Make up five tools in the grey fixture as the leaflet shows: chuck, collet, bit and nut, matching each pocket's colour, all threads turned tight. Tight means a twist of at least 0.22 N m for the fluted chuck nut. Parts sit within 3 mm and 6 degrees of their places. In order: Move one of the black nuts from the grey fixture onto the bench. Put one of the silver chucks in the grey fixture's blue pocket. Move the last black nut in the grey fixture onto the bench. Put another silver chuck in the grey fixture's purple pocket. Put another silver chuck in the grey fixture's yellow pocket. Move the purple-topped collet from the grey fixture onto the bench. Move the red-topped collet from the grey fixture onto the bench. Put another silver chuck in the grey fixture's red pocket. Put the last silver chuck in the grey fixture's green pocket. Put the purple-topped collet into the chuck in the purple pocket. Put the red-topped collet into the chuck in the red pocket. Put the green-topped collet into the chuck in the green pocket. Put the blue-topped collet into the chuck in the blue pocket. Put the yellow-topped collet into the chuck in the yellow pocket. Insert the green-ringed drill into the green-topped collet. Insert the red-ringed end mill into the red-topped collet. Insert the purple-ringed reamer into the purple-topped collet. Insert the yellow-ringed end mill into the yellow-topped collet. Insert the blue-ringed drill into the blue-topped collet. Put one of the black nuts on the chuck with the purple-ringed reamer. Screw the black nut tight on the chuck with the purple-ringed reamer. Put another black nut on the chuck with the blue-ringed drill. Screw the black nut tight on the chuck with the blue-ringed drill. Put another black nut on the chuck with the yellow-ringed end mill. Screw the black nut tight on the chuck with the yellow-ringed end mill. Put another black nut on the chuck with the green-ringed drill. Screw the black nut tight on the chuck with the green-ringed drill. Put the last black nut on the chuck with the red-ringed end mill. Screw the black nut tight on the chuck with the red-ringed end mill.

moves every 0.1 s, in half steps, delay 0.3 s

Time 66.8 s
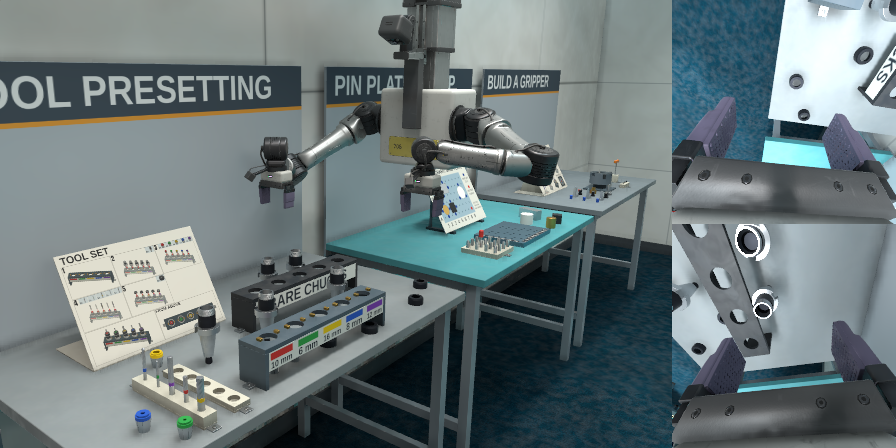C515 R453615722500600500421500562094e457599798 L563609674500600499421501562094e644573674

hold
R500496500 L500496500
R500484500e500484500 L500484500e500484500
R500468500e500468500 L500468500e500468500
R499454499e500456500 L499454499e500456500
R500446500e499452499 L500446500e499452499
R500446500e499452499 L500448500e499452499
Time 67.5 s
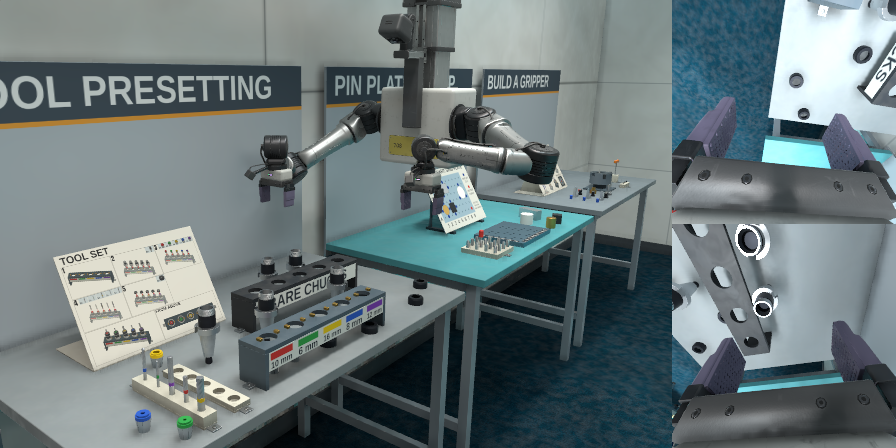C515 R453613722500600500421500562094e457598798 L563607674500600499421501562094e644572674

R500454500e499456499 L500456500e500456500
R500460500e500460500 L500460500e500460500
R500462500e500460500 L500460500e500462500
R500460500e500460500 L500460500e500460500
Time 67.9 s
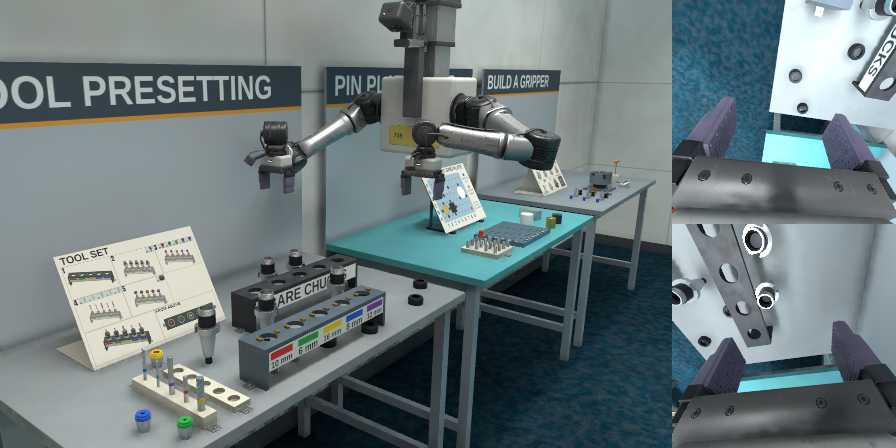C515 R453602722500600500421500562094e457588797 L563596674500600499421501562094e644562673

R500460500e500460500 L500462500e500460500
R500462500e501462501 L500464500e500460500
R500466500e501462501 L500466500e501462501
R500474500e501466504 L500474500e501466501
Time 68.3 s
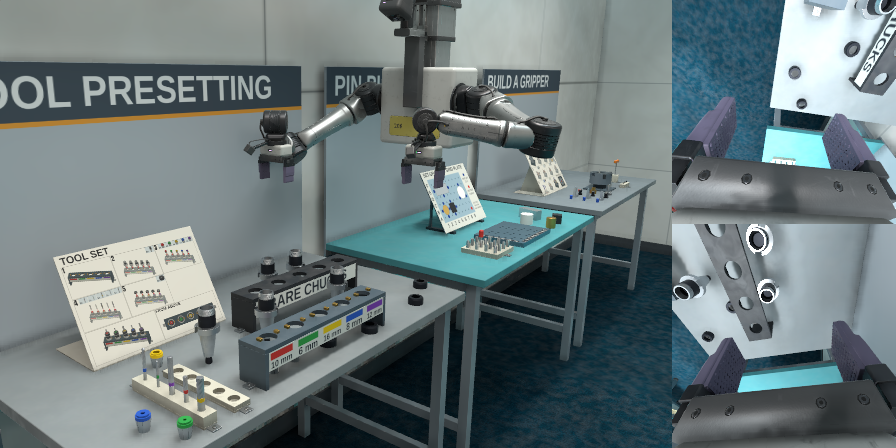C515 R453593722500600500421500562094e457580797 L563587674500600499421501562094e644554673

L500486500
hold
hold
L500498500
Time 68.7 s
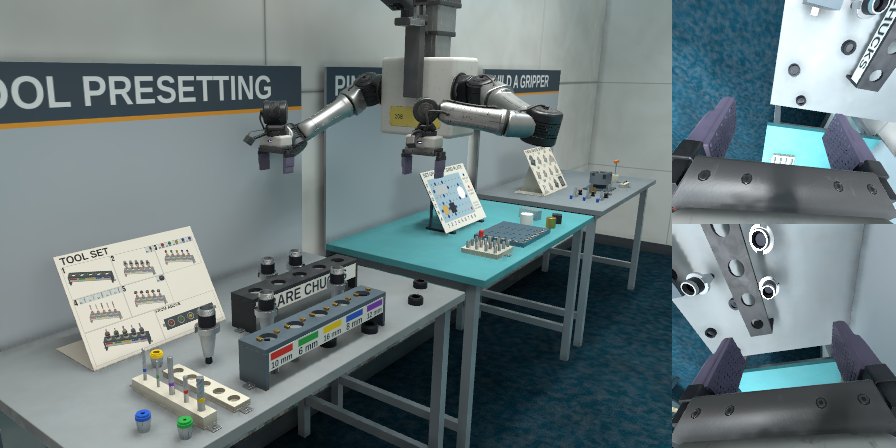C515 R453587722500600500421500562094e457572797 L563581674500600499421501562094e644546674

hold
hold
B500500505
B500500513
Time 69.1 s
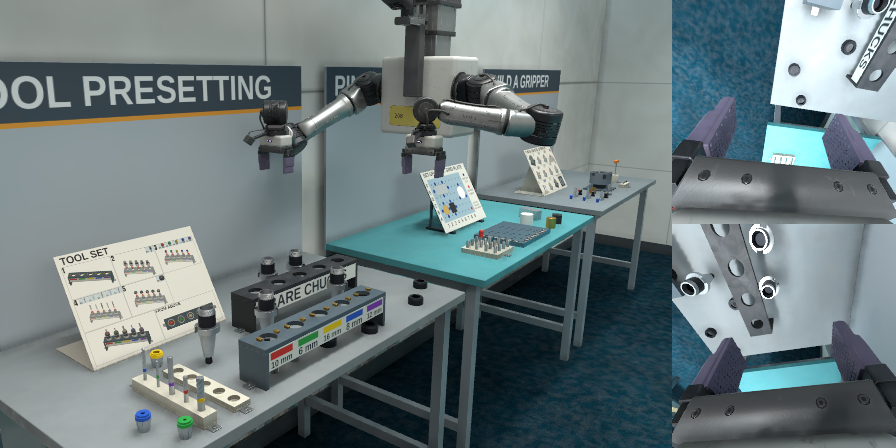C515 R453587722500600500421500562094e457571798 L563581674500600499421501562094e644545674

B500500523
B500500533
B500500542
B500500550
B500500557
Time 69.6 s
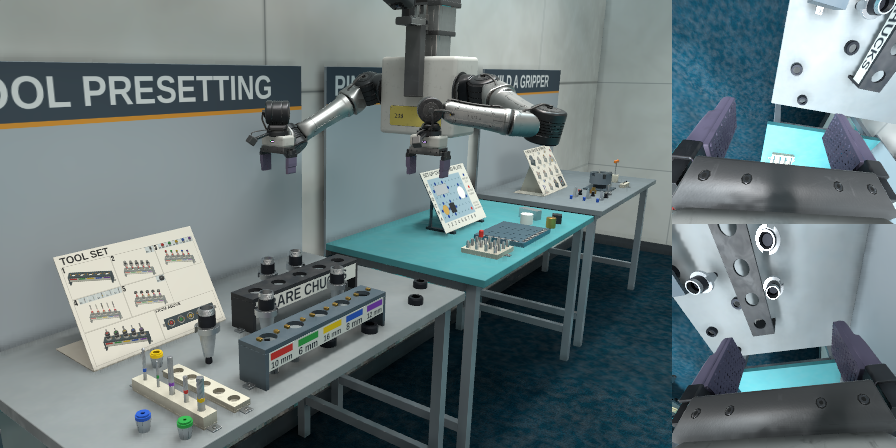C515 R456587717500600500419500559094e458571793 L567581673500600499419501559094e648545676

B500500565
B500500571
B500500575
B500500579
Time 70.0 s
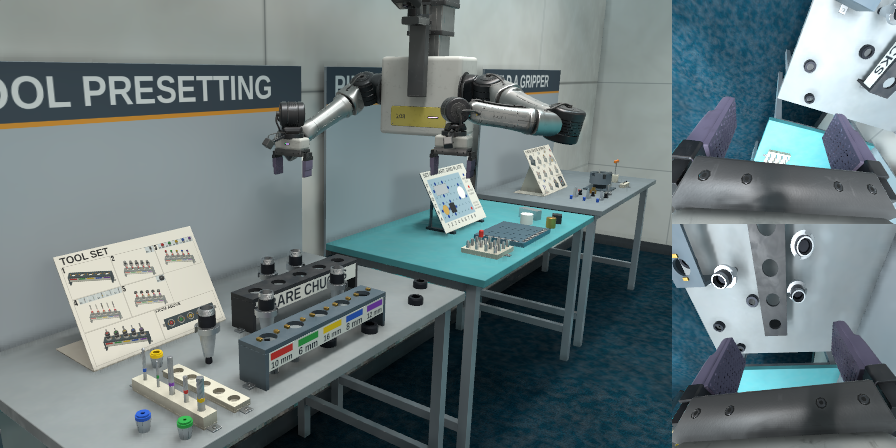C515 R469587700500600500412500547094e461571776 L586581673500600499412501547094e666545686

B500500582
B500500584
B500500584
B500500583
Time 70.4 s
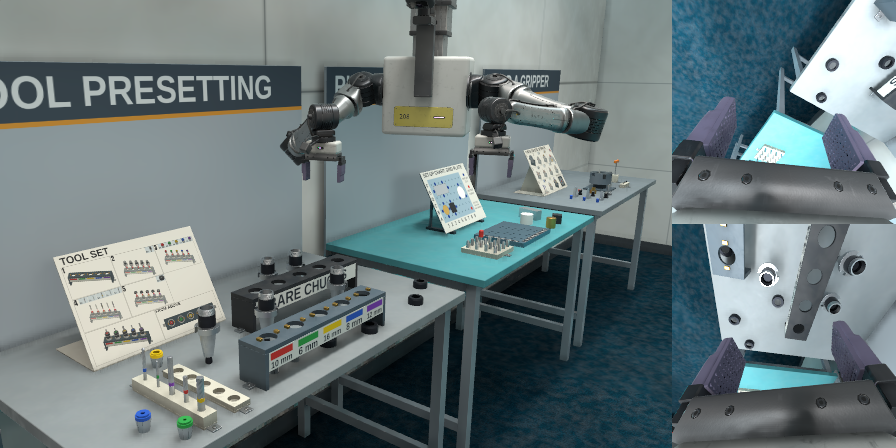C515 R495587678500600500404500527094e470571750 L615581677500600499404500527094e690545707

B500500581
B500500578
B500500574
B500500570
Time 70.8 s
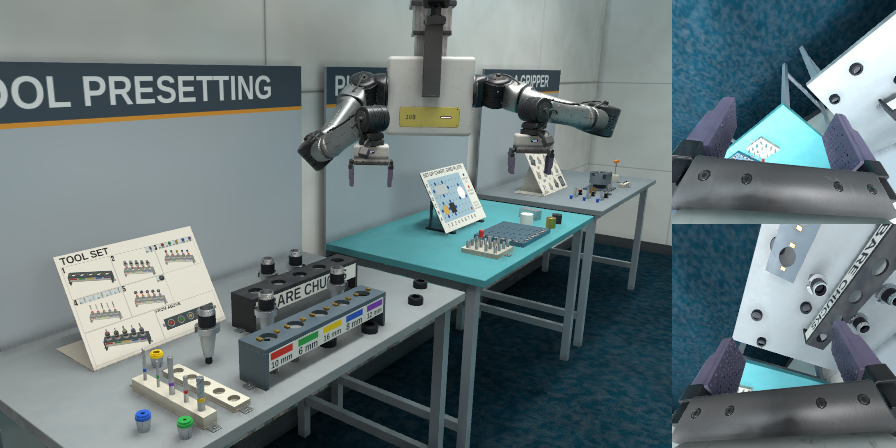C515 R529587661500600500400500503094e488571724 L646581689500600499400500503094e712545737

B500500563
B500500556
B500500548
B500500540
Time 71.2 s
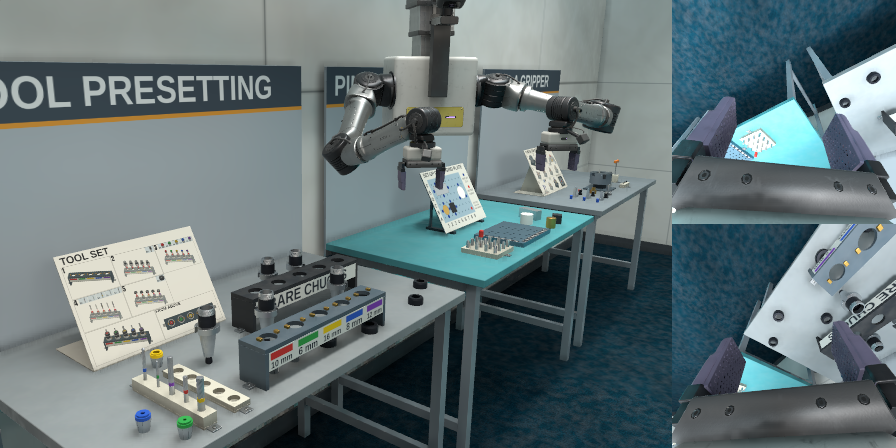C515 R563587653500600500402500481094e508571706 L670581705501600500402500481094e724545767

B500500531
B500500521
B500500511
hold
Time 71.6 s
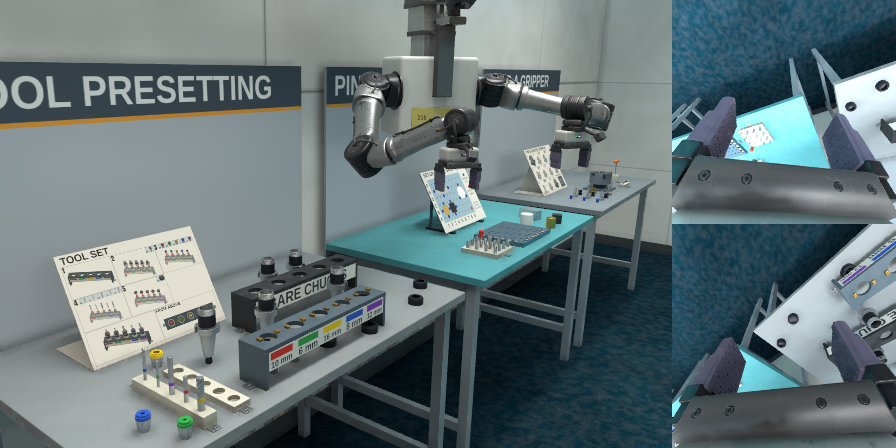C515 R585587652500600500406500466094e524571696 L684581719501600500406500467094e728545788

hold
hold
hold
E498500
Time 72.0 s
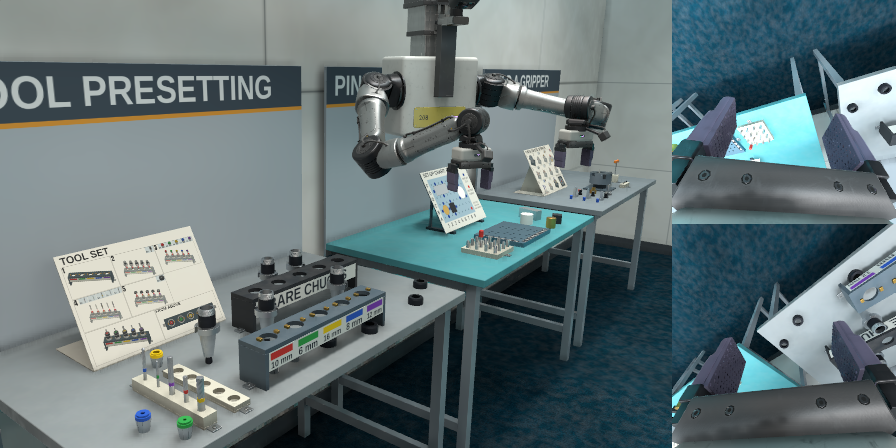C515 R592587652500600500407500463094e528571694 L688581724501600500407500463094e729545794

E483500
E454500
E419500
E389500
E372500
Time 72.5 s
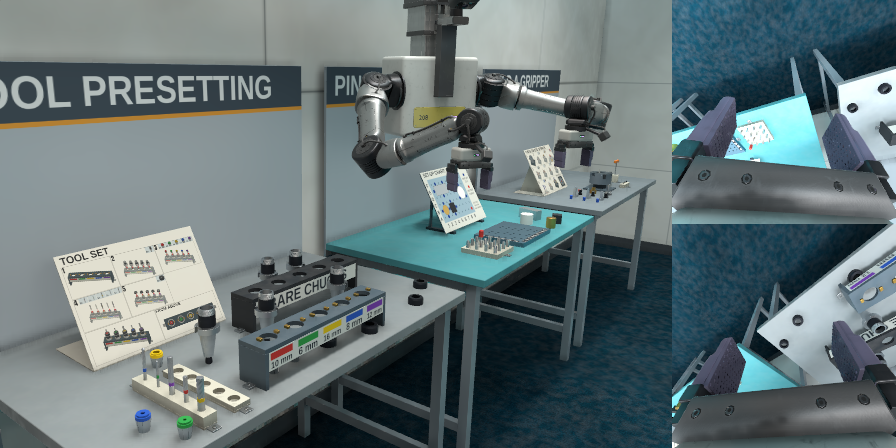C515 R591587652500600500407500463094e528571694 L688581723501600500407501463094e729545794

E371500
E386500
E416500
E451500
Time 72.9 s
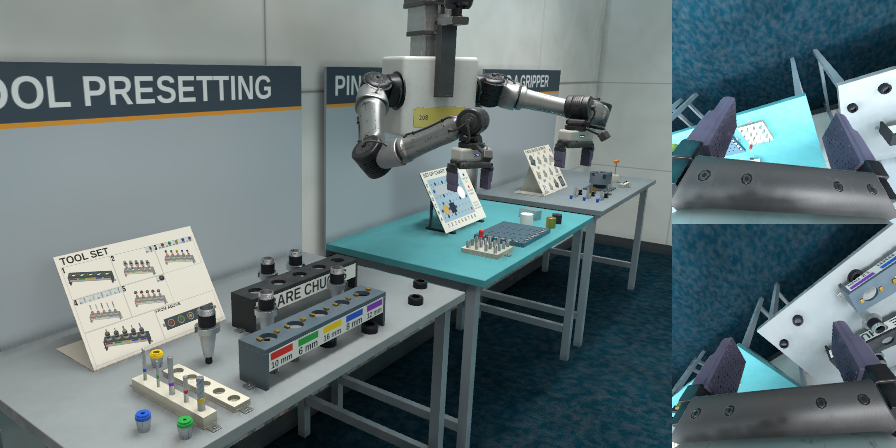C515 R591587652500600500407500463094e528571694 L688581723501600500407501463094e729545794

hold
hold
hold
hold
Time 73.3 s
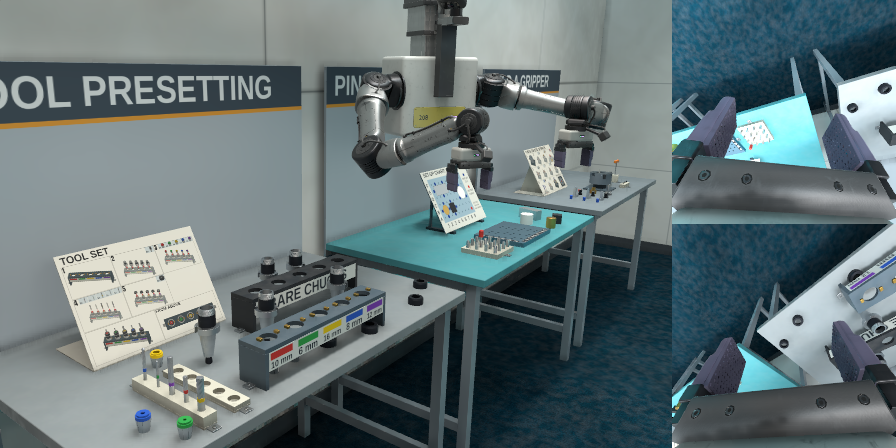C515 R591587652500600500407500463094e528571694 L688581723501600500407501463094e729545794

hold
hold
R483512511506518501471e481504503
R465528523509538504500e460508509
R440546536517560504500e429510514
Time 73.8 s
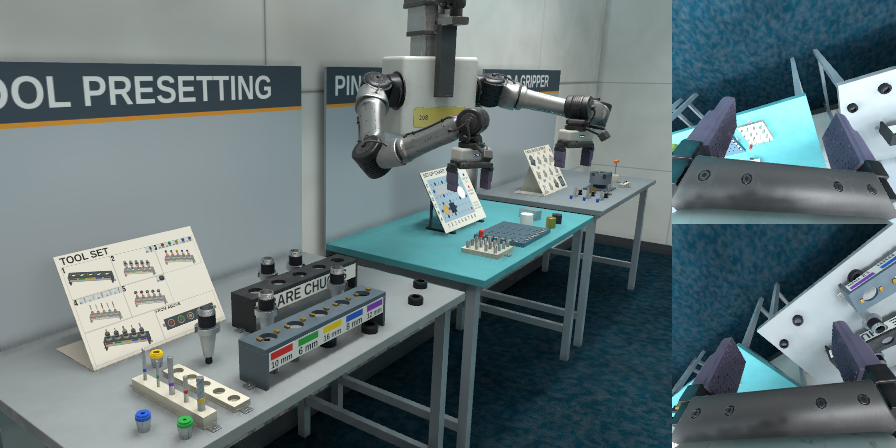C515 R592587652500600500407500463094e528571694 L688581723501600500407501463094e729545794

R426558547522578500500e404508521
R417566553525588498500e397526539
R417566555527590495500e403544559
R421566555526590488500e402550574
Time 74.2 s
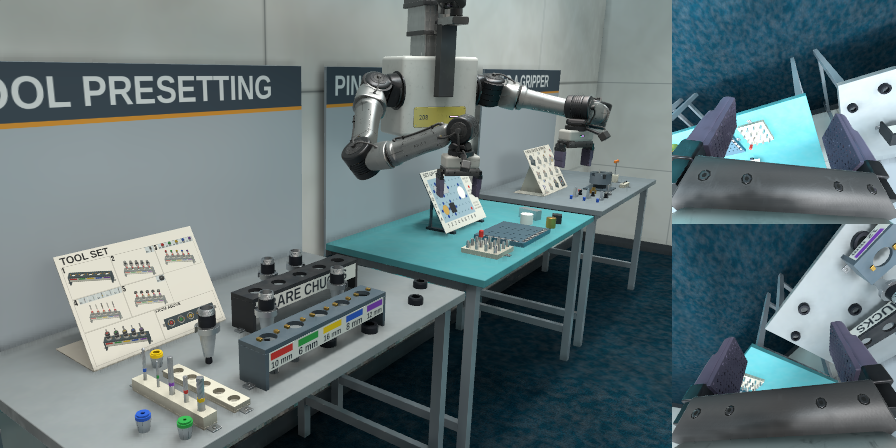C515 R583594657500600508400500494085e520572695 L688581723501600500407501463094e729545794

R419566551522590486500
R420566549520592483500
R422566549518592479500
R423564547513588480500
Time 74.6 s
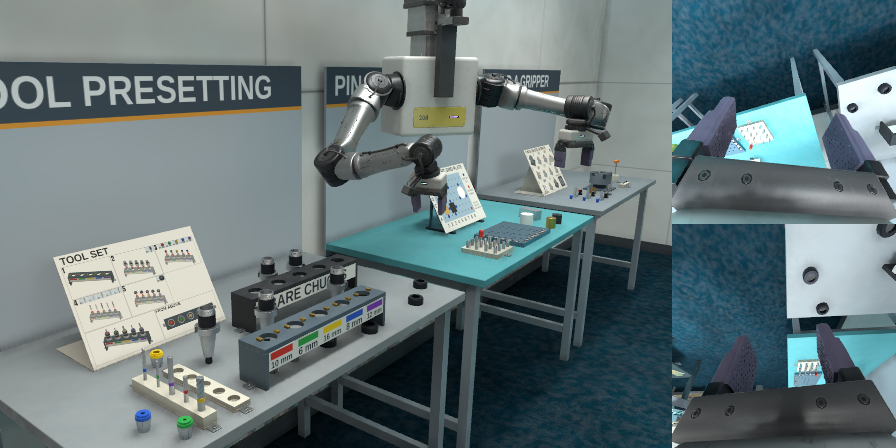C515 R566608669516596522417501556065e499580706 L688581723501600500407500463094e729545794

R422564542509586477500
R428560539505584478500
R429560538502580477500e441510639
R428560536498580478500e465518650
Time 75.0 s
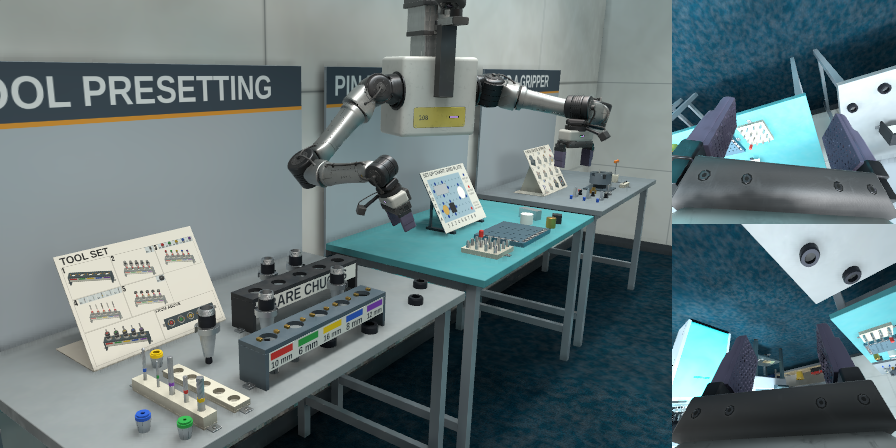C515 R549621679542590513469500595065e477586729 L688581723501600500407500463094e729545794

R422562538495584477500e486526665
R427554534493576481500
R442544528491558486500
R466526514493536493500
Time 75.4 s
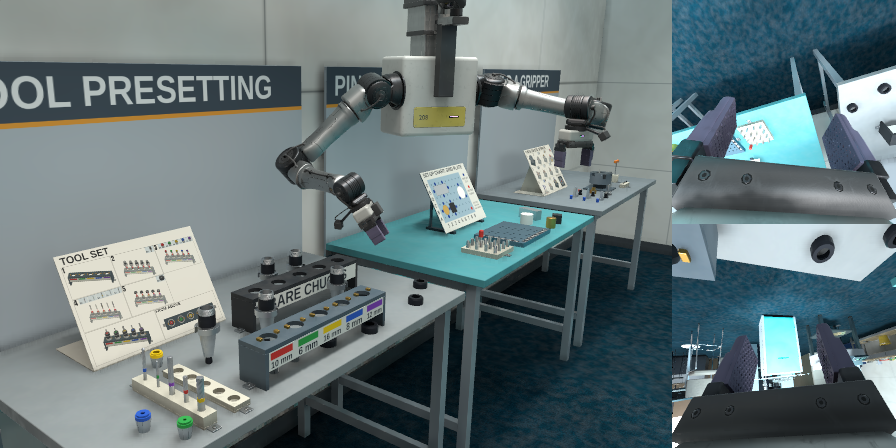C515 R534633686556581483529500596065e464588758 L688581723501600500407500463094e729545794

R487512506
hold
hold
hold
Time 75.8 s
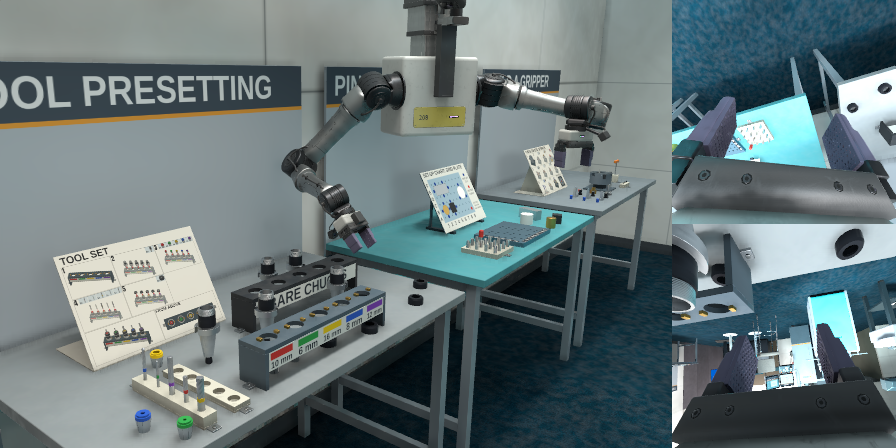C515 R523641691552574459562500579065e467593783 L688581724501600500407501463094e729545794

hold
hold
R502502499
hold
hold
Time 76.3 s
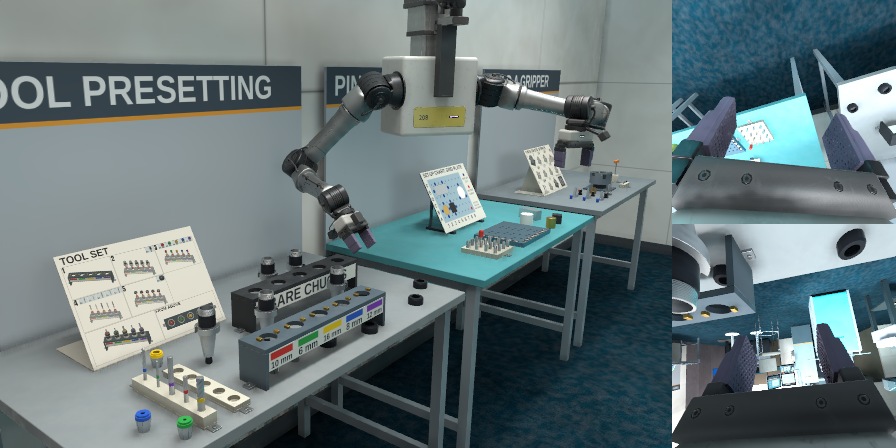C515 R523641691552575459562500579065e467593784 L688581723501600500407501463094e729545794

hold
B501499500
B504493500
B509483500
B516471500
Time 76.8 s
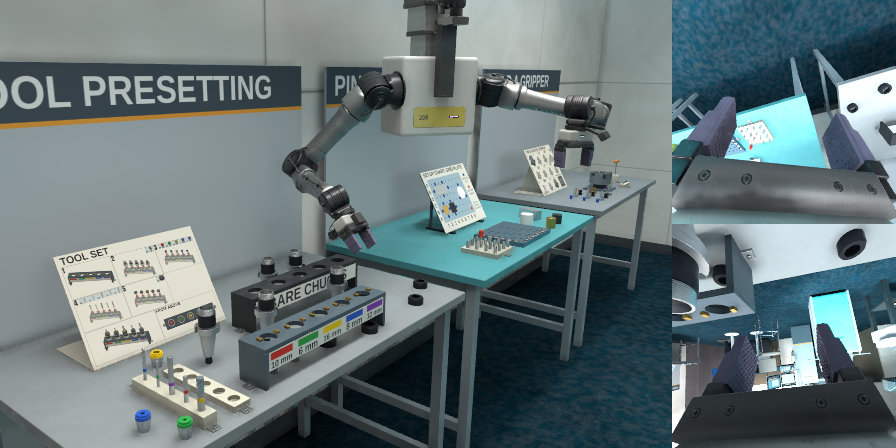C515 R524641691552575459562500579065e467594784 L688581723501600500407501463094e729545794

B523461499
B528453499
R499498498 B531447500
B532444500
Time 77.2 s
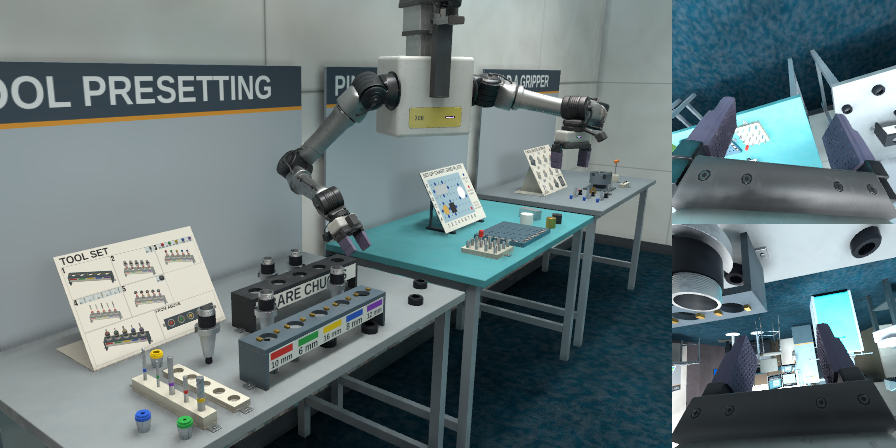C515 R518642684552575459562500579065e463594778 L682581716501600500407501463094e724545788

B532444500
B531446499
B529451499
B525459500
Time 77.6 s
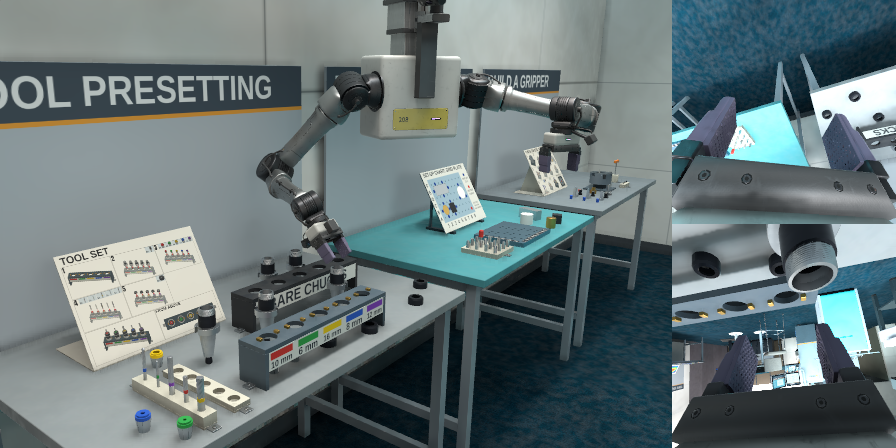C515 R501641663552575459562500579065e448594759 L666581695501600500407500463094e709545768

B519468500
B512478500
B505490500
hold
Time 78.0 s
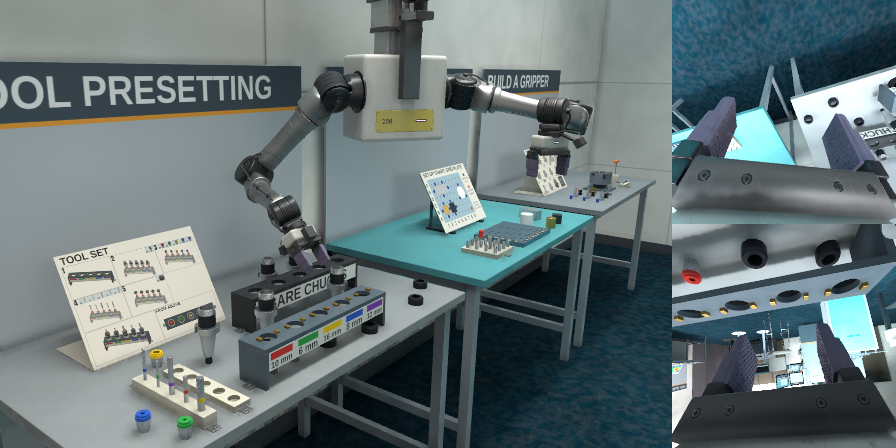C515 R487641644552575459562501579065e433594740 L651581677501600500407500463094e694545749

hold
hold
hold
hold
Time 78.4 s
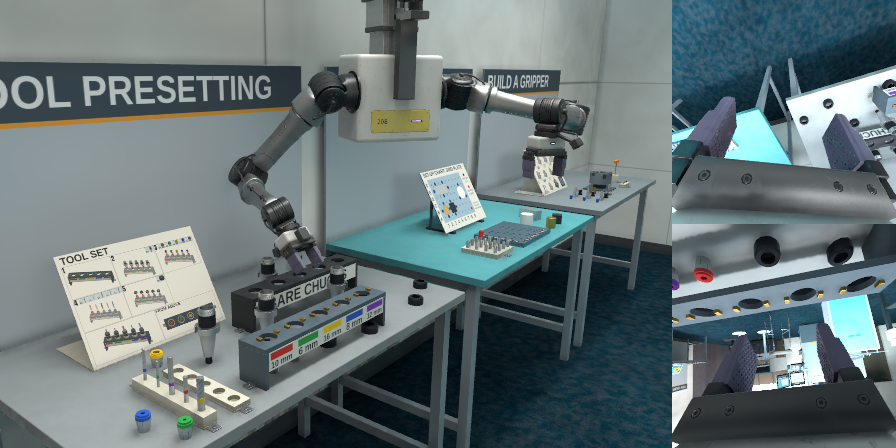C515 R485641642552575459562500579065e428593735 L649581674501600500407501463094e690545744

hold
R500520500
R500544500
R503576501
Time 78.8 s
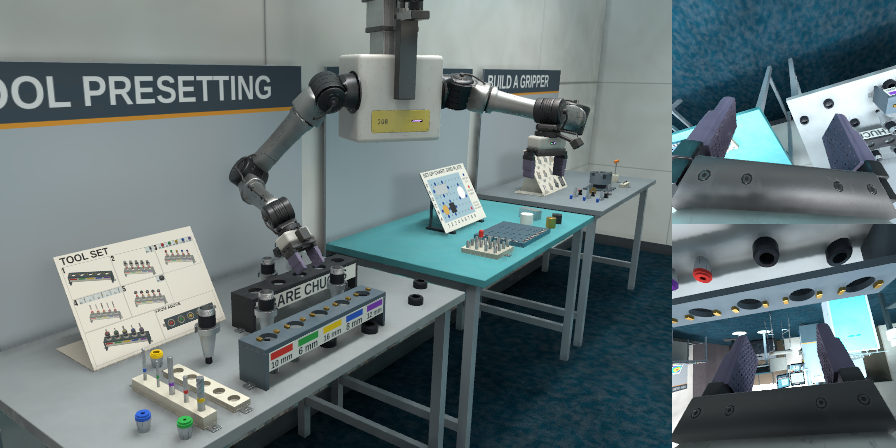C515 R485641642552575459562500579065e429594735 L649581674501600500407501463094e690545744

R503596501
R500606500
R500604500
R500586500
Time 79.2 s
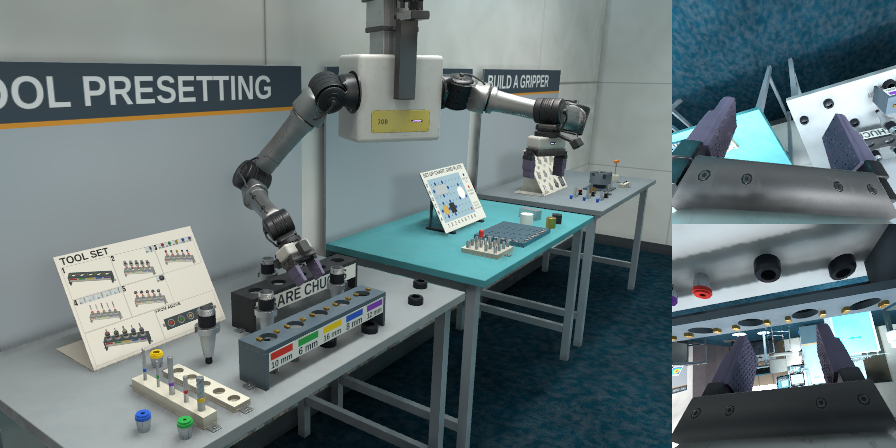C515 R485653642552575459562500579065e431596735 L649581674501600500407501463094e690545744

R500560500
R497530499
R498510501
hold
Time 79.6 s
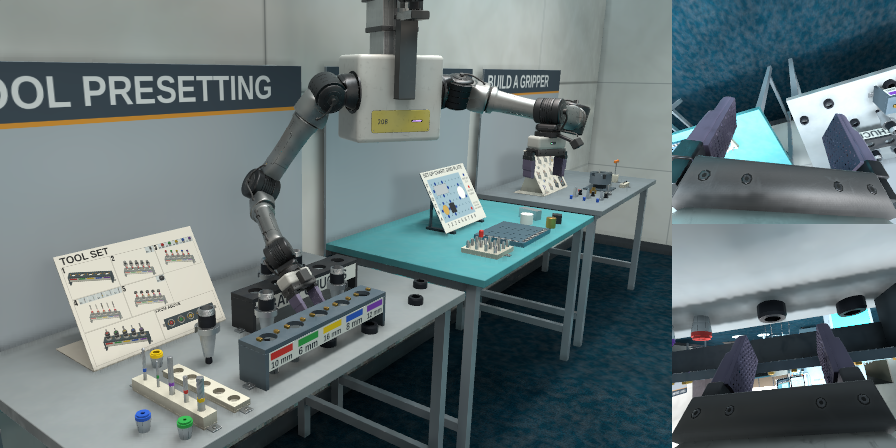C515 R485672641552574459562500579065e439602732 L649581674501600500407501463094e690545744

hold
R506518510508500509500
R515536519516500518500
R521540515515500516500
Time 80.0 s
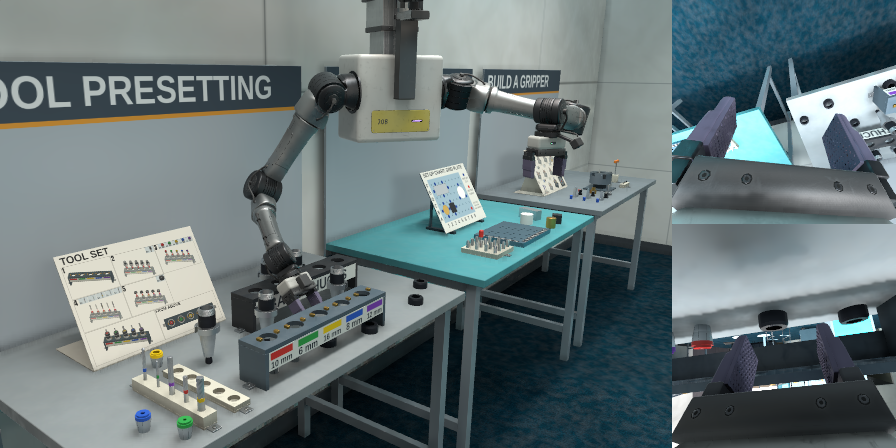C515 R485675642552575459562500579065e440603731 L649581674501600500407501463094e690545744

R519532500509500511500e521514482
R517520482500500500500e515510476
R516508466492500491500
R517504460489500486500
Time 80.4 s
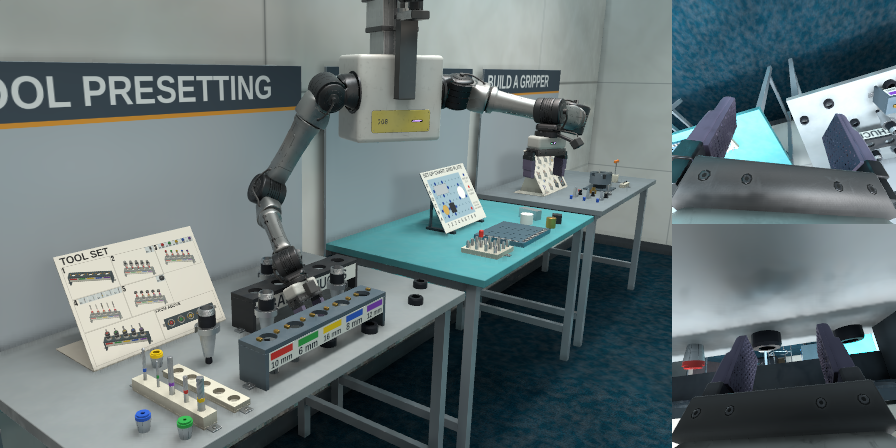C515 R488681644545582465562499579065e444606730 L649581674501600500407501463094e690545744

R517504460489502486500
R516504461489502486500
R516504461488500484500
R517506460488500484500
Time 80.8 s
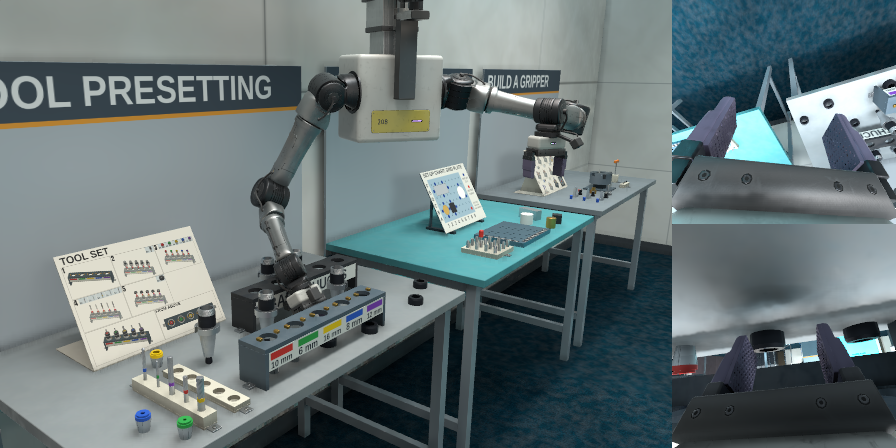C515 R492684637550578461562499579065e447608724 L649581674501600500407501463094e690545744

R517506460489500486500
R515506464490500488500
R512506471491500489473
R508506483
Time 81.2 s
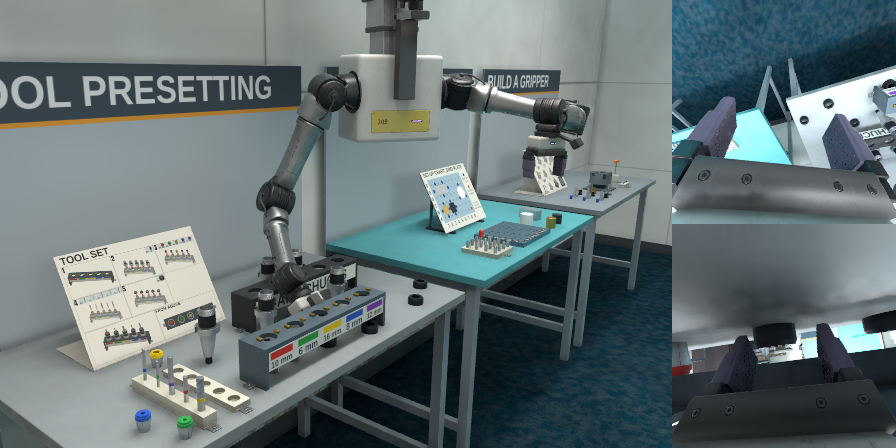C515 R495685629558568455562499578065e452610719 L649581674501600500407501463094e690545744

hold
R500502500500500500500
hold
R500500500
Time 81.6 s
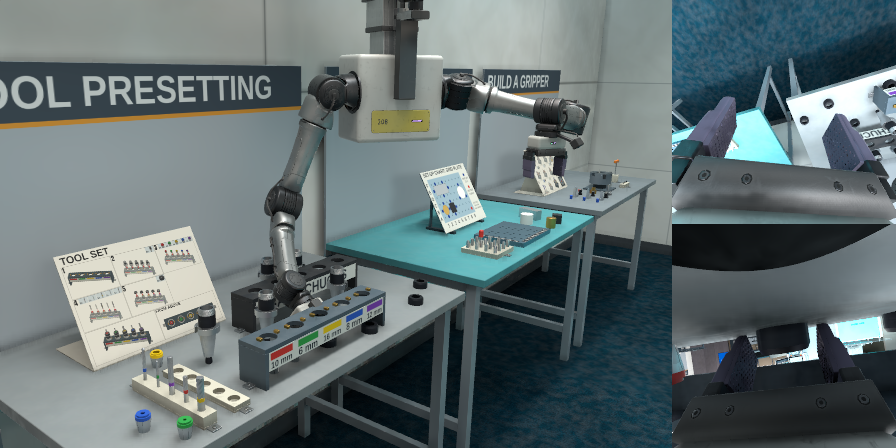C515 R498686624562562452562500578065e459612714 L649581674501600500407501463094e690545744

hold
hold
hold
hold
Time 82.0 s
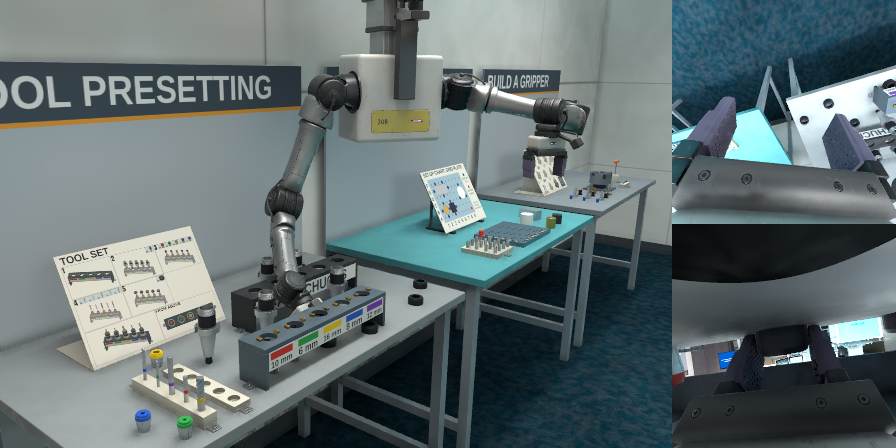C515 R497686624562562452562499578049e459612714 L649581674501600500407501463094e690545744

hold
R498498501
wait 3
R493494514503500505500
R486490530509500511500
R480490543512500516500
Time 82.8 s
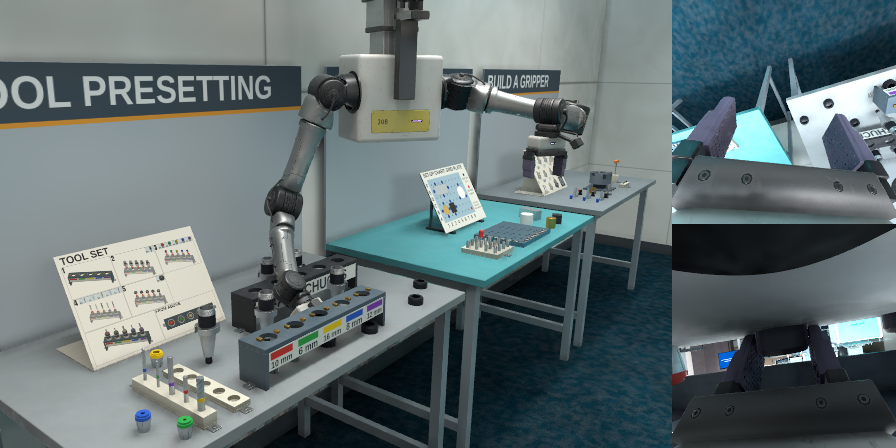C515 R497686624562562452562500578049e459612714 L649581674501600500407501463094e690545744

R480490546514500517500
R481492548514500517500
R479494549514500517500e462480526
R479496549515500516500
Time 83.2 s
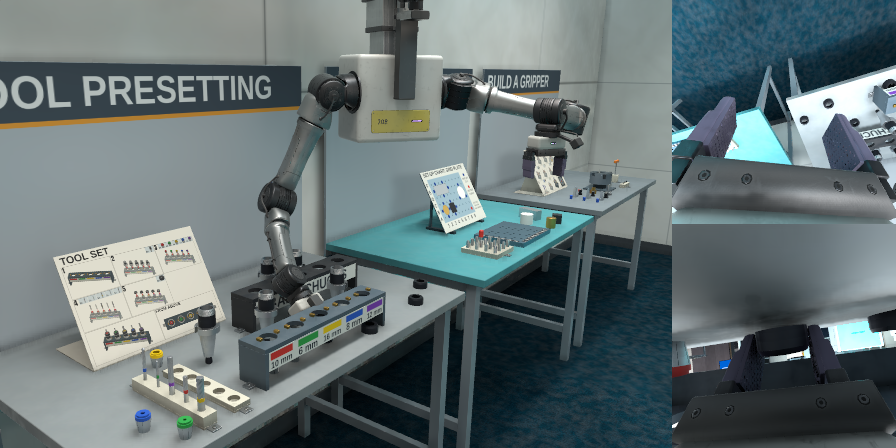C515 R495685630557569455562500578049e452610718 L649581674501600500407500463094e690545744

R478492547515500516500
R483478540511500514500
R487458527509500511500
R493424514
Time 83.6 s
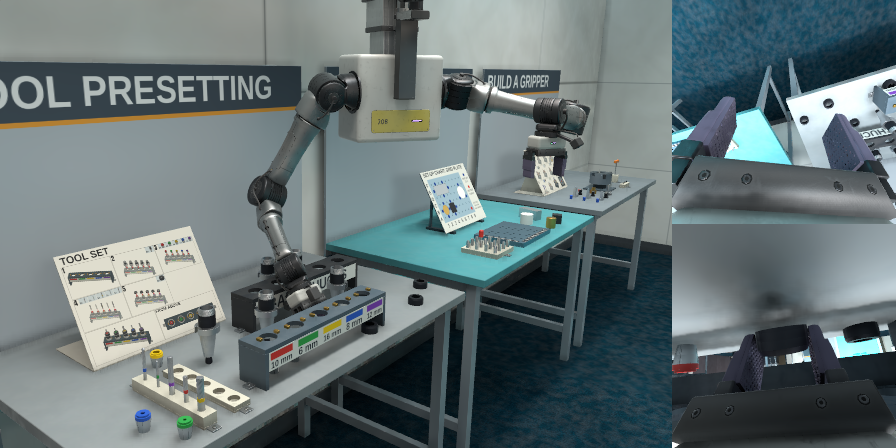C515 R490683640547580463562500578049e444606724 L649581674501600500407500463094e690545744

R499394503
R511380495500498500500e463472505
R527382487499504498500e480484498
R559406470486530485500e541528524
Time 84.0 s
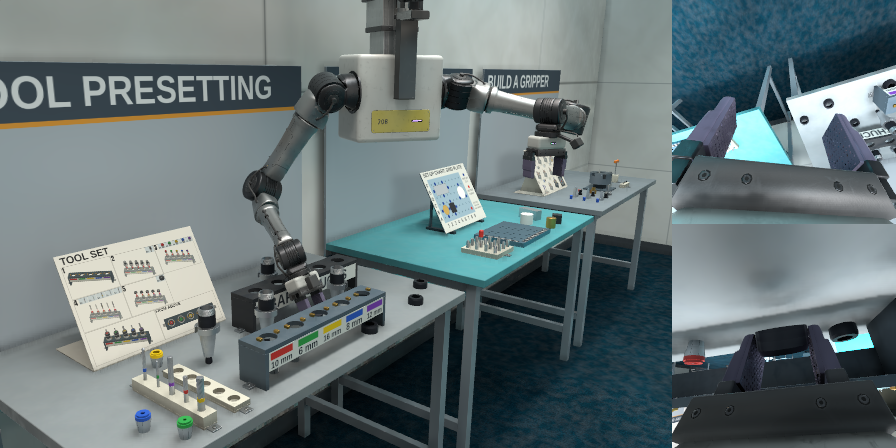C515 R488674646541586468562499578049e439603730 L649581674501600500407501463094e690545744

R587434454471556473500
R597462452465564470500
R591478454464558478500
R566504465474542486500e667546543
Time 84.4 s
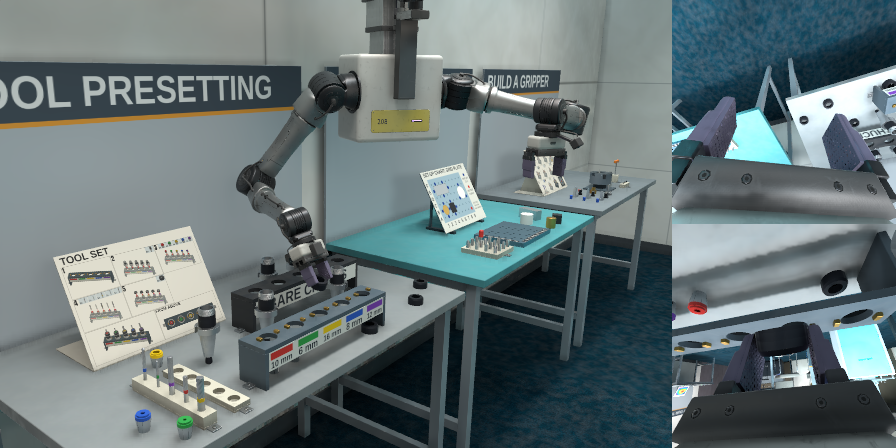C515 R493651643540583462569500573049e437601733 L648581673500600500407500463094e690545744

R540526481486522493500e620524525
R516526492494508499500e564510511
hold
R502502499
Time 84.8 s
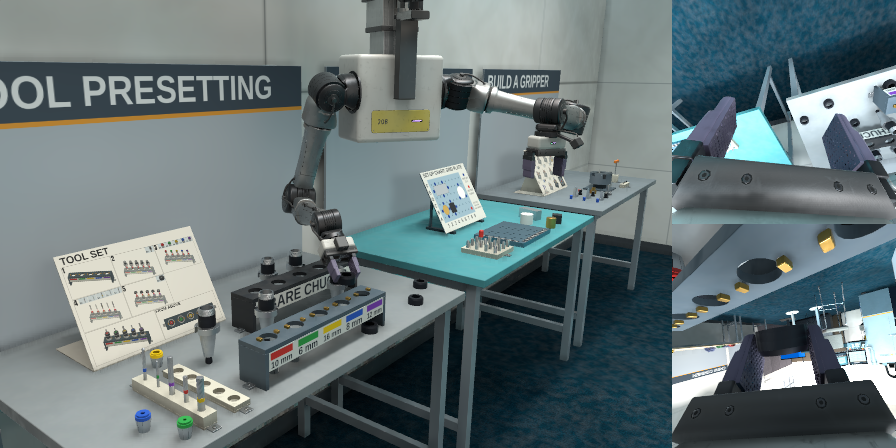C515 R511646634531565430591500540049e472616745 L649581674501600500407501463094e690545744

hold
hold
hold
B499503500
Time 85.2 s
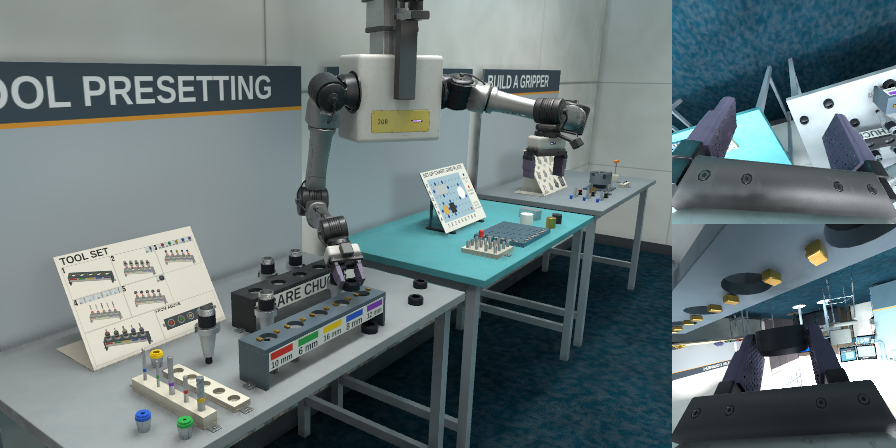C515 R513649633529563428593500537049e480617746 L649581674501600500407501463094e690545744

B494510500
B487522500
B480534500
B474544500
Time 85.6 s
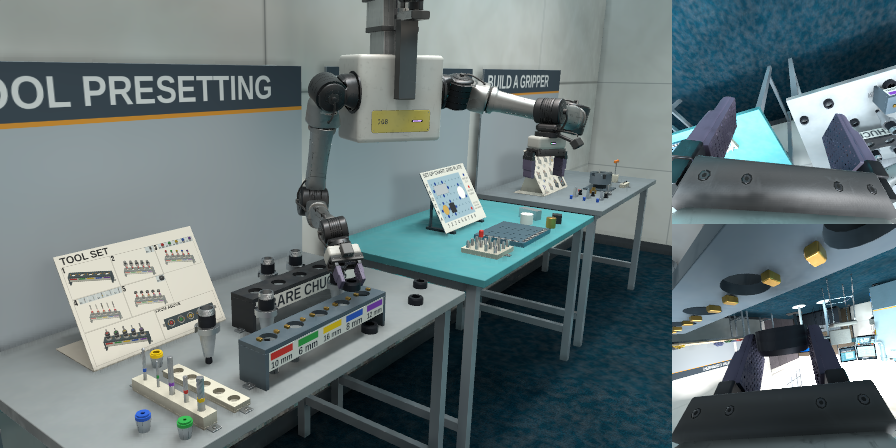C515 R513649633529563428593500537049e481617746 L649581674501600500407500463094e690545744

B471551500
B469554500
B469553500
B472548499
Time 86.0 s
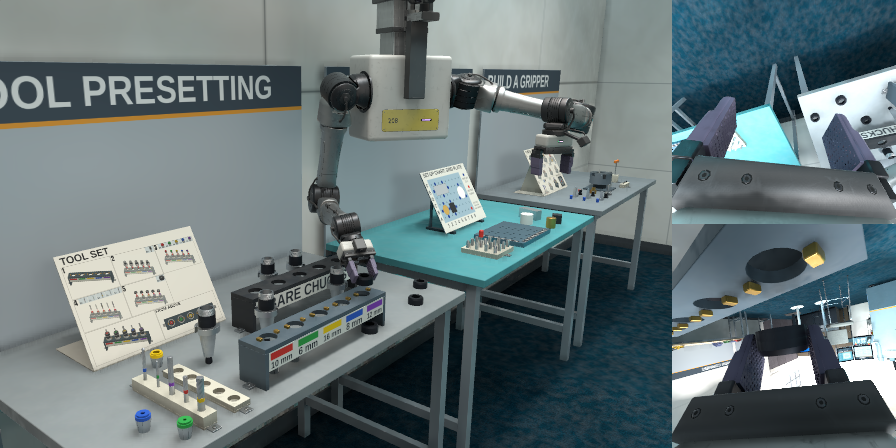C515 R524649647529563428593500537049e490617758 L660581688501600500407501463094e699545756

B477540499
B482530500
B489518500
hold
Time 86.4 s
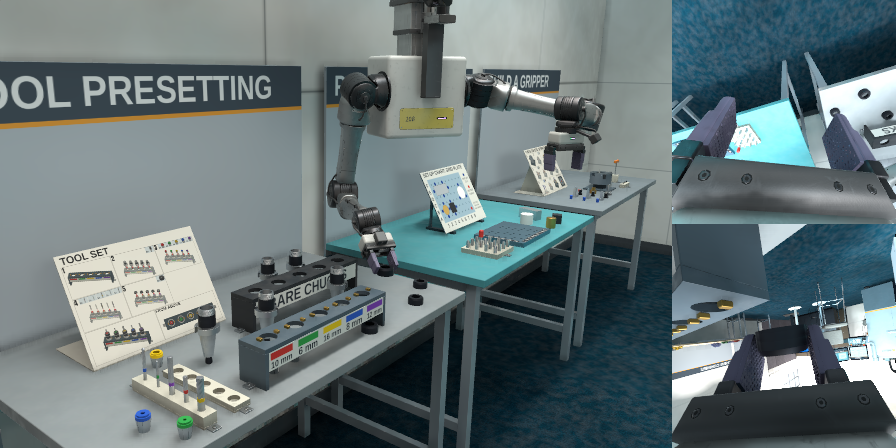C515 R540650668529563428593500537049e505617778 L676581708501600500407501463094e715545776

hold
hold
hold
hold
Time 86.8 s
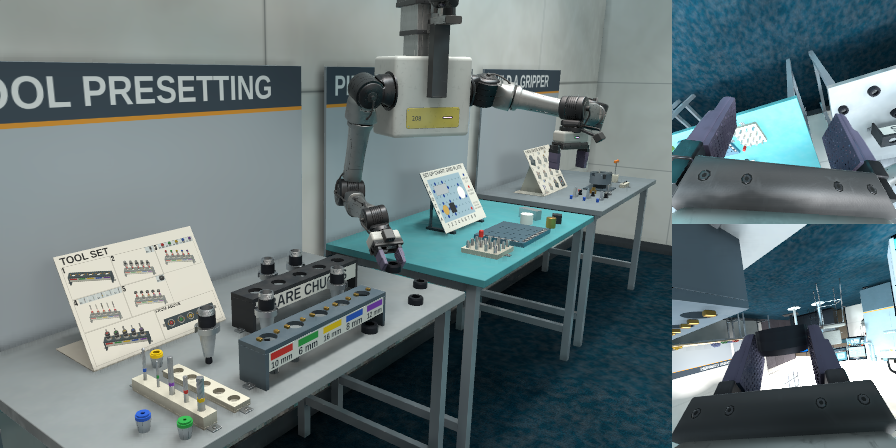C515 R544650674529563428593500537049e512617786 L680581714501600500407501463094e721545784

hold
hold
R500518500e514502503
R500540500497500499500e529502505
R502566499e544504502
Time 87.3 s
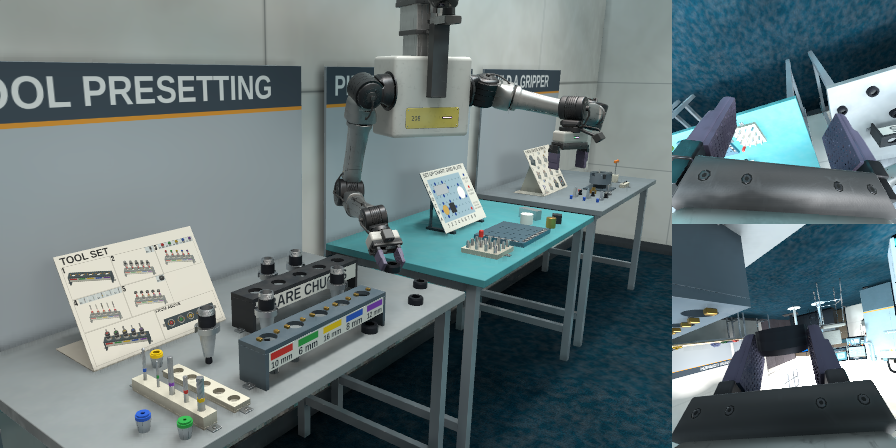C515 R544650673529563428593500537049e511617786 L680581713501600500407501463094e721545783

R500586500e552504495
R500596500e546506487
R500594500e519504478
R498574501
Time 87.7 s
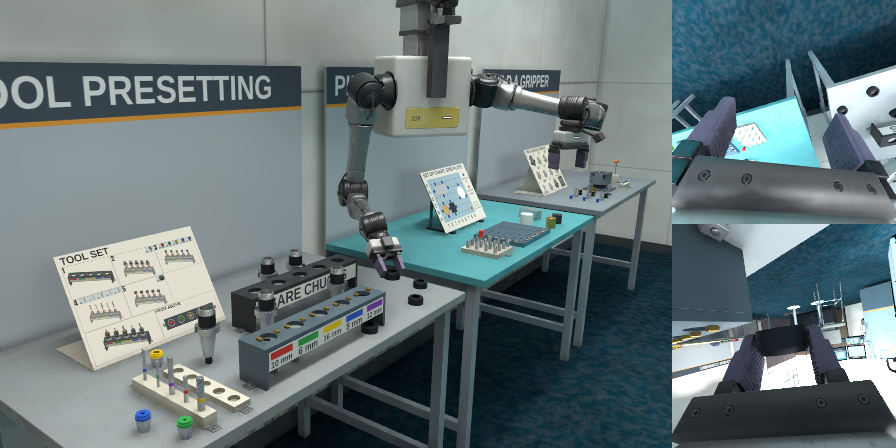C515 R544657673529562427593500537049e517617786 L680581713501600500407501463094e721545783

R496550500
R498526501
R501510502
hold
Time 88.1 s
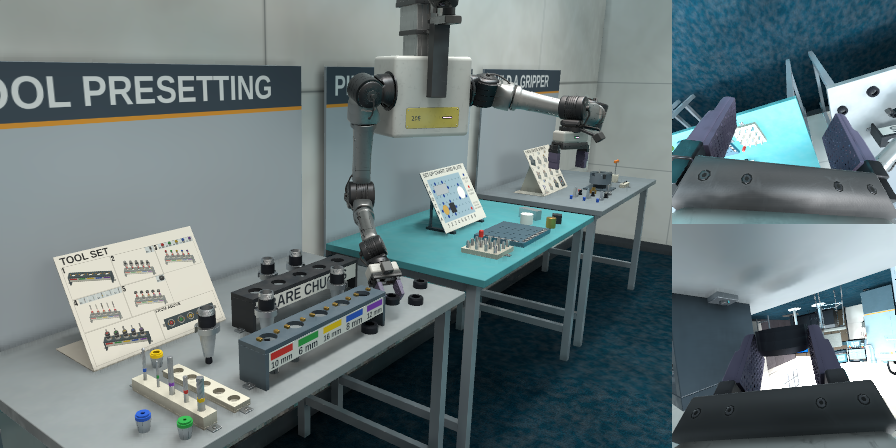C515 R544676673529562427593500537049e521618782 L680581713501600500407501463094e721545783

hold
hold
hold
R499498498
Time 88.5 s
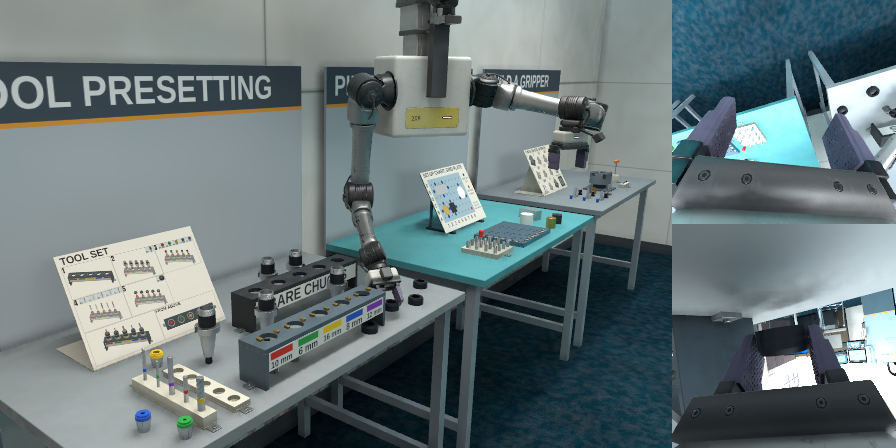C515 R544680673529562427593500537049e520618781 L680581713501600500407501463094e721545783

hold
R501500497
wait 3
R500510500
R500520500
R500526500
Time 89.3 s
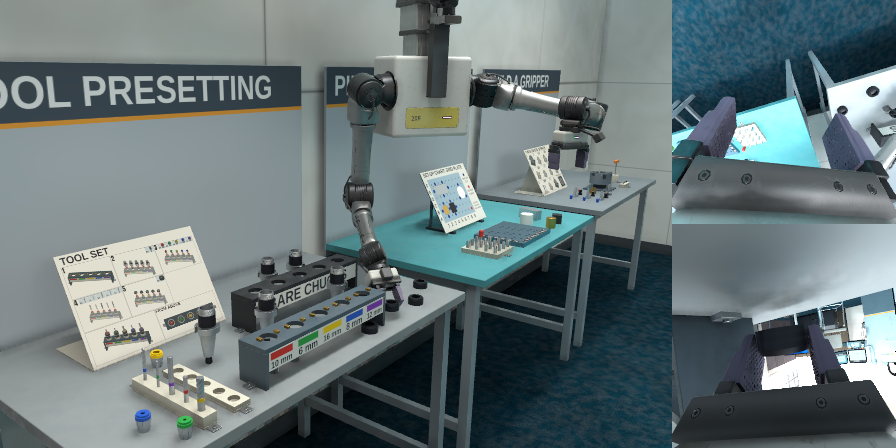C515 R544680673529562427593500537049e520619781 L680581713501600500407501463094e721545783

R498524501499500498500
R499520503
R498512501500500500500
hold
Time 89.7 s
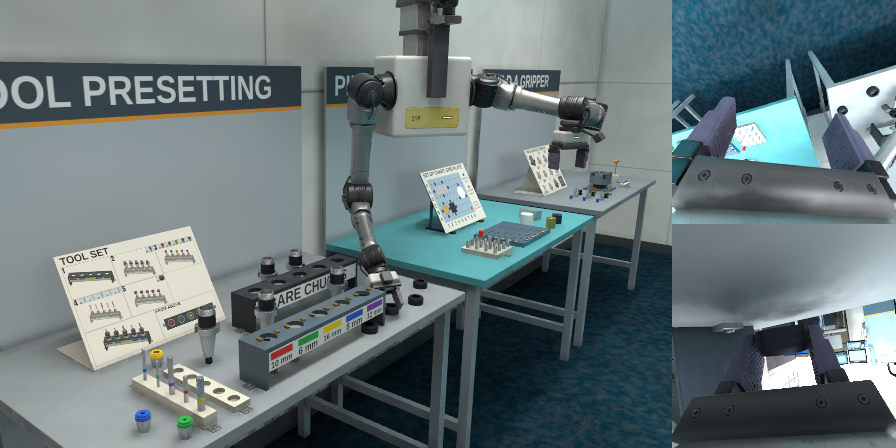C515 R544683673529562427593500537049e519619779 L680581713501600500407501463094e721545783

R500502500
hold
hold
R500500500500500500511
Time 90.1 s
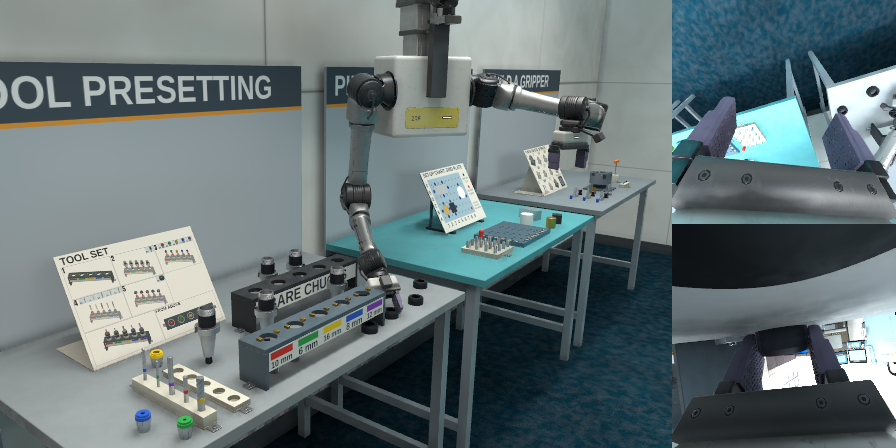C515 R544686673529561427593500537049e518619777 L680581713501600500407501463094e721545783

hold
hold
hold
hold
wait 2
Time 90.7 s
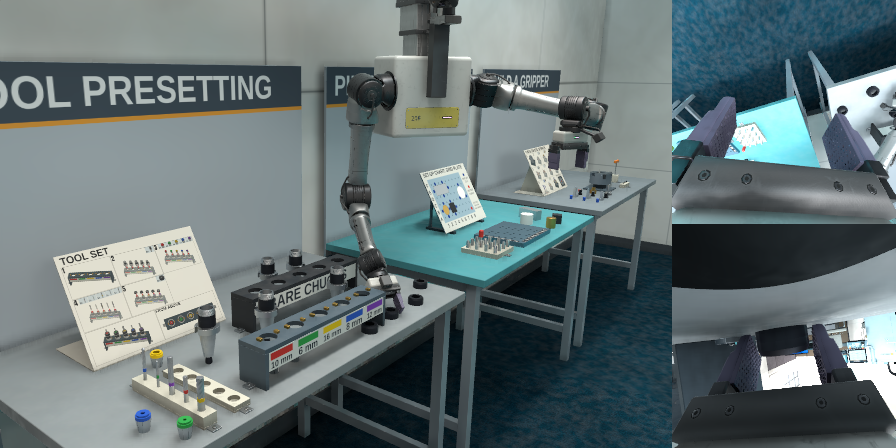C515 R544686673529561427593500537060e518619777 L680581713501600500407501463094e721545783

R501476502
R501450502
R500420500e525496536
R496398498e524494537
R483388499e513494535
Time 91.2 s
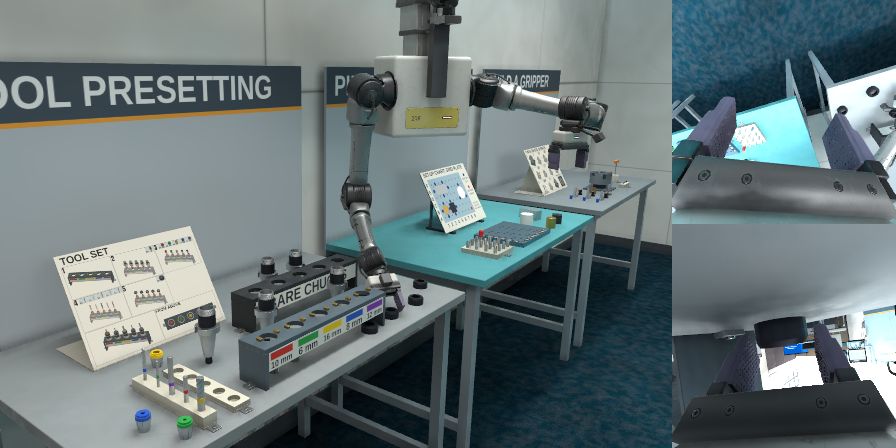C515 R544683673529561427593500537060e518619778 L680581713501600500407501463094e721545783

R468394502504496502500e490496521
R450416504523478514500e438500485
R437440505544458524500e387500439
R417458508554444536500
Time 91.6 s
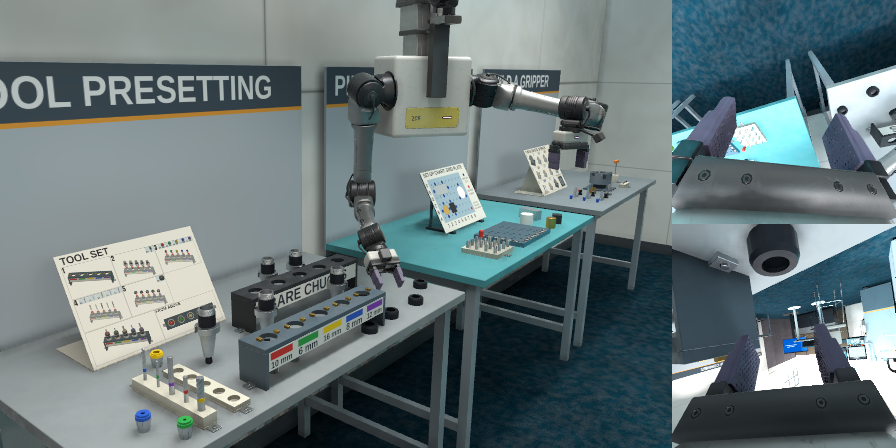C515 R542662673529562427593500537060e523618786 L680581713501600500407501463094e721545783

R400470512557438544500
R385476514554438551500
R382476512547440555500
R398478508537450550500e400446422
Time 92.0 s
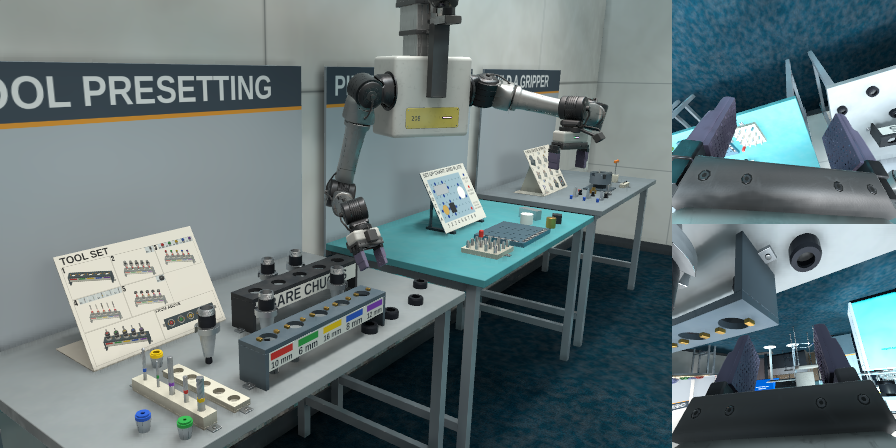C515 R527650675532586460577502564060e504617777 L680581713501600500407500463094e721545783

R423484506525464539500e429454445
R457492504514480522500
R484498501505492508500
hold
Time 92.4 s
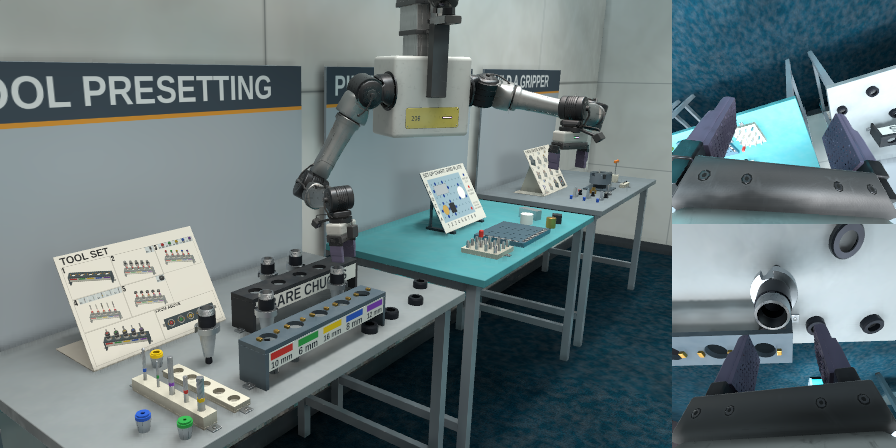C515 R505645677506600496546501589060e479607758 L680581713501600500407500463094e721545783

hold
R500520500
R500538500502500499500
R503552501
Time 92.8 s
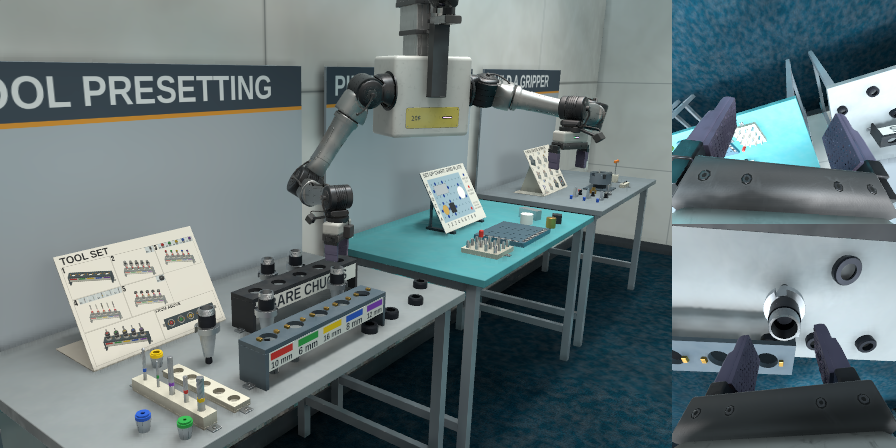C515 R502645677500600500541500591060e474604754 L680581713501600500407501463094e721545783

R502554499
R500550500
R500542500
R500532500
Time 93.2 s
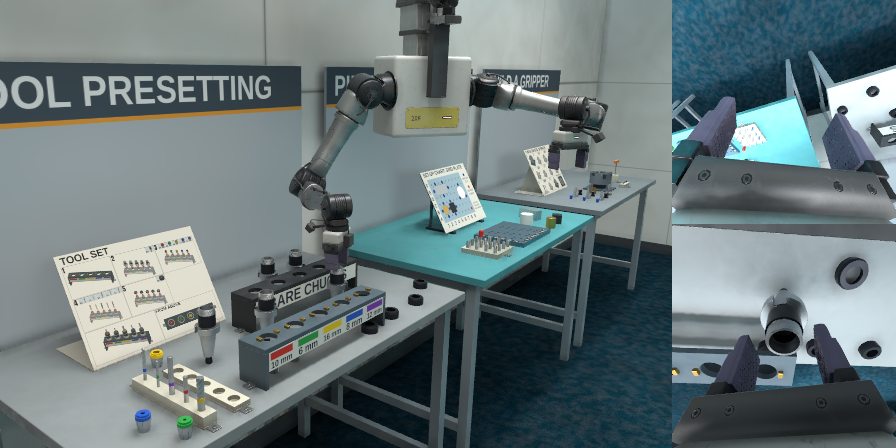C515 R502653677500600501541499591060e476605754 L680581713501600500407501463094e721545783

R500524500500500500473
R500514500
R500506500
hold
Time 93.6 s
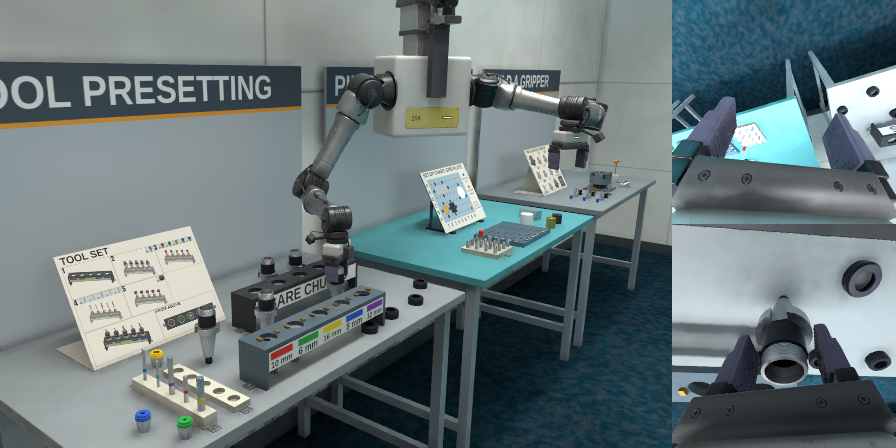C515 R502661677500600501541499591060e478607755 L680581713501600500407501463094e721545783

hold
R500500500
hold
hold
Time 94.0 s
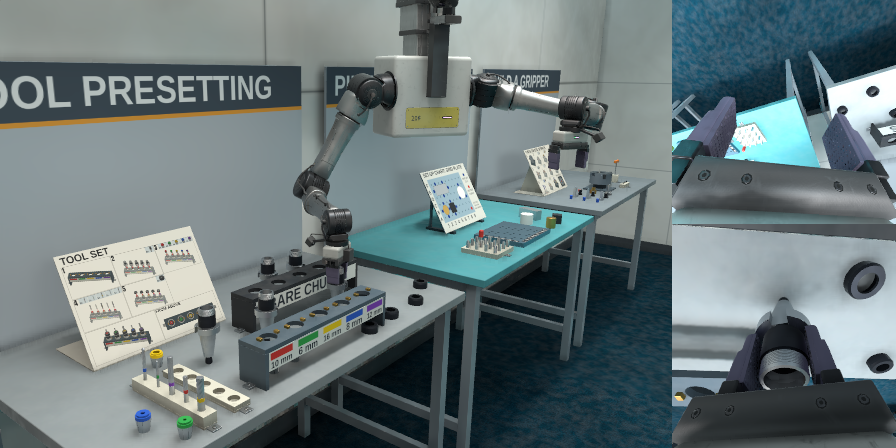C515 R502663677500600501541499591044e479607755 L680581713501600500407501463094e721545783

hold
R500484500500498500500
R500464500500494500500e482490497
R500434496498484501500e467480490
R498414489498472501500
R498398482499462498500
R501398471499454498500
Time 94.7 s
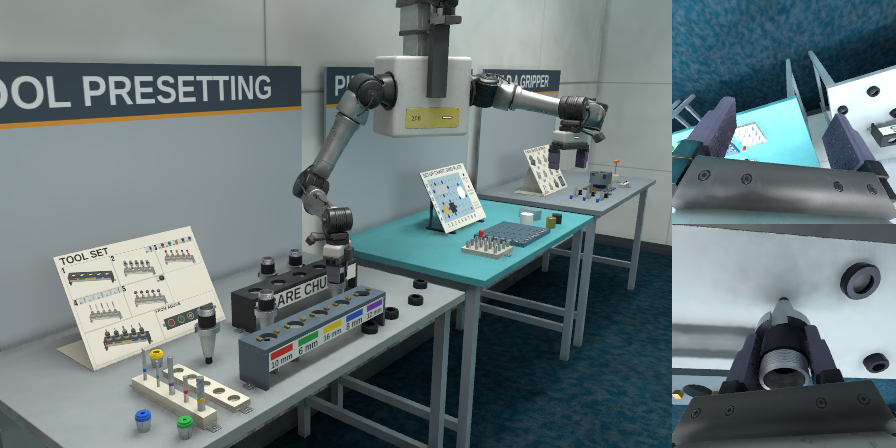C515 R502661678500600501539499592044e478607755 L680581714501600500407501463094e721545783

R500410452498448501500
R503426438498444501500
R505440426500440500500
R505452416499440498500
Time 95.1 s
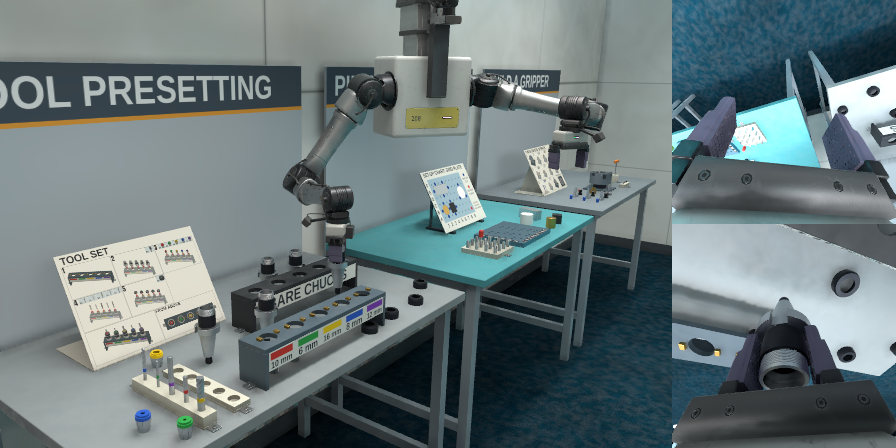C515 R502643676500600501515499599044e470601750 L680581714501600500407501463094e721545783

R506464409499442498500
R507470407500446500500
R507472410498448501500
R505472416497450499500
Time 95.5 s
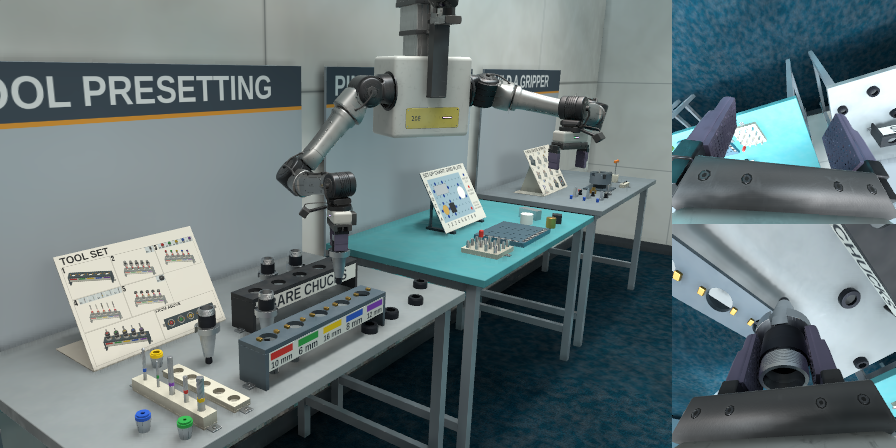C515 R503632661500600501472499596044e467593734 L680581714501600500407501463094e721545783

R502478430500456500500
R503488446500466500500
R503506467500472500500
R502526485500478500500
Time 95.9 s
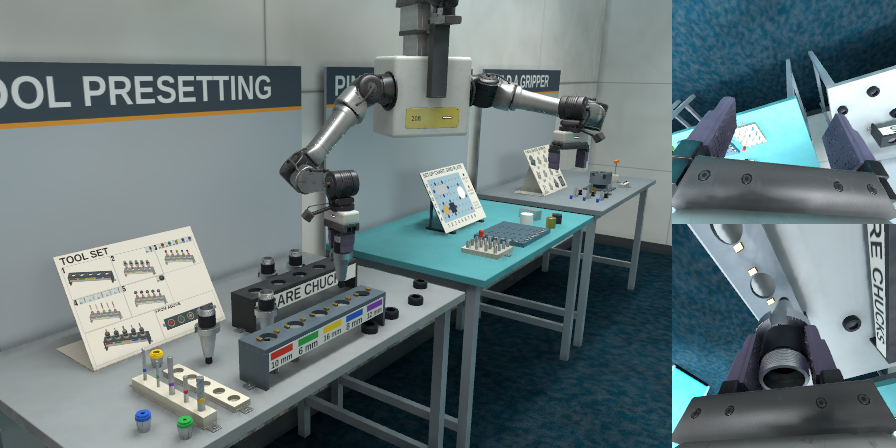C515 R505628643500600500438500579044e472587717 L680581714501600500407501463094e721545783

R500548496500488500500
R501562497
R500568500
R499564498
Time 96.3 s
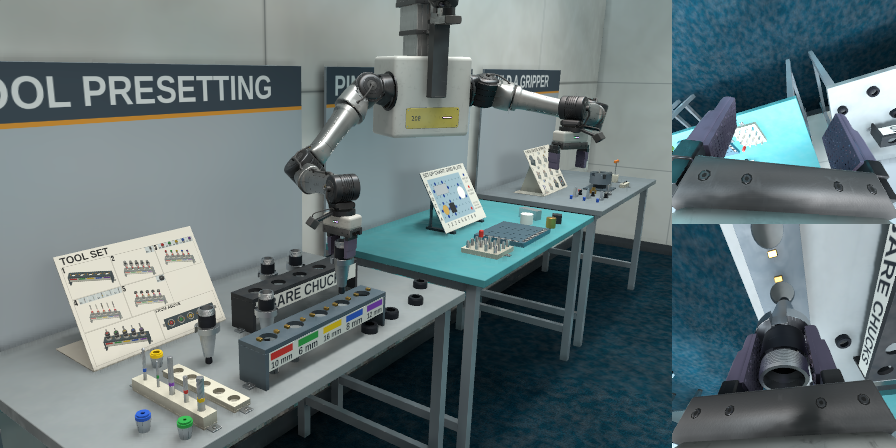C515 R505631635500600501422499563044e476585711 L680581714501600500407501463094e721545783

R499550498
R499534498
R501514497
R499500498
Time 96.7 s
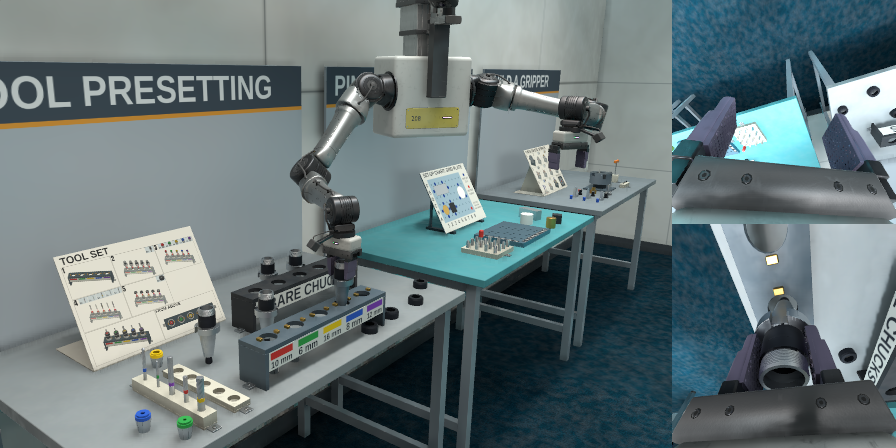C515 R505646635500600501421499562044e481589712 L680581714501600500407501463094e721545783

hold
hold
hold
hold
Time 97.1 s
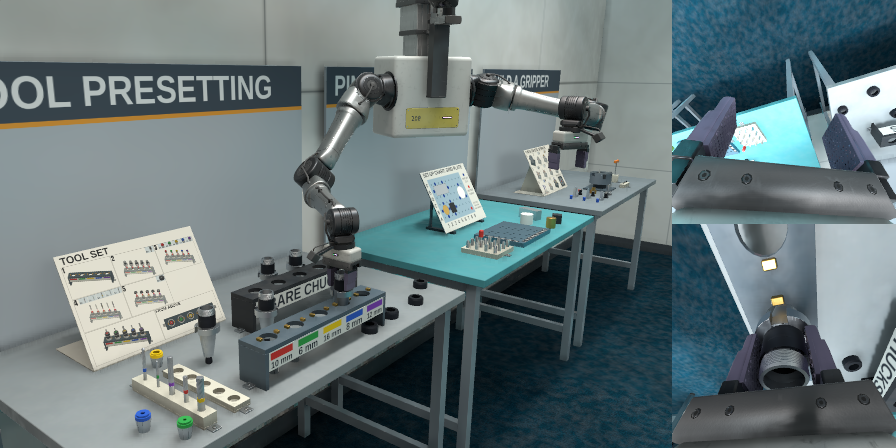C515 R506652635500600501421499562044e483590712 L680581714501600500407501463094e721545783

R498490494
hold
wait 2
R499502498497498499500
R498514497496498500500
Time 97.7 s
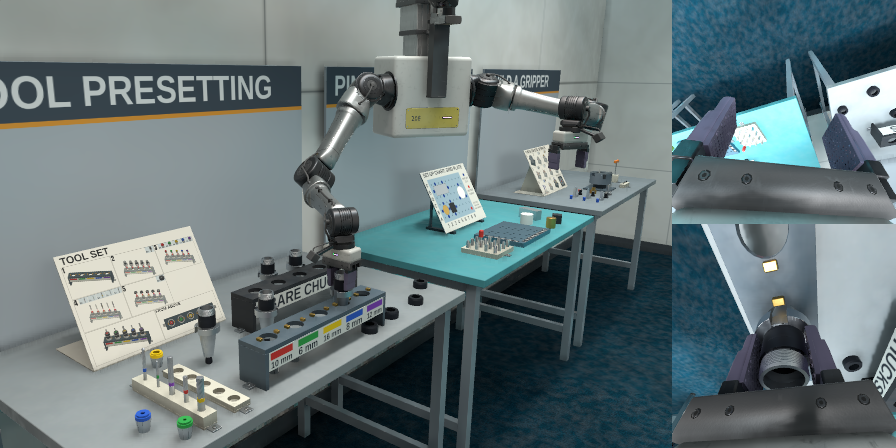C515 R505652635500600501421499562044e483590712 L680581714501600500407501463094e721545783

R499520498
R501518497
R500512496
R498510497
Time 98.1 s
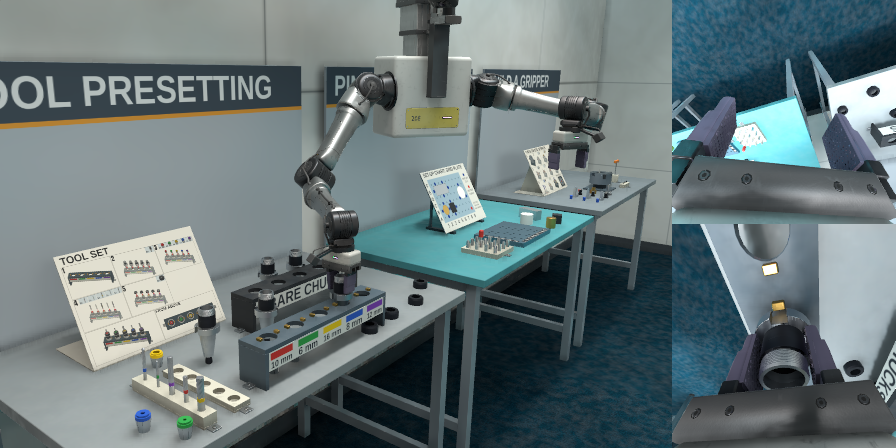C515 R505655635499600499421500561044e484591712 L680581714501600500407501463094e721545783

hold
R499500498
hold
hold
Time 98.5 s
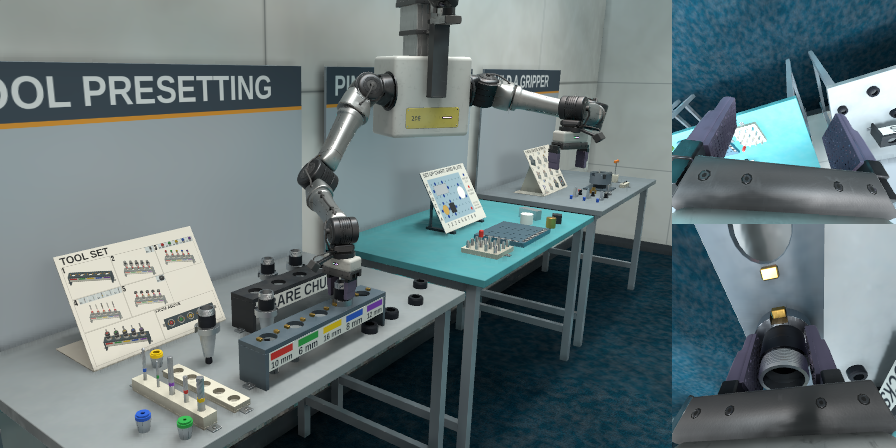C515 R505659635499600499421500561044e486592712 L680581714501600500407501463094e721545783

R499508498498498501511
R499506498
hold
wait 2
R500502504
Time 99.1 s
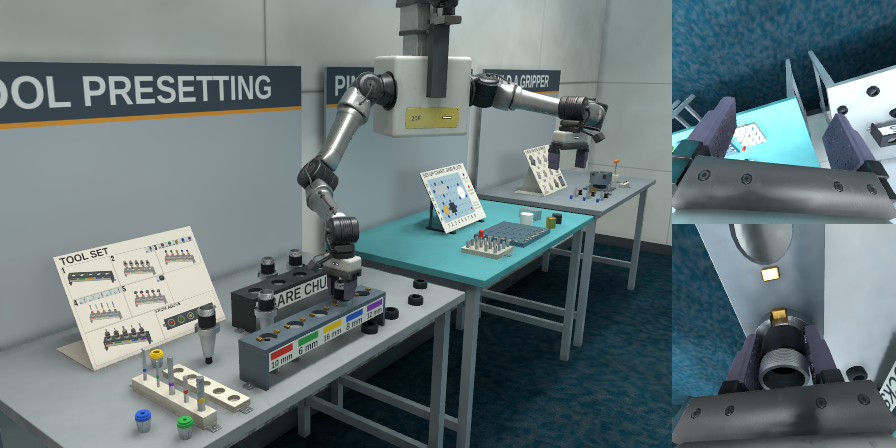C515 R505659635499600499421500561044e486592712 L680581714501600500407501463094e721545783

hold
hold
hold
hold
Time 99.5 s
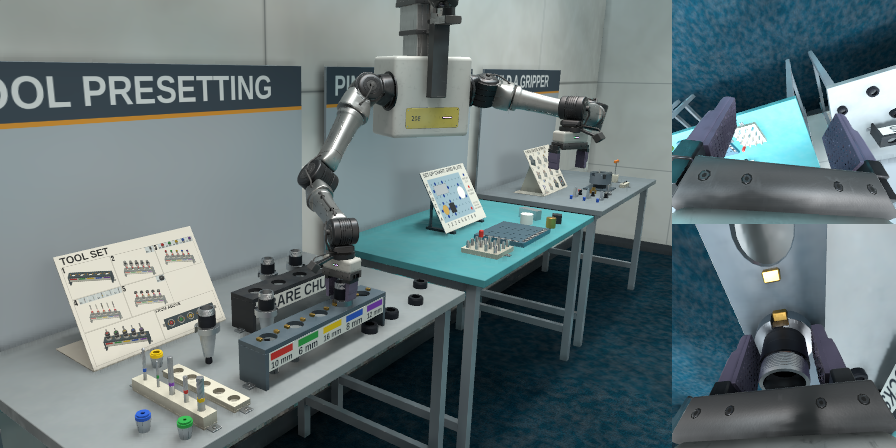C515 R505659635499600498421500561055e486592712 L680581713501600500407501463094e721545783

R500500500
hold
R501502502
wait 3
R500476500500500500511
R499448503
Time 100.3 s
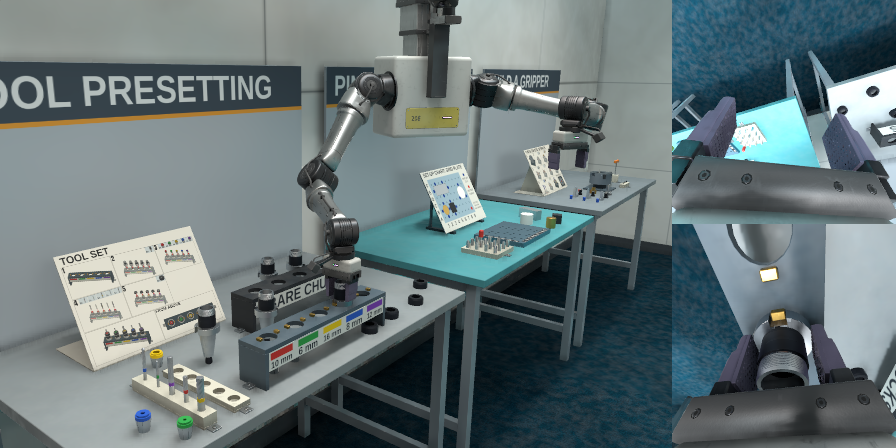C515 R505660635499600498421500561055e486592712 L680581713501600500407501463094e721545783

R498422508e458480508
R497416518502504499500e453478511
R502434532506522494500
R504464543510542489500
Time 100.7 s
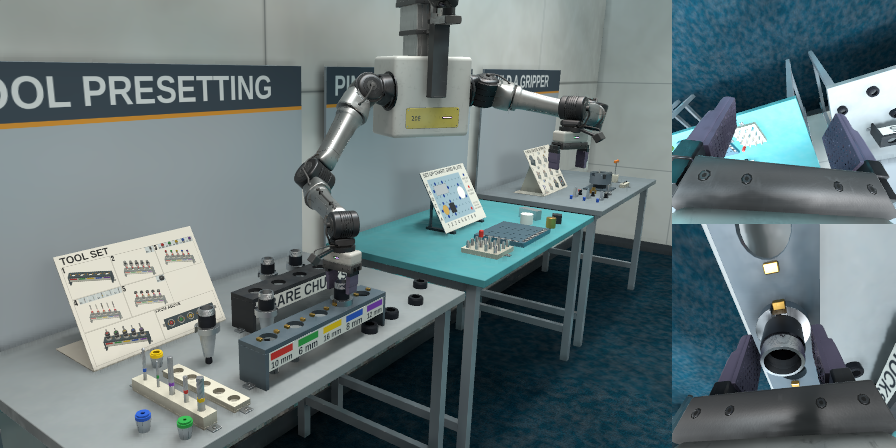C515 R505653635499600498421500561055e484591713 L680581713501600500407501463094e721545783

R506494558515566483500
R507514569516582478500
R509532580514590474500
R508544587509592473500
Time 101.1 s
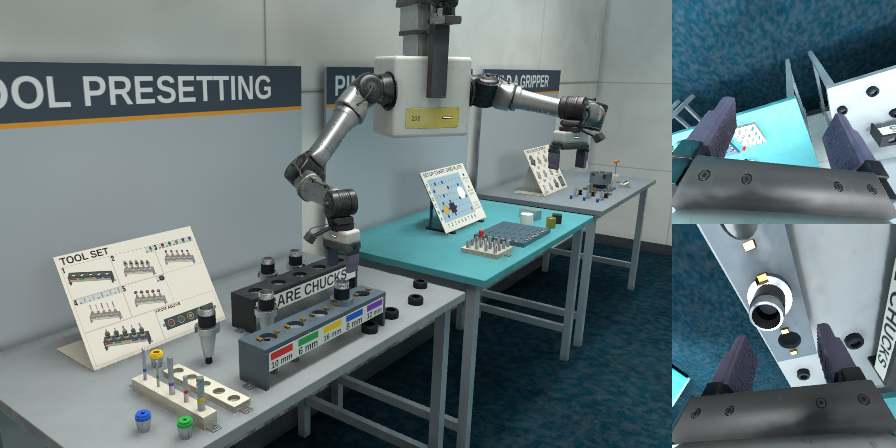C515 R506641642504600502435501576066e476589717 L680581713501600500407501463094e721545783

R508550587503592472500
R507552581499592469500
R507554569493592471500
R504562559491588475500
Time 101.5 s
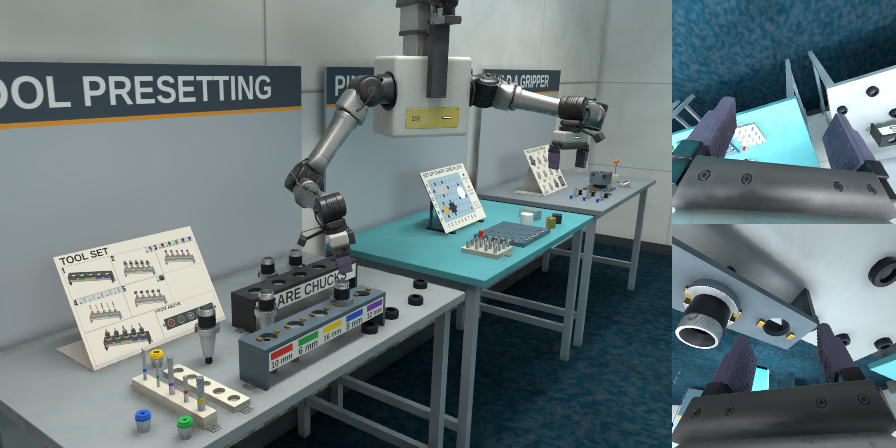C515 R508648659525597501495501600066e474598734 L680581713501600500407500463094e721545783

R502578548492560484500
R500588538495530492500
R500580522
R501562509500502500500
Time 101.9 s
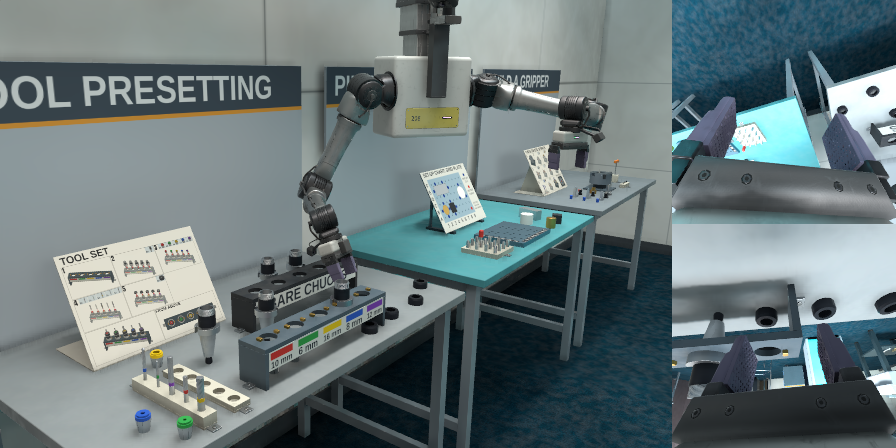C515 R508660674537590476556499583066e482610763 L680581713501600500407501463094e721545783

R501534502
R502512499
hold
hold
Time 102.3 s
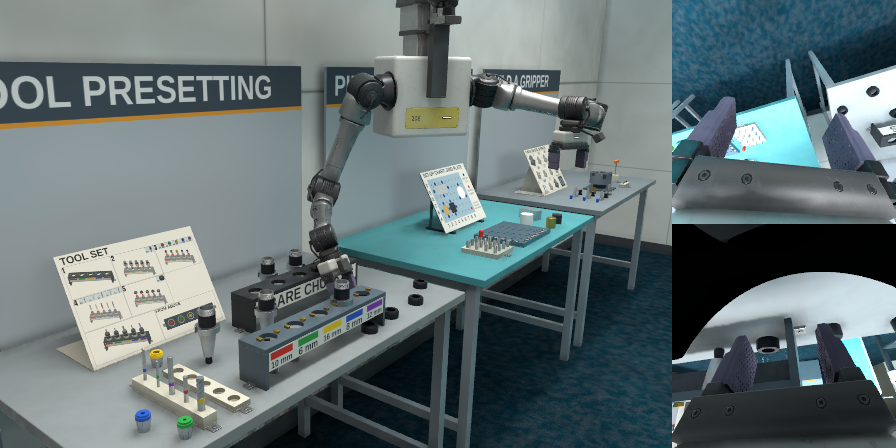C515 R509675678537589472562499578066e489613770 L680581713501600500407501463094e721545783

hold
hold
B503496500
B509486500
R498498497 B515474500
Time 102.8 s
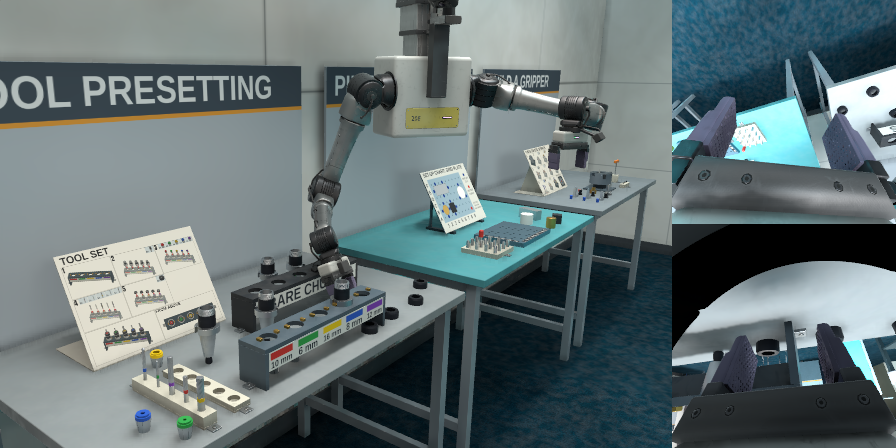C515 R509676678536589472562499579066e490613769 L680581713501600500407501463094e721545783

B517470500
B514477500
hold
hold
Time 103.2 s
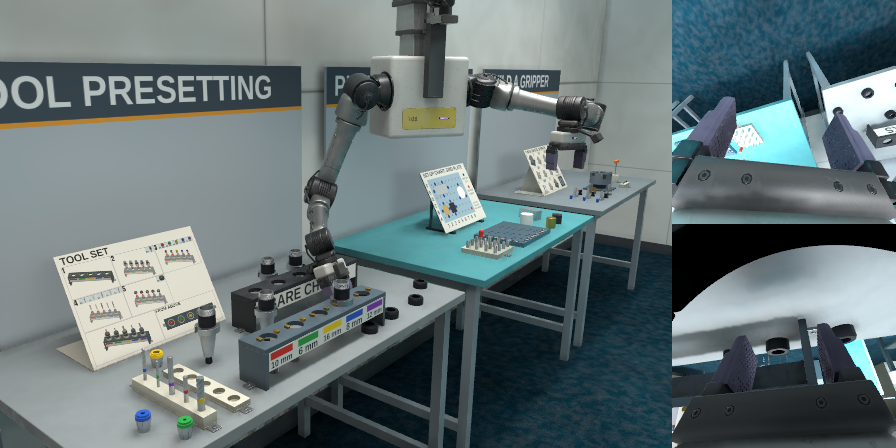C515 R504676671536589472562500579066e486613765 L675581707501600500407500463094e717545779

hold
hold
hold
hold
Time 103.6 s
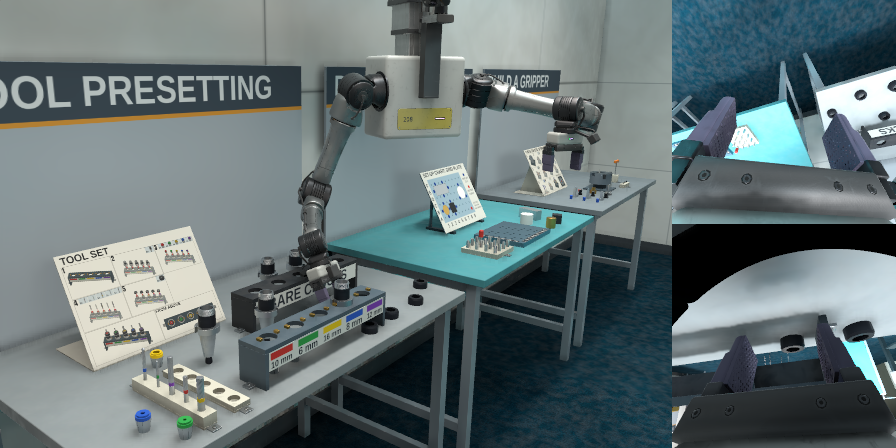C515 R501676668537589472562499579066e482613759 L672581703501600500407501463094e713545773

hold
hold
R503512493496500498500
R510524486493500493500
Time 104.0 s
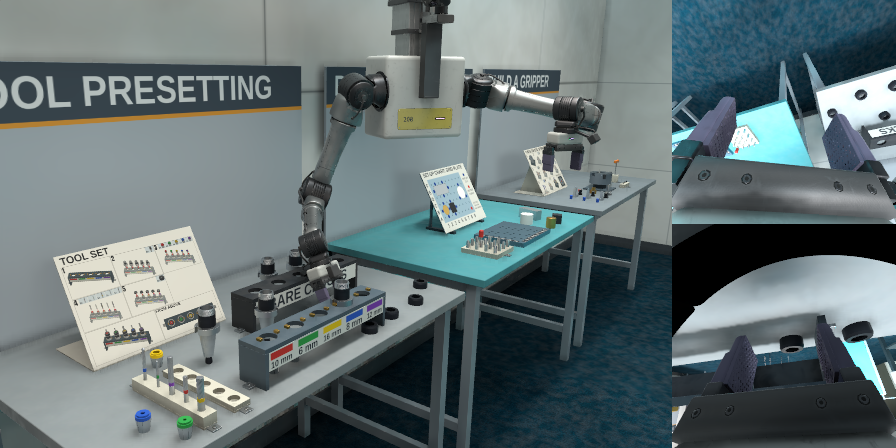C515 R501676668536589472562499579066e482613759 L672581703501600500407501463094e713545773

R522524479489500486500
R529516474485500481500
R532512472483500480500
R535512473483500480500
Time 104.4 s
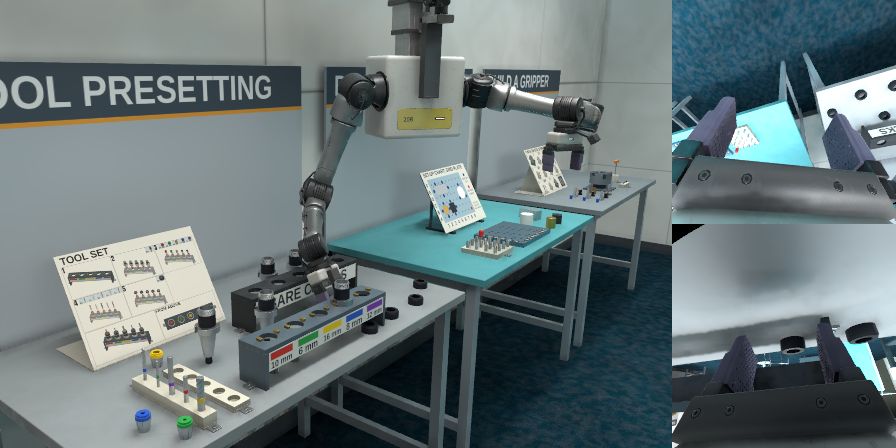C515 R502679666540586469562500579066e483614758 L672581703501600500407501463094e713545773

R535512473484500479500
R532510475485500481500
R520504483
R508502495497500495500
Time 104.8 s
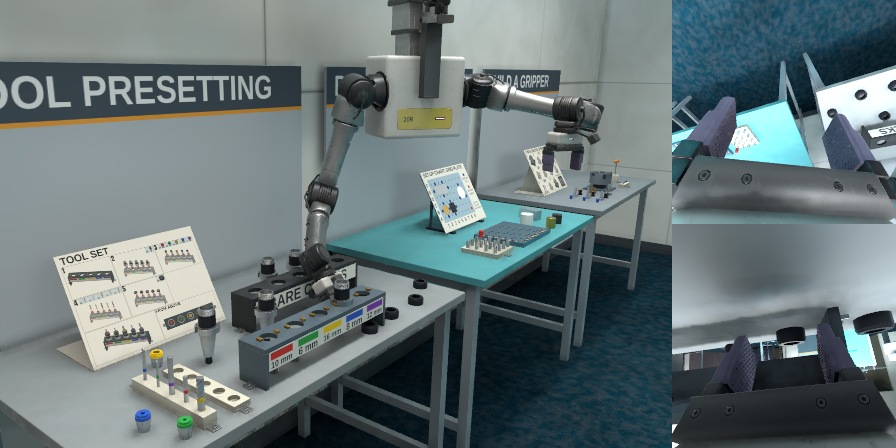C515 R510682660552575459562500579066e488615755 L672581703501600500407501463094e713545773

R502500499 L500500500
hold
hold
hold
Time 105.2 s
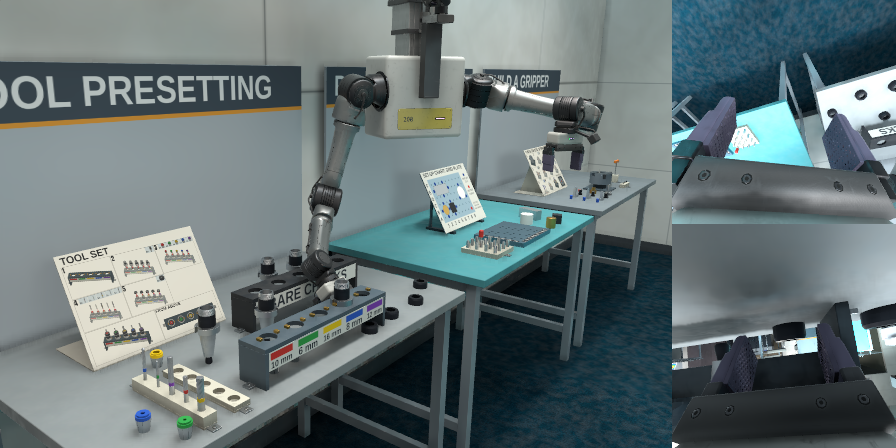C515 R513683657557569455562500579066e492616751 L672581703501600500407501463094e713545773

R499500503
hold
R501500502
hold
hold
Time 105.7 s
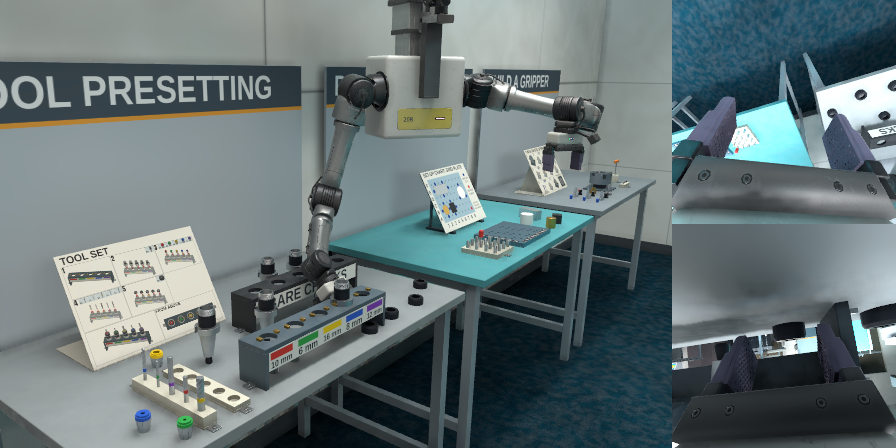C515 R513683657557569455562500579066e492616752 L672581703501600500407501463094e713545773

hold
R512504490493500493500
R528506477485502484500
R537506469482502479500
R537504469483500478500
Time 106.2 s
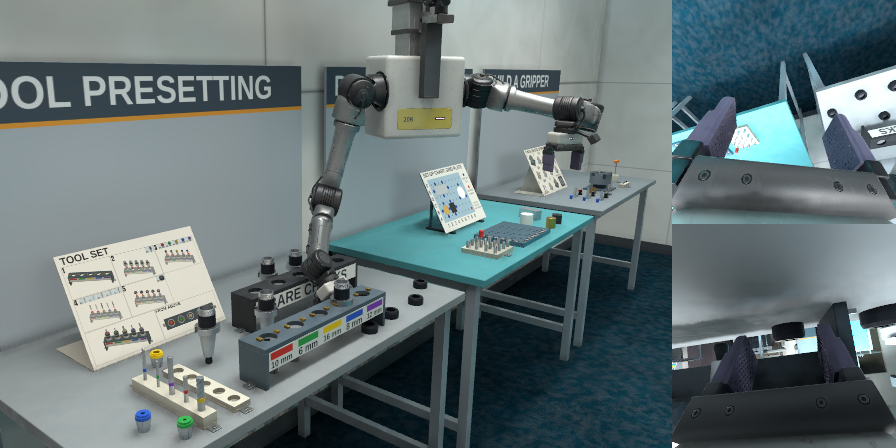C515 R513683657557568455562500579066e492616752 L672581703501600500407501463094e713545773

R534504471483498478500
R535504473483500478500
R531504478485500481500
R524504482489500486473
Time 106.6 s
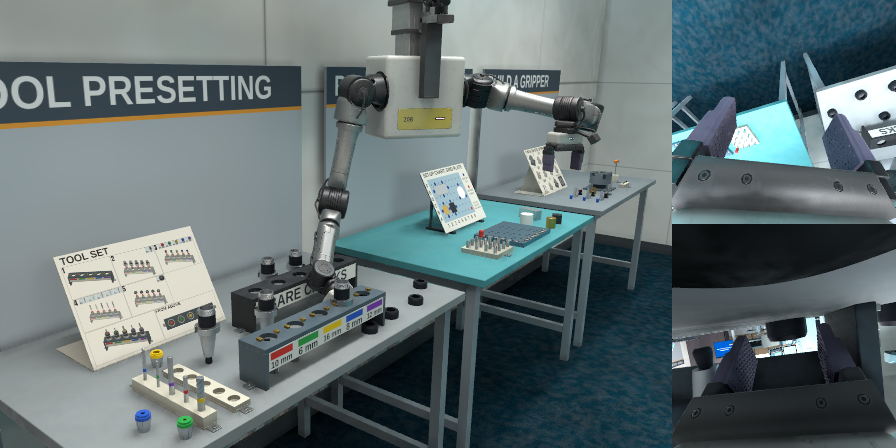C515 R521684651567553447562500578066e498617746 L672581703501600500407501463094e713545773

R512502490493500493500
R505502497
hold
hold
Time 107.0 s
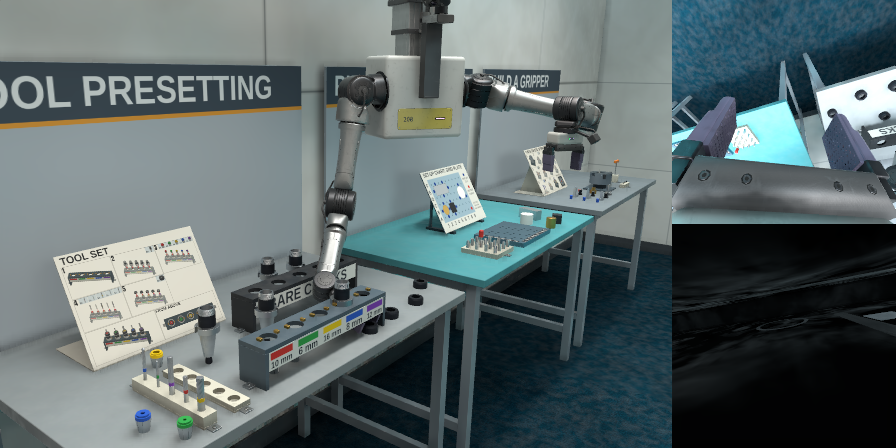C515 R526685646572538443562500579066e504617737 L672581703501600500407501463094e713545773

R501500497
hold
hold
hold
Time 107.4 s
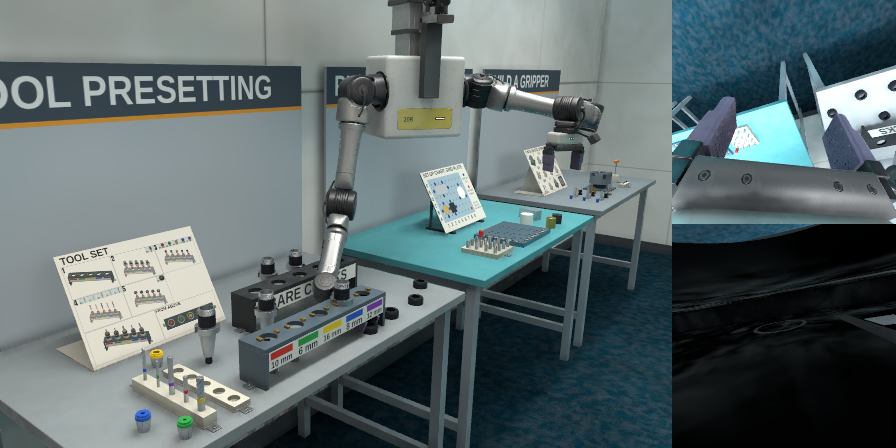C515 R527685646573538443562500579050e505617736 L672581703501600500407501463094e713545773

R486498511507500507500
R472494523514500517500
R458494531518500524500
R457494533519500526500
R457494533521500525500
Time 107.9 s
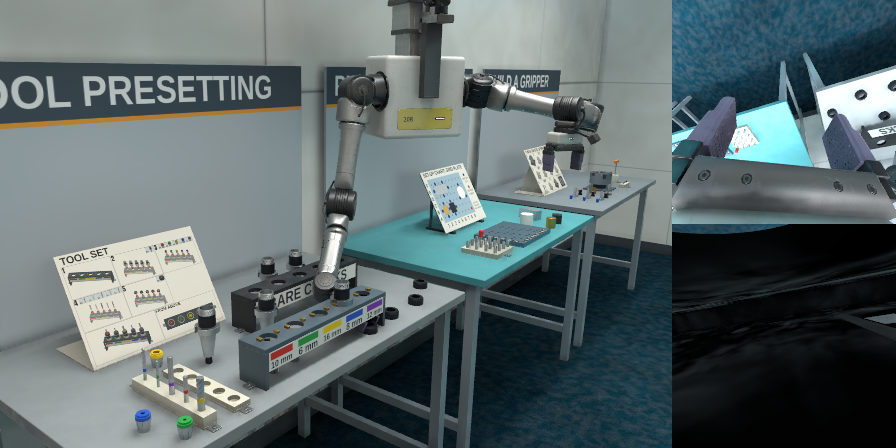C515 R526685647572540443562500579049e504617737 L672581703501600500407501463094e713545773

R458492534521500525500
R458490534519502526500
R457488533519500526500
R457488533520500523500
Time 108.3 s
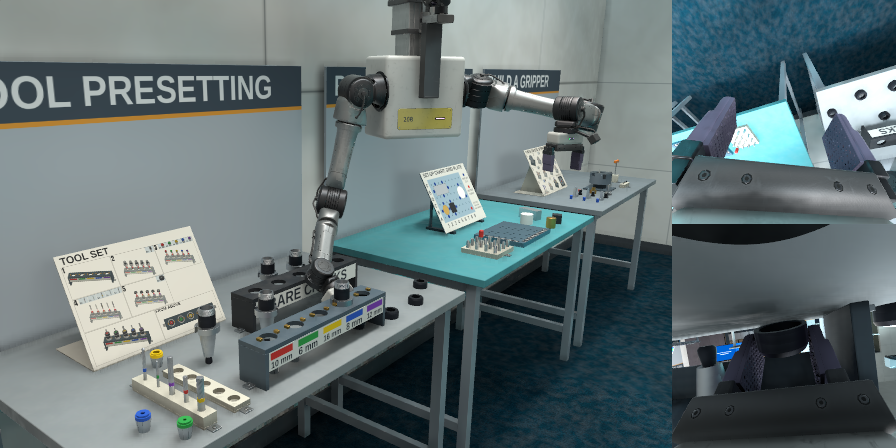C515 R517684654563560451562500579049e495617748 L672581703501600500407501463094e713545773

R457486533520500523500
R459484533521500525500
R461478532520498523500e462484515
R475454523509486511500e454480513
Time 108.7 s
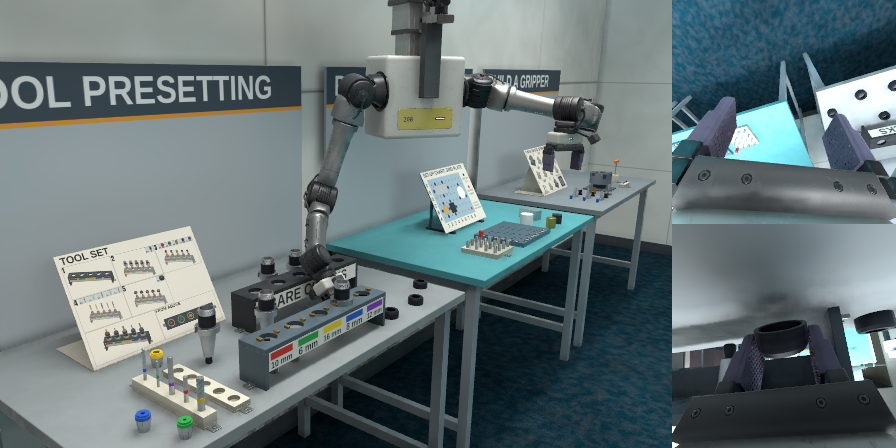C515 R508681661550577460562501578049e486615755 L672581703501600500407501463094e713545773

R495428518497472495500e449476514
R529420527490456480500e451476517
R560428545488442470500
R588456567488434463500
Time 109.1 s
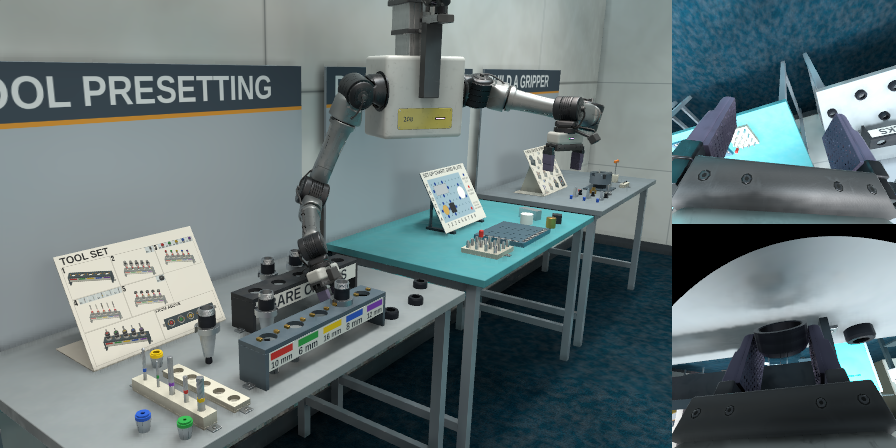C515 R501676667539588471559500581049e478612759 L672581703501600500407501463094e713545773

R605484582492430458500
R613504591497428454500
R608514590502428456500
R591542579506428458500
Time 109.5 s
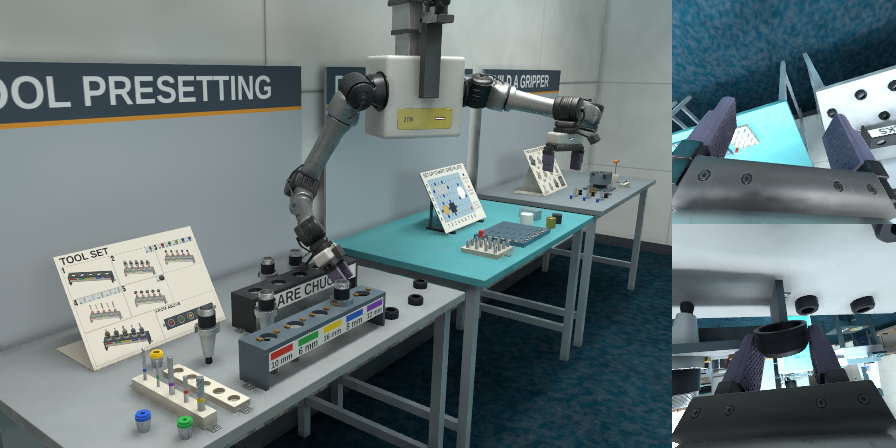C515 R511662676562577484525500597049e470607762 L672581703501600500407500463094e713545773

R569570563510432460500
R541576538511448469500
R518564517509466480500
R503538508505482492500
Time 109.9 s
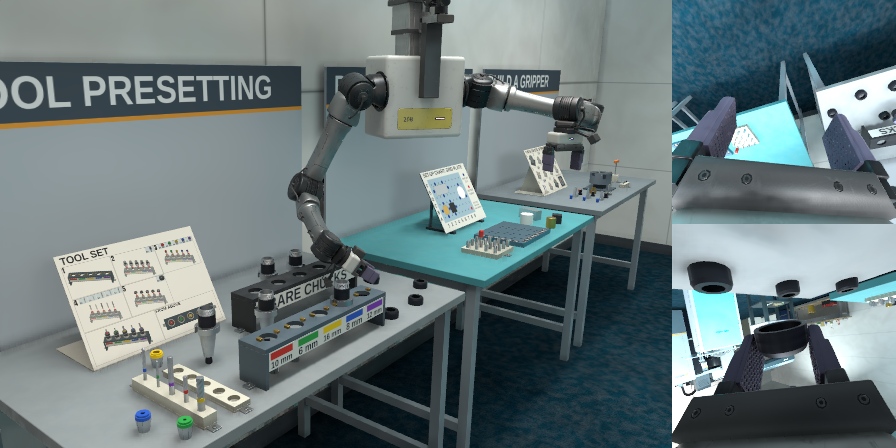C515 R533666695581554523473499596049e475610757 L672581703501600500407501463094e713545773

hold
R500502500
hold
hold
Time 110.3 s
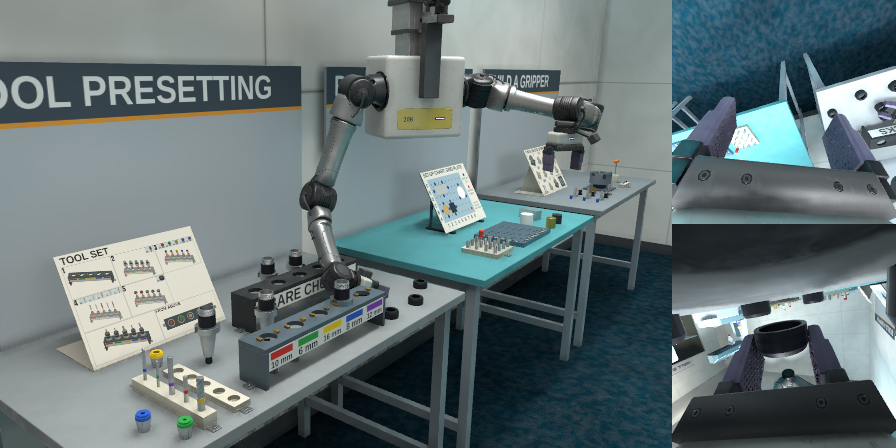C515 R538679700579538549448500585049e485613742 L672581703501600500407501463094e713545773

R501510497499500498500
R501520497
R501524497
R499522498
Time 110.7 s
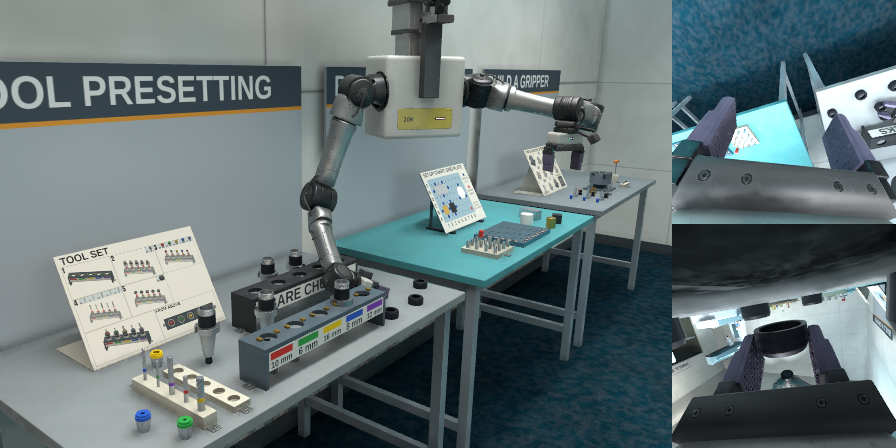C515 R538679700578539549447499585049e486613742 L672581703501600500407501463094e713545773

R499518498
R500512500
hold
hold
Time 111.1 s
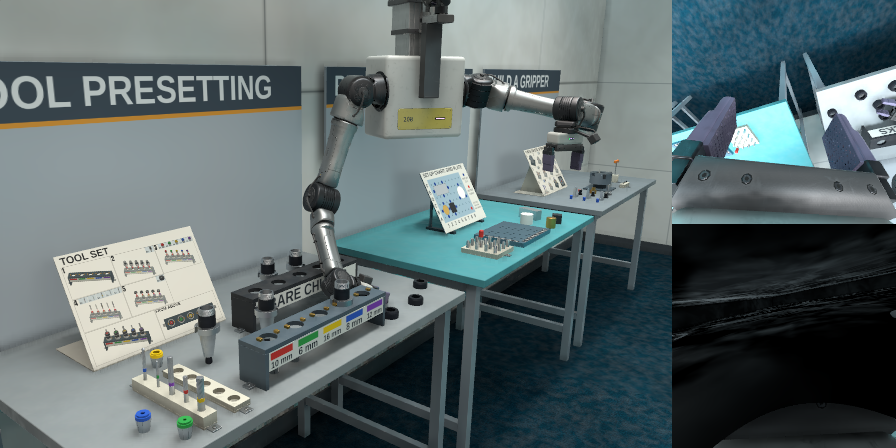C515 R538683700579538549447500585049e488614739 L672581703501600500407501463094e713545773

R500500500500500500511
hold
hold
R500498500
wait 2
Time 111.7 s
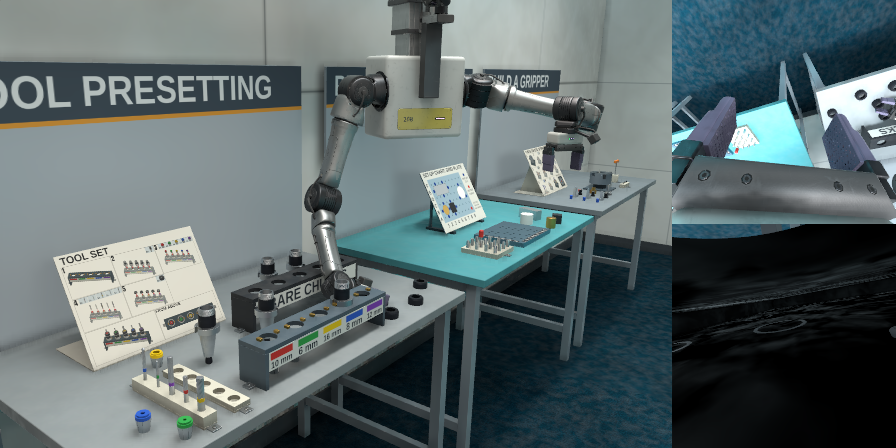C515 R538685700579538549447500585049e490614738 L672581703501600500407501463094e713545773

hold
hold
R501478497497512507500
R500452496493524514500
R488430500491534520500
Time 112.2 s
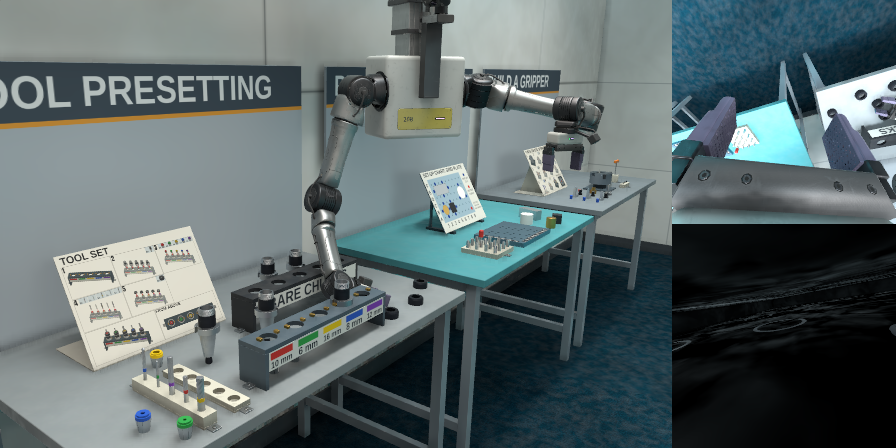C515 R538685700579538549447500585060e489614738 L672581703501600500407501463094e713545773

R483418499490542525500e440480610
R468414502490552533500e442472620
R440420510493566540500e443458634
R409432518497576547500e454448639
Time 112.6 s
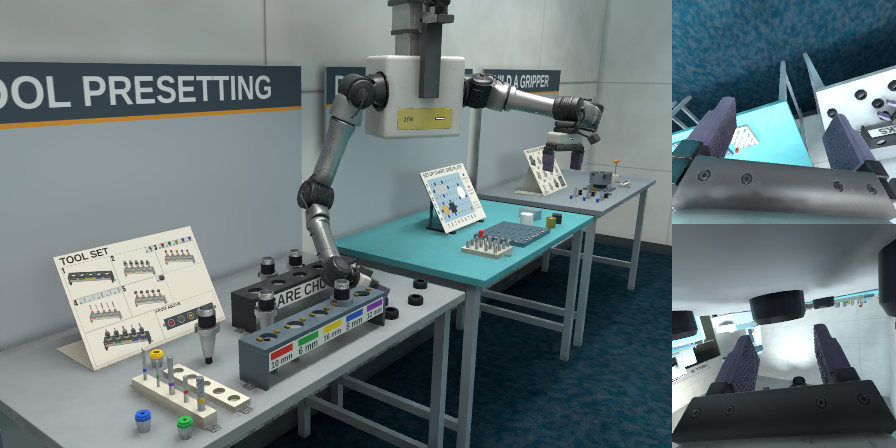C515 R537676699581547535460500592060e481613750 L672581703501600500407500463094e713545773

R387450525502578548500e475448632
R379464530509576547500e496454616
R372472534515576545500e512464600
R370472538523574543500e520472580
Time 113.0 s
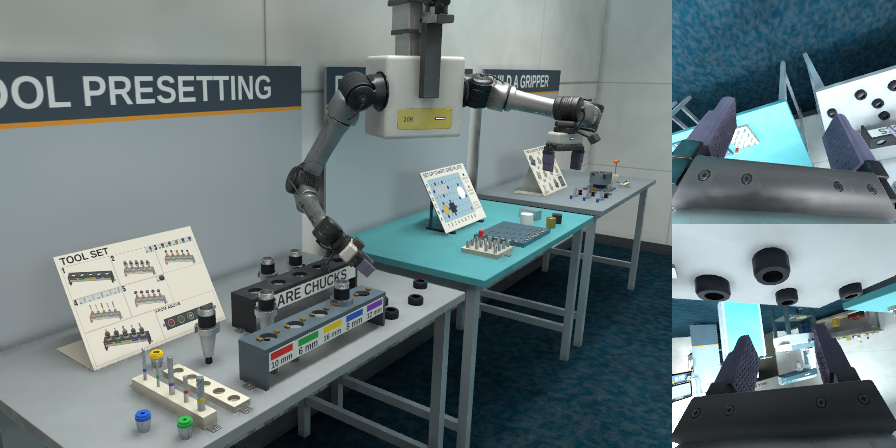C515 R525660701570571498504499600060e470605777 L672581703501600500407500463094e713545773

R369474541528574539500
R371472543533574536500
R373472543538572533500e531510516
R387474542536566527500e531518499
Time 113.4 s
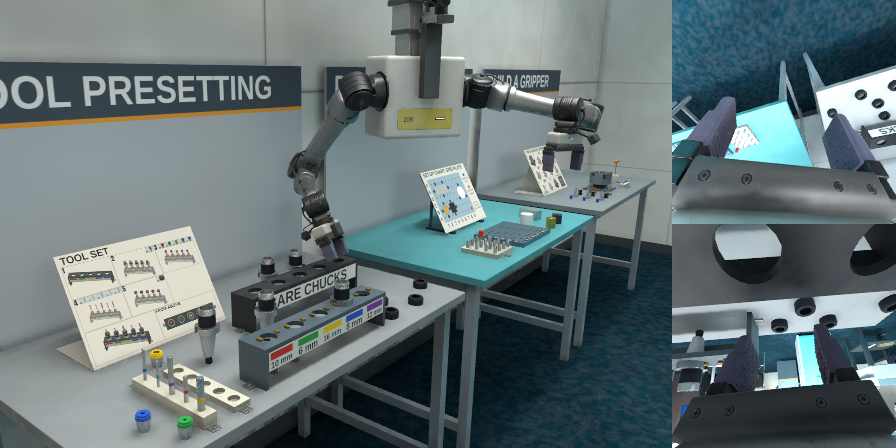C515 R500653708536590477555499584060e471597798 L672581703501600500407500463094e713545773

R413480534531552518500e513514491
R442488525521534510500
R472494511510516505500
hold
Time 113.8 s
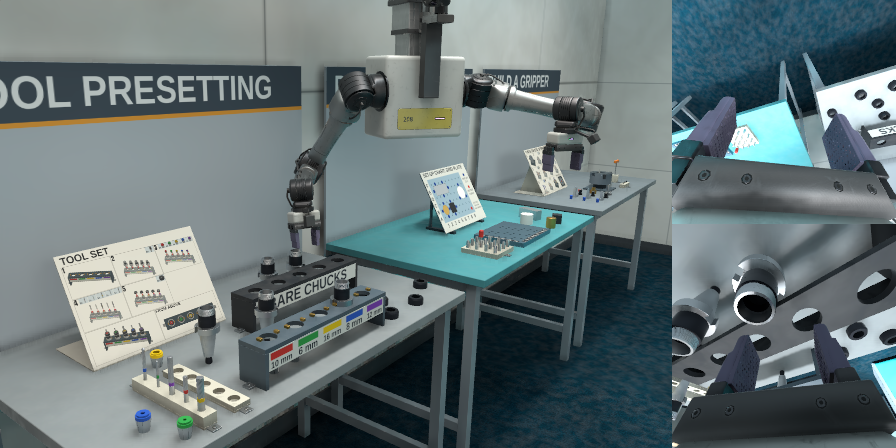C515 R474647716506599490589500546060e476597802 L672581703501600500407501463094e713545773

hold
hold
R501518502503486501500
R504536502503474501500
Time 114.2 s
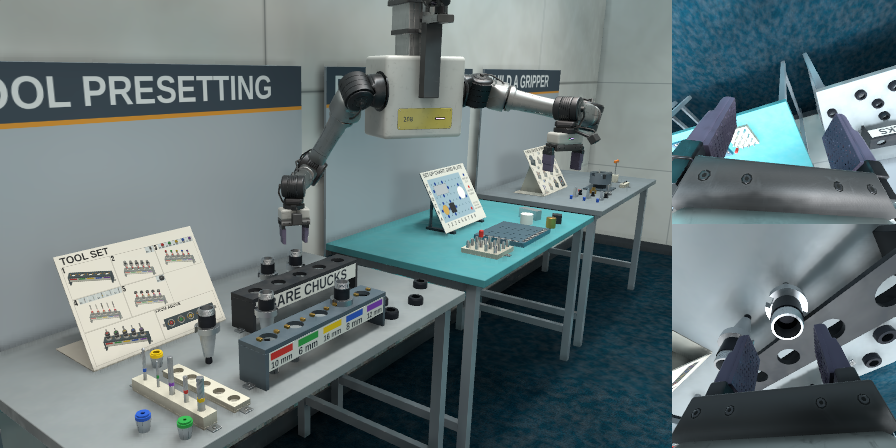C515 R467645720500600499595500532060e476598801 L672581703501600500407501463094e713545773

R504550502502476499500
R502552503500486500500
R501548502500494500500
R501542502e502506496
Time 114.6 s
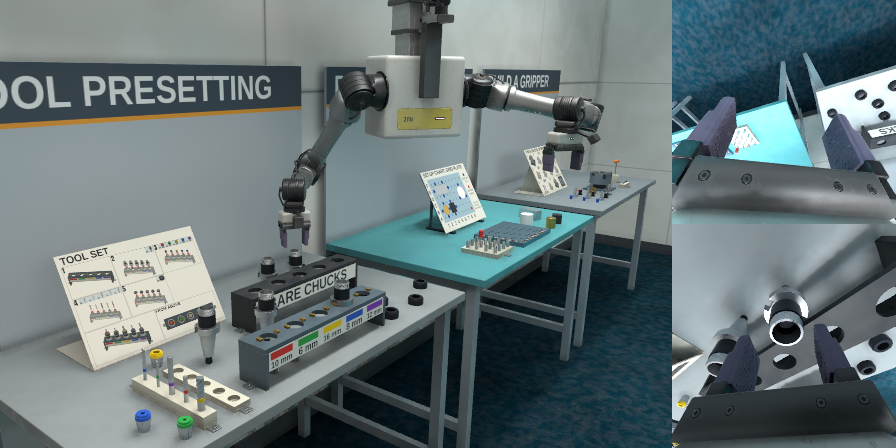C515 R467649720500600500591500541060e475597801 L672581703501600500407501463094e713545773

R500532500
R498522501500500500473
R502512499
R503508501
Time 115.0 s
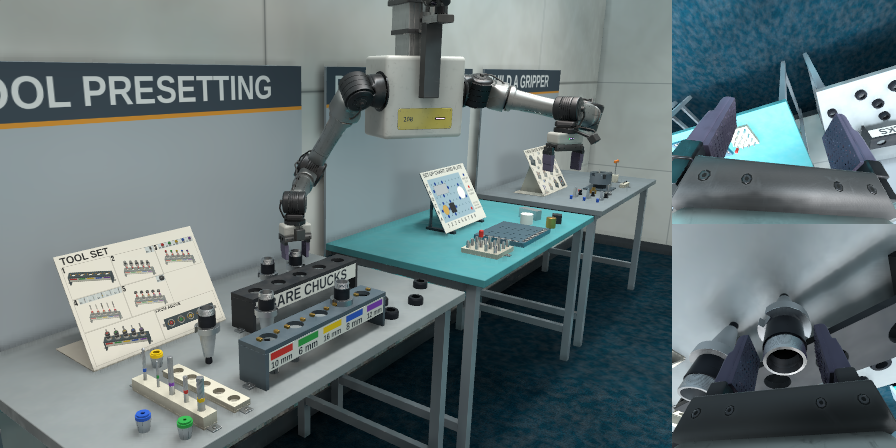C515 R467659720500600501588500547060e476598800 L672581703501600500407501463094e713545773

R500502500
hold
hold
R500500500
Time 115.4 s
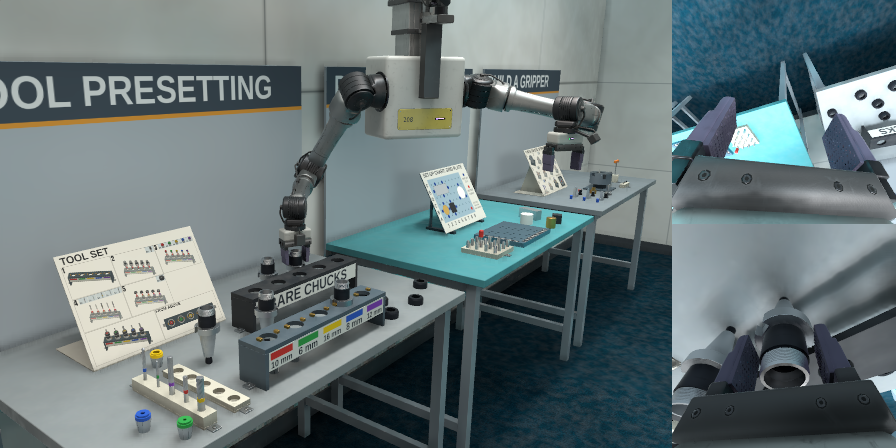C515 R467662720500600501588500547060e476599799 L672581703501600500407501463094e713545773

hold
hold
R500484500
R500464500
R498434497
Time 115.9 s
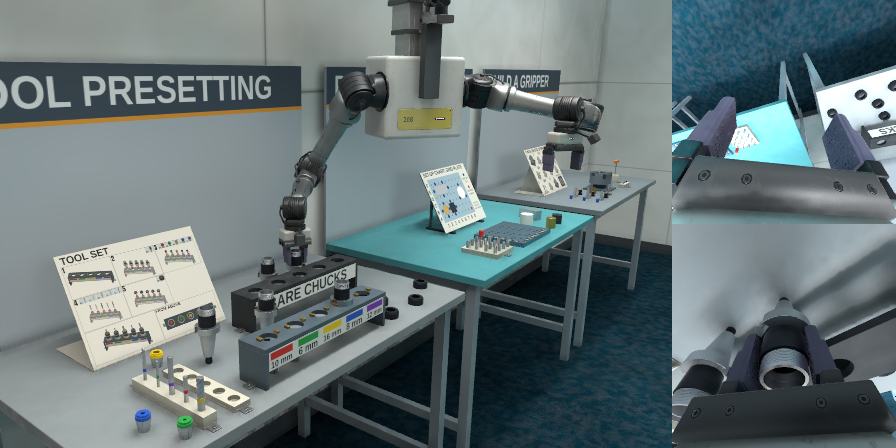C515 R467663720500600501588500547044e476599799 L672581703501600500407501463094e713545773

R495406496e478478510
R497396495e474478507
R500398493e474482500
R510406482e475494487
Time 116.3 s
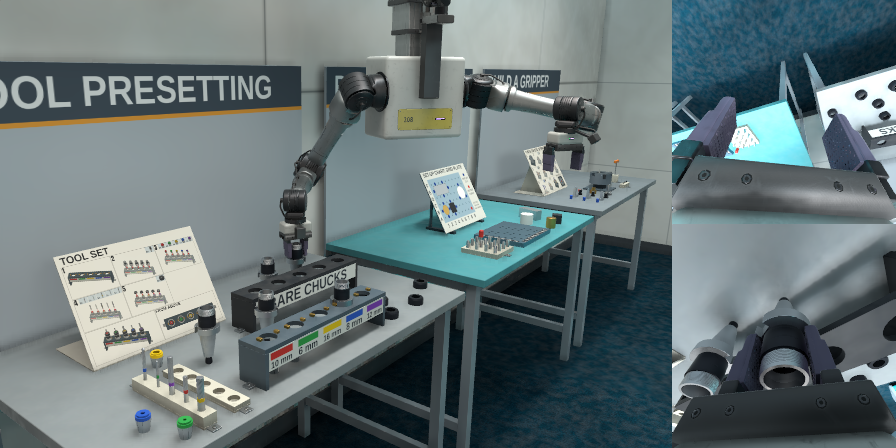C515 R468654720500600501588499547044e475598800 L672581703501600500407501463094e713545773

R519412471498496501500e473502470
R532430453498480501500e465506449
R542450440500464500500e459508429
R552470429500458500500e461512413
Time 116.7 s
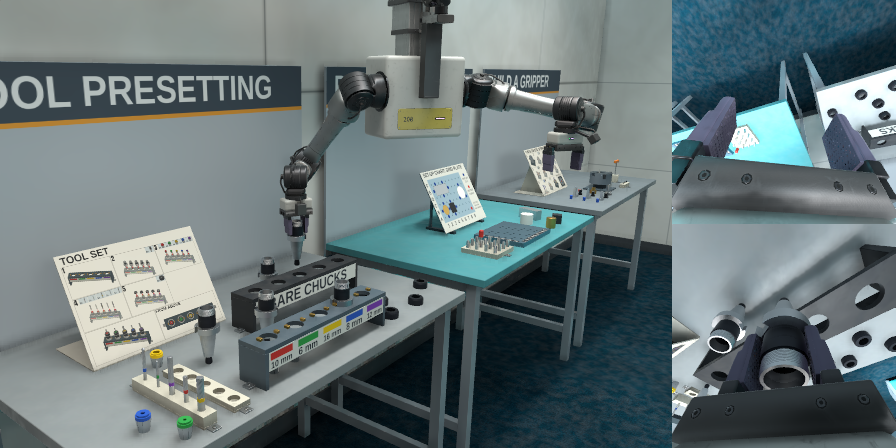C515 R469635719500600501588499547044e470595800 L672581703501600500407501463094e713545773

R556486424499458498500e469516408
R557494426499460498500e477516405
R557496426500462500500e483516404
R556498424498462501500e491514401
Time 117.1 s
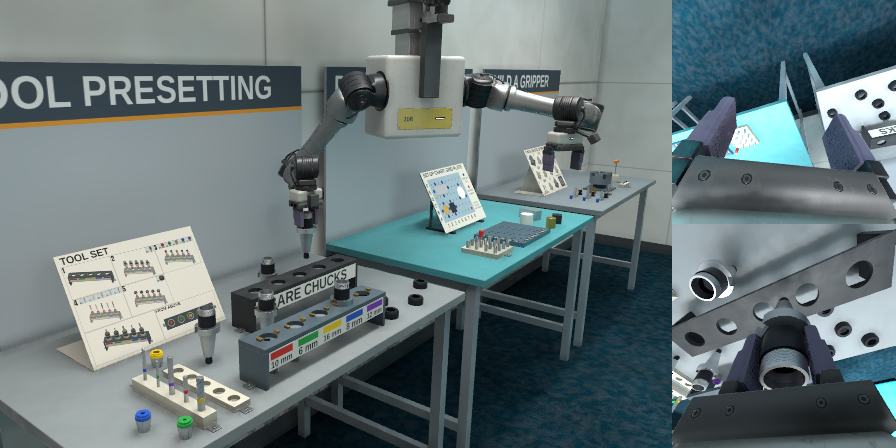C515 R479627706500600501574499567044e463597786 L672581703501600500407501463094e713545773

R557498423499462498500e498512401
R559498424499462498500e503508401
R557496426500462500500e508504402
R556496424500462500500e511500403
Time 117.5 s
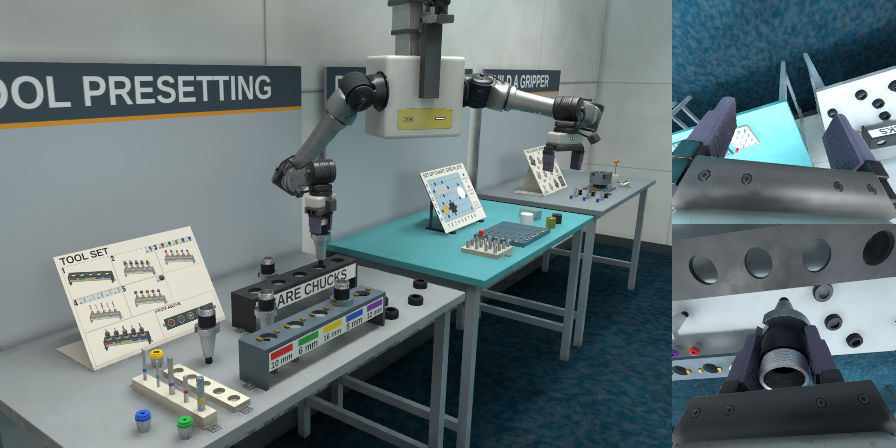C515 R491629691499600501552500585044e459600766 L672581703501600500407501463094e713545773

R557496423499462498500e501484397
R557498423499462498500e505482400
R554496425498464501500e522490408
R555496427500464500500e535496418
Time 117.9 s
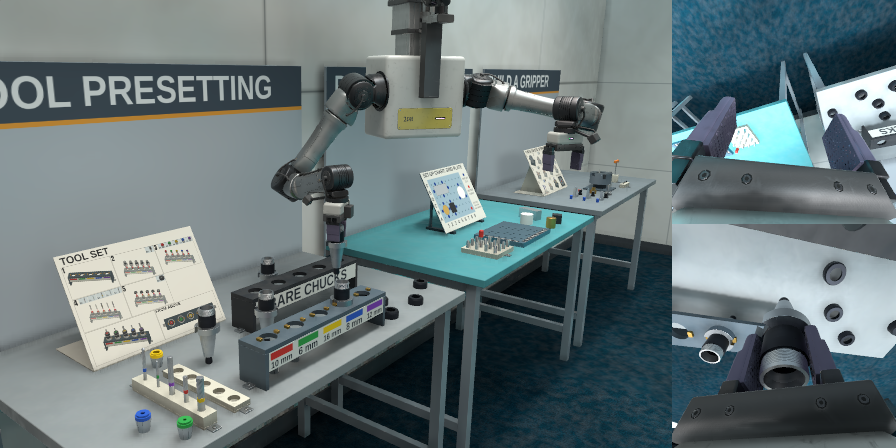C515 R503630676500600501527499596044e461601746 L672581703501600500407501463094e713545773

R552496433499466498500e539498427
R541500445499474498500e532498446
R527506461499482498500e525500465
R515524479500490500500e516504488
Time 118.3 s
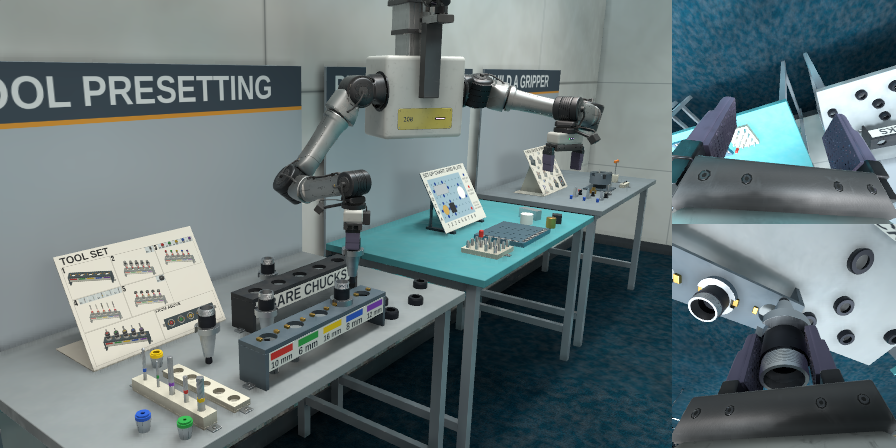C515 R514632661499600501500499600044e465599726 L672581703501600500407501463094e713545773

R506542491e512508504
R502558499e510512512
R500562500e510512515
R500552500e509512511
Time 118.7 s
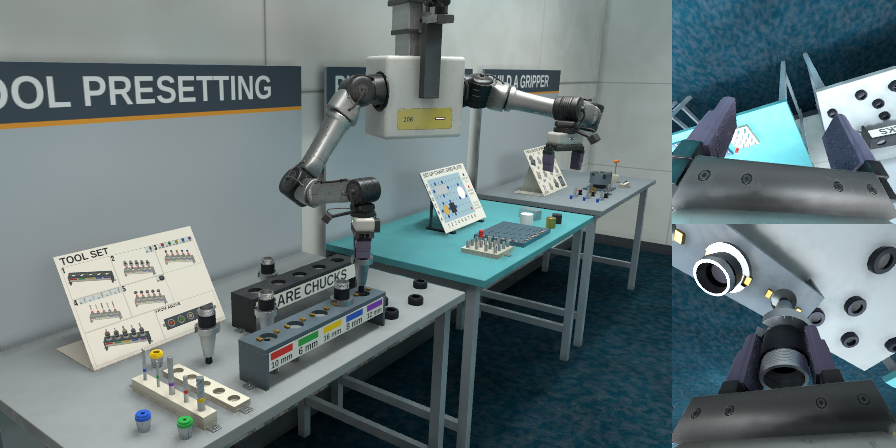C515 R520637654499600501488499599044e471599718 L672581703501600500407501463094e713545773

R500536500e507508507
R499516498e503504505
R499500498e501500502
Re498498501
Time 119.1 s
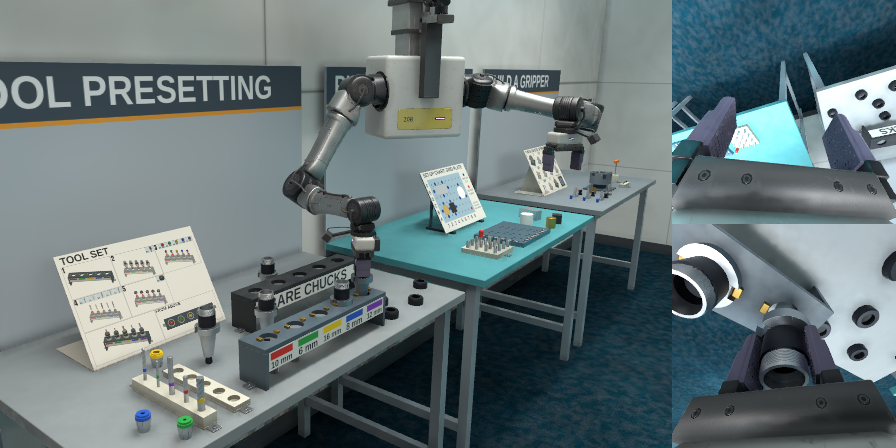C515 R520650654499600501489499599044e474602721 L672581703501600500407501463094e713545773

hold
hold
hold
R500490496
R498490494
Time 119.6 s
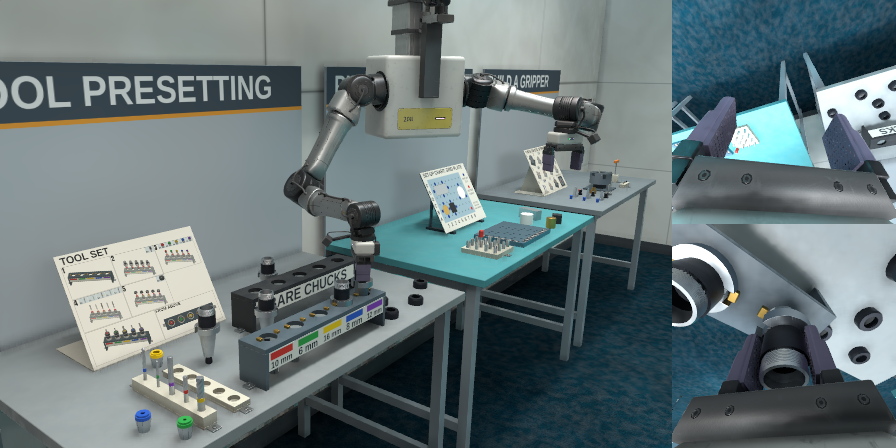C515 R520652654499600501489499599044e474602721 L672581703501600500407501463094e713545773

hold
hold
hold
R501504497497502499500
R502514499
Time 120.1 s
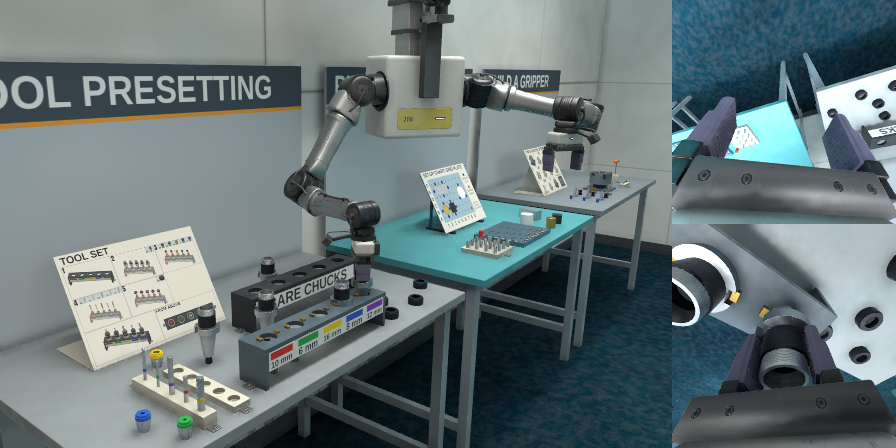C515 R520652654499600501489499599044e475602721 L672581703501600500407501463094e713545773

R502520499498502501500
R502518499
R501514497
R499510498
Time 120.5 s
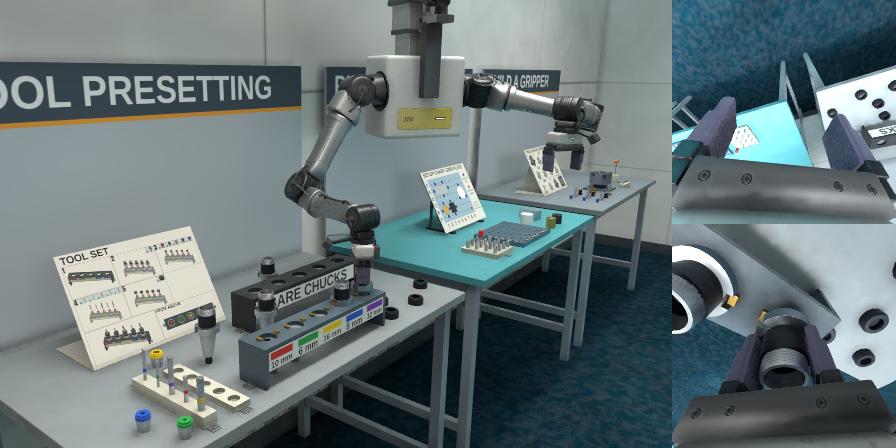C515 R520655654499600500490500599044e475603722 L672581703501600500407501463094e713545773

R499504498
hold
hold
R499508498500500500511
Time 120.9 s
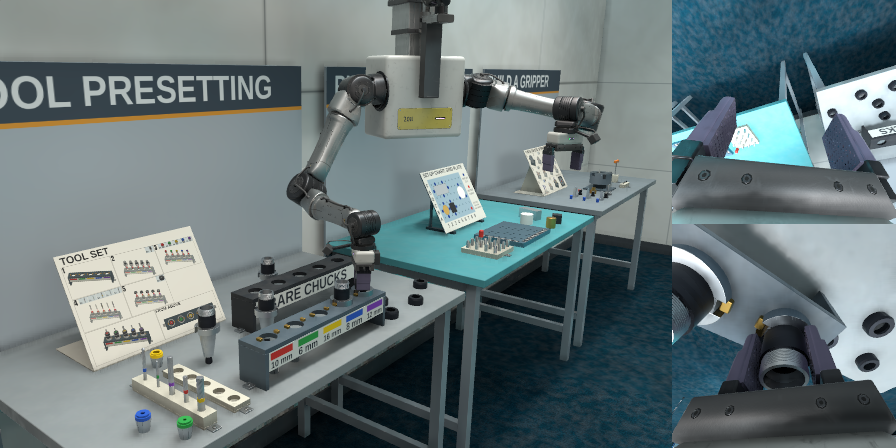C515 R520658654499600500490500600044e477604722 L672581703501600500407501463094e713545773

R499506498
hold
hold
hold
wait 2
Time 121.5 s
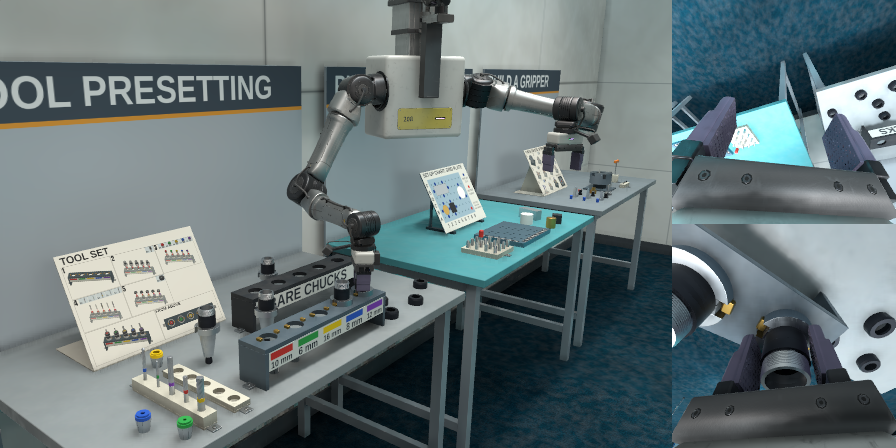C515 R520659653499600500490500600055e477604722 L672581703501600500407501463094e713545773

hold
hold
hold
R499500503
R500500504
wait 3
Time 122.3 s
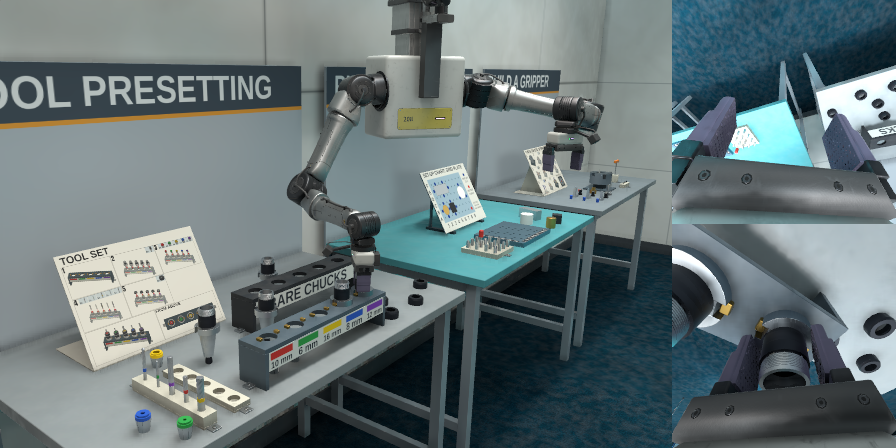C515 R520659654499600500490500600055e477604722 L672581703501600500407501463094e713545773

R500476500500500500505
R498448501
R487418506e466480496
R475406516e451474501
R450428537500494500500
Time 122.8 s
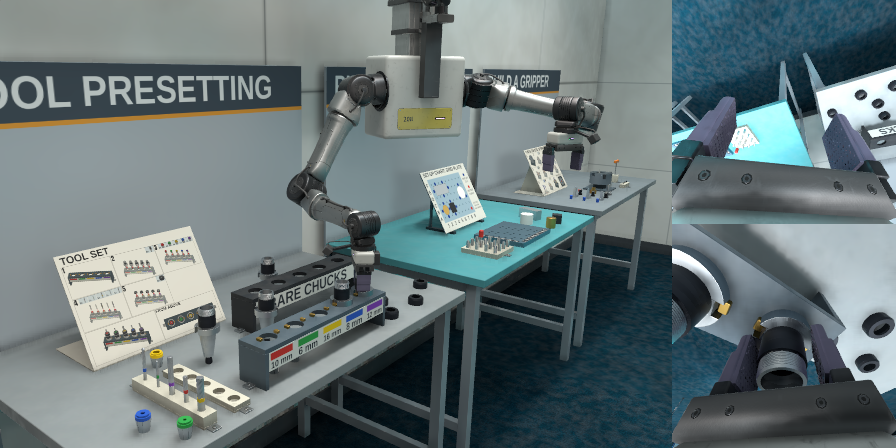C515 R520658654499600500490500600055e476604723 L672581703501600500407501463094e713545773

R427464554502488499500
R412502566502486499500
R410524567502488499500
R425530557500490500500
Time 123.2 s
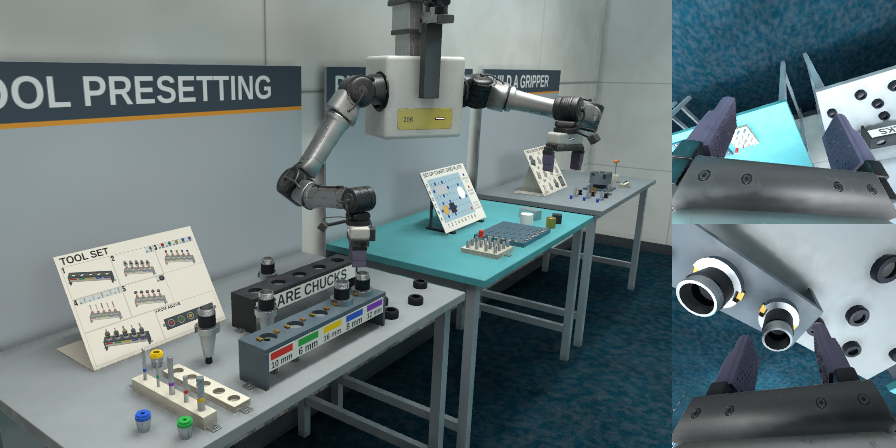C515 R515641657499600499489501599060e467599724 L672581703501600500407500463094e713545773

R445522540500492500500
R471510518
R490504506
hold
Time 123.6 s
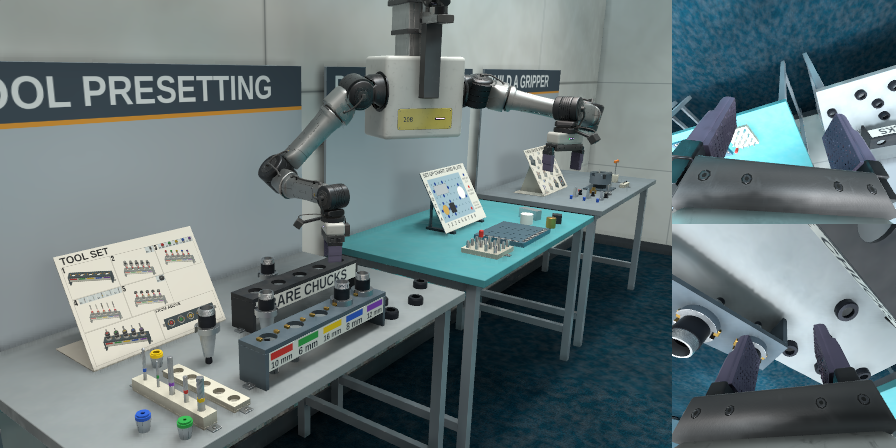C515 R497644671500600500480500598060e451591738 L672581703501600500407500463094e713545773

hold
hold
B503494500
B509484500
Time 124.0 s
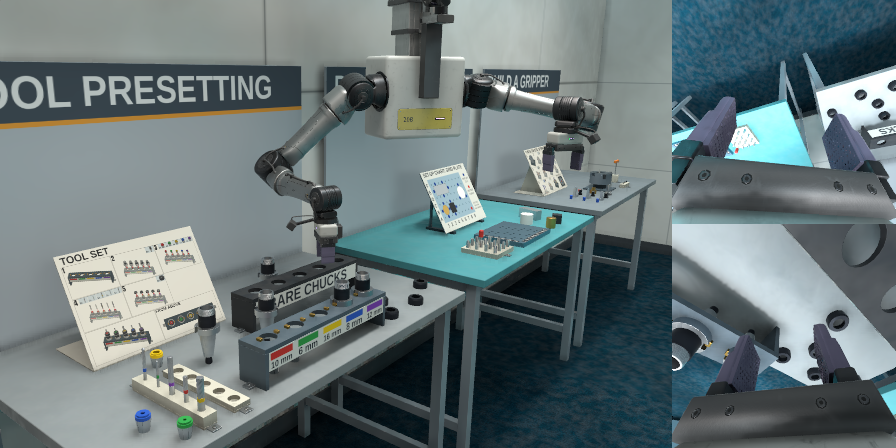C515 R493645673500600500478500598060e449589741 L672581703501600500407501463094e713545773

B516472500
B522462500
B527453500
B531448500
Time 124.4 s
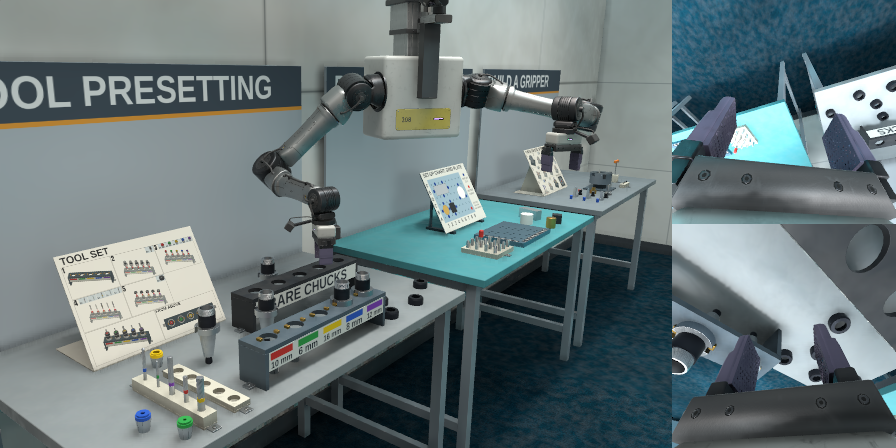C515 R491645670500600500478500598060e447589739 L669581700501600500407501463094e711545771

B533445500
B532444500
B531446500
B529451500
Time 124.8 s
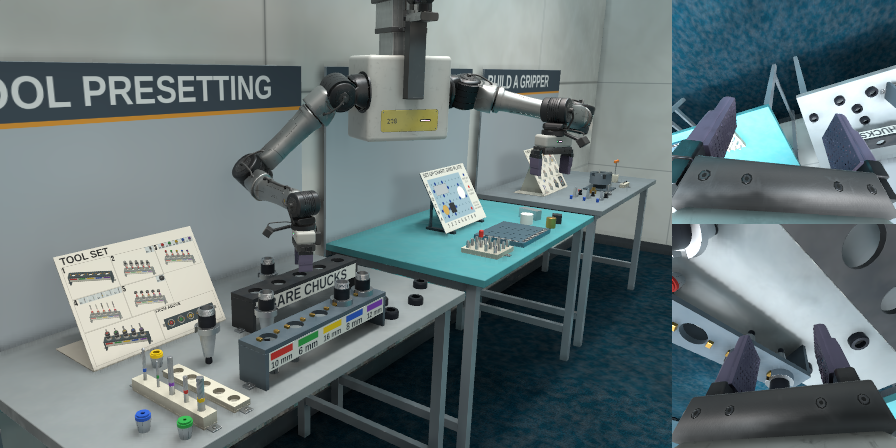C515 R476645651500600500478500598060e434589722 L655581681501600500407500463094e698545754

B525458501
B519468501
B512479500
B505490500
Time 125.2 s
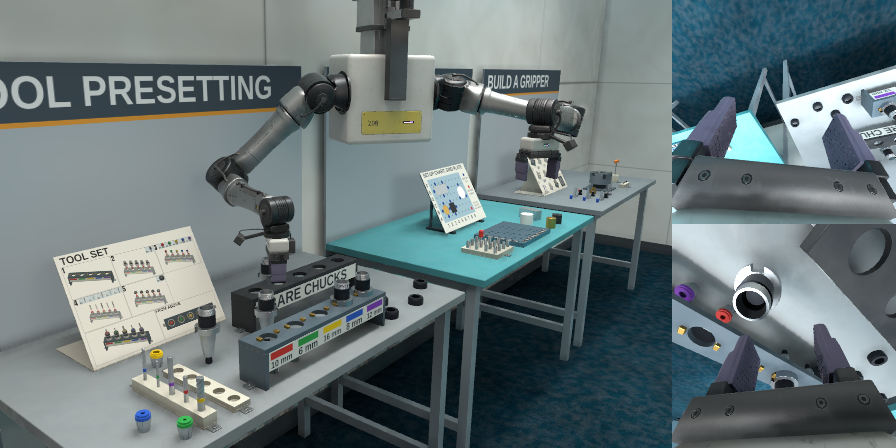C515 R460645631500600500478500598060e417589701 L639581661501600500407501463094e682545733

hold
hold
hold
hold
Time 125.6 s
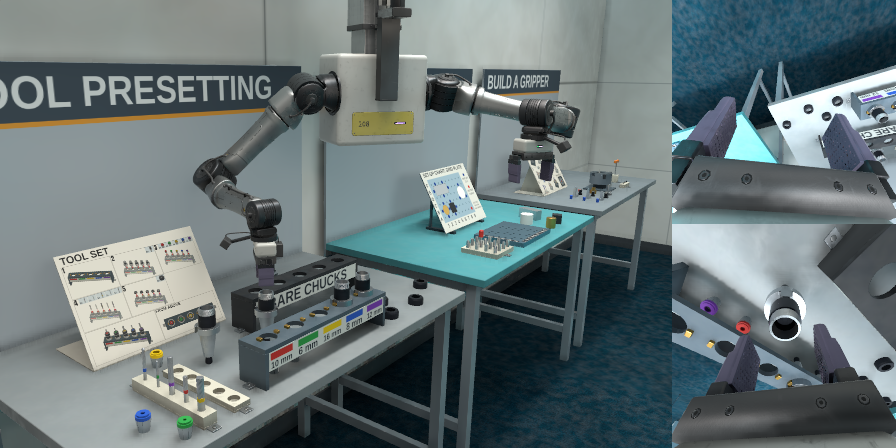C515 R455645624500600500478500598060e410589692 L633581654501600500407501463094e675545724

hold
hold
R499518498
R498538497
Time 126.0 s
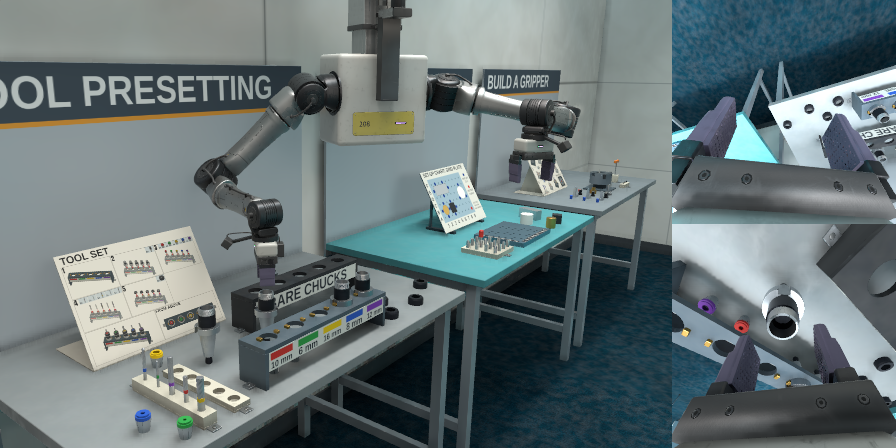C515 R455645625500600500478500598060e410589692 L634581655501600500407501463094e675545725

R499552498
R500554500
R500550500
R500542500
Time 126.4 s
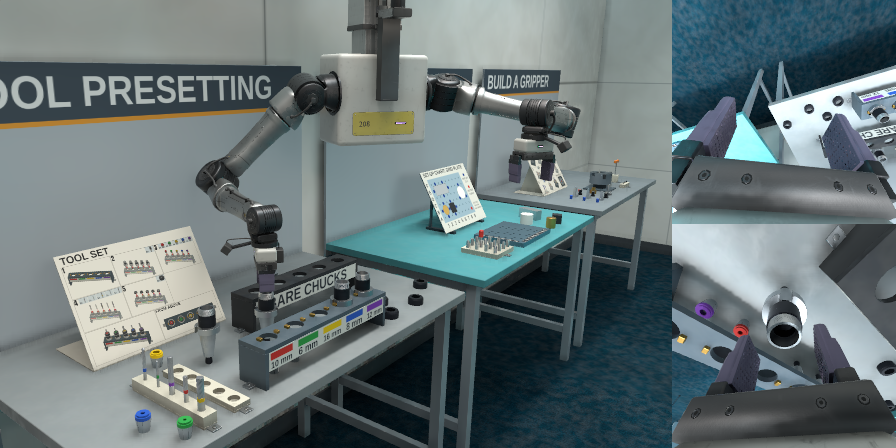C515 R455650624500600500478500598060e412591692 L634581655501600500407501463094e675545725

R500530500
R500522500500500500473
R500514500
hold
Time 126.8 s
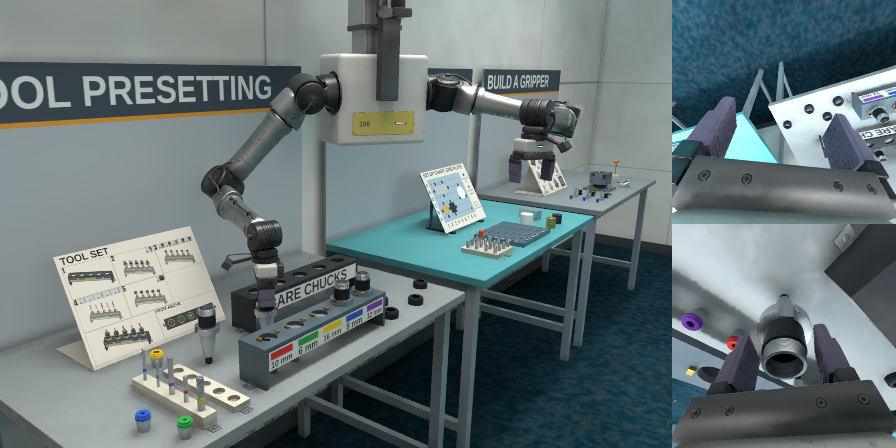C515 R455660624500600500478500598060e415594693 L634581654501600500407501463094e675545724

hold
hold
hold
hold
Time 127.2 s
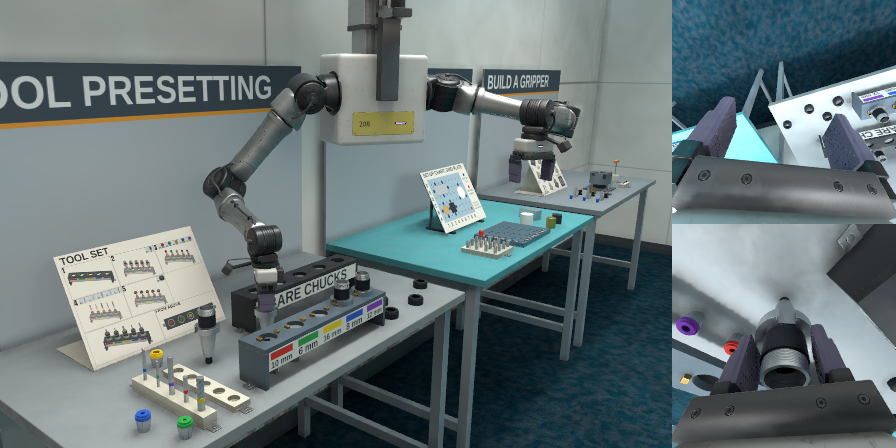C515 R455663624500600500478500597050e417596693 L634581654501600500407501463094e675545724

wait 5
R502500499
hold
hold
hold
R500484500
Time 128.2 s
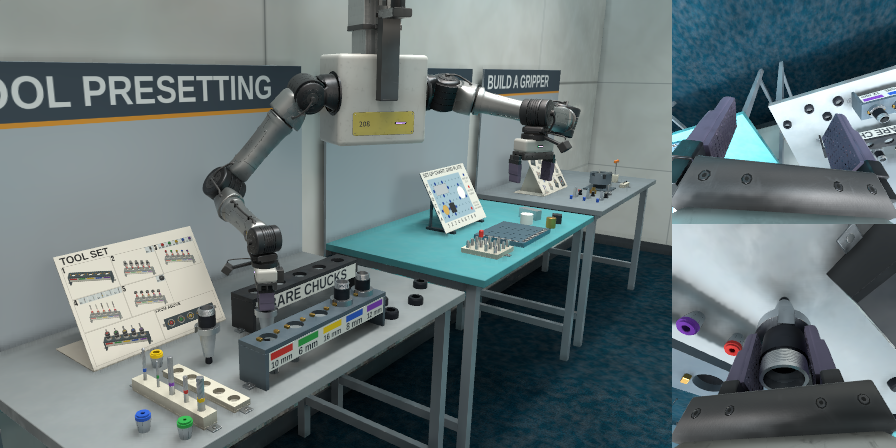C515 R455662624500600500478500597043e417596693 L634581655501600500407501463094e675545725

R500464500
R500434496
R502406492
R511400491e476472485
R522406490500496500500e485478476
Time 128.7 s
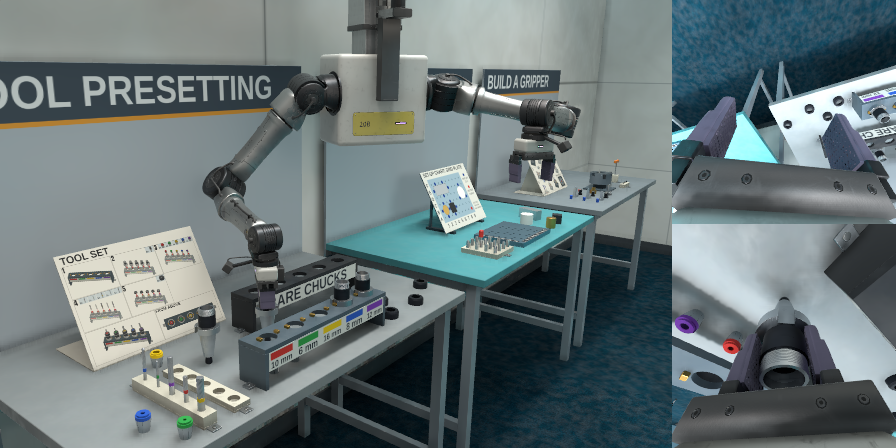C515 R455660625500600500478500597043e416595693 L634581655501600500407501463094e675545725

R537424488500482500500e493484467
R547438484497464499500e500486455
R556454483499448498500e507490448
R565462482500440500500e516494443
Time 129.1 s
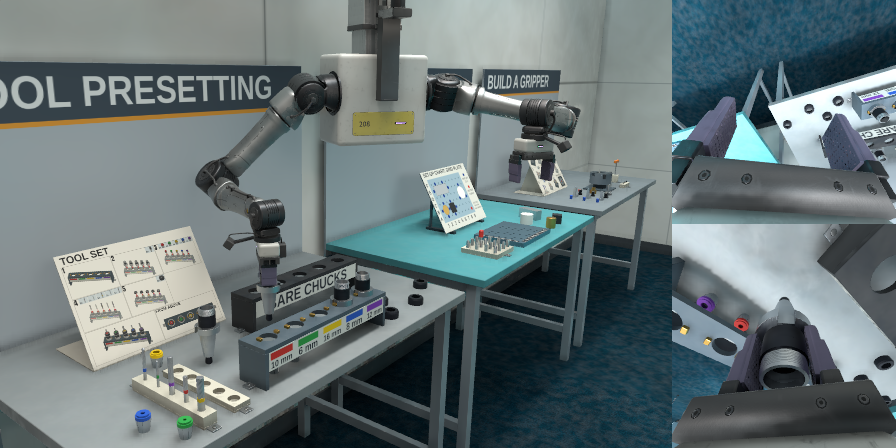C515 R457643624500600501477499597043e411590691 L634581655501600500407501463094e675545724

R575472480500436500500e528502440
R582480481499436498500e538508440
R581484482499438498500
R575486483500444500500
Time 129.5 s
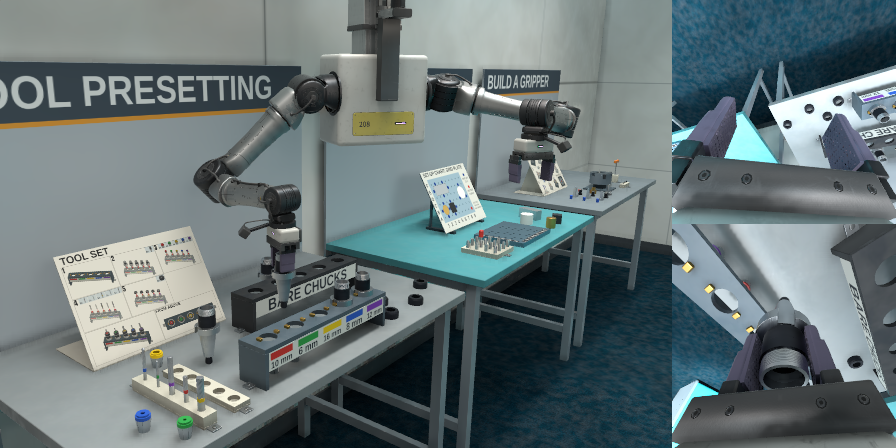C515 R469634621499600500446499584043e413589680 L634581655501600500407501463094e675545724

R557492485500456500500
R537502488500470500500
R517522494500486500500
R506542498
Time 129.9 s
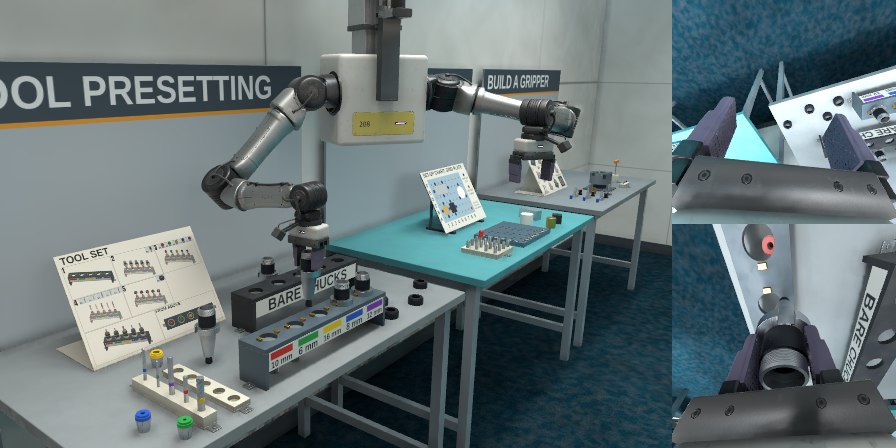C515 R486632618499600500414500552043e422591669 L634581655501600500407501463094e675545724

R501558502
R500562500500500500500
R498552497
R499538498
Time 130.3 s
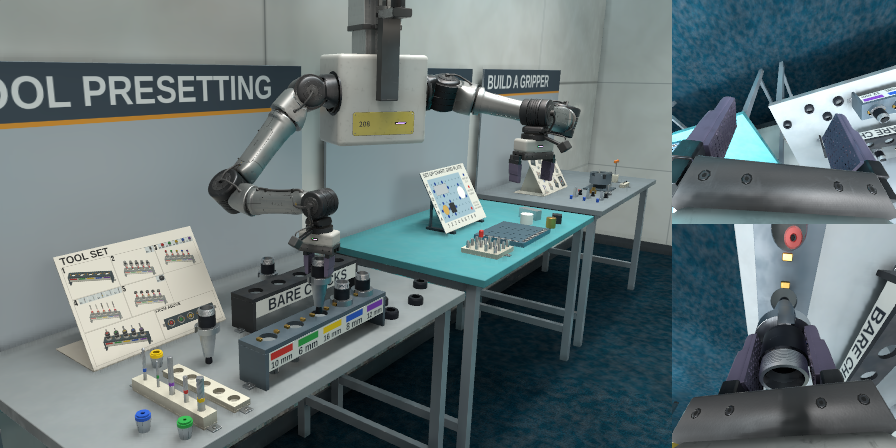C515 R491638616500600500408500539043e427593666 L634581655501600500407501463094e675545724

R499516498
hold
hold
hold
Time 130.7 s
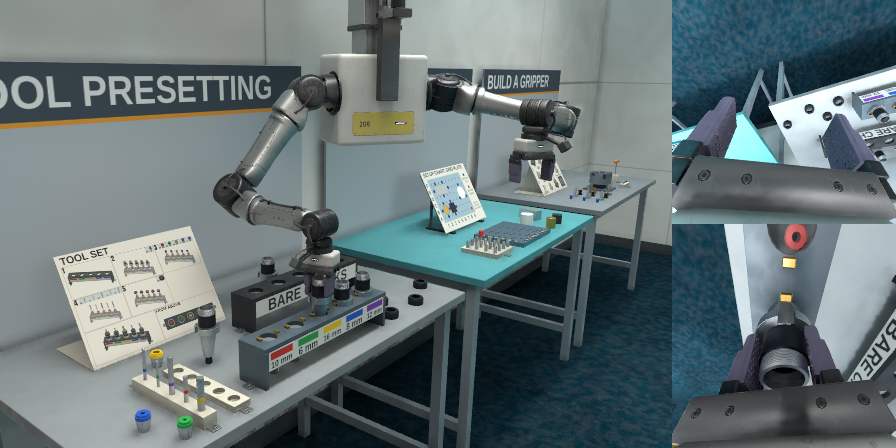C515 R491651616500600500408500539043e429597669 L634581655501600500407501463094e675545724

R499492498
hold
R498492497
hold
hold
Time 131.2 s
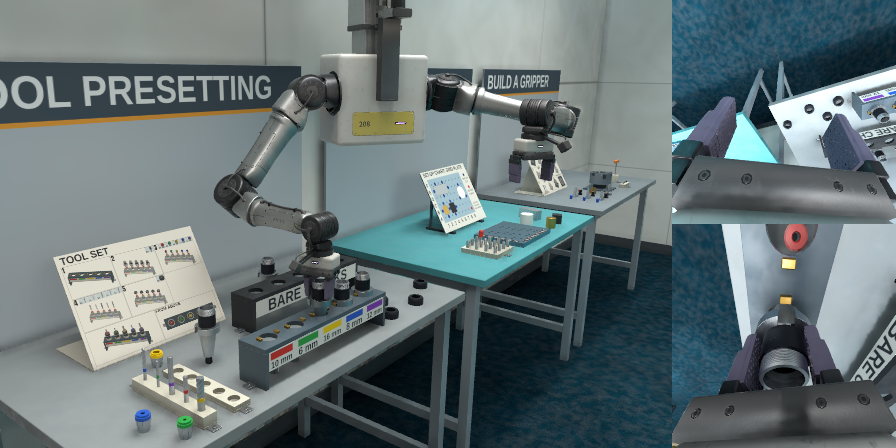C515 R491652616499600500408500539043e430597669 L634581655501600500407501463094e675545725

hold
R501504497499498498500
R501516497497496499500
R500522500
R500518500
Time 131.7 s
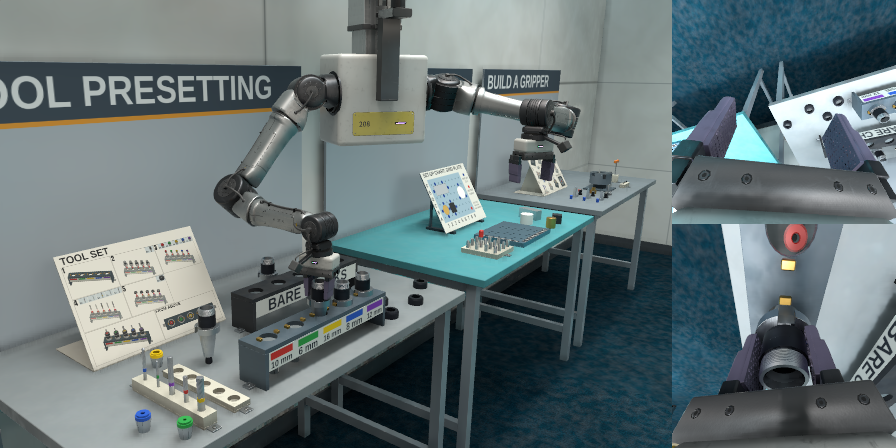C515 R491652616500600500408500539043e429597669 L634581655501600500407501463094e675545725

R499514498
R499510498
R501504497
hold
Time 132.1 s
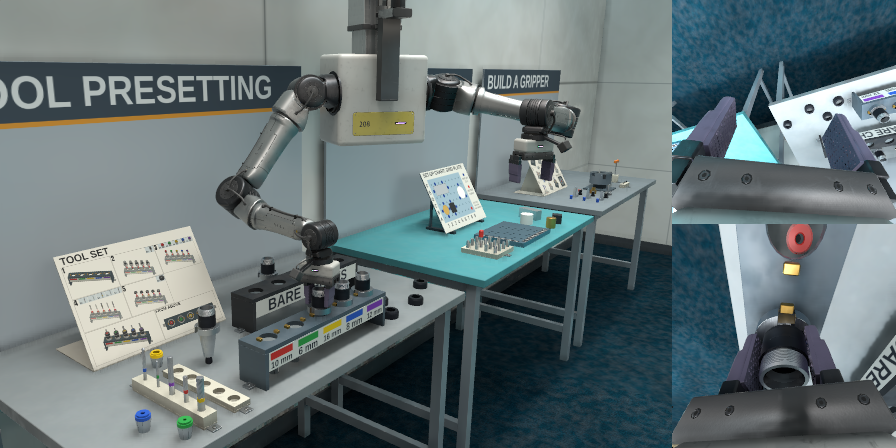C515 R491658616500600499407500538043e431598670 L634581655501600500407501463094e675545725

hold
hold
R499508498500500500512
R499506498
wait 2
R501504502
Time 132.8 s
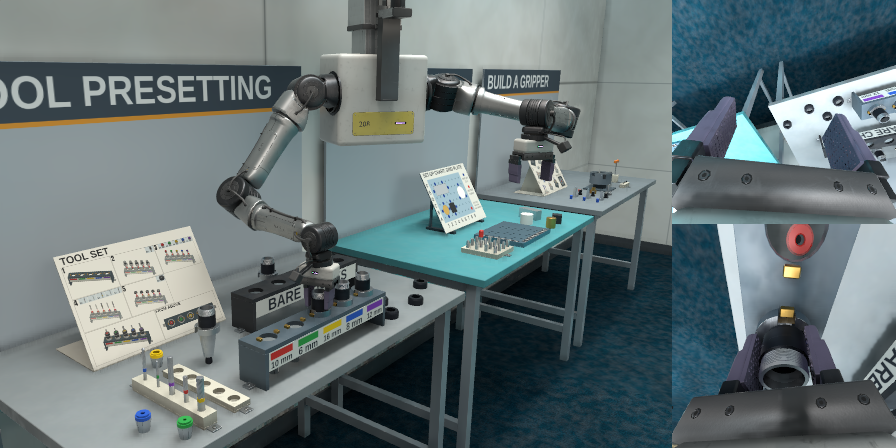C515 R491658616500600499408500538043e431599670 L634581655501600500407501463094e675545725

hold
hold
hold
hold
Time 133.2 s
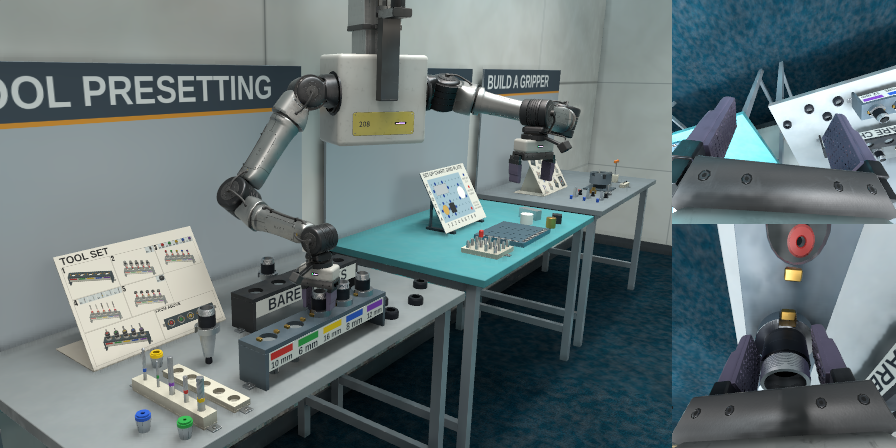C515 R491659616500600499407500538055e431599670 L634581654501600500407501463094e675545725

hold
hold
R501500502
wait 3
R498476501
R497450499
R490424495
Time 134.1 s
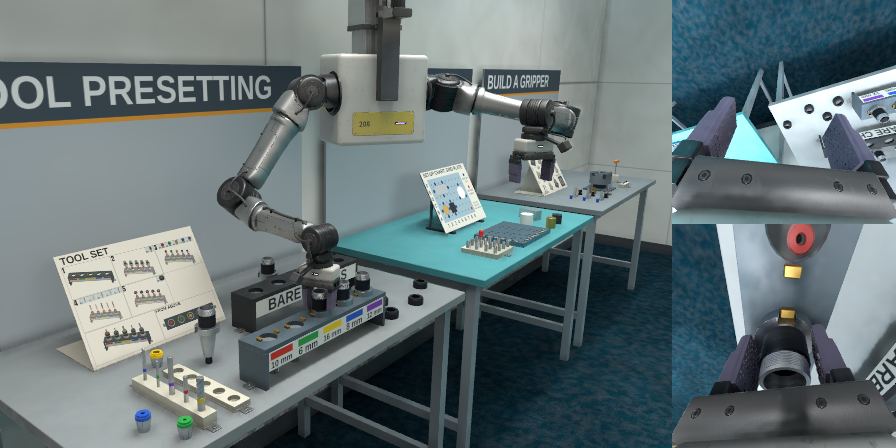C515 R491659616500600499407500538055e431599671 L634581654501600500407501463094e675545725

R483416492502502499491
R477434491505516497500
R473464491513532494500e483486496
R469488492522556486500
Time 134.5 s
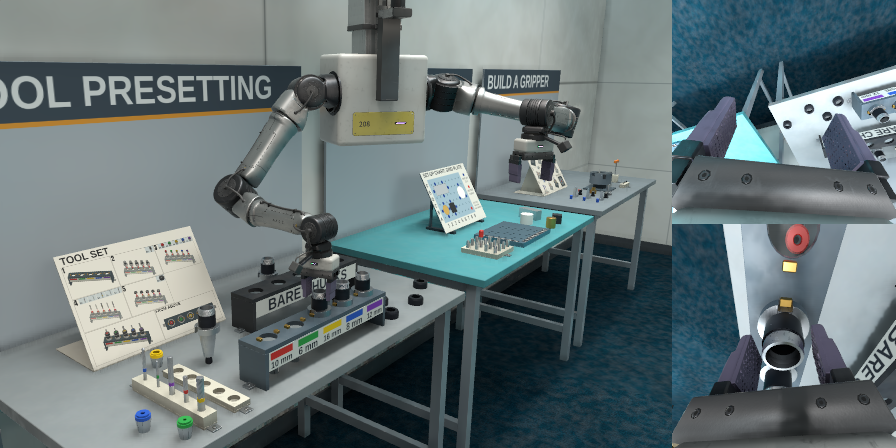C515 R490650616500600499407500538055e428596669 L634581654501600500407501463094e675545725

R464500488527576478500
R457514485527588471500
R454524480523588469500
R449530476518588465500
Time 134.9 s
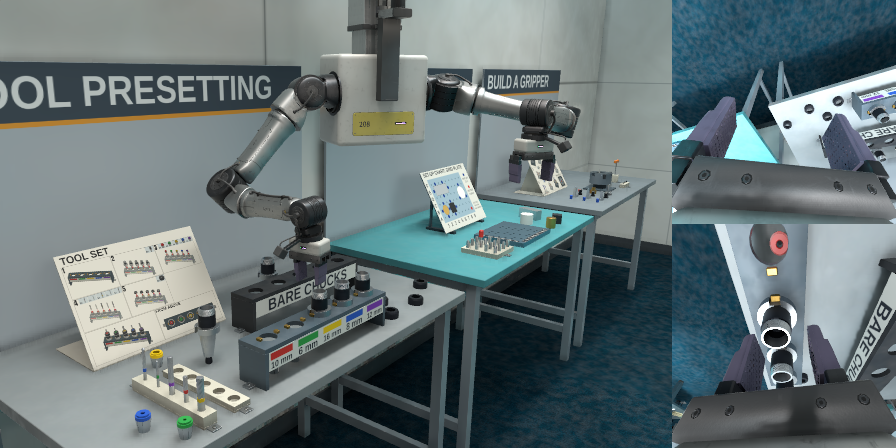C515 R485641614506600506419501558046e425593669 L634581654501600500407501463094e675545725

R447534472510588463500
R443536470504588462500
R444536467497588462500
R444536464491588463500
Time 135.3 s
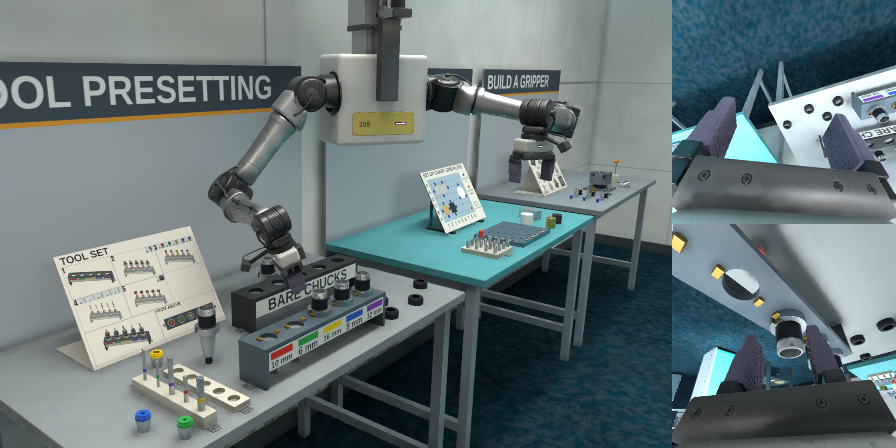C515 R475645610535593511470500595046e424597678 L634581654501600500407501463094e675545725

R445538466485588465500
R451542467480588468500
R456550471476584473500
R463568479482558483500
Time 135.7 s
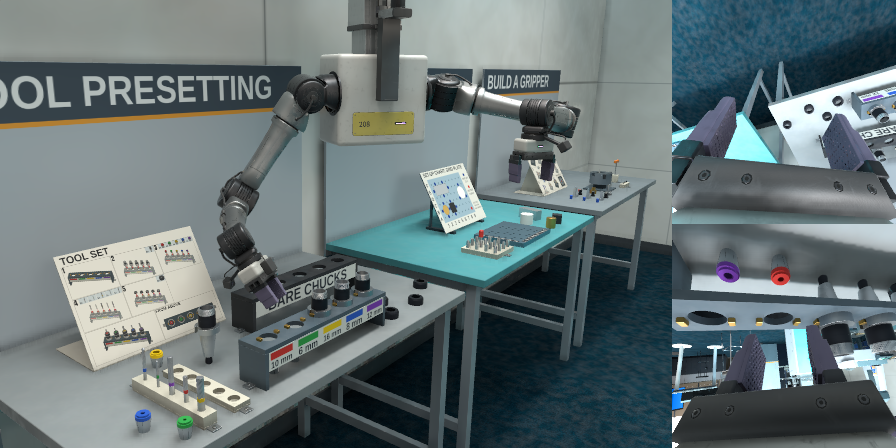C515 R463652603557579480534500594046e428604693 L634581654501600500407500463094e675545725

R469580484491526494500
R480574487496506500500
R491560494
R500536500
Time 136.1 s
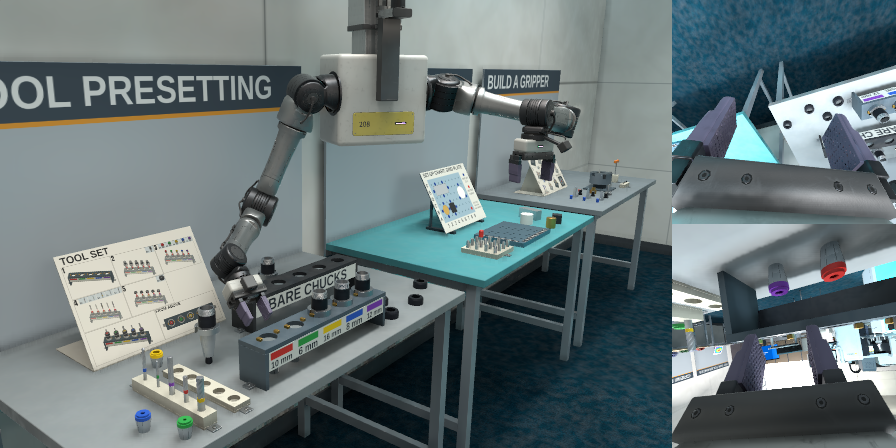C515 R453663598549563440578499562046e442613703 L634581655501600500407501463094e675545724

hold
hold
hold
R505518497
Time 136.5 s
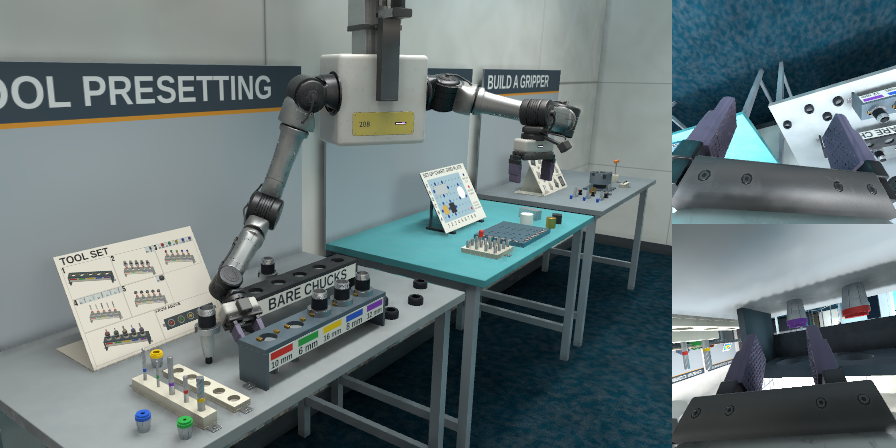C515 R451676596548561437580499560046e446614698 L634581655501600500407501463094e675545724

R507534493
R512540490
R514536489501502502500
R523528483
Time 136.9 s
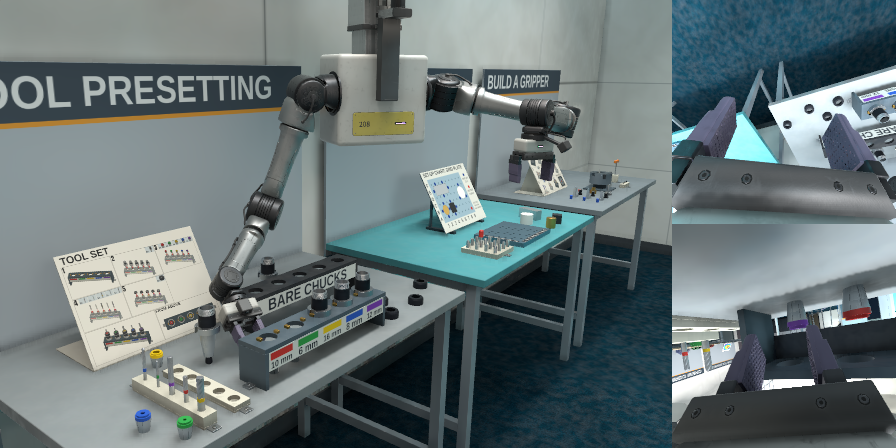C515 R451677596547562437580500560046e447614697 L634581655501600500407501463094e675545724

R531518478
R533508474
R530502473500500500500
R530500473
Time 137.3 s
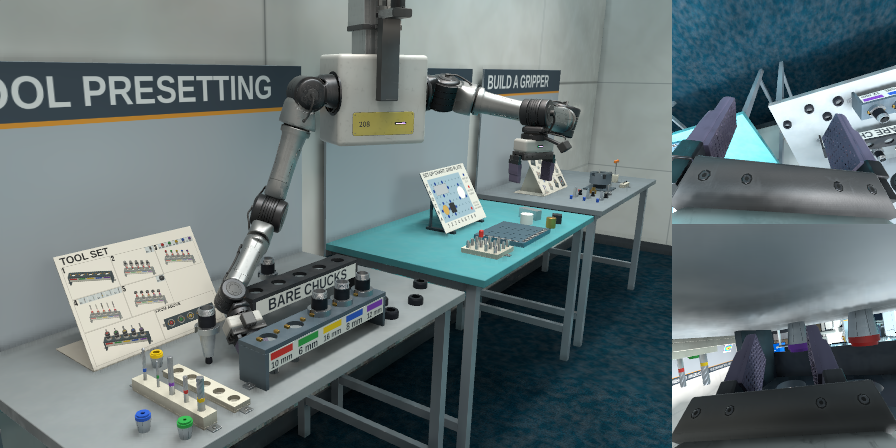C515 R454684593547562437580500560046e451614690 L634581655501600500407501463094e675545724

R528502477500500500473
R517502486
R505504497
hold
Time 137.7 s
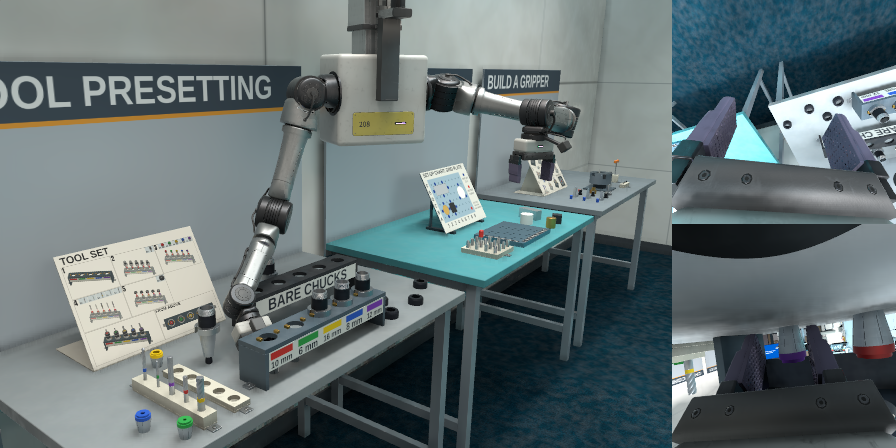C515 R461686587547562437580500560046e455614685 L634581654501600500407501463094e675545724

hold
hold
hold
hold
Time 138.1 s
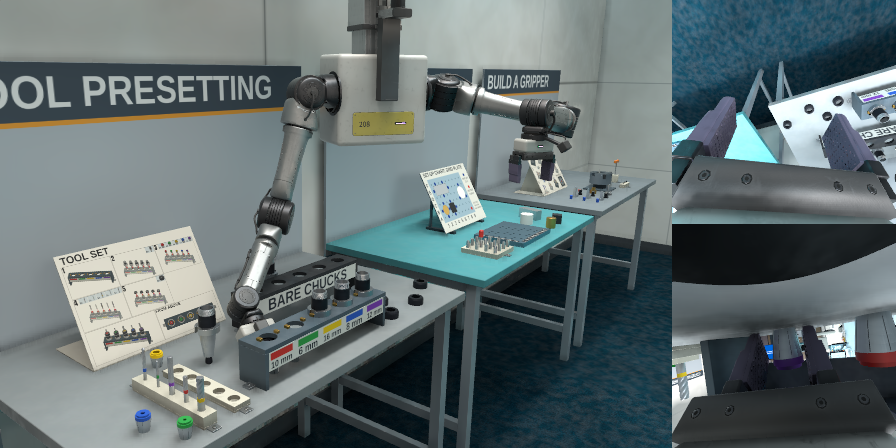C515 R463686586547562437580500560035e456614683 L634581655501600500407501463094e675545724

hold
R488496510
R477494520
R465496527
R463496528
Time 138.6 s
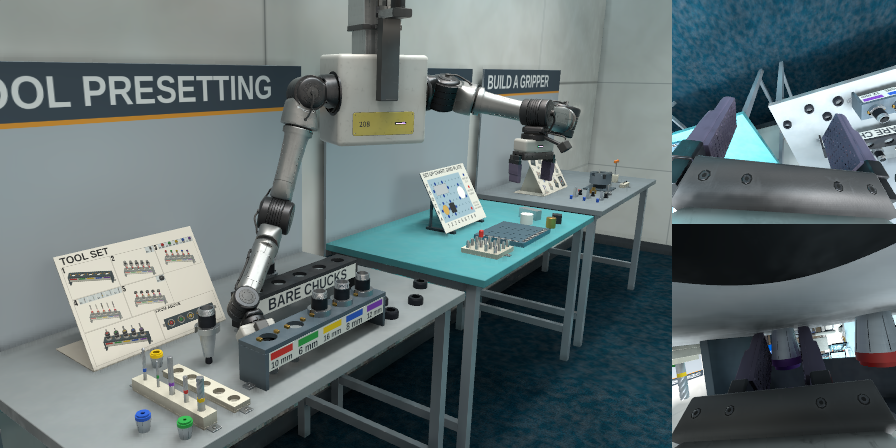C515 R463686586547562437580500560031e456614683 L634581654501600500407501463094e675545725

R465490527
R467484526
R474472519
R481460512
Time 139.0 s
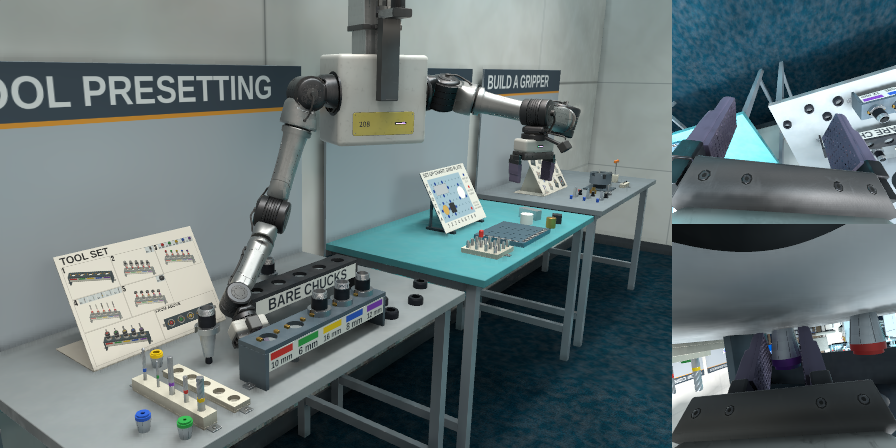C515 R456685592547562437580500560031e453614688 L634581654501600500407501463094e675545725

R489454509
R489458512500498500500
R478484526500494500500
R465512539500490500500
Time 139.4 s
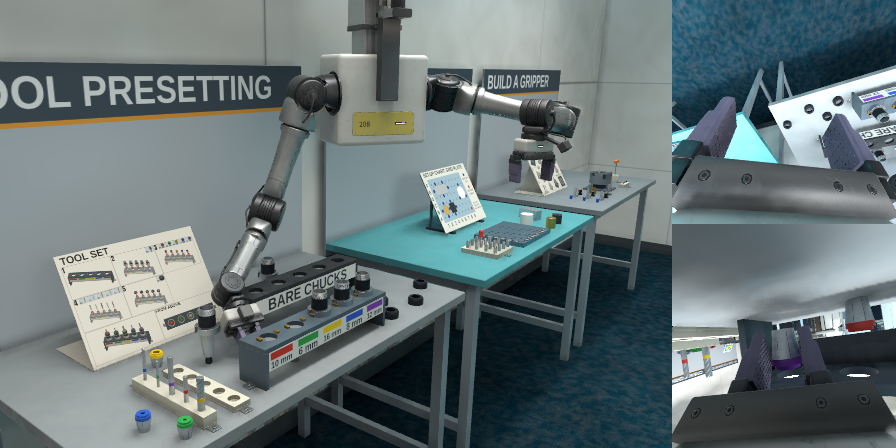C515 R451679595547562437580500560031e448614695 L634581654501600500407501463094e675545725

R461528544500488500500
R466526536500490500500
R481516522500494500500
hold
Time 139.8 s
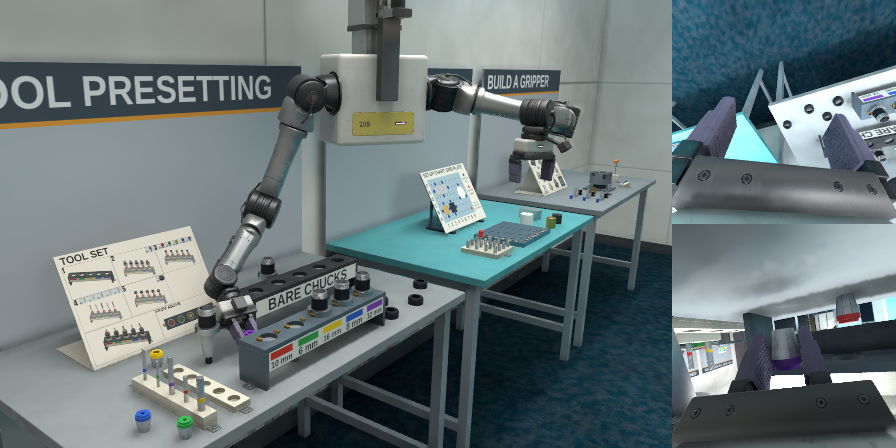C515 R446677601550562439577500563031e444613700 L634581655501600500407501463094e675545725

hold
hold
R499500498
hold
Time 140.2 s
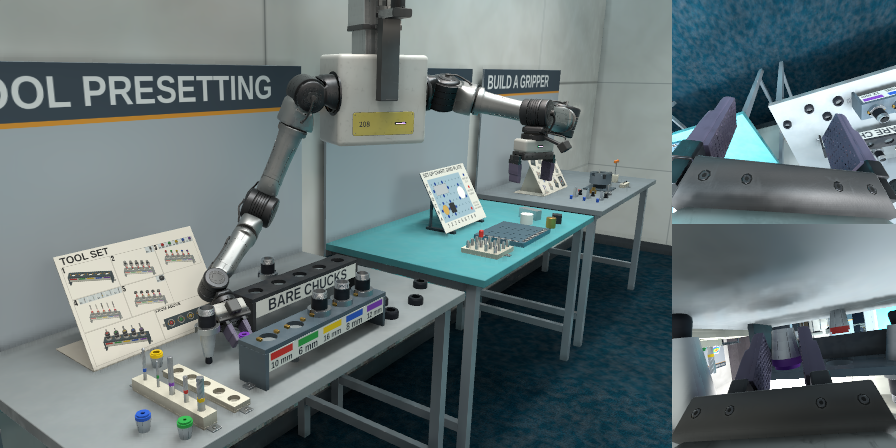C515 R442680605552562441575500566031e442613701 L634581655501600500407501463094e675545725

R500506500
R500516500499500498500
R500526500
R500526500
R500522500
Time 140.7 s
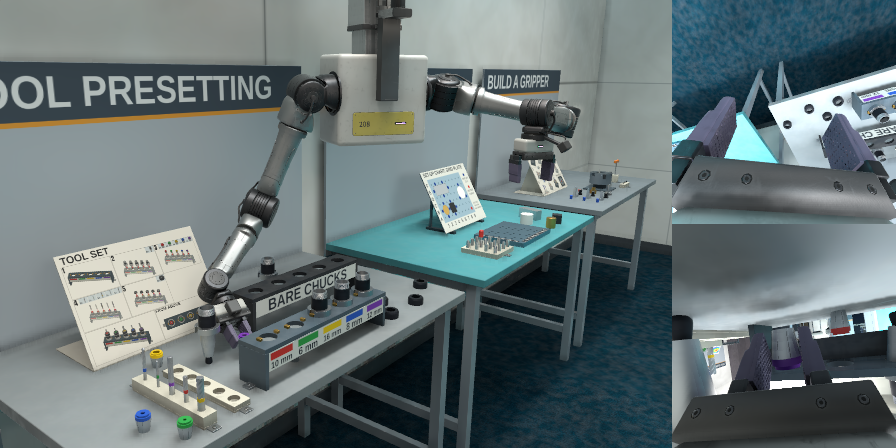C515 R442681605552562441575500566031e442613700 L634581655501600500407501463094e675545725

R500516500
R500508500
R500504500
hold
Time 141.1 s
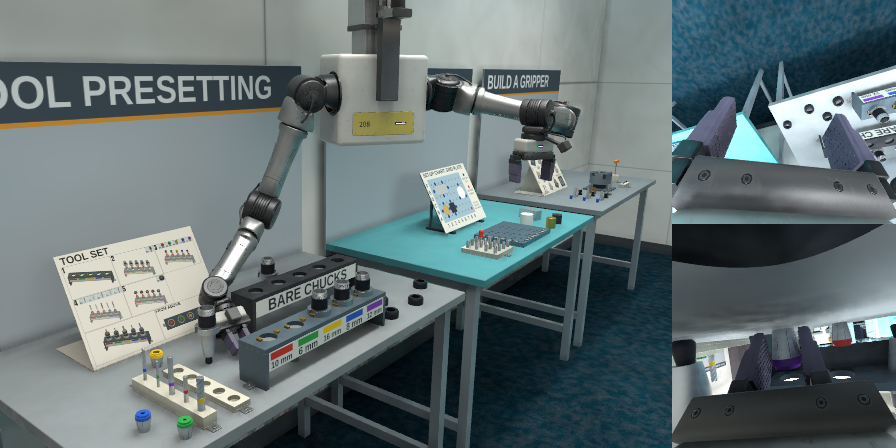C515 R442686605552562441575500566031e444613696 L634581655501600500407501463094e675545724

hold
R501504502501500502510
hold
hold
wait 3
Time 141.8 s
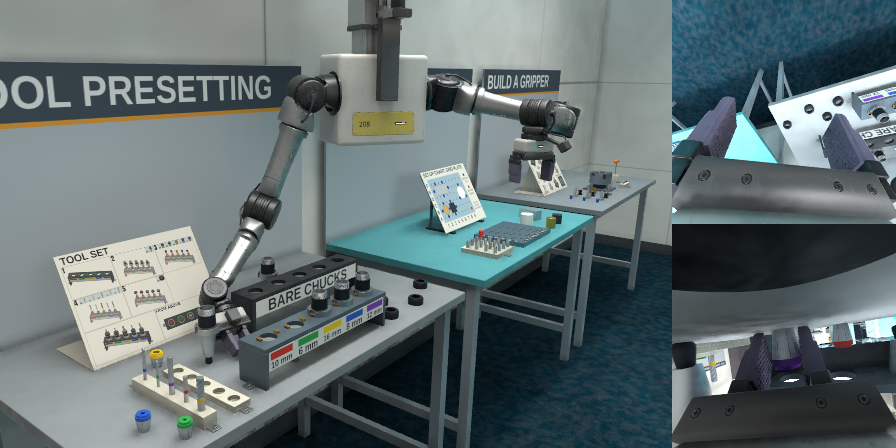C515 R442686605552561441575500566031e444613696 L634581654501600500407501463094e675545725

hold
hold
R504474502502500499506
R507446503
R514424503501496502500
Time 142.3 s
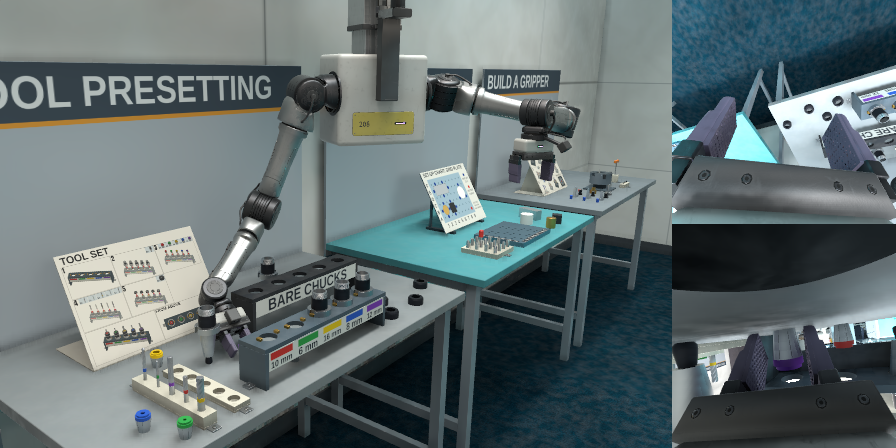C515 R442686605552562441575500566041e444613695 L634581654501600500407501463094e675545724

R532422506503490505500
R564450511508480509500
R586488516512472511500
R574520512511478510500
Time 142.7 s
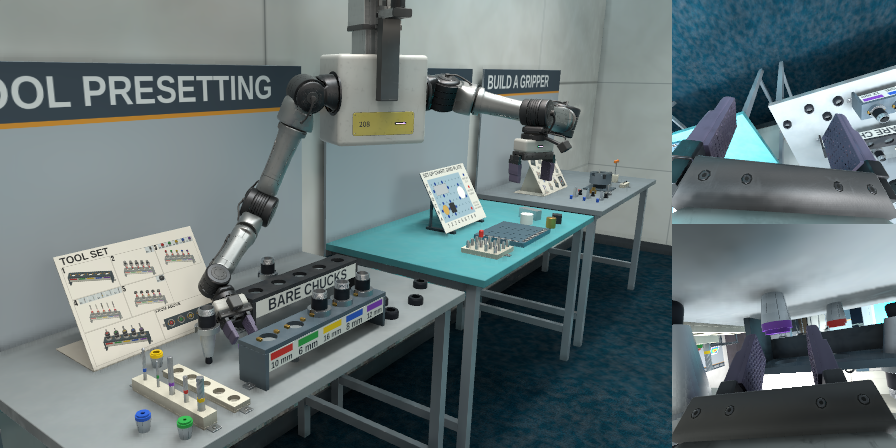C515 R444675606553563443574500568047e441612702 L634581655501600500407500463094e675545725

R542534506506488506500
R515528505
R504510502
R500500500
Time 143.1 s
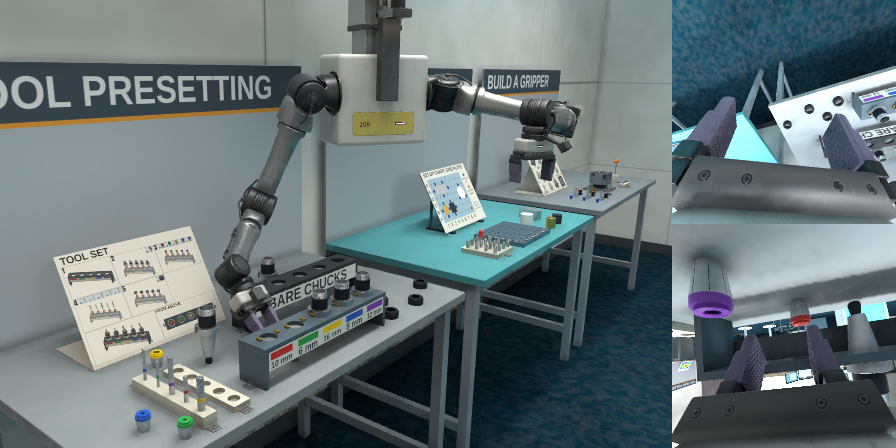C515 R459673608555571456563500578047e440612705 L634581654501600500407501463094e675545725

hold
R502502499
R508514495
R519524488
R530524483
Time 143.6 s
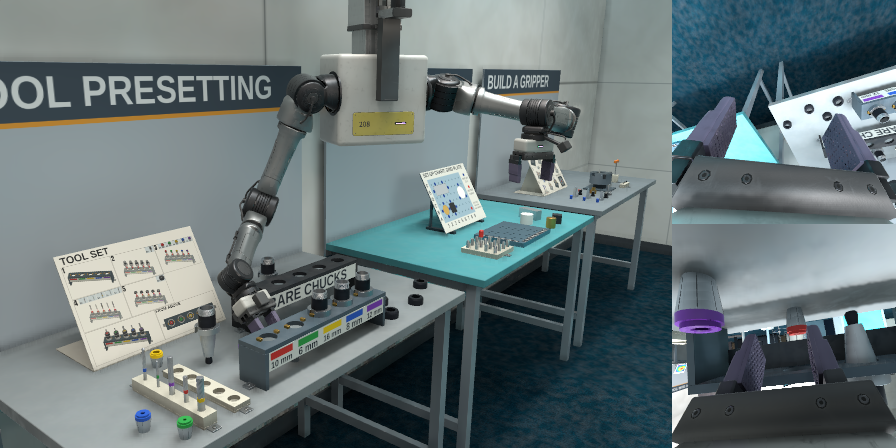C515 R460676608556571457562500579047e441613704 L634581654501600500407501463094e675545724

R537522484
R540520484
R540520484
R537518484
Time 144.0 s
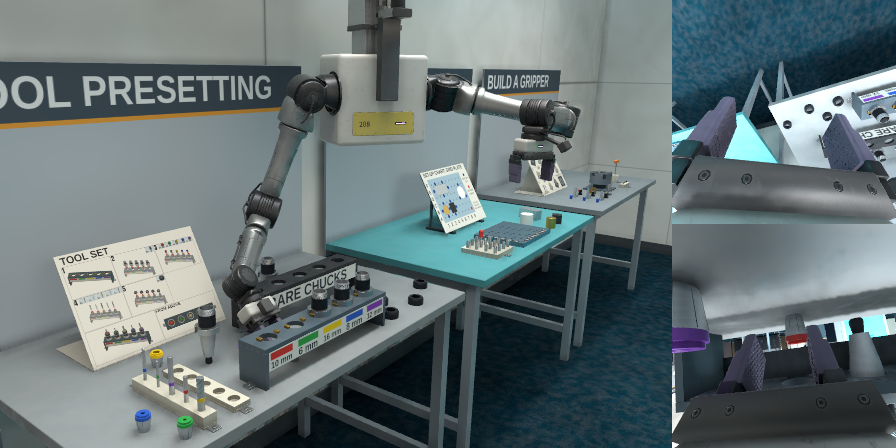C515 R465680606556571457562500579047e445614701 L634581654501600500407501463094e675545724

R532518487500500500473
R517514494
R505506497
hold
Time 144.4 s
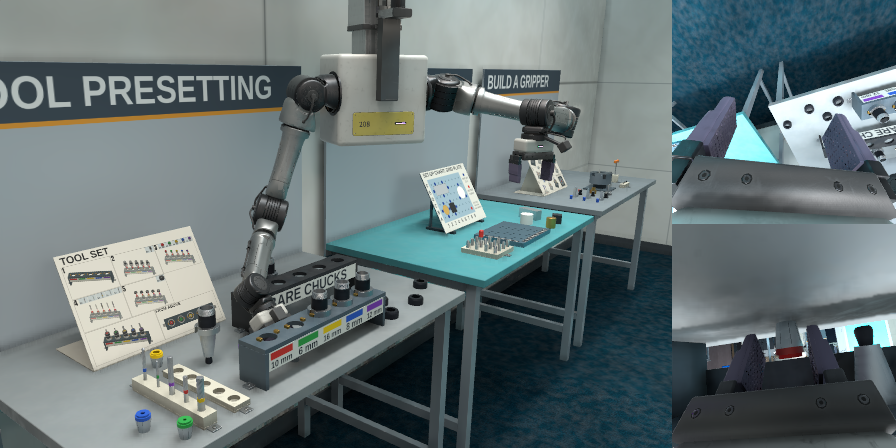C515 R473684602556571457562500579047e450615696 L634581654501600500407501463094e675545724

R500500500
hold
hold
hold
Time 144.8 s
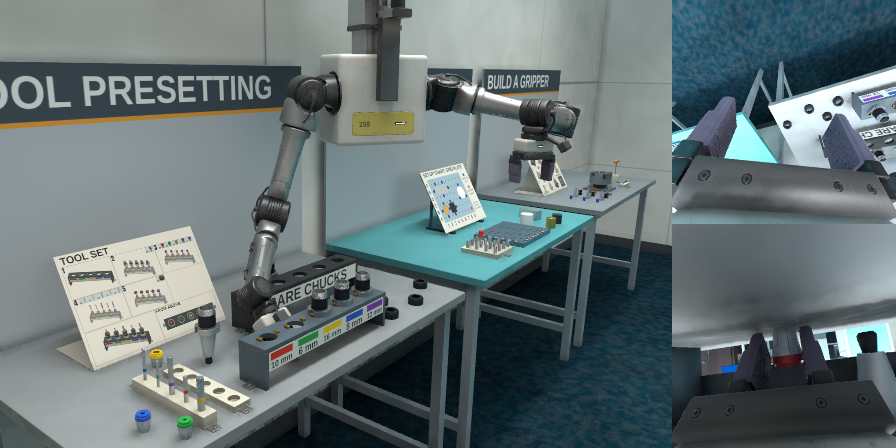C515 R474686602556571457562500579031e452615694 L634581654501600500407501463094e675545724

hold
R487490506
R473480513
R459476517e465490523
R456476516
R456478516
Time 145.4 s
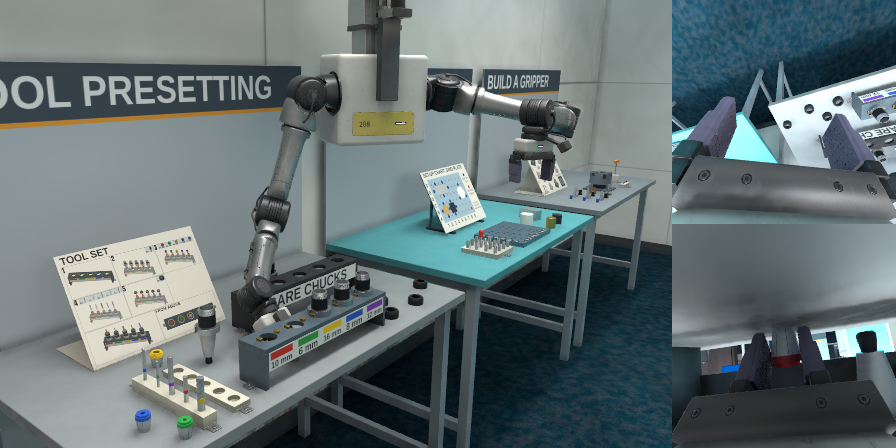C515 R474685602556571457562500579031e451615695 L634581654501600500407501463094e675545725

R455480519499498498500
R453488530499492498500
R449494539500484500500
R449500547500476500500
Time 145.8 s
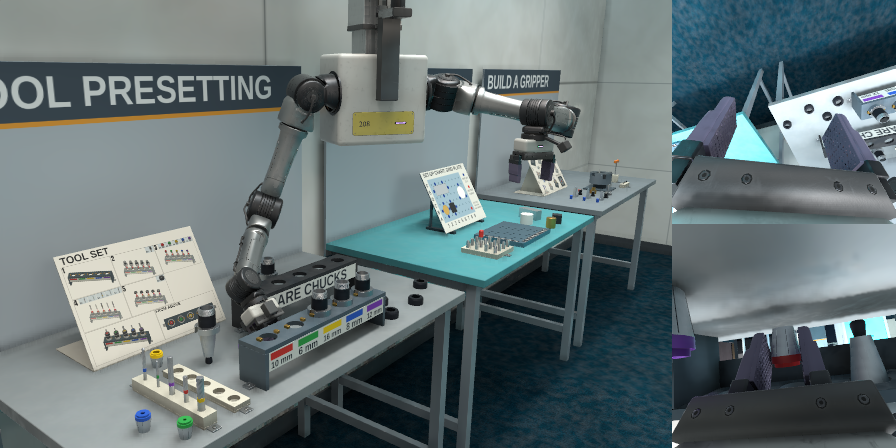C515 R465680606556571457562500579031e445613700 L634581654501600500407501463094e675545725

R456504542500476500500
R472504527500484500500
hold
R500500500
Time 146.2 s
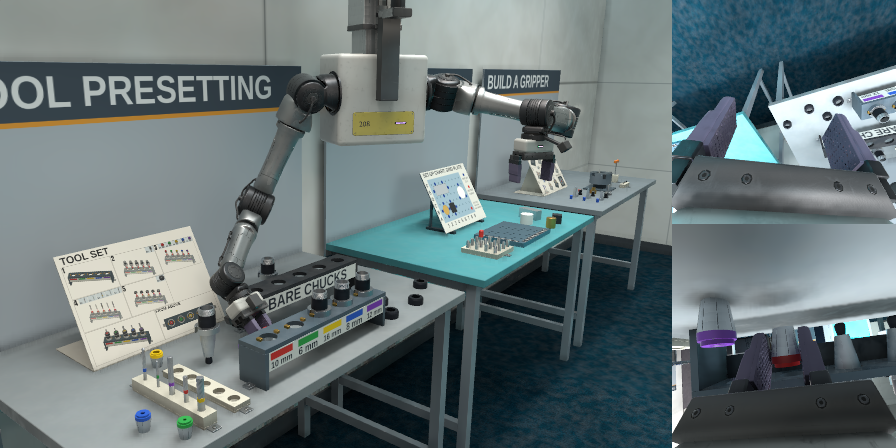C515 R454679614560571463553500585031e437611704 L634581655501600500407501463094e675545725

hold
R500502500
R500510500499500498500
R501522502
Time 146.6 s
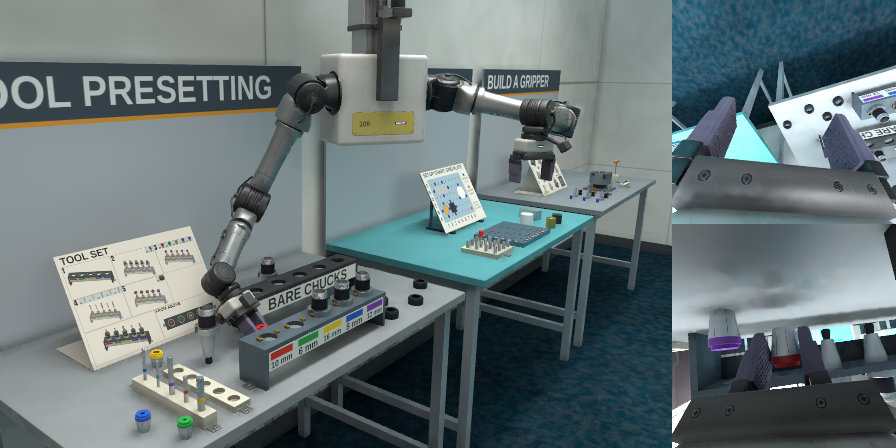C515 R451679617563571467547500588031e435609704 L634581654501600500407501463094e675545725

R501526502499500498500
R503526501
R500520500
R500512500
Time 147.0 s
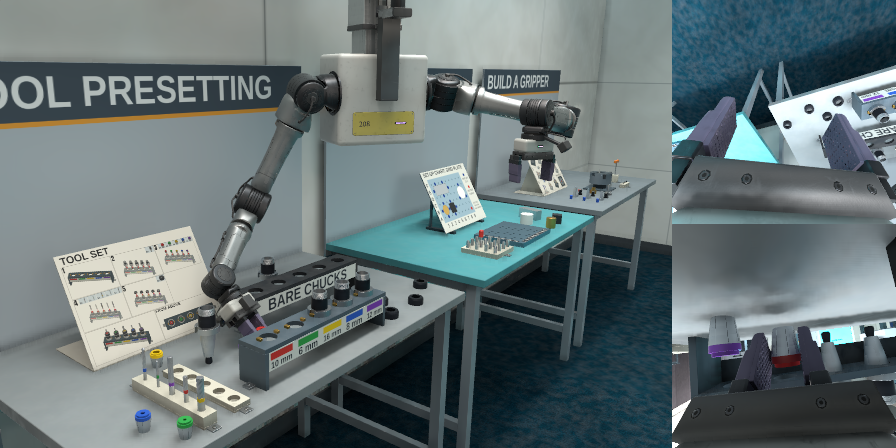C515 R451682617563570467547500588031e436610703 L634581654501600500407501463094e675545725

hold
hold
R500504500500500500511
hold
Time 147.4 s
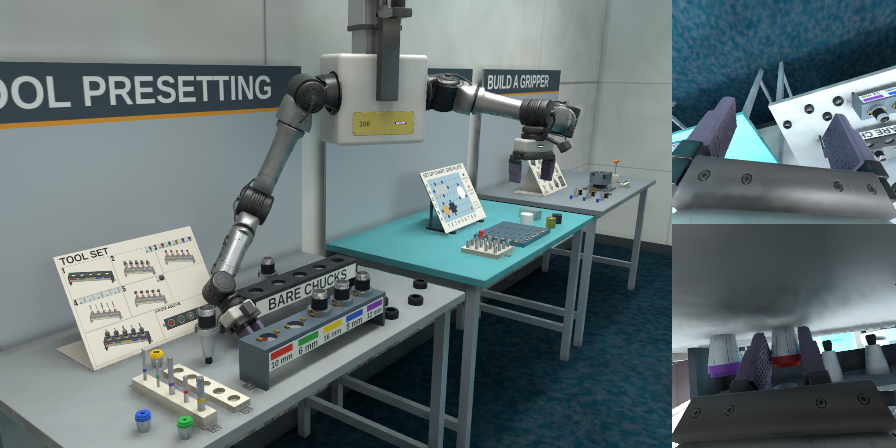C515 R451686617564569467547500588031e438611701 L634581654501600500407501463094e675545725

hold
hold
R499502503
hold
hold
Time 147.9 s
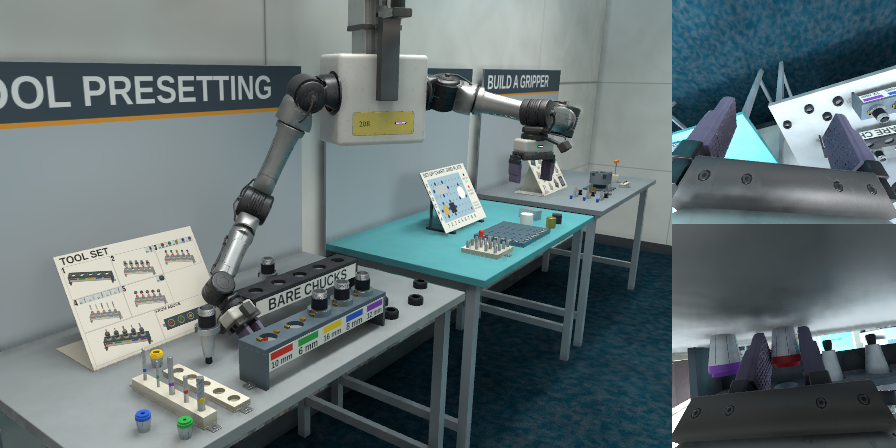C515 R451686617564569466547500589031e438611700 L634581654501600500407501463094e675545725

R500500500
hold
hold
R500474500500500500518
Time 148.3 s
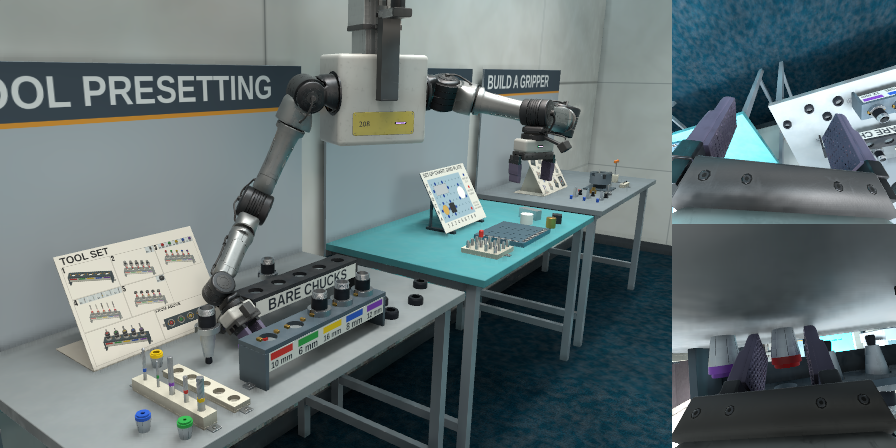C515 R451686618564569467547500588042e438611701 L634581654501600500407501463094e675545725

R499444498
R490412492
R484394486501496502500
R475404480506476513500
R467426478509452525500
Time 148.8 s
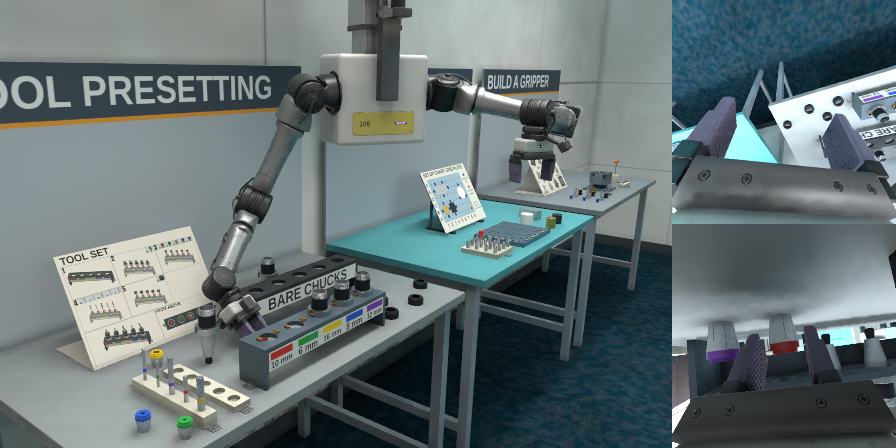C515 R451680617564569466547500588042e436610704 L634581655501600500407501463094e675545725

R458442472508428538500
R449452468506414546500
R440460462501410549500
R433462455492410550500
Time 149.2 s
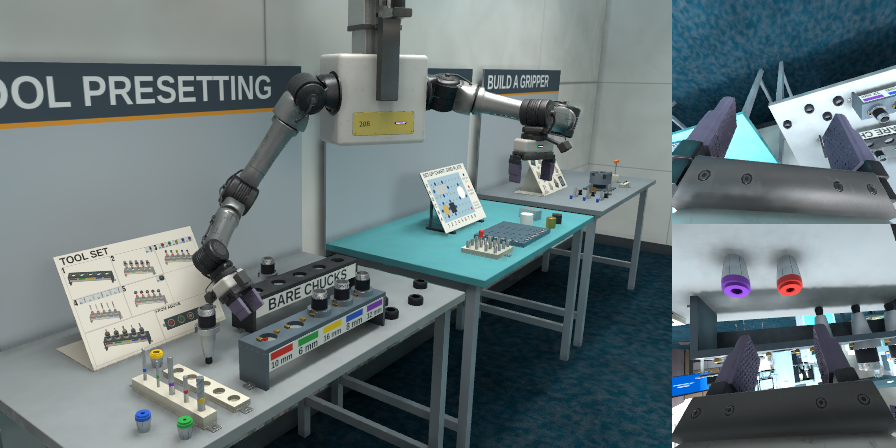C515 R447662614561576479532500595060e423602702 L634581655501600500407501463094e675545725

R431464451483412548500
R432464449477412546500
R440466451473420536500
R454472458477434527500
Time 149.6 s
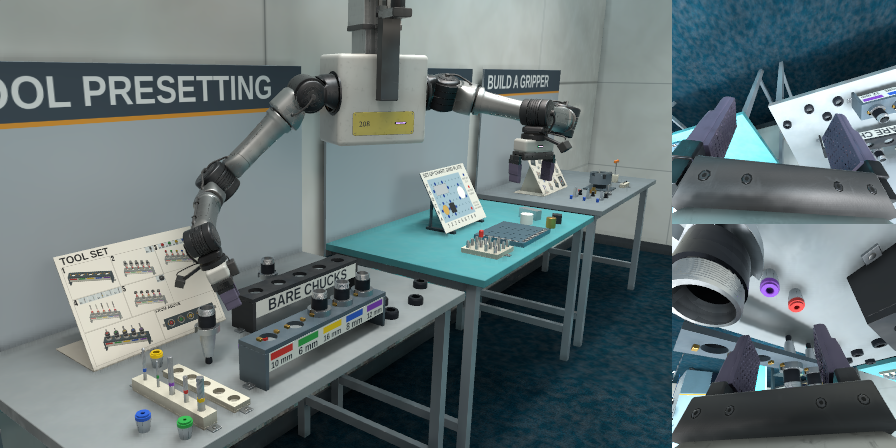C515 R435653606533594510469501595060e413588681 L634581654501600500407501463094e675545725

R475484476485462514500
R492496491
hold
R500500500
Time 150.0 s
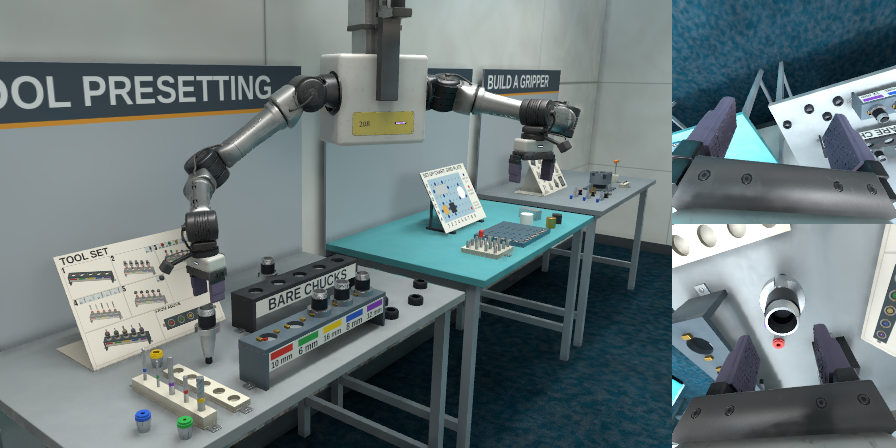C515 R422646596502600503422500562060e408578673 L634581654501600500407501463094e675545724

R500502500500500500500
R501518502498498501500
R502538503498496501500
R502550503500496500500
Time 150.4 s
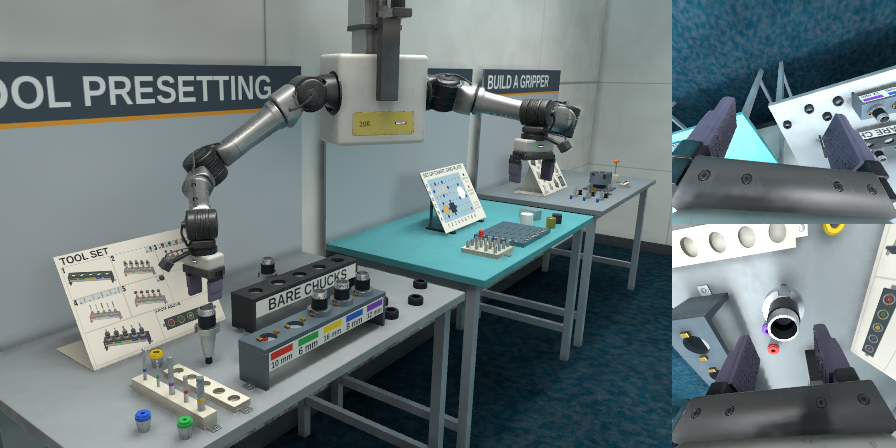C515 R421645595500600500418500558060e407577673 L634581654501600500407501463094e675545725

R503552501
R502548499
R500542500
R500532500
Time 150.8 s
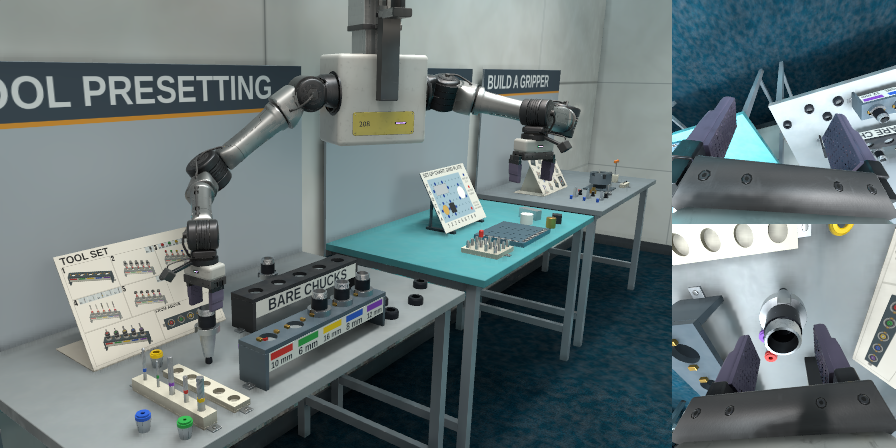C515 R421653596500600500417500556060e410580673 L634581655501600500407501463094e675545725

R500522500500500500473
R500514500
hold
R499502498
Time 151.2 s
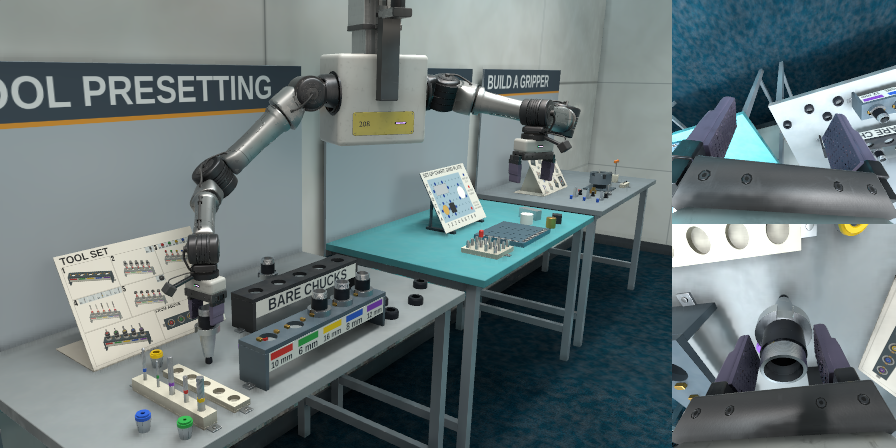C515 R422661595500600500417500556060e414585671 L634581654501600500407501463094e675545725

hold
hold
hold
hold
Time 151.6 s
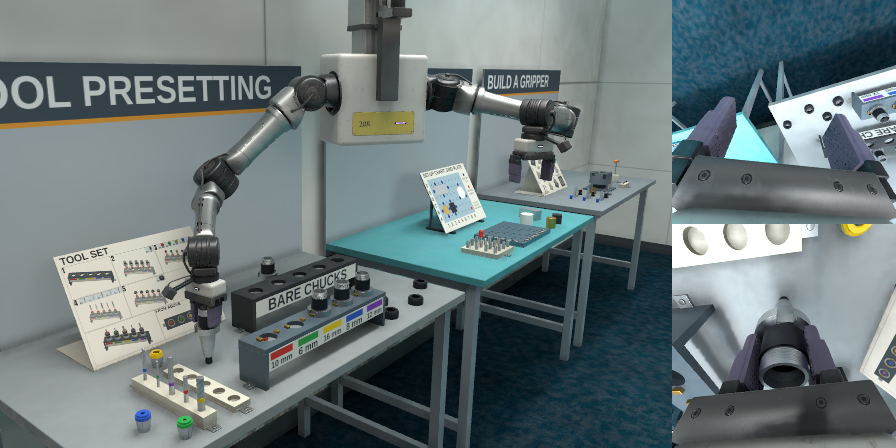C515 R422662595500600500417500556043e415586671 L634581654501600500407501463094e675545725

hold
R500484500
R500464500
R498434497
R499410491
R510394486
R525396484
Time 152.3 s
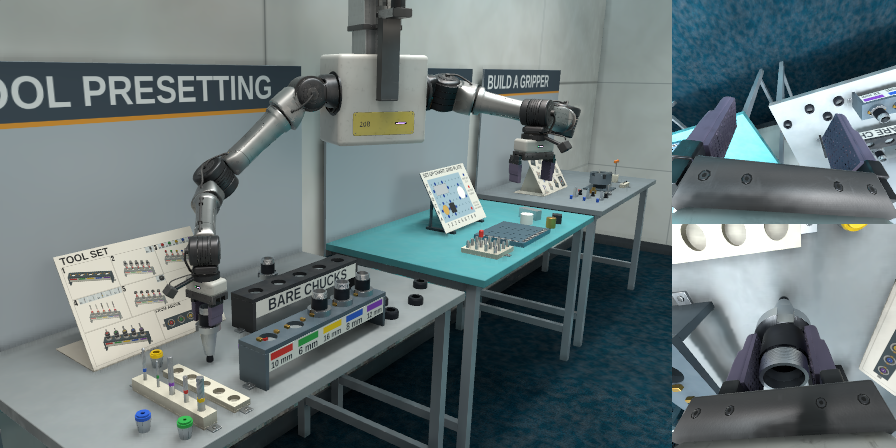C515 R422661596500600501417500556043e414585672 L634581655501600500407501463094e675545725

R543412475497494499500
R561432468497490499500
R576452463498488501500
R582466462500488500500
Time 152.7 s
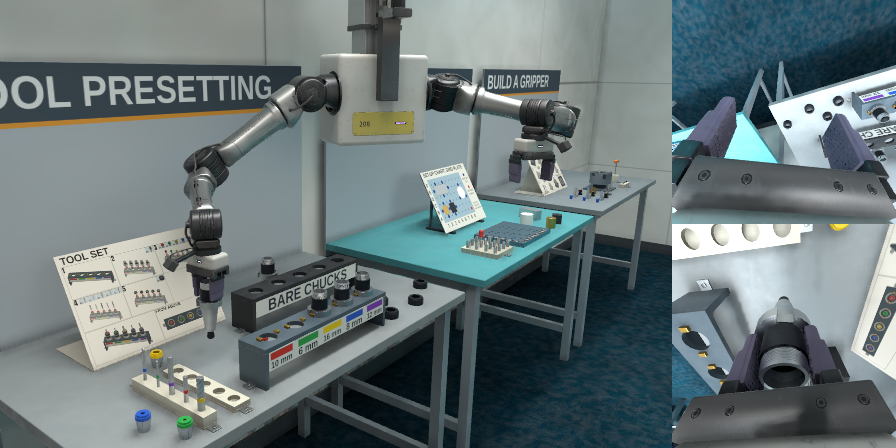C515 R424643595500600500417499556043e408577672 L634581655501600500407501463094e675545725

R585478462499490498500
R585482462499490498500
R581484463500490500500
R574486467499490498500
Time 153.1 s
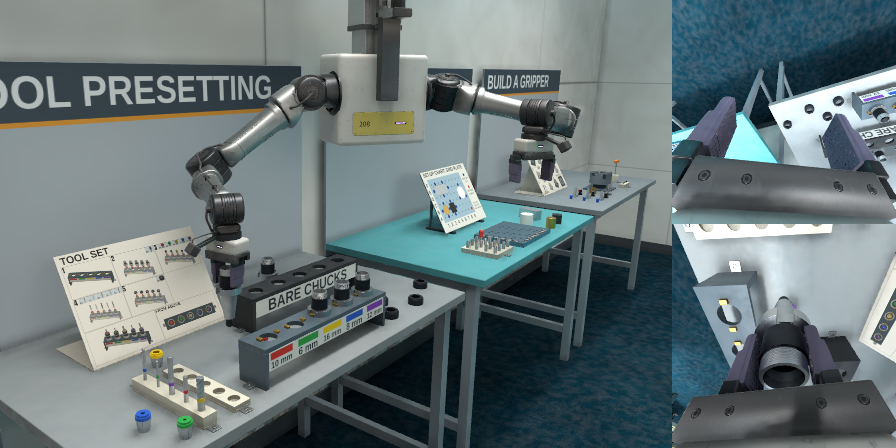C515 R439634589499600500413499549043e412578665 L634581655501600500407501463094e675545725

R557492473497492499500
R539502482
R520522490500498500500
R506540494
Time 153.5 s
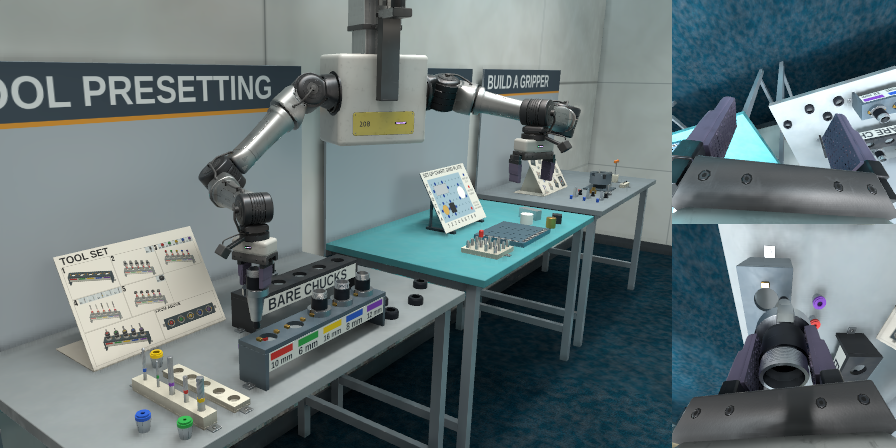C515 R456632581500600500409500542043e423583656 L634581655501600500407501463094e675545725

R499556498
R497562499
R499554498
R499538498
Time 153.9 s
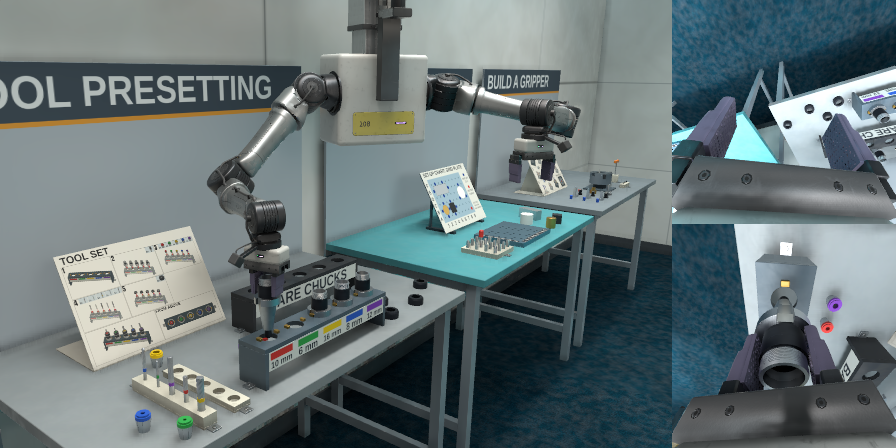C515 R462638579500600499409500540043e429586654 L634581655501600500407501463094e675545724

R498514497
R498498497
hold
hold
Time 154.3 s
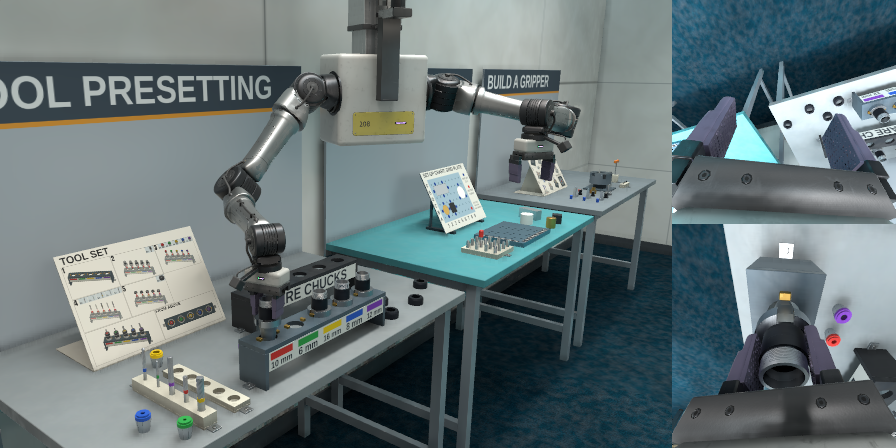C515 R462651579500600499409500540043e433589655 L634581655501600500407501463094e675545725

R499492498
hold
R498492497
R498490494
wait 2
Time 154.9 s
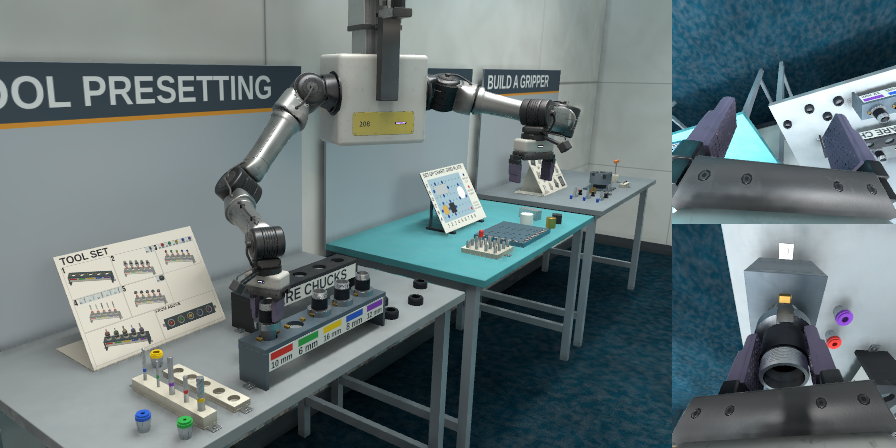C515 R462652579500600499409500540043e434590655 L634581655501600500407501463094e675545725

R499492498
hold
R499498498
R499510498
R500520500498498501500
R500522500
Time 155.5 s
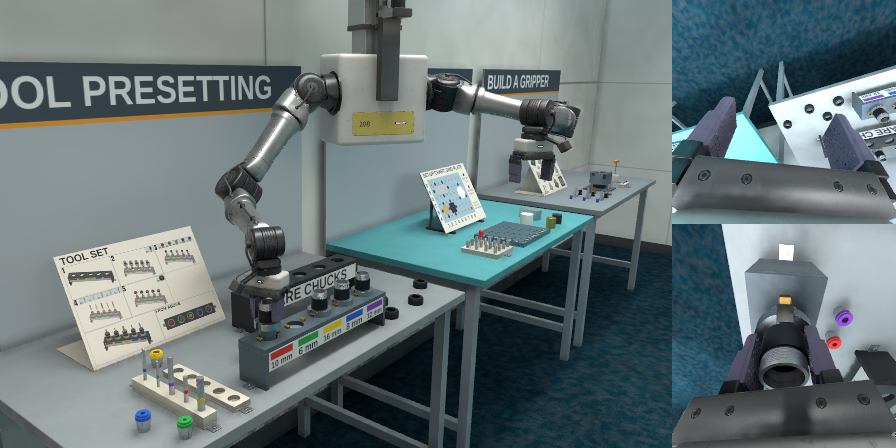C515 R462651579500600499409500540043e434590654 L634581655501600500407501463094e675545725

R501518497
R500512496
R499508498
hold
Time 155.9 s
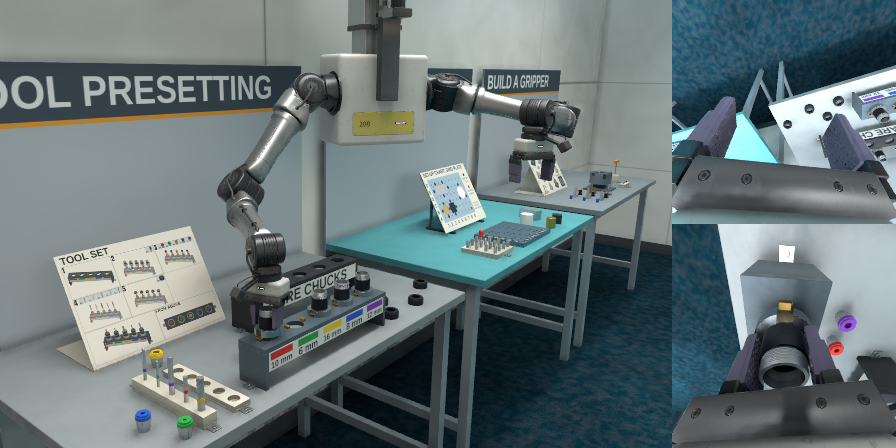C515 R462657579499600499408500540043e435591655 L634581655501600500407501463094e675545725

hold
R498510501500500500512
R498508501
hold
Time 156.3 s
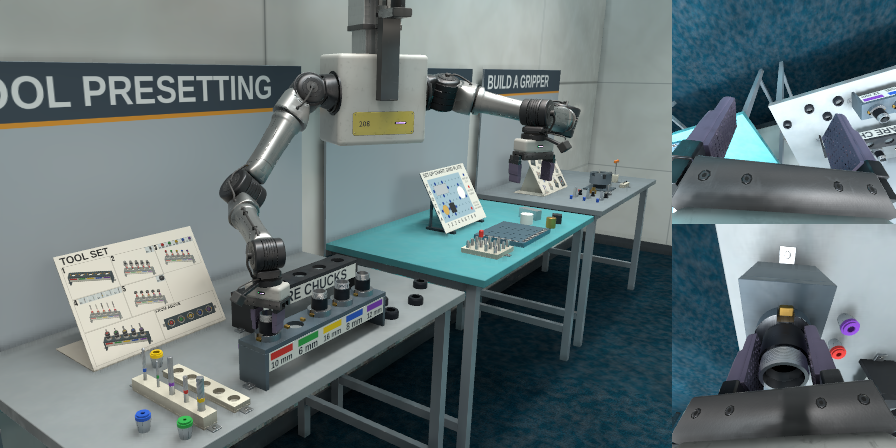C515 R462658579499600499408500540043e437592654 L634581655501600500407501463094e675545725

hold
R501502502
hold
R500500500
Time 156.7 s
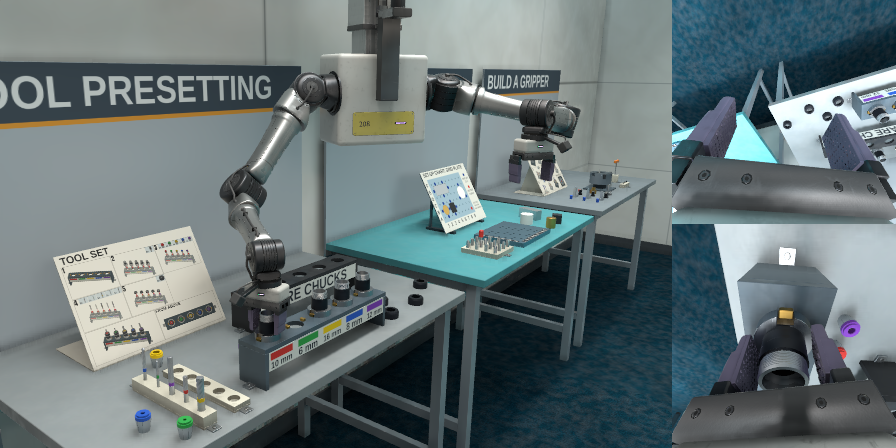C515 R462659579499600499408500540055e437592654 L634581654501600500407501463094e675545725

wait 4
R501500502
hold
hold
hold
R500476500500500500505
R499448503
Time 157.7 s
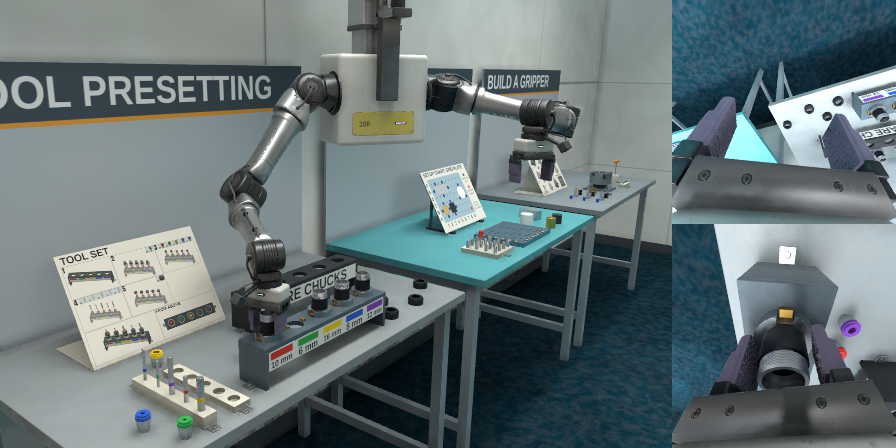C515 R462659579500600499408500540055e437592655 L634581654501600500407501463094e675545725

R498418511e454474506
R496404524500496500500
R493416545497472502500
R492442565492444503500
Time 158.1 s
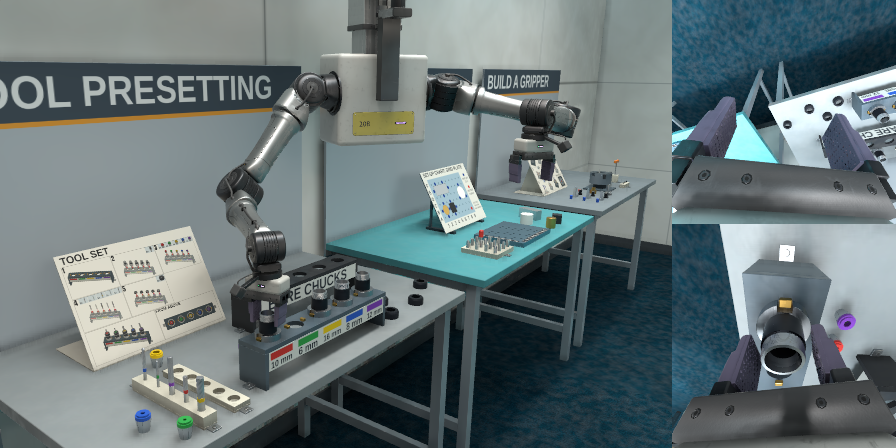C515 R462652580499600498408500540059e435591655 L634581654501600500407501463094e675545725

R488472586489420502500
R488488600487408499500
R488502615488404496500
R489508621487402494500
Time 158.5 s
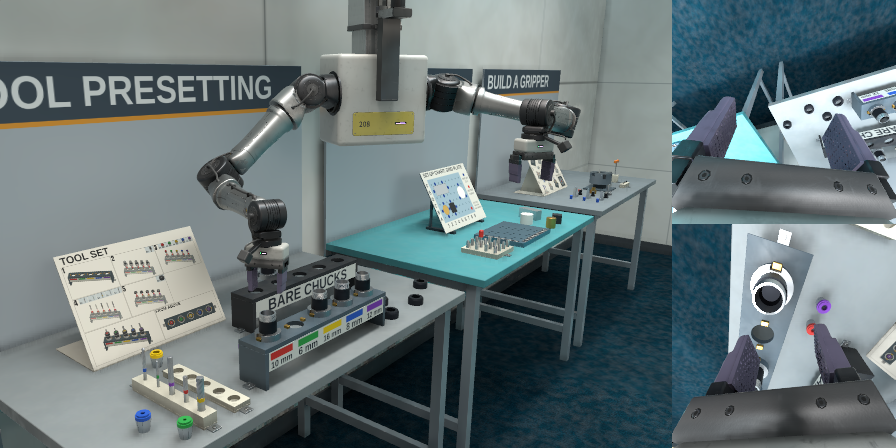C515 R460637590499600494401500514060e420584661 L634581654501600500407500463094e675545725

R489510623488402493500
R489508623489402490500
R489508623491402487500
R490508625495400484500
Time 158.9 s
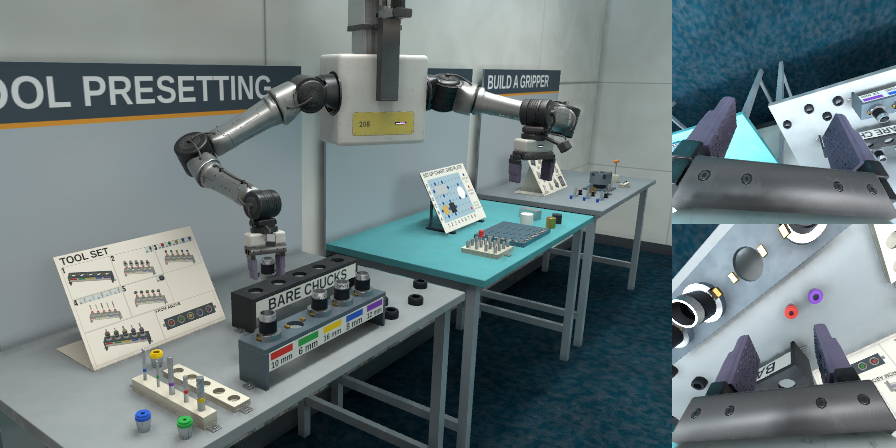C515 R458637614508599486415500447060e401568674 L634581655501600500407500463094e675545725

R491508627496402483500
R489508628499402484500
R486508630502402485500
R484508631504402483500
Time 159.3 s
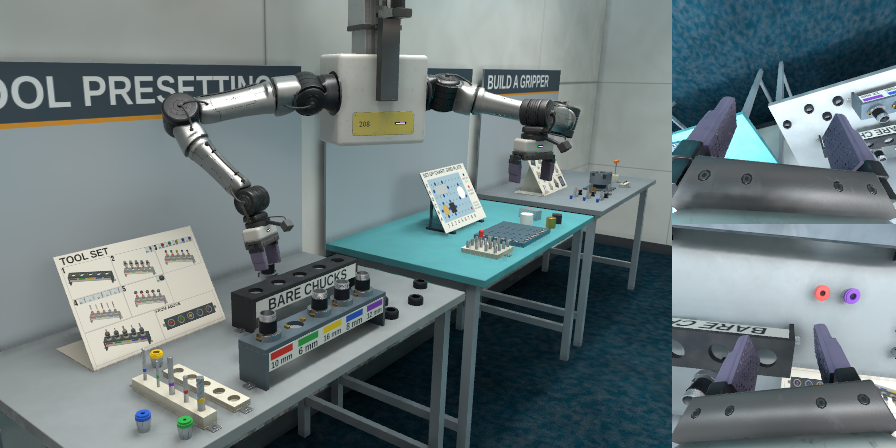C515 R456639639526596492470500405060e392541673 L634581654501600500407500463094e675545725

R483508629506404484500
R485508628507406486500
R483506625509408487500
R480506624512408490500
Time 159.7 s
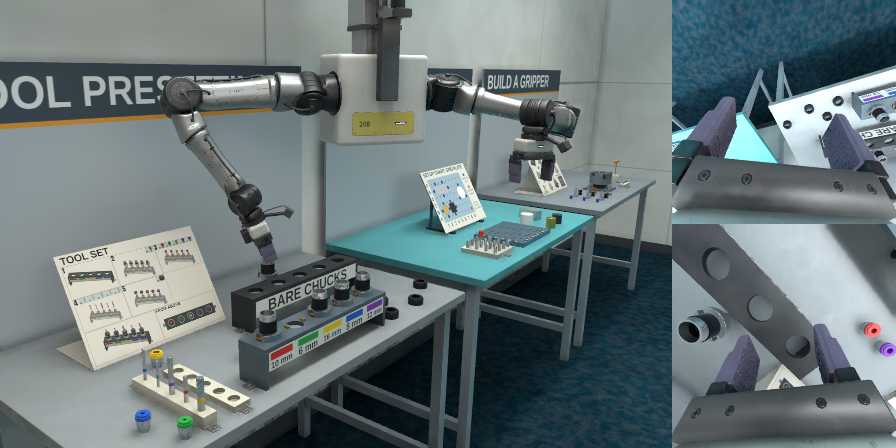C515 R453640666534593515539501408060e394529666 L634581654501600500407501463094e675545725

R483506603512424492500
R488506574508444495500
R493502540506468498500
R495500515503488501500
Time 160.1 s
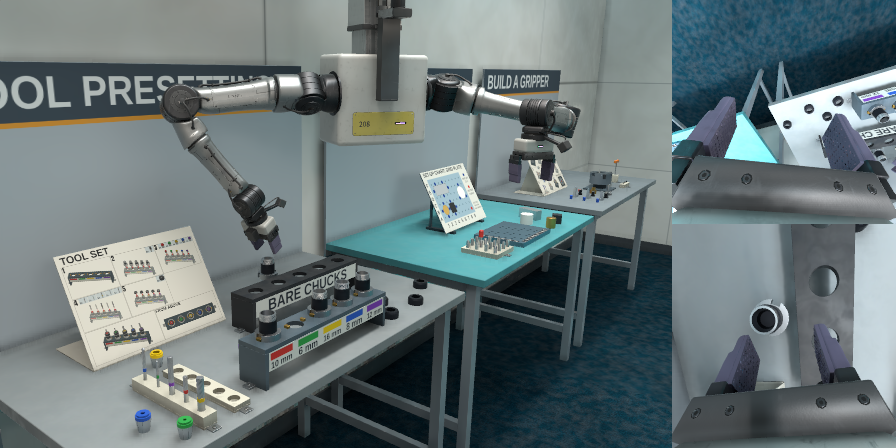C515 R449642692523588542587501451060e392533670 L634581654501600500407501463094e675545725

hold
hold
R499520498500508500500
R499540498498516501500e497534528
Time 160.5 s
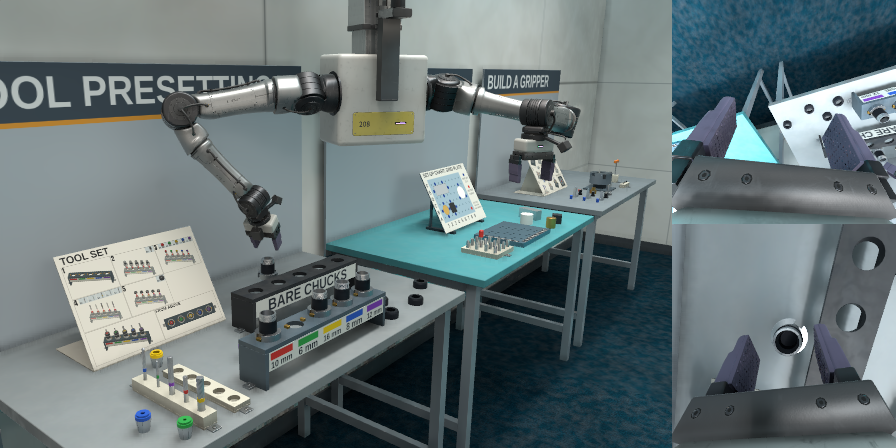C515 R448642700515586548595500469060e390538676 L634581654501600500407501463094e675545725

R501552502498514501500
R500554500499508498500
R498552501500504500500
R499544498500502500500
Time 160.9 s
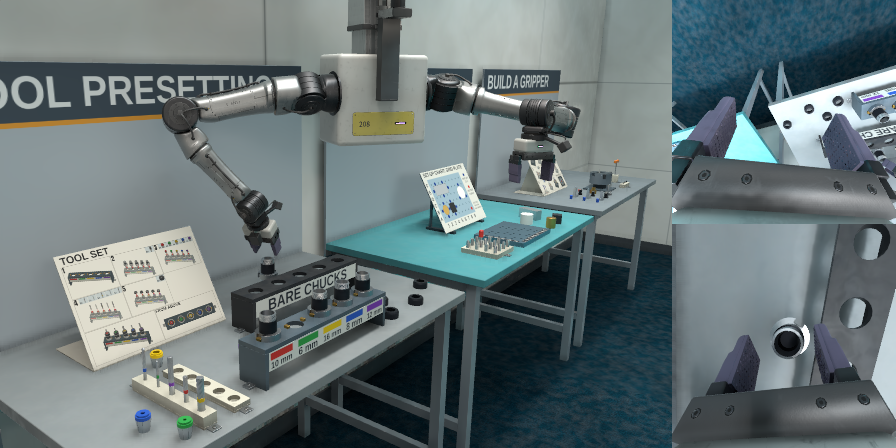C515 R448648700518587547593501463060e390541679 L634581655501600500407501463094e675545724

R502532499
R500522500500500500473
R498514501
R499508498
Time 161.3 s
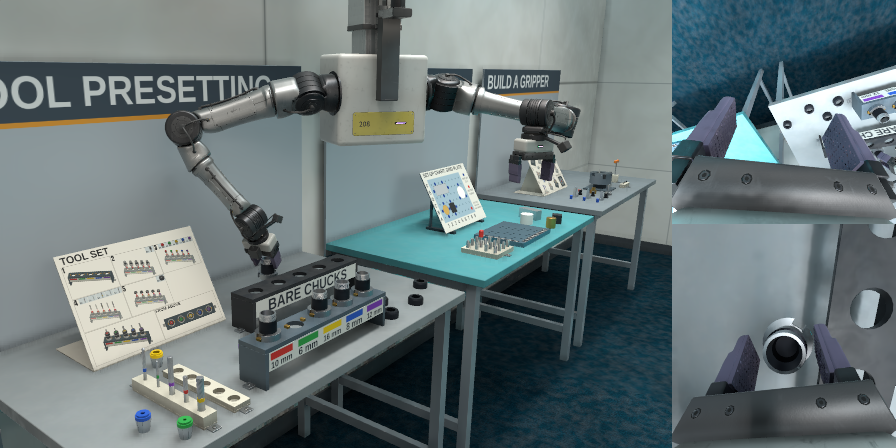C515 R448658699520586546592500460060e390552687 L634581655501600500407501463094e675545725

hold
R500500500
hold
hold
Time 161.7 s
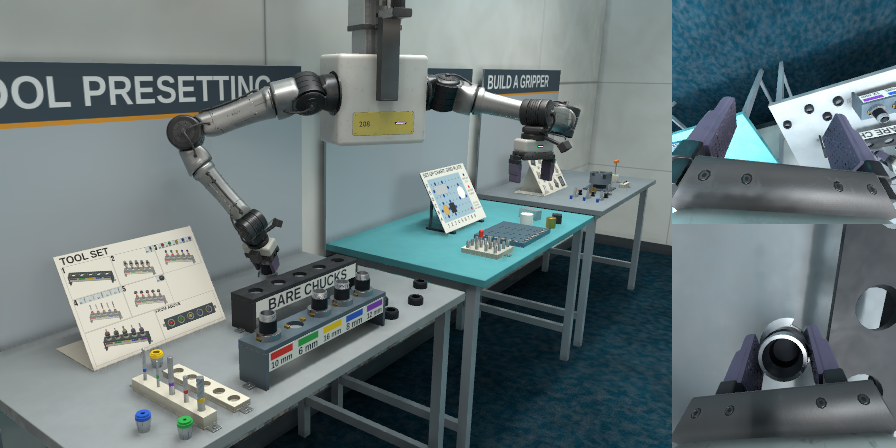C515 R448660699520586546592500460044e390555689 L634581654501600500407501463094e675545725

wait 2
R500482500500502500500
R500464500500506500500
R501436497500518500500
R500412493500530500500
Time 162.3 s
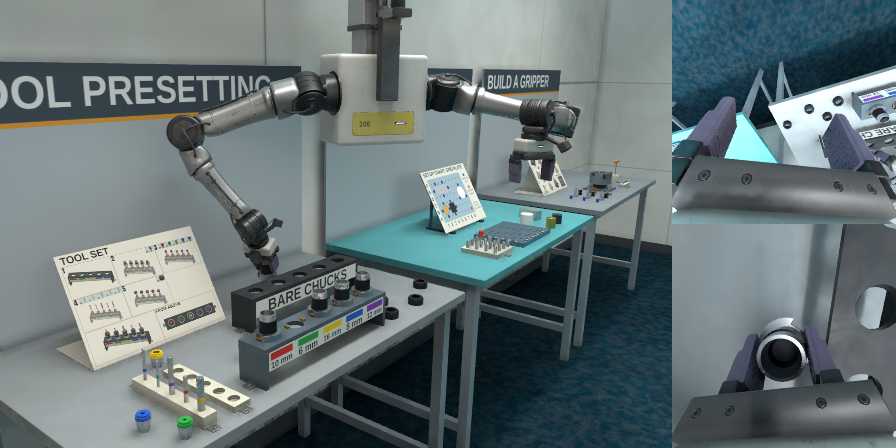C515 R448660699520587546592500460044e390555689 L634581654501600500407501463094e675545725

R500400493500538500500
R504402491500542500500e529390393 Le499500498
R510406482503546501500e536392415
R512410466502552499500e529396448
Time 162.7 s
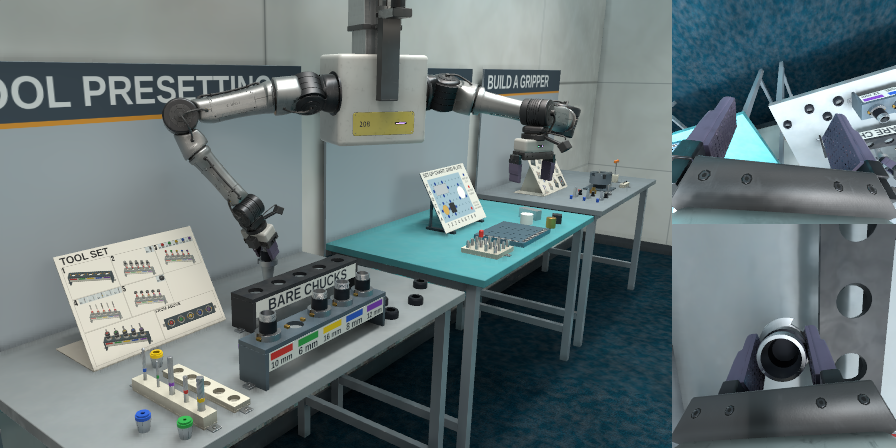C515 R448647699527587541584500446044e389542680 L634581655501600500407501463094e675545725

R513428454502554499500e515416483
R517452444502556499500
R524472433502558499500
R525484417502558499500
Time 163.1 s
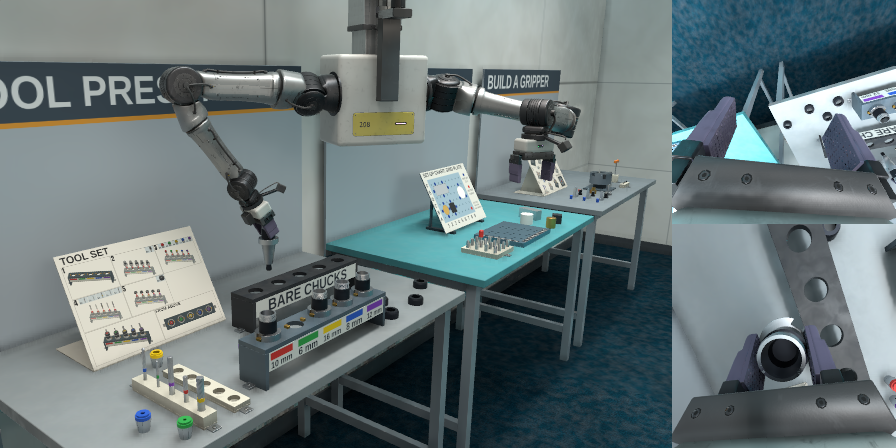C515 R450629694540587530561499421044e395520663 L634581654501600500407501463094e675545725

R526492407500556500500
R525496406500556500500e485514529
R527498405499556498500e488524522
R524500404499554498500
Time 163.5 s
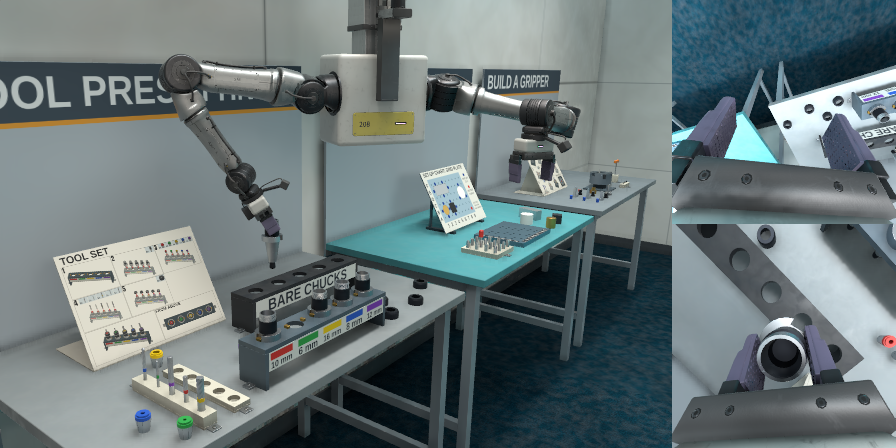C515 R455625679548587512523500403044e394513668 L634581655501600500407501463094e675545725

R524500404500554500500
R524498404500554500500
R524498404497554499500
R524498404497554499500
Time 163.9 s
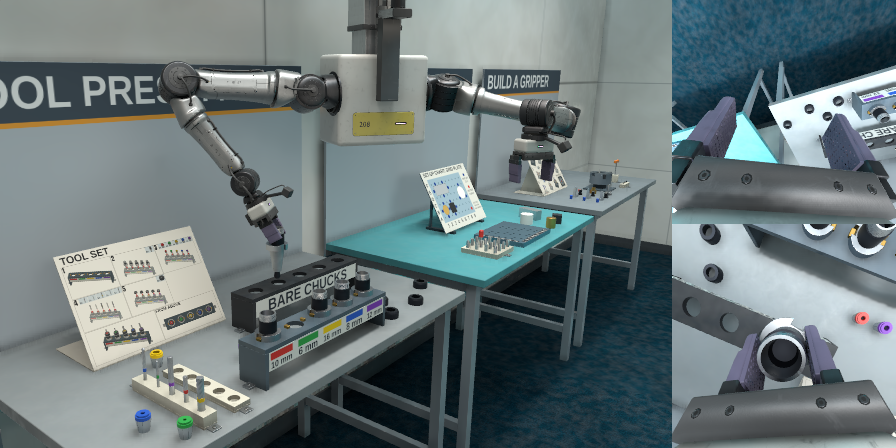C515 R461626659549587492484500401044e391519673 L634581655501600500407501463094e675545725

R522498405499556498500
R522496405499556498500
R522496405498554501500
R522498405498554501500
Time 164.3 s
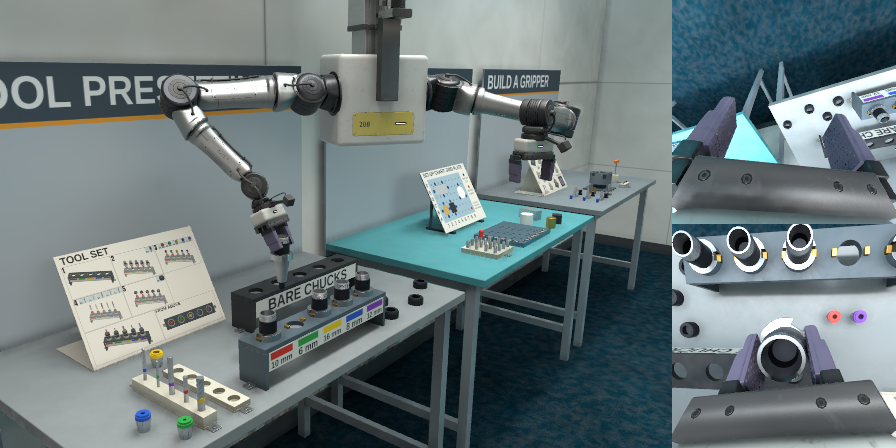C515 R466627640542587474447500415044e391528671 L634581655501600500407501463094e675545724

R522498405499554498500
R521496406499554498500
R520494409497554499500
R521496413497550499500e545546455
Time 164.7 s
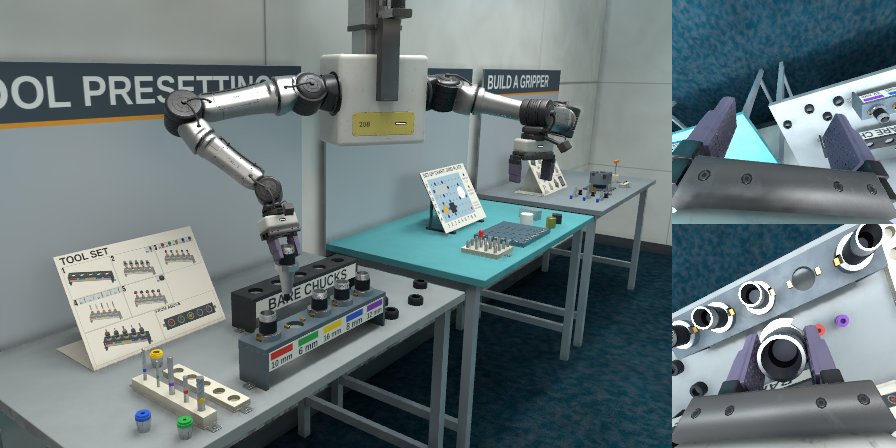C515 R471628620528587459418500443044e396539664 L634581655501600500407501463094e675545724

R517500430498542501500e541538460
R512502448498530501500e530530473
R503518472500518500500e524528485
R500538488e518524491
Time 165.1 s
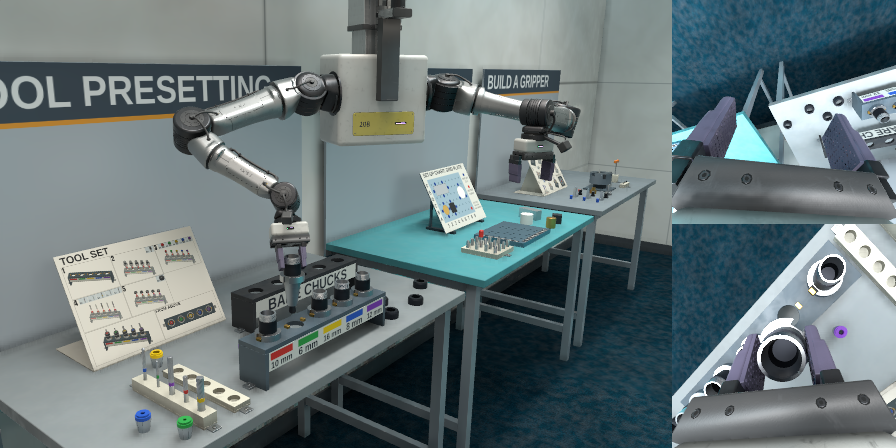C515 R475630602511587452403500477044e403549655 L634581655501600500407501463094e675545724

R498556497
R500564500
R498556501
R498544501
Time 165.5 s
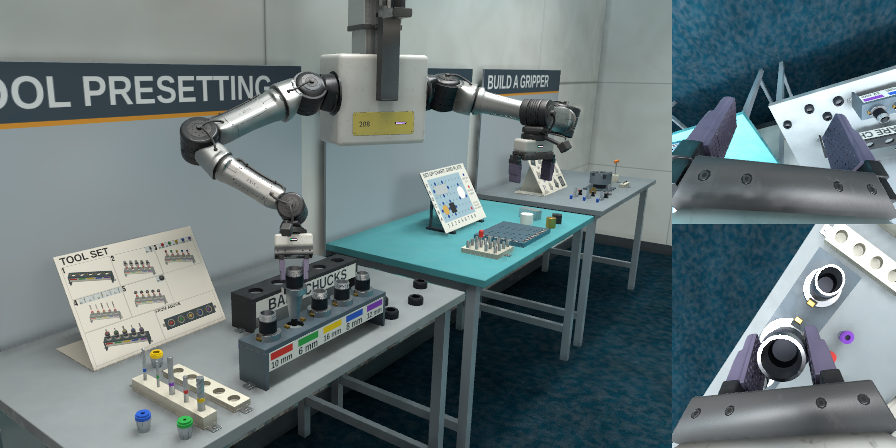C515 R476637597506587451401500488044e409556651 L634581655501600500407501463094e675545724

R497522499
hold
R499492498
hold
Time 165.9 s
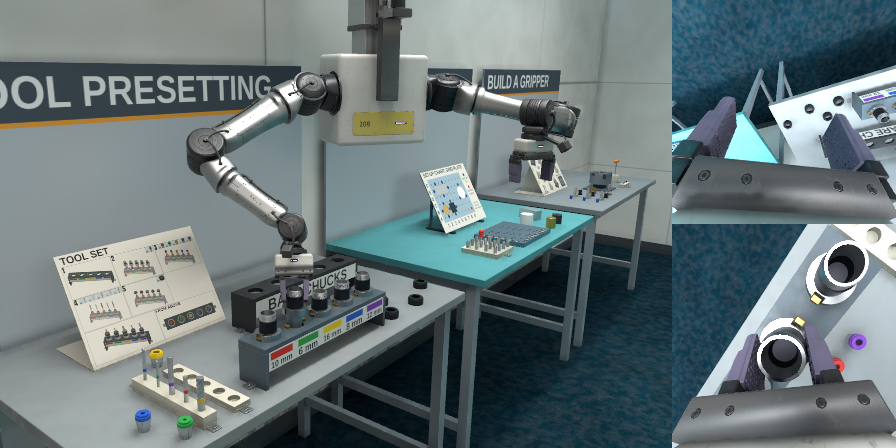C515 R476649597506587451401500488044e413563651 L634581655501600500407501463094e675545724

hold
hold
R499492498497500499500
R498492497
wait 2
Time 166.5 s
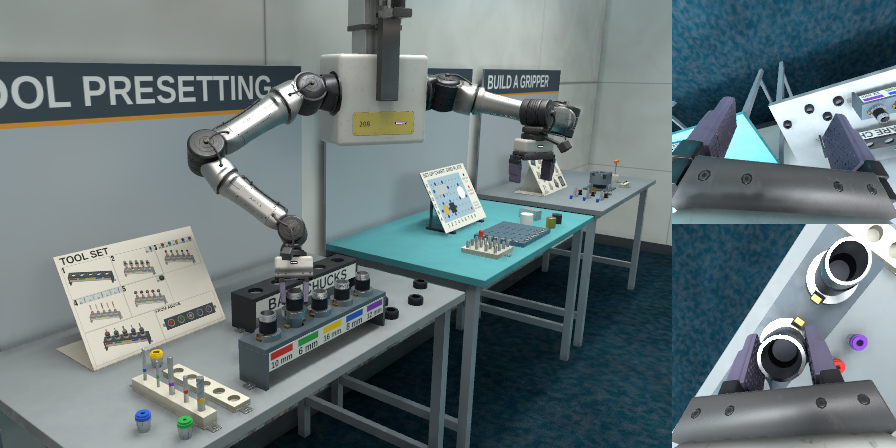C515 R476650597506587451401500488044e413564651 L634581655501600500407501463094e675545725

hold
R502500499497508499500
R502510499496516500500
R503518501497514499500
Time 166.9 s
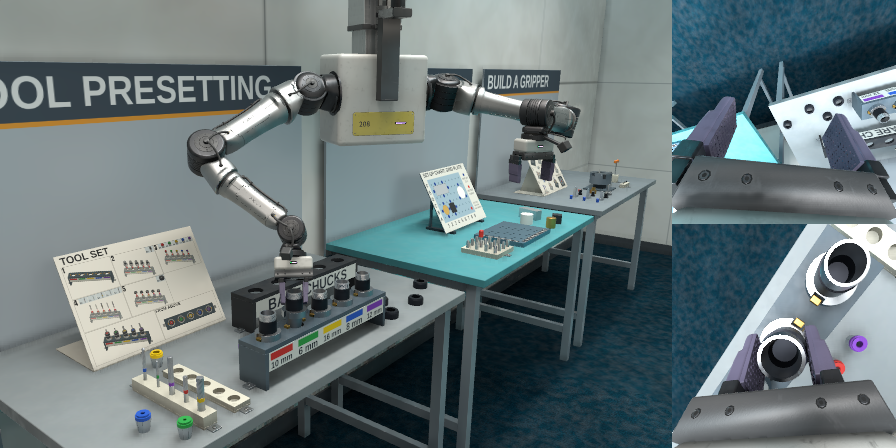C515 R476650597506586450401500488044e413564651 L634581655501600500407501463094e675545725

R500520500497508499500
R497520499
R499516498
R500508500500500500500
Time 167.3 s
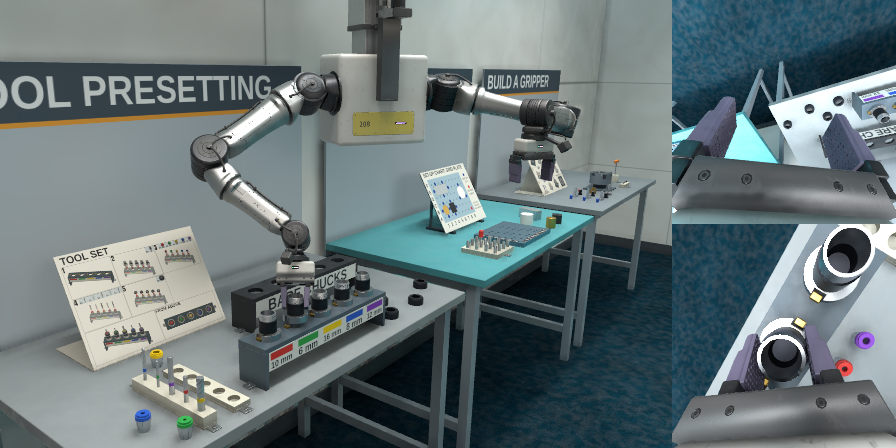C515 R477653597502586448400500496044e415567651 L634581655501600500407501463094e675545725

hold
hold
R500506500502500499511
hold
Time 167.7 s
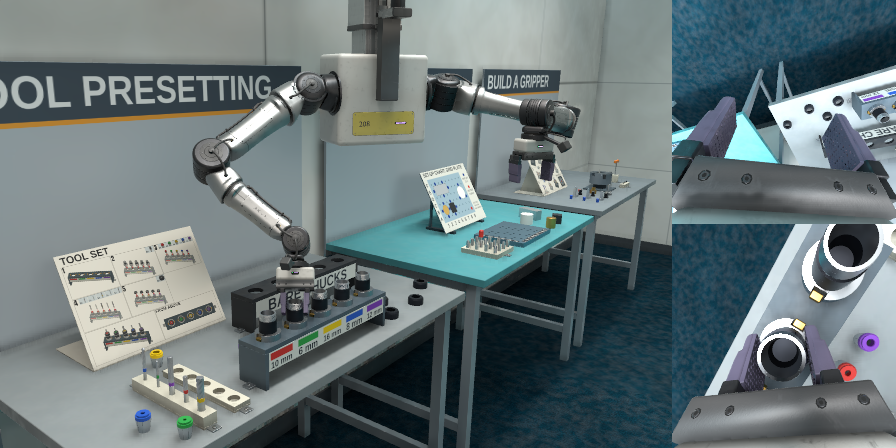C515 R476656596501585447400500497044e417570651 L634581655501600500407501463094e675545724

R500504500
hold
hold
R500500500
hold
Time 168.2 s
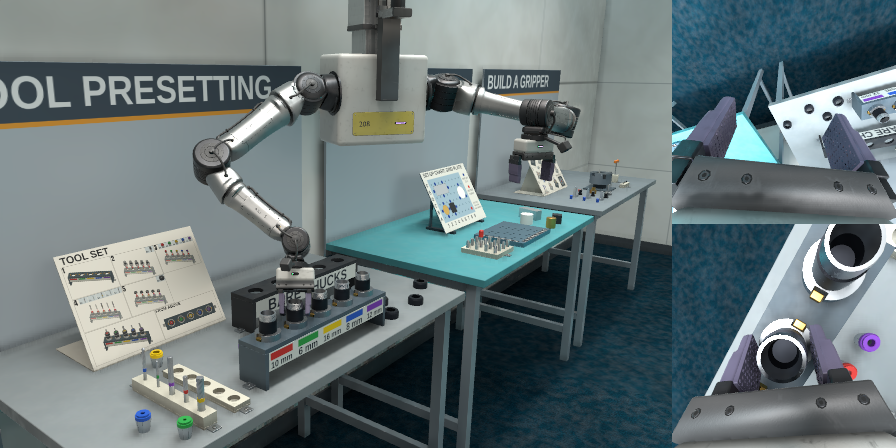C515 R477657596502585448400500497055e417570651 L634581654501600500407501463094e675545725

hold
hold
hold
R499500503
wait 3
R500478500
R500454500e484468494
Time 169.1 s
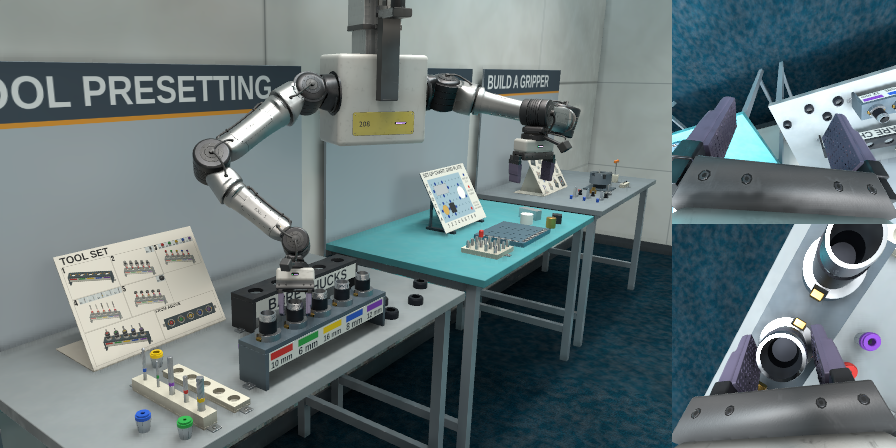C515 R477657597502585448400500497055e417570651 L634581654501600500407501463094e675545725

R493426500
R479416504503500501492
R452440510520506502500
R429480515536512501500
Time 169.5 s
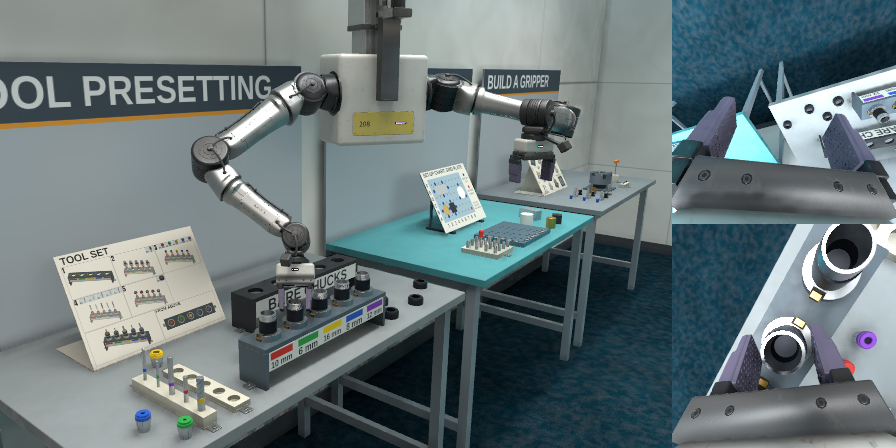C515 R477652597502585448400500497055e415567651 L634581655501600500407501463094e675545725

R413522520545514500500
R406552524548514498500
R408572523550516497500
R420582520547514496500
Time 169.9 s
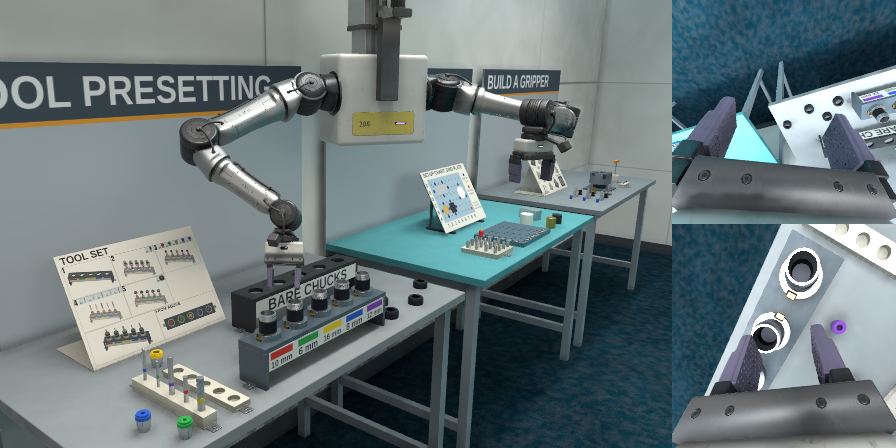C515 R467641598499591459400500501055e408555652 L634581654501600500407500463094e675545725

R440592514531510497500
R459596510515506498500
R478582507504502500500
R492560503
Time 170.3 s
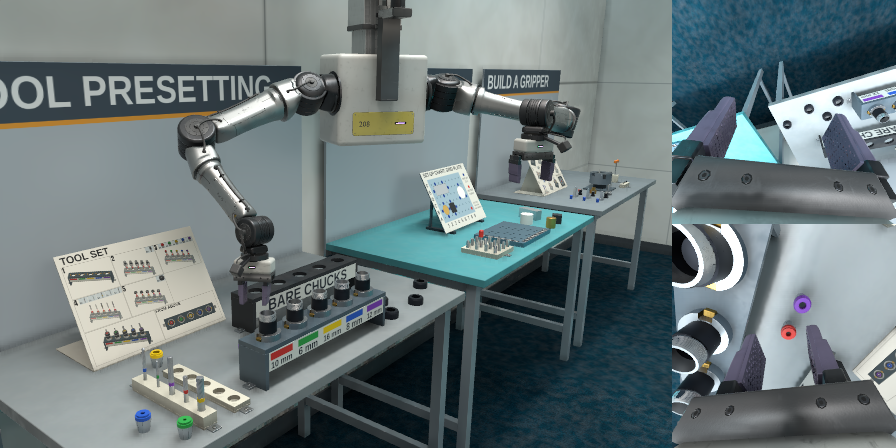C515 R449654603499600493401500512047e408556653 L634581654501600500407501463094e675545725

R497532499
hold
hold
hold
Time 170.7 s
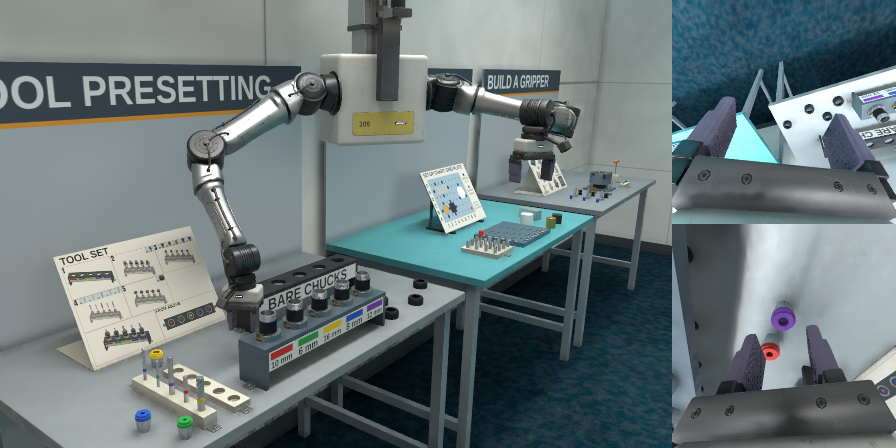C515 R443671604500600500401500514047e413565652 L634581655501600500407501463094e675545725

R502522499e513510491
R502542499
R503548498
R500540500500500500473
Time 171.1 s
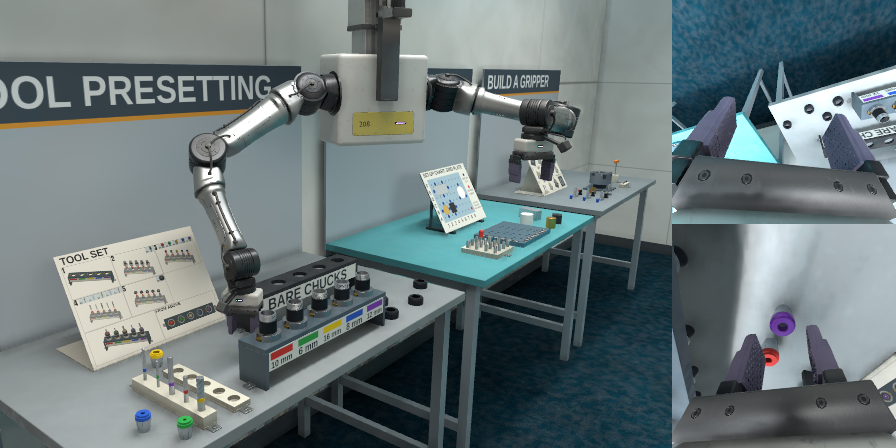C515 R443673604500600500401500514047e414566652 L634581654501600500407501463094e675545724

R500524500
R500510500
hold
hold
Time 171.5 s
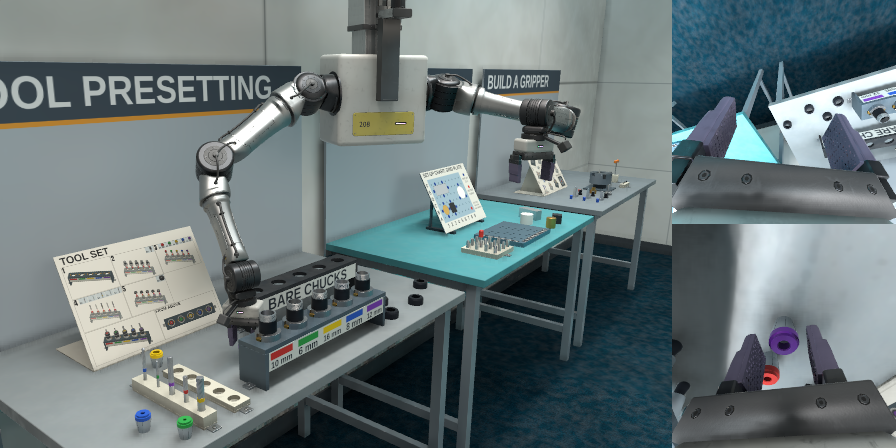C515 R443681604500600500401500514047e419572650 L634581655501600500407501463094e675545724

hold
hold
hold
hold
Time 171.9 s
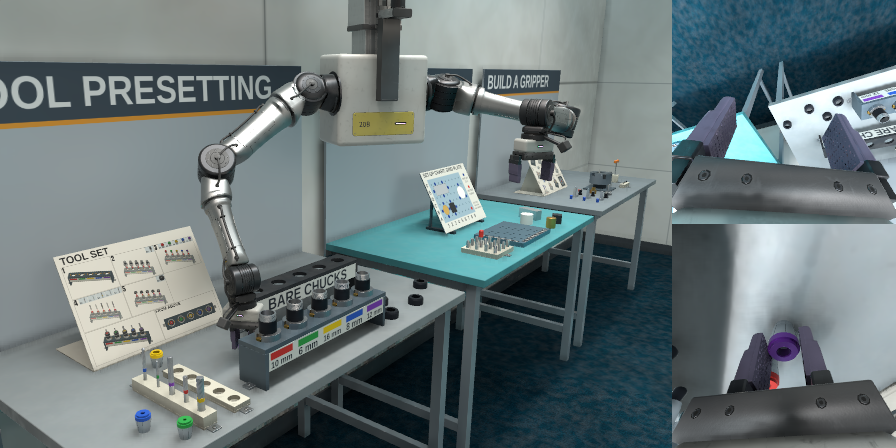C515 R443683604500600500401500514031e420573650 L634581654501600500407501463094e675545724

R500474500
R504444502
R515410509
R535392521
R561400539
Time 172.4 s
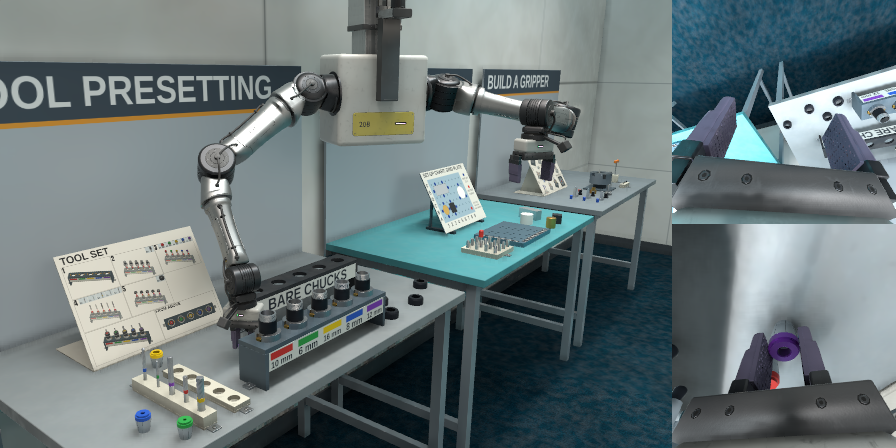C515 R443681604500600500401500514031e419572650 L634581655501600500407501463094e675545724

R581420553
R597440564
R604448566e506498491
R607452567e516508485
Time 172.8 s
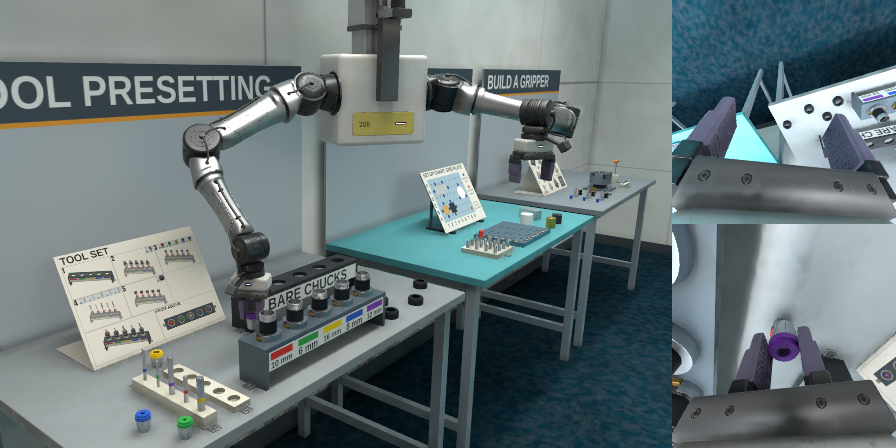C515 R450661608500600499401500514031e409559652 L634581654501600500407500463094e675545725

R606454565e523516483
R605454568
R604454566
R604454566
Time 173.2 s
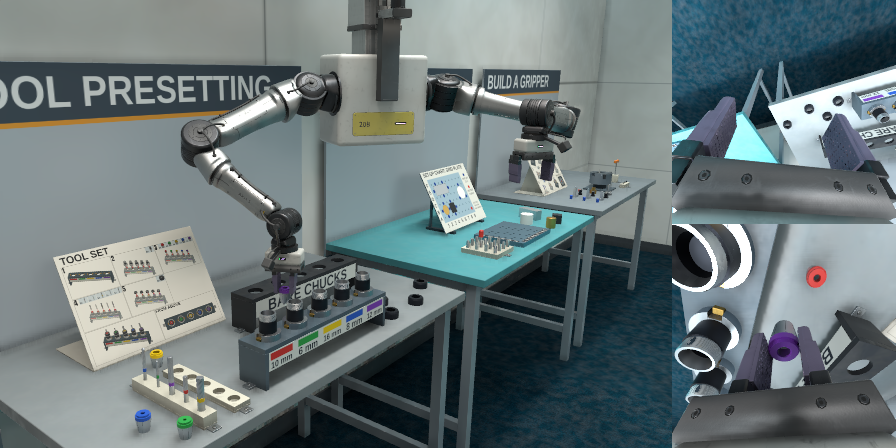C515 R471649622500600499401500514031e410558651 L634581655501600500407501463094e675545725

R604454566
R604452566e571546466
R603456565e583548466
R592476558e584550475
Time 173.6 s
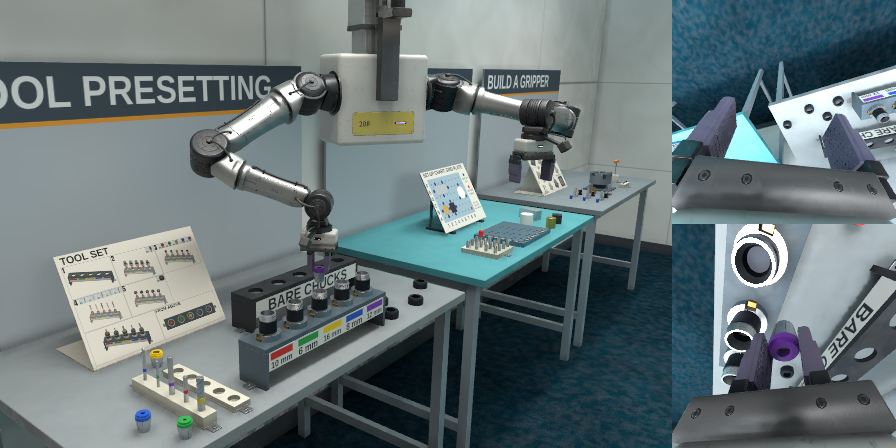C515 R493640636500600500401500514031e417565647 L634581654501600500407501463094e675545725

R574502550e575550488
R547530532e549542499
R521544515e526528507
R505534504
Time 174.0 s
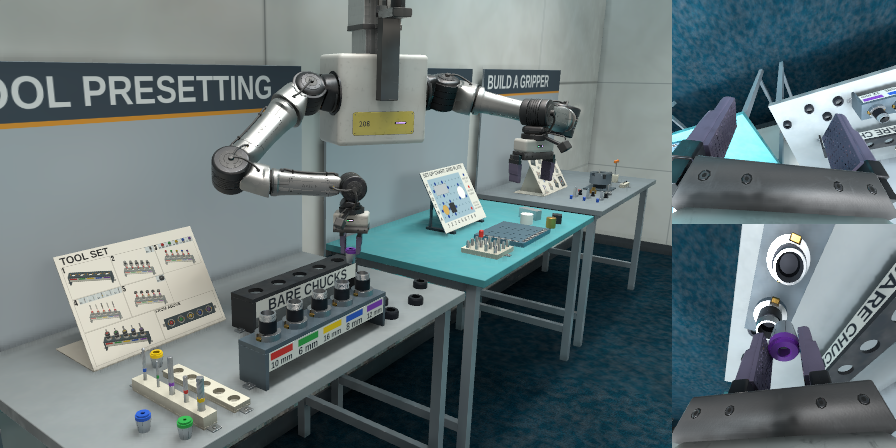C515 R514631649500600500401500514031e433575641 L634581654501600500407501463094e675545724

hold
hold
hold
R501514497498500501500
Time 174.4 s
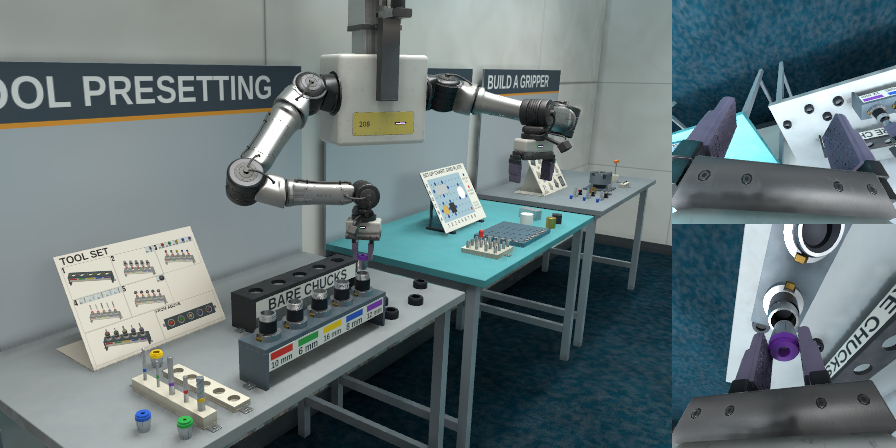C515 R520638654500600500401500514031e440582642 L634581655501600500407501463094e675545724

R500528496
R499534498
R499530498499500498500
R500528500
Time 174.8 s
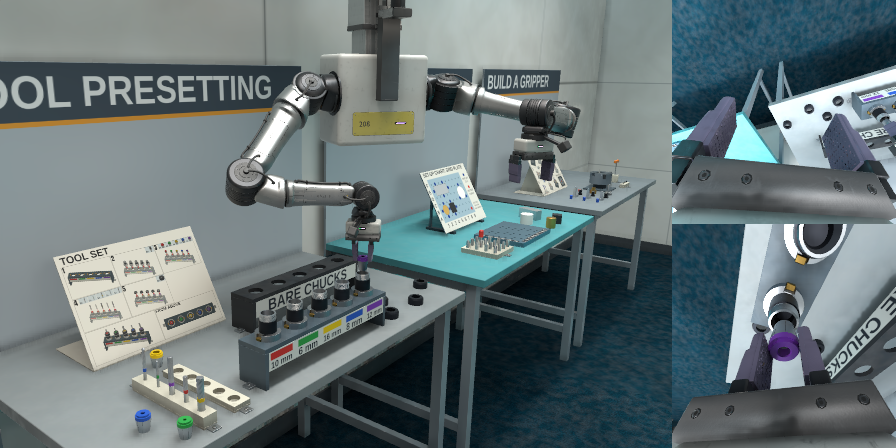C515 R520640654500600499401500514031e441582642 L634581654501600500407501463094e675545725

R500524500
R500514500
hold
hold
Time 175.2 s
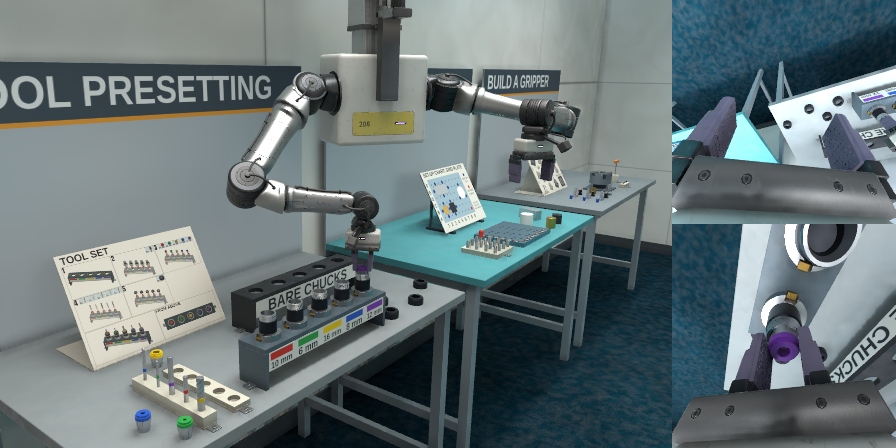C515 R520646653500600499401500514031e441584644 L634581654501600500407501463094e675545725

R500502500498500501511
R500500500
R500500500500500500500
hold
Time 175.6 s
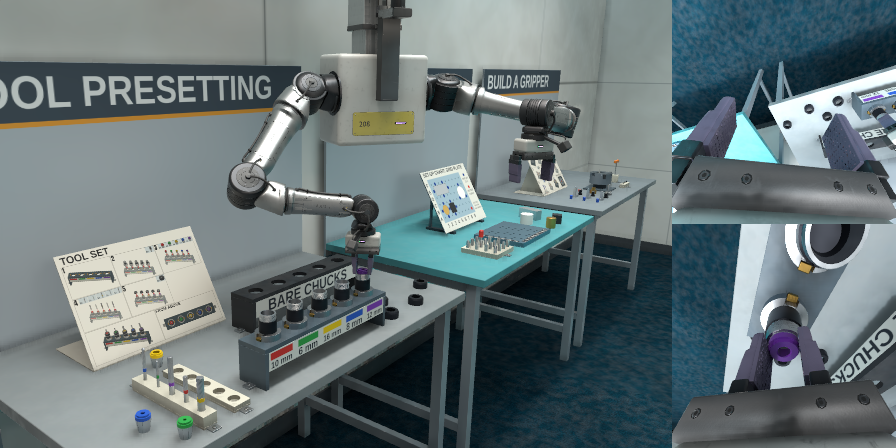C515 R520648653500600499401500514031e441585644 L634581654501600500407501463094e675545725

hold
hold
hold
hold
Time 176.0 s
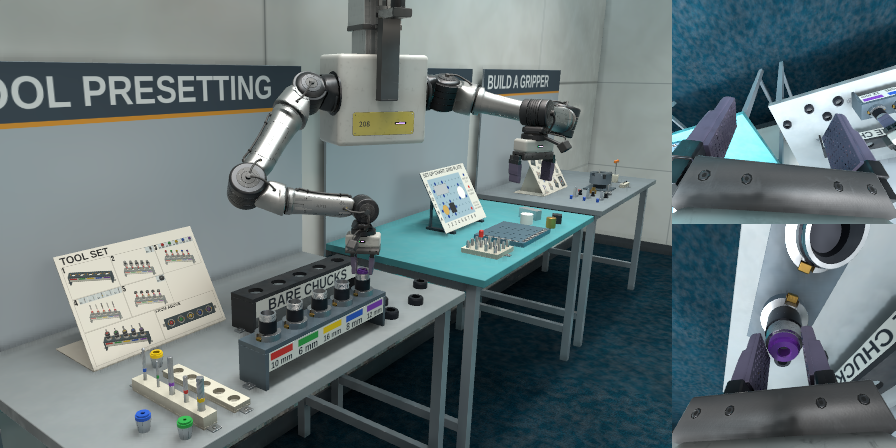C515 R520648653500600499401500514041e441585644 L634581654501600500407501463094e675545725

R496476498500500500505
R490456495
R469454482
R445468469
R420494456e428444506
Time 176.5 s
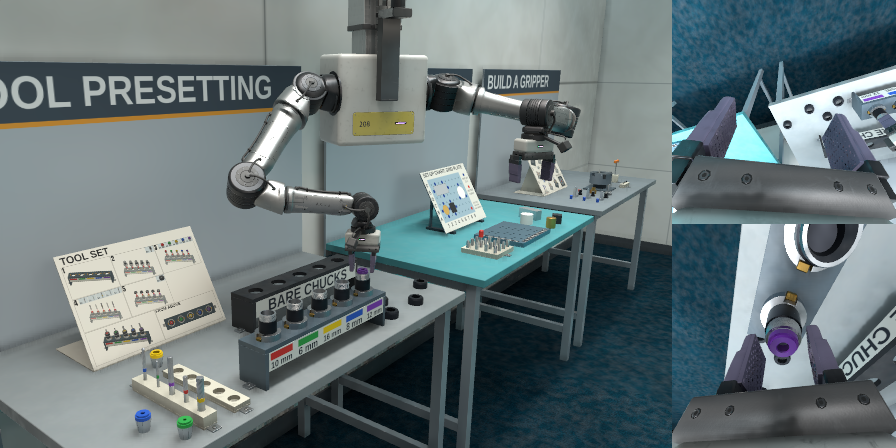C515 R520645653500600499401500514047e441584644 L634581655501600500407501463094e675545725

R403516448e421440515
R397528442
R395528444
R395528444503500501500
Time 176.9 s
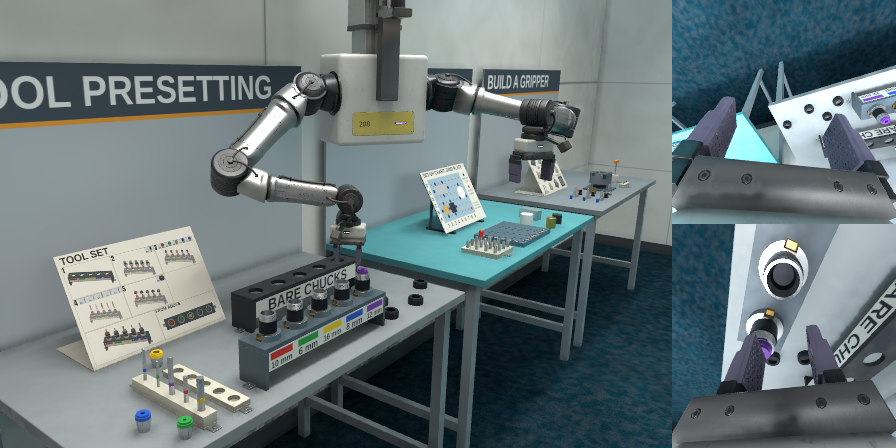C515 R507641646500600499401500514047e430576644 L634581654501600500407500463094e675545725

R394528442
R394528442
R397530442
R398536444
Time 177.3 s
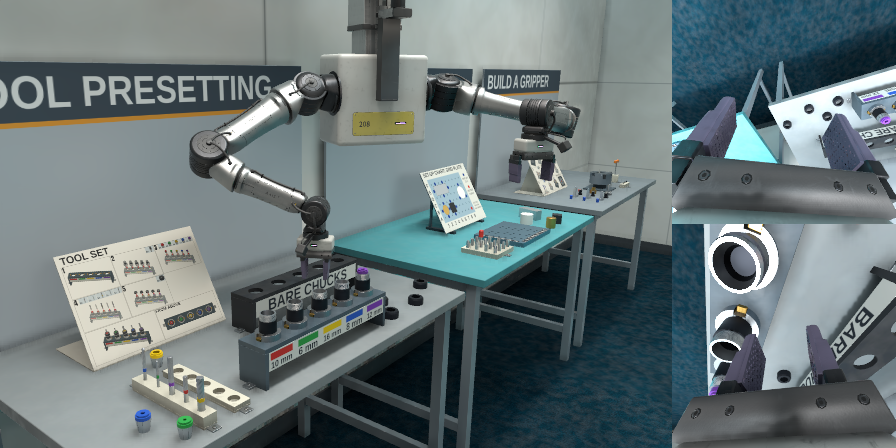C515 R485647634500600500401500514047e415564649 L634581654501600500407500463094e675545725

R405546447e488486508
R421568458e504508500
R444586467e522534493
R471584485
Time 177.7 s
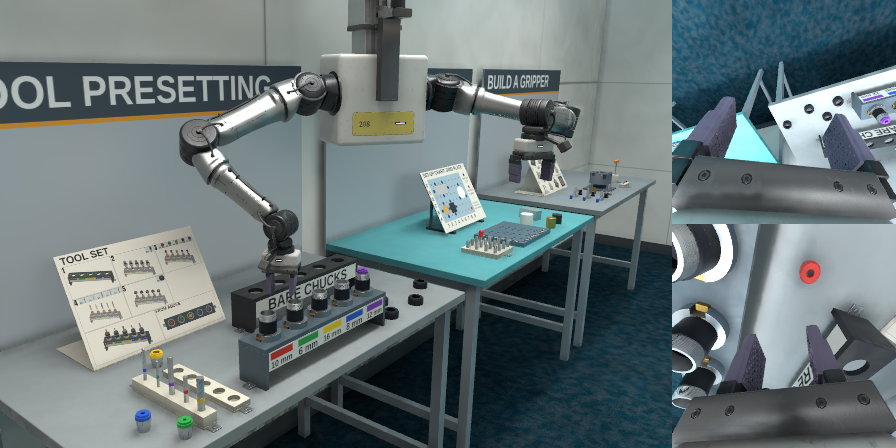C515 R463654622500600500401500514047e408557653 L634581654501600500407501463094e675545725

R490564495
R498536501
hold
hold
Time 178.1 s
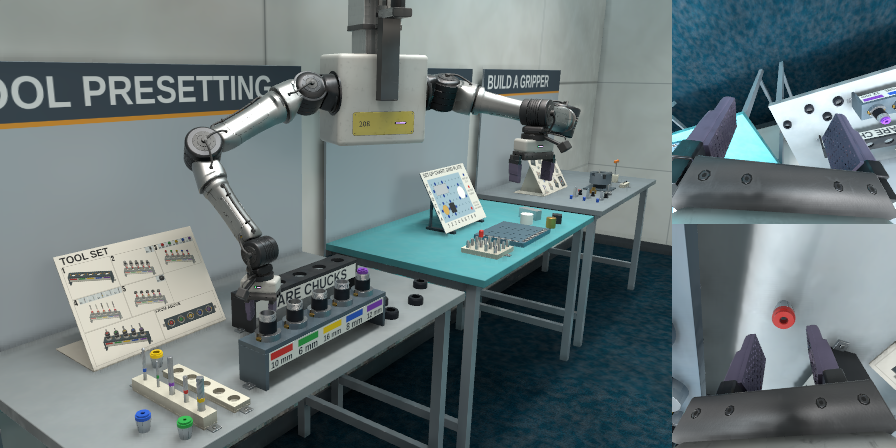C515 R453670616500600500401500514047e411562653 L634581655501600500407501463094e675545725

hold
R503522501
R504542500
R506548501
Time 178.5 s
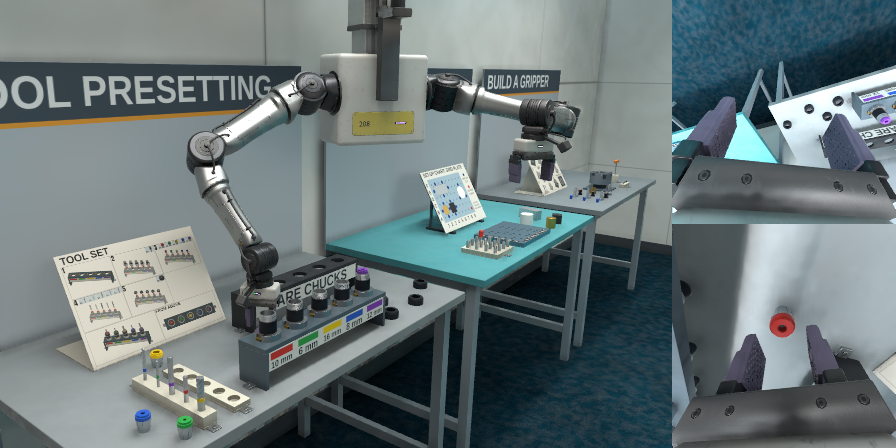C515 R453673616500600500401500514047e413565653 L634581654501600500407501463094e675545725

R501538502500500500473
R498522501
R500508500
R502502499
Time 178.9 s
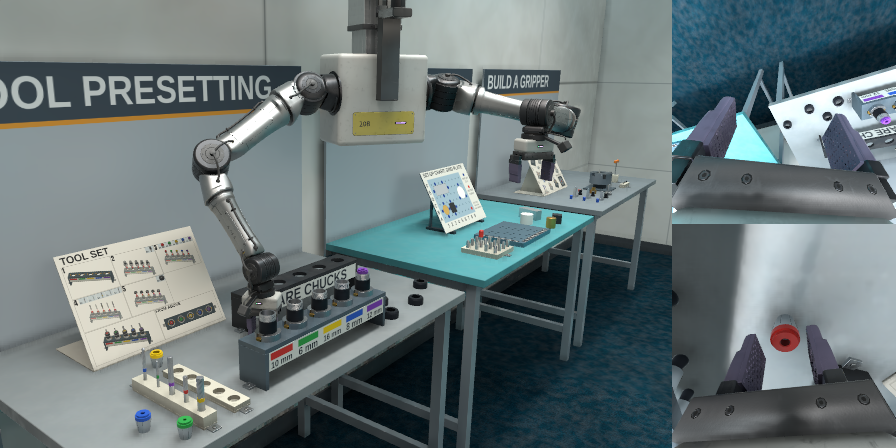C515 R453681616500600500401500514047e416570652 L634581655501600500407501463094e675545725

hold
hold
hold
hold
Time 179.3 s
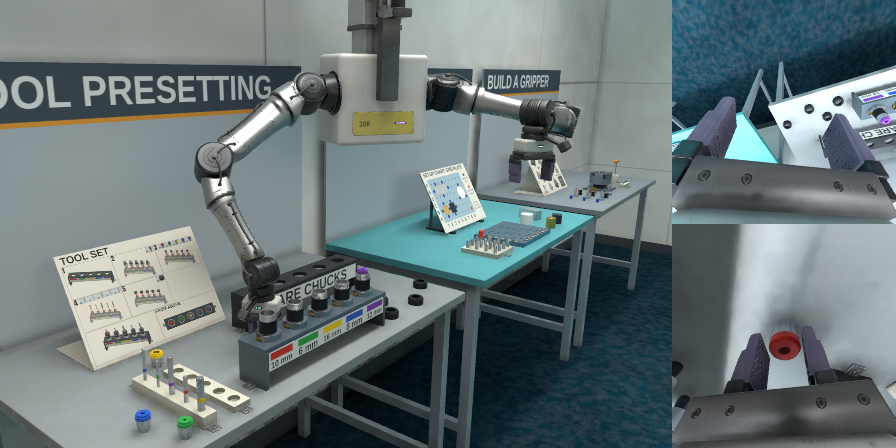C515 R453683616500600500401500514033e418572652 L634581654501600500407501463094e675545725

hold
R500476500
R500448500
R498416494
R501394487
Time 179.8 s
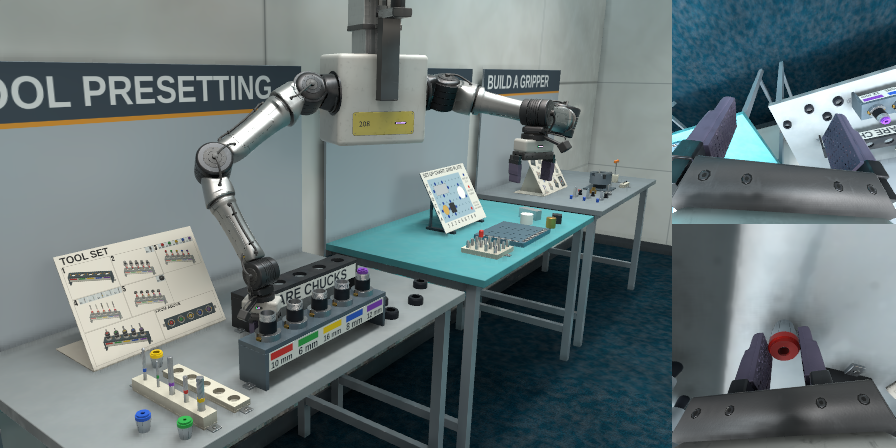C515 R453682616500600500401500514031e418572652 L634581654501600500407501463094e675545725

R507386470
R509390451e481442489
R516404428
R520416412
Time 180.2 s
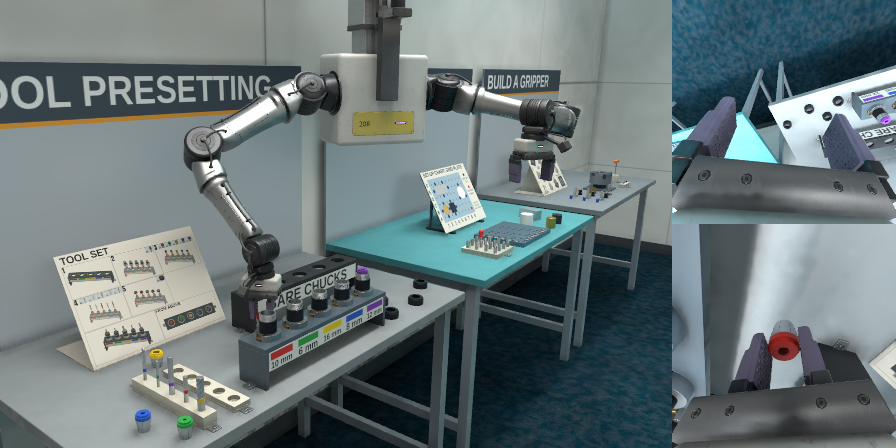C515 R454664615500600500401500514031e410562653 L634581655501600500407501463094e675545725

R524430404
R524438399
R521448406
R520460421
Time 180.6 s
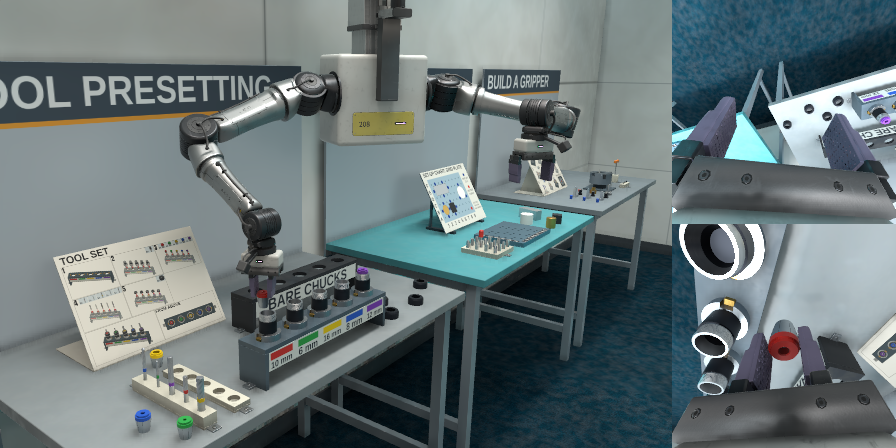C515 R457644599500600500401500514031e409554650 L634581655501600500407501463094e675545724

R514490448
R508516471
R501520490
hold
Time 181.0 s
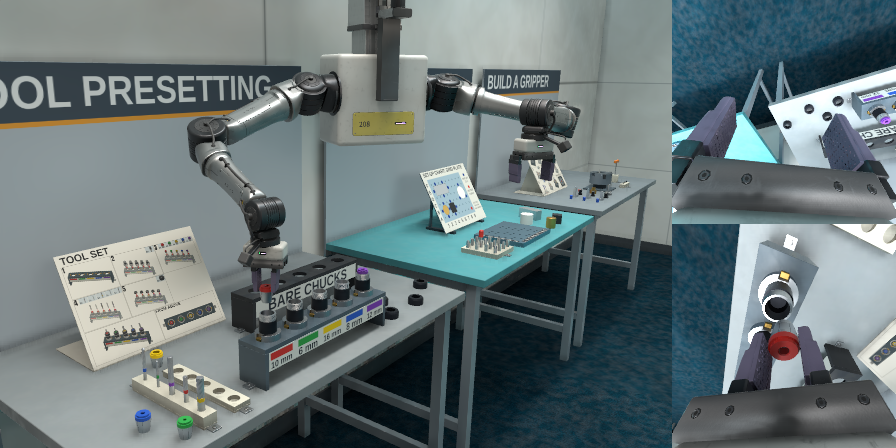C515 R461635581500600500401500514031e417554642 L634581654501600500407501463094e675545724

R499500498
hold
R500502500
R500514500499500498500
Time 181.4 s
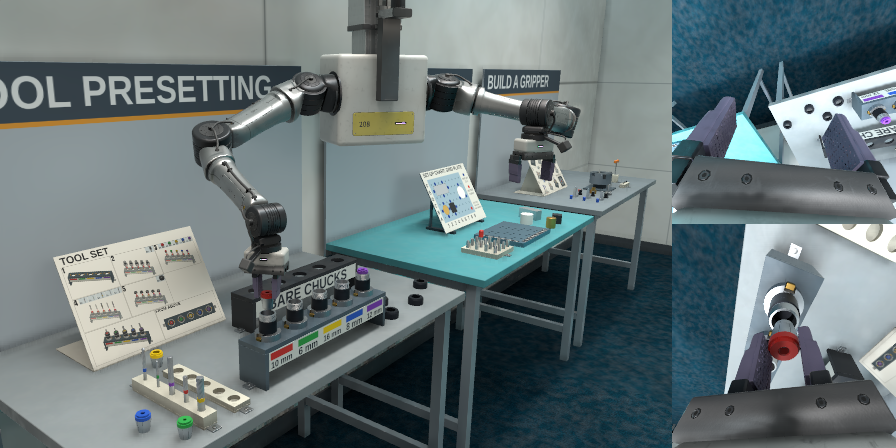C515 R462638579500600500401500514031e420557640 L634581655501600500407501463094e675545724

R500530500
R500536500497500499500
R501534502
R500528500
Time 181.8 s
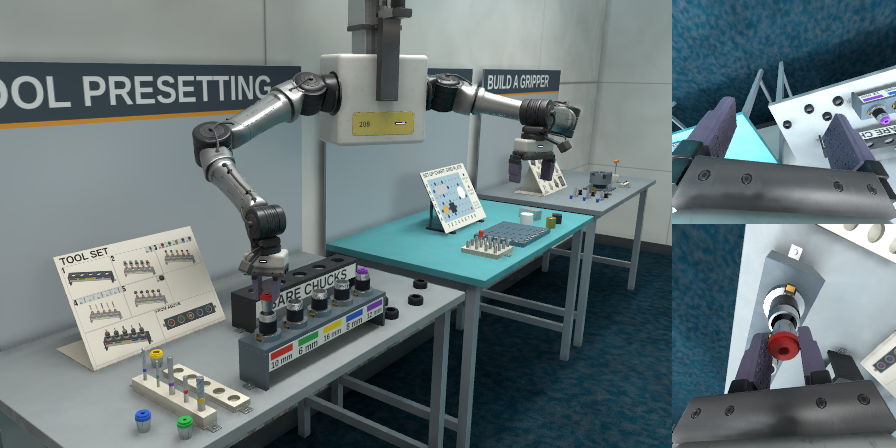C515 R462640579500600500401500514031e420557640 L634581654501600500407501463094e675545724

R500524500
R500514500
hold
R500502500
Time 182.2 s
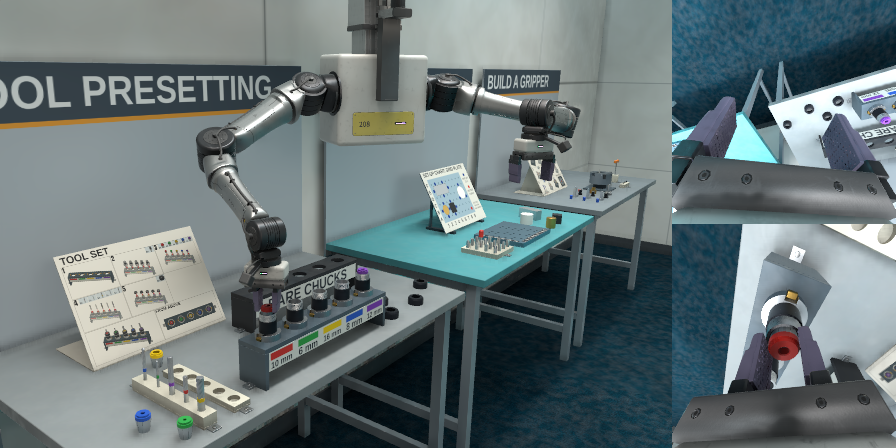C515 R462647579500600499401501514031e423561640 L634581655501600500407501463094e675545724

hold
R500502500500500500511
hold
hold
R500500500
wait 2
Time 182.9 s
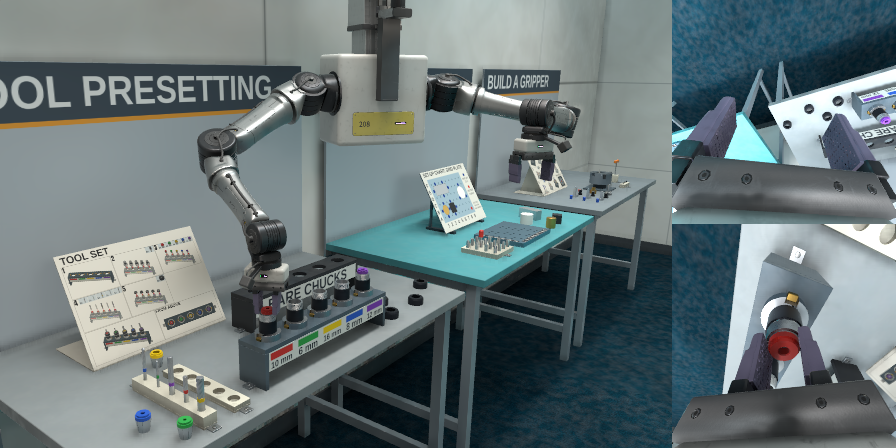C515 R462648579500600499401500514031e423562640 L634581654501600500407501463094e675545725

hold
hold
R507482503500502500504e495484496
R516464511500504500500
R542464525500512500500
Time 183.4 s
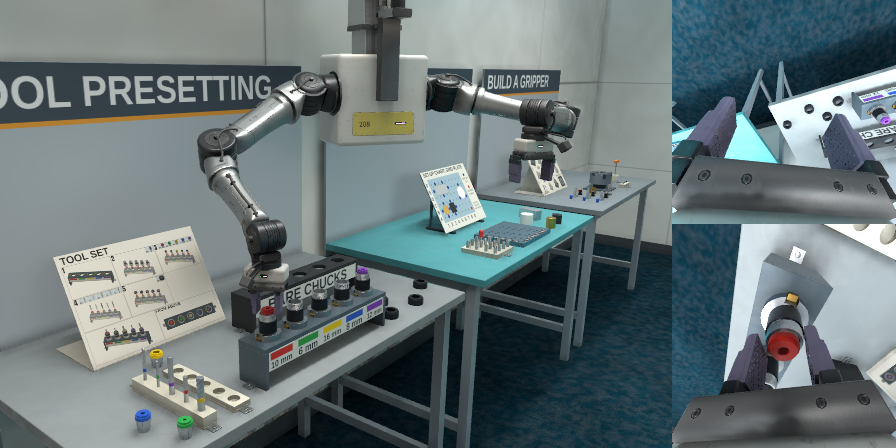C515 R462648579500600499401501514042e423562640 L634581654501600500407501463094e675545724

R573476544503520501500
R595484556503526501500
R598486556502528499500
R579492549502524499500
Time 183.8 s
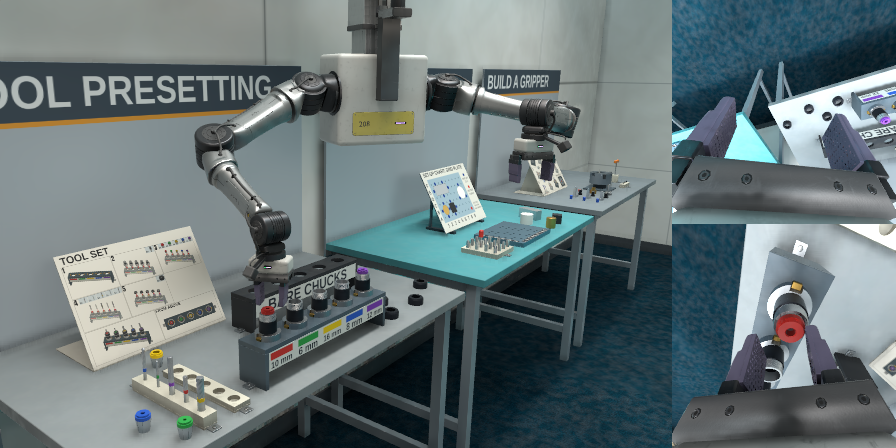C515 R466642581500600498402500518046e422559640 L634581654501600500407500463094e675545724

R557494537502516499500
R531496518502508499500
hold
R500500500
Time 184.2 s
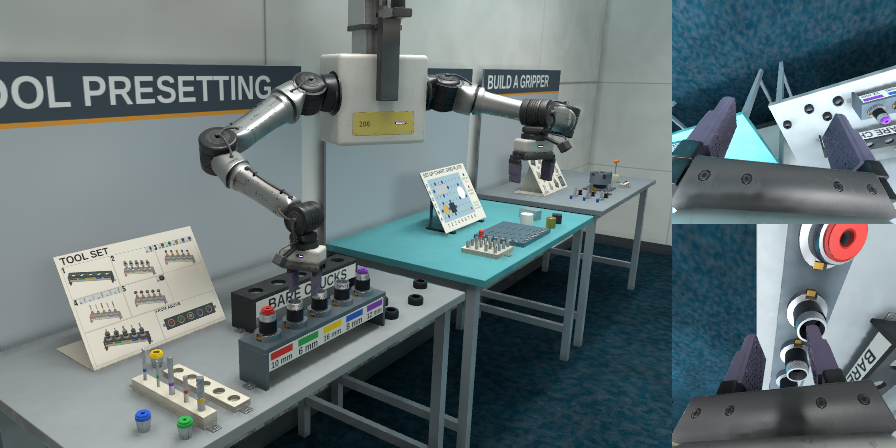C515 R485639592500600499407500536046e425561638 L634581655501600500407501463094e675545725

R500500500500500500500
hold
hold
B502496500
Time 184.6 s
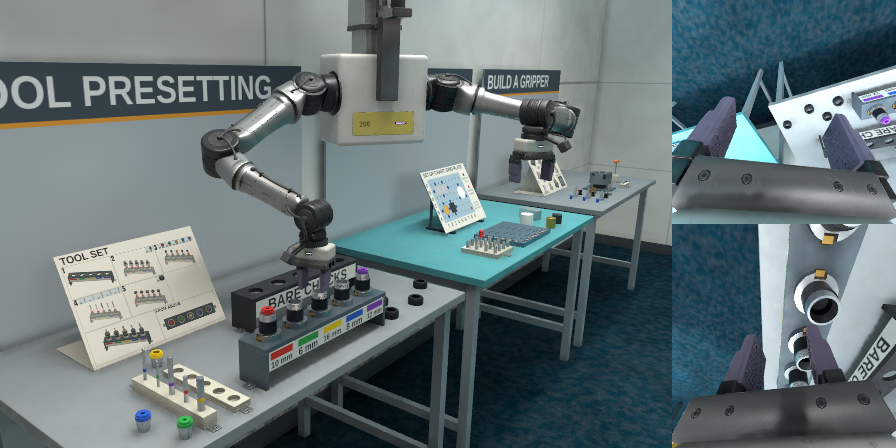C515 R489639595500600500408500539046e426562638 L634581654501600500407501463094e675545724

B507489500
B513479500
B517470500
B522462500
B526456500
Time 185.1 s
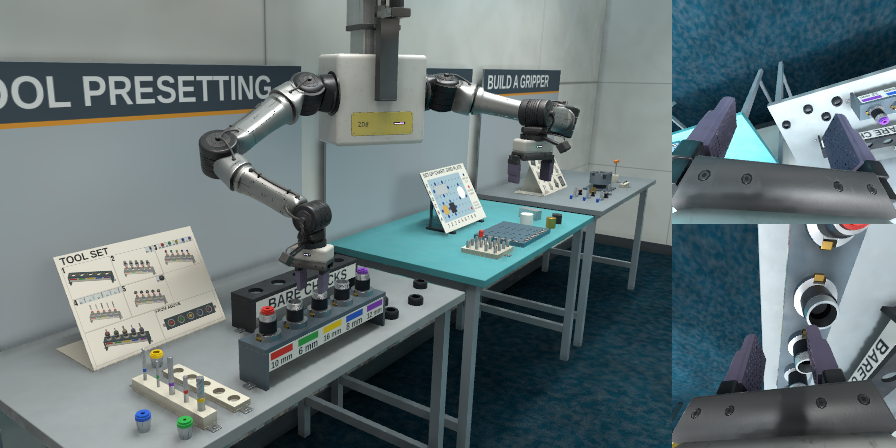C515 R487639592500600500408500539046e425562636 L632581652501600500407501463094e674545723

B529450500
B532445500
B534442501
B535440501
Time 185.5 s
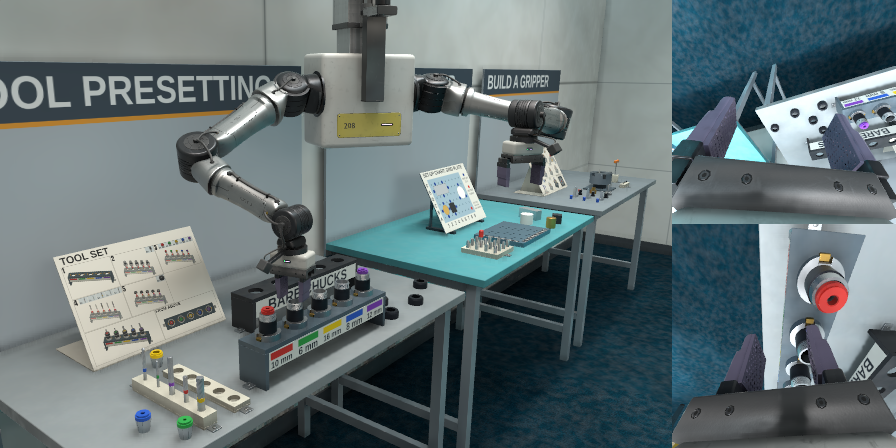C515 R475639577500600500408500539046e414562623 L620581637501600500407501463094e663545709

B535439500
B535439500
B534442500
B532445500
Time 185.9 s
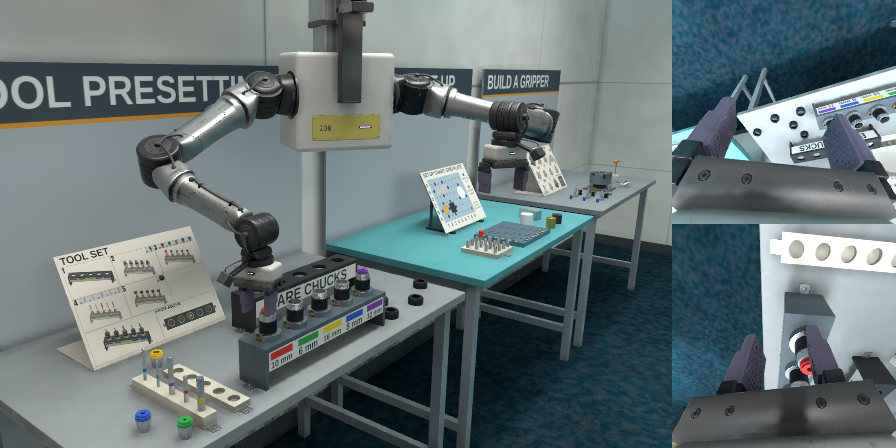C515 R458639554500600500408500539046e397562601 L603581614501600500407501463094e646545688

B529449500
B527454500
B523461500
B518469501
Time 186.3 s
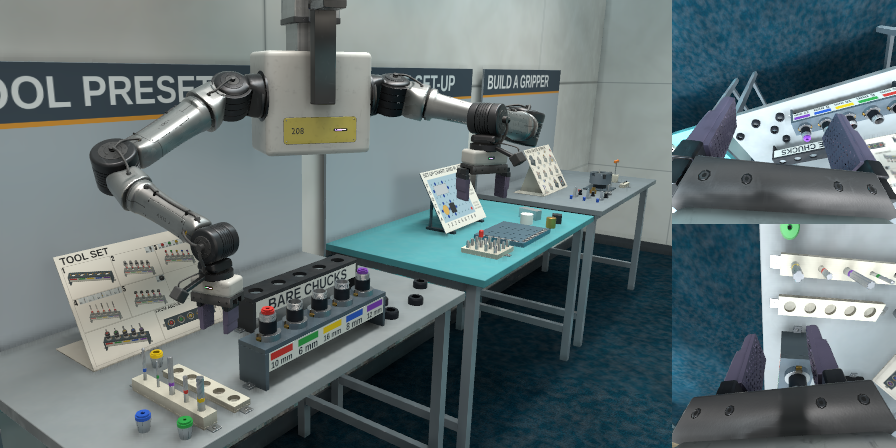C515 R440639532500600500408500539046e379562578 L585581592501600500407501463094e628545665

B513477501
B508485500
hold
hold
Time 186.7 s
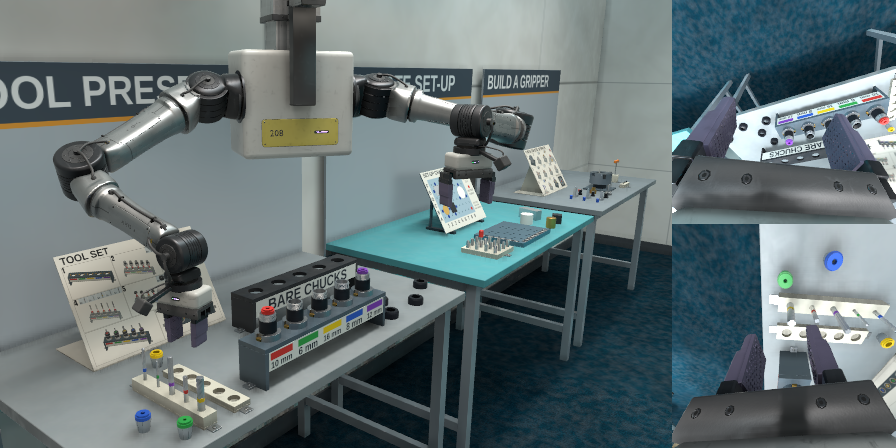C515 R429639518500600500408500539046e367562562 L574581578501600500407500463094e616545649

hold
hold
hold
hold
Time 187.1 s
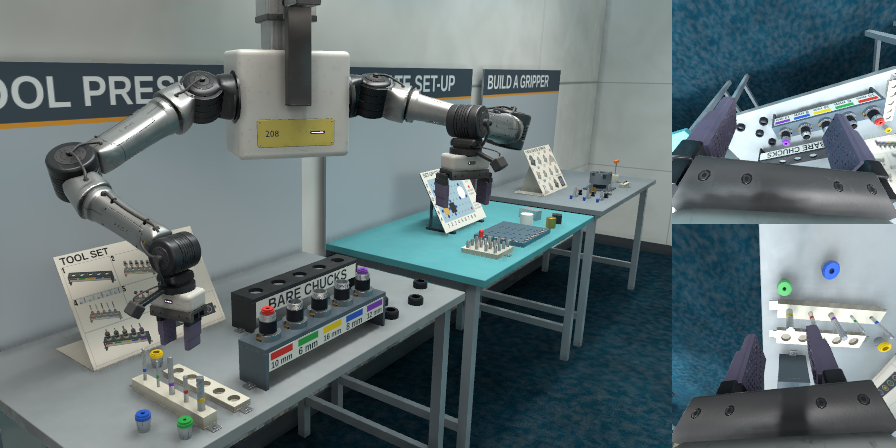C515 R427639516500600500408500539046e365562559 L573581576501600500407501463094e613545646

hold
R499520498
R497546499
R497578499
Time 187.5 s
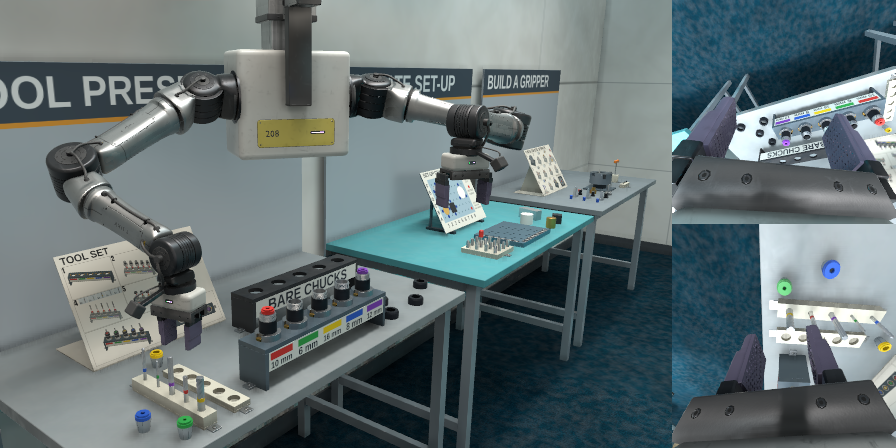C515 R427639516500600500408500539046e365562559 L572581576501600500407501463094e613545646

R497598499
R500606500
R500604500
R500586500
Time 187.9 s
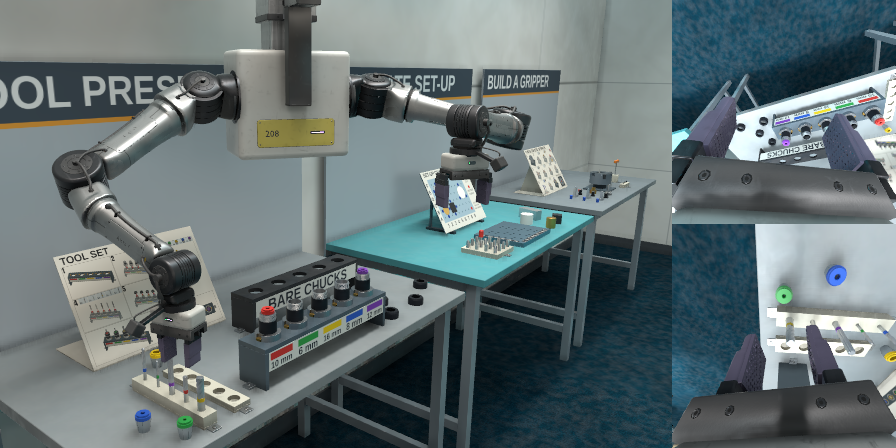C515 R427651516500600500408500539046e367566559 L572581576501600500407501463094e613545646

R498560501e531526500
R500530500
hold
hold
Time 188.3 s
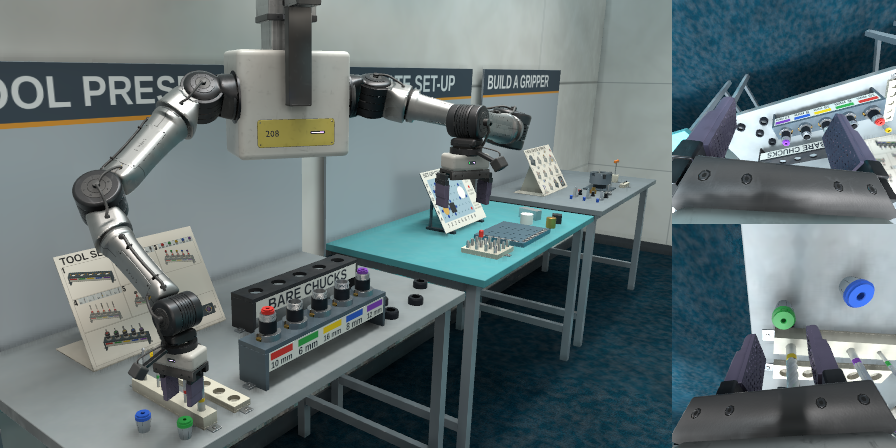C515 R427670516500600501408500539046e376577561 L572581576501600500407501463094e613545646

R500500500
R500504500
R500522500
R500540500499500503500
R501546502
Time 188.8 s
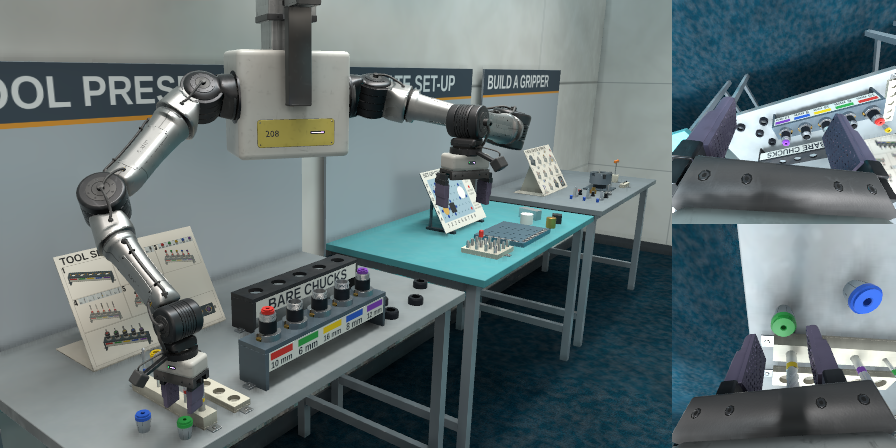C515 R427673516500600500408500539046e378578561 L572581576501600500407501463094e613545646

R500538500500500500474
R497524499
hold
R500502500
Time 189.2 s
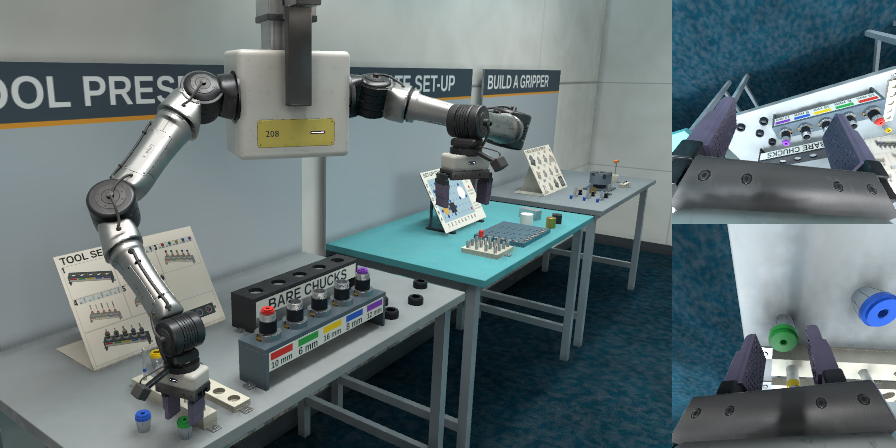C515 R427681516499600500408499539046e382582561 L572581576501600500407501463094e613545646

hold
hold
hold
hold
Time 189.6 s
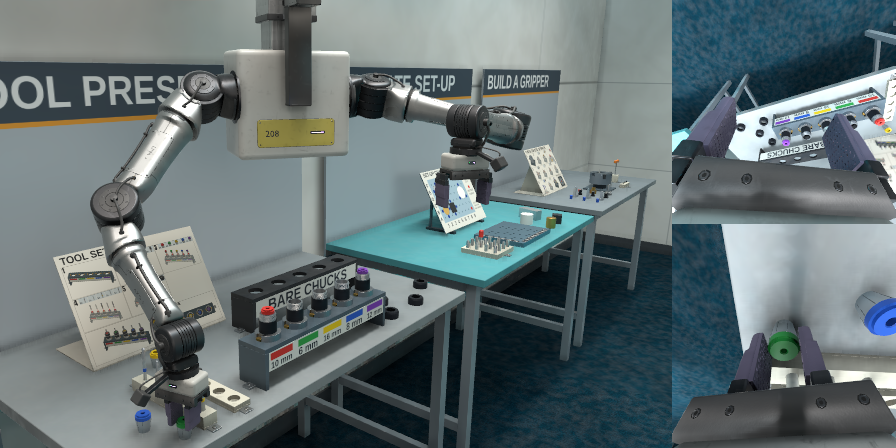C515 R427683516500600500408500539032e384584562 L572581576501600500407501463094e613545646

R500474500
R500442500
R498406497
R501382502
R512372516e441434490
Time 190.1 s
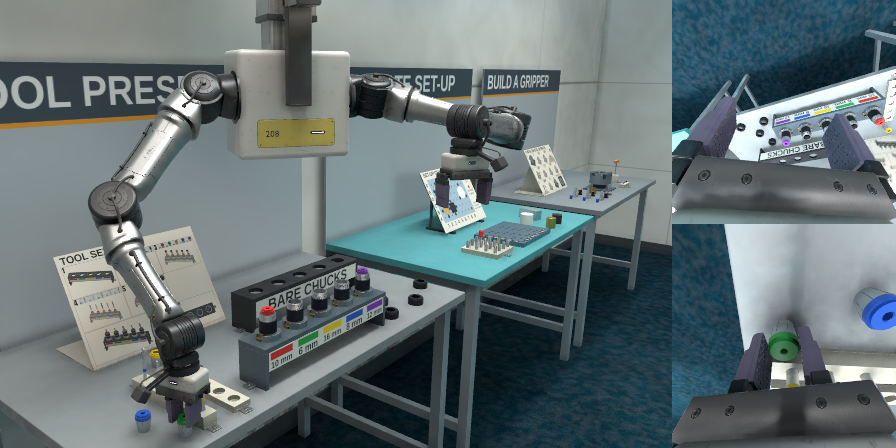C515 R427679516500600500408500539031e383583562 L573581576501600500407501463094e613545646

R521378534500502500500e451440493
R539402561e466460498
R553428587503504501500
R565452603
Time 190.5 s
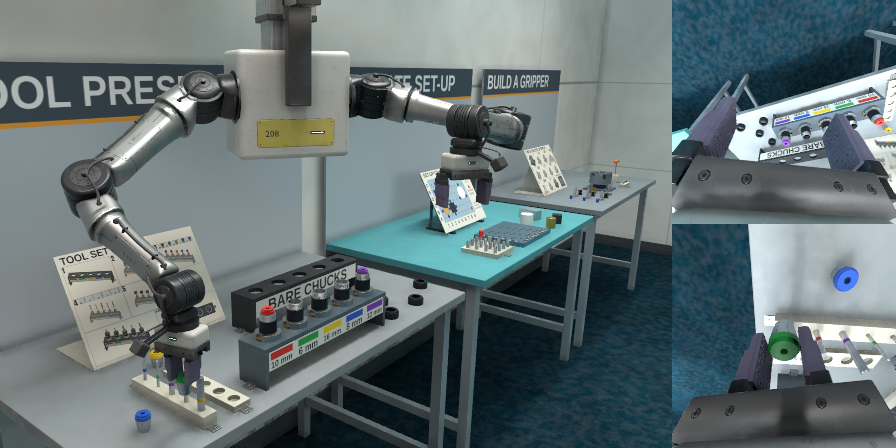C515 R428655518500600499408500539031e371572560 L572581576501600500407500463094e613545646

R567466609500504500500
R569474612
R570474614502504499500
R571474611e542534495
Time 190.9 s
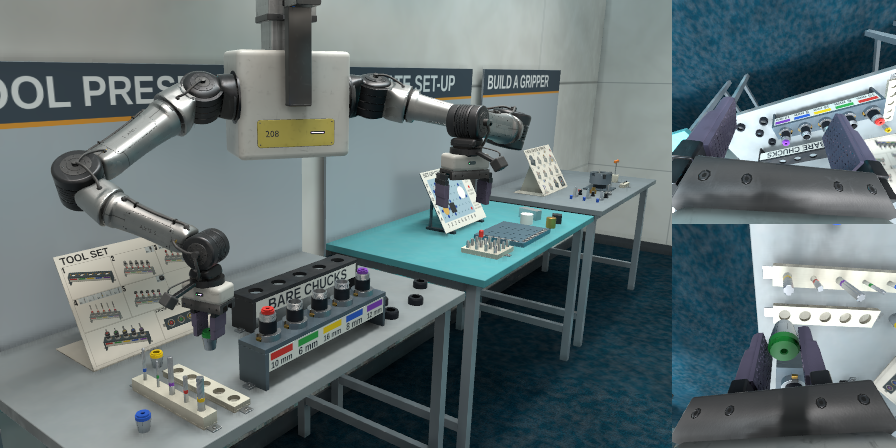C515 R439641536499600500409499541031e366567561 L572581576501600500407501463094e613545646

R567474609500504500500e553538495
R567474609e562544496
R569476612502502499500e572552502
R570476610502504499500e583556504
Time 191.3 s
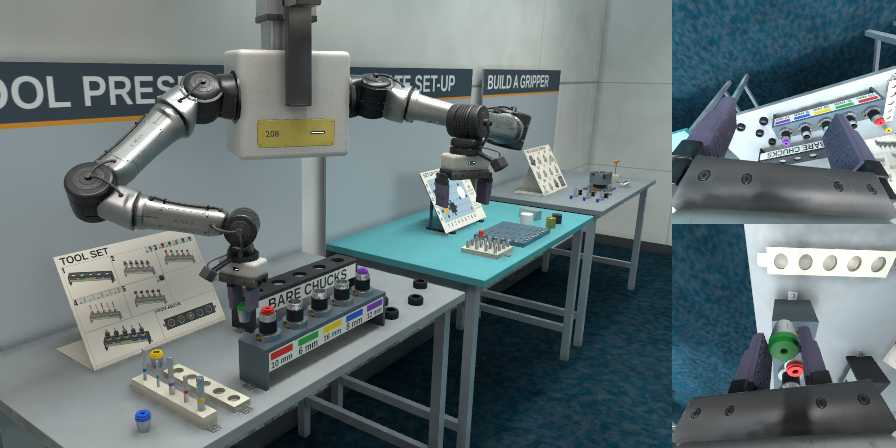C515 R454636560500600500410500544031e372573561 L572581576501600500407501463094e613545646

R566478607e590556511
R558494596500502500500e586554519
R548516579500502500500e569548527
R529538550e540538526
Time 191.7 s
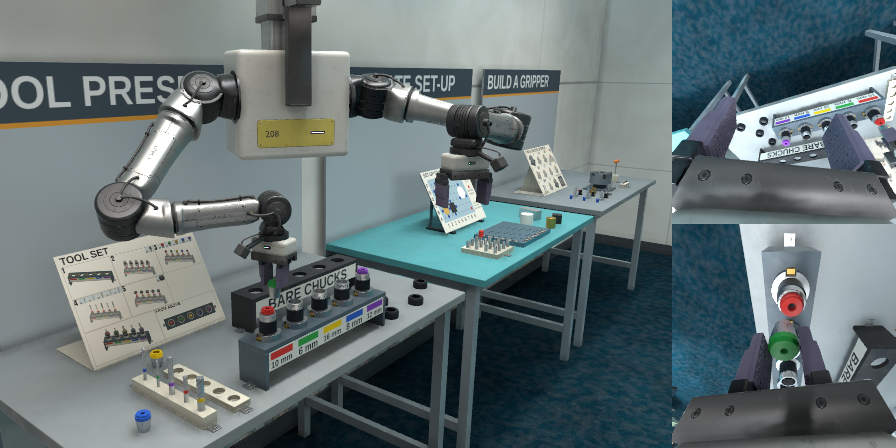C515 R468631583500600500411500546031e387584561 L572581576501600500407501463094e613545646

R513548525e513522520
R503534508
R500512500
hold
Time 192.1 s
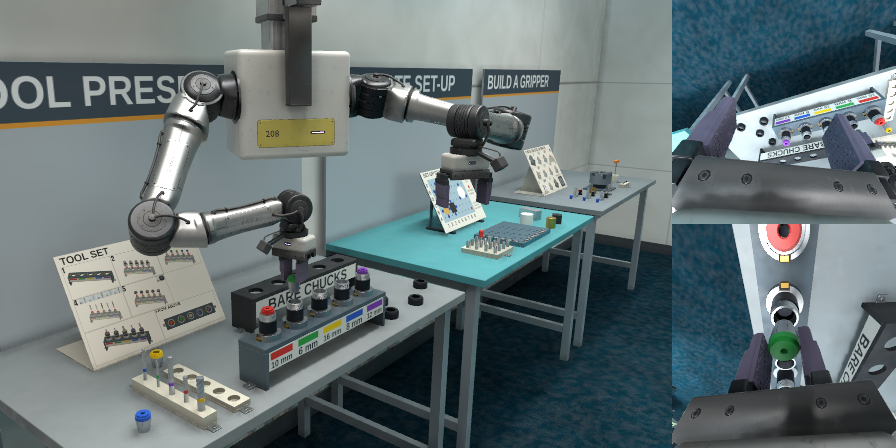C515 R476635597499600500412500547031e401594565 L572581576501600500407501463094e613545646

hold
hold
hold
R500514500
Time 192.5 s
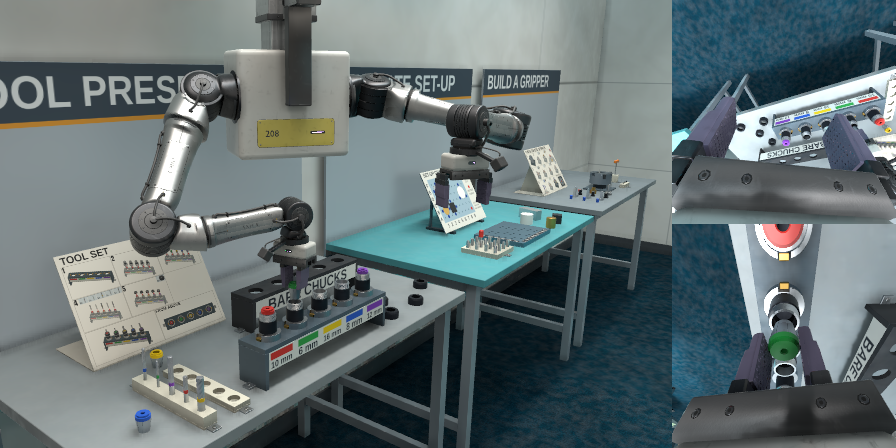C515 R477638597500600500412500547031e401595567 L572581576501600500407501463094e613545646

R498528501498500501500
R499532503
R501530502
R499526498
R499522498
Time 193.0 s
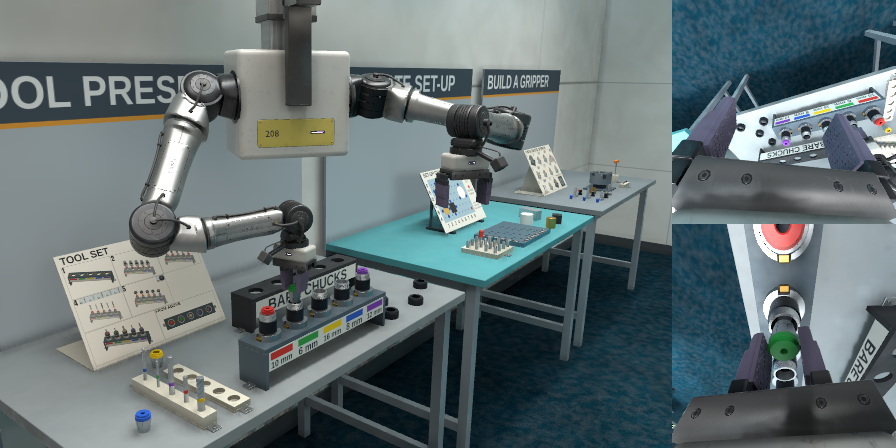C515 R476641597499600499412500547031e401596568 L572581576501600500407501463094e613545646

R498514501
hold
hold
R500500500500500500510
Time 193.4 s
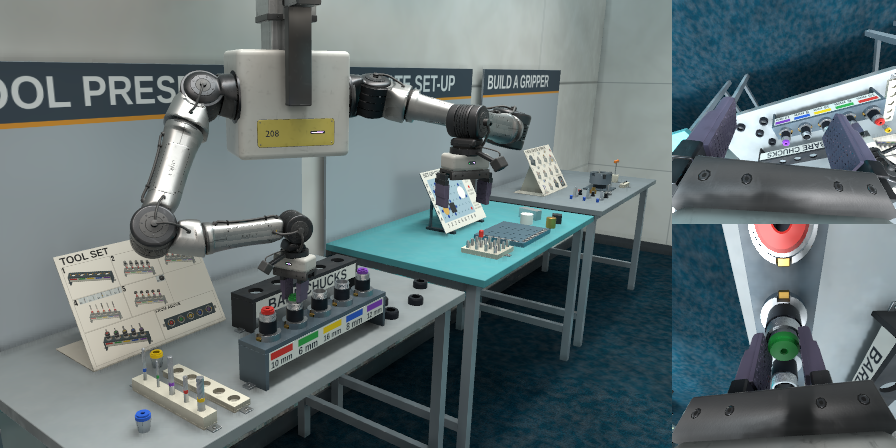C515 R476647597499600499412500547031e400597570 L572581576501600500407501463094e613545646

hold
hold
hold
hold
hold
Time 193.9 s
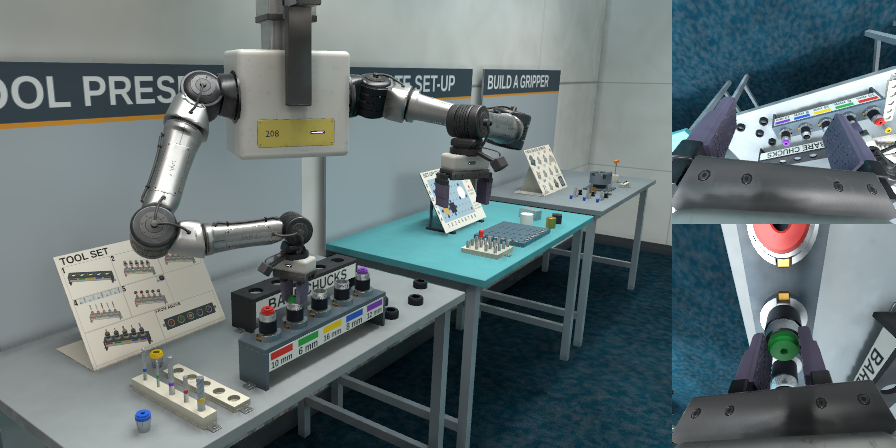C515 R476648598499600499412500547031e400597570 L572581576501600500407501463094e613545646

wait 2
R499474498500500500505
R494450494e498484482
R479434478500502500500e482470471
R463438460
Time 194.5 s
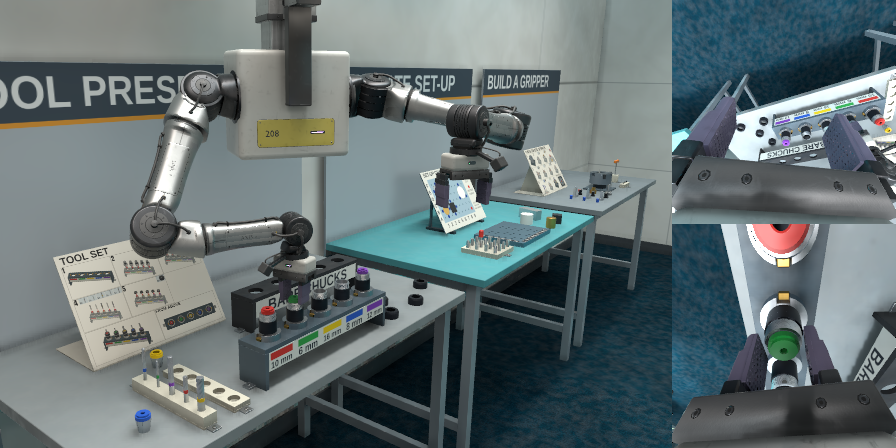C515 R476648598499600499412500547041e400597570 L572581576501600500407501463094e613545646

R441468438500504500500
R426502421500506500500
R418524415501506502500e400444495
R416532413500506500500e407442500
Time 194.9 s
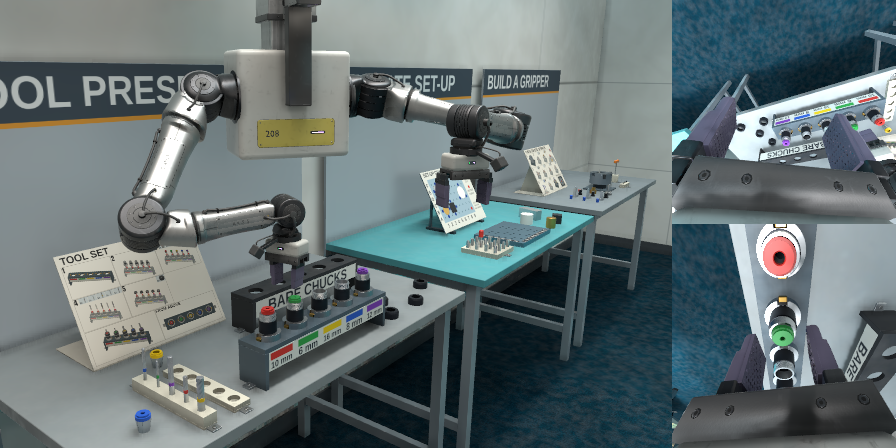C515 R471635592500600499412500548046e396592565 L572581576501600500407501463094e613545646

R416534413500506500500
R416536413500506500500
R416536413500506500500
R418534412500506500500
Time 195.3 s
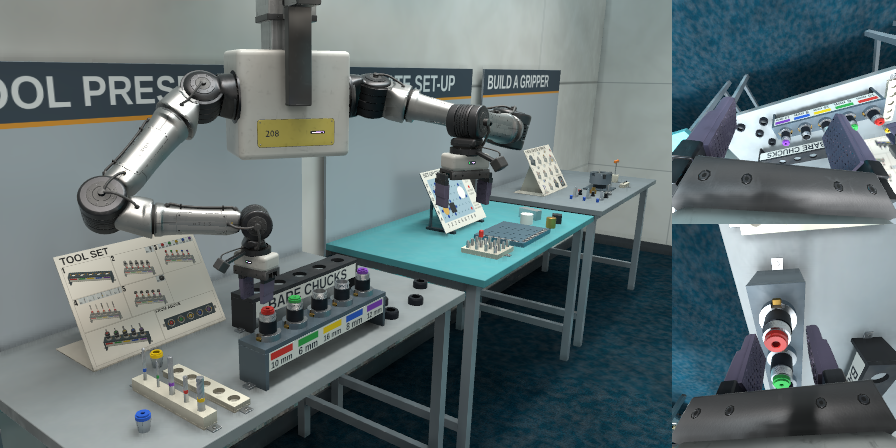C515 R454640574500600499415500552046e376581564 L572581576501600500407501463094e613545646

R416534413500506500500
R418536415500506500500e465464505
R418536415500506500500
R418534412499506498500
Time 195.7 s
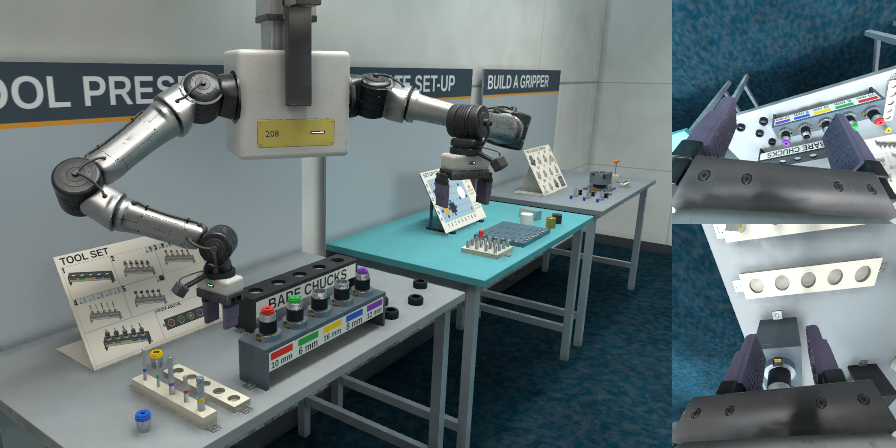C515 R436647556499600500417500556046e363572566 L572581576501600500407500463094e613545646

R416534413499506498500
R416538416500506500500
R428550425
R444564438500504500500
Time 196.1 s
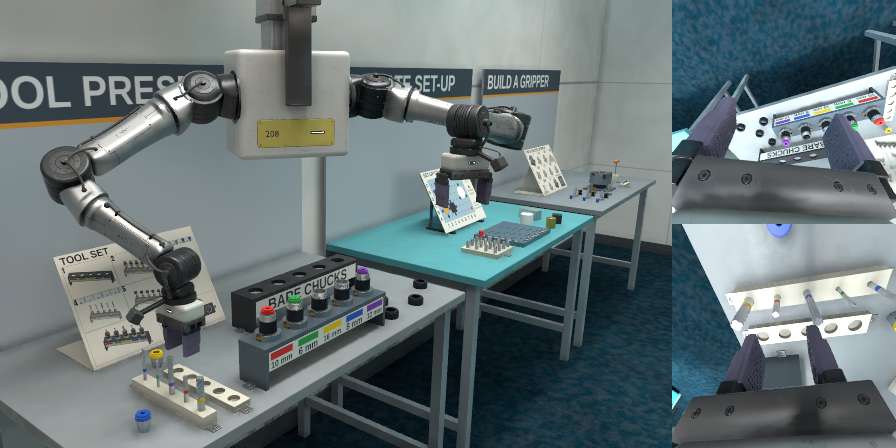C515 R419655537500600500419500559046e357566568 L572581576501600500407501463094e613545646

R466566465
R485558484
R496536498
hold
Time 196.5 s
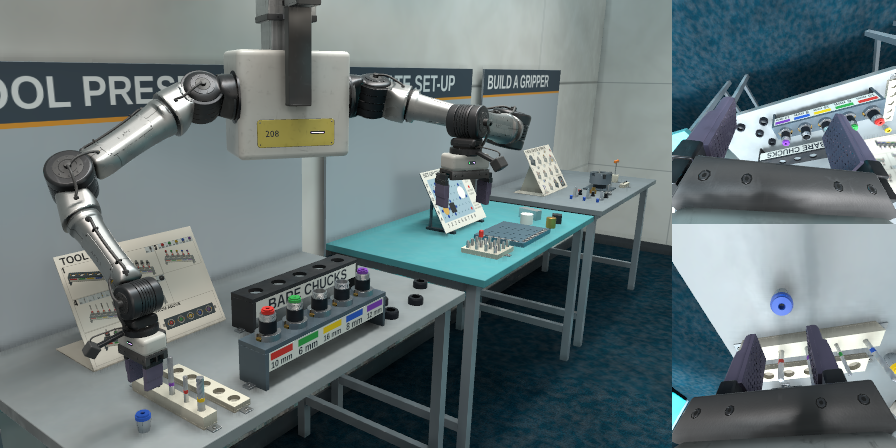C515 R405666522500600501422500562046e359568567 L572581576501600500407501463094e613545646

R500500500
hold
hold
hold
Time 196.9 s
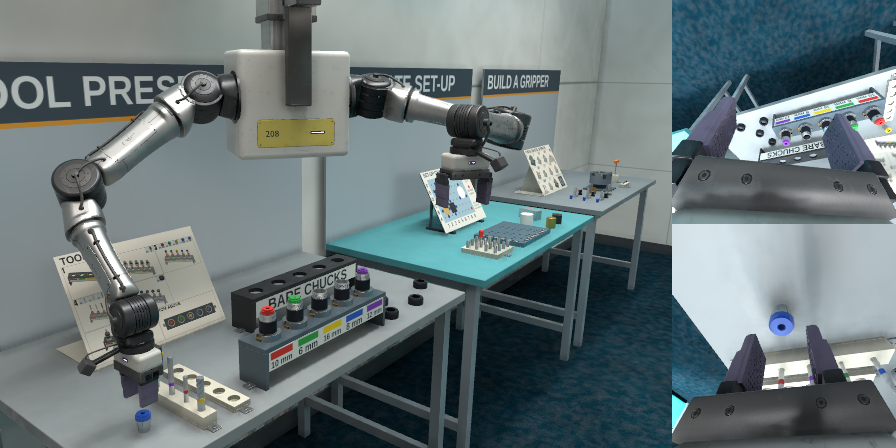C515 R403672522500600500421500562046e362572567 L572581576501600500407501463094e613545646

R502522499
R503544498e529524493
R504552500
R503540498498500501473
R500524500
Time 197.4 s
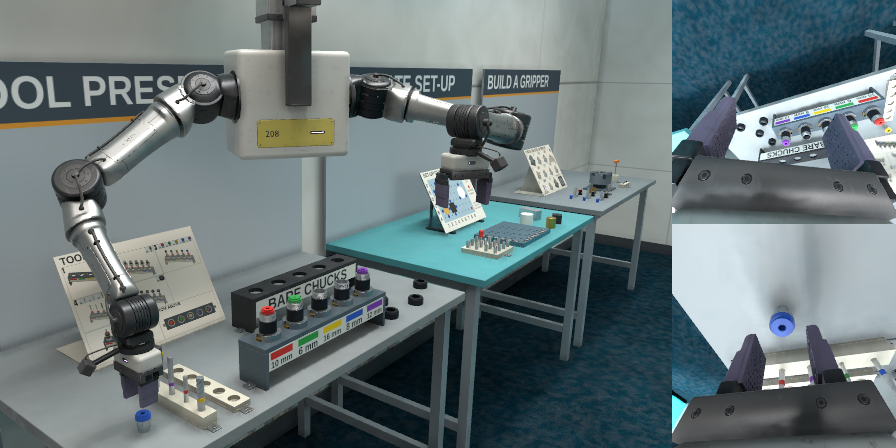C515 R403674521500600500421500562046e363573567 L572581576501600500407500463094e613545646

R500510500
hold
hold
hold
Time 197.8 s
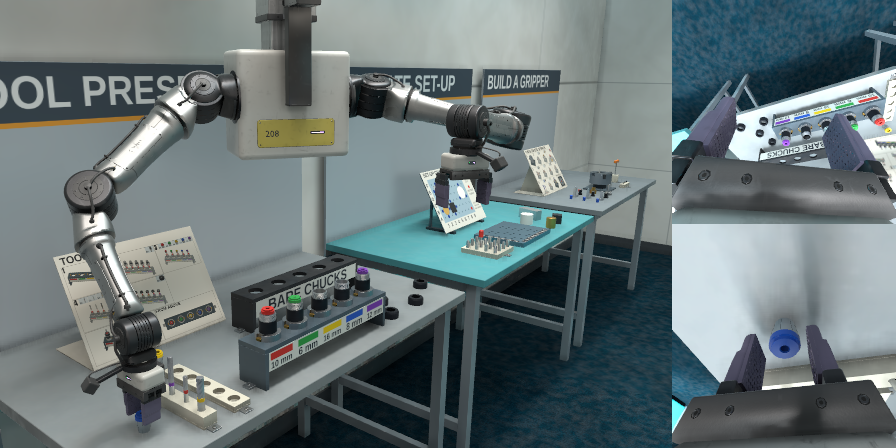C515 R404682521500600500422500562046e369578567 L572581576501600500407501463094e613545646

hold
hold
hold
R501474502
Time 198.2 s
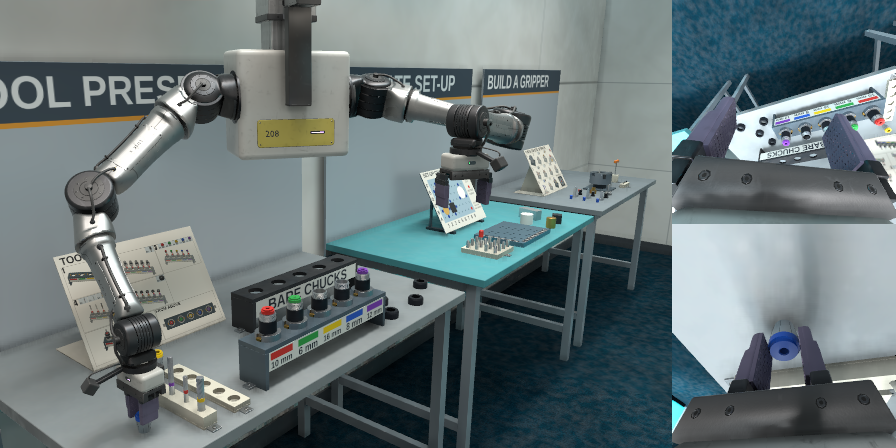C515 R404683521500600500422500562031e369579567 L572581576501600500407501463094e613545646

R501444502
R502408503
R512386511
R532384532
R552398552e465450501
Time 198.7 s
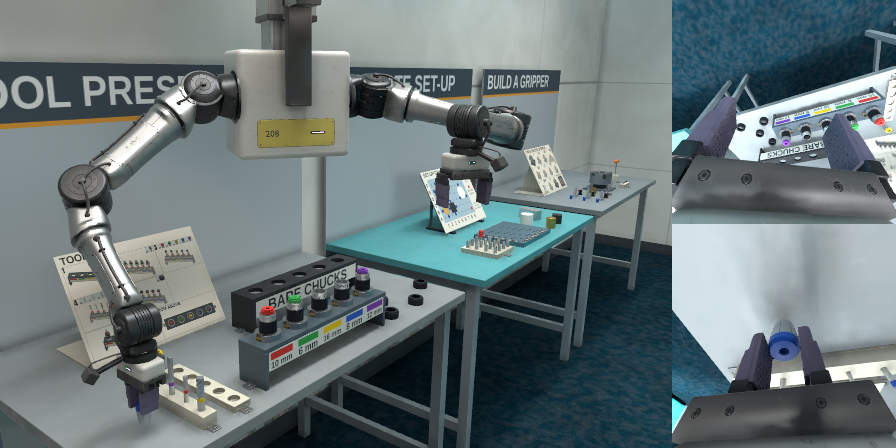C515 R404675522499600500421500562031e366575567 L572581576501600500407501463094e613545646

R571426574
R581446583
R587460592
R590462592
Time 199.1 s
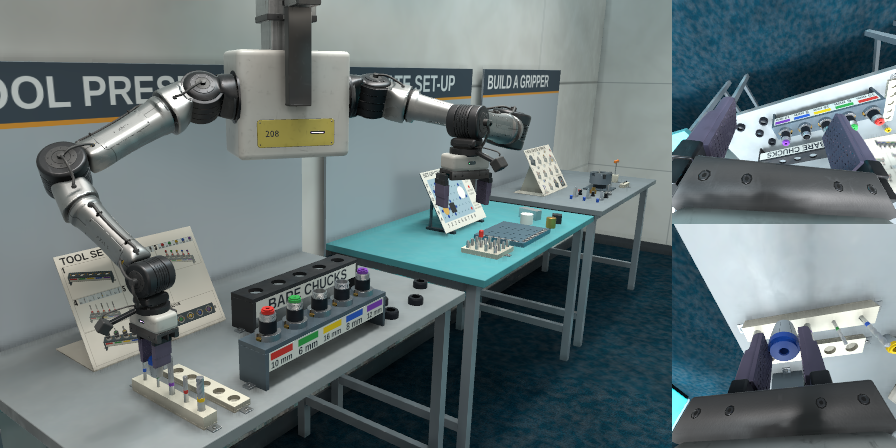C515 R412653530499600499421500562031e355563568 L572581576501600500407500463094e613545646

R588464591
R588464591e540532484
R587464592e550536482
R587464592e560544483
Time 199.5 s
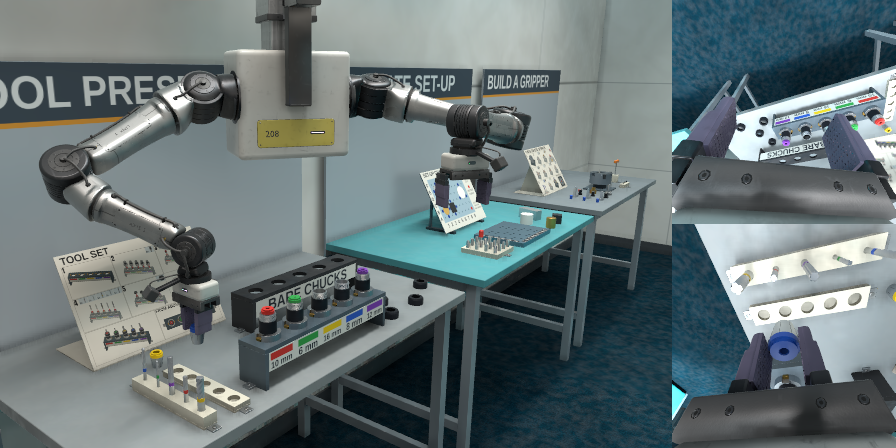C515 R430644549499600499422500562031e357565567 L572581576501600500407501463094e613545646

R587464592e571552485
R587464592e583556485
R588464591e595558489
R586466590e606558495
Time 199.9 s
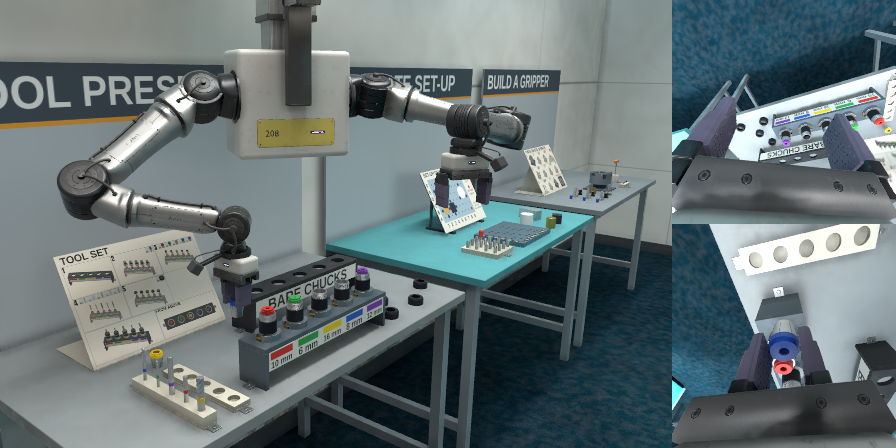C515 R448636568500600499422500562031e367573564 L572581576501600500407501463094e613545646

R580470584e607554501
R569478572e597546507
R548502550
R524524527
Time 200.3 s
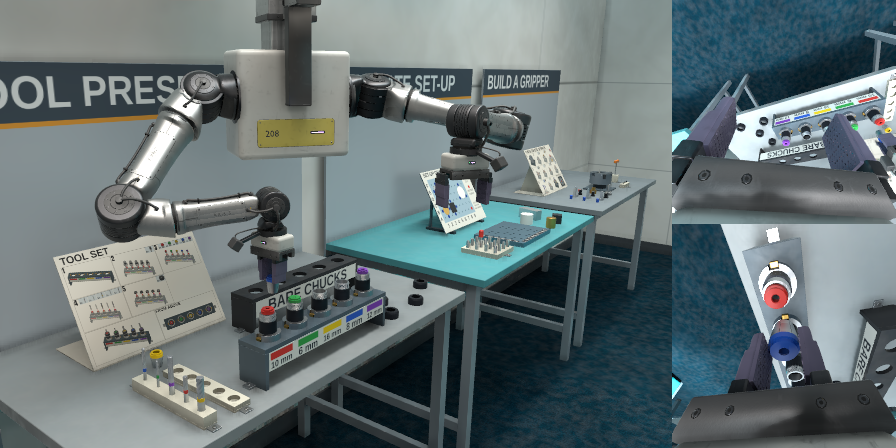C515 R467629587500600499422500562031e386585562 L572581576501600500407501463094e613545646

R506522510
R501508502
hold
hold
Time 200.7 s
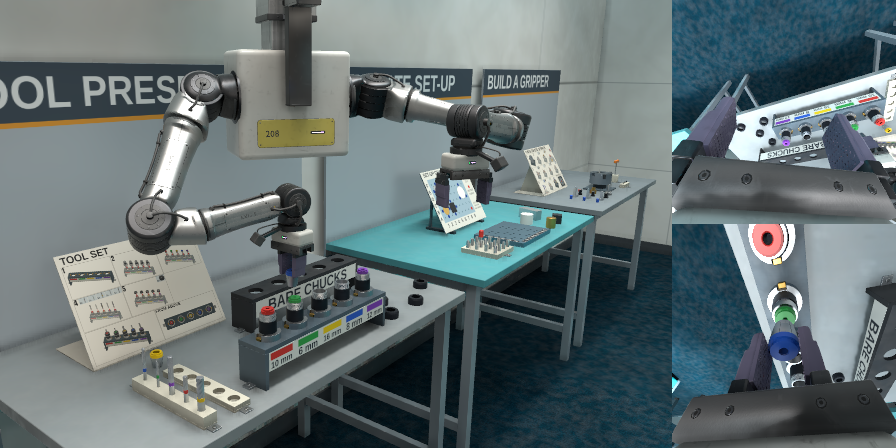C515 R475631596499600500422500562031e401593564 L572581576501600500407501463094e613545646

B500501500
R500498500 B496507500
B490518500
B482531500
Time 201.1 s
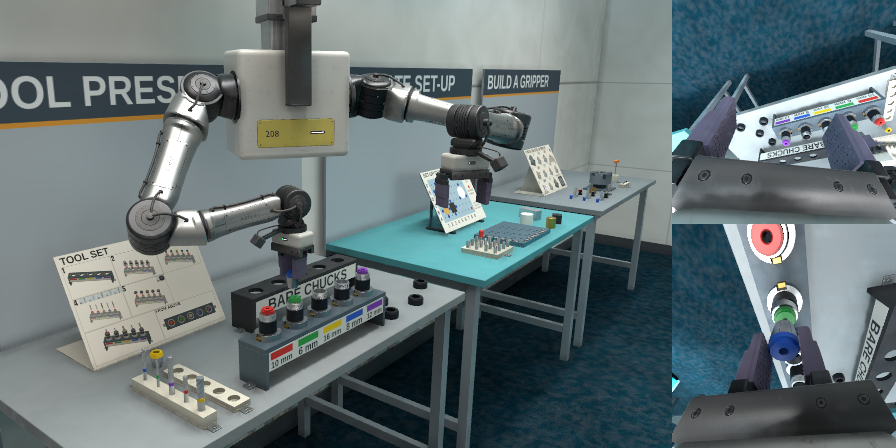C515 R475631596500600500422500562031e401593565 L572581576501600500407501463094e613545646

B476542500
B472549501
B469553501
B469553500
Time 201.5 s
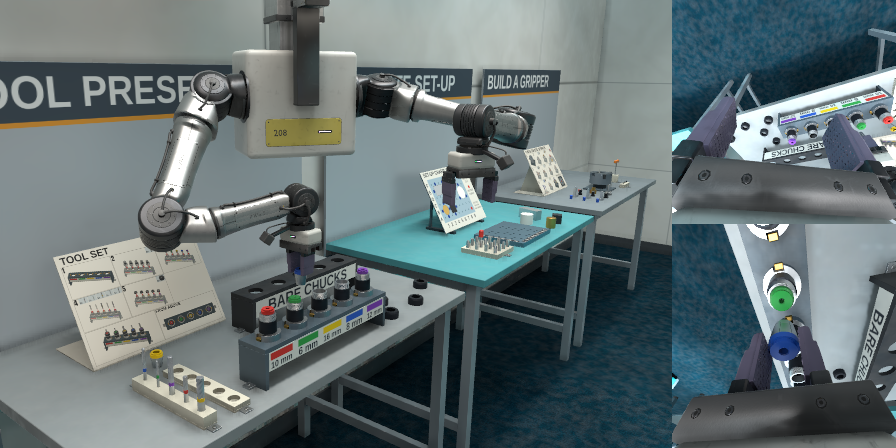C515 R482631604500600500422500562031e405593571 L579581584501600500407501463094e618545652

B472550500
B476543500
B481532500
B488520500
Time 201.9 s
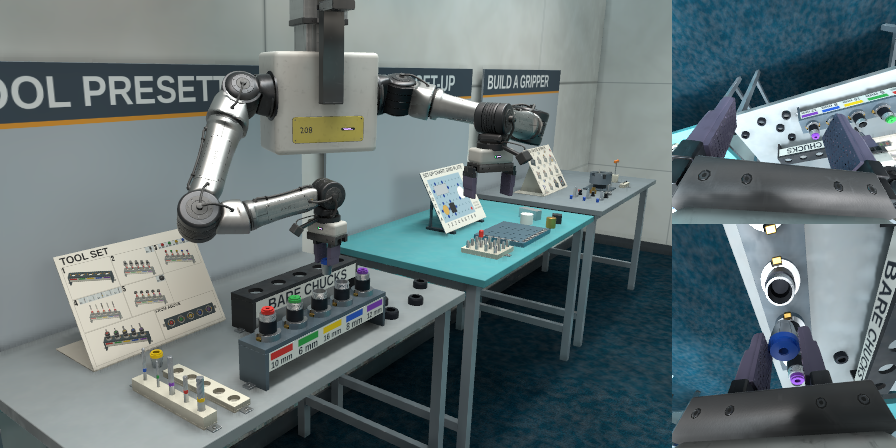C515 R498631625500600500421500562031e421593590 L595581605501600500407501463094e633545672

B495508500
hold
hold
hold
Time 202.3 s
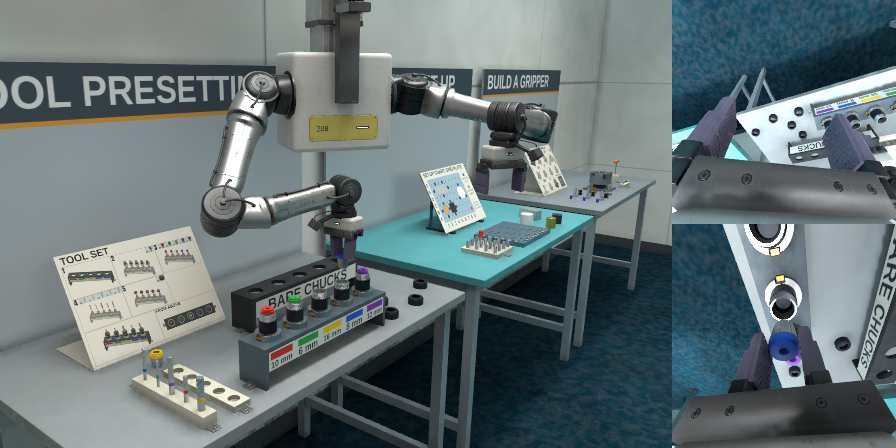C515 R507631636500600500421500562031e431593604 L604581616501600500407501463094e644545685

hold
hold
hold
R500502500
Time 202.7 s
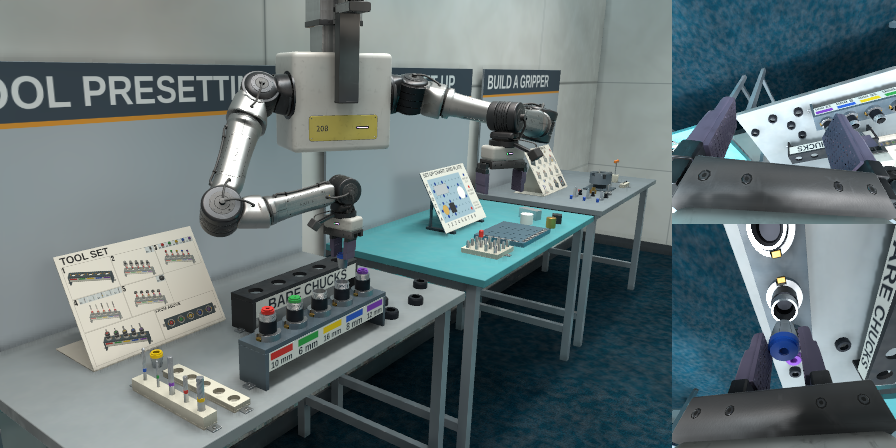C515 R506631635500600500421500562031e431593604 L603581615501600500407501463094e644545685

R498512501
R497526499
R497532499
R499532498
R500520500
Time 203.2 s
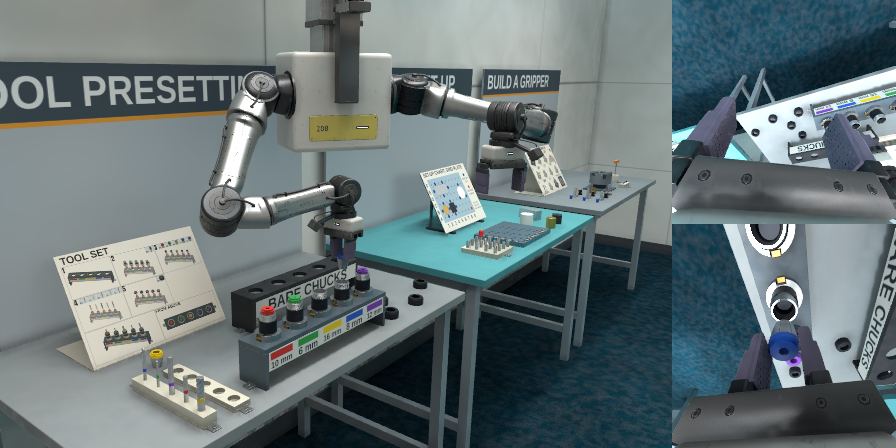C515 R506632635500600500421500562031e431593604 L603581615501600500407501463094e644545685

hold
hold
hold
hold
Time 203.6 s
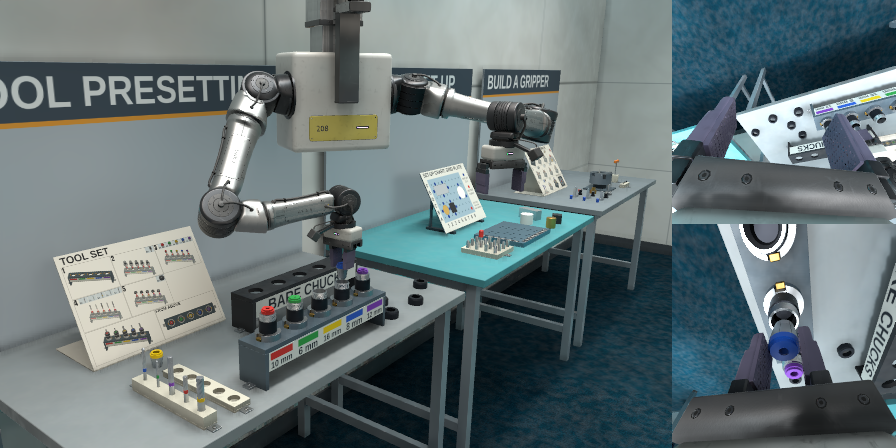C515 R506638635500600500421500562031e430595606 L603581615501600500407501463094e644545686

R499498498
hold
hold
R499500498
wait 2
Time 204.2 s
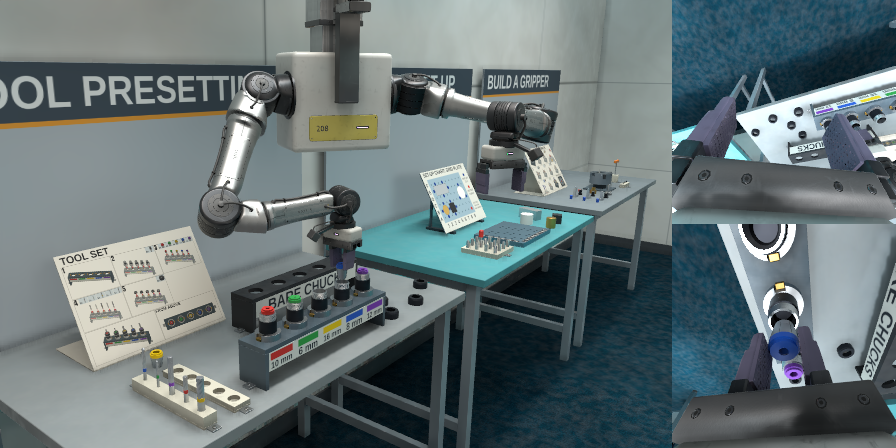C515 R506638635500600500421500562031e430595606 L603581615501600500407501463094e644545686

R500514500
R501528502498500501500
R501534502
R502530499e502502503
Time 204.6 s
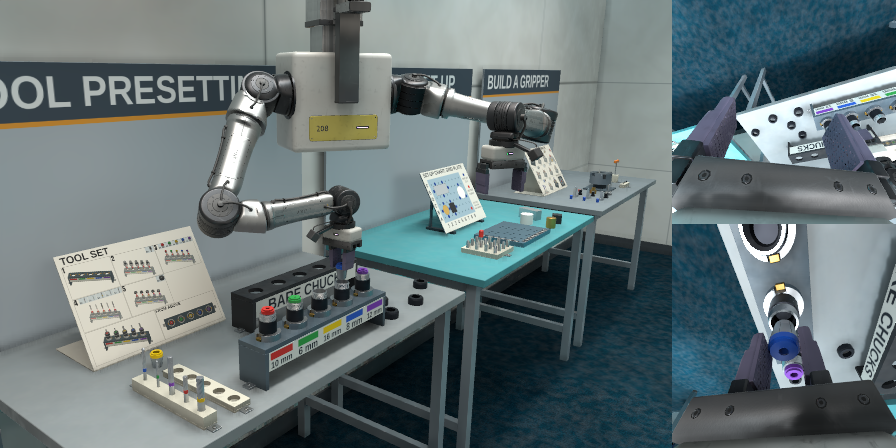C515 R506638635500600500421500562031e429595606 L603581615501600500407501463094e644545686

R501528497
R502522499
R499514503
hold
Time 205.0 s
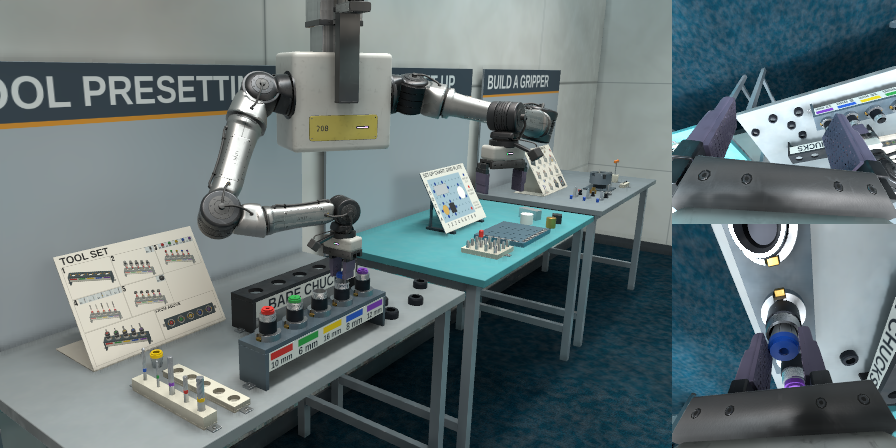C515 R506645635499600499421500562031e429596608 L603581615501600500407501463094e644545686

R500500500
hold
R500500500500500500511
hold
R500498500
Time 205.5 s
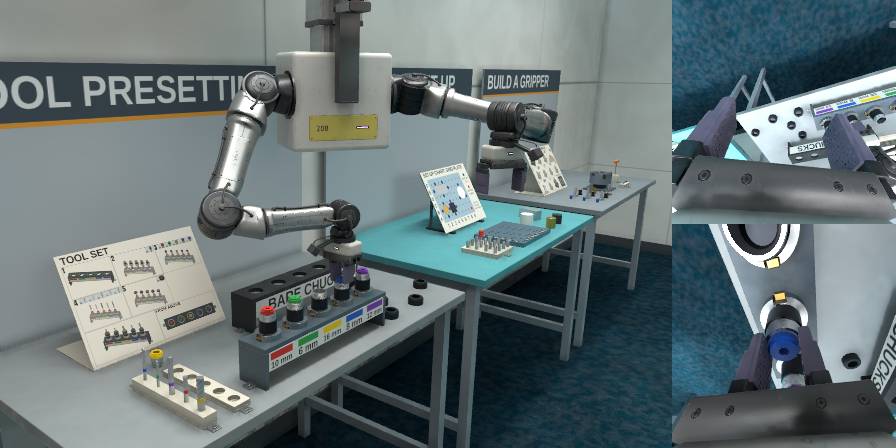C515 R506648635499600499421500562031e429596608 L603581615501600500407501463094e644545686

hold
hold
hold
hold
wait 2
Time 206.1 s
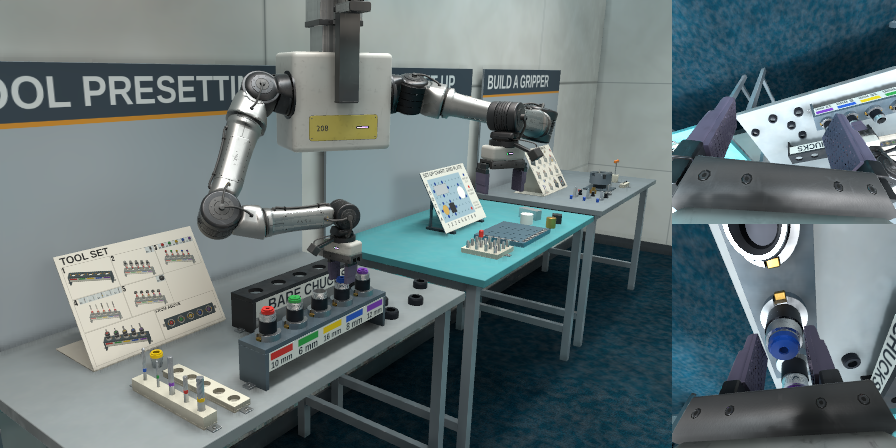C515 R506648635499600499421500562042e429596608 L603581615501600500407501463094e644545686

R496476498500500500504
R485452495
R459456483
R430478471e427462485
R403506462e399450493
R390526456e383442506
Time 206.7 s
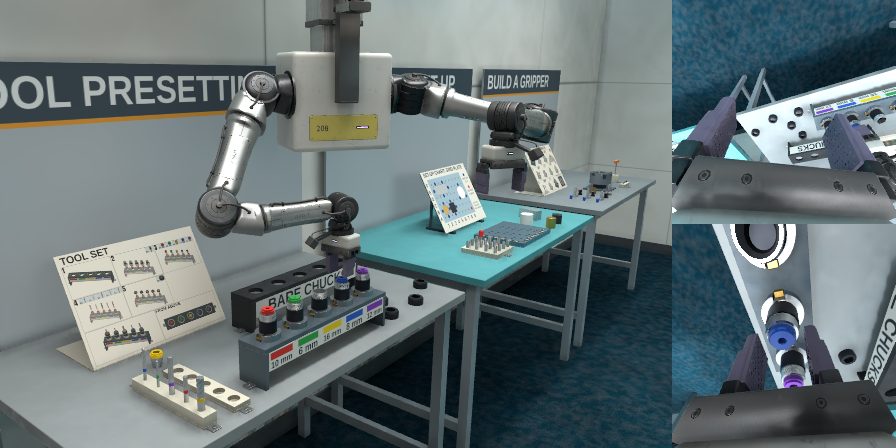C515 R504641634500600499421500562046e428595607 L603581615501600500407501463094e644545686

R382536456e380436517
R381538454e388432521
R380536453e398430526
R380536453e409430529
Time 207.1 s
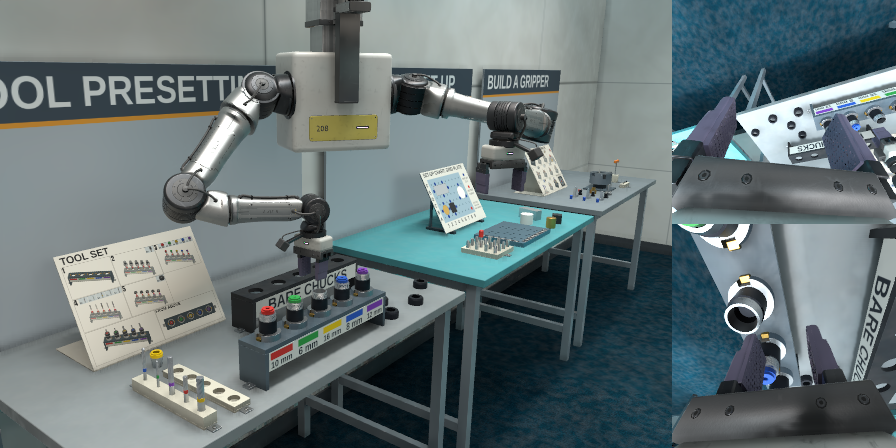C515 R483644626499600499421500562046e409586606 L603581615501600500407500463094e644545686

R381536454e421430529
R381538454e434434527
R381538454
R381536454502500499500
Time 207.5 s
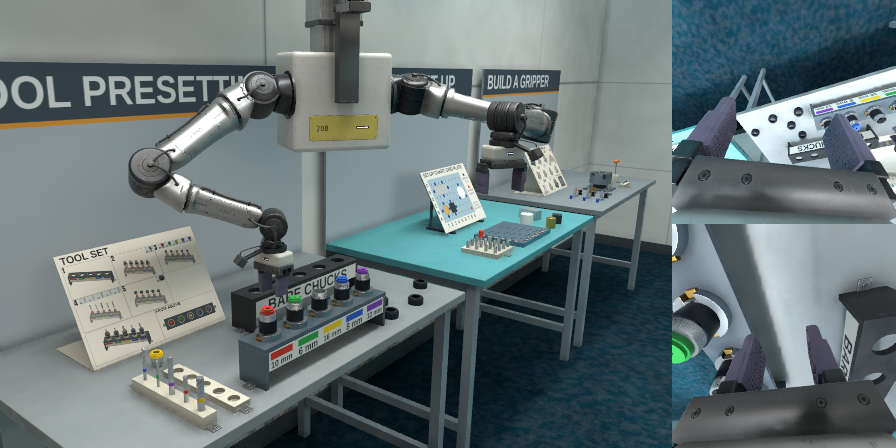C515 R458651616499600499421500562046e387571611 L603581615501600500407500463094e644545686

R382536452
R382536452
R383536453
R382536456
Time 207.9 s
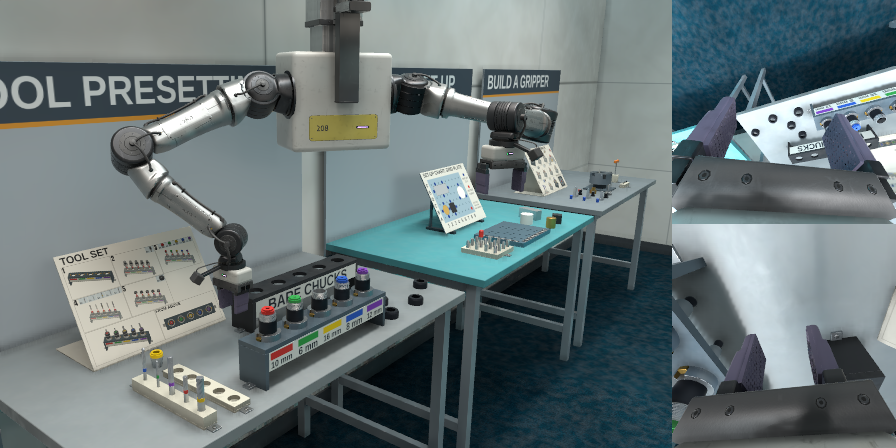C515 R433659607500600500421500562046e375559617 L603581615501600500407501463094e644545686

R381536454
R387534456
R405528463
R433520473e505502492
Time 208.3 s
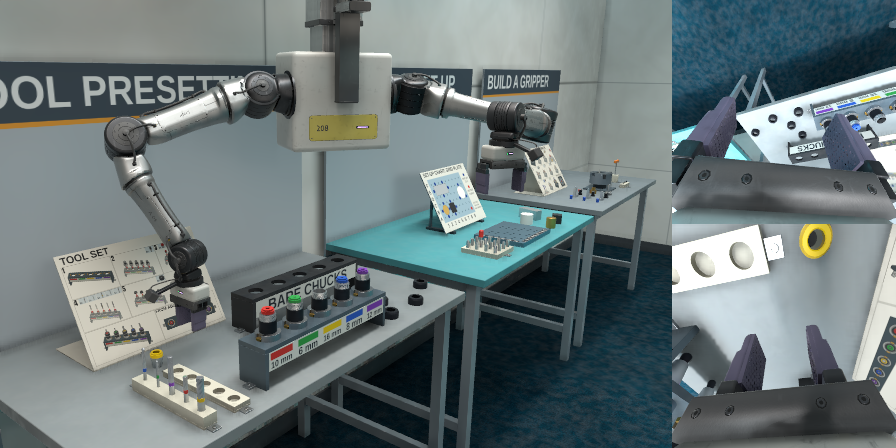C515 R408667597500600500421500562046e370553620 L603581615501600500407501463094e644545686

R465510486
hold
R498500501
hold
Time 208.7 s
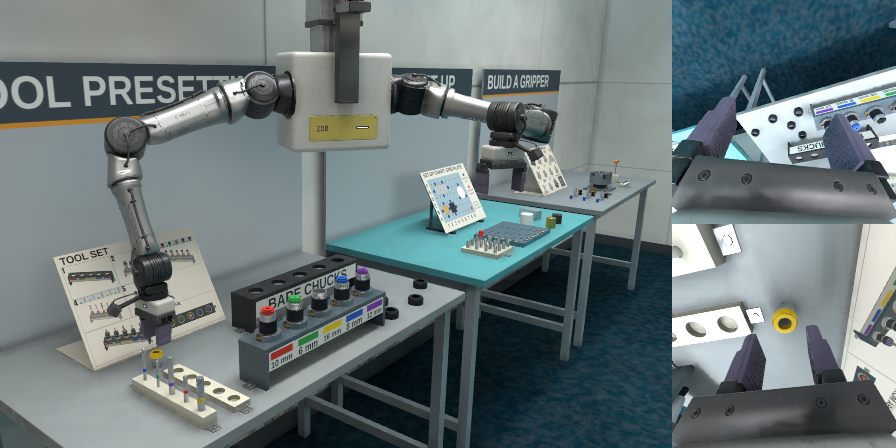C515 R390672590500600500421500562046e370553620 L603581615501600500407501463094e644545686

R500504500
R502522503
R503542505
R505548504
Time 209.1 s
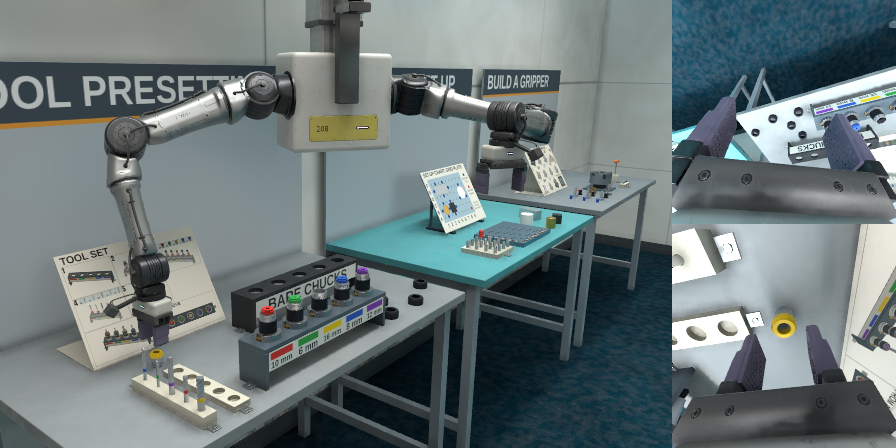C515 R390672590500600500421500562046e371553620 L603581615501600500407501463094e644545686

R503540501500500500474
R500522500
R498510501
hold
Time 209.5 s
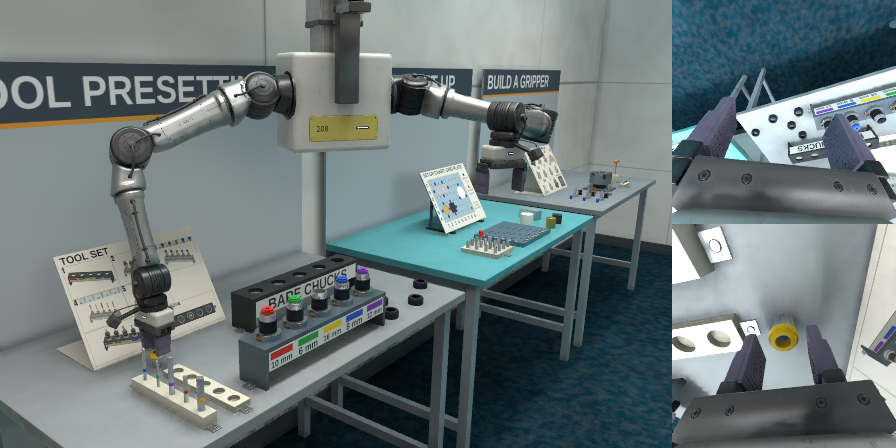C515 R390681590500600500421500562046e374558619 L603581615501600500407501463094e644545685

hold
hold
hold
hold
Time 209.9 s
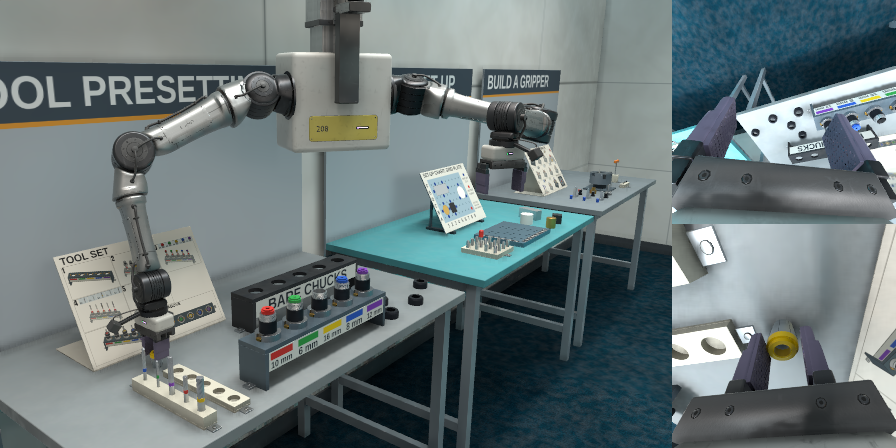C515 R390683591500600500421500562032e375561618 L603581615501600500407501463094e644545685

hold
R504486500
R511472502
R536464508
R563462517
R593458524
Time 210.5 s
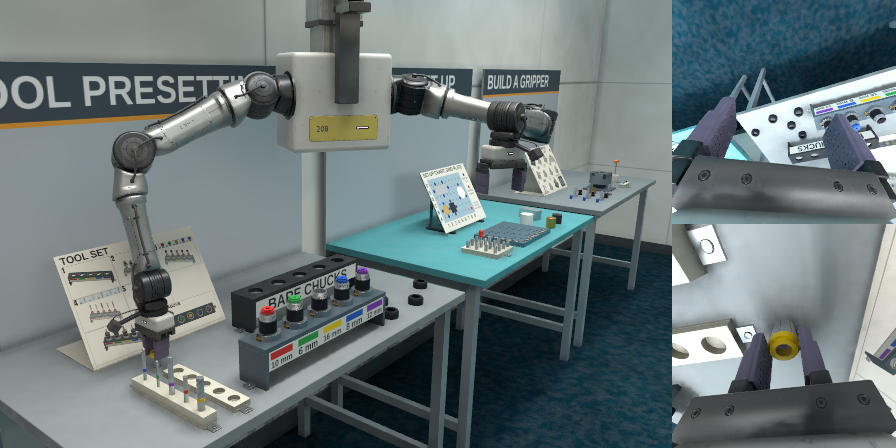C515 R391682591500600500421500562031e375560618 L603581615501600500407501463094e644545685

R604452529
R610450528
R611450529e510502486
R611450529
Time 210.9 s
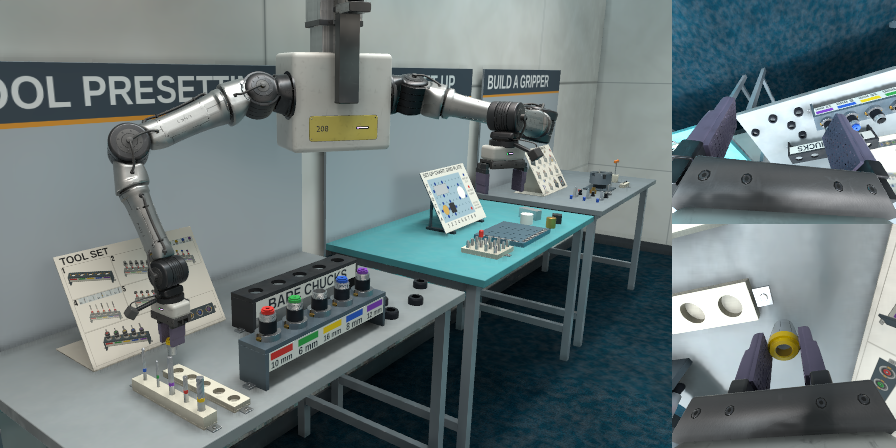C515 R403674594500600500421500562031e372556619 L603581615501600500407501463094e644545686

R611450529
R611450529
R613450528
R610450528
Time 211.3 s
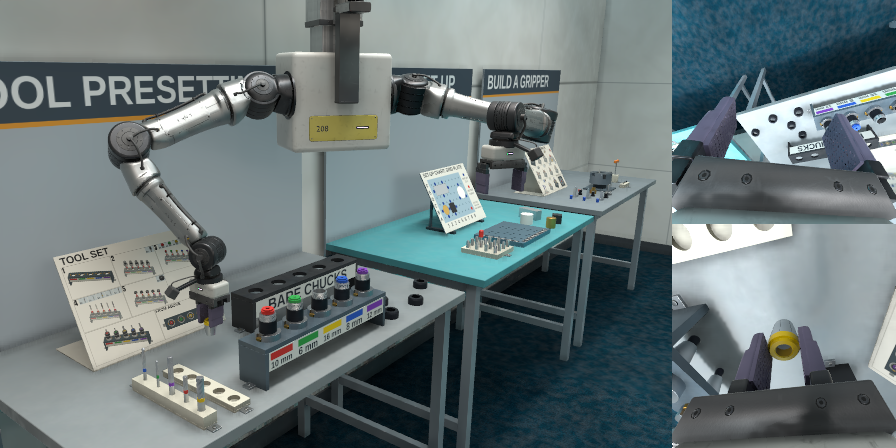C515 R426663600500600500421500562031e374556617 L603581615501600500407501463094e644545685

R608450529e550538466
R611450529e561540461
R611450529e570544461
R611448529
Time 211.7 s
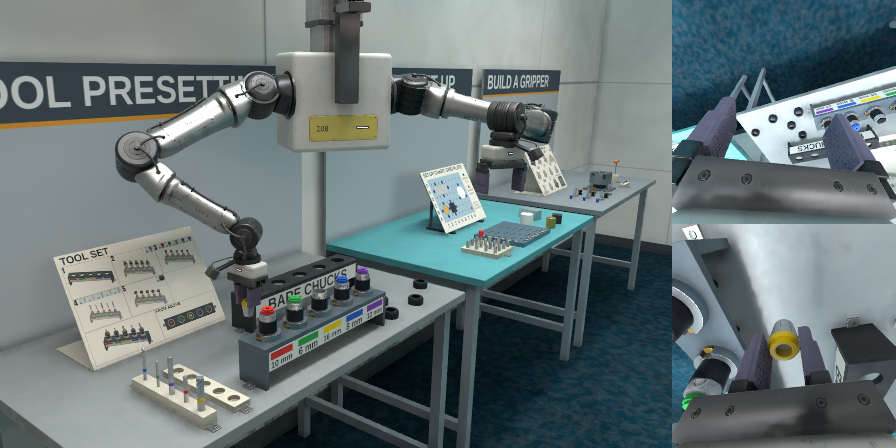C515 R449652606500600500421500562031e380563613 L603581615501600500407501463094e644545685

R608450529
R599456525
R585470522
R556496514e559524484
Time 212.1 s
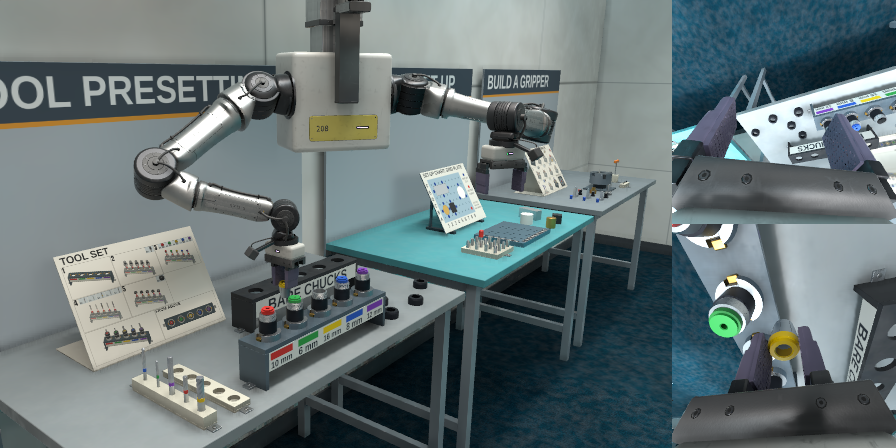C515 R472642612500600500421500562031e394572605 L603581615501600500407501463094e644545685

R530520510
R509520504
hold
hold
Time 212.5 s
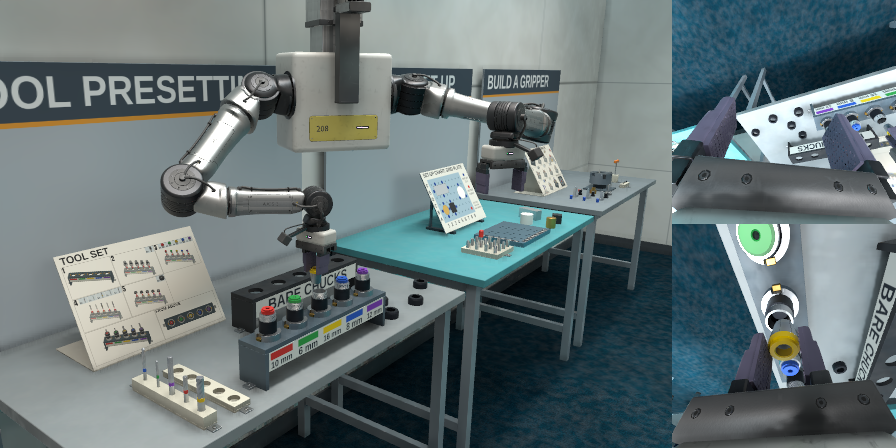C515 R490636617500600500421500562031e410580600 L603581615501600500407501463094e644545685

hold
R501514497
R501528494498500501500
R501534497
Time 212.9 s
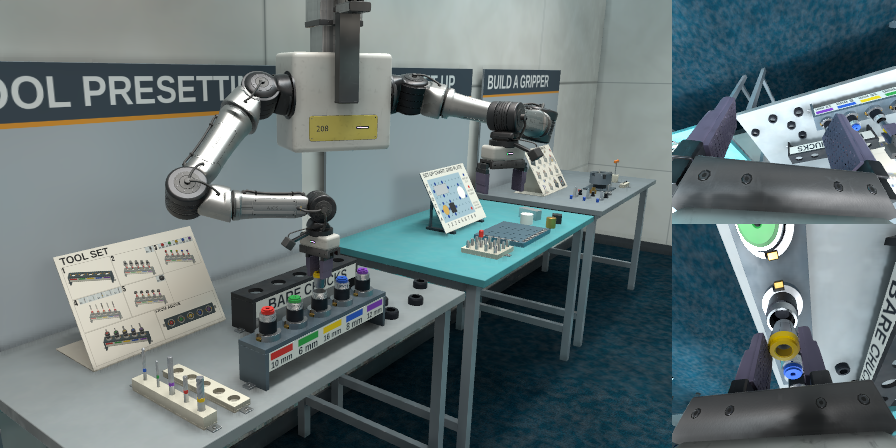C515 R491638617500600500421500562031e412581600 L603581615501600500407501463094e644545685

R500530500
R499528498
R499524498
R500516500
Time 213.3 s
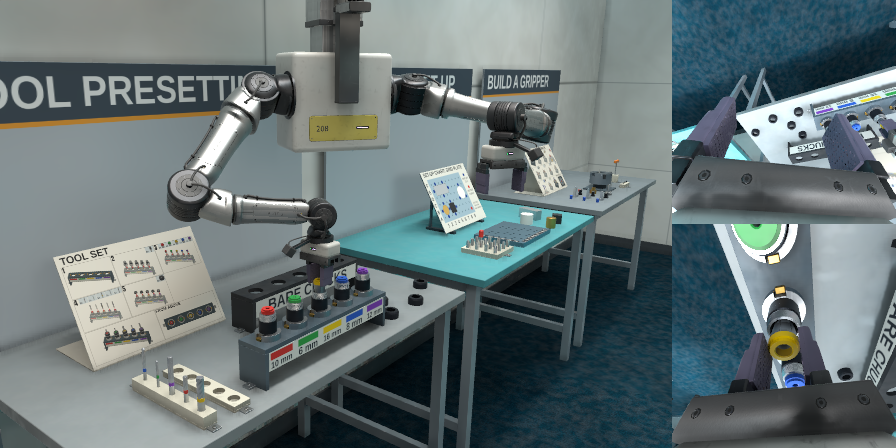C515 R491644617499600499421500562031e413583601 L603581615501600500407501463094e644545686

hold
hold
R500500500500500500511
R500498500
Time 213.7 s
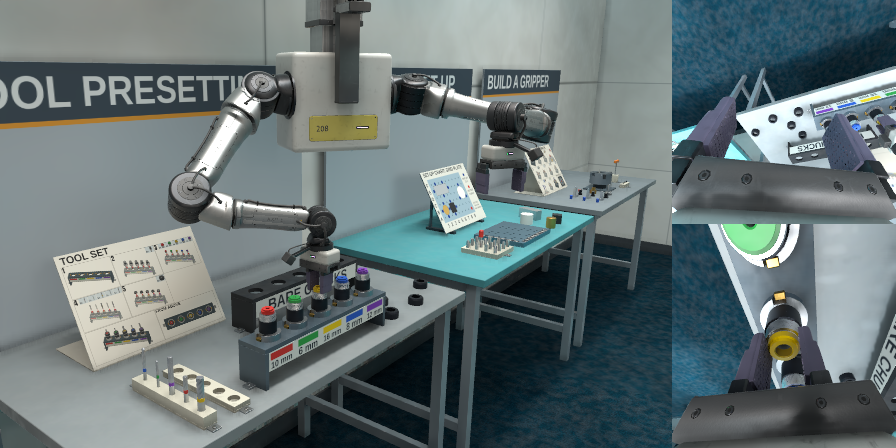C515 R491648616499600499421500562031e413585603 L603581615501600500407501463094e644545685

hold
hold
hold
hold
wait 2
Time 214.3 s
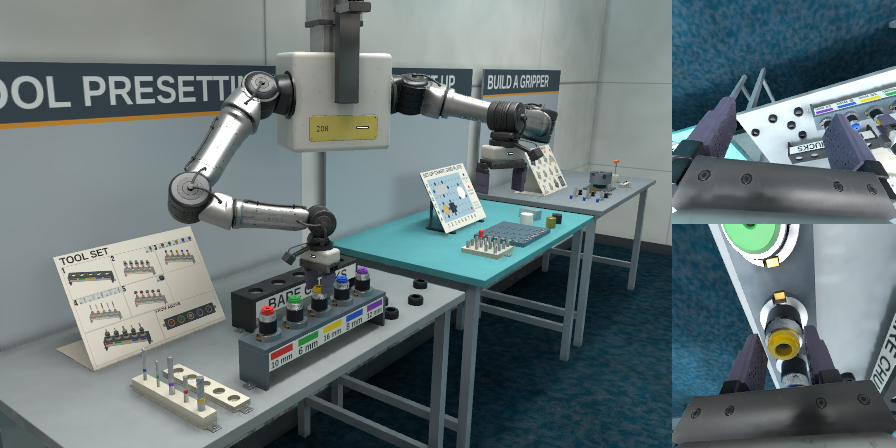C515 R491648616499600499421500562042e413584603 L603581615501600500407501463094e644545686

R496474498
R487450491500500500479e486472485
R463450471
R437468452
R411492438
R400510428
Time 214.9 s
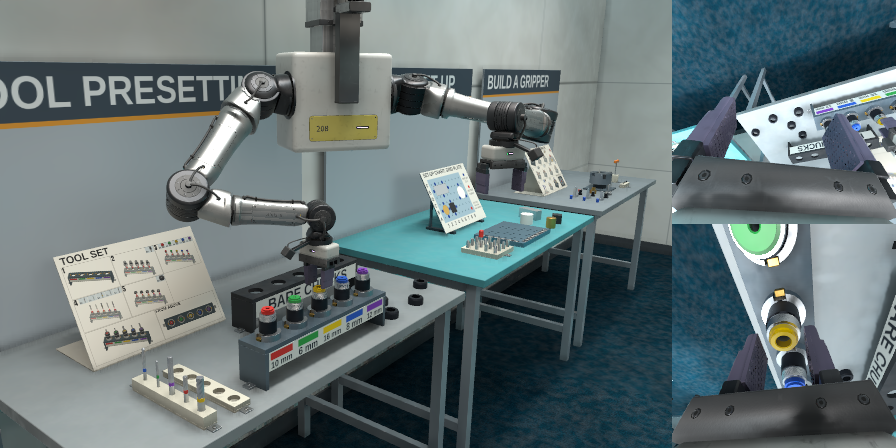C515 R490643616500600499421500562042e411582601 L603581615501600500407501463094e644545686

R394520423e421438521
R393520421e430436521
R391520422
R392520424
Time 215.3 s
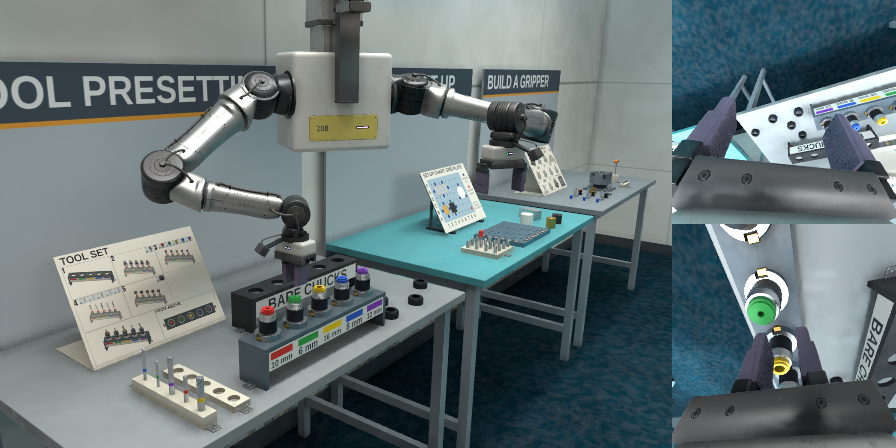C515 R473640604499600499421500562023e395570603 L603581615501600500407500463094e644545686

R392520424
R394518423500500500500
R393518421
R394520423
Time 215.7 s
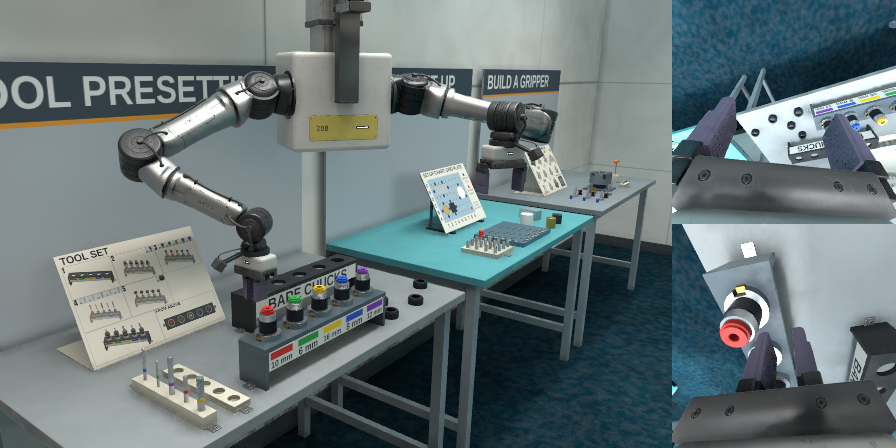C515 R451644587499600499421500562021e382559608 L603581615501600500407500463094e644545686

R394520423
R392520424500500500500e497490499
R397520428
R411522434
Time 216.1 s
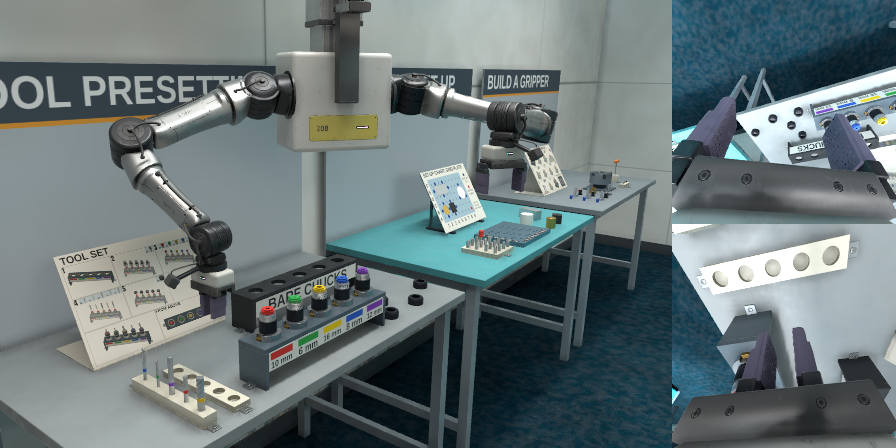C515 R428648571500600500421500562021e377553611 L603581615501600500407501463094e644545686

R439534456
R468540475
R489530493
R499512498
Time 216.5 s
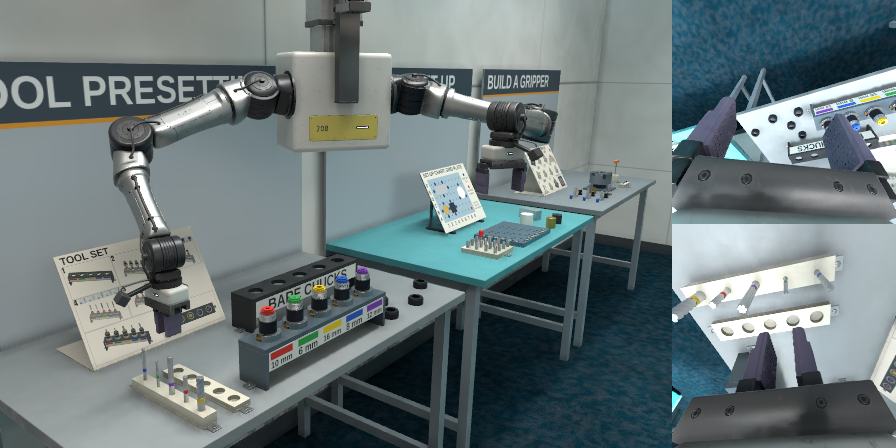C515 R407653555500600500421500562021e378553610 L603581615501600500407501463094e644545686

hold
hold
hold
hold
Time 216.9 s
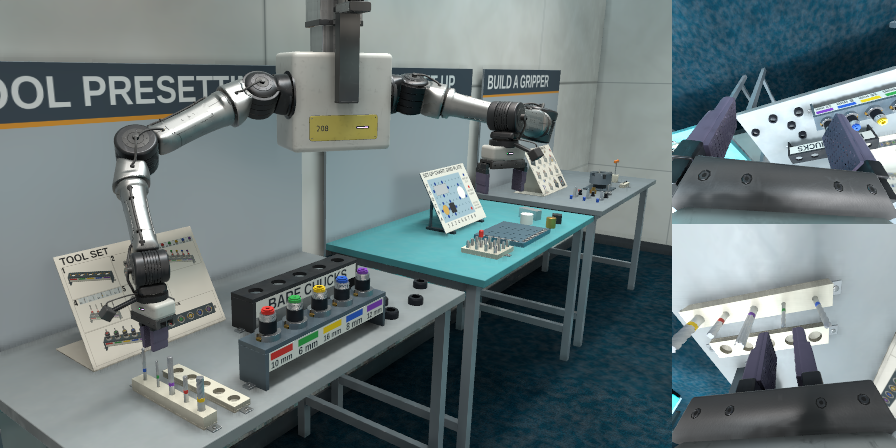C515 R403658552500600500421500562021e381557609 L603581615501600500407501463094e644545686

R500522500
R500544500
R502558503
R501554502
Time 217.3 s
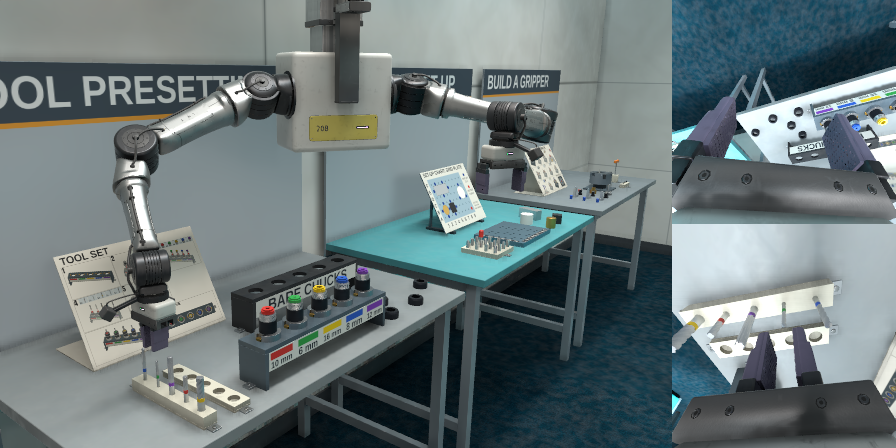C515 R403658552500600500421500562021e381557609 L603581615501600500407501463094e644545686

R500544500
R500530500500500500479
R500518500
hold
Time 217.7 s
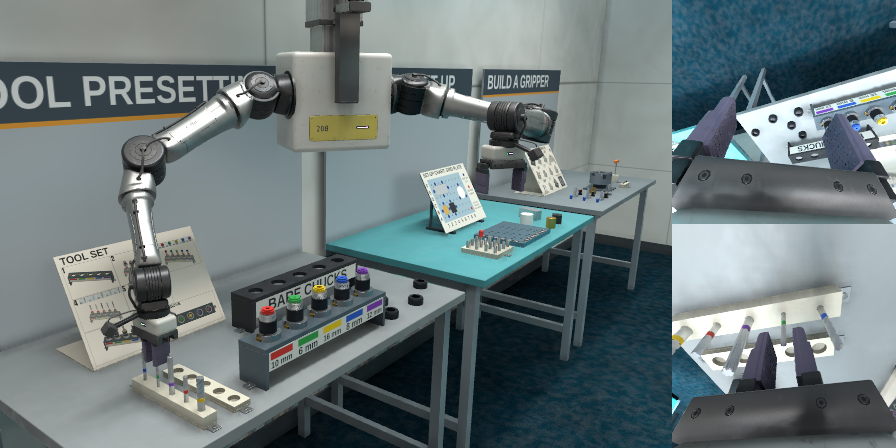C515 R403669552500600500421500562021e386565608 L603581615501600500407501463094e644545686

R499502498
hold
hold
hold
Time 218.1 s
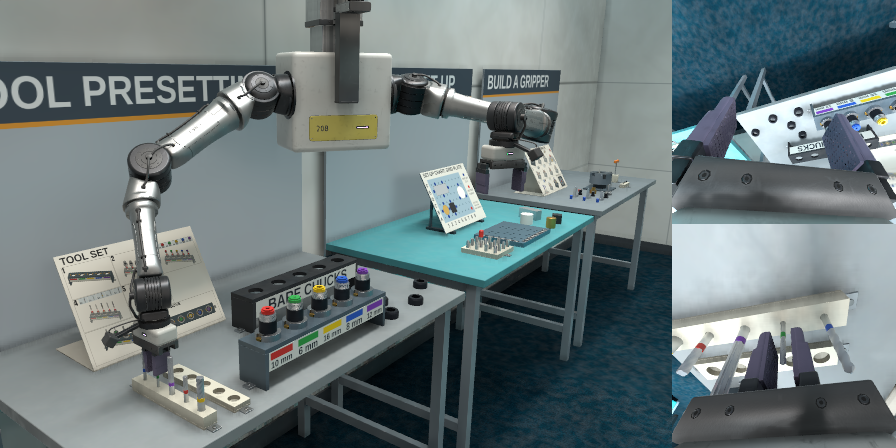C515 R403673553500600500421500562014e389568608 L603581615501600500407501463094e644545685

hold
hold
R500476500
R503448501e471456499
R508416505
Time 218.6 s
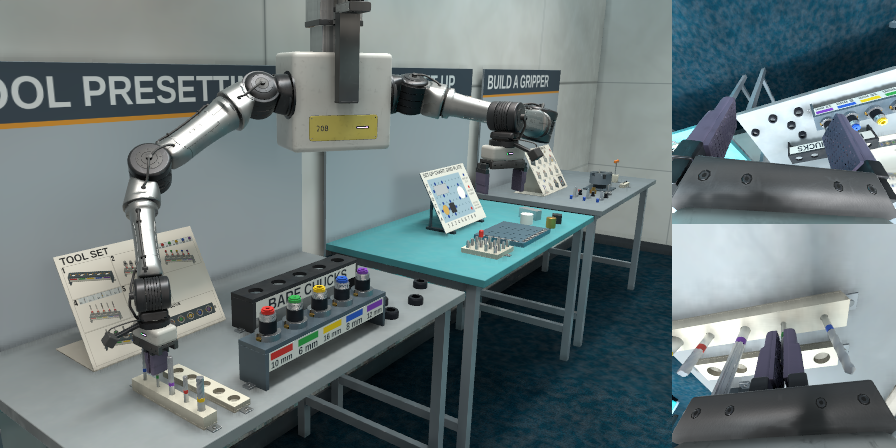C515 R403673552500600500421500562005e389568608 L603581615501600500407501463094e644545686

R520402513
R548410531
R575428547
R594446559
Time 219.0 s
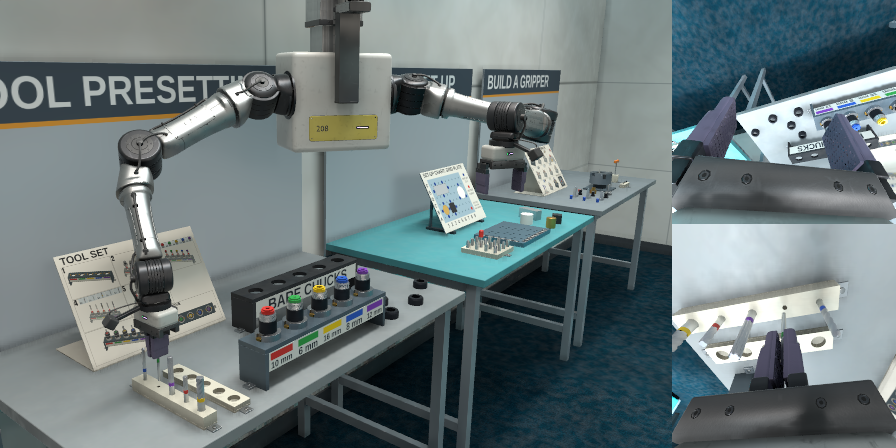C515 R404661553499600499421500562005e383560608 L603581615501600500407500463094e644545686

R600454560
R602458561
R602456561
R602458563
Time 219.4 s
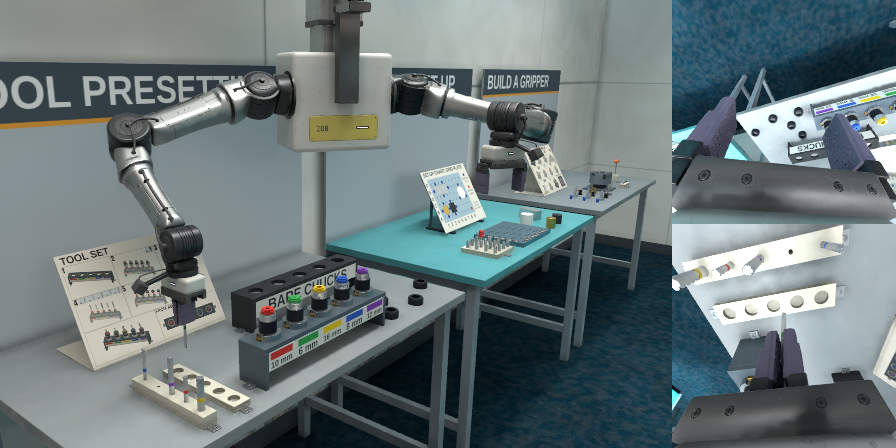C515 R420646563499600500421500562005e376551611 L603581615501600500407501463094e644545686

R599458563e520508480
R601458562e526512474
R600456560e534520471
R601458562e540530470
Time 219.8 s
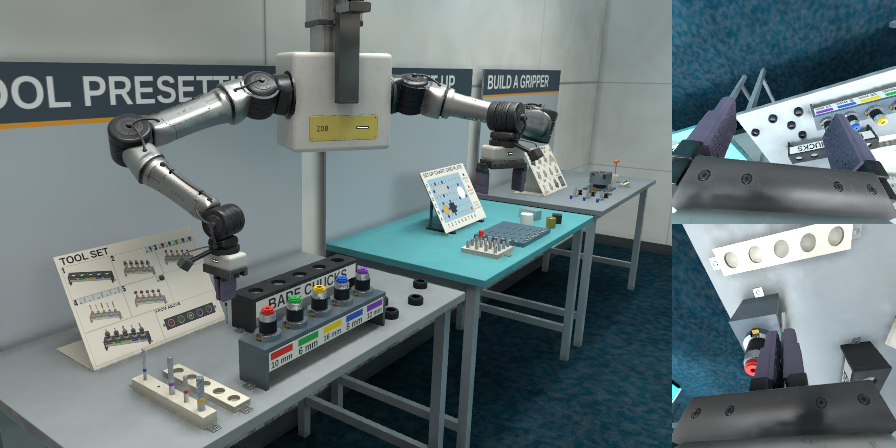C515 R441637576499600500421500562005e377551610 L603581615501600500407501463094e644545685

R600458560e551532465
R591464554e556532465
R577474546e553530469
R551500532
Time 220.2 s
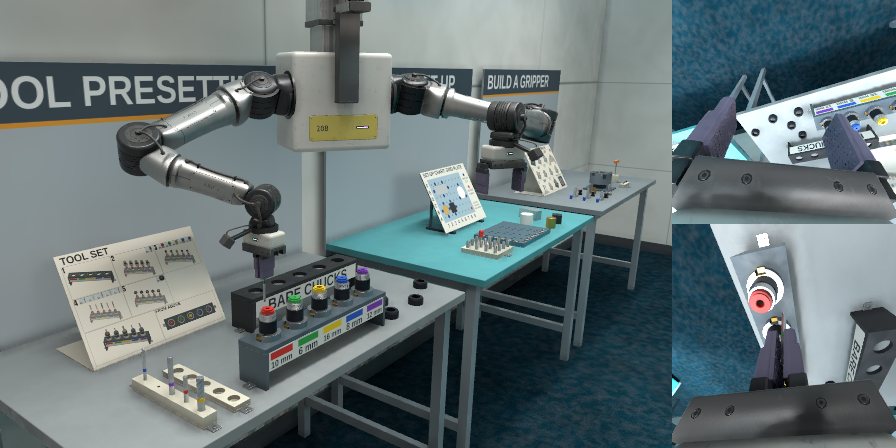C515 R462628589500600500421500562005e384555604 L603581615501600500407501463094e644545685

R528522518
R509522506
R501510502
hold
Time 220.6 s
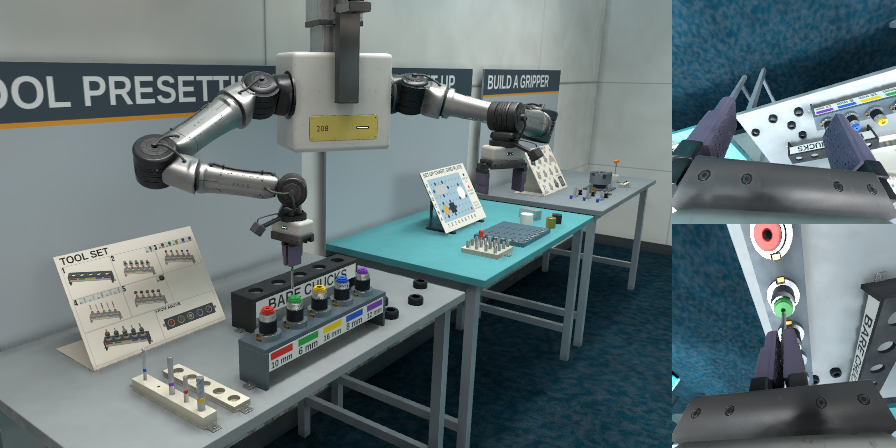C515 R476625597500600500421500562005e395562598 L603581615501600500407501463094e644545685

hold
R500510500499500498500
R500520500497500499500
R500528500
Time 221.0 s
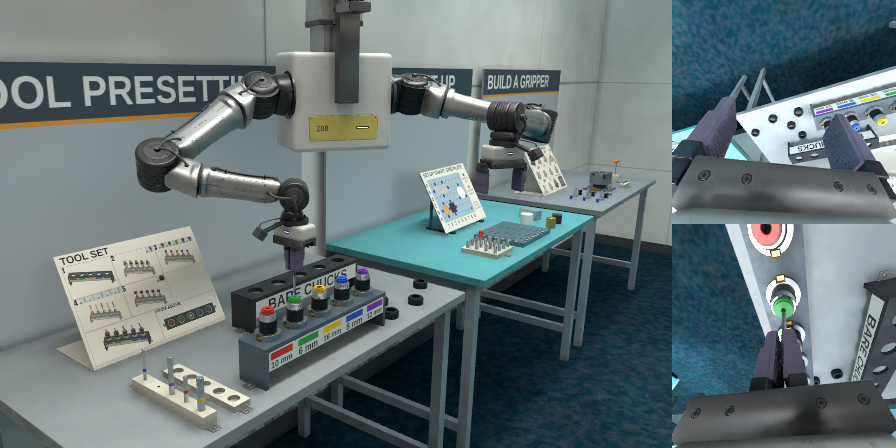C515 R476627598500600500421500562005e397564598 L603581615501600500407501463094e644545685

R500532500
R499538498
R500540500
R500534500
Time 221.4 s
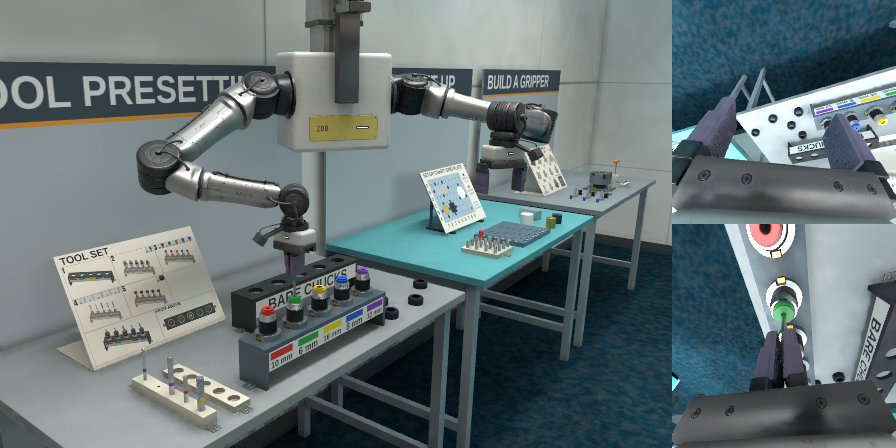C515 R477631598500600499421500562005e397566599 L603581615501600500407501463094e644545685

R500526500
R500514500
hold
hold
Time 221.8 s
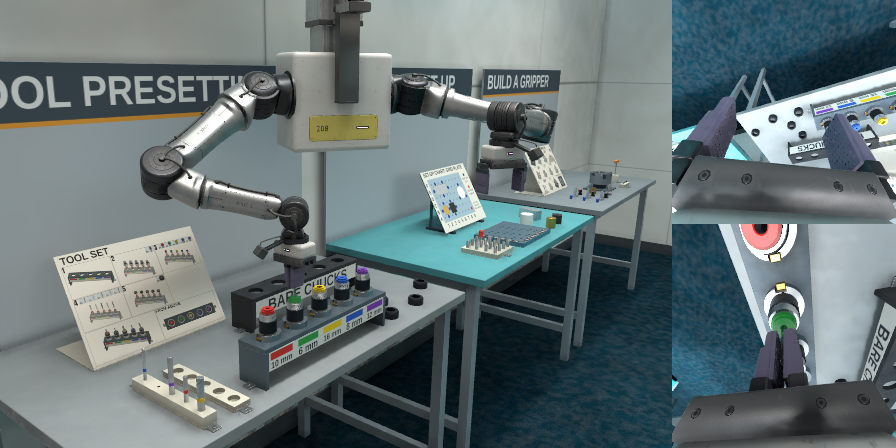C515 R477639598500600499421500562005e398569600 L603581615501600500407501463094e644545686

R500502500500500500511
R500500500
hold
hold
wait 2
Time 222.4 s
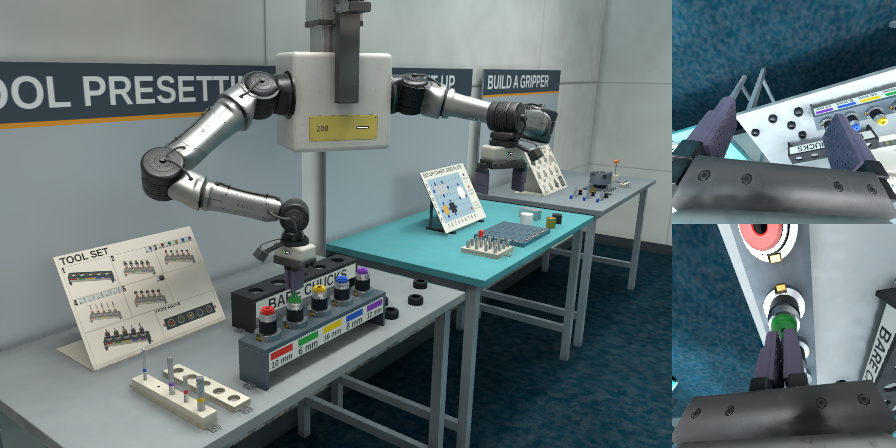C515 R477640598500600499421500562005e398570600 L603581615501600500407501463094e644545686

hold
hold
R500474500500500500509
R499444498e491472489
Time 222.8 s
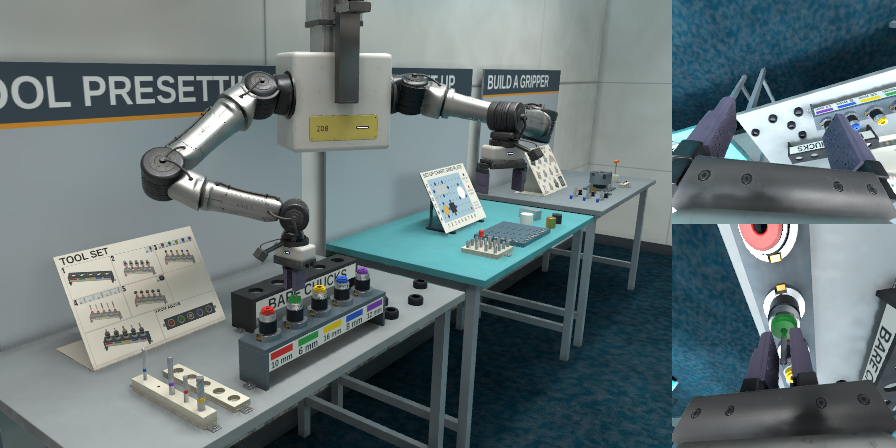C515 R477640598500600499421501562016e398570600 L603581615501600500407501463094e644545686

R490418488e480454487
R477412474500496500500
R456444452500478500500
R437490431503460501500
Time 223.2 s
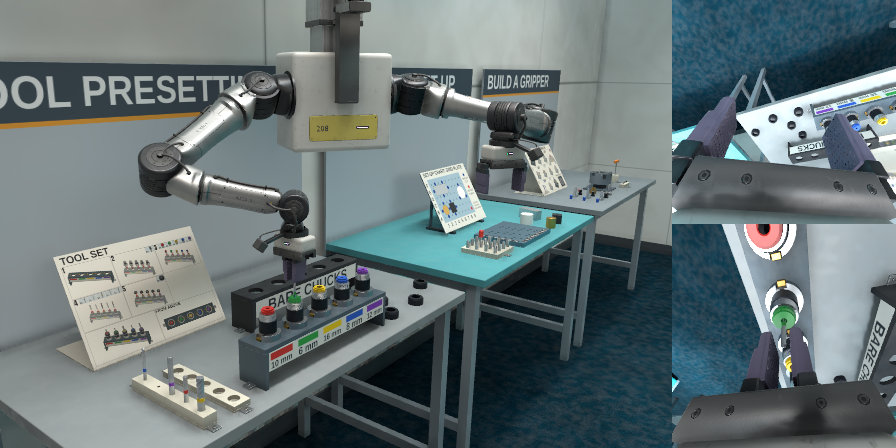C515 R476632597500600499421501562020e397567599 L603581615501600500407501463094e644545686

R427532418503454501500
R425554415500456500500
R423564416500456500500
R422564414500456500500
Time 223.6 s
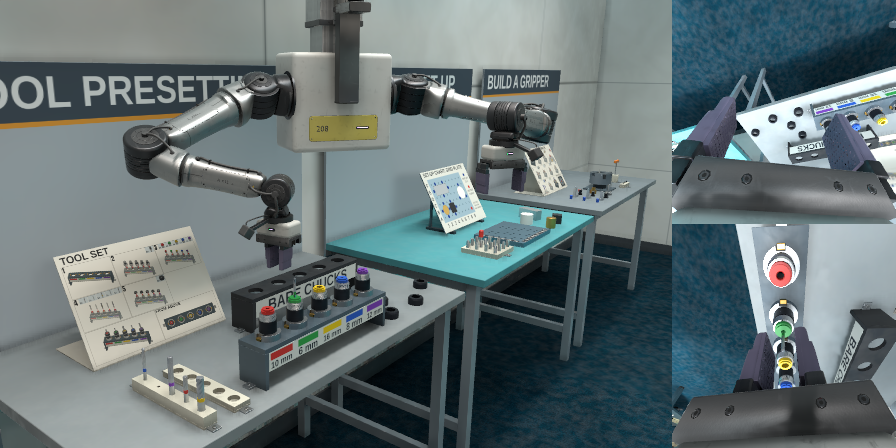C515 R466624586500600500411500546025e390557600 L603581615501600500407500463094e644545686

R422564414500458500500e500498500
R422564414500458500500e510504494
R424564413498456501500e517512489
R425566415498456501500
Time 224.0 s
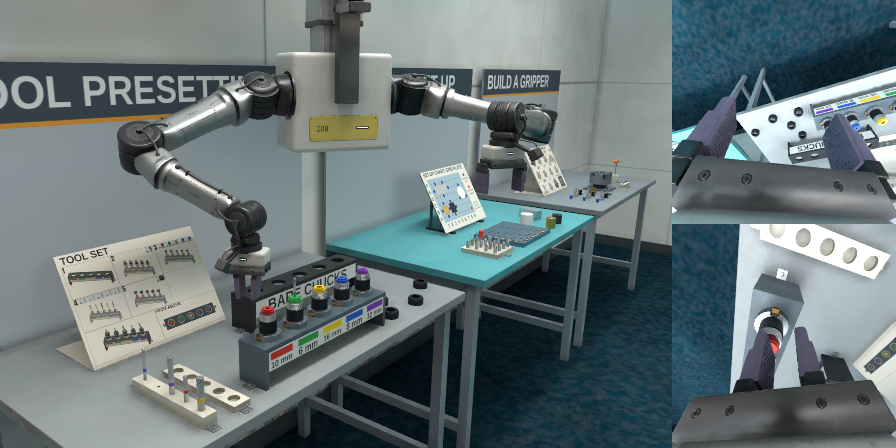C515 R450637568500600500401500516025e385555603 L603581615501600500407501463094e644545686

R425564415500458500500
R428560420500460500500
R441550433498466501500
R457536451498474501500
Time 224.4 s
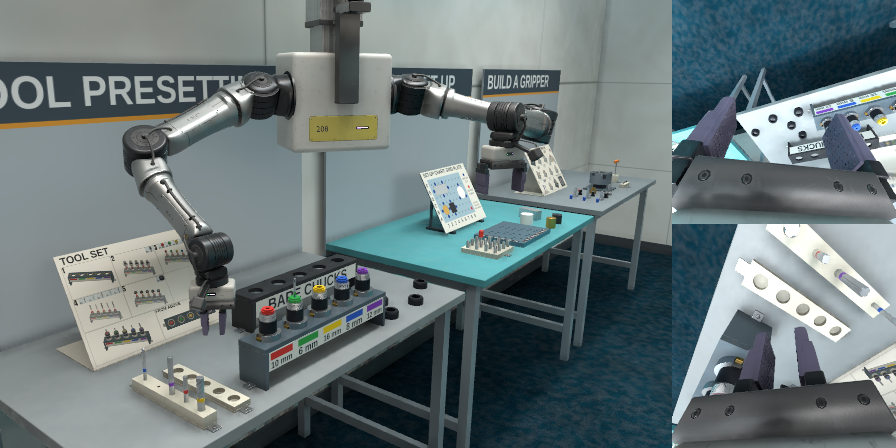C515 R434650550500600500401500485025e389557601 L603581615501600500407501463094e644545685

R477520474
R493508493
hold
hold
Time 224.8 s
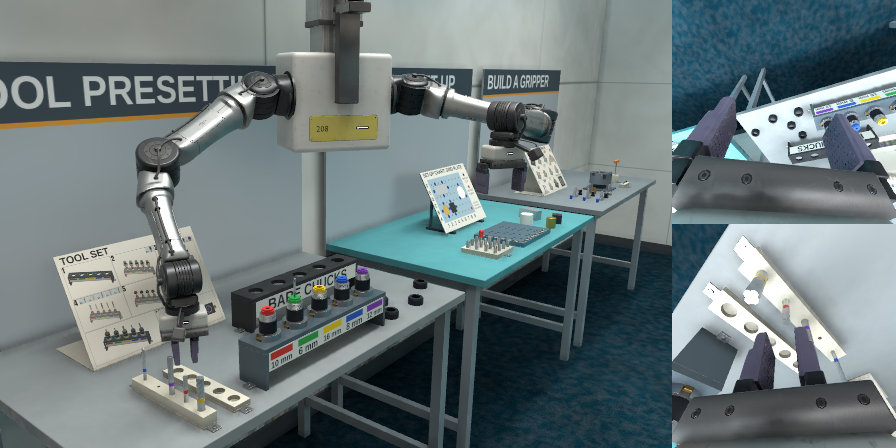C515 R422660537500600501407500464025e397564598 L603581615501600500407501463094e644545685

hold
R502522499500498500500
R502542499
R506556501
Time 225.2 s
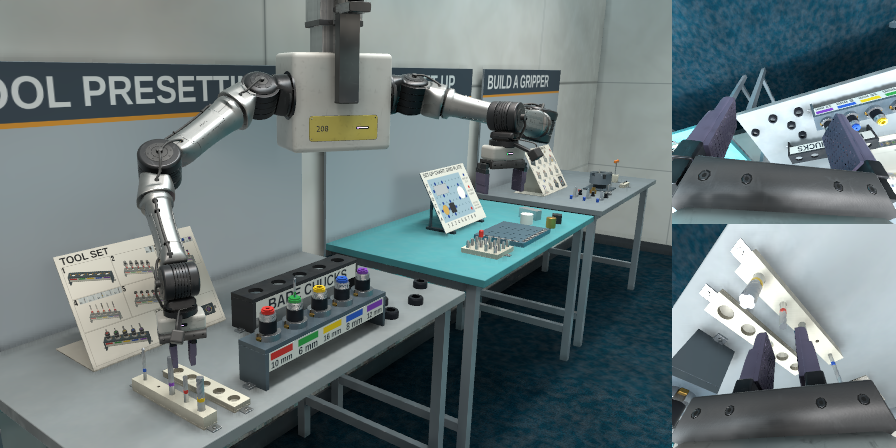C515 R422660537500600500407500463025e398565598 L603581615501600500407501463094e644545685

R503556501
R500544500
R500530500498500501475
R499516498
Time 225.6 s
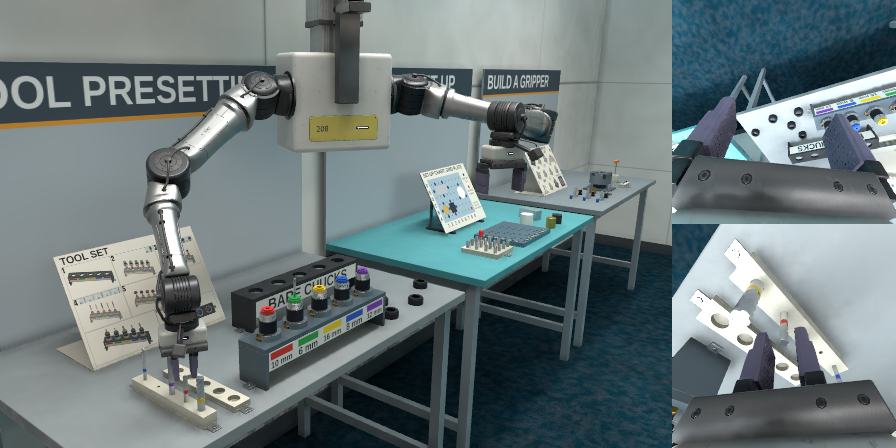C515 R422669537500600500407500463025e403570597 L603581615501600500407501463094e644545685

R500508500500500500500
hold
R500500500
hold
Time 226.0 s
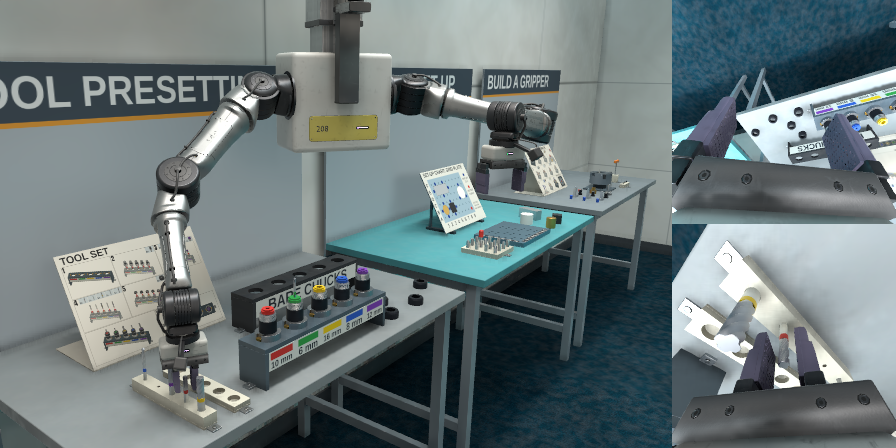C515 R422675537500600500407500463020e408575597 L603581615501600500407501463094e644545685

hold
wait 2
R500476500
R501448502e459456495
R508424509
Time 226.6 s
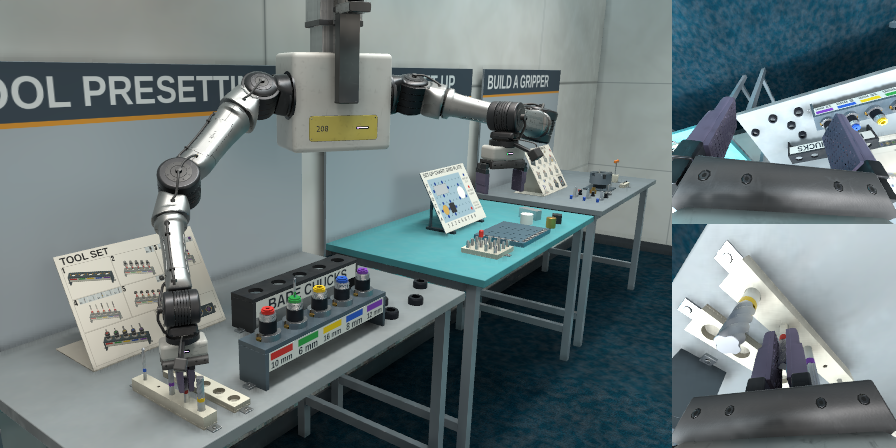C515 R422675537500600500407500462009e409575597 L603581615501600500407501463094e644545685

R521416522
R542420544
R561426563
R571432575
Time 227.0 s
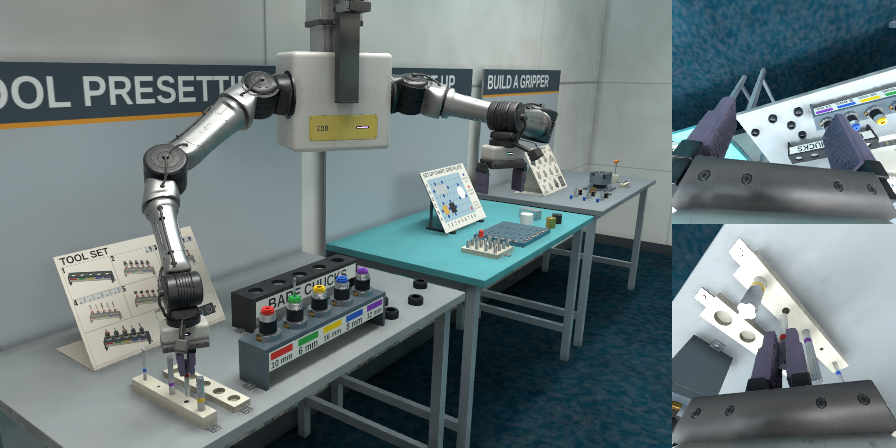C515 R424663538500600500407500463009e401568597 L603581615501600500407500463094e644545686

R574432579
R571432578
R573432577
R574430576e492478498
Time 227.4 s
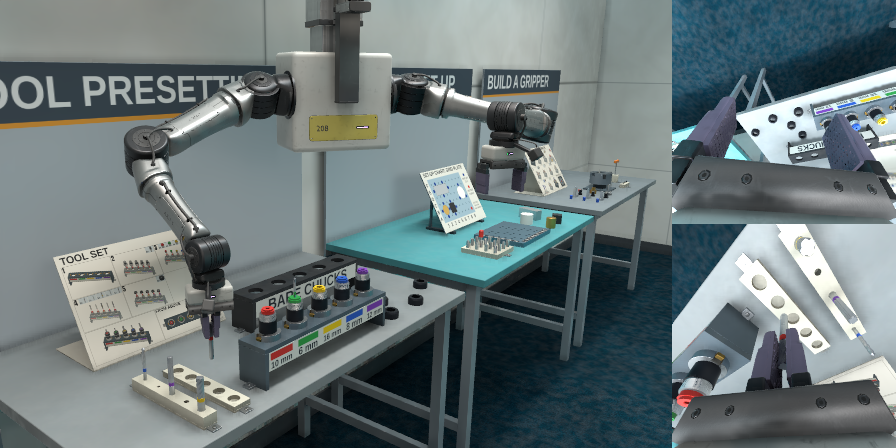C515 R436648551500600499407499463009e390557600 L603581615501600500407501463094e644545686

R574432576e500482493
R565440570
R556456559
R540486541
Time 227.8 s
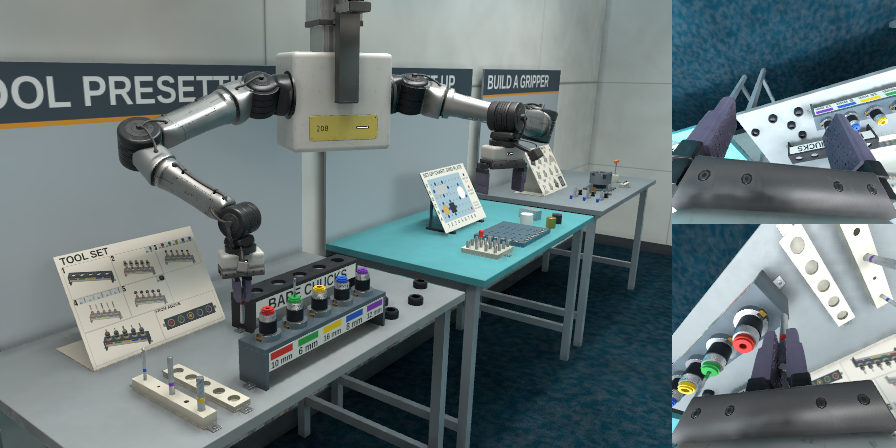C515 R451633568500600499407500463009e386552602 L603581615501600500407501463094e644545686

R524514523
R509520511
hold
hold
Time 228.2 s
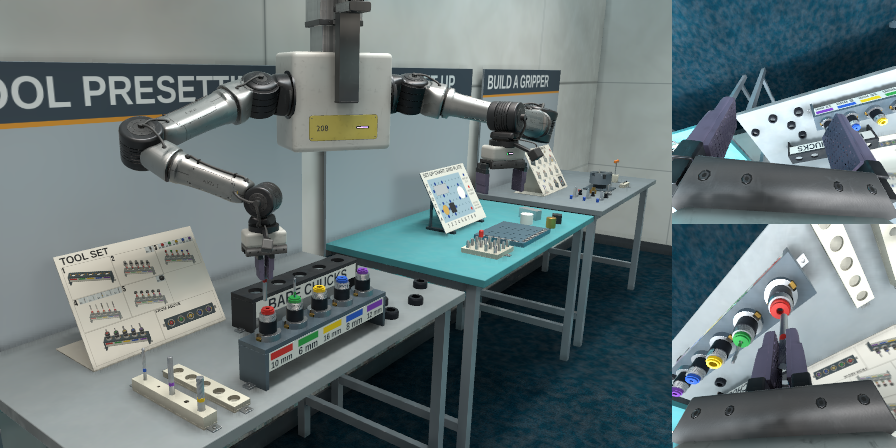C515 R461627578500600500407500462009e387552600 L603581615501600500407501463094e644545686

hold
R499508498
R501520497
R502528499
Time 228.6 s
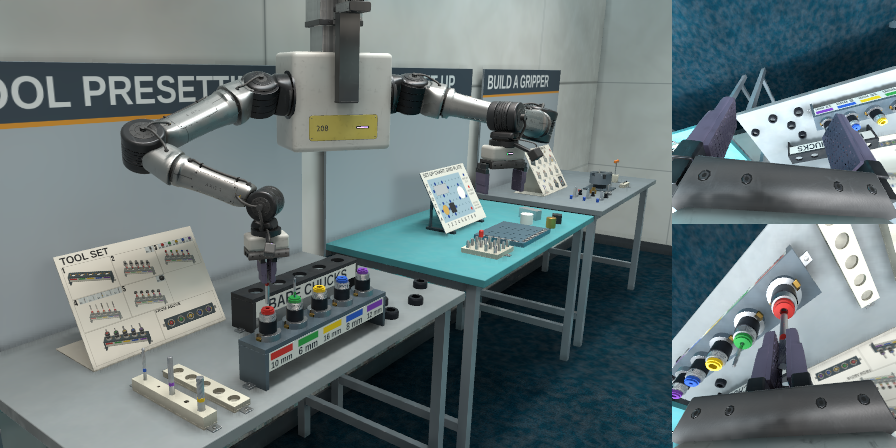C515 R462629579500600500407500463009e388553600 L603581615501600500407501463094e644545686

R502532499
R499536498
R500540500
R500534500
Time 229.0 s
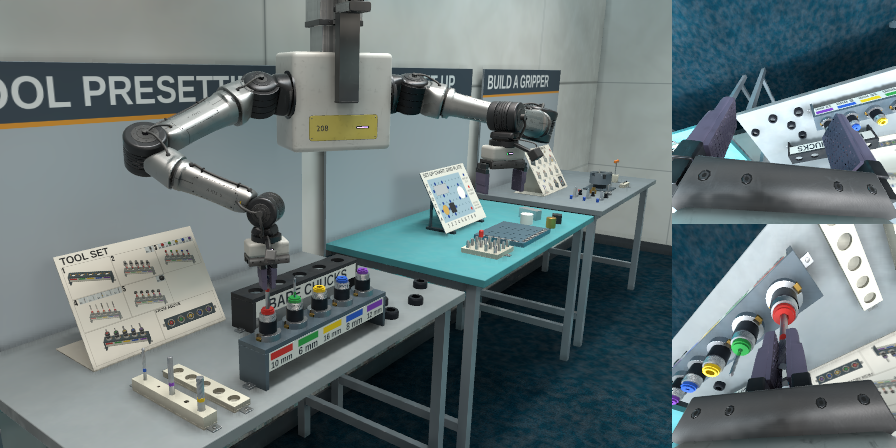C515 R462633579500600500407500462009e389555600 L603581615501600500407501463094e644545686

R500526500
hold
R500504500
hold
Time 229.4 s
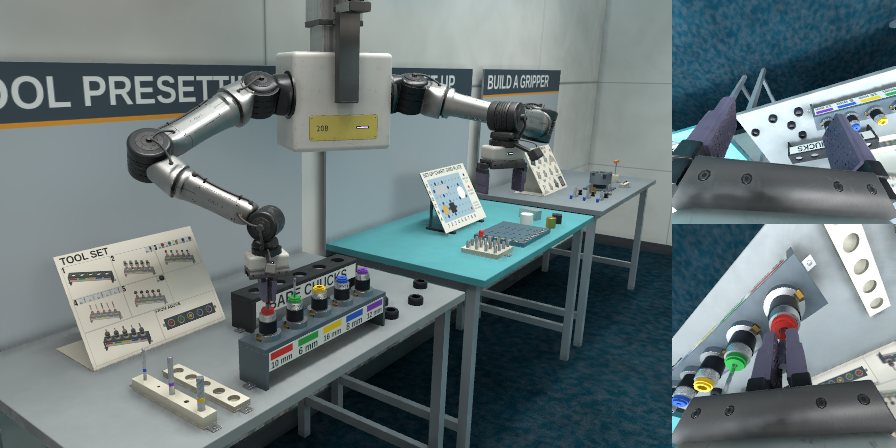C515 R462640579500600500407500462009e391559600 L603581615501600500407501463094e644545686

hold
R500502500500500500511
hold
R500500500
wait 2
R500500500
hold
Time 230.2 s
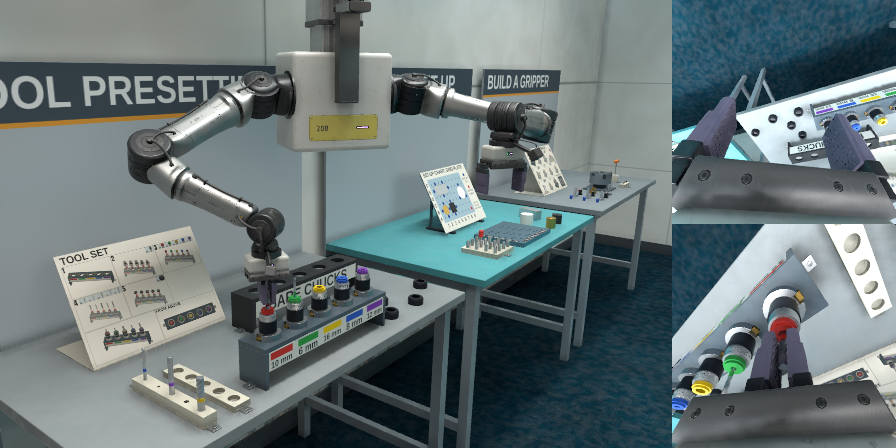C515 R462641579500600500407500463015e391559600 L603581615501600500407501463094e644545686

hold
R500476500500500500507
R500450500e488472496
R499418498
R498400497
R485400491
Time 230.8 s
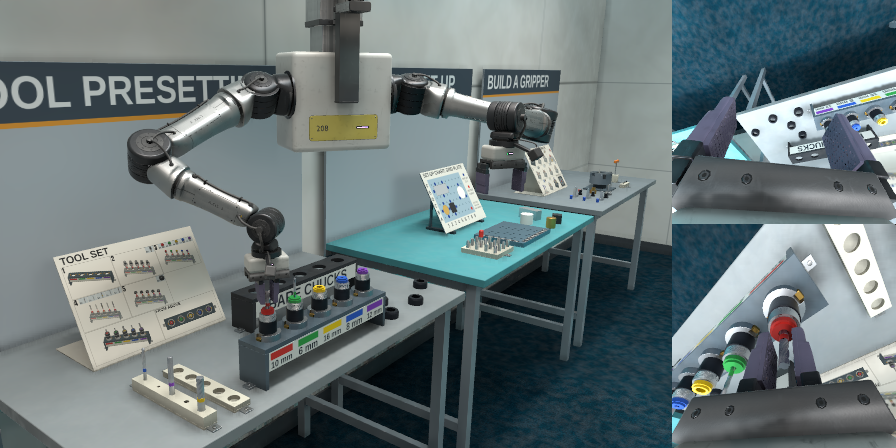C515 R462640579500600500407500462020e391559600 L603581615501600500407501463094e644545686

R468420480500498500500
R446468463500492500500
R428518451501488502500
R421552446501486502500
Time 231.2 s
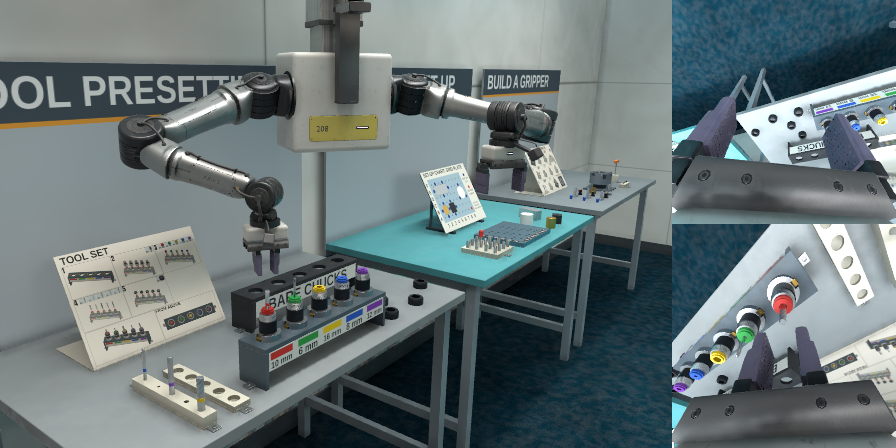C515 R461621578500600500407500462027e386550600 L603581615501600500407501463094e644545686

R420566444500486500500
R420572444500488500500
R420572444500488500500e501508502
R421572446500488500500
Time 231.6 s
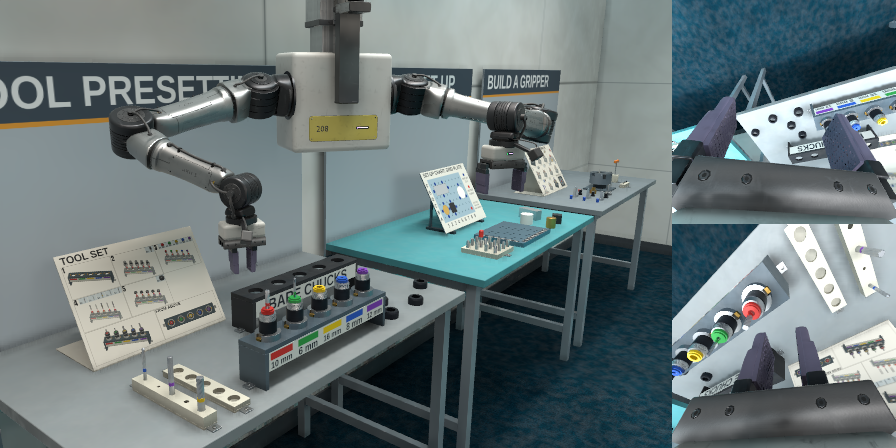C515 R447621569500600500410500456027e380546605 L603581615501600500407501463094e644545686

R421572446498488501500
R421572446498488501500
R425568448497490499500
R440556458497492499500
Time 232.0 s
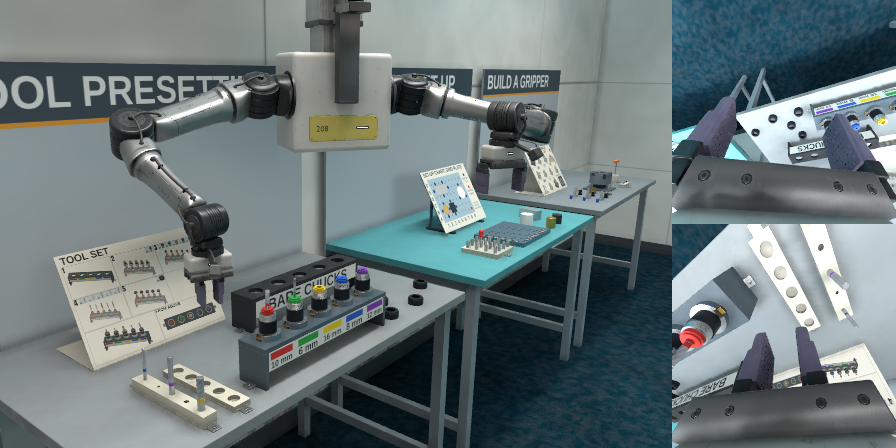C515 R431636557500600501415500448027e380548605 L603581615501600500407501463094e644545686

R457540470500494500500
R479522485500496500500
hold
hold
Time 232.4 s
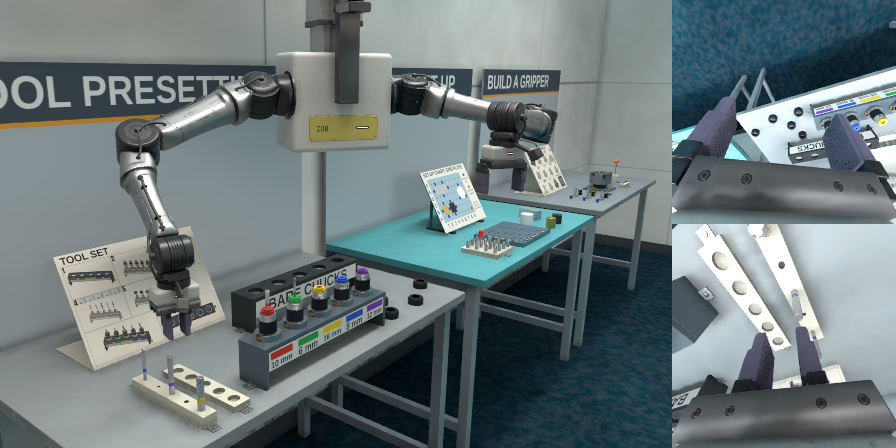C515 R415650547500600500419500442027e384554604 L603581615501600500407501463094e644545685

hold
hold
hold
R500522500
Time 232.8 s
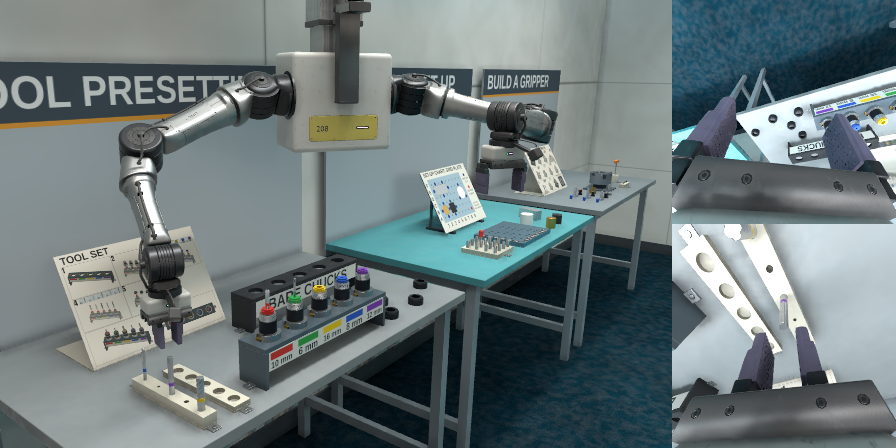C515 R412653545500600500420500440027e386556603 L603581615501600500407501463094e644545685

R502542499
R503556501
R502554499
R499544498
R499530498498500501473e521514492
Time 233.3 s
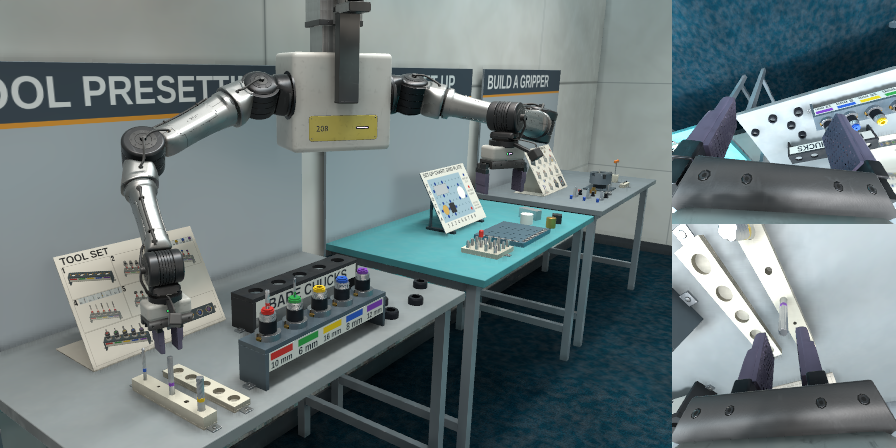C515 R412657545500600500420500440027e388559603 L603581615501600500407501463094e644545685

R499516498e512506493
hold
hold
hold
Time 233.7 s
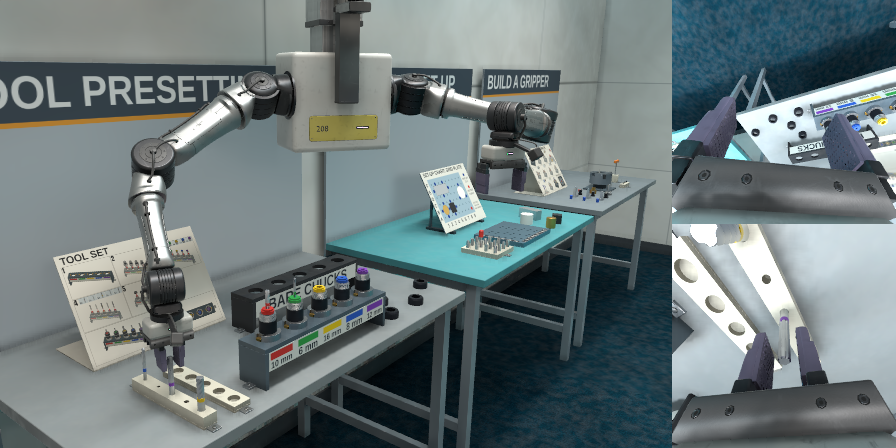C515 R412666545500600500420500440027e393565601 L603581615501600500407501463094e644545685

R500502500
hold
hold
hold
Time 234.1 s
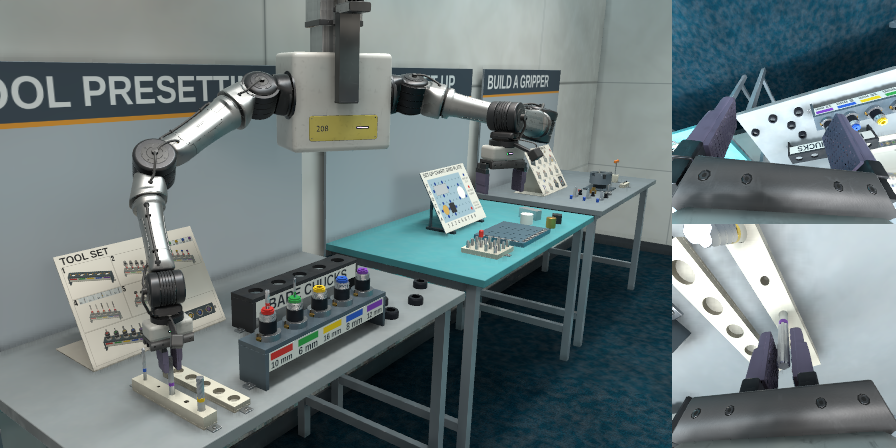C515 R412667544500600499420499440012e393565601 L603581615501600500407501463094e644545685

R501474502
R501444502
R500408500
R505386504502500499500
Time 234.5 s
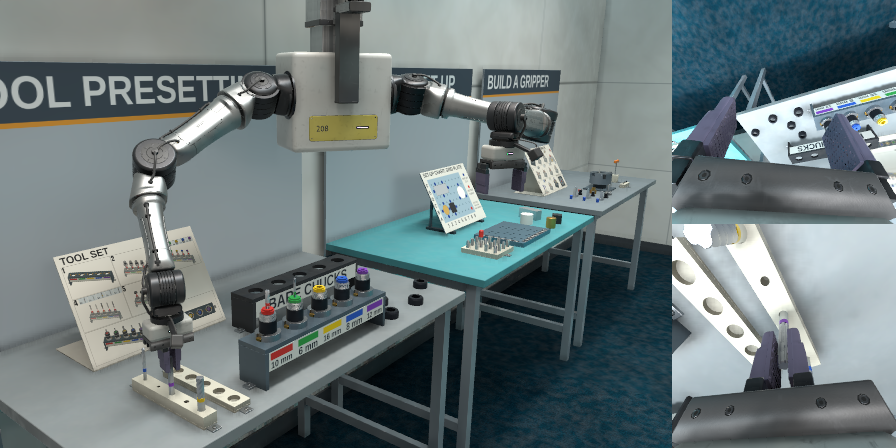C515 R413667544500600500420500440011e393565601 L603581615501600500407501463094e644545686

R522378519502496499500
R539388539502492499500
R562416565503484501500
R579444580503478501500
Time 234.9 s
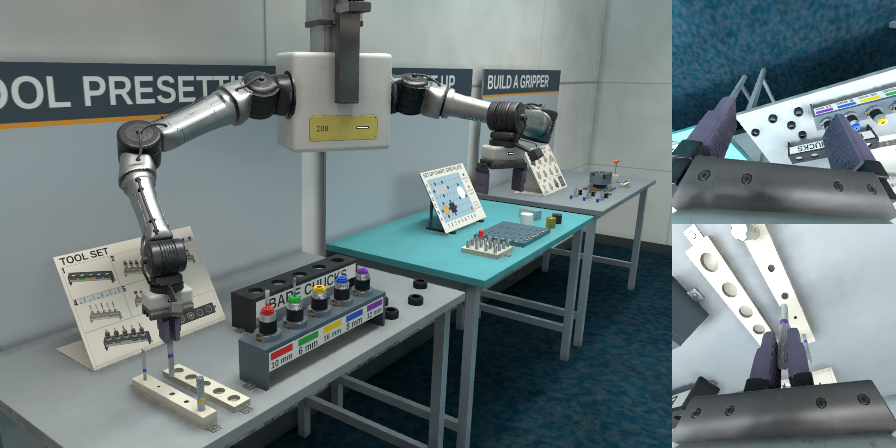C515 R413647545500600499420499440011e384554604 L603581615501600500407500463094e644545686

R592466589500474500500e492484505
R593476590500476500500
R592478593502476499500
R593480595502476499500
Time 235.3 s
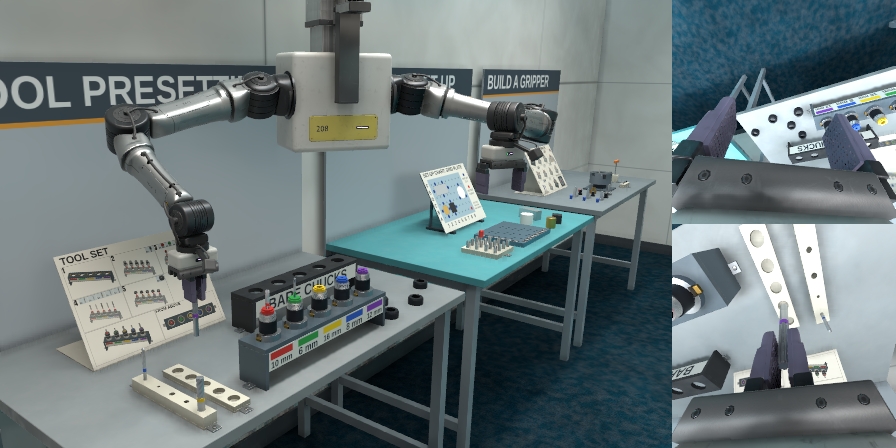C515 R427631559499600500428499430011e376545609 L603581615501600500407501463094e644545686

R592480593502476499500
R593480590502478499500
R593480590502476499500e542528466
R592480593500476500500e553532460
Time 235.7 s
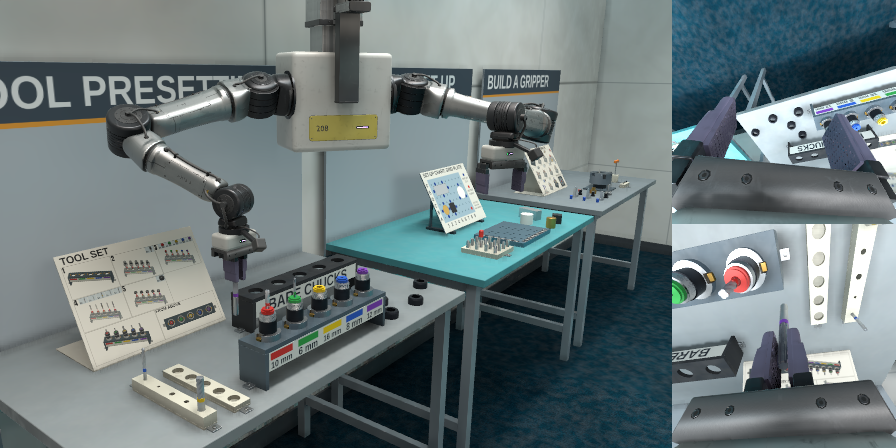C515 R446626579499600499441499419011e377545608 L603581615501600500407501463094e644545685

R592480593500476500500e565540457
R592480593502478499500e576548456
R591480591502476499500e593552456
R591480591500476500500e607554456
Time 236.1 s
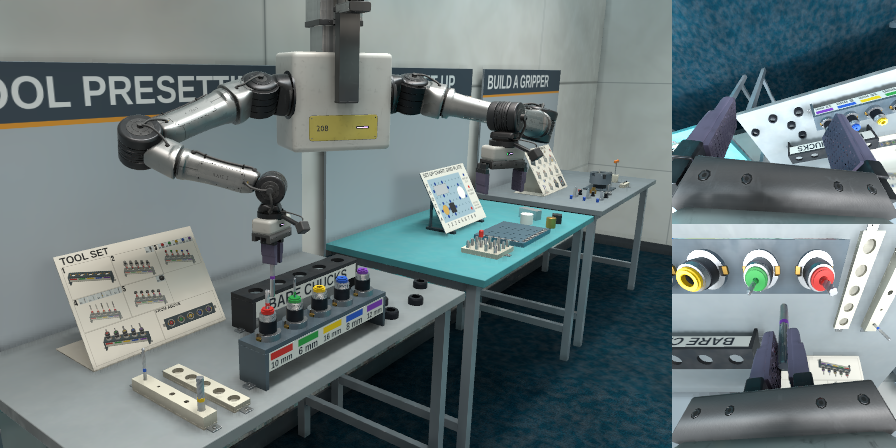C515 R465622598499600499456499410011e386551601 L603581615501600500407501463094e644545685

R591480591500476500500e622556461
R592480593502478499500e634554469
R592480593502478499500
R591480591500476500500
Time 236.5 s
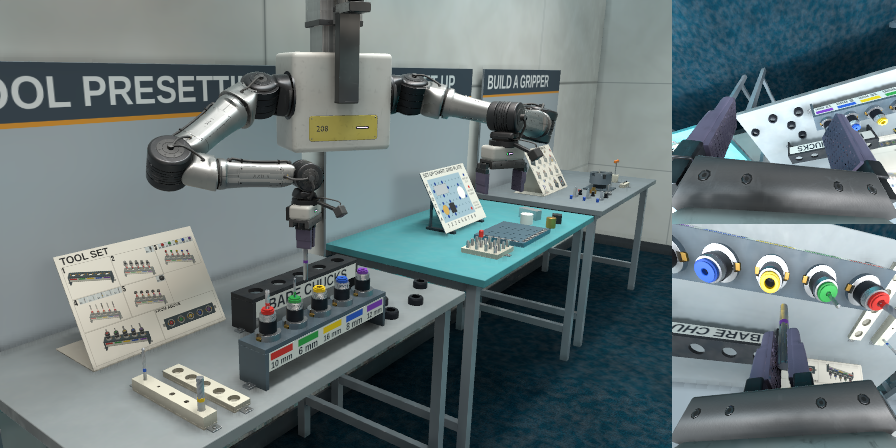C515 R485618617500600499472499404011e405562592 L603581615501600500407501463094e644545685

R591480591500476500500
R588482591502478499500e661518507
R579500580502480499500e644500511
R564520564500482500500e607506520
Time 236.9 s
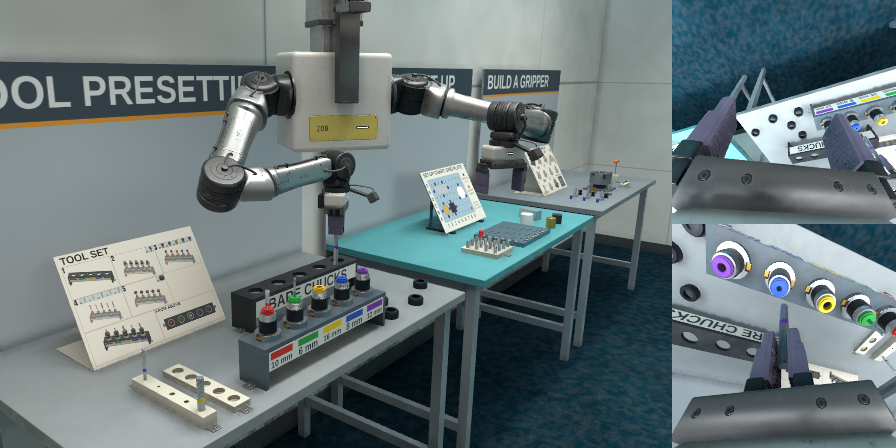C515 R504614637500600499489499401011e435573587 L603581615501600500407501463094e644545685

R540542541500488500500e554520525
R517550520e515524519
R503536505
hold
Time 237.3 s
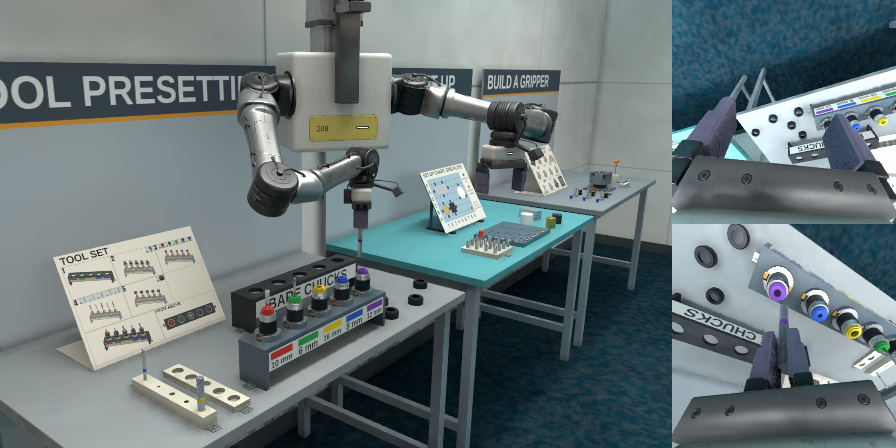C515 R519615653500600500503500400011e465576590 L603581615501600500407501463094e644545685

hold
hold
R499508498
R498518497502500499500
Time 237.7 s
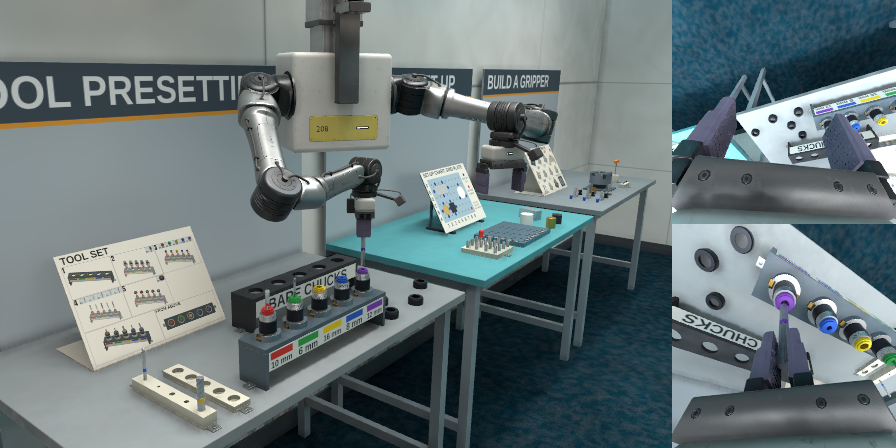C515 R521621654500600500503500400011e467580593 L603581615501600500407501463094e644545685

R498526497
R499532498
R500536500
R500536500
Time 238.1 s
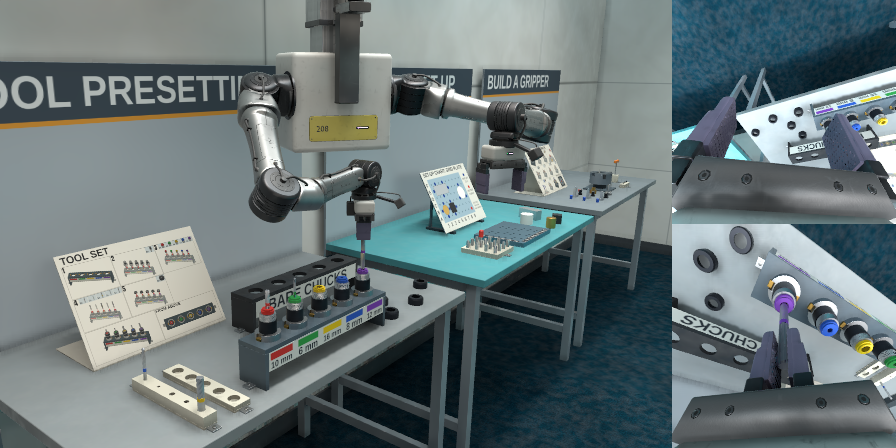C515 R520624654501600500503500400011e465580593 L603581615501600500407501463094e644545685

R500532500
R500524500
R500512500
hold
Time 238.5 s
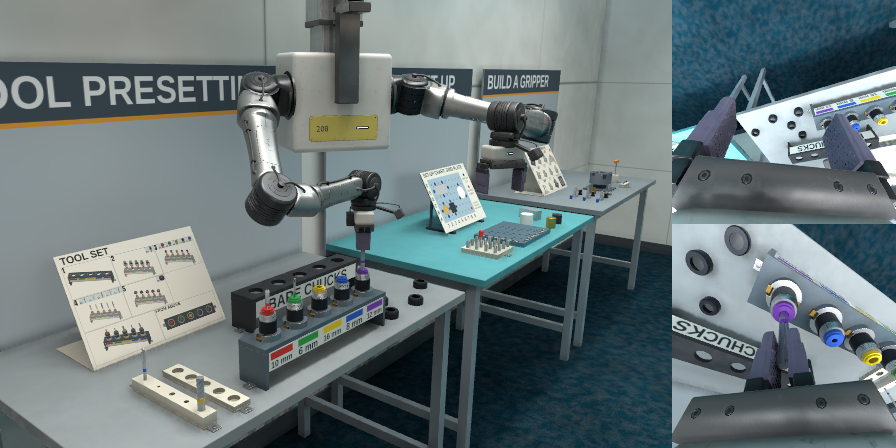C515 R520631653501600500503500400011e463583594 L603581615501600500407501463094e644545686

hold
R500500500500500500511
hold
R500498500
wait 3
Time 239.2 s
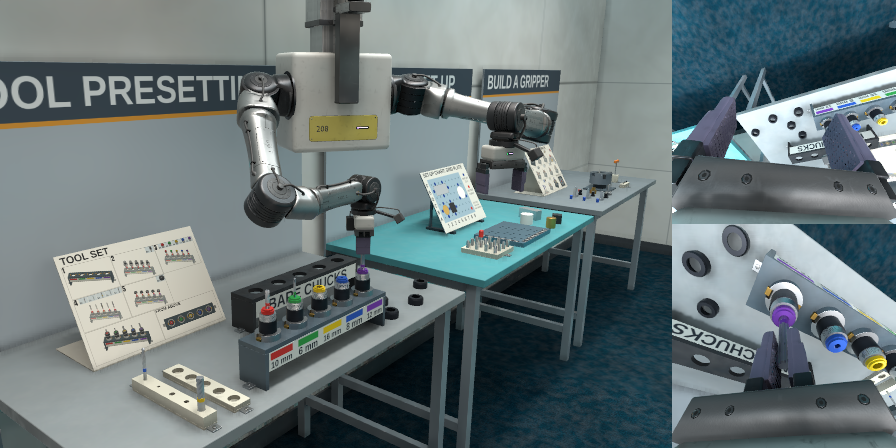C515 R520633654501600500503500400011e463584595 L603581615501600500407501463094e644545685

hold
hold
R500476500500500500509
R499448498
R493418488
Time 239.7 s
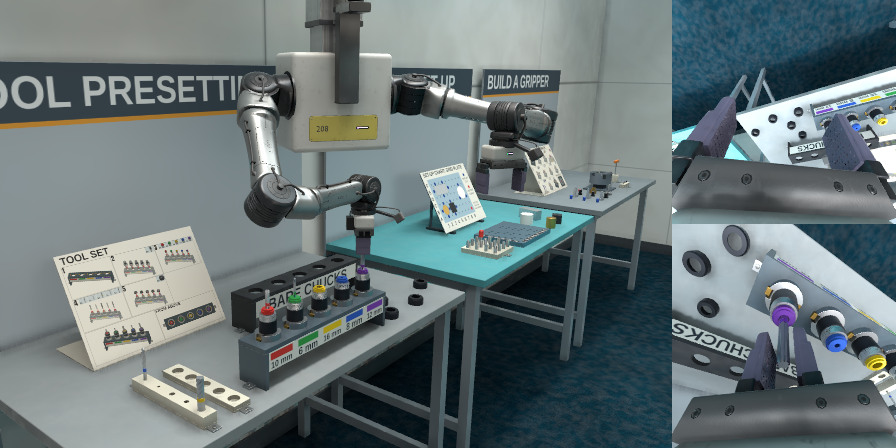C515 R520633654501600501503500400022e463584595 L603581615501600500407501463094e644545685

R482404476e497450466
R463422450498502501500
R447454424498504501500
R434488407501504502500
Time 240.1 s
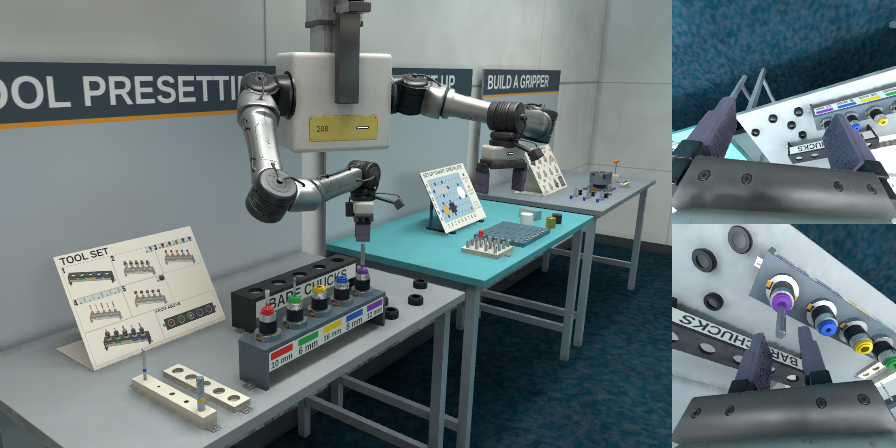C515 R519621652501600501503501400031e464580593 L603581615501600500407501463094e644545686

R429510398501504502500
R427522400500504500500
R427526400500504500500
R427526400500504500500
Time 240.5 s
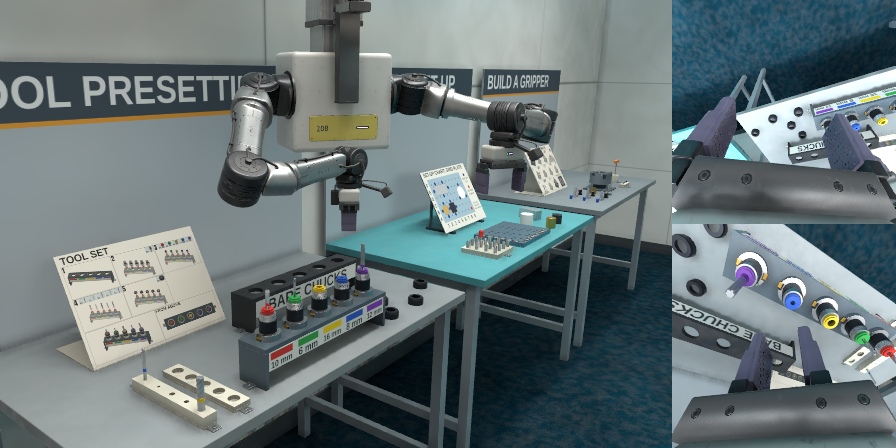C515 R508613636500600500501500400031e449569584 L603581615501600500407500463094e644545686

R429524398498504501500
R429524398498504501500e404454520
R429524398500504500500
R428524397500506500500
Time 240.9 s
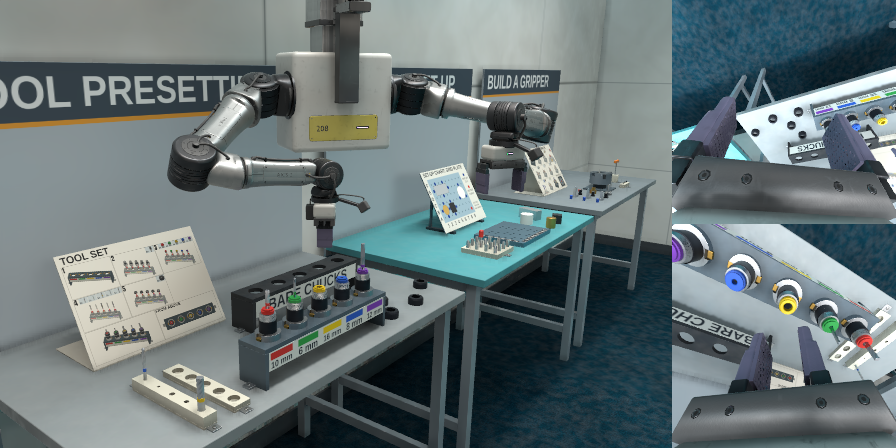C515 R493618615500600501498501400031e420561585 L603581615501600500407500463094e644545686

R429524398
R429524398498504501500
R429524398498504501500
R429524398500504500500
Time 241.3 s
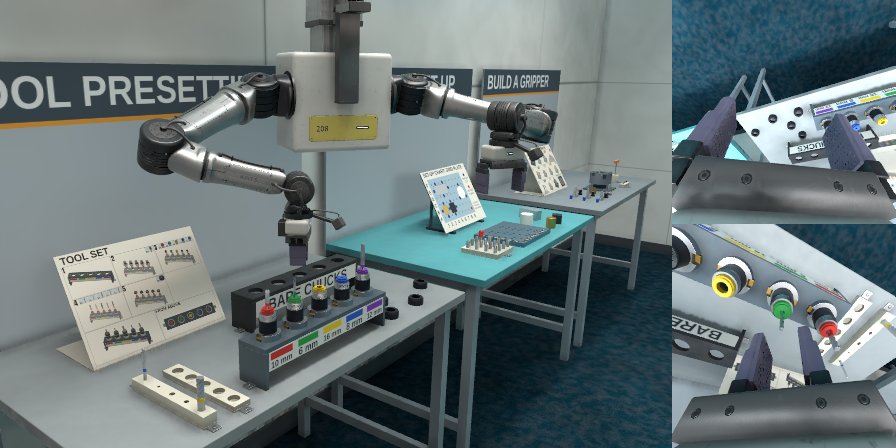C515 R477623593500600501495501400031e401552590 L603581615501600500407500463094e644545686

R430524400500504500500
R428524401497504499500e489486505
R429524398497504499500e497490499
R428524397498506501500
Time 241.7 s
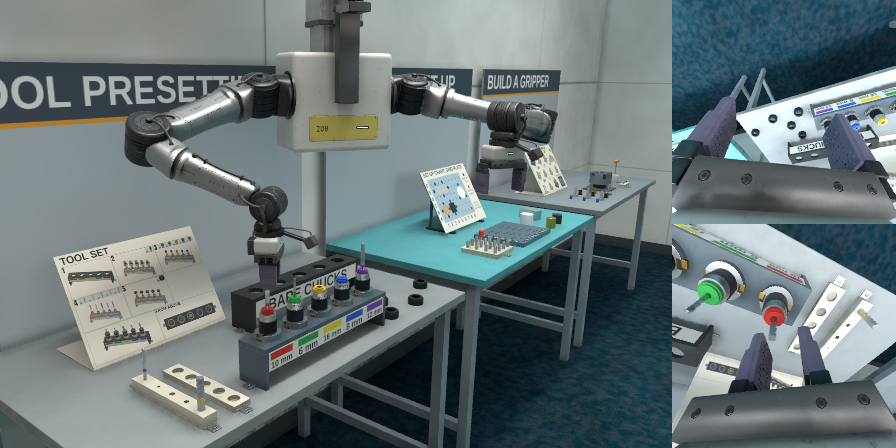C515 R462628572500600501492501400031e392548595 L603581615501600500407501463094e644545686

R429526398
R431532402500504500500
R434540407500504500500
R446564423498504501500
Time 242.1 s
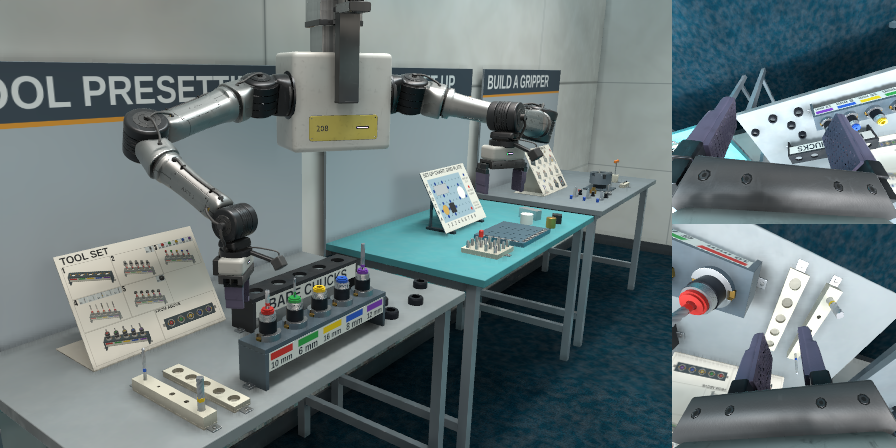C515 R447633550500600500489500401031e391547595 L603581615501600500407501463094e644545686

R461586442
R481588470
R493568488
R499538498
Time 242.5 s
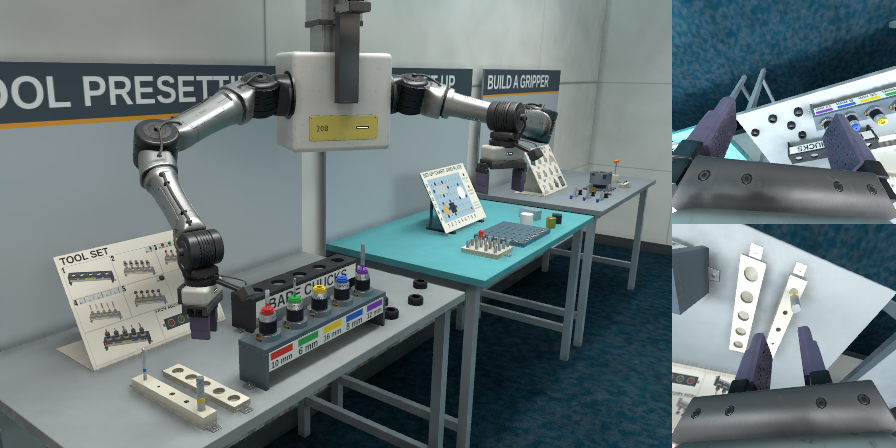C515 R434644532500600500486500401031e398553592 L603581615501600500407501463094e644545685

hold
hold
R501502502
hold
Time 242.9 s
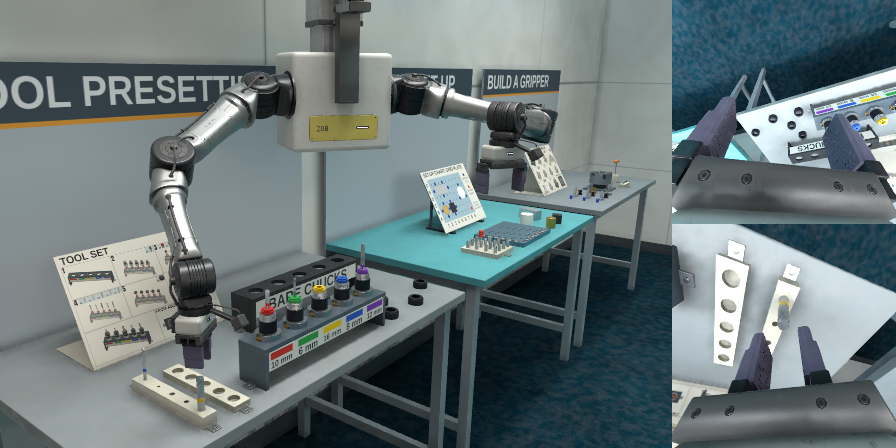C515 R432656529500600500486500401031e407562591 L603581615501600500407501463094e644545685

hold
hold
R502502499
hold
hold
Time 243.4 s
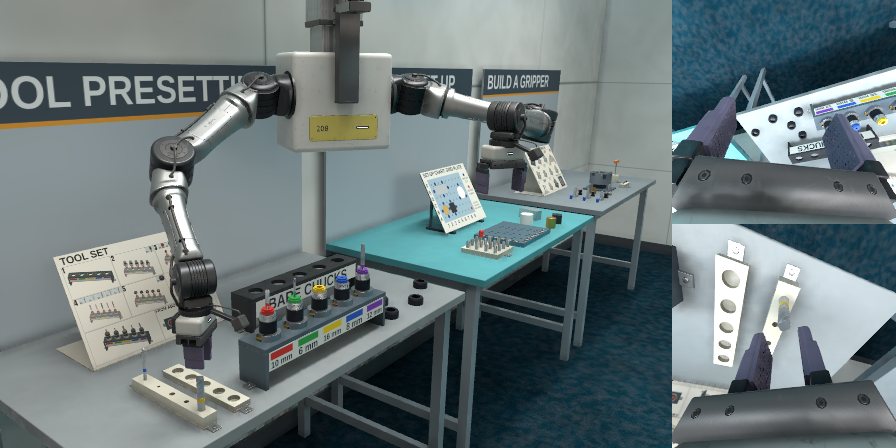C515 R432656529500600500486500401031e407562591 L603581615501600500407501463094e644545686

hold
R500518500
R499536503
R502548503502502499500
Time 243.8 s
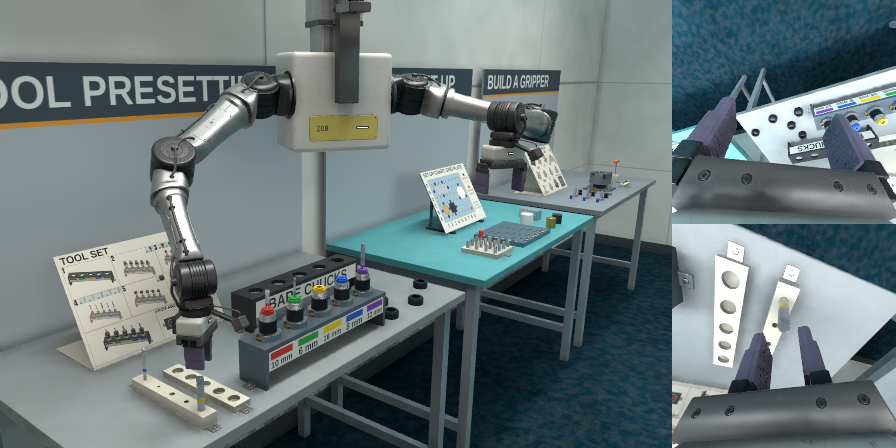C515 R432656529500600500486500401031e407563591 L603581615501600500407501463094e644545686

R500548500
R502540499500500500500
R500528500498498501476
R500516500
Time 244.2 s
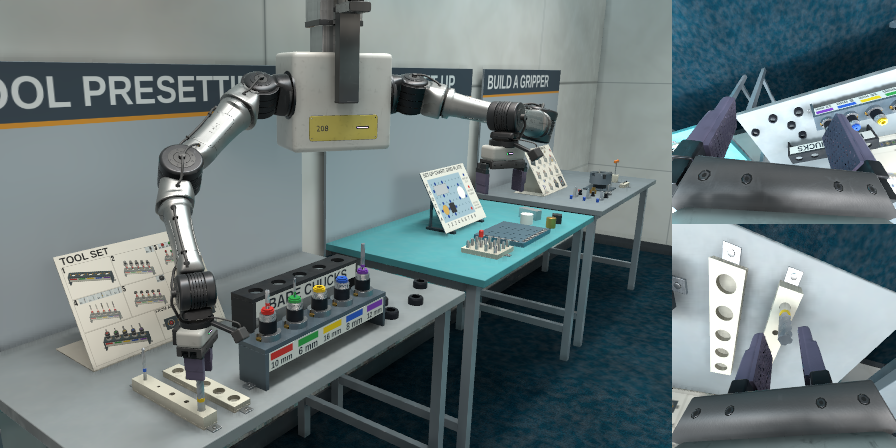C515 R432664529500600501485501401031e411567591 L603581615501600500407501463094e644545686

R499508498500500500500
R500502500
hold
hold
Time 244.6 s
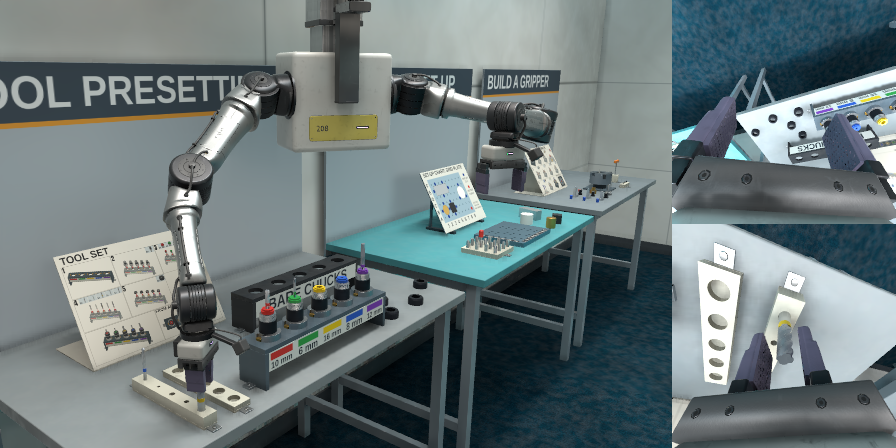C515 R432669529500600500486500401030e417572592 L603581615501600500407501463094e644545685

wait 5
R497498499
Re500492496
hold
hold
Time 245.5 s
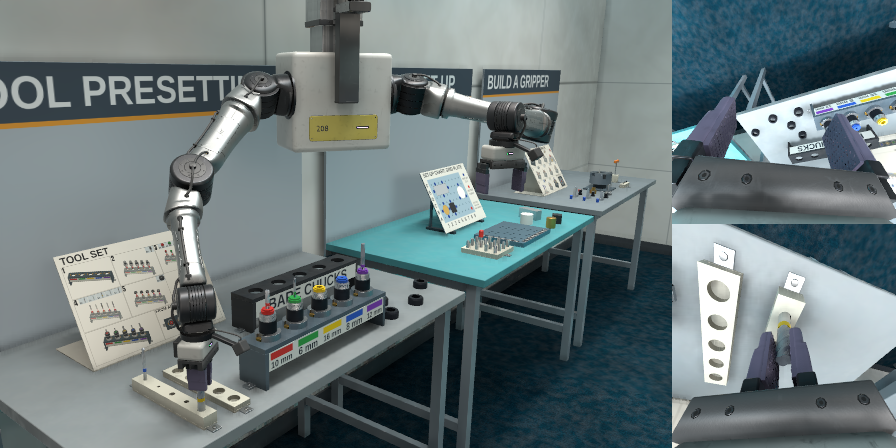C515 R432669529500600500486500401015e417572592 L603581615501600500407501463094e644545686

R500498500
R500494500
R499476498
R500452500
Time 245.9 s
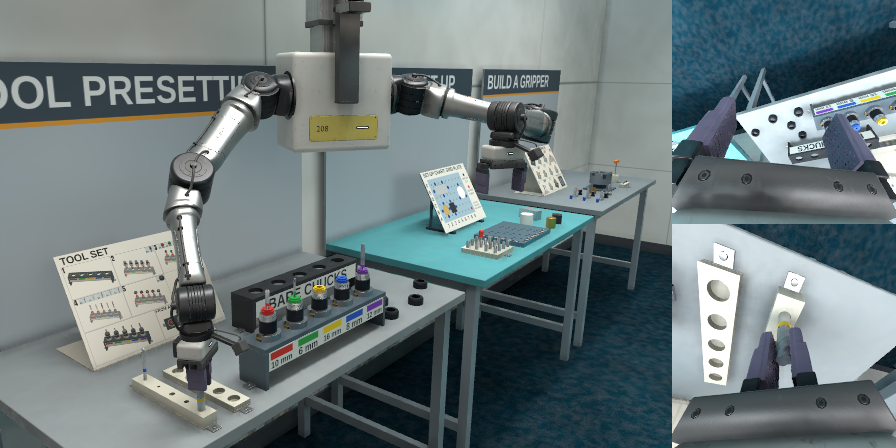C515 R432669529500600500486500401015e417572591 L603581615501600500407501463094e644545686

R504426510
R512410523
R526410545
R540416567
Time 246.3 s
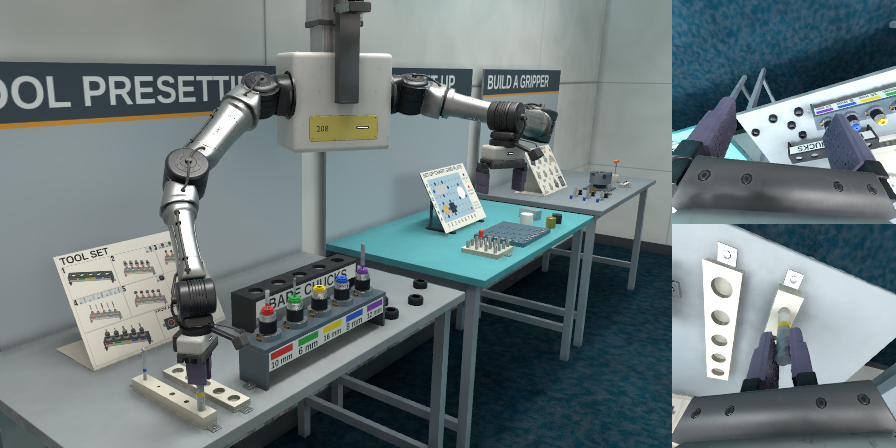C515 R432664529500600500486500401015e413568591 L603581615501600500407501463094e644545686

R548420579e442442518
R549420580
R548422579
R547422582
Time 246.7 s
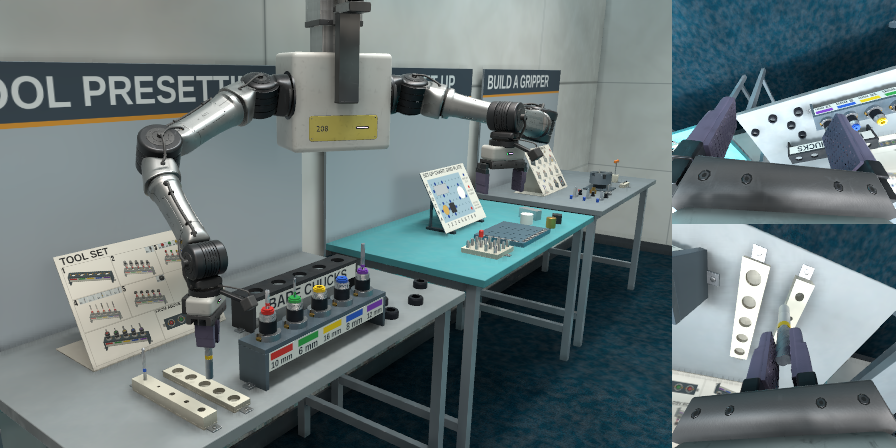C515 R437646538500600500486500401015e397554593 L603581615501600500407500463094e644545686

R547422582
R549420580
R549422578
R545426575
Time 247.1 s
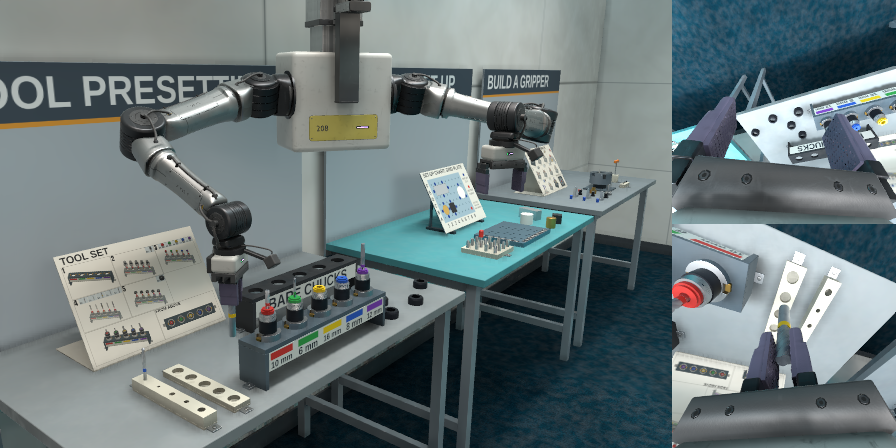C515 R447630555500600500486500401015e388545597 L603581615501600500407500463094e644545686

R536440560
R527456542
R515476524
hold
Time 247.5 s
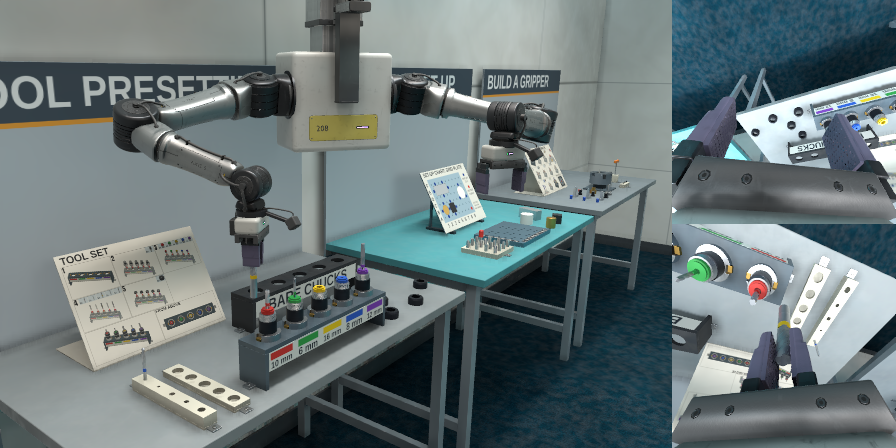C515 R456613571500600500486500401015e384540599 L603581615501600500407501463094e644545686

hold
hold
hold
hold
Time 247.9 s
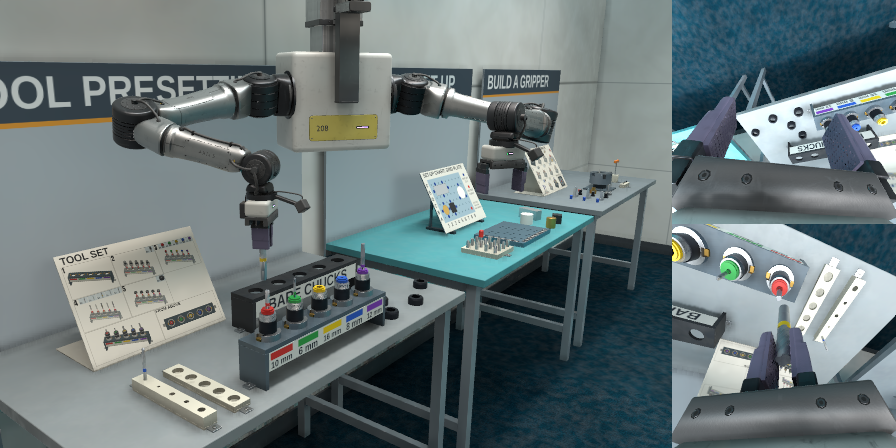C515 R460607577500600500486500401015e384539599 L603581615501600500407501463094e644545686

B497506500
B490518500
R504500502 B482531500
B476542500
B472549500
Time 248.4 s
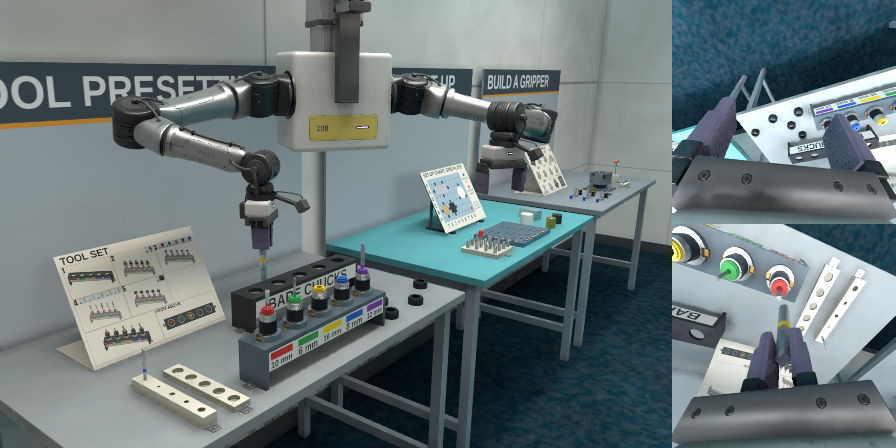C515 R460607577500600500486500401015e385539600 L603581615501600500407500463094e645545686

B469553500
B469553500
B471550500
B476543500
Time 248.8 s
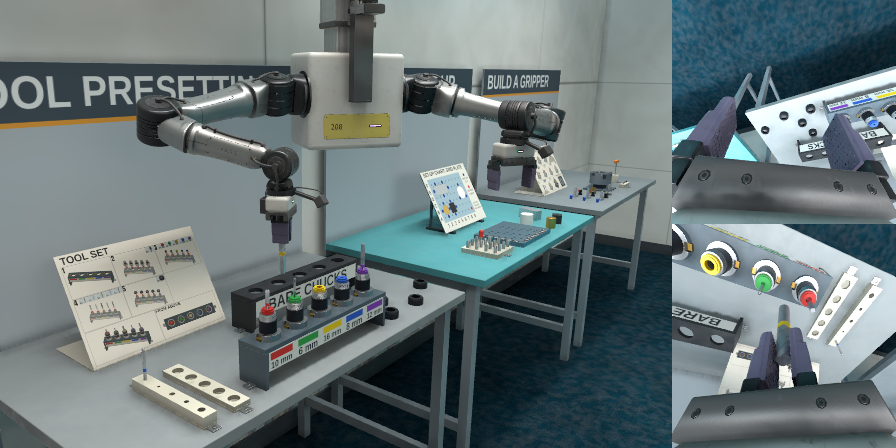C515 R472607592500600500486500401015e396539614 L615581630501600500407501463094e656545700

B481533500
B488520500
hold
hold
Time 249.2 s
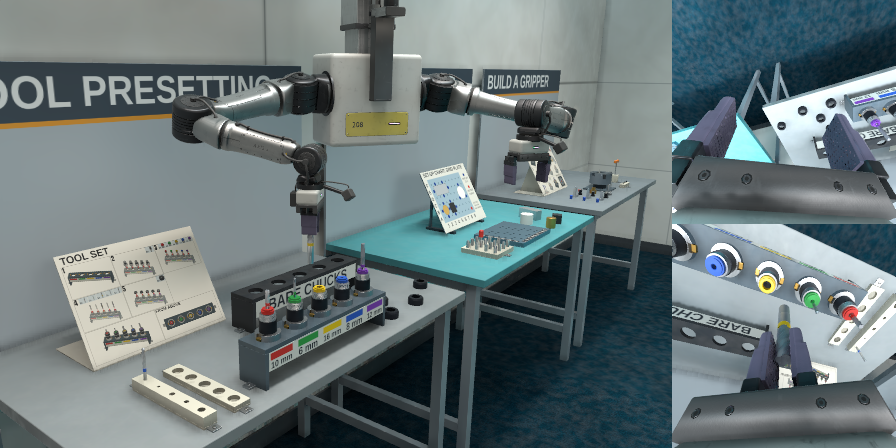C515 R487608612500600500486500401015e411539633 L630581650501600500407501463094e671545720

hold
hold
hold
hold
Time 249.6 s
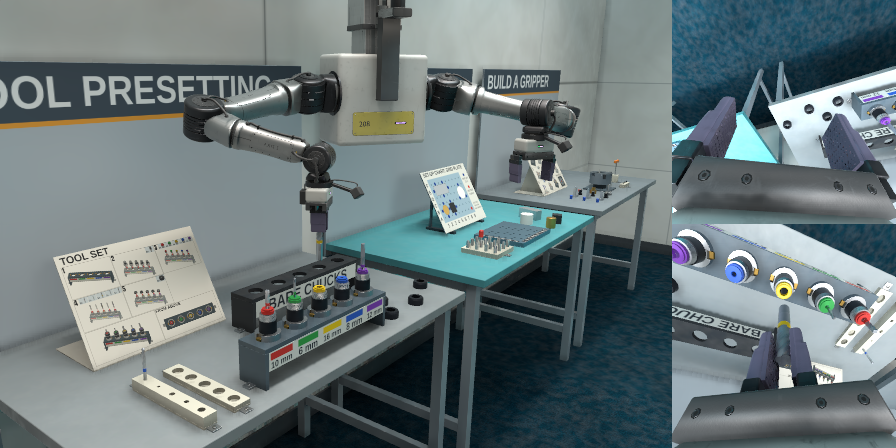C515 R491607616500600500486500401015e415539638 L634581654501600500407500463094e675545725

R500502500
R501516502
R502532503
R503550505
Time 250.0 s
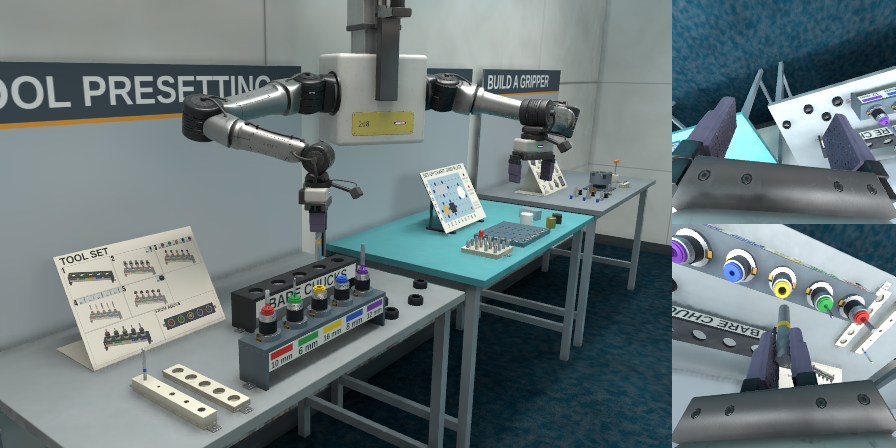C515 R490607616500600500486500401015e415539638 L633581654501600500407501463094e674545724

R502560503
R499556503
R500540500
R500520500
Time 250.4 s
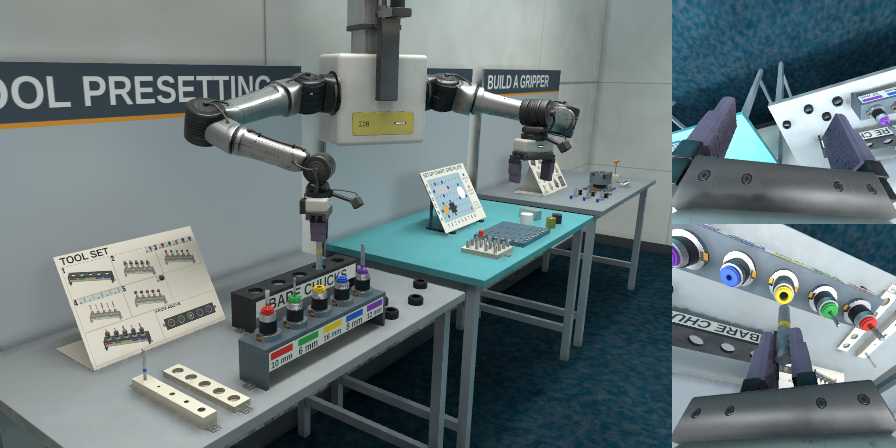C515 R491616616500600500486500401015e416542637 L634581654501600500407501463094e674545724

R500506500
hold
hold
R499508498499500498500
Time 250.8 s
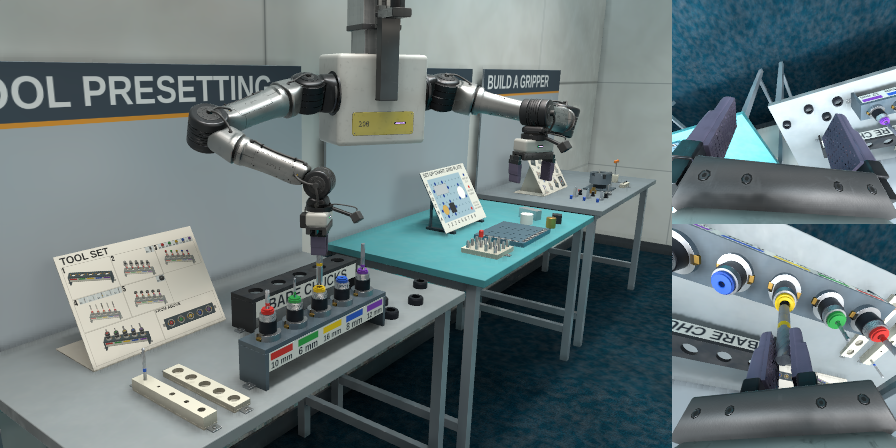C515 R491623617500600500486500401015e418546637 L634581654501600500407501463094e674545724

R499518498
R499526498
R502530499
R500536500
R500538500
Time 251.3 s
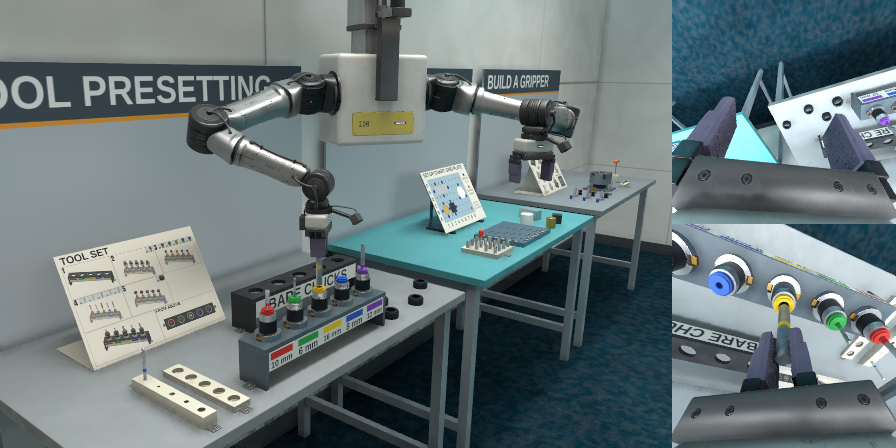C515 R491625616501600500486500401015e418547637 L634581654501600500407501463094e674545724

R500532500
R500522500
R500512500
hold
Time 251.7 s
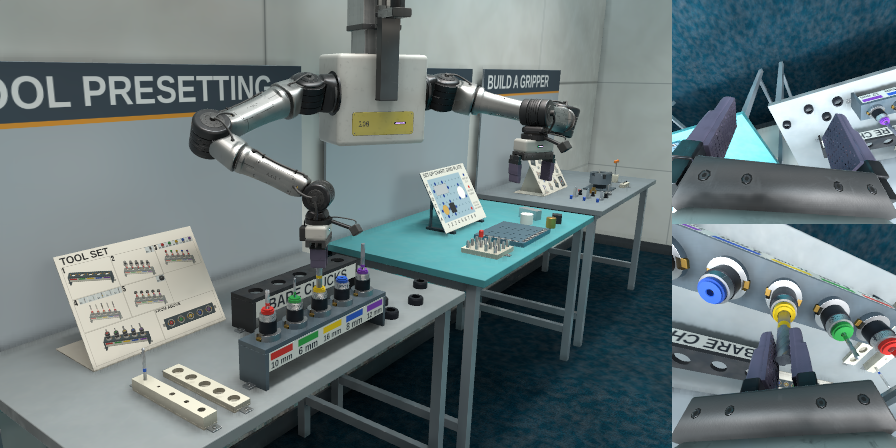C515 R491632616501600500486500401015e420550636 L634581654501600500407501463094e674545724

hold
hold
R499498498500500500511
hold
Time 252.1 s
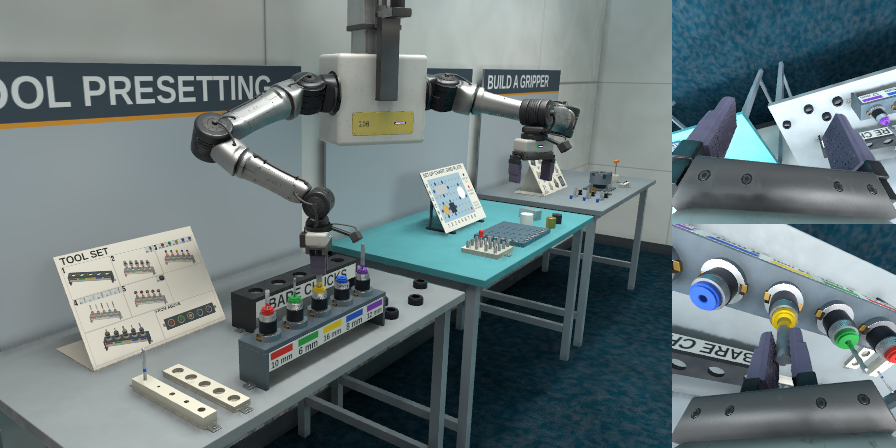C515 R491636616501600500486500401015e421552636 L634581654501600500407501463094e674545724

hold
R500498500
hold
hold
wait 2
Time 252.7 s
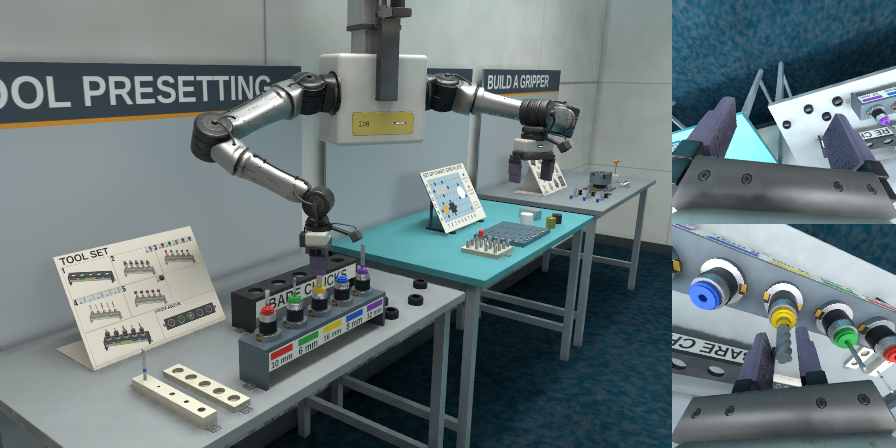C515 R491635616501600500486500401026e421551636 L634581654501600500407501463094e674545724

R500476500
R499450498500500500497e488472500
R491424496e477456505
R478416495
R450440489
R426480480
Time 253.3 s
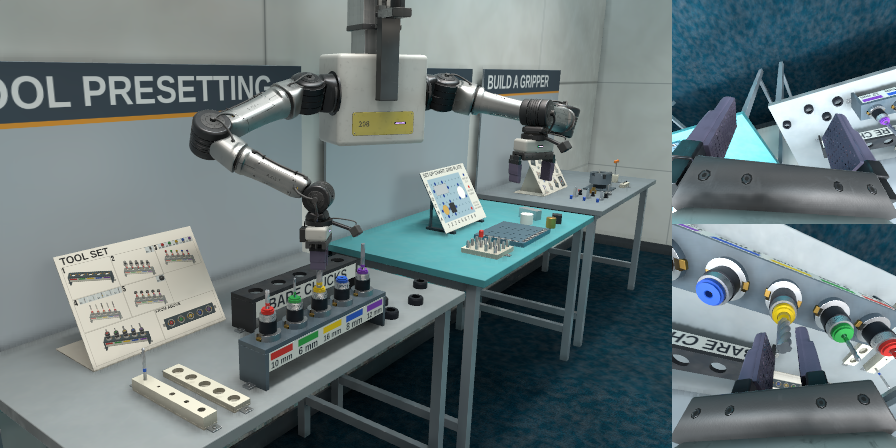C515 R491630616501600500486500401026e419549636 L634581654501600500407501463094e674545724

R408522478
R402550477
R401562475
R401564475
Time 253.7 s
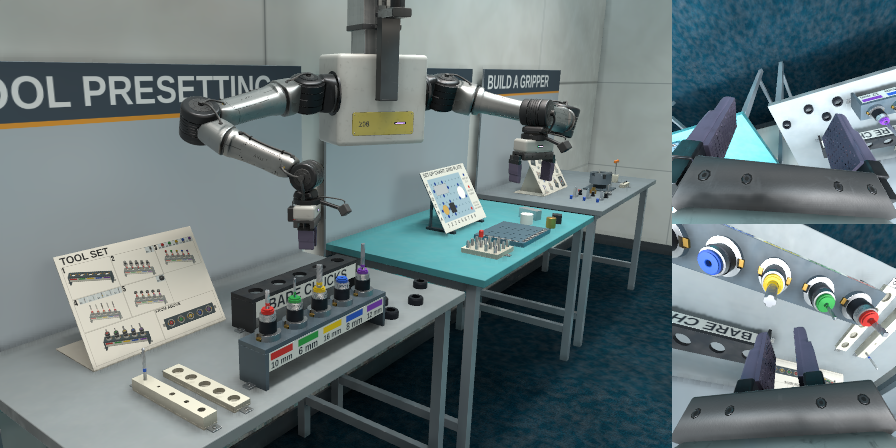C515 R481618614501600500486500401023e411541642 L634581654501600500407500463094e674545724

R401564475
R402564477
R402564477501500502500
R402564477
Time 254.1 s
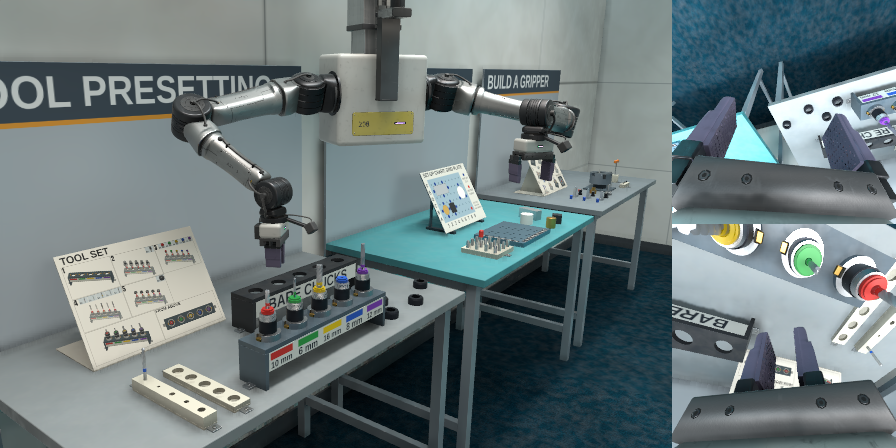C515 R461630608501600500486500401023e404540649 L634581654501600500407501463094e674545724

R404562476
R408558478498500501500e508516495
R426548481e512516490
R447534484
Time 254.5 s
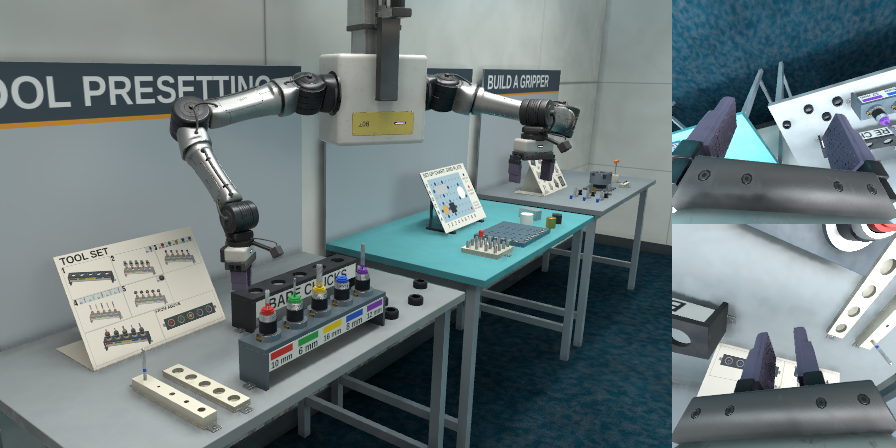C515 R440644603500600501486501401023e403543651 L634581654501600500407501463094e674545724

R474518493
R490506499
hold
hold
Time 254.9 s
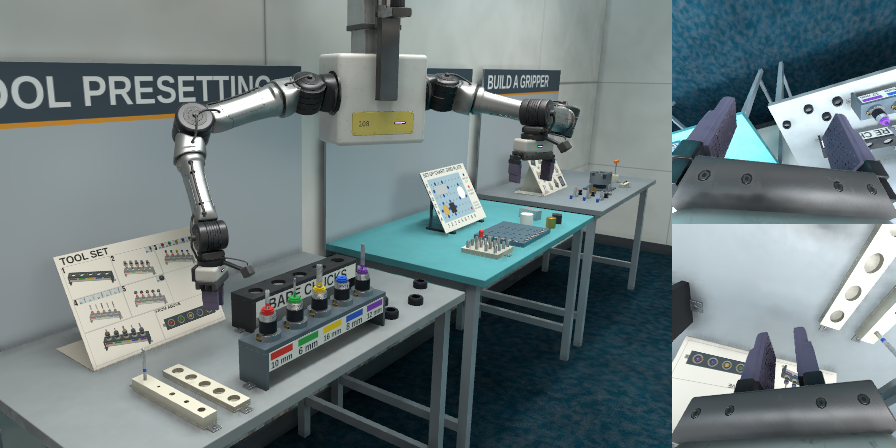C515 R424654599500600500486500401023e406547650 L634581654501600500407501463094e674545724

B502496500
B507488500
B514476500
B521464500
B527454500
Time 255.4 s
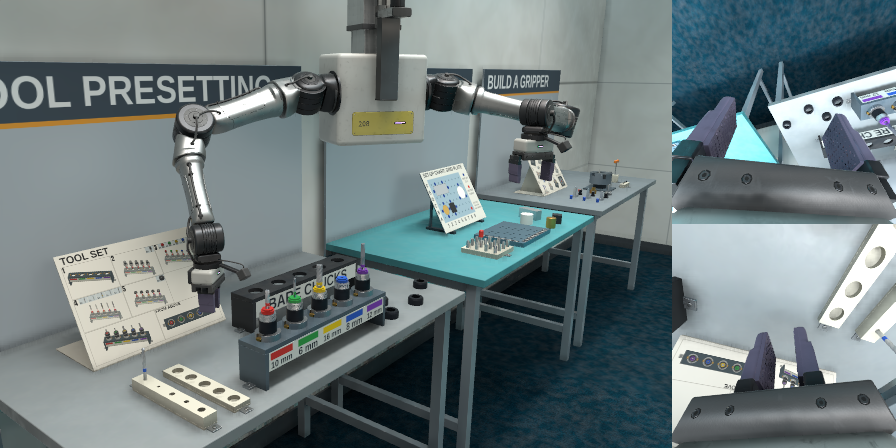C515 R423655599500600500486500401023e405547650 L633581654501600500407501463094e674545724

B530448500
B531446500
B530448500
B526454500
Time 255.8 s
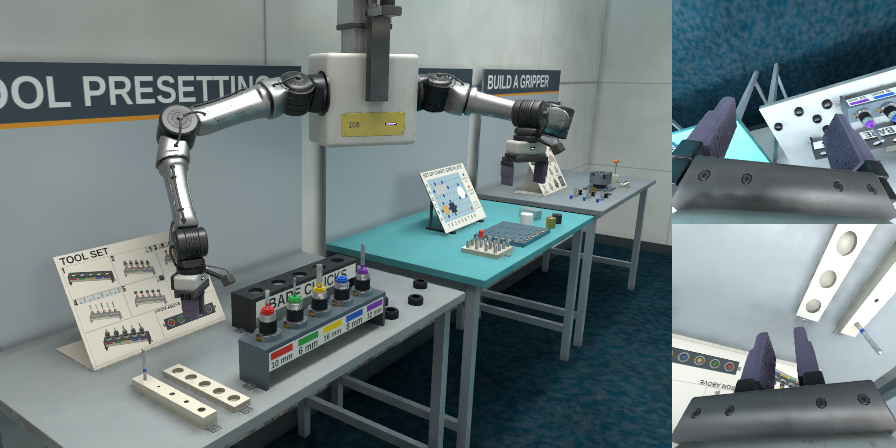C515 R413655587500600500486500401023e396547637 L624581642501600500407501463094e665545712

B522462500
B516473500
B508486500
hold
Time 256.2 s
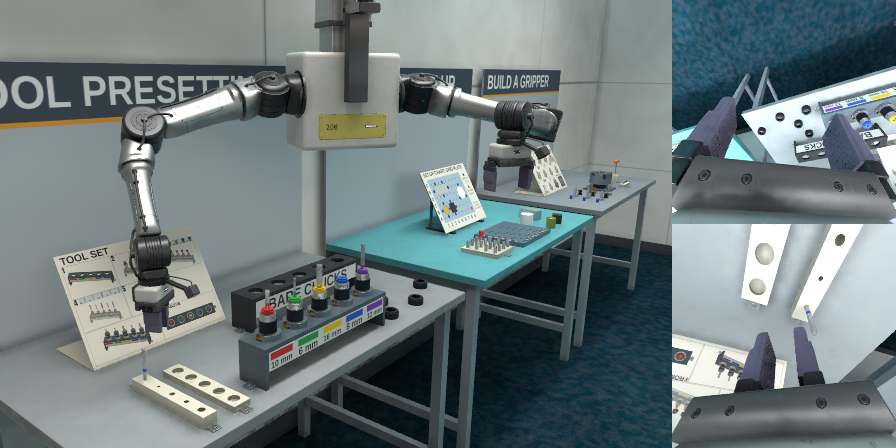C515 R397655566500600500486500401023e380547617 L608581621501600500407500463094e649545692

hold
hold
hold
hold
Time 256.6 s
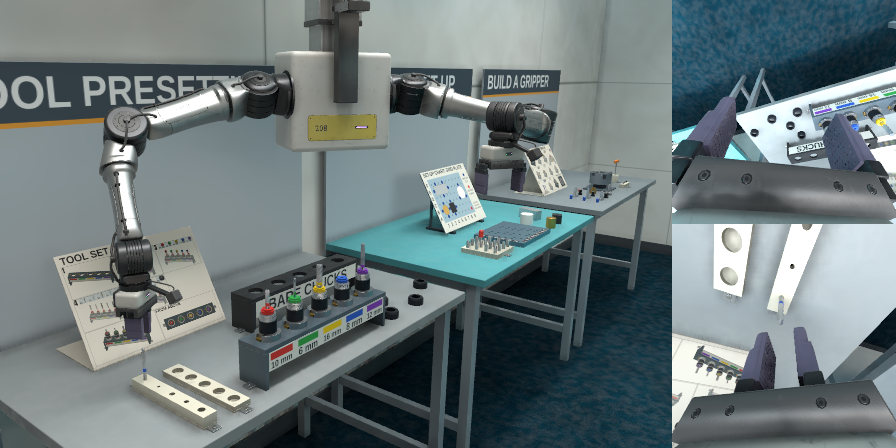C515 R392655560500600500486500401023e375547610 L602581615501600500407501463094e644545685

hold
R502520499
R502542499
R503556501
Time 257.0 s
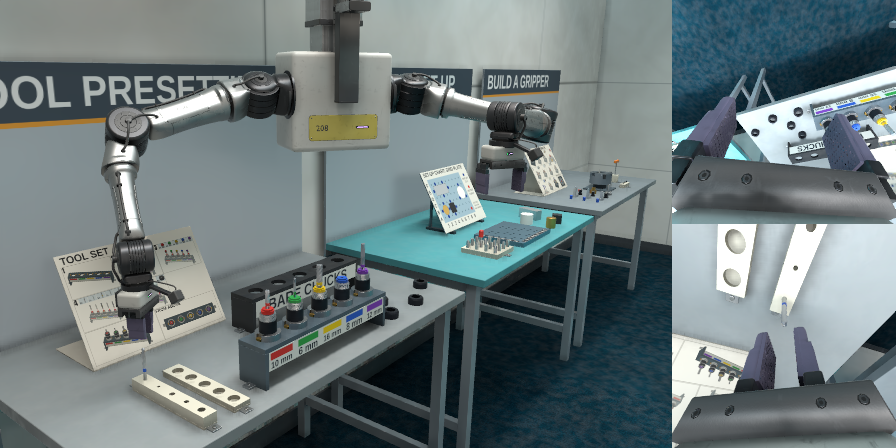C515 R392655560500600500486500401023e375547611 L603581615501600500407501463094e644545685

R501556502
R500544500
R500530500500500500477
R499516498
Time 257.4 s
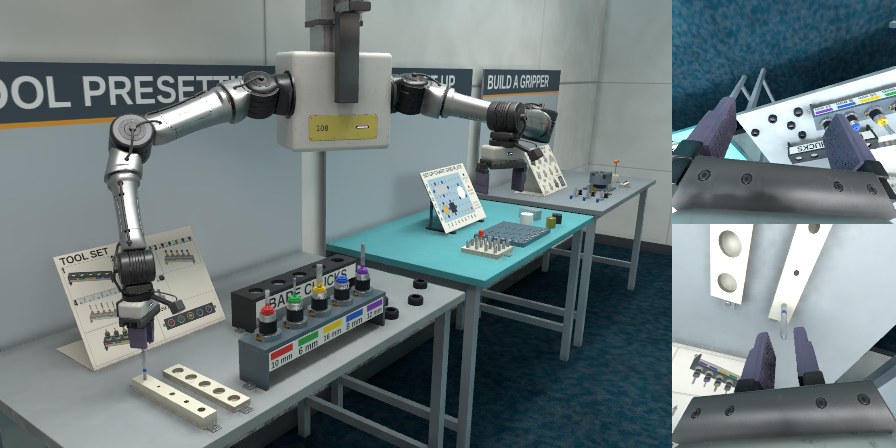C515 R393662560500600500486500401023e378552609 L603581615501600500407501463094e644545685

hold
hold
hold
R500500500
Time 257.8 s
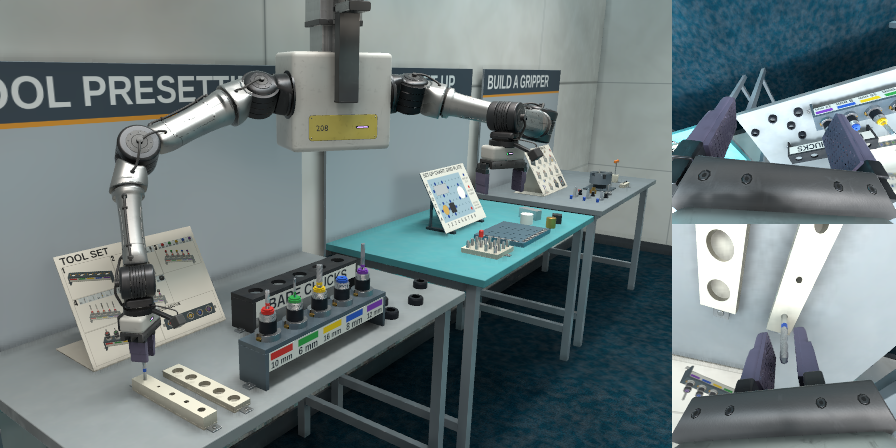C515 R393669560500600500486500401023e382557607 L603581615501600500407501463094e644545685

hold
hold
hold
hold
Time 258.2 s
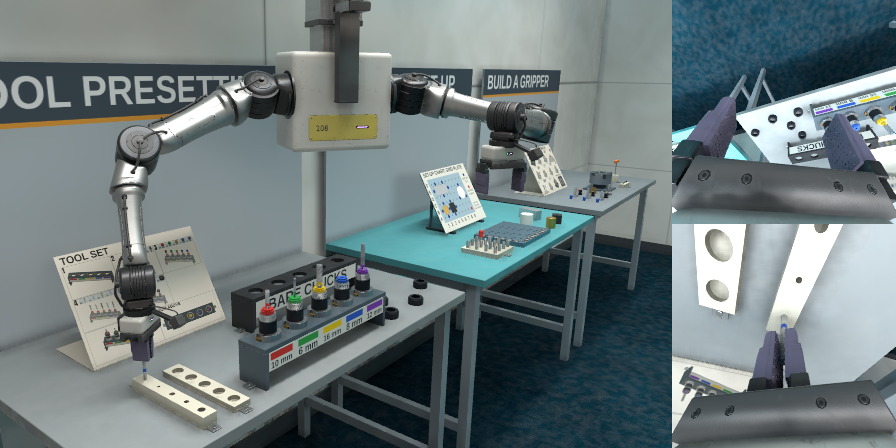C515 R393669560500600500486500401007e382558607 L603581615501600500407501463094e644545685

hold
R501502502
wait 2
R501474502
R506446501
R516414495
R534398490
R556394481
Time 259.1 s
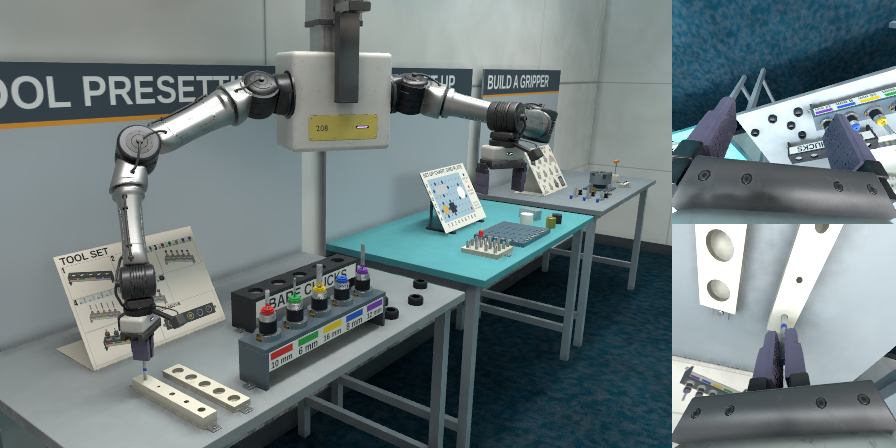C515 R393668560500600500486500401007e381556608 L603581615501600500407501463094e644545685

R573398477e490460499
R584402473e499464491
R584402473
R582402472
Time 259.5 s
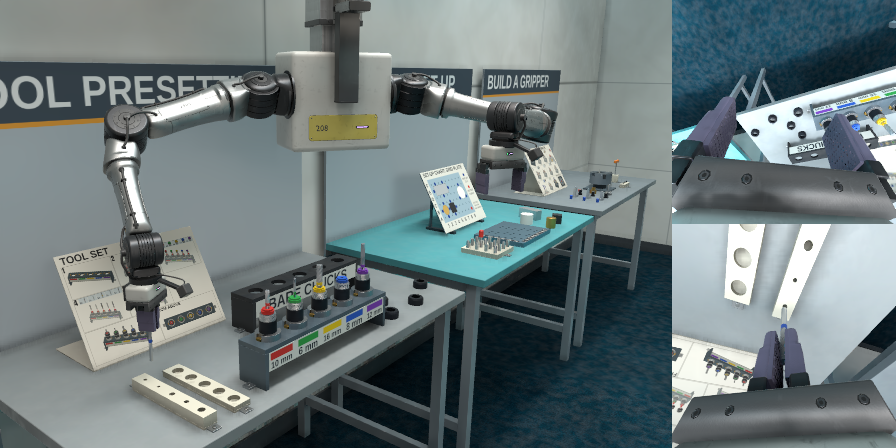C515 R399648558500600500486500401007e374545611 L603581615501600500407500463094e644545685

R583402474
R583402474
R581406475
R565424480
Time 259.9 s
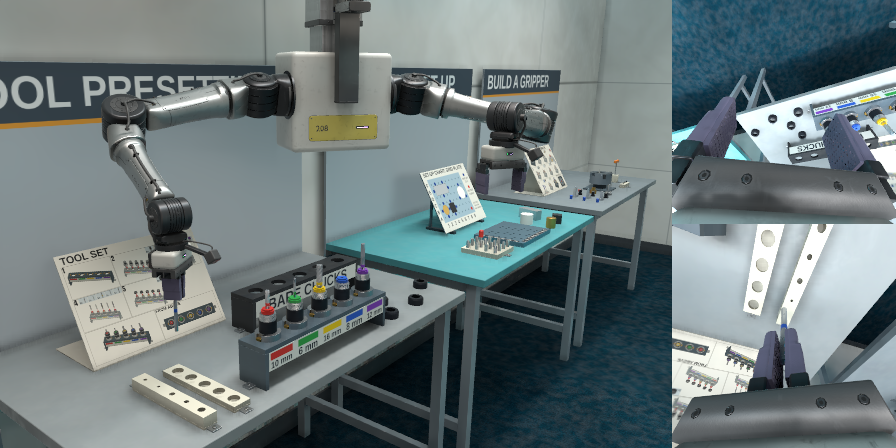C515 R417627553500600500486500401007e375539609 L603581615501600500407501463094e644545685

R547446484
R523472492
R510490496
hold
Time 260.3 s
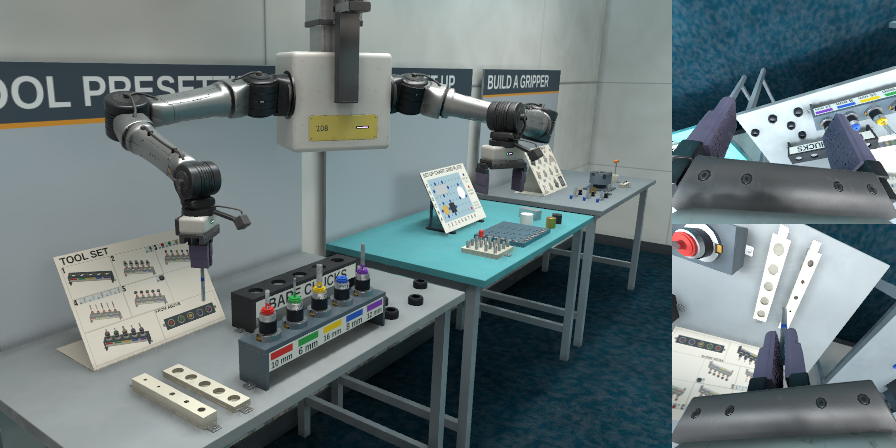C515 R433608548500600500486500401007e379536603 L603581615501600500407501463094e644545685

hold
B499501500
B497505500
B494511500
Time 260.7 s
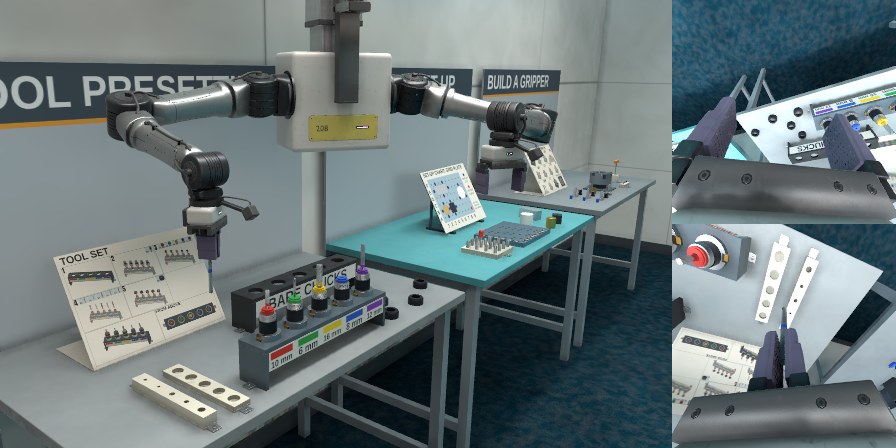C515 R436604546500600500486500401007e380536602 L603581615501600500407501463094e644545685

B489519500
B484528500
B480536500
B476542499
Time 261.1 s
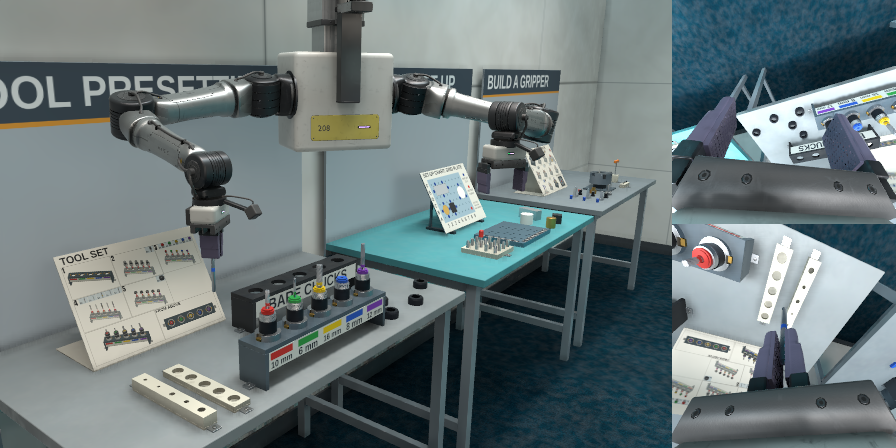C515 R438604549500600500486500401007e382536604 L605581617501600500407501463094e645545687

B472547499
B469552499
B467557500
B466560500
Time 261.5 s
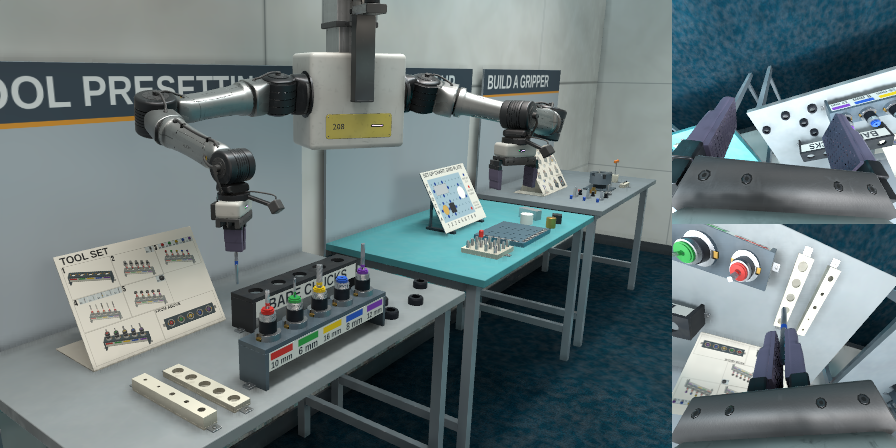C515 R449604563500600500486500401007e392536616 L616581631501600500407501463094e655545699

B465561500
B464562499
B464562499
B465560499
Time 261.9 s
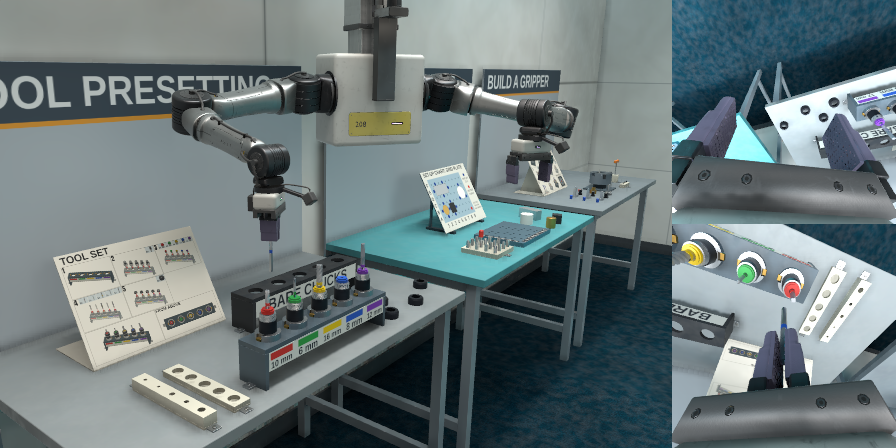C515 R466605585500600500486500401007e408536638 L633581653501600500407501463094e672545721

B466557500
B469554500
B472549500
B474543499
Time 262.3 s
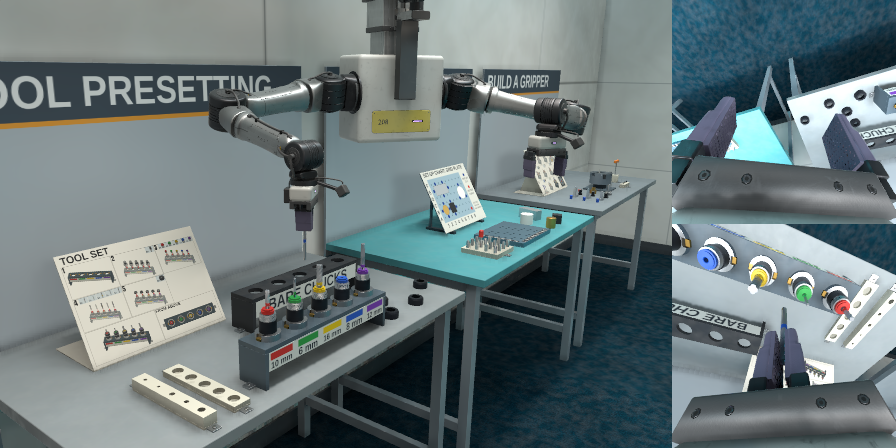C515 R484605609500600500486500401007e426536662 L651581677501600500407501463094e690545744

B478537499
B483531500
B487523500
B491514500
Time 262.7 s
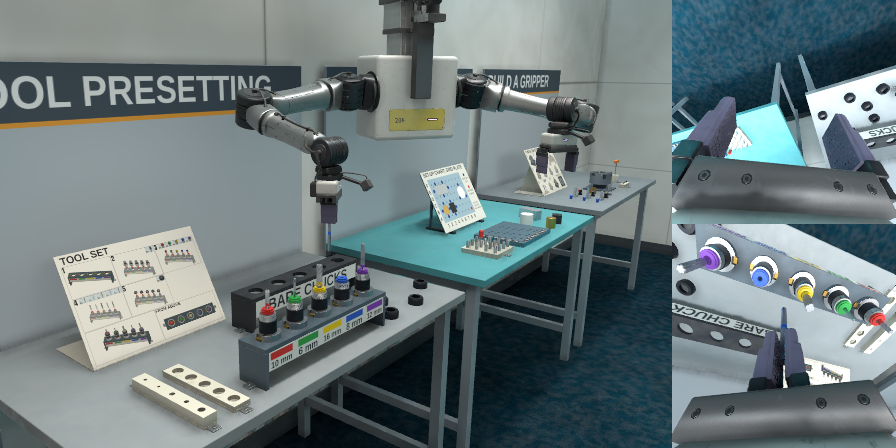C515 R498605628500600500485500401007e441536681 L665581695501600500407501463094e705545763

B496506500
hold
hold
hold
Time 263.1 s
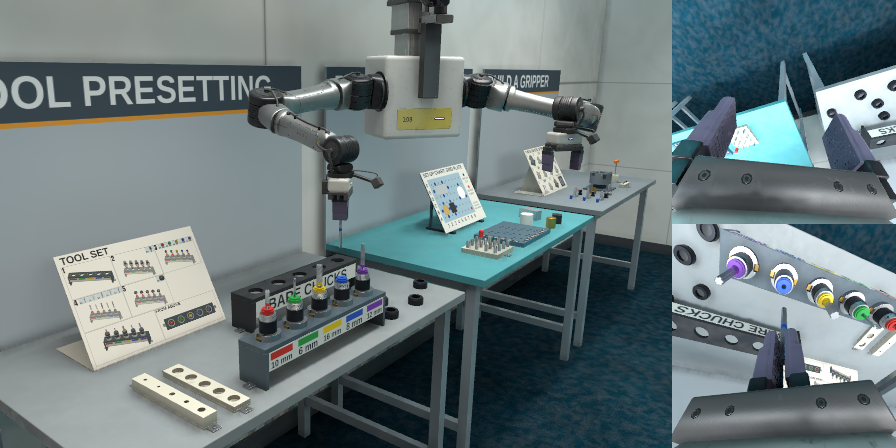C515 R504605636500600500485500401007e449536691 L672581703501600500407501463094e713545772

hold
hold
hold
R503518501
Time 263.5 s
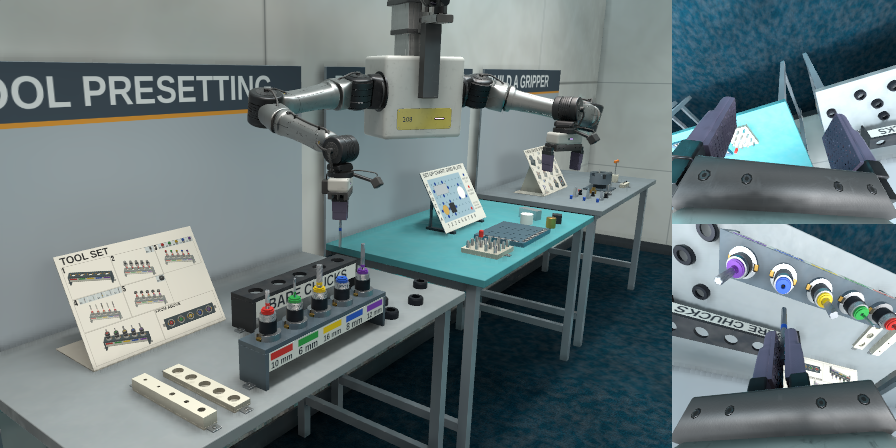C515 R504605635500600500485500401007e449536691 L671581703501600500407501463094e713545773

R506538501
R506564501
R503576501
R503570501
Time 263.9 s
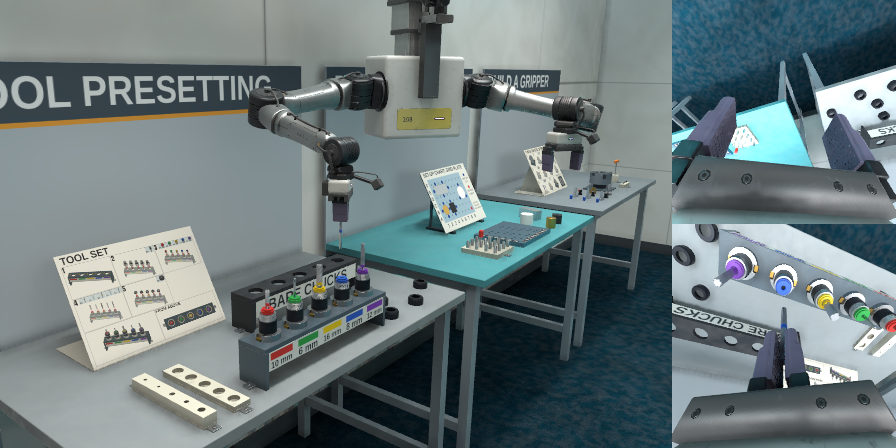C515 R505607635500600500486500401007e449536691 L671581703501600500407501463094e713545773

R500550500
R500526500
hold
hold
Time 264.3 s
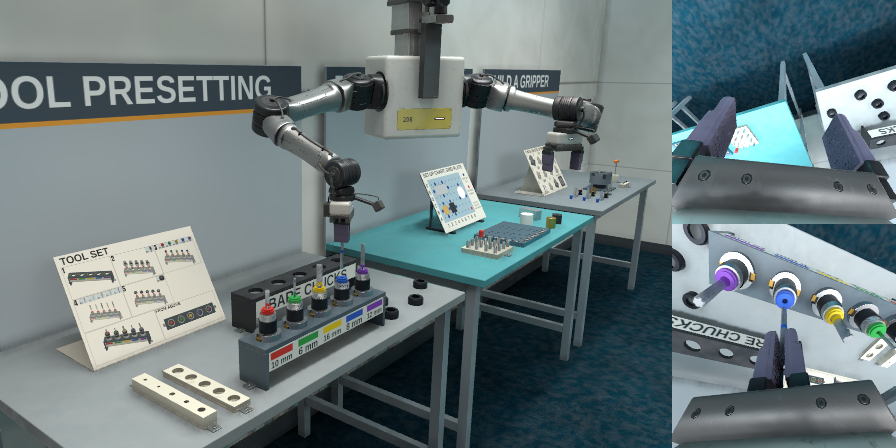C515 R505621635500600501485501401007e452542688 L672581703501600500407501463094e713545773

hold
hold
hold
R498498497
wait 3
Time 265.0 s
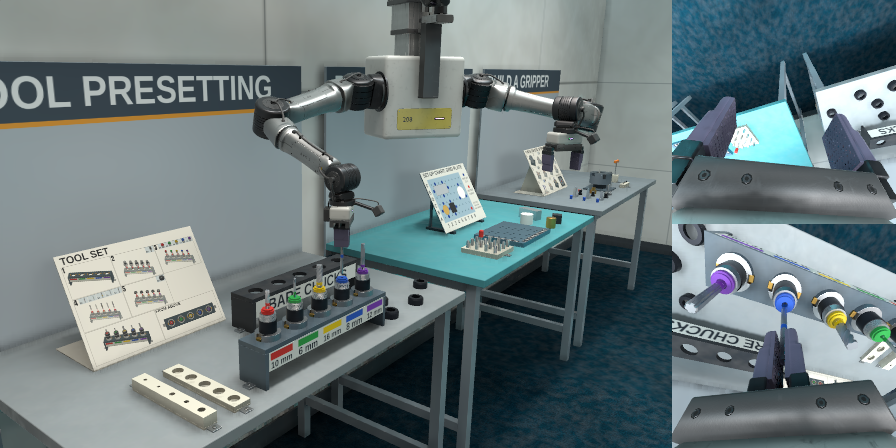C515 R505623635500600500485500401007e453543688 L672581703501600500407501463094e713545773

R503510501
R503522501
R503530501497500499500
R502532499
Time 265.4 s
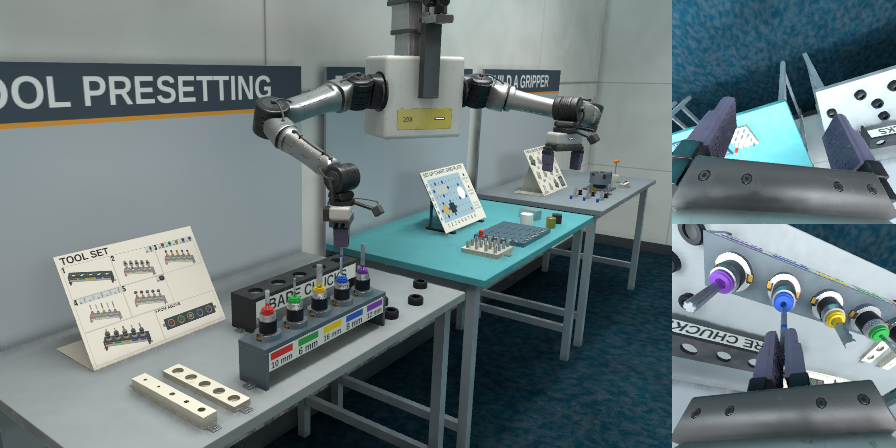C515 R505623635500600500485500401007e453543688 L672581703501600500407501463094e713545773

R500536500
R500540500
R500536500
R500526500e510508494
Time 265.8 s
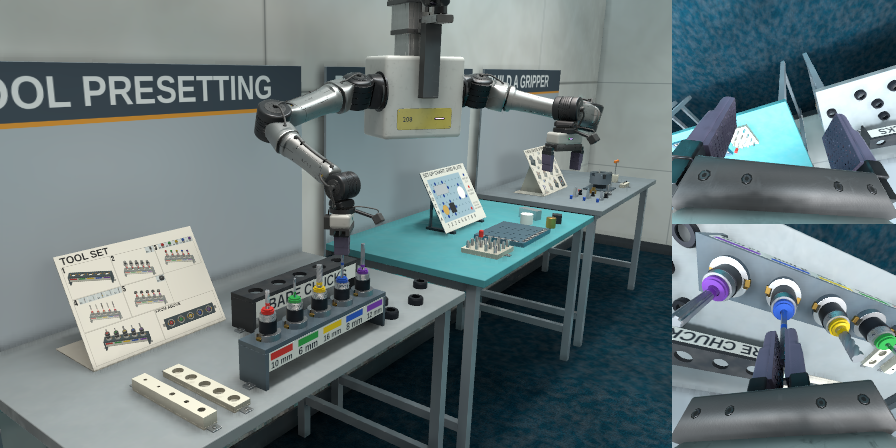C515 R506629635500600499485499401007e454545687 L672581703501600500407501463094e713545773

R500514500e507500493
hold
hold
hold
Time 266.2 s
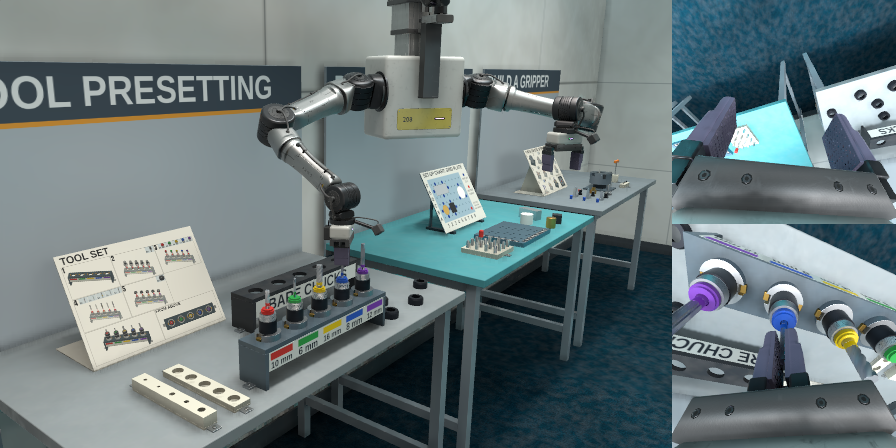C515 R506636635500600499485499401007e457548686 L672581703501600500407501463094e713545773

R500502500500500500511
hold
hold
hold
hold
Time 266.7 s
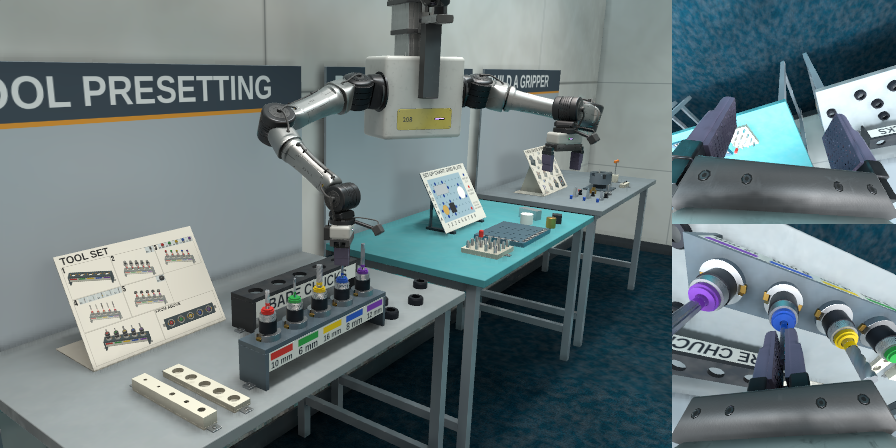C515 R506636635500600500485500401007e457548686 L672581703501600500407501463094e713545773

hold
hold
hold
R500472500
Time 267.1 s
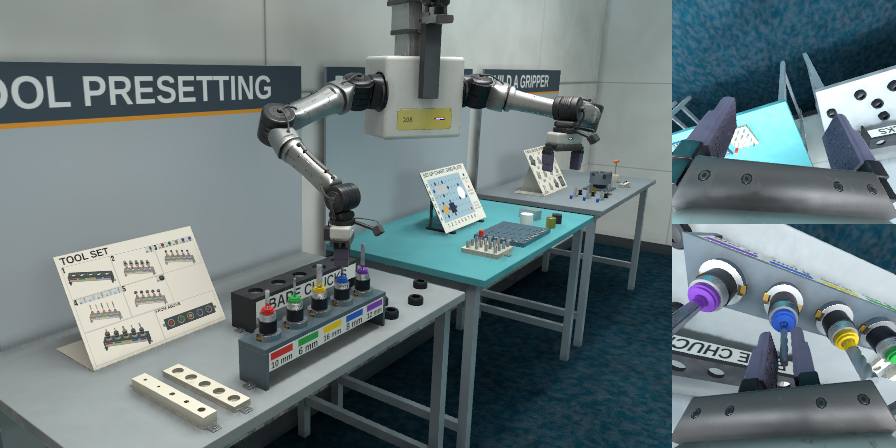C515 R506636635500600499485499401018e457548686 L672581703501600500407501463094e713545773

R501442502
R508414512
R521406529501498502500
R538434559502492506500
R554476584502486511500
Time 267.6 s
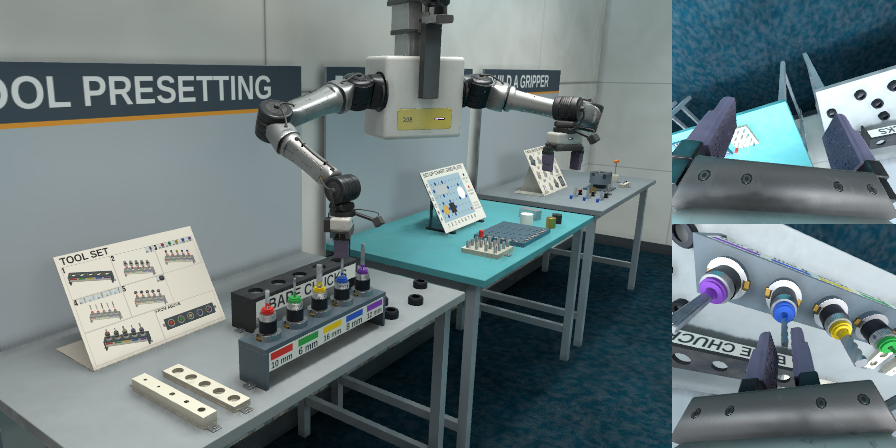C515 R506628635500600499485499401018e455545687 L672581703501600500407501463094e713545773

R565516601503484512500
R570538605502484511500e529522479
R570546605502484511500
R570546605502484511540
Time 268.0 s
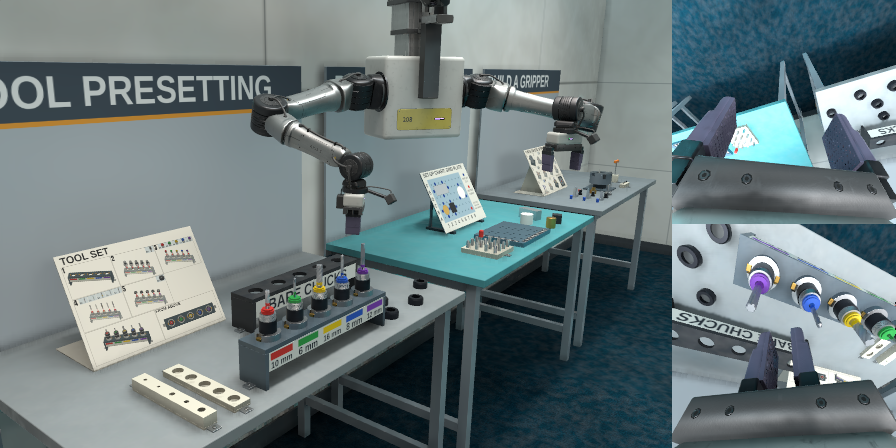C515 R515617649495600499492499400018e452541689 L672581703501600500407501463094e713545773

R570546605502486511540
R569546603499486510540
R569544603499486510540
R569544603499486510540e591564475
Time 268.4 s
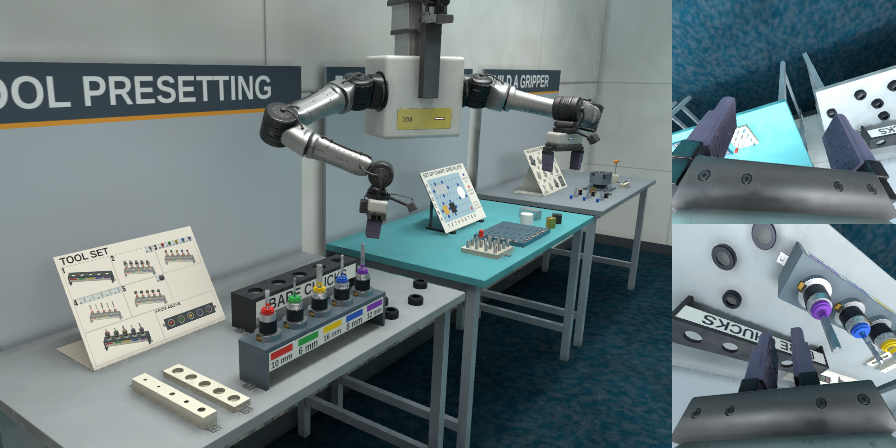C515 R529627671487599499504500400018e459547684 L672581703501600500407501463094e713545773

R569544603499484510540
R569544603499484510500
R567546604500486512500
R569546603498486511500
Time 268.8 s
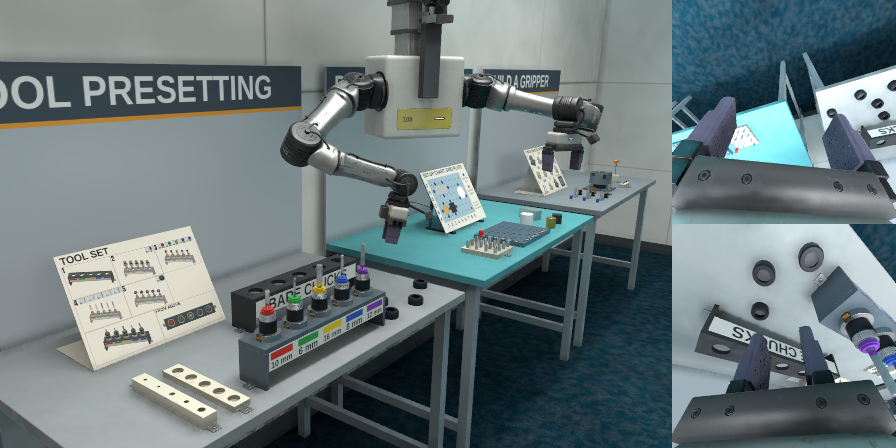C515 R544636693480598497514499401038e475560679 L672581703501600500407501463094e713545773

R569544603498486511500
R569546603498484511500e621570537
R566550600498484511500e620566547
R563556595497486509500e612562559
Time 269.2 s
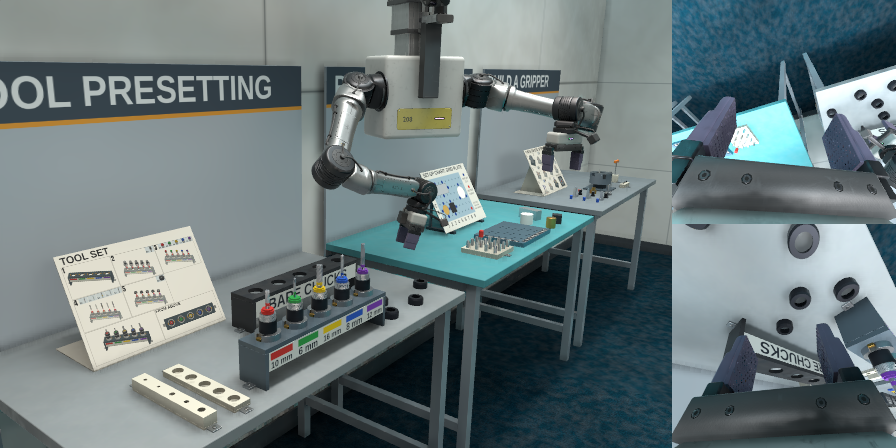C515 R558646714473596493525500403065e499577679 L672581703501600500407501463094e713545773

R553576580497488507500
R541594560499492506500
R522590534
R508572516
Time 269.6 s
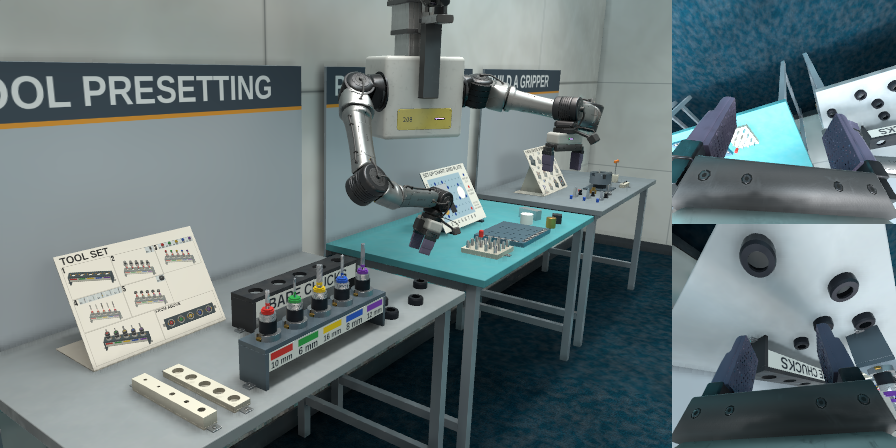C515 R572657735466593487535500406065e524591689 L672581703501600500407501463094e713545773

R499540503
R500514500
hold
hold
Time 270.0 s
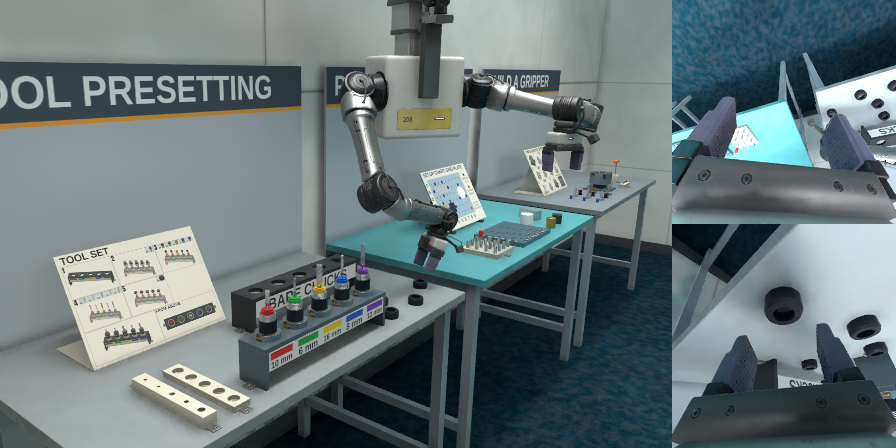C515 R576674741464592486537500407065e533600701 L672581703501600500407501463094e713545773

R502518499500498500500
R502536499
R500548500501498497500
R499550498
R499542498
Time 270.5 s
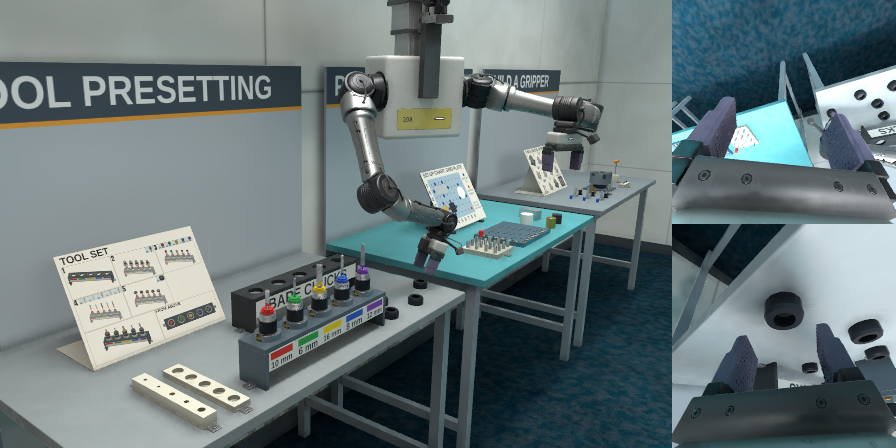C515 R576676741465593486537500407065e533601702 L672581703501600500407501463094e713545773

R502528499500500500474
R501514502
R500506500
hold
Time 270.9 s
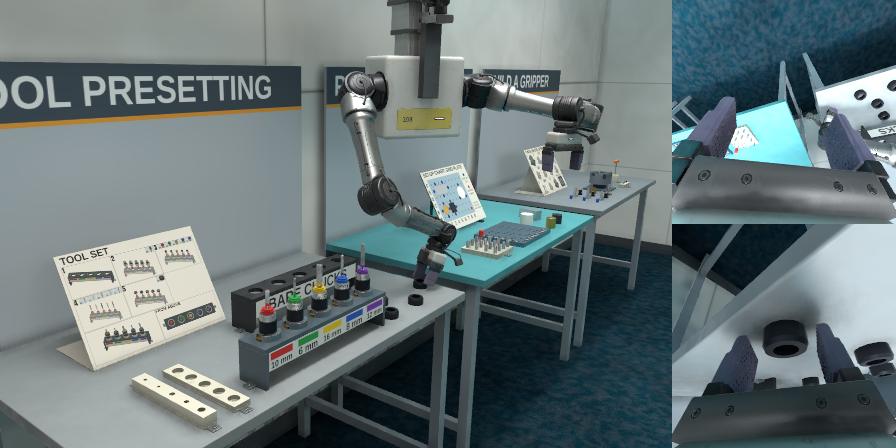C515 R576686741466593486538500408065e534604706 L672581703501600500407501463094e713545773

hold
hold
hold
hold
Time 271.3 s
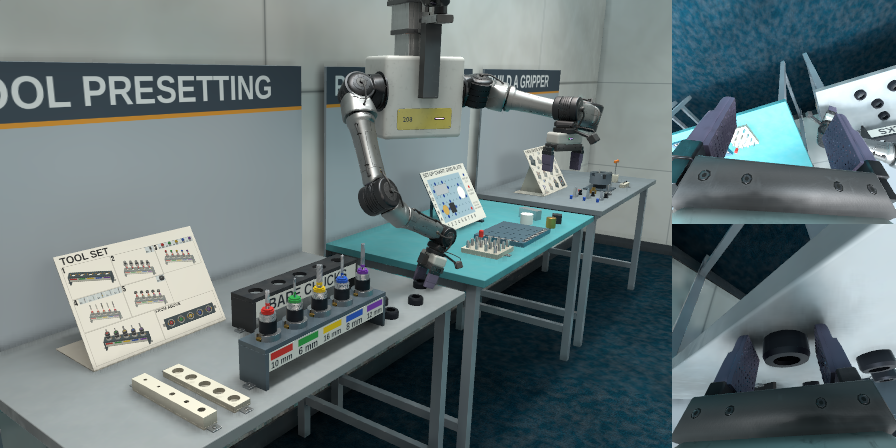C515 R576688741466593486538500408057e534604707 L672581703501600500407501463094e713545773

hold
R498486497500498500500e501492487
R492470488500492500500e496484472
R476452463500478500500e482468450
R458442439500460500500
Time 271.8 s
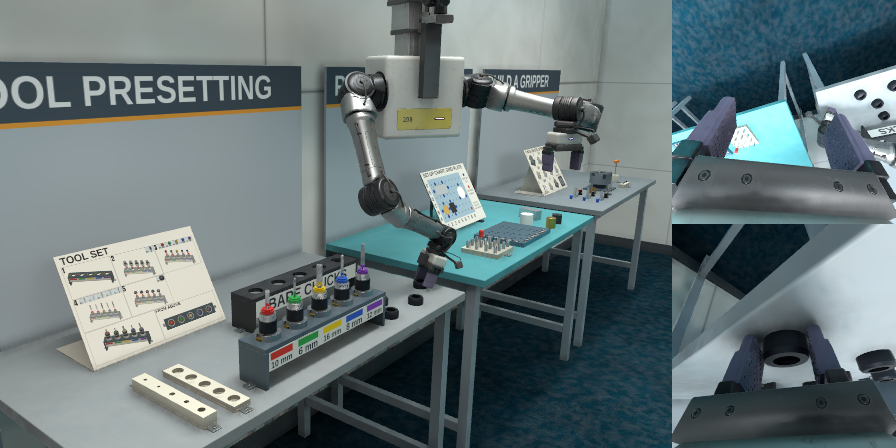C515 R576688741466593486538500408049e534604707 L672581703501600500407501463094e713545773

R445434419498448501500
R443428411498442501500
R442424409500440500500e434422419
R439424408501438502500e409426435
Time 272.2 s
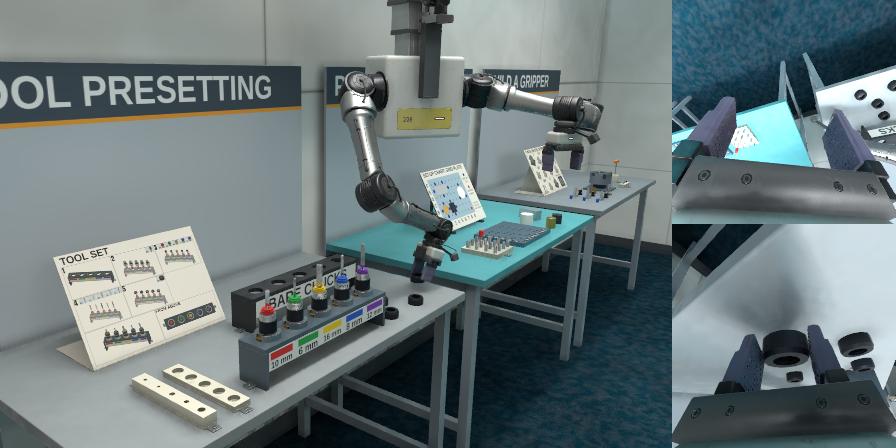C515 R572679734469593481552500415049e530598697 L672581703501600500407501463094e713545773

R438426411499438503500e390430451
R441426412498438501500e381426462
R443426411500440500500e372420475
R442424409500440500500e361414491
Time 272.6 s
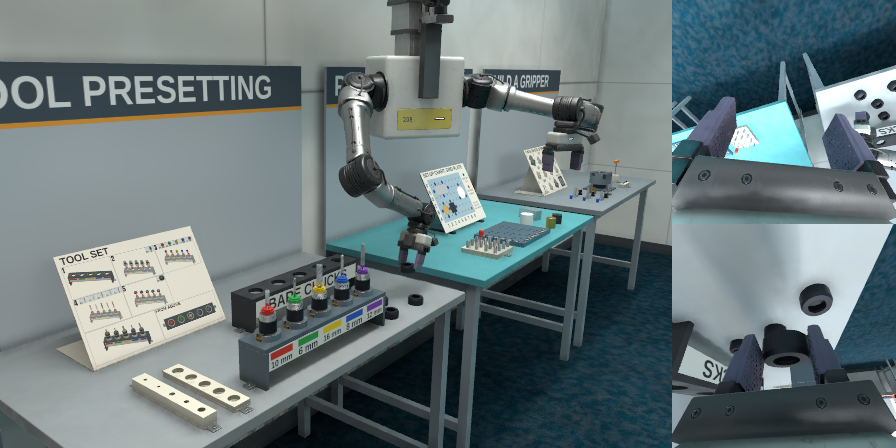C515 R559663715480593469584500445049e516582680 L672581703501600500407501463094e713545773

R440424410499438498500e354410510
R441424412497438499500e362406522
R441424412498438501500e370406538
R444424412500438500500e375410554
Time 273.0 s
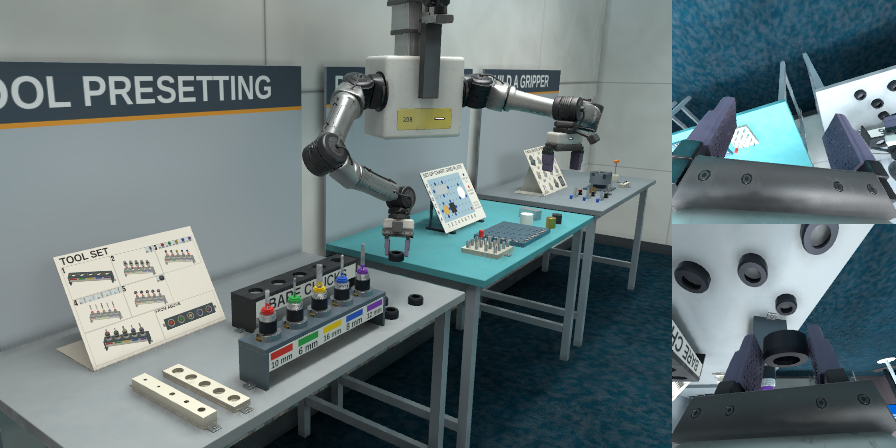C515 R547648697495593464599500487049e489565675 L672581703501600500407500463094e713545773

R441424412500436500500e387416565
R441426415500438500500e408420564
R447430420499442498500e433428555
R451436427497446499500e450448548
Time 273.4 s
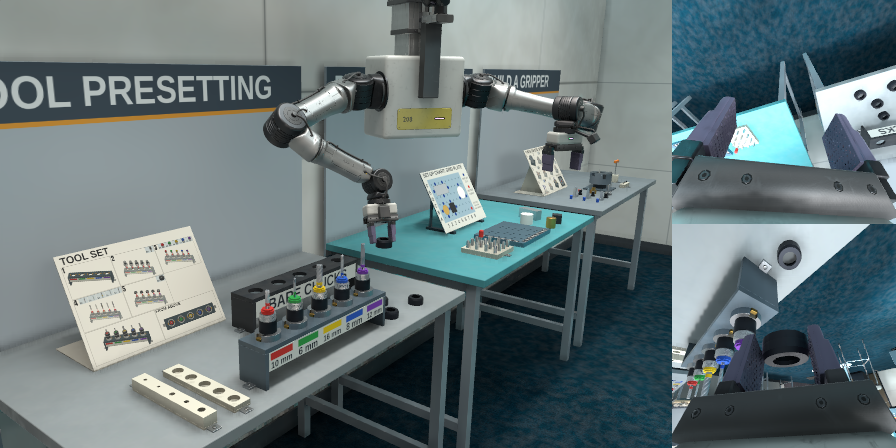C515 R535632678512593465595500532049e461545682 L672581703501600500407500463094e713545773

R458466439498456501500e468472532
R467506452498466501500e490496511
R483546473500480500500e511518491
R493572493500492500500e522528479
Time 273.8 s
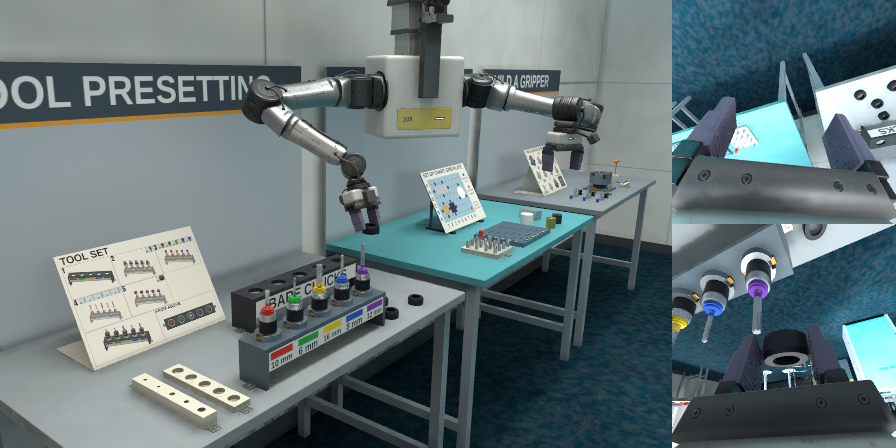C515 R523617661526593473573499568049e445531694 L672581703501600500407500463094e713545773

R498582501e528530473
R500582500
R500574500
R501564502
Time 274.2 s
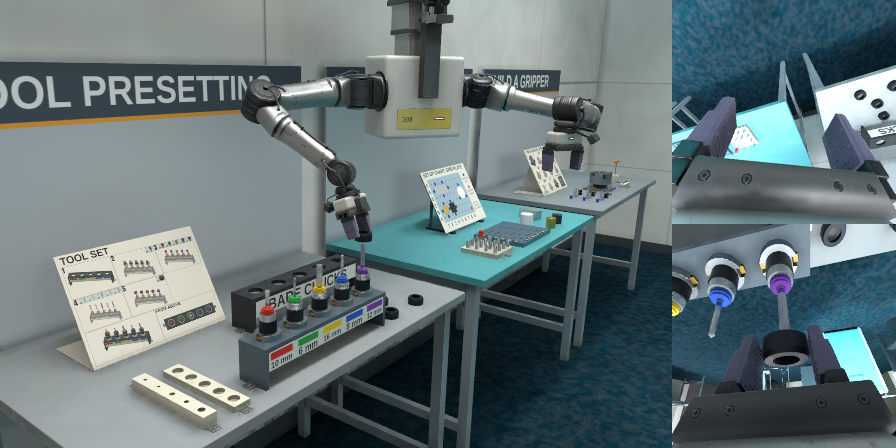C515 R519624655530593478562499579049e446532694 L672581703501600500407501463094e713545773

R501542502
R500518500
hold
hold
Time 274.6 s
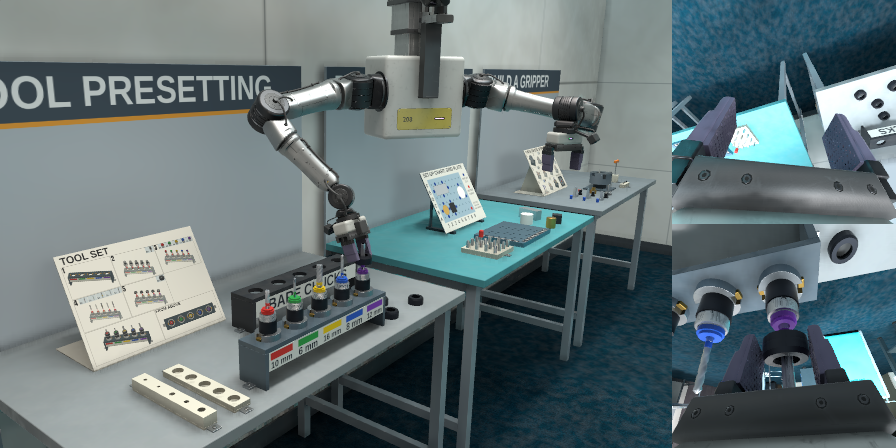C515 R519640655530593477562499579049e452539689 L672581703501600500407501463094e713545773

R498510504
R499520506
R499526506
R500522500
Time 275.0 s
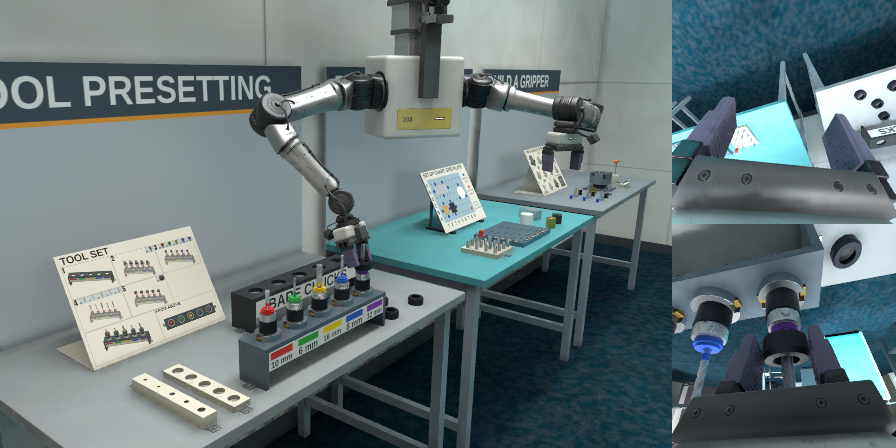C515 R519642655530593477562500579049e453541688 L672581703501600500407501463094e713545773

R499514498
R500506500501498502500
R499502503
hold
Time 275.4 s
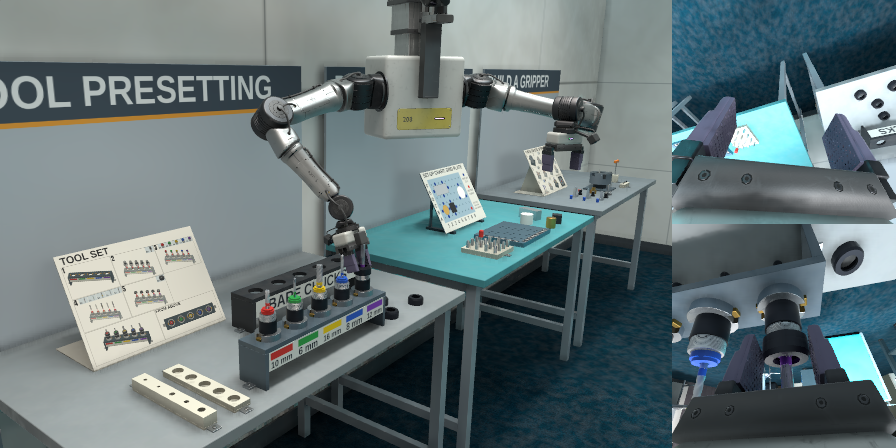C515 R518647655530593477562500579049e454544687 L672581703501600500407501463094e713545773

R499502503500506500500
R502502503500538500500
R503502505501572502500
R506502506501594502500
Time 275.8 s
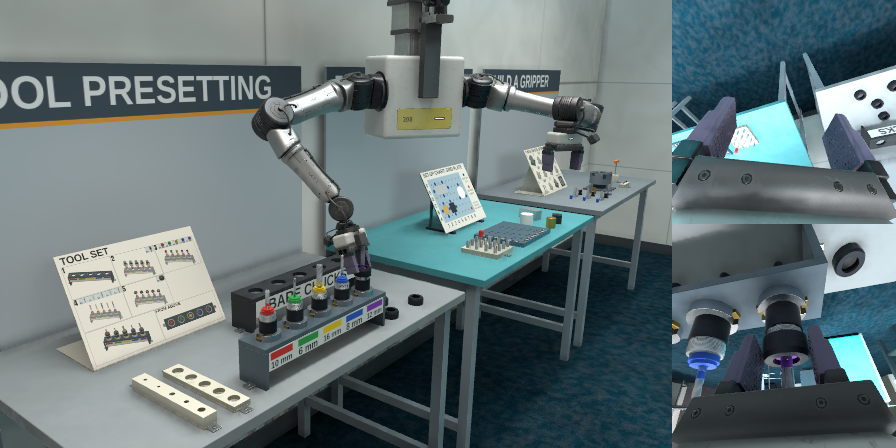C515 R518648655529593478561500579049e455544687 L672581703501600500407501463094e713545773

R508502505500606500500
R509502503500610500500
R510502501500612500500e540538481
R509502499501612497500e545536478
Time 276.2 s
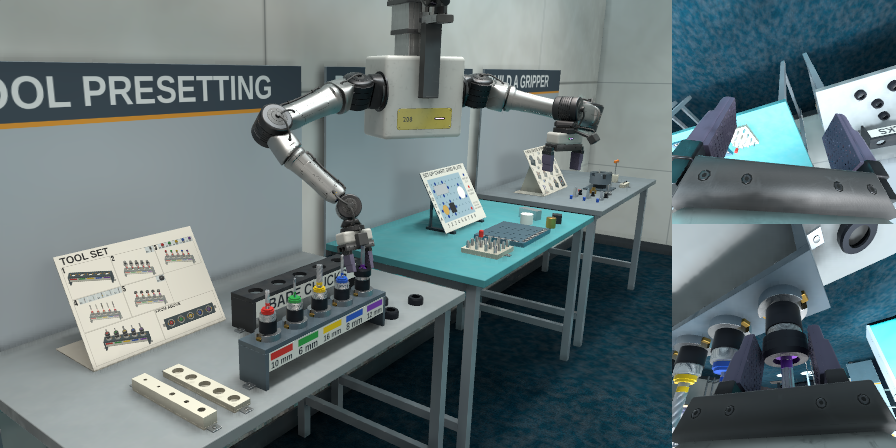C515 R519648656516593467589500546049e454550690 L672581703501600500407501463094e713545773

R508502497499612498500
R506502494499612498500
R506502494499614498500
R503502493499612498500
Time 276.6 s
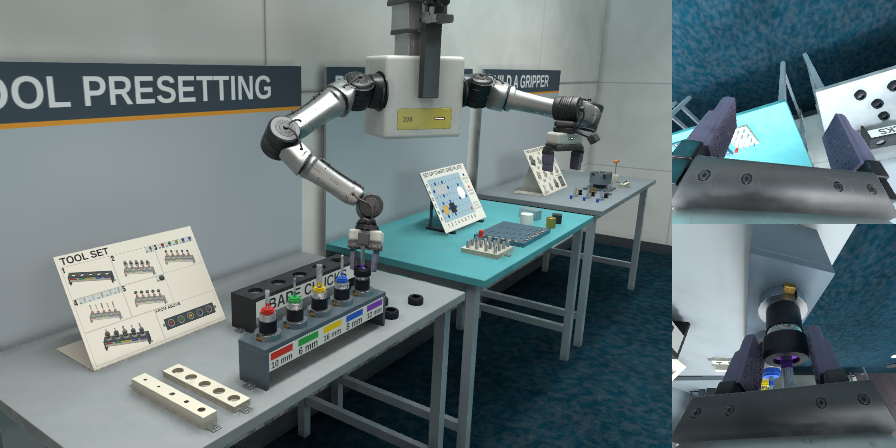C515 R521648656487593465595501467049e461558687 L672581703501600500407501463094e713545773

R502502492499610498500
R499502491500610500500e529518493
R497502492498612501500e522518498
R496502493498612501500e513516501
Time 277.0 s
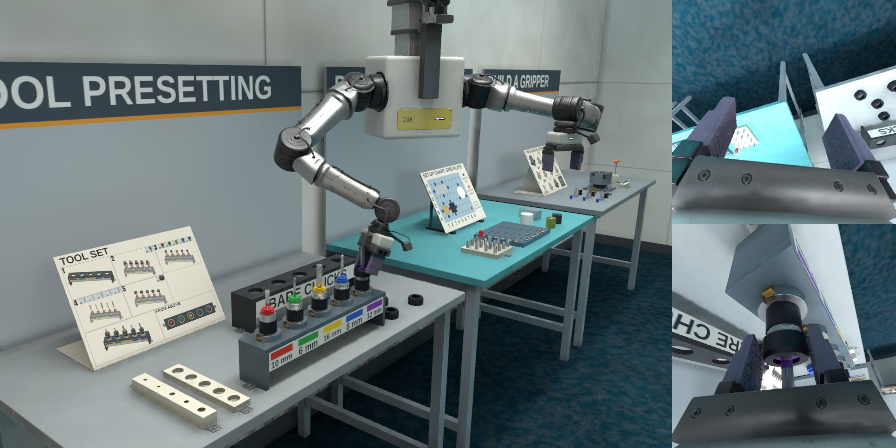C515 R523648655466593485541500409049e470566684 L672581703501600500407501463094e713545773

R494502494498610501500e504514507
R492502495498610501500e495510510
R491502497498610501500e487508513
R490502499498610501500
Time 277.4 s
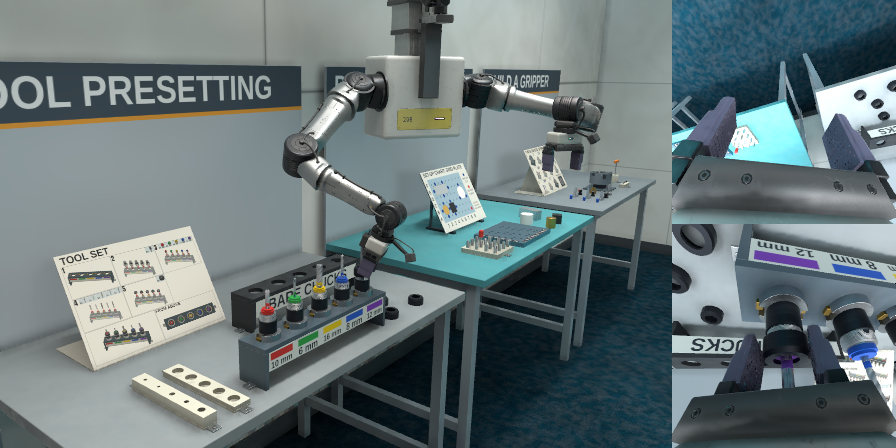C515 R523648653466593515461500408049e475570684 L672581703501600500407501463094e713545773

R490502499498610501500
R489502502498610501500
R491502504500610500510
R492504503501582502509
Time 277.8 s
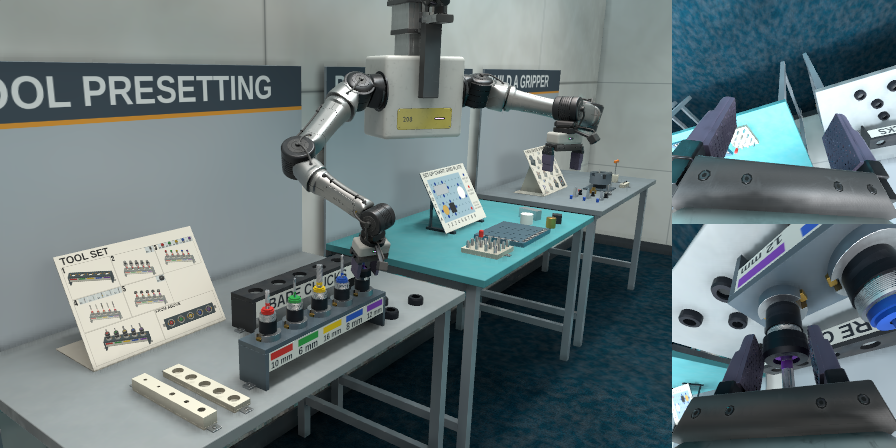C515 R521648652487593535407500464049e472572686 L672581703501600500407501463094e713545773

R497502502501538502500
R498502501498508501500
hold
R500500500
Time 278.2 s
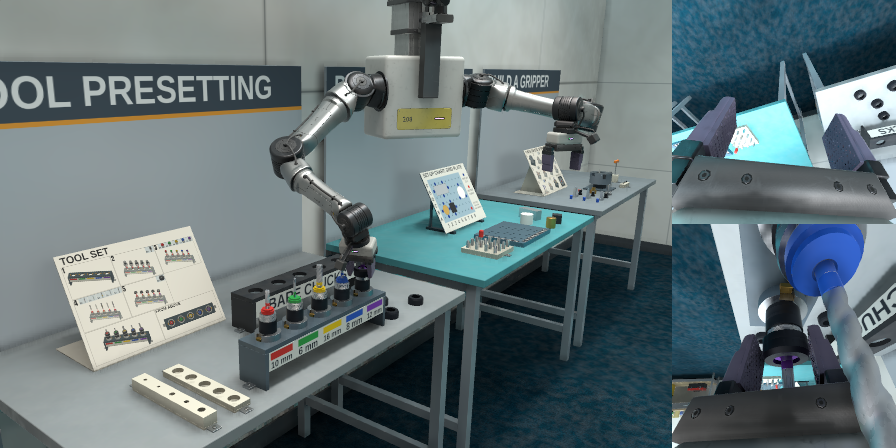C515 R519648652514593535407500537049e464572693 L671581703501600500407500463094e713545773

hold
R504500500500470500500
R506502498500422500500e535498470
R511502498500390500500
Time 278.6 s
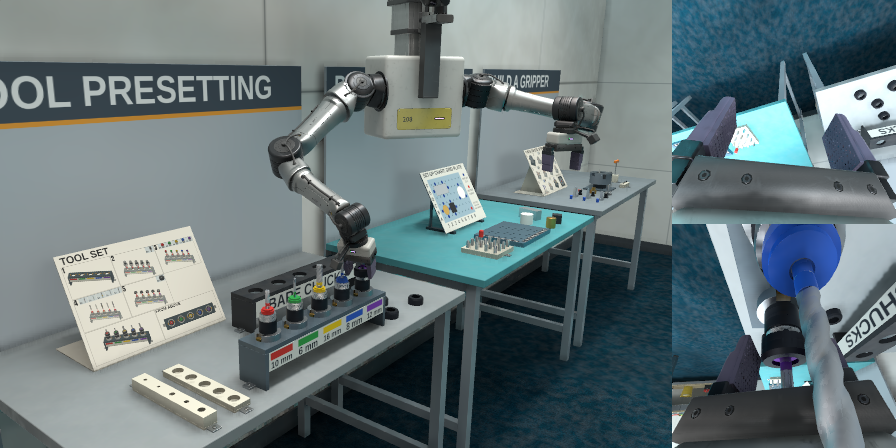C515 R519648652515593534409500540058e464572693 L672581703501600500407501463094e713545773

R509500499501380502500
R509500503501380502500
R509498503500380500500
R506498506500380500500e514488484
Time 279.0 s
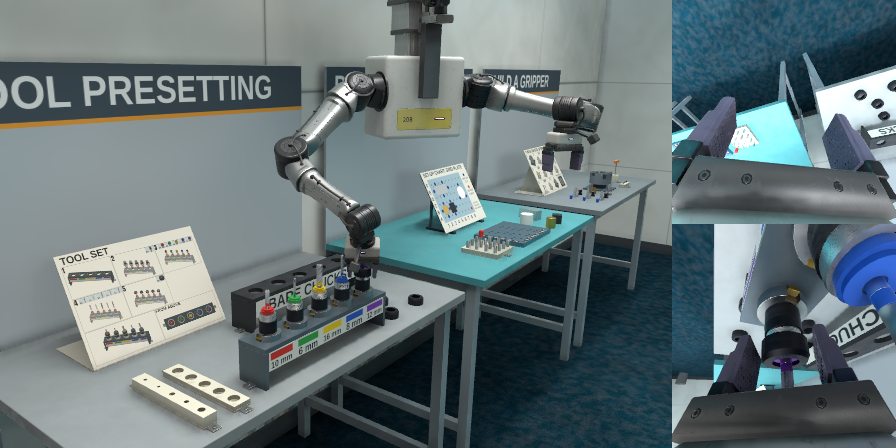C515 R520648652498593537400500495058e469572689 L672581703501600500407501463094e713545773

R504500509501380502500e503482486
R504500509501380502500e495480492
R502500511500380500500
R499500510500380500500
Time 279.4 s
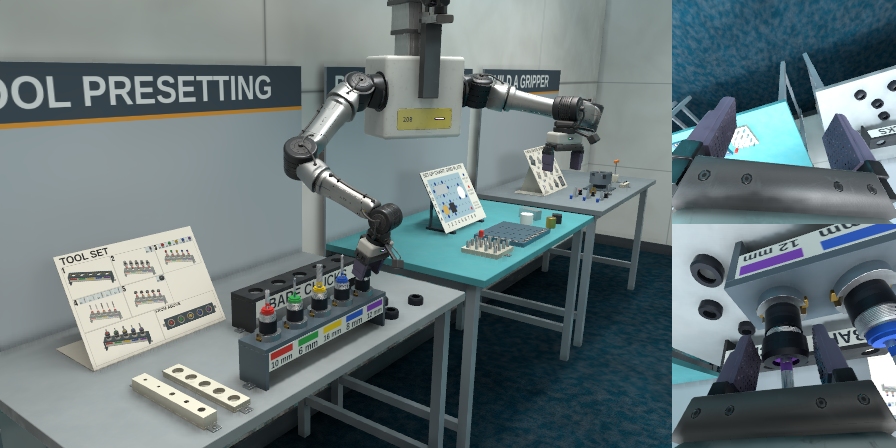C515 R522648652470593522440500420058e475571684 L672581703501600500407501463094e713545773

R497502509500380500500
R495500508500380500500
R493500507500380500500
R492500505501380502500e452460514
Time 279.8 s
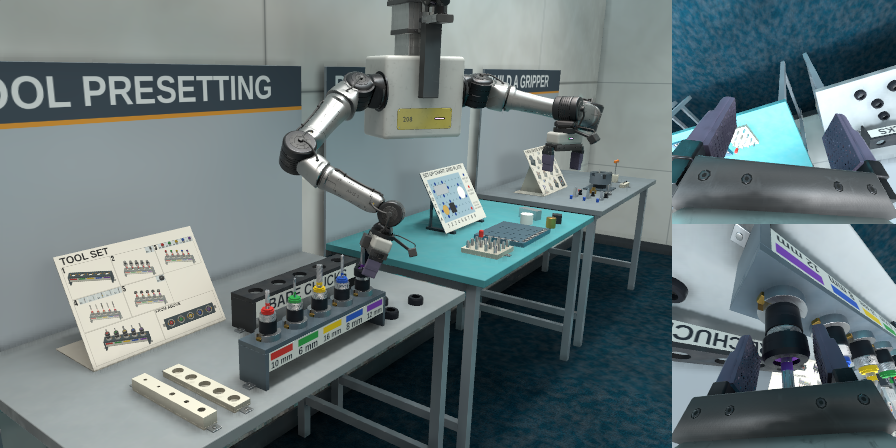C515 R522648655463593491524500403058e472567684 L672581703501600500407501463094e713545773

R491500504501380502500e452454514
R491498501502380499500
R488500500502380499481
R490500499500410500500
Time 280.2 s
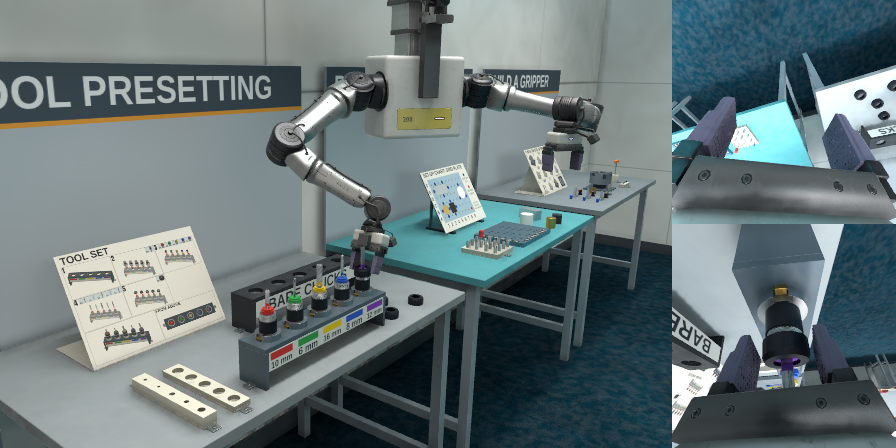C515 R521648656483593466590500457058e463560687 L672581703501600500407500463094e713545773

R496500498499454498500
R504500500502512499500
R506502501500568500500
R508502502500600500500
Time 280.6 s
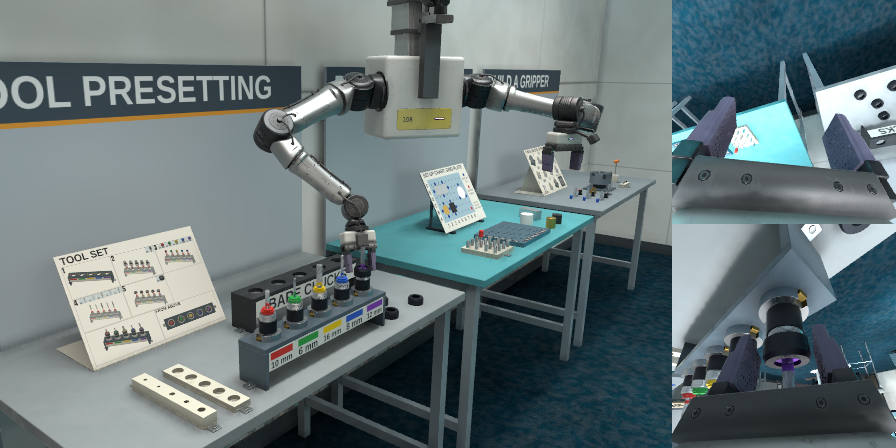C515 R519648656512593465594501535058e454552690 L671581703501600500407500463094e713545773

R509502499500610500500e542538480
R508502497500612500500
R507502496500610500500
R506502494500610500500
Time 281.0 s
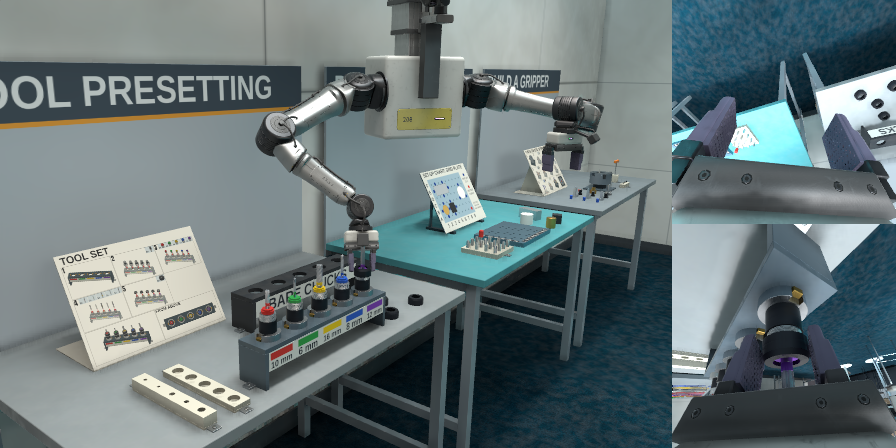C515 R520648656500593463600500500049e457556689 L672581703501600500407501463094e713545773

R505502492500610500500
R503502491500610500500
R502502492498610501500e535522492
R499502491498610501500
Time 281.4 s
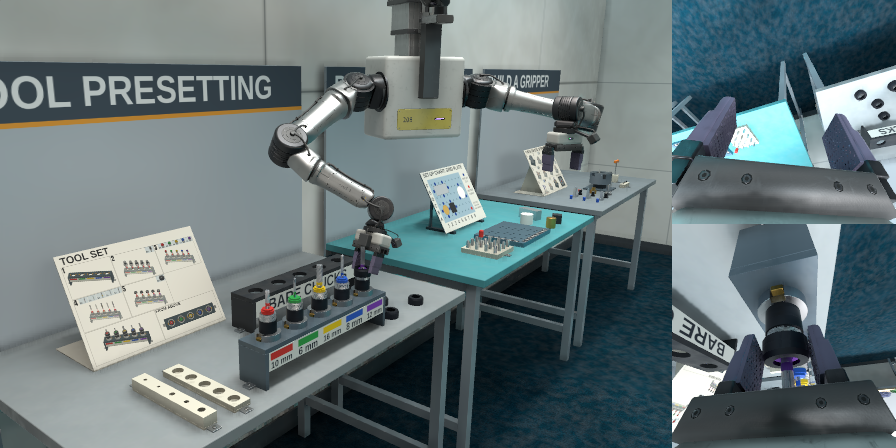C515 R522648656473593474570500429049e466563685 L672581703501600500407501463094e713545773

R499502491500610500500
R496502491500610500500
R495502492498610501500
R493502493498608501500
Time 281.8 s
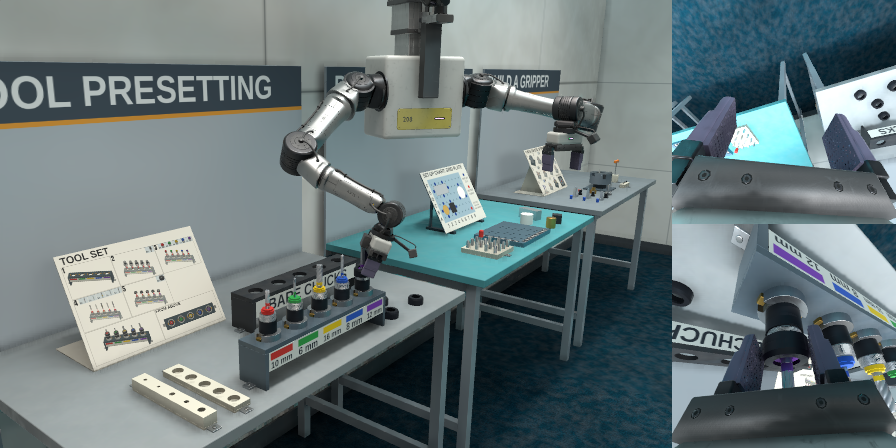C515 R523648654463593501498500400049e474568684 L672581703501600500407501463094e713545773

R492502495500608500500e486506511
R491502497498608501500e478502514
R491502497498608501500e467502523
R490502499498608501500e461502528
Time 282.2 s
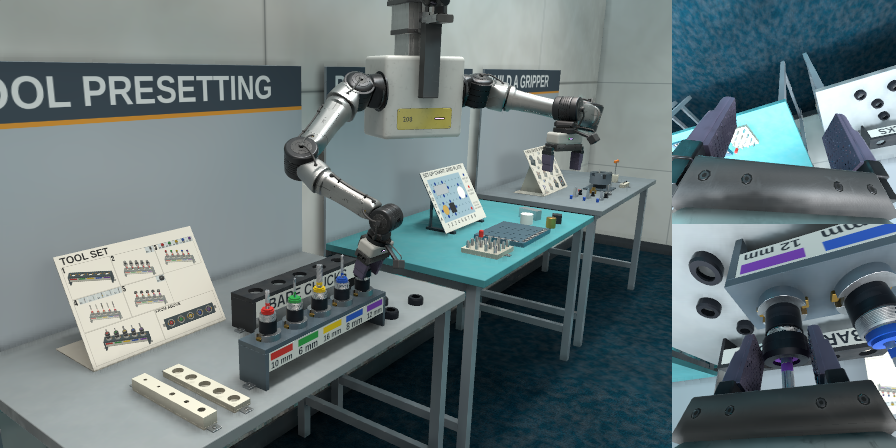C515 R522648652475593528427500432049e475572685 L672581703501600500407501463094e713545773

R489502502500608500500e456498531
R491502501500582500500
R496502500500538500500
hold
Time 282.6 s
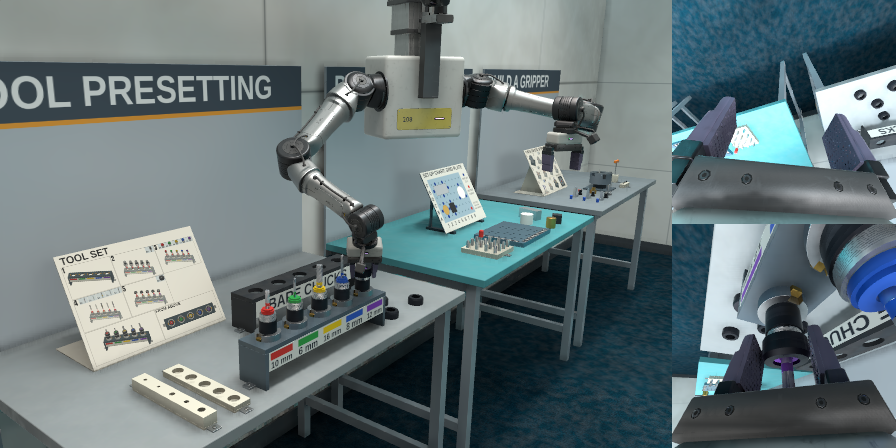C515 R520648652502593537400500505049e469573689 L672581703501600500407501463094e713545773

hold
R499502498498498501510
R499502498498498501509
hold
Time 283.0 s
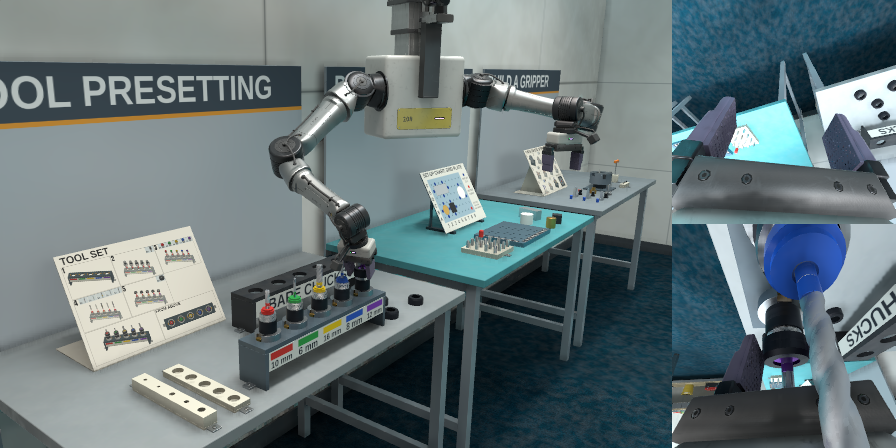C515 R519648652516592535409500541049e464572693 L672581703501600500407501463094e713545773

hold
R501500502500488500500
R506498501500446500500
R509498499500404500500
R512498500498382501500
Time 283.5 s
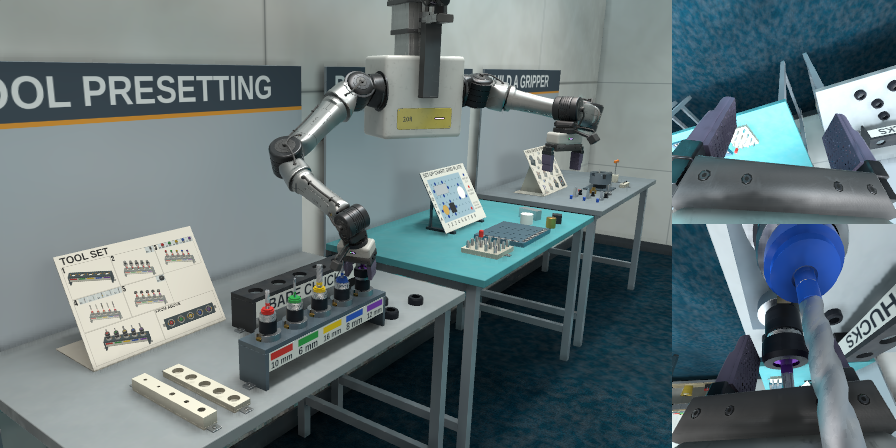C515 R519649652515593534409500541058e464572693 L672581703501600500407501463094e713545773

R510500501498378501500
R508500505501378502500e530492473
R508500505501380502500e519488478
R506500506500380500500e507486486
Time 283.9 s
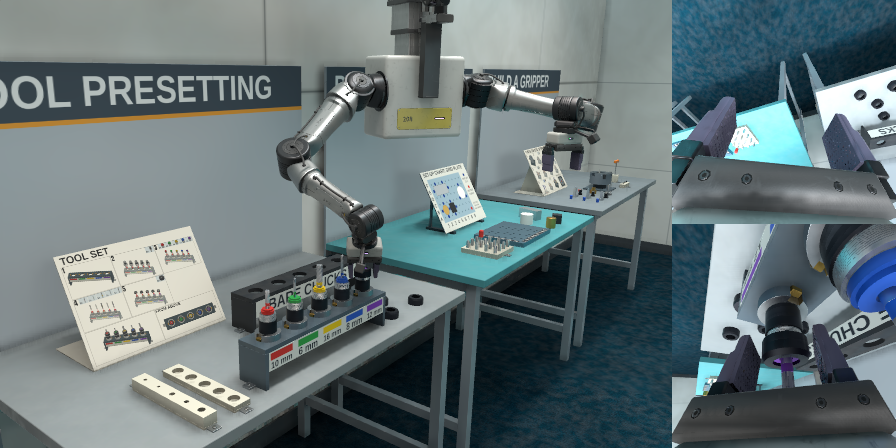C515 R521648652494593537401500484058e471573688 L672581703501600500407501463094e713545773

R504500509500380500500e497484492
R502500511500380500500
R501500509500380500500
R497500509500380500500
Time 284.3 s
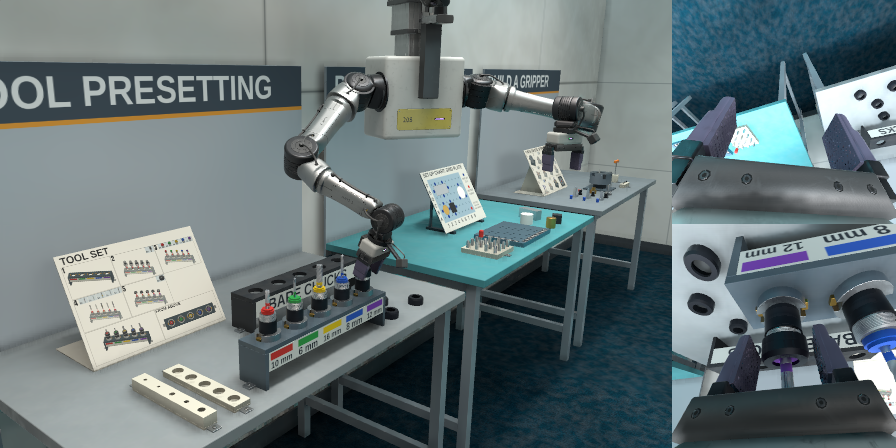C515 R522649653468593519450500413058e475571684 L672581703501600500407501463094e713545773

R497500509500380500500
R494500509501382502500e459466510
R493500507500380500500e455460512
R491500504500380500500
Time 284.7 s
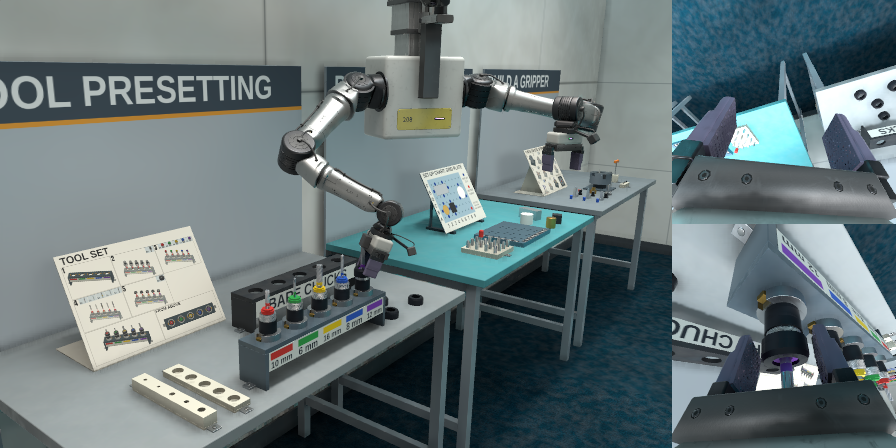C515 R522648655465593487535500406058e471567684 L672581703501600500407501463094e713545773

R491500504500380500500
R491500501500380500500
R490498499500392500480
R492500498500432500500
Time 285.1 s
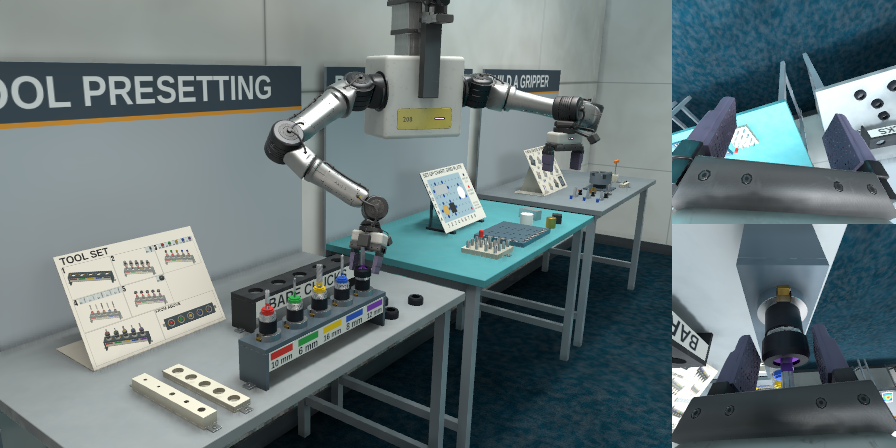C515 R521648656487593465594500467058e461559687 L672581703501600500407500463094e713545773

R496500498502482499500
R506500498502540499500
R506502498500586500500
R509502499500608500500e537538483
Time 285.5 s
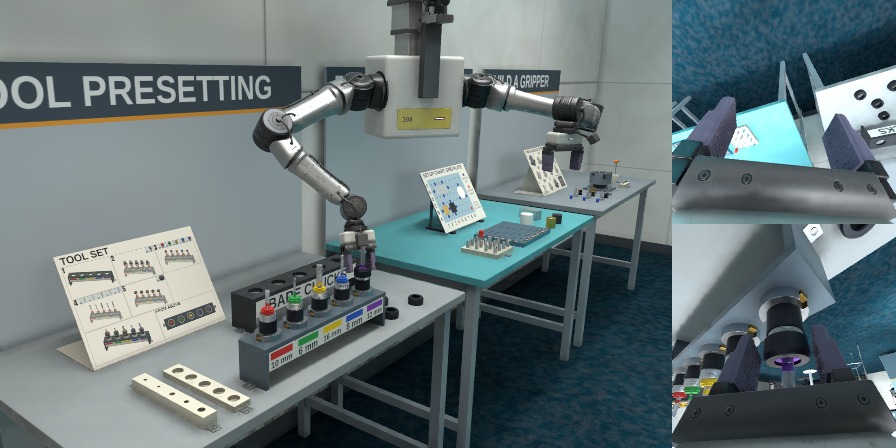C515 R519648656514593465593501538052e454552690 L671581703501600500407500463094e713545773

R508502497500612500500e545536478
R508502495500612500500
R507502493498612501500
R505502492498610501500
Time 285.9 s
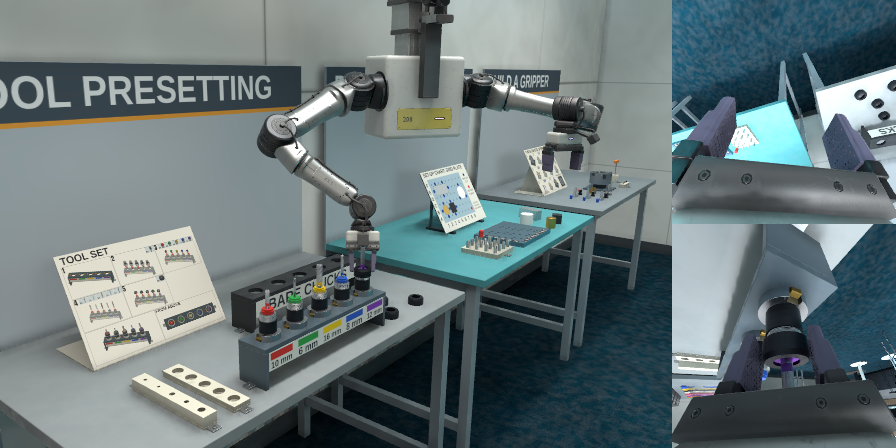C515 R520648656496593463600500491049e458557689 L672581703501600500407501463094e713545773

R503502491498610501500
R502502492500612500500
R501502490500612500500
R499502491498610501500e524518497
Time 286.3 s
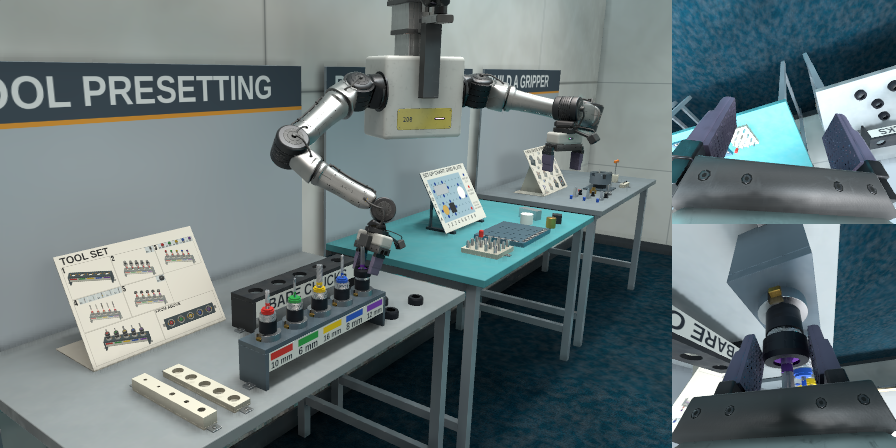C515 R522648656471593477563501422049e468564685 L672581703501600500407501463094e713545773

R496502491498610501500e518514498
R495502492498610501500e508514505
R493502493498610501500e499514510
R492502495498610501500e491512513
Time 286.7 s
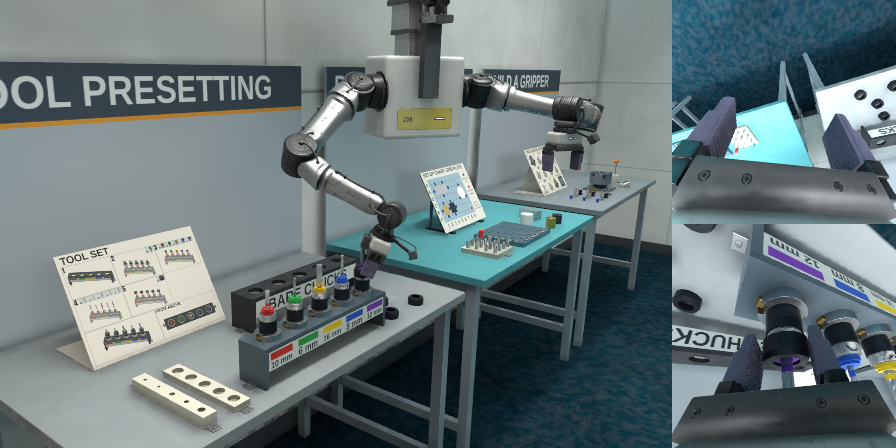C515 R523649654463593505488501401049e474570684 L672581703501600500407501463094e713545773

R491502497498610501500e482508516
R490502499498608501500e472506520
R490502499500608500500e466504524
R489502502501608502500e459502529
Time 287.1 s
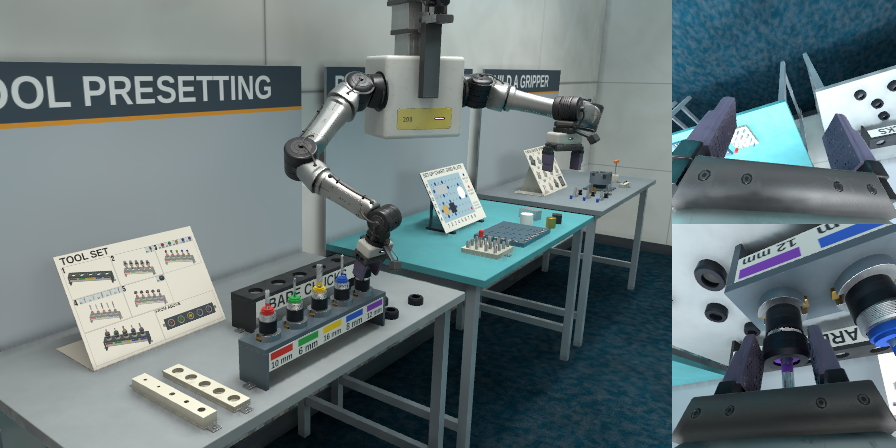C515 R522649652478593530420500440049e475572685 L672581703501600500407501463094e713545773

R491502504501598502500e457498530
R495502503500560500500
R498502501498522501500
hold
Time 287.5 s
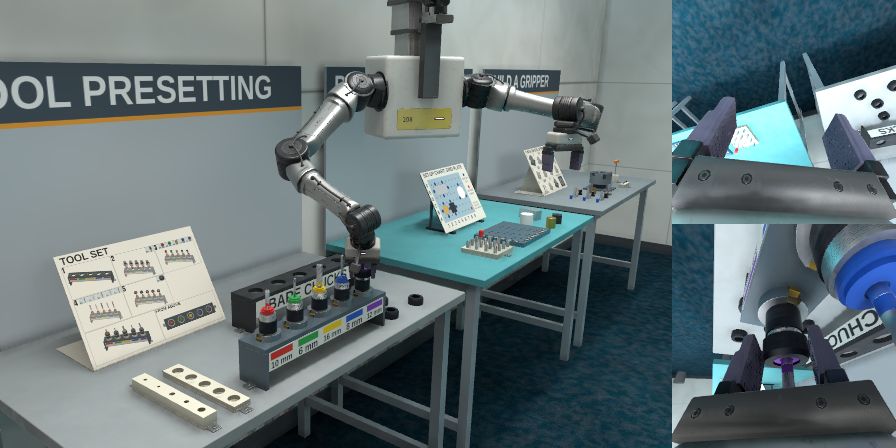C515 R520649651506593537401500514049e468573690 L672581703501600500407501463094e713545773

hold
R500502500500498500510
R500502500500498500509
hold
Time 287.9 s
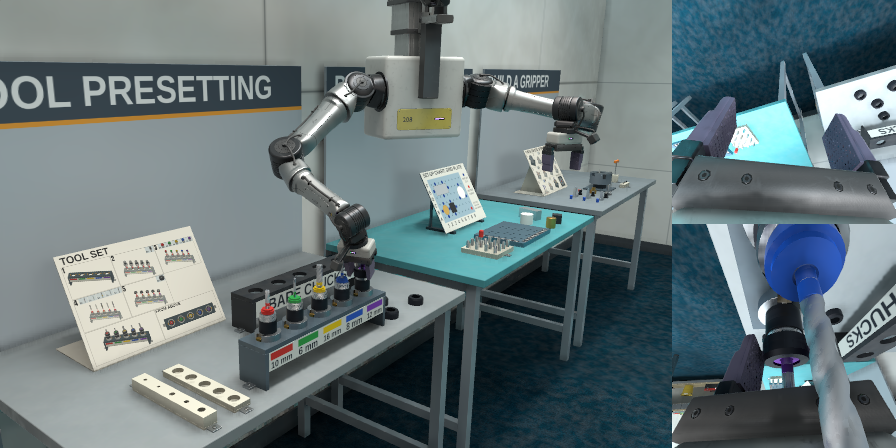C515 R519649652516593534409500541049e464573693 L672581703501600500407501463094e713545773

hold
R501500502
hold
R500500500500490500500
R504500500500448500500
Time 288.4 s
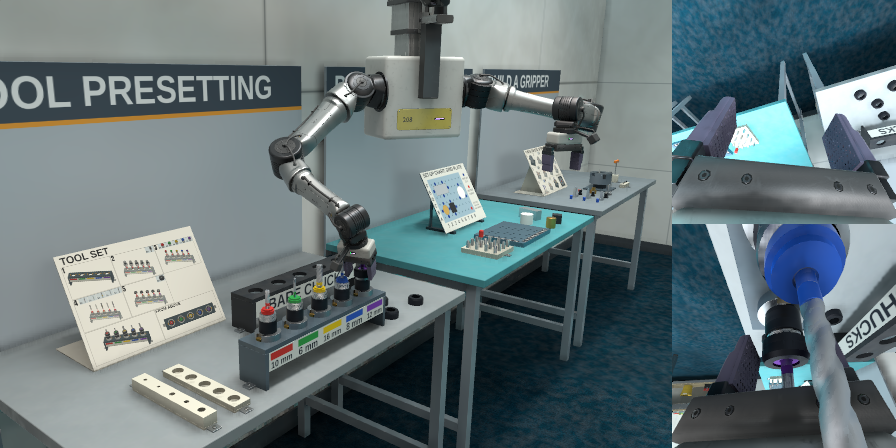C515 R519649652515593534408500540058e464573693 L672581703501600500407501463094e713545773

R511500498498404501500
R513498499498382501500
R508498502501378502500
R508500505501378502500e530490476
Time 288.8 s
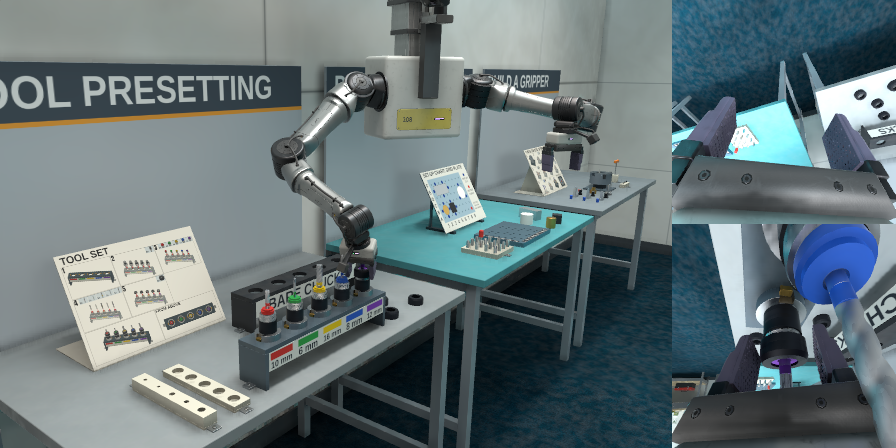C515 R520649652507593537401500517058e466573692 L671581703501600500407501463094e713545773

R509500506500380500500e519486481
R507500507500380500500e507486486
R503500508501380502500e497486492
R501500509500380500500e486482497
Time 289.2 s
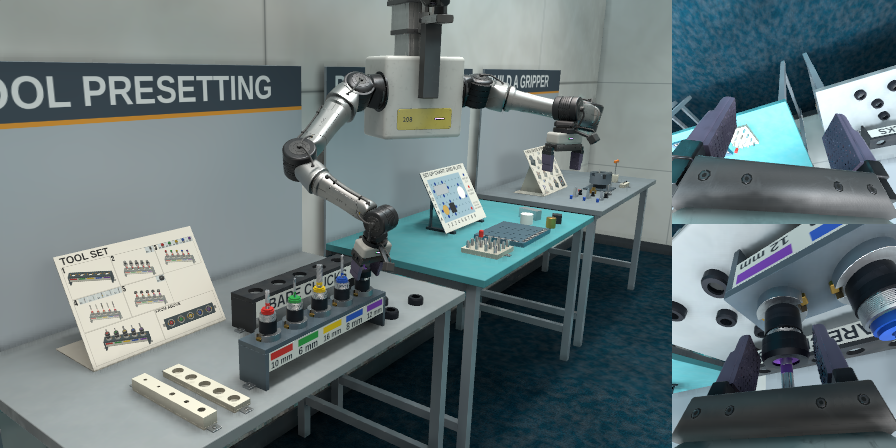C515 R522649652476593528425500434058e474573686 L672581703501600500407501463094e713545773

R501498509500380500500e477478501
R498500511500380500500e470476505
R495500510500380500500e462470508
R493500507500380500500
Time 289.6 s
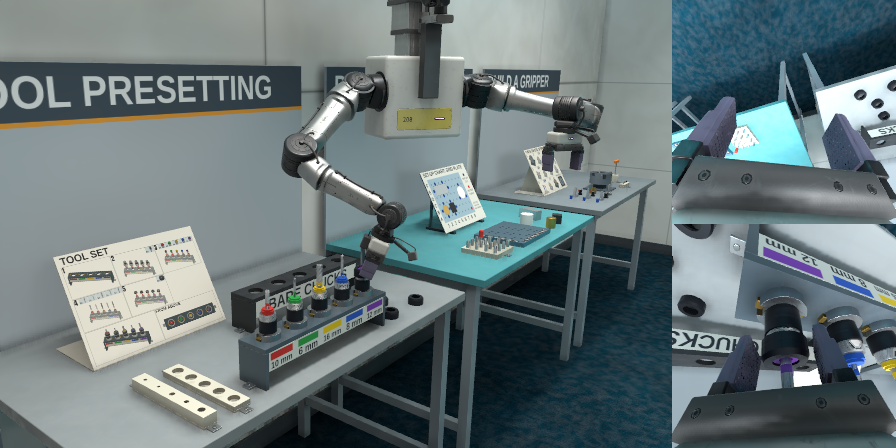C515 R523649654463593499502500400058e474569684 L672581703501600500407501463094e713545773

R492500505500380500500
R492500505500380500500
R491500504500380500500
R491500501500382500500
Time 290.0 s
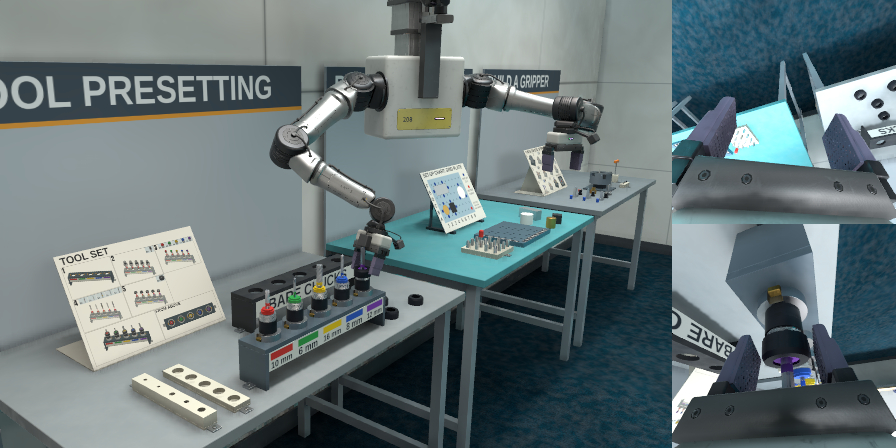C515 R522649656477593470579500438058e466563685 L672581703501600500407501463094e713545773

R490500499500392500481
R493498497500430500500
R498498497500480500500
R506502501500542500500e513510491
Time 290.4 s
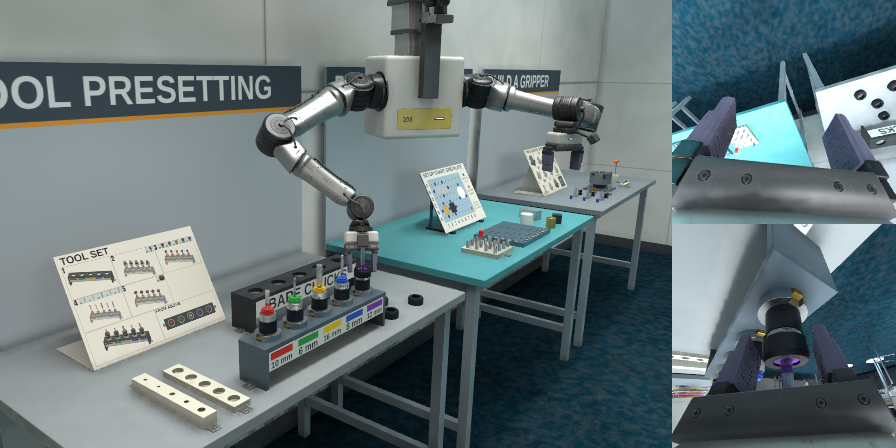C515 R520649656507593463598500520058e456555690 L672581703501600500407500463094e713545773

R508504502500586500500
R509502499500606500500
R509502499500610500500
R508502497500612500500
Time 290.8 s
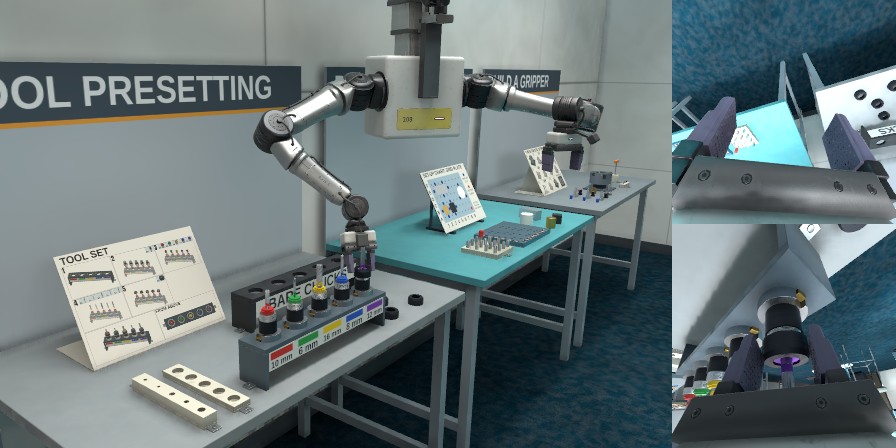C515 R520649656507593463598500519050e455553690 L672581703501600500407501463094e713545773

R507502496500612500500
R506502494500610500500
R505504492499610498500e542528487
R502504492499610498500
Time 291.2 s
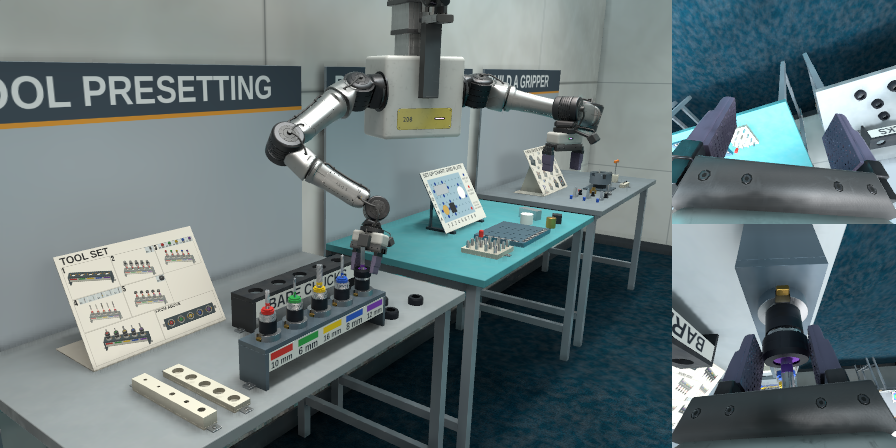C515 R522649656478593469583500444049e463561687 L672581703501600500407501463094e713545773

R502504492497608499500
R499504491498608501500
R497502492500610500500
R495502492499608498500
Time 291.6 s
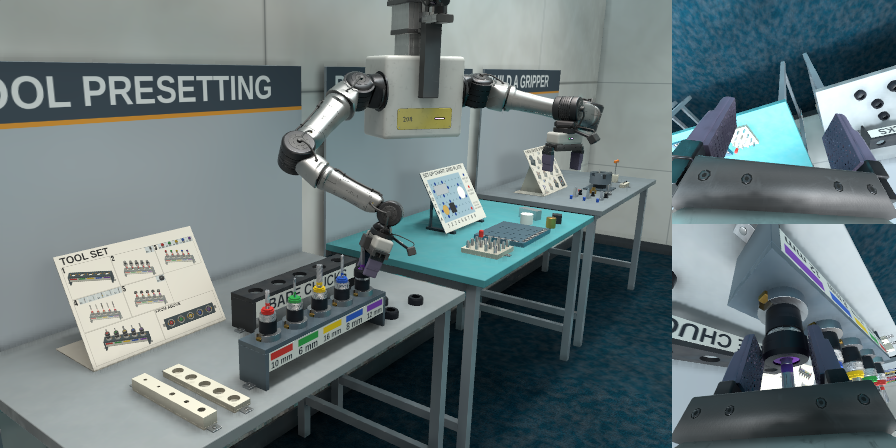C515 R523649654463593494517500401049e472567684 L672581703501600500407501463094e713545773

R494502494498608501500e499508506
R492502495498608501500
R492502495498610501500
R491502497498608501500
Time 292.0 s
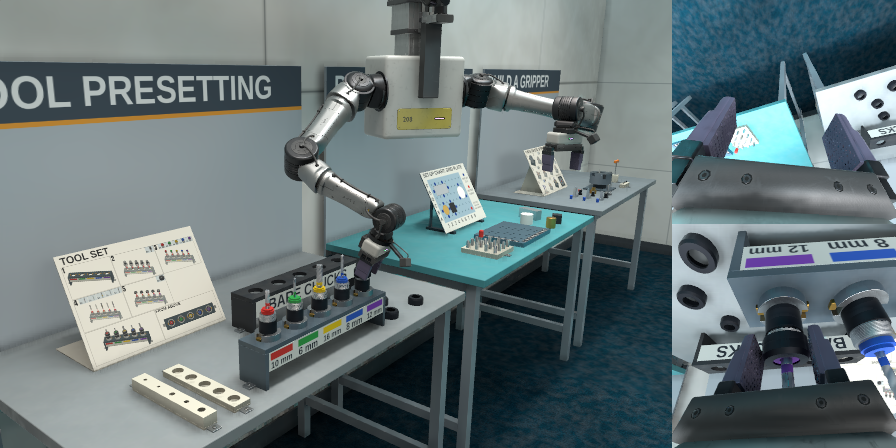C515 R522649653470593522442500419049e475572685 L672581703501600500407501463094e713545773

R490504499500608500500
R491502501500608500500
R491502501498598501500e456494528
R494502502498560501500
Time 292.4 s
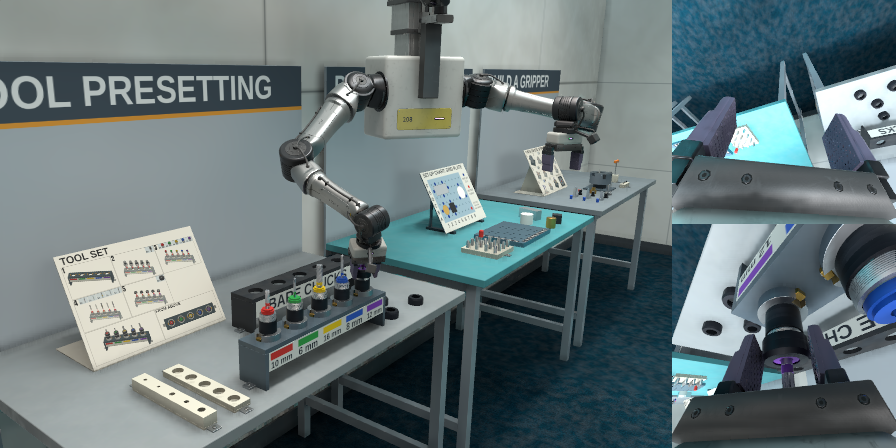C515 R521649652495593537401500485049e472574688 L672581703501600500407501463094e713545773

hold
hold
hold
R500502500501500502510
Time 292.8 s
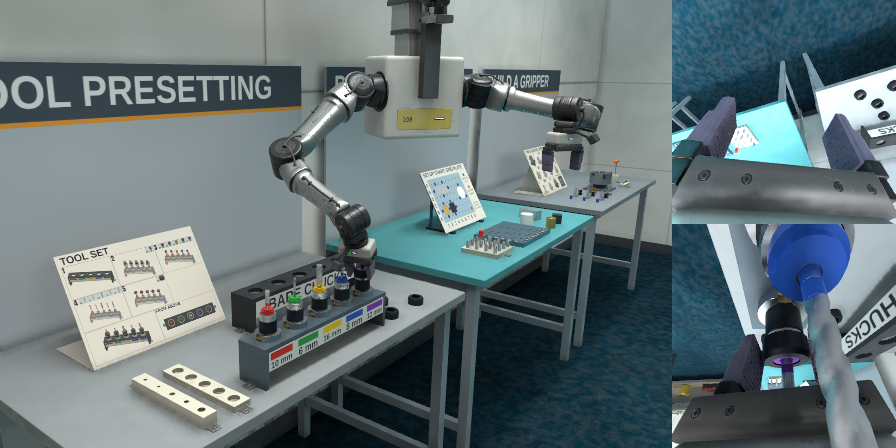C515 R519649652516593534409500541049e464573693 L672581703501600500407500463094e713545773

R500502500501500502509
hold
R500502500498498501500
hold
hold
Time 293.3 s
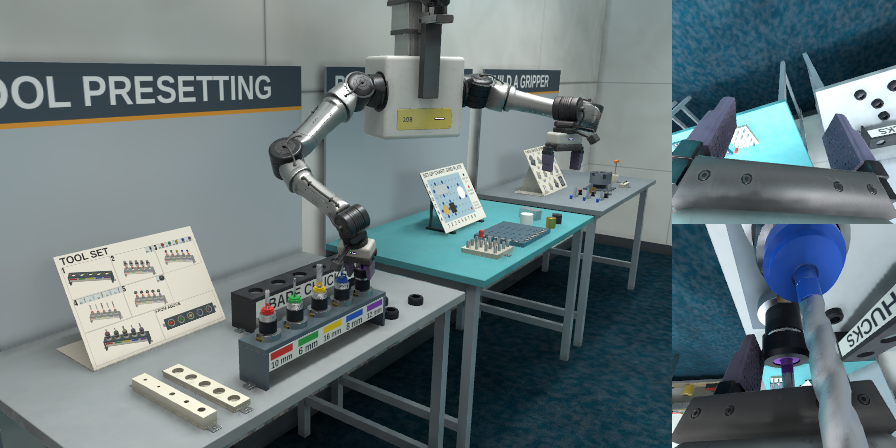C515 R519649652516592535409500541049e464573693 L672581703501600500407501463094e713545773

R500500500500488500500
R503500498500448500500
R508500497500408500500
R513498499500386500500
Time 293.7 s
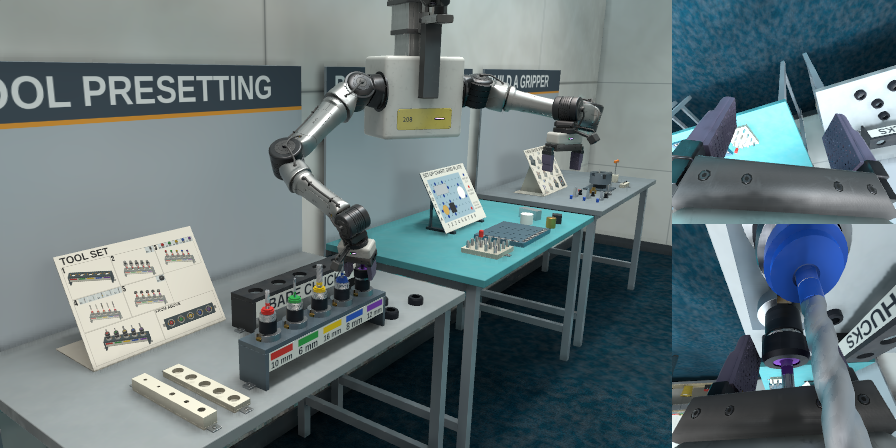C515 R519649652515593534408500540058e464573693 L672581703501600500407501463094e713545773

R508498502501382502500
R508498505501384502500
R508500505500384500500e519486481
R507500507500384500500e509484485
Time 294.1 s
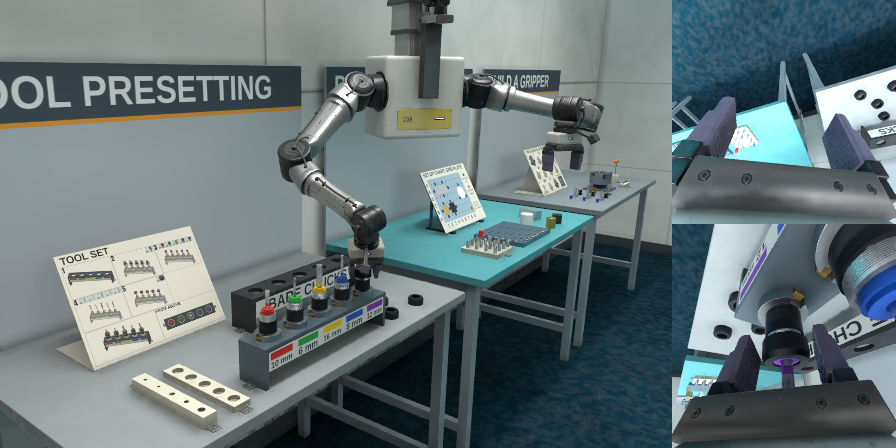C515 R521649652491593536403500475058e471574689 L672581703501600500407501463094e713545773

R504500507500384500500e500482488
R501500509500384500500
R499500510500384500500
R499500510500386500500
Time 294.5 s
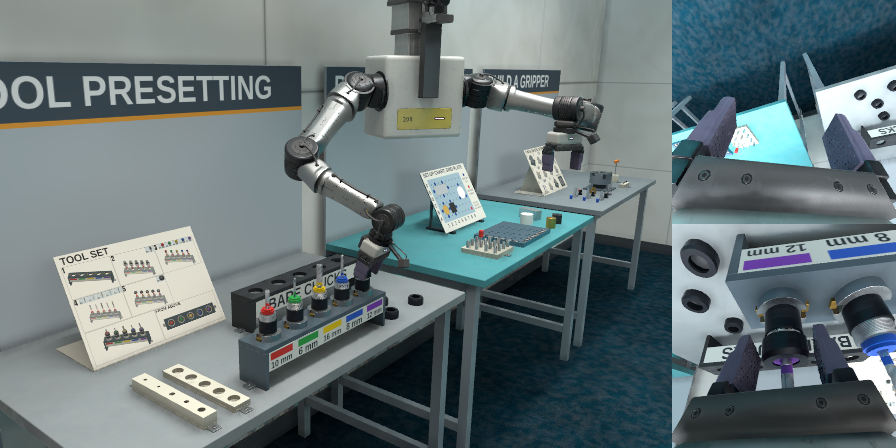C515 R522649653467593517455500411058e475572685 L672581703501600500407501463094e713545773

R498500508500386500500
R495500508500384500500
R493500507500384500500e457464511
R492500505500384500500
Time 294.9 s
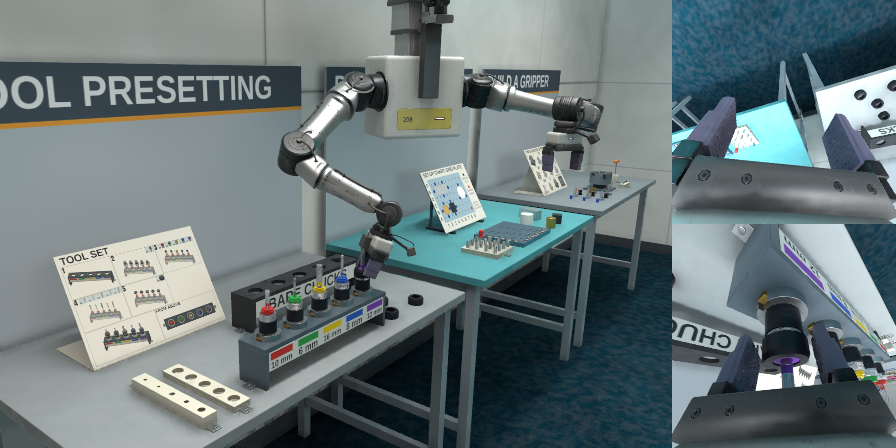C515 R522649655465593486536500407058e471568685 L672581703501600500407501463094e713545773

R492500503500384500500
R491500504500384500500
R489500502500386500500
R489500498500388500500
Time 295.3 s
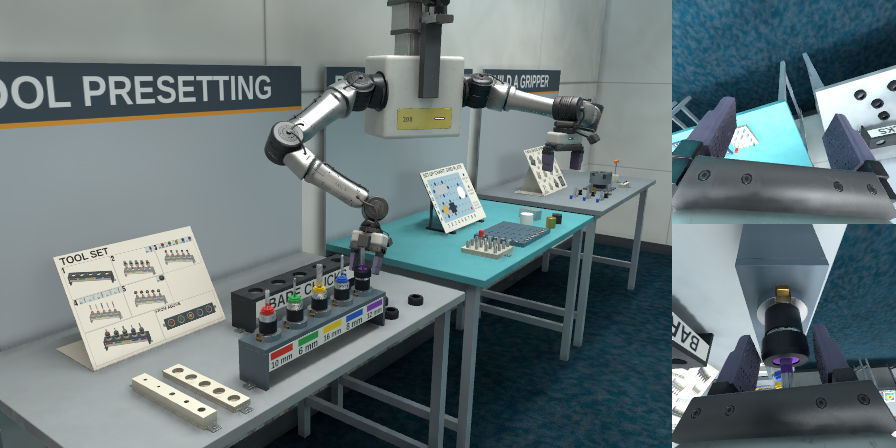C515 R521649656487593465594500466058e463561687 L672581703501600500407500463094e713545773

R492500495500396500480
R495498496500432500500
R499498498502476499500
R504502502502534499500
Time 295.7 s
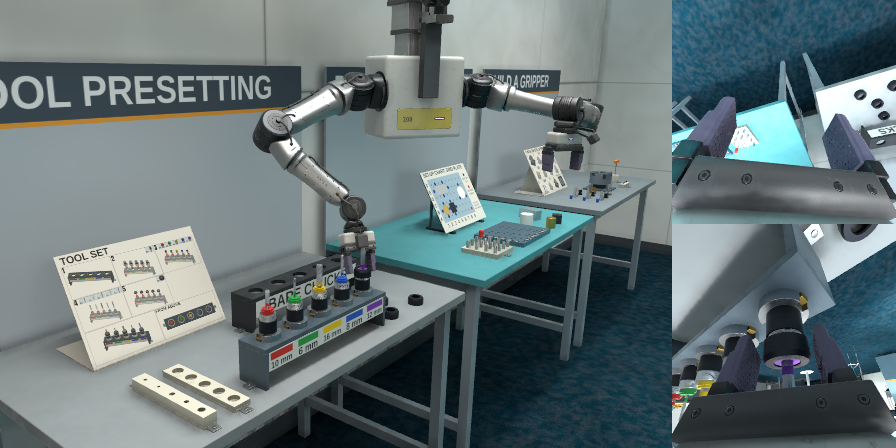C515 R519649656517593466589501546058e454553691 L672581703501600500407500463094e713545773

R506502501500580500500e512530500
R508502502500602500500
R510502501500610500500
R509502499500612500500
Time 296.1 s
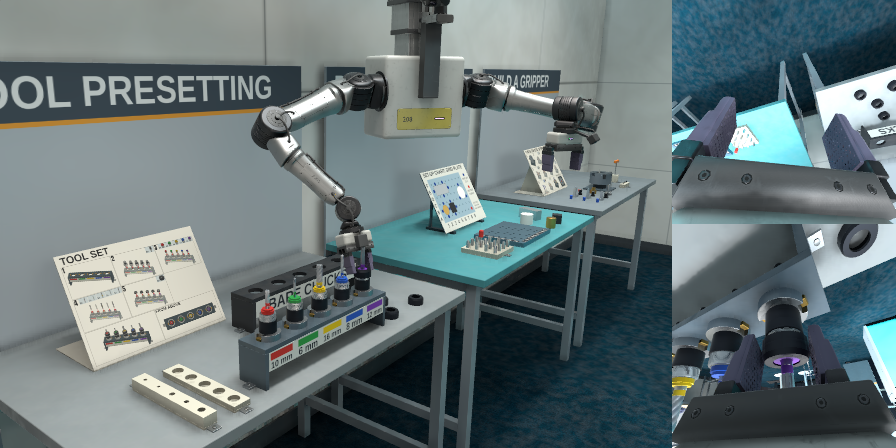C515 R519649656518593467587500549049e453550691 L672581703501600500407501463094e713545773

R508502497499610498500
R508502495499610498500
R507502493499610498500e546532483
R505502492499610498500e544526484
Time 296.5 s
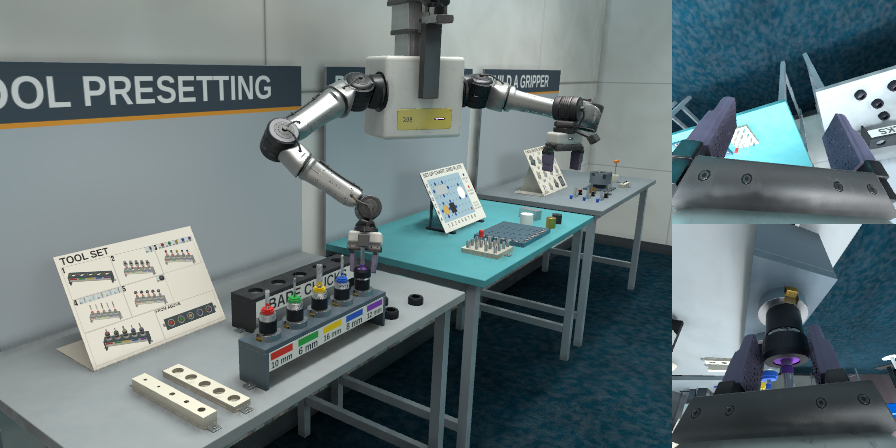C515 R521649656489593464596501472049e459559689 L672581703501600500407501463094e713545773

R505502492497608499500
R502502492497608499500
R499502491497610499500
R499504491498610501500
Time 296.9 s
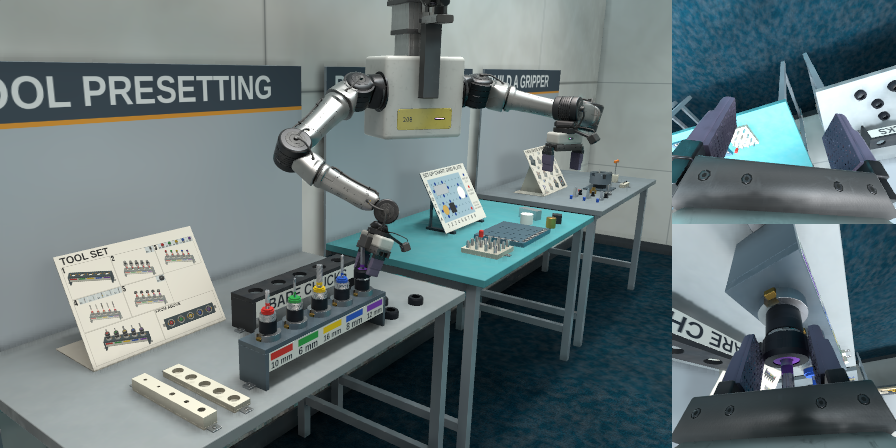C515 R522649655467593483547501412049e469566685 L672581703501600500407501463094e713545773

R497504492498608501500
R496502493497608499500
R494502494497608499500e495508508
R492502495498608501500e488504510
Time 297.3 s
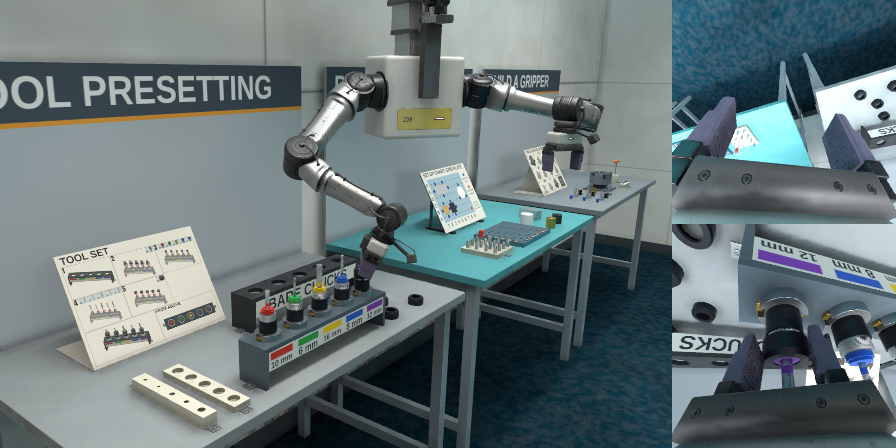C515 R523649653464592512469501405049e475571685 L672581703501600500407501463094e713545773

R491502497498610501500e479504516
R491502497498610501500
R490502499498606501500
R493502500500574500500
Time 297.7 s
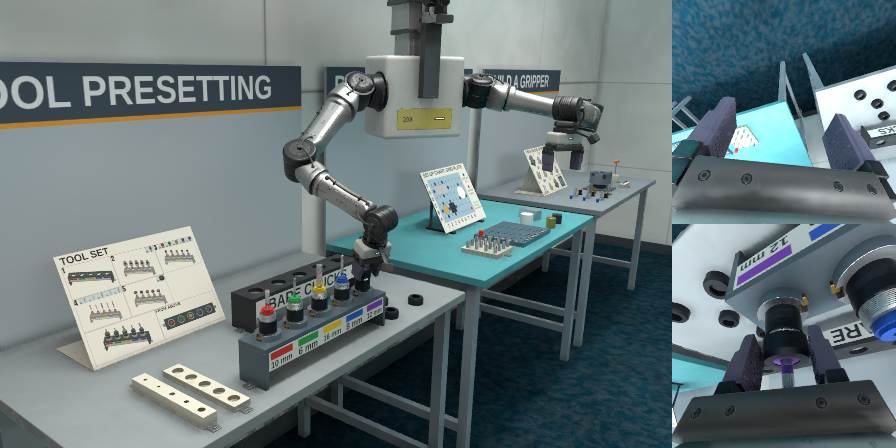C515 R521649652483593534411500454049e474573686 L672581703501600500407501463094e713545773

hold
R498500497498508501500
hold
R499500498498502501500
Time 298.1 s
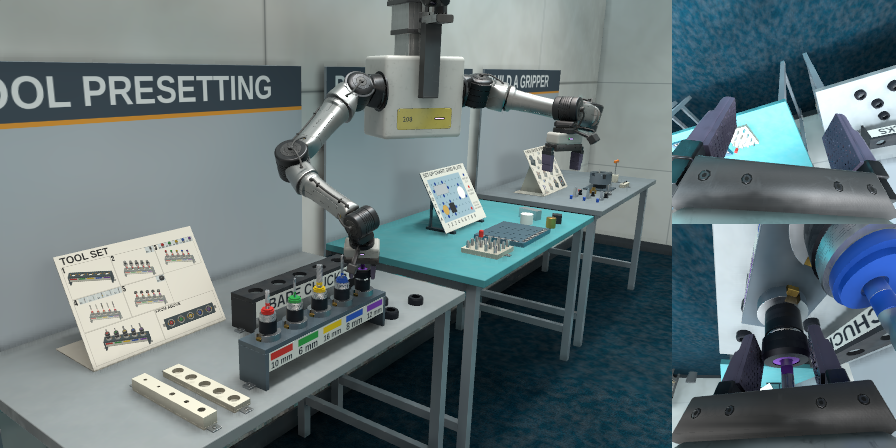C515 R520649652505592538401500512050e469574691 L672581703501600500407501463094e713545773

hold
R497500499498516501500
R494500499498528501500
R496500500500526500500
hold
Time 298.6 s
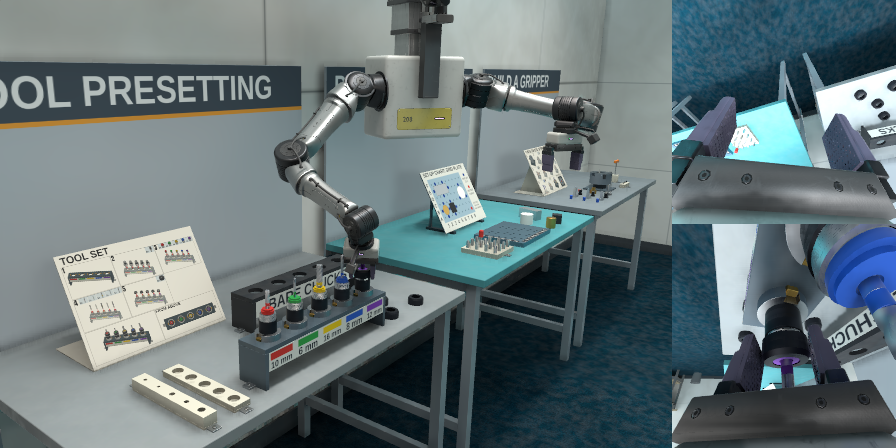C515 R520649652505593538401500513049e468574691 L672581703501600500407501463094e713545773

R497500499
hold
R497500499500502500500
R497500499500514500500
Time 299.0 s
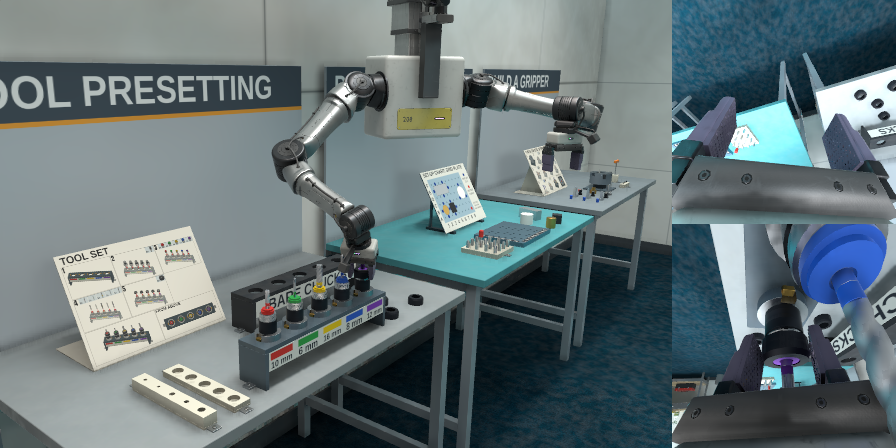C515 R520649652510593536404500527050e466574693 L672581703501600500407501463094e713545773

R496500500500528500500
R496500500500524500500
hold
hold
R497500499498504501511
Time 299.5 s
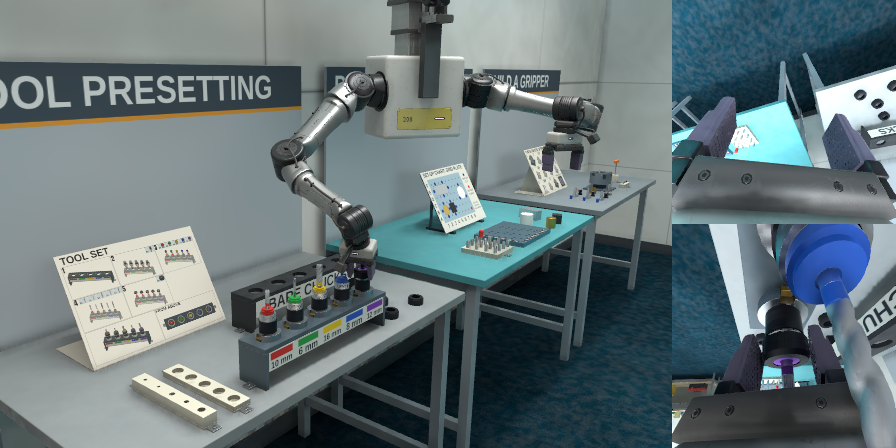C515 R520649652514593535407500536050e465574693 L672581703501600500407501463094e713545773

R497498499
hold
hold
hold
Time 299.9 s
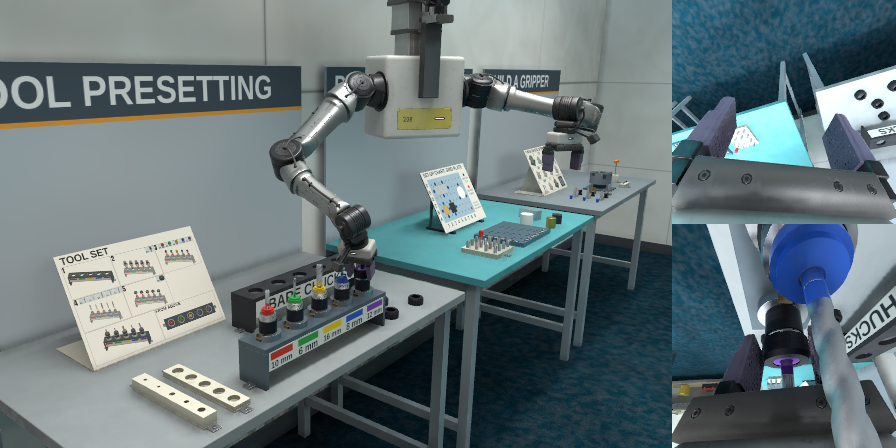C515 R519649652515593534408500539049e465574694 L672581703501600500407501463094e713545773

hold
hold
hold
hold
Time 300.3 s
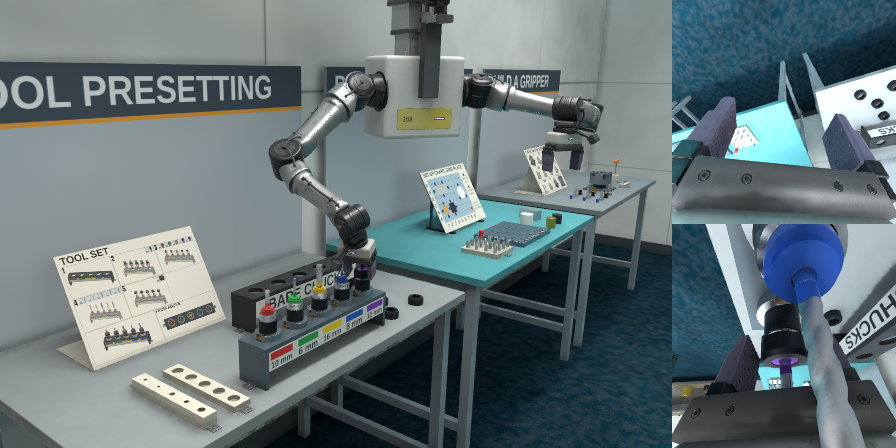C515 R519649652515593534409500540060e464574694 L671581703501600500407501463094e713545773

R500476500500500500505
R500446500
R502410499
R505392504502498499500
R515396516502490499500e477454491
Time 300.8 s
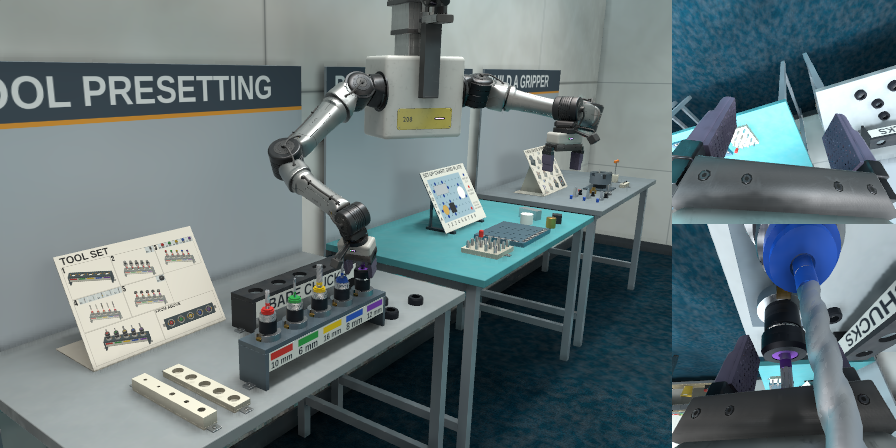C515 R519646652515593534409500541060e464574694 L672581703501600500407501463094e713545773

R529418531501476502500
R544458550500446500500
R557498566502418499500
R566530577502406499500
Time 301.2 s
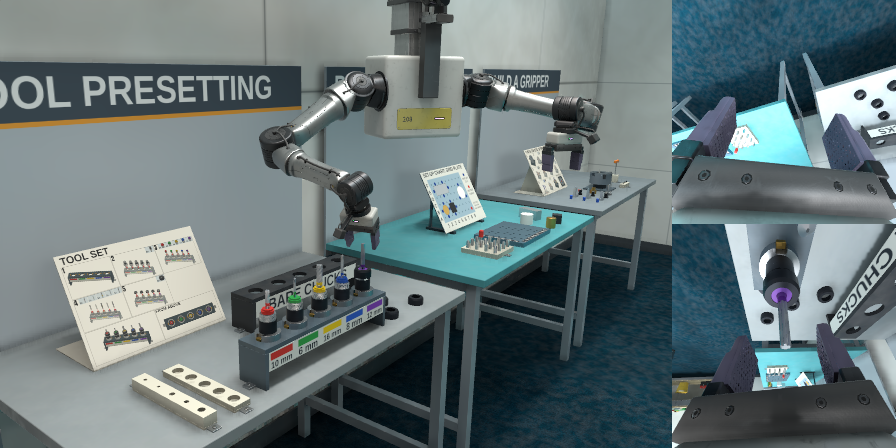C515 R521625654514593534407500536065e458565693 L671581703501600500407500463094e713545773

R572546580500404500500
R575554580500404500500
R574554578500406500500
R576554577500406500500
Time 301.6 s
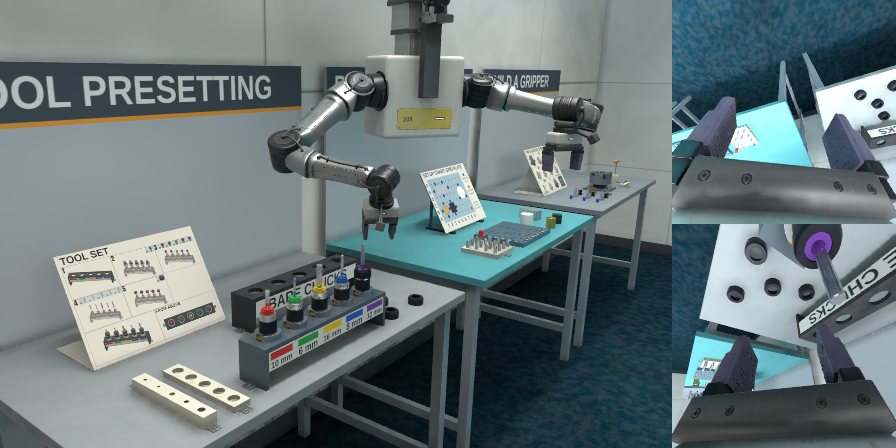C515 R533626668493593536402500479065e464567690 L672581703501600500407501463094e713545773

R576554577499406498500e588540486
R576556577501406497500e594538487
R572560572500406500500e595538496
R565572565500414500500e591538506
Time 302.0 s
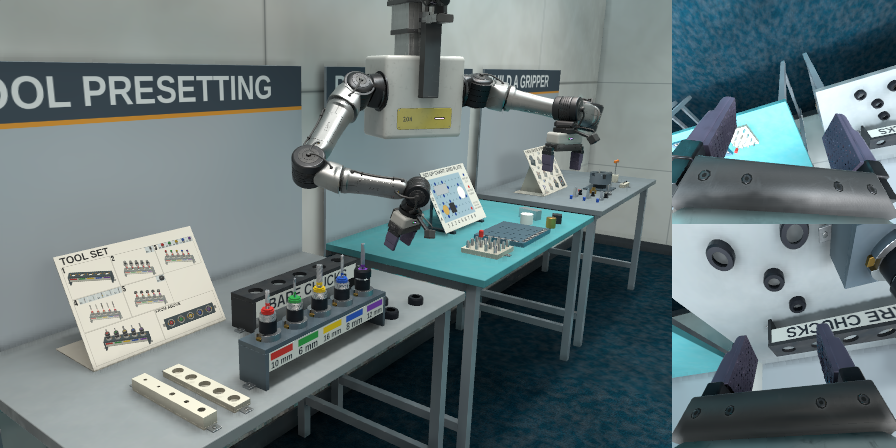C515 R549637684471593523439500421065e480578686 L672581703501600500407501463094e713545773

R555586553501426497500
R537602536501456497500
R522608524500484500500
R510596512
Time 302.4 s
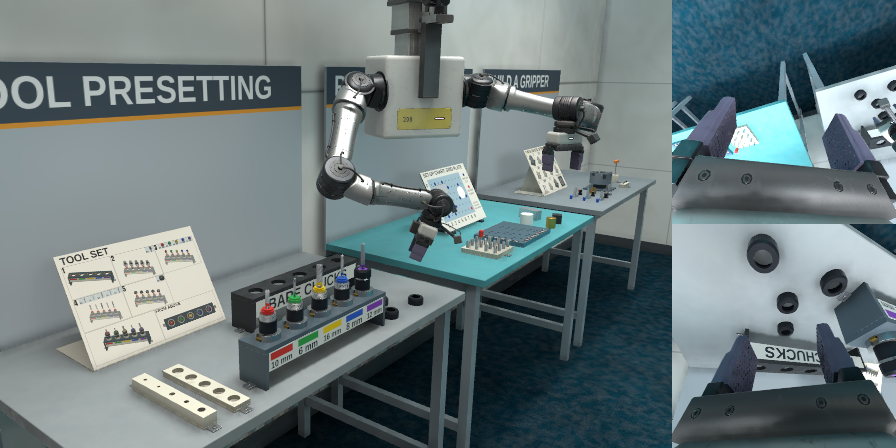C515 R564651699464593501499501400065e500586685 L672581703501600500407501463094e713545773

R503570505
R497536499
R499512498
hold
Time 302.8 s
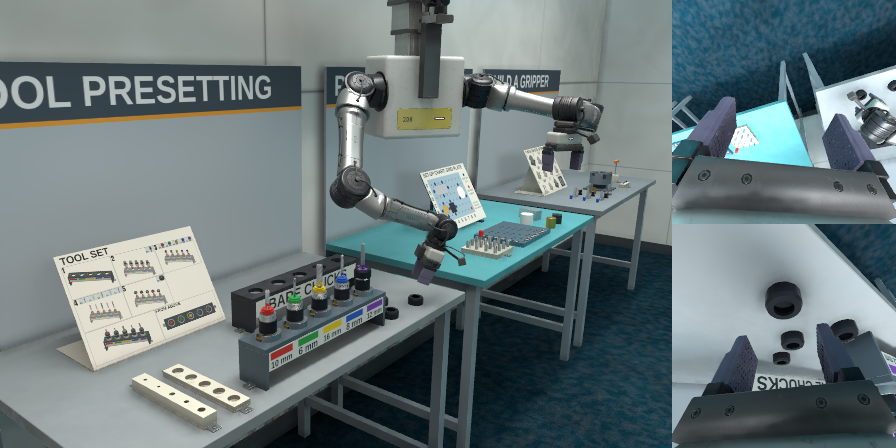C515 R568672703464593496513501401065e511594692 L672581703501600500407501463094e713545773

hold
R500518500499500498500
R500536500
R501550502
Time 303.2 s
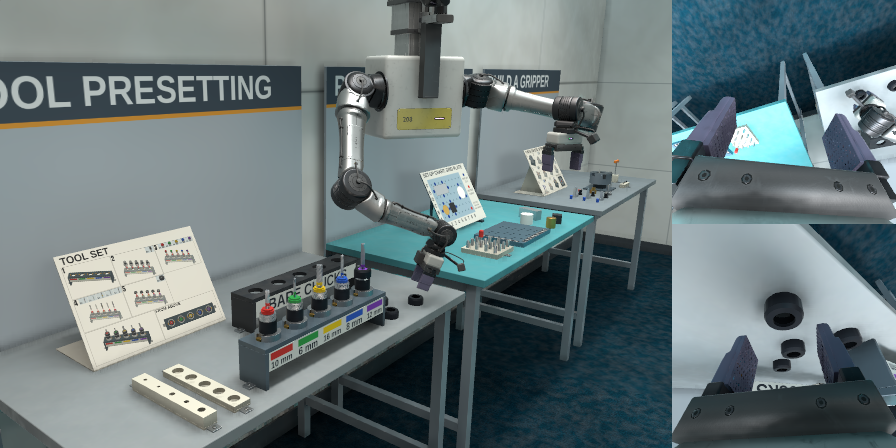C515 R568675703464593496512501401065e512596693 L672581703501600500407501463094e713545773

R502550499
R500540500
R500526500499502498473
R500514500
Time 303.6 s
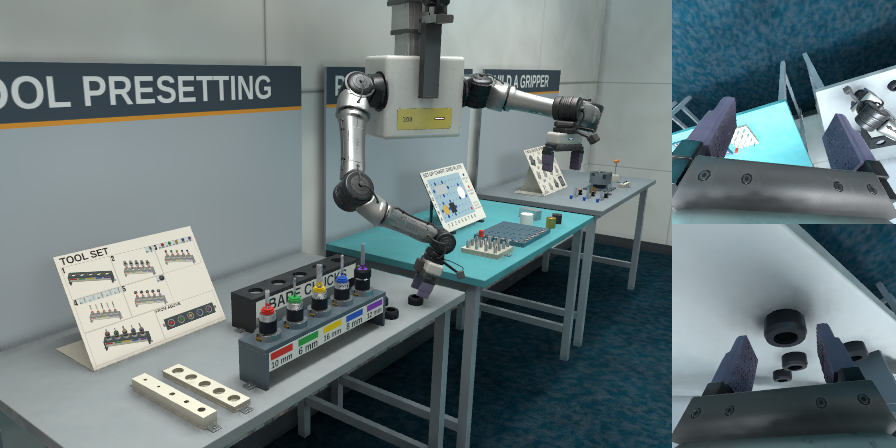C515 R568683703464593496512500401065e514598696 L672581703501600500407501463094e713545773

R502508499500500500500
hold
hold
hold
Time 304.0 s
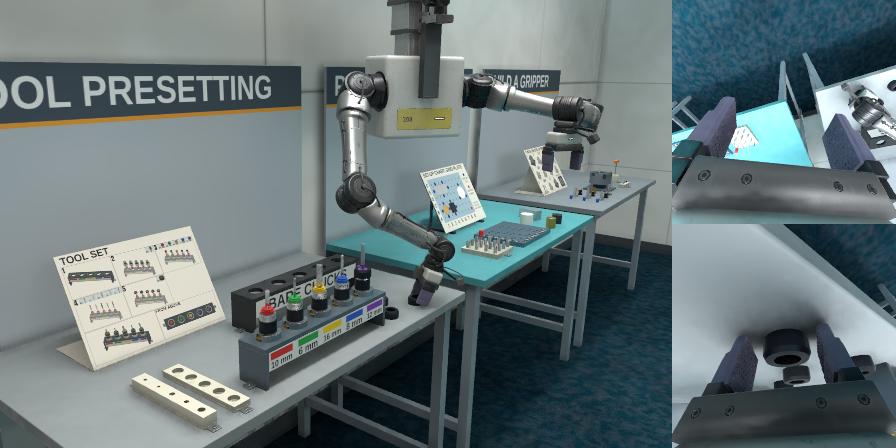C515 R568688703465594496511500401065e516600698 L672581703501600500407501463094e713545773

hold
hold
hold
R498474501e492488484
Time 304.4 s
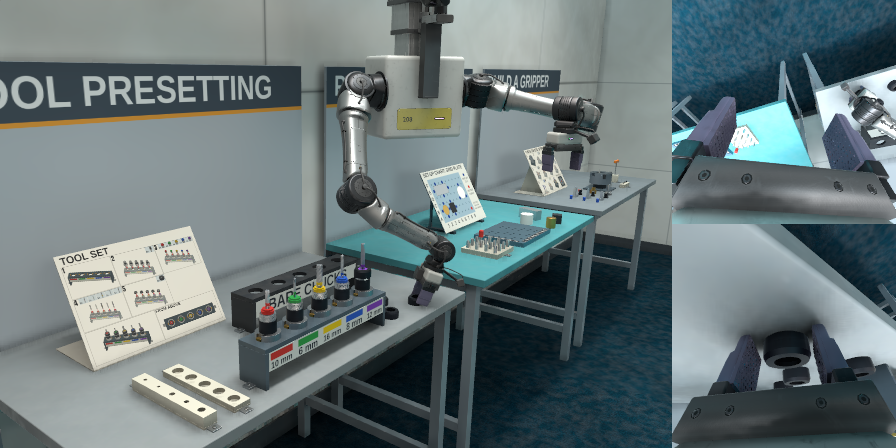C515 R568688703465594496512500401053e516600699 L672581703501600500407501463094e713545773

R498444501
R496408493
R490388488
R478380474500498500500
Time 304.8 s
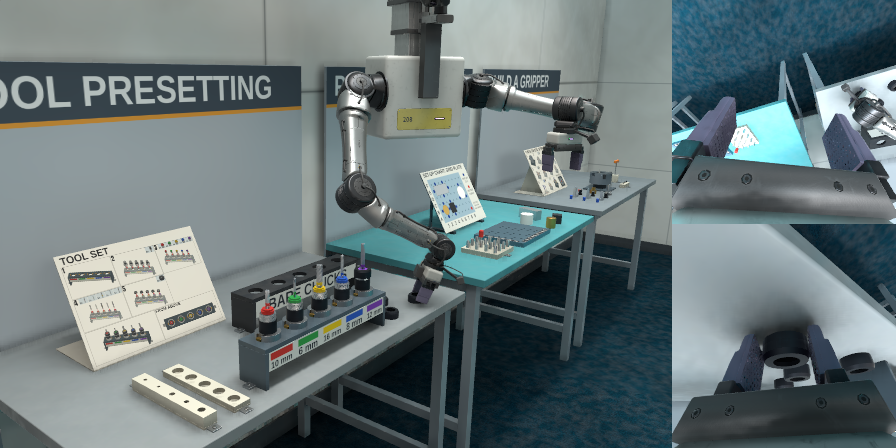C515 R568685703465594496512500401049e516600698 L672581703501600500407501463094e713545773

R464386459501496502500
R448400441501494502500e438434454
R437412431501492502500
R430420424500492500500
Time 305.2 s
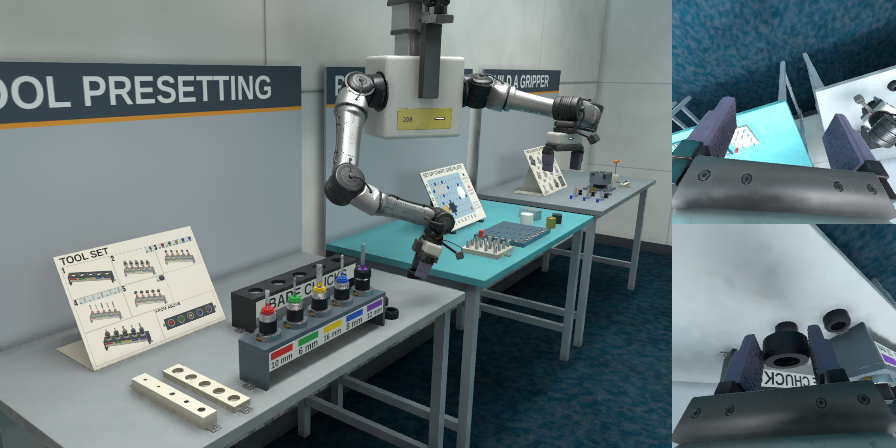C515 R565662700466594495513500401049e507592689 L672581703501600500407501463094e713545773

R428426420498490501500
R427428419498490501500
R428428420500492500500
R428428420500492500500
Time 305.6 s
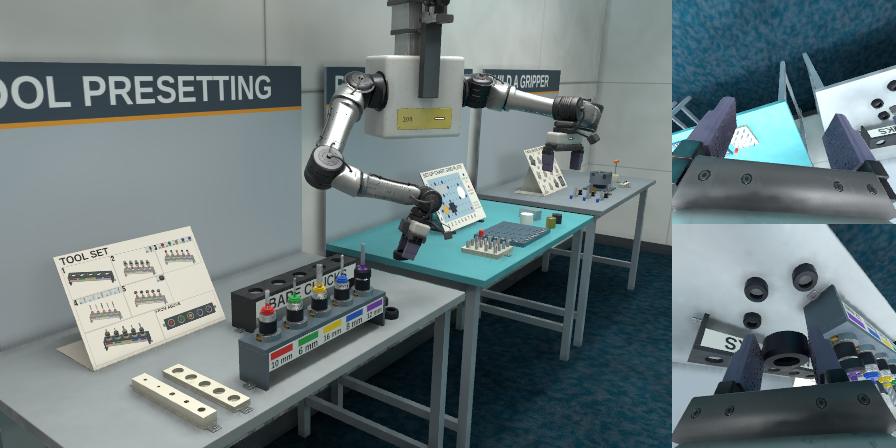C515 R552644685466594494519500402049e492578681 L672581703501600500407500463094e713545773

R428428420501492502500
R429428419501490502500
R429428419500490500500
R428428420498492501500
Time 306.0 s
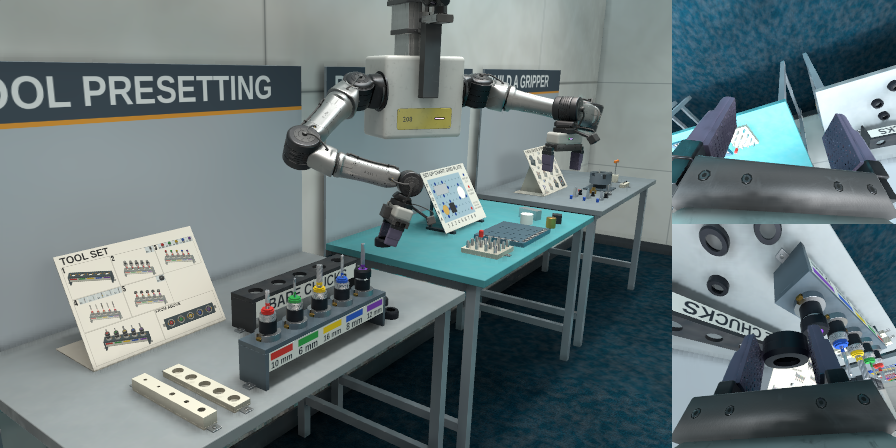C515 R536629668466594491525500403049e476563680 L672581703501600500407500463094e713545773

R428430420498492501500
R430446421500490500500e462454515
R434472426500490500500e471468514
R449526442e490496506
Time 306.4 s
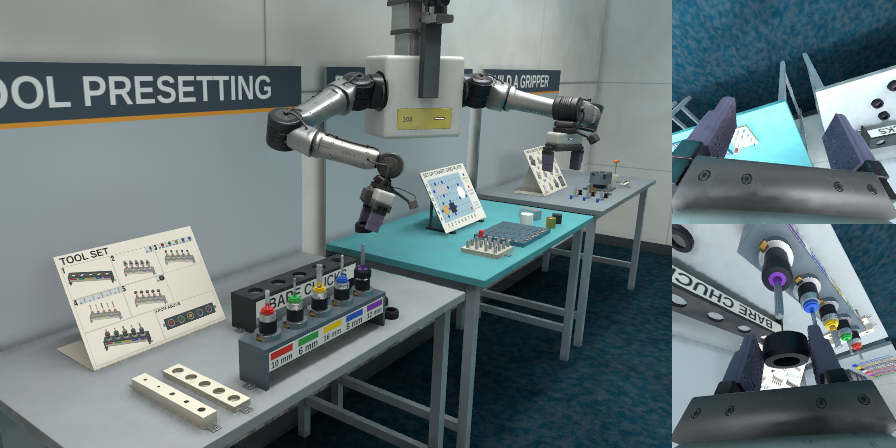C515 R521614651467594489532500405049e463550682 L672581703501600500407500463094e713545773

R469574463e507522500
R488598484e518536495
R496598498e521538496
R501592502
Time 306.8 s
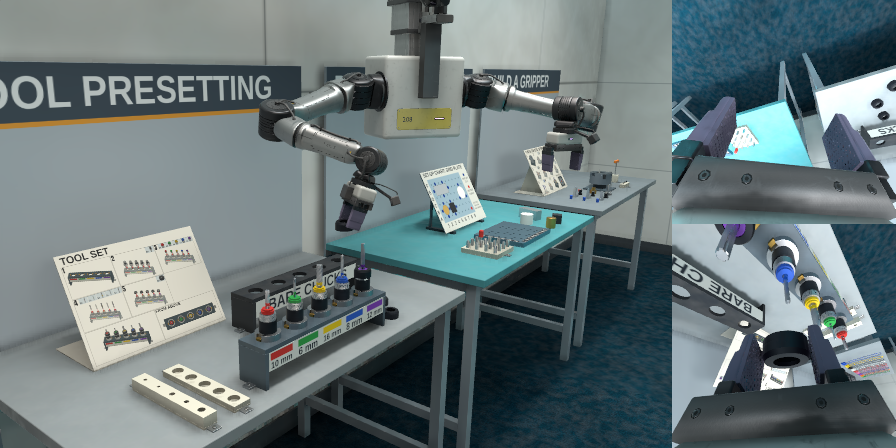C515 R509613637468594488536500407049e457544685 L671581703501600500407500463094e713545773

R504584502
R504572502
R501558502
R500532500
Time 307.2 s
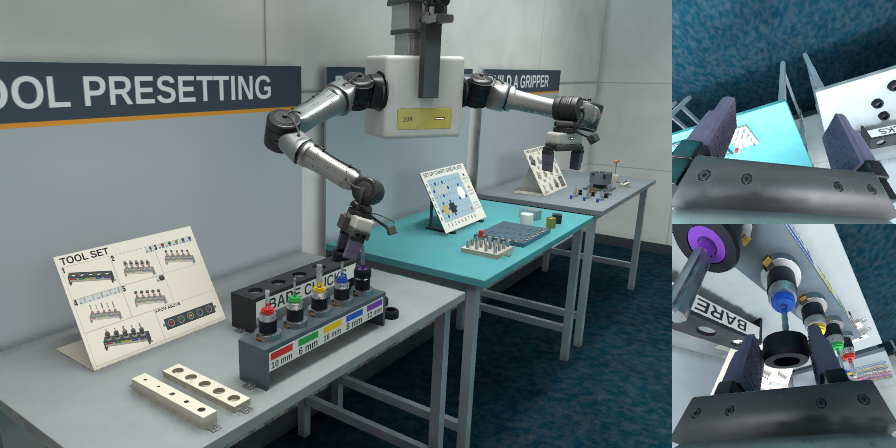C515 R508632636467594487536500407049e462552684 L672581703501600500407501463094e713545773

R501512502500498500500
R500500500
hold
R500500500
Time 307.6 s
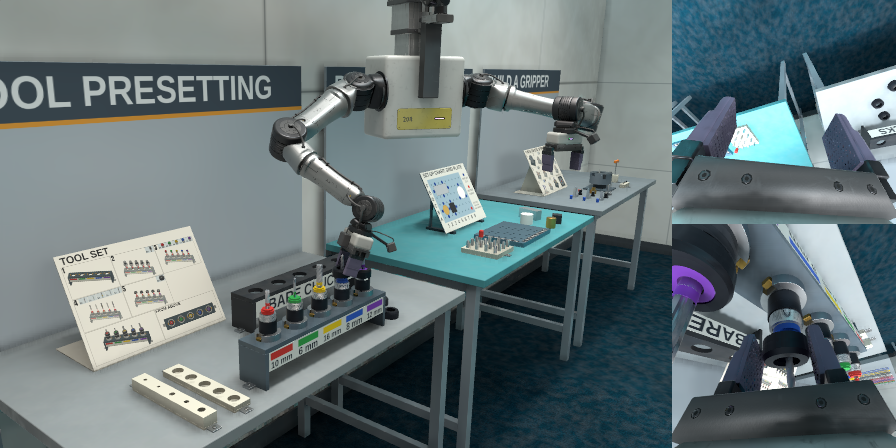C515 R508642636467594487537500407049e465558683 L672581703501600500407501463094e713545773

R502510499
R502522496498500501500
R501526497
R502524499
R500514500
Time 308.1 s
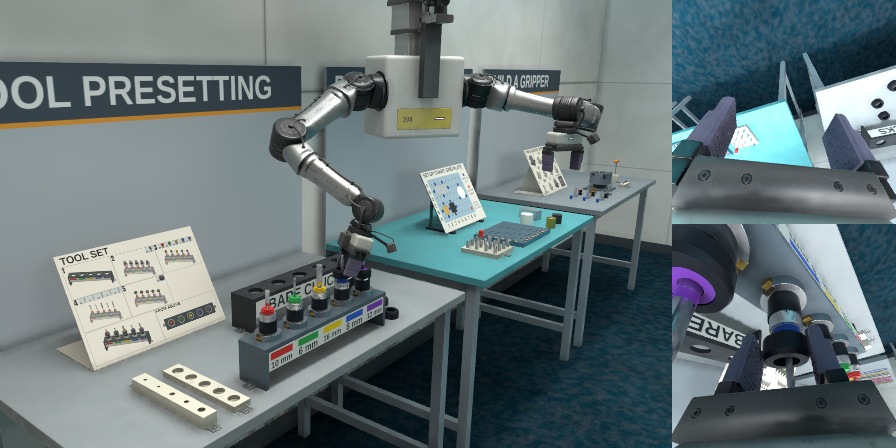C515 R508643636468594487537500407049e466558683 L672581703501600500407501463094e713545773

hold
R500502500500500500500
hold
R500502500500508500500
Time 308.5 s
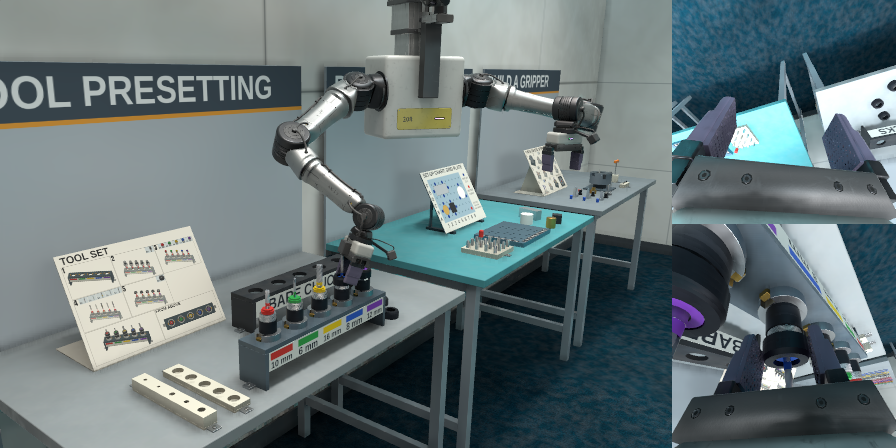C515 R508648636467593486537500407049e468561683 L672581703501600500407501463094e713545773

R500502496500542500500
R502502492500582500500e534514486
R501502490500602500500
R498502489500606500500
R496502491500606500500
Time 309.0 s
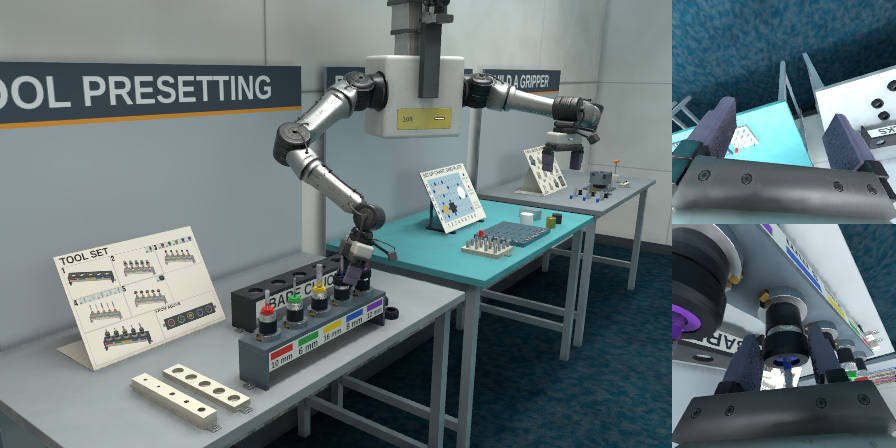C515 R508648636465593491526500403049e469562683 L672581703501600500407501463094e713545773

R494502490500606500500
R493502493500604500500
R491502494499604498500e504508500
R490502495499606498500
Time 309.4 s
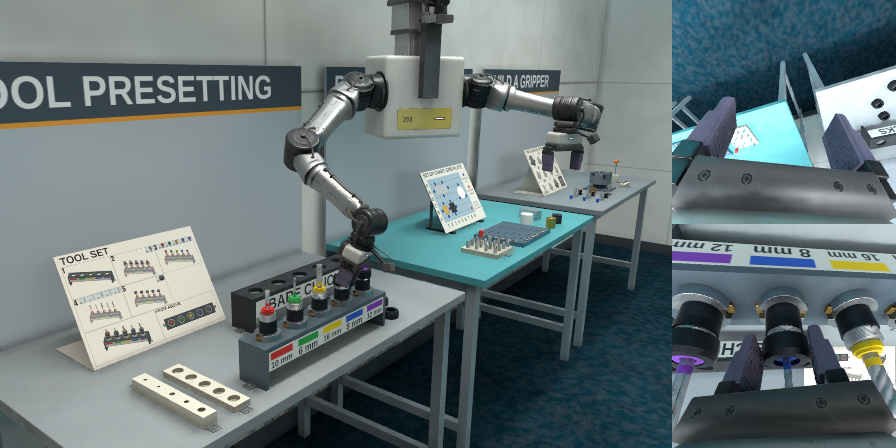C515 R508648634468593517452500412049e476566681 L672581703501600500407501463094e713545773

R490502495500606500500
R489502498500606500500
R490504499498598501510
R493502500498562501509
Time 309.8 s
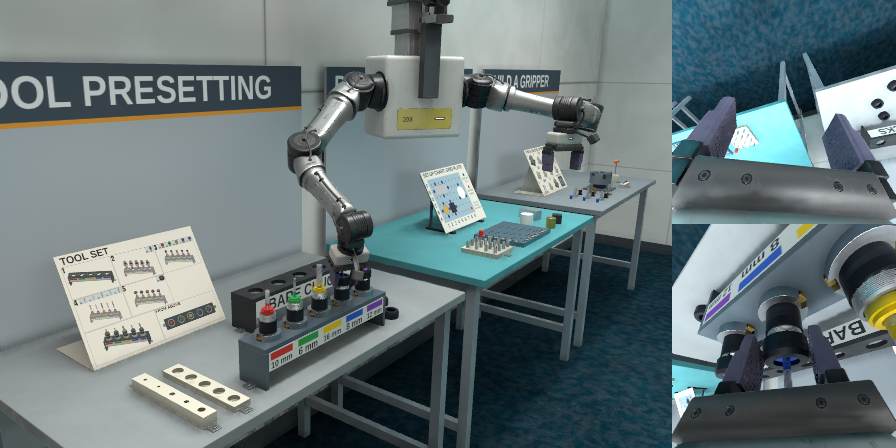C515 R506648632489593534405500469049e478568681 L672581703501600500407501463094e713545773

R494502499498524501500
hold
R499502498
hold
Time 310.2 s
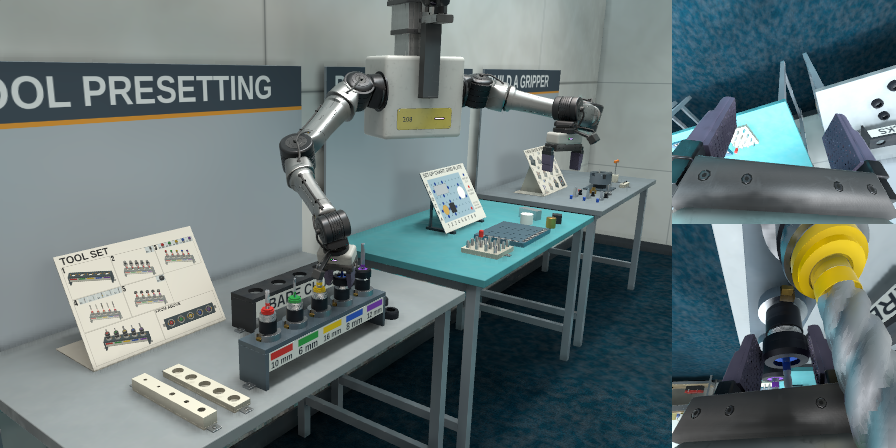C515 R505648632512593534406500533049e472569685 L671581703501600500407500463094e713545773

R503500501500492500500
R504498502500458500500
R508498502500420500500e526492481
R510500501500400500500
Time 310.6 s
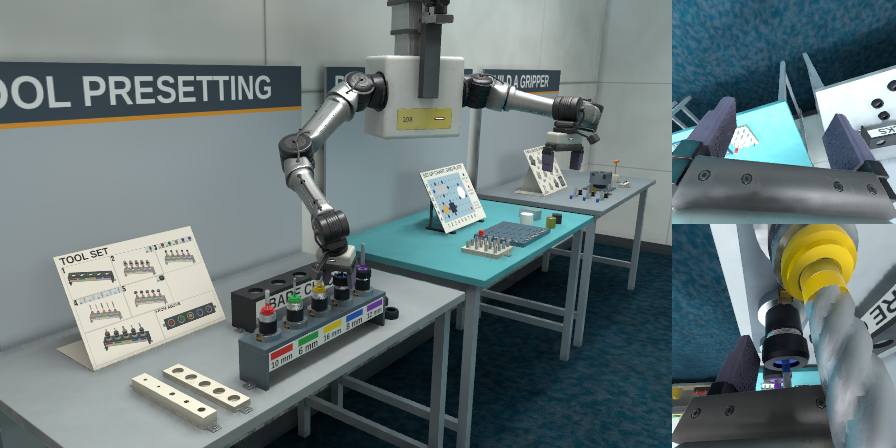C515 R505648632512593534406500535058e472569685 L672581703501600500407501463094e713545773

R510500501500396500500
R508500505500396500500
R506500506500396500500e500486493
R506500506500396500500
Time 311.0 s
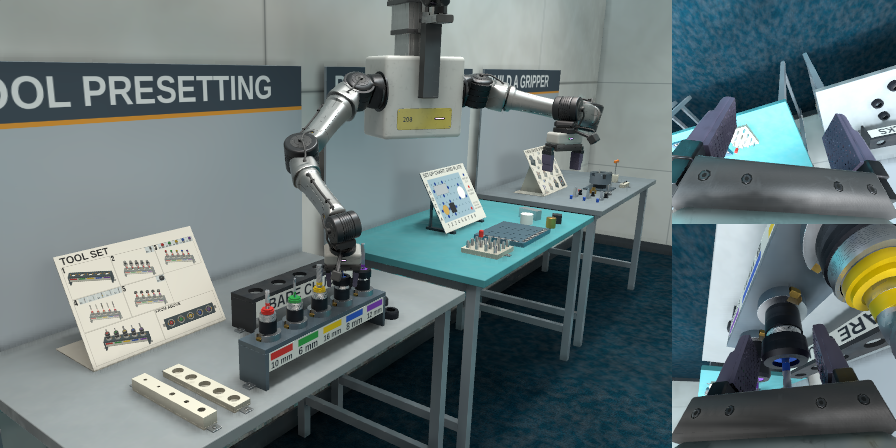C515 R506648632496593535401500487058e476568682 L672581703501600500407501463094e713545773

R504498507500396500500
R503500508500398500500
R503500508500398500500
R500500507500398500500e468478506
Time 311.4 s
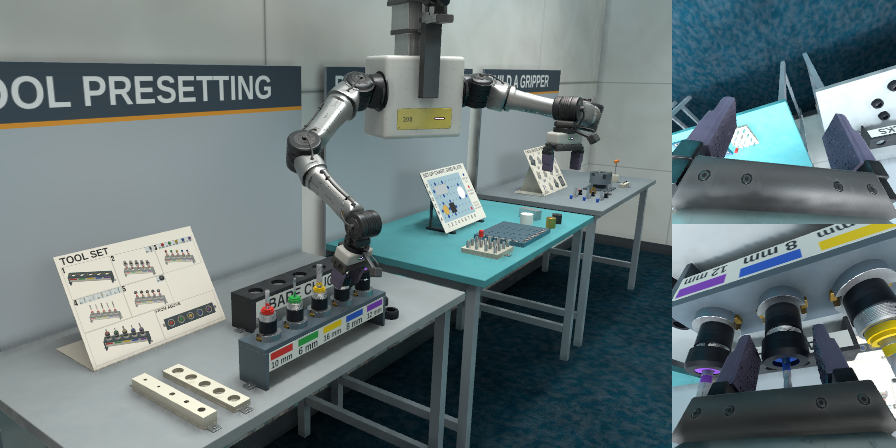C515 R507648633472594522437500422058e477566681 L672581703501600500407501463094e713545773

R498500508500402500480
R497500507500436500500
R499500503500480500500
R502502496500536500500
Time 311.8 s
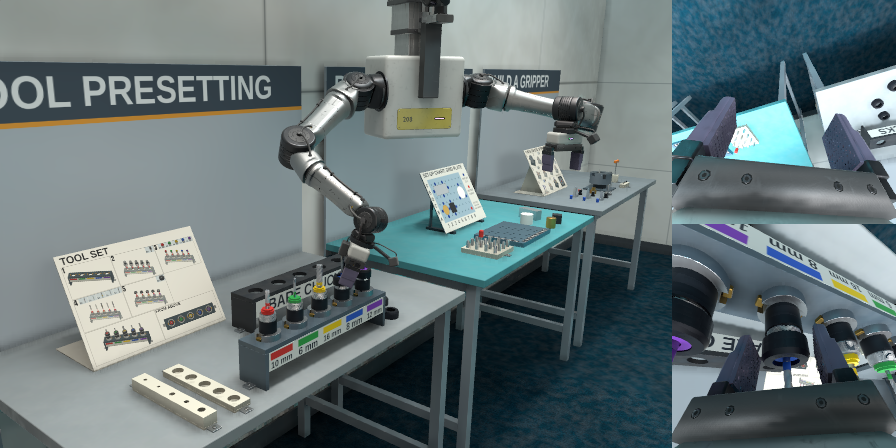C515 R508648635465593497508500400058e471563682 L672581703501600500407501463094e713545773

R502502492500580500500
R502502492500602500500
R499502491500606500500
R499502491500608500500e529514493
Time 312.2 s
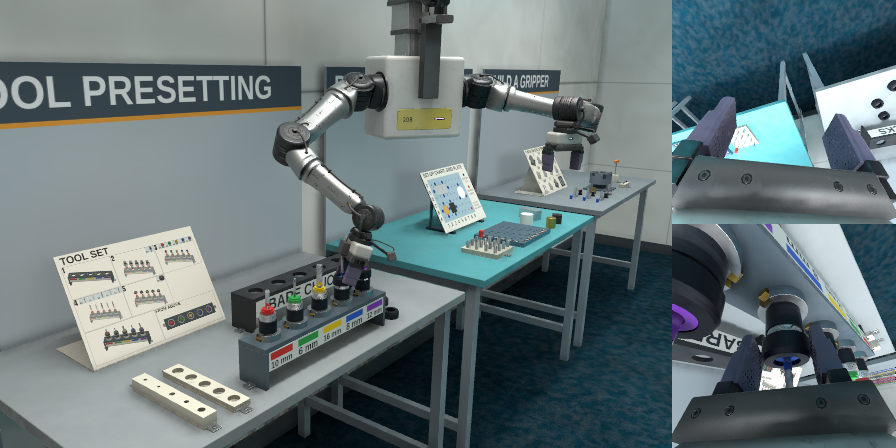C515 R508648635466593491526500403050e469561683 L672581703501600500407501463094e713545773

R496502491500608500500e523510495
R495502492500606500500e516512499
R493502493499606498500e505512504
R492502495499606498500e494510509
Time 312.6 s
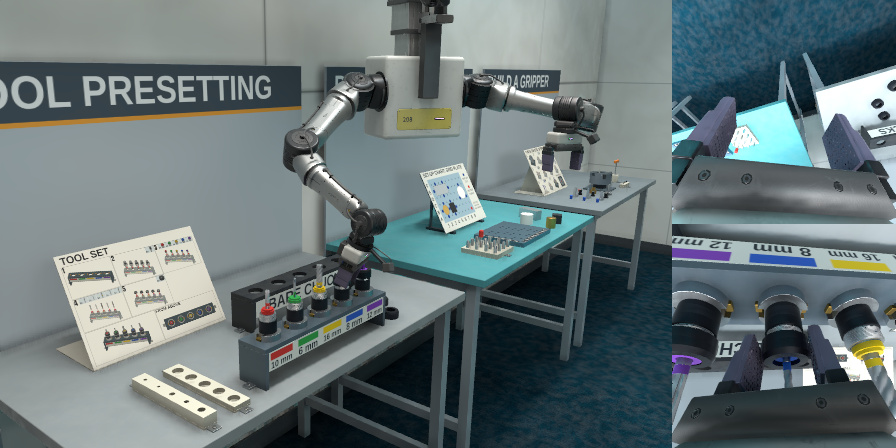C515 R507648634468593517453500412049e476566681 L672581703501600500407501463094e713545773

R492502495500606500500e485508514
R491502497500606500500e474506519
R492502498498602501510e466504522
R493502497498566501509
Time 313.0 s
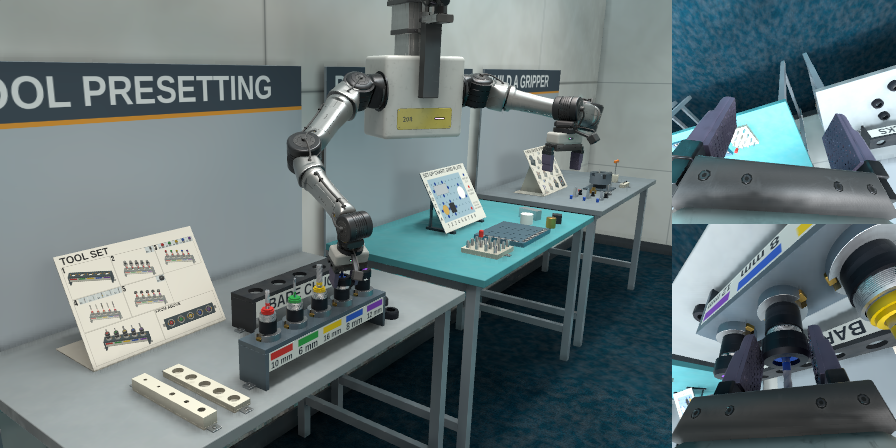C515 R506648633489593534405500469049e477568681 L672581703501600500407501463094e713545773

R496502498
hold
hold
hold
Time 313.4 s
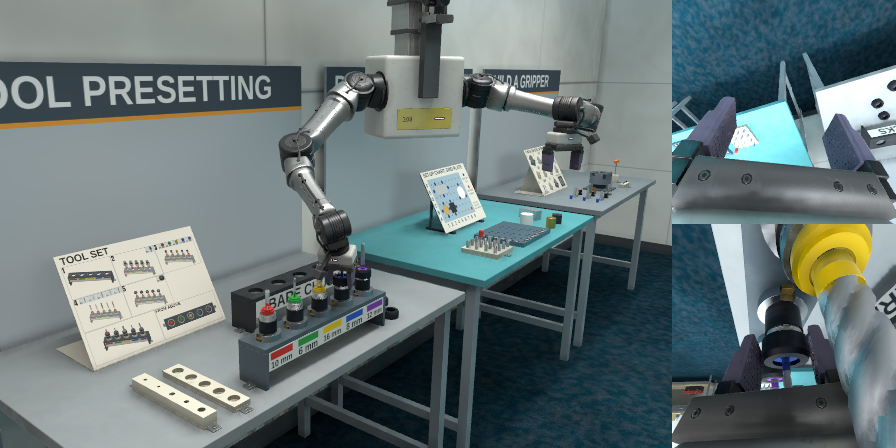C515 R505648633512593534406500533049e472569685 L672581703501600500407501463094e713545773

R500500500500494500500
R504498500500458500500
R507498500500420500500
R512498500500400500500
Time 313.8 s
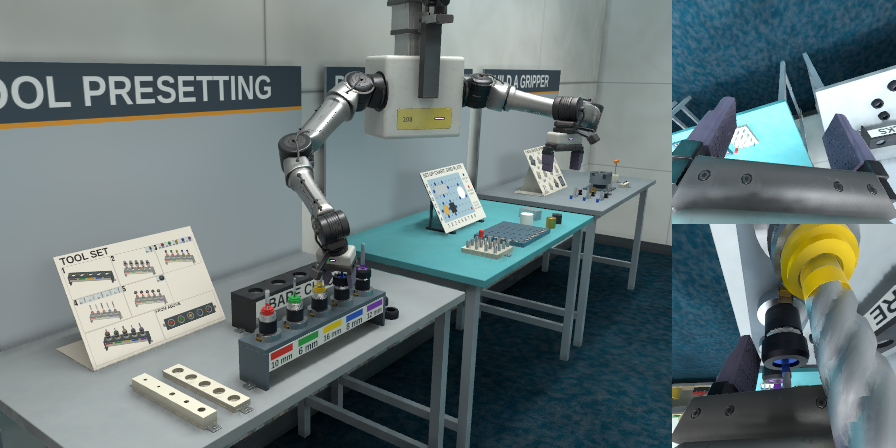C515 R505649633512593534406500534058e472569685 L672581703501600500407501463094e713545773

R508500502500396500500
R507500503500396500500e511488488
R507500503500396500500
R508500505500396500500
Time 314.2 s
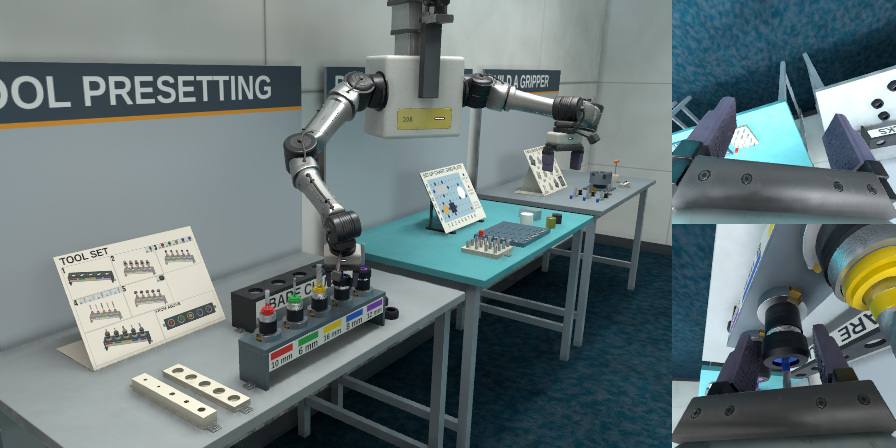C515 R506648633496594535401500487058e476569682 L672581703501600500407501463094e713545773

R505500508500396500500
R501500509498398501500
R500500507498398501500e472478504
R500500507501396502500
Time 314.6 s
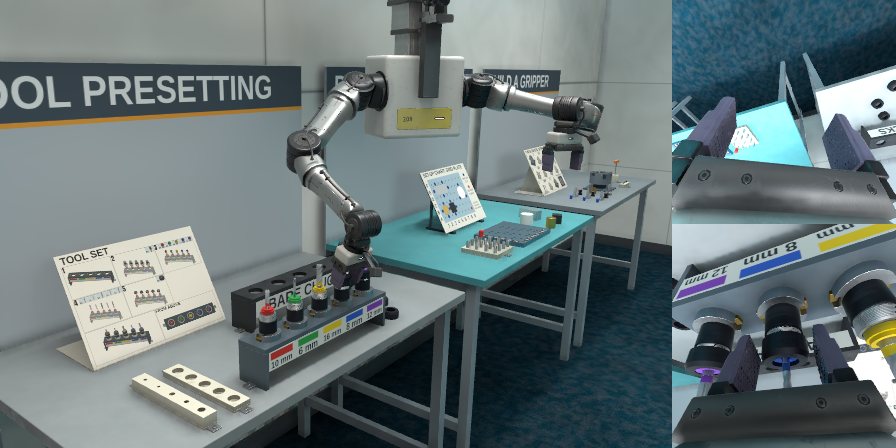C515 R508648633473594522437500422058e477566681 L672581703501600500407501463094e713545773

R500500507501402502480
R500500507500436500500
R499500503500480500500
R501500494500536500500
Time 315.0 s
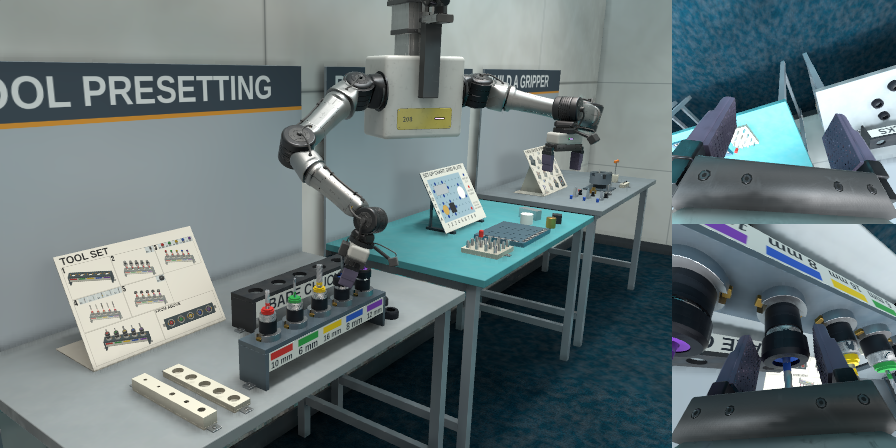C515 R508648635464593497508500400058e471563682 L672581703501600500407501463094e713545773

R502502492500580500500
R500502493499602498500
R499502491499608498500e533516488
R497502492500608500500
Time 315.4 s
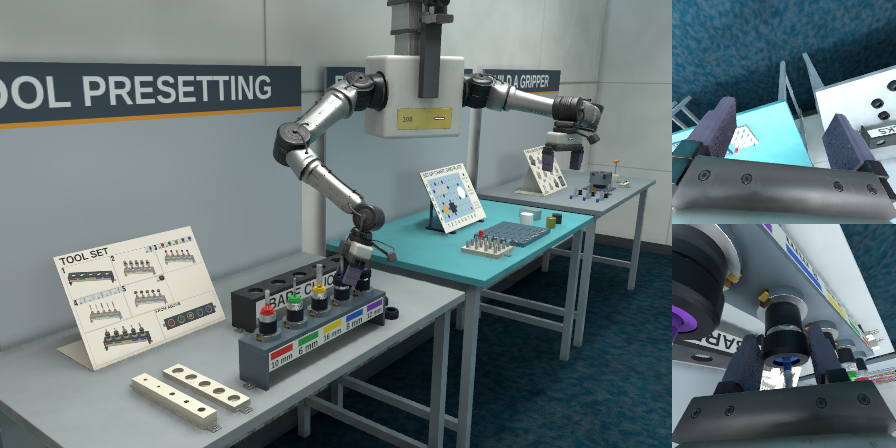C515 R508648635465593490526500403050e469562683 L672581703501600500407501463094e713545773

R496502491500606500500
R495502492500606500500
R493502493499608498500
R492502495499606498500
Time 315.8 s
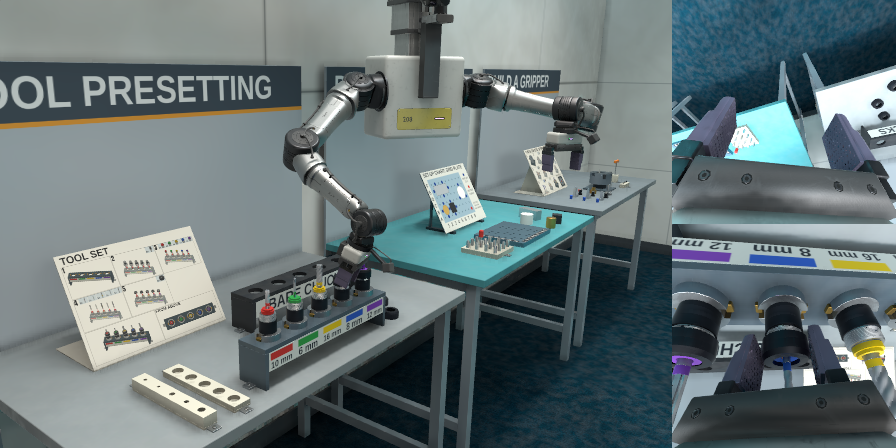C515 R508648634468593517453500412049e476565681 L672581703501600500407501463094e713545773

R492502495500606500500e486504511
R491502497500606500500e475500513
R492502498500600500500
R493502497498564501500
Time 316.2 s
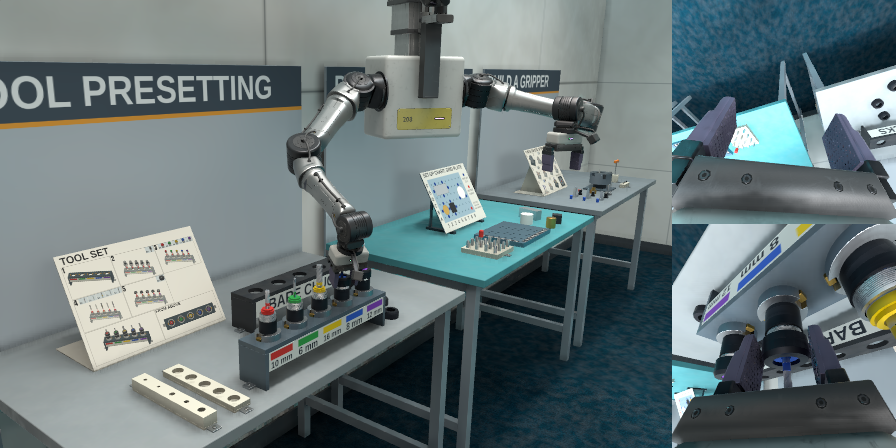C515 R506648633489593534405500469049e477569682 L672581703501600500407501463094e713545773

R496502498498526501500
hold
hold
R498502497498500501510
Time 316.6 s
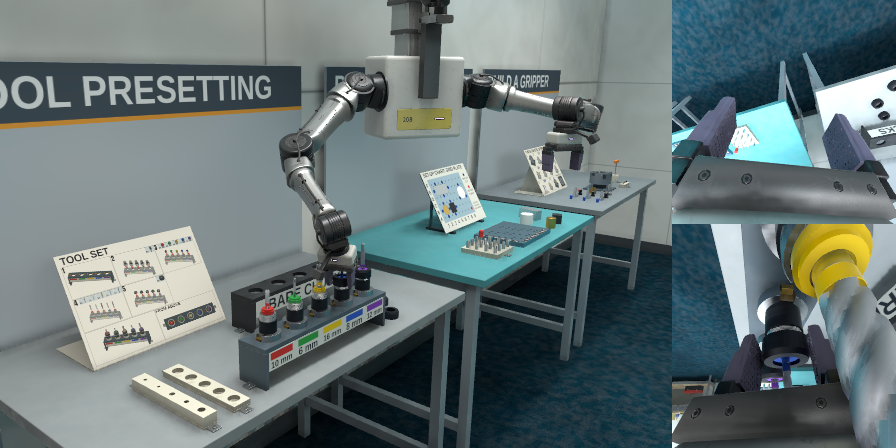C515 R505648633512593534405500532049e472569685 L672581703501600500407501463094e713545773

R498502497498500501509
hold
hold
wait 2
R501500502500494500500
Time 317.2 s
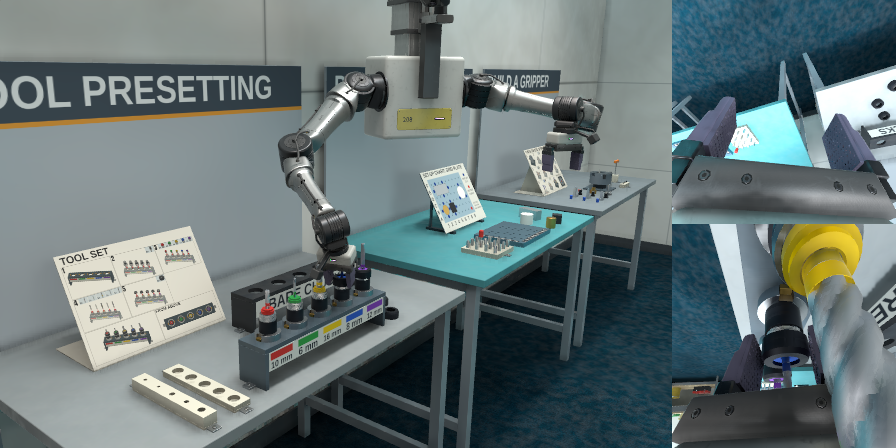C515 R505648633512593534406500534053e472569685 L672581703501600500407501463094e713545773

R503500501500458500500
R507500500500420500500
R512498500500400500500
R510498501500396500500
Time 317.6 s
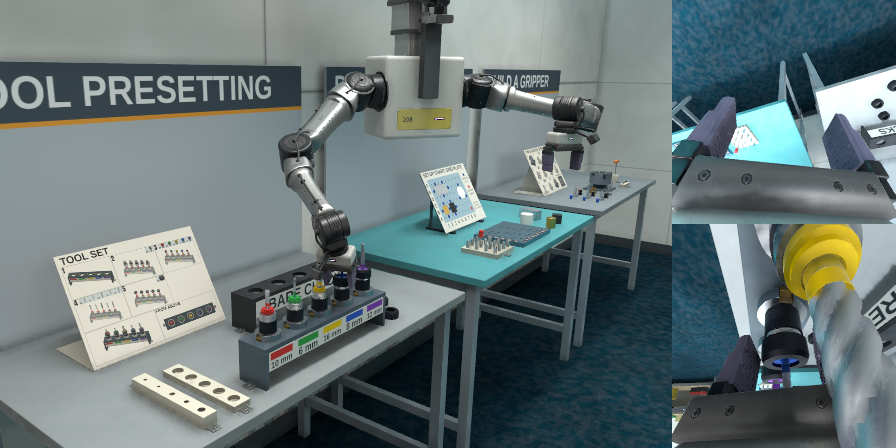C515 R504649633511593534405500530058e472569685 L672581703501600500407501463094e713545773

R507500503500396500500e513488487
R507500503500396500500
R506500506500396500500
R505500508501396502500
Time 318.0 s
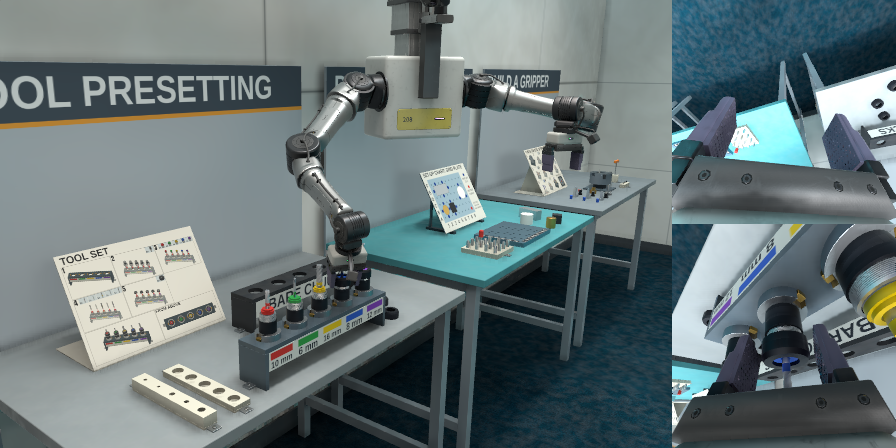C515 R506648633486594532408500460058e477569682 L672581703501600500407501463094e713545773

R503500508501396502500
R502500506500396500500e472478504
R500500507500398500500
R498500508500404500480
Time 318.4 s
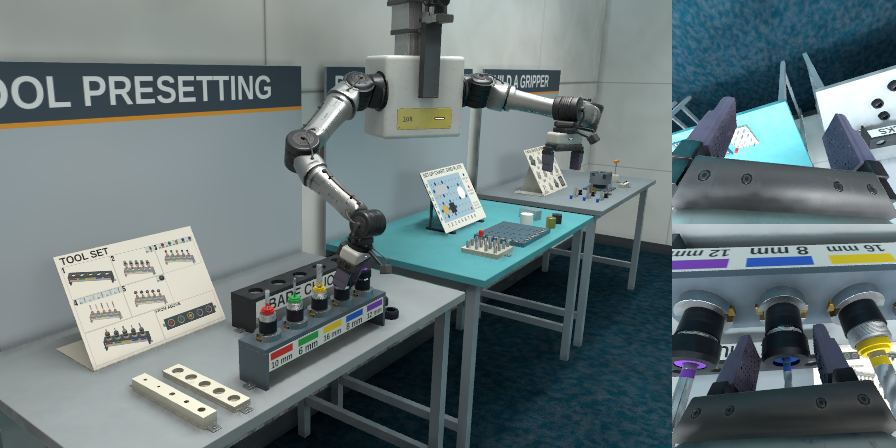C515 R508648634467593514462500408058e476566681 L672581703501600500407501463094e713545773

R500500507500436500500
R499500503500478500500
R501500494499536498500
R502502492500582500500
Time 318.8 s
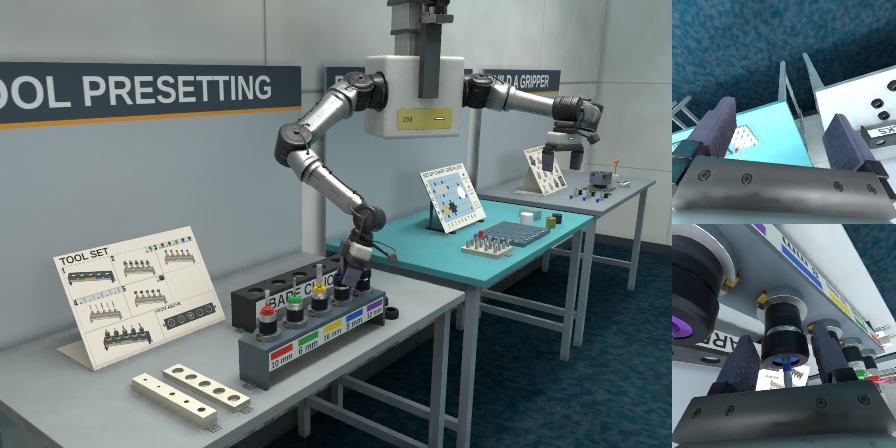C515 R508648636466593489531500405058e469562683 L672581703501600500407501463094e713545773

R502502492500602500500
R502502492500606500500e536514486
R499502491500606500500
R496502491499606498500
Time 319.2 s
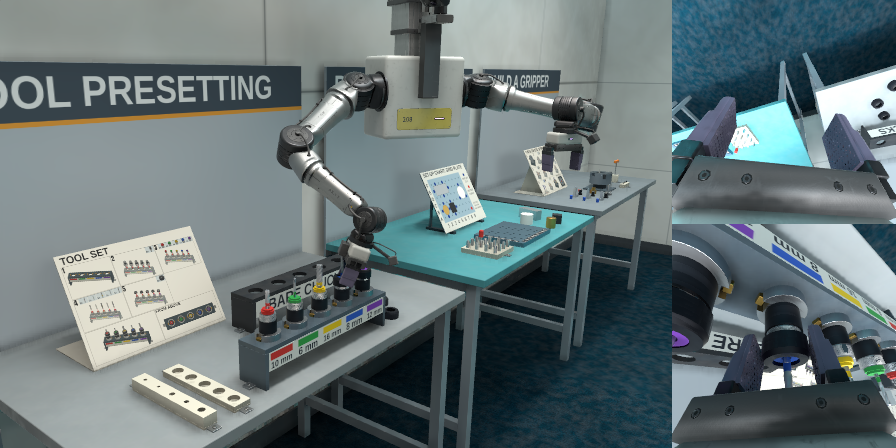C515 R508648635464593500499500400049e471563682 L672581703501600500407501463094e713545773

R495502492499606498500
R495502492499606498500
R493502493500606500500
R491502494500606500500
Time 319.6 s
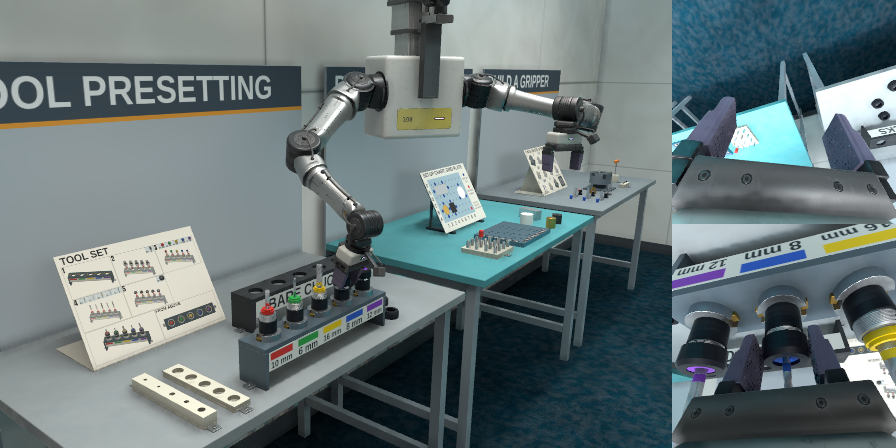C515 R507648634474593525430500429049e477566681 L672581703501600500407501463094e713545773

R491502497500606500500e475502516
R491502497498600501510
R493502497498564501509
R495502496498526501500
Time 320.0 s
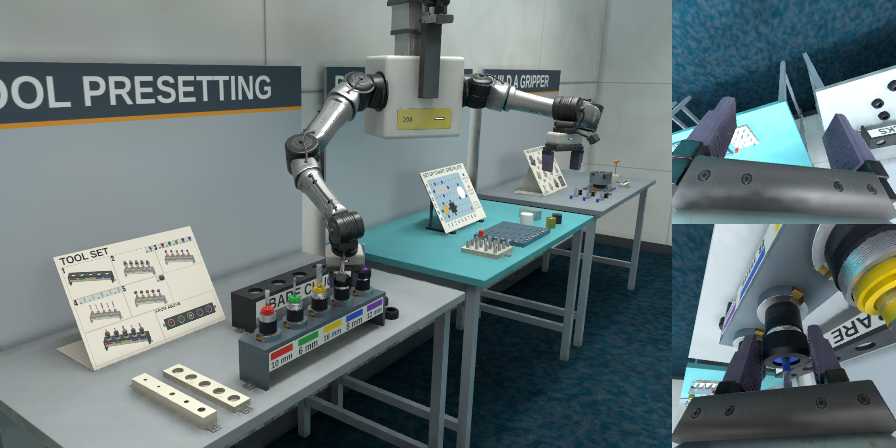C515 R506649633499593536400500497049e477569682 L672581703501600500407501463094e713545773

hold
hold
hold
R503500501500492500500
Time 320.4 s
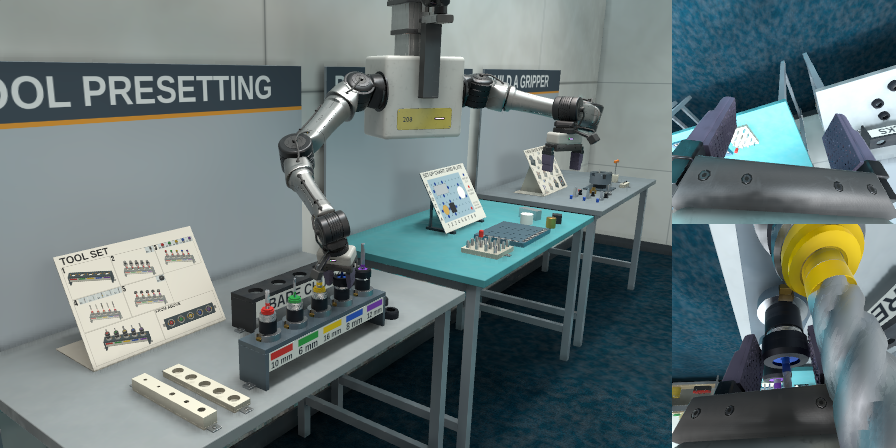C515 R505649633513593534406500535053e472569685 L672581703501600500407501463094e713545773

R504498500500458500500
R506498498500420500500
R509500499500400500500
R508500502500396500500
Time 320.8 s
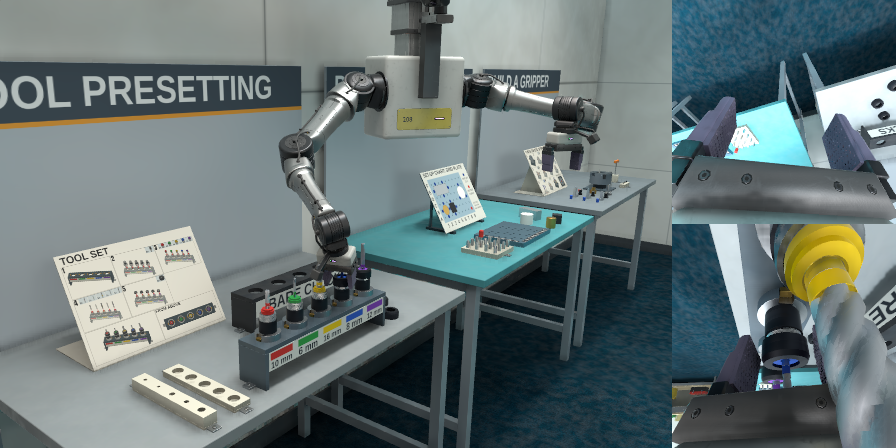C515 R505649633511593534405500530058e472569685 L672581703501600500407501463094e713545773

R508500505500396500500e509486487
R508500505500396500500
R506500506500396500500
R504500507500396500500
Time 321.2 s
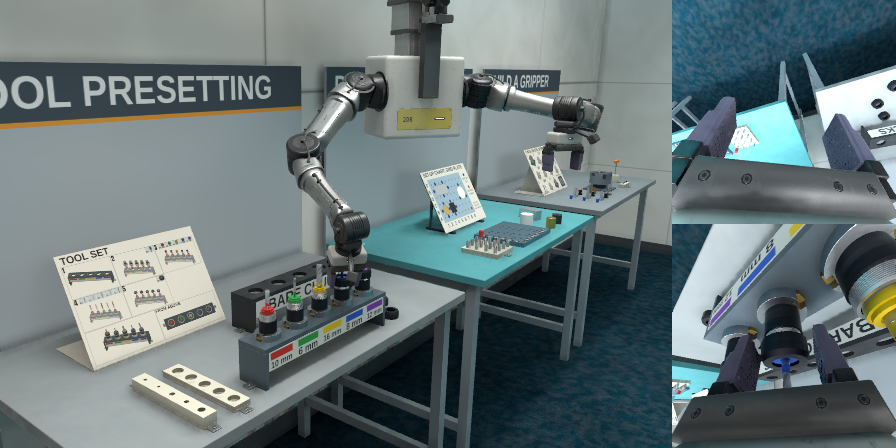C515 R506649633486593533408500460058e477569682 L672581703501600500407501463094e713545773

R503500508500396500500
R503500508500398500500
R501500509500398500500e468474506
R498500508500404500480
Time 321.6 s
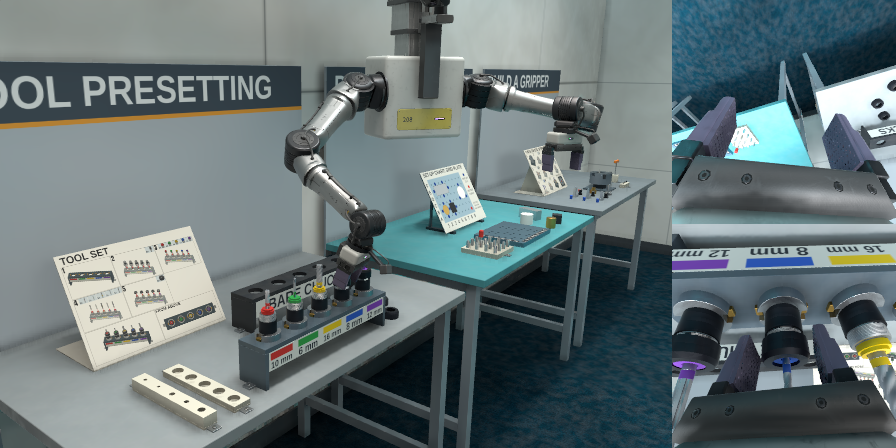C515 R508649634467594513462500408058e476566681 L672581703501600500407501463094e713545773

R499498506500436500500
R499500503500478500500
R502500496500536500500
R500502493500582500500
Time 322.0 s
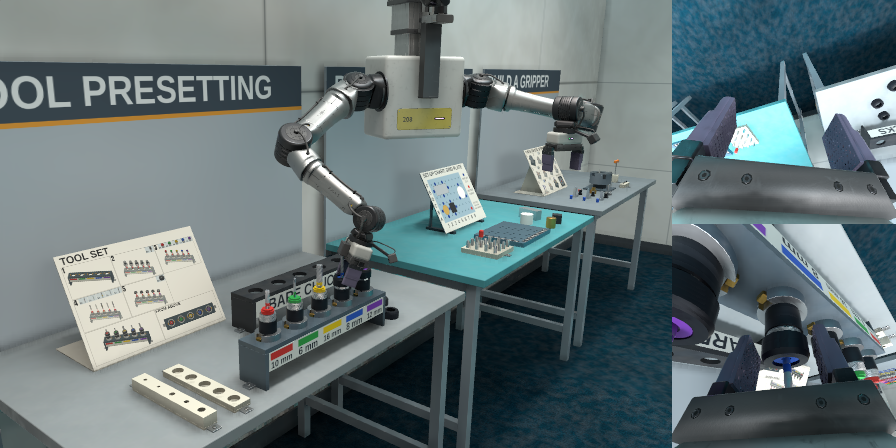C515 R508649636466593489531500405058e469562682 L672581703501600500407500463094e713545773

R499502491500602500500
R499502491500606500500
R496502491500608500500
R495502492500608500500e523514495
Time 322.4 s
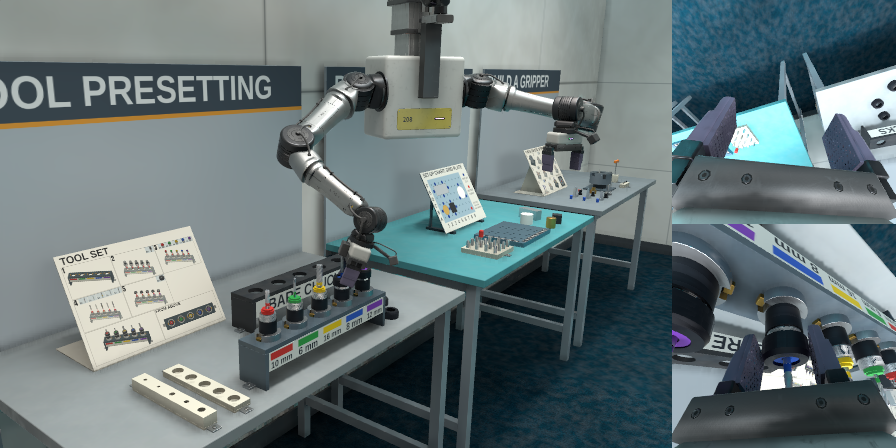C515 R508648635464593500500500400049e471563682 L672581703501600500407501463094e713545773

R493502493500608500500e515510497
R491502494500606500500e507510503
R492502495500606500500e497508507
R491502497500606500500
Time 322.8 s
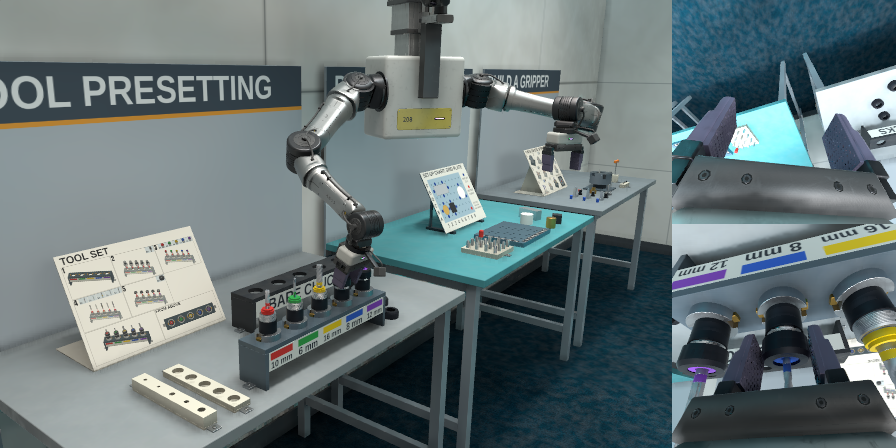C515 R507649633474593525430500429049e477567681 L672581703501600500407501463094e713545773

R490502499498608501500
R490502499498600501500
R493502500500564500500
R496502498500526500500
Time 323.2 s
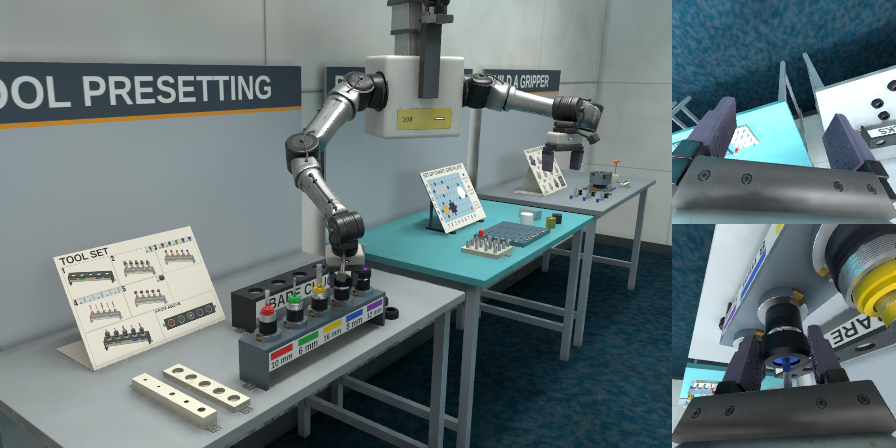C515 R506649633499593536400500497049e477569682 L672581703501600500407501463094e713545773

hold
hold
R499502498498502501510
R499502498498502501509
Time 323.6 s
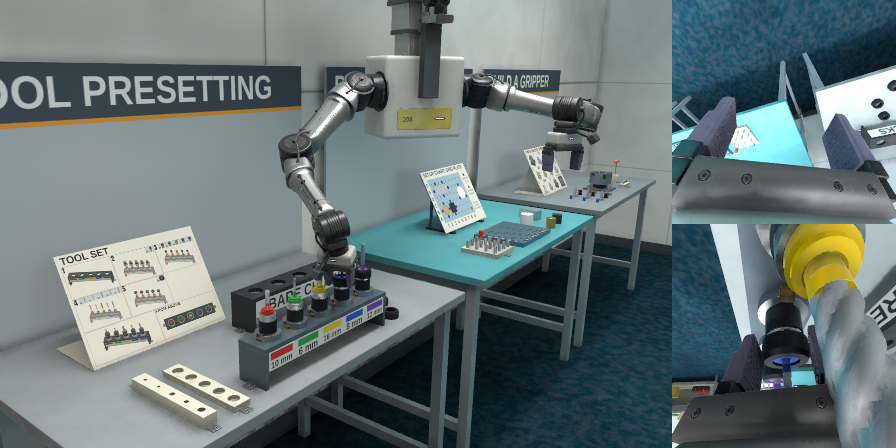C515 R505649633513593534406500534049e472569685 L672581703501600500407501463094e713545773

hold
hold
R500500500
hold
R500500500500494500500
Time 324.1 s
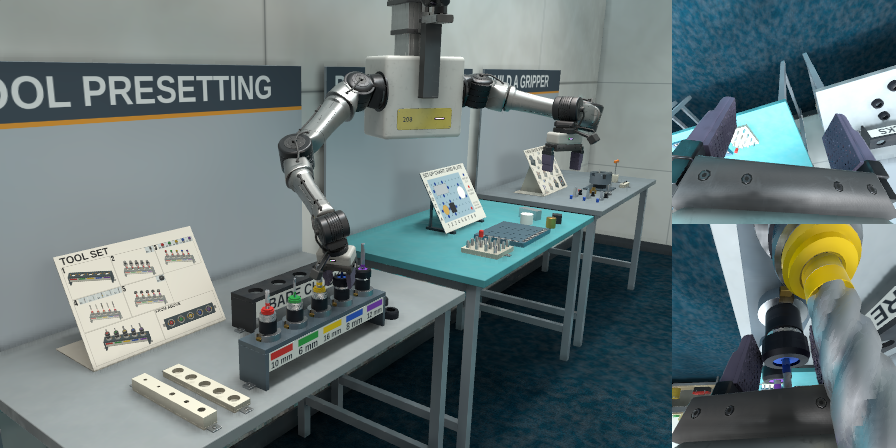C515 R505649633512593533406500534057e472569685 L672581703501600500407501463094e713545773

R504500500500458500500
R509500499500420500500
R511498498500400500500
R508500502501396502500e522490483
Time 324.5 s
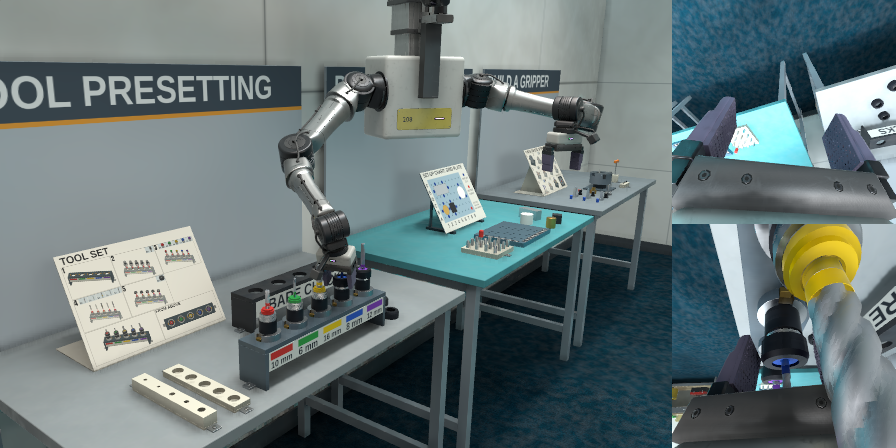C515 R504649633511594534405500530058e472569685 L672581703501600500407501463094e713545773

R505500504501396502500
R508500505500396500500
R506500506500396500500
R504500507500396500500e485482498
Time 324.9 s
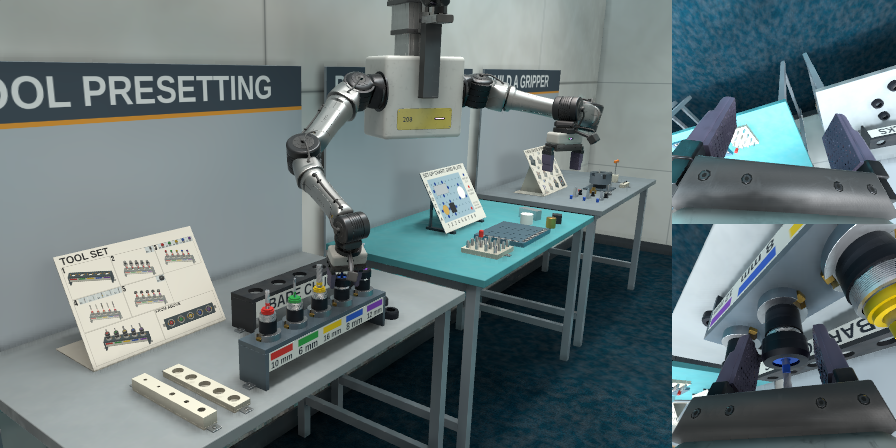C515 R506649633486593533408500460058e477569682 L672581703501600500407501463094e713545773

R503500508500396500500
R503500508500396500500
R501500509500398500500
R498500508500404500480
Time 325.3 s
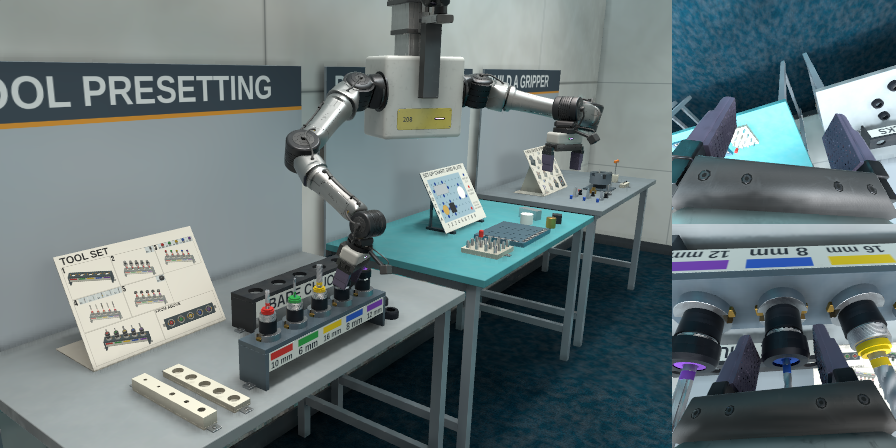C515 R508649634467594513462500408058e476566681 L672581703501600500407501463094e713545773

R499500506500436500500
R499500503500478500500
R502500496500536500500
R500502493500582500500e532514487
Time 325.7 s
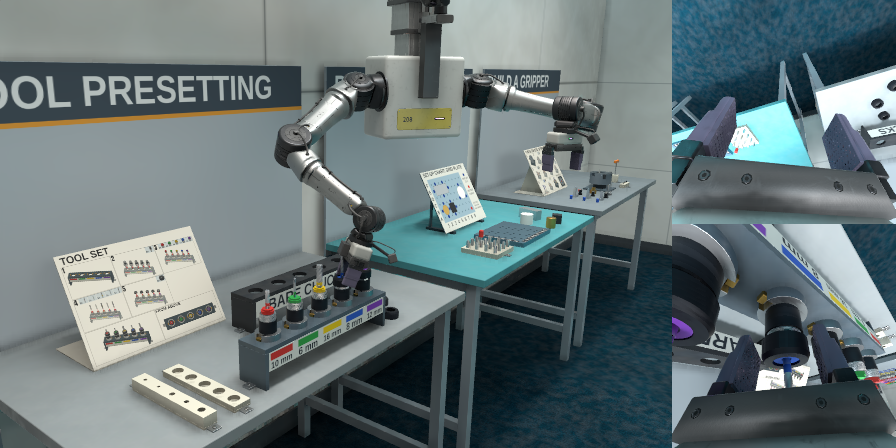C515 R508649636466593489531500405058e469562683 L672581703501600500407500463094e713545773

R499502491500602500500
R499502491500606500500
R496502491500608500500
R495502492500608500500
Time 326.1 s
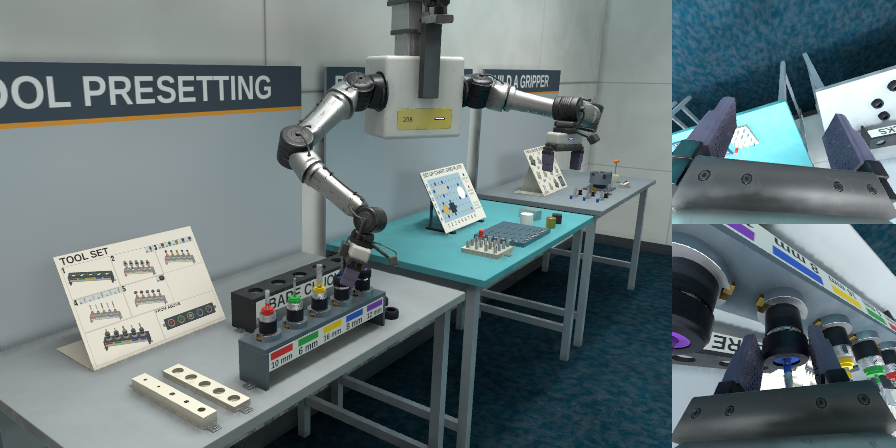C515 R508649635464593500499500400049e471563682 L672581703501600500407501463094e713545773

R493502493500606500500e515510497
R491502494500606500500e507506500
R492502495500606500500
R491502497500606500500
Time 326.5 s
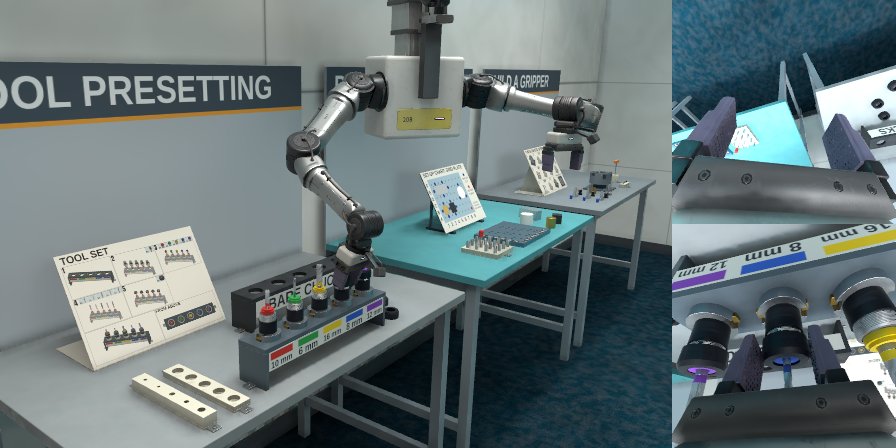C515 R507649633474593525430500429049e477567681 L672581703501600500407501463094e713545773

R490502499500608500500
R490502499498600501510
R493502500498564501509
R497502499500526500500
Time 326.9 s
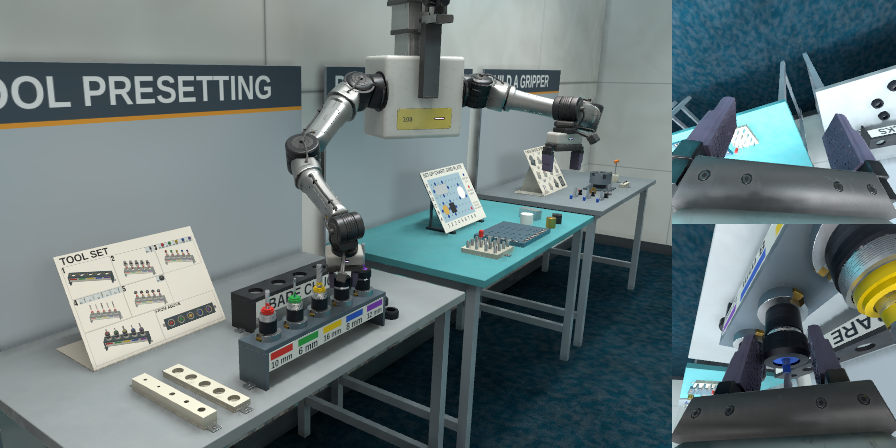C515 R506649633499593536400500497049e477569682 L672581703501600500407501463094e713545773

hold
R500500500500494500500
R503500501500458500500
R506498498500418500500e528492480
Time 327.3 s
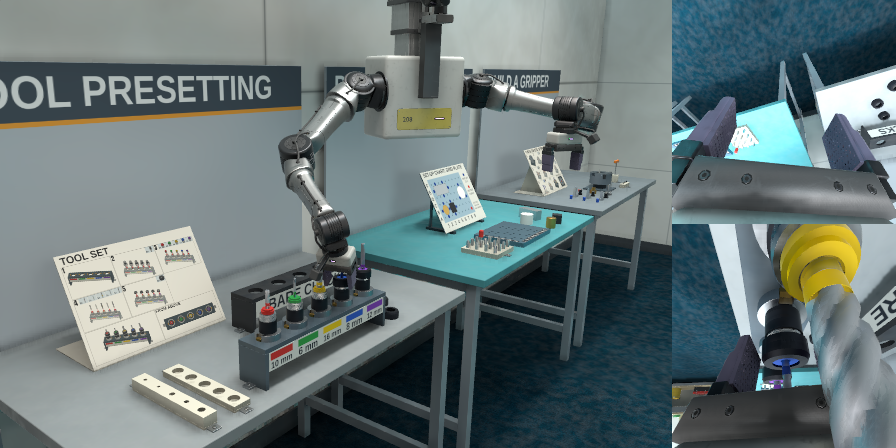C515 R505649633513593534406500535058e472570685 L672581703501600500407501463094e713545773

R511498498500398500500
R509498499498396501500
R508500505500396500500
R508500505500396500500
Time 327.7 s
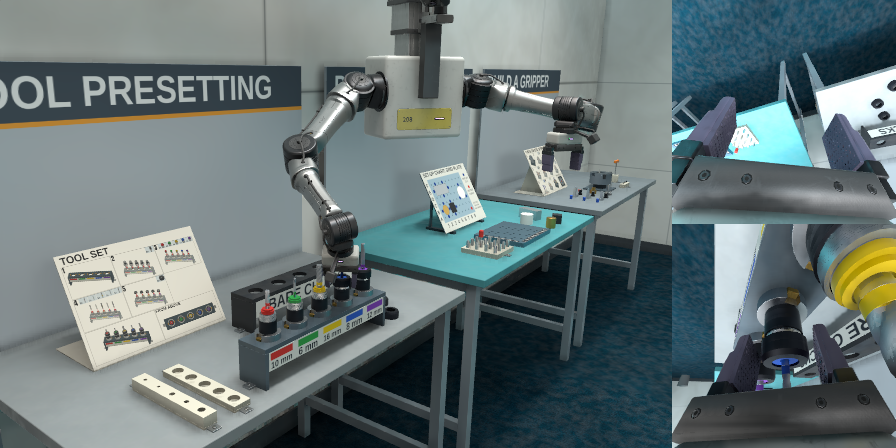C515 R506649633499593536400500496058e475570683 L672581703501600500407501463094e713545773

R506500506500396500500e492484495
R504500507500396500500e485480498
R503500508500398500500e478482502
R503500508500398500500e473484506
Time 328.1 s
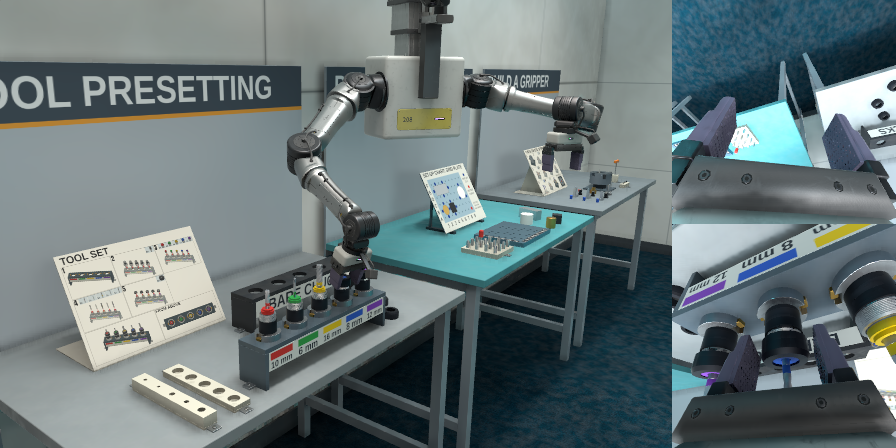C515 R507649633475594525430500428058e477568681 L672581703501600500407501463094e713545773

R501500509500396500500e468480509
R500500507500402500480
R499500506500436500500
R499500503500480500500
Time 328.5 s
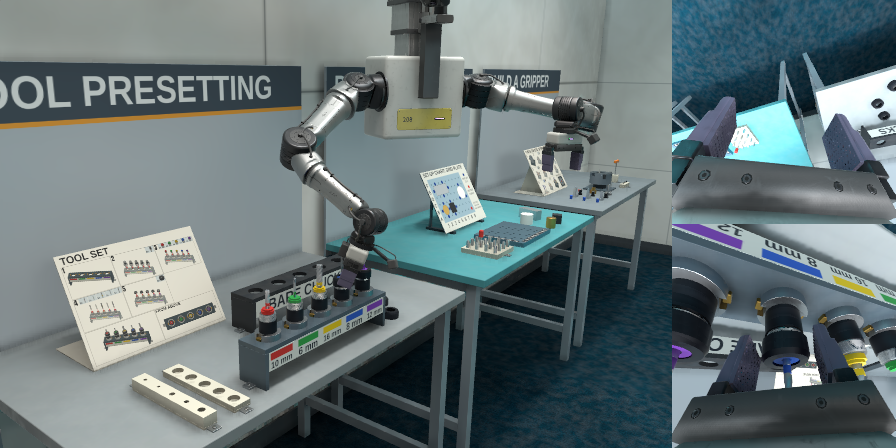C515 R508649635464593500498500400058e473564682 L672581703501600500407501463094e713545773

R501500497500536500500
R502502492500580500500
R501502490500602500500
R499502491500608500500
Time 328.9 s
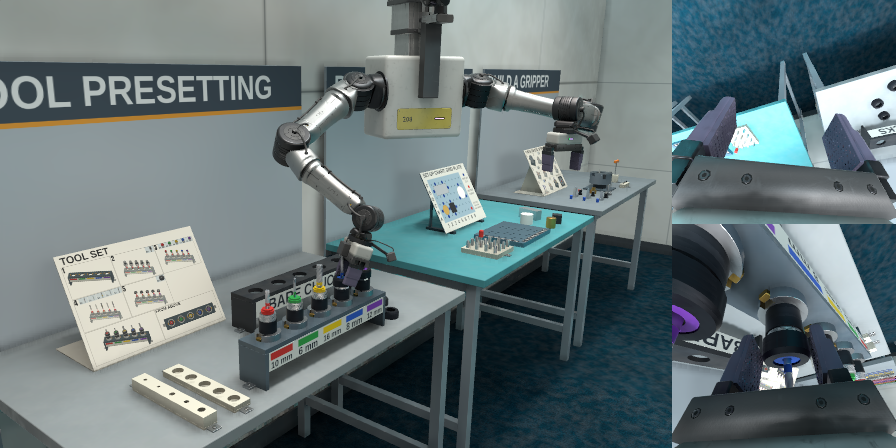C515 R508649636466593488532500405050e468561683 L672581703501600500407501463094e713545773

R496502491500608500500e530516491
R495502492500606500500e522512493
R495502492500606500500e516512499
R493502493500606500500e508512505
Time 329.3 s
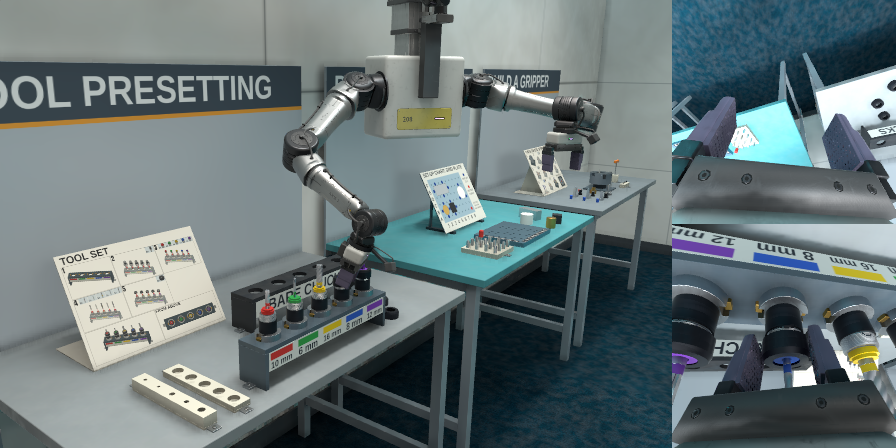C515 R508649634467593514462500408049e475566682 L672581703501600500407501463094e713545773

R492502495500606500500e497510509
R491502497498606501500e484508512
R492502498498608501500e473506517
R490502499500600500500
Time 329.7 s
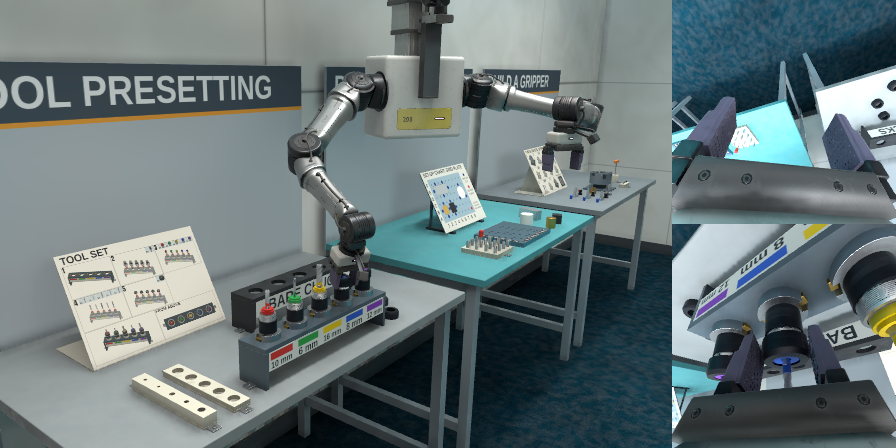C515 R506649633486593533408500460049e478568681 L672581703501600500407501463094e713545773

R493502500500564500500
R496502498500526500500
hold
hold
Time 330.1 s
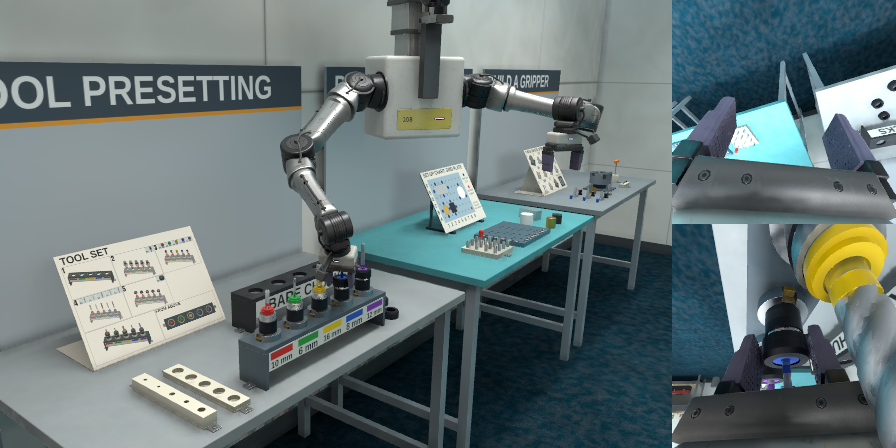C515 R505649633511593535405500530049e473570684 L672581703501600500407501463094e713545773

R499502498498500501510
R499502498498500501509
hold
hold
R500500500500494500500
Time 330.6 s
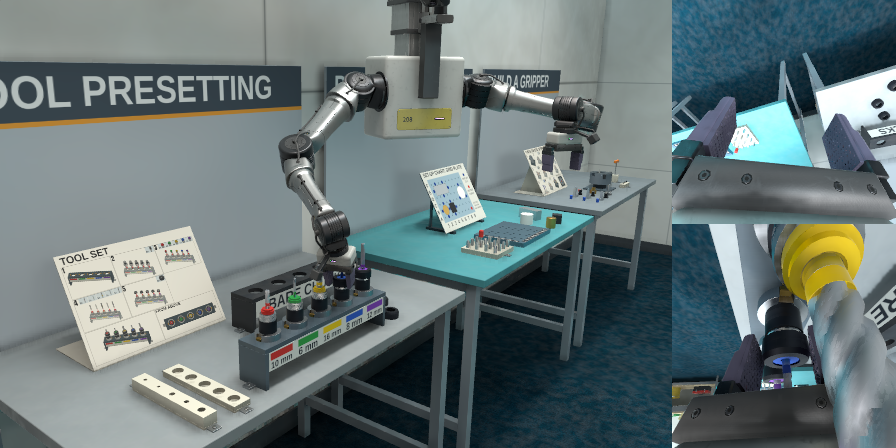C515 R505649633512593534406500534049e472570685 L672581703501600500407501463094e713545773

R503500501500458500500
R506498498500420500500
R511498498499400498500
R510500501500396500500e521490484
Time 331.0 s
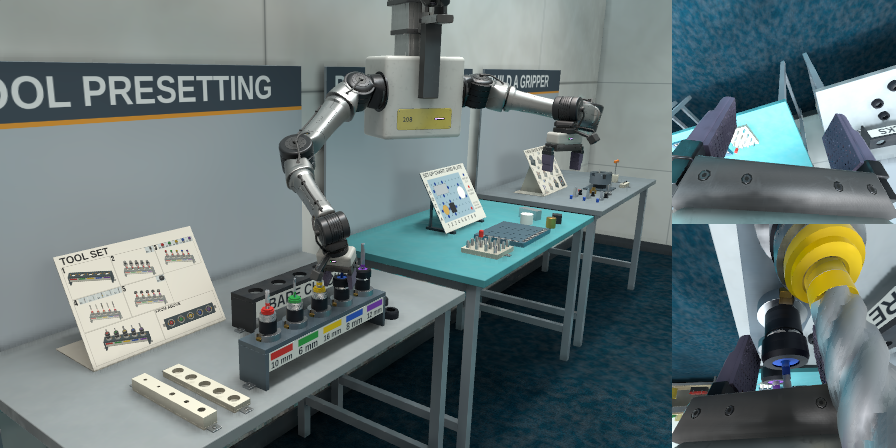C515 R505649633511593534405500530058e472570685 L672581703501600500407501463094e713545773

R507500503498396501500e510486486
R509500503500396500500
R506500506500396500500
R504500507500396500500
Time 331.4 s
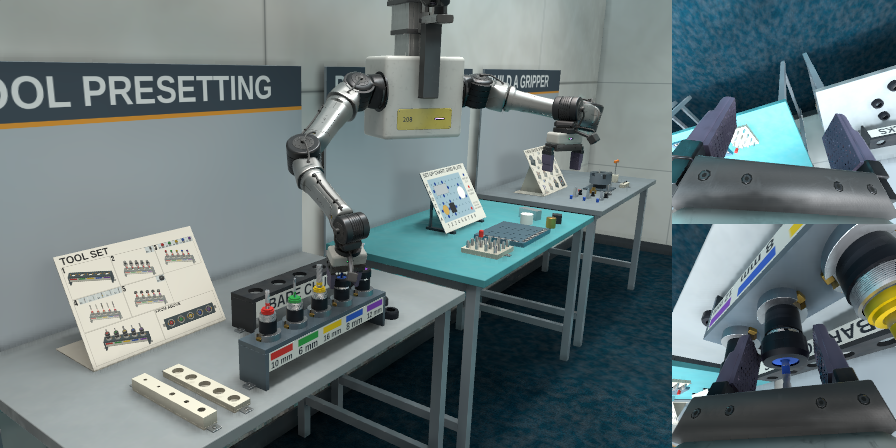C515 R506649633486593533408500460058e477569682 L672581703501600500407501463094e713545773

R503500508500396500500
R501500509500398500500e472478504
R501500509498398501500
R498500508498404501480
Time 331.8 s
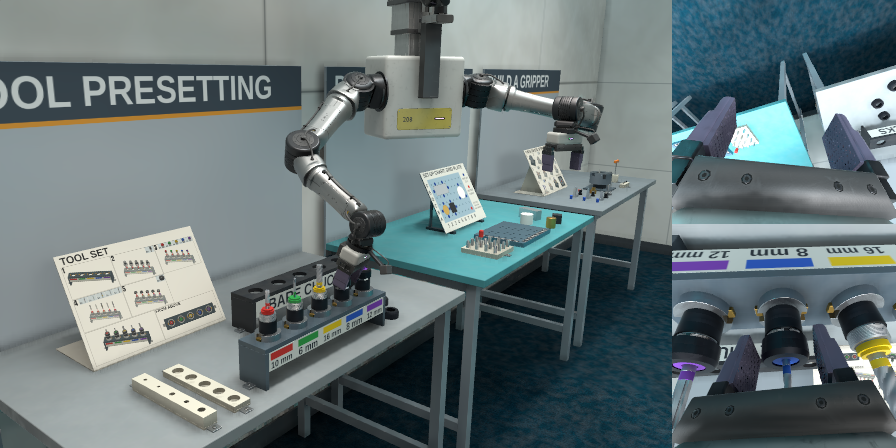C515 R508649634467594514462500408058e476567681 L672581703501600500407501463094e713545773

R500502507501436502500
R499500503500478500500
R501500494500536500500
R500502493502580499500
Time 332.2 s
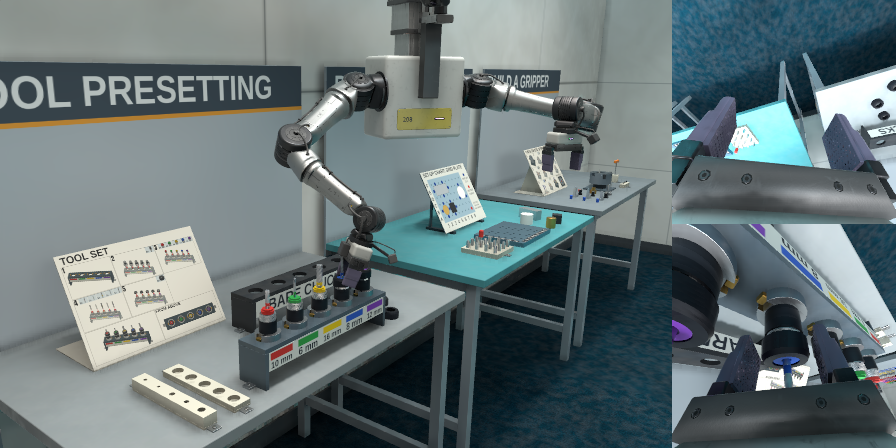C515 R508649636466593488531499405058e469562683 L672581703501600500407500463094e713545773

R502502492502602499500
R499502491500606500500
R499502491500606500500e530514491
R496502491500606500500e525510494
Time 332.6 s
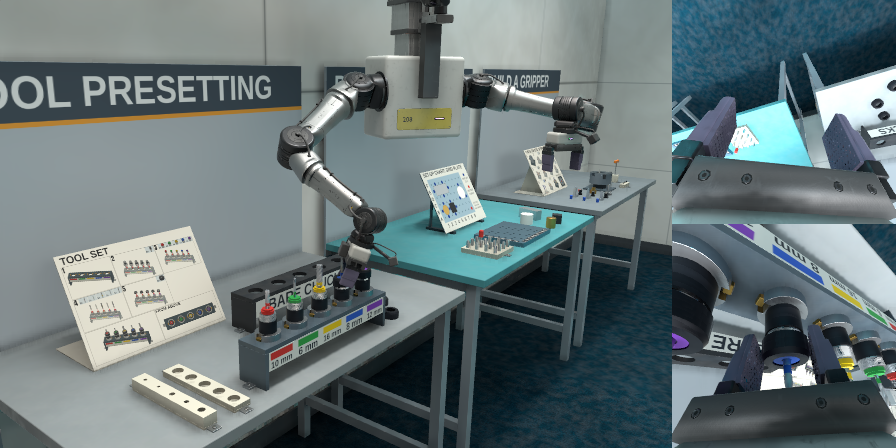C515 R508649635464593500499500400049e471564682 L672581703501600500407501463094e713545773

R495502492500608500500
R493502493499608498500
R494502494497606499500
R492502495498606501500
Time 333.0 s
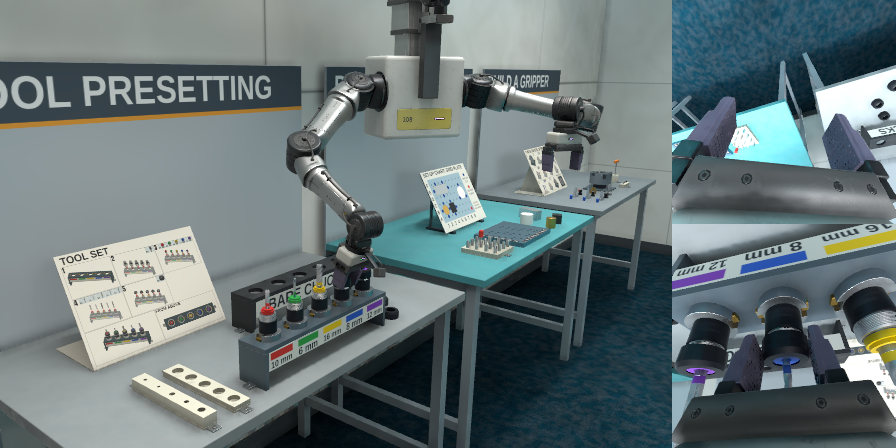C515 R507649634474593525430500428049e477567681 L672581703501600500407501463094e713545773

R491502497500606500500
R492502498500600500510e467500519
R493502497500564500509
R496502498498526501500
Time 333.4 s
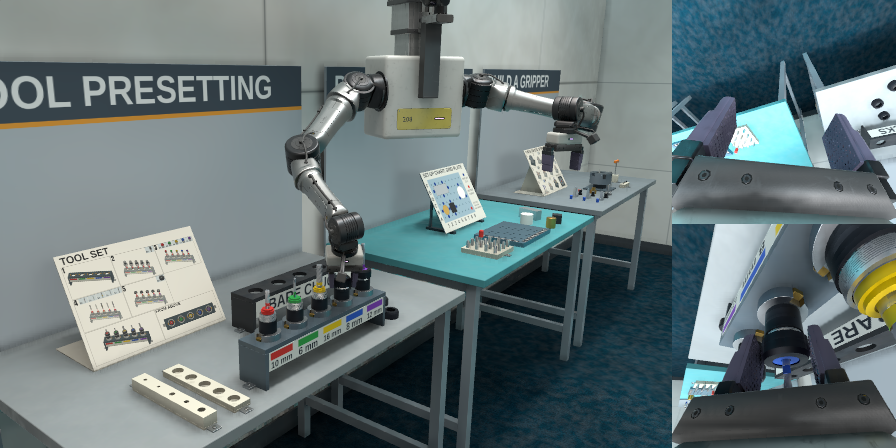C515 R506649633499593536400500497049e477570683 L672581703501600500407501463094e713545773

hold
R500500500500492500500
R503500501500454500500
R509498499500412500500
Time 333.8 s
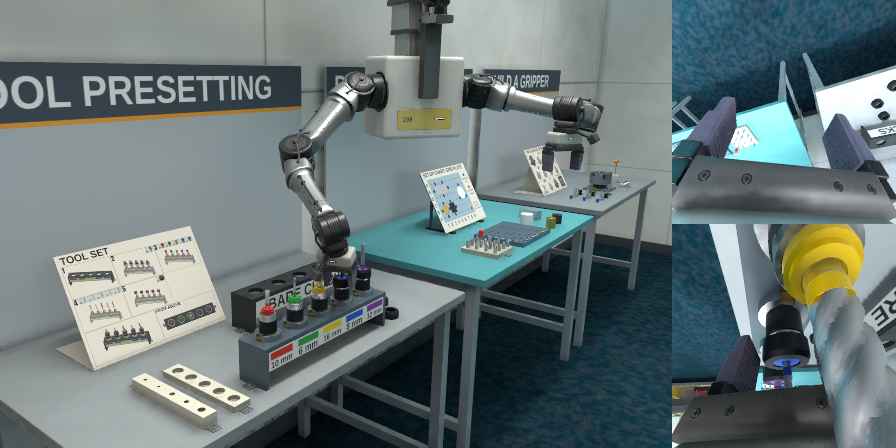C515 R505649633513593534406500535059e472570685 L672581703501600500407501463094e713545773

R512498500500390500500
R510500501500386500500
R507500503500386500500e507486488
R508500505500386500500
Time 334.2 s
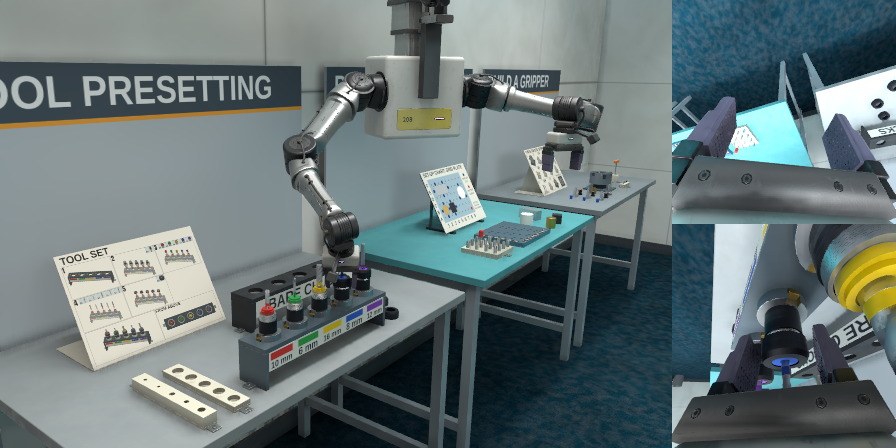C515 R506649633498593536400500493058e475570683 L672581703501600500407501463094e713545773

R506500506500388500500
R504500509500388500500
R502500511498388501500
R501500509500386500500e465474508
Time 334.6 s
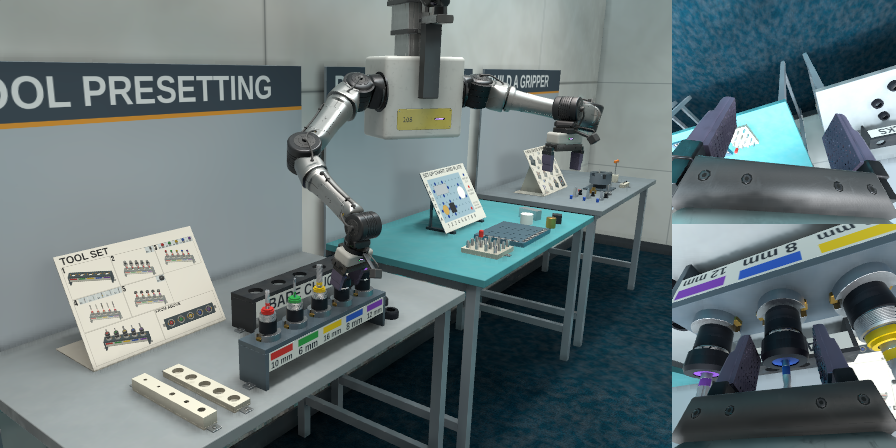C515 R507649633472594522438500421058e477568681 L672581703501600500407501463094e713545773

R499500510500388500500e462472510
R498500508500394500480e461474513
R497500507500430500500
R498500501500478500500
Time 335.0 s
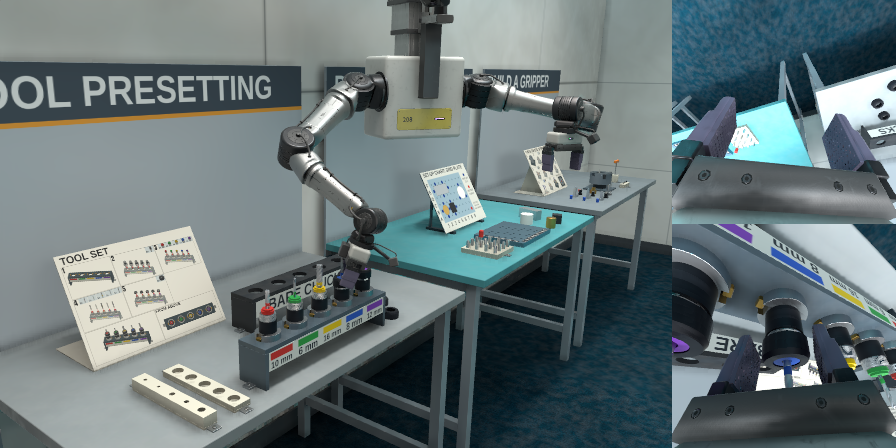C515 R508649635465593494516500401058e471564682 L672581703501600500407501463094e713545773

R501500494500536500500
R503502493500580500500
R503502493500602500500
R502502492500606500500
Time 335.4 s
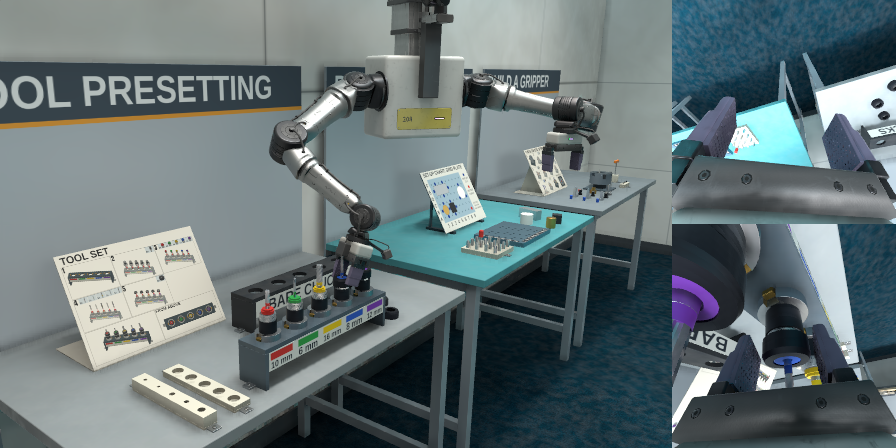C515 R507649636469593481551500414055e466560684 L672581703501600500407501463094e713545773

R501502490500606500500
R499502491500606500500e530514491
R496502491500606500500e523510492
R496502491499606498500
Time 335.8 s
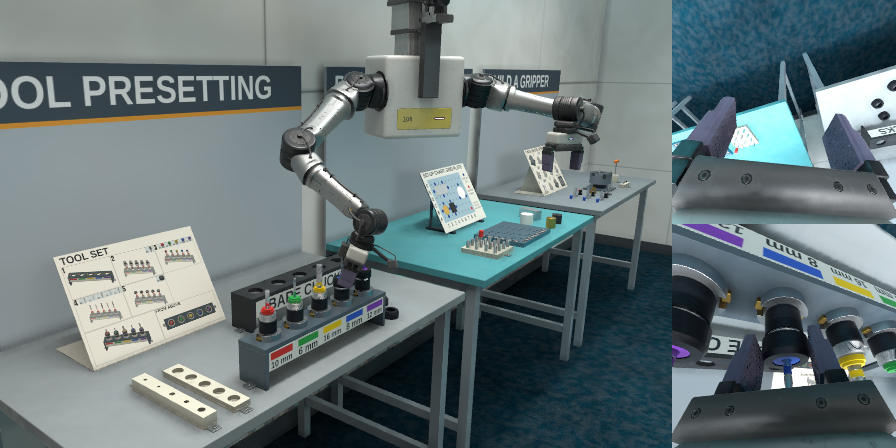C515 R508649635465593506482500402049e473565682 L672581703501600500407501463094e713545773

R495502492499608498500
R493502493499608498500
R491500497498610501500
R490500499499602503500
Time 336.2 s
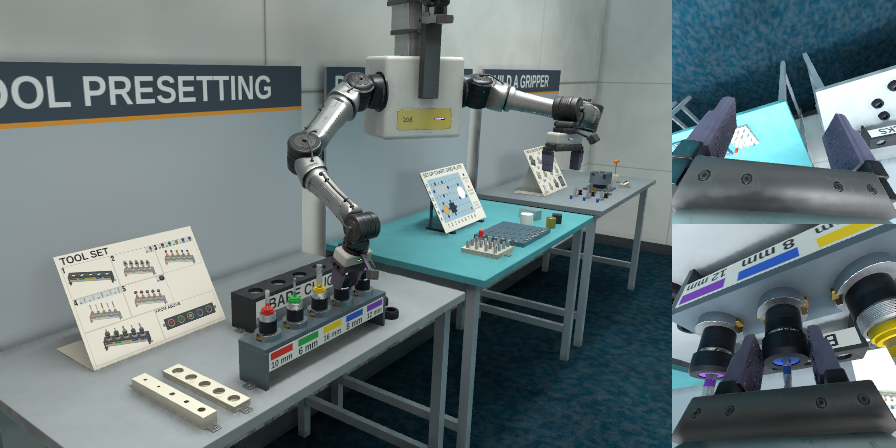C515 R507649633479593529420500441049e478568681 L672581703501600500407501463094e713545773

R493500500500566500500
R497500499500528500500
hold
hold
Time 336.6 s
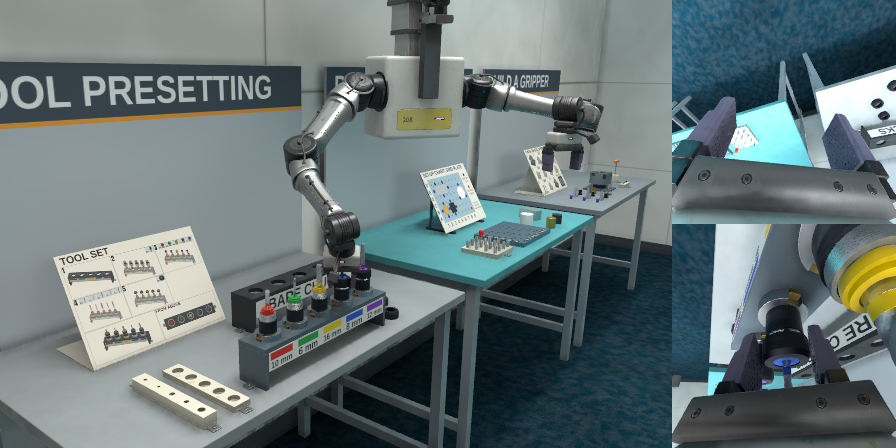C515 R505649632503593536400500508050e476570683 L672581703501600500407501463094e713545773

R497502499500518500500
R496502500500532500500e489496505
R497502502500526500500
hold
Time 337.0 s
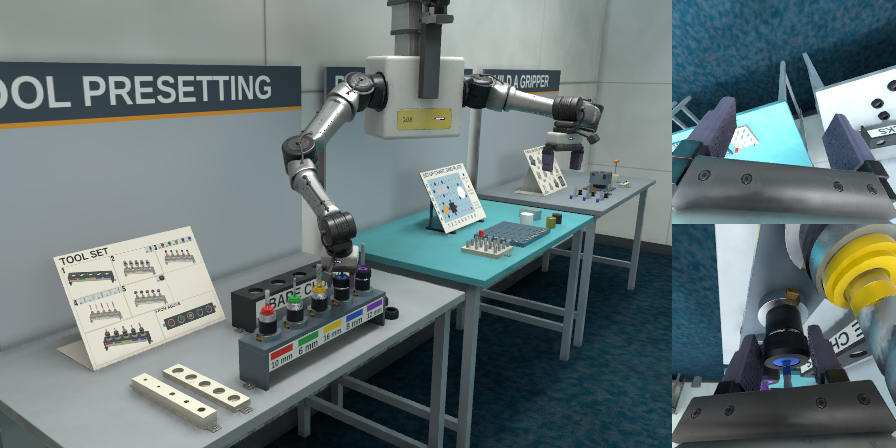C515 R505649632505593535401500514049e475570684 L672581703501600500407501463094e713545773

R500500500500504500500
hold
R500500500500502500510
R499500498500502500509
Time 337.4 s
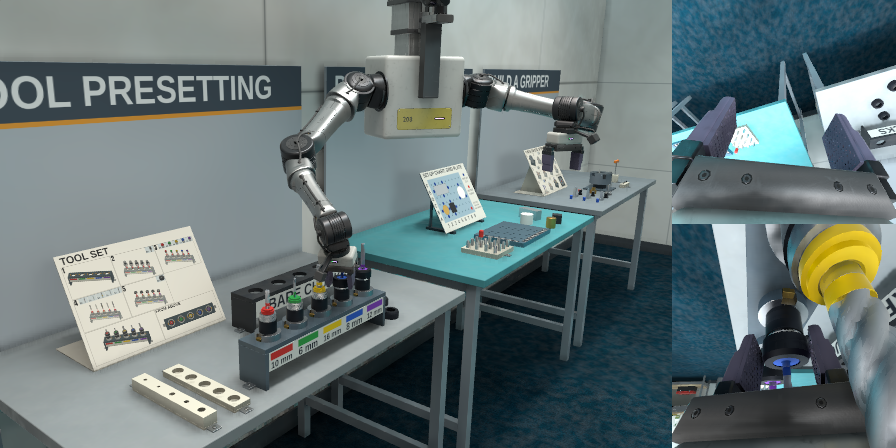C515 R505649633510593534404500527050e473570685 L672581703501600500407501463094e713545773

hold
hold
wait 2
R501500502500494500500
R504500502500462500500
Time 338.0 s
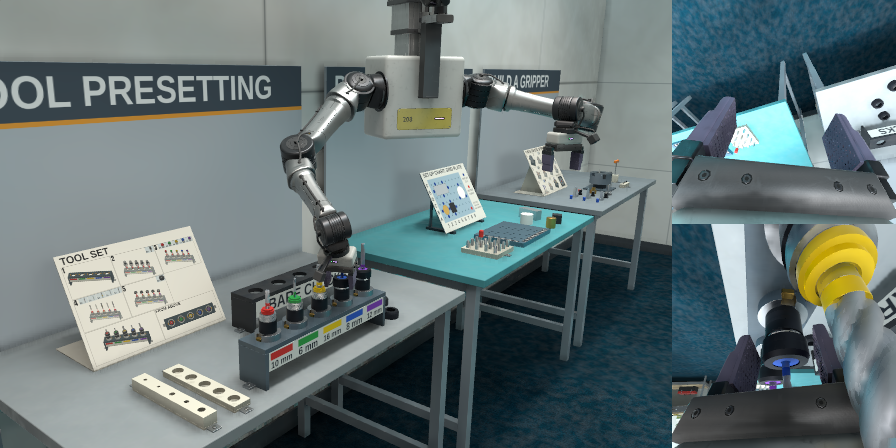C515 R505649632510593534404500527059e473570685 L672581703501600500407501463094e713545773

R507500500500426500500
R512500500500408500500
R508500502500404500500
R505500504500404500500e509488487
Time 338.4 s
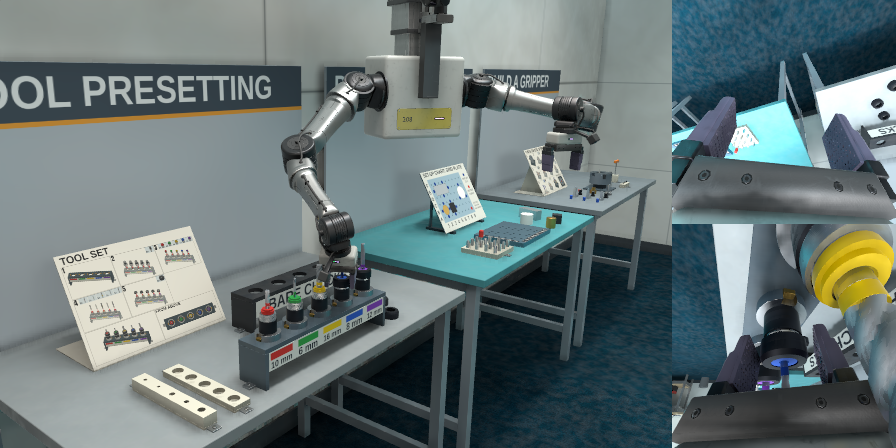C515 R505649633504593535400500510059e474570684 L671581703501600500407501463094e713545773

R507500503500404500500
R507498503498404501500
R504500507498410501480
R502500506501440502500
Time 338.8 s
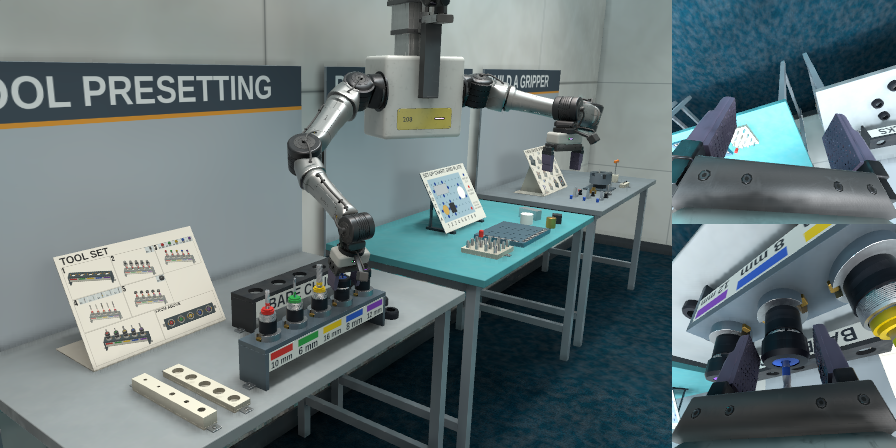C515 R507649633480594529418500443059e478569681 L672581703501600500407501463094e713545773

R501500502501482502500
R498500497500538500500
R496500493499586498500
R493502493500610500500e512510500
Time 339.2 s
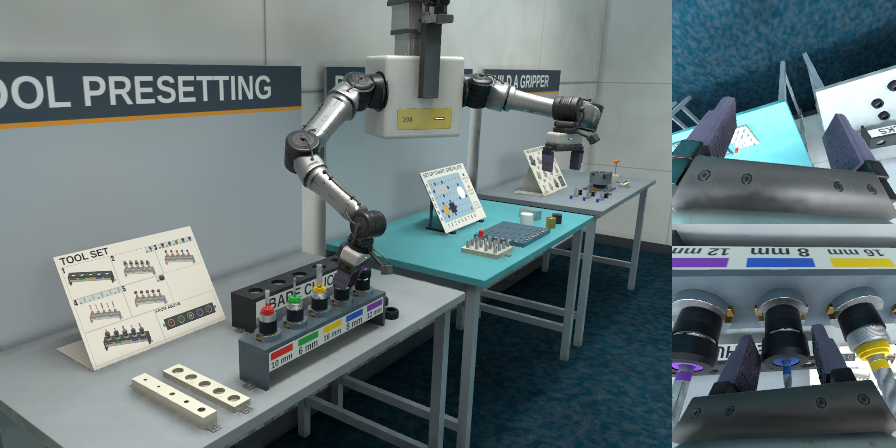C515 R507649634467593515457500410052e476567681 L672581703501600500407501463094e713545773

R491500494500616500500e506508501
R491500497500616500500e491508508
R489500498498610501500e480506513
R493502500500570500500
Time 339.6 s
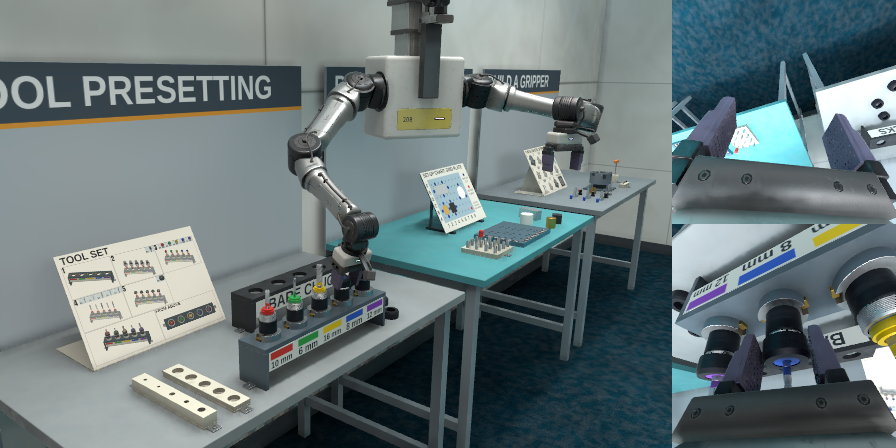C515 R507649633482593531415501448050e478568681 L672581703501600500407501463094e713545773

R497500499500530500500
hold
R499500498
R499500498500504500511
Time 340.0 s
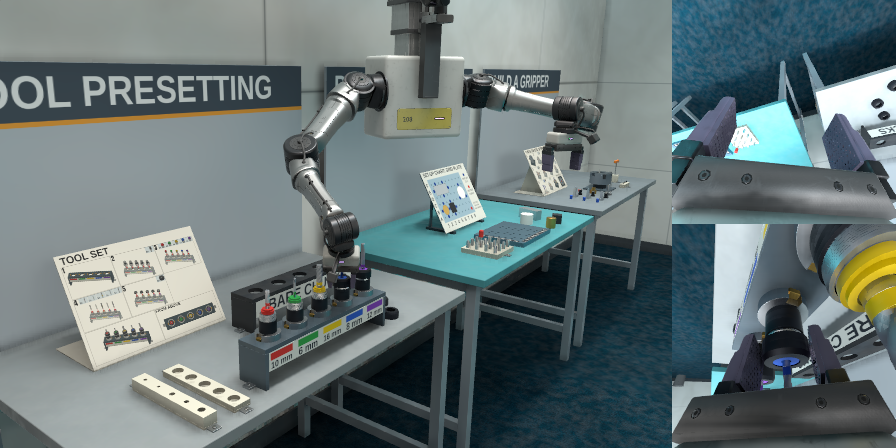C515 R506649633502593536400500505049e476570683 L672581703501600500407501463094e713545773

hold
R499498498500502500500
hold
hold
hold
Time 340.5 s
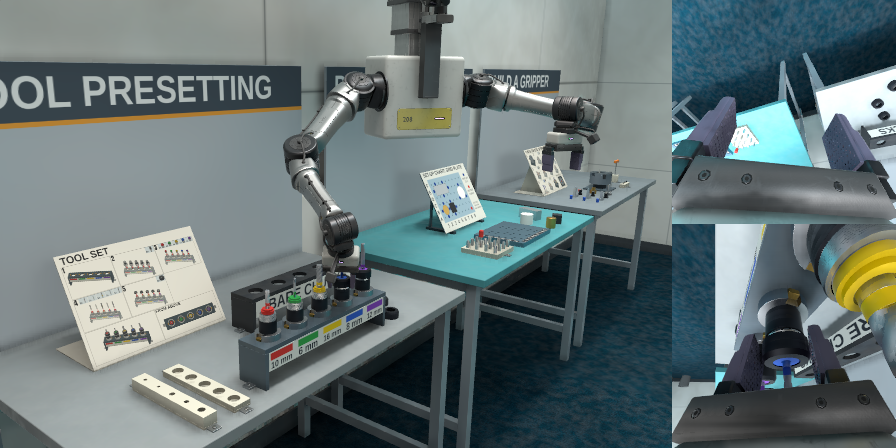C515 R505649633503593536400500507053e475570683 L672581703501600500407501463094e713545773

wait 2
R500472500500500500505
R500442500
R498406501
R501388509
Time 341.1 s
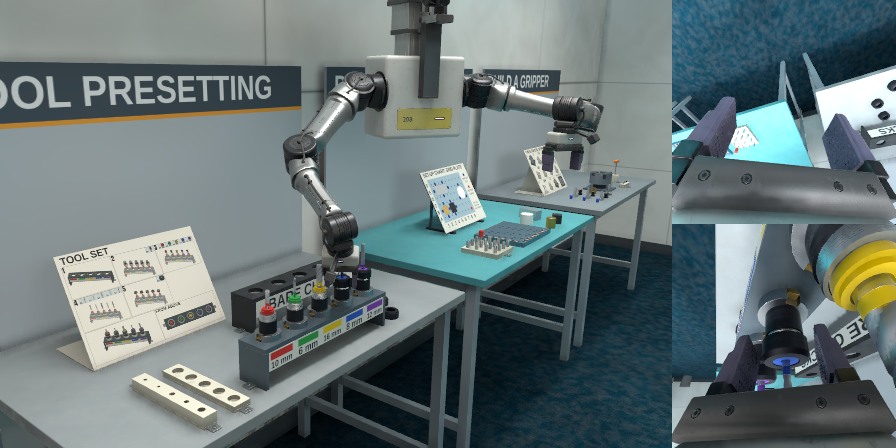C515 R505649632503593536400500507060e475570683 L672581703501600500407501463094e713545773

R503390531500496500500
R507410559502490499500
R509452596503484501500
R512490618503478501500e444474538
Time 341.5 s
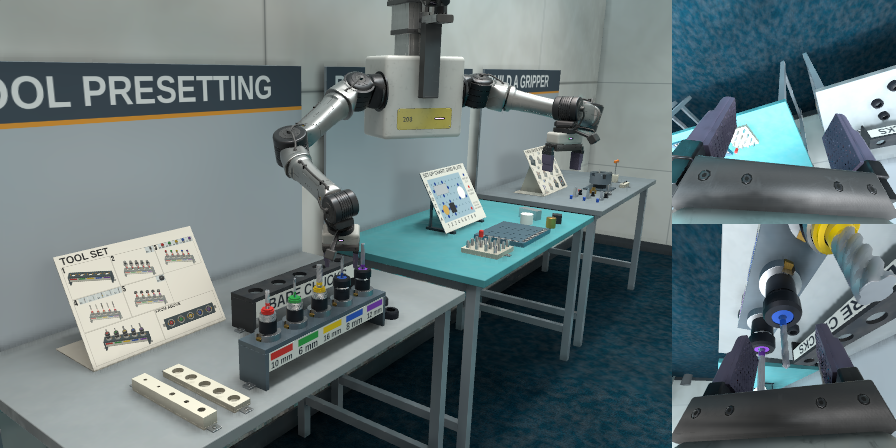C515 R505632633503594535400500507065e467562684 L672581703501600500407501463094e713545773

R515516631503474501500
R513526632504474500500
R513532632504476500500
R515534631502476499500
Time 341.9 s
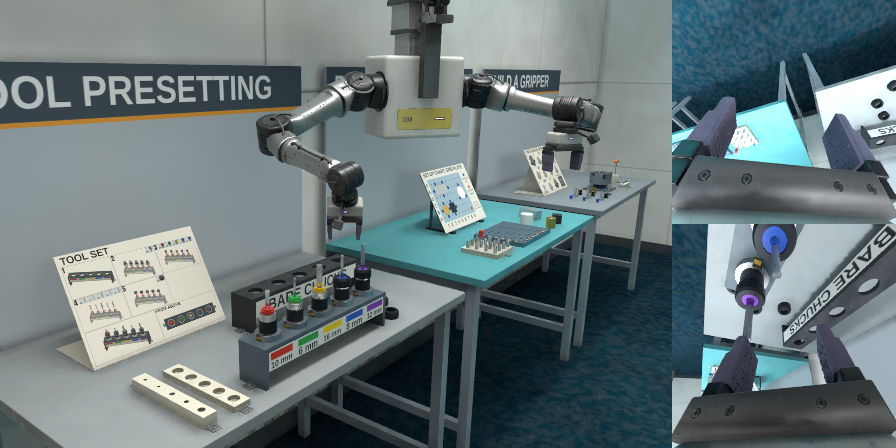C515 R507620650498594535400500497065e454554691 L672581703501600500407500463094e713545773

R515536631502476499500
R513542625503476501500
R511564609503480501500
R511588588502484499500
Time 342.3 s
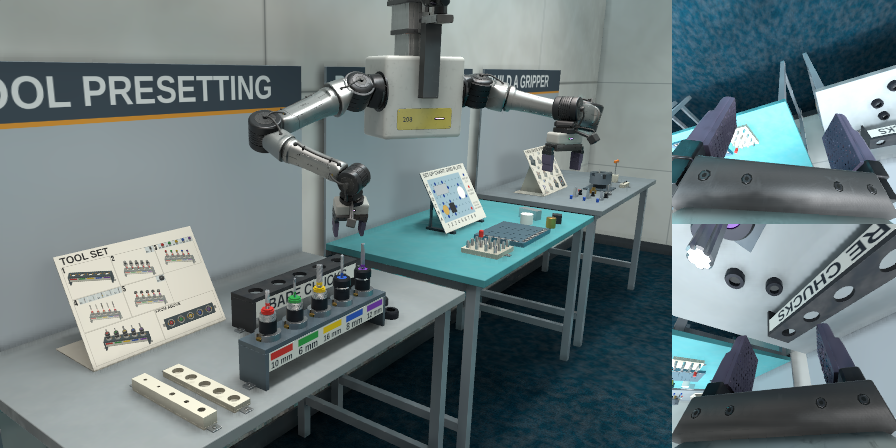C515 R510626678492593535402500479065e447554698 L672581703501600500407500463094e713545773

R508610557502490499500
R504624528e534562502
R501628509
R498624501
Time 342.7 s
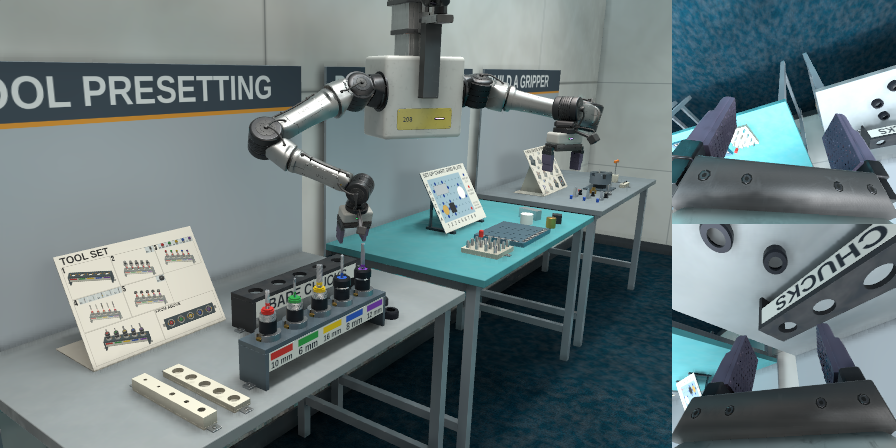C515 R513639701486593535407500464065e447561702 L672581703501600500407501463094e713545773

R500602500
R500574500
R499538498
hold
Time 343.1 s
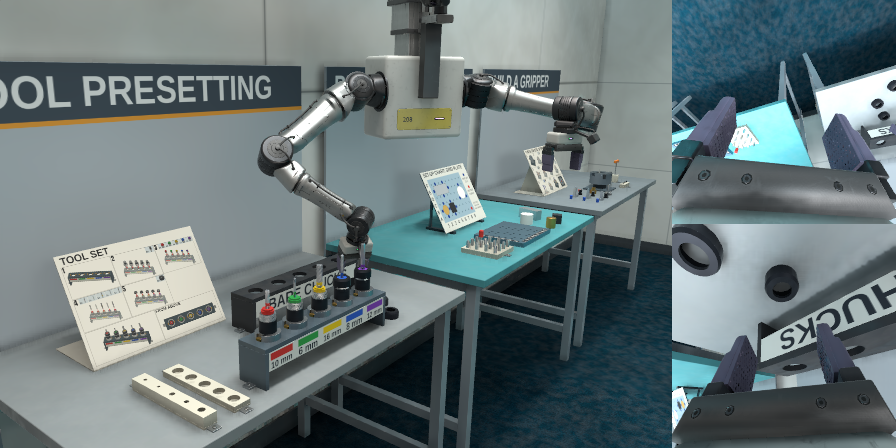C515 R513665704486593535407500463065e455574703 L672581703501600500407501463094e713545773

R499500498
hold
R500504500
R499518498
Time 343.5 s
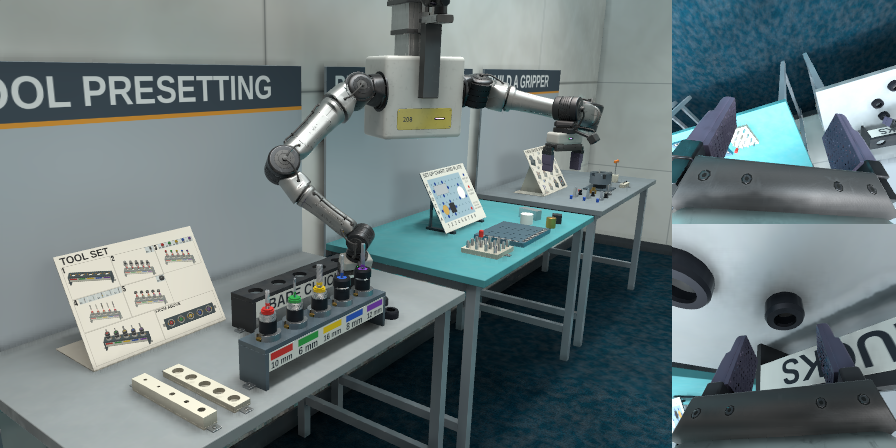C515 R513675704486593535407500463065e459580704 L672581703501600500407501463094e713545773

R499534498498500501500
R499544498
R499548498
R499538498
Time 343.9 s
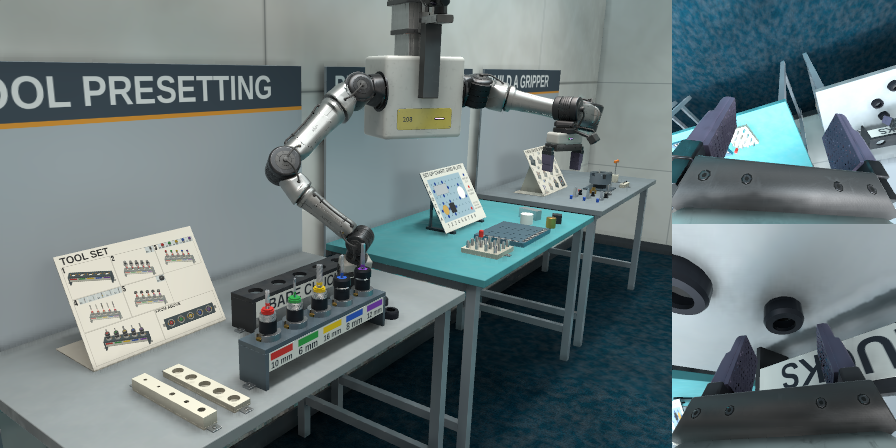C515 R513678704486593535407500463065e460580704 L672581703501600500407501463094e713545773

R500526500499500498473
R500514500
R500508500
hold
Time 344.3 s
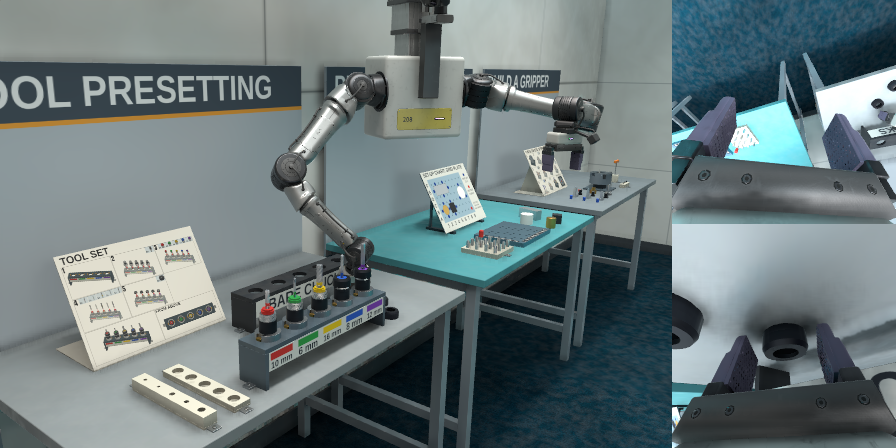C515 R513686704486593534407500463065e464585705 L672581703501600500407501463094e713545773

hold
hold
hold
hold
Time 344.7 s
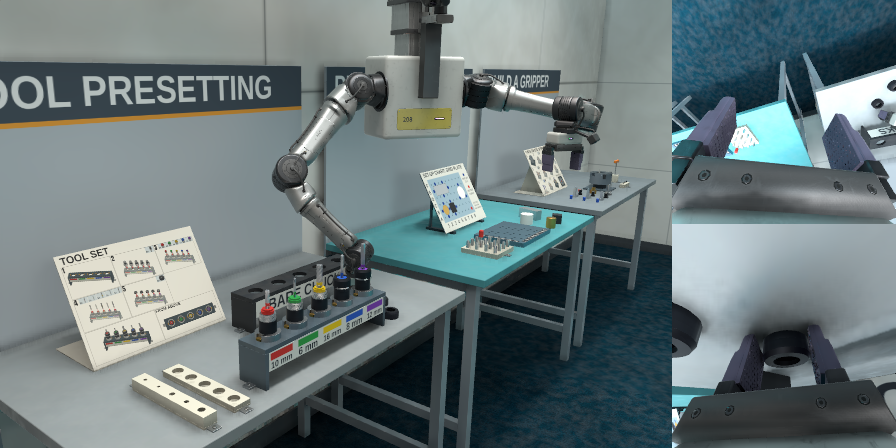C515 R513688704486593534407500463049e465587706 L672581703501600500407501463094e713545773

R501480497501494502500
R503458491501486502500
R514432470500462500500
R523410454500438500500e504460455
R529394441500422500500e510452446
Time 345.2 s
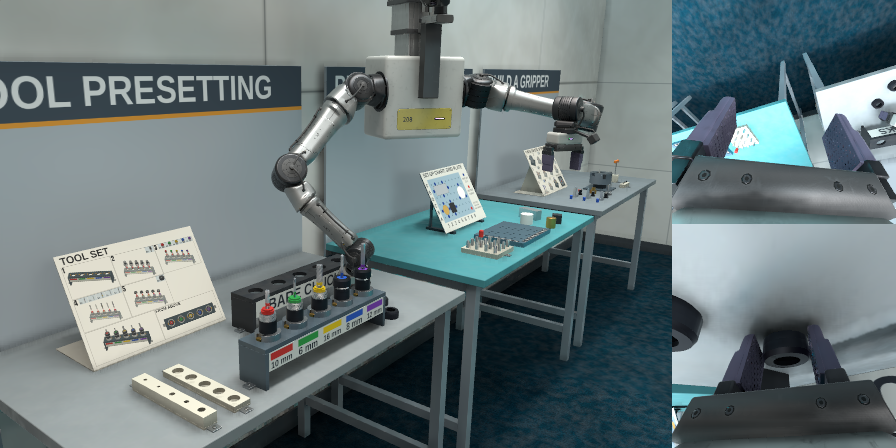C515 R513685704485593534408500460049e464586705 L672581703501600500407501463094e713545773

R529388438500416500500
R531386437501414502500
R534384438501414502500
R534384435501414502500
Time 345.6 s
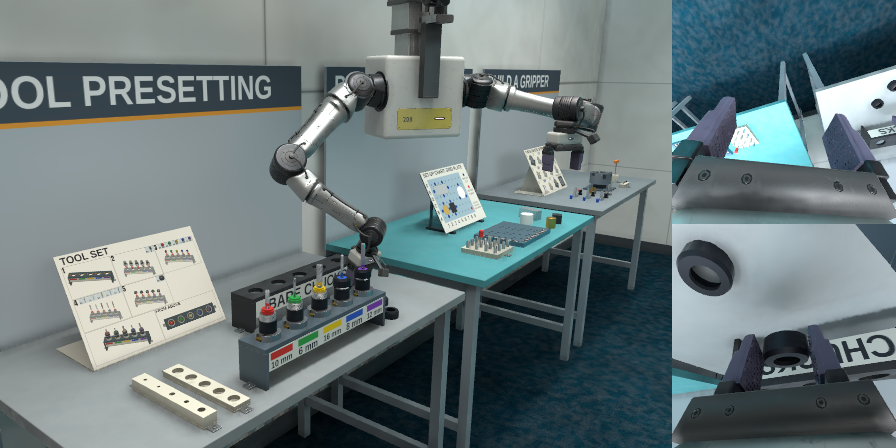C515 R517666694472593523435500424049e464578697 L672581703501600500407501463094e713545773

R533384436500412500500
R536386437500414500500
R535388440500418500500e508438464
R530408450499432503500
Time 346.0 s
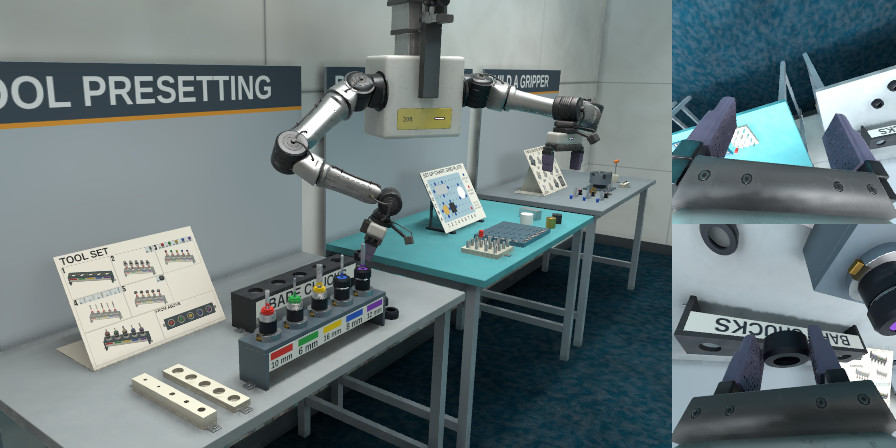C515 R524642681463593502493500400049e466568688 L672581703501600500407501463094e713545773

R521434463499450503500
R511466481500472500500
hold
hold
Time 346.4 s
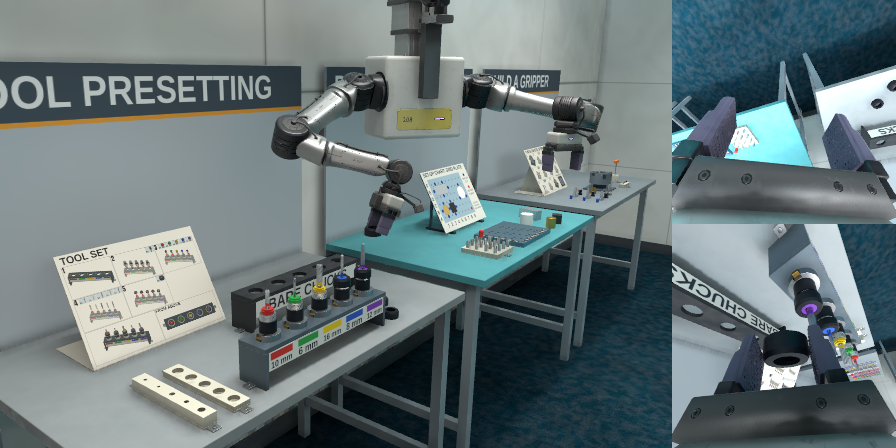C515 R531621669467593482546499411049e468556681 L672581703501600500407501463094e713545773

hold
hold
hold
B502497500
B506489500
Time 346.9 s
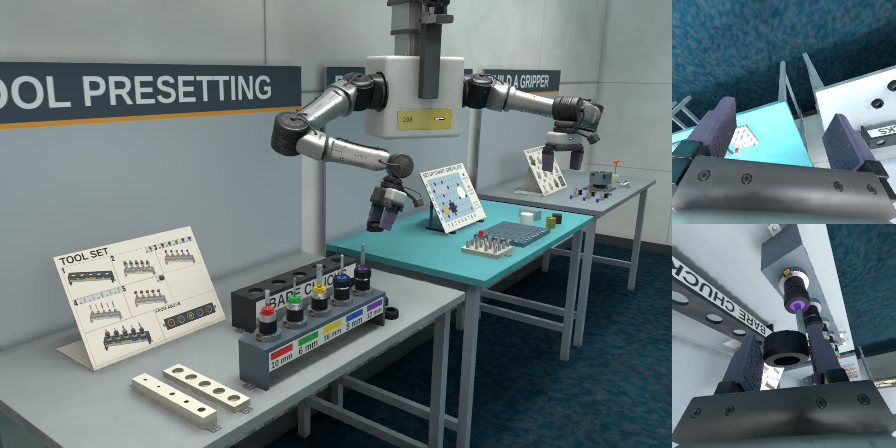C515 R532618667469593480553499415049e467553680 L672581703501600500407501463094e713545773

B513478500
B520467500
B525457500
B529450501
B532445501
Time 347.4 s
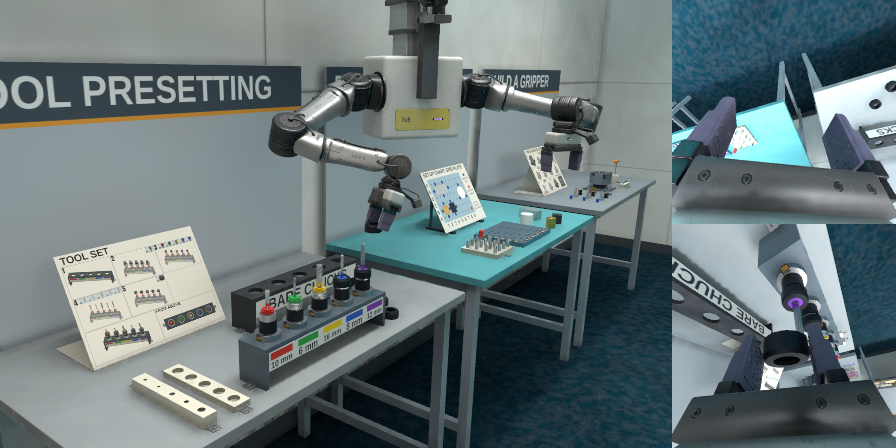C515 R529618664469593480553499415049e464553676 L669581699501600500407501463094e710545769

B533443501
B532445500
B530449500
B527454500
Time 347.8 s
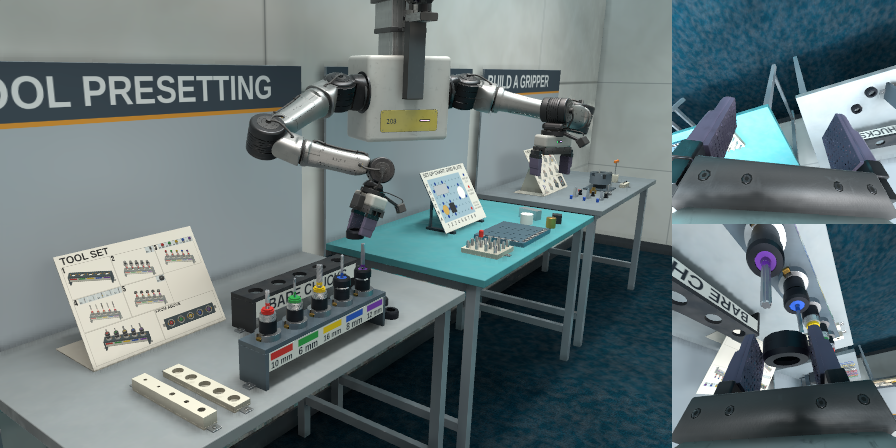C515 R515618645469593480553499415049e450553658 L655581681501600500407501463094e696545751

B522462500
B516472500
B509484500
hold
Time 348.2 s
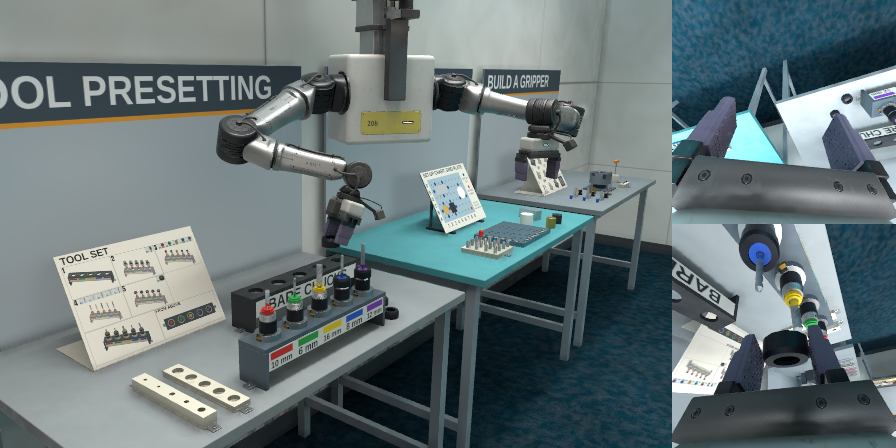C515 R499618625469593480553499415049e435553638 L639581660501600500407501463094e680545731

hold
hold
hold
hold
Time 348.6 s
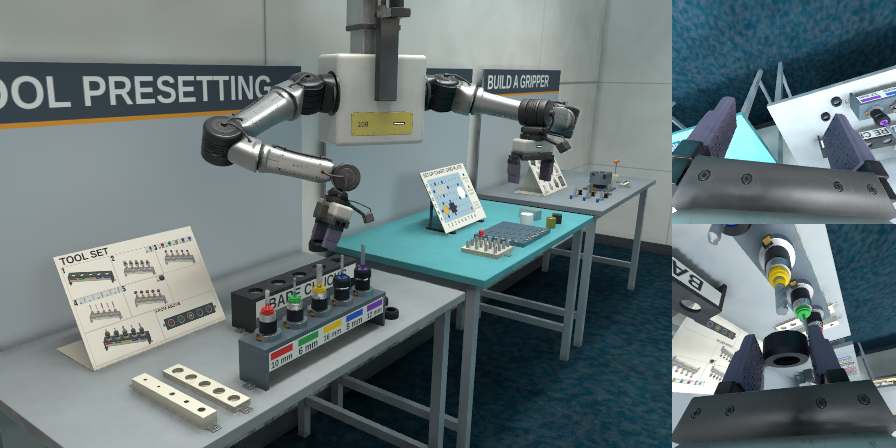C515 R493618617469593480553499415049e429553630 L633581653501600500407501463094e674545723

hold
R500518500
R500540500
R500558500502500499500
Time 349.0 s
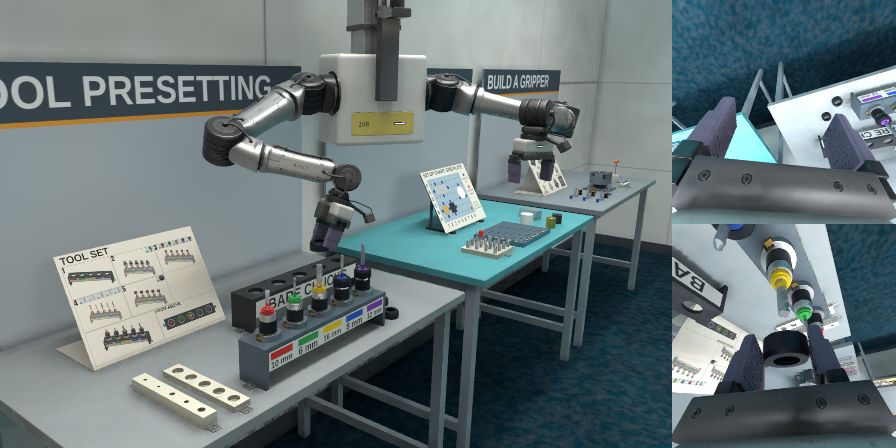C515 R493618618469593480553499415049e429553631 L633581654501600500407501463094e674545724

R499562498
R499564498500500500500
R500564500
R501556502
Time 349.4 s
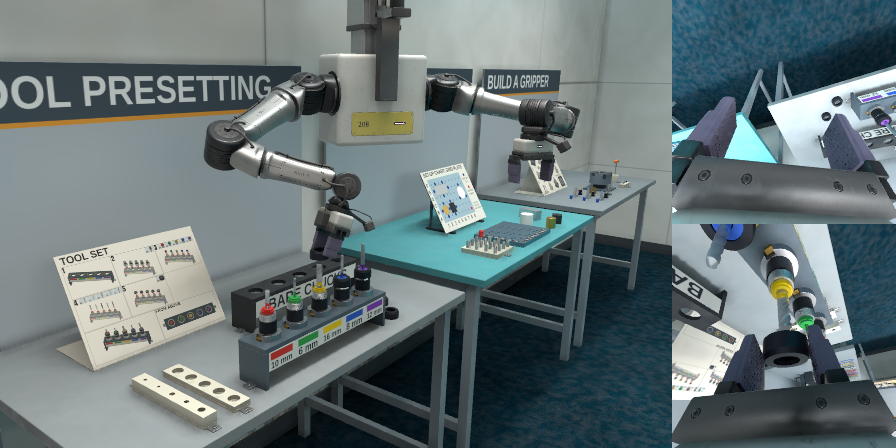C515 R493625618469593480553500415049e430557631 L633581654501600500407501463094e674545724

R500544500
R500526500
hold
hold
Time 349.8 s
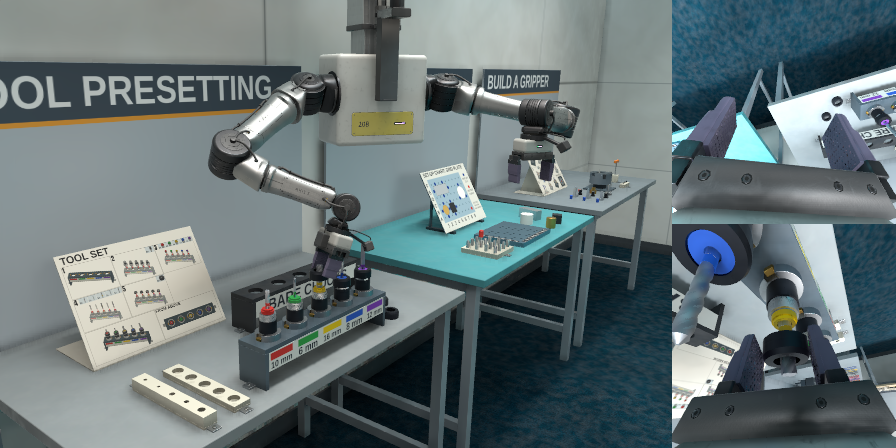C515 R493639618469593481553500415049e433563632 L633581654501600500407501463094e674545724

hold
R502510499
R502524499
R503528501499500503500
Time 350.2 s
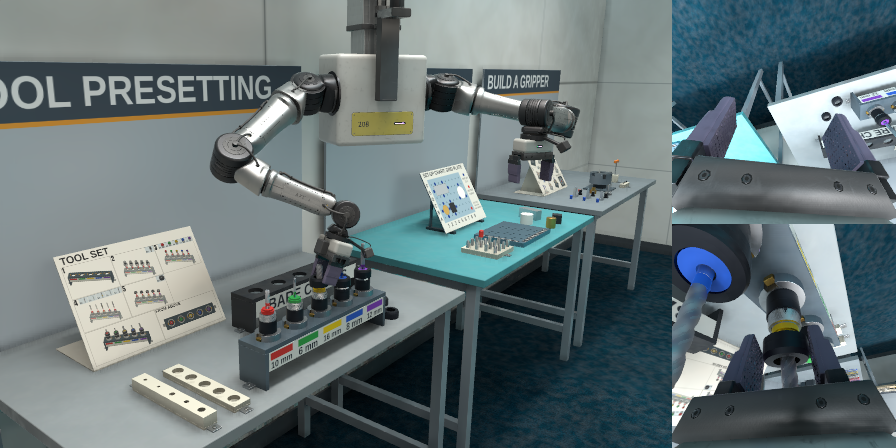C515 R493642618469593481553500415049e434564633 L633581654501600500407501463094e674545724

R501524502
R500514500500500500500
hold
hold
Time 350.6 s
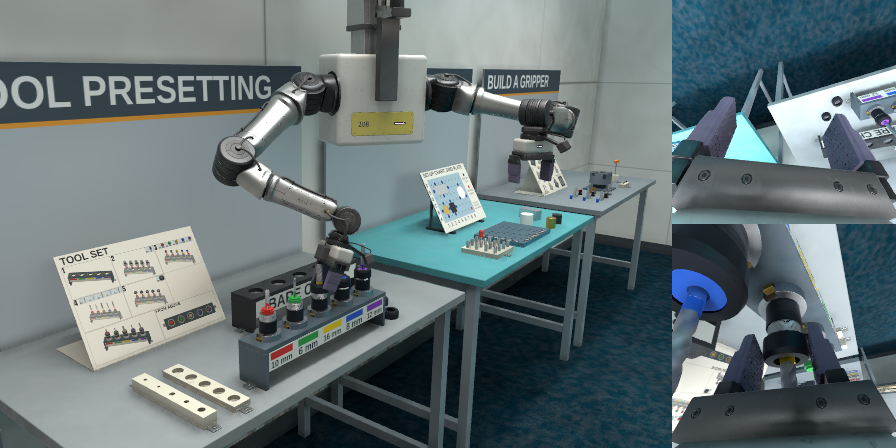C515 R494647618468593480553500415049e435566633 L633581654501600500407501463094e674545724

hold
R501502494500546500500e512506497
R502502489500594500500
R501502487500616500500
R499502487499618498500
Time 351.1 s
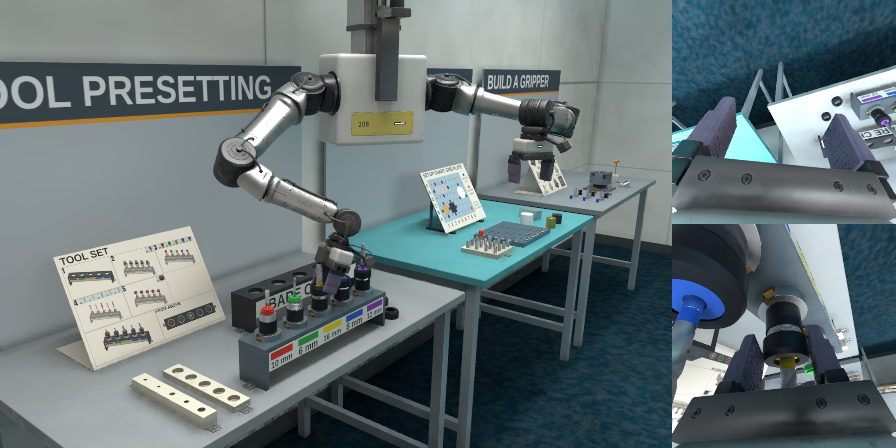C515 R493648618468593480553500415049e436567633 L633581654501600500407501463094e674545724

R496502486497618499500e501516509
R494502487498618501500e492510510
R492502488498618501500e481508515
R491502489498616501500e471506521
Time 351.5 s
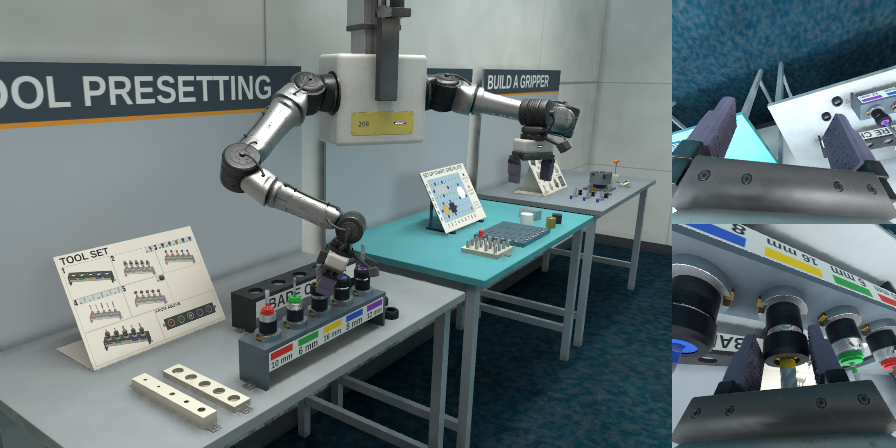C515 R494648616464593508481501402049e439571634 L633581654501600500407501463094e674545724

R488502493498618501500e462504526
R487502494498618501500e454500532
R486502497498618501500e447498536
R486502500497618502500e442494539
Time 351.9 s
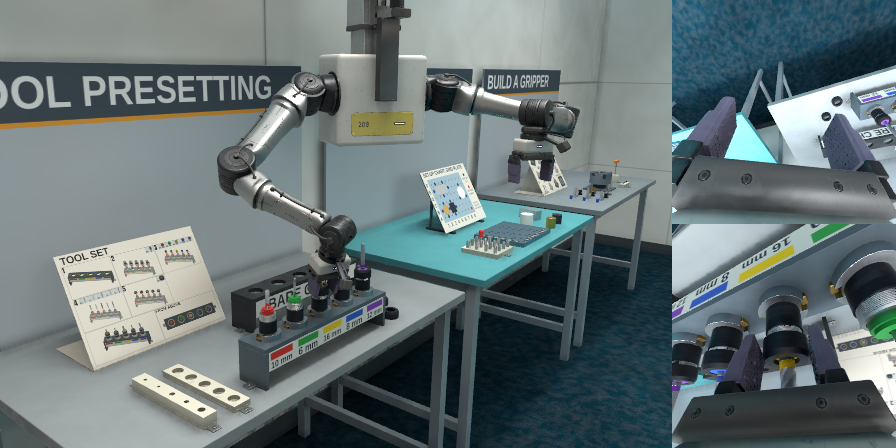C515 R493648614481593533413500450049e436573636 L633581654501600500407501463094e674545724

R487502501497618502500e440490543
R489502505498616501500e441486545
R490502506500616500500e444484543
R491502508500614500500
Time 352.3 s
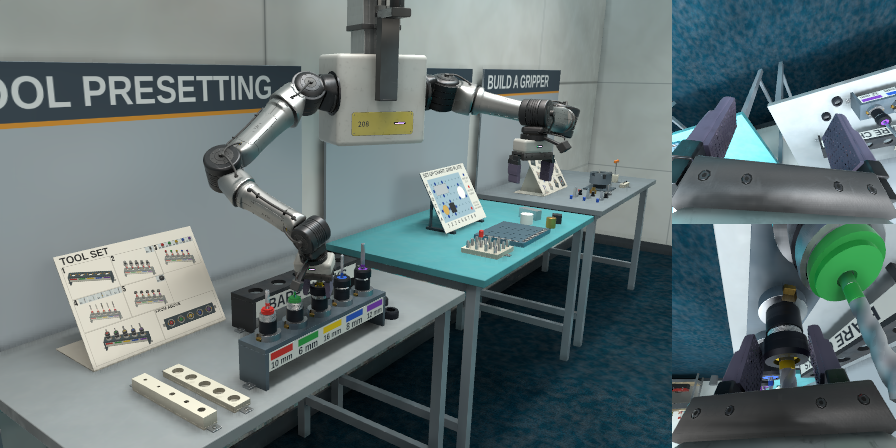C515 R490648614512593535405500533049e425573644 L633581654501600500407500463094e674545724

R495502510500610500500e458496546
R498504511501606502510e469524563
R499502506500578500509e483532556
R499502503500536500500
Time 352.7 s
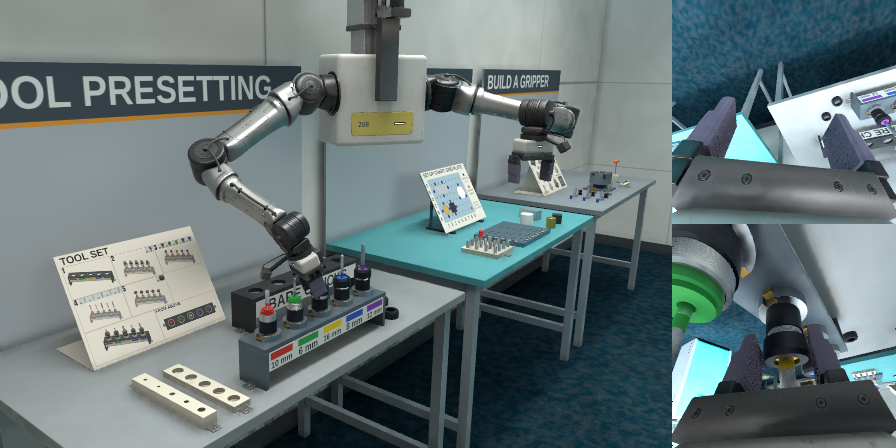C515 R488648615534593515461500592049e414570653 L633581654501600500407500463094e674545724

hold
hold
hold
hold
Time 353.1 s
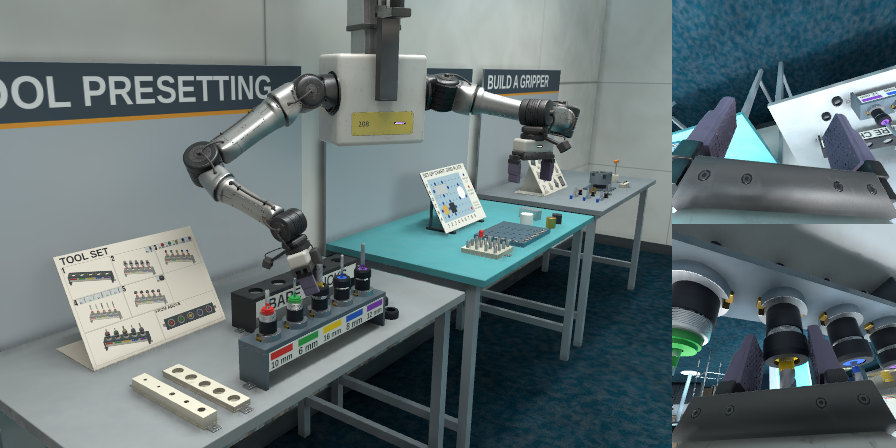C515 R488648617537593495514500599051e409573662 L633581654501600500407501463094e674545724

R501500497500472500500
R501500494500434500500
R502498489500406500500
R504498488502394499500e538504452
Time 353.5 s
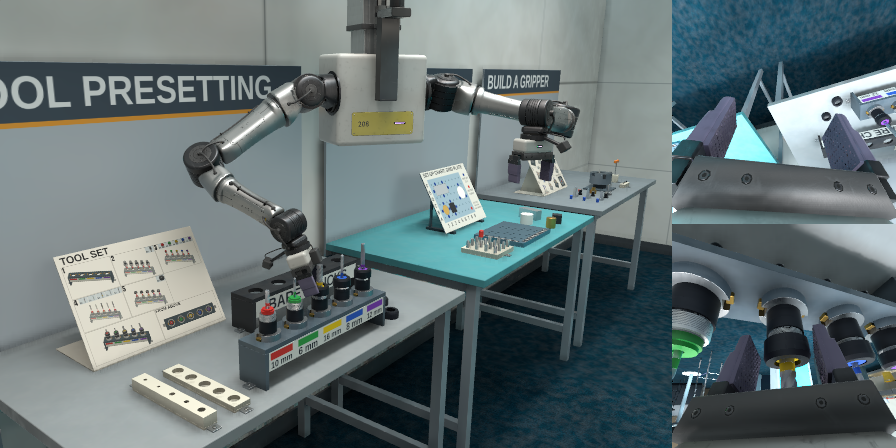C515 R488648617537593496512500599058e409574662 L633581654501600500407501463094e674545724

R505500490502388499500e547508451
R507500493500386500500e554512451
R510500496500386500500
R511500495500386500500
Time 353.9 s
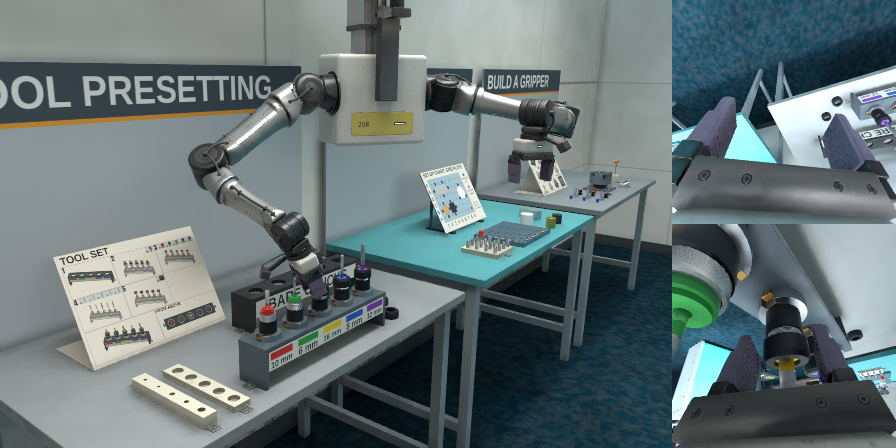C515 R489648615531593520447500585058e415574655 L633581654501600500407501463094e674545724

R510498496500386500500
R512500500500386500500
R511500502500386500500
R509500504500386500500
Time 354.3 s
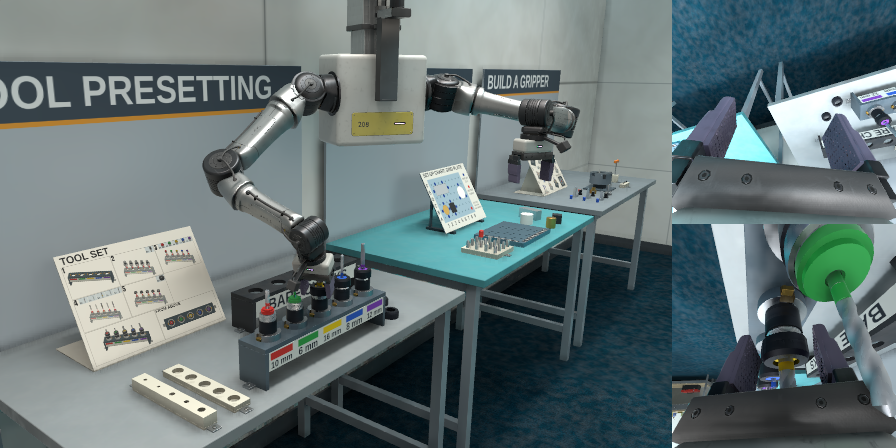C515 R491648613507593537402500518058e426576645 L633581654501600500407501463094e674545724

R508500505500388500500e530488473
R507500507501388502500
R506500510500386500500
R505500511500388500500
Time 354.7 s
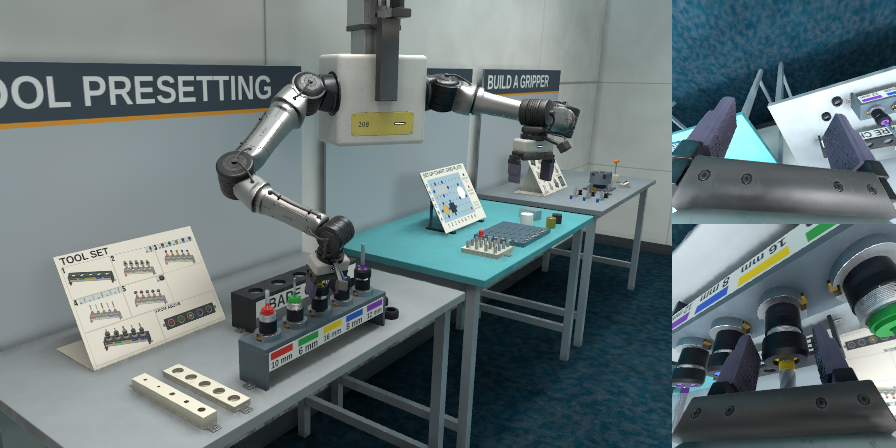C515 R492648614478593530421500439058e436577639 L633581654501600500407501463094e674545724

R501500509500408500481
R500500504500448500500
R500500500500502500500
R498502494500560500500
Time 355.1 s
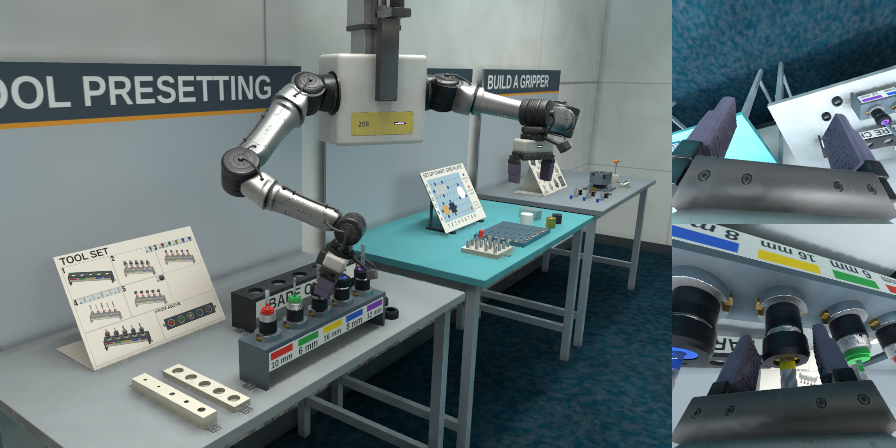C515 R494648616463593504489500401058e439574635 L633581654501600500407501463094e674545724

R498502489500600500500e503512505
R495502489500614500500e498510508
R494502490500616500500e488510515
R492502491500616500500e477510520
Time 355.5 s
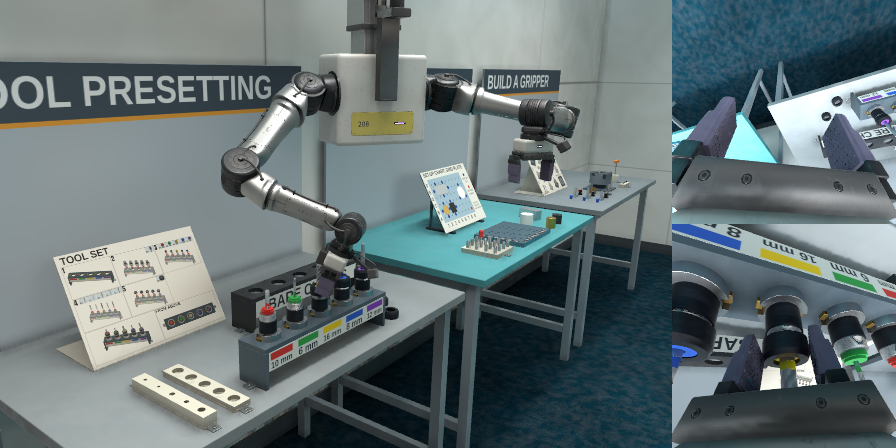C515 R494648616464593509475500403050e439574636 L633581654501600500407501463094e674545724

R490502492498616501500e469506522
R490502495498616501500
R488502496498616501500
R487502499498616501500
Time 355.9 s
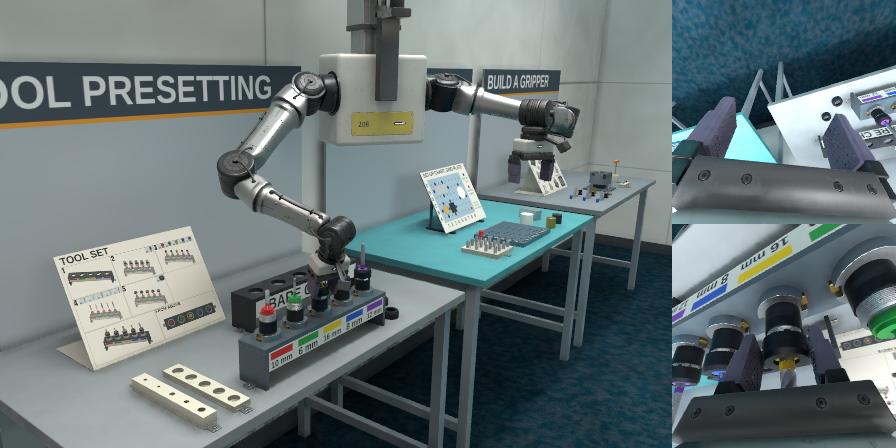C515 R492648614482592534412500453050e436576638 L633581654501600500407501463094e674545724

R488502500498614501500
R488502503498614501500
R489502505498616501500
R490502506500616500500
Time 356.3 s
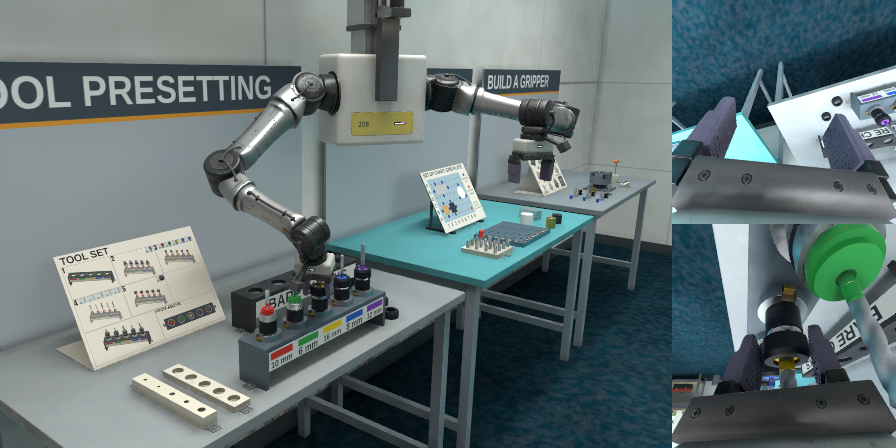C515 R490648614513593536406500534050e427577645 L633581654501600500407501463094e674545724

R493502507500616500500
R496502509501612502500e465512560
R495502508501594502500e479534568
R498502504502554499500e491528546
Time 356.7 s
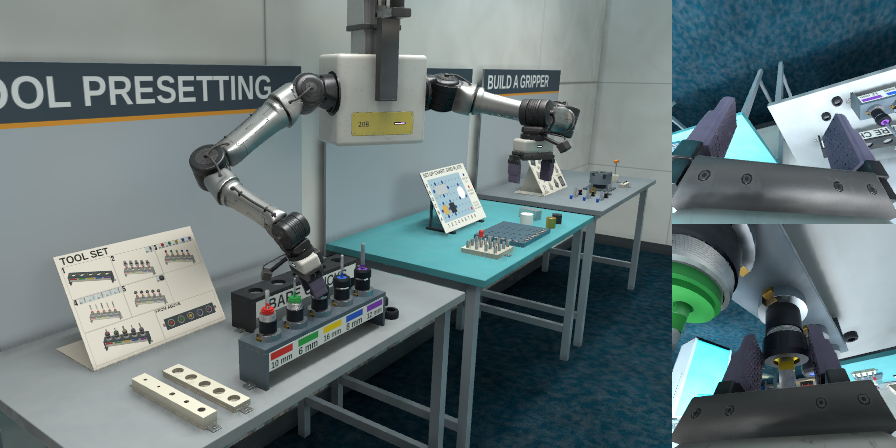C515 R489648615535593514461500592050e415575655 L633581654501600500407500463094e674545724

R497502502502520499500
hold
hold
R497502499501500502510
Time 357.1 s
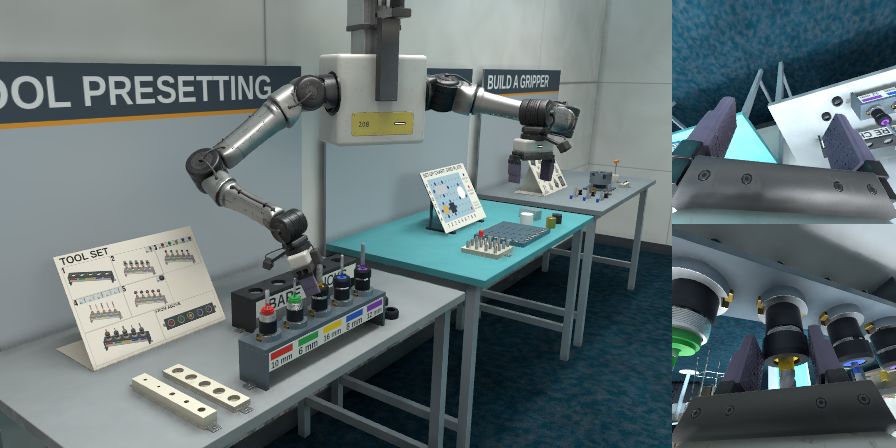C515 R489648616537593495513500599050e410578666 L633581654501600500407501463094e674545724

R497502499501500502508
hold
hold
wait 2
R500500500500484500500
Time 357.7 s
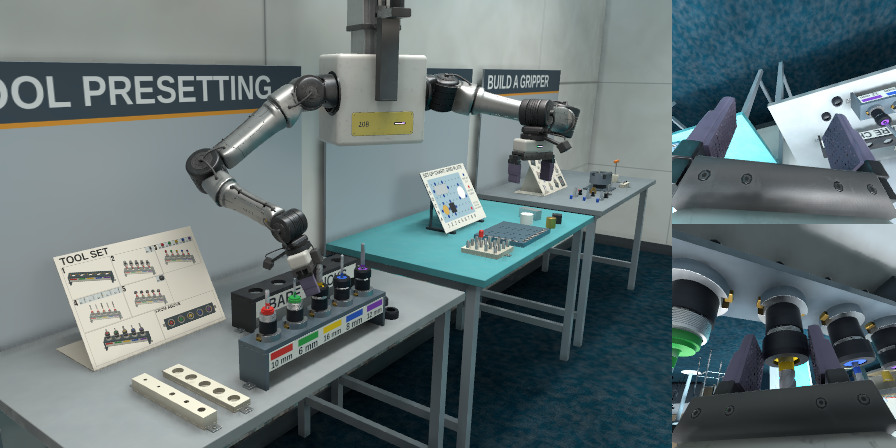C515 R488648616537593495513500599052e410579667 L633581654501600500407501463094e674545724

R500500496500444500500
R501498490500410500500
R504496488500392500500
R506498491502388499500
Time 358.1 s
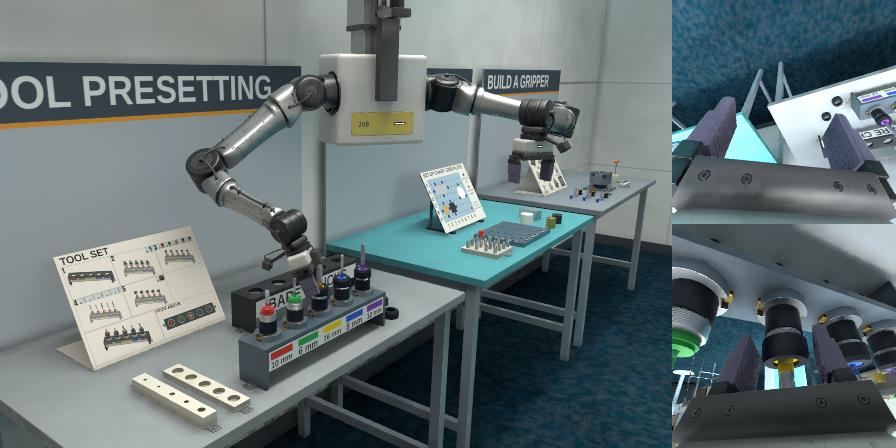C515 R488649617537593498504500600058e411579666 L633581654501600500407501463094e674545724

R507500493502386499500
R509500492500386500500
R510500494500386500500
R510500496500386500500
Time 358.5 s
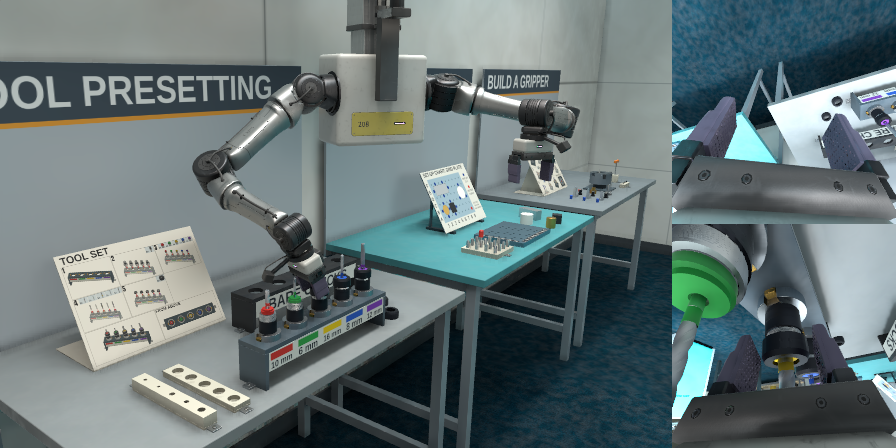C515 R489648614528593525433500575058e417579656 L633581654501600500407501463094e674545724

R509500499500386500500
R510500501498388501500
R512500504498388501500
R509500506501386502500
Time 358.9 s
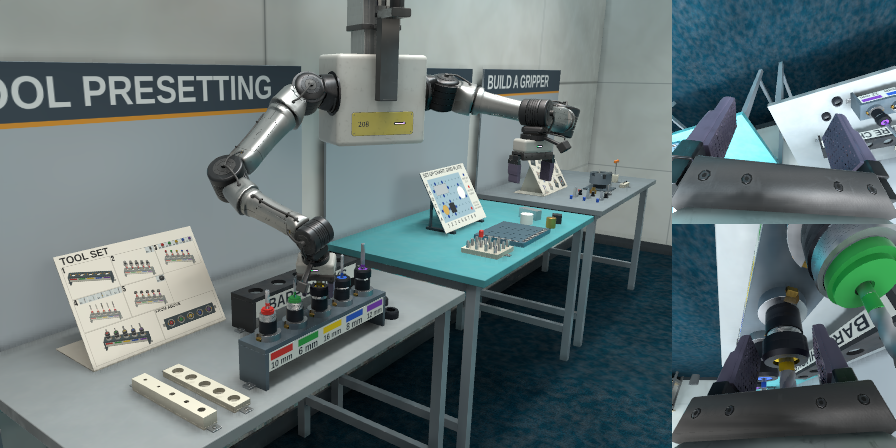C515 R491648613501593538400500501058e429580647 L633581654501600500407501463094e674545724

R507500507501386502500e520486475
R505500508500388500500e510482479
R504500510500388500500
R502500511500400500481
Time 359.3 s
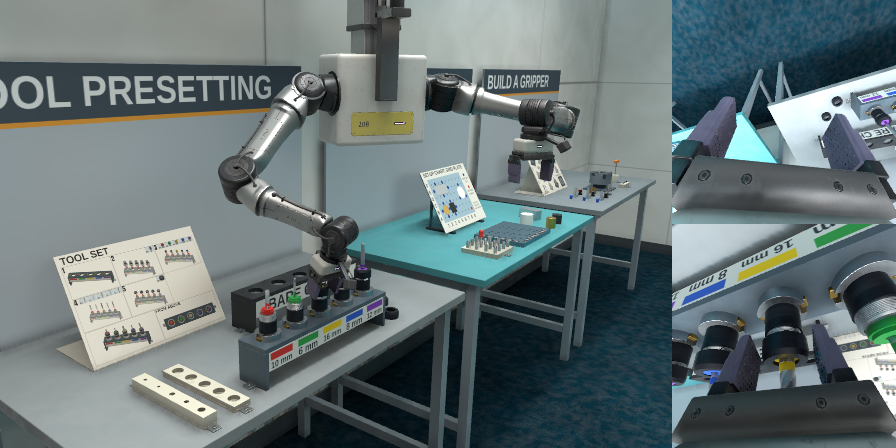C515 R493648614472593526432500427058e437580641 L633581654501600500407501463094e674545724

R502500506500438500500
R500500500500490500500
R498500494500550500500
R499502491500594500500
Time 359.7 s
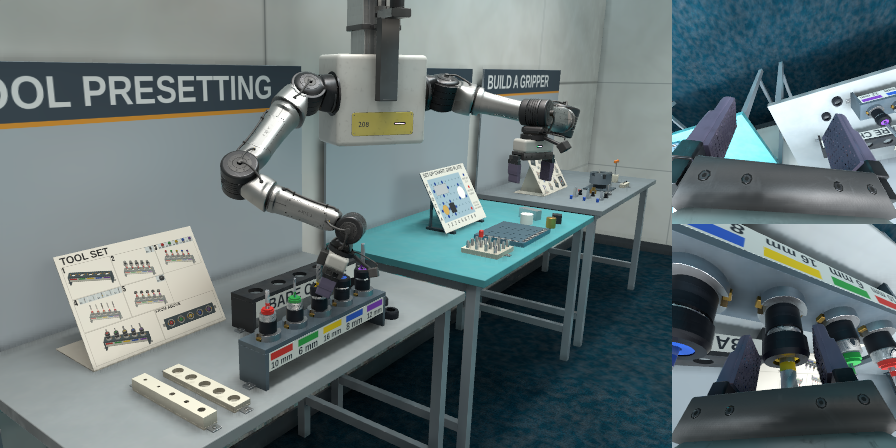C515 R494648616462593500500500400058e438576637 L633581654501600500407501463094e674545724

R496502490500612500500
R494502490500616500500e493510514
R492502491500616500500e482506516
R490502492499616498500
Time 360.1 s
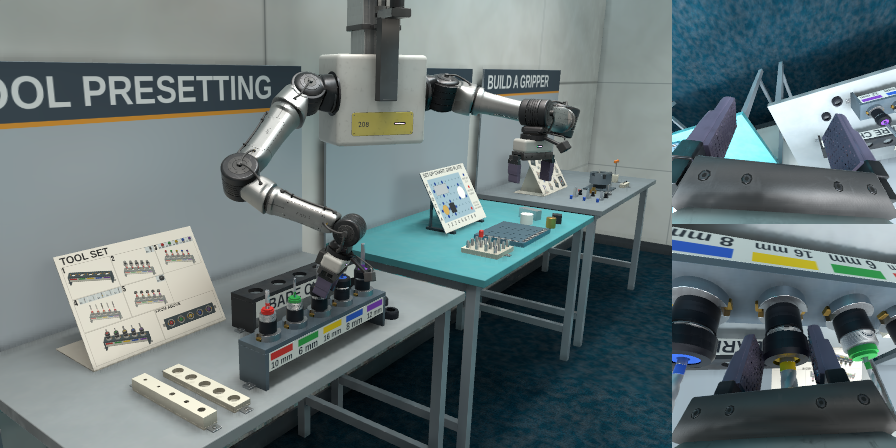C515 R493648615465593515460500408049e438578638 L633581654501600500407501463094e674545724

R490502495499616498500
R489502498500616500500
R487502499498616501500
R488502500498616501500
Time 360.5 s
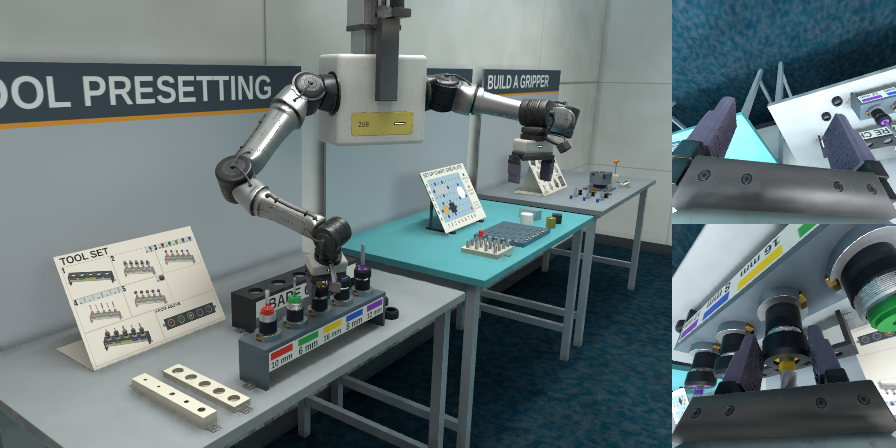C515 R492648614488593536405500468049e435580642 L633581654501600500407501463094e674545724

R489502502498616501500
R489502505500616500500e443488548
R490502506500616500500
R493502507501616502500
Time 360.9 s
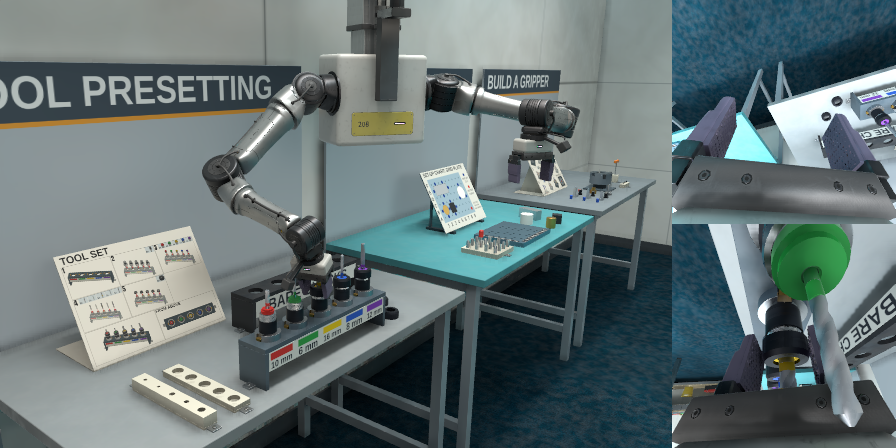C515 R490648614518593533413500549049e425581650 L633581654501600500407500463094e674545724

R495502510501612502500e462502555
R496502509500600500510e478526566
R496500505502562499509e492528550
R497500502502524499500
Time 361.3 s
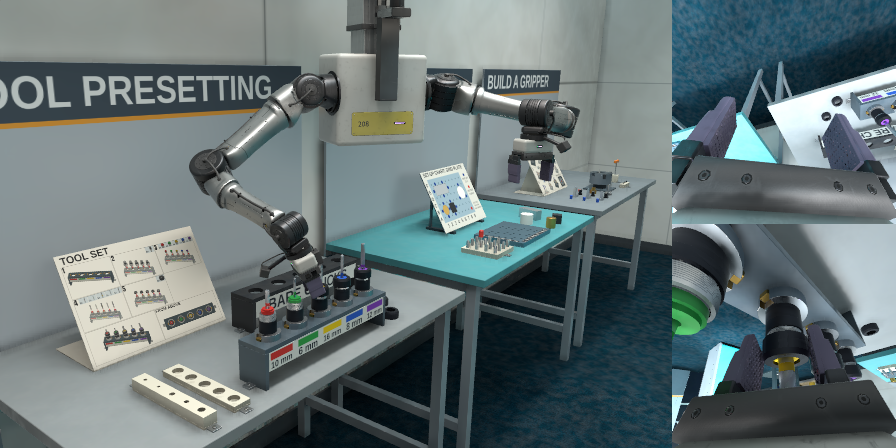C515 R489648616536593508477500597049e414579661 L633581654501600500407500463094e674545724

hold
R501500497500490500500
R501500494501450502500
R501500490501410502500
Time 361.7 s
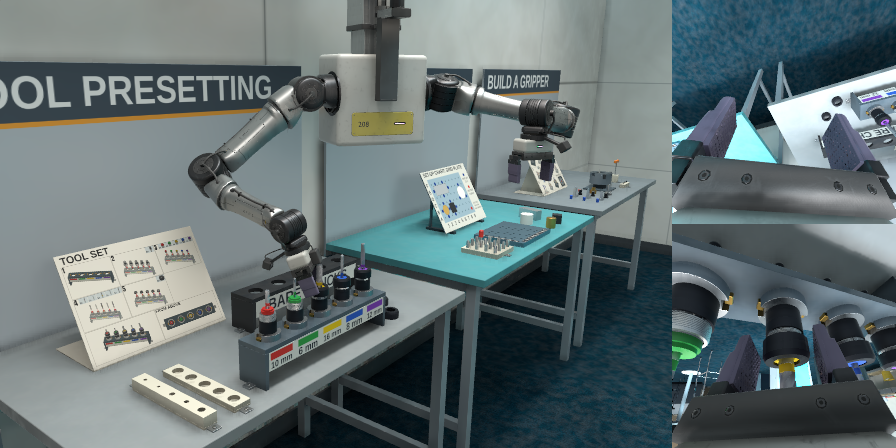C515 R488648617537593495514500599058e411582670 L633581654501600500407501463094e674545724

R501498487500390500500
R506500491500386500500
R508500495500386500500
R510500494502388499500
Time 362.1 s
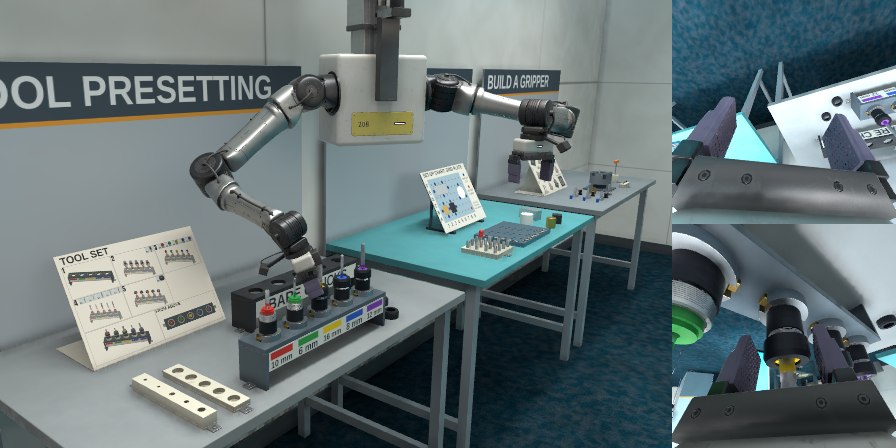C515 R488648615535593511471500596058e414581665 L633581653501600500407501463094e674545724

R508500495502386499500
R510500496500386500500
R512498500500386500500
R510500501500386500500
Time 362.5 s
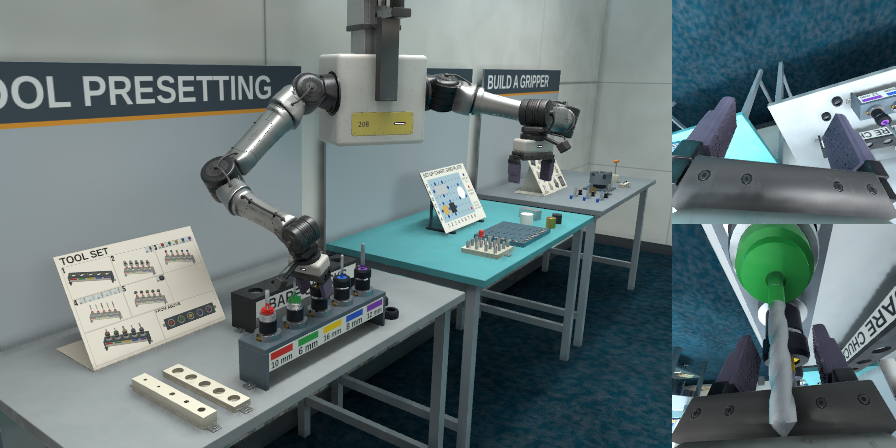C515 R490649614516593534410500544058e424582653 L633581654501600500407501463094e674545724

R509500504500388500500
R509500506500388500500
R507500507500386500500
R507500507500386500500e510482479
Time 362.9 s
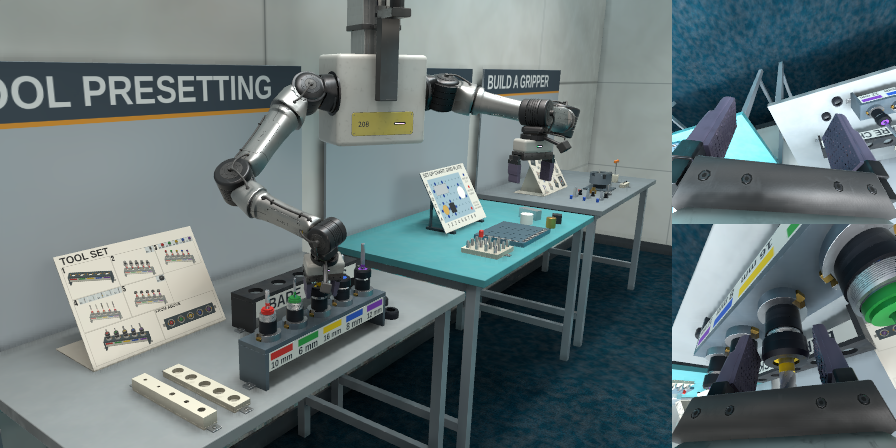C515 R492649614486593535407500463058e434582645 L633581654501600500407501463094e674545724

R505500508500388500500e503478482
R503500508500398500481
R501500509500434500500
R499500503500484500500
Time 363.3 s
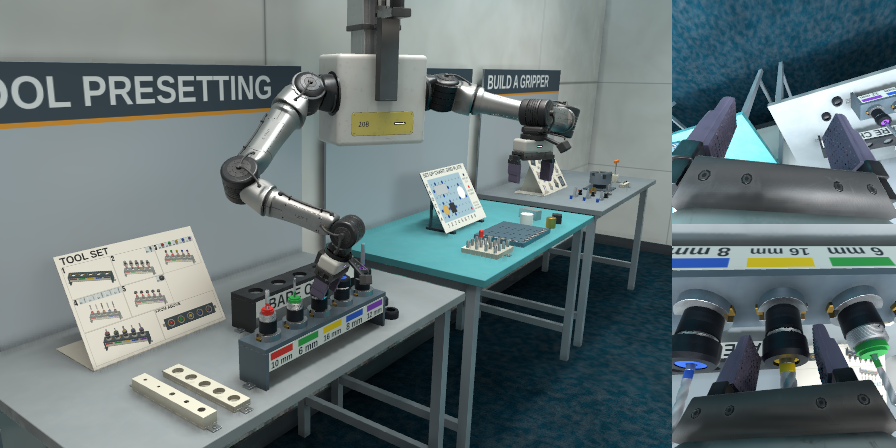C515 R494648615465593513465500406058e438580640 L633581654501600500407501463094e674545724

R498500494500546500500
R498500489500590500500
R496502490500612500500
R494502490500616500500
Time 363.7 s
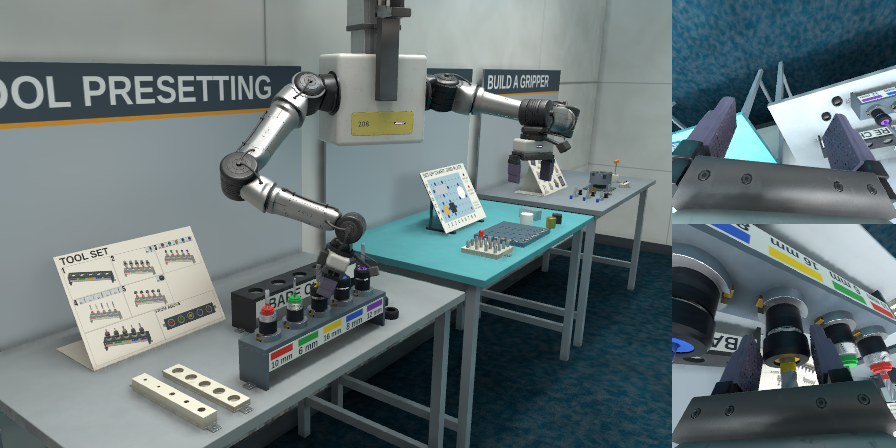C515 R494648616463593501498500400050e437577639 L633581654501600500407501463094e674545724

R492502491500616500500
R490502492500616500500e475506521
R490502495500616500500
R489502498498616501500
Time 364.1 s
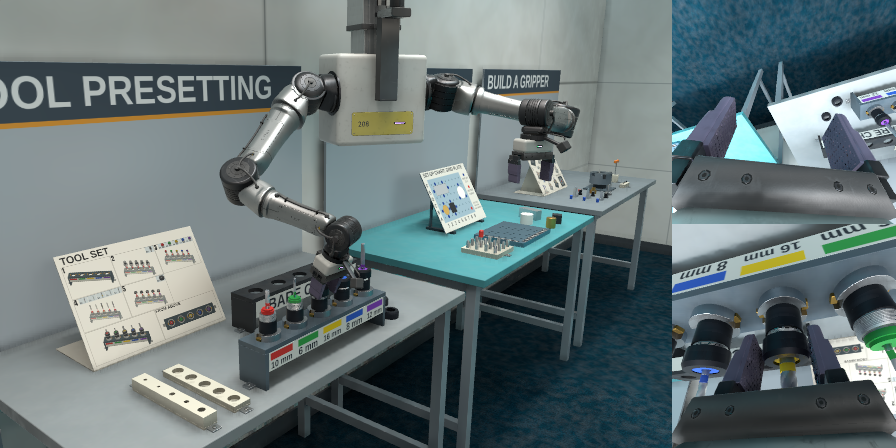C515 R493648614474593527428500431049e438581641 L633581654501600500407501463094e674545724

R488502500498616501500
R489502502500614500500
R489502505500616500500
R490502506500616500500
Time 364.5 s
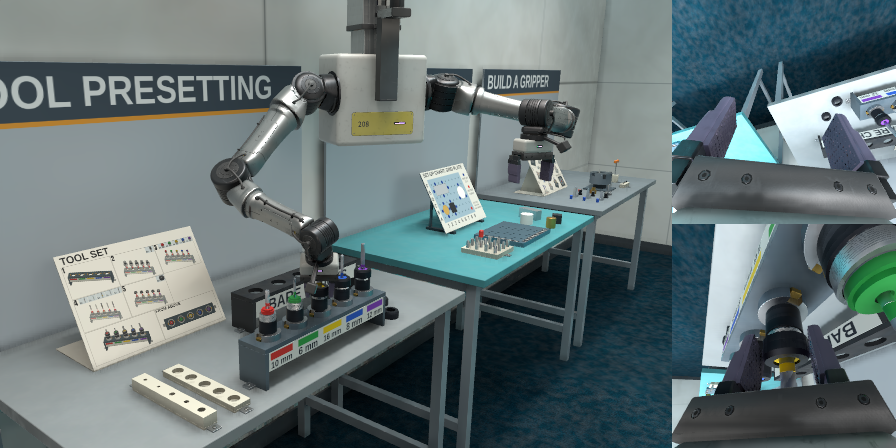C515 R491649614503593537400500507049e432582647 L633581654501600500407500463094e674545724

R493502507500616500500
R494502509500614500500e451492553
R496502509500614500500
R498502508500604500500e473510558
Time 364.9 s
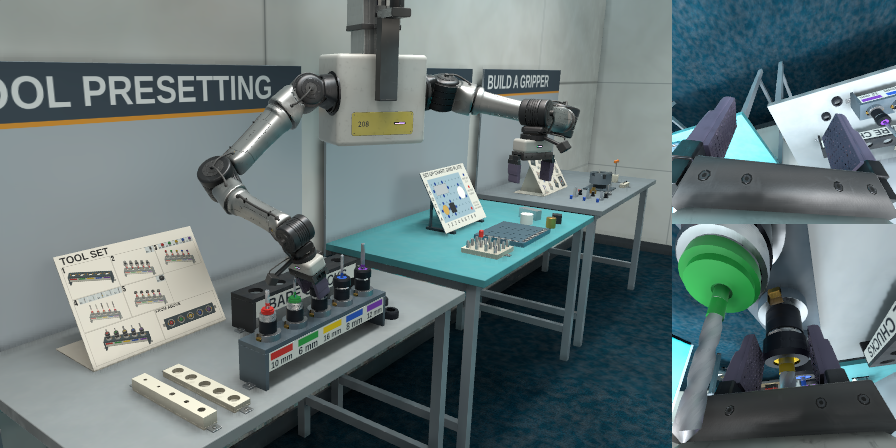C515 R489649615529593523438500578049e421583657 L633581654501600500407500463094e674545724

R499500506500566500500
R498500501502528499500
hold
hold
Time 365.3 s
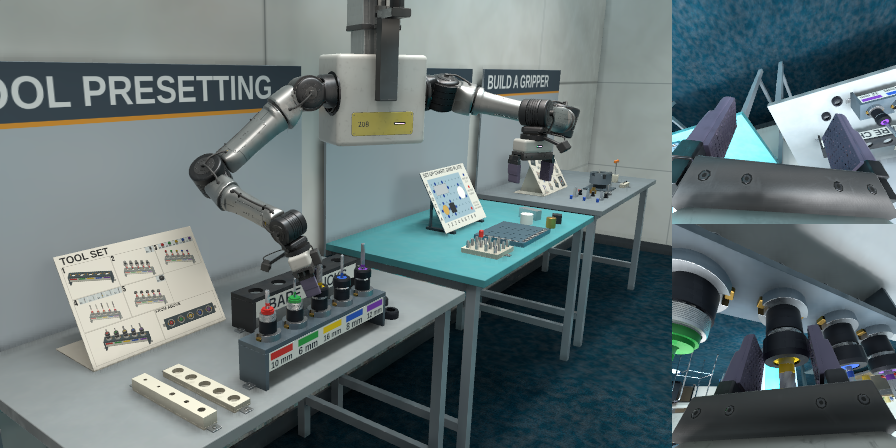C515 R488649616537593496509500600049e412583669 L633581654501600500407501463094e674545724

R499500498500500500510
R499500498500500500509
hold
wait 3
R500500500500494500500
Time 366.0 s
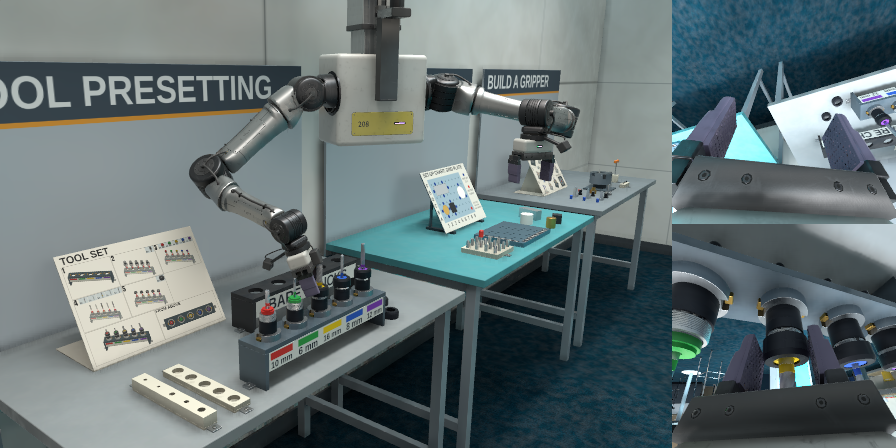C515 R488649617537593495514500599049e412583671 L633581654501600500407501463094e674545724

R501500497501454502500
R500500493501412502500
R503498486500392500500
R505498490502388499500
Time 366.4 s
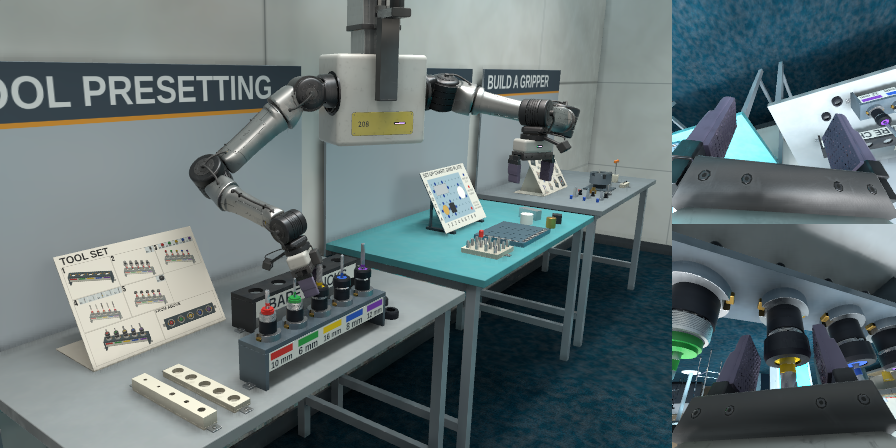C515 R488649616537593495512500599058e412583671 L633581654501600500407501463094e674545724

R507500493502386499500
R509500492500386500500
R510500494500386500500
R511500498500386500500
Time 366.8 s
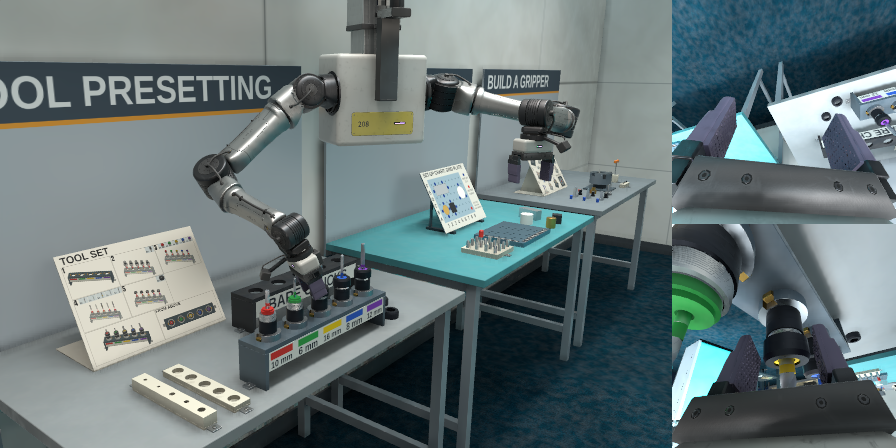C515 R488649615531593521445500583058e418582660 L633581654501600500407501463094e674545724

R512500500500386500500
R510500501500386500500
R511500502500388500500
R509500506500388500500
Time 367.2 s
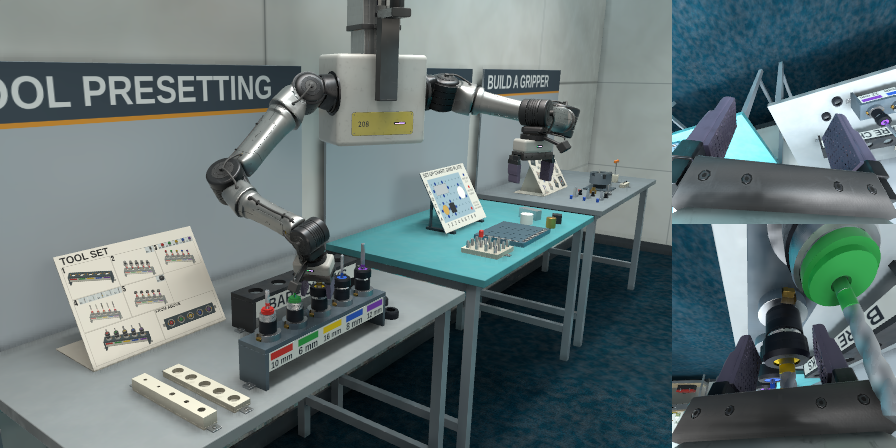C515 R491649613506593537401500516058e429583649 L633581653501600500407501463094e674545724

R507500507500386500500
R505500508501388502500
R504500510501388502500
R504500510500394500481e493478485
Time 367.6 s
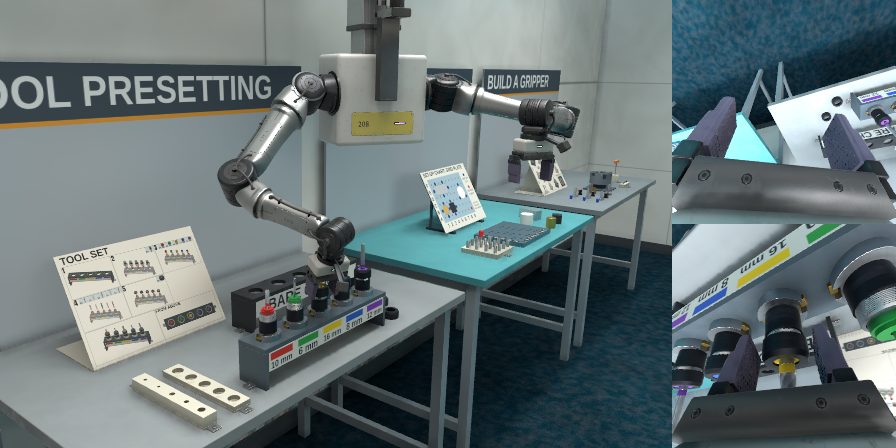C515 R493649614477593529422500438058e437582642 L633581654501600500407501463094e674545724

R502498506500430500500
R501498502500478500500
R500502496500540500500
R497502492500588500500
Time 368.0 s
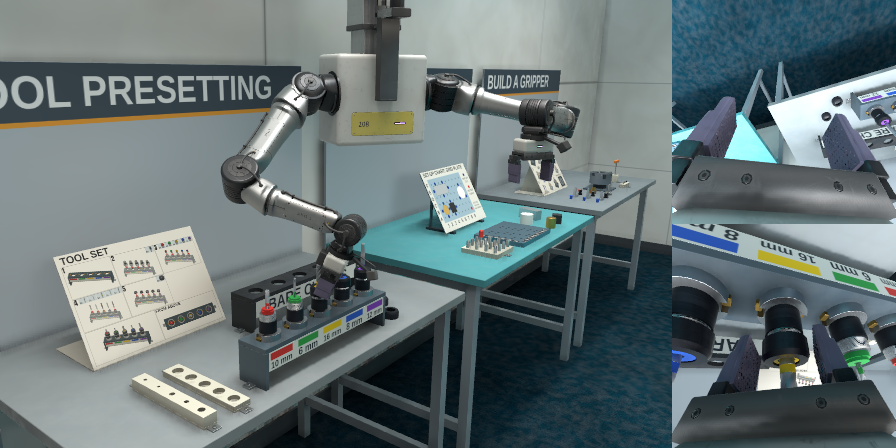C515 R494649616462593503491500400058e438579639 L633581654501600500407501463094e674545724

R496502490500610500500
R494502490500616500500
R492502491499616498500
R490504492497614499500
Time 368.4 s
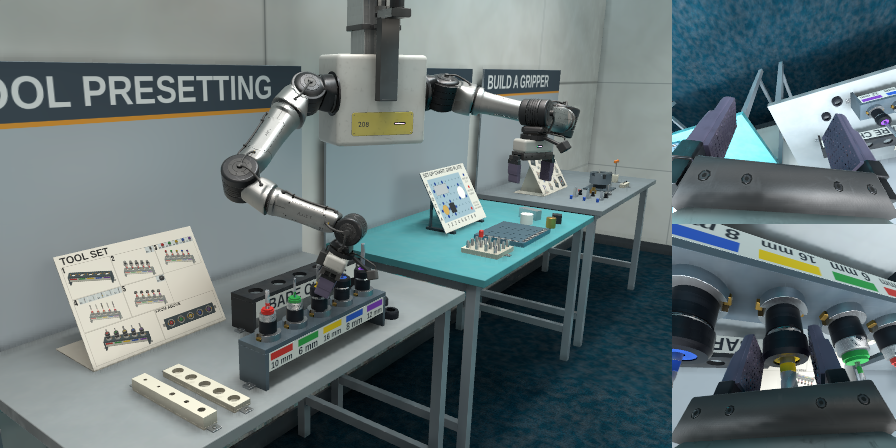C515 R494648615464593510473500404050e438579639 L633581654501600500407501463094e674545724

R490502495498614501500e467504526
R489502498500616500500
R488502500500616500500
R489504502498614501500
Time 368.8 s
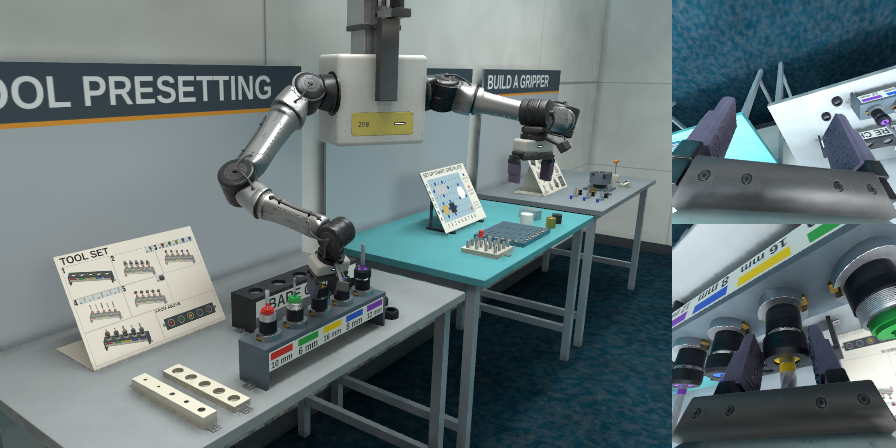C515 R492648614483593534411500455049e436583644 L633581654501600500407501463094e674545724

R489504505498614501500
R490504506500616500500
R493504507500616500500
R494504509500614500500
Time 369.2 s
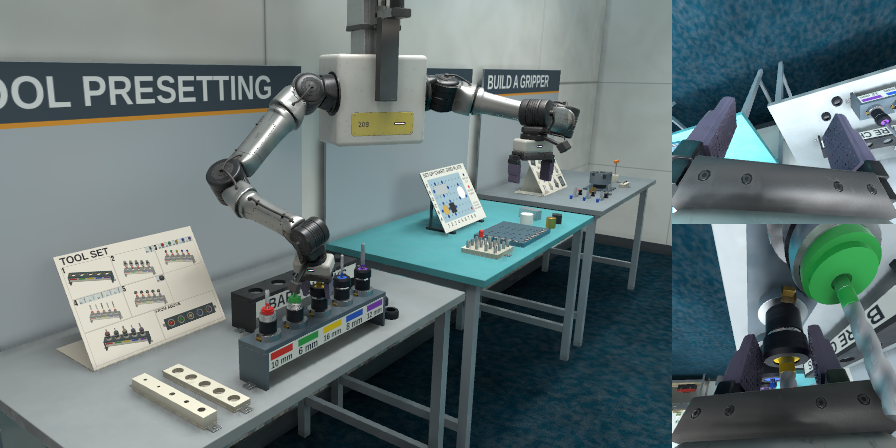C515 R490649614513593535407500536049e427583652 L633581654501600500407500463094e674545724

R496504509501614502500
R496502509501606502510
R499502506500570500509
R499502503500530500500
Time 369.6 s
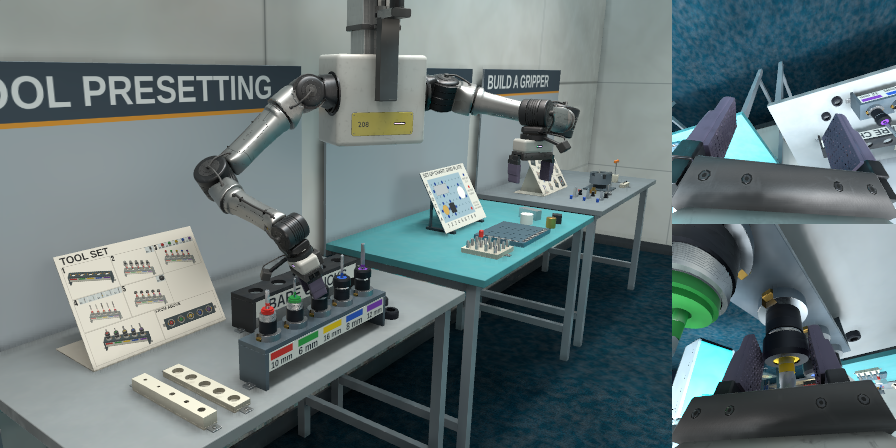C515 R489649615535593514463500593049e416583664 L633581654501600500407500463094e674545724

hold
R500500500500496500500
R501500497500458500500
R500500493500418500500
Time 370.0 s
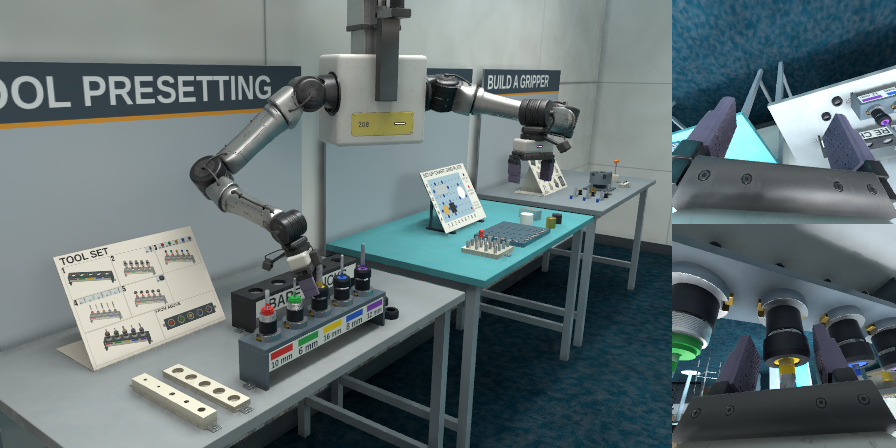C515 R488649617537593495514500599059e412584672 L633581654501600500407501463094e674545724

R503498486500396500500
R504498488500392500500
R506500491500390500500
R507500493500390500500
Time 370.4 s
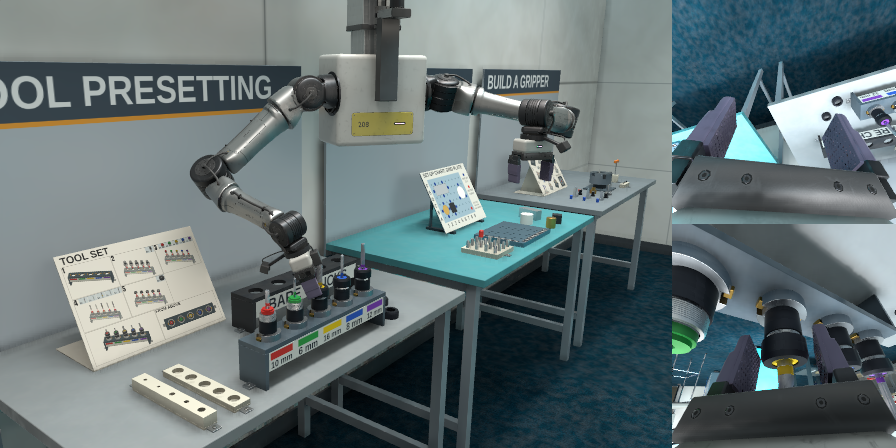C515 R488649616537593505485500599058e414583667 L633581654501600500407501463094e674545724

R508500495501390502500
R510500496501390502500
R511500498500390500500
R510500501500390500500
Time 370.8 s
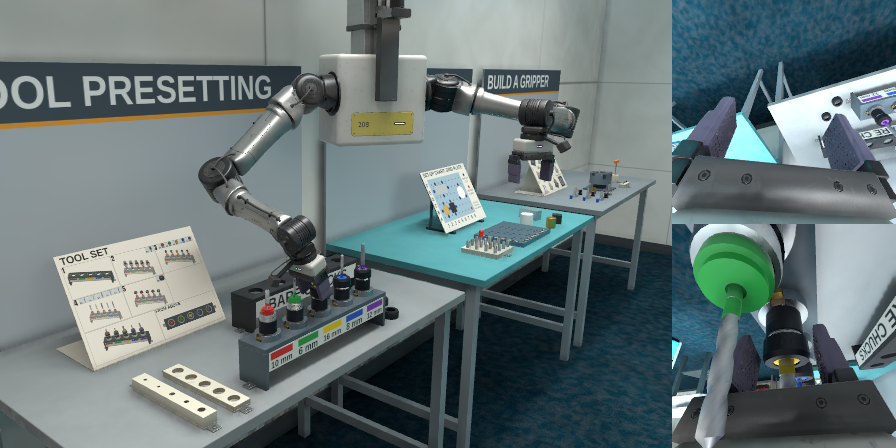C515 R489649614522593530419500559058e423583655 L633581654501600500407501463094e674545724

R509498504500392500500
R509500504500392500500e530486469
R508500505500392500500
R507500507500392500500
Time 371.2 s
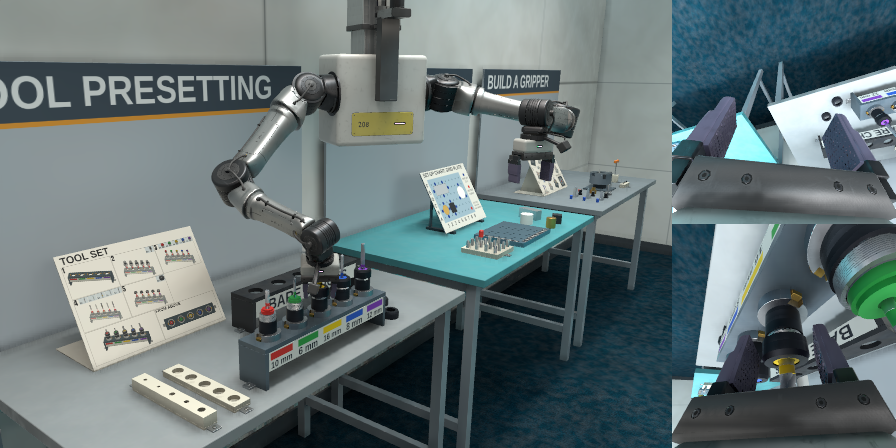C515 R491649613494593537401500483058e433583646 L633581654501600500407501463094e674545724

R506500510500390500500
R504500510501390502500
R501500509501392502500
R499500510500398500480
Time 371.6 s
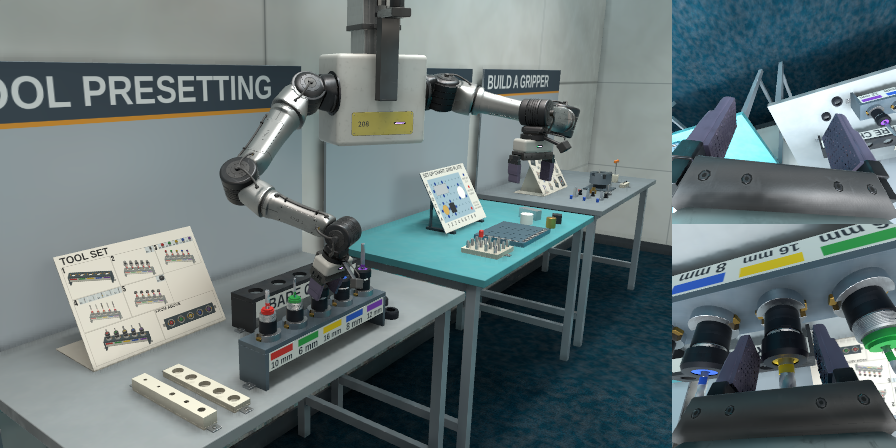C515 R493649614470593521443500418058e438581641 L633581653501600500407501463094e674545724

R500500507500430500500
hold
R502500496500532500500
R502500492499584498500e516514499
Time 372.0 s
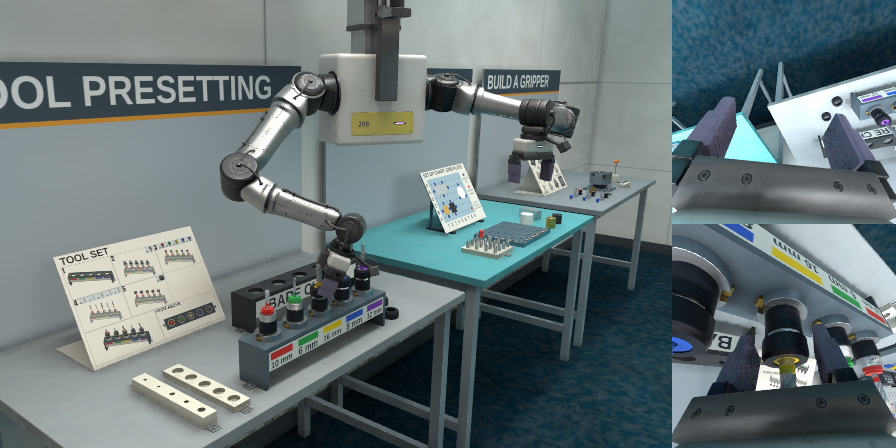C515 R494649617463593493518500402058e437577639 L633581654501600500407501463094e674545724

R500502488500610500500
R498502489500616500500
R495502489499616498500
R494500490499614498500
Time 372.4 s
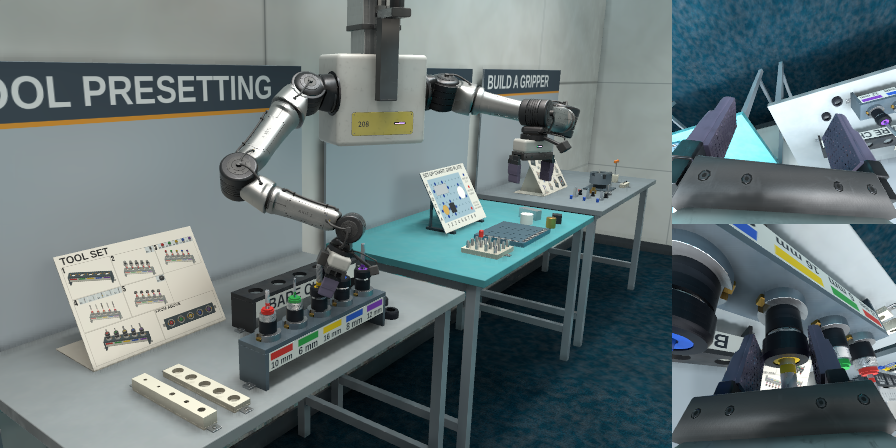C515 R494649616462593499503500400050e437578639 L633581654501600500407501463094e674545724

R492502491500614500500
R491502494498616501500
R490502495498616501500e464502530
R489502498498614501500e455500533
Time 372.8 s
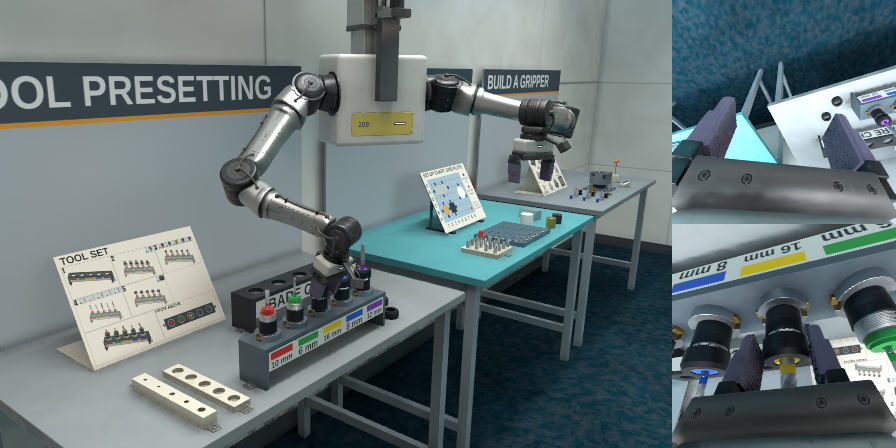C515 R493649614474593527428500431049e438582642 L633581654501600500407501463094e674545724

R488502500498614501500e450500541
R489502502498616501500
R490502504498616501500
R492502505500616500500
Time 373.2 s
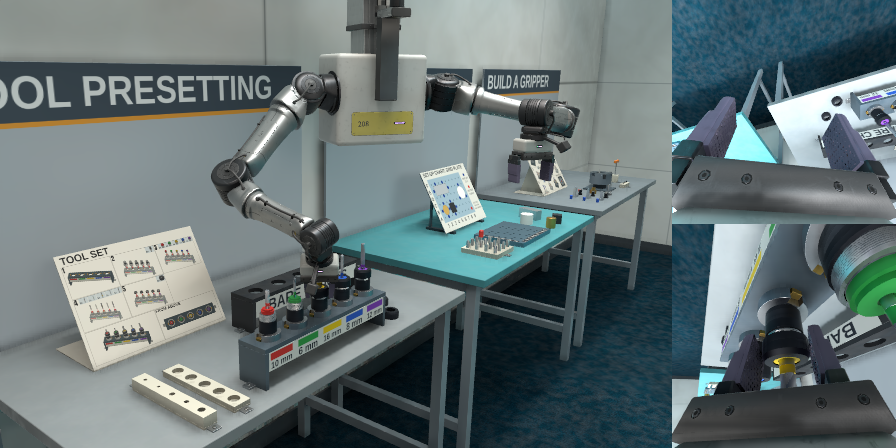C515 R491649614503593538400500506049e431583648 L633581654501600500407500463094e674545724

R494502509500616500500
R498500511500614500500
R499500506499576498500
R501500502501534497500
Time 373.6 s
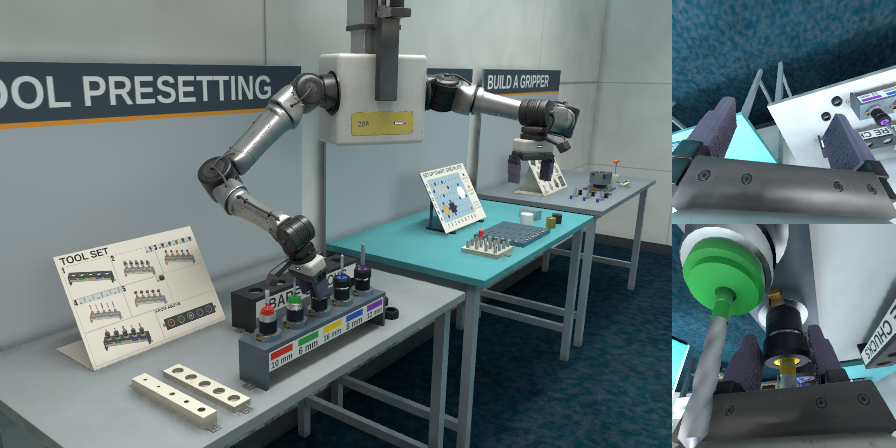C515 R489649614528593523436500577049e420583659 L633581654501600500407500463094e674545724

hold
hold
R500498500501518502500
R499498503501530502500
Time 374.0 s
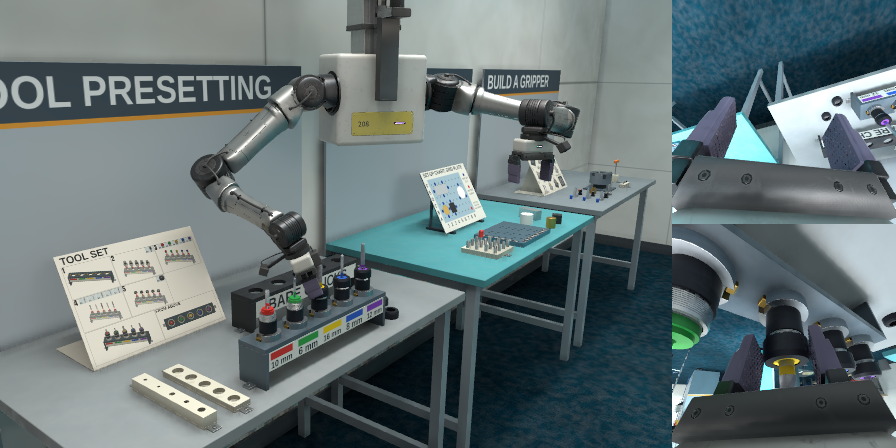C515 R488649616537593505485500599050e414583667 L633581654501600500407501463094e674545724

R501498502500524500500
hold
hold
hold
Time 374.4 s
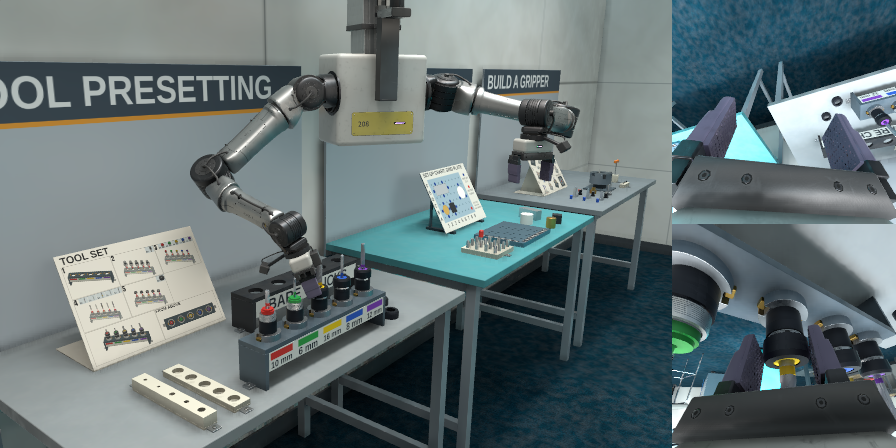C515 R488649616537593502496500600050e413583668 L633581654501600500407501463094e674545724

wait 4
R503500501500516500500
R502498503500530500500
R501498502499526498500
R501500502
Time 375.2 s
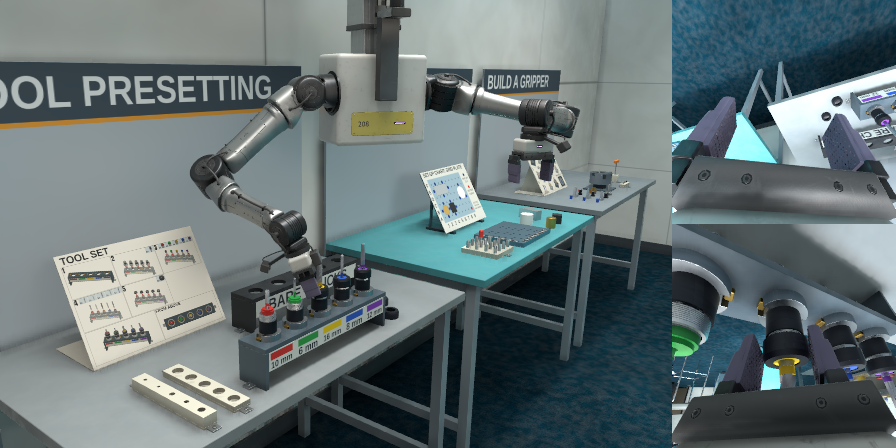C515 R488649616537593500500500600049e413583669 L633581654501600500407501463094e674545724

hold
hold
hold
R500500500500504500510
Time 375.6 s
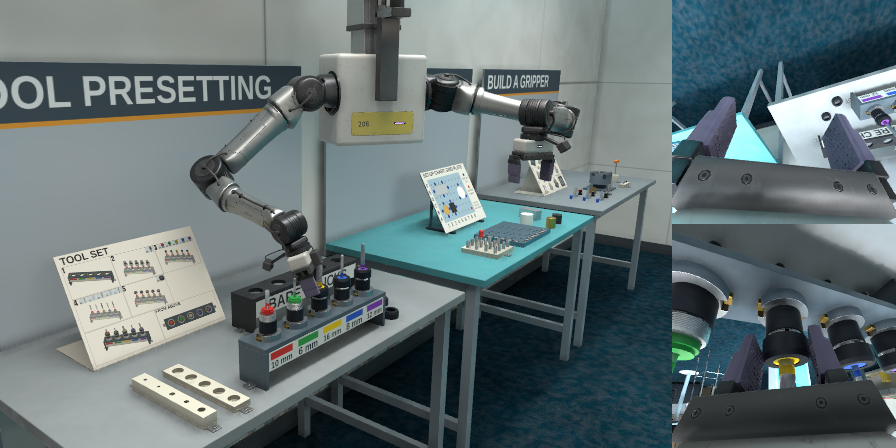C515 R488649617537593495512500599049e412584671 L633581654501600500407501463094e674545724

R500500500500504500509
hold
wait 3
R500500500500492500500
R500500496501454502500
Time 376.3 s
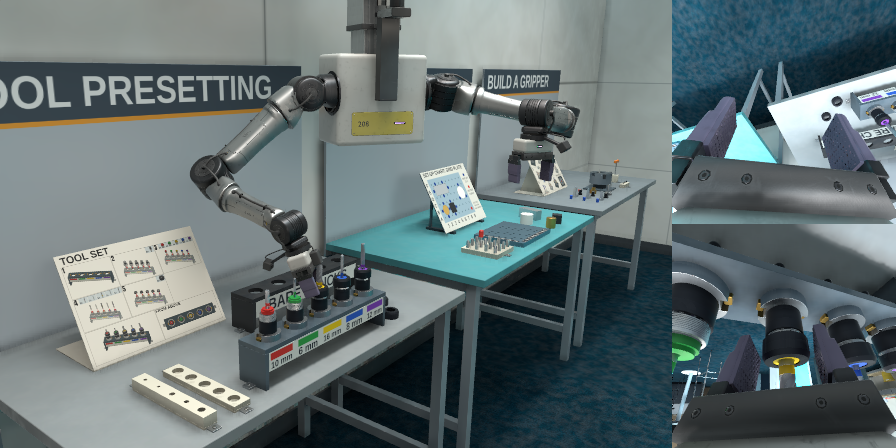C515 R488649617537593495514500599058e412584671 L633581654501600500407501463094e674545724

R499498491501412502500
R503496486500390500500
R505498490502382499500
R507500493502380499500
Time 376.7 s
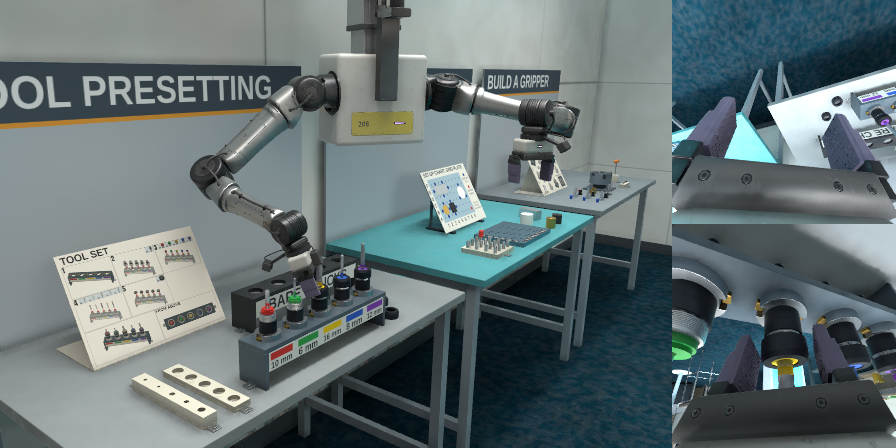C515 R488649617537593500501500600058e413584669 L633581654501600500407501463094e674545724

R509500492500380500500
R511500495500380500500
R511500498500386500480
R508498497500422500500
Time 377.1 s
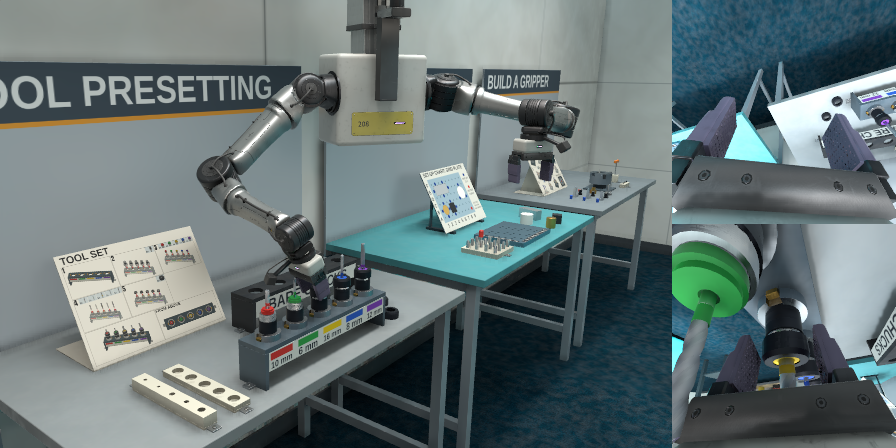C515 R489649614525593527427500568058e421583657 L633581654501600500407501463094e674545724

hold
R496502500501528502500
R492502503500574500500
R490502504500596500500e453498537
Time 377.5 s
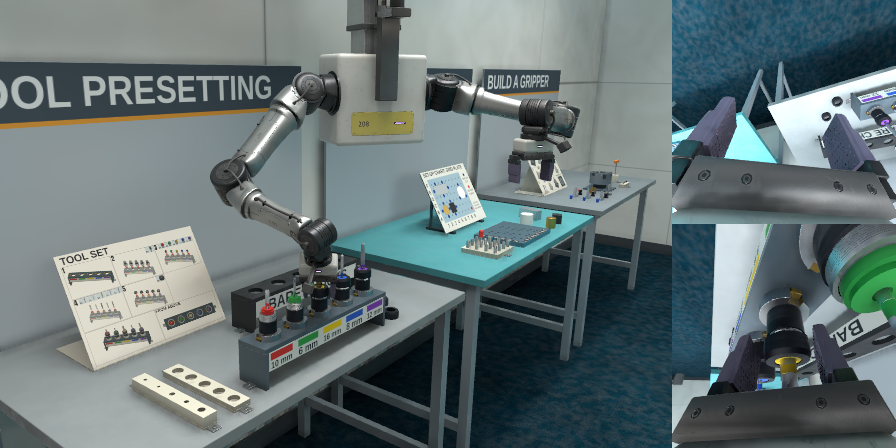C515 R491649613500593537400500499058e432583647 L633581654501600500407501463094e674545724

R493502507500602500500e449494542
R493502504500606500500
R494500506499606498500
R495500508498604501500
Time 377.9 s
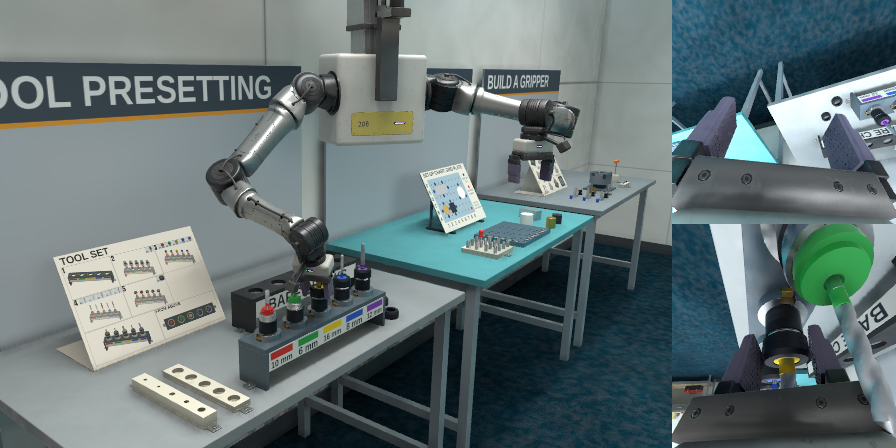C515 R490649614514593535407499538050e427583652 L633581654501600500407501463094e674545724

R495500508498600501500
R496500505500568500500
R498500501500532500500
hold
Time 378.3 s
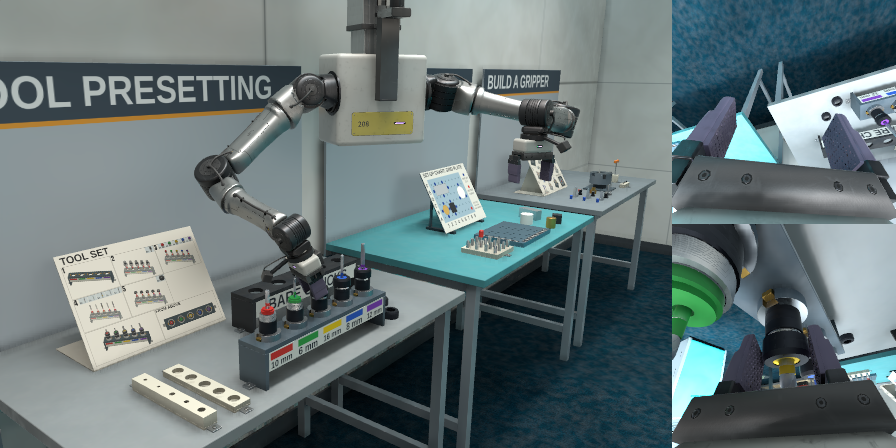C515 R489649615534593516457500590050e417582662 L633581654501600500407500463094e674545724

R500500500
hold
hold
hold
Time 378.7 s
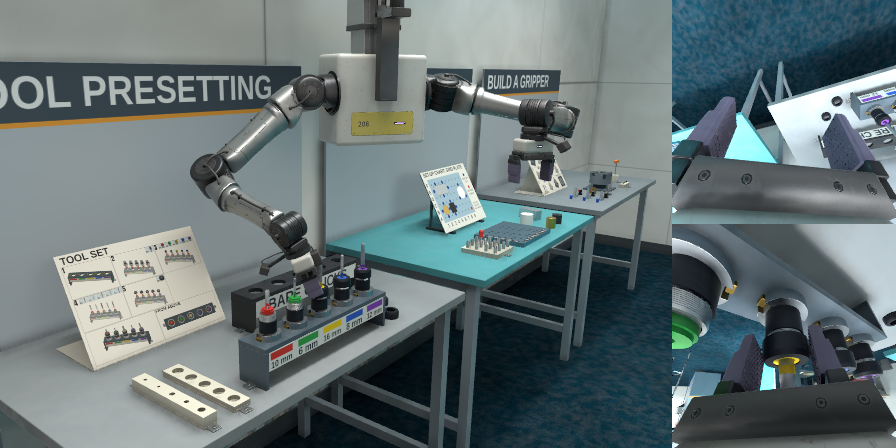C515 R488649616537593506485500599050e414582666 L633581654501600500407501463094e674545724

R498500501
hold
hold
R499500503500518500500
R498500504500530500500
R499500503500524500500
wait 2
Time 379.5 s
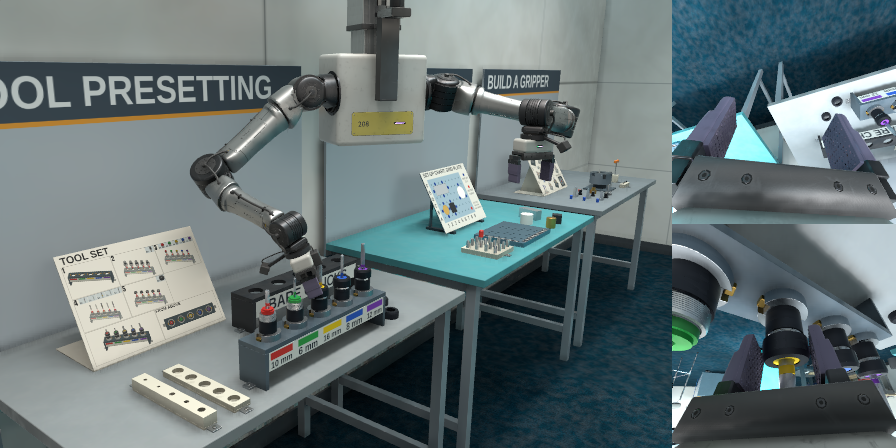C515 R488649616537593503493500600049e413582667 L633581653501600500407501463094e674545724

R499500503500516500500
R499500503500530500500
R499500503500524500500
hold
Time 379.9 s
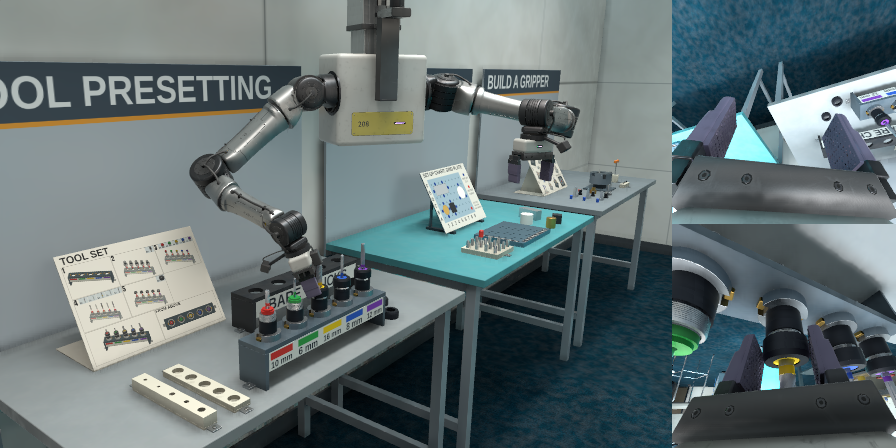C515 R488649616537593500501500600049e413583668 L633581653501600500407501463094e674545724

hold
R501500502502504499510
R501500502502504499509
hold
hold
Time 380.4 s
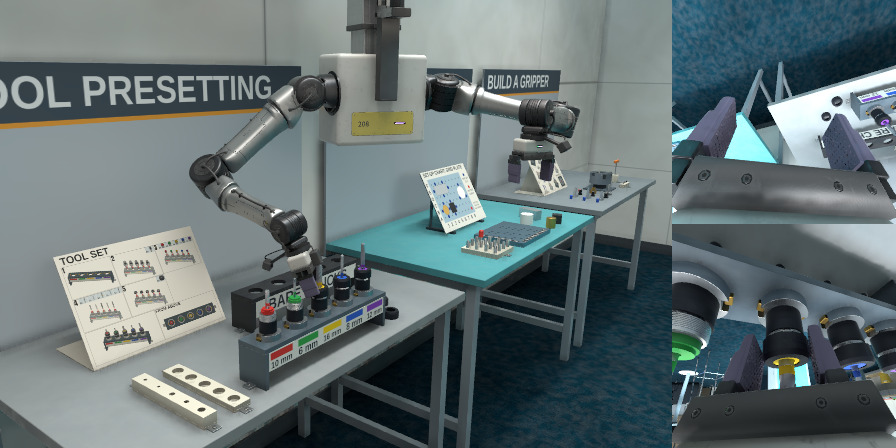C515 R488649617537593495512500599049e412583671 L633581653501600500407501463094e674545724

R499500498500496500500
R500500496500458500500
R501500490500416500500
R503498486500392500500
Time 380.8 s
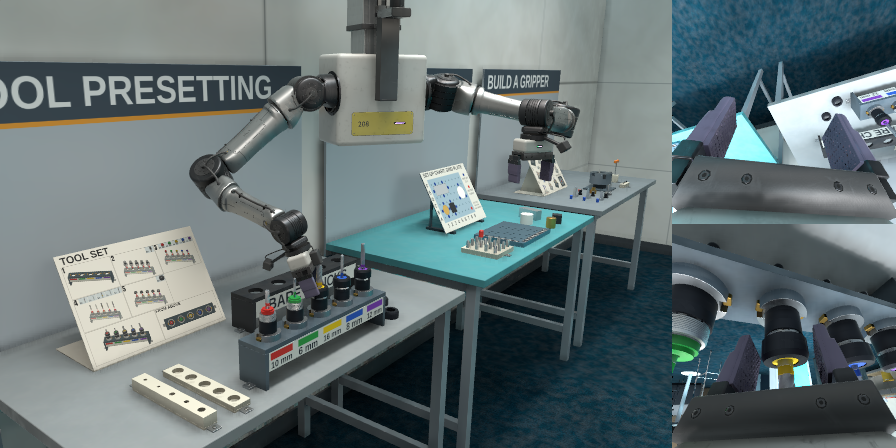C515 R488649617537593495513500599058e412583671 L633581654501600500407501463094e674545724

R505498490500386500500
R507500493500384500500
R509500492500384500500
R510500494500384500500
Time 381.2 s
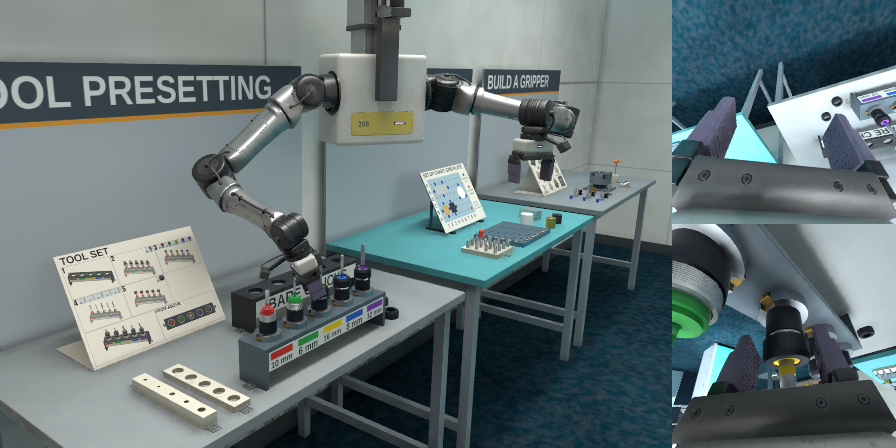C515 R489649615533593517455500589058e416582663 L633581653501600500407501463094e674545724

R510498496500384500500
R510500501500384500500
R510500501501384502500
R511500502501386502500
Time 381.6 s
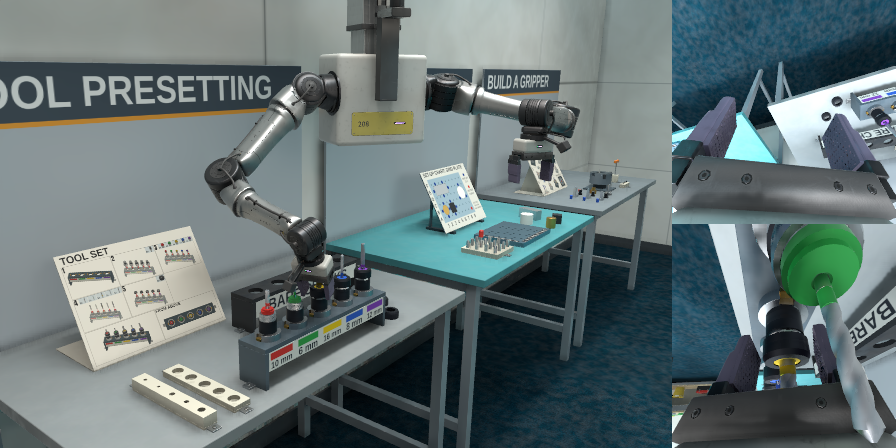C515 R490649614510593536403500525058e427583651 L633581653501600500407501463094e674545724

R510498505500390500480
R506500506500424500500
hold
R496500498500530500500e496498500
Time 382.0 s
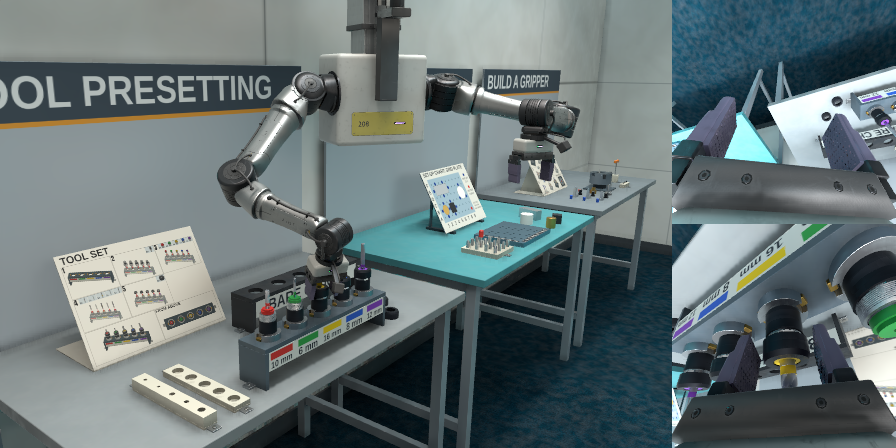C515 R493649614479593531417500445058e436582643 L633581654501600500407501463094e674545724

R494500494500576500500
R491502496502600499500
R492502498500606500500
R490502499500606500500
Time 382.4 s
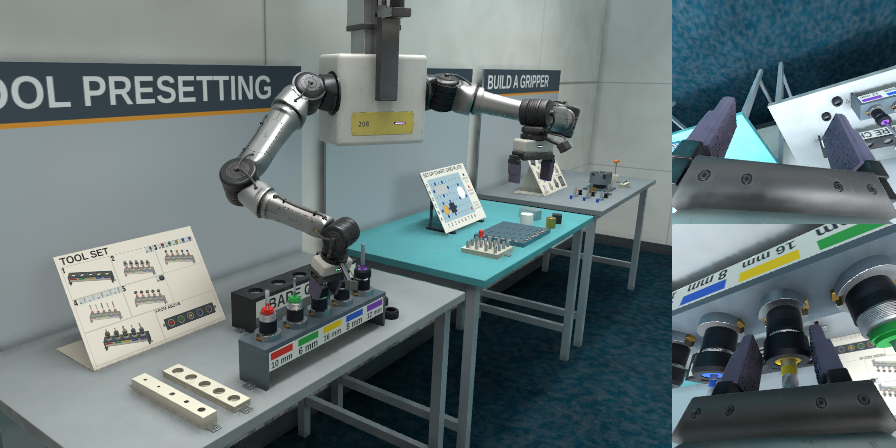C515 R493649614477593529421499439050e438581642 L633581653501600500407501463094e674545724

R491502501500608500500
R490500504499606498500
R492500505498608501500e447494543
R493502507500606500500
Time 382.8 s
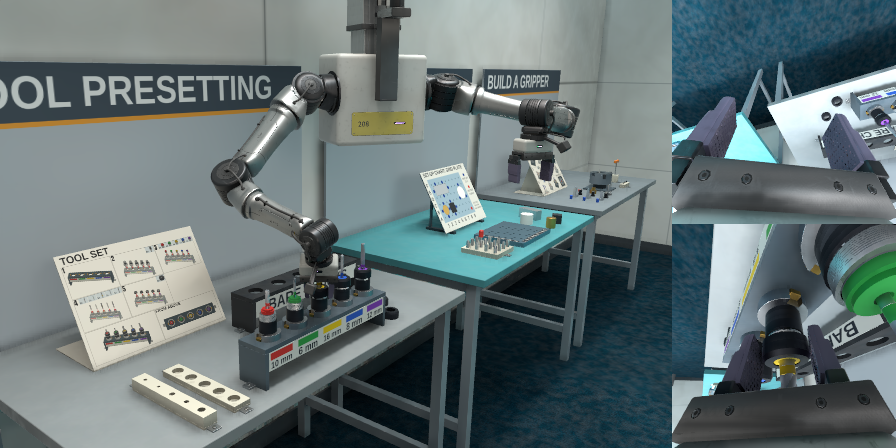C515 R491649614503593538400500509049e432583647 L633581653501600500407501463094e674545724

R493502507500606500500
R494500509500606500500
R495500508501602502500
R497500507500570500500
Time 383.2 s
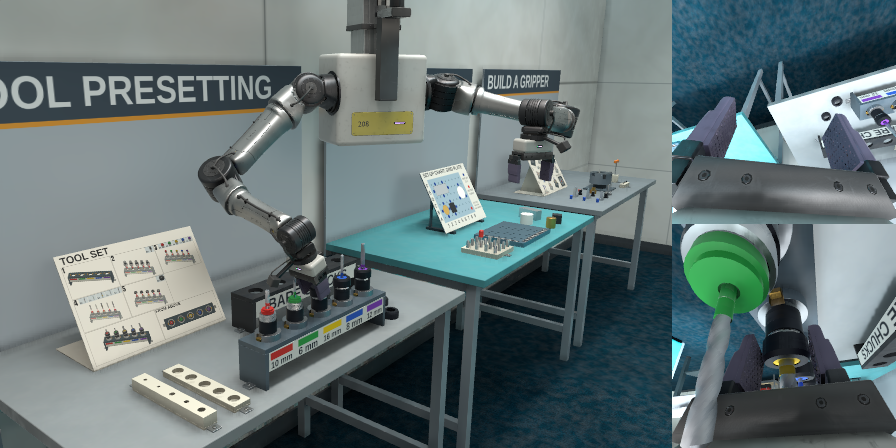C515 R489649615529593525434500575049e421583656 L633581654501600500407500463094e674545724

hold
hold
hold
R507500503500518500500
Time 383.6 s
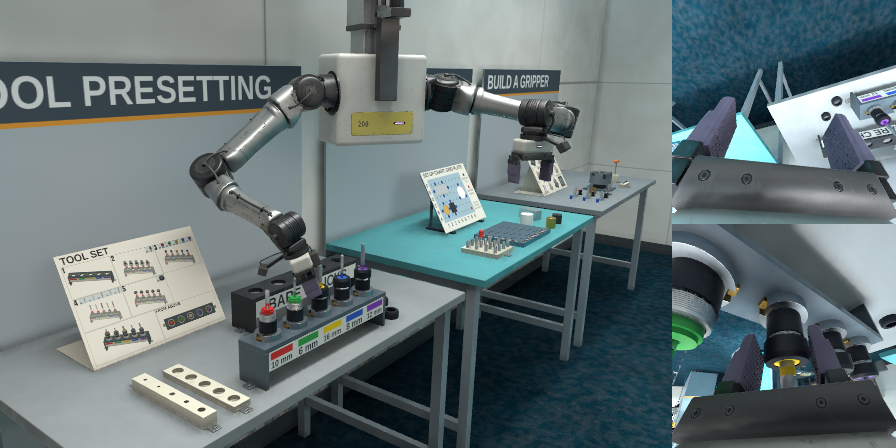C515 R487649616537593506484500599050e414582666 L633581653501600500407500463094e674545724

R508500505500532500500
R507500503499526498500
hold
hold
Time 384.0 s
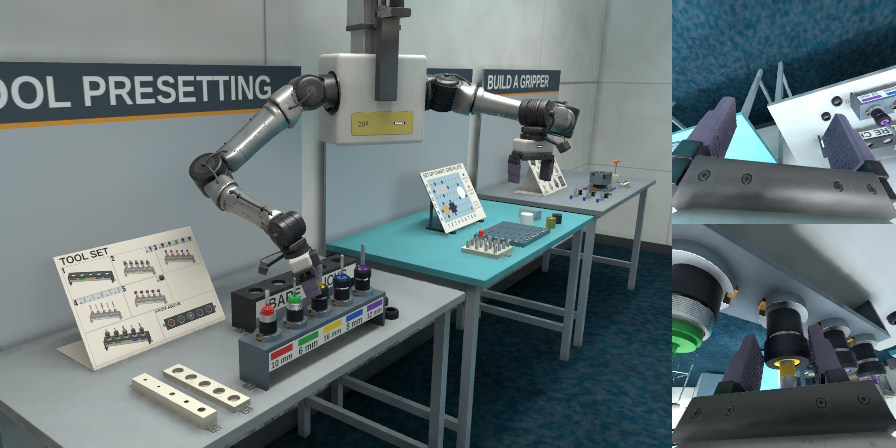C515 R488649616536593503492500600050e413582667 L633581654501600500407500463094e674545724

R503500501500516500500
R502500503500528500500
R501500502500522500500
hold
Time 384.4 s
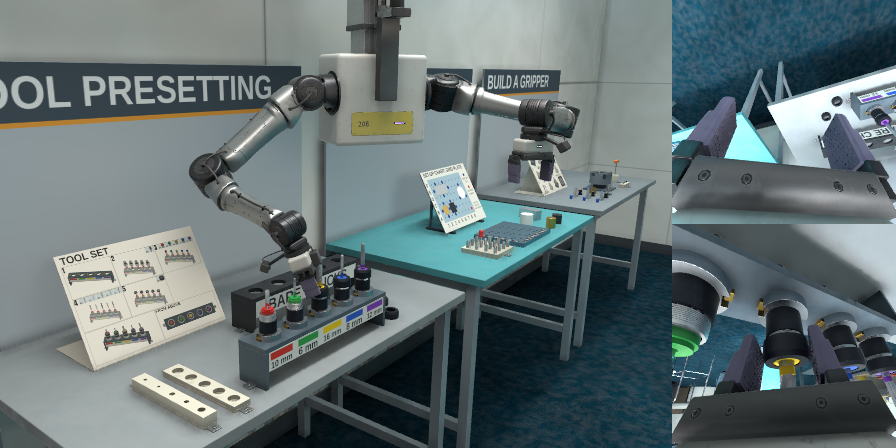C515 R488649616537593500501500600049e412582668 L633581654501600500407501463094e674545724

R498500501500506500500
hold
hold
R498500501500504500512
R498498501
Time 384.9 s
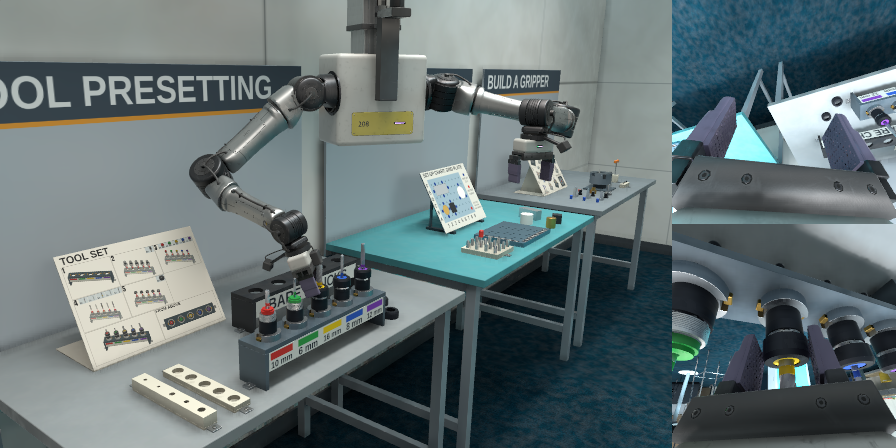C515 R488649617537593495512500599049e412583670 L633581653501600500407501463094e674545724

hold
hold
hold
hold
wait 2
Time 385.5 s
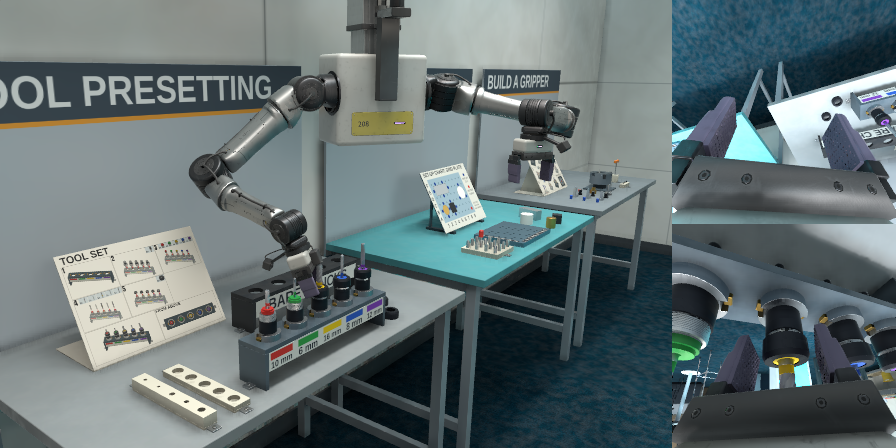C515 R488649617537593495513500599061e412583671 L633581654501600500407501463094e674545724

R500476500500500500505
R500448500
R499414498e474456481
R504394502e472446478
R516388514501498502500
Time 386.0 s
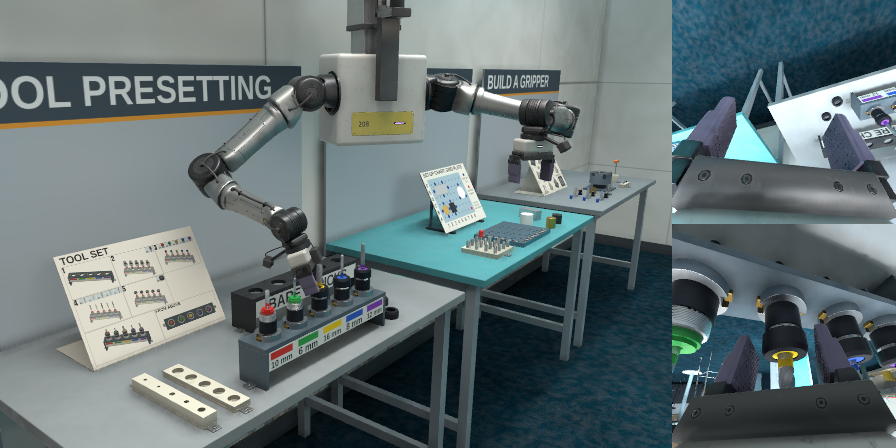C515 R488646617537593494514500599061e411582671 L633581654501600500407501463094e674545724

R533400533502492503500
R557430559501478509500
R573462577501466516500
R584490587502462518500
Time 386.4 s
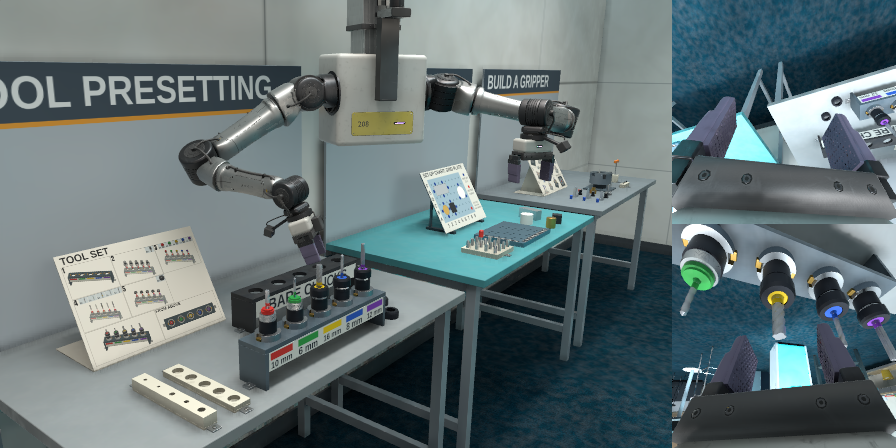C515 R490624619536593495513500599066e406573667 L633581653501600500407500463094e674545724

R585504588502464518500
R586510590499464517500
R586510590496464517500
R585510588495464515500
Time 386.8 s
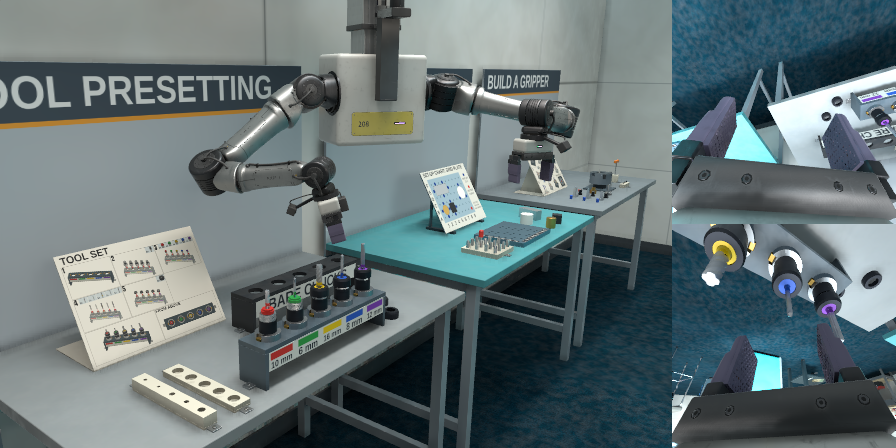C515 R505617635526597503490500599066e414579661 L633581654501600500407501463094e674545724

R585510588495466515500e617558482
R584516587494464516500e623550485
R582524583494464516500e623544495
R572548575494468513500e600538512
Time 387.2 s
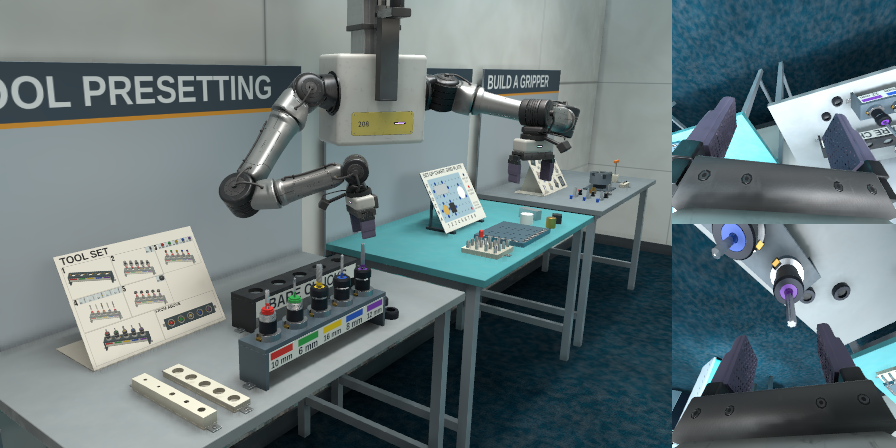C515 R523619654513599505465500594066e435594657 L633581654501600500407501463094e674545724

R560574561495476510500e572530523
R536600538496486505500e530524528
R517616520e500518531
R504624507e486516530
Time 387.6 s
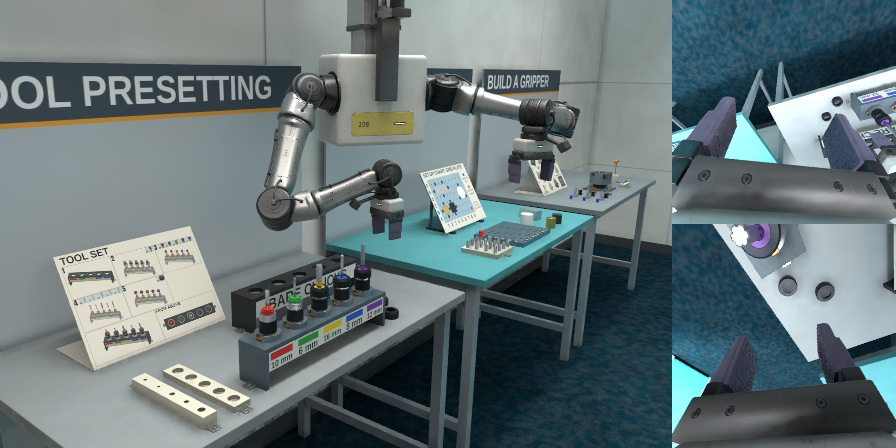C515 R539627670502600502443500582066e459603656 L633581654501600500407501463094e674545724

R501624502e488512529
R499624498e494514528
R497618499e500514526
R497598499e505512523
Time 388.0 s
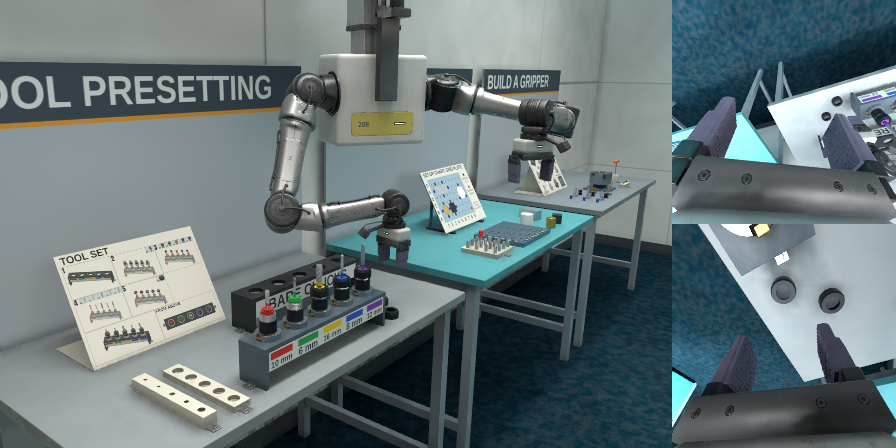C515 R543651674500600500440500580066e463608662 L633581654501600500407501463094e674545724

R497570499e505508516
R498538497
hold
R499500498
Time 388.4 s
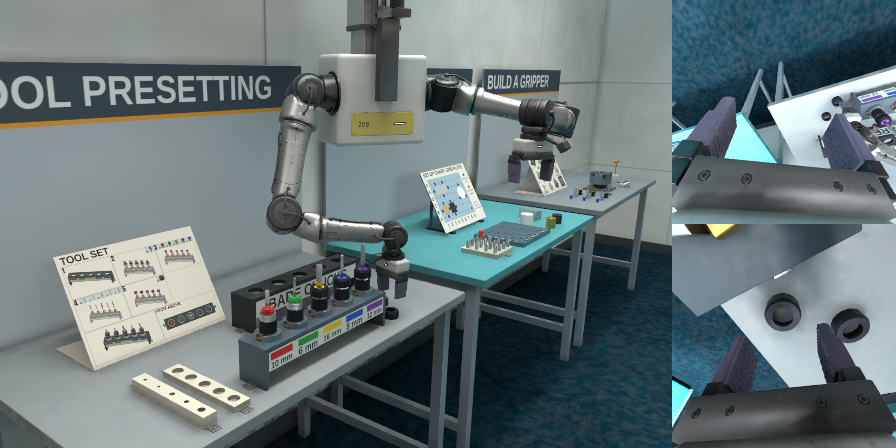C515 R543674675500600500440500580066e463610667 L633581654501600500407501463094e674545724

hold
R500504500
R500522500
R500540500498500501500
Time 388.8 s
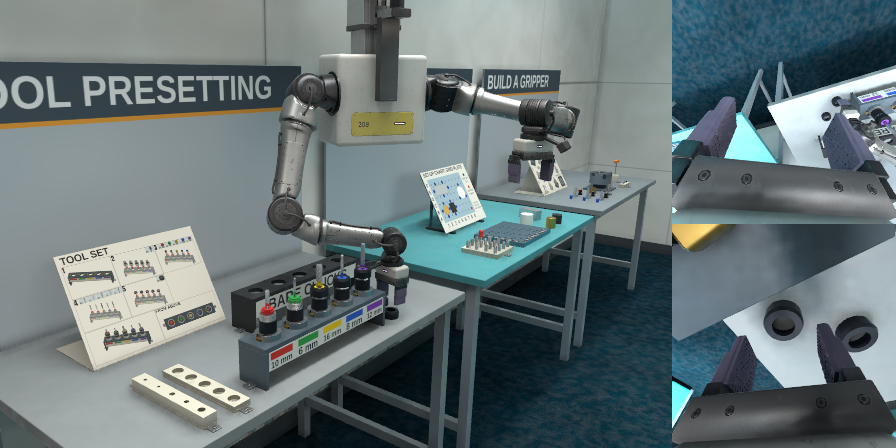C515 R543677674500600500440500580066e464611668 L633581654501600500407501463094e674545724

R500546500
R500540500500500500473
R500524500
R499510498500500500500
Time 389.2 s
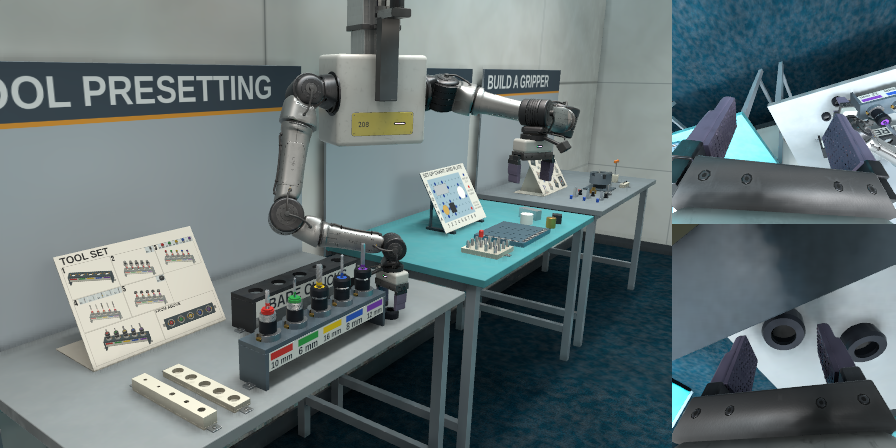C515 R543682674500600500440500580066e465612669 L633581654501600500407501463094e674545724

R499502498
hold
hold
hold
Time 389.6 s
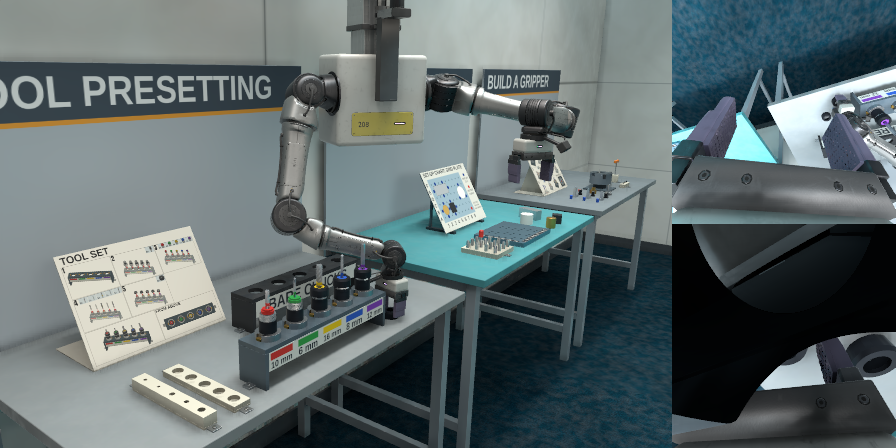C515 R543687674500600500440500580059e466613671 L633581654501600500407501463094e674545724

hold
hold
R500474500500494500500
R500446500500482500500e490486473
R502412499500464500500e486474452
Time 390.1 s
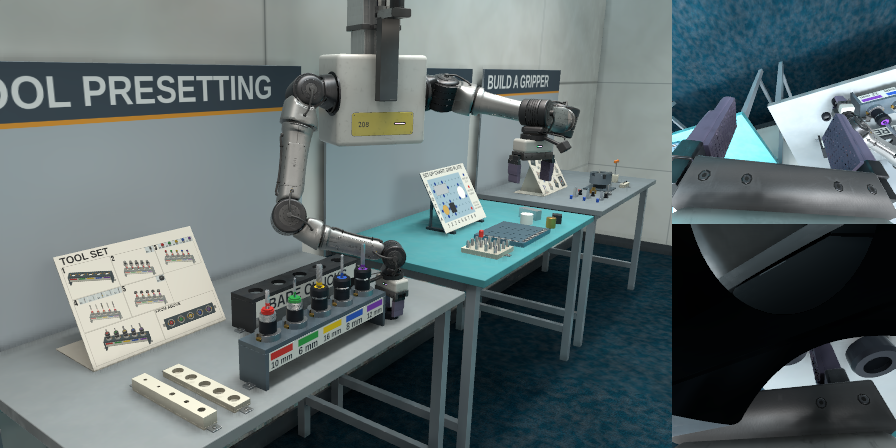C515 R543687674500600500440500580049e466613671 L633581654501600500407501463094e674545724

R502388499500446500500e490468440
R500374500500436500500e496464434
R500372500501434502500e504460431
R500372500501434502500e514456432
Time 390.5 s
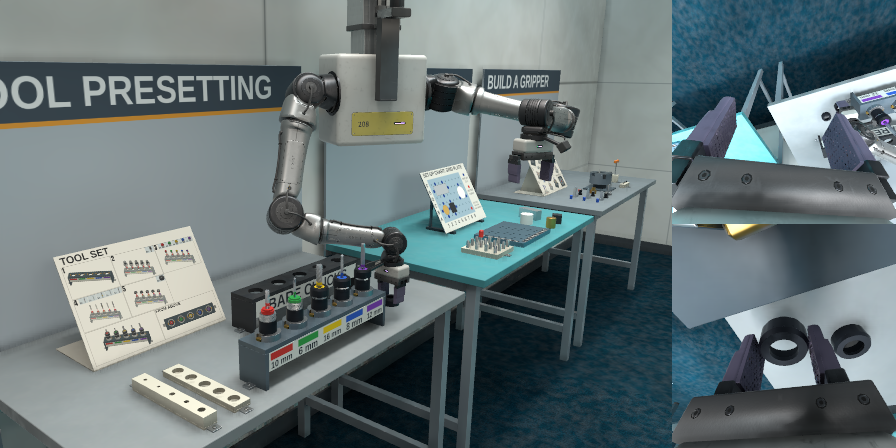C515 R543673674500600500426500568049e464610666 L633581654501600500407501463094e674545724

R502372499501432502500e521452432
R498372497501430502500e524448433
R494376490501428502500e522442431
R478392473500420500500e503430430
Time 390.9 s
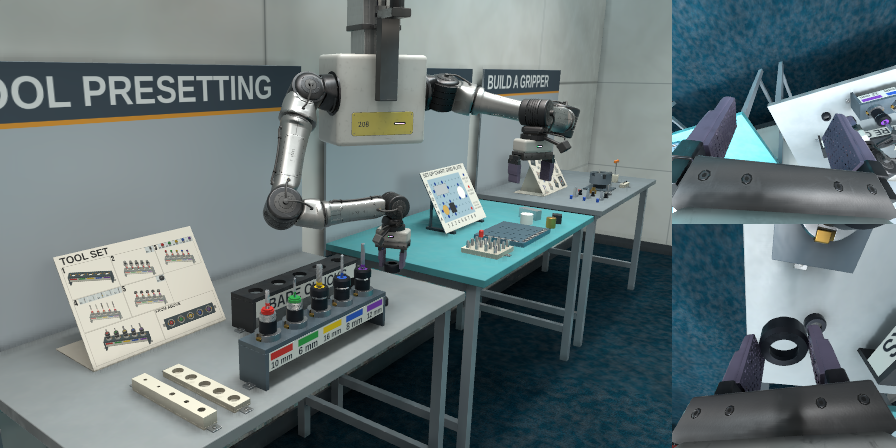C515 R543647674500600500404500526049e464602652 L633581654501600500407501463094e674545724

R460416456500412500500e474418429
R442448435501406502500e440408439
R431474421501402502500e412406454
R421492410500402500500e395406472
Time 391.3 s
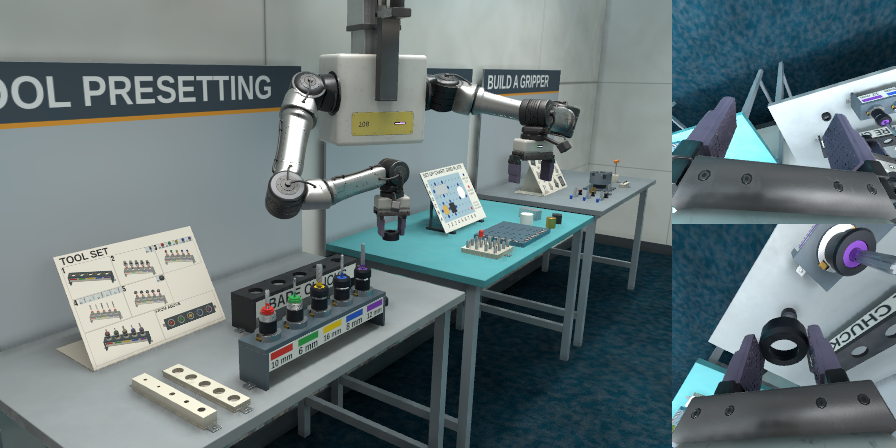C515 R540623670500600500404500472049e467589638 L633581654501600500407501463094e674545724

R416500406500404500500
R417504403500406500500
R417504403500406500500
R416506406498408501500
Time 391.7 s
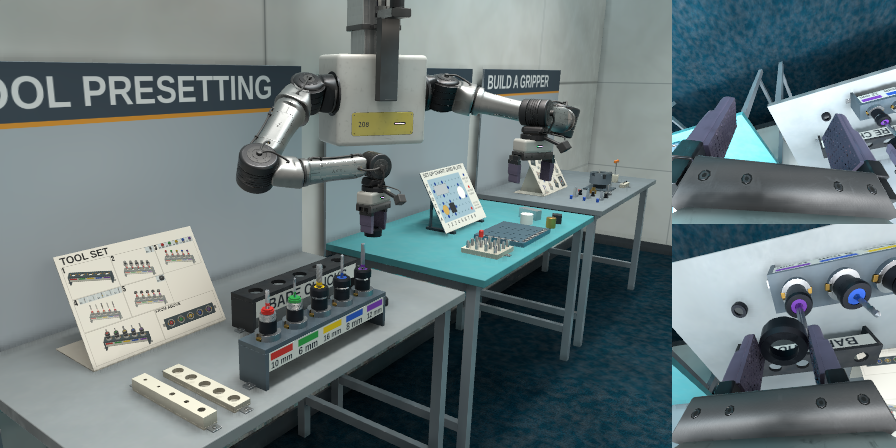C515 R525618654500600500445500416049e451570628 L633581654501600500407500463094e674545724

R419504407498408501500
R420504409500408500500
R420504409500410500500
R420506409500410500500e457460522
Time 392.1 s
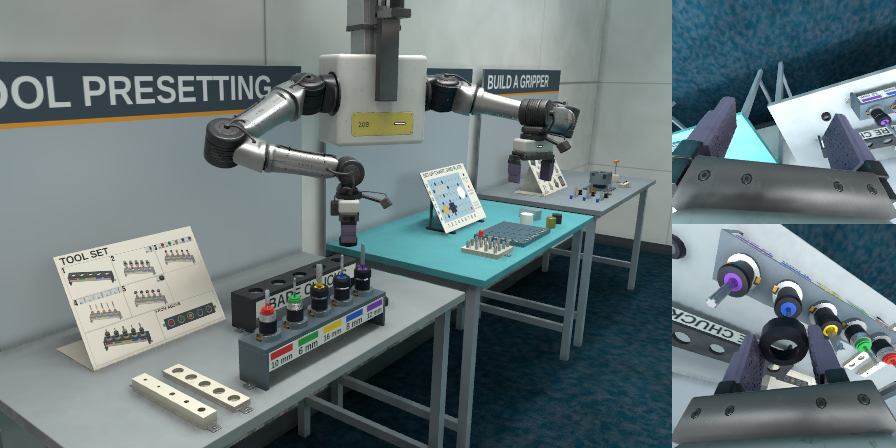C515 R507619634500600500509500400049e430554630 L633581654501600500407500463094e674545724

R420506409498408501500e465466520
R424504411498410501500e474470514
R426504417500416500500
R445516436500430500500
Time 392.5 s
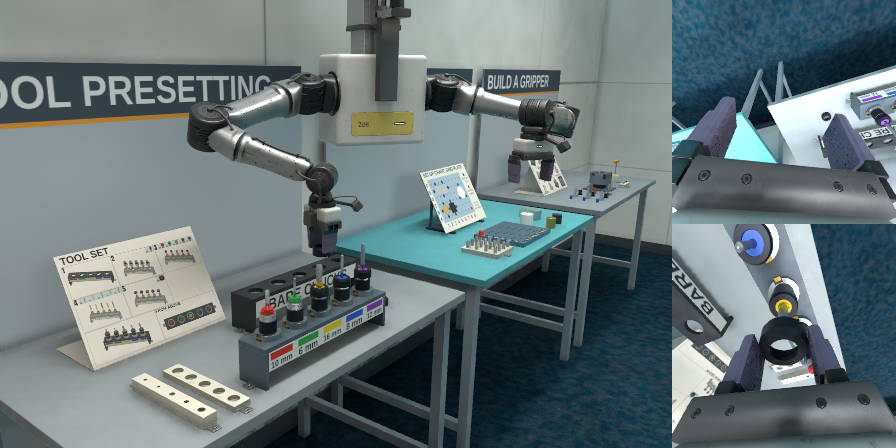C515 R491620614500600501568500427049e419545635 L633581654501600500407501463094e674545724

R466536462498444501500
R486556485498464501500
R495568496500484500500
R502568499
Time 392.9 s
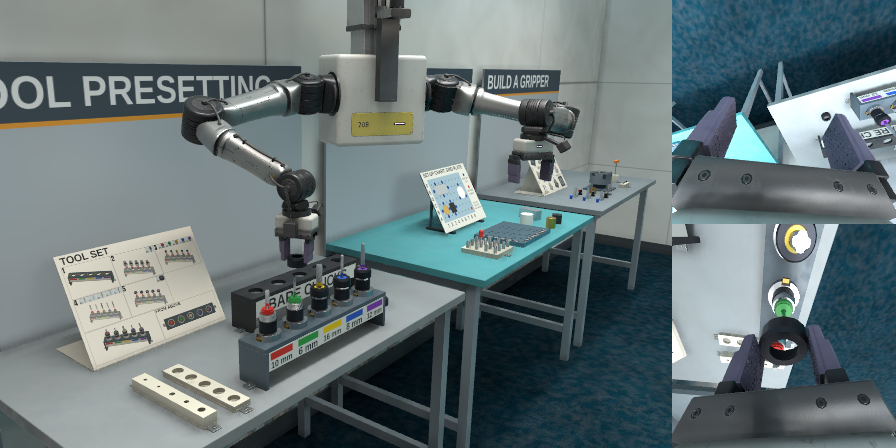C515 R477623599500600500597500474049e415541638 L633581653501600500407500463094e674545724

R503562501
R501540502
R498516501
hold
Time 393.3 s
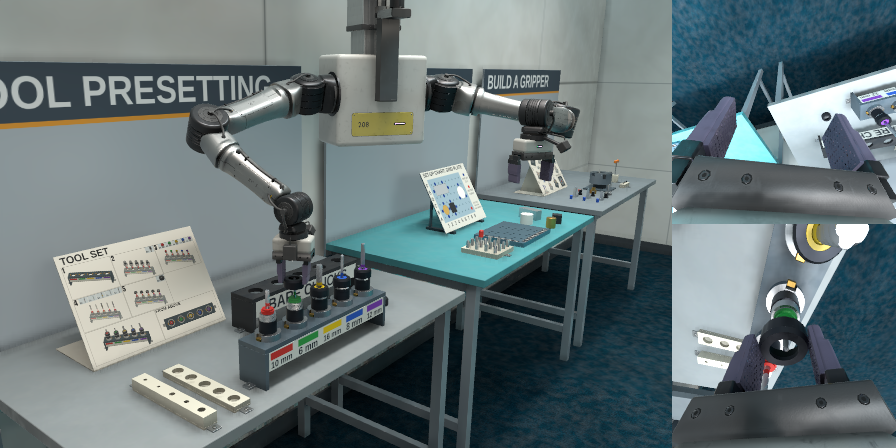C515 R476637598500600500599500485049e418546636 L633581654501600500407501463094e674545724

hold
R502512499497500499500
R503526498
R502530499
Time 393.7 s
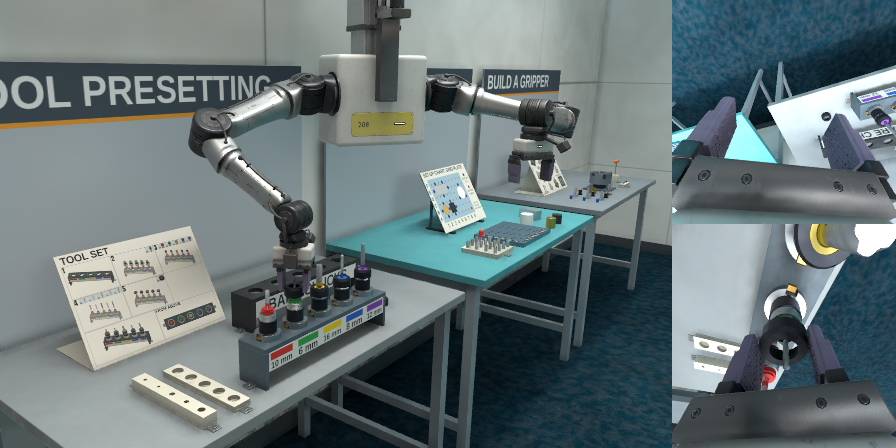C515 R476641598500600500599500485049e420549635 L633581654501600500407501463094e674545724

R500524500
R500514500
hold
R500502500
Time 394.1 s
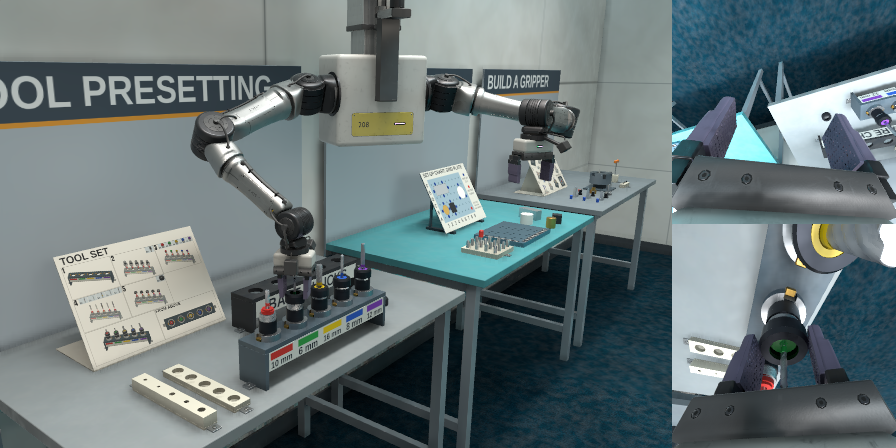C515 R477645598500600499599500485049e421551635 L633581654501600500407501463094e674545724

hold
R500502500500506500500
R500502500500546500500
R500502500500590500500e501504502
R500502500500612500500
R500502500500618500500
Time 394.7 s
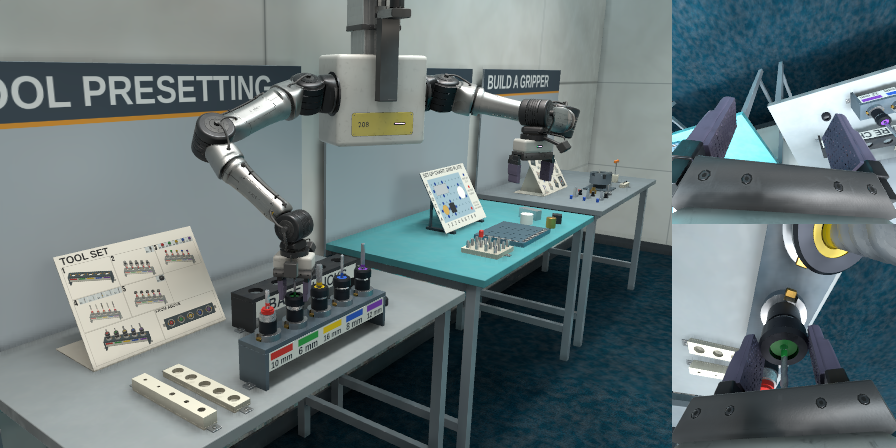C515 R476646598500600499599500484049e422552635 L633581654501600500407501463094e674545724

R500502500500618500500
R500502500500618500500
R500502500500616500500e499508503
R500502500500618500500
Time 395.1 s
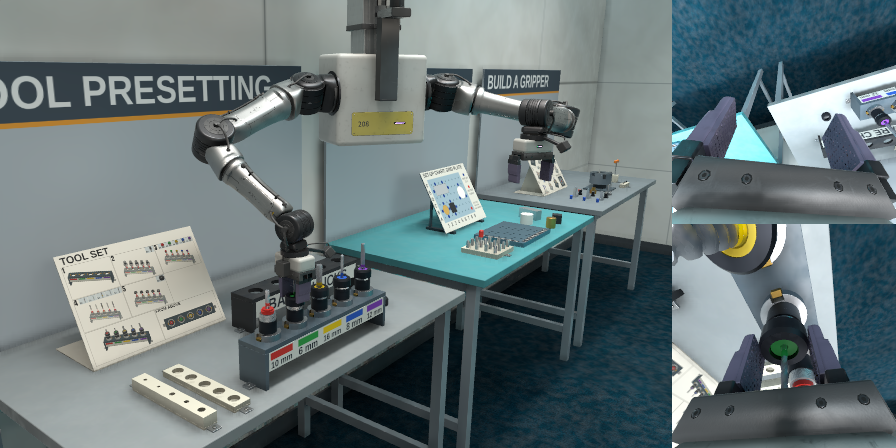C515 R476646598499600499563500422049e422553636 L633581654501600500407501463094e674545724

R500502500500618500500
R500502500500618500500
R500502500500616500500e499508506
R500502500500616500500
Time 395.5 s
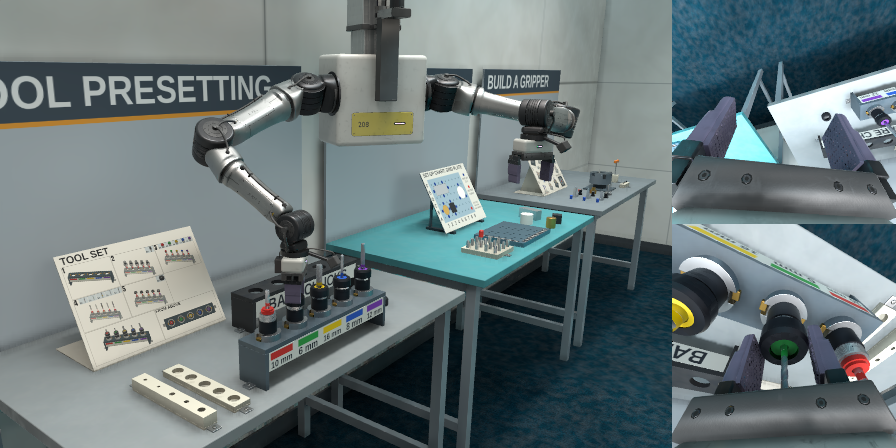C515 R476646598499600500483500401049e421555637 L633581654501600500407501463094e674545724

R500502500500618500500
R500502500499618498500e497510507
R500502500499618498500
R500502500500618500500
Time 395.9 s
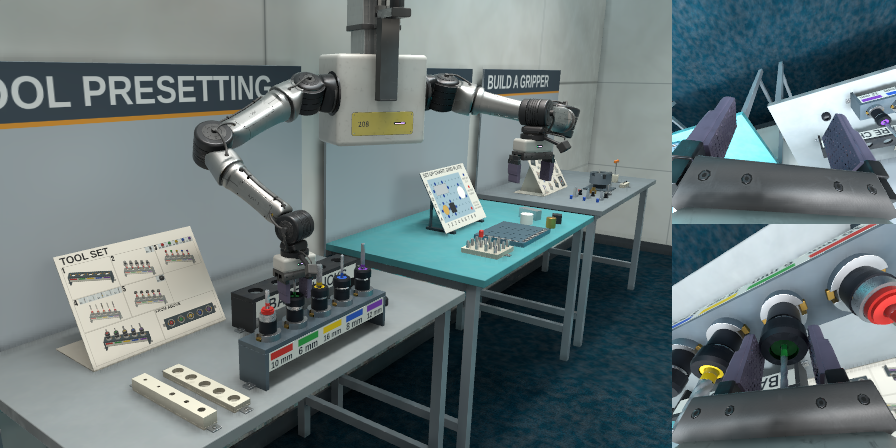C515 R476646598499600501415500448049e421557638 L633581654501600500407501463094e674545724

R500502500500616500500e499508506
R500502500500616500500
R500502500499618498500
R500502500499618498500
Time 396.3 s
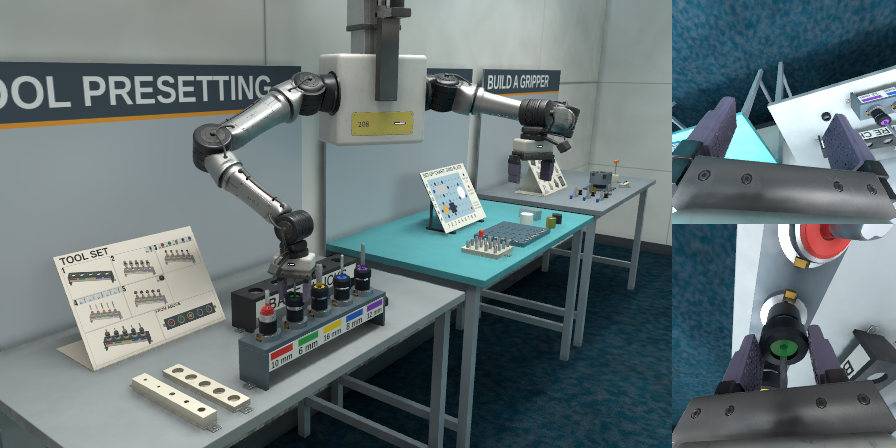C515 R476647598500600501405500530049e420559640 L633581654501600500407501463094e674545724

R500502500499616498500e499510506
R500504500499608498510
R500504500499570498509
hold
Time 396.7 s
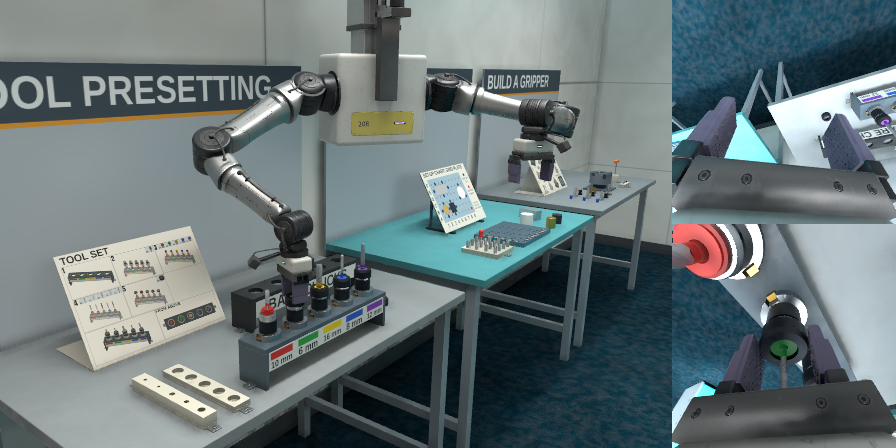C515 R476647598501600500460500592049e419561642 L633581654501600500407501463094e674545724

R500504500500504500500
hold
hold
R500498500498492501500
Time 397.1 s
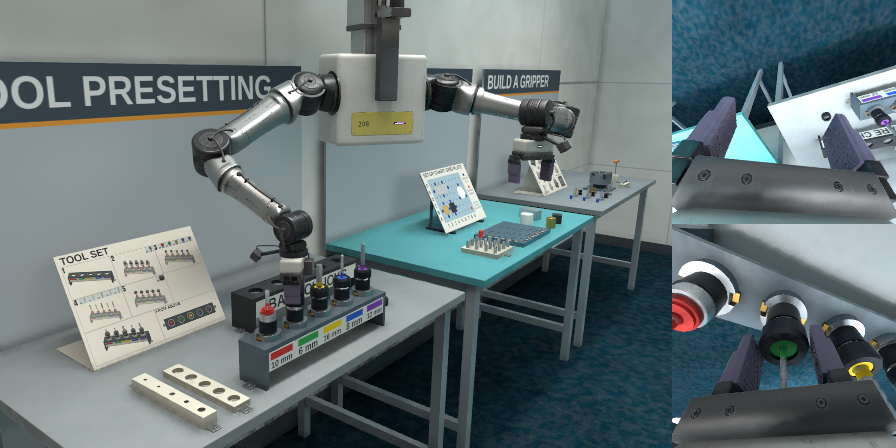C515 R476647598501600500511500599057e419563642 L633581654501600500407501463094e674545724

R500498500498452501500
R500498500499408503500e504488491
R499498498501386502500
R499498498500382500500
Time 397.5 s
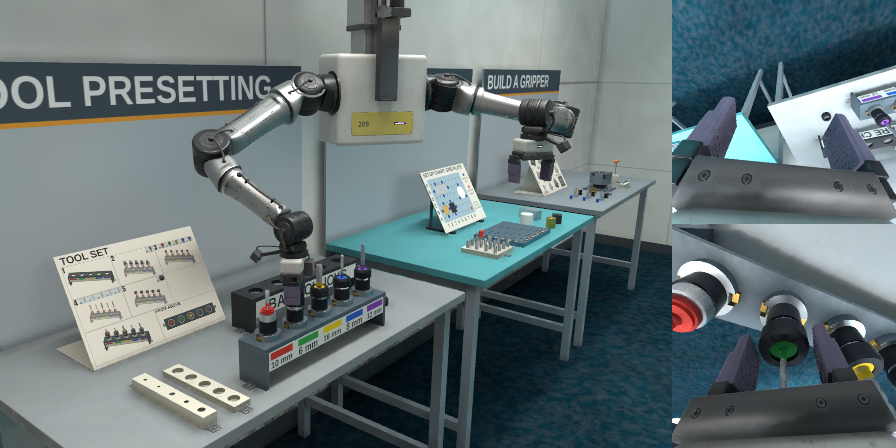C515 R477647598501600500509500600058e419563642 L633581654501600500407501463094e674545724

R500500500500382500500
R501502502500380500500e502488492
R502500499500380500500
R500500500500382500500
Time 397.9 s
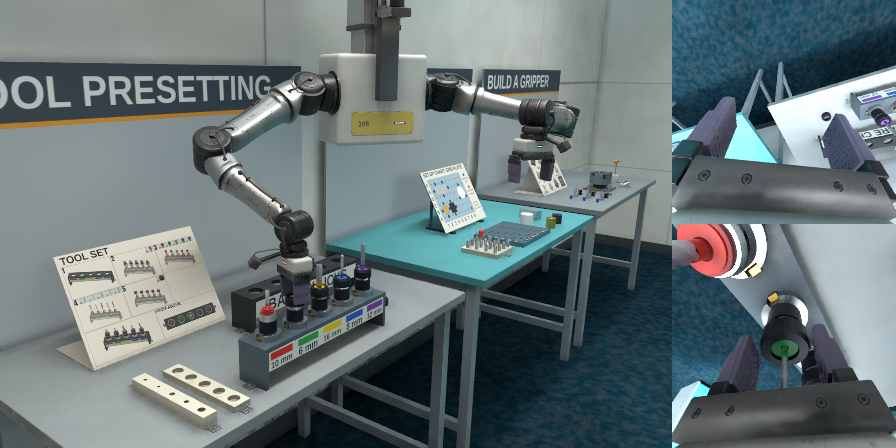C515 R476647597500600500439500579058e420561641 L633581653501600500407501463094e674545724

R498500501500382500500
R500500500500382500500e504488491
R500500500500382500500
R500500500500382500500
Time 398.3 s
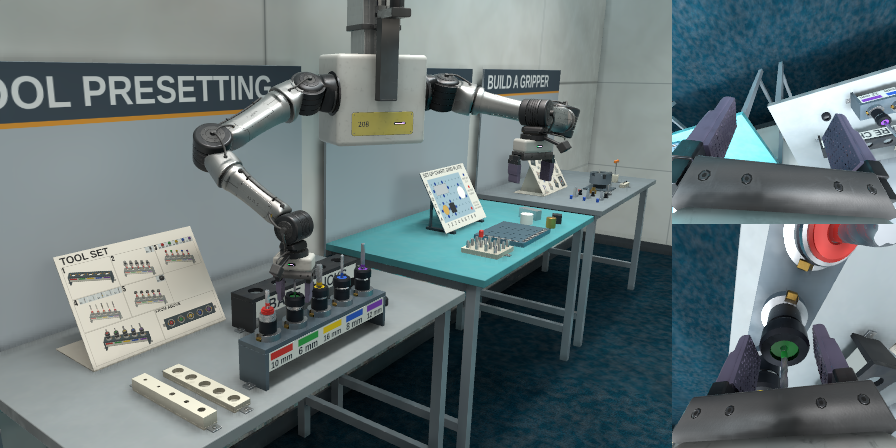C515 R476647597500600500400500505058e420559639 L633581654501600500407501463094e674545724

R501500502500382500500
R500500500498382501500e505488492
R500500500498380501500
R500500500500380500500
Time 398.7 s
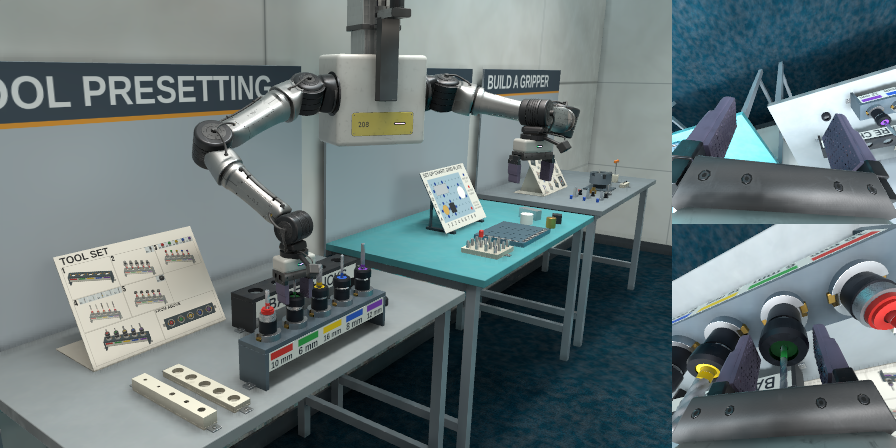C515 R476647598501600500431500428058e420557638 L633581653501600500407501463094e674545724

R500500500500382500500
R500500500500382500500
R500500500500382500500e505486490
R500500500500382500500
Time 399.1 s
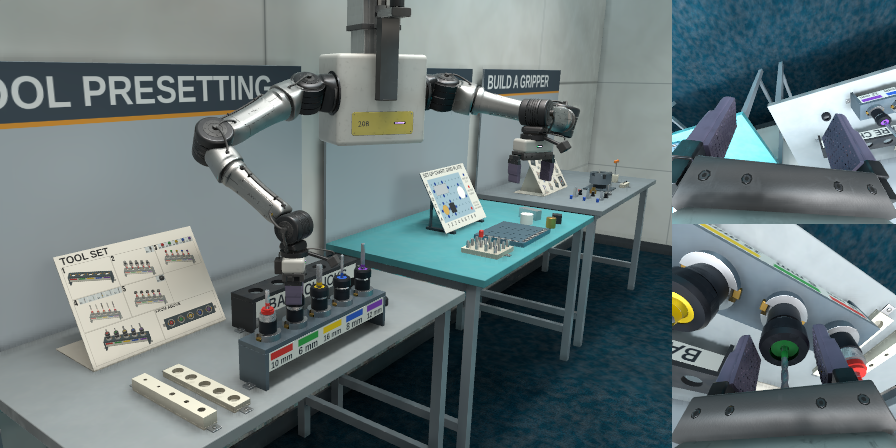C515 R476647598500600500511500401058e421555637 L633581654501600500407501463094e674545724

R499498498498380501500
R500500500500380500500
R500500500500382500500
R500500500500390500480
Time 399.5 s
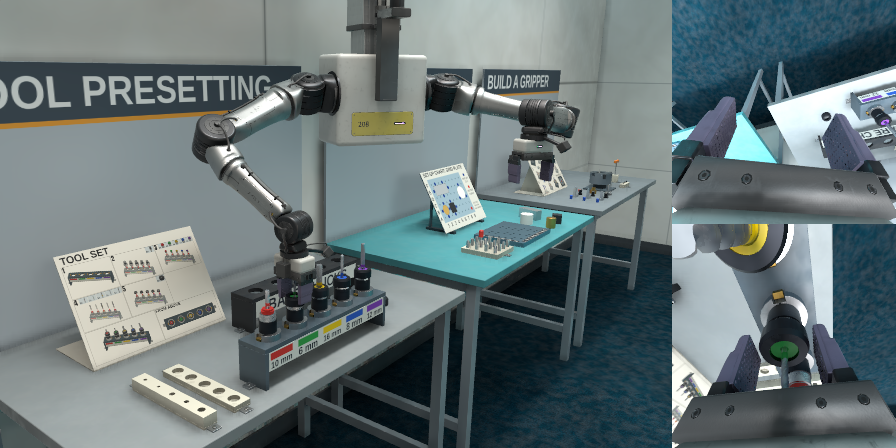C515 R477647597500600500582500443058e422552635 L633581654501600500407501463094e674545724

R500500500500426500500e505488492
R500500500500476500500
R499500498500540500500
R500502500500590500500
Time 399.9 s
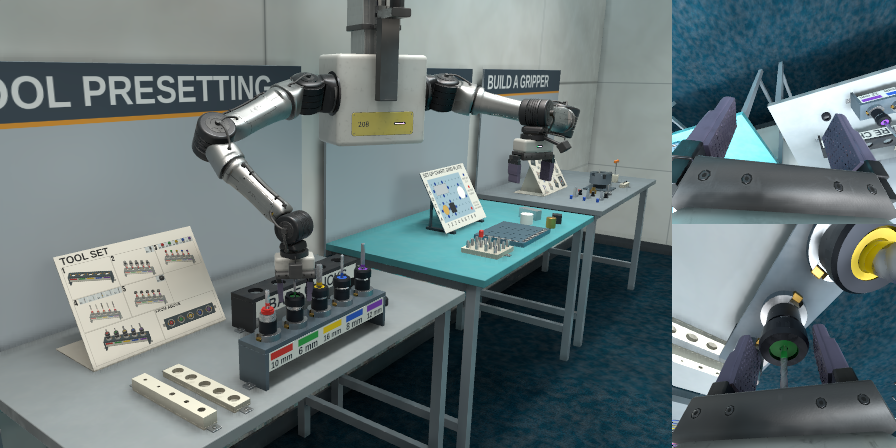C515 R476647598500600500597500524058e422551634 L633581654501600500407501463094e674545724

R500502500500614500500
R500502500500620500500
R500502500500622500500
R500502500500620500500e498506504
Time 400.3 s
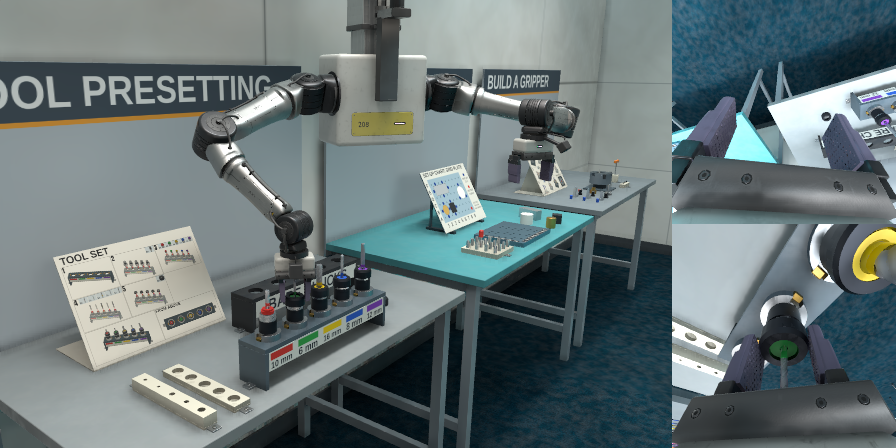C515 R476647597500600500600500506049e423551634 L633581654501600500407501463094e674545724

R500502500500618500500
R500502500500620500500
R500502500500620500500
R500502500500618500500
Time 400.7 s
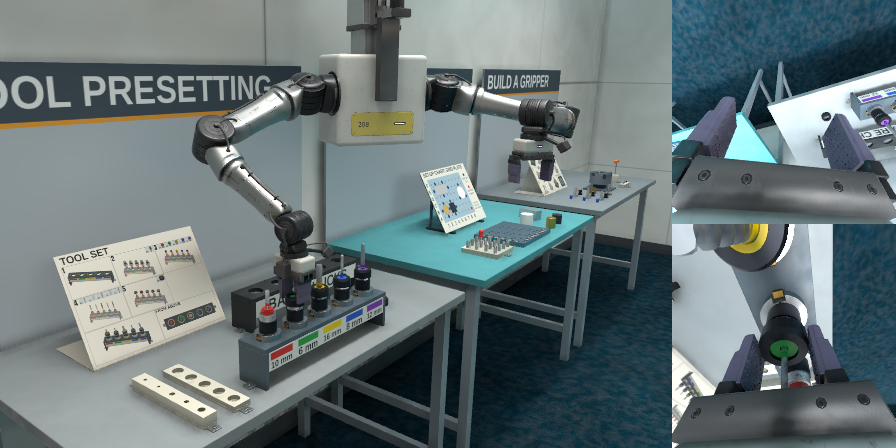C515 R476647597500600500569500427049e422553636 L633581654501600500407501463094e674545724

R500502500500618500500e497508507
R500502500500620500500
R500502500500620500500
R500502500499620498500e498506504
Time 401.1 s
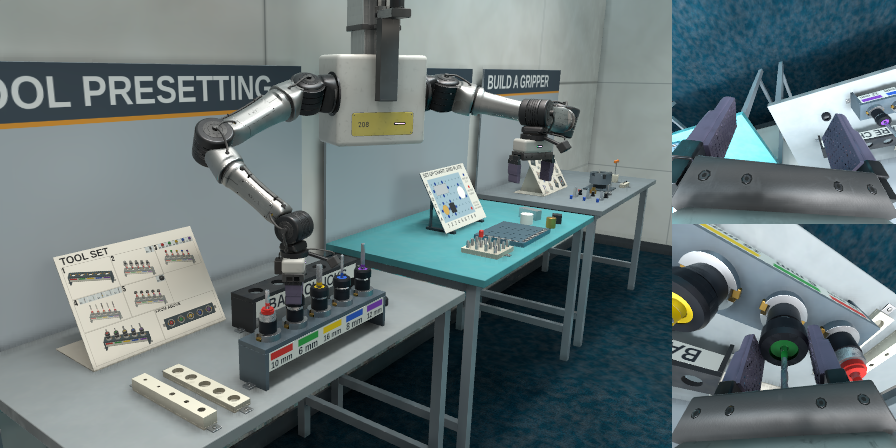C515 R476647598500600500489500401049e421555637 L633581654501600500407501463094e674545724

R500502500499620498500
R500502500500620500500
R500502500502620499500
R500502500500620500500
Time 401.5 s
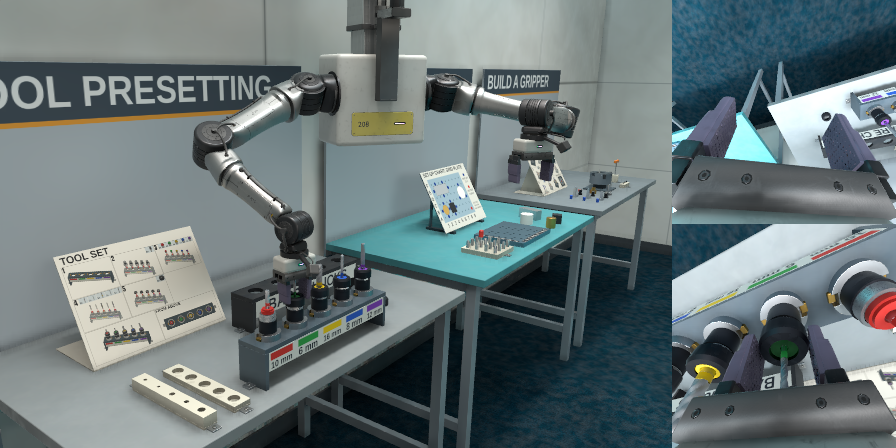C515 R476647598500600500417500444049e420557638 L633581654501600500407501463094e674545724

R500502500500620500500e499508506
R500502500500618500500
R500502500500618500500
R500502500499620498500
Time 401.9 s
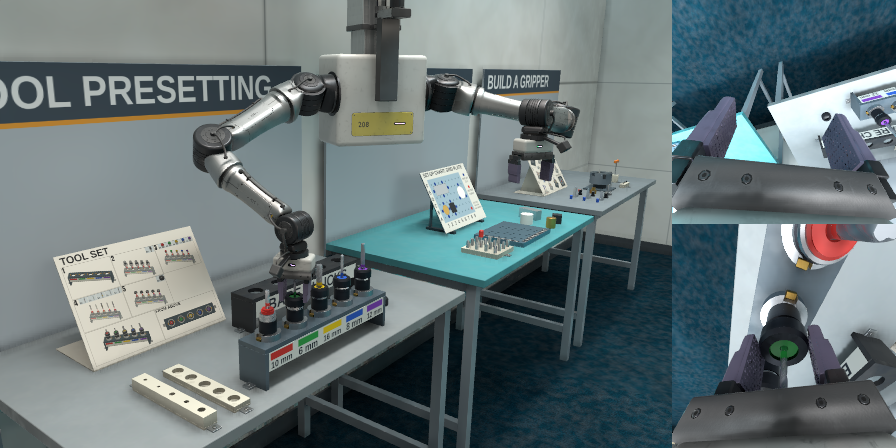C515 R476647598500600500404500528049e420560640 L633581654501600500407501463094e674545724

R500502500499620498500e497508507
R500502500500612500500
R500500500500570500500
R500500500500526500500
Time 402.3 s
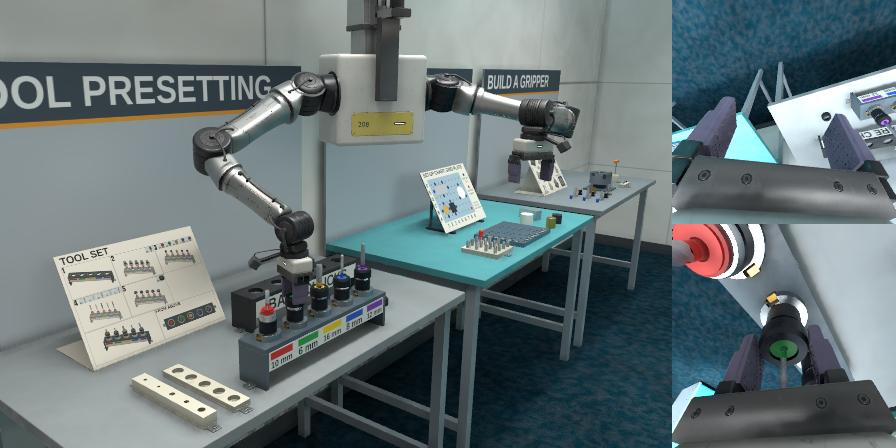C515 R476647598500600500459500591049e420562641 L633581654501600500407501463094e674545724

hold
hold
R500500500500500500510
R500500500500500500509
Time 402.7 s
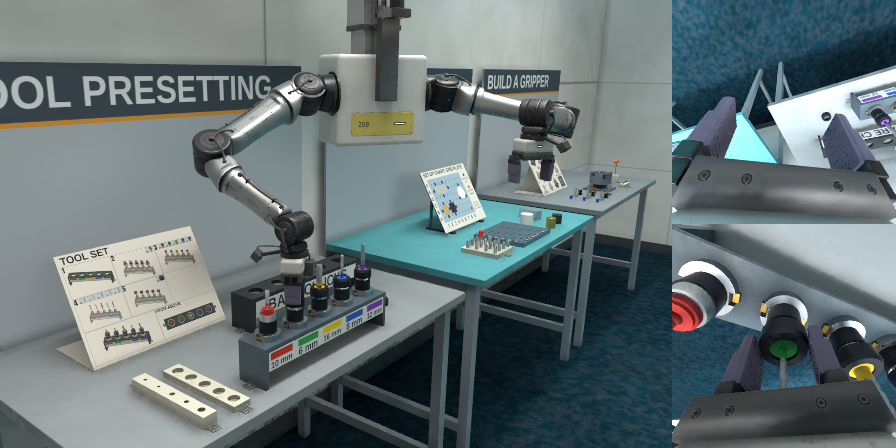C515 R477647598500600500510500599049e419563642 L633581654501600500407501463094e674545724

hold
hold
R500500500500492500500
R500500500500452500500
R500500500500410500500
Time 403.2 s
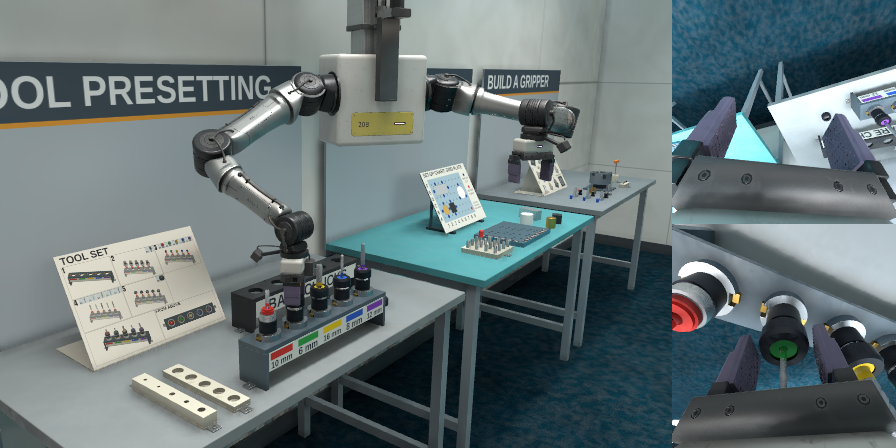C515 R476647598500600500511500599058e419563642 L633581654501600500407501463094e674545724

R500500500500388500500e502486492
R500500500500382500500
R499498498500380500500
R500500500500380500500
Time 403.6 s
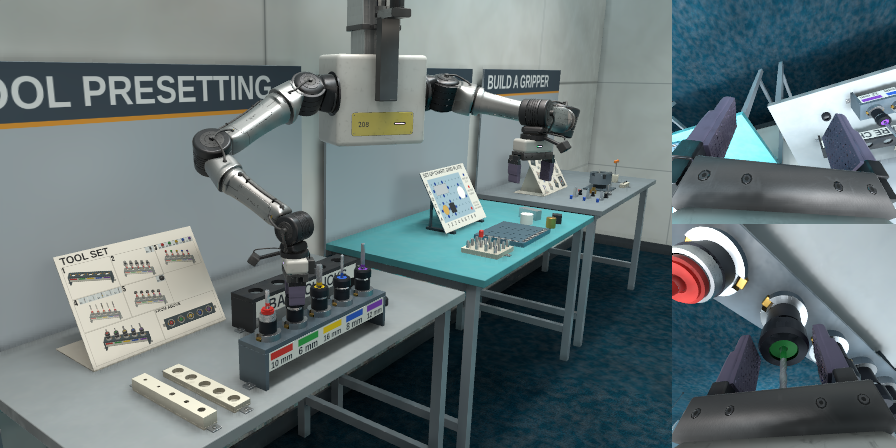C515 R477647598500600500468500595058e420562642 L633581654501600500407501463094e674545724

R500500500500382500500
R500500500500382500500e504486491
R500500500500382500500
R500500500500382500500
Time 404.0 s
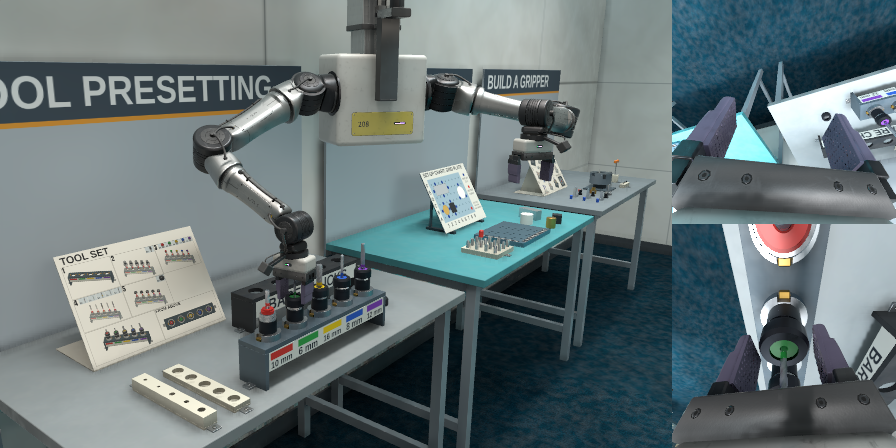C515 R476647598500600500407500536058e420560640 L633581654501600500407501463094e674545724

R500500500500382500500
R500500500500380500500
R500500500500380500500e504486491
R500500500500382500500
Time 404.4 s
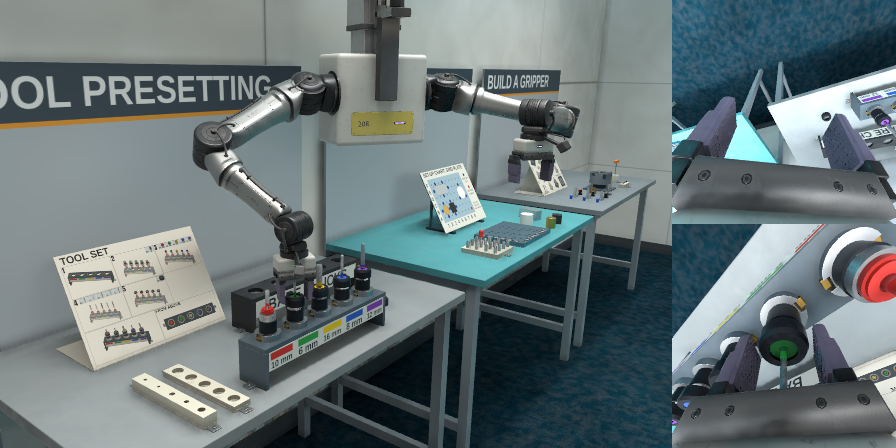C515 R476647598500600500411500454058e420558639 L633581654501600500407501463094e674545724

R502498499500382500500
R500500500500382500500
R500500500500382500500
R500500500498382501500e503490493
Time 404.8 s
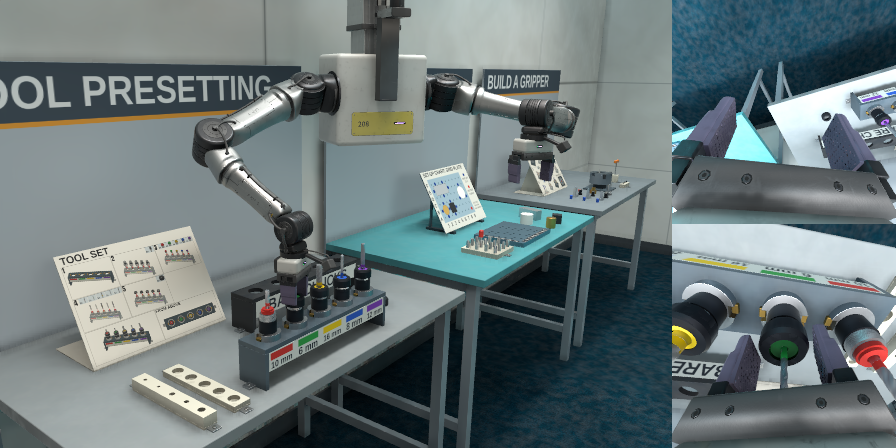C515 R476647597500600500478500402058e421555637 L633581654501600500407501463094e674545724

R500500500498382501500
R500500500500380500500
R498500501500380500500e505488492
R500500500500382500500
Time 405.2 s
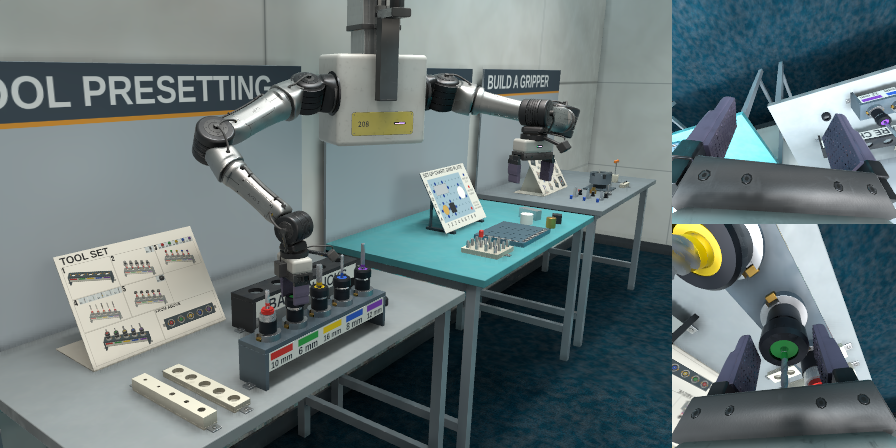C515 R477647597500600500560500420058e422554636 L633581654501600500407501463094e674545724

R500500500500382500500
R500500500500388500481
R500500500500426500500
R500500500500476500500
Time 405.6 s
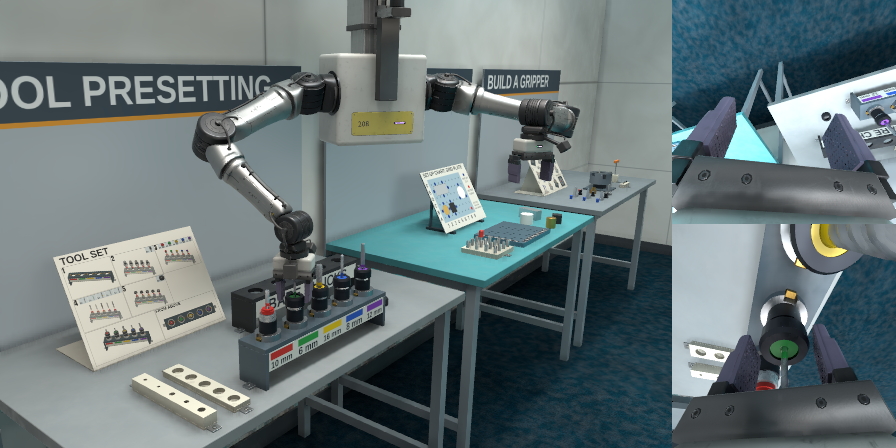C515 R476647598500600500600500494058e422552635 L633581653501600500407501463094e674545724

R500500500500540500500
R500502500500590500500e498502501
R500502500500616500500
R500502500500620500500
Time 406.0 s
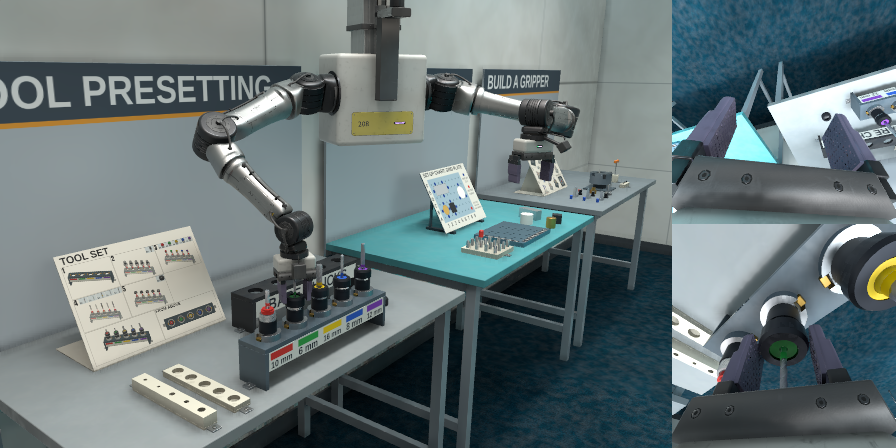C515 R476647597500600500595500532050e423551634 L633581654501600500407501463094e674545724

R500502500500620500500
R500502500500620500500
R500502500500620500500e499504503
R500502500500618500500
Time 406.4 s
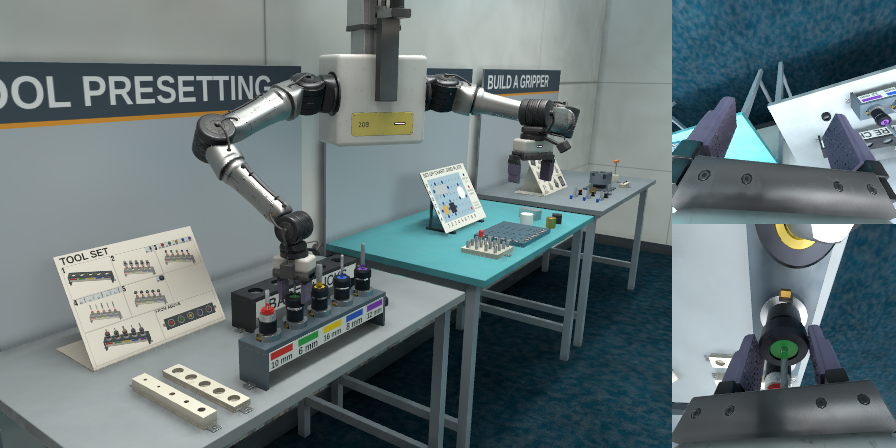C515 R476647597500600500588500453049e422552635 L633581654501600500407501463094e674545724

R500502500500618500500
R500502500500620500500
R500502500500620500500
R500502500499620498500
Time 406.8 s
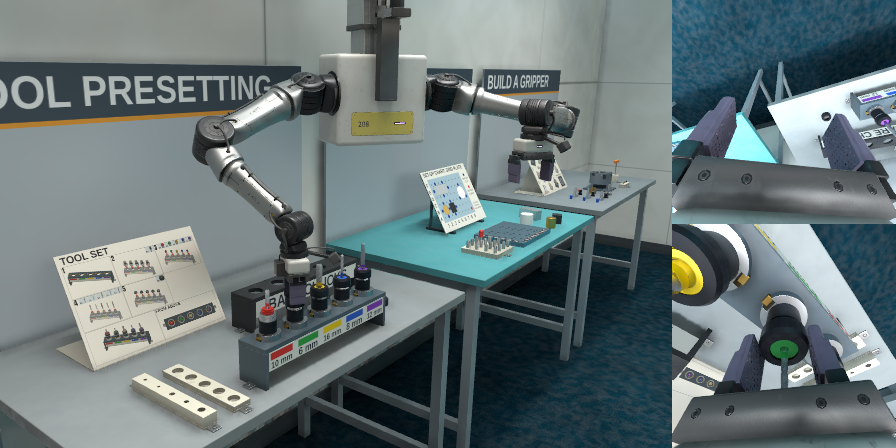C515 R476647598500600500522500402049e422554636 L633581654501600500407501463094e674545724

R500502500499620498500e498506504
R500502500500618500500
R500502500500618500500
R500502500500620500500
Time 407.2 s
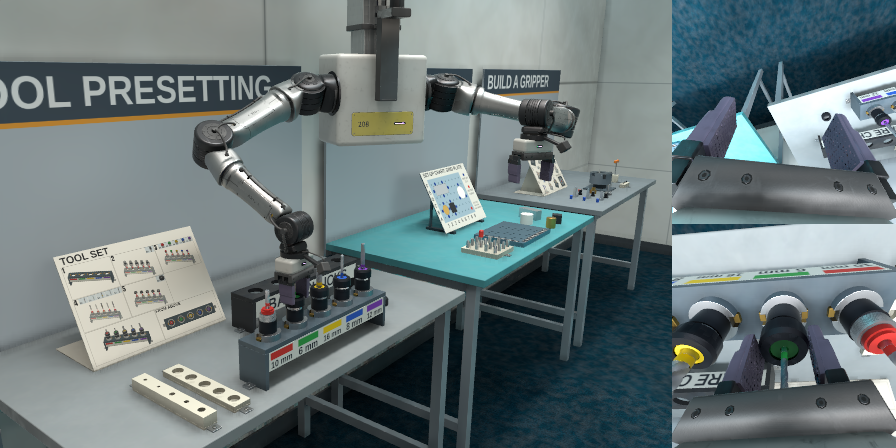C515 R476647598500600500439500421049e421557638 L633581654501600500407501463094e674545724

R500502500500620500500
R500502500500620500500e499506506
R500502500499618498500
R500502500499618498500
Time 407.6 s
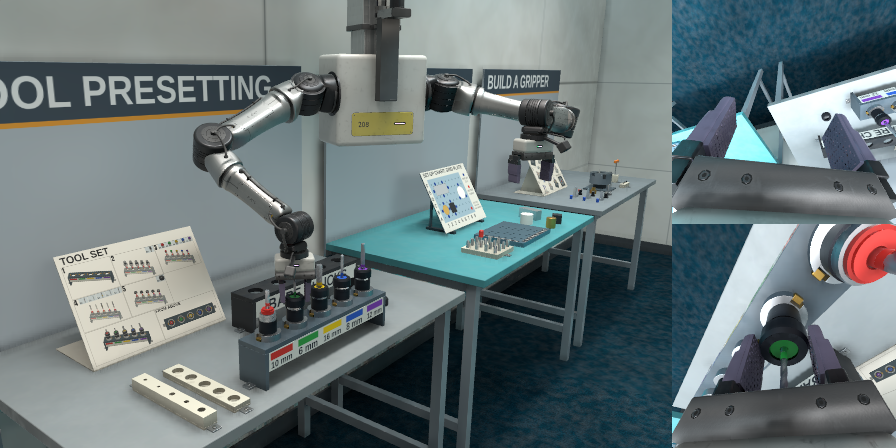C515 R476647598500600500400500495049e420558639 L633581654501600500407501463094e674545724

R500502500499620498500
R500502500499620498500e497508507
R500502500499620498500
R500502500499612498500
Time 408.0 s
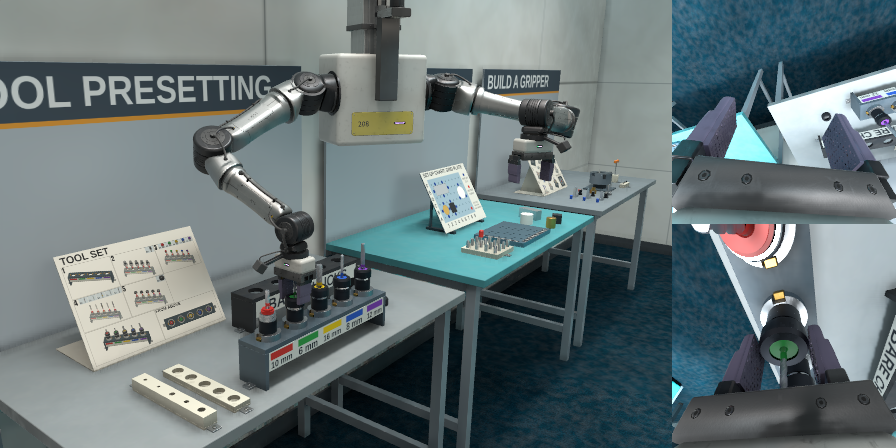C515 R476647598500600500431500573049e420560640 L633581654501600500407501463094e674545724

R500502500499570498500
R500502500500526500500
hold
R500500500500500500500
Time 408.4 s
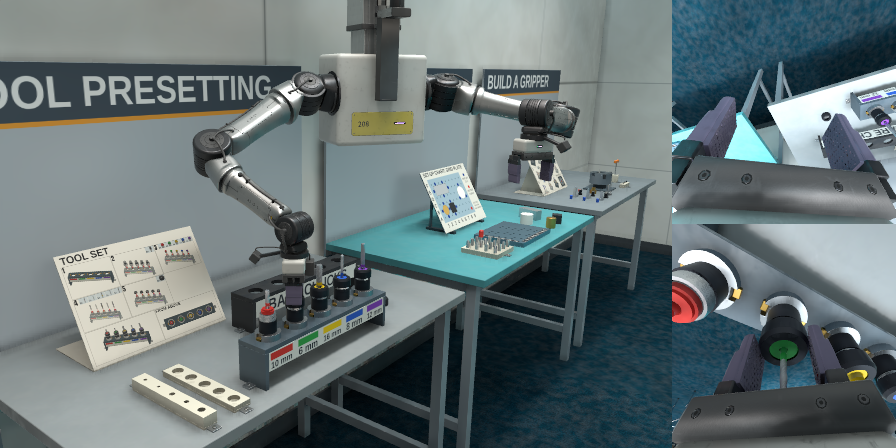C515 R477647598500600500506500600049e420563642 L633581654501600500407501463094e674545724

R500500500500500500510
R500500500500500500509
hold
hold
R500500500500492500500
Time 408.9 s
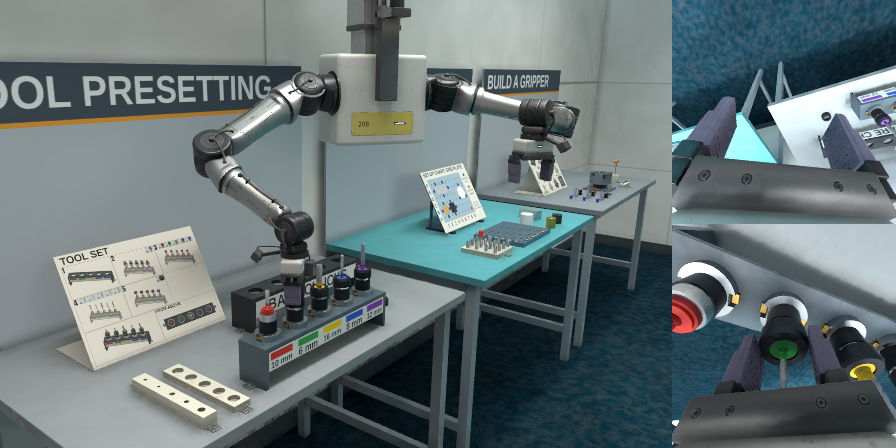C515 R477647598500600500511500599049e420563642 L633581654501600500407501463094e674545724

R500500500500452500500
R500500500500410500500
R500498500500390500500e501484490
R500500500500386500500
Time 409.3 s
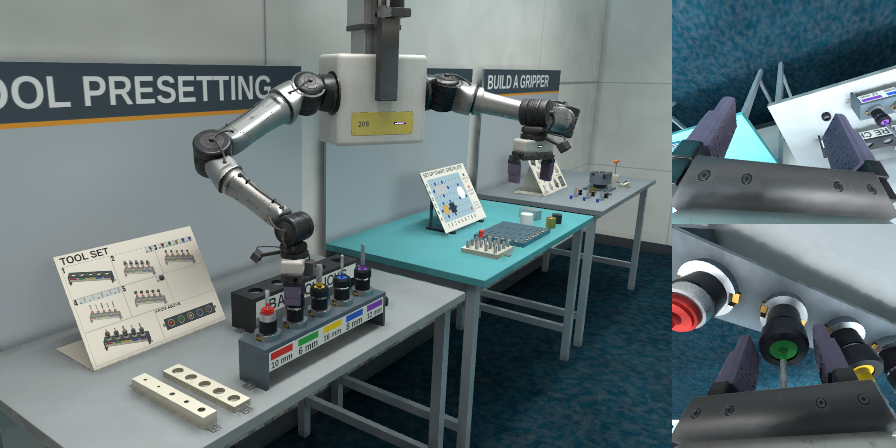C515 R476648598500600500506500600058e420563642 L633581654501600500407501463094e674545724

R499500498500384500500
R500500500500384500500
R500500500500384500500
R500500500500386500500e502486492
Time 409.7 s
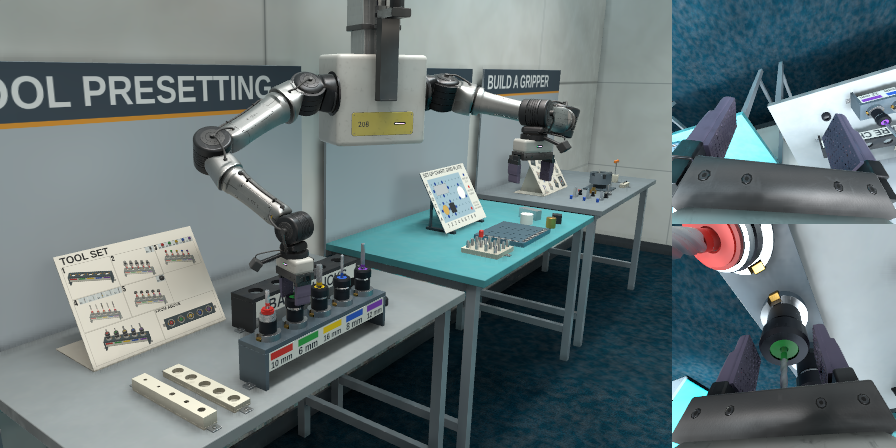C515 R476647597500600500433500574058e420561641 L633581653501600500407501463094e674545724

R500500500500386500500
R500498500500384500500
R500500500500384500500
R500502500500384500500e503490493
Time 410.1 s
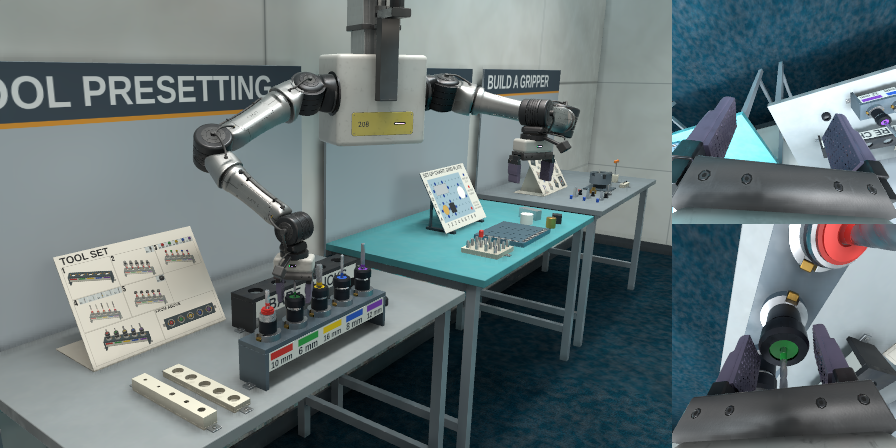C515 R477647598500600500400500499058e420559639 L633581654501600500407501463094e674545724

R500500500500386500500
R500500500500384500500
R500500500500384500500
R502500499500384500500e507486488
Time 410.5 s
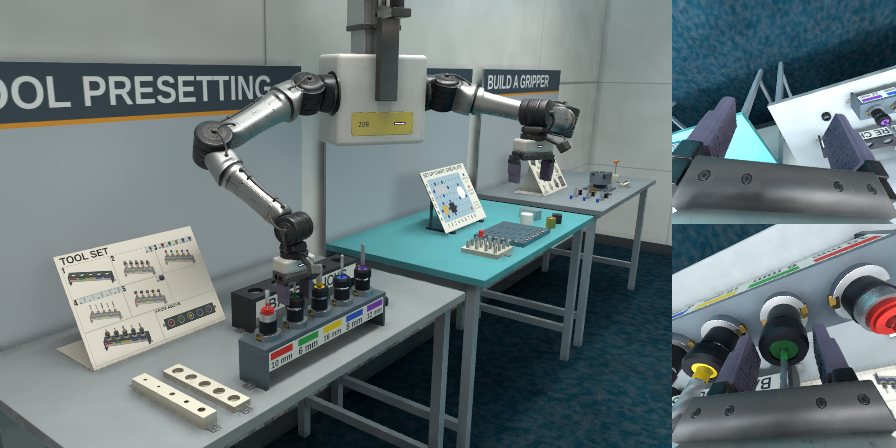C515 R476647597500600500434500425058e421557638 L633581654501600500407501463094e674545724

R500500500500386500500
R500498500498386501500
R498500501498384501500
R500500500500384500500
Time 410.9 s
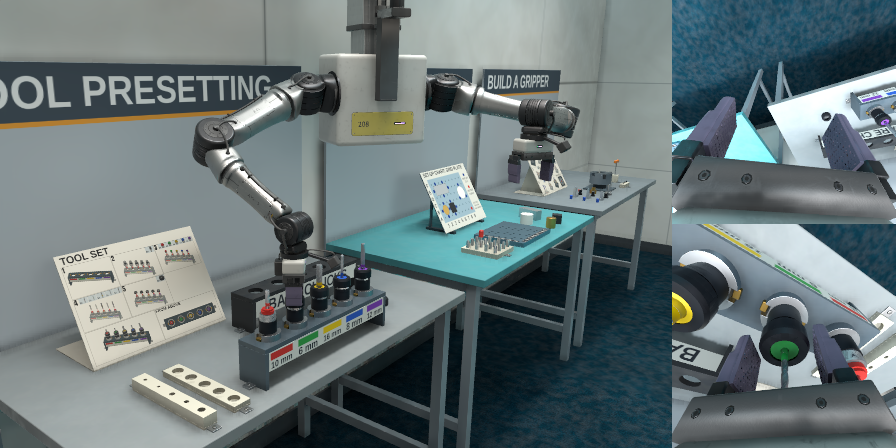C515 R477648597500600500512500401058e421555637 L633581654501600500407501463094e674545724

R500500500500386500500
R500500500500384500500e505488492
R500500500500384500500
R499500498500384500500
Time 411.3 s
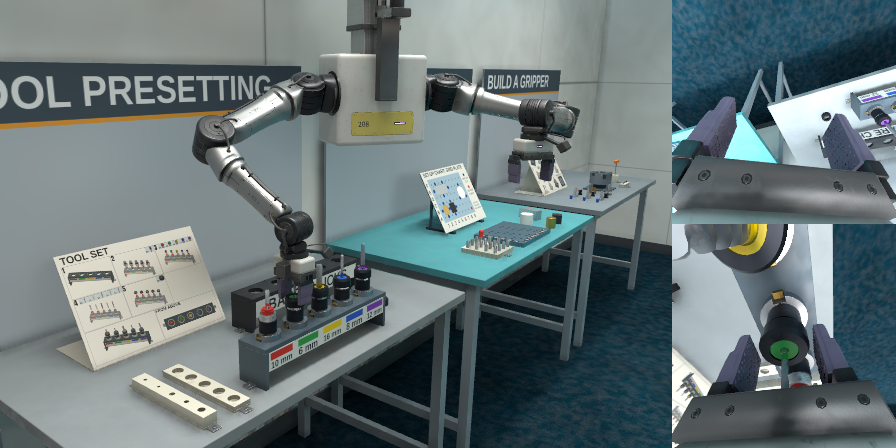C515 R476647598500600500582500442058e422553636 L633581654501600500407501463094e674545724

R500500500500386500500
R500500500500392500480
R500500500500428500500e505490492
R500500500500476500500
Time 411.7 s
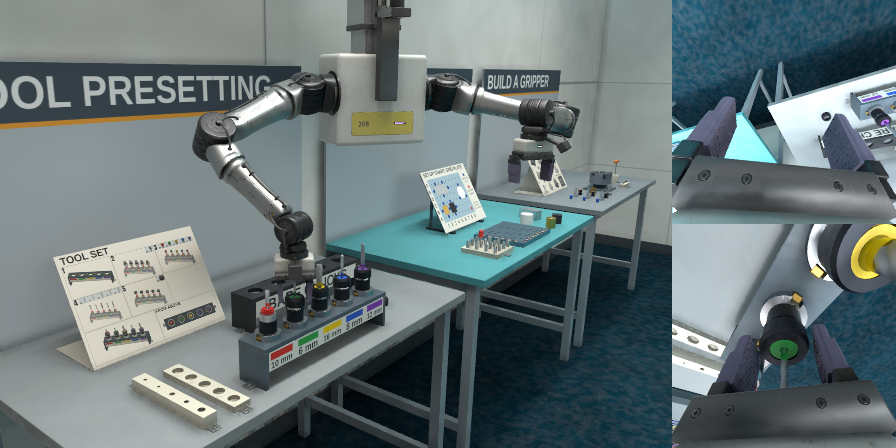C515 R476647597500600500597500523058e423551634 L633581654501600500407501463094e674545724

R500500500500540500500
R500502500500590500500
R500502500500616500500
R500502500500620500500
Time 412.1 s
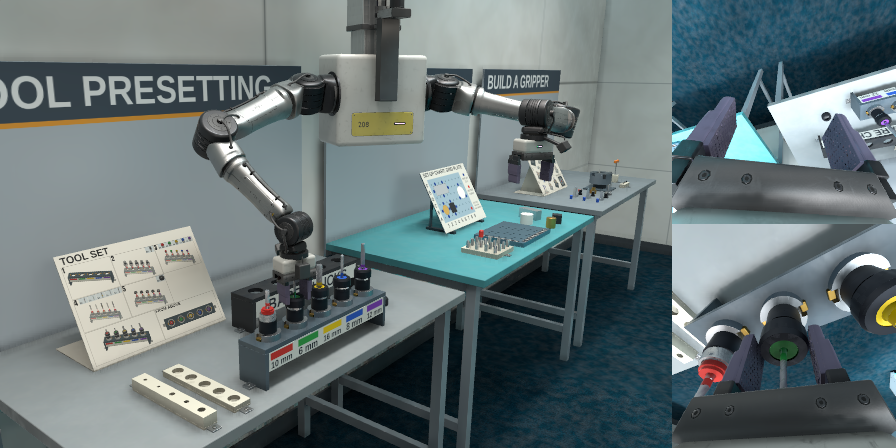C515 R476647598500600500582500557050e423550633 L633581654501600500407501463094e674545724

R500502500500620500500e498506504
R500502500500620500500
R500502500500620500500
R500502500500620500500
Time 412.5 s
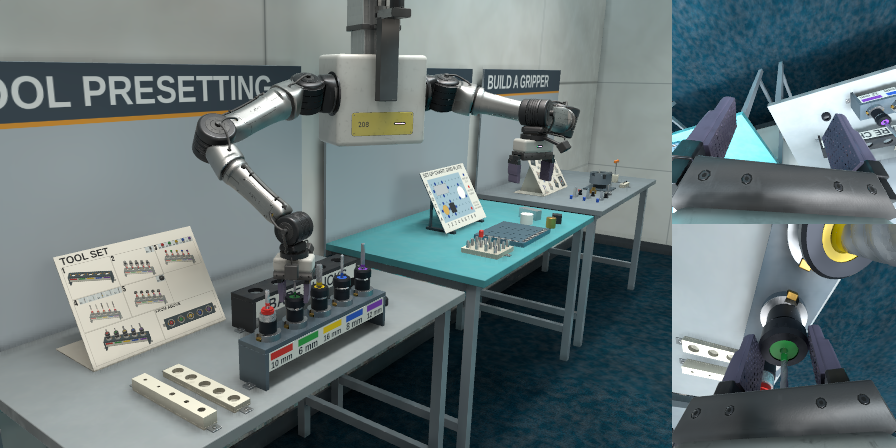C515 R476648598500600500598500479049e422552635 L633581654501600500407501463094e674545724

R500502500500618500500
R500502500500620500500e499504503
R500502500500620500500
R500502500500618500500
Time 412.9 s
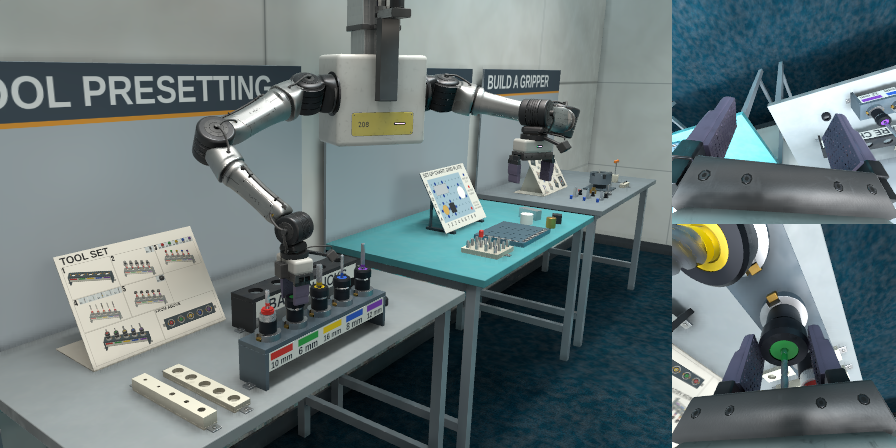C515 R476648598500600500547500412049e422554636 L633581654501600500407501463094e674545724

R500502500499618498500
R500502500499620498500
R500502500500620500500
R500502500502620499500e499504503
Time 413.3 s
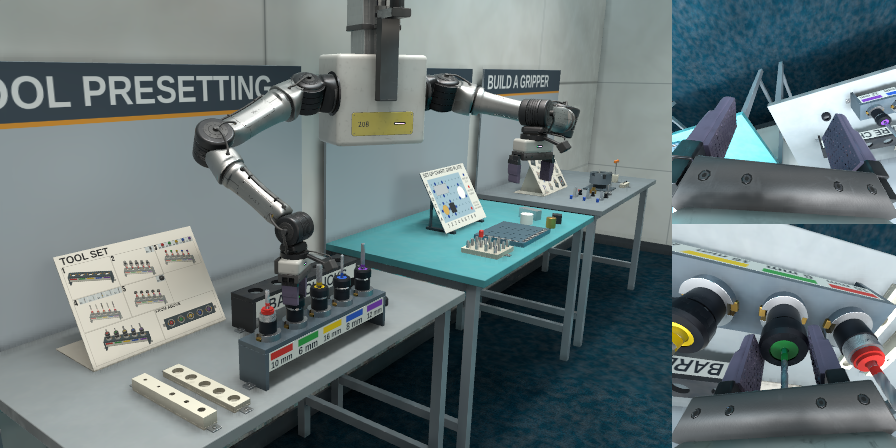C515 R476648598500600500464500407049e421556637 L633581654501600500407501463094e674545724

R500502500500620500500
R500502500500620500500
R500502500500618500500
R500502500499618498500
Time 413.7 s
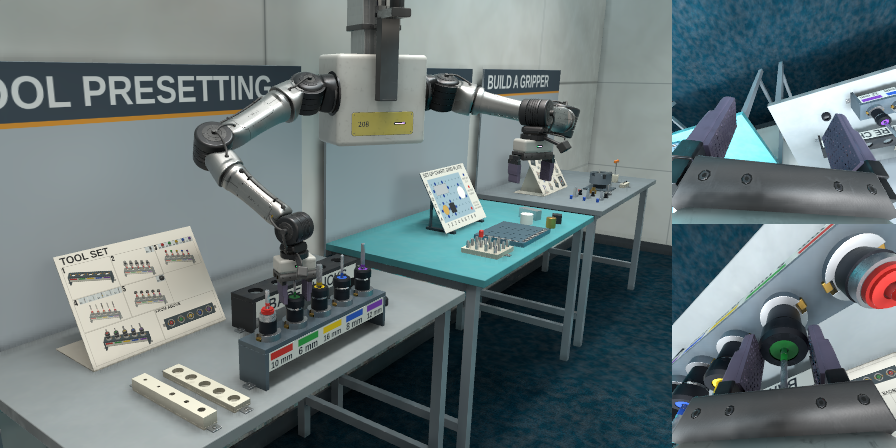C515 R476648597500600500405500468049e421558638 L633581654501600500407501463094e674545724

R500502500499620498500
R502500499499622498500e499508506
R503500501502624499500
R502500499502614499500
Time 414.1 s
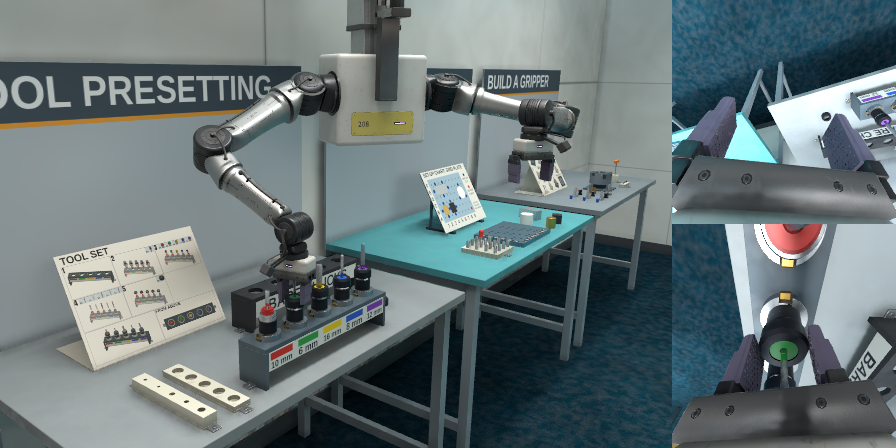C515 R476648597500600499413501550049e420560640 L633581654501600500407501463094e674545724

R502500499500574500500
R500500500497530499500
hold
hold
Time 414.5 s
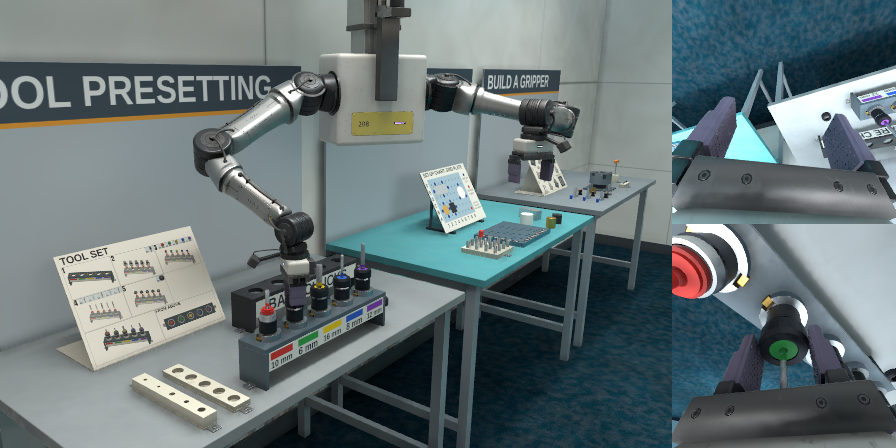C515 R477648598500600500477500597049e420562641 L633581654501600500407501463094e674545724

R499500498500504500512
R499498498
hold
hold
hold
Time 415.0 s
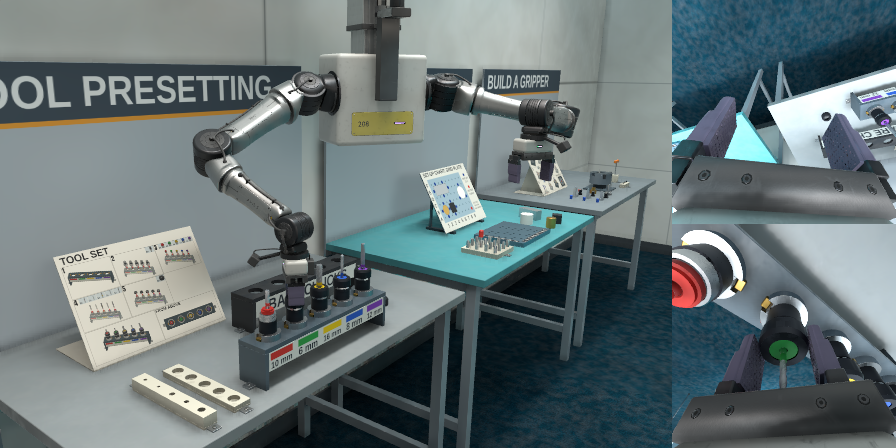C515 R477648598500600500481500598049e420563642 L633581654501600500407501463094e674545724

hold
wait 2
R501476502500492500505
R502446503500480500500
R505414508500462500500
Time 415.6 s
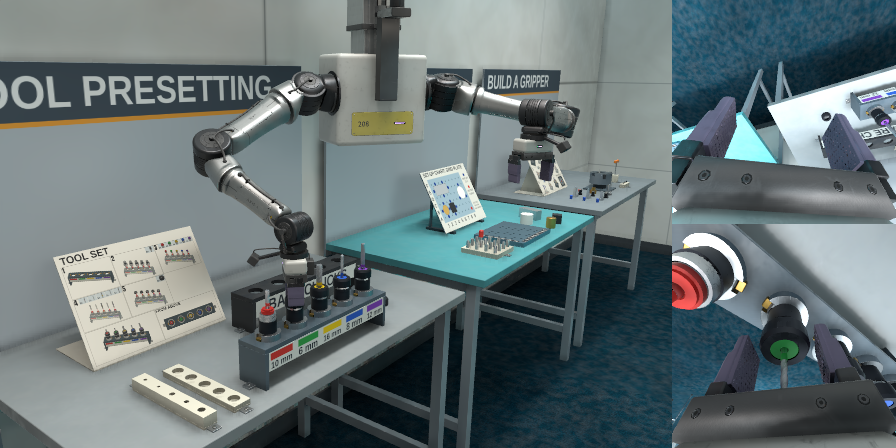C515 R476648597500600500483500598061e420562642 L633581654501600500407501463094e674545724

R515400524500448500500e474448500
R532410553500432500500
R548434579501422502500
R558464598503420501500
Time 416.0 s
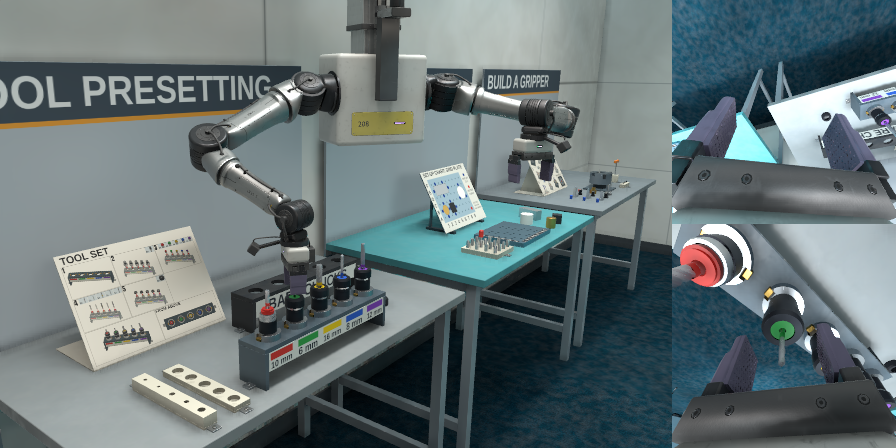C515 R477637598500600500469500595066e416558642 L633581654501600500407501463094e674545724

R565486606503424501500
R565498610500428500500
R568502611500430500500
R565502610502430499500e544532476
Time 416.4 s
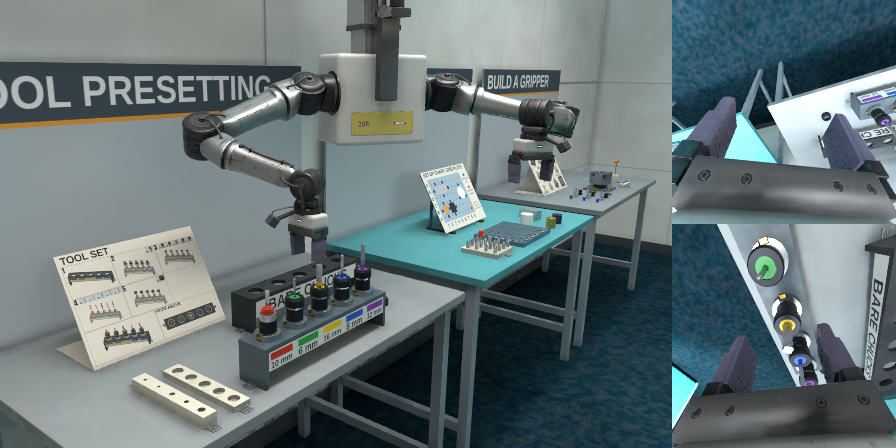C515 R486623613500600500425500567066e413552642 L633581654501600500407501463094e674545724

R566500607502432499500e554534470
R566498607500432500500
R564498608501430502500
R565500610501430502500
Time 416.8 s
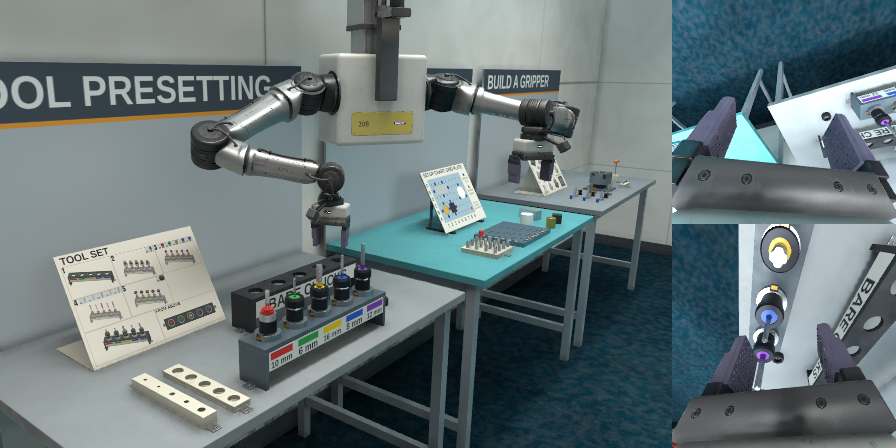C515 R499623636500600500402500520066e420558639 L633581654501600500407501463094e674545724

R566500607502432499500
R566500607502432499500e619552479
R564500608500430500500e632548484
R566504607500428500500e644548496
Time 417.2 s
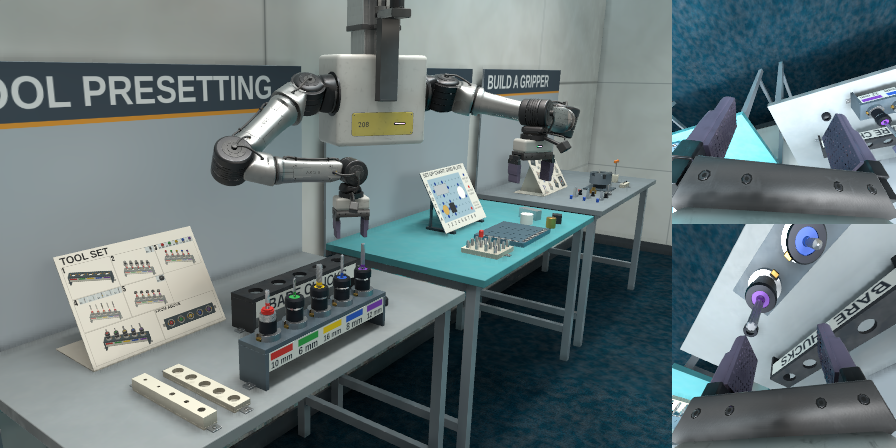C515 R513622659500600500405499470066e436568633 L633581654501600500407501463094e674545724

R563512607501428502500e643546508
R556536595501424502500e628540518
R547564577500424500500e602530523
R530596550502432499500e565520520
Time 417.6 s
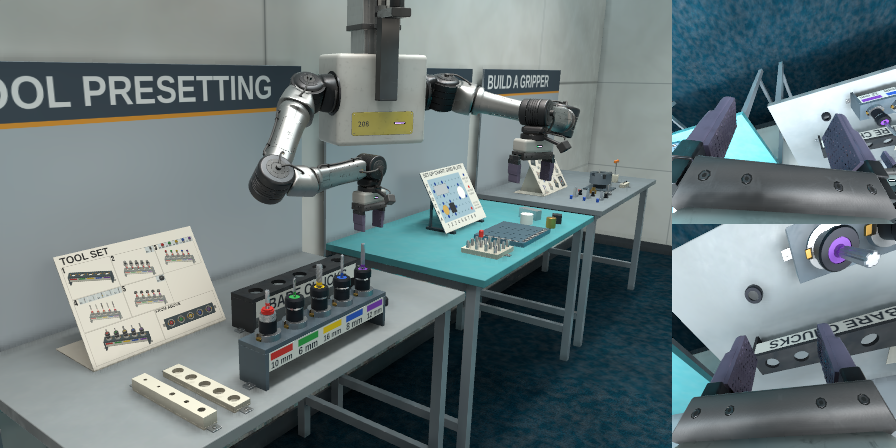C515 R527623681500600499432500427066e464579630 L633581653501600500407501463094e674545724

R516614525502440499500
R504624507500448500500
R500626500500450500500
R499624498502452499500e518516517
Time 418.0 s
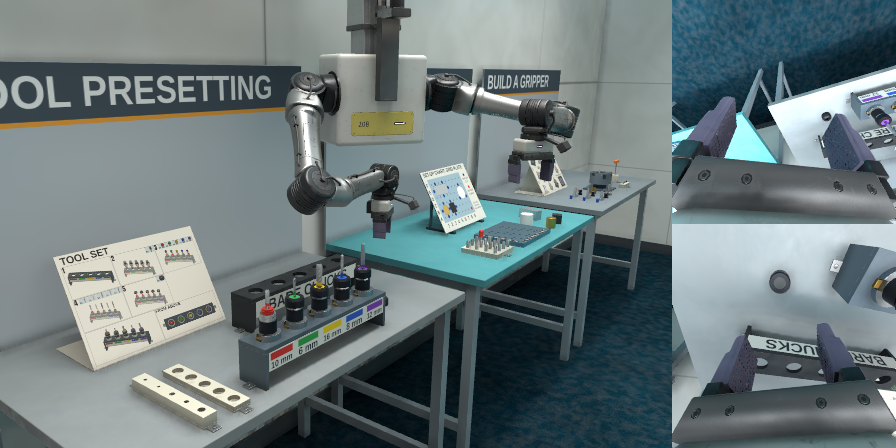C515 R537635698500600500479499402066e486586634 L633581654501600500407501463094e674545724

R499618498502454499500e512524526
R499594498500464500500e496532531
R498568501500474500500e496526527
R500536500500486500500
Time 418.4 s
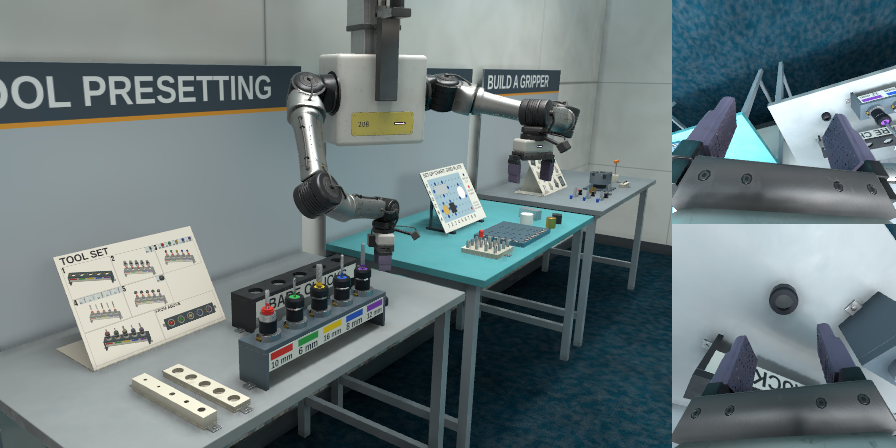C515 R537662699500600500517500401066e490590638 L633581654501600500407501463094e674545724

hold
hold
hold
R496522500502500499500e483516514
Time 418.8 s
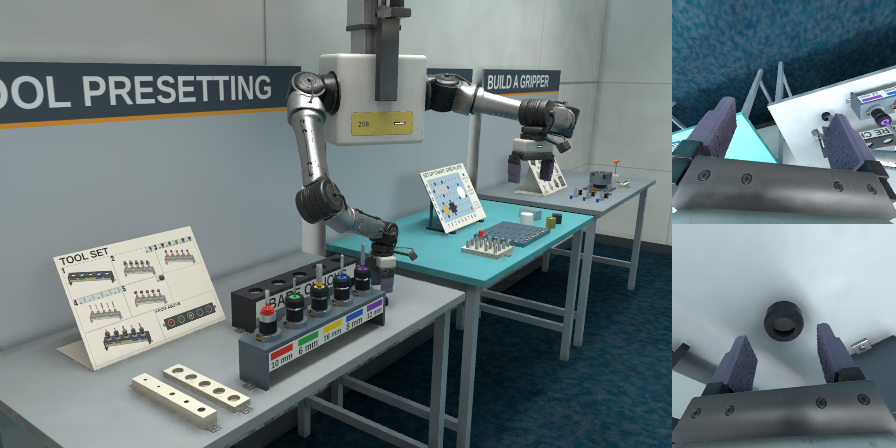C515 R537677699500600500537500407066e490594643 L633581654501600500407501463094e674545724

R494546502e471530528
R490552504e479530530
R497542502499500498473
R502524499
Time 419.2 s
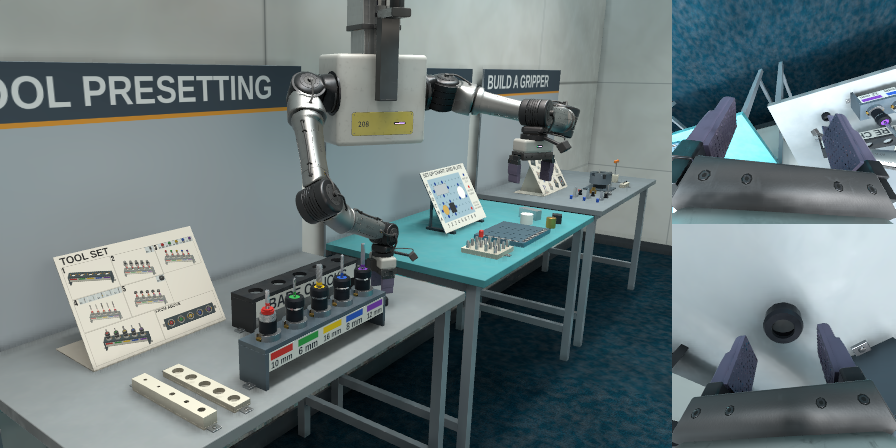C515 R538679699500600500537500407066e489595644 L633581653501600500407501463094e674545724

R500510500500500500500
hold
hold
hold
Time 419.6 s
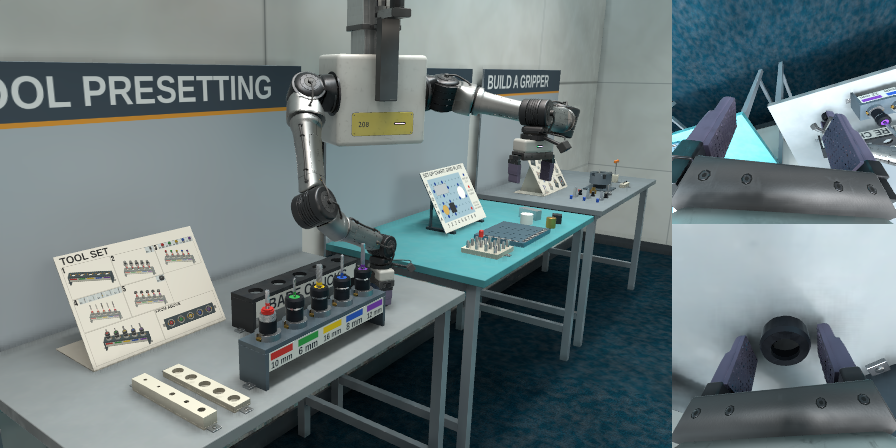C515 R537687699501600500537500407066e486600649 L633581654501600500407501463094e674545724

hold
hold
R500474500
R500442500
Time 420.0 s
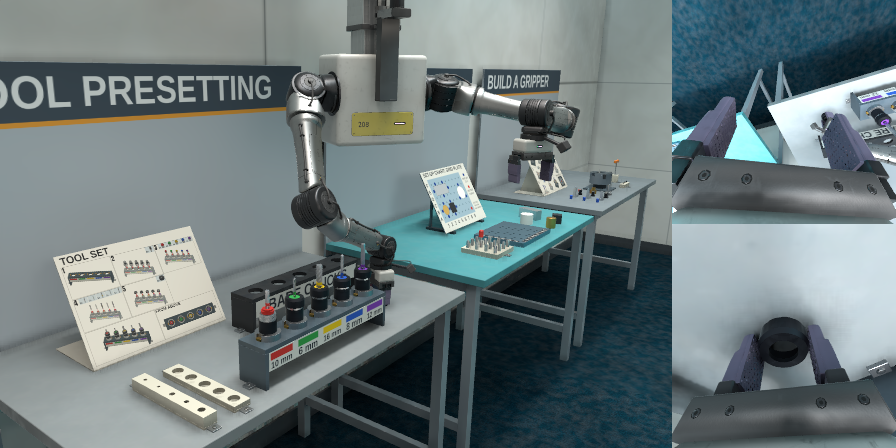C515 R536688699500600500537500407049e486600649 L633581654501600500407501463094e674545724

R501406497
R502384499e498460456
R500372500e504456455
R500370500e509456459
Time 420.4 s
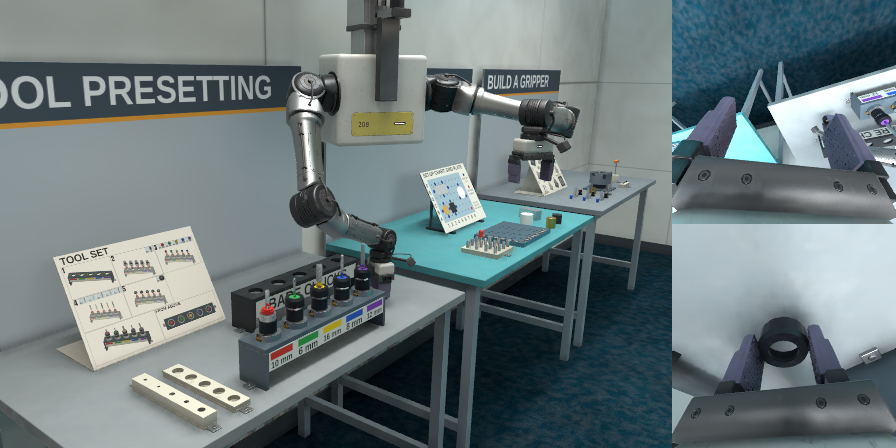C515 R536680699500600500537500407049e486599647 L633581654501600500407501463094e674545724

R500368500
R499368498
R497370492
R491376482500496500500e513446461
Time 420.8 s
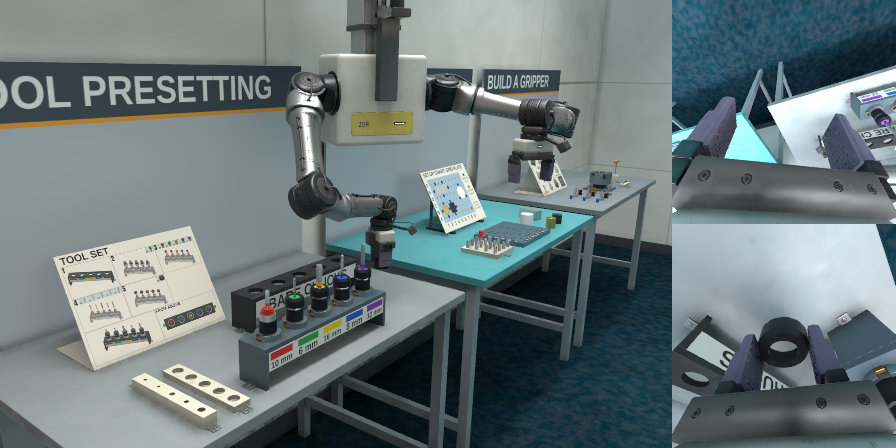C515 R536653699501600500537500407049e486590638 L633581654501600500407501463094e674545724

R475396457500482500500
R457422428498466501500
R441458405499454503500
R435488394501450502500
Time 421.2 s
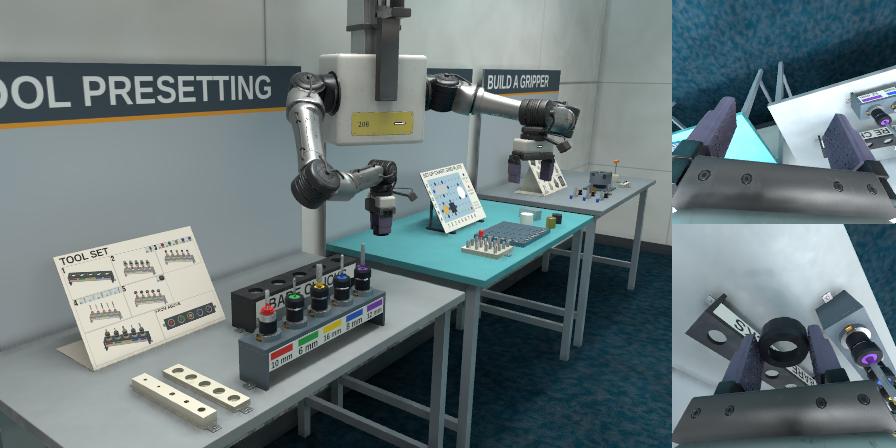C515 R535626697501600500539500408049e488580631 L633581654501600500407501463094e674545724

R432504389500448500500
R431506388500450500500
R432508387500450500500
R432508387500448500500e384426522
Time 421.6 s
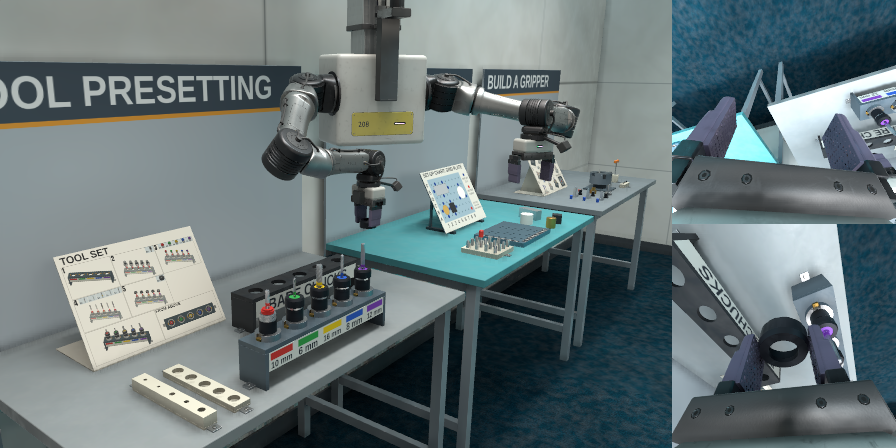C515 R523619677500600501567500426049e471560619 L633581654501600500407501463094e674545724

R431508388500448500500e385446535
R432508389499448498500e394468546
R433508388499448498500e409474546
R432508387498448501500e426486545
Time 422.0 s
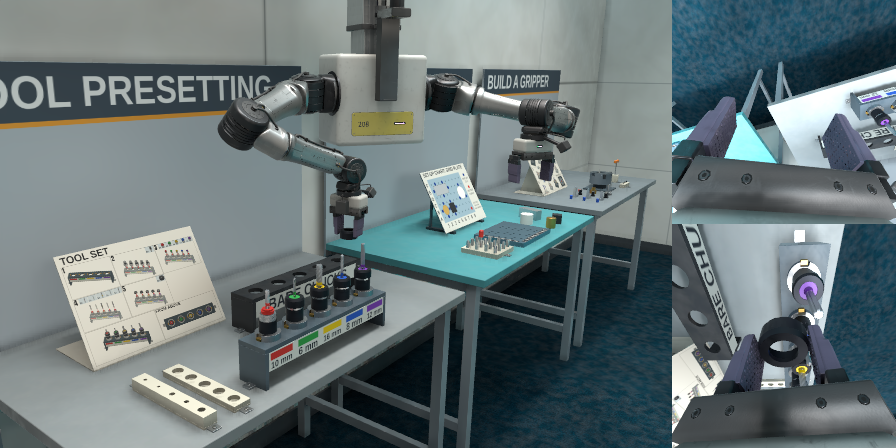C515 R508621653500600501590500455049e444541620 L633581654501600500407500463094e674545724

R432506387498448501500
R432508389498448501500
R431506388500448500500
R431508388500448500500
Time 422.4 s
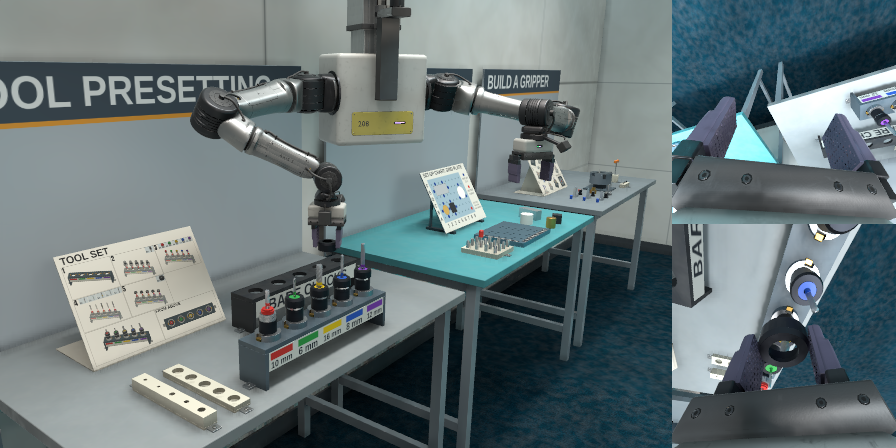C515 R494623629500600501600500491049e425536629 L633581653501600500407501463094e674545724

R432508389500448500500
R437508393497450499500
R447504410497460499500
R462502437498470501500
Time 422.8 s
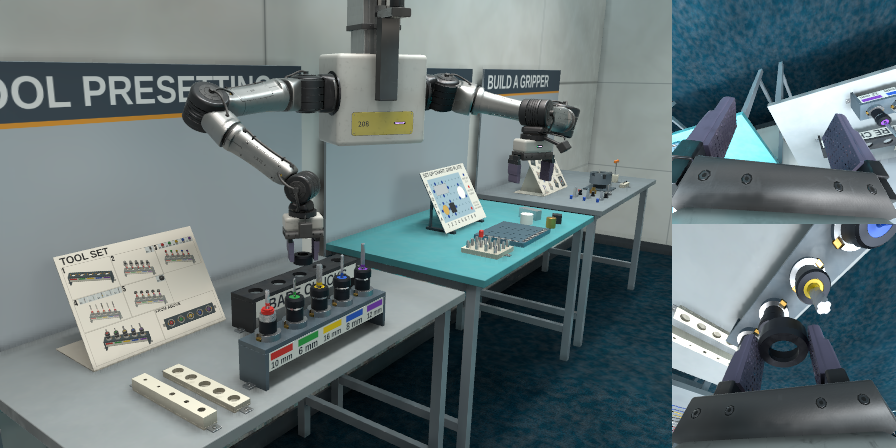C515 R479625606500600501596499528049e418532634 L633581654501600500407501463094e674545724

R481502467
R495502489500494500500
R500500500500498500500
hold
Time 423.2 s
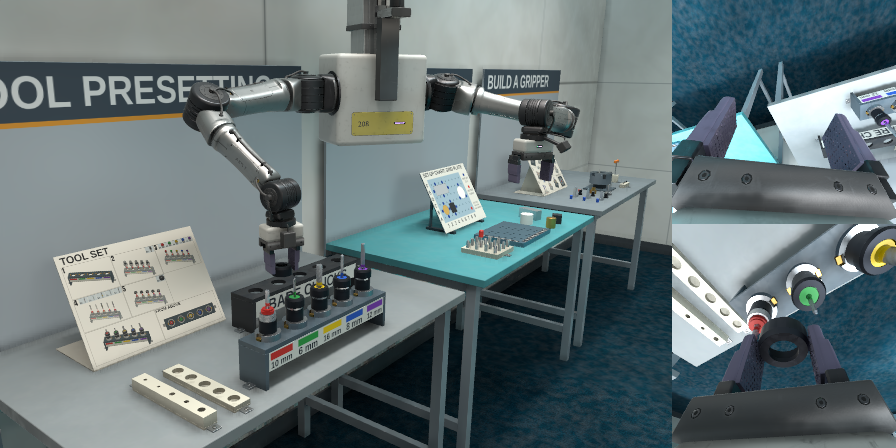C515 R469626589500600501586500552049e419532633 L633581654501600500407501463094e674545724

hold
B505492500
B512480500
B517471500
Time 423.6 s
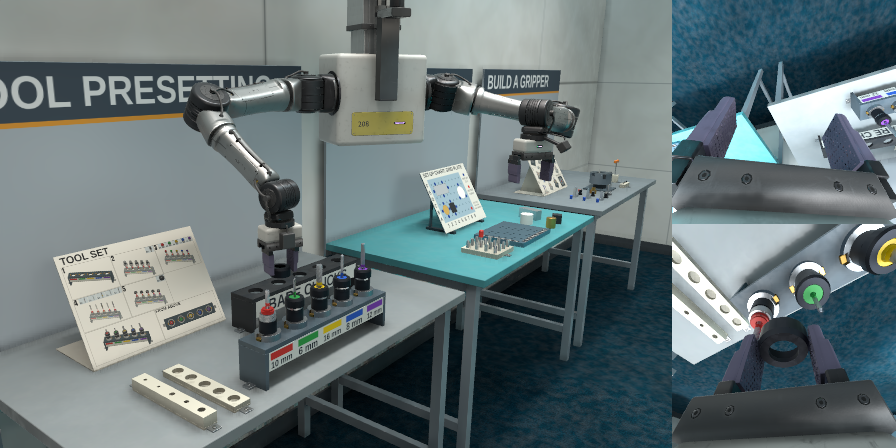C515 R469626589500600501585500553049e419533633 L633581654501600500407501463094e674545724

B516473500
B509484500
hold
hold
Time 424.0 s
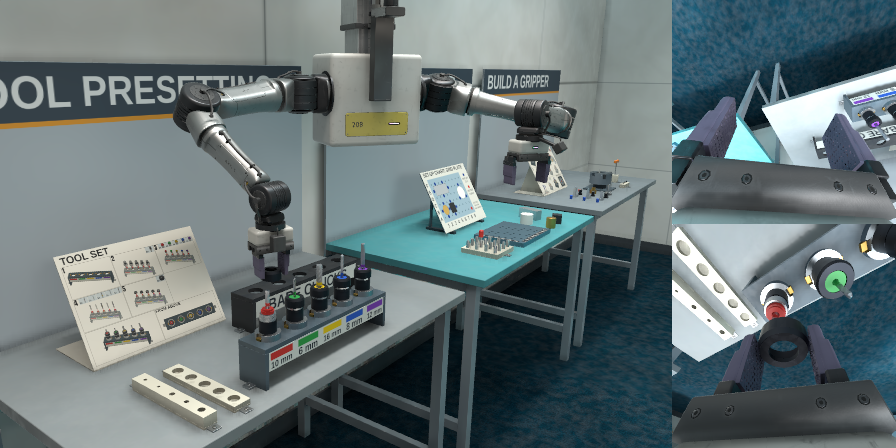C515 R463626581500600500585500553049e414533627 L627581646500600500407500463094e669545717

hold
hold
hold
hold
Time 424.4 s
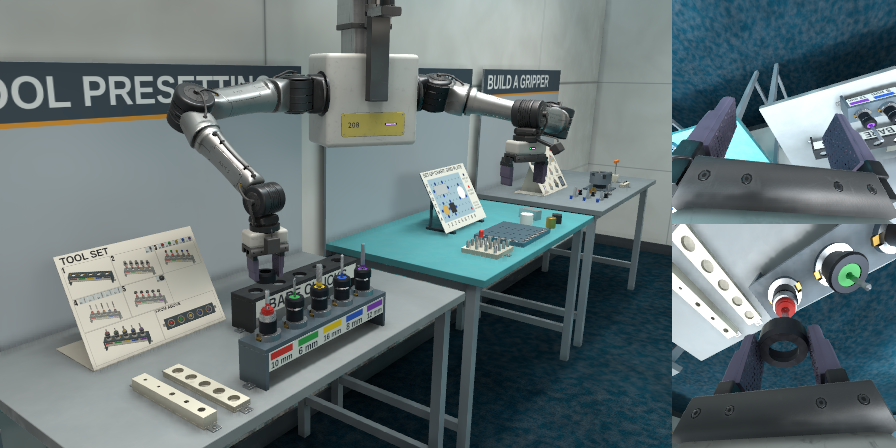C515 R461626579500600501585500553049e411533623 L626581644501600500407501463094e666545714

hold
R500516500
R500536500
R500552500
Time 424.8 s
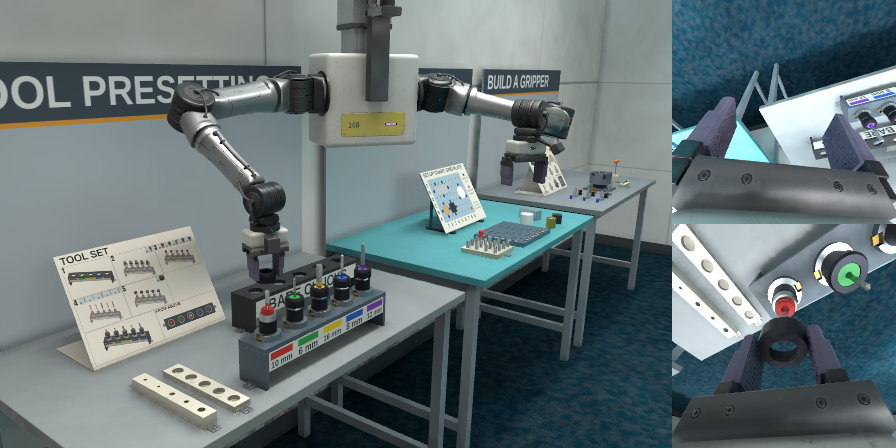C515 R461626579500600501585500553049e411533623 L625581644501600500407501463094e667545714

R502556499
R502554499
R500544500
R500526500
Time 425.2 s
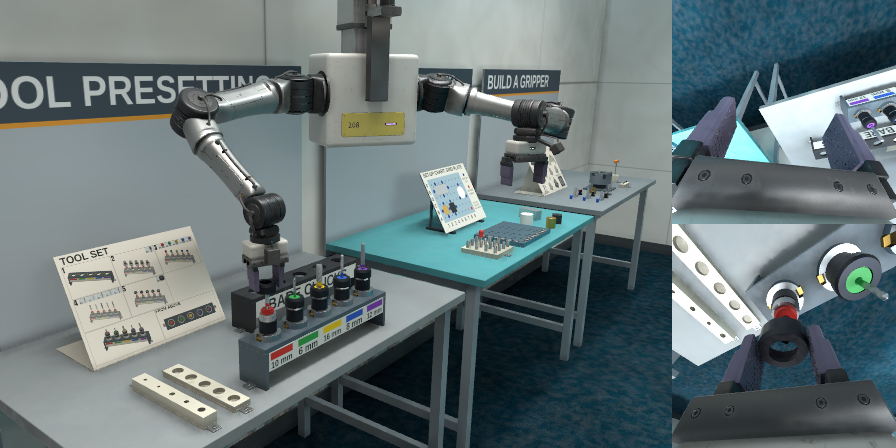C515 R461634579500600501585500553049e414536622 L625581644501600500407501463094e667545714

hold
hold
hold
hold
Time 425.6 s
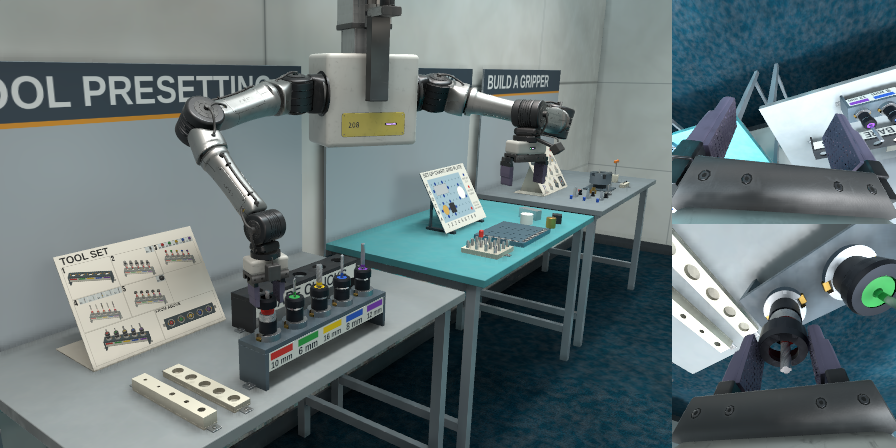C515 R461642579500600501585500553049e417541620 L625581644501600500407501463094e667545714

hold
R502510499498500501500
R503522498
R503528501
R500526500e515510493
R500516500
hold
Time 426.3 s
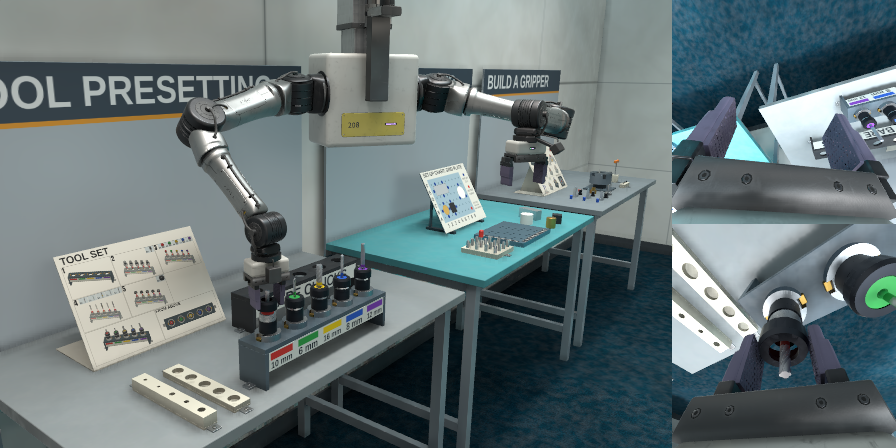C515 R462644579500600500585500553049e418542620 L625581644501600500407501463094e667545714

hold
hold
R498502501500546500500
R497502499500594500500
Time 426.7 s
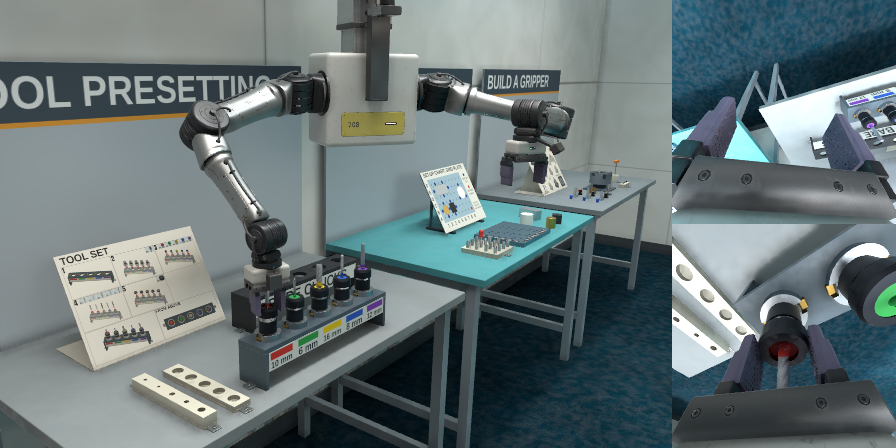C515 R462647579500600500585500553049e420543619 L625581644501600500407501463094e666545714

R497502499498616501500e498504501
R497502499498616501500
R496502500498618501500
R497502502498618501500e500502500
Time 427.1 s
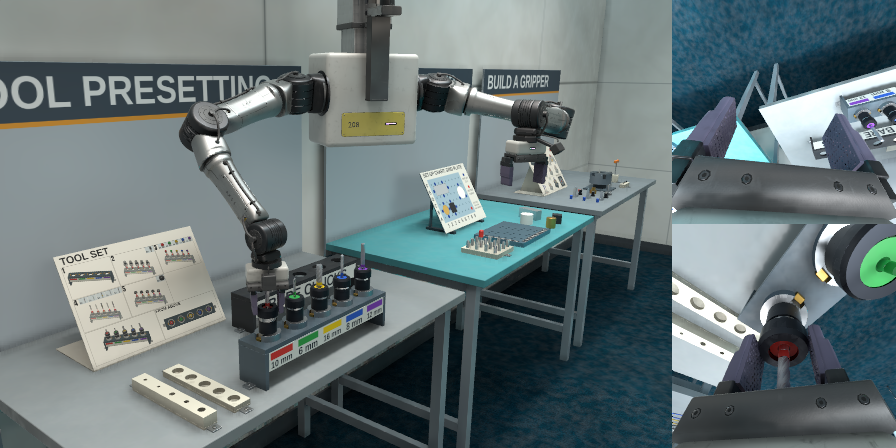C515 R462647578500600500599500513049e420544619 L625581644501600500407501463094e666545714

R497502502500618500500
R497502502500618500500
R497502502500616500500
R497502502498616501500e500500500
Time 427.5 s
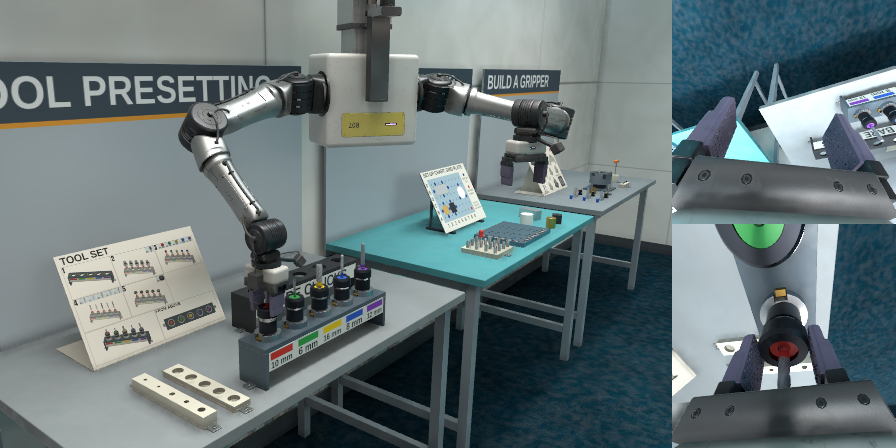C515 R461647579499600500575500434049e419544620 L625581644501600500407501463094e667545714

R498502504498618501500
R498502504498618501500
R498502504498616501500
R499502503498616501500e496504505
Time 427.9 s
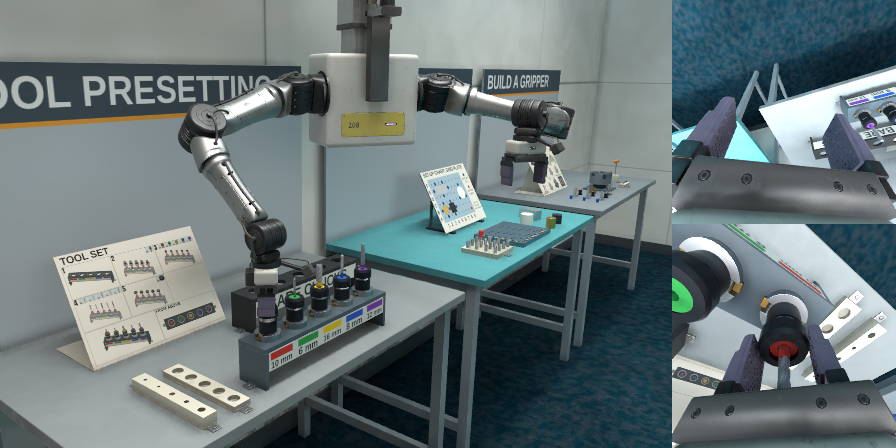C515 R461647579499600500500500400049e419545620 L625581644501600500407501463094e667545714

R499502503498616501500
R499502503498618501500e498502501
R499502503498618501500
R501502502498616501500
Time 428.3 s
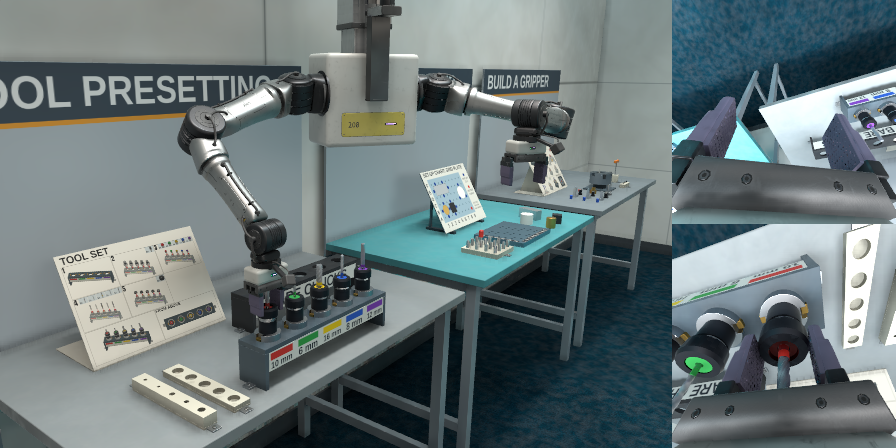C515 R461647579500600501425500434049e418546621 L625581644501600500407501463094e666545714

R501502502500616500500e502504499
R501502502500616500500
R501502502500618500500
R501502502500618500500
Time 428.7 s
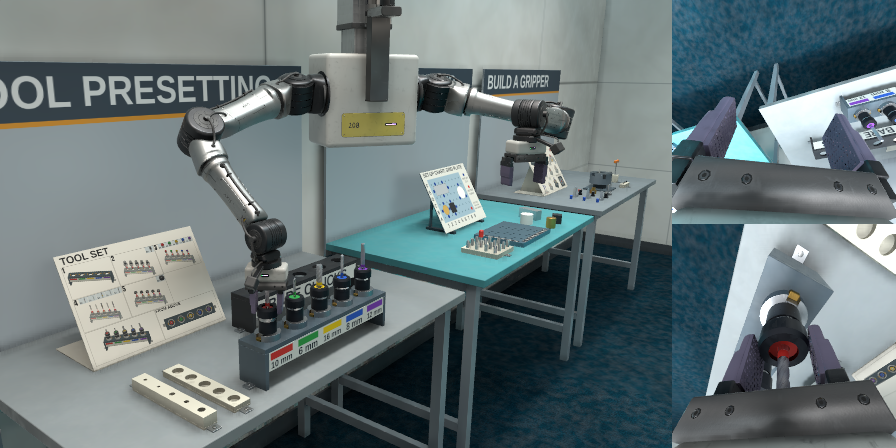C515 R462647579500600500401500513049e417547622 L625581644501600500407501463094e667545714

R500502500500616500500e499506503
R500502500500616500500
R500502500500616500500e503504498
R500504500500608500510
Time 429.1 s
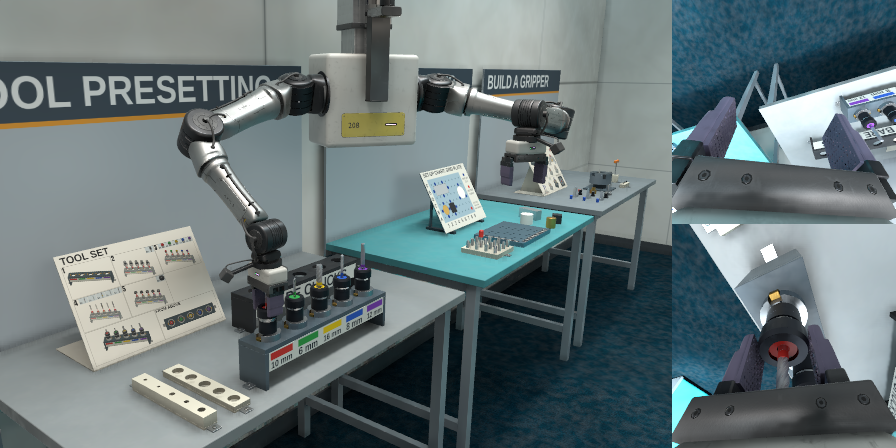C515 R462648579500600500444500583049e417549622 L625581644501600500407501463094e667545714

R500504500500570500509
R500504500500528500500
hold
hold
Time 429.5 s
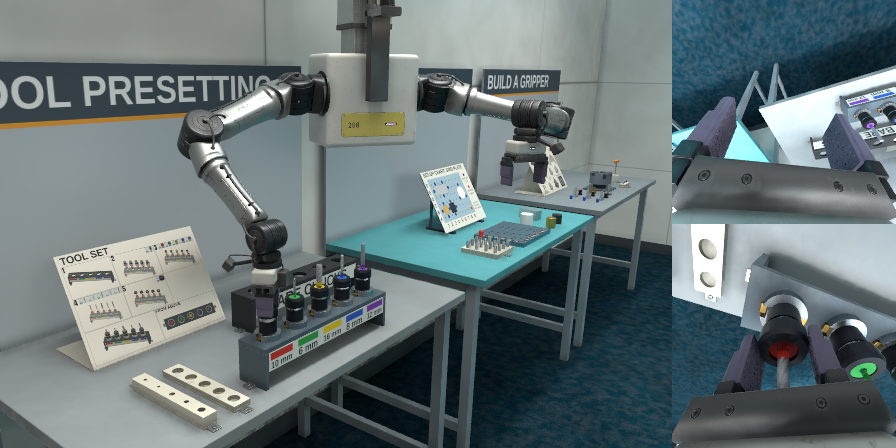C515 R462648579500600500520500598049e417549623 L625581644501600500407501463094e667545714

R500498500
R500498500500492500500
R498498501500454500500
R497498502500412500500
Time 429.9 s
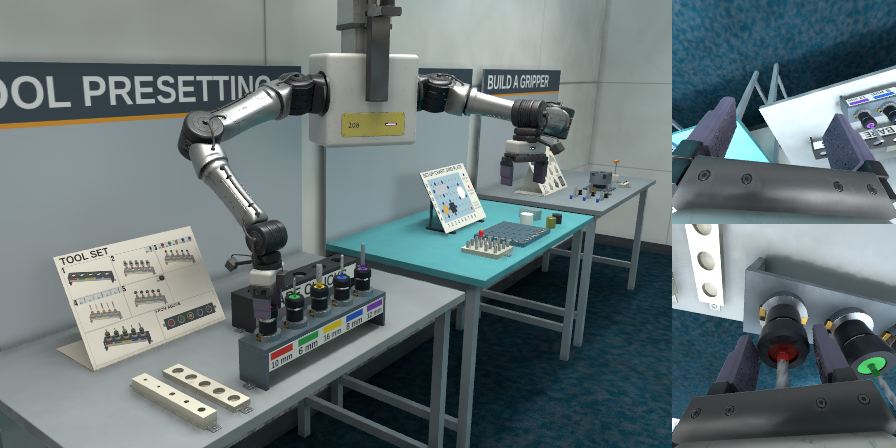C515 R462648579500600500525500597058e417550623 L625581644501600500407501463094e667545714

R497498502500392500500e501492497
R500498500500388500500
R501498497500388500500
R500500500501388502500e506494494
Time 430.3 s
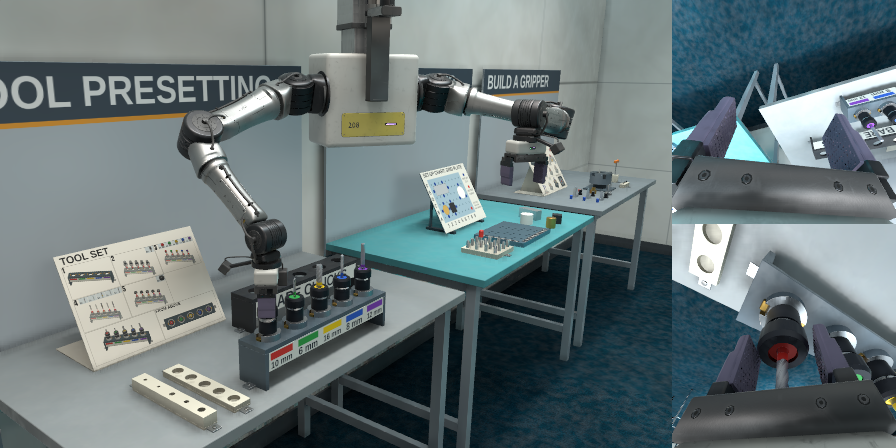C515 R462648579500600500483500599058e416549623 L625581644501600500407501463094e667545714

R500500500501388502500
R502500499500388500500
R500500500500388500500e502494496
R498500501500388500500
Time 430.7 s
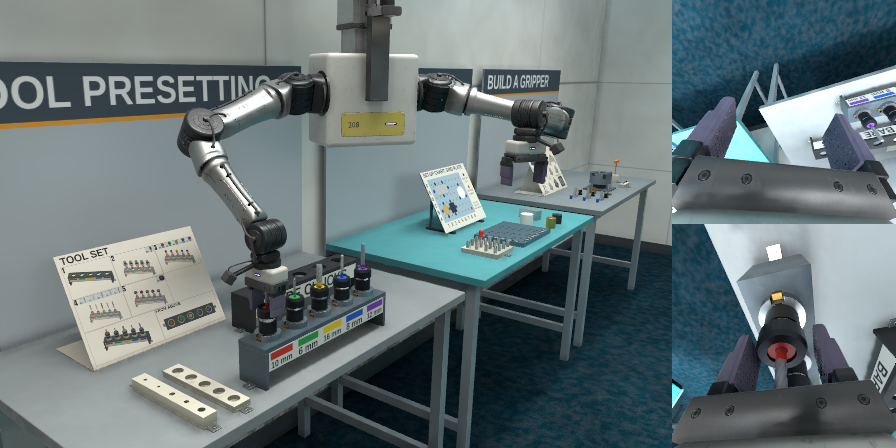C515 R461648579499600500417499555058e417548622 L625581644501600500407501463094e667545714

R501498497500388500500
R500500500503388501500e506494494
R500502500501388502500
R502500499500388500500
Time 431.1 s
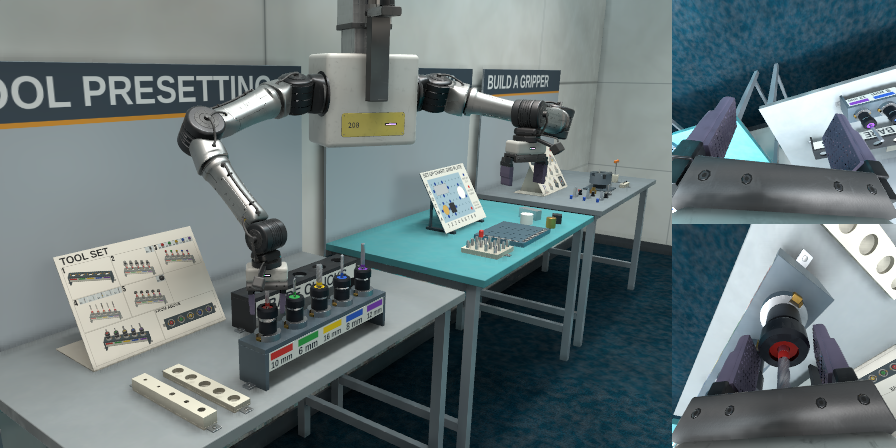C515 R462647579500600500403500477058e417547621 L625581644501600500407501463094e667545714

R498500501500388500500
R498500501502388499500e502494499
R500500500500388500500
R502500499500388500500
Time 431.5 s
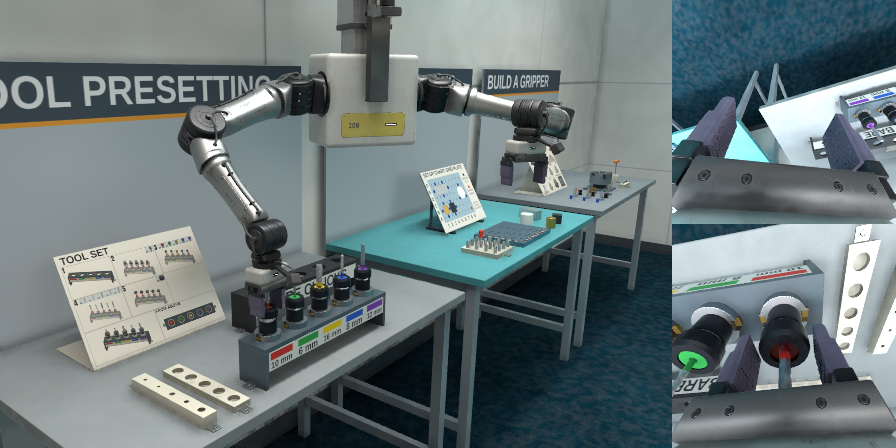C515 R462648579500600500450500413058e418546621 L625581644501600500407501463094e667545714

R500502500501388502500e506492494
R498500501501388502500
R502498499500388500500
R500500500502388499500
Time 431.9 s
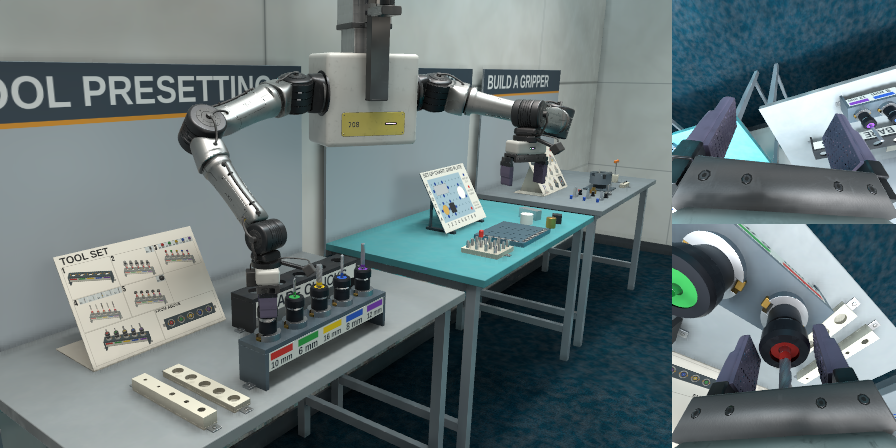C515 R462648579500600500529500404058e418546620 L625581644501600500407501463094e666545714

R500500500502388499500e503496498
R500500500500394500480
R500500500500430500500
R500502500500476500500
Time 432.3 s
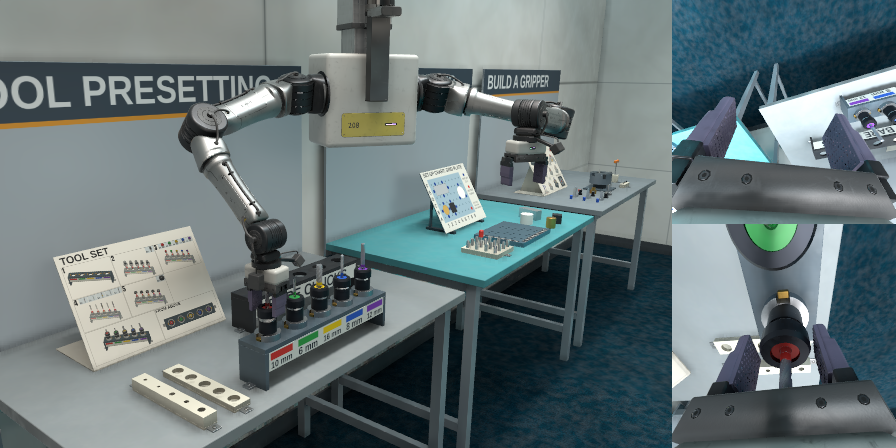C515 R461648579500600500589501455058e419545620 L625581644501600500407501463094e667545714

R500500500500538500500
R500500500500586500500e498500501
R500500500500608500500
R498502501498612501500
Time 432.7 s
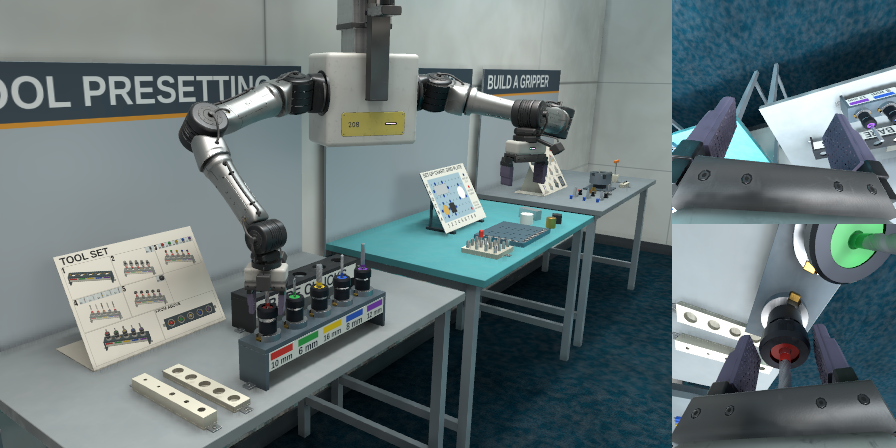C515 R462648579500600500600500491055e419544619 L625581644501600500407501463094e666545714

R498502501498612501500e498502501
R498502501500612500500
R498500501499612498500
R498500501500614500500e498500501
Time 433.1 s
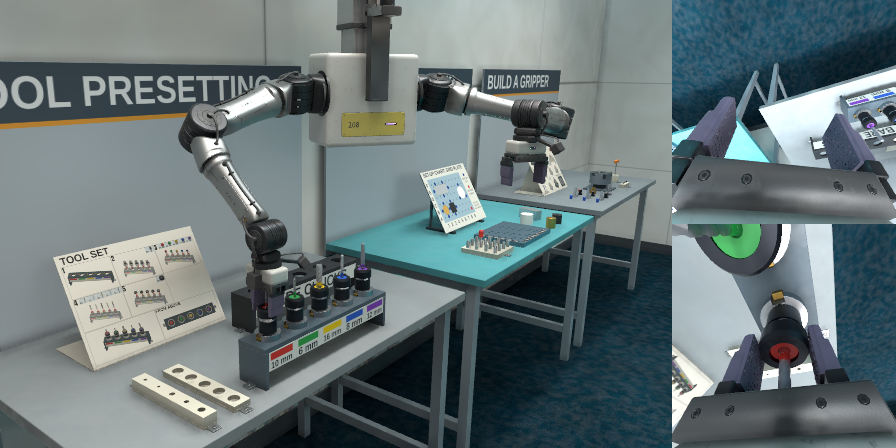C515 R462648579499600500565500424049e419545620 L625581644501600500407501463094e667545714

R498502501500614500500
R498502501498614501500
R498502501498614501500
R498502501498612501500e498502504
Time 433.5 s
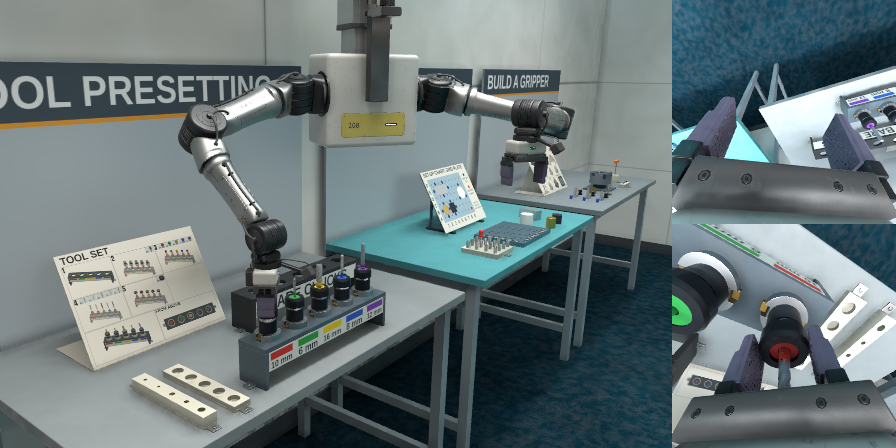C515 R462648579500600500489500401049e419546620 L625581644501600500407501463094e667545714

R498500501498612501500
R498500501498612501500
R498502501498614501500e498502501
R499502503498614501500
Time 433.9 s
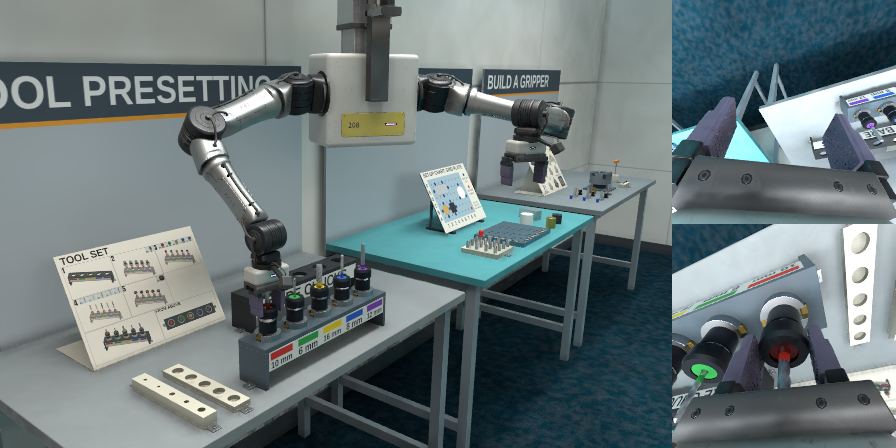C515 R462648579500600500420500440049e418547621 L625581644501600500407501463094e667545714

R499502503501612502500
R499502503501612502500
R499500503500614500500e500502500
R499500503500614500500
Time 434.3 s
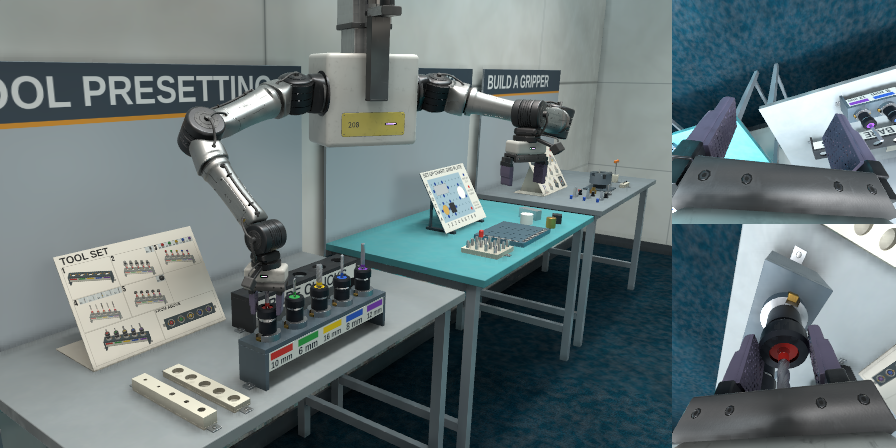C515 R462648579500600499402500518049e417547621 L625581644501600500407501463094e667545714

R501502502500612500500
R501502502500612500500
R501502502500614500500e500502500
R501502502500606500500
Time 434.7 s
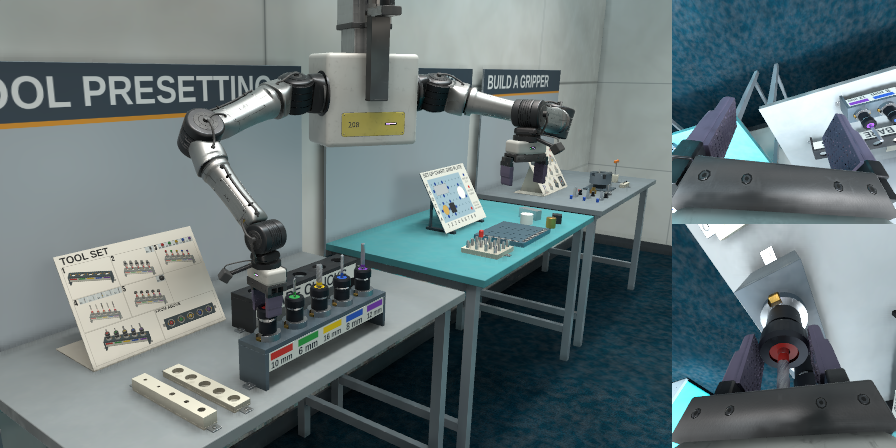C515 R462648579500600500446500584049e417548622 L625581644501600500407501463094e667545714

R501500502500566500500
R501500502500526500500
hold
hold
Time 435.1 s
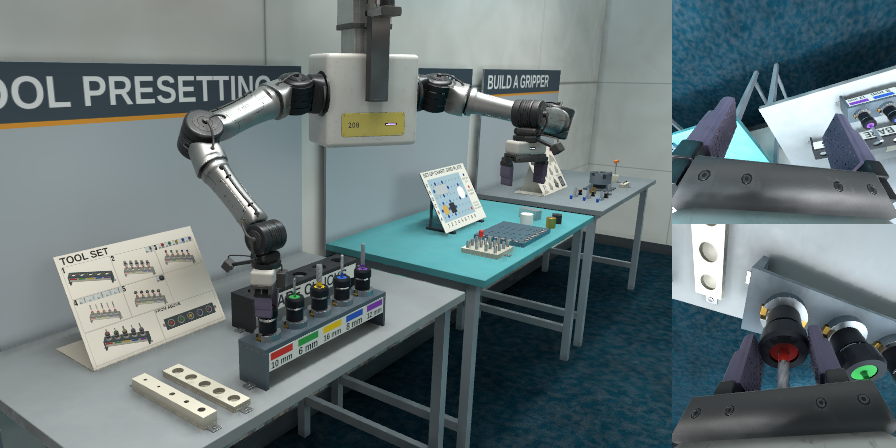C515 R461648579500600500520500598049e417549623 L625581644501600500407501463094e667545714

R501500502500500500510
R501500502500500500509
hold
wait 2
R499500498
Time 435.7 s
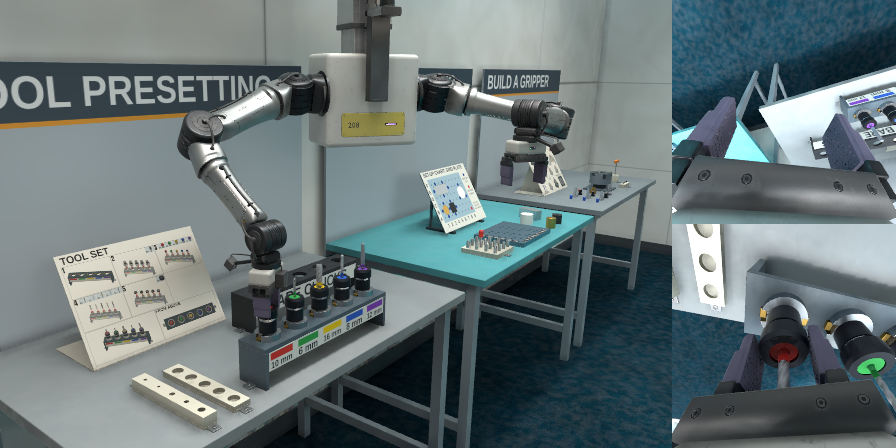C515 R461648579500600500525500597049e416550623 L625581644501600500407501463094e667545714

R499500498500492500500
R500500500500454500500
R500500500500412500500
R500500500500392500500e504492495
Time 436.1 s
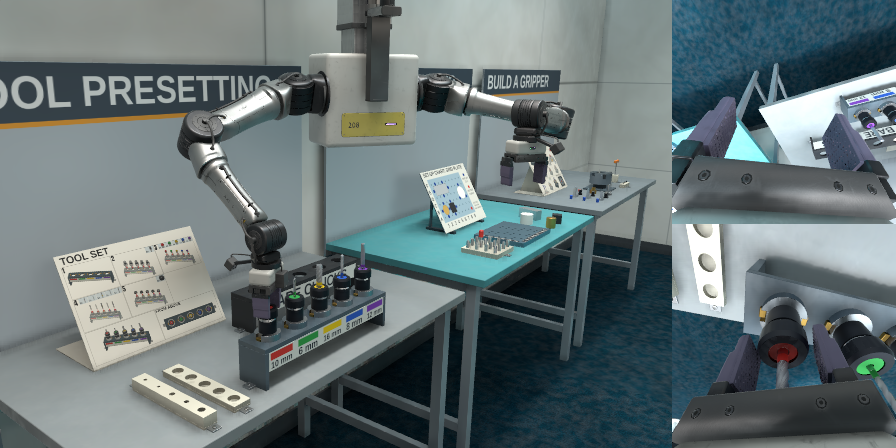C515 R461648579500600500524500597058e416550623 L625581644501600500407501463094e667545714

R500500500500388500500
R502498499500388500500
R500500500500388500500
R500500500500388500500e502492496
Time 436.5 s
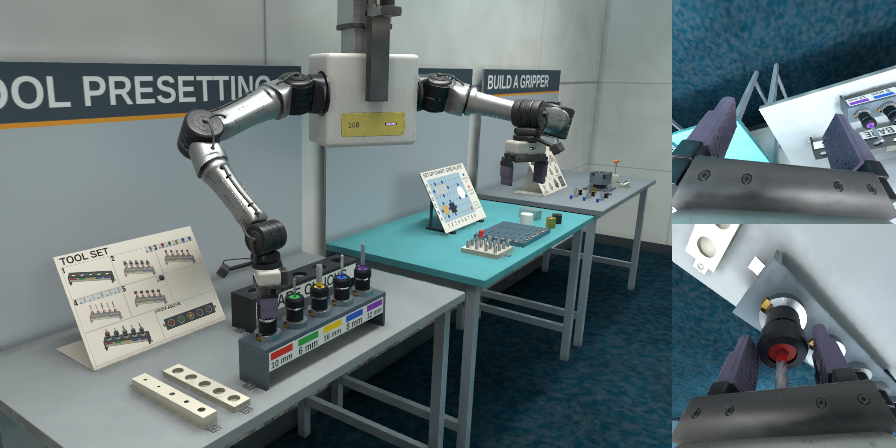C515 R461648579500600500464500593058e417549623 L625581644501600500407501463094e667545714

R500500500501388502500
R502498499501388502500
R500500500500388500500e504494495
R497500499502388499500
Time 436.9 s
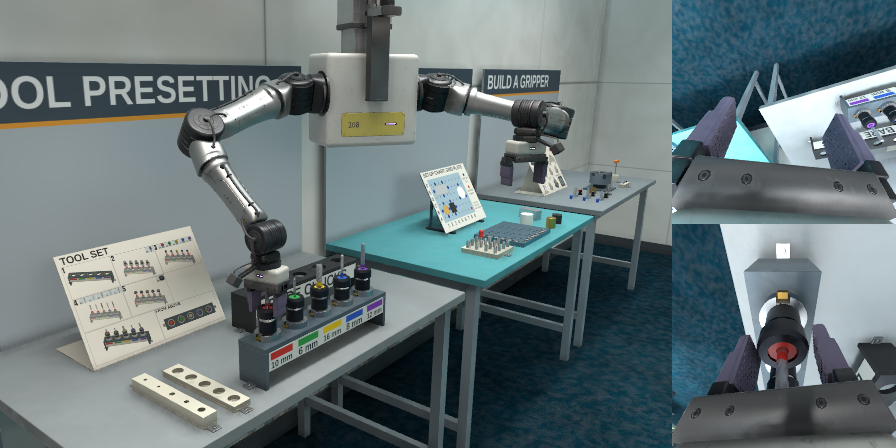C515 R462648579500600500407500537058e417548622 L625581644501600500407501463094e666545714

R499500498500388500500
R500500500500388500500
R501500502501388502500e506492494
R500500500501388502500
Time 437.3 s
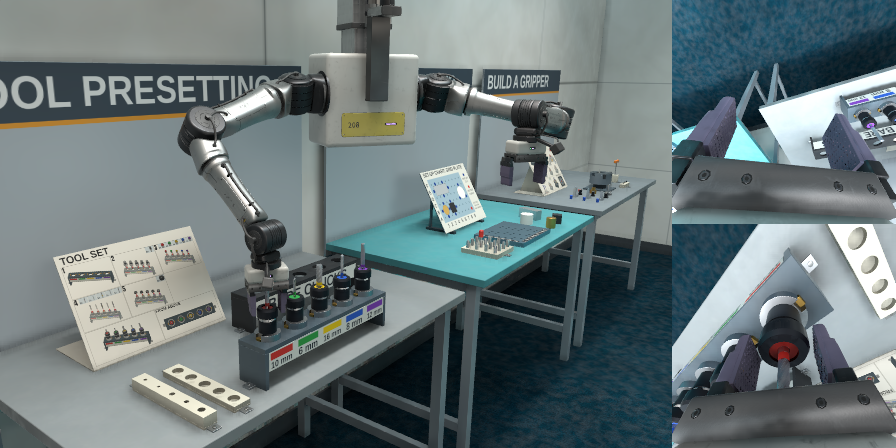C515 R461648579500600500409500458058e418547621 L625581644501600500407501463094e667545714

R501498497500388500500
R498500501500388500500
R498500501500388500500e504494495
R500500500500388500500
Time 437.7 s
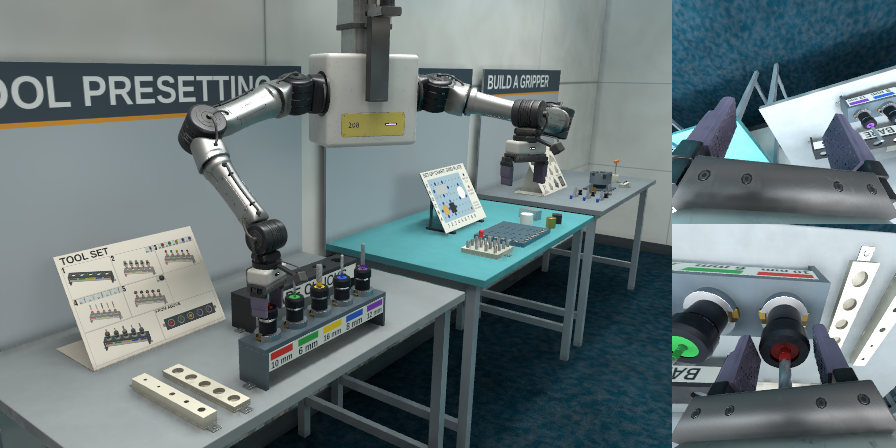C515 R462648579499600500469500405058e419546620 L625581644501600500407501463094e667545714

R502500499500388500500
R501502502501386502500
R500500500501388502500e507492493
R500500500500388500500
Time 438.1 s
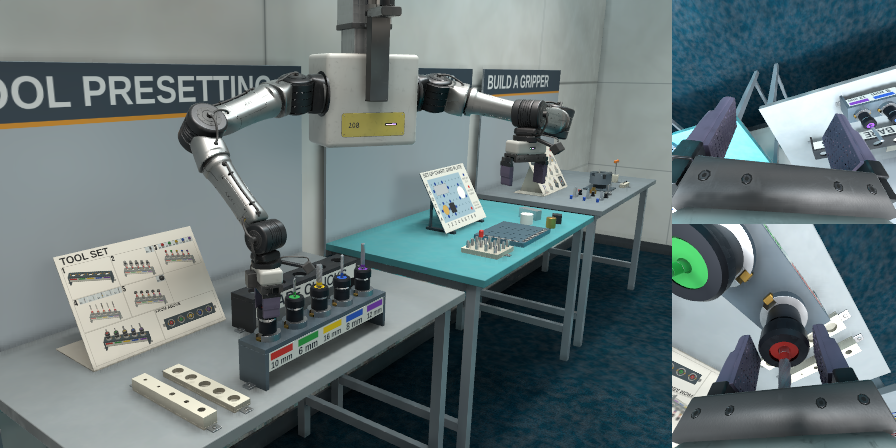C515 R462648579500600499548500412058e419545620 L625581644501600500407501463094e667545714

R499498498502394499480
R498500501500430500500
R502500499500478500500
R500502500500538500500
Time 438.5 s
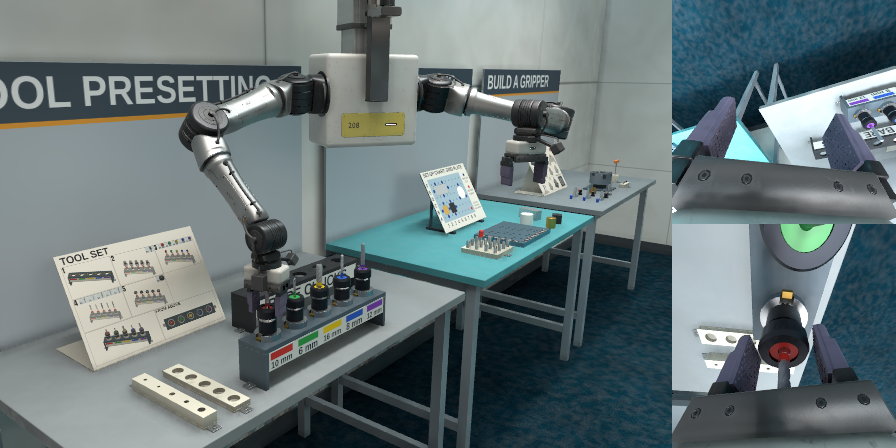C515 R462648579500600500597500475058e420544619 L625581644501600500407501463094e667545714

R500502500500586500500e503502498
R500502500500608500500
R500502500500614500500
R500502500500614500500
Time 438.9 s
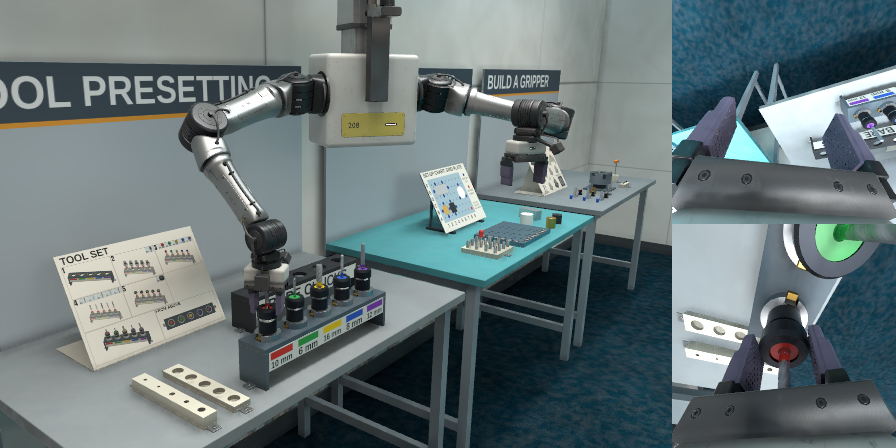C515 R462648579500600500597500476050e419545619 L625581644501600500407501463094e667545714

R498502501498614501500e500500500
R498502501498612501500
R498502501500612500500
R498502501499614498500
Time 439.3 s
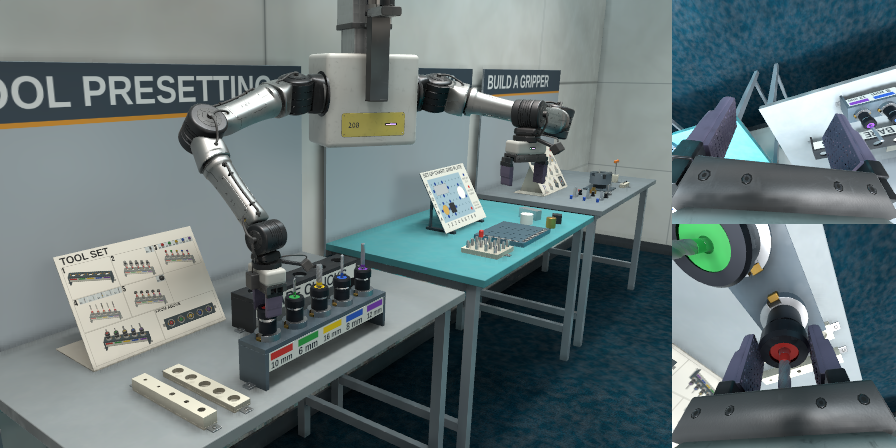C515 R462648579500600500548500413049e419545620 L625581644501600500407501463094e667545714

R498502501498614501500e496502505
R498502501498614501500
R498502501498612501500
R498502501498612501500e498502501
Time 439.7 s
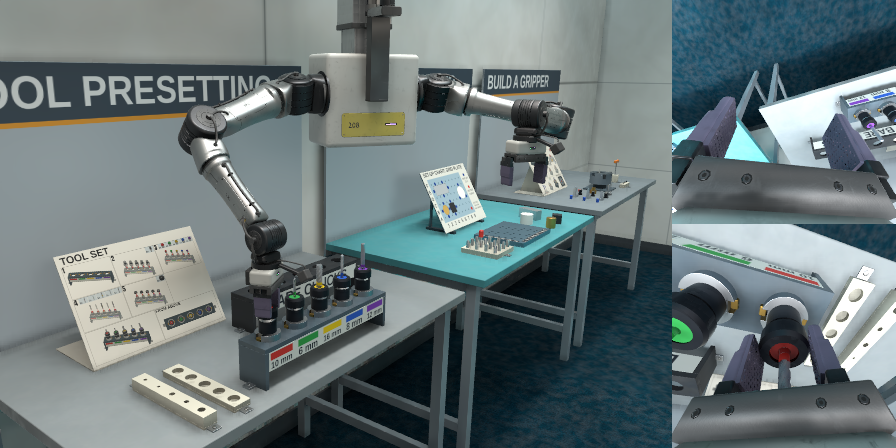C515 R462648579500600500469500405049e418546620 L625581644501600500407501463094e667545714

R499502503498612501500
R499502503498614501500
R499502503500614500500e498502501
R499502503500612500500
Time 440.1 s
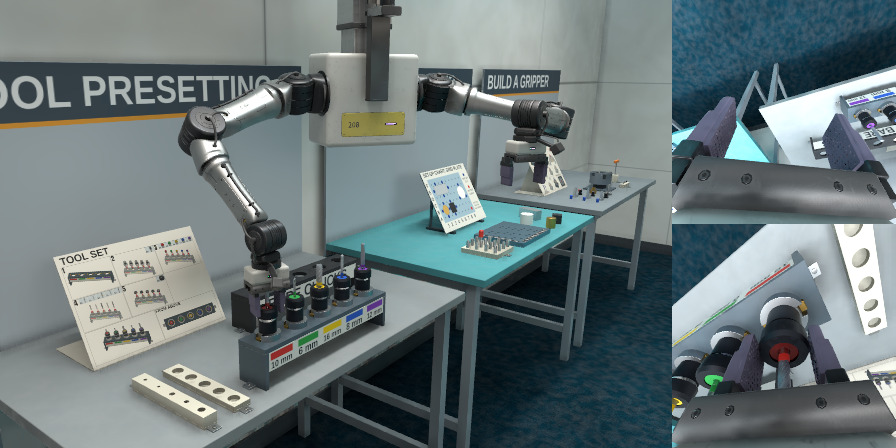C515 R462648579500600500409500458049e418547621 L625581644501600500407501463094e666545714

R499502503500612500500
R499502503500614500500
R499502503500614500500e498504504
R501502502500612500500
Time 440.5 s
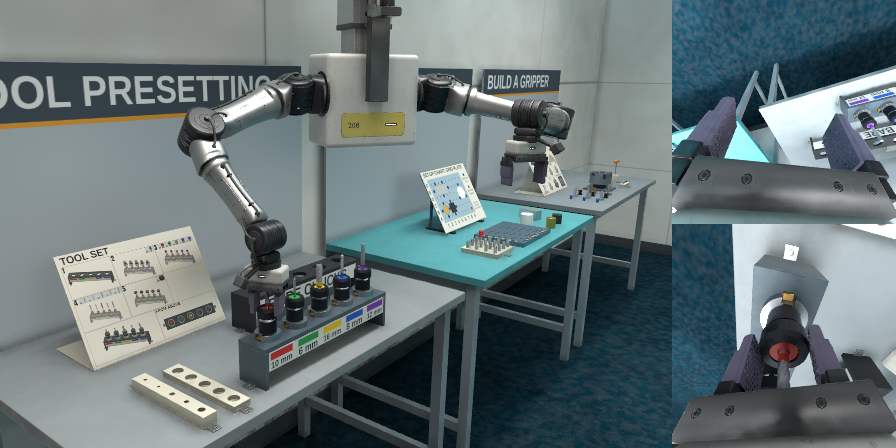C515 R462648579500600500407500538049e418548621 L625581644501600500407501463094e667545714

R501502502500612500500
R501502502500612500500e500500500
R501502502500606500500
R501502502500568500500
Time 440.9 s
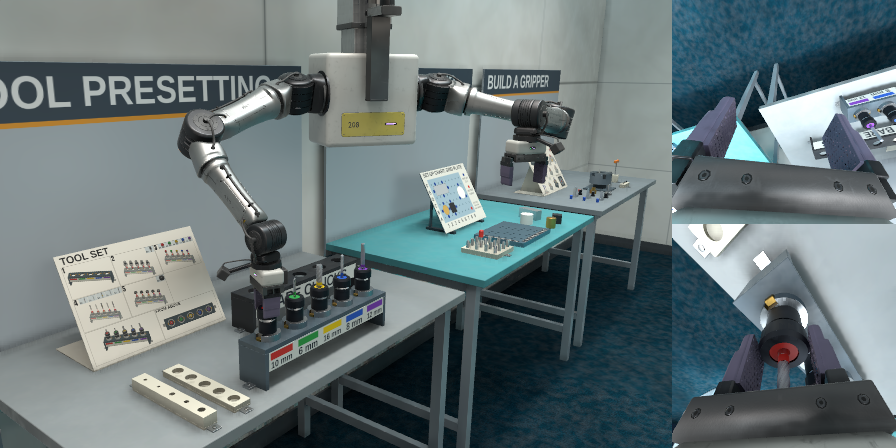C515 R461648579499600500464500593049e417549622 L625581644501600500407501463094e667545714

hold
R501502502500504500500
hold
hold
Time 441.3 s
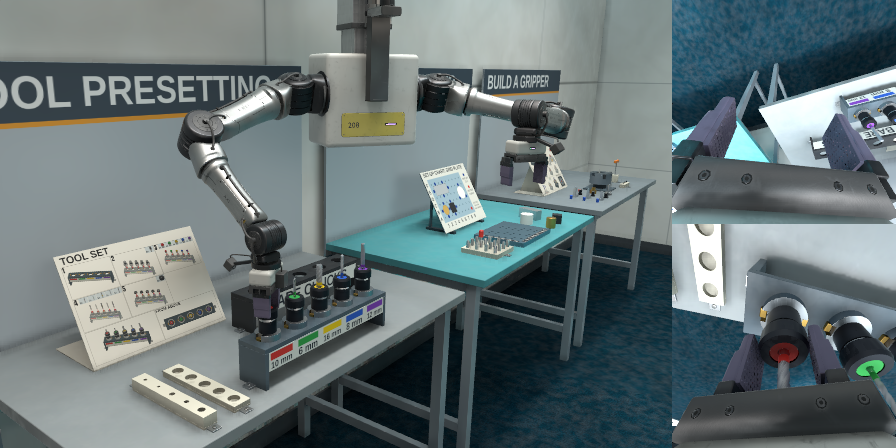C515 R461648579499600500524500597049e417549623 L625581644501600500407501463094e667545714

R501502502500500500510
R501502502500500500509
hold
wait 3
R499498498500492500500
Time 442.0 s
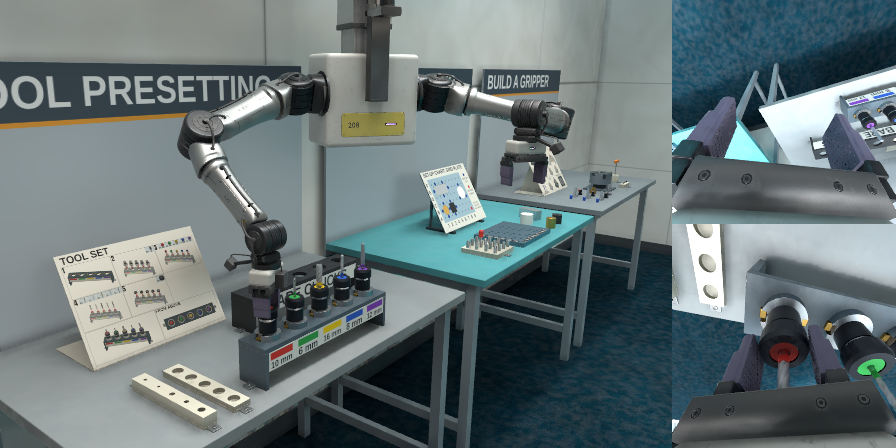C515 R461648579499600500525500597055e417549623 L625581644501600500407501463094e667545714

R499498498500452500500
R499498498500408500500
R500500500500386500500e502494496
R500500500500382500500
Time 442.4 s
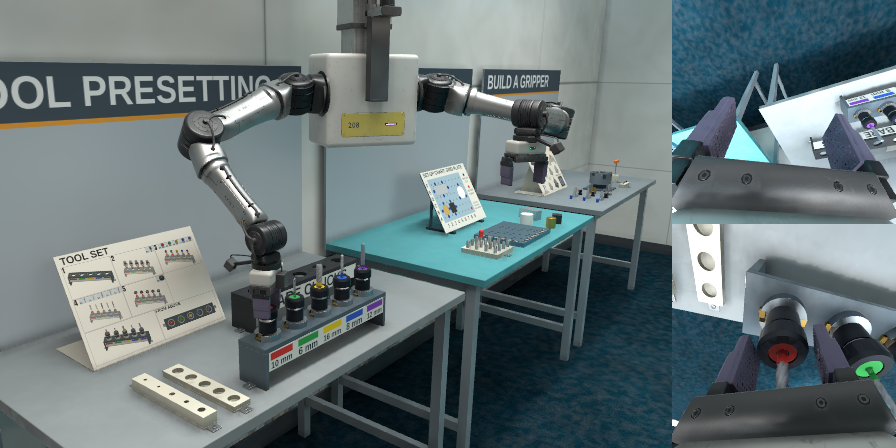C515 R462648579499600500519500598058e417550623 L625581644501600500407501463094e667545714

R502500499500382500500
R500500500502382499500e504494495
R500500500502380499500
R500500500500380500500
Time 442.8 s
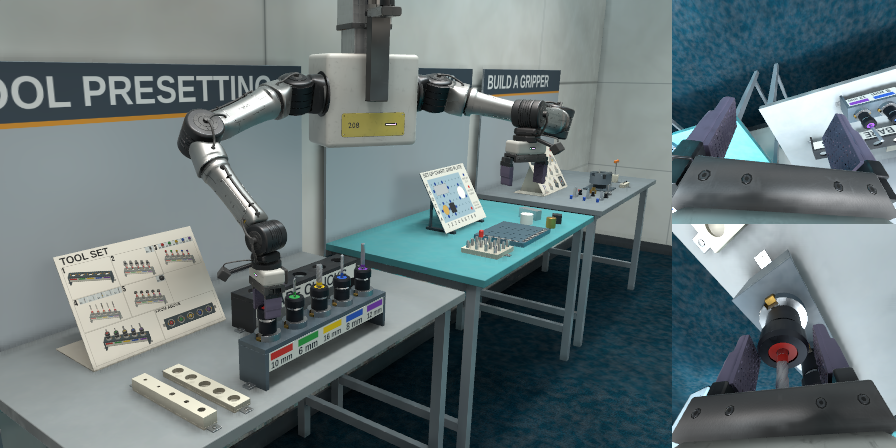C515 R461648579499600500442500581058e417549622 L625581644501600500407501463094e667545714

R500500500500382500500e506492494
R500500500500382500500
R501498497500382500500
R498500501501382502500
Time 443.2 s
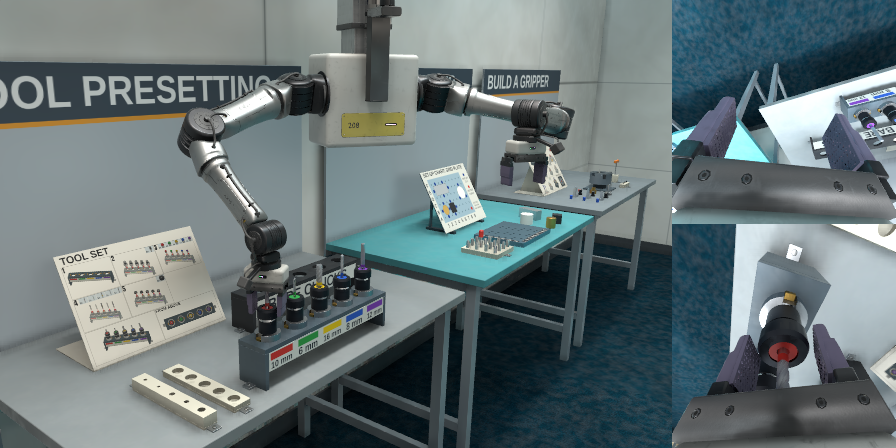C515 R461648579500600500400500508058e417548622 L625581644501600500407501463094e667545714

R498500501501382502500e506492494
R500500500500382500500
R502500499500380500500
R501502502500380500500
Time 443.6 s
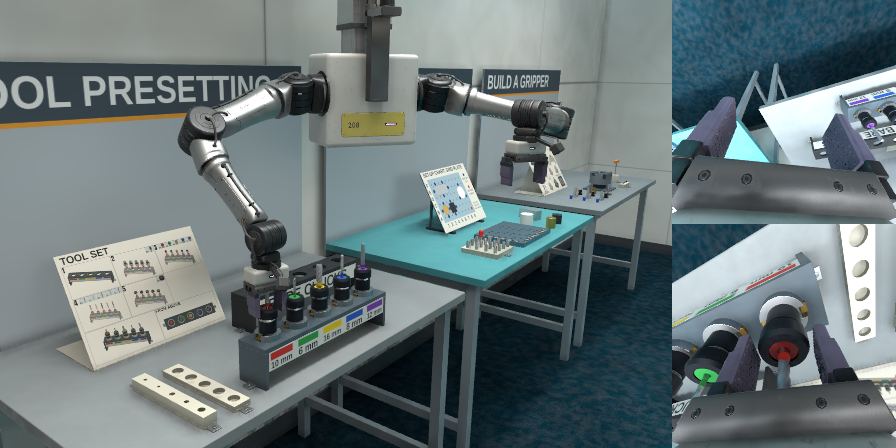C515 R461648579499600500429500430058e418547621 L625581644501600500407501463094e667545714

R500500500500382500500e504494495
R500500500500382500500
R502498499500382500500
R501500502501380502500
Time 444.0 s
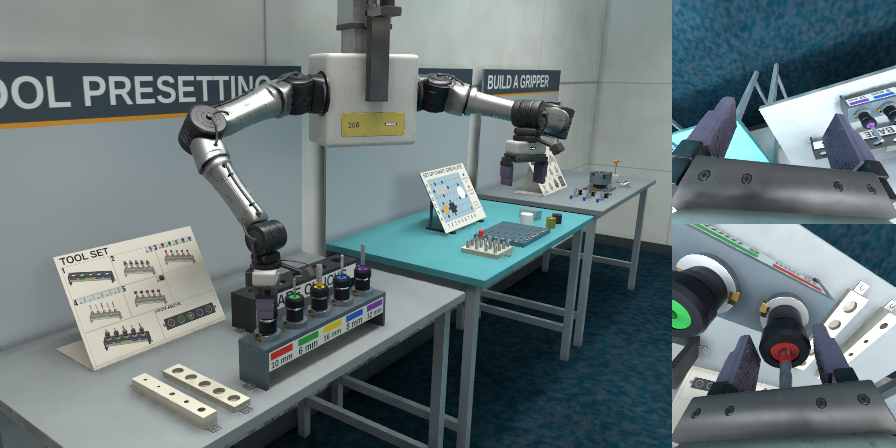C515 R462648579500600500507500400058e419546620 L625581644501600500407501463094e667545714

R500500500501382502500e505496497
R500500500500382500500
R499500498502382499500e506492494
R498502501501388502480
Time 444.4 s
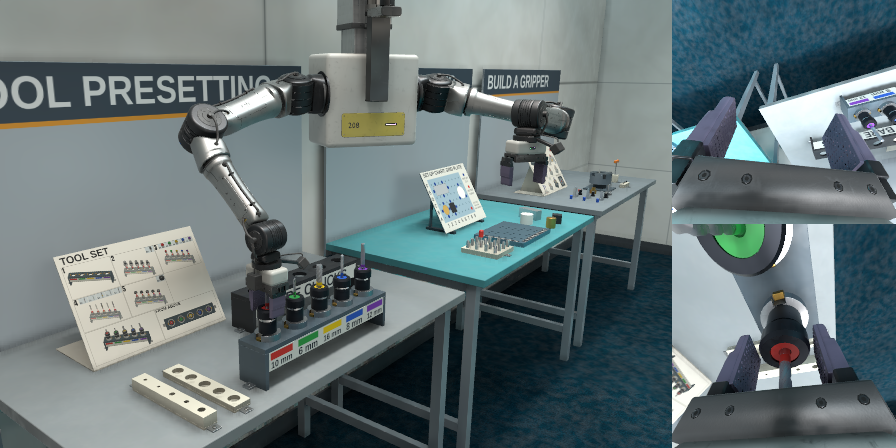C515 R462648579499600500581500441058e419545620 L625581644501600500407501463094e667545714

R502500499500426500500
R500500500500474500500
R497500499500536500500
R498500501500586500500
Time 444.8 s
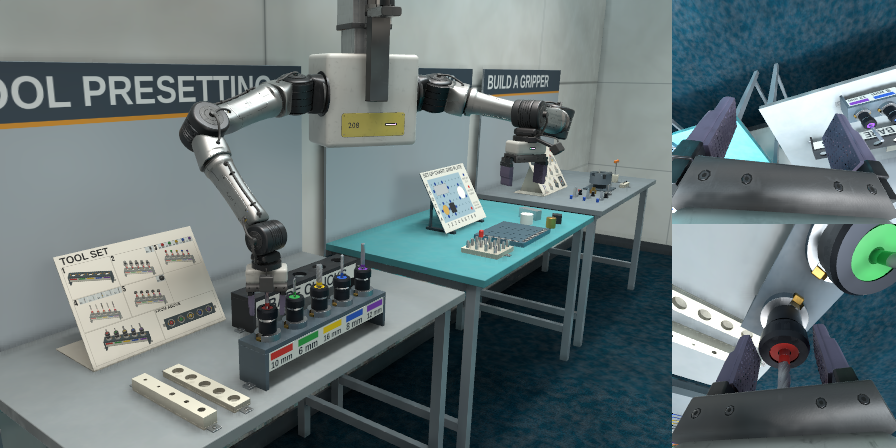C515 R462648579499600500598501517058e420544619 L625581644501600500407501463094e667545714

R500500500500610500500e500502500
R500500500500614500500
R500500500500612500500
R500500500498612501500e496502505
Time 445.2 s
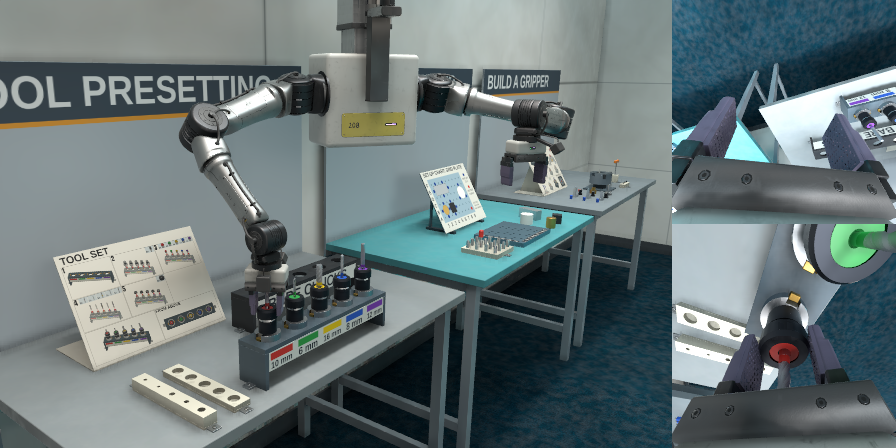C515 R462648579499600500599501483049e420545619 L625581644501600500407501463094e667545714

R500500500498614501500
R500500500499614498500e498500501
R498500501499614498500
R498500501498612501500
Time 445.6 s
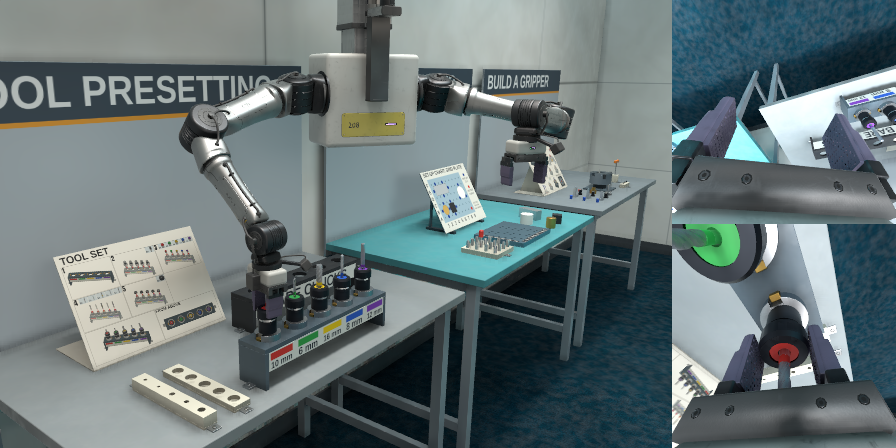C515 R462648579499600500555501416049e419545620 L625581644501600500407501463094e667545714

R498500501498612501500
R498500501498612501500e498502501
R498500501498614501500
R498500501498612501500
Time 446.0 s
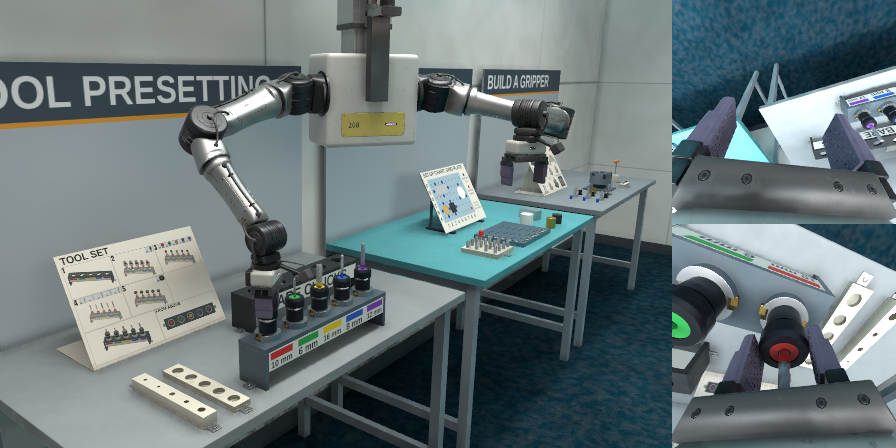C515 R462648579500600500476500403049e419546620 L625581644501600500407501463094e667545714

R498500501498612501500e500502500
R498500501498612501500
R499500503498614501500
R499500503501614502500
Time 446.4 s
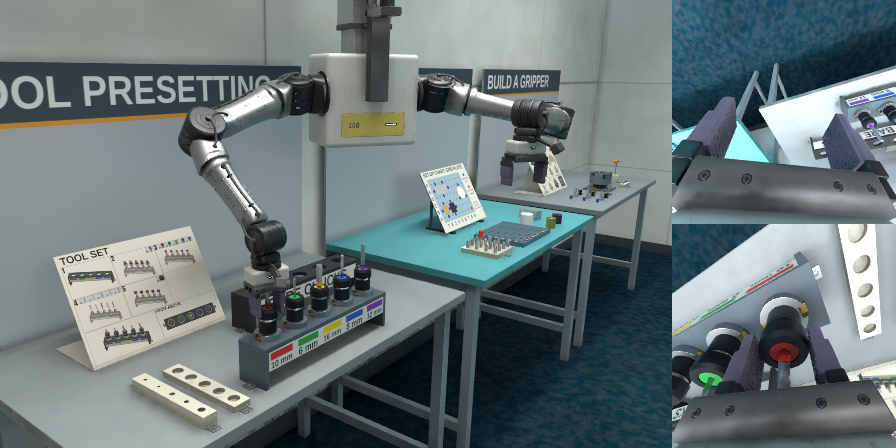C515 R462648579500600500413500451049e418547621 L625581644501600500407501463094e667545714

R499500503501614502500e502500499
R499500503500612500500
R501500502500612500500
R499500503500614500500
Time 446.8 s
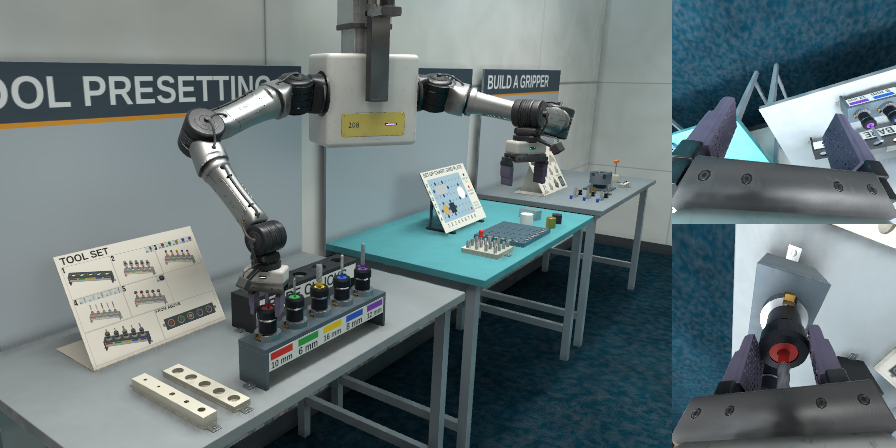C515 R462648579500600500405500531049e417548622 L625581644501600500407501463094e667545714

R498500501500616500500e500504500
R497502499500610500500
R498502501500572500500
hold
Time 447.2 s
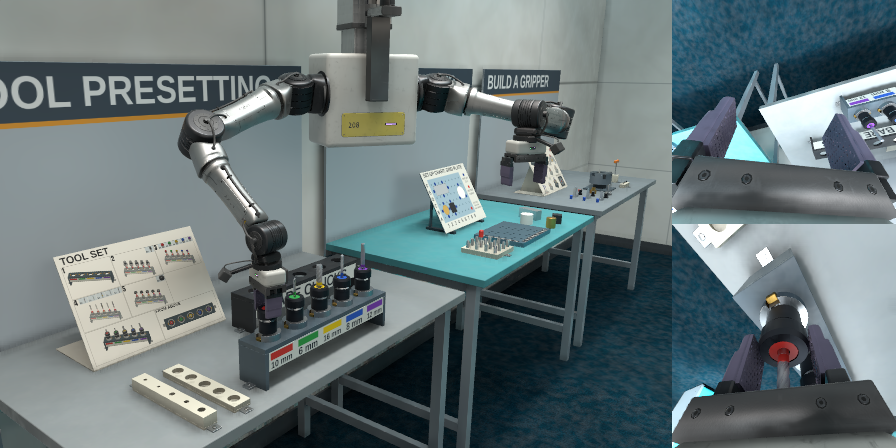C515 R462648579500600500456500590050e417549622 L626581644501600500407501463094e667545714

hold
hold
R500500500500502500511
hold
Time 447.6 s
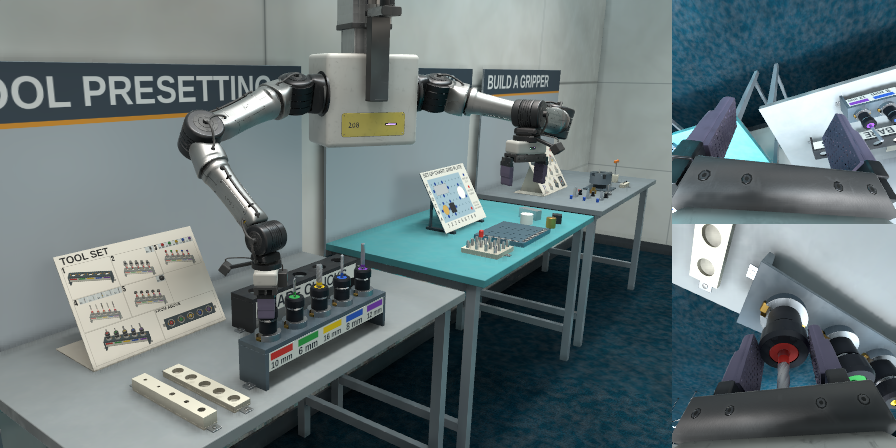C515 R462648579500600500496500600050e417549622 L625581644501600500407501463094e667545714

R500498500
hold
R500498500
hold
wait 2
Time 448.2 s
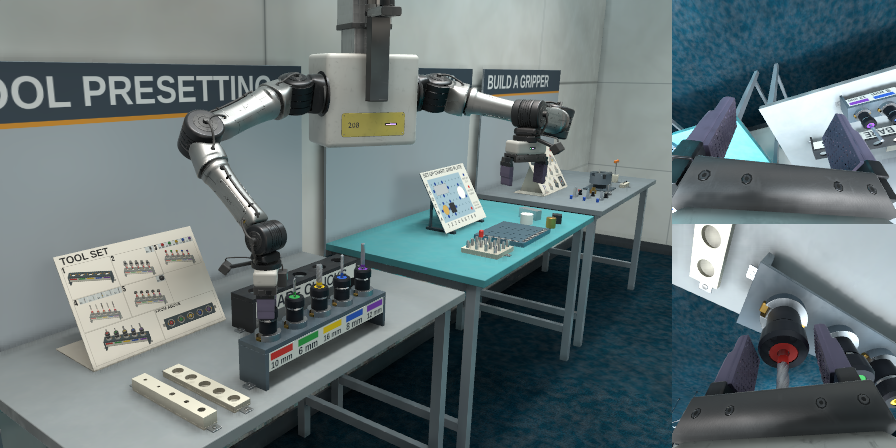C515 R461648579500600500496500600061e417549622 L625581644501600500407501463094e667545714

R490482499500498500500
R476460499500494500500
R460434497500492500500
R448418497500488500500
R443406496500486500500
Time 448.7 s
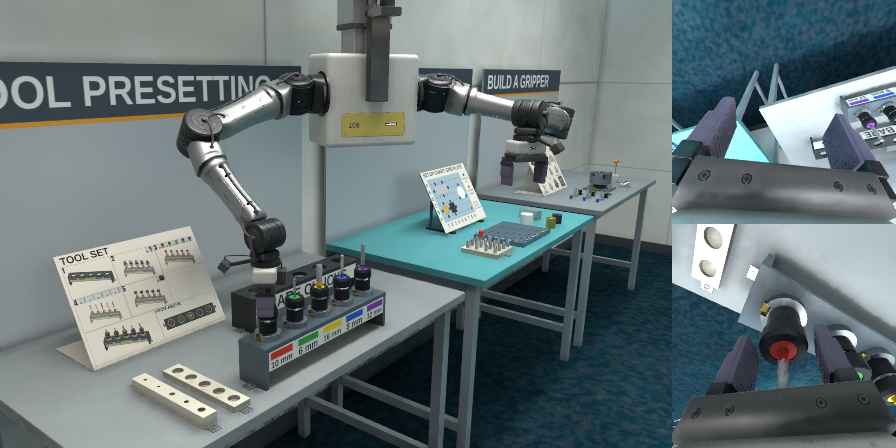C515 R460646579500600500495500600061e416548623 L626581644501600500407501463094e667545714

R441402497500486500500
R444402498502486499500
R444410498502488499500
R456428497500490500500
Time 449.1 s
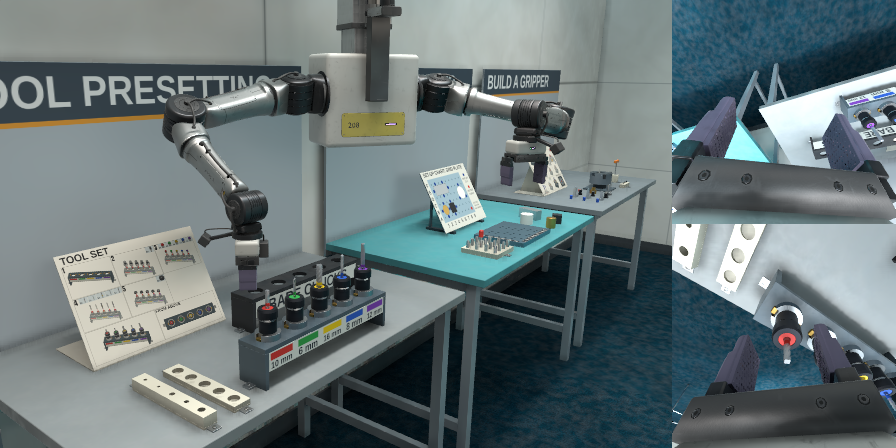C515 R449628578500600499487501599061e405540630 L625581644501600500407500463094e667545714

R468448499501492502500
R486474500
R494492499
hold
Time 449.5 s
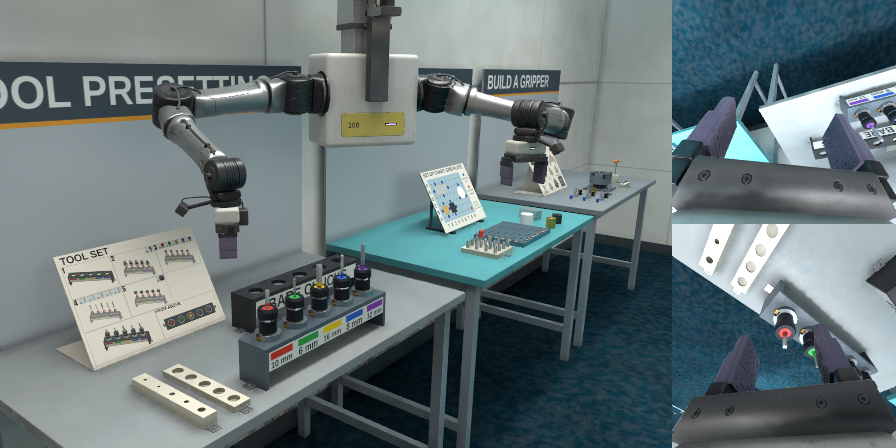C515 R439611578500600499478501598061e396533639 L625581644501600500407500463094e667545714

hold
hold
hold
hold
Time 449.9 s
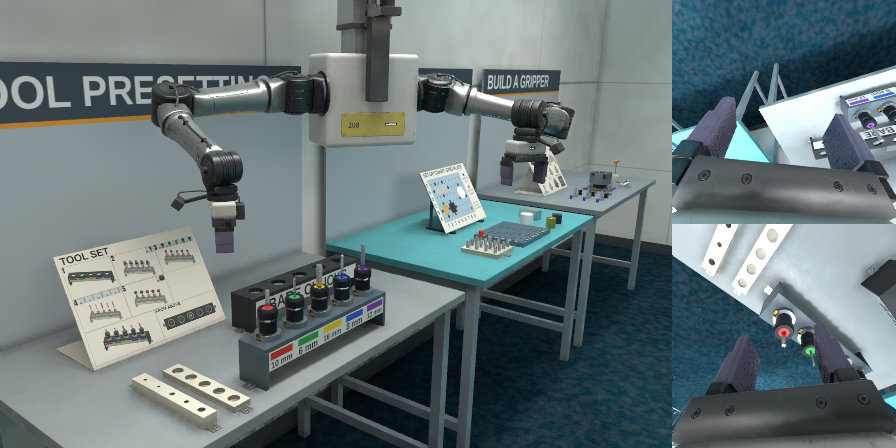C515 R438608578500600500477500597061e395532640 L625581644501600500407501463094e667545714

hold
hold
hold
hold
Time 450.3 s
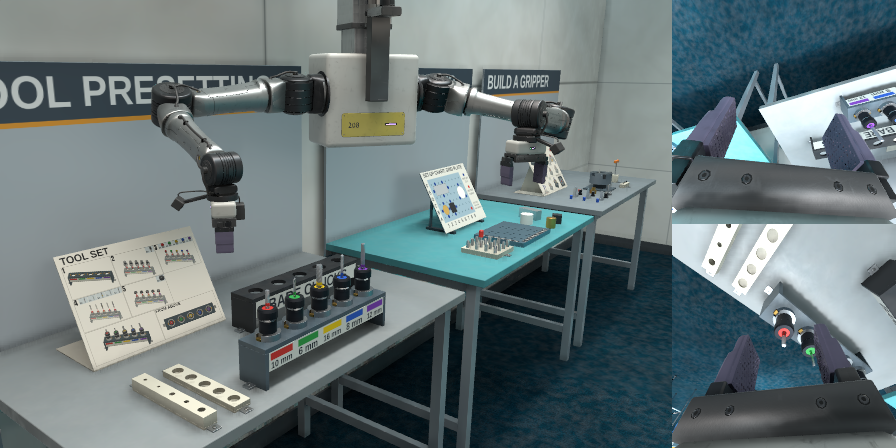C515 R438608578500600500477500597061e395532640 L625581644501600500407501463094e667545714

hold
hold
hold
hold
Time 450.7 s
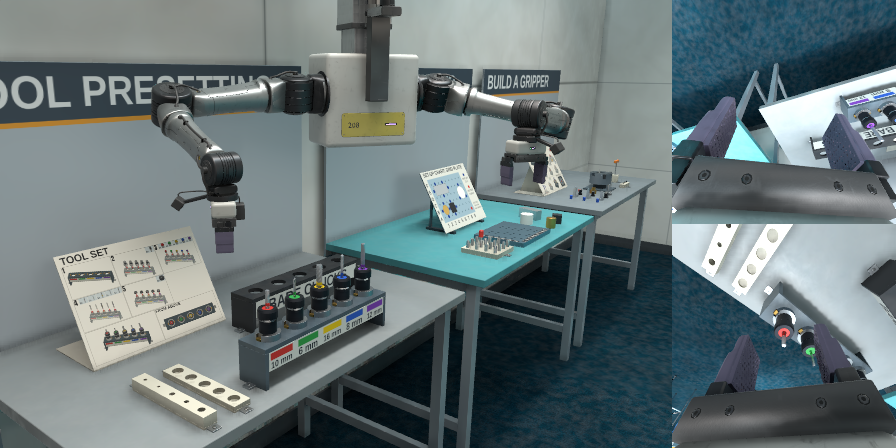C515 R438608578500600500477500597061e395532640 L625581644501600500407501463094e667545714

done
